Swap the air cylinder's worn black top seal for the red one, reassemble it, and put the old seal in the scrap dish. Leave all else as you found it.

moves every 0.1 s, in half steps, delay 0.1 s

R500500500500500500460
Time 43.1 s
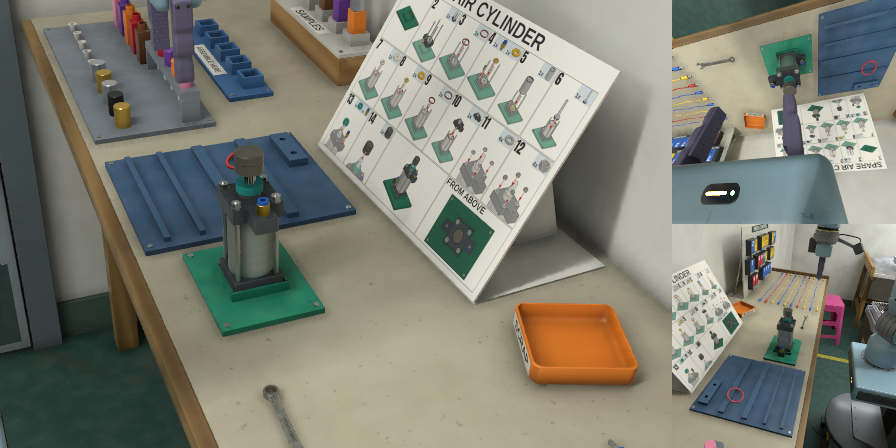C532 R462590464500600500459499591072e413541398

R503508500500496500460
R508520501500490500460
R518544500500480500460
R530570500500468500469
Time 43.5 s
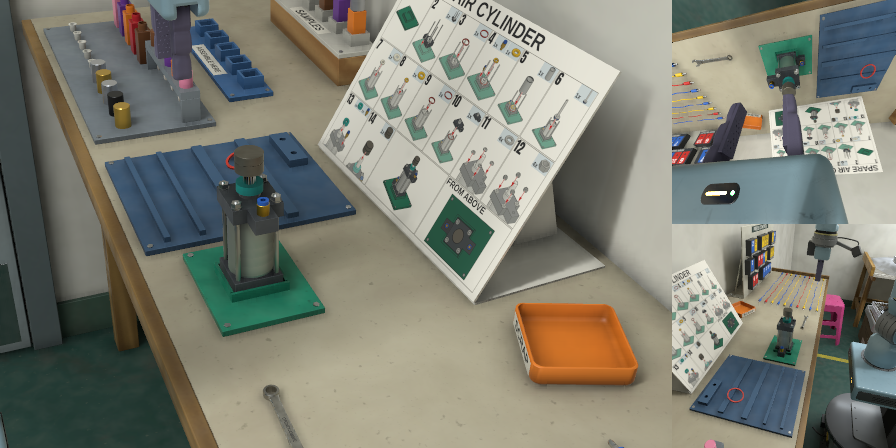C532 R463593464500600500454500589038e414541398

R535588501500460500500
R538598501500456500500
R538592501500458500500
R534580499500462500500
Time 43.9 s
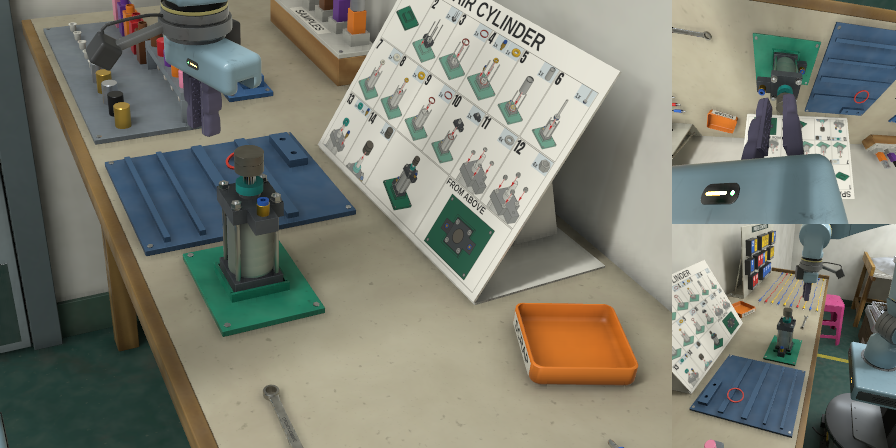C532 R471613464499600500429500571014e418543403

R527564500500470500500
R518550503500480497500
R511532504500490497500
R504518502500496500500
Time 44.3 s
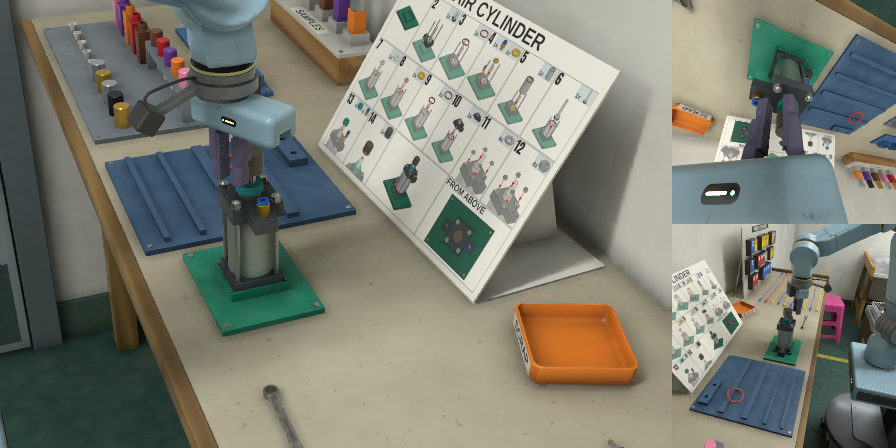C532 R476625464500600500417500556014e424545408

R501510502
R501504502
hold
R500500500
hold
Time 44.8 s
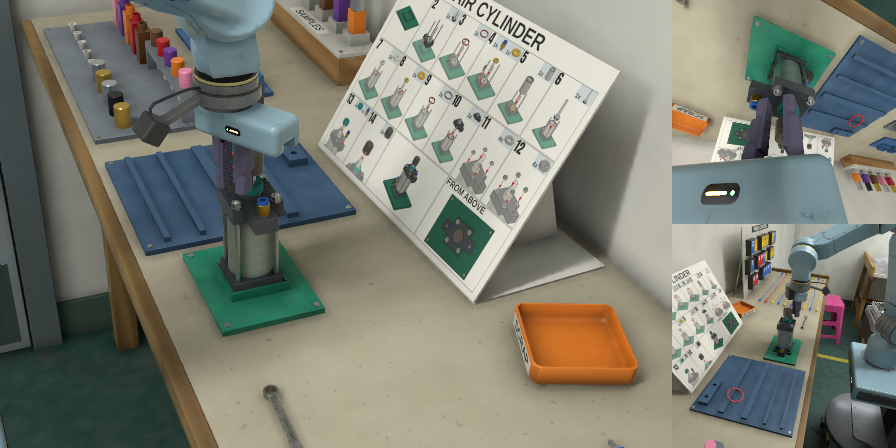C532 R477628465500600500416500555014e425545410

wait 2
R500502500500490500500
R500506500500480500500
R502508499500472500500
R500508497500466500500
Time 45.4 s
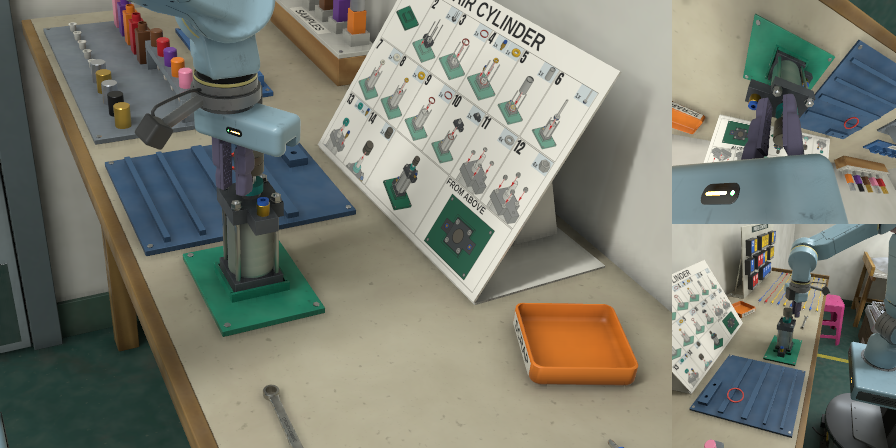C532 R477628465500600500413500548014e425545410

R500508497500466500500
R500508500500468500500
R500508500500468500500
R500510497500472500500
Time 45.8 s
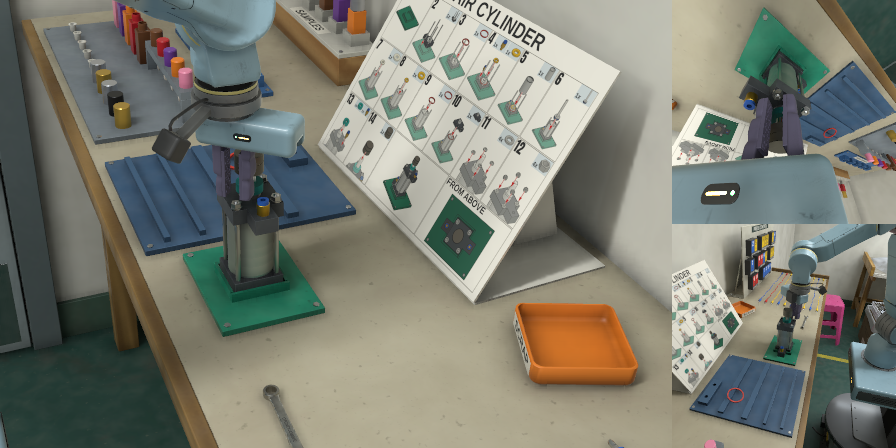C532 R477630465500600500403500525014e426546410

R500512497500484500500
R500514500500494500500
R501508502
R503502500500500500492
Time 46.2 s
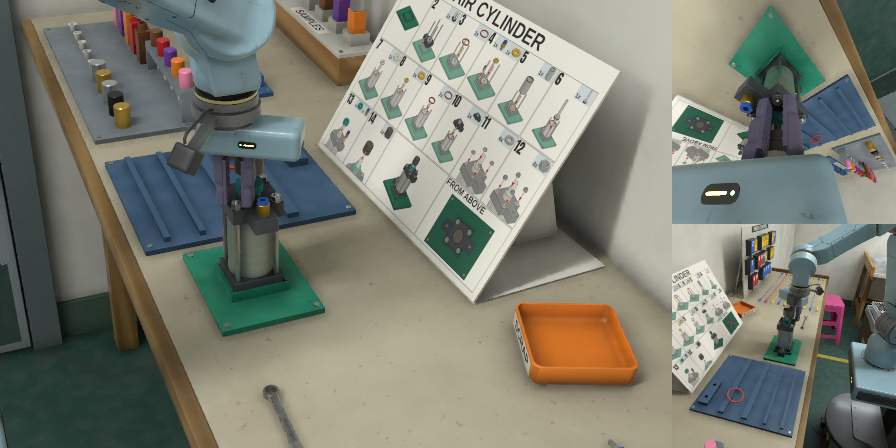C532 R477632464500600500401500512014e427546410

hold
R503500500
hold
hold
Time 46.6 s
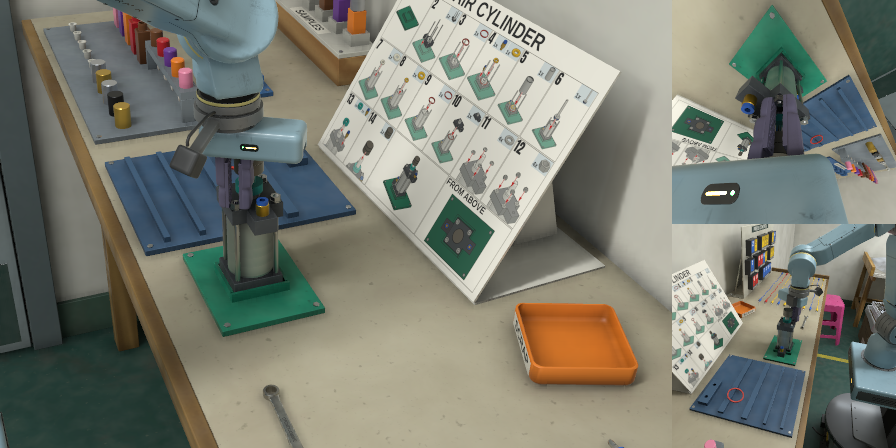C532 R478633464500600500401500511010e427546410

hold
hold
R500500500503470500500
R499502498503452500510
R498502501500498500505
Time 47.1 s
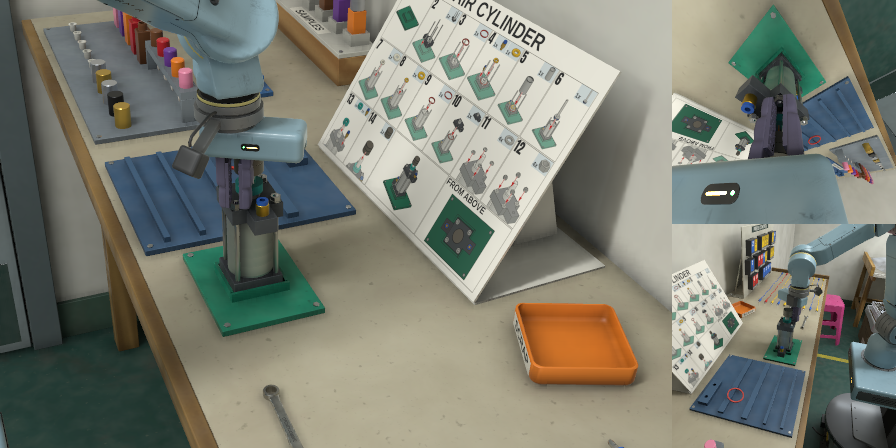C532 R478633464500600500400500503009e427546410

R497502503500558500500
R498500504500590500500
R501498504500600500500
R504500505500592500500
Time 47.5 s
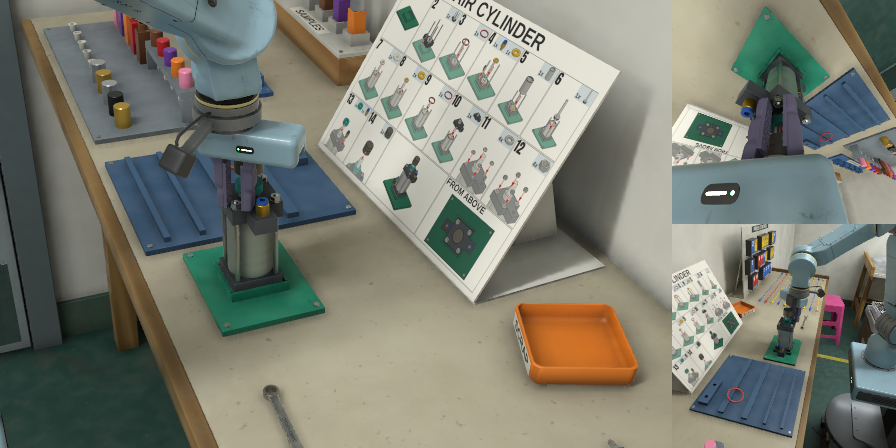C532 R477633464500600500405500531014e427546410

R505500503500582500494
R504500502500540500500
R502500499500490500500
R500500497500444500500
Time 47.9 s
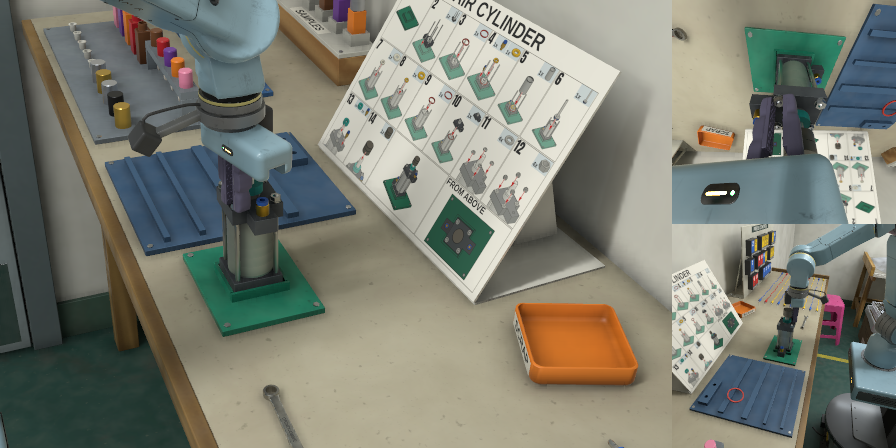C532 R478633465500600500435500576010e426546412

R499500496500414500497
R499500496500400500500
R499500496500398500500
R500500497500414500500
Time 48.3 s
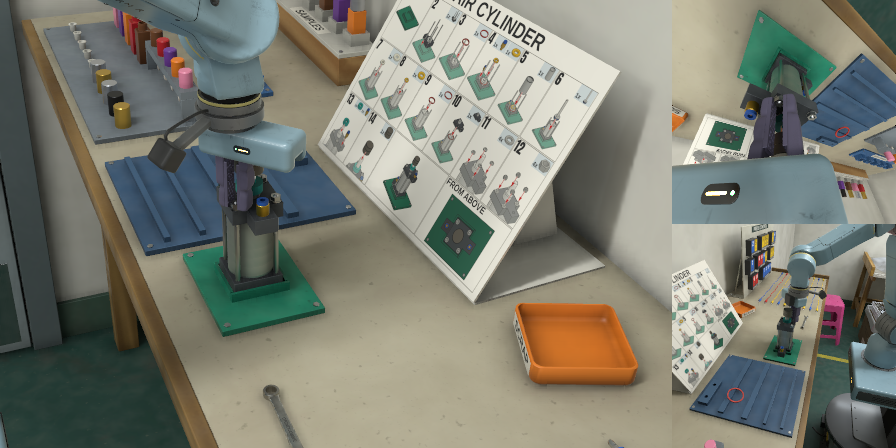C532 R478633464500600500405500530010e427546410

R500500497500446500500
R500500500500492500505
R497500503500546500500
R497500505500582500500
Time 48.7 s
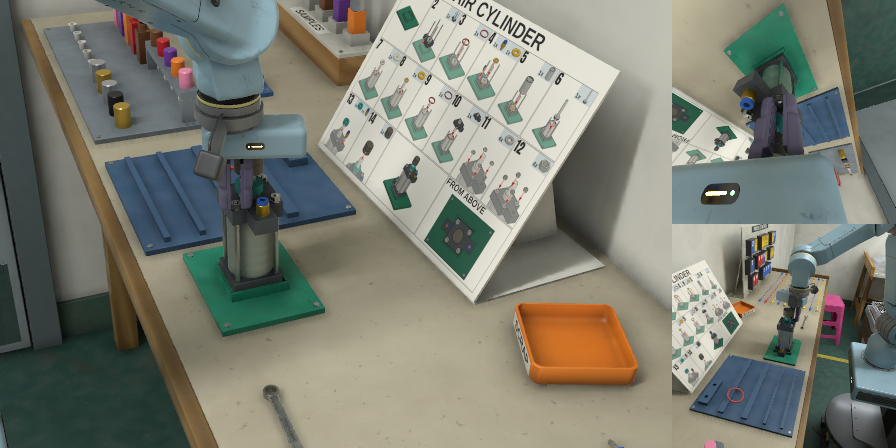C532 R478633464500600500401500488009e428546409

R500500506500596500500
R501500504500598500500e489502515
R503500503500590500500
R504500502500568500494
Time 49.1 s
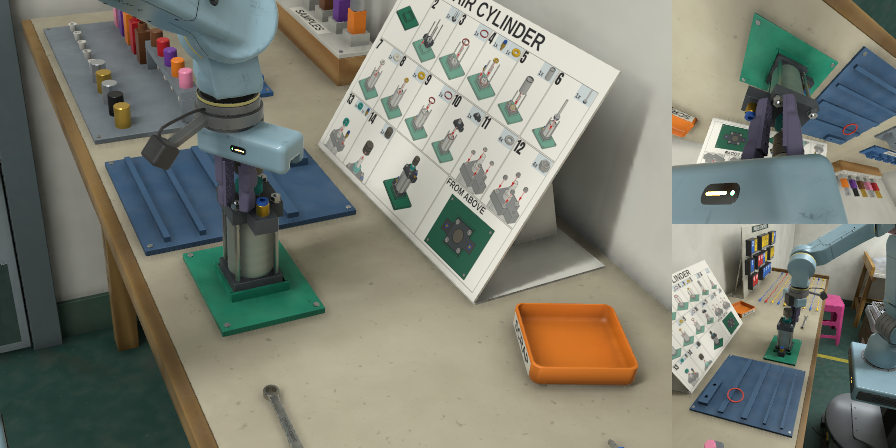C532 R477633465500600500411500546015e426546411

R504500499500520500500
R502500499500472500500
R499500496500430500500
R499500496500406500500
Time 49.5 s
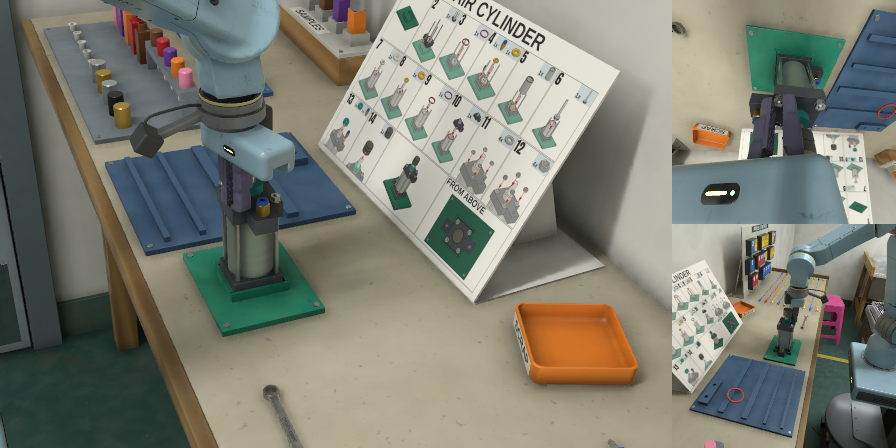C532 R478633465500600500431500573010e426546412

R499500496500400500497
R499500496500402500500
R500500497500426500500
R500500497500462500505
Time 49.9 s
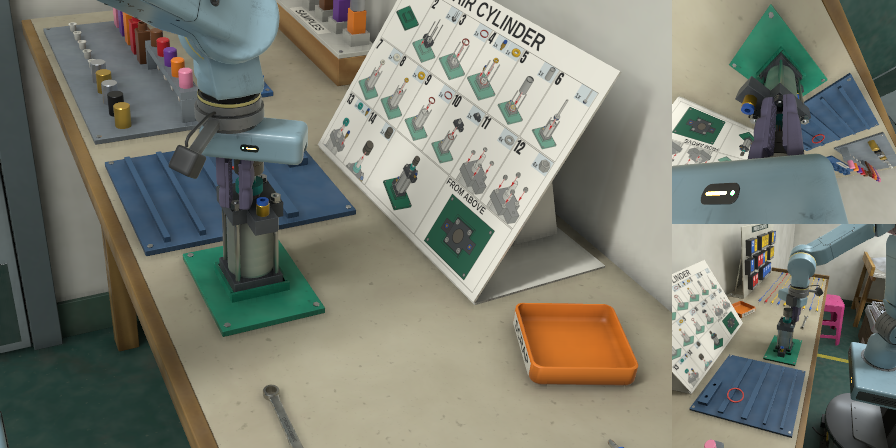C532 R478633464500600500400500504009e427546410

R498500501500514500500
R497500503500562500500
R497500505500590500500
R500500506500598500500
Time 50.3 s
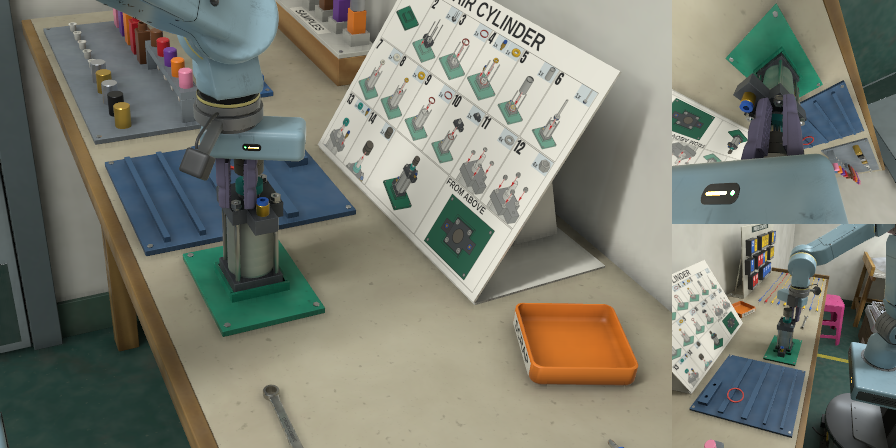C532 R477633464500600500400500509015e427546410

R502500506500596500500
R505500503500586500494
R504500502500552500500
R502500499500500500500
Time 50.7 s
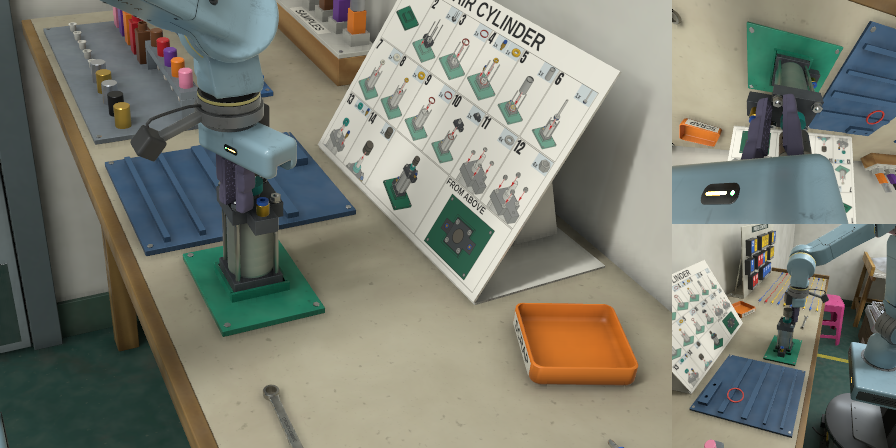C532 R478633465500600500431500572013e426546412

R500500497500452500500
R499500496500418500500
R499500496500402500497
R499500496500398500500
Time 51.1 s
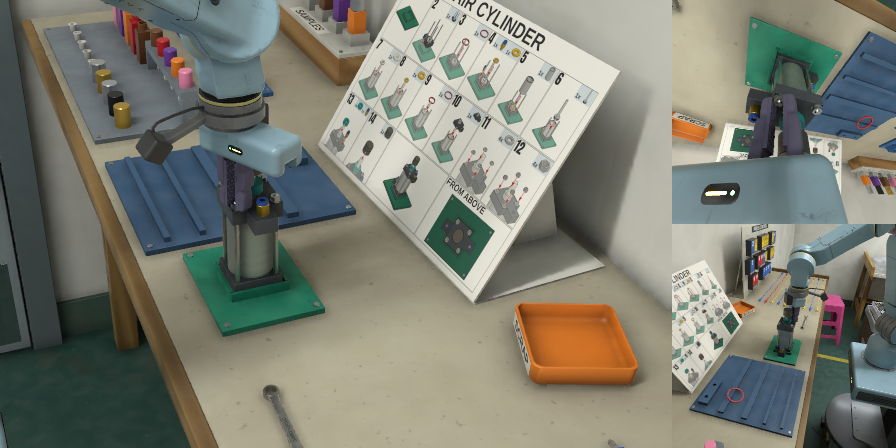C532 R478633465500600500414500551010e427546411

R499500496500408500500
R500500497500440500500
R500500497500484500505
R498500501500536500500
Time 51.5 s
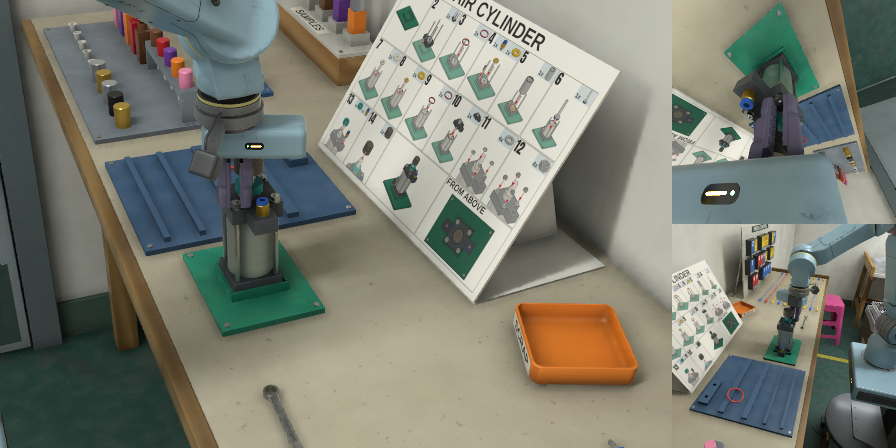C532 R478633464500600500400500493009e428546409

R497500503500576500500
R498500507499592498500
R501500507499598498500
R504502505500592500500e492502515
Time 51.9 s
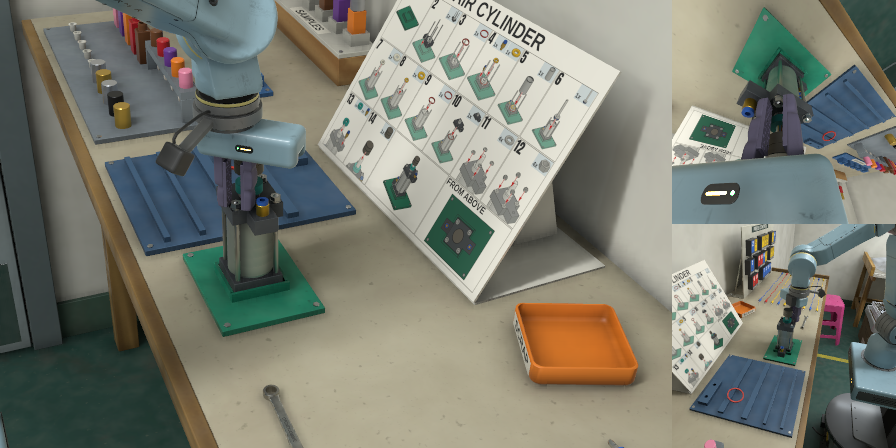C532 R477633464500600500403500526014e427546410

R506500500500576500494
R503500500500532500500
R500500497500482500500
R499500496500436500500
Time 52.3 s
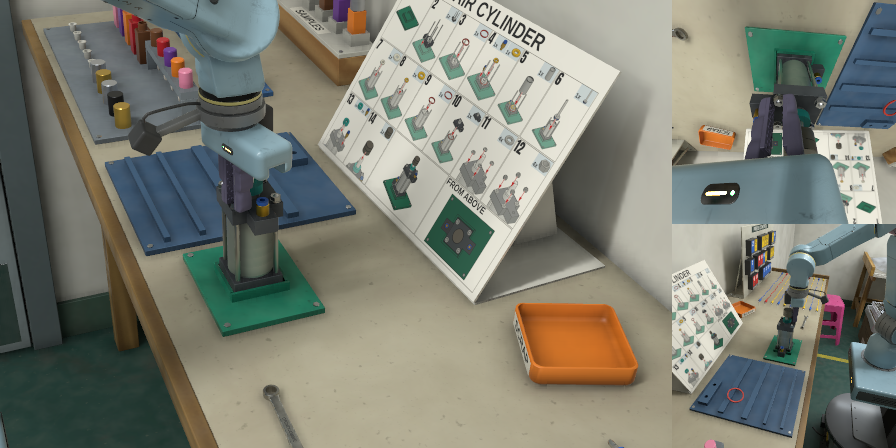C532 R478633465500600500435500576010e426546412

R499500496500408500500
R499500496500400500497
R499500496500400500500
R499500496500422500500
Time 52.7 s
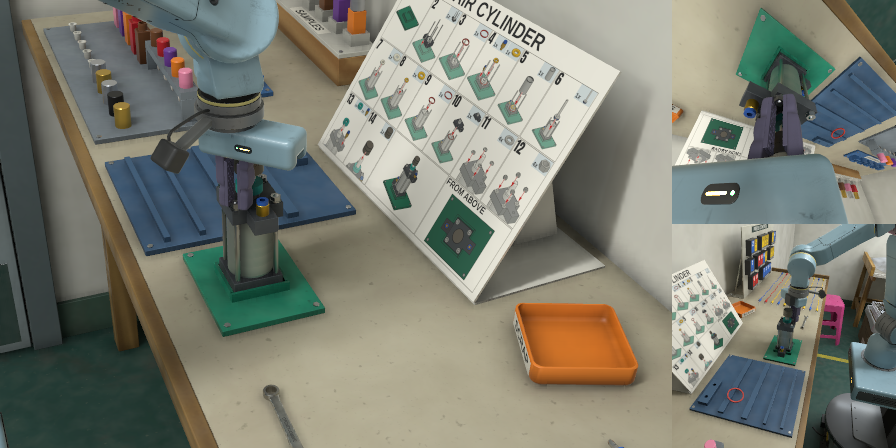C532 R478633465500600500403500526010e427546411

R500500497500454500505
R499500498500504500500
R497500503500554500500
R497500505500584500500
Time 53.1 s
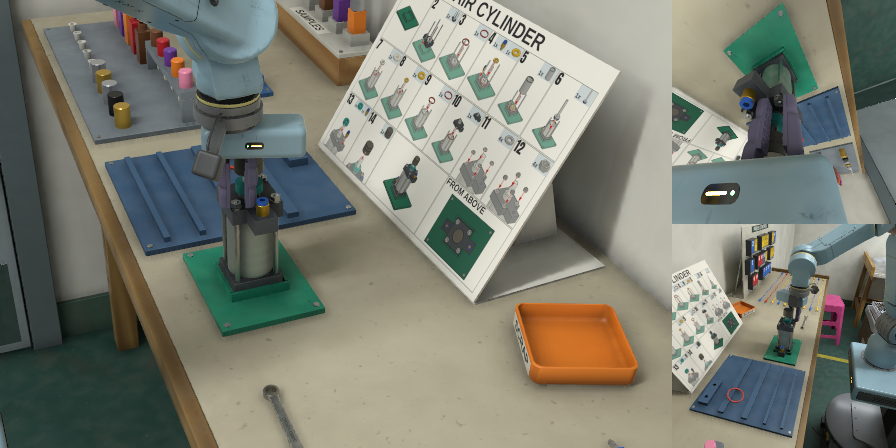C532 R477633464500600500400500493015e427546409

R500500506500596500500
R504500505500596500500
R505500503500590500500
R504500502500560500494
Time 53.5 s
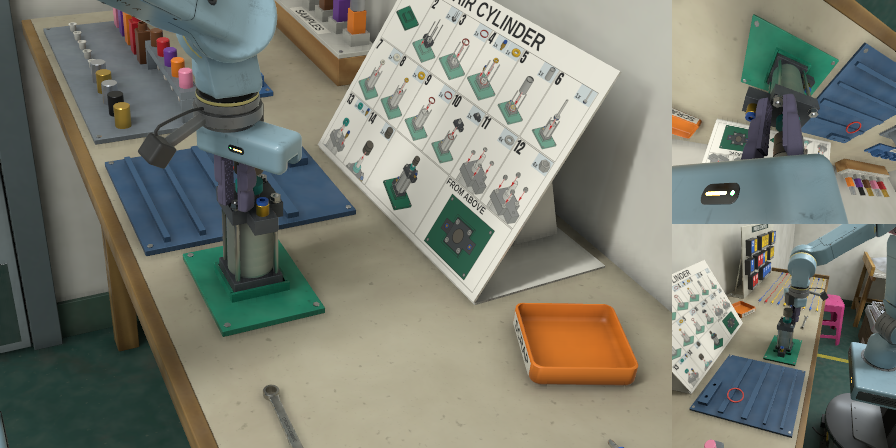C532 R477633465500600500418500558015e426546411

R502500499500510500500
R500500497500460500500
R499500496500424500500
R499500496500404500500
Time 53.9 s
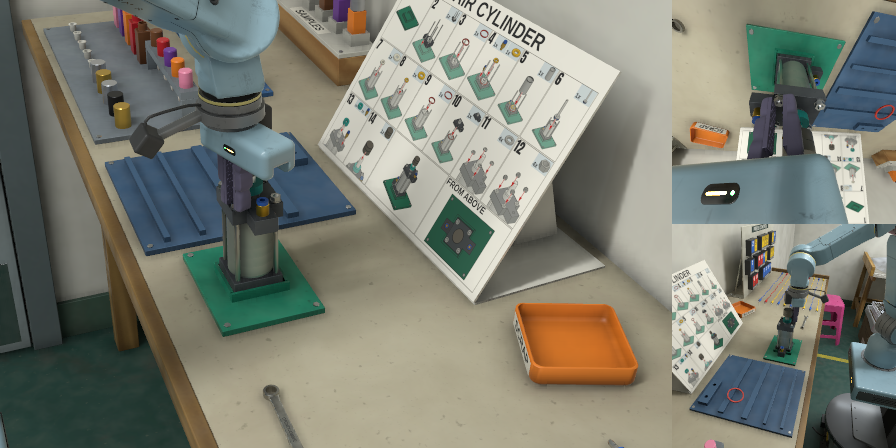C532 R478633465500600500426500567010e426546411

R499500496500398500497
R499500496500404500500
R500500497500434500500
R500500497500466500500
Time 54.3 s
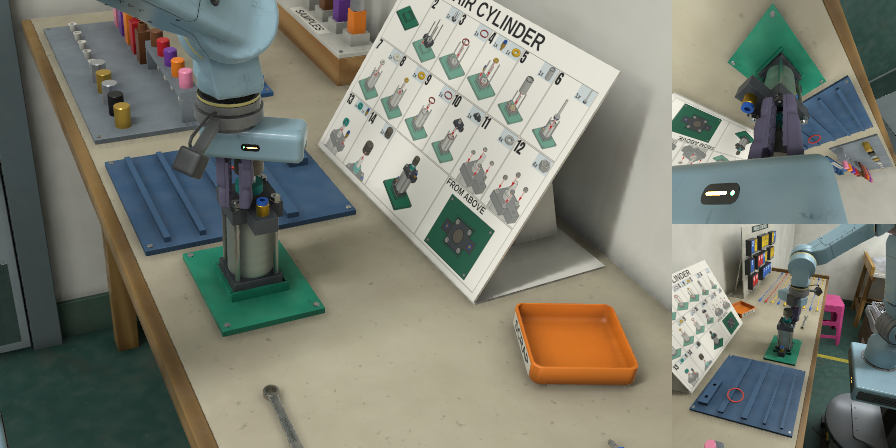C532 R478633464500600500400500509009e428546409

R500500500500486500500
R500500500
hold
hold
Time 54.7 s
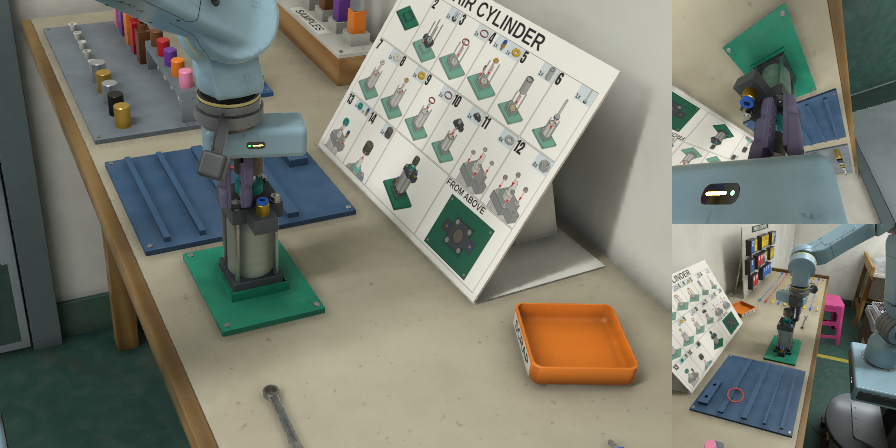C532 R478633464500600500401500485009e428546409

R498500501500540500505
R497500503500578500500
R497500505500594500500
R501502507500598500500
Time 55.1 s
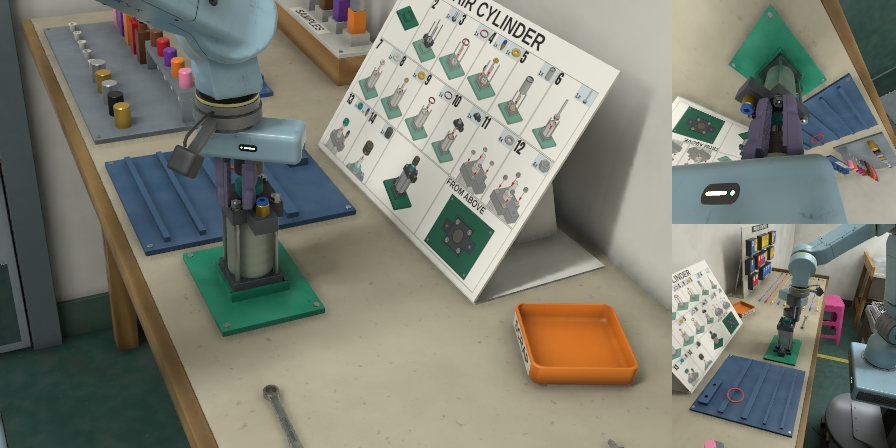C532 R477633464500600500402500522014e427546409

R504502505500594500500e492502518
R504500502498582501494
R503498500500542500500
R503500497500490500500
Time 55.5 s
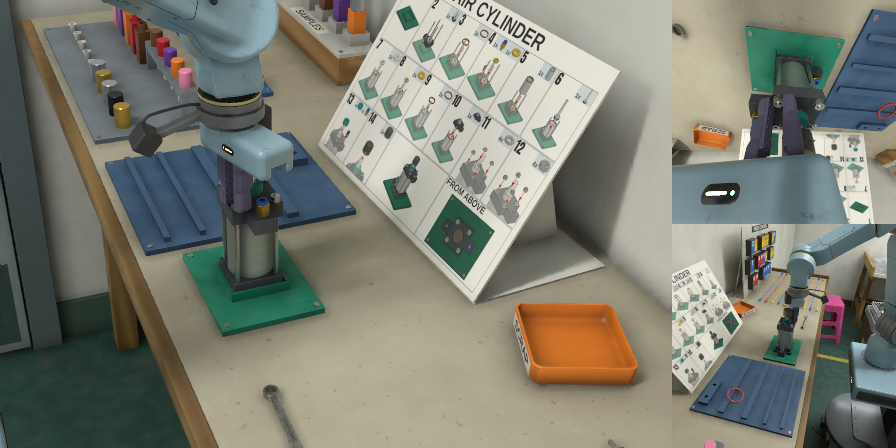C532 R478633465500600500432500573013e426546412

R499500496500444500500
R499500496500414500500
R499500496500400500497
R499500496500398500500
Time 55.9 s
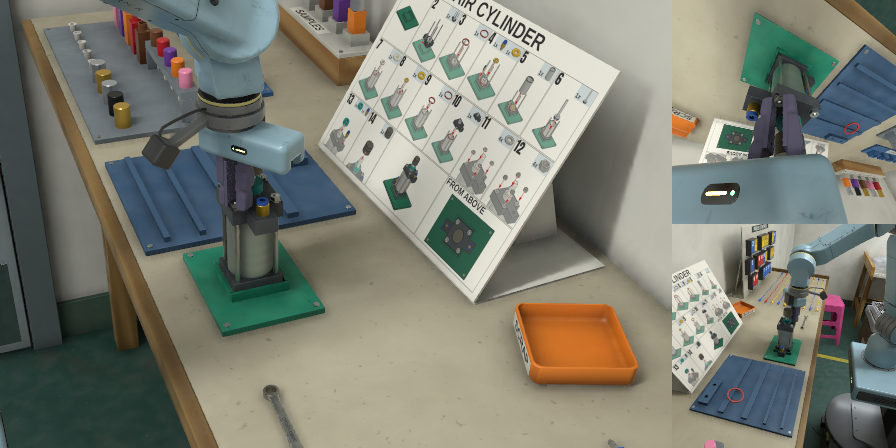C532 R478633465500600500408500539010e427546411

R499500496500414500500
R500500497500446500500
R499500498500494500505
R498500501500546500500
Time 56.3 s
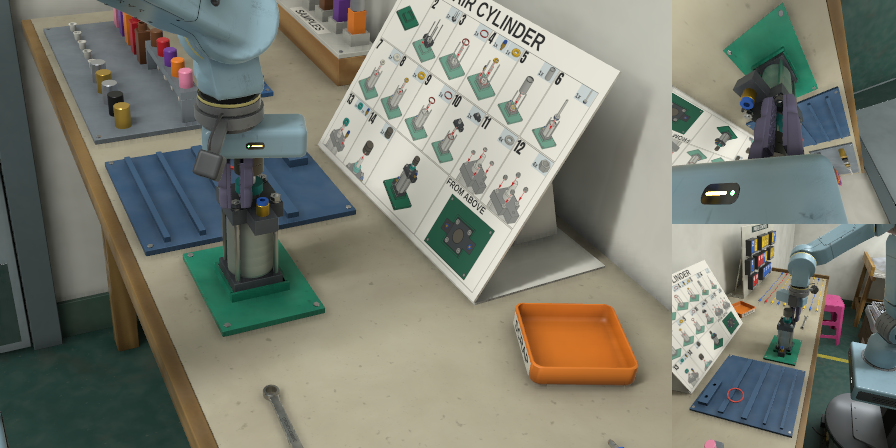C532 R478633464500600500401500489010e428546410

R497500505500580500500
R498500507500594500500
R502500506500598500500
R505500503499590498500
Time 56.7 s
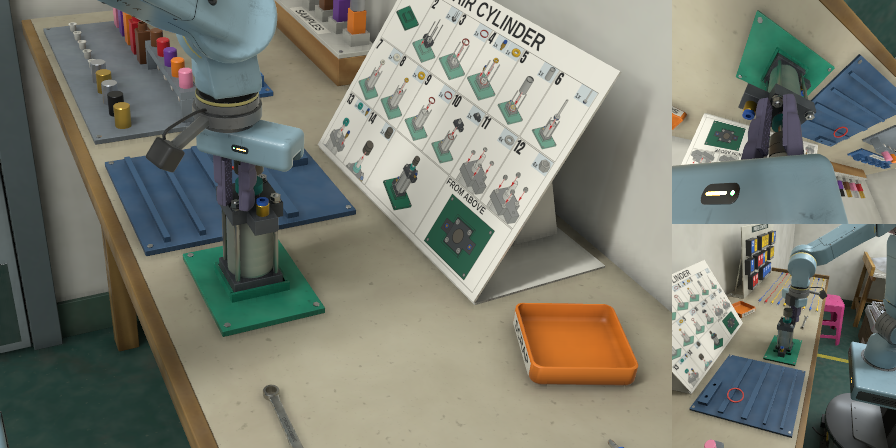C532 R477633465500600500411500546014e427546411

R504500502499570498494
R502500499500522500500
R500500497501470502500
R499500496500430500500
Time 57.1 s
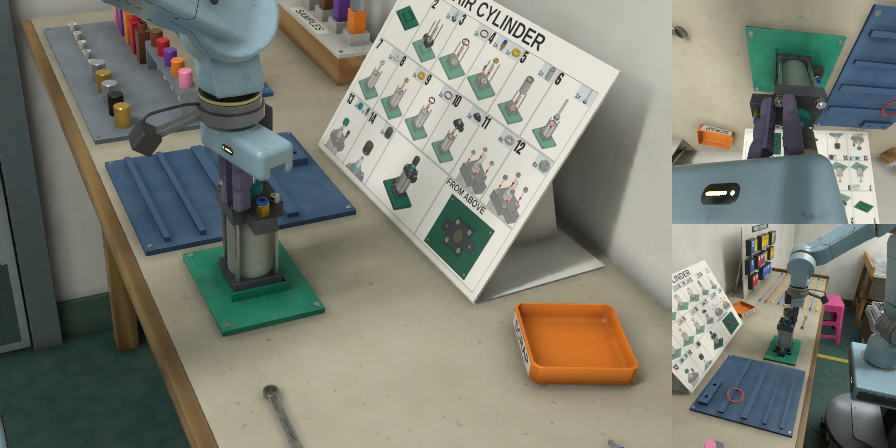C532 R478633465500600500432500573010e426546412

R499500496500406500500
R499500496500400500497
R499500496500402500500
R500500497500428500500
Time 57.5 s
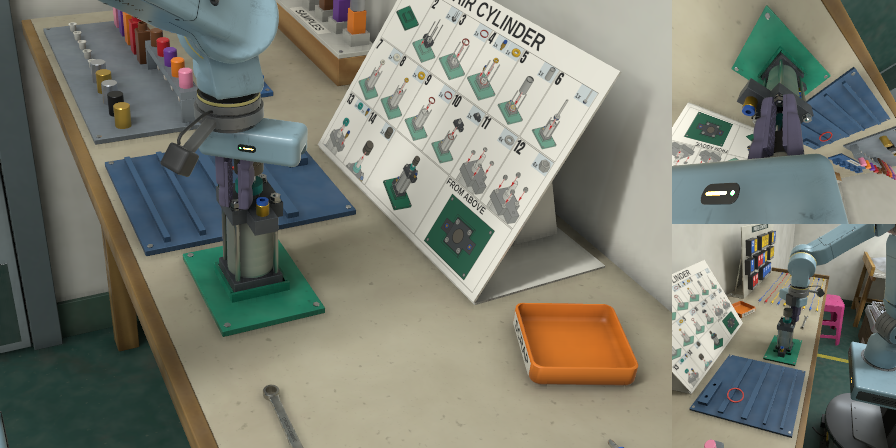C532 R478633464500600500401500513009e427546410

R500500497500462500505
R500500500500514500500
R497500503500564500500
R497500505500590500500
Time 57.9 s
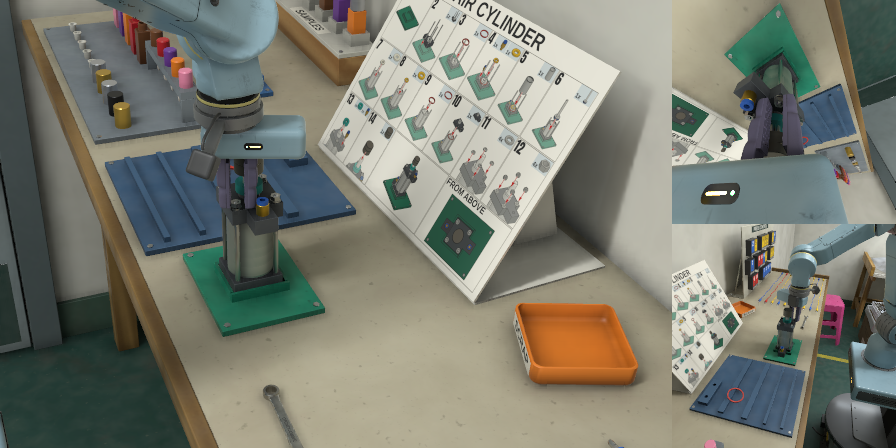C532 R478633464500600500400500495015e428546409

R500500506500596500500
R504500505500594500500
R505500503500586500494
R504500502500550500500
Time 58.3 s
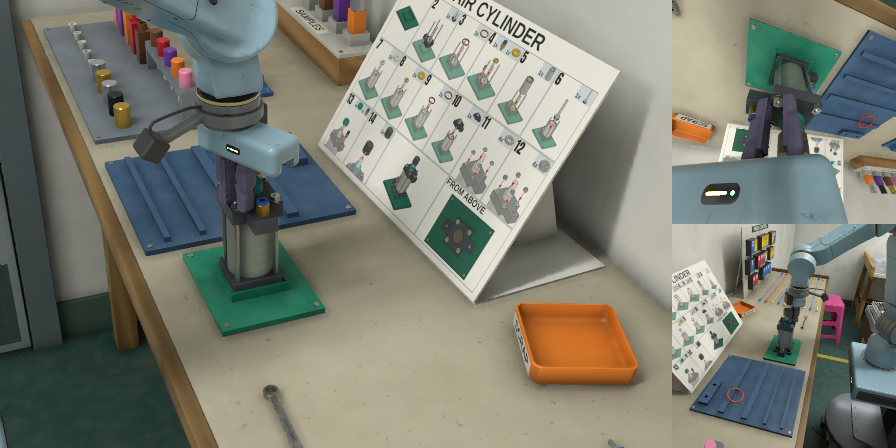C532 R478633465500600501425500566014e427546411

R502500499500502500500
R500500497498454501500
R499500496500418500500
R499500496500402500497
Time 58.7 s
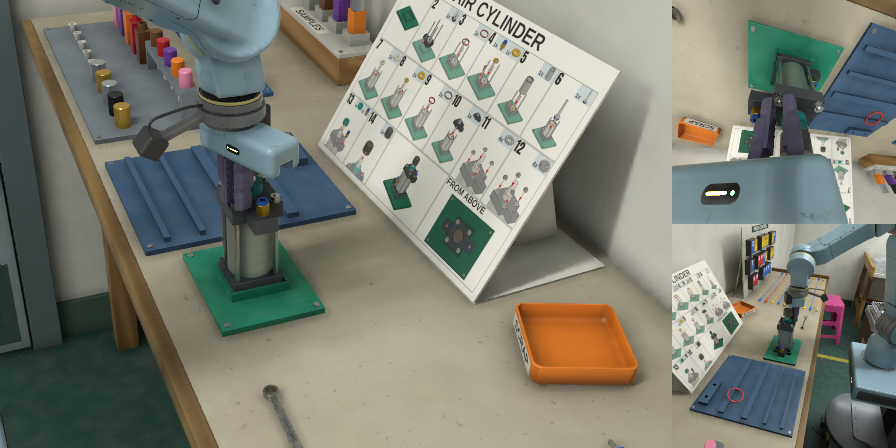C532 R478633465500600500424500565010e427546411

R499500496500400500500
R499500496500408500500e499500496
R500500497500440500500
R500500497500482500505
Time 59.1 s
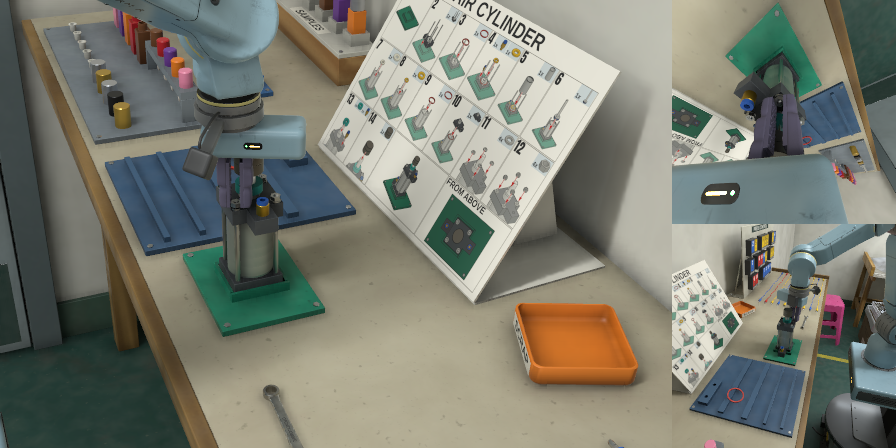C532 R478633464500600500400500493009e428546410

R498500501500536500500
R497500503500576500500
R498500507500594500500
R501500507500596500500
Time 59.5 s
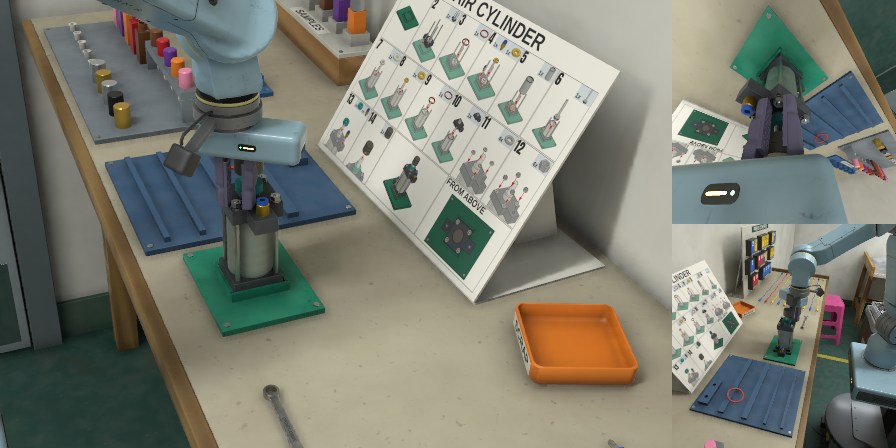C532 R477633464500600500403500526014e427546410

R504502505500592500500
R504500502500576500494
R504500499500532500500
R500500497500480500500
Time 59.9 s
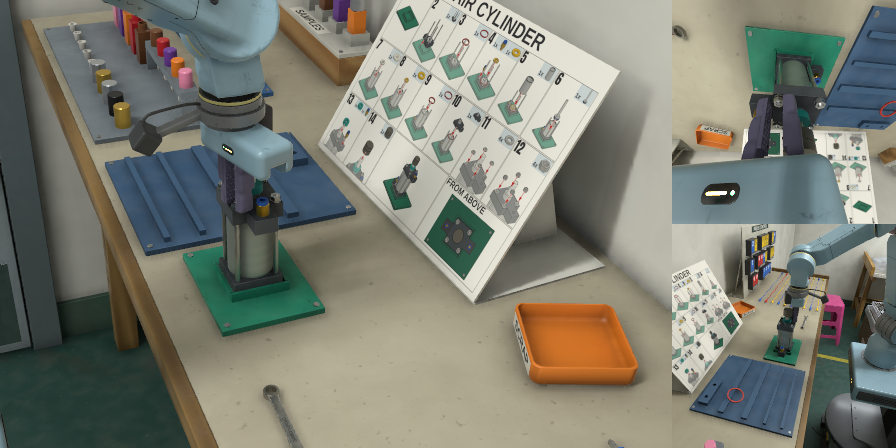C532 R478633465500600501436500576012e426546412

R499500496500436500500
R499500496500408500500
R499500496500398500497
R500500494499398498500
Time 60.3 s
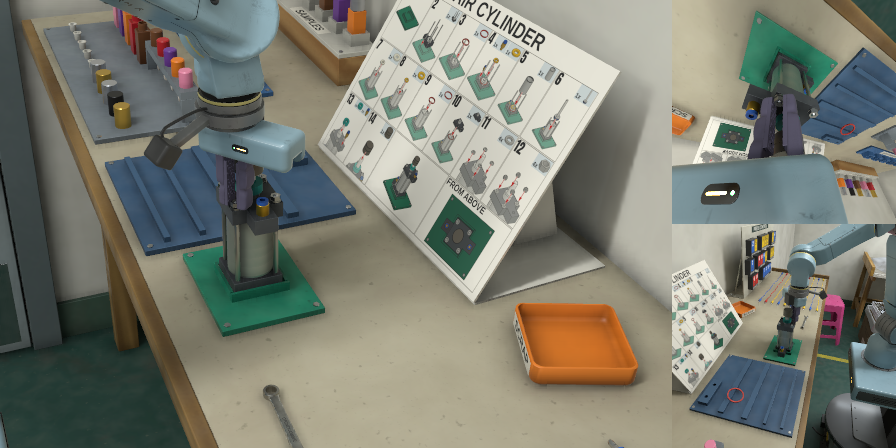C532 R478633465500600501410500544010e427546411

R500500494500420500500
R500500497500456500505
R499500498500504500500
R497500503500554500500
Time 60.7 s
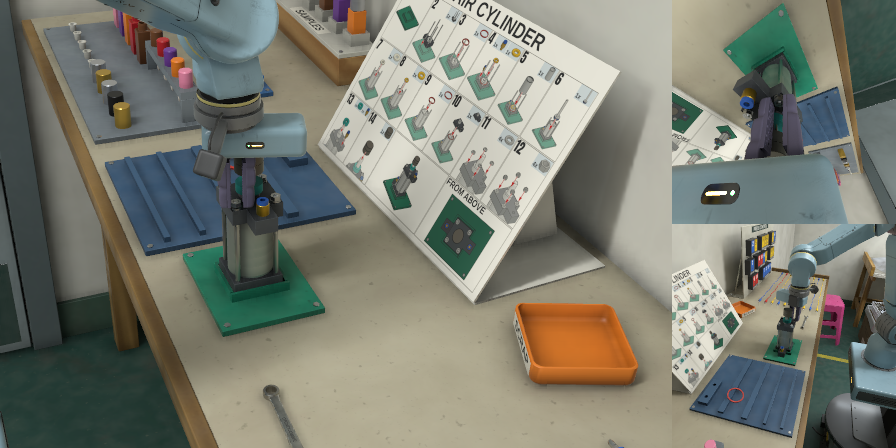C532 R478633464500600500401500489015e428546409

R497500505500586500500
R500500506500598500500
R502500506500598500500
R505500503500588500500
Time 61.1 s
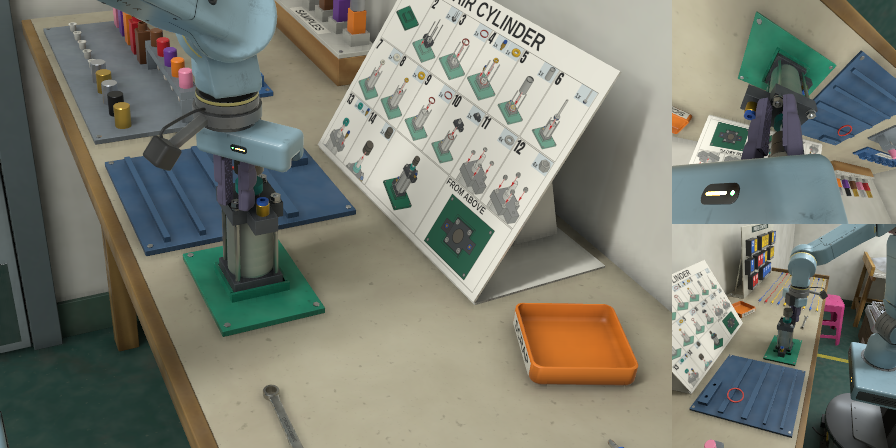C532 R477633465500600501413500550015e427546410

R504500502500560500494
R502500499500510500500
R500500497498462501500
R499500496500424500500
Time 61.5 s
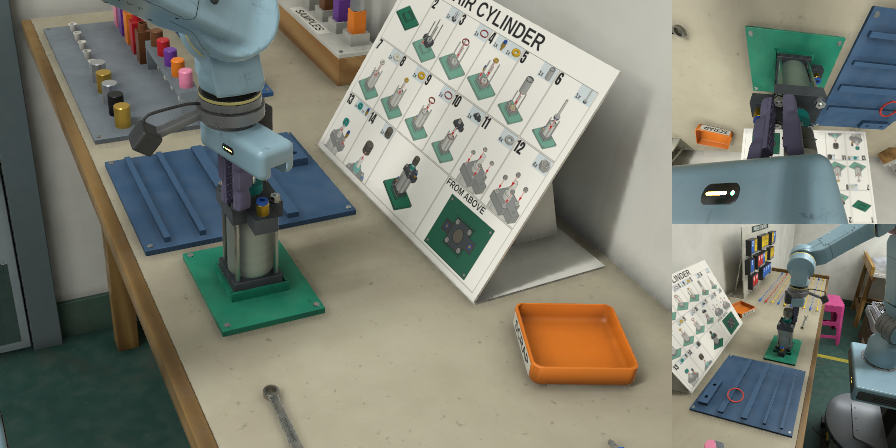C532 R478633465500600500430500571010e426546411

R499500496500404500500
R499500496500400500497
R499500496500406500500
R500500497500432500500
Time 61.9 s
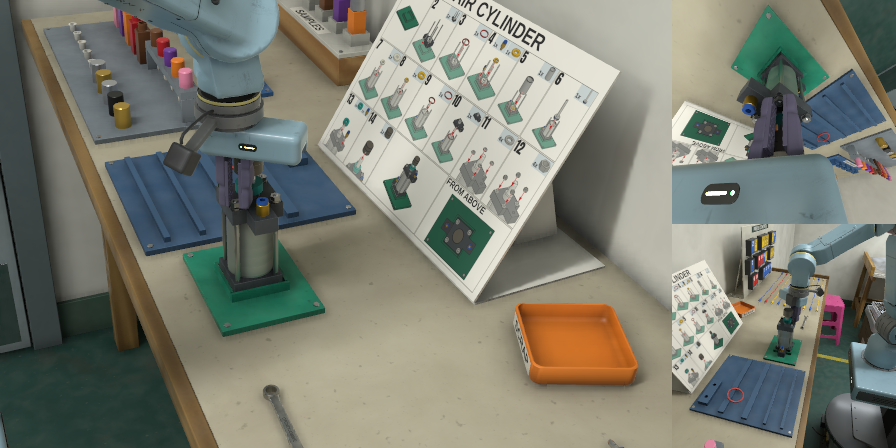C532 R478633464500600500402500519010e428546410

R500500497500464500500
R502500499500486500500
hold
hold
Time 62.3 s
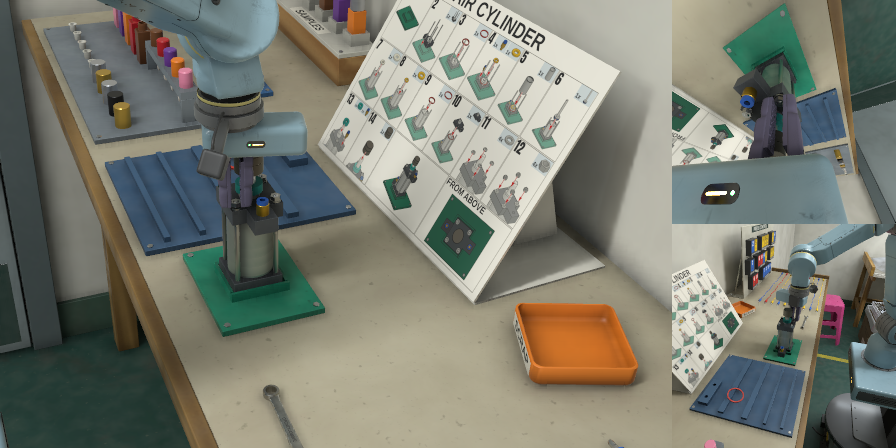C532 R478633464500600500401500485009e428546409

R498500501500540500505
R495500504500578500500e486500512
R497500505500594500500
R500500506500598500500
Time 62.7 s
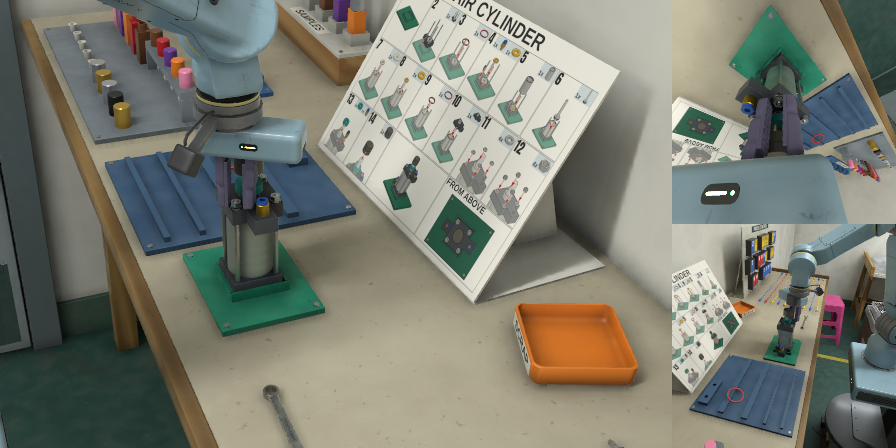C532 R477633464500600500402500522014e427546410

R505500503500594500500
R505500503499582498494
R503502500500540500500
R500500497500490500500
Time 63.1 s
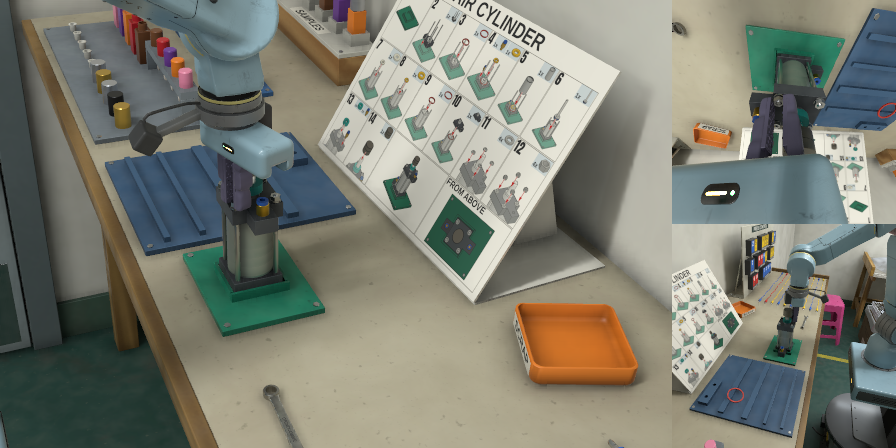C532 R478633465500600500435500576011e426546412

R500500497500446500500
R499500496500414500497
R499500496500400500500
R499500496500398500500
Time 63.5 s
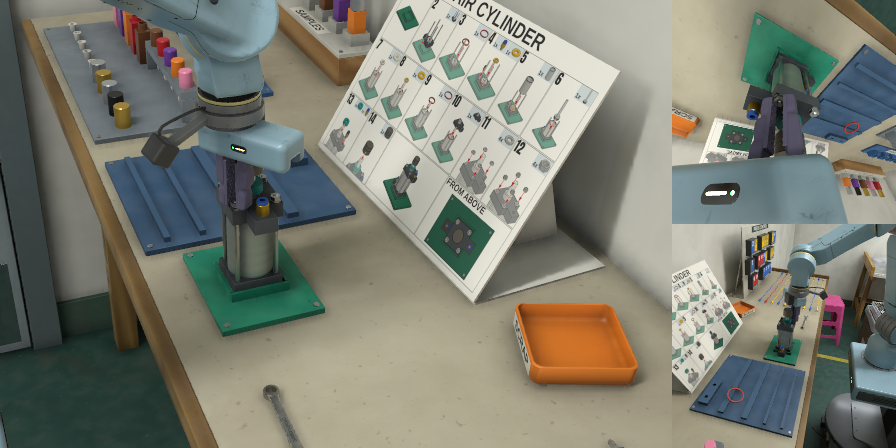C532 R478633465500600500412500548010e426546411

R499500496500416500500
R500500497500446500500
R500500500500492500505
R497500503500544500500
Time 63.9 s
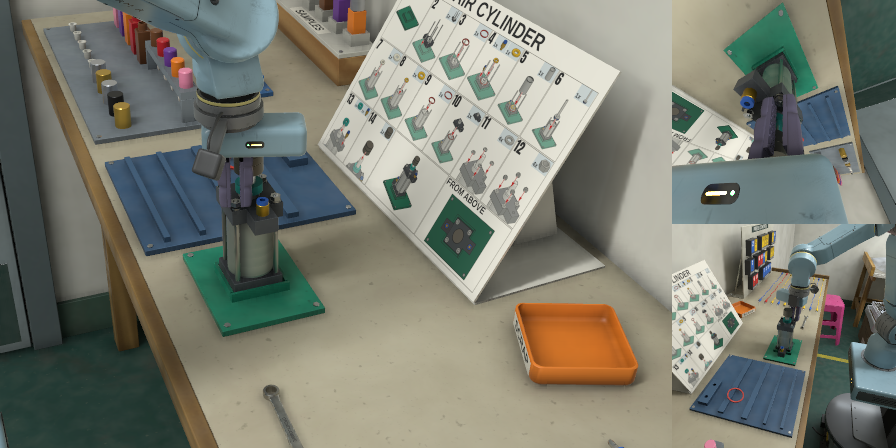C532 R478633464500600500401500489010e428546409

R497500505500582500500
R500500506500596500500
R502500506500598500500
R503500503500590500500
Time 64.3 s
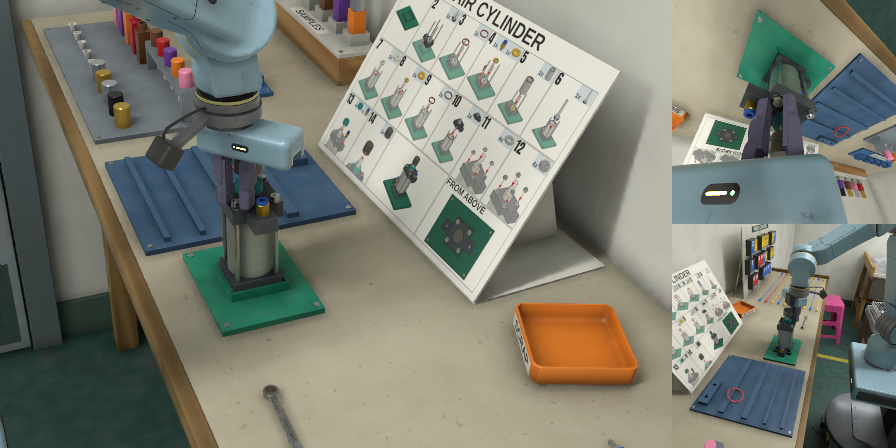C532 R477633465500600500408500539014e427546410

R504500502498568501494
R504500499498520501500
R500502497500472500500
R499502496500430500500
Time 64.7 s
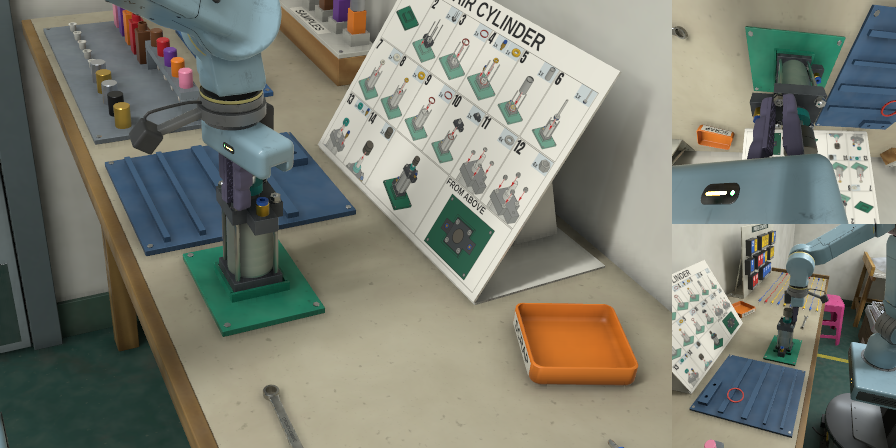C532 R478633465500600500432500573010e427546412

R498500494500406500500
R498500494500398500497
R499500496500400500500
R499500496500426500500
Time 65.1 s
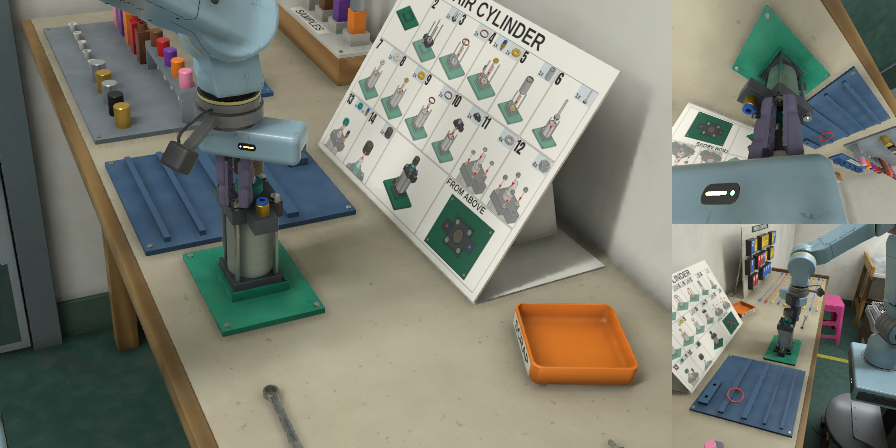C532 R478633464500600500401500513009e427546410

R500500497500462500505
R499500498500514500500
R497500503500562500500
R497500505500588500500
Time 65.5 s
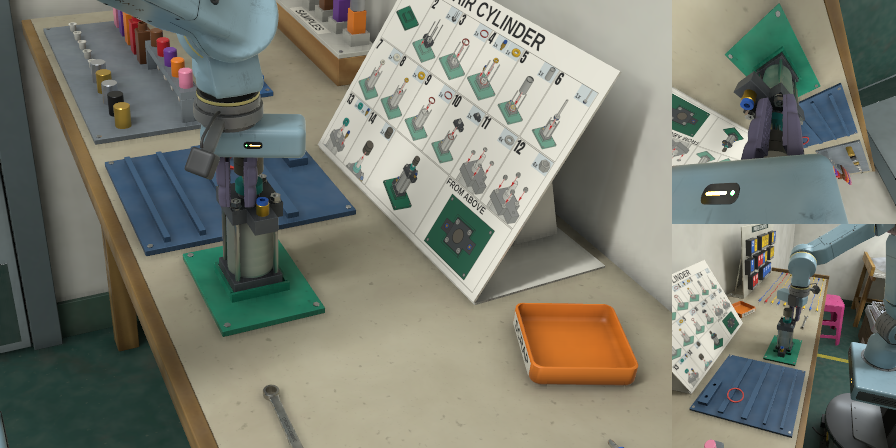C532 R477633464500600500400500502015e428546409

R501502507500598500500
R504502505500596500500
R504500502500586500494e492502515
R503498500500550500500
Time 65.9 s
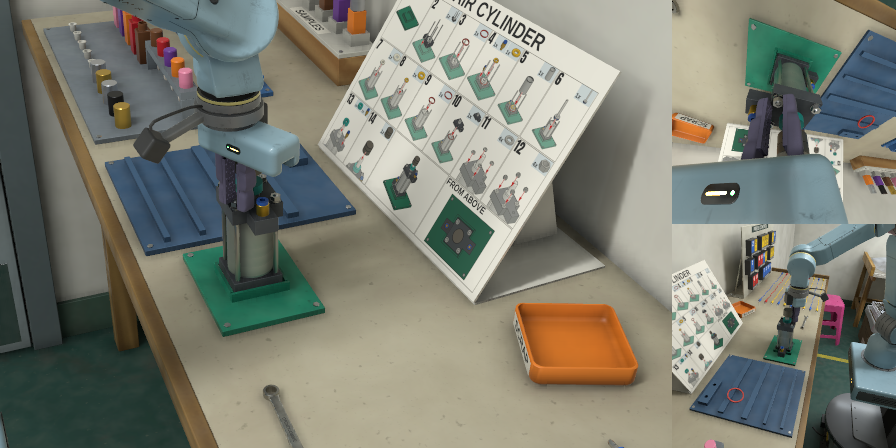C532 R478633465500600500425500567014e427546411

R502500499500500500500
R500500497500454500500
R499500496500418500500
R499500496500402500497
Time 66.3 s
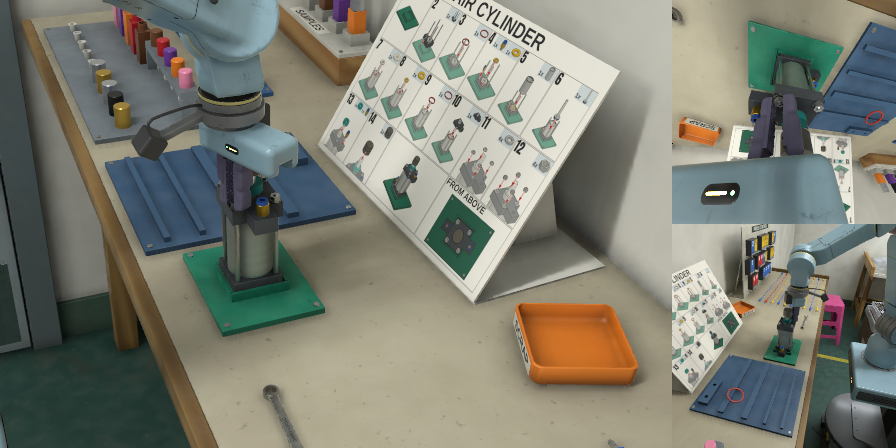C532 R478633465500600500419500559010e426546412

R499500496500398500500
R499500496500408500500
R500500497500442500500
R500500500500482500505
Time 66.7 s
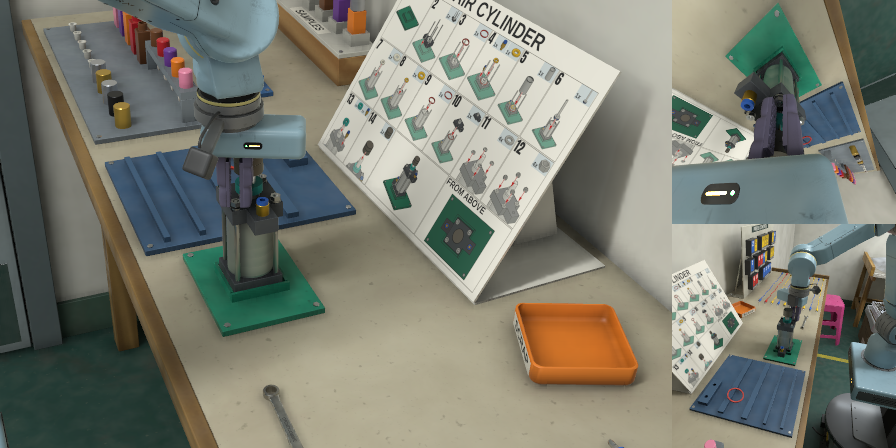C532 R478633464500600500400500493009e427546410

R497500503500534500500
R495500504500576500500
R498500504500594500500
R502500506500600500500
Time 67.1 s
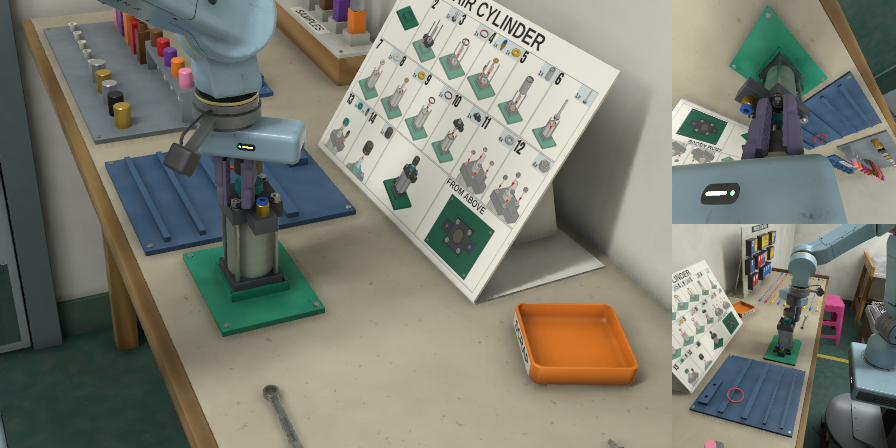C532 R477633464500600500403500526014e427546410

R504500505500592500500
R504500502500576500494
R503500500500530500500
R502500499500480500500
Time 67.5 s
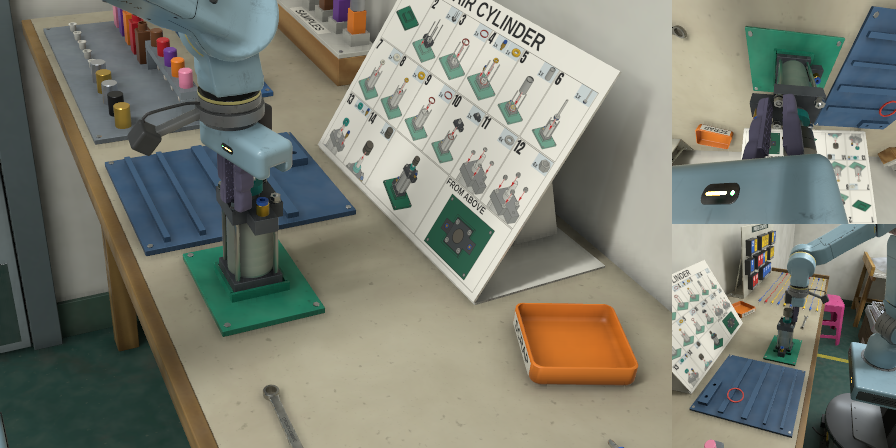C532 R478633465500600501433500575014e426546412

R500500497500438500500
R499500496500410500500
R499500496500400500497
R499500496500398500500
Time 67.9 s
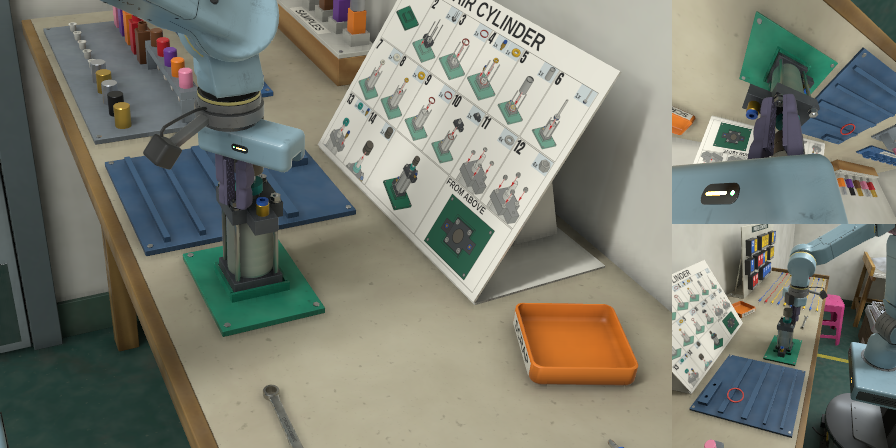C532 R478633465500600500406500535010e427546410

R500500497500420500500
R500500497500454500505
R498500501500504500500
R497500503500554500500
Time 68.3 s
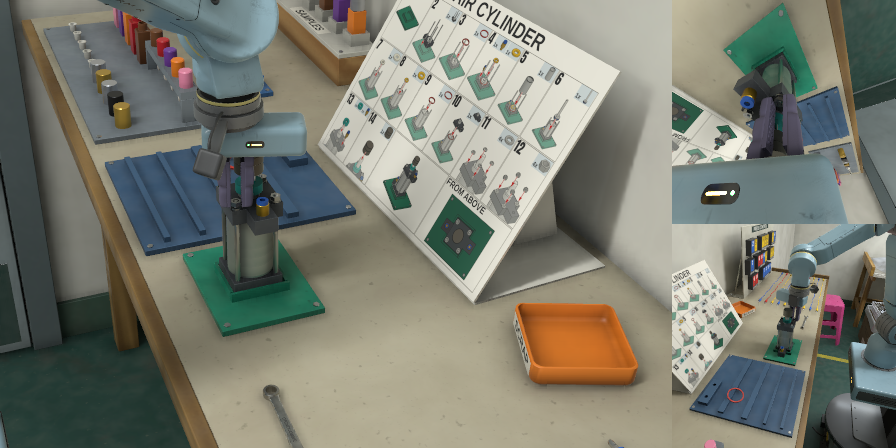C532 R478633464500600500401500489014e428546409

R497500505500586500500
R500500506500596500500
R502500506500596500500
R505500503500588500500
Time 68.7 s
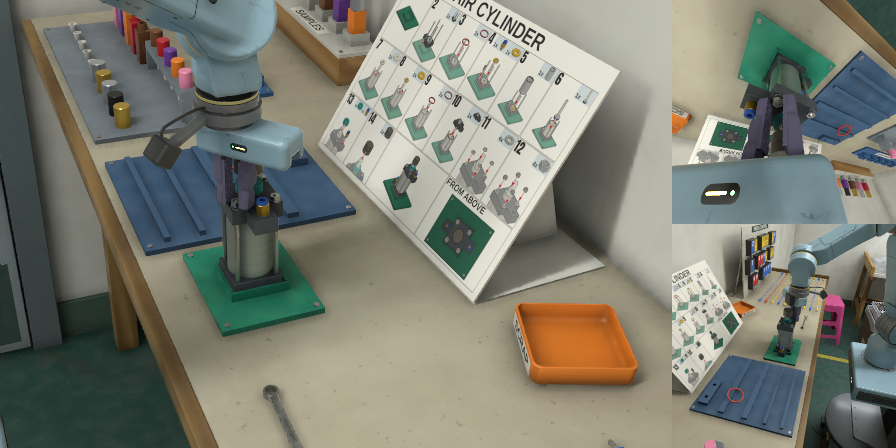C532 R477633465500600500413500550015e427546410

R504500502500560500494
R502500499500512500500
R500500497500462500500
R499500496498424501500
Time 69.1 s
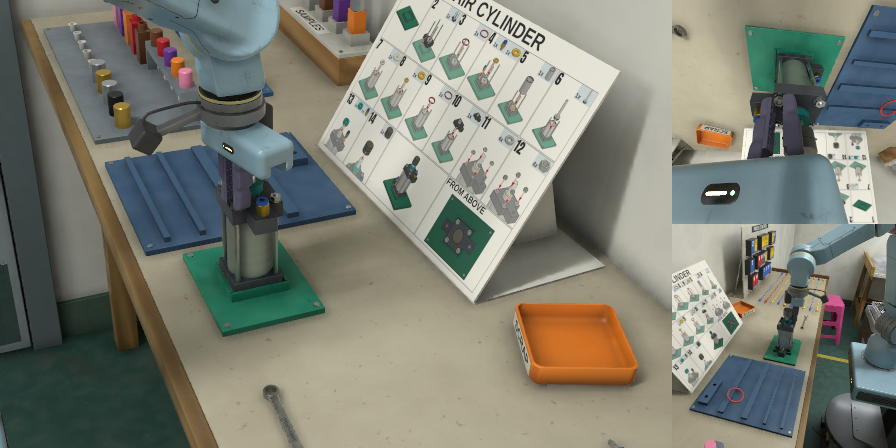C532 R478633465500600501430500572010e427546411

R498500494500404500500
R498500494500398500497
R500500494500404500500
R500500497500434500500
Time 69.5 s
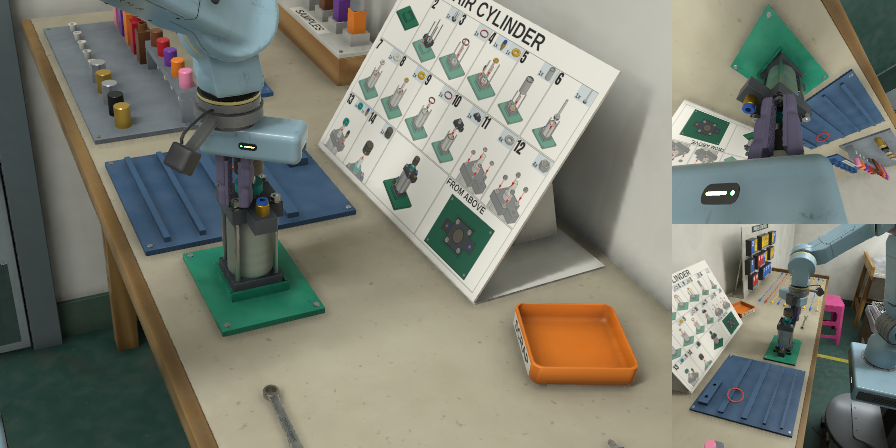C532 R478633464500600500402500518010e428546409

R500500497500464500500
hold
R500500497500498500500
hold
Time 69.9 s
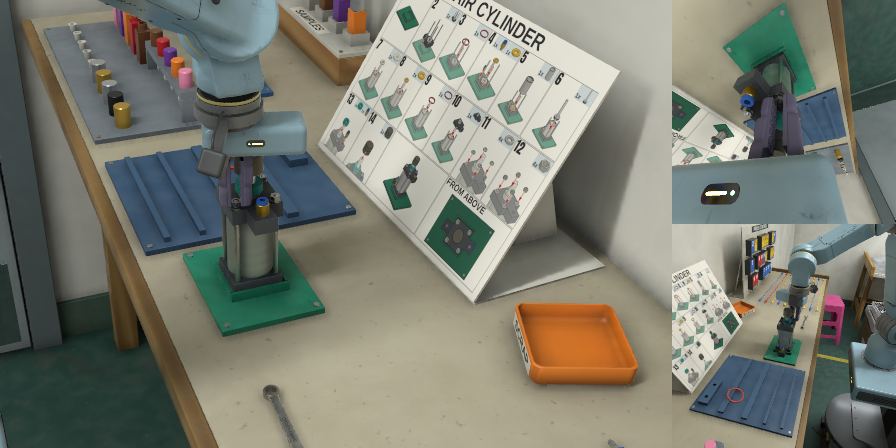C532 R478633464500600500401500485009e428546409

hold
R500500500
R498500501500516500505
R497500503500550500500e489500509
R497500503500580500500
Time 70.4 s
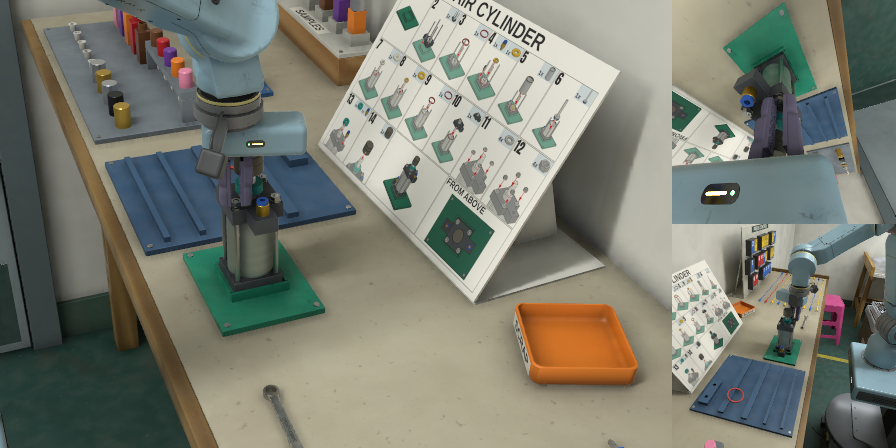C532 R478633464500600500401500489009e428546409

R498500507499594498500
R502500506500598500500
R504502505500592500500
R506502500500572500494
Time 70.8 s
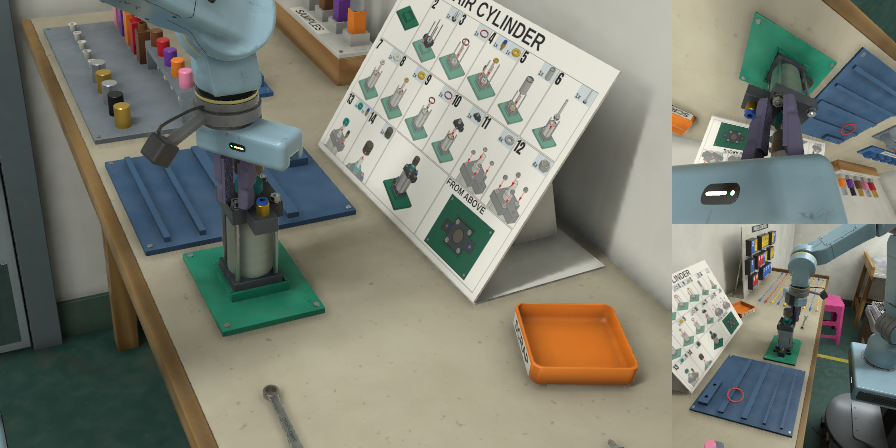C532 R477632465500600500415500553014e426546411

R503500500498524501500
R500498497500476500500
R497498497500434500500
R499498496500408500500
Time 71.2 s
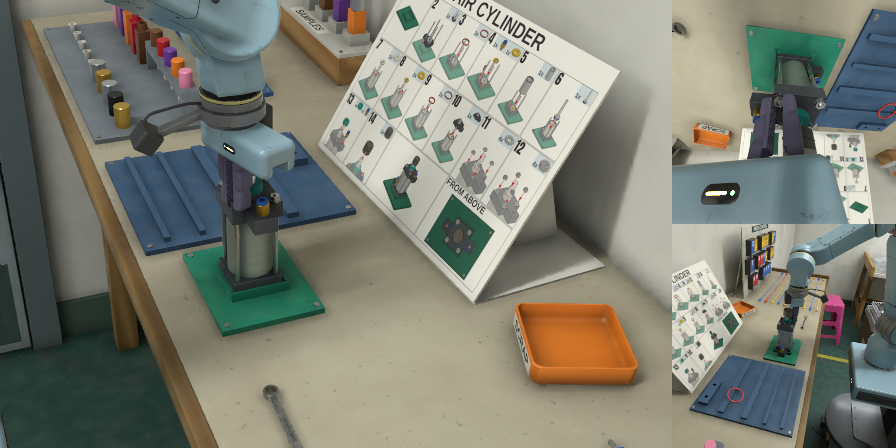C532 R478633465500600500429500570010e426546412

R499498496500398500497
R499498496500400500500
R500498497500426500500
R500500497500460500505
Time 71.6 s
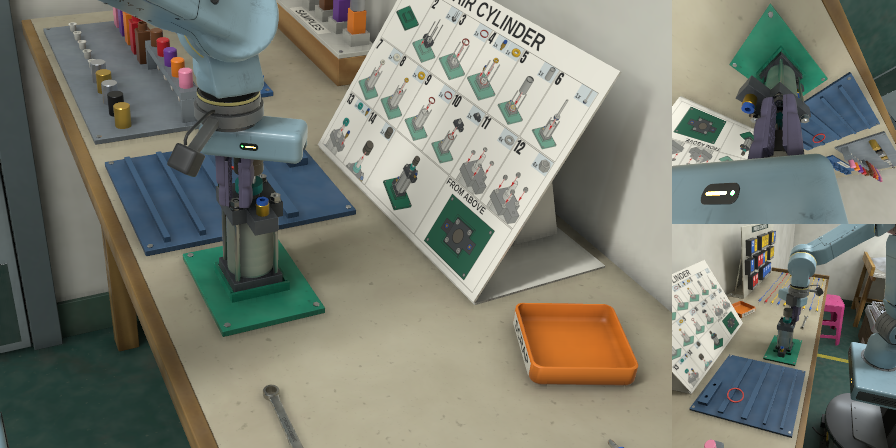C532 R478633464500600500401500514010e428546410

R500500500500508500500
R497498503500558500500
R497500505500588500500
R500500506500598500500
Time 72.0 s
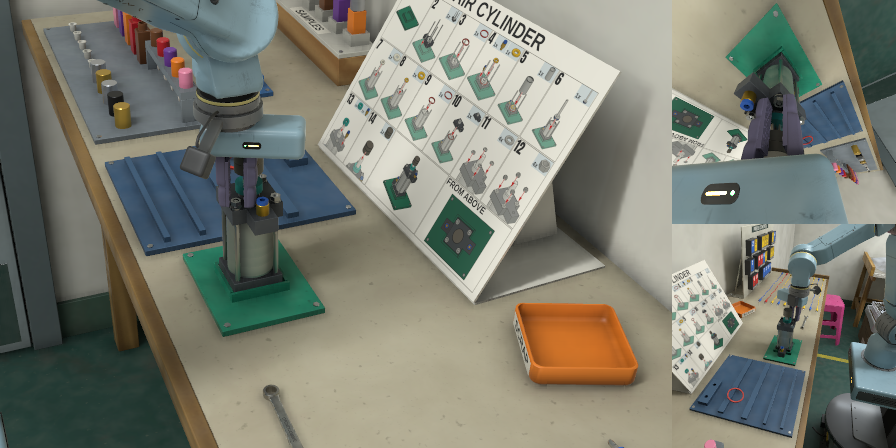C532 R477633464500600500400500508015e427546410

R504500505500594500500
R505500503500588500500
R503502500500556500494
R502500499500506500500
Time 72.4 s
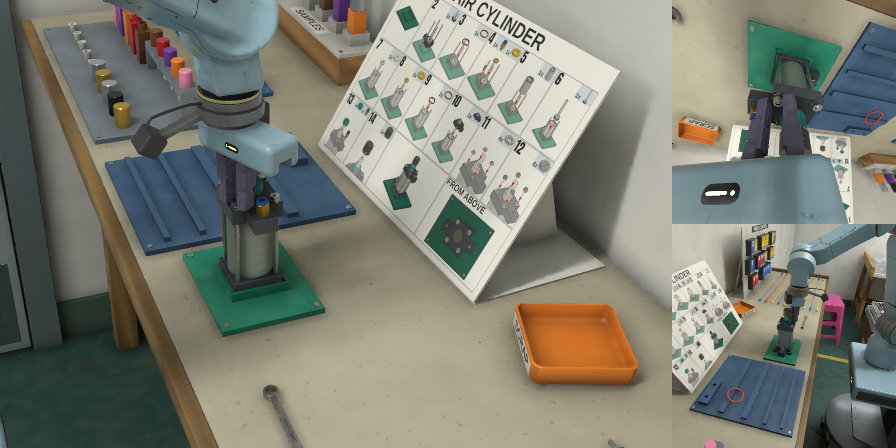C532 R478632465500600500430500571015e427546411

R500500497500458500500
R499500496500420500500
R499500496500402500500
R499500496500398500497
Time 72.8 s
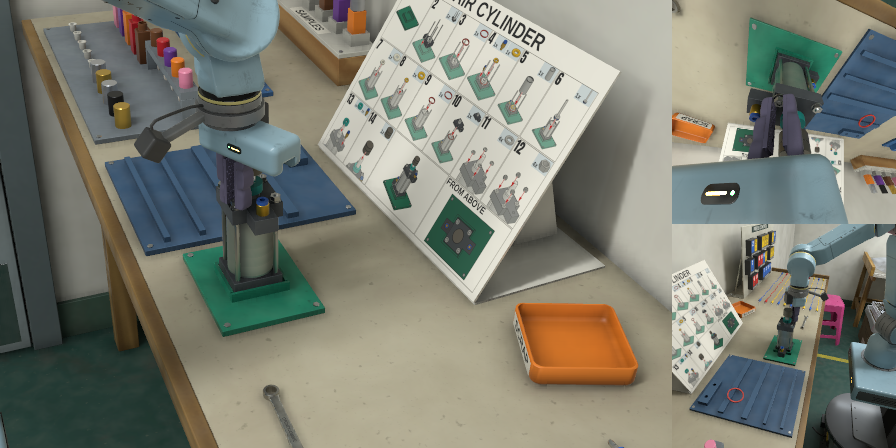C532 R478633465500600500415500552010e427546411

R499500496500406500500
R500500497500438500500
R500500500500478500505
R498500501500530500500
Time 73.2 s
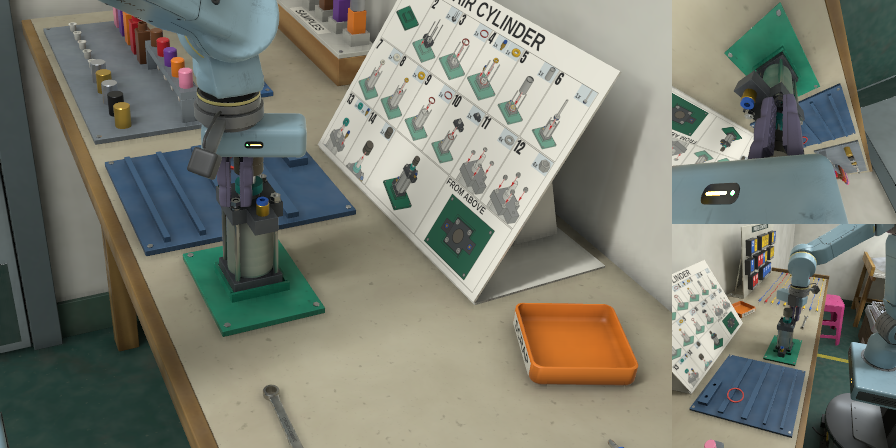C532 R478633464500600500400500490009e428546409

R497500503500574500500
R498500504499594498500
R501500507499598498500e489500515
R502500506500592500500
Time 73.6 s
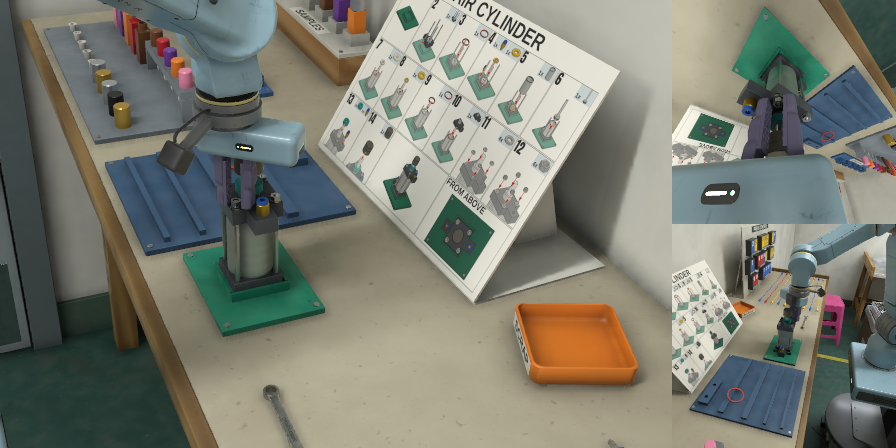C532 R477633464500600500403500525015e427546410

R503500503500578500494
R504500499500536500500
R502500499500486500500
R500500497500440500500
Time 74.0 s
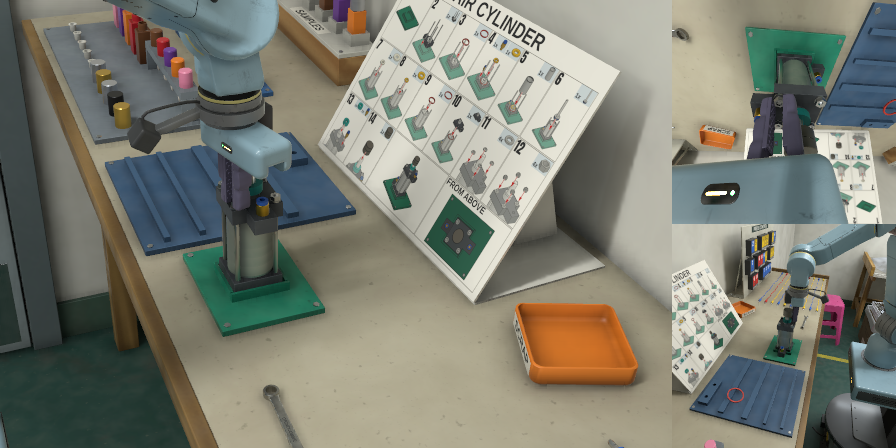C532 R478633465500600500435500576010e426546412

R499500496500410500500
R499500496500400500497
R499500496500400500500
R500500497500418500500
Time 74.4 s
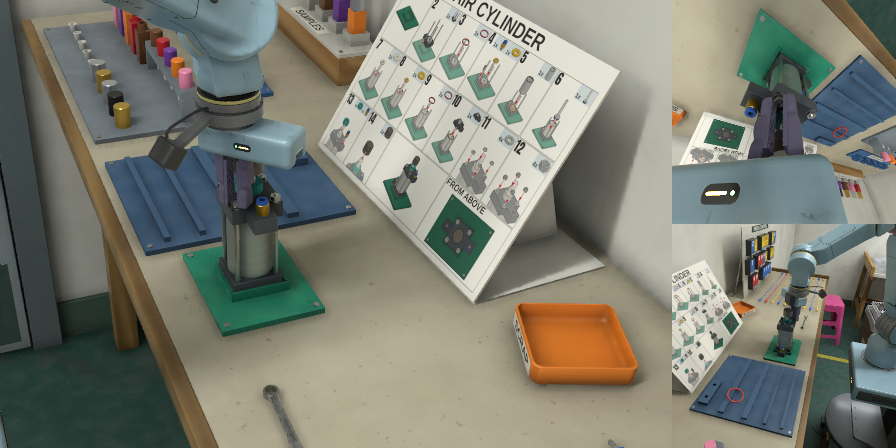C532 R478633465500600500404500528010e427546410

R500500497500450500500
R500500500500498500505
R497500503500550500500
R495500504500584500500
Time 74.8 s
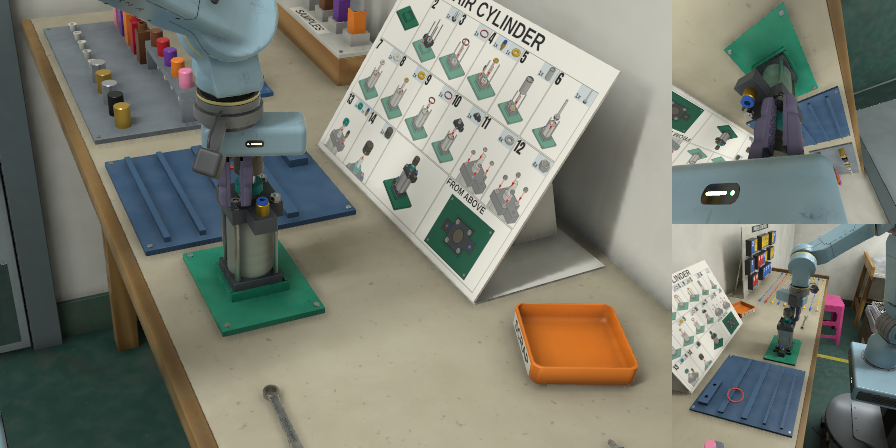C532 R478633464500600500400500492009e428546409

R497500505500596500500
R500500506500598500500
R502500506500592500500
R504500502500566500494
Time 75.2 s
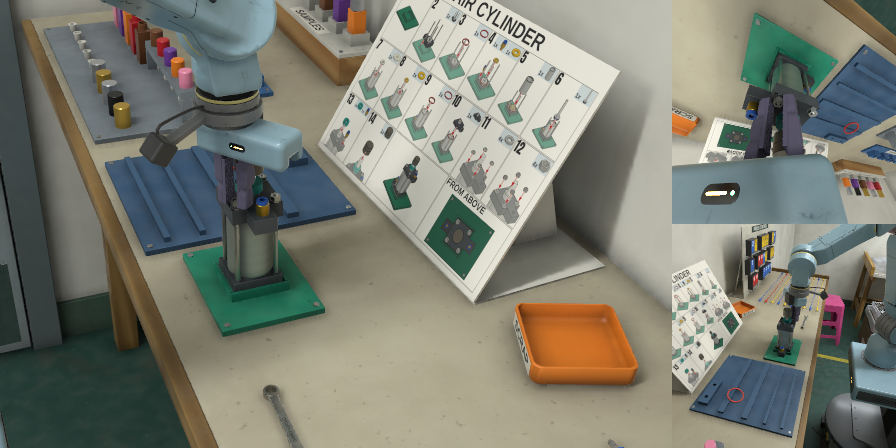C532 R477632465500600500417500556015e427546411

R503500497500514500500
R500500497500466500500
R499500496500428500500
R499500496500406500500
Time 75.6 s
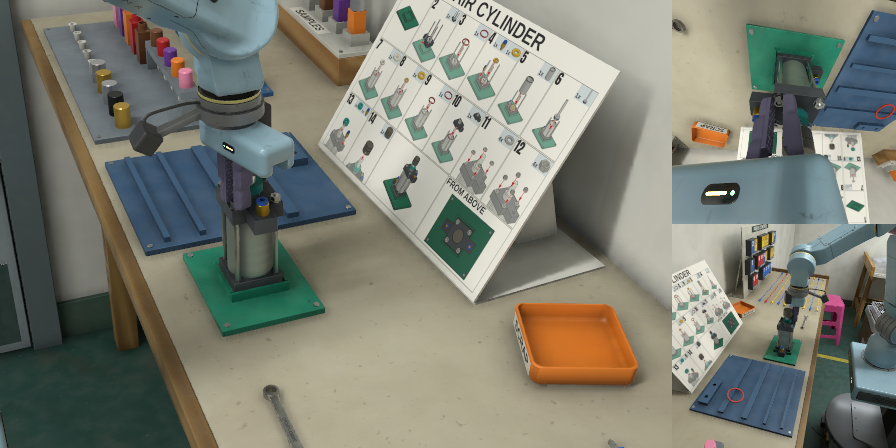C532 R478632465500600500427500568011e427546411

R500500494498398501497
R500500494500402500500
R500500497500432500500
R502500499500466500504
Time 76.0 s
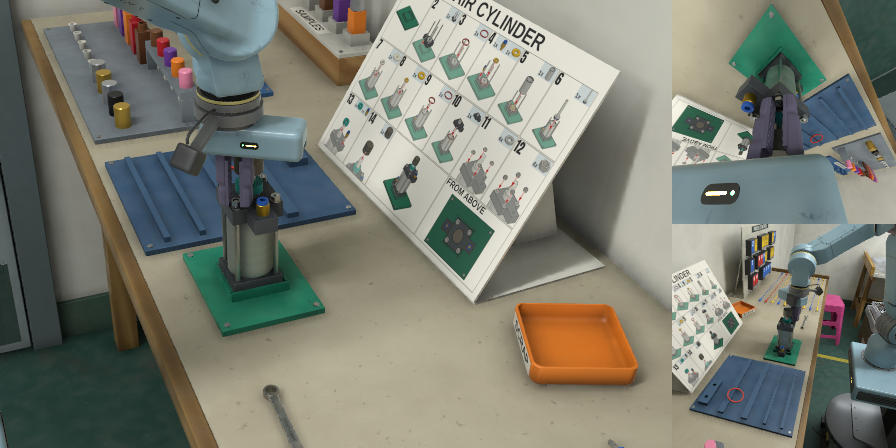C532 R477632464500600500400500503011e428546409

R498500501500520500500
R497500503500566500500
R498500504500590500500
R501500507500596500500
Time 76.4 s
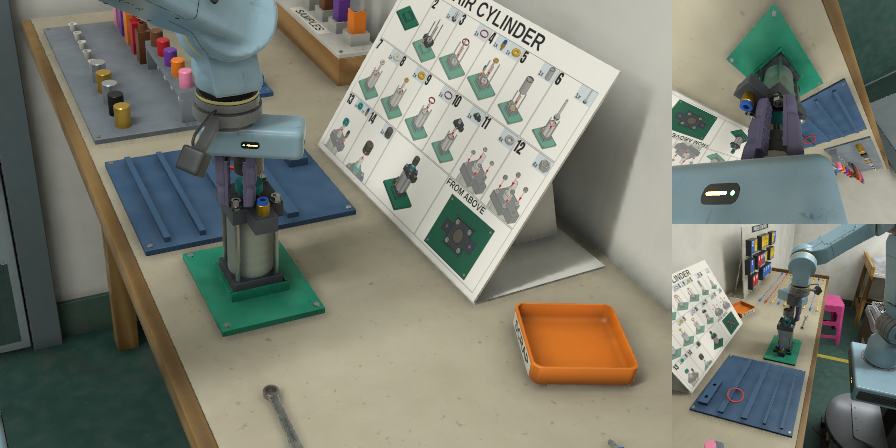C532 R477632464500600500401500512015e428546409

R502500506500592500500e490502516
R504500502500586500494
R503500500
R502500499500496500500
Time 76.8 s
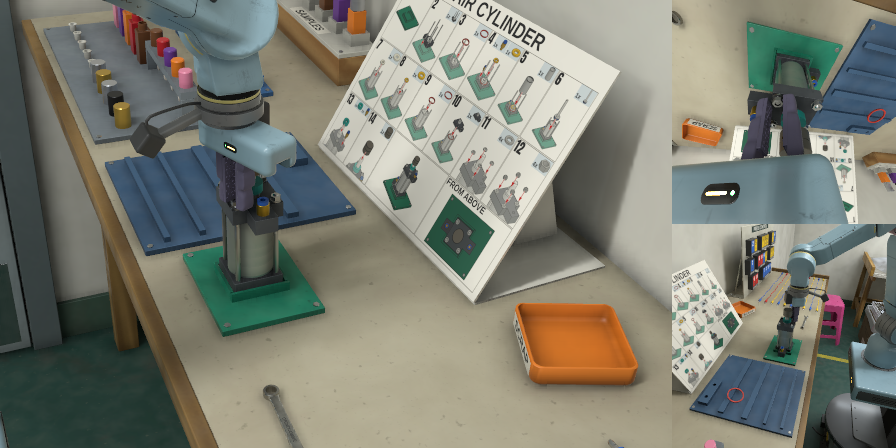C532 R478632465500600500426500567015e426546412

R500500497500448500500
R500500497500416500500
R500500497500402500497
R499500496500400500500
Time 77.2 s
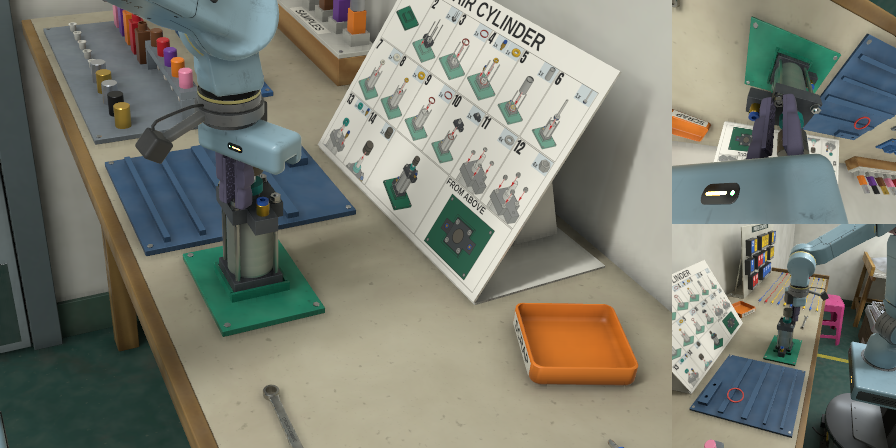C532 R478632465500600500413500549011e427546411

R499500496500412500500
R500500497500444500500
R500500500500472500500
hold
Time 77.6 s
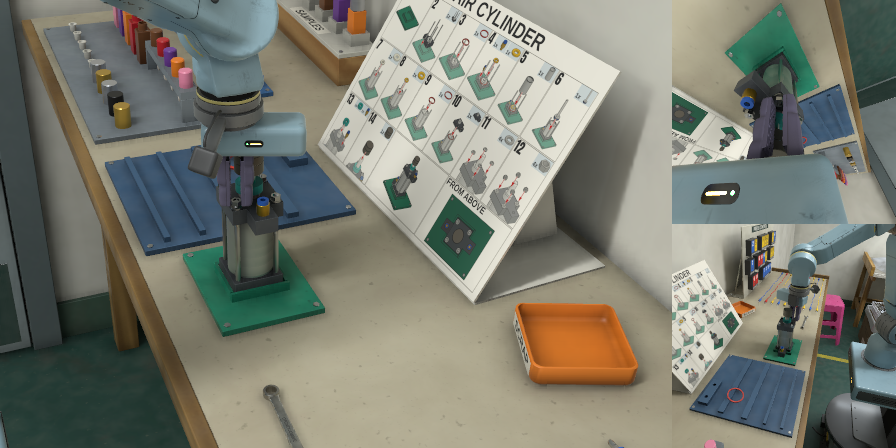C532 R478632464500600500401500490010e428546409

hold
R498500501500528500505
R497500503500556500504
R498500504500568500500
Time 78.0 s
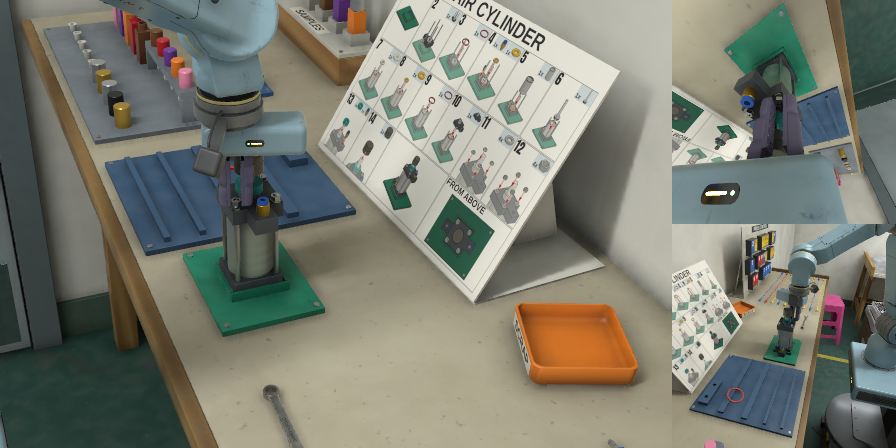C532 R478632464500600500400500494011e428546409

R501500504500574500500
R503500503500568500500
R501500502500554500494
R503502500500522500500
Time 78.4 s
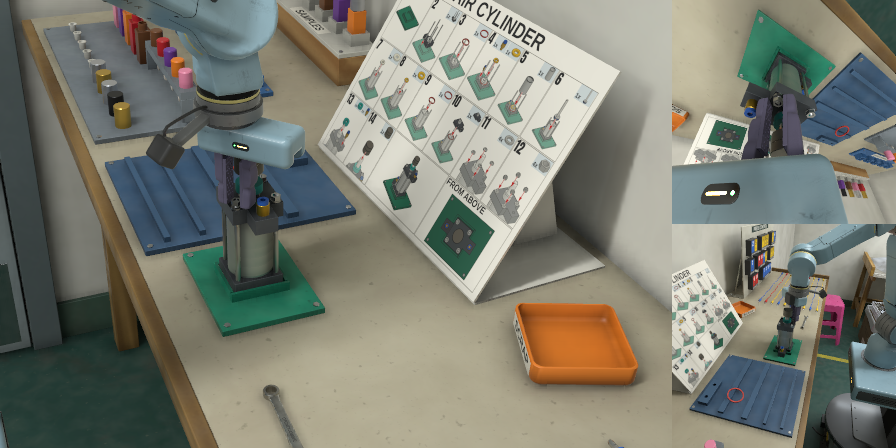C532 R478632465500600500410500544014e427546411

R502502499500486500500
R502502499500452500500
R500502497500430500497
R500502497500420500500
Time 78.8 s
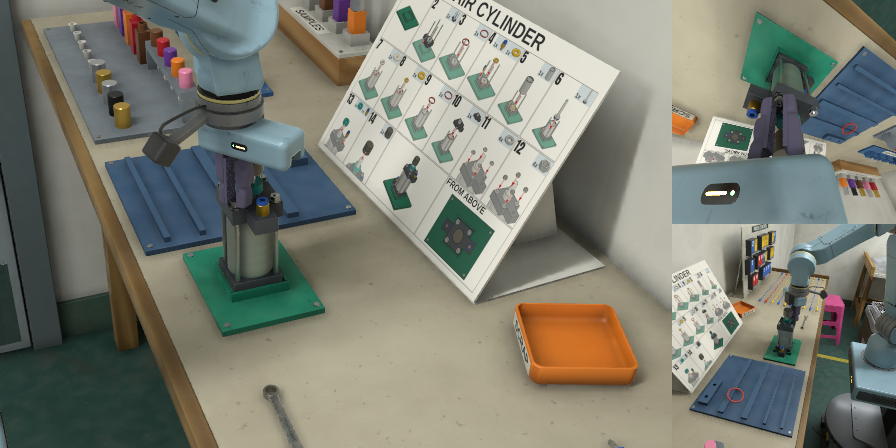C532 R478632465500600500408500540010e427546410

R500502497500424500500
R500502497500448500500
R500502500500478500505
R498502501500526500500
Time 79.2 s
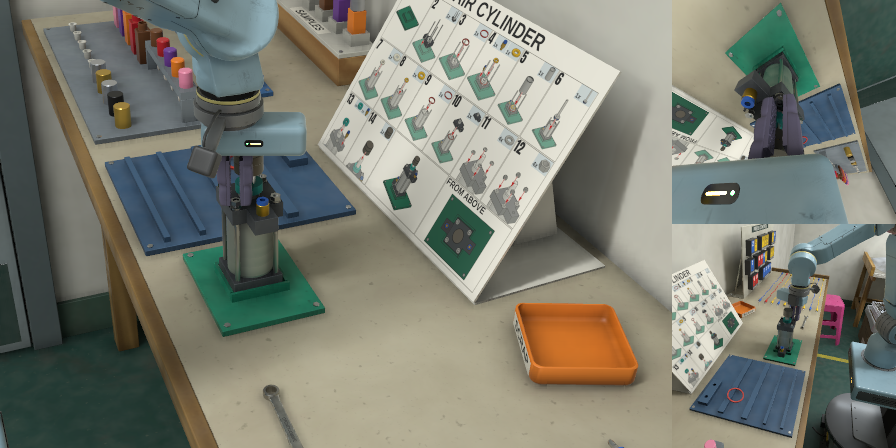C532 R478632464500600500400500494009e428546409

R498500504500570500500
R500500506500592500500
R501500504500598500500
R503500503500594500500
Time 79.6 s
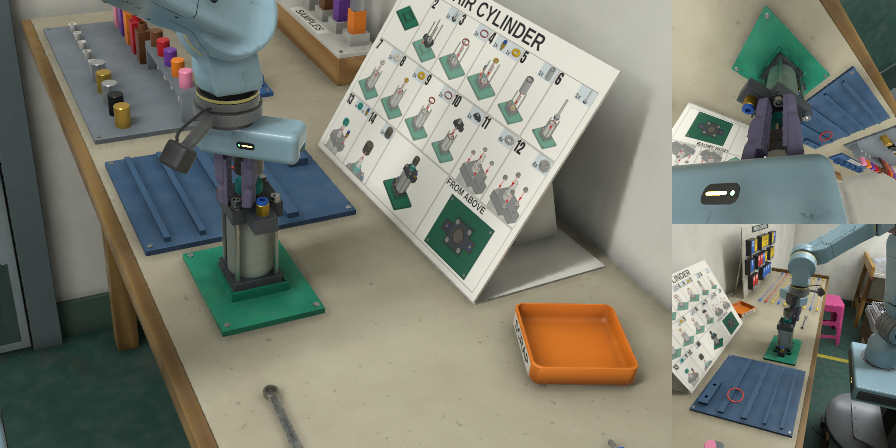C532 R477632465500600500405500531014e427546410

R503500503500582500494
R504500502500542500500
R502500499500492500500
R500500497500444500500
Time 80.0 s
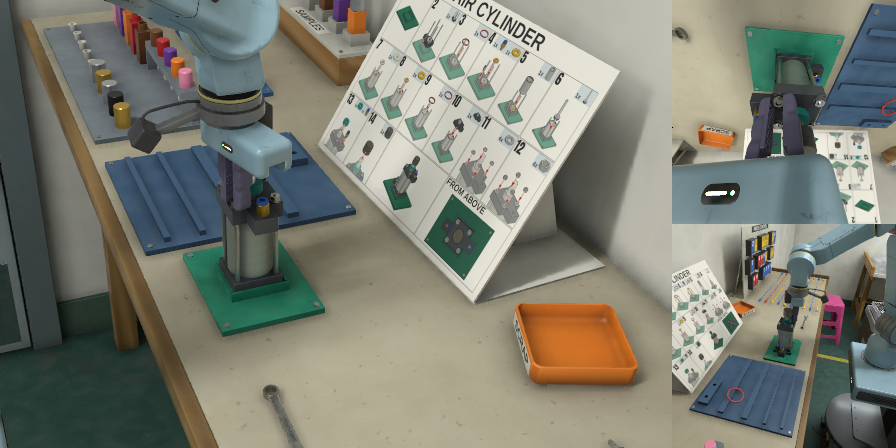C532 R478632465500600500435500576010e427546411

R499500496500414500500
R499500496500402500497
R500500494500398500500
R500500494500414500500
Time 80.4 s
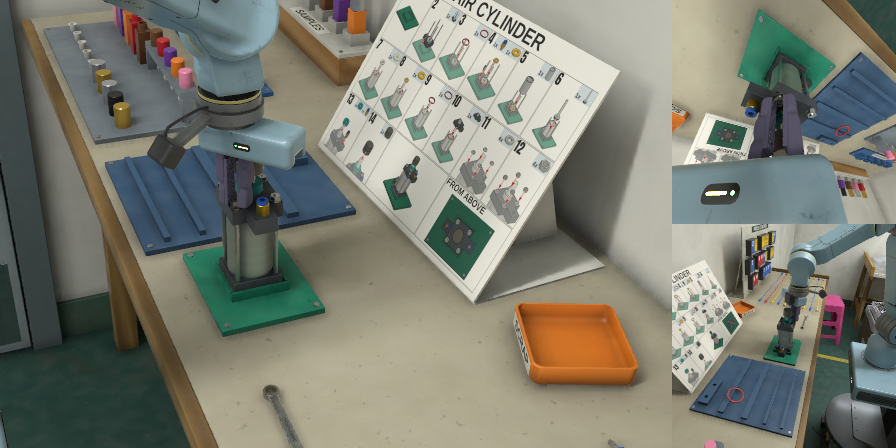C532 R478632465500600500405500530010e428546410

R500500497500446500500
R500500500500492500505
R498500501500546500500
R497500503500582500500
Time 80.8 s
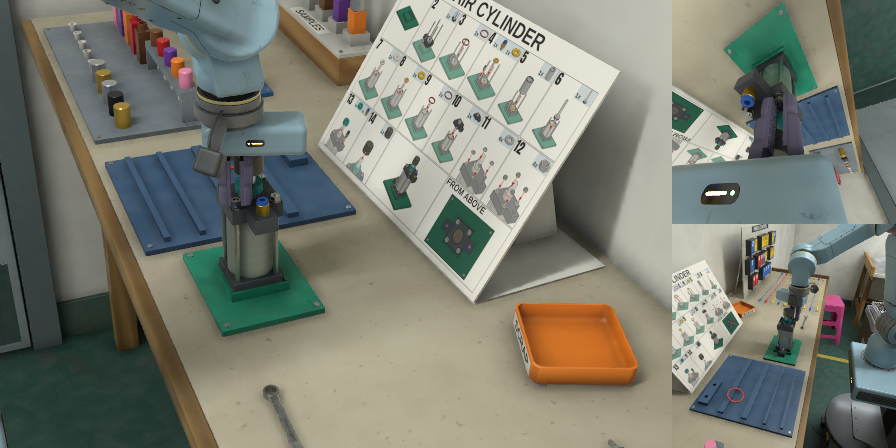C532 R478632464500600500400500491011e428546409

R500500506499596498500e488502513
R502500506499596498500
R504500505500590500500
R504500502500568500494
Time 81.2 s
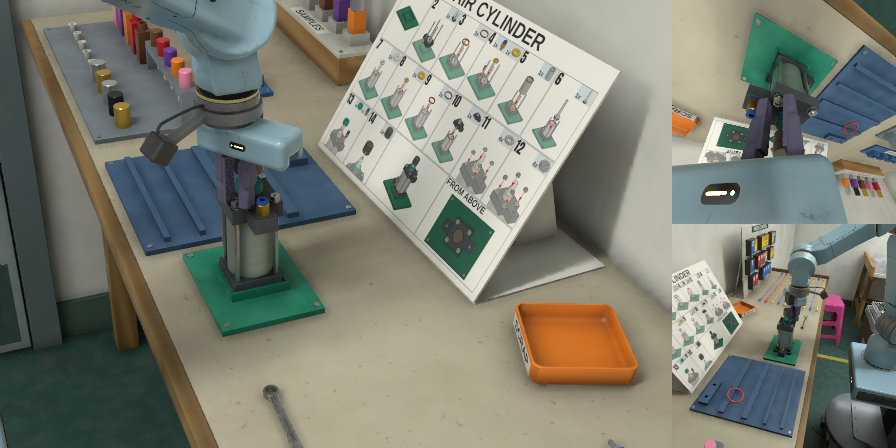C532 R477632465500600500412500547014e426546411

R503500500500520500500
R500500497500472500500
R499500496500430500500
R499500496500406500497
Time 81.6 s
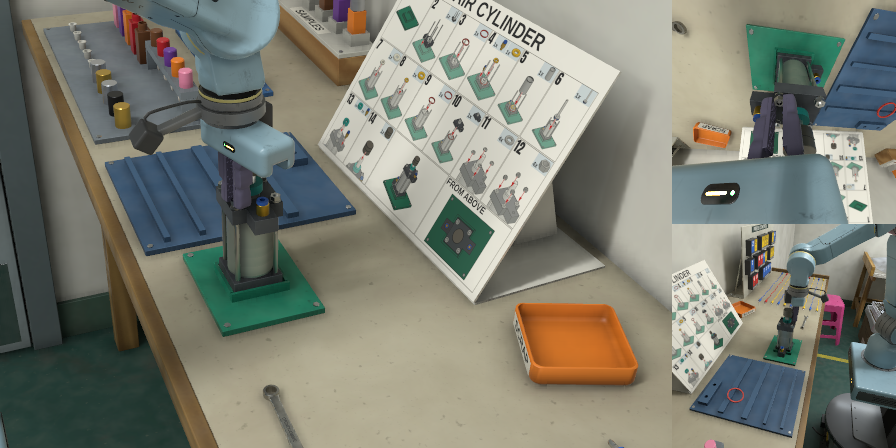C532 R478632465500600500428500570010e426546411

R499500496500400500500
R500500494500402500500
R500500494500426500500
R500500497500462500505
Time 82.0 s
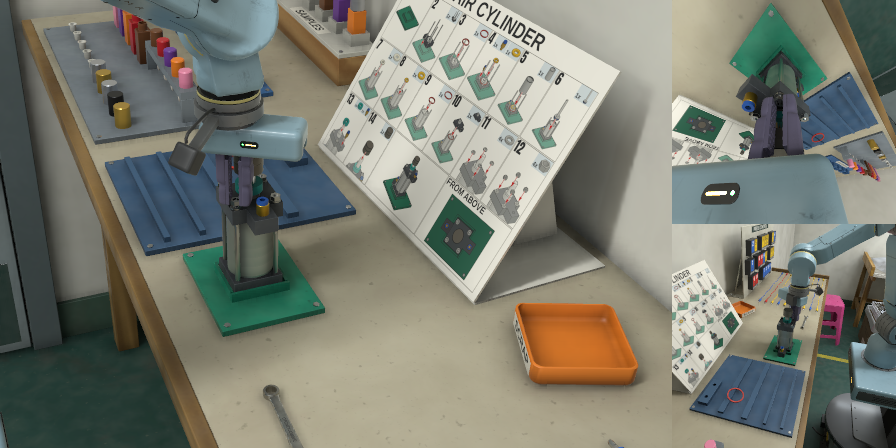C532 R478632464500600500401500513009e428546409

R500500500500516500500
R497500503500564500500
R498500504500588500500
R500500506500598500500
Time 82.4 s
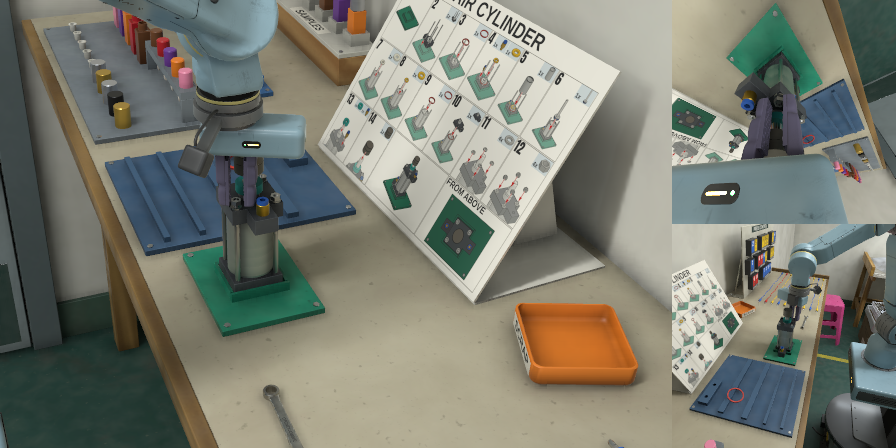C532 R477632464500600500400500502014e427546409

R502500506500596500500
R504500505498586501494
R504502502498552501500
R502502499500502500500
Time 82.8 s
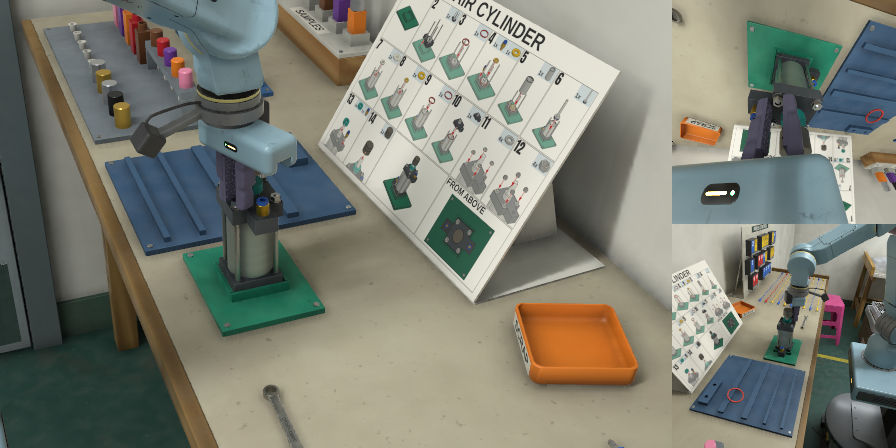C532 R478632465500600501425500566014e427546411

R500500497500452500500
R499500496500418500500
R499500496500402500497
R500500494500398500500
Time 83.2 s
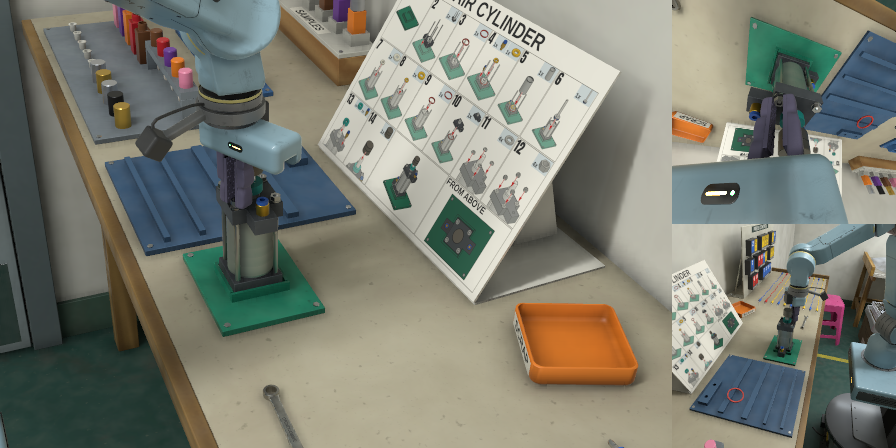C532 R478632465500600500414500551010e427546411

R500500494500408500500
R502500496502440499500
R500500497502482499505
R498500501500534500500
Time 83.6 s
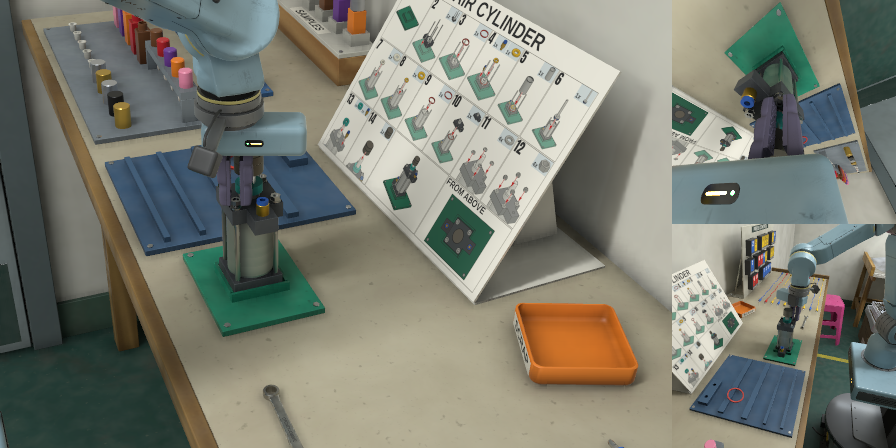C532 R478632464500600500400500490009e428546409

R498500504500576500500
R498500507500596500500
R500500506500598500500e490500516
R504500505500592500500
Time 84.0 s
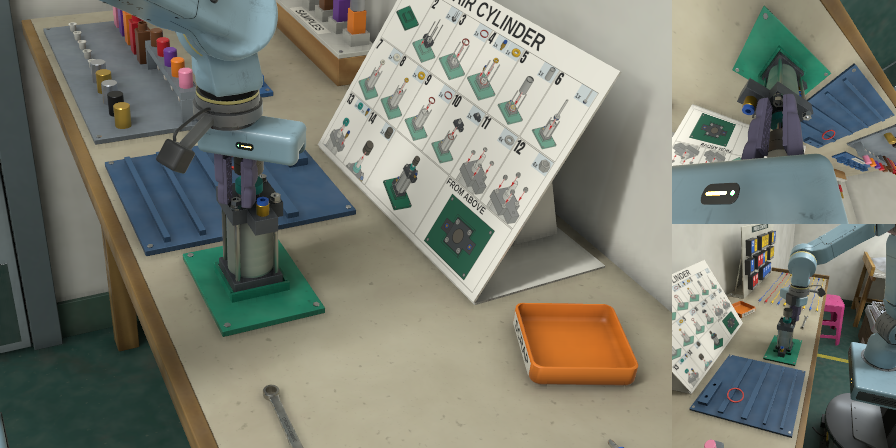C532 R477632465500600501406500535014e427546410

R504500502500576500494
R504500499498530501500
R502500499498480501500
R500500497500438500500
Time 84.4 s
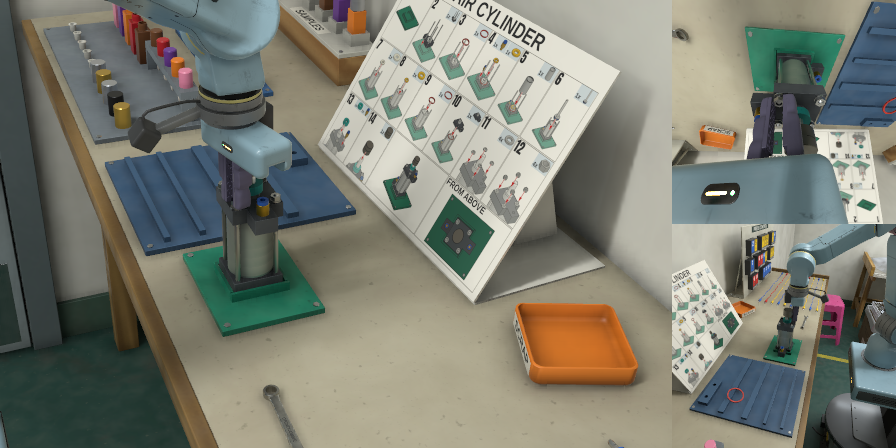C532 R478632465500600500435500576010e426546412

R499500496502410499500
R499500496500398500497
R499500496500398500500
R499500496500422500500
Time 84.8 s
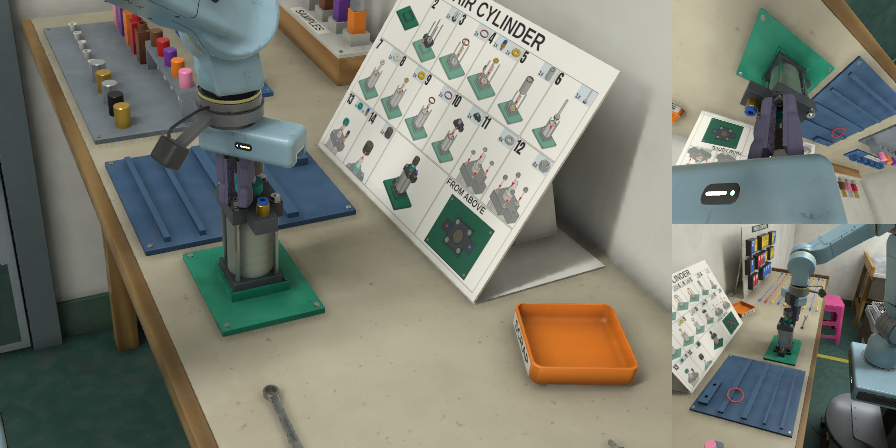C532 R478632465500600500403500526010e427546410

R500500497500454500500
R502500499500480500500
hold
R500500500
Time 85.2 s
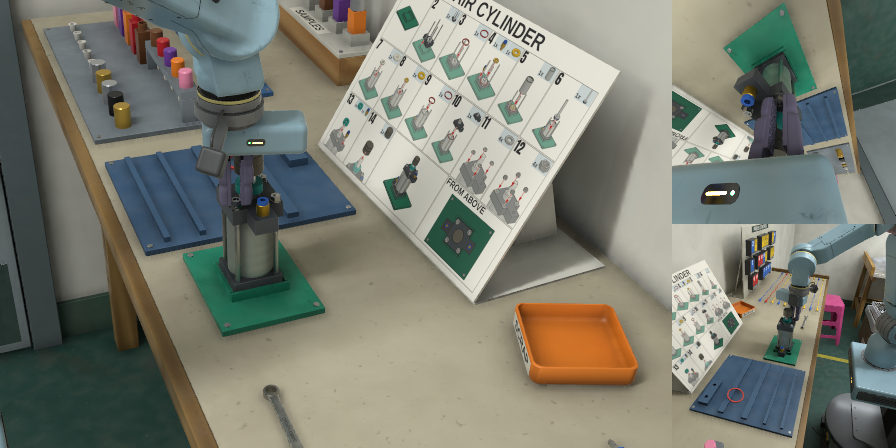C532 R478632464500600500401500486009e428546409

hold
R500500500500502500505
R500500500500524500500
R497500503500560500500
R498500504500588500500
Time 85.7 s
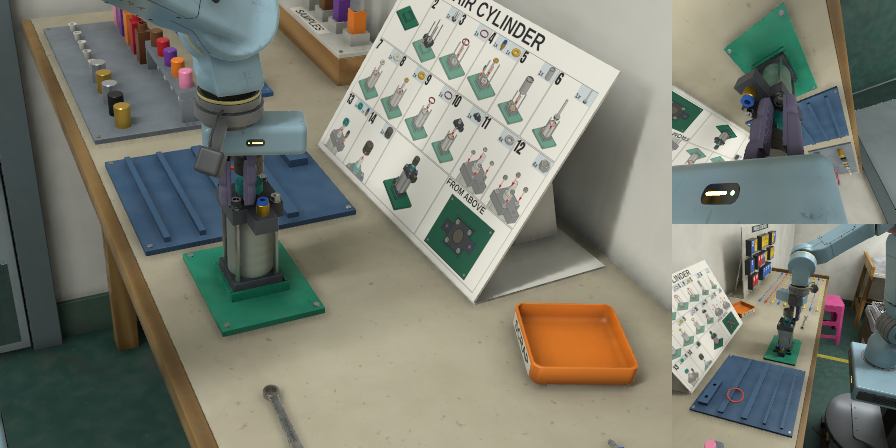C532 R478632464500600500400500492015e428546409

R500500506499596498500
R502500506499596498500
R503500503500588500500
R503500500500560500494
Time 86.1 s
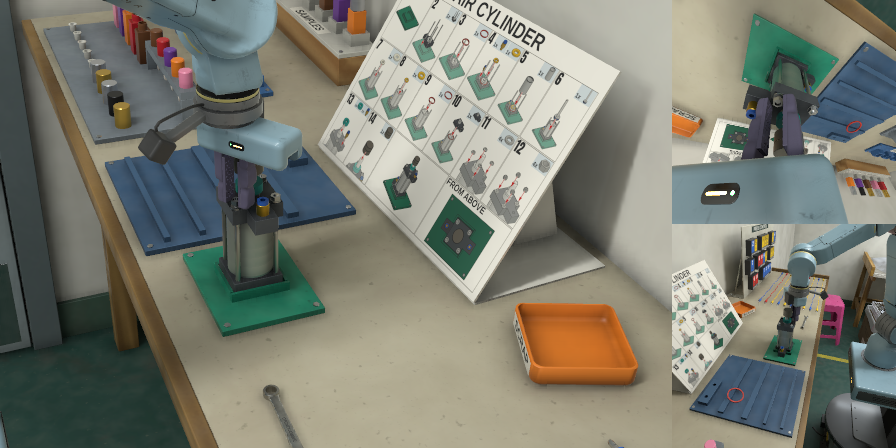C532 R478632465500600500418500558014e427546411

R502500499500512500500
R502500499500462500500
R500500497500424500500
R499500496500402500500
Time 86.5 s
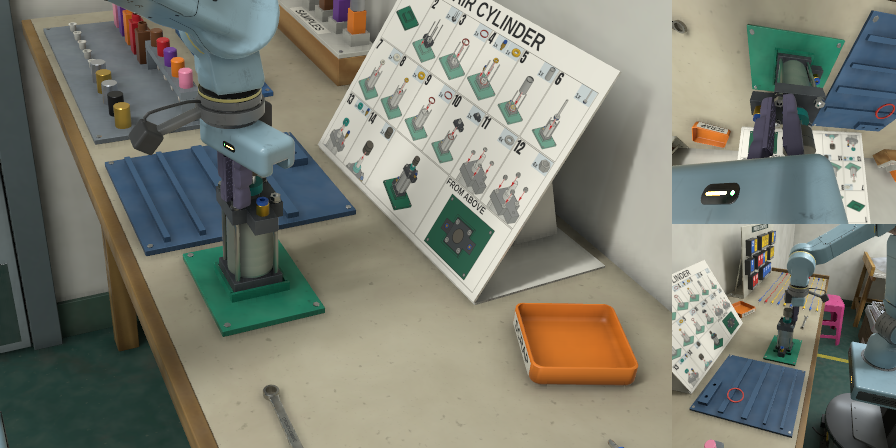C532 R478632465500600500426500568010e427546411

R499500496500400500497
R499500496500404500500
R500500497500434500500
R500500497500472500505
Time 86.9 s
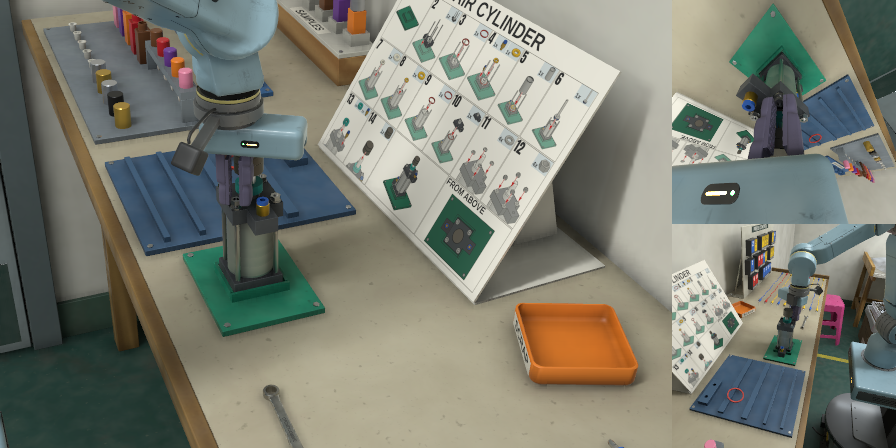C532 R478632464500600500400500501009e428546409

R498500501500524500500
R497500503500570500500
R498500507500592500500
R501500507500598500500
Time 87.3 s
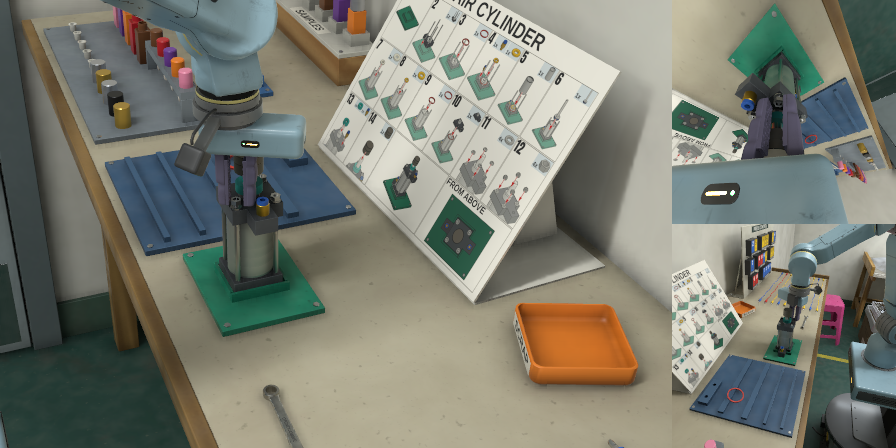C532 R477632464500600500401500514015e428546409

R504500505500594500500
R504500502500582500494
R503500500500542500500
R502500499500490500500
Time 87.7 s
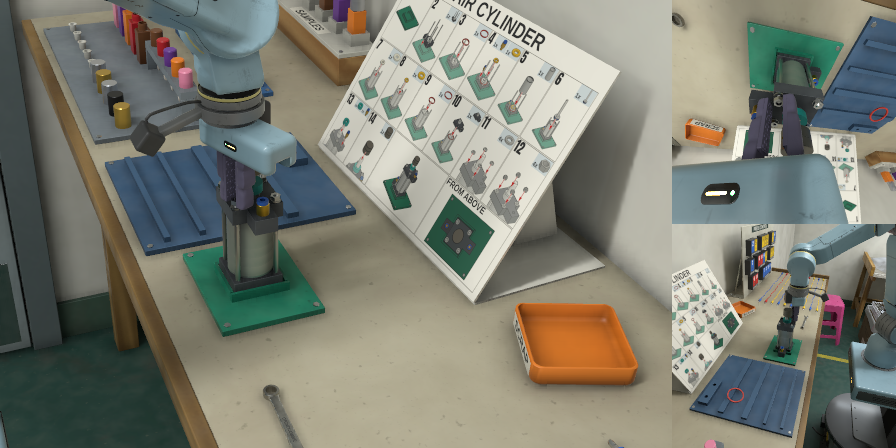C532 R478632465500600500432500574011e427546411

R500500497500444500500
R499500496500414500497
R499500496500402500500
R500500494500400500500e499500496
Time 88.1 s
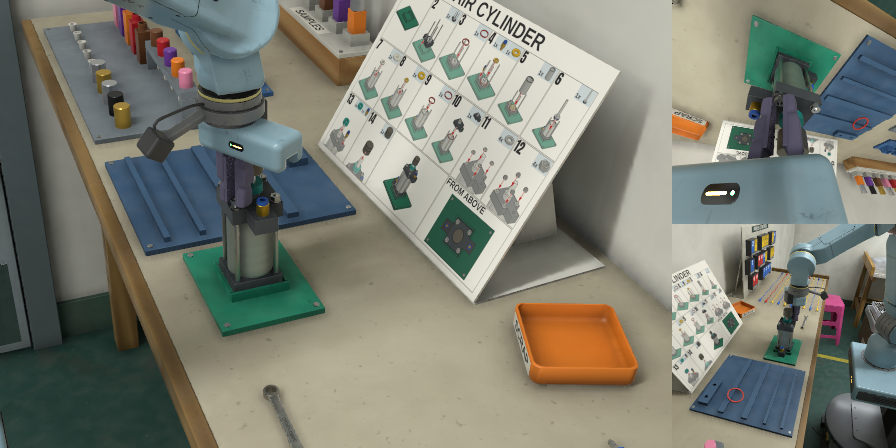C532 R478632465500600500412500547010e427546410

R500500494500414500500
R500500497500446500500
R499500498500492500505
R498500501500544500500
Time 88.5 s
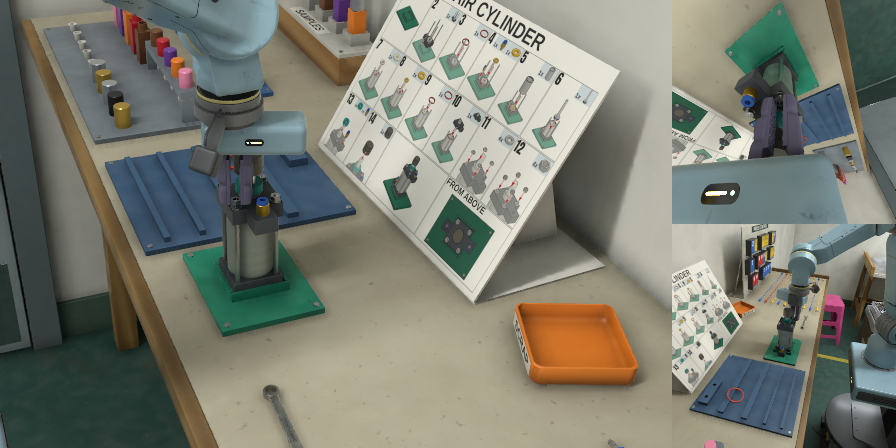C532 R478632464500600500401500490009e428546409

R497500503500580500500
R500500506500596500500
R502500506500596500500
R504500505500590500500
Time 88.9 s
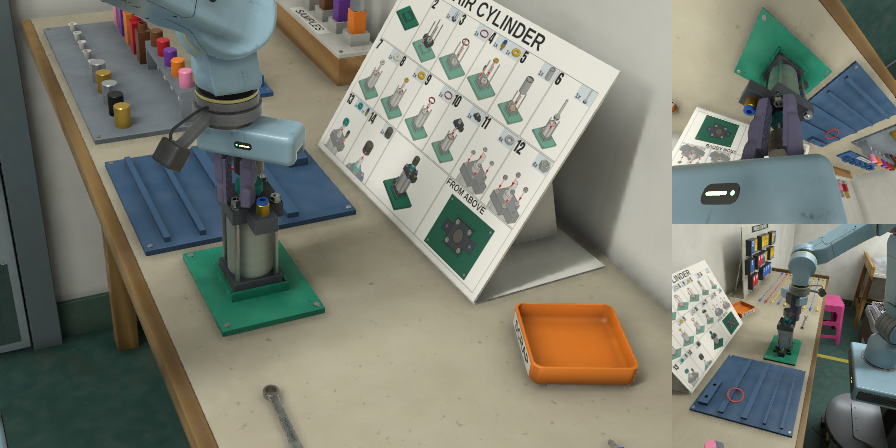C532 R477632465500600501408500539014e427546410

R504500502498568501494
R503502500498522501500
R500502497500472500500
R499500496500430500500
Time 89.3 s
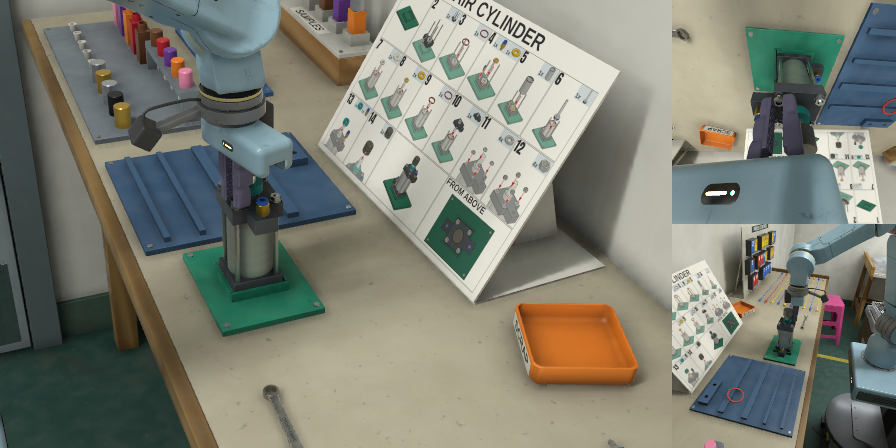C532 R478632465500600500434500576010e426546412

R499500496500406500500
R499500496500398500497
R500500494500402500500
R499500496500426500500
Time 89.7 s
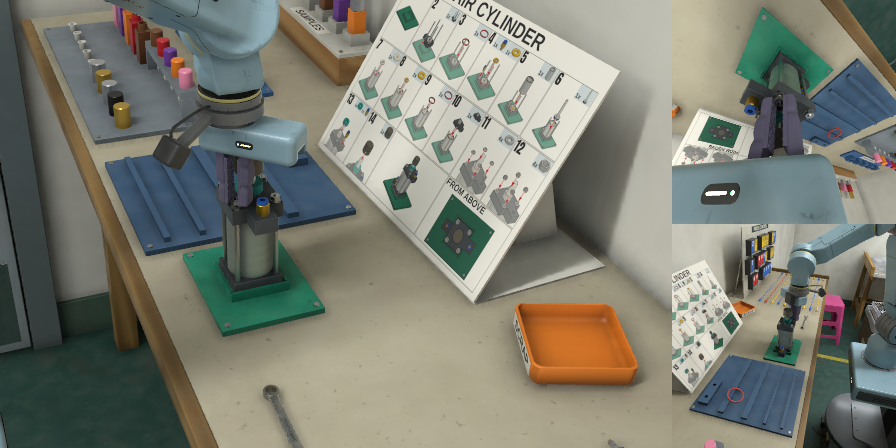C532 R478632464500600500403500523010e427546410

R500500497500462500505
R500500500500514500500
R497500503500564500500
R498500504500590500500
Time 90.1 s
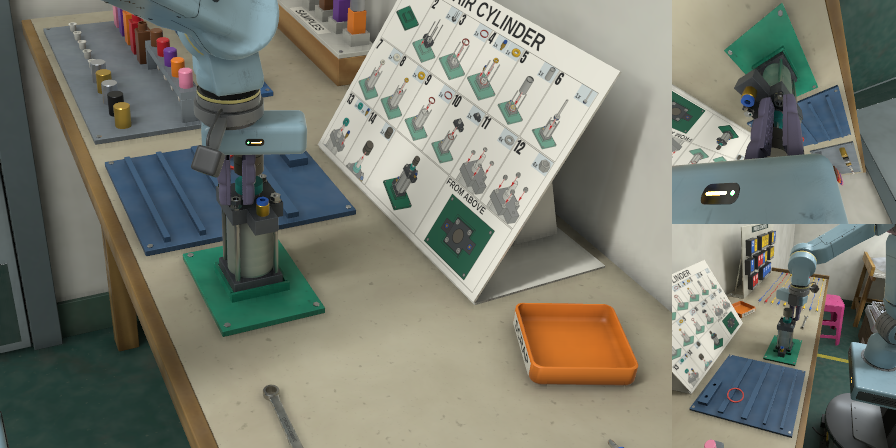C532 R478632464500600500400500495015e428546409

R500500506500598500500
R502500506500594500500
R504500505500586500494
R504502502500552500500
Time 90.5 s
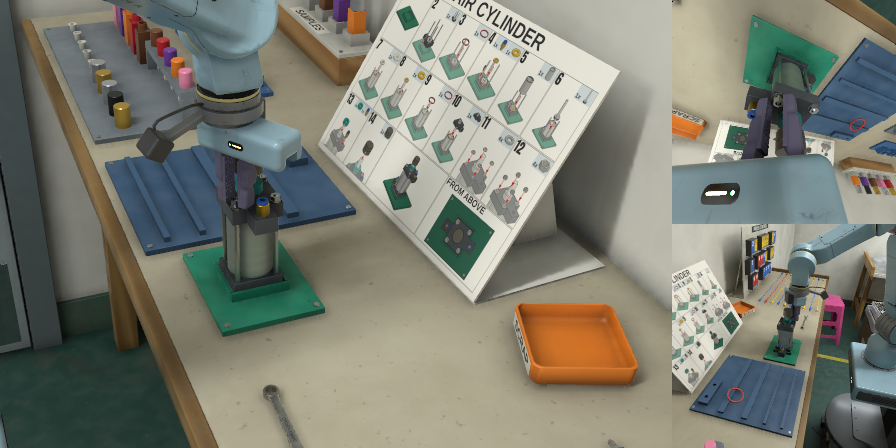C532 R477632465500600500415500553014e427546411

R502500499499500498500
R500500497500452500500
R499500496500418500500
R499500496500402500497
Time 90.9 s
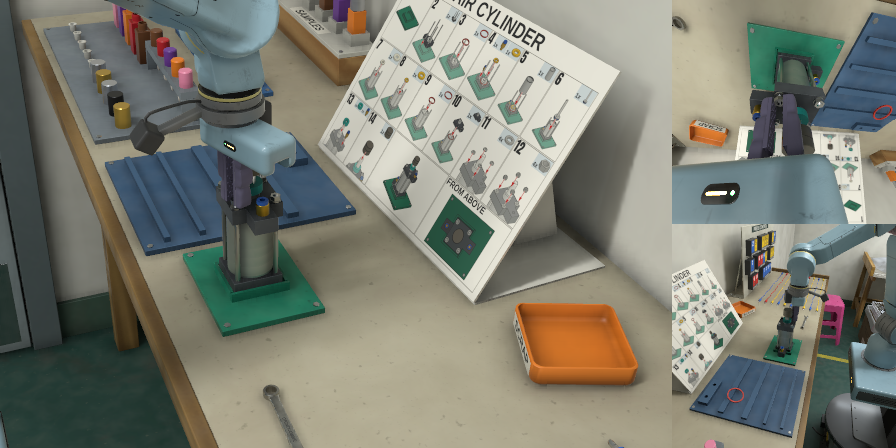C532 R478632465500600500424500565010e427546411

R499500496500400500500
R500500494500408500500
R502500496500440500500
R500500497500482500505
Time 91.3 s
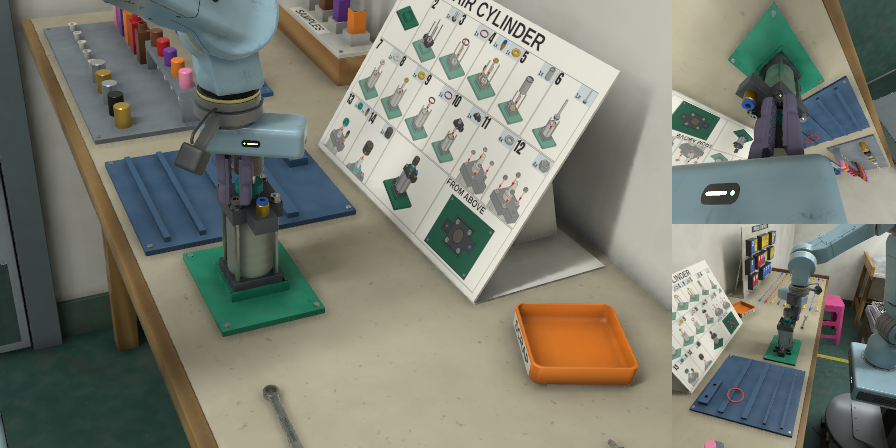C532 R478632464500600500400500507009e428546409

R498500501500536500500
R498500504500576500500
R498500507499594498500
R500500506499598498500
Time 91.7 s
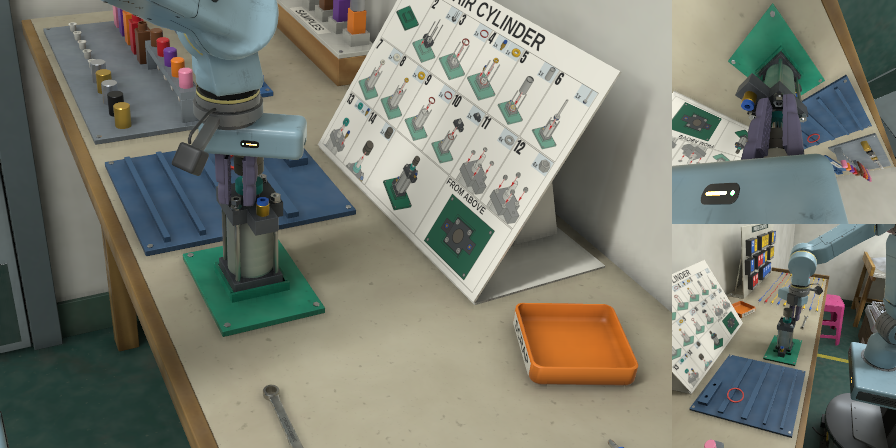C532 R477632464500600500401500517014e428546409

R504500505500592500500e492502515
R506500500500578500494
R503500500500530500500
R500500497500480500500
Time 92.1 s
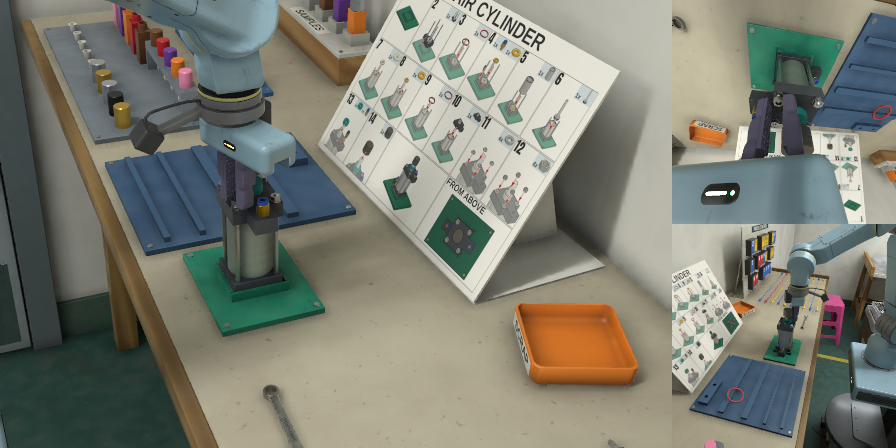C532 R478632465500600500434500575014e426546412

R500500497500438500500
R499500496500410500500
R499500496500400500497
R499500496500398500500
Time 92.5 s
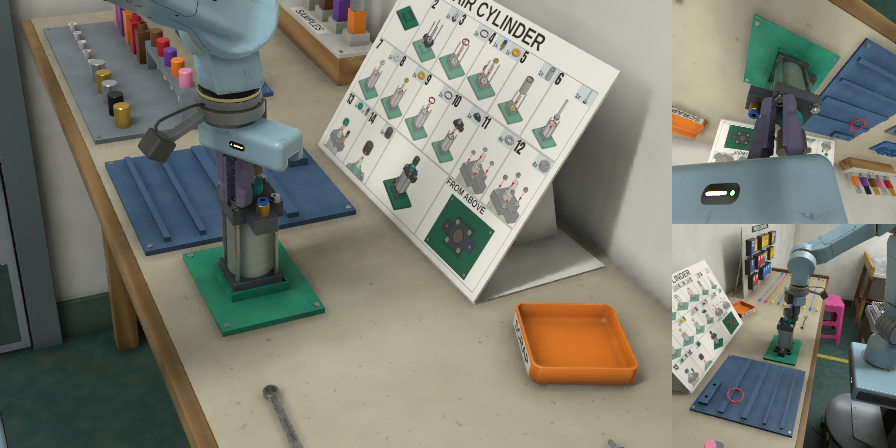C532 R478632465500600500410500544010e427546410

R500500497500420500500
R500500497500454500500
R502500499500480500500
R500500500
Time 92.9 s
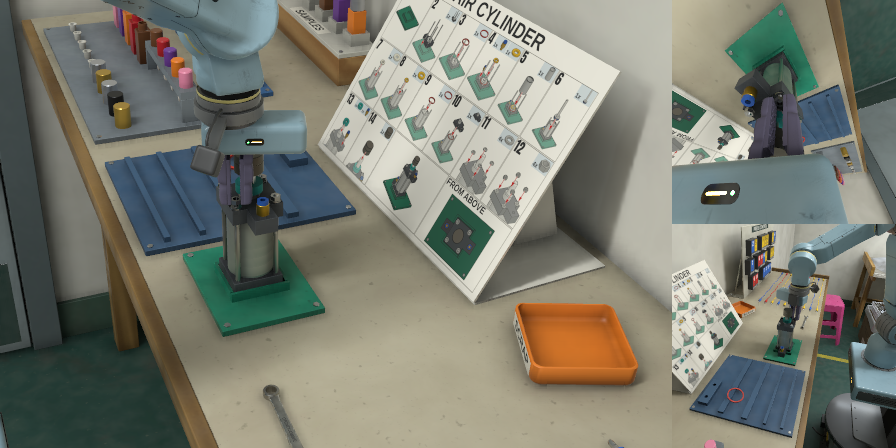C532 R478632464500600500401500488009e428546409

hold
hold
R498500501500538500505
R497500503500578500500
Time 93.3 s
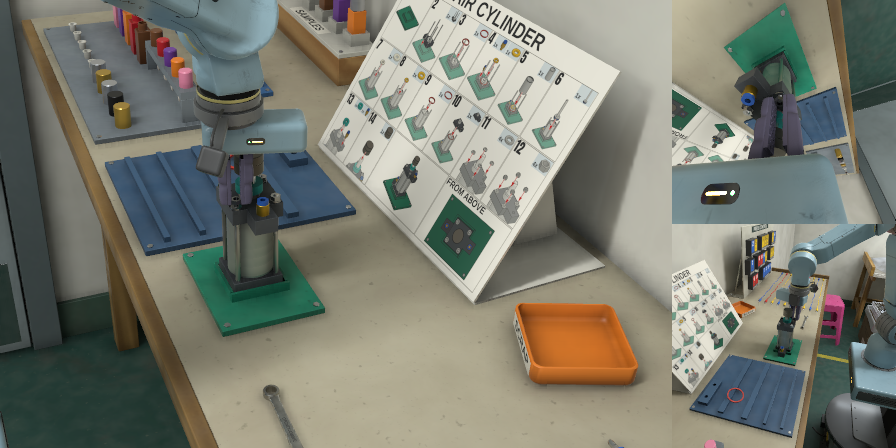C532 R478632464500600500401500489009e428546409

R497500505500594500500
R500500506500598500500
R504502505500594500500
R505500503500584500494
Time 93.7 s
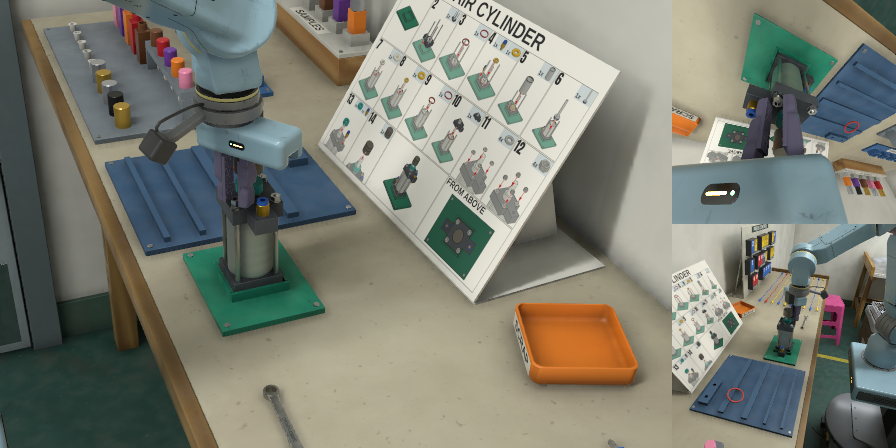C532 R477632465500600500417500556014e427546410

R503500500500540500500
R500500497500490500500
R499500496500446500500
R499500496500414500500
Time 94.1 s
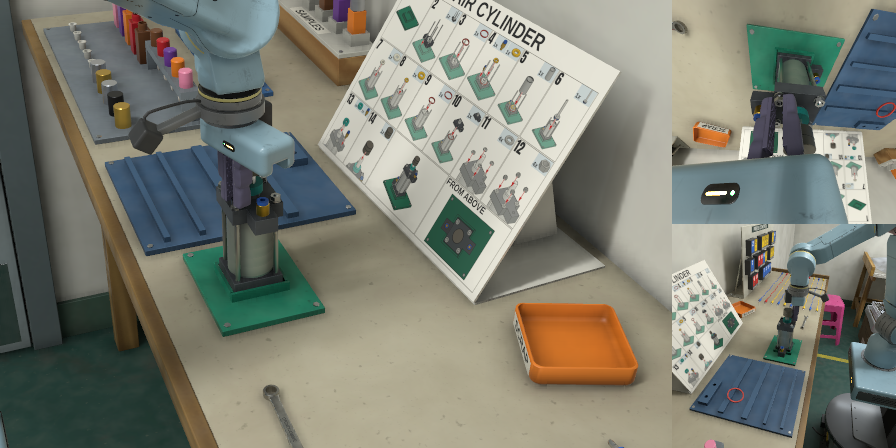C532 R478632465500600500428500569010e426546411

R499500496500400500497
R499500496500398500500
R500500497500416500500
R500500497500448500500
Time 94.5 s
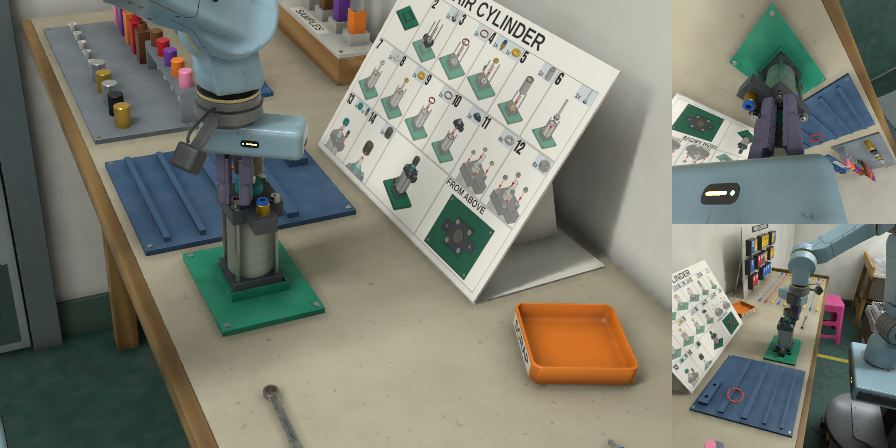C532 R478632464500600500401500511009e428546409

R500500500500492500505
R497500503500544500500
R497500505500582500500
R500500506500598500500
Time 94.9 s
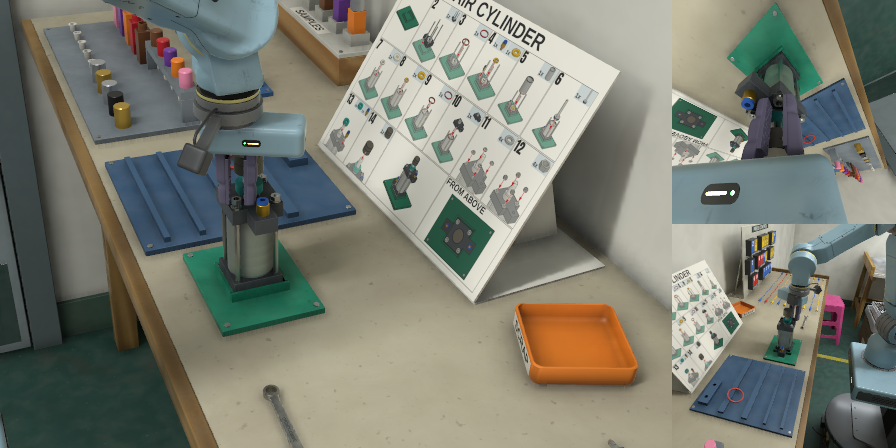C532 R477632464500600500401500512015e428546409

R502500506500596500500
R503500503500590500500
R503500500500570500494
R503500500500522500500
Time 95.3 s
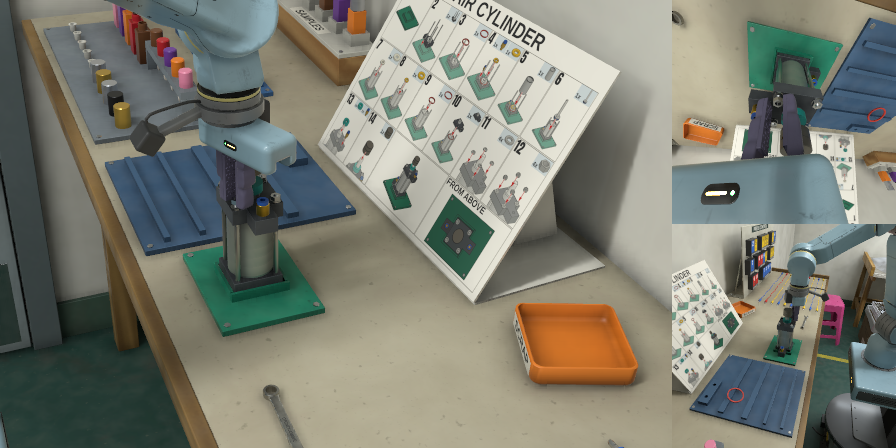C532 R478632465500600501431500572015e427546410

R502502499498472501500
R499500496498430501500
R499500496500406500500
R499500496502398499497
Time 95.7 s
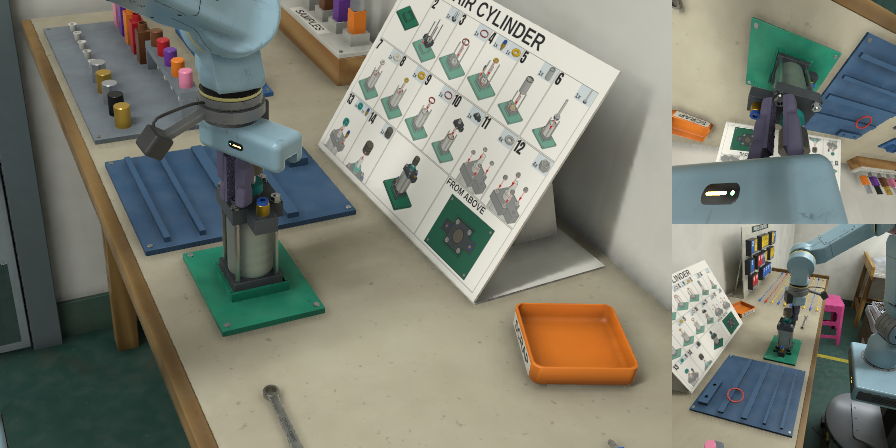C532 R478632465500600500413500550010e427546410

R499500496500402500500
R499500496500426500500
R502500499500460500500
R500498500500484500500
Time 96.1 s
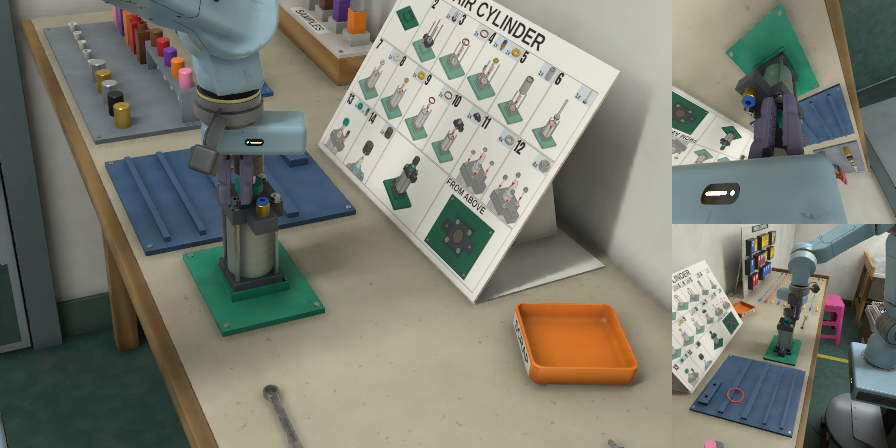C532 R478632464500600500401500490009e428546408

R500498500
hold
R500498500
hold
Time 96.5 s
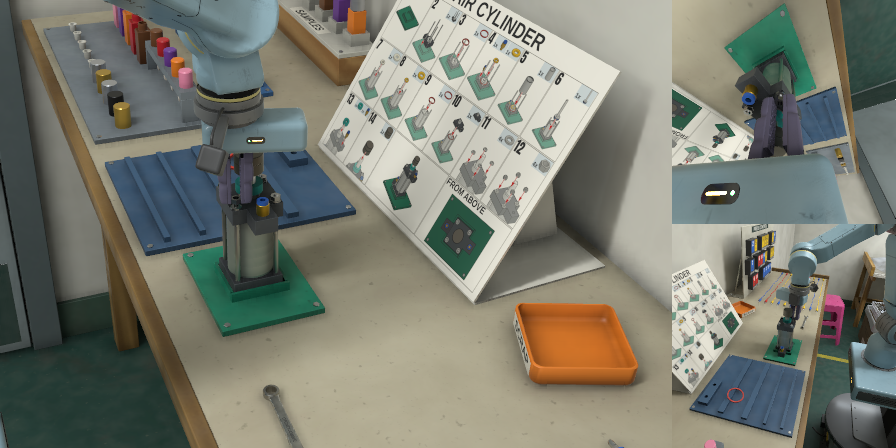C532 R478632464500600500401500486009e428546408

hold
R502488496
R505478488500508500500
R514480480500528500500
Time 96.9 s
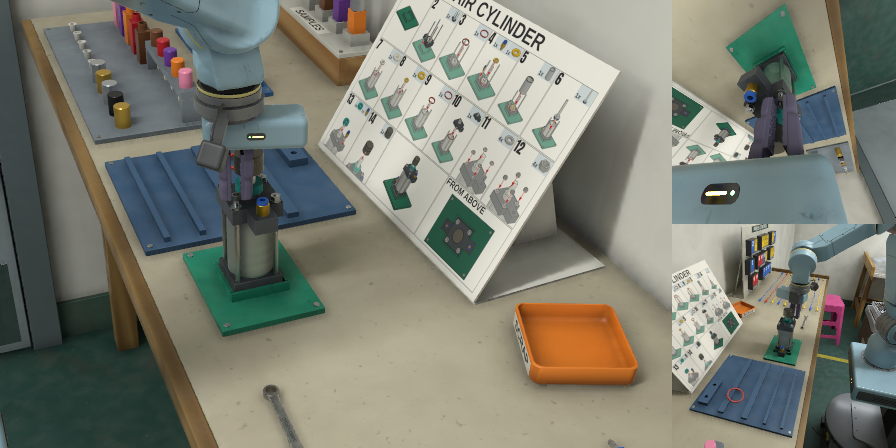C532 R478630463500600500401500487009e428545408

R525488470500552500500
R535498461500574500500
R543504452500590500500e501500502
R546516449500596500500
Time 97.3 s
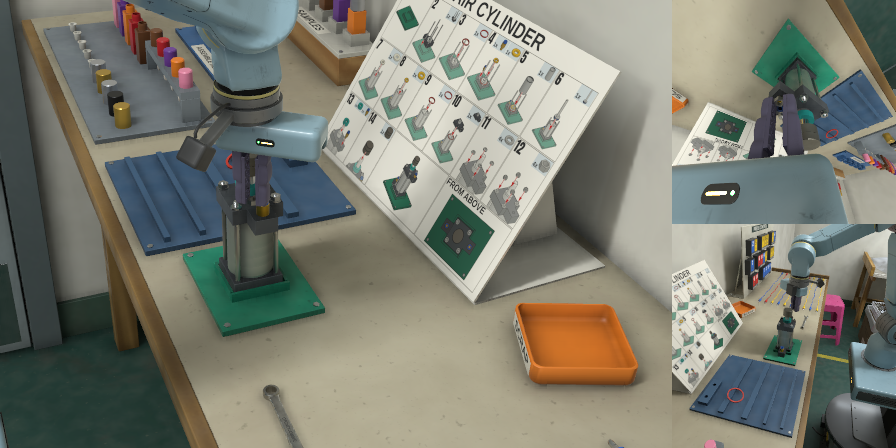C532 R483627457500600500403500523009e427545405

R543528452500596500500
R541548456500588500500
R533568465500574500500
R521590476498546501500
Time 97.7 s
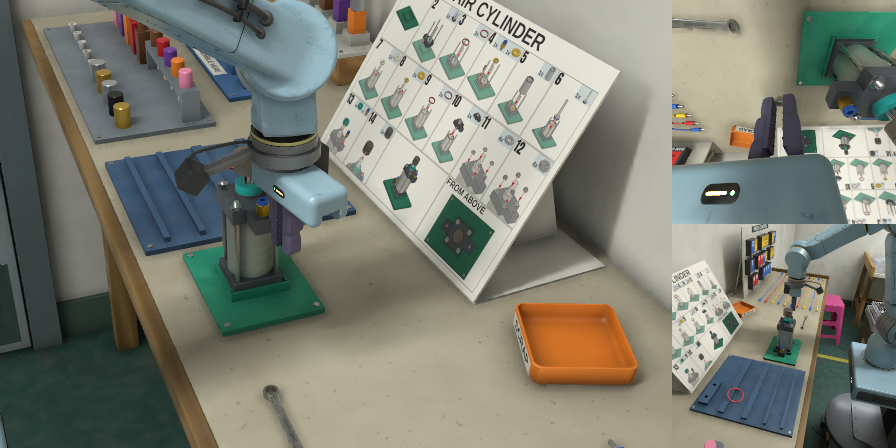C532 R493636446500600501446500584009e430546407

R509602489500520500500
R503596497
R500576500
R498552501500500500500
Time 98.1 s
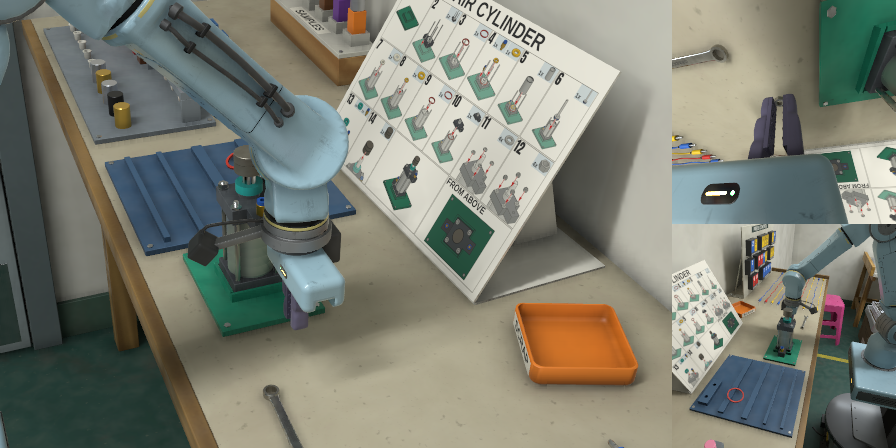C532 R496656443500600500460499592009e440551414

R498534501
R500522500
R500516500
R500510500
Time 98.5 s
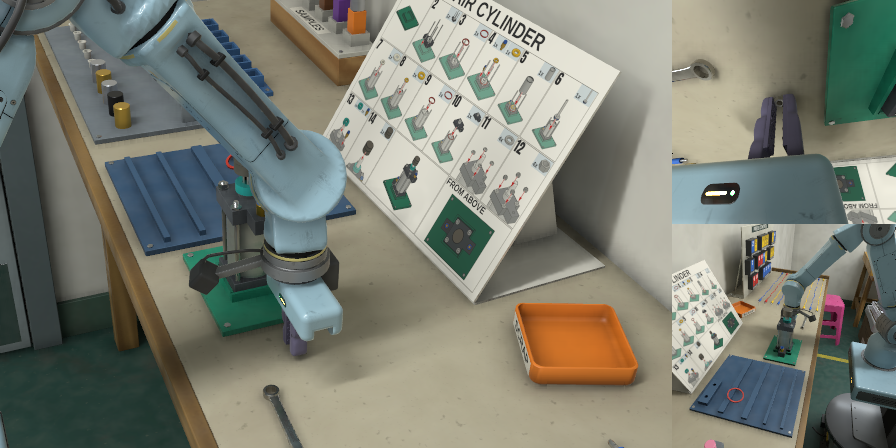C532 R495664443500600500460500592009e444554417

R500502500500500500505
R498500501
hold
R500500503
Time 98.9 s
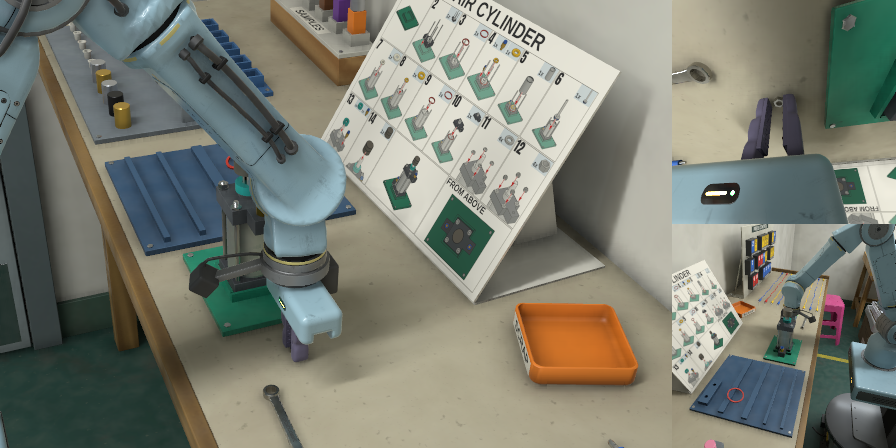C532 R495664444500600500460500592014e445554418

hold
hold
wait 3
R500484500
R500462500
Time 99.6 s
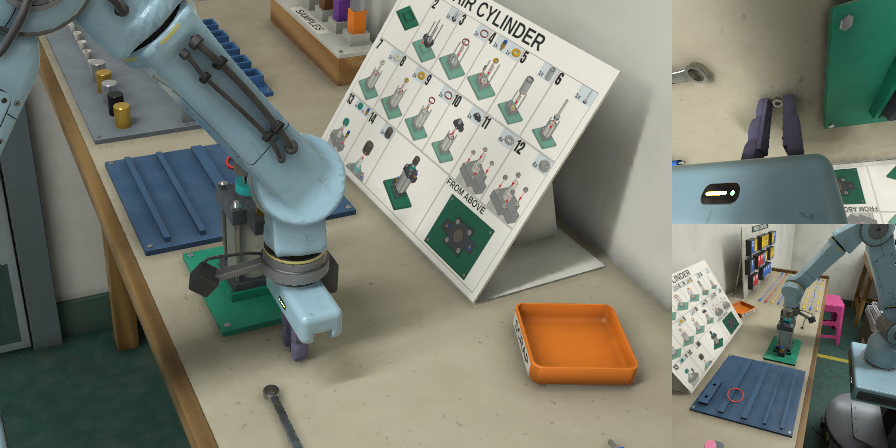C532 R495664444500600500460500592014e445554418

R499432498
R500404500499500498500
R500386500499502498500
R500384503500506500500
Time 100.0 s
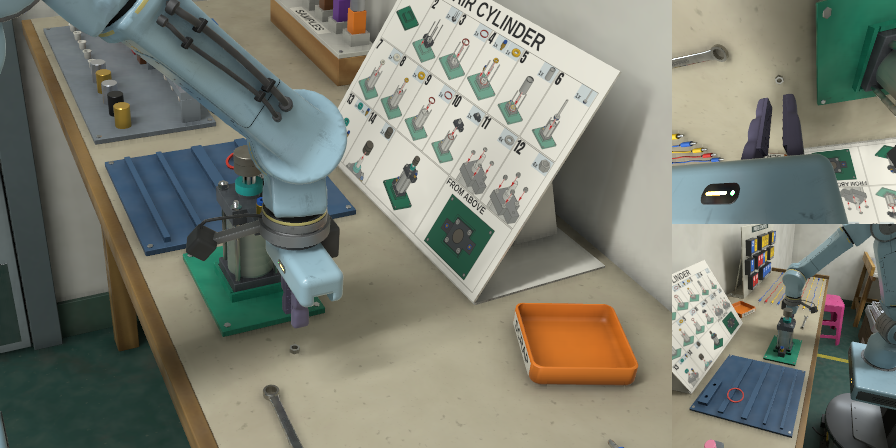C532 R495653444500600500460500592014e437549412

R498388513500526500500
R496394525498550501500
R495418539498574501500
R494444545500588500500
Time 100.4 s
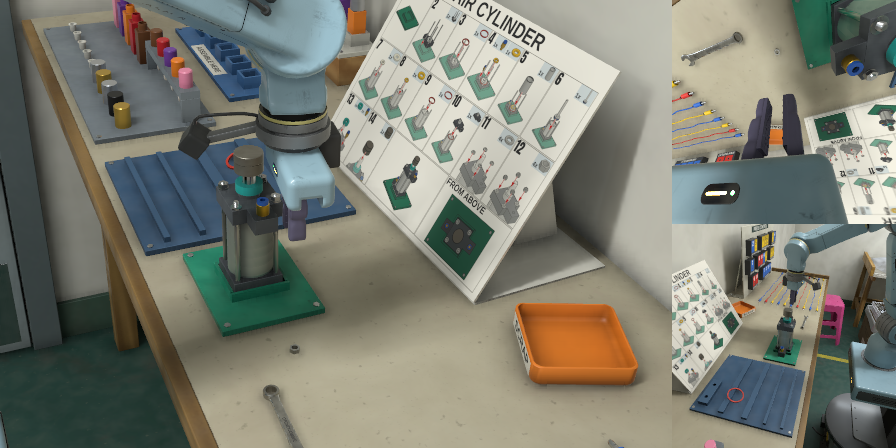C532 R495625447500600500479500598014e429545407

R493464549500594500500
R493478549501592502500
R493490549501592502500
R494494548500592500500
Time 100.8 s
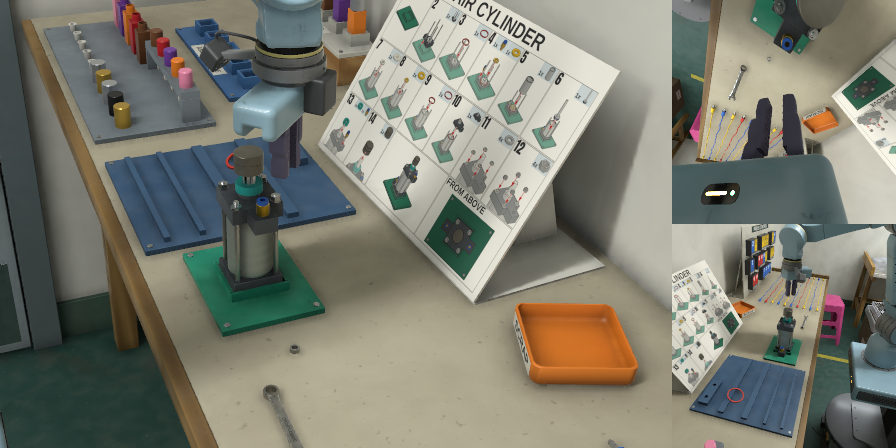C532 R493616456501600500538500592014e428546411

R494498548500594500500
R493500549500596500500e495514542
R491500548500596500500
R490502549500596500500
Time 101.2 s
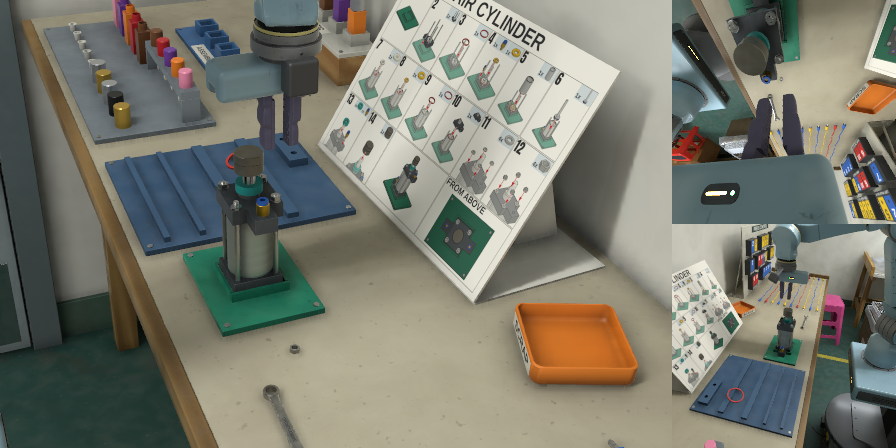C532 R491615467500600500593500537014e427549419

R493506546500594500500
R493512541500584500500
R492520531500572500500
R489534518500552500500
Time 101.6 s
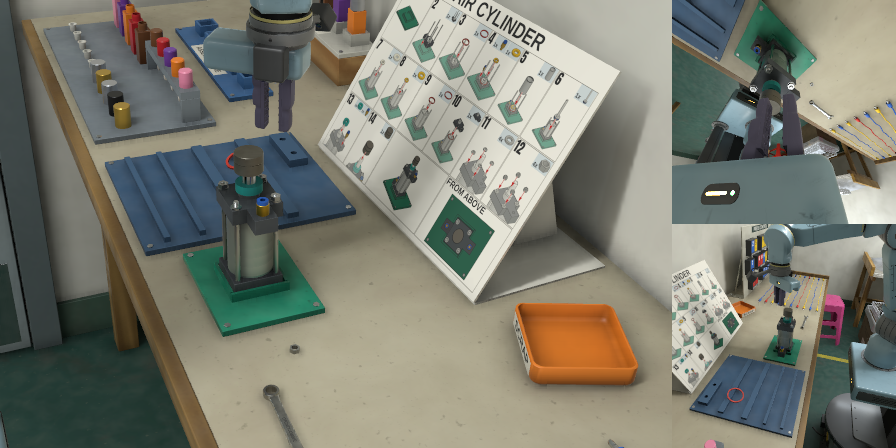C532 R489616478500600500595500469014e426552428

R490546506500532500500
R492550497500514500500
R492542491
R495526491
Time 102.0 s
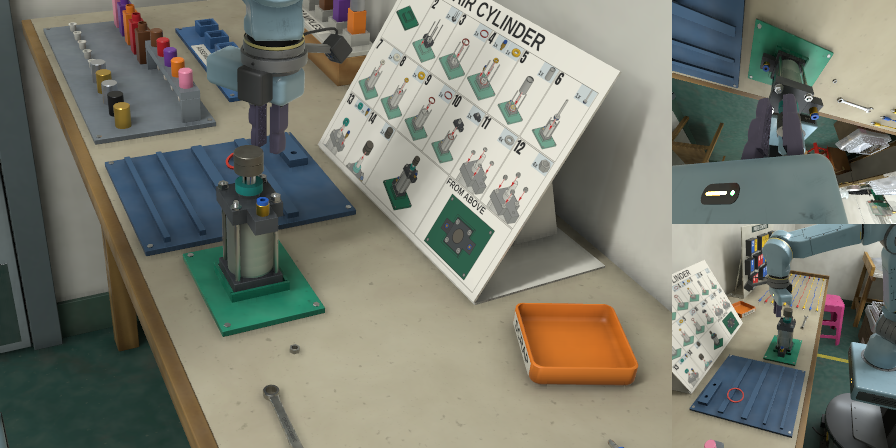C532 R487625480500600500583500444014e425554432

R497514497
R499508498
hold
hold
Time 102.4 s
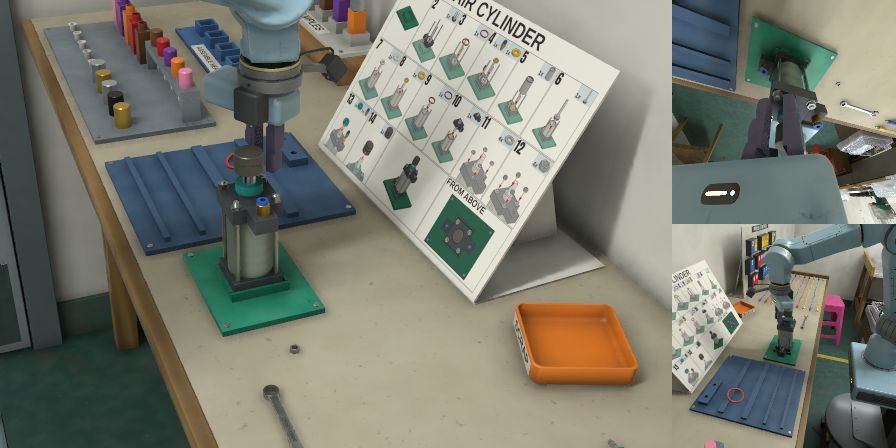C532 R487630479500600500583500445014e424554432

hold
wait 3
R500502500500490500500
R498502501500480500500
R498502501500472500500
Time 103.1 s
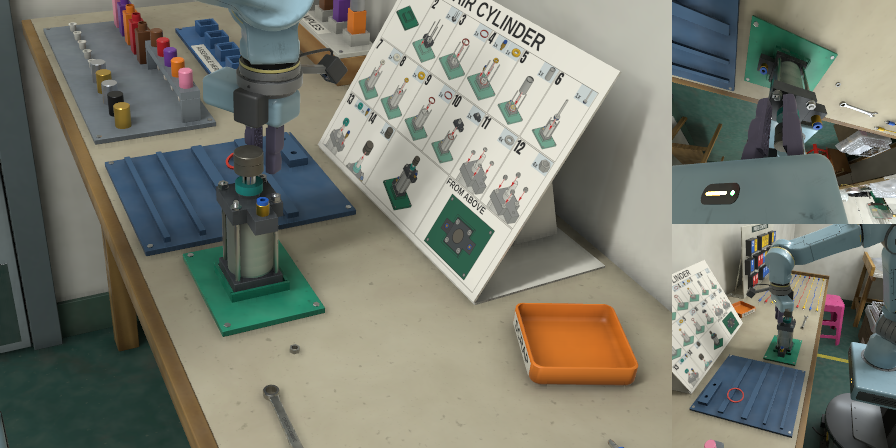C532 R487630478500600500585500447014e424554432

R498502501502468499500
R500504503502468499500
R498504501500468500500
R498504501498470501500
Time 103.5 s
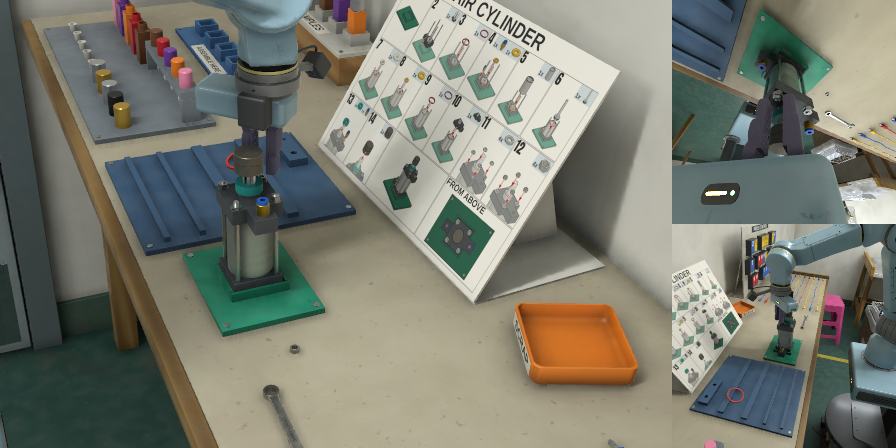C532 R486630479501600500594500465014e425553430

R500506500500474500500
R498510501500484500500
R500512500500494500500
R500508500
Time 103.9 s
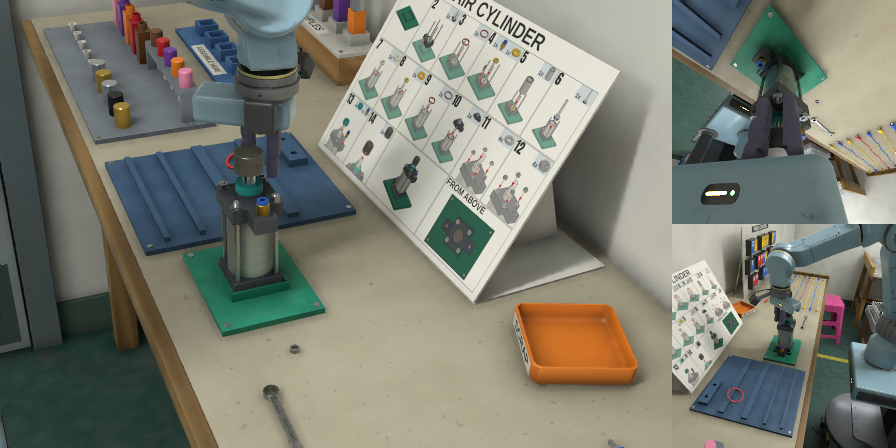C532 R486632479500600500599500486014e426553430

R500504500500500500492
R497500500
R497500500
R497500500
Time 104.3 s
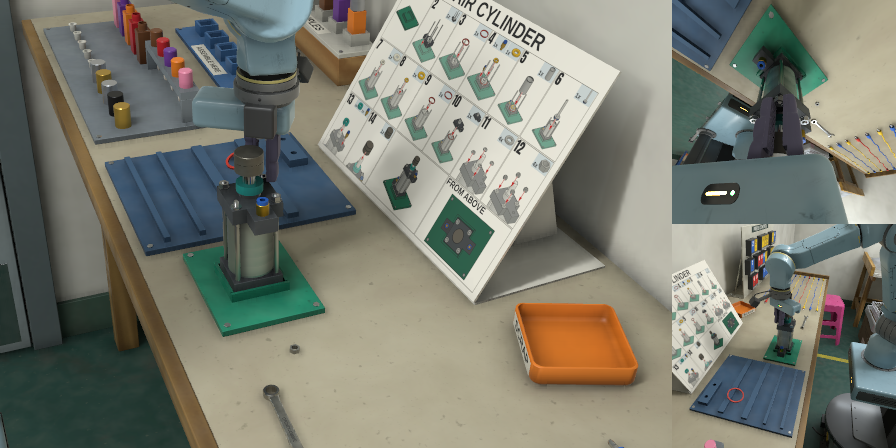C532 R486633479500600500599500487010e426553430

hold
hold
R498500501501484502500
R498502501501468502500
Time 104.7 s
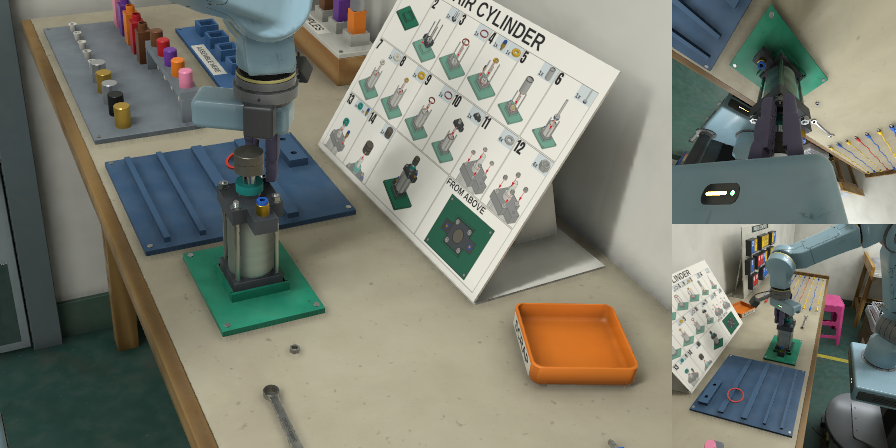C532 R486633479500600500599500488009e426553430

R500500500500462500500
R500500500500470500505
R502502499500516500500
R505502496498566501500
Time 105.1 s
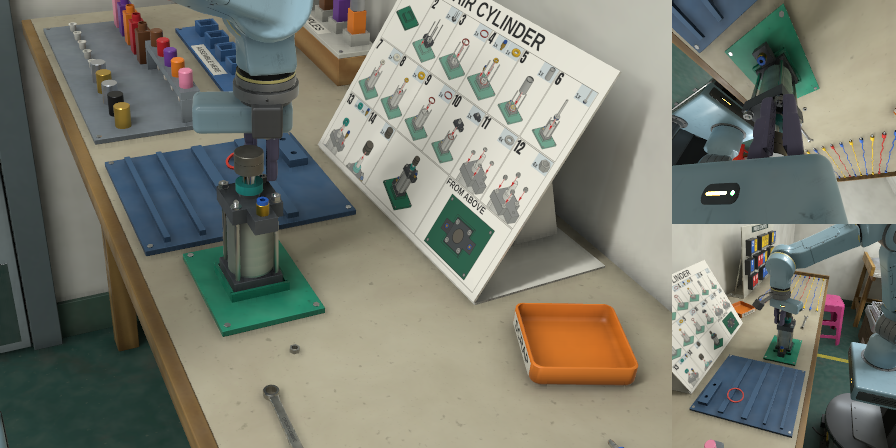C532 R486633479500600501600500509014e428553429

R502500496498594501500
R499500493500604500500
R496500495500596500500
R496500498500578500494
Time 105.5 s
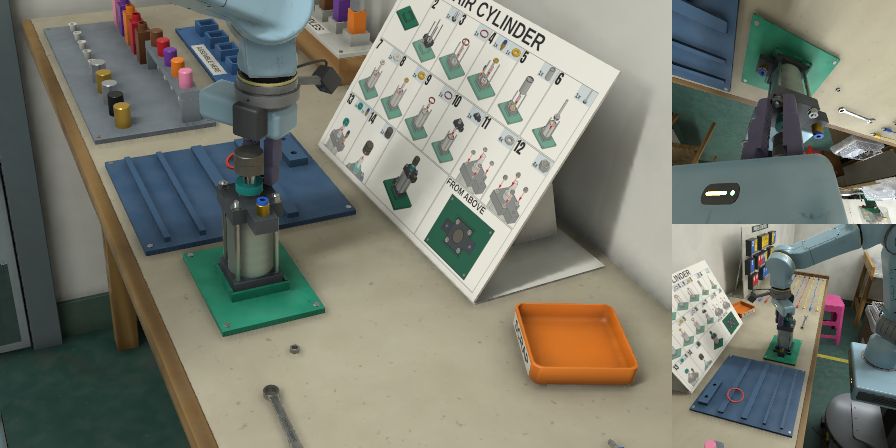C532 R486633478500600500581500442014e425554432

R496500501500530500500
R498500501500480500500
R500500503500432500500
R501500504500402500500
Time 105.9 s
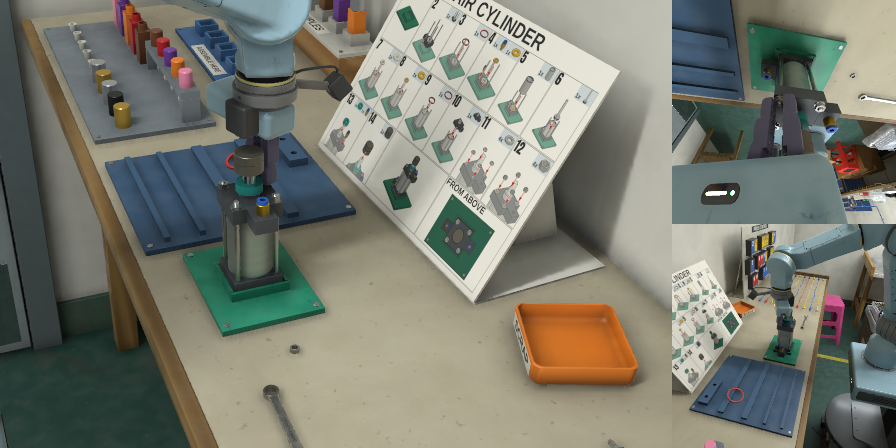C532 R485633478500600501571500430010e423554433

R501500504500390500497
R501498504500394500500
R500498503500428500500
R501498502500470500505
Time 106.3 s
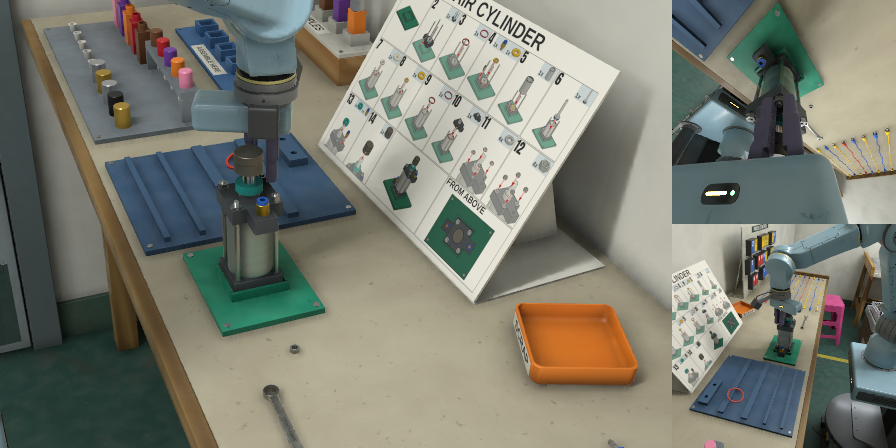C532 R486633479500600500600500506009e427553430

R502498499500524500500
R505500496500570500500
R502502496500598500500
R498502494500606500500
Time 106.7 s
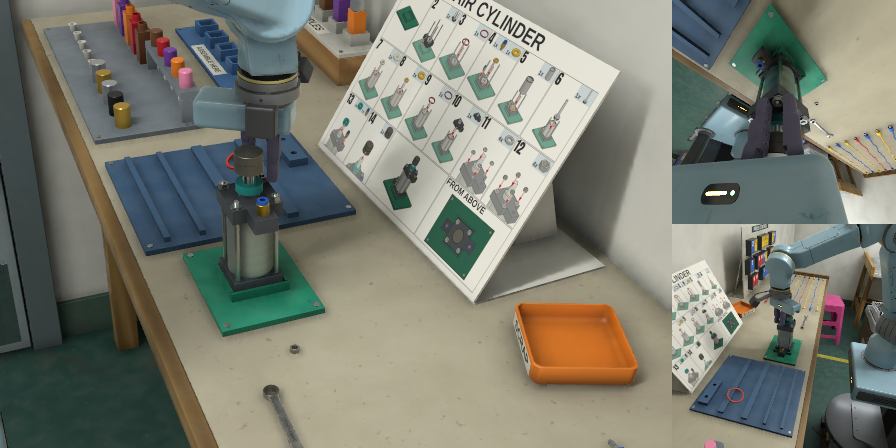C532 R486633479500600500598500479015e427553430

R495500494500598500500
R496500498500578500494
R498500501500530500500
R500500503500480500500
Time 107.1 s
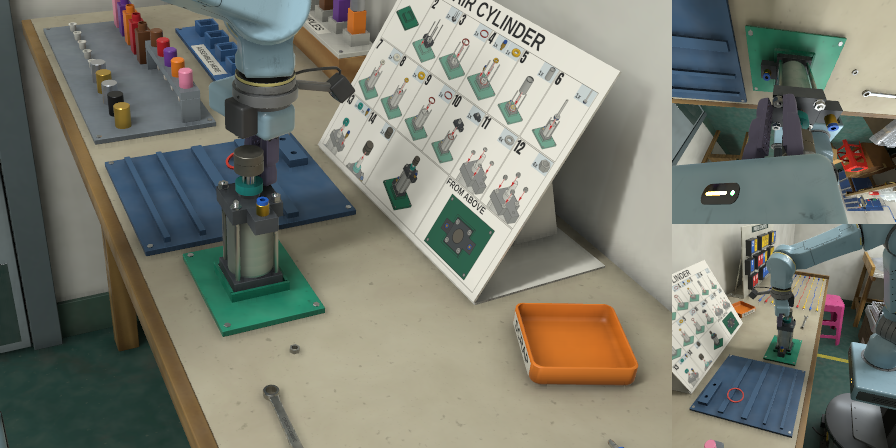C532 R485633478500600500567500426014e423554433

R501500502500434500500
R501500504500402500500
R501498504500390500497
R501498504500394500500
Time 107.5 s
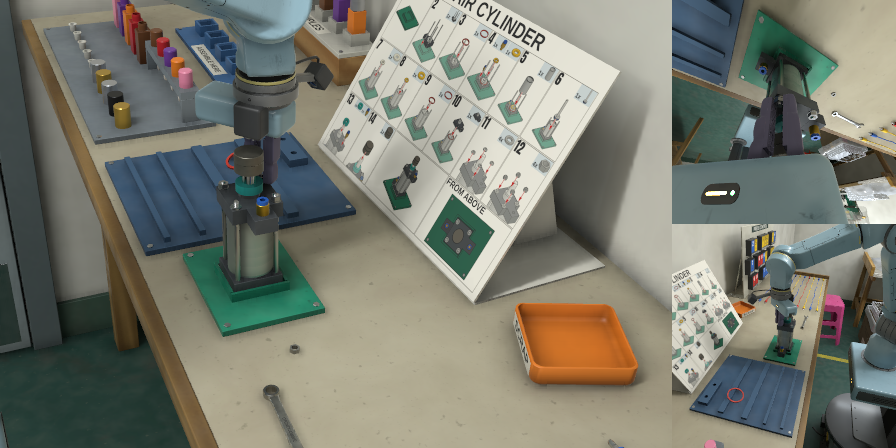C532 R486633479500600500595500469010e425554431

R500498503500428500500
R501498502501470502505
R502498499501524502500
R502500496500570500500
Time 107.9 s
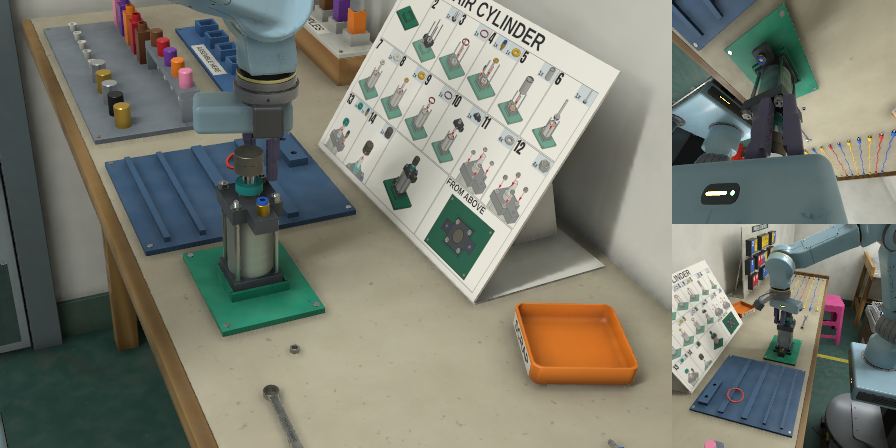C532 R486633479500600500600500509015e428553429

R500502494498596501500
R500502494498606501500
R497502497500598500500
R495500497499576498494
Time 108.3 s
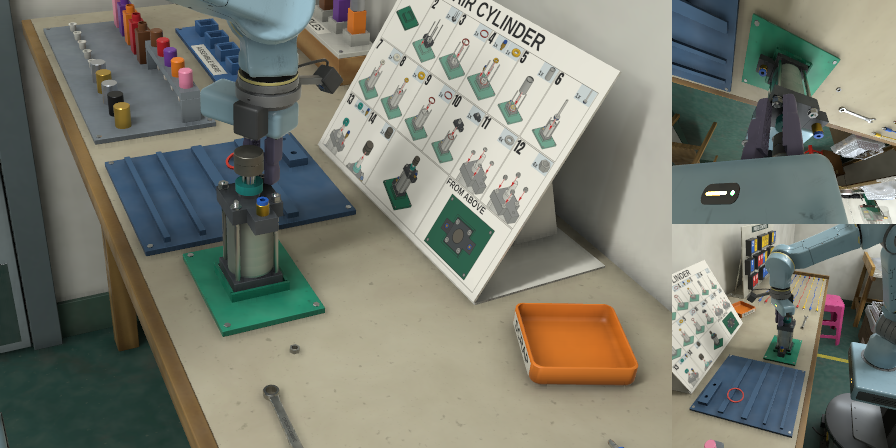C532 R486633478499600500586500449015e425554432

R496500498499532498500
R500500503500480500500
R501500504501432502500
R501500504500402500500
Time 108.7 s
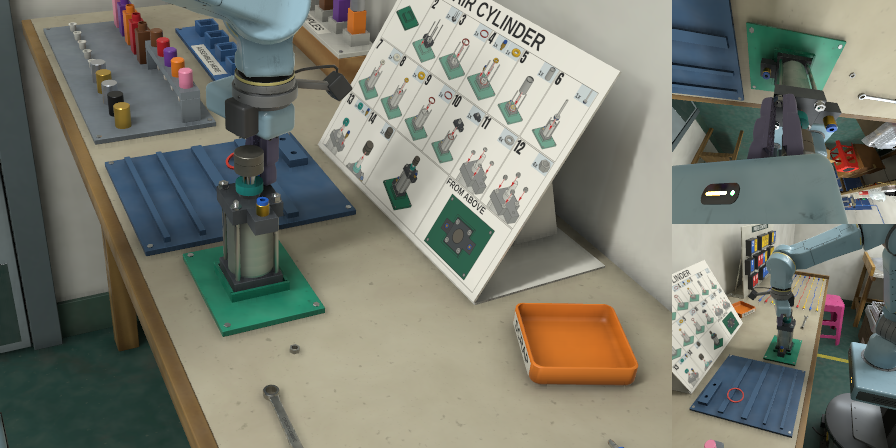C532 R485633478500600500576500435010e423554433

R502498506502390499497
R500498506503396500500
R501498504501428502500
R500498503500470500505
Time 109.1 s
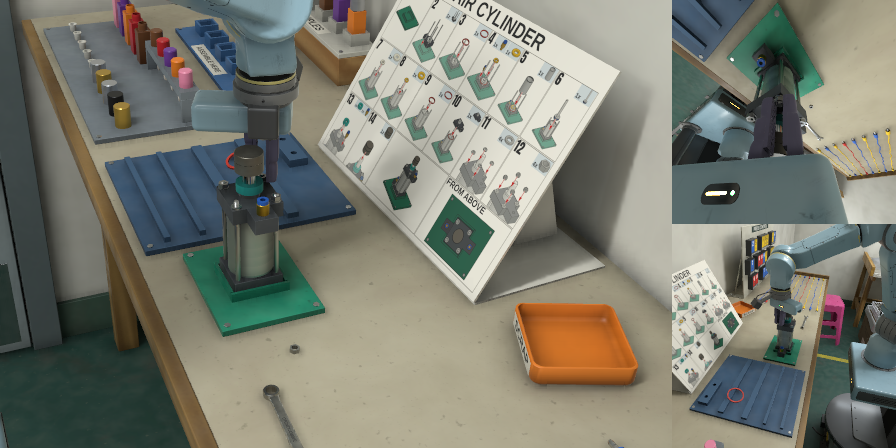C532 R486633479500600500600500505009e427553429

R502498499500524500500
R503500497500570500500
R502502496498596501500
R499502493498604501500
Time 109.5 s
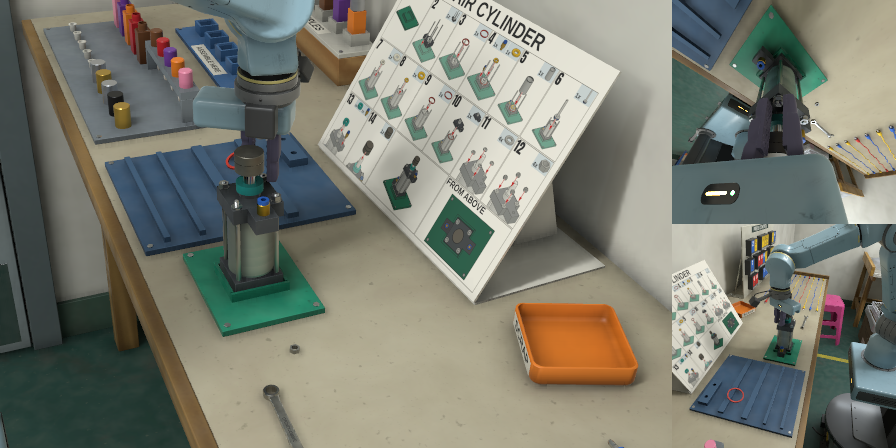C532 R486633479500600500598500479015e427553430

R498500494500600500500
R495500497499578498494
R497500500500530500500
R500500503500480500500
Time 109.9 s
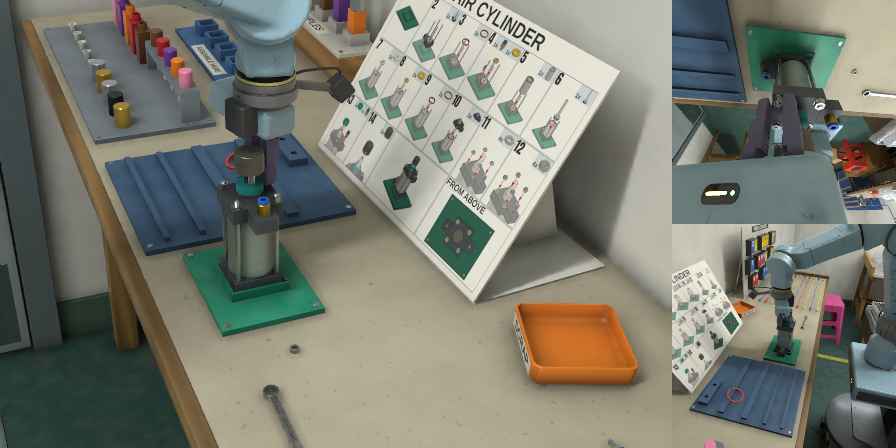C532 R485633478500600500565500424012e423554433

R503498503500432500500
R501498504502400499500
R501498504502390499497
R501498504500396500500
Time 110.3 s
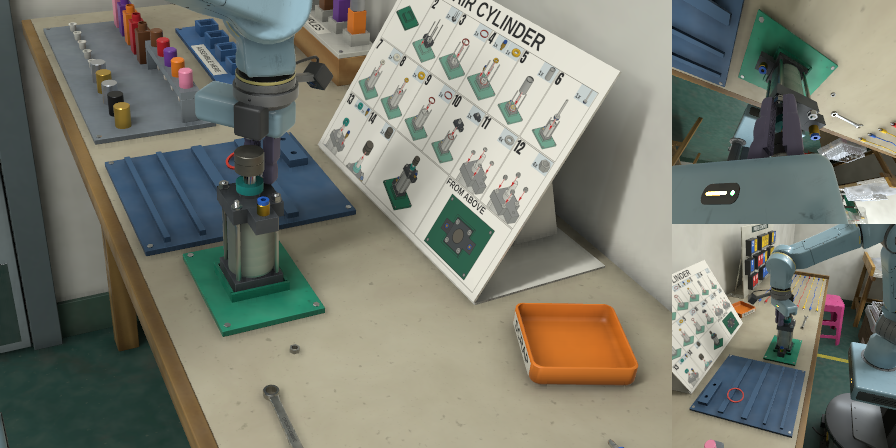C532 R486633479500600500592500460010e425553431

R501498504500428500500
R500498503500464500500
R498498501500486500500
hold
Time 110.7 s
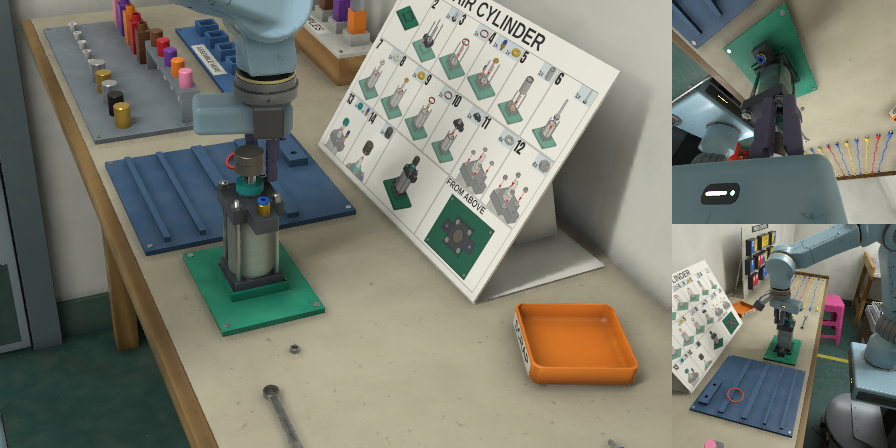C532 R486633479500600500599500515009e428553429

hold
R502498499501540502505
R505498496501578502500
R503500495498600501500
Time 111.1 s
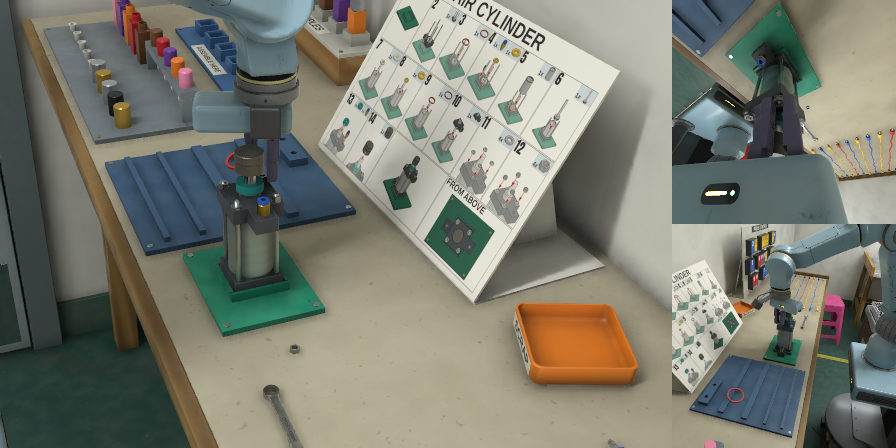C532 R486633479500600500600500505010e428553429

R499502493498604501500
R496502495500596500500e474504522
R495500497499580498494
R496500501499532498500
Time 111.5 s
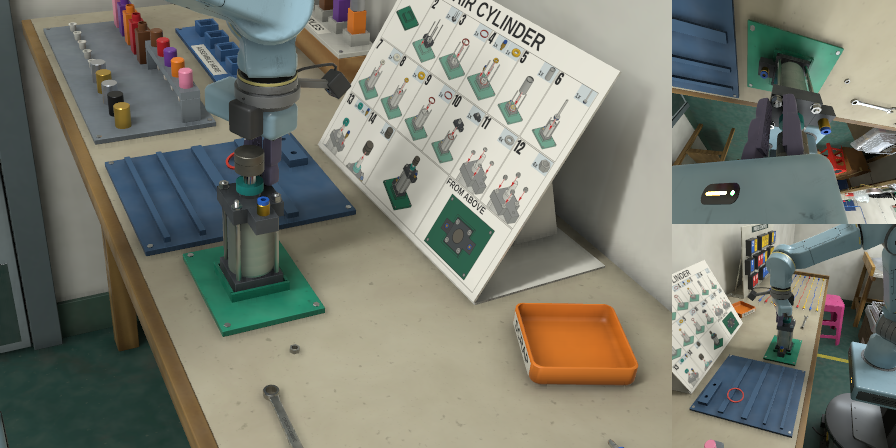C532 R486633478500600500577500436015e424554433

R498500501500480500500
R503500503500432500500
R503500503500402500500
R501500504501392502497
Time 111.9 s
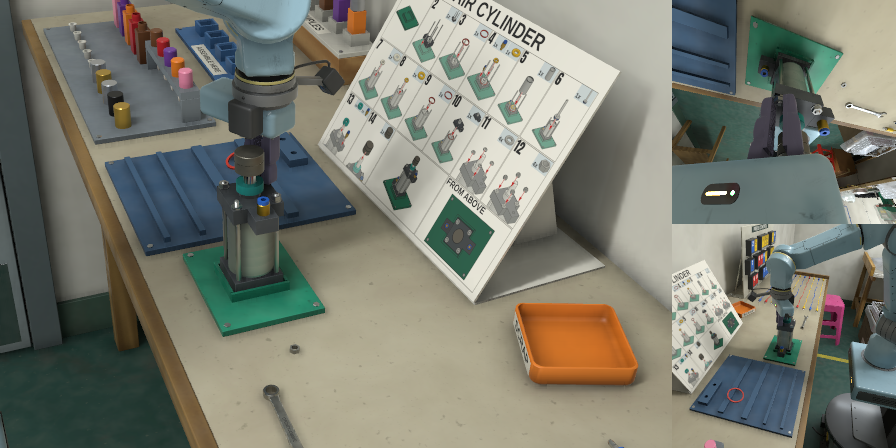C532 R485633478500600500582500442010e424554433

R501500504501396502500
R501500504500426500500
R500500503500468500505
R502500499500524500500
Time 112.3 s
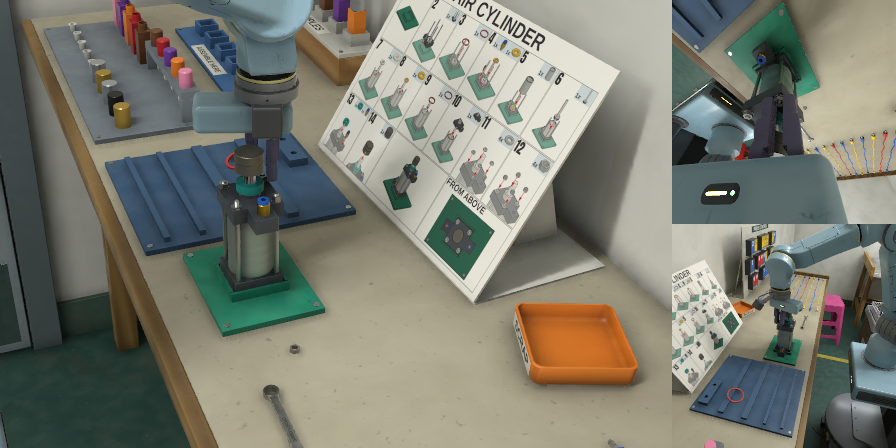C532 R486633479500600500599500512010e427553430

R503500497500572500500
R500500494500598500500
R499500493500606500500
R496500495500596500500
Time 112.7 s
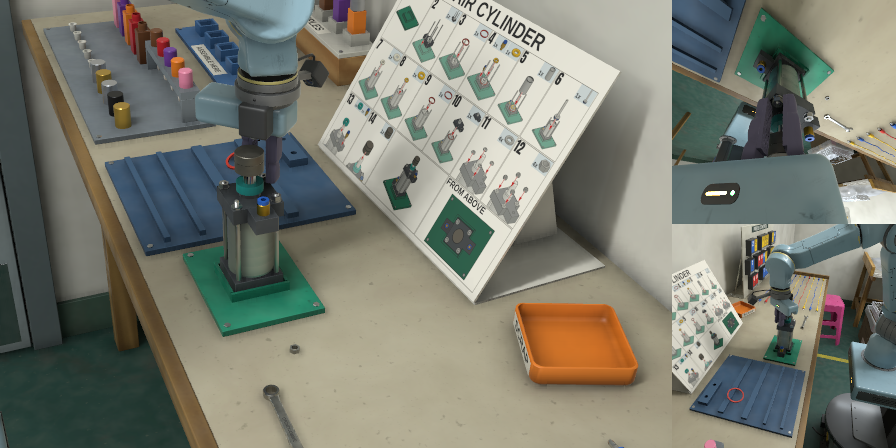C532 R486633478500600500591500459015e426553431

R496500498500578500494
R497500500500532500500
R498500501500480500500
R503500503500432500500
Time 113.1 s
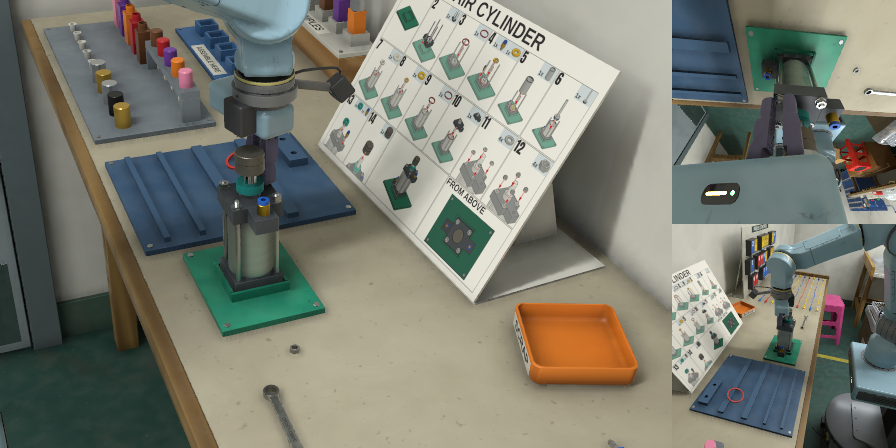C532 R485633478500600500568500426010e422554434

R501500504500400500500
R501500504500388500497
R500500506500396500500
R500500503500428500500
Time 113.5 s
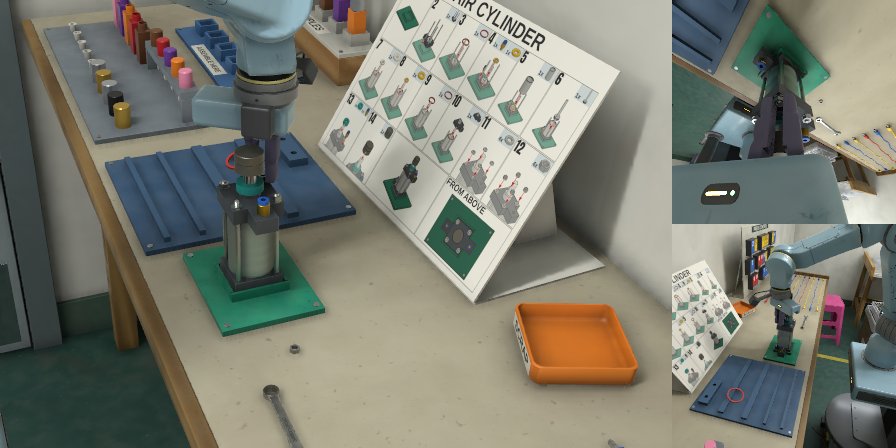C532 R486633479500600500599500490010e426553431

R500500503501470502505
R502500499501524502500
R503500497500570500500
R500500494498596501500
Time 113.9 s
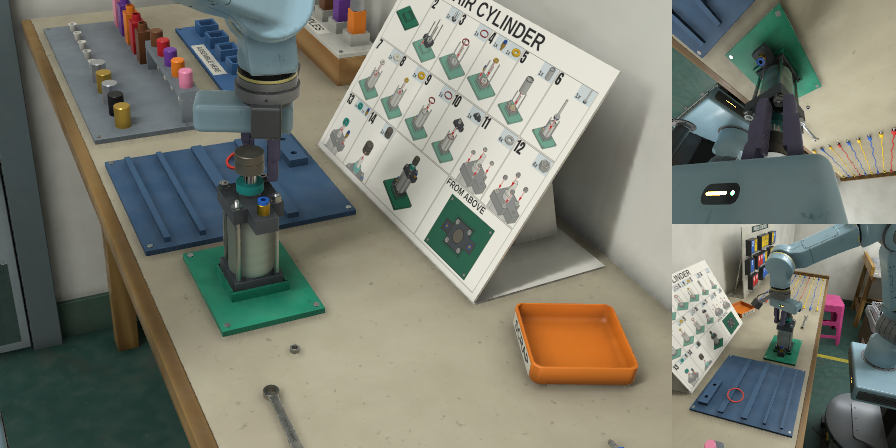C532 R486633479500600501600500496015e427553429

R498500494498604501500
R496500495499598498500
R496500498499578498494
R497500500500530500500
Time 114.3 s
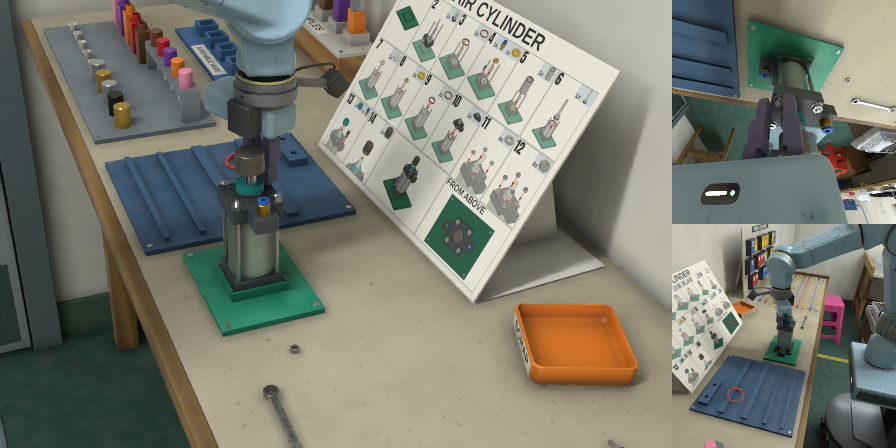C532 R486633478500600500572500430015e423554433

R500500503500480500500
R503500503500434500500
R503500503501402502500
R501500504501390502497
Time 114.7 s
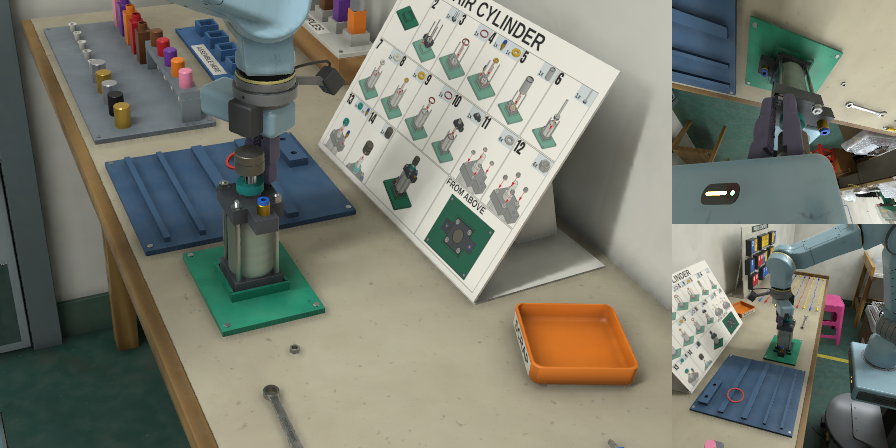C532 R486633478500600500586500450010e424554433

R501500504502394499500
R500500503502428499500
R500500503500468500505
R502500499498524501500
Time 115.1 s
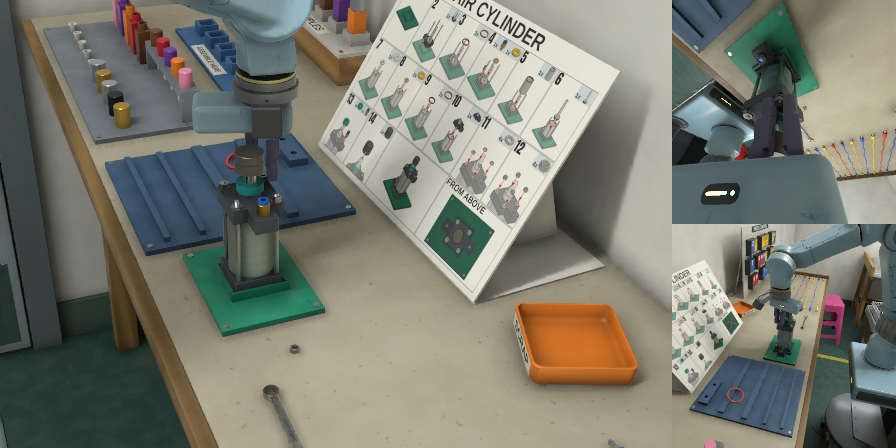C532 R486633479500600500599499512009e427553429

R503500497500570500500
R502500496500598500500
R498500494500604500500
R496502495500596500500
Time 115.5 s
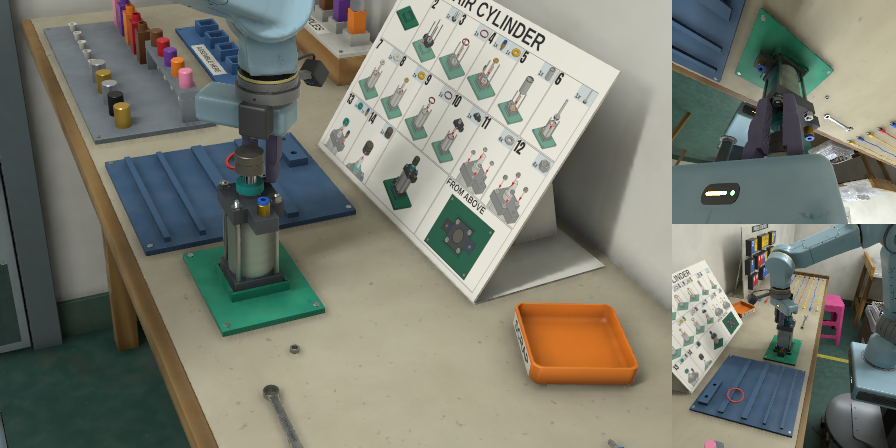C532 R486633479500600500591500459015e426553431

R495500497500578500494
R497500500500530500500
R500500503500480500500
R503500503500434500500
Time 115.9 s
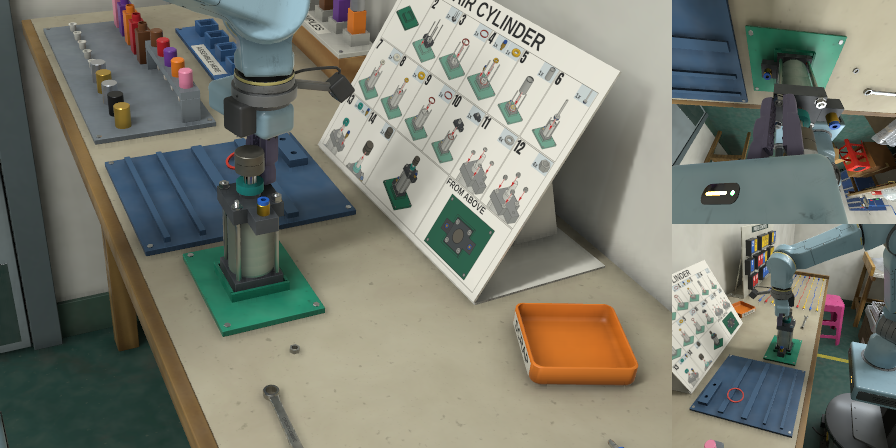C532 R485633478500600500568500427010e423554434

R503500503500402500500
R501500504500388500497
R500498506501394502500
R500498506501426502500
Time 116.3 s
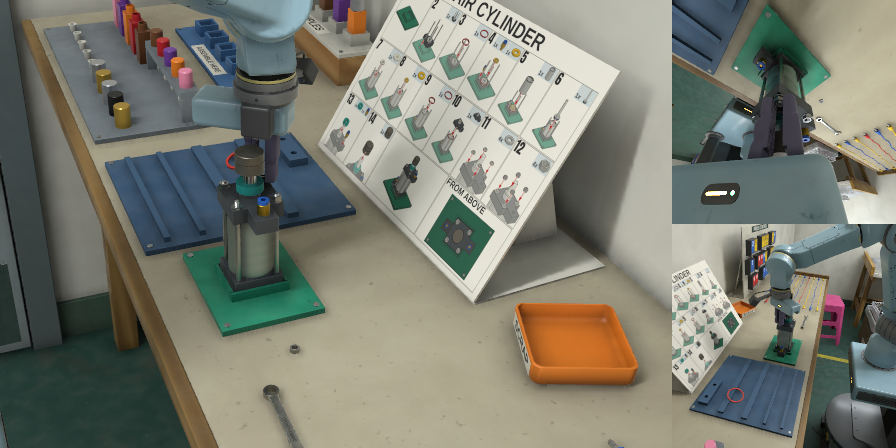C532 R486633479500600500599500489010e426553430

R500498503500470500505
R502500499500524500500
R503500497500570500500
R502500496500596500500
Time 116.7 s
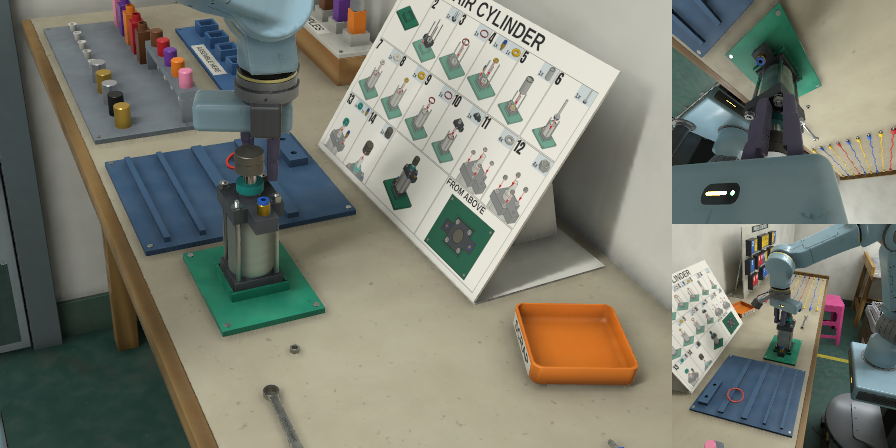C532 R486633479500600500600500497015e428553429

R498500494500606500500
R496502493500598500500
R497500497500578500494
R498500501500532500500
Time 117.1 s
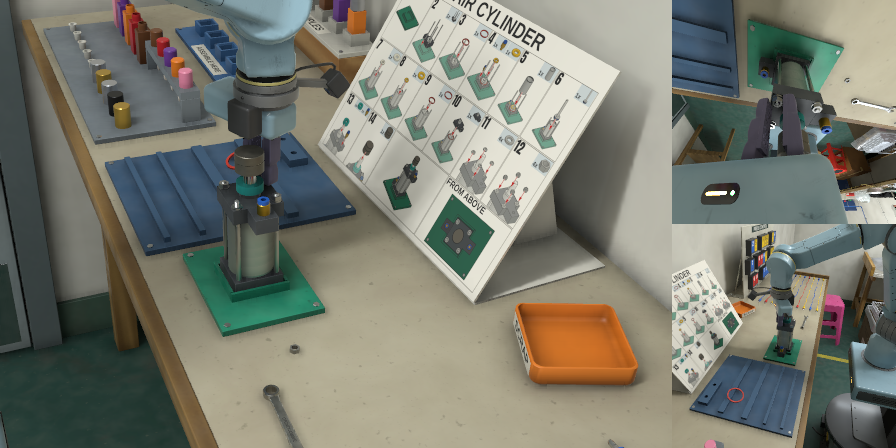C532 R486633478500600500572500430014e424554433

R500500503500480500500
R501500502500432500500
R501500504500400500500
R501498504500390500497
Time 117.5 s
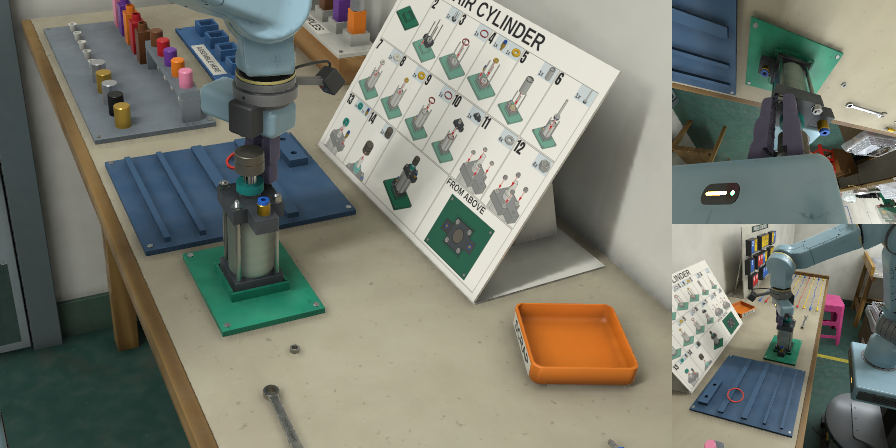C532 R486633478500600500587500450010e424554432

R501498504500396500500
R500498503500428500500
R500498503501464502500
R498498501501486502500
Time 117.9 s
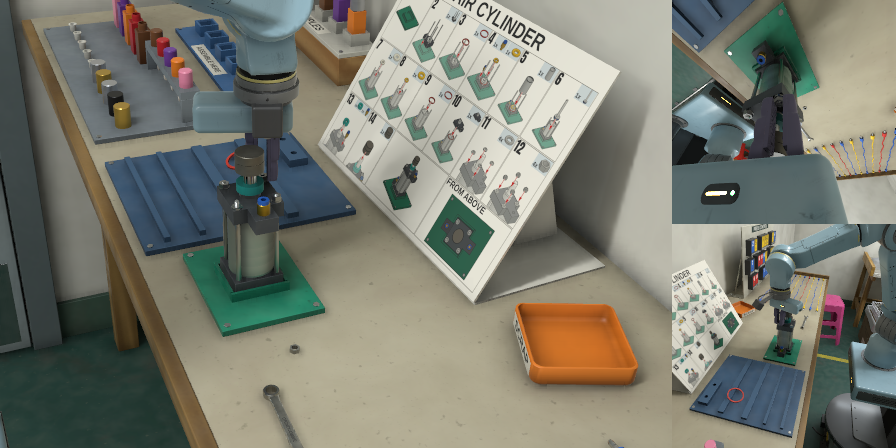C532 R486633479500600500599500512009e428553429

hold
hold
R502498499500540500505
R505498496500580500500
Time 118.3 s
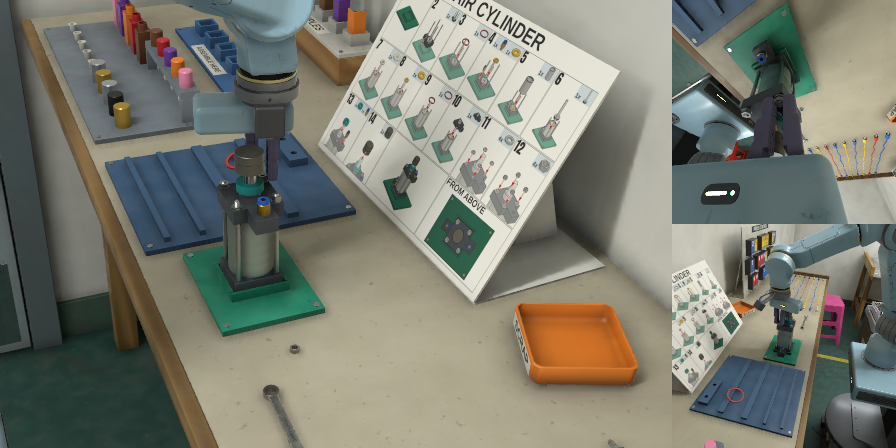C532 R486633479500600500599500512009e428553429

R502500496500598500500
R499502493498604501500
R496502495498598501500
R496500498500580500494
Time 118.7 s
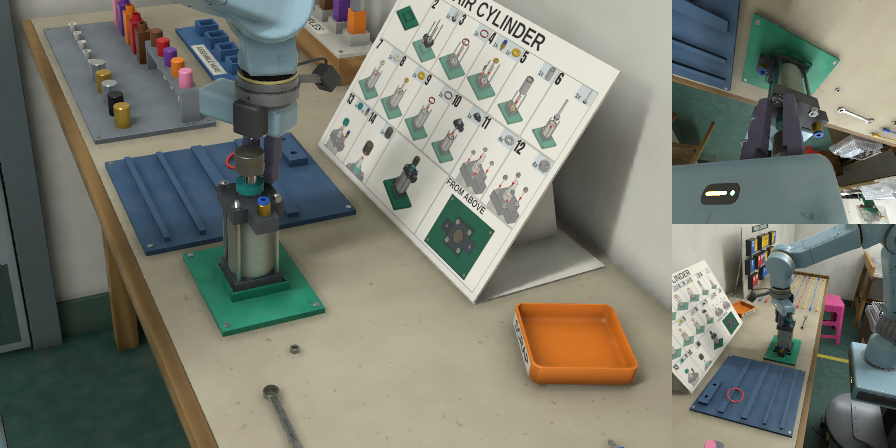C532 R486633478500600500587500450014e425554432

R497500500500530500500
R498500501500480500500
R501500502500434500500
R503500503502402499500
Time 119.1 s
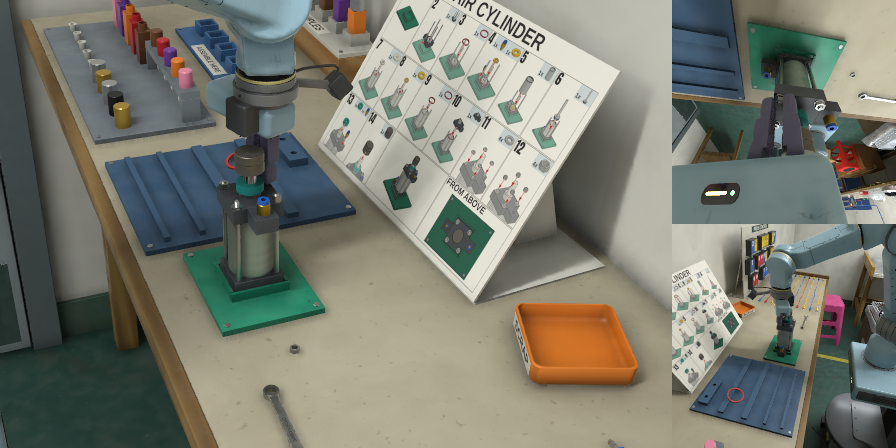C532 R485633478500600500576500435010e423554433

R501500504502390499497
R501500504500396500500
R500498503500426500500
R501498502500470500505
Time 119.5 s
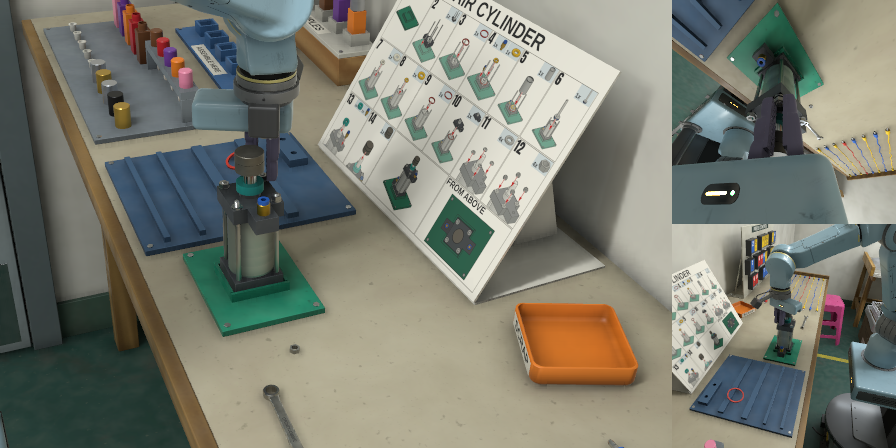C532 R486633479500600500600500506009e427553429

R502500499500524500500
R505500496500570500500
R500500494500596500500
R498500494498606501500
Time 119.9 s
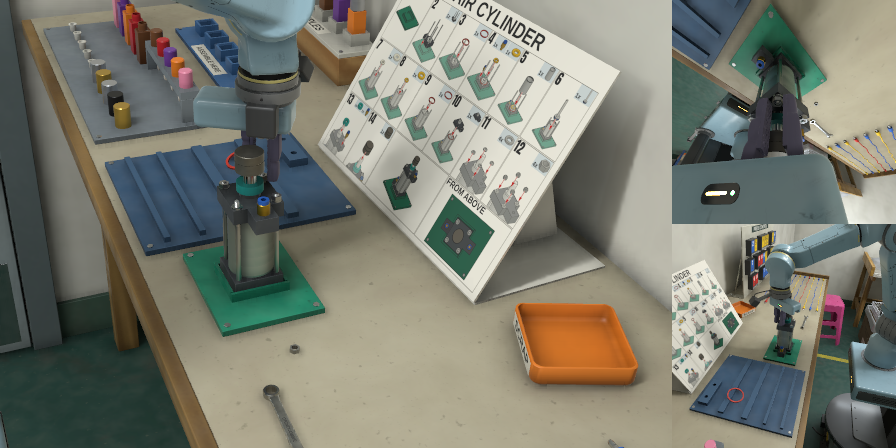C532 R486633479500600500598500478015e427553430

R496500495498598501500
R496502498500578500494
R497500500500530500500
R500500503500478500500
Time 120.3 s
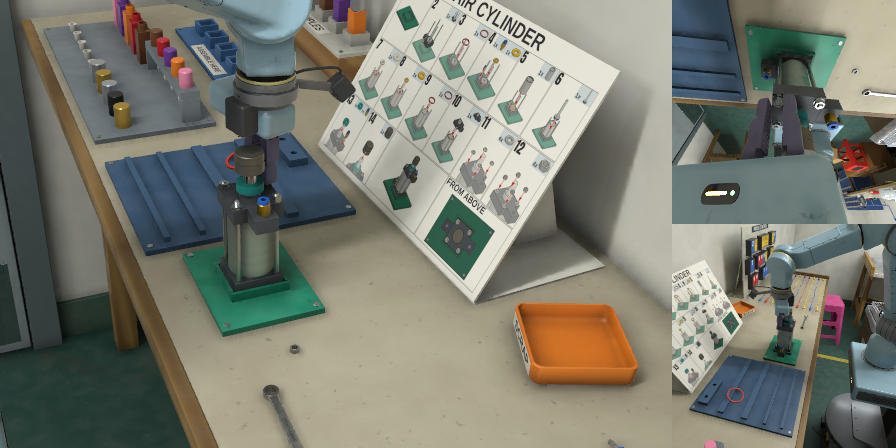C532 R485633478500600500565500424012e423554433

R503500503502434499500
R503498503502402499500
R501498504500388500497
R500498506500394500500
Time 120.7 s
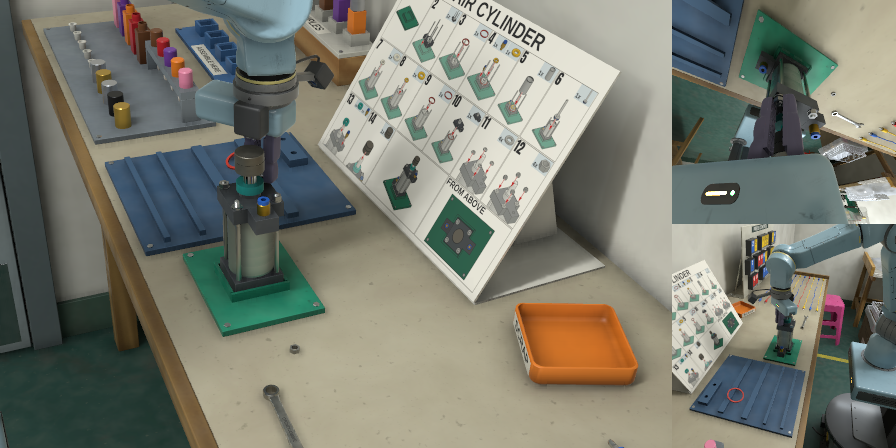C532 R486633479500600500595500470010e425553431

R501498504500428500500
R500498503500468500505
R502498499500526500500
R503500497500572500500
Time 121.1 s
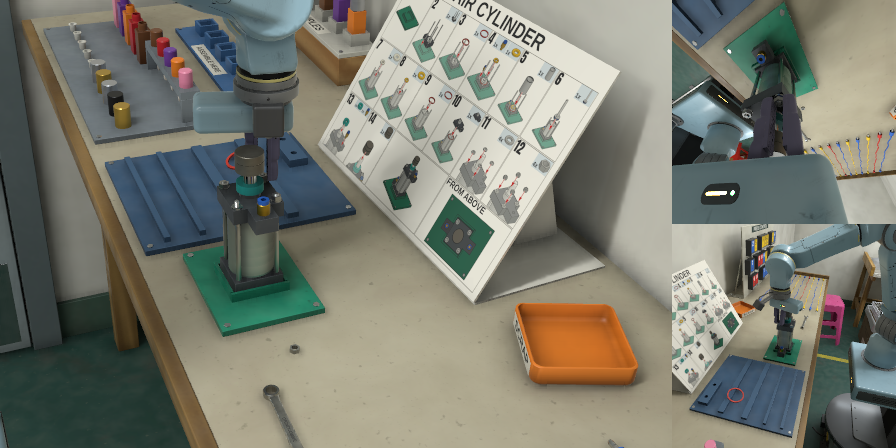C532 R486633479500600500599500510013e428553429

R502502496500596500500
R498502494500606500500
R495500494500596500500
R496500498500578500494
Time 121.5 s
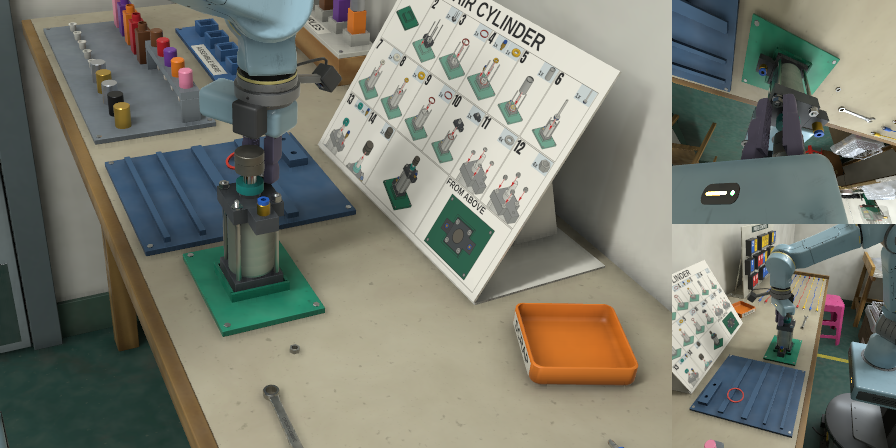C532 R486633478500600500582500442015e425553432

R498500501500532500500
R498500501500480500500
R501500502500432500500
R503498503500402500500
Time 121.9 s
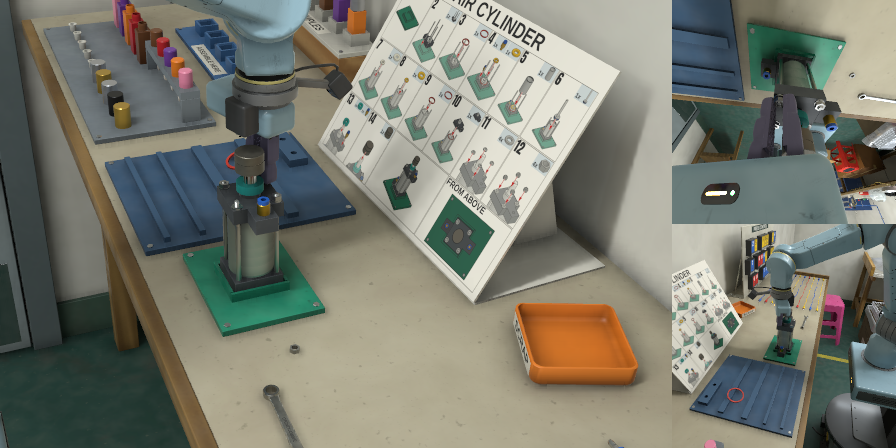C532 R485633478500600500571500430010e423554433

R501498504501390502497
R501498504501394502500
R500498503500428500500
R500498500500470500505
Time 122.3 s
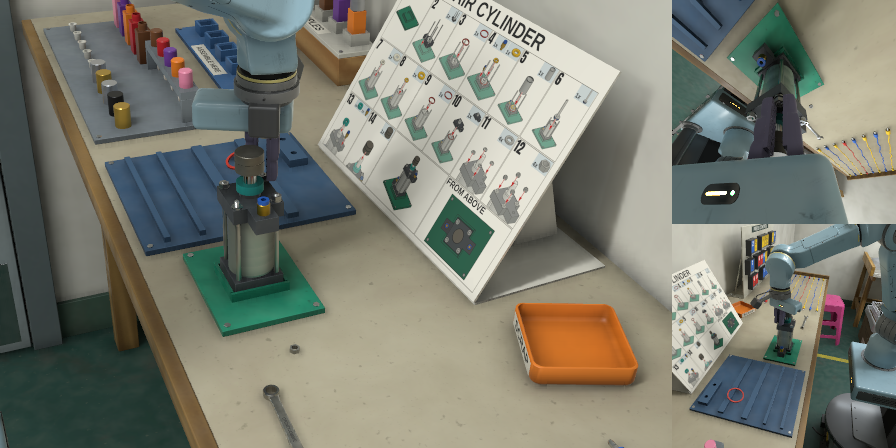C532 R486633479500600500600500505009e428553429

R502498499500524500500
R505498496500570500500
R502502496500596500500
R498502494500606500500
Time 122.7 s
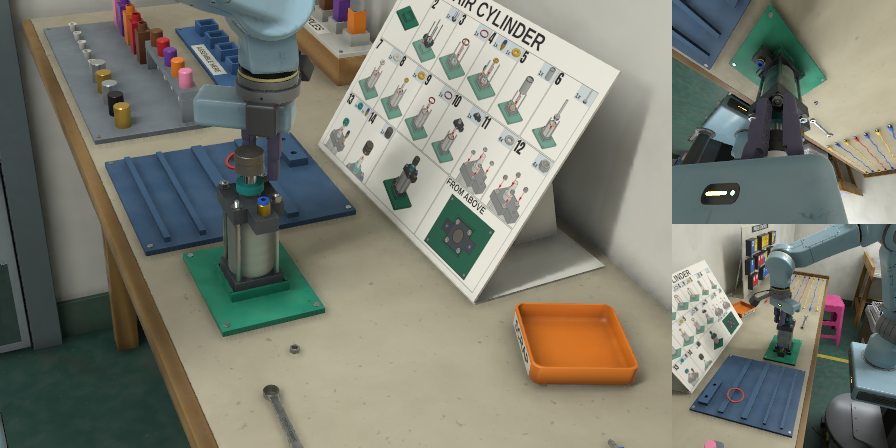C532 R486632479500600500598500478015e427553430

R495500494498598501500
R495500497498578501494
R498500501500532500500
R500500503502480499500
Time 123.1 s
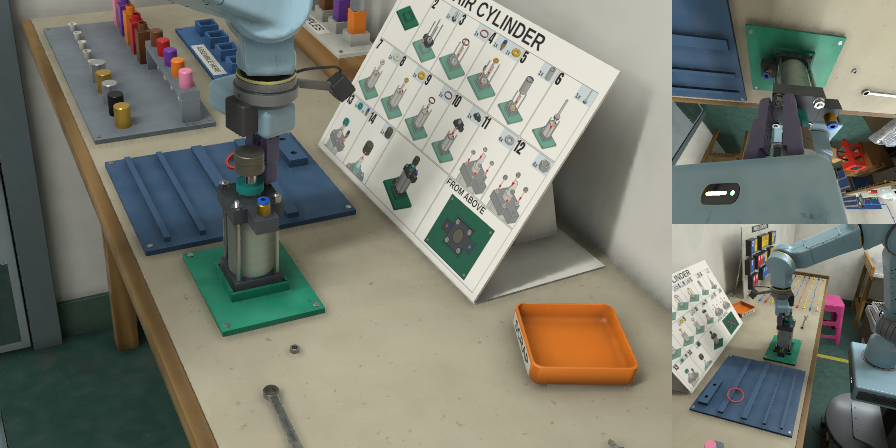C532 R485633478499600500567500426013e424554433

R503500503502432499500
R503500503500402500500
R501500504500390500497
R500498506500396500500
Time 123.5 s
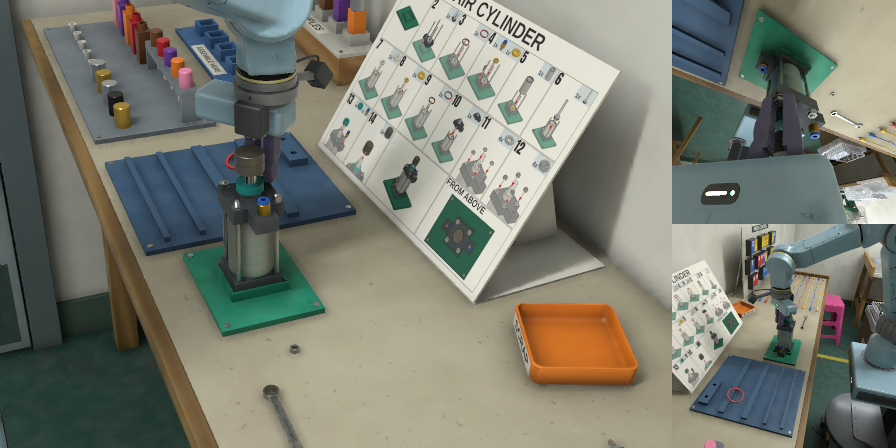C532 R486633479500600500595500470010e426553431

R501498504500428500500
R500498503500468500505
R502500499500524500500
R503500497500572500500
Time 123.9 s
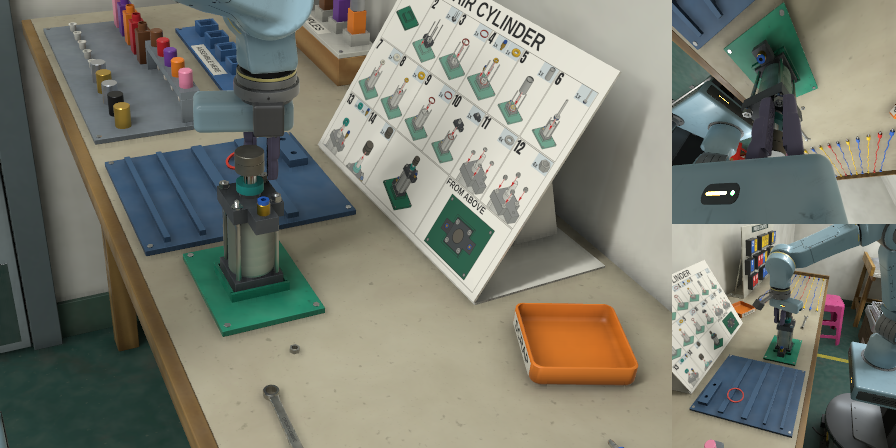C532 R486632479500600500599500510015e428553429

R500500494500598500500
R498500494500604500500
R498502494500596500500
R496502498500576500494
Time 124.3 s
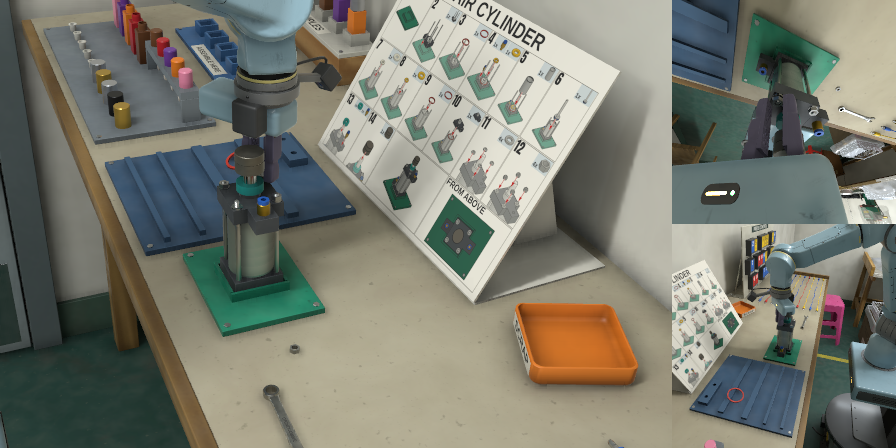C532 R486632478500600500581500442015e425553431

R497500500500532500500
R498498501500480500500
R503498503500432500500
R503498503500402500500
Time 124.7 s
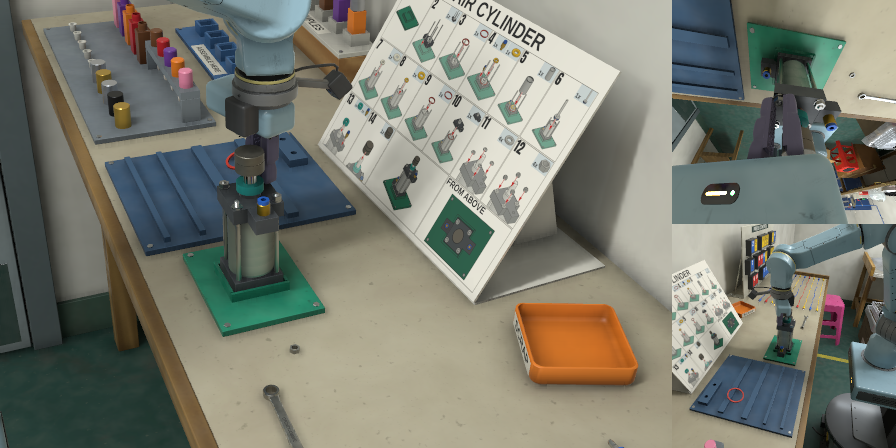C532 R485633478500600500576500435010e424554432

R501498504503390500497
R501498504501396502500
R500498503500426500500
R500498503500464500500
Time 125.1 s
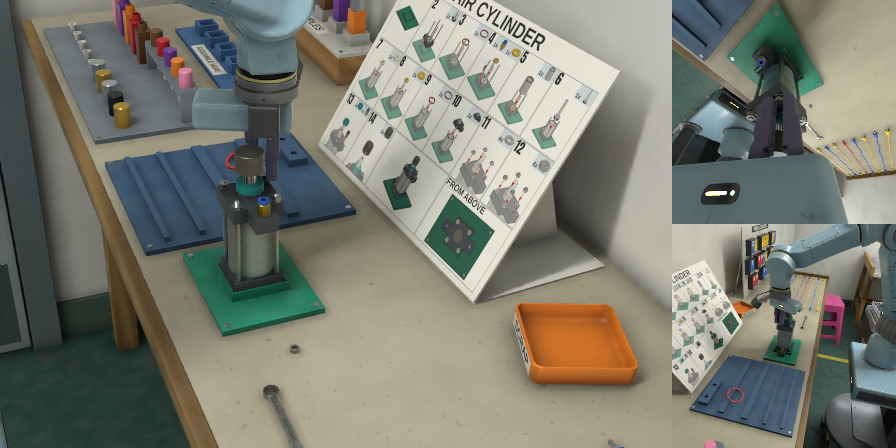C532 R486633479500600500600500505009e428553429

R498498501500486500500
hold
hold
hold
R502498499500540500505
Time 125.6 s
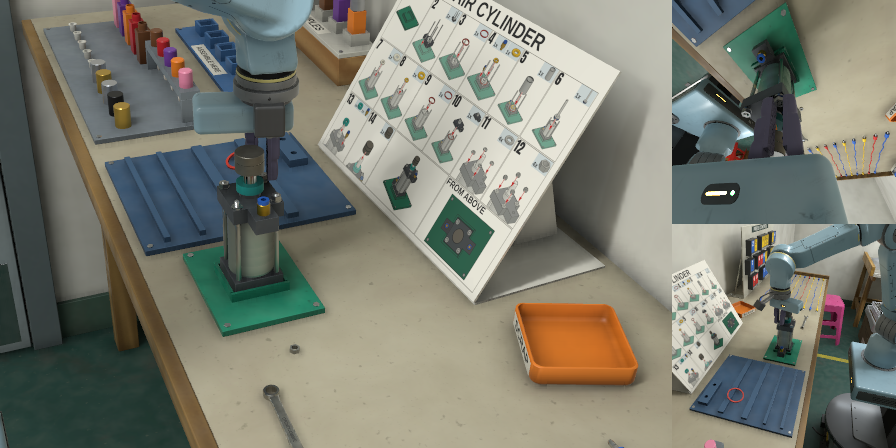C532 R486633479500600500599500516009e428553428

R503498497500578500500
R503498495500598500500
R499502493500604500500
R496502495498596501500
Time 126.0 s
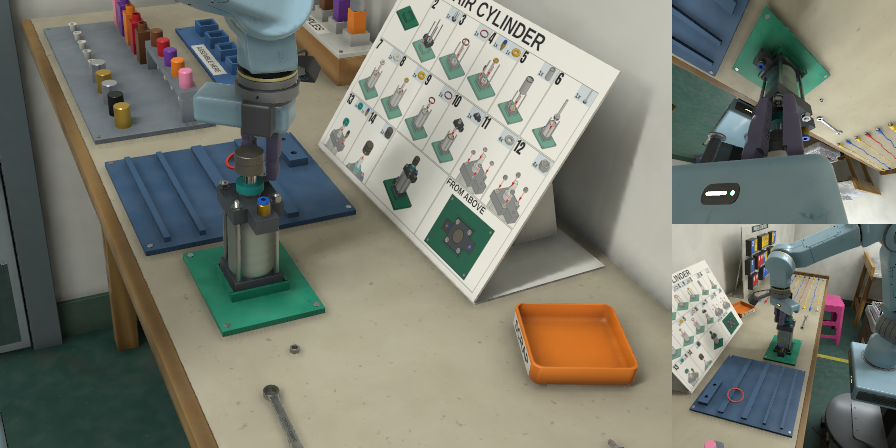C532 R486632479500600500595500468014e426553430

R496502498498580501494
R497500500500532500500
R498500501502480499500
R503498503502432499500
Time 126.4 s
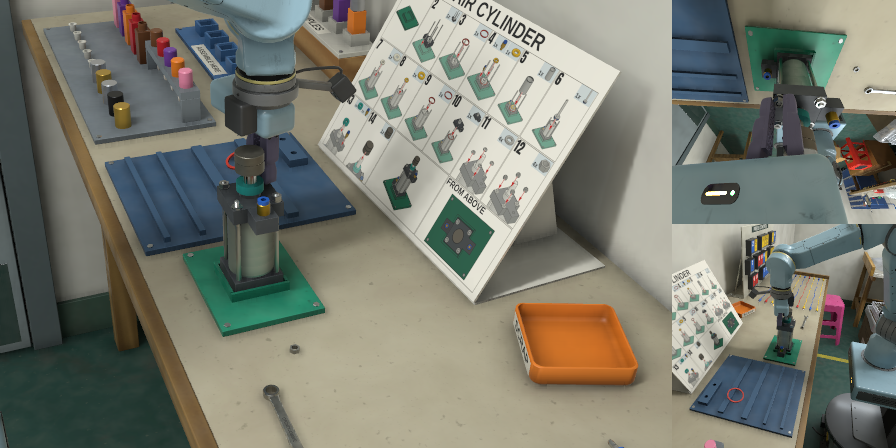C532 R485633478500600500565500424011e423554433

R503498503500402500500
R501498504500390500497
R501498504500396500500
R501498504501426502500
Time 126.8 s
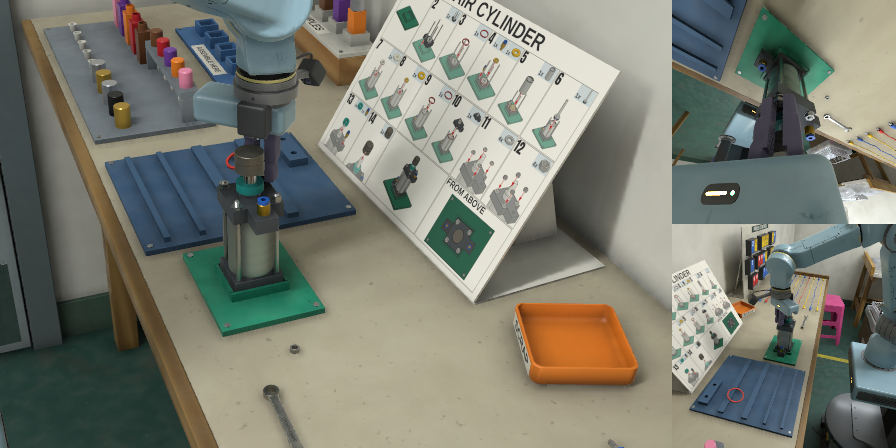C532 R486633479500600500595500469010e427553430

R500498503501470502505
R502498499500524500500
R503498497500570500500
R502502496500598500500
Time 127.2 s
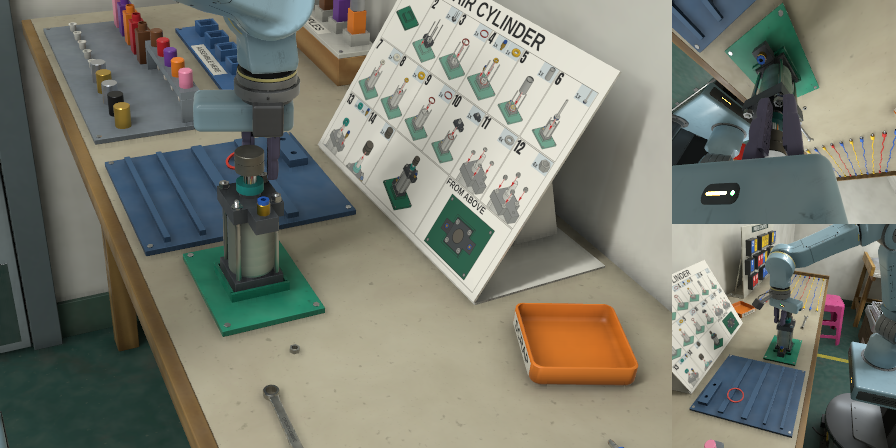C532 R486632479500600500600500504015e428553429

R498502494500606500500
R495500494498598501500
R497500497498578501494e479506519
R498500501500530500500
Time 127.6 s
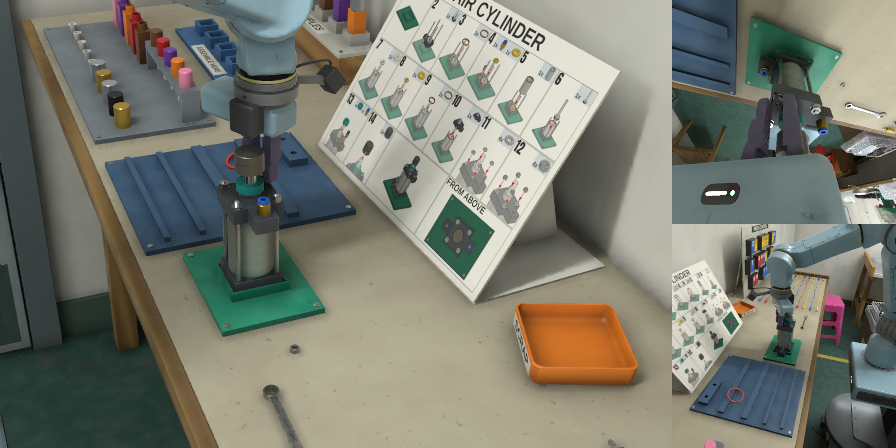C532 R486632478500600500576500436015e425553432

R497500503502480499500
R501500502502434499500
R503500503500402500500
R501498504500388500497
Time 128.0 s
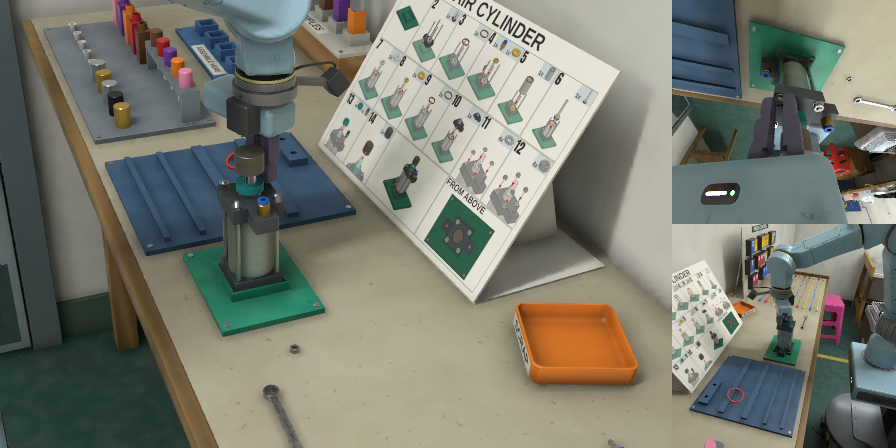C532 R485632478500600501575500434010e424554432

R501498504500394500500
R500498503500426500500
R500498500500468500505
R502498499500524500500
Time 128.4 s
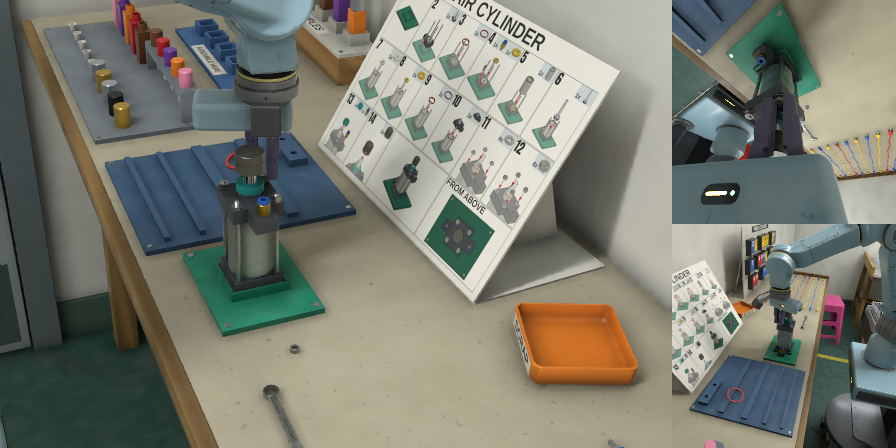C532 R486633479500600500600500510009e428553429

R505500496500570500500
R503500495500598500500
R500500494500606500500
R498500494500600500500
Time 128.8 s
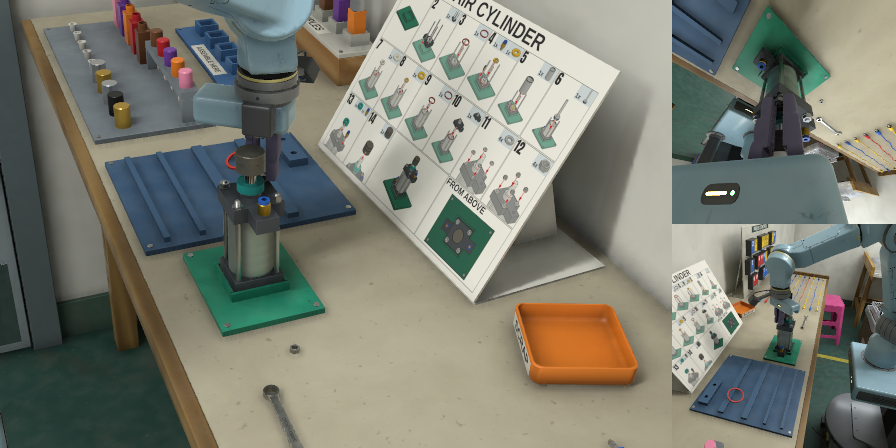C532 R486632479500600500595500469009e426553431

R495500497498580501494
R497500500500530500500
R500500503500482500500
R501500504500434500500
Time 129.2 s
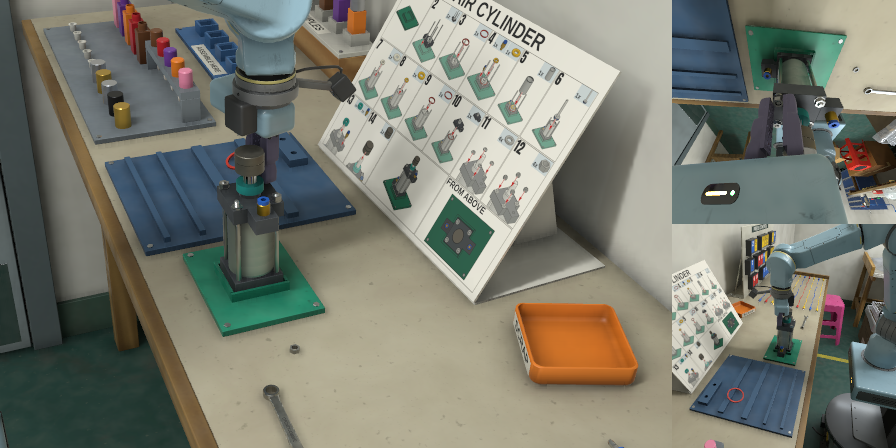C532 R485632478500600500565500424012e423554433

R501500504500402500500
R501500504502388499497
R500498506502394499497
R498498504500428500497
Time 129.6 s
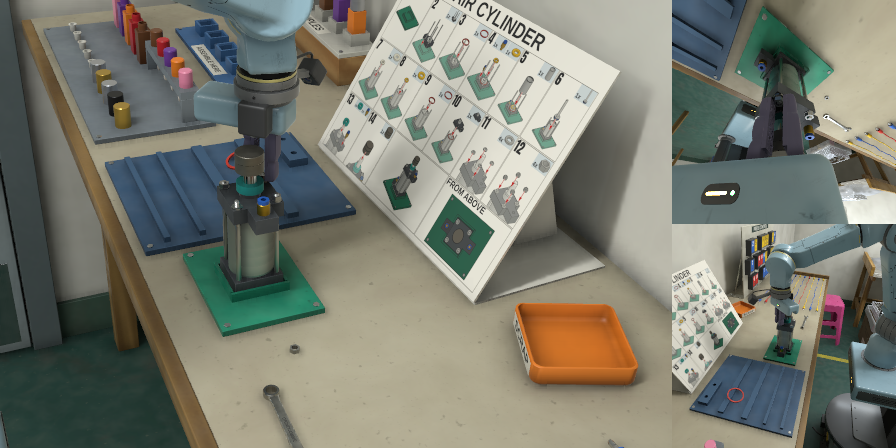C532 R486632479500600500598500480011e426553430

R500498503500472500504
R502500499500526500500
R502500496501570502500
R500500494500596503500
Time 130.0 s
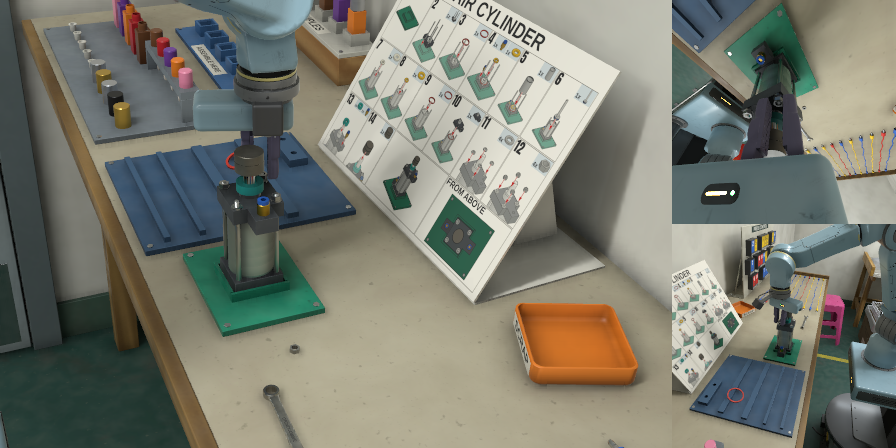C532 R486632479501600500600499503015e428553429

R499500493498606501500
R496502495499598498500
R496502498500578500494
R498500501500530500500
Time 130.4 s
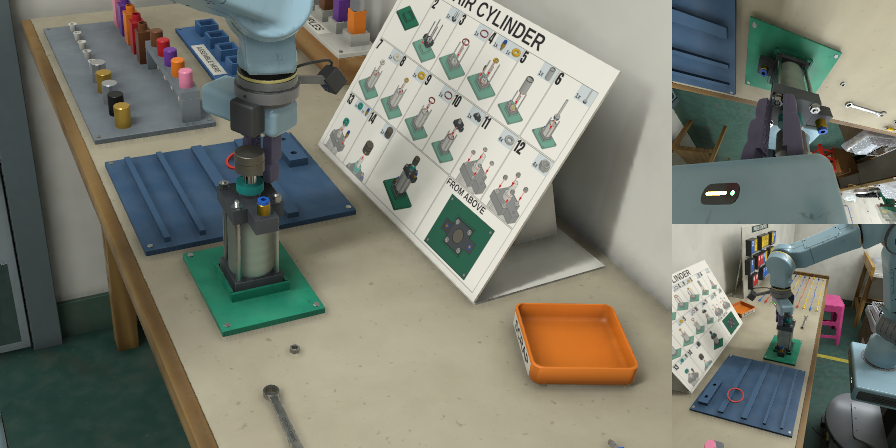C532 R486632478500600500576500435015e424554432

R500498503500480500500
R500498503500432500496
R501498504500400500500
R501498504503388500500
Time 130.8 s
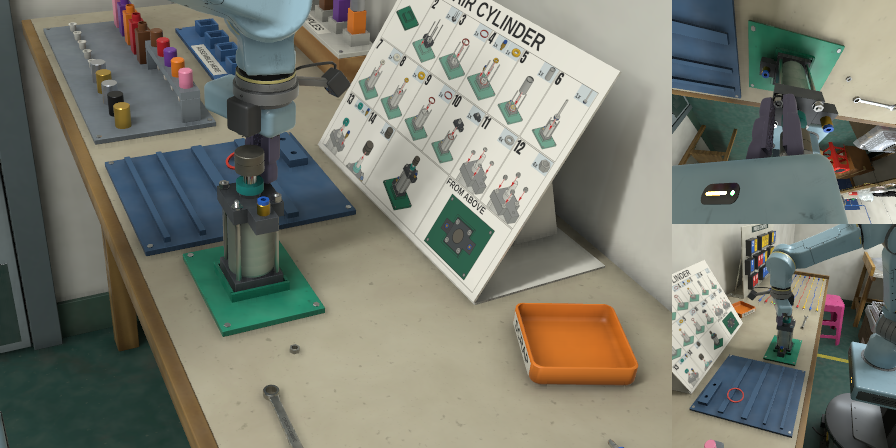C532 R486632478500600500575500434011e424554432

R500498506501396502500
R500498503500428500500
R498498501500470500510
R502498499500524500504
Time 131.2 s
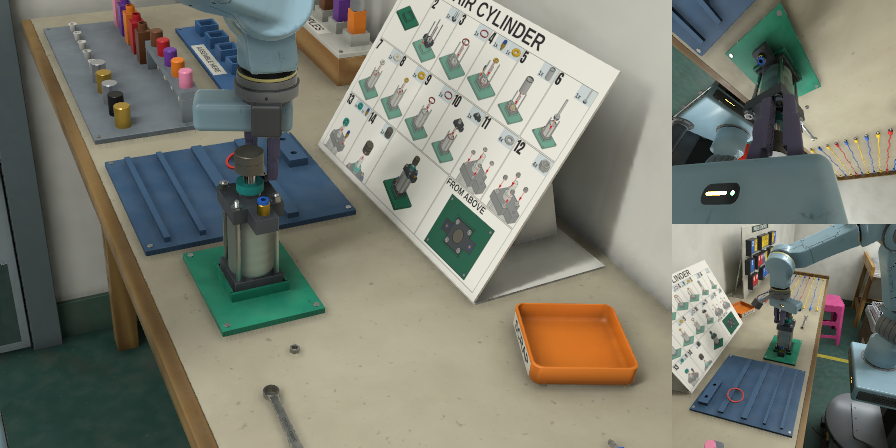C532 R486633479500600500600500509011e428553429

R503498497500570500500
R500500494500596500500
R499502493500604500500
R496502495498598501500
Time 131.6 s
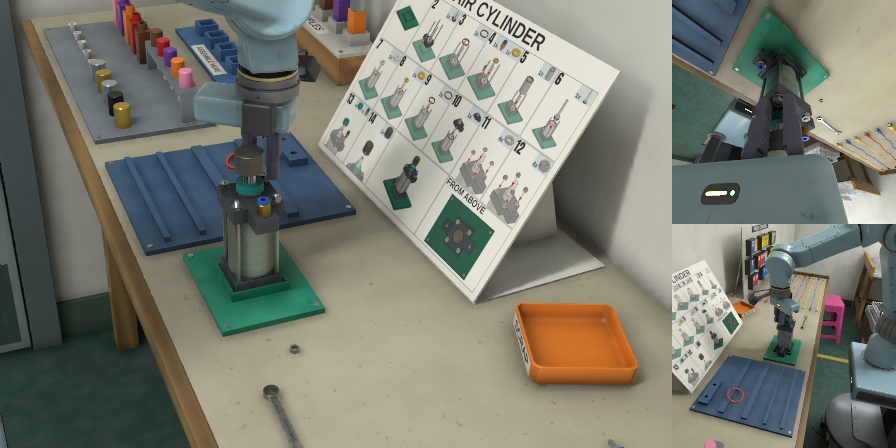C532 R486632479500600500595500468015e426553430

R496500498498578501494
R497500500500530500500
R498498501502480499500
R500498503502434499500
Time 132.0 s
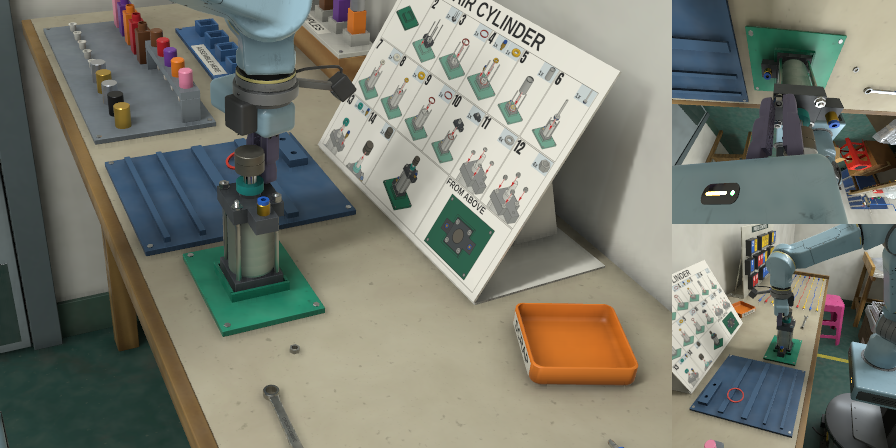C532 R485632478500600500566500425011e423554433

R501498504500402500497
R502498506500390500500
R501498504500396500500
R501498504501428502500
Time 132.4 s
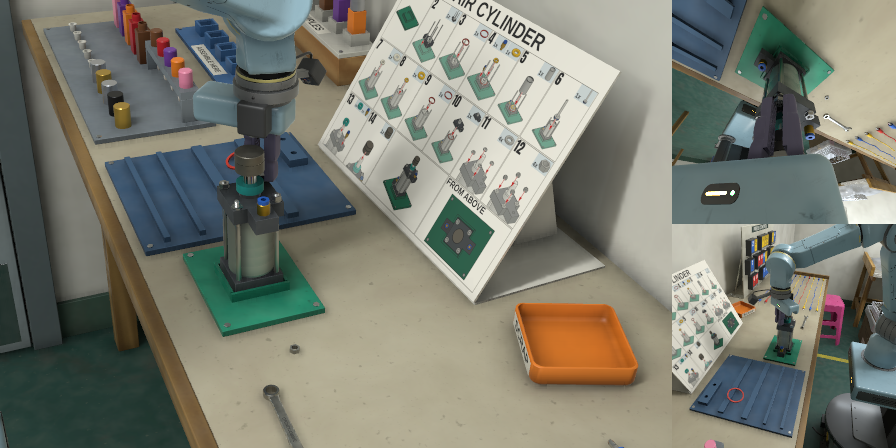C532 R486632479500600500598500480010e427553430

R500498503501464502500
R500498503500486500500
R498498501500496500500
hold
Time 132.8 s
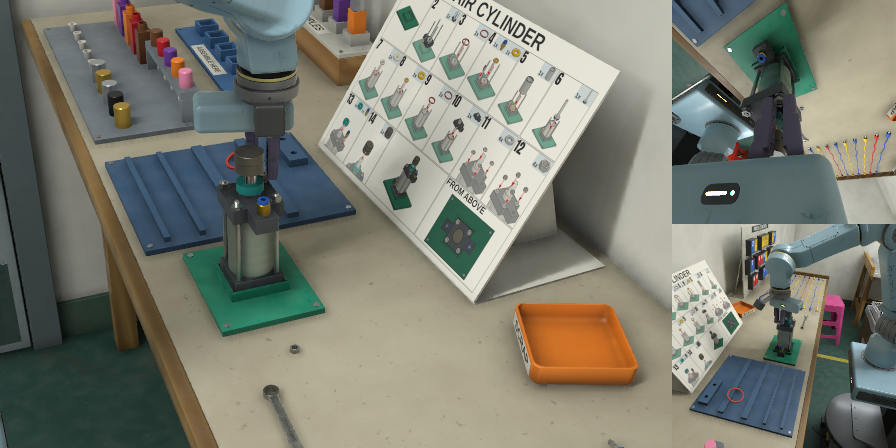C532 R486632479500600500599500516010e428553428

hold
R502498499500540500505
R503498497500580500500
R503500495500600500500
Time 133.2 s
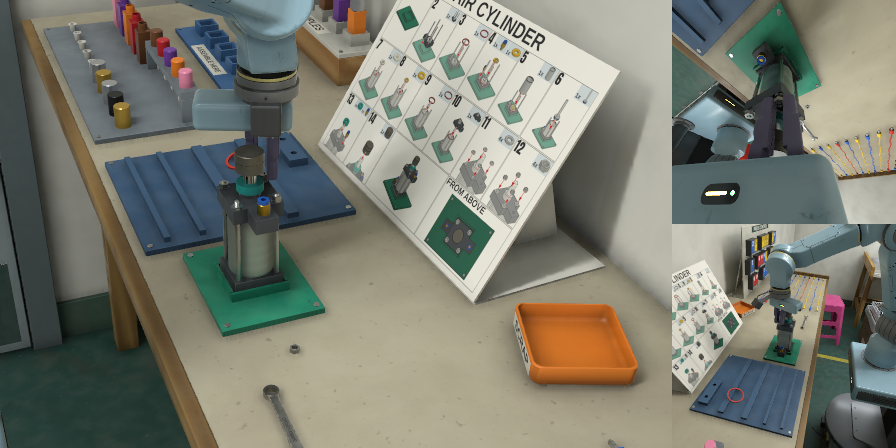C532 R486632479500600500600500496012e428553429

R499502493500604500500
R496502495500598500500
R496500498500578500494
R497500500500532500500
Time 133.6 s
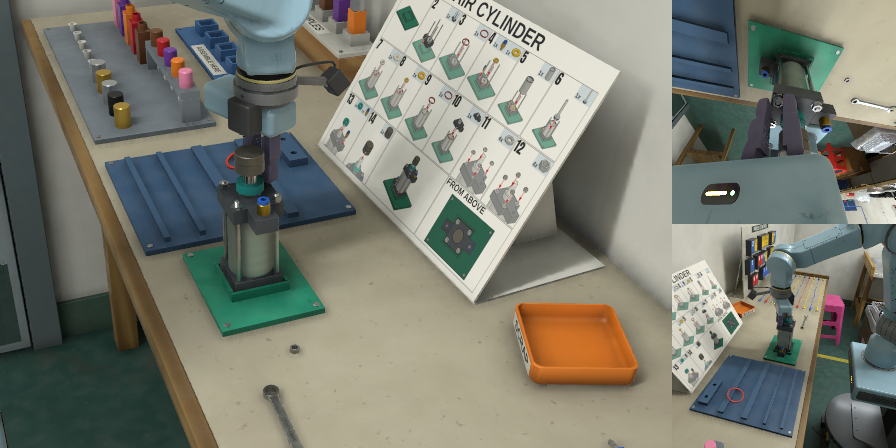C532 R486632478500600500572500430014e424553432

R498500501500480500500
R501500502500432500500
R503498503500400500500
R501498504500390500497
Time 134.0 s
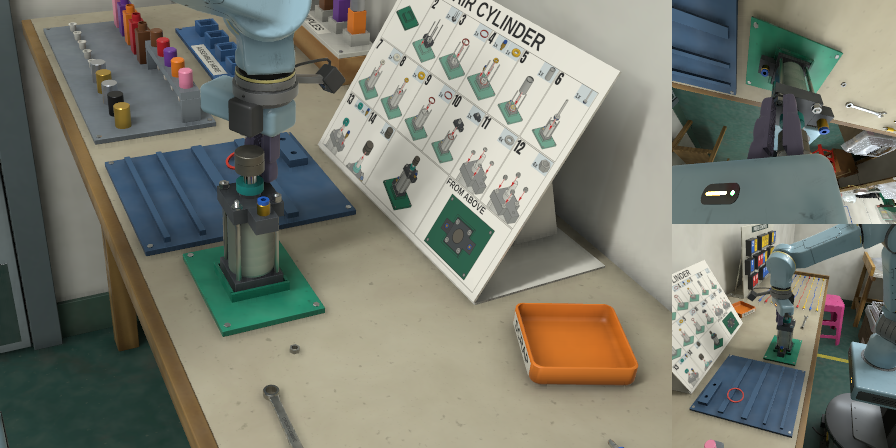C532 R486632479500600500587500450010e425553432

R501498504500394500500
R500498503500428500500
R500498503500470500505
R502498499500524500500
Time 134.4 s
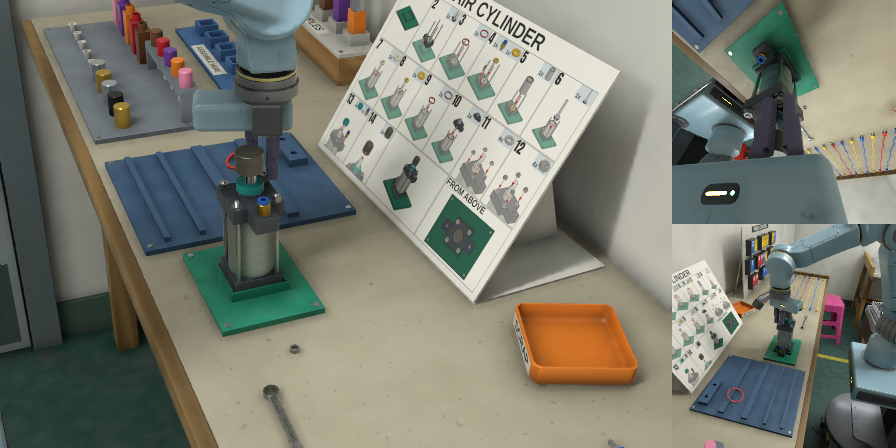C532 R486632479500600500599500511009e428553428

R503500497501570502500
R502502493500598500500
R499502493498604501500
R496500495500598500500
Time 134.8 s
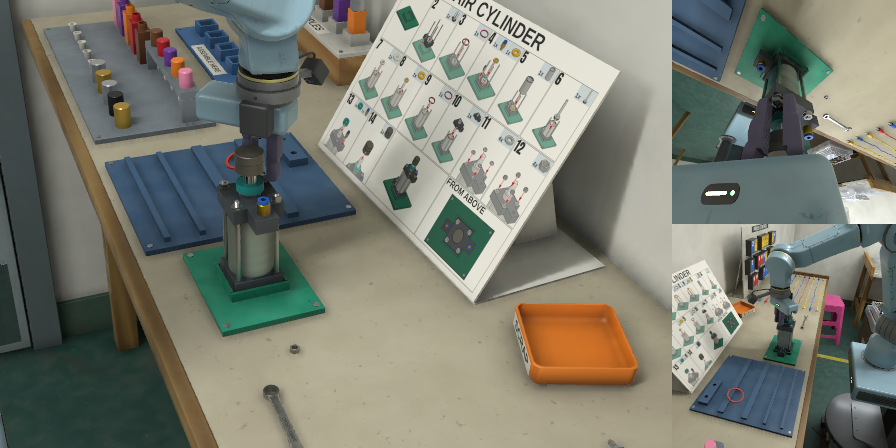C532 R486632479500600500595500468015e426553430

R496500498500580500494
R496500501500532500500
R500500503500478500500
R501500502500432500500
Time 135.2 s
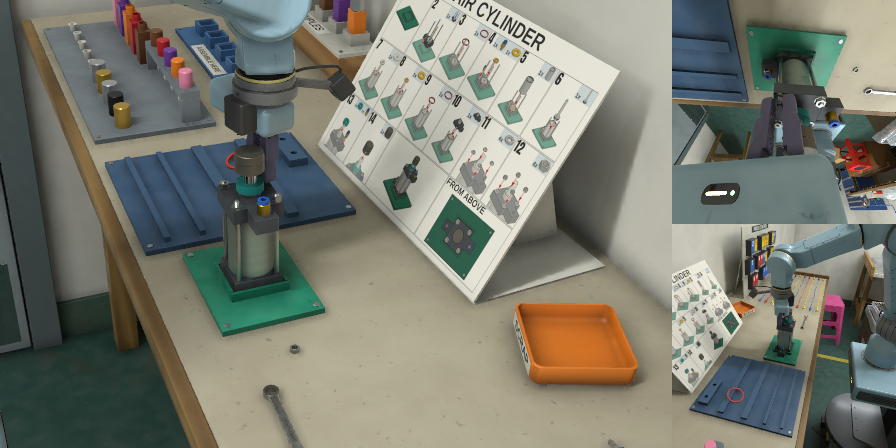C532 R485632478500600500568500426010e423554433

R503498503502402499500
R501498504502390499497
R501498504500396500500
R500498503500426500500
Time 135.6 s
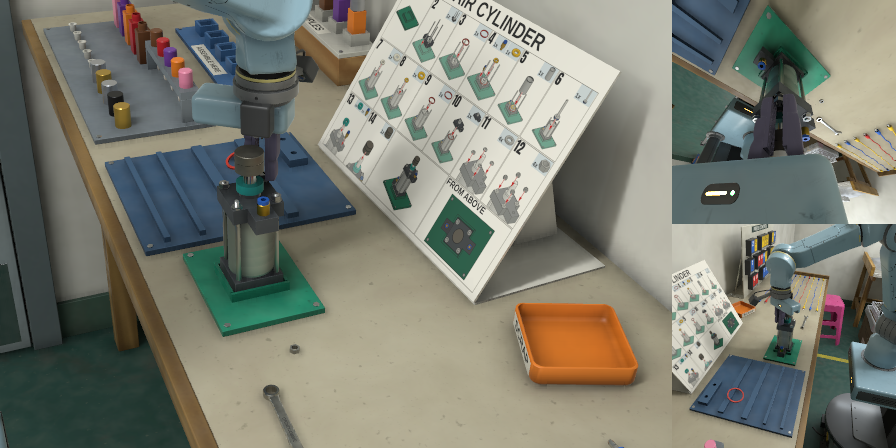C532 R486632479500600500599500490010e427553429

R501498502500470500505
R502498499500526500500
R503498497500572500500
R503500495500596500500
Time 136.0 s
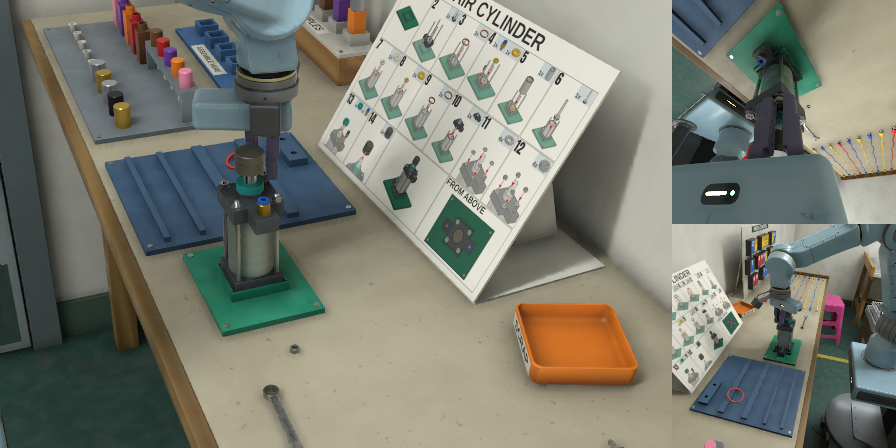C532 R486632479500600500600500495009e428553429

R502500493500604500500
R498500494498598501500
R496500498498578501494
R496500501500530500500
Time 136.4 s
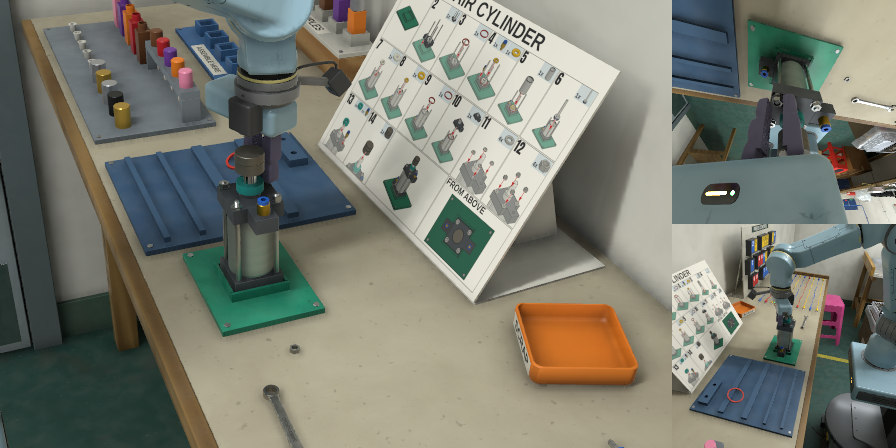C532 R486632478500600500576500435015e425553432

R498500501502480499500
R500500503502432499500
R501500504500402500497
R501500504500390500497
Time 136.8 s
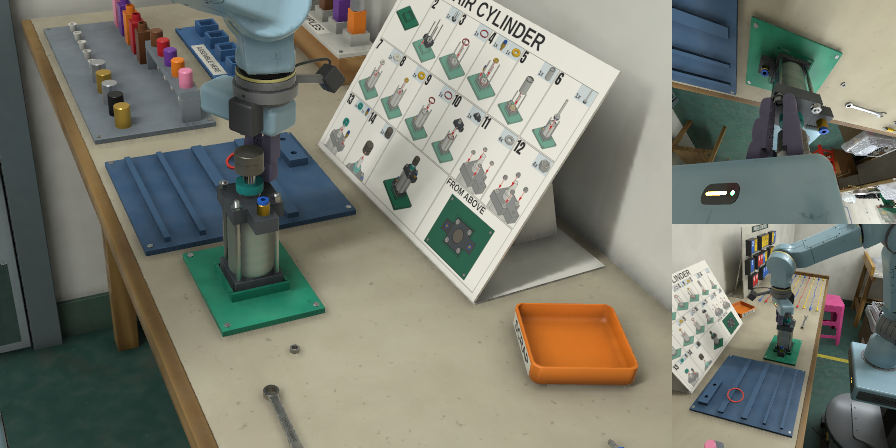C532 R486632479500600500587500450011e425553431

R501498504500396500497
R500498503500428500497
R498498501500468500504
R502498499500524500500
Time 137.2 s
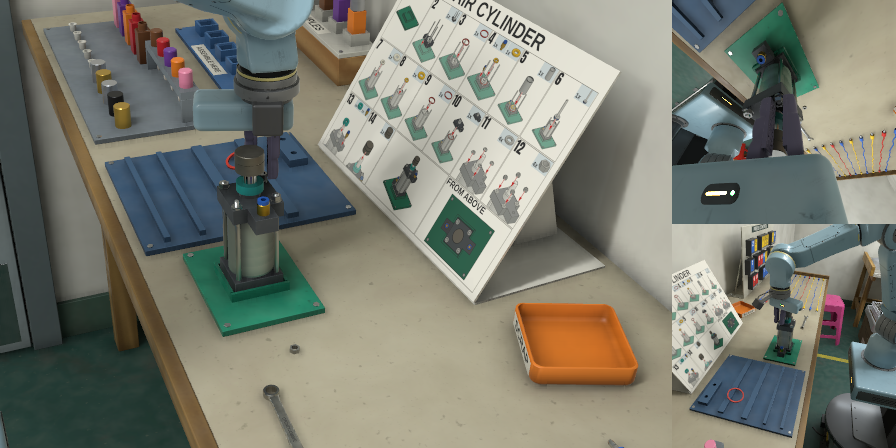C532 R486632479500600500599500512011e428553428

R502500496500572500500
R500502494500598500500
R499502493500604500500
R496500495498596501500
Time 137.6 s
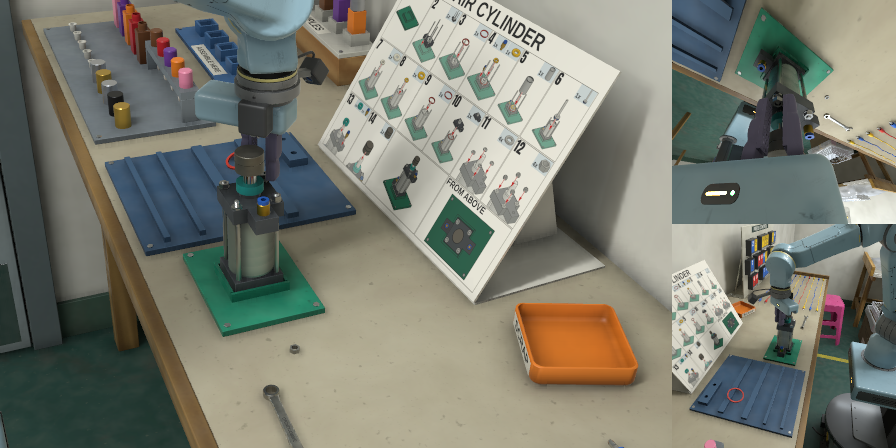C532 R486632478500600500591500459015e426553430

R496500498500578500494
R498500501500530500500
R498500501500482500500
R500498503500434500496
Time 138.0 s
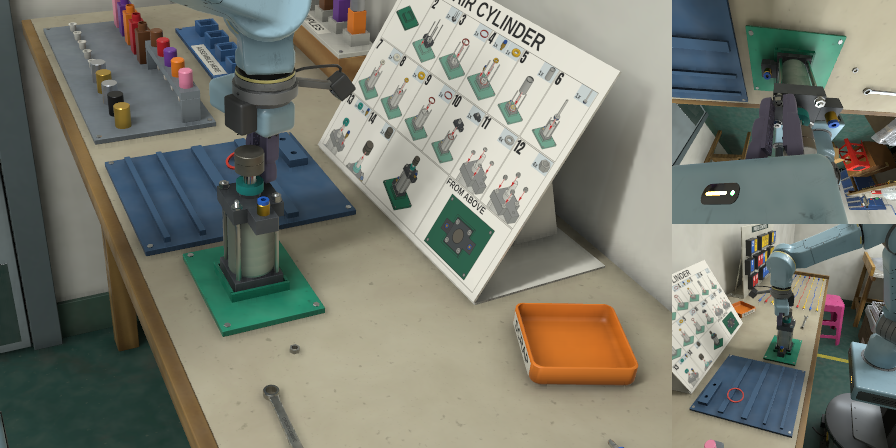C532 R485632478500600500568500427011e424554432

R501498504502400499500
R501498504501388502500
R501498504500396500500
R500498503500428500500
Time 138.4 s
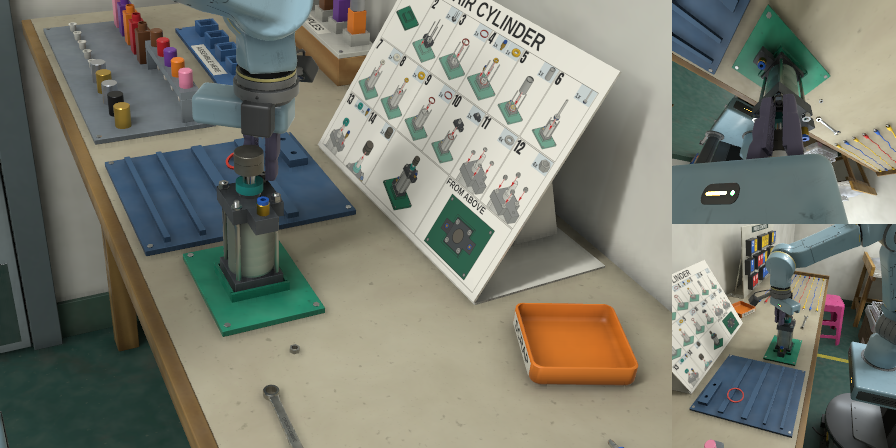C532 R486632479500600500600500490010e427553429

R498498501500470500510
R502498499500524500504
R502498496500572500500
R500502494498596501500
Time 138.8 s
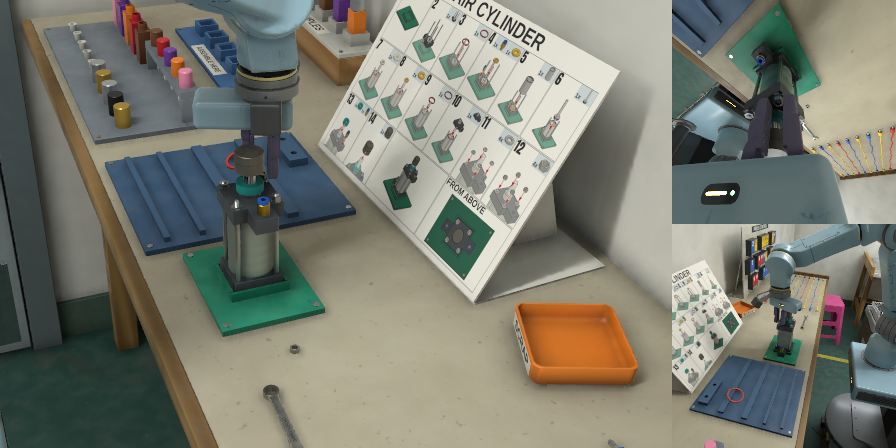C532 R486632479500600500600500496015e428553428

R500502494498604501500
R497502497500598500500
R495500497500578500494
R496500498500530500500
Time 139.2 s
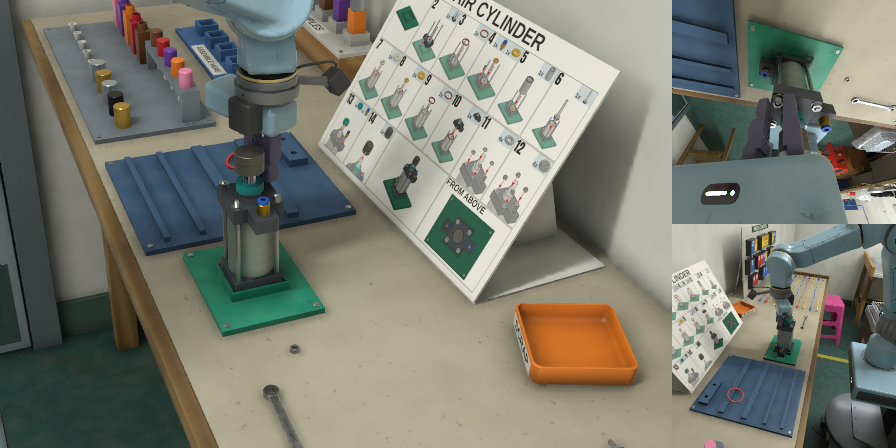C532 R486632478500600500571500430013e425554432

R498500501500480500500
R500498503500432500500
R501498504502400499497
R502498506502388499500
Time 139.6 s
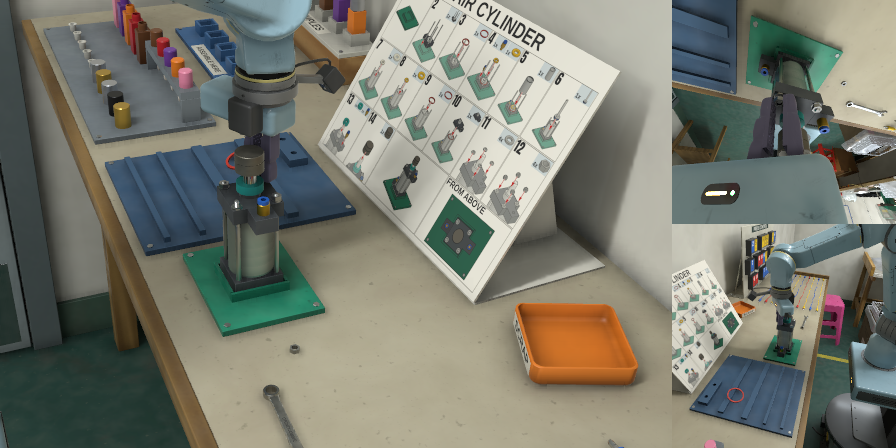C532 R486632478500600500587500450010e425553431

R502498506500396500500
R501498504501430502500
R500498503501464502500
R500498503500486500500
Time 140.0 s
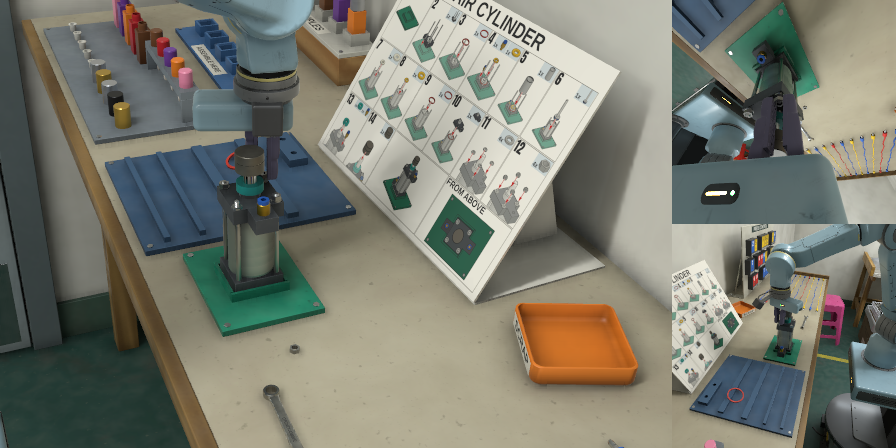C532 R486632479500600500599500512010e428553428

hold
hold
R502498499500540500505
R503498497500580500500
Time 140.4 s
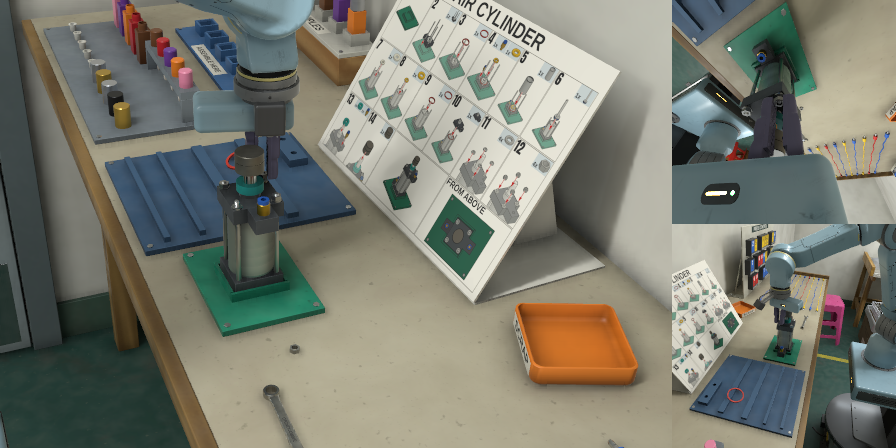C532 R486632479500600500599500512010e429553428

R502500496500600500500
R499502493500604500500
R496502495500596500500
R496500498500578500494
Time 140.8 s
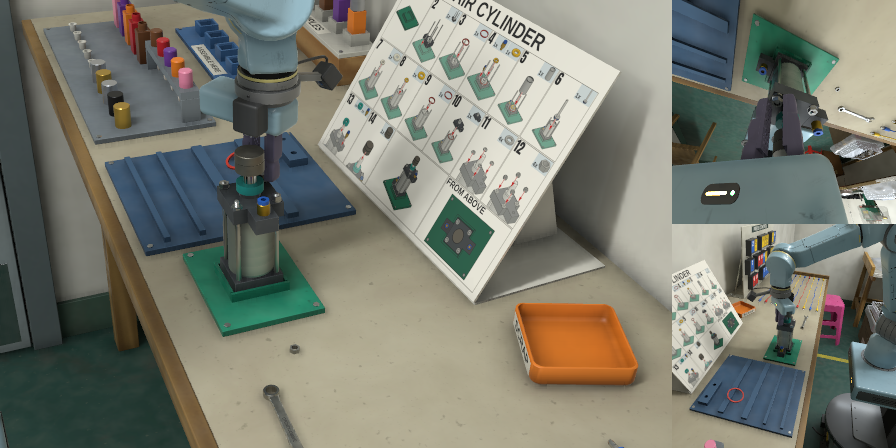C532 R486632478500600500582500442015e426553431

R497500500500532500500
R498500501500480500500
R501500502500432500500
R501498504500400500500
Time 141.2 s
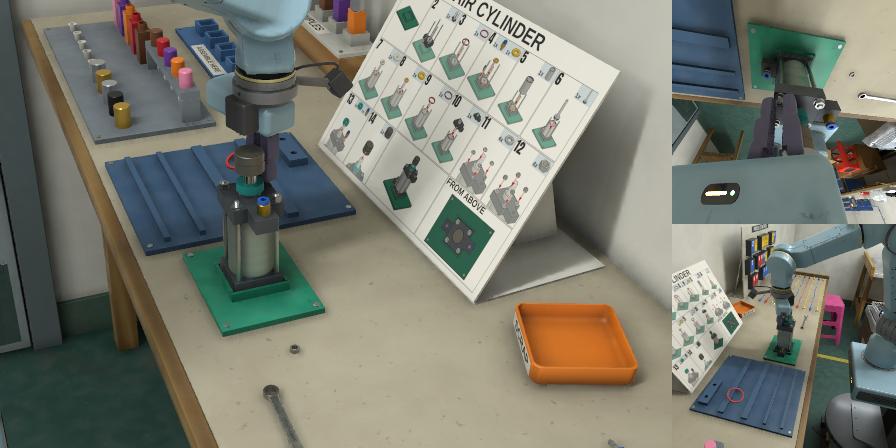C532 R485632478500600500576500434010e424553432

R501498504500390500497
R501498504500396500500
R500498503500428500500
R498498501500470500505
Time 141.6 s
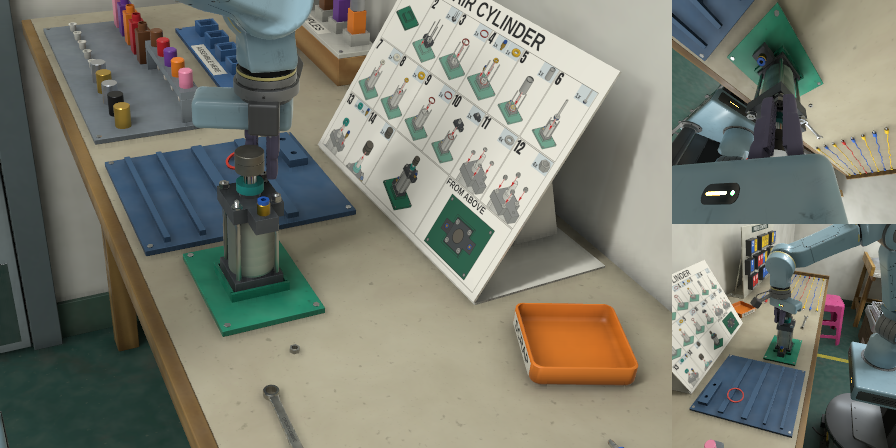C532 R486632479500600500600500499009e428553429

R502498499500524500500
R502500496500570500500
R500502494500596500500
R499502493500606500500
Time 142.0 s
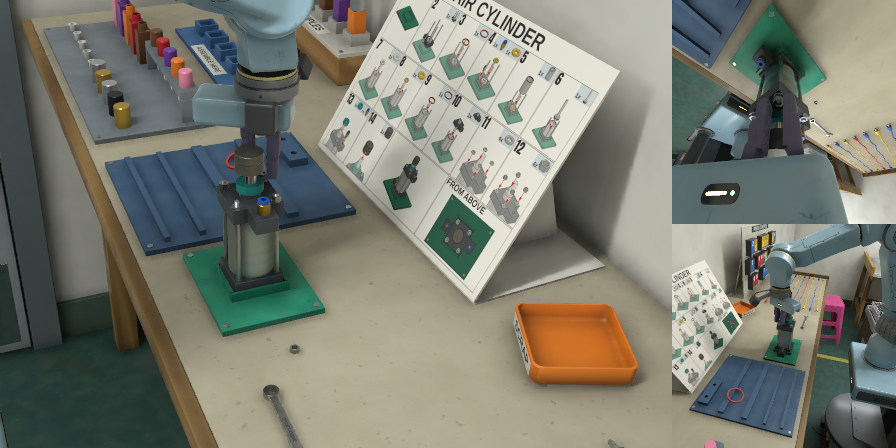C532 R486632479500600500598500479015e428553429

R496500495500598500500
R496500498500578500494
R497500500500532500500
R500500503500480500500
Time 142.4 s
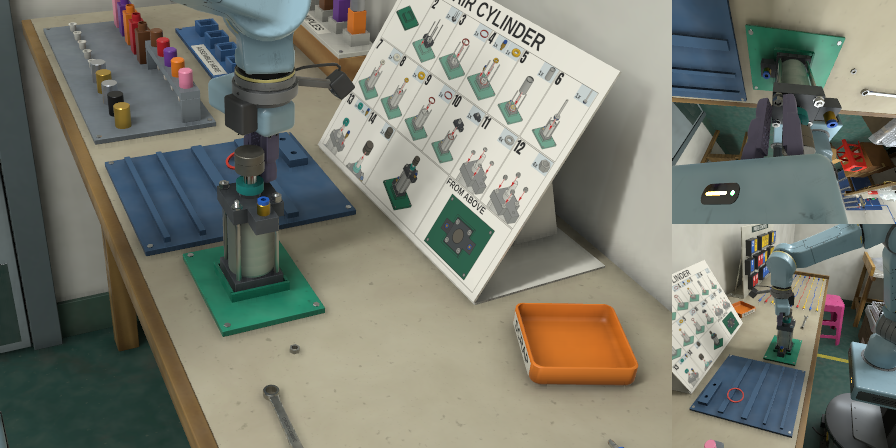C532 R485632478500600500565500424015e424553432

R501498504500432500500
R501498504501402502500
R501498504501390502500
R501498504500394500500
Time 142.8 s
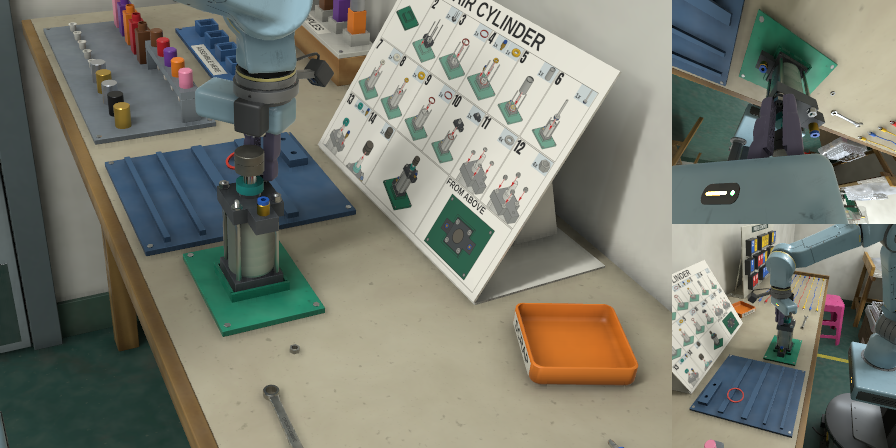C532 R486632479500600500595500469010e426553430

R500498503500428500497
R498498501500470500505
R502500499500524500500
R503500497500570500500
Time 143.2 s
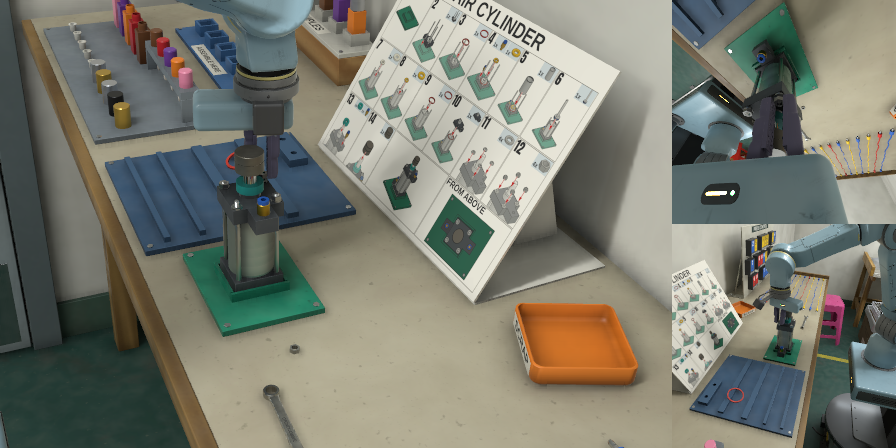C532 R486632479500600500600500510014e429553428

R502500496500596500500
R499500493500606500500
R495502494500598500500
R495502497500578500494
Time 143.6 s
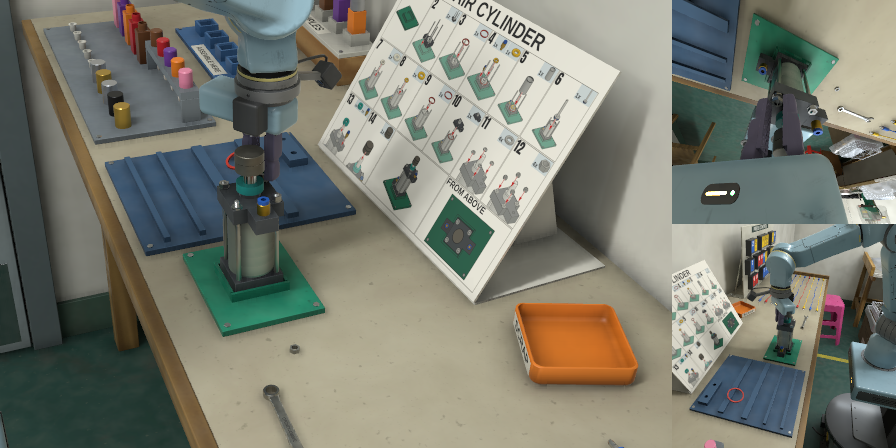C532 R486632478500600500581500442015e426553430

R497500500500530500500
R500498503500480500500
R503498503500436500497
R502498506500406500500
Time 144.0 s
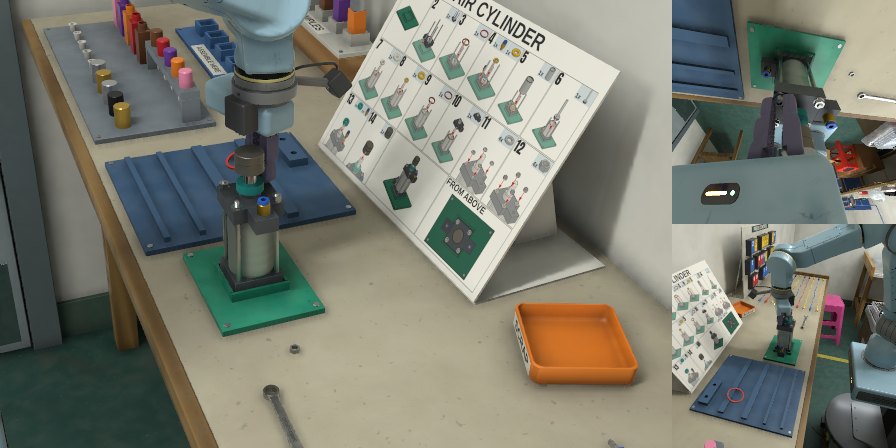C532 R485632478500600500576500435010e424553432

R502498506502392499500
R500498506503394500500
R500498506501424502500
R500498503500464500505
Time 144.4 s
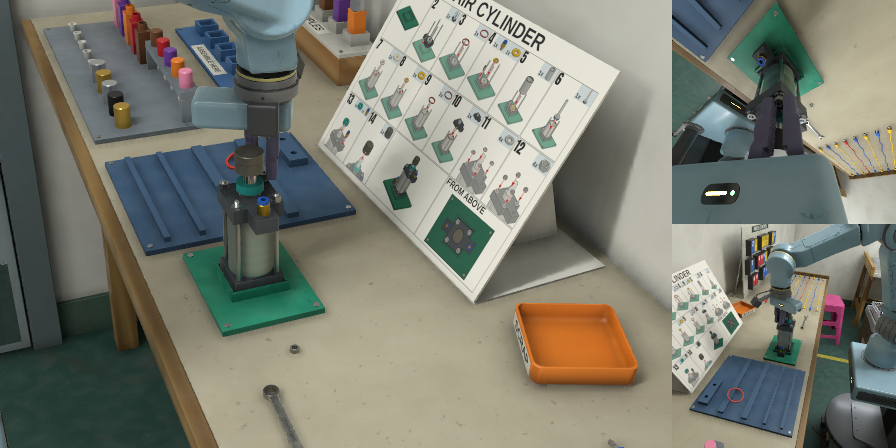C532 R486632479500600500600500504009e428553428

R501498502500518500500
R503498497500566500500
R500500494500596500500
R499502493498606501500
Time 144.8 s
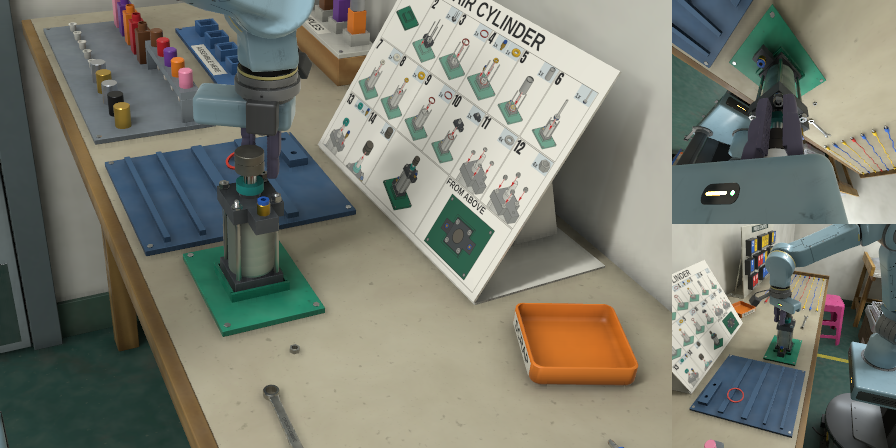C532 R486632479500600500598500480015e428553429

R496502495498598501500
R496502498500582500494
R497500500500538500500
R498500501500486500500
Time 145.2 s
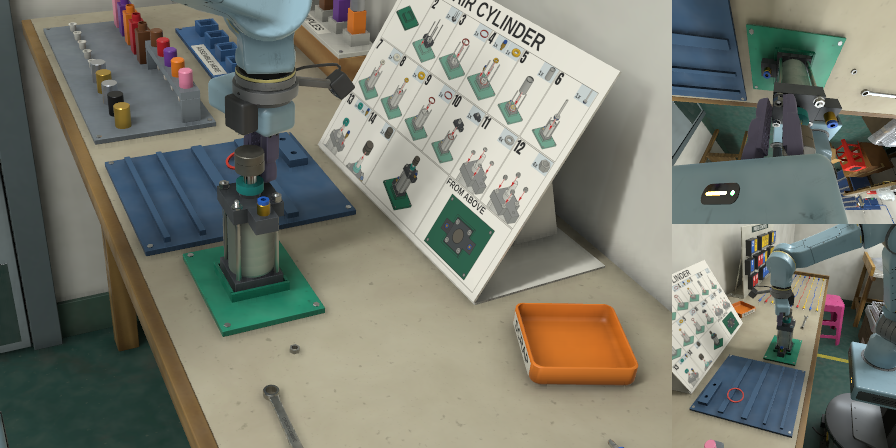C532 R485632478500600500565500424012e424553432

R501498502502438499500
R503498503502408499500
R501498504500392500497
R501498504500392500500
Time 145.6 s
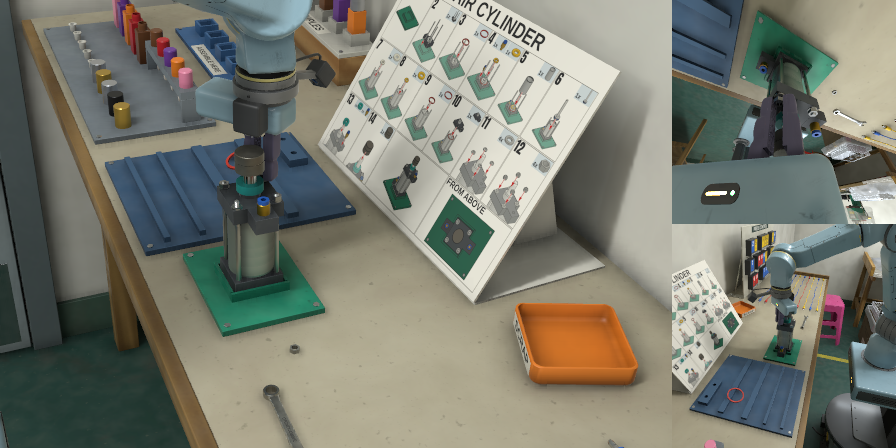C532 R486632479500600500594500466010e426553430

R500498503500420500500
R500498503500460500505
R500498500500514500500
R503498497500564500500
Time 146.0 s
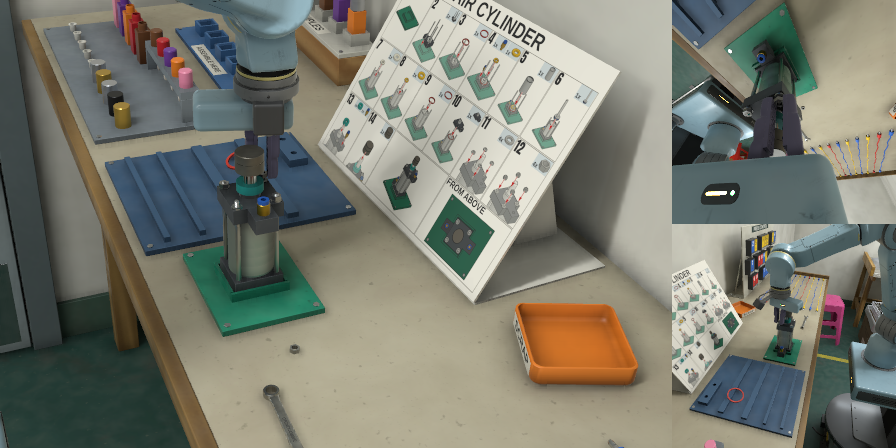C532 R486632479500600500599500511013e429553428

R502500496500592500500
R499502493500604500500
R495502494498598501500
R496502495498586501494
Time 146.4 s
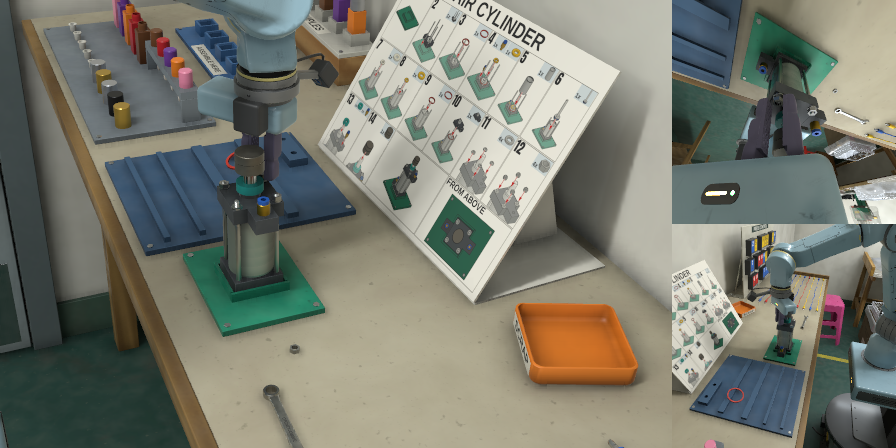C532 R486632478500600500584500446015e426553430

R497500500500542500500
R500500503502490499500
R503498503502444499500
R503498503500410500500
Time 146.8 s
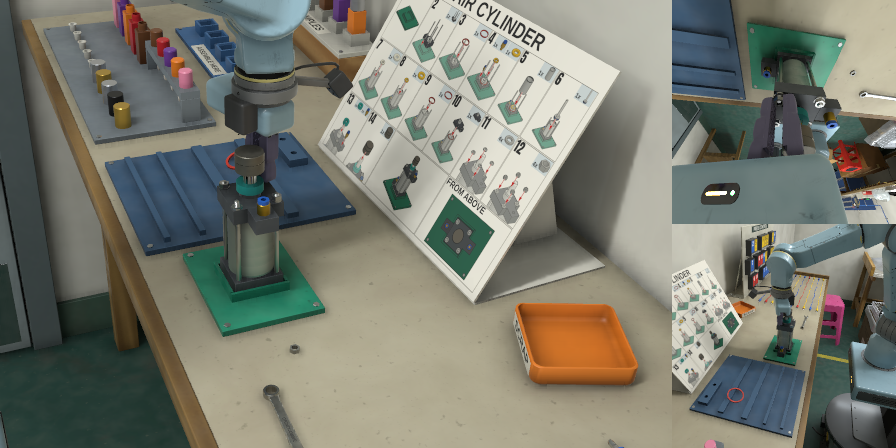C532 R485632478500600500570500428010e424553432

R502498506500392500497
R501498507500392500500
R500498506501418502500
R500498503501452502500
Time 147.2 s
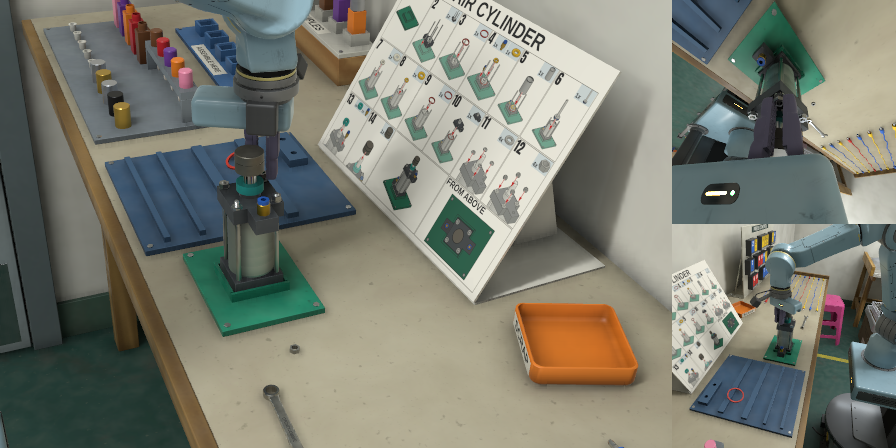C532 R486632479500600499600500502009e428553429

R500498503502480499500
hold
hold
R500498500500540500505
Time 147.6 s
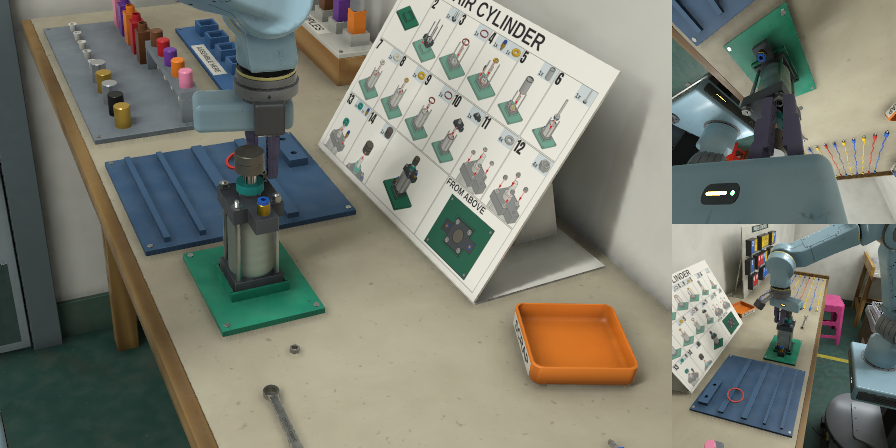C532 R486632479500600500599500516009e429552427

R503498497500580500500
R502500496500600500500
R499502493500604500500
R496502495500596500500
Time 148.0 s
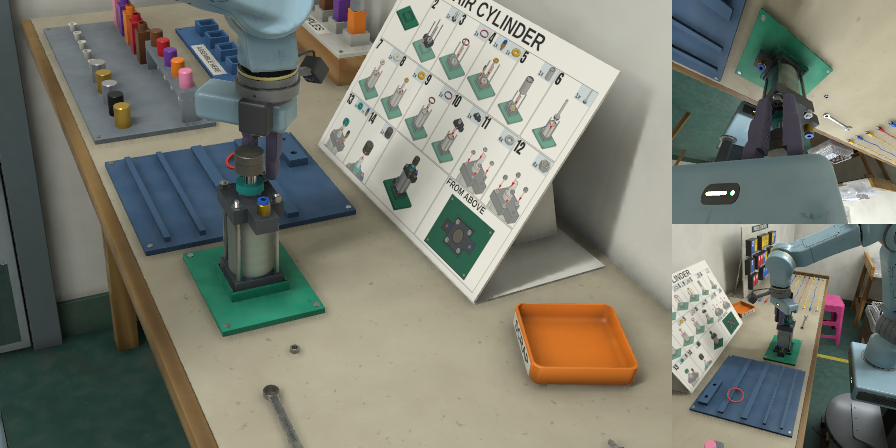C532 R486632479500600500591500459015e427553430

R496500498500578500494
R497500500500532500500
R498500501500480500500
R501500502500436500500
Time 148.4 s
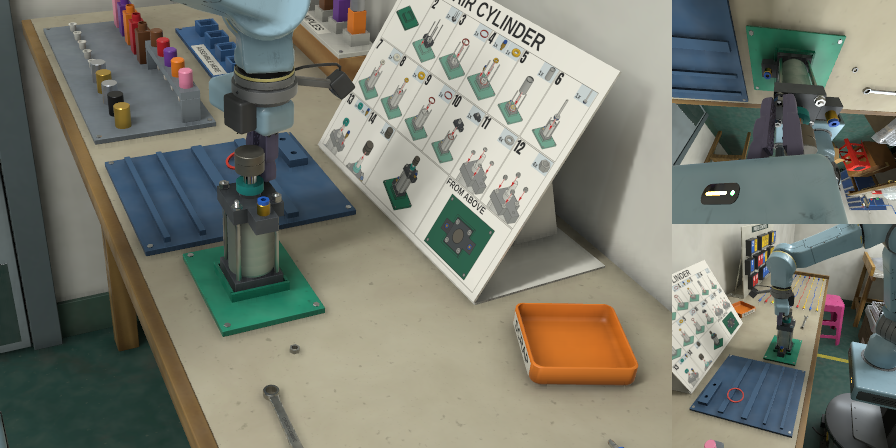C532 R485632478500600500568500426010e424553432

R501500504500406500500
R501500504501394502497
R501498504501394502500
R500498503500424500500
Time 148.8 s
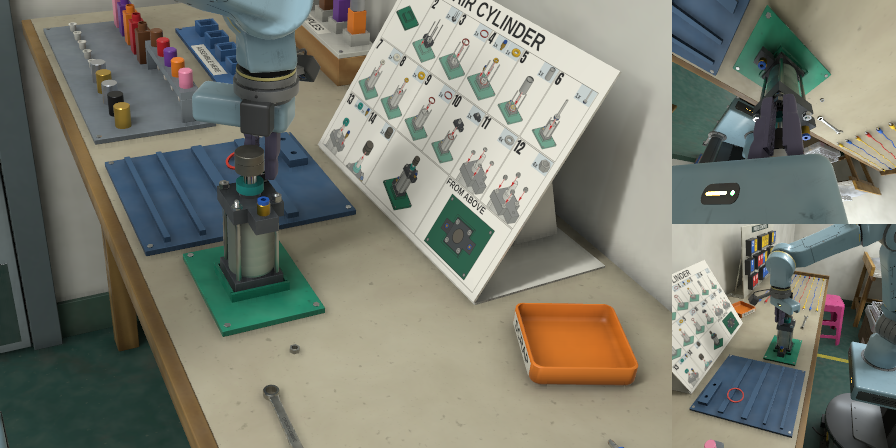C532 R486632479500600500599500488010e427553429

R498498501500464500505
R502498499500520500500
R503500497500568500500
R502502496500594500500
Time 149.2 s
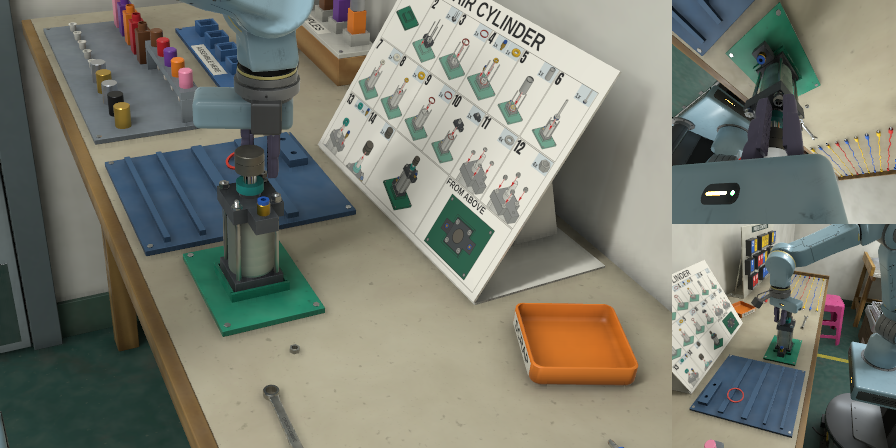C532 R486632479500600500600500505015e429553428

R499502493500606500500
R496500495498598501500
R495500497498582501494e479506519
R497500500500538500500
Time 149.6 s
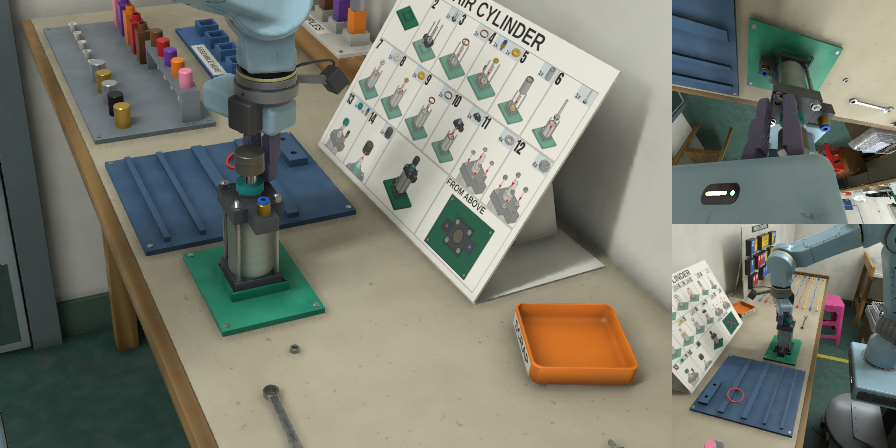C532 R486632478500600500573500431015e425553431

R498500501502486499500
R503498503502438499500
R503498503500406500500
R502498506500394500497
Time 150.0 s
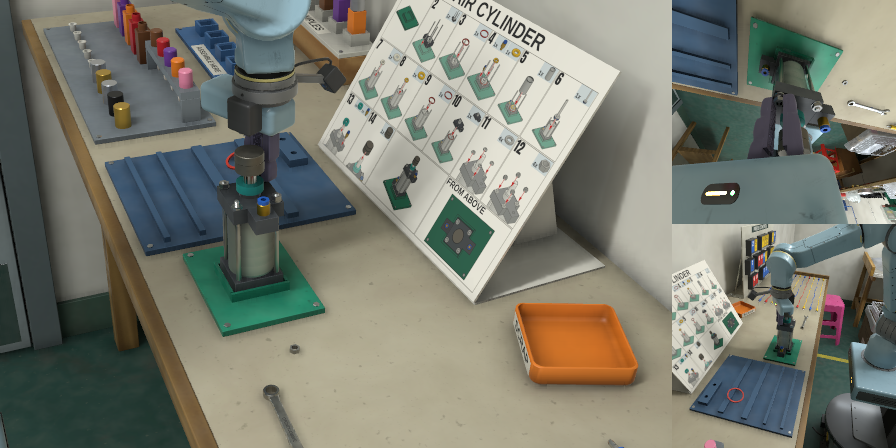C532 R485632478500600500585500448010e424553431

R500498506500394500500
R500498506500420500500
R500498503501458502505
R500498500501514502500
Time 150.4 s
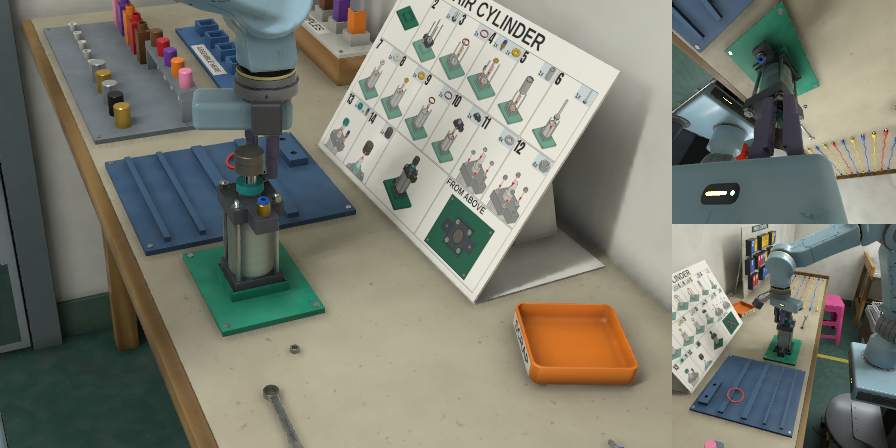C532 R486632479500600500599500511009e428553428

R503498497500564500500
R502500496500594500500
R499502493500606500500
R496502495498602501500
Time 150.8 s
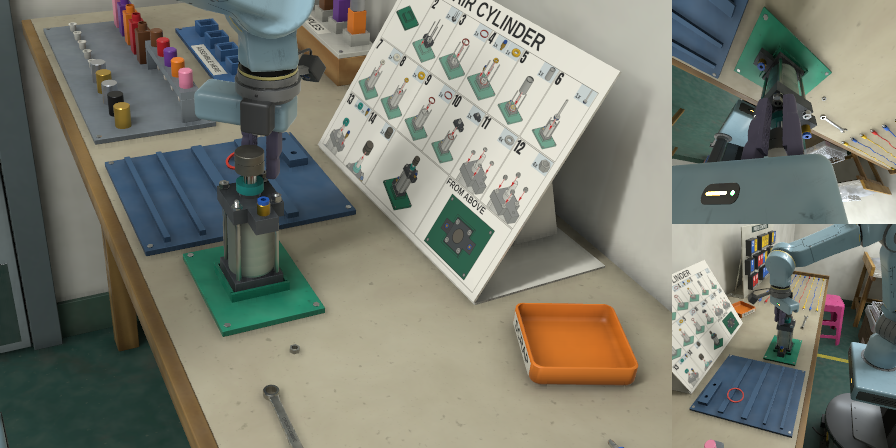C532 R486632479500600500593500462015e427553430

R496502498498584501494
R497500500499540498500
R498498501502488499500
R501498502502442499500
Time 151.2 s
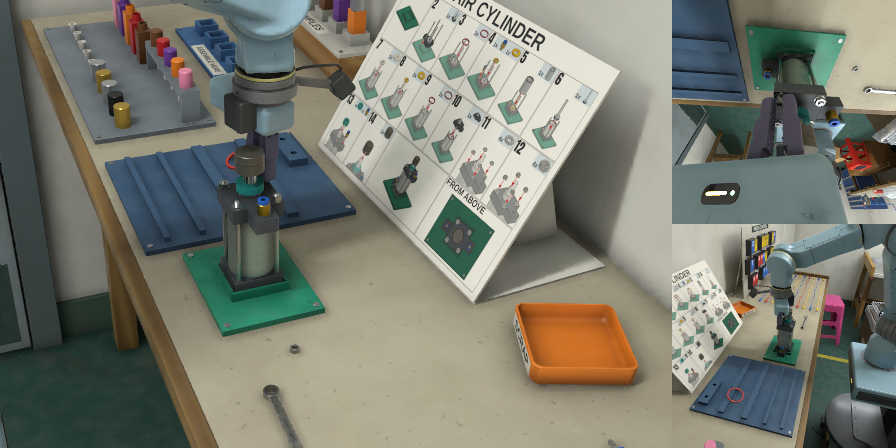C532 R485632478500600500565500424010e423554432

R503498503500410500500
R501498504500394500497
R501498504500392500500
R500498503500418500500
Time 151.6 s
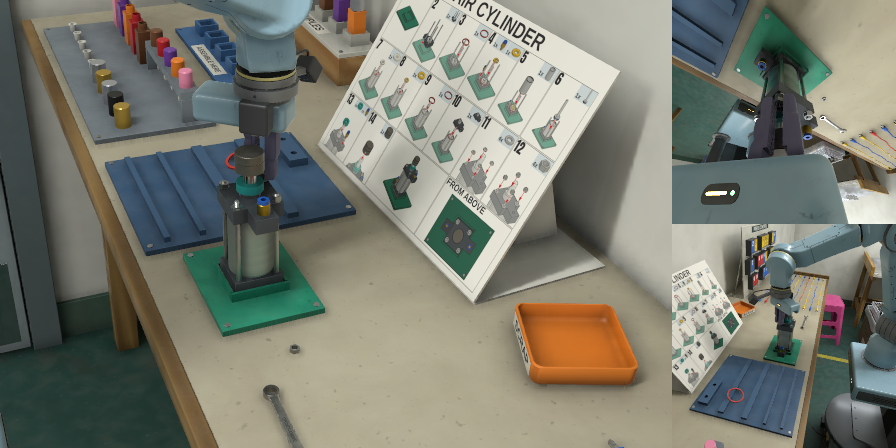C532 R486632479500600500599500484010e426553429

R500498503501454502505
R500498500500508500500
R503500497500560500500
R502502496500592500500
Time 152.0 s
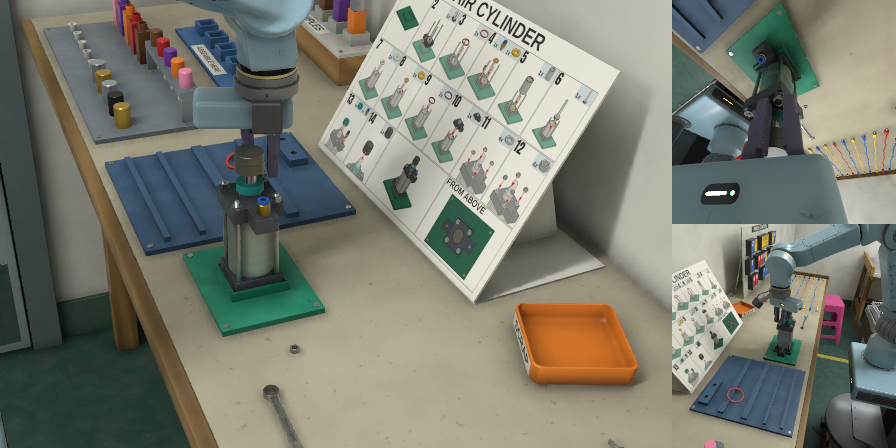C532 R486632479500600500600500508015e428553428

R499502493498604501500
R496500495498600501500
R497500497500586500494
R497500500
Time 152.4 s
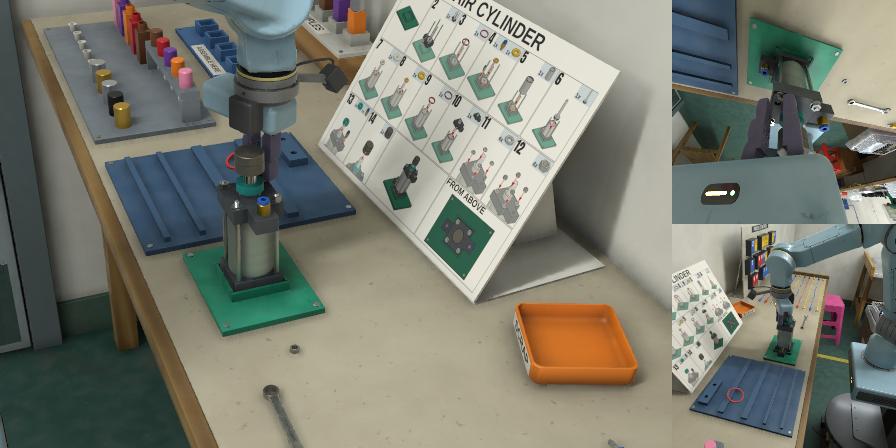C532 R486632478500600500574500433015e425553431

R498500501500494500500
R501500502500448500500
R501500504500414500500
R501500504502396499497
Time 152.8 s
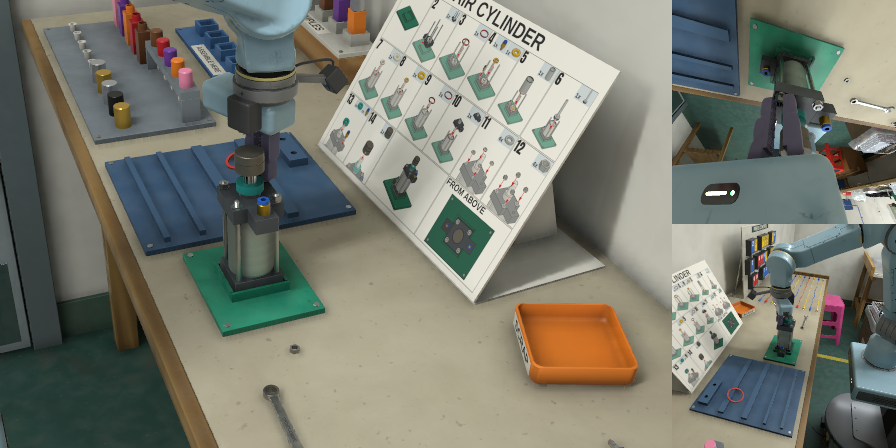C532 R485632478500600500578500437010e425553431

R501500504502392499500
R500498503500412500500
R500498503500448500500
R500498500500480500500
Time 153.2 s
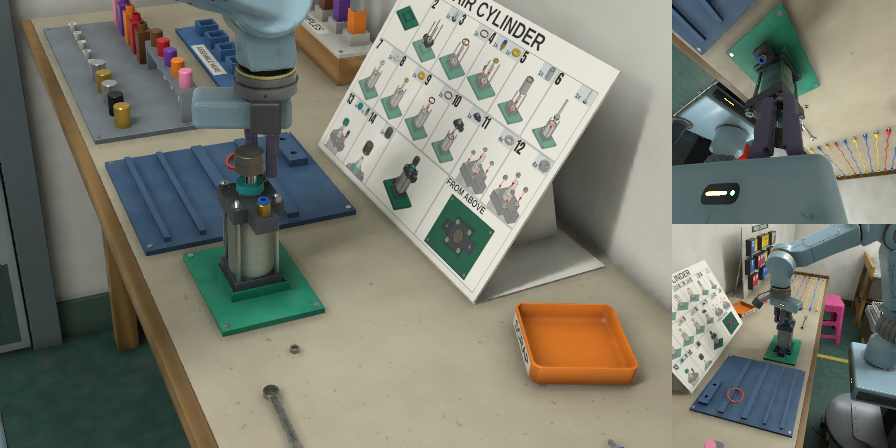C532 R486632479500600500599500511009e428553428

R500496500500494500500
hold
hold
R500498500
R498482504
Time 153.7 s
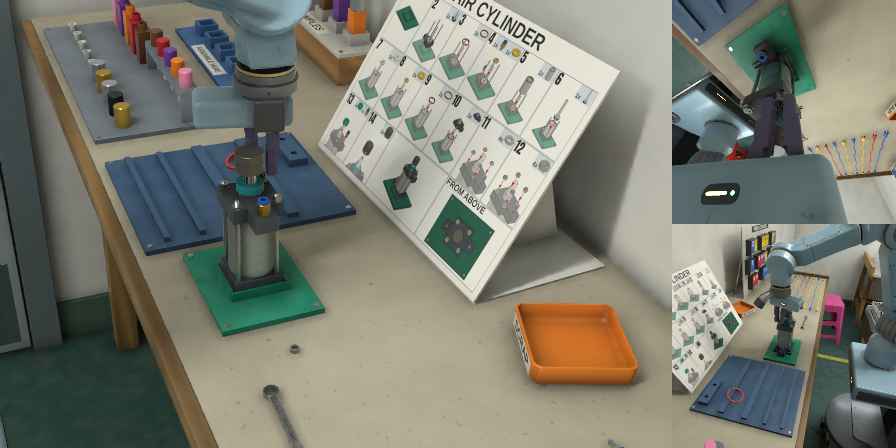C532 R486631479500600500599500516009e428552427

R498464507
R500446506500492500500
R500436500500480500500
R502448475500452500500
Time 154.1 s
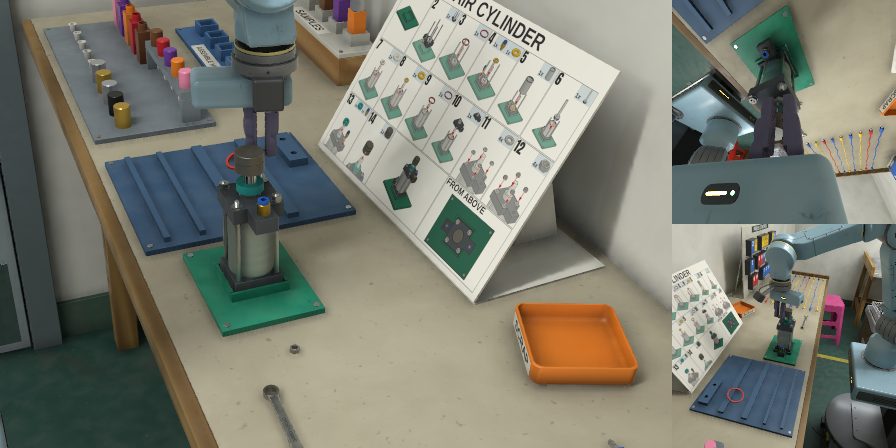C532 R485624480500600500598500518009e428552426

R503466446500426500500
R507482430500414500500
R504492429500412500500
R505500427500410500500
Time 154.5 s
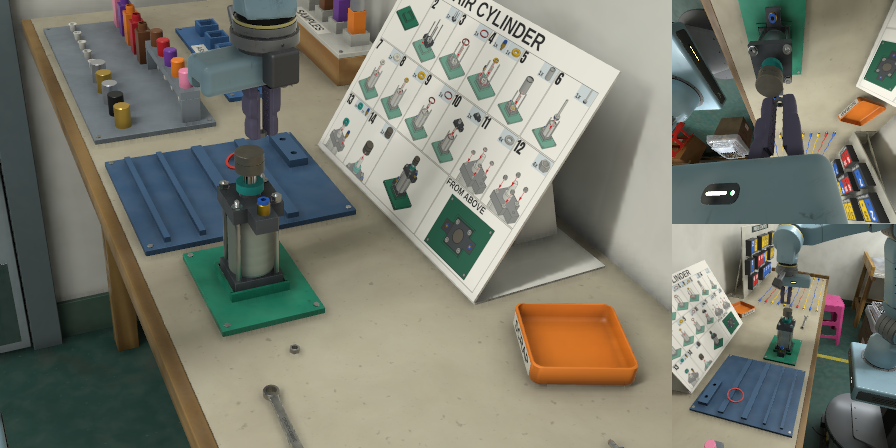C532 R486615471500600501579499562009e427548417

R506506425500412500500
R507514427497410500500
R504526429497412500500
R504540429500414500500
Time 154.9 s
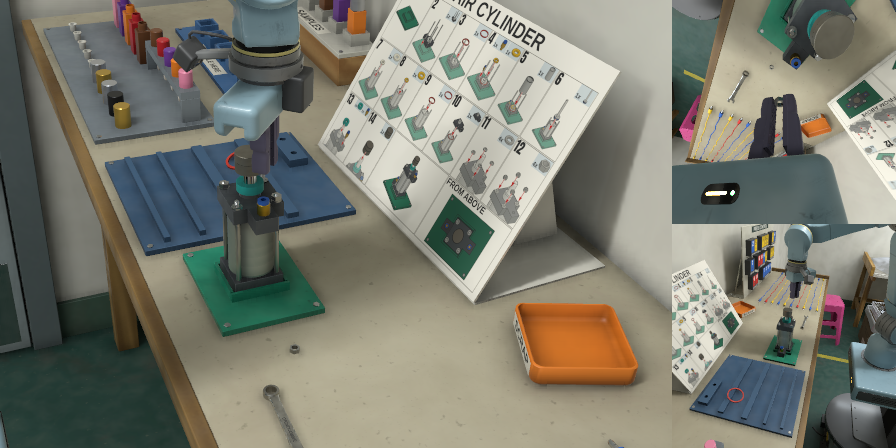C532 R488617454500600500522500597009e425545406

R505568437500424500500
R505600451500438500500
R502616472500462500500
R501620489
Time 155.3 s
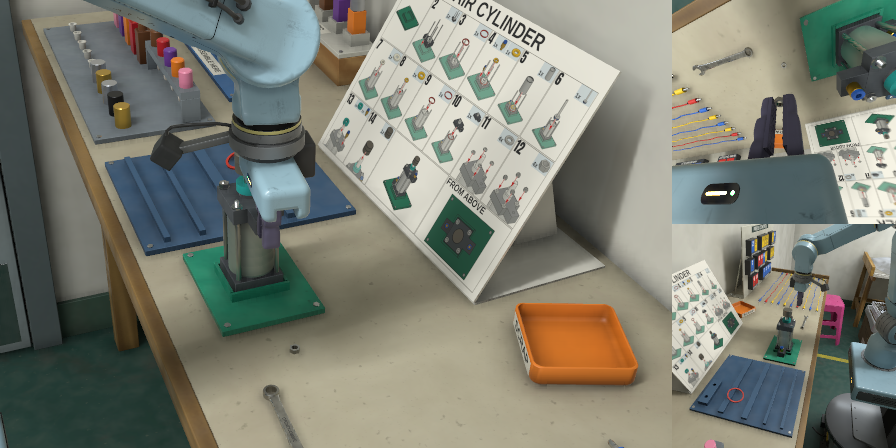C532 R489632441500600500466500594009e426544403

R500610497500498500500
R500594500
R500570500
R500548503
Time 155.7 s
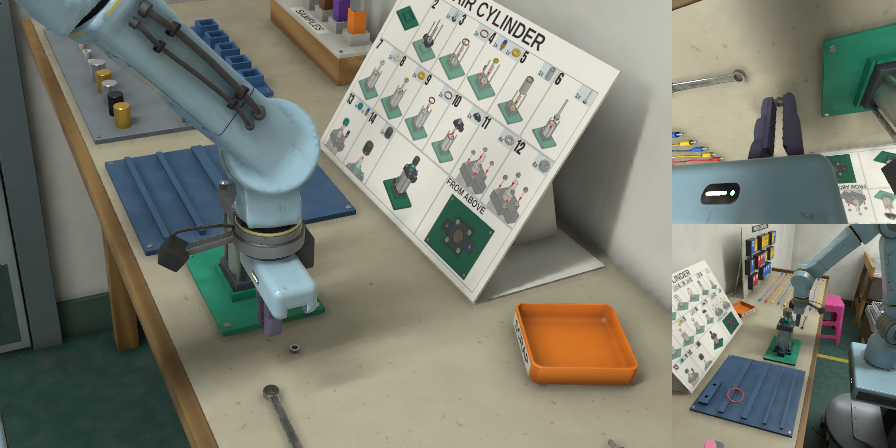C532 R489656439500600500460500592009e437549410

R500530500
R500520500
R500510500
R500502500500500500505
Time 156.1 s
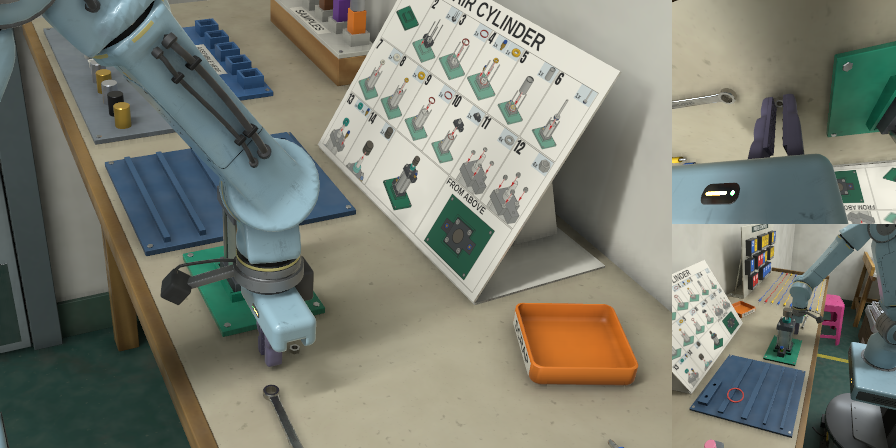C532 R489664439500600500460500592009e441551414

R498500501
R498500504
hold
hold
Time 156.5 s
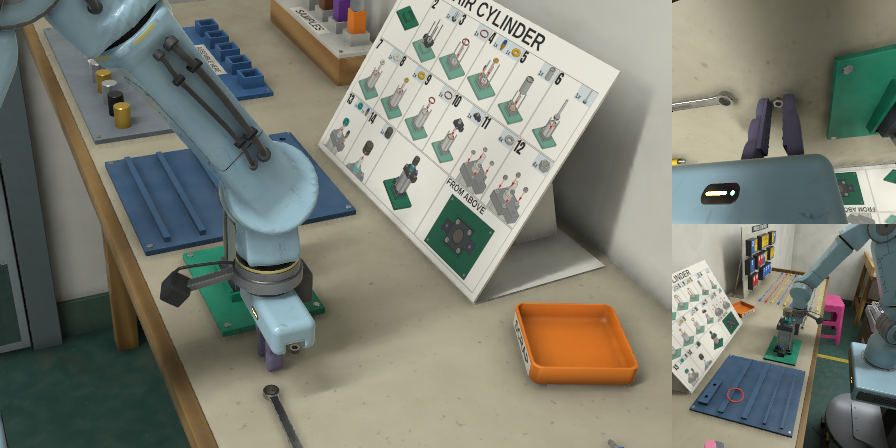C532 R489664440500600500460500592015e441552414

hold
R500482500
R500462500
R499432498
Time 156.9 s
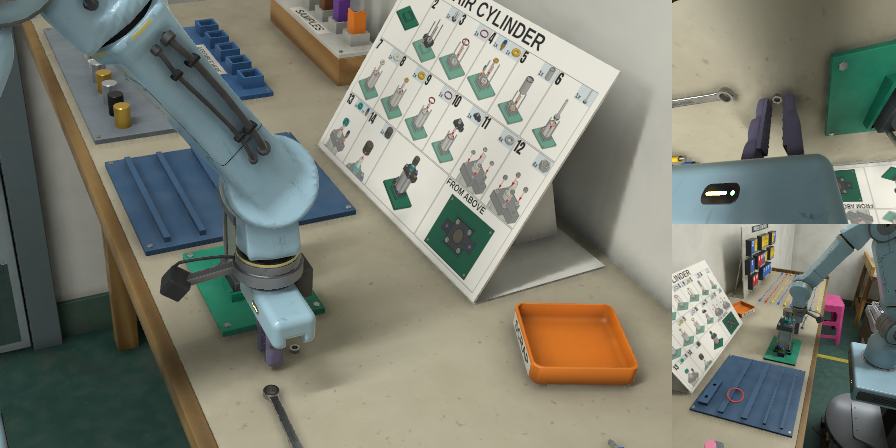C532 R489662440500600500460500592015e440551413

R500406500500498500500
R501388502500492500500
R501388507500482500500
R500402518500458500500
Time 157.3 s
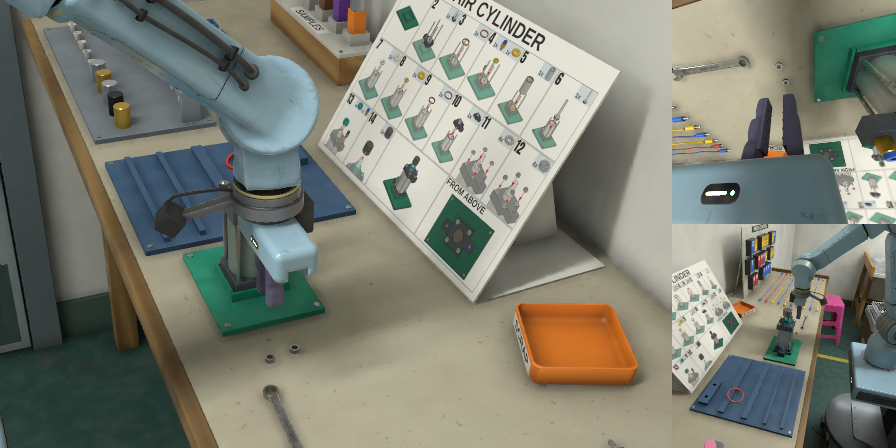C532 R489641440500600501456500590015e431546406

R501424528498432501500
R503448537498412501500
R503466543500402500500
R503482543500398500500
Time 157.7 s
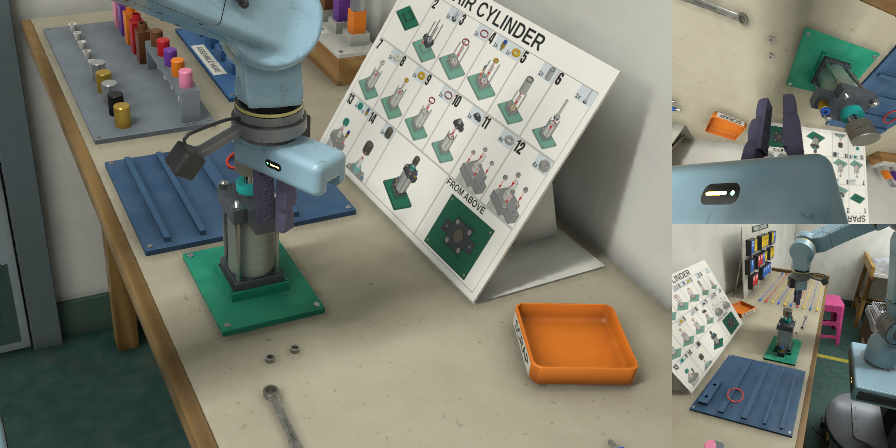C532 R489626447500600500416500554015e427544402

R503492543500400500500
R503498543500400500500
R502500541500400500500
R503500540501402502500
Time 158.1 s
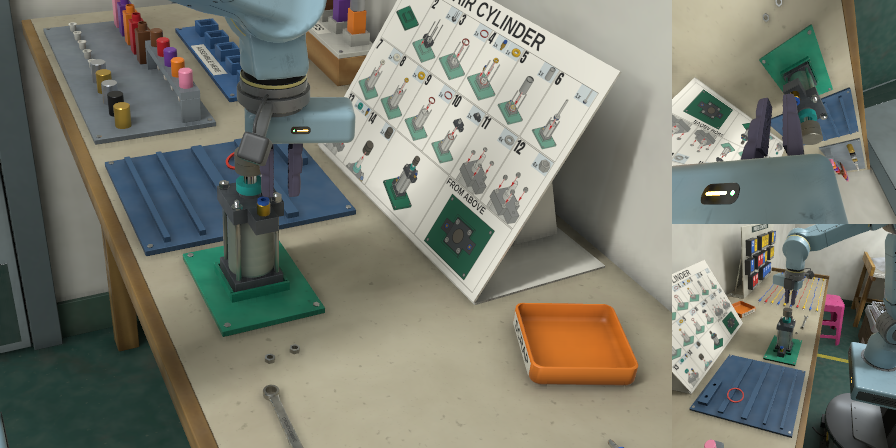C532 R489624456500600500402500481015e430546405

R502500538501408502500
R501502534500420500500
R500506527502436499500
R497516518502458499500
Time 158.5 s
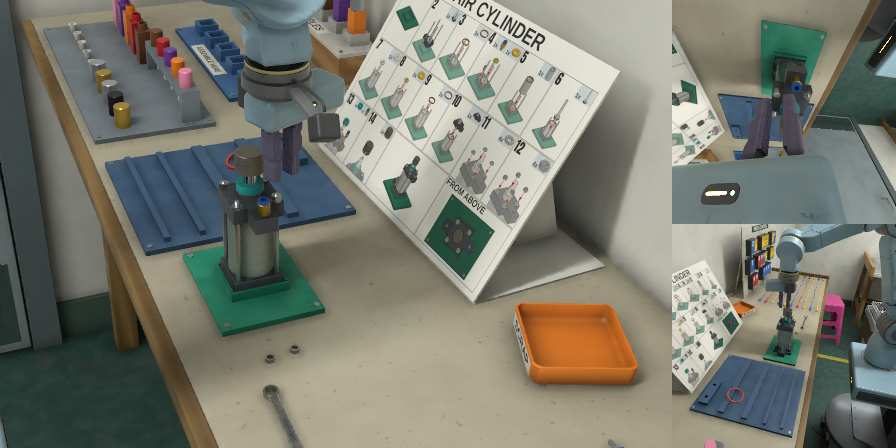C532 R490624464500600499433500425015e435548408

R495524512500478500500e503504513
R494522508
R495516504
R497508500
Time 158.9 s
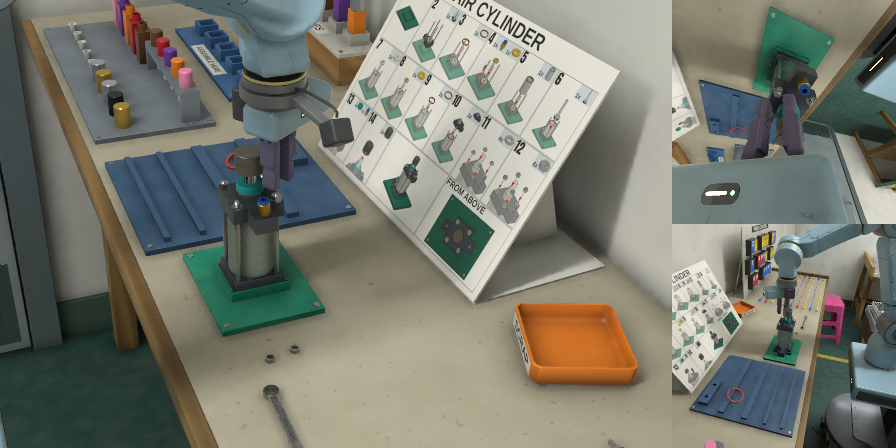C532 R489629467500600500445500416015e436549411

R498504501
hold
hold
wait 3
R501508502500506500500
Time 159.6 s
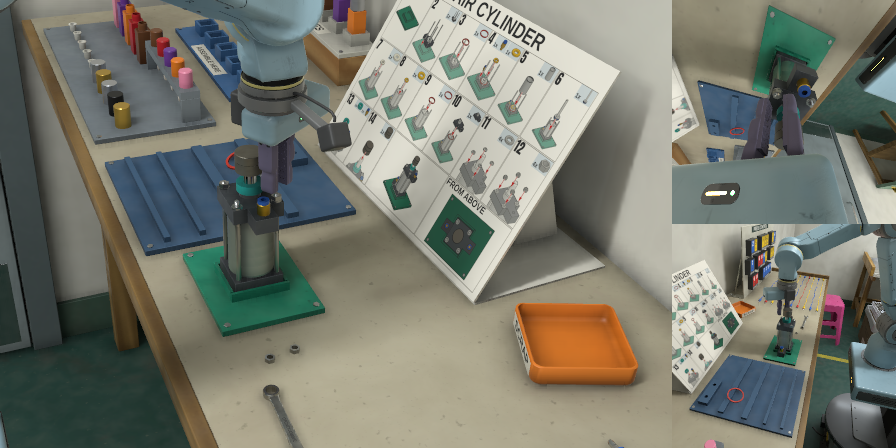C532 R488629467500600500445500416015e436549411

R500516503500510500500
R500518503500508500500
R498514501
R501510502
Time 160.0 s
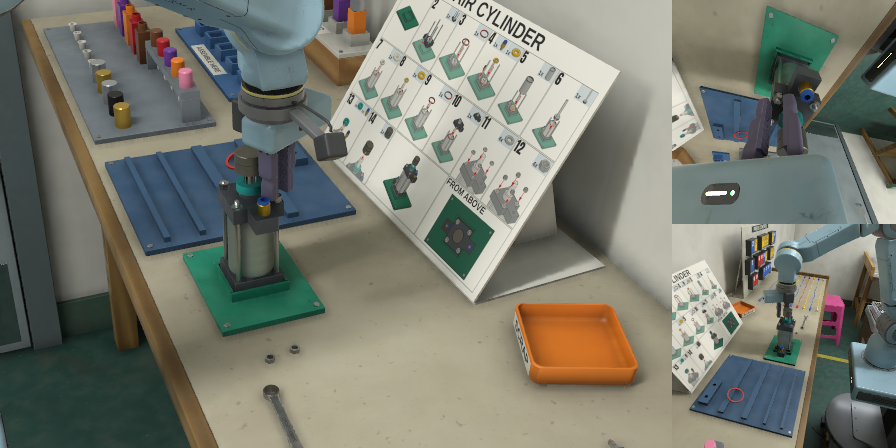C532 R488632467500600500441500419015e437549412

R501504502500500500492
R501500502
R501498502
hold
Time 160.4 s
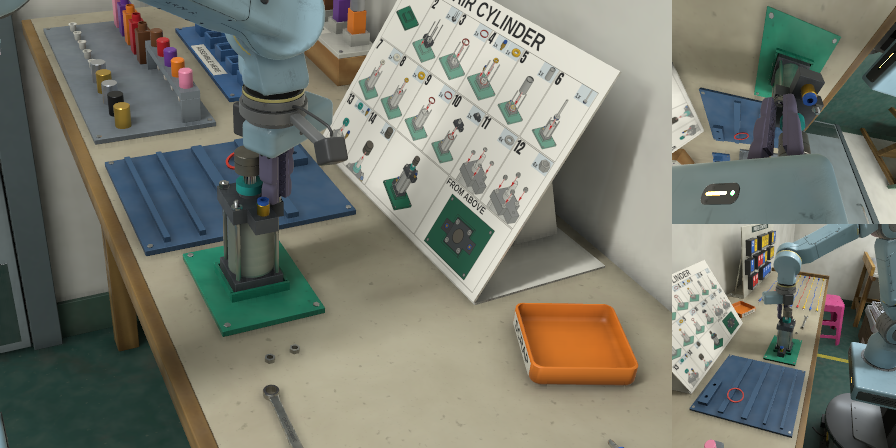C532 R489633468500600500441500419010e437549412

hold
R501500502500472500500
R503500500500442500500
R503500500501432502500
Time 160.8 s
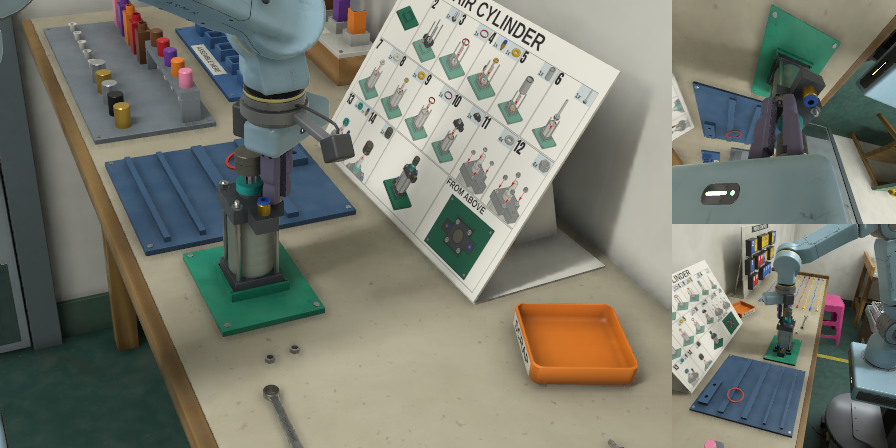C532 R489633468500600500453500412009e438550412

R503500500501432502500
R503500500500432500500
R503500500500442500505
R500500497500498500500
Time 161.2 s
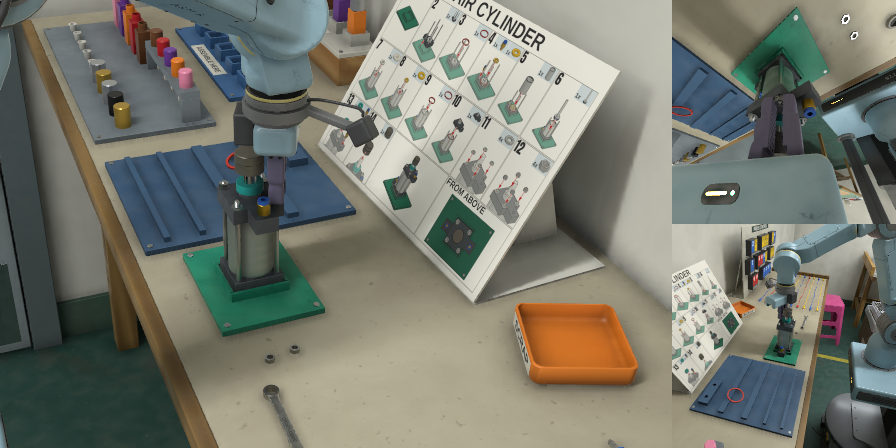C532 R489633468500600500502500400009e440550410

R497500497500560500500
R493500498500594500500
R494500500500602500500
R495500504500596500500
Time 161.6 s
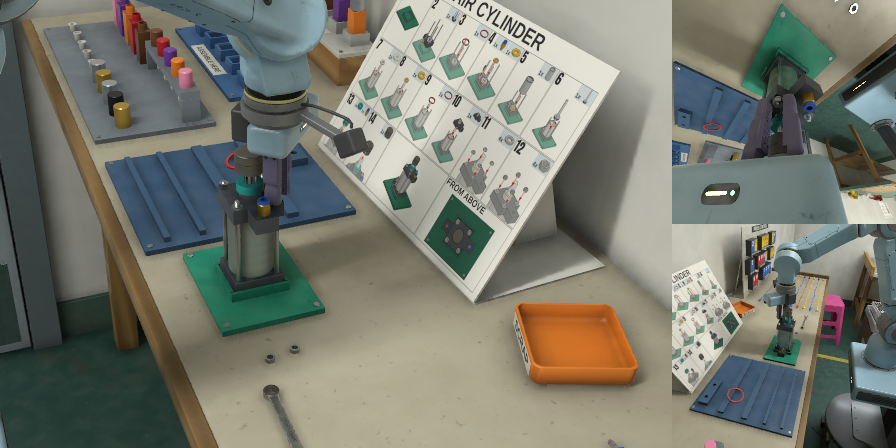C532 R489633467500600500468500405014e439550411

R497500505500582500494
R500500503500536500500
R503500500500484500500
R504500499500442500500
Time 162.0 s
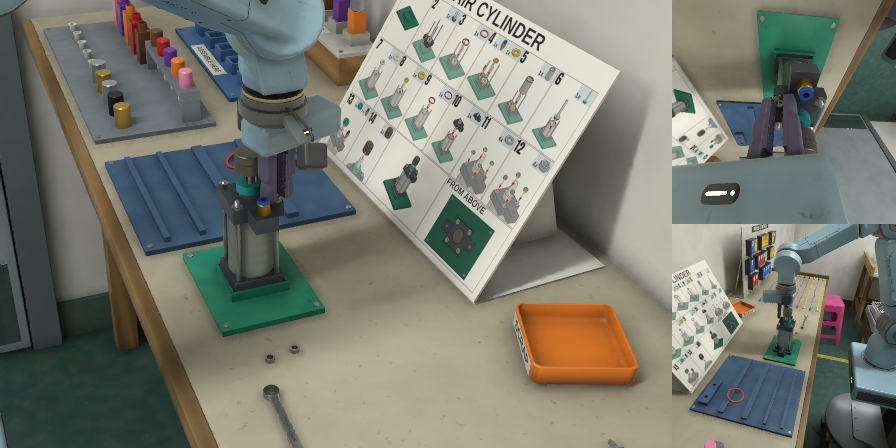C532 R488633468500600500424500435010e437549413

R504500499500412500500
R504500499500398500497
R506500500502396499500
R506500500502416499500
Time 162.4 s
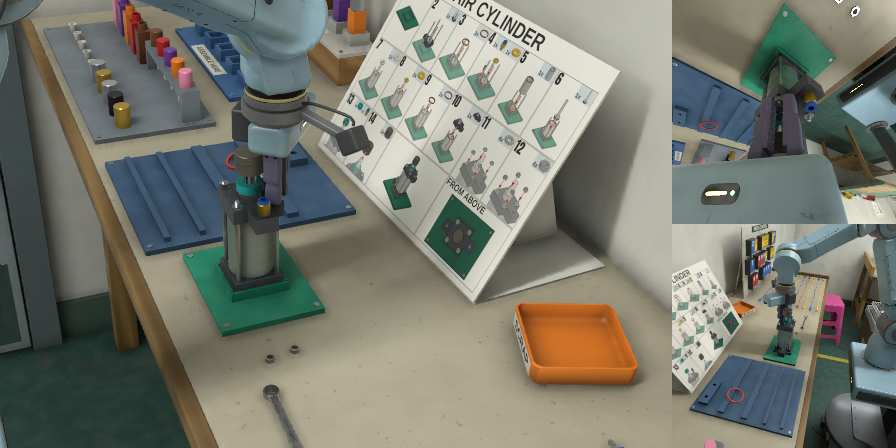C532 R489633468500600500471500404010e439550411

R503500500500450500505
R499500498500502500500
R497500497500554500500e485496508
R495500497500588500500
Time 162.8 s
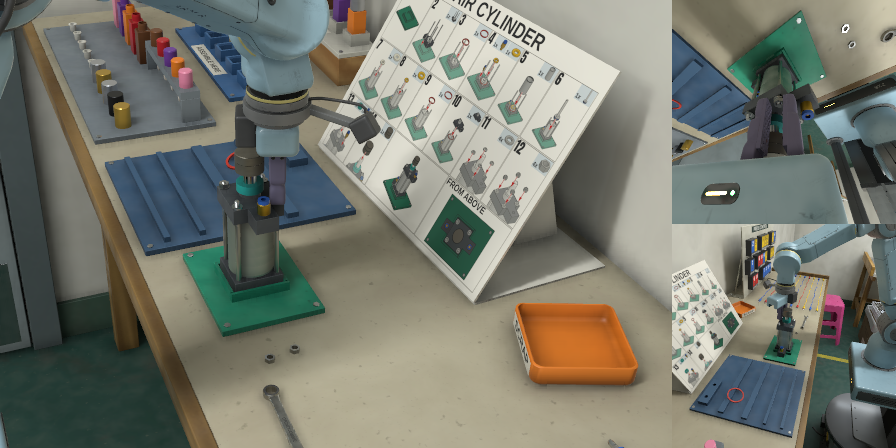C532 R489633467500600500501500400015e441550409

R494500500500602500500
R494500502500598500500
R497500505500588500500
R498500504500556500494
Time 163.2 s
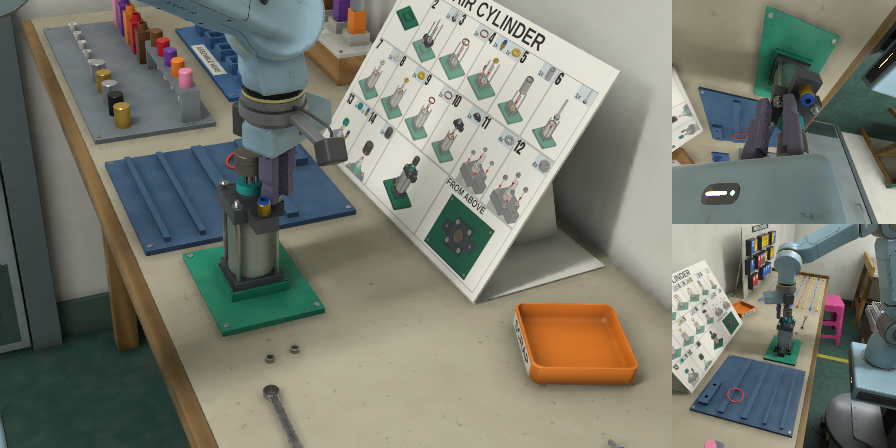C532 R489633467500600500441500419015e437549412

R501500502500506500500
R503500500500458500500
R504500499500422500497
R504500499500402500500
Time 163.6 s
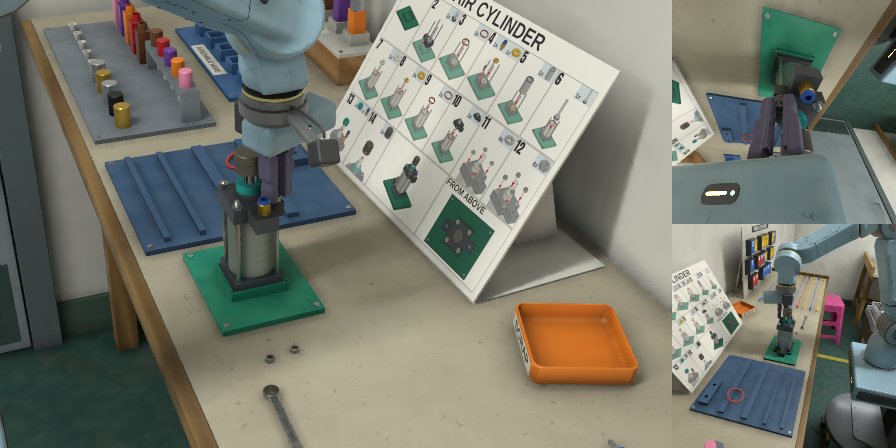C532 R489633468500600500440500420010e437549412

R504500499500396500500
R504500499500406500500
R503500500500440500500
R502500499500480500505
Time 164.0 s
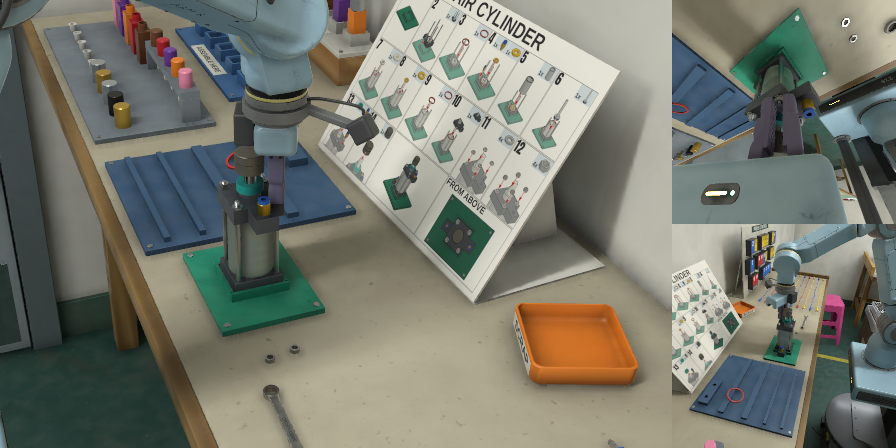C532 R489633468500600500506500400010e440550410

R500500497500534500500
R497500497500578500500
R494500500500598500500
R493500501500600500500
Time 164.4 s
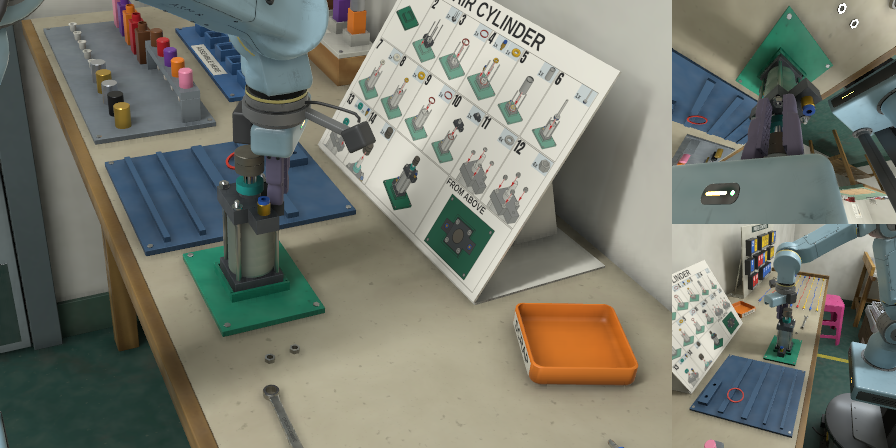C532 R489633467500600500473500404015e440550410

R495500504500594500500
R498500504500572500494
R500500503500526500500
R501500502500476500500e498500504
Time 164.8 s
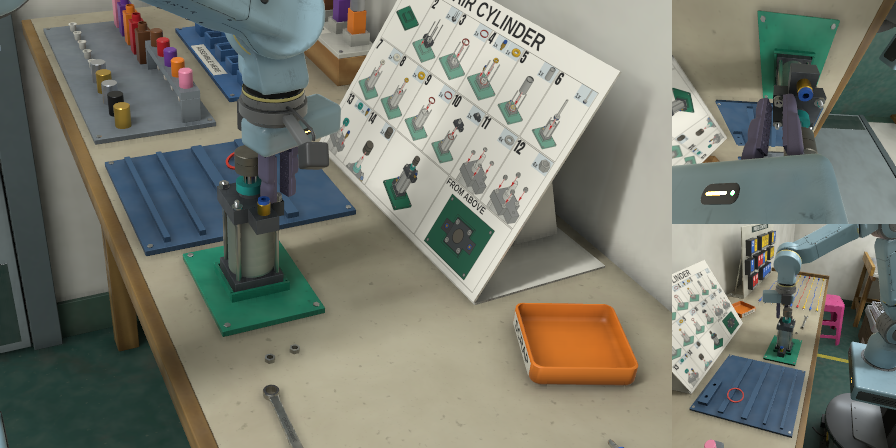C532 R488633468500600500423500436013e437549412

R503500500500434500500
R504500499500408500500
R504500499500396500497
R506500500500398500500
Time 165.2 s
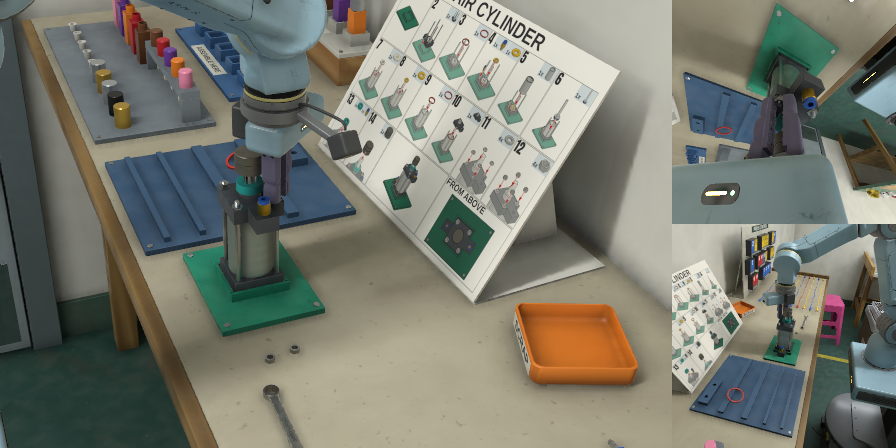C532 R489633468500600500467500406010e438549412

R504500499500426500500
R503500500500460500505
R500500497500514500500
R497500497500564500500
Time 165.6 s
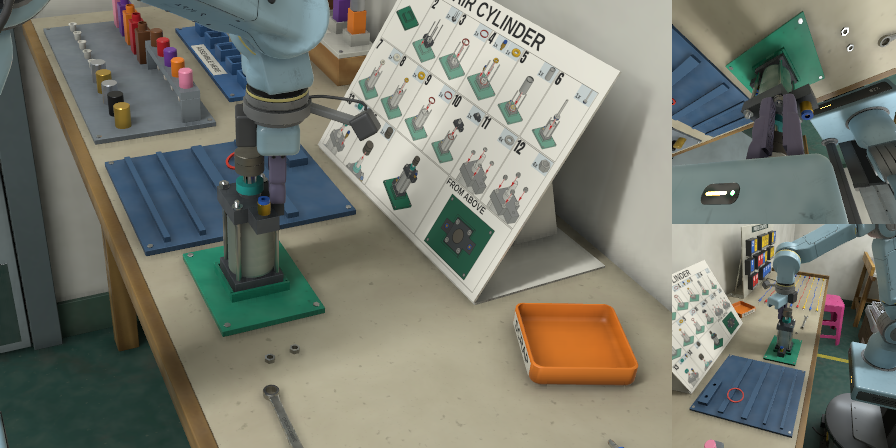C532 R490633468500600500510500401014e441550410

R493500498500590500500
R493500501500600500500
R495500504502596499500
R498500504500586500494
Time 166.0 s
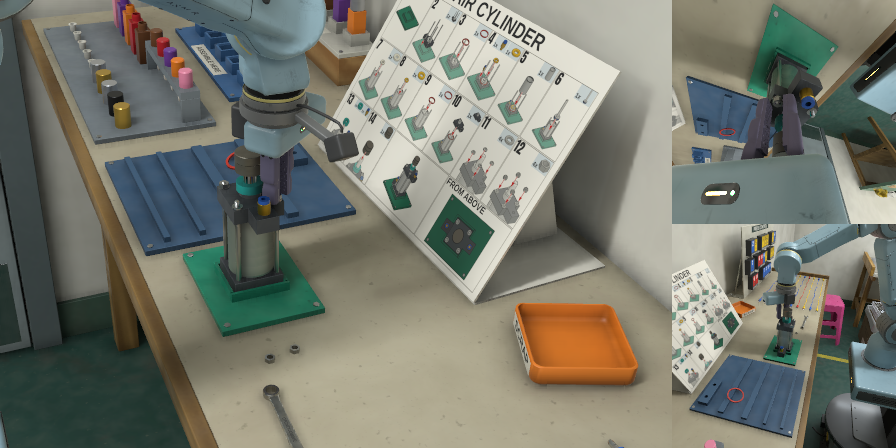C532 R489633467500600500445500416015e438549411

R500500503500546500500
R501500502500496500500
R503500500500448500500
R504500499500414500500
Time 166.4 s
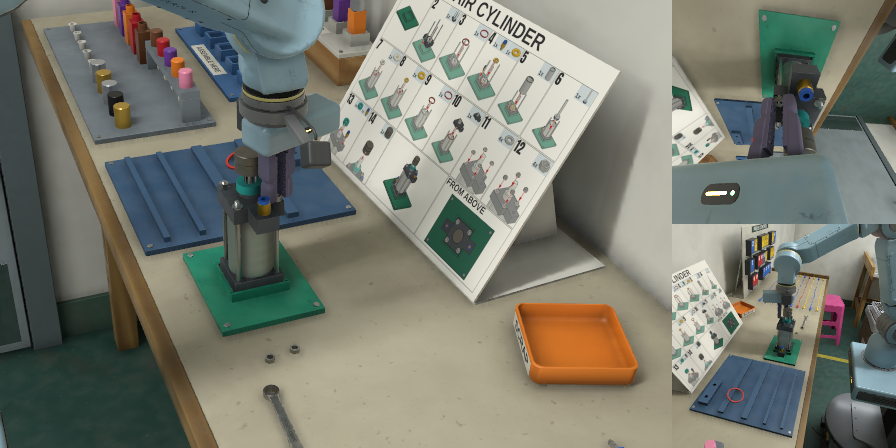C532 R489633468500600500430500428010e437549412

R504500499500400500497
R506500500500396500500
R504500499500412500500
R503500500500446500500
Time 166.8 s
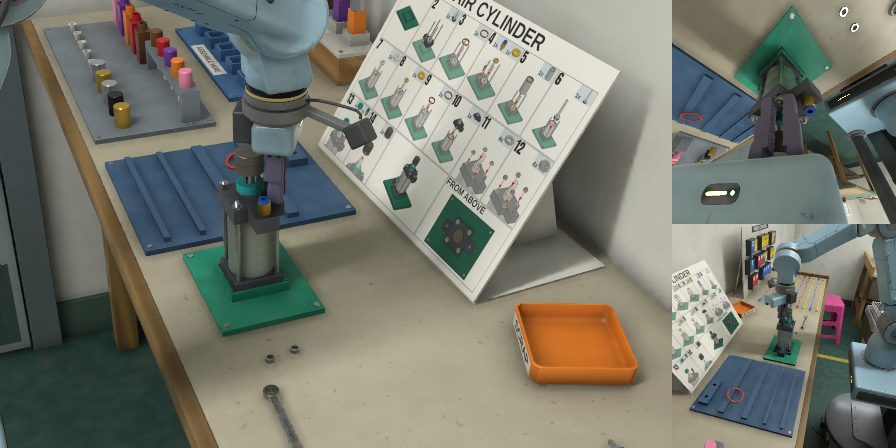C532 R489633468500600500496500400009e440550410

R503500500500474500500
hold
R500500500
hold
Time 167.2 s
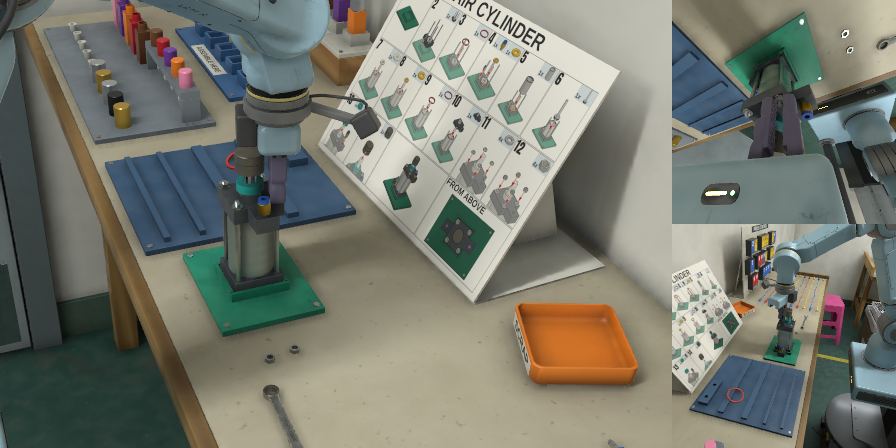C532 R490633468500600500515500401009e441550409

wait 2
R499500498500538500505
R496502495500578500500
R493500498500598500500
R493500501500602500500e478498514
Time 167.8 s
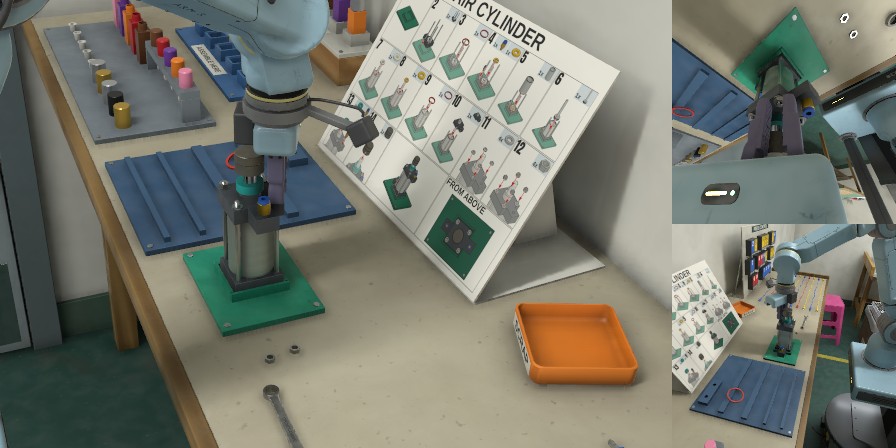C532 R489633467500600500486500401015e440550410

R495500504500594500500
R498500504500580500494
R503500503500536500500
R501500502500486500500
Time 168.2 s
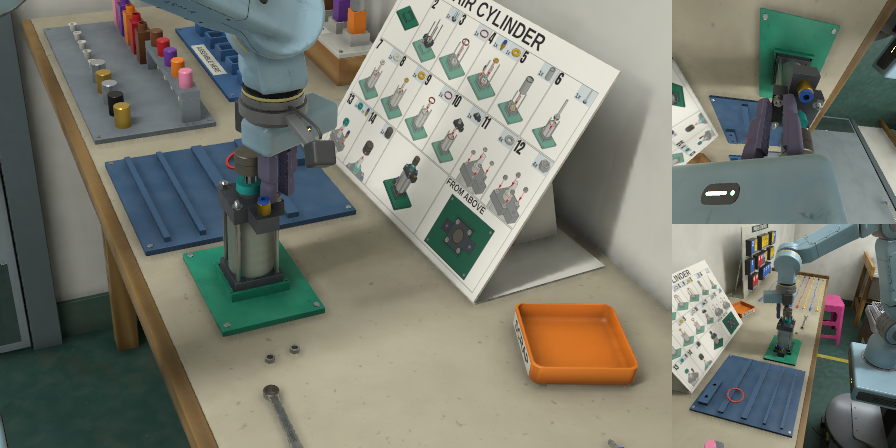C532 R488633468499600500426500433015e437549413

R503500500500442500500
R504500499500410500500
R504500499502396499497
R504500499502396499500
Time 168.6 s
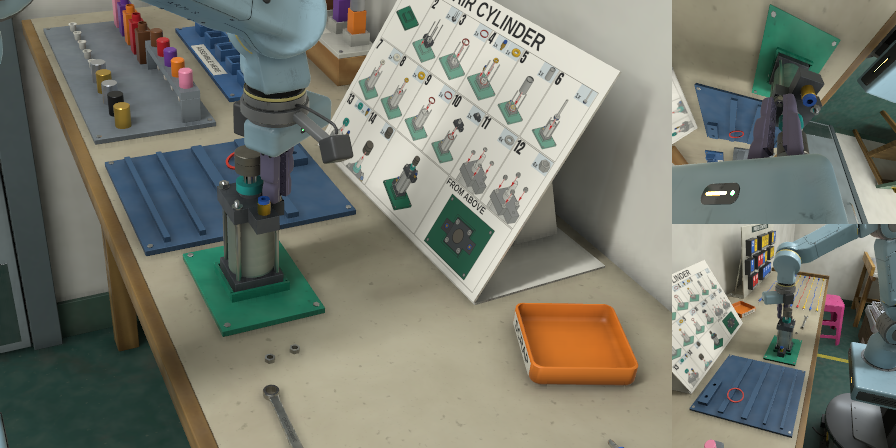C532 R489633468500600500454500411010e438550412

R503500500500418500500
R503500500500452500505
R499500498500504500500
R497500497500556500500
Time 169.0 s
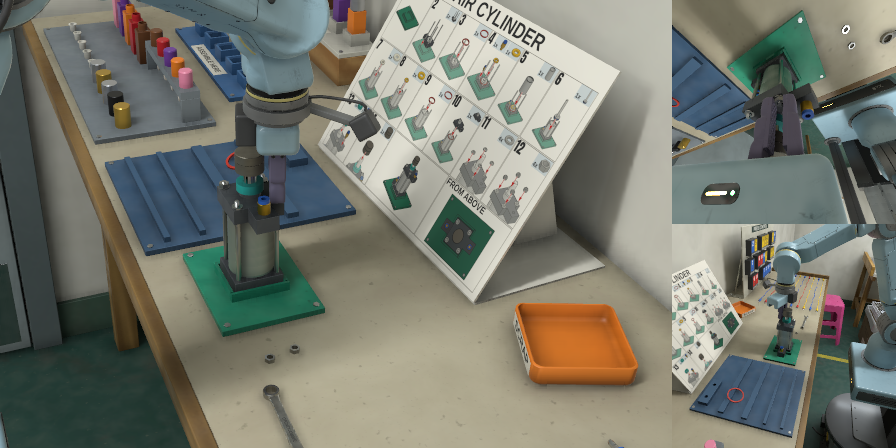C532 R490633468500600500512500401011e440550410

R496500498500588500500
R494500500500598500500
R494500502500598500500
R495500504500590500500
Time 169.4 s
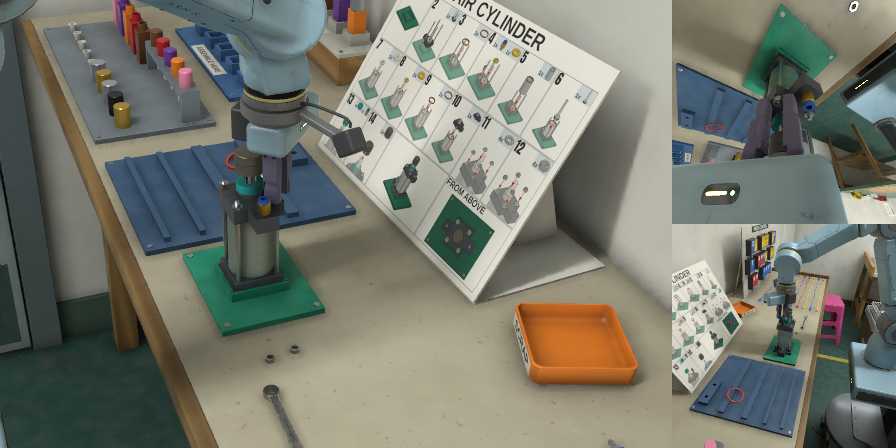C532 R489633467500600500457500410015e438549411

R498500504500556500494
R503500503500506500500
R503502500500458500500
R504502499500420500500
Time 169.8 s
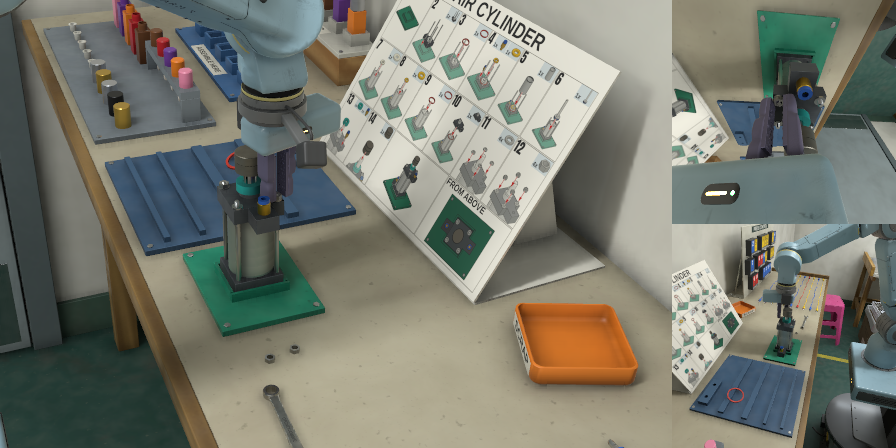C532 R488633468500600500425500433010e437549412

R504502499500400500500
R504502499500394500497
R506502500500406500500
R503502500500436500500
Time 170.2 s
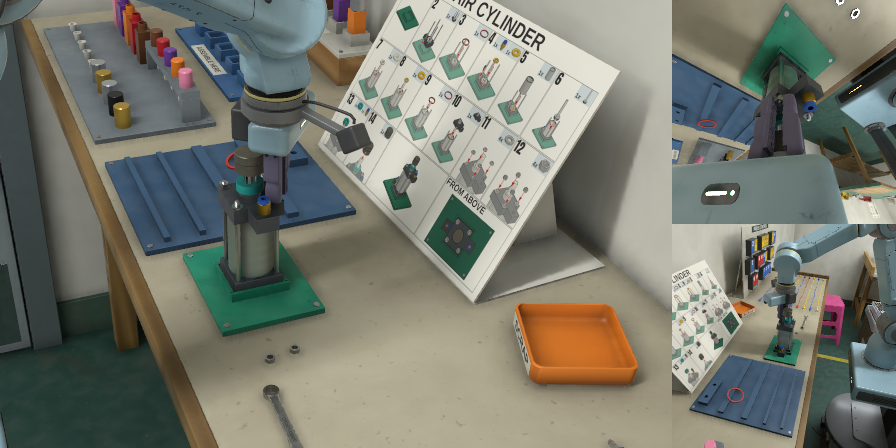C532 R489633468500600500483500401010e440550410

R502502499500478500505
R499502498500532500500
R496502495500576500500e484496512
R493498498500596500500
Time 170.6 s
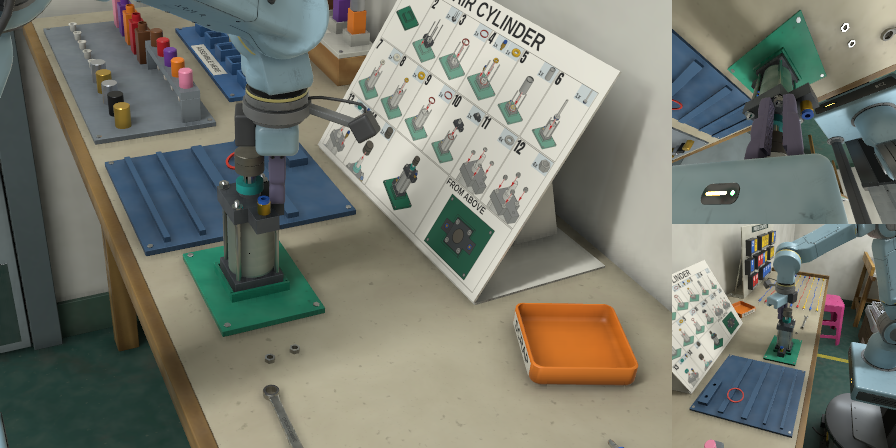C532 R490633467500600500499500400015e440550410

R494498502500602500500
R498500504500594500500
R498502504500572500494
R500500503500526500500
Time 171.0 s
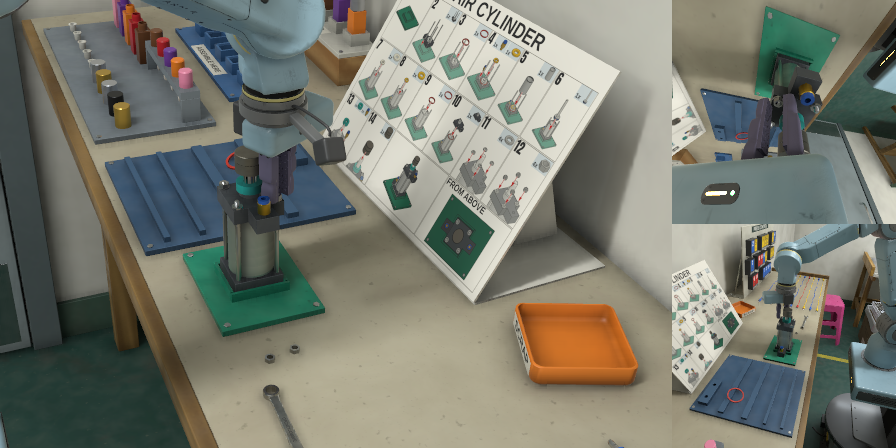C532 R488633468500600500433500426015e437549412

R503500500500476500500
R504500499500434500500
R506500498500408500500
R506500498500396500497
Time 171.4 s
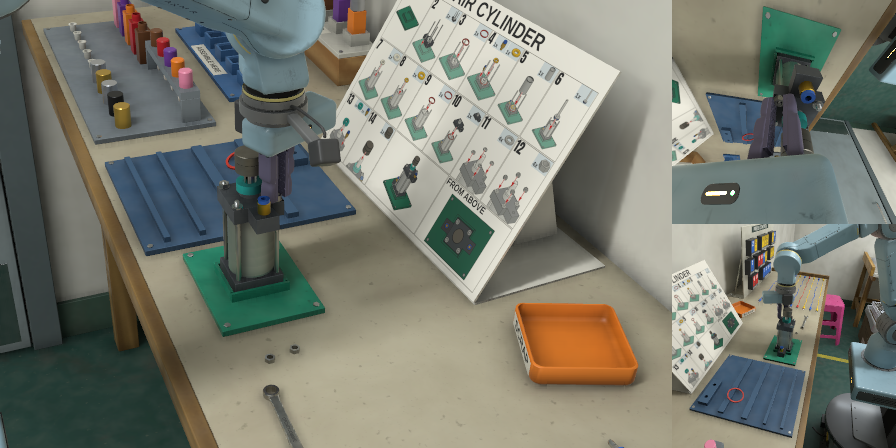C532 R488633468500600500434500425010e438550412

R504500499500398500500
R504500499500422500500
R503500500500458500505
R502500499500514500500
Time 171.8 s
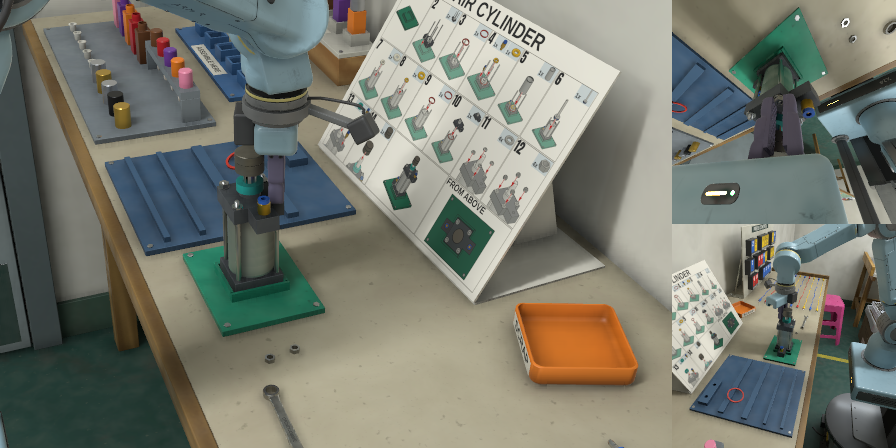C532 R489633468500600500502500400009e441550410

R499500496502564499500
R493500498502592499500
R493498501500600500500
R495500504500596500500
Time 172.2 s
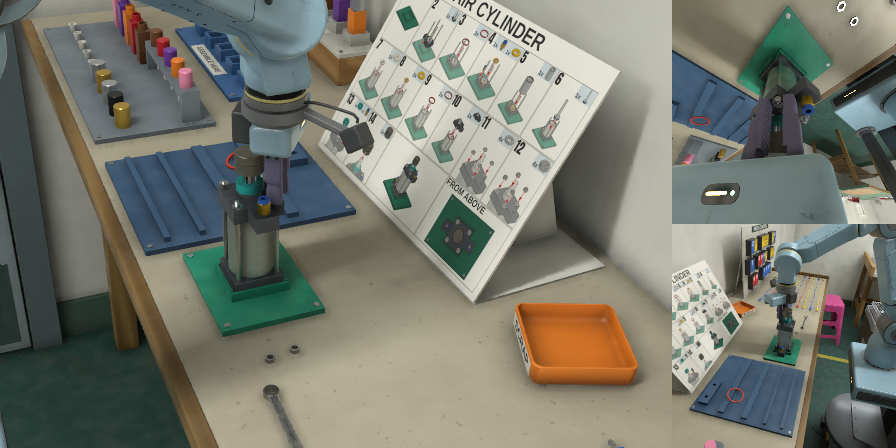C532 R489633467500600500471500404015e439549410

R498500504500584500494
hold
R501500502500496500500
R503500500500450500500
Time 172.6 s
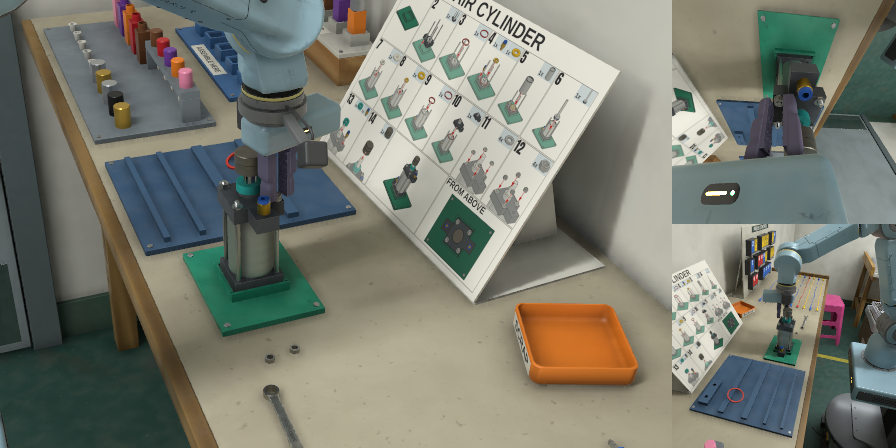C532 R488633468500600500424500435013e437549412

R504500499500416500500
R504500499500400500497e509502495
R504500499500396500500
R504500499500412500500
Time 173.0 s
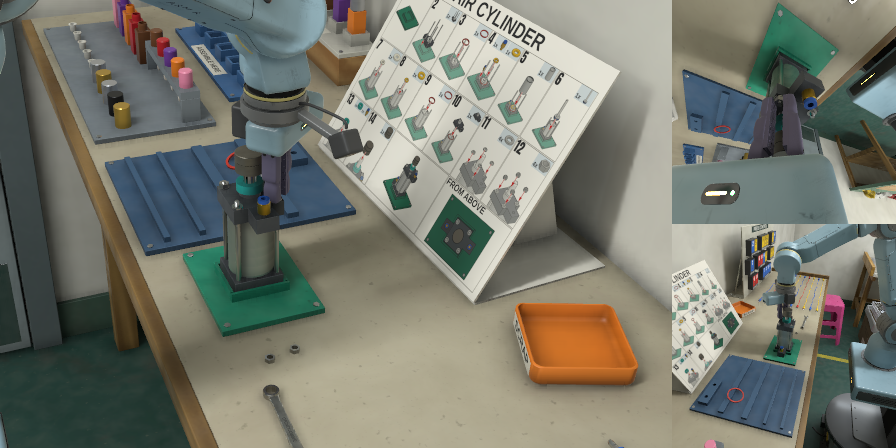C532 R489633468500600500469500405010e439550411

R503500500500444500500
R502500499500490500505
R497500497500544500500
R495500497500582500500
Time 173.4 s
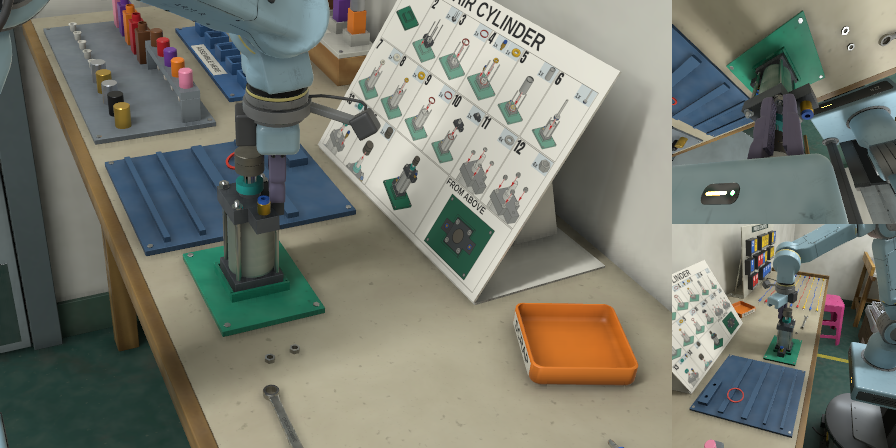C532 R490633467500600500509500400013e440550410

R494500500500600500500
R494502502500600500500
R495500504500592500500
R498500504500566500494
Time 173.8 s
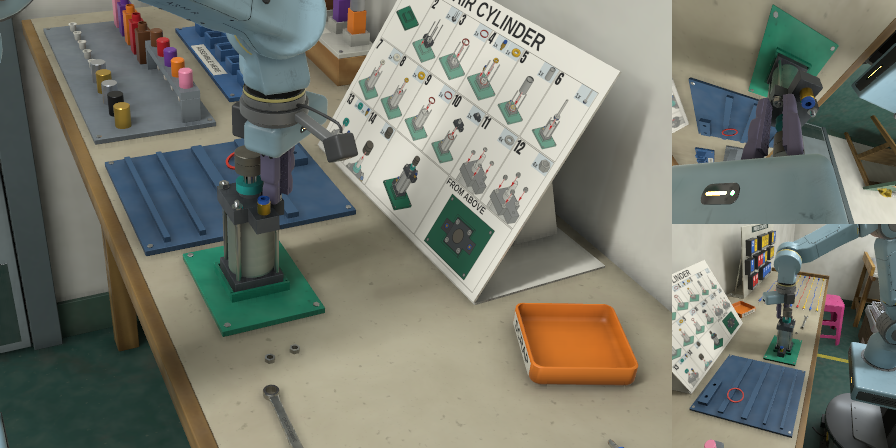C532 R489633467500600500444500417014e438549411

R503500503500516500500
R503500500500466500500
R504500499500426500500
R504500499500406500500
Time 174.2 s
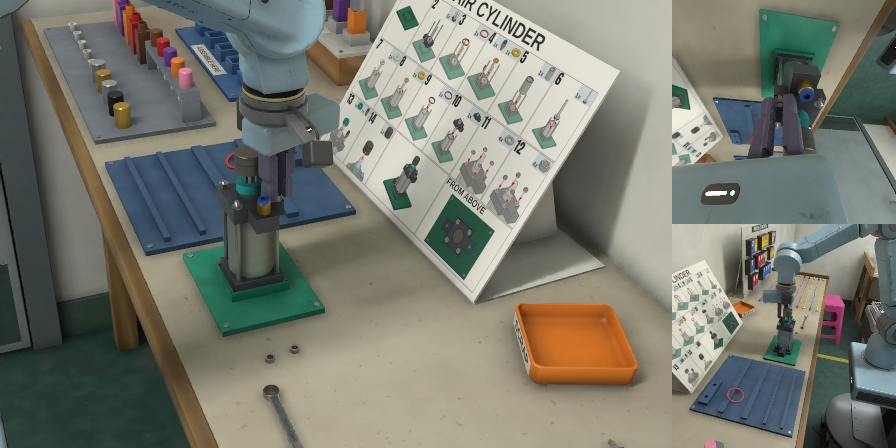C532 R489633468500600500432500427010e437549412

R504500499500398500497
R504500499500402500500
R503500500500430500500
R503500500500464500500
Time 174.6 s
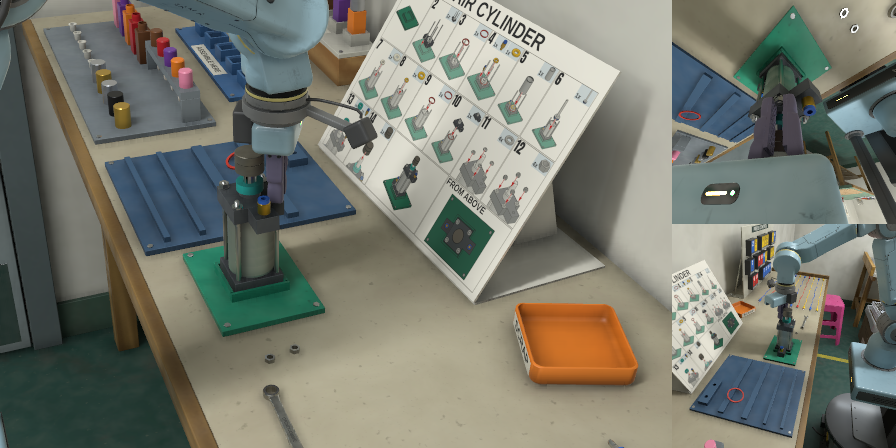C532 R489633468500600500498500400009e440550410

hold
R500500500500496500500
hold
hold
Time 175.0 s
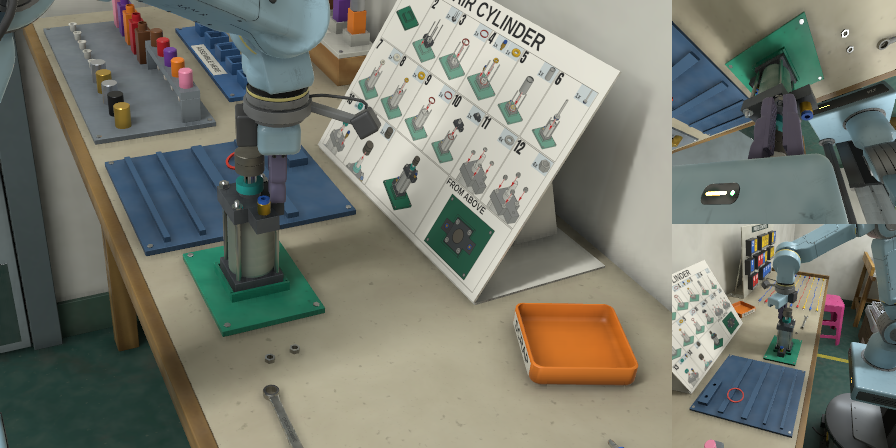C532 R490633468500600500515500401009e441550409

hold
R500500500500508500505
R497500497500540500500
R496500495500574500500
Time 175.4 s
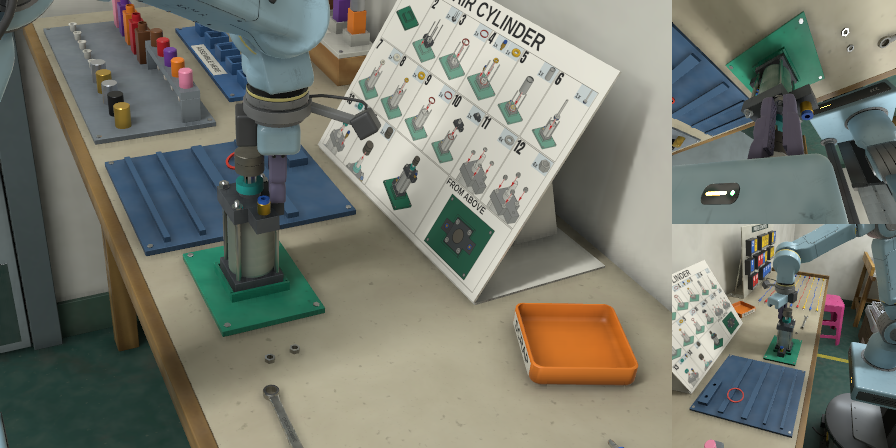C532 R490633468500600500509500400013e441550409

R494500500500594500500
R494500502500600500500
R495500504500596500500e482498516
R498500504500580500494
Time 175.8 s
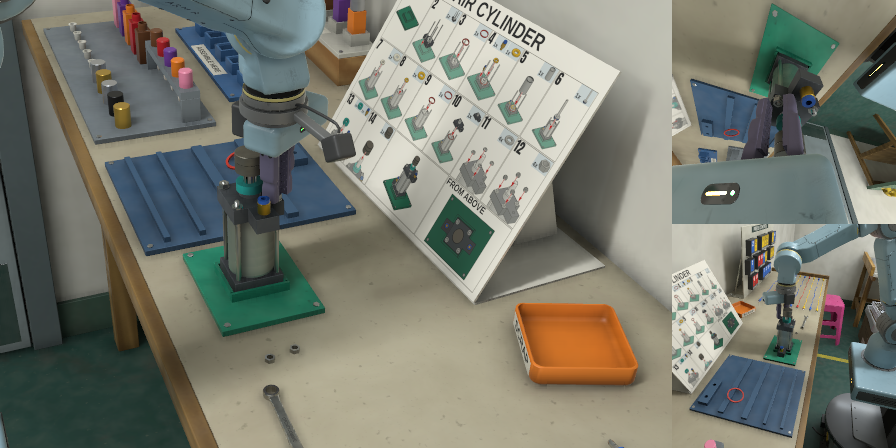C532 R489633467500600500450500414014e438549411

R500500503500536500500
R503500500500484500500
R504500499500442500500
R504500499500412500500
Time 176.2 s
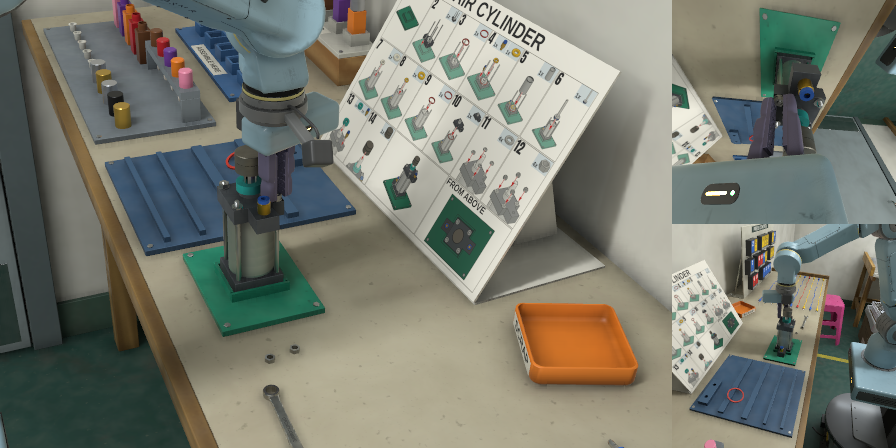C532 R488633468499600500432500427010e437549413

R506500498500396500497
R507500499502394499500
R506500500502416499500
R503500500500452500505
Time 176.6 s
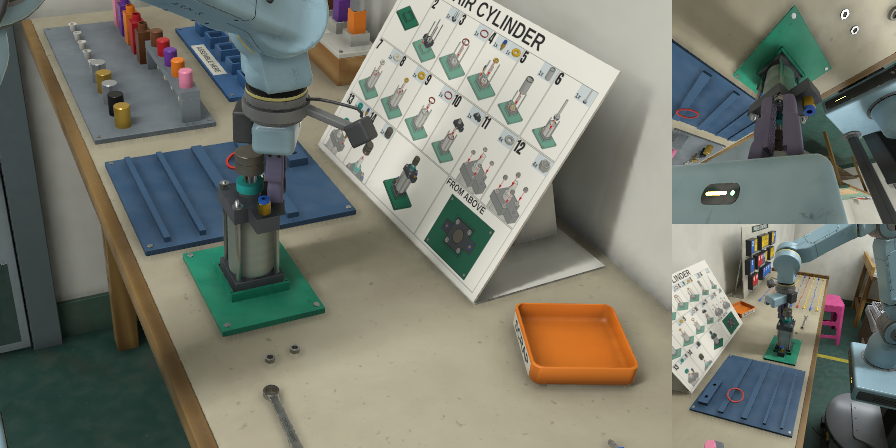C532 R489633468500600500491500400009e440550410

R502500499500502500500
R497500497500554500500
R495500497500586500500
R493500501500598500500
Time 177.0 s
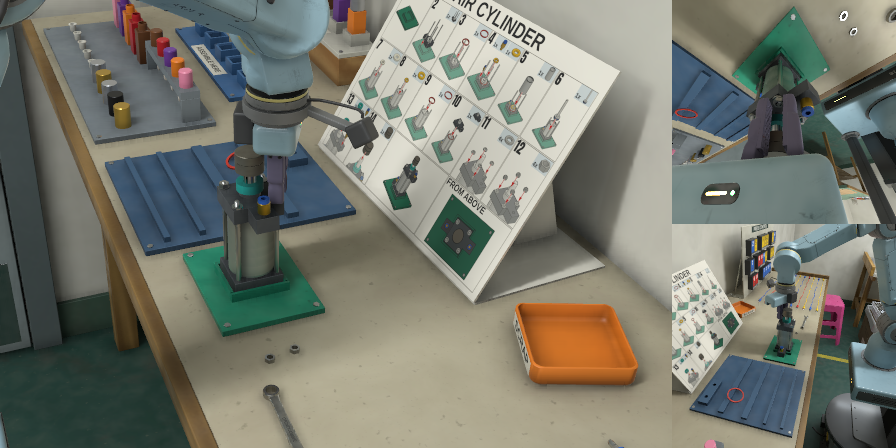C532 R489633467500600500484500401015e440550410

R495500504500598500500
R498500504499590498500
R500500503500556500494
R500500503500504500500
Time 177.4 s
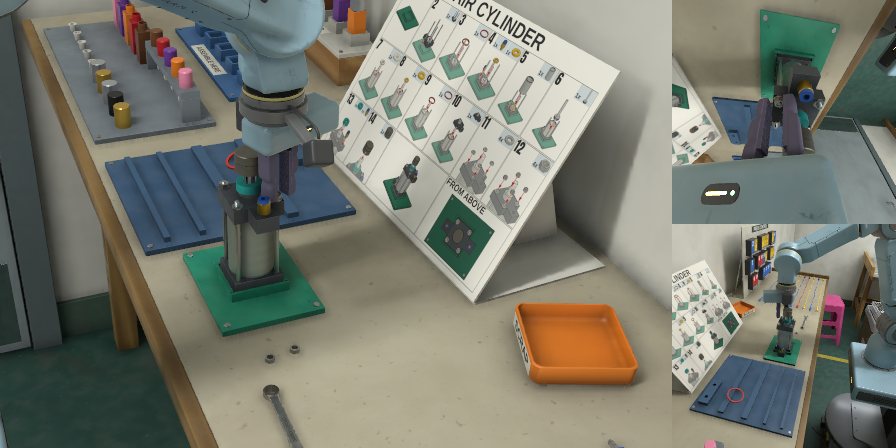C532 R489633468500600500428500430015e437549412

R503500500500456500500
R504500499500422500500
R504500499500402500500
R504500499500394500497
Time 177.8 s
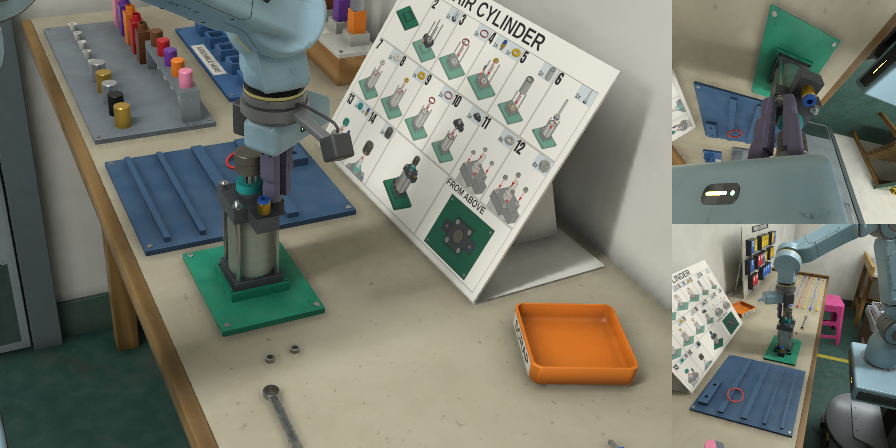C532 R489633468500600500456500410010e438550411

R504500499500406500500
R503500500500438500500
R502500499500482500505
R497500497500536500500
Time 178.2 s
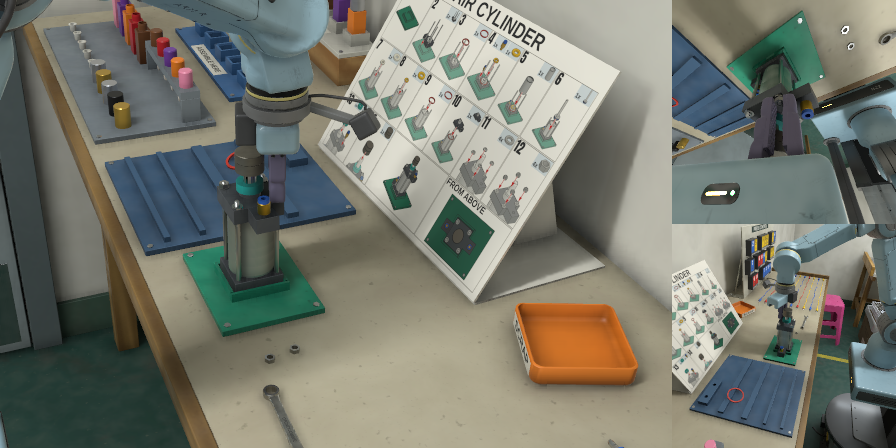C532 R490633468500600500511500401009e441550409

R496500495500576500500
R494500500500596500500e481496514
R494500502500600500500
R494500505500594500500
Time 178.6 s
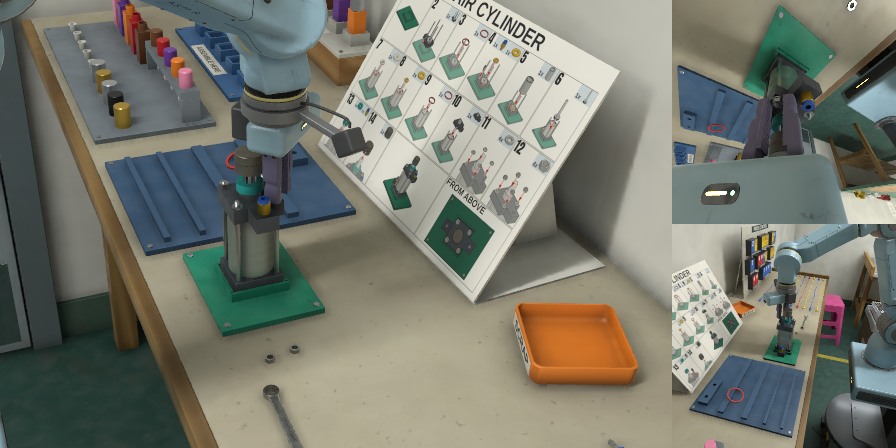C532 R489633467500600500464500407015e438549411

R498500504500574500494
R503500503500526500500
R503500500500476500500
R504500499500434500500
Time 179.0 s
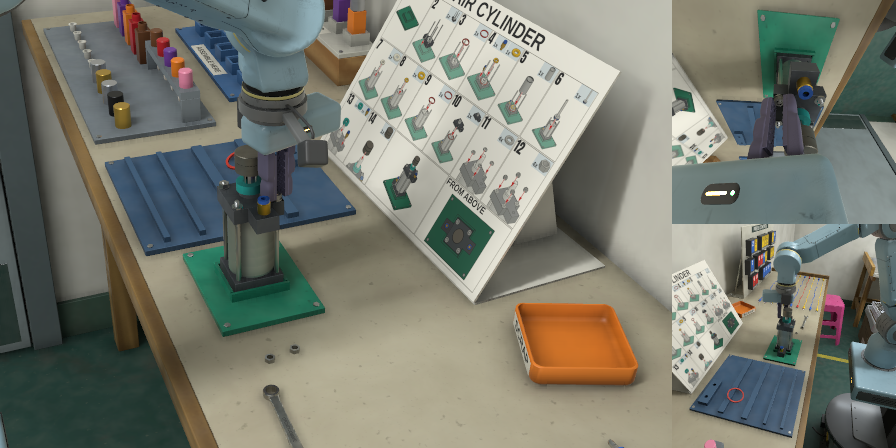C532 R488633468500600500426500432010e437549413

R504500499500408500500
R506500498500398500497
R504500499502396499500
R504500499502424499500
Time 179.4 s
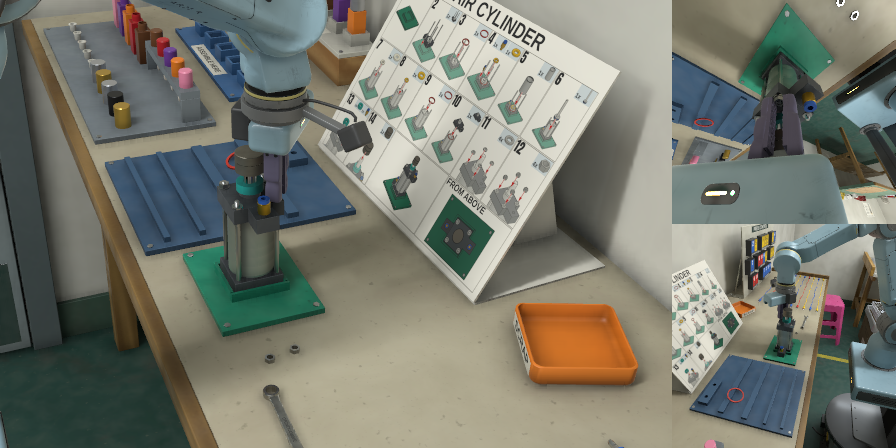C532 R489633468500600500485500401009e439550411

R503500500500458500505
R502500499500514500500
R497500497500564500500
R493500498500590500500
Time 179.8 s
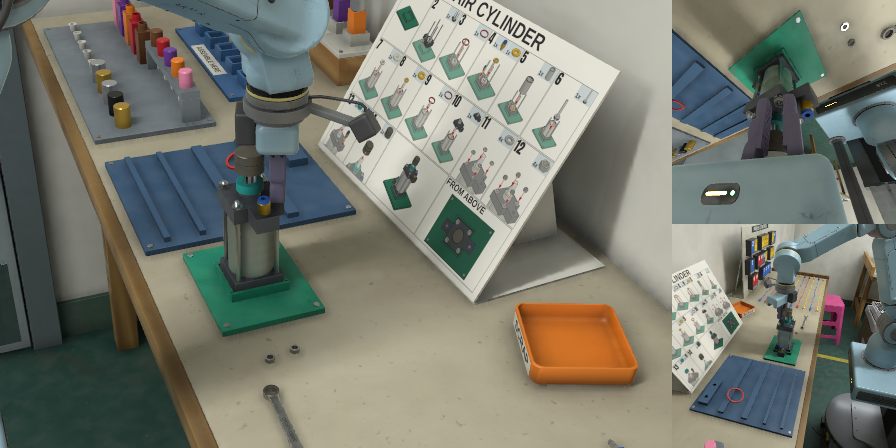C532 R490633467500600500505500400014e440550410

R493500501500598500500
R495500504500594500500
R498500504500586500494
R500500503500550500500
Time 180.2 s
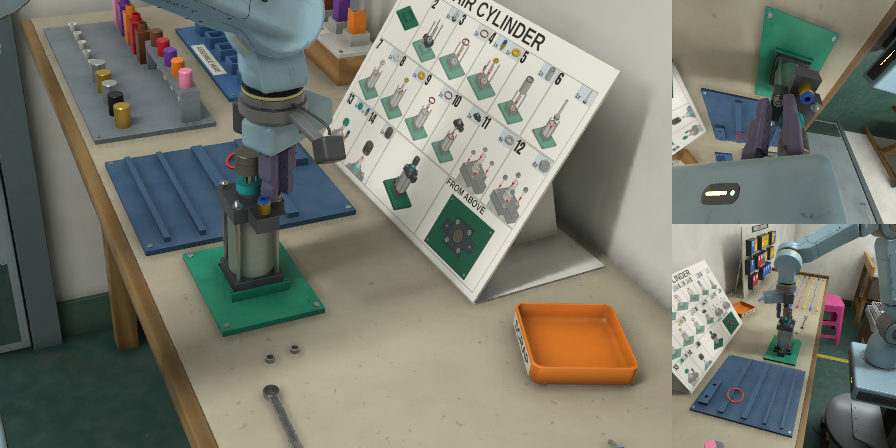C532 R488633468500600500433500426015e438549411

R501500502500500500500
R503500500500452500500
R504500499500418500500
R504500499500400500497
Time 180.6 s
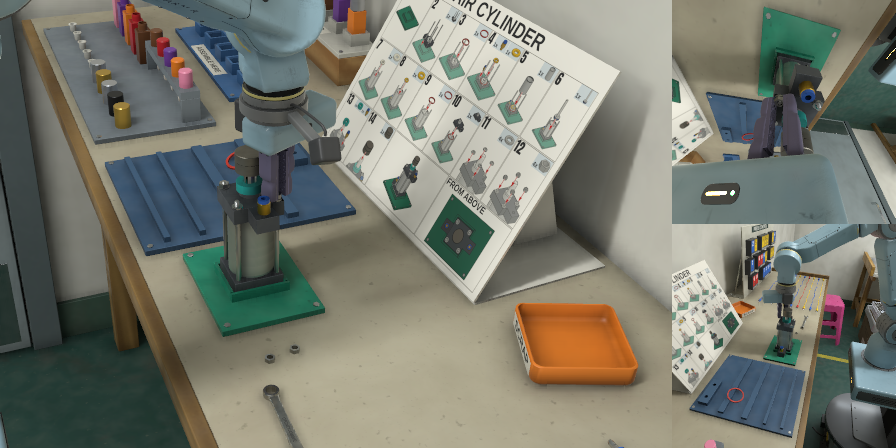C532 R489633468500600500441500419010e438549412

R504500499500394500500
R504500499500408500500
R503500500500442500500e504502499
R502500499500486500505
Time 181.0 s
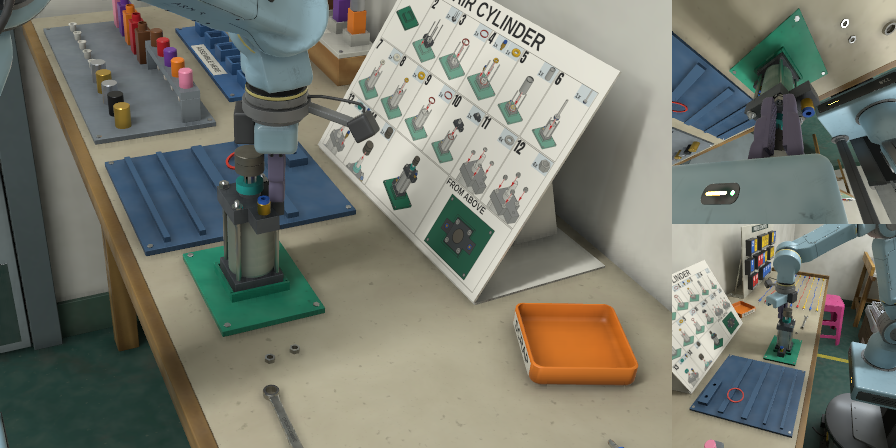C532 R490633468500600500507500400009e441550409

R497500497500540500500
R496500495500580500500
R494500500500598500500
R494502502500600500500
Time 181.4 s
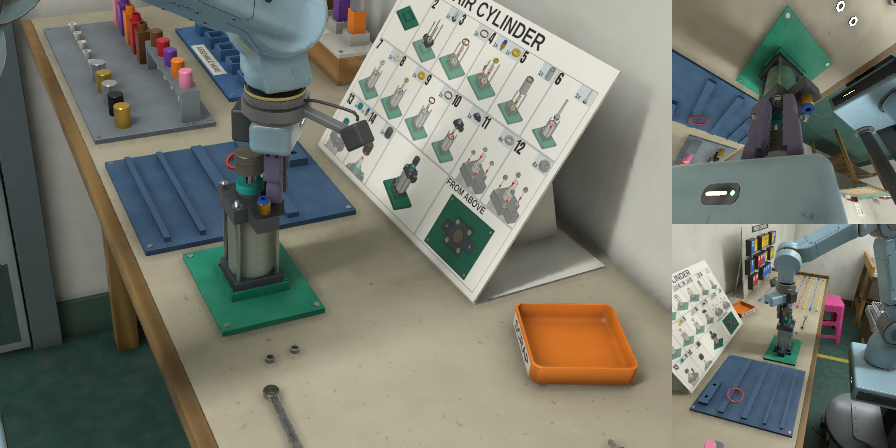C532 R489633467500600500481500402014e439550410

R495502504500594500500
R498500504500568500494
R501500504500520500500
R503500500500472500500
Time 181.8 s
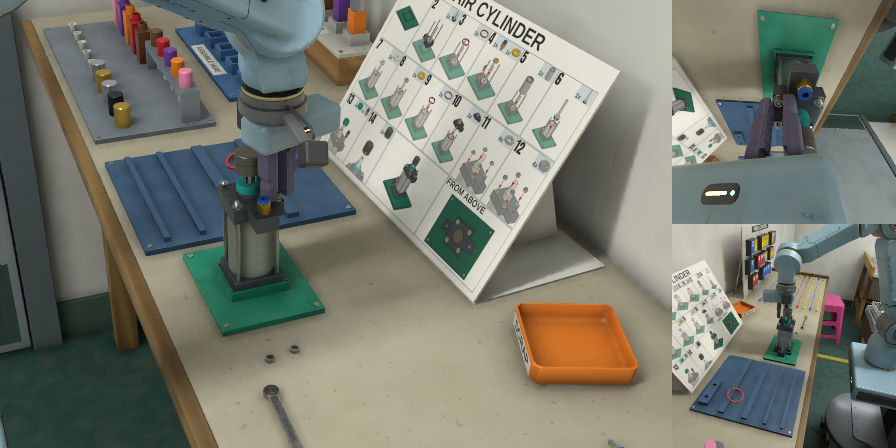C532 R488633468500600500424500436010e437549412

R503500500500430500500
R504500499500406500500
R504500499500398500497
R506500500500400500500
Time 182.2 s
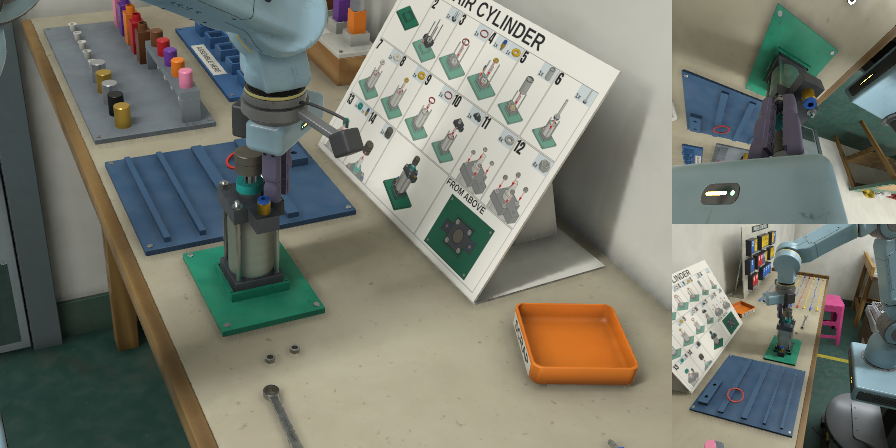C532 R489633468500600500469500405010e439550411

R503500500500428500500
R503500500501460502500
R500500500501484502500
hold
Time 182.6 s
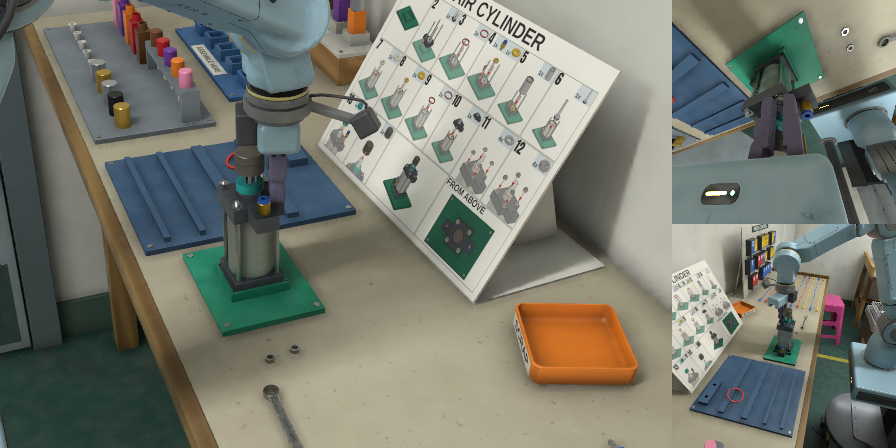C532 R490633468499600500514500401009e441550409

R500500500
hold
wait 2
R499500498500538500505
R496500495500578500500
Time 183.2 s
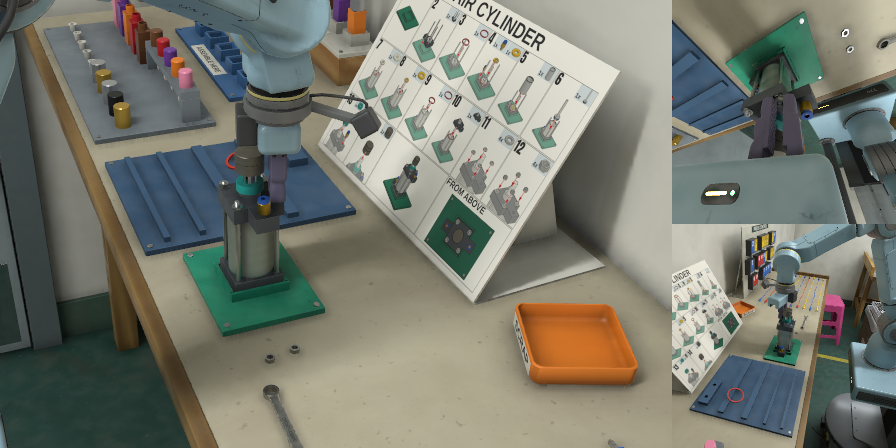C532 R490633468499600500511500401009e441550409

R495500497500594500500
R494500500499598498500
R495500504499592498500e482498516
R497500505500584500494
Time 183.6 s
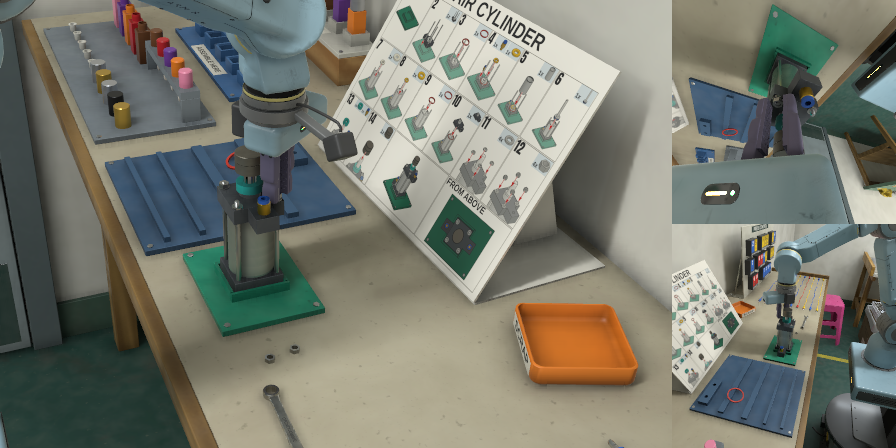C532 R489633467500600500444500417014e438549411

R500500506500542500500
R503500500500490500500
R504500499500444500500
R504500499500412500500
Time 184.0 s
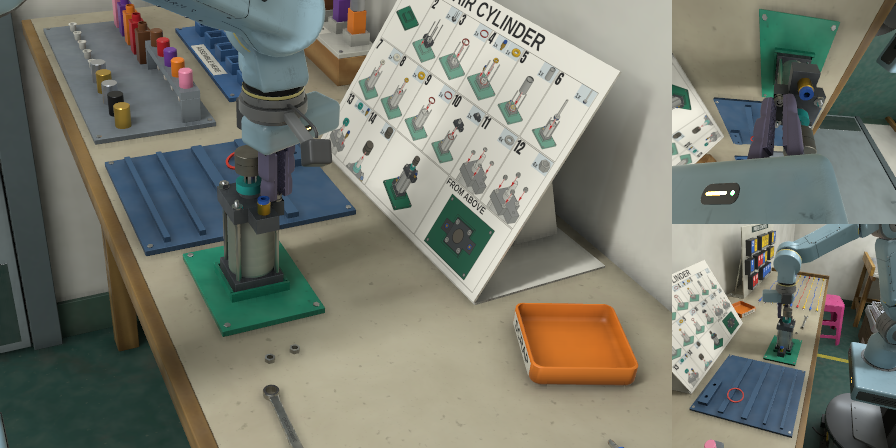C532 R488632468500600500431500427010e437549412

R504500499500400500497
R506500500500396500500
R506500500500414500500
R503500500500448500500
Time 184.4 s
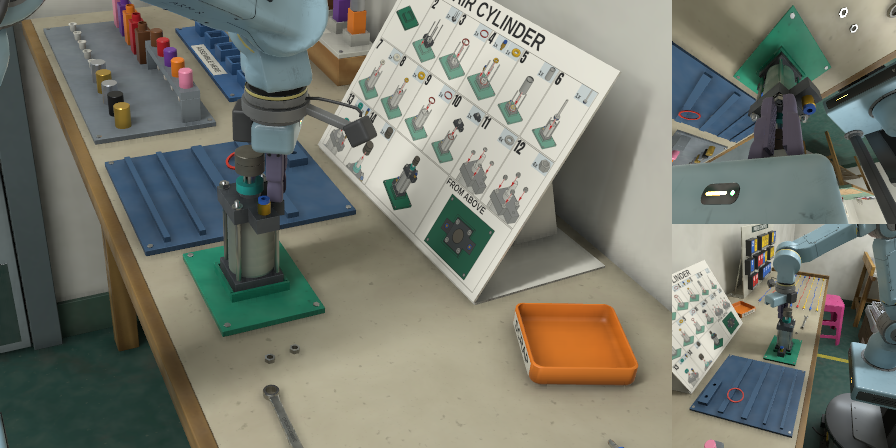C532 R489633468500600500498500400009e440550410

R502500499502498499505
R497500497502550499500
R496500498500584500500
R494500500500598500500
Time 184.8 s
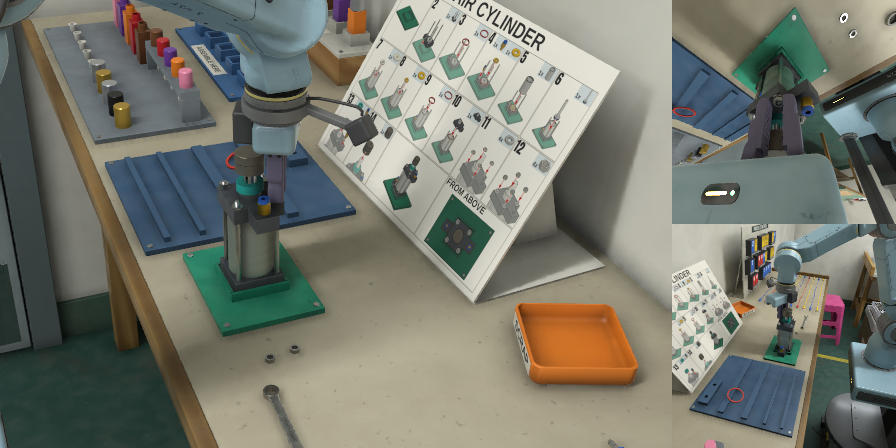C532 R489632467500600500486500401014e440550410

R496500501500600500500
R495500504500592500500
R500500506500560500494
R501500502500510500500
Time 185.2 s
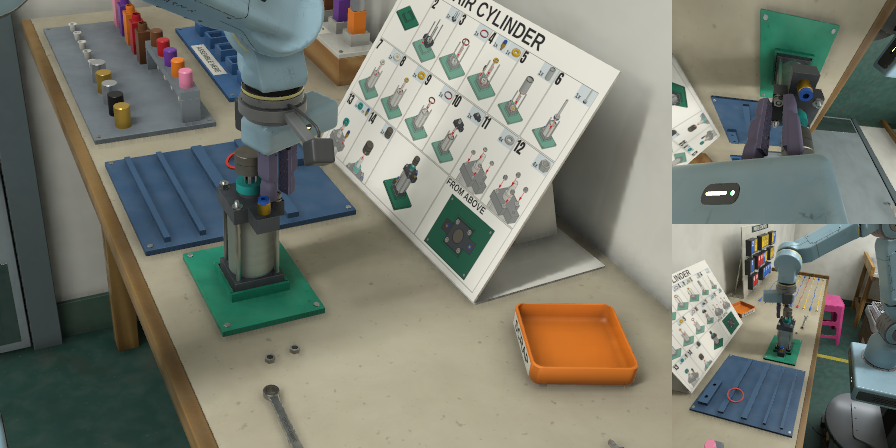C532 R488632468500600500426500433014e437549412

R503500500500462500500
R504500499500424500500
R504500499500404500500
R506500500500394500497
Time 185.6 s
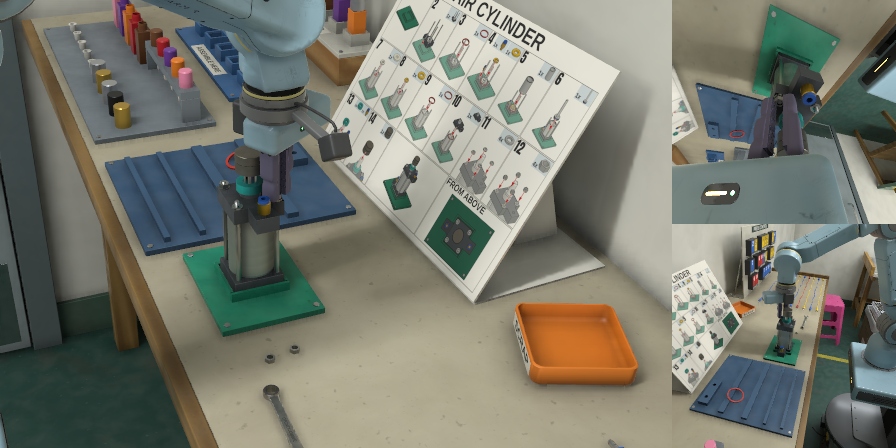C532 R489632468500600500454500411010e438550411

R506500500500402500500
R503500500500434500500e504500499
R503500500500474500505
R499500498500530500500
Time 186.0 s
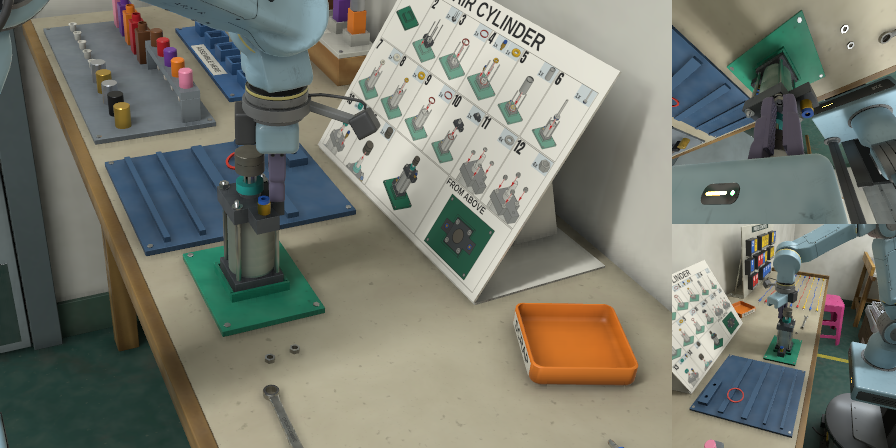C532 R489632468500600500509500400009e440550410

R497500497500574500500
R493500498500594500500
R493500501500598500500
R495500504500594500500
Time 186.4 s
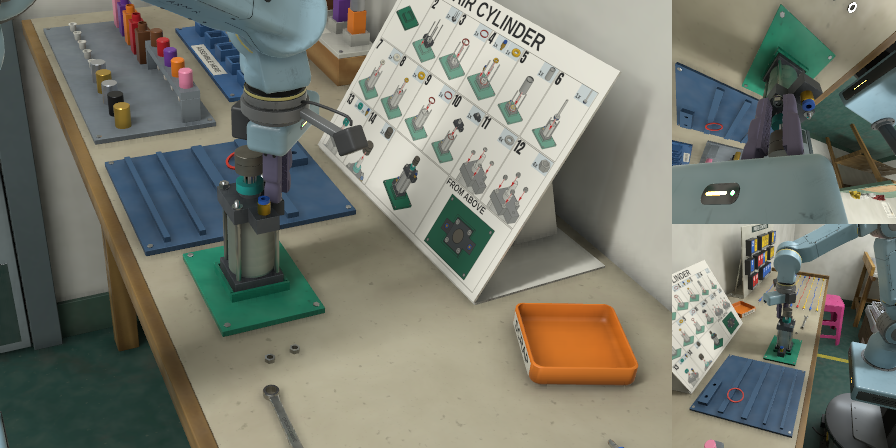C532 R489632467500600500458500409015e439549411

R498500504500578500494
R500500503500534500500
R501500502500486500500
R503500500500442500500
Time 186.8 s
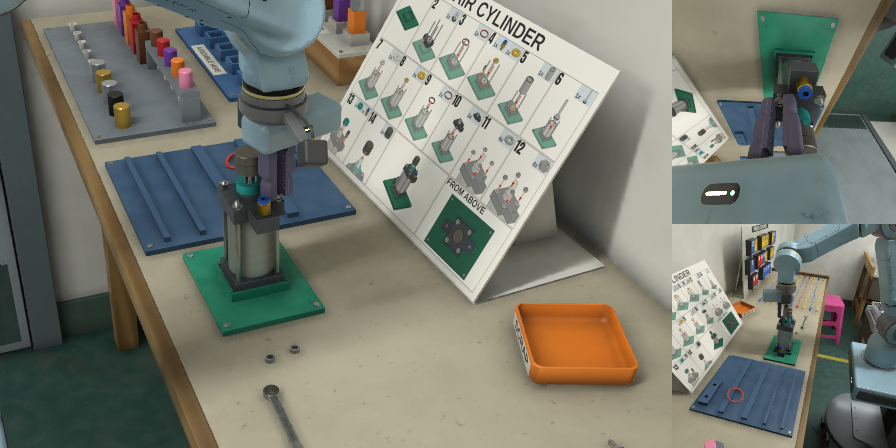C532 R488632468500600500424500435010e437549412

R504500499500410500500
R504500499502398499497
R506500500502396499500
R504500502500416500500
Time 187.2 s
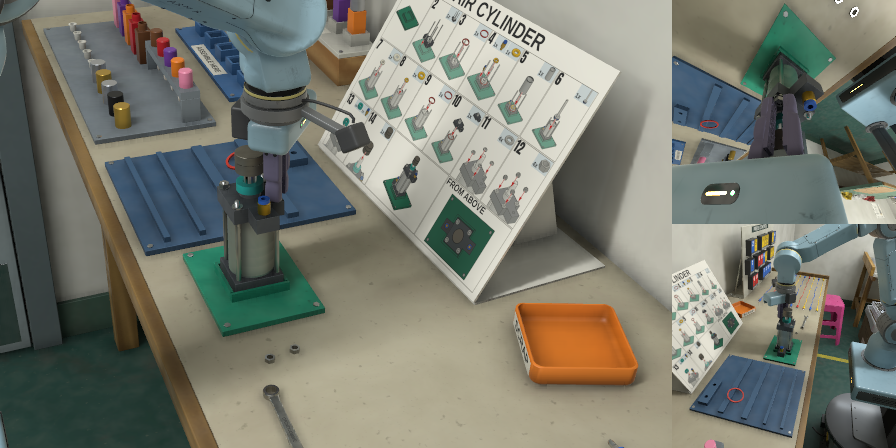C532 R489632468500600500482500402009e439549410

R503500500500454500505
R500500500500504500500
R497500497500554500500
R495500497500586500500
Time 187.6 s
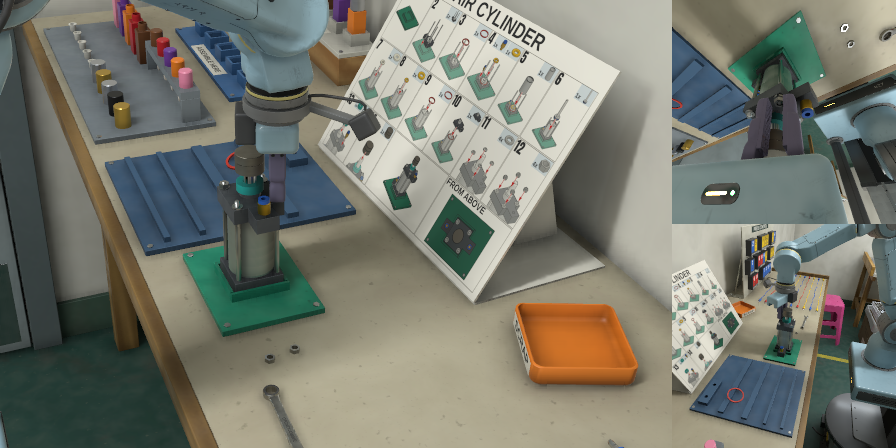C532 R490632467500600500501500400015e441550409

R494500500500598500500
R494500502500596500500
R497500505500588500500
R500500503500560500494
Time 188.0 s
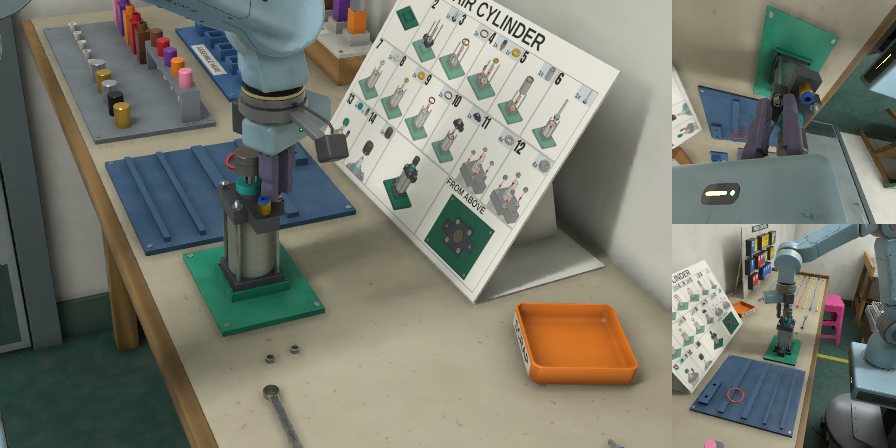C532 R488632468500600500436500423015e438549411

R501502502500512500500
R503500500500462500500
R504500499500424500500
R504500499500402500500e508502493
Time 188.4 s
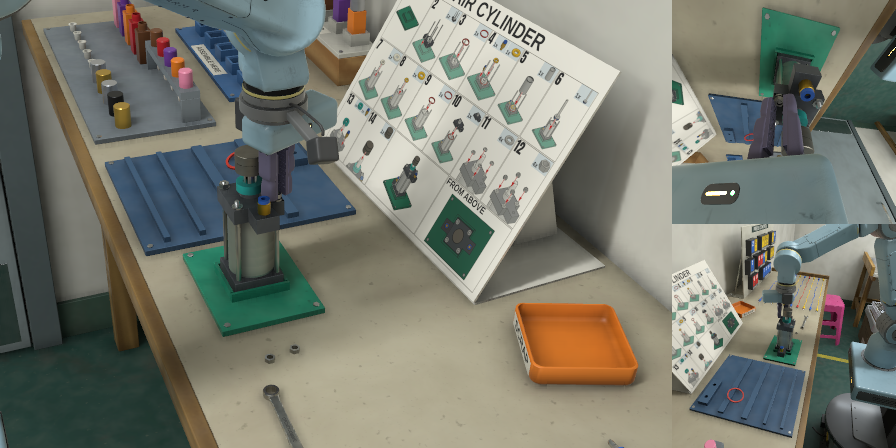C532 R489632468500600500438500422010e438549412

R506500500500396500497
R506500500500404500500
R503500500500434500500
R503500500500476500505
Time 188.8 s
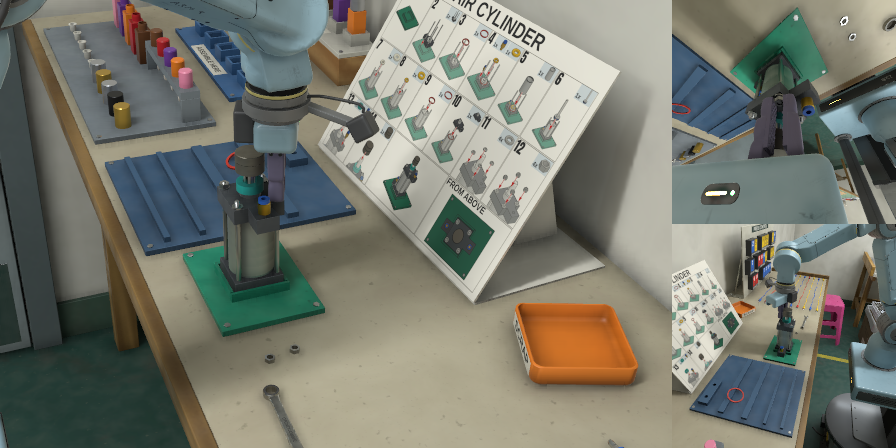C532 R489632468500600500505500400009e440550410

R499500498501530502500
R497500497502572499500
R493500498500594500500
R493500501500600500500
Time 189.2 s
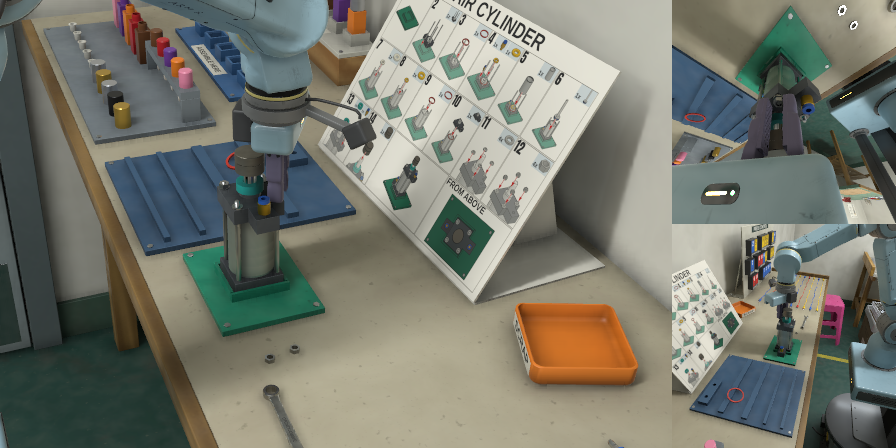C532 R489632467500600500476500403015e439550410

R497502503500592500500
R498500504500580500494
R501500504500534500500
R501500502500486500500
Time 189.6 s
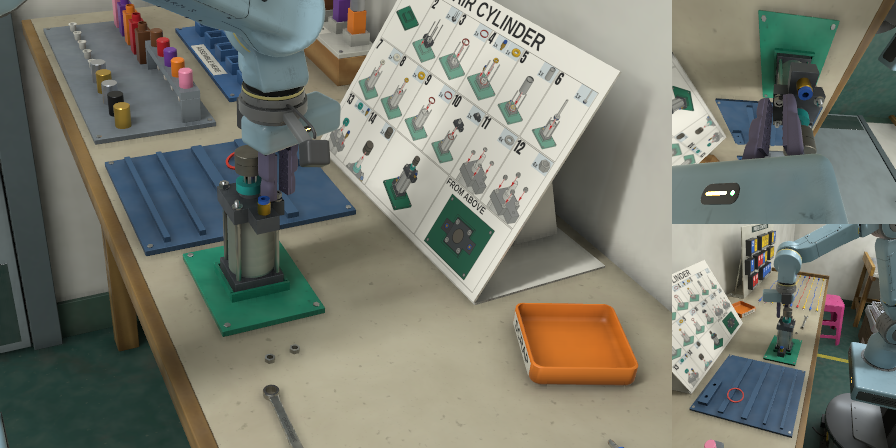C532 R488632468500600500425500433014e437549412

R503500500500442500500
R504500499500412500500
R504500499500398500497
R506500500500394500500
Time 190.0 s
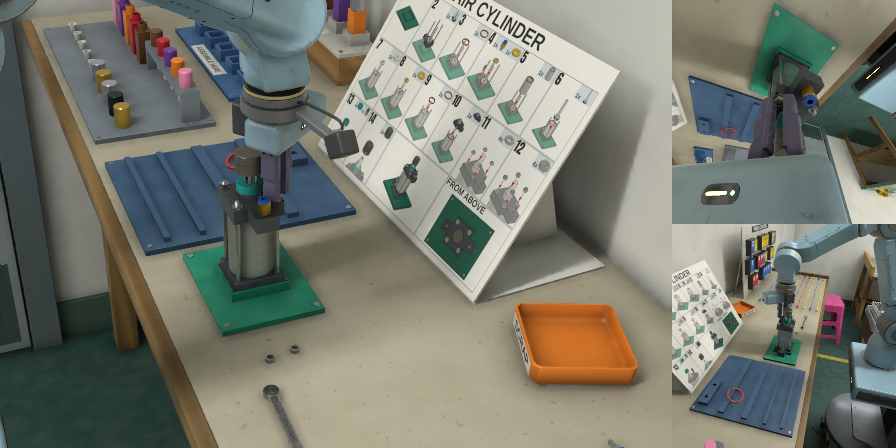C532 R489632468500600500462500407010e439550411

R504500502500416500500
R503500500500452500500
R501500502500478500500
hold
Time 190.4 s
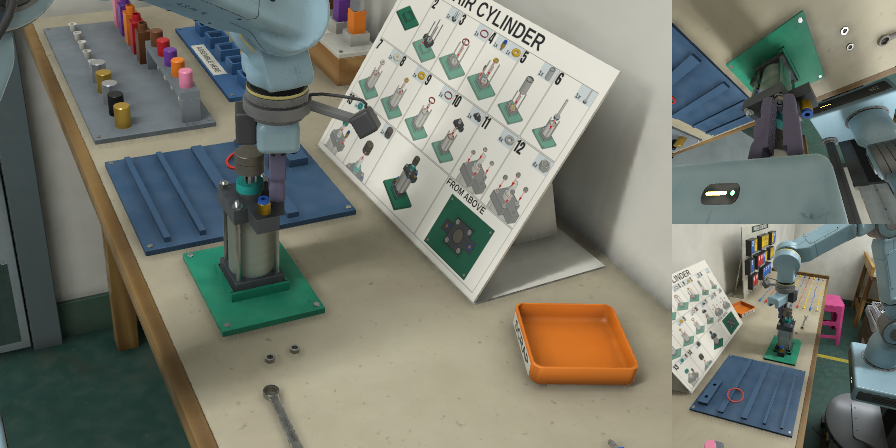C532 R490632468500600500513500401009e441550409

hold
hold
R499500498502540499505
R496500495502578499500
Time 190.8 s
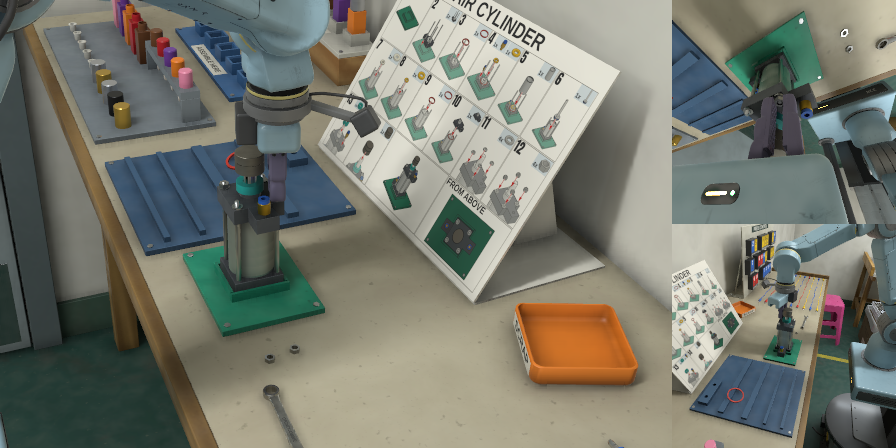C532 R490632468500600500511500401009e441550409

R495500497500594500500
R494500500500598500500e482498516
R495502504500594500500
R497500505500582500494
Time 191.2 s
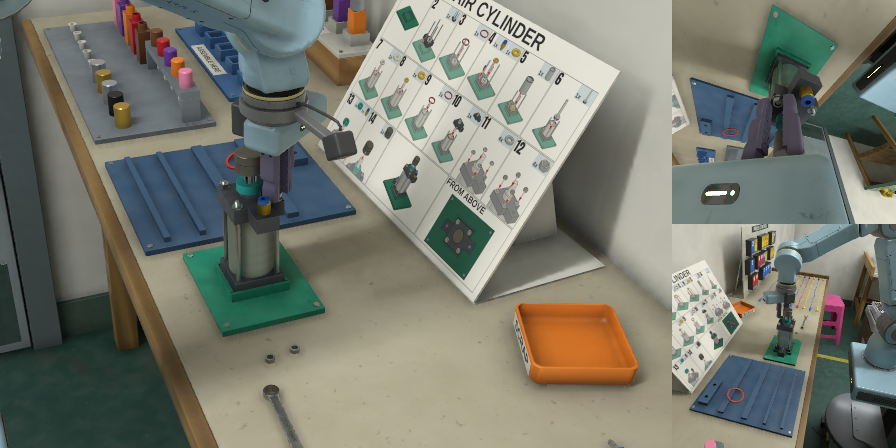C532 R489632467500600500451500413014e438549411

R501500504500542500500
R501500502500492500500
R503500500500444500500
R504500499500412500500
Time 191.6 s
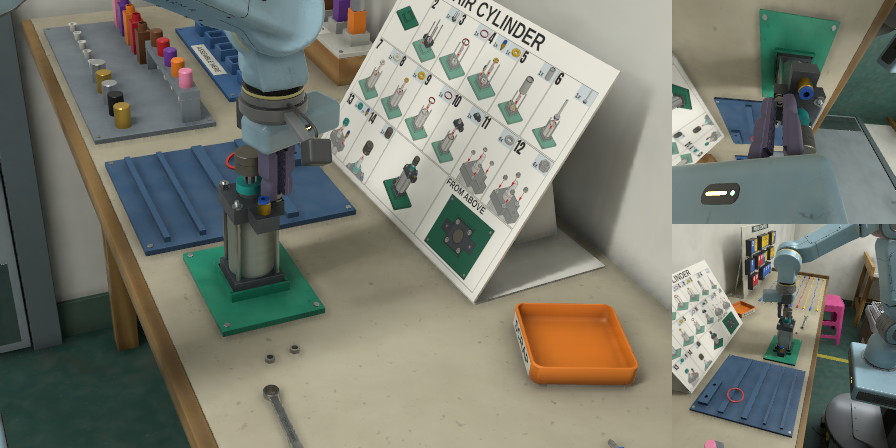C532 R489632468500600500431500428010e437549412

R504500499500398500497
R504500499500394500500
R504500499500414500500
R503500500500450500500
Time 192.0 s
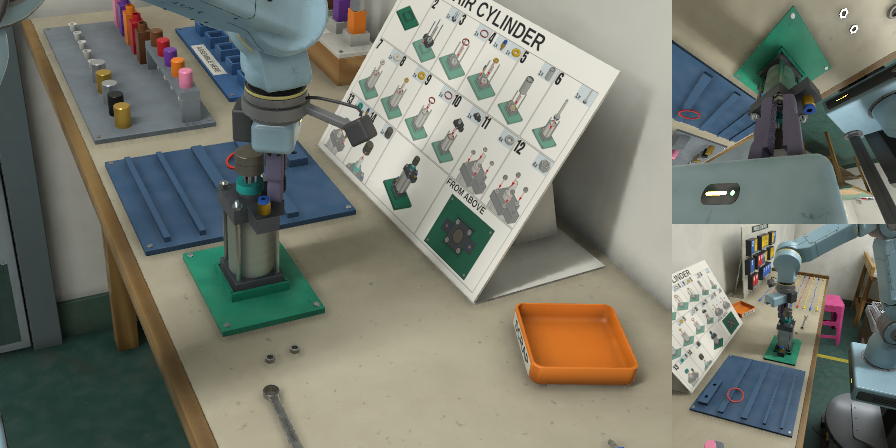C532 R489632468500600500498500400009e440550410

R500500500500498500505
R497500497500550500500
R495500497500584500500
R494500500500596500500
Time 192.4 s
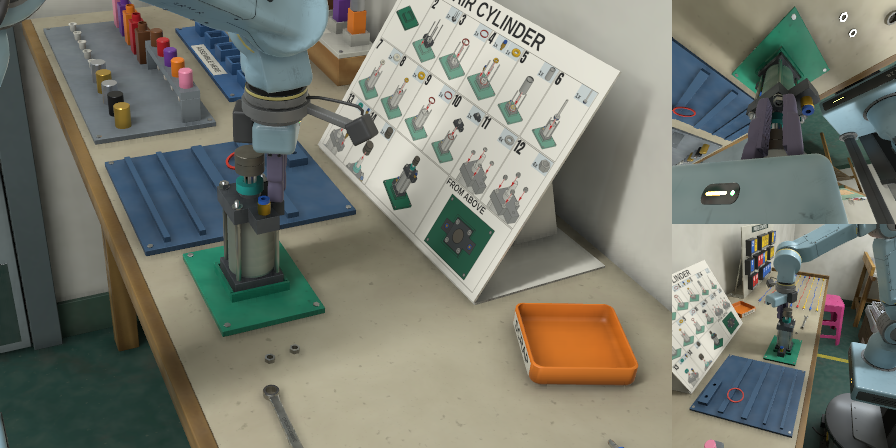C532 R489632467500600500486500401014e440550410

R496500501500596500500
R497500503500590500500
R498500504500564500494
R501500504500516500500
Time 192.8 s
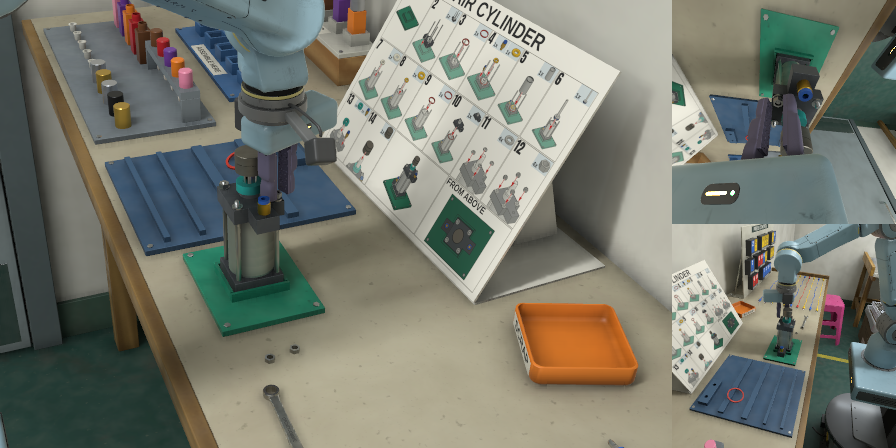C532 R488632468500600500427500432014e437549411

R503500500500466500500
R504500499500426500500
R504500499500404500500
R504500499500398500497
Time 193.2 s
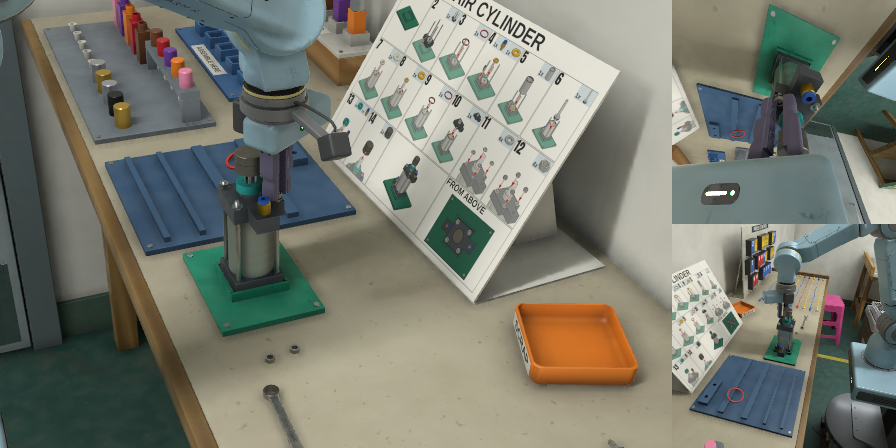C532 R489632468500600500453500412010e438549411

R506500500500402500500
R504500499500430500500
R503500500500470500505
R500500497500526500500e490498506
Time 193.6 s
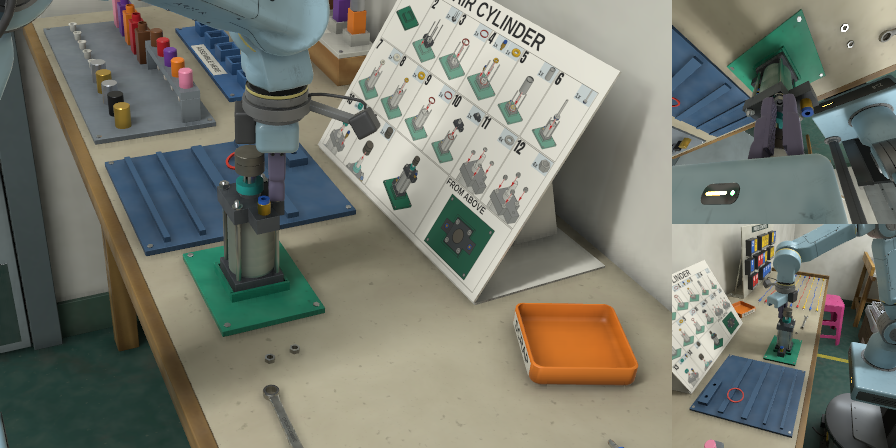C532 R489632468500600500511500401009e441550409

R497500497500570500500
R493500501502590499500
R494500500500598500500
R494500502500594500500
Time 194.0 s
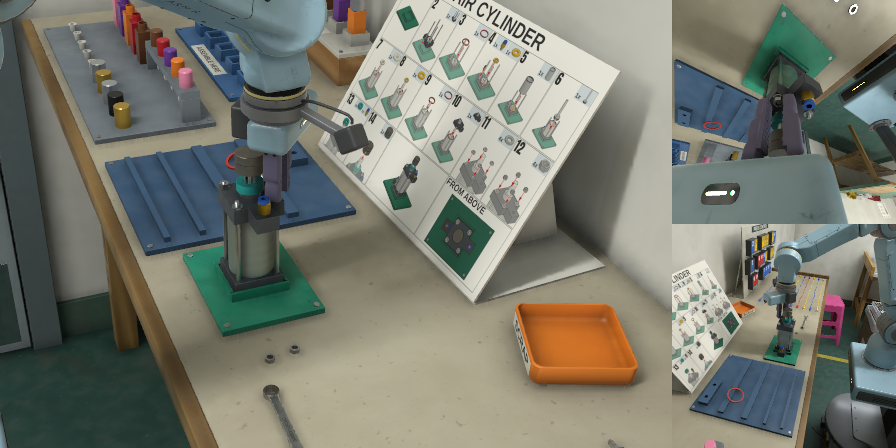C532 R489632467500600500459500409014e438549410

R498500504500582500494
R500500503500542500500
R501502502500490500500
R503502500500444500500
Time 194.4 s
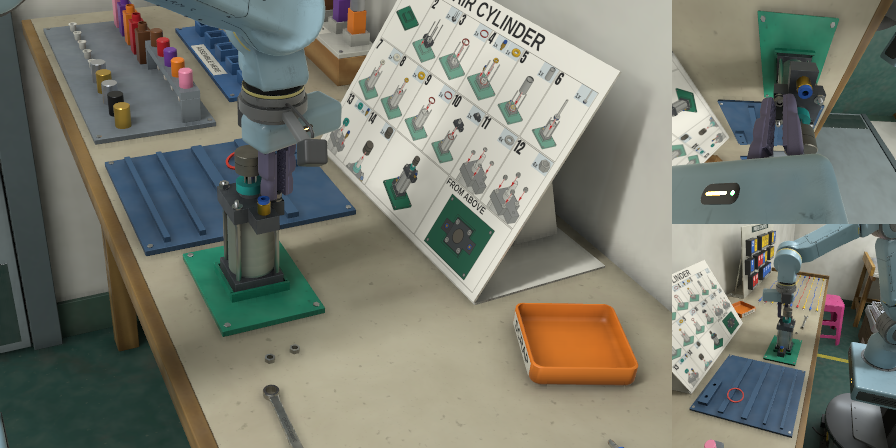C532 R488632468500600500425500434010e437549412

R503502500500414500500
R504502499500398500497
R504500499500394500500
R503500500500412500500
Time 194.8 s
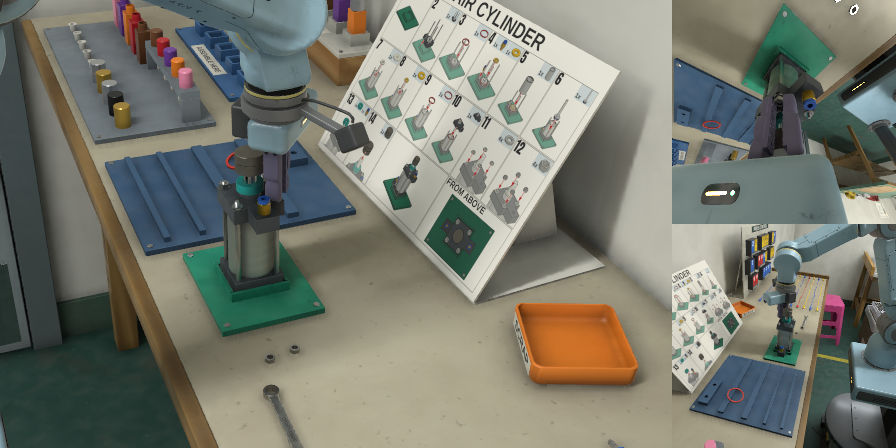C532 R489632467500600500480500402009e439550410

R503500500500448500500
R500500500500498500505
R497502497500550500500
R495502497500582500500
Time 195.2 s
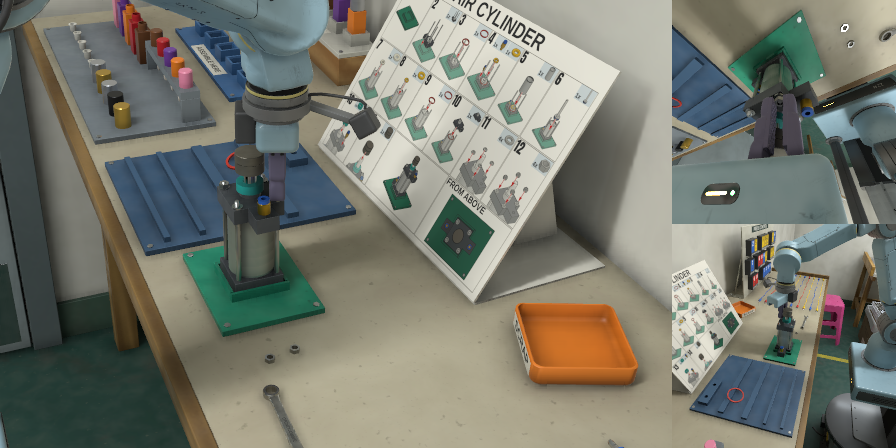C532 R490632468500600500508500400009e440550409

R494500500500596500500
R494500502500596500500
R497500503500588500500
R500500503500564500494
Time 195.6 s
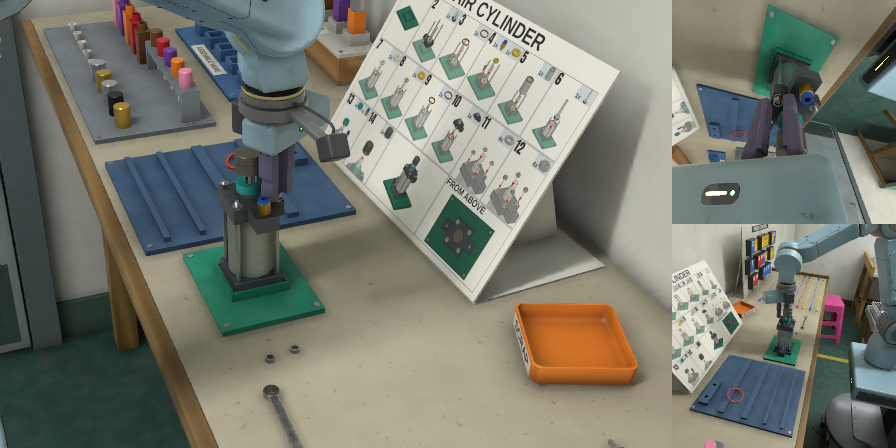C532 R488632467500600500444500417014e438549411

R501500504500516500500
R501500502500468500500
R503500500500428500500
R504500499500404500500
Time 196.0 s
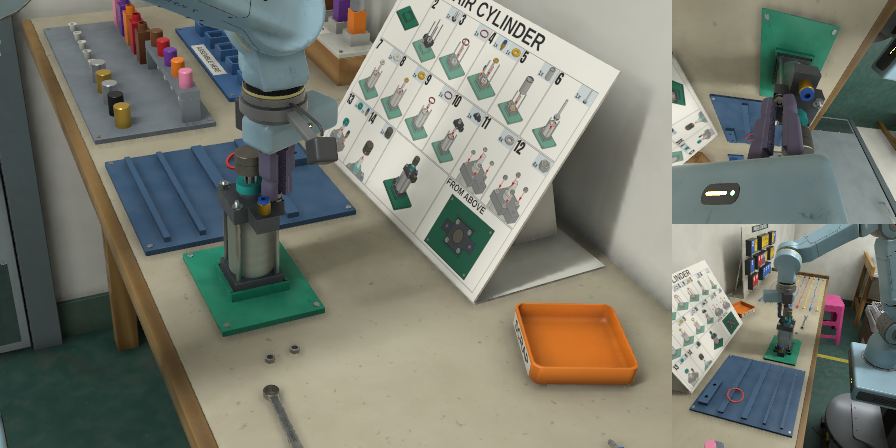C532 R489632468500600500431500427010e438549411

R504500499500396500497e509500495
R506500500500400500500
R503500500500430500500
R500500500500472500505
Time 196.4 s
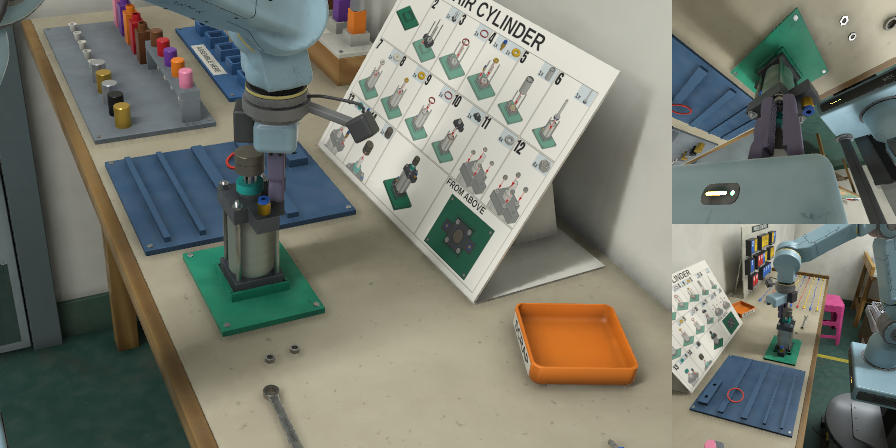C532 R490632468500600500504500400009e440550410

R499500498500524500500
R497500497500570500500
R496500498500592500500
R494500500500598500500
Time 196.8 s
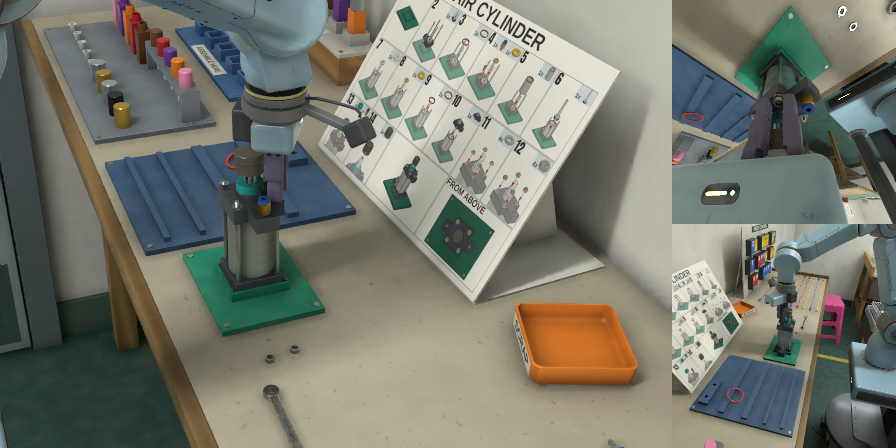C532 R489632467500600500477500403015e439549410

R494500502500592500500
R497500505500582500494
R501500504500542500500
R503500500500490500500
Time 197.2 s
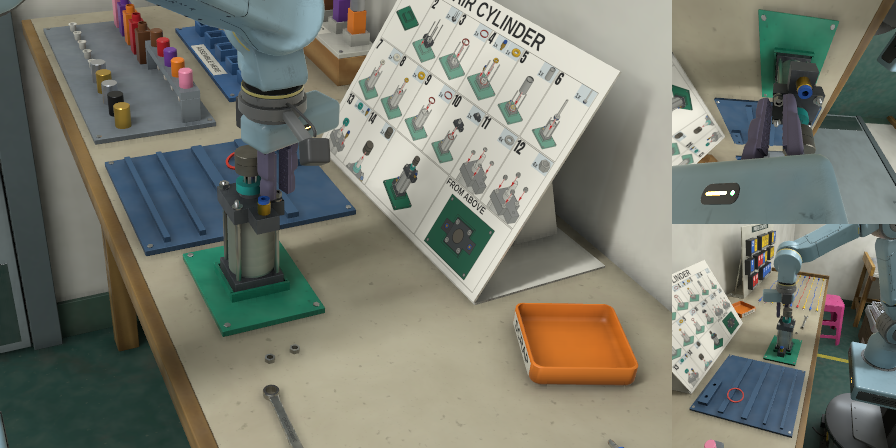C532 R488632468500600500424500435013e437549412

R504500499500444500500
R504500499500414500500
R504500499500400500497
R504500499502396499500
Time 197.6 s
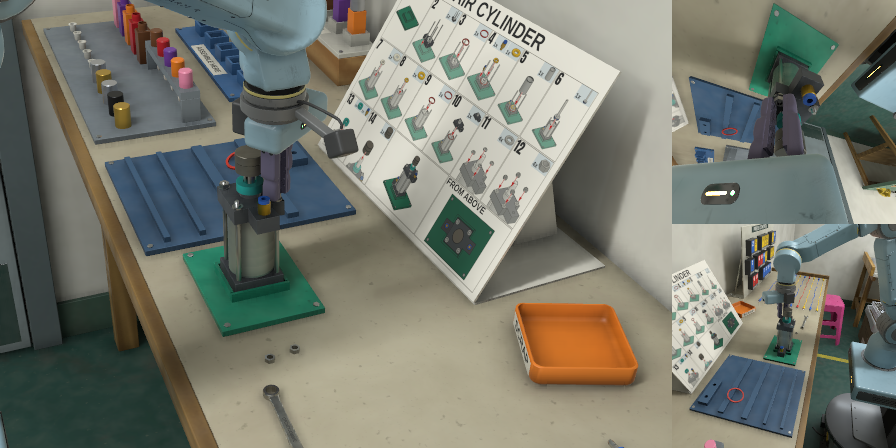C532 R489632468500600500460500408010e438549411

R506500500500412500500
R503500500500448500500
R503500500500476500500
hold
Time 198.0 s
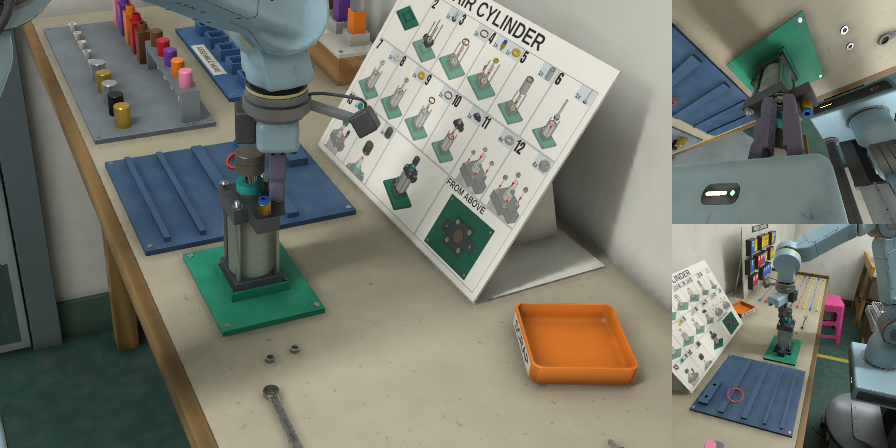C532 R489632468500600500513500401009e441550409

hold
hold
R499500498500540500505
R496500495500578500500
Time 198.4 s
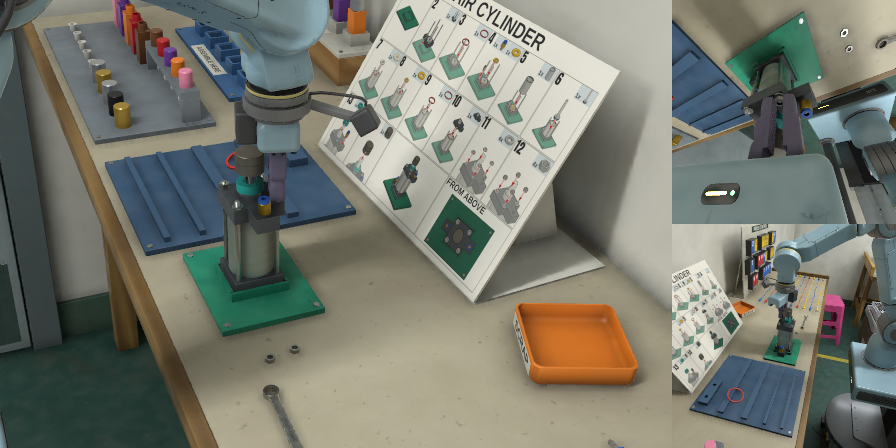C532 R490632467500600500511500401010e441550409

R493500498500594500500
R493500501500598500500
R495500504500594500500
R498500504500582500494
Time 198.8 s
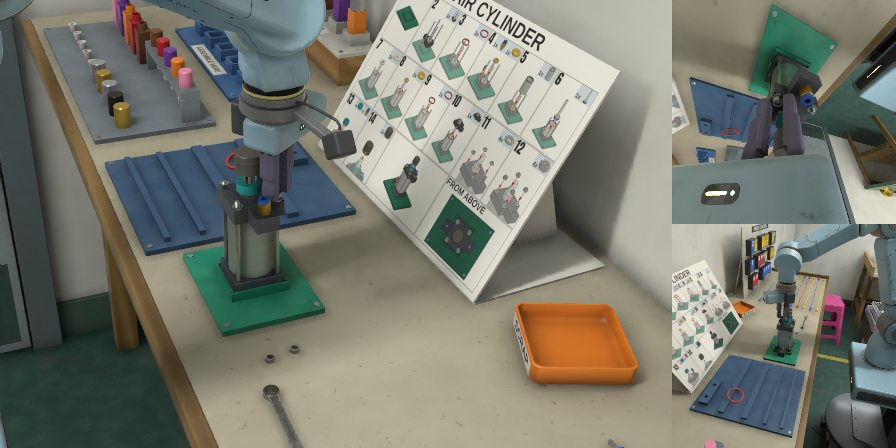C532 R488632467500600500443500418014e438549411

R500500503500540500500
R501500502500490500500
R503500500500444500500
R503500500500414500500
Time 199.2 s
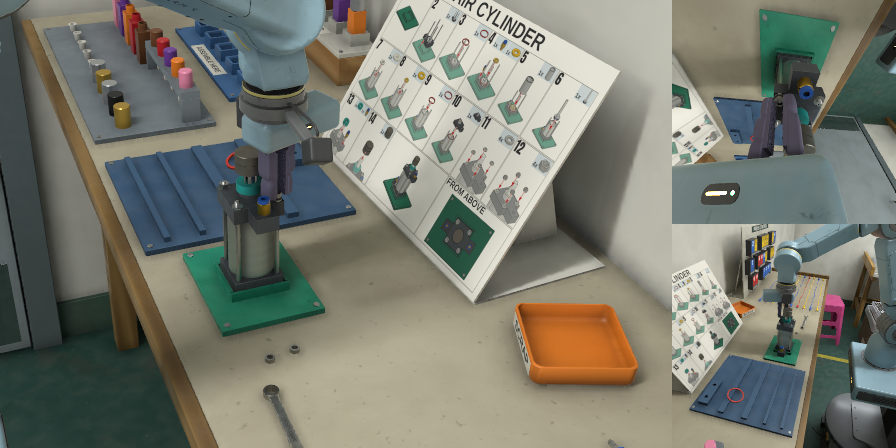C532 R489632468500600500431500428010e438549412

R504500499500398500497e508502493
R504500499500396500500
R503500500500416500500
R503500500500448500500
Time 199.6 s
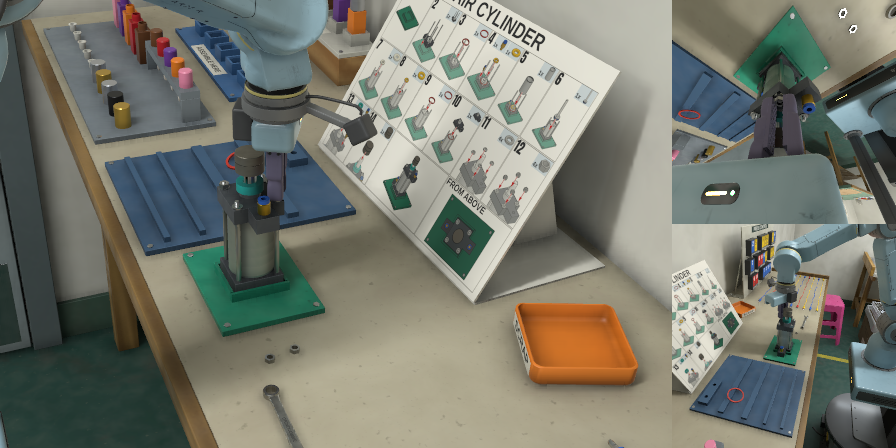C532 R489632467500600500498500400009e439550410

R500500500500496500505
R497500497500550500500
R495500497500584500500
R494500500502596499500
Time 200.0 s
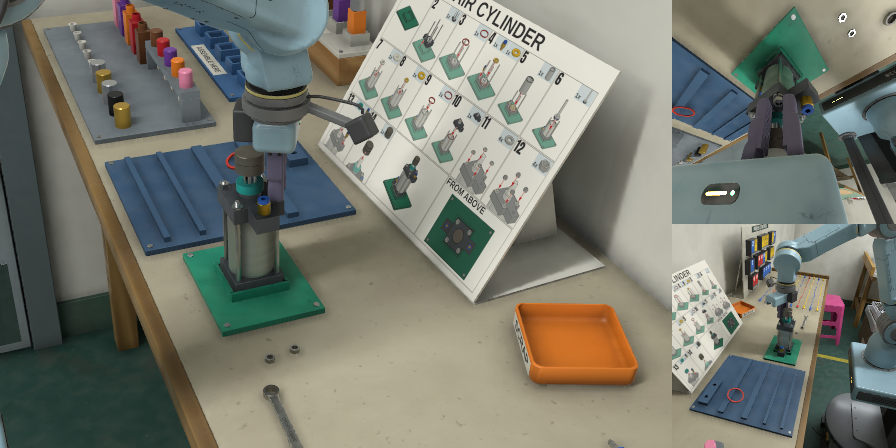C532 R489632467500600500486500401014e440550410

R496502501500598500500
R495502504500590500500
R498500504500564500494
R500498503500516500500
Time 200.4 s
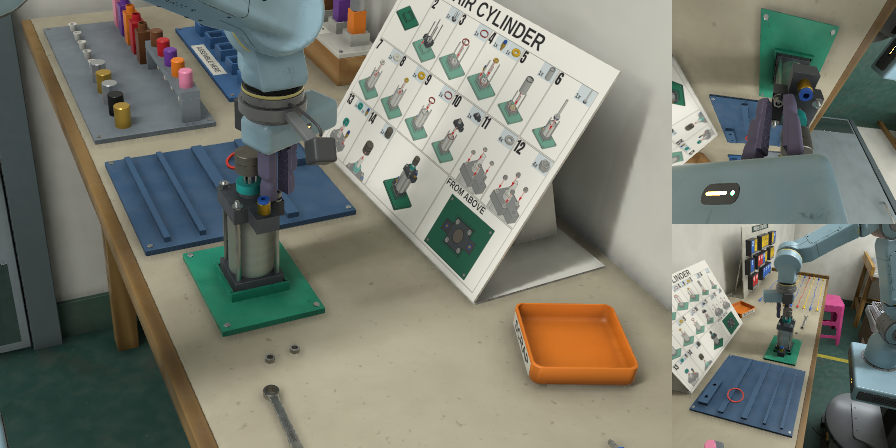C532 R488632468500600500431500428014e437549412

R503500500500466500500
R504500499500428500500
R504500499500404500500
R504500499500396500497
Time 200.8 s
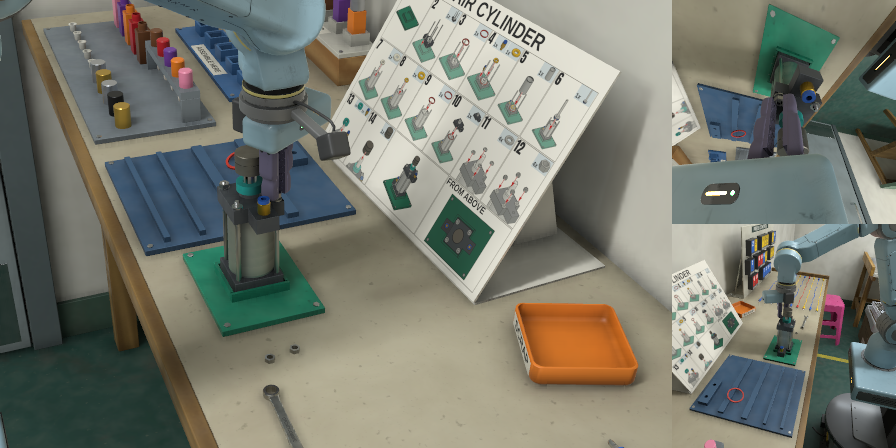C532 R489632468500600500444500417010e438549411

R506500500500402500500
R504500502500432500500
R503500500500470500505
R499500498500524500500
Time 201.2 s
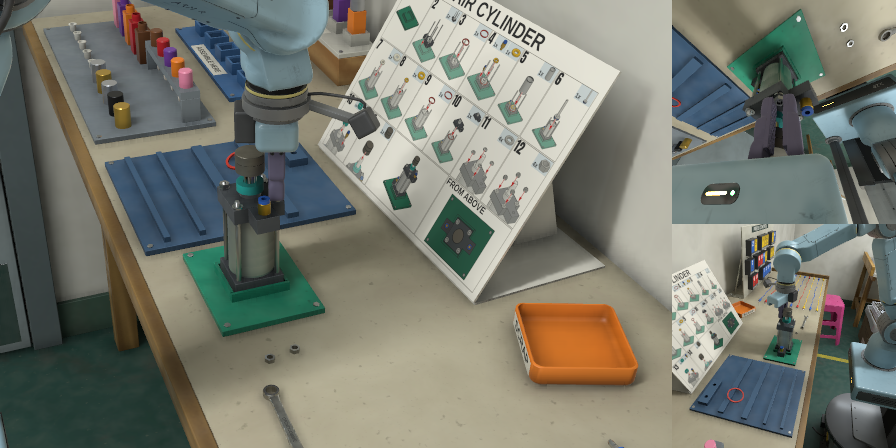C532 R489632467500600500510500401010e441550409

R497500497500570500500
R494500500502592499500
R496500501502598499500
R494500502500594500500
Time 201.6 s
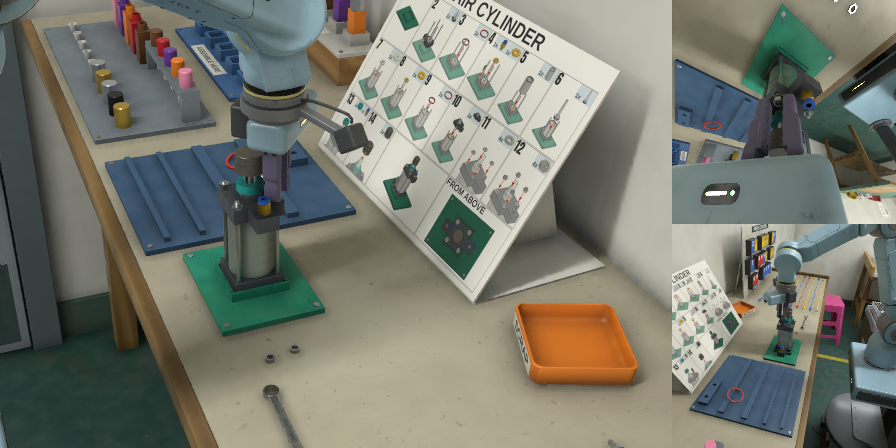C532 R489632467500600500459500409015e439549410

R497502503500582500494
R500500503500542500500
R503500503500490500500
R503500500500444500500e503502500
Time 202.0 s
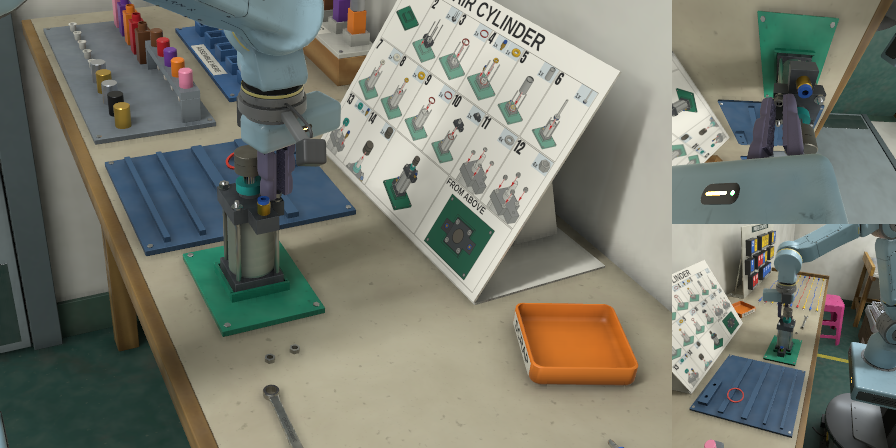C532 R488632468500600500425500434010e437549411

R504500499500414500500
R504500499500400500497
R504500499500394500500
R503500500500414500500
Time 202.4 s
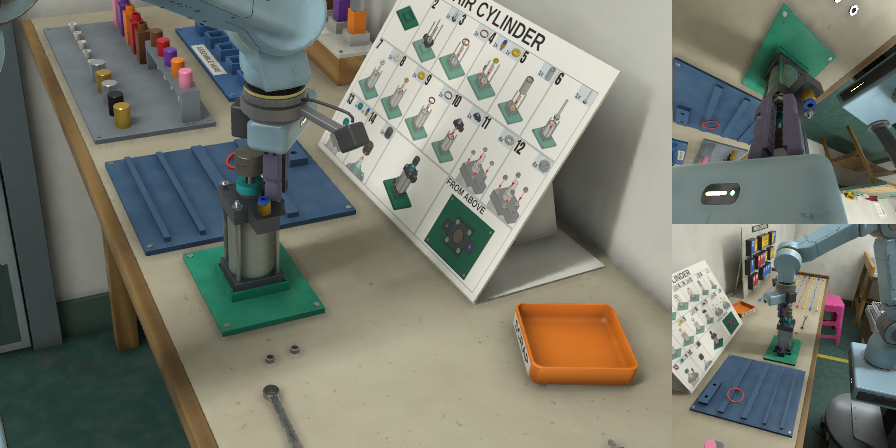C532 R489632467500600500480500402009e439550410

R503500500500450500500
R500500500500498500505
R497500497500550500500
R496500498500584500500
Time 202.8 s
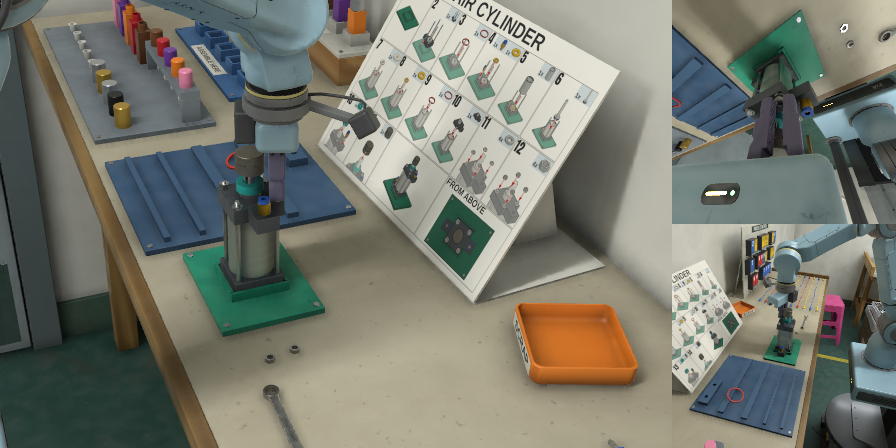C532 R489632467500600500508500400010e440550409

R494500500500596500500
R494500502500598500500
R495500504500590500500
R498500504500564500494
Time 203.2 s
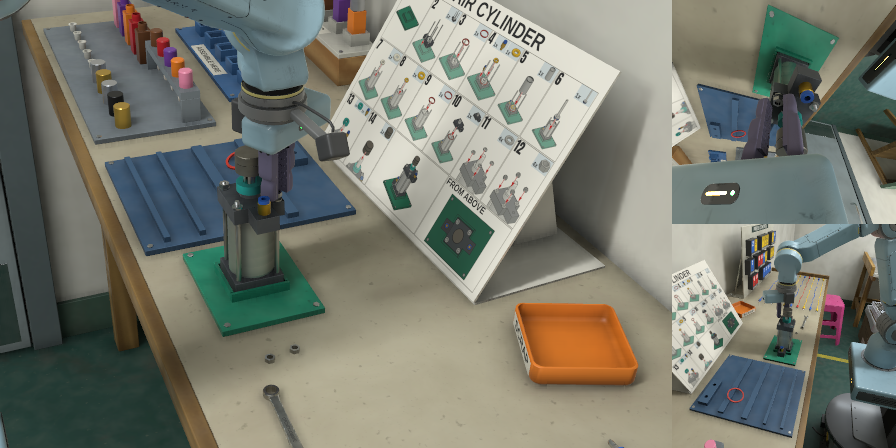C532 R488632467500600500437500422014e438549411

R501500502500516500500
R503500500500466500500
R504500499500426500500
R504500499500404500500
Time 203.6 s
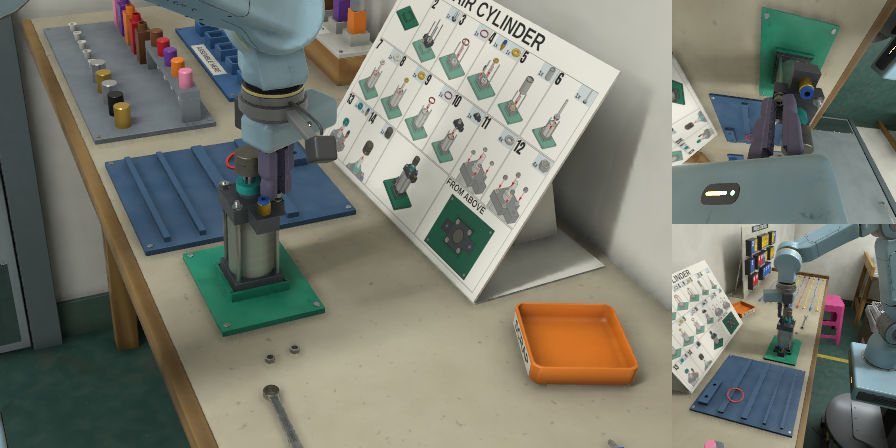C532 R488632468500600500437500422010e437549412

R504500499500396500497
R506500500500402500500
R506500500500430500500
R503500500500470500505
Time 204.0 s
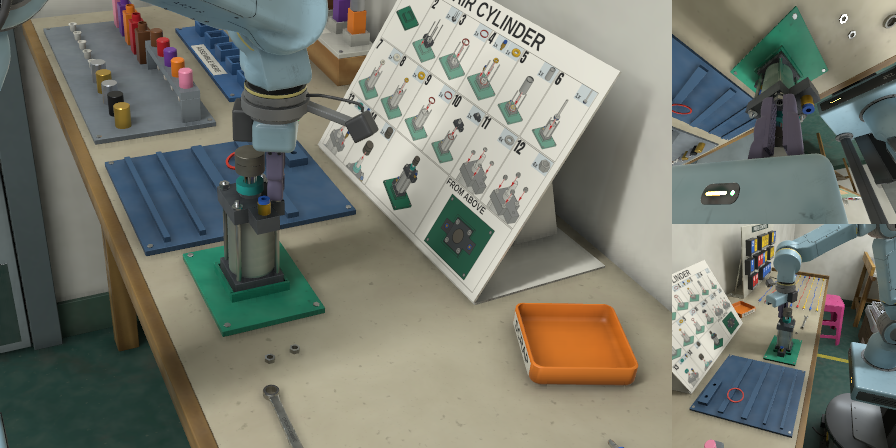C532 R489632467500600500498500400009e440550409

R500500500502524499500
R497500497502570499500
R496500498500594500500
R496500498500600500500
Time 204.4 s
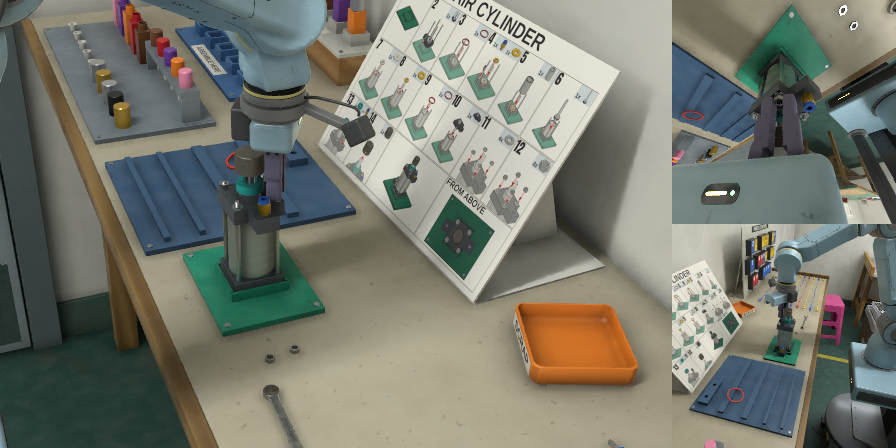C532 R489632467500600500478500402009e440550409

R496500501500594500500e483498515
R497500503500584500497
R498500504500540500494
R501500502500492500500
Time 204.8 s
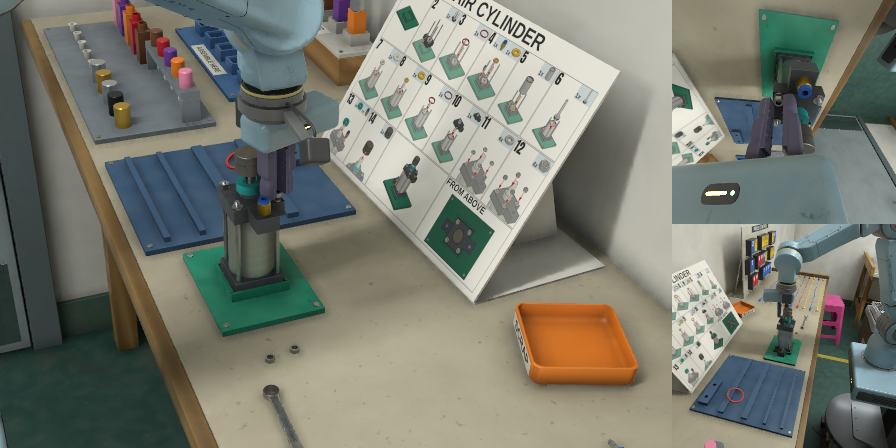C532 R488632468500600500424500435011e437549412

R503500500500446500500
R504500499500414500497
R506500498500398500500
R506500500500394500500
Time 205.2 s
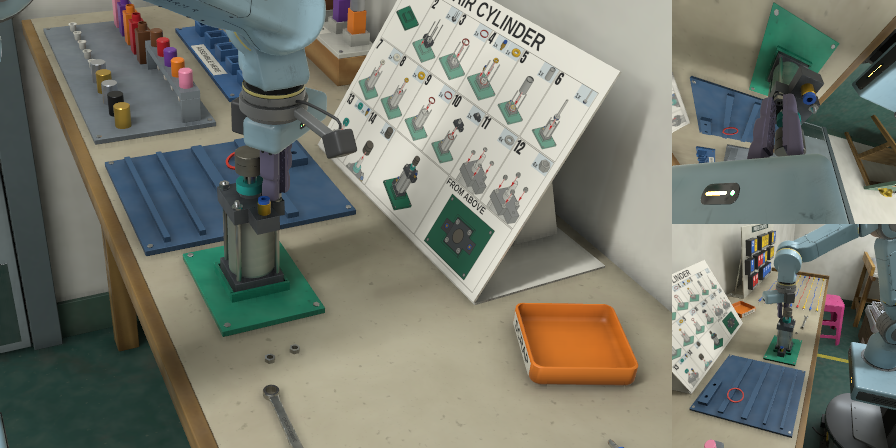C532 R489632468500600500460500408010e438549411

R506500500500414500500
R504500502500446500500
R503500500500476500500
hold
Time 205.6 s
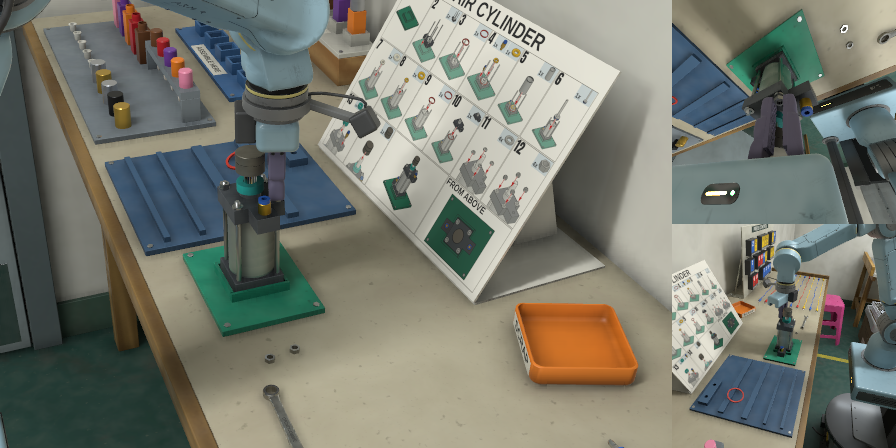C532 R489632467499600500512500401009e441550409

R501500502502498499500
hold
hold
R499500498500538500505
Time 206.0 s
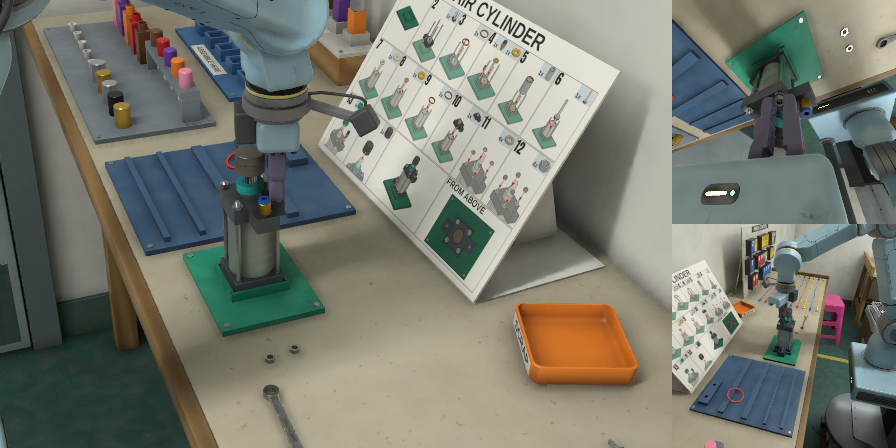C532 R489632467500600500514500401009e441550409

R497500497500578500500
R496500498500594500500
R494500500500598500500
R495500504500594500500
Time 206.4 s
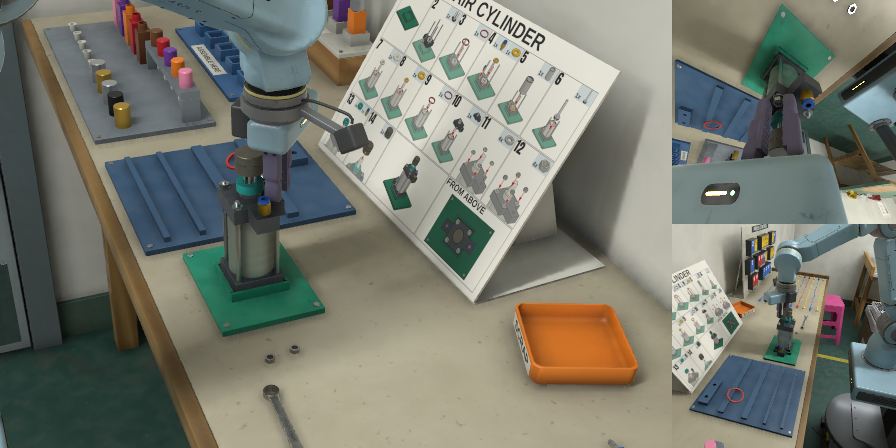C532 R489632467500600500460500409015e439549410

R497500505500582500494
R500502503500540500500
R501500502500490500500
R503500500500446500500
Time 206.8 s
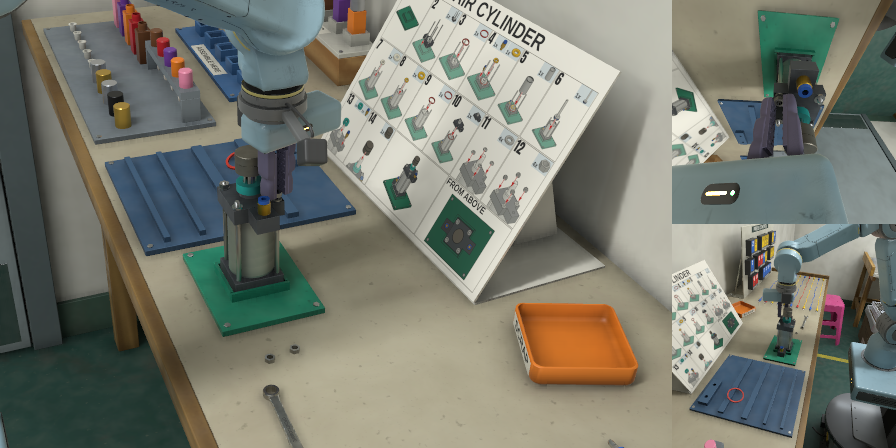C532 R488632468500600500425500434010e437549412

R504500499500414500500
R504500499500398500497
R504500499500394500500
R506500500500412500500
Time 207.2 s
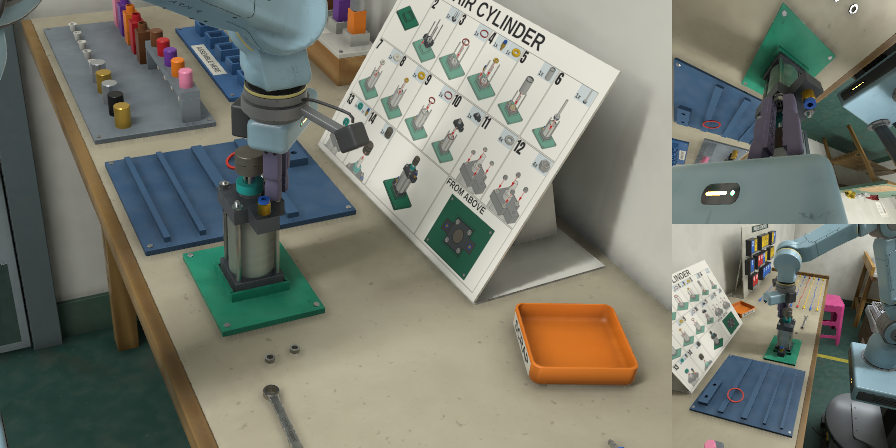C532 R489632467500600500480500402009e439550410

R503500500500448500500
R502500499500498500505
R497500497500550500500e485496508
R496500498500584500500
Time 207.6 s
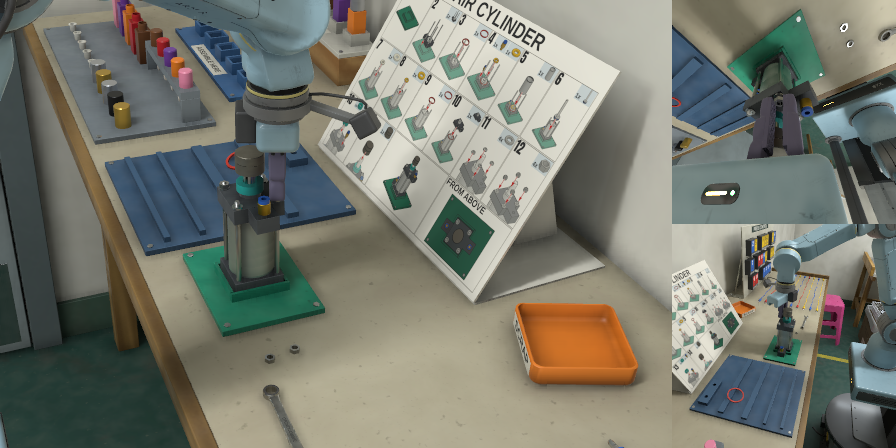C532 R490632467499600500502500400014e441550409

R493500501500596500500
R496500501500598500500
R497500503499588498500
R498500504499562498494
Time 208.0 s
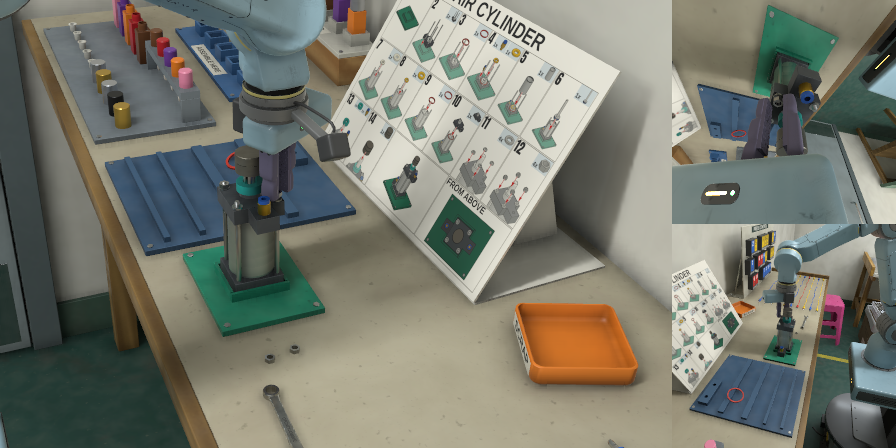C532 R488632467500600500437500423014e438549411

R500500503500516500500
R503500500500468500500
R504500499500428500500
R504500499500404500500
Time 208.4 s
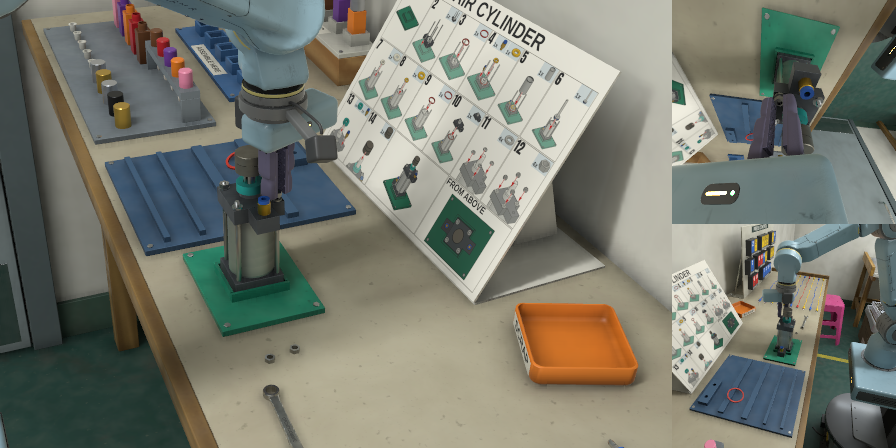C532 R489632468500600500436500423010e437549412

R504500499500396500497
R504500499500400500500
R504500499500430500500
R503500500500470500505
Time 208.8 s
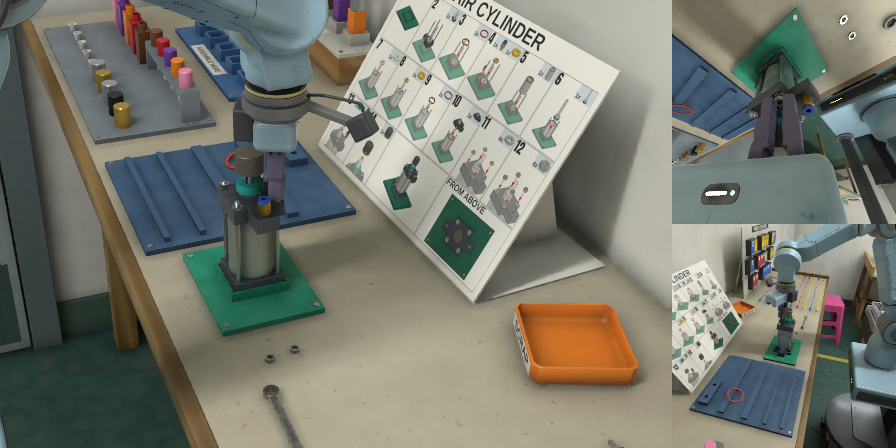C532 R489632467500600500504500400009e440550409

R499500498500524500500
R497500497500570500500
R494500500500592500500
R494500500500598500500
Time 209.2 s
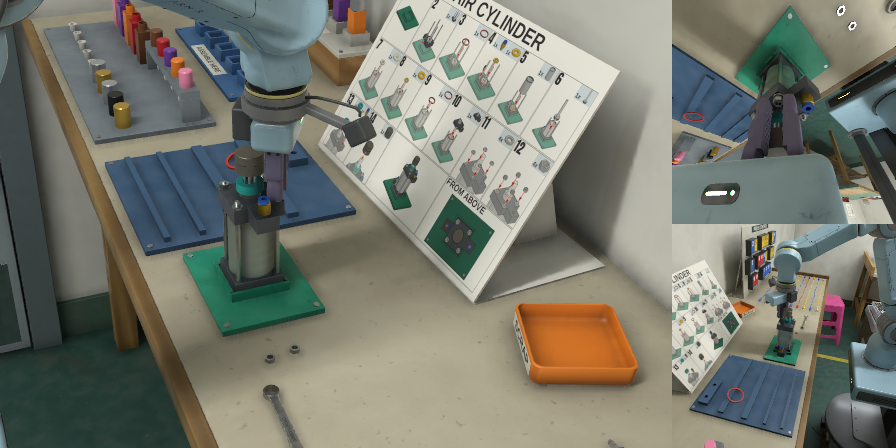C532 R489632467500600500477500403015e440550409

R494500502500594500500
R497500505500582500494
R501500504500540500500
R503500500500490500500
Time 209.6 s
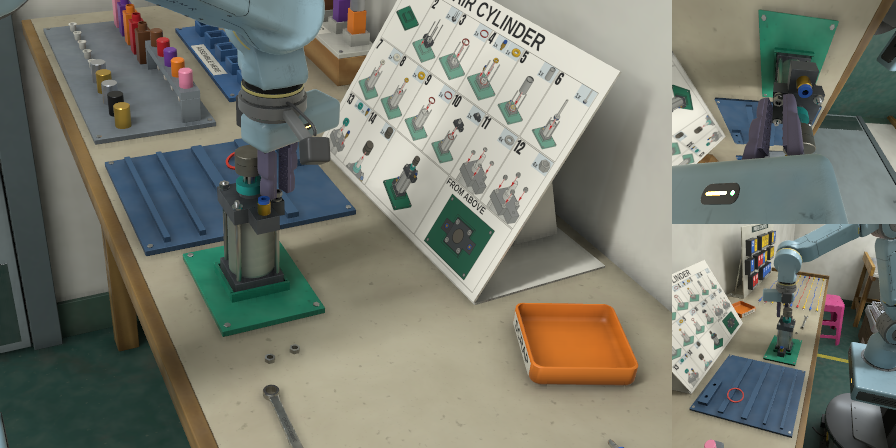C532 R488632468500600500424500435010e437549411

R502500499500446500500
R504500499500414500500
R506500498500398500497
R504500499500394500500
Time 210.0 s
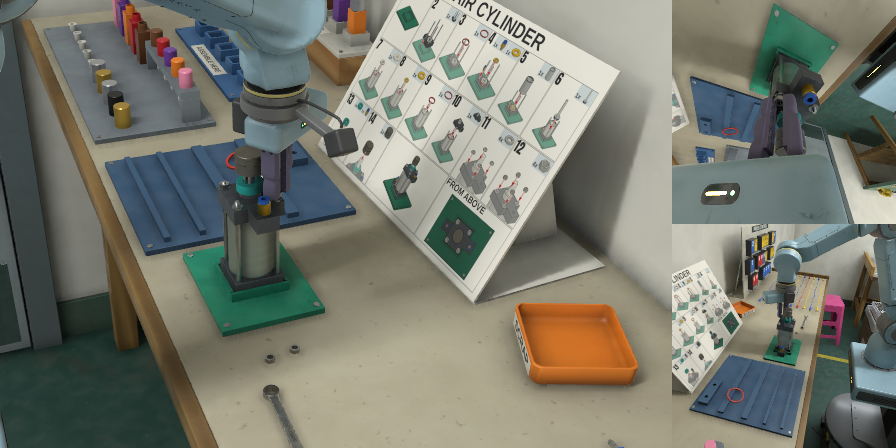C532 R489632468500600500461500408010e439550411

R504500499500414500500e506500495
R503500500500448500500
R501498502500476500500
hold
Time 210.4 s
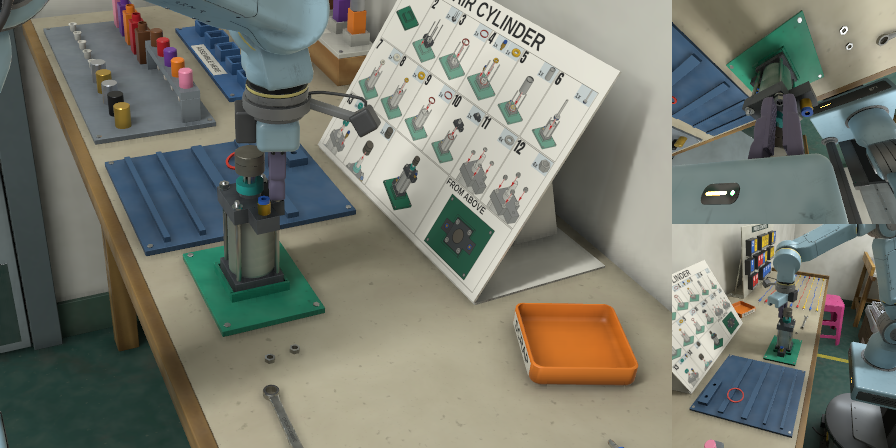C532 R490632467500600500513500401009e440550409

R500496500
hold
hold
hold
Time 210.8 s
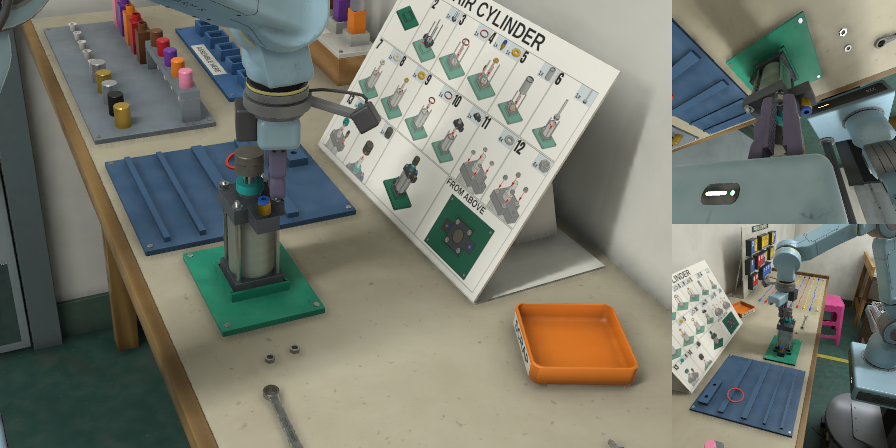C532 R490631467500600500514500401009e440550409

R504488499
R507478499500506500500
R510482494500526500500
R512490487500548500500
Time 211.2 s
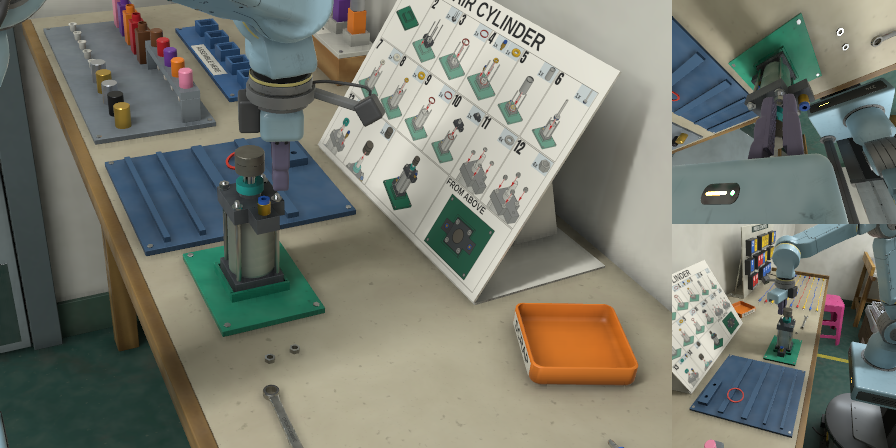C532 R490629467500600500513500401009e440549409

R513494478500572500500
R513498472500592500500
R515500471500598500500
R516500470500600500500
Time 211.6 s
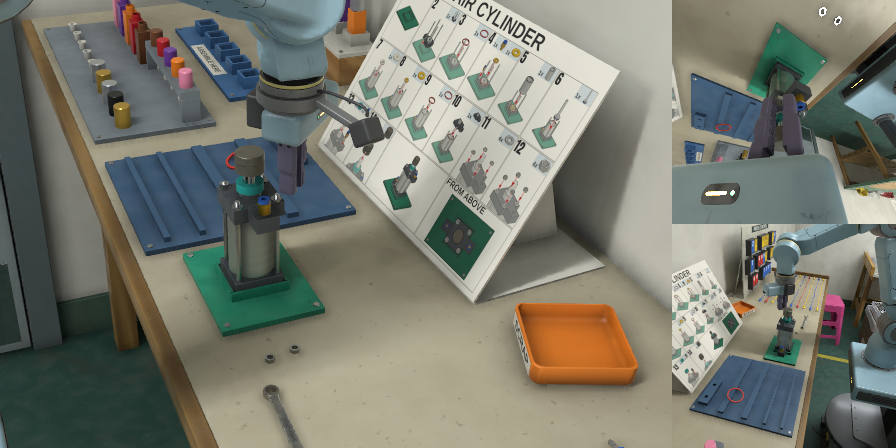C532 R493627463500600500462500408009e439549408

R515500471500600500500
R516502470499602498500
R516502470499602498500
R516504470500602500500
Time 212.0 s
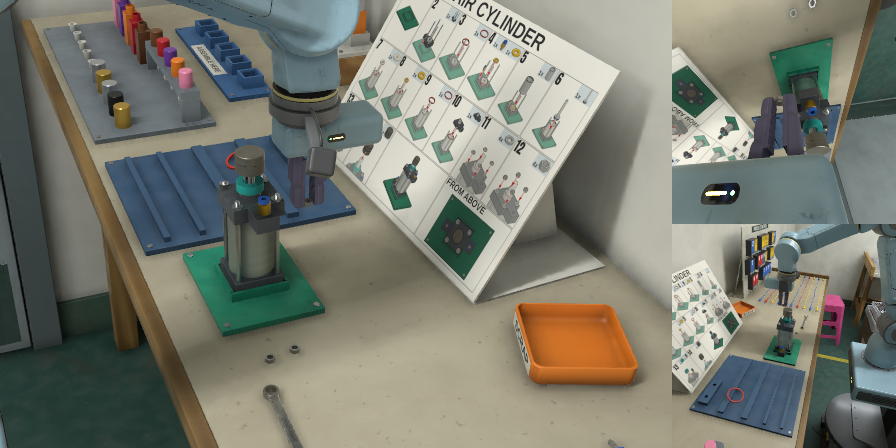C532 R497627456500600500405500469009e437548408

R516508470500600500500
R515512471500602500500
R515520471500602500500
R516528470498600501500
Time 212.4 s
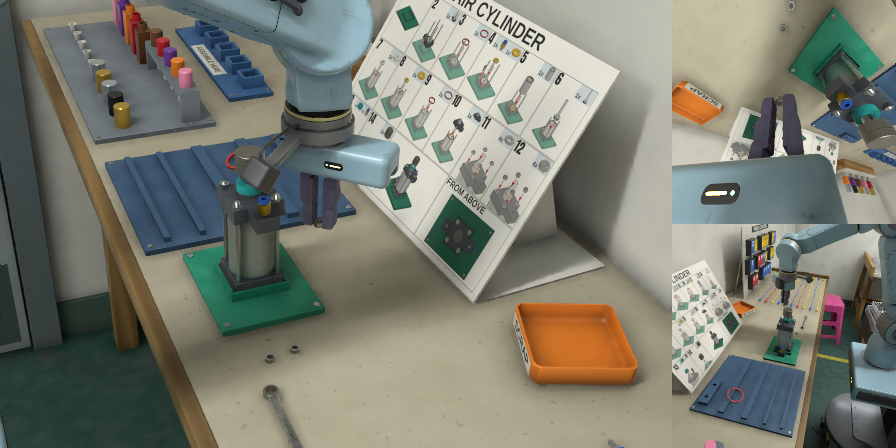C532 R501629449500600501410500544009e436548408

R514542474498590501500
R513556478500576500500e513510523
R507578486500550500500
R502598493500526500500
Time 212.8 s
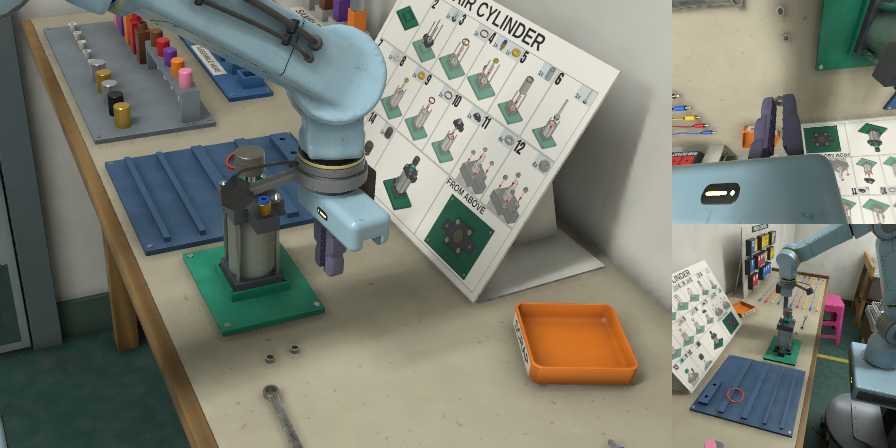C532 R504640444500600501453499588009e438549411

R502594496500510500500
R500580500
R498556501
R500540500
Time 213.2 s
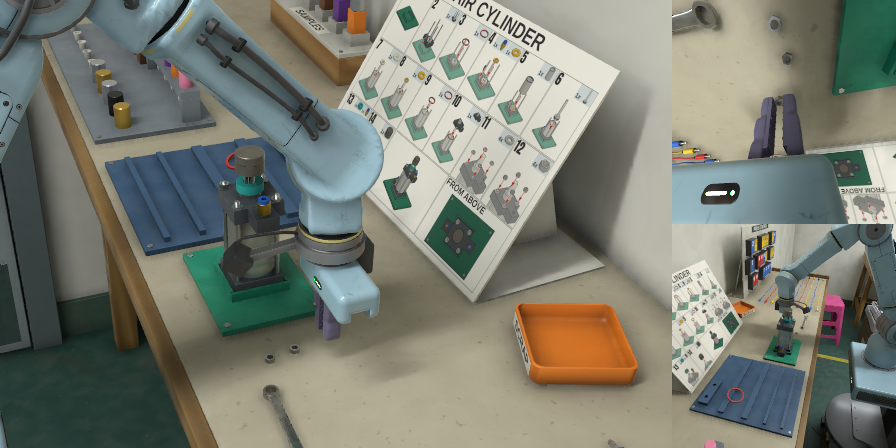C532 R504659443500600500460500591009e446554417

R500526500
R500518500
R500508500
R500502500500500500505
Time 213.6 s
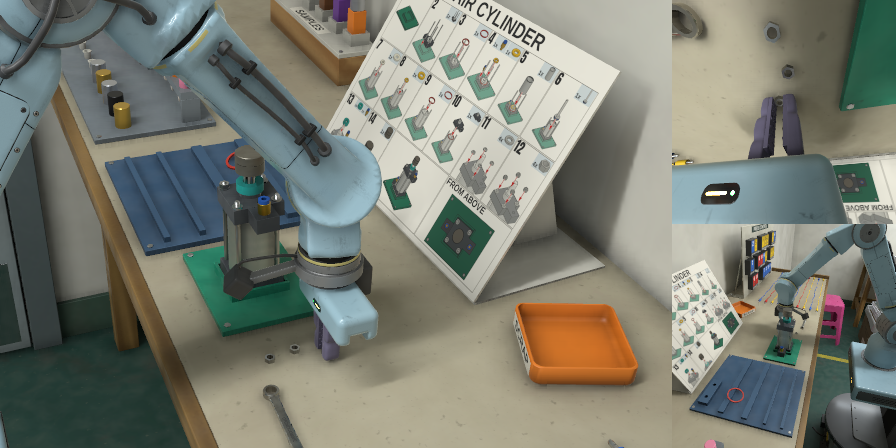C532 R504664443500600500459500591009e449557419

R498502501
R498500504
hold
hold
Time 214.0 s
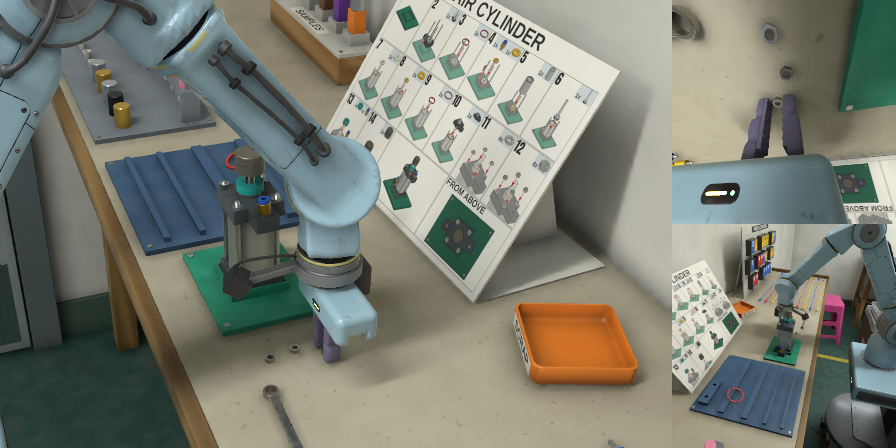C532 R504664444500600500460500591014e449557419

hold
R500484500
R500464500
R498432501500502500500
R497406503500504500500
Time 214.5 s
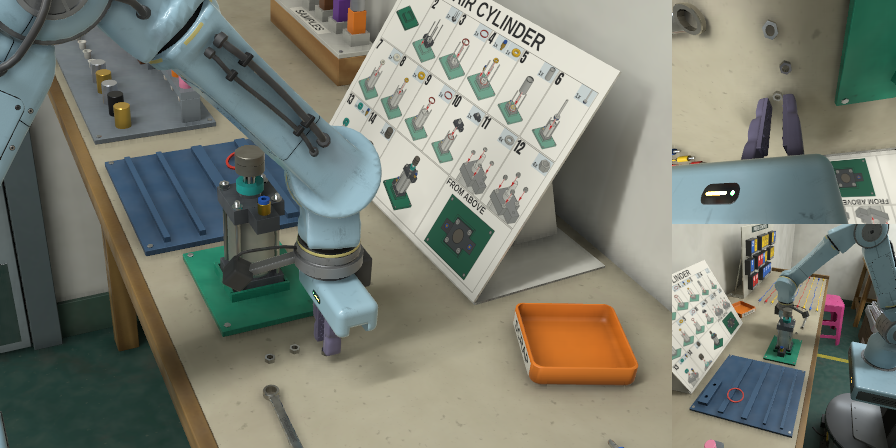C532 R504661444500600500460500591014e447555418

R492390507500506500500
R489382512500510500500
R480384523500518500500
R469392535498528501500
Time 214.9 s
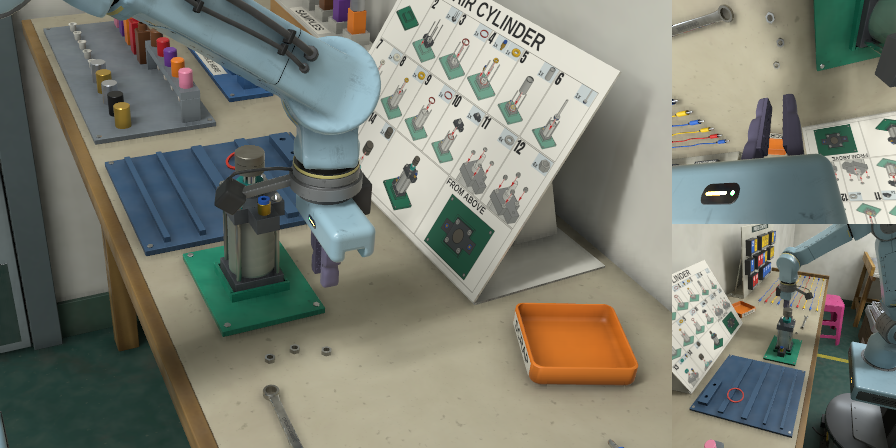C532 R502637445500600501464499593014e437549412

R454408551498542501500
R442430567500554500500
R433460578500562500500
R428486582500566500500
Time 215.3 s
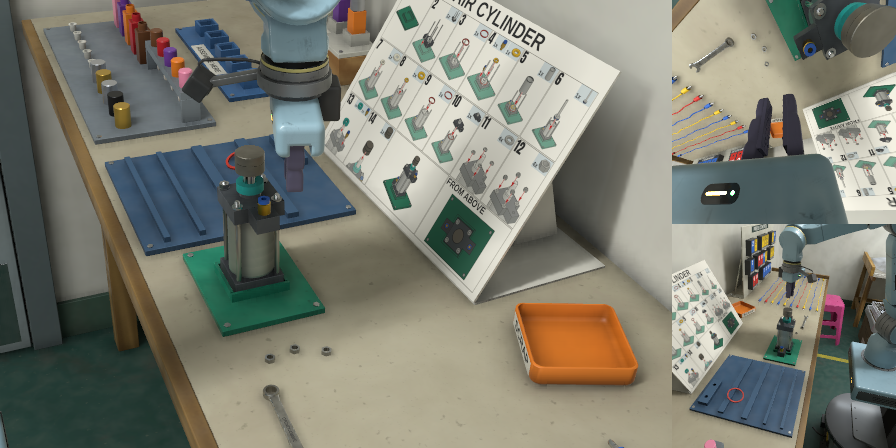C532 R493617456500600500494500600014e428546409

R428504579498566501500
R431514576500564500500
R452530558500550500500
R474544534501534502500
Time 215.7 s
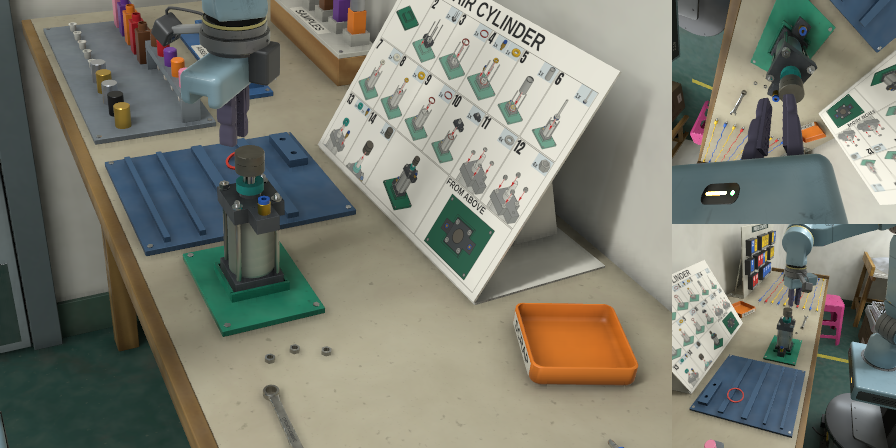C532 R479616471500600500536500593014e423546414

R495548512501518502500
R504546499
R508536493
R506520495
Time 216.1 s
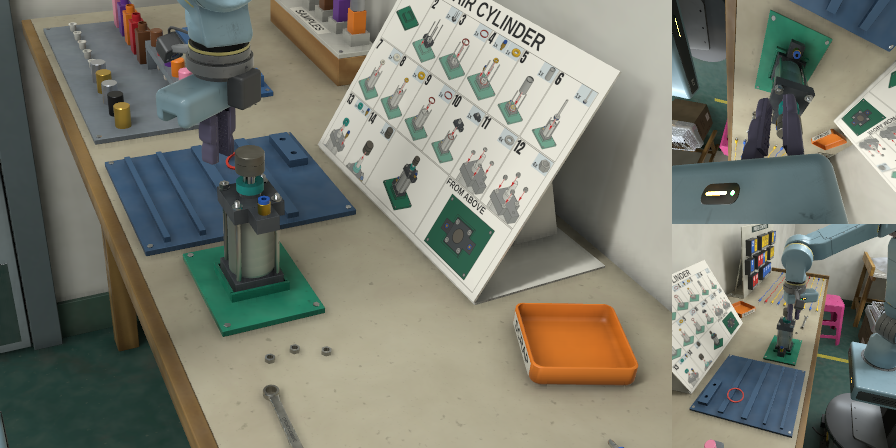C532 R474626477500600500556500583014e423548419

R502510499
R500506500
hold
hold
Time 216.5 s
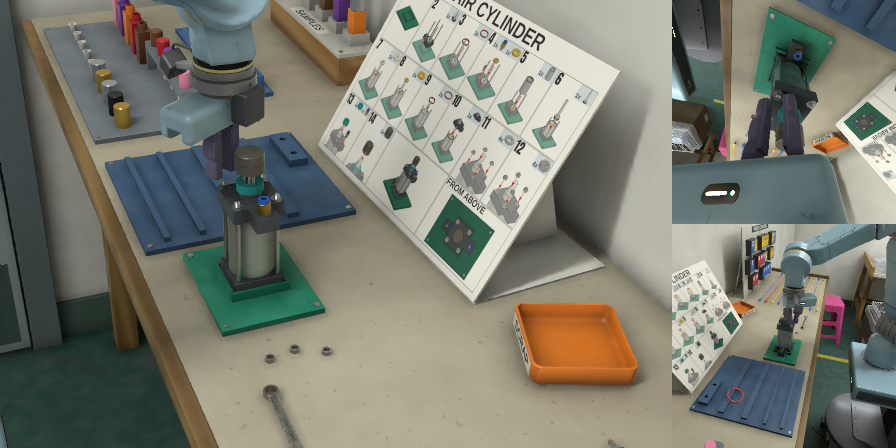C532 R475630477500600500556500583014e424548420

hold
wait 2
R503508497500506500500
R506514495500510500500
R505516496
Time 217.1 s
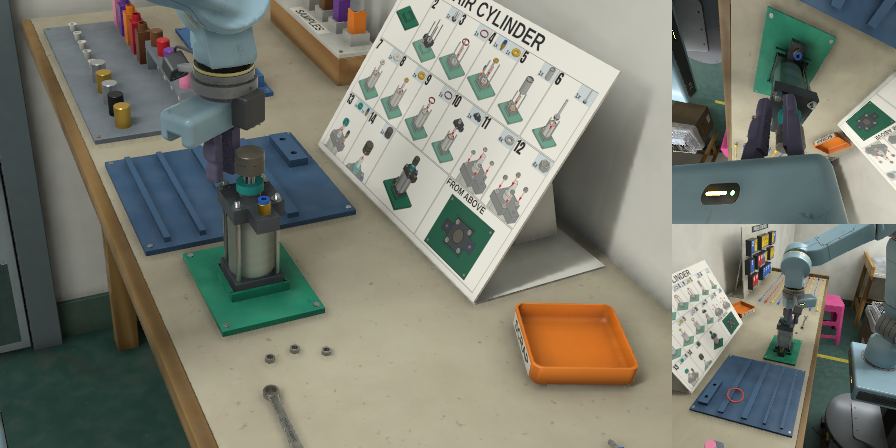C532 R475630476500600500557500582014e424548420

R500514497500504500500
R499508498
R499502498500500500492
R499500498
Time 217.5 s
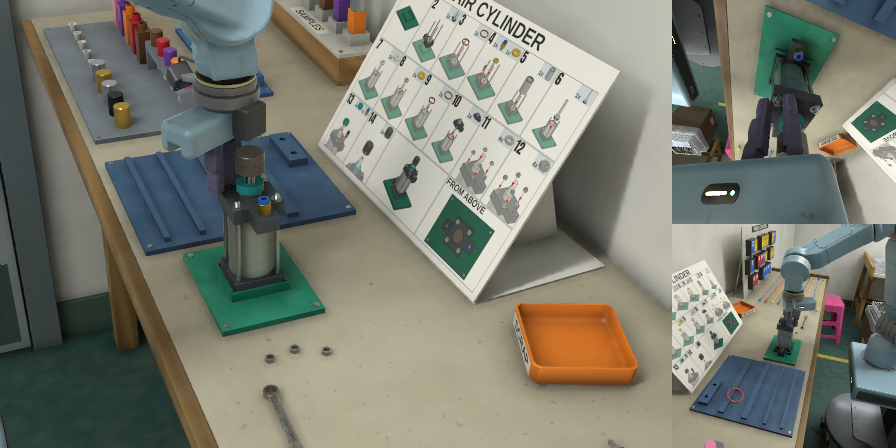C532 R475633476500600500560500580014e425549421

R499500498
hold
hold
hold
R500500500500470500500
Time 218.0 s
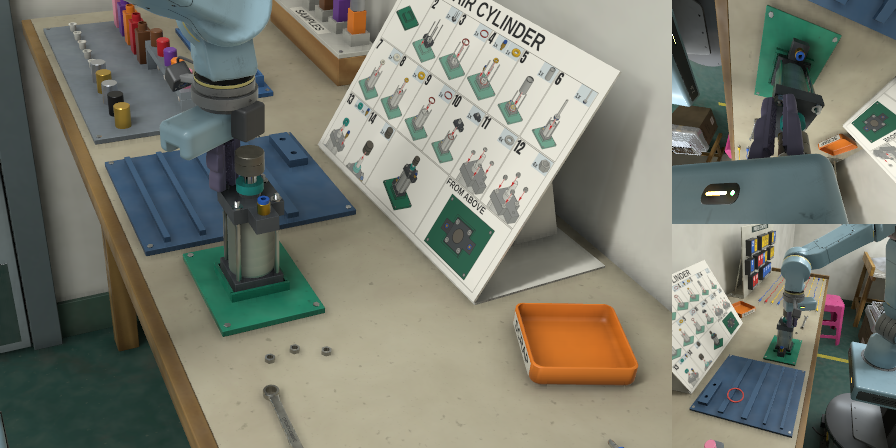C532 R475633475500600500560500580009e424548420

R498500501500440500500
R497500500500430500500
R497500500500428500500
R497500500500430500500
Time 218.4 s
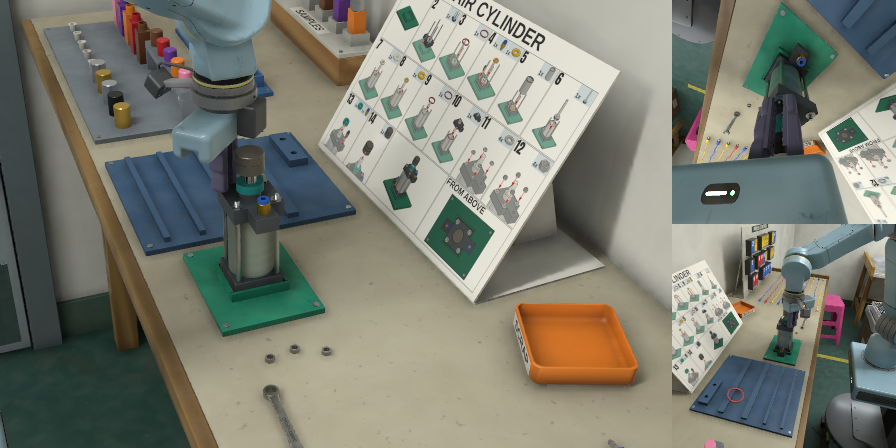C532 R475633476500600500529500596009e425548419

R497500500500440500505
R500500503500498500500
R503500503500560500500
R504500502500592500500
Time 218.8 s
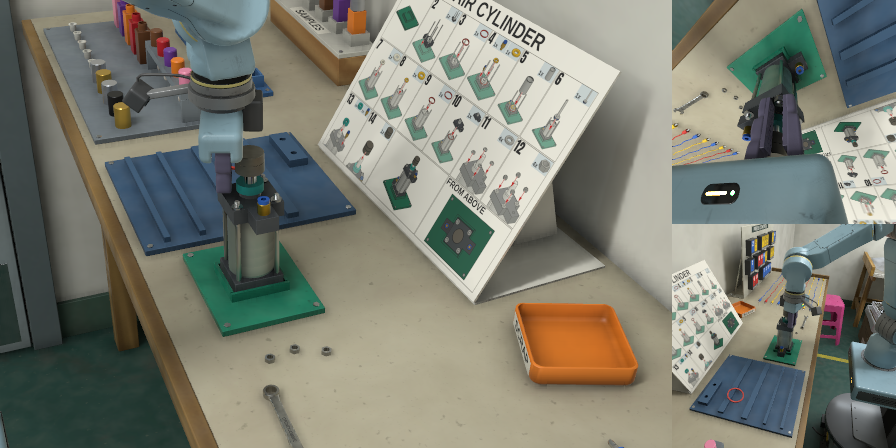C532 R474633476500600500492500600012e426548418

R507500499500602500500e485504516
R506500498500596500500
R502500496500580500494
R499500496500536500500
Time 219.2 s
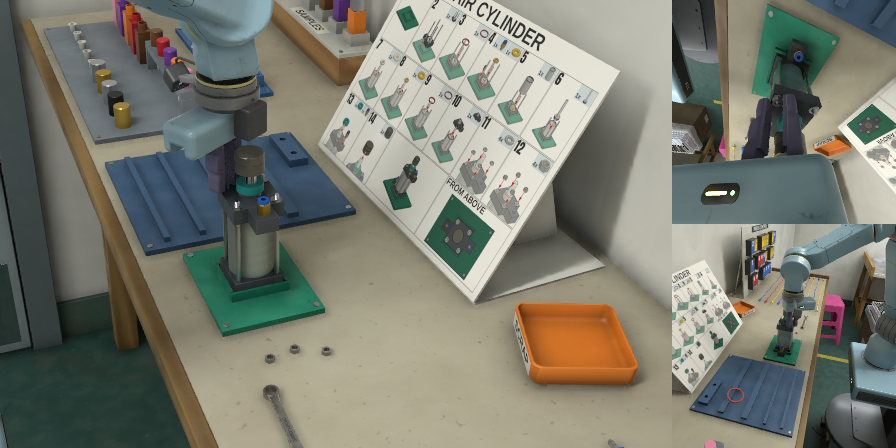C532 R475633476500600500563500578014e424549421

R499500498500486500500
R497500500500438500500
R496500501500408500500
R496500501500396500497
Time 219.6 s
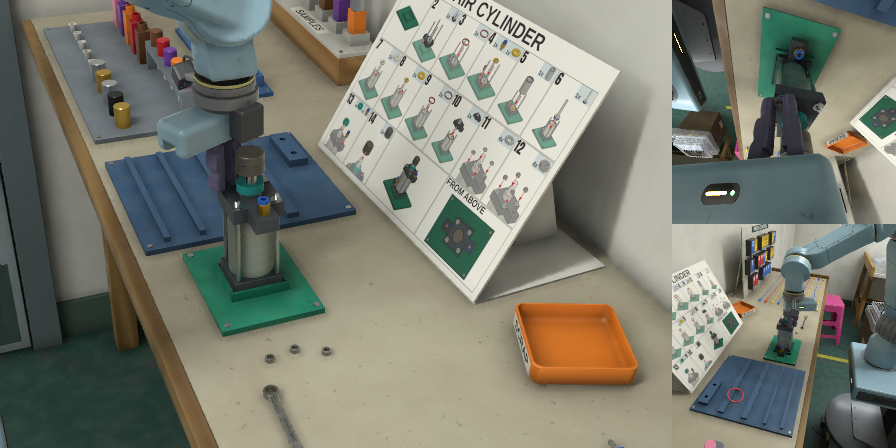C532 R475633475500600500559500580010e424549421

R496500501500394500500
R497500500500420500500
R497500500500456500505
R501500502500508500500
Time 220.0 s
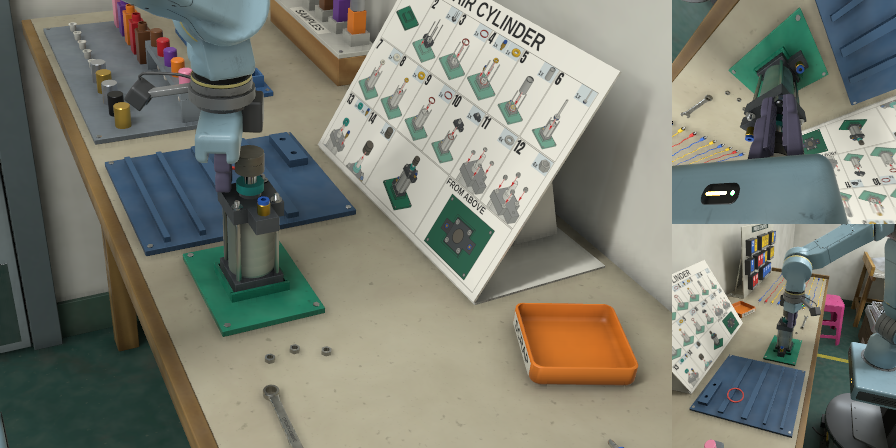C532 R474633476500600500492500600009e426548419

R503500503500560500500
R505500503500590500500
R506500500499602498500
R506500498500598500500
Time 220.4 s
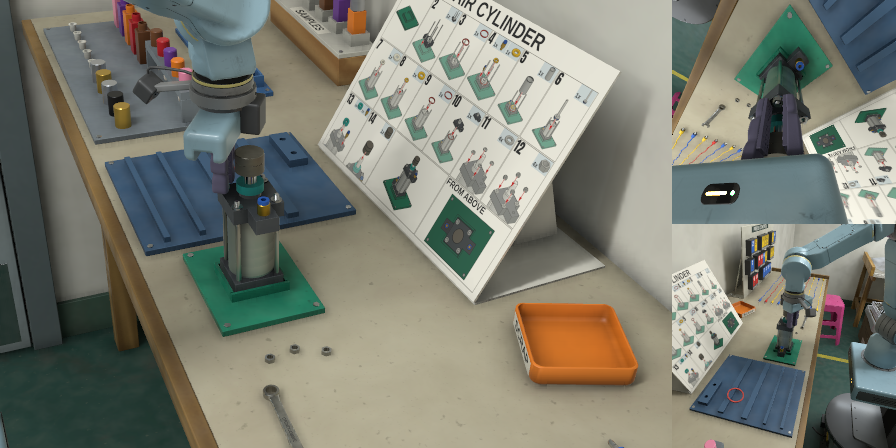C532 R475633476500600500525500597015e425549420

R502500496500586500494
R500500494500550500500
R499500498500500500500
R497500500500452500500
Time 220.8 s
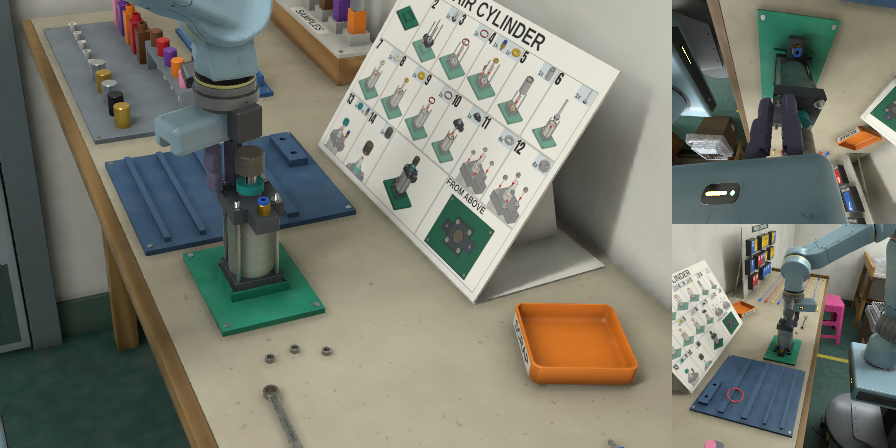C532 R475633475500600500575500566010e423549421

R496498501500416500500
R496498501500398500497
R496498501500394500500
R496498501500410500500
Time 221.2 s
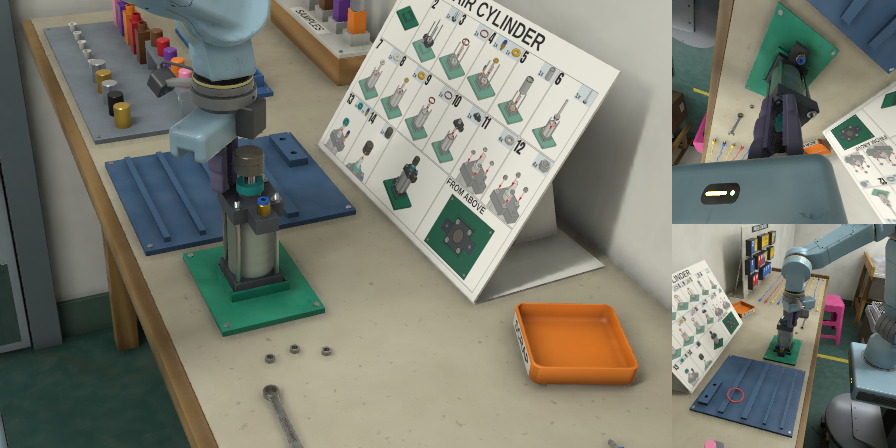C532 R475633475500600500530500595010e425548419

R497498500500444500500
R498498501500492500505
R503498503500546500500
R504498505500582500500
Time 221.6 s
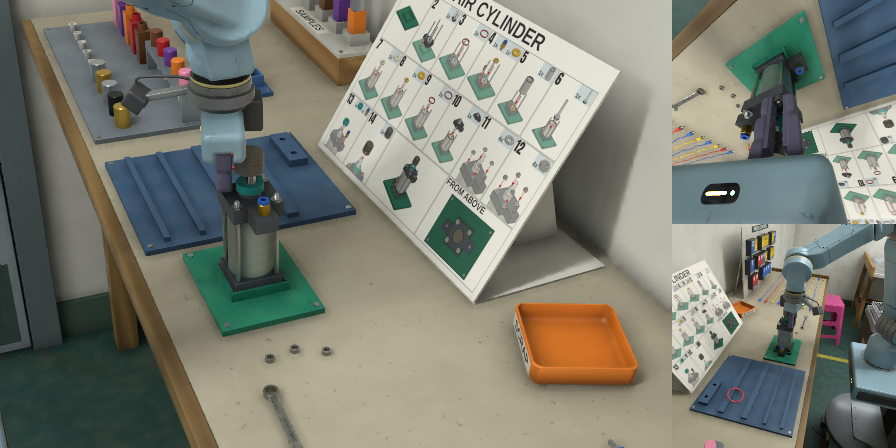C532 R474633476500600500490500599009e426548418

R506502500500598500500
R506502498500600500500
R503500495500592500500
R502500496498564501494
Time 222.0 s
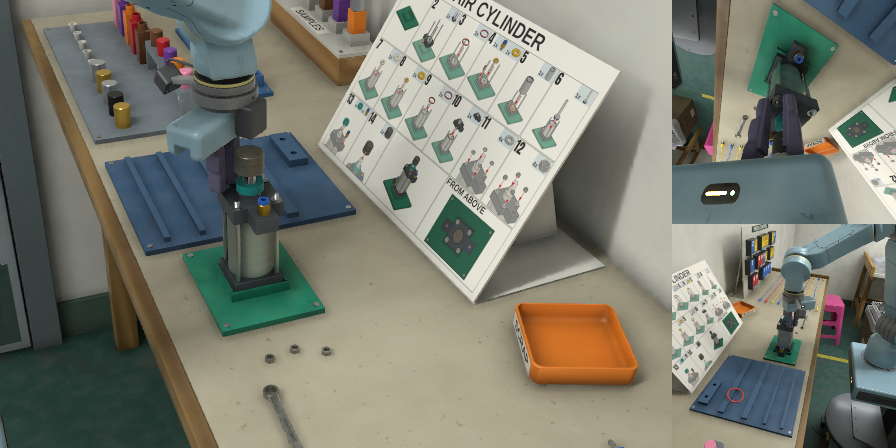C532 R475633476500600500555500583014e425549420

R500500497500516500500
R497500500500466500500
R497500500500424500500
R496500501500400500500
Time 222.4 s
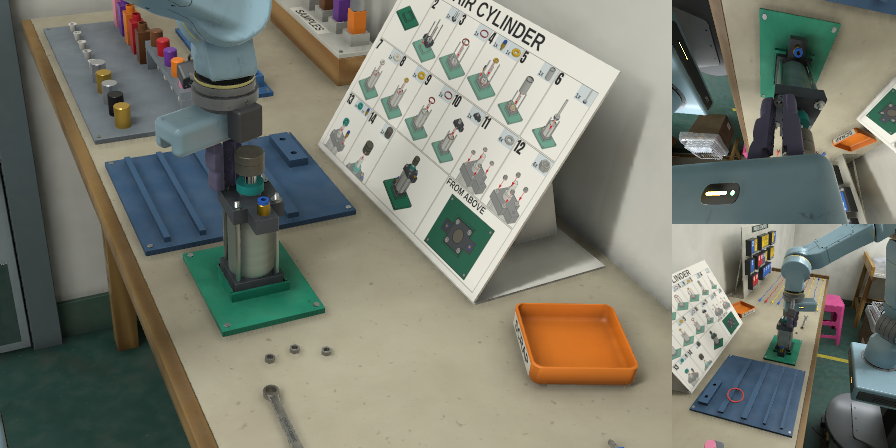C532 R475633475500600500571500570010e424549420

R496498501500394500497
R496498501500404500500
R497498500500434500500
R500498500500474500505
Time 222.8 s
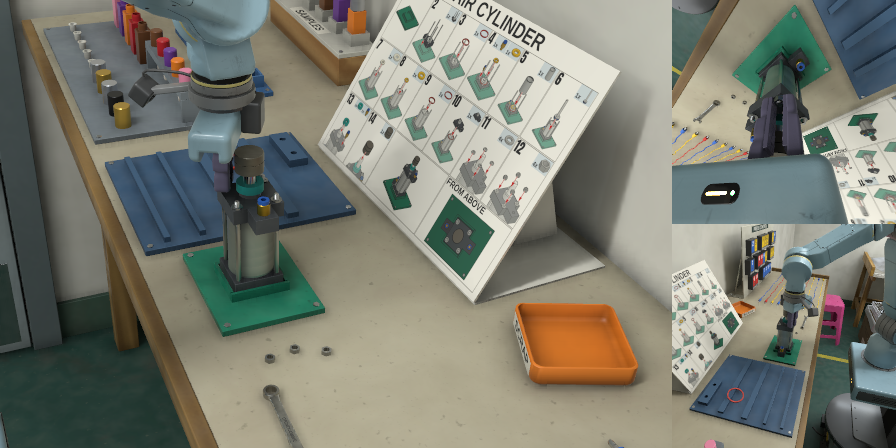C532 R474633476500600500499500600009e426548418

R501500502500530500500
R504500505500574500500e489502515
R504500502500596500500
R504500499500602500500
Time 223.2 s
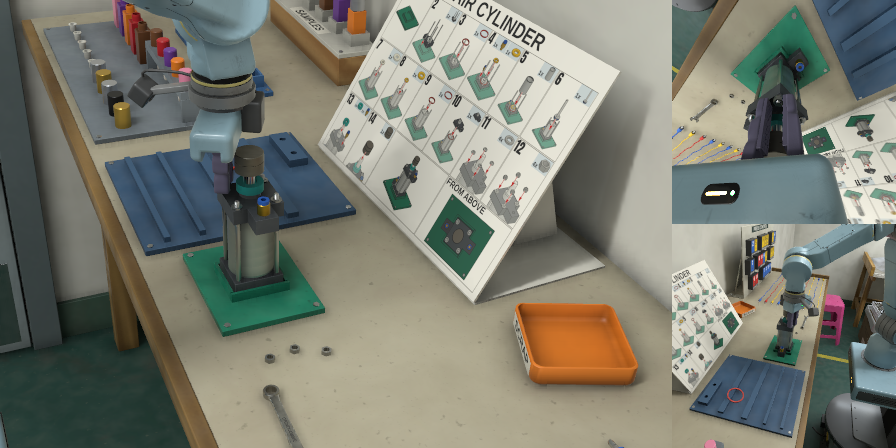C532 R475633476500600500514500599015e426548419

R505500496500594500500
R503500495498576501494
R500500497500530500500
R497500500500480500500
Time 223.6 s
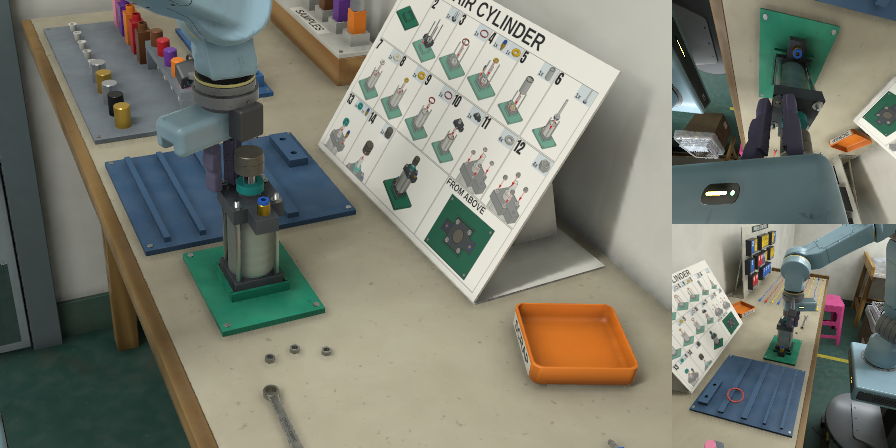C532 R476633475500600500574500568012e424549421

R497500503500436500500
R496500501500406500500
R496500501500394500497
R496500501500396500500
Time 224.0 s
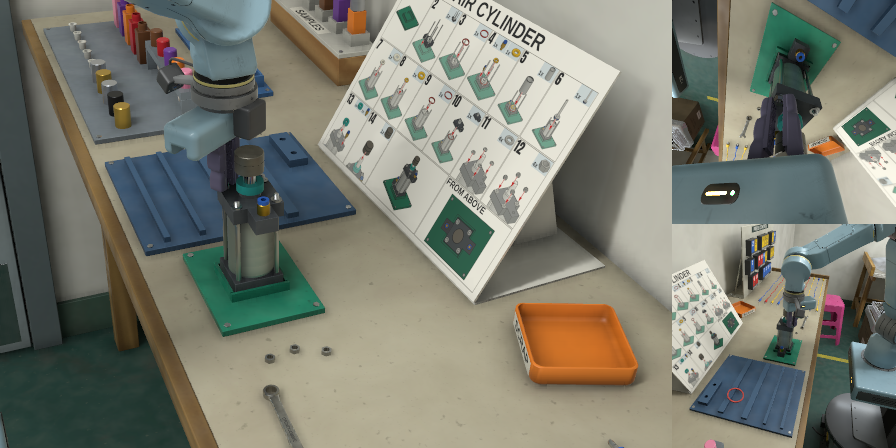C532 R475633475500600500542500591010e425548420

R496500501500422500500
R497500500500458500500
R499500498500482500500
hold
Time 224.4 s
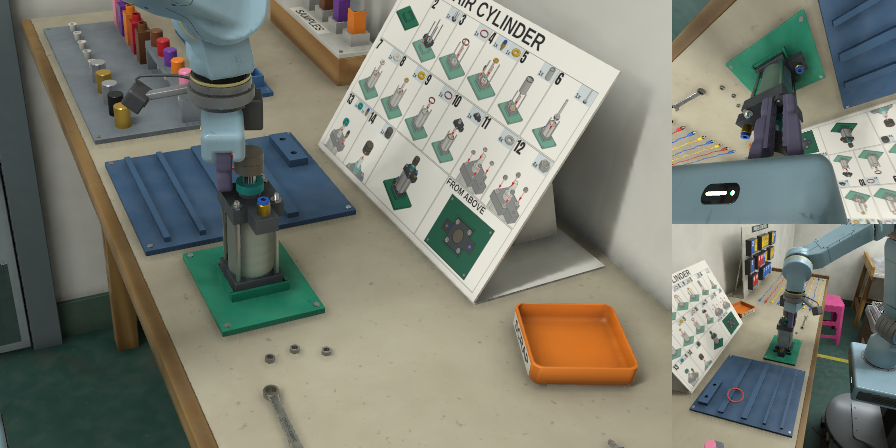C532 R474633476500600500486500599009e426548418

hold
R501500502500540500505
R504500505500580500500
R505500503500598500500
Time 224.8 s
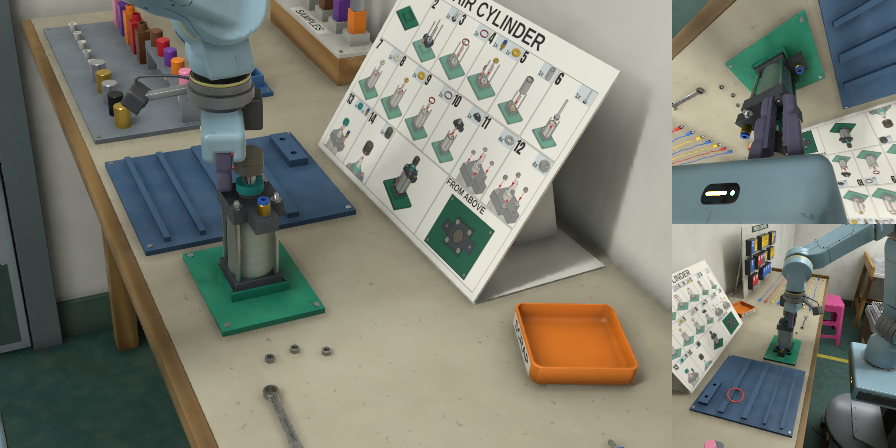C532 R474633476500600500495500600010e426548418

R507500499500602500500
R505500496500594500500
R502500496500580500494
R499500496500536500500
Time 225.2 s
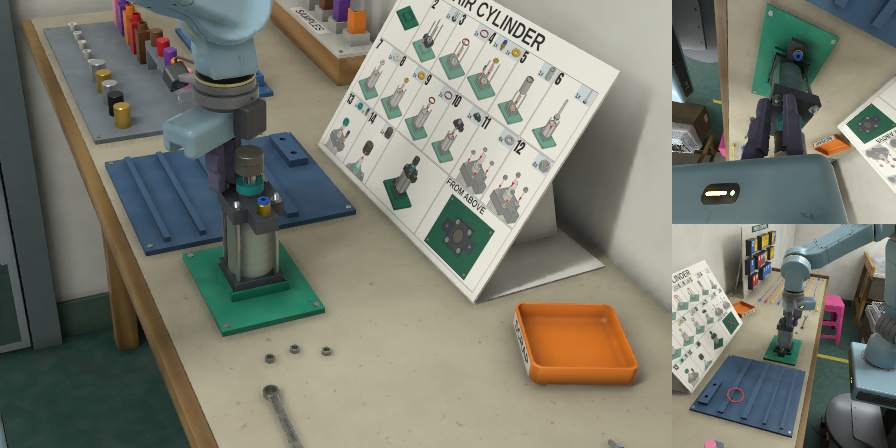C532 R476633476500600500563500578014e424549421

R499500498501486502500
R498500501501440502500
R496500501500408500500
R496498501500394500497
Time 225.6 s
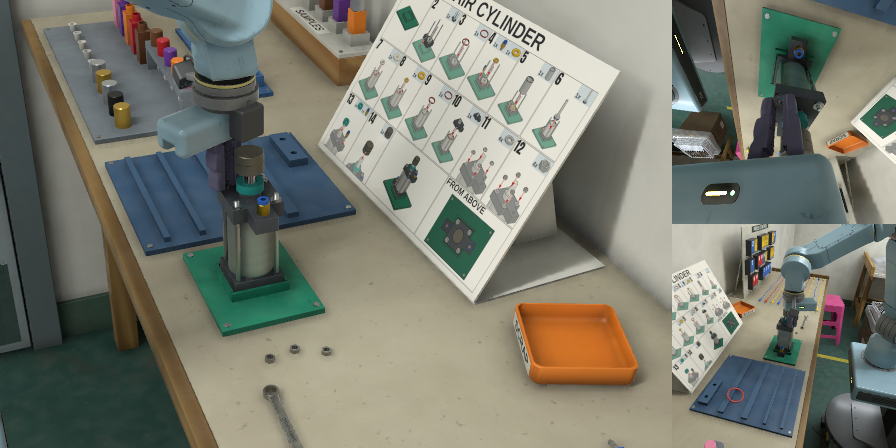C532 R475633475500600500567500574010e424548420

R496498501500396500500
R497498500500420500500
R497498500500456500505
R500498500500508500500
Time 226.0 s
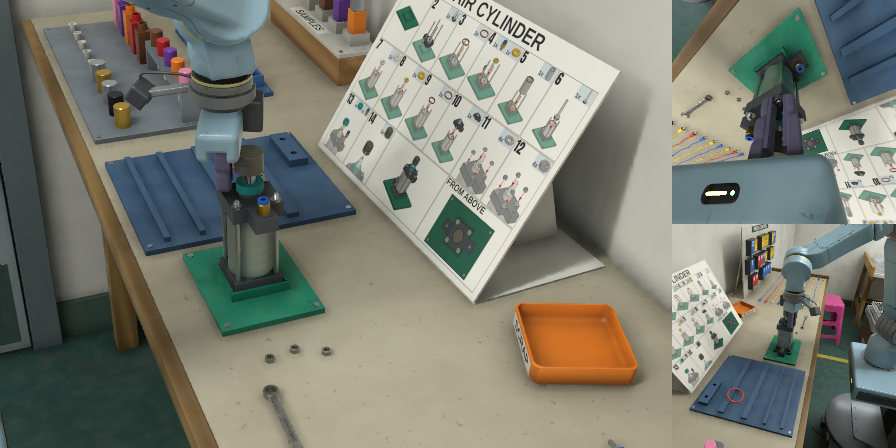C532 R474633476500600500492500600009e427548418

R503500503499560498500
R505500503499590498500e486504518
R506500500500602500500
R505500496500598500500
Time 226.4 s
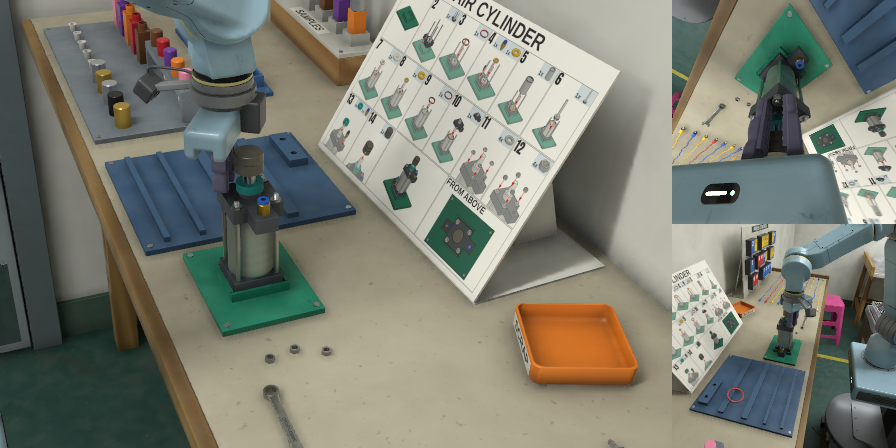C532 R475633476500600500525500597015e425549420

R503502495500586500494
R500502497500550500500
R499500498500500500500
R498498501500452500500
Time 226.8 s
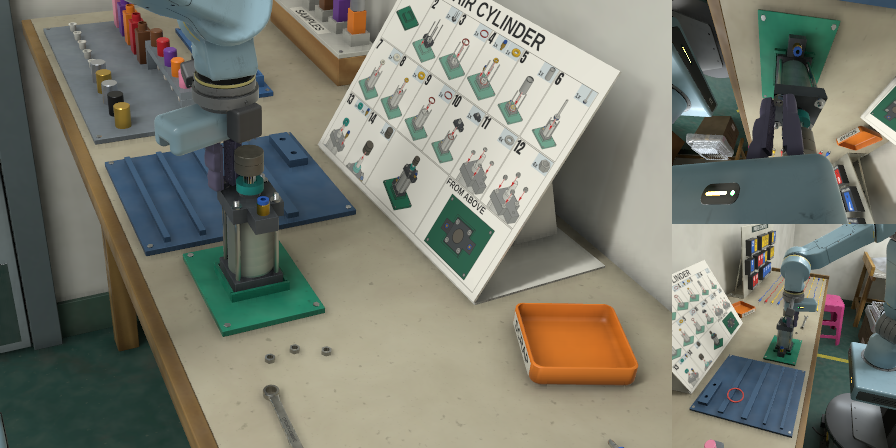C532 R475633475500600500575500566010e423549421

R497498503500416500500
R496498501500398500497
R496498501500394500500
R497498500500410500500
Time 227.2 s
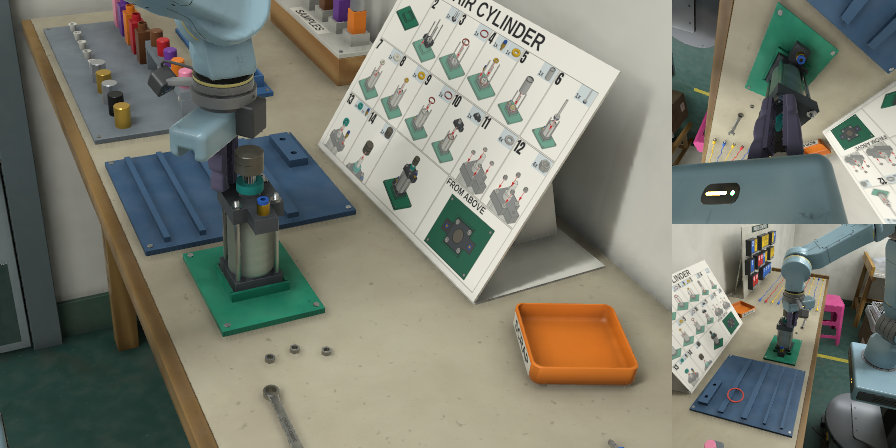C532 R475633476500600500530500595010e425548420

R497498500500444500500
R500498500500492500505
R503498503500544500500
R504500502500582500500
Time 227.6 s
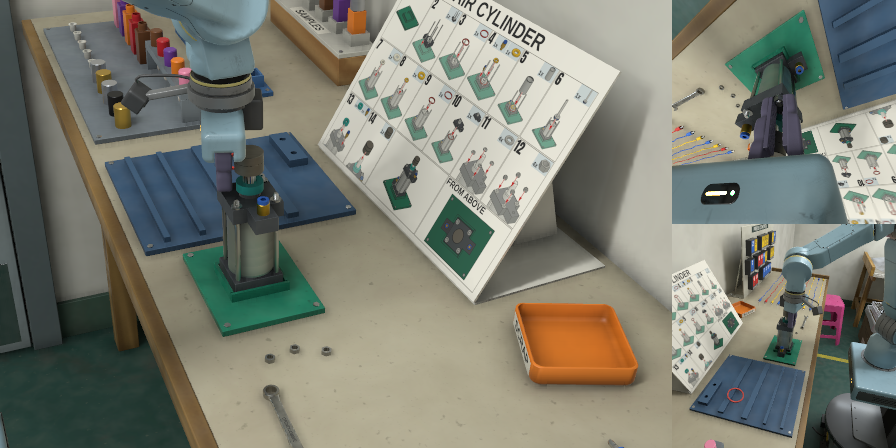C532 R474633476500600500487500599009e426548418

R506502500500600500500
R504500499500600500500
R503500497500592500500
R500500494500564500494
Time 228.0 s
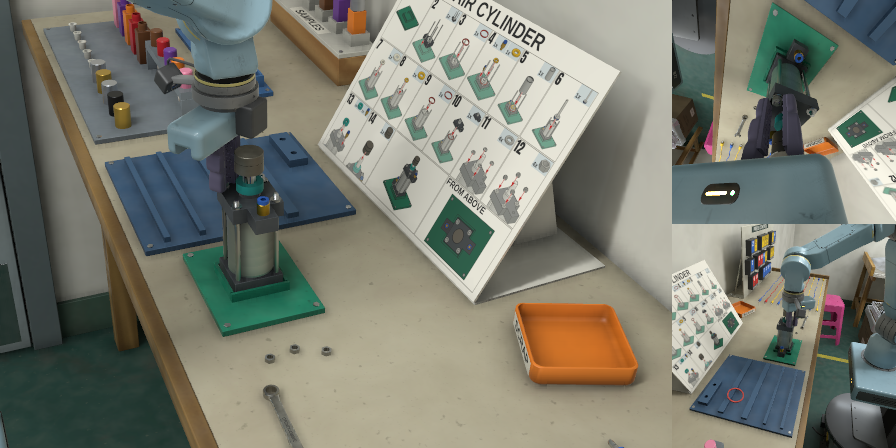C532 R475633476500600500555500584014e424549421

R499500496500516500500
R497500500500466500500
R497500503500424500500
R497500503500400500500
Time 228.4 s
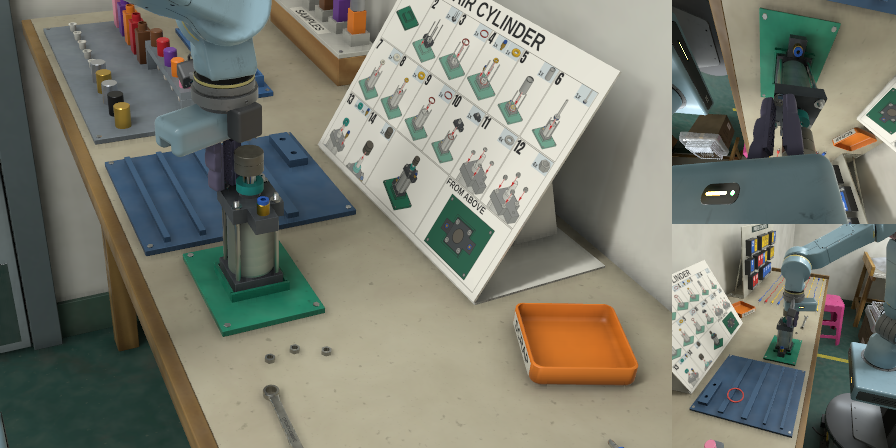C532 R475633475500600500567500574010e424549421

R496500501500396500497
R496498501500404500500
R497498500500434500500
R499498498500476500505
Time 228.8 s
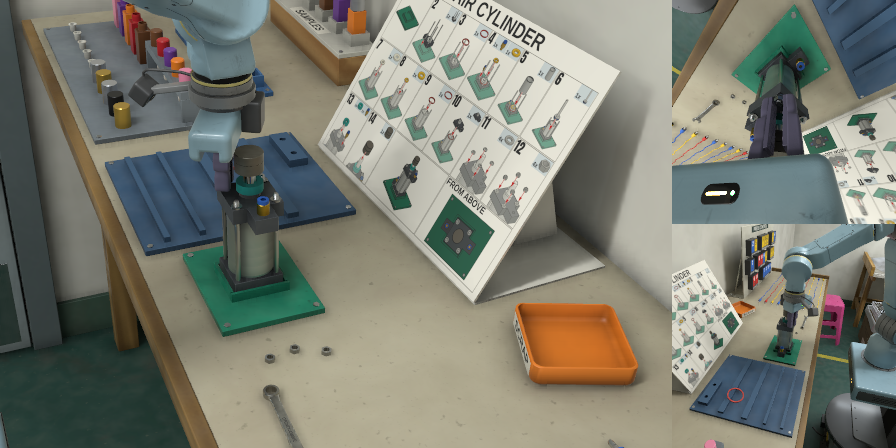C532 R475633476500600500499500600009e426548418

R501498502500530500500
R503500503500574500500
R504502502498596501500
R507500499498602501500e486502518
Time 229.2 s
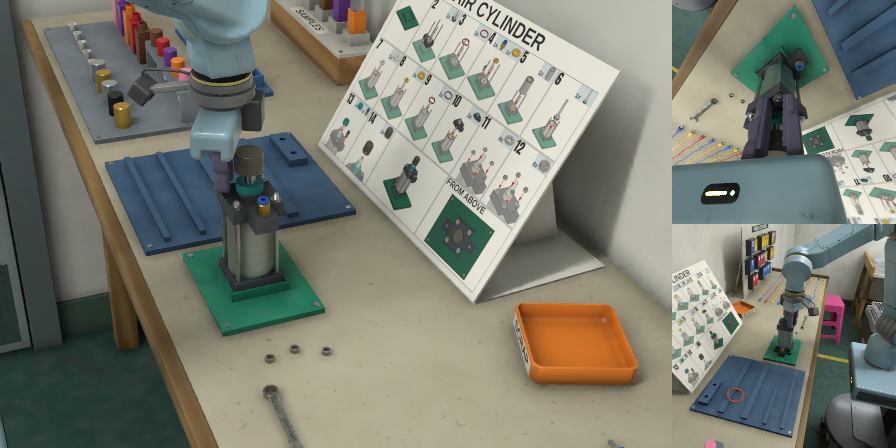C532 R475633476500600500514500599015e426548419

R505500496500594500500
R502500496500576500494
R500500497500530500500
R499500498500480500500
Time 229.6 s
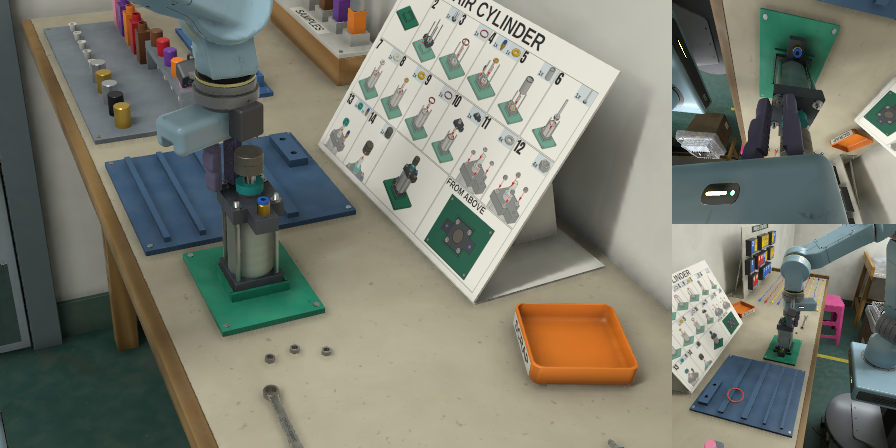C532 R476633475500600500574500567013e423549422

R497500500500436500500
R497500503500404500500
R496500501500394500497
R496500501500396500500
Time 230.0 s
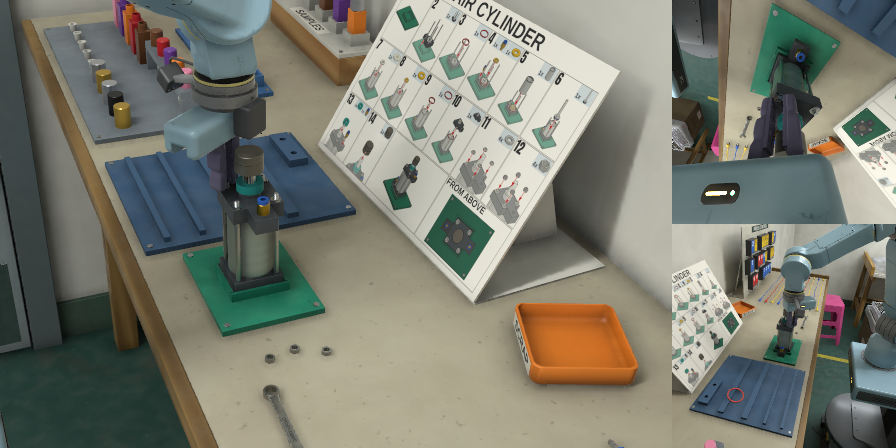C532 R475633476500600500542500591010e425548420

R497500500500426500500
R499500498500460500505
R500500500500514500500
R503500503500562500500
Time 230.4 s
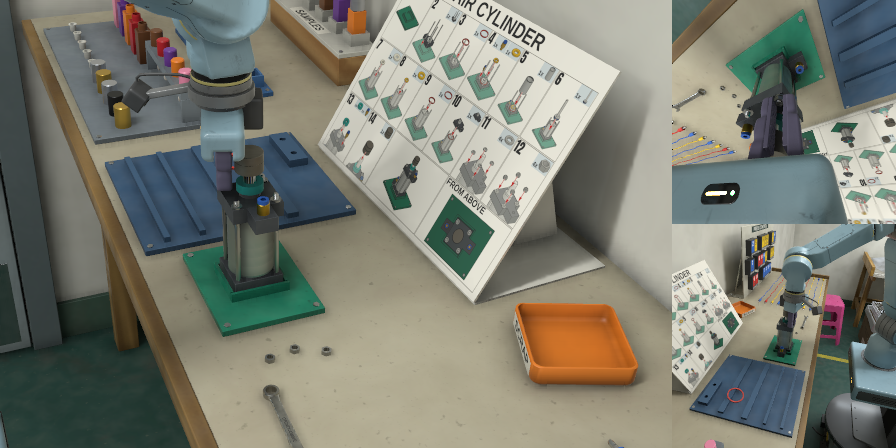C532 R474633476500600500489500599009e426548418

R505500503500590500500
R507500499500602500500
R505500496500598500500
R502500496500586500494
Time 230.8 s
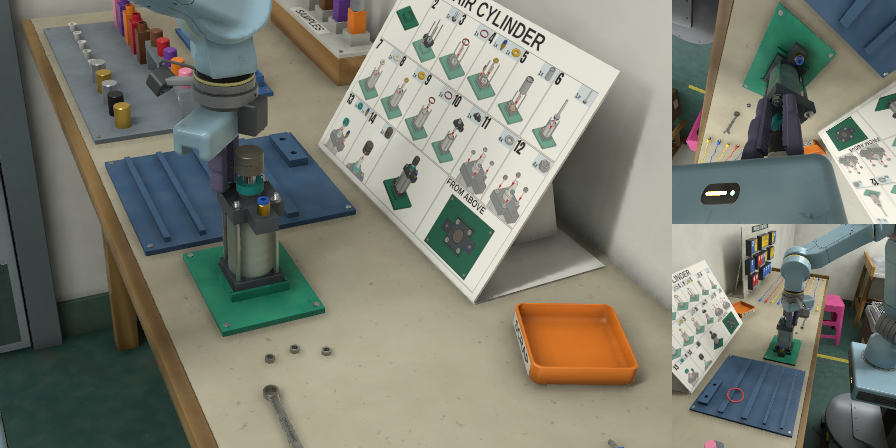C532 R475633476500600500545500589015e425549420

R500500497500546500500
R499500498500496500500
R498500501500446500500
R496500501500412500500
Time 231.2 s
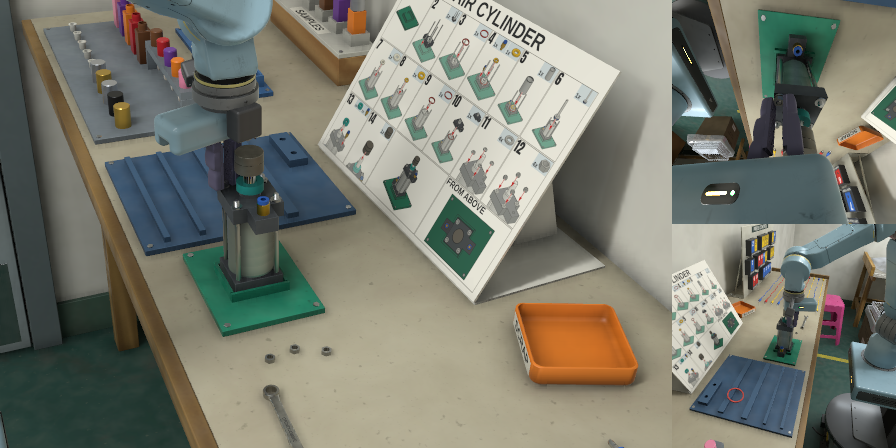C532 R475633475500600500572500569010e424548421

R496500501500398500497
R496498501500394500500
R496498501500414500500
R497498500500448500500
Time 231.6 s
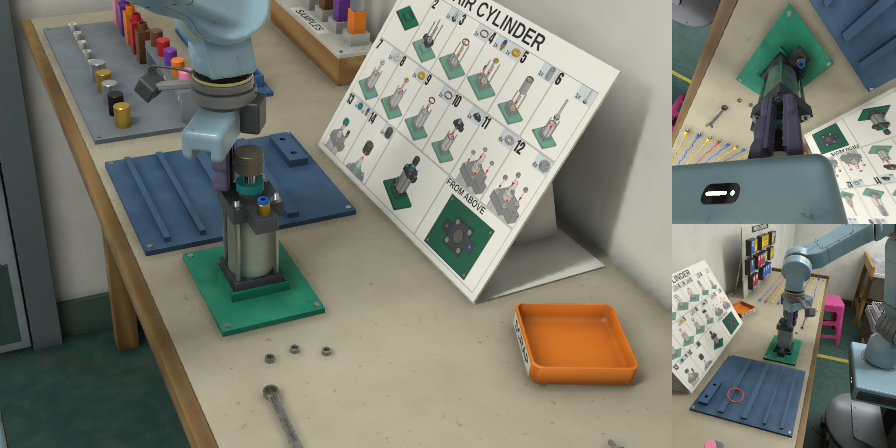C532 R475633476500600500509500600009e426548419

R499500498500478500500
R499500498500492500500
hold
hold
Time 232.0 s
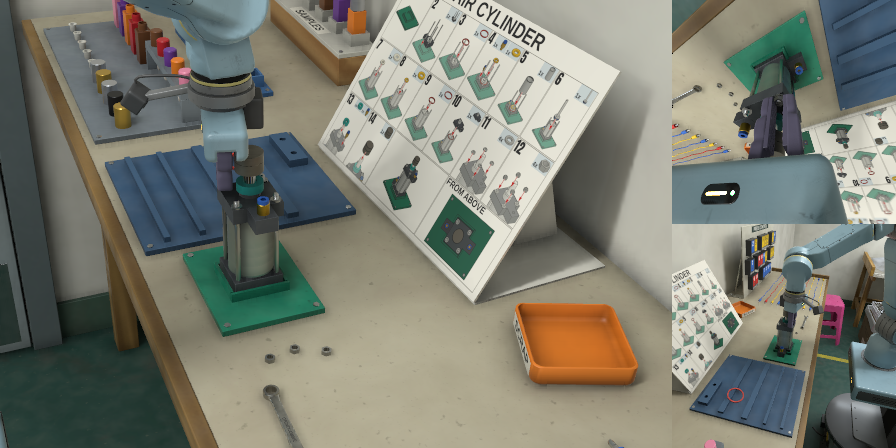C532 R474633476500600500484500599009e426548418

R501500502500540500505
R504500502500580500500
R505500503500596500500
R506500500498600501500
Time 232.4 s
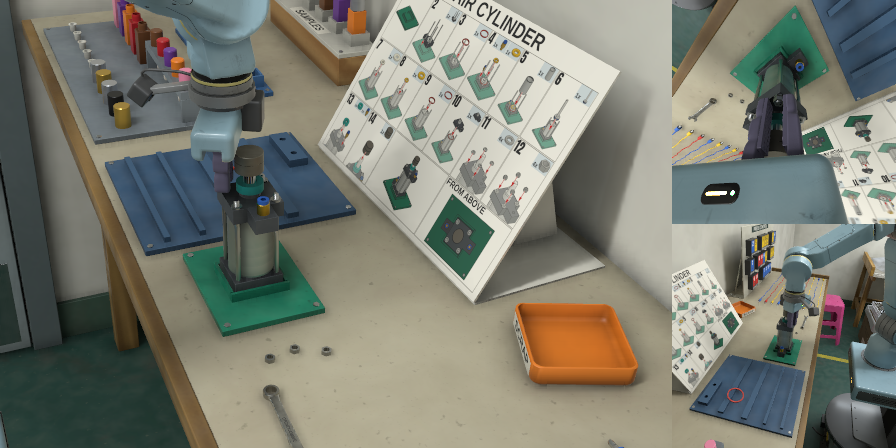C532 R475633476500600500504500600014e426548419

R505500496498594501500
R503500495500580500494e485502510
R499500496500536500500
R497500500500486500500
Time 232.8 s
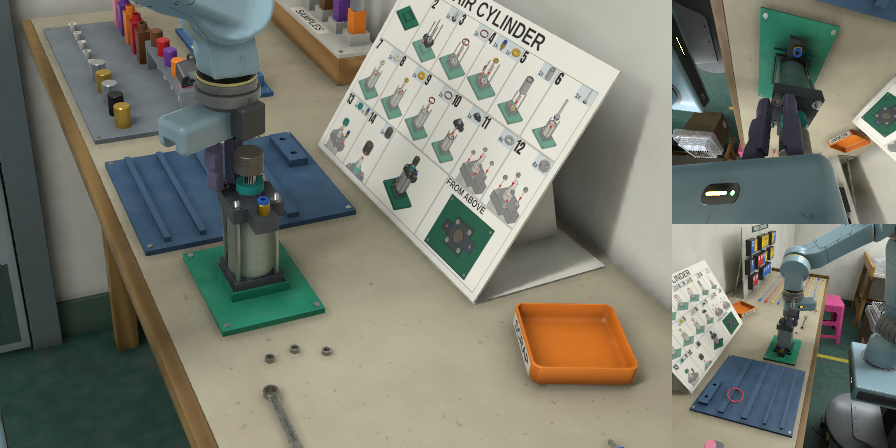C532 R476633475500600500573500568012e424549421

R498500501500440500500
R497500503500408500500
R496500501500396500497
R496498501502394499500
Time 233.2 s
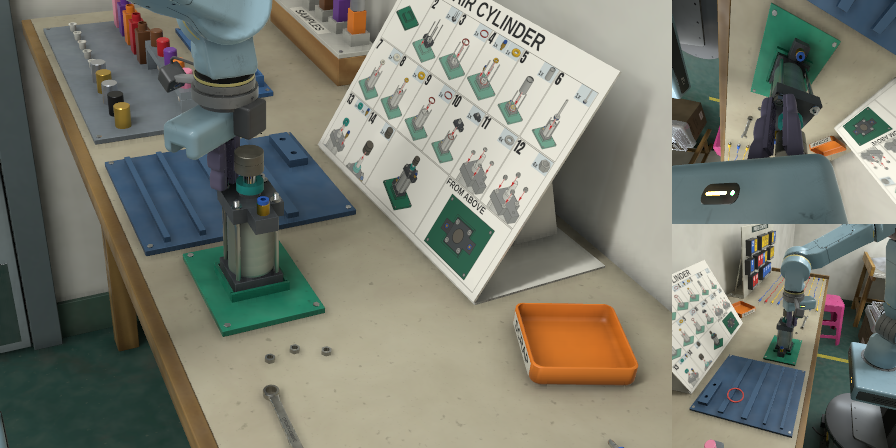C532 R475633476500600500543500590010e424549420

R497498500500422500500
R497498500500456500505
R501500502500508500500
R503500503500558500500
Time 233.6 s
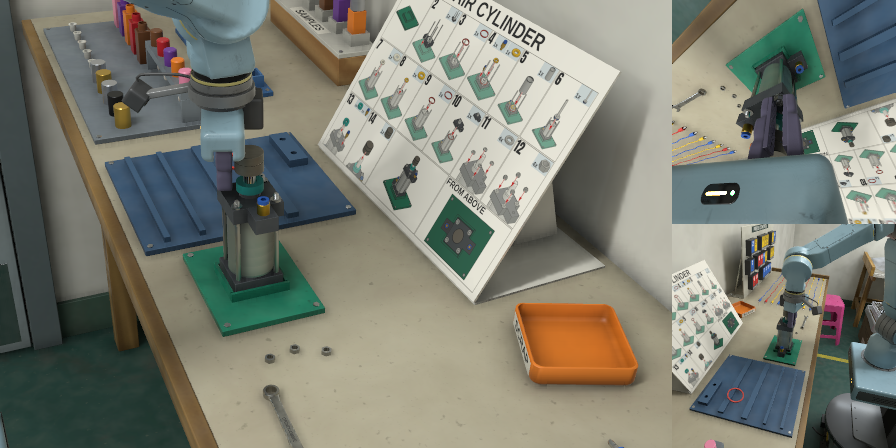C532 R474633476500600500489500599010e426548418

R504500502500590500500
R504500499500602500500
R506500498500598500500
R503500497498588501494
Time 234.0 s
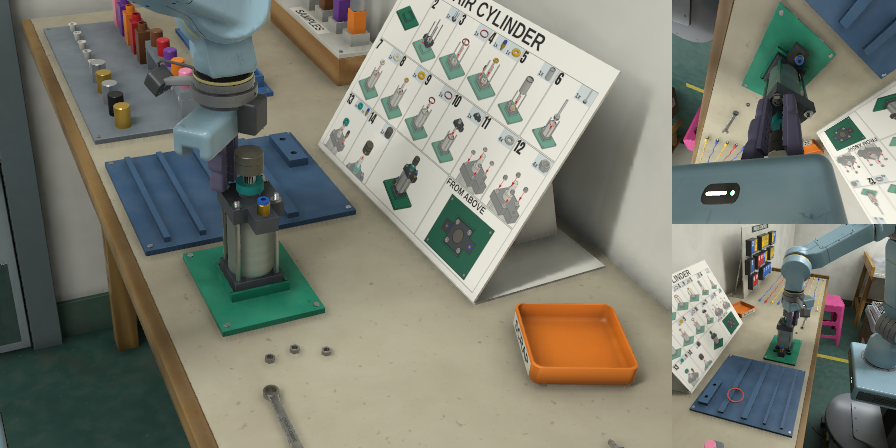C532 R475633476500600500543500590014e425549420

R502500496500550500500
R499500498500500500500
R497500500500452500500
R497500503500416500500
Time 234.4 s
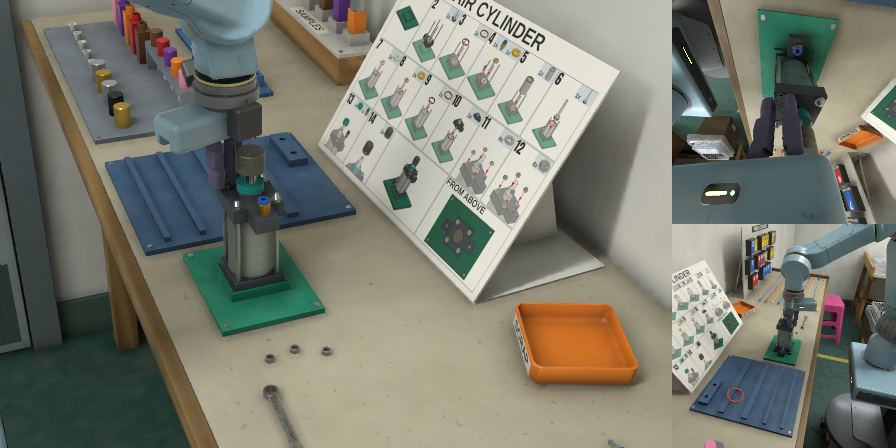C532 R475633475500600500573500569010e424549421

R496500501500398500497
R496500501500394500500
R496500501500410500500
R497500500500444500500
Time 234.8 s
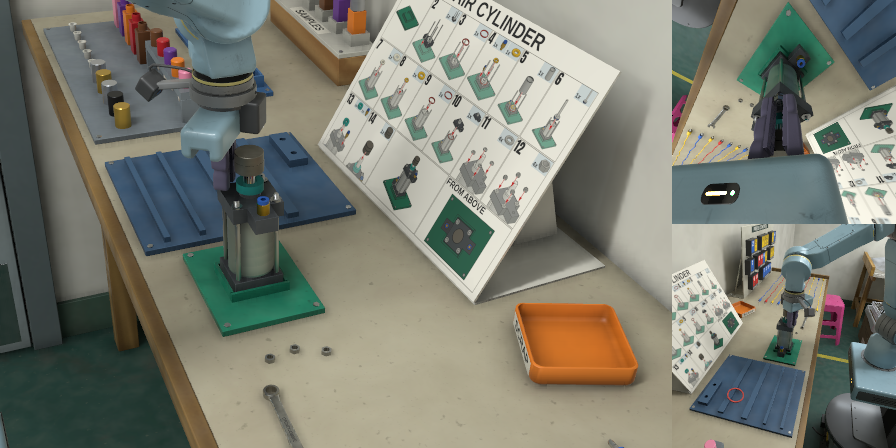C532 R475633476500600500511500599009e426548419

R500500500500492500505
R501500502500544500500
R504500502500582500500
R506500500500598500500
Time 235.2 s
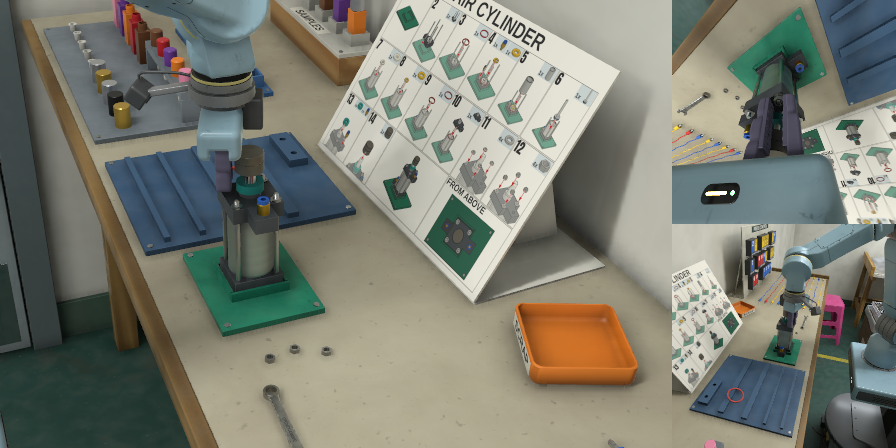C532 R475633476500600500502500600015e426548419

R506500498500600500500
R503500497500592500500
R502500496500564500494
R500500497500514500500
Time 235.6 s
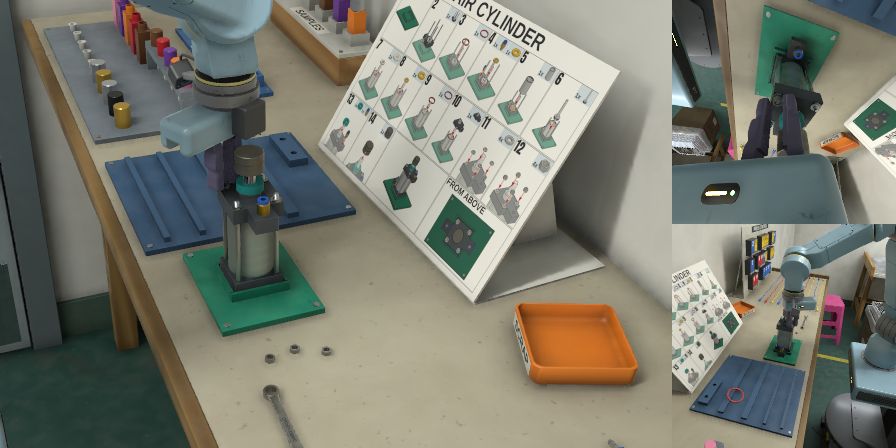C532 R476633476500600500568500573014e424549421

R499500498500466500500
R498500501500424500500
R496500501500400500500
R496500501500394500497
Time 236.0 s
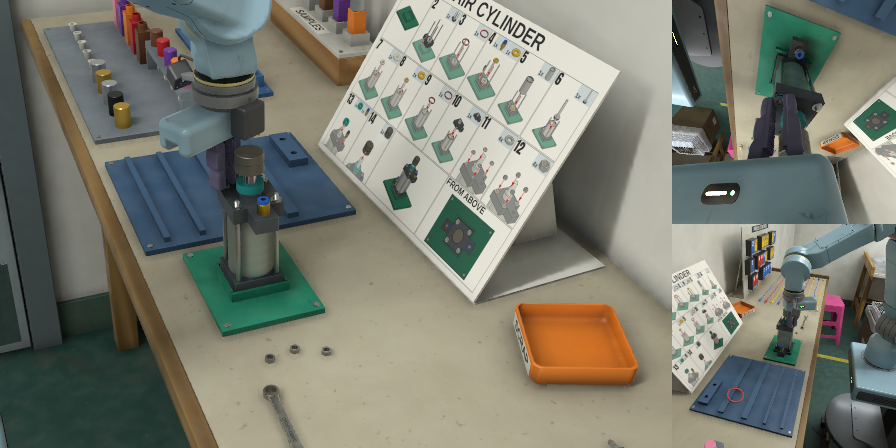C532 R475633475500600500562500579010e425548420

R496500501500402500500
R497500500500434500500
R499500498500476500505
R501500502500530500500e492500509
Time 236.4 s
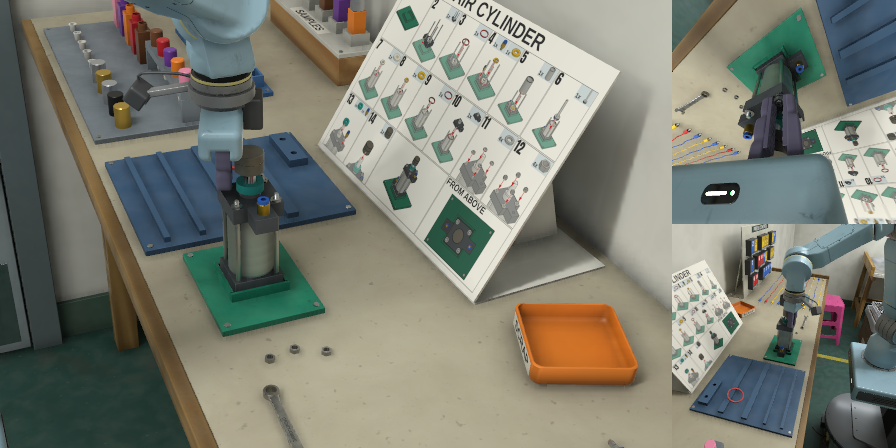C532 R474633476500600500489500599009e426548418

R503500503500574500500
R505500503500596500500
R507500499500602500500
R505500496500594500500
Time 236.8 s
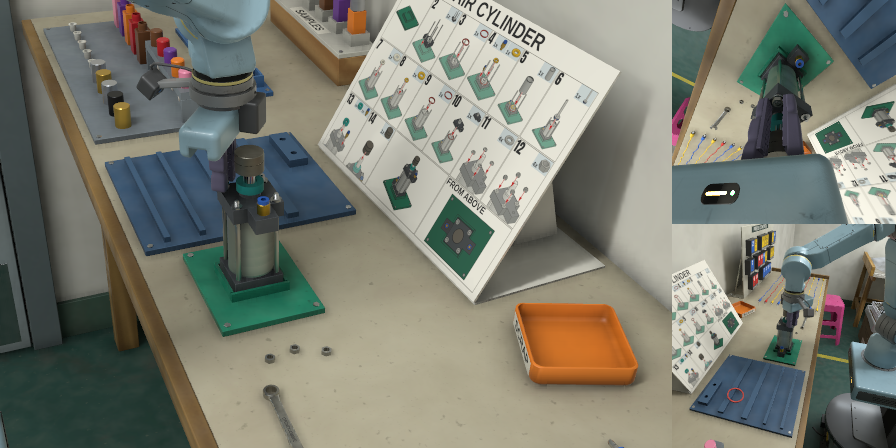C532 R475633476500600500523500597015e425548420

R500500494500576500494
R499500496500532500500
R497500500500480500500
R498498501500436500500
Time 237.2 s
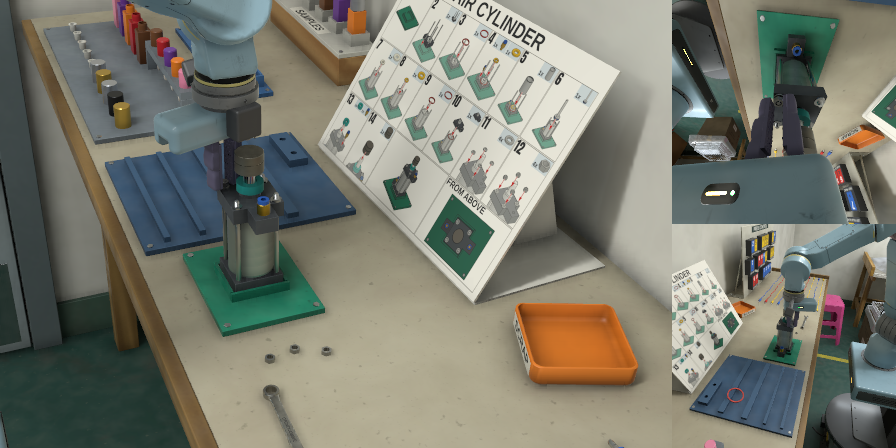C532 R475633475500600500575500566010e423548421

R497498503500406500500
R496498501500394500497
R496498501500396500500
R497498500500424500500
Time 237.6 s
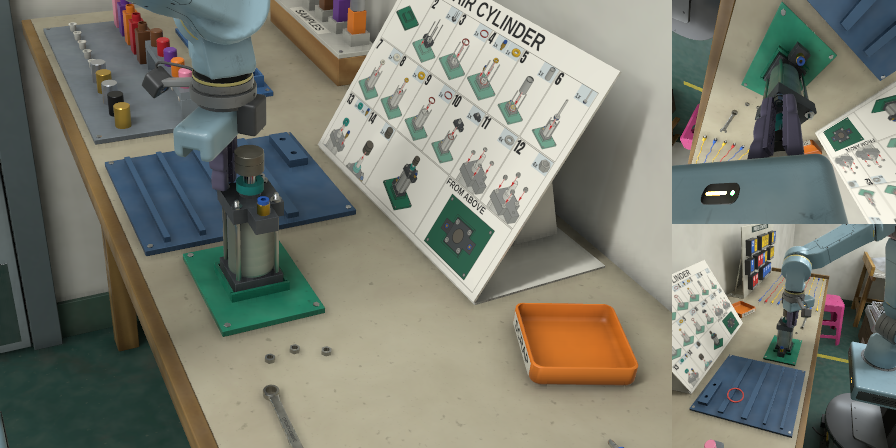C532 R475633476500600500522500597010e425548419

R497498500500460500505
R501498502500514500500
R503498503500564500500
R504502502498592501500
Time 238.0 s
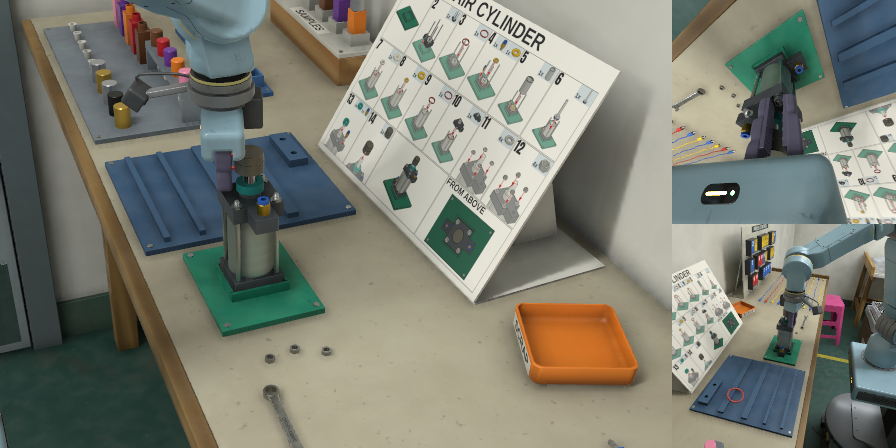C532 R474633476500600500488500599012e426548418

R506502500498602501500
R506500498500598500500
R503500495500584500494
R500500494500546500500
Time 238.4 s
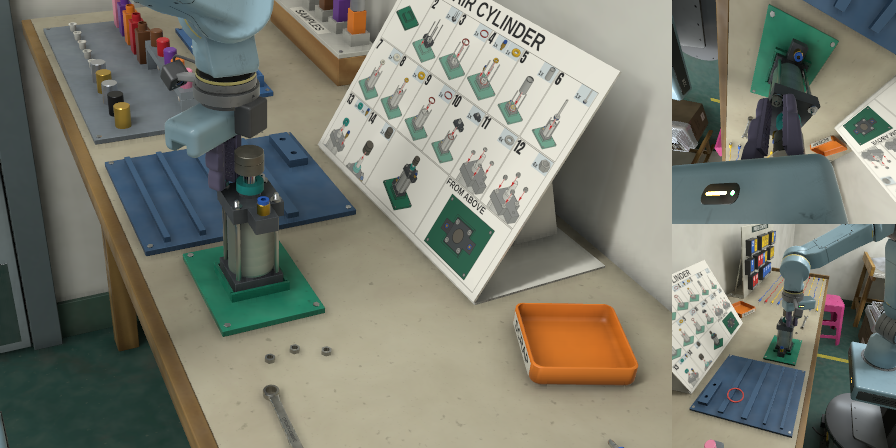C532 R476632476500600500560500580015e424549421

R499500498500496500500
R498500501500448500500
R497500503500412500500
R496498501500396500497
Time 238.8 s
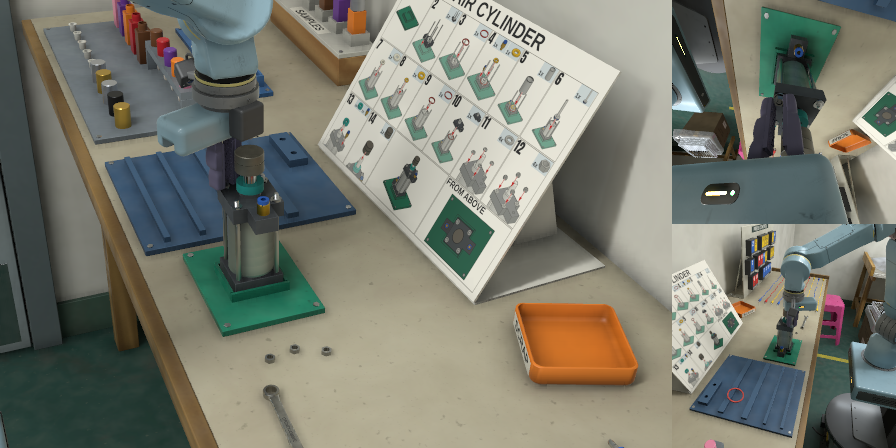C532 R475633475500600500563500578010e424548421

R496498501500394500500
R496498501500414500500
R497498500500448500500
R497498500500478500500
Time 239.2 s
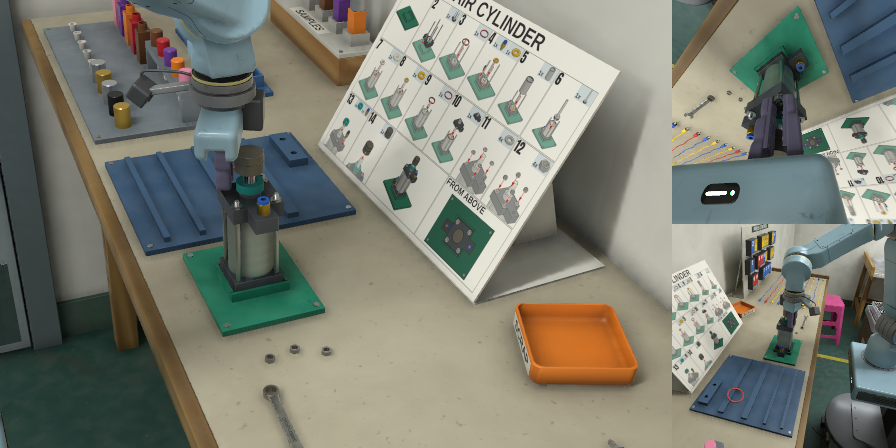C532 R475633476500600500500500600009e426548418

hold
hold
R501498502500538500505
R503498503500578500500
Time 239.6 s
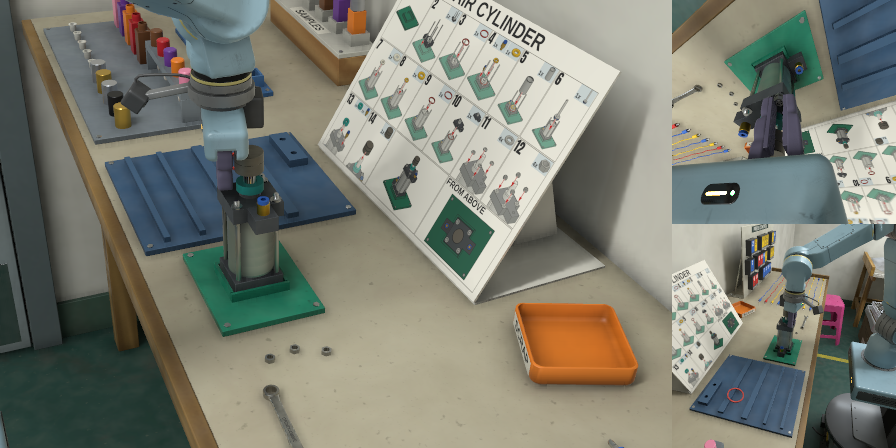C532 R474633476500600500484500599009e427548418

R504500502500598500500e485504516
R507502499500602500500
R504500499500596500500
R503500495500580500494
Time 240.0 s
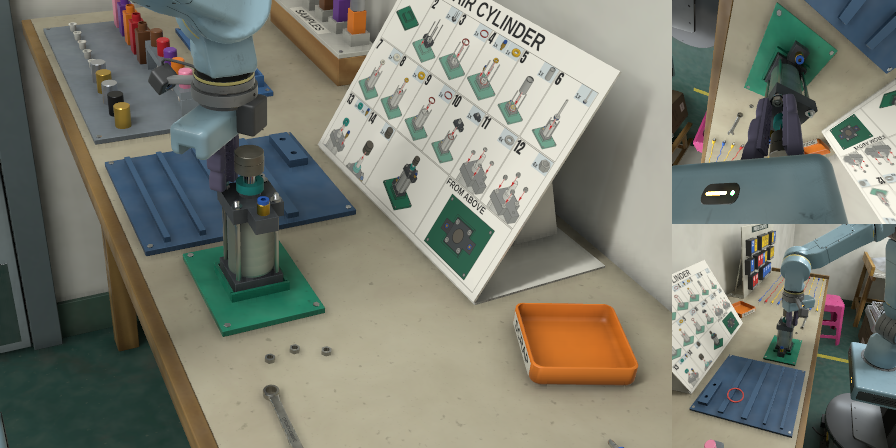C532 R475633476500600500540500592014e424549421

R499500496500536500500
R499500498500486500500
R498500501500440500500
R497500503500408500500
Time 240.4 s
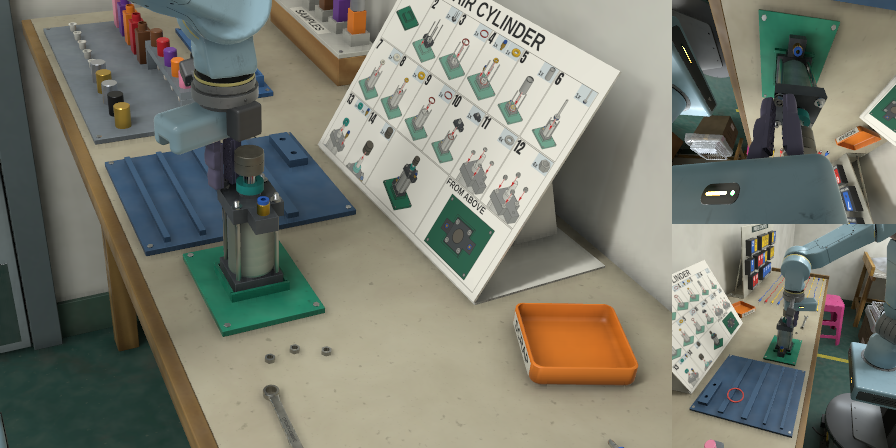C532 R475632475500600500571500571010e423549421

R496500501500396500497
R496500501500396500500
R497500500500420500500
R499500498500456500505
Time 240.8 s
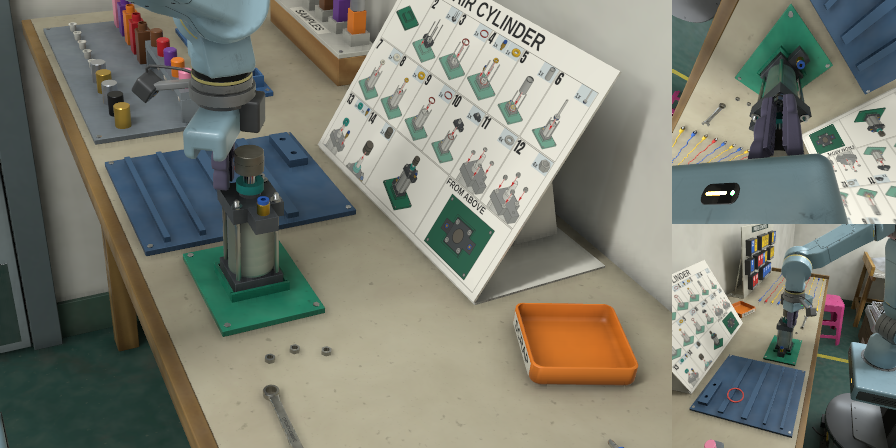C532 R474633476500600500505500600009e425548419

R501500502500508500500
R503500503500558500500
R504500502500588500500
R506500500500602500500
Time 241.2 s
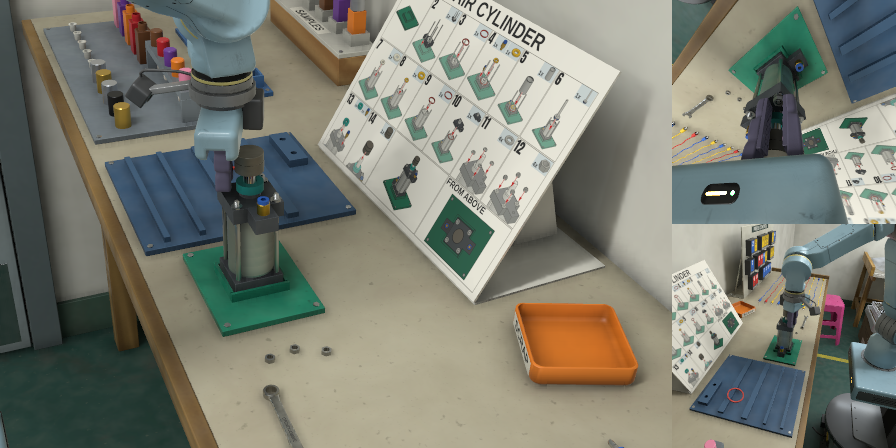C532 R475632476500600500507500600015e426548419

R506500498500600500500
R503500495500590500494
R500500494500550500500
R499500498500498500500
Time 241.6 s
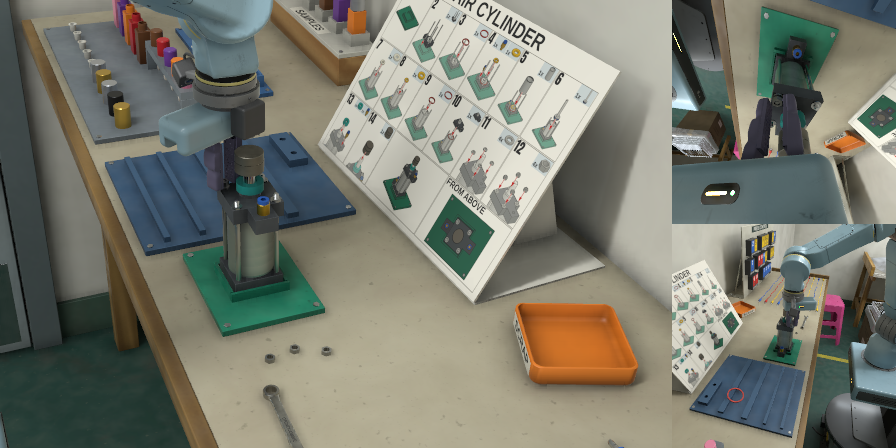C532 R476632476500600500571500570013e424549421

R498500501500452500500
R497500503500416500500
R496500501500398500497
R496498501500392500500
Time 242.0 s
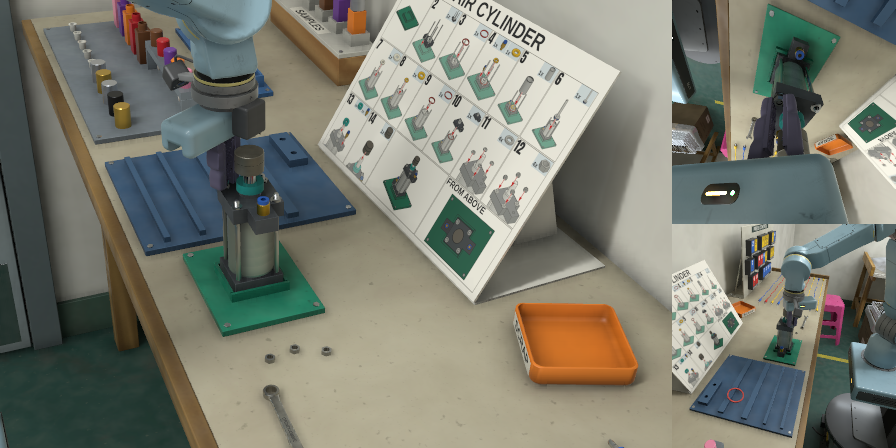C532 R475632476500600500549500587010e424548420

R496498501500412500500
R497498500500444500500
R498498501500492500505
R501500502500546500500
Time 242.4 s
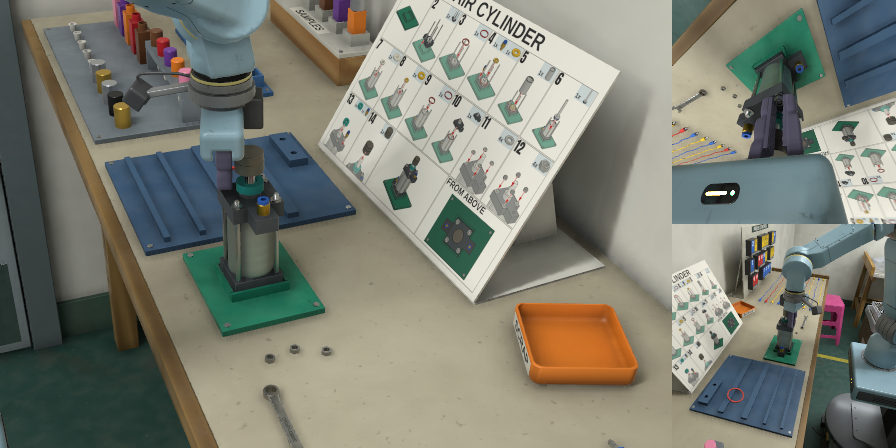C532 R474633476500600500487500599009e426548418

R503500503500582500500
R506500500498600501500
R506500498498600501500
R505500496500590500500e485502513
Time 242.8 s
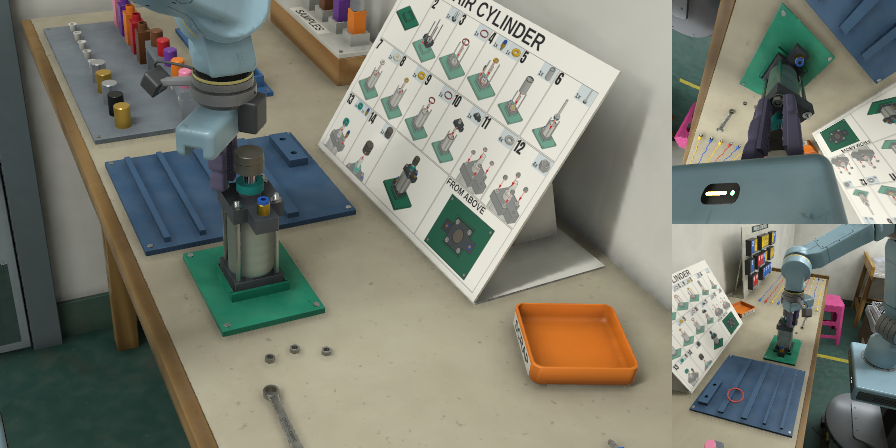C532 R475632476500600500538500592014e425549420

R502500496500566500494
R499500498500514500500
R499500498500466500500
R498500501502424499500
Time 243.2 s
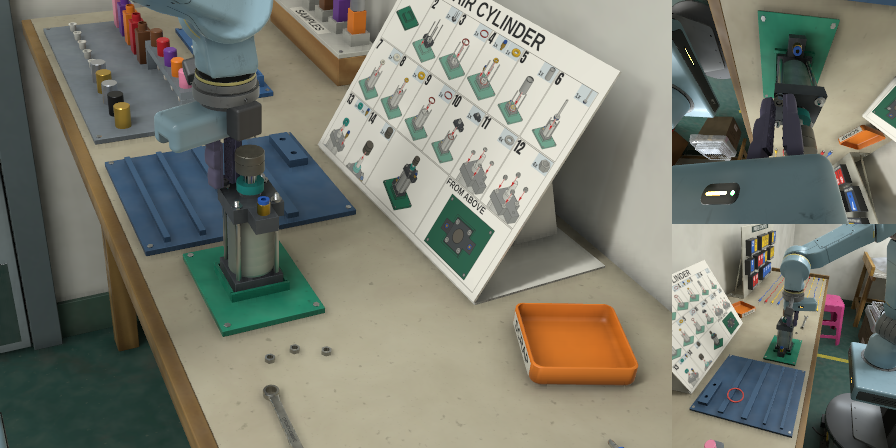C532 R475632475500600500574500567010e423549422

R496500501500400500500
R496500501500394500497
R496500501500404500500
R497500500500436500500
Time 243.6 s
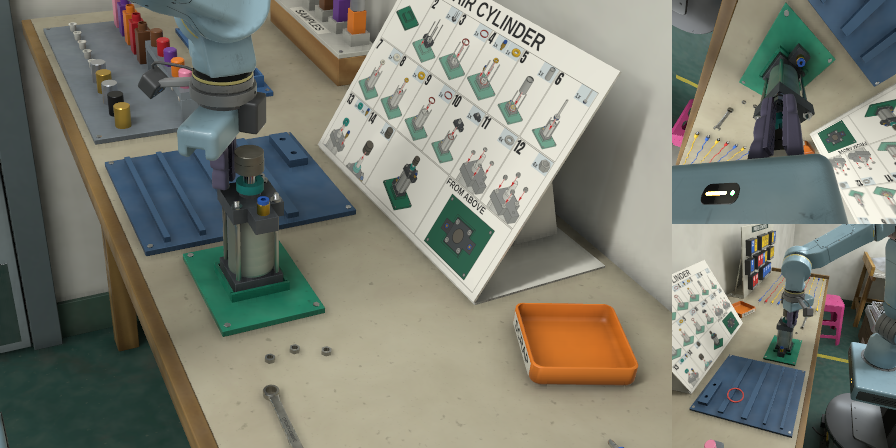C532 R475632476500600500516500599010e425548419

R500500500500474500505
R501500502500530500500
R504500505500574500500
R506500500500596500500
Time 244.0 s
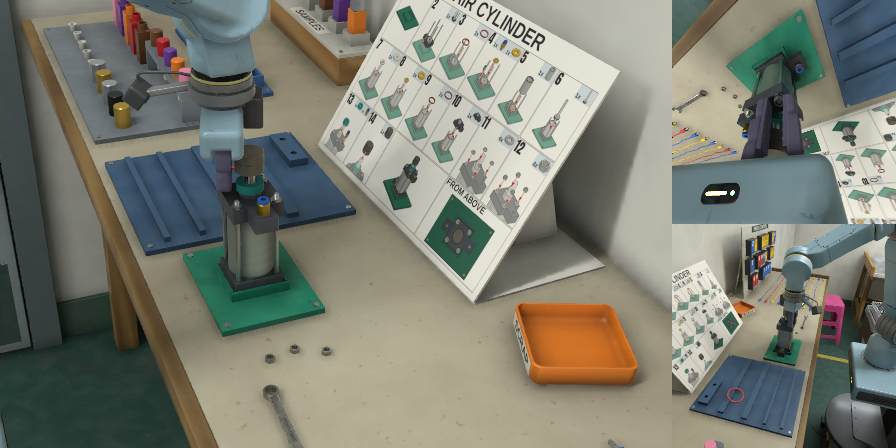C532 R474632476500600500497500600015e426548419

R506500498500602500500
R503500497500594500500
R502500496500576500494
R500500497500530500500
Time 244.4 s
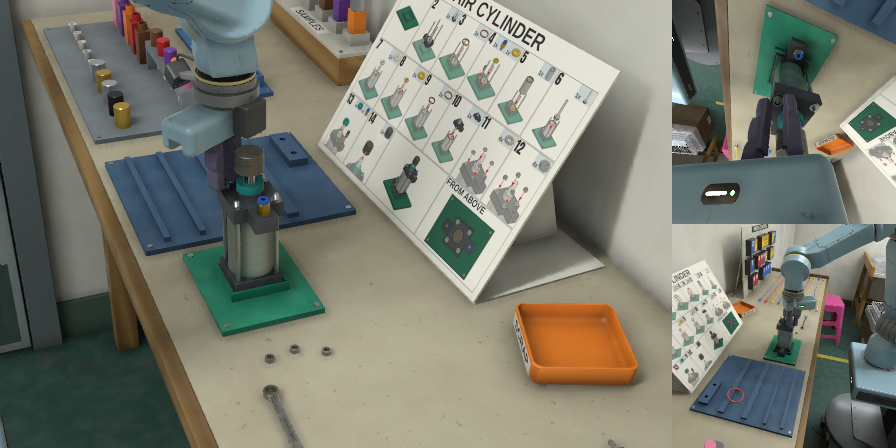C532 R475632476500600500565500576015e424549421

R499500498500480500500
R498500501500434500500
R497500503500404500500
R496500501500394500497
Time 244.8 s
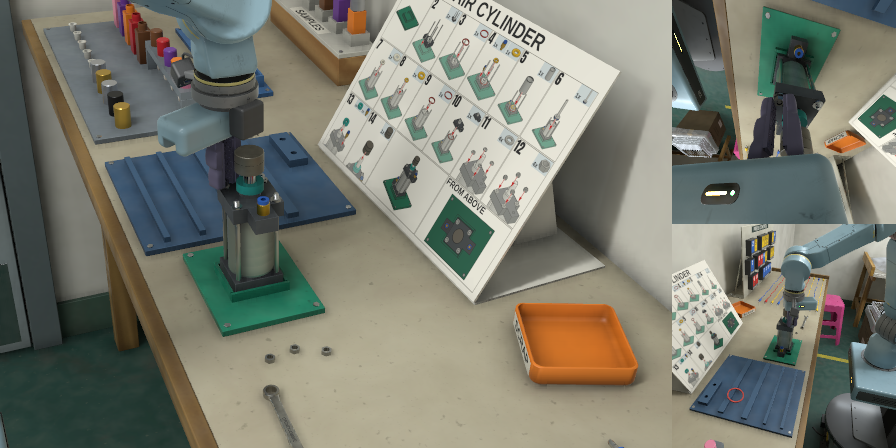C532 R475632476500600500559500581010e424548420

R496500501500396500500
R497500500500424500500
R497500500500460500505
R501500502500514500500
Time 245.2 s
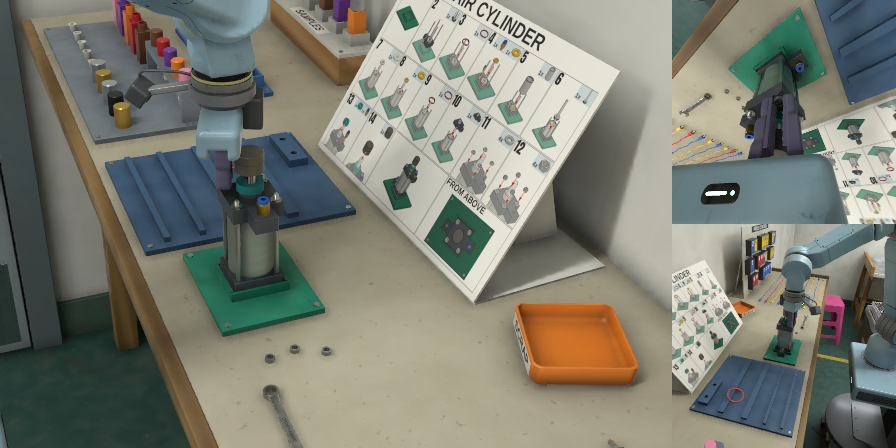C532 R474632476500600500496500600009e426548418

R503500503500564500500
R504500502500592500500
R506500500500602500500
R506500498500596500500
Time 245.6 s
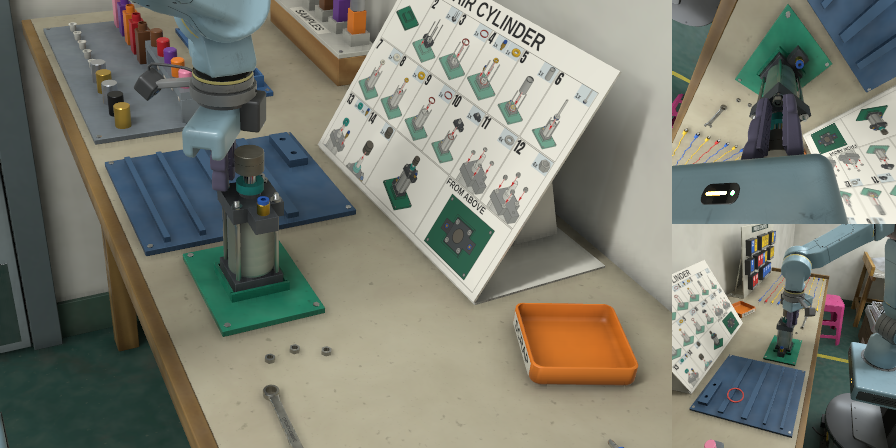C532 R475632476500600500518500598015e425548419

R503500495498586501494
hold
R499500498500494500500
R496500501502448499500
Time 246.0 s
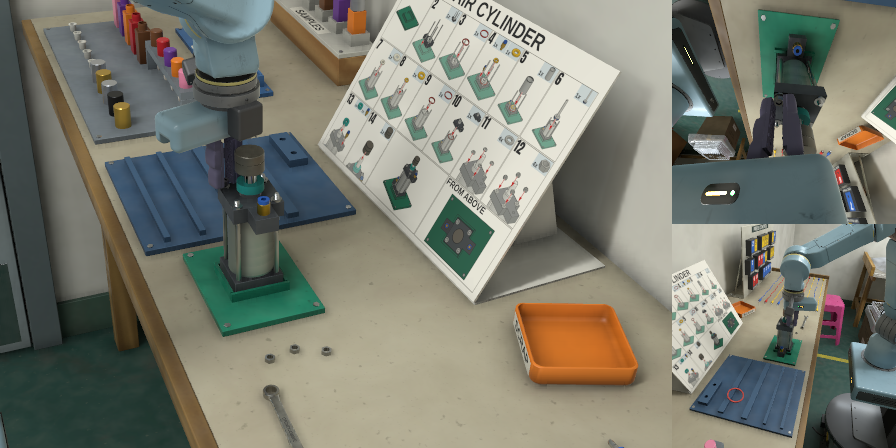C532 R476632475499600500575501566010e424549421

R497500503502412499500
R496500501500396500497
R496500501500396500500
R496500501500414500500
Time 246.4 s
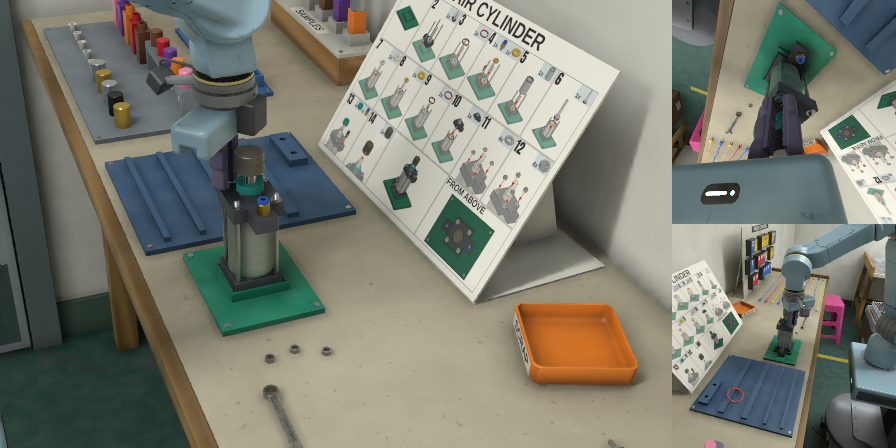C532 R475632476500600500528500596010e425548419

R497500500500446500500
R497500500500476500500
hold
hold
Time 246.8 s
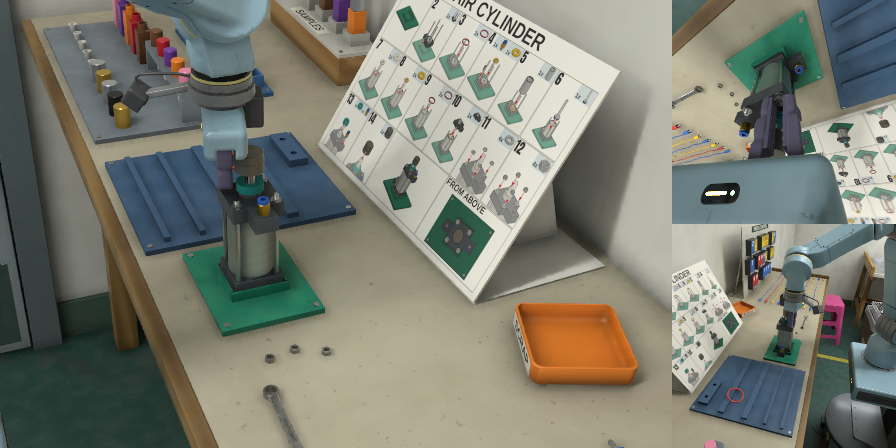C532 R474632476500600500484500599009e426548418

R501500502500538500505
R503500503500578500500e489502518
R505500503498598501500
R506500500498600501500
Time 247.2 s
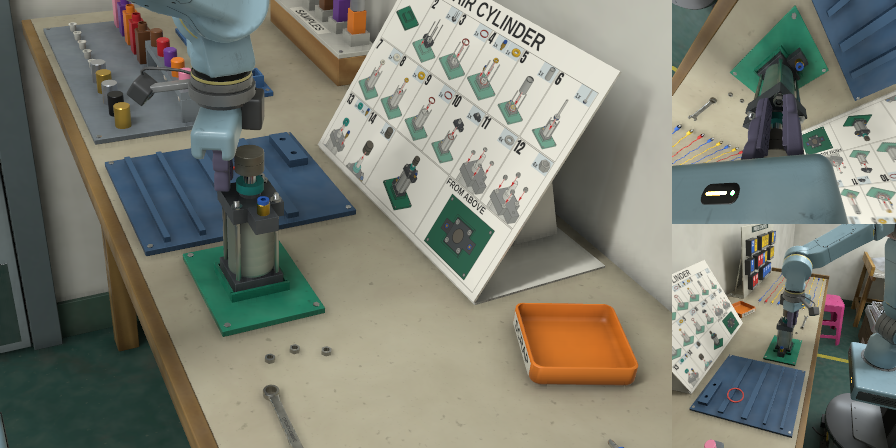C532 R475632476500600500513500599014e425548419

R506500495500594500500
R503500495500580500494
R500500497500536500500
R497500500500486500500
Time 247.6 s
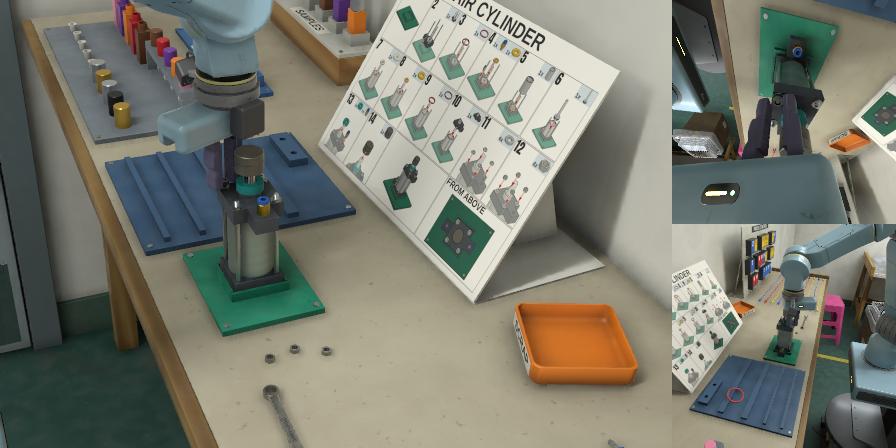C532 R476632476500600500573500568013e423549422

R497500500502438499500
R497498503500406500500
R496498501500396500497
R496498501500398500500
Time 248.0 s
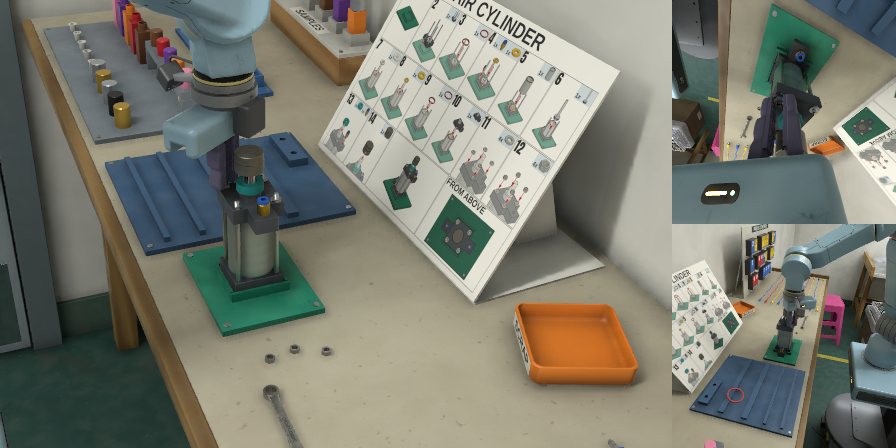C532 R475632476500600500542500591010e424548420

R497498500500420500500
R498498501500456500505
R501498502500508500500
R503500503500558500500
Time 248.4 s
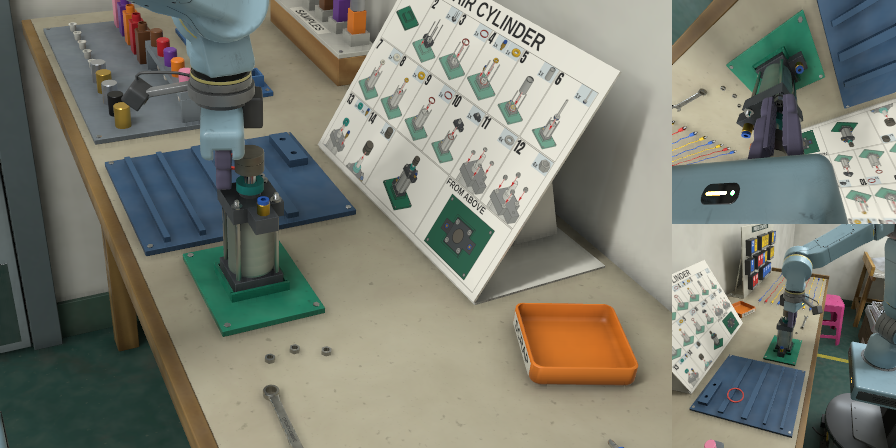C532 R474632476500600500487500599011e426548418

R504502502500588500500
R506500500500600500500
R506500498500600500500
R503502495500590500494
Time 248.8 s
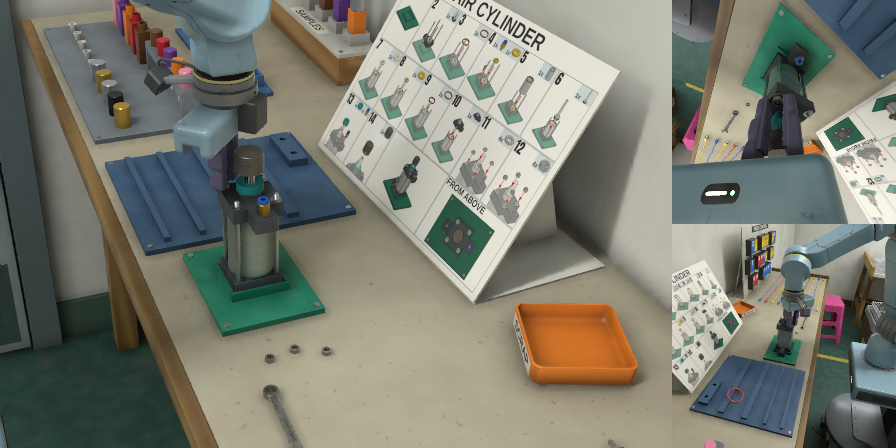C532 R475632476500600500534500594015e425548420

R500500494500552500500
R499500498500500500500
R497498503500450500500
R497498503500414500500
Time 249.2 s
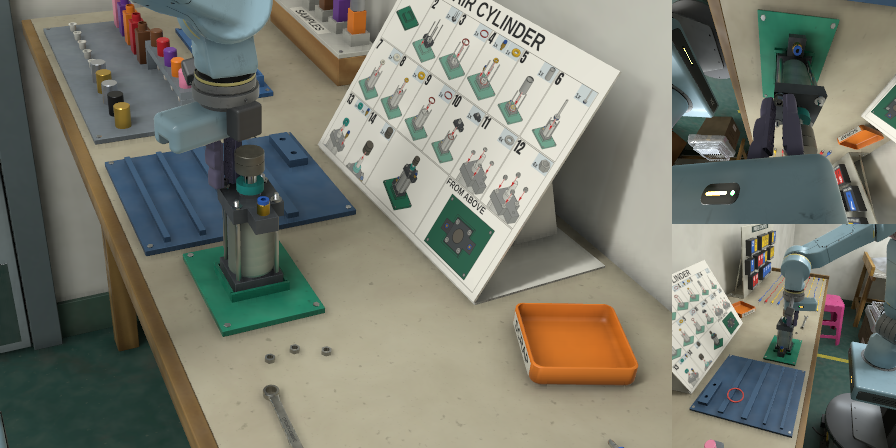C532 R475632475500600500575500566010e424548421

R494498502500398500497
R496498501500394500500
R496498501500412500500
R497498500500446500500
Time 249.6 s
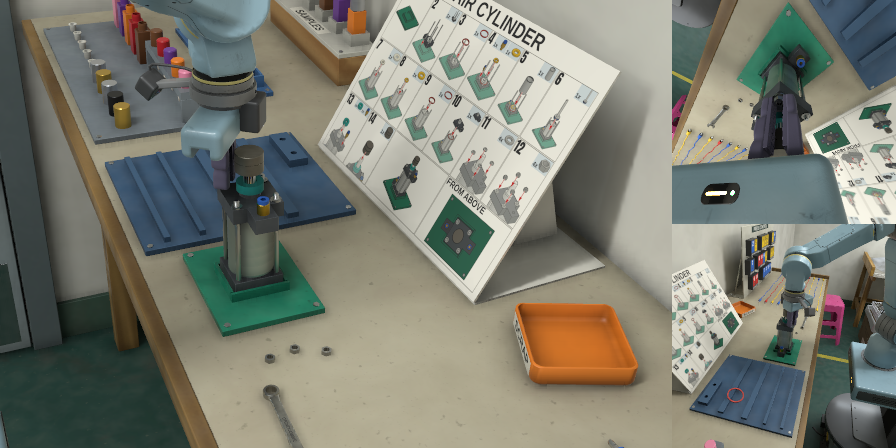C532 R475632476500600500510500599009e426548419

R498498501500492500505
R501498502500544500500
R503500503500582500500
R506502500500600500500
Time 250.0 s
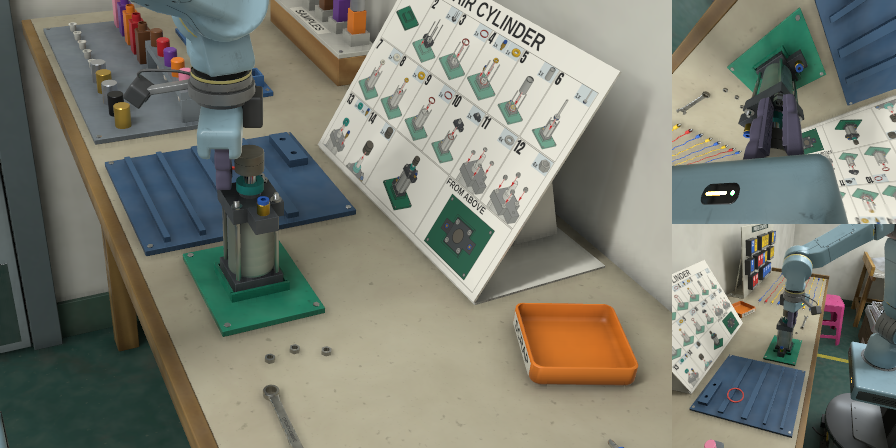C532 R474632476500600500501500600015e426548419

R506500498500600500500
R505500496500592500500e485504513
R502500496500564500494
R499500498500516500500
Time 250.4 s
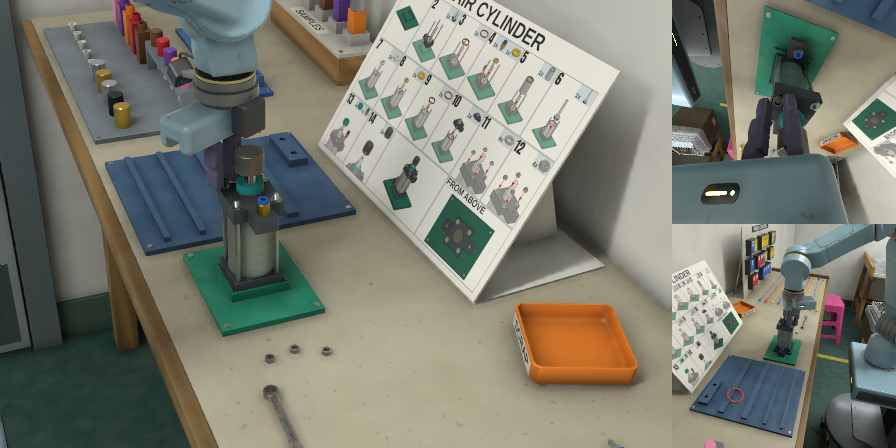C532 R475632476500600500562500579014e424549421

R499500498500466500500
R498500501500424500500
R496500501500402500500
R496500501500396500497
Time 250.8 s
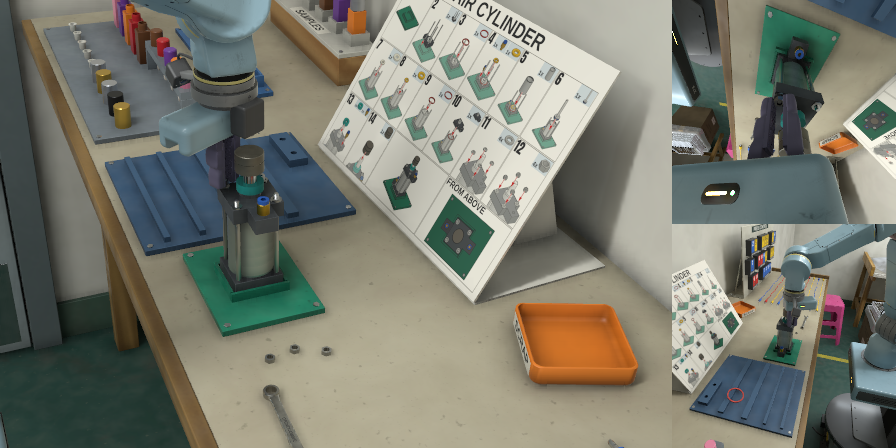C532 R475632476500600500553500585010e424548420

R496500501500402500500
R497500500500434500500
R500500500500474500505
R501500502500530500500
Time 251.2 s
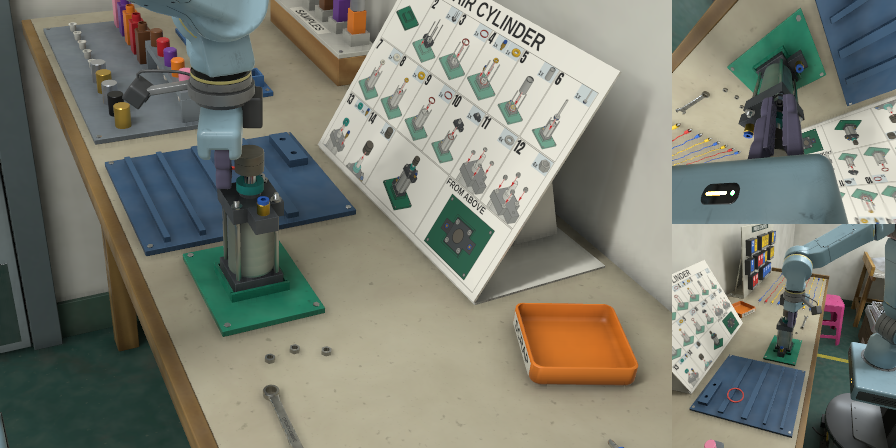C532 R474632476500600500490500599009e426548418

R504500505500574500500
R504500502500596500500
R506500498500602500500
R505500496500594500500
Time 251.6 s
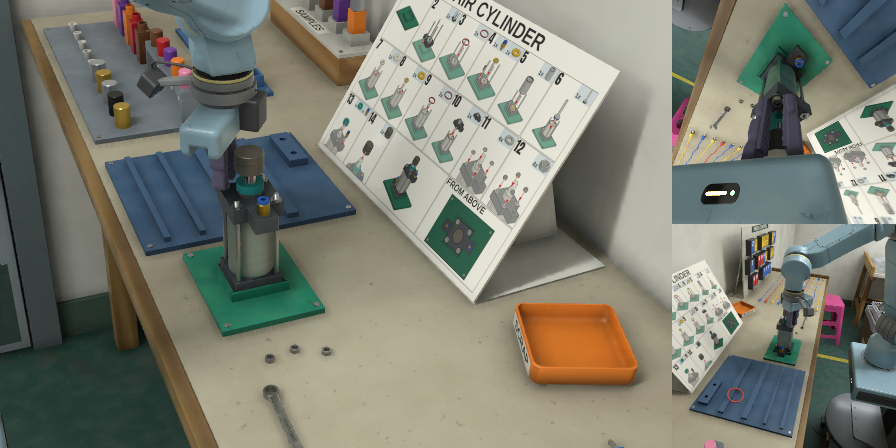C532 R475632476500600500532500595015e425548420

R502500496498576501494
R500500497500532500500
R499500498500482500500
R498500501500434500500
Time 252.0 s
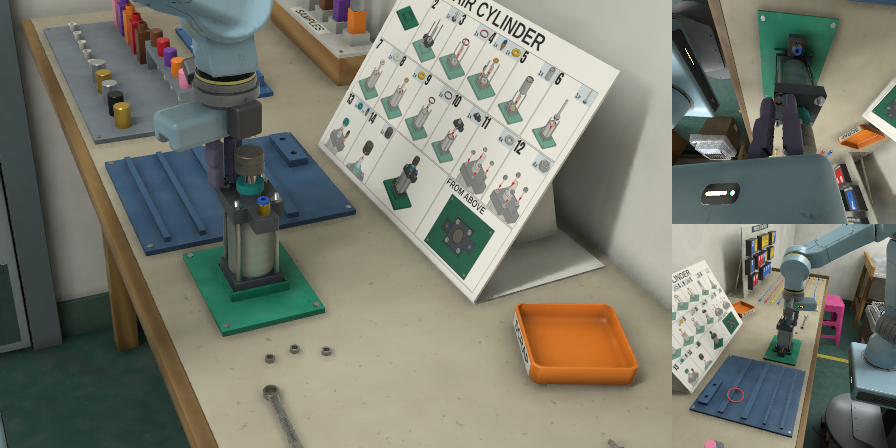C532 R475632475500600500575500566010e423549421

R497500503500406500500
R496500501500394500497
R496500501500396500500
R497500500500424500500
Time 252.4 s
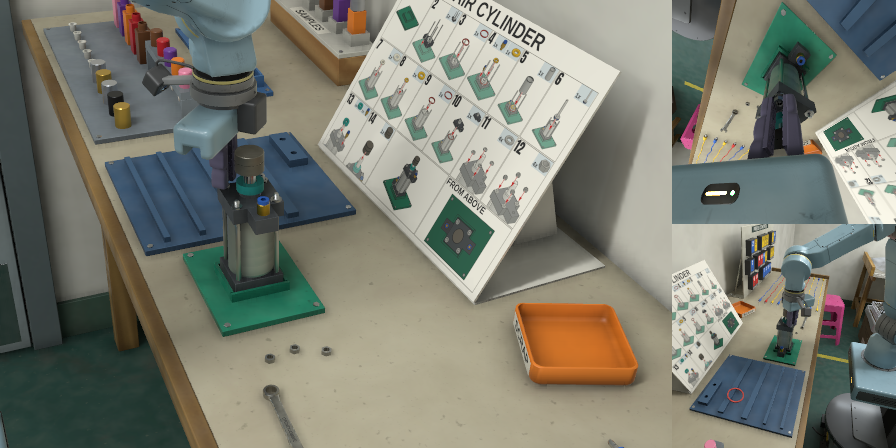C532 R475632476500600500523500597010e425548419

R497500500500462500505
R501500502500514500500
R503500503500562500500
R504500502500592500500
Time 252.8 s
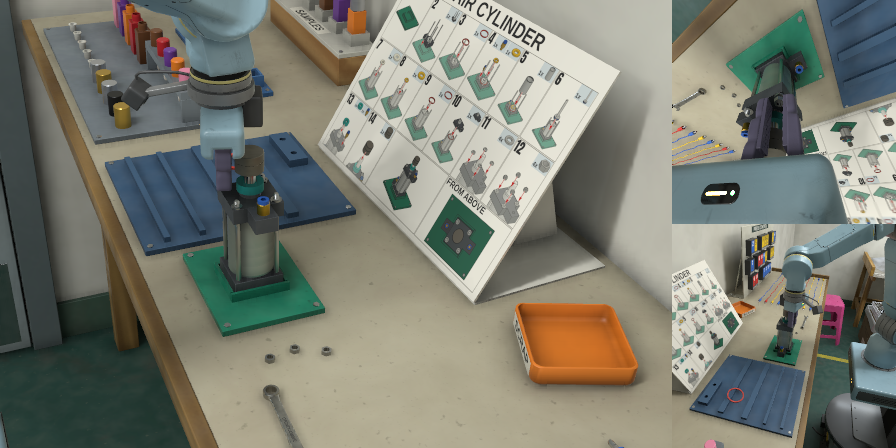C532 R474632476500600500493500600015e426548418

R506500500500602500500
R506500498500596500500
R502500496500586500494
hold
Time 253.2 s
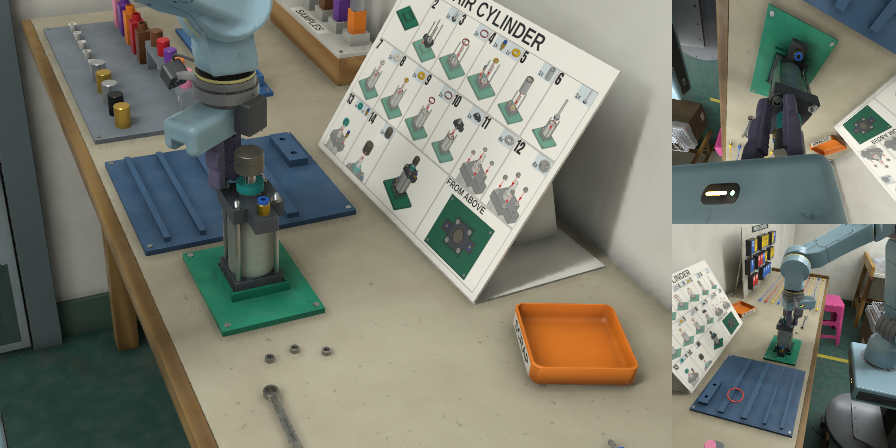C532 R476632476500600500560500580015e424549421

R499500498500494500500
R498500501500448500500
R498500501500412500500
R496500501500396500497
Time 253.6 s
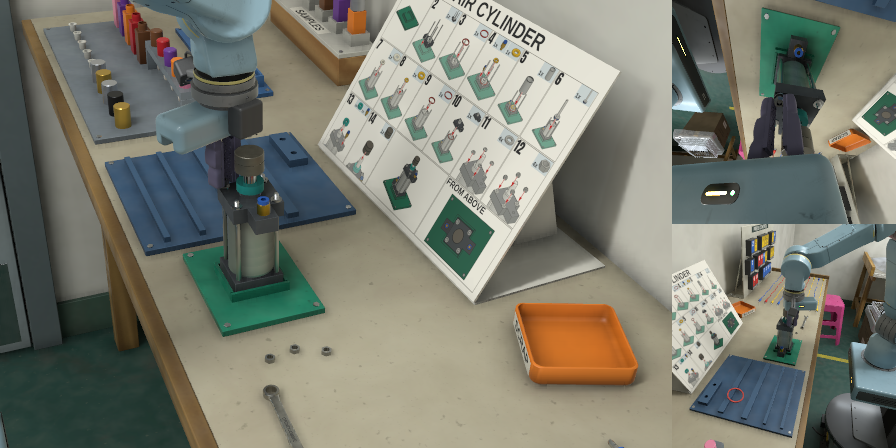C532 R475632476500600500569500573010e424548420

R496500501500394500500
R497500500500412500500
R497500500500450500500
R500500500500478500500
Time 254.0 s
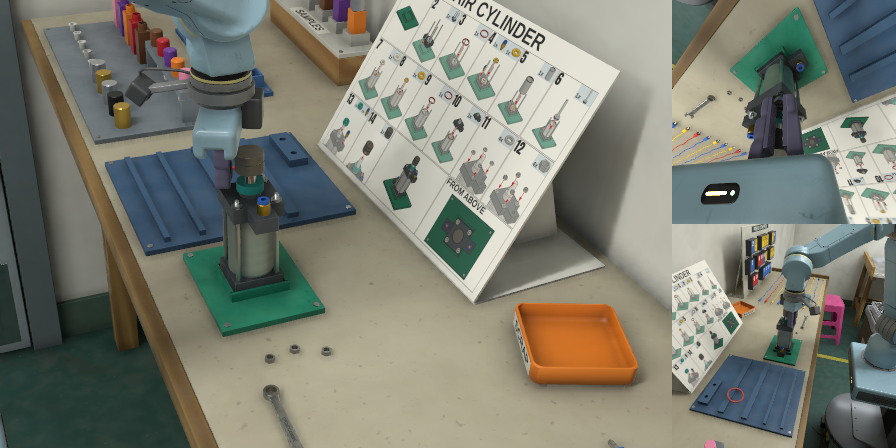C532 R474632476500600500494500600009e426548418

hold
hold
R501500502500538500505e491500511
R503500503500578500500
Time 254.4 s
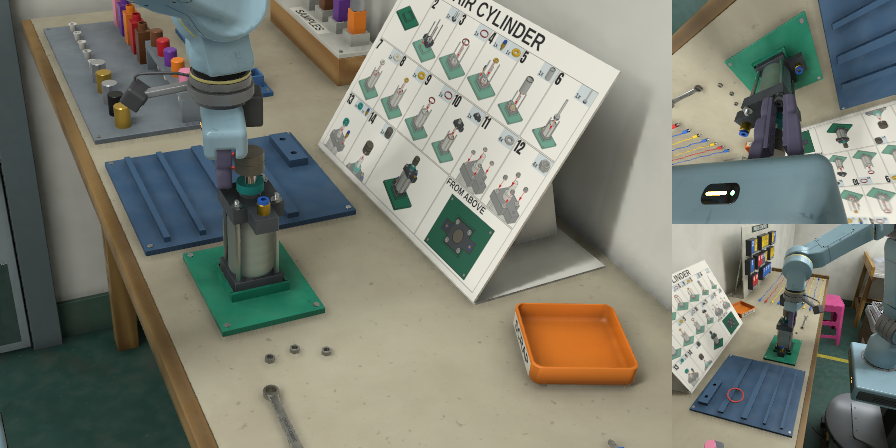C532 R474632476500600500484500599009e426548418

R504500502500596500500
R507500499500602500500
R504500499500596500500
R502500496500580500494
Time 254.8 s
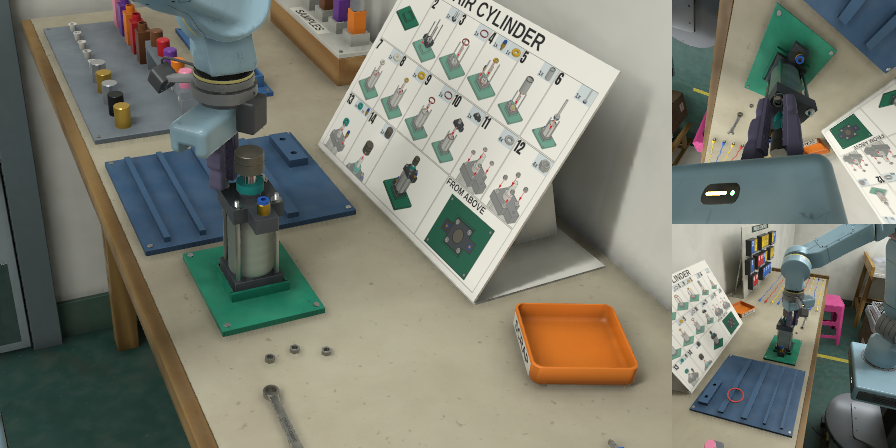C532 R475632476500600500548500587014e424548421

R500500494500536500500
R499500498500486500500
R497500500500438500500
R496500501500408500500
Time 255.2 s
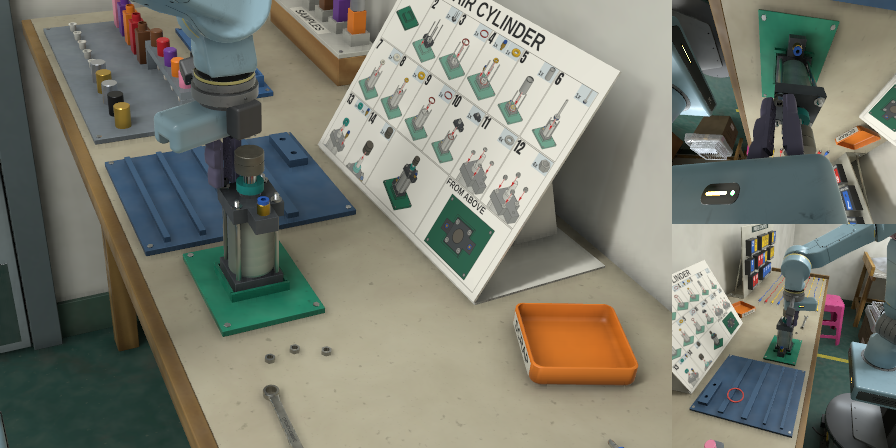C532 R475632475500600500571500571010e423548421

R496500501500394500497
R496500501500396500500
R496500501500420500500
R497500500500456500505
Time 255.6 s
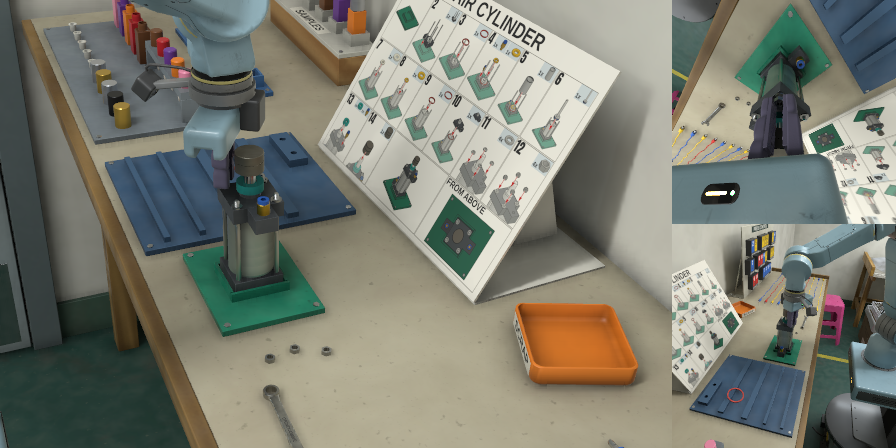C532 R475632476500600500515500599009e425548419

R500500500500510500500
R503500503500560500500
R505500503498590501500
R506500500498600501500
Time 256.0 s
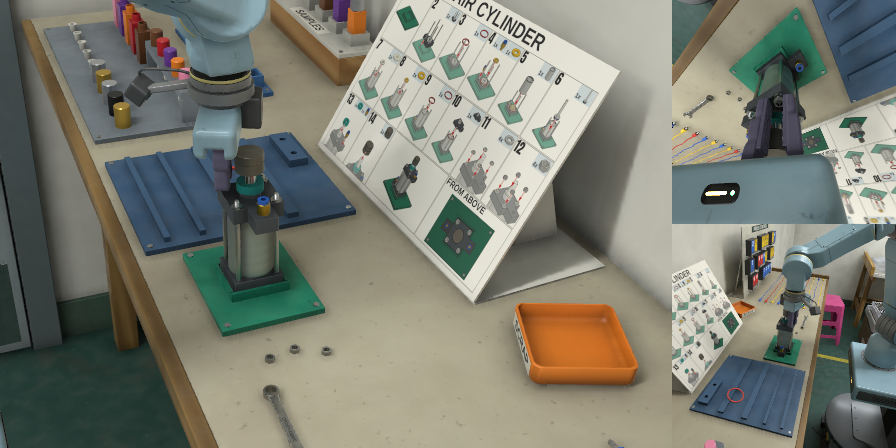C532 R474632476500600500507500600015e425548419

R505500496500598500500
R503500495500588500494
R502500496500550500500
R499500498500502500500
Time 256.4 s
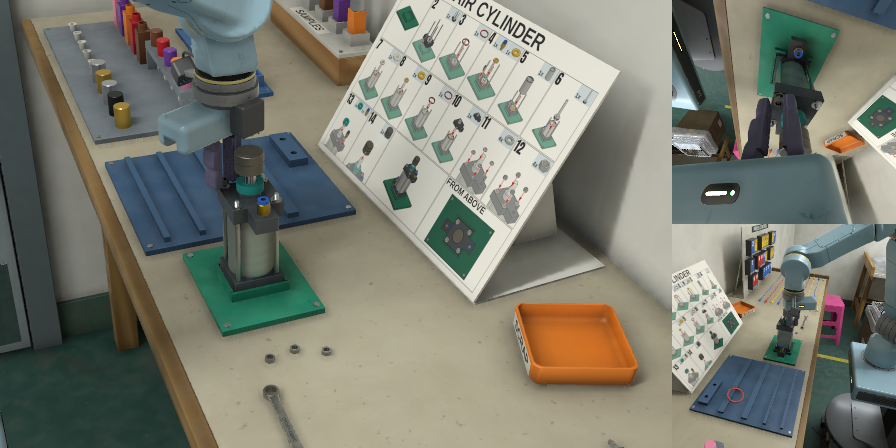C532 R475632476500600500565500576015e424548421

R497500500500452500500
R496500501500414500500
R496498501500398500497
R496498501500394500500
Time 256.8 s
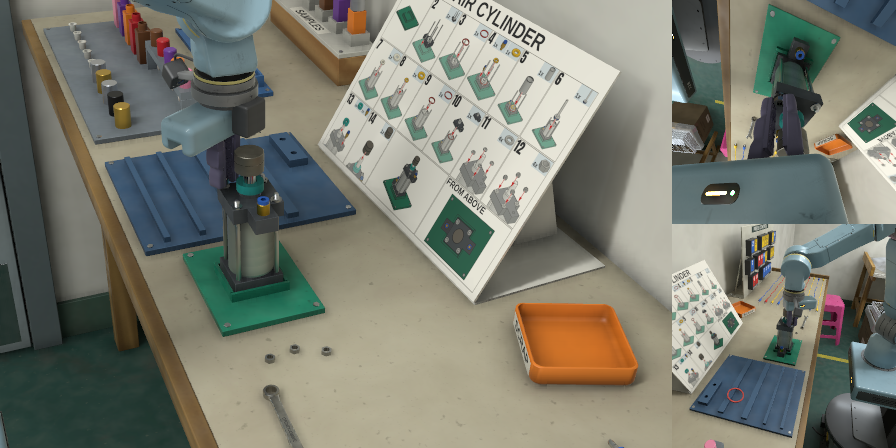C532 R475632476500600500548500587010e424548420

R496498501500410500500
R497498500500444500500
R498498501500492500505
R500500503500544500500
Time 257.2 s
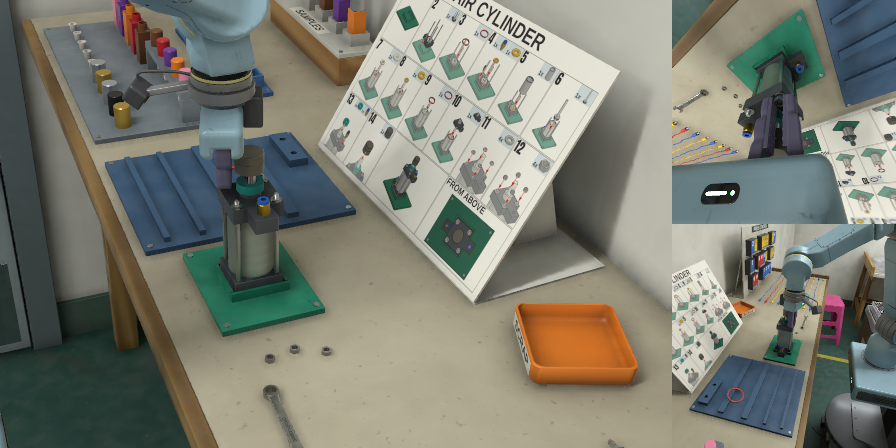C532 R474632476500600500488500599009e426548418

R503500503500582500500
R506500500500600500500e488504516
R506500498500602500500
R503500497500592500500
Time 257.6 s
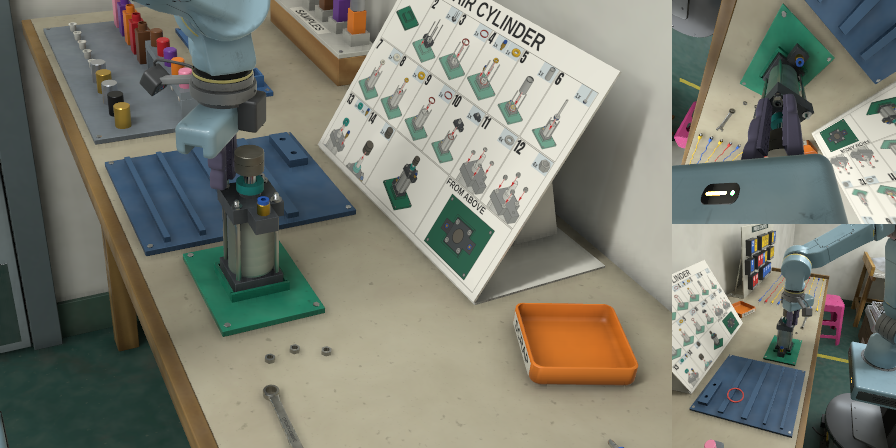C532 R475632476500600500538500593014e425548420

R503500495500564500494
R500500497500514500500
R497500500500466500500
R497500503500424500500
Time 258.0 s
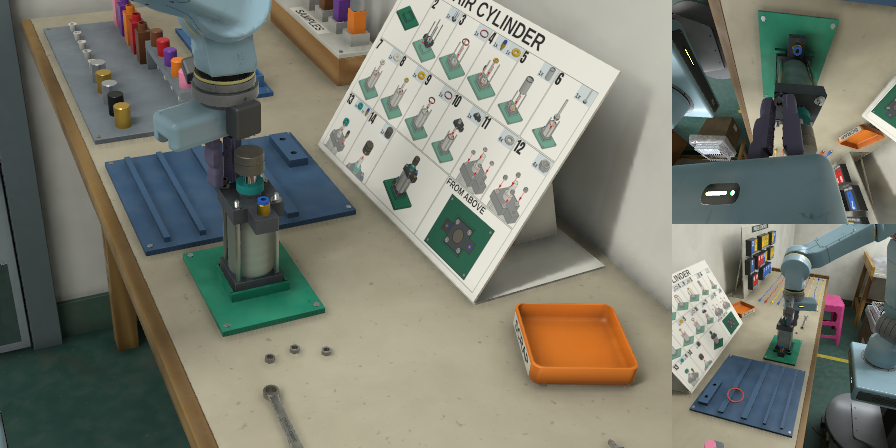C532 R475632475500600500574500567010e423548421

R496500501500402500497
R496500501500394500500
R496500501500402500500
R497500500500436500500
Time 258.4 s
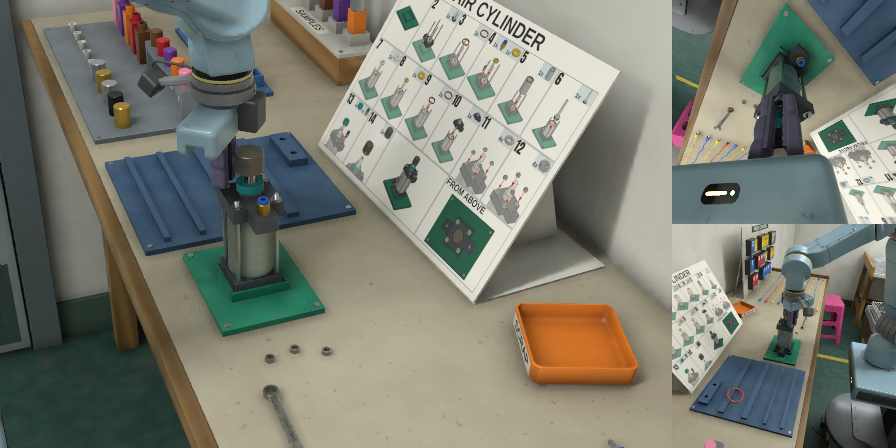C532 R475632476500600500526500597009e425548419

R498500501500474500505
R501500502500530500500
R503500503500574500500
R505500503500596500500
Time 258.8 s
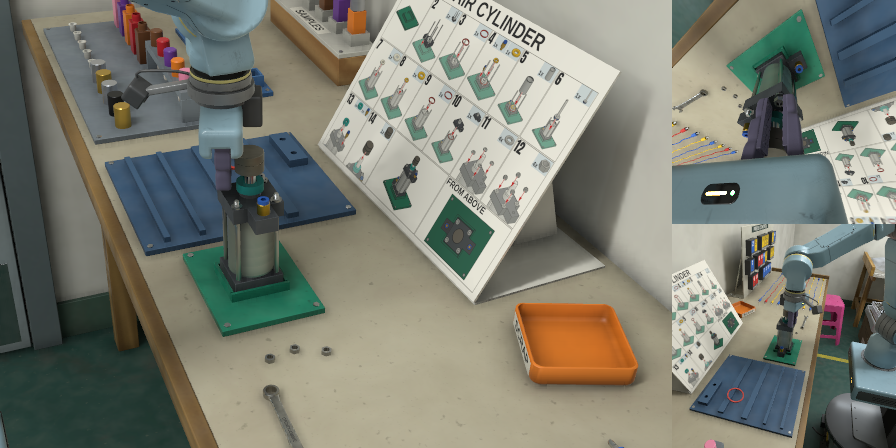C532 R474632476500600500497500600014e426548418

R507500499500600500500
R505500496500596500500
R500500494500576500494
R500500497500530500500
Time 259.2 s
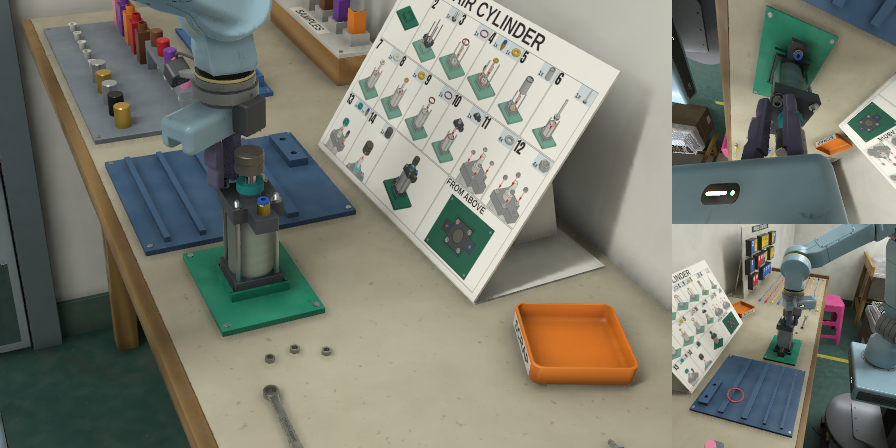C532 R475632476500600500564500577014e424548421

R499500498500480500500
R497500500500436500500
R496500501500406500500
R496500501500396500497
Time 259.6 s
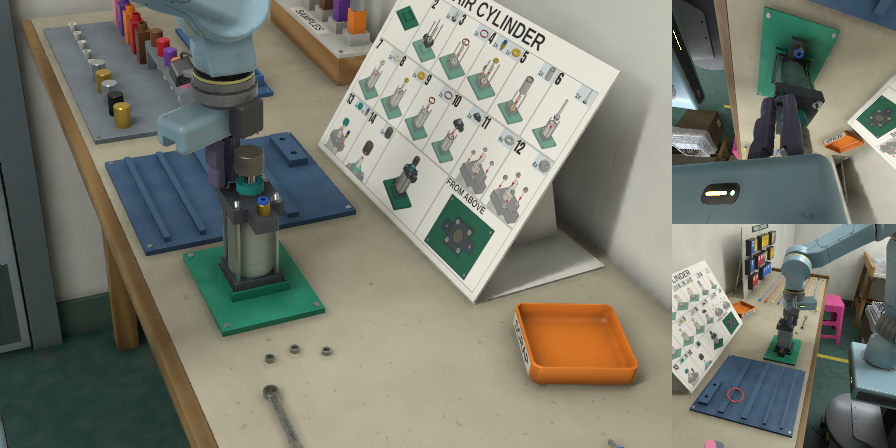C532 R475632476500600500558500582010e424548420

R496500501500396500500
R497500500500424500500
R497498500500462500505
R501500502500514500500
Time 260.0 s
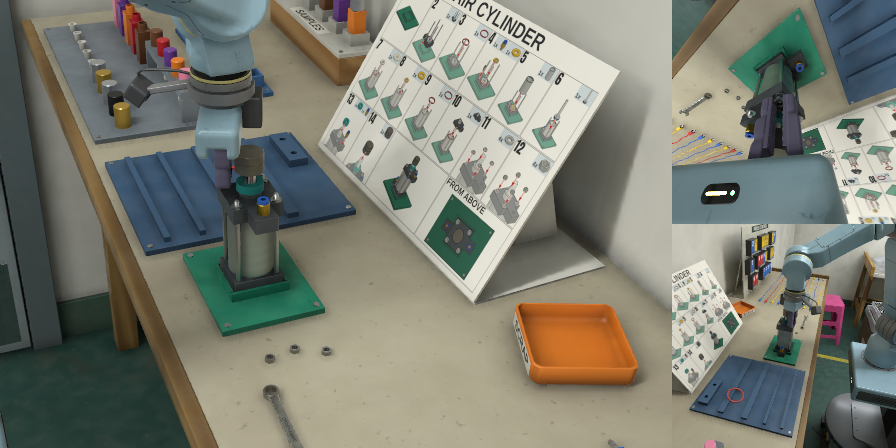C532 R474632476500600500496500600009e426548418

R503500503500562500500
R505500503500592500500
R506500500500602500500e486504518
R505500496498596501500
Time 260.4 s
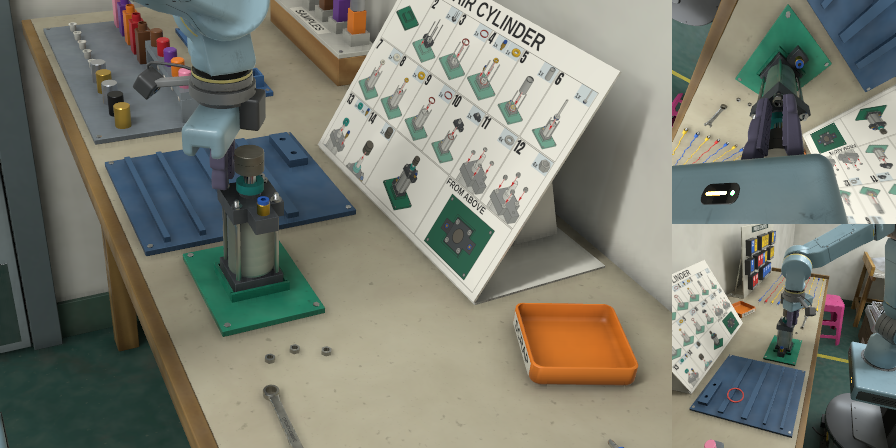C532 R475632476500600500527500596015e425548419

R502500496498584501494
R502500496
R499500498500496500500
R497500500502448499500
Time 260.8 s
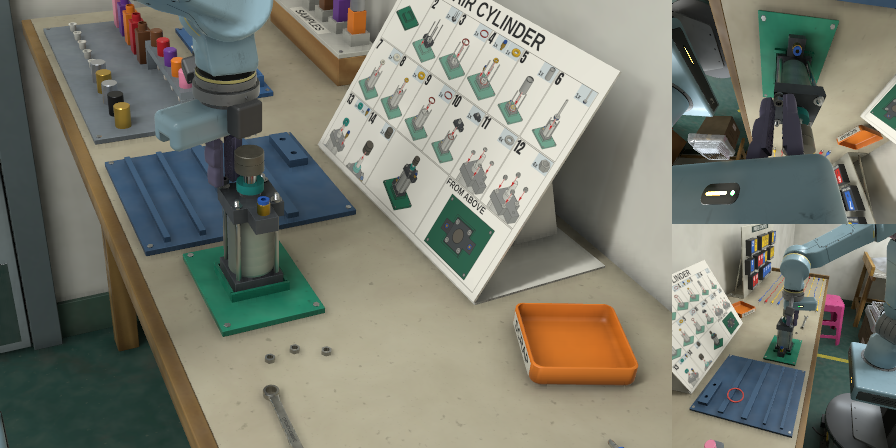C532 R475632476500600500575500566010e423549422

R496500501502412499500
R496500501500396500497
R496500501500392500500
R497500500500416500500
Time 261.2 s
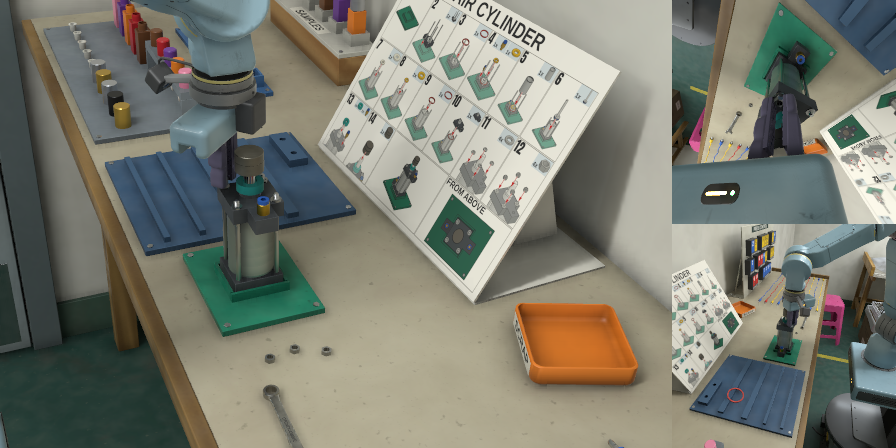C532 R475632476500600500527500596010e425548419

R497500500500450500500
R499500498500476500500
R500500500
hold
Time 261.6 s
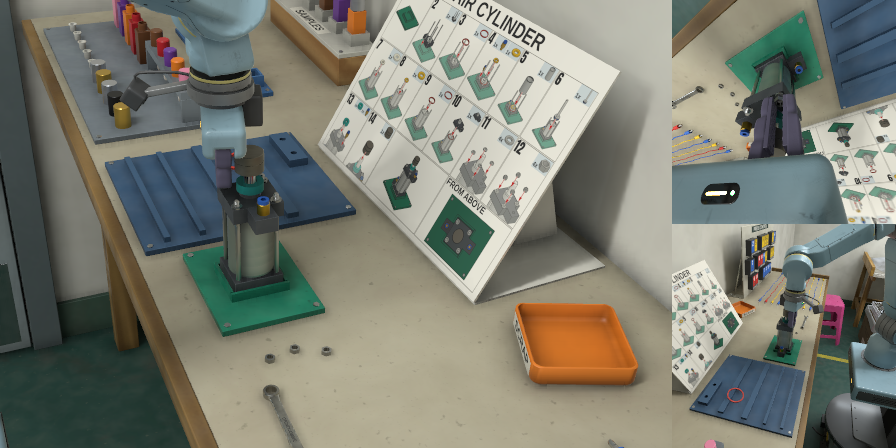C532 R474632476500600500485500599009e426548418

hold
R501500502500538500505
R503500503500578500500
R505500503500596500500
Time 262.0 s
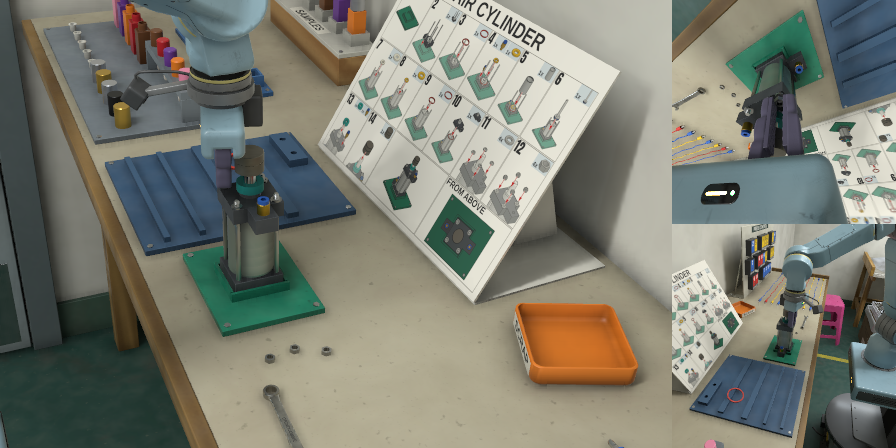C532 R474632476500600500495500600010e425548418

R507500499500600500500
R505500496498594501500
R502500496498580501494
R500500497500538500500
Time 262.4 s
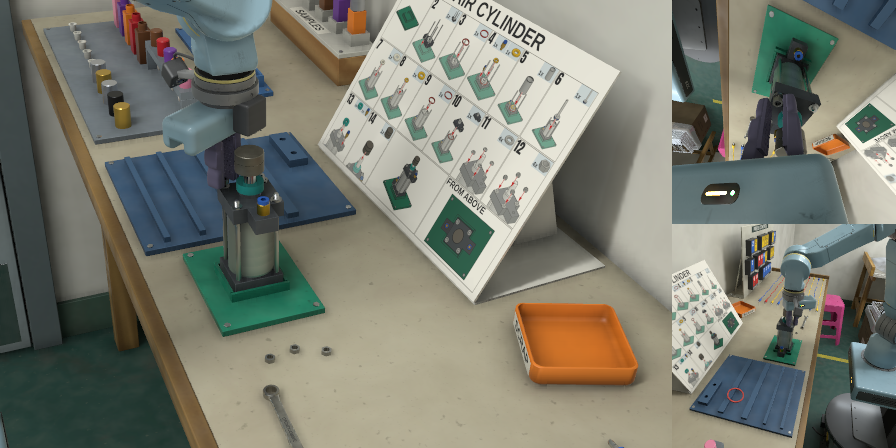C532 R475632476500600500562500578014e424549421

R497500497500486500500
R497500500500438500500
R496500501500408500500
R496500501500396500497
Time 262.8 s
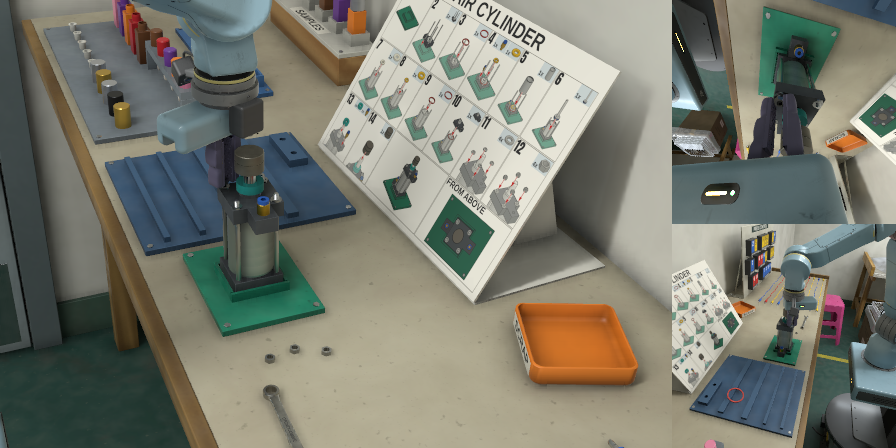C532 R475632475500600500566500575010e424548420

R496500501500396500500
R496498501500418500500
R497498500500456500505
R501500502500510500500
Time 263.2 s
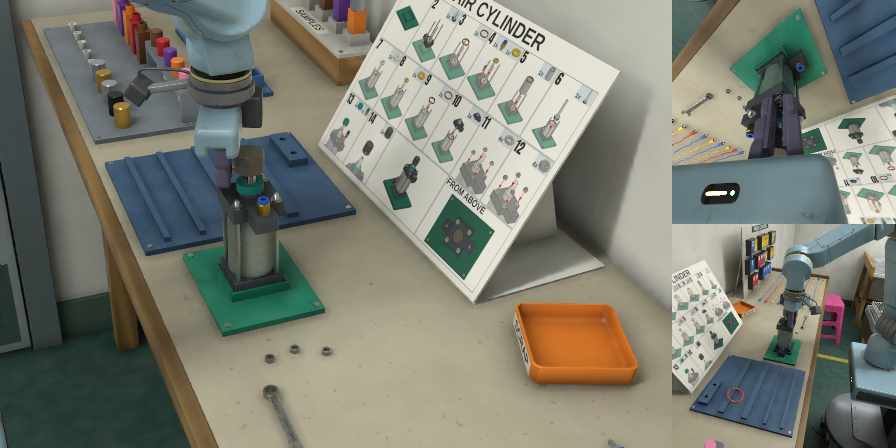C532 R474632476500600500497500600009e426548418

R504502505500560500500
R505500503500590500500
R504500499500600500500
R505500496500596500500
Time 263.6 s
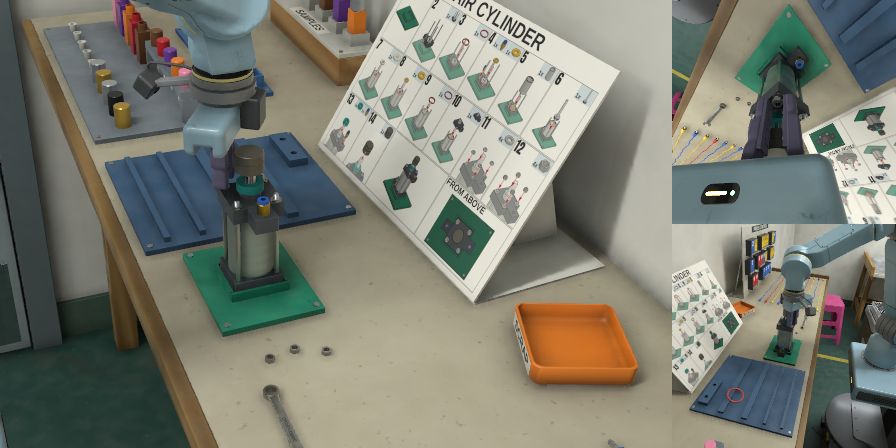C532 R475632476500600500516500599014e425548419

R502502496500588500494e485502513
R500500497500552500500
R499500498500500500500
R499498498500452500500
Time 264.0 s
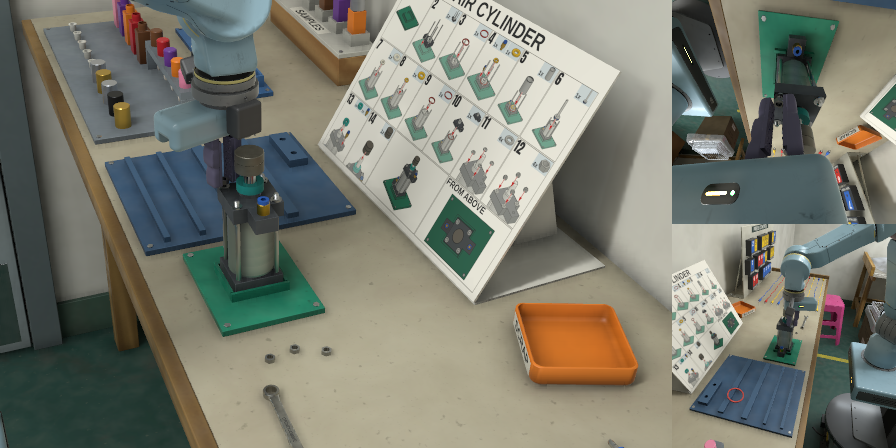C532 R475632476500600500575500566010e423549422

R497498500500416500500
R496500501500398500497
R496500501500394500500
R497500500500412500500
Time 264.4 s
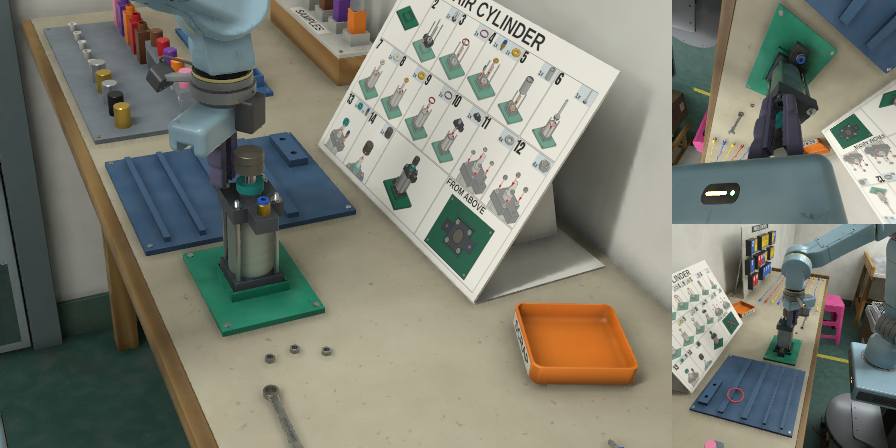C532 R475632476500600500530500595010e424548420

R498500501500444500500
R500500500500474500500
R500498500
R500496500
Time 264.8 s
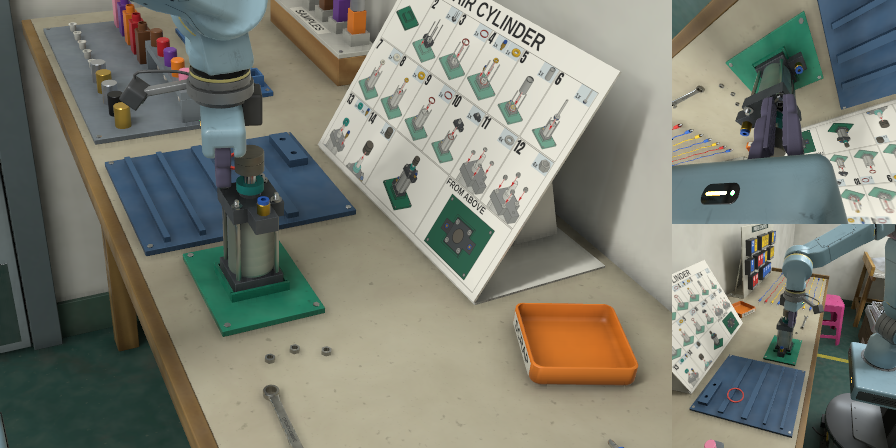C532 R474632476500600500484500599009e426548418

hold
hold
hold
R496488498
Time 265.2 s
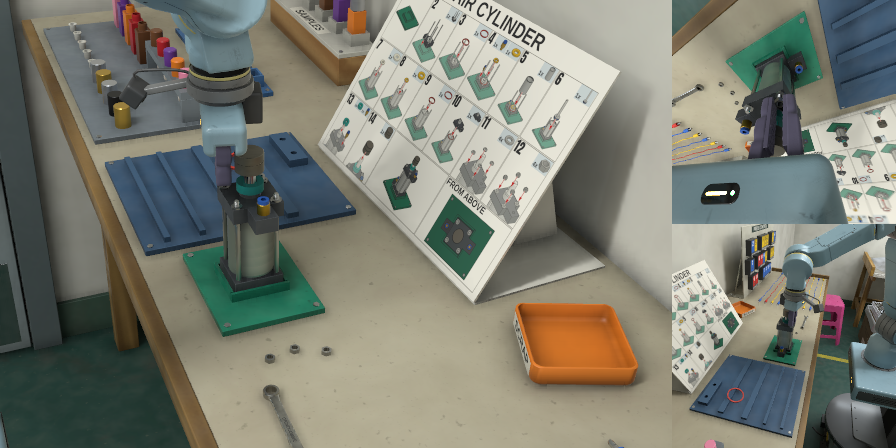C532 R474631476500600500484500599009e425548418

R493478492
R494480476500496500500
R498488462500494500500
R500494457500494500500
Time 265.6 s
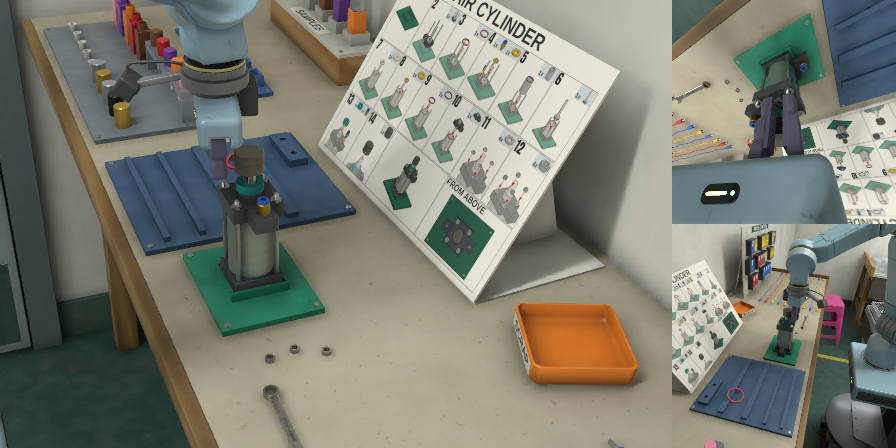C532 R473628472500600500482500598009e424547415

R504498456500494500500
R518500436500490500500
R534500411500486500500
R550500403500484500500
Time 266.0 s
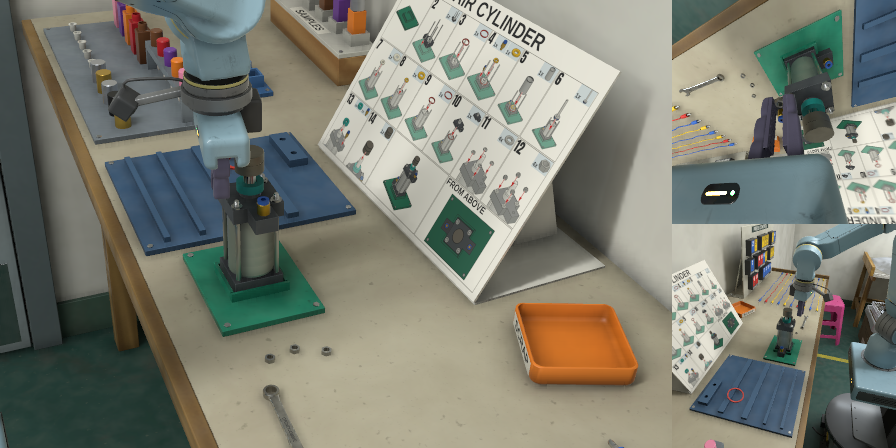C532 R476627459500600500476500597009e422544408

R561502409500484500500
R558500433500486500500
R551500452498488501500
R539502471
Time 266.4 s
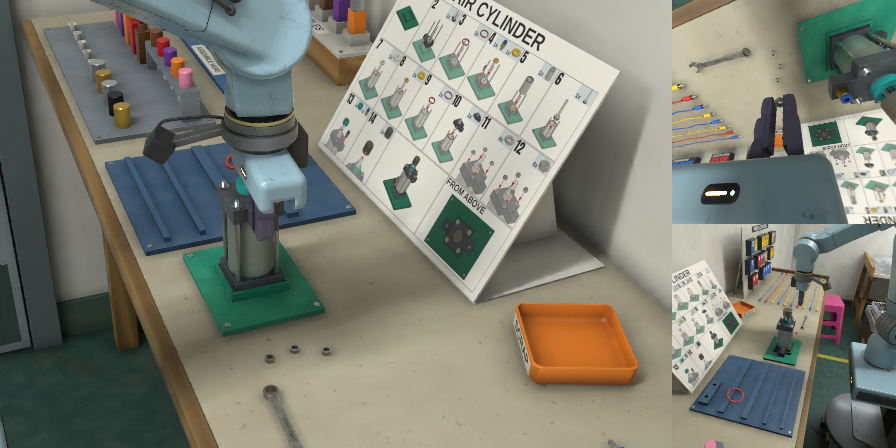C532 R488627442500600501465499594009e424544402

R532508482499496498500
R532534485500496500500
R535564485500494500500
R526594490
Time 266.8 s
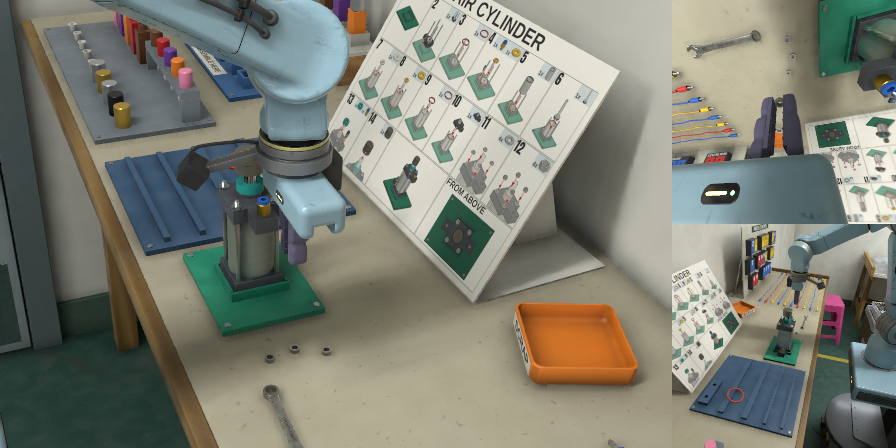C532 R496633438499600500461500592009e429545404

R510610496
R502604499
R500588500502500499500
R498564501
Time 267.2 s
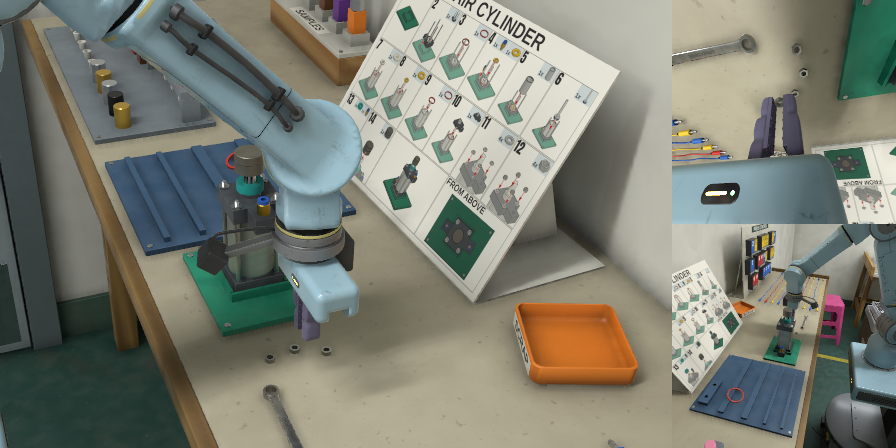C532 R499655436500600500460500592009e440550411

R498542501
R500526500
R500518500
R499510498
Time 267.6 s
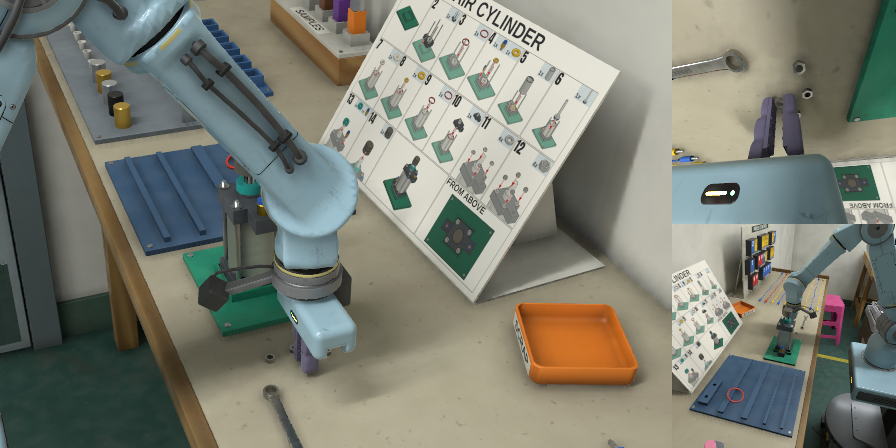C532 R499664437500600500460500591009e445553415

R498502501500500500505
hold
R498500504
hold
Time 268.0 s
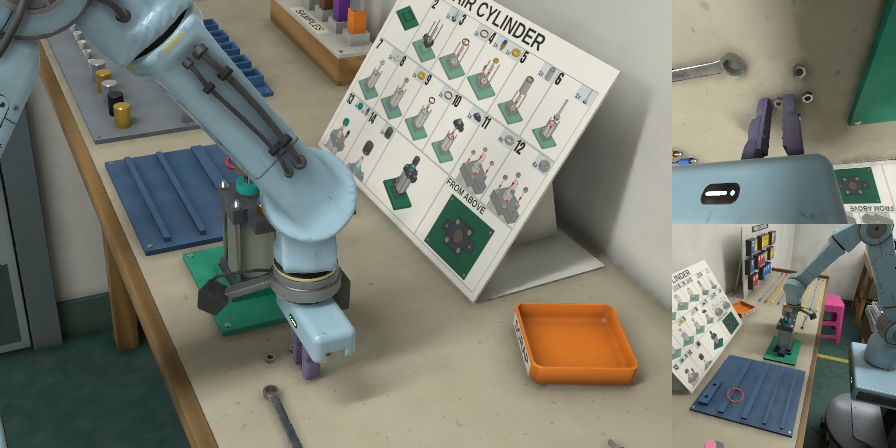C532 R498664437500600500460500591014e446554415

hold
hold
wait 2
R500484500
R500466500
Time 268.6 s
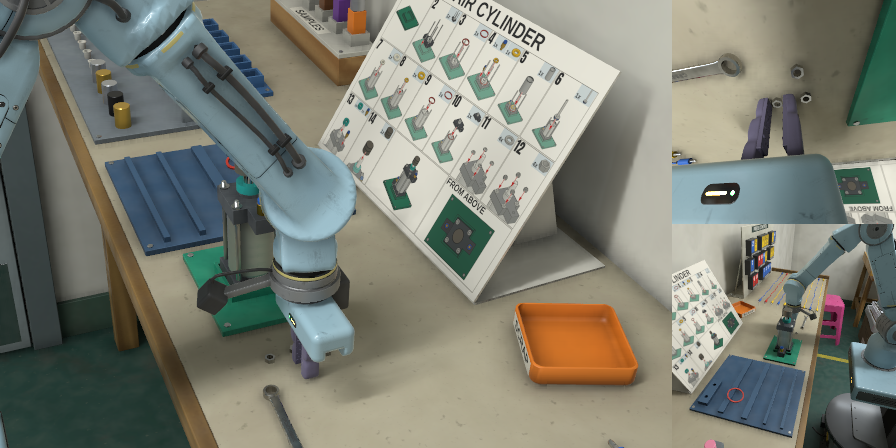C532 R498664437500600500460500591014e446554416

R500438500
R500412503
R497394508
R495390515
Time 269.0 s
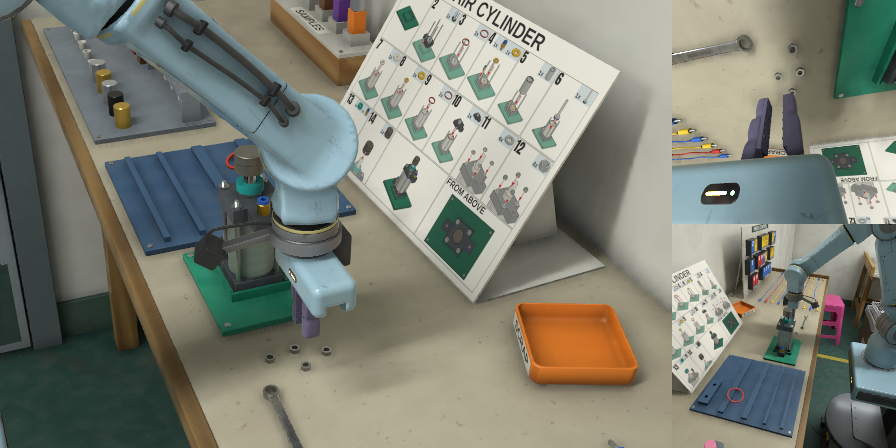C532 R498648438500600500460500592014e439550411

R488390526
R482396537498500501528
R472412559
R465432579500500500500
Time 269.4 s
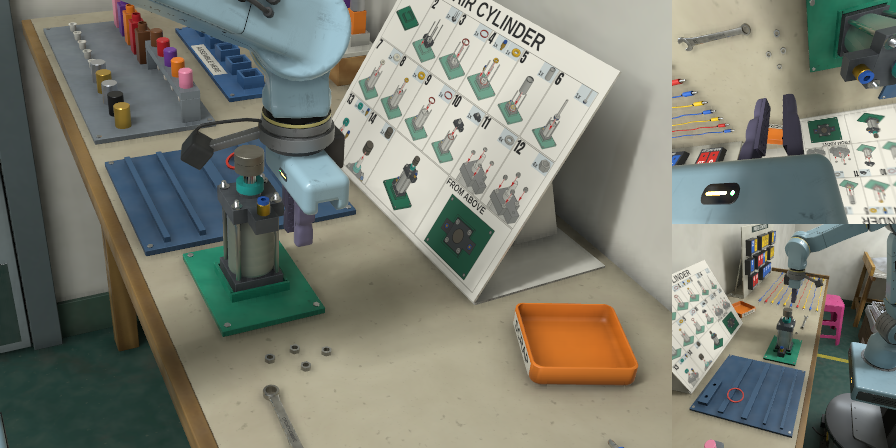C532 R495625444500600500460500592021e429545405

R457460594
R454484599
R459498592
R465500579e498510540
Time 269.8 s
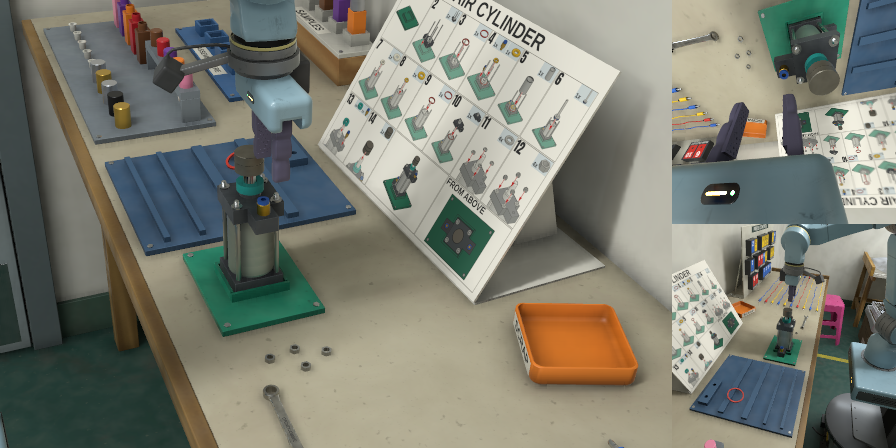C532 R485617464500600500460500591042e427546409

R472502559
R480502541
R492504521
R497506508
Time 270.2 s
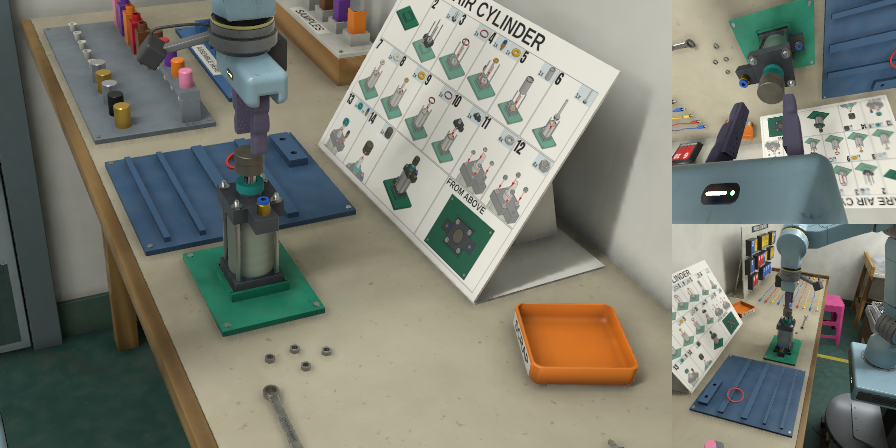C532 R480617476500600500460500591042e426548416

hold
R500502500
R500502500
hold
hold
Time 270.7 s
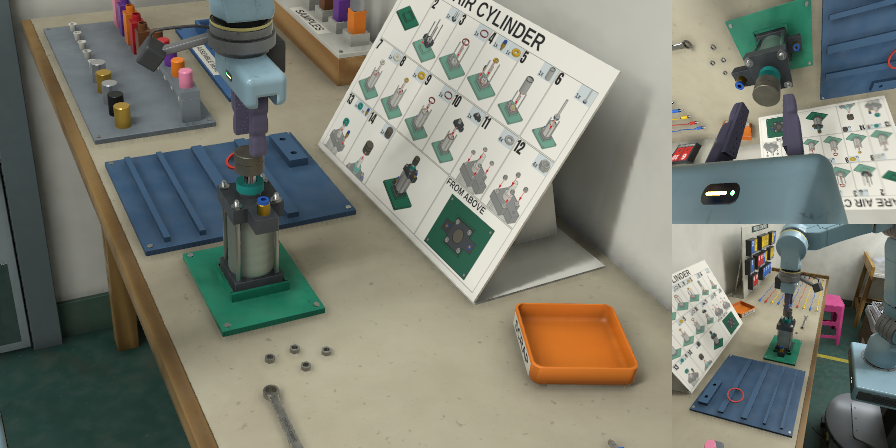C532 R480618477500600500460500591042e427548417

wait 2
R499516498
R499532498
R502532499
R502526499500500500496
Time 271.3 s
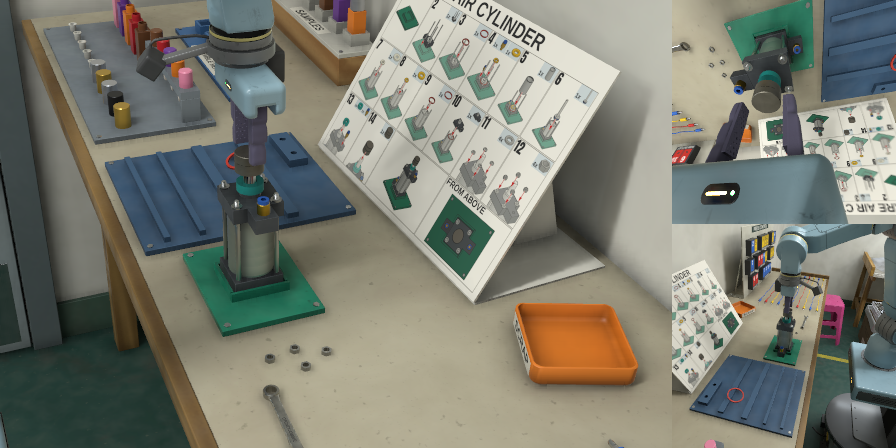C532 R480622476500600500460500591042e427548417

R502514499
R500506497500500500484
R502500496
R502500496
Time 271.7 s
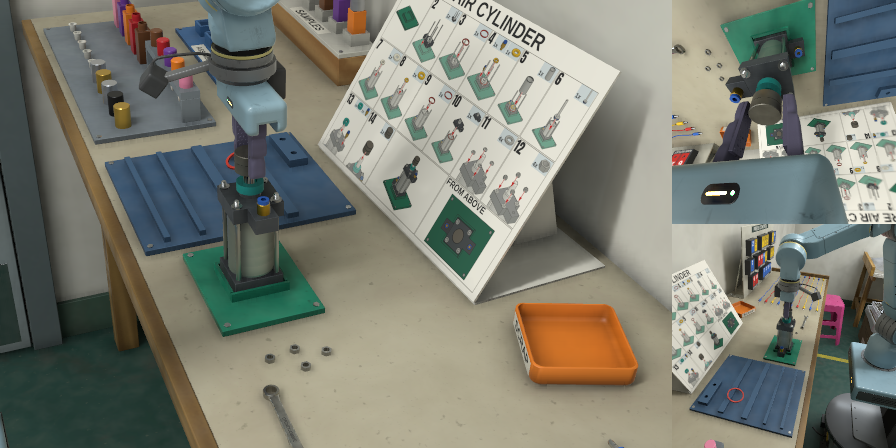C532 R480625476500600500459500591037e428548418

hold
hold
R502500499500500500490
hold
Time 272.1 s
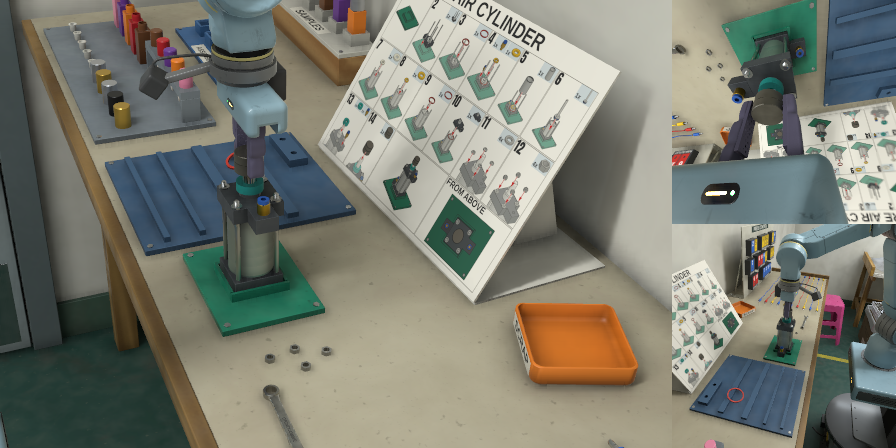C532 R480625475500600500460500591032e428548418

R500498500
R500488500499500498500
R500478500
R500468500
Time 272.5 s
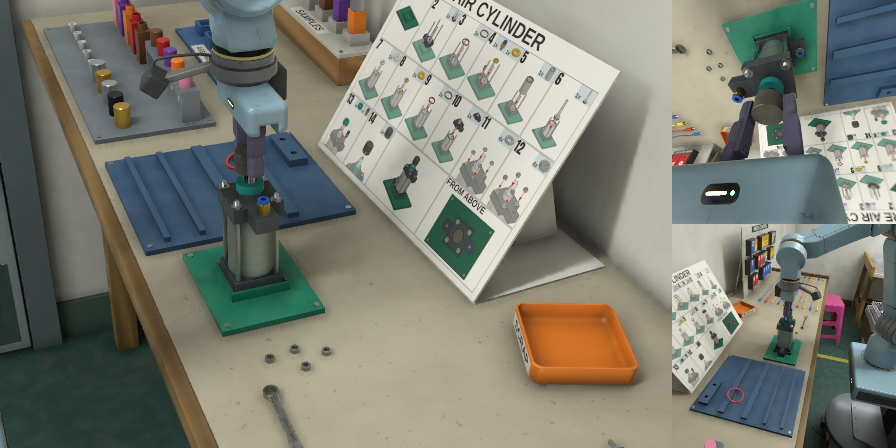C532 R480625475500600500459500591031e427548418

R500462500
R500466500
R500474500
R500474500
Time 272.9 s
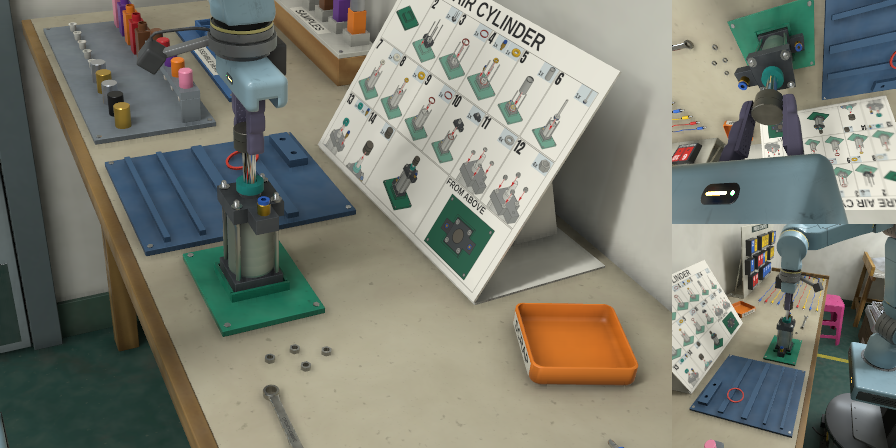C532 R480618475500600500460500591031e426547416

R500470500
R500464500
R502464499
R502466499
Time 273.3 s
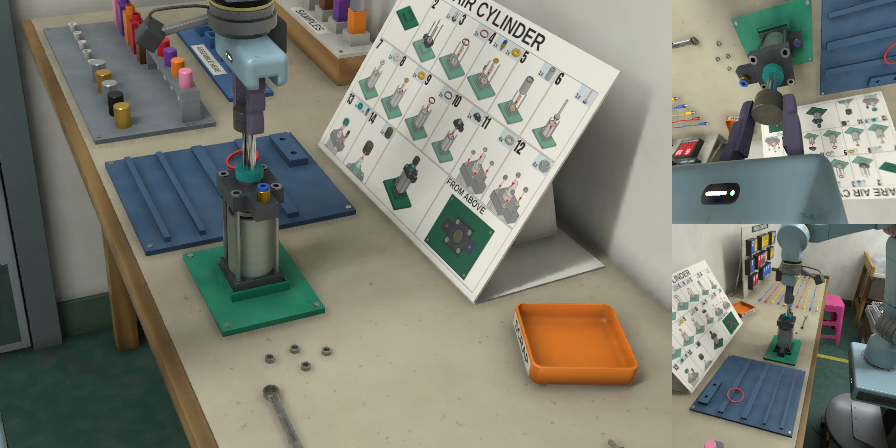C532 R480613475500600500459500591031e426547415

R500468500
R500464500
R500460500
R500468500
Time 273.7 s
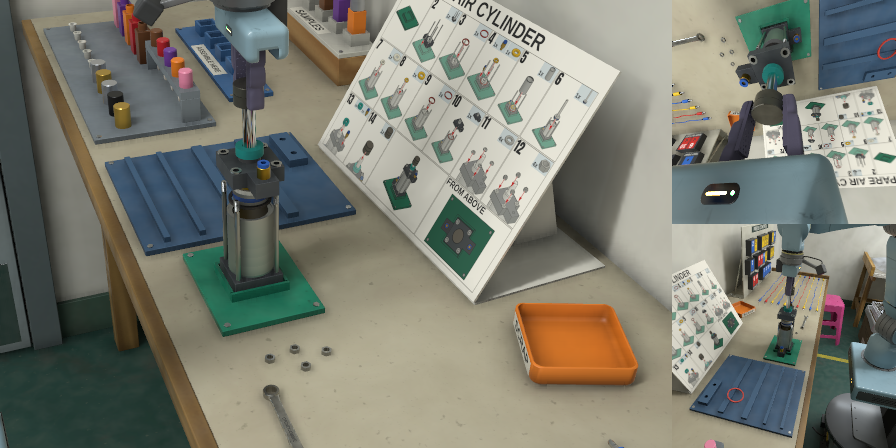C532 R480605475500600500459500591031e425547414

R500480500
hold
R500494500
R500496500
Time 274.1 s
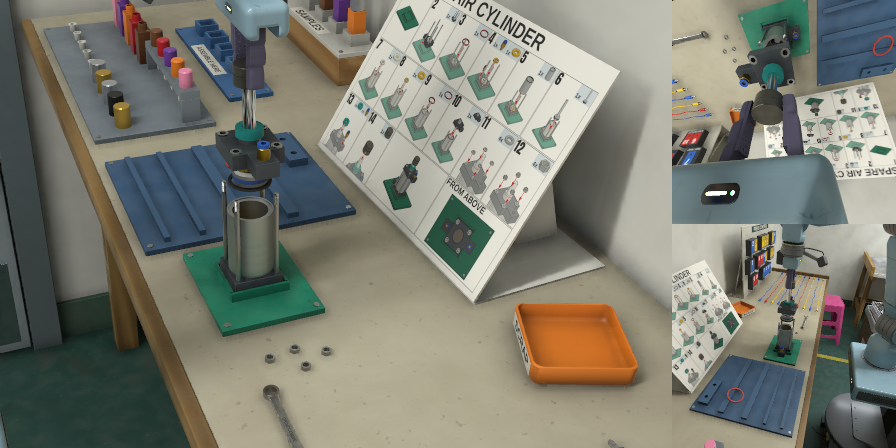C532 R480600475500600500459500591031e425547414

hold
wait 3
R499504498
R499510498
R498514501498498501500
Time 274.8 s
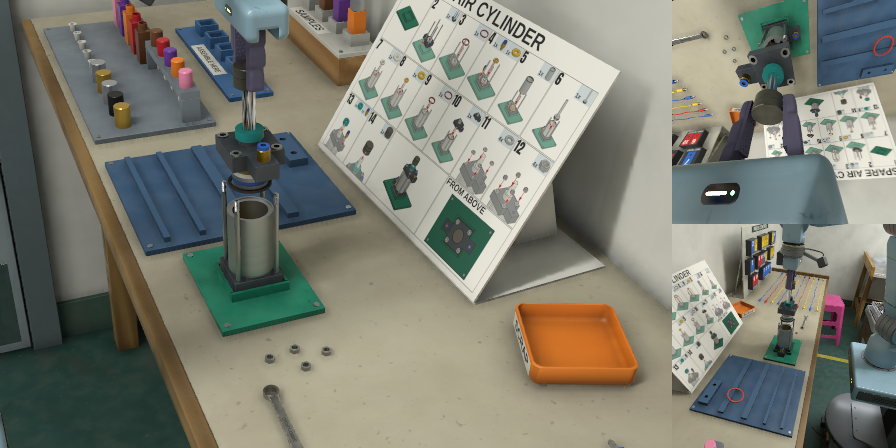C532 R480601475500600500459500591031e425547414

R498516501
R500520500
R502518499
R500514500
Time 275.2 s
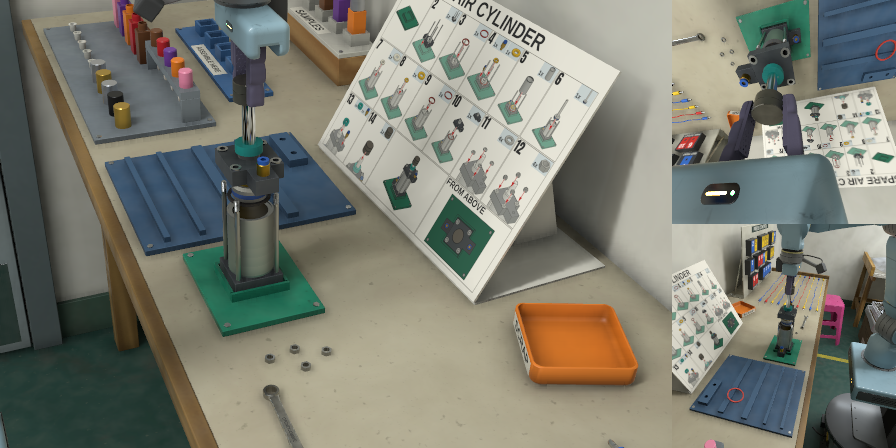C532 R480605476499600500459500591031e426547415

R499508498
R499502498
hold
hold
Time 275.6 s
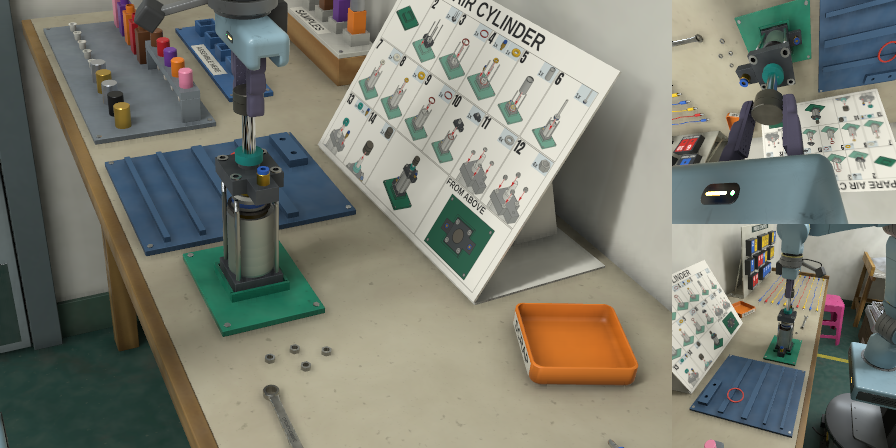C532 R480608475499600500459500591031e426547415

hold
R500500500
R500506500
R500508500
R500508500
R500508500
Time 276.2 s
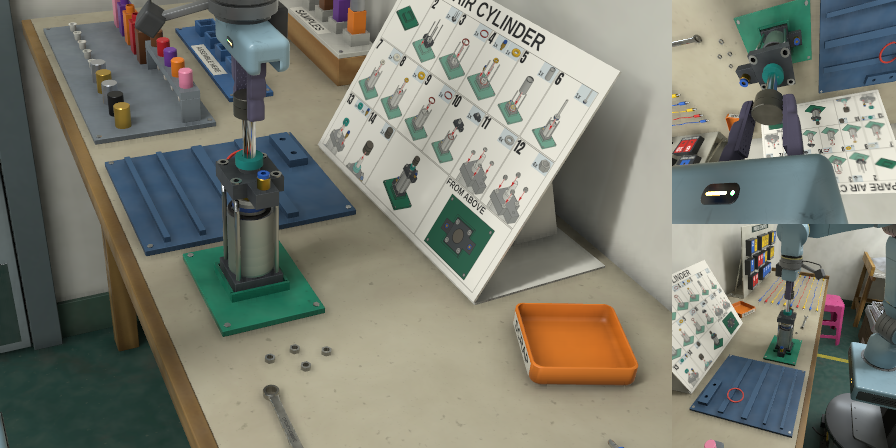C532 R480609476499600500459500591031e426547415

R500508500
R499508498
R499504498
R500502500
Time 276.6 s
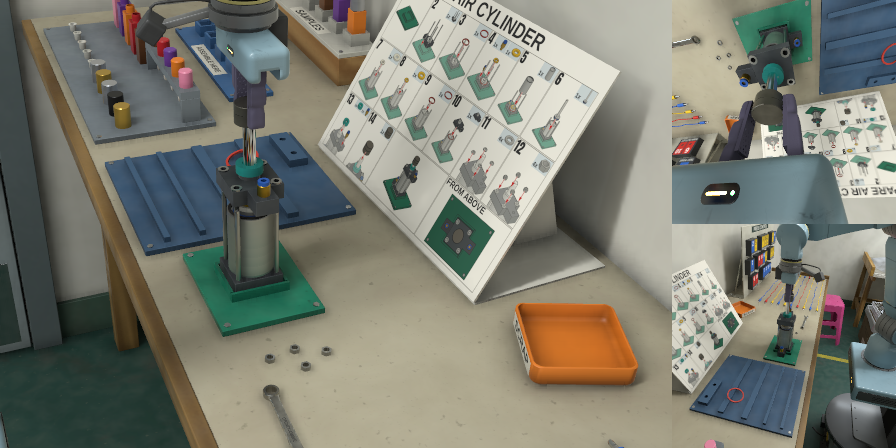C532 R480612476499600500459500591031e426547415

hold
R500498500
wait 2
R500498500
hold
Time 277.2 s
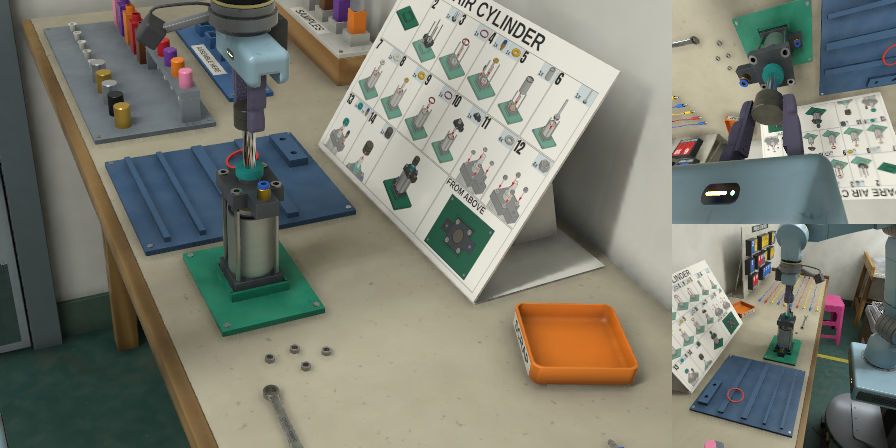C532 R480612476499600500459500591031e426547415

R503498500
R501498502
R500498503
R497498503
R494498500
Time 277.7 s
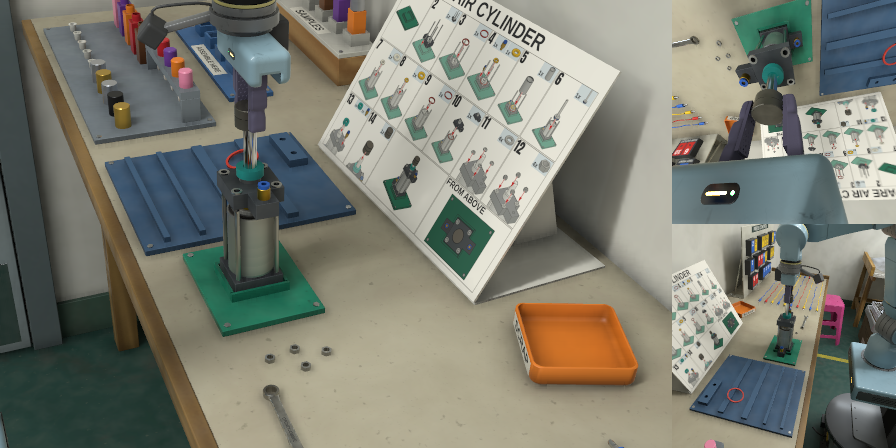C532 R480612476499600500459500591031e427547416

R495498497
R498498494
R502498496
R505498496
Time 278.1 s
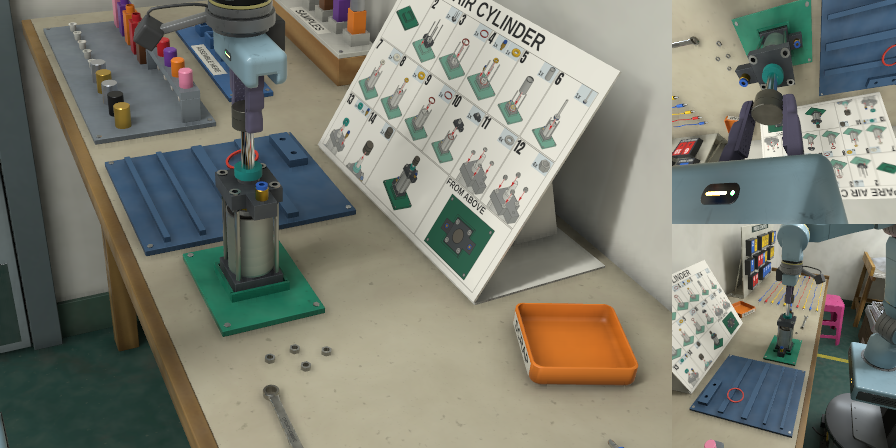C532 R480612475500600500458500591031e426547415

R506498500
R504498502
R501498504
R498498504
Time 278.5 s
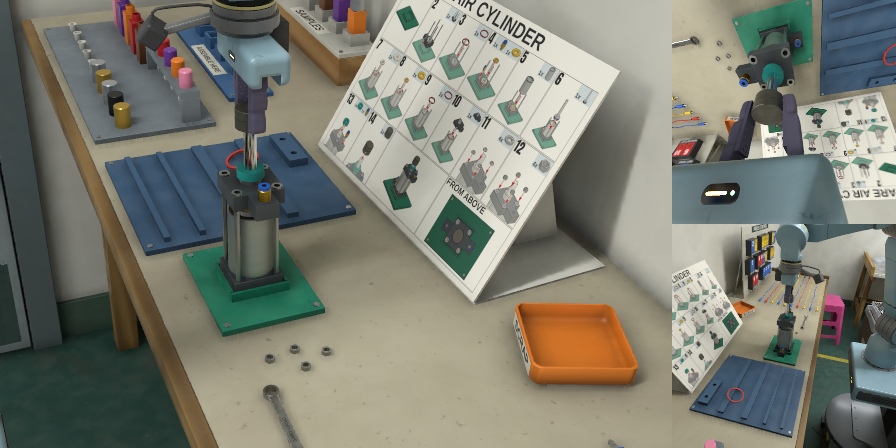C532 R480612475499600500459499591031e427547416

R495498504
R494498500
R496498495
R498498494500500500500
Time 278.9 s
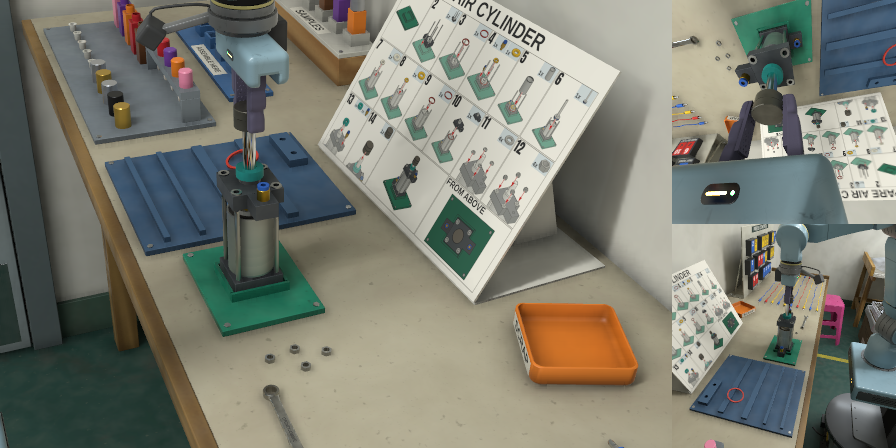C532 R480613476500600500459500591031e426547416

R502498496
R503498497
R506500500
R504500502
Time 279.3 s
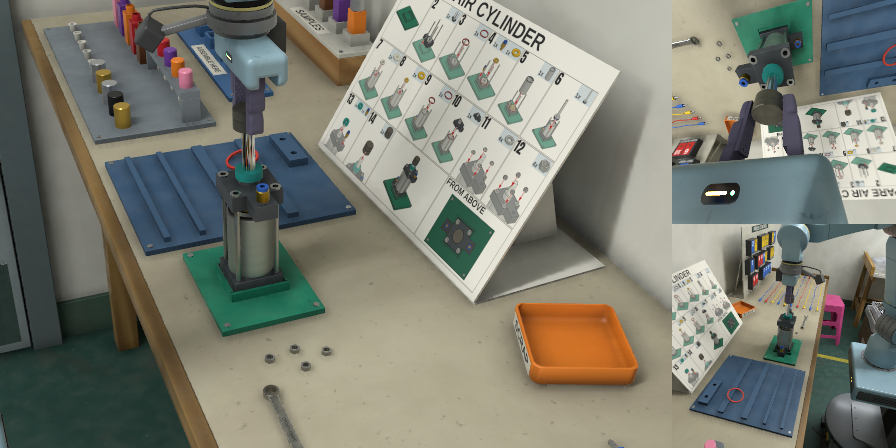C532 R480613475500600500459500591031e426547415

R503498503
R498496501
R497498500
R496500498
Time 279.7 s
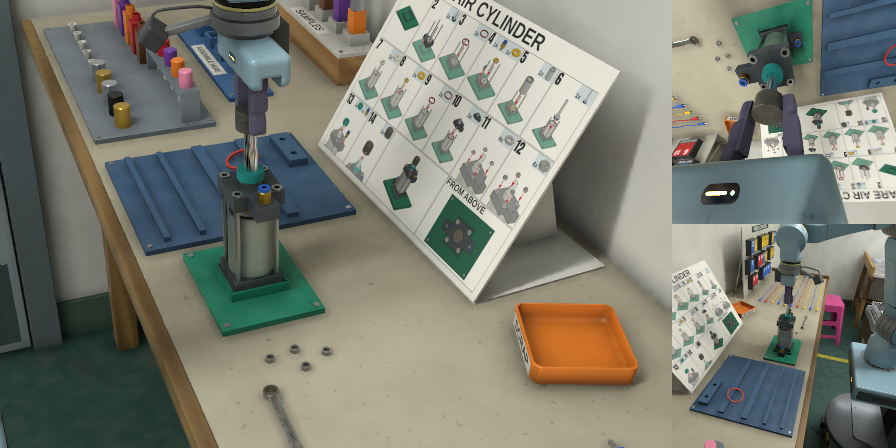C532 R481613476499600500459500591031e427547416

R499502498
hold
hold
hold
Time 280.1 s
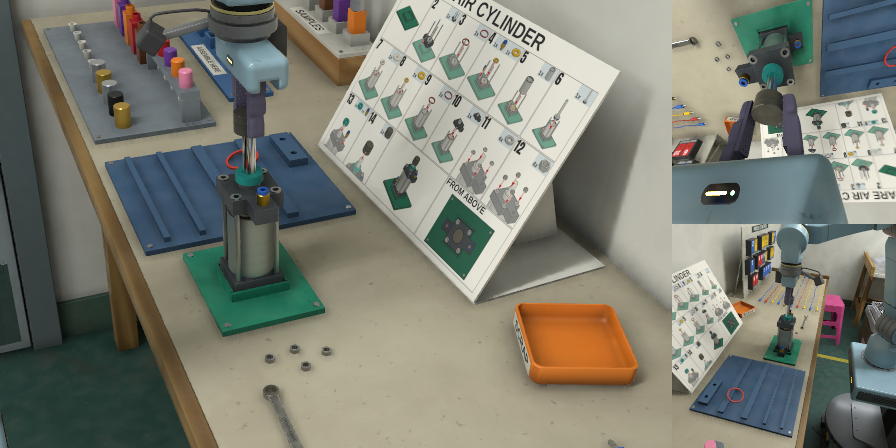C532 R480614476499600500459500591031e426547416

R501490502
R503484503
R500488503
hold
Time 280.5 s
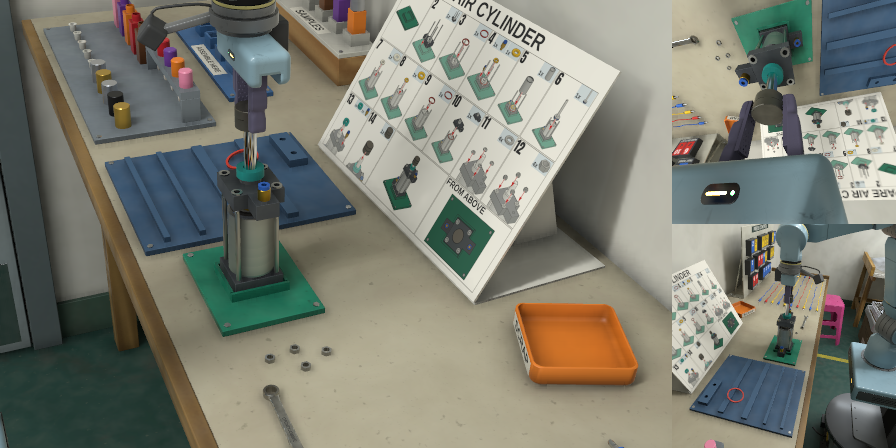C532 R480612476499600500459500591031e427547416

R494498500
R495498497
R496496495
R500496494
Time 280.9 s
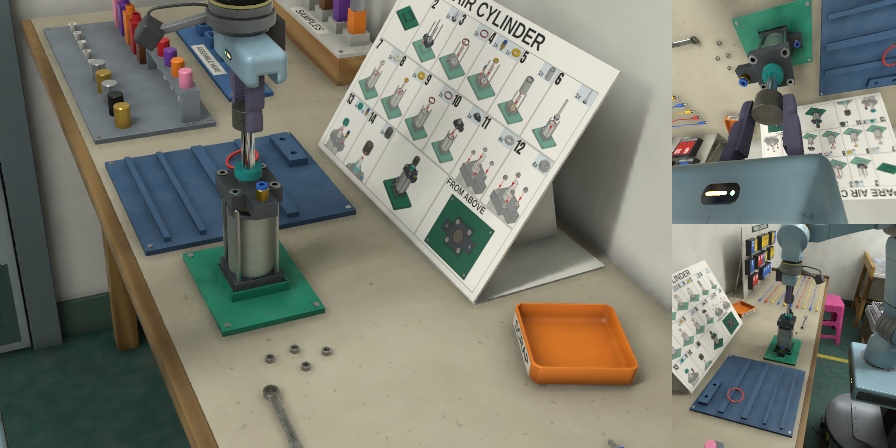C532 R480612476500600500458500591031e426547415

R505498496
hold
R504498502
R503498503
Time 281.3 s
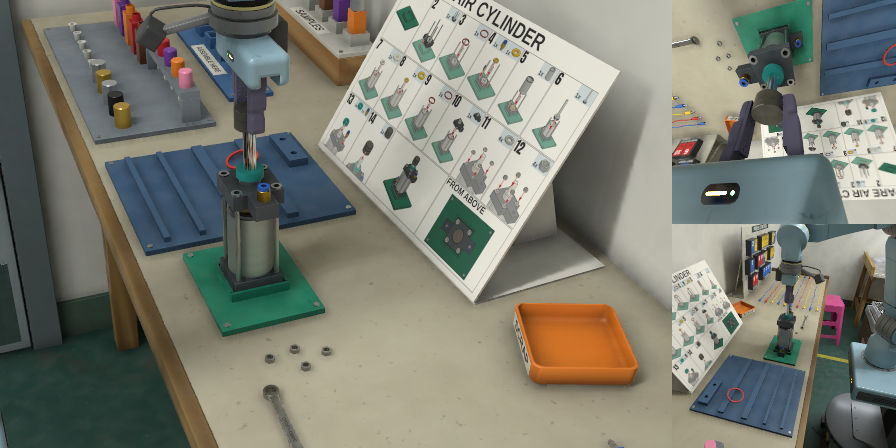C532 R480612475499600500459500591031e426547415

R498498504
R495498504
R496498501
R496498498
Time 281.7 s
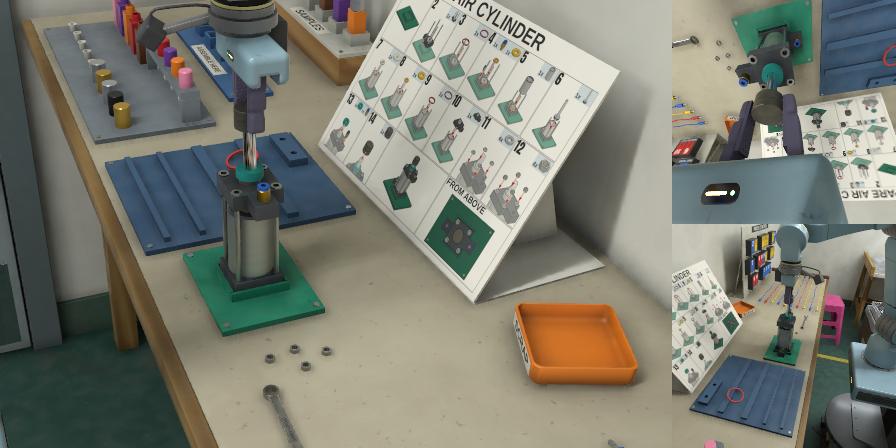C532 R480613476500600499459500591031e427547416

R496498495
R500498494
hold
R504498499
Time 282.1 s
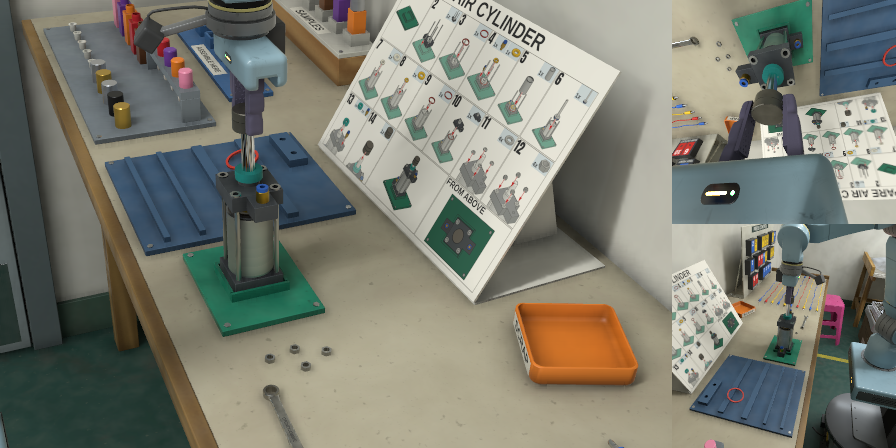C532 R480613475500600500459500591031e426547415

R504498502
R503498503
R500498503
R497498503
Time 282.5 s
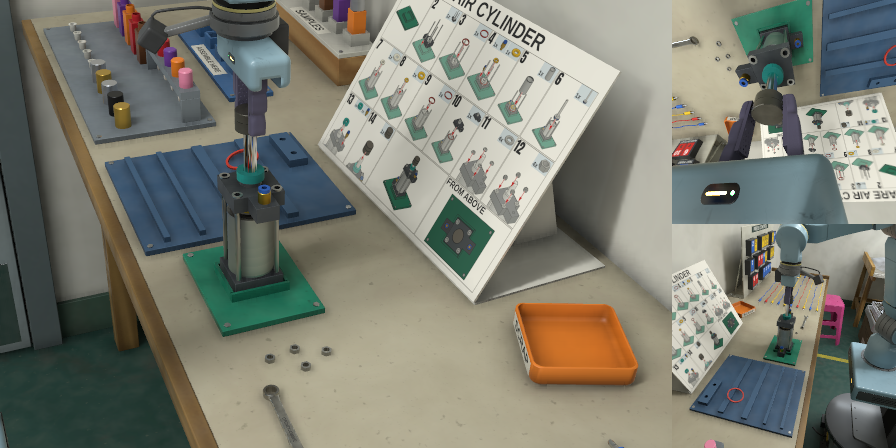C532 R480613476499600500459500591031e427547416

R496498501
R496496498
R496496495
R500498494
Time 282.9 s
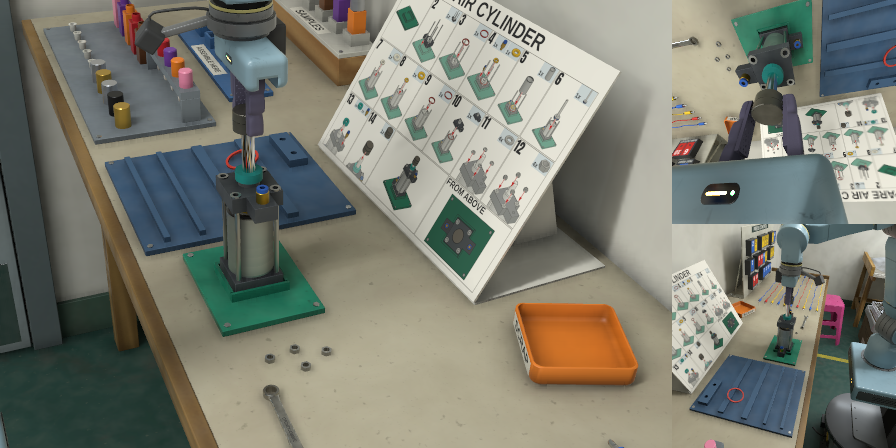C532 R480613476500600500459500591031e426547416

hold
R504498499
R504498502
R504498505
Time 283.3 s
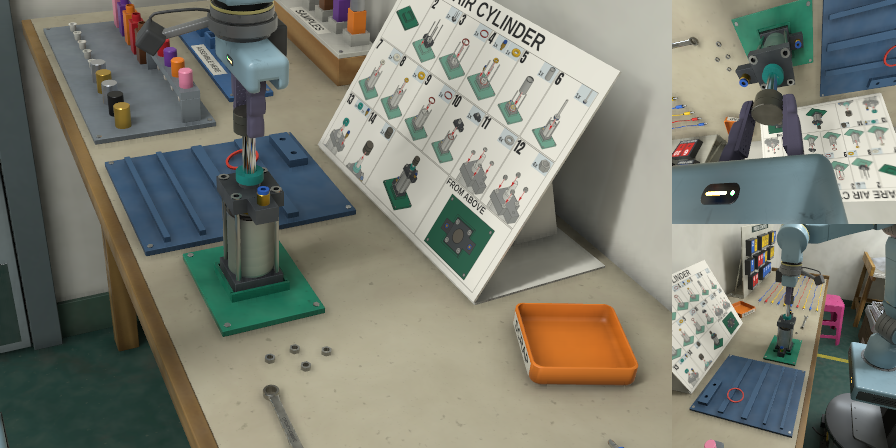C532 R480614475499600500459500591031e426547415

R498498504
R495498504
R494498500
R496498498
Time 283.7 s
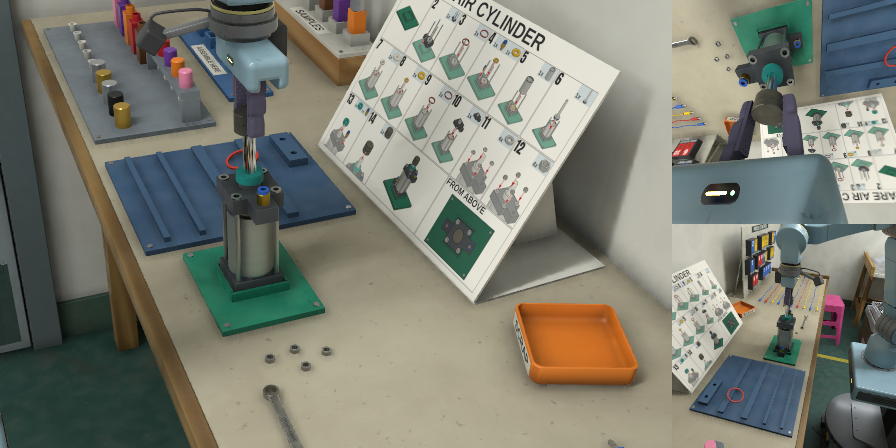C532 R480614476500600499459500591031e427547416

R499498496
R500498494
R502498496
R504498499
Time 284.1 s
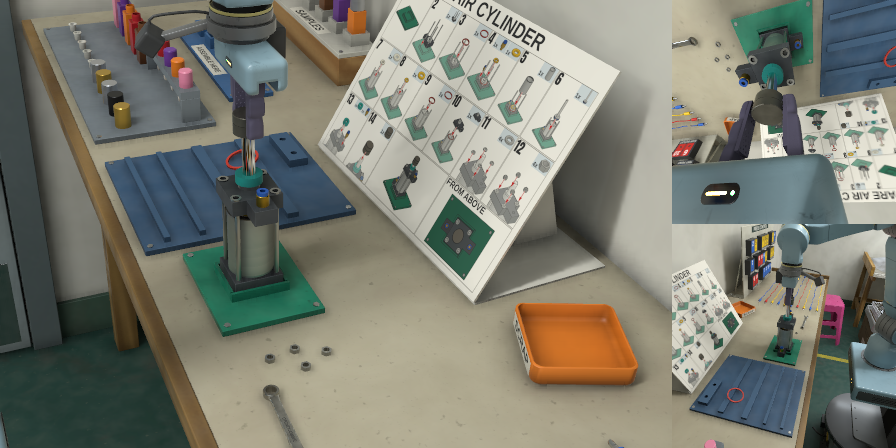C532 R480614475500600500458500591031e426547415

R504498502
R503498503
R498498501
R497498500
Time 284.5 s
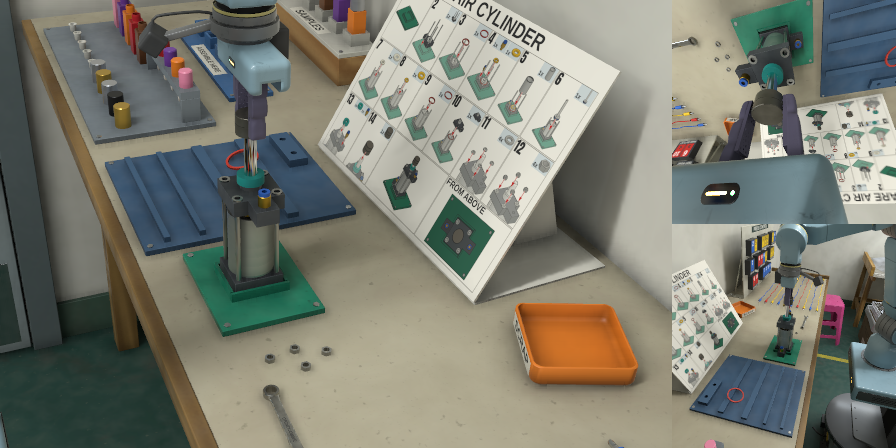C532 R480614476499600500459500591031e427548416

hold
R499498498
hold
hold
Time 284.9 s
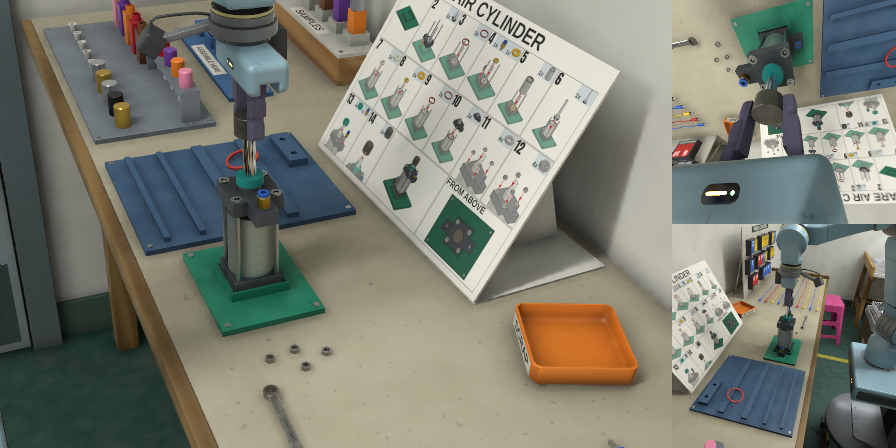C532 R480615476500600500459500591031e427547416

hold
R500488500
R500478500
R500470500
R500466500
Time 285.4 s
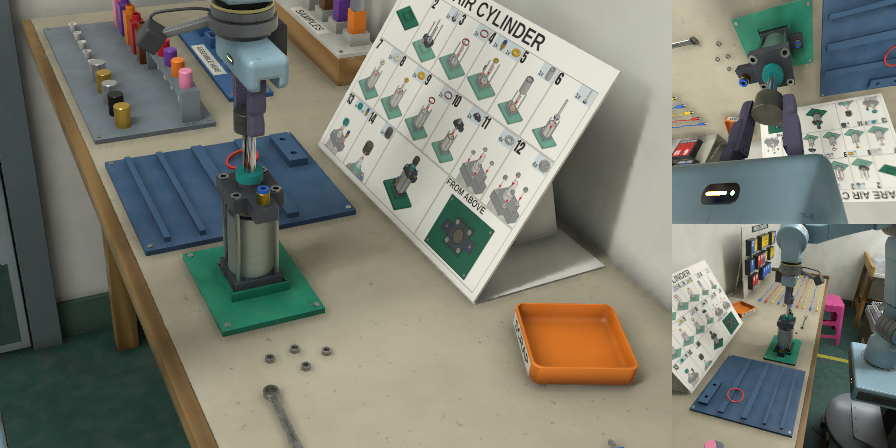C532 R480613475499600500459500591031e426547415

R500466500
R500468500
R500466500
R500464500
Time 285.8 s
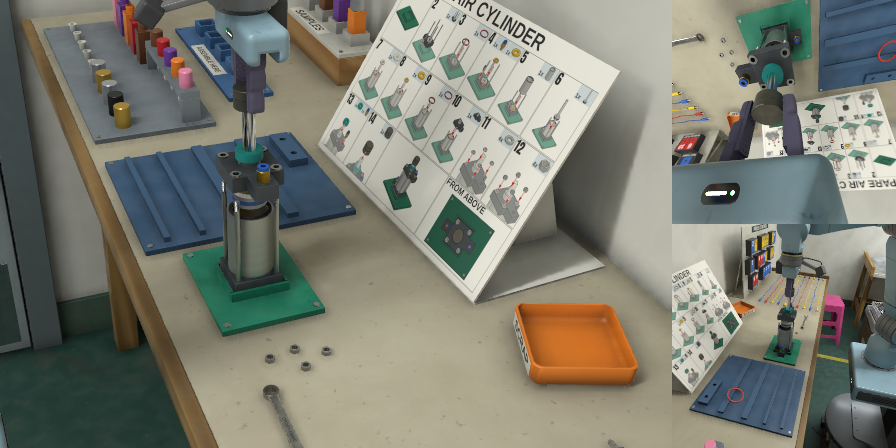C532 R480607475499600500459500591031e426547415

R500472500
R500482500
R500490500
R499494498
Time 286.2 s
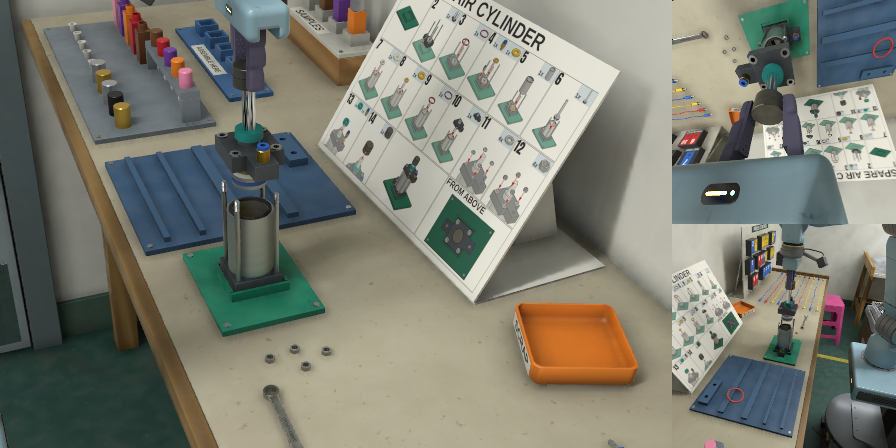C532 R480601476499600500459500591031e426547414

hold
R500496500
hold
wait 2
R503490503
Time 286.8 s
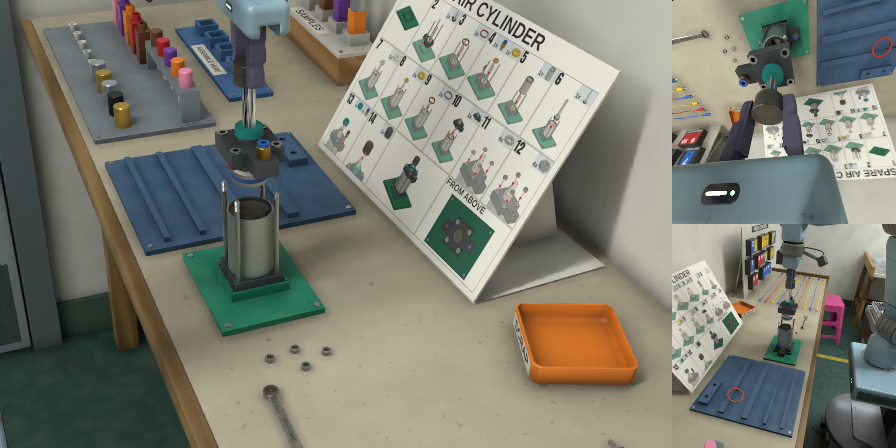C532 R480600476499600500458500591031e426547414

R508484506
R527486519
R546492531
R562498544
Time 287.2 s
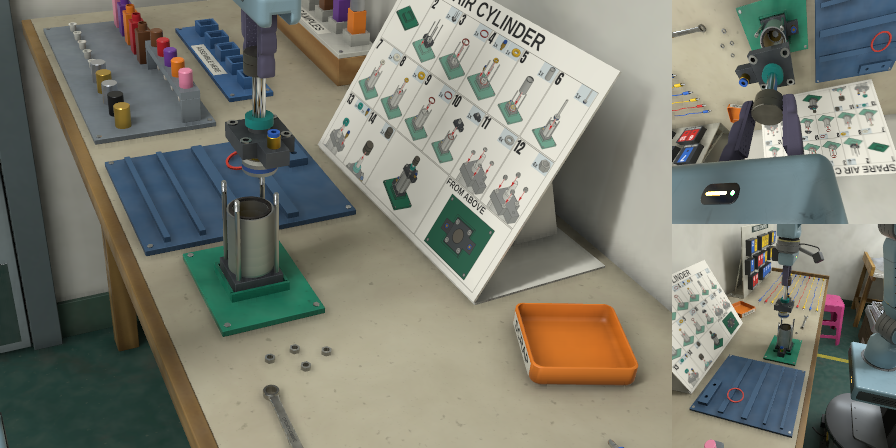C532 R484598479499600500458500591031e428548417

R569498548
R568498547500502500500
R561498542
R549502534
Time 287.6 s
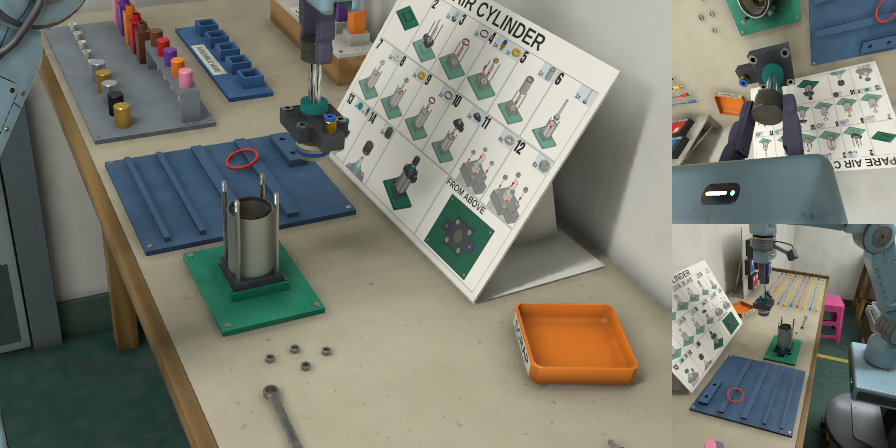C532 R498598489499600499459500591031e441558430

R537512526
R526534517
R519560513
R509582508
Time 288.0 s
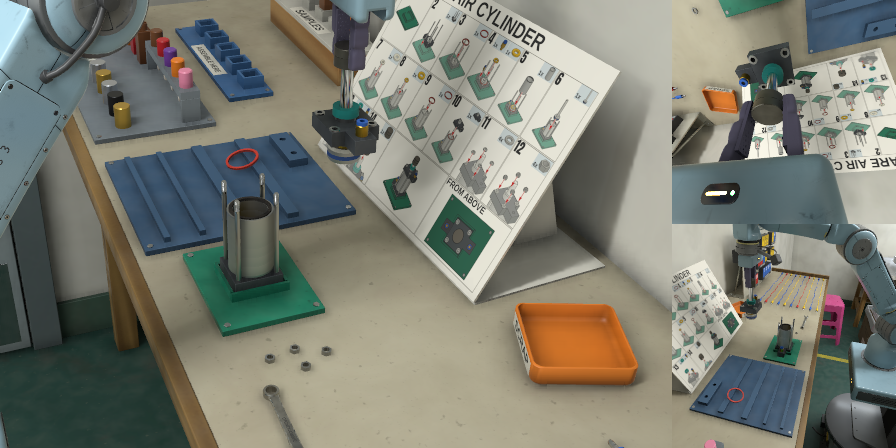C532 R506604494500600500459500591031e449566437

R501588502500500500500
R497584500
R499572498e494502508
R499560498
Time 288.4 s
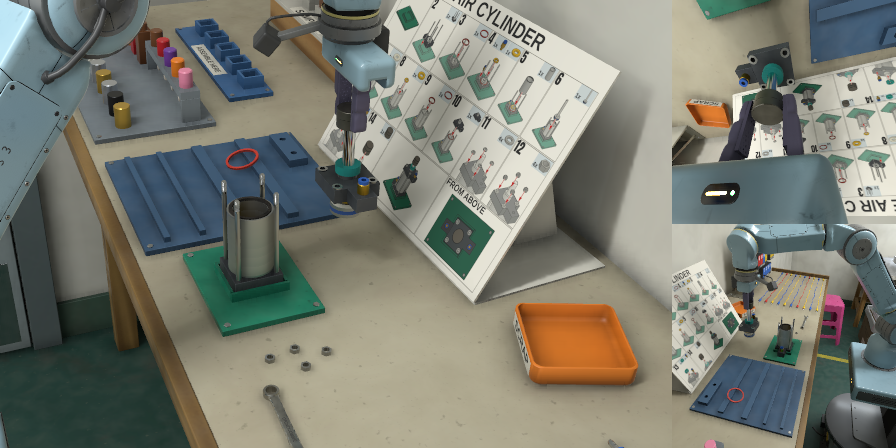C532 R507621495499600500459500591031e449566437

R499548498
R499532498
R499522498
R499512498
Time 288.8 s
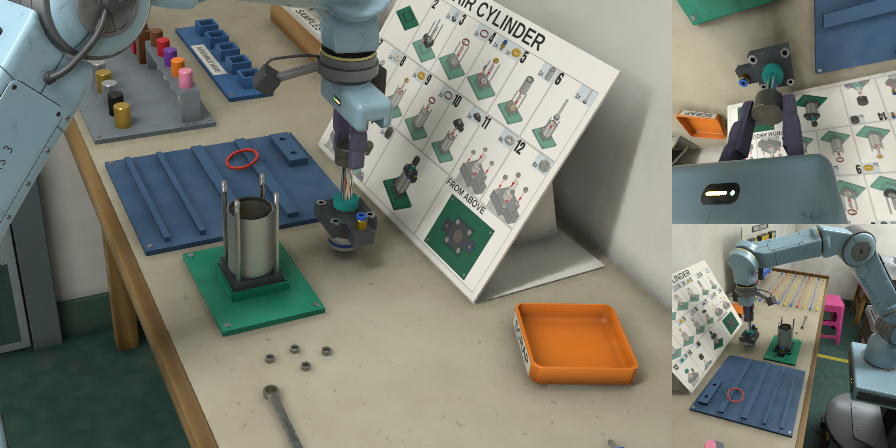C532 R507633495499600500459500591031e449567439

R500506500
R500502500
hold
hold
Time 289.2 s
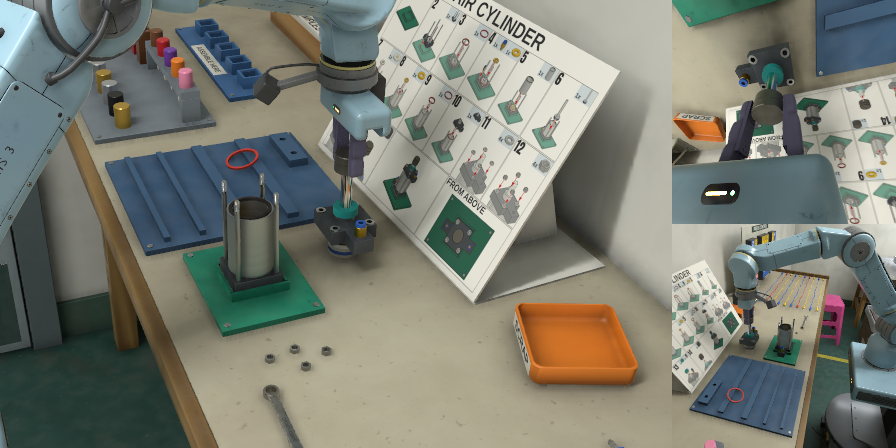C532 R507636495499600500459500591031e450568439

hold
hold
R499498498
hold
R500498500
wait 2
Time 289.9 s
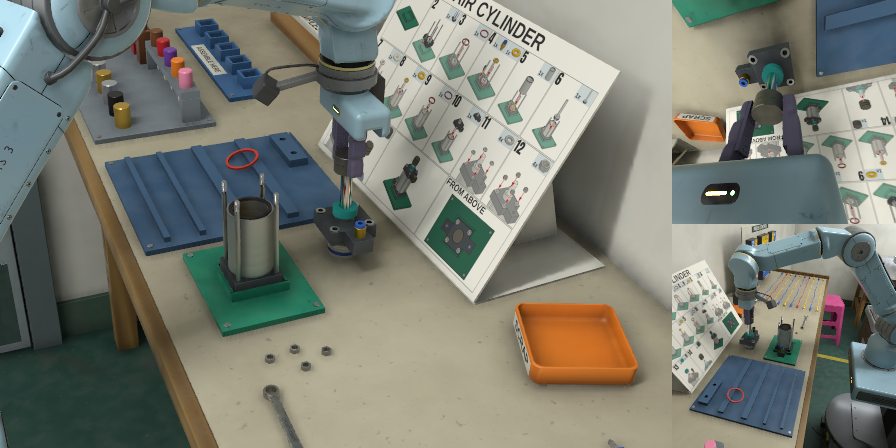C532 R507636495500600500459500591031e449568439

R500500500
R500502500
hold
hold
R500498500
hold
hold
hold
R500496500
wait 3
R500500500500500500510
R499502498500500500507
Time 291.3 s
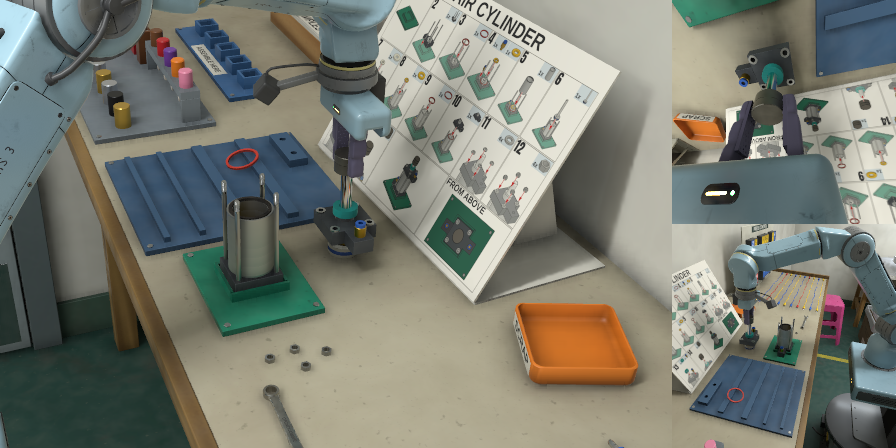C532 R507636495499600500459500591031e450568439

R499504498
hold
hold
R500500503
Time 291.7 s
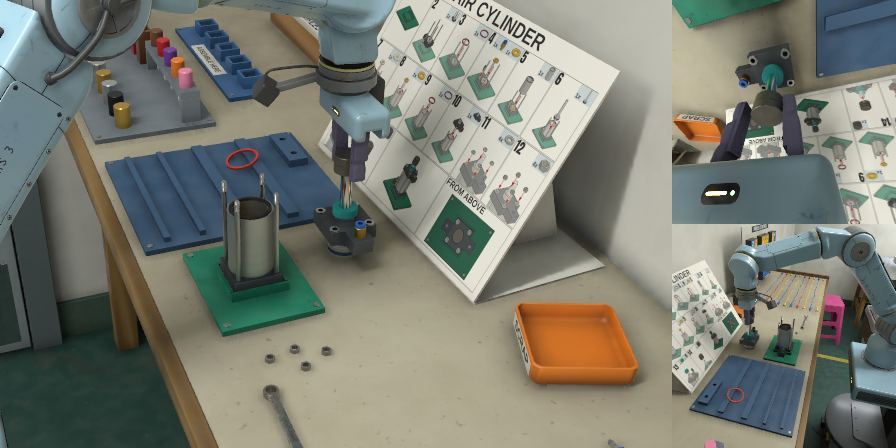C532 R507636495499600500459500591039e450568439

R500496506
R498484504
R496470498
R491456492
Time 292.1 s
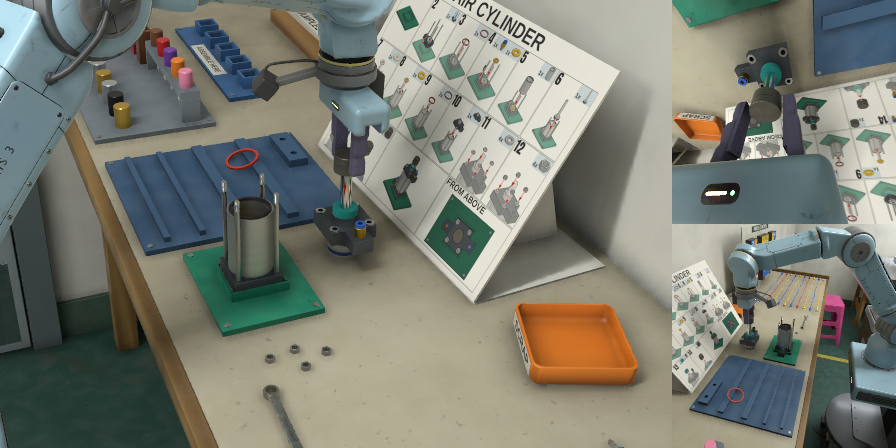C532 R506634496499600500459500591039e449568439

R477452480500500500474
R452464457
R429478437
R418492428
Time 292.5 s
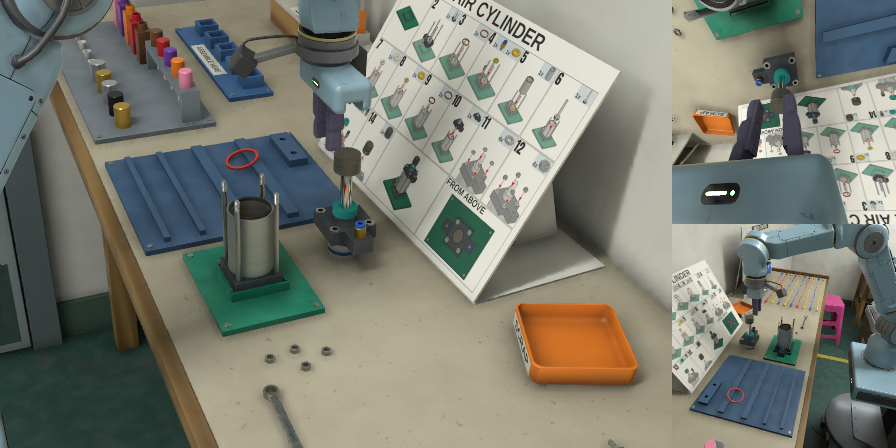C532 R499625489499600500459500591017e444561434

R421502431499500498500
R433512442
R450520456
R475530477
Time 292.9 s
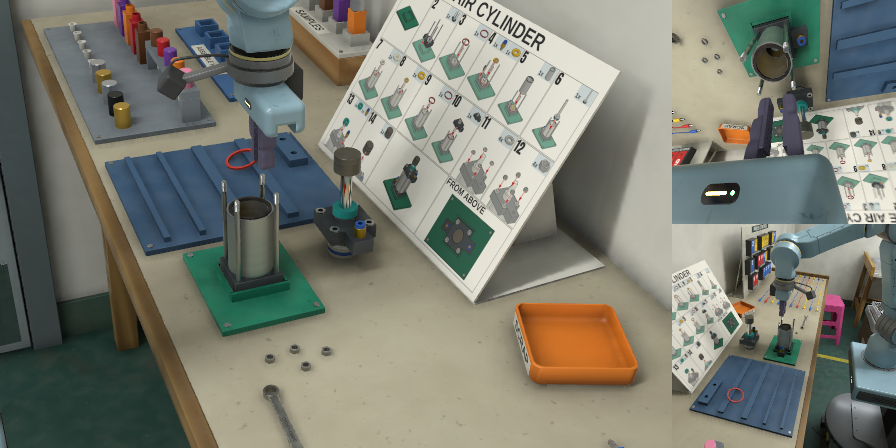C532 R483626475500600500459500591013e430550420

R491534492
R497528500
R500516500
R500508500
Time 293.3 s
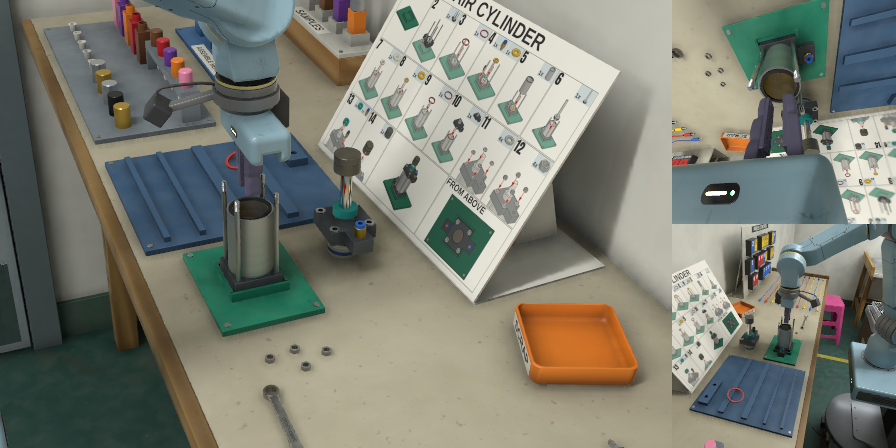C532 R481632473500600500459500591013e429549418

hold
hold
hold
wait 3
R500508500
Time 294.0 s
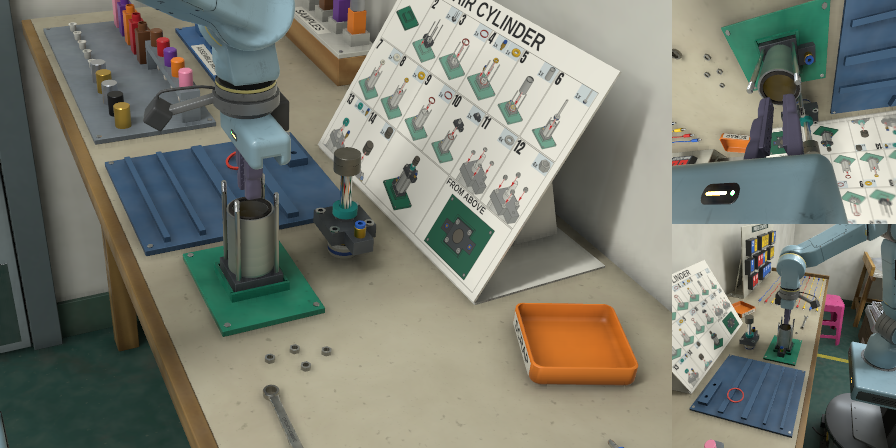C532 R481633473500600500459500591013e429549419

R500518500
R501522502
R501518502
R500514500
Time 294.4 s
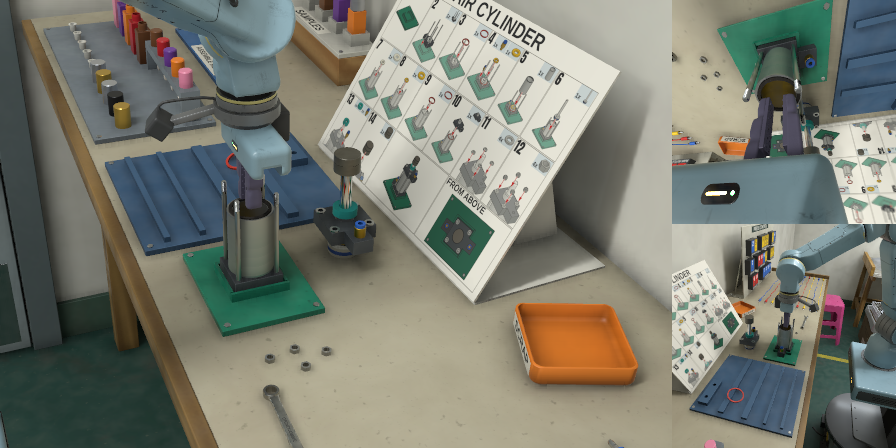C532 R481637473500600500459500591013e430550420

R500512500
R498506501
R497502503500500500505
R498500504
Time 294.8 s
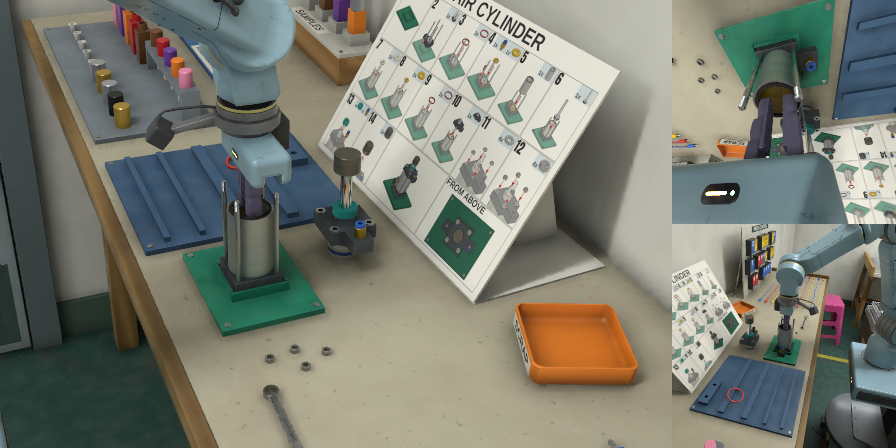C532 R481639473500600500459500591013e431550421

R500500503500500500510
R498500501
R498500501
hold
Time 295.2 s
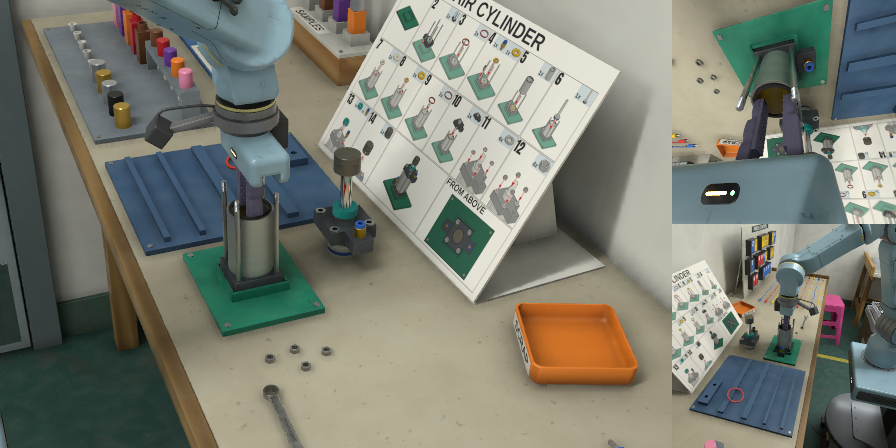C532 R481639474500600500459500591019e431550421

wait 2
R500498500
R500496500
R500490500
R500486500
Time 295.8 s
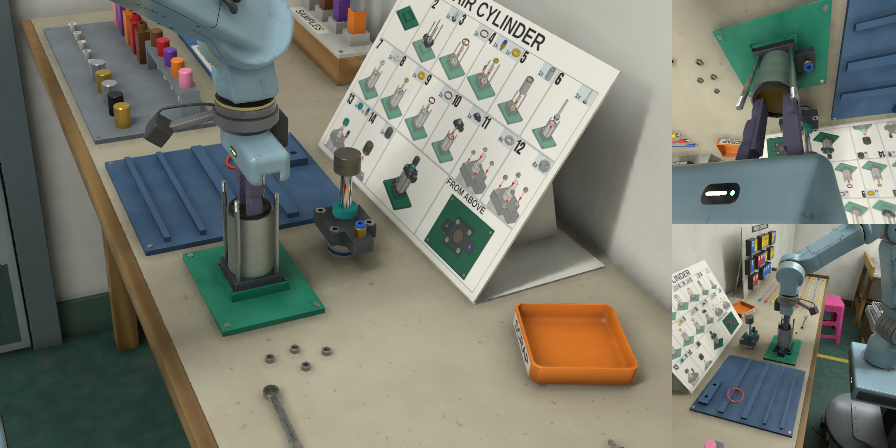C532 R481638474500600500459500591019e431550421

R500476500
R503466500
R506454498
R516448497
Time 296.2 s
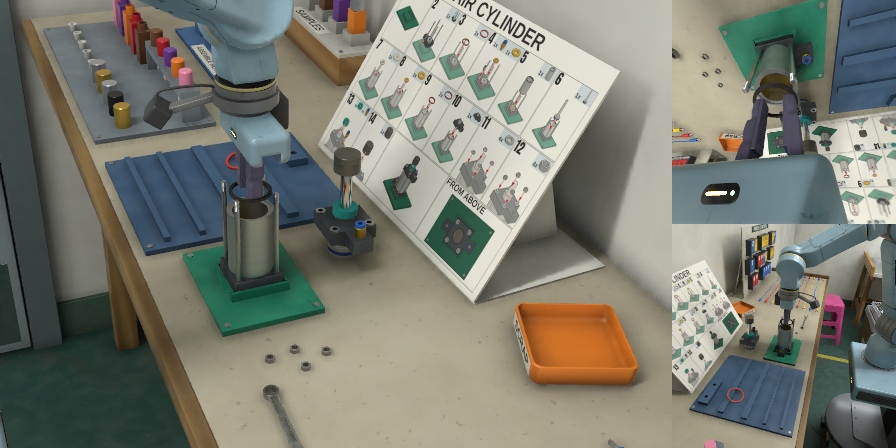C532 R481632474500600500459500591019e429549419

R547464490
R582490484
R603516481
R612530479
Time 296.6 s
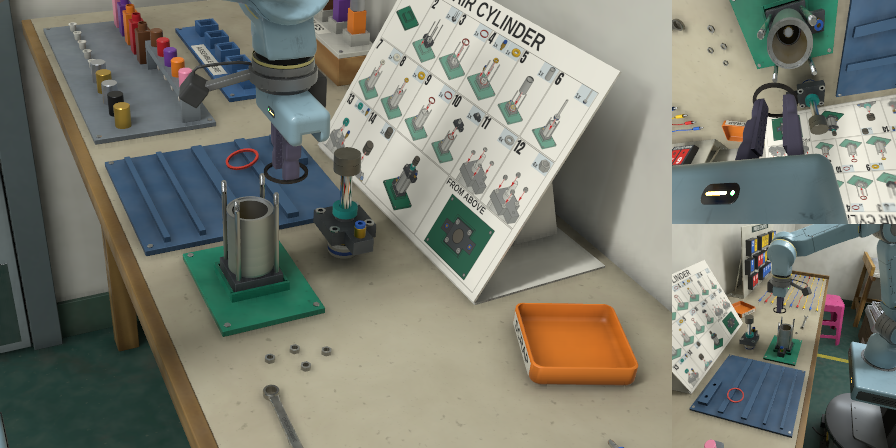C532 R491626472500600500459500591019e433550419

R612544479
R605554480503502500500
R588572481
R567588486
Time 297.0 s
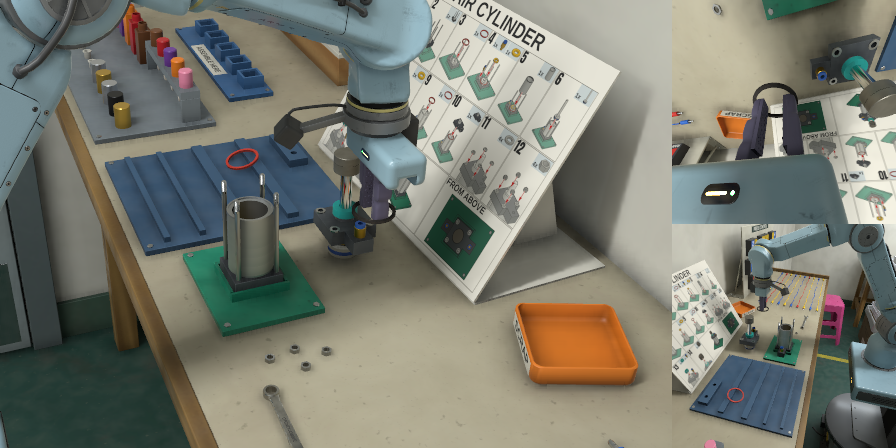C532 R515635468500600500460500591019e449559425

R536594495
R513590499
R500572500
R500550500
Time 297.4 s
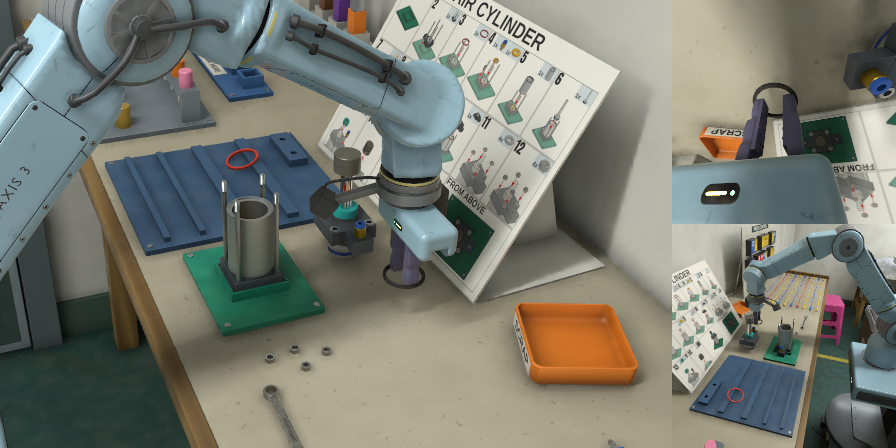C532 R524656466500600500460500592019e460568428

R498530501
R498518501
R500508500
R500504500
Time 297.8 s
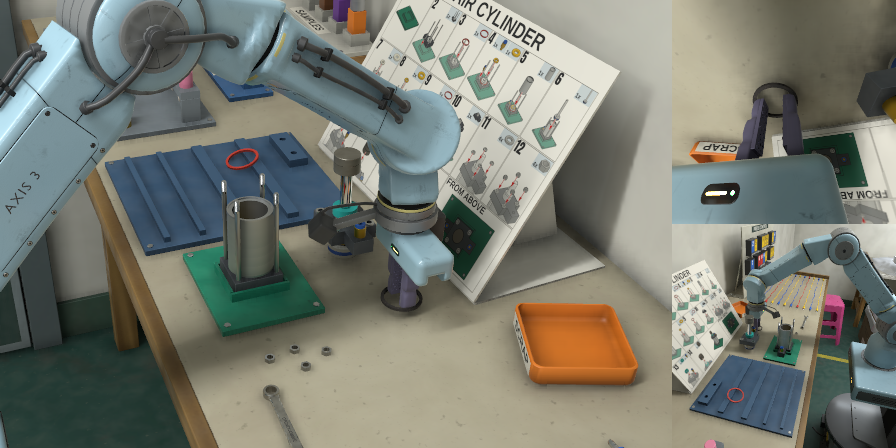C532 R524662466500600500460500592019e462571430

hold
hold
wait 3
R500502500
R500508500
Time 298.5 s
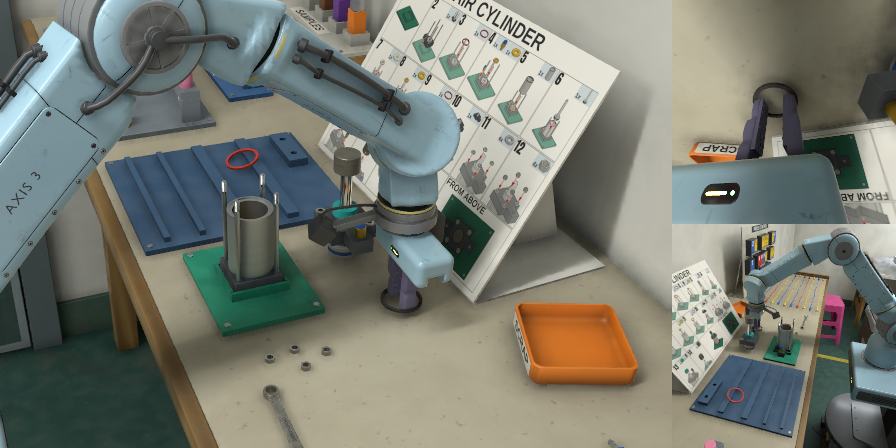C532 R524663466500600500460500592019e462571430

R500510500
R500508500
R500504500
R500504500
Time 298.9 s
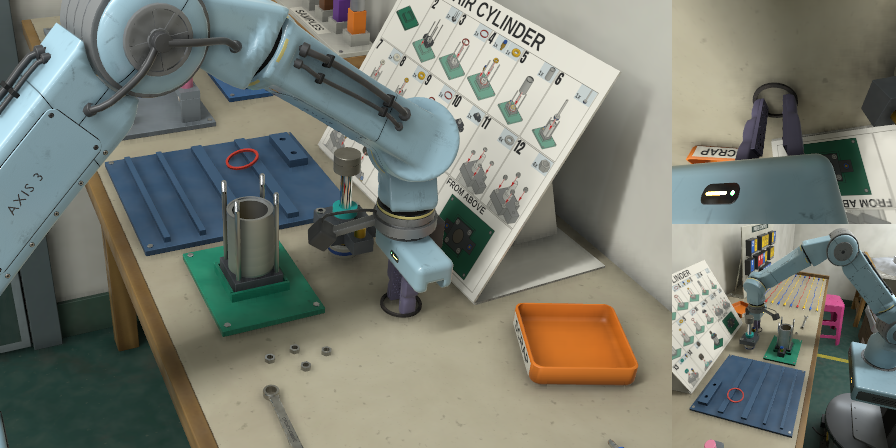C532 R524664466500600500460500592019e463571430

R500504500
R500506500
R500500500
hold
hold
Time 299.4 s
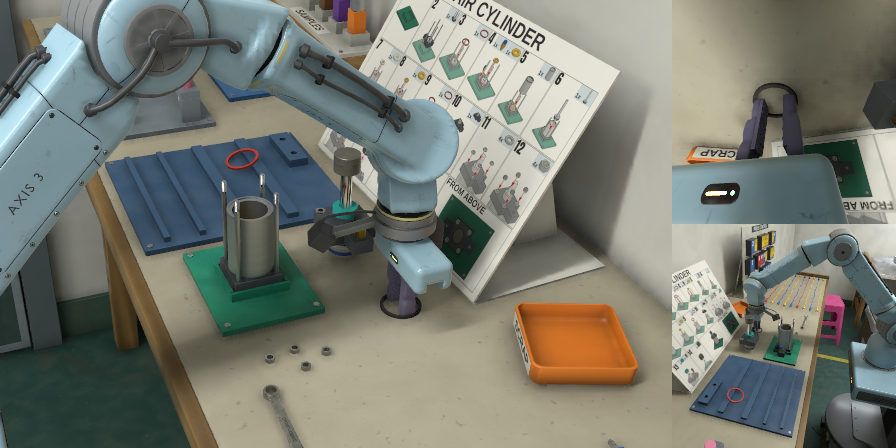C532 R524665466500600500460500592019e463571431

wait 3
R502500499500500500491
R502500499500500500491
R502500496500500500491
R502496496
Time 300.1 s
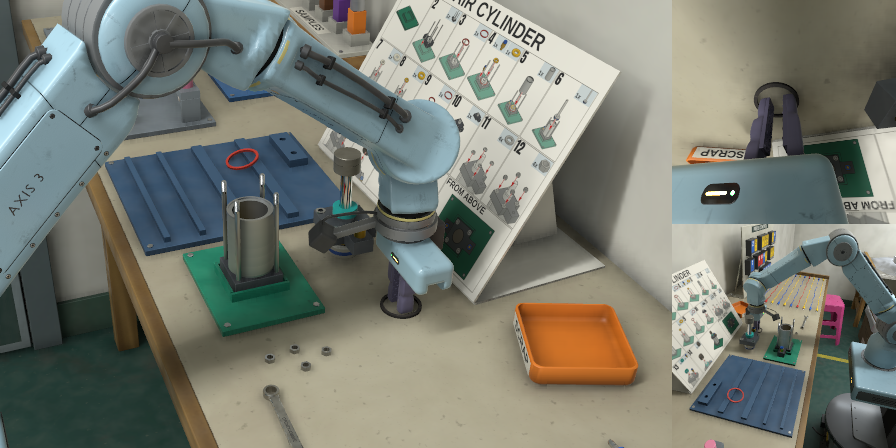C532 R524665465500600500460500592009e463572430

R500482497500500500503
R500462500
R496430501
R488406505
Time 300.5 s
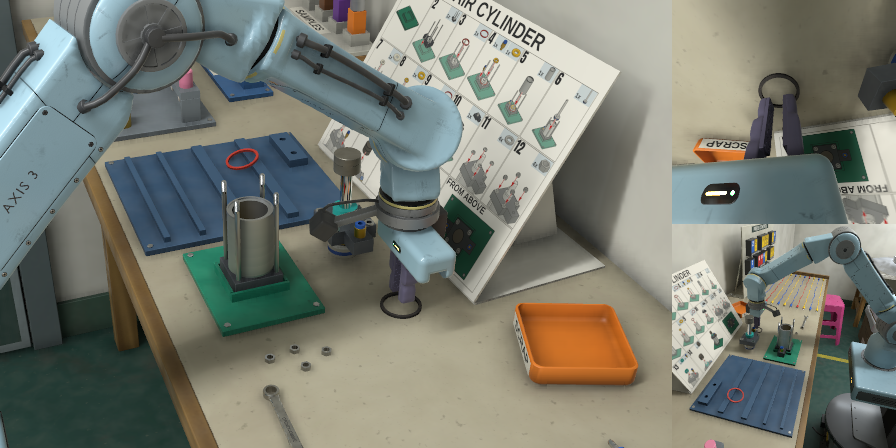C532 R524659465500600500460500592013e462570429

R459414517500500497500
R429440531502500496500
R403468548502498493500
R396490557503500492500
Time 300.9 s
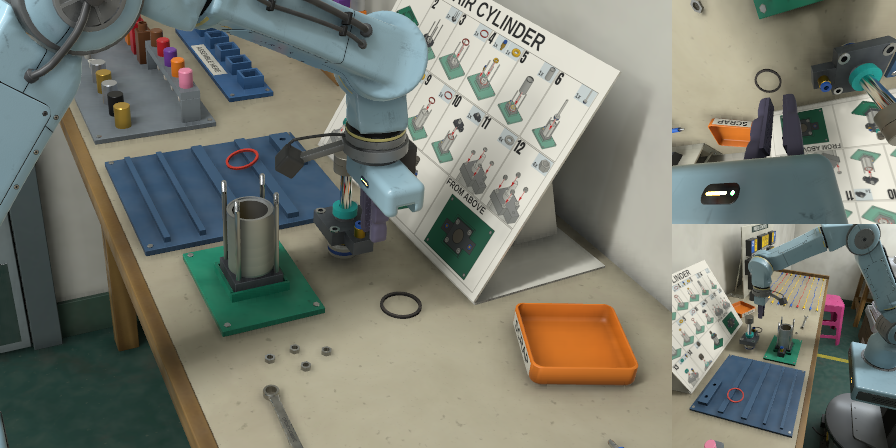C532 R513642470503600501460500592013e451561426

R398500574503500492500
R408500586503500492500
R419500598503500492500
R426500603505500490500
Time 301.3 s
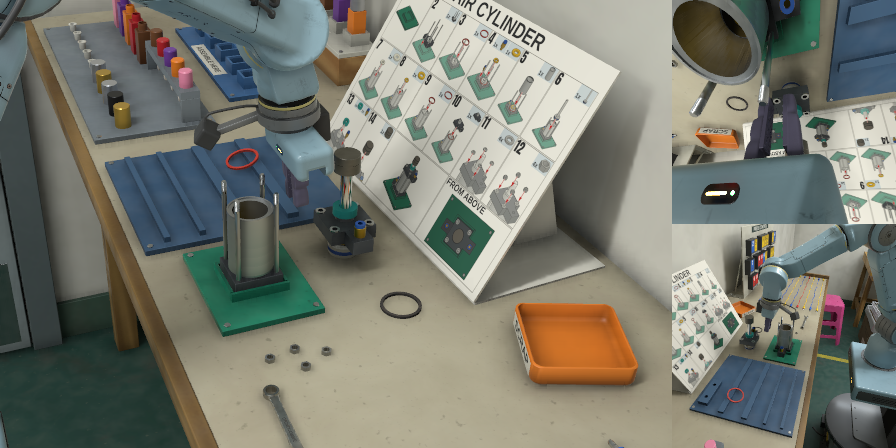C532 R492642487509599504460500592012e437556429

R431500606505500490500
R435502611505500490500
R446500614505500490500
R457500618503500492500
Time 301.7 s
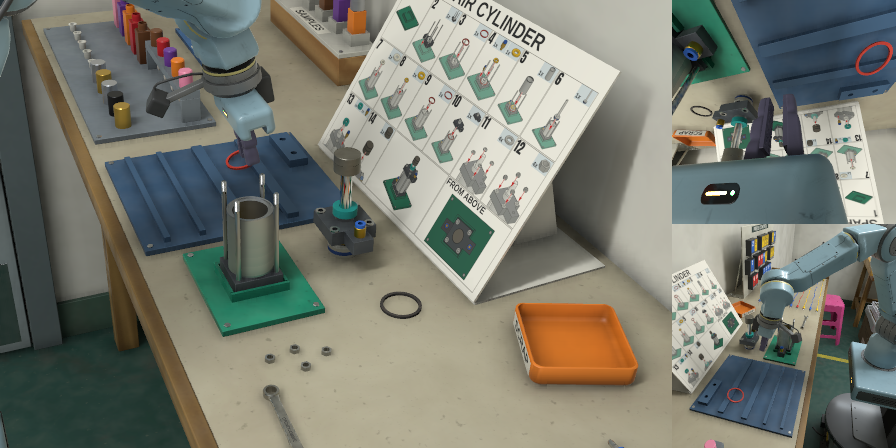C532 R476642511517598507460500592012e429560440

R474504622505500493500
R488510620505500493500
R498528598503500495500
R501544568505500496500
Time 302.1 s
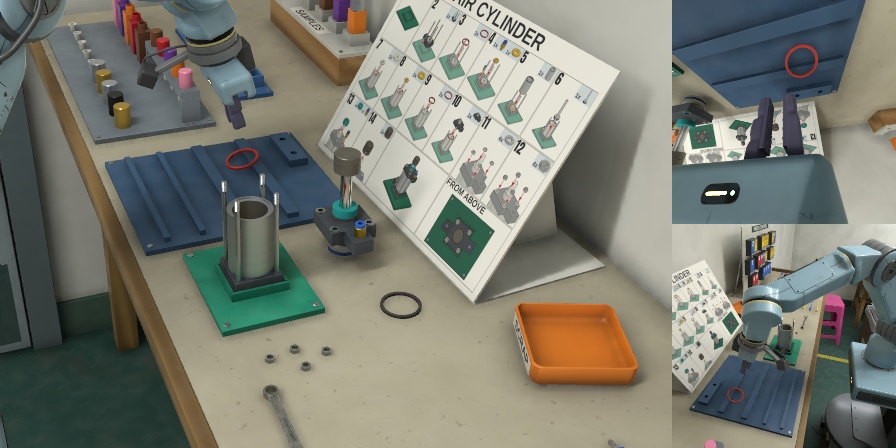C532 R471642534522597509460500592012e427573457

R504552534503500497500
R501552510
R500538500
R502522499
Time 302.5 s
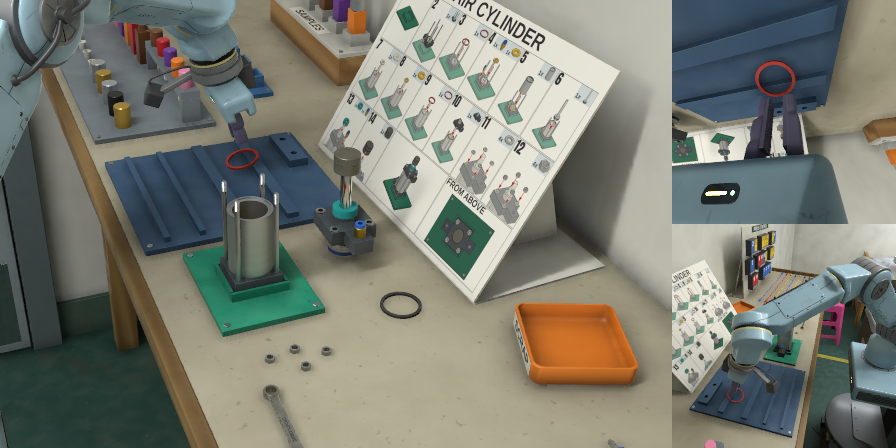C532 R471654543524597511460500592012e428582465

R502510499
hold
hold
R500500500
hold
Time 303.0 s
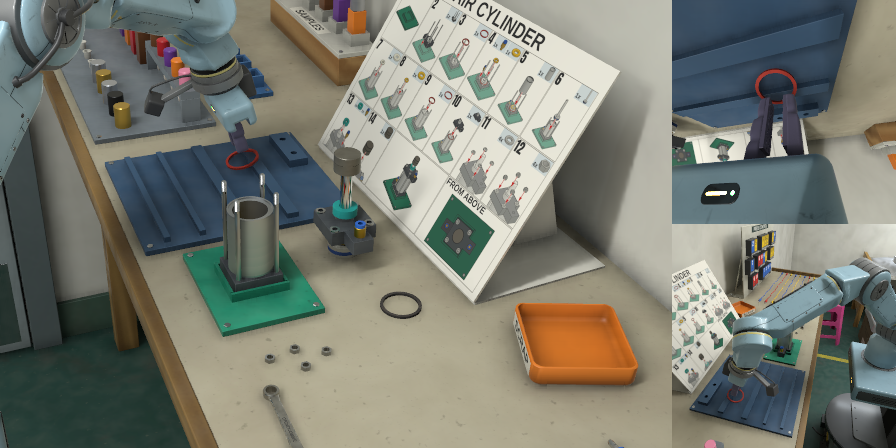C532 R471656543524596511460499592012e428583465

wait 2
R502510499
R503518497
R503520497499500498500
R502518499
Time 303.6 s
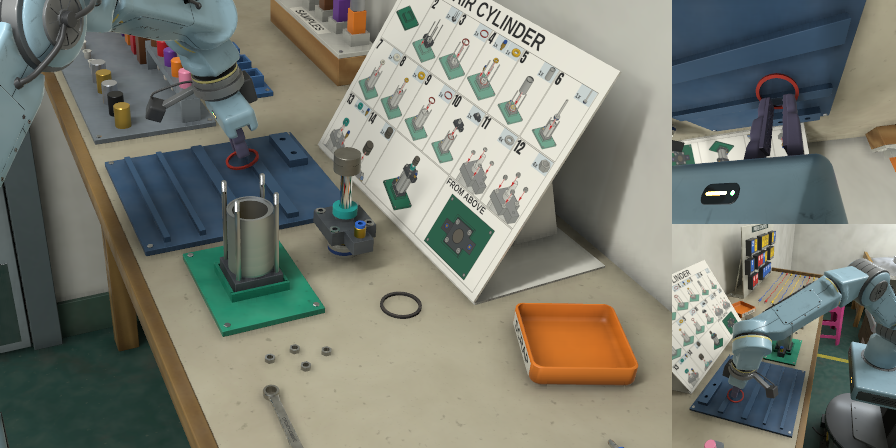C532 R471659543524596511460500592012e428583465

R501514502
R503510500
R501504502
R500502503500500500505
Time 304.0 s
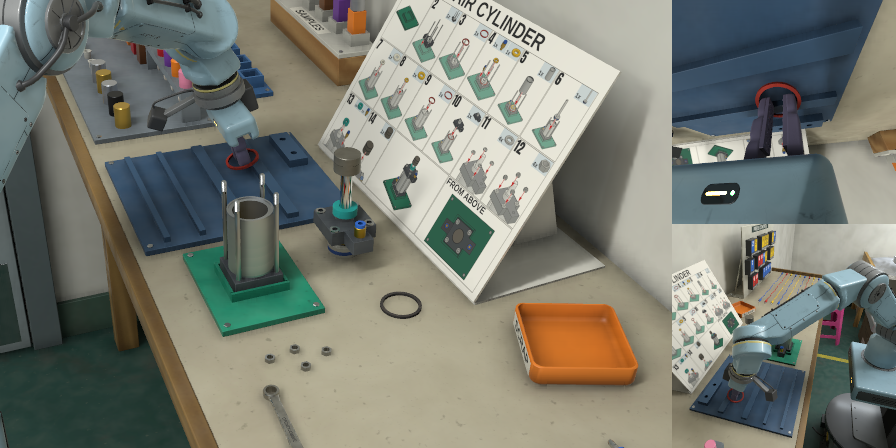C532 R472661543525596511460500591012e428585466

R498502504
R498502504500500500508
R498502504
hold
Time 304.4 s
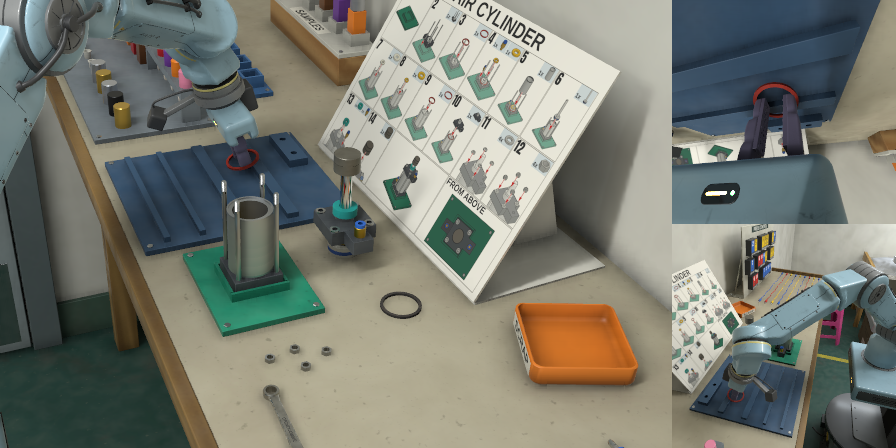C532 R472661543525596510460500592018e428585467

R500502503
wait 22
R498498501
R498490501
R499474498
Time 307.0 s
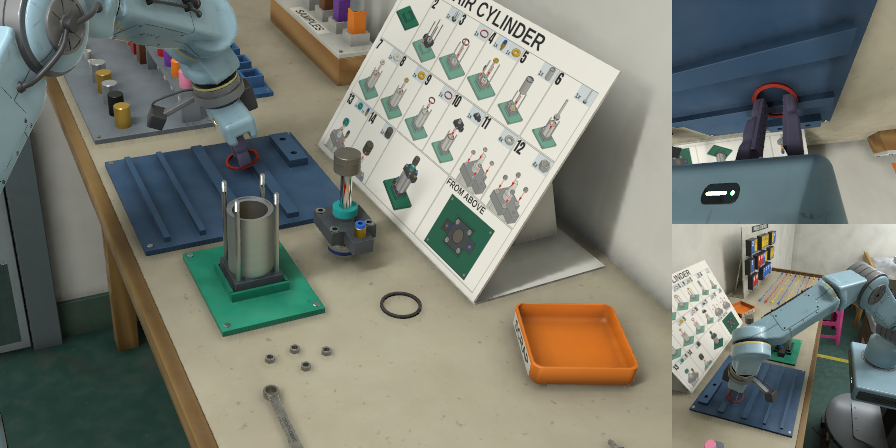C532 R471661543525596510460500592019e428585467

R499456498
R500426500
R502400496
R505392472500500503500
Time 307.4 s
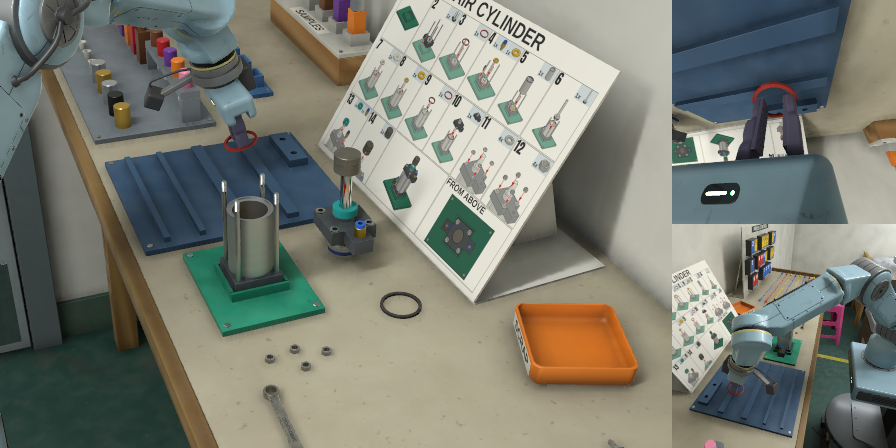C532 R471651543525596511460500591019e428582465

R508404442498500507500
R513428412495500510500
R514456389494500511500
R515476378495500512500
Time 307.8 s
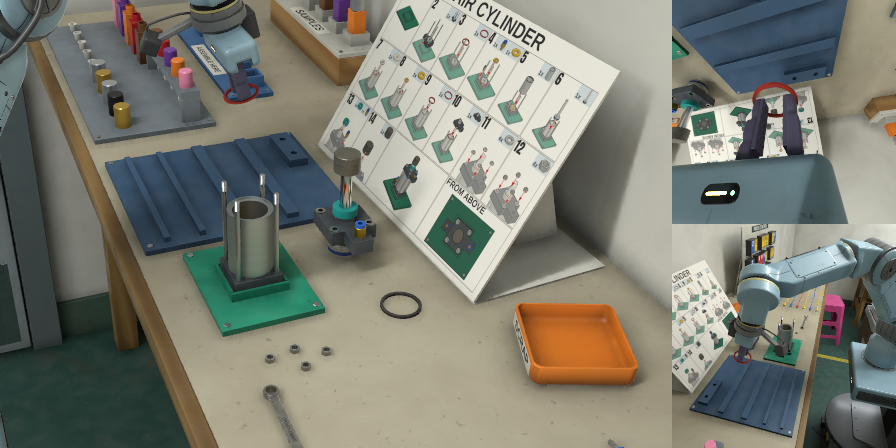C532 R472632534521597510460500592019e428570454

R514488373493500514500
R515498372493498514500
R515500372493498514500
R515500375492500512500
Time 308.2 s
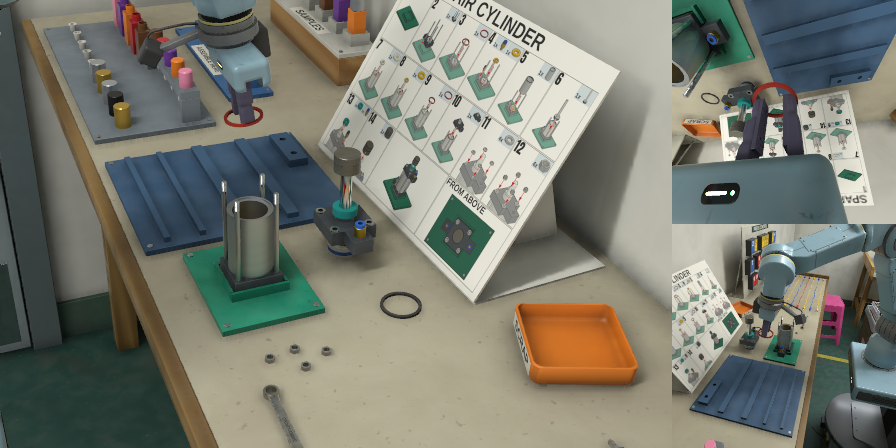C532 R477627504511599505459500591019e428556435

R514504383492500512500
R513510403495500510500
R510516430497500508500
R505526461
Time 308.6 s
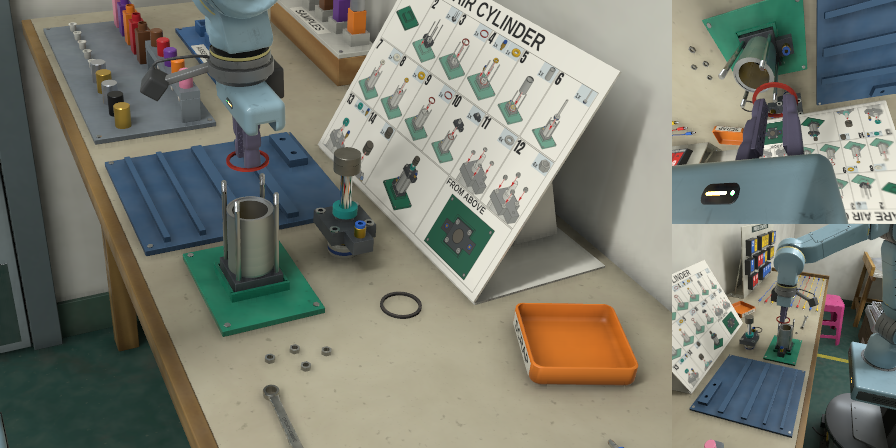C532 R480628479502600502459500591019e428549420

R504532483
R499526498
R500518500
R500512500
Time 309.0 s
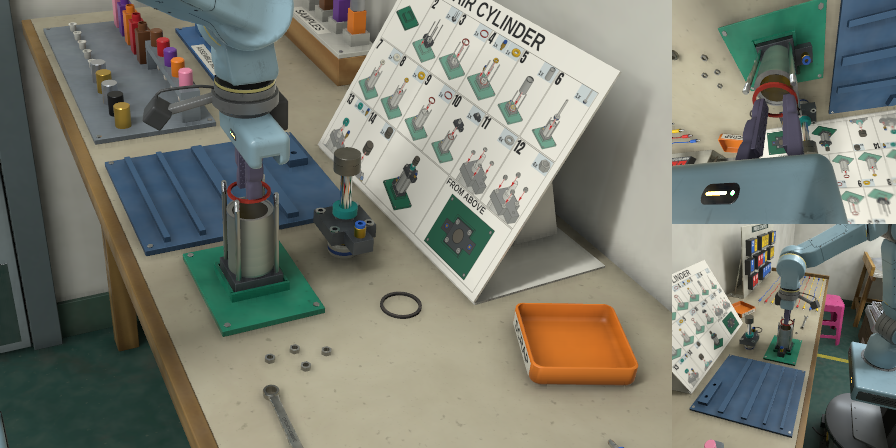C532 R481633474500600500459500591019e429549419

hold
hold
hold
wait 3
R500506500497500505500
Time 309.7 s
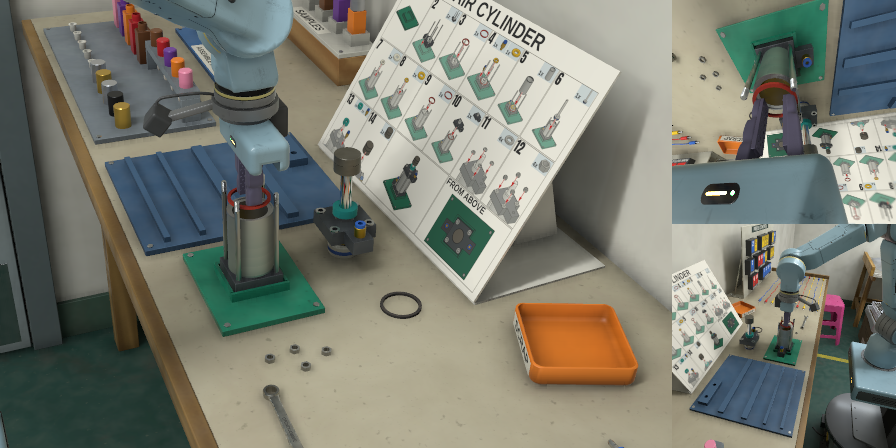C532 R481635474500600500459500591019e429549420

R497512500495500510500
R500512500495500510500
R500508500497500508500e506508516
R500508500497500505500
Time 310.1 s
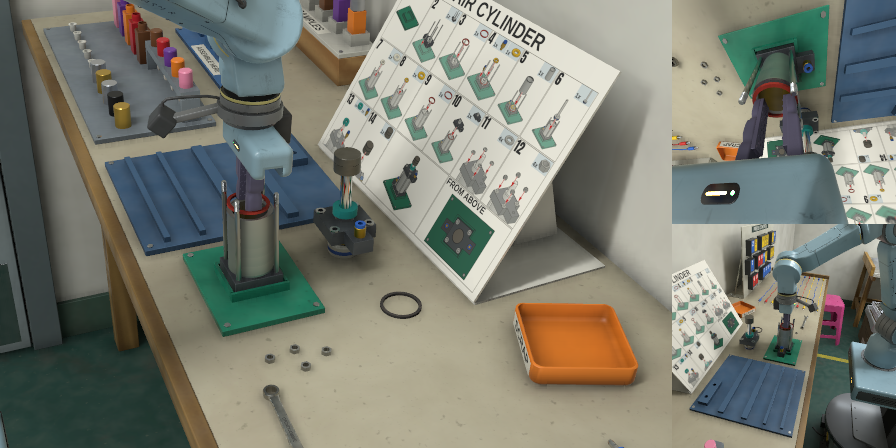C532 R481637474494600497459500591019e432551422

hold
R502502499
R503502500
R504502502502500496500
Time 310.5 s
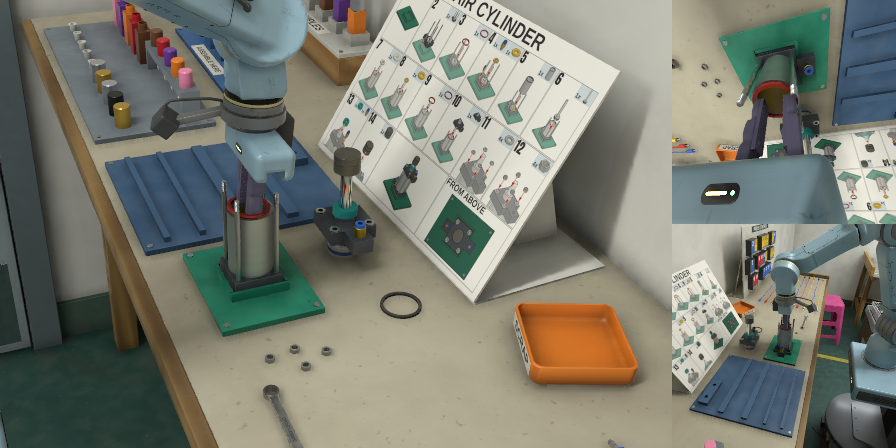C532 R481638474493600496459501591019e432552424

R501502502505500490500
R498502501505500490500
R498502501503500492500
R500502500503500495500
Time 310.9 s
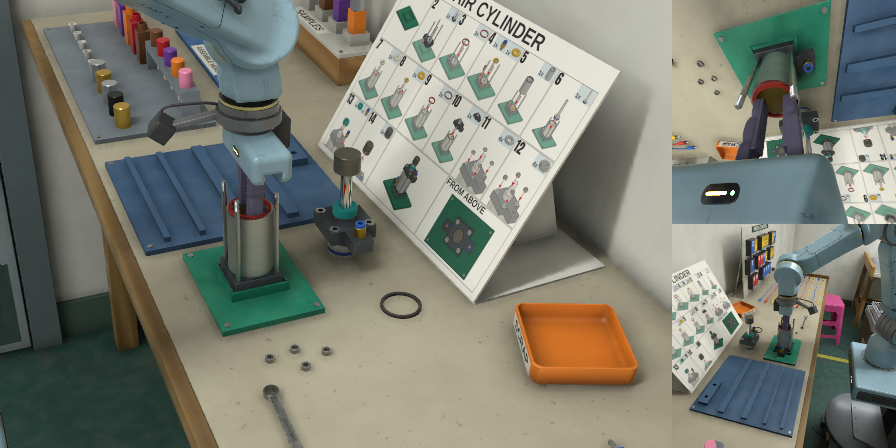C532 R481639474498600499459500591019e431551423

R500502497
hold
R500502500
R498502501
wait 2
R500502500500500500491
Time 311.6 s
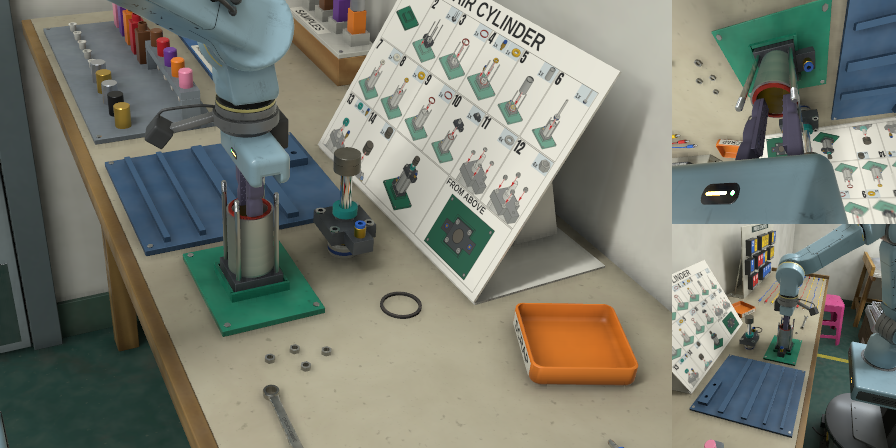C532 R481639474500600500459500591019e430550422

R500502497500500500491
R502500496500500500491
R502498496
R500486497500500500504
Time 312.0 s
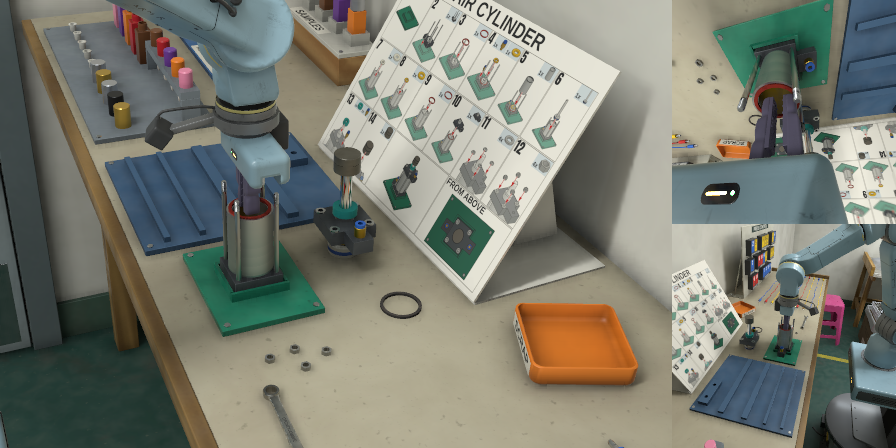C532 R481639473500600500459500591008e430550422

R502470499
R505452503
R513444512500500500530
R535452533
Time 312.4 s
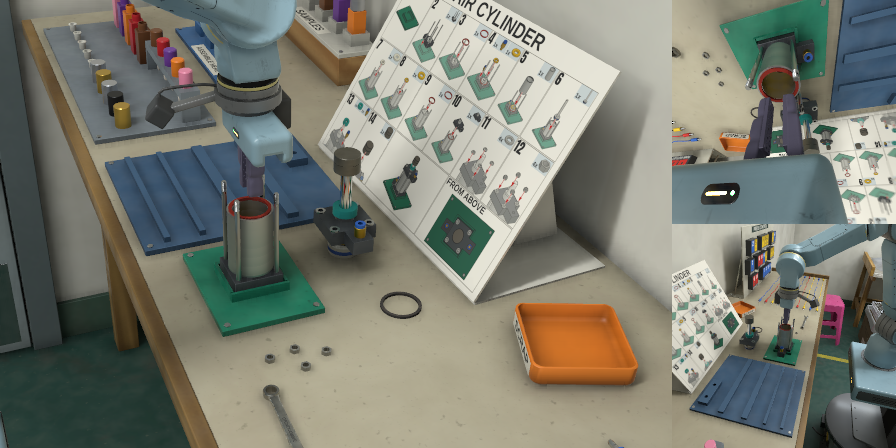C532 R482631474500600500459500591015e429549420

R562466555
R576484569
R578496570
R571502563
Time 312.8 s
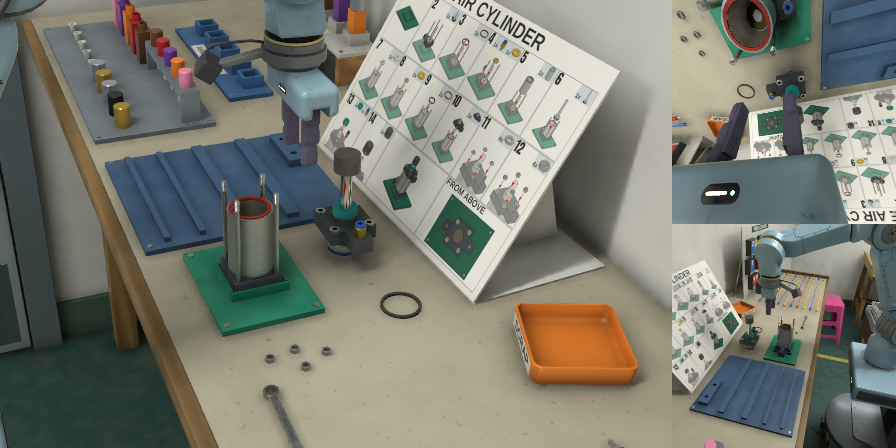C532 R495624486500600500459500591043e436555428

R558504550
R539512535
R523520520
R512516508
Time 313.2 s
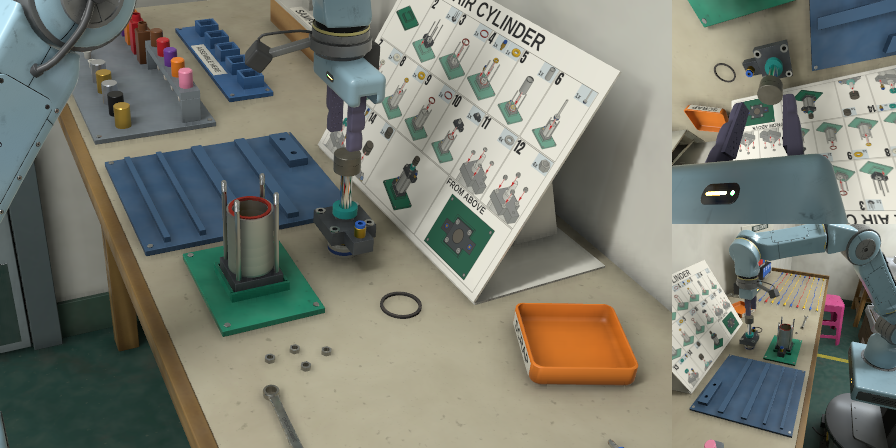C532 R505626495500600499459501591043e447566438

R503510503
R500506500
R500504500
R500502500500502500500
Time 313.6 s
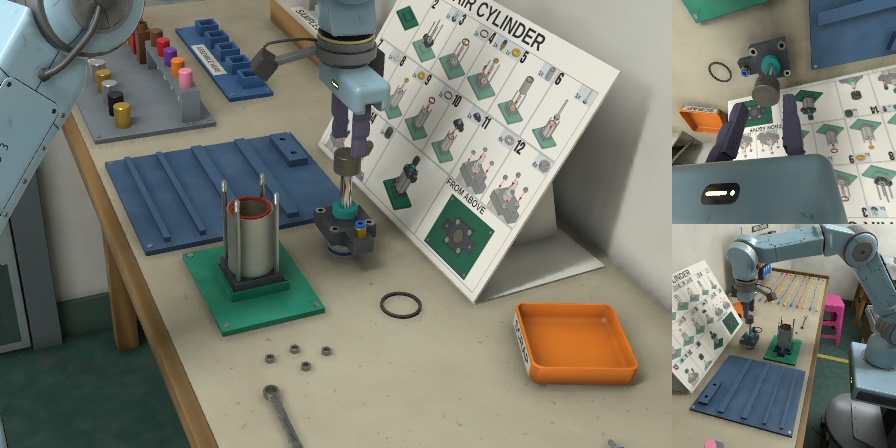C532 R506629496500600500459500591043e448567440

hold
hold
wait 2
R499516498
R497530497
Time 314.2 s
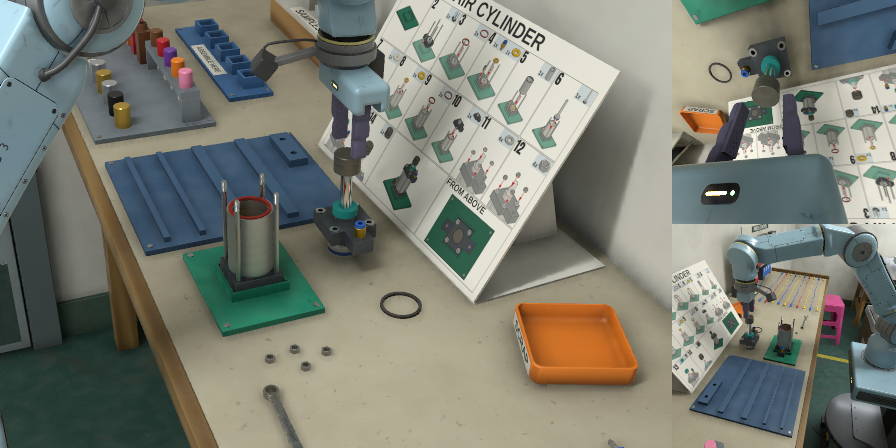C532 R506629496500600500460500592043e448567440

R499532498
R500526497500500500496
R502514499
R500504497501500502486
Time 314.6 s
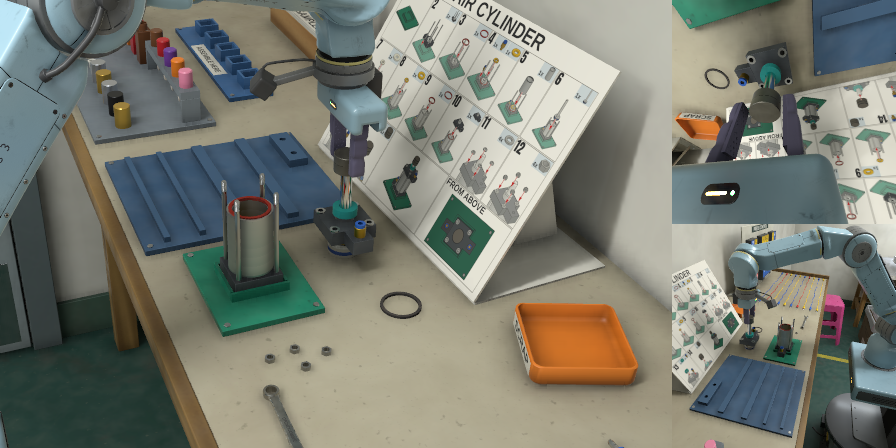C532 R506635496500600500460500592041e448568440

R502500496
hold
R500500500
hold
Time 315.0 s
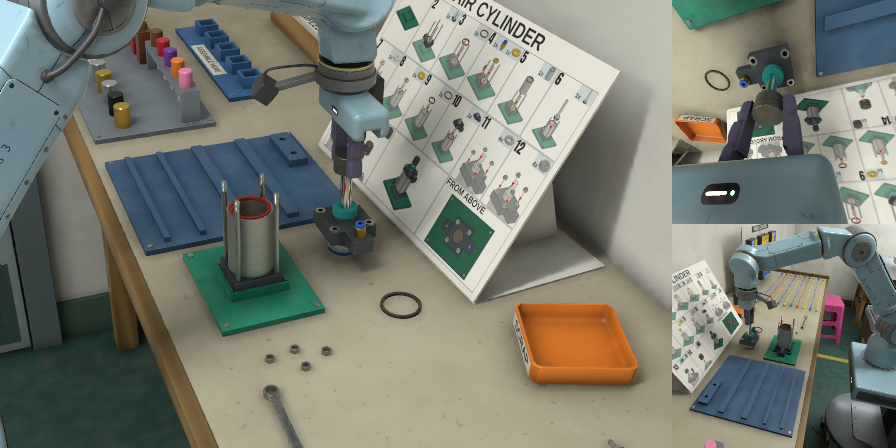C532 R506636495500600500460500592032e449568439

R500500500500500500490
hold
R500498500
R500490500
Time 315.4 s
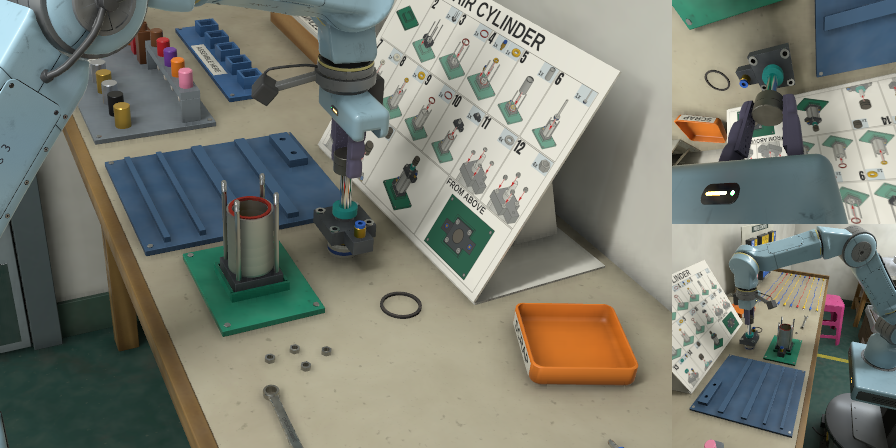C532 R506636495500600500460500592032e449568439

R500478500
R502456499
R502436499
R500416500
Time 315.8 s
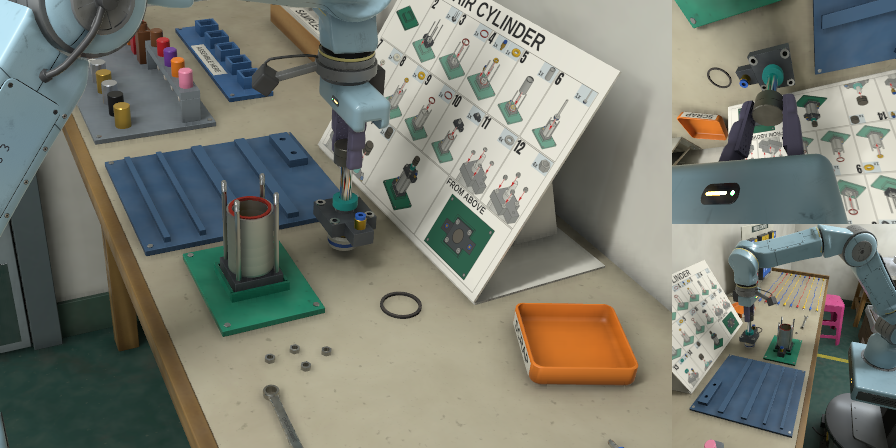C532 R506633495499600500460499592031e448567439

R500406500
R502408499
R502418499
R499432498
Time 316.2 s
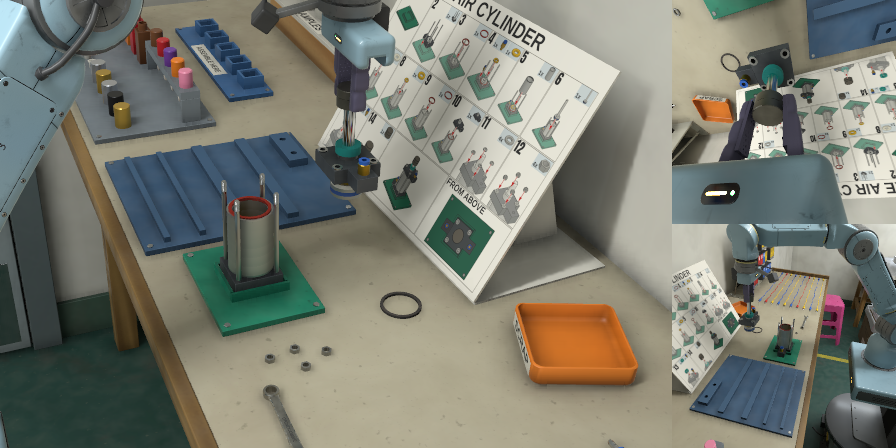C532 R507612495499600500460499592031e448566438

R496446495
R491464492
R481478485
R465490475
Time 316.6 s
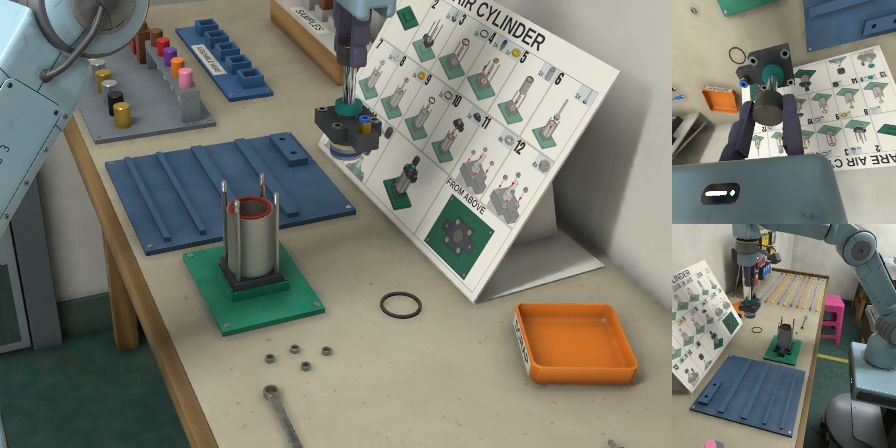C532 R506601494499600500460499592031e449566438

R451494466499498498500
R438498456
R431498452
R435498451
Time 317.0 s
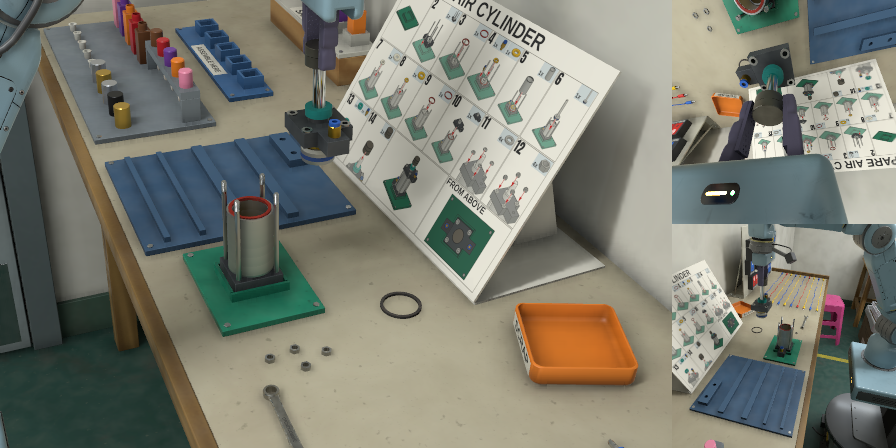C532 R498600488500600501459499591031e438556429

R445498458
R455498467
R465496475
R477498483
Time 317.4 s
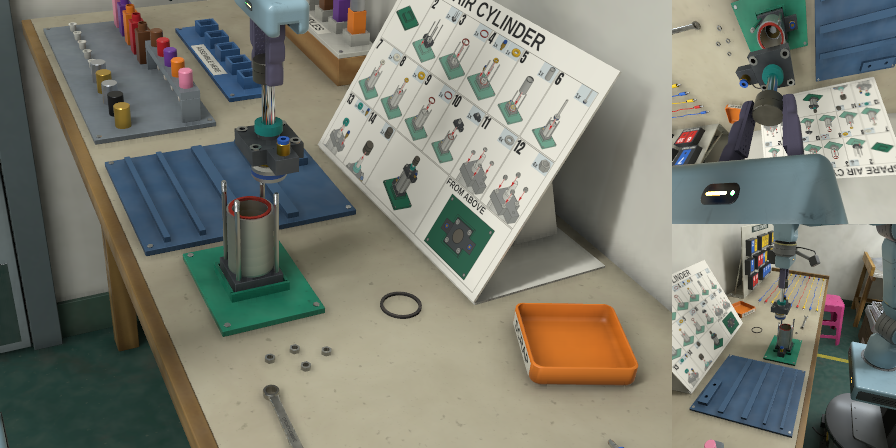C532 R484600478500600501459499591031e428548418

R488498492
R495498497
R497496497
hold
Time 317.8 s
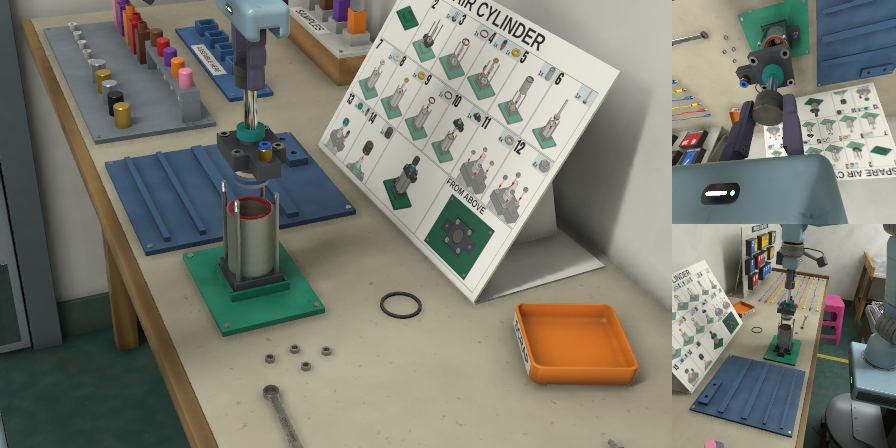C532 R480601475500600500459499591031e425547414

hold
hold
R500496500499500498500
hold
hold
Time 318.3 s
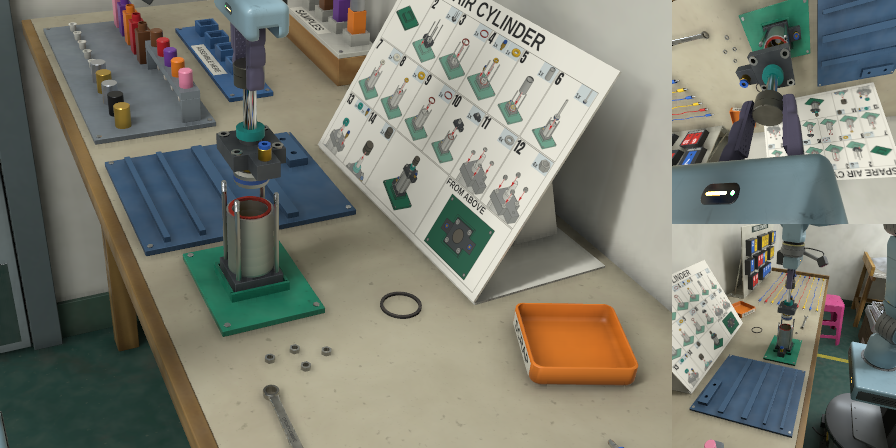C532 R480600475500600500459500591031e425547414

hold
R500504500
R498512501
R498516501
R497516500
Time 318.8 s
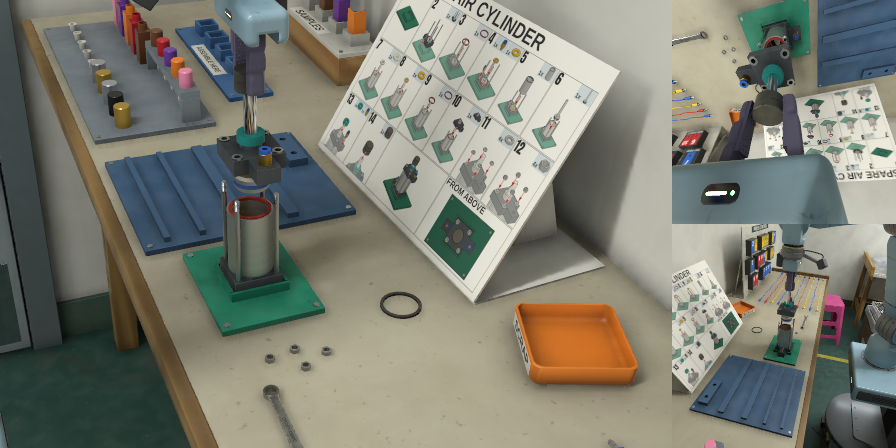C532 R480602475500600500459500591031e425547414

R499518498
R499518498
R500512500
R500506500
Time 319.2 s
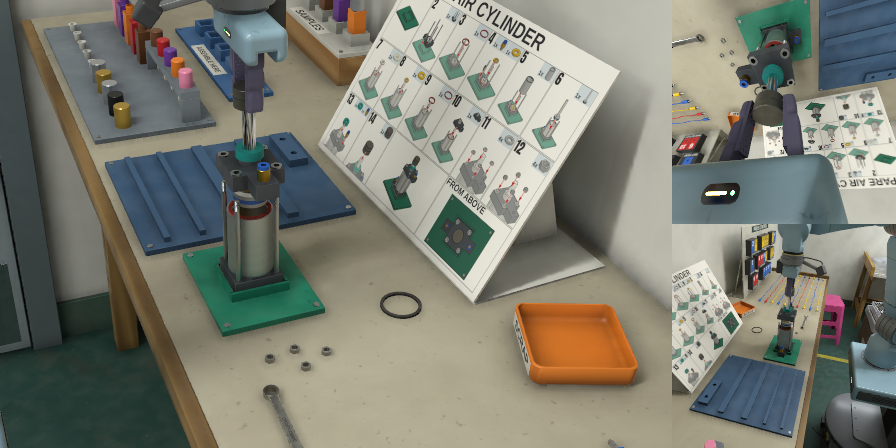C532 R480607475500600500459500591031e425547415

R500502500
hold
hold
R499498498
R499502498
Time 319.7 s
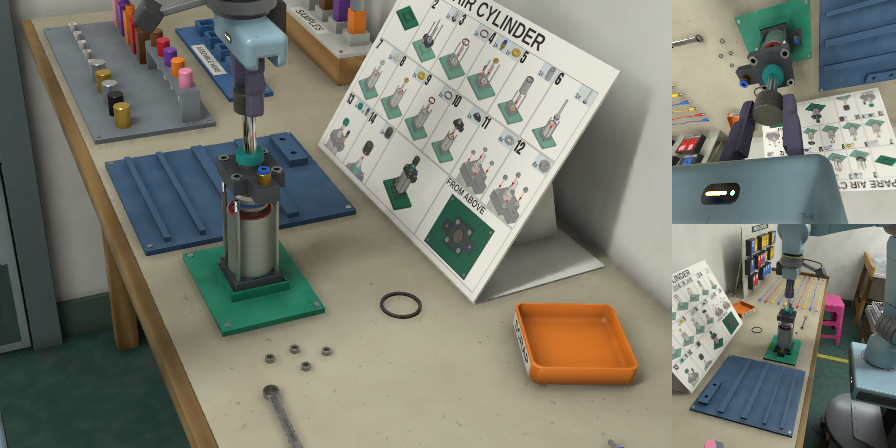C532 R480608475500600500459500591031e425547415

R500506500
R500508500500500500500
R500508500
R500508500
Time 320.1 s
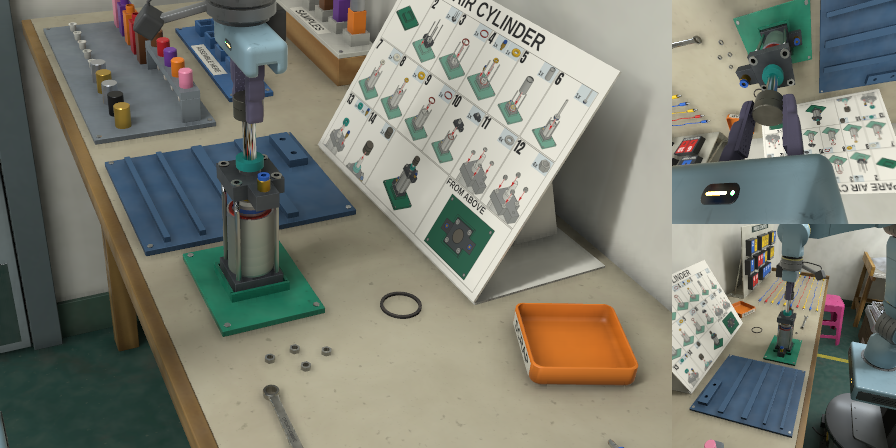C532 R480610475500600500459500591031e425547415

R500508500
R502508499
R500508497
R500508500
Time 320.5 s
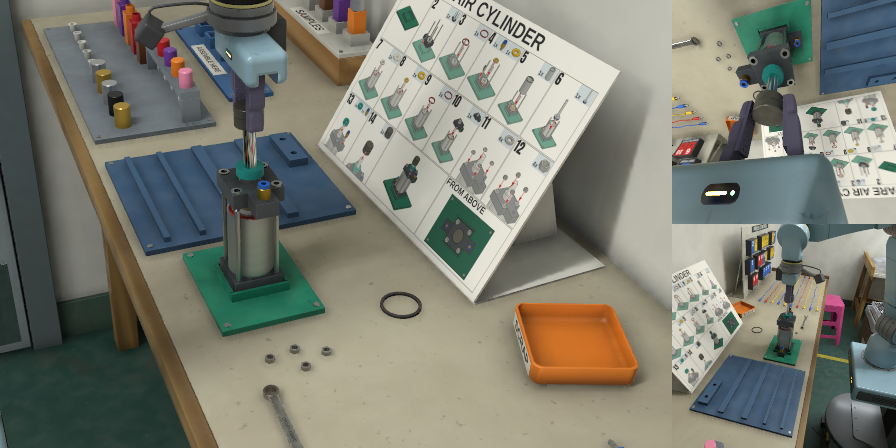C532 R480612475500600500459500591031e426547415

R500504500
hold
R499498498
hold
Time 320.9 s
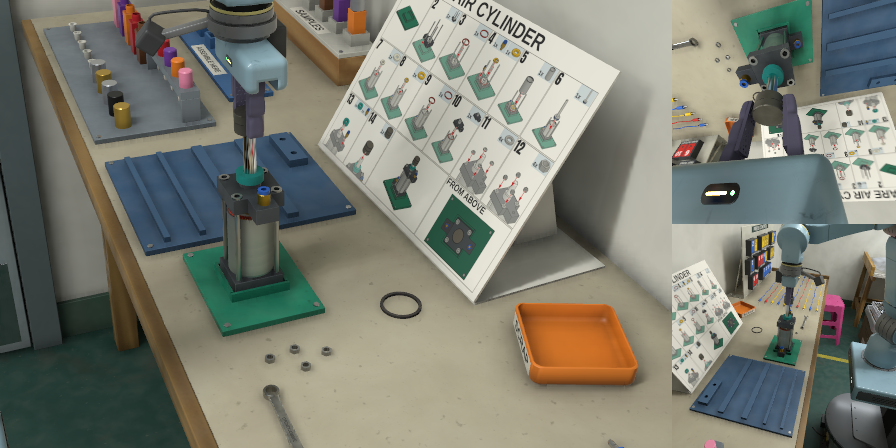C532 R480614475500600500459500591031e426547416

hold
R500504500
R500512500
R500516500
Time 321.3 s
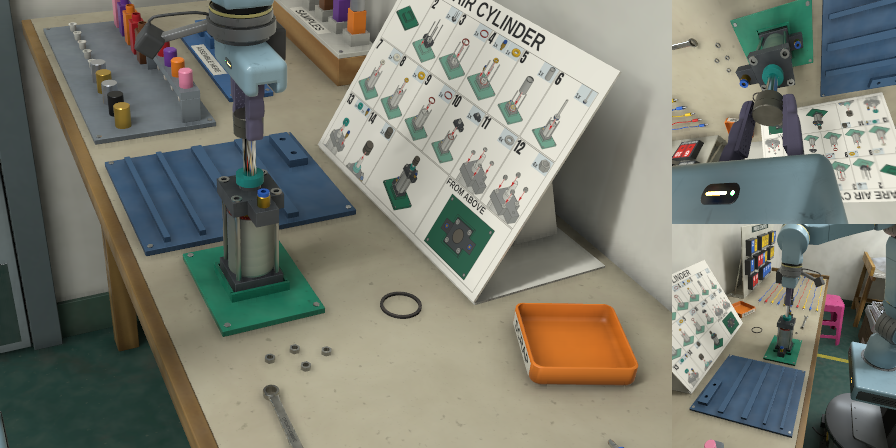C532 R480615475500600500460500591031e426547415

R500516500
R500522500
R500530500
R500532500
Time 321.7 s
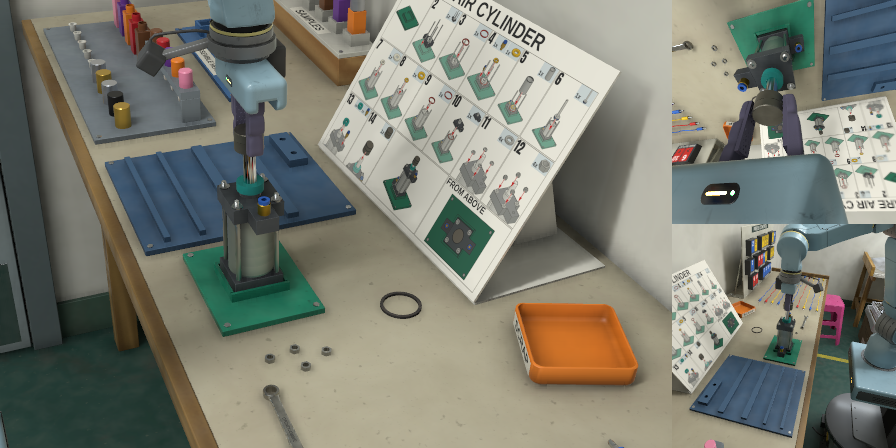C532 R480620475500600500459500591031e426548416

R500526500
R500516500
R502510499
hold
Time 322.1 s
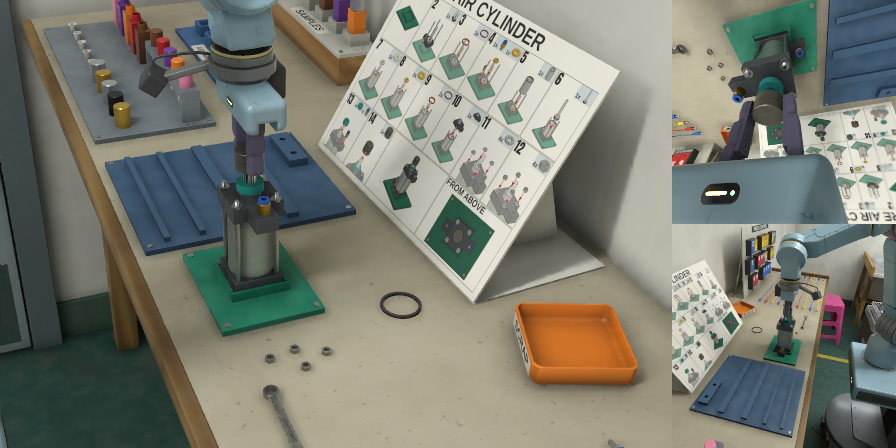C532 R480625475500600500459500591031e427548418

R500500500
hold
R500500500500500500500
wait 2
R500502500500500500510
R500502500500500500507
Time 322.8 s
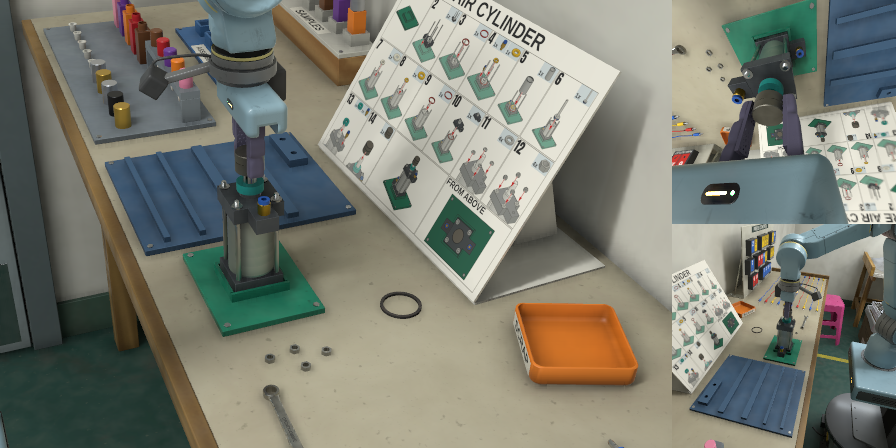C532 R480626475500600500460500591032e428548418

R500500500
hold
hold
R500500503
R498498504
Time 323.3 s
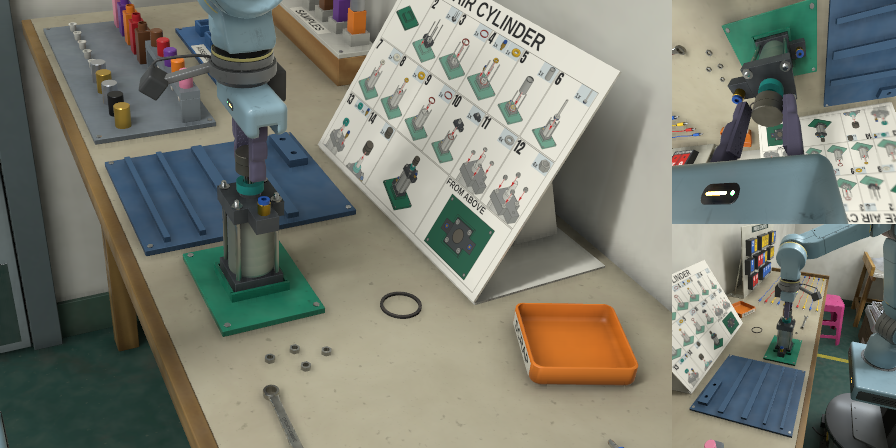C532 R480626475500600500460500591039e428548418

R498486504
R500470500
R504456489
R510450475500500500479
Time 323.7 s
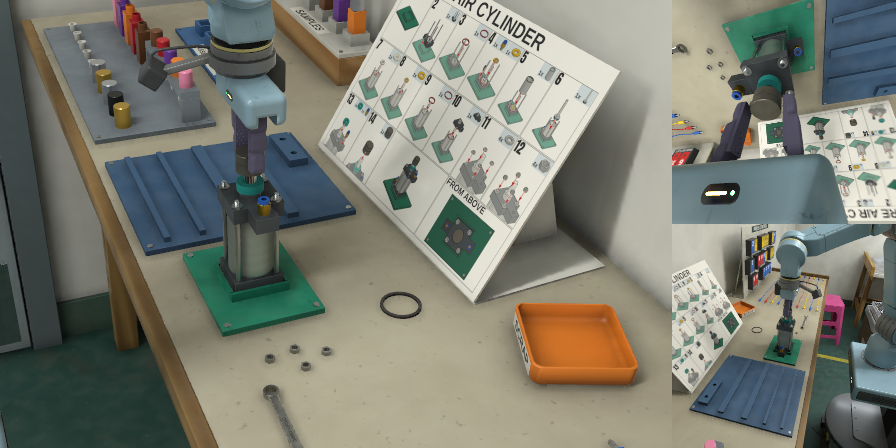C532 R480622476500600500460500591039e427548417

R523462453
R531476435
R528490438
R521496455
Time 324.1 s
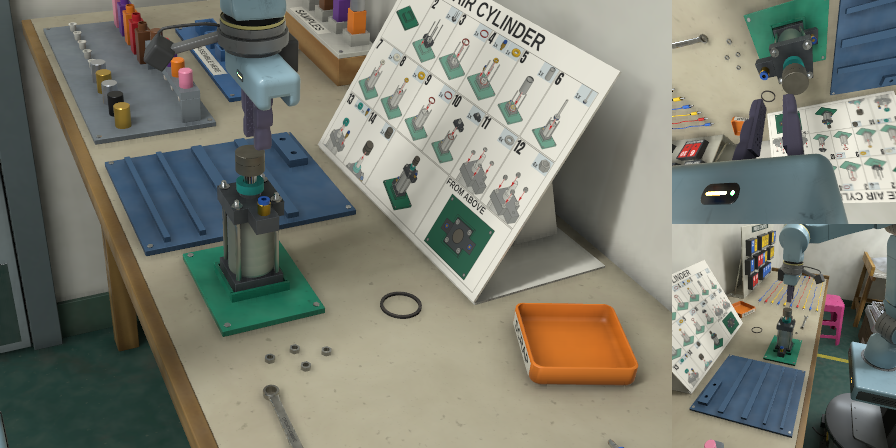C532 R484614467500600500460499591017e426546411

R516502464
R516504464
R523518450
R531540435
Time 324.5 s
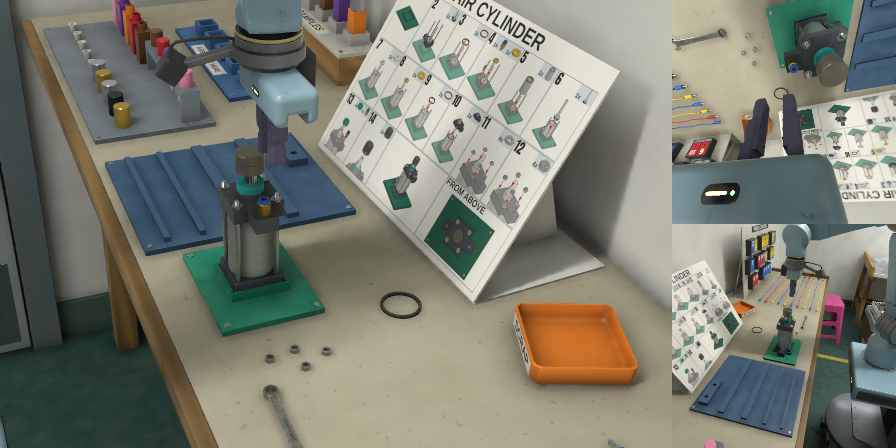C532 R488614458500600501459499591018e426545408

R529572439
R521598457e520508517
R510612478
R503614492
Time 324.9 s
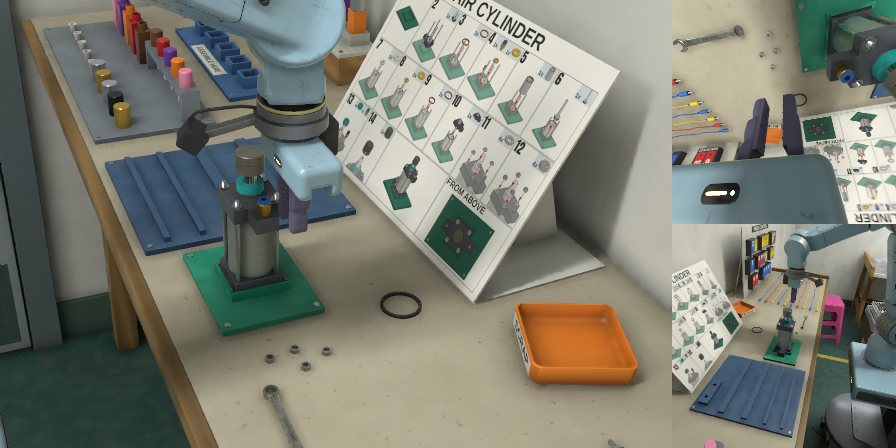C532 R494629445500600500460499591018e429546408

R500606497
R500592500
R500568500
R500550500
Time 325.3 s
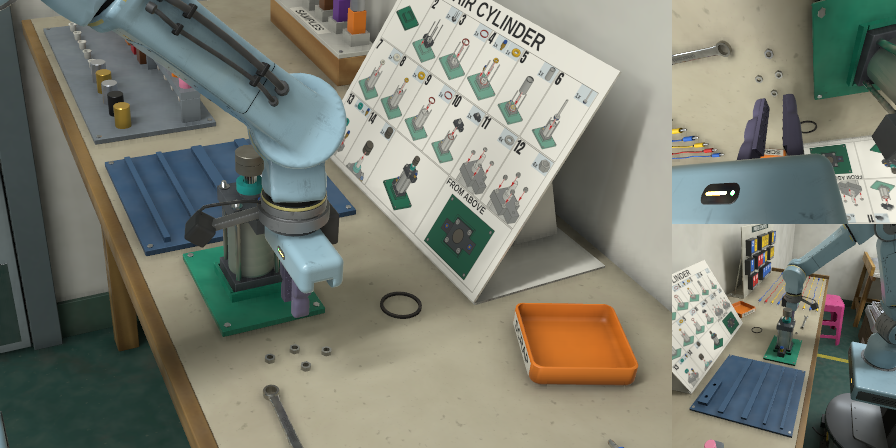C532 R495652444500600500460500591018e437550415

R498530501
R498518501
R500508500
R500504500
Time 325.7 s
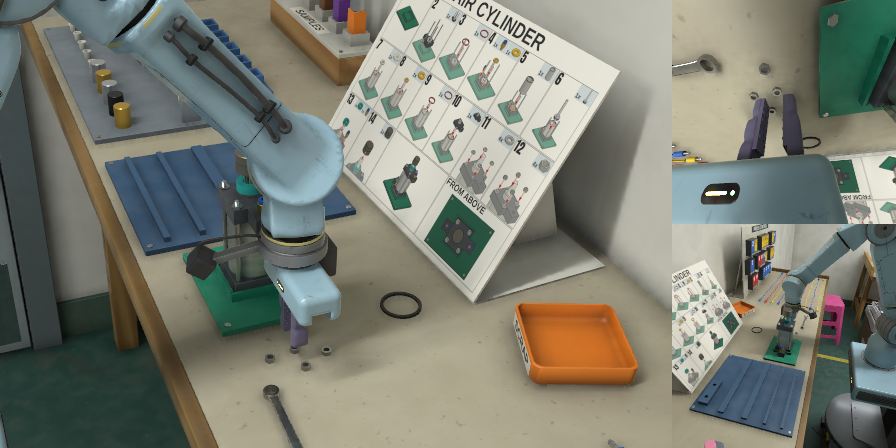C532 R495660444500600500460500592018e441553418

hold
R500500500
hold
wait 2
R500510500
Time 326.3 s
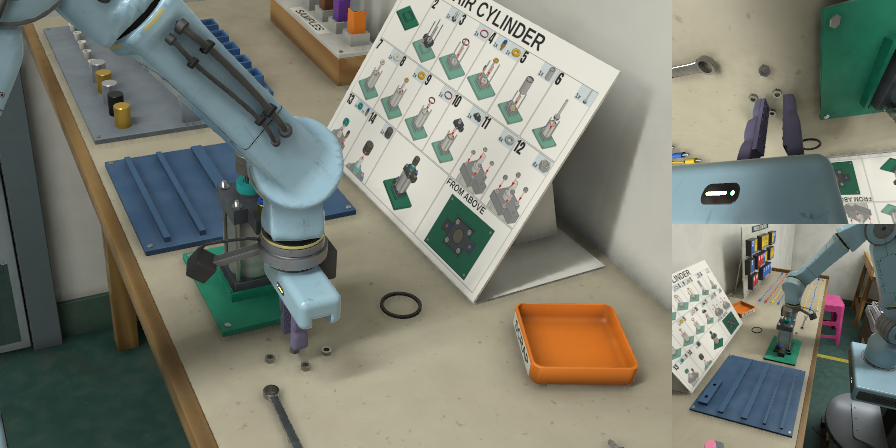C532 R495660444500600500460500592018e441553418

R502518499
R502520499
R500516500
R502510499
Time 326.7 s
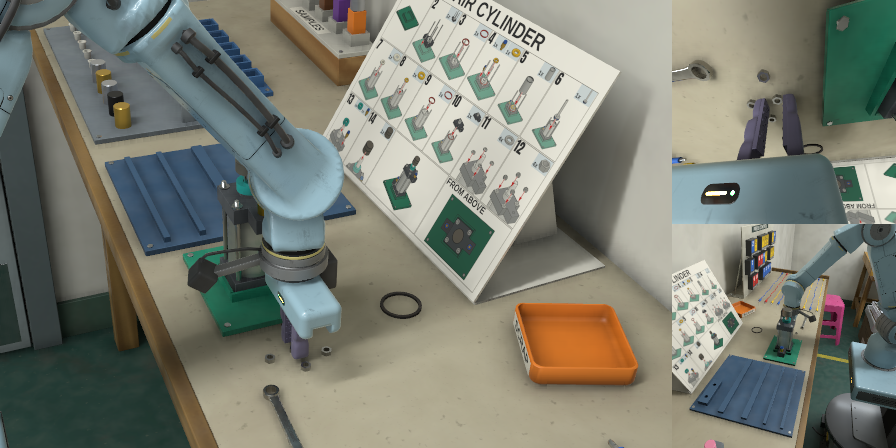C532 R495664444500600500460500591018e443554419

R502504496500498500491
R502500496
R500498497500500500500
hold
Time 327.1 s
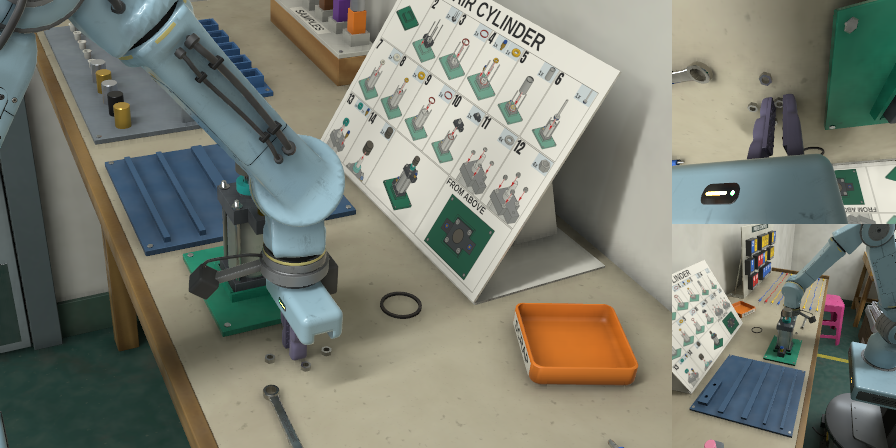C532 R495665443500600500459500591010e444554420

R500500500
R500500500500500500497
R500500500
hold
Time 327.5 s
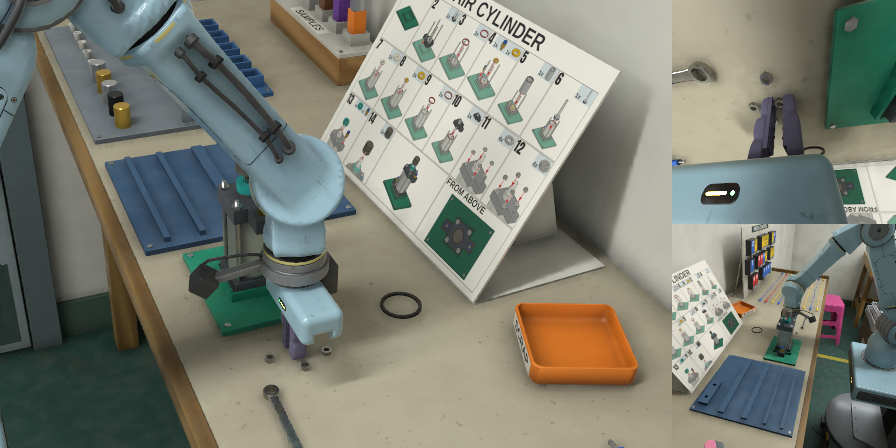C532 R495664443500600500459500591010e444554419

hold
R500484500
R500462500
R500428500
R501400502500498500500
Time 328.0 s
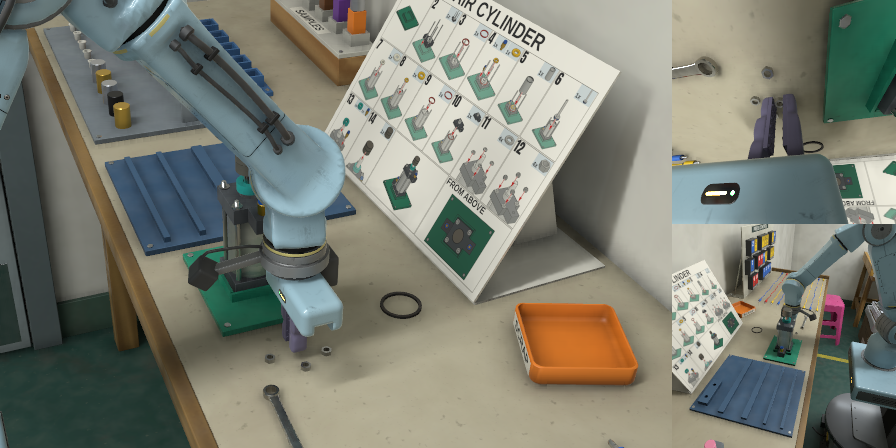C532 R495660443500600500459500591009e442553418

R495386504500490500500
R489386512500478500500
R476408527500452500500
R466434540500424500500
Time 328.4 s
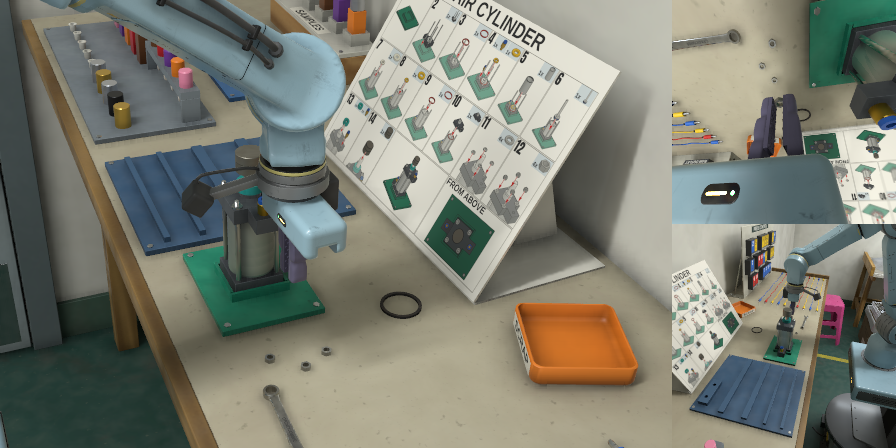C532 R494637445500600500452500588009e431547409

R459464550498408501500
R454484554500400500500
R456496550500406500500
R462500542500418500500
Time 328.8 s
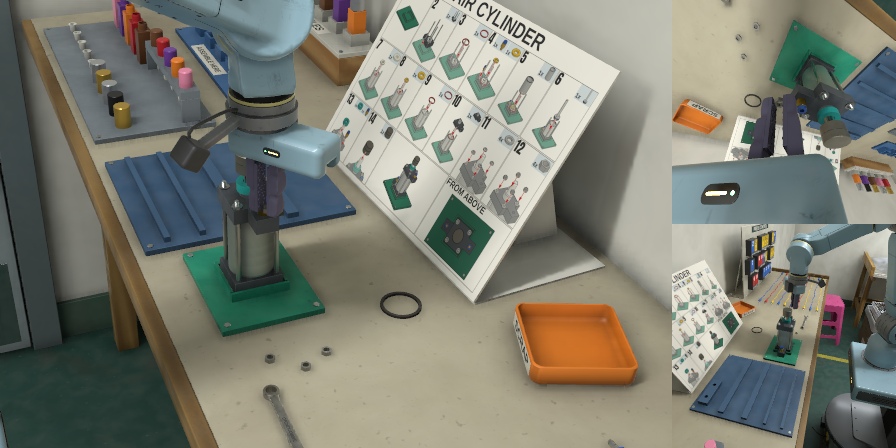C532 R487627453500600500413500548009e427545407

R469502535500434500500
R477502525500452500500
R488502516500474500500
R495504507501490502500
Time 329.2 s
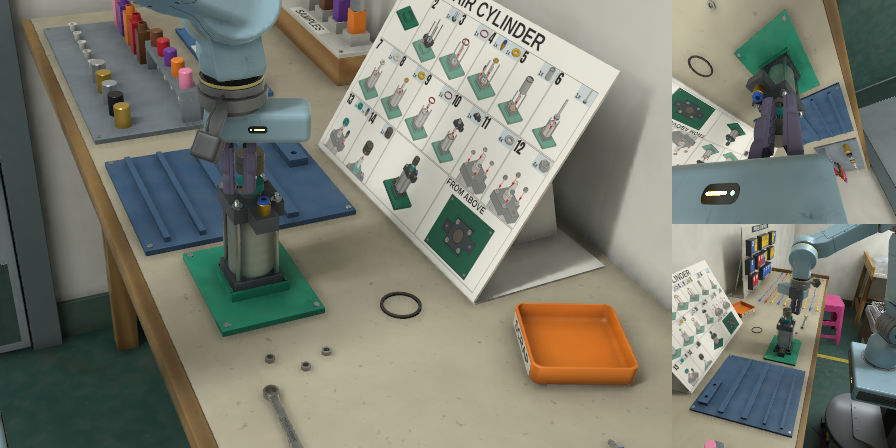C532 R478627462500600500401500489009e426545408

R500506503
hold
hold
hold
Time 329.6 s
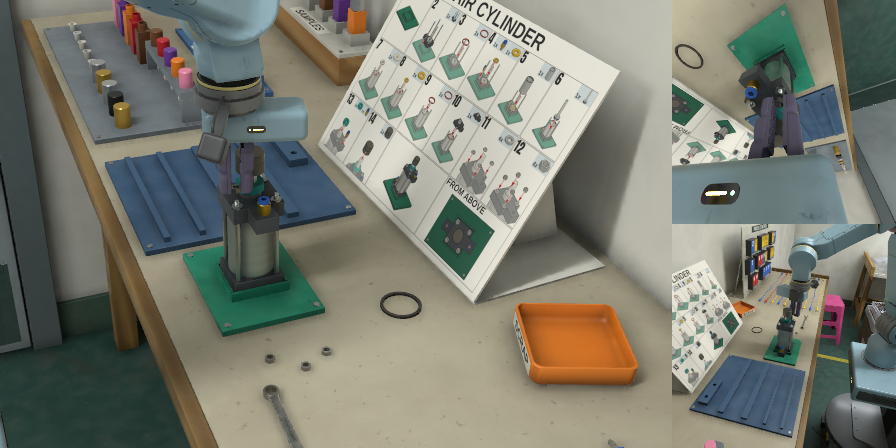C532 R478628463500600500401500485009e426545408

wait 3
R500506503
R500512506500498500500
R501514504
R500512500
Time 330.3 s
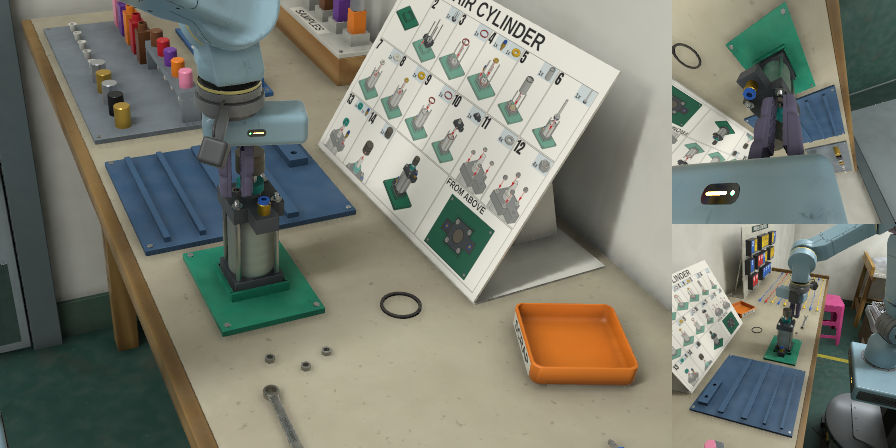C532 R478630464500600500401500484009e427545409

R499510498
R500508500
R500506500500502500500
R500506500500510500500
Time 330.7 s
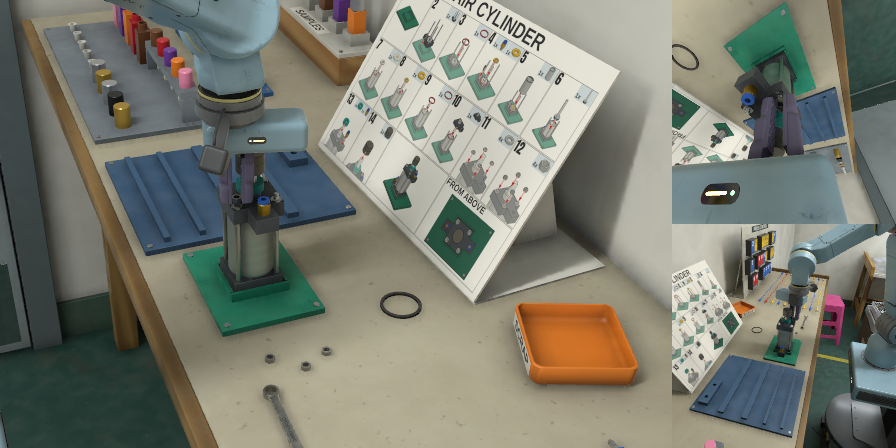C532 R478632464500600500401500484009e427546409

R500502503500536500500
R501502504500564500500
R501502504500586500500
R502502506500596500500
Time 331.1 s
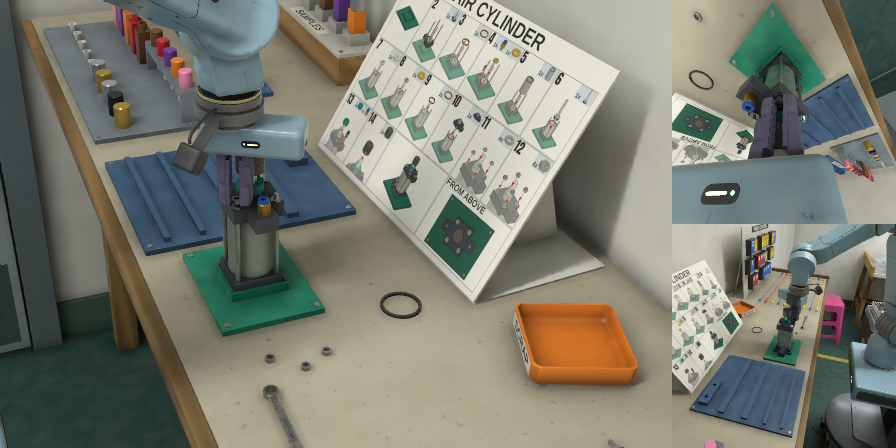C532 R478632464500600500402500519009e427546410

R504502505499590498500e490502516
R504502505499580498500
R503502503500554500500
R501502502500528500500
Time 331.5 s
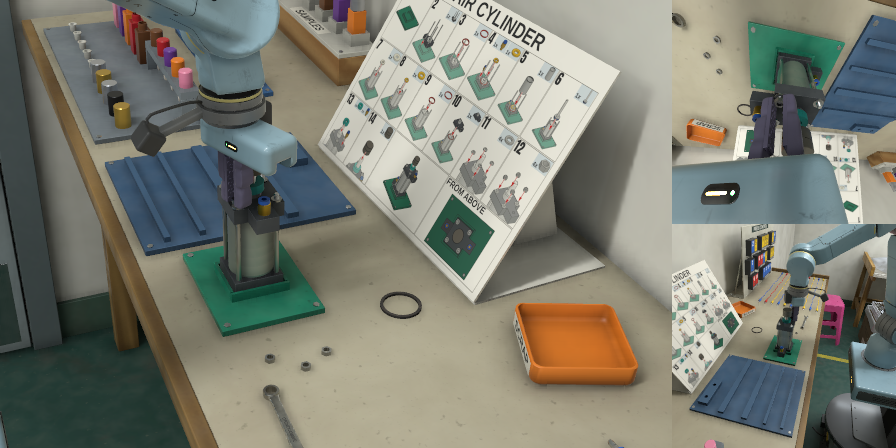C532 R478632465500600500431500572009e425546413

R501502502500512500500
hold
hold
R498500501500462500505
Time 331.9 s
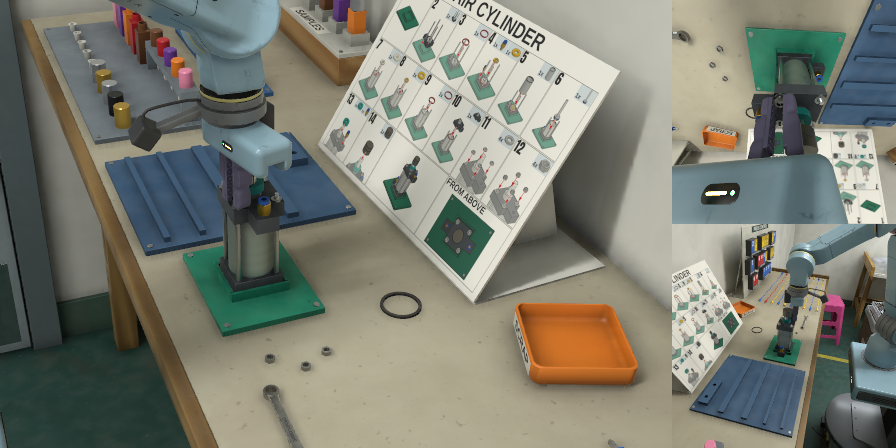C532 R478632465500600500437500578009e425546413

R496500501500422500500
R495498497500404500500
R496498493500402500500
R499500493500408500500
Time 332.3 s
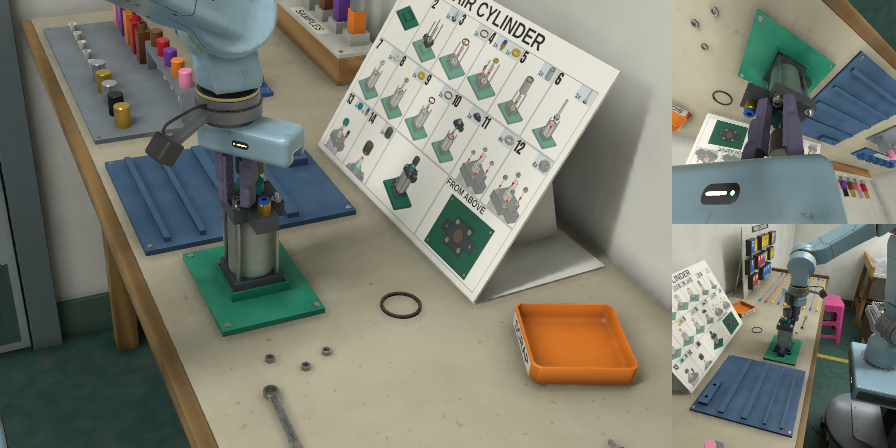C532 R477632465500600500405500532015e426546412

R502500496501420502494
R502500499501460502500
R503500500500510500500
R503500503500554500500
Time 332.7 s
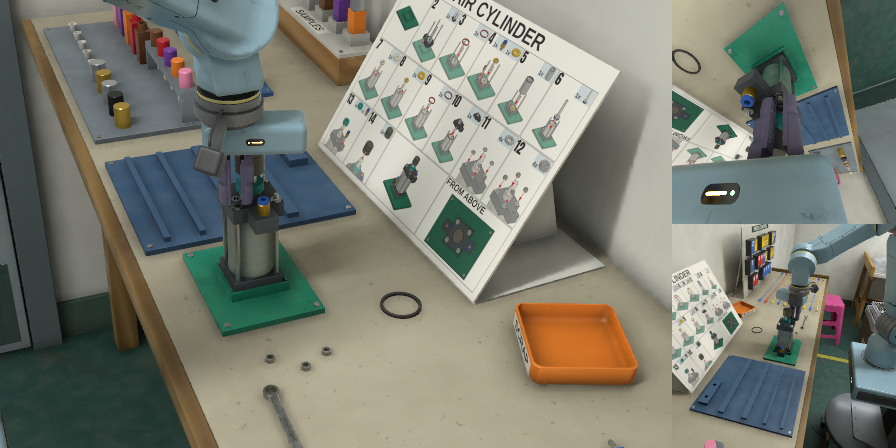C532 R478632464500600500401500490010e427546410

R501500504500586500500
R501500504500600500497
R504500505500602500500
R504500505500584500500
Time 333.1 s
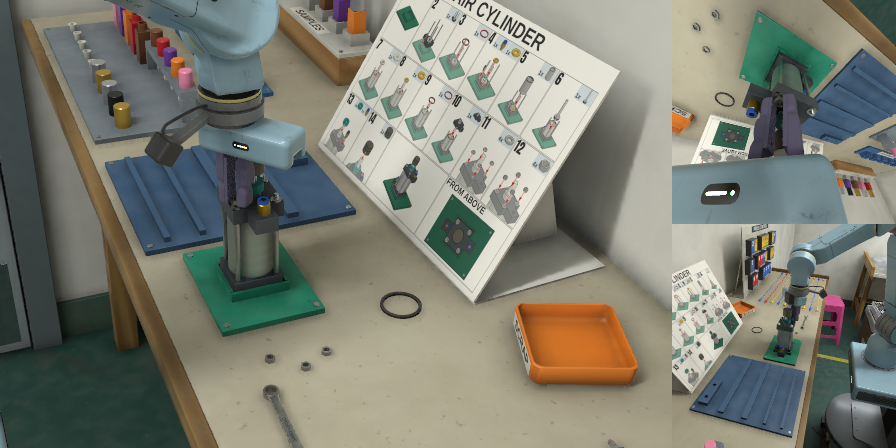C532 R478632465500600500414500551009e426546411

R503500503500554500500
R501500502500508500505
R497500500500454500500
R494500500500418500500
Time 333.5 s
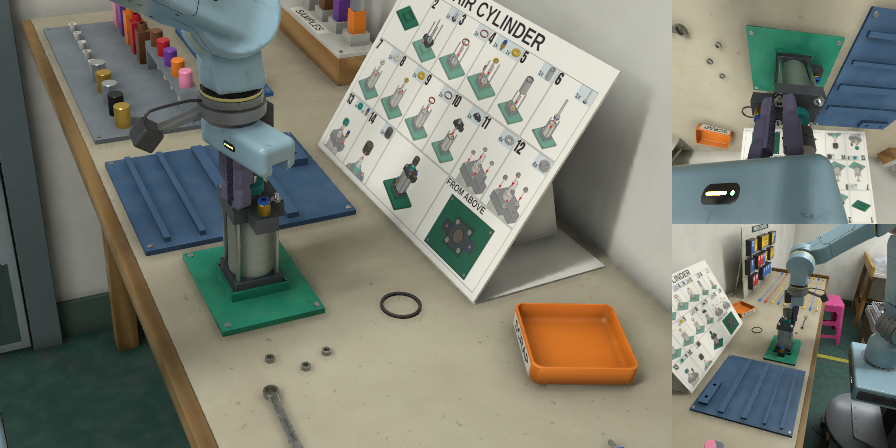C532 R478632465500600500430500571013e426546412

R495500497500404500500
R498500494500402500500
R500500494500410500500
R502500496502430499494
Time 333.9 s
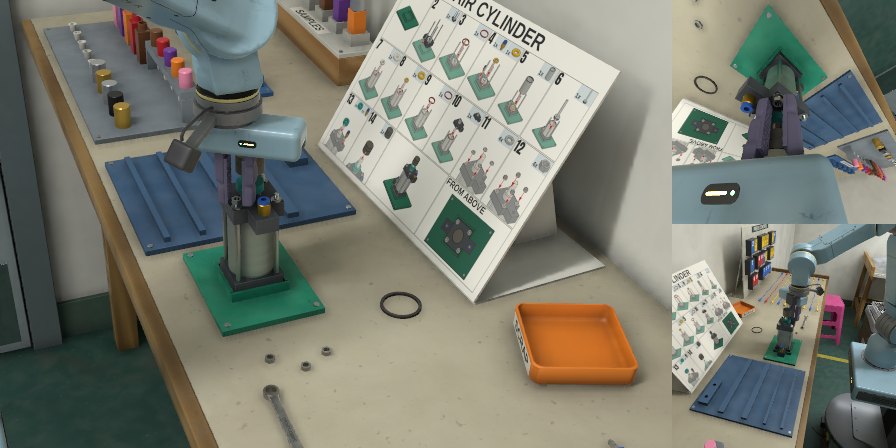C532 R477632465500600500401500517014e427546410

R503500500502480499500
R501500502500528500500
R503500503500568500500
R501500504500594500500e491502514
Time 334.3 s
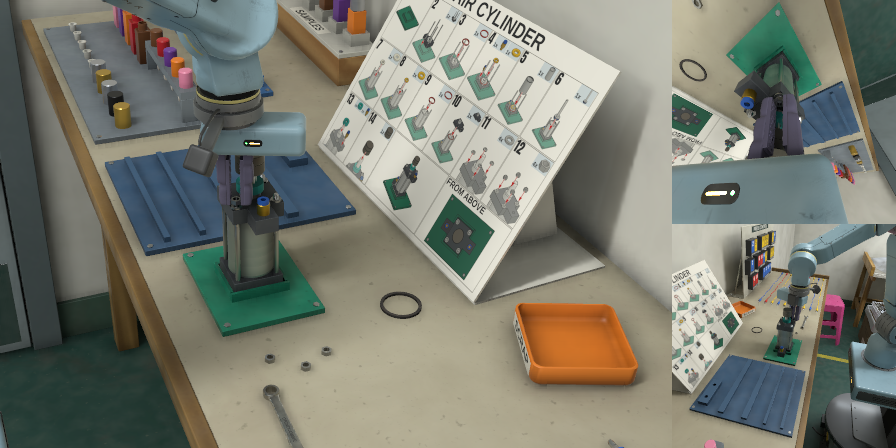C532 R478632464500600500400500505010e427546410

R504500505500602500497
R504500505500600500500
R503500503500574500500
R501500502500536500505
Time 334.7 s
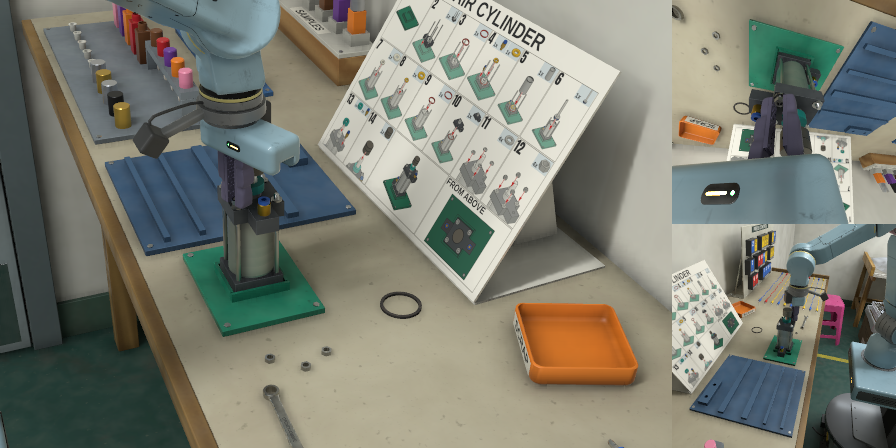C532 R478632465500600500428500570009e426546412

R498500501500486500500
R496500501500438500500
R495500497500410500500
R496500495500402500500
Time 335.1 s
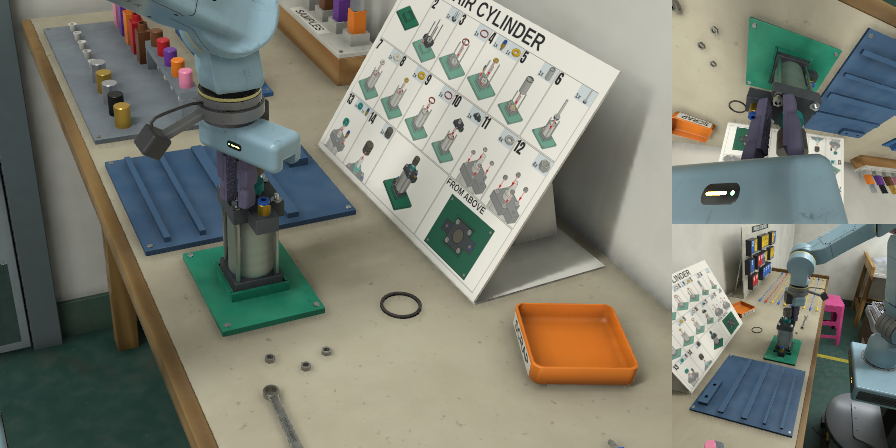C532 R478632465500600500415500553015e426546412

R498500494500404500500
R500500494500412500494
R503500497500450500500
R503500500500500500500
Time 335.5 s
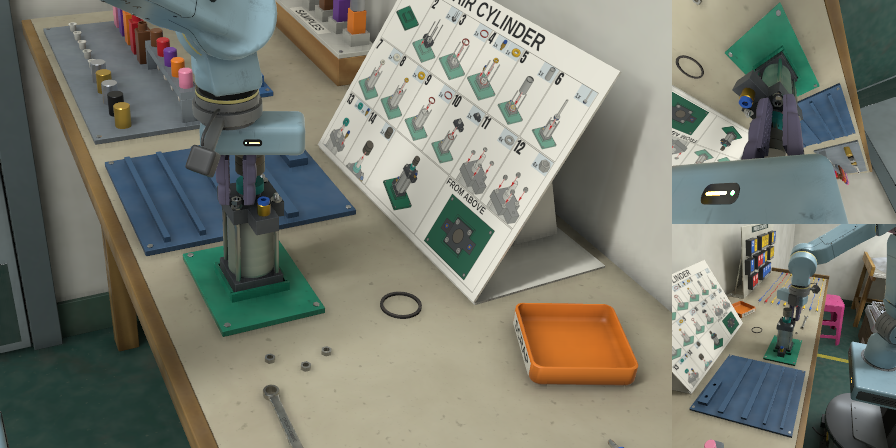C532 R477632464500600500401500489011e427546410

R503500503500546500500
R503500503500582500500
R503500503500600500497
R504500505500606500500
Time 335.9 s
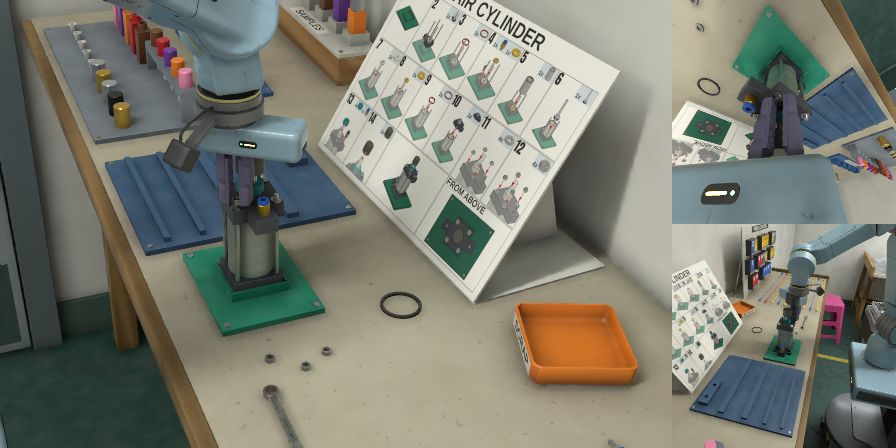C532 R478632465500600500405500530010e427546411

R504500505500590500500
R503500503500558500500
R501500502500512500505
R496500501500460500500
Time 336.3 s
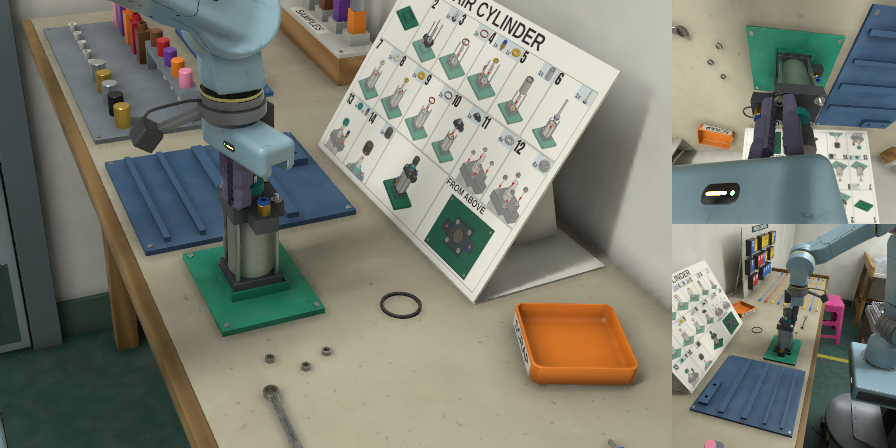C532 R478632465500600500434500575009e426546412

R494500500500422500500
R496500495500404500500
R498500494500400500500
R499500496500408500500
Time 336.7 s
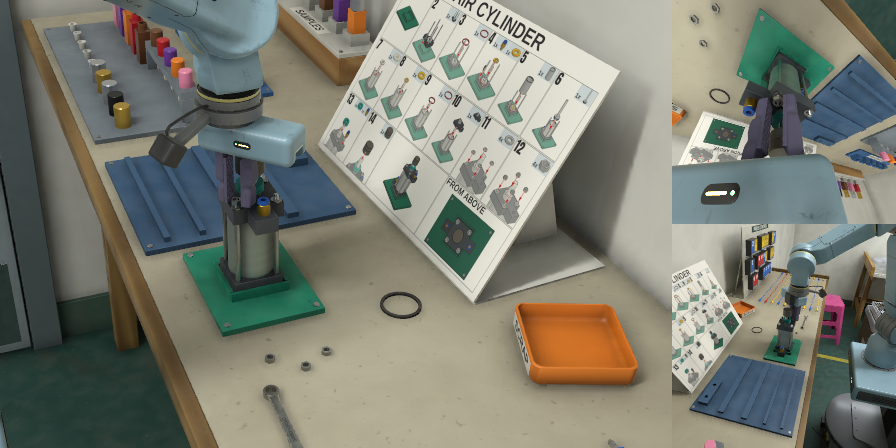C532 R477632465500600500404500528014e427546411

R502500496500426500494
R503500497500474500500e497500503
R501500502500524500500
R501500504500566500500
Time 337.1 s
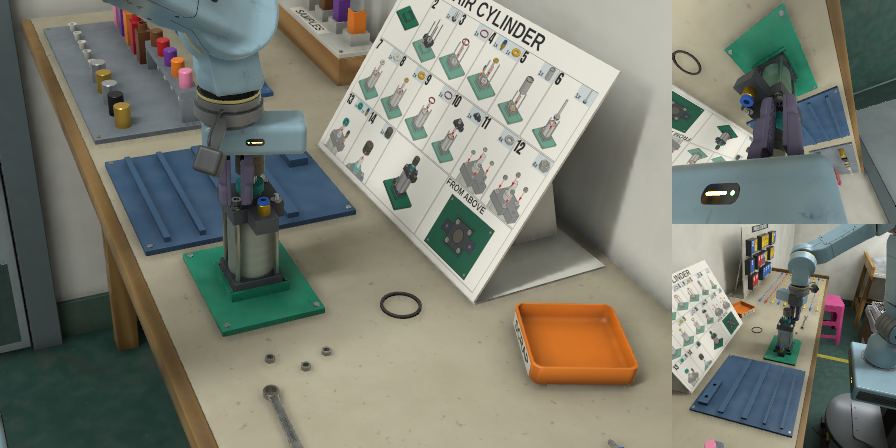C532 R478632464500600500400500492010e427546410

R501500504502592499500
R502500506502604499497
R504500505500604500500
R503500503500578500500
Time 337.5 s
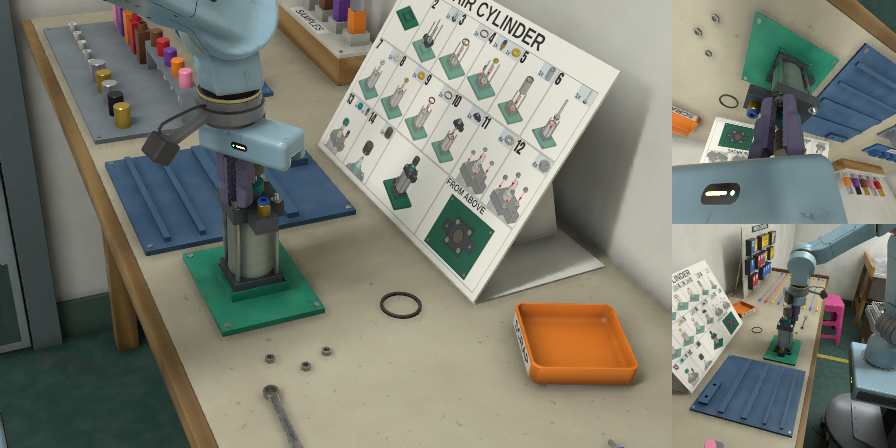C532 R478632465500600500412500548010e426546411

R501500502500540500505
R498500501500486500500
R496500501500436500500
R495500497500410500500
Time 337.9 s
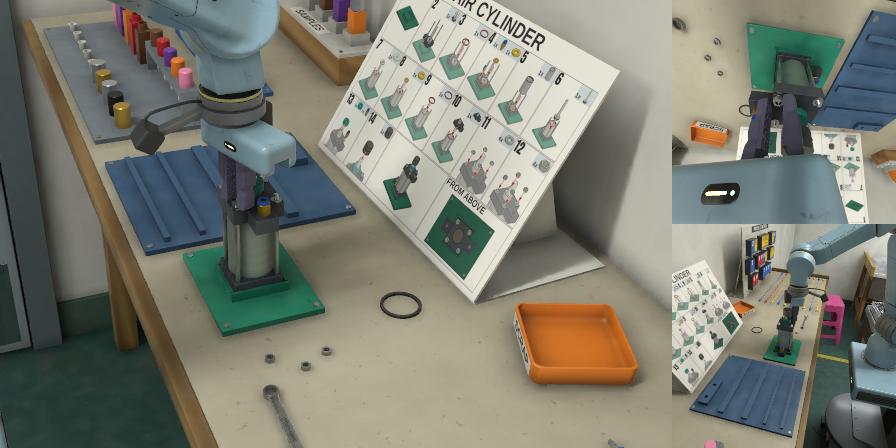C532 R478632465500600500425500566015e426546412

R496500495500402500500
R499500496500406500500
R502500496500416500494
R502500496500450500500
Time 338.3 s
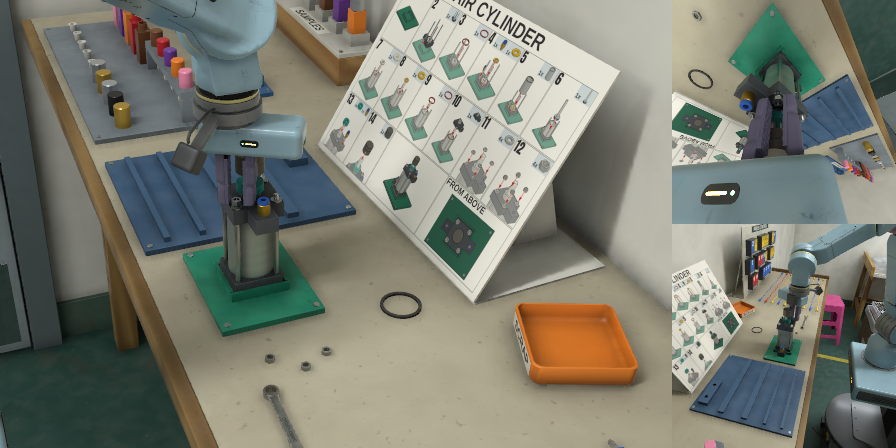C532 R477632464500600500400500502015e427546410

R502500499500500500500
R501500502500546500500
R501500504500582500500
R501500504500598500497
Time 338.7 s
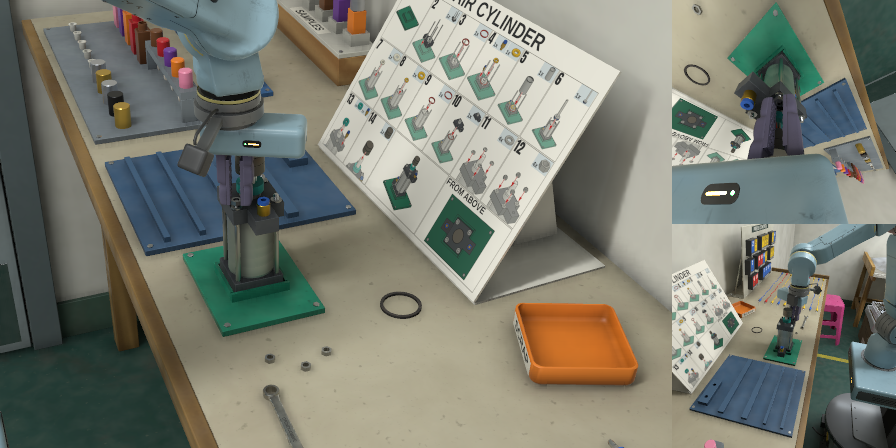C532 R478632464500600500401500512010e427546410

R504500505500604500500
R503500503500592500500
R503500503500560500500
R501500502500528500500e494502508
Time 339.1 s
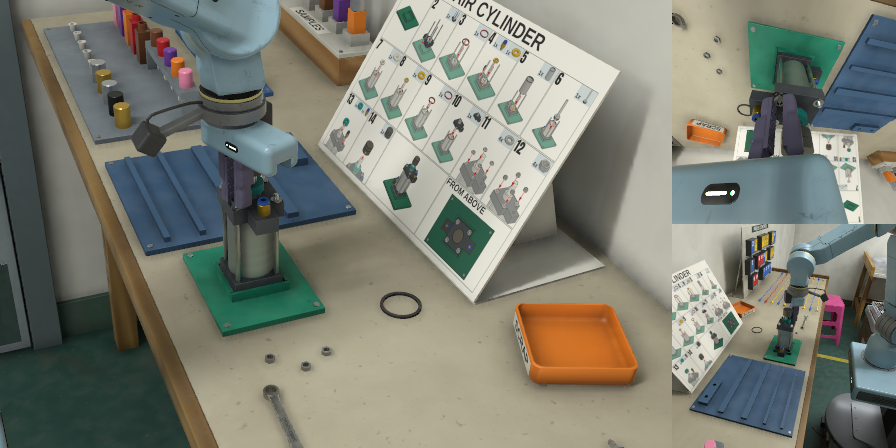C532 R478632465500600500431500573009e426546412

hold
hold
R497500500500460500505
R493500498500422500500
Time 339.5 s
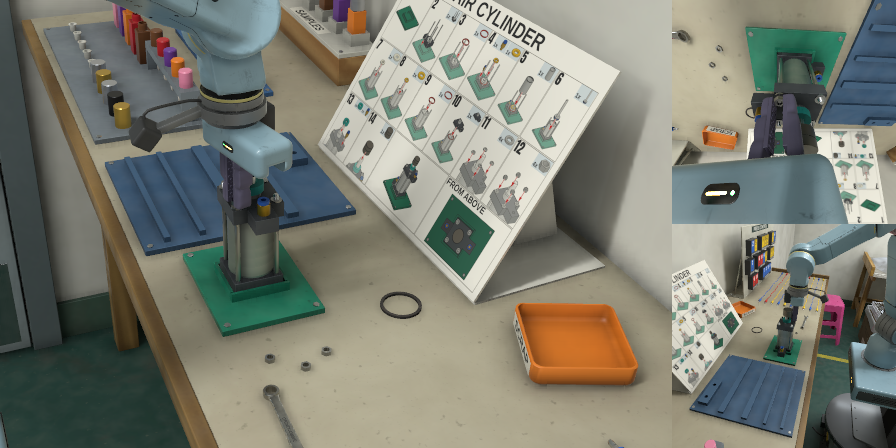C532 R478632465500600500435500576009e425546413

R495500497500406500500
R496500495500402500500
R499500496500406500500
R500500494500418500494
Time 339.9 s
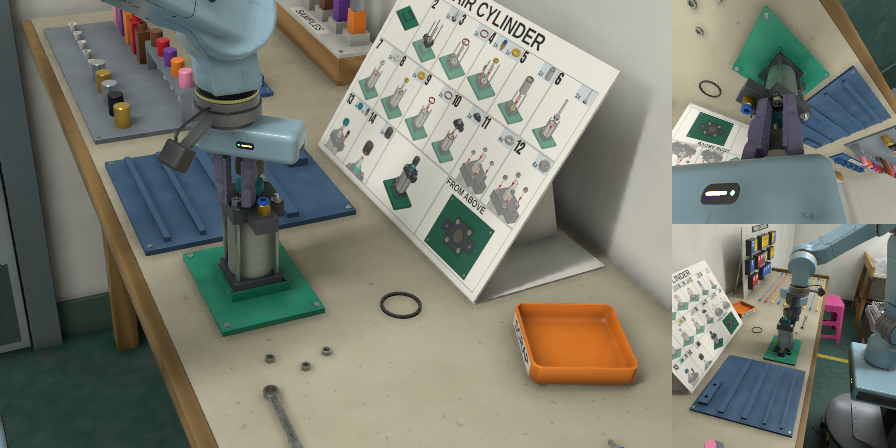C532 R477632464500600500401500514014e426546411

R503500497500460500500
R503500500500510500500
R503500503500556500500
R501500504500586500500
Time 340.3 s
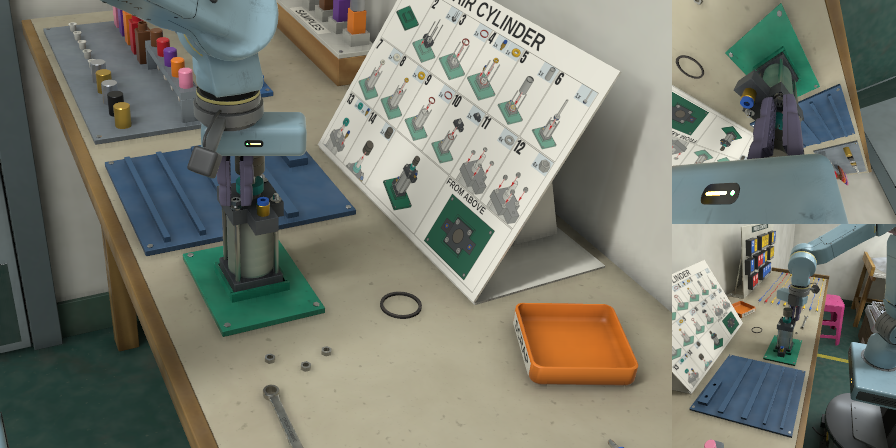C532 R478632464500600500400500499010e427546410

R501500504500598500497
R503500503500600500500
R503500503500586500500
R501500502500554500500
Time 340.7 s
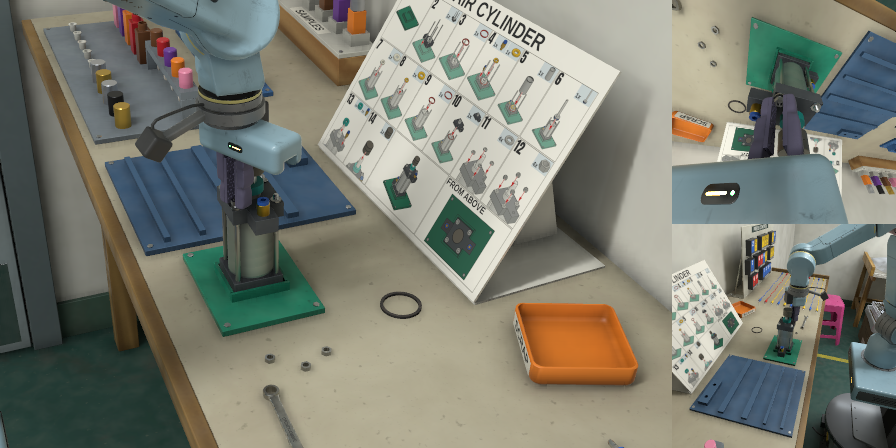C532 R478632465500600500424500565009e426546412

R500500500500508500505
R497500500500454500500
R494500500500418500500
R495500497500404500500
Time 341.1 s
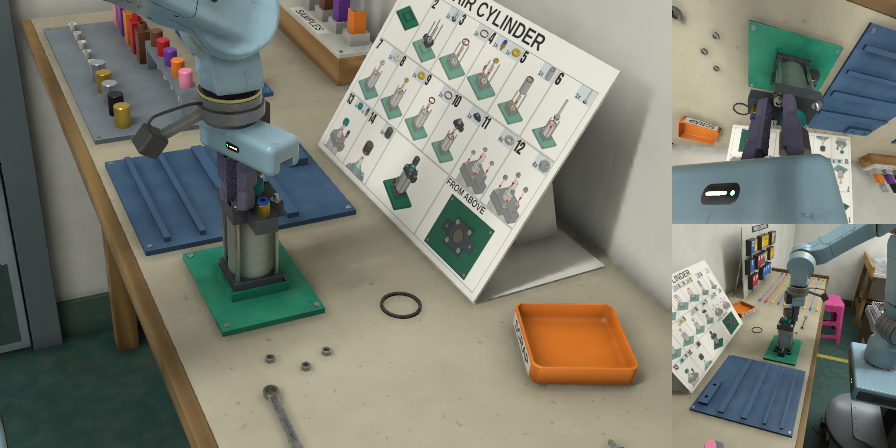C532 R478632465500600500419500558014e426546412

R498500494500404500500
R500500494500410500500
R502500496500432500494
R503500500500480500500
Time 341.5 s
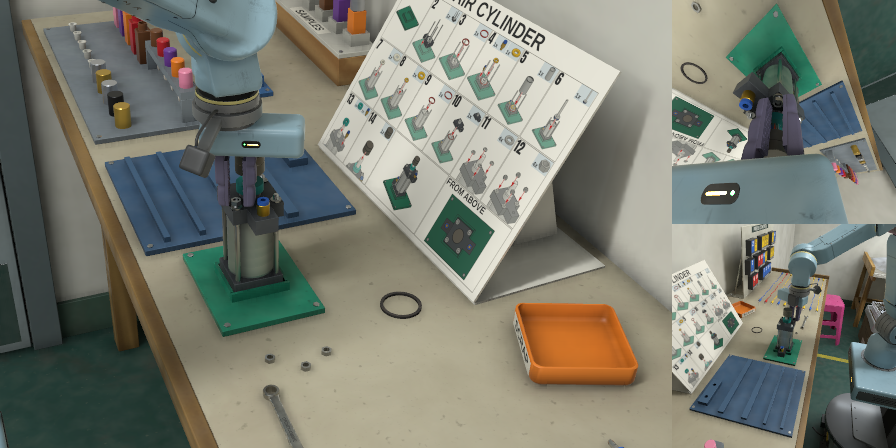C532 R477632464500600500400500494014e427546410

R504500502500528500500
R503500503500568500500
R501500504500592500500e489500512
R503500503500602500497
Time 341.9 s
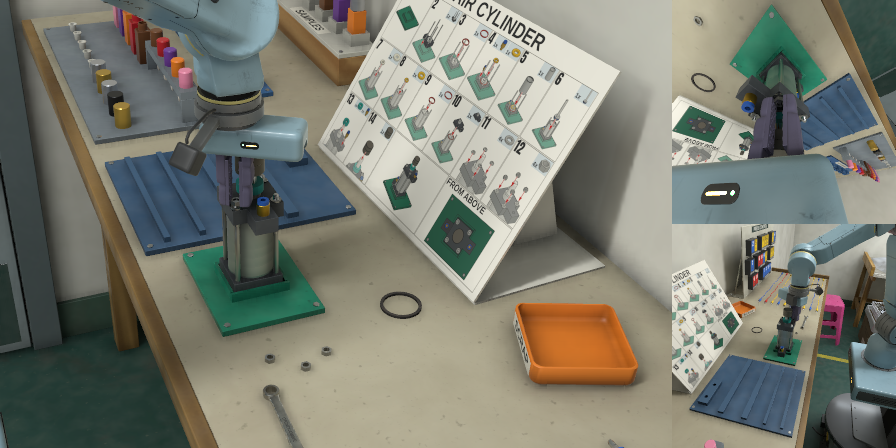C532 R478632464500600500402500522010e427546410

R503500503500600500500
R503500503500574500500
R501500502500538500505
R498500501500486500500
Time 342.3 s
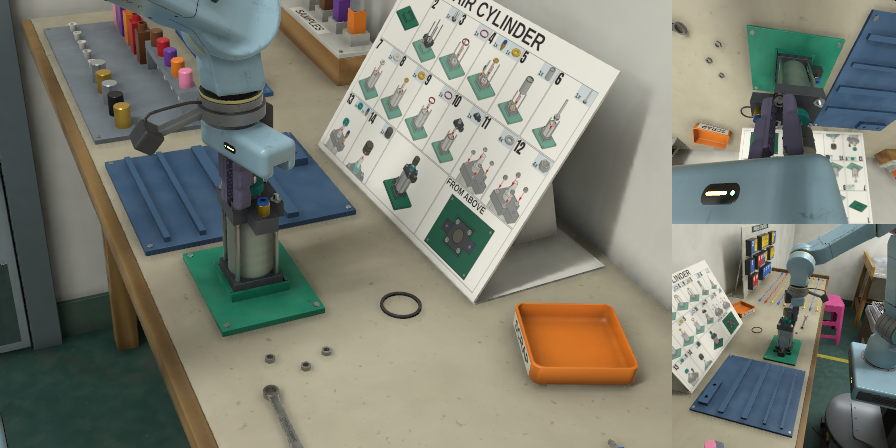C532 R478632465500600500434500575009e425546412

R496500501500436500500
R495500497500410500500
R496500495500402500500
R499500496500406500500
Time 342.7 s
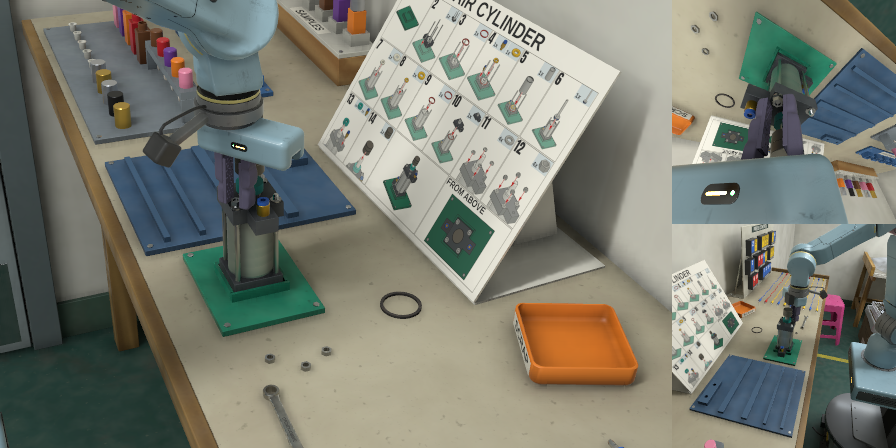C532 R477632465500600500406500535015e426546411

R502500496500414500494
R502500496502450499500
R502500499502500499500
R501500502500546500500
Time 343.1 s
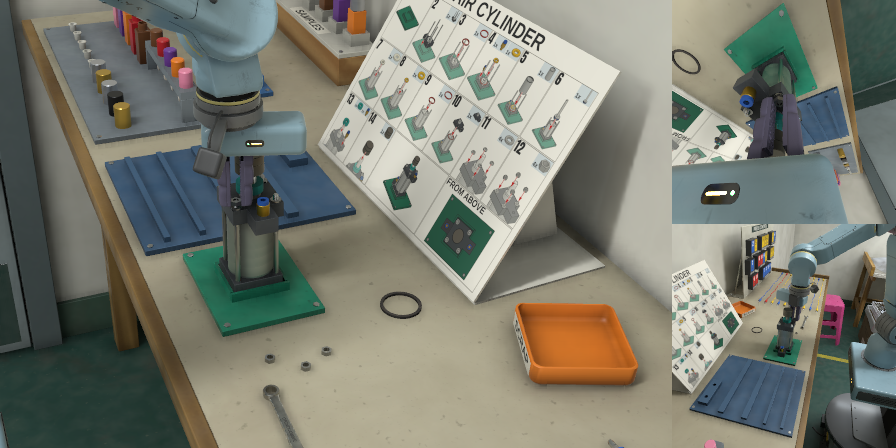C532 R478632464500600500401500489010e427546410

R503500503500582500500
R503500503500598500497
R503500503500602500500
R503500503500592500500
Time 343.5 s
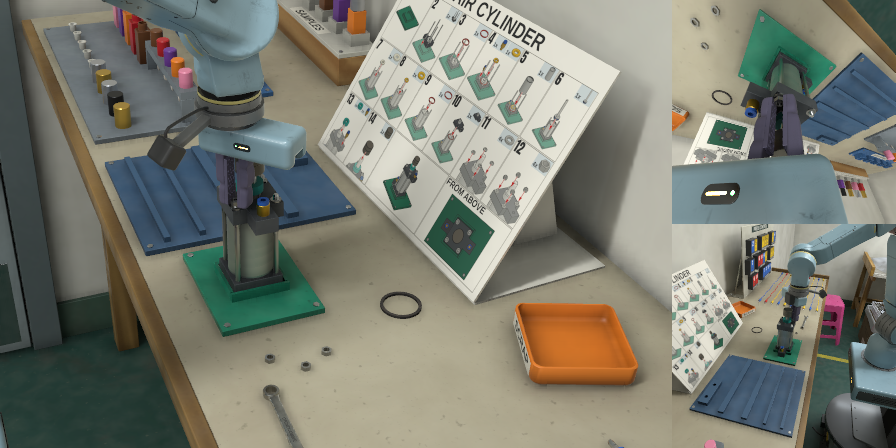C532 R478632465500600500412500547009e426546411

R501500502500560500500
R500500500500518500505
R497500500500466500500
R494500500500424500500
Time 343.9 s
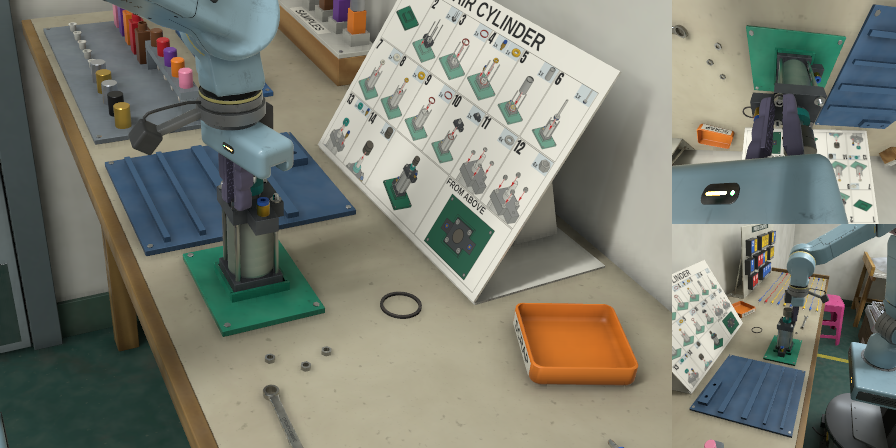C532 R478632465500600500431500572015e426546412

R495500497500406500500
R496500495500402500500
R500500494500410500500
R503500497500426500494
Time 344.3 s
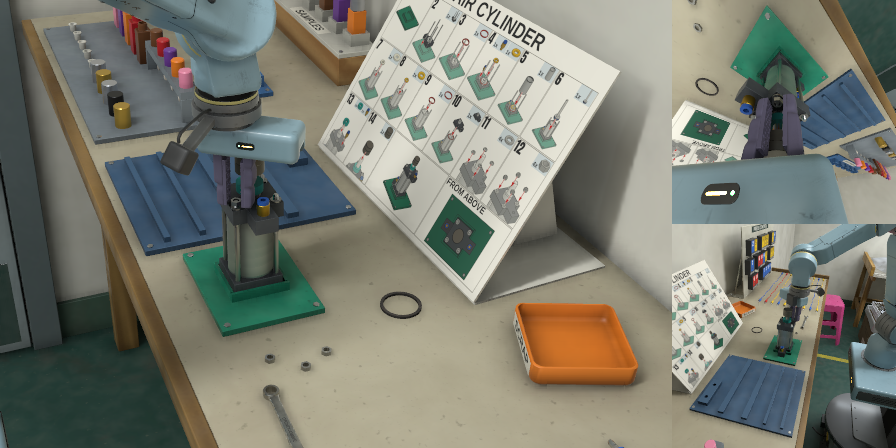C532 R477632464500600500401500511014e427546410

R504500499500470500500
R503500500500518500500e494500508
R501500502500562500500
R501500504500590500500
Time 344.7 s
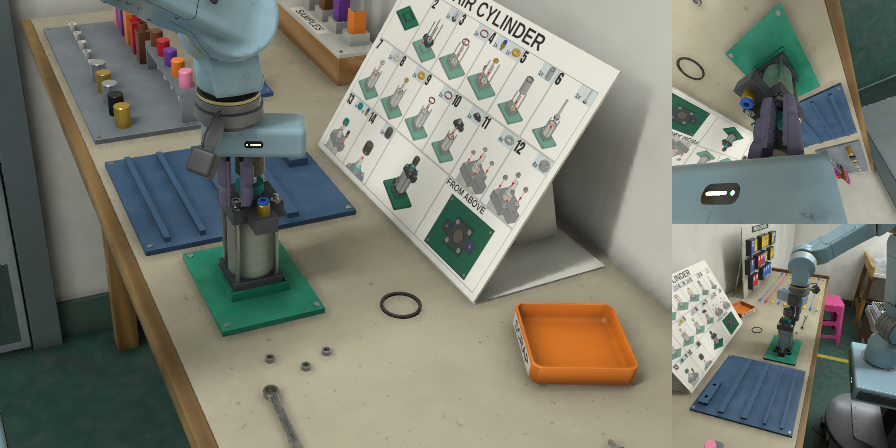C532 R478632464500600500400500501010e427546410

R503500503500600500497
R503500503500602500500
R503500503500580500500
R501500502500544500505
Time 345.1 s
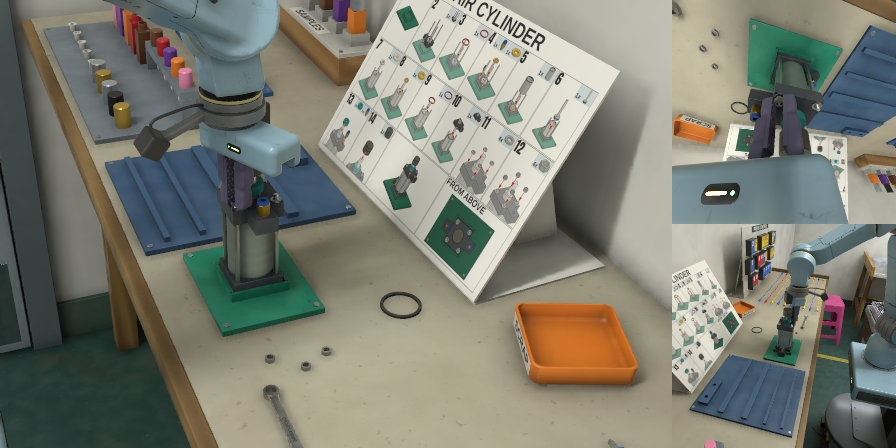C532 R478632465500600501427500568009e426546412

R498500501500496500500
R496500498498446501500
R495500497500414500500
R496500495500404500500
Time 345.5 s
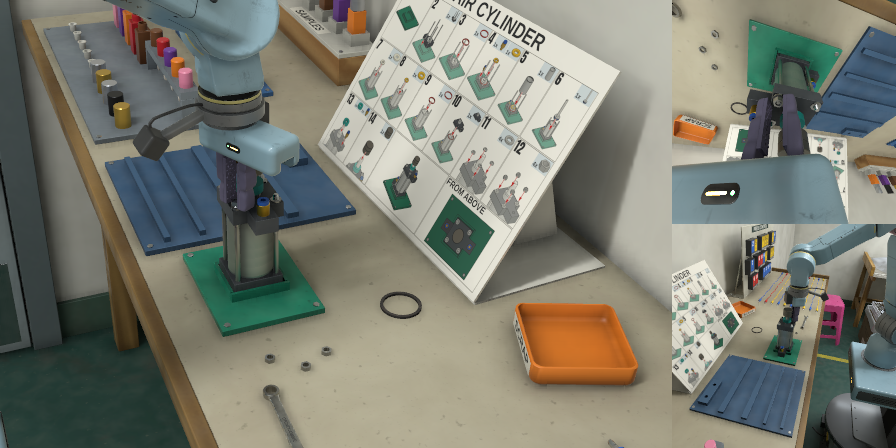C532 R478632465500600500422500562015e426546412

R498500494500406500500
R502500496500412500500
R503498497500440500494
R503500500500488500500
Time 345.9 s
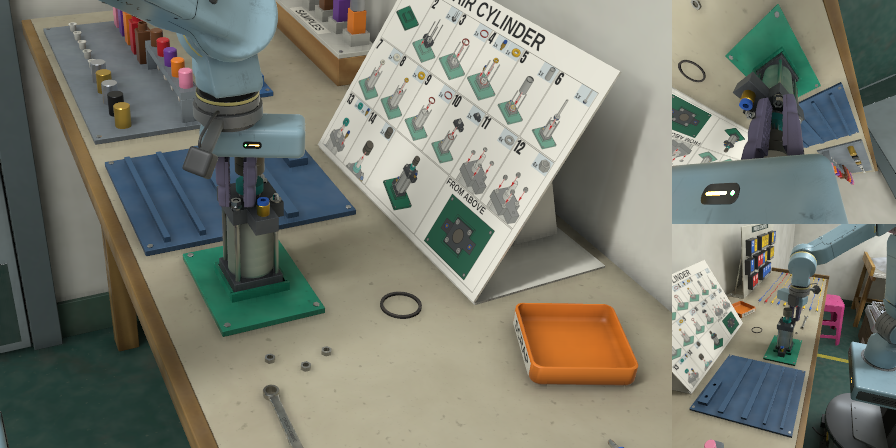C532 R477632464500600500400500492014e427546410

R501500502500538500500
R501500504500576500500
R501500504500596500500
R503500503500600500497
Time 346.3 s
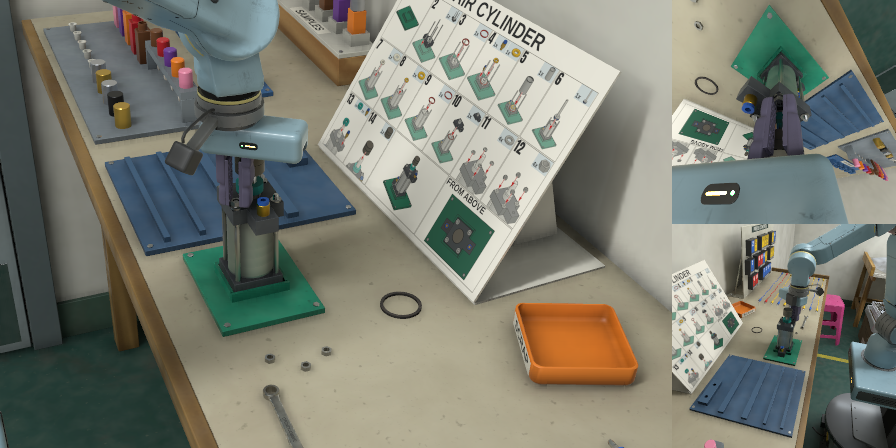C532 R478632464500600500404500526010e427546411

R503500503500594500500
R503500503500566500500
R501500502500536500500
hold
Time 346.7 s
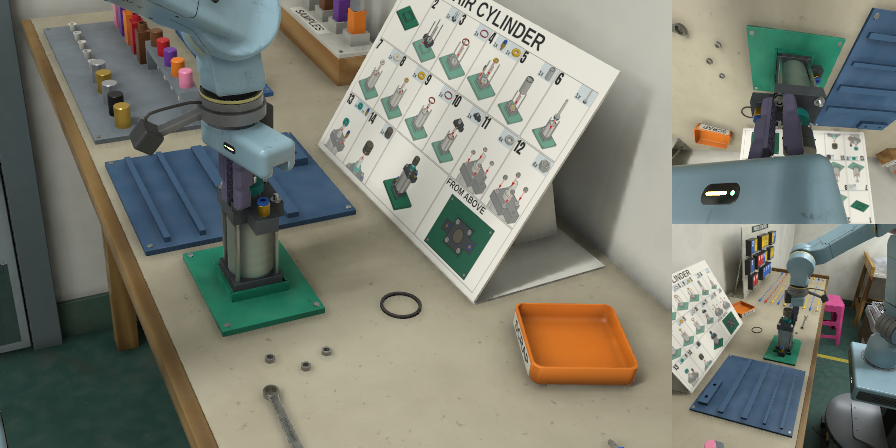C532 R478632465500600500434500575009e426546412

hold
R500500500500500500500
hold
R500500500500494500505
R497500500500462500500
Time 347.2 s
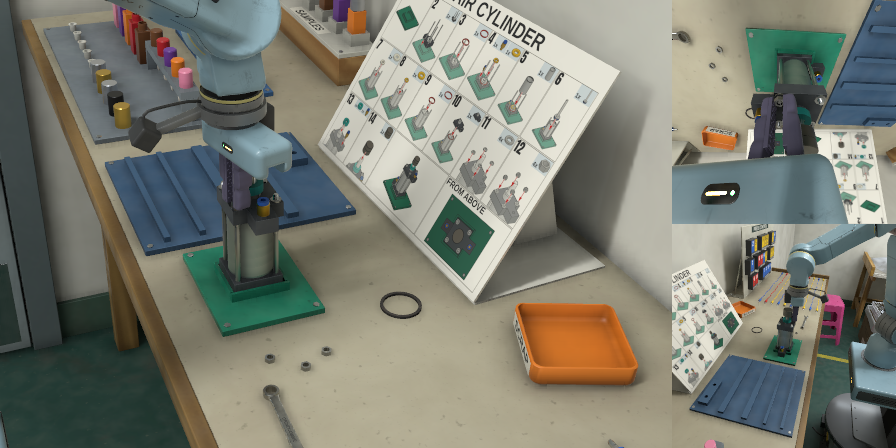C532 R478632465500600500437500577009e426546412

R494500500500426500500
R495500497500408500500
R496500495500402500500
R500500494500408500500
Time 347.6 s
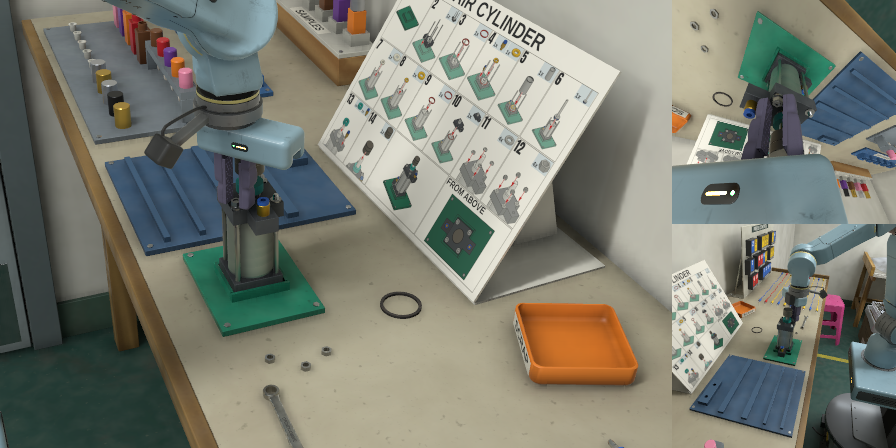C532 R477632465500600500405500532014e426546411

R502500496500418500494
R503500497500458500500
R503500500502510499500
R501500502502556499500e492500509
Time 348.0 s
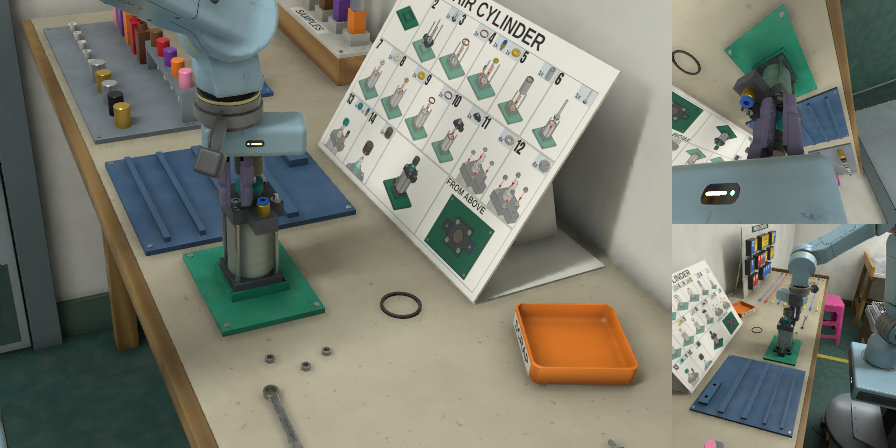C532 R478632464500600500401500490010e427546409

R501500504500586500500
R501500504500600500497
R503500503500600500500
R503500503500584500500
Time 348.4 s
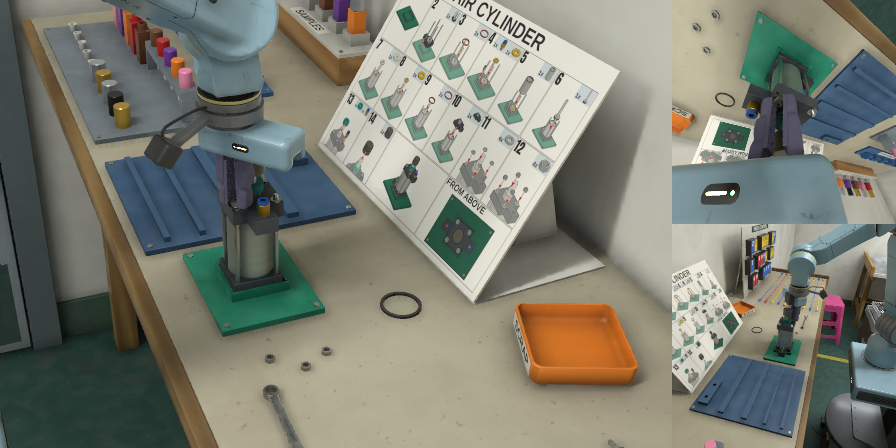C532 R478632465500600500414500551009e426546411

R501500502500554500500
R500500500500508500505
R497500500500456500500
R494500500500420500500
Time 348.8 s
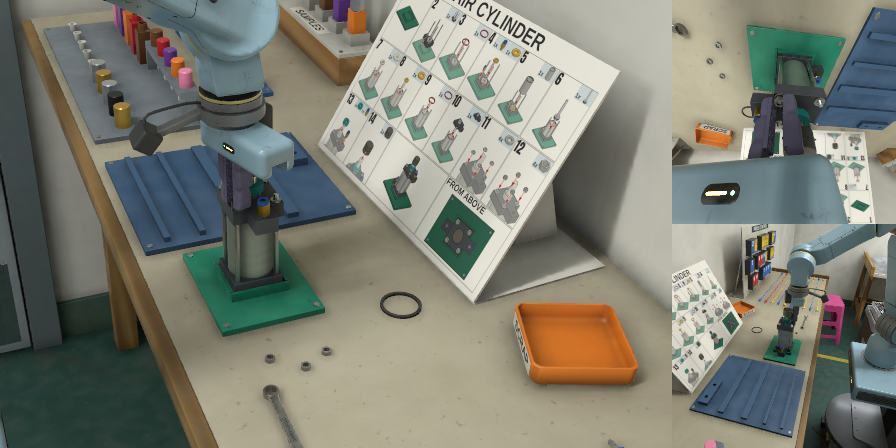C532 R478632465500600500433500574010e425546412

R495500497500402500500
R498500494500402500500
R500500494500410500500
R503500497500430500494
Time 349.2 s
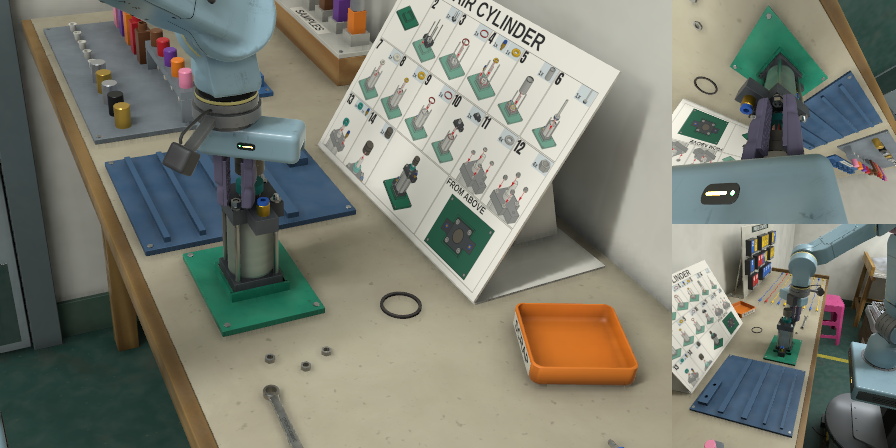C532 R477632464500600500400500509014e426546410

R503500500500478500500
R501500502500528500500
R501500502500570500500
R501500504500594500500
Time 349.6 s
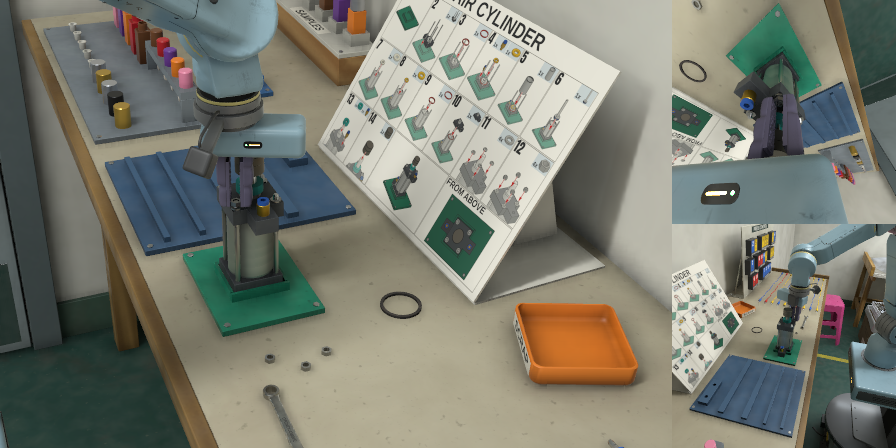C532 R478632464500600500400500504010e427546410

R503500503500602500497
R503500503500600500500
R503500503500574500500
R501500502500538500505
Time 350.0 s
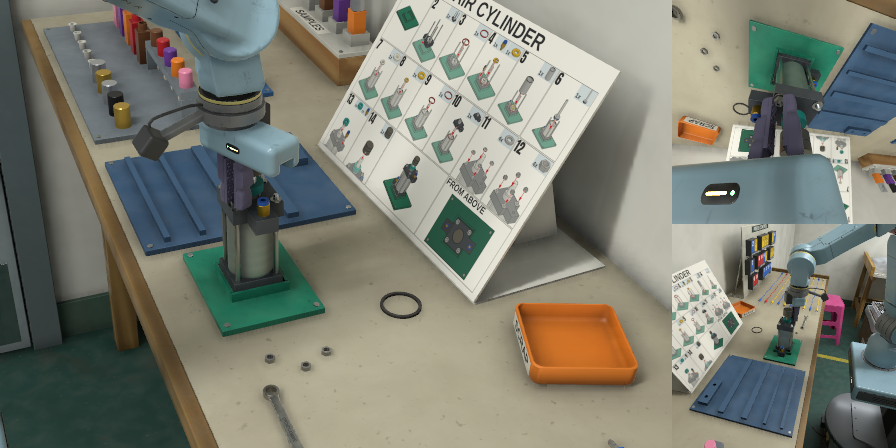C532 R478632465500600500428500570009e426546412

R498500501500486500500
R494500500500438500500e497500500
R493500498500410500500
R495500497500400500500
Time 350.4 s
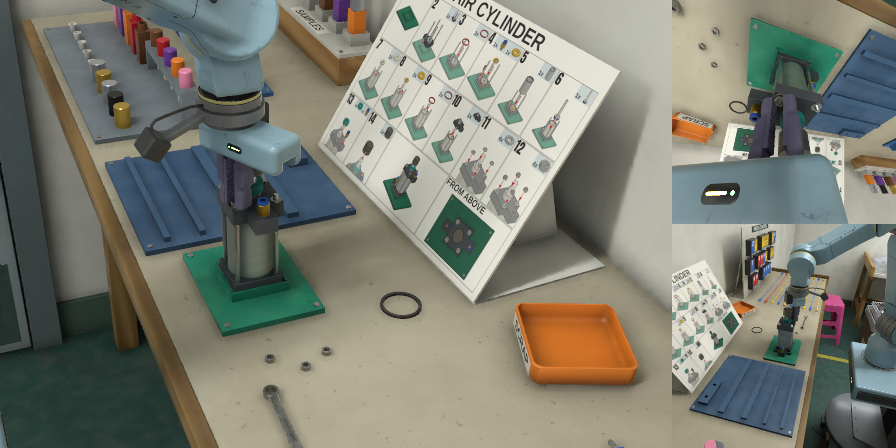C532 R478632465500600500420500560009e426546412

R499500496500404500500
R502500496500414500494
R502500496500450500500
R502500499500498500500
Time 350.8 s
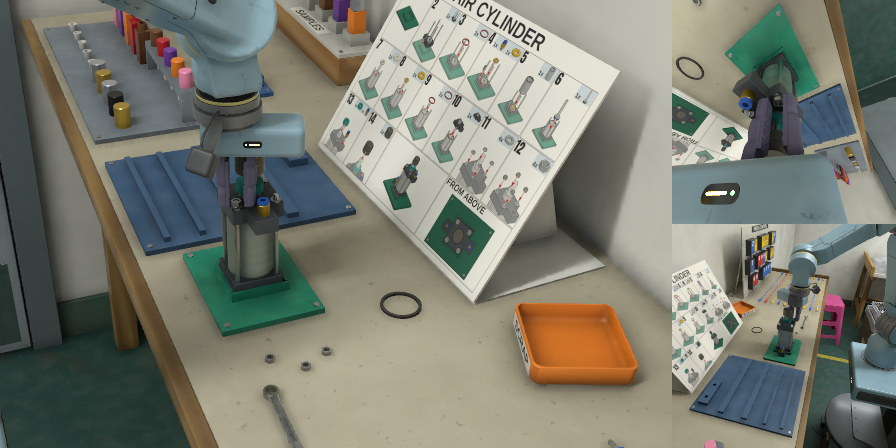C532 R477632464500600500401500489013e427546410

R501500502500546500500
R503500503500582500500
R503500503500600500497
R503500503500600500500
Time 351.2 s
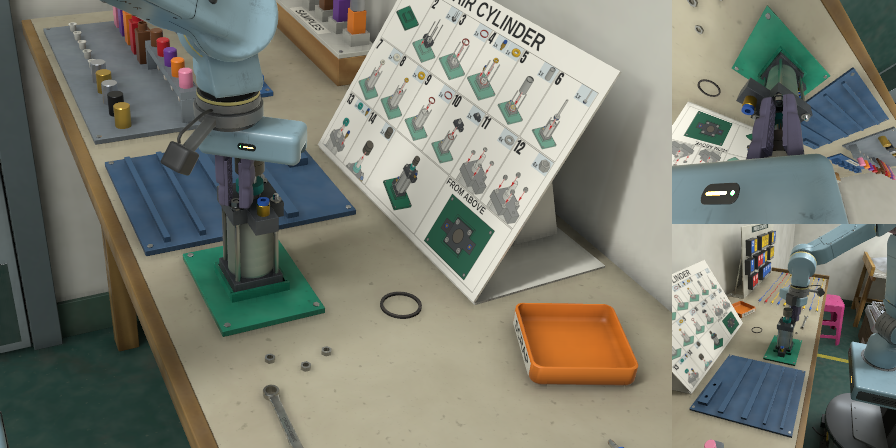C532 R478632464500600500405500530011e426546411

R503500503500590500500
R501500502500560500500
R500500500500518500504
R497500500500466500500
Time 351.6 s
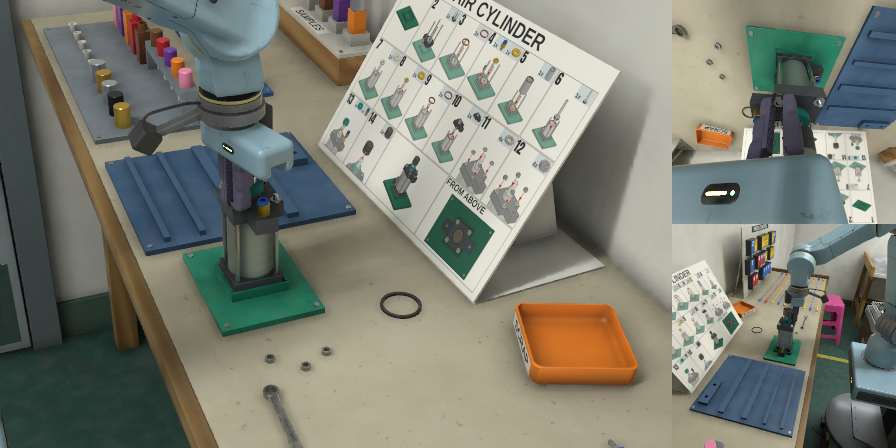C532 R478632465500600501434500575010e425546412

R496500498500424500500
R496500495500404500500
R498500494500400500500
R499500496500408500500
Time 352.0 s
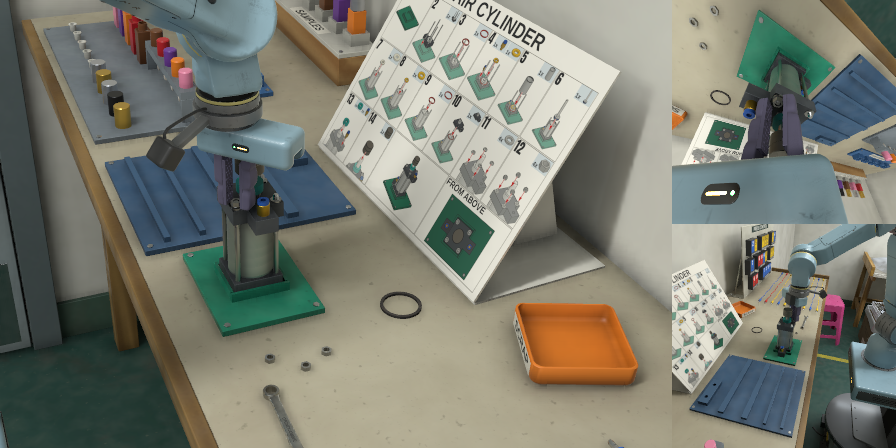C532 R477633464500600500404500529015e426546411

R502500496500424500494
R502500499500470500500
R503500500500520500500
R503500503500562500500
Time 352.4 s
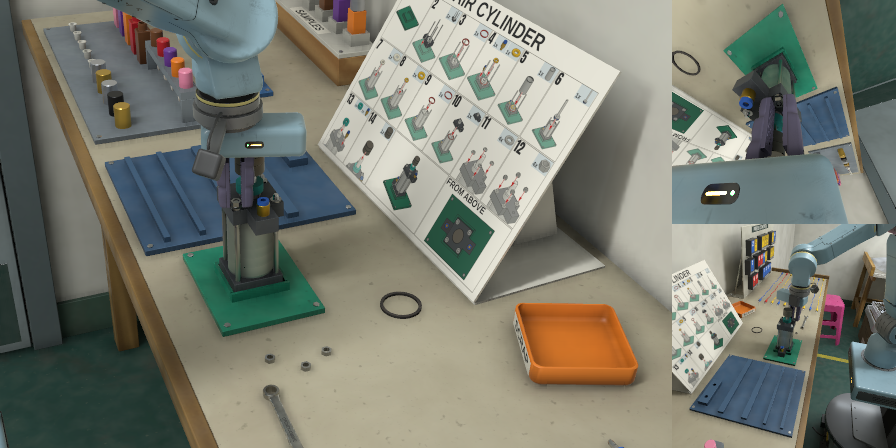C532 R477633464500600500400500491011e427546409

R501500504500590500500
R504500505500602500497
R504500505500602500497e490502516
R503500503500580500500
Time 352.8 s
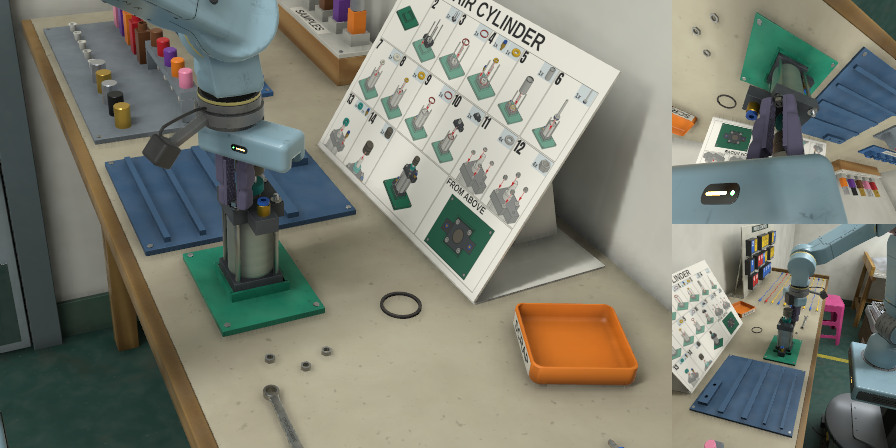C532 R478633464500600500411500546011e426546411

R501500502500546500505
R500500500500496500504
R497500500500446500500
R496500498500414500500
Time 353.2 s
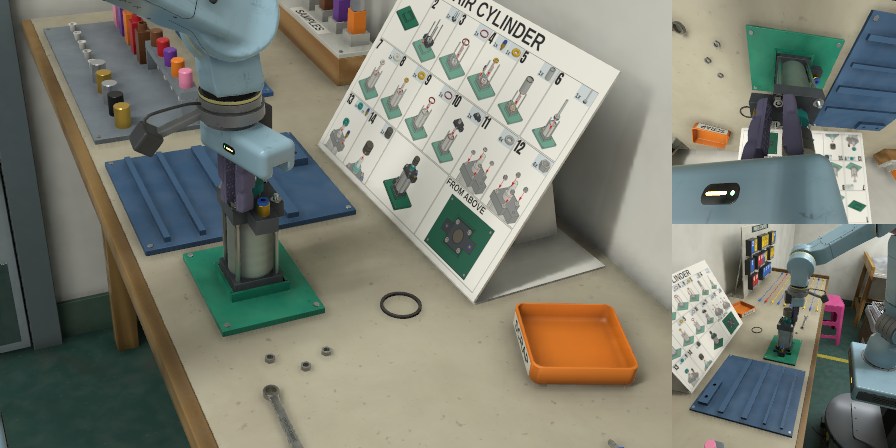C532 R478633465500600501427500569015e425546413

R496500495499402498500
R498500494500406500500
R500500494500412500500
R503500497500440500494
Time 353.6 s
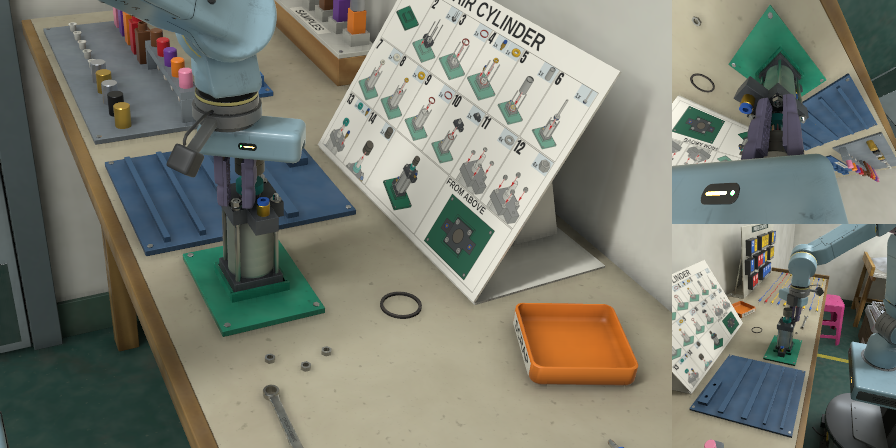C532 R477633464500600500400500505015e426546410

R503500500500488500500
R501500502500538500500
R503500503500576500500
R503500503500596500497
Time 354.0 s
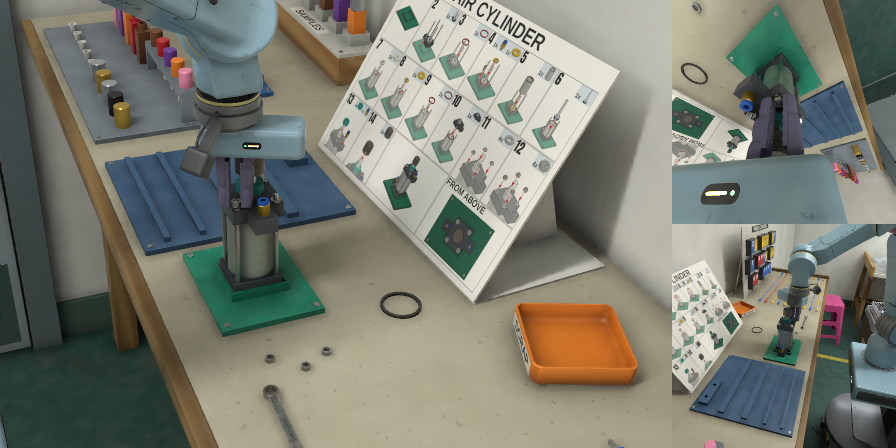C532 R478633464500600500400500508011e427546410

R503500503500602500497
R503500503500596500500
R503500503500566500500
R503500500500534500500
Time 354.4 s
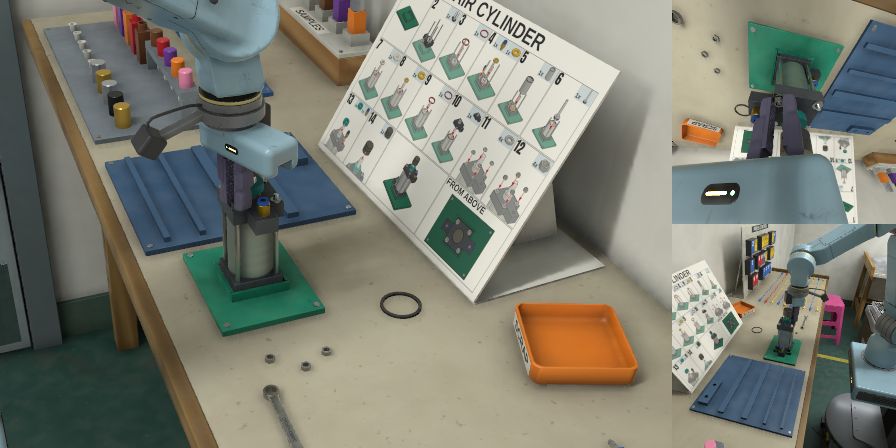C532 R478633465500600500430500571011e426546412

R502500499500514500500
hold
hold
R498500501500480500504
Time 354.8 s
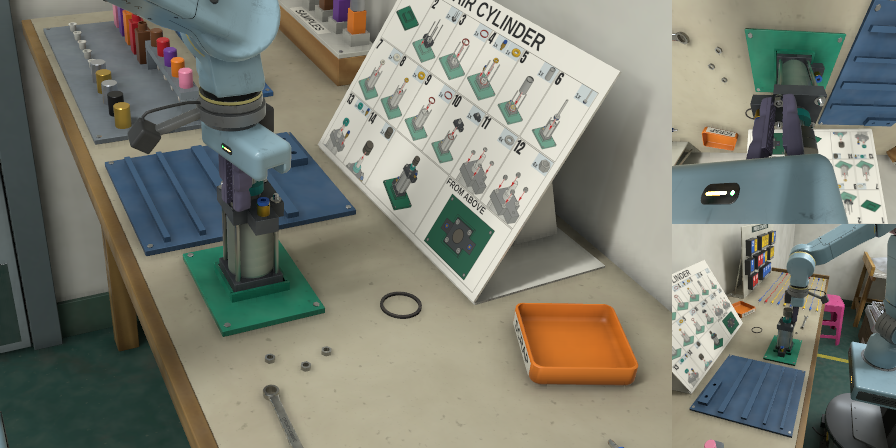C532 R478633465500600501437500578011e426546412

R496500501500458500500
R496500501500448500500
R496500498500446500500
R499500496500452500500
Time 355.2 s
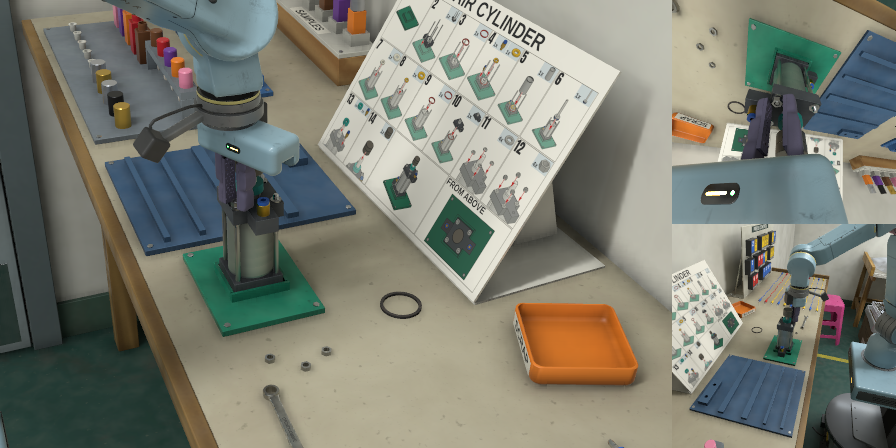C532 R477633465500600500417500556015e426546412

R500500497500460500494
R502500499500484500500
R503500500500510500500
R501500502500536500500
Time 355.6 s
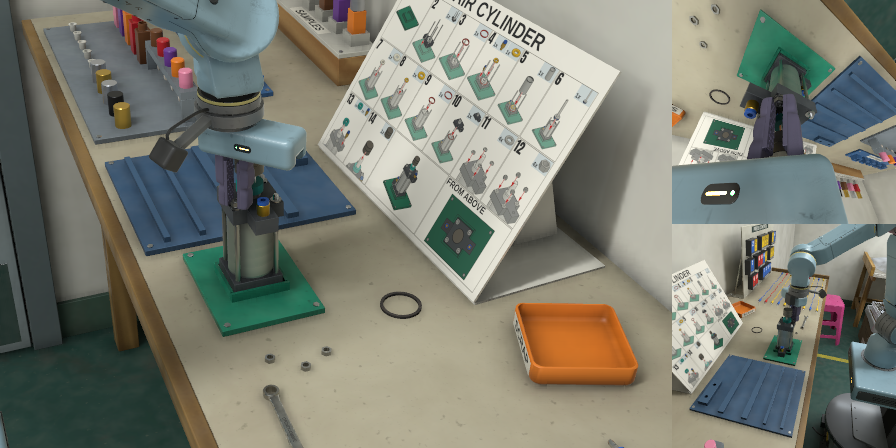C532 R478633464500600500407500536010e426546411

R501500502500552500500
R503500503500556500497
R503500503500552500500
R501500502500536500500
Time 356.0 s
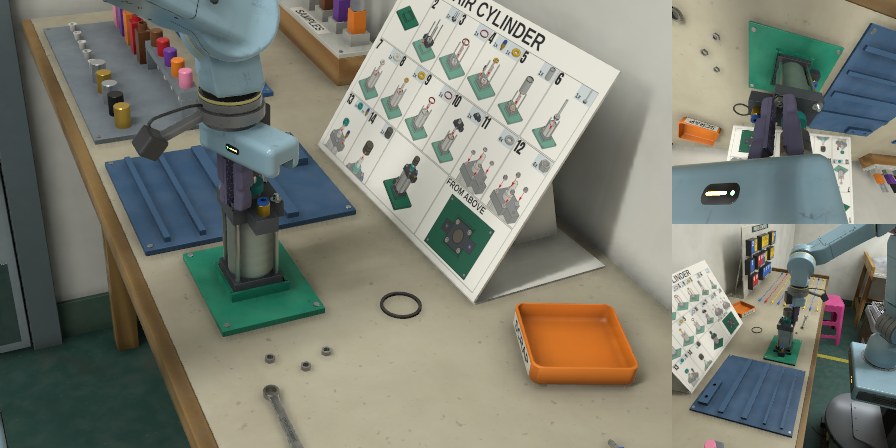C532 R478633465500600500427500568009e426546412

R500500500500514500505
R497500500500470500500
R494500500500428500500
R496500498500408500500
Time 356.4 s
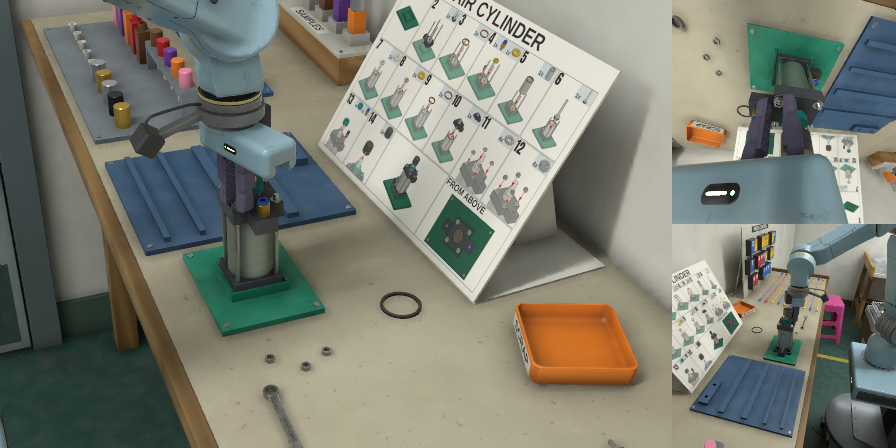C532 R478633465500600500423500564015e426546412

R497500497500402500500
R500500494500408500500e499500496
R500500494500418500494
R502500499500458500500
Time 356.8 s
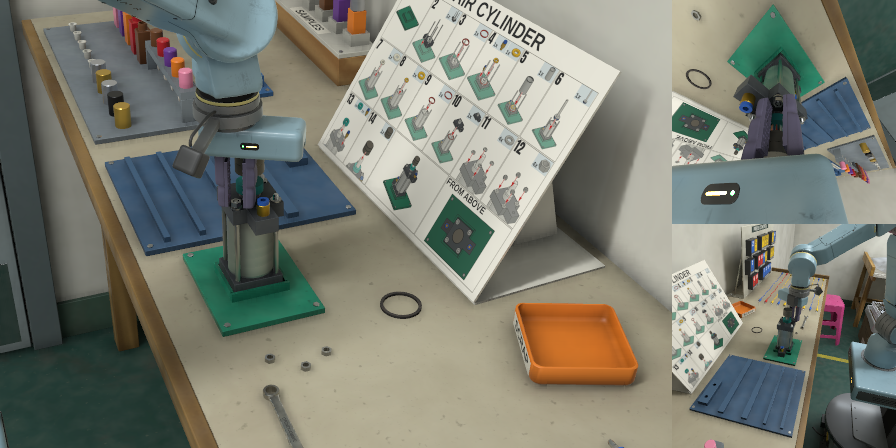C532 R477633464500600500400500499014e427546410

R503500500500510500500
R501500502500554500500
R501500504500586500500
R501500504500602500497
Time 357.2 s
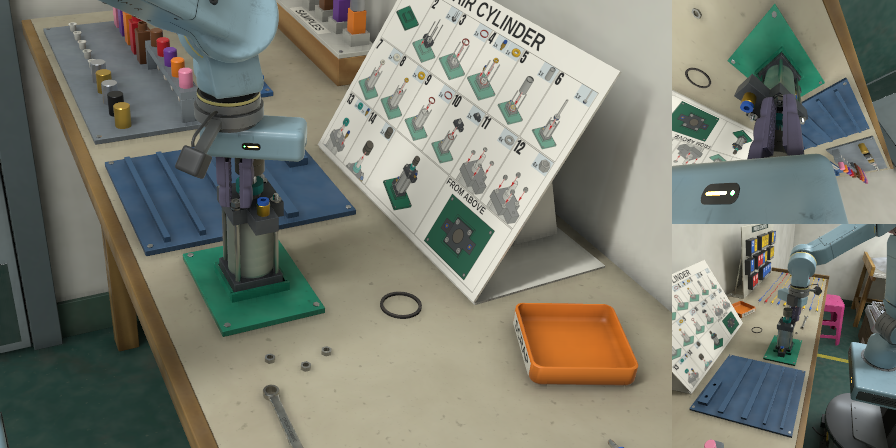C532 R478633464500600500401500515010e427546411

R503500503500602500500
R503500503500584500500
R501500502500552500500
R498500501500508500505
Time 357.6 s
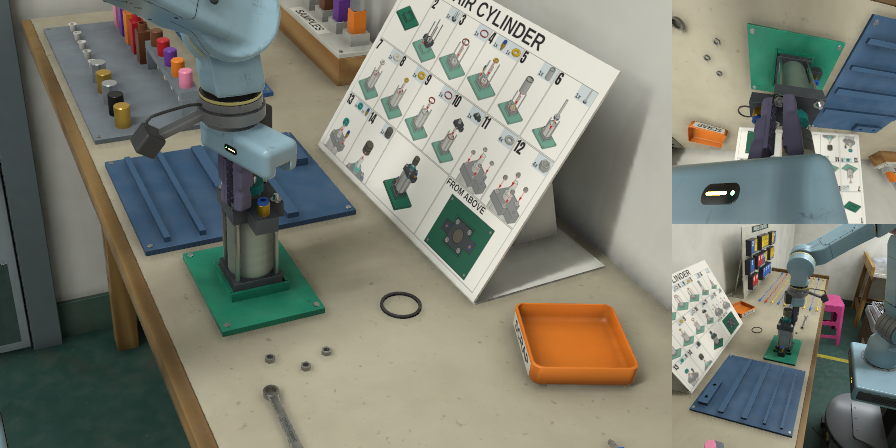C532 R478633465500600500429500570009e426546412

R496500501500456500500
R494500500500418500500
R496500495500404500500
R498500494500404500500
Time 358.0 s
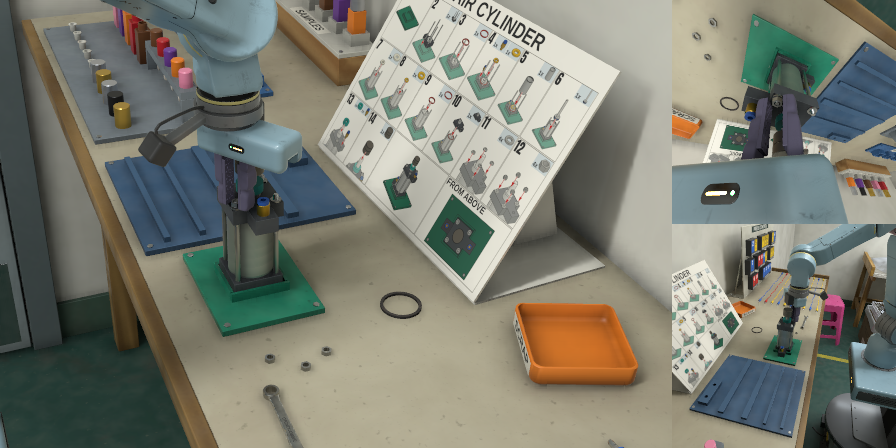C532 R477633465500600500409500542014e426546412

R500500494500410500500
R502500496500432500494
R503500497500480500500
R503500500500530500500
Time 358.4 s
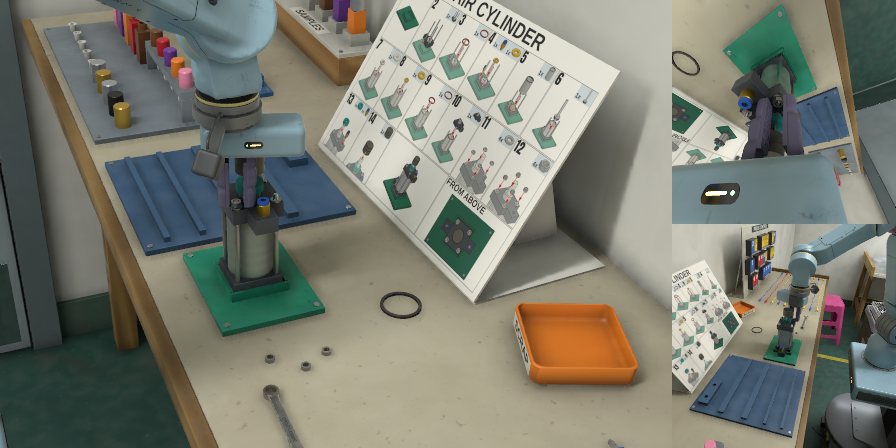C532 R477633464500600500401500488014e427546410

R501500504500570500500
R502500506500594500500
R502500506500602500500
R503500503500598500500
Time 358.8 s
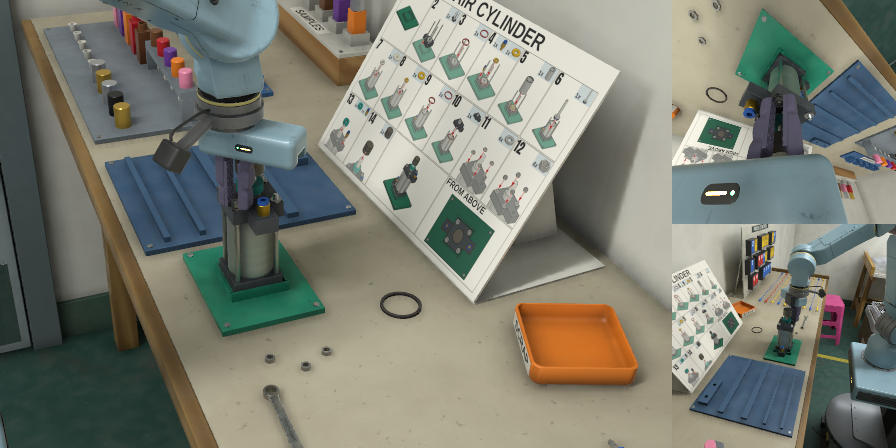C532 R478633464500600500409500541010e427546411

R503500503500574500497
R501500502500538500505
R498500501500486500500
R494500500500436500500
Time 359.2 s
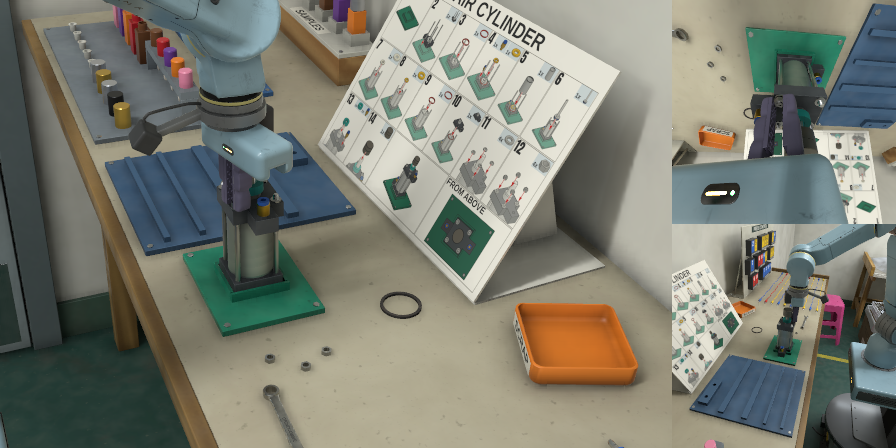C532 R478633465500600500434500575012e426546412

R495500497500410500500
R496500495500402500500
R499500496500404500500e499498496
R502500496500414500494
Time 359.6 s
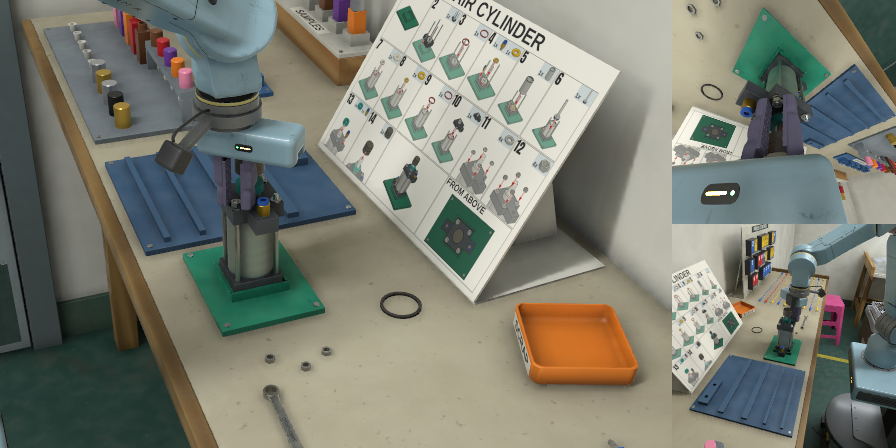C532 R477633464500600500404500527015e427546410

R503500497500448500500
R504500499502500499500
R501500502502548499497
R500500503500580500500
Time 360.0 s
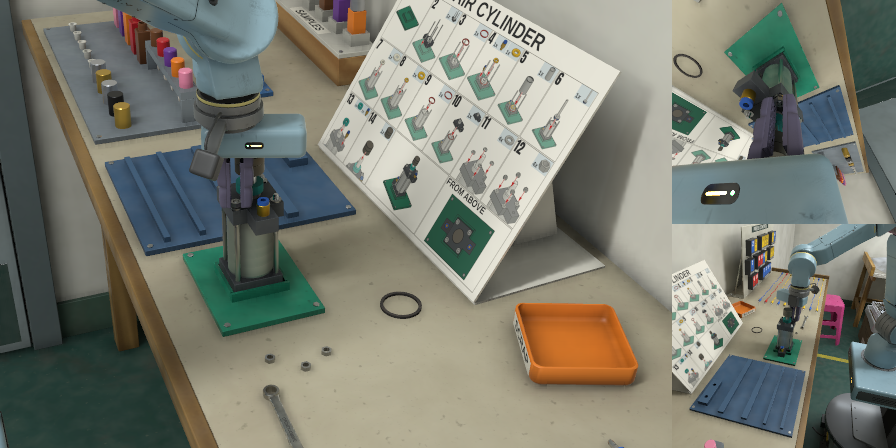C532 R478633464500600500400500497010e427546410

R501500504498598501500
R501500504500602500500
R503500503500590500500
R501500502500560500500
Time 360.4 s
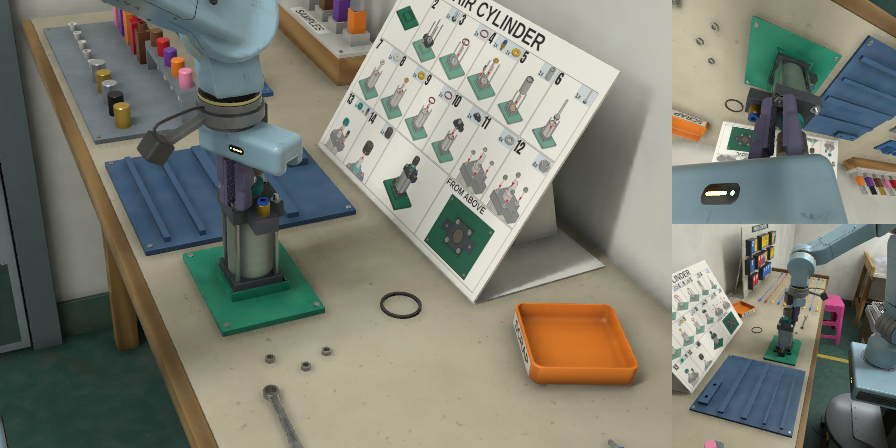C532 R478633465500600500417500555009e426546412

R498500501500518500505
R496500501500466500500
R494500500500424500500
R496500495500406500500
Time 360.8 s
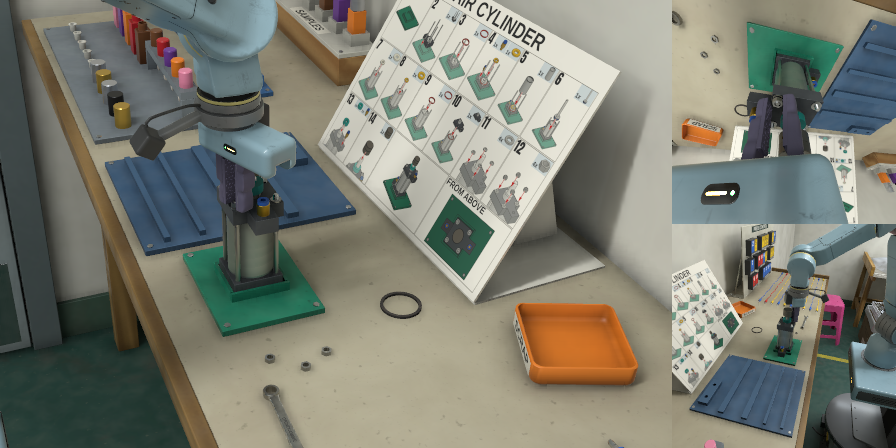C532 R477633465500600500421500561015e426546412

R498500494500402500500
R500500494500408500500
R502500496500424500494
R502500499500470500500
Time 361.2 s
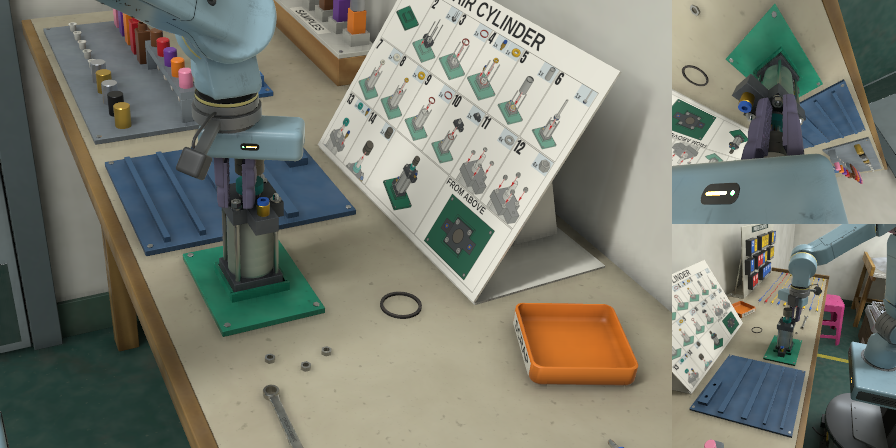C532 R477633464500600500400500503015e427546410

R503500500500520500500
R501500504500562500500
R501500504500590500500
R501500504500602500497
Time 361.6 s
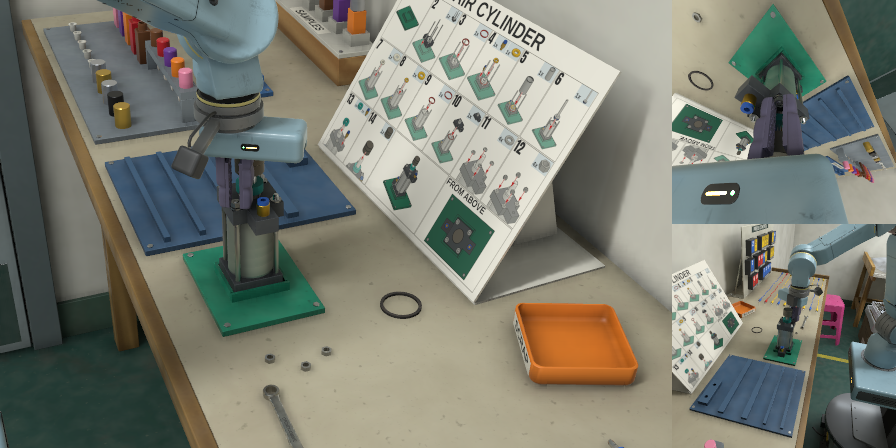C532 R478633464500600500402500518010e427546410

R503500503500602500500
R503500503500580500500
R501500502500544500500
R500500500500520500500
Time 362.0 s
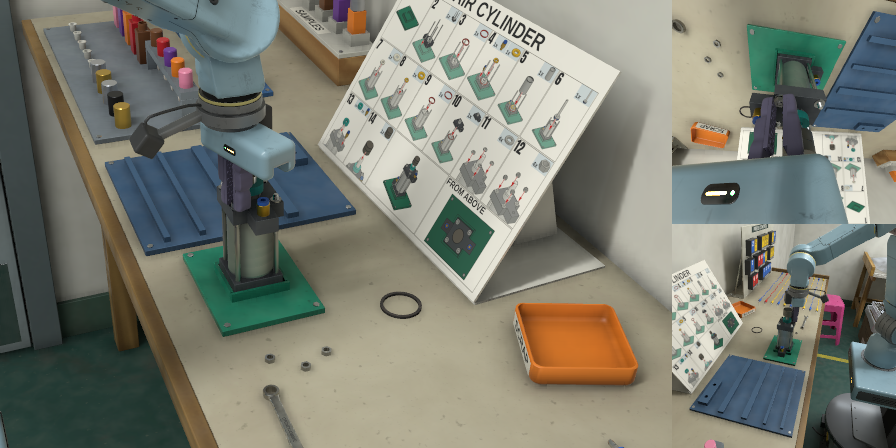C532 R478633465500600500433500574009e426546412

hold
hold
R496500501500460500505
R493498501500422500500
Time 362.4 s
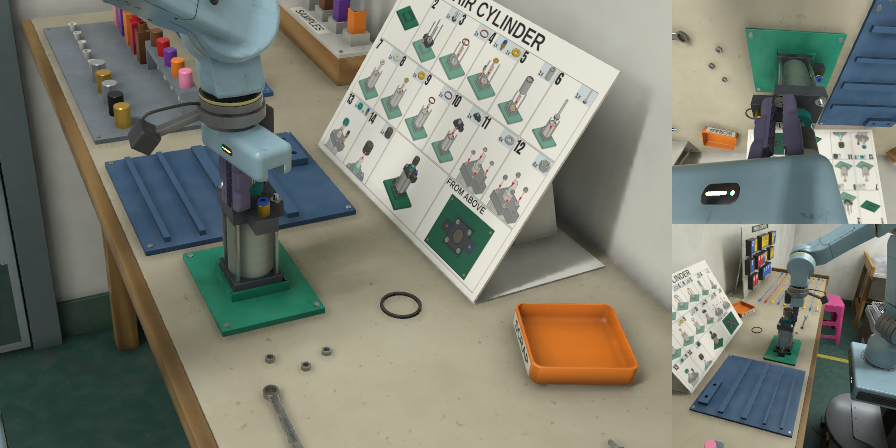C532 R478633465500600500435500576009e426546412

R493498498500404500500e499498496
R498500494500402500500
R500500494500408500500
R502500496500416500494
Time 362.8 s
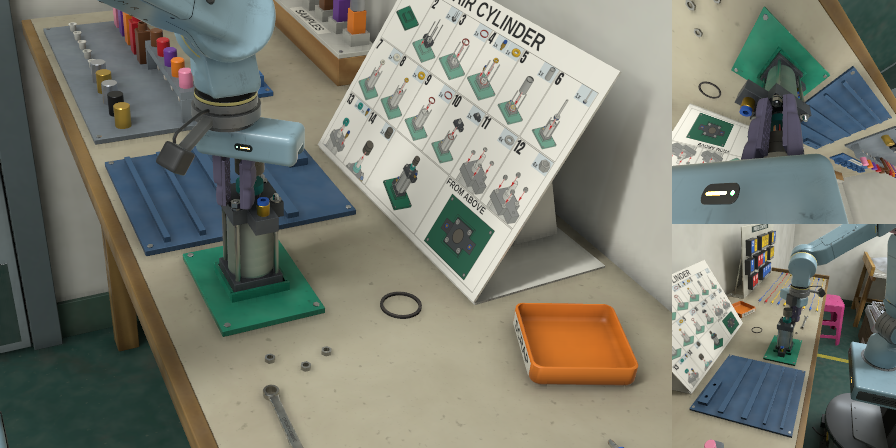C532 R477633464500600500401500515015e426546411

R502500499500460500500
R503500500500510500500
R500500503500556500500
R501500504500586500500
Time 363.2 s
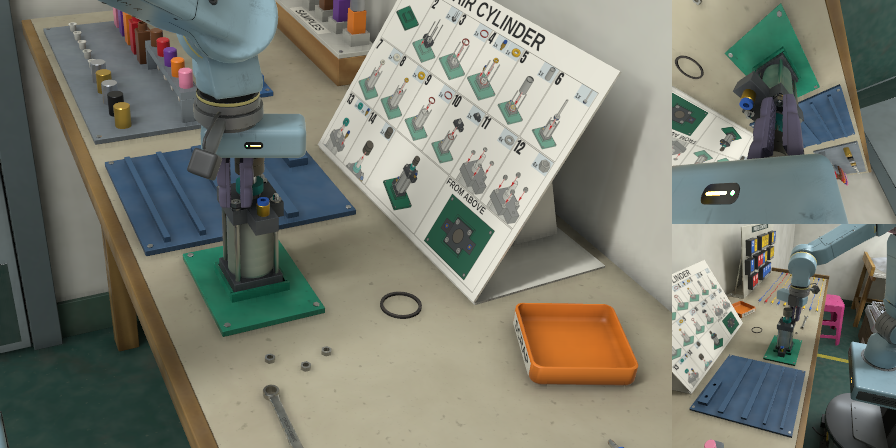C532 R478633464500600500400500498010e427546410

R501500504500600500497
R501500504500602500500
R501500504500586500500
R501500502500552500500
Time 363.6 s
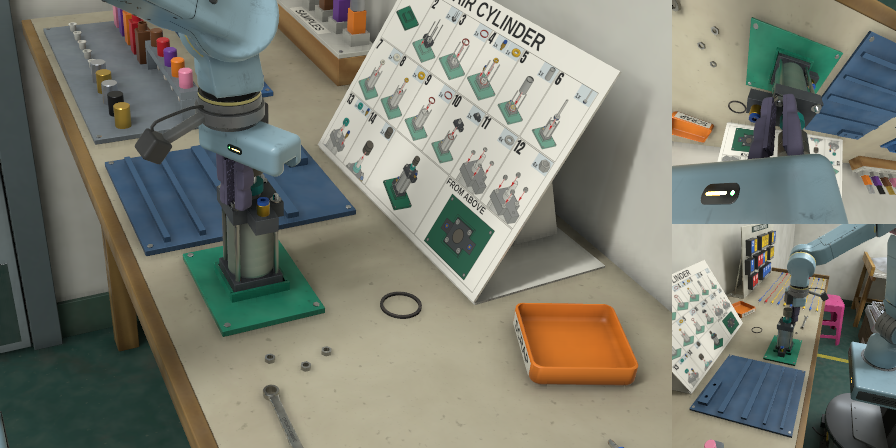C532 R478633465500600500424500565009e426546412

R498500501500508500505
R496500501500456500500
R494500500500418500500
R496500495500402500500
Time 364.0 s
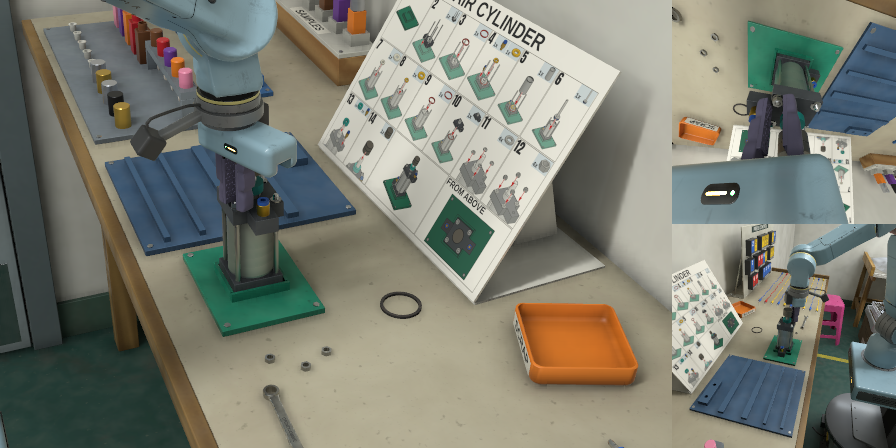C532 R478633465500600500424500565015e426546412

R498500494500402500500
R500500494500410500500
R502500496500430500494
R504500499500478500500
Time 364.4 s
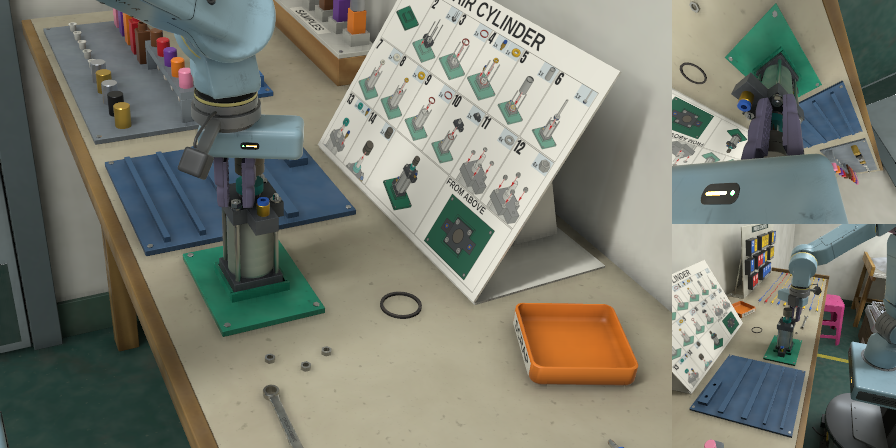C532 R477633464500600500400500500015e427546410

R503500500500530500500
R500500503500570500500
R501500504500594500500
R501500504500602500497
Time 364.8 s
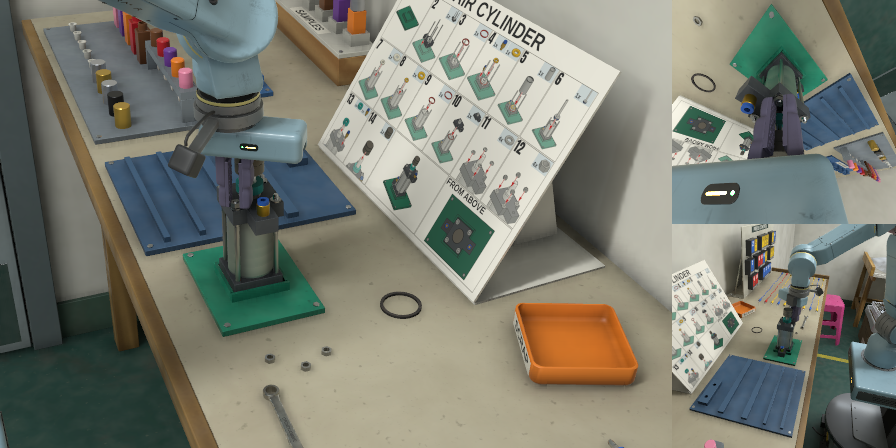C532 R478633464500600500403500522010e427546410

R501500504500600500500e489502515
R501500502500572500500
R500500503500538500505
R497500500500486500500
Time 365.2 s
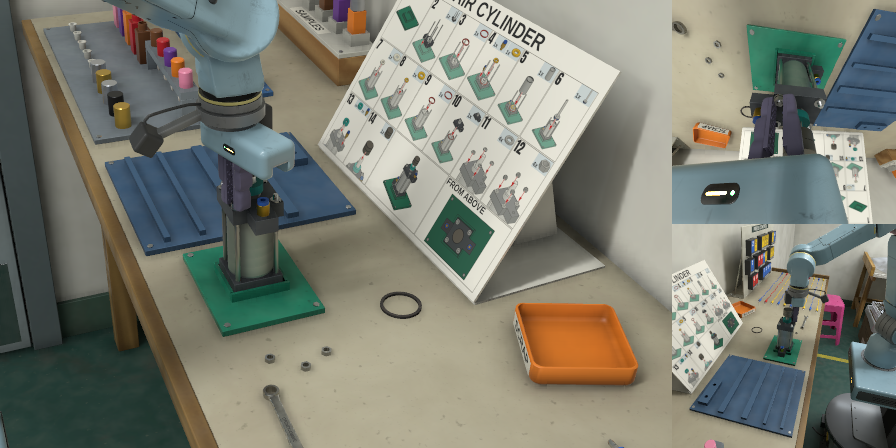C532 R478633465501600500434500575009e425546413

R494500500500436500500
R495500497500410500500
R497500497500402500500
R499500496500406500500
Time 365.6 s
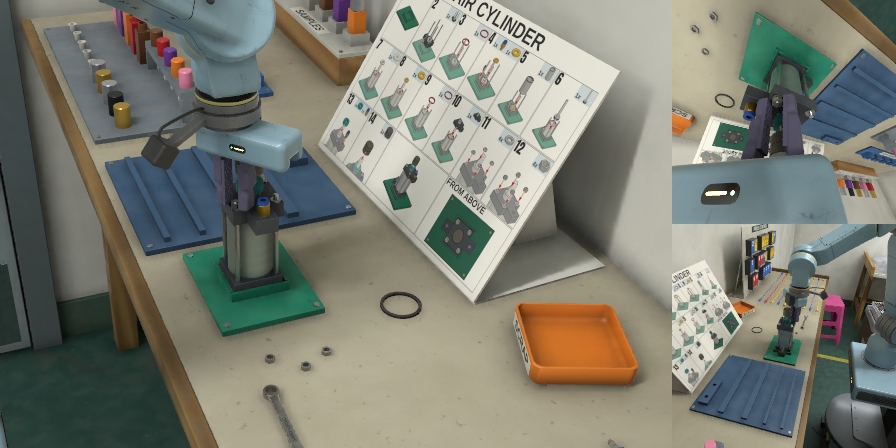C532 R477633465500600500407500536015e426546411

R502500493500414500494
R502500496500448500500
R503500500500500500500
R500500503500548500500
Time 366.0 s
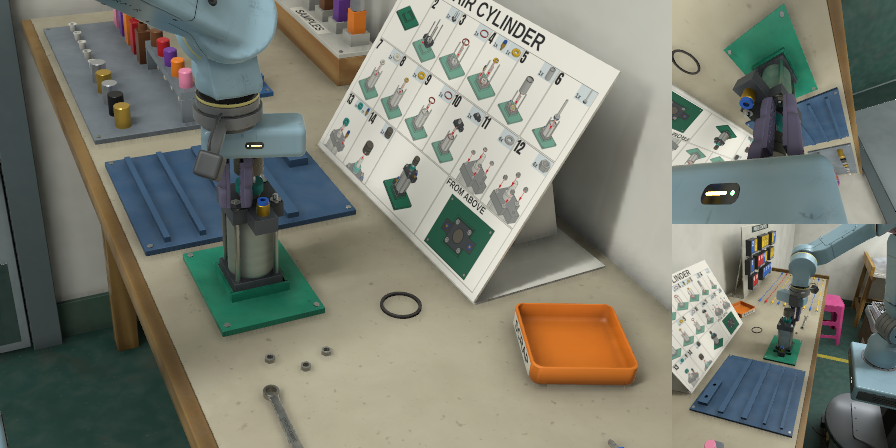C532 R478633464500600500401500488010e427546410

R501500504500582500500
R501500504500598500497
R501500504500602500500
R501500504500590500500
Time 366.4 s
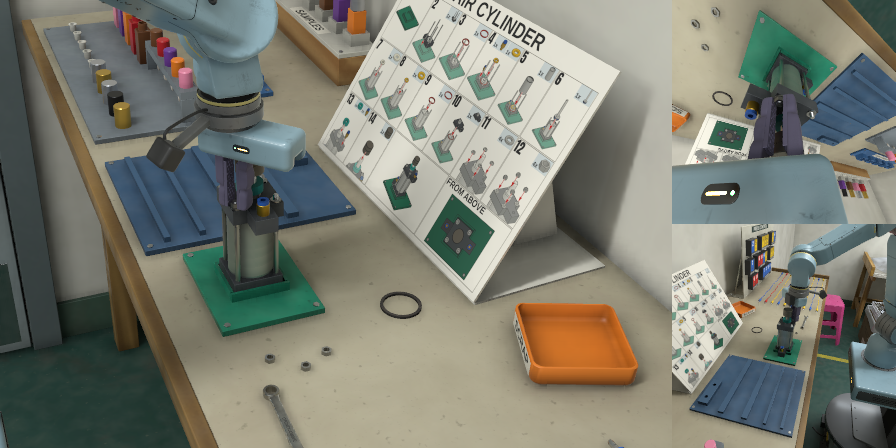C532 R478633464500600500408500540010e426546411

R501500504500558500500
R500500503500518500505
R496500501500464500500
R494500500500424500500
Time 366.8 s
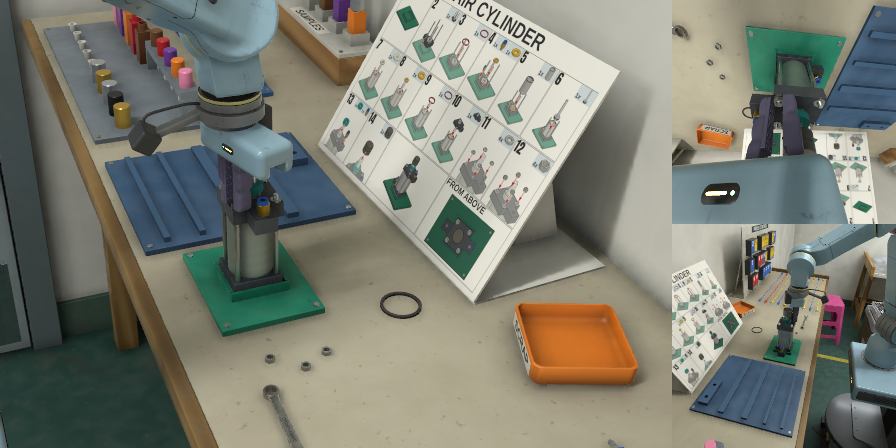C532 R478633465500600500431500572015e426546413

R496500495500406500500
R498500494500402500500
R500500494500410500500
R502500496500422500494
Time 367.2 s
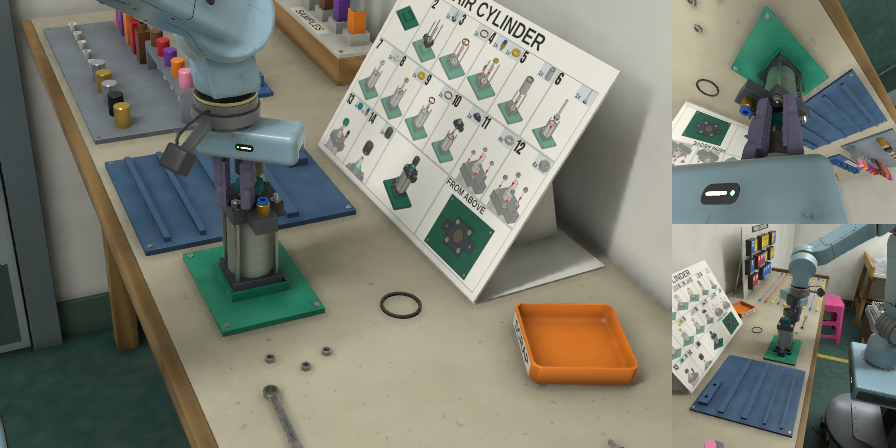C532 R477633464500600500401500512014e426546410

R503500497500468500500
R503500500500520500500
R500500503500562500500
R501500504500590500500
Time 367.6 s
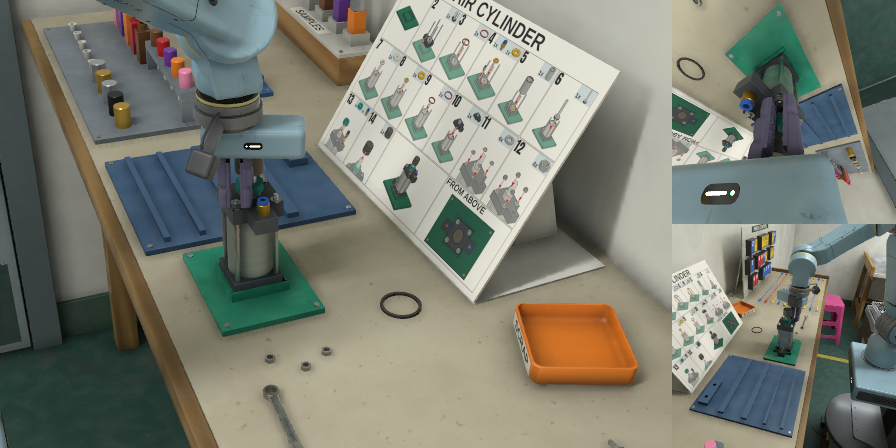C532 R478633464500600500400500501010e427546410

R501500504500602500497e490502516
R501500504500602500500
R503500503500580500500
R501500502501544502505
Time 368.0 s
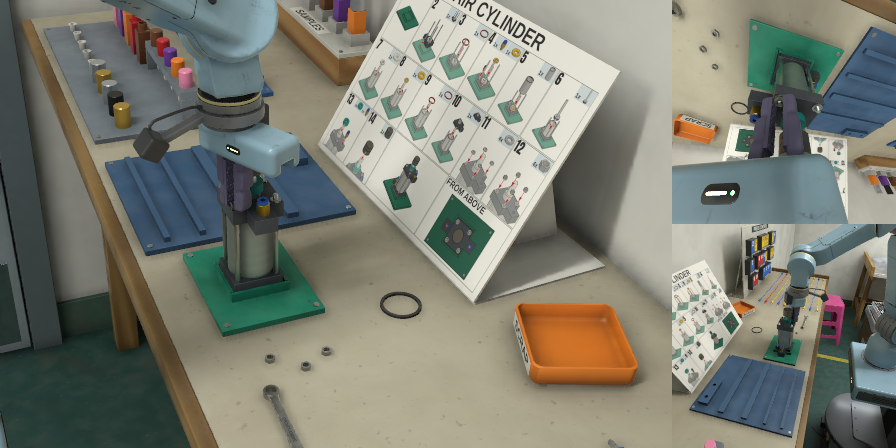C532 R478633465501600500426500568009e425546412

R498500501500496500500
R494500500500446500500
R495500497500414500500
R498500494500402500500
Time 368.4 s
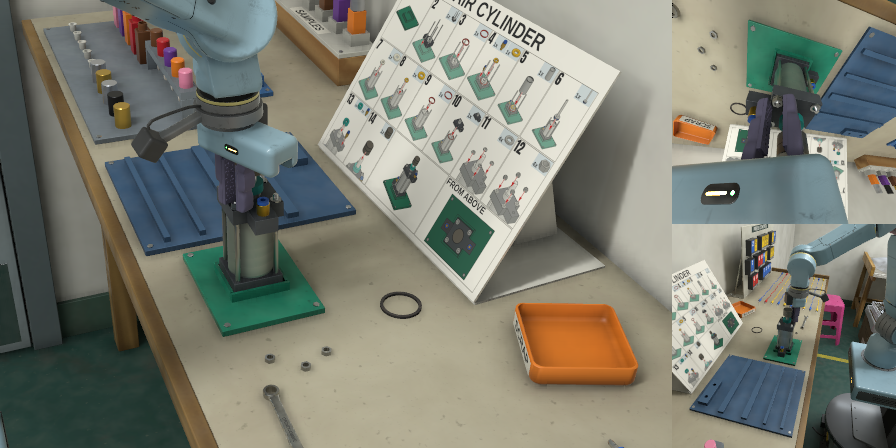C532 R477633465500600500417500556015e425546412

R499500496500404500500
R502500496500410500500
R503500497500438500494
R502500499500490500500
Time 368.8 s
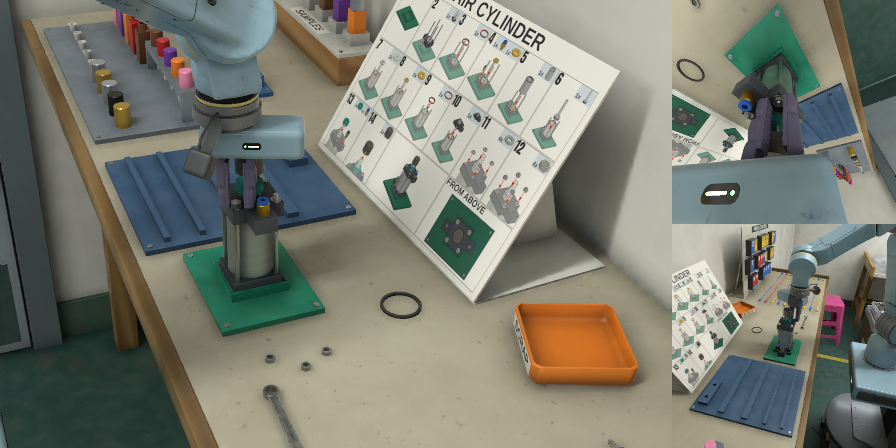C532 R477633464500600500400500491015e427546410

R501500502500538500500
R500500503500576500500
R501500504500598500500
R501500504500602500497
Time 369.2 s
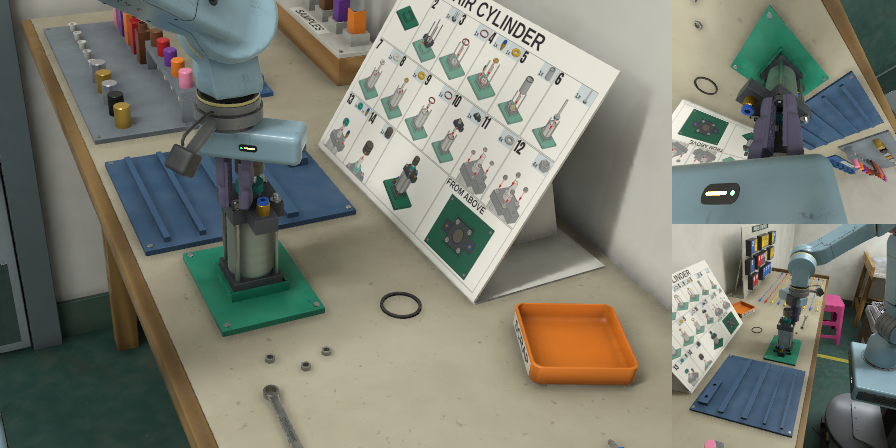C532 R478633464500600500401500517010e427546411

R503500503500596500500
R501500502500566500500
R501500502500534500500
R500500500500514500500
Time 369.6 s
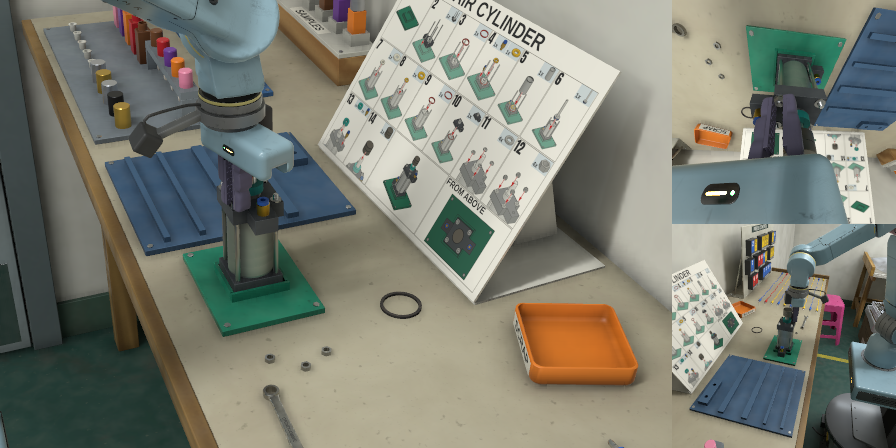C532 R478633465500600500432500574009e426546412

hold
hold
R497500500498460501505
R494500500498422501500
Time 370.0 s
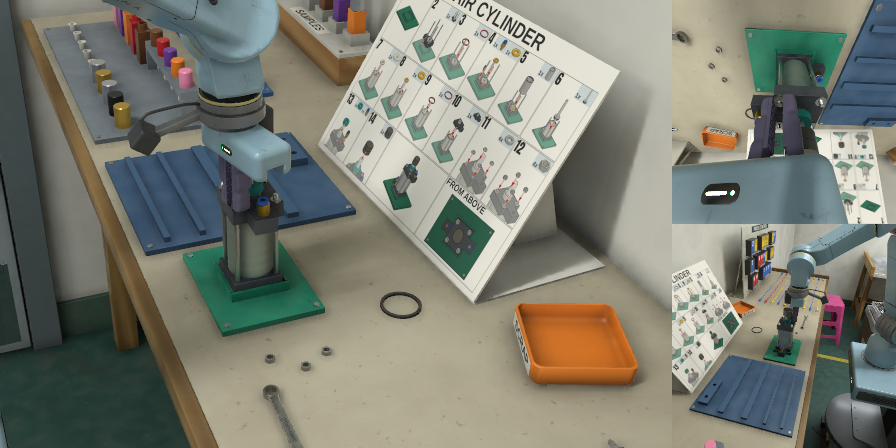C532 R478633465500600500435500576010e426546412

R496500498500404500500
R496500495500402500500
R499500496500406500500
R502500496500418500494
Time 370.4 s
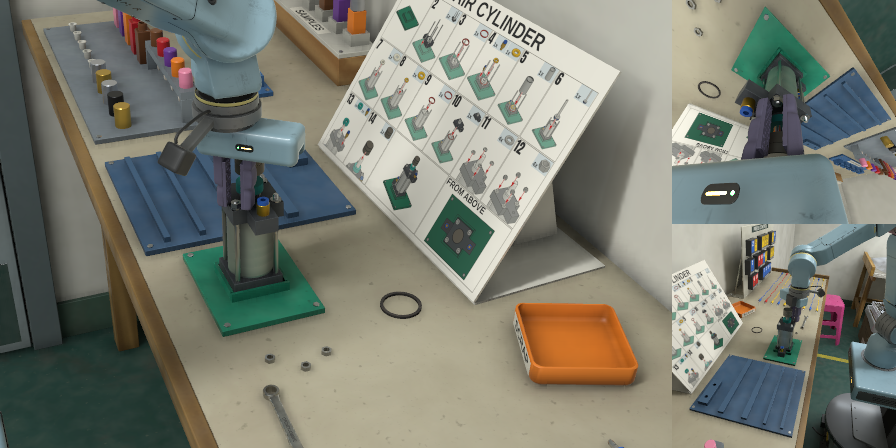C532 R477633464500600500401500514014e427546411

R503498497500460500500
R503500500500510500500
R500500503500556500500e492502509
R501500504500586500500
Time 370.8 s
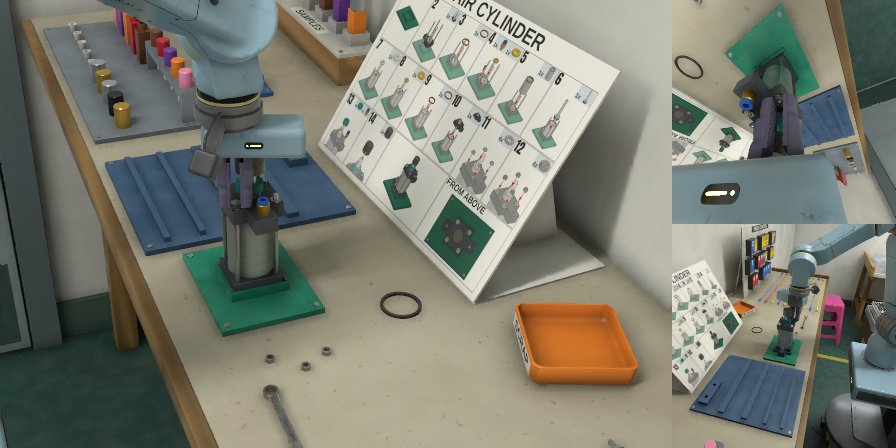C532 R478633464500600500400500498010e427546410

R501500504500600500497
R501500504500602500500
R503500503500586500500
R501500502500554500500
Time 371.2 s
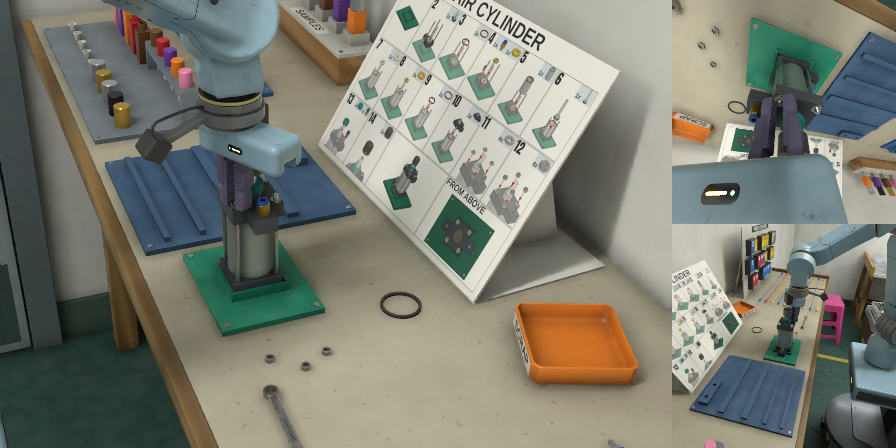C532 R478633465500600500425500566009e426546412

R498500501500506500505
R496500501500454500500
R496500498500420500500
R496500495500404500500
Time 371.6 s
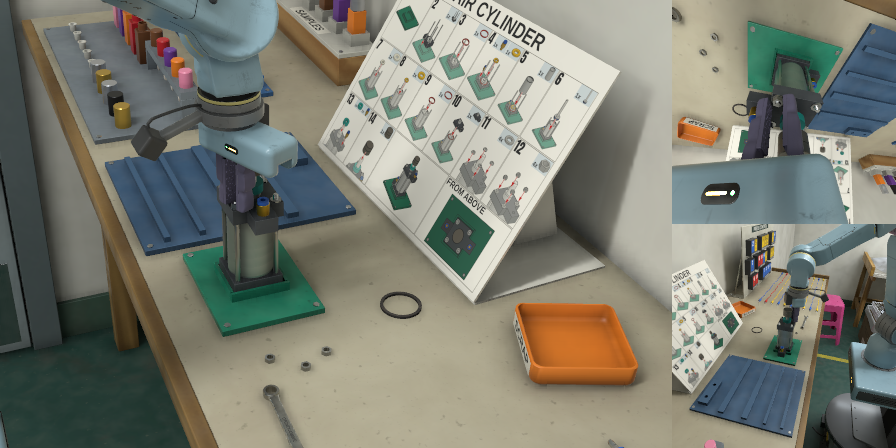C532 R477633465500600500419500558014e426546412

R498500494500402500500
R500500494500410500500
R502500496500430500494
R503500500500480500500
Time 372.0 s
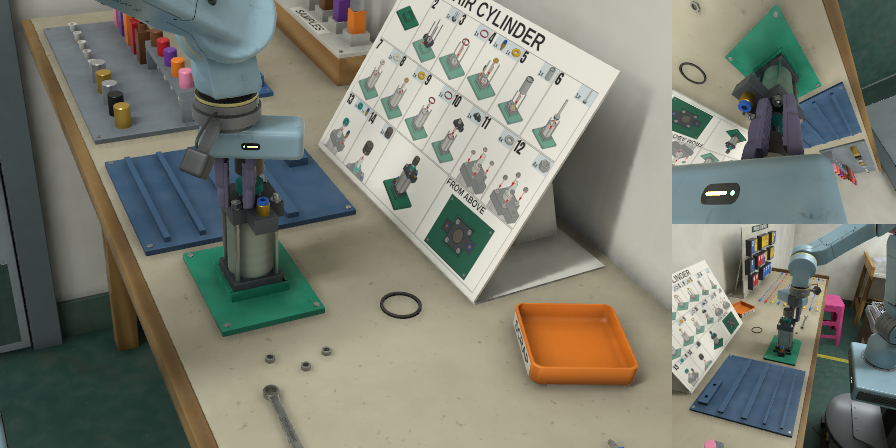C532 R477633464500600500400500493014e427546410

R503500500500530500500
R500500503500570500500
R501500504500594500500
R501500504500602500497
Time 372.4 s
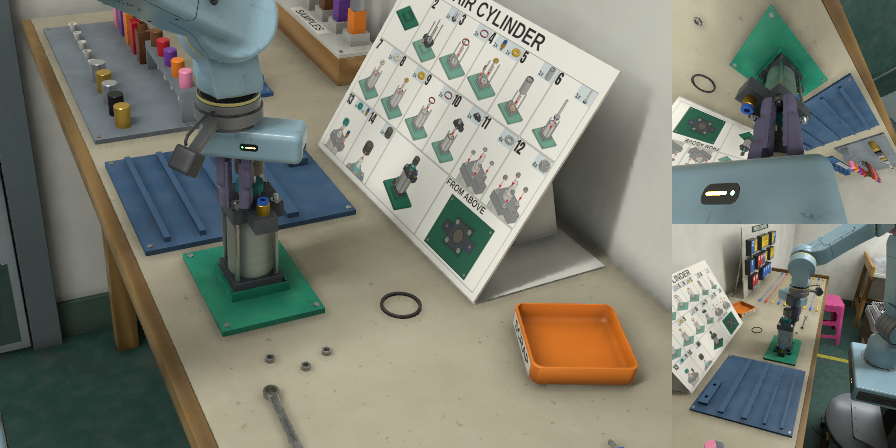C532 R478633464500600500403500523010e427546410

R503500503500600500500e489500515
R501500502500572500500
R500500500500534500505
R497500500500480500500
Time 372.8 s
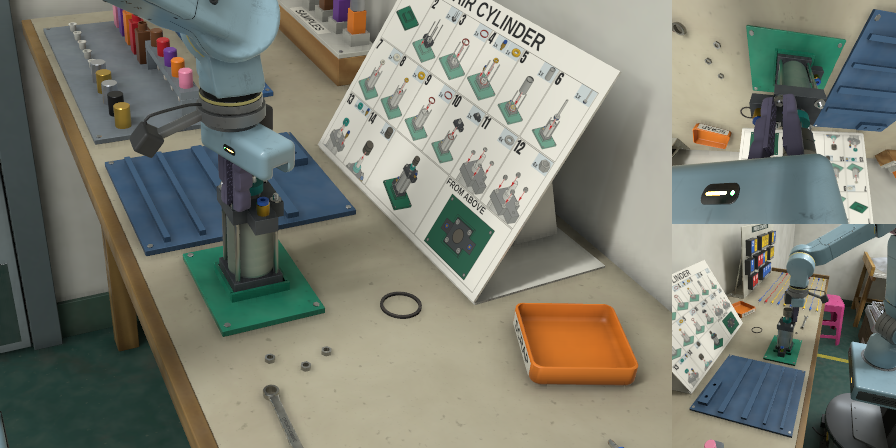C532 R478633465500600500434500575010e425546413

R494500500500434500500
R496500498500410500500
R496500495500402500500
R499500496500406500500
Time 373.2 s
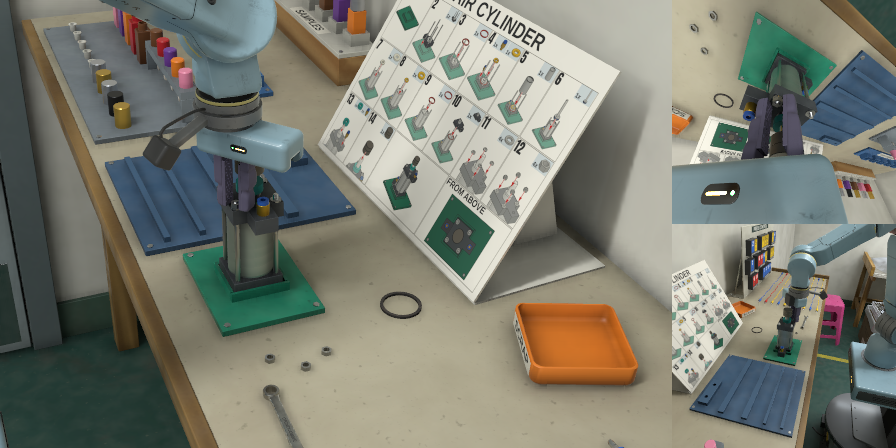C532 R477633465500600500406500534015e426546412

R502500496500414500494
R503500497
R503500500500506500500
R501500502500552500500
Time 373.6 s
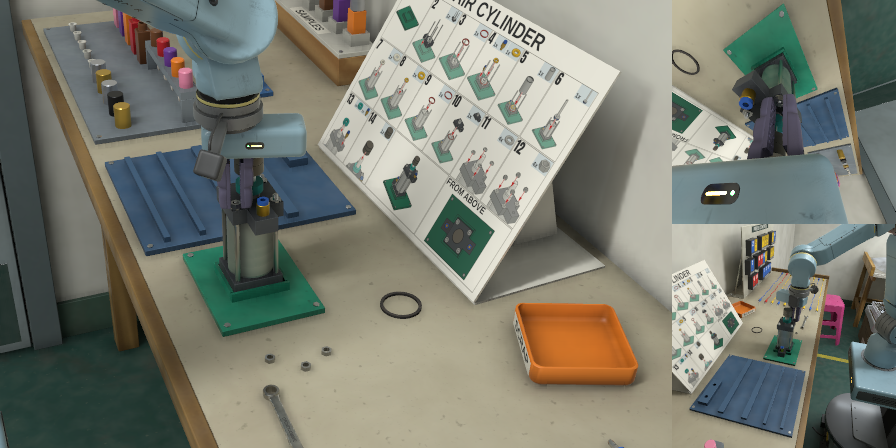C532 R478633464500600500401500489010e427546410

R500500503500584500500
R501500504500600500497
R501500504500600500500
R503500503500588500500
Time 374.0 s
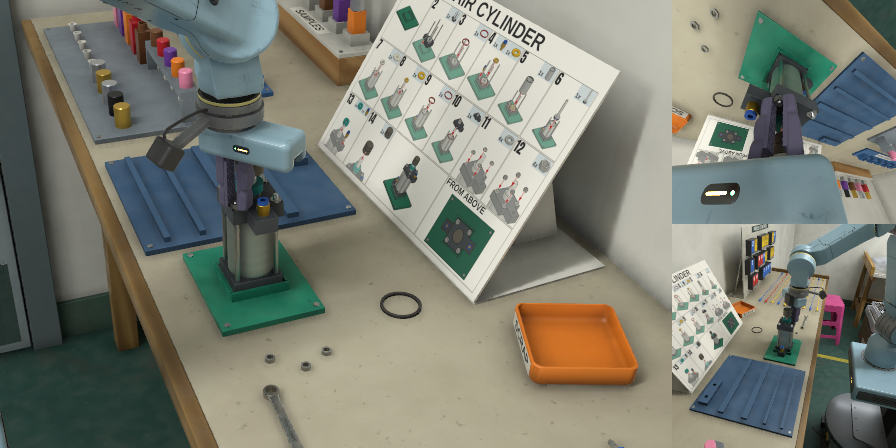C532 R478633465500600500413500550009e426546412

R501500502500556500500
R498500501500512500505
R496500501500460500500
R496500498500422500500
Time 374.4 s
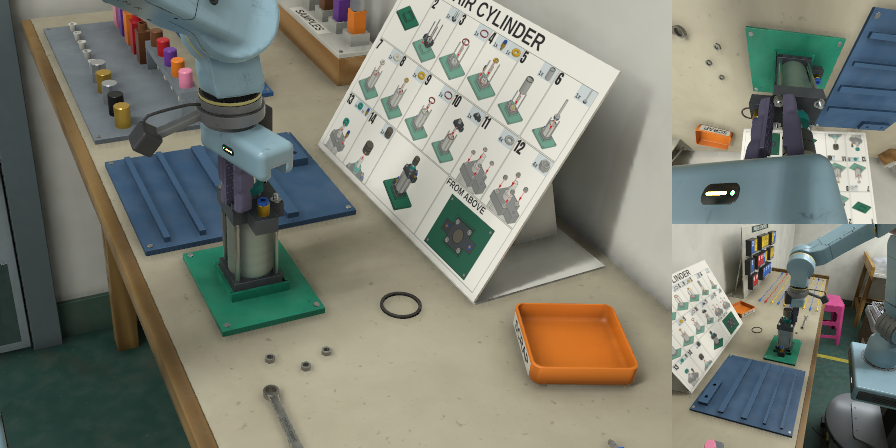C532 R478633465500600500430500571015e426546413

R496500495500404500500
R498500494500402500500
R500500494500410500500
R502500496500428500492
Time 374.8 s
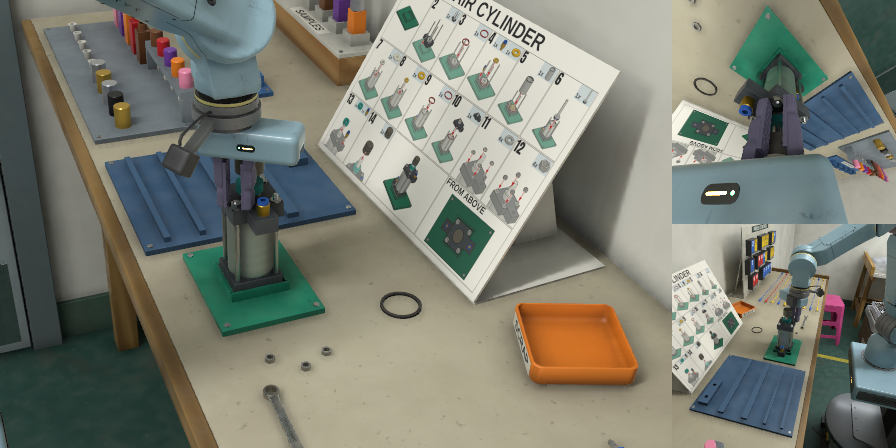C532 R477633464500600500400500509014e427546411

R502500499500474500500
R501500502500524500500
R501500504500566500500
R501500504500592500500
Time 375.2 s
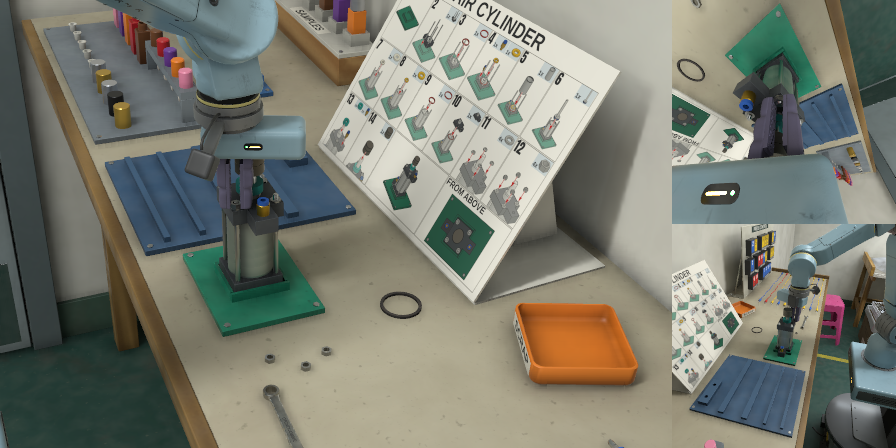C532 R478633464500600500400500502010e427546410

R501500504500602500500
R501500504500600500500e489502515
R503500503500578500500
R501500502500542500505
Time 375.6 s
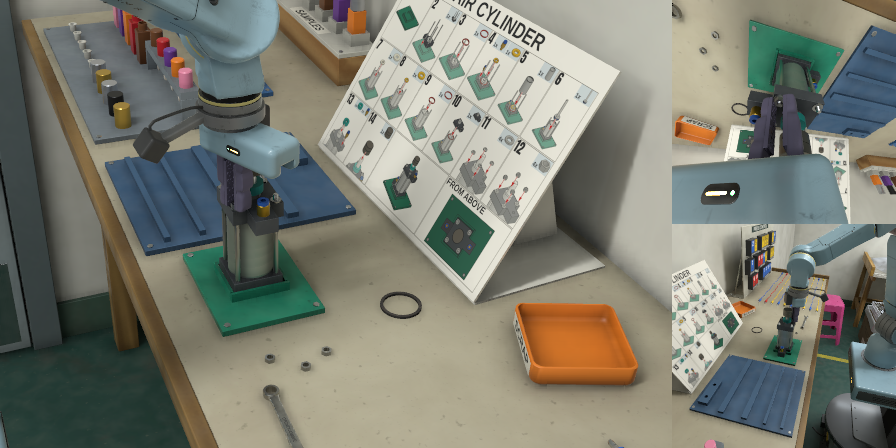C532 R478633465500600500427500568009e426546412

R498500501500492500500
R494500500500440500500
R495500497500412500500
R496500495500404500500
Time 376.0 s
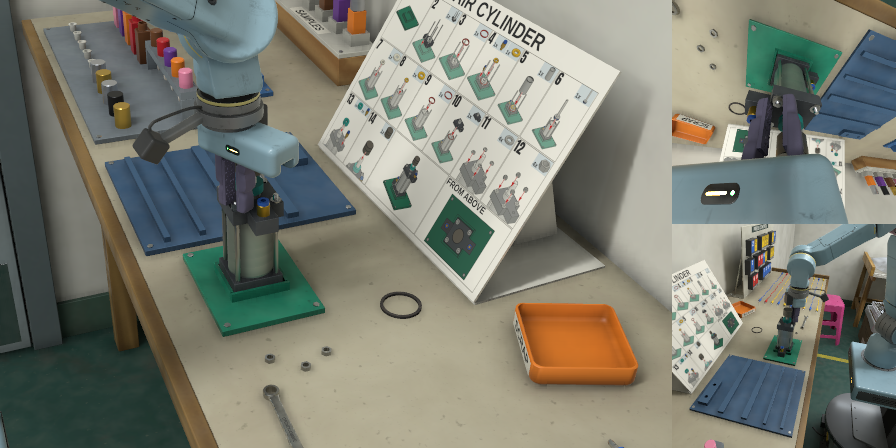C532 R477633465500600500416500554014e426546412

R499500496500404500500
R502498496500410500500
R503500497500444500492
R503500500500494500500
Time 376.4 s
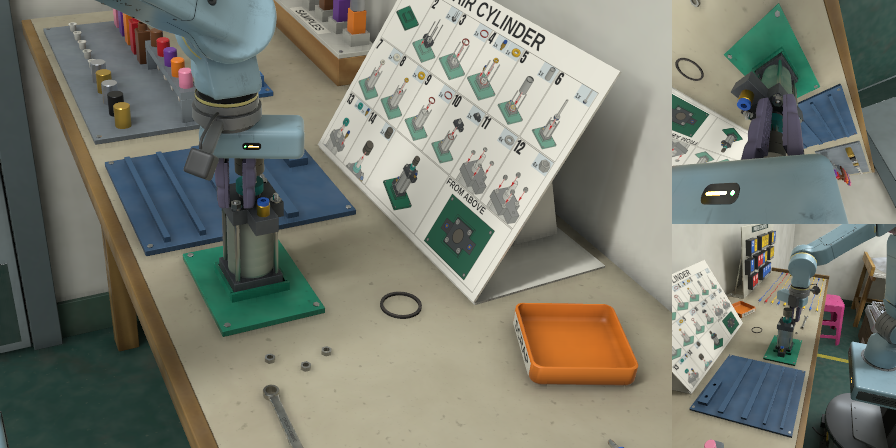C532 R477633464500600500400500495014e427546410

R501500502500542500500
R500500503500580500500
R501500504500600500500
R501500504500604500500
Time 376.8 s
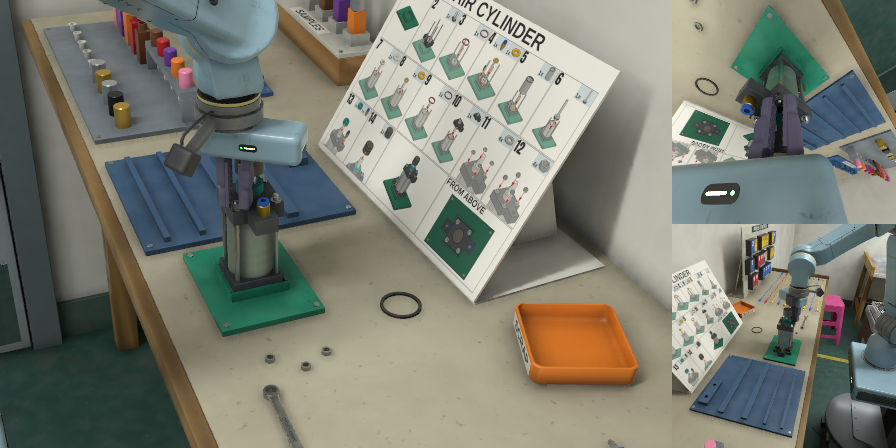C532 R478633464500600500404500528009e427546411

R503500503500594500500
R501500502500564500500
R500500500500530500500
R500500500500512500500
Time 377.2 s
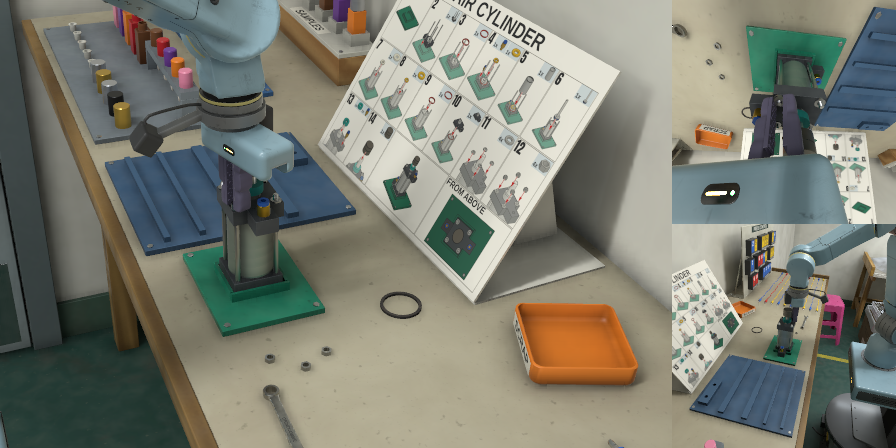C532 R478633465500600500433500574009e426546413

hold
hold
R496500501500462500510
R494500500500422500505
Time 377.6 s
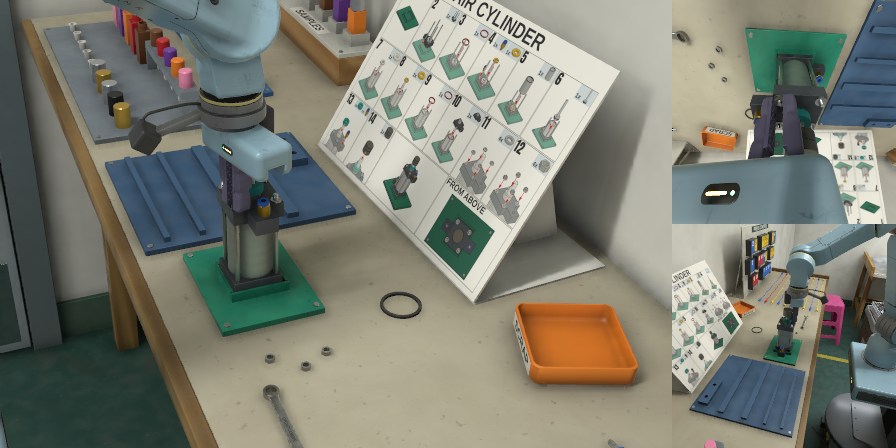C532 R478633465500600500434500575010e426546413

R495500497500404500500
R498500494500402500500
R500500494500406500500
R502500496500418500492
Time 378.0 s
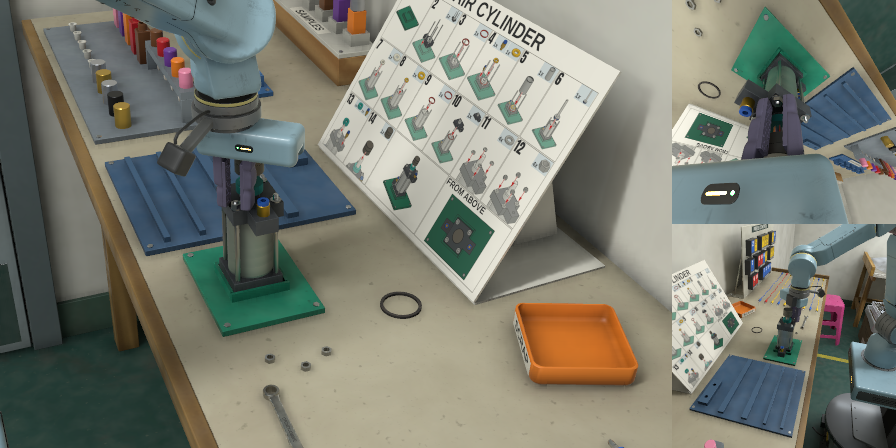C532 R477633464500600500401500514014e427546411

R502500499500454500500
R500500500500496500500
R500500503500530500500
R500500503500550500500
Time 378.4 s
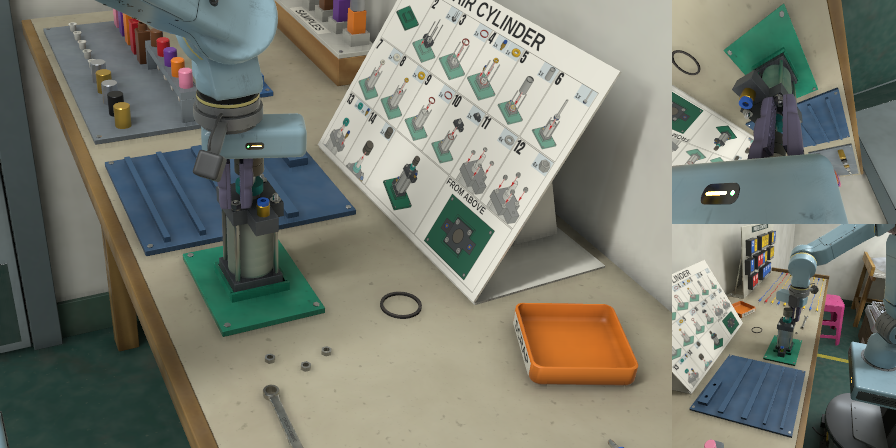C532 R478633464500600500400500491009e427546410

R500500503500558500500
R500500503500558500500e491502511
R500500503500544500500
R498500501500524500500
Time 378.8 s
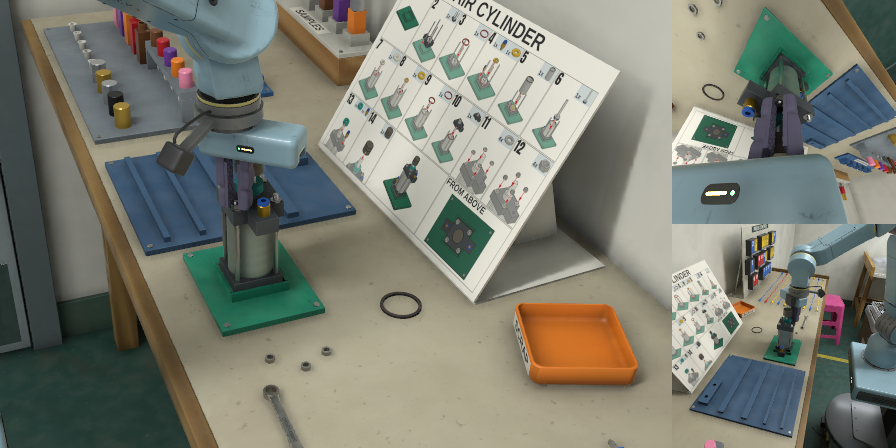C532 R478633464500600500404500527009e426546411

hold
R500500500
hold
hold
R500500500500500500510
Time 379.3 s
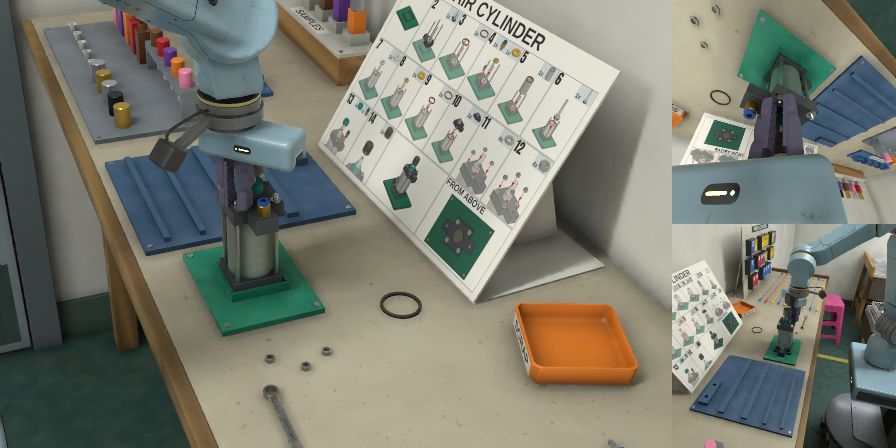C532 R478633464500600500407500537009e426546412

R500500500500500500505
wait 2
R500500500
R497500500
R496494498
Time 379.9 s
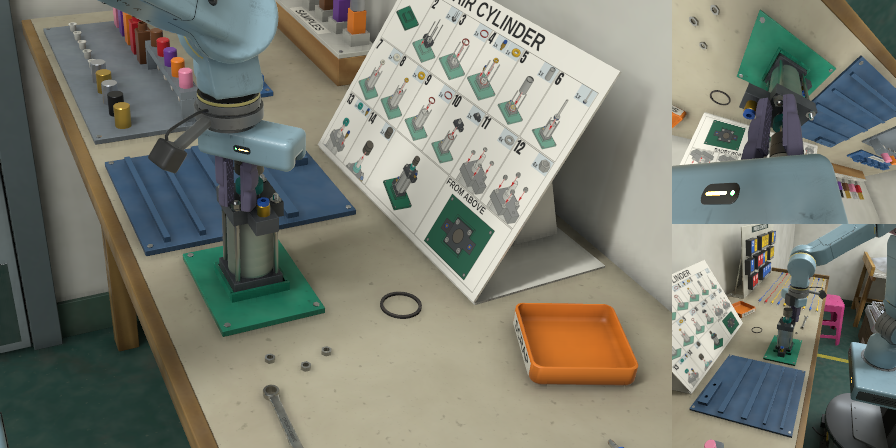C532 R478633465500600500407500537014e426546412

R496478495
R498466486500506500500
R508462466500524500500
R517466453500538500503
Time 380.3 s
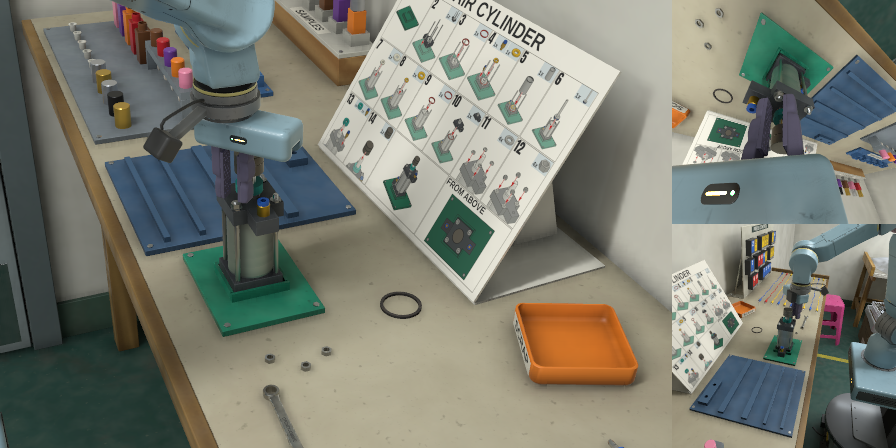C532 R477630464500600500407500537014e424545409

R523480450500546500500
R523494456500544500500
R519500464500534500500
R518506469500532500500
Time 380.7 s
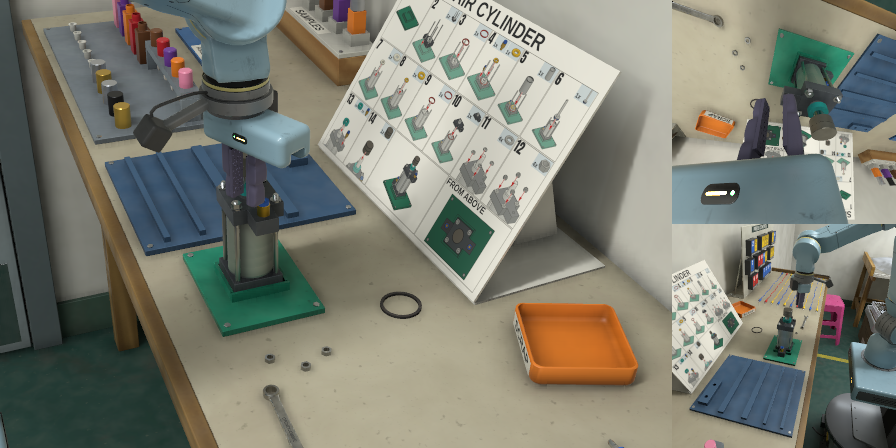C532 R481624453500600500425500566017e422544404

R524522458500546500500
R530550449500552500500
R522584459500540500500
R513608478500524500500
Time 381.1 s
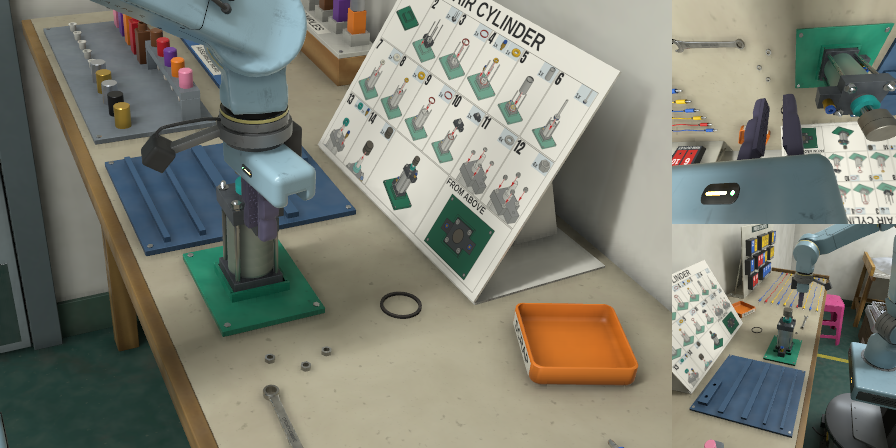C532 R487629444500600500449500586017e424544403

R505608490
R500594497500502500500
R500572500
R500550500
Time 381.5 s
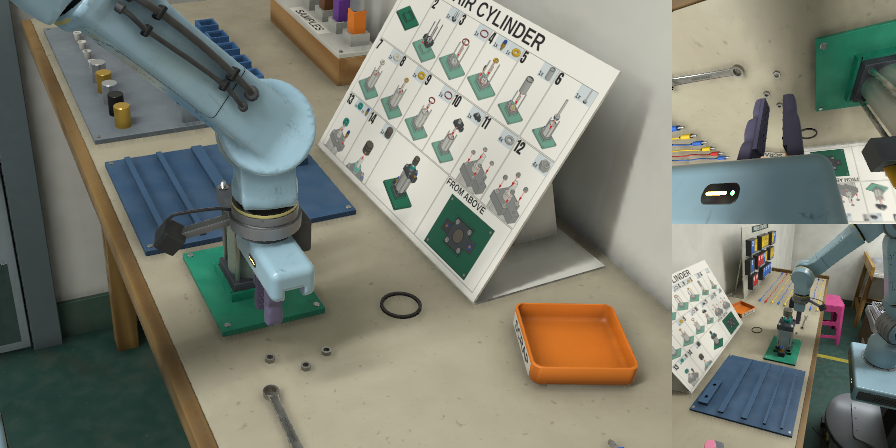C532 R488652441500600500459500591017e433548411

R500528500
R500516500
hold
R498502501
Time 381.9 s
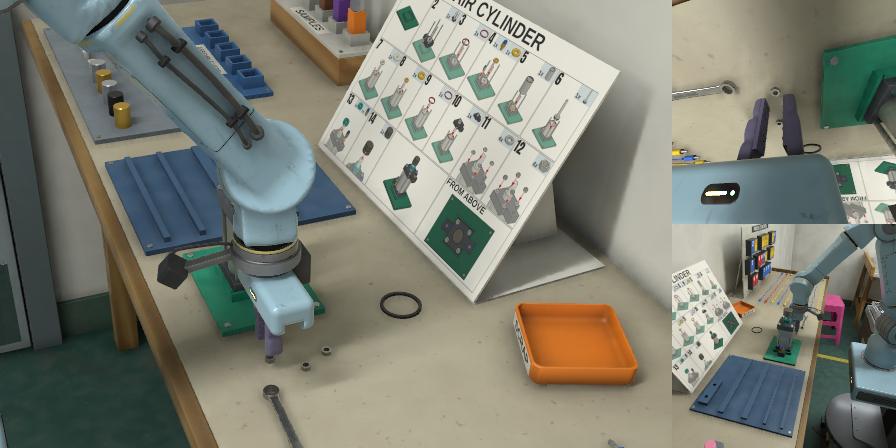C532 R488660441500600500459500591017e437550414

hold
R500500500
hold
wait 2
R502510499
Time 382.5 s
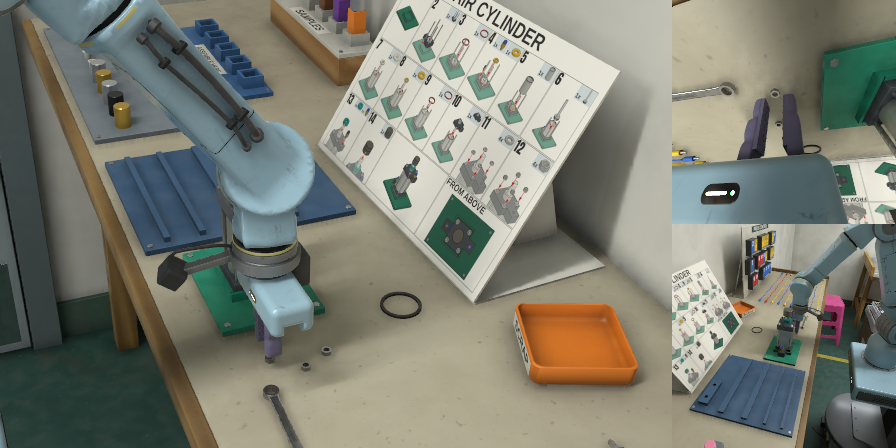C532 R488660441500600500459500591017e437550415

R502520496
R502520496
R502516499
R502510499
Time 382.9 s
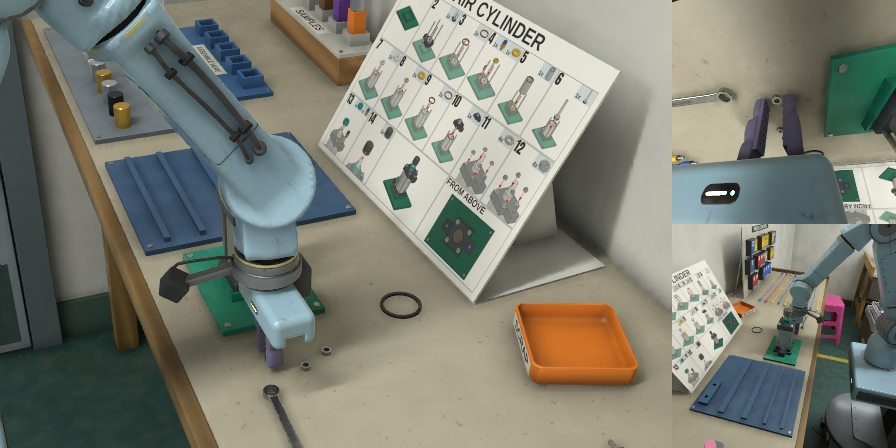C532 R489664440500600500459500591017e439551416

R502504496500500500491
hold
R500500497
hold
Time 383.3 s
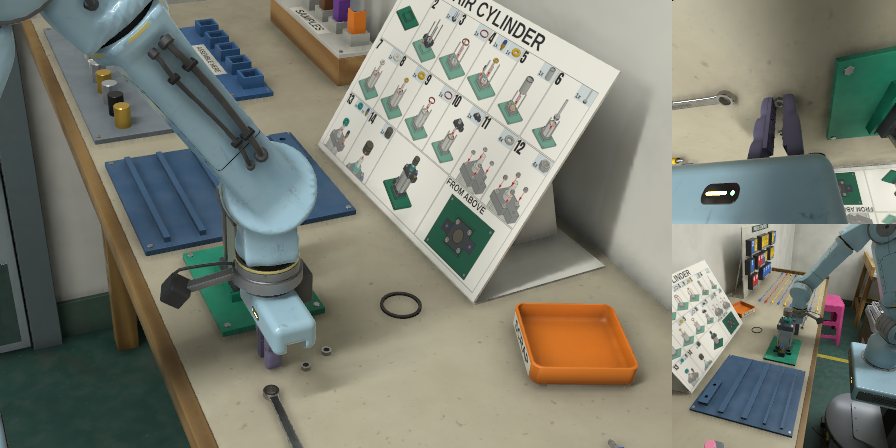C532 R489665439500600500459500591010e440552416

hold
R500500500500500500497
hold
hold
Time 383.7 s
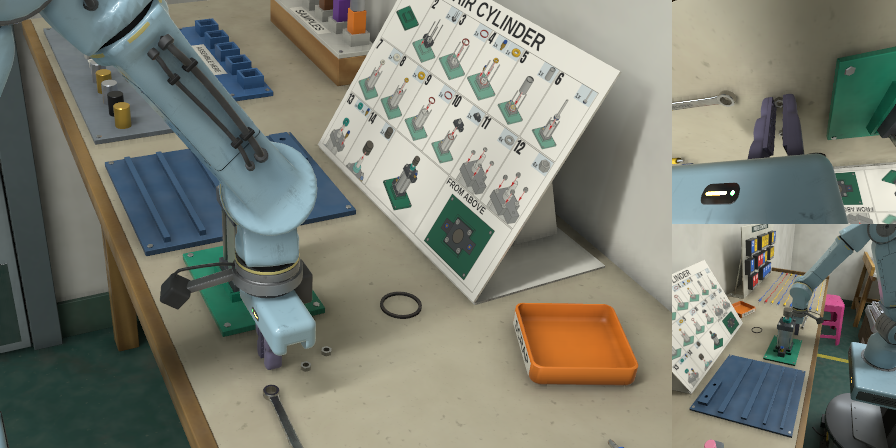C532 R489665439500600500459500591010e440552416

hold
R500484500
R500462500
R500430500
R500404500
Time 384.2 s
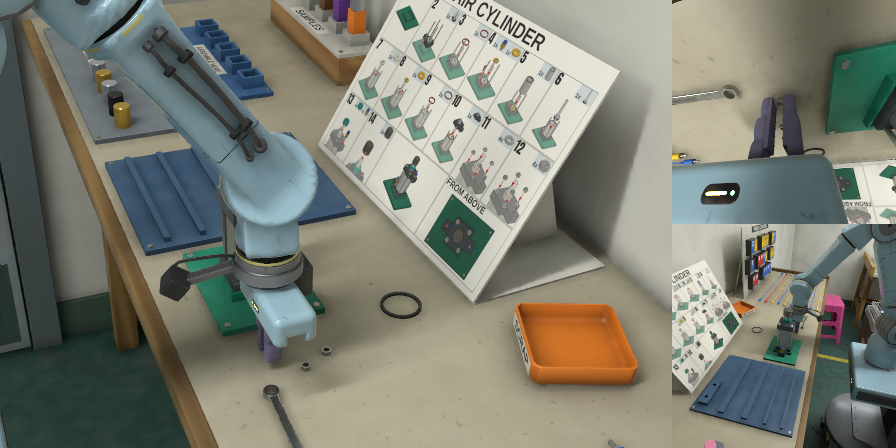C532 R489661439500600500459500591009e438550414

R500384500500502500500
R501378504500506500500
R500382518498522501500
R498392537498544501500
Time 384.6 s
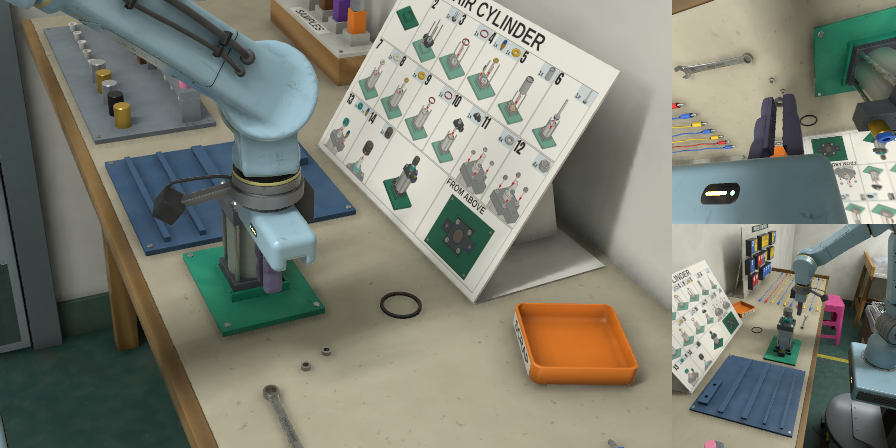C532 R489637440501600501461500592009e427545404

R496414556500566500500
R494442569500582500500
R495466576500588500500
R495482579500590500500e508512552
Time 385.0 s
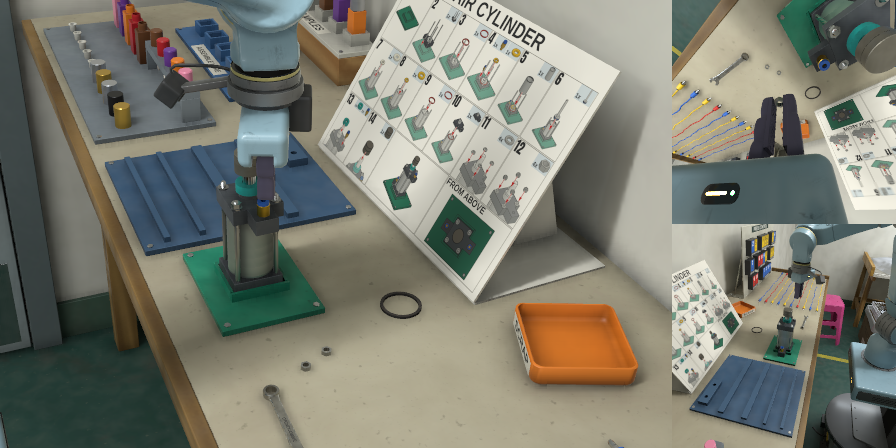C532 R488618451501600500506500600009e423544405

R495494576501590502500
R494500578501590502500
R495504573500590500500
R494508572500588500500
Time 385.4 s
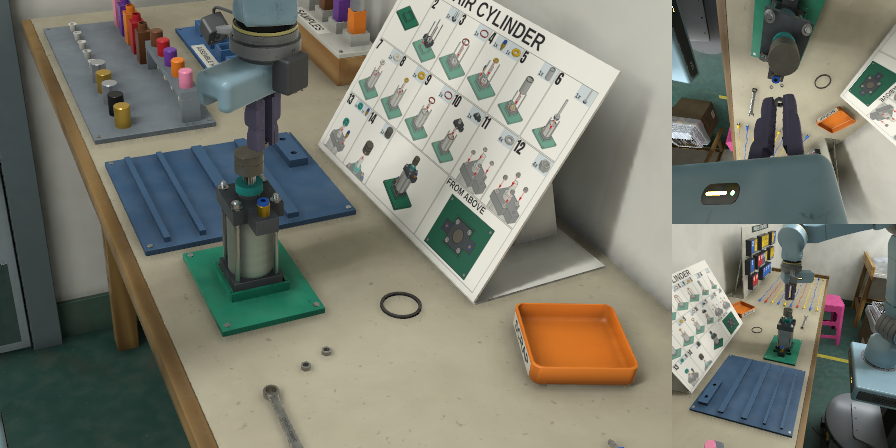C532 R487615468500600500568500574009e425547416

R496516562500578500500
R499528544500562500500
R499540523500542500500
R500546500
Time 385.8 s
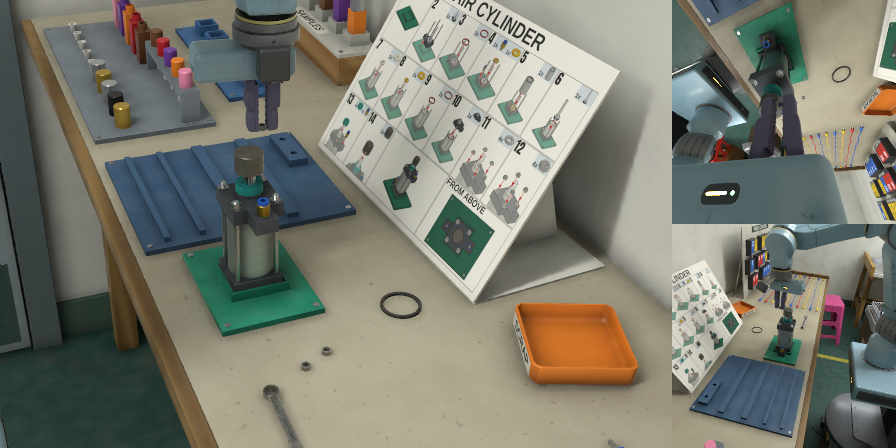C532 R486619481500600499597500524009e426552427

R502544490502504499500
R502528490
R500514494
R500506497
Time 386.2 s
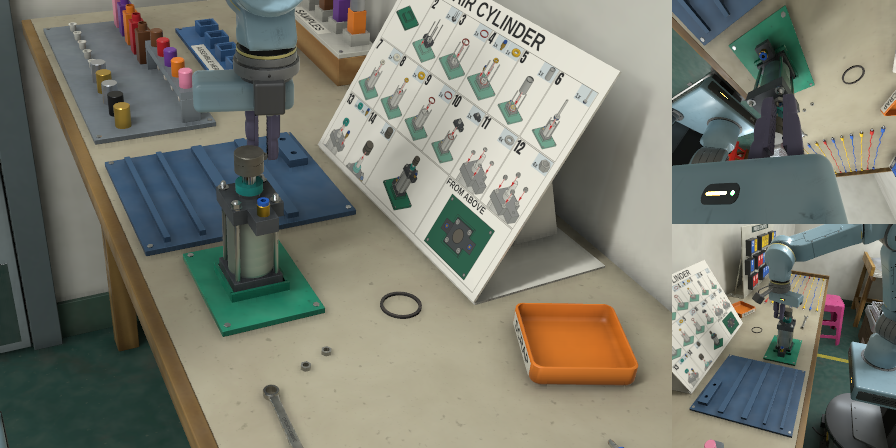C532 R486627480501600500599499516009e426552429

hold
hold
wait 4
R499508496
R498514494501498502500
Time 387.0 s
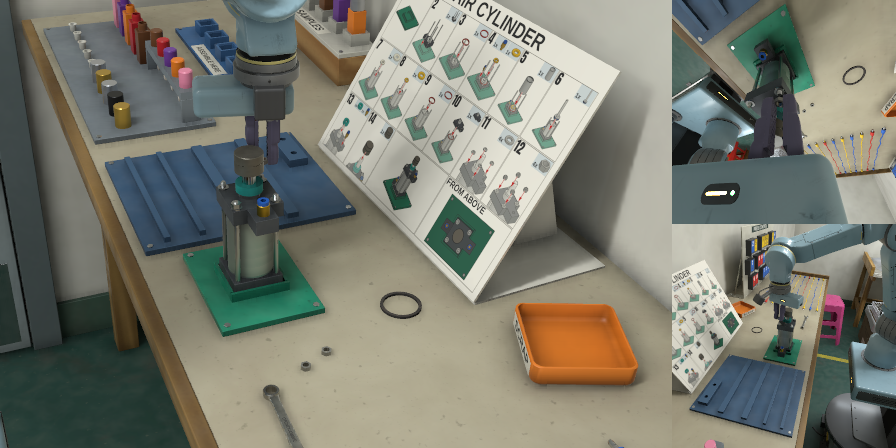C532 R486628480501600500599499516009e426552429

R498514494
R500512497
R500508500
R500506500
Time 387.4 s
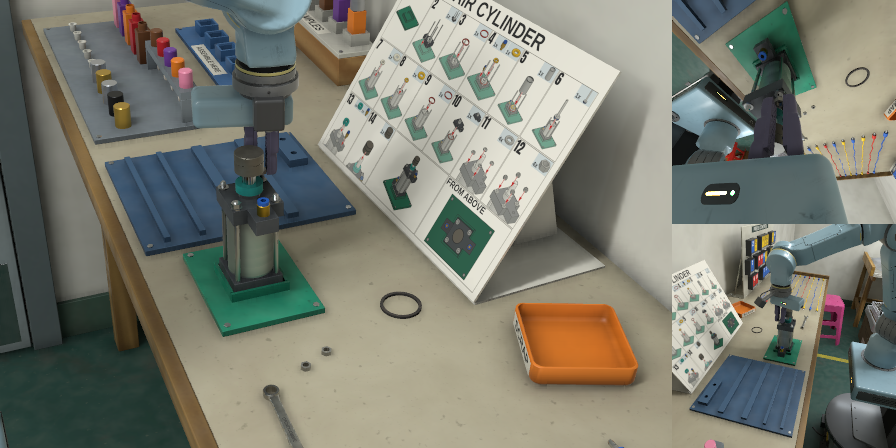C532 R486631479500600501599500517009e427552429

R500506500498502501500
R499506498497510500505
R499504498499536498500
R499504496500564500500
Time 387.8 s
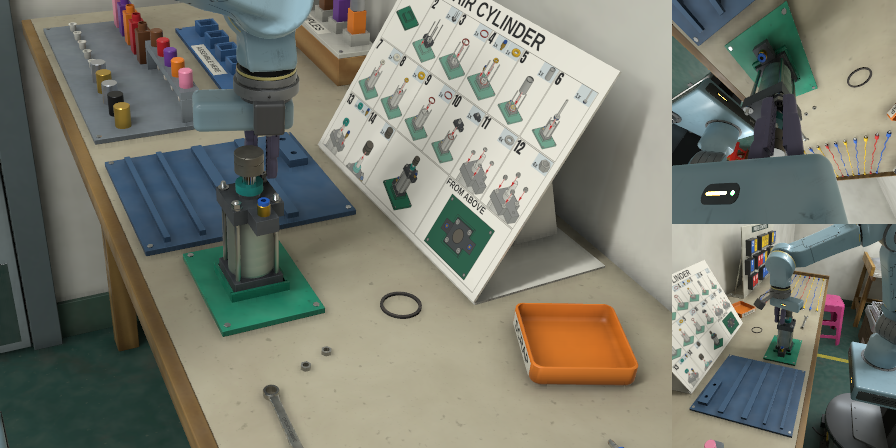C532 R486632479500600500599500514009e427553430

R499504496500586500500
R496506495498596501500e477508523
R496506495498590501500
R497506497498580501500
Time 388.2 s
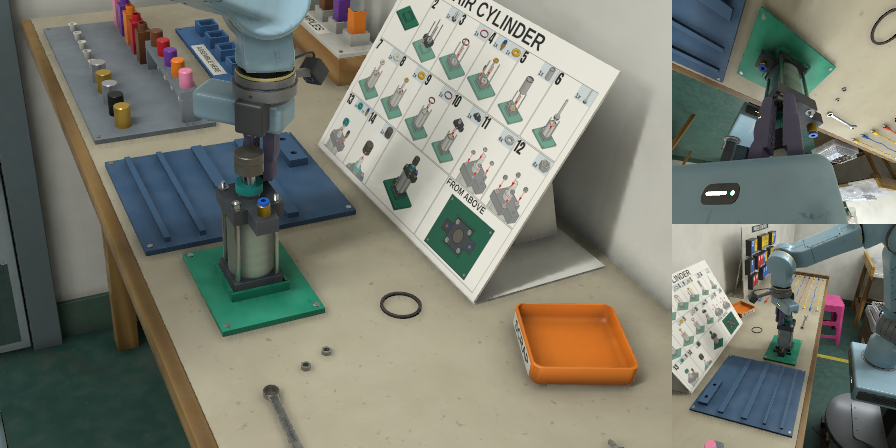C532 R485632478500600500590500456010e423554433

R497506497500554500500
R499506498499526498500
R499506498497510500500
hold
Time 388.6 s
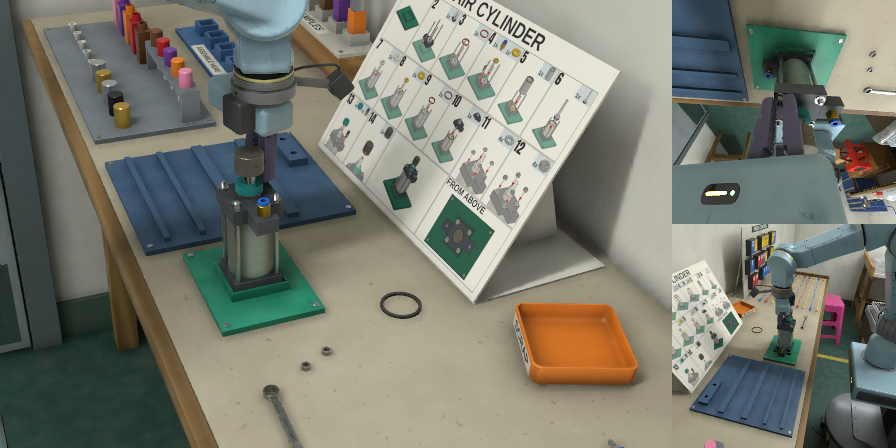C532 R485632478500600501565500424010e420554435

hold
R503502500500462500510
R504500502500422500505
R505498503500402500500
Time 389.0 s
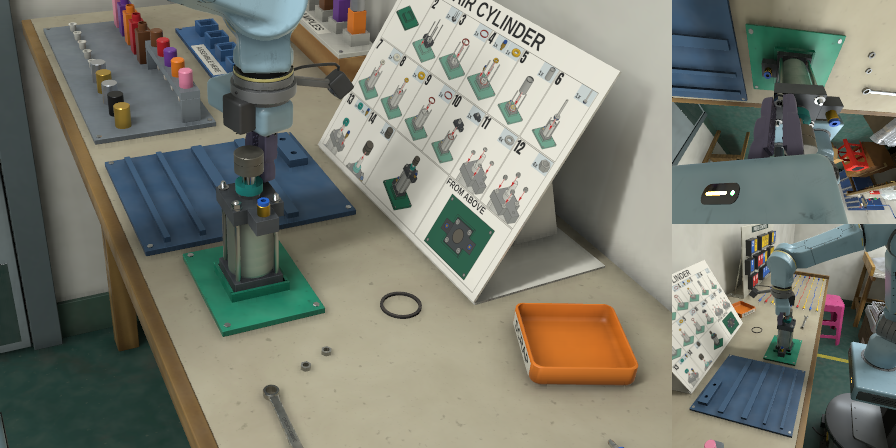C532 R485632478500600500572500431011e421554435

R502498506500396500500
R502498506501402502500
R498498504501420502494
R497500503500468500500
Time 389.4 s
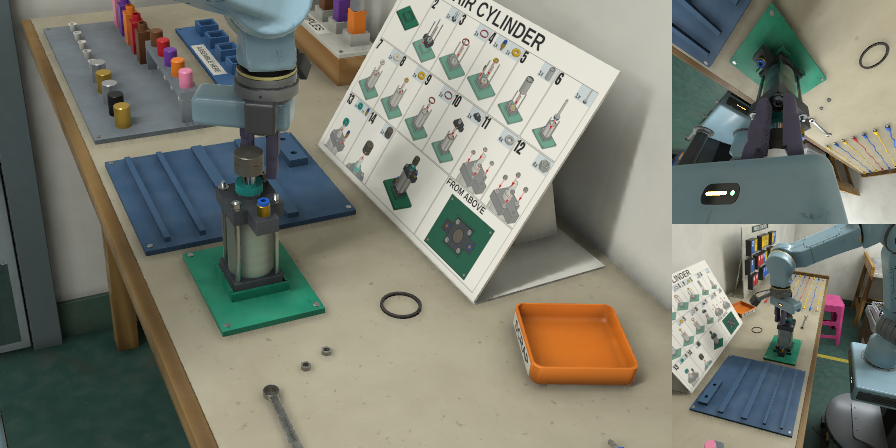C532 R486632479500600500600500497015e426553431

R497502500499522498500
R497502497498568501500
R496502495498600501497
R496502495500610500500
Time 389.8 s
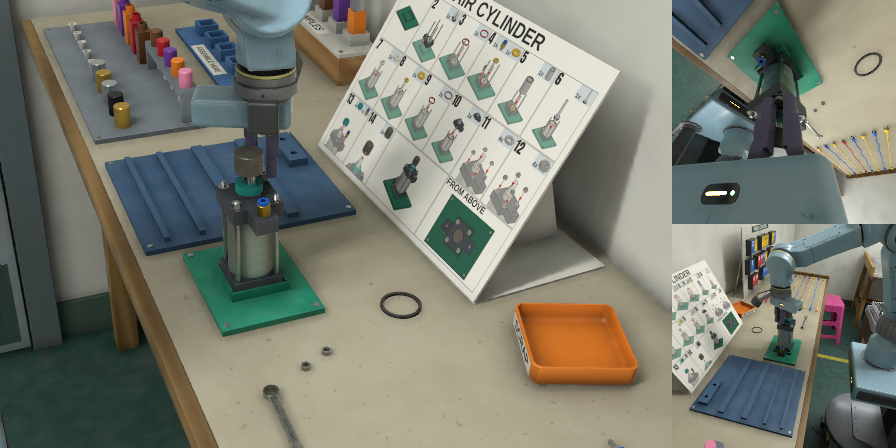C532 R486632479500600500600500490010e425553431

R496502495500606500500
R496502498500574500500
R497502500500532500505
R502502499500478500500
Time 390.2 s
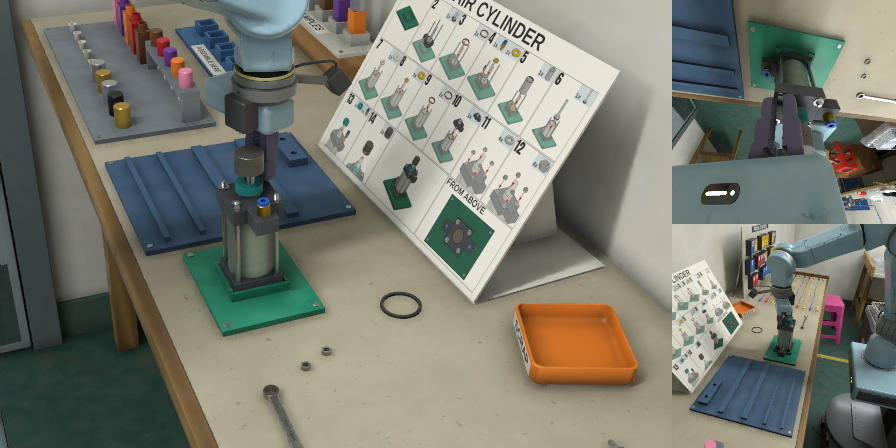C532 R485631478500600500572500430009e421554434

R504502502500430500500
R505500503500404500500
R504498505501396502500
R501498504501402502500
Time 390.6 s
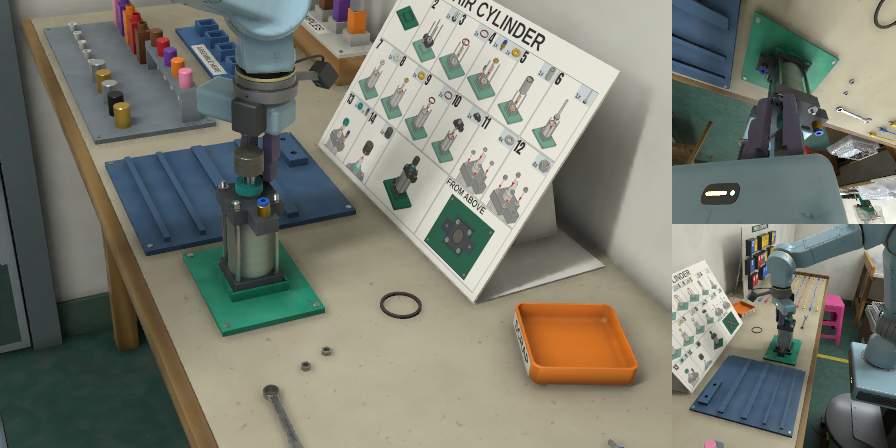C532 R486632478500600500588500452014e424554432

R498500504500424500494
R497500503500470500500
R497500500500520500500
R497500497500566500500
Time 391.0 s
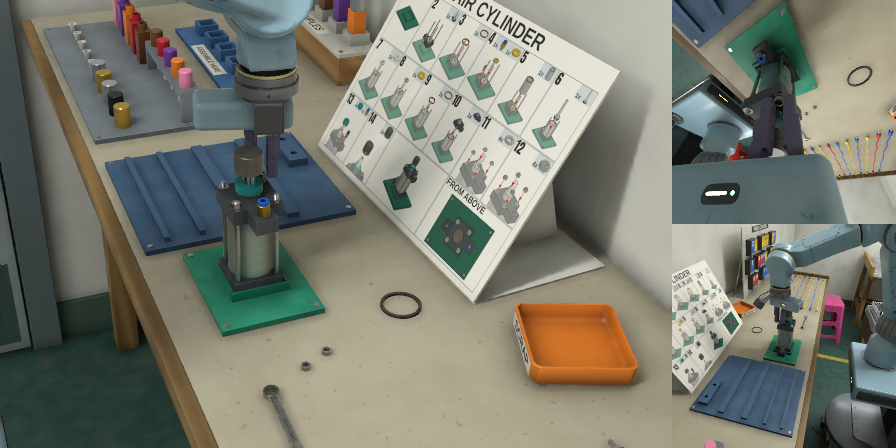C532 R486632479500600500599500513010e427553430

R497502497498598501500
R496502495498610501497
R496502495500606500500
R496502498500572500500
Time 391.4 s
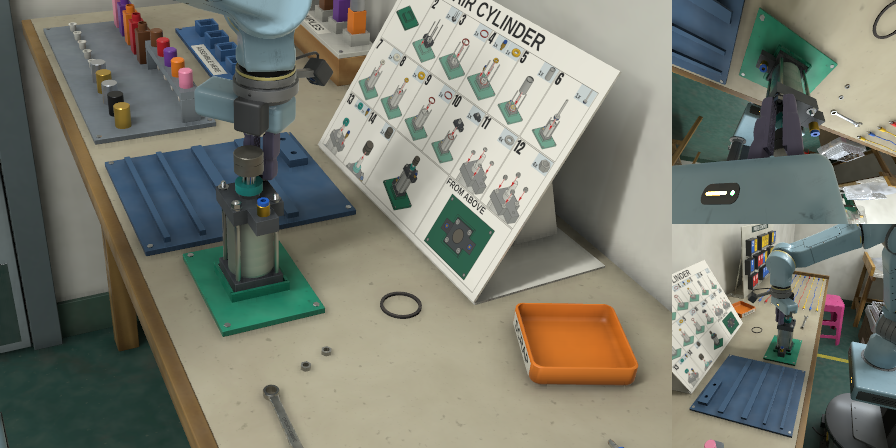C532 R485632478500600500587500451010e423554433

R499502498500530500505
R502502499500476500500
R504500502500430500500
R505500503500404500500
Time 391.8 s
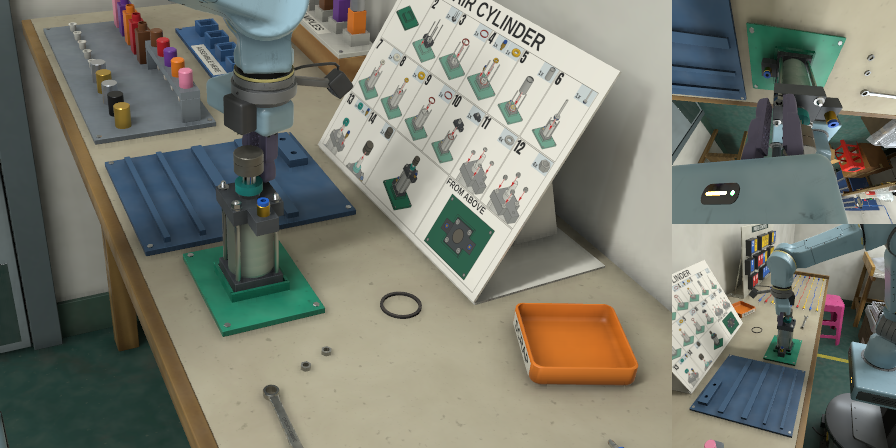C532 R485632478500600500569500427015e422554434

R504498505500394500500
R501498504500404500500
R500500506500422500494
R497500503500470500500
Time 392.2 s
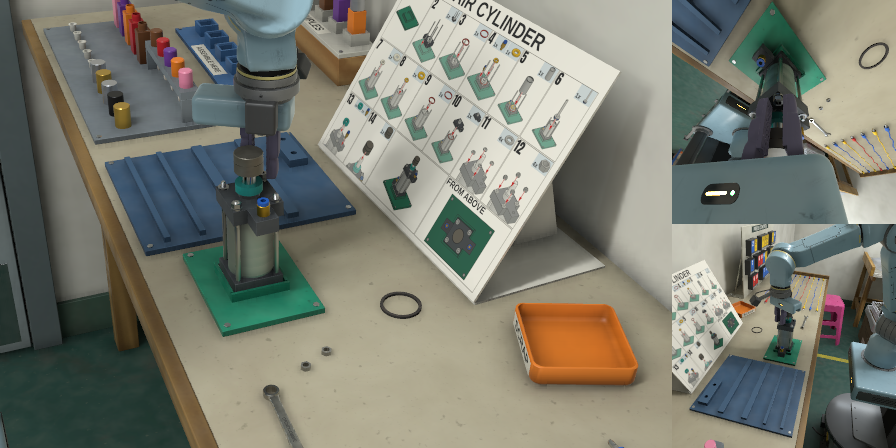C532 R486632479500600500600500498015e426553430

R497500500500520500500
R497500497500566500500
R496500495500598500500
R496502495500612500497
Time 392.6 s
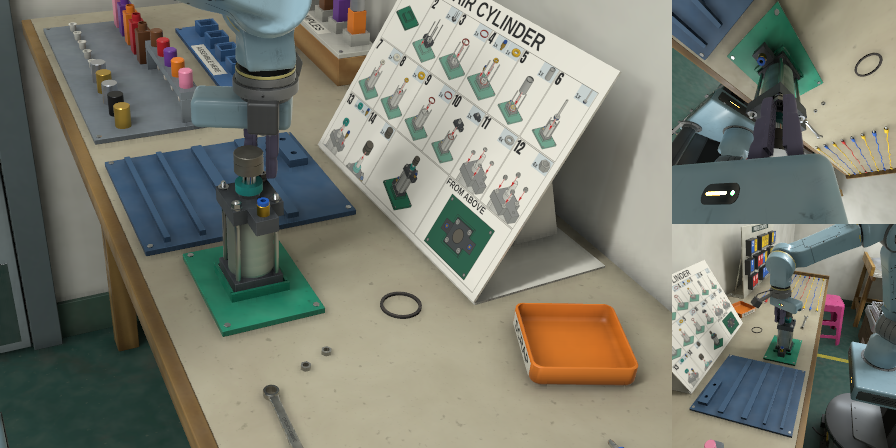C532 R486632479500600500600500490010e426553430

R496502495498604501500
R497502497498572501500
R499502498500532500505
R502502499500476500500
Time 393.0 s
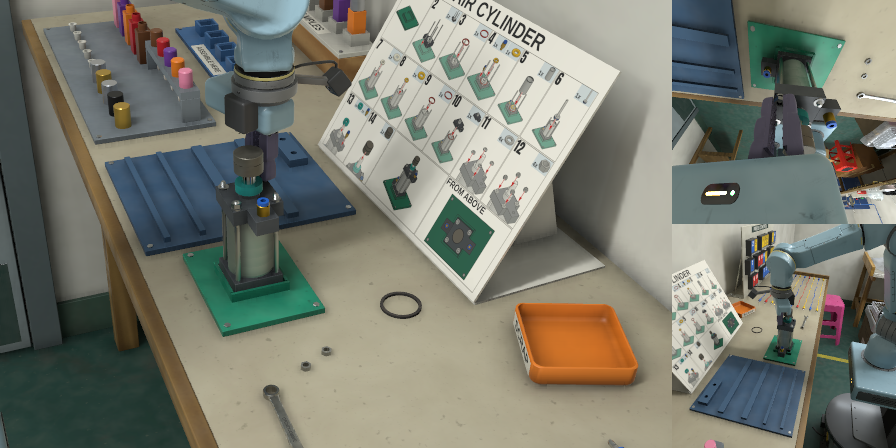C532 R485632478500600500569500427009e422554434

R504500499500430500500
R505498503501404502500
R505498506503394500500
R502500506502402499500
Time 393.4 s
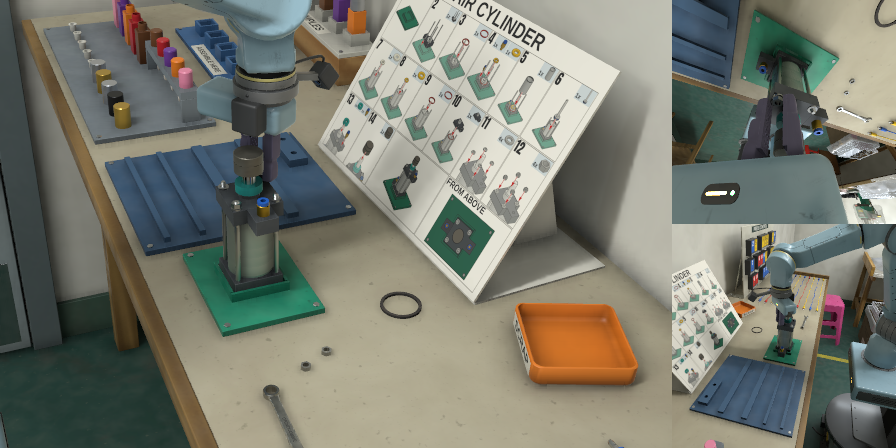C532 R486632478500600500592500461015e424554432

R498500504500422500494
R497500503498470501500
R497500500500520500500
R497500497500568500500
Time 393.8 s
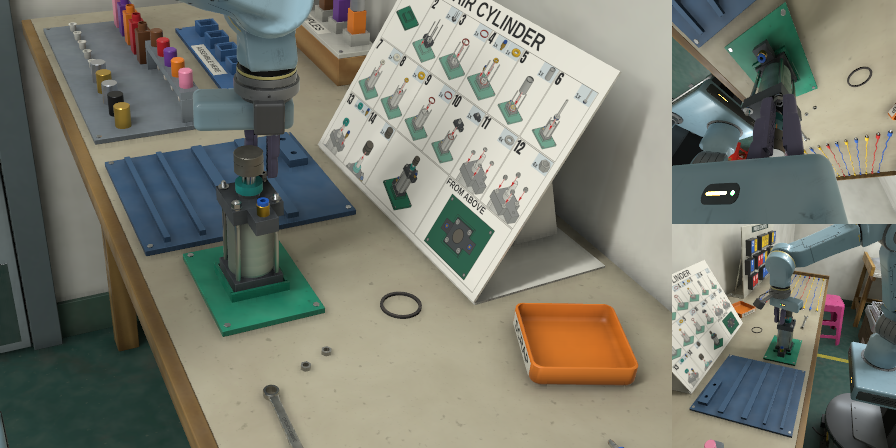C532 R486632479500600500599500513010e427553429

R496500495500600500500
R496502495498610501497e473506524
R496502495498606501500
R497502497500574500500
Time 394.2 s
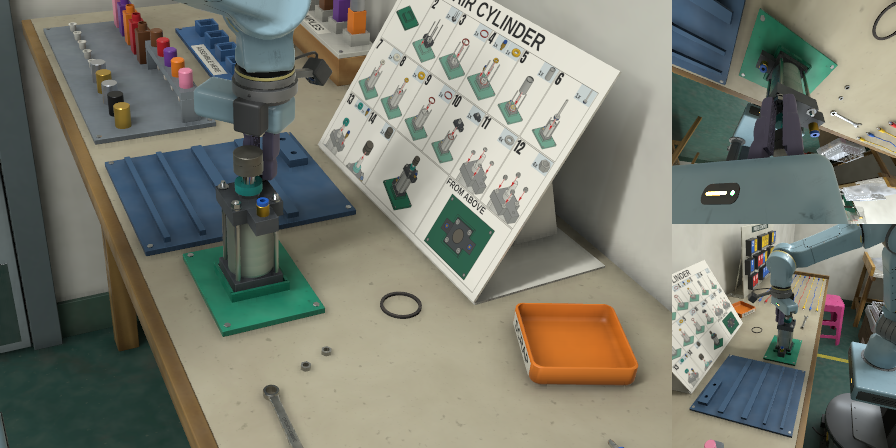C532 R485632478500600500587500451010e423554433

R499502498500530500505
R502502499500476500500
R504500499500430500500
R505498503500402500500
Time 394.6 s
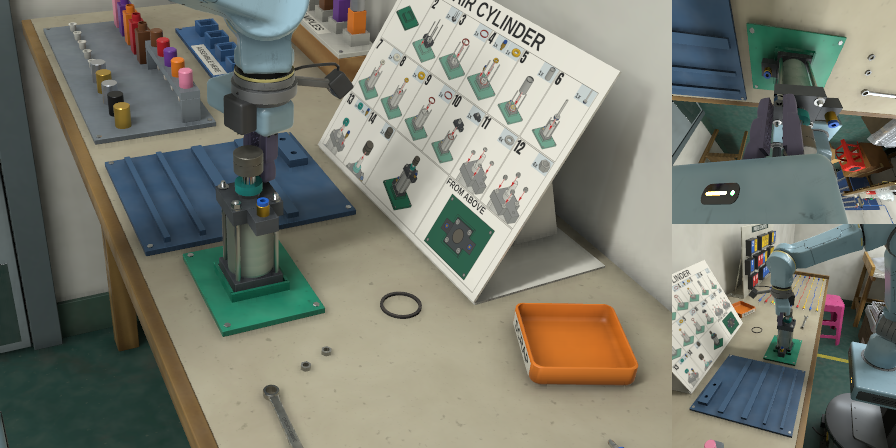C532 R485632478500600500573500431015e422554434

R505500506500394500500
R501500504500404500500
R498498504500422500494
R497498503500468500500
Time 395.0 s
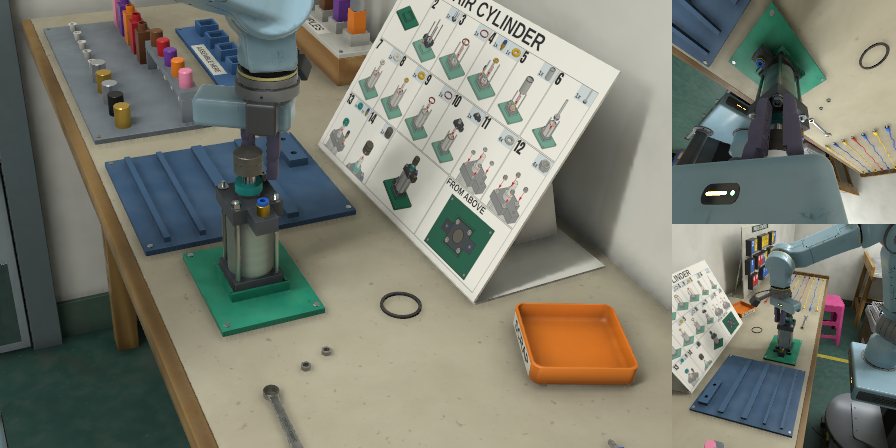C532 R486632479500600500600500498014e426553431

R499500498500520500500
R497502497500568500500
R499502496500598500500
R496502495500608500497
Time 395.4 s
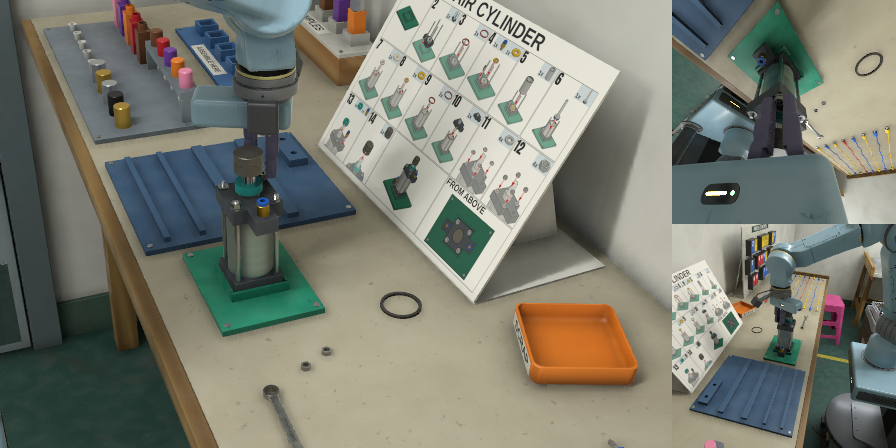C532 R486632479500600500599500489010e425553431

R496502495498606501500
R497502497498574501500
R499502498500536500500
R499502498500514500500
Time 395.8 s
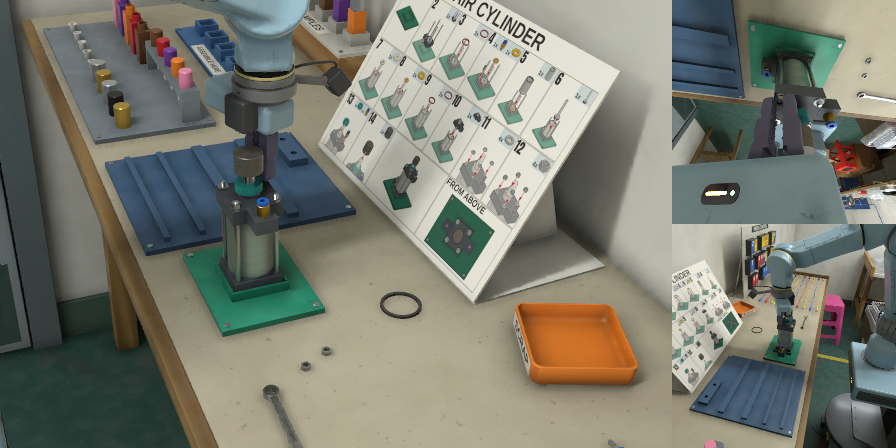C532 R485632478500600500569500427009e422554434

hold
hold
R503502500500460500505
R506502500500422500500
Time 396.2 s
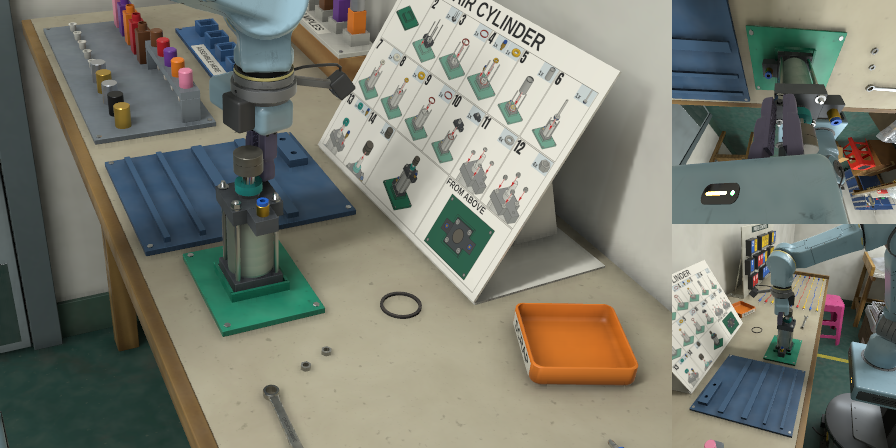C532 R485632478500600500564500423009e421554435

R505500503500400500500
R504498507502394499500
R501498507503404500500
R498500504500422500494
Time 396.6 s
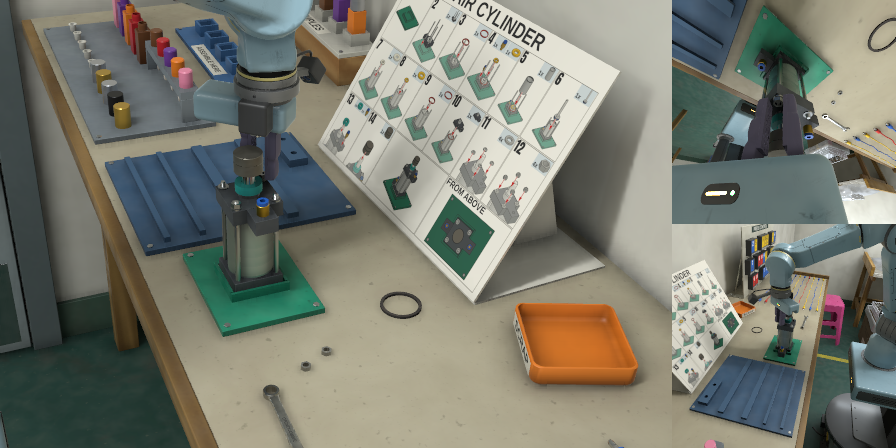C532 R486632479500600500598500480014e425553431

R497500503500470500500
R497500500500520500500
R497500497498568501500
R499500496498598501500
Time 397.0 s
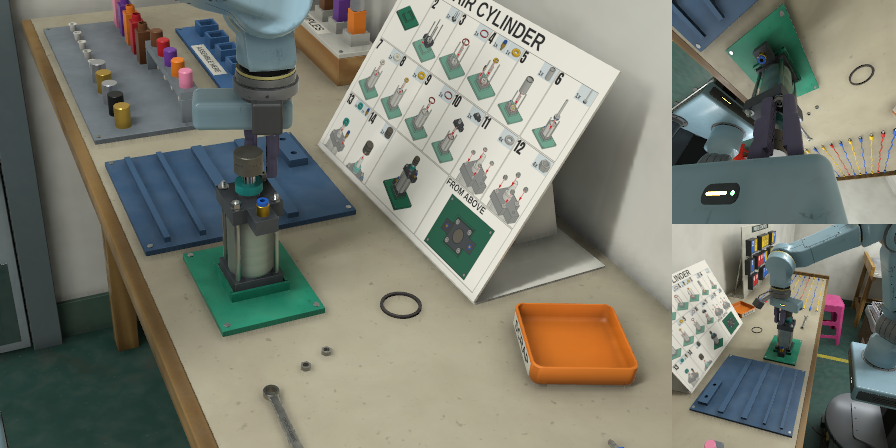C532 R486632479500600500600500506010e426553430

R496502495500612500497
R496502495500606500500
R497502497498572501500
R499502498498530501505
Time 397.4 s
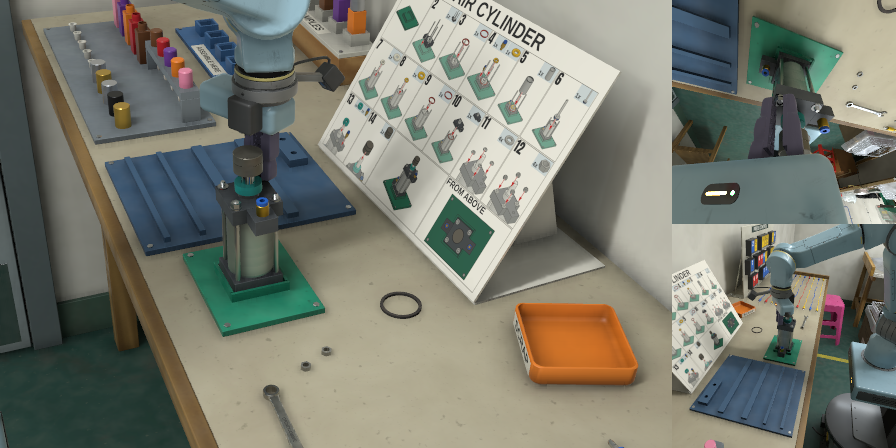C532 R485632478500600500576500435009e422554434

R502502499500476500500
R503500500500430500500
R505498503500404500500
R505498506502394499500
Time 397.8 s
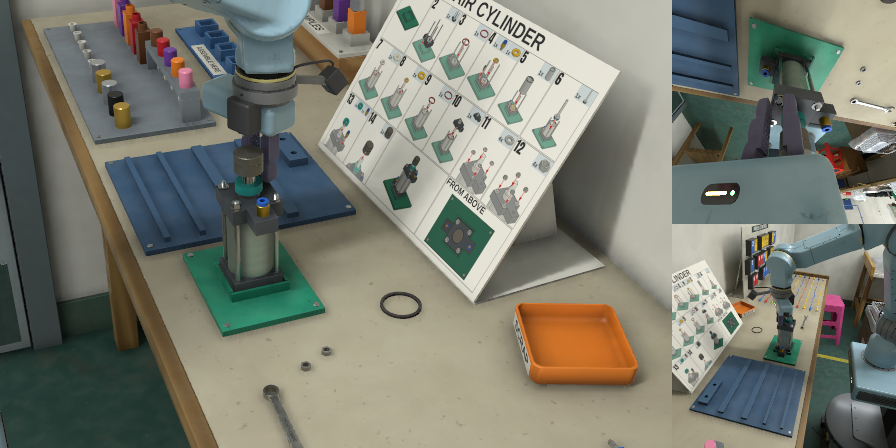C532 R485632478500600500583500444015e423554433

R500500506503402500500
R498500504500422500494
R498500501500470500500
R497500500500520500500
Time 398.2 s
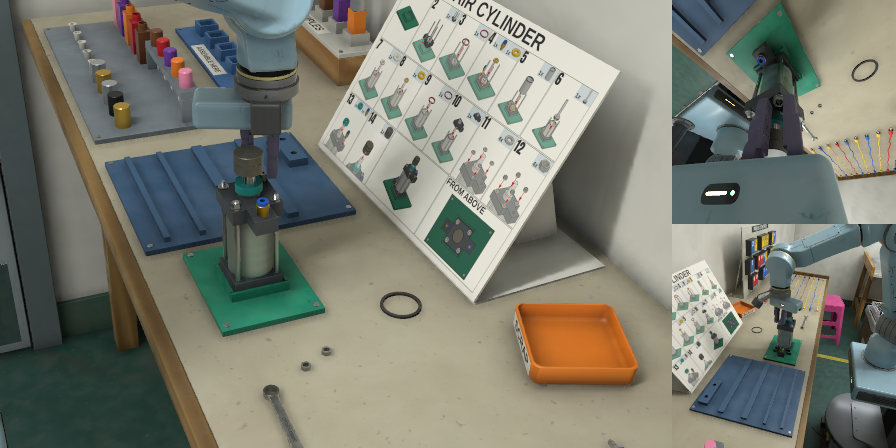C532 R486632479500600500600500505015e427553430

R497500497500566500500
R496500495498598501500
R496502495498612501497
R496502495500606500500
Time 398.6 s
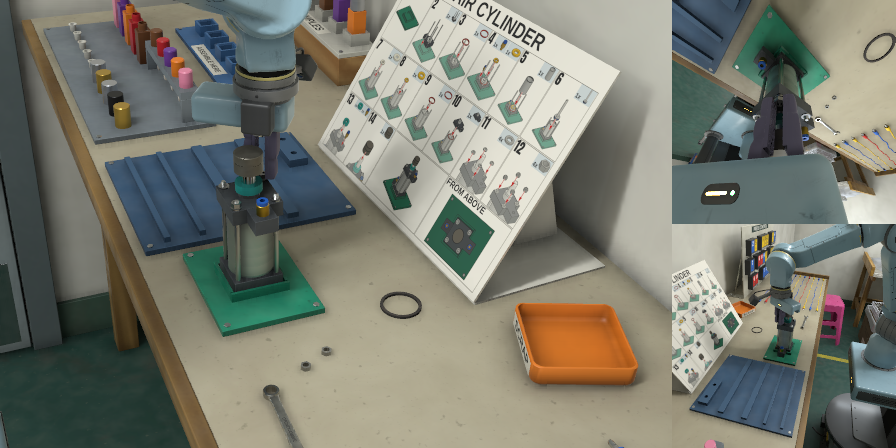C532 R486632479500600500596500471010e425553431

R496502498500574500500
R499502498500532500505
R502502499500478500500
R503500500500430500500
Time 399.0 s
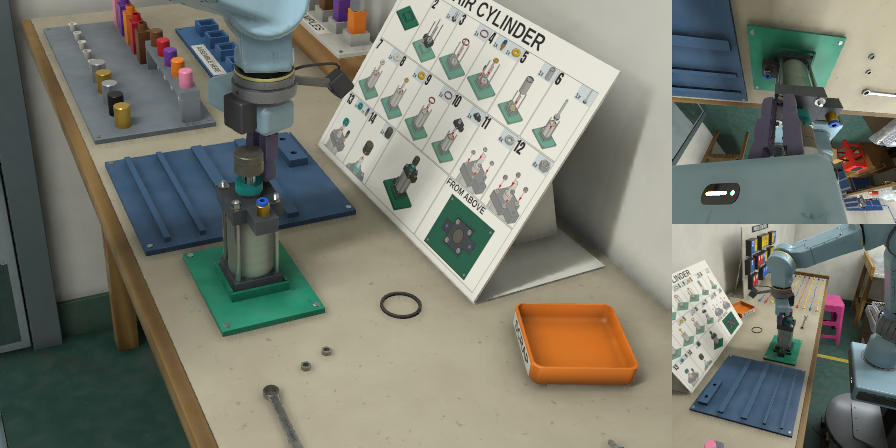C532 R485632478500600500567500426010e422554434

R505498503500404500500
R502498506500396500500
R500500506501404502500
R498500504501422502494
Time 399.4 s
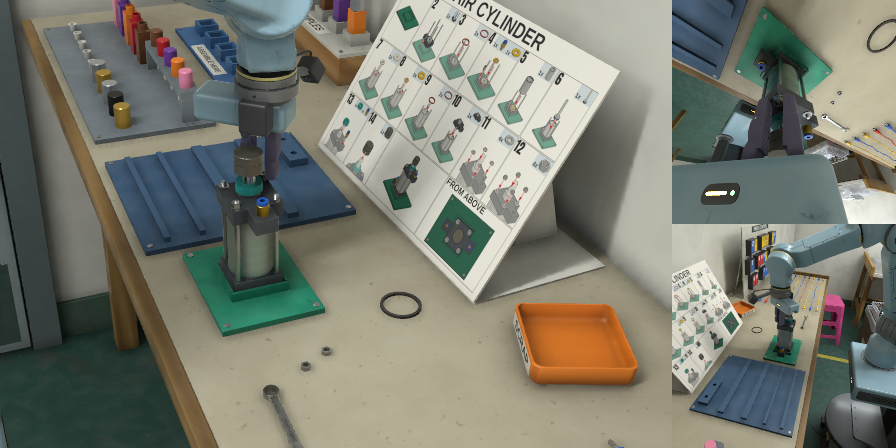C532 R486632479501600500598499481014e426553431

R497500503500470500500
R497500500500522500500
R497500497498568501500
R497502497498598501500
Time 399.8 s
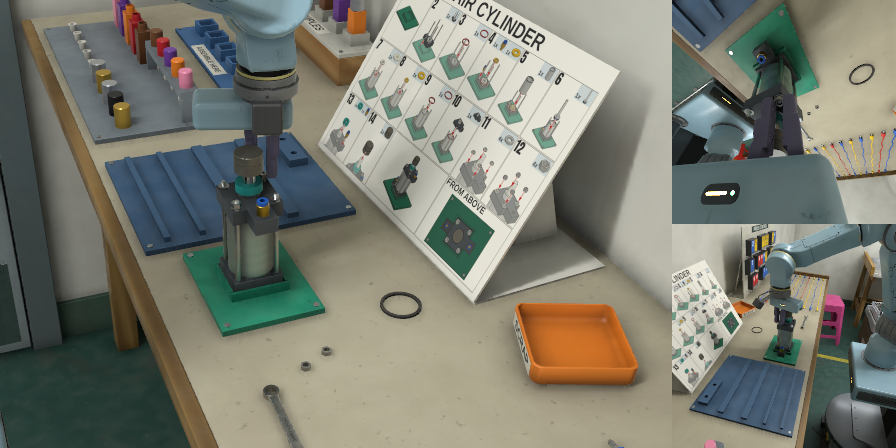C532 R486632479500600500600500506010e427553429

R496502495500610500497
R496502495500606500500
R496502498498572501500
R499502498498532501505
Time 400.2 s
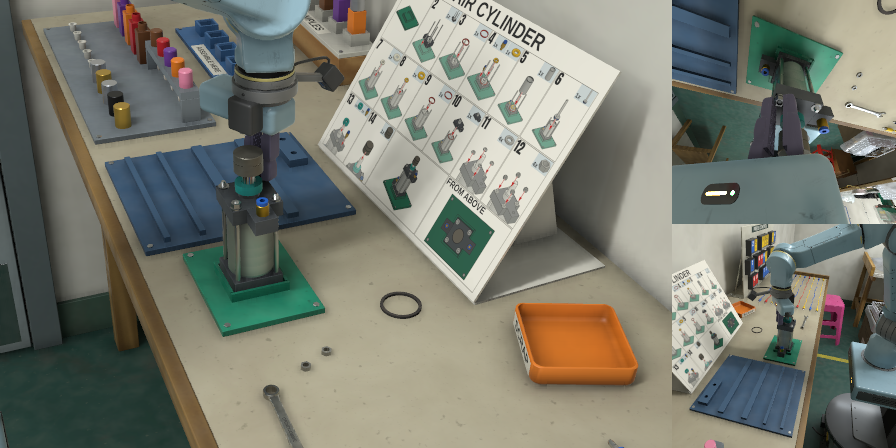C532 R485632478500600500576500435009e423554433

R502502499500478500500
R503502500500430500500
R504500505500402500500
R504498507502396499500
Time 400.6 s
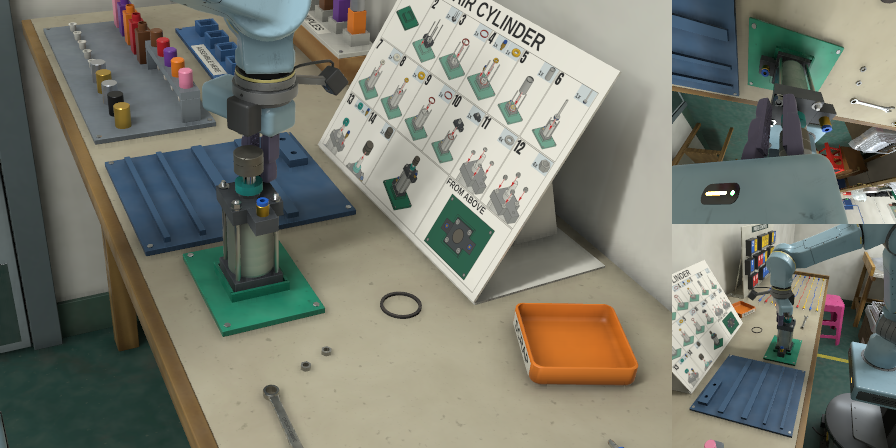C532 R485632478500600500583500444014e424554433

R501498507503402500500
R498498504501422502494
R497500503500468500500
R497500500500520500500
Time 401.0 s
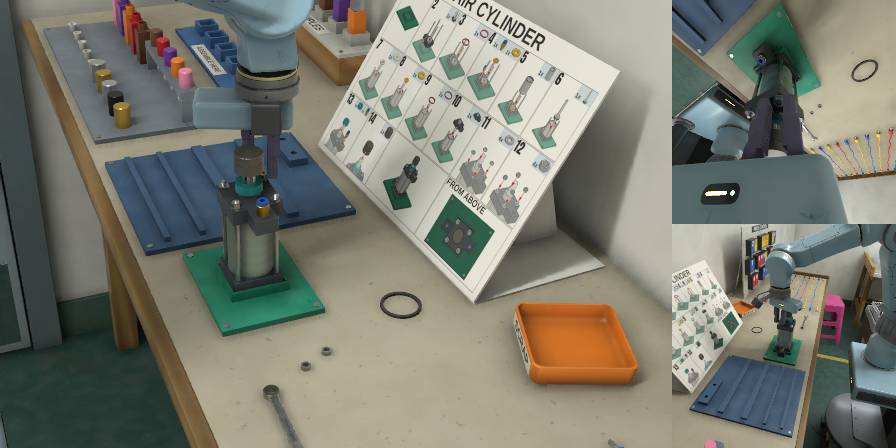C532 R486632479500600500599500511012e427553429

R497500497498568501500
R496502495498600501500
R496502495500610500497e473506524
R496502495500604500500
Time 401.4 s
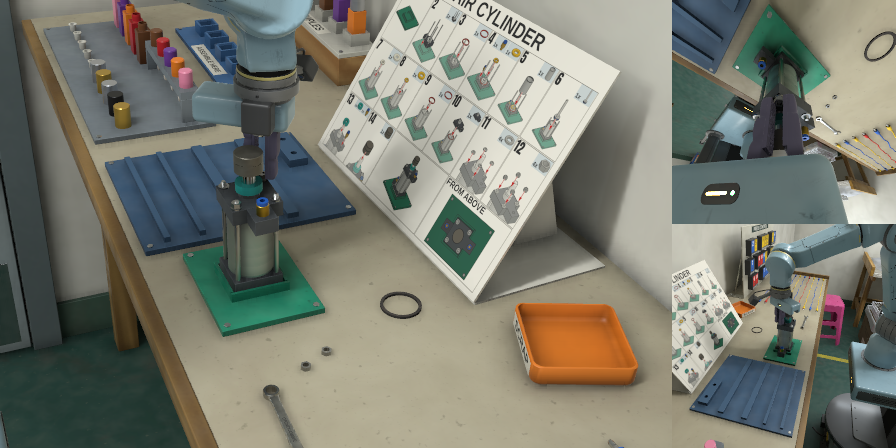C532 R486632479500600500595500470010e425553431

R496502498500572500500
R497502500500532500505
R501502502500478500500
R504500502500430500500
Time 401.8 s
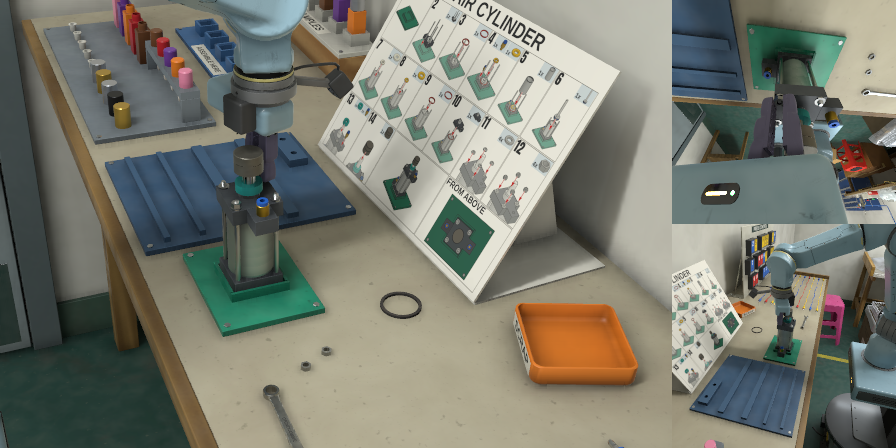C532 R485632478500600500567500426011e421554435

R505500503500402500500
R504500505501394502500
R501500507501402502500
R498498504500422500494
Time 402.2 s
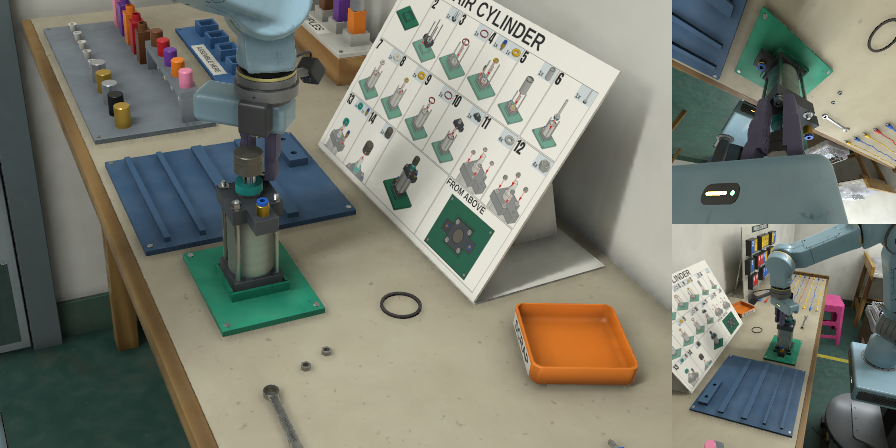C532 R486632479500600500598500480015e425553431

R497500503500470500500
R497500500500520500500
R497500497500568500497
R496500495500598500500
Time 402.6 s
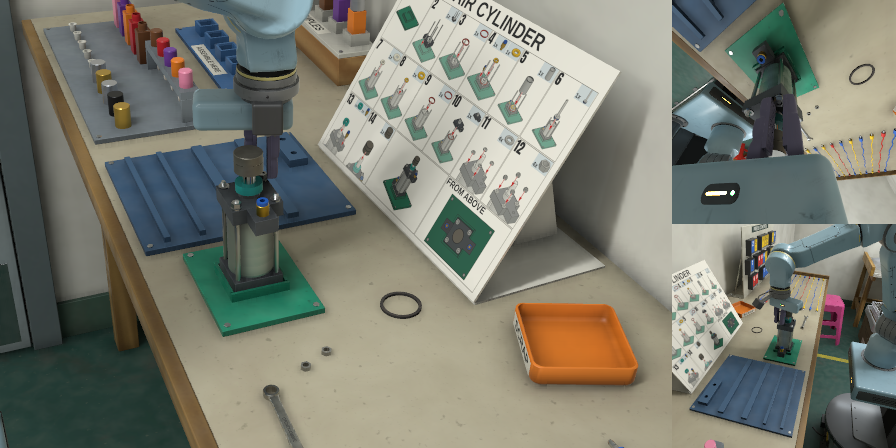C532 R486632479500600500600500505011e426553430

R496502495498612501500
R496502495498606501500
R496502498500572500500
R497502500500538500500
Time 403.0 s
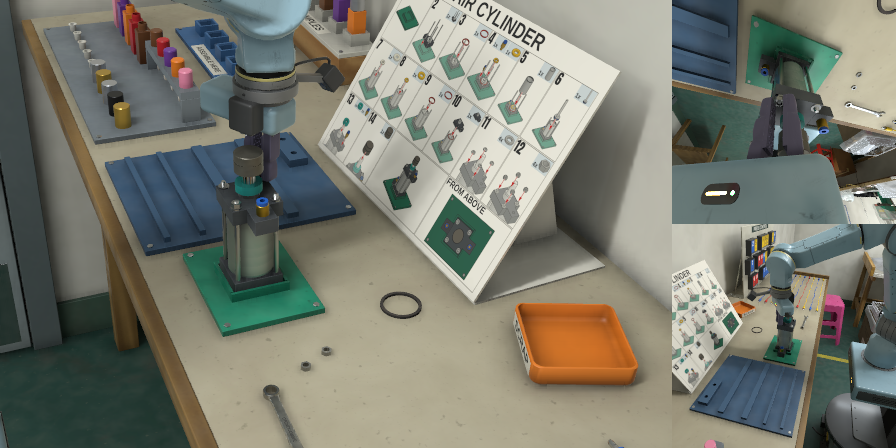C532 R485632478500600500577500436010e423554434

R497502500500516500500
hold
hold
hold
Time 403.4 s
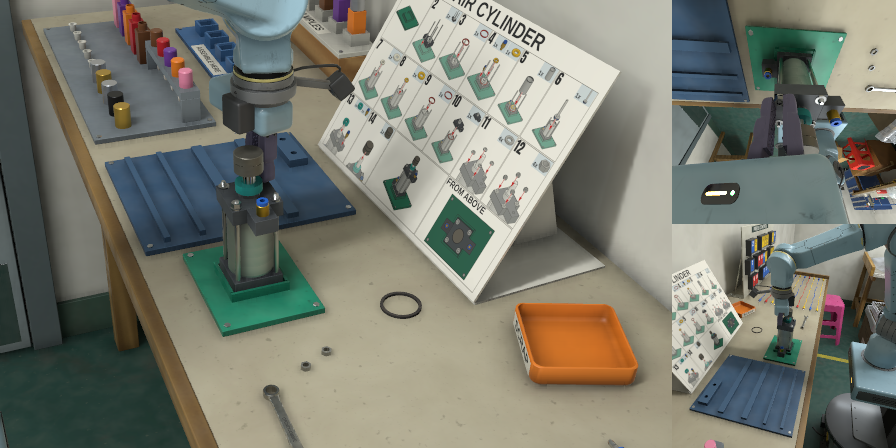C532 R485632478500600500564500423010e421554435

R502500499500492500505
R504500499500482500500
R504500499501478502500
R503500500501476502500
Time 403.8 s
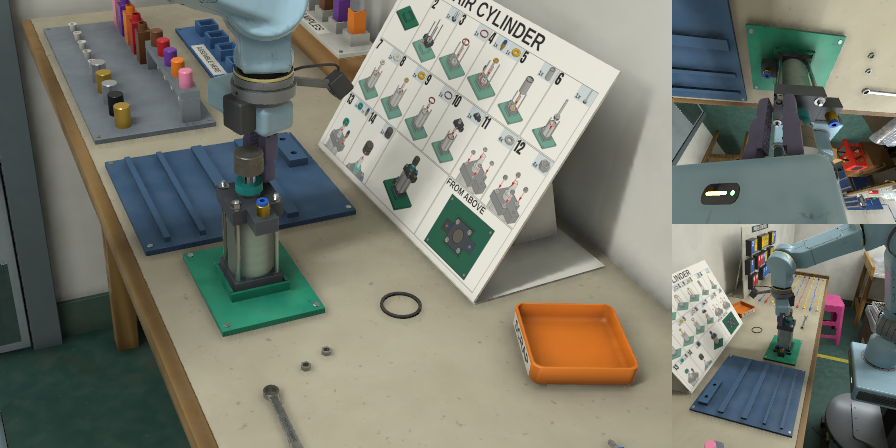C532 R485632478500600500569500427015e422554434

R501500502500478500500
R500500503500484500494
R497500503500494500500
R497500500500504500500
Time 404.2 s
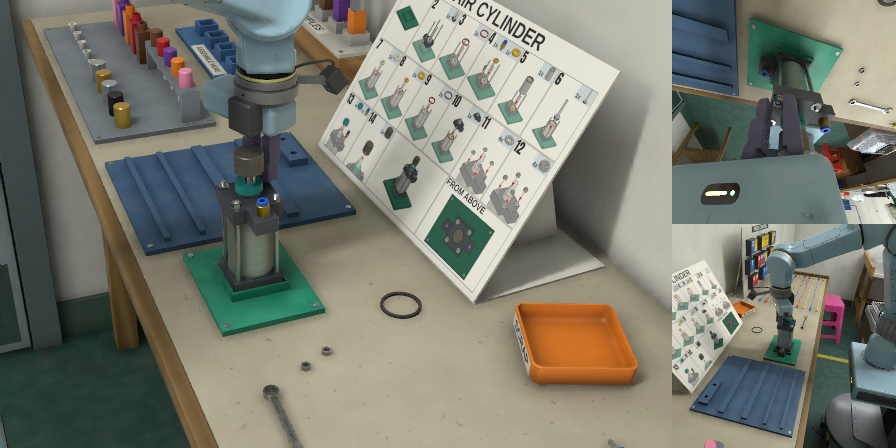C532 R486632478500600500579500439015e423554433

R497500500500514500497
R498500501500522500500
R499500498500526500500
R499500498500524500500
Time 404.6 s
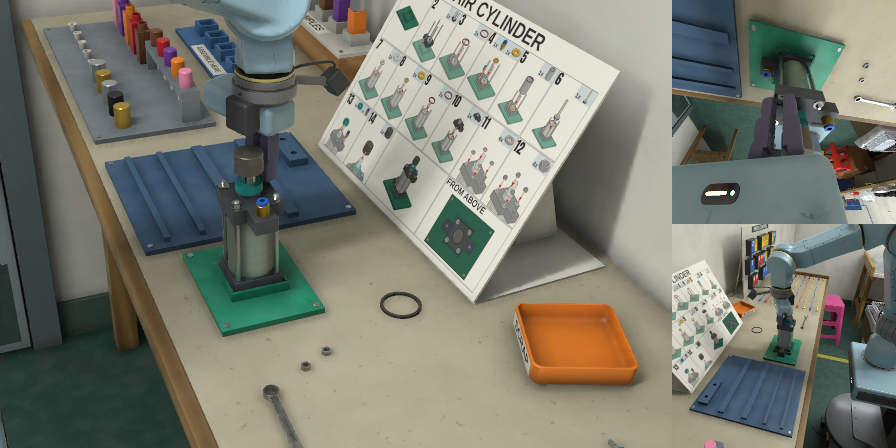C532 R485632478500600500573500432010e422554434

R500500500500516500500
R500500500500500500505
R503500500500464500500
R504500502500428500500
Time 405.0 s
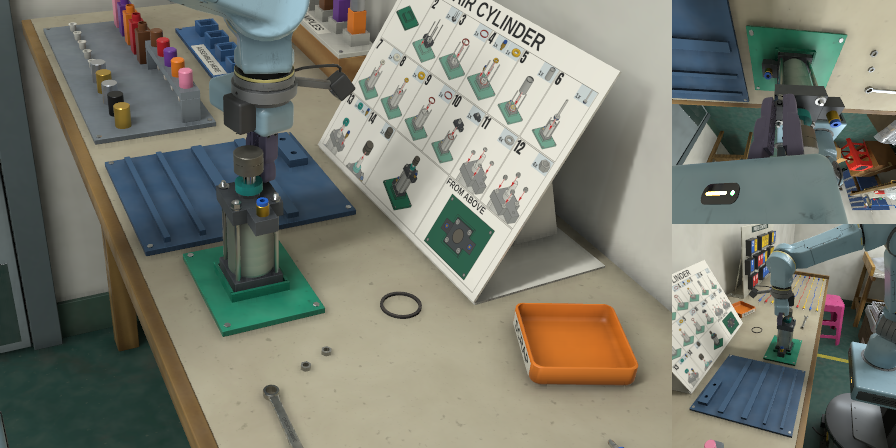C532 R485632478500600500565500424010e422554434

R505500503500404500500
R504500505500394500500
R500498506501402502500
R497498505501422502494
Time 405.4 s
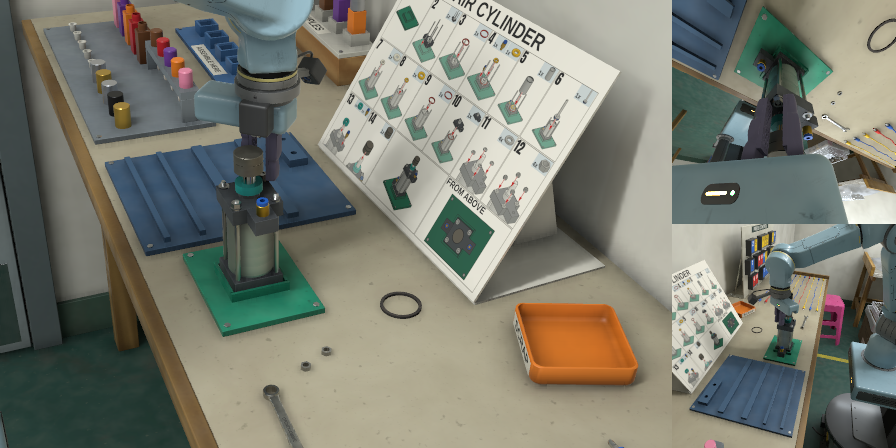C532 R486632479500600500598500480015e426553431

R498500501500470500500
R499502498500520500500
R497502497500566500500
R499502496500598500500
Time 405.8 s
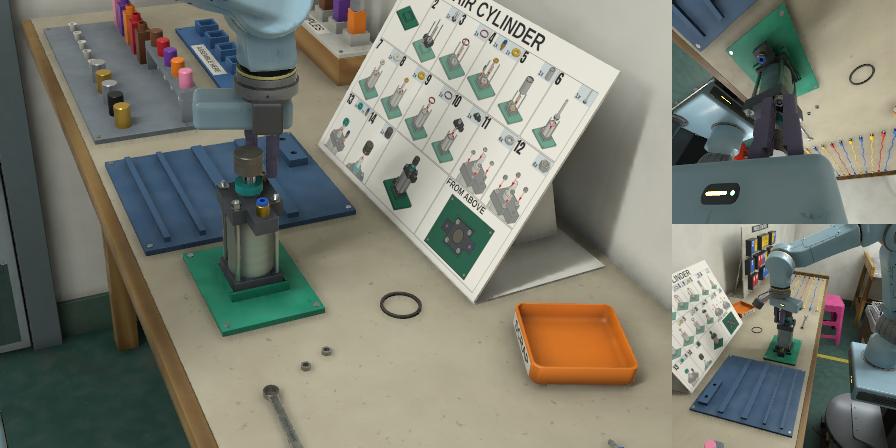C532 R486632479500600500600500506010e427553430

R496502495498612501497
R496502495498606501500
R497502497499574498500
R499502498499528498505
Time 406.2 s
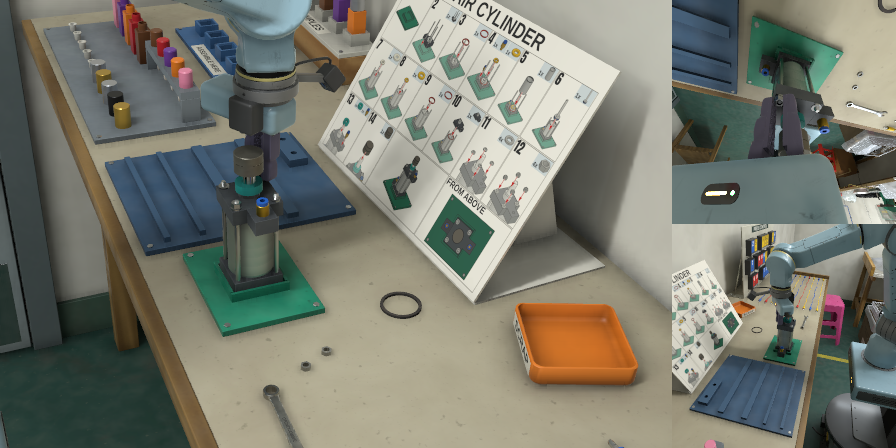C532 R485632478500600500576500434009e423554433

R502502499500476500500
R504502502501430502500
R505500503501404502500
R504498505500394500500
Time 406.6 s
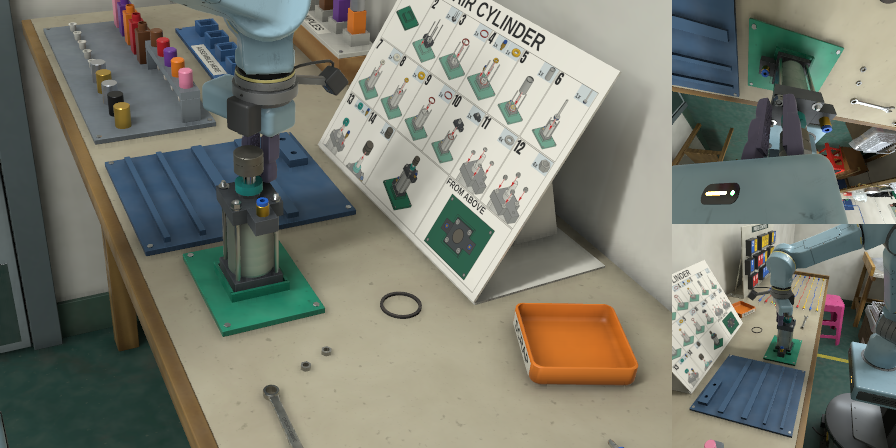C532 R485632478500600500578500437015e424554433

R500498506502404499500
R497500505500422500494
R498500501500468500500
R497500500500520500500
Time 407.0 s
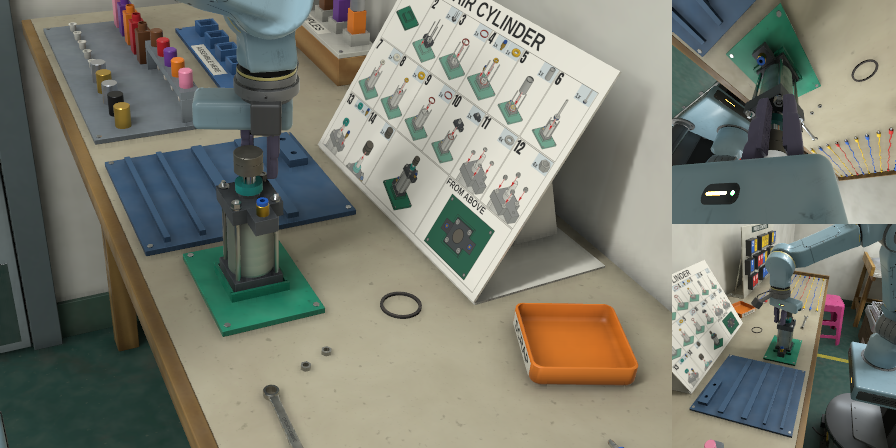C532 R486632479500600500600500505014e427553430

R497500497500568500500
R499500496498598501500
R498502494498610501497
R496502495500606500500
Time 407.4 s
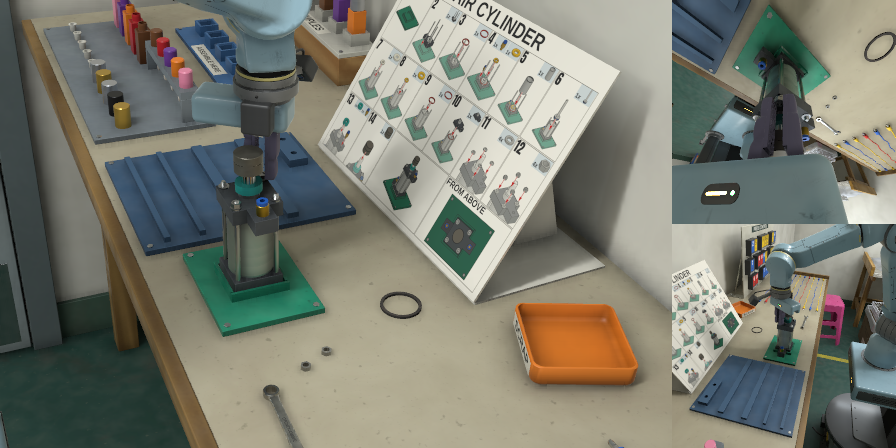C532 R486632479500600500598500480010e425553431

R497502497500572500500
R499502498500530500505
R502502499500476500500
R504500502500430500500
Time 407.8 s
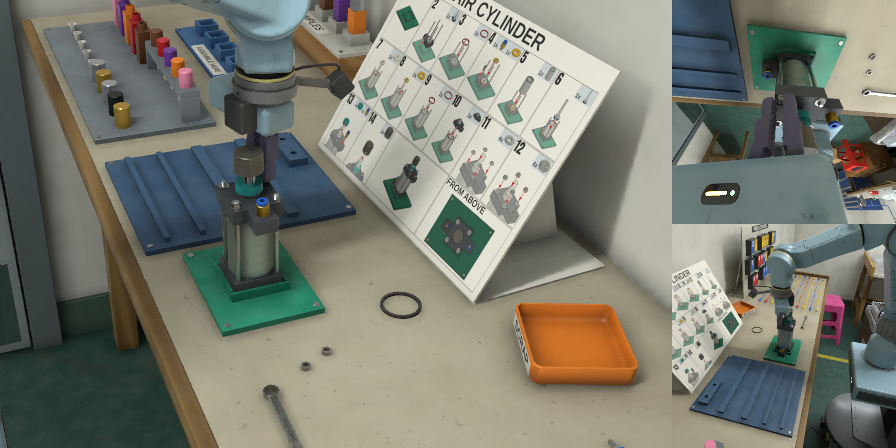C532 R485632478500600500567500426011e422554434

R505498503500404500500
R504498505500396500500
R500500506500402500500
R498500504501422502494
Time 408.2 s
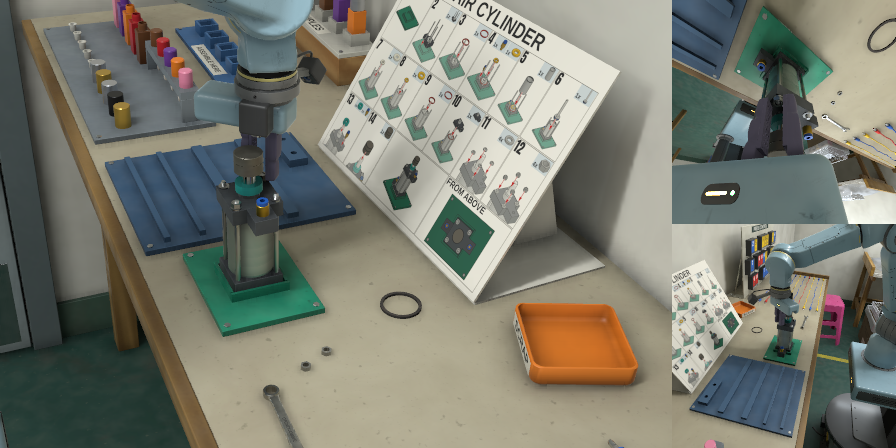C532 R486632479500600500598500481015e426553431

R498500501501470502500
R499500498500520500500
R497502497499564498500
R497502497500594500500
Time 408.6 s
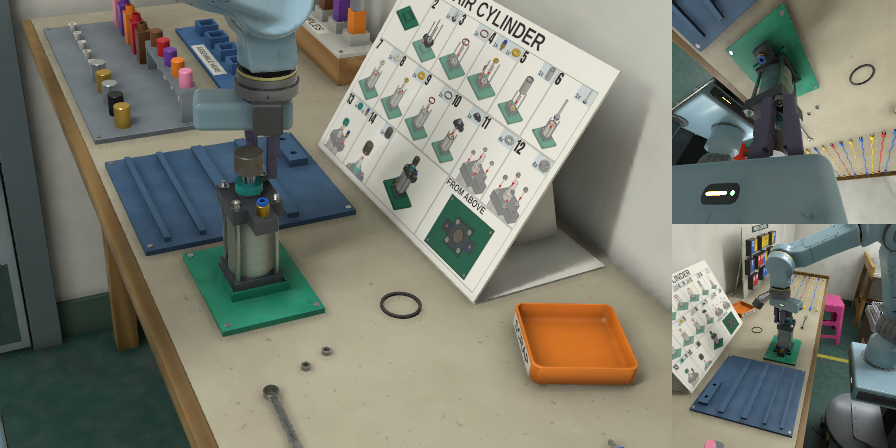C532 R486632479500600500600500506010e427553429

R496502495498608501497
R496502495498606501500
R497502497500578500500
R499502498500536500505
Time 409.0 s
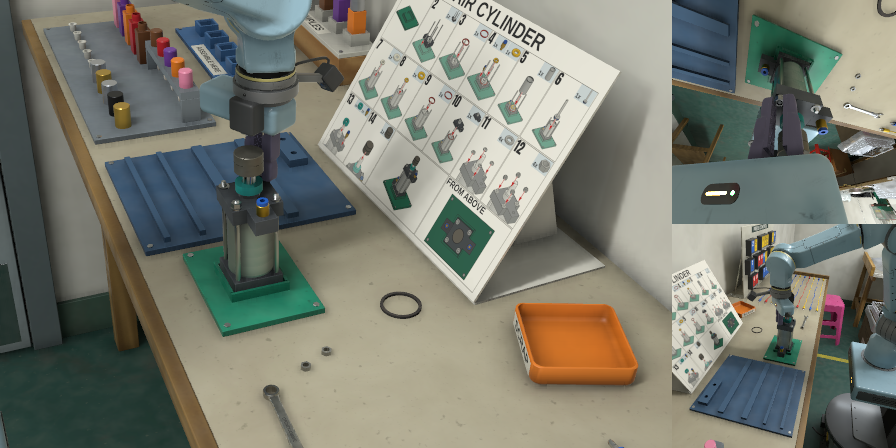C532 R485632479500600500583500444009e423554433

R500502500500480500500
R504500502500434500500
R505500503500406500500
R504500505502394499500
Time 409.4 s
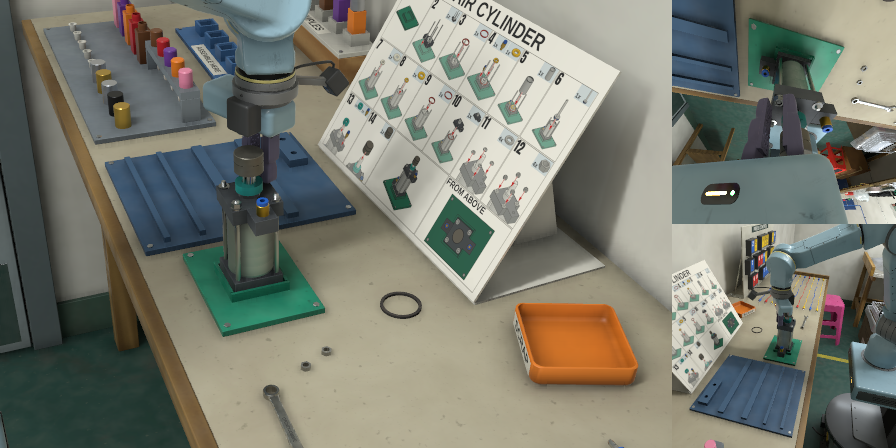C532 R486632478500600500582500443014e424554433

R501498504503400500500
R498498504500418500494
R497500503500464500500
R497500500500516500500
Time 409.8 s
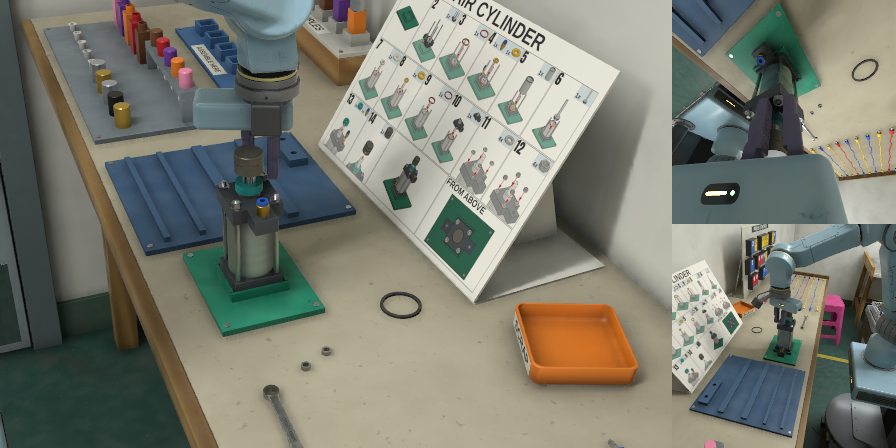C532 R486632479500600500599500511014e428553429

R497500497498562501500
R497500497498594501500
R497502497500606500497
R497502497500608500500
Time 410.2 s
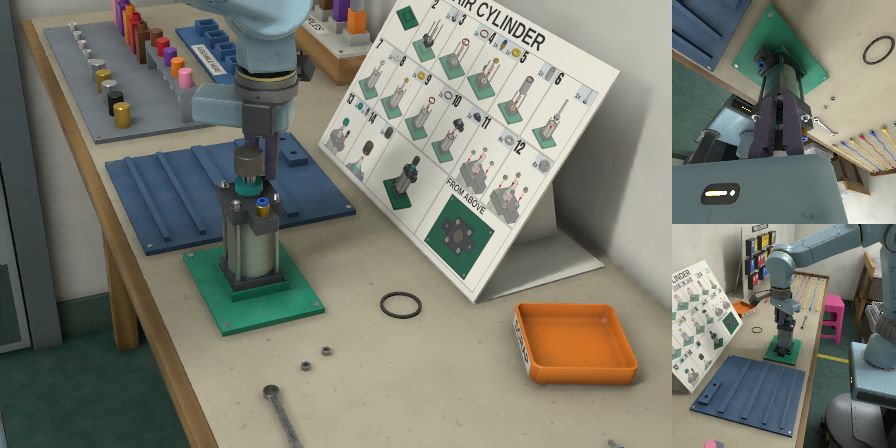C532 R486632479500600500596500474010e426553431

R497502497500578500500
R499502498500542500500
R499502498500518500500
hold
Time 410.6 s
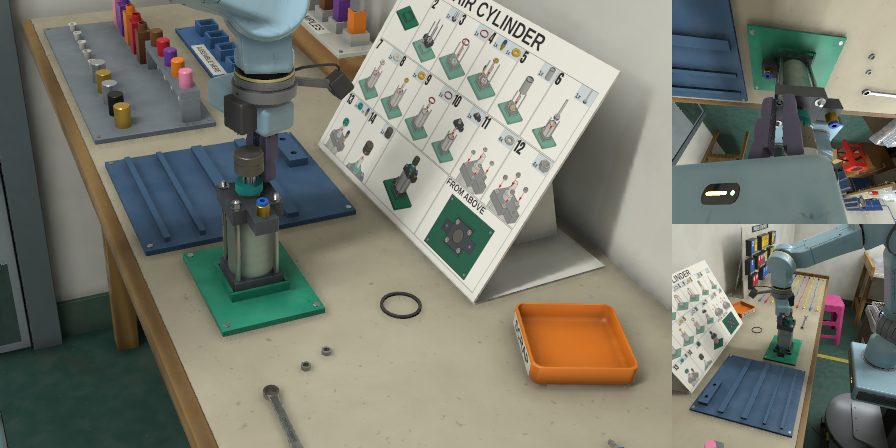C532 R485632478500600500565500424009e422554434

hold
R503502500500460500505
R506502500500420500500
R505500503500400500500
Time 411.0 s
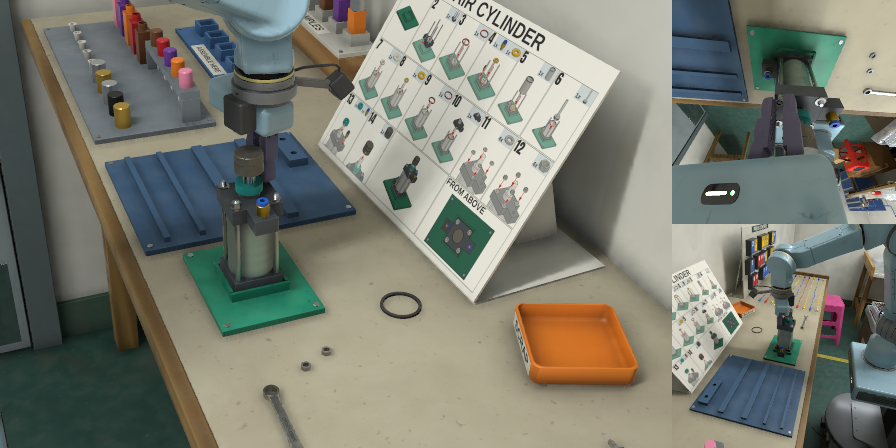C532 R485632478500600500572500430010e423554433

R502498506500394500500
R500498506500402500500
R498500504500422500494
R498500501500468500500
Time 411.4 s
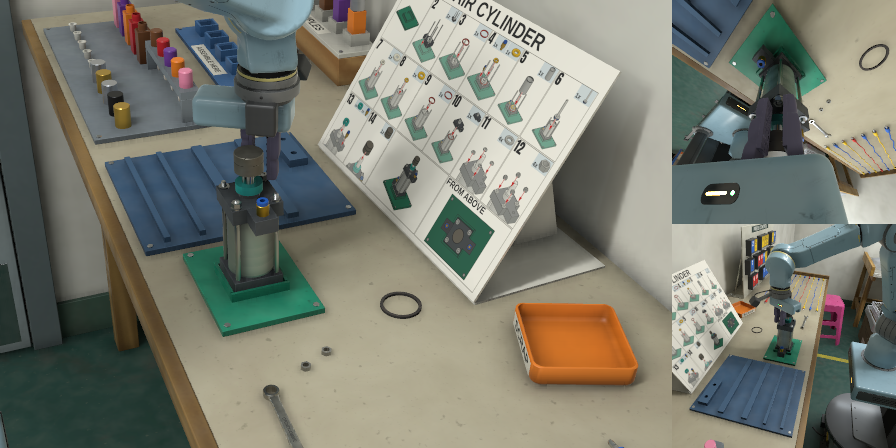C532 R486632479500600500600500498014e427553430

R497500500500518500500
R499500498500566500500
R499502496500596500500
R497502497498608501497
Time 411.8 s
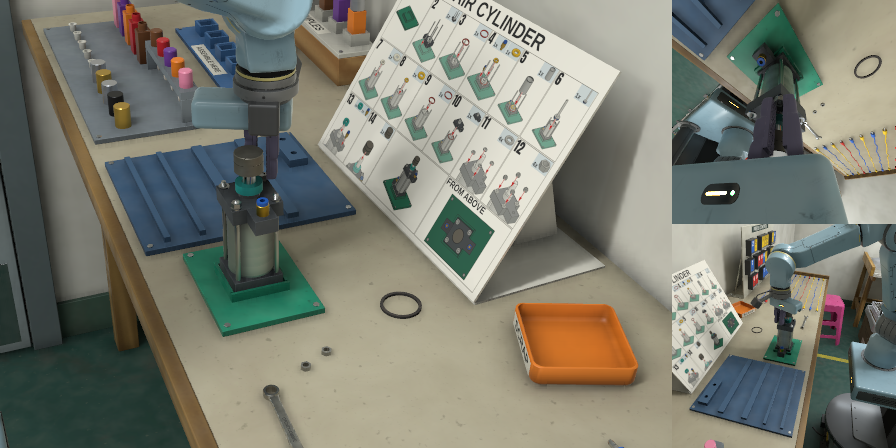C532 R486632479500600500600500500010e427553430

R496502495498606501500
R497502497500578500500
R499502498500538500505
R502502499500480500500
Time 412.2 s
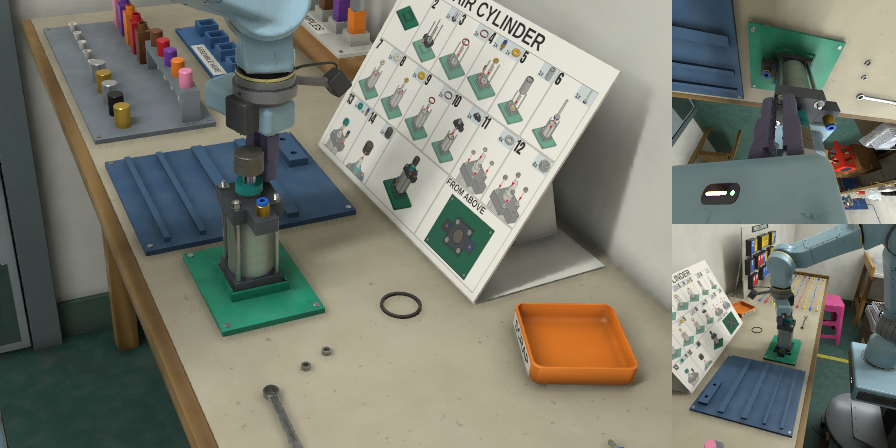C532 R485632478500600500569500428009e423554433

R504502502500432500500
R505500503502404499500
R504498505503396500500
R501498504500402500500
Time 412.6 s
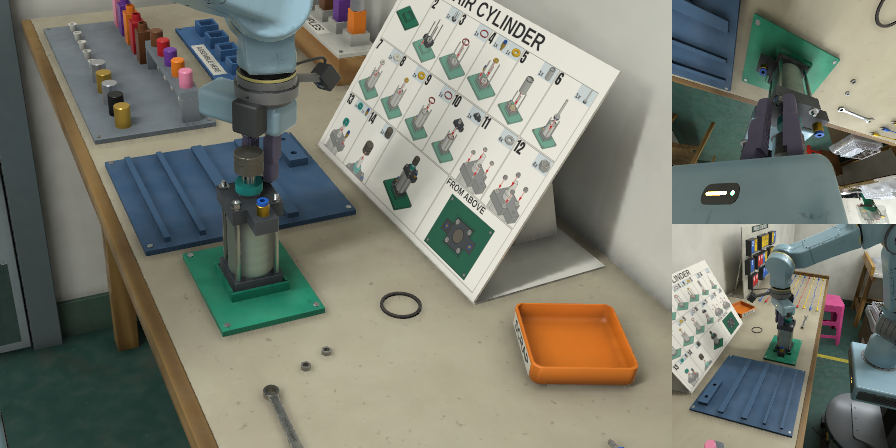C532 R486633479500600500591500459015e425553431

R498500504500420500494
R497500503500464500500
R499500498500514500500
R499500498498560501500
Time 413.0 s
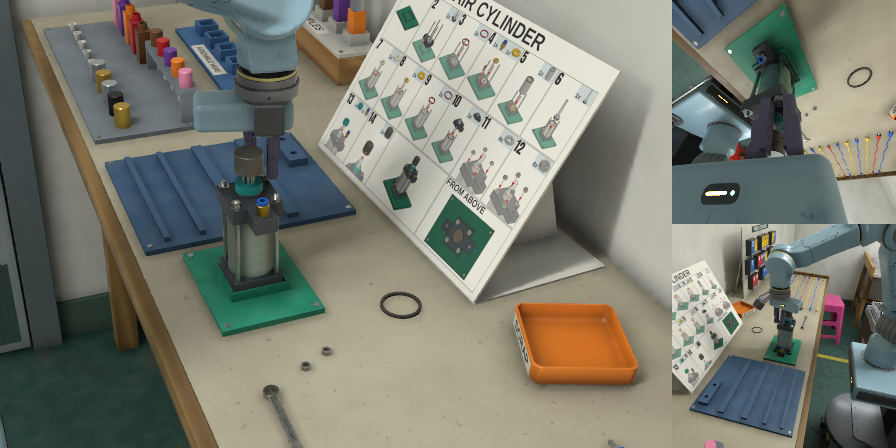C532 R486632479500600500599500513010e428553429

R497500497498592501500
R497502497500606500497
R497502497500608500500e473508524
R497502497500580500500
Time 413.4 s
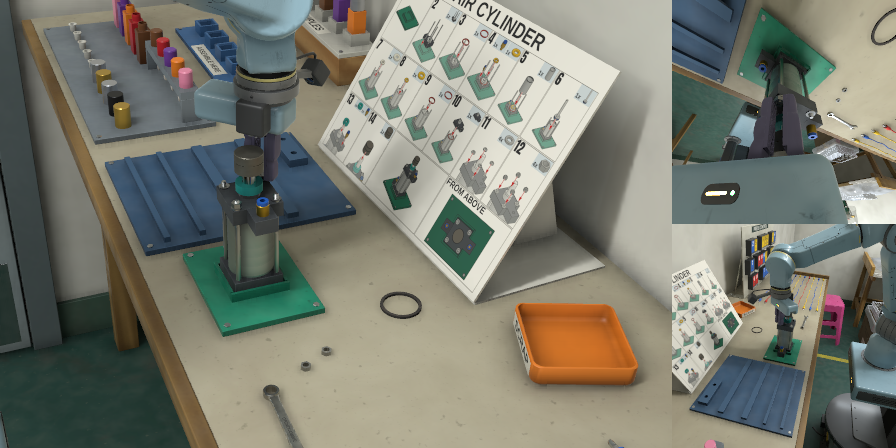C532 R486632479500600500589500455010e425553431

R499502498500540500505
R500502500500486500500
R504500502500436500500
R505498503500406500500
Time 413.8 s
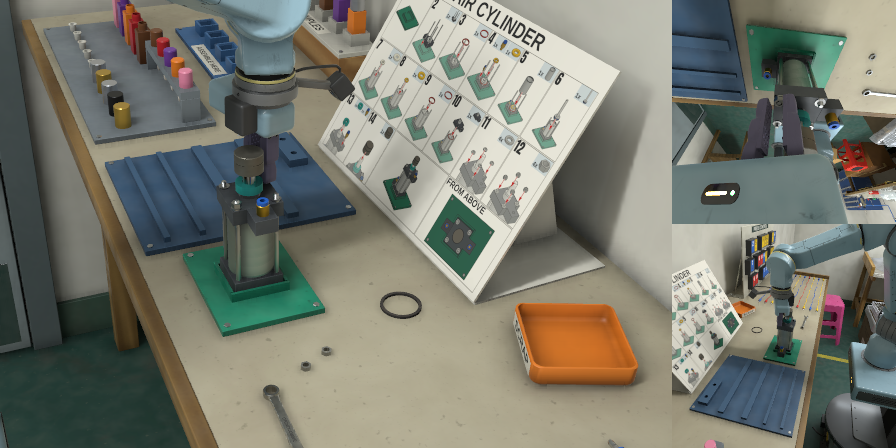C532 R485632478500600500571500429014e422554434

R504498505502396499500
R500500506502402499500
R498500504500416500494
R498500504498458501500
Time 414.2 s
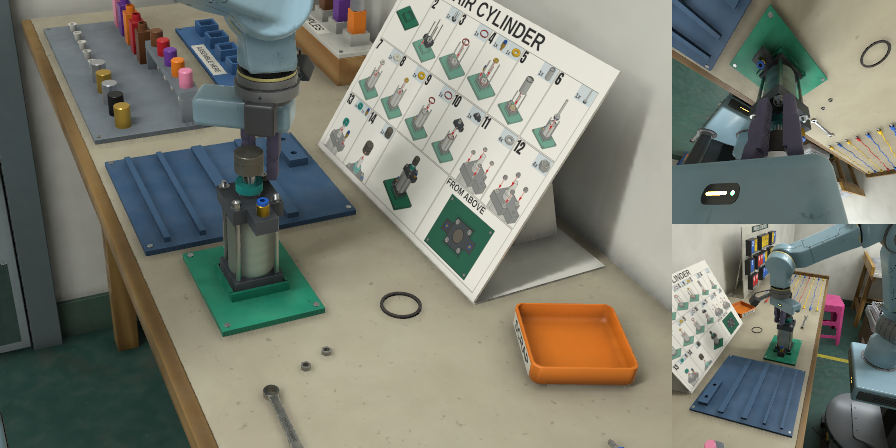C532 R486632479500600500599500486014e426553430

R497500500500508500500
R497500497500558500500
R499502496500592500500
R499502496498606501497
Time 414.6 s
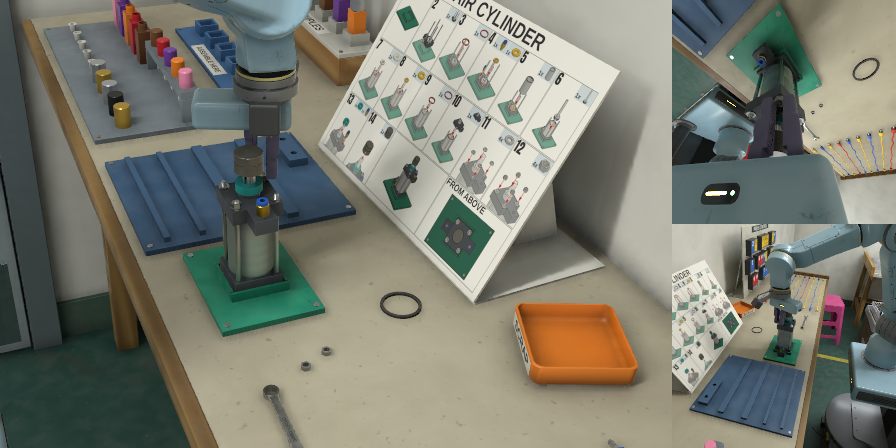C532 R486632479500600500600500495010e426553430

R496502495498610501500
R496502495500586500500
R497502497500546500505
R500502500500492500500
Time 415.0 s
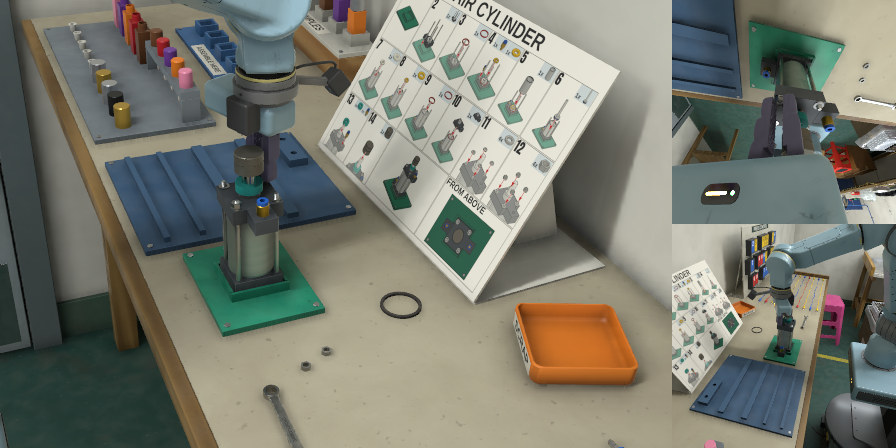C532 R485632479500600500571500429009e423554434

R503502500500442500500
R504500502500410500500
R504498505500396500500
R502498506501400502500
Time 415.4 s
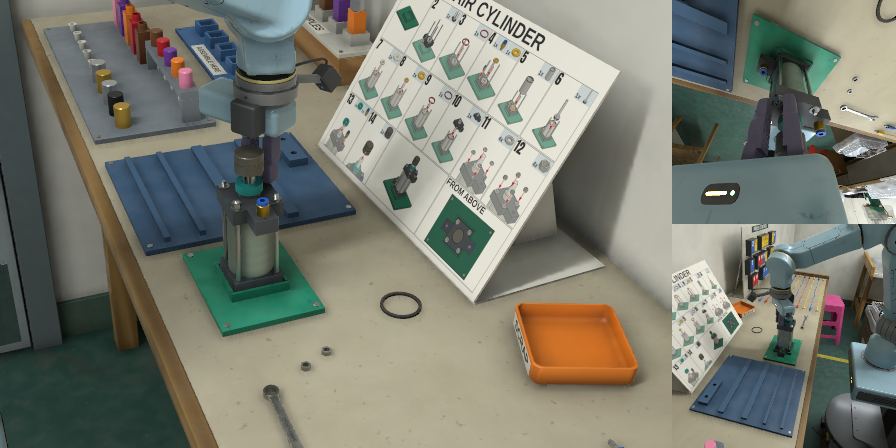C532 R486633478500600500585500448015e425554432

R500500506501414502494
R497500503
R497500500500504500500
R499500498500552500500
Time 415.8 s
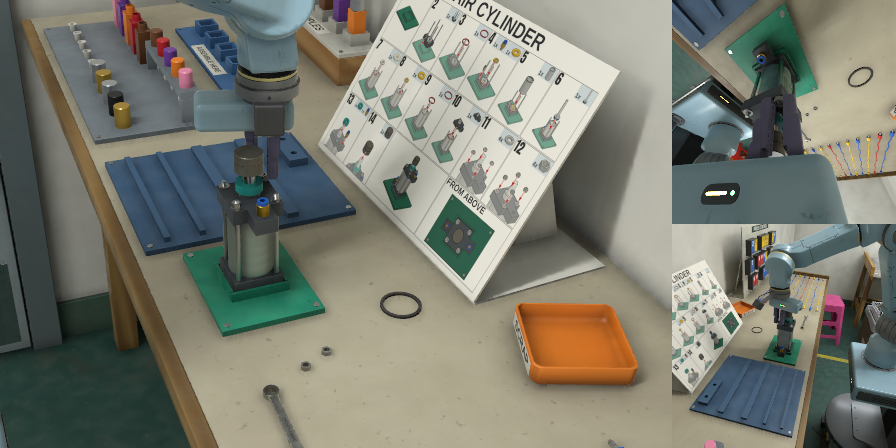C532 R486632480500600500599500513011e428553429

R499500496500588500500
R496500495500606500497
R496502495498608501500
R497502497498586501500
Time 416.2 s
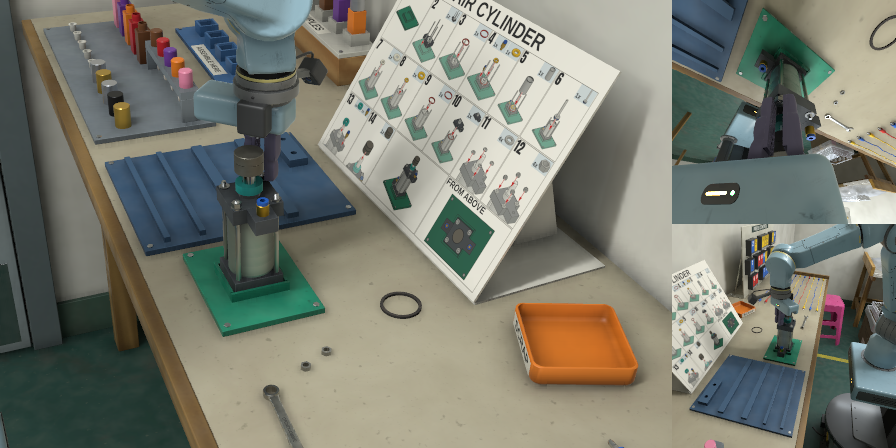C532 R486632479500600500591500458010e425554431

R497502497500550500505
R500502500500498500500
R503500500500446500500
R505500503500412500500
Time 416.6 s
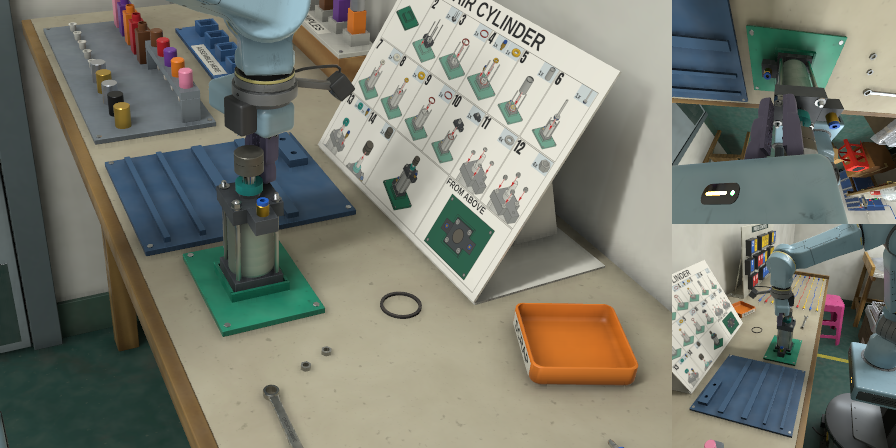C532 R485632478500600500569500428015e423554434

R504498505500396500500
R502498506500396500500
R498500504500410500494
R497502503500450500500
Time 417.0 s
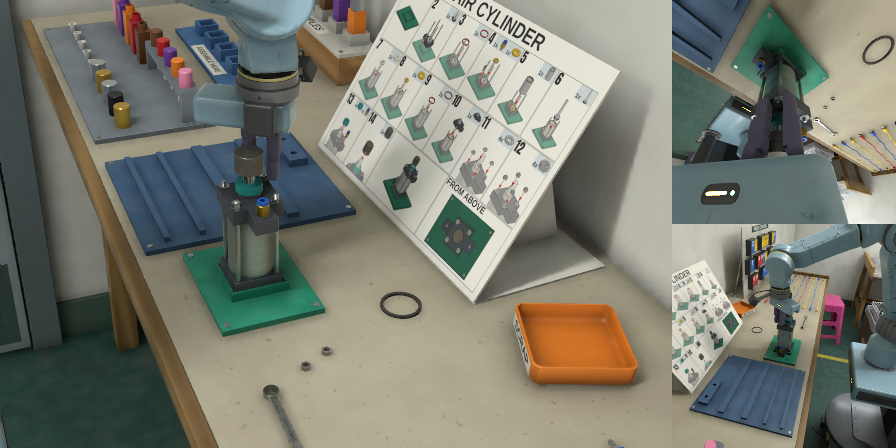C532 R486632479500600500598500483015e427553430

R497500500500500500500
R499500498500548500500
R499500496500584500500
R497500497500604500497
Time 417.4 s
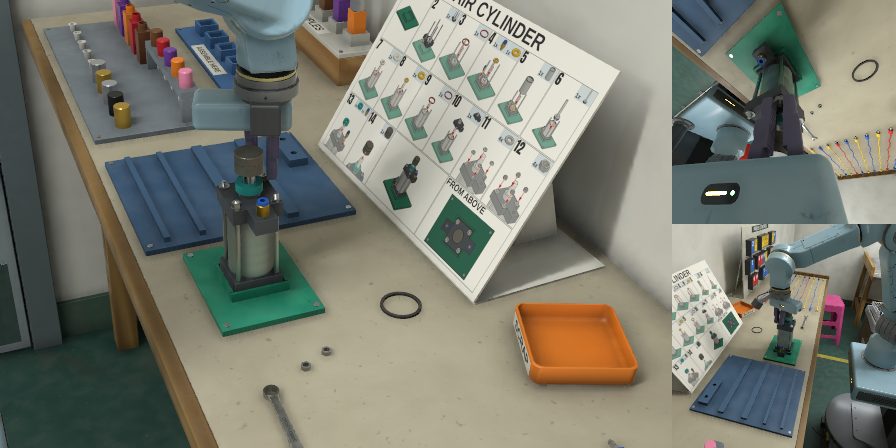C532 R486632479500600500600500498010e427553430

R496502495500610500500
R497502497500590500500
R497502497500554500500
R499502498500522500500
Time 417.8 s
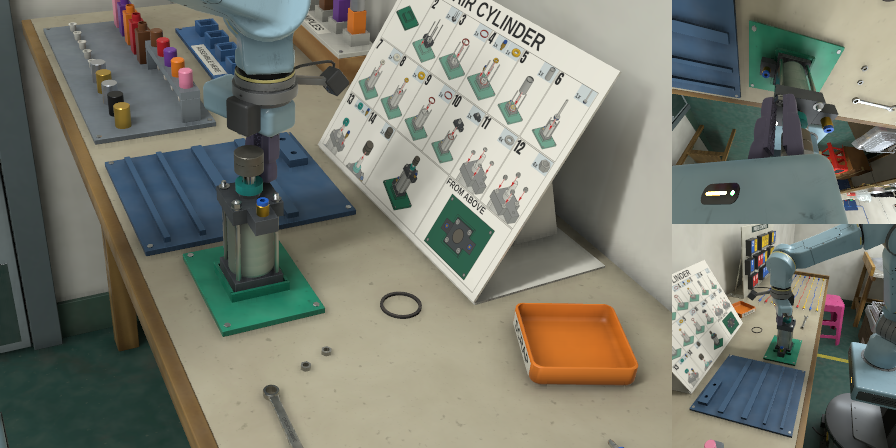C532 R485632478500600500572500430009e423554433

hold
hold
R503500500500462500505
R504500502500422500500
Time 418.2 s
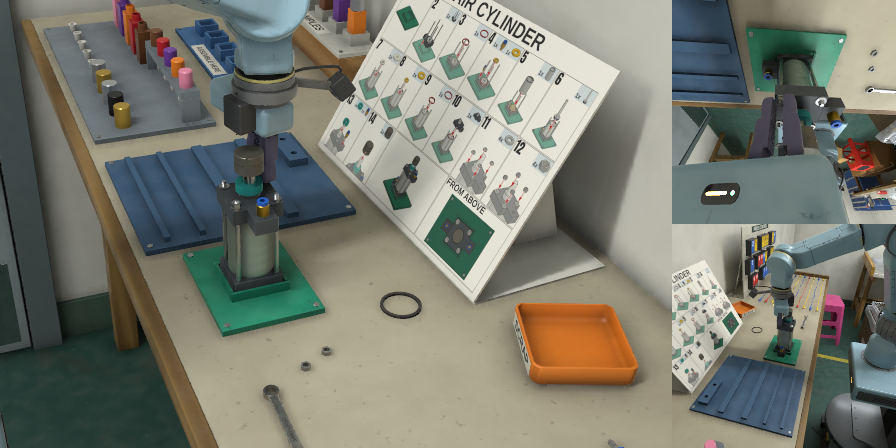C532 R485632478500600500564500423009e422554434

R505500503501400502500
R502500506501394502500
R500500506500404500500
R497500505500422500494
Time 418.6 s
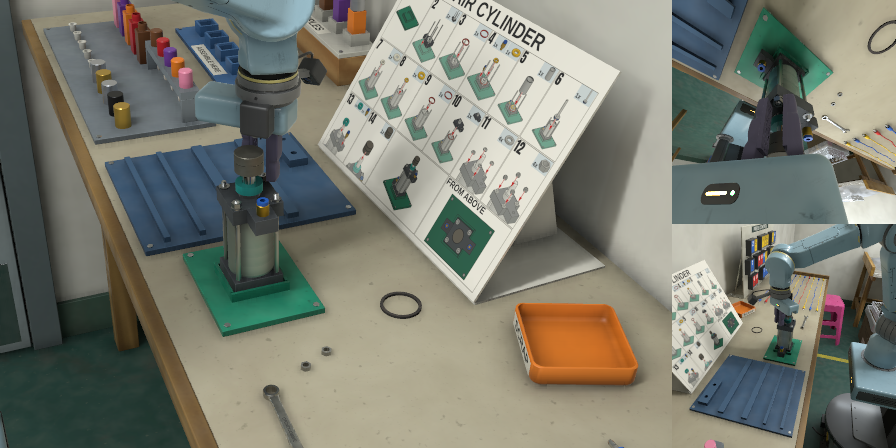C532 R486633479500600500596500471014e427553430

R498500501500468500500
R499500498500520500500
R499500498500564500500
R499500496500594500497
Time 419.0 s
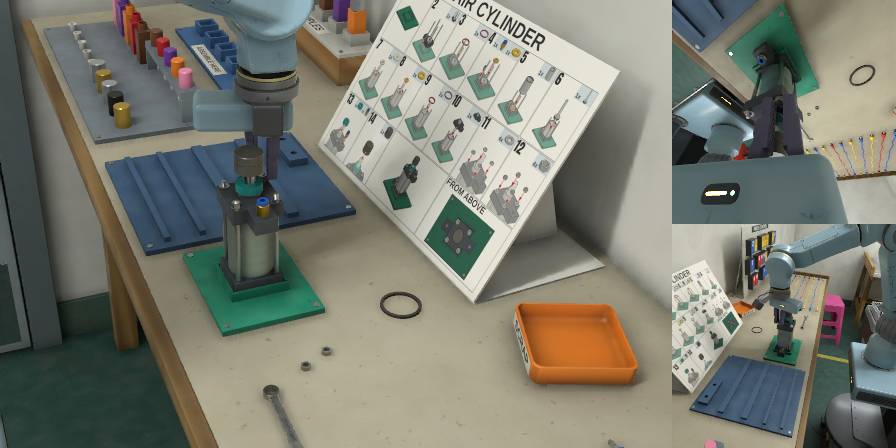C532 R486633480500600500599500510010e428553429

R497500497500608500500
R497500497498604501500
R497500497498576501500
R499500498500536500505
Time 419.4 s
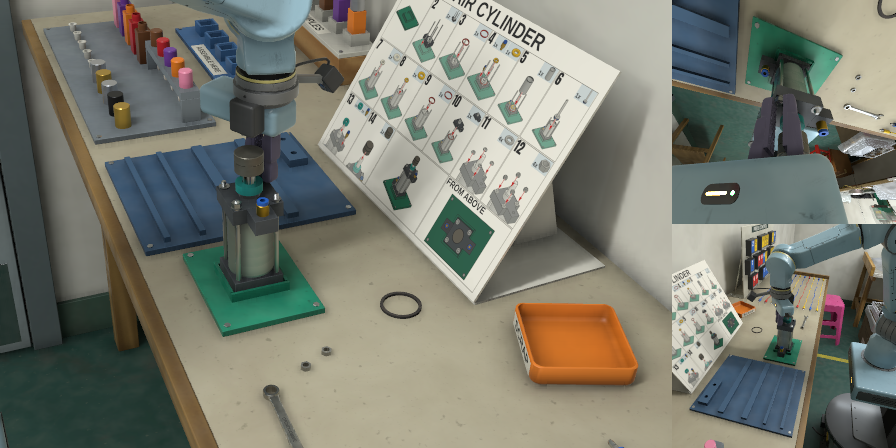C532 R486632479500600500577500437009e424554433

R500500500500480500500
R504500502500432500500
R505500503502404499500
R502500506502396499500
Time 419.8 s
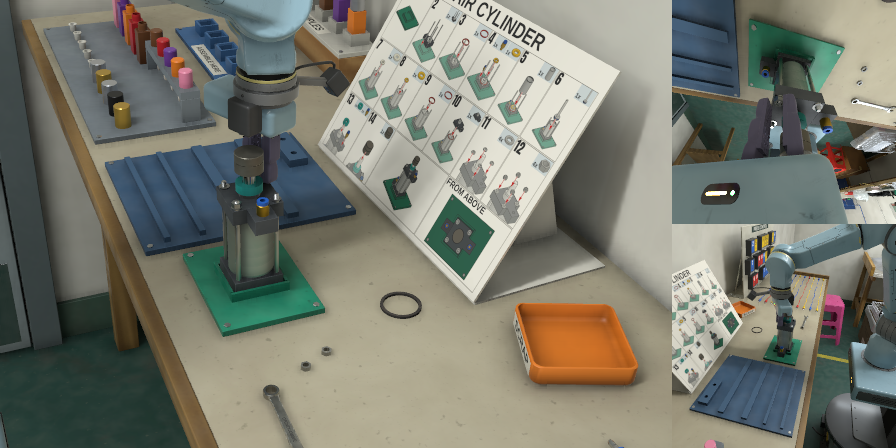C532 R486633479500600500582500443014e424554432

R501498504500402500500
R500500506500418500494
R497500503500464500500
R497500500500514500500
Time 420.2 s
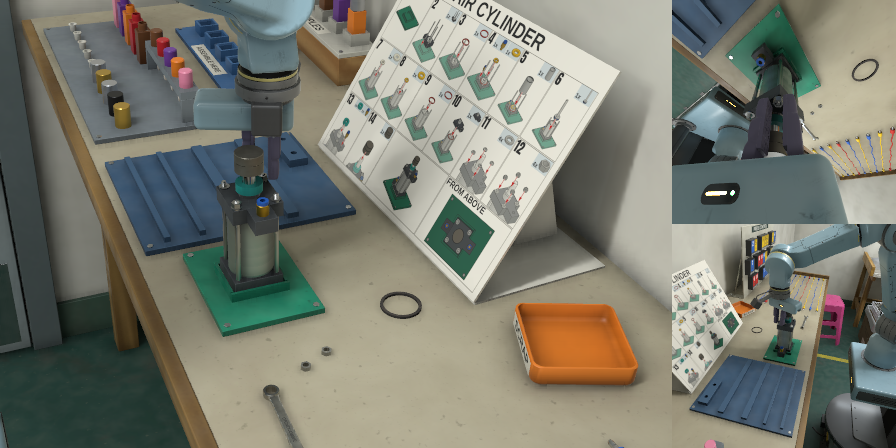C532 R486632480500600500600500504014e428553429

R497500497500560500500
R499500496498592501500
R498500494498606501497
R496502495500608500500
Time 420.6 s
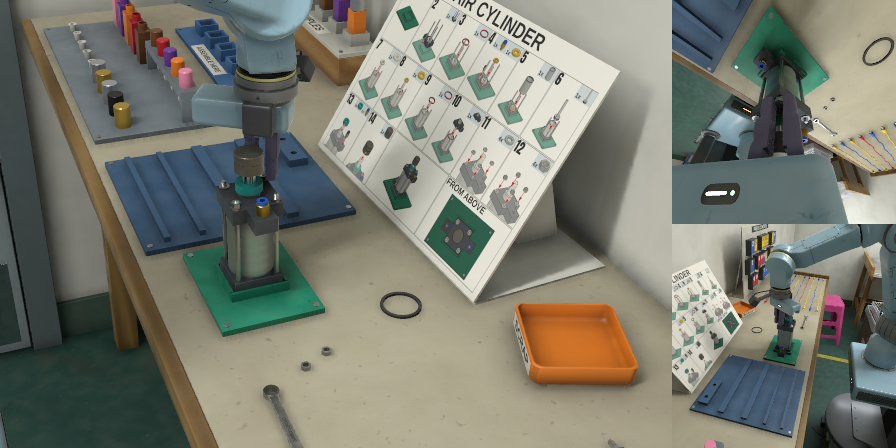C532 R486632479500600500596500474010e426553431

R497502497500578500500
R499502498500540500505
R500500500500486500500
R503500500500438500500
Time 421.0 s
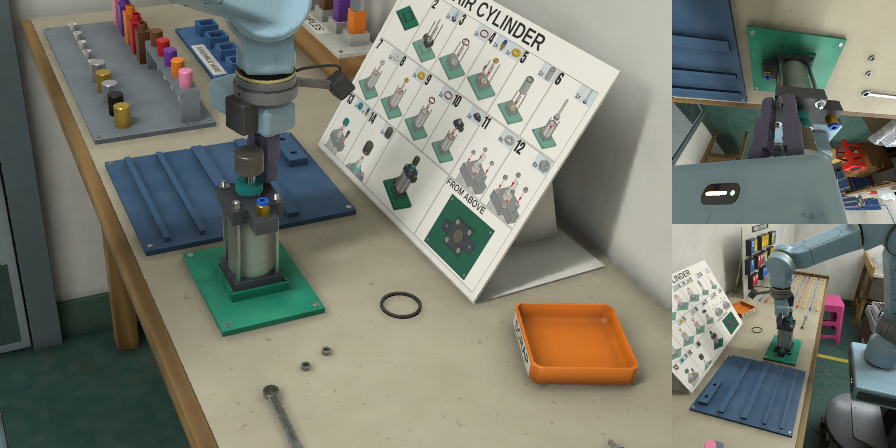C532 R486633478500600500566500425013e423554433

R504500502500408500500
R502498506501394502500
R501498507501400502500
R500500506500416500494
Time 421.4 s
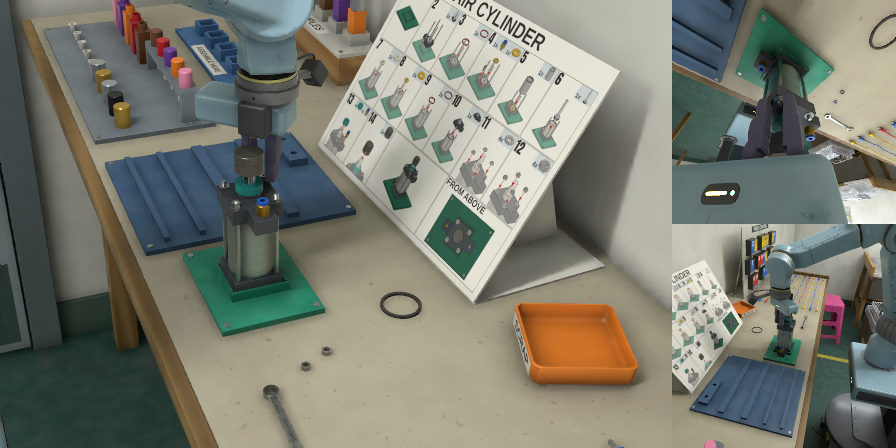C532 R486633479500600500597500477015e427553430

R498500501500460500500
R499500498500508500500
R499500496500556500500
R499500496500590500500
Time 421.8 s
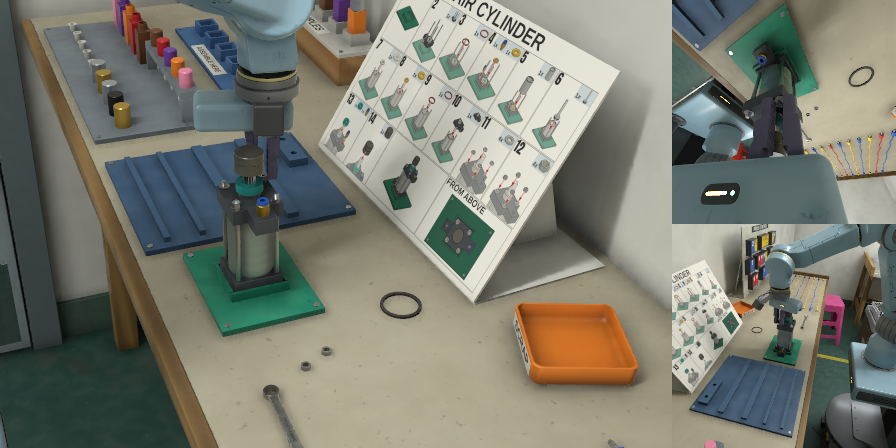C532 R486633480500600500600500508010e428553429

R499500496500606500497
R496502495498610501500
R497502497498584501500
R497502497499546498505
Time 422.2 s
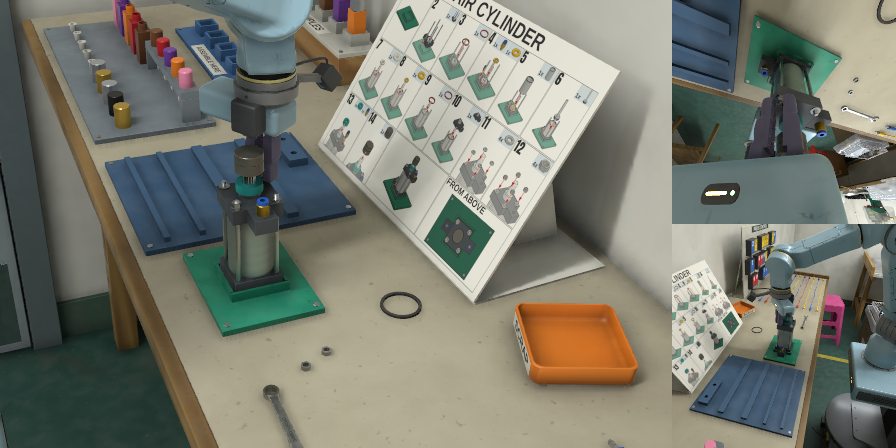C532 R486632479500600500585500447009e424554432

R500502500499490498500
R503500500500440500500
R505498503501408502500
R502498506501396502500
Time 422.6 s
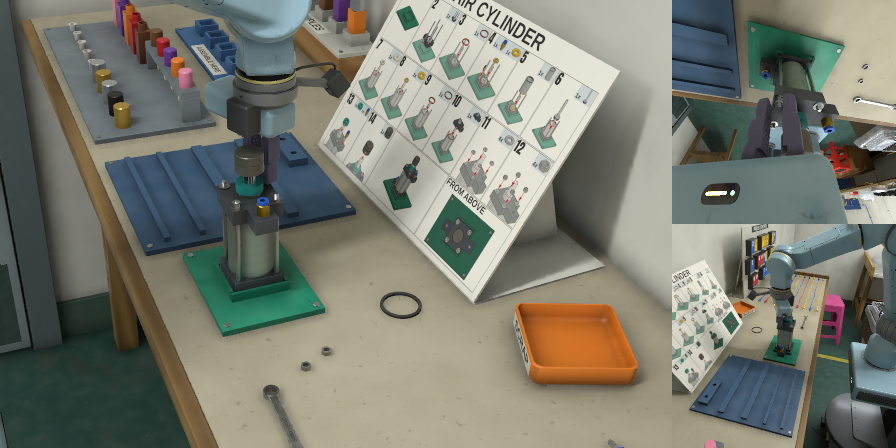C532 R486633478500600500580500440015e424554432

R501500507500400500500
R498500504500414500494
hold
R497500500500504500500
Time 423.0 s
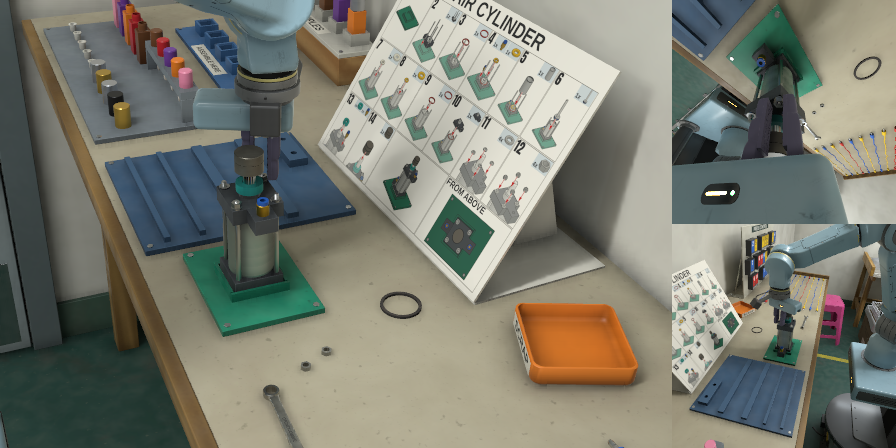C532 R486633480500600500600500508012e428553429

R499500498500552500500
R499500496500588500500
R497500497500606500497
R497502497500610500500
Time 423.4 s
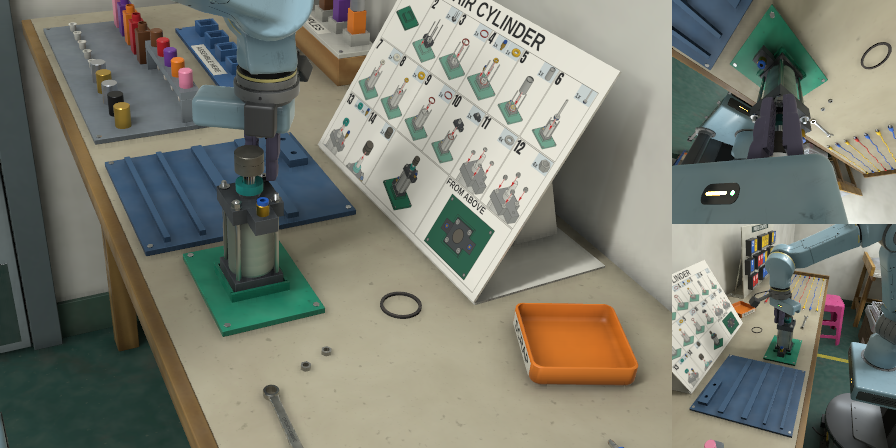C532 R486633479500600500598500478010e427553430

R497502497500588500500
R497502500500548500505
R500500500500496500500
R503500500500446500500
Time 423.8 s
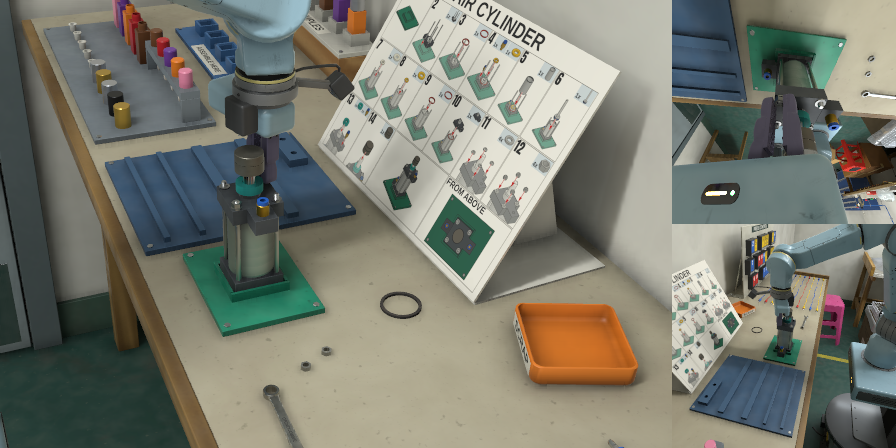C532 R485633478500600500568500427010e423554433

R505500503500412500500
R504500505501394502500
R501498504501398502500
R500498506500412500494
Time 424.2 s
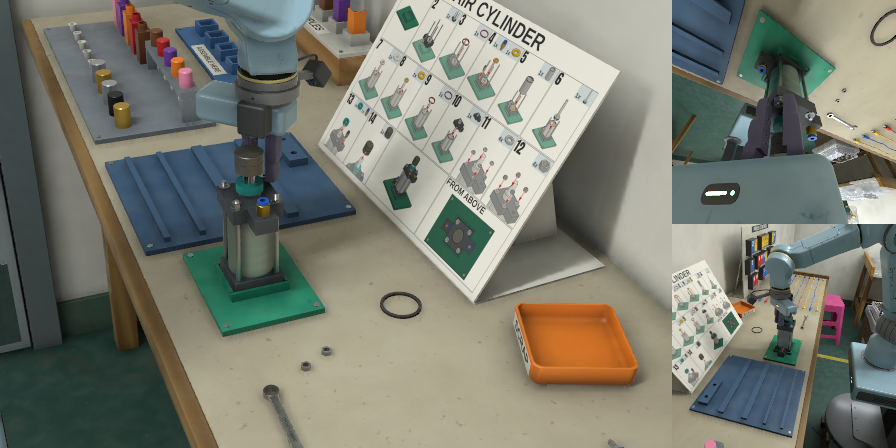C532 R486633479500600500597500474015e427553430

R498500504500450500500
R497502500500500500500
R497500497500548500500
R499500496500586500500
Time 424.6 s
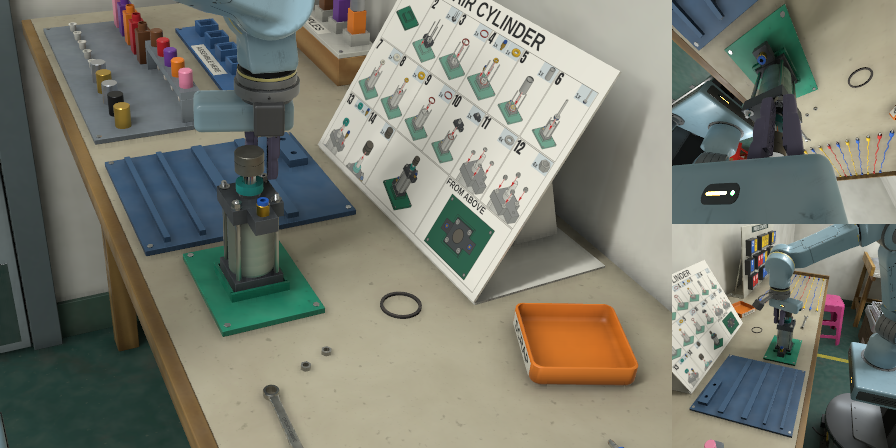C532 R486633480500600500599500510010e428553429

R499502496500604500497
R496502495498608501500
R497502497498588501500
R496502498500554500500
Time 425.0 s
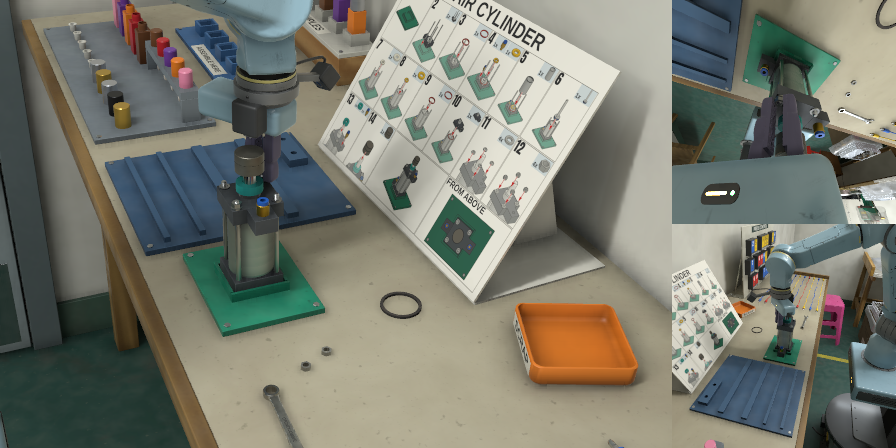C532 R486633479500600500582500442009e425554432

R497502500500524500500
hold
hold
hold
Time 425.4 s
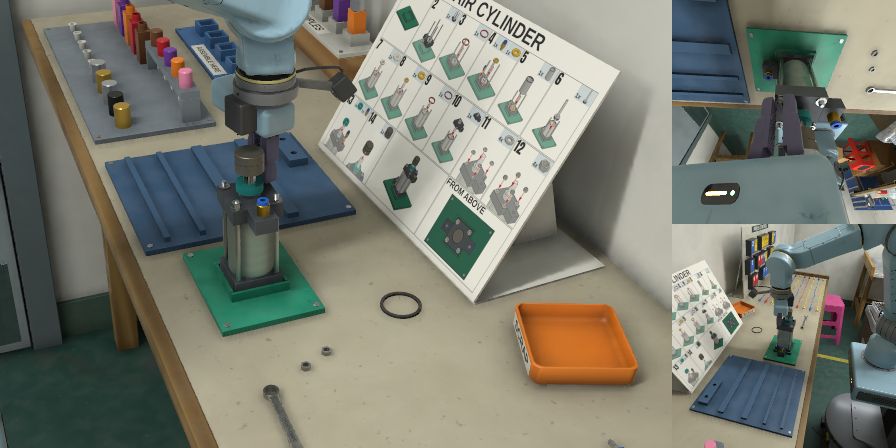C532 R485632479500600500564500423009e423554433

R502502499500460500505
R504502502500420500500
R505500503500402500500
R502498506500396500500
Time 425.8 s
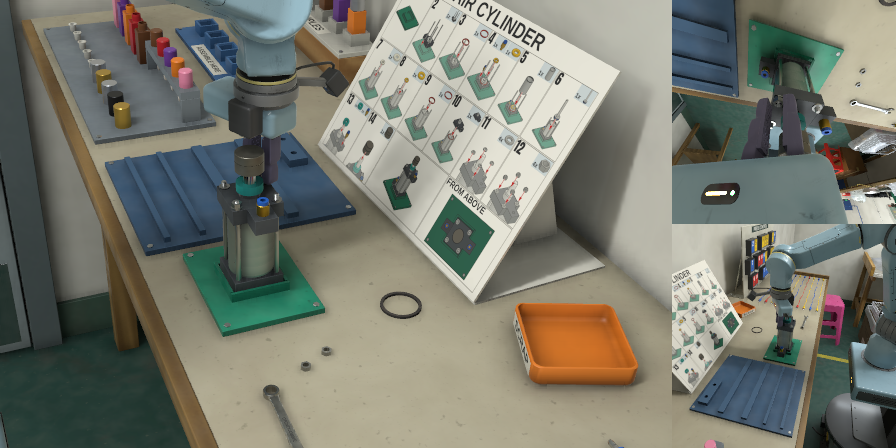C532 R486633479500600500583500445014e425554432

R500498506500402500500
R498500504500422500494
R498500501500470500500
R499500498500520500500
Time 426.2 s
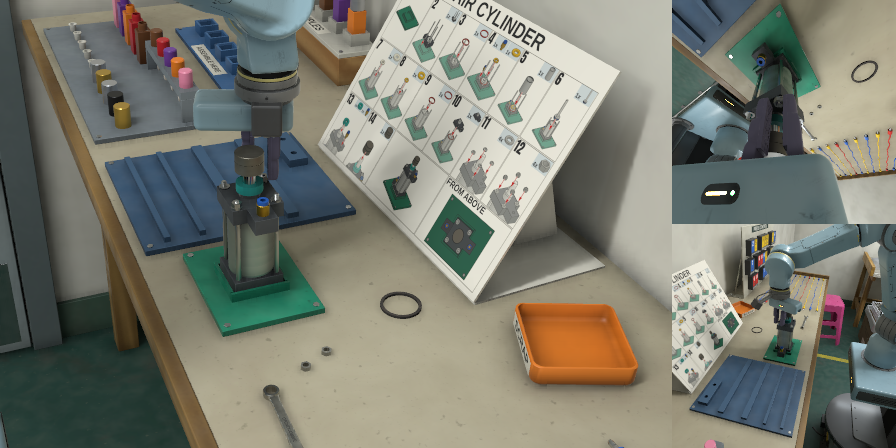C532 R486633480500600500599500512013e428553429

R499500498500564500500
R499500496500594500500
R499500496500608500497
R496502495500606500500
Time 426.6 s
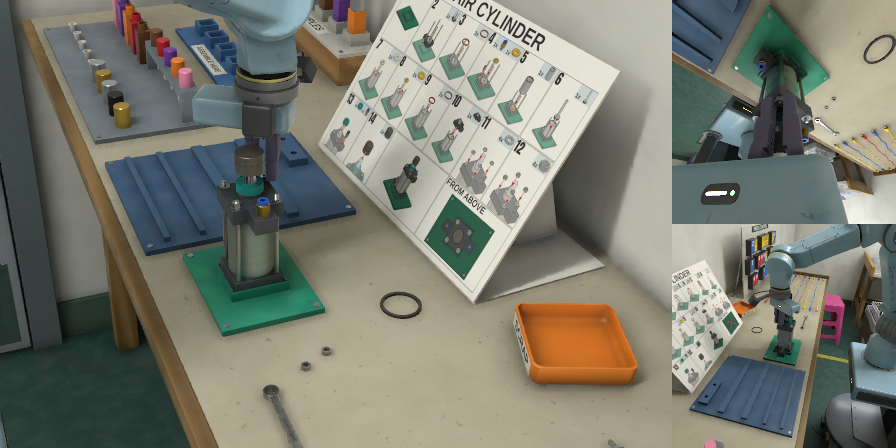C532 R486633479500600500596500471010e426553430

R497500497500576500500
R499500498500536500505
R500500500500480500500
R503500500500434500500
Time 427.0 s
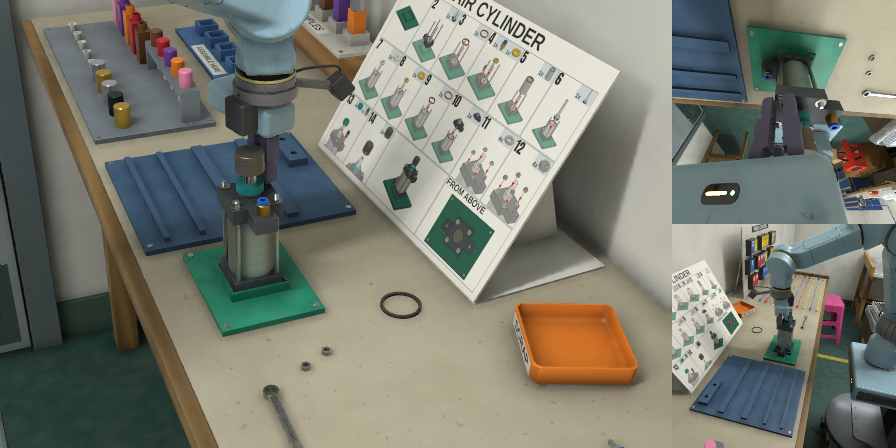C532 R486633478500600500566500425012e423554433

R505500503501406502500
R505500506501394502500
R500500506500402500500
R497500505500418500494
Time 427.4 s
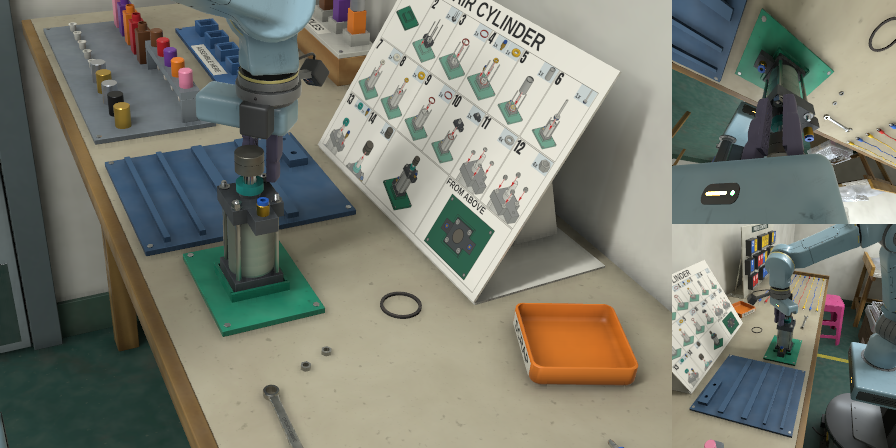C532 R486633479500600500598500479015e427553430

R497500503500464500500
R499500498500514500500
R499500498500560500500
R499500496500592500500
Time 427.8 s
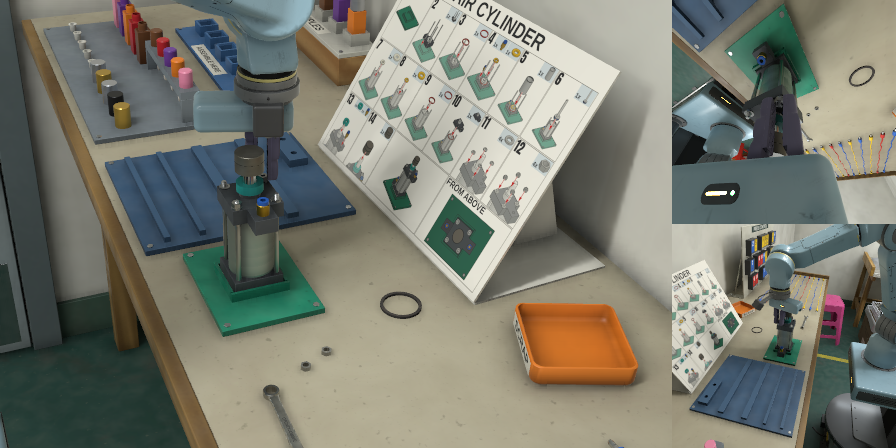C532 R486633480500600500599500511010e428553429

R499500496500606500497
R496500495500608500500
R497500497498580501500
R499500498498540501505
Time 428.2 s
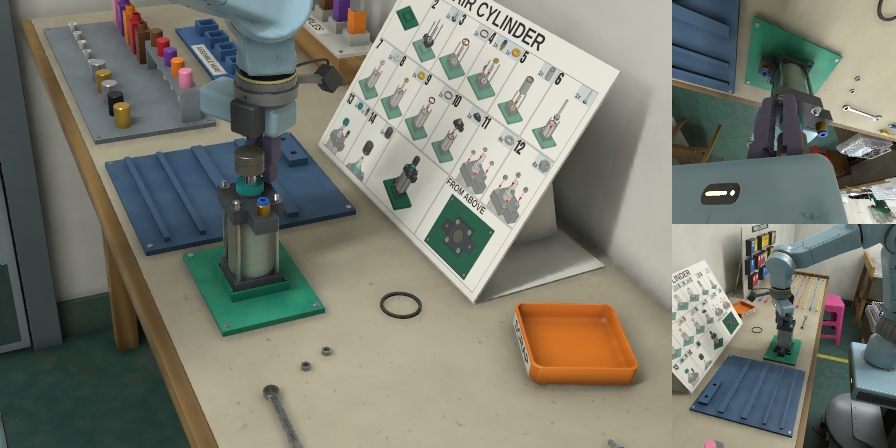C532 R486633479500600500578500437010e425554432

R500500500500486500500
R503500500502436499500
R505500503500406500500
R504500505500396500500
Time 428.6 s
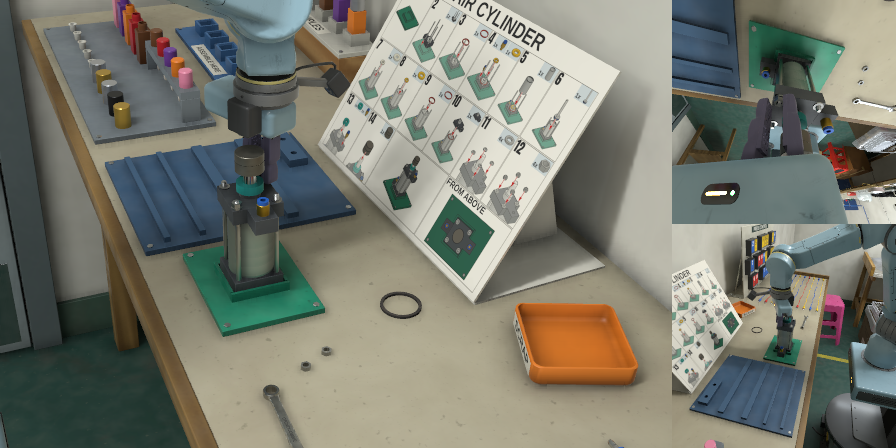C532 R486633478500600500581500442015e425554432

R501500504500402500500
R498500504500416500494
R498500504500458500500
R497500500500510500500
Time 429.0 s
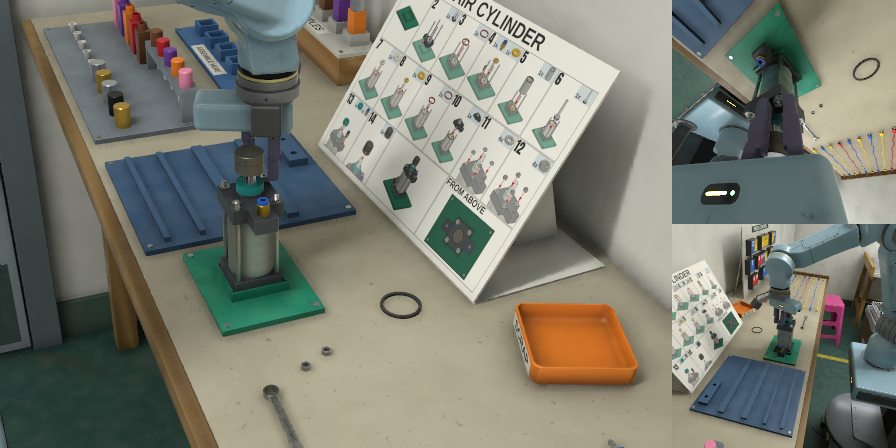C532 R486633480500600500600500510015e429553429

R499500498500558500500
R499500496500590500500
R499500496500604500497
R496500495500610500500
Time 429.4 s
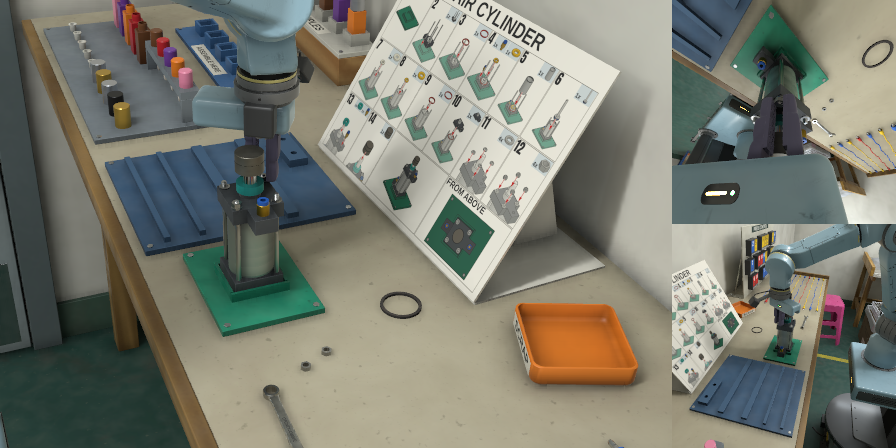C532 R486633479500600500597500476010e427553430

R497500497500584500500
R499500498500544500505
R500500500500492500500
R503500500500442500500
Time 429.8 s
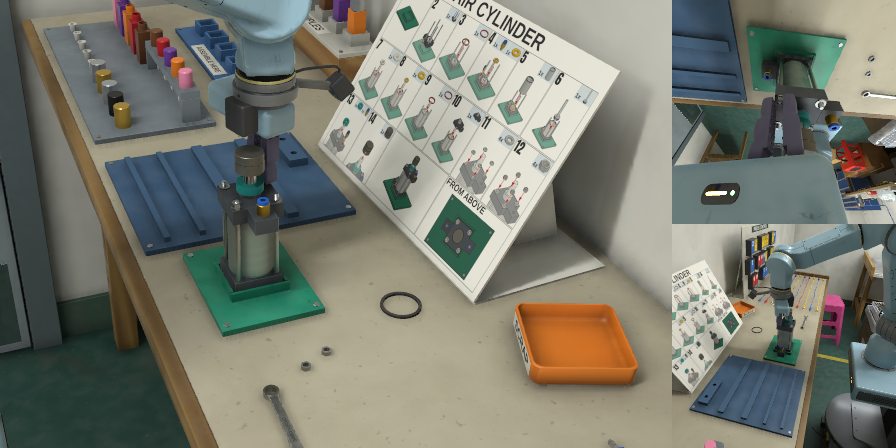C532 R486633479500600500566500425010e424554433

R504500502501410502500
R504498505501394502500
R502498506500400500500
R500500506500412500494
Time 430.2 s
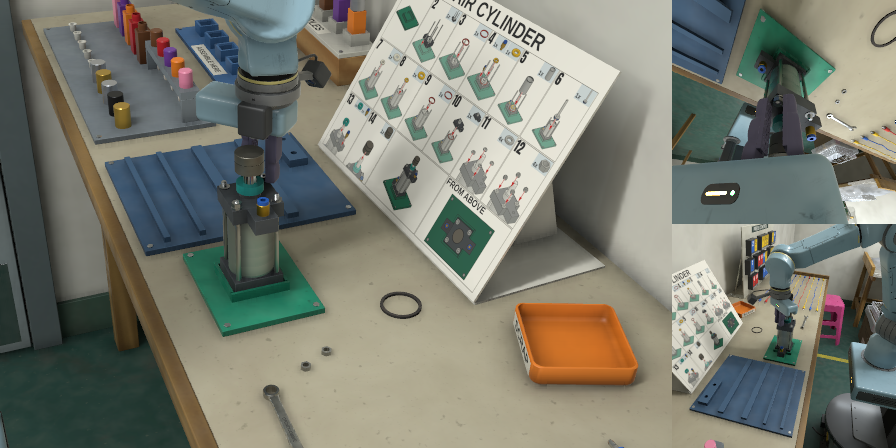C532 R486633479500600500597500475015e427553430

R497502503500454500500
R497500500500504500500
R499500498500552500497
R499500496500588500500
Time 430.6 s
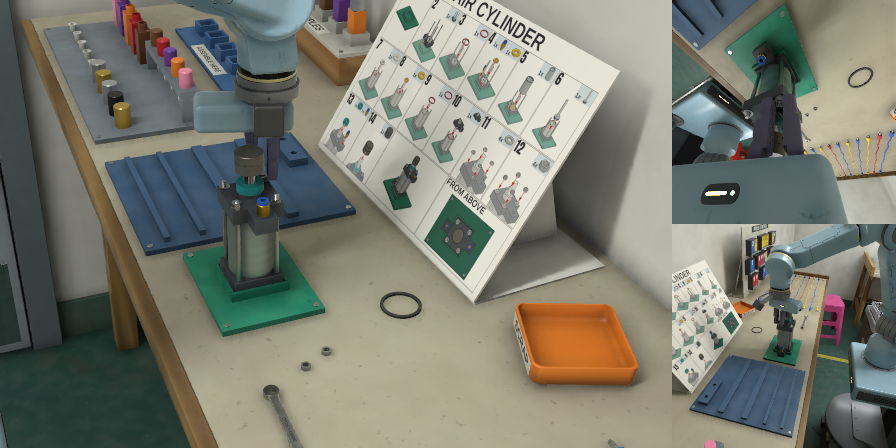C532 R486633480500600500599500513010e429553428

R499500496500606500500
R496502495500612500500
R497502497498588501500e479506521
R497502500498548501505
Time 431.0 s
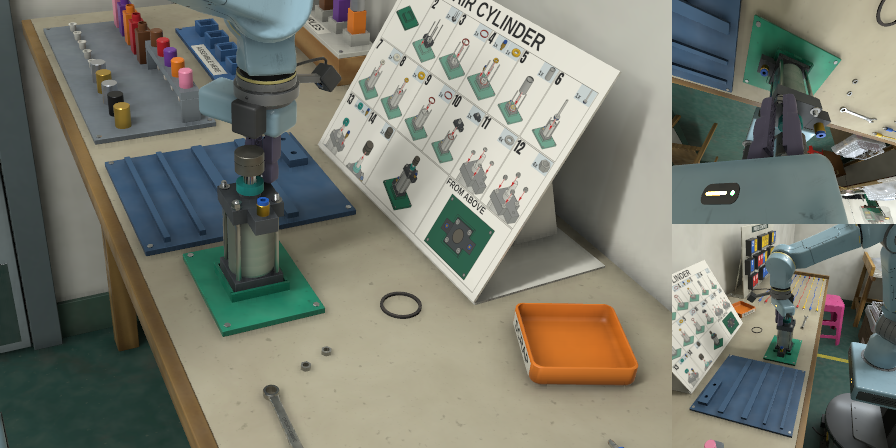C532 R486633479500600500586500449010e425554431

R500500500500498500500
R503500500500446500500
R504500502500410500500
R504500505502394499500
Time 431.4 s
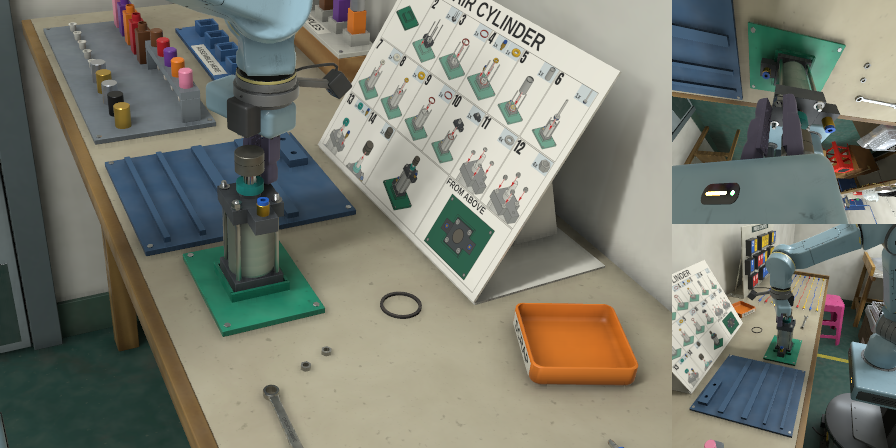C532 R486633478500600500579500438015e424554433

R501500504502400499500
R500500506500412500492
R498500504498448501500
R497500500498500501500
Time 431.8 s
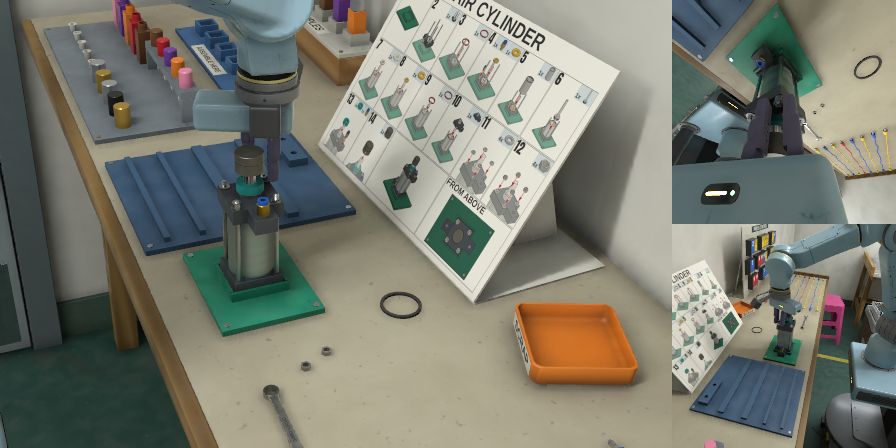C532 R486633479501600500600499508013e428553429

R499500498500548500500
R499500496500586500500
R499500496500604500500
R496500495500610500500
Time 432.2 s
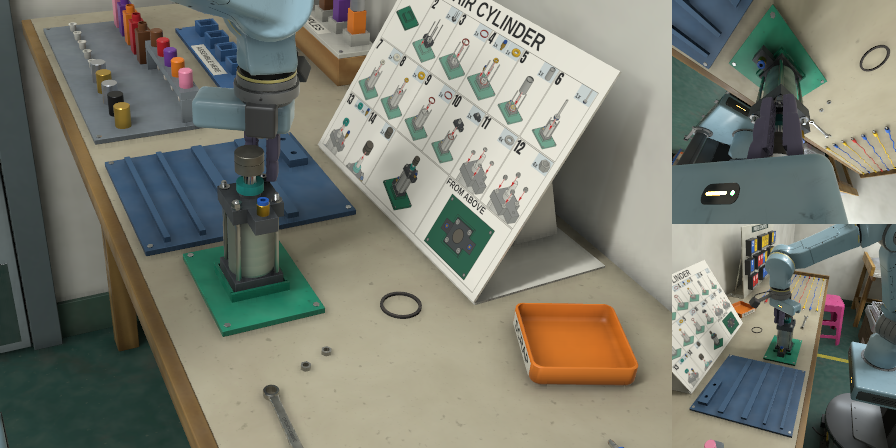C532 R486633479500600500599500490010e427553430

R497500497500590500500
R496500498500554500500
R497500500500524500500
hold
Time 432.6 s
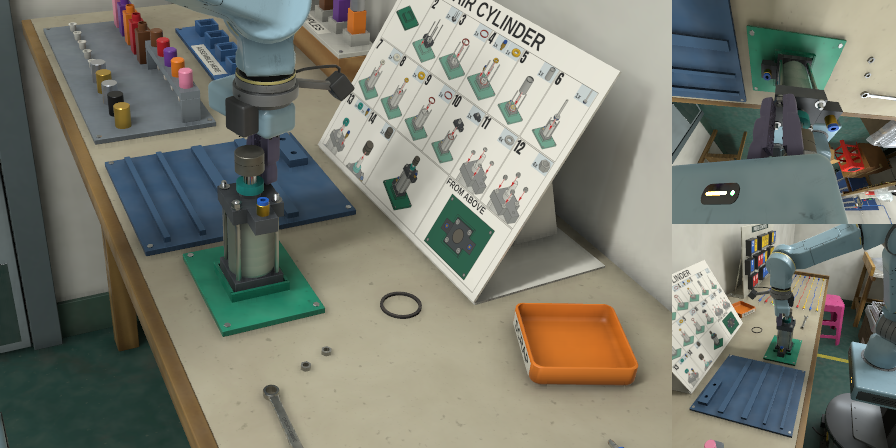C532 R486633478500600500569500427010e423554433

hold
hold
R498500501500500500510
R498500501500500500504
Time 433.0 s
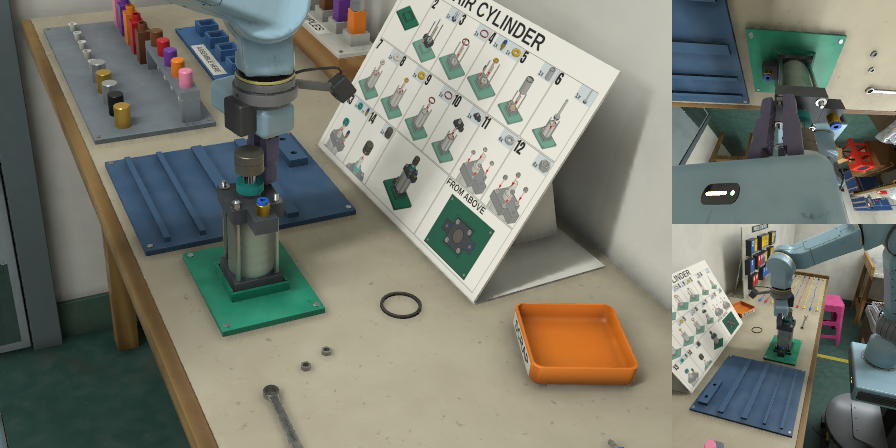C532 R486633478501600500564500423010e423554433

hold
R498500501
R500500500501494502500
R500500500501486502500
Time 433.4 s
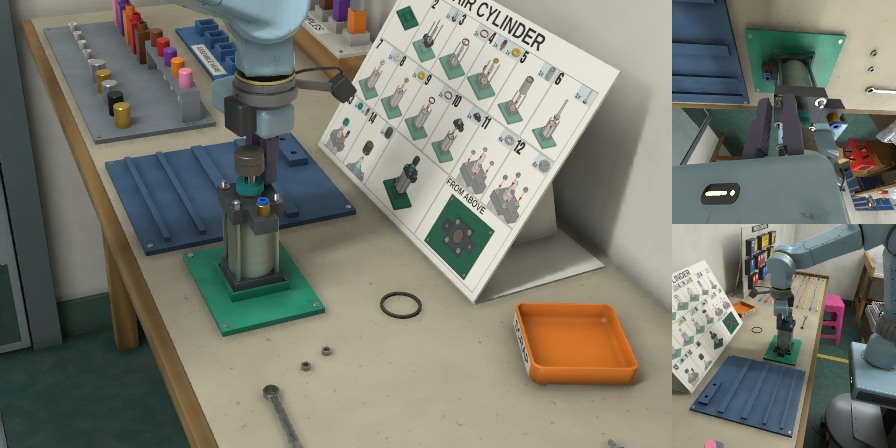C532 R486633478501600500564500423014e423554433

R503494500500482500500
R505480503
R510462505500494500500
R512448505500490500500
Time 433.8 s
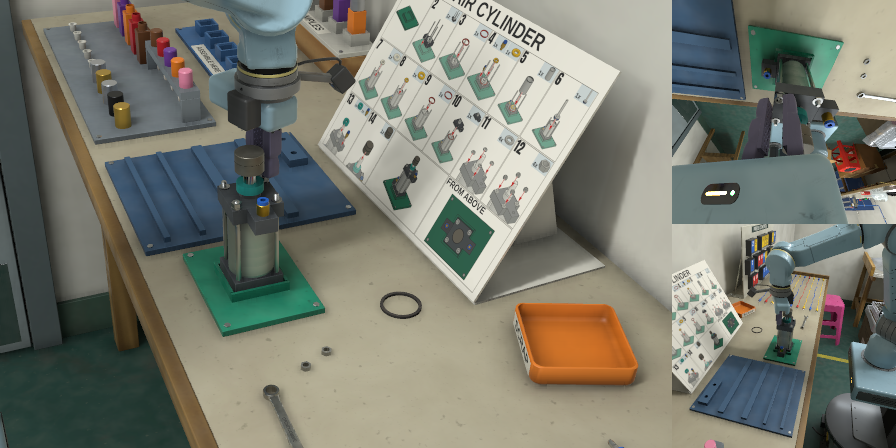C532 R486630479500600500571500429014e424554433

R516442500500478500503
R518452487500452500500
R519472473500428500500
R518486463500414500500
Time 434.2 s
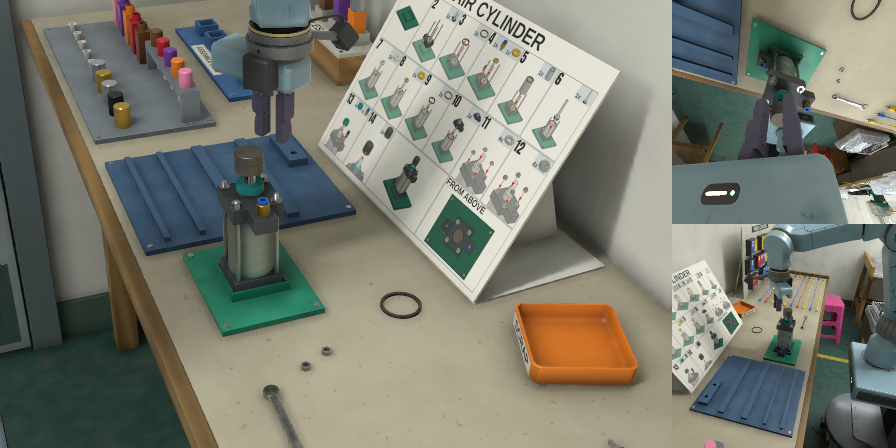C532 R490619477500600500587500451017e425552429

R518492457500406500500
R518498454500402500500
R517500456500402500500
R515502457500402500500
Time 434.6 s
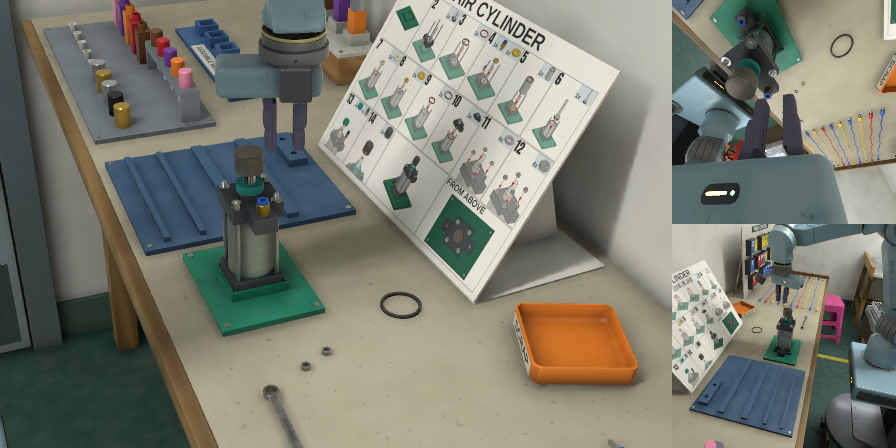C532 R494618468500600500598500520017e429550421

R517504459500406500500
R517508459498408501500
R517510459500406500500
R517514459500406500500
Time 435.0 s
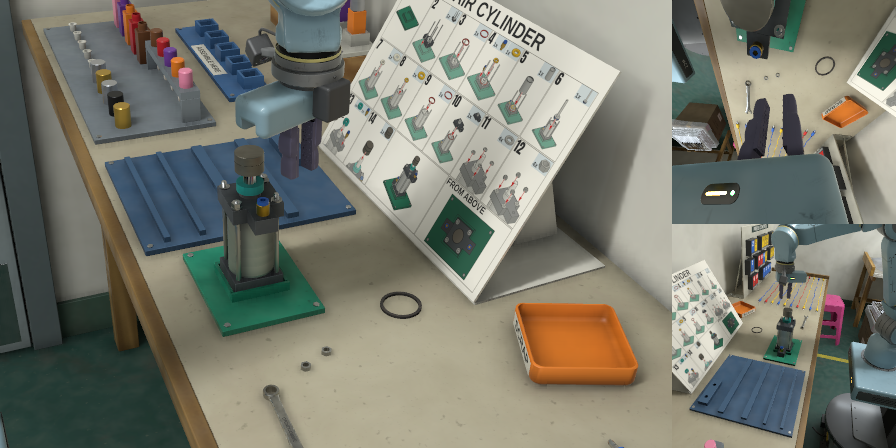C532 R497619460500600500568500573017e431548415

R517520459500406500500
R515530460500408500500
R514544458500408500500
R512564465500422500500
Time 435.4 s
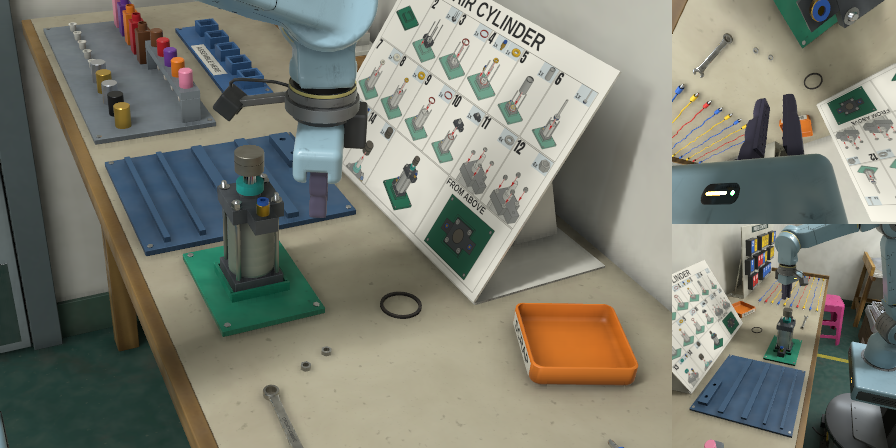C532 R501625449500600500494500600017e434548410

R510592475500444500500
R507606486500468500500
R502602496500488500500
R499588498
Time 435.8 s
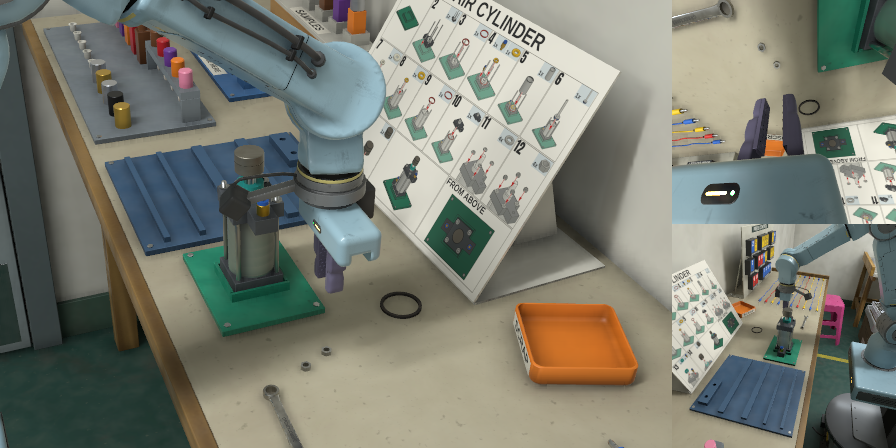C532 R503645444499600500459500591017e441550411

R500568500
R500548500
R500528500
R500514500
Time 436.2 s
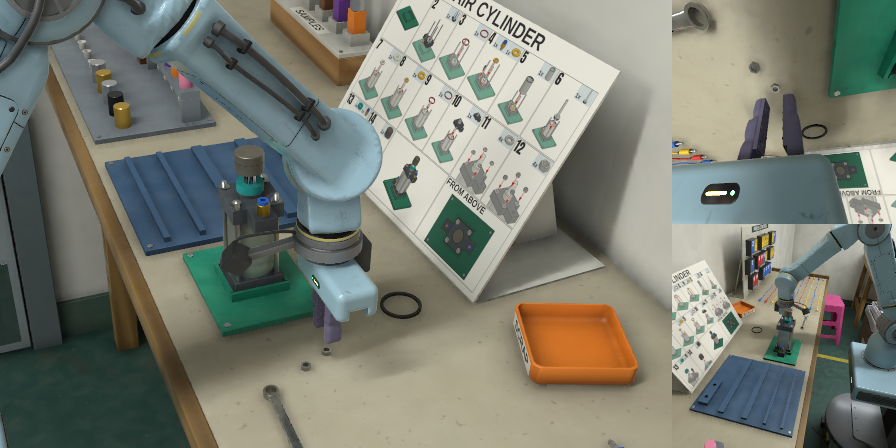C532 R503659444499600500459500591017e448555415

hold
R500502500
hold
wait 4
R499510498
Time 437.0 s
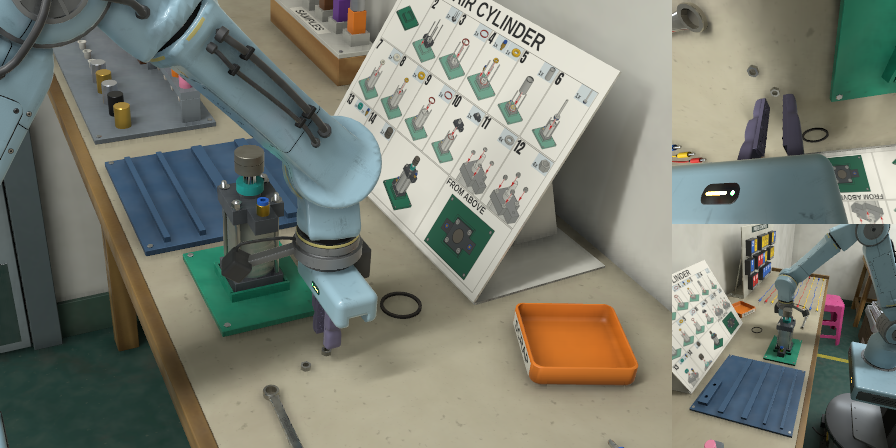C532 R503660444500600500459500591017e448555416

R499520496
R499522496
R500516497
R502508499
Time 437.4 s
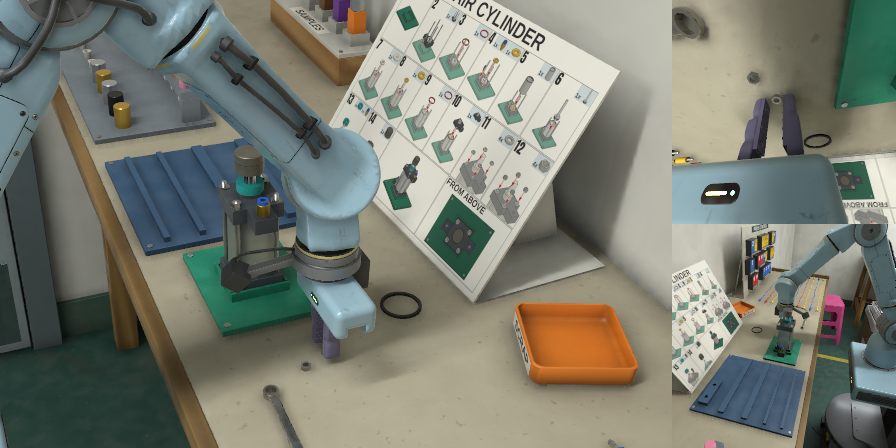C532 R503663444500600500459500591017e450556416

R502504499500500500492
R500500497
R502500496
R500500497500500500497
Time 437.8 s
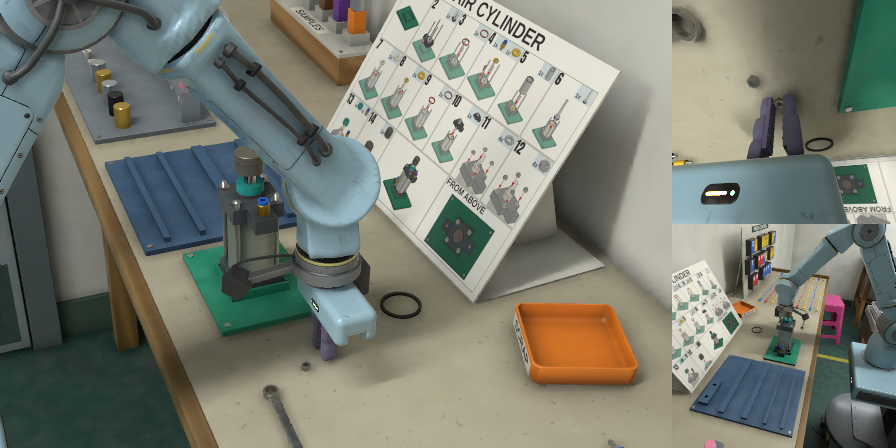C532 R503665443500600500459500591010e451557416

R500500500
hold
hold
R500484500
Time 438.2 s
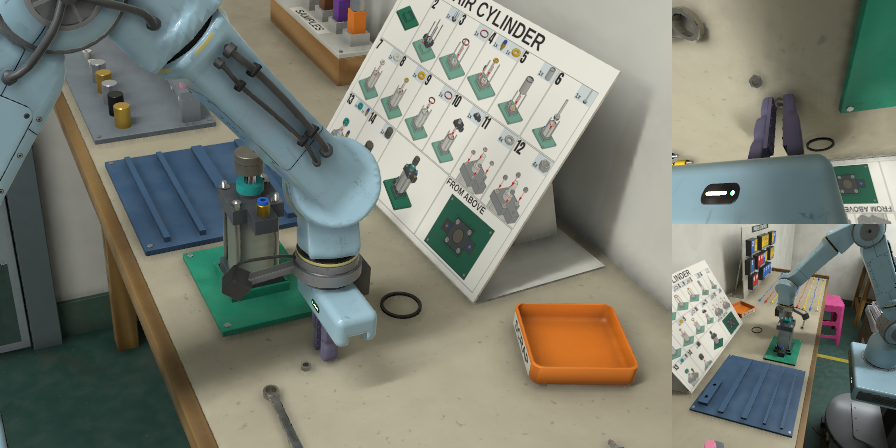C532 R503664443500600500459500591009e451557416

R500462500
R500430500
R500404500500496500500
R498394501500486500500
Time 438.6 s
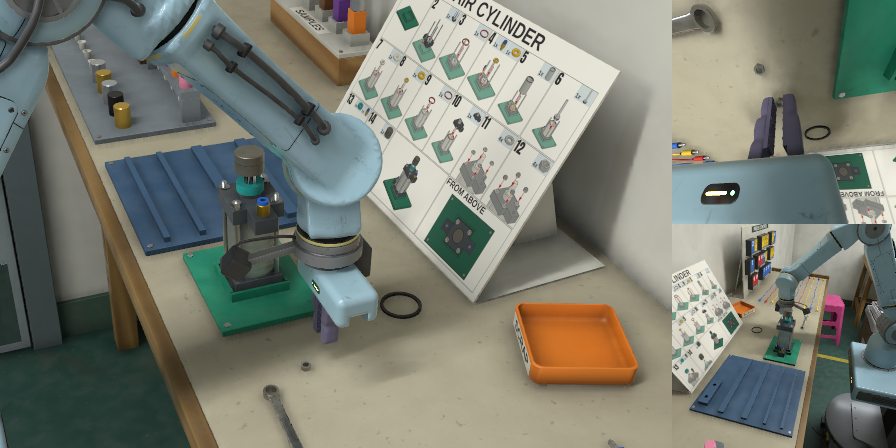C532 R503656443500600500459500591009e447554414

R497398508500472500500
R492418518500444500500
R487440525500420500500
R485460529500406500500
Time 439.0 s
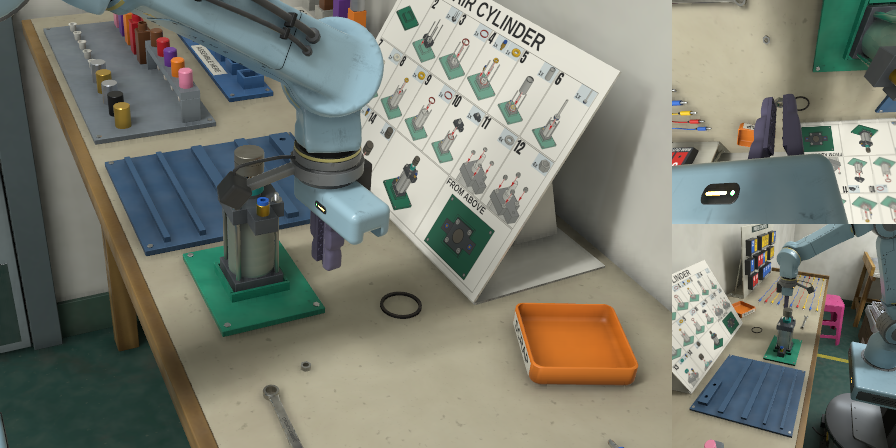C532 R502635445500600500439500579009e438549408

R485474529500400500500
R484484530500398500500
R484490530500398500500
R484496530500398500500
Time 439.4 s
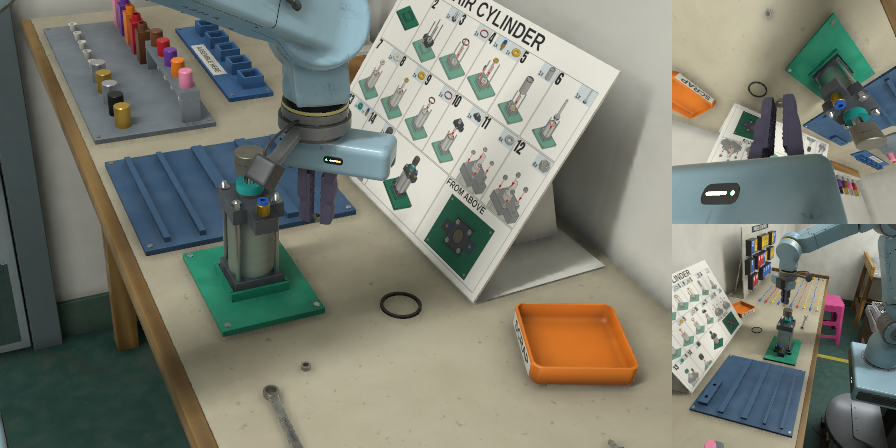C532 R499628451500600500401500516009e437548406

R484498530500398500500
R484500530500398500500
R484500530501398502500
R484500530501400502500
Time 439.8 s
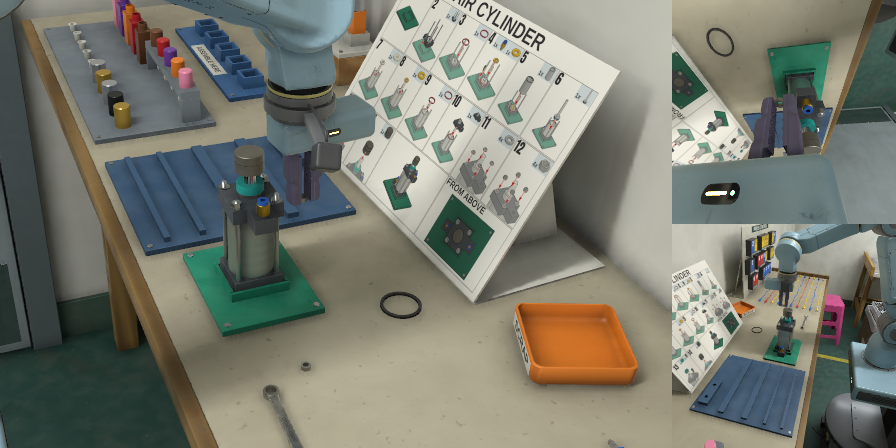C532 R496627457500600500413500450009e438548406

R484500527500402500500
R486500526500408500500
R489500523500418500500
R490500519500434500500
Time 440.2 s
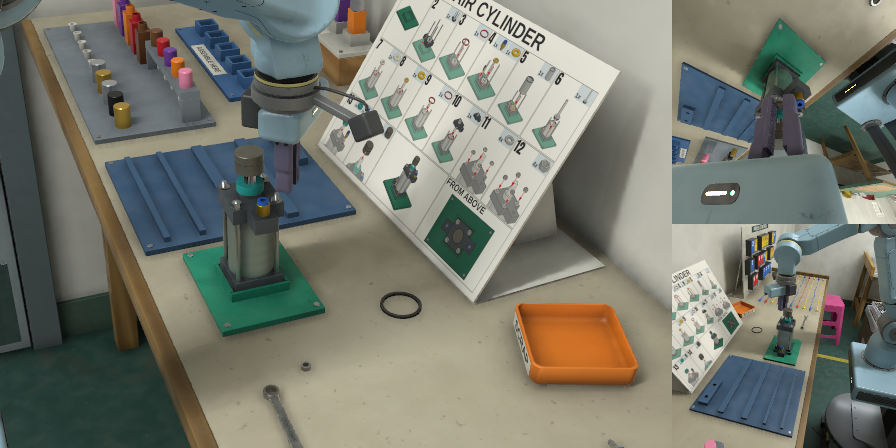C532 R492627464500600500471500404009e440549406

R493500514500454500500
R495502507501474502500
R497506503
R497504500500498500500
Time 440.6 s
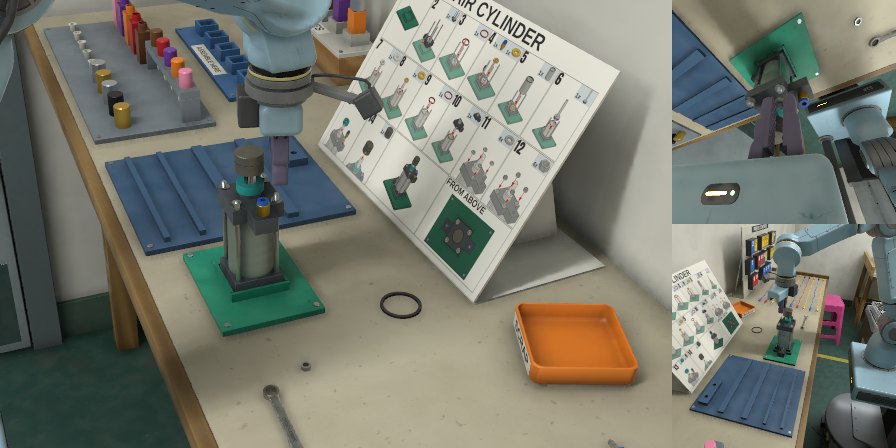C532 R490627467500600500516500401009e442550406

R498502501
hold
R500502500500500500500
hold
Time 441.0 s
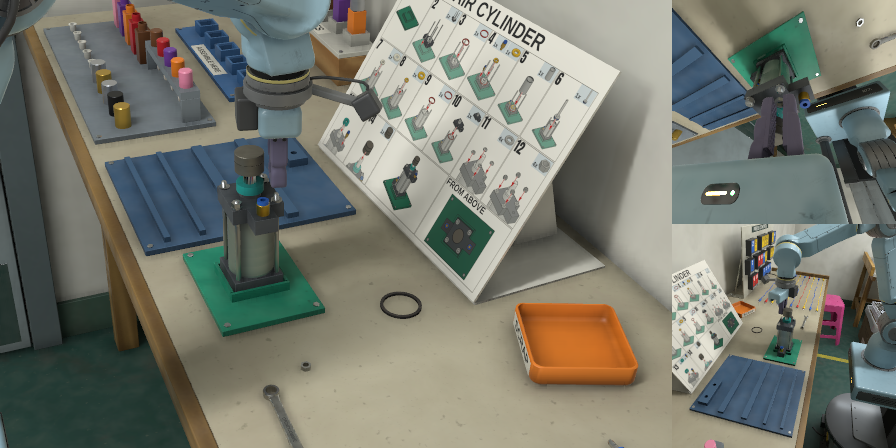C532 R490628468500600500517500401009e442550406

hold
hold
R498508501500502500500
R496514501500506500500
R497516500
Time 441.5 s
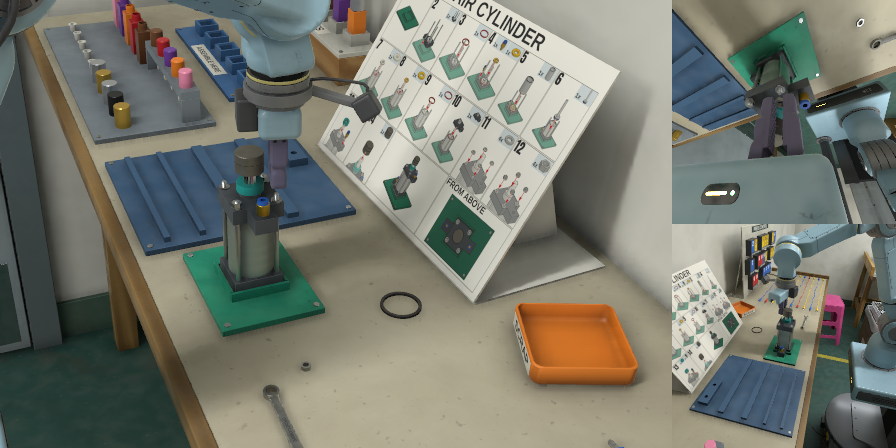C532 R490629468500600500517500401009e442550407

R500512500
R500510500
R500506500
R500506500500502500505
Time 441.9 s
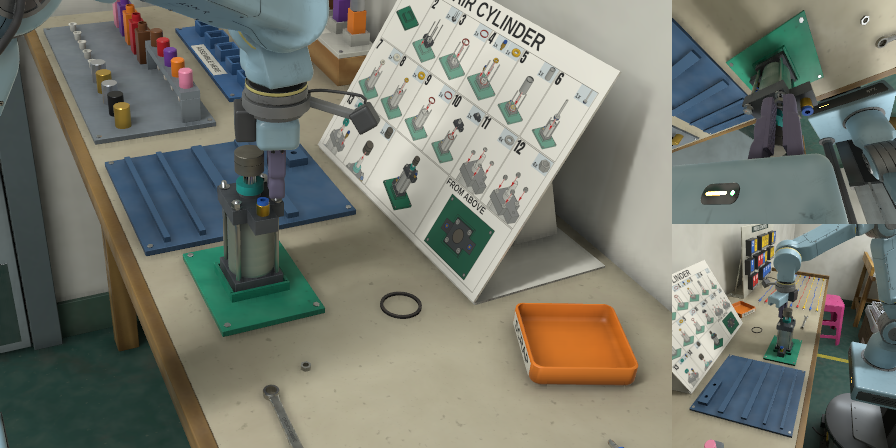C532 R489632468500600500514500401009e443550407

R500506500500508500500
R497504500500534500500
R496504501500566500500
R496504501500588500500
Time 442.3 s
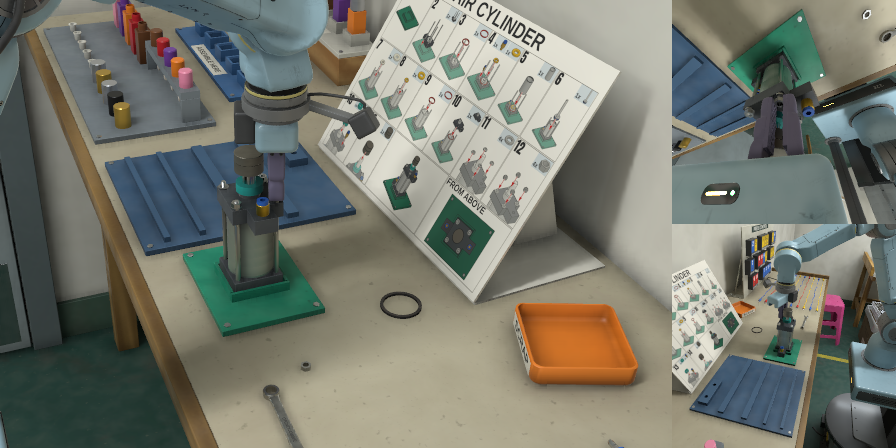C532 R489632468500600500503500400010e442550407

R496504501500596500500
R495504504500590500500
R497504503500578500500
R497504503500552500500
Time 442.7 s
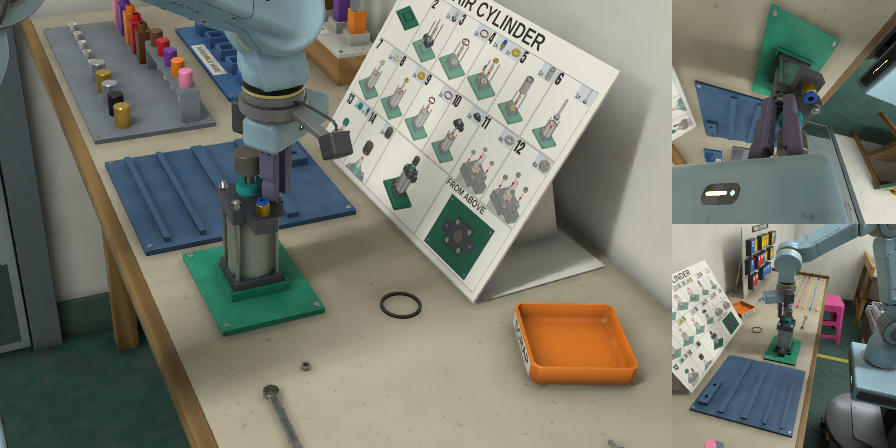C532 R489632468500600500440500420009e440550410

R498504501500528500500
R498504501
hold
hold
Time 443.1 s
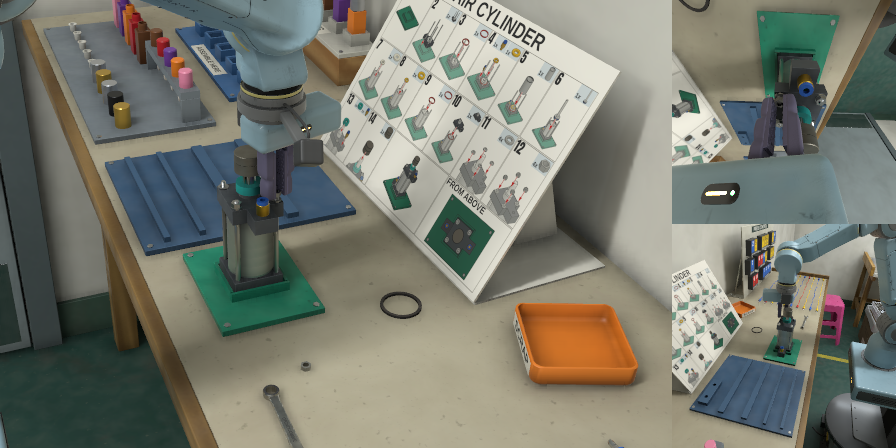C532 R488632468500600500422501438009e439549410

R499502498498462501510e498500501
R500498494498422501505
R500498494500404500500
R505498496500400500500
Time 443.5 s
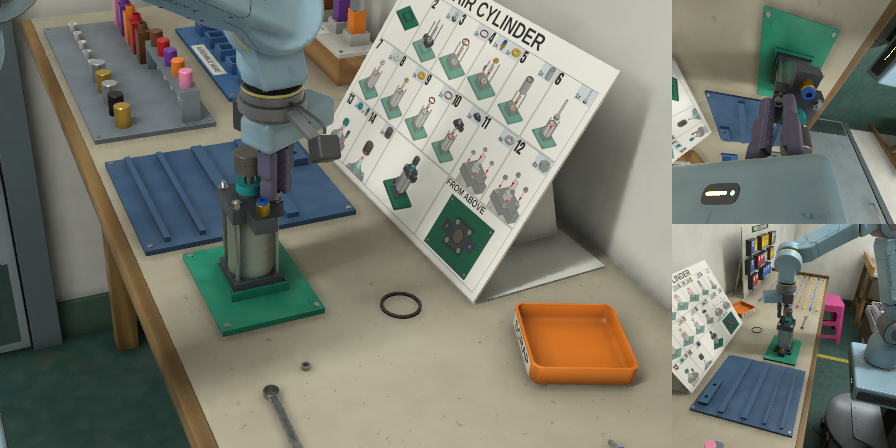C532 R488632468500600500442500418015e439549410

R506500500500404500500
R506500500500420500494
R503500500500464500500
R500500503500516500500
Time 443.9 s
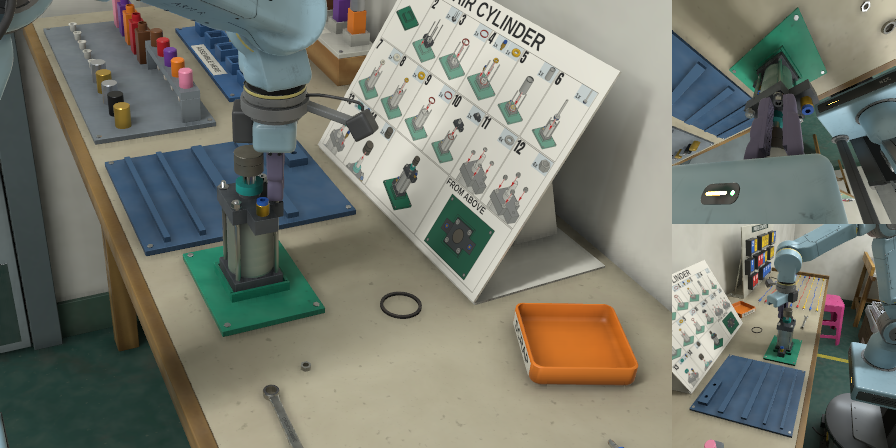C532 R489632467500600500508500400011e441550408

R497500503500560500500
R497500503500588500497
R497500503500602500500
R495500504500604500500
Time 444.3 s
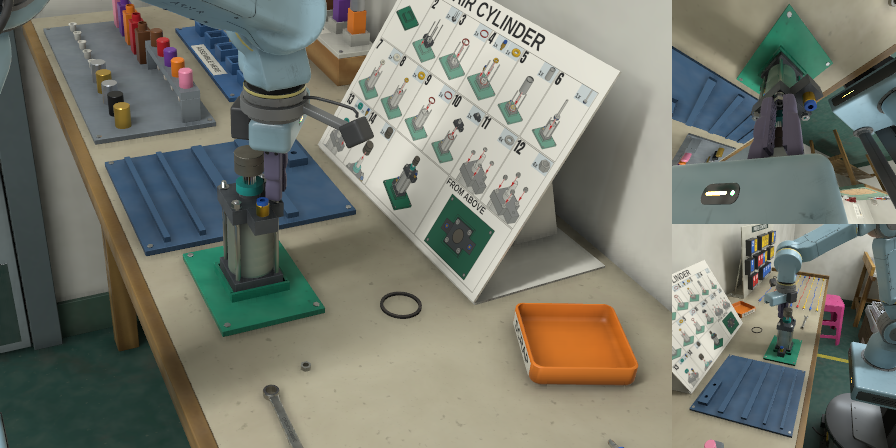C532 R489632467500600500473500404010e440550409

R497500503500584500500
R497500503500548500505
R500500500500498500500
R499500496500444500500
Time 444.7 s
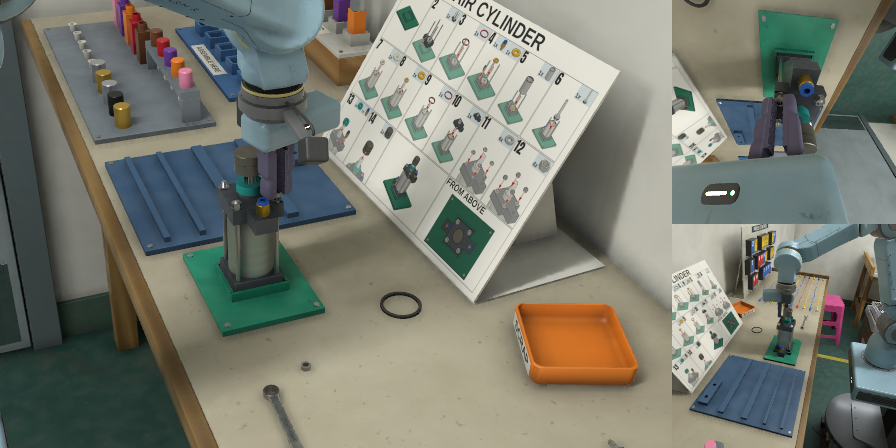C532 R488632468500600500423500436010e438549411

R502502493500414500500
R505500496500402500500
R504500499500404500500
R506500500500412500500
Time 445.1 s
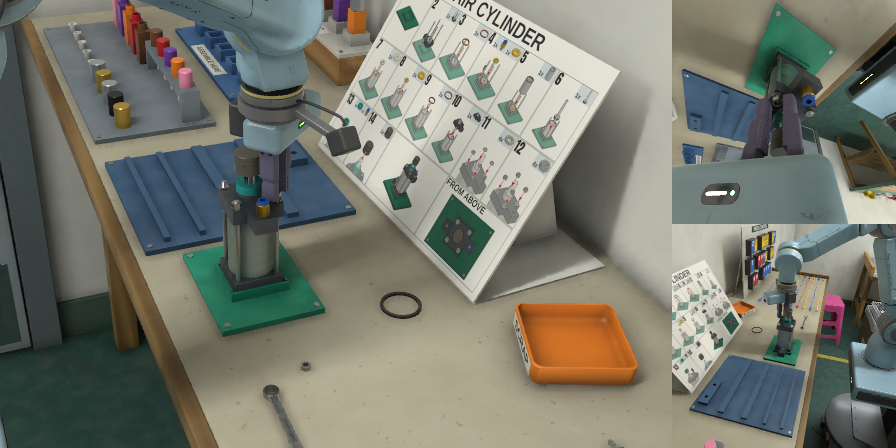C532 R489632467500600500468500405015e440549409

R504500502500440500494
R501500502500490500500
R497500503500538500500
R497500503500576500500
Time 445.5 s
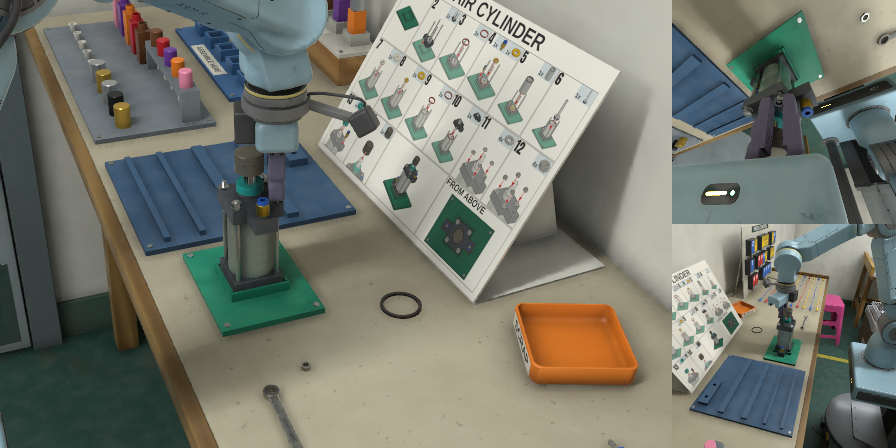C532 R489632467500600500509500400010e442550407

R497500503501596502500
R495500504500604500497
R495500504500596500500
R497500503500566500500
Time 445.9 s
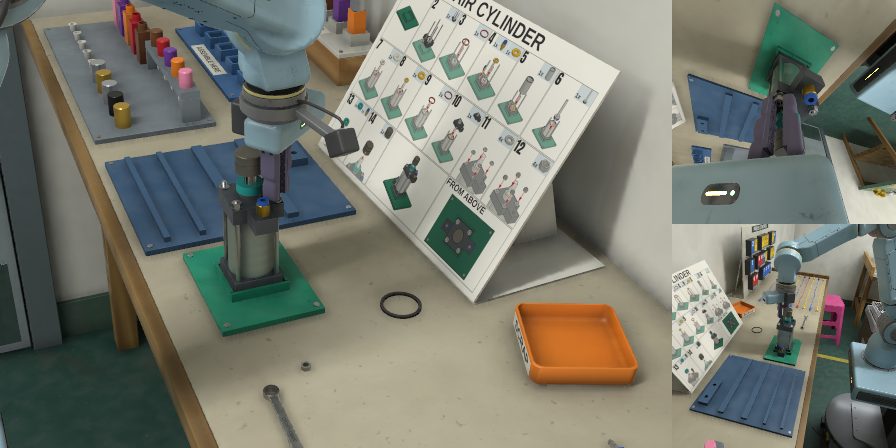C532 R489632468500600500446500416010e440550410

R498500501500524500505
R499500498500470500500
R500500494500426500500
R503500495500404500500
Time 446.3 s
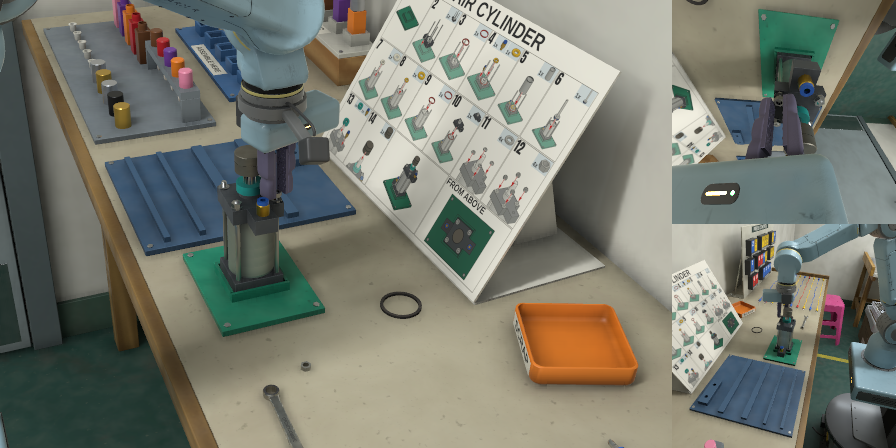C532 R488632468500600500430500428015e439549410

R505500496500398500500
R506500500500406500500
R506500500500424500494
R503500503500470500500
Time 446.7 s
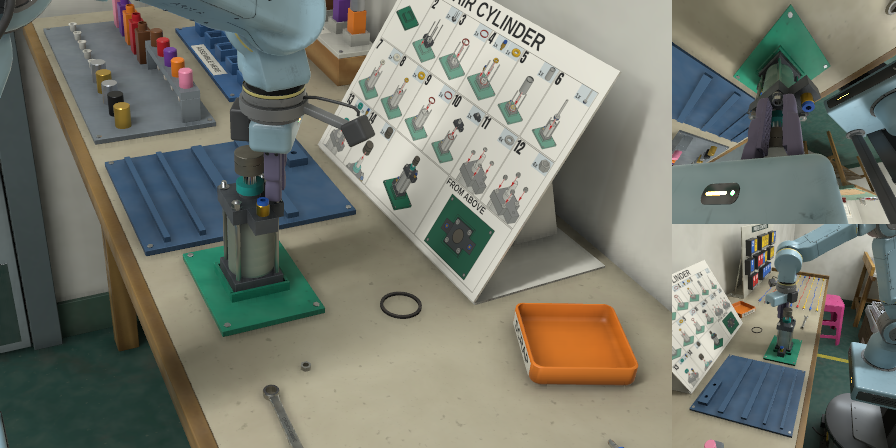C532 R489632467500600500488500401015e441550408

R500500503500518500500
R497500503500562500500
R497500503500592500500
R497500503500602500497
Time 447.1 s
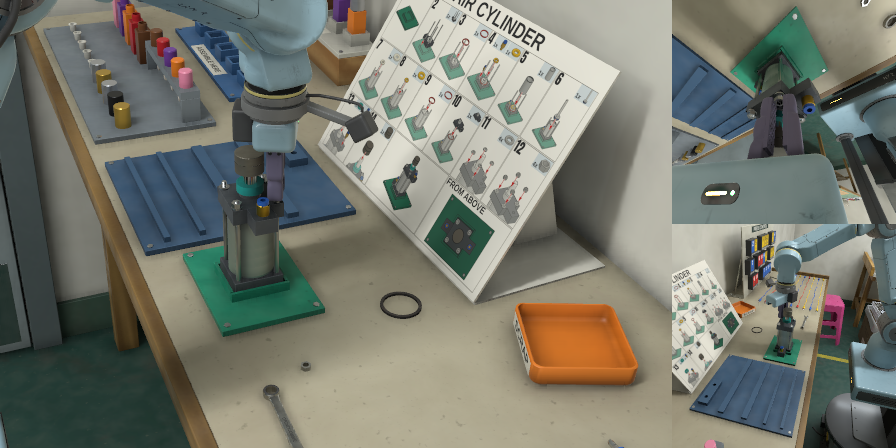C532 R489632467500600500489500401010e442550408

R497500503502604499500
R497500503502580499500e483498515
R498500501500544500505
R499500498500492500500
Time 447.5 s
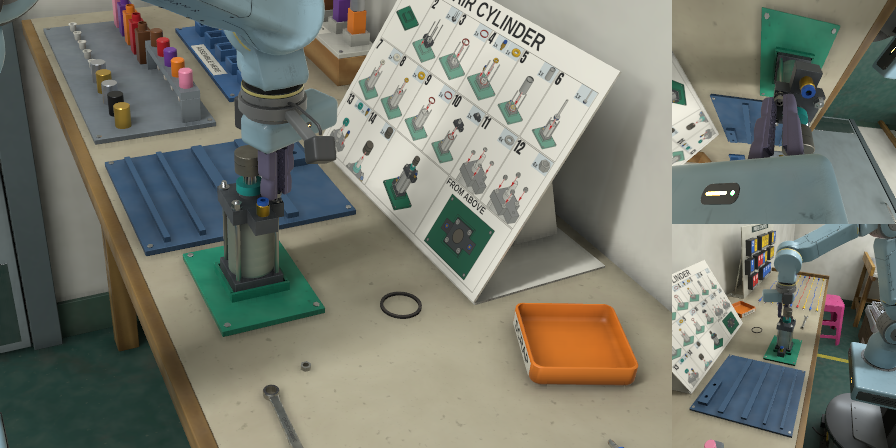C532 R488632468500600500427500431009e438549411

R500500497500442500500
R502500496500412500500
R505502496500402500500
R506500498500406500500
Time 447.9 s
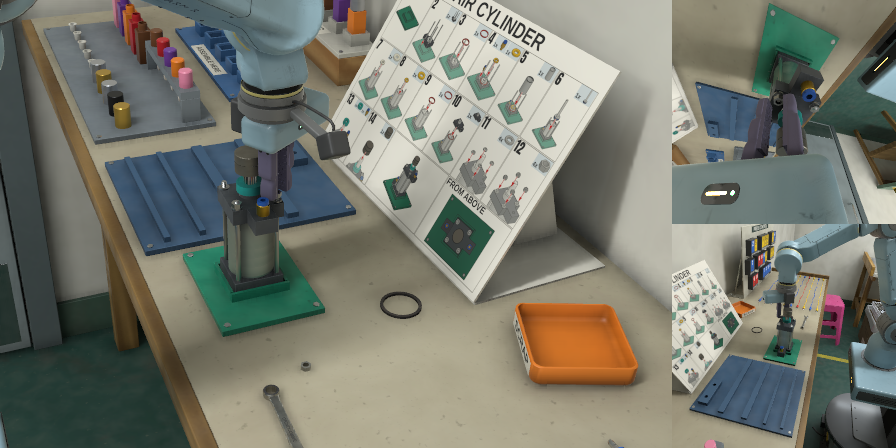C532 R488632468500600500453500412014e439549409

R506500500500412500500
R504500502500444500494
R500500503500496500500
R497500503500542500500
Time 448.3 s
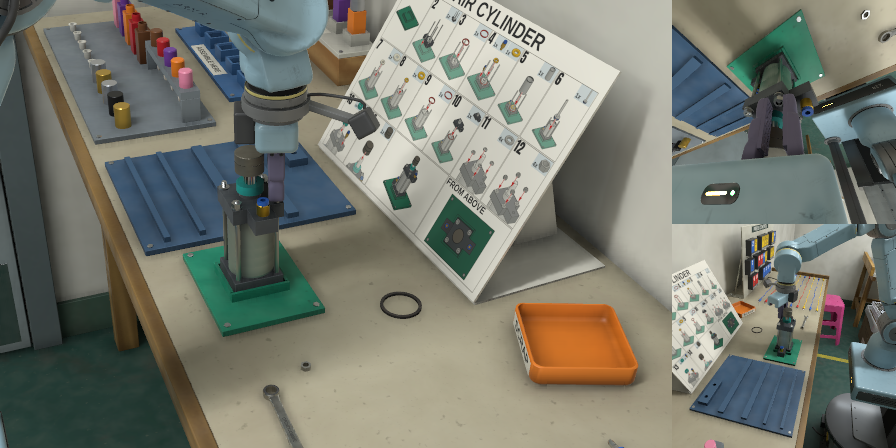C532 R489632467500600500511500401012e442550408

R496500501500578500500
R496500501500598500500
R495500504500604500497
R495500504500596500500
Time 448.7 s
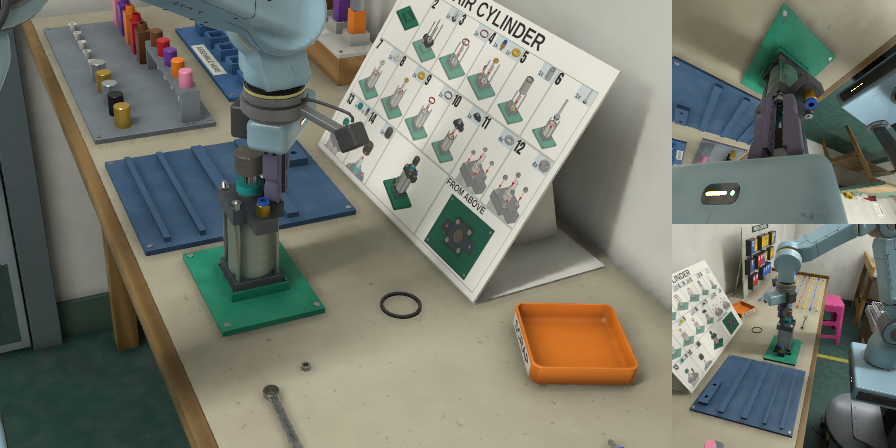C532 R489632468500600500462500408010e440550409

R497500503500562500500
R498500501500518500505
R499500498500466500500
R500500494500424500500
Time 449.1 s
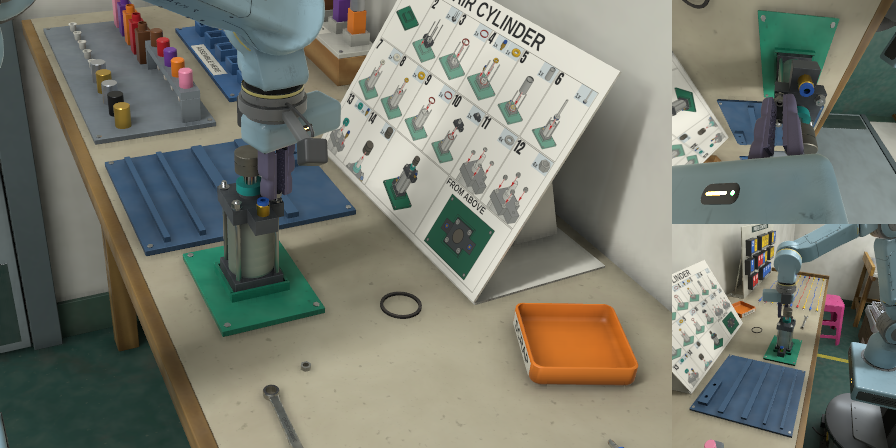C532 R488632468500600500425500434011e438549411

R505500493500402500500
R506500498500400500500
R506500500500406500500
R504500502500426500494
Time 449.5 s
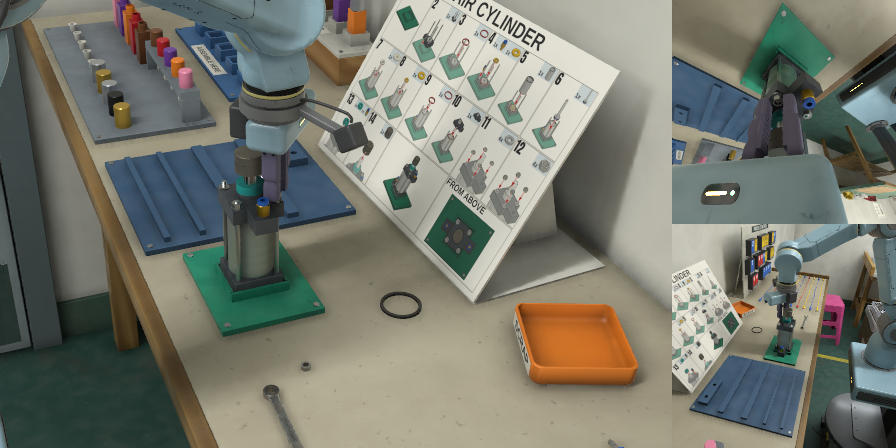C532 R489632467500600500480500402015e441550408

R501500502500474500500
R500500503500524500500
R497500503500566500500
R497500503500592500497
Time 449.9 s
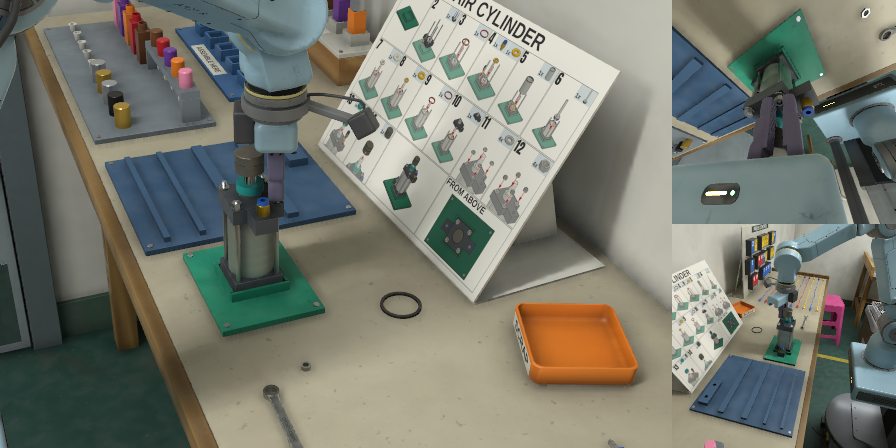C532 R489632467500600500503500400010e442550408

R497500503500602500500
R495500504500602500500
R497500503502576499500
R498500501500542500500
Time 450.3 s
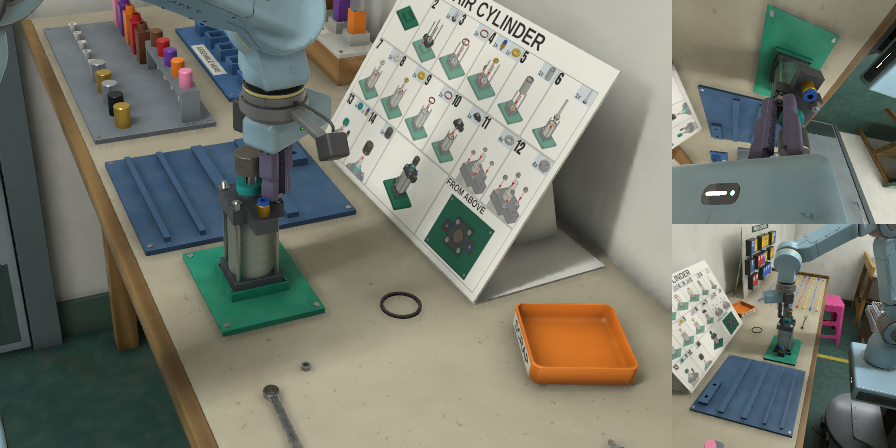C532 R488632468500600500435500424009e439550410

R498500501500518500500
hold
hold
R500500497500460500505
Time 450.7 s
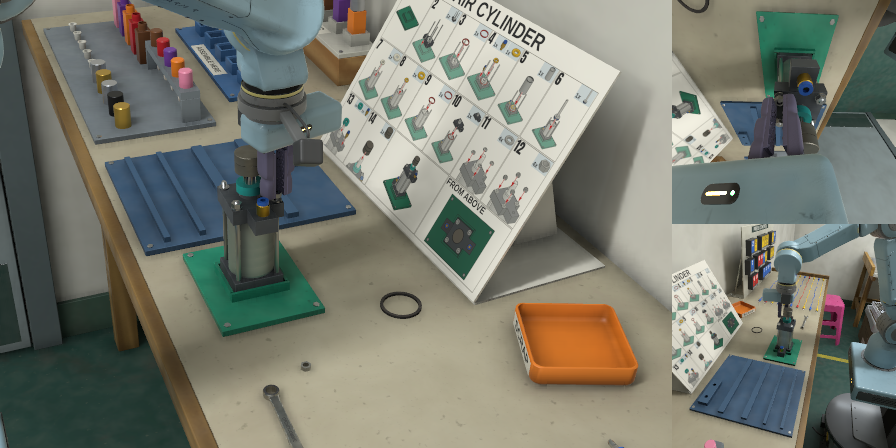C532 R488632468500600500421500438009e438549411

R502500493500422500500
R503500495500404500500
R505500496500400500500
R504500499500406500500
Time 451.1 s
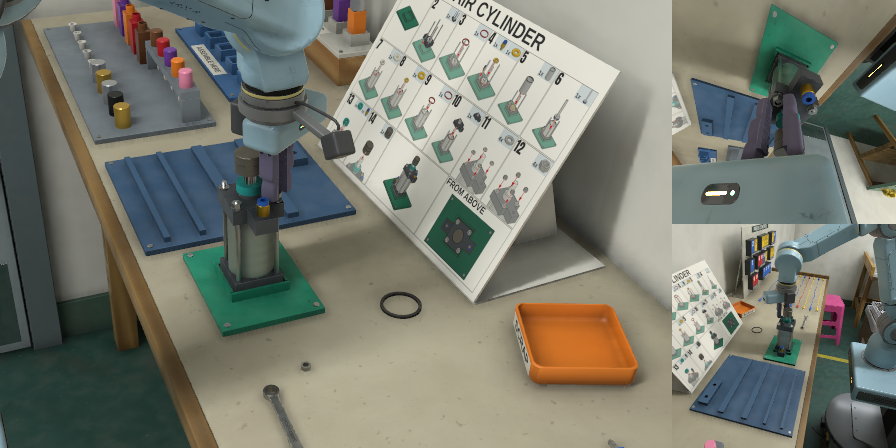C532 R489632467500600500459500409014e440549409

R506500500500420500494
R503500503500464500500
R500500503500514500500
R498500501500560500500
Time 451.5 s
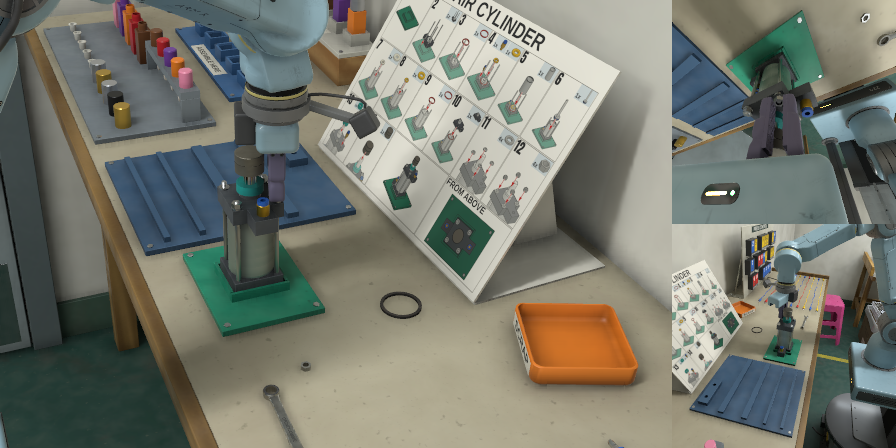C532 R489632467500600500511500401010e442550407

R496500501500590500500
R496500501500602500497e480496517
R497500503500604500500
R497500503500580500500
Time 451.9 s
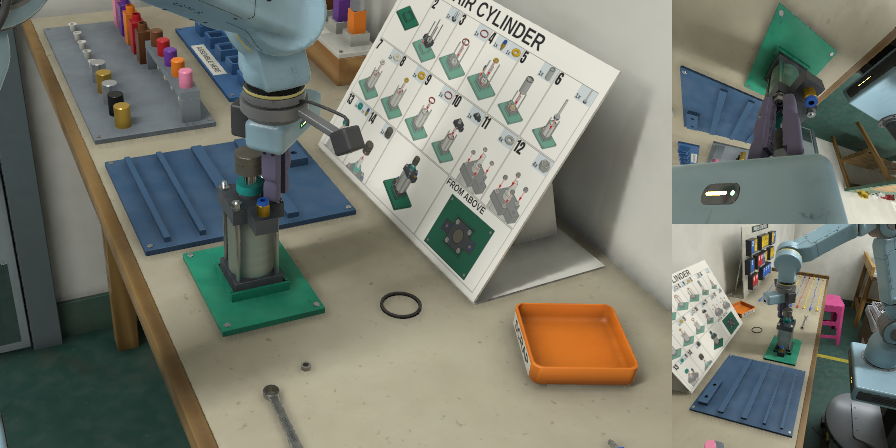C532 R489632468500600500453500411010e440549410

R498500501500546500505
R500500500500496500500
R500500497500446500500
R503500495500414500500
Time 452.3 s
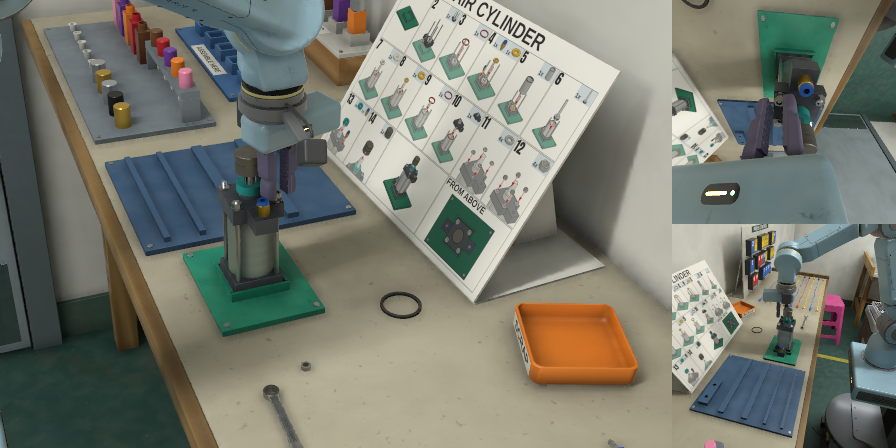C532 R488632468500600500424500435015e438549411

R505500493500400500500
R506500498500400500500
R504500502500410500500
R503500503500444500494
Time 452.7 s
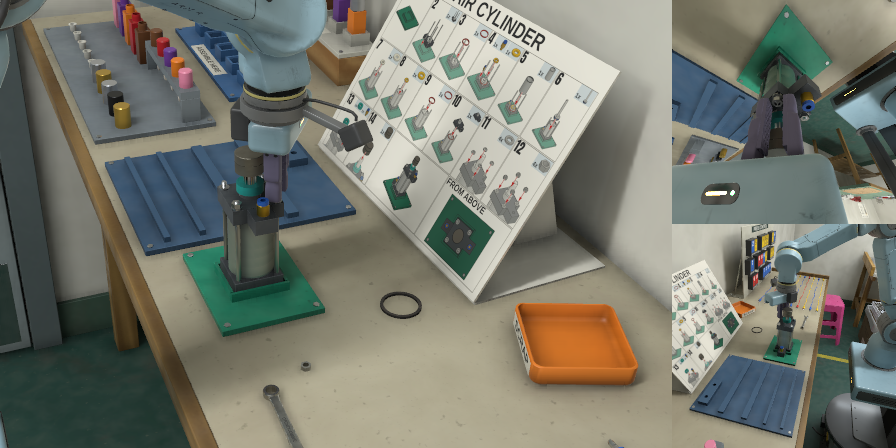C532 R489632467500600500479500402015e441550408

R501500502500496500500
R498500501500544500500
R496500501500578500500
R496500501500598500500
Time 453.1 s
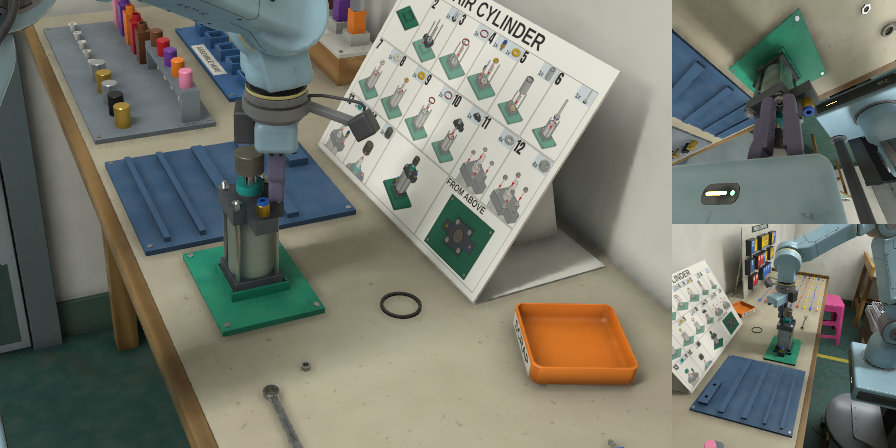C532 R489632467500600500503500400010e441550408

R497500503500604500497
R497500503500596500500
R497500503500562500500
R498500501500518500505
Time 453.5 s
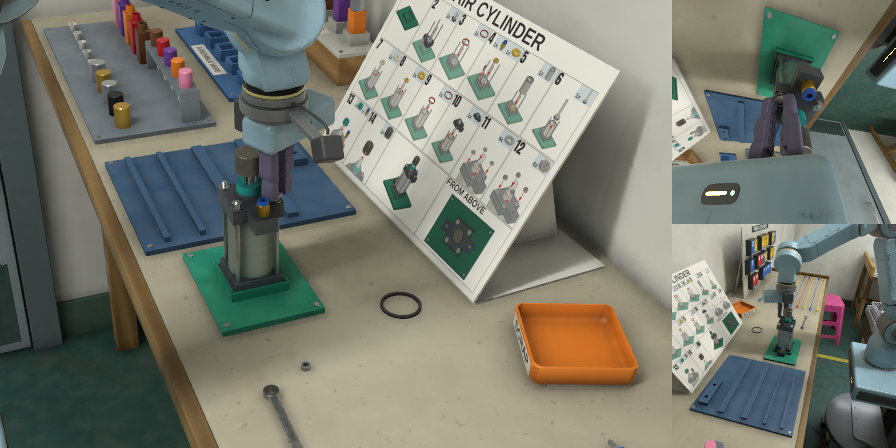C532 R489632468500600500431500428009e439549410

R500500497500464500500
R500500494500424500500
R503500495500404500500
R506500498500398500500
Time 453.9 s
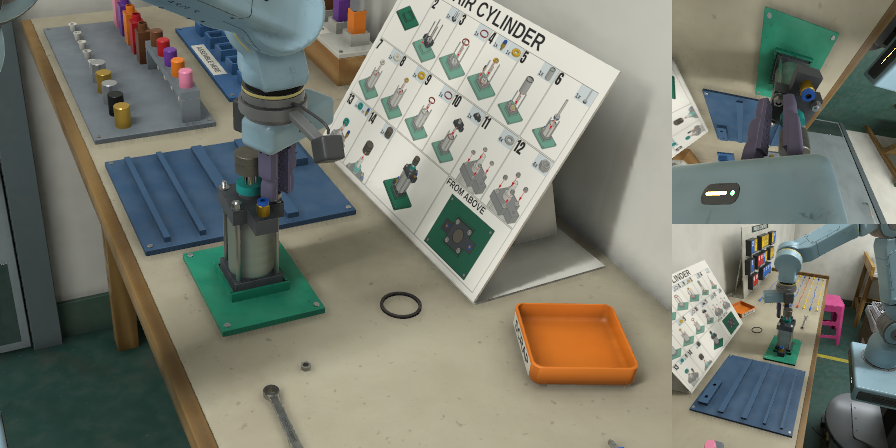C532 R488632467500600500445500416015e439549409

R506500500500406500500
R504500502500426500494
R503500503500474500500
R500500503500524500500
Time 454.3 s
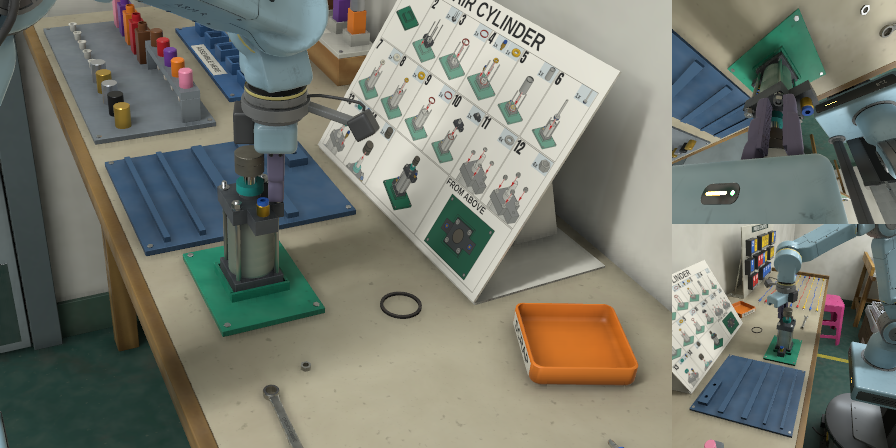C532 R489632467500600500510500400014e442550407

R496500501500566500500
R496500501500592500500
R497502503500604500497
R497502503500602500500
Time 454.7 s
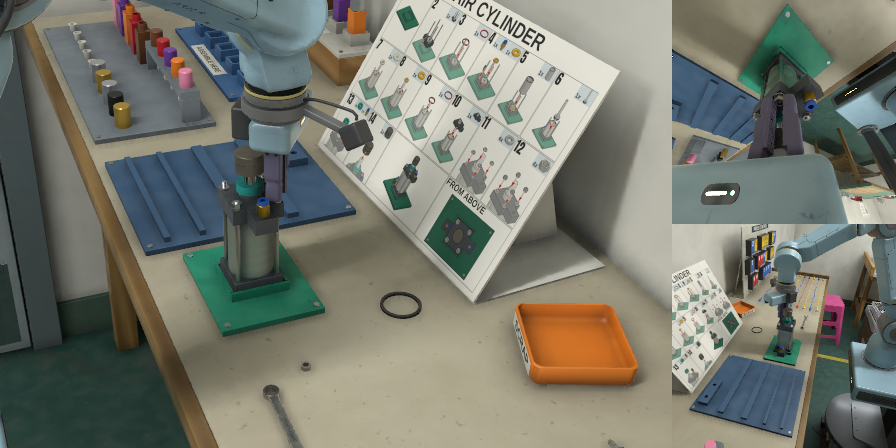C532 R489632467500600500469500405010e441550409

R497500503500576500500
R498500501500540500505
R499500498500486500500
R500500497500438500500
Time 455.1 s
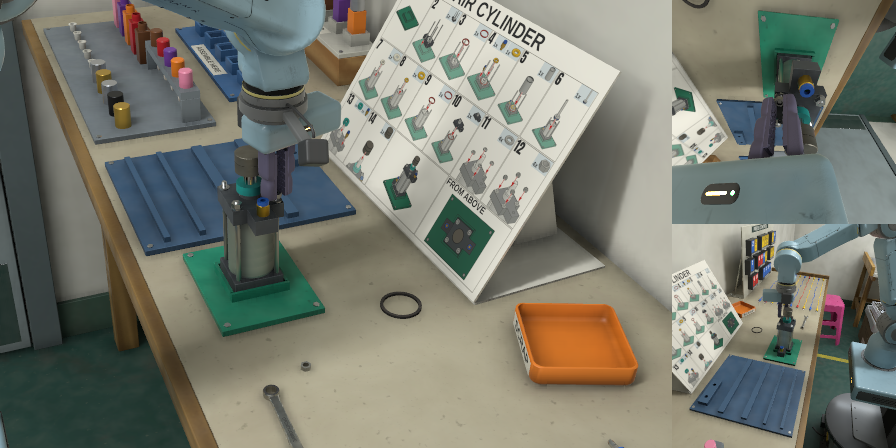C532 R488632468500600500423500436011e439549410

R503500495500410500500
R506502495500398500500
R504502499500404500500e509502495
R504500502500416500494
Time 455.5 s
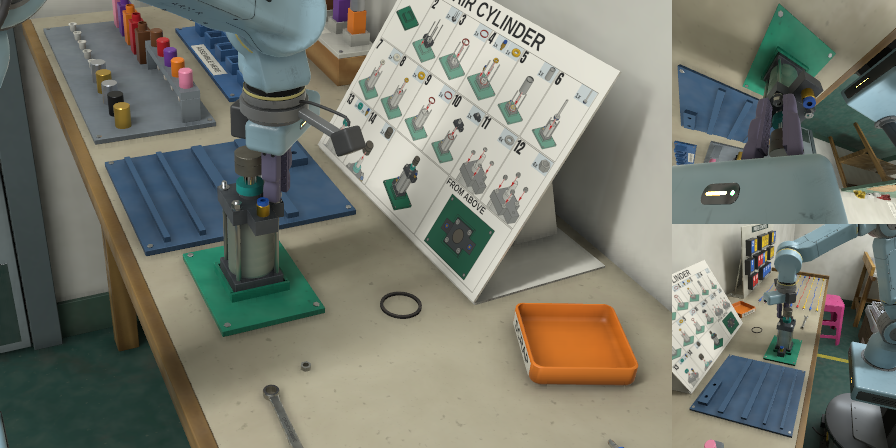C532 R489632467500600500474500404015e441550408

R503498503500454500500
R501500502500504500500
R498500501500552500500
R496500501500584500500
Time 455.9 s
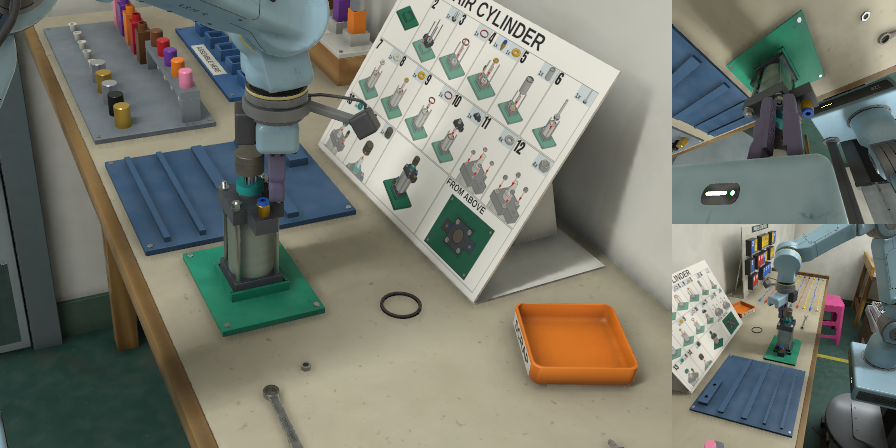C532 R489632467500600500510500401010e442550408

R496500501500600500497
R497500503500604500500
R497500503500588500500
R498500501499556498500
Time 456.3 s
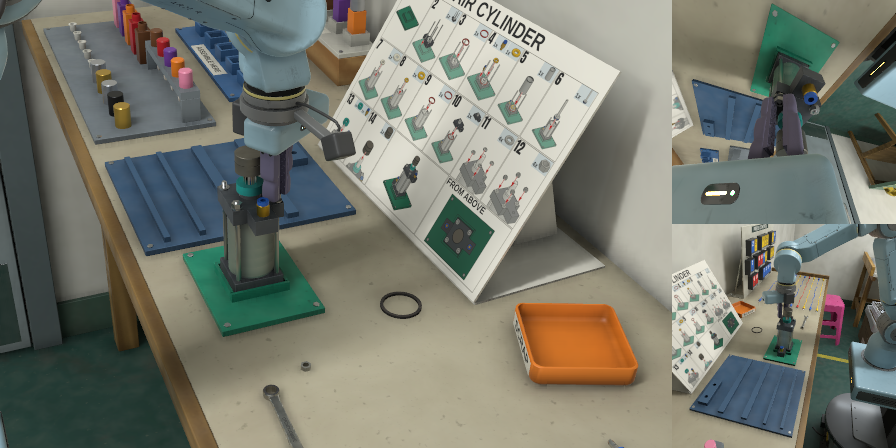C532 R489632468500600500441500419009e439549410

R500500500499508498505
R500500497500454500500
R500500494500418500500
R503500495500404500500
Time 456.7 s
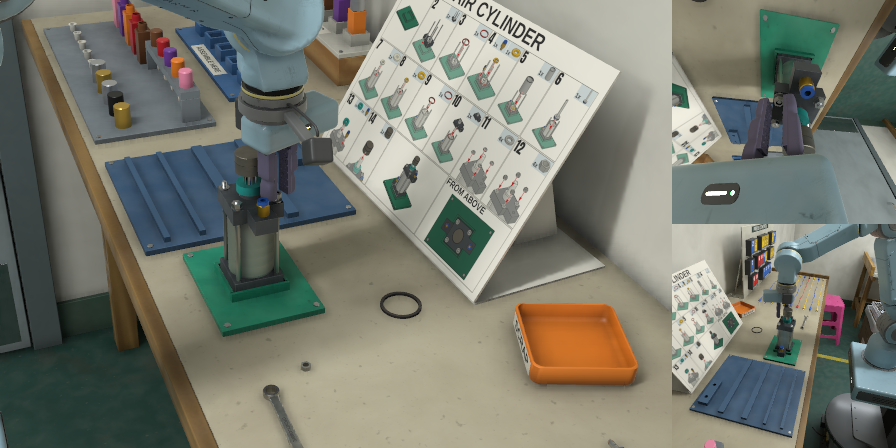C532 R488632468500600500428500430015e439549410

R506500498500404500500
R506500500500410500500
R504500502500432500494
R501500502500480500500
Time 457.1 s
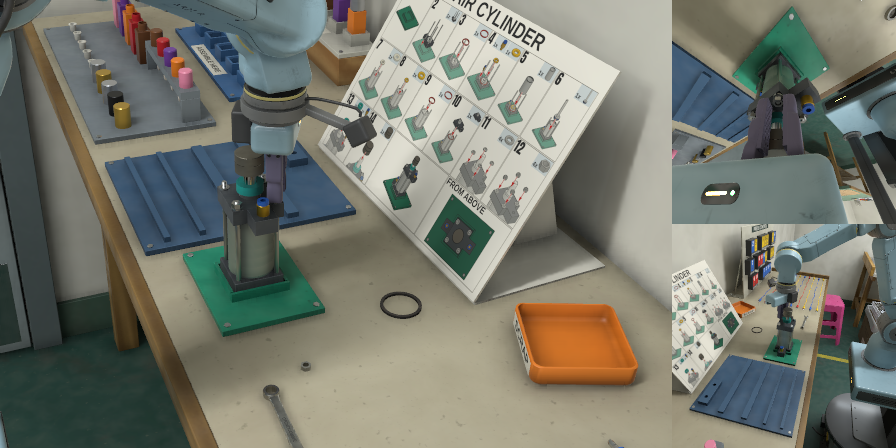C532 R489632467500600500499500400014e441550408

R500500503500528500500
R497500503500568500500
R496500501500596500500
R494500502500604500497
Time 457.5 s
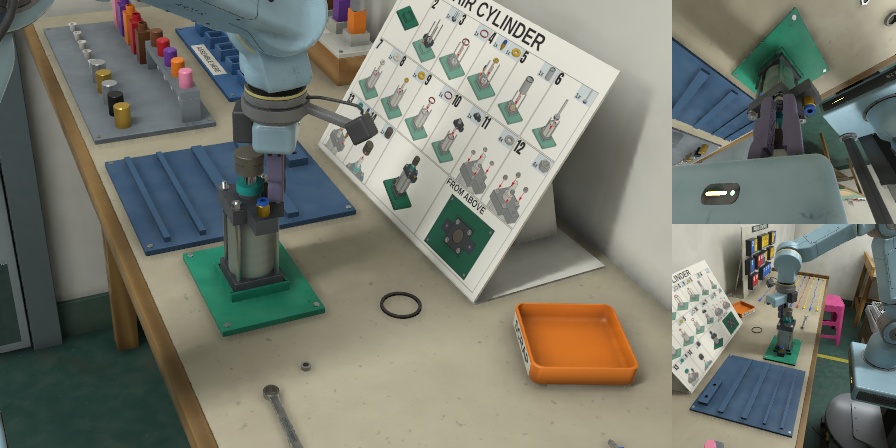C532 R489632467500600500495500400010e441550408

R495500504500600500500
R497500503500572500500
R498500501500540500500
R498500501500516500500
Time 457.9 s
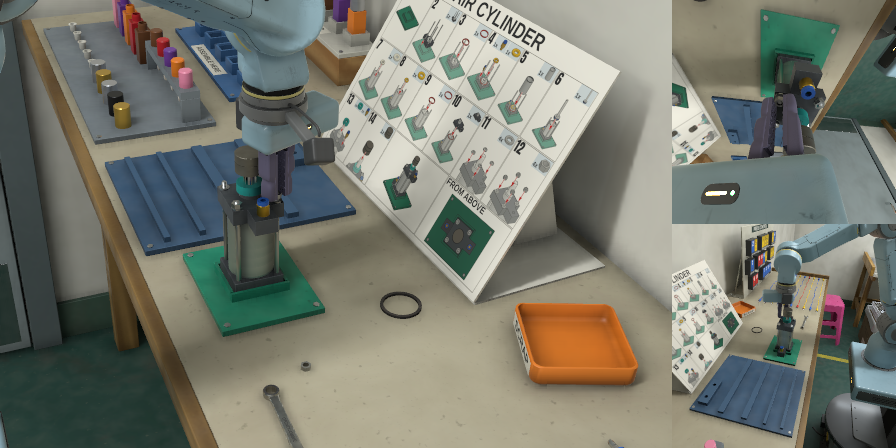C532 R489632468500600500429500430009e439549411

R498500501500504500500
hold
hold
R500500497500460500505
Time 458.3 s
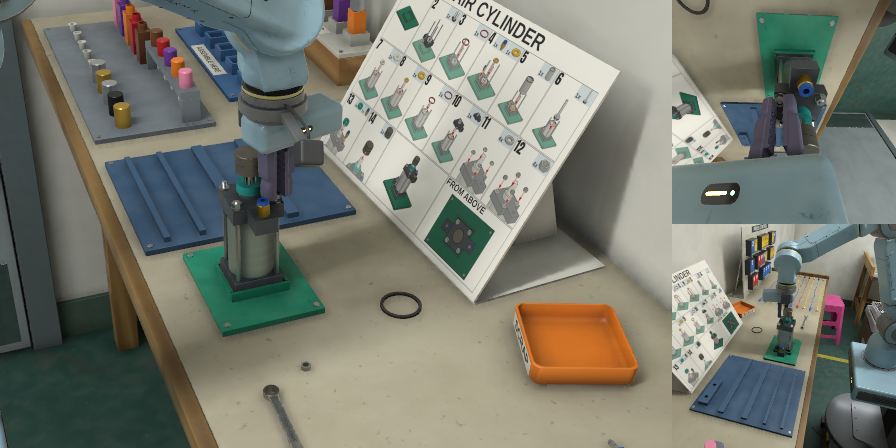C532 R488632468500600500421500438009e438549411

R500500494500422500500
R503500495500404500500
R505500496500400500500
R506500498498404501500
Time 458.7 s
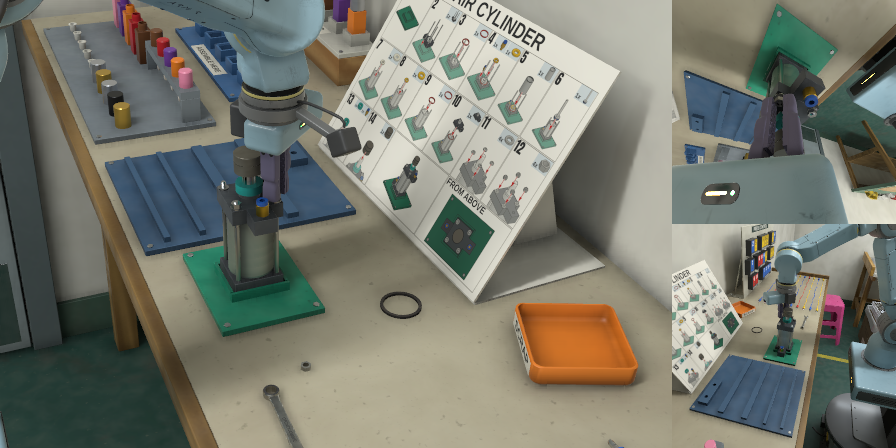C532 R489632467500600500467500406010e440549409

R504500499498418501496
R503500503500464500500
R500500503500514500500
R498500501500558500500
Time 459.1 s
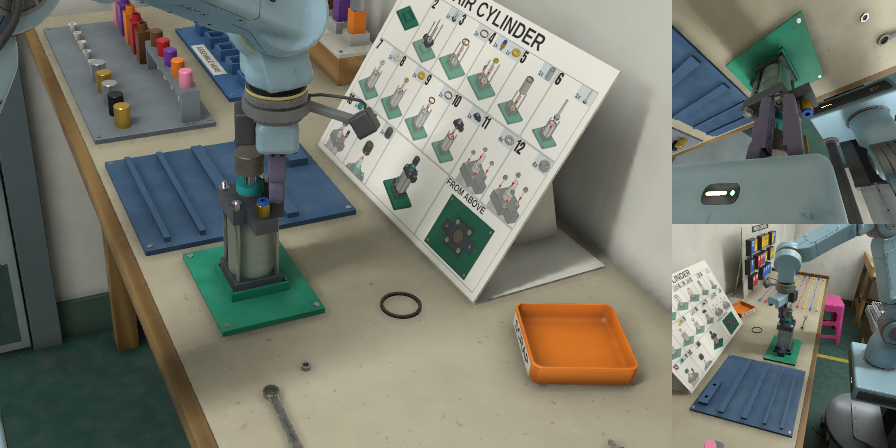C532 R489632467500600500508500400011e442550407

R497500503500588500497
R497500503502604499500e479496516
R497500503502606499500
R497500503500582500500
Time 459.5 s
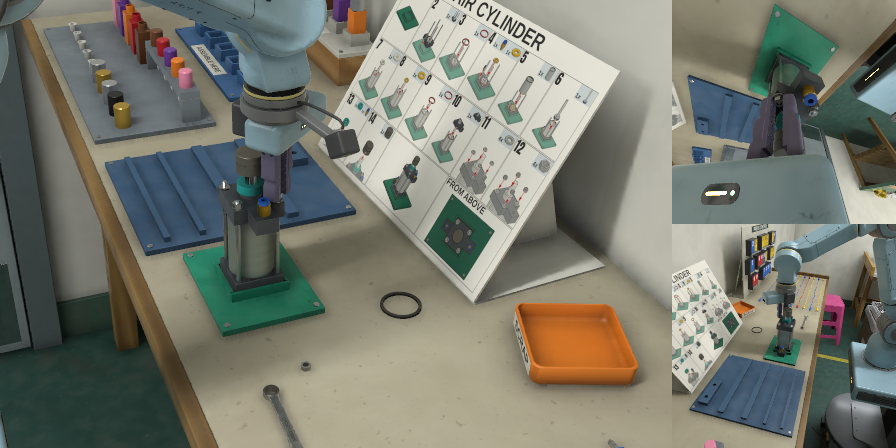C532 R489632468500600500445500416010e440550410

R498500501500546500505
R500500500500496500504
R502500496500446500500
R503500495500412500500
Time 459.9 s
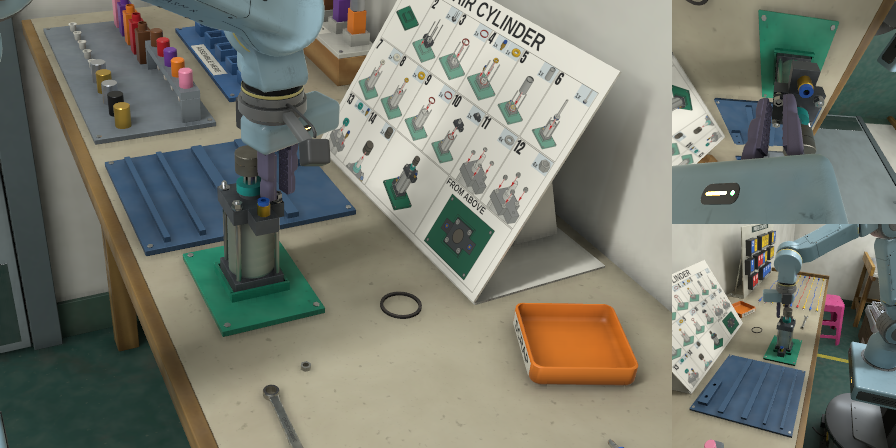C532 R488632468500600500426500432015e438549411

R505500496500400500500
R504502499500402500500
R506500500500410500500
R504500502500446500494
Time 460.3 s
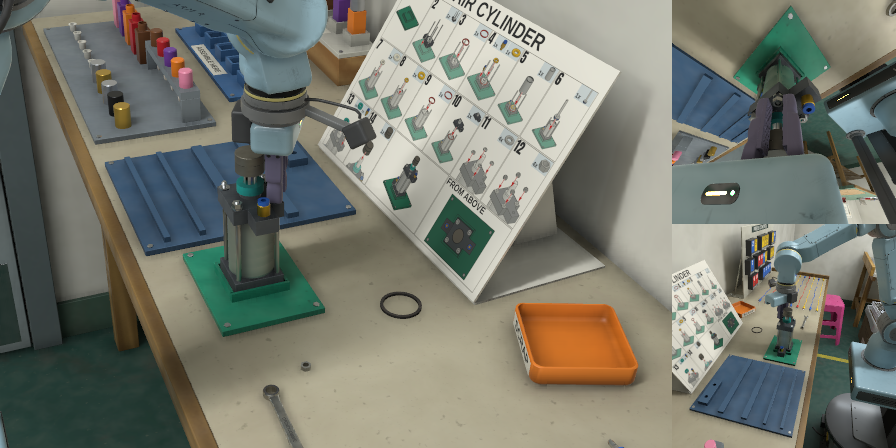C532 R489633467500600500496500400015e441550408

R500500503500494500500
R497500503500542500500
R496500501500578500500
R496500501500598500500
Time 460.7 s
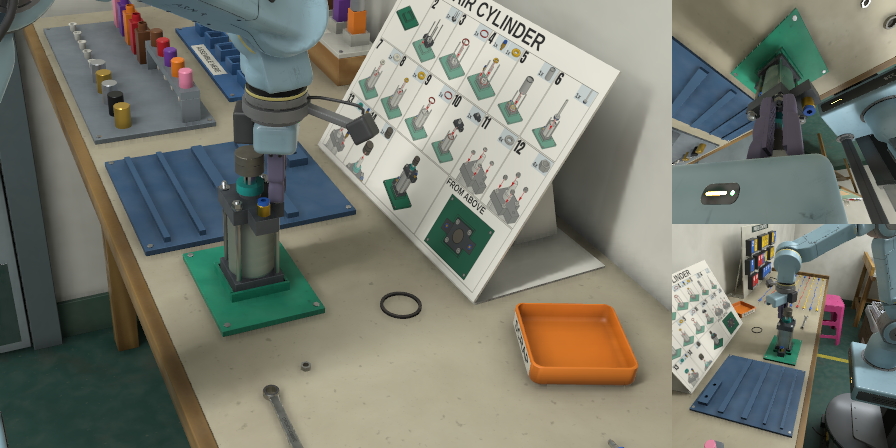C532 R489633467500600500489500401010e441550408

R496500501500604500497
R497500503500596500500
R498500501500564500500
R498500501500520500505
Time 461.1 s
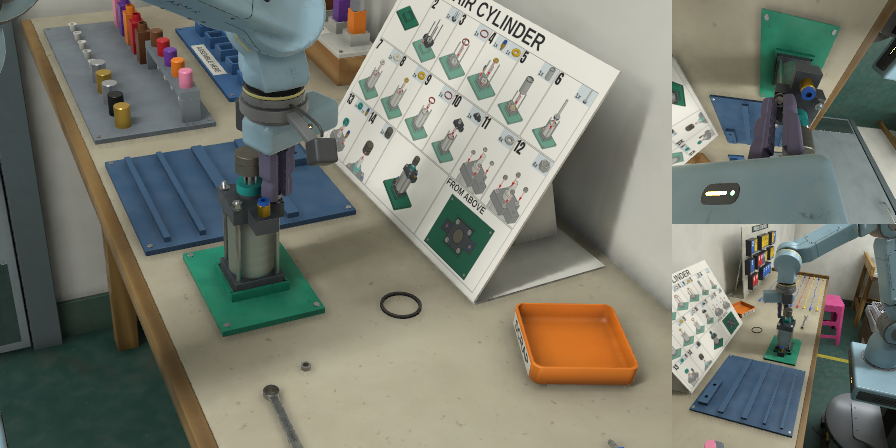C532 R489633468500600500427500432009e439549411

R500500497500464500500
R500500494500422500500
R503500495500404500500
R506500498500400500500
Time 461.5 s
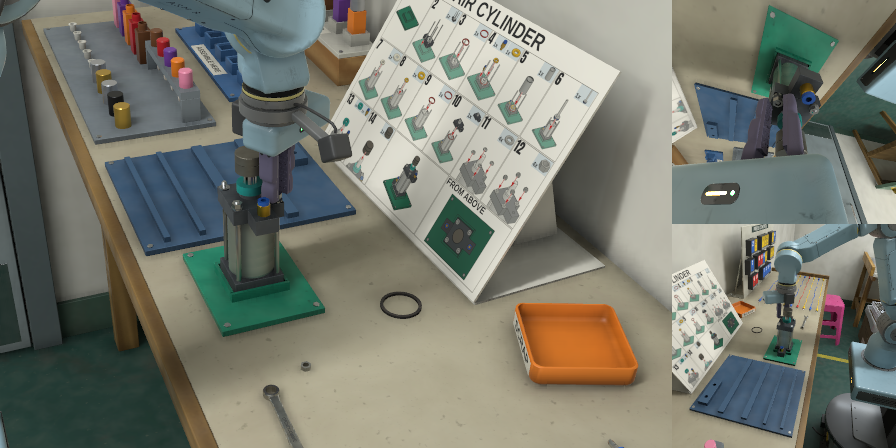C532 R489632467500600500453500412015e439549410

R507500499500406500500
R504500502500428500494
R500500503500474500500
R500500503500524500500
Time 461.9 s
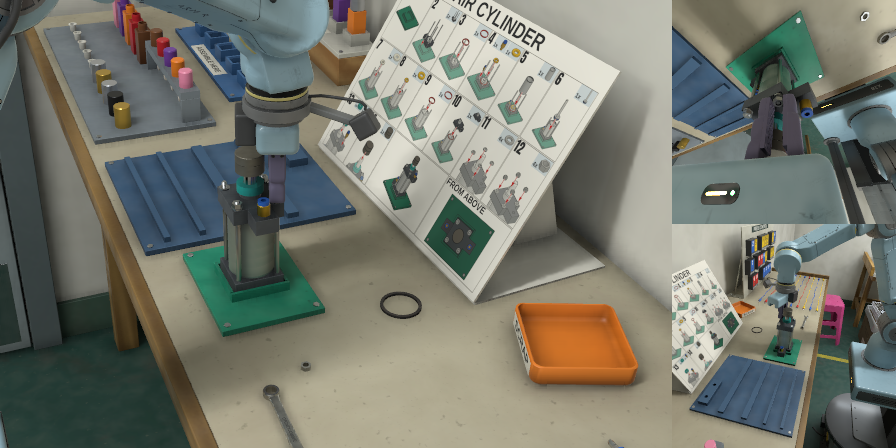C532 R490633467500600500509500400012e442550408

R497500500500566500500
R496500501500592500500
R496500501500604500497
R497500503500604500500
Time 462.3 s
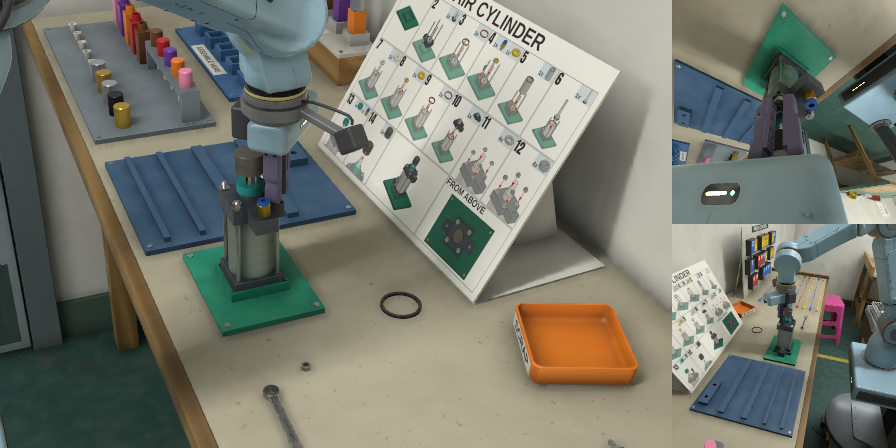C532 R489633467500600500460500408010e441550409

R497500503500578500500
R498500501500540500505
R499500498500486500500
R500500494500436500500
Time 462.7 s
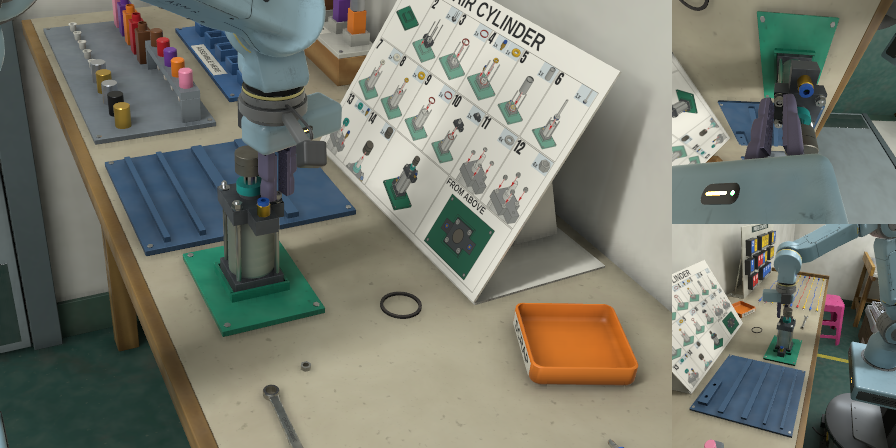C532 R488632468500600500424500435015e439549411

R503500495500408500500
R505500496500398500500e508502493
R507500499500402500500
R504500502500414500494
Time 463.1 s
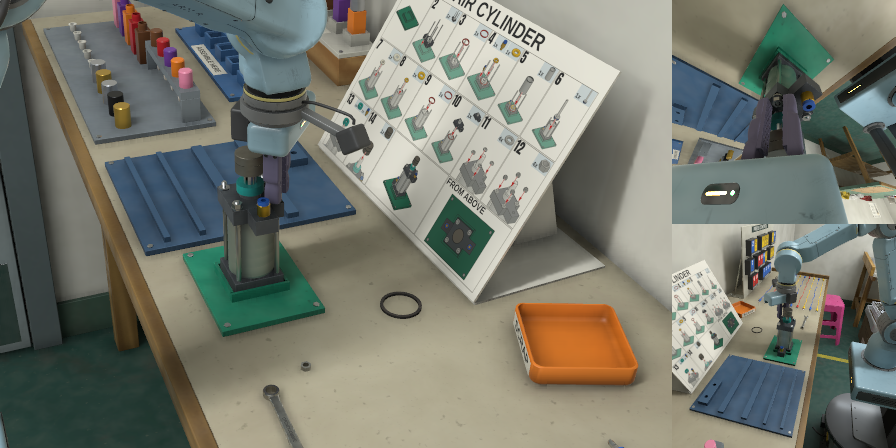C532 R489633467500600500483500402015e440549409

R503500503500456500500
R500500503500506500500
R497500500500550500500
R496500501500584500500
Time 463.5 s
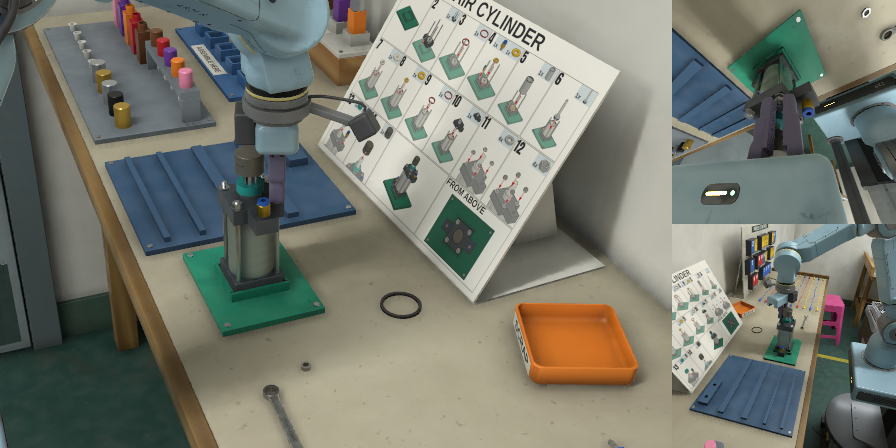C532 R489633467500600500501500400010e442550408

R496500501500600500497
R497500503500604500500
R497500503500588500500
R498500501500554500500
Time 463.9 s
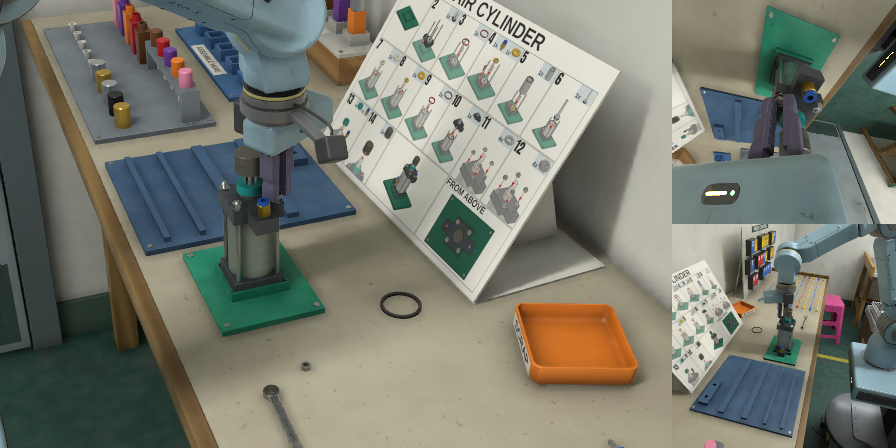C532 R489633468500600500434500425009e439550410

R500500500499506498505
R500500497499454498500
R500500494500418500500
R503500495500402500500
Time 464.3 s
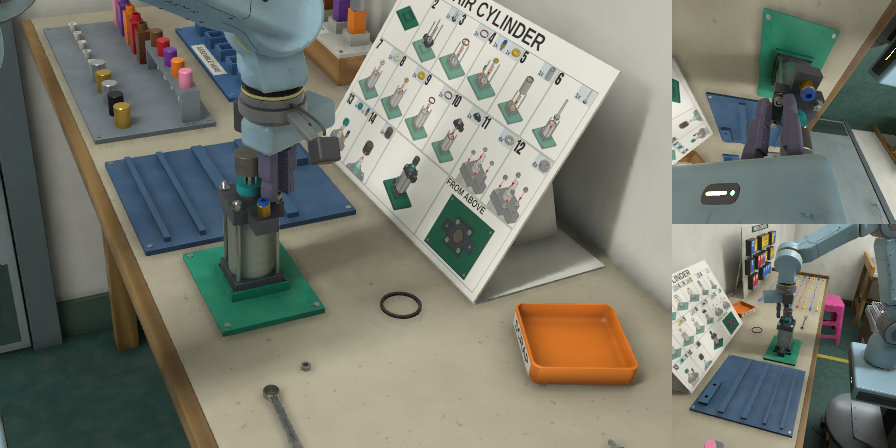C532 R488633467500600500441500419014e438549411

R506500498500400500500
R506500500500408500500
R504500502500434500494
R500500503500486500500
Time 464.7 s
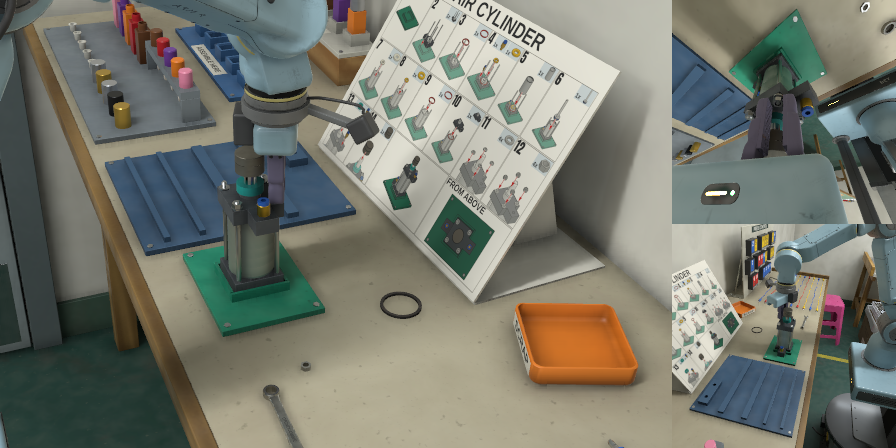C532 R489633467500600500501500400014e441550408

R500500503500534500500
R497500500500574500500
R496500501500596500500
R497500503500602500497
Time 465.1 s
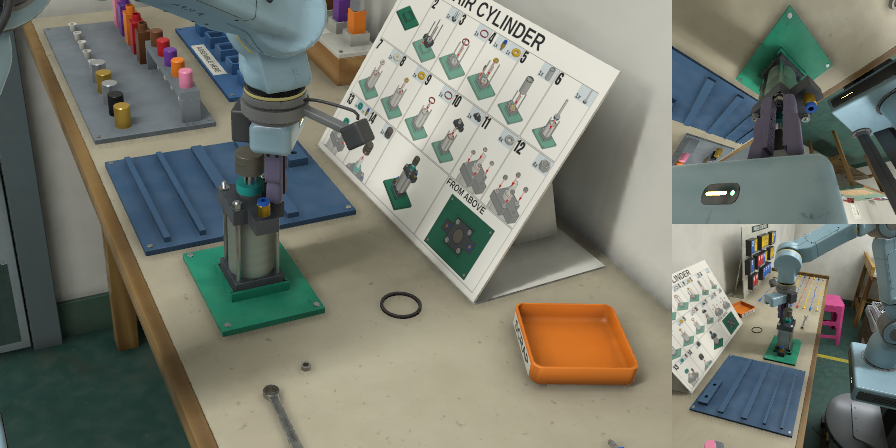C532 R489633467500600500483500401010e441550409

R497500503500598500500
R498500501500568500500
R498500501500536500500
R500500500500514500500
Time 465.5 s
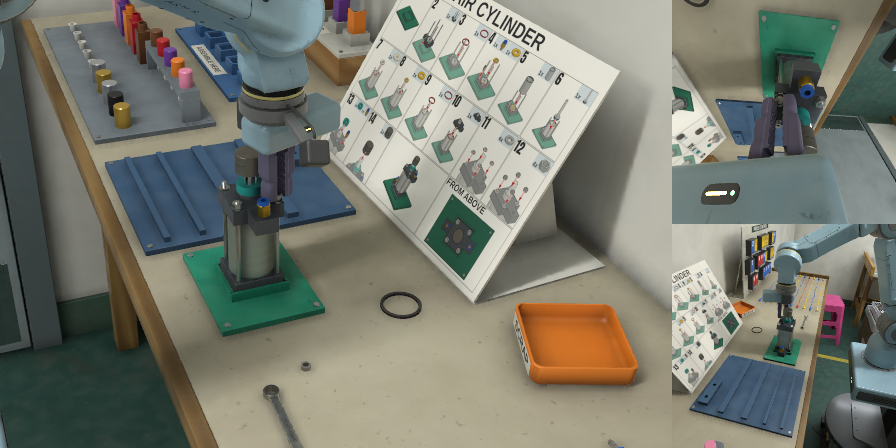C532 R488633468500600500424500435009e438549411

hold
hold
R500500497500460500505
R500500494500422500500
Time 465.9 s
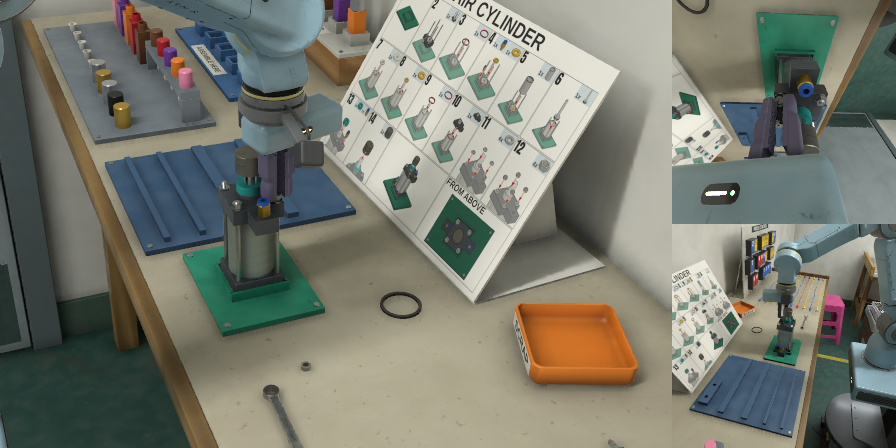C532 R488633468500600500423500436009e438549411

R503500495500402500500
R506500498500398500500
R506500500500404500500
R504500502500420500494
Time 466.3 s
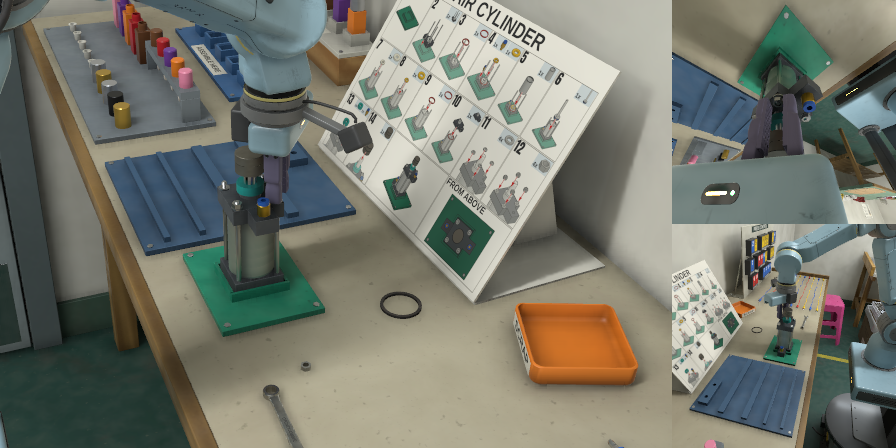C532 R489633467500600500477500403014e441550408

R501500502500464500500
R498500501500514500500
R497500500500560500500
R496500501500590500497
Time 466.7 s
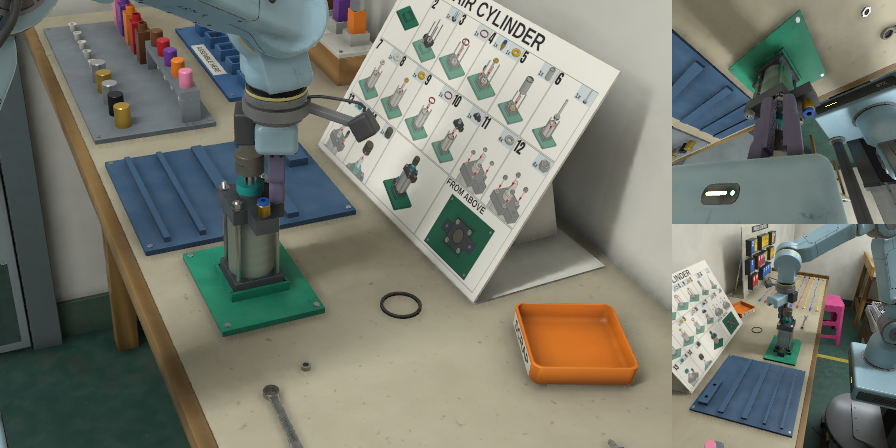C532 R489633467500600500499500400010e442550408

R496500501500602500500e483498517
R497500503500604500500
R497500503500582500500
R498500501500546500505
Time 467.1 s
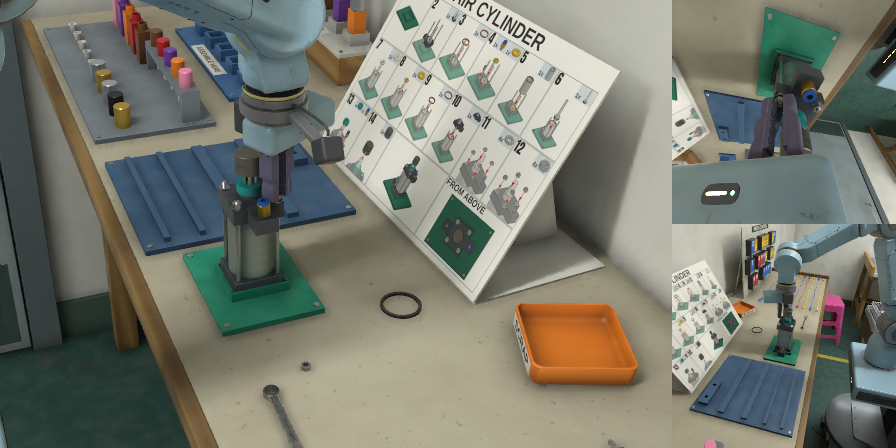C532 R489633468500600500431500427009e439549411

R499500498500496500500
R500500497500446500500
R503500495500412500500
R505500496500400500500
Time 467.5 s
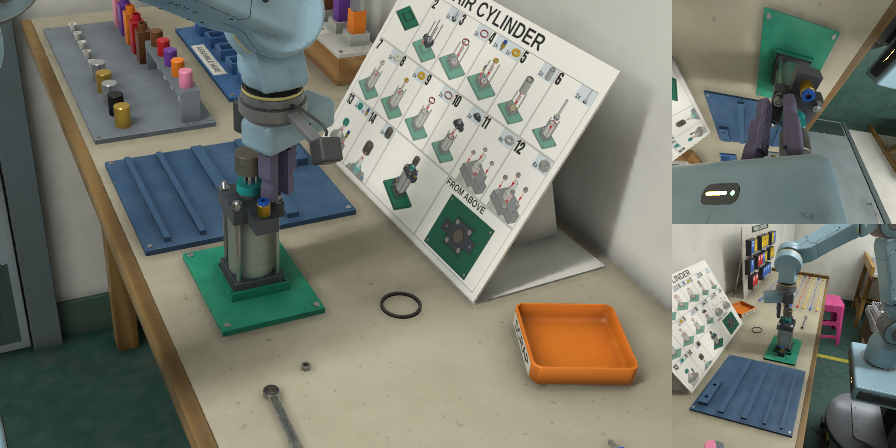C532 R489633467500600500444500417014e439549410

R506500498500402500500
R506500500500410500500
R503500503500444500494
R500500503500494500500
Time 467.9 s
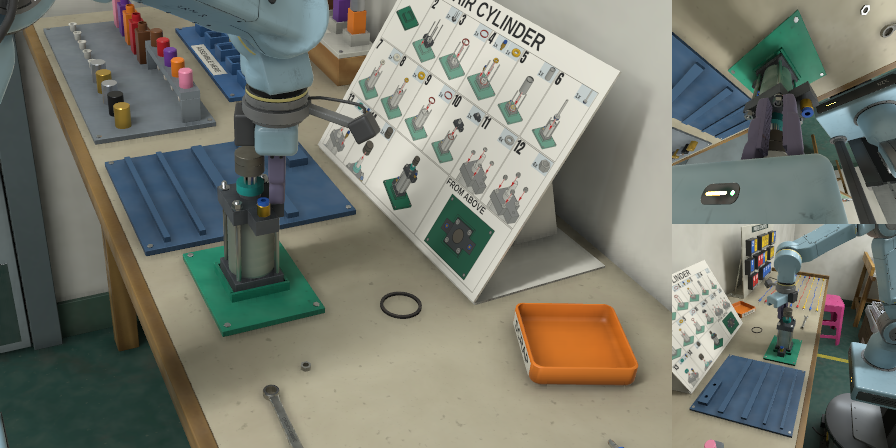C532 R490633467500600500508500400014e441550408

R498500501500542500500
R497500500500578500500
R496500501500598500500
R497500503500604500497
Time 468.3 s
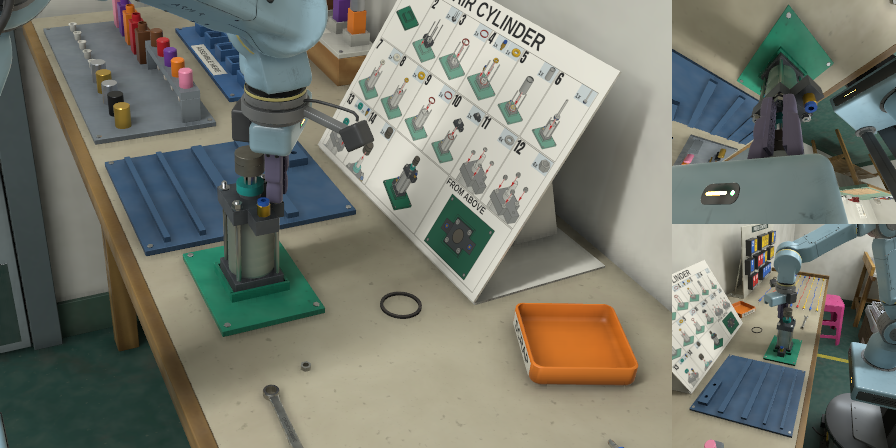C532 R489633467500600500471500404010e441550409

R497500503500594500500
R498500501500562500500
R500500500500518500505
R500500497500466500500
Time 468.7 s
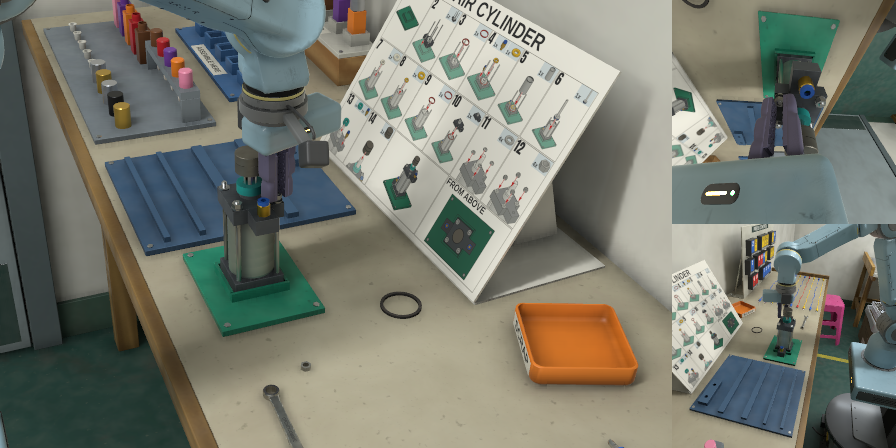C532 R489633468500600500425500434009e438549411

R500500494500424500500
R503500495500402500500
R506500498500398500500
R506500500500406500500
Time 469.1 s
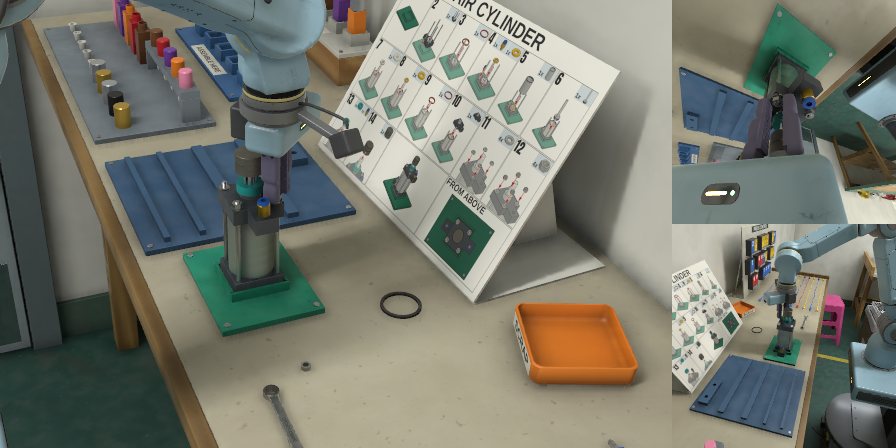C532 R489633467500600500462500408015e440549409

R504500502500428500494
R501500502500474500500
R500500503500524500500
R496502501500566500500
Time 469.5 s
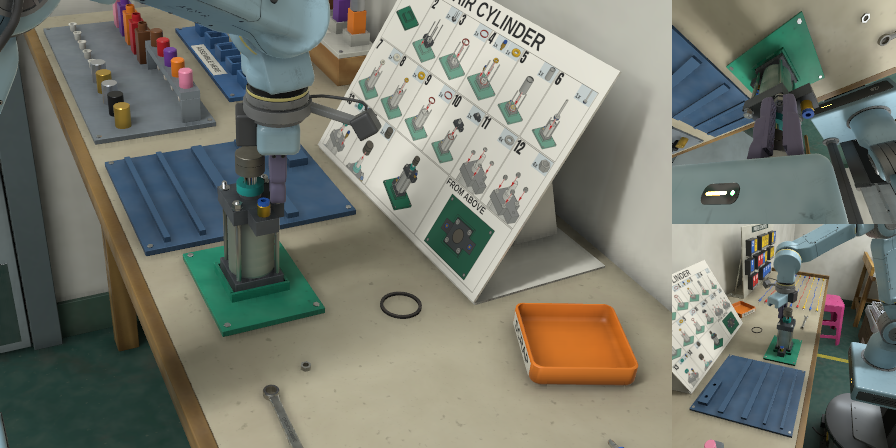C532 R490633467500600500510500401010e442550408

R496502501500594500500e482496516
R496502501500604500497
R495502504500604500500
R497502503500576500500
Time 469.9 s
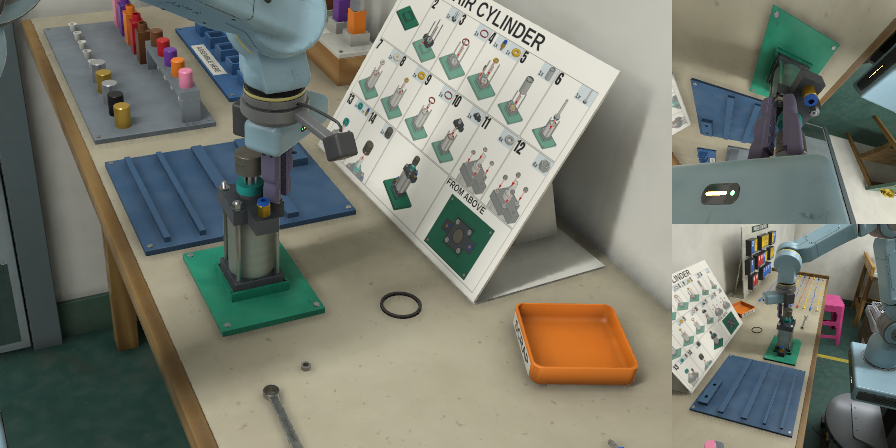C532 R489633467500600500443500418009e439549410

R498502501500538500505
R499502498500486500500
R499500496500438500500
R503500495500408500500
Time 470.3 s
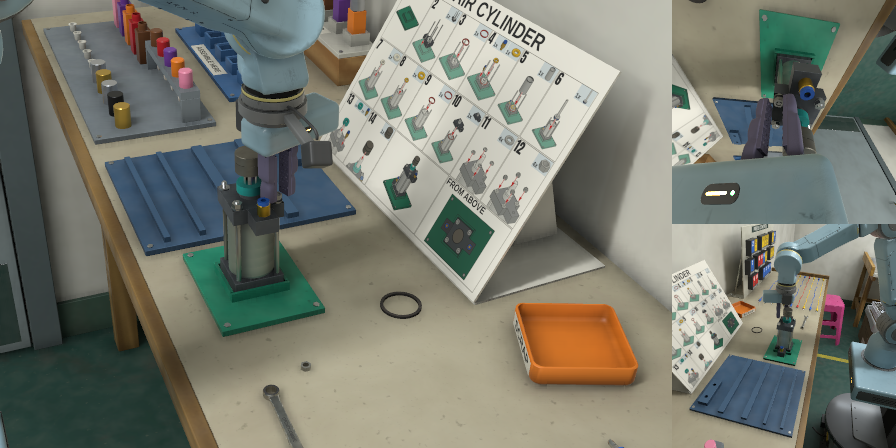C532 R488633467500600500432500426015e438549411

R506500498500398500500
R506500500500404500500
R506498500500416500494
R504500502500454500500
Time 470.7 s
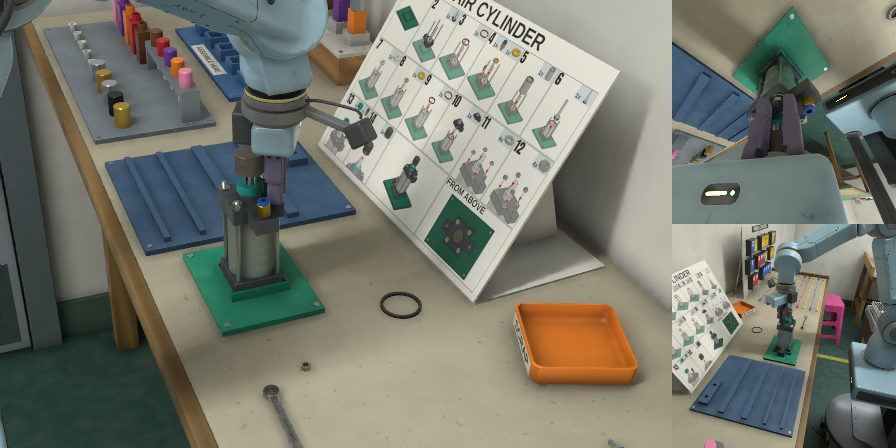C532 R489633467500600500490500400015e441550408

R500500503500504500500
R496500501500550500500
R496500501500584500500
R496500501500602500497
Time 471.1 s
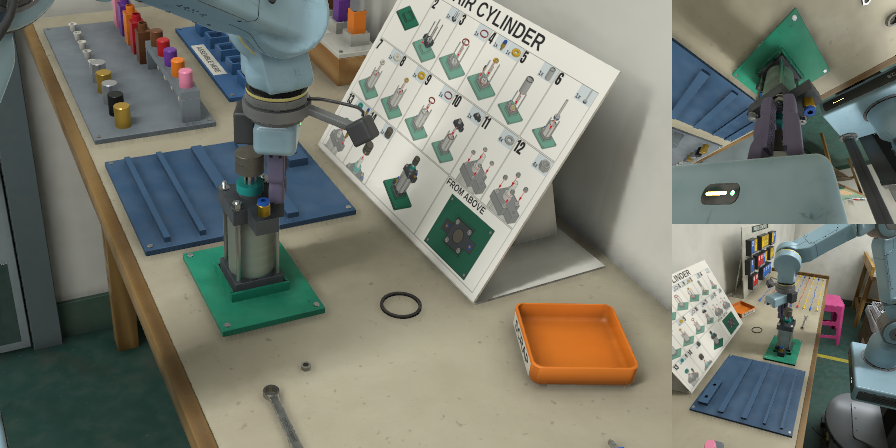C532 R489633467500600500486500401010e441550408

R494500502500604500500
R495500504500588500500
R497500503500554500500
R498500501500508500505
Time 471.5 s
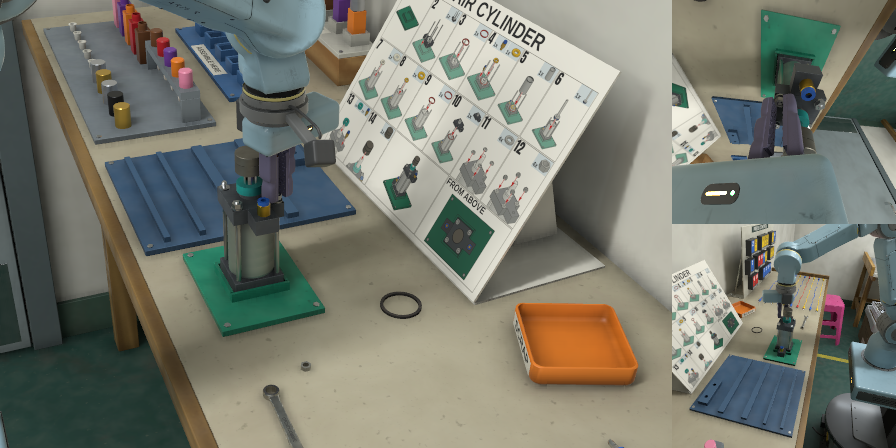C532 R489633468500600500426500433009e439549411

R500500497500456500500
R500500494500418500500
R503500495500400500500
R506500498500400500500
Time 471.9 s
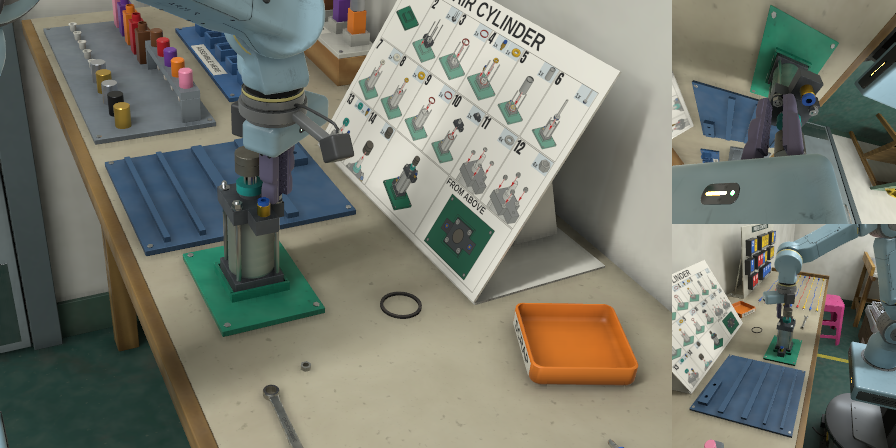C532 R489633467500600500456500410014e439549410

R507500502500408500500
R504500502500434500494
R500500503500484500500
R498500501500534500500
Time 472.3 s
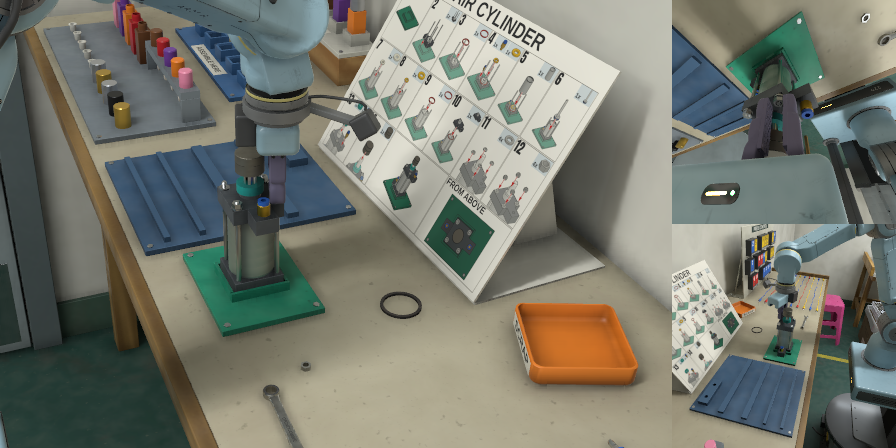C532 R490633467500600500512500401011e442550408

R496500501500572500500
R496500501500596500500
R497500503500602500497
R497500503500598500500e483498517
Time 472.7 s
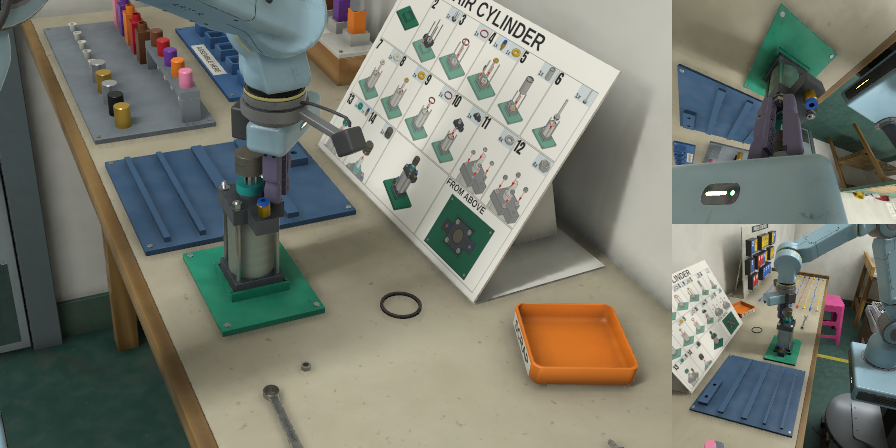C532 R489633467500600500456500410010e440550409

R497502503500570500500
R498502501500538500500
hold
hold
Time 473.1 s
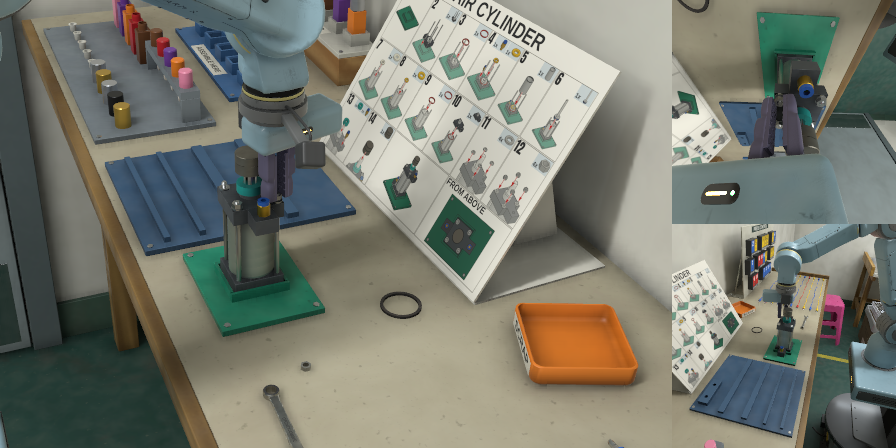C532 R489633468500600500422500438009e438549412

R500502500500500500500
hold
R500500500500494500505
R500500497500462500500
R502500496500426500500
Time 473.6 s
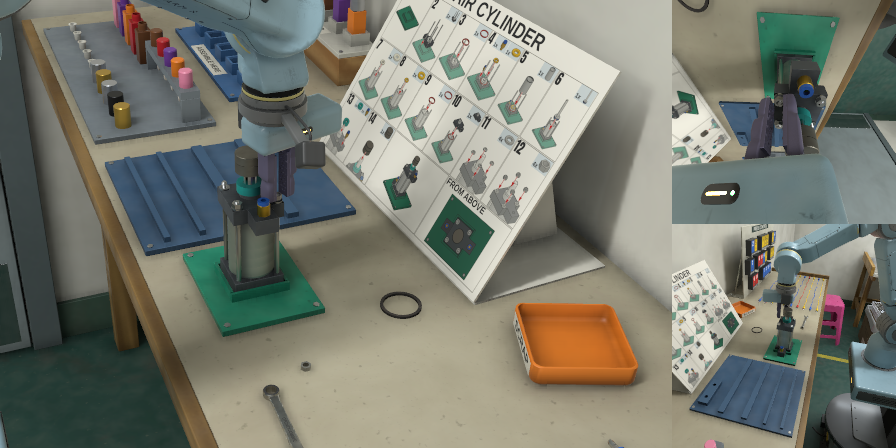C532 R488633468500600500425500434015e438549412

R503500495500406500500
R505500496500400500500
R506500500500406500500
R505500503500418500494
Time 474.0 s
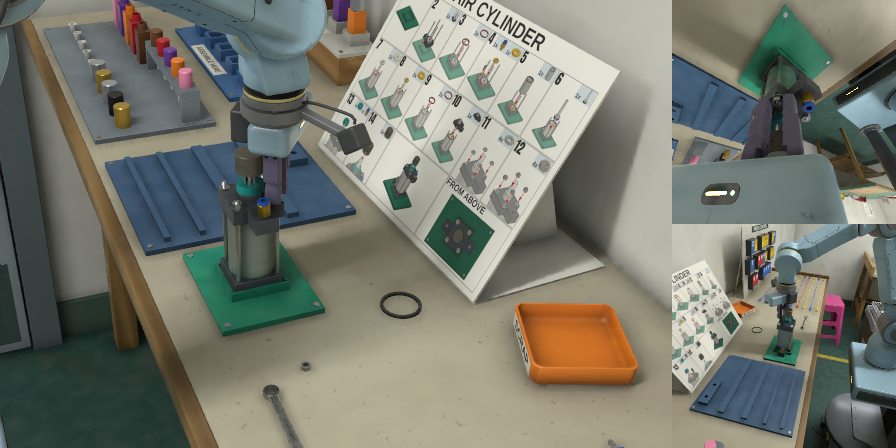C532 R489633467500600500486500401014e440549409

R503500503500464500500
R500500500500514500500
R497500500500560500500
R496500501500590500500
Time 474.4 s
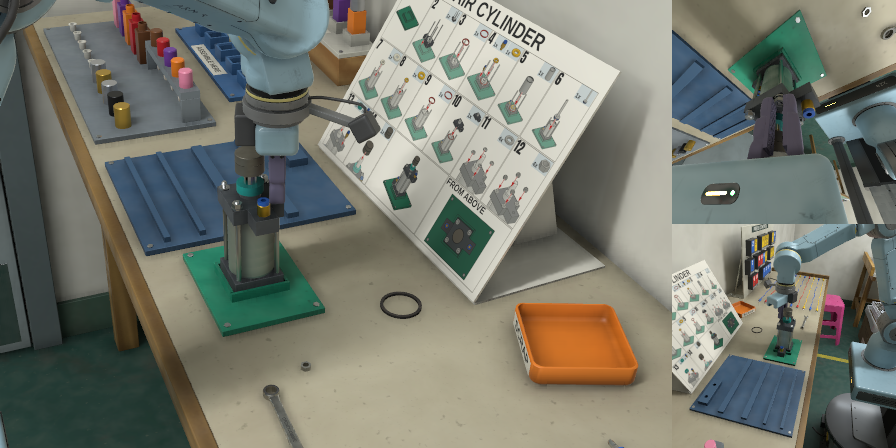C532 R490633467500600500499500400010e442550408

R496500501500602500497
R497500503500604500500
R497500503500582500500
R498500501500548500505
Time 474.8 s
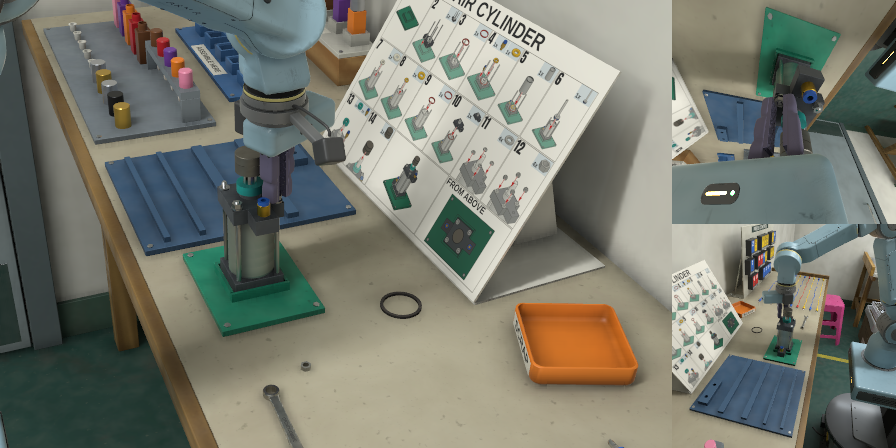C532 R489633468500600500438500422009e439549411

R500500500500496500500
R500500497500446500500
R502500496500414500500
R505500496500398500500
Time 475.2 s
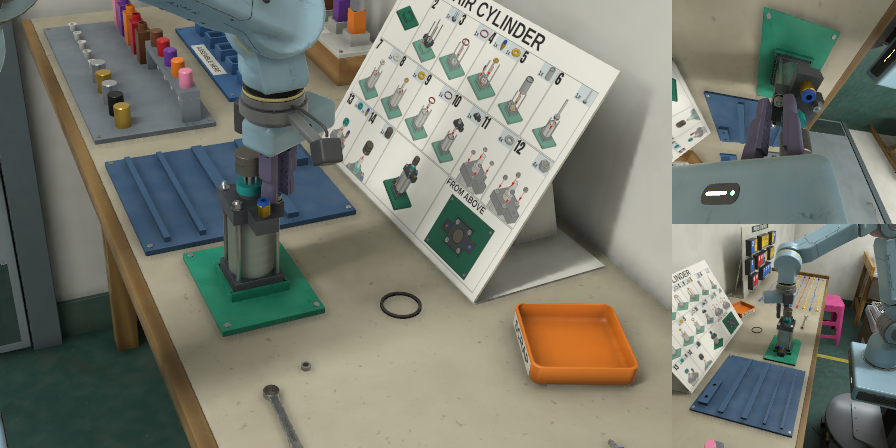C532 R489633467500600500443500418015e439549410

R506500498500402500500
R506500500500412500500
R503500503500446500494
R500500503500494500500
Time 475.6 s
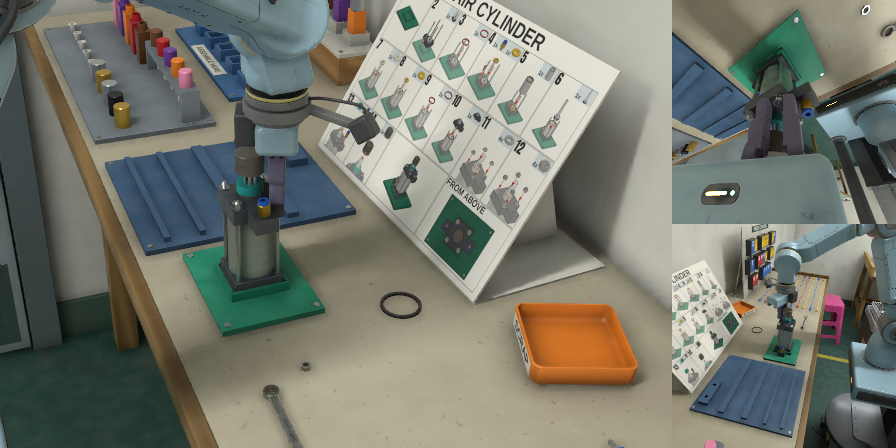C532 R490633467500600500509500400014e442550408

R498500501500542500500
R496500501500580500500
R496500501500598500500
R497500503500602500497
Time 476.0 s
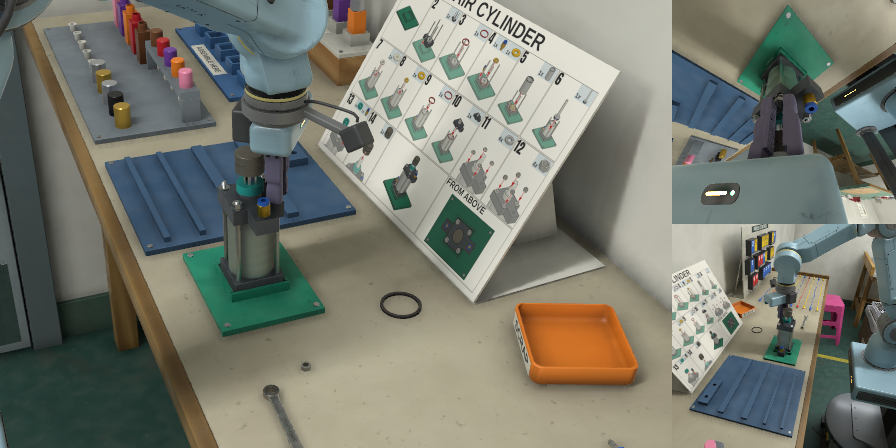C532 R489633467500600500470500405010e441550409

R497500503500594500500
R497500503500562500500
R498500501500520500505
R500500497500464500500
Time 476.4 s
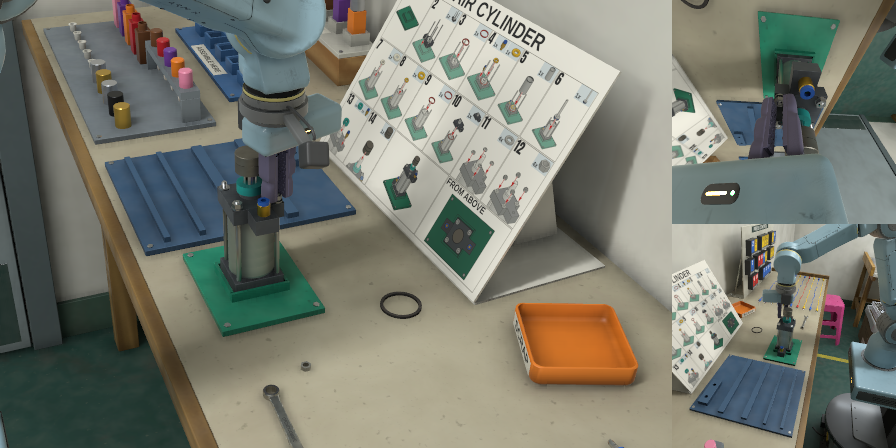C532 R489633468500600500424500435009e439549411

R500500494500424500500e500500494
R503500495500404500500
R504500499500400500500
R507500499500406500500
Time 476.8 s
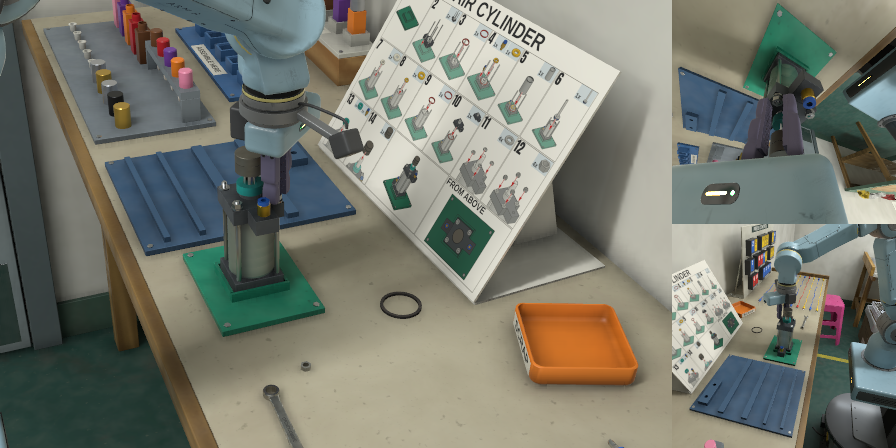C532 R489633467500600500471500404015e439549410

R504500502500424500494
R500500503500476500500
R500500503500524500500
R498500501500566500500
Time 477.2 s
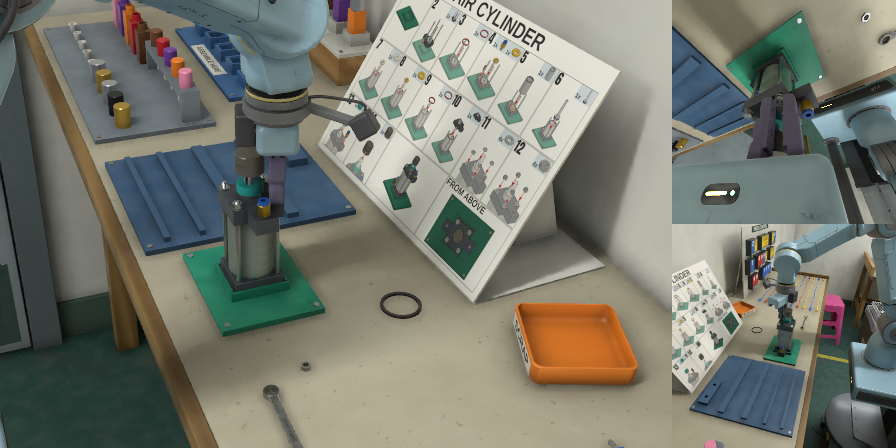C532 R489633467500600500507500400010e441550408

R496500501500592500500
R497500503500602500497
R497502503500602500500
R498502501500578500500
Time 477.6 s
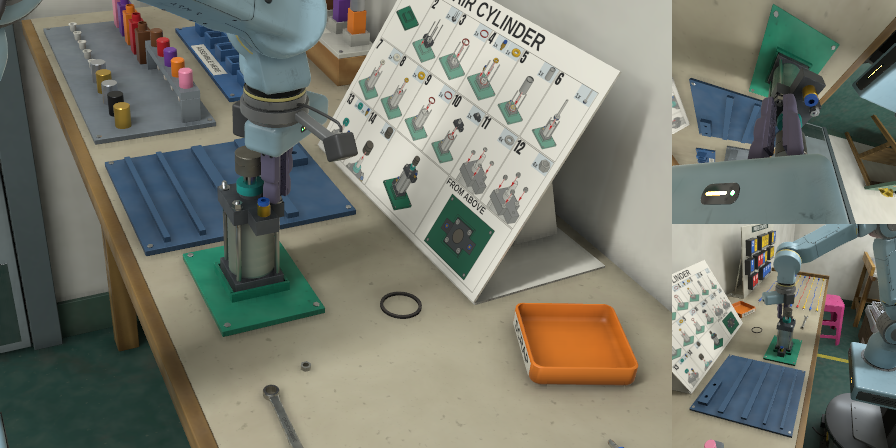C532 R489633468500600500442500418009e439550410

R498500501500538500505
R500500497499486498500
R500500494500436500500
R503500495500408500500
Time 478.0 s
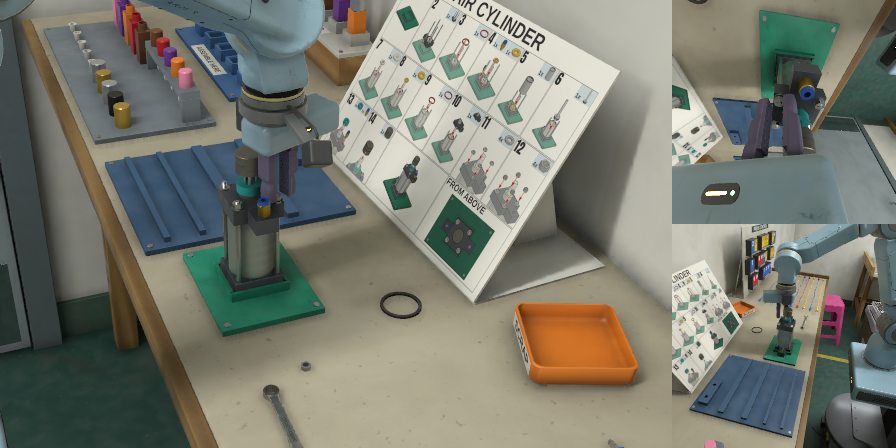C532 R488633467500600500433500426015e438549411

R506500498500398500500
R506502500500404500500
R504500502500414500494
hold
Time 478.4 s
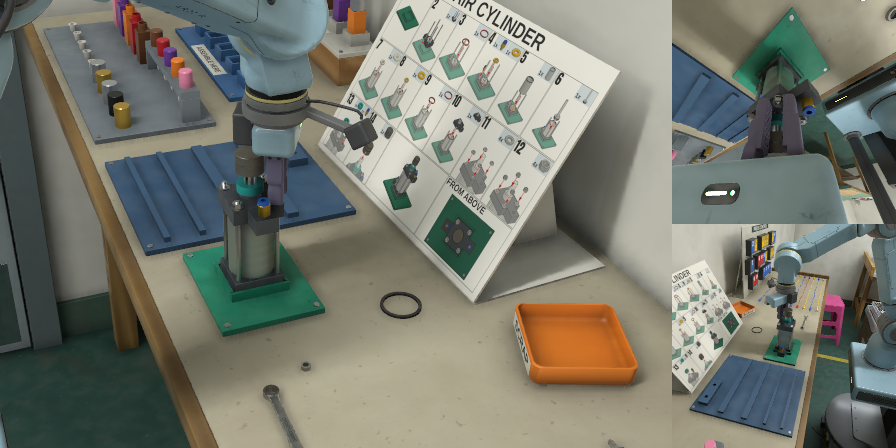C532 R490633467500600500499500400015e441550409

R500500503500504500500
R498500501500552500500
R496500501500584500500
R496502501500600500497
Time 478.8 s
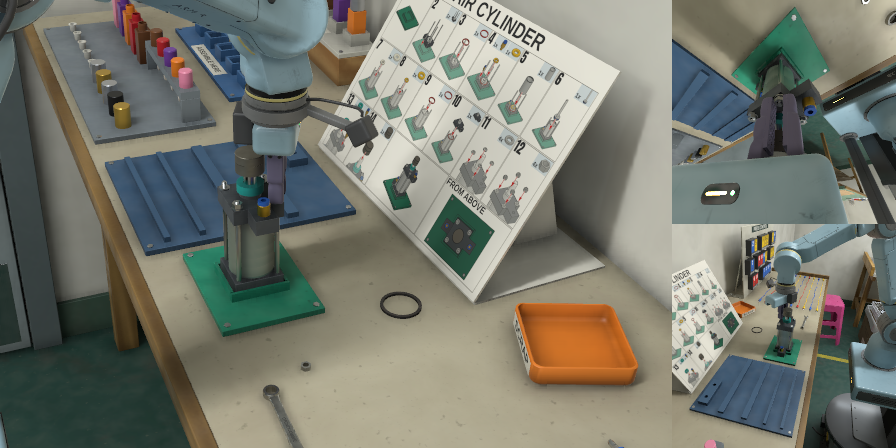C532 R489633467500600500485500401010e441550409

R497502503500604500500
R497502503500590500500
R498502501500554500500
R500502500500508500505
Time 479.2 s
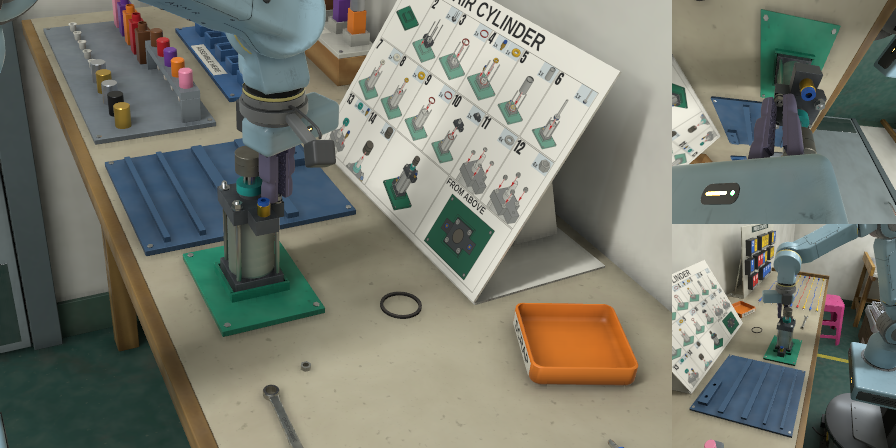C532 R489633468500600500426500433009e439550411

R500502497500456500500
R502500496500418500500
R503500495500402500500
R506500498500400500500
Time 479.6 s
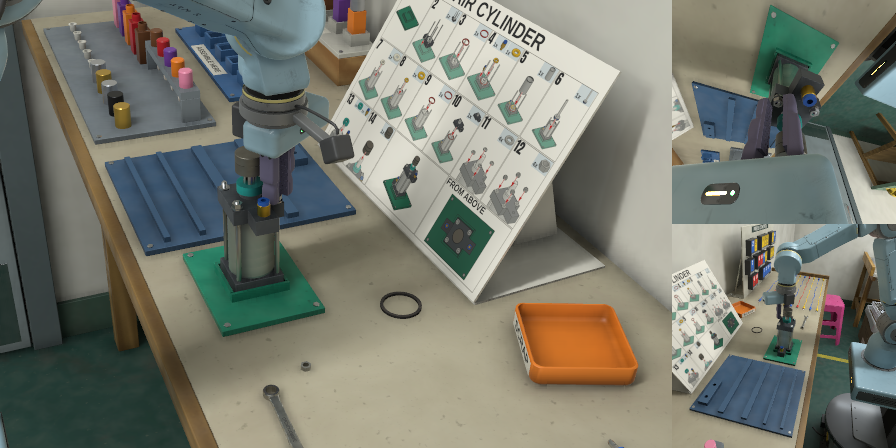C532 R489633467500600500448500415014e439550410

R506500500500410500500
R504498502500434500494
R501498502500484500500
R498500501500532500500
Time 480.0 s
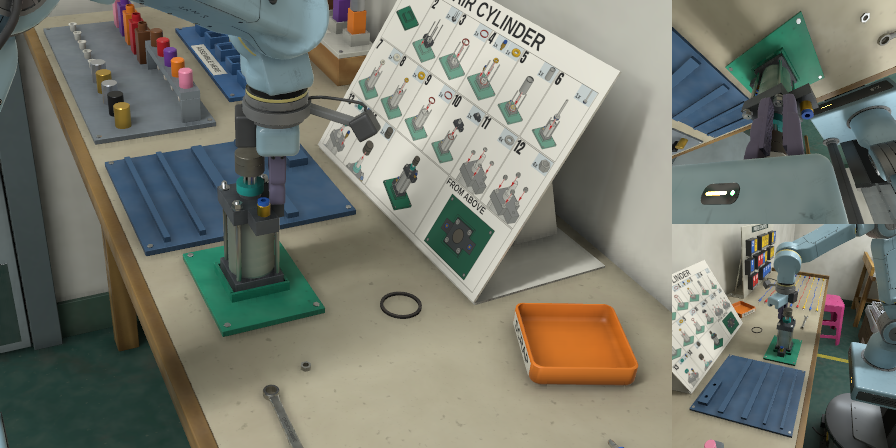C532 R490633467500600500510500401013e442550408

R496502501500572500500e485496513
R496502501500596500500
R497502503500604500497
R497502503500598500500
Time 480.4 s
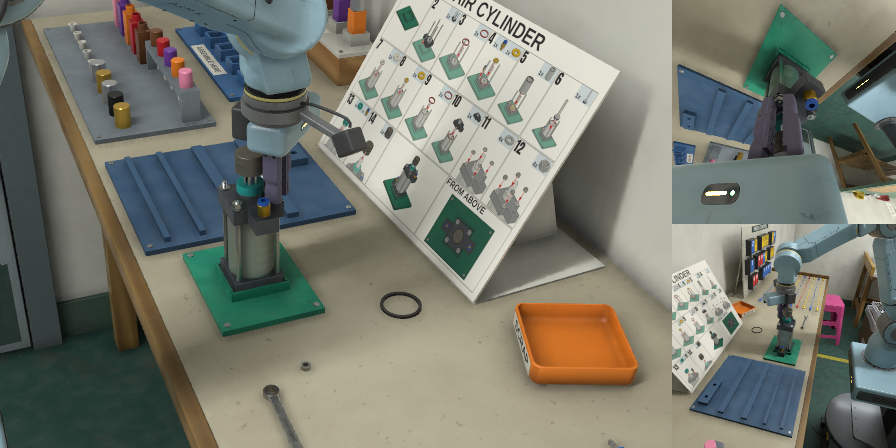C532 R489633467500600500456500410010e440550410

R497502503500568500500
R498502501500536500500
R500502500500514500500
hold
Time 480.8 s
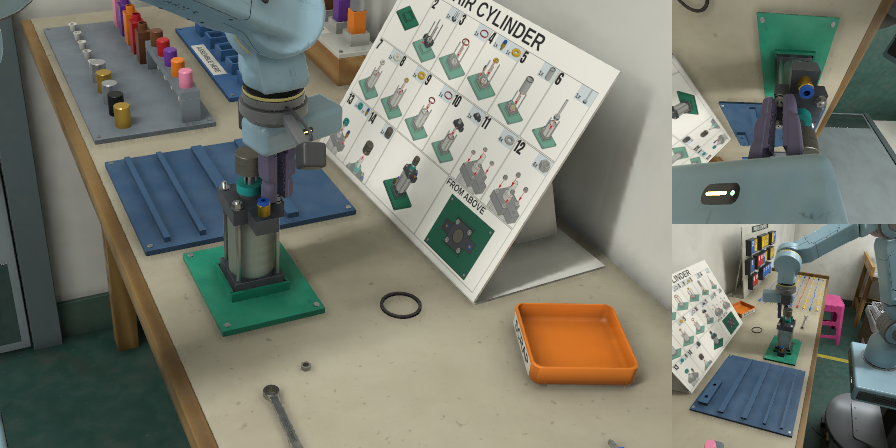C532 R489633468500600500422500438009e438549412

hold
R500502497500462500505
R502502496500422500500
R502500496500402500500
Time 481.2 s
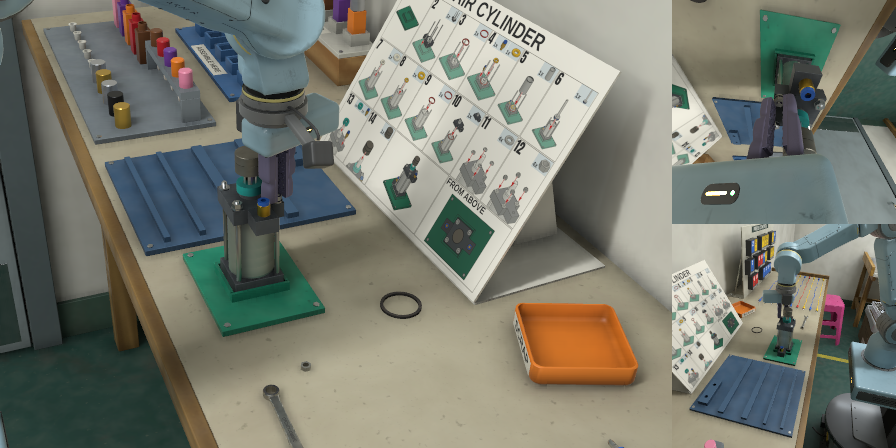C532 R489633468500600500428500430010e438549411

R504498499500398500500
R506500500500404500500
R506500500500422500494
R501500502500464500500
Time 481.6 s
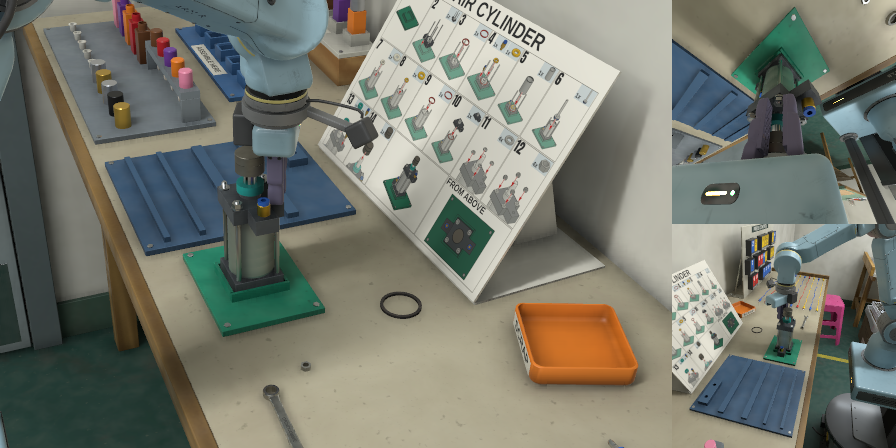C532 R489633467500600500501500400014e441550409

R500500503500514500500
R498500501500560500500
R497500503500590500500
R497500503500600500497
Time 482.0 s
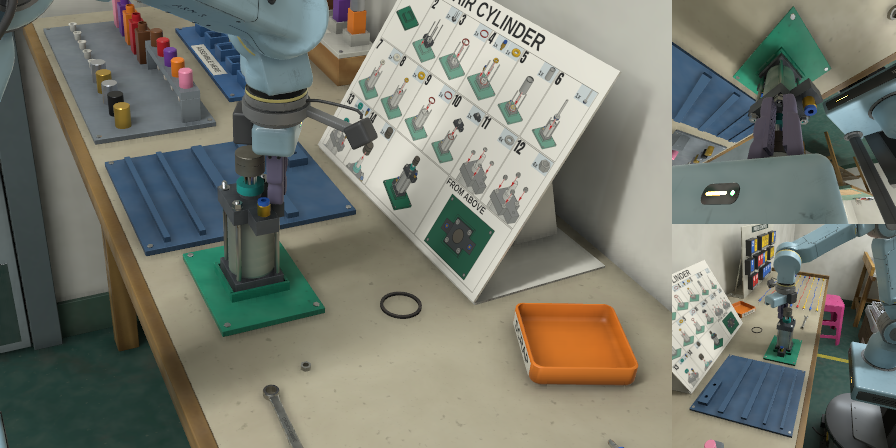C532 R489633467500600500482500402010e441550409

R497500503500604500500
R497500503500584500500
R498500501500550500505
R500500500500498500500
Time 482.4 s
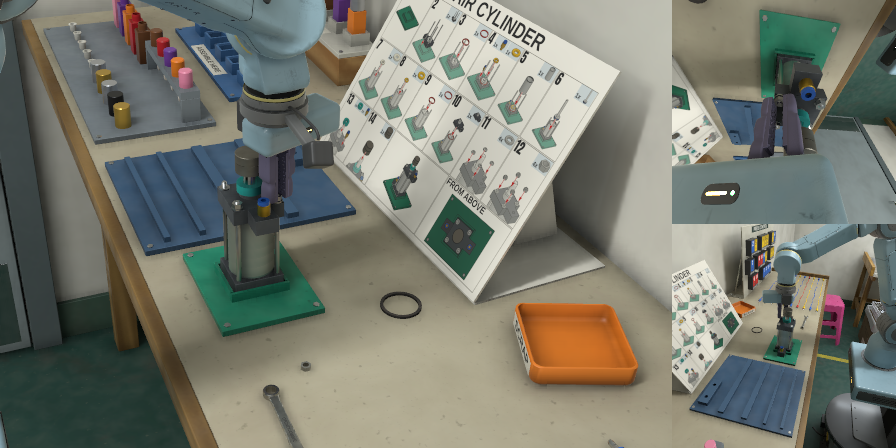C532 R489633468499600500425500434010e439549411

R500500497500444500500
R502500496500412500500
R505500496500400500500
R506500498500400500500
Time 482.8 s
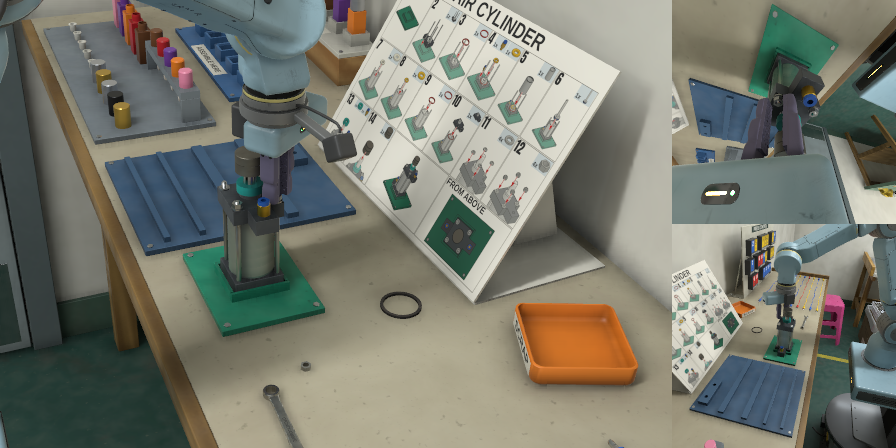C532 R489633467500600500460500409014e440549410

R506500500500410500500e509502495
R504500502500444500494
R500500503500494500500
R498500501500542500500
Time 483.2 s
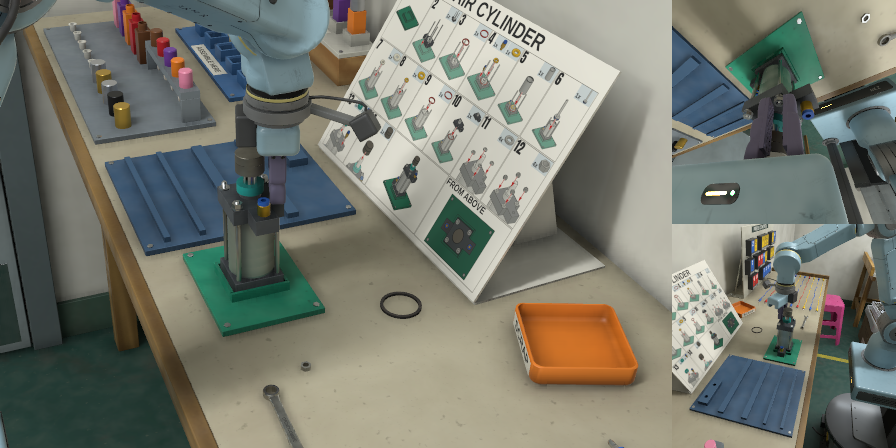C532 R490633467500600500511500401010e442550409

R496500501500580500500
R496502501500598500500
R495502504502602499497
R495502504500594500500
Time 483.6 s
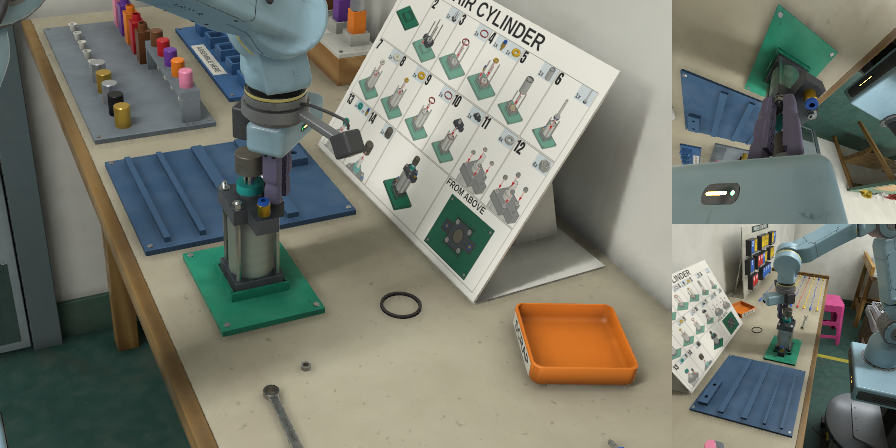C532 R489633467500600500452500412010e440550410

R497500503500562500500
R498500501500518500505
R499500498500464500500
R502500496500424500500
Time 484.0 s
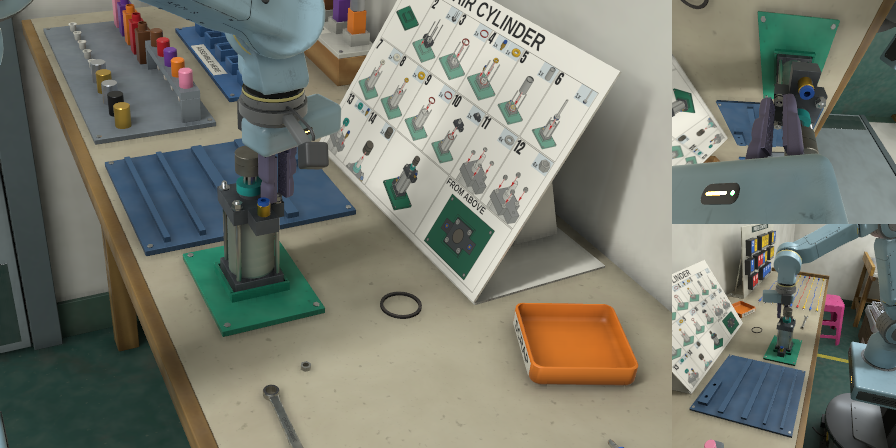C532 R488633468500600500427500432015e438549411

R506502495500404500500
R506502498500400500500
R506500500500406500500
R504498502500426500494
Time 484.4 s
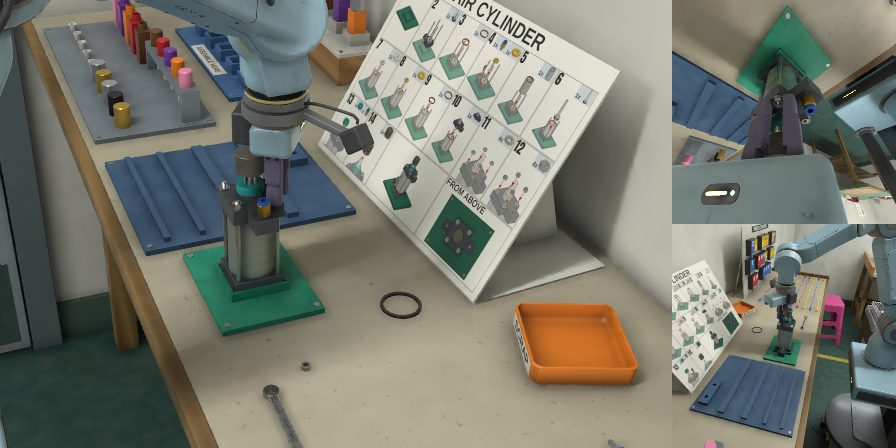C532 R489633467500600500489500401015e441550409

R501500502500474500500
R498500501500524500500
R496500501500566500500
R496500501500592500500
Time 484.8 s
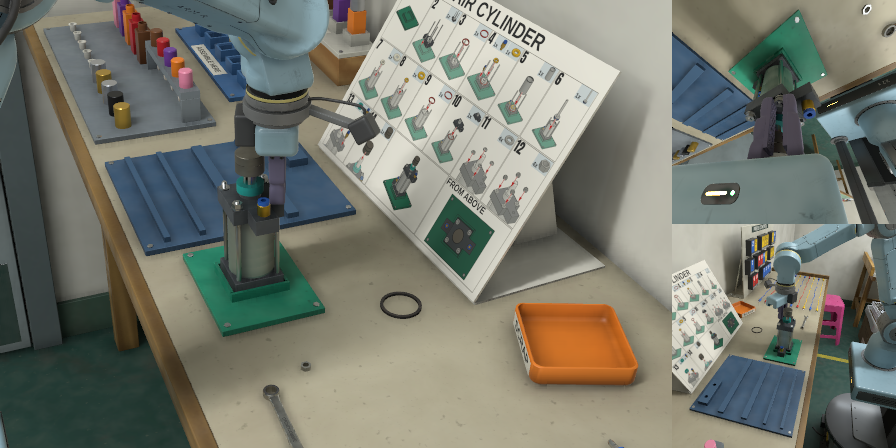C532 R490633467500600500503500400010e442550409

R495500504500602500497
R495500504500602500500
R497500503500576500500
R497500503500540500505
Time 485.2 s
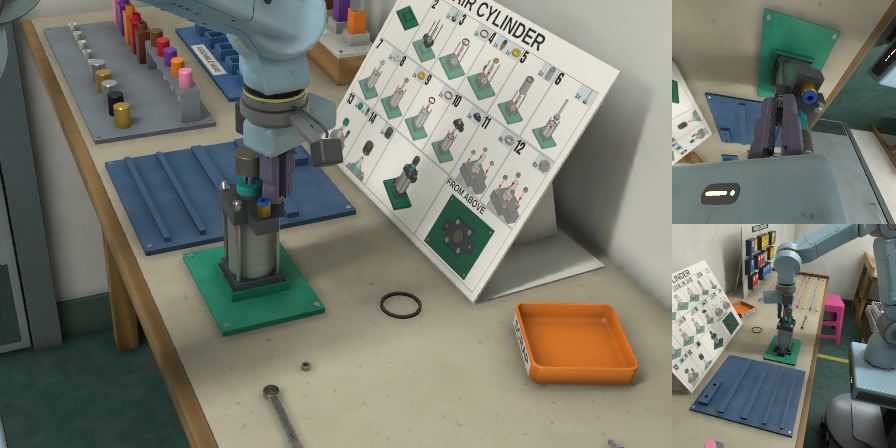C532 R489633468500600500430500429009e439550411

R500500500500486500500
R500500497500436500500
R503500495500408500500
R505500496500400500500e506502492
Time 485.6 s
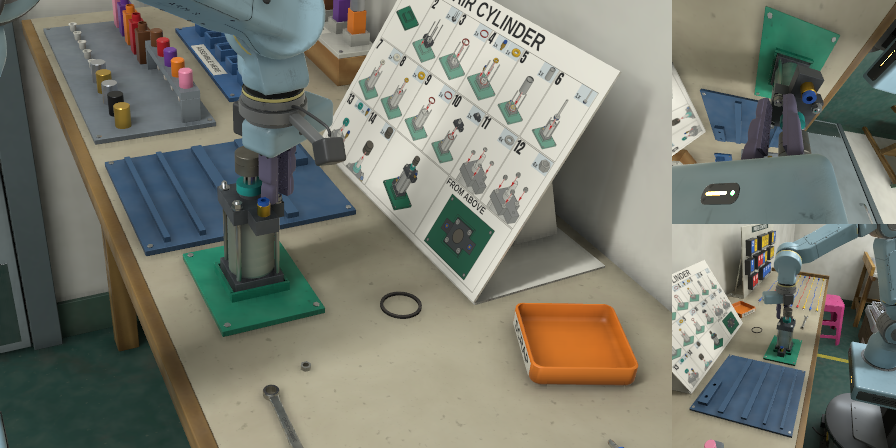C532 R489633467500600500447500415014e439549410

R506500498500404500500
R506500500500412500494
R504500502
R500500503500504500500
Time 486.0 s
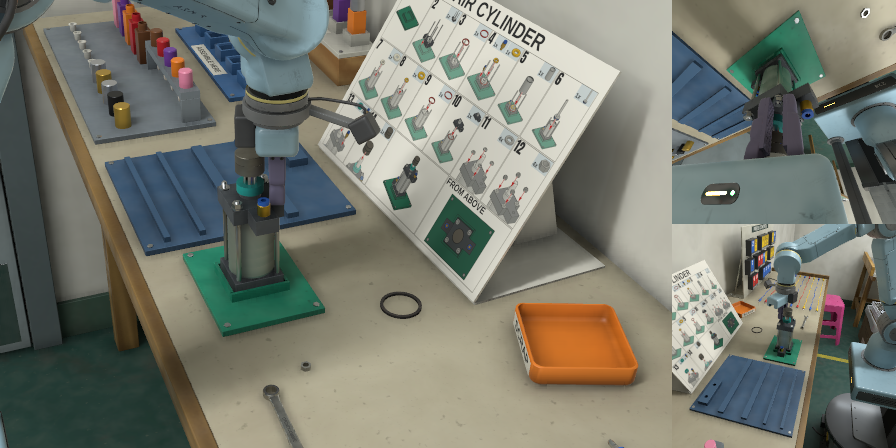C532 R490633467500600500510500401010e441550409

R498500501500550500500
R496500501500584500500
R494500502500602500497
R495500504500604500500
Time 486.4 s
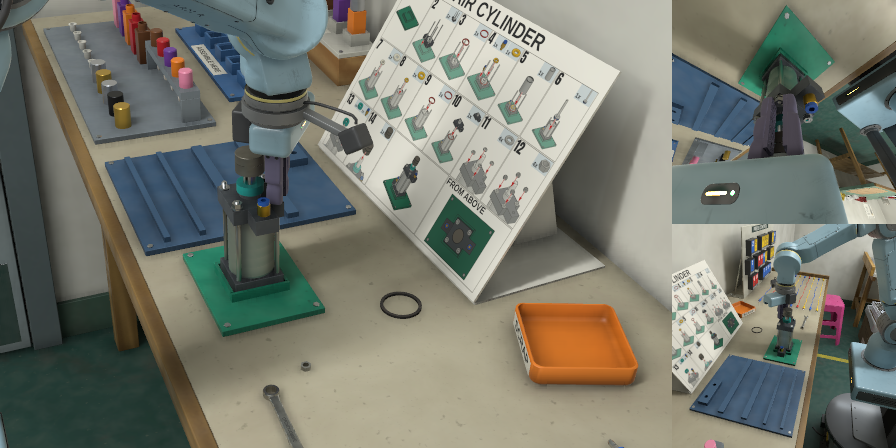C532 R489633467500600500467500406010e440550410

R497500503500590500500
R497500503500554500500
R498500501500506500505
R499500498500454500500
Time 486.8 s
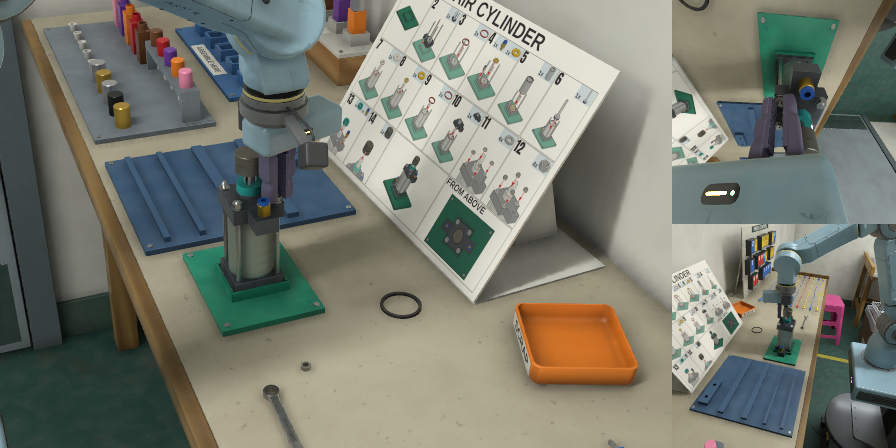C532 R489633468500600500424500435010e438550412

R502500496500418500500
R506500495500402500500
R506502498500402500500
R506500500500408500500
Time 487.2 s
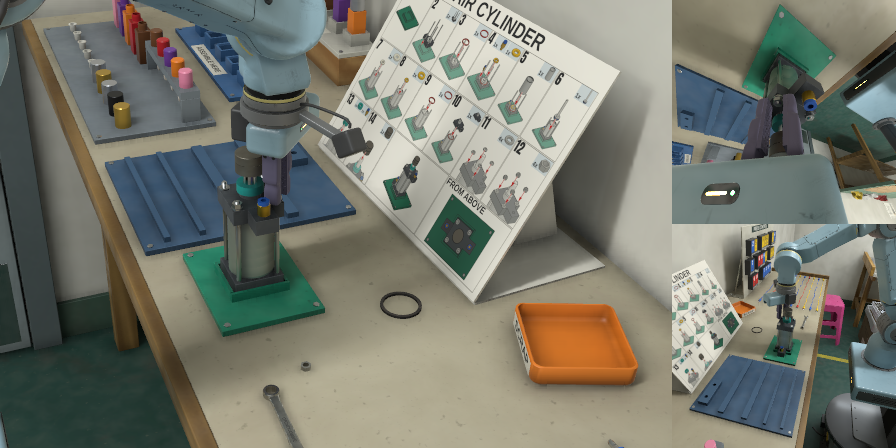C532 R489633467500600500466500406014e440550410

R504500502501434502492
R501500502501484502500
R497500503500532500500
R496500501500574500500
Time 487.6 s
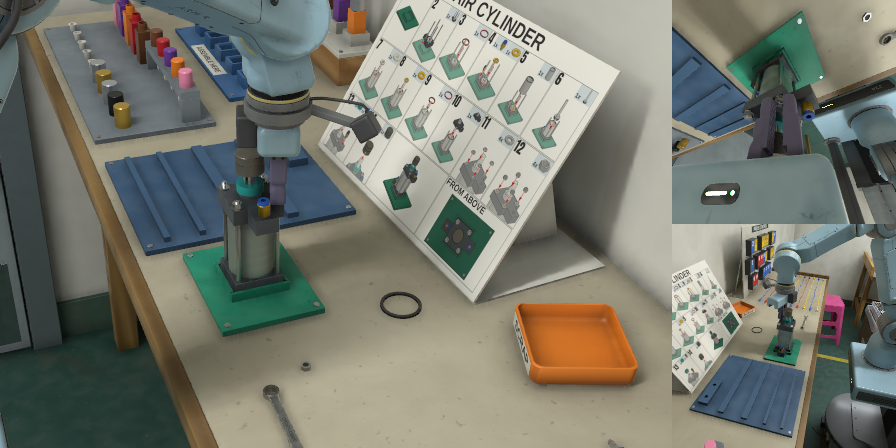C532 R490633467500600500506500400010e442550408

R496500501500596500500
R494500502500604500500
R495500504500598500500
R497500503500568500500
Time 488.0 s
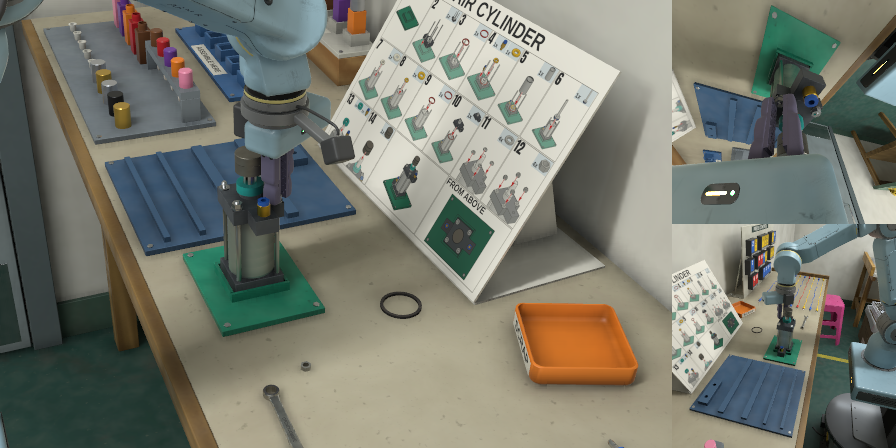C532 R489633467500600500439500421009e439550410

R497500503500536500500
R500500503500514500500
hold
hold
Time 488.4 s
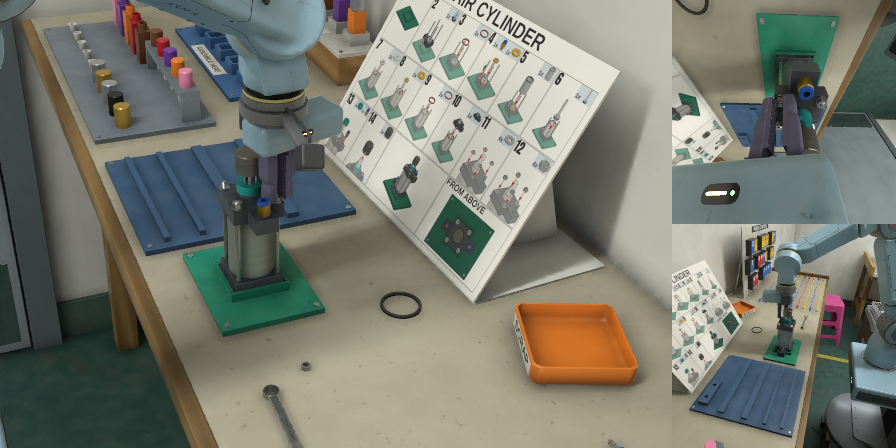C532 R489633468500600500421500438009e438550411

R499500498500460500505
R499500496500420500500
R503500495500402500500
R507500496500398500500e509500492
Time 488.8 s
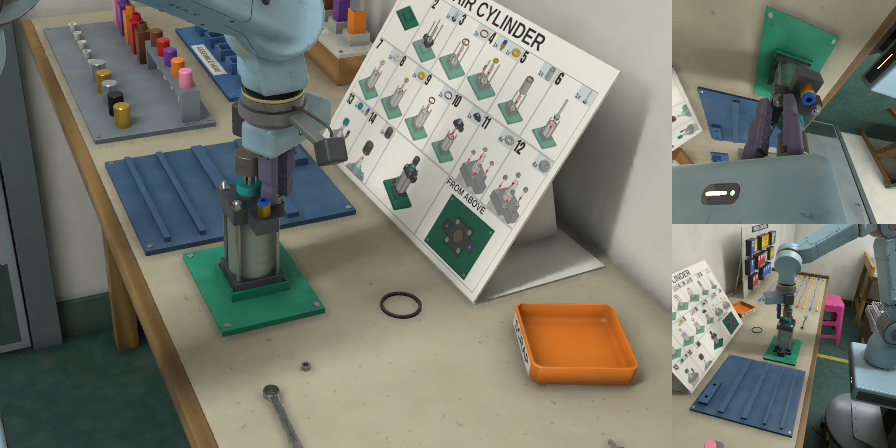C532 R488633467500600500450500414014e439550410

R507500499500404500500
R504500502500420500492
R503500503500464500500
R500500503500514500500
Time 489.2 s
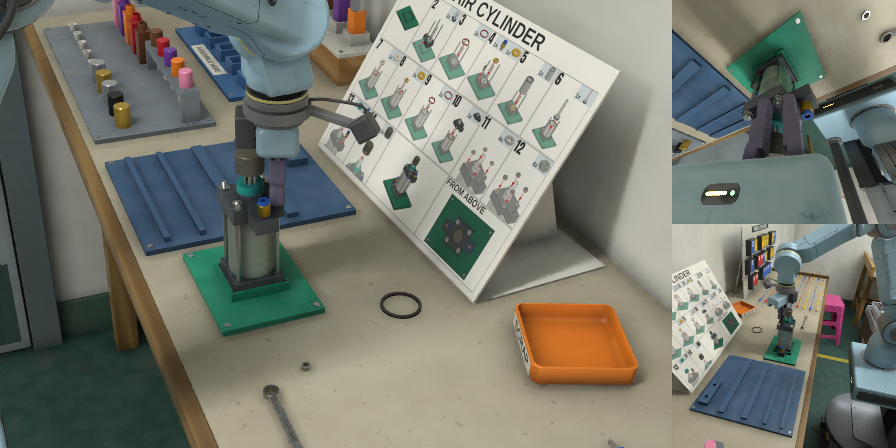C532 R490633467500600500511500401011e441550409

R497500500500560500500
R496500501500590500500
R496500501500600500500
R497500503500604500500
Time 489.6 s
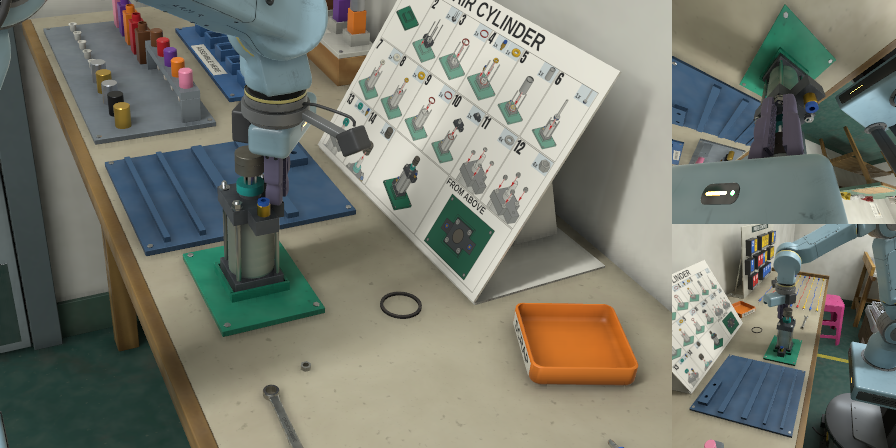C532 R489633467500600500463500407009e440550410

R497500503500582500500
R500500503500548500500
R500500503500522500500
hold
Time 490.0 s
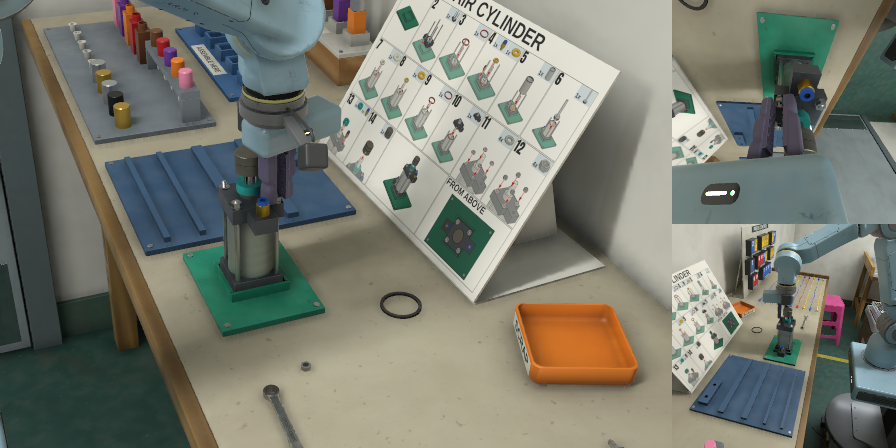C532 R488633468500600500423500436010e438549412

hold
R501500502500500500510
R501500502500500500504
hold
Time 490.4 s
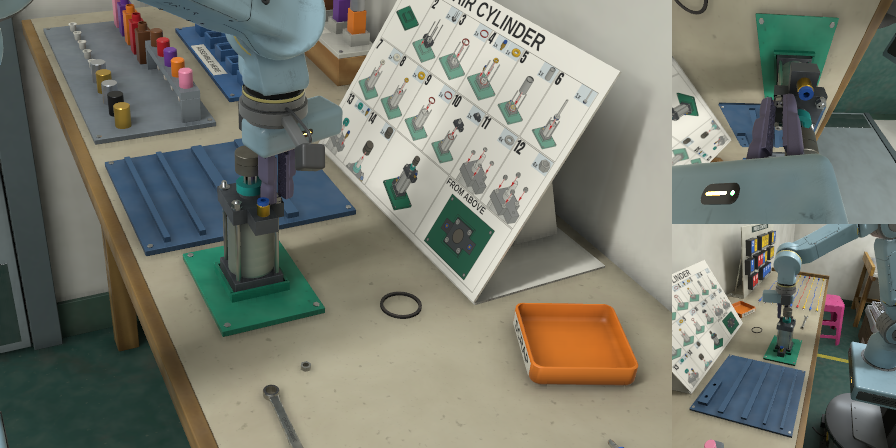C532 R488633468500600500422499438014e438549412

hold
R500500500502496499500
R499500498502488499500
R499496498500482500500
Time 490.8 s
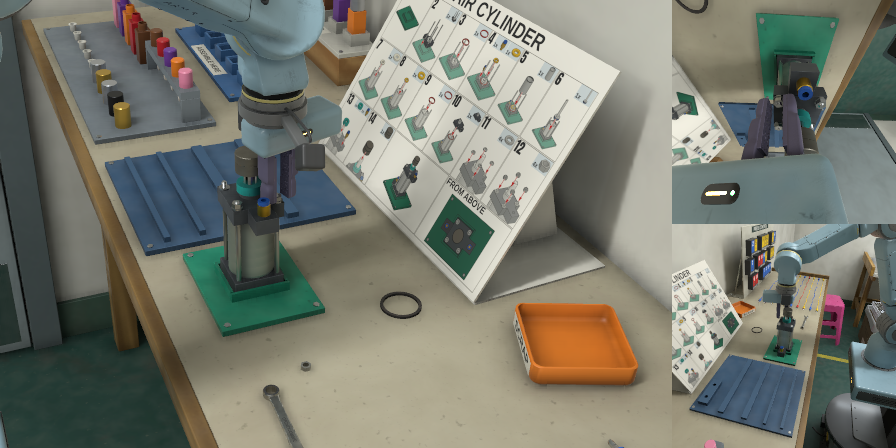C532 R488633468500600500422500437014e438549412

R502484496
R506472489500502500503
R508472479500524500500
R512480471500546500500
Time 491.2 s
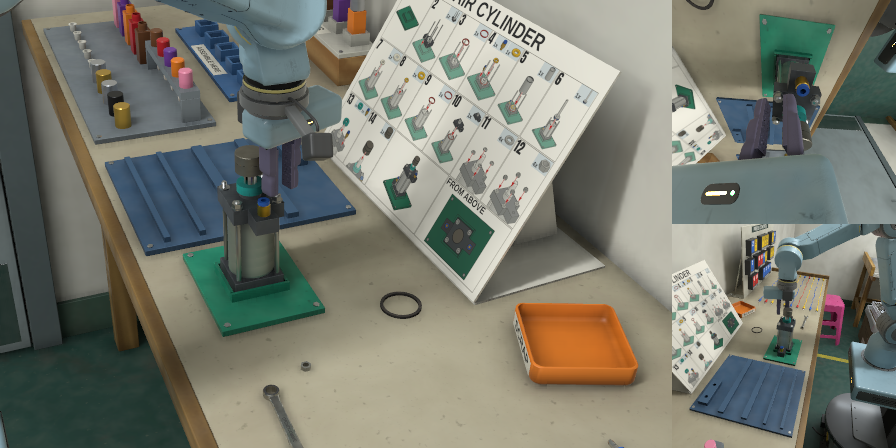C532 R489629466500600500425500434017e437549410

R514490461500572500500
R514498453500592500500
R514502450500600500500
R516504449500600500500
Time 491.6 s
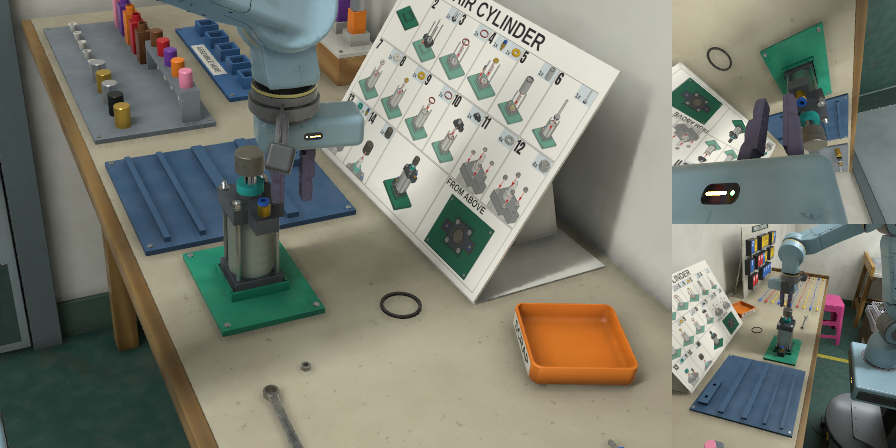C532 R492627458500600500403500477017e434547407

R516510449498602501500
R516514449497600500500
R514524450499596498500
R514536453500590500500
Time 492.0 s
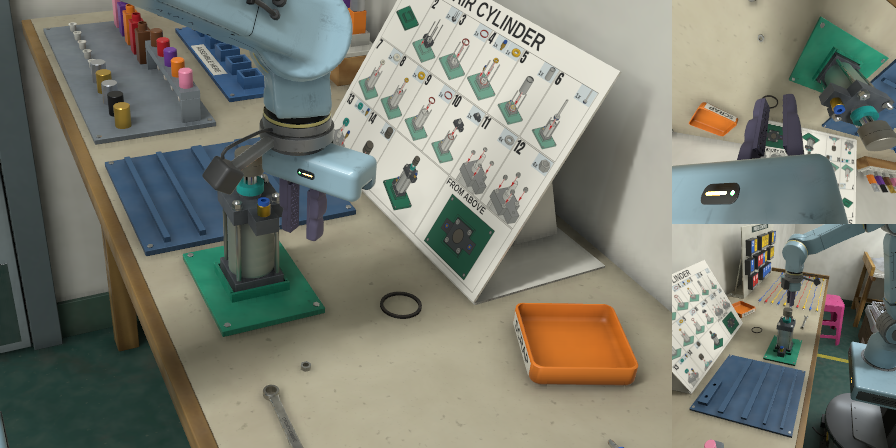C532 R496630445500600500419500559017e432546405

R511558461500576500500
R509576474500556500500
R504588486500530500500
R502590496e538522534
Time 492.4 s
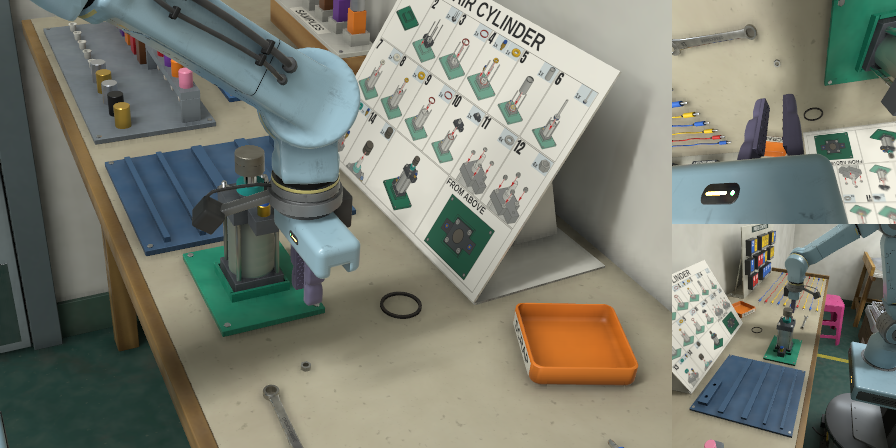C532 R498644438500600500459500591017e435547406

R500576500
R500554500500500500500
R499532498
R498516501
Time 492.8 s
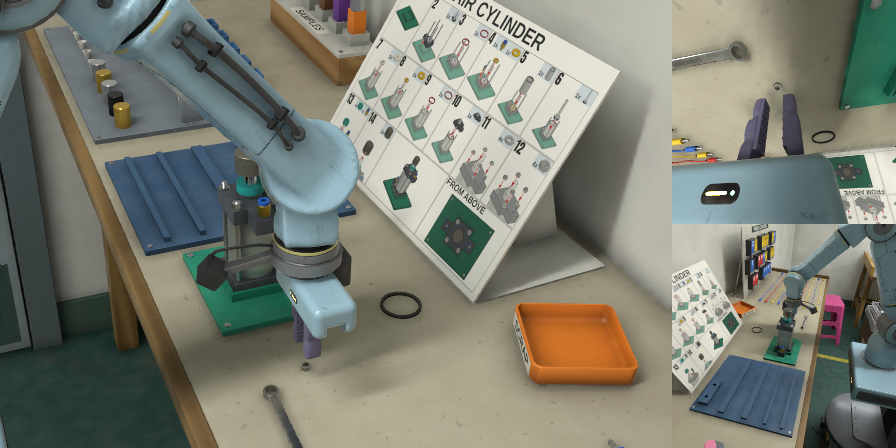C532 R498658437500600500460500591017e443551412

R500506500
R500504500
hold
hold
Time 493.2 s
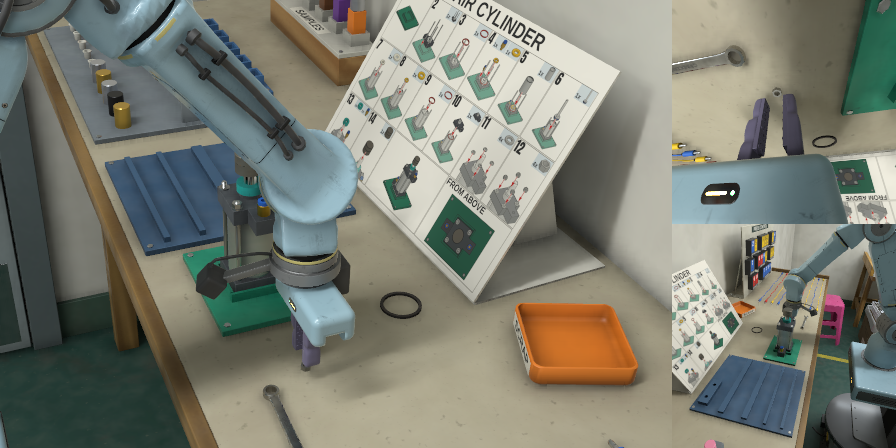C532 R498660437500600500460500592017e444552413

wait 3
R500510500
R500520500
R502522499
R502516499
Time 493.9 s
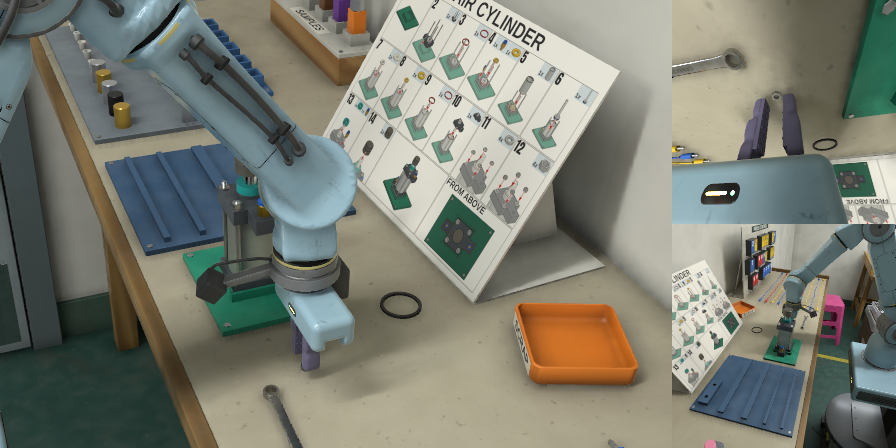C532 R498662437500600500460500591017e445553414

R500508497
R500502497500500500491
R500500497
R502500499
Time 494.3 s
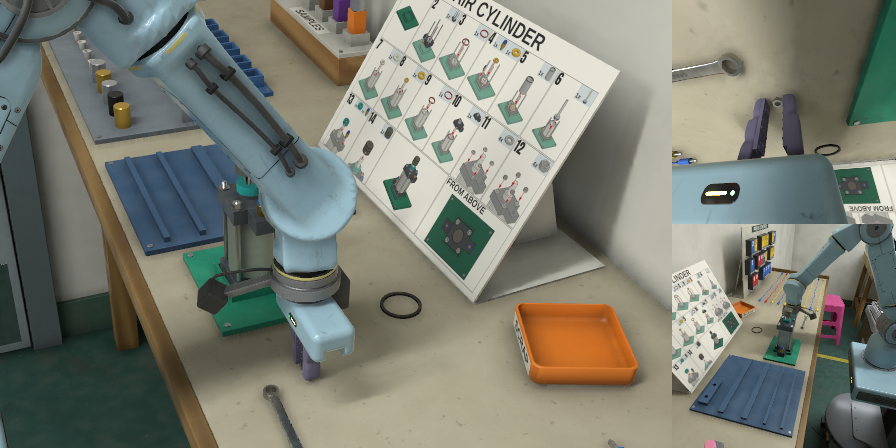C532 R498664437500600500460500591015e447554414

hold
R502500499
R502500499500500500497
hold
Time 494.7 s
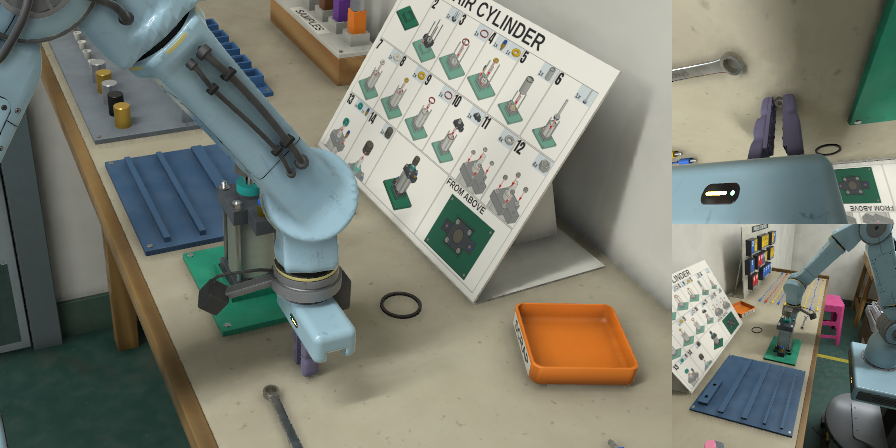C532 R499664437500600500460500591010e447554414

R500498500
R499484498
R499462498
R498426501
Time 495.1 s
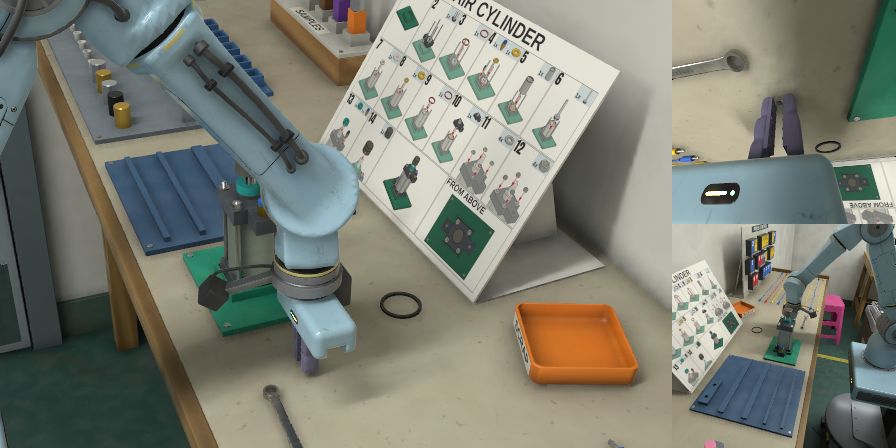C532 R499663437500600500460500592009e446553413

R497398503
R493384504500502500500
R488388505
R481410509498504501500
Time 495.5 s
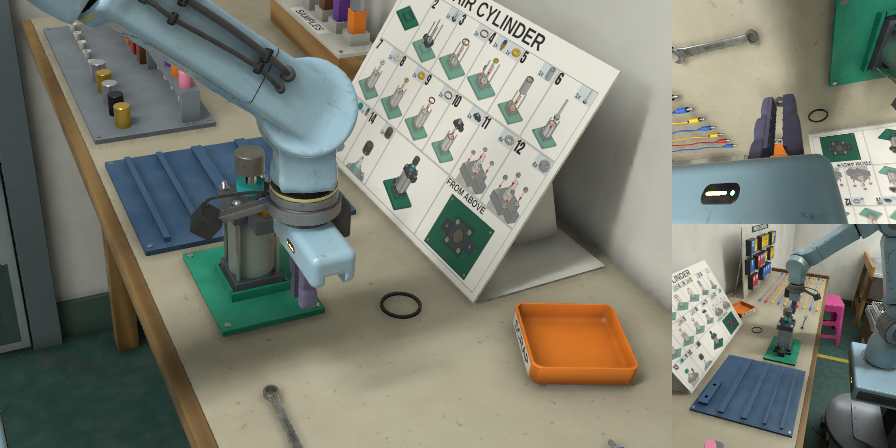C532 R497639437500600500461500592009e435547407

R475436511
R475464514500504500500
R471486515500504500500
R457498533500508500500
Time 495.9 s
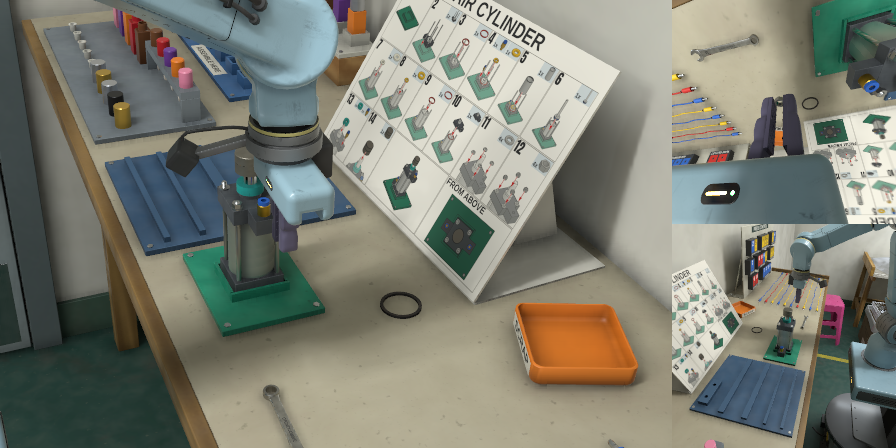C532 R492627440500600500463500593009e427544402

R441500554500514500500
R434500579500518500500
R433500599500520500500
R451500605500518500500
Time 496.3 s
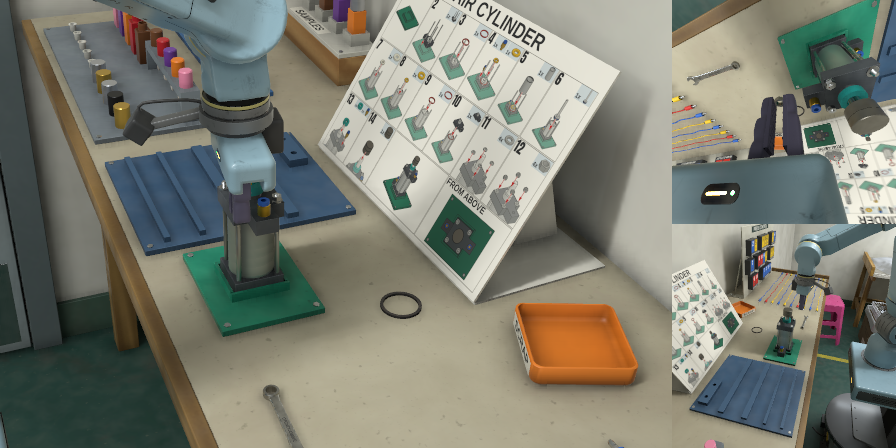C532 R479627453500600500474500597009e423543403

R471500597500516500500
R488502580501512502500
R495502558501508502500
R502502530
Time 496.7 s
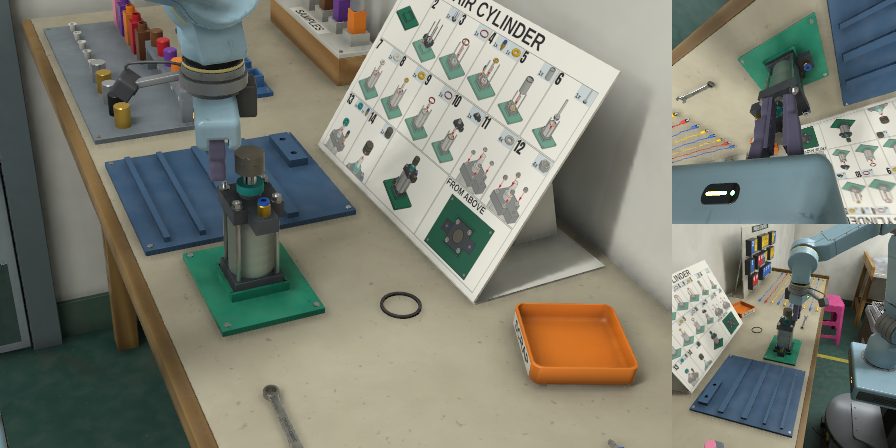C532 R473627473500600500484500599009e425546412

R503504513500502500500
R503506503
hold
hold
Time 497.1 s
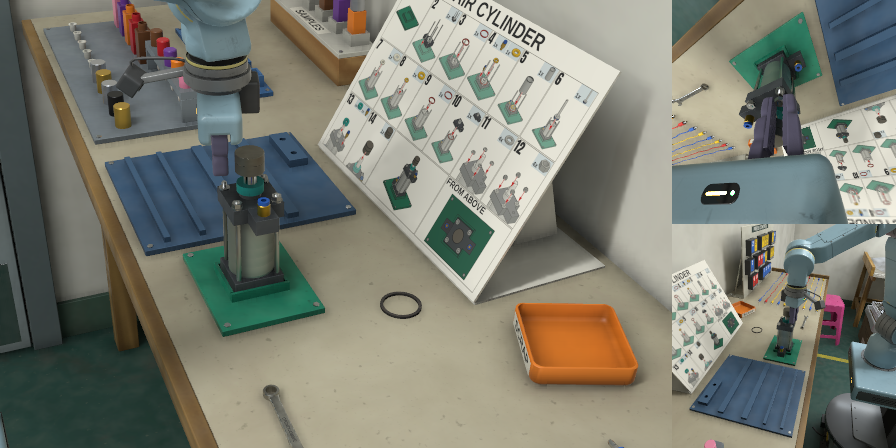C532 R473628476500600500486500599009e426547415

hold
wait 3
R503506500500498500500
R506510500
R504510499
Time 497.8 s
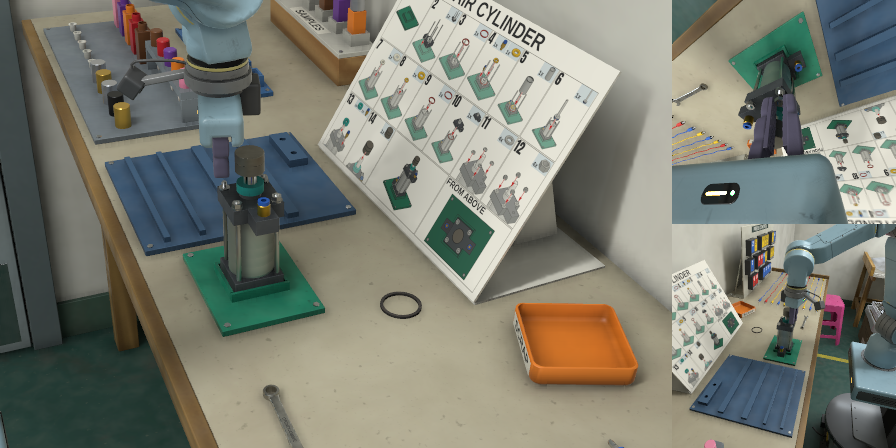C532 R474629476500600500485500599009e426547416

R502510499
R500508500
R500508500
R500506500500502500500
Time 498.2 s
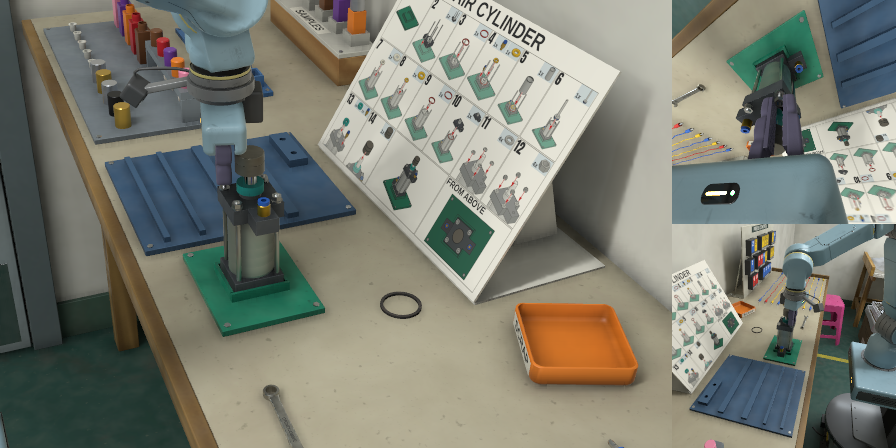C532 R474631476500600500485500599009e427548416

R500506500500508500500
R501504502500536500500
R503502500500566500500
R503502500500586500500
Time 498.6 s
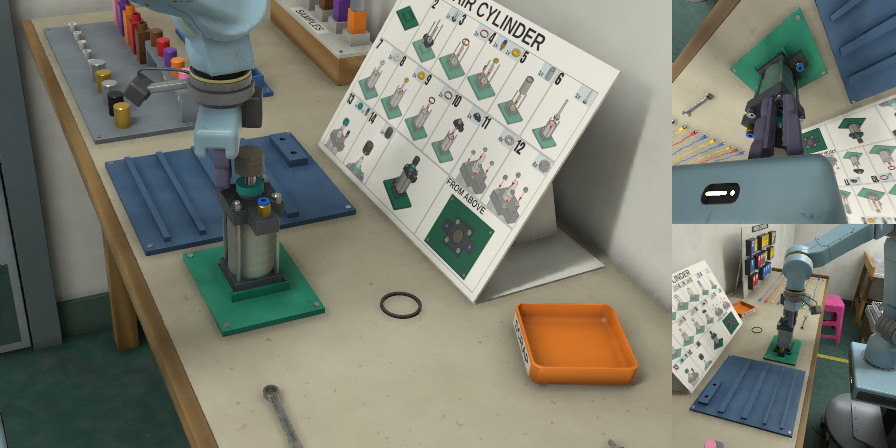C532 R474632476500600500504500600009e427548417

R504502499500594500500
R504502499500590500500
R503502497500576500500
R502502499500552500500
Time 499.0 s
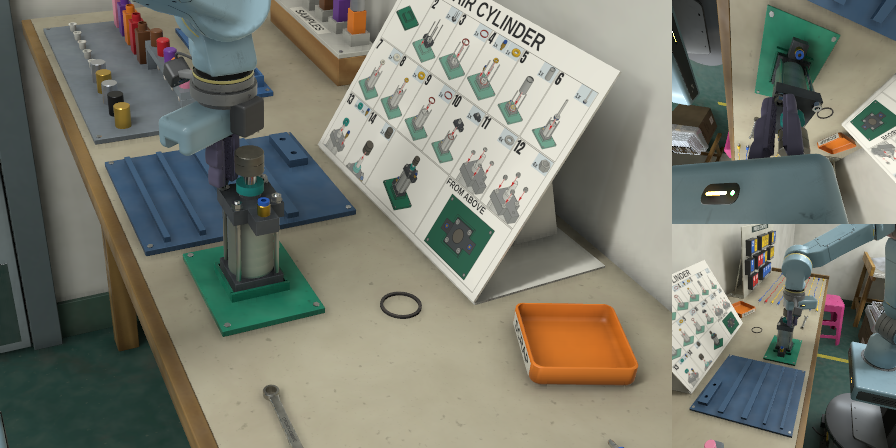C532 R475632475500600500565500576009e425548419

R502502499500528500500
hold
hold
R500502503500462500505
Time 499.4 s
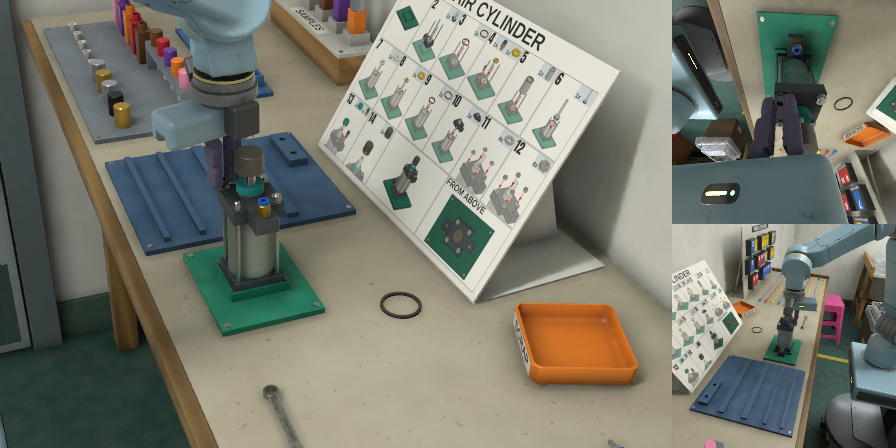C532 R475632475500600500578500562009e425548419

R500502506500422500500
R497502505500402500500
R494500502500398500500
R494498500500406500500
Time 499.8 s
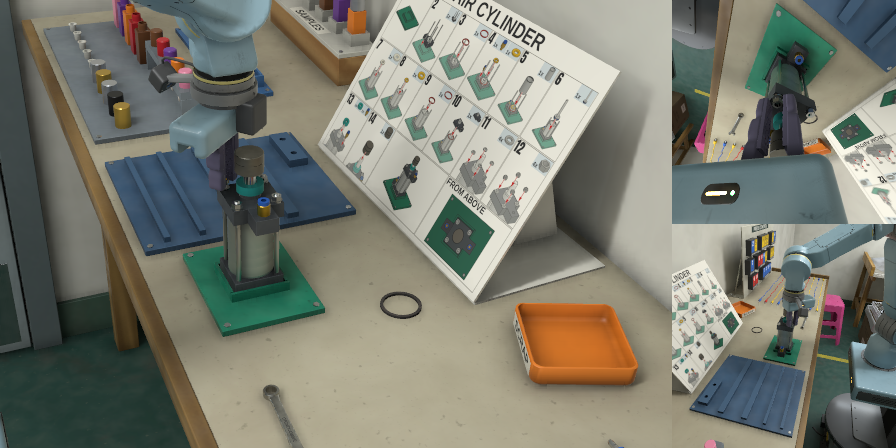C532 R475632476500600500532500595014e426548418

R496498498500420500494
R497500497500462500500
R500500497500514500500
R502500499500560500500
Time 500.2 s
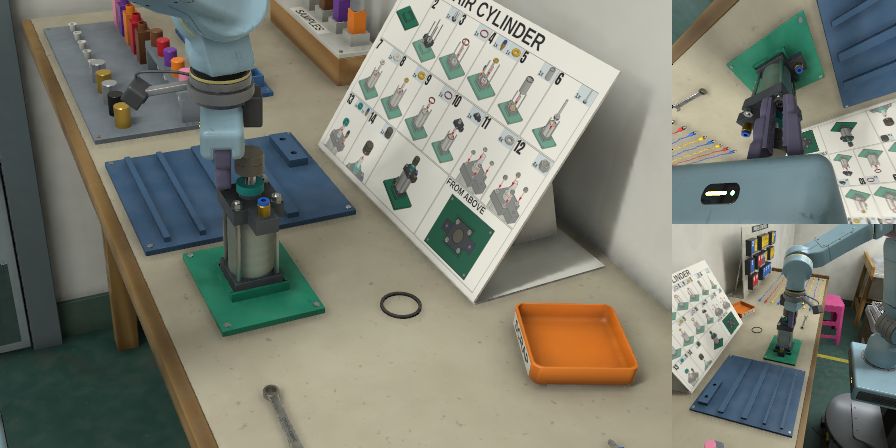C532 R474632476500600500491500600010e428548417

R503500500500590500500e486502515
R504500499500600500497
R503500497498602501500
R503500497498584501500
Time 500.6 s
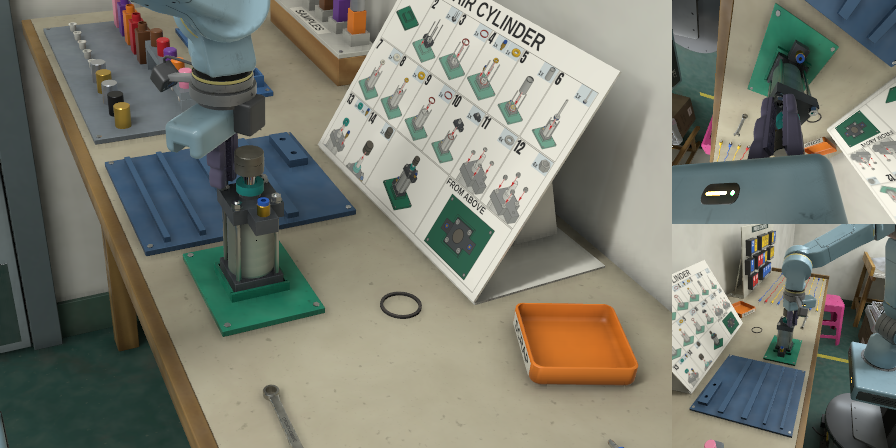C532 R475632475500600500554500584009e425548419

R502500499500548500505
R501500502500496500500
R501500504500444500500
R498500504500414500500
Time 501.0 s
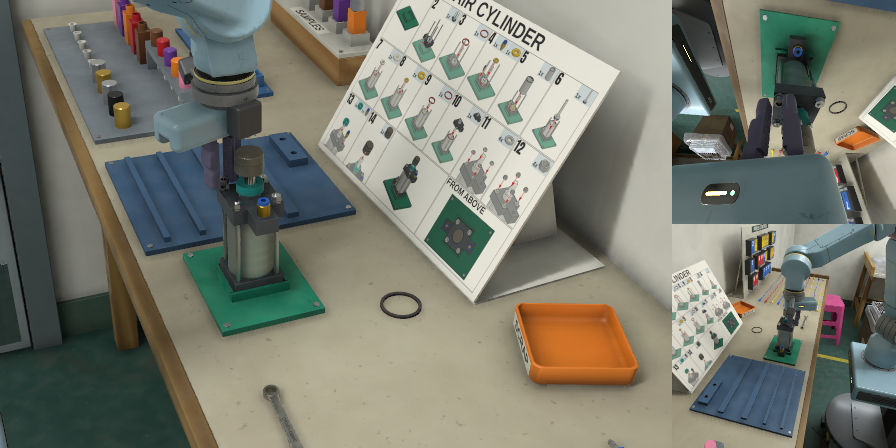C532 R475632476500600500569500573015e425548420

R495500504500400500500
R494500502500400500500
R494500500500412500500
R496500495500444500494
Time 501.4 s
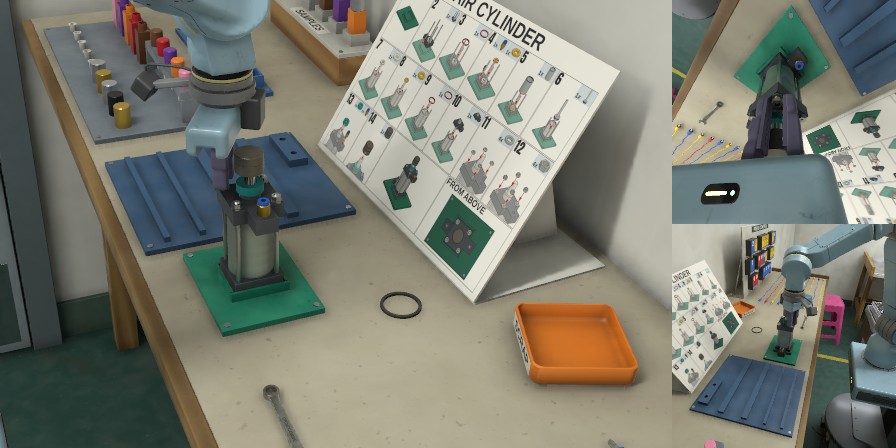C532 R475632476500600500512500599015e427548418

R500500497500494500500
R502500499500544500500
R503500500500582500500
R504500499500602500500
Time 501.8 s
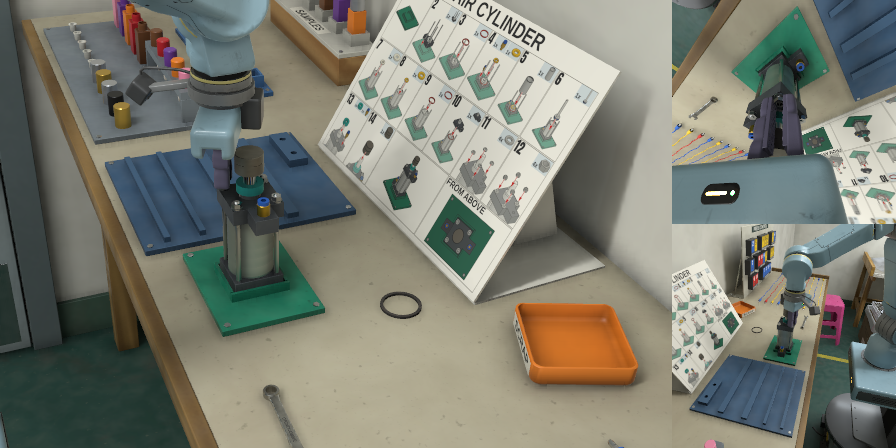C532 R474632476500600500511500599010e427548417

R504500499500606500497
R503500497500594500500
R502500499500558500500
R500500500500514500505
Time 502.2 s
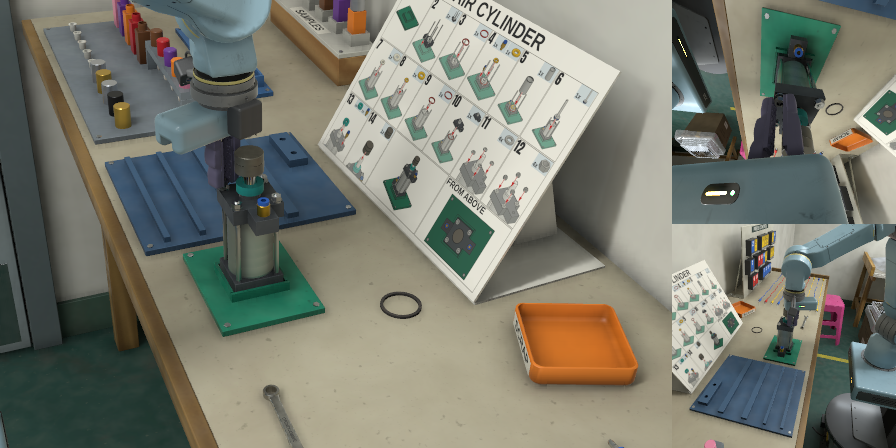C532 R475632475500600500573500568009e425548419

R500500503500460500500
R500500506500420500500
R497500505500402500500
R494500502500400500500
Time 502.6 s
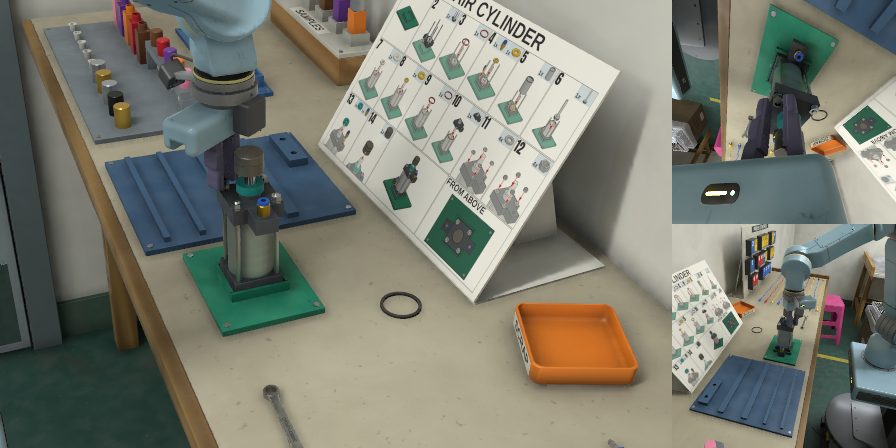C532 R475632476500600500544500590015e426548419

R494500500500408500500
R497500497500432500494
R499500496500478500500
R500500497500528500500
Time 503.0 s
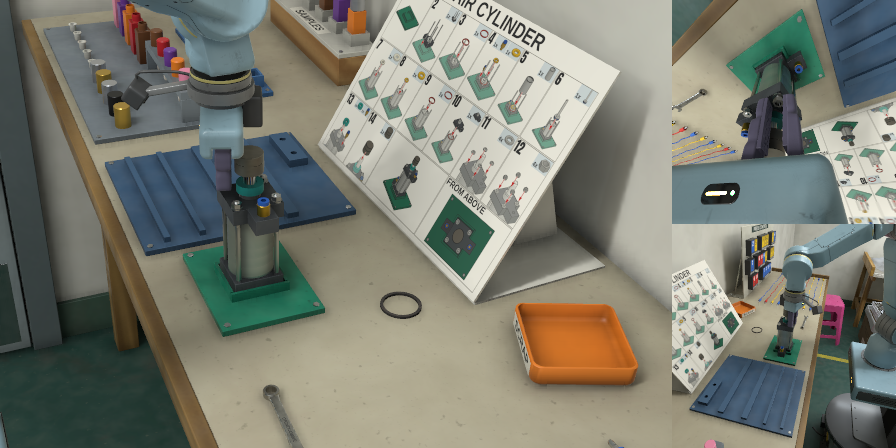C532 R474632476500600500490500599014e427548417

R503500500500572500500
R504500499500598500500
R504500499500606500497
R503500497500602500500
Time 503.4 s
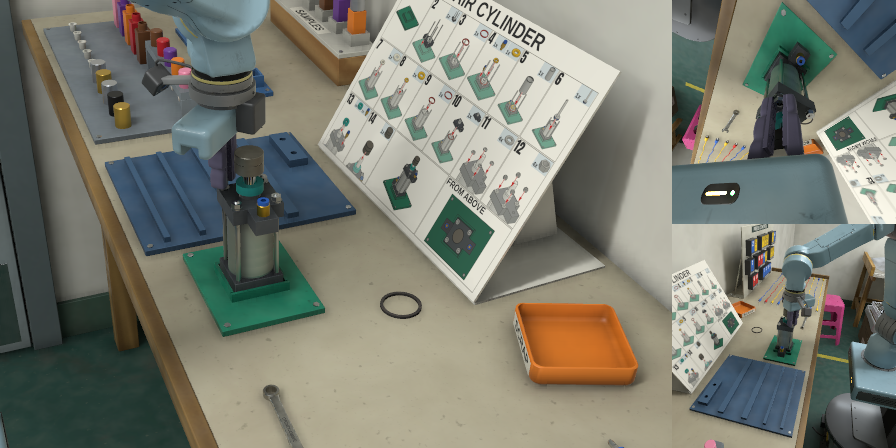C532 R475632476500600500543500590010e426548418

R502500499500570500500
R502500499500528500505
R500500503500476500500
R500500506500430500500
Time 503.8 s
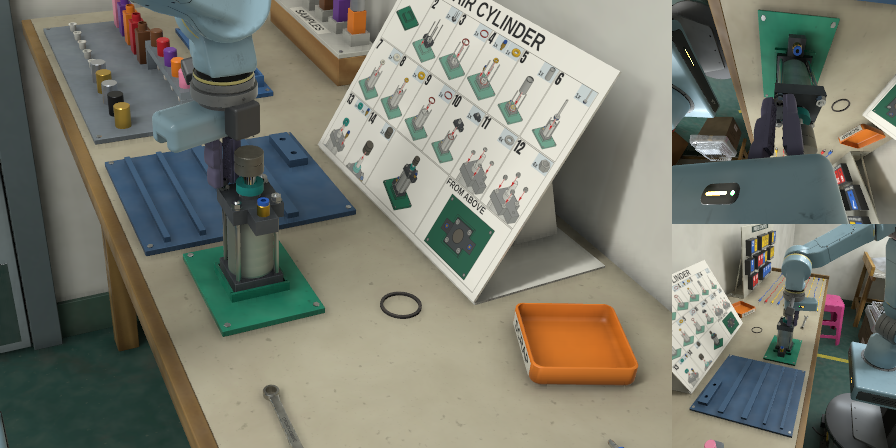C532 R475632475500600500574500567012e425548419

R498500504500406500500
R496500501500398500500
R494500500500406500500
R494500500500418500494
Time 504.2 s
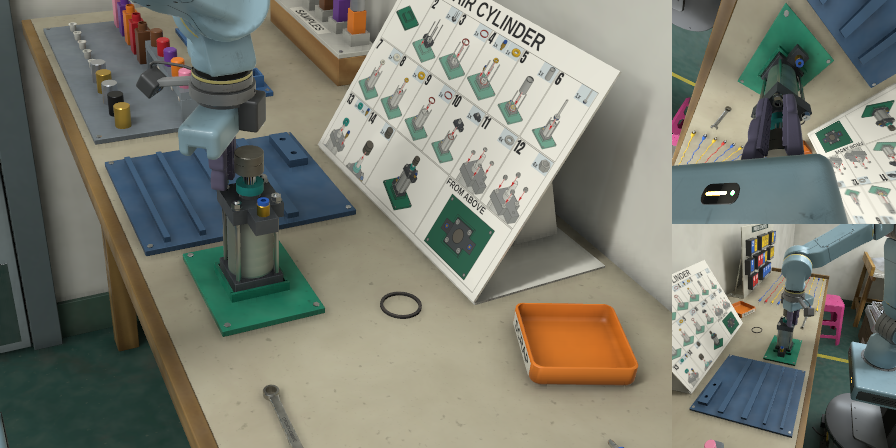C532 R475632476500600500514500599015e427548418

R499500498500464500500
R500500497500516500500
R502500499500560500500
R503500497498592501500
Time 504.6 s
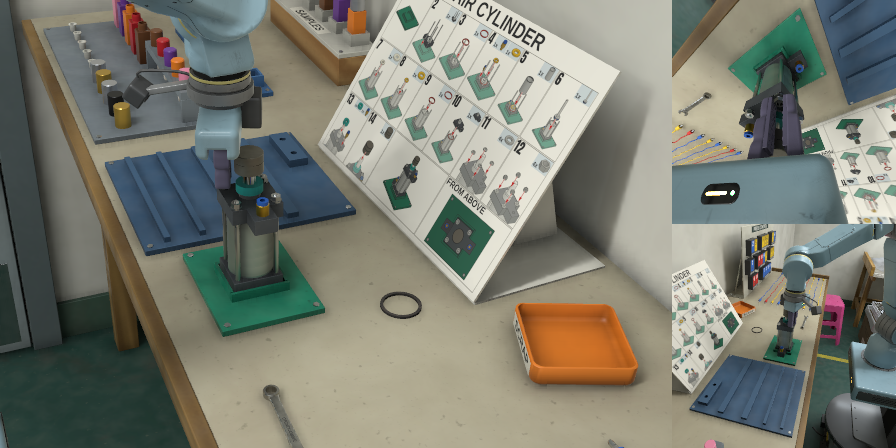C532 R474632476500600500501500600010e427548417

R504500499498604501497
R505500496500606500500
R503500497500580500500
R502500499500542500505
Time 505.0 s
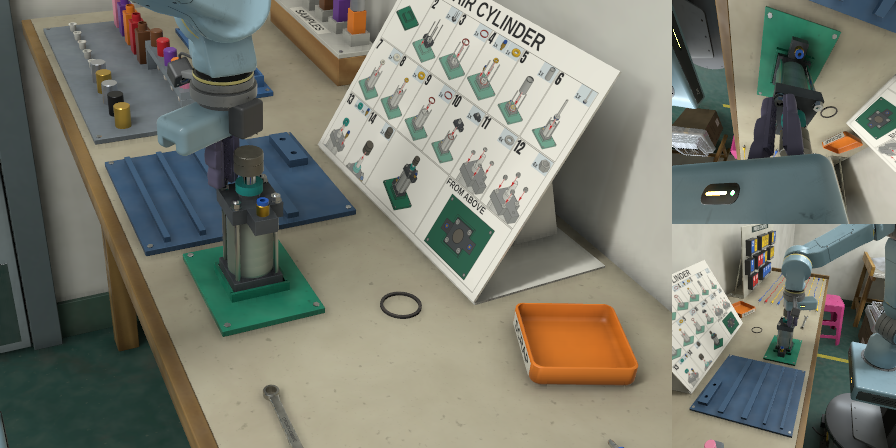C532 R475632475500600500563500577009e425548419

R501500502500492500500
R501500504500442500500
R498500504500410500500
R495500504500398500500
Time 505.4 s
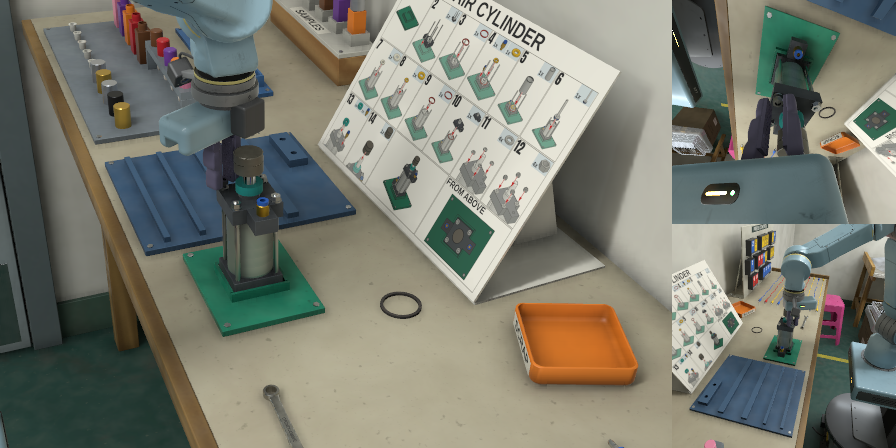C532 R475632476500600500562500578015e426548419

R494500502500404500500
R494500500500412500494
R497500497500448500500
R500500497500500500500
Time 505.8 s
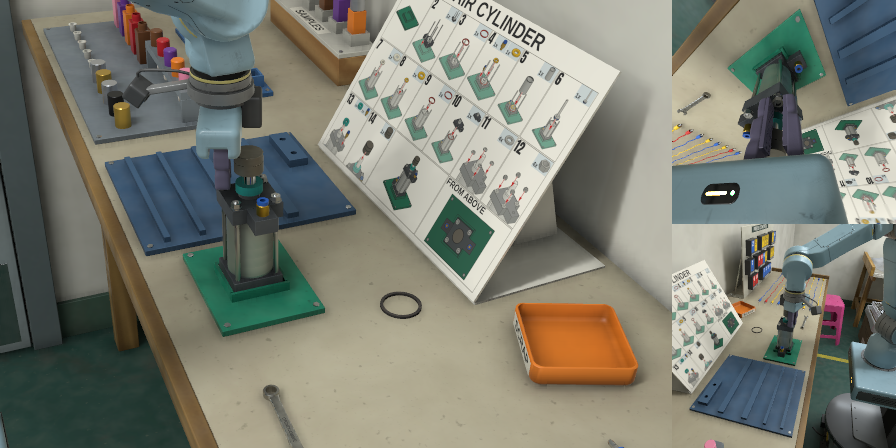C532 R474632476500600500490500599010e428548417

R502500499500548500500
R503500497500586500500
R503500497500604500497e485502513
R505500496500606500500
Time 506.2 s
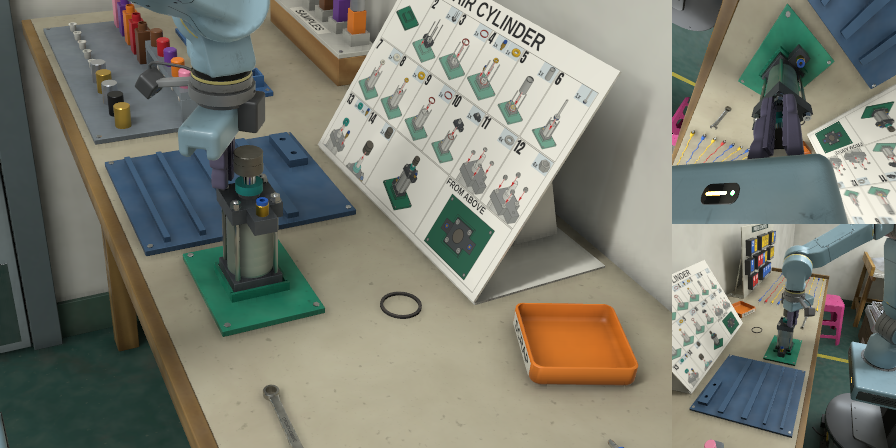C532 R475632476500600500533500595010e427548417

R503500497500588500500
R503500497498556501500
R502500499498526501500
R502500499500508500500
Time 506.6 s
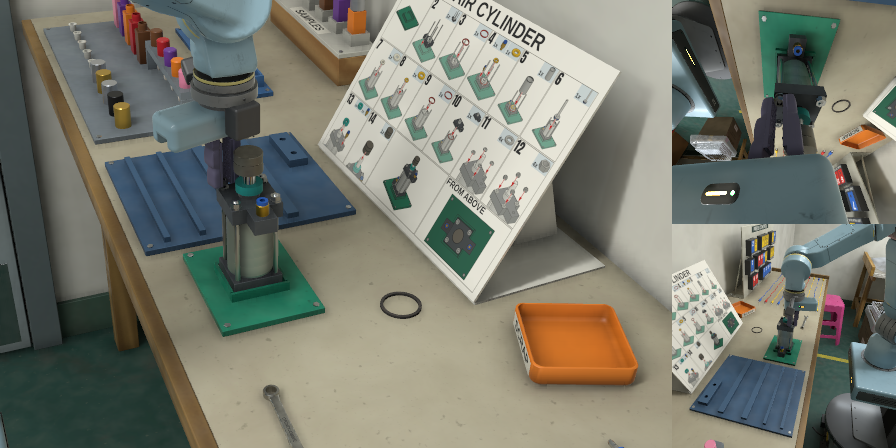C532 R475632475499600500577500564009e425548420

hold
hold
R500500503500462500505
R500500506500422500500
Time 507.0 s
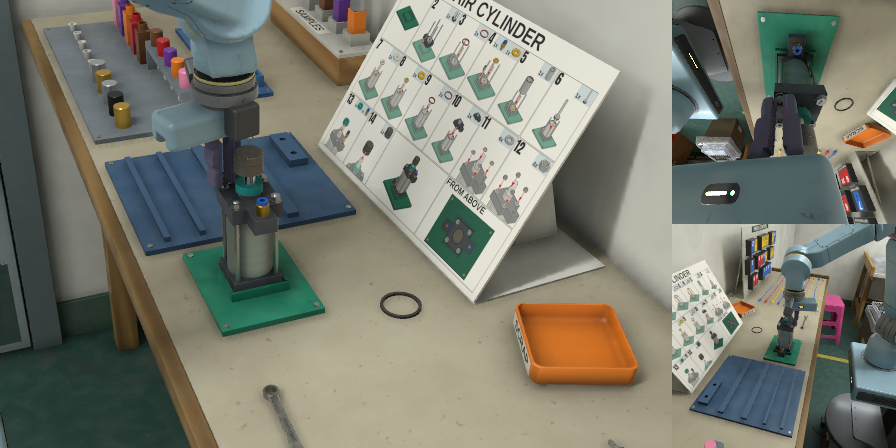C532 R475632475500600500578500562009e424548420

R497500505500404500500
R494500502500400500500
R494500500500406500500
R494500500500420500494
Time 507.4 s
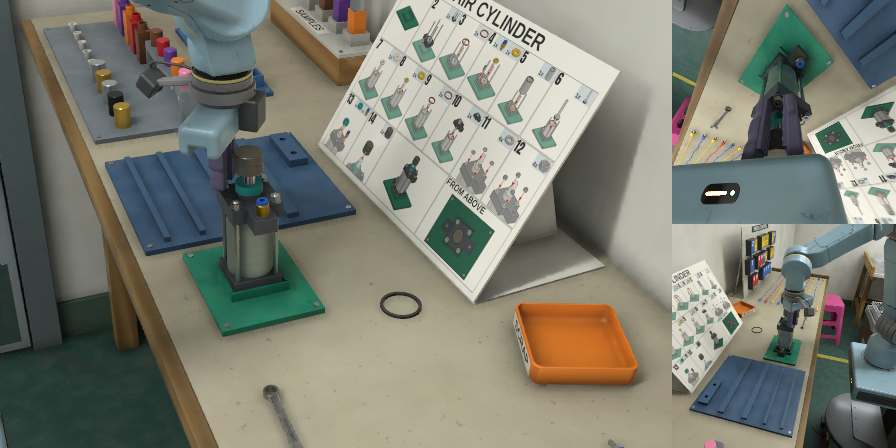C532 R474632476500600500514500599014e427548418

R496500498500462500500
R500500497500514500500
R502500499500560500500
R504500499500588500500
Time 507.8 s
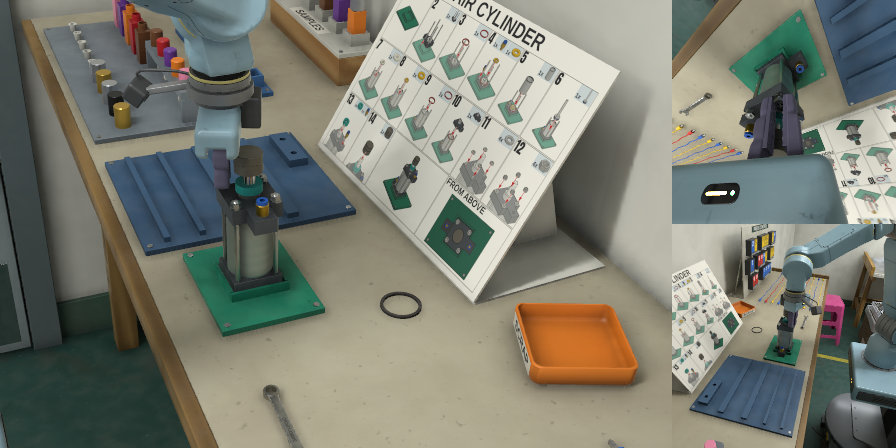C532 R474632476500600500501500600010e427548417

R504500499500600500497
R505500496500604500500
R503500497500582500500
R502500499500546500505
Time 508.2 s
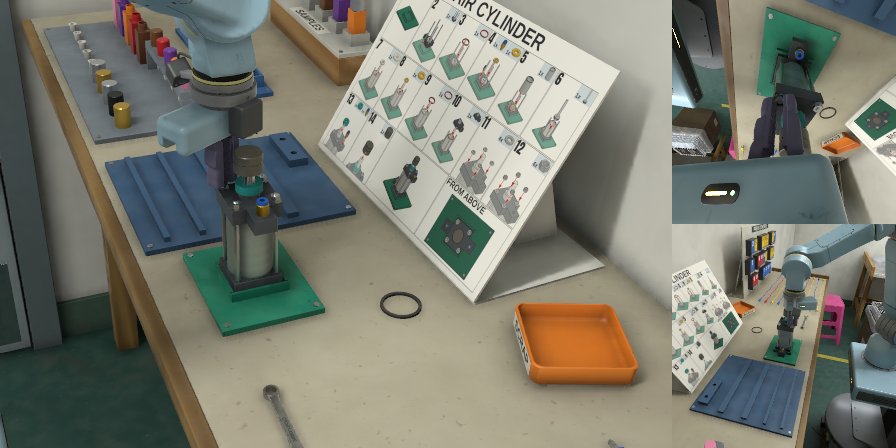C532 R475632475500600500568500573009e425548419

R501500502500496500500
R500500503500446500500
R498500504500414500500
R495500504500400500500
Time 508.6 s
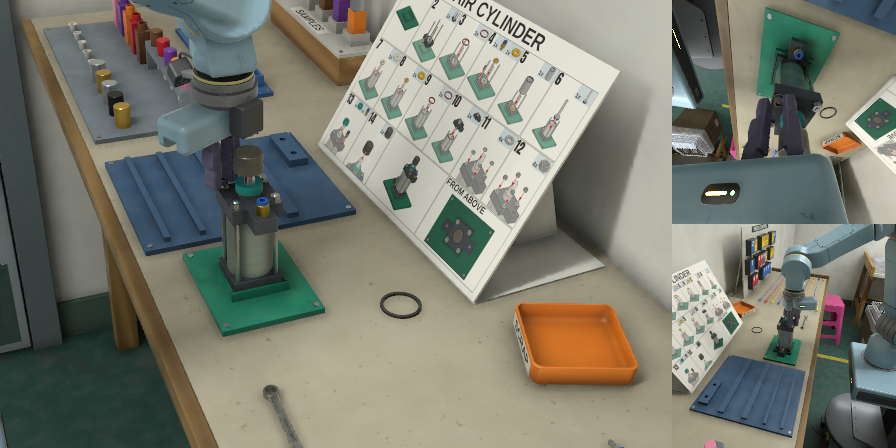C532 R475632476500600500556500583014e425548419

R496500501500402500500
R496500498500410500500
R496500498500444500494
R499500498500494500500
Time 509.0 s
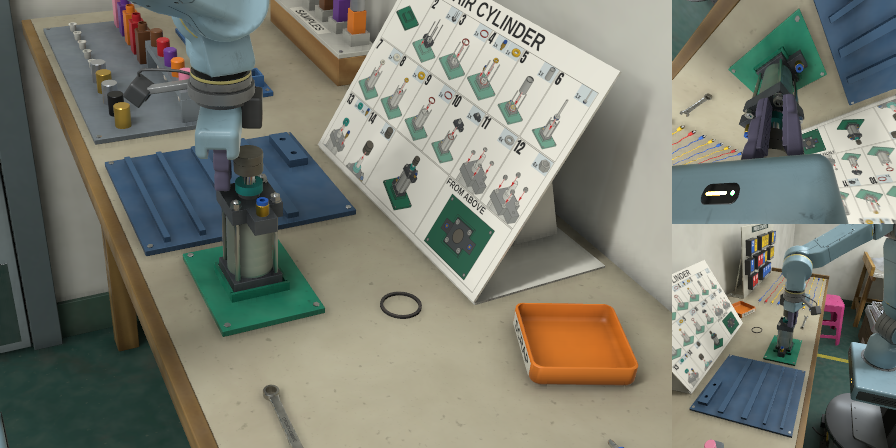C532 R474632476500600500496500600015e427548417

R502500499500544500500
R504500499500582500500
R504500499499602498500
R505500496499608498497
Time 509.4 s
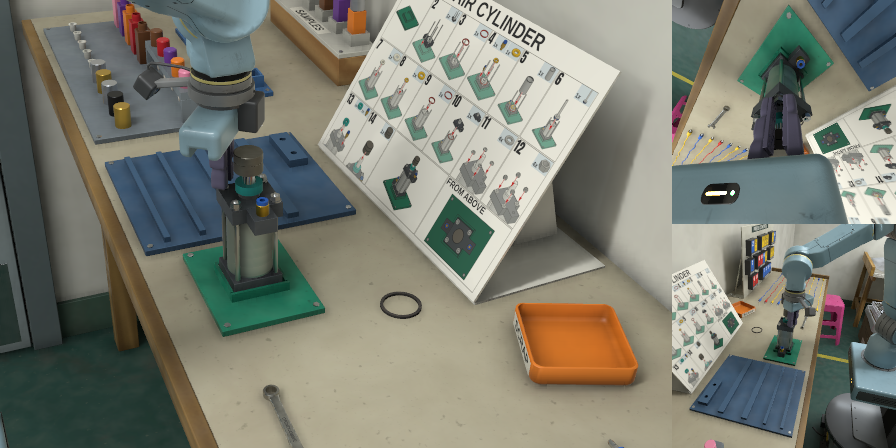C532 R474632476500600500520500598010e427548418

R503500497500592500500
R503500497500558500500
R502500499500514500505
R500500503500460500500
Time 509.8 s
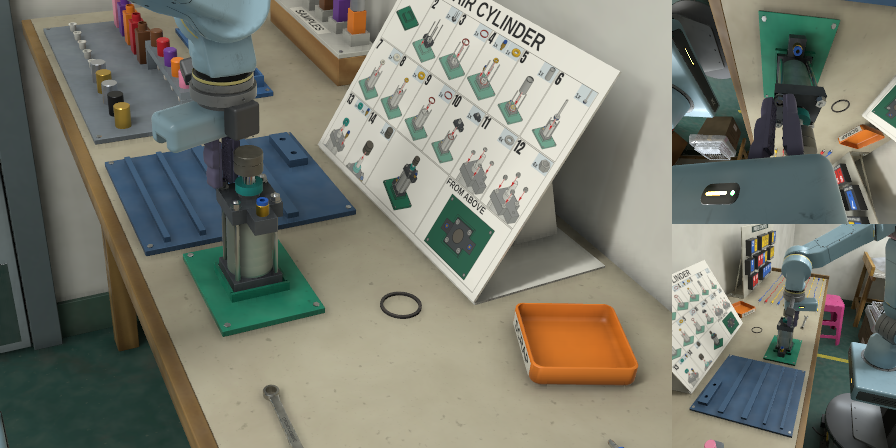C532 R475632475500600500576500565009e425548419

R500500506500420500500
R497500505500402500500
R494500502500400500500
R494500500500408500500
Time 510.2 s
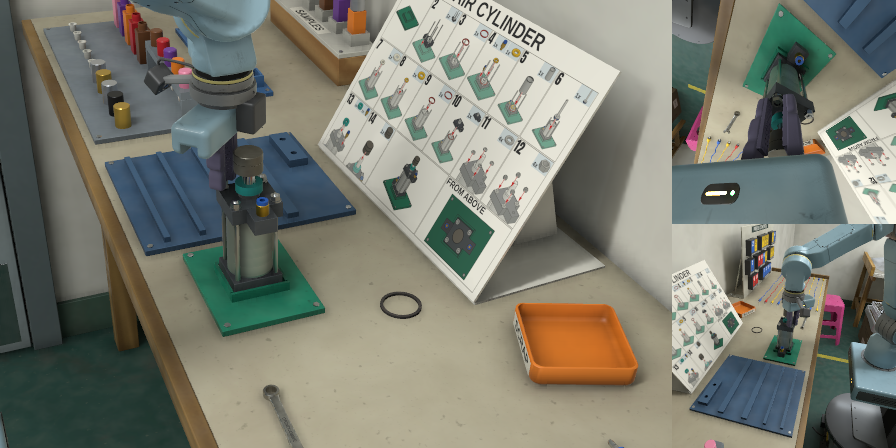C532 R475632476500600500527500596015e427548418

R496500498500430500494
R497500497500478500500
R500500497500528500500
R503500497500572500500
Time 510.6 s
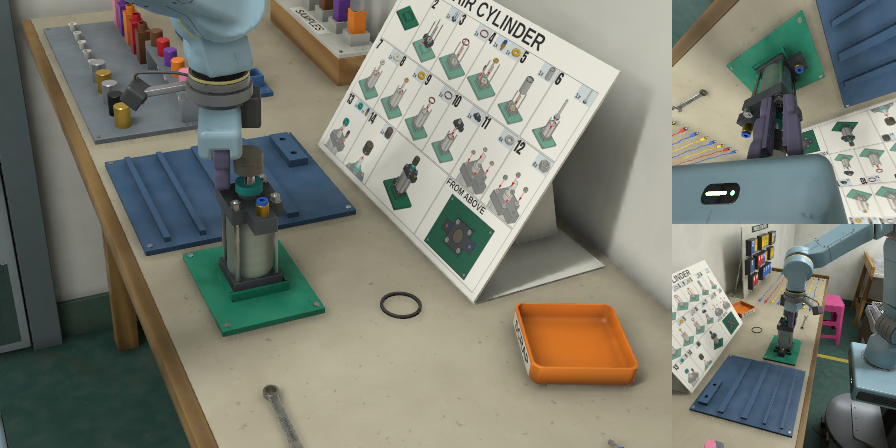C532 R474632476500600500493500600010e428548417

R504500499500598500500
R504500499498606501497
R503500497498600501500
R503500497500570500500
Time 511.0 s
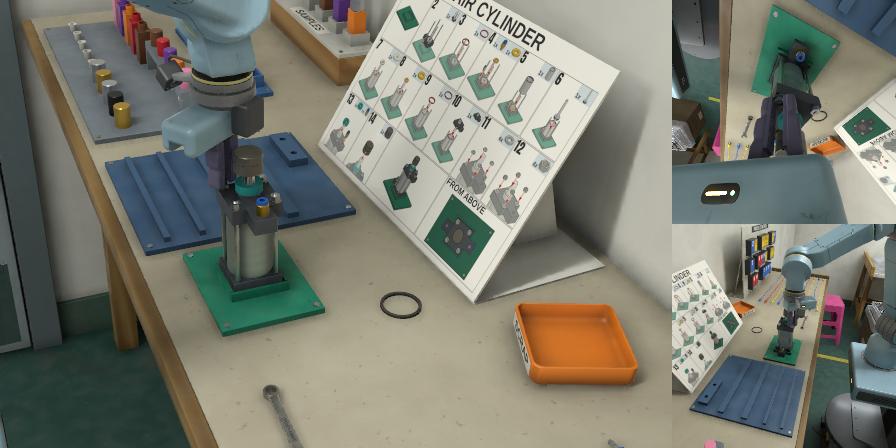C532 R475632476500600500560500580009e426548418

R502500499500528500505
R501500502500476500500
R501500504500430500500
R497500505500404500500
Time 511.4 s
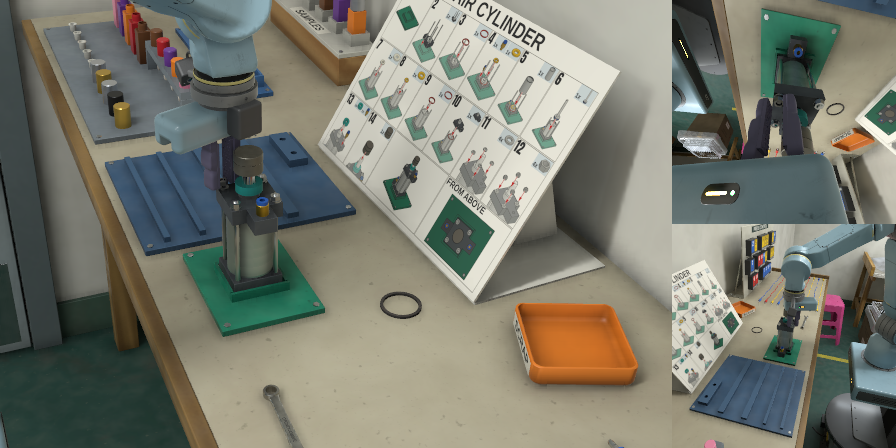C532 R475632476500600500564500577015e426548419

R494500502500400500500
R494500500500406500500
R496500498500420500494
R499500498500464500500
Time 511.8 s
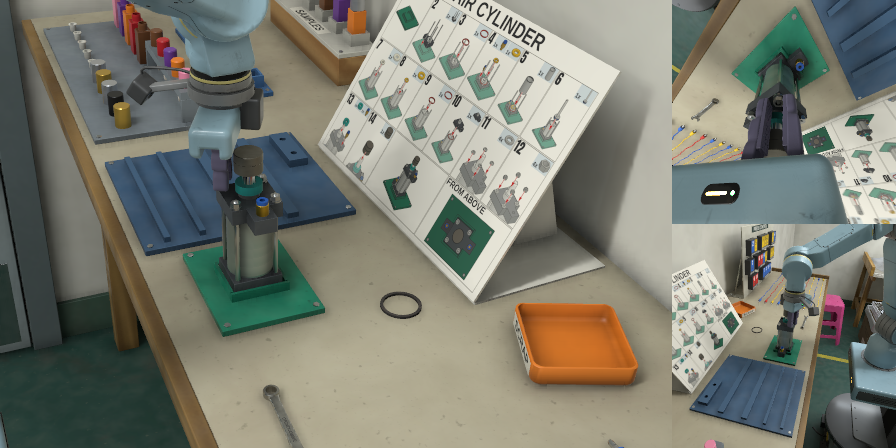C532 R474632476500600500498500600015e428548417

R500500497500514500500
R502500499500562500500
R504500499500594500500e486500512
R503500497500606500497
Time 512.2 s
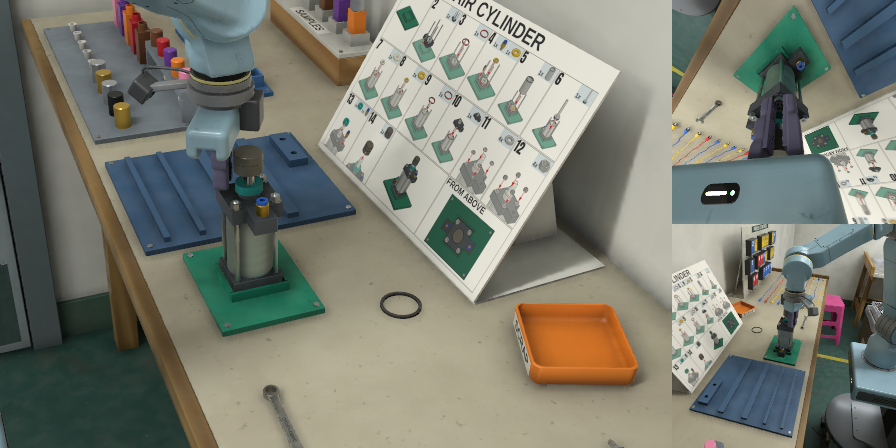C532 R474632476500600500519500598010e427548417

R503500497500604500500
R503500497500580500500
R502500499500544500505
R501500502500492500500
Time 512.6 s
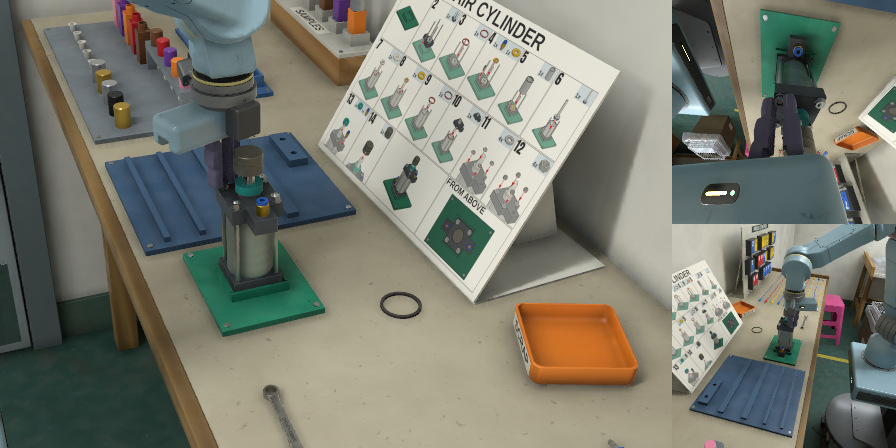C532 R475632475500600500575500566009e425548419

R500500506500440500500
R497500505500410500500
R497500503500400500500
R494500500500402500500
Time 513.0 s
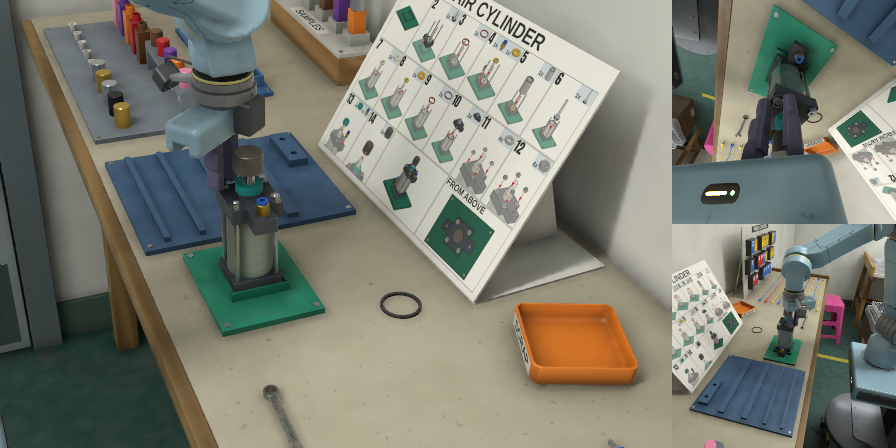C532 R475632476500600500538500593015e426548419

R494500500500412500494
R496500498500448500500
R500500497500500500500
R502500499500548500500
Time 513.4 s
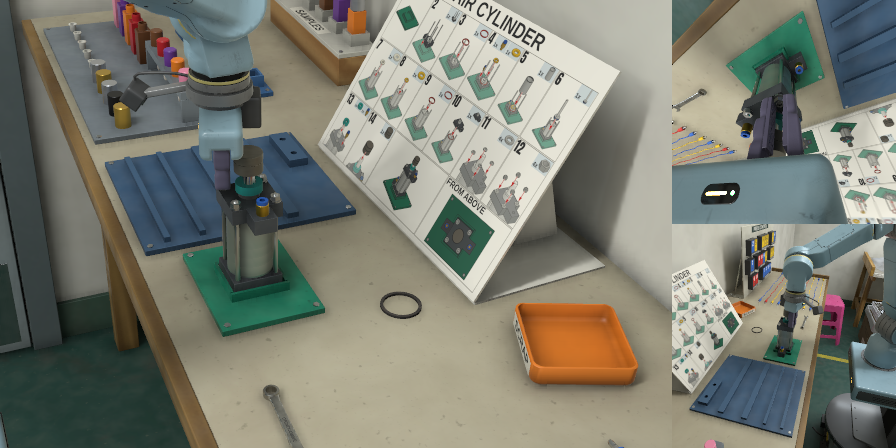C532 R474632476500600500489500599010e427548417

R504500499500586500500
R504500499500604500497
R503500497500606500500
R503500497500590500500
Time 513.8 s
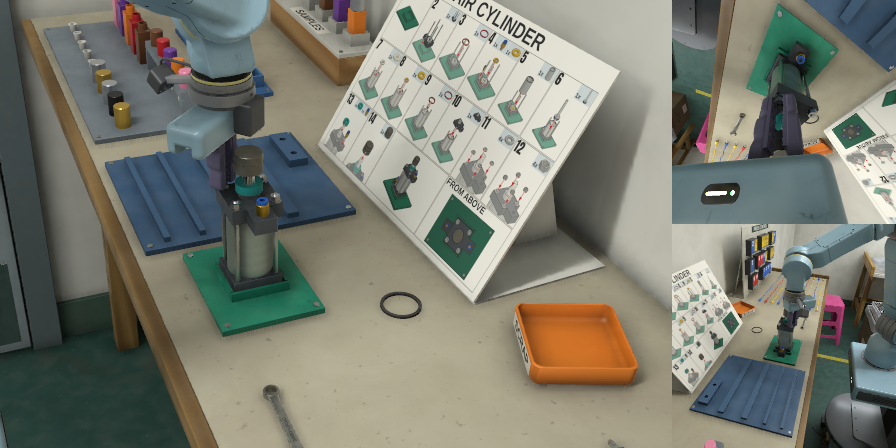C532 R475632476500600500550500586009e426548418

R503500497498556501500
R502500499498524501500
R502500499500508500500
hold
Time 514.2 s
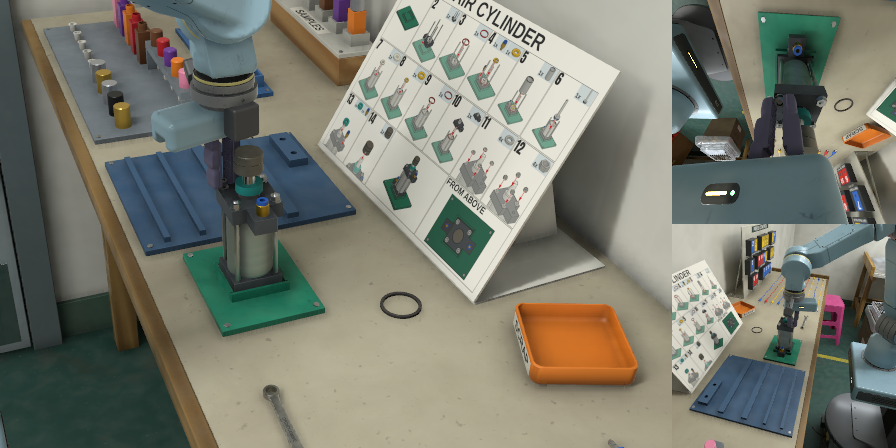C532 R475632475500600500578500562009e425548419

hold
R500500503500462500505
R500500506500422500500
R497500505500402500500
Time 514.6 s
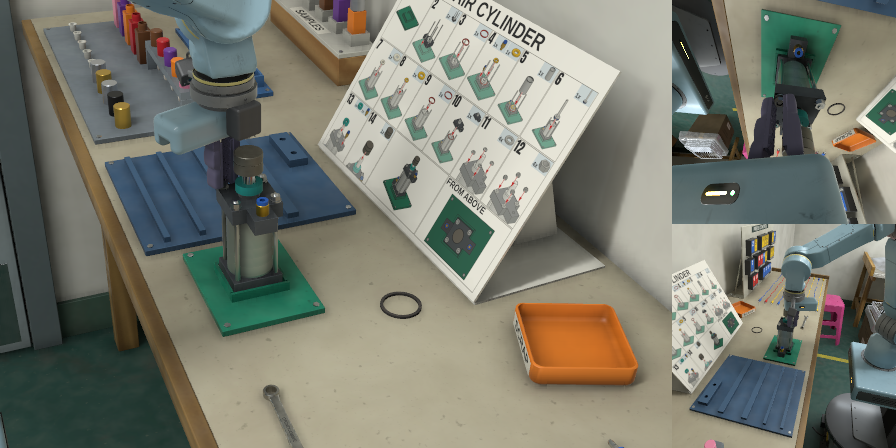C532 R475632475500600500571500570009e425548419

R494500502500398500500
R494500500500406500500
R496500498500420500494
R499500498500464500500
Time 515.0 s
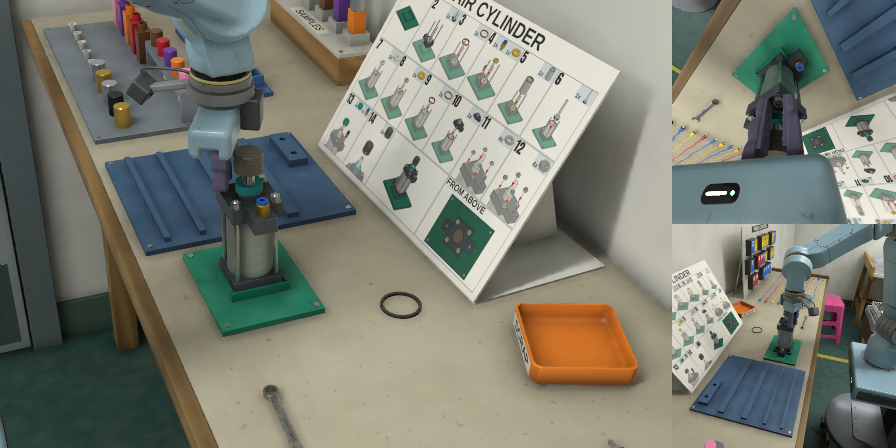C532 R474633476500600500498500600014e427548417

R502500499500514500500
R502500499500558500500
R503500500500588500500
R503500497500602500497
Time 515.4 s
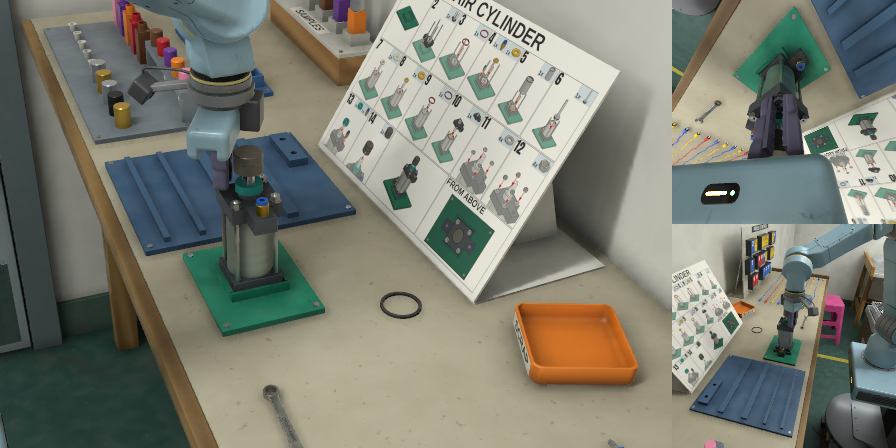C532 R474632476500600500508500600010e427548417

R503500497500606500500
R503500497500584500500
R502500499500548500505
R501500502500496500500
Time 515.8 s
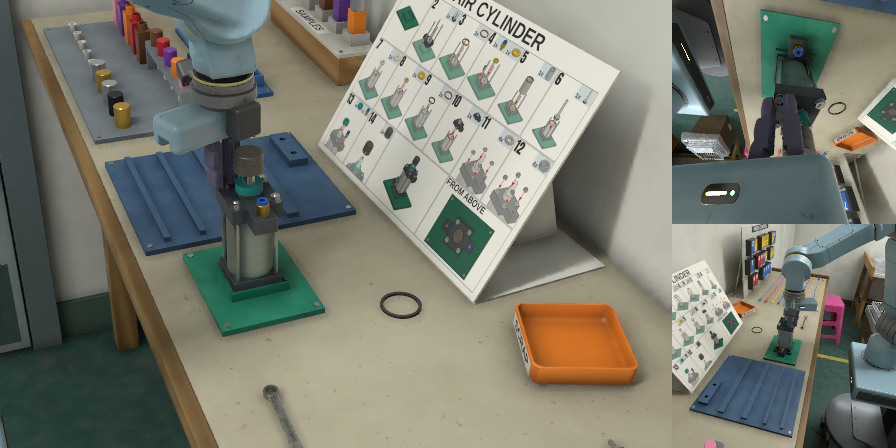C532 R475632475500600500575500566009e425548419

R498500504500444500500
R498500504500412500500
R497500503500400500500
R494500502500402500500
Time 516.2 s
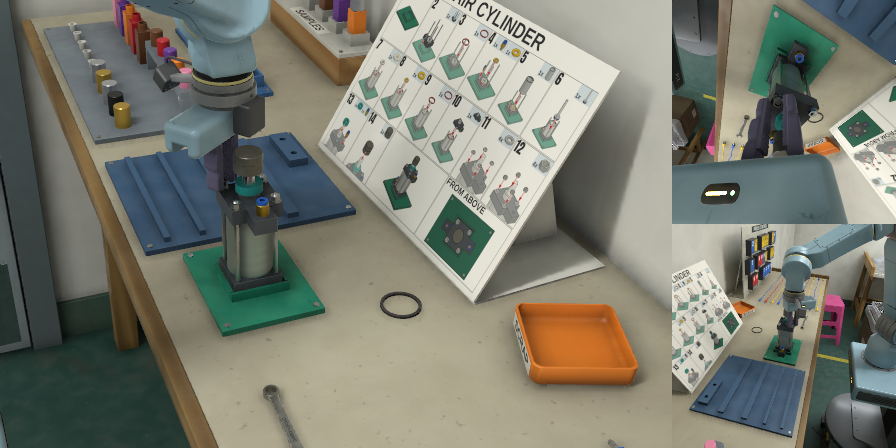C532 R475633476500600500539500592015e426548418

R494500500500412500500
R497500497500444500494
R500500497500494500500
R502500499500544500500
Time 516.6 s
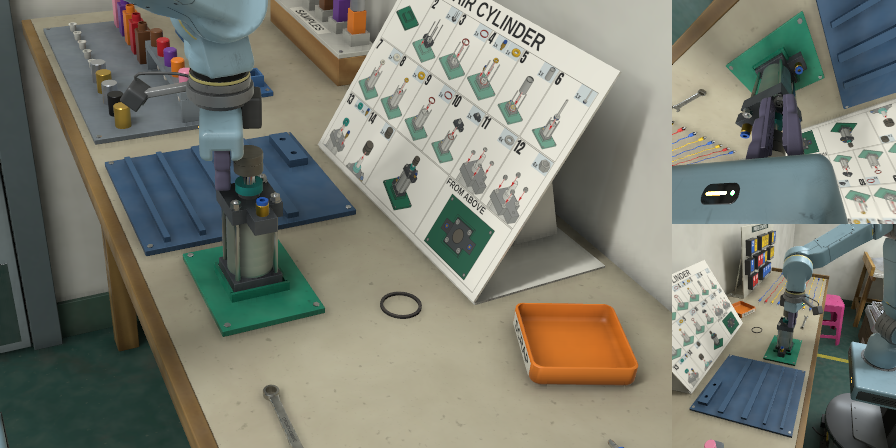C532 R474633476500600500489500599011e428548417

R504500499500582500500
R504500499500602500497
R503500497500606500500
R503500497500590500500
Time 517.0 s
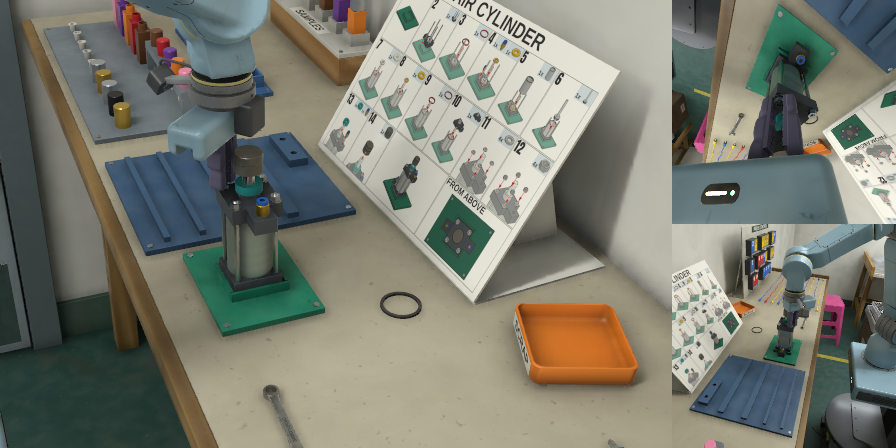C532 R475633476500600500549500587010e427548418

R502500499498560501500
R500500500498514501505
R500500503500460500500
R500500506500420500500
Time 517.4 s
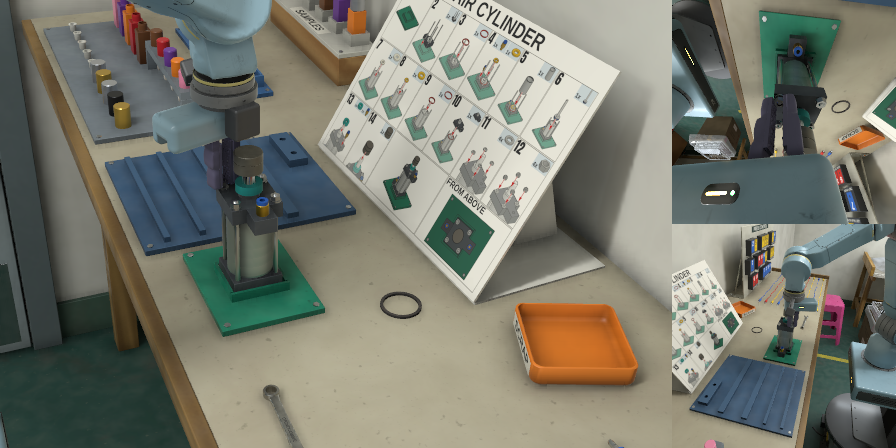C532 R475633475500600500572500569009e426548419

R497500505500400500500
R495500504502398499500
R494500502502406499500
R496500498500430500494
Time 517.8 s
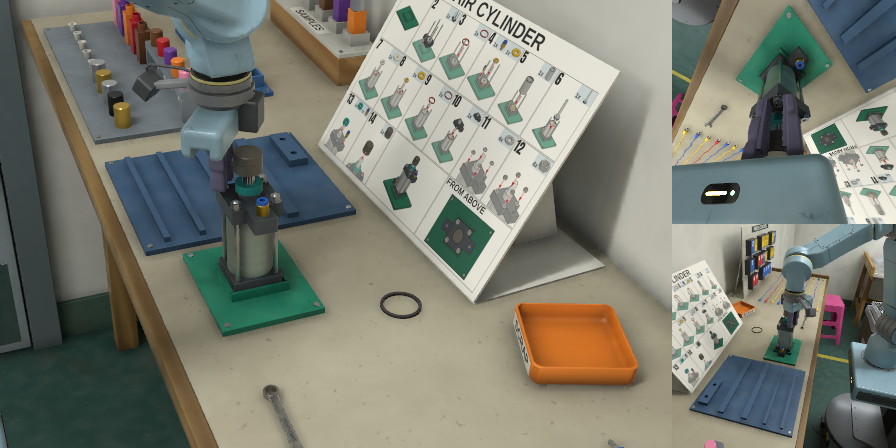C532 R474633476500600500509500600015e427548417

R500500497500478500500
R502500499500530500500
R503500497500572500500
R504500499500598500500e486502515
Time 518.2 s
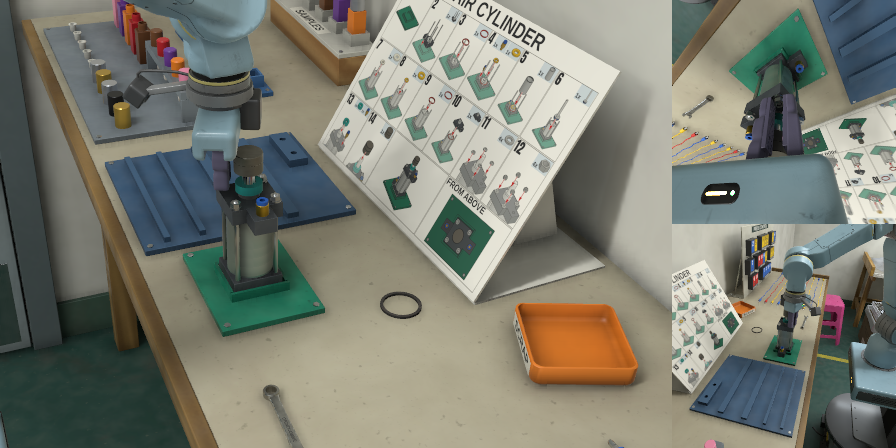C532 R474633476500600500506500600011e428548417

R505500496498606501497
R503500497498600501497
R502500496500570500497
R500500497500530500504
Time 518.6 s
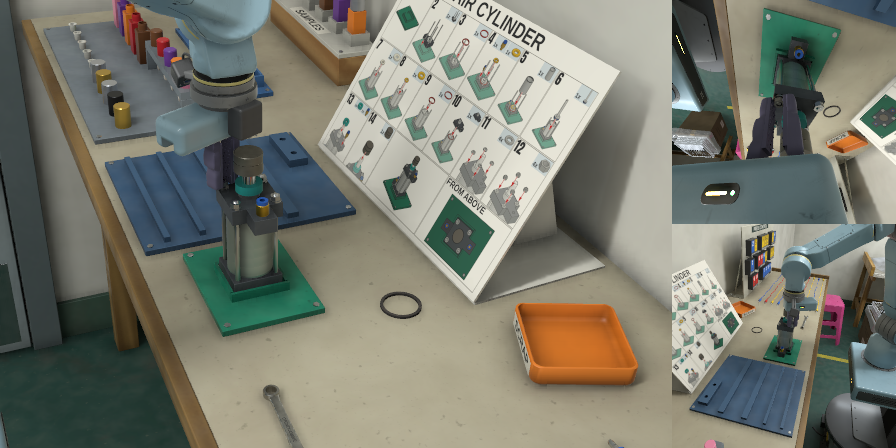C532 R475633476500600500571500570011e425548419

R500500500500476500500
R498500504500430500500
R497500505500406500500
R495500504500398500500
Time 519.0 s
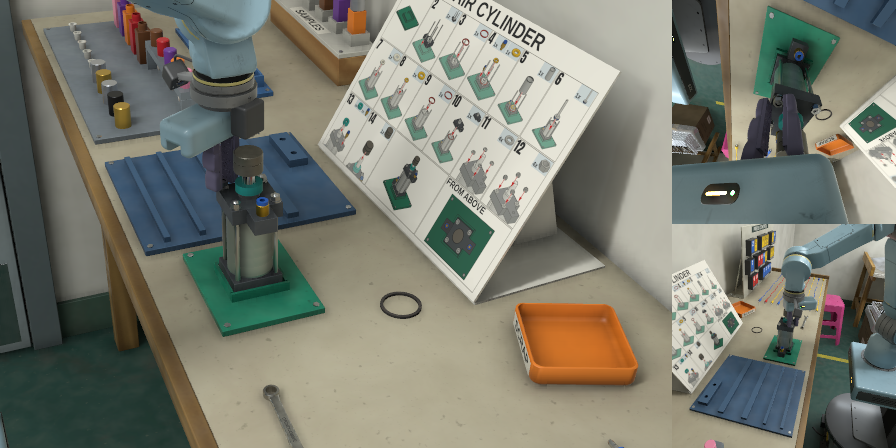C532 R475633476500600500558500582015e426548419

R494500500500406500500
R495500497500420500494
R499500498500464500500
R502500499500514500500
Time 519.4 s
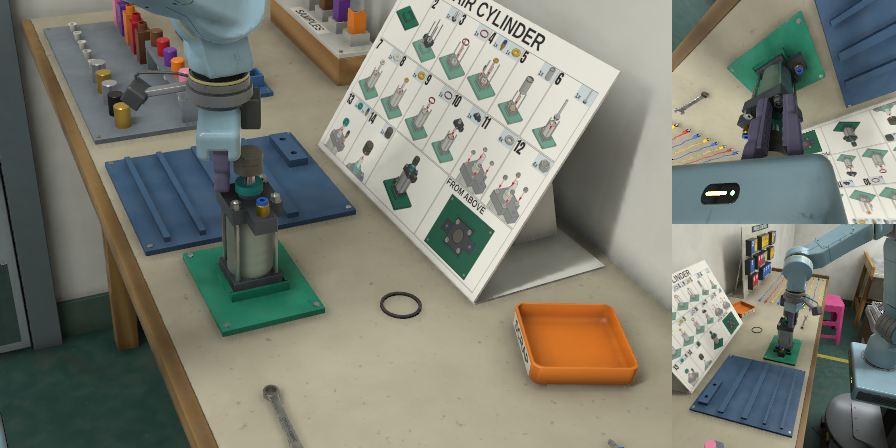C532 R474633476500600500489500599012e427548417

R503500497500560500496
R504500499500592500500
R504500499500606500500
R505500496500606500500
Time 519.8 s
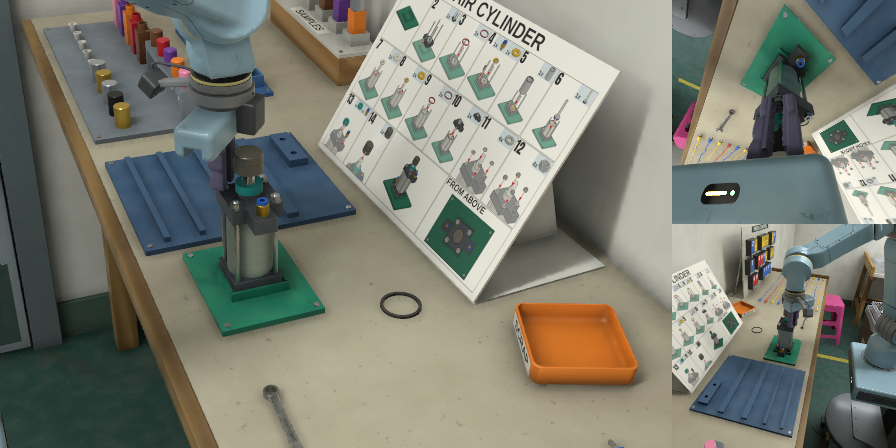C532 R474633476500600500538500593010e427548418

R503500497498580501500
R500500497498544501510
R500500500500492500504
R500500503500440500500
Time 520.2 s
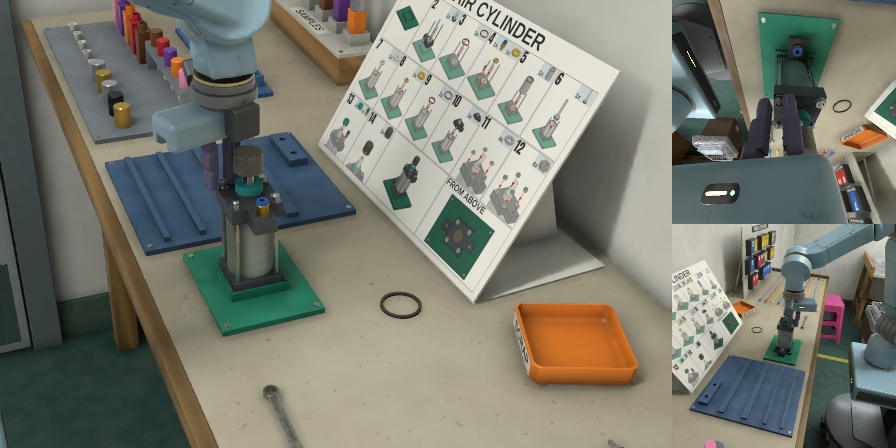C532 R475633476500600500576500565019e425548419

R498500504500410500500
R495500504500398500500
R493500501500402500500
R494500500500412500494
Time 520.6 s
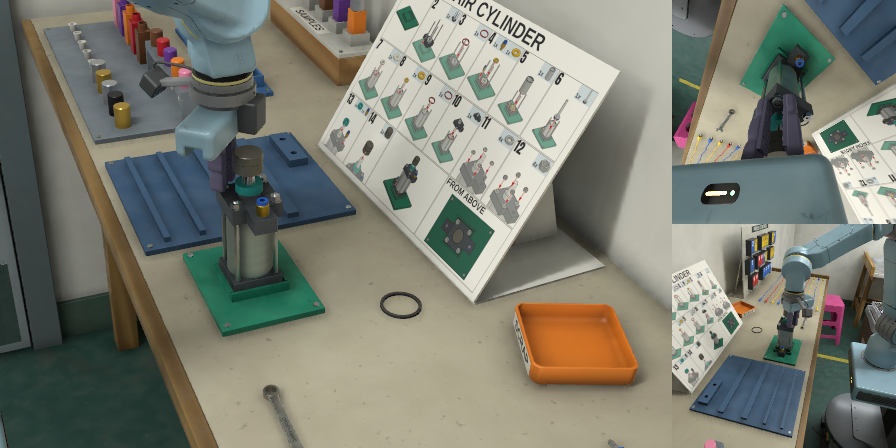C532 R474633476500600500519500598015e427548418

R497500497500448500500
R500500500500498500500
R502500499500548500500
R504500499500586500497
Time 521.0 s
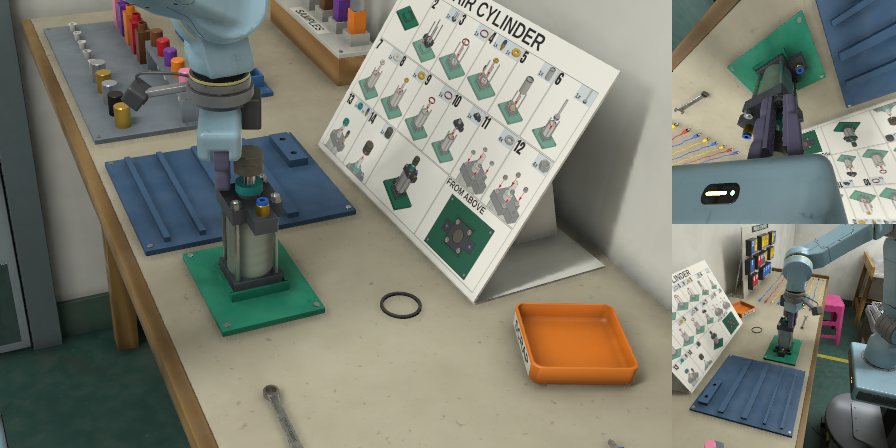C532 R474633476500600500492500600010e428548417

R504500499500602500500
R503500497500604500500
R503500497500592500500
R502500499500556500500
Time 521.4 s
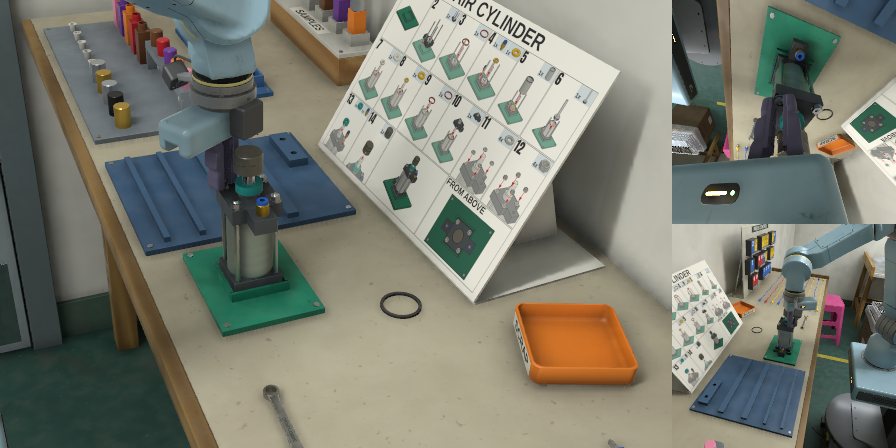C532 R475633475500600500565500576009e426548418

R502500499500526500500
hold
hold
R500500503500460500505
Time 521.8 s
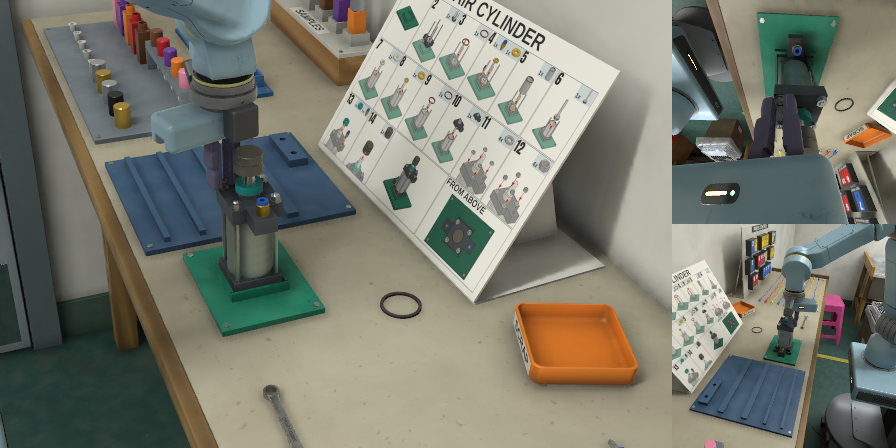C532 R475633475500600500578500562009e425548419

R500498506500422500500
R497498505500404500500
R494500502500398500500
R494500500500404500500
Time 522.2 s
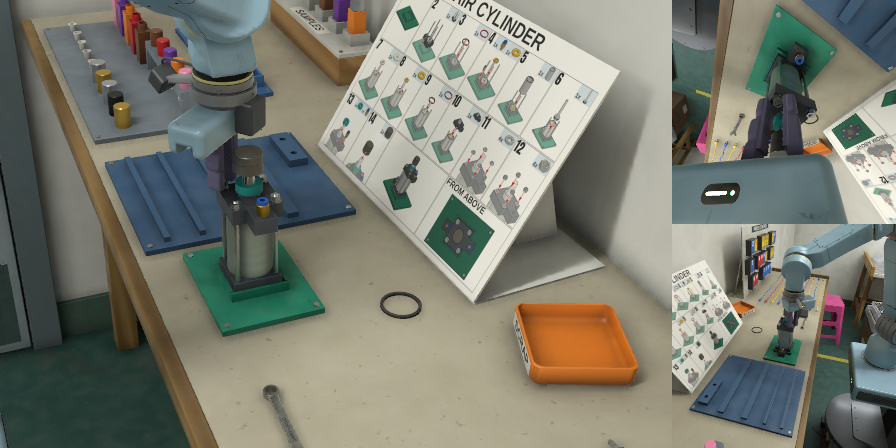C532 R474632476500600500532500595015e427548418

R496500498500420500494
R499500498500462500500
R502500499500514500500
R502500499500560500500
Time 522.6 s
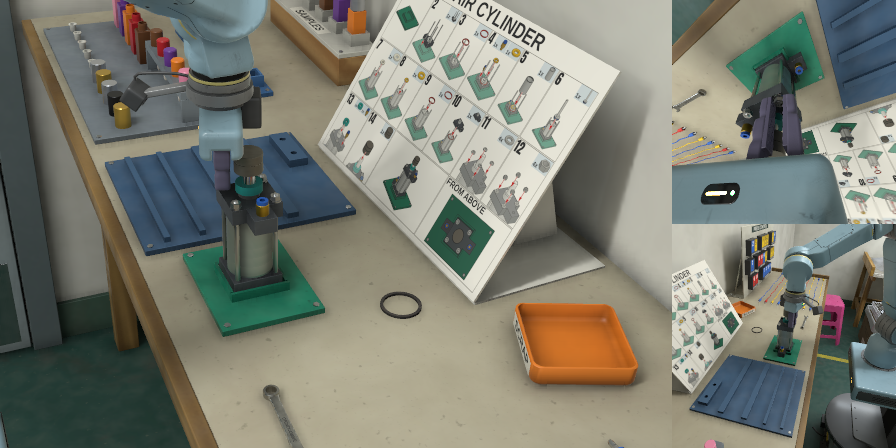C532 R474633476500600500491500600010e428548417

R503500500500590500500
R503500497500602500497
R503500497500604500500
R503500497498582501500
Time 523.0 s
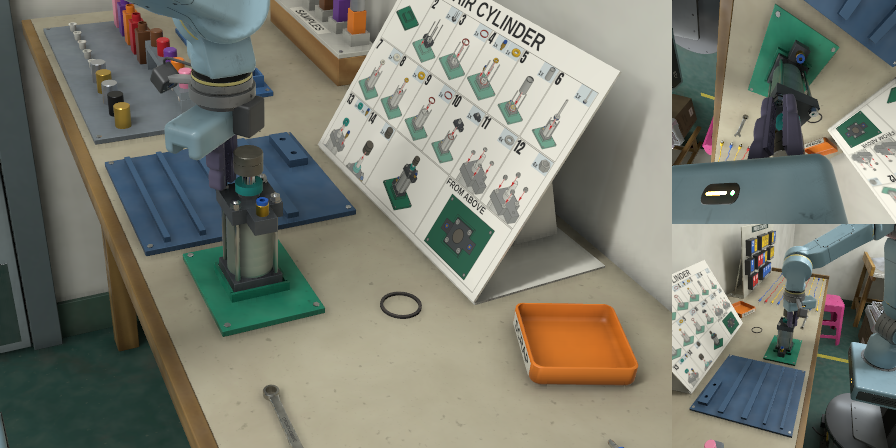C532 R475633476500600500554500584009e426548418

R502500499498546501505
R500500500500498500500
R500500503500446500500
R498500504500412500500
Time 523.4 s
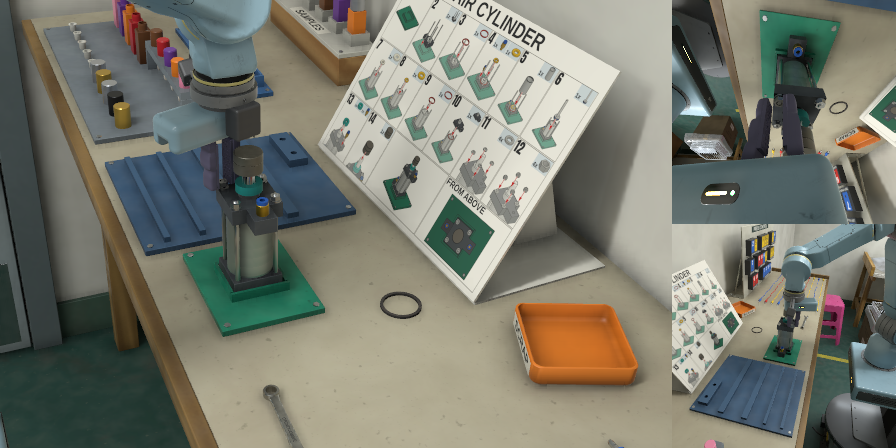C532 R475633475500600500569500572015e426548419

R495500504500400500500
R494500502500402500500
R494500500500412500500
R496500498500446500494
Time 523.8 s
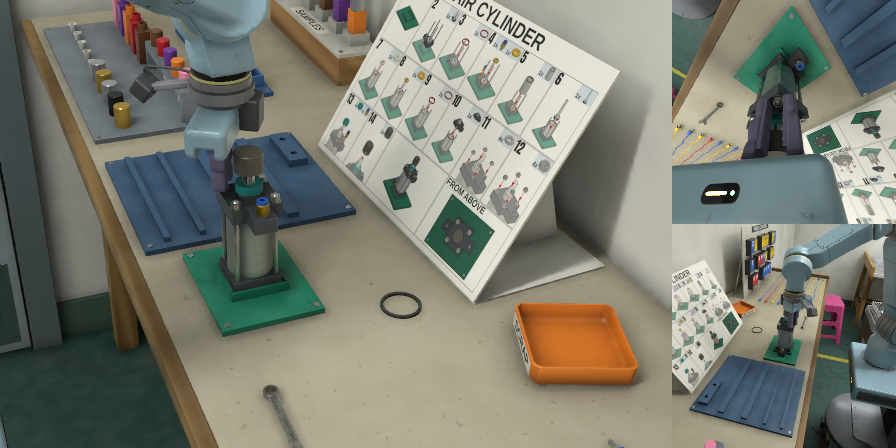C532 R474633476500600500504500600015e428548417

R500500497500494500500
R503500497500542500500
R504500499500580500500
R504500499500598500500
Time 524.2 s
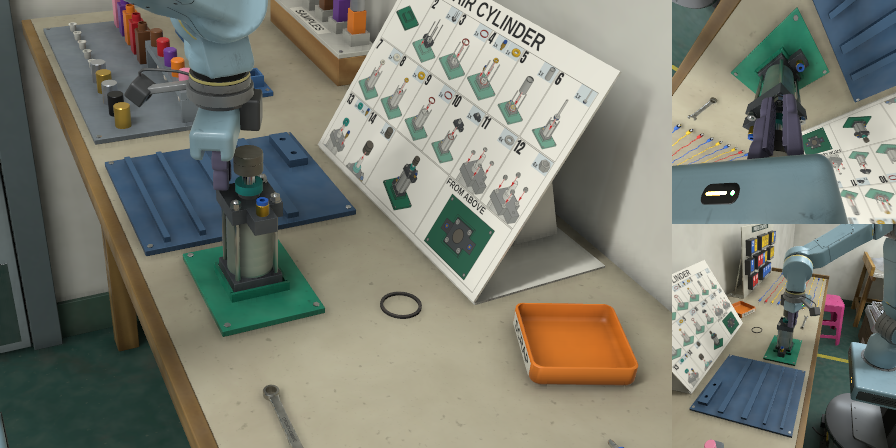C532 R474633476500600500510500599010e428548417

R503500497500604500497
R503500497500594500500
R503500497500562500500
R502500499500520500505
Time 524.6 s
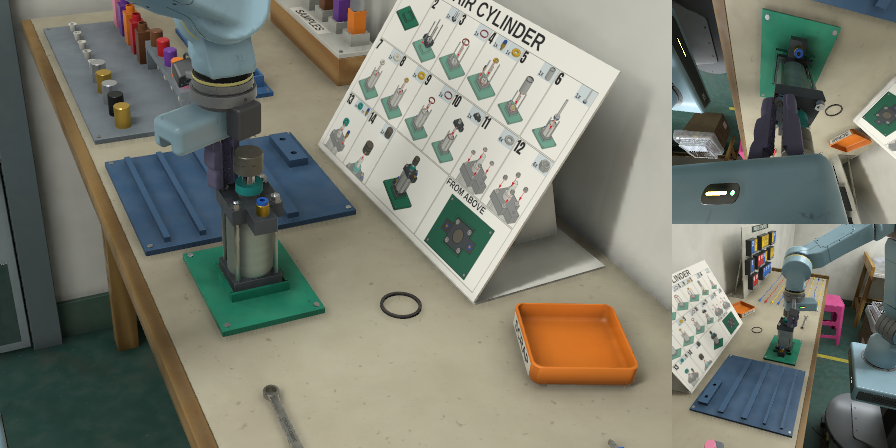C532 R475633475500600500573500569009e426548418

R500500503500466500500
R500500506500424500500
R497500505500402500500
R494500502500398500500
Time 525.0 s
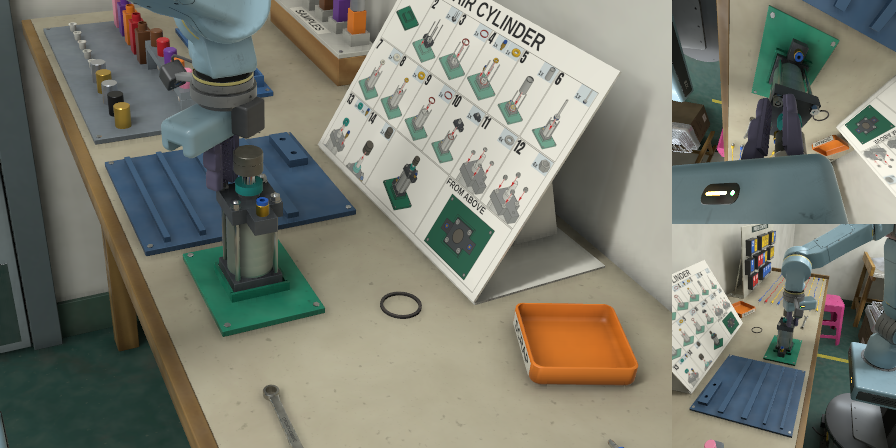C532 R475633476500600500546500589015e427548418

R494500500500408500500
R496500498500426500494
R497500497500474500500
R500500497500524500500
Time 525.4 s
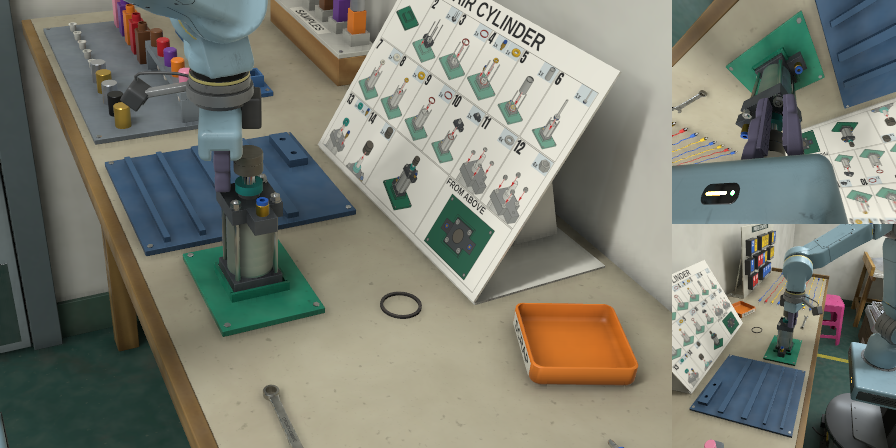C532 R474633476500600500488500599015e428548416

R504500499500566500500
R506500498500592500500e486502515
R505500496498604501500
R503500497498602501500
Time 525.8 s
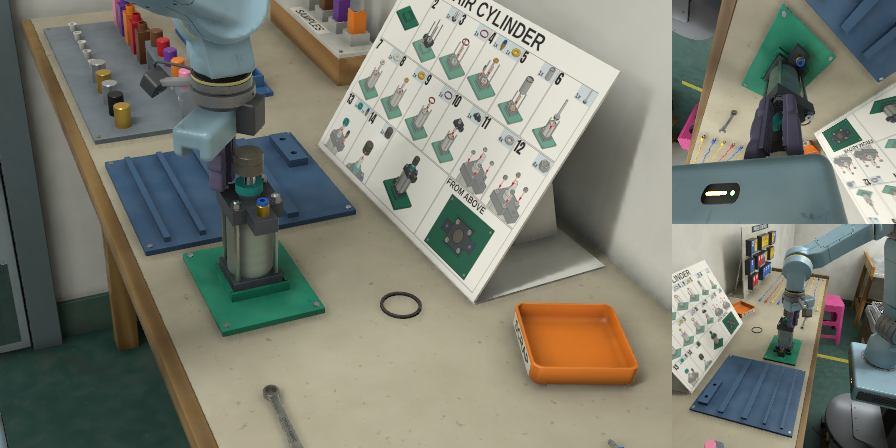C532 R475633476500600500540500592011e427548418

R503500497500576500500
R502500499500540500504
R500500500500488500500
R498500504500438500500
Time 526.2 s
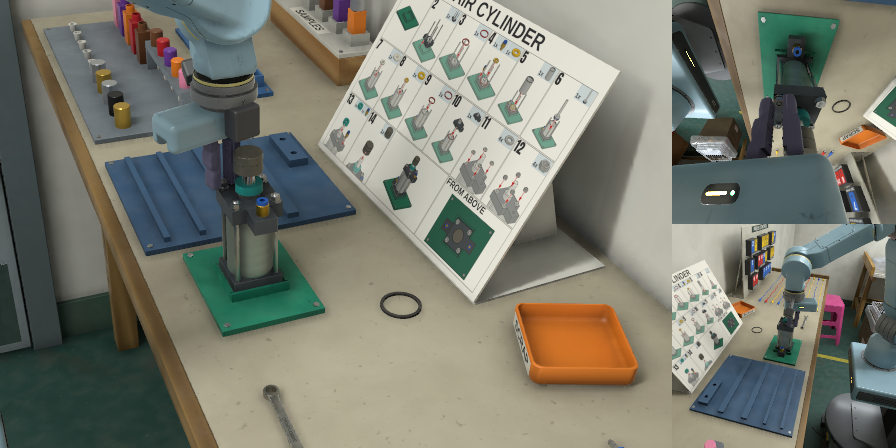C532 R475633475500600500576500565012e425548419

R497500505500410500500
R495500504500398500500
R496500501500404500500
R496500498500414500494
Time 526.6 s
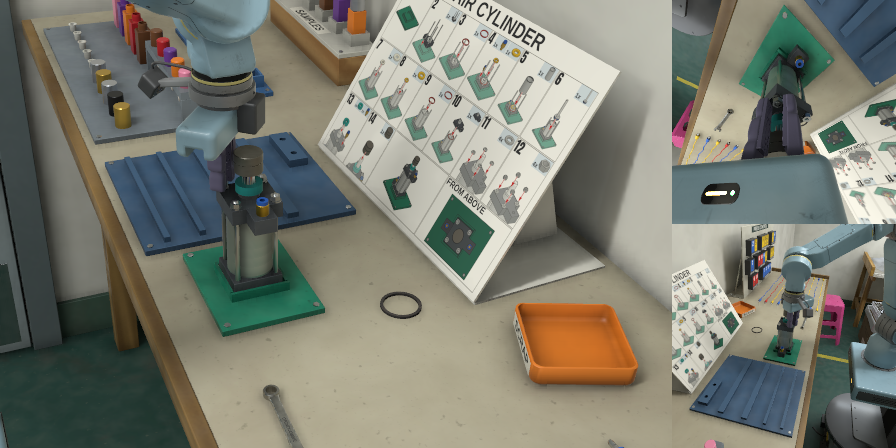C532 R474633476500600500518500598014e427548418

R497500497
R500500497500504500500
R502500499500550500500
R503500497500584500500
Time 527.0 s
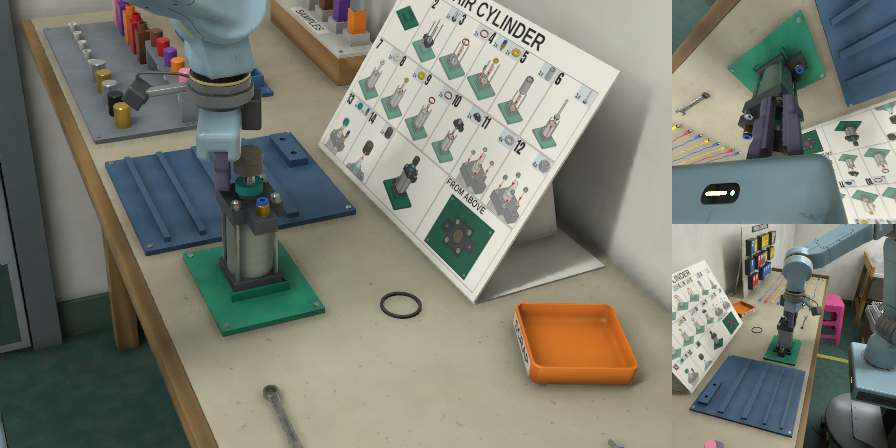C532 R474633476500600500498500600011e428548417

R503500497500600500497
R503500497498604501500
R503500497498590501500
R500500497500556500500
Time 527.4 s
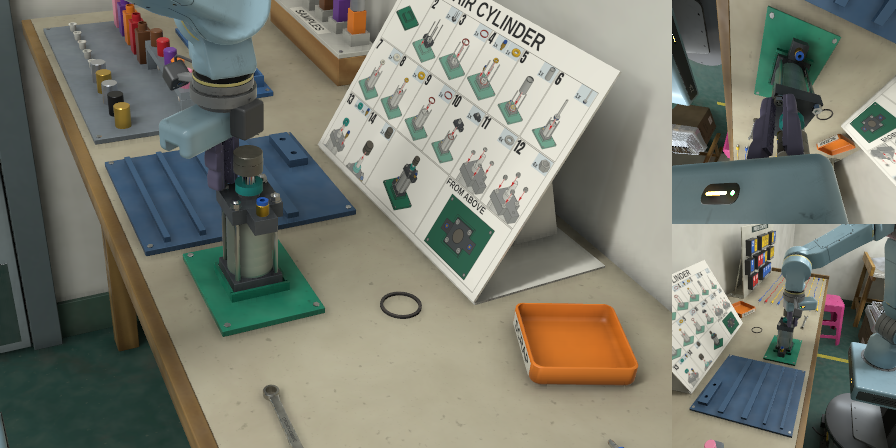C532 R475633476500600500565500576010e426548419

R500500500500510500504
R500500503500456500500
R498500504500418500500
R495500504500400500500
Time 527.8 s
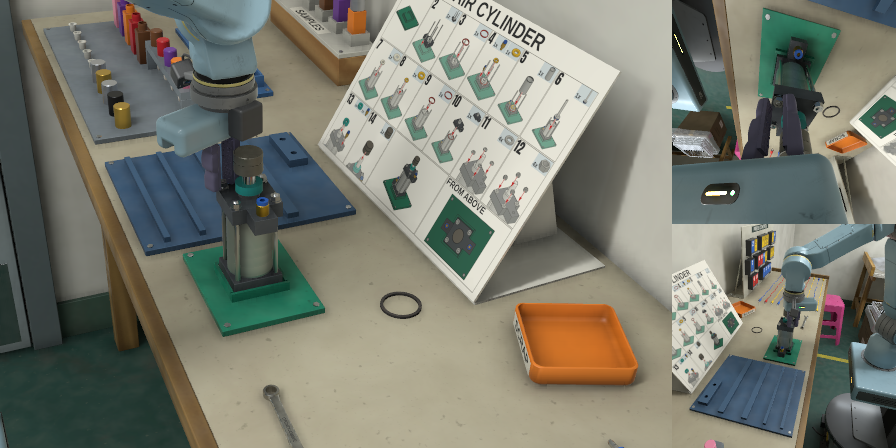C532 R475633476500600500566500575014e426548419

R494500502500400500500
R494500500500408500500
R497498497500434500494
R499500498500484500500
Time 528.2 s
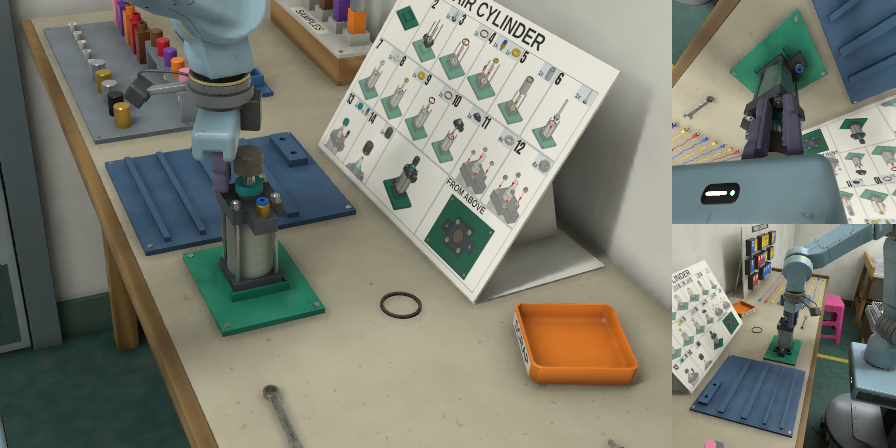C532 R474633476500600500494500600014e428548417

R502500499500532500500
R503500497500574500500
R503500497500596500500
R503500497498604501497
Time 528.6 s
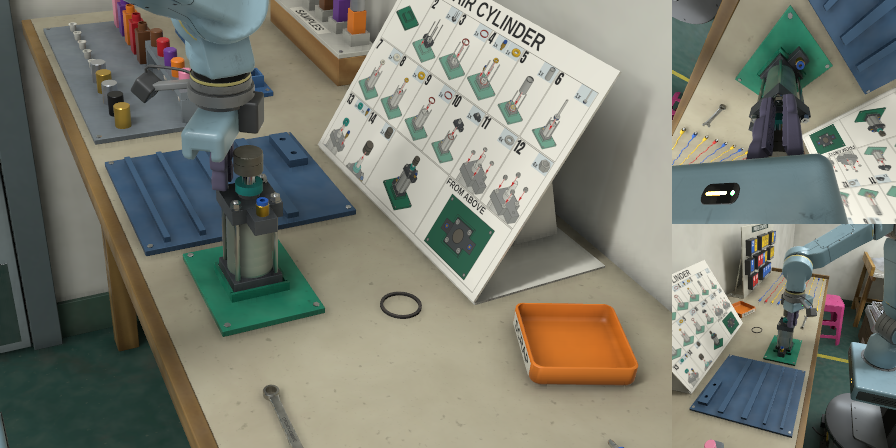C532 R474633476500600500525500597011e427548417

R503500497498600501500
R503500497500572500500
R500500497500536500500
R499500498500512500500
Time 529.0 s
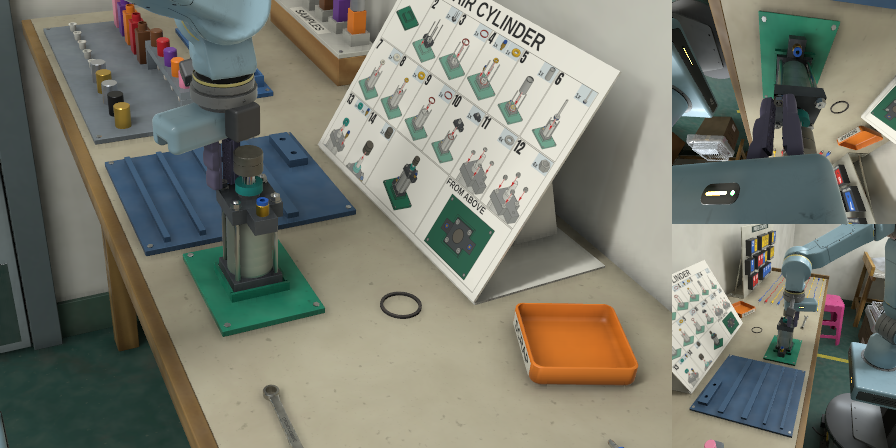C532 R475633475500600500576500565010e425548419

hold
R500500500498500501500
hold
hold
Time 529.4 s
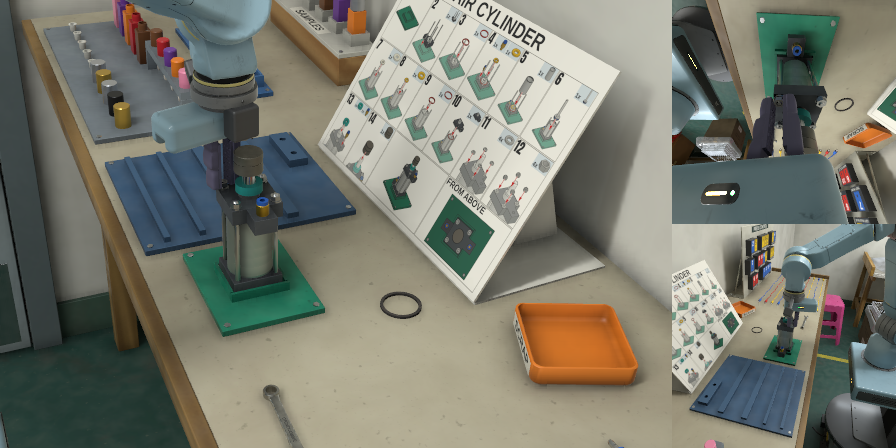C532 R475633475500600500578500562010e425548419

R500500500500486500504
R501500502500474500500
R500500503500466500500
R500500503500464500500
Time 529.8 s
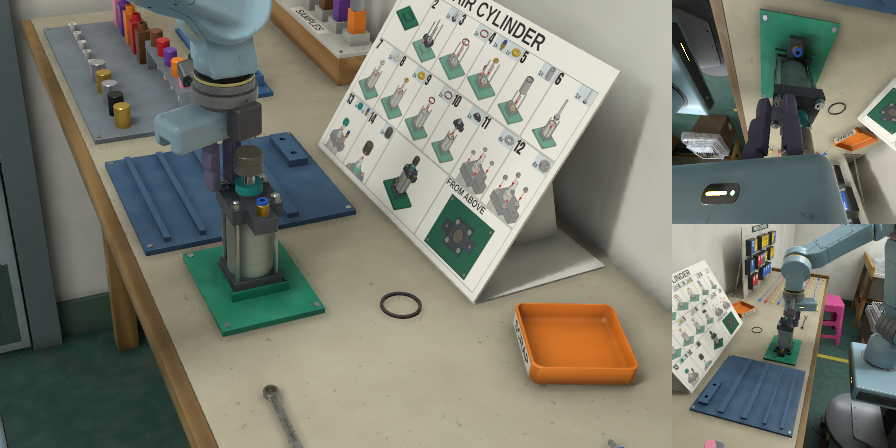C532 R475633475500600500572500569015e426548419

R498500501500468500500
R497500500500474500494
R497500497500490500500
R500500497500508500500
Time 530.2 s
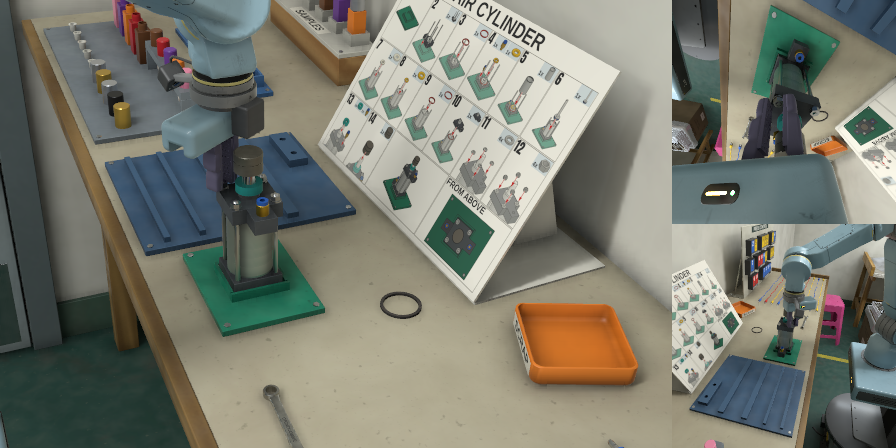C532 R475633476500600500553500585014e426548419

R500500497500522500500
R502500499500534500500
R502500499500538500497
R502500499500536500500
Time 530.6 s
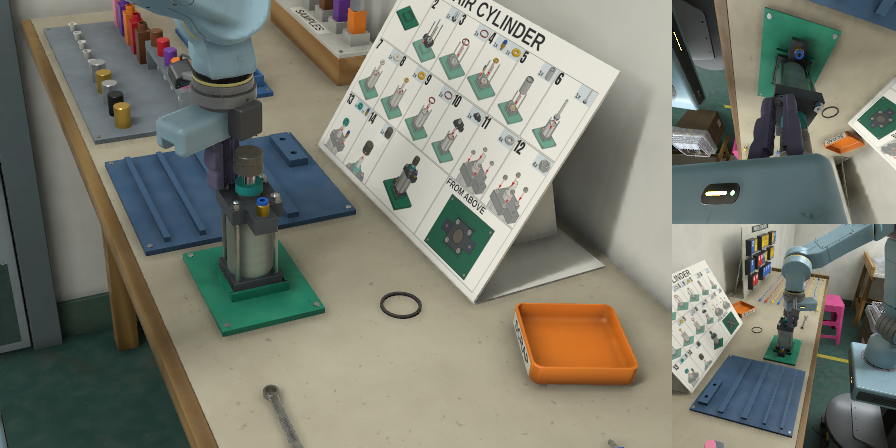C532 R475633475500600500565500576010e426548419

R500500497500524500500
R500500500500506500505
R500500503500466500500
R500500506500426500500
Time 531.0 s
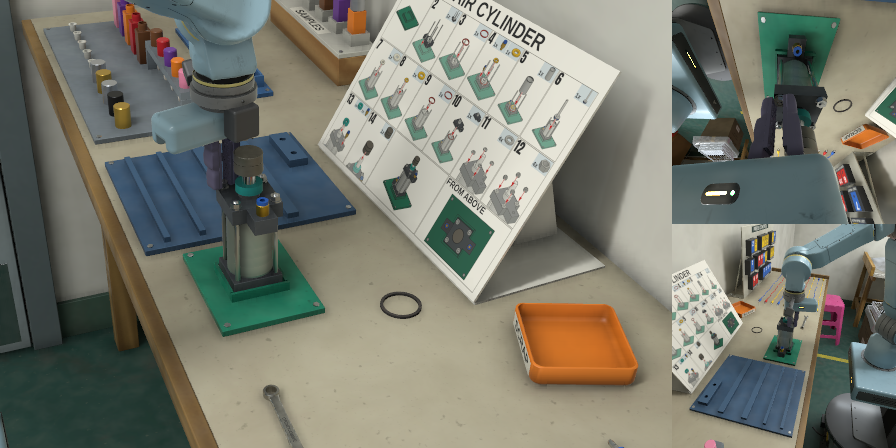C532 R475633475500600500575500566012e425548419

R498500504500404500500
R494500502500398500500
R494500500500406500500
R496500498500420500494
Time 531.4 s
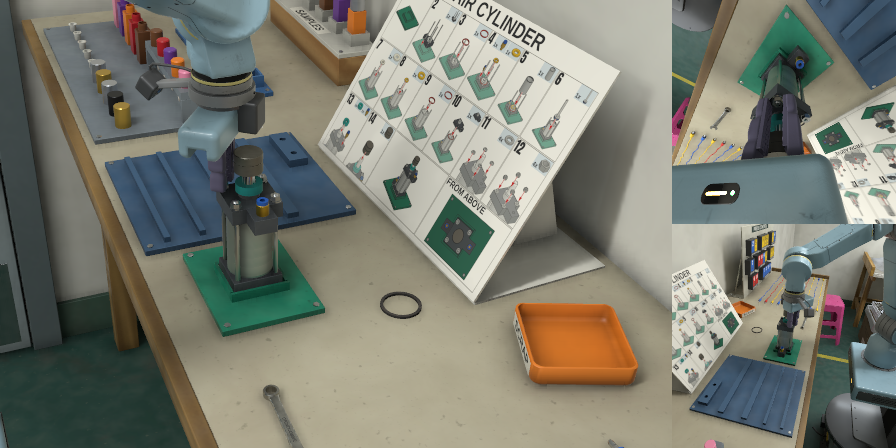C532 R474633476500600500523500597015e427548418

R497500497500466500500
R499500498500514500500
R502500499500558500500
R504500499500588500500
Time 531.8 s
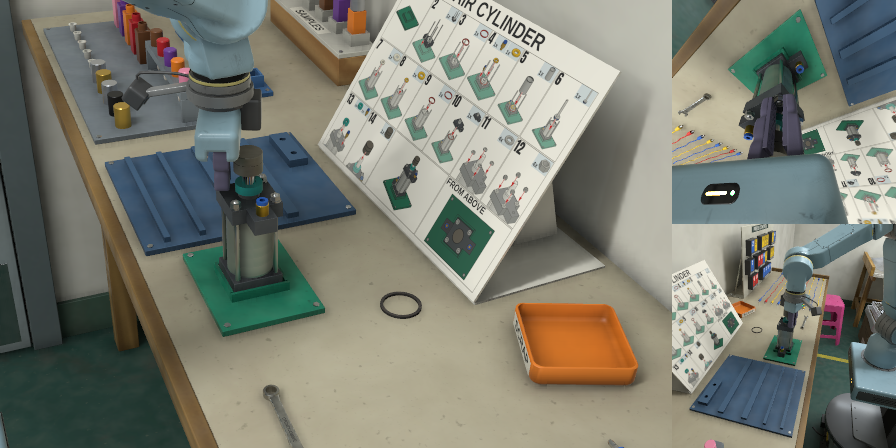C532 R474633476500600500495500600010e428548417

R503500497500602500497
R503500497500604500500
R503500497498582501500
R502500499498548501505
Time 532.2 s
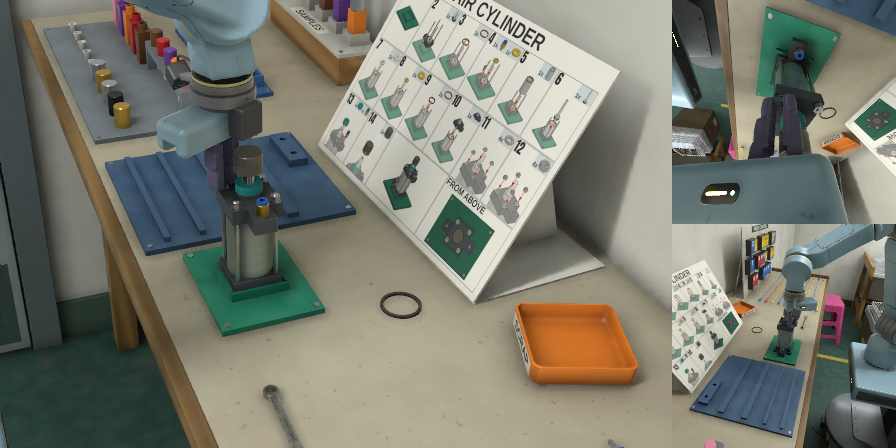C532 R475633475500600500568500573009e426548418

R500500500500498500500
R500500503500444500500
R498500504500412500500
R495500504500400500500
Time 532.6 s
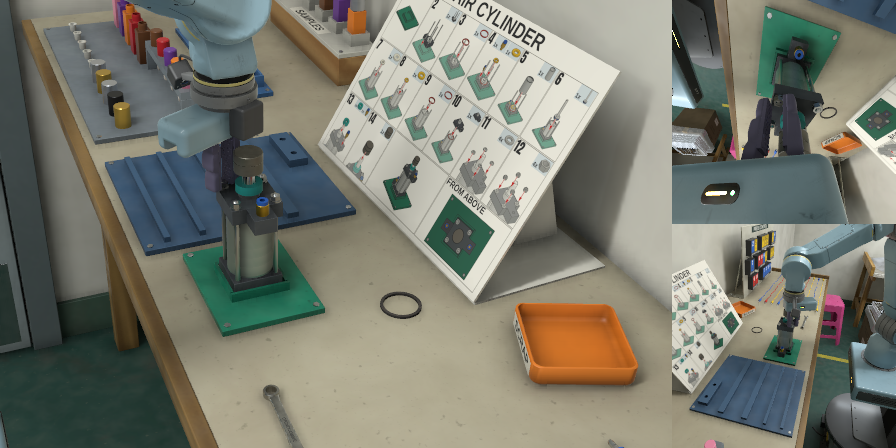C532 R475633476500600500556500583014e426548419

R494500502500402500500
R494500500500412500500
R497500497500446500494
R500500497500496500500
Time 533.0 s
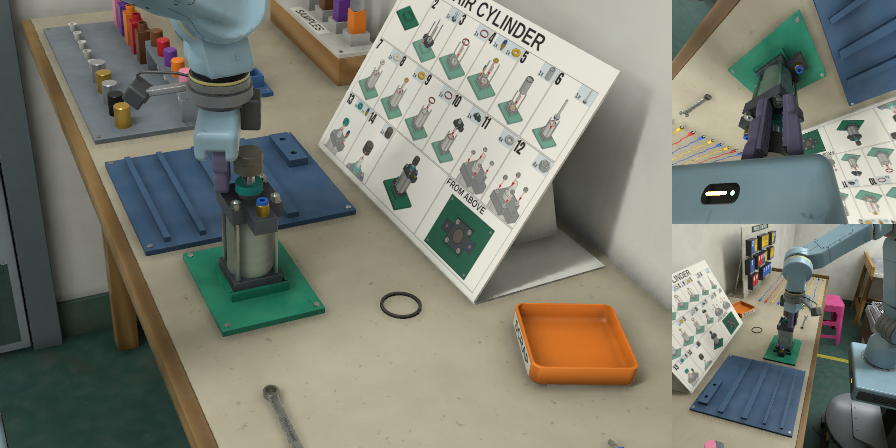C532 R474633476500600500491500600014e428548417

R502500499500542500500
R503500497500578500500
R504500499500598500500
R503500497500604500497
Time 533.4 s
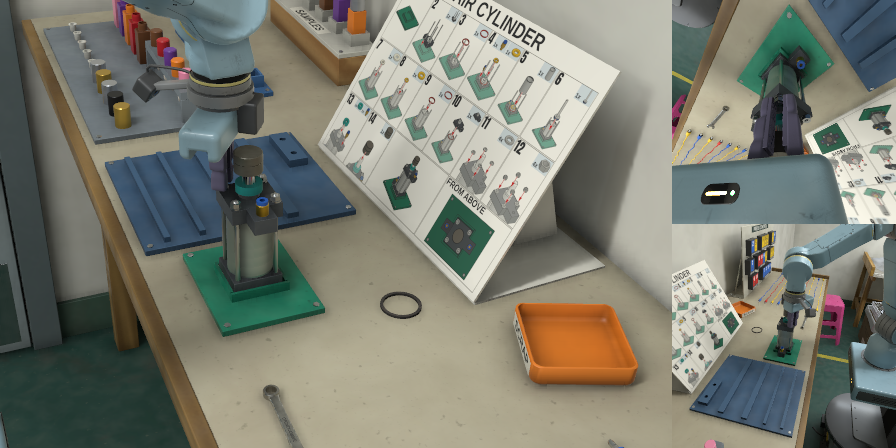C532 R474633476500600500529500596010e427548417

R503500497500596500500
R503500497500564500500
R502500499500518500505
R500500503500464500500
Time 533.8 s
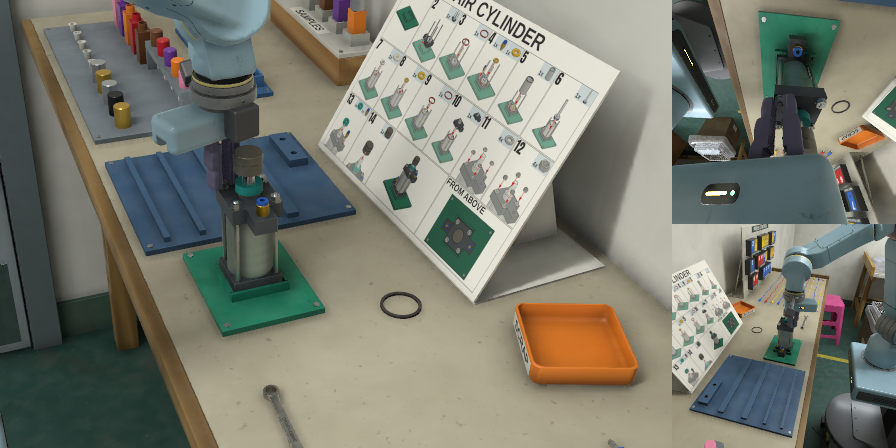C532 R475633475500600500576500565010e426548419

R498500504500424500500
R497500505500402500500
R495500504500400500500
R494500500500406500500
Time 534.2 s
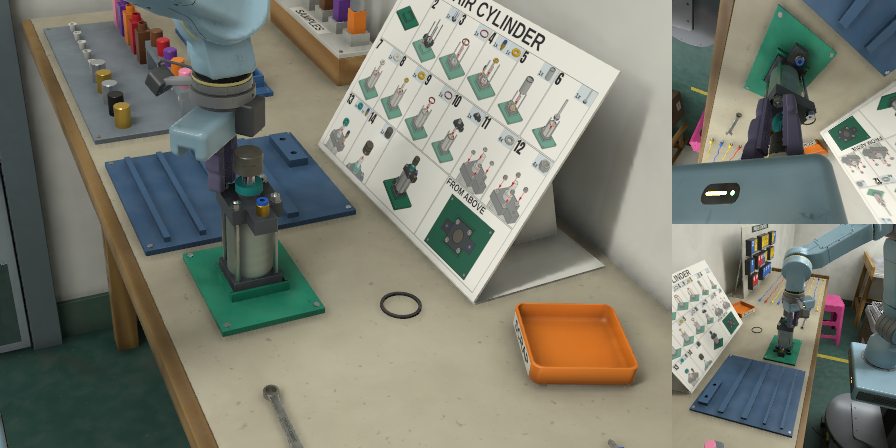C532 R475633476500600500528500596014e427548418

R495500497500428500494
R497500497500474500500
R502500499500522500500
R504500499500566500500
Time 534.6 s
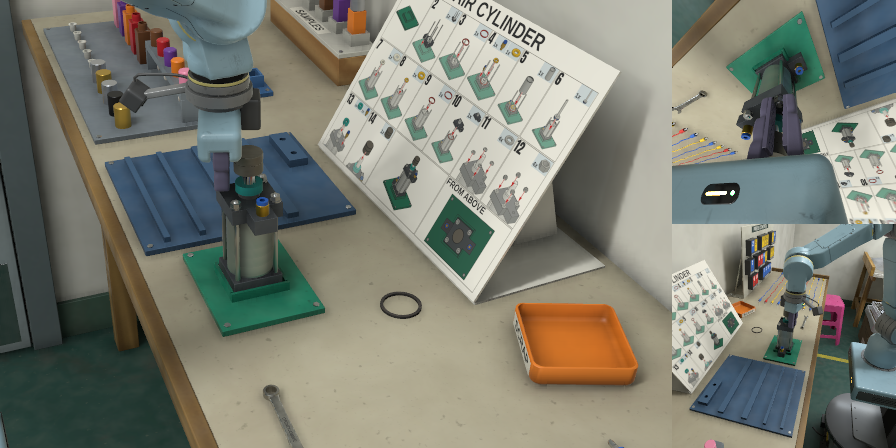C532 R474633476500600500493500600010e428548416

R504500499500592500500
R506500498500604500497
R505500496498602501500
R503500497498578501500
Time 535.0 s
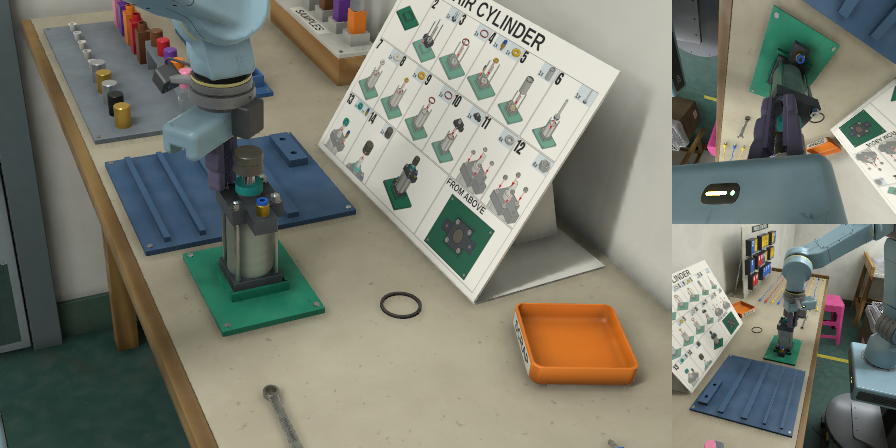C532 R474633476500600500549500587010e427548418

R502500499500540500505e489500509
R500500500500486500500
R500500503500436500500
R498500504500408500500
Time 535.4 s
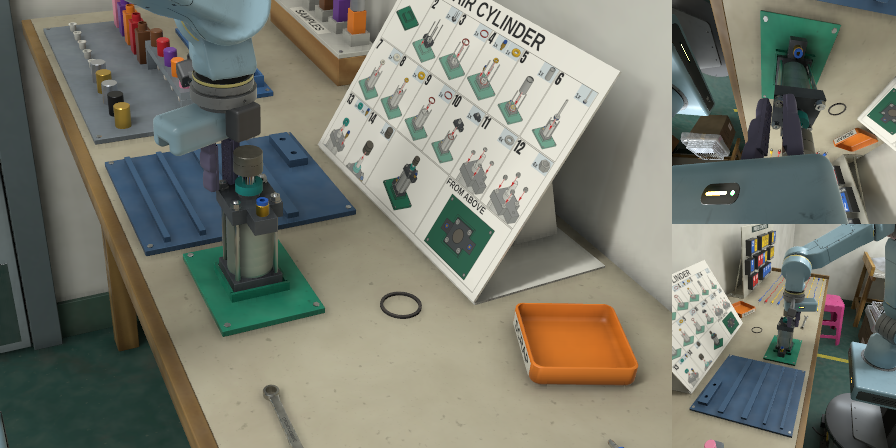C532 R475633476500600500567500574015e425548419

R495500504500398500500
R496500501500404500500
R496500498500414500494
hold
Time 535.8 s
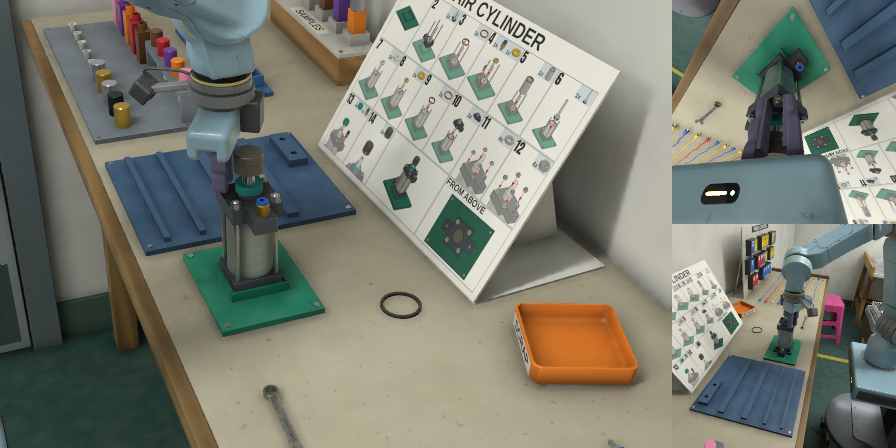C532 R474633476500600500501500600014e428548418

R499500498500506500500
R502500499500550500500
R502500499500584500500
R503500497500600500497
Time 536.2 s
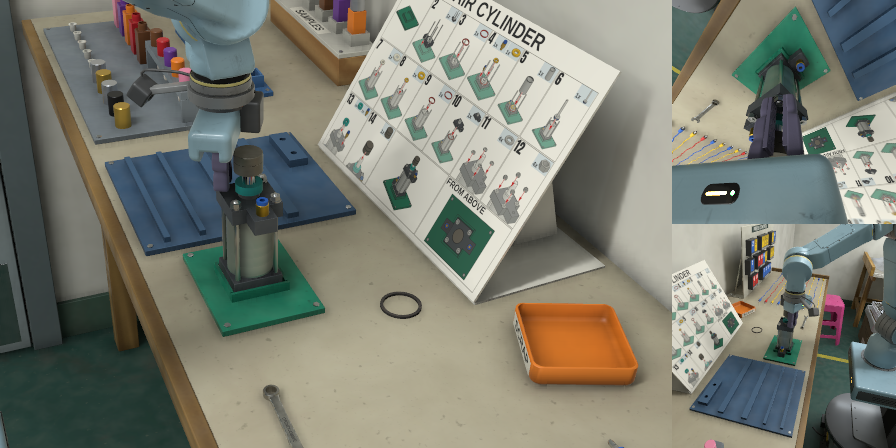C532 R474633476500600500514500599010e427548417

R503500497500604500500
R503500497500588500500
R502500499498554501500
R500500500498526501500
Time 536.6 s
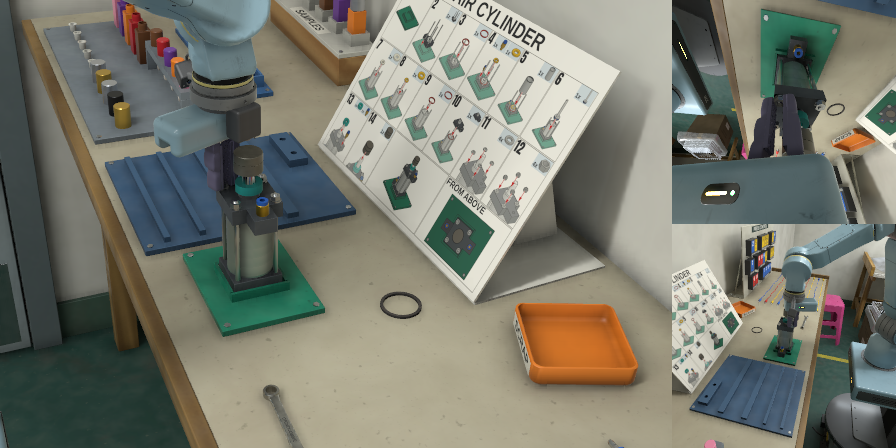C532 R475633475500600500574500567009e425548419

hold
R500500500
hold
hold
R500500503500462500505
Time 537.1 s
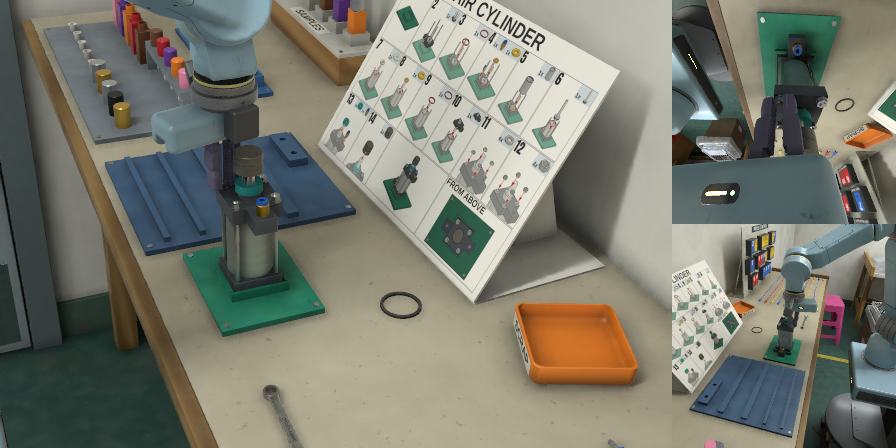C532 R475633475500600500578500562009e425548419

R498500504500422500500
R497500505500404500500
R495500504502398499500
R494500500500404500500
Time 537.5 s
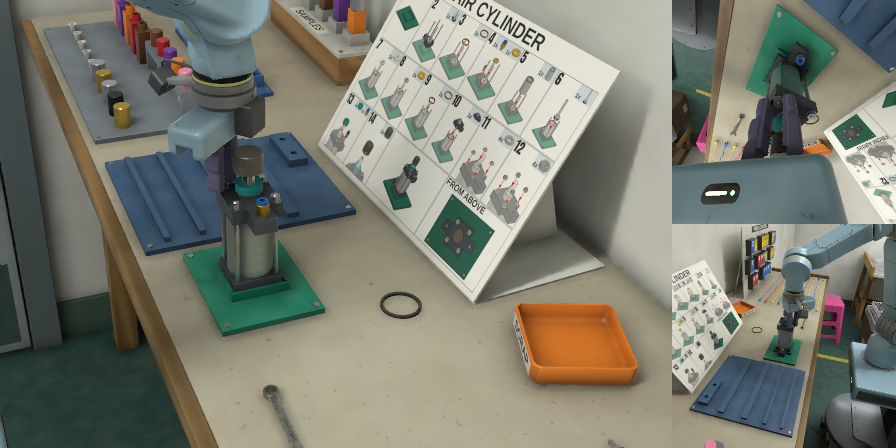C532 R475633476500600500533500595014e427548419

R495498497500418500494
R499500498500464500500
R502500499500514500500
R502502499500560500500
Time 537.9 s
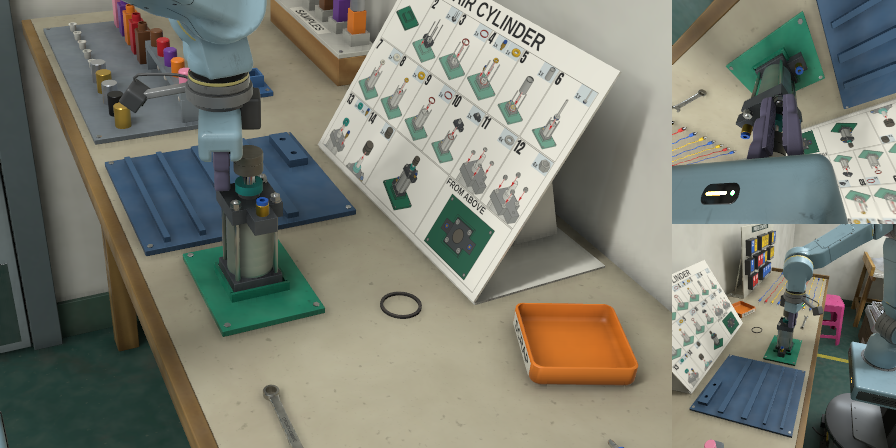C532 R474633476500600500491500600010e428548417

R504502499500590500500
R503502497500600500497
R505502496500604500500
R503502497500584500500
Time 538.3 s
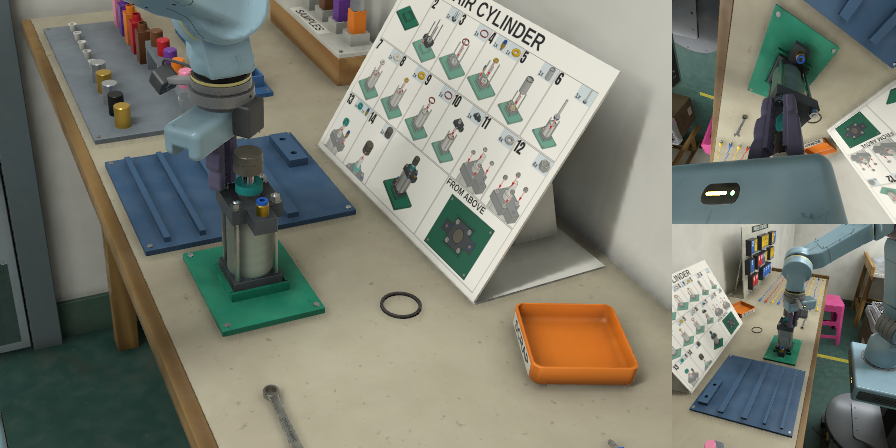C532 R475633476500600500553500584009e426548418

R503502497498550501505
R500502500498498501500
R500500503500446500500
R498498504500412500500
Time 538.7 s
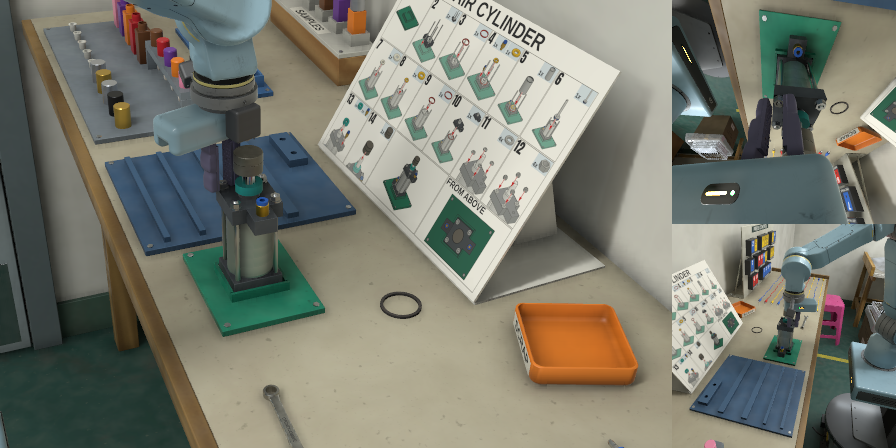C532 R475633476500600500569500572014e426548419

R495500504500400500500
R494500502501402502500
R494500500501410502500
R497500497500444500494
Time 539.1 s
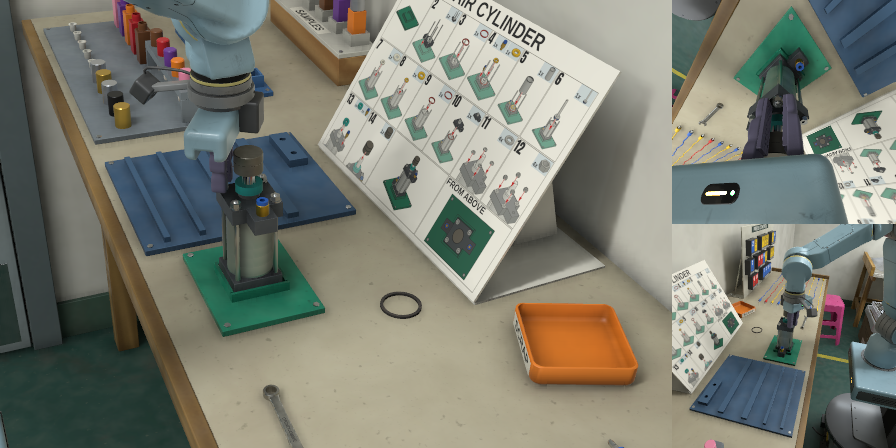C532 R474633476500600500512500599014e428548417

R499500498500494500500
R502500499500544500500
R504500499500580500500
R504500499499598498500
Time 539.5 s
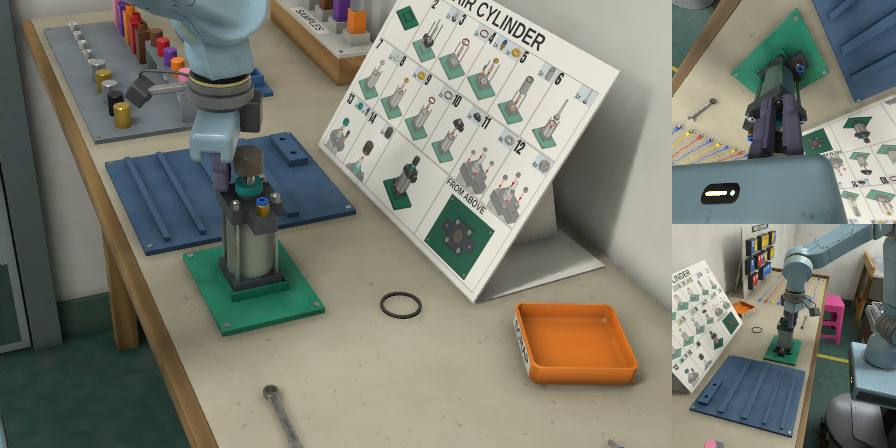C532 R474633476500600500511500599010e428548417

R505500496499604498497
R503500497500594500500
R503500497500562500500
R502500499500518500505
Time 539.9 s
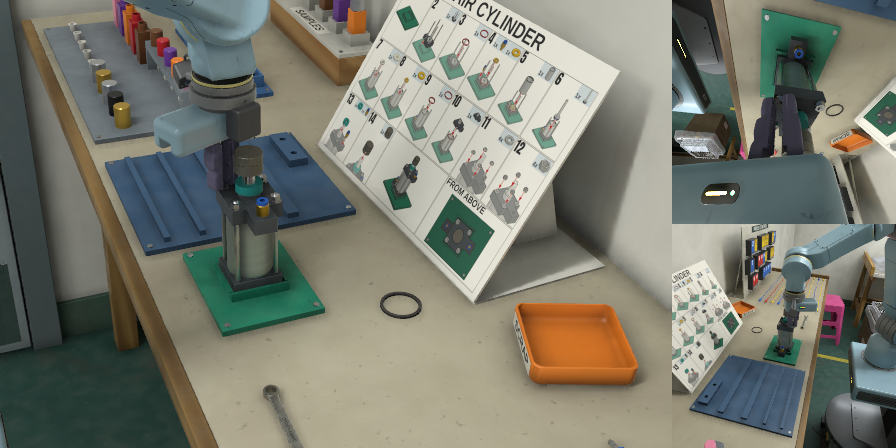C532 R475633475500600500573500568009e426548419

R501500502500466500500
R498500504500424500500
R497500505500402500500
R494500502500398500500
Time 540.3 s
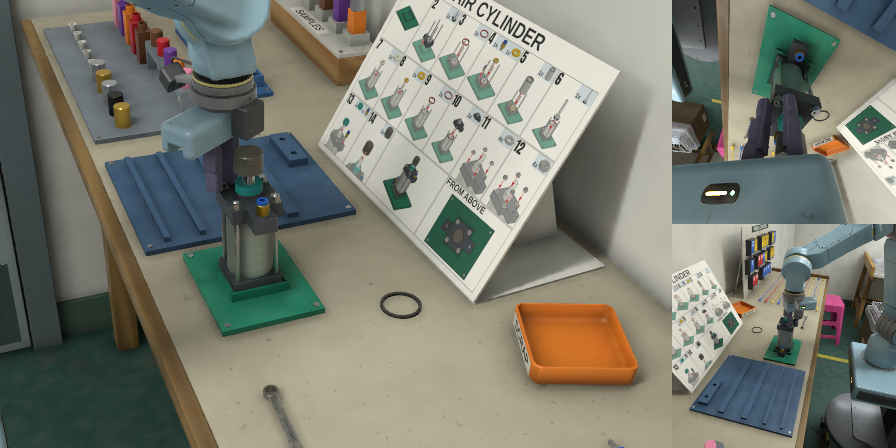C532 R475633476500600500547500588015e427548418

R494500500500406500500
R496500498500426500494
R499500498500474500500
R500500497500524500500
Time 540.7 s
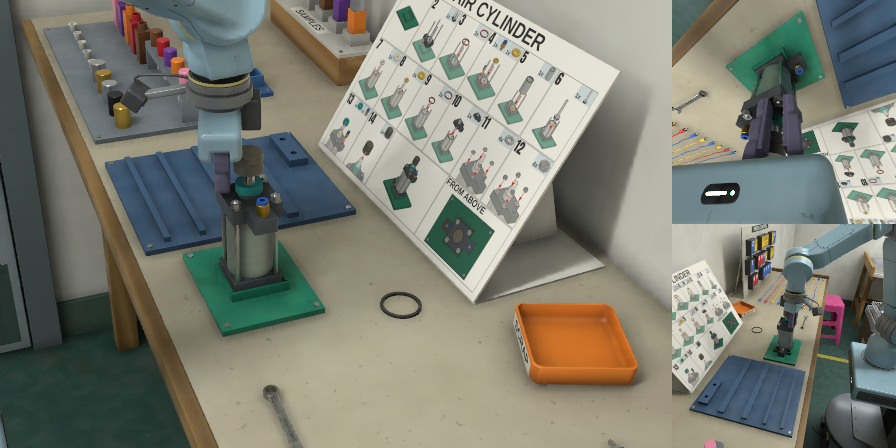C532 R474633476500600500490500599014e428548416

R502500499500566500500
R503500497498594501500
R503500497498604501497
R503500497500604500500
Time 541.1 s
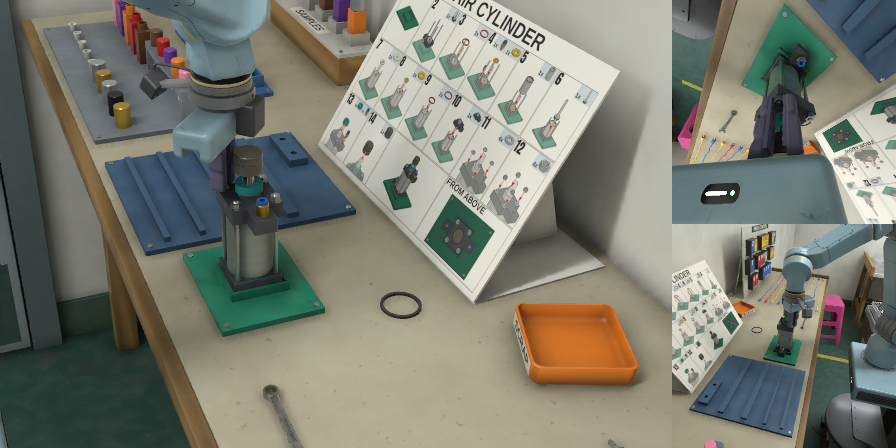C532 R475633476500600500540500592010e427548417

R503500497500578500500
R502500499500538500505
R500500500500486500500
R498500504500438500500
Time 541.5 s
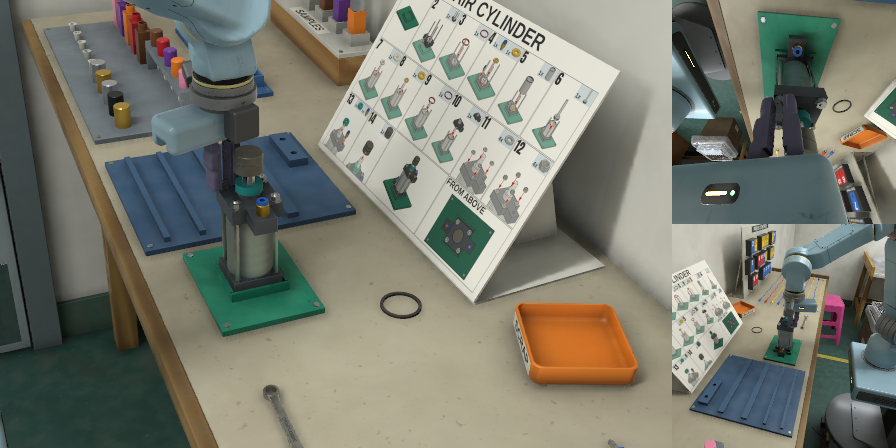C532 R475633475500600500575500566014e426548419

R497500505500408500500
R495500504500398500500
R496500501500402500500
R496500498500414500494
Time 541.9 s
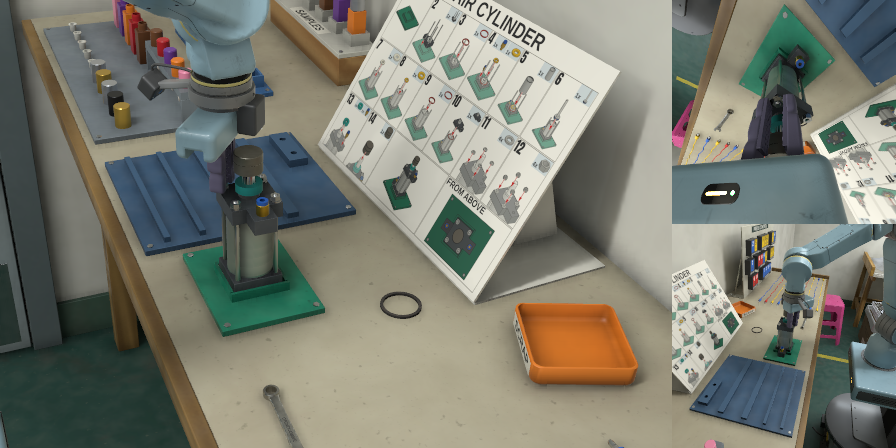C532 R474633476500600500518500598015e428548418

R497500497
R500500497500506500500
R502500499500550500500
R503500497500584500500
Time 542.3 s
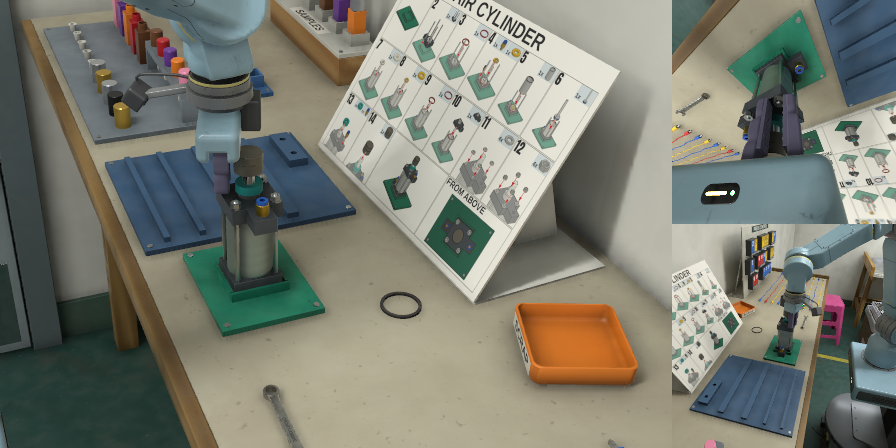C532 R474633476500600500498500600013e428548416

R505500496498602501500
R505500496498606501500
R503500497500590500497
R500500497500556500500
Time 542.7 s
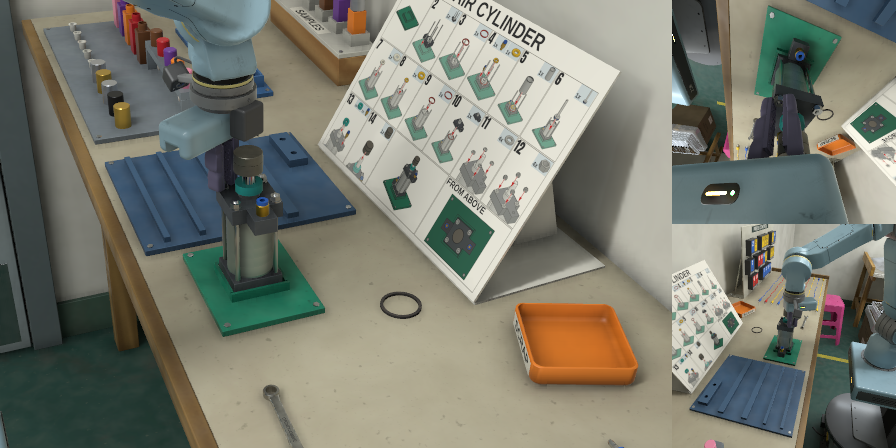C532 R475633475500600500565500576010e427548418

R500500500500510500505
R500500503500456500500
R498500504500418500500
R495500504500402500500
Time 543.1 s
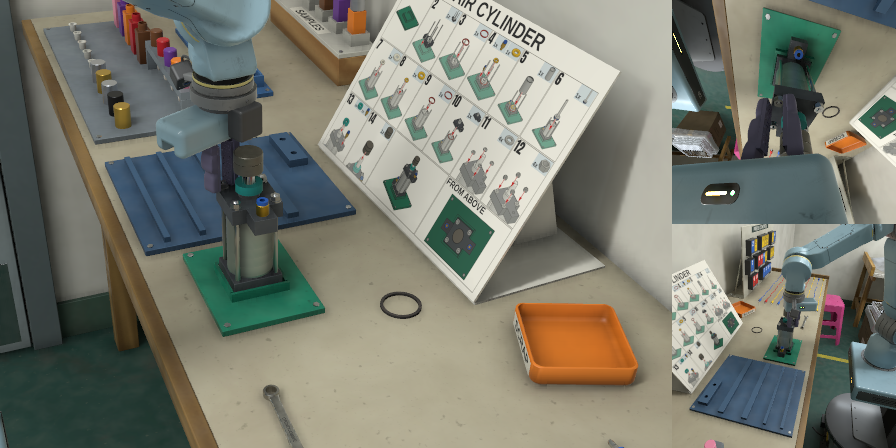C532 R475633476500600500559500581015e426548418

R494500502500400500500
R494500500500406500500
R496500498500436500492
R500500497500484500500
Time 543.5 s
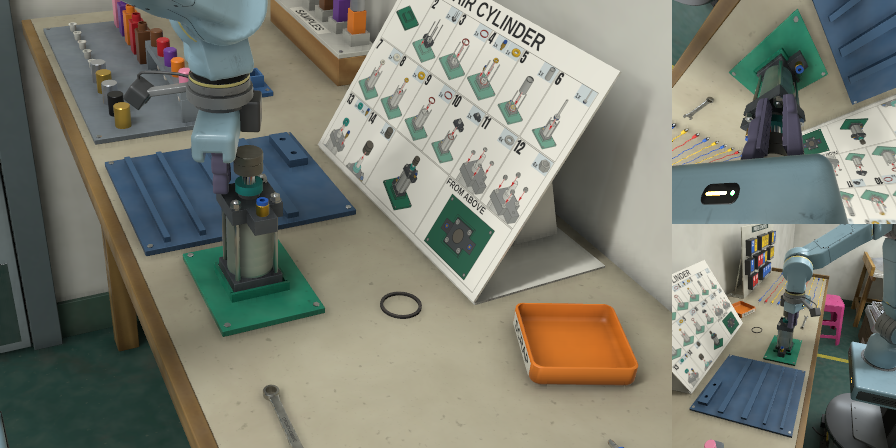C532 R474633476500600500493500600015e428548417

R502500499500534500500
R503500497500572500500
R504500499498594501500
R503500497498606501500
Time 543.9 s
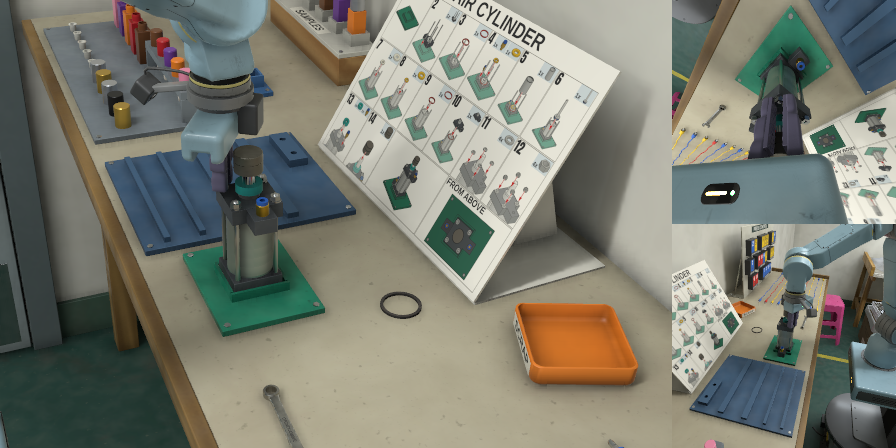C532 R474633476500600500525500597009e428548417

R503500497500600500500
R503500497500568500500
R502500499500536500500
R500500497500514500500
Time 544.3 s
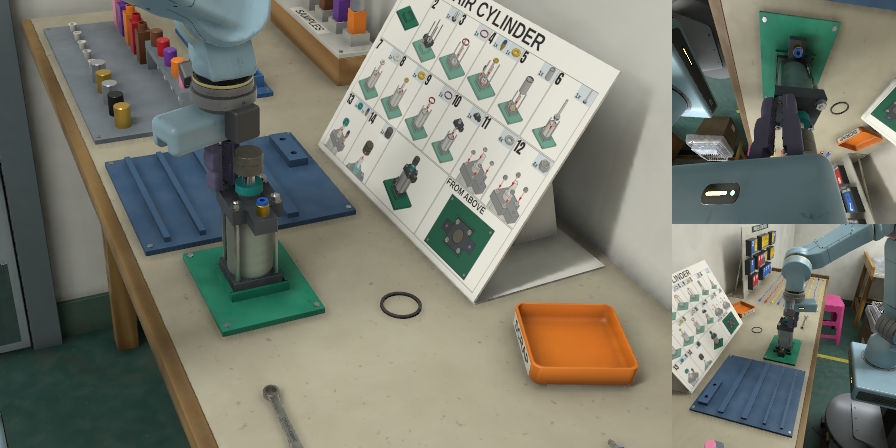C532 R475633475500600500574500567009e426548418

hold
hold
R500500503498462501505
R500500506500422500500
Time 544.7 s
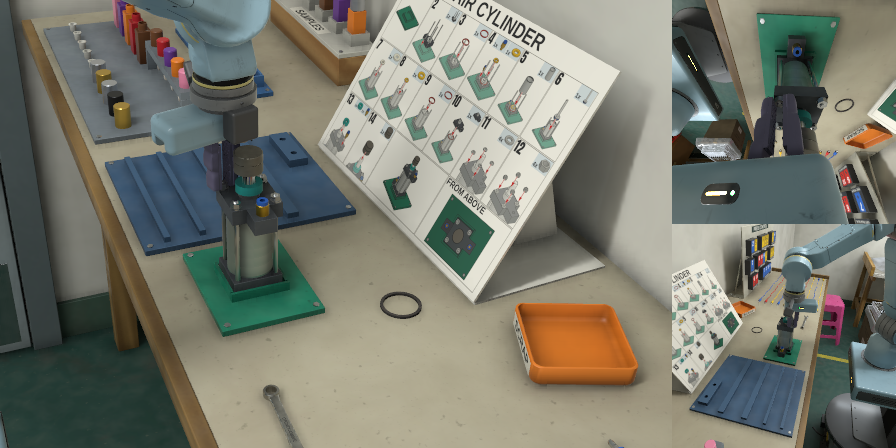C532 R475633475500600501576500565009e426548418

R498500504500404500500
R494498502500398500500
R496500501500404500500
R496500498500420500492
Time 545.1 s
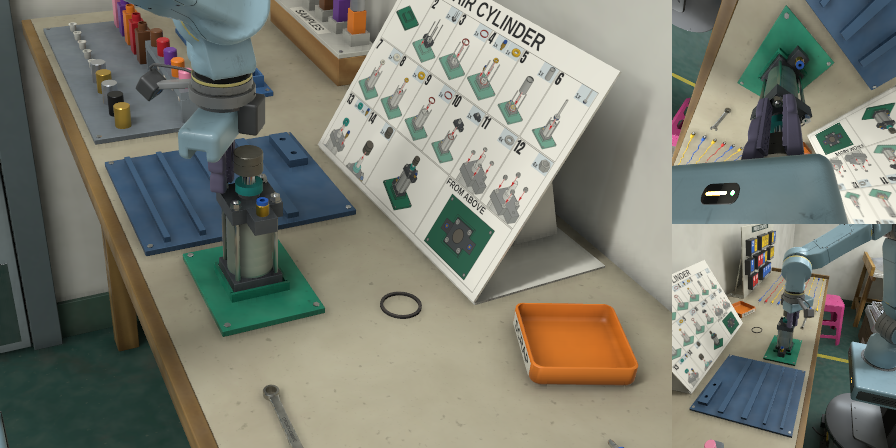C532 R474633476500600500514500599014e428548417

R497500497500464500500
R500500497500514500500
R502500499500560500500
R504500499499590498500
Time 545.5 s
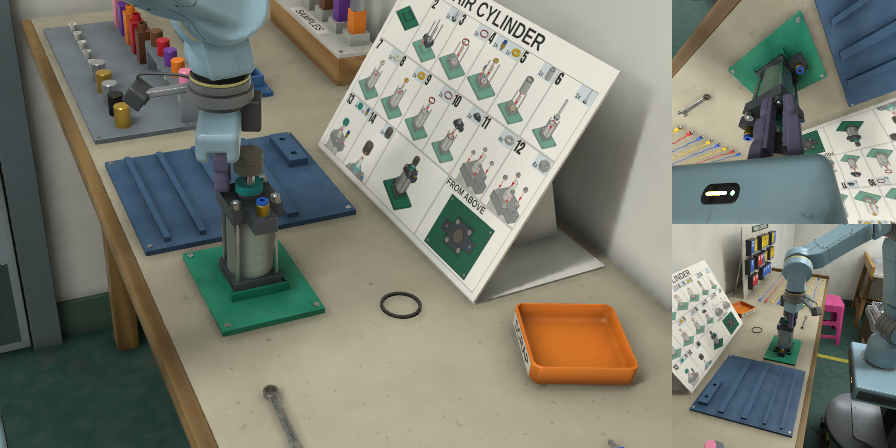C532 R474633476499600500501500600010e429548416

R504500499499602498500
R503500497500602500500e485502513
R503500497500582500500
R502500499500548500505
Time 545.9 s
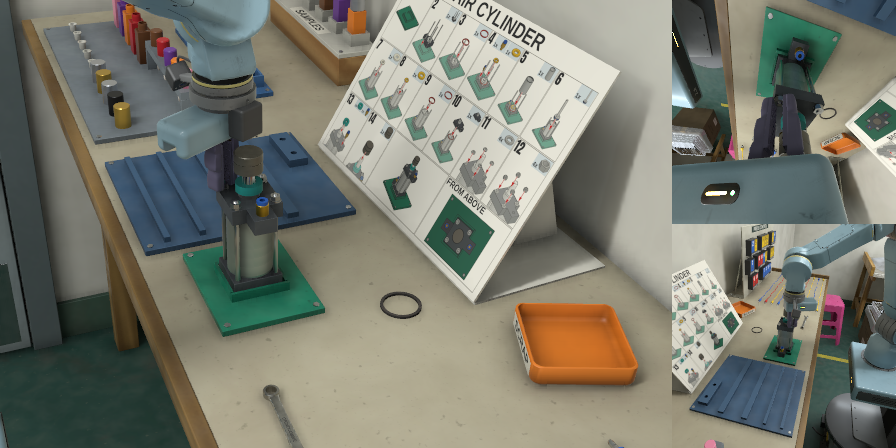C532 R475633475500600500568500573009e426548418

R501500502500496500500
R500500503500446500500
R498500504500414500500
R495500504500400500500
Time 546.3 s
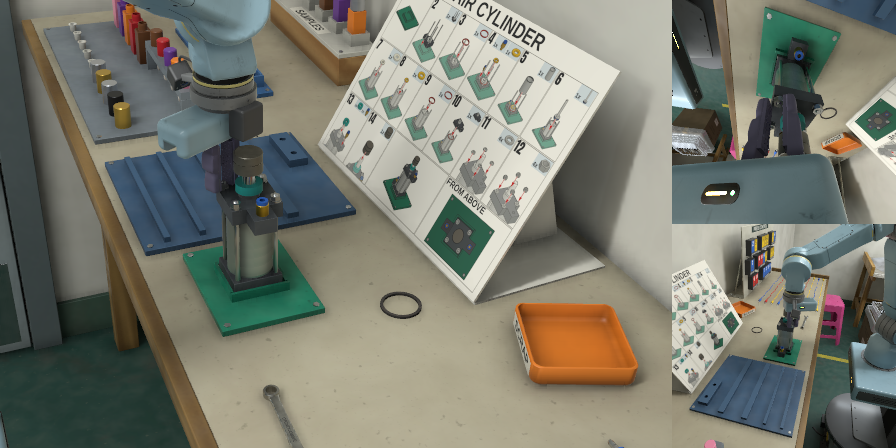C532 R475633476500600500556500583014e426548419

R494500502500402500500
R494500500500412500500
R496500498500444500492
R500500497500490500500
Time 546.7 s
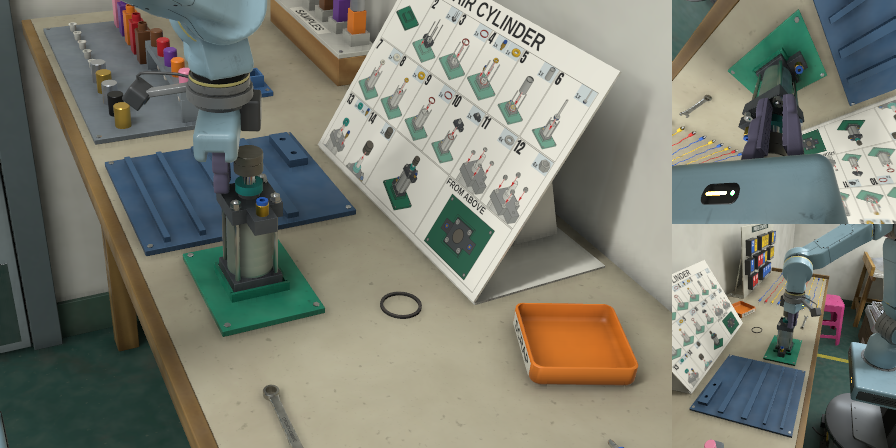C532 R474633476500600500491500600014e428548417

R503500497500536500500
R504500499500572500500
R504500499500590500500
R503500497500594500500
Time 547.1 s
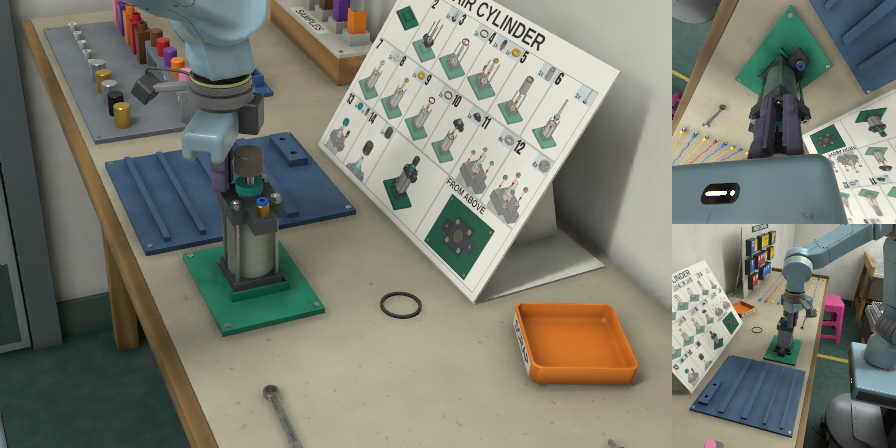C532 R474633476500600500524500597010e428548417

R502500496498578501500
R500500497498546501500
R500500497500522500500
R500500497
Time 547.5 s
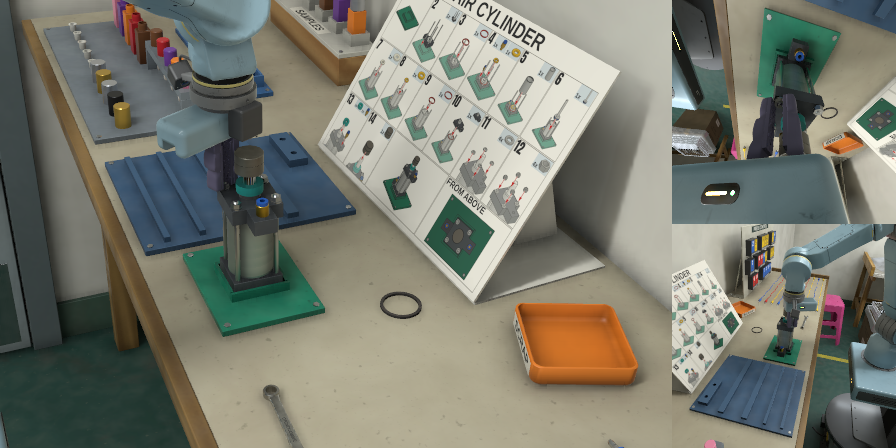C532 R475633476500600500565500576010e426548419

hold
hold
R500500500498476501510
R501500502498452501504
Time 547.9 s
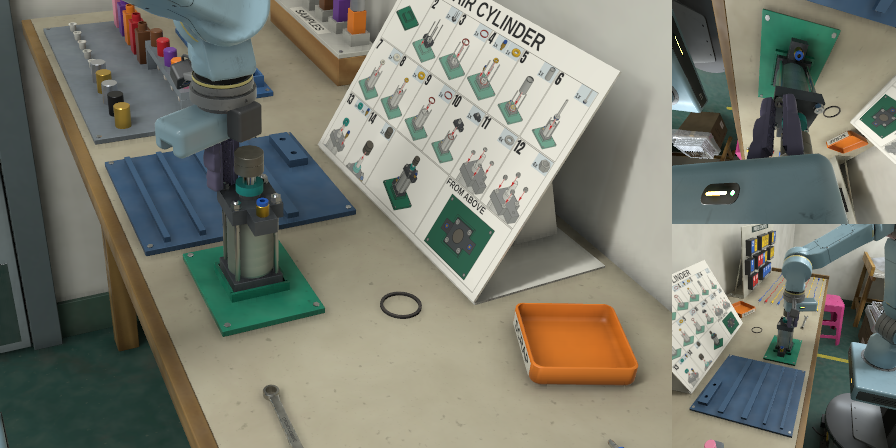C532 R475633476500600500565500576010e426548418

R501500504500442500500
R497500503500440500500
R496500501500442500500
R497500497500452500492
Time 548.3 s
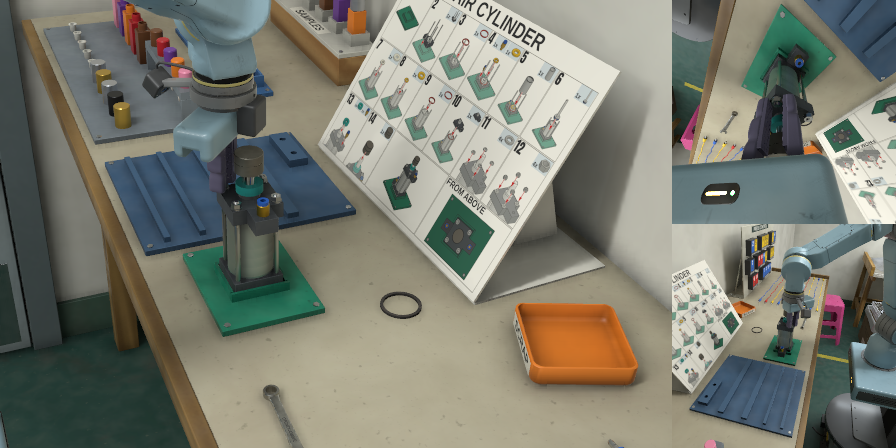C532 R475633476500600500527500596014e428548418

R497500497500478500500
R500500497500504500500
R502500499500524500500
R502500499500536500500
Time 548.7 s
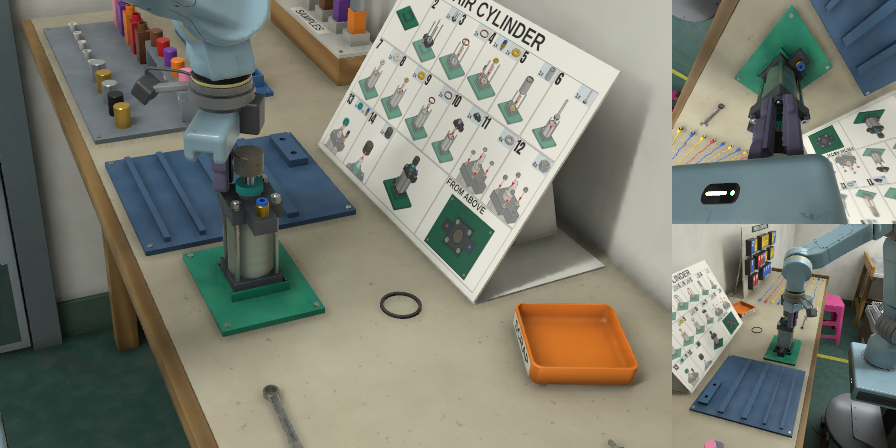C532 R474633476500600500516500599009e428548417

R502500499500538500500
R502500499500536500500
R502500499499526498500
R500500497499514498500
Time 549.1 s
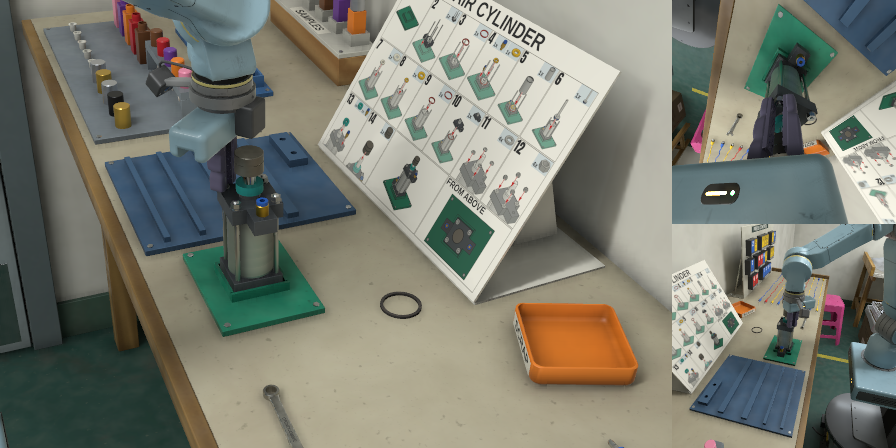C532 R475633476500600501541500591010e427548418

hold
hold
R500500500498502501500
hold
R500500497
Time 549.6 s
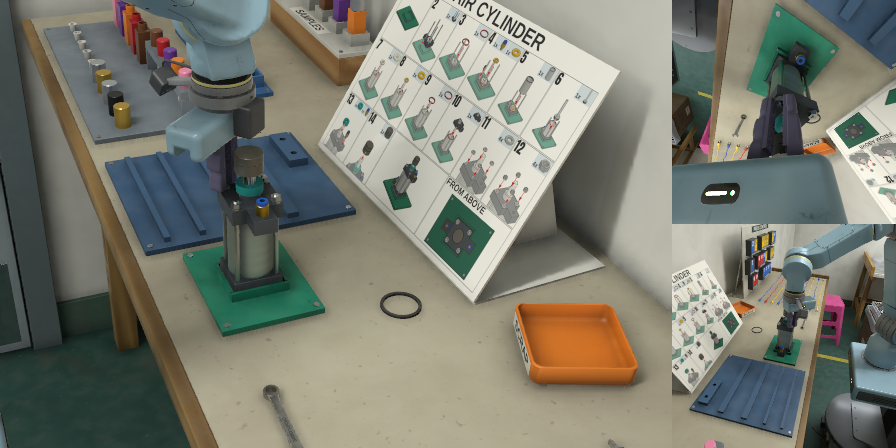C532 R475633476500600500544500590010e427548418

R500500497500500500510
R500500497500500500504
hold
hold
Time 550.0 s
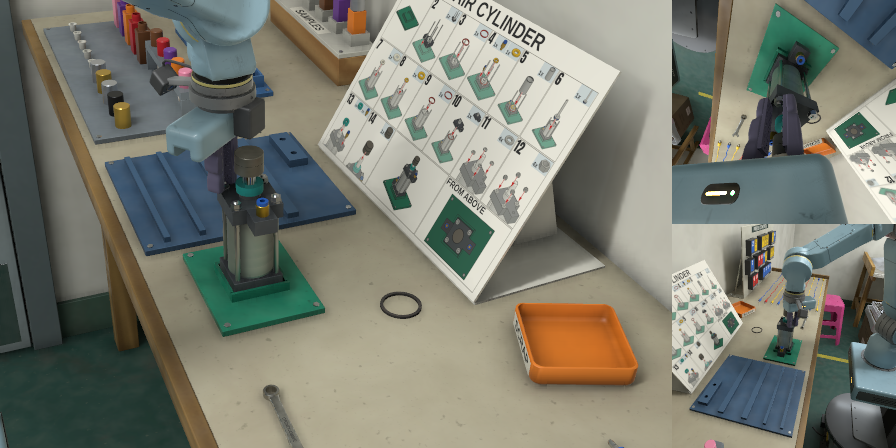C532 R475633476500600500544499590014e427548418

hold
R501500502
R501498502
R498484501
R495464504
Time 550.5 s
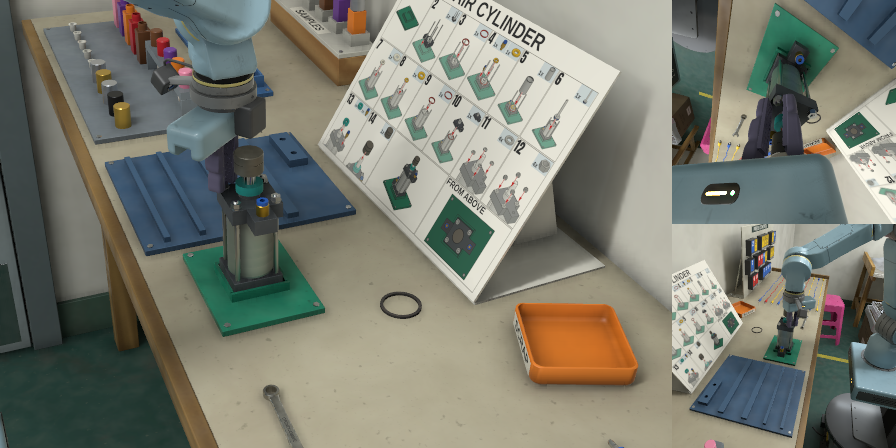C532 R475633476500600500544500590014e427548418

R491442505
R497430505500496500500
R526440496500482500500
R562464488498466501497
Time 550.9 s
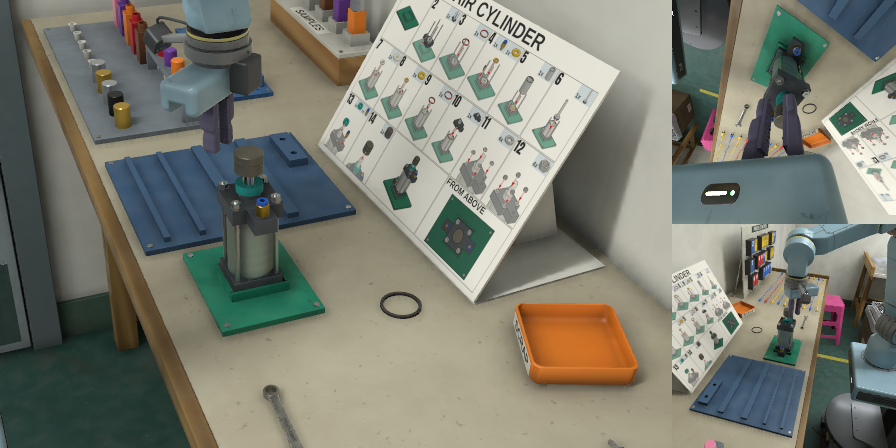C532 R474619477500600500541500591014e425547415

R593490479498454501500
R612510473500446500500
R620524469503444500500
R620534469502444499500
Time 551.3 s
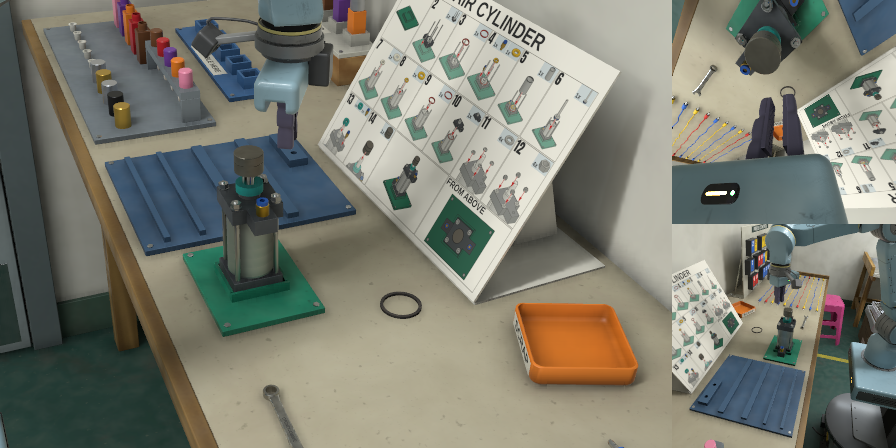C532 R496618472500600500507500600011e434550417

R611546472500446500500
R604562475500450500500
R583584480502460499500
R558602487502472499500
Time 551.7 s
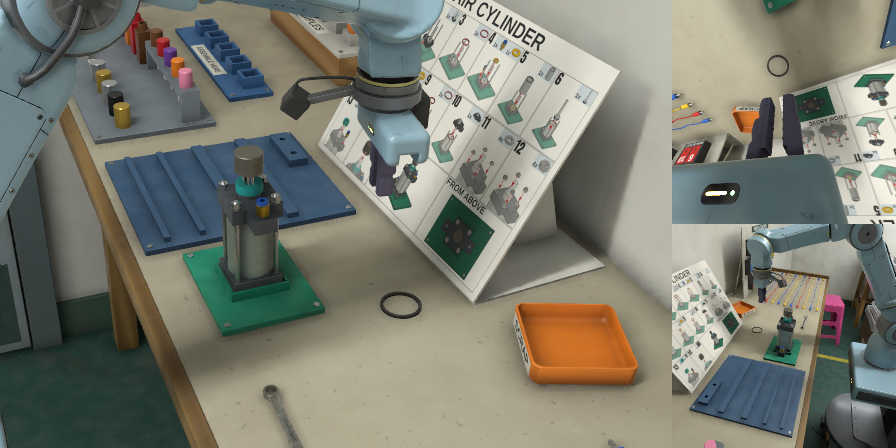C532 R519630466499600500468500595011e452559420

R529606493500486500500
R509604498
R498580501
R498558501
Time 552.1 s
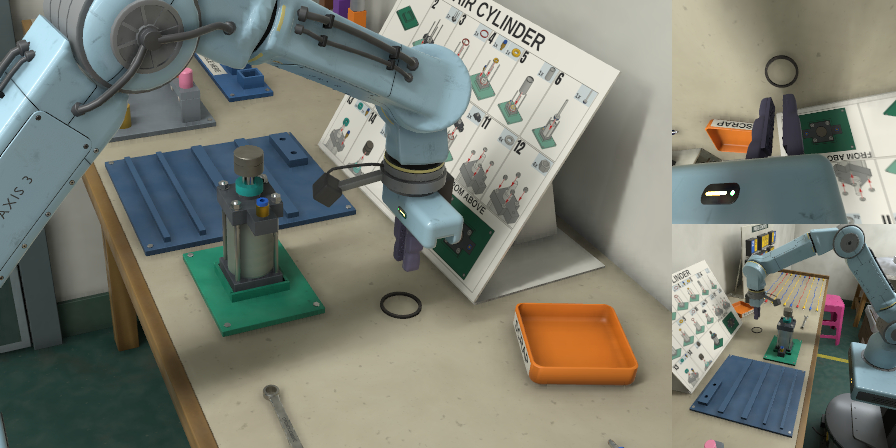C532 R525652464499600500460500592011e462567423

R498536501
R498520501
R500510500
hold
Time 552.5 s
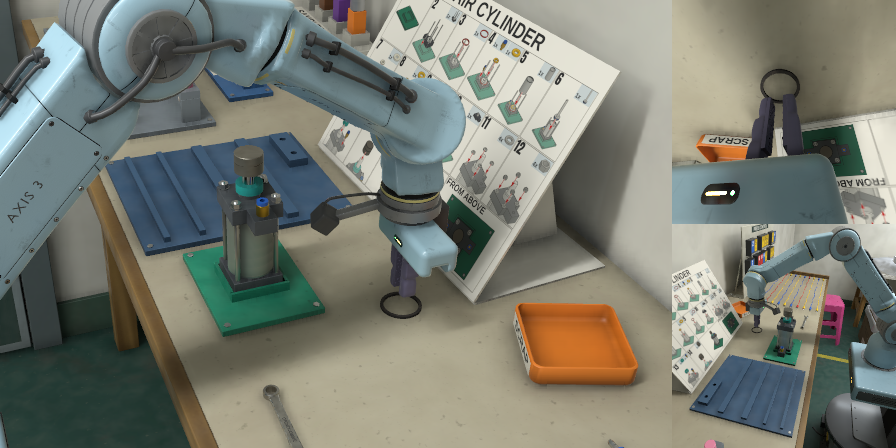C532 R524659465499600500460500592011e464569424

hold
hold
R500500500
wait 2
R498508501
R498518501
R498520501
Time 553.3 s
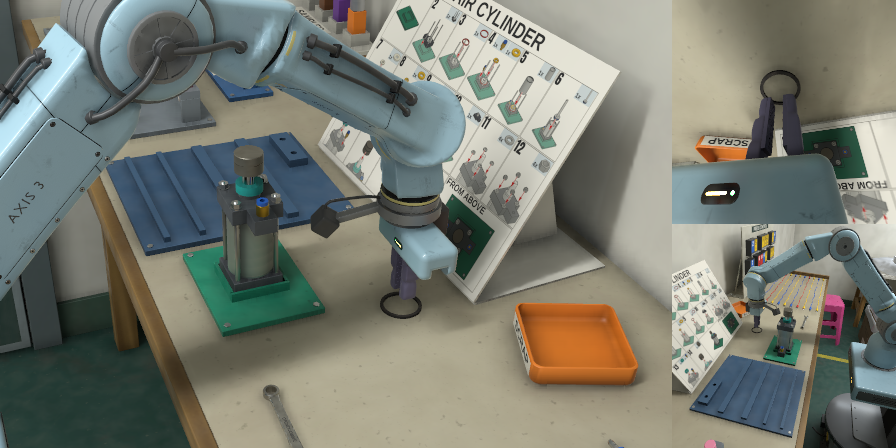C532 R524660465500600500460500592011e465570425

R498518501
R498514501502500499500
R500512500
R500506500
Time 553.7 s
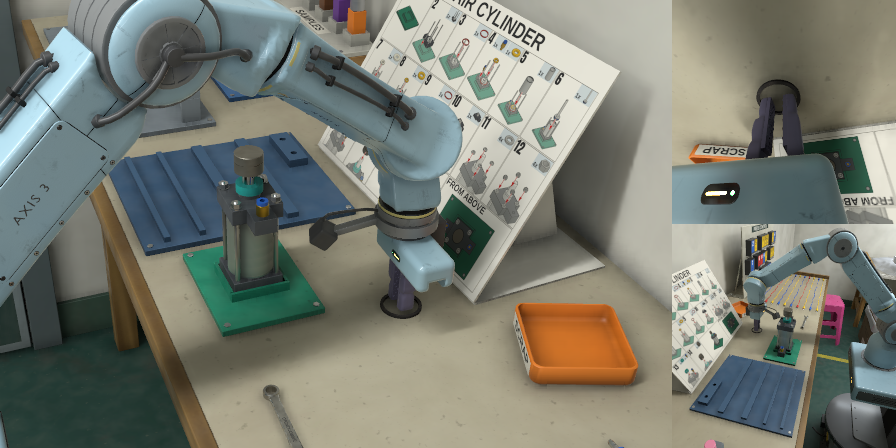C532 R524664465500600500460500592011e466571426

R500502503500500500506
R498500504
R498500504500500500511
hold
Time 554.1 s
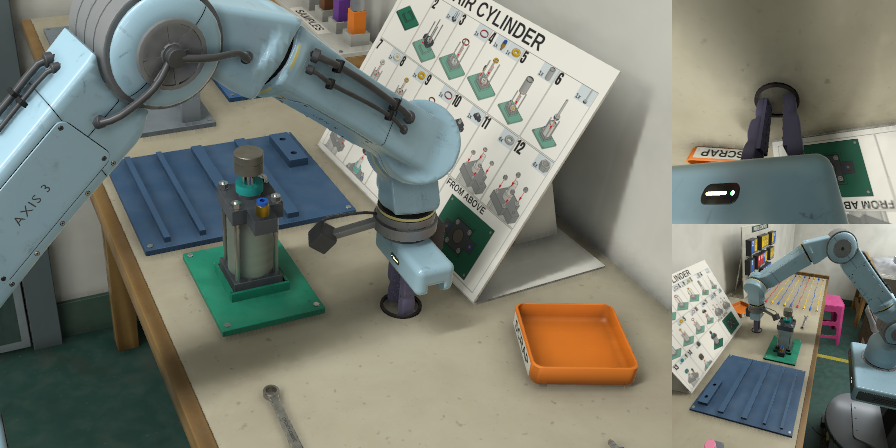C532 R524665465500600500460500592017e466571426

hold
hold
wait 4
R500494500
R500488500
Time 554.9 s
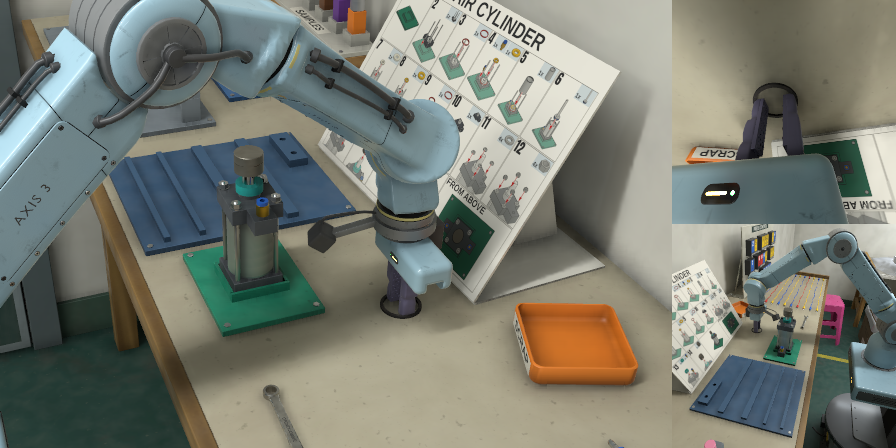C532 R524665466500600500460500592019e466571426

R500476500
R502468499
R508462488
R516466475
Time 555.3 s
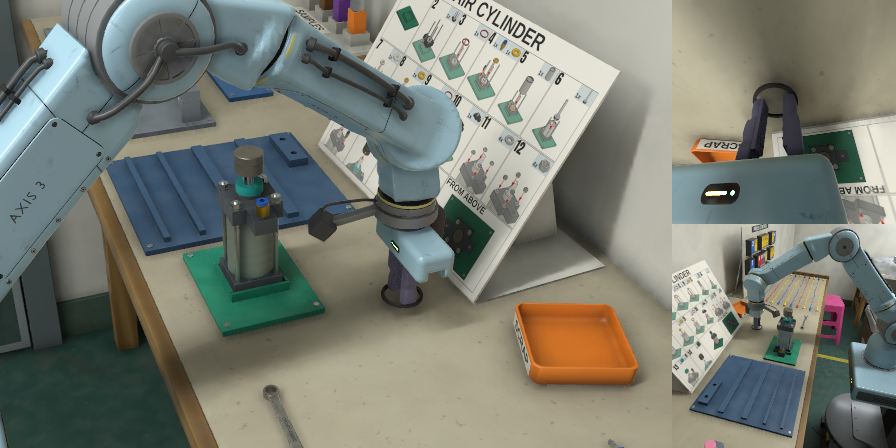C532 R524660466500600500460500592019e464569425

R519478470
R519490473
R525498468
R535500461
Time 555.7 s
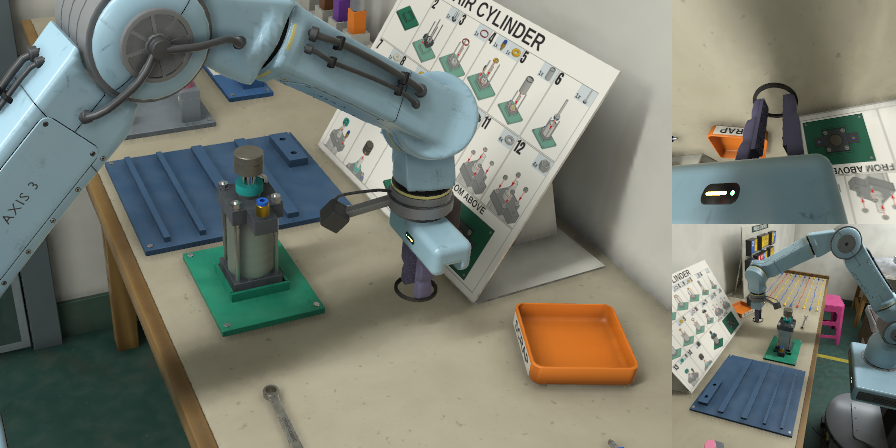C532 R528655460500600500460500592019e465568421

R561500451
R586500446
R601502448
R605502458
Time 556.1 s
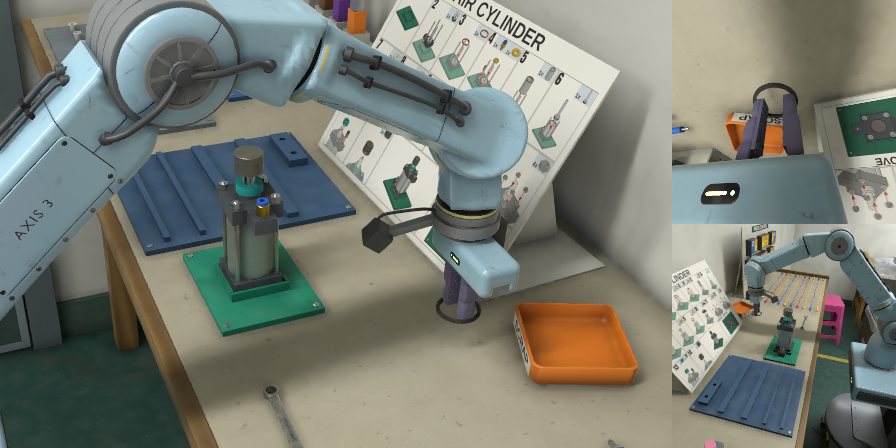C532 R541655450500600500460500592019e472572417

R598502475
R587500490
R567500500
R549502502
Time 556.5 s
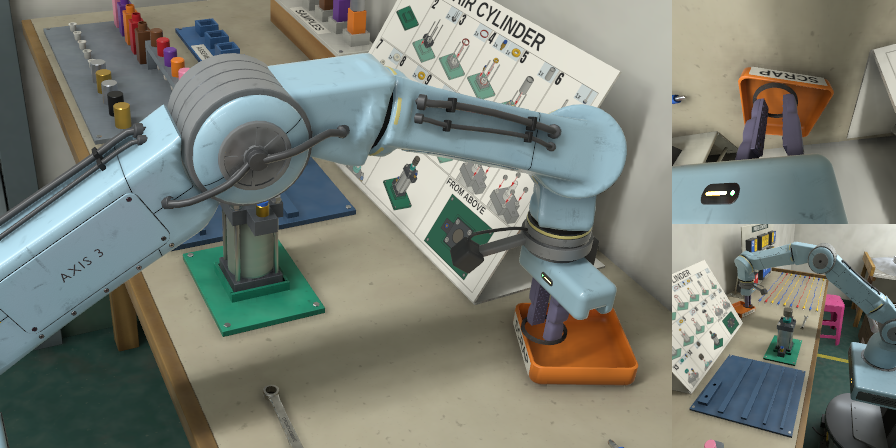C532 R561655444500600500459500591019e486589416

R527502503
R510504502
R501504502
hold
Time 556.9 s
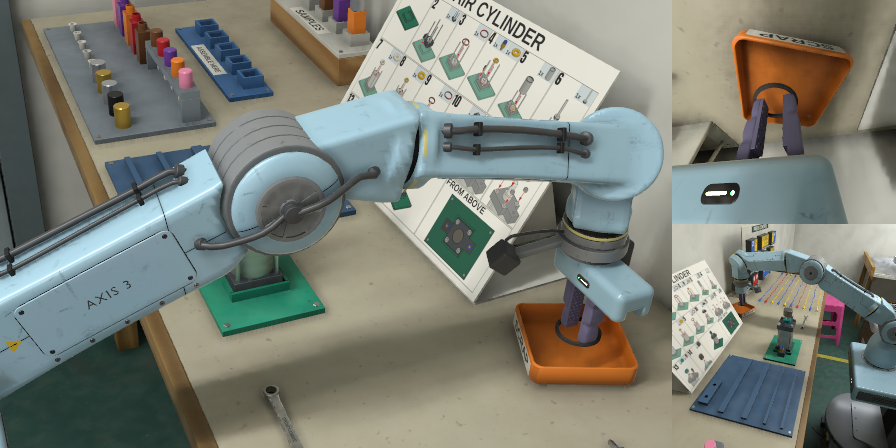C532 R568656445500600500459500591019e492599417

R500502500
hold
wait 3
R500502500
R500506500
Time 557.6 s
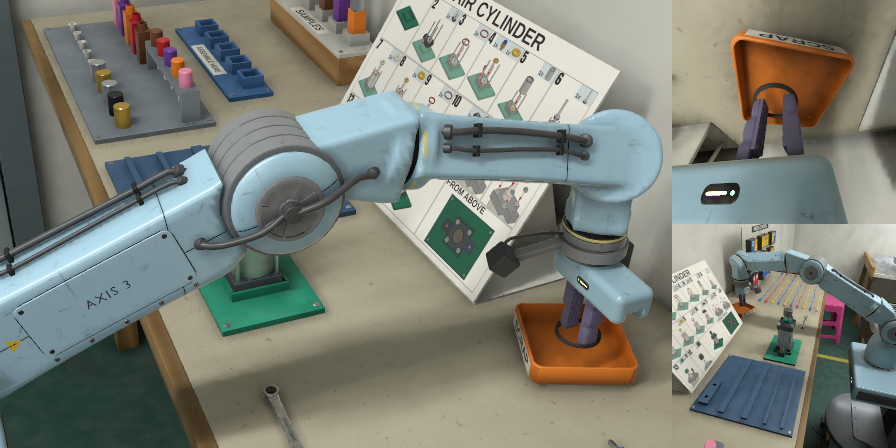C532 R568656445500600500459500591019e492599417

R500510500
R502512499
R503512500
R501512502
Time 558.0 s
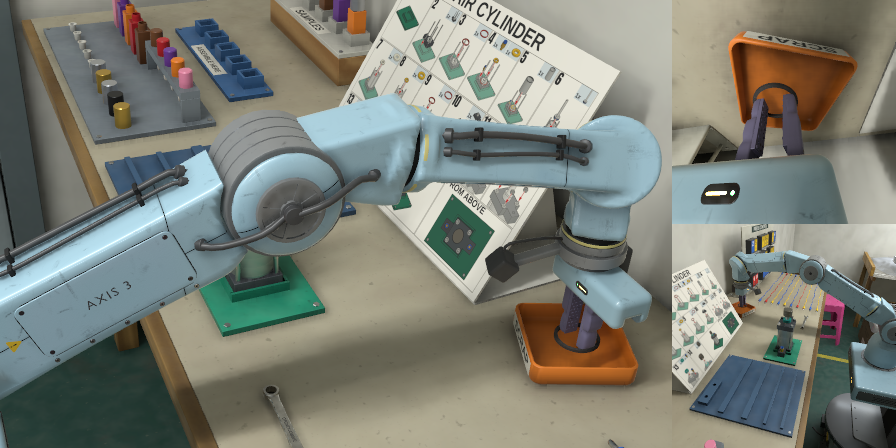C532 R568658445500600500459500591019e492599417

R498512501
R500512500
R500510500
R500512500
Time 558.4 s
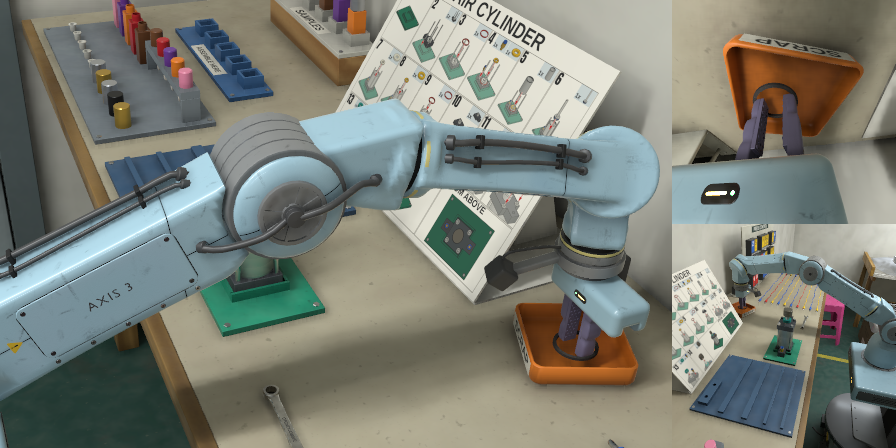C532 R568660445500600500459500591019e492600417

R500512500
R500512500
R500510500
R500510500
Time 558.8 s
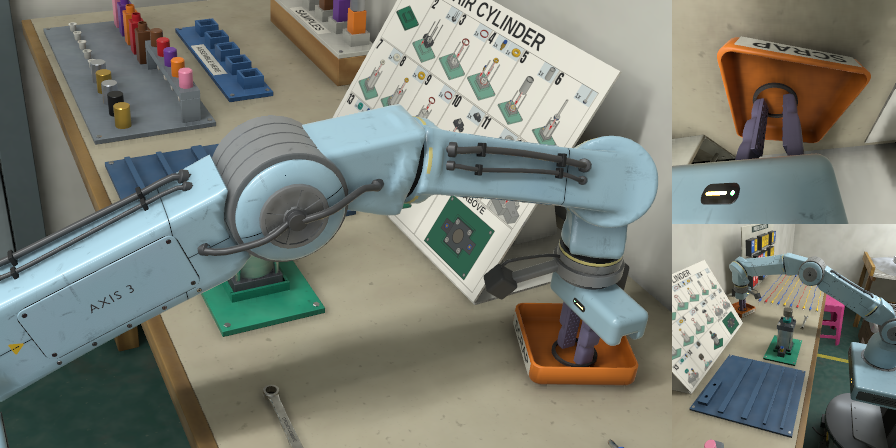C532 R568663445500600500459500591019e492600417

R500512500
R500500500
hold
hold
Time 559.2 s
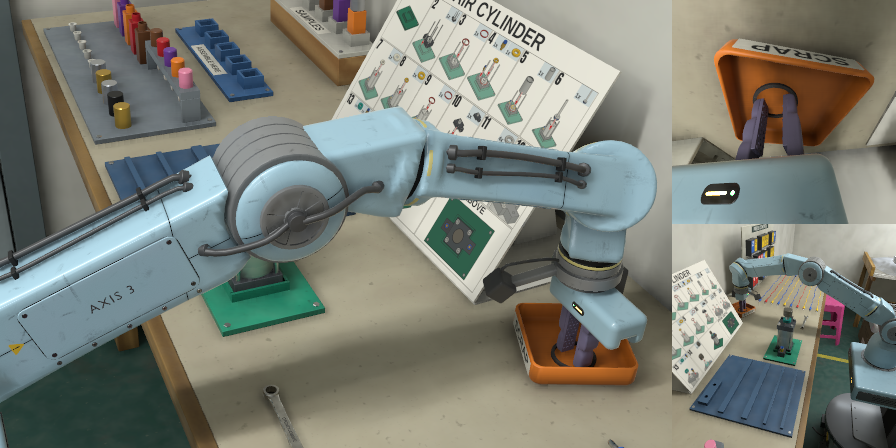C532 R568664445500600500459500591019e492601417

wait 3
R500500500500500500493
R500500497
R502500496
R502498496
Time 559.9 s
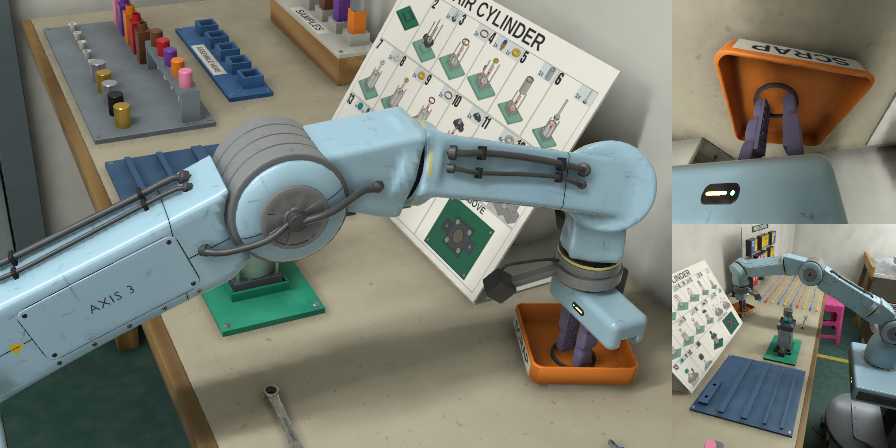C532 R568664445500600500459500591012e492600417

R502486499
R496470498
R473452500500496500500
R448444501500494500528
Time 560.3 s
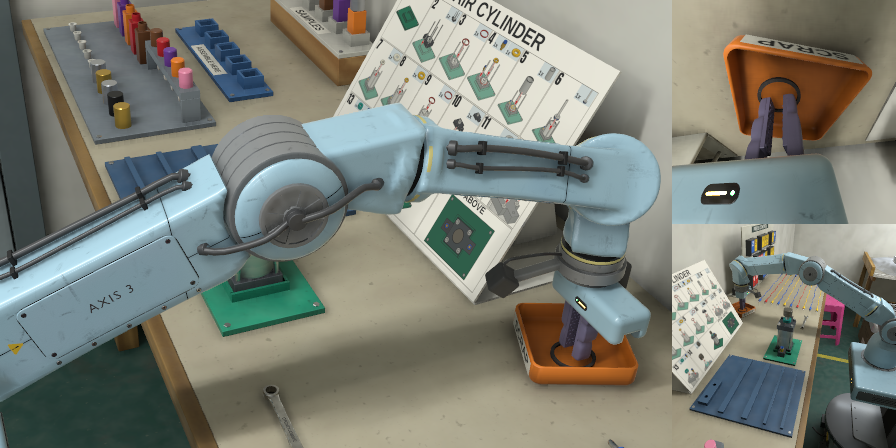C532 R568661444500600500459500591012e492599416

R422440502500490500500
R408444501500488500500
R398444499500486500500
R395442499498486501500
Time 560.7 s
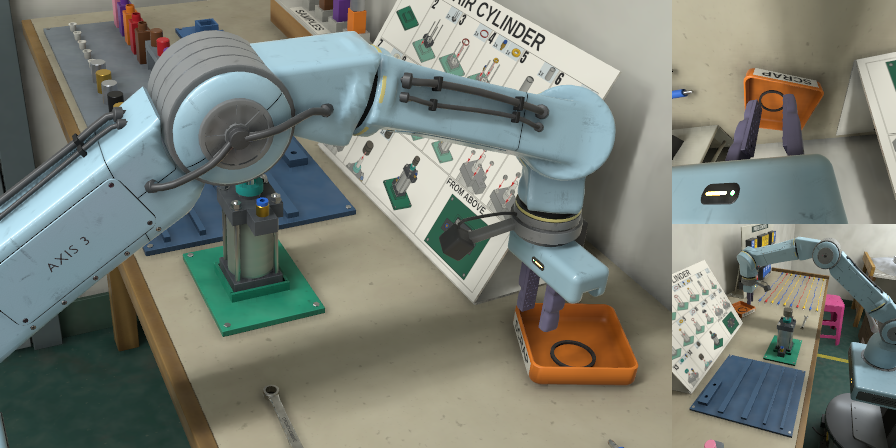C532 R553649444500600500454500589033e479579414

R394442500498486501500
R394442500500486500500
R390442499500486500500
R391442500498486501500
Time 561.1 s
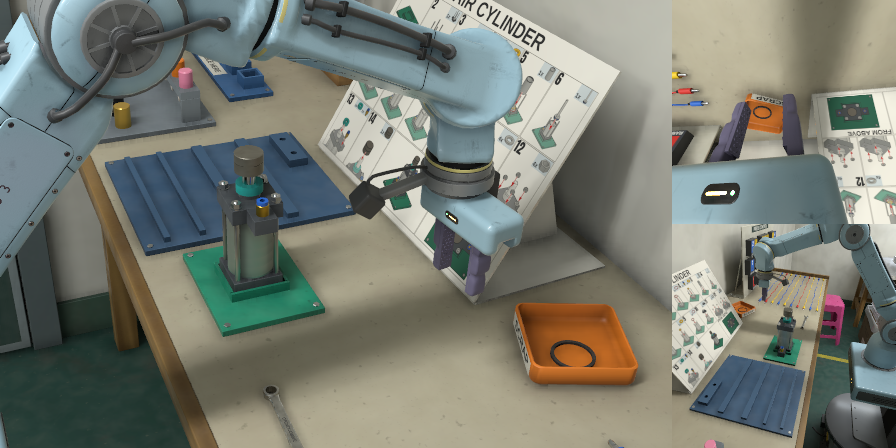C532 R530636443500600501445500583040e459560410

R394442500498486501500
R395442499498486501500
R392442499498486501500
R395442499498486501500
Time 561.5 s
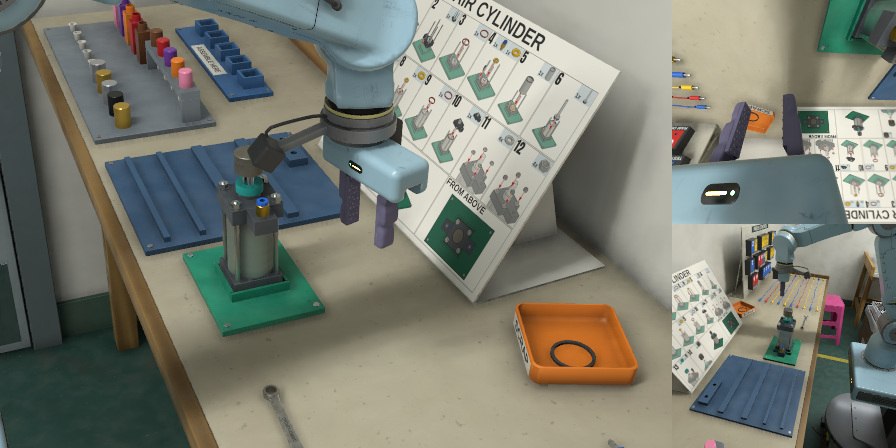C532 R510625443500600500437500578040e439548403

R398444499500488500500
R404446500500488500500
R418454501498488501500
R435464502498490501500
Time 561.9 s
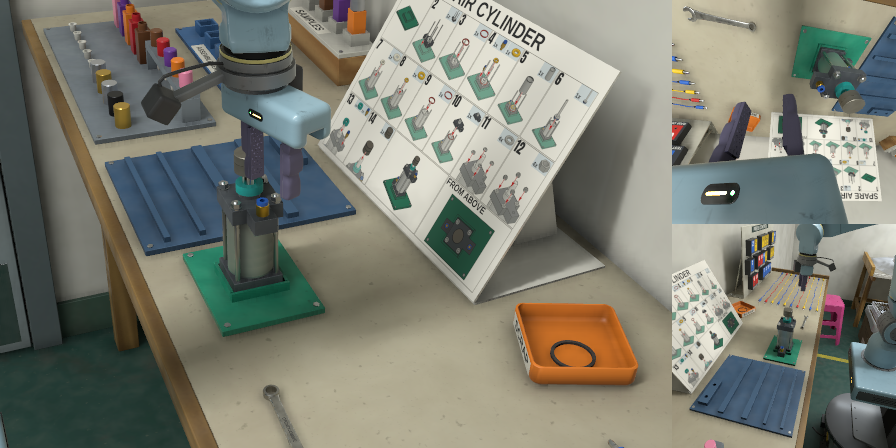C532 R484611443501600500429500571040e419542395

R456474501
R473484500
R487494501500498500500
hold
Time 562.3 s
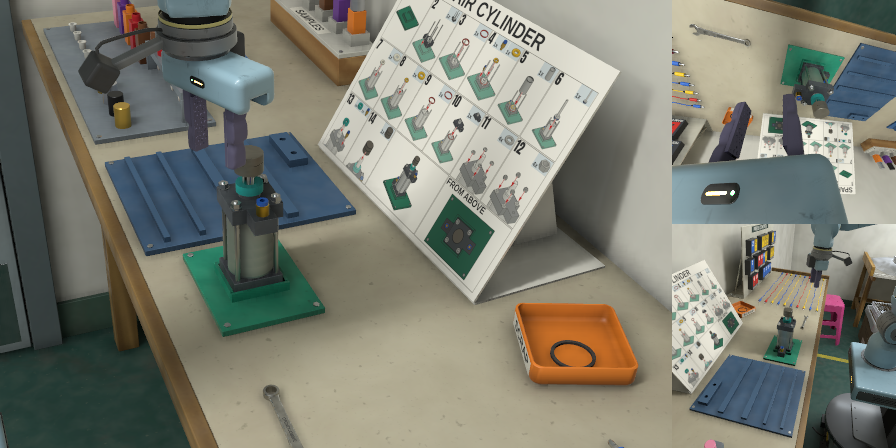C532 R474605443501600500426500568040e411541391

R500498500
hold
hold
R500500500
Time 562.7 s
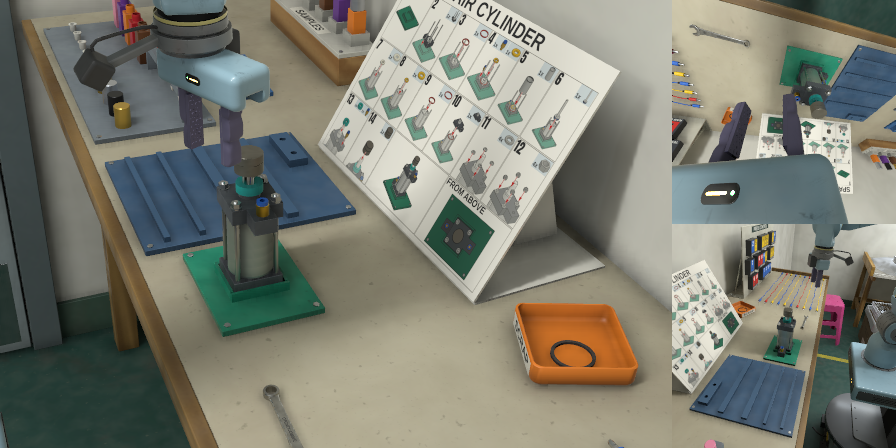C532 R473605443501600500426500567040e410541391

hold
hold
hold
hold
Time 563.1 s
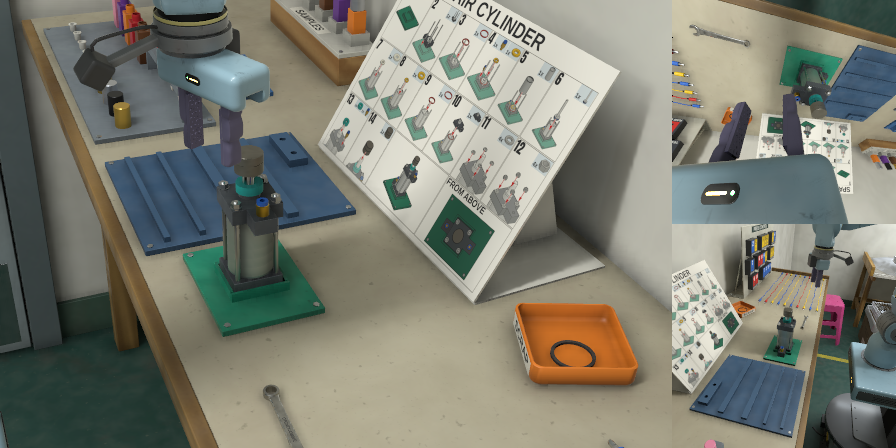C532 R473605443501600500426500567040e410541391

hold
hold
hold
hold
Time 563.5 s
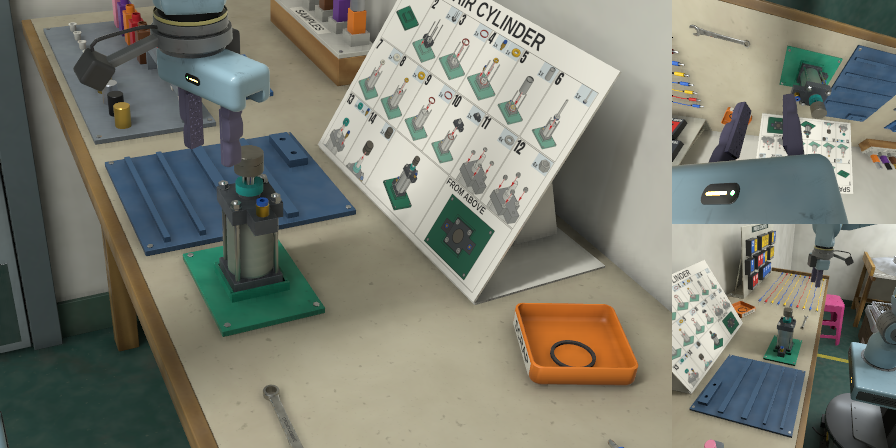C532 R473605443501600500426500567040e410541391

done
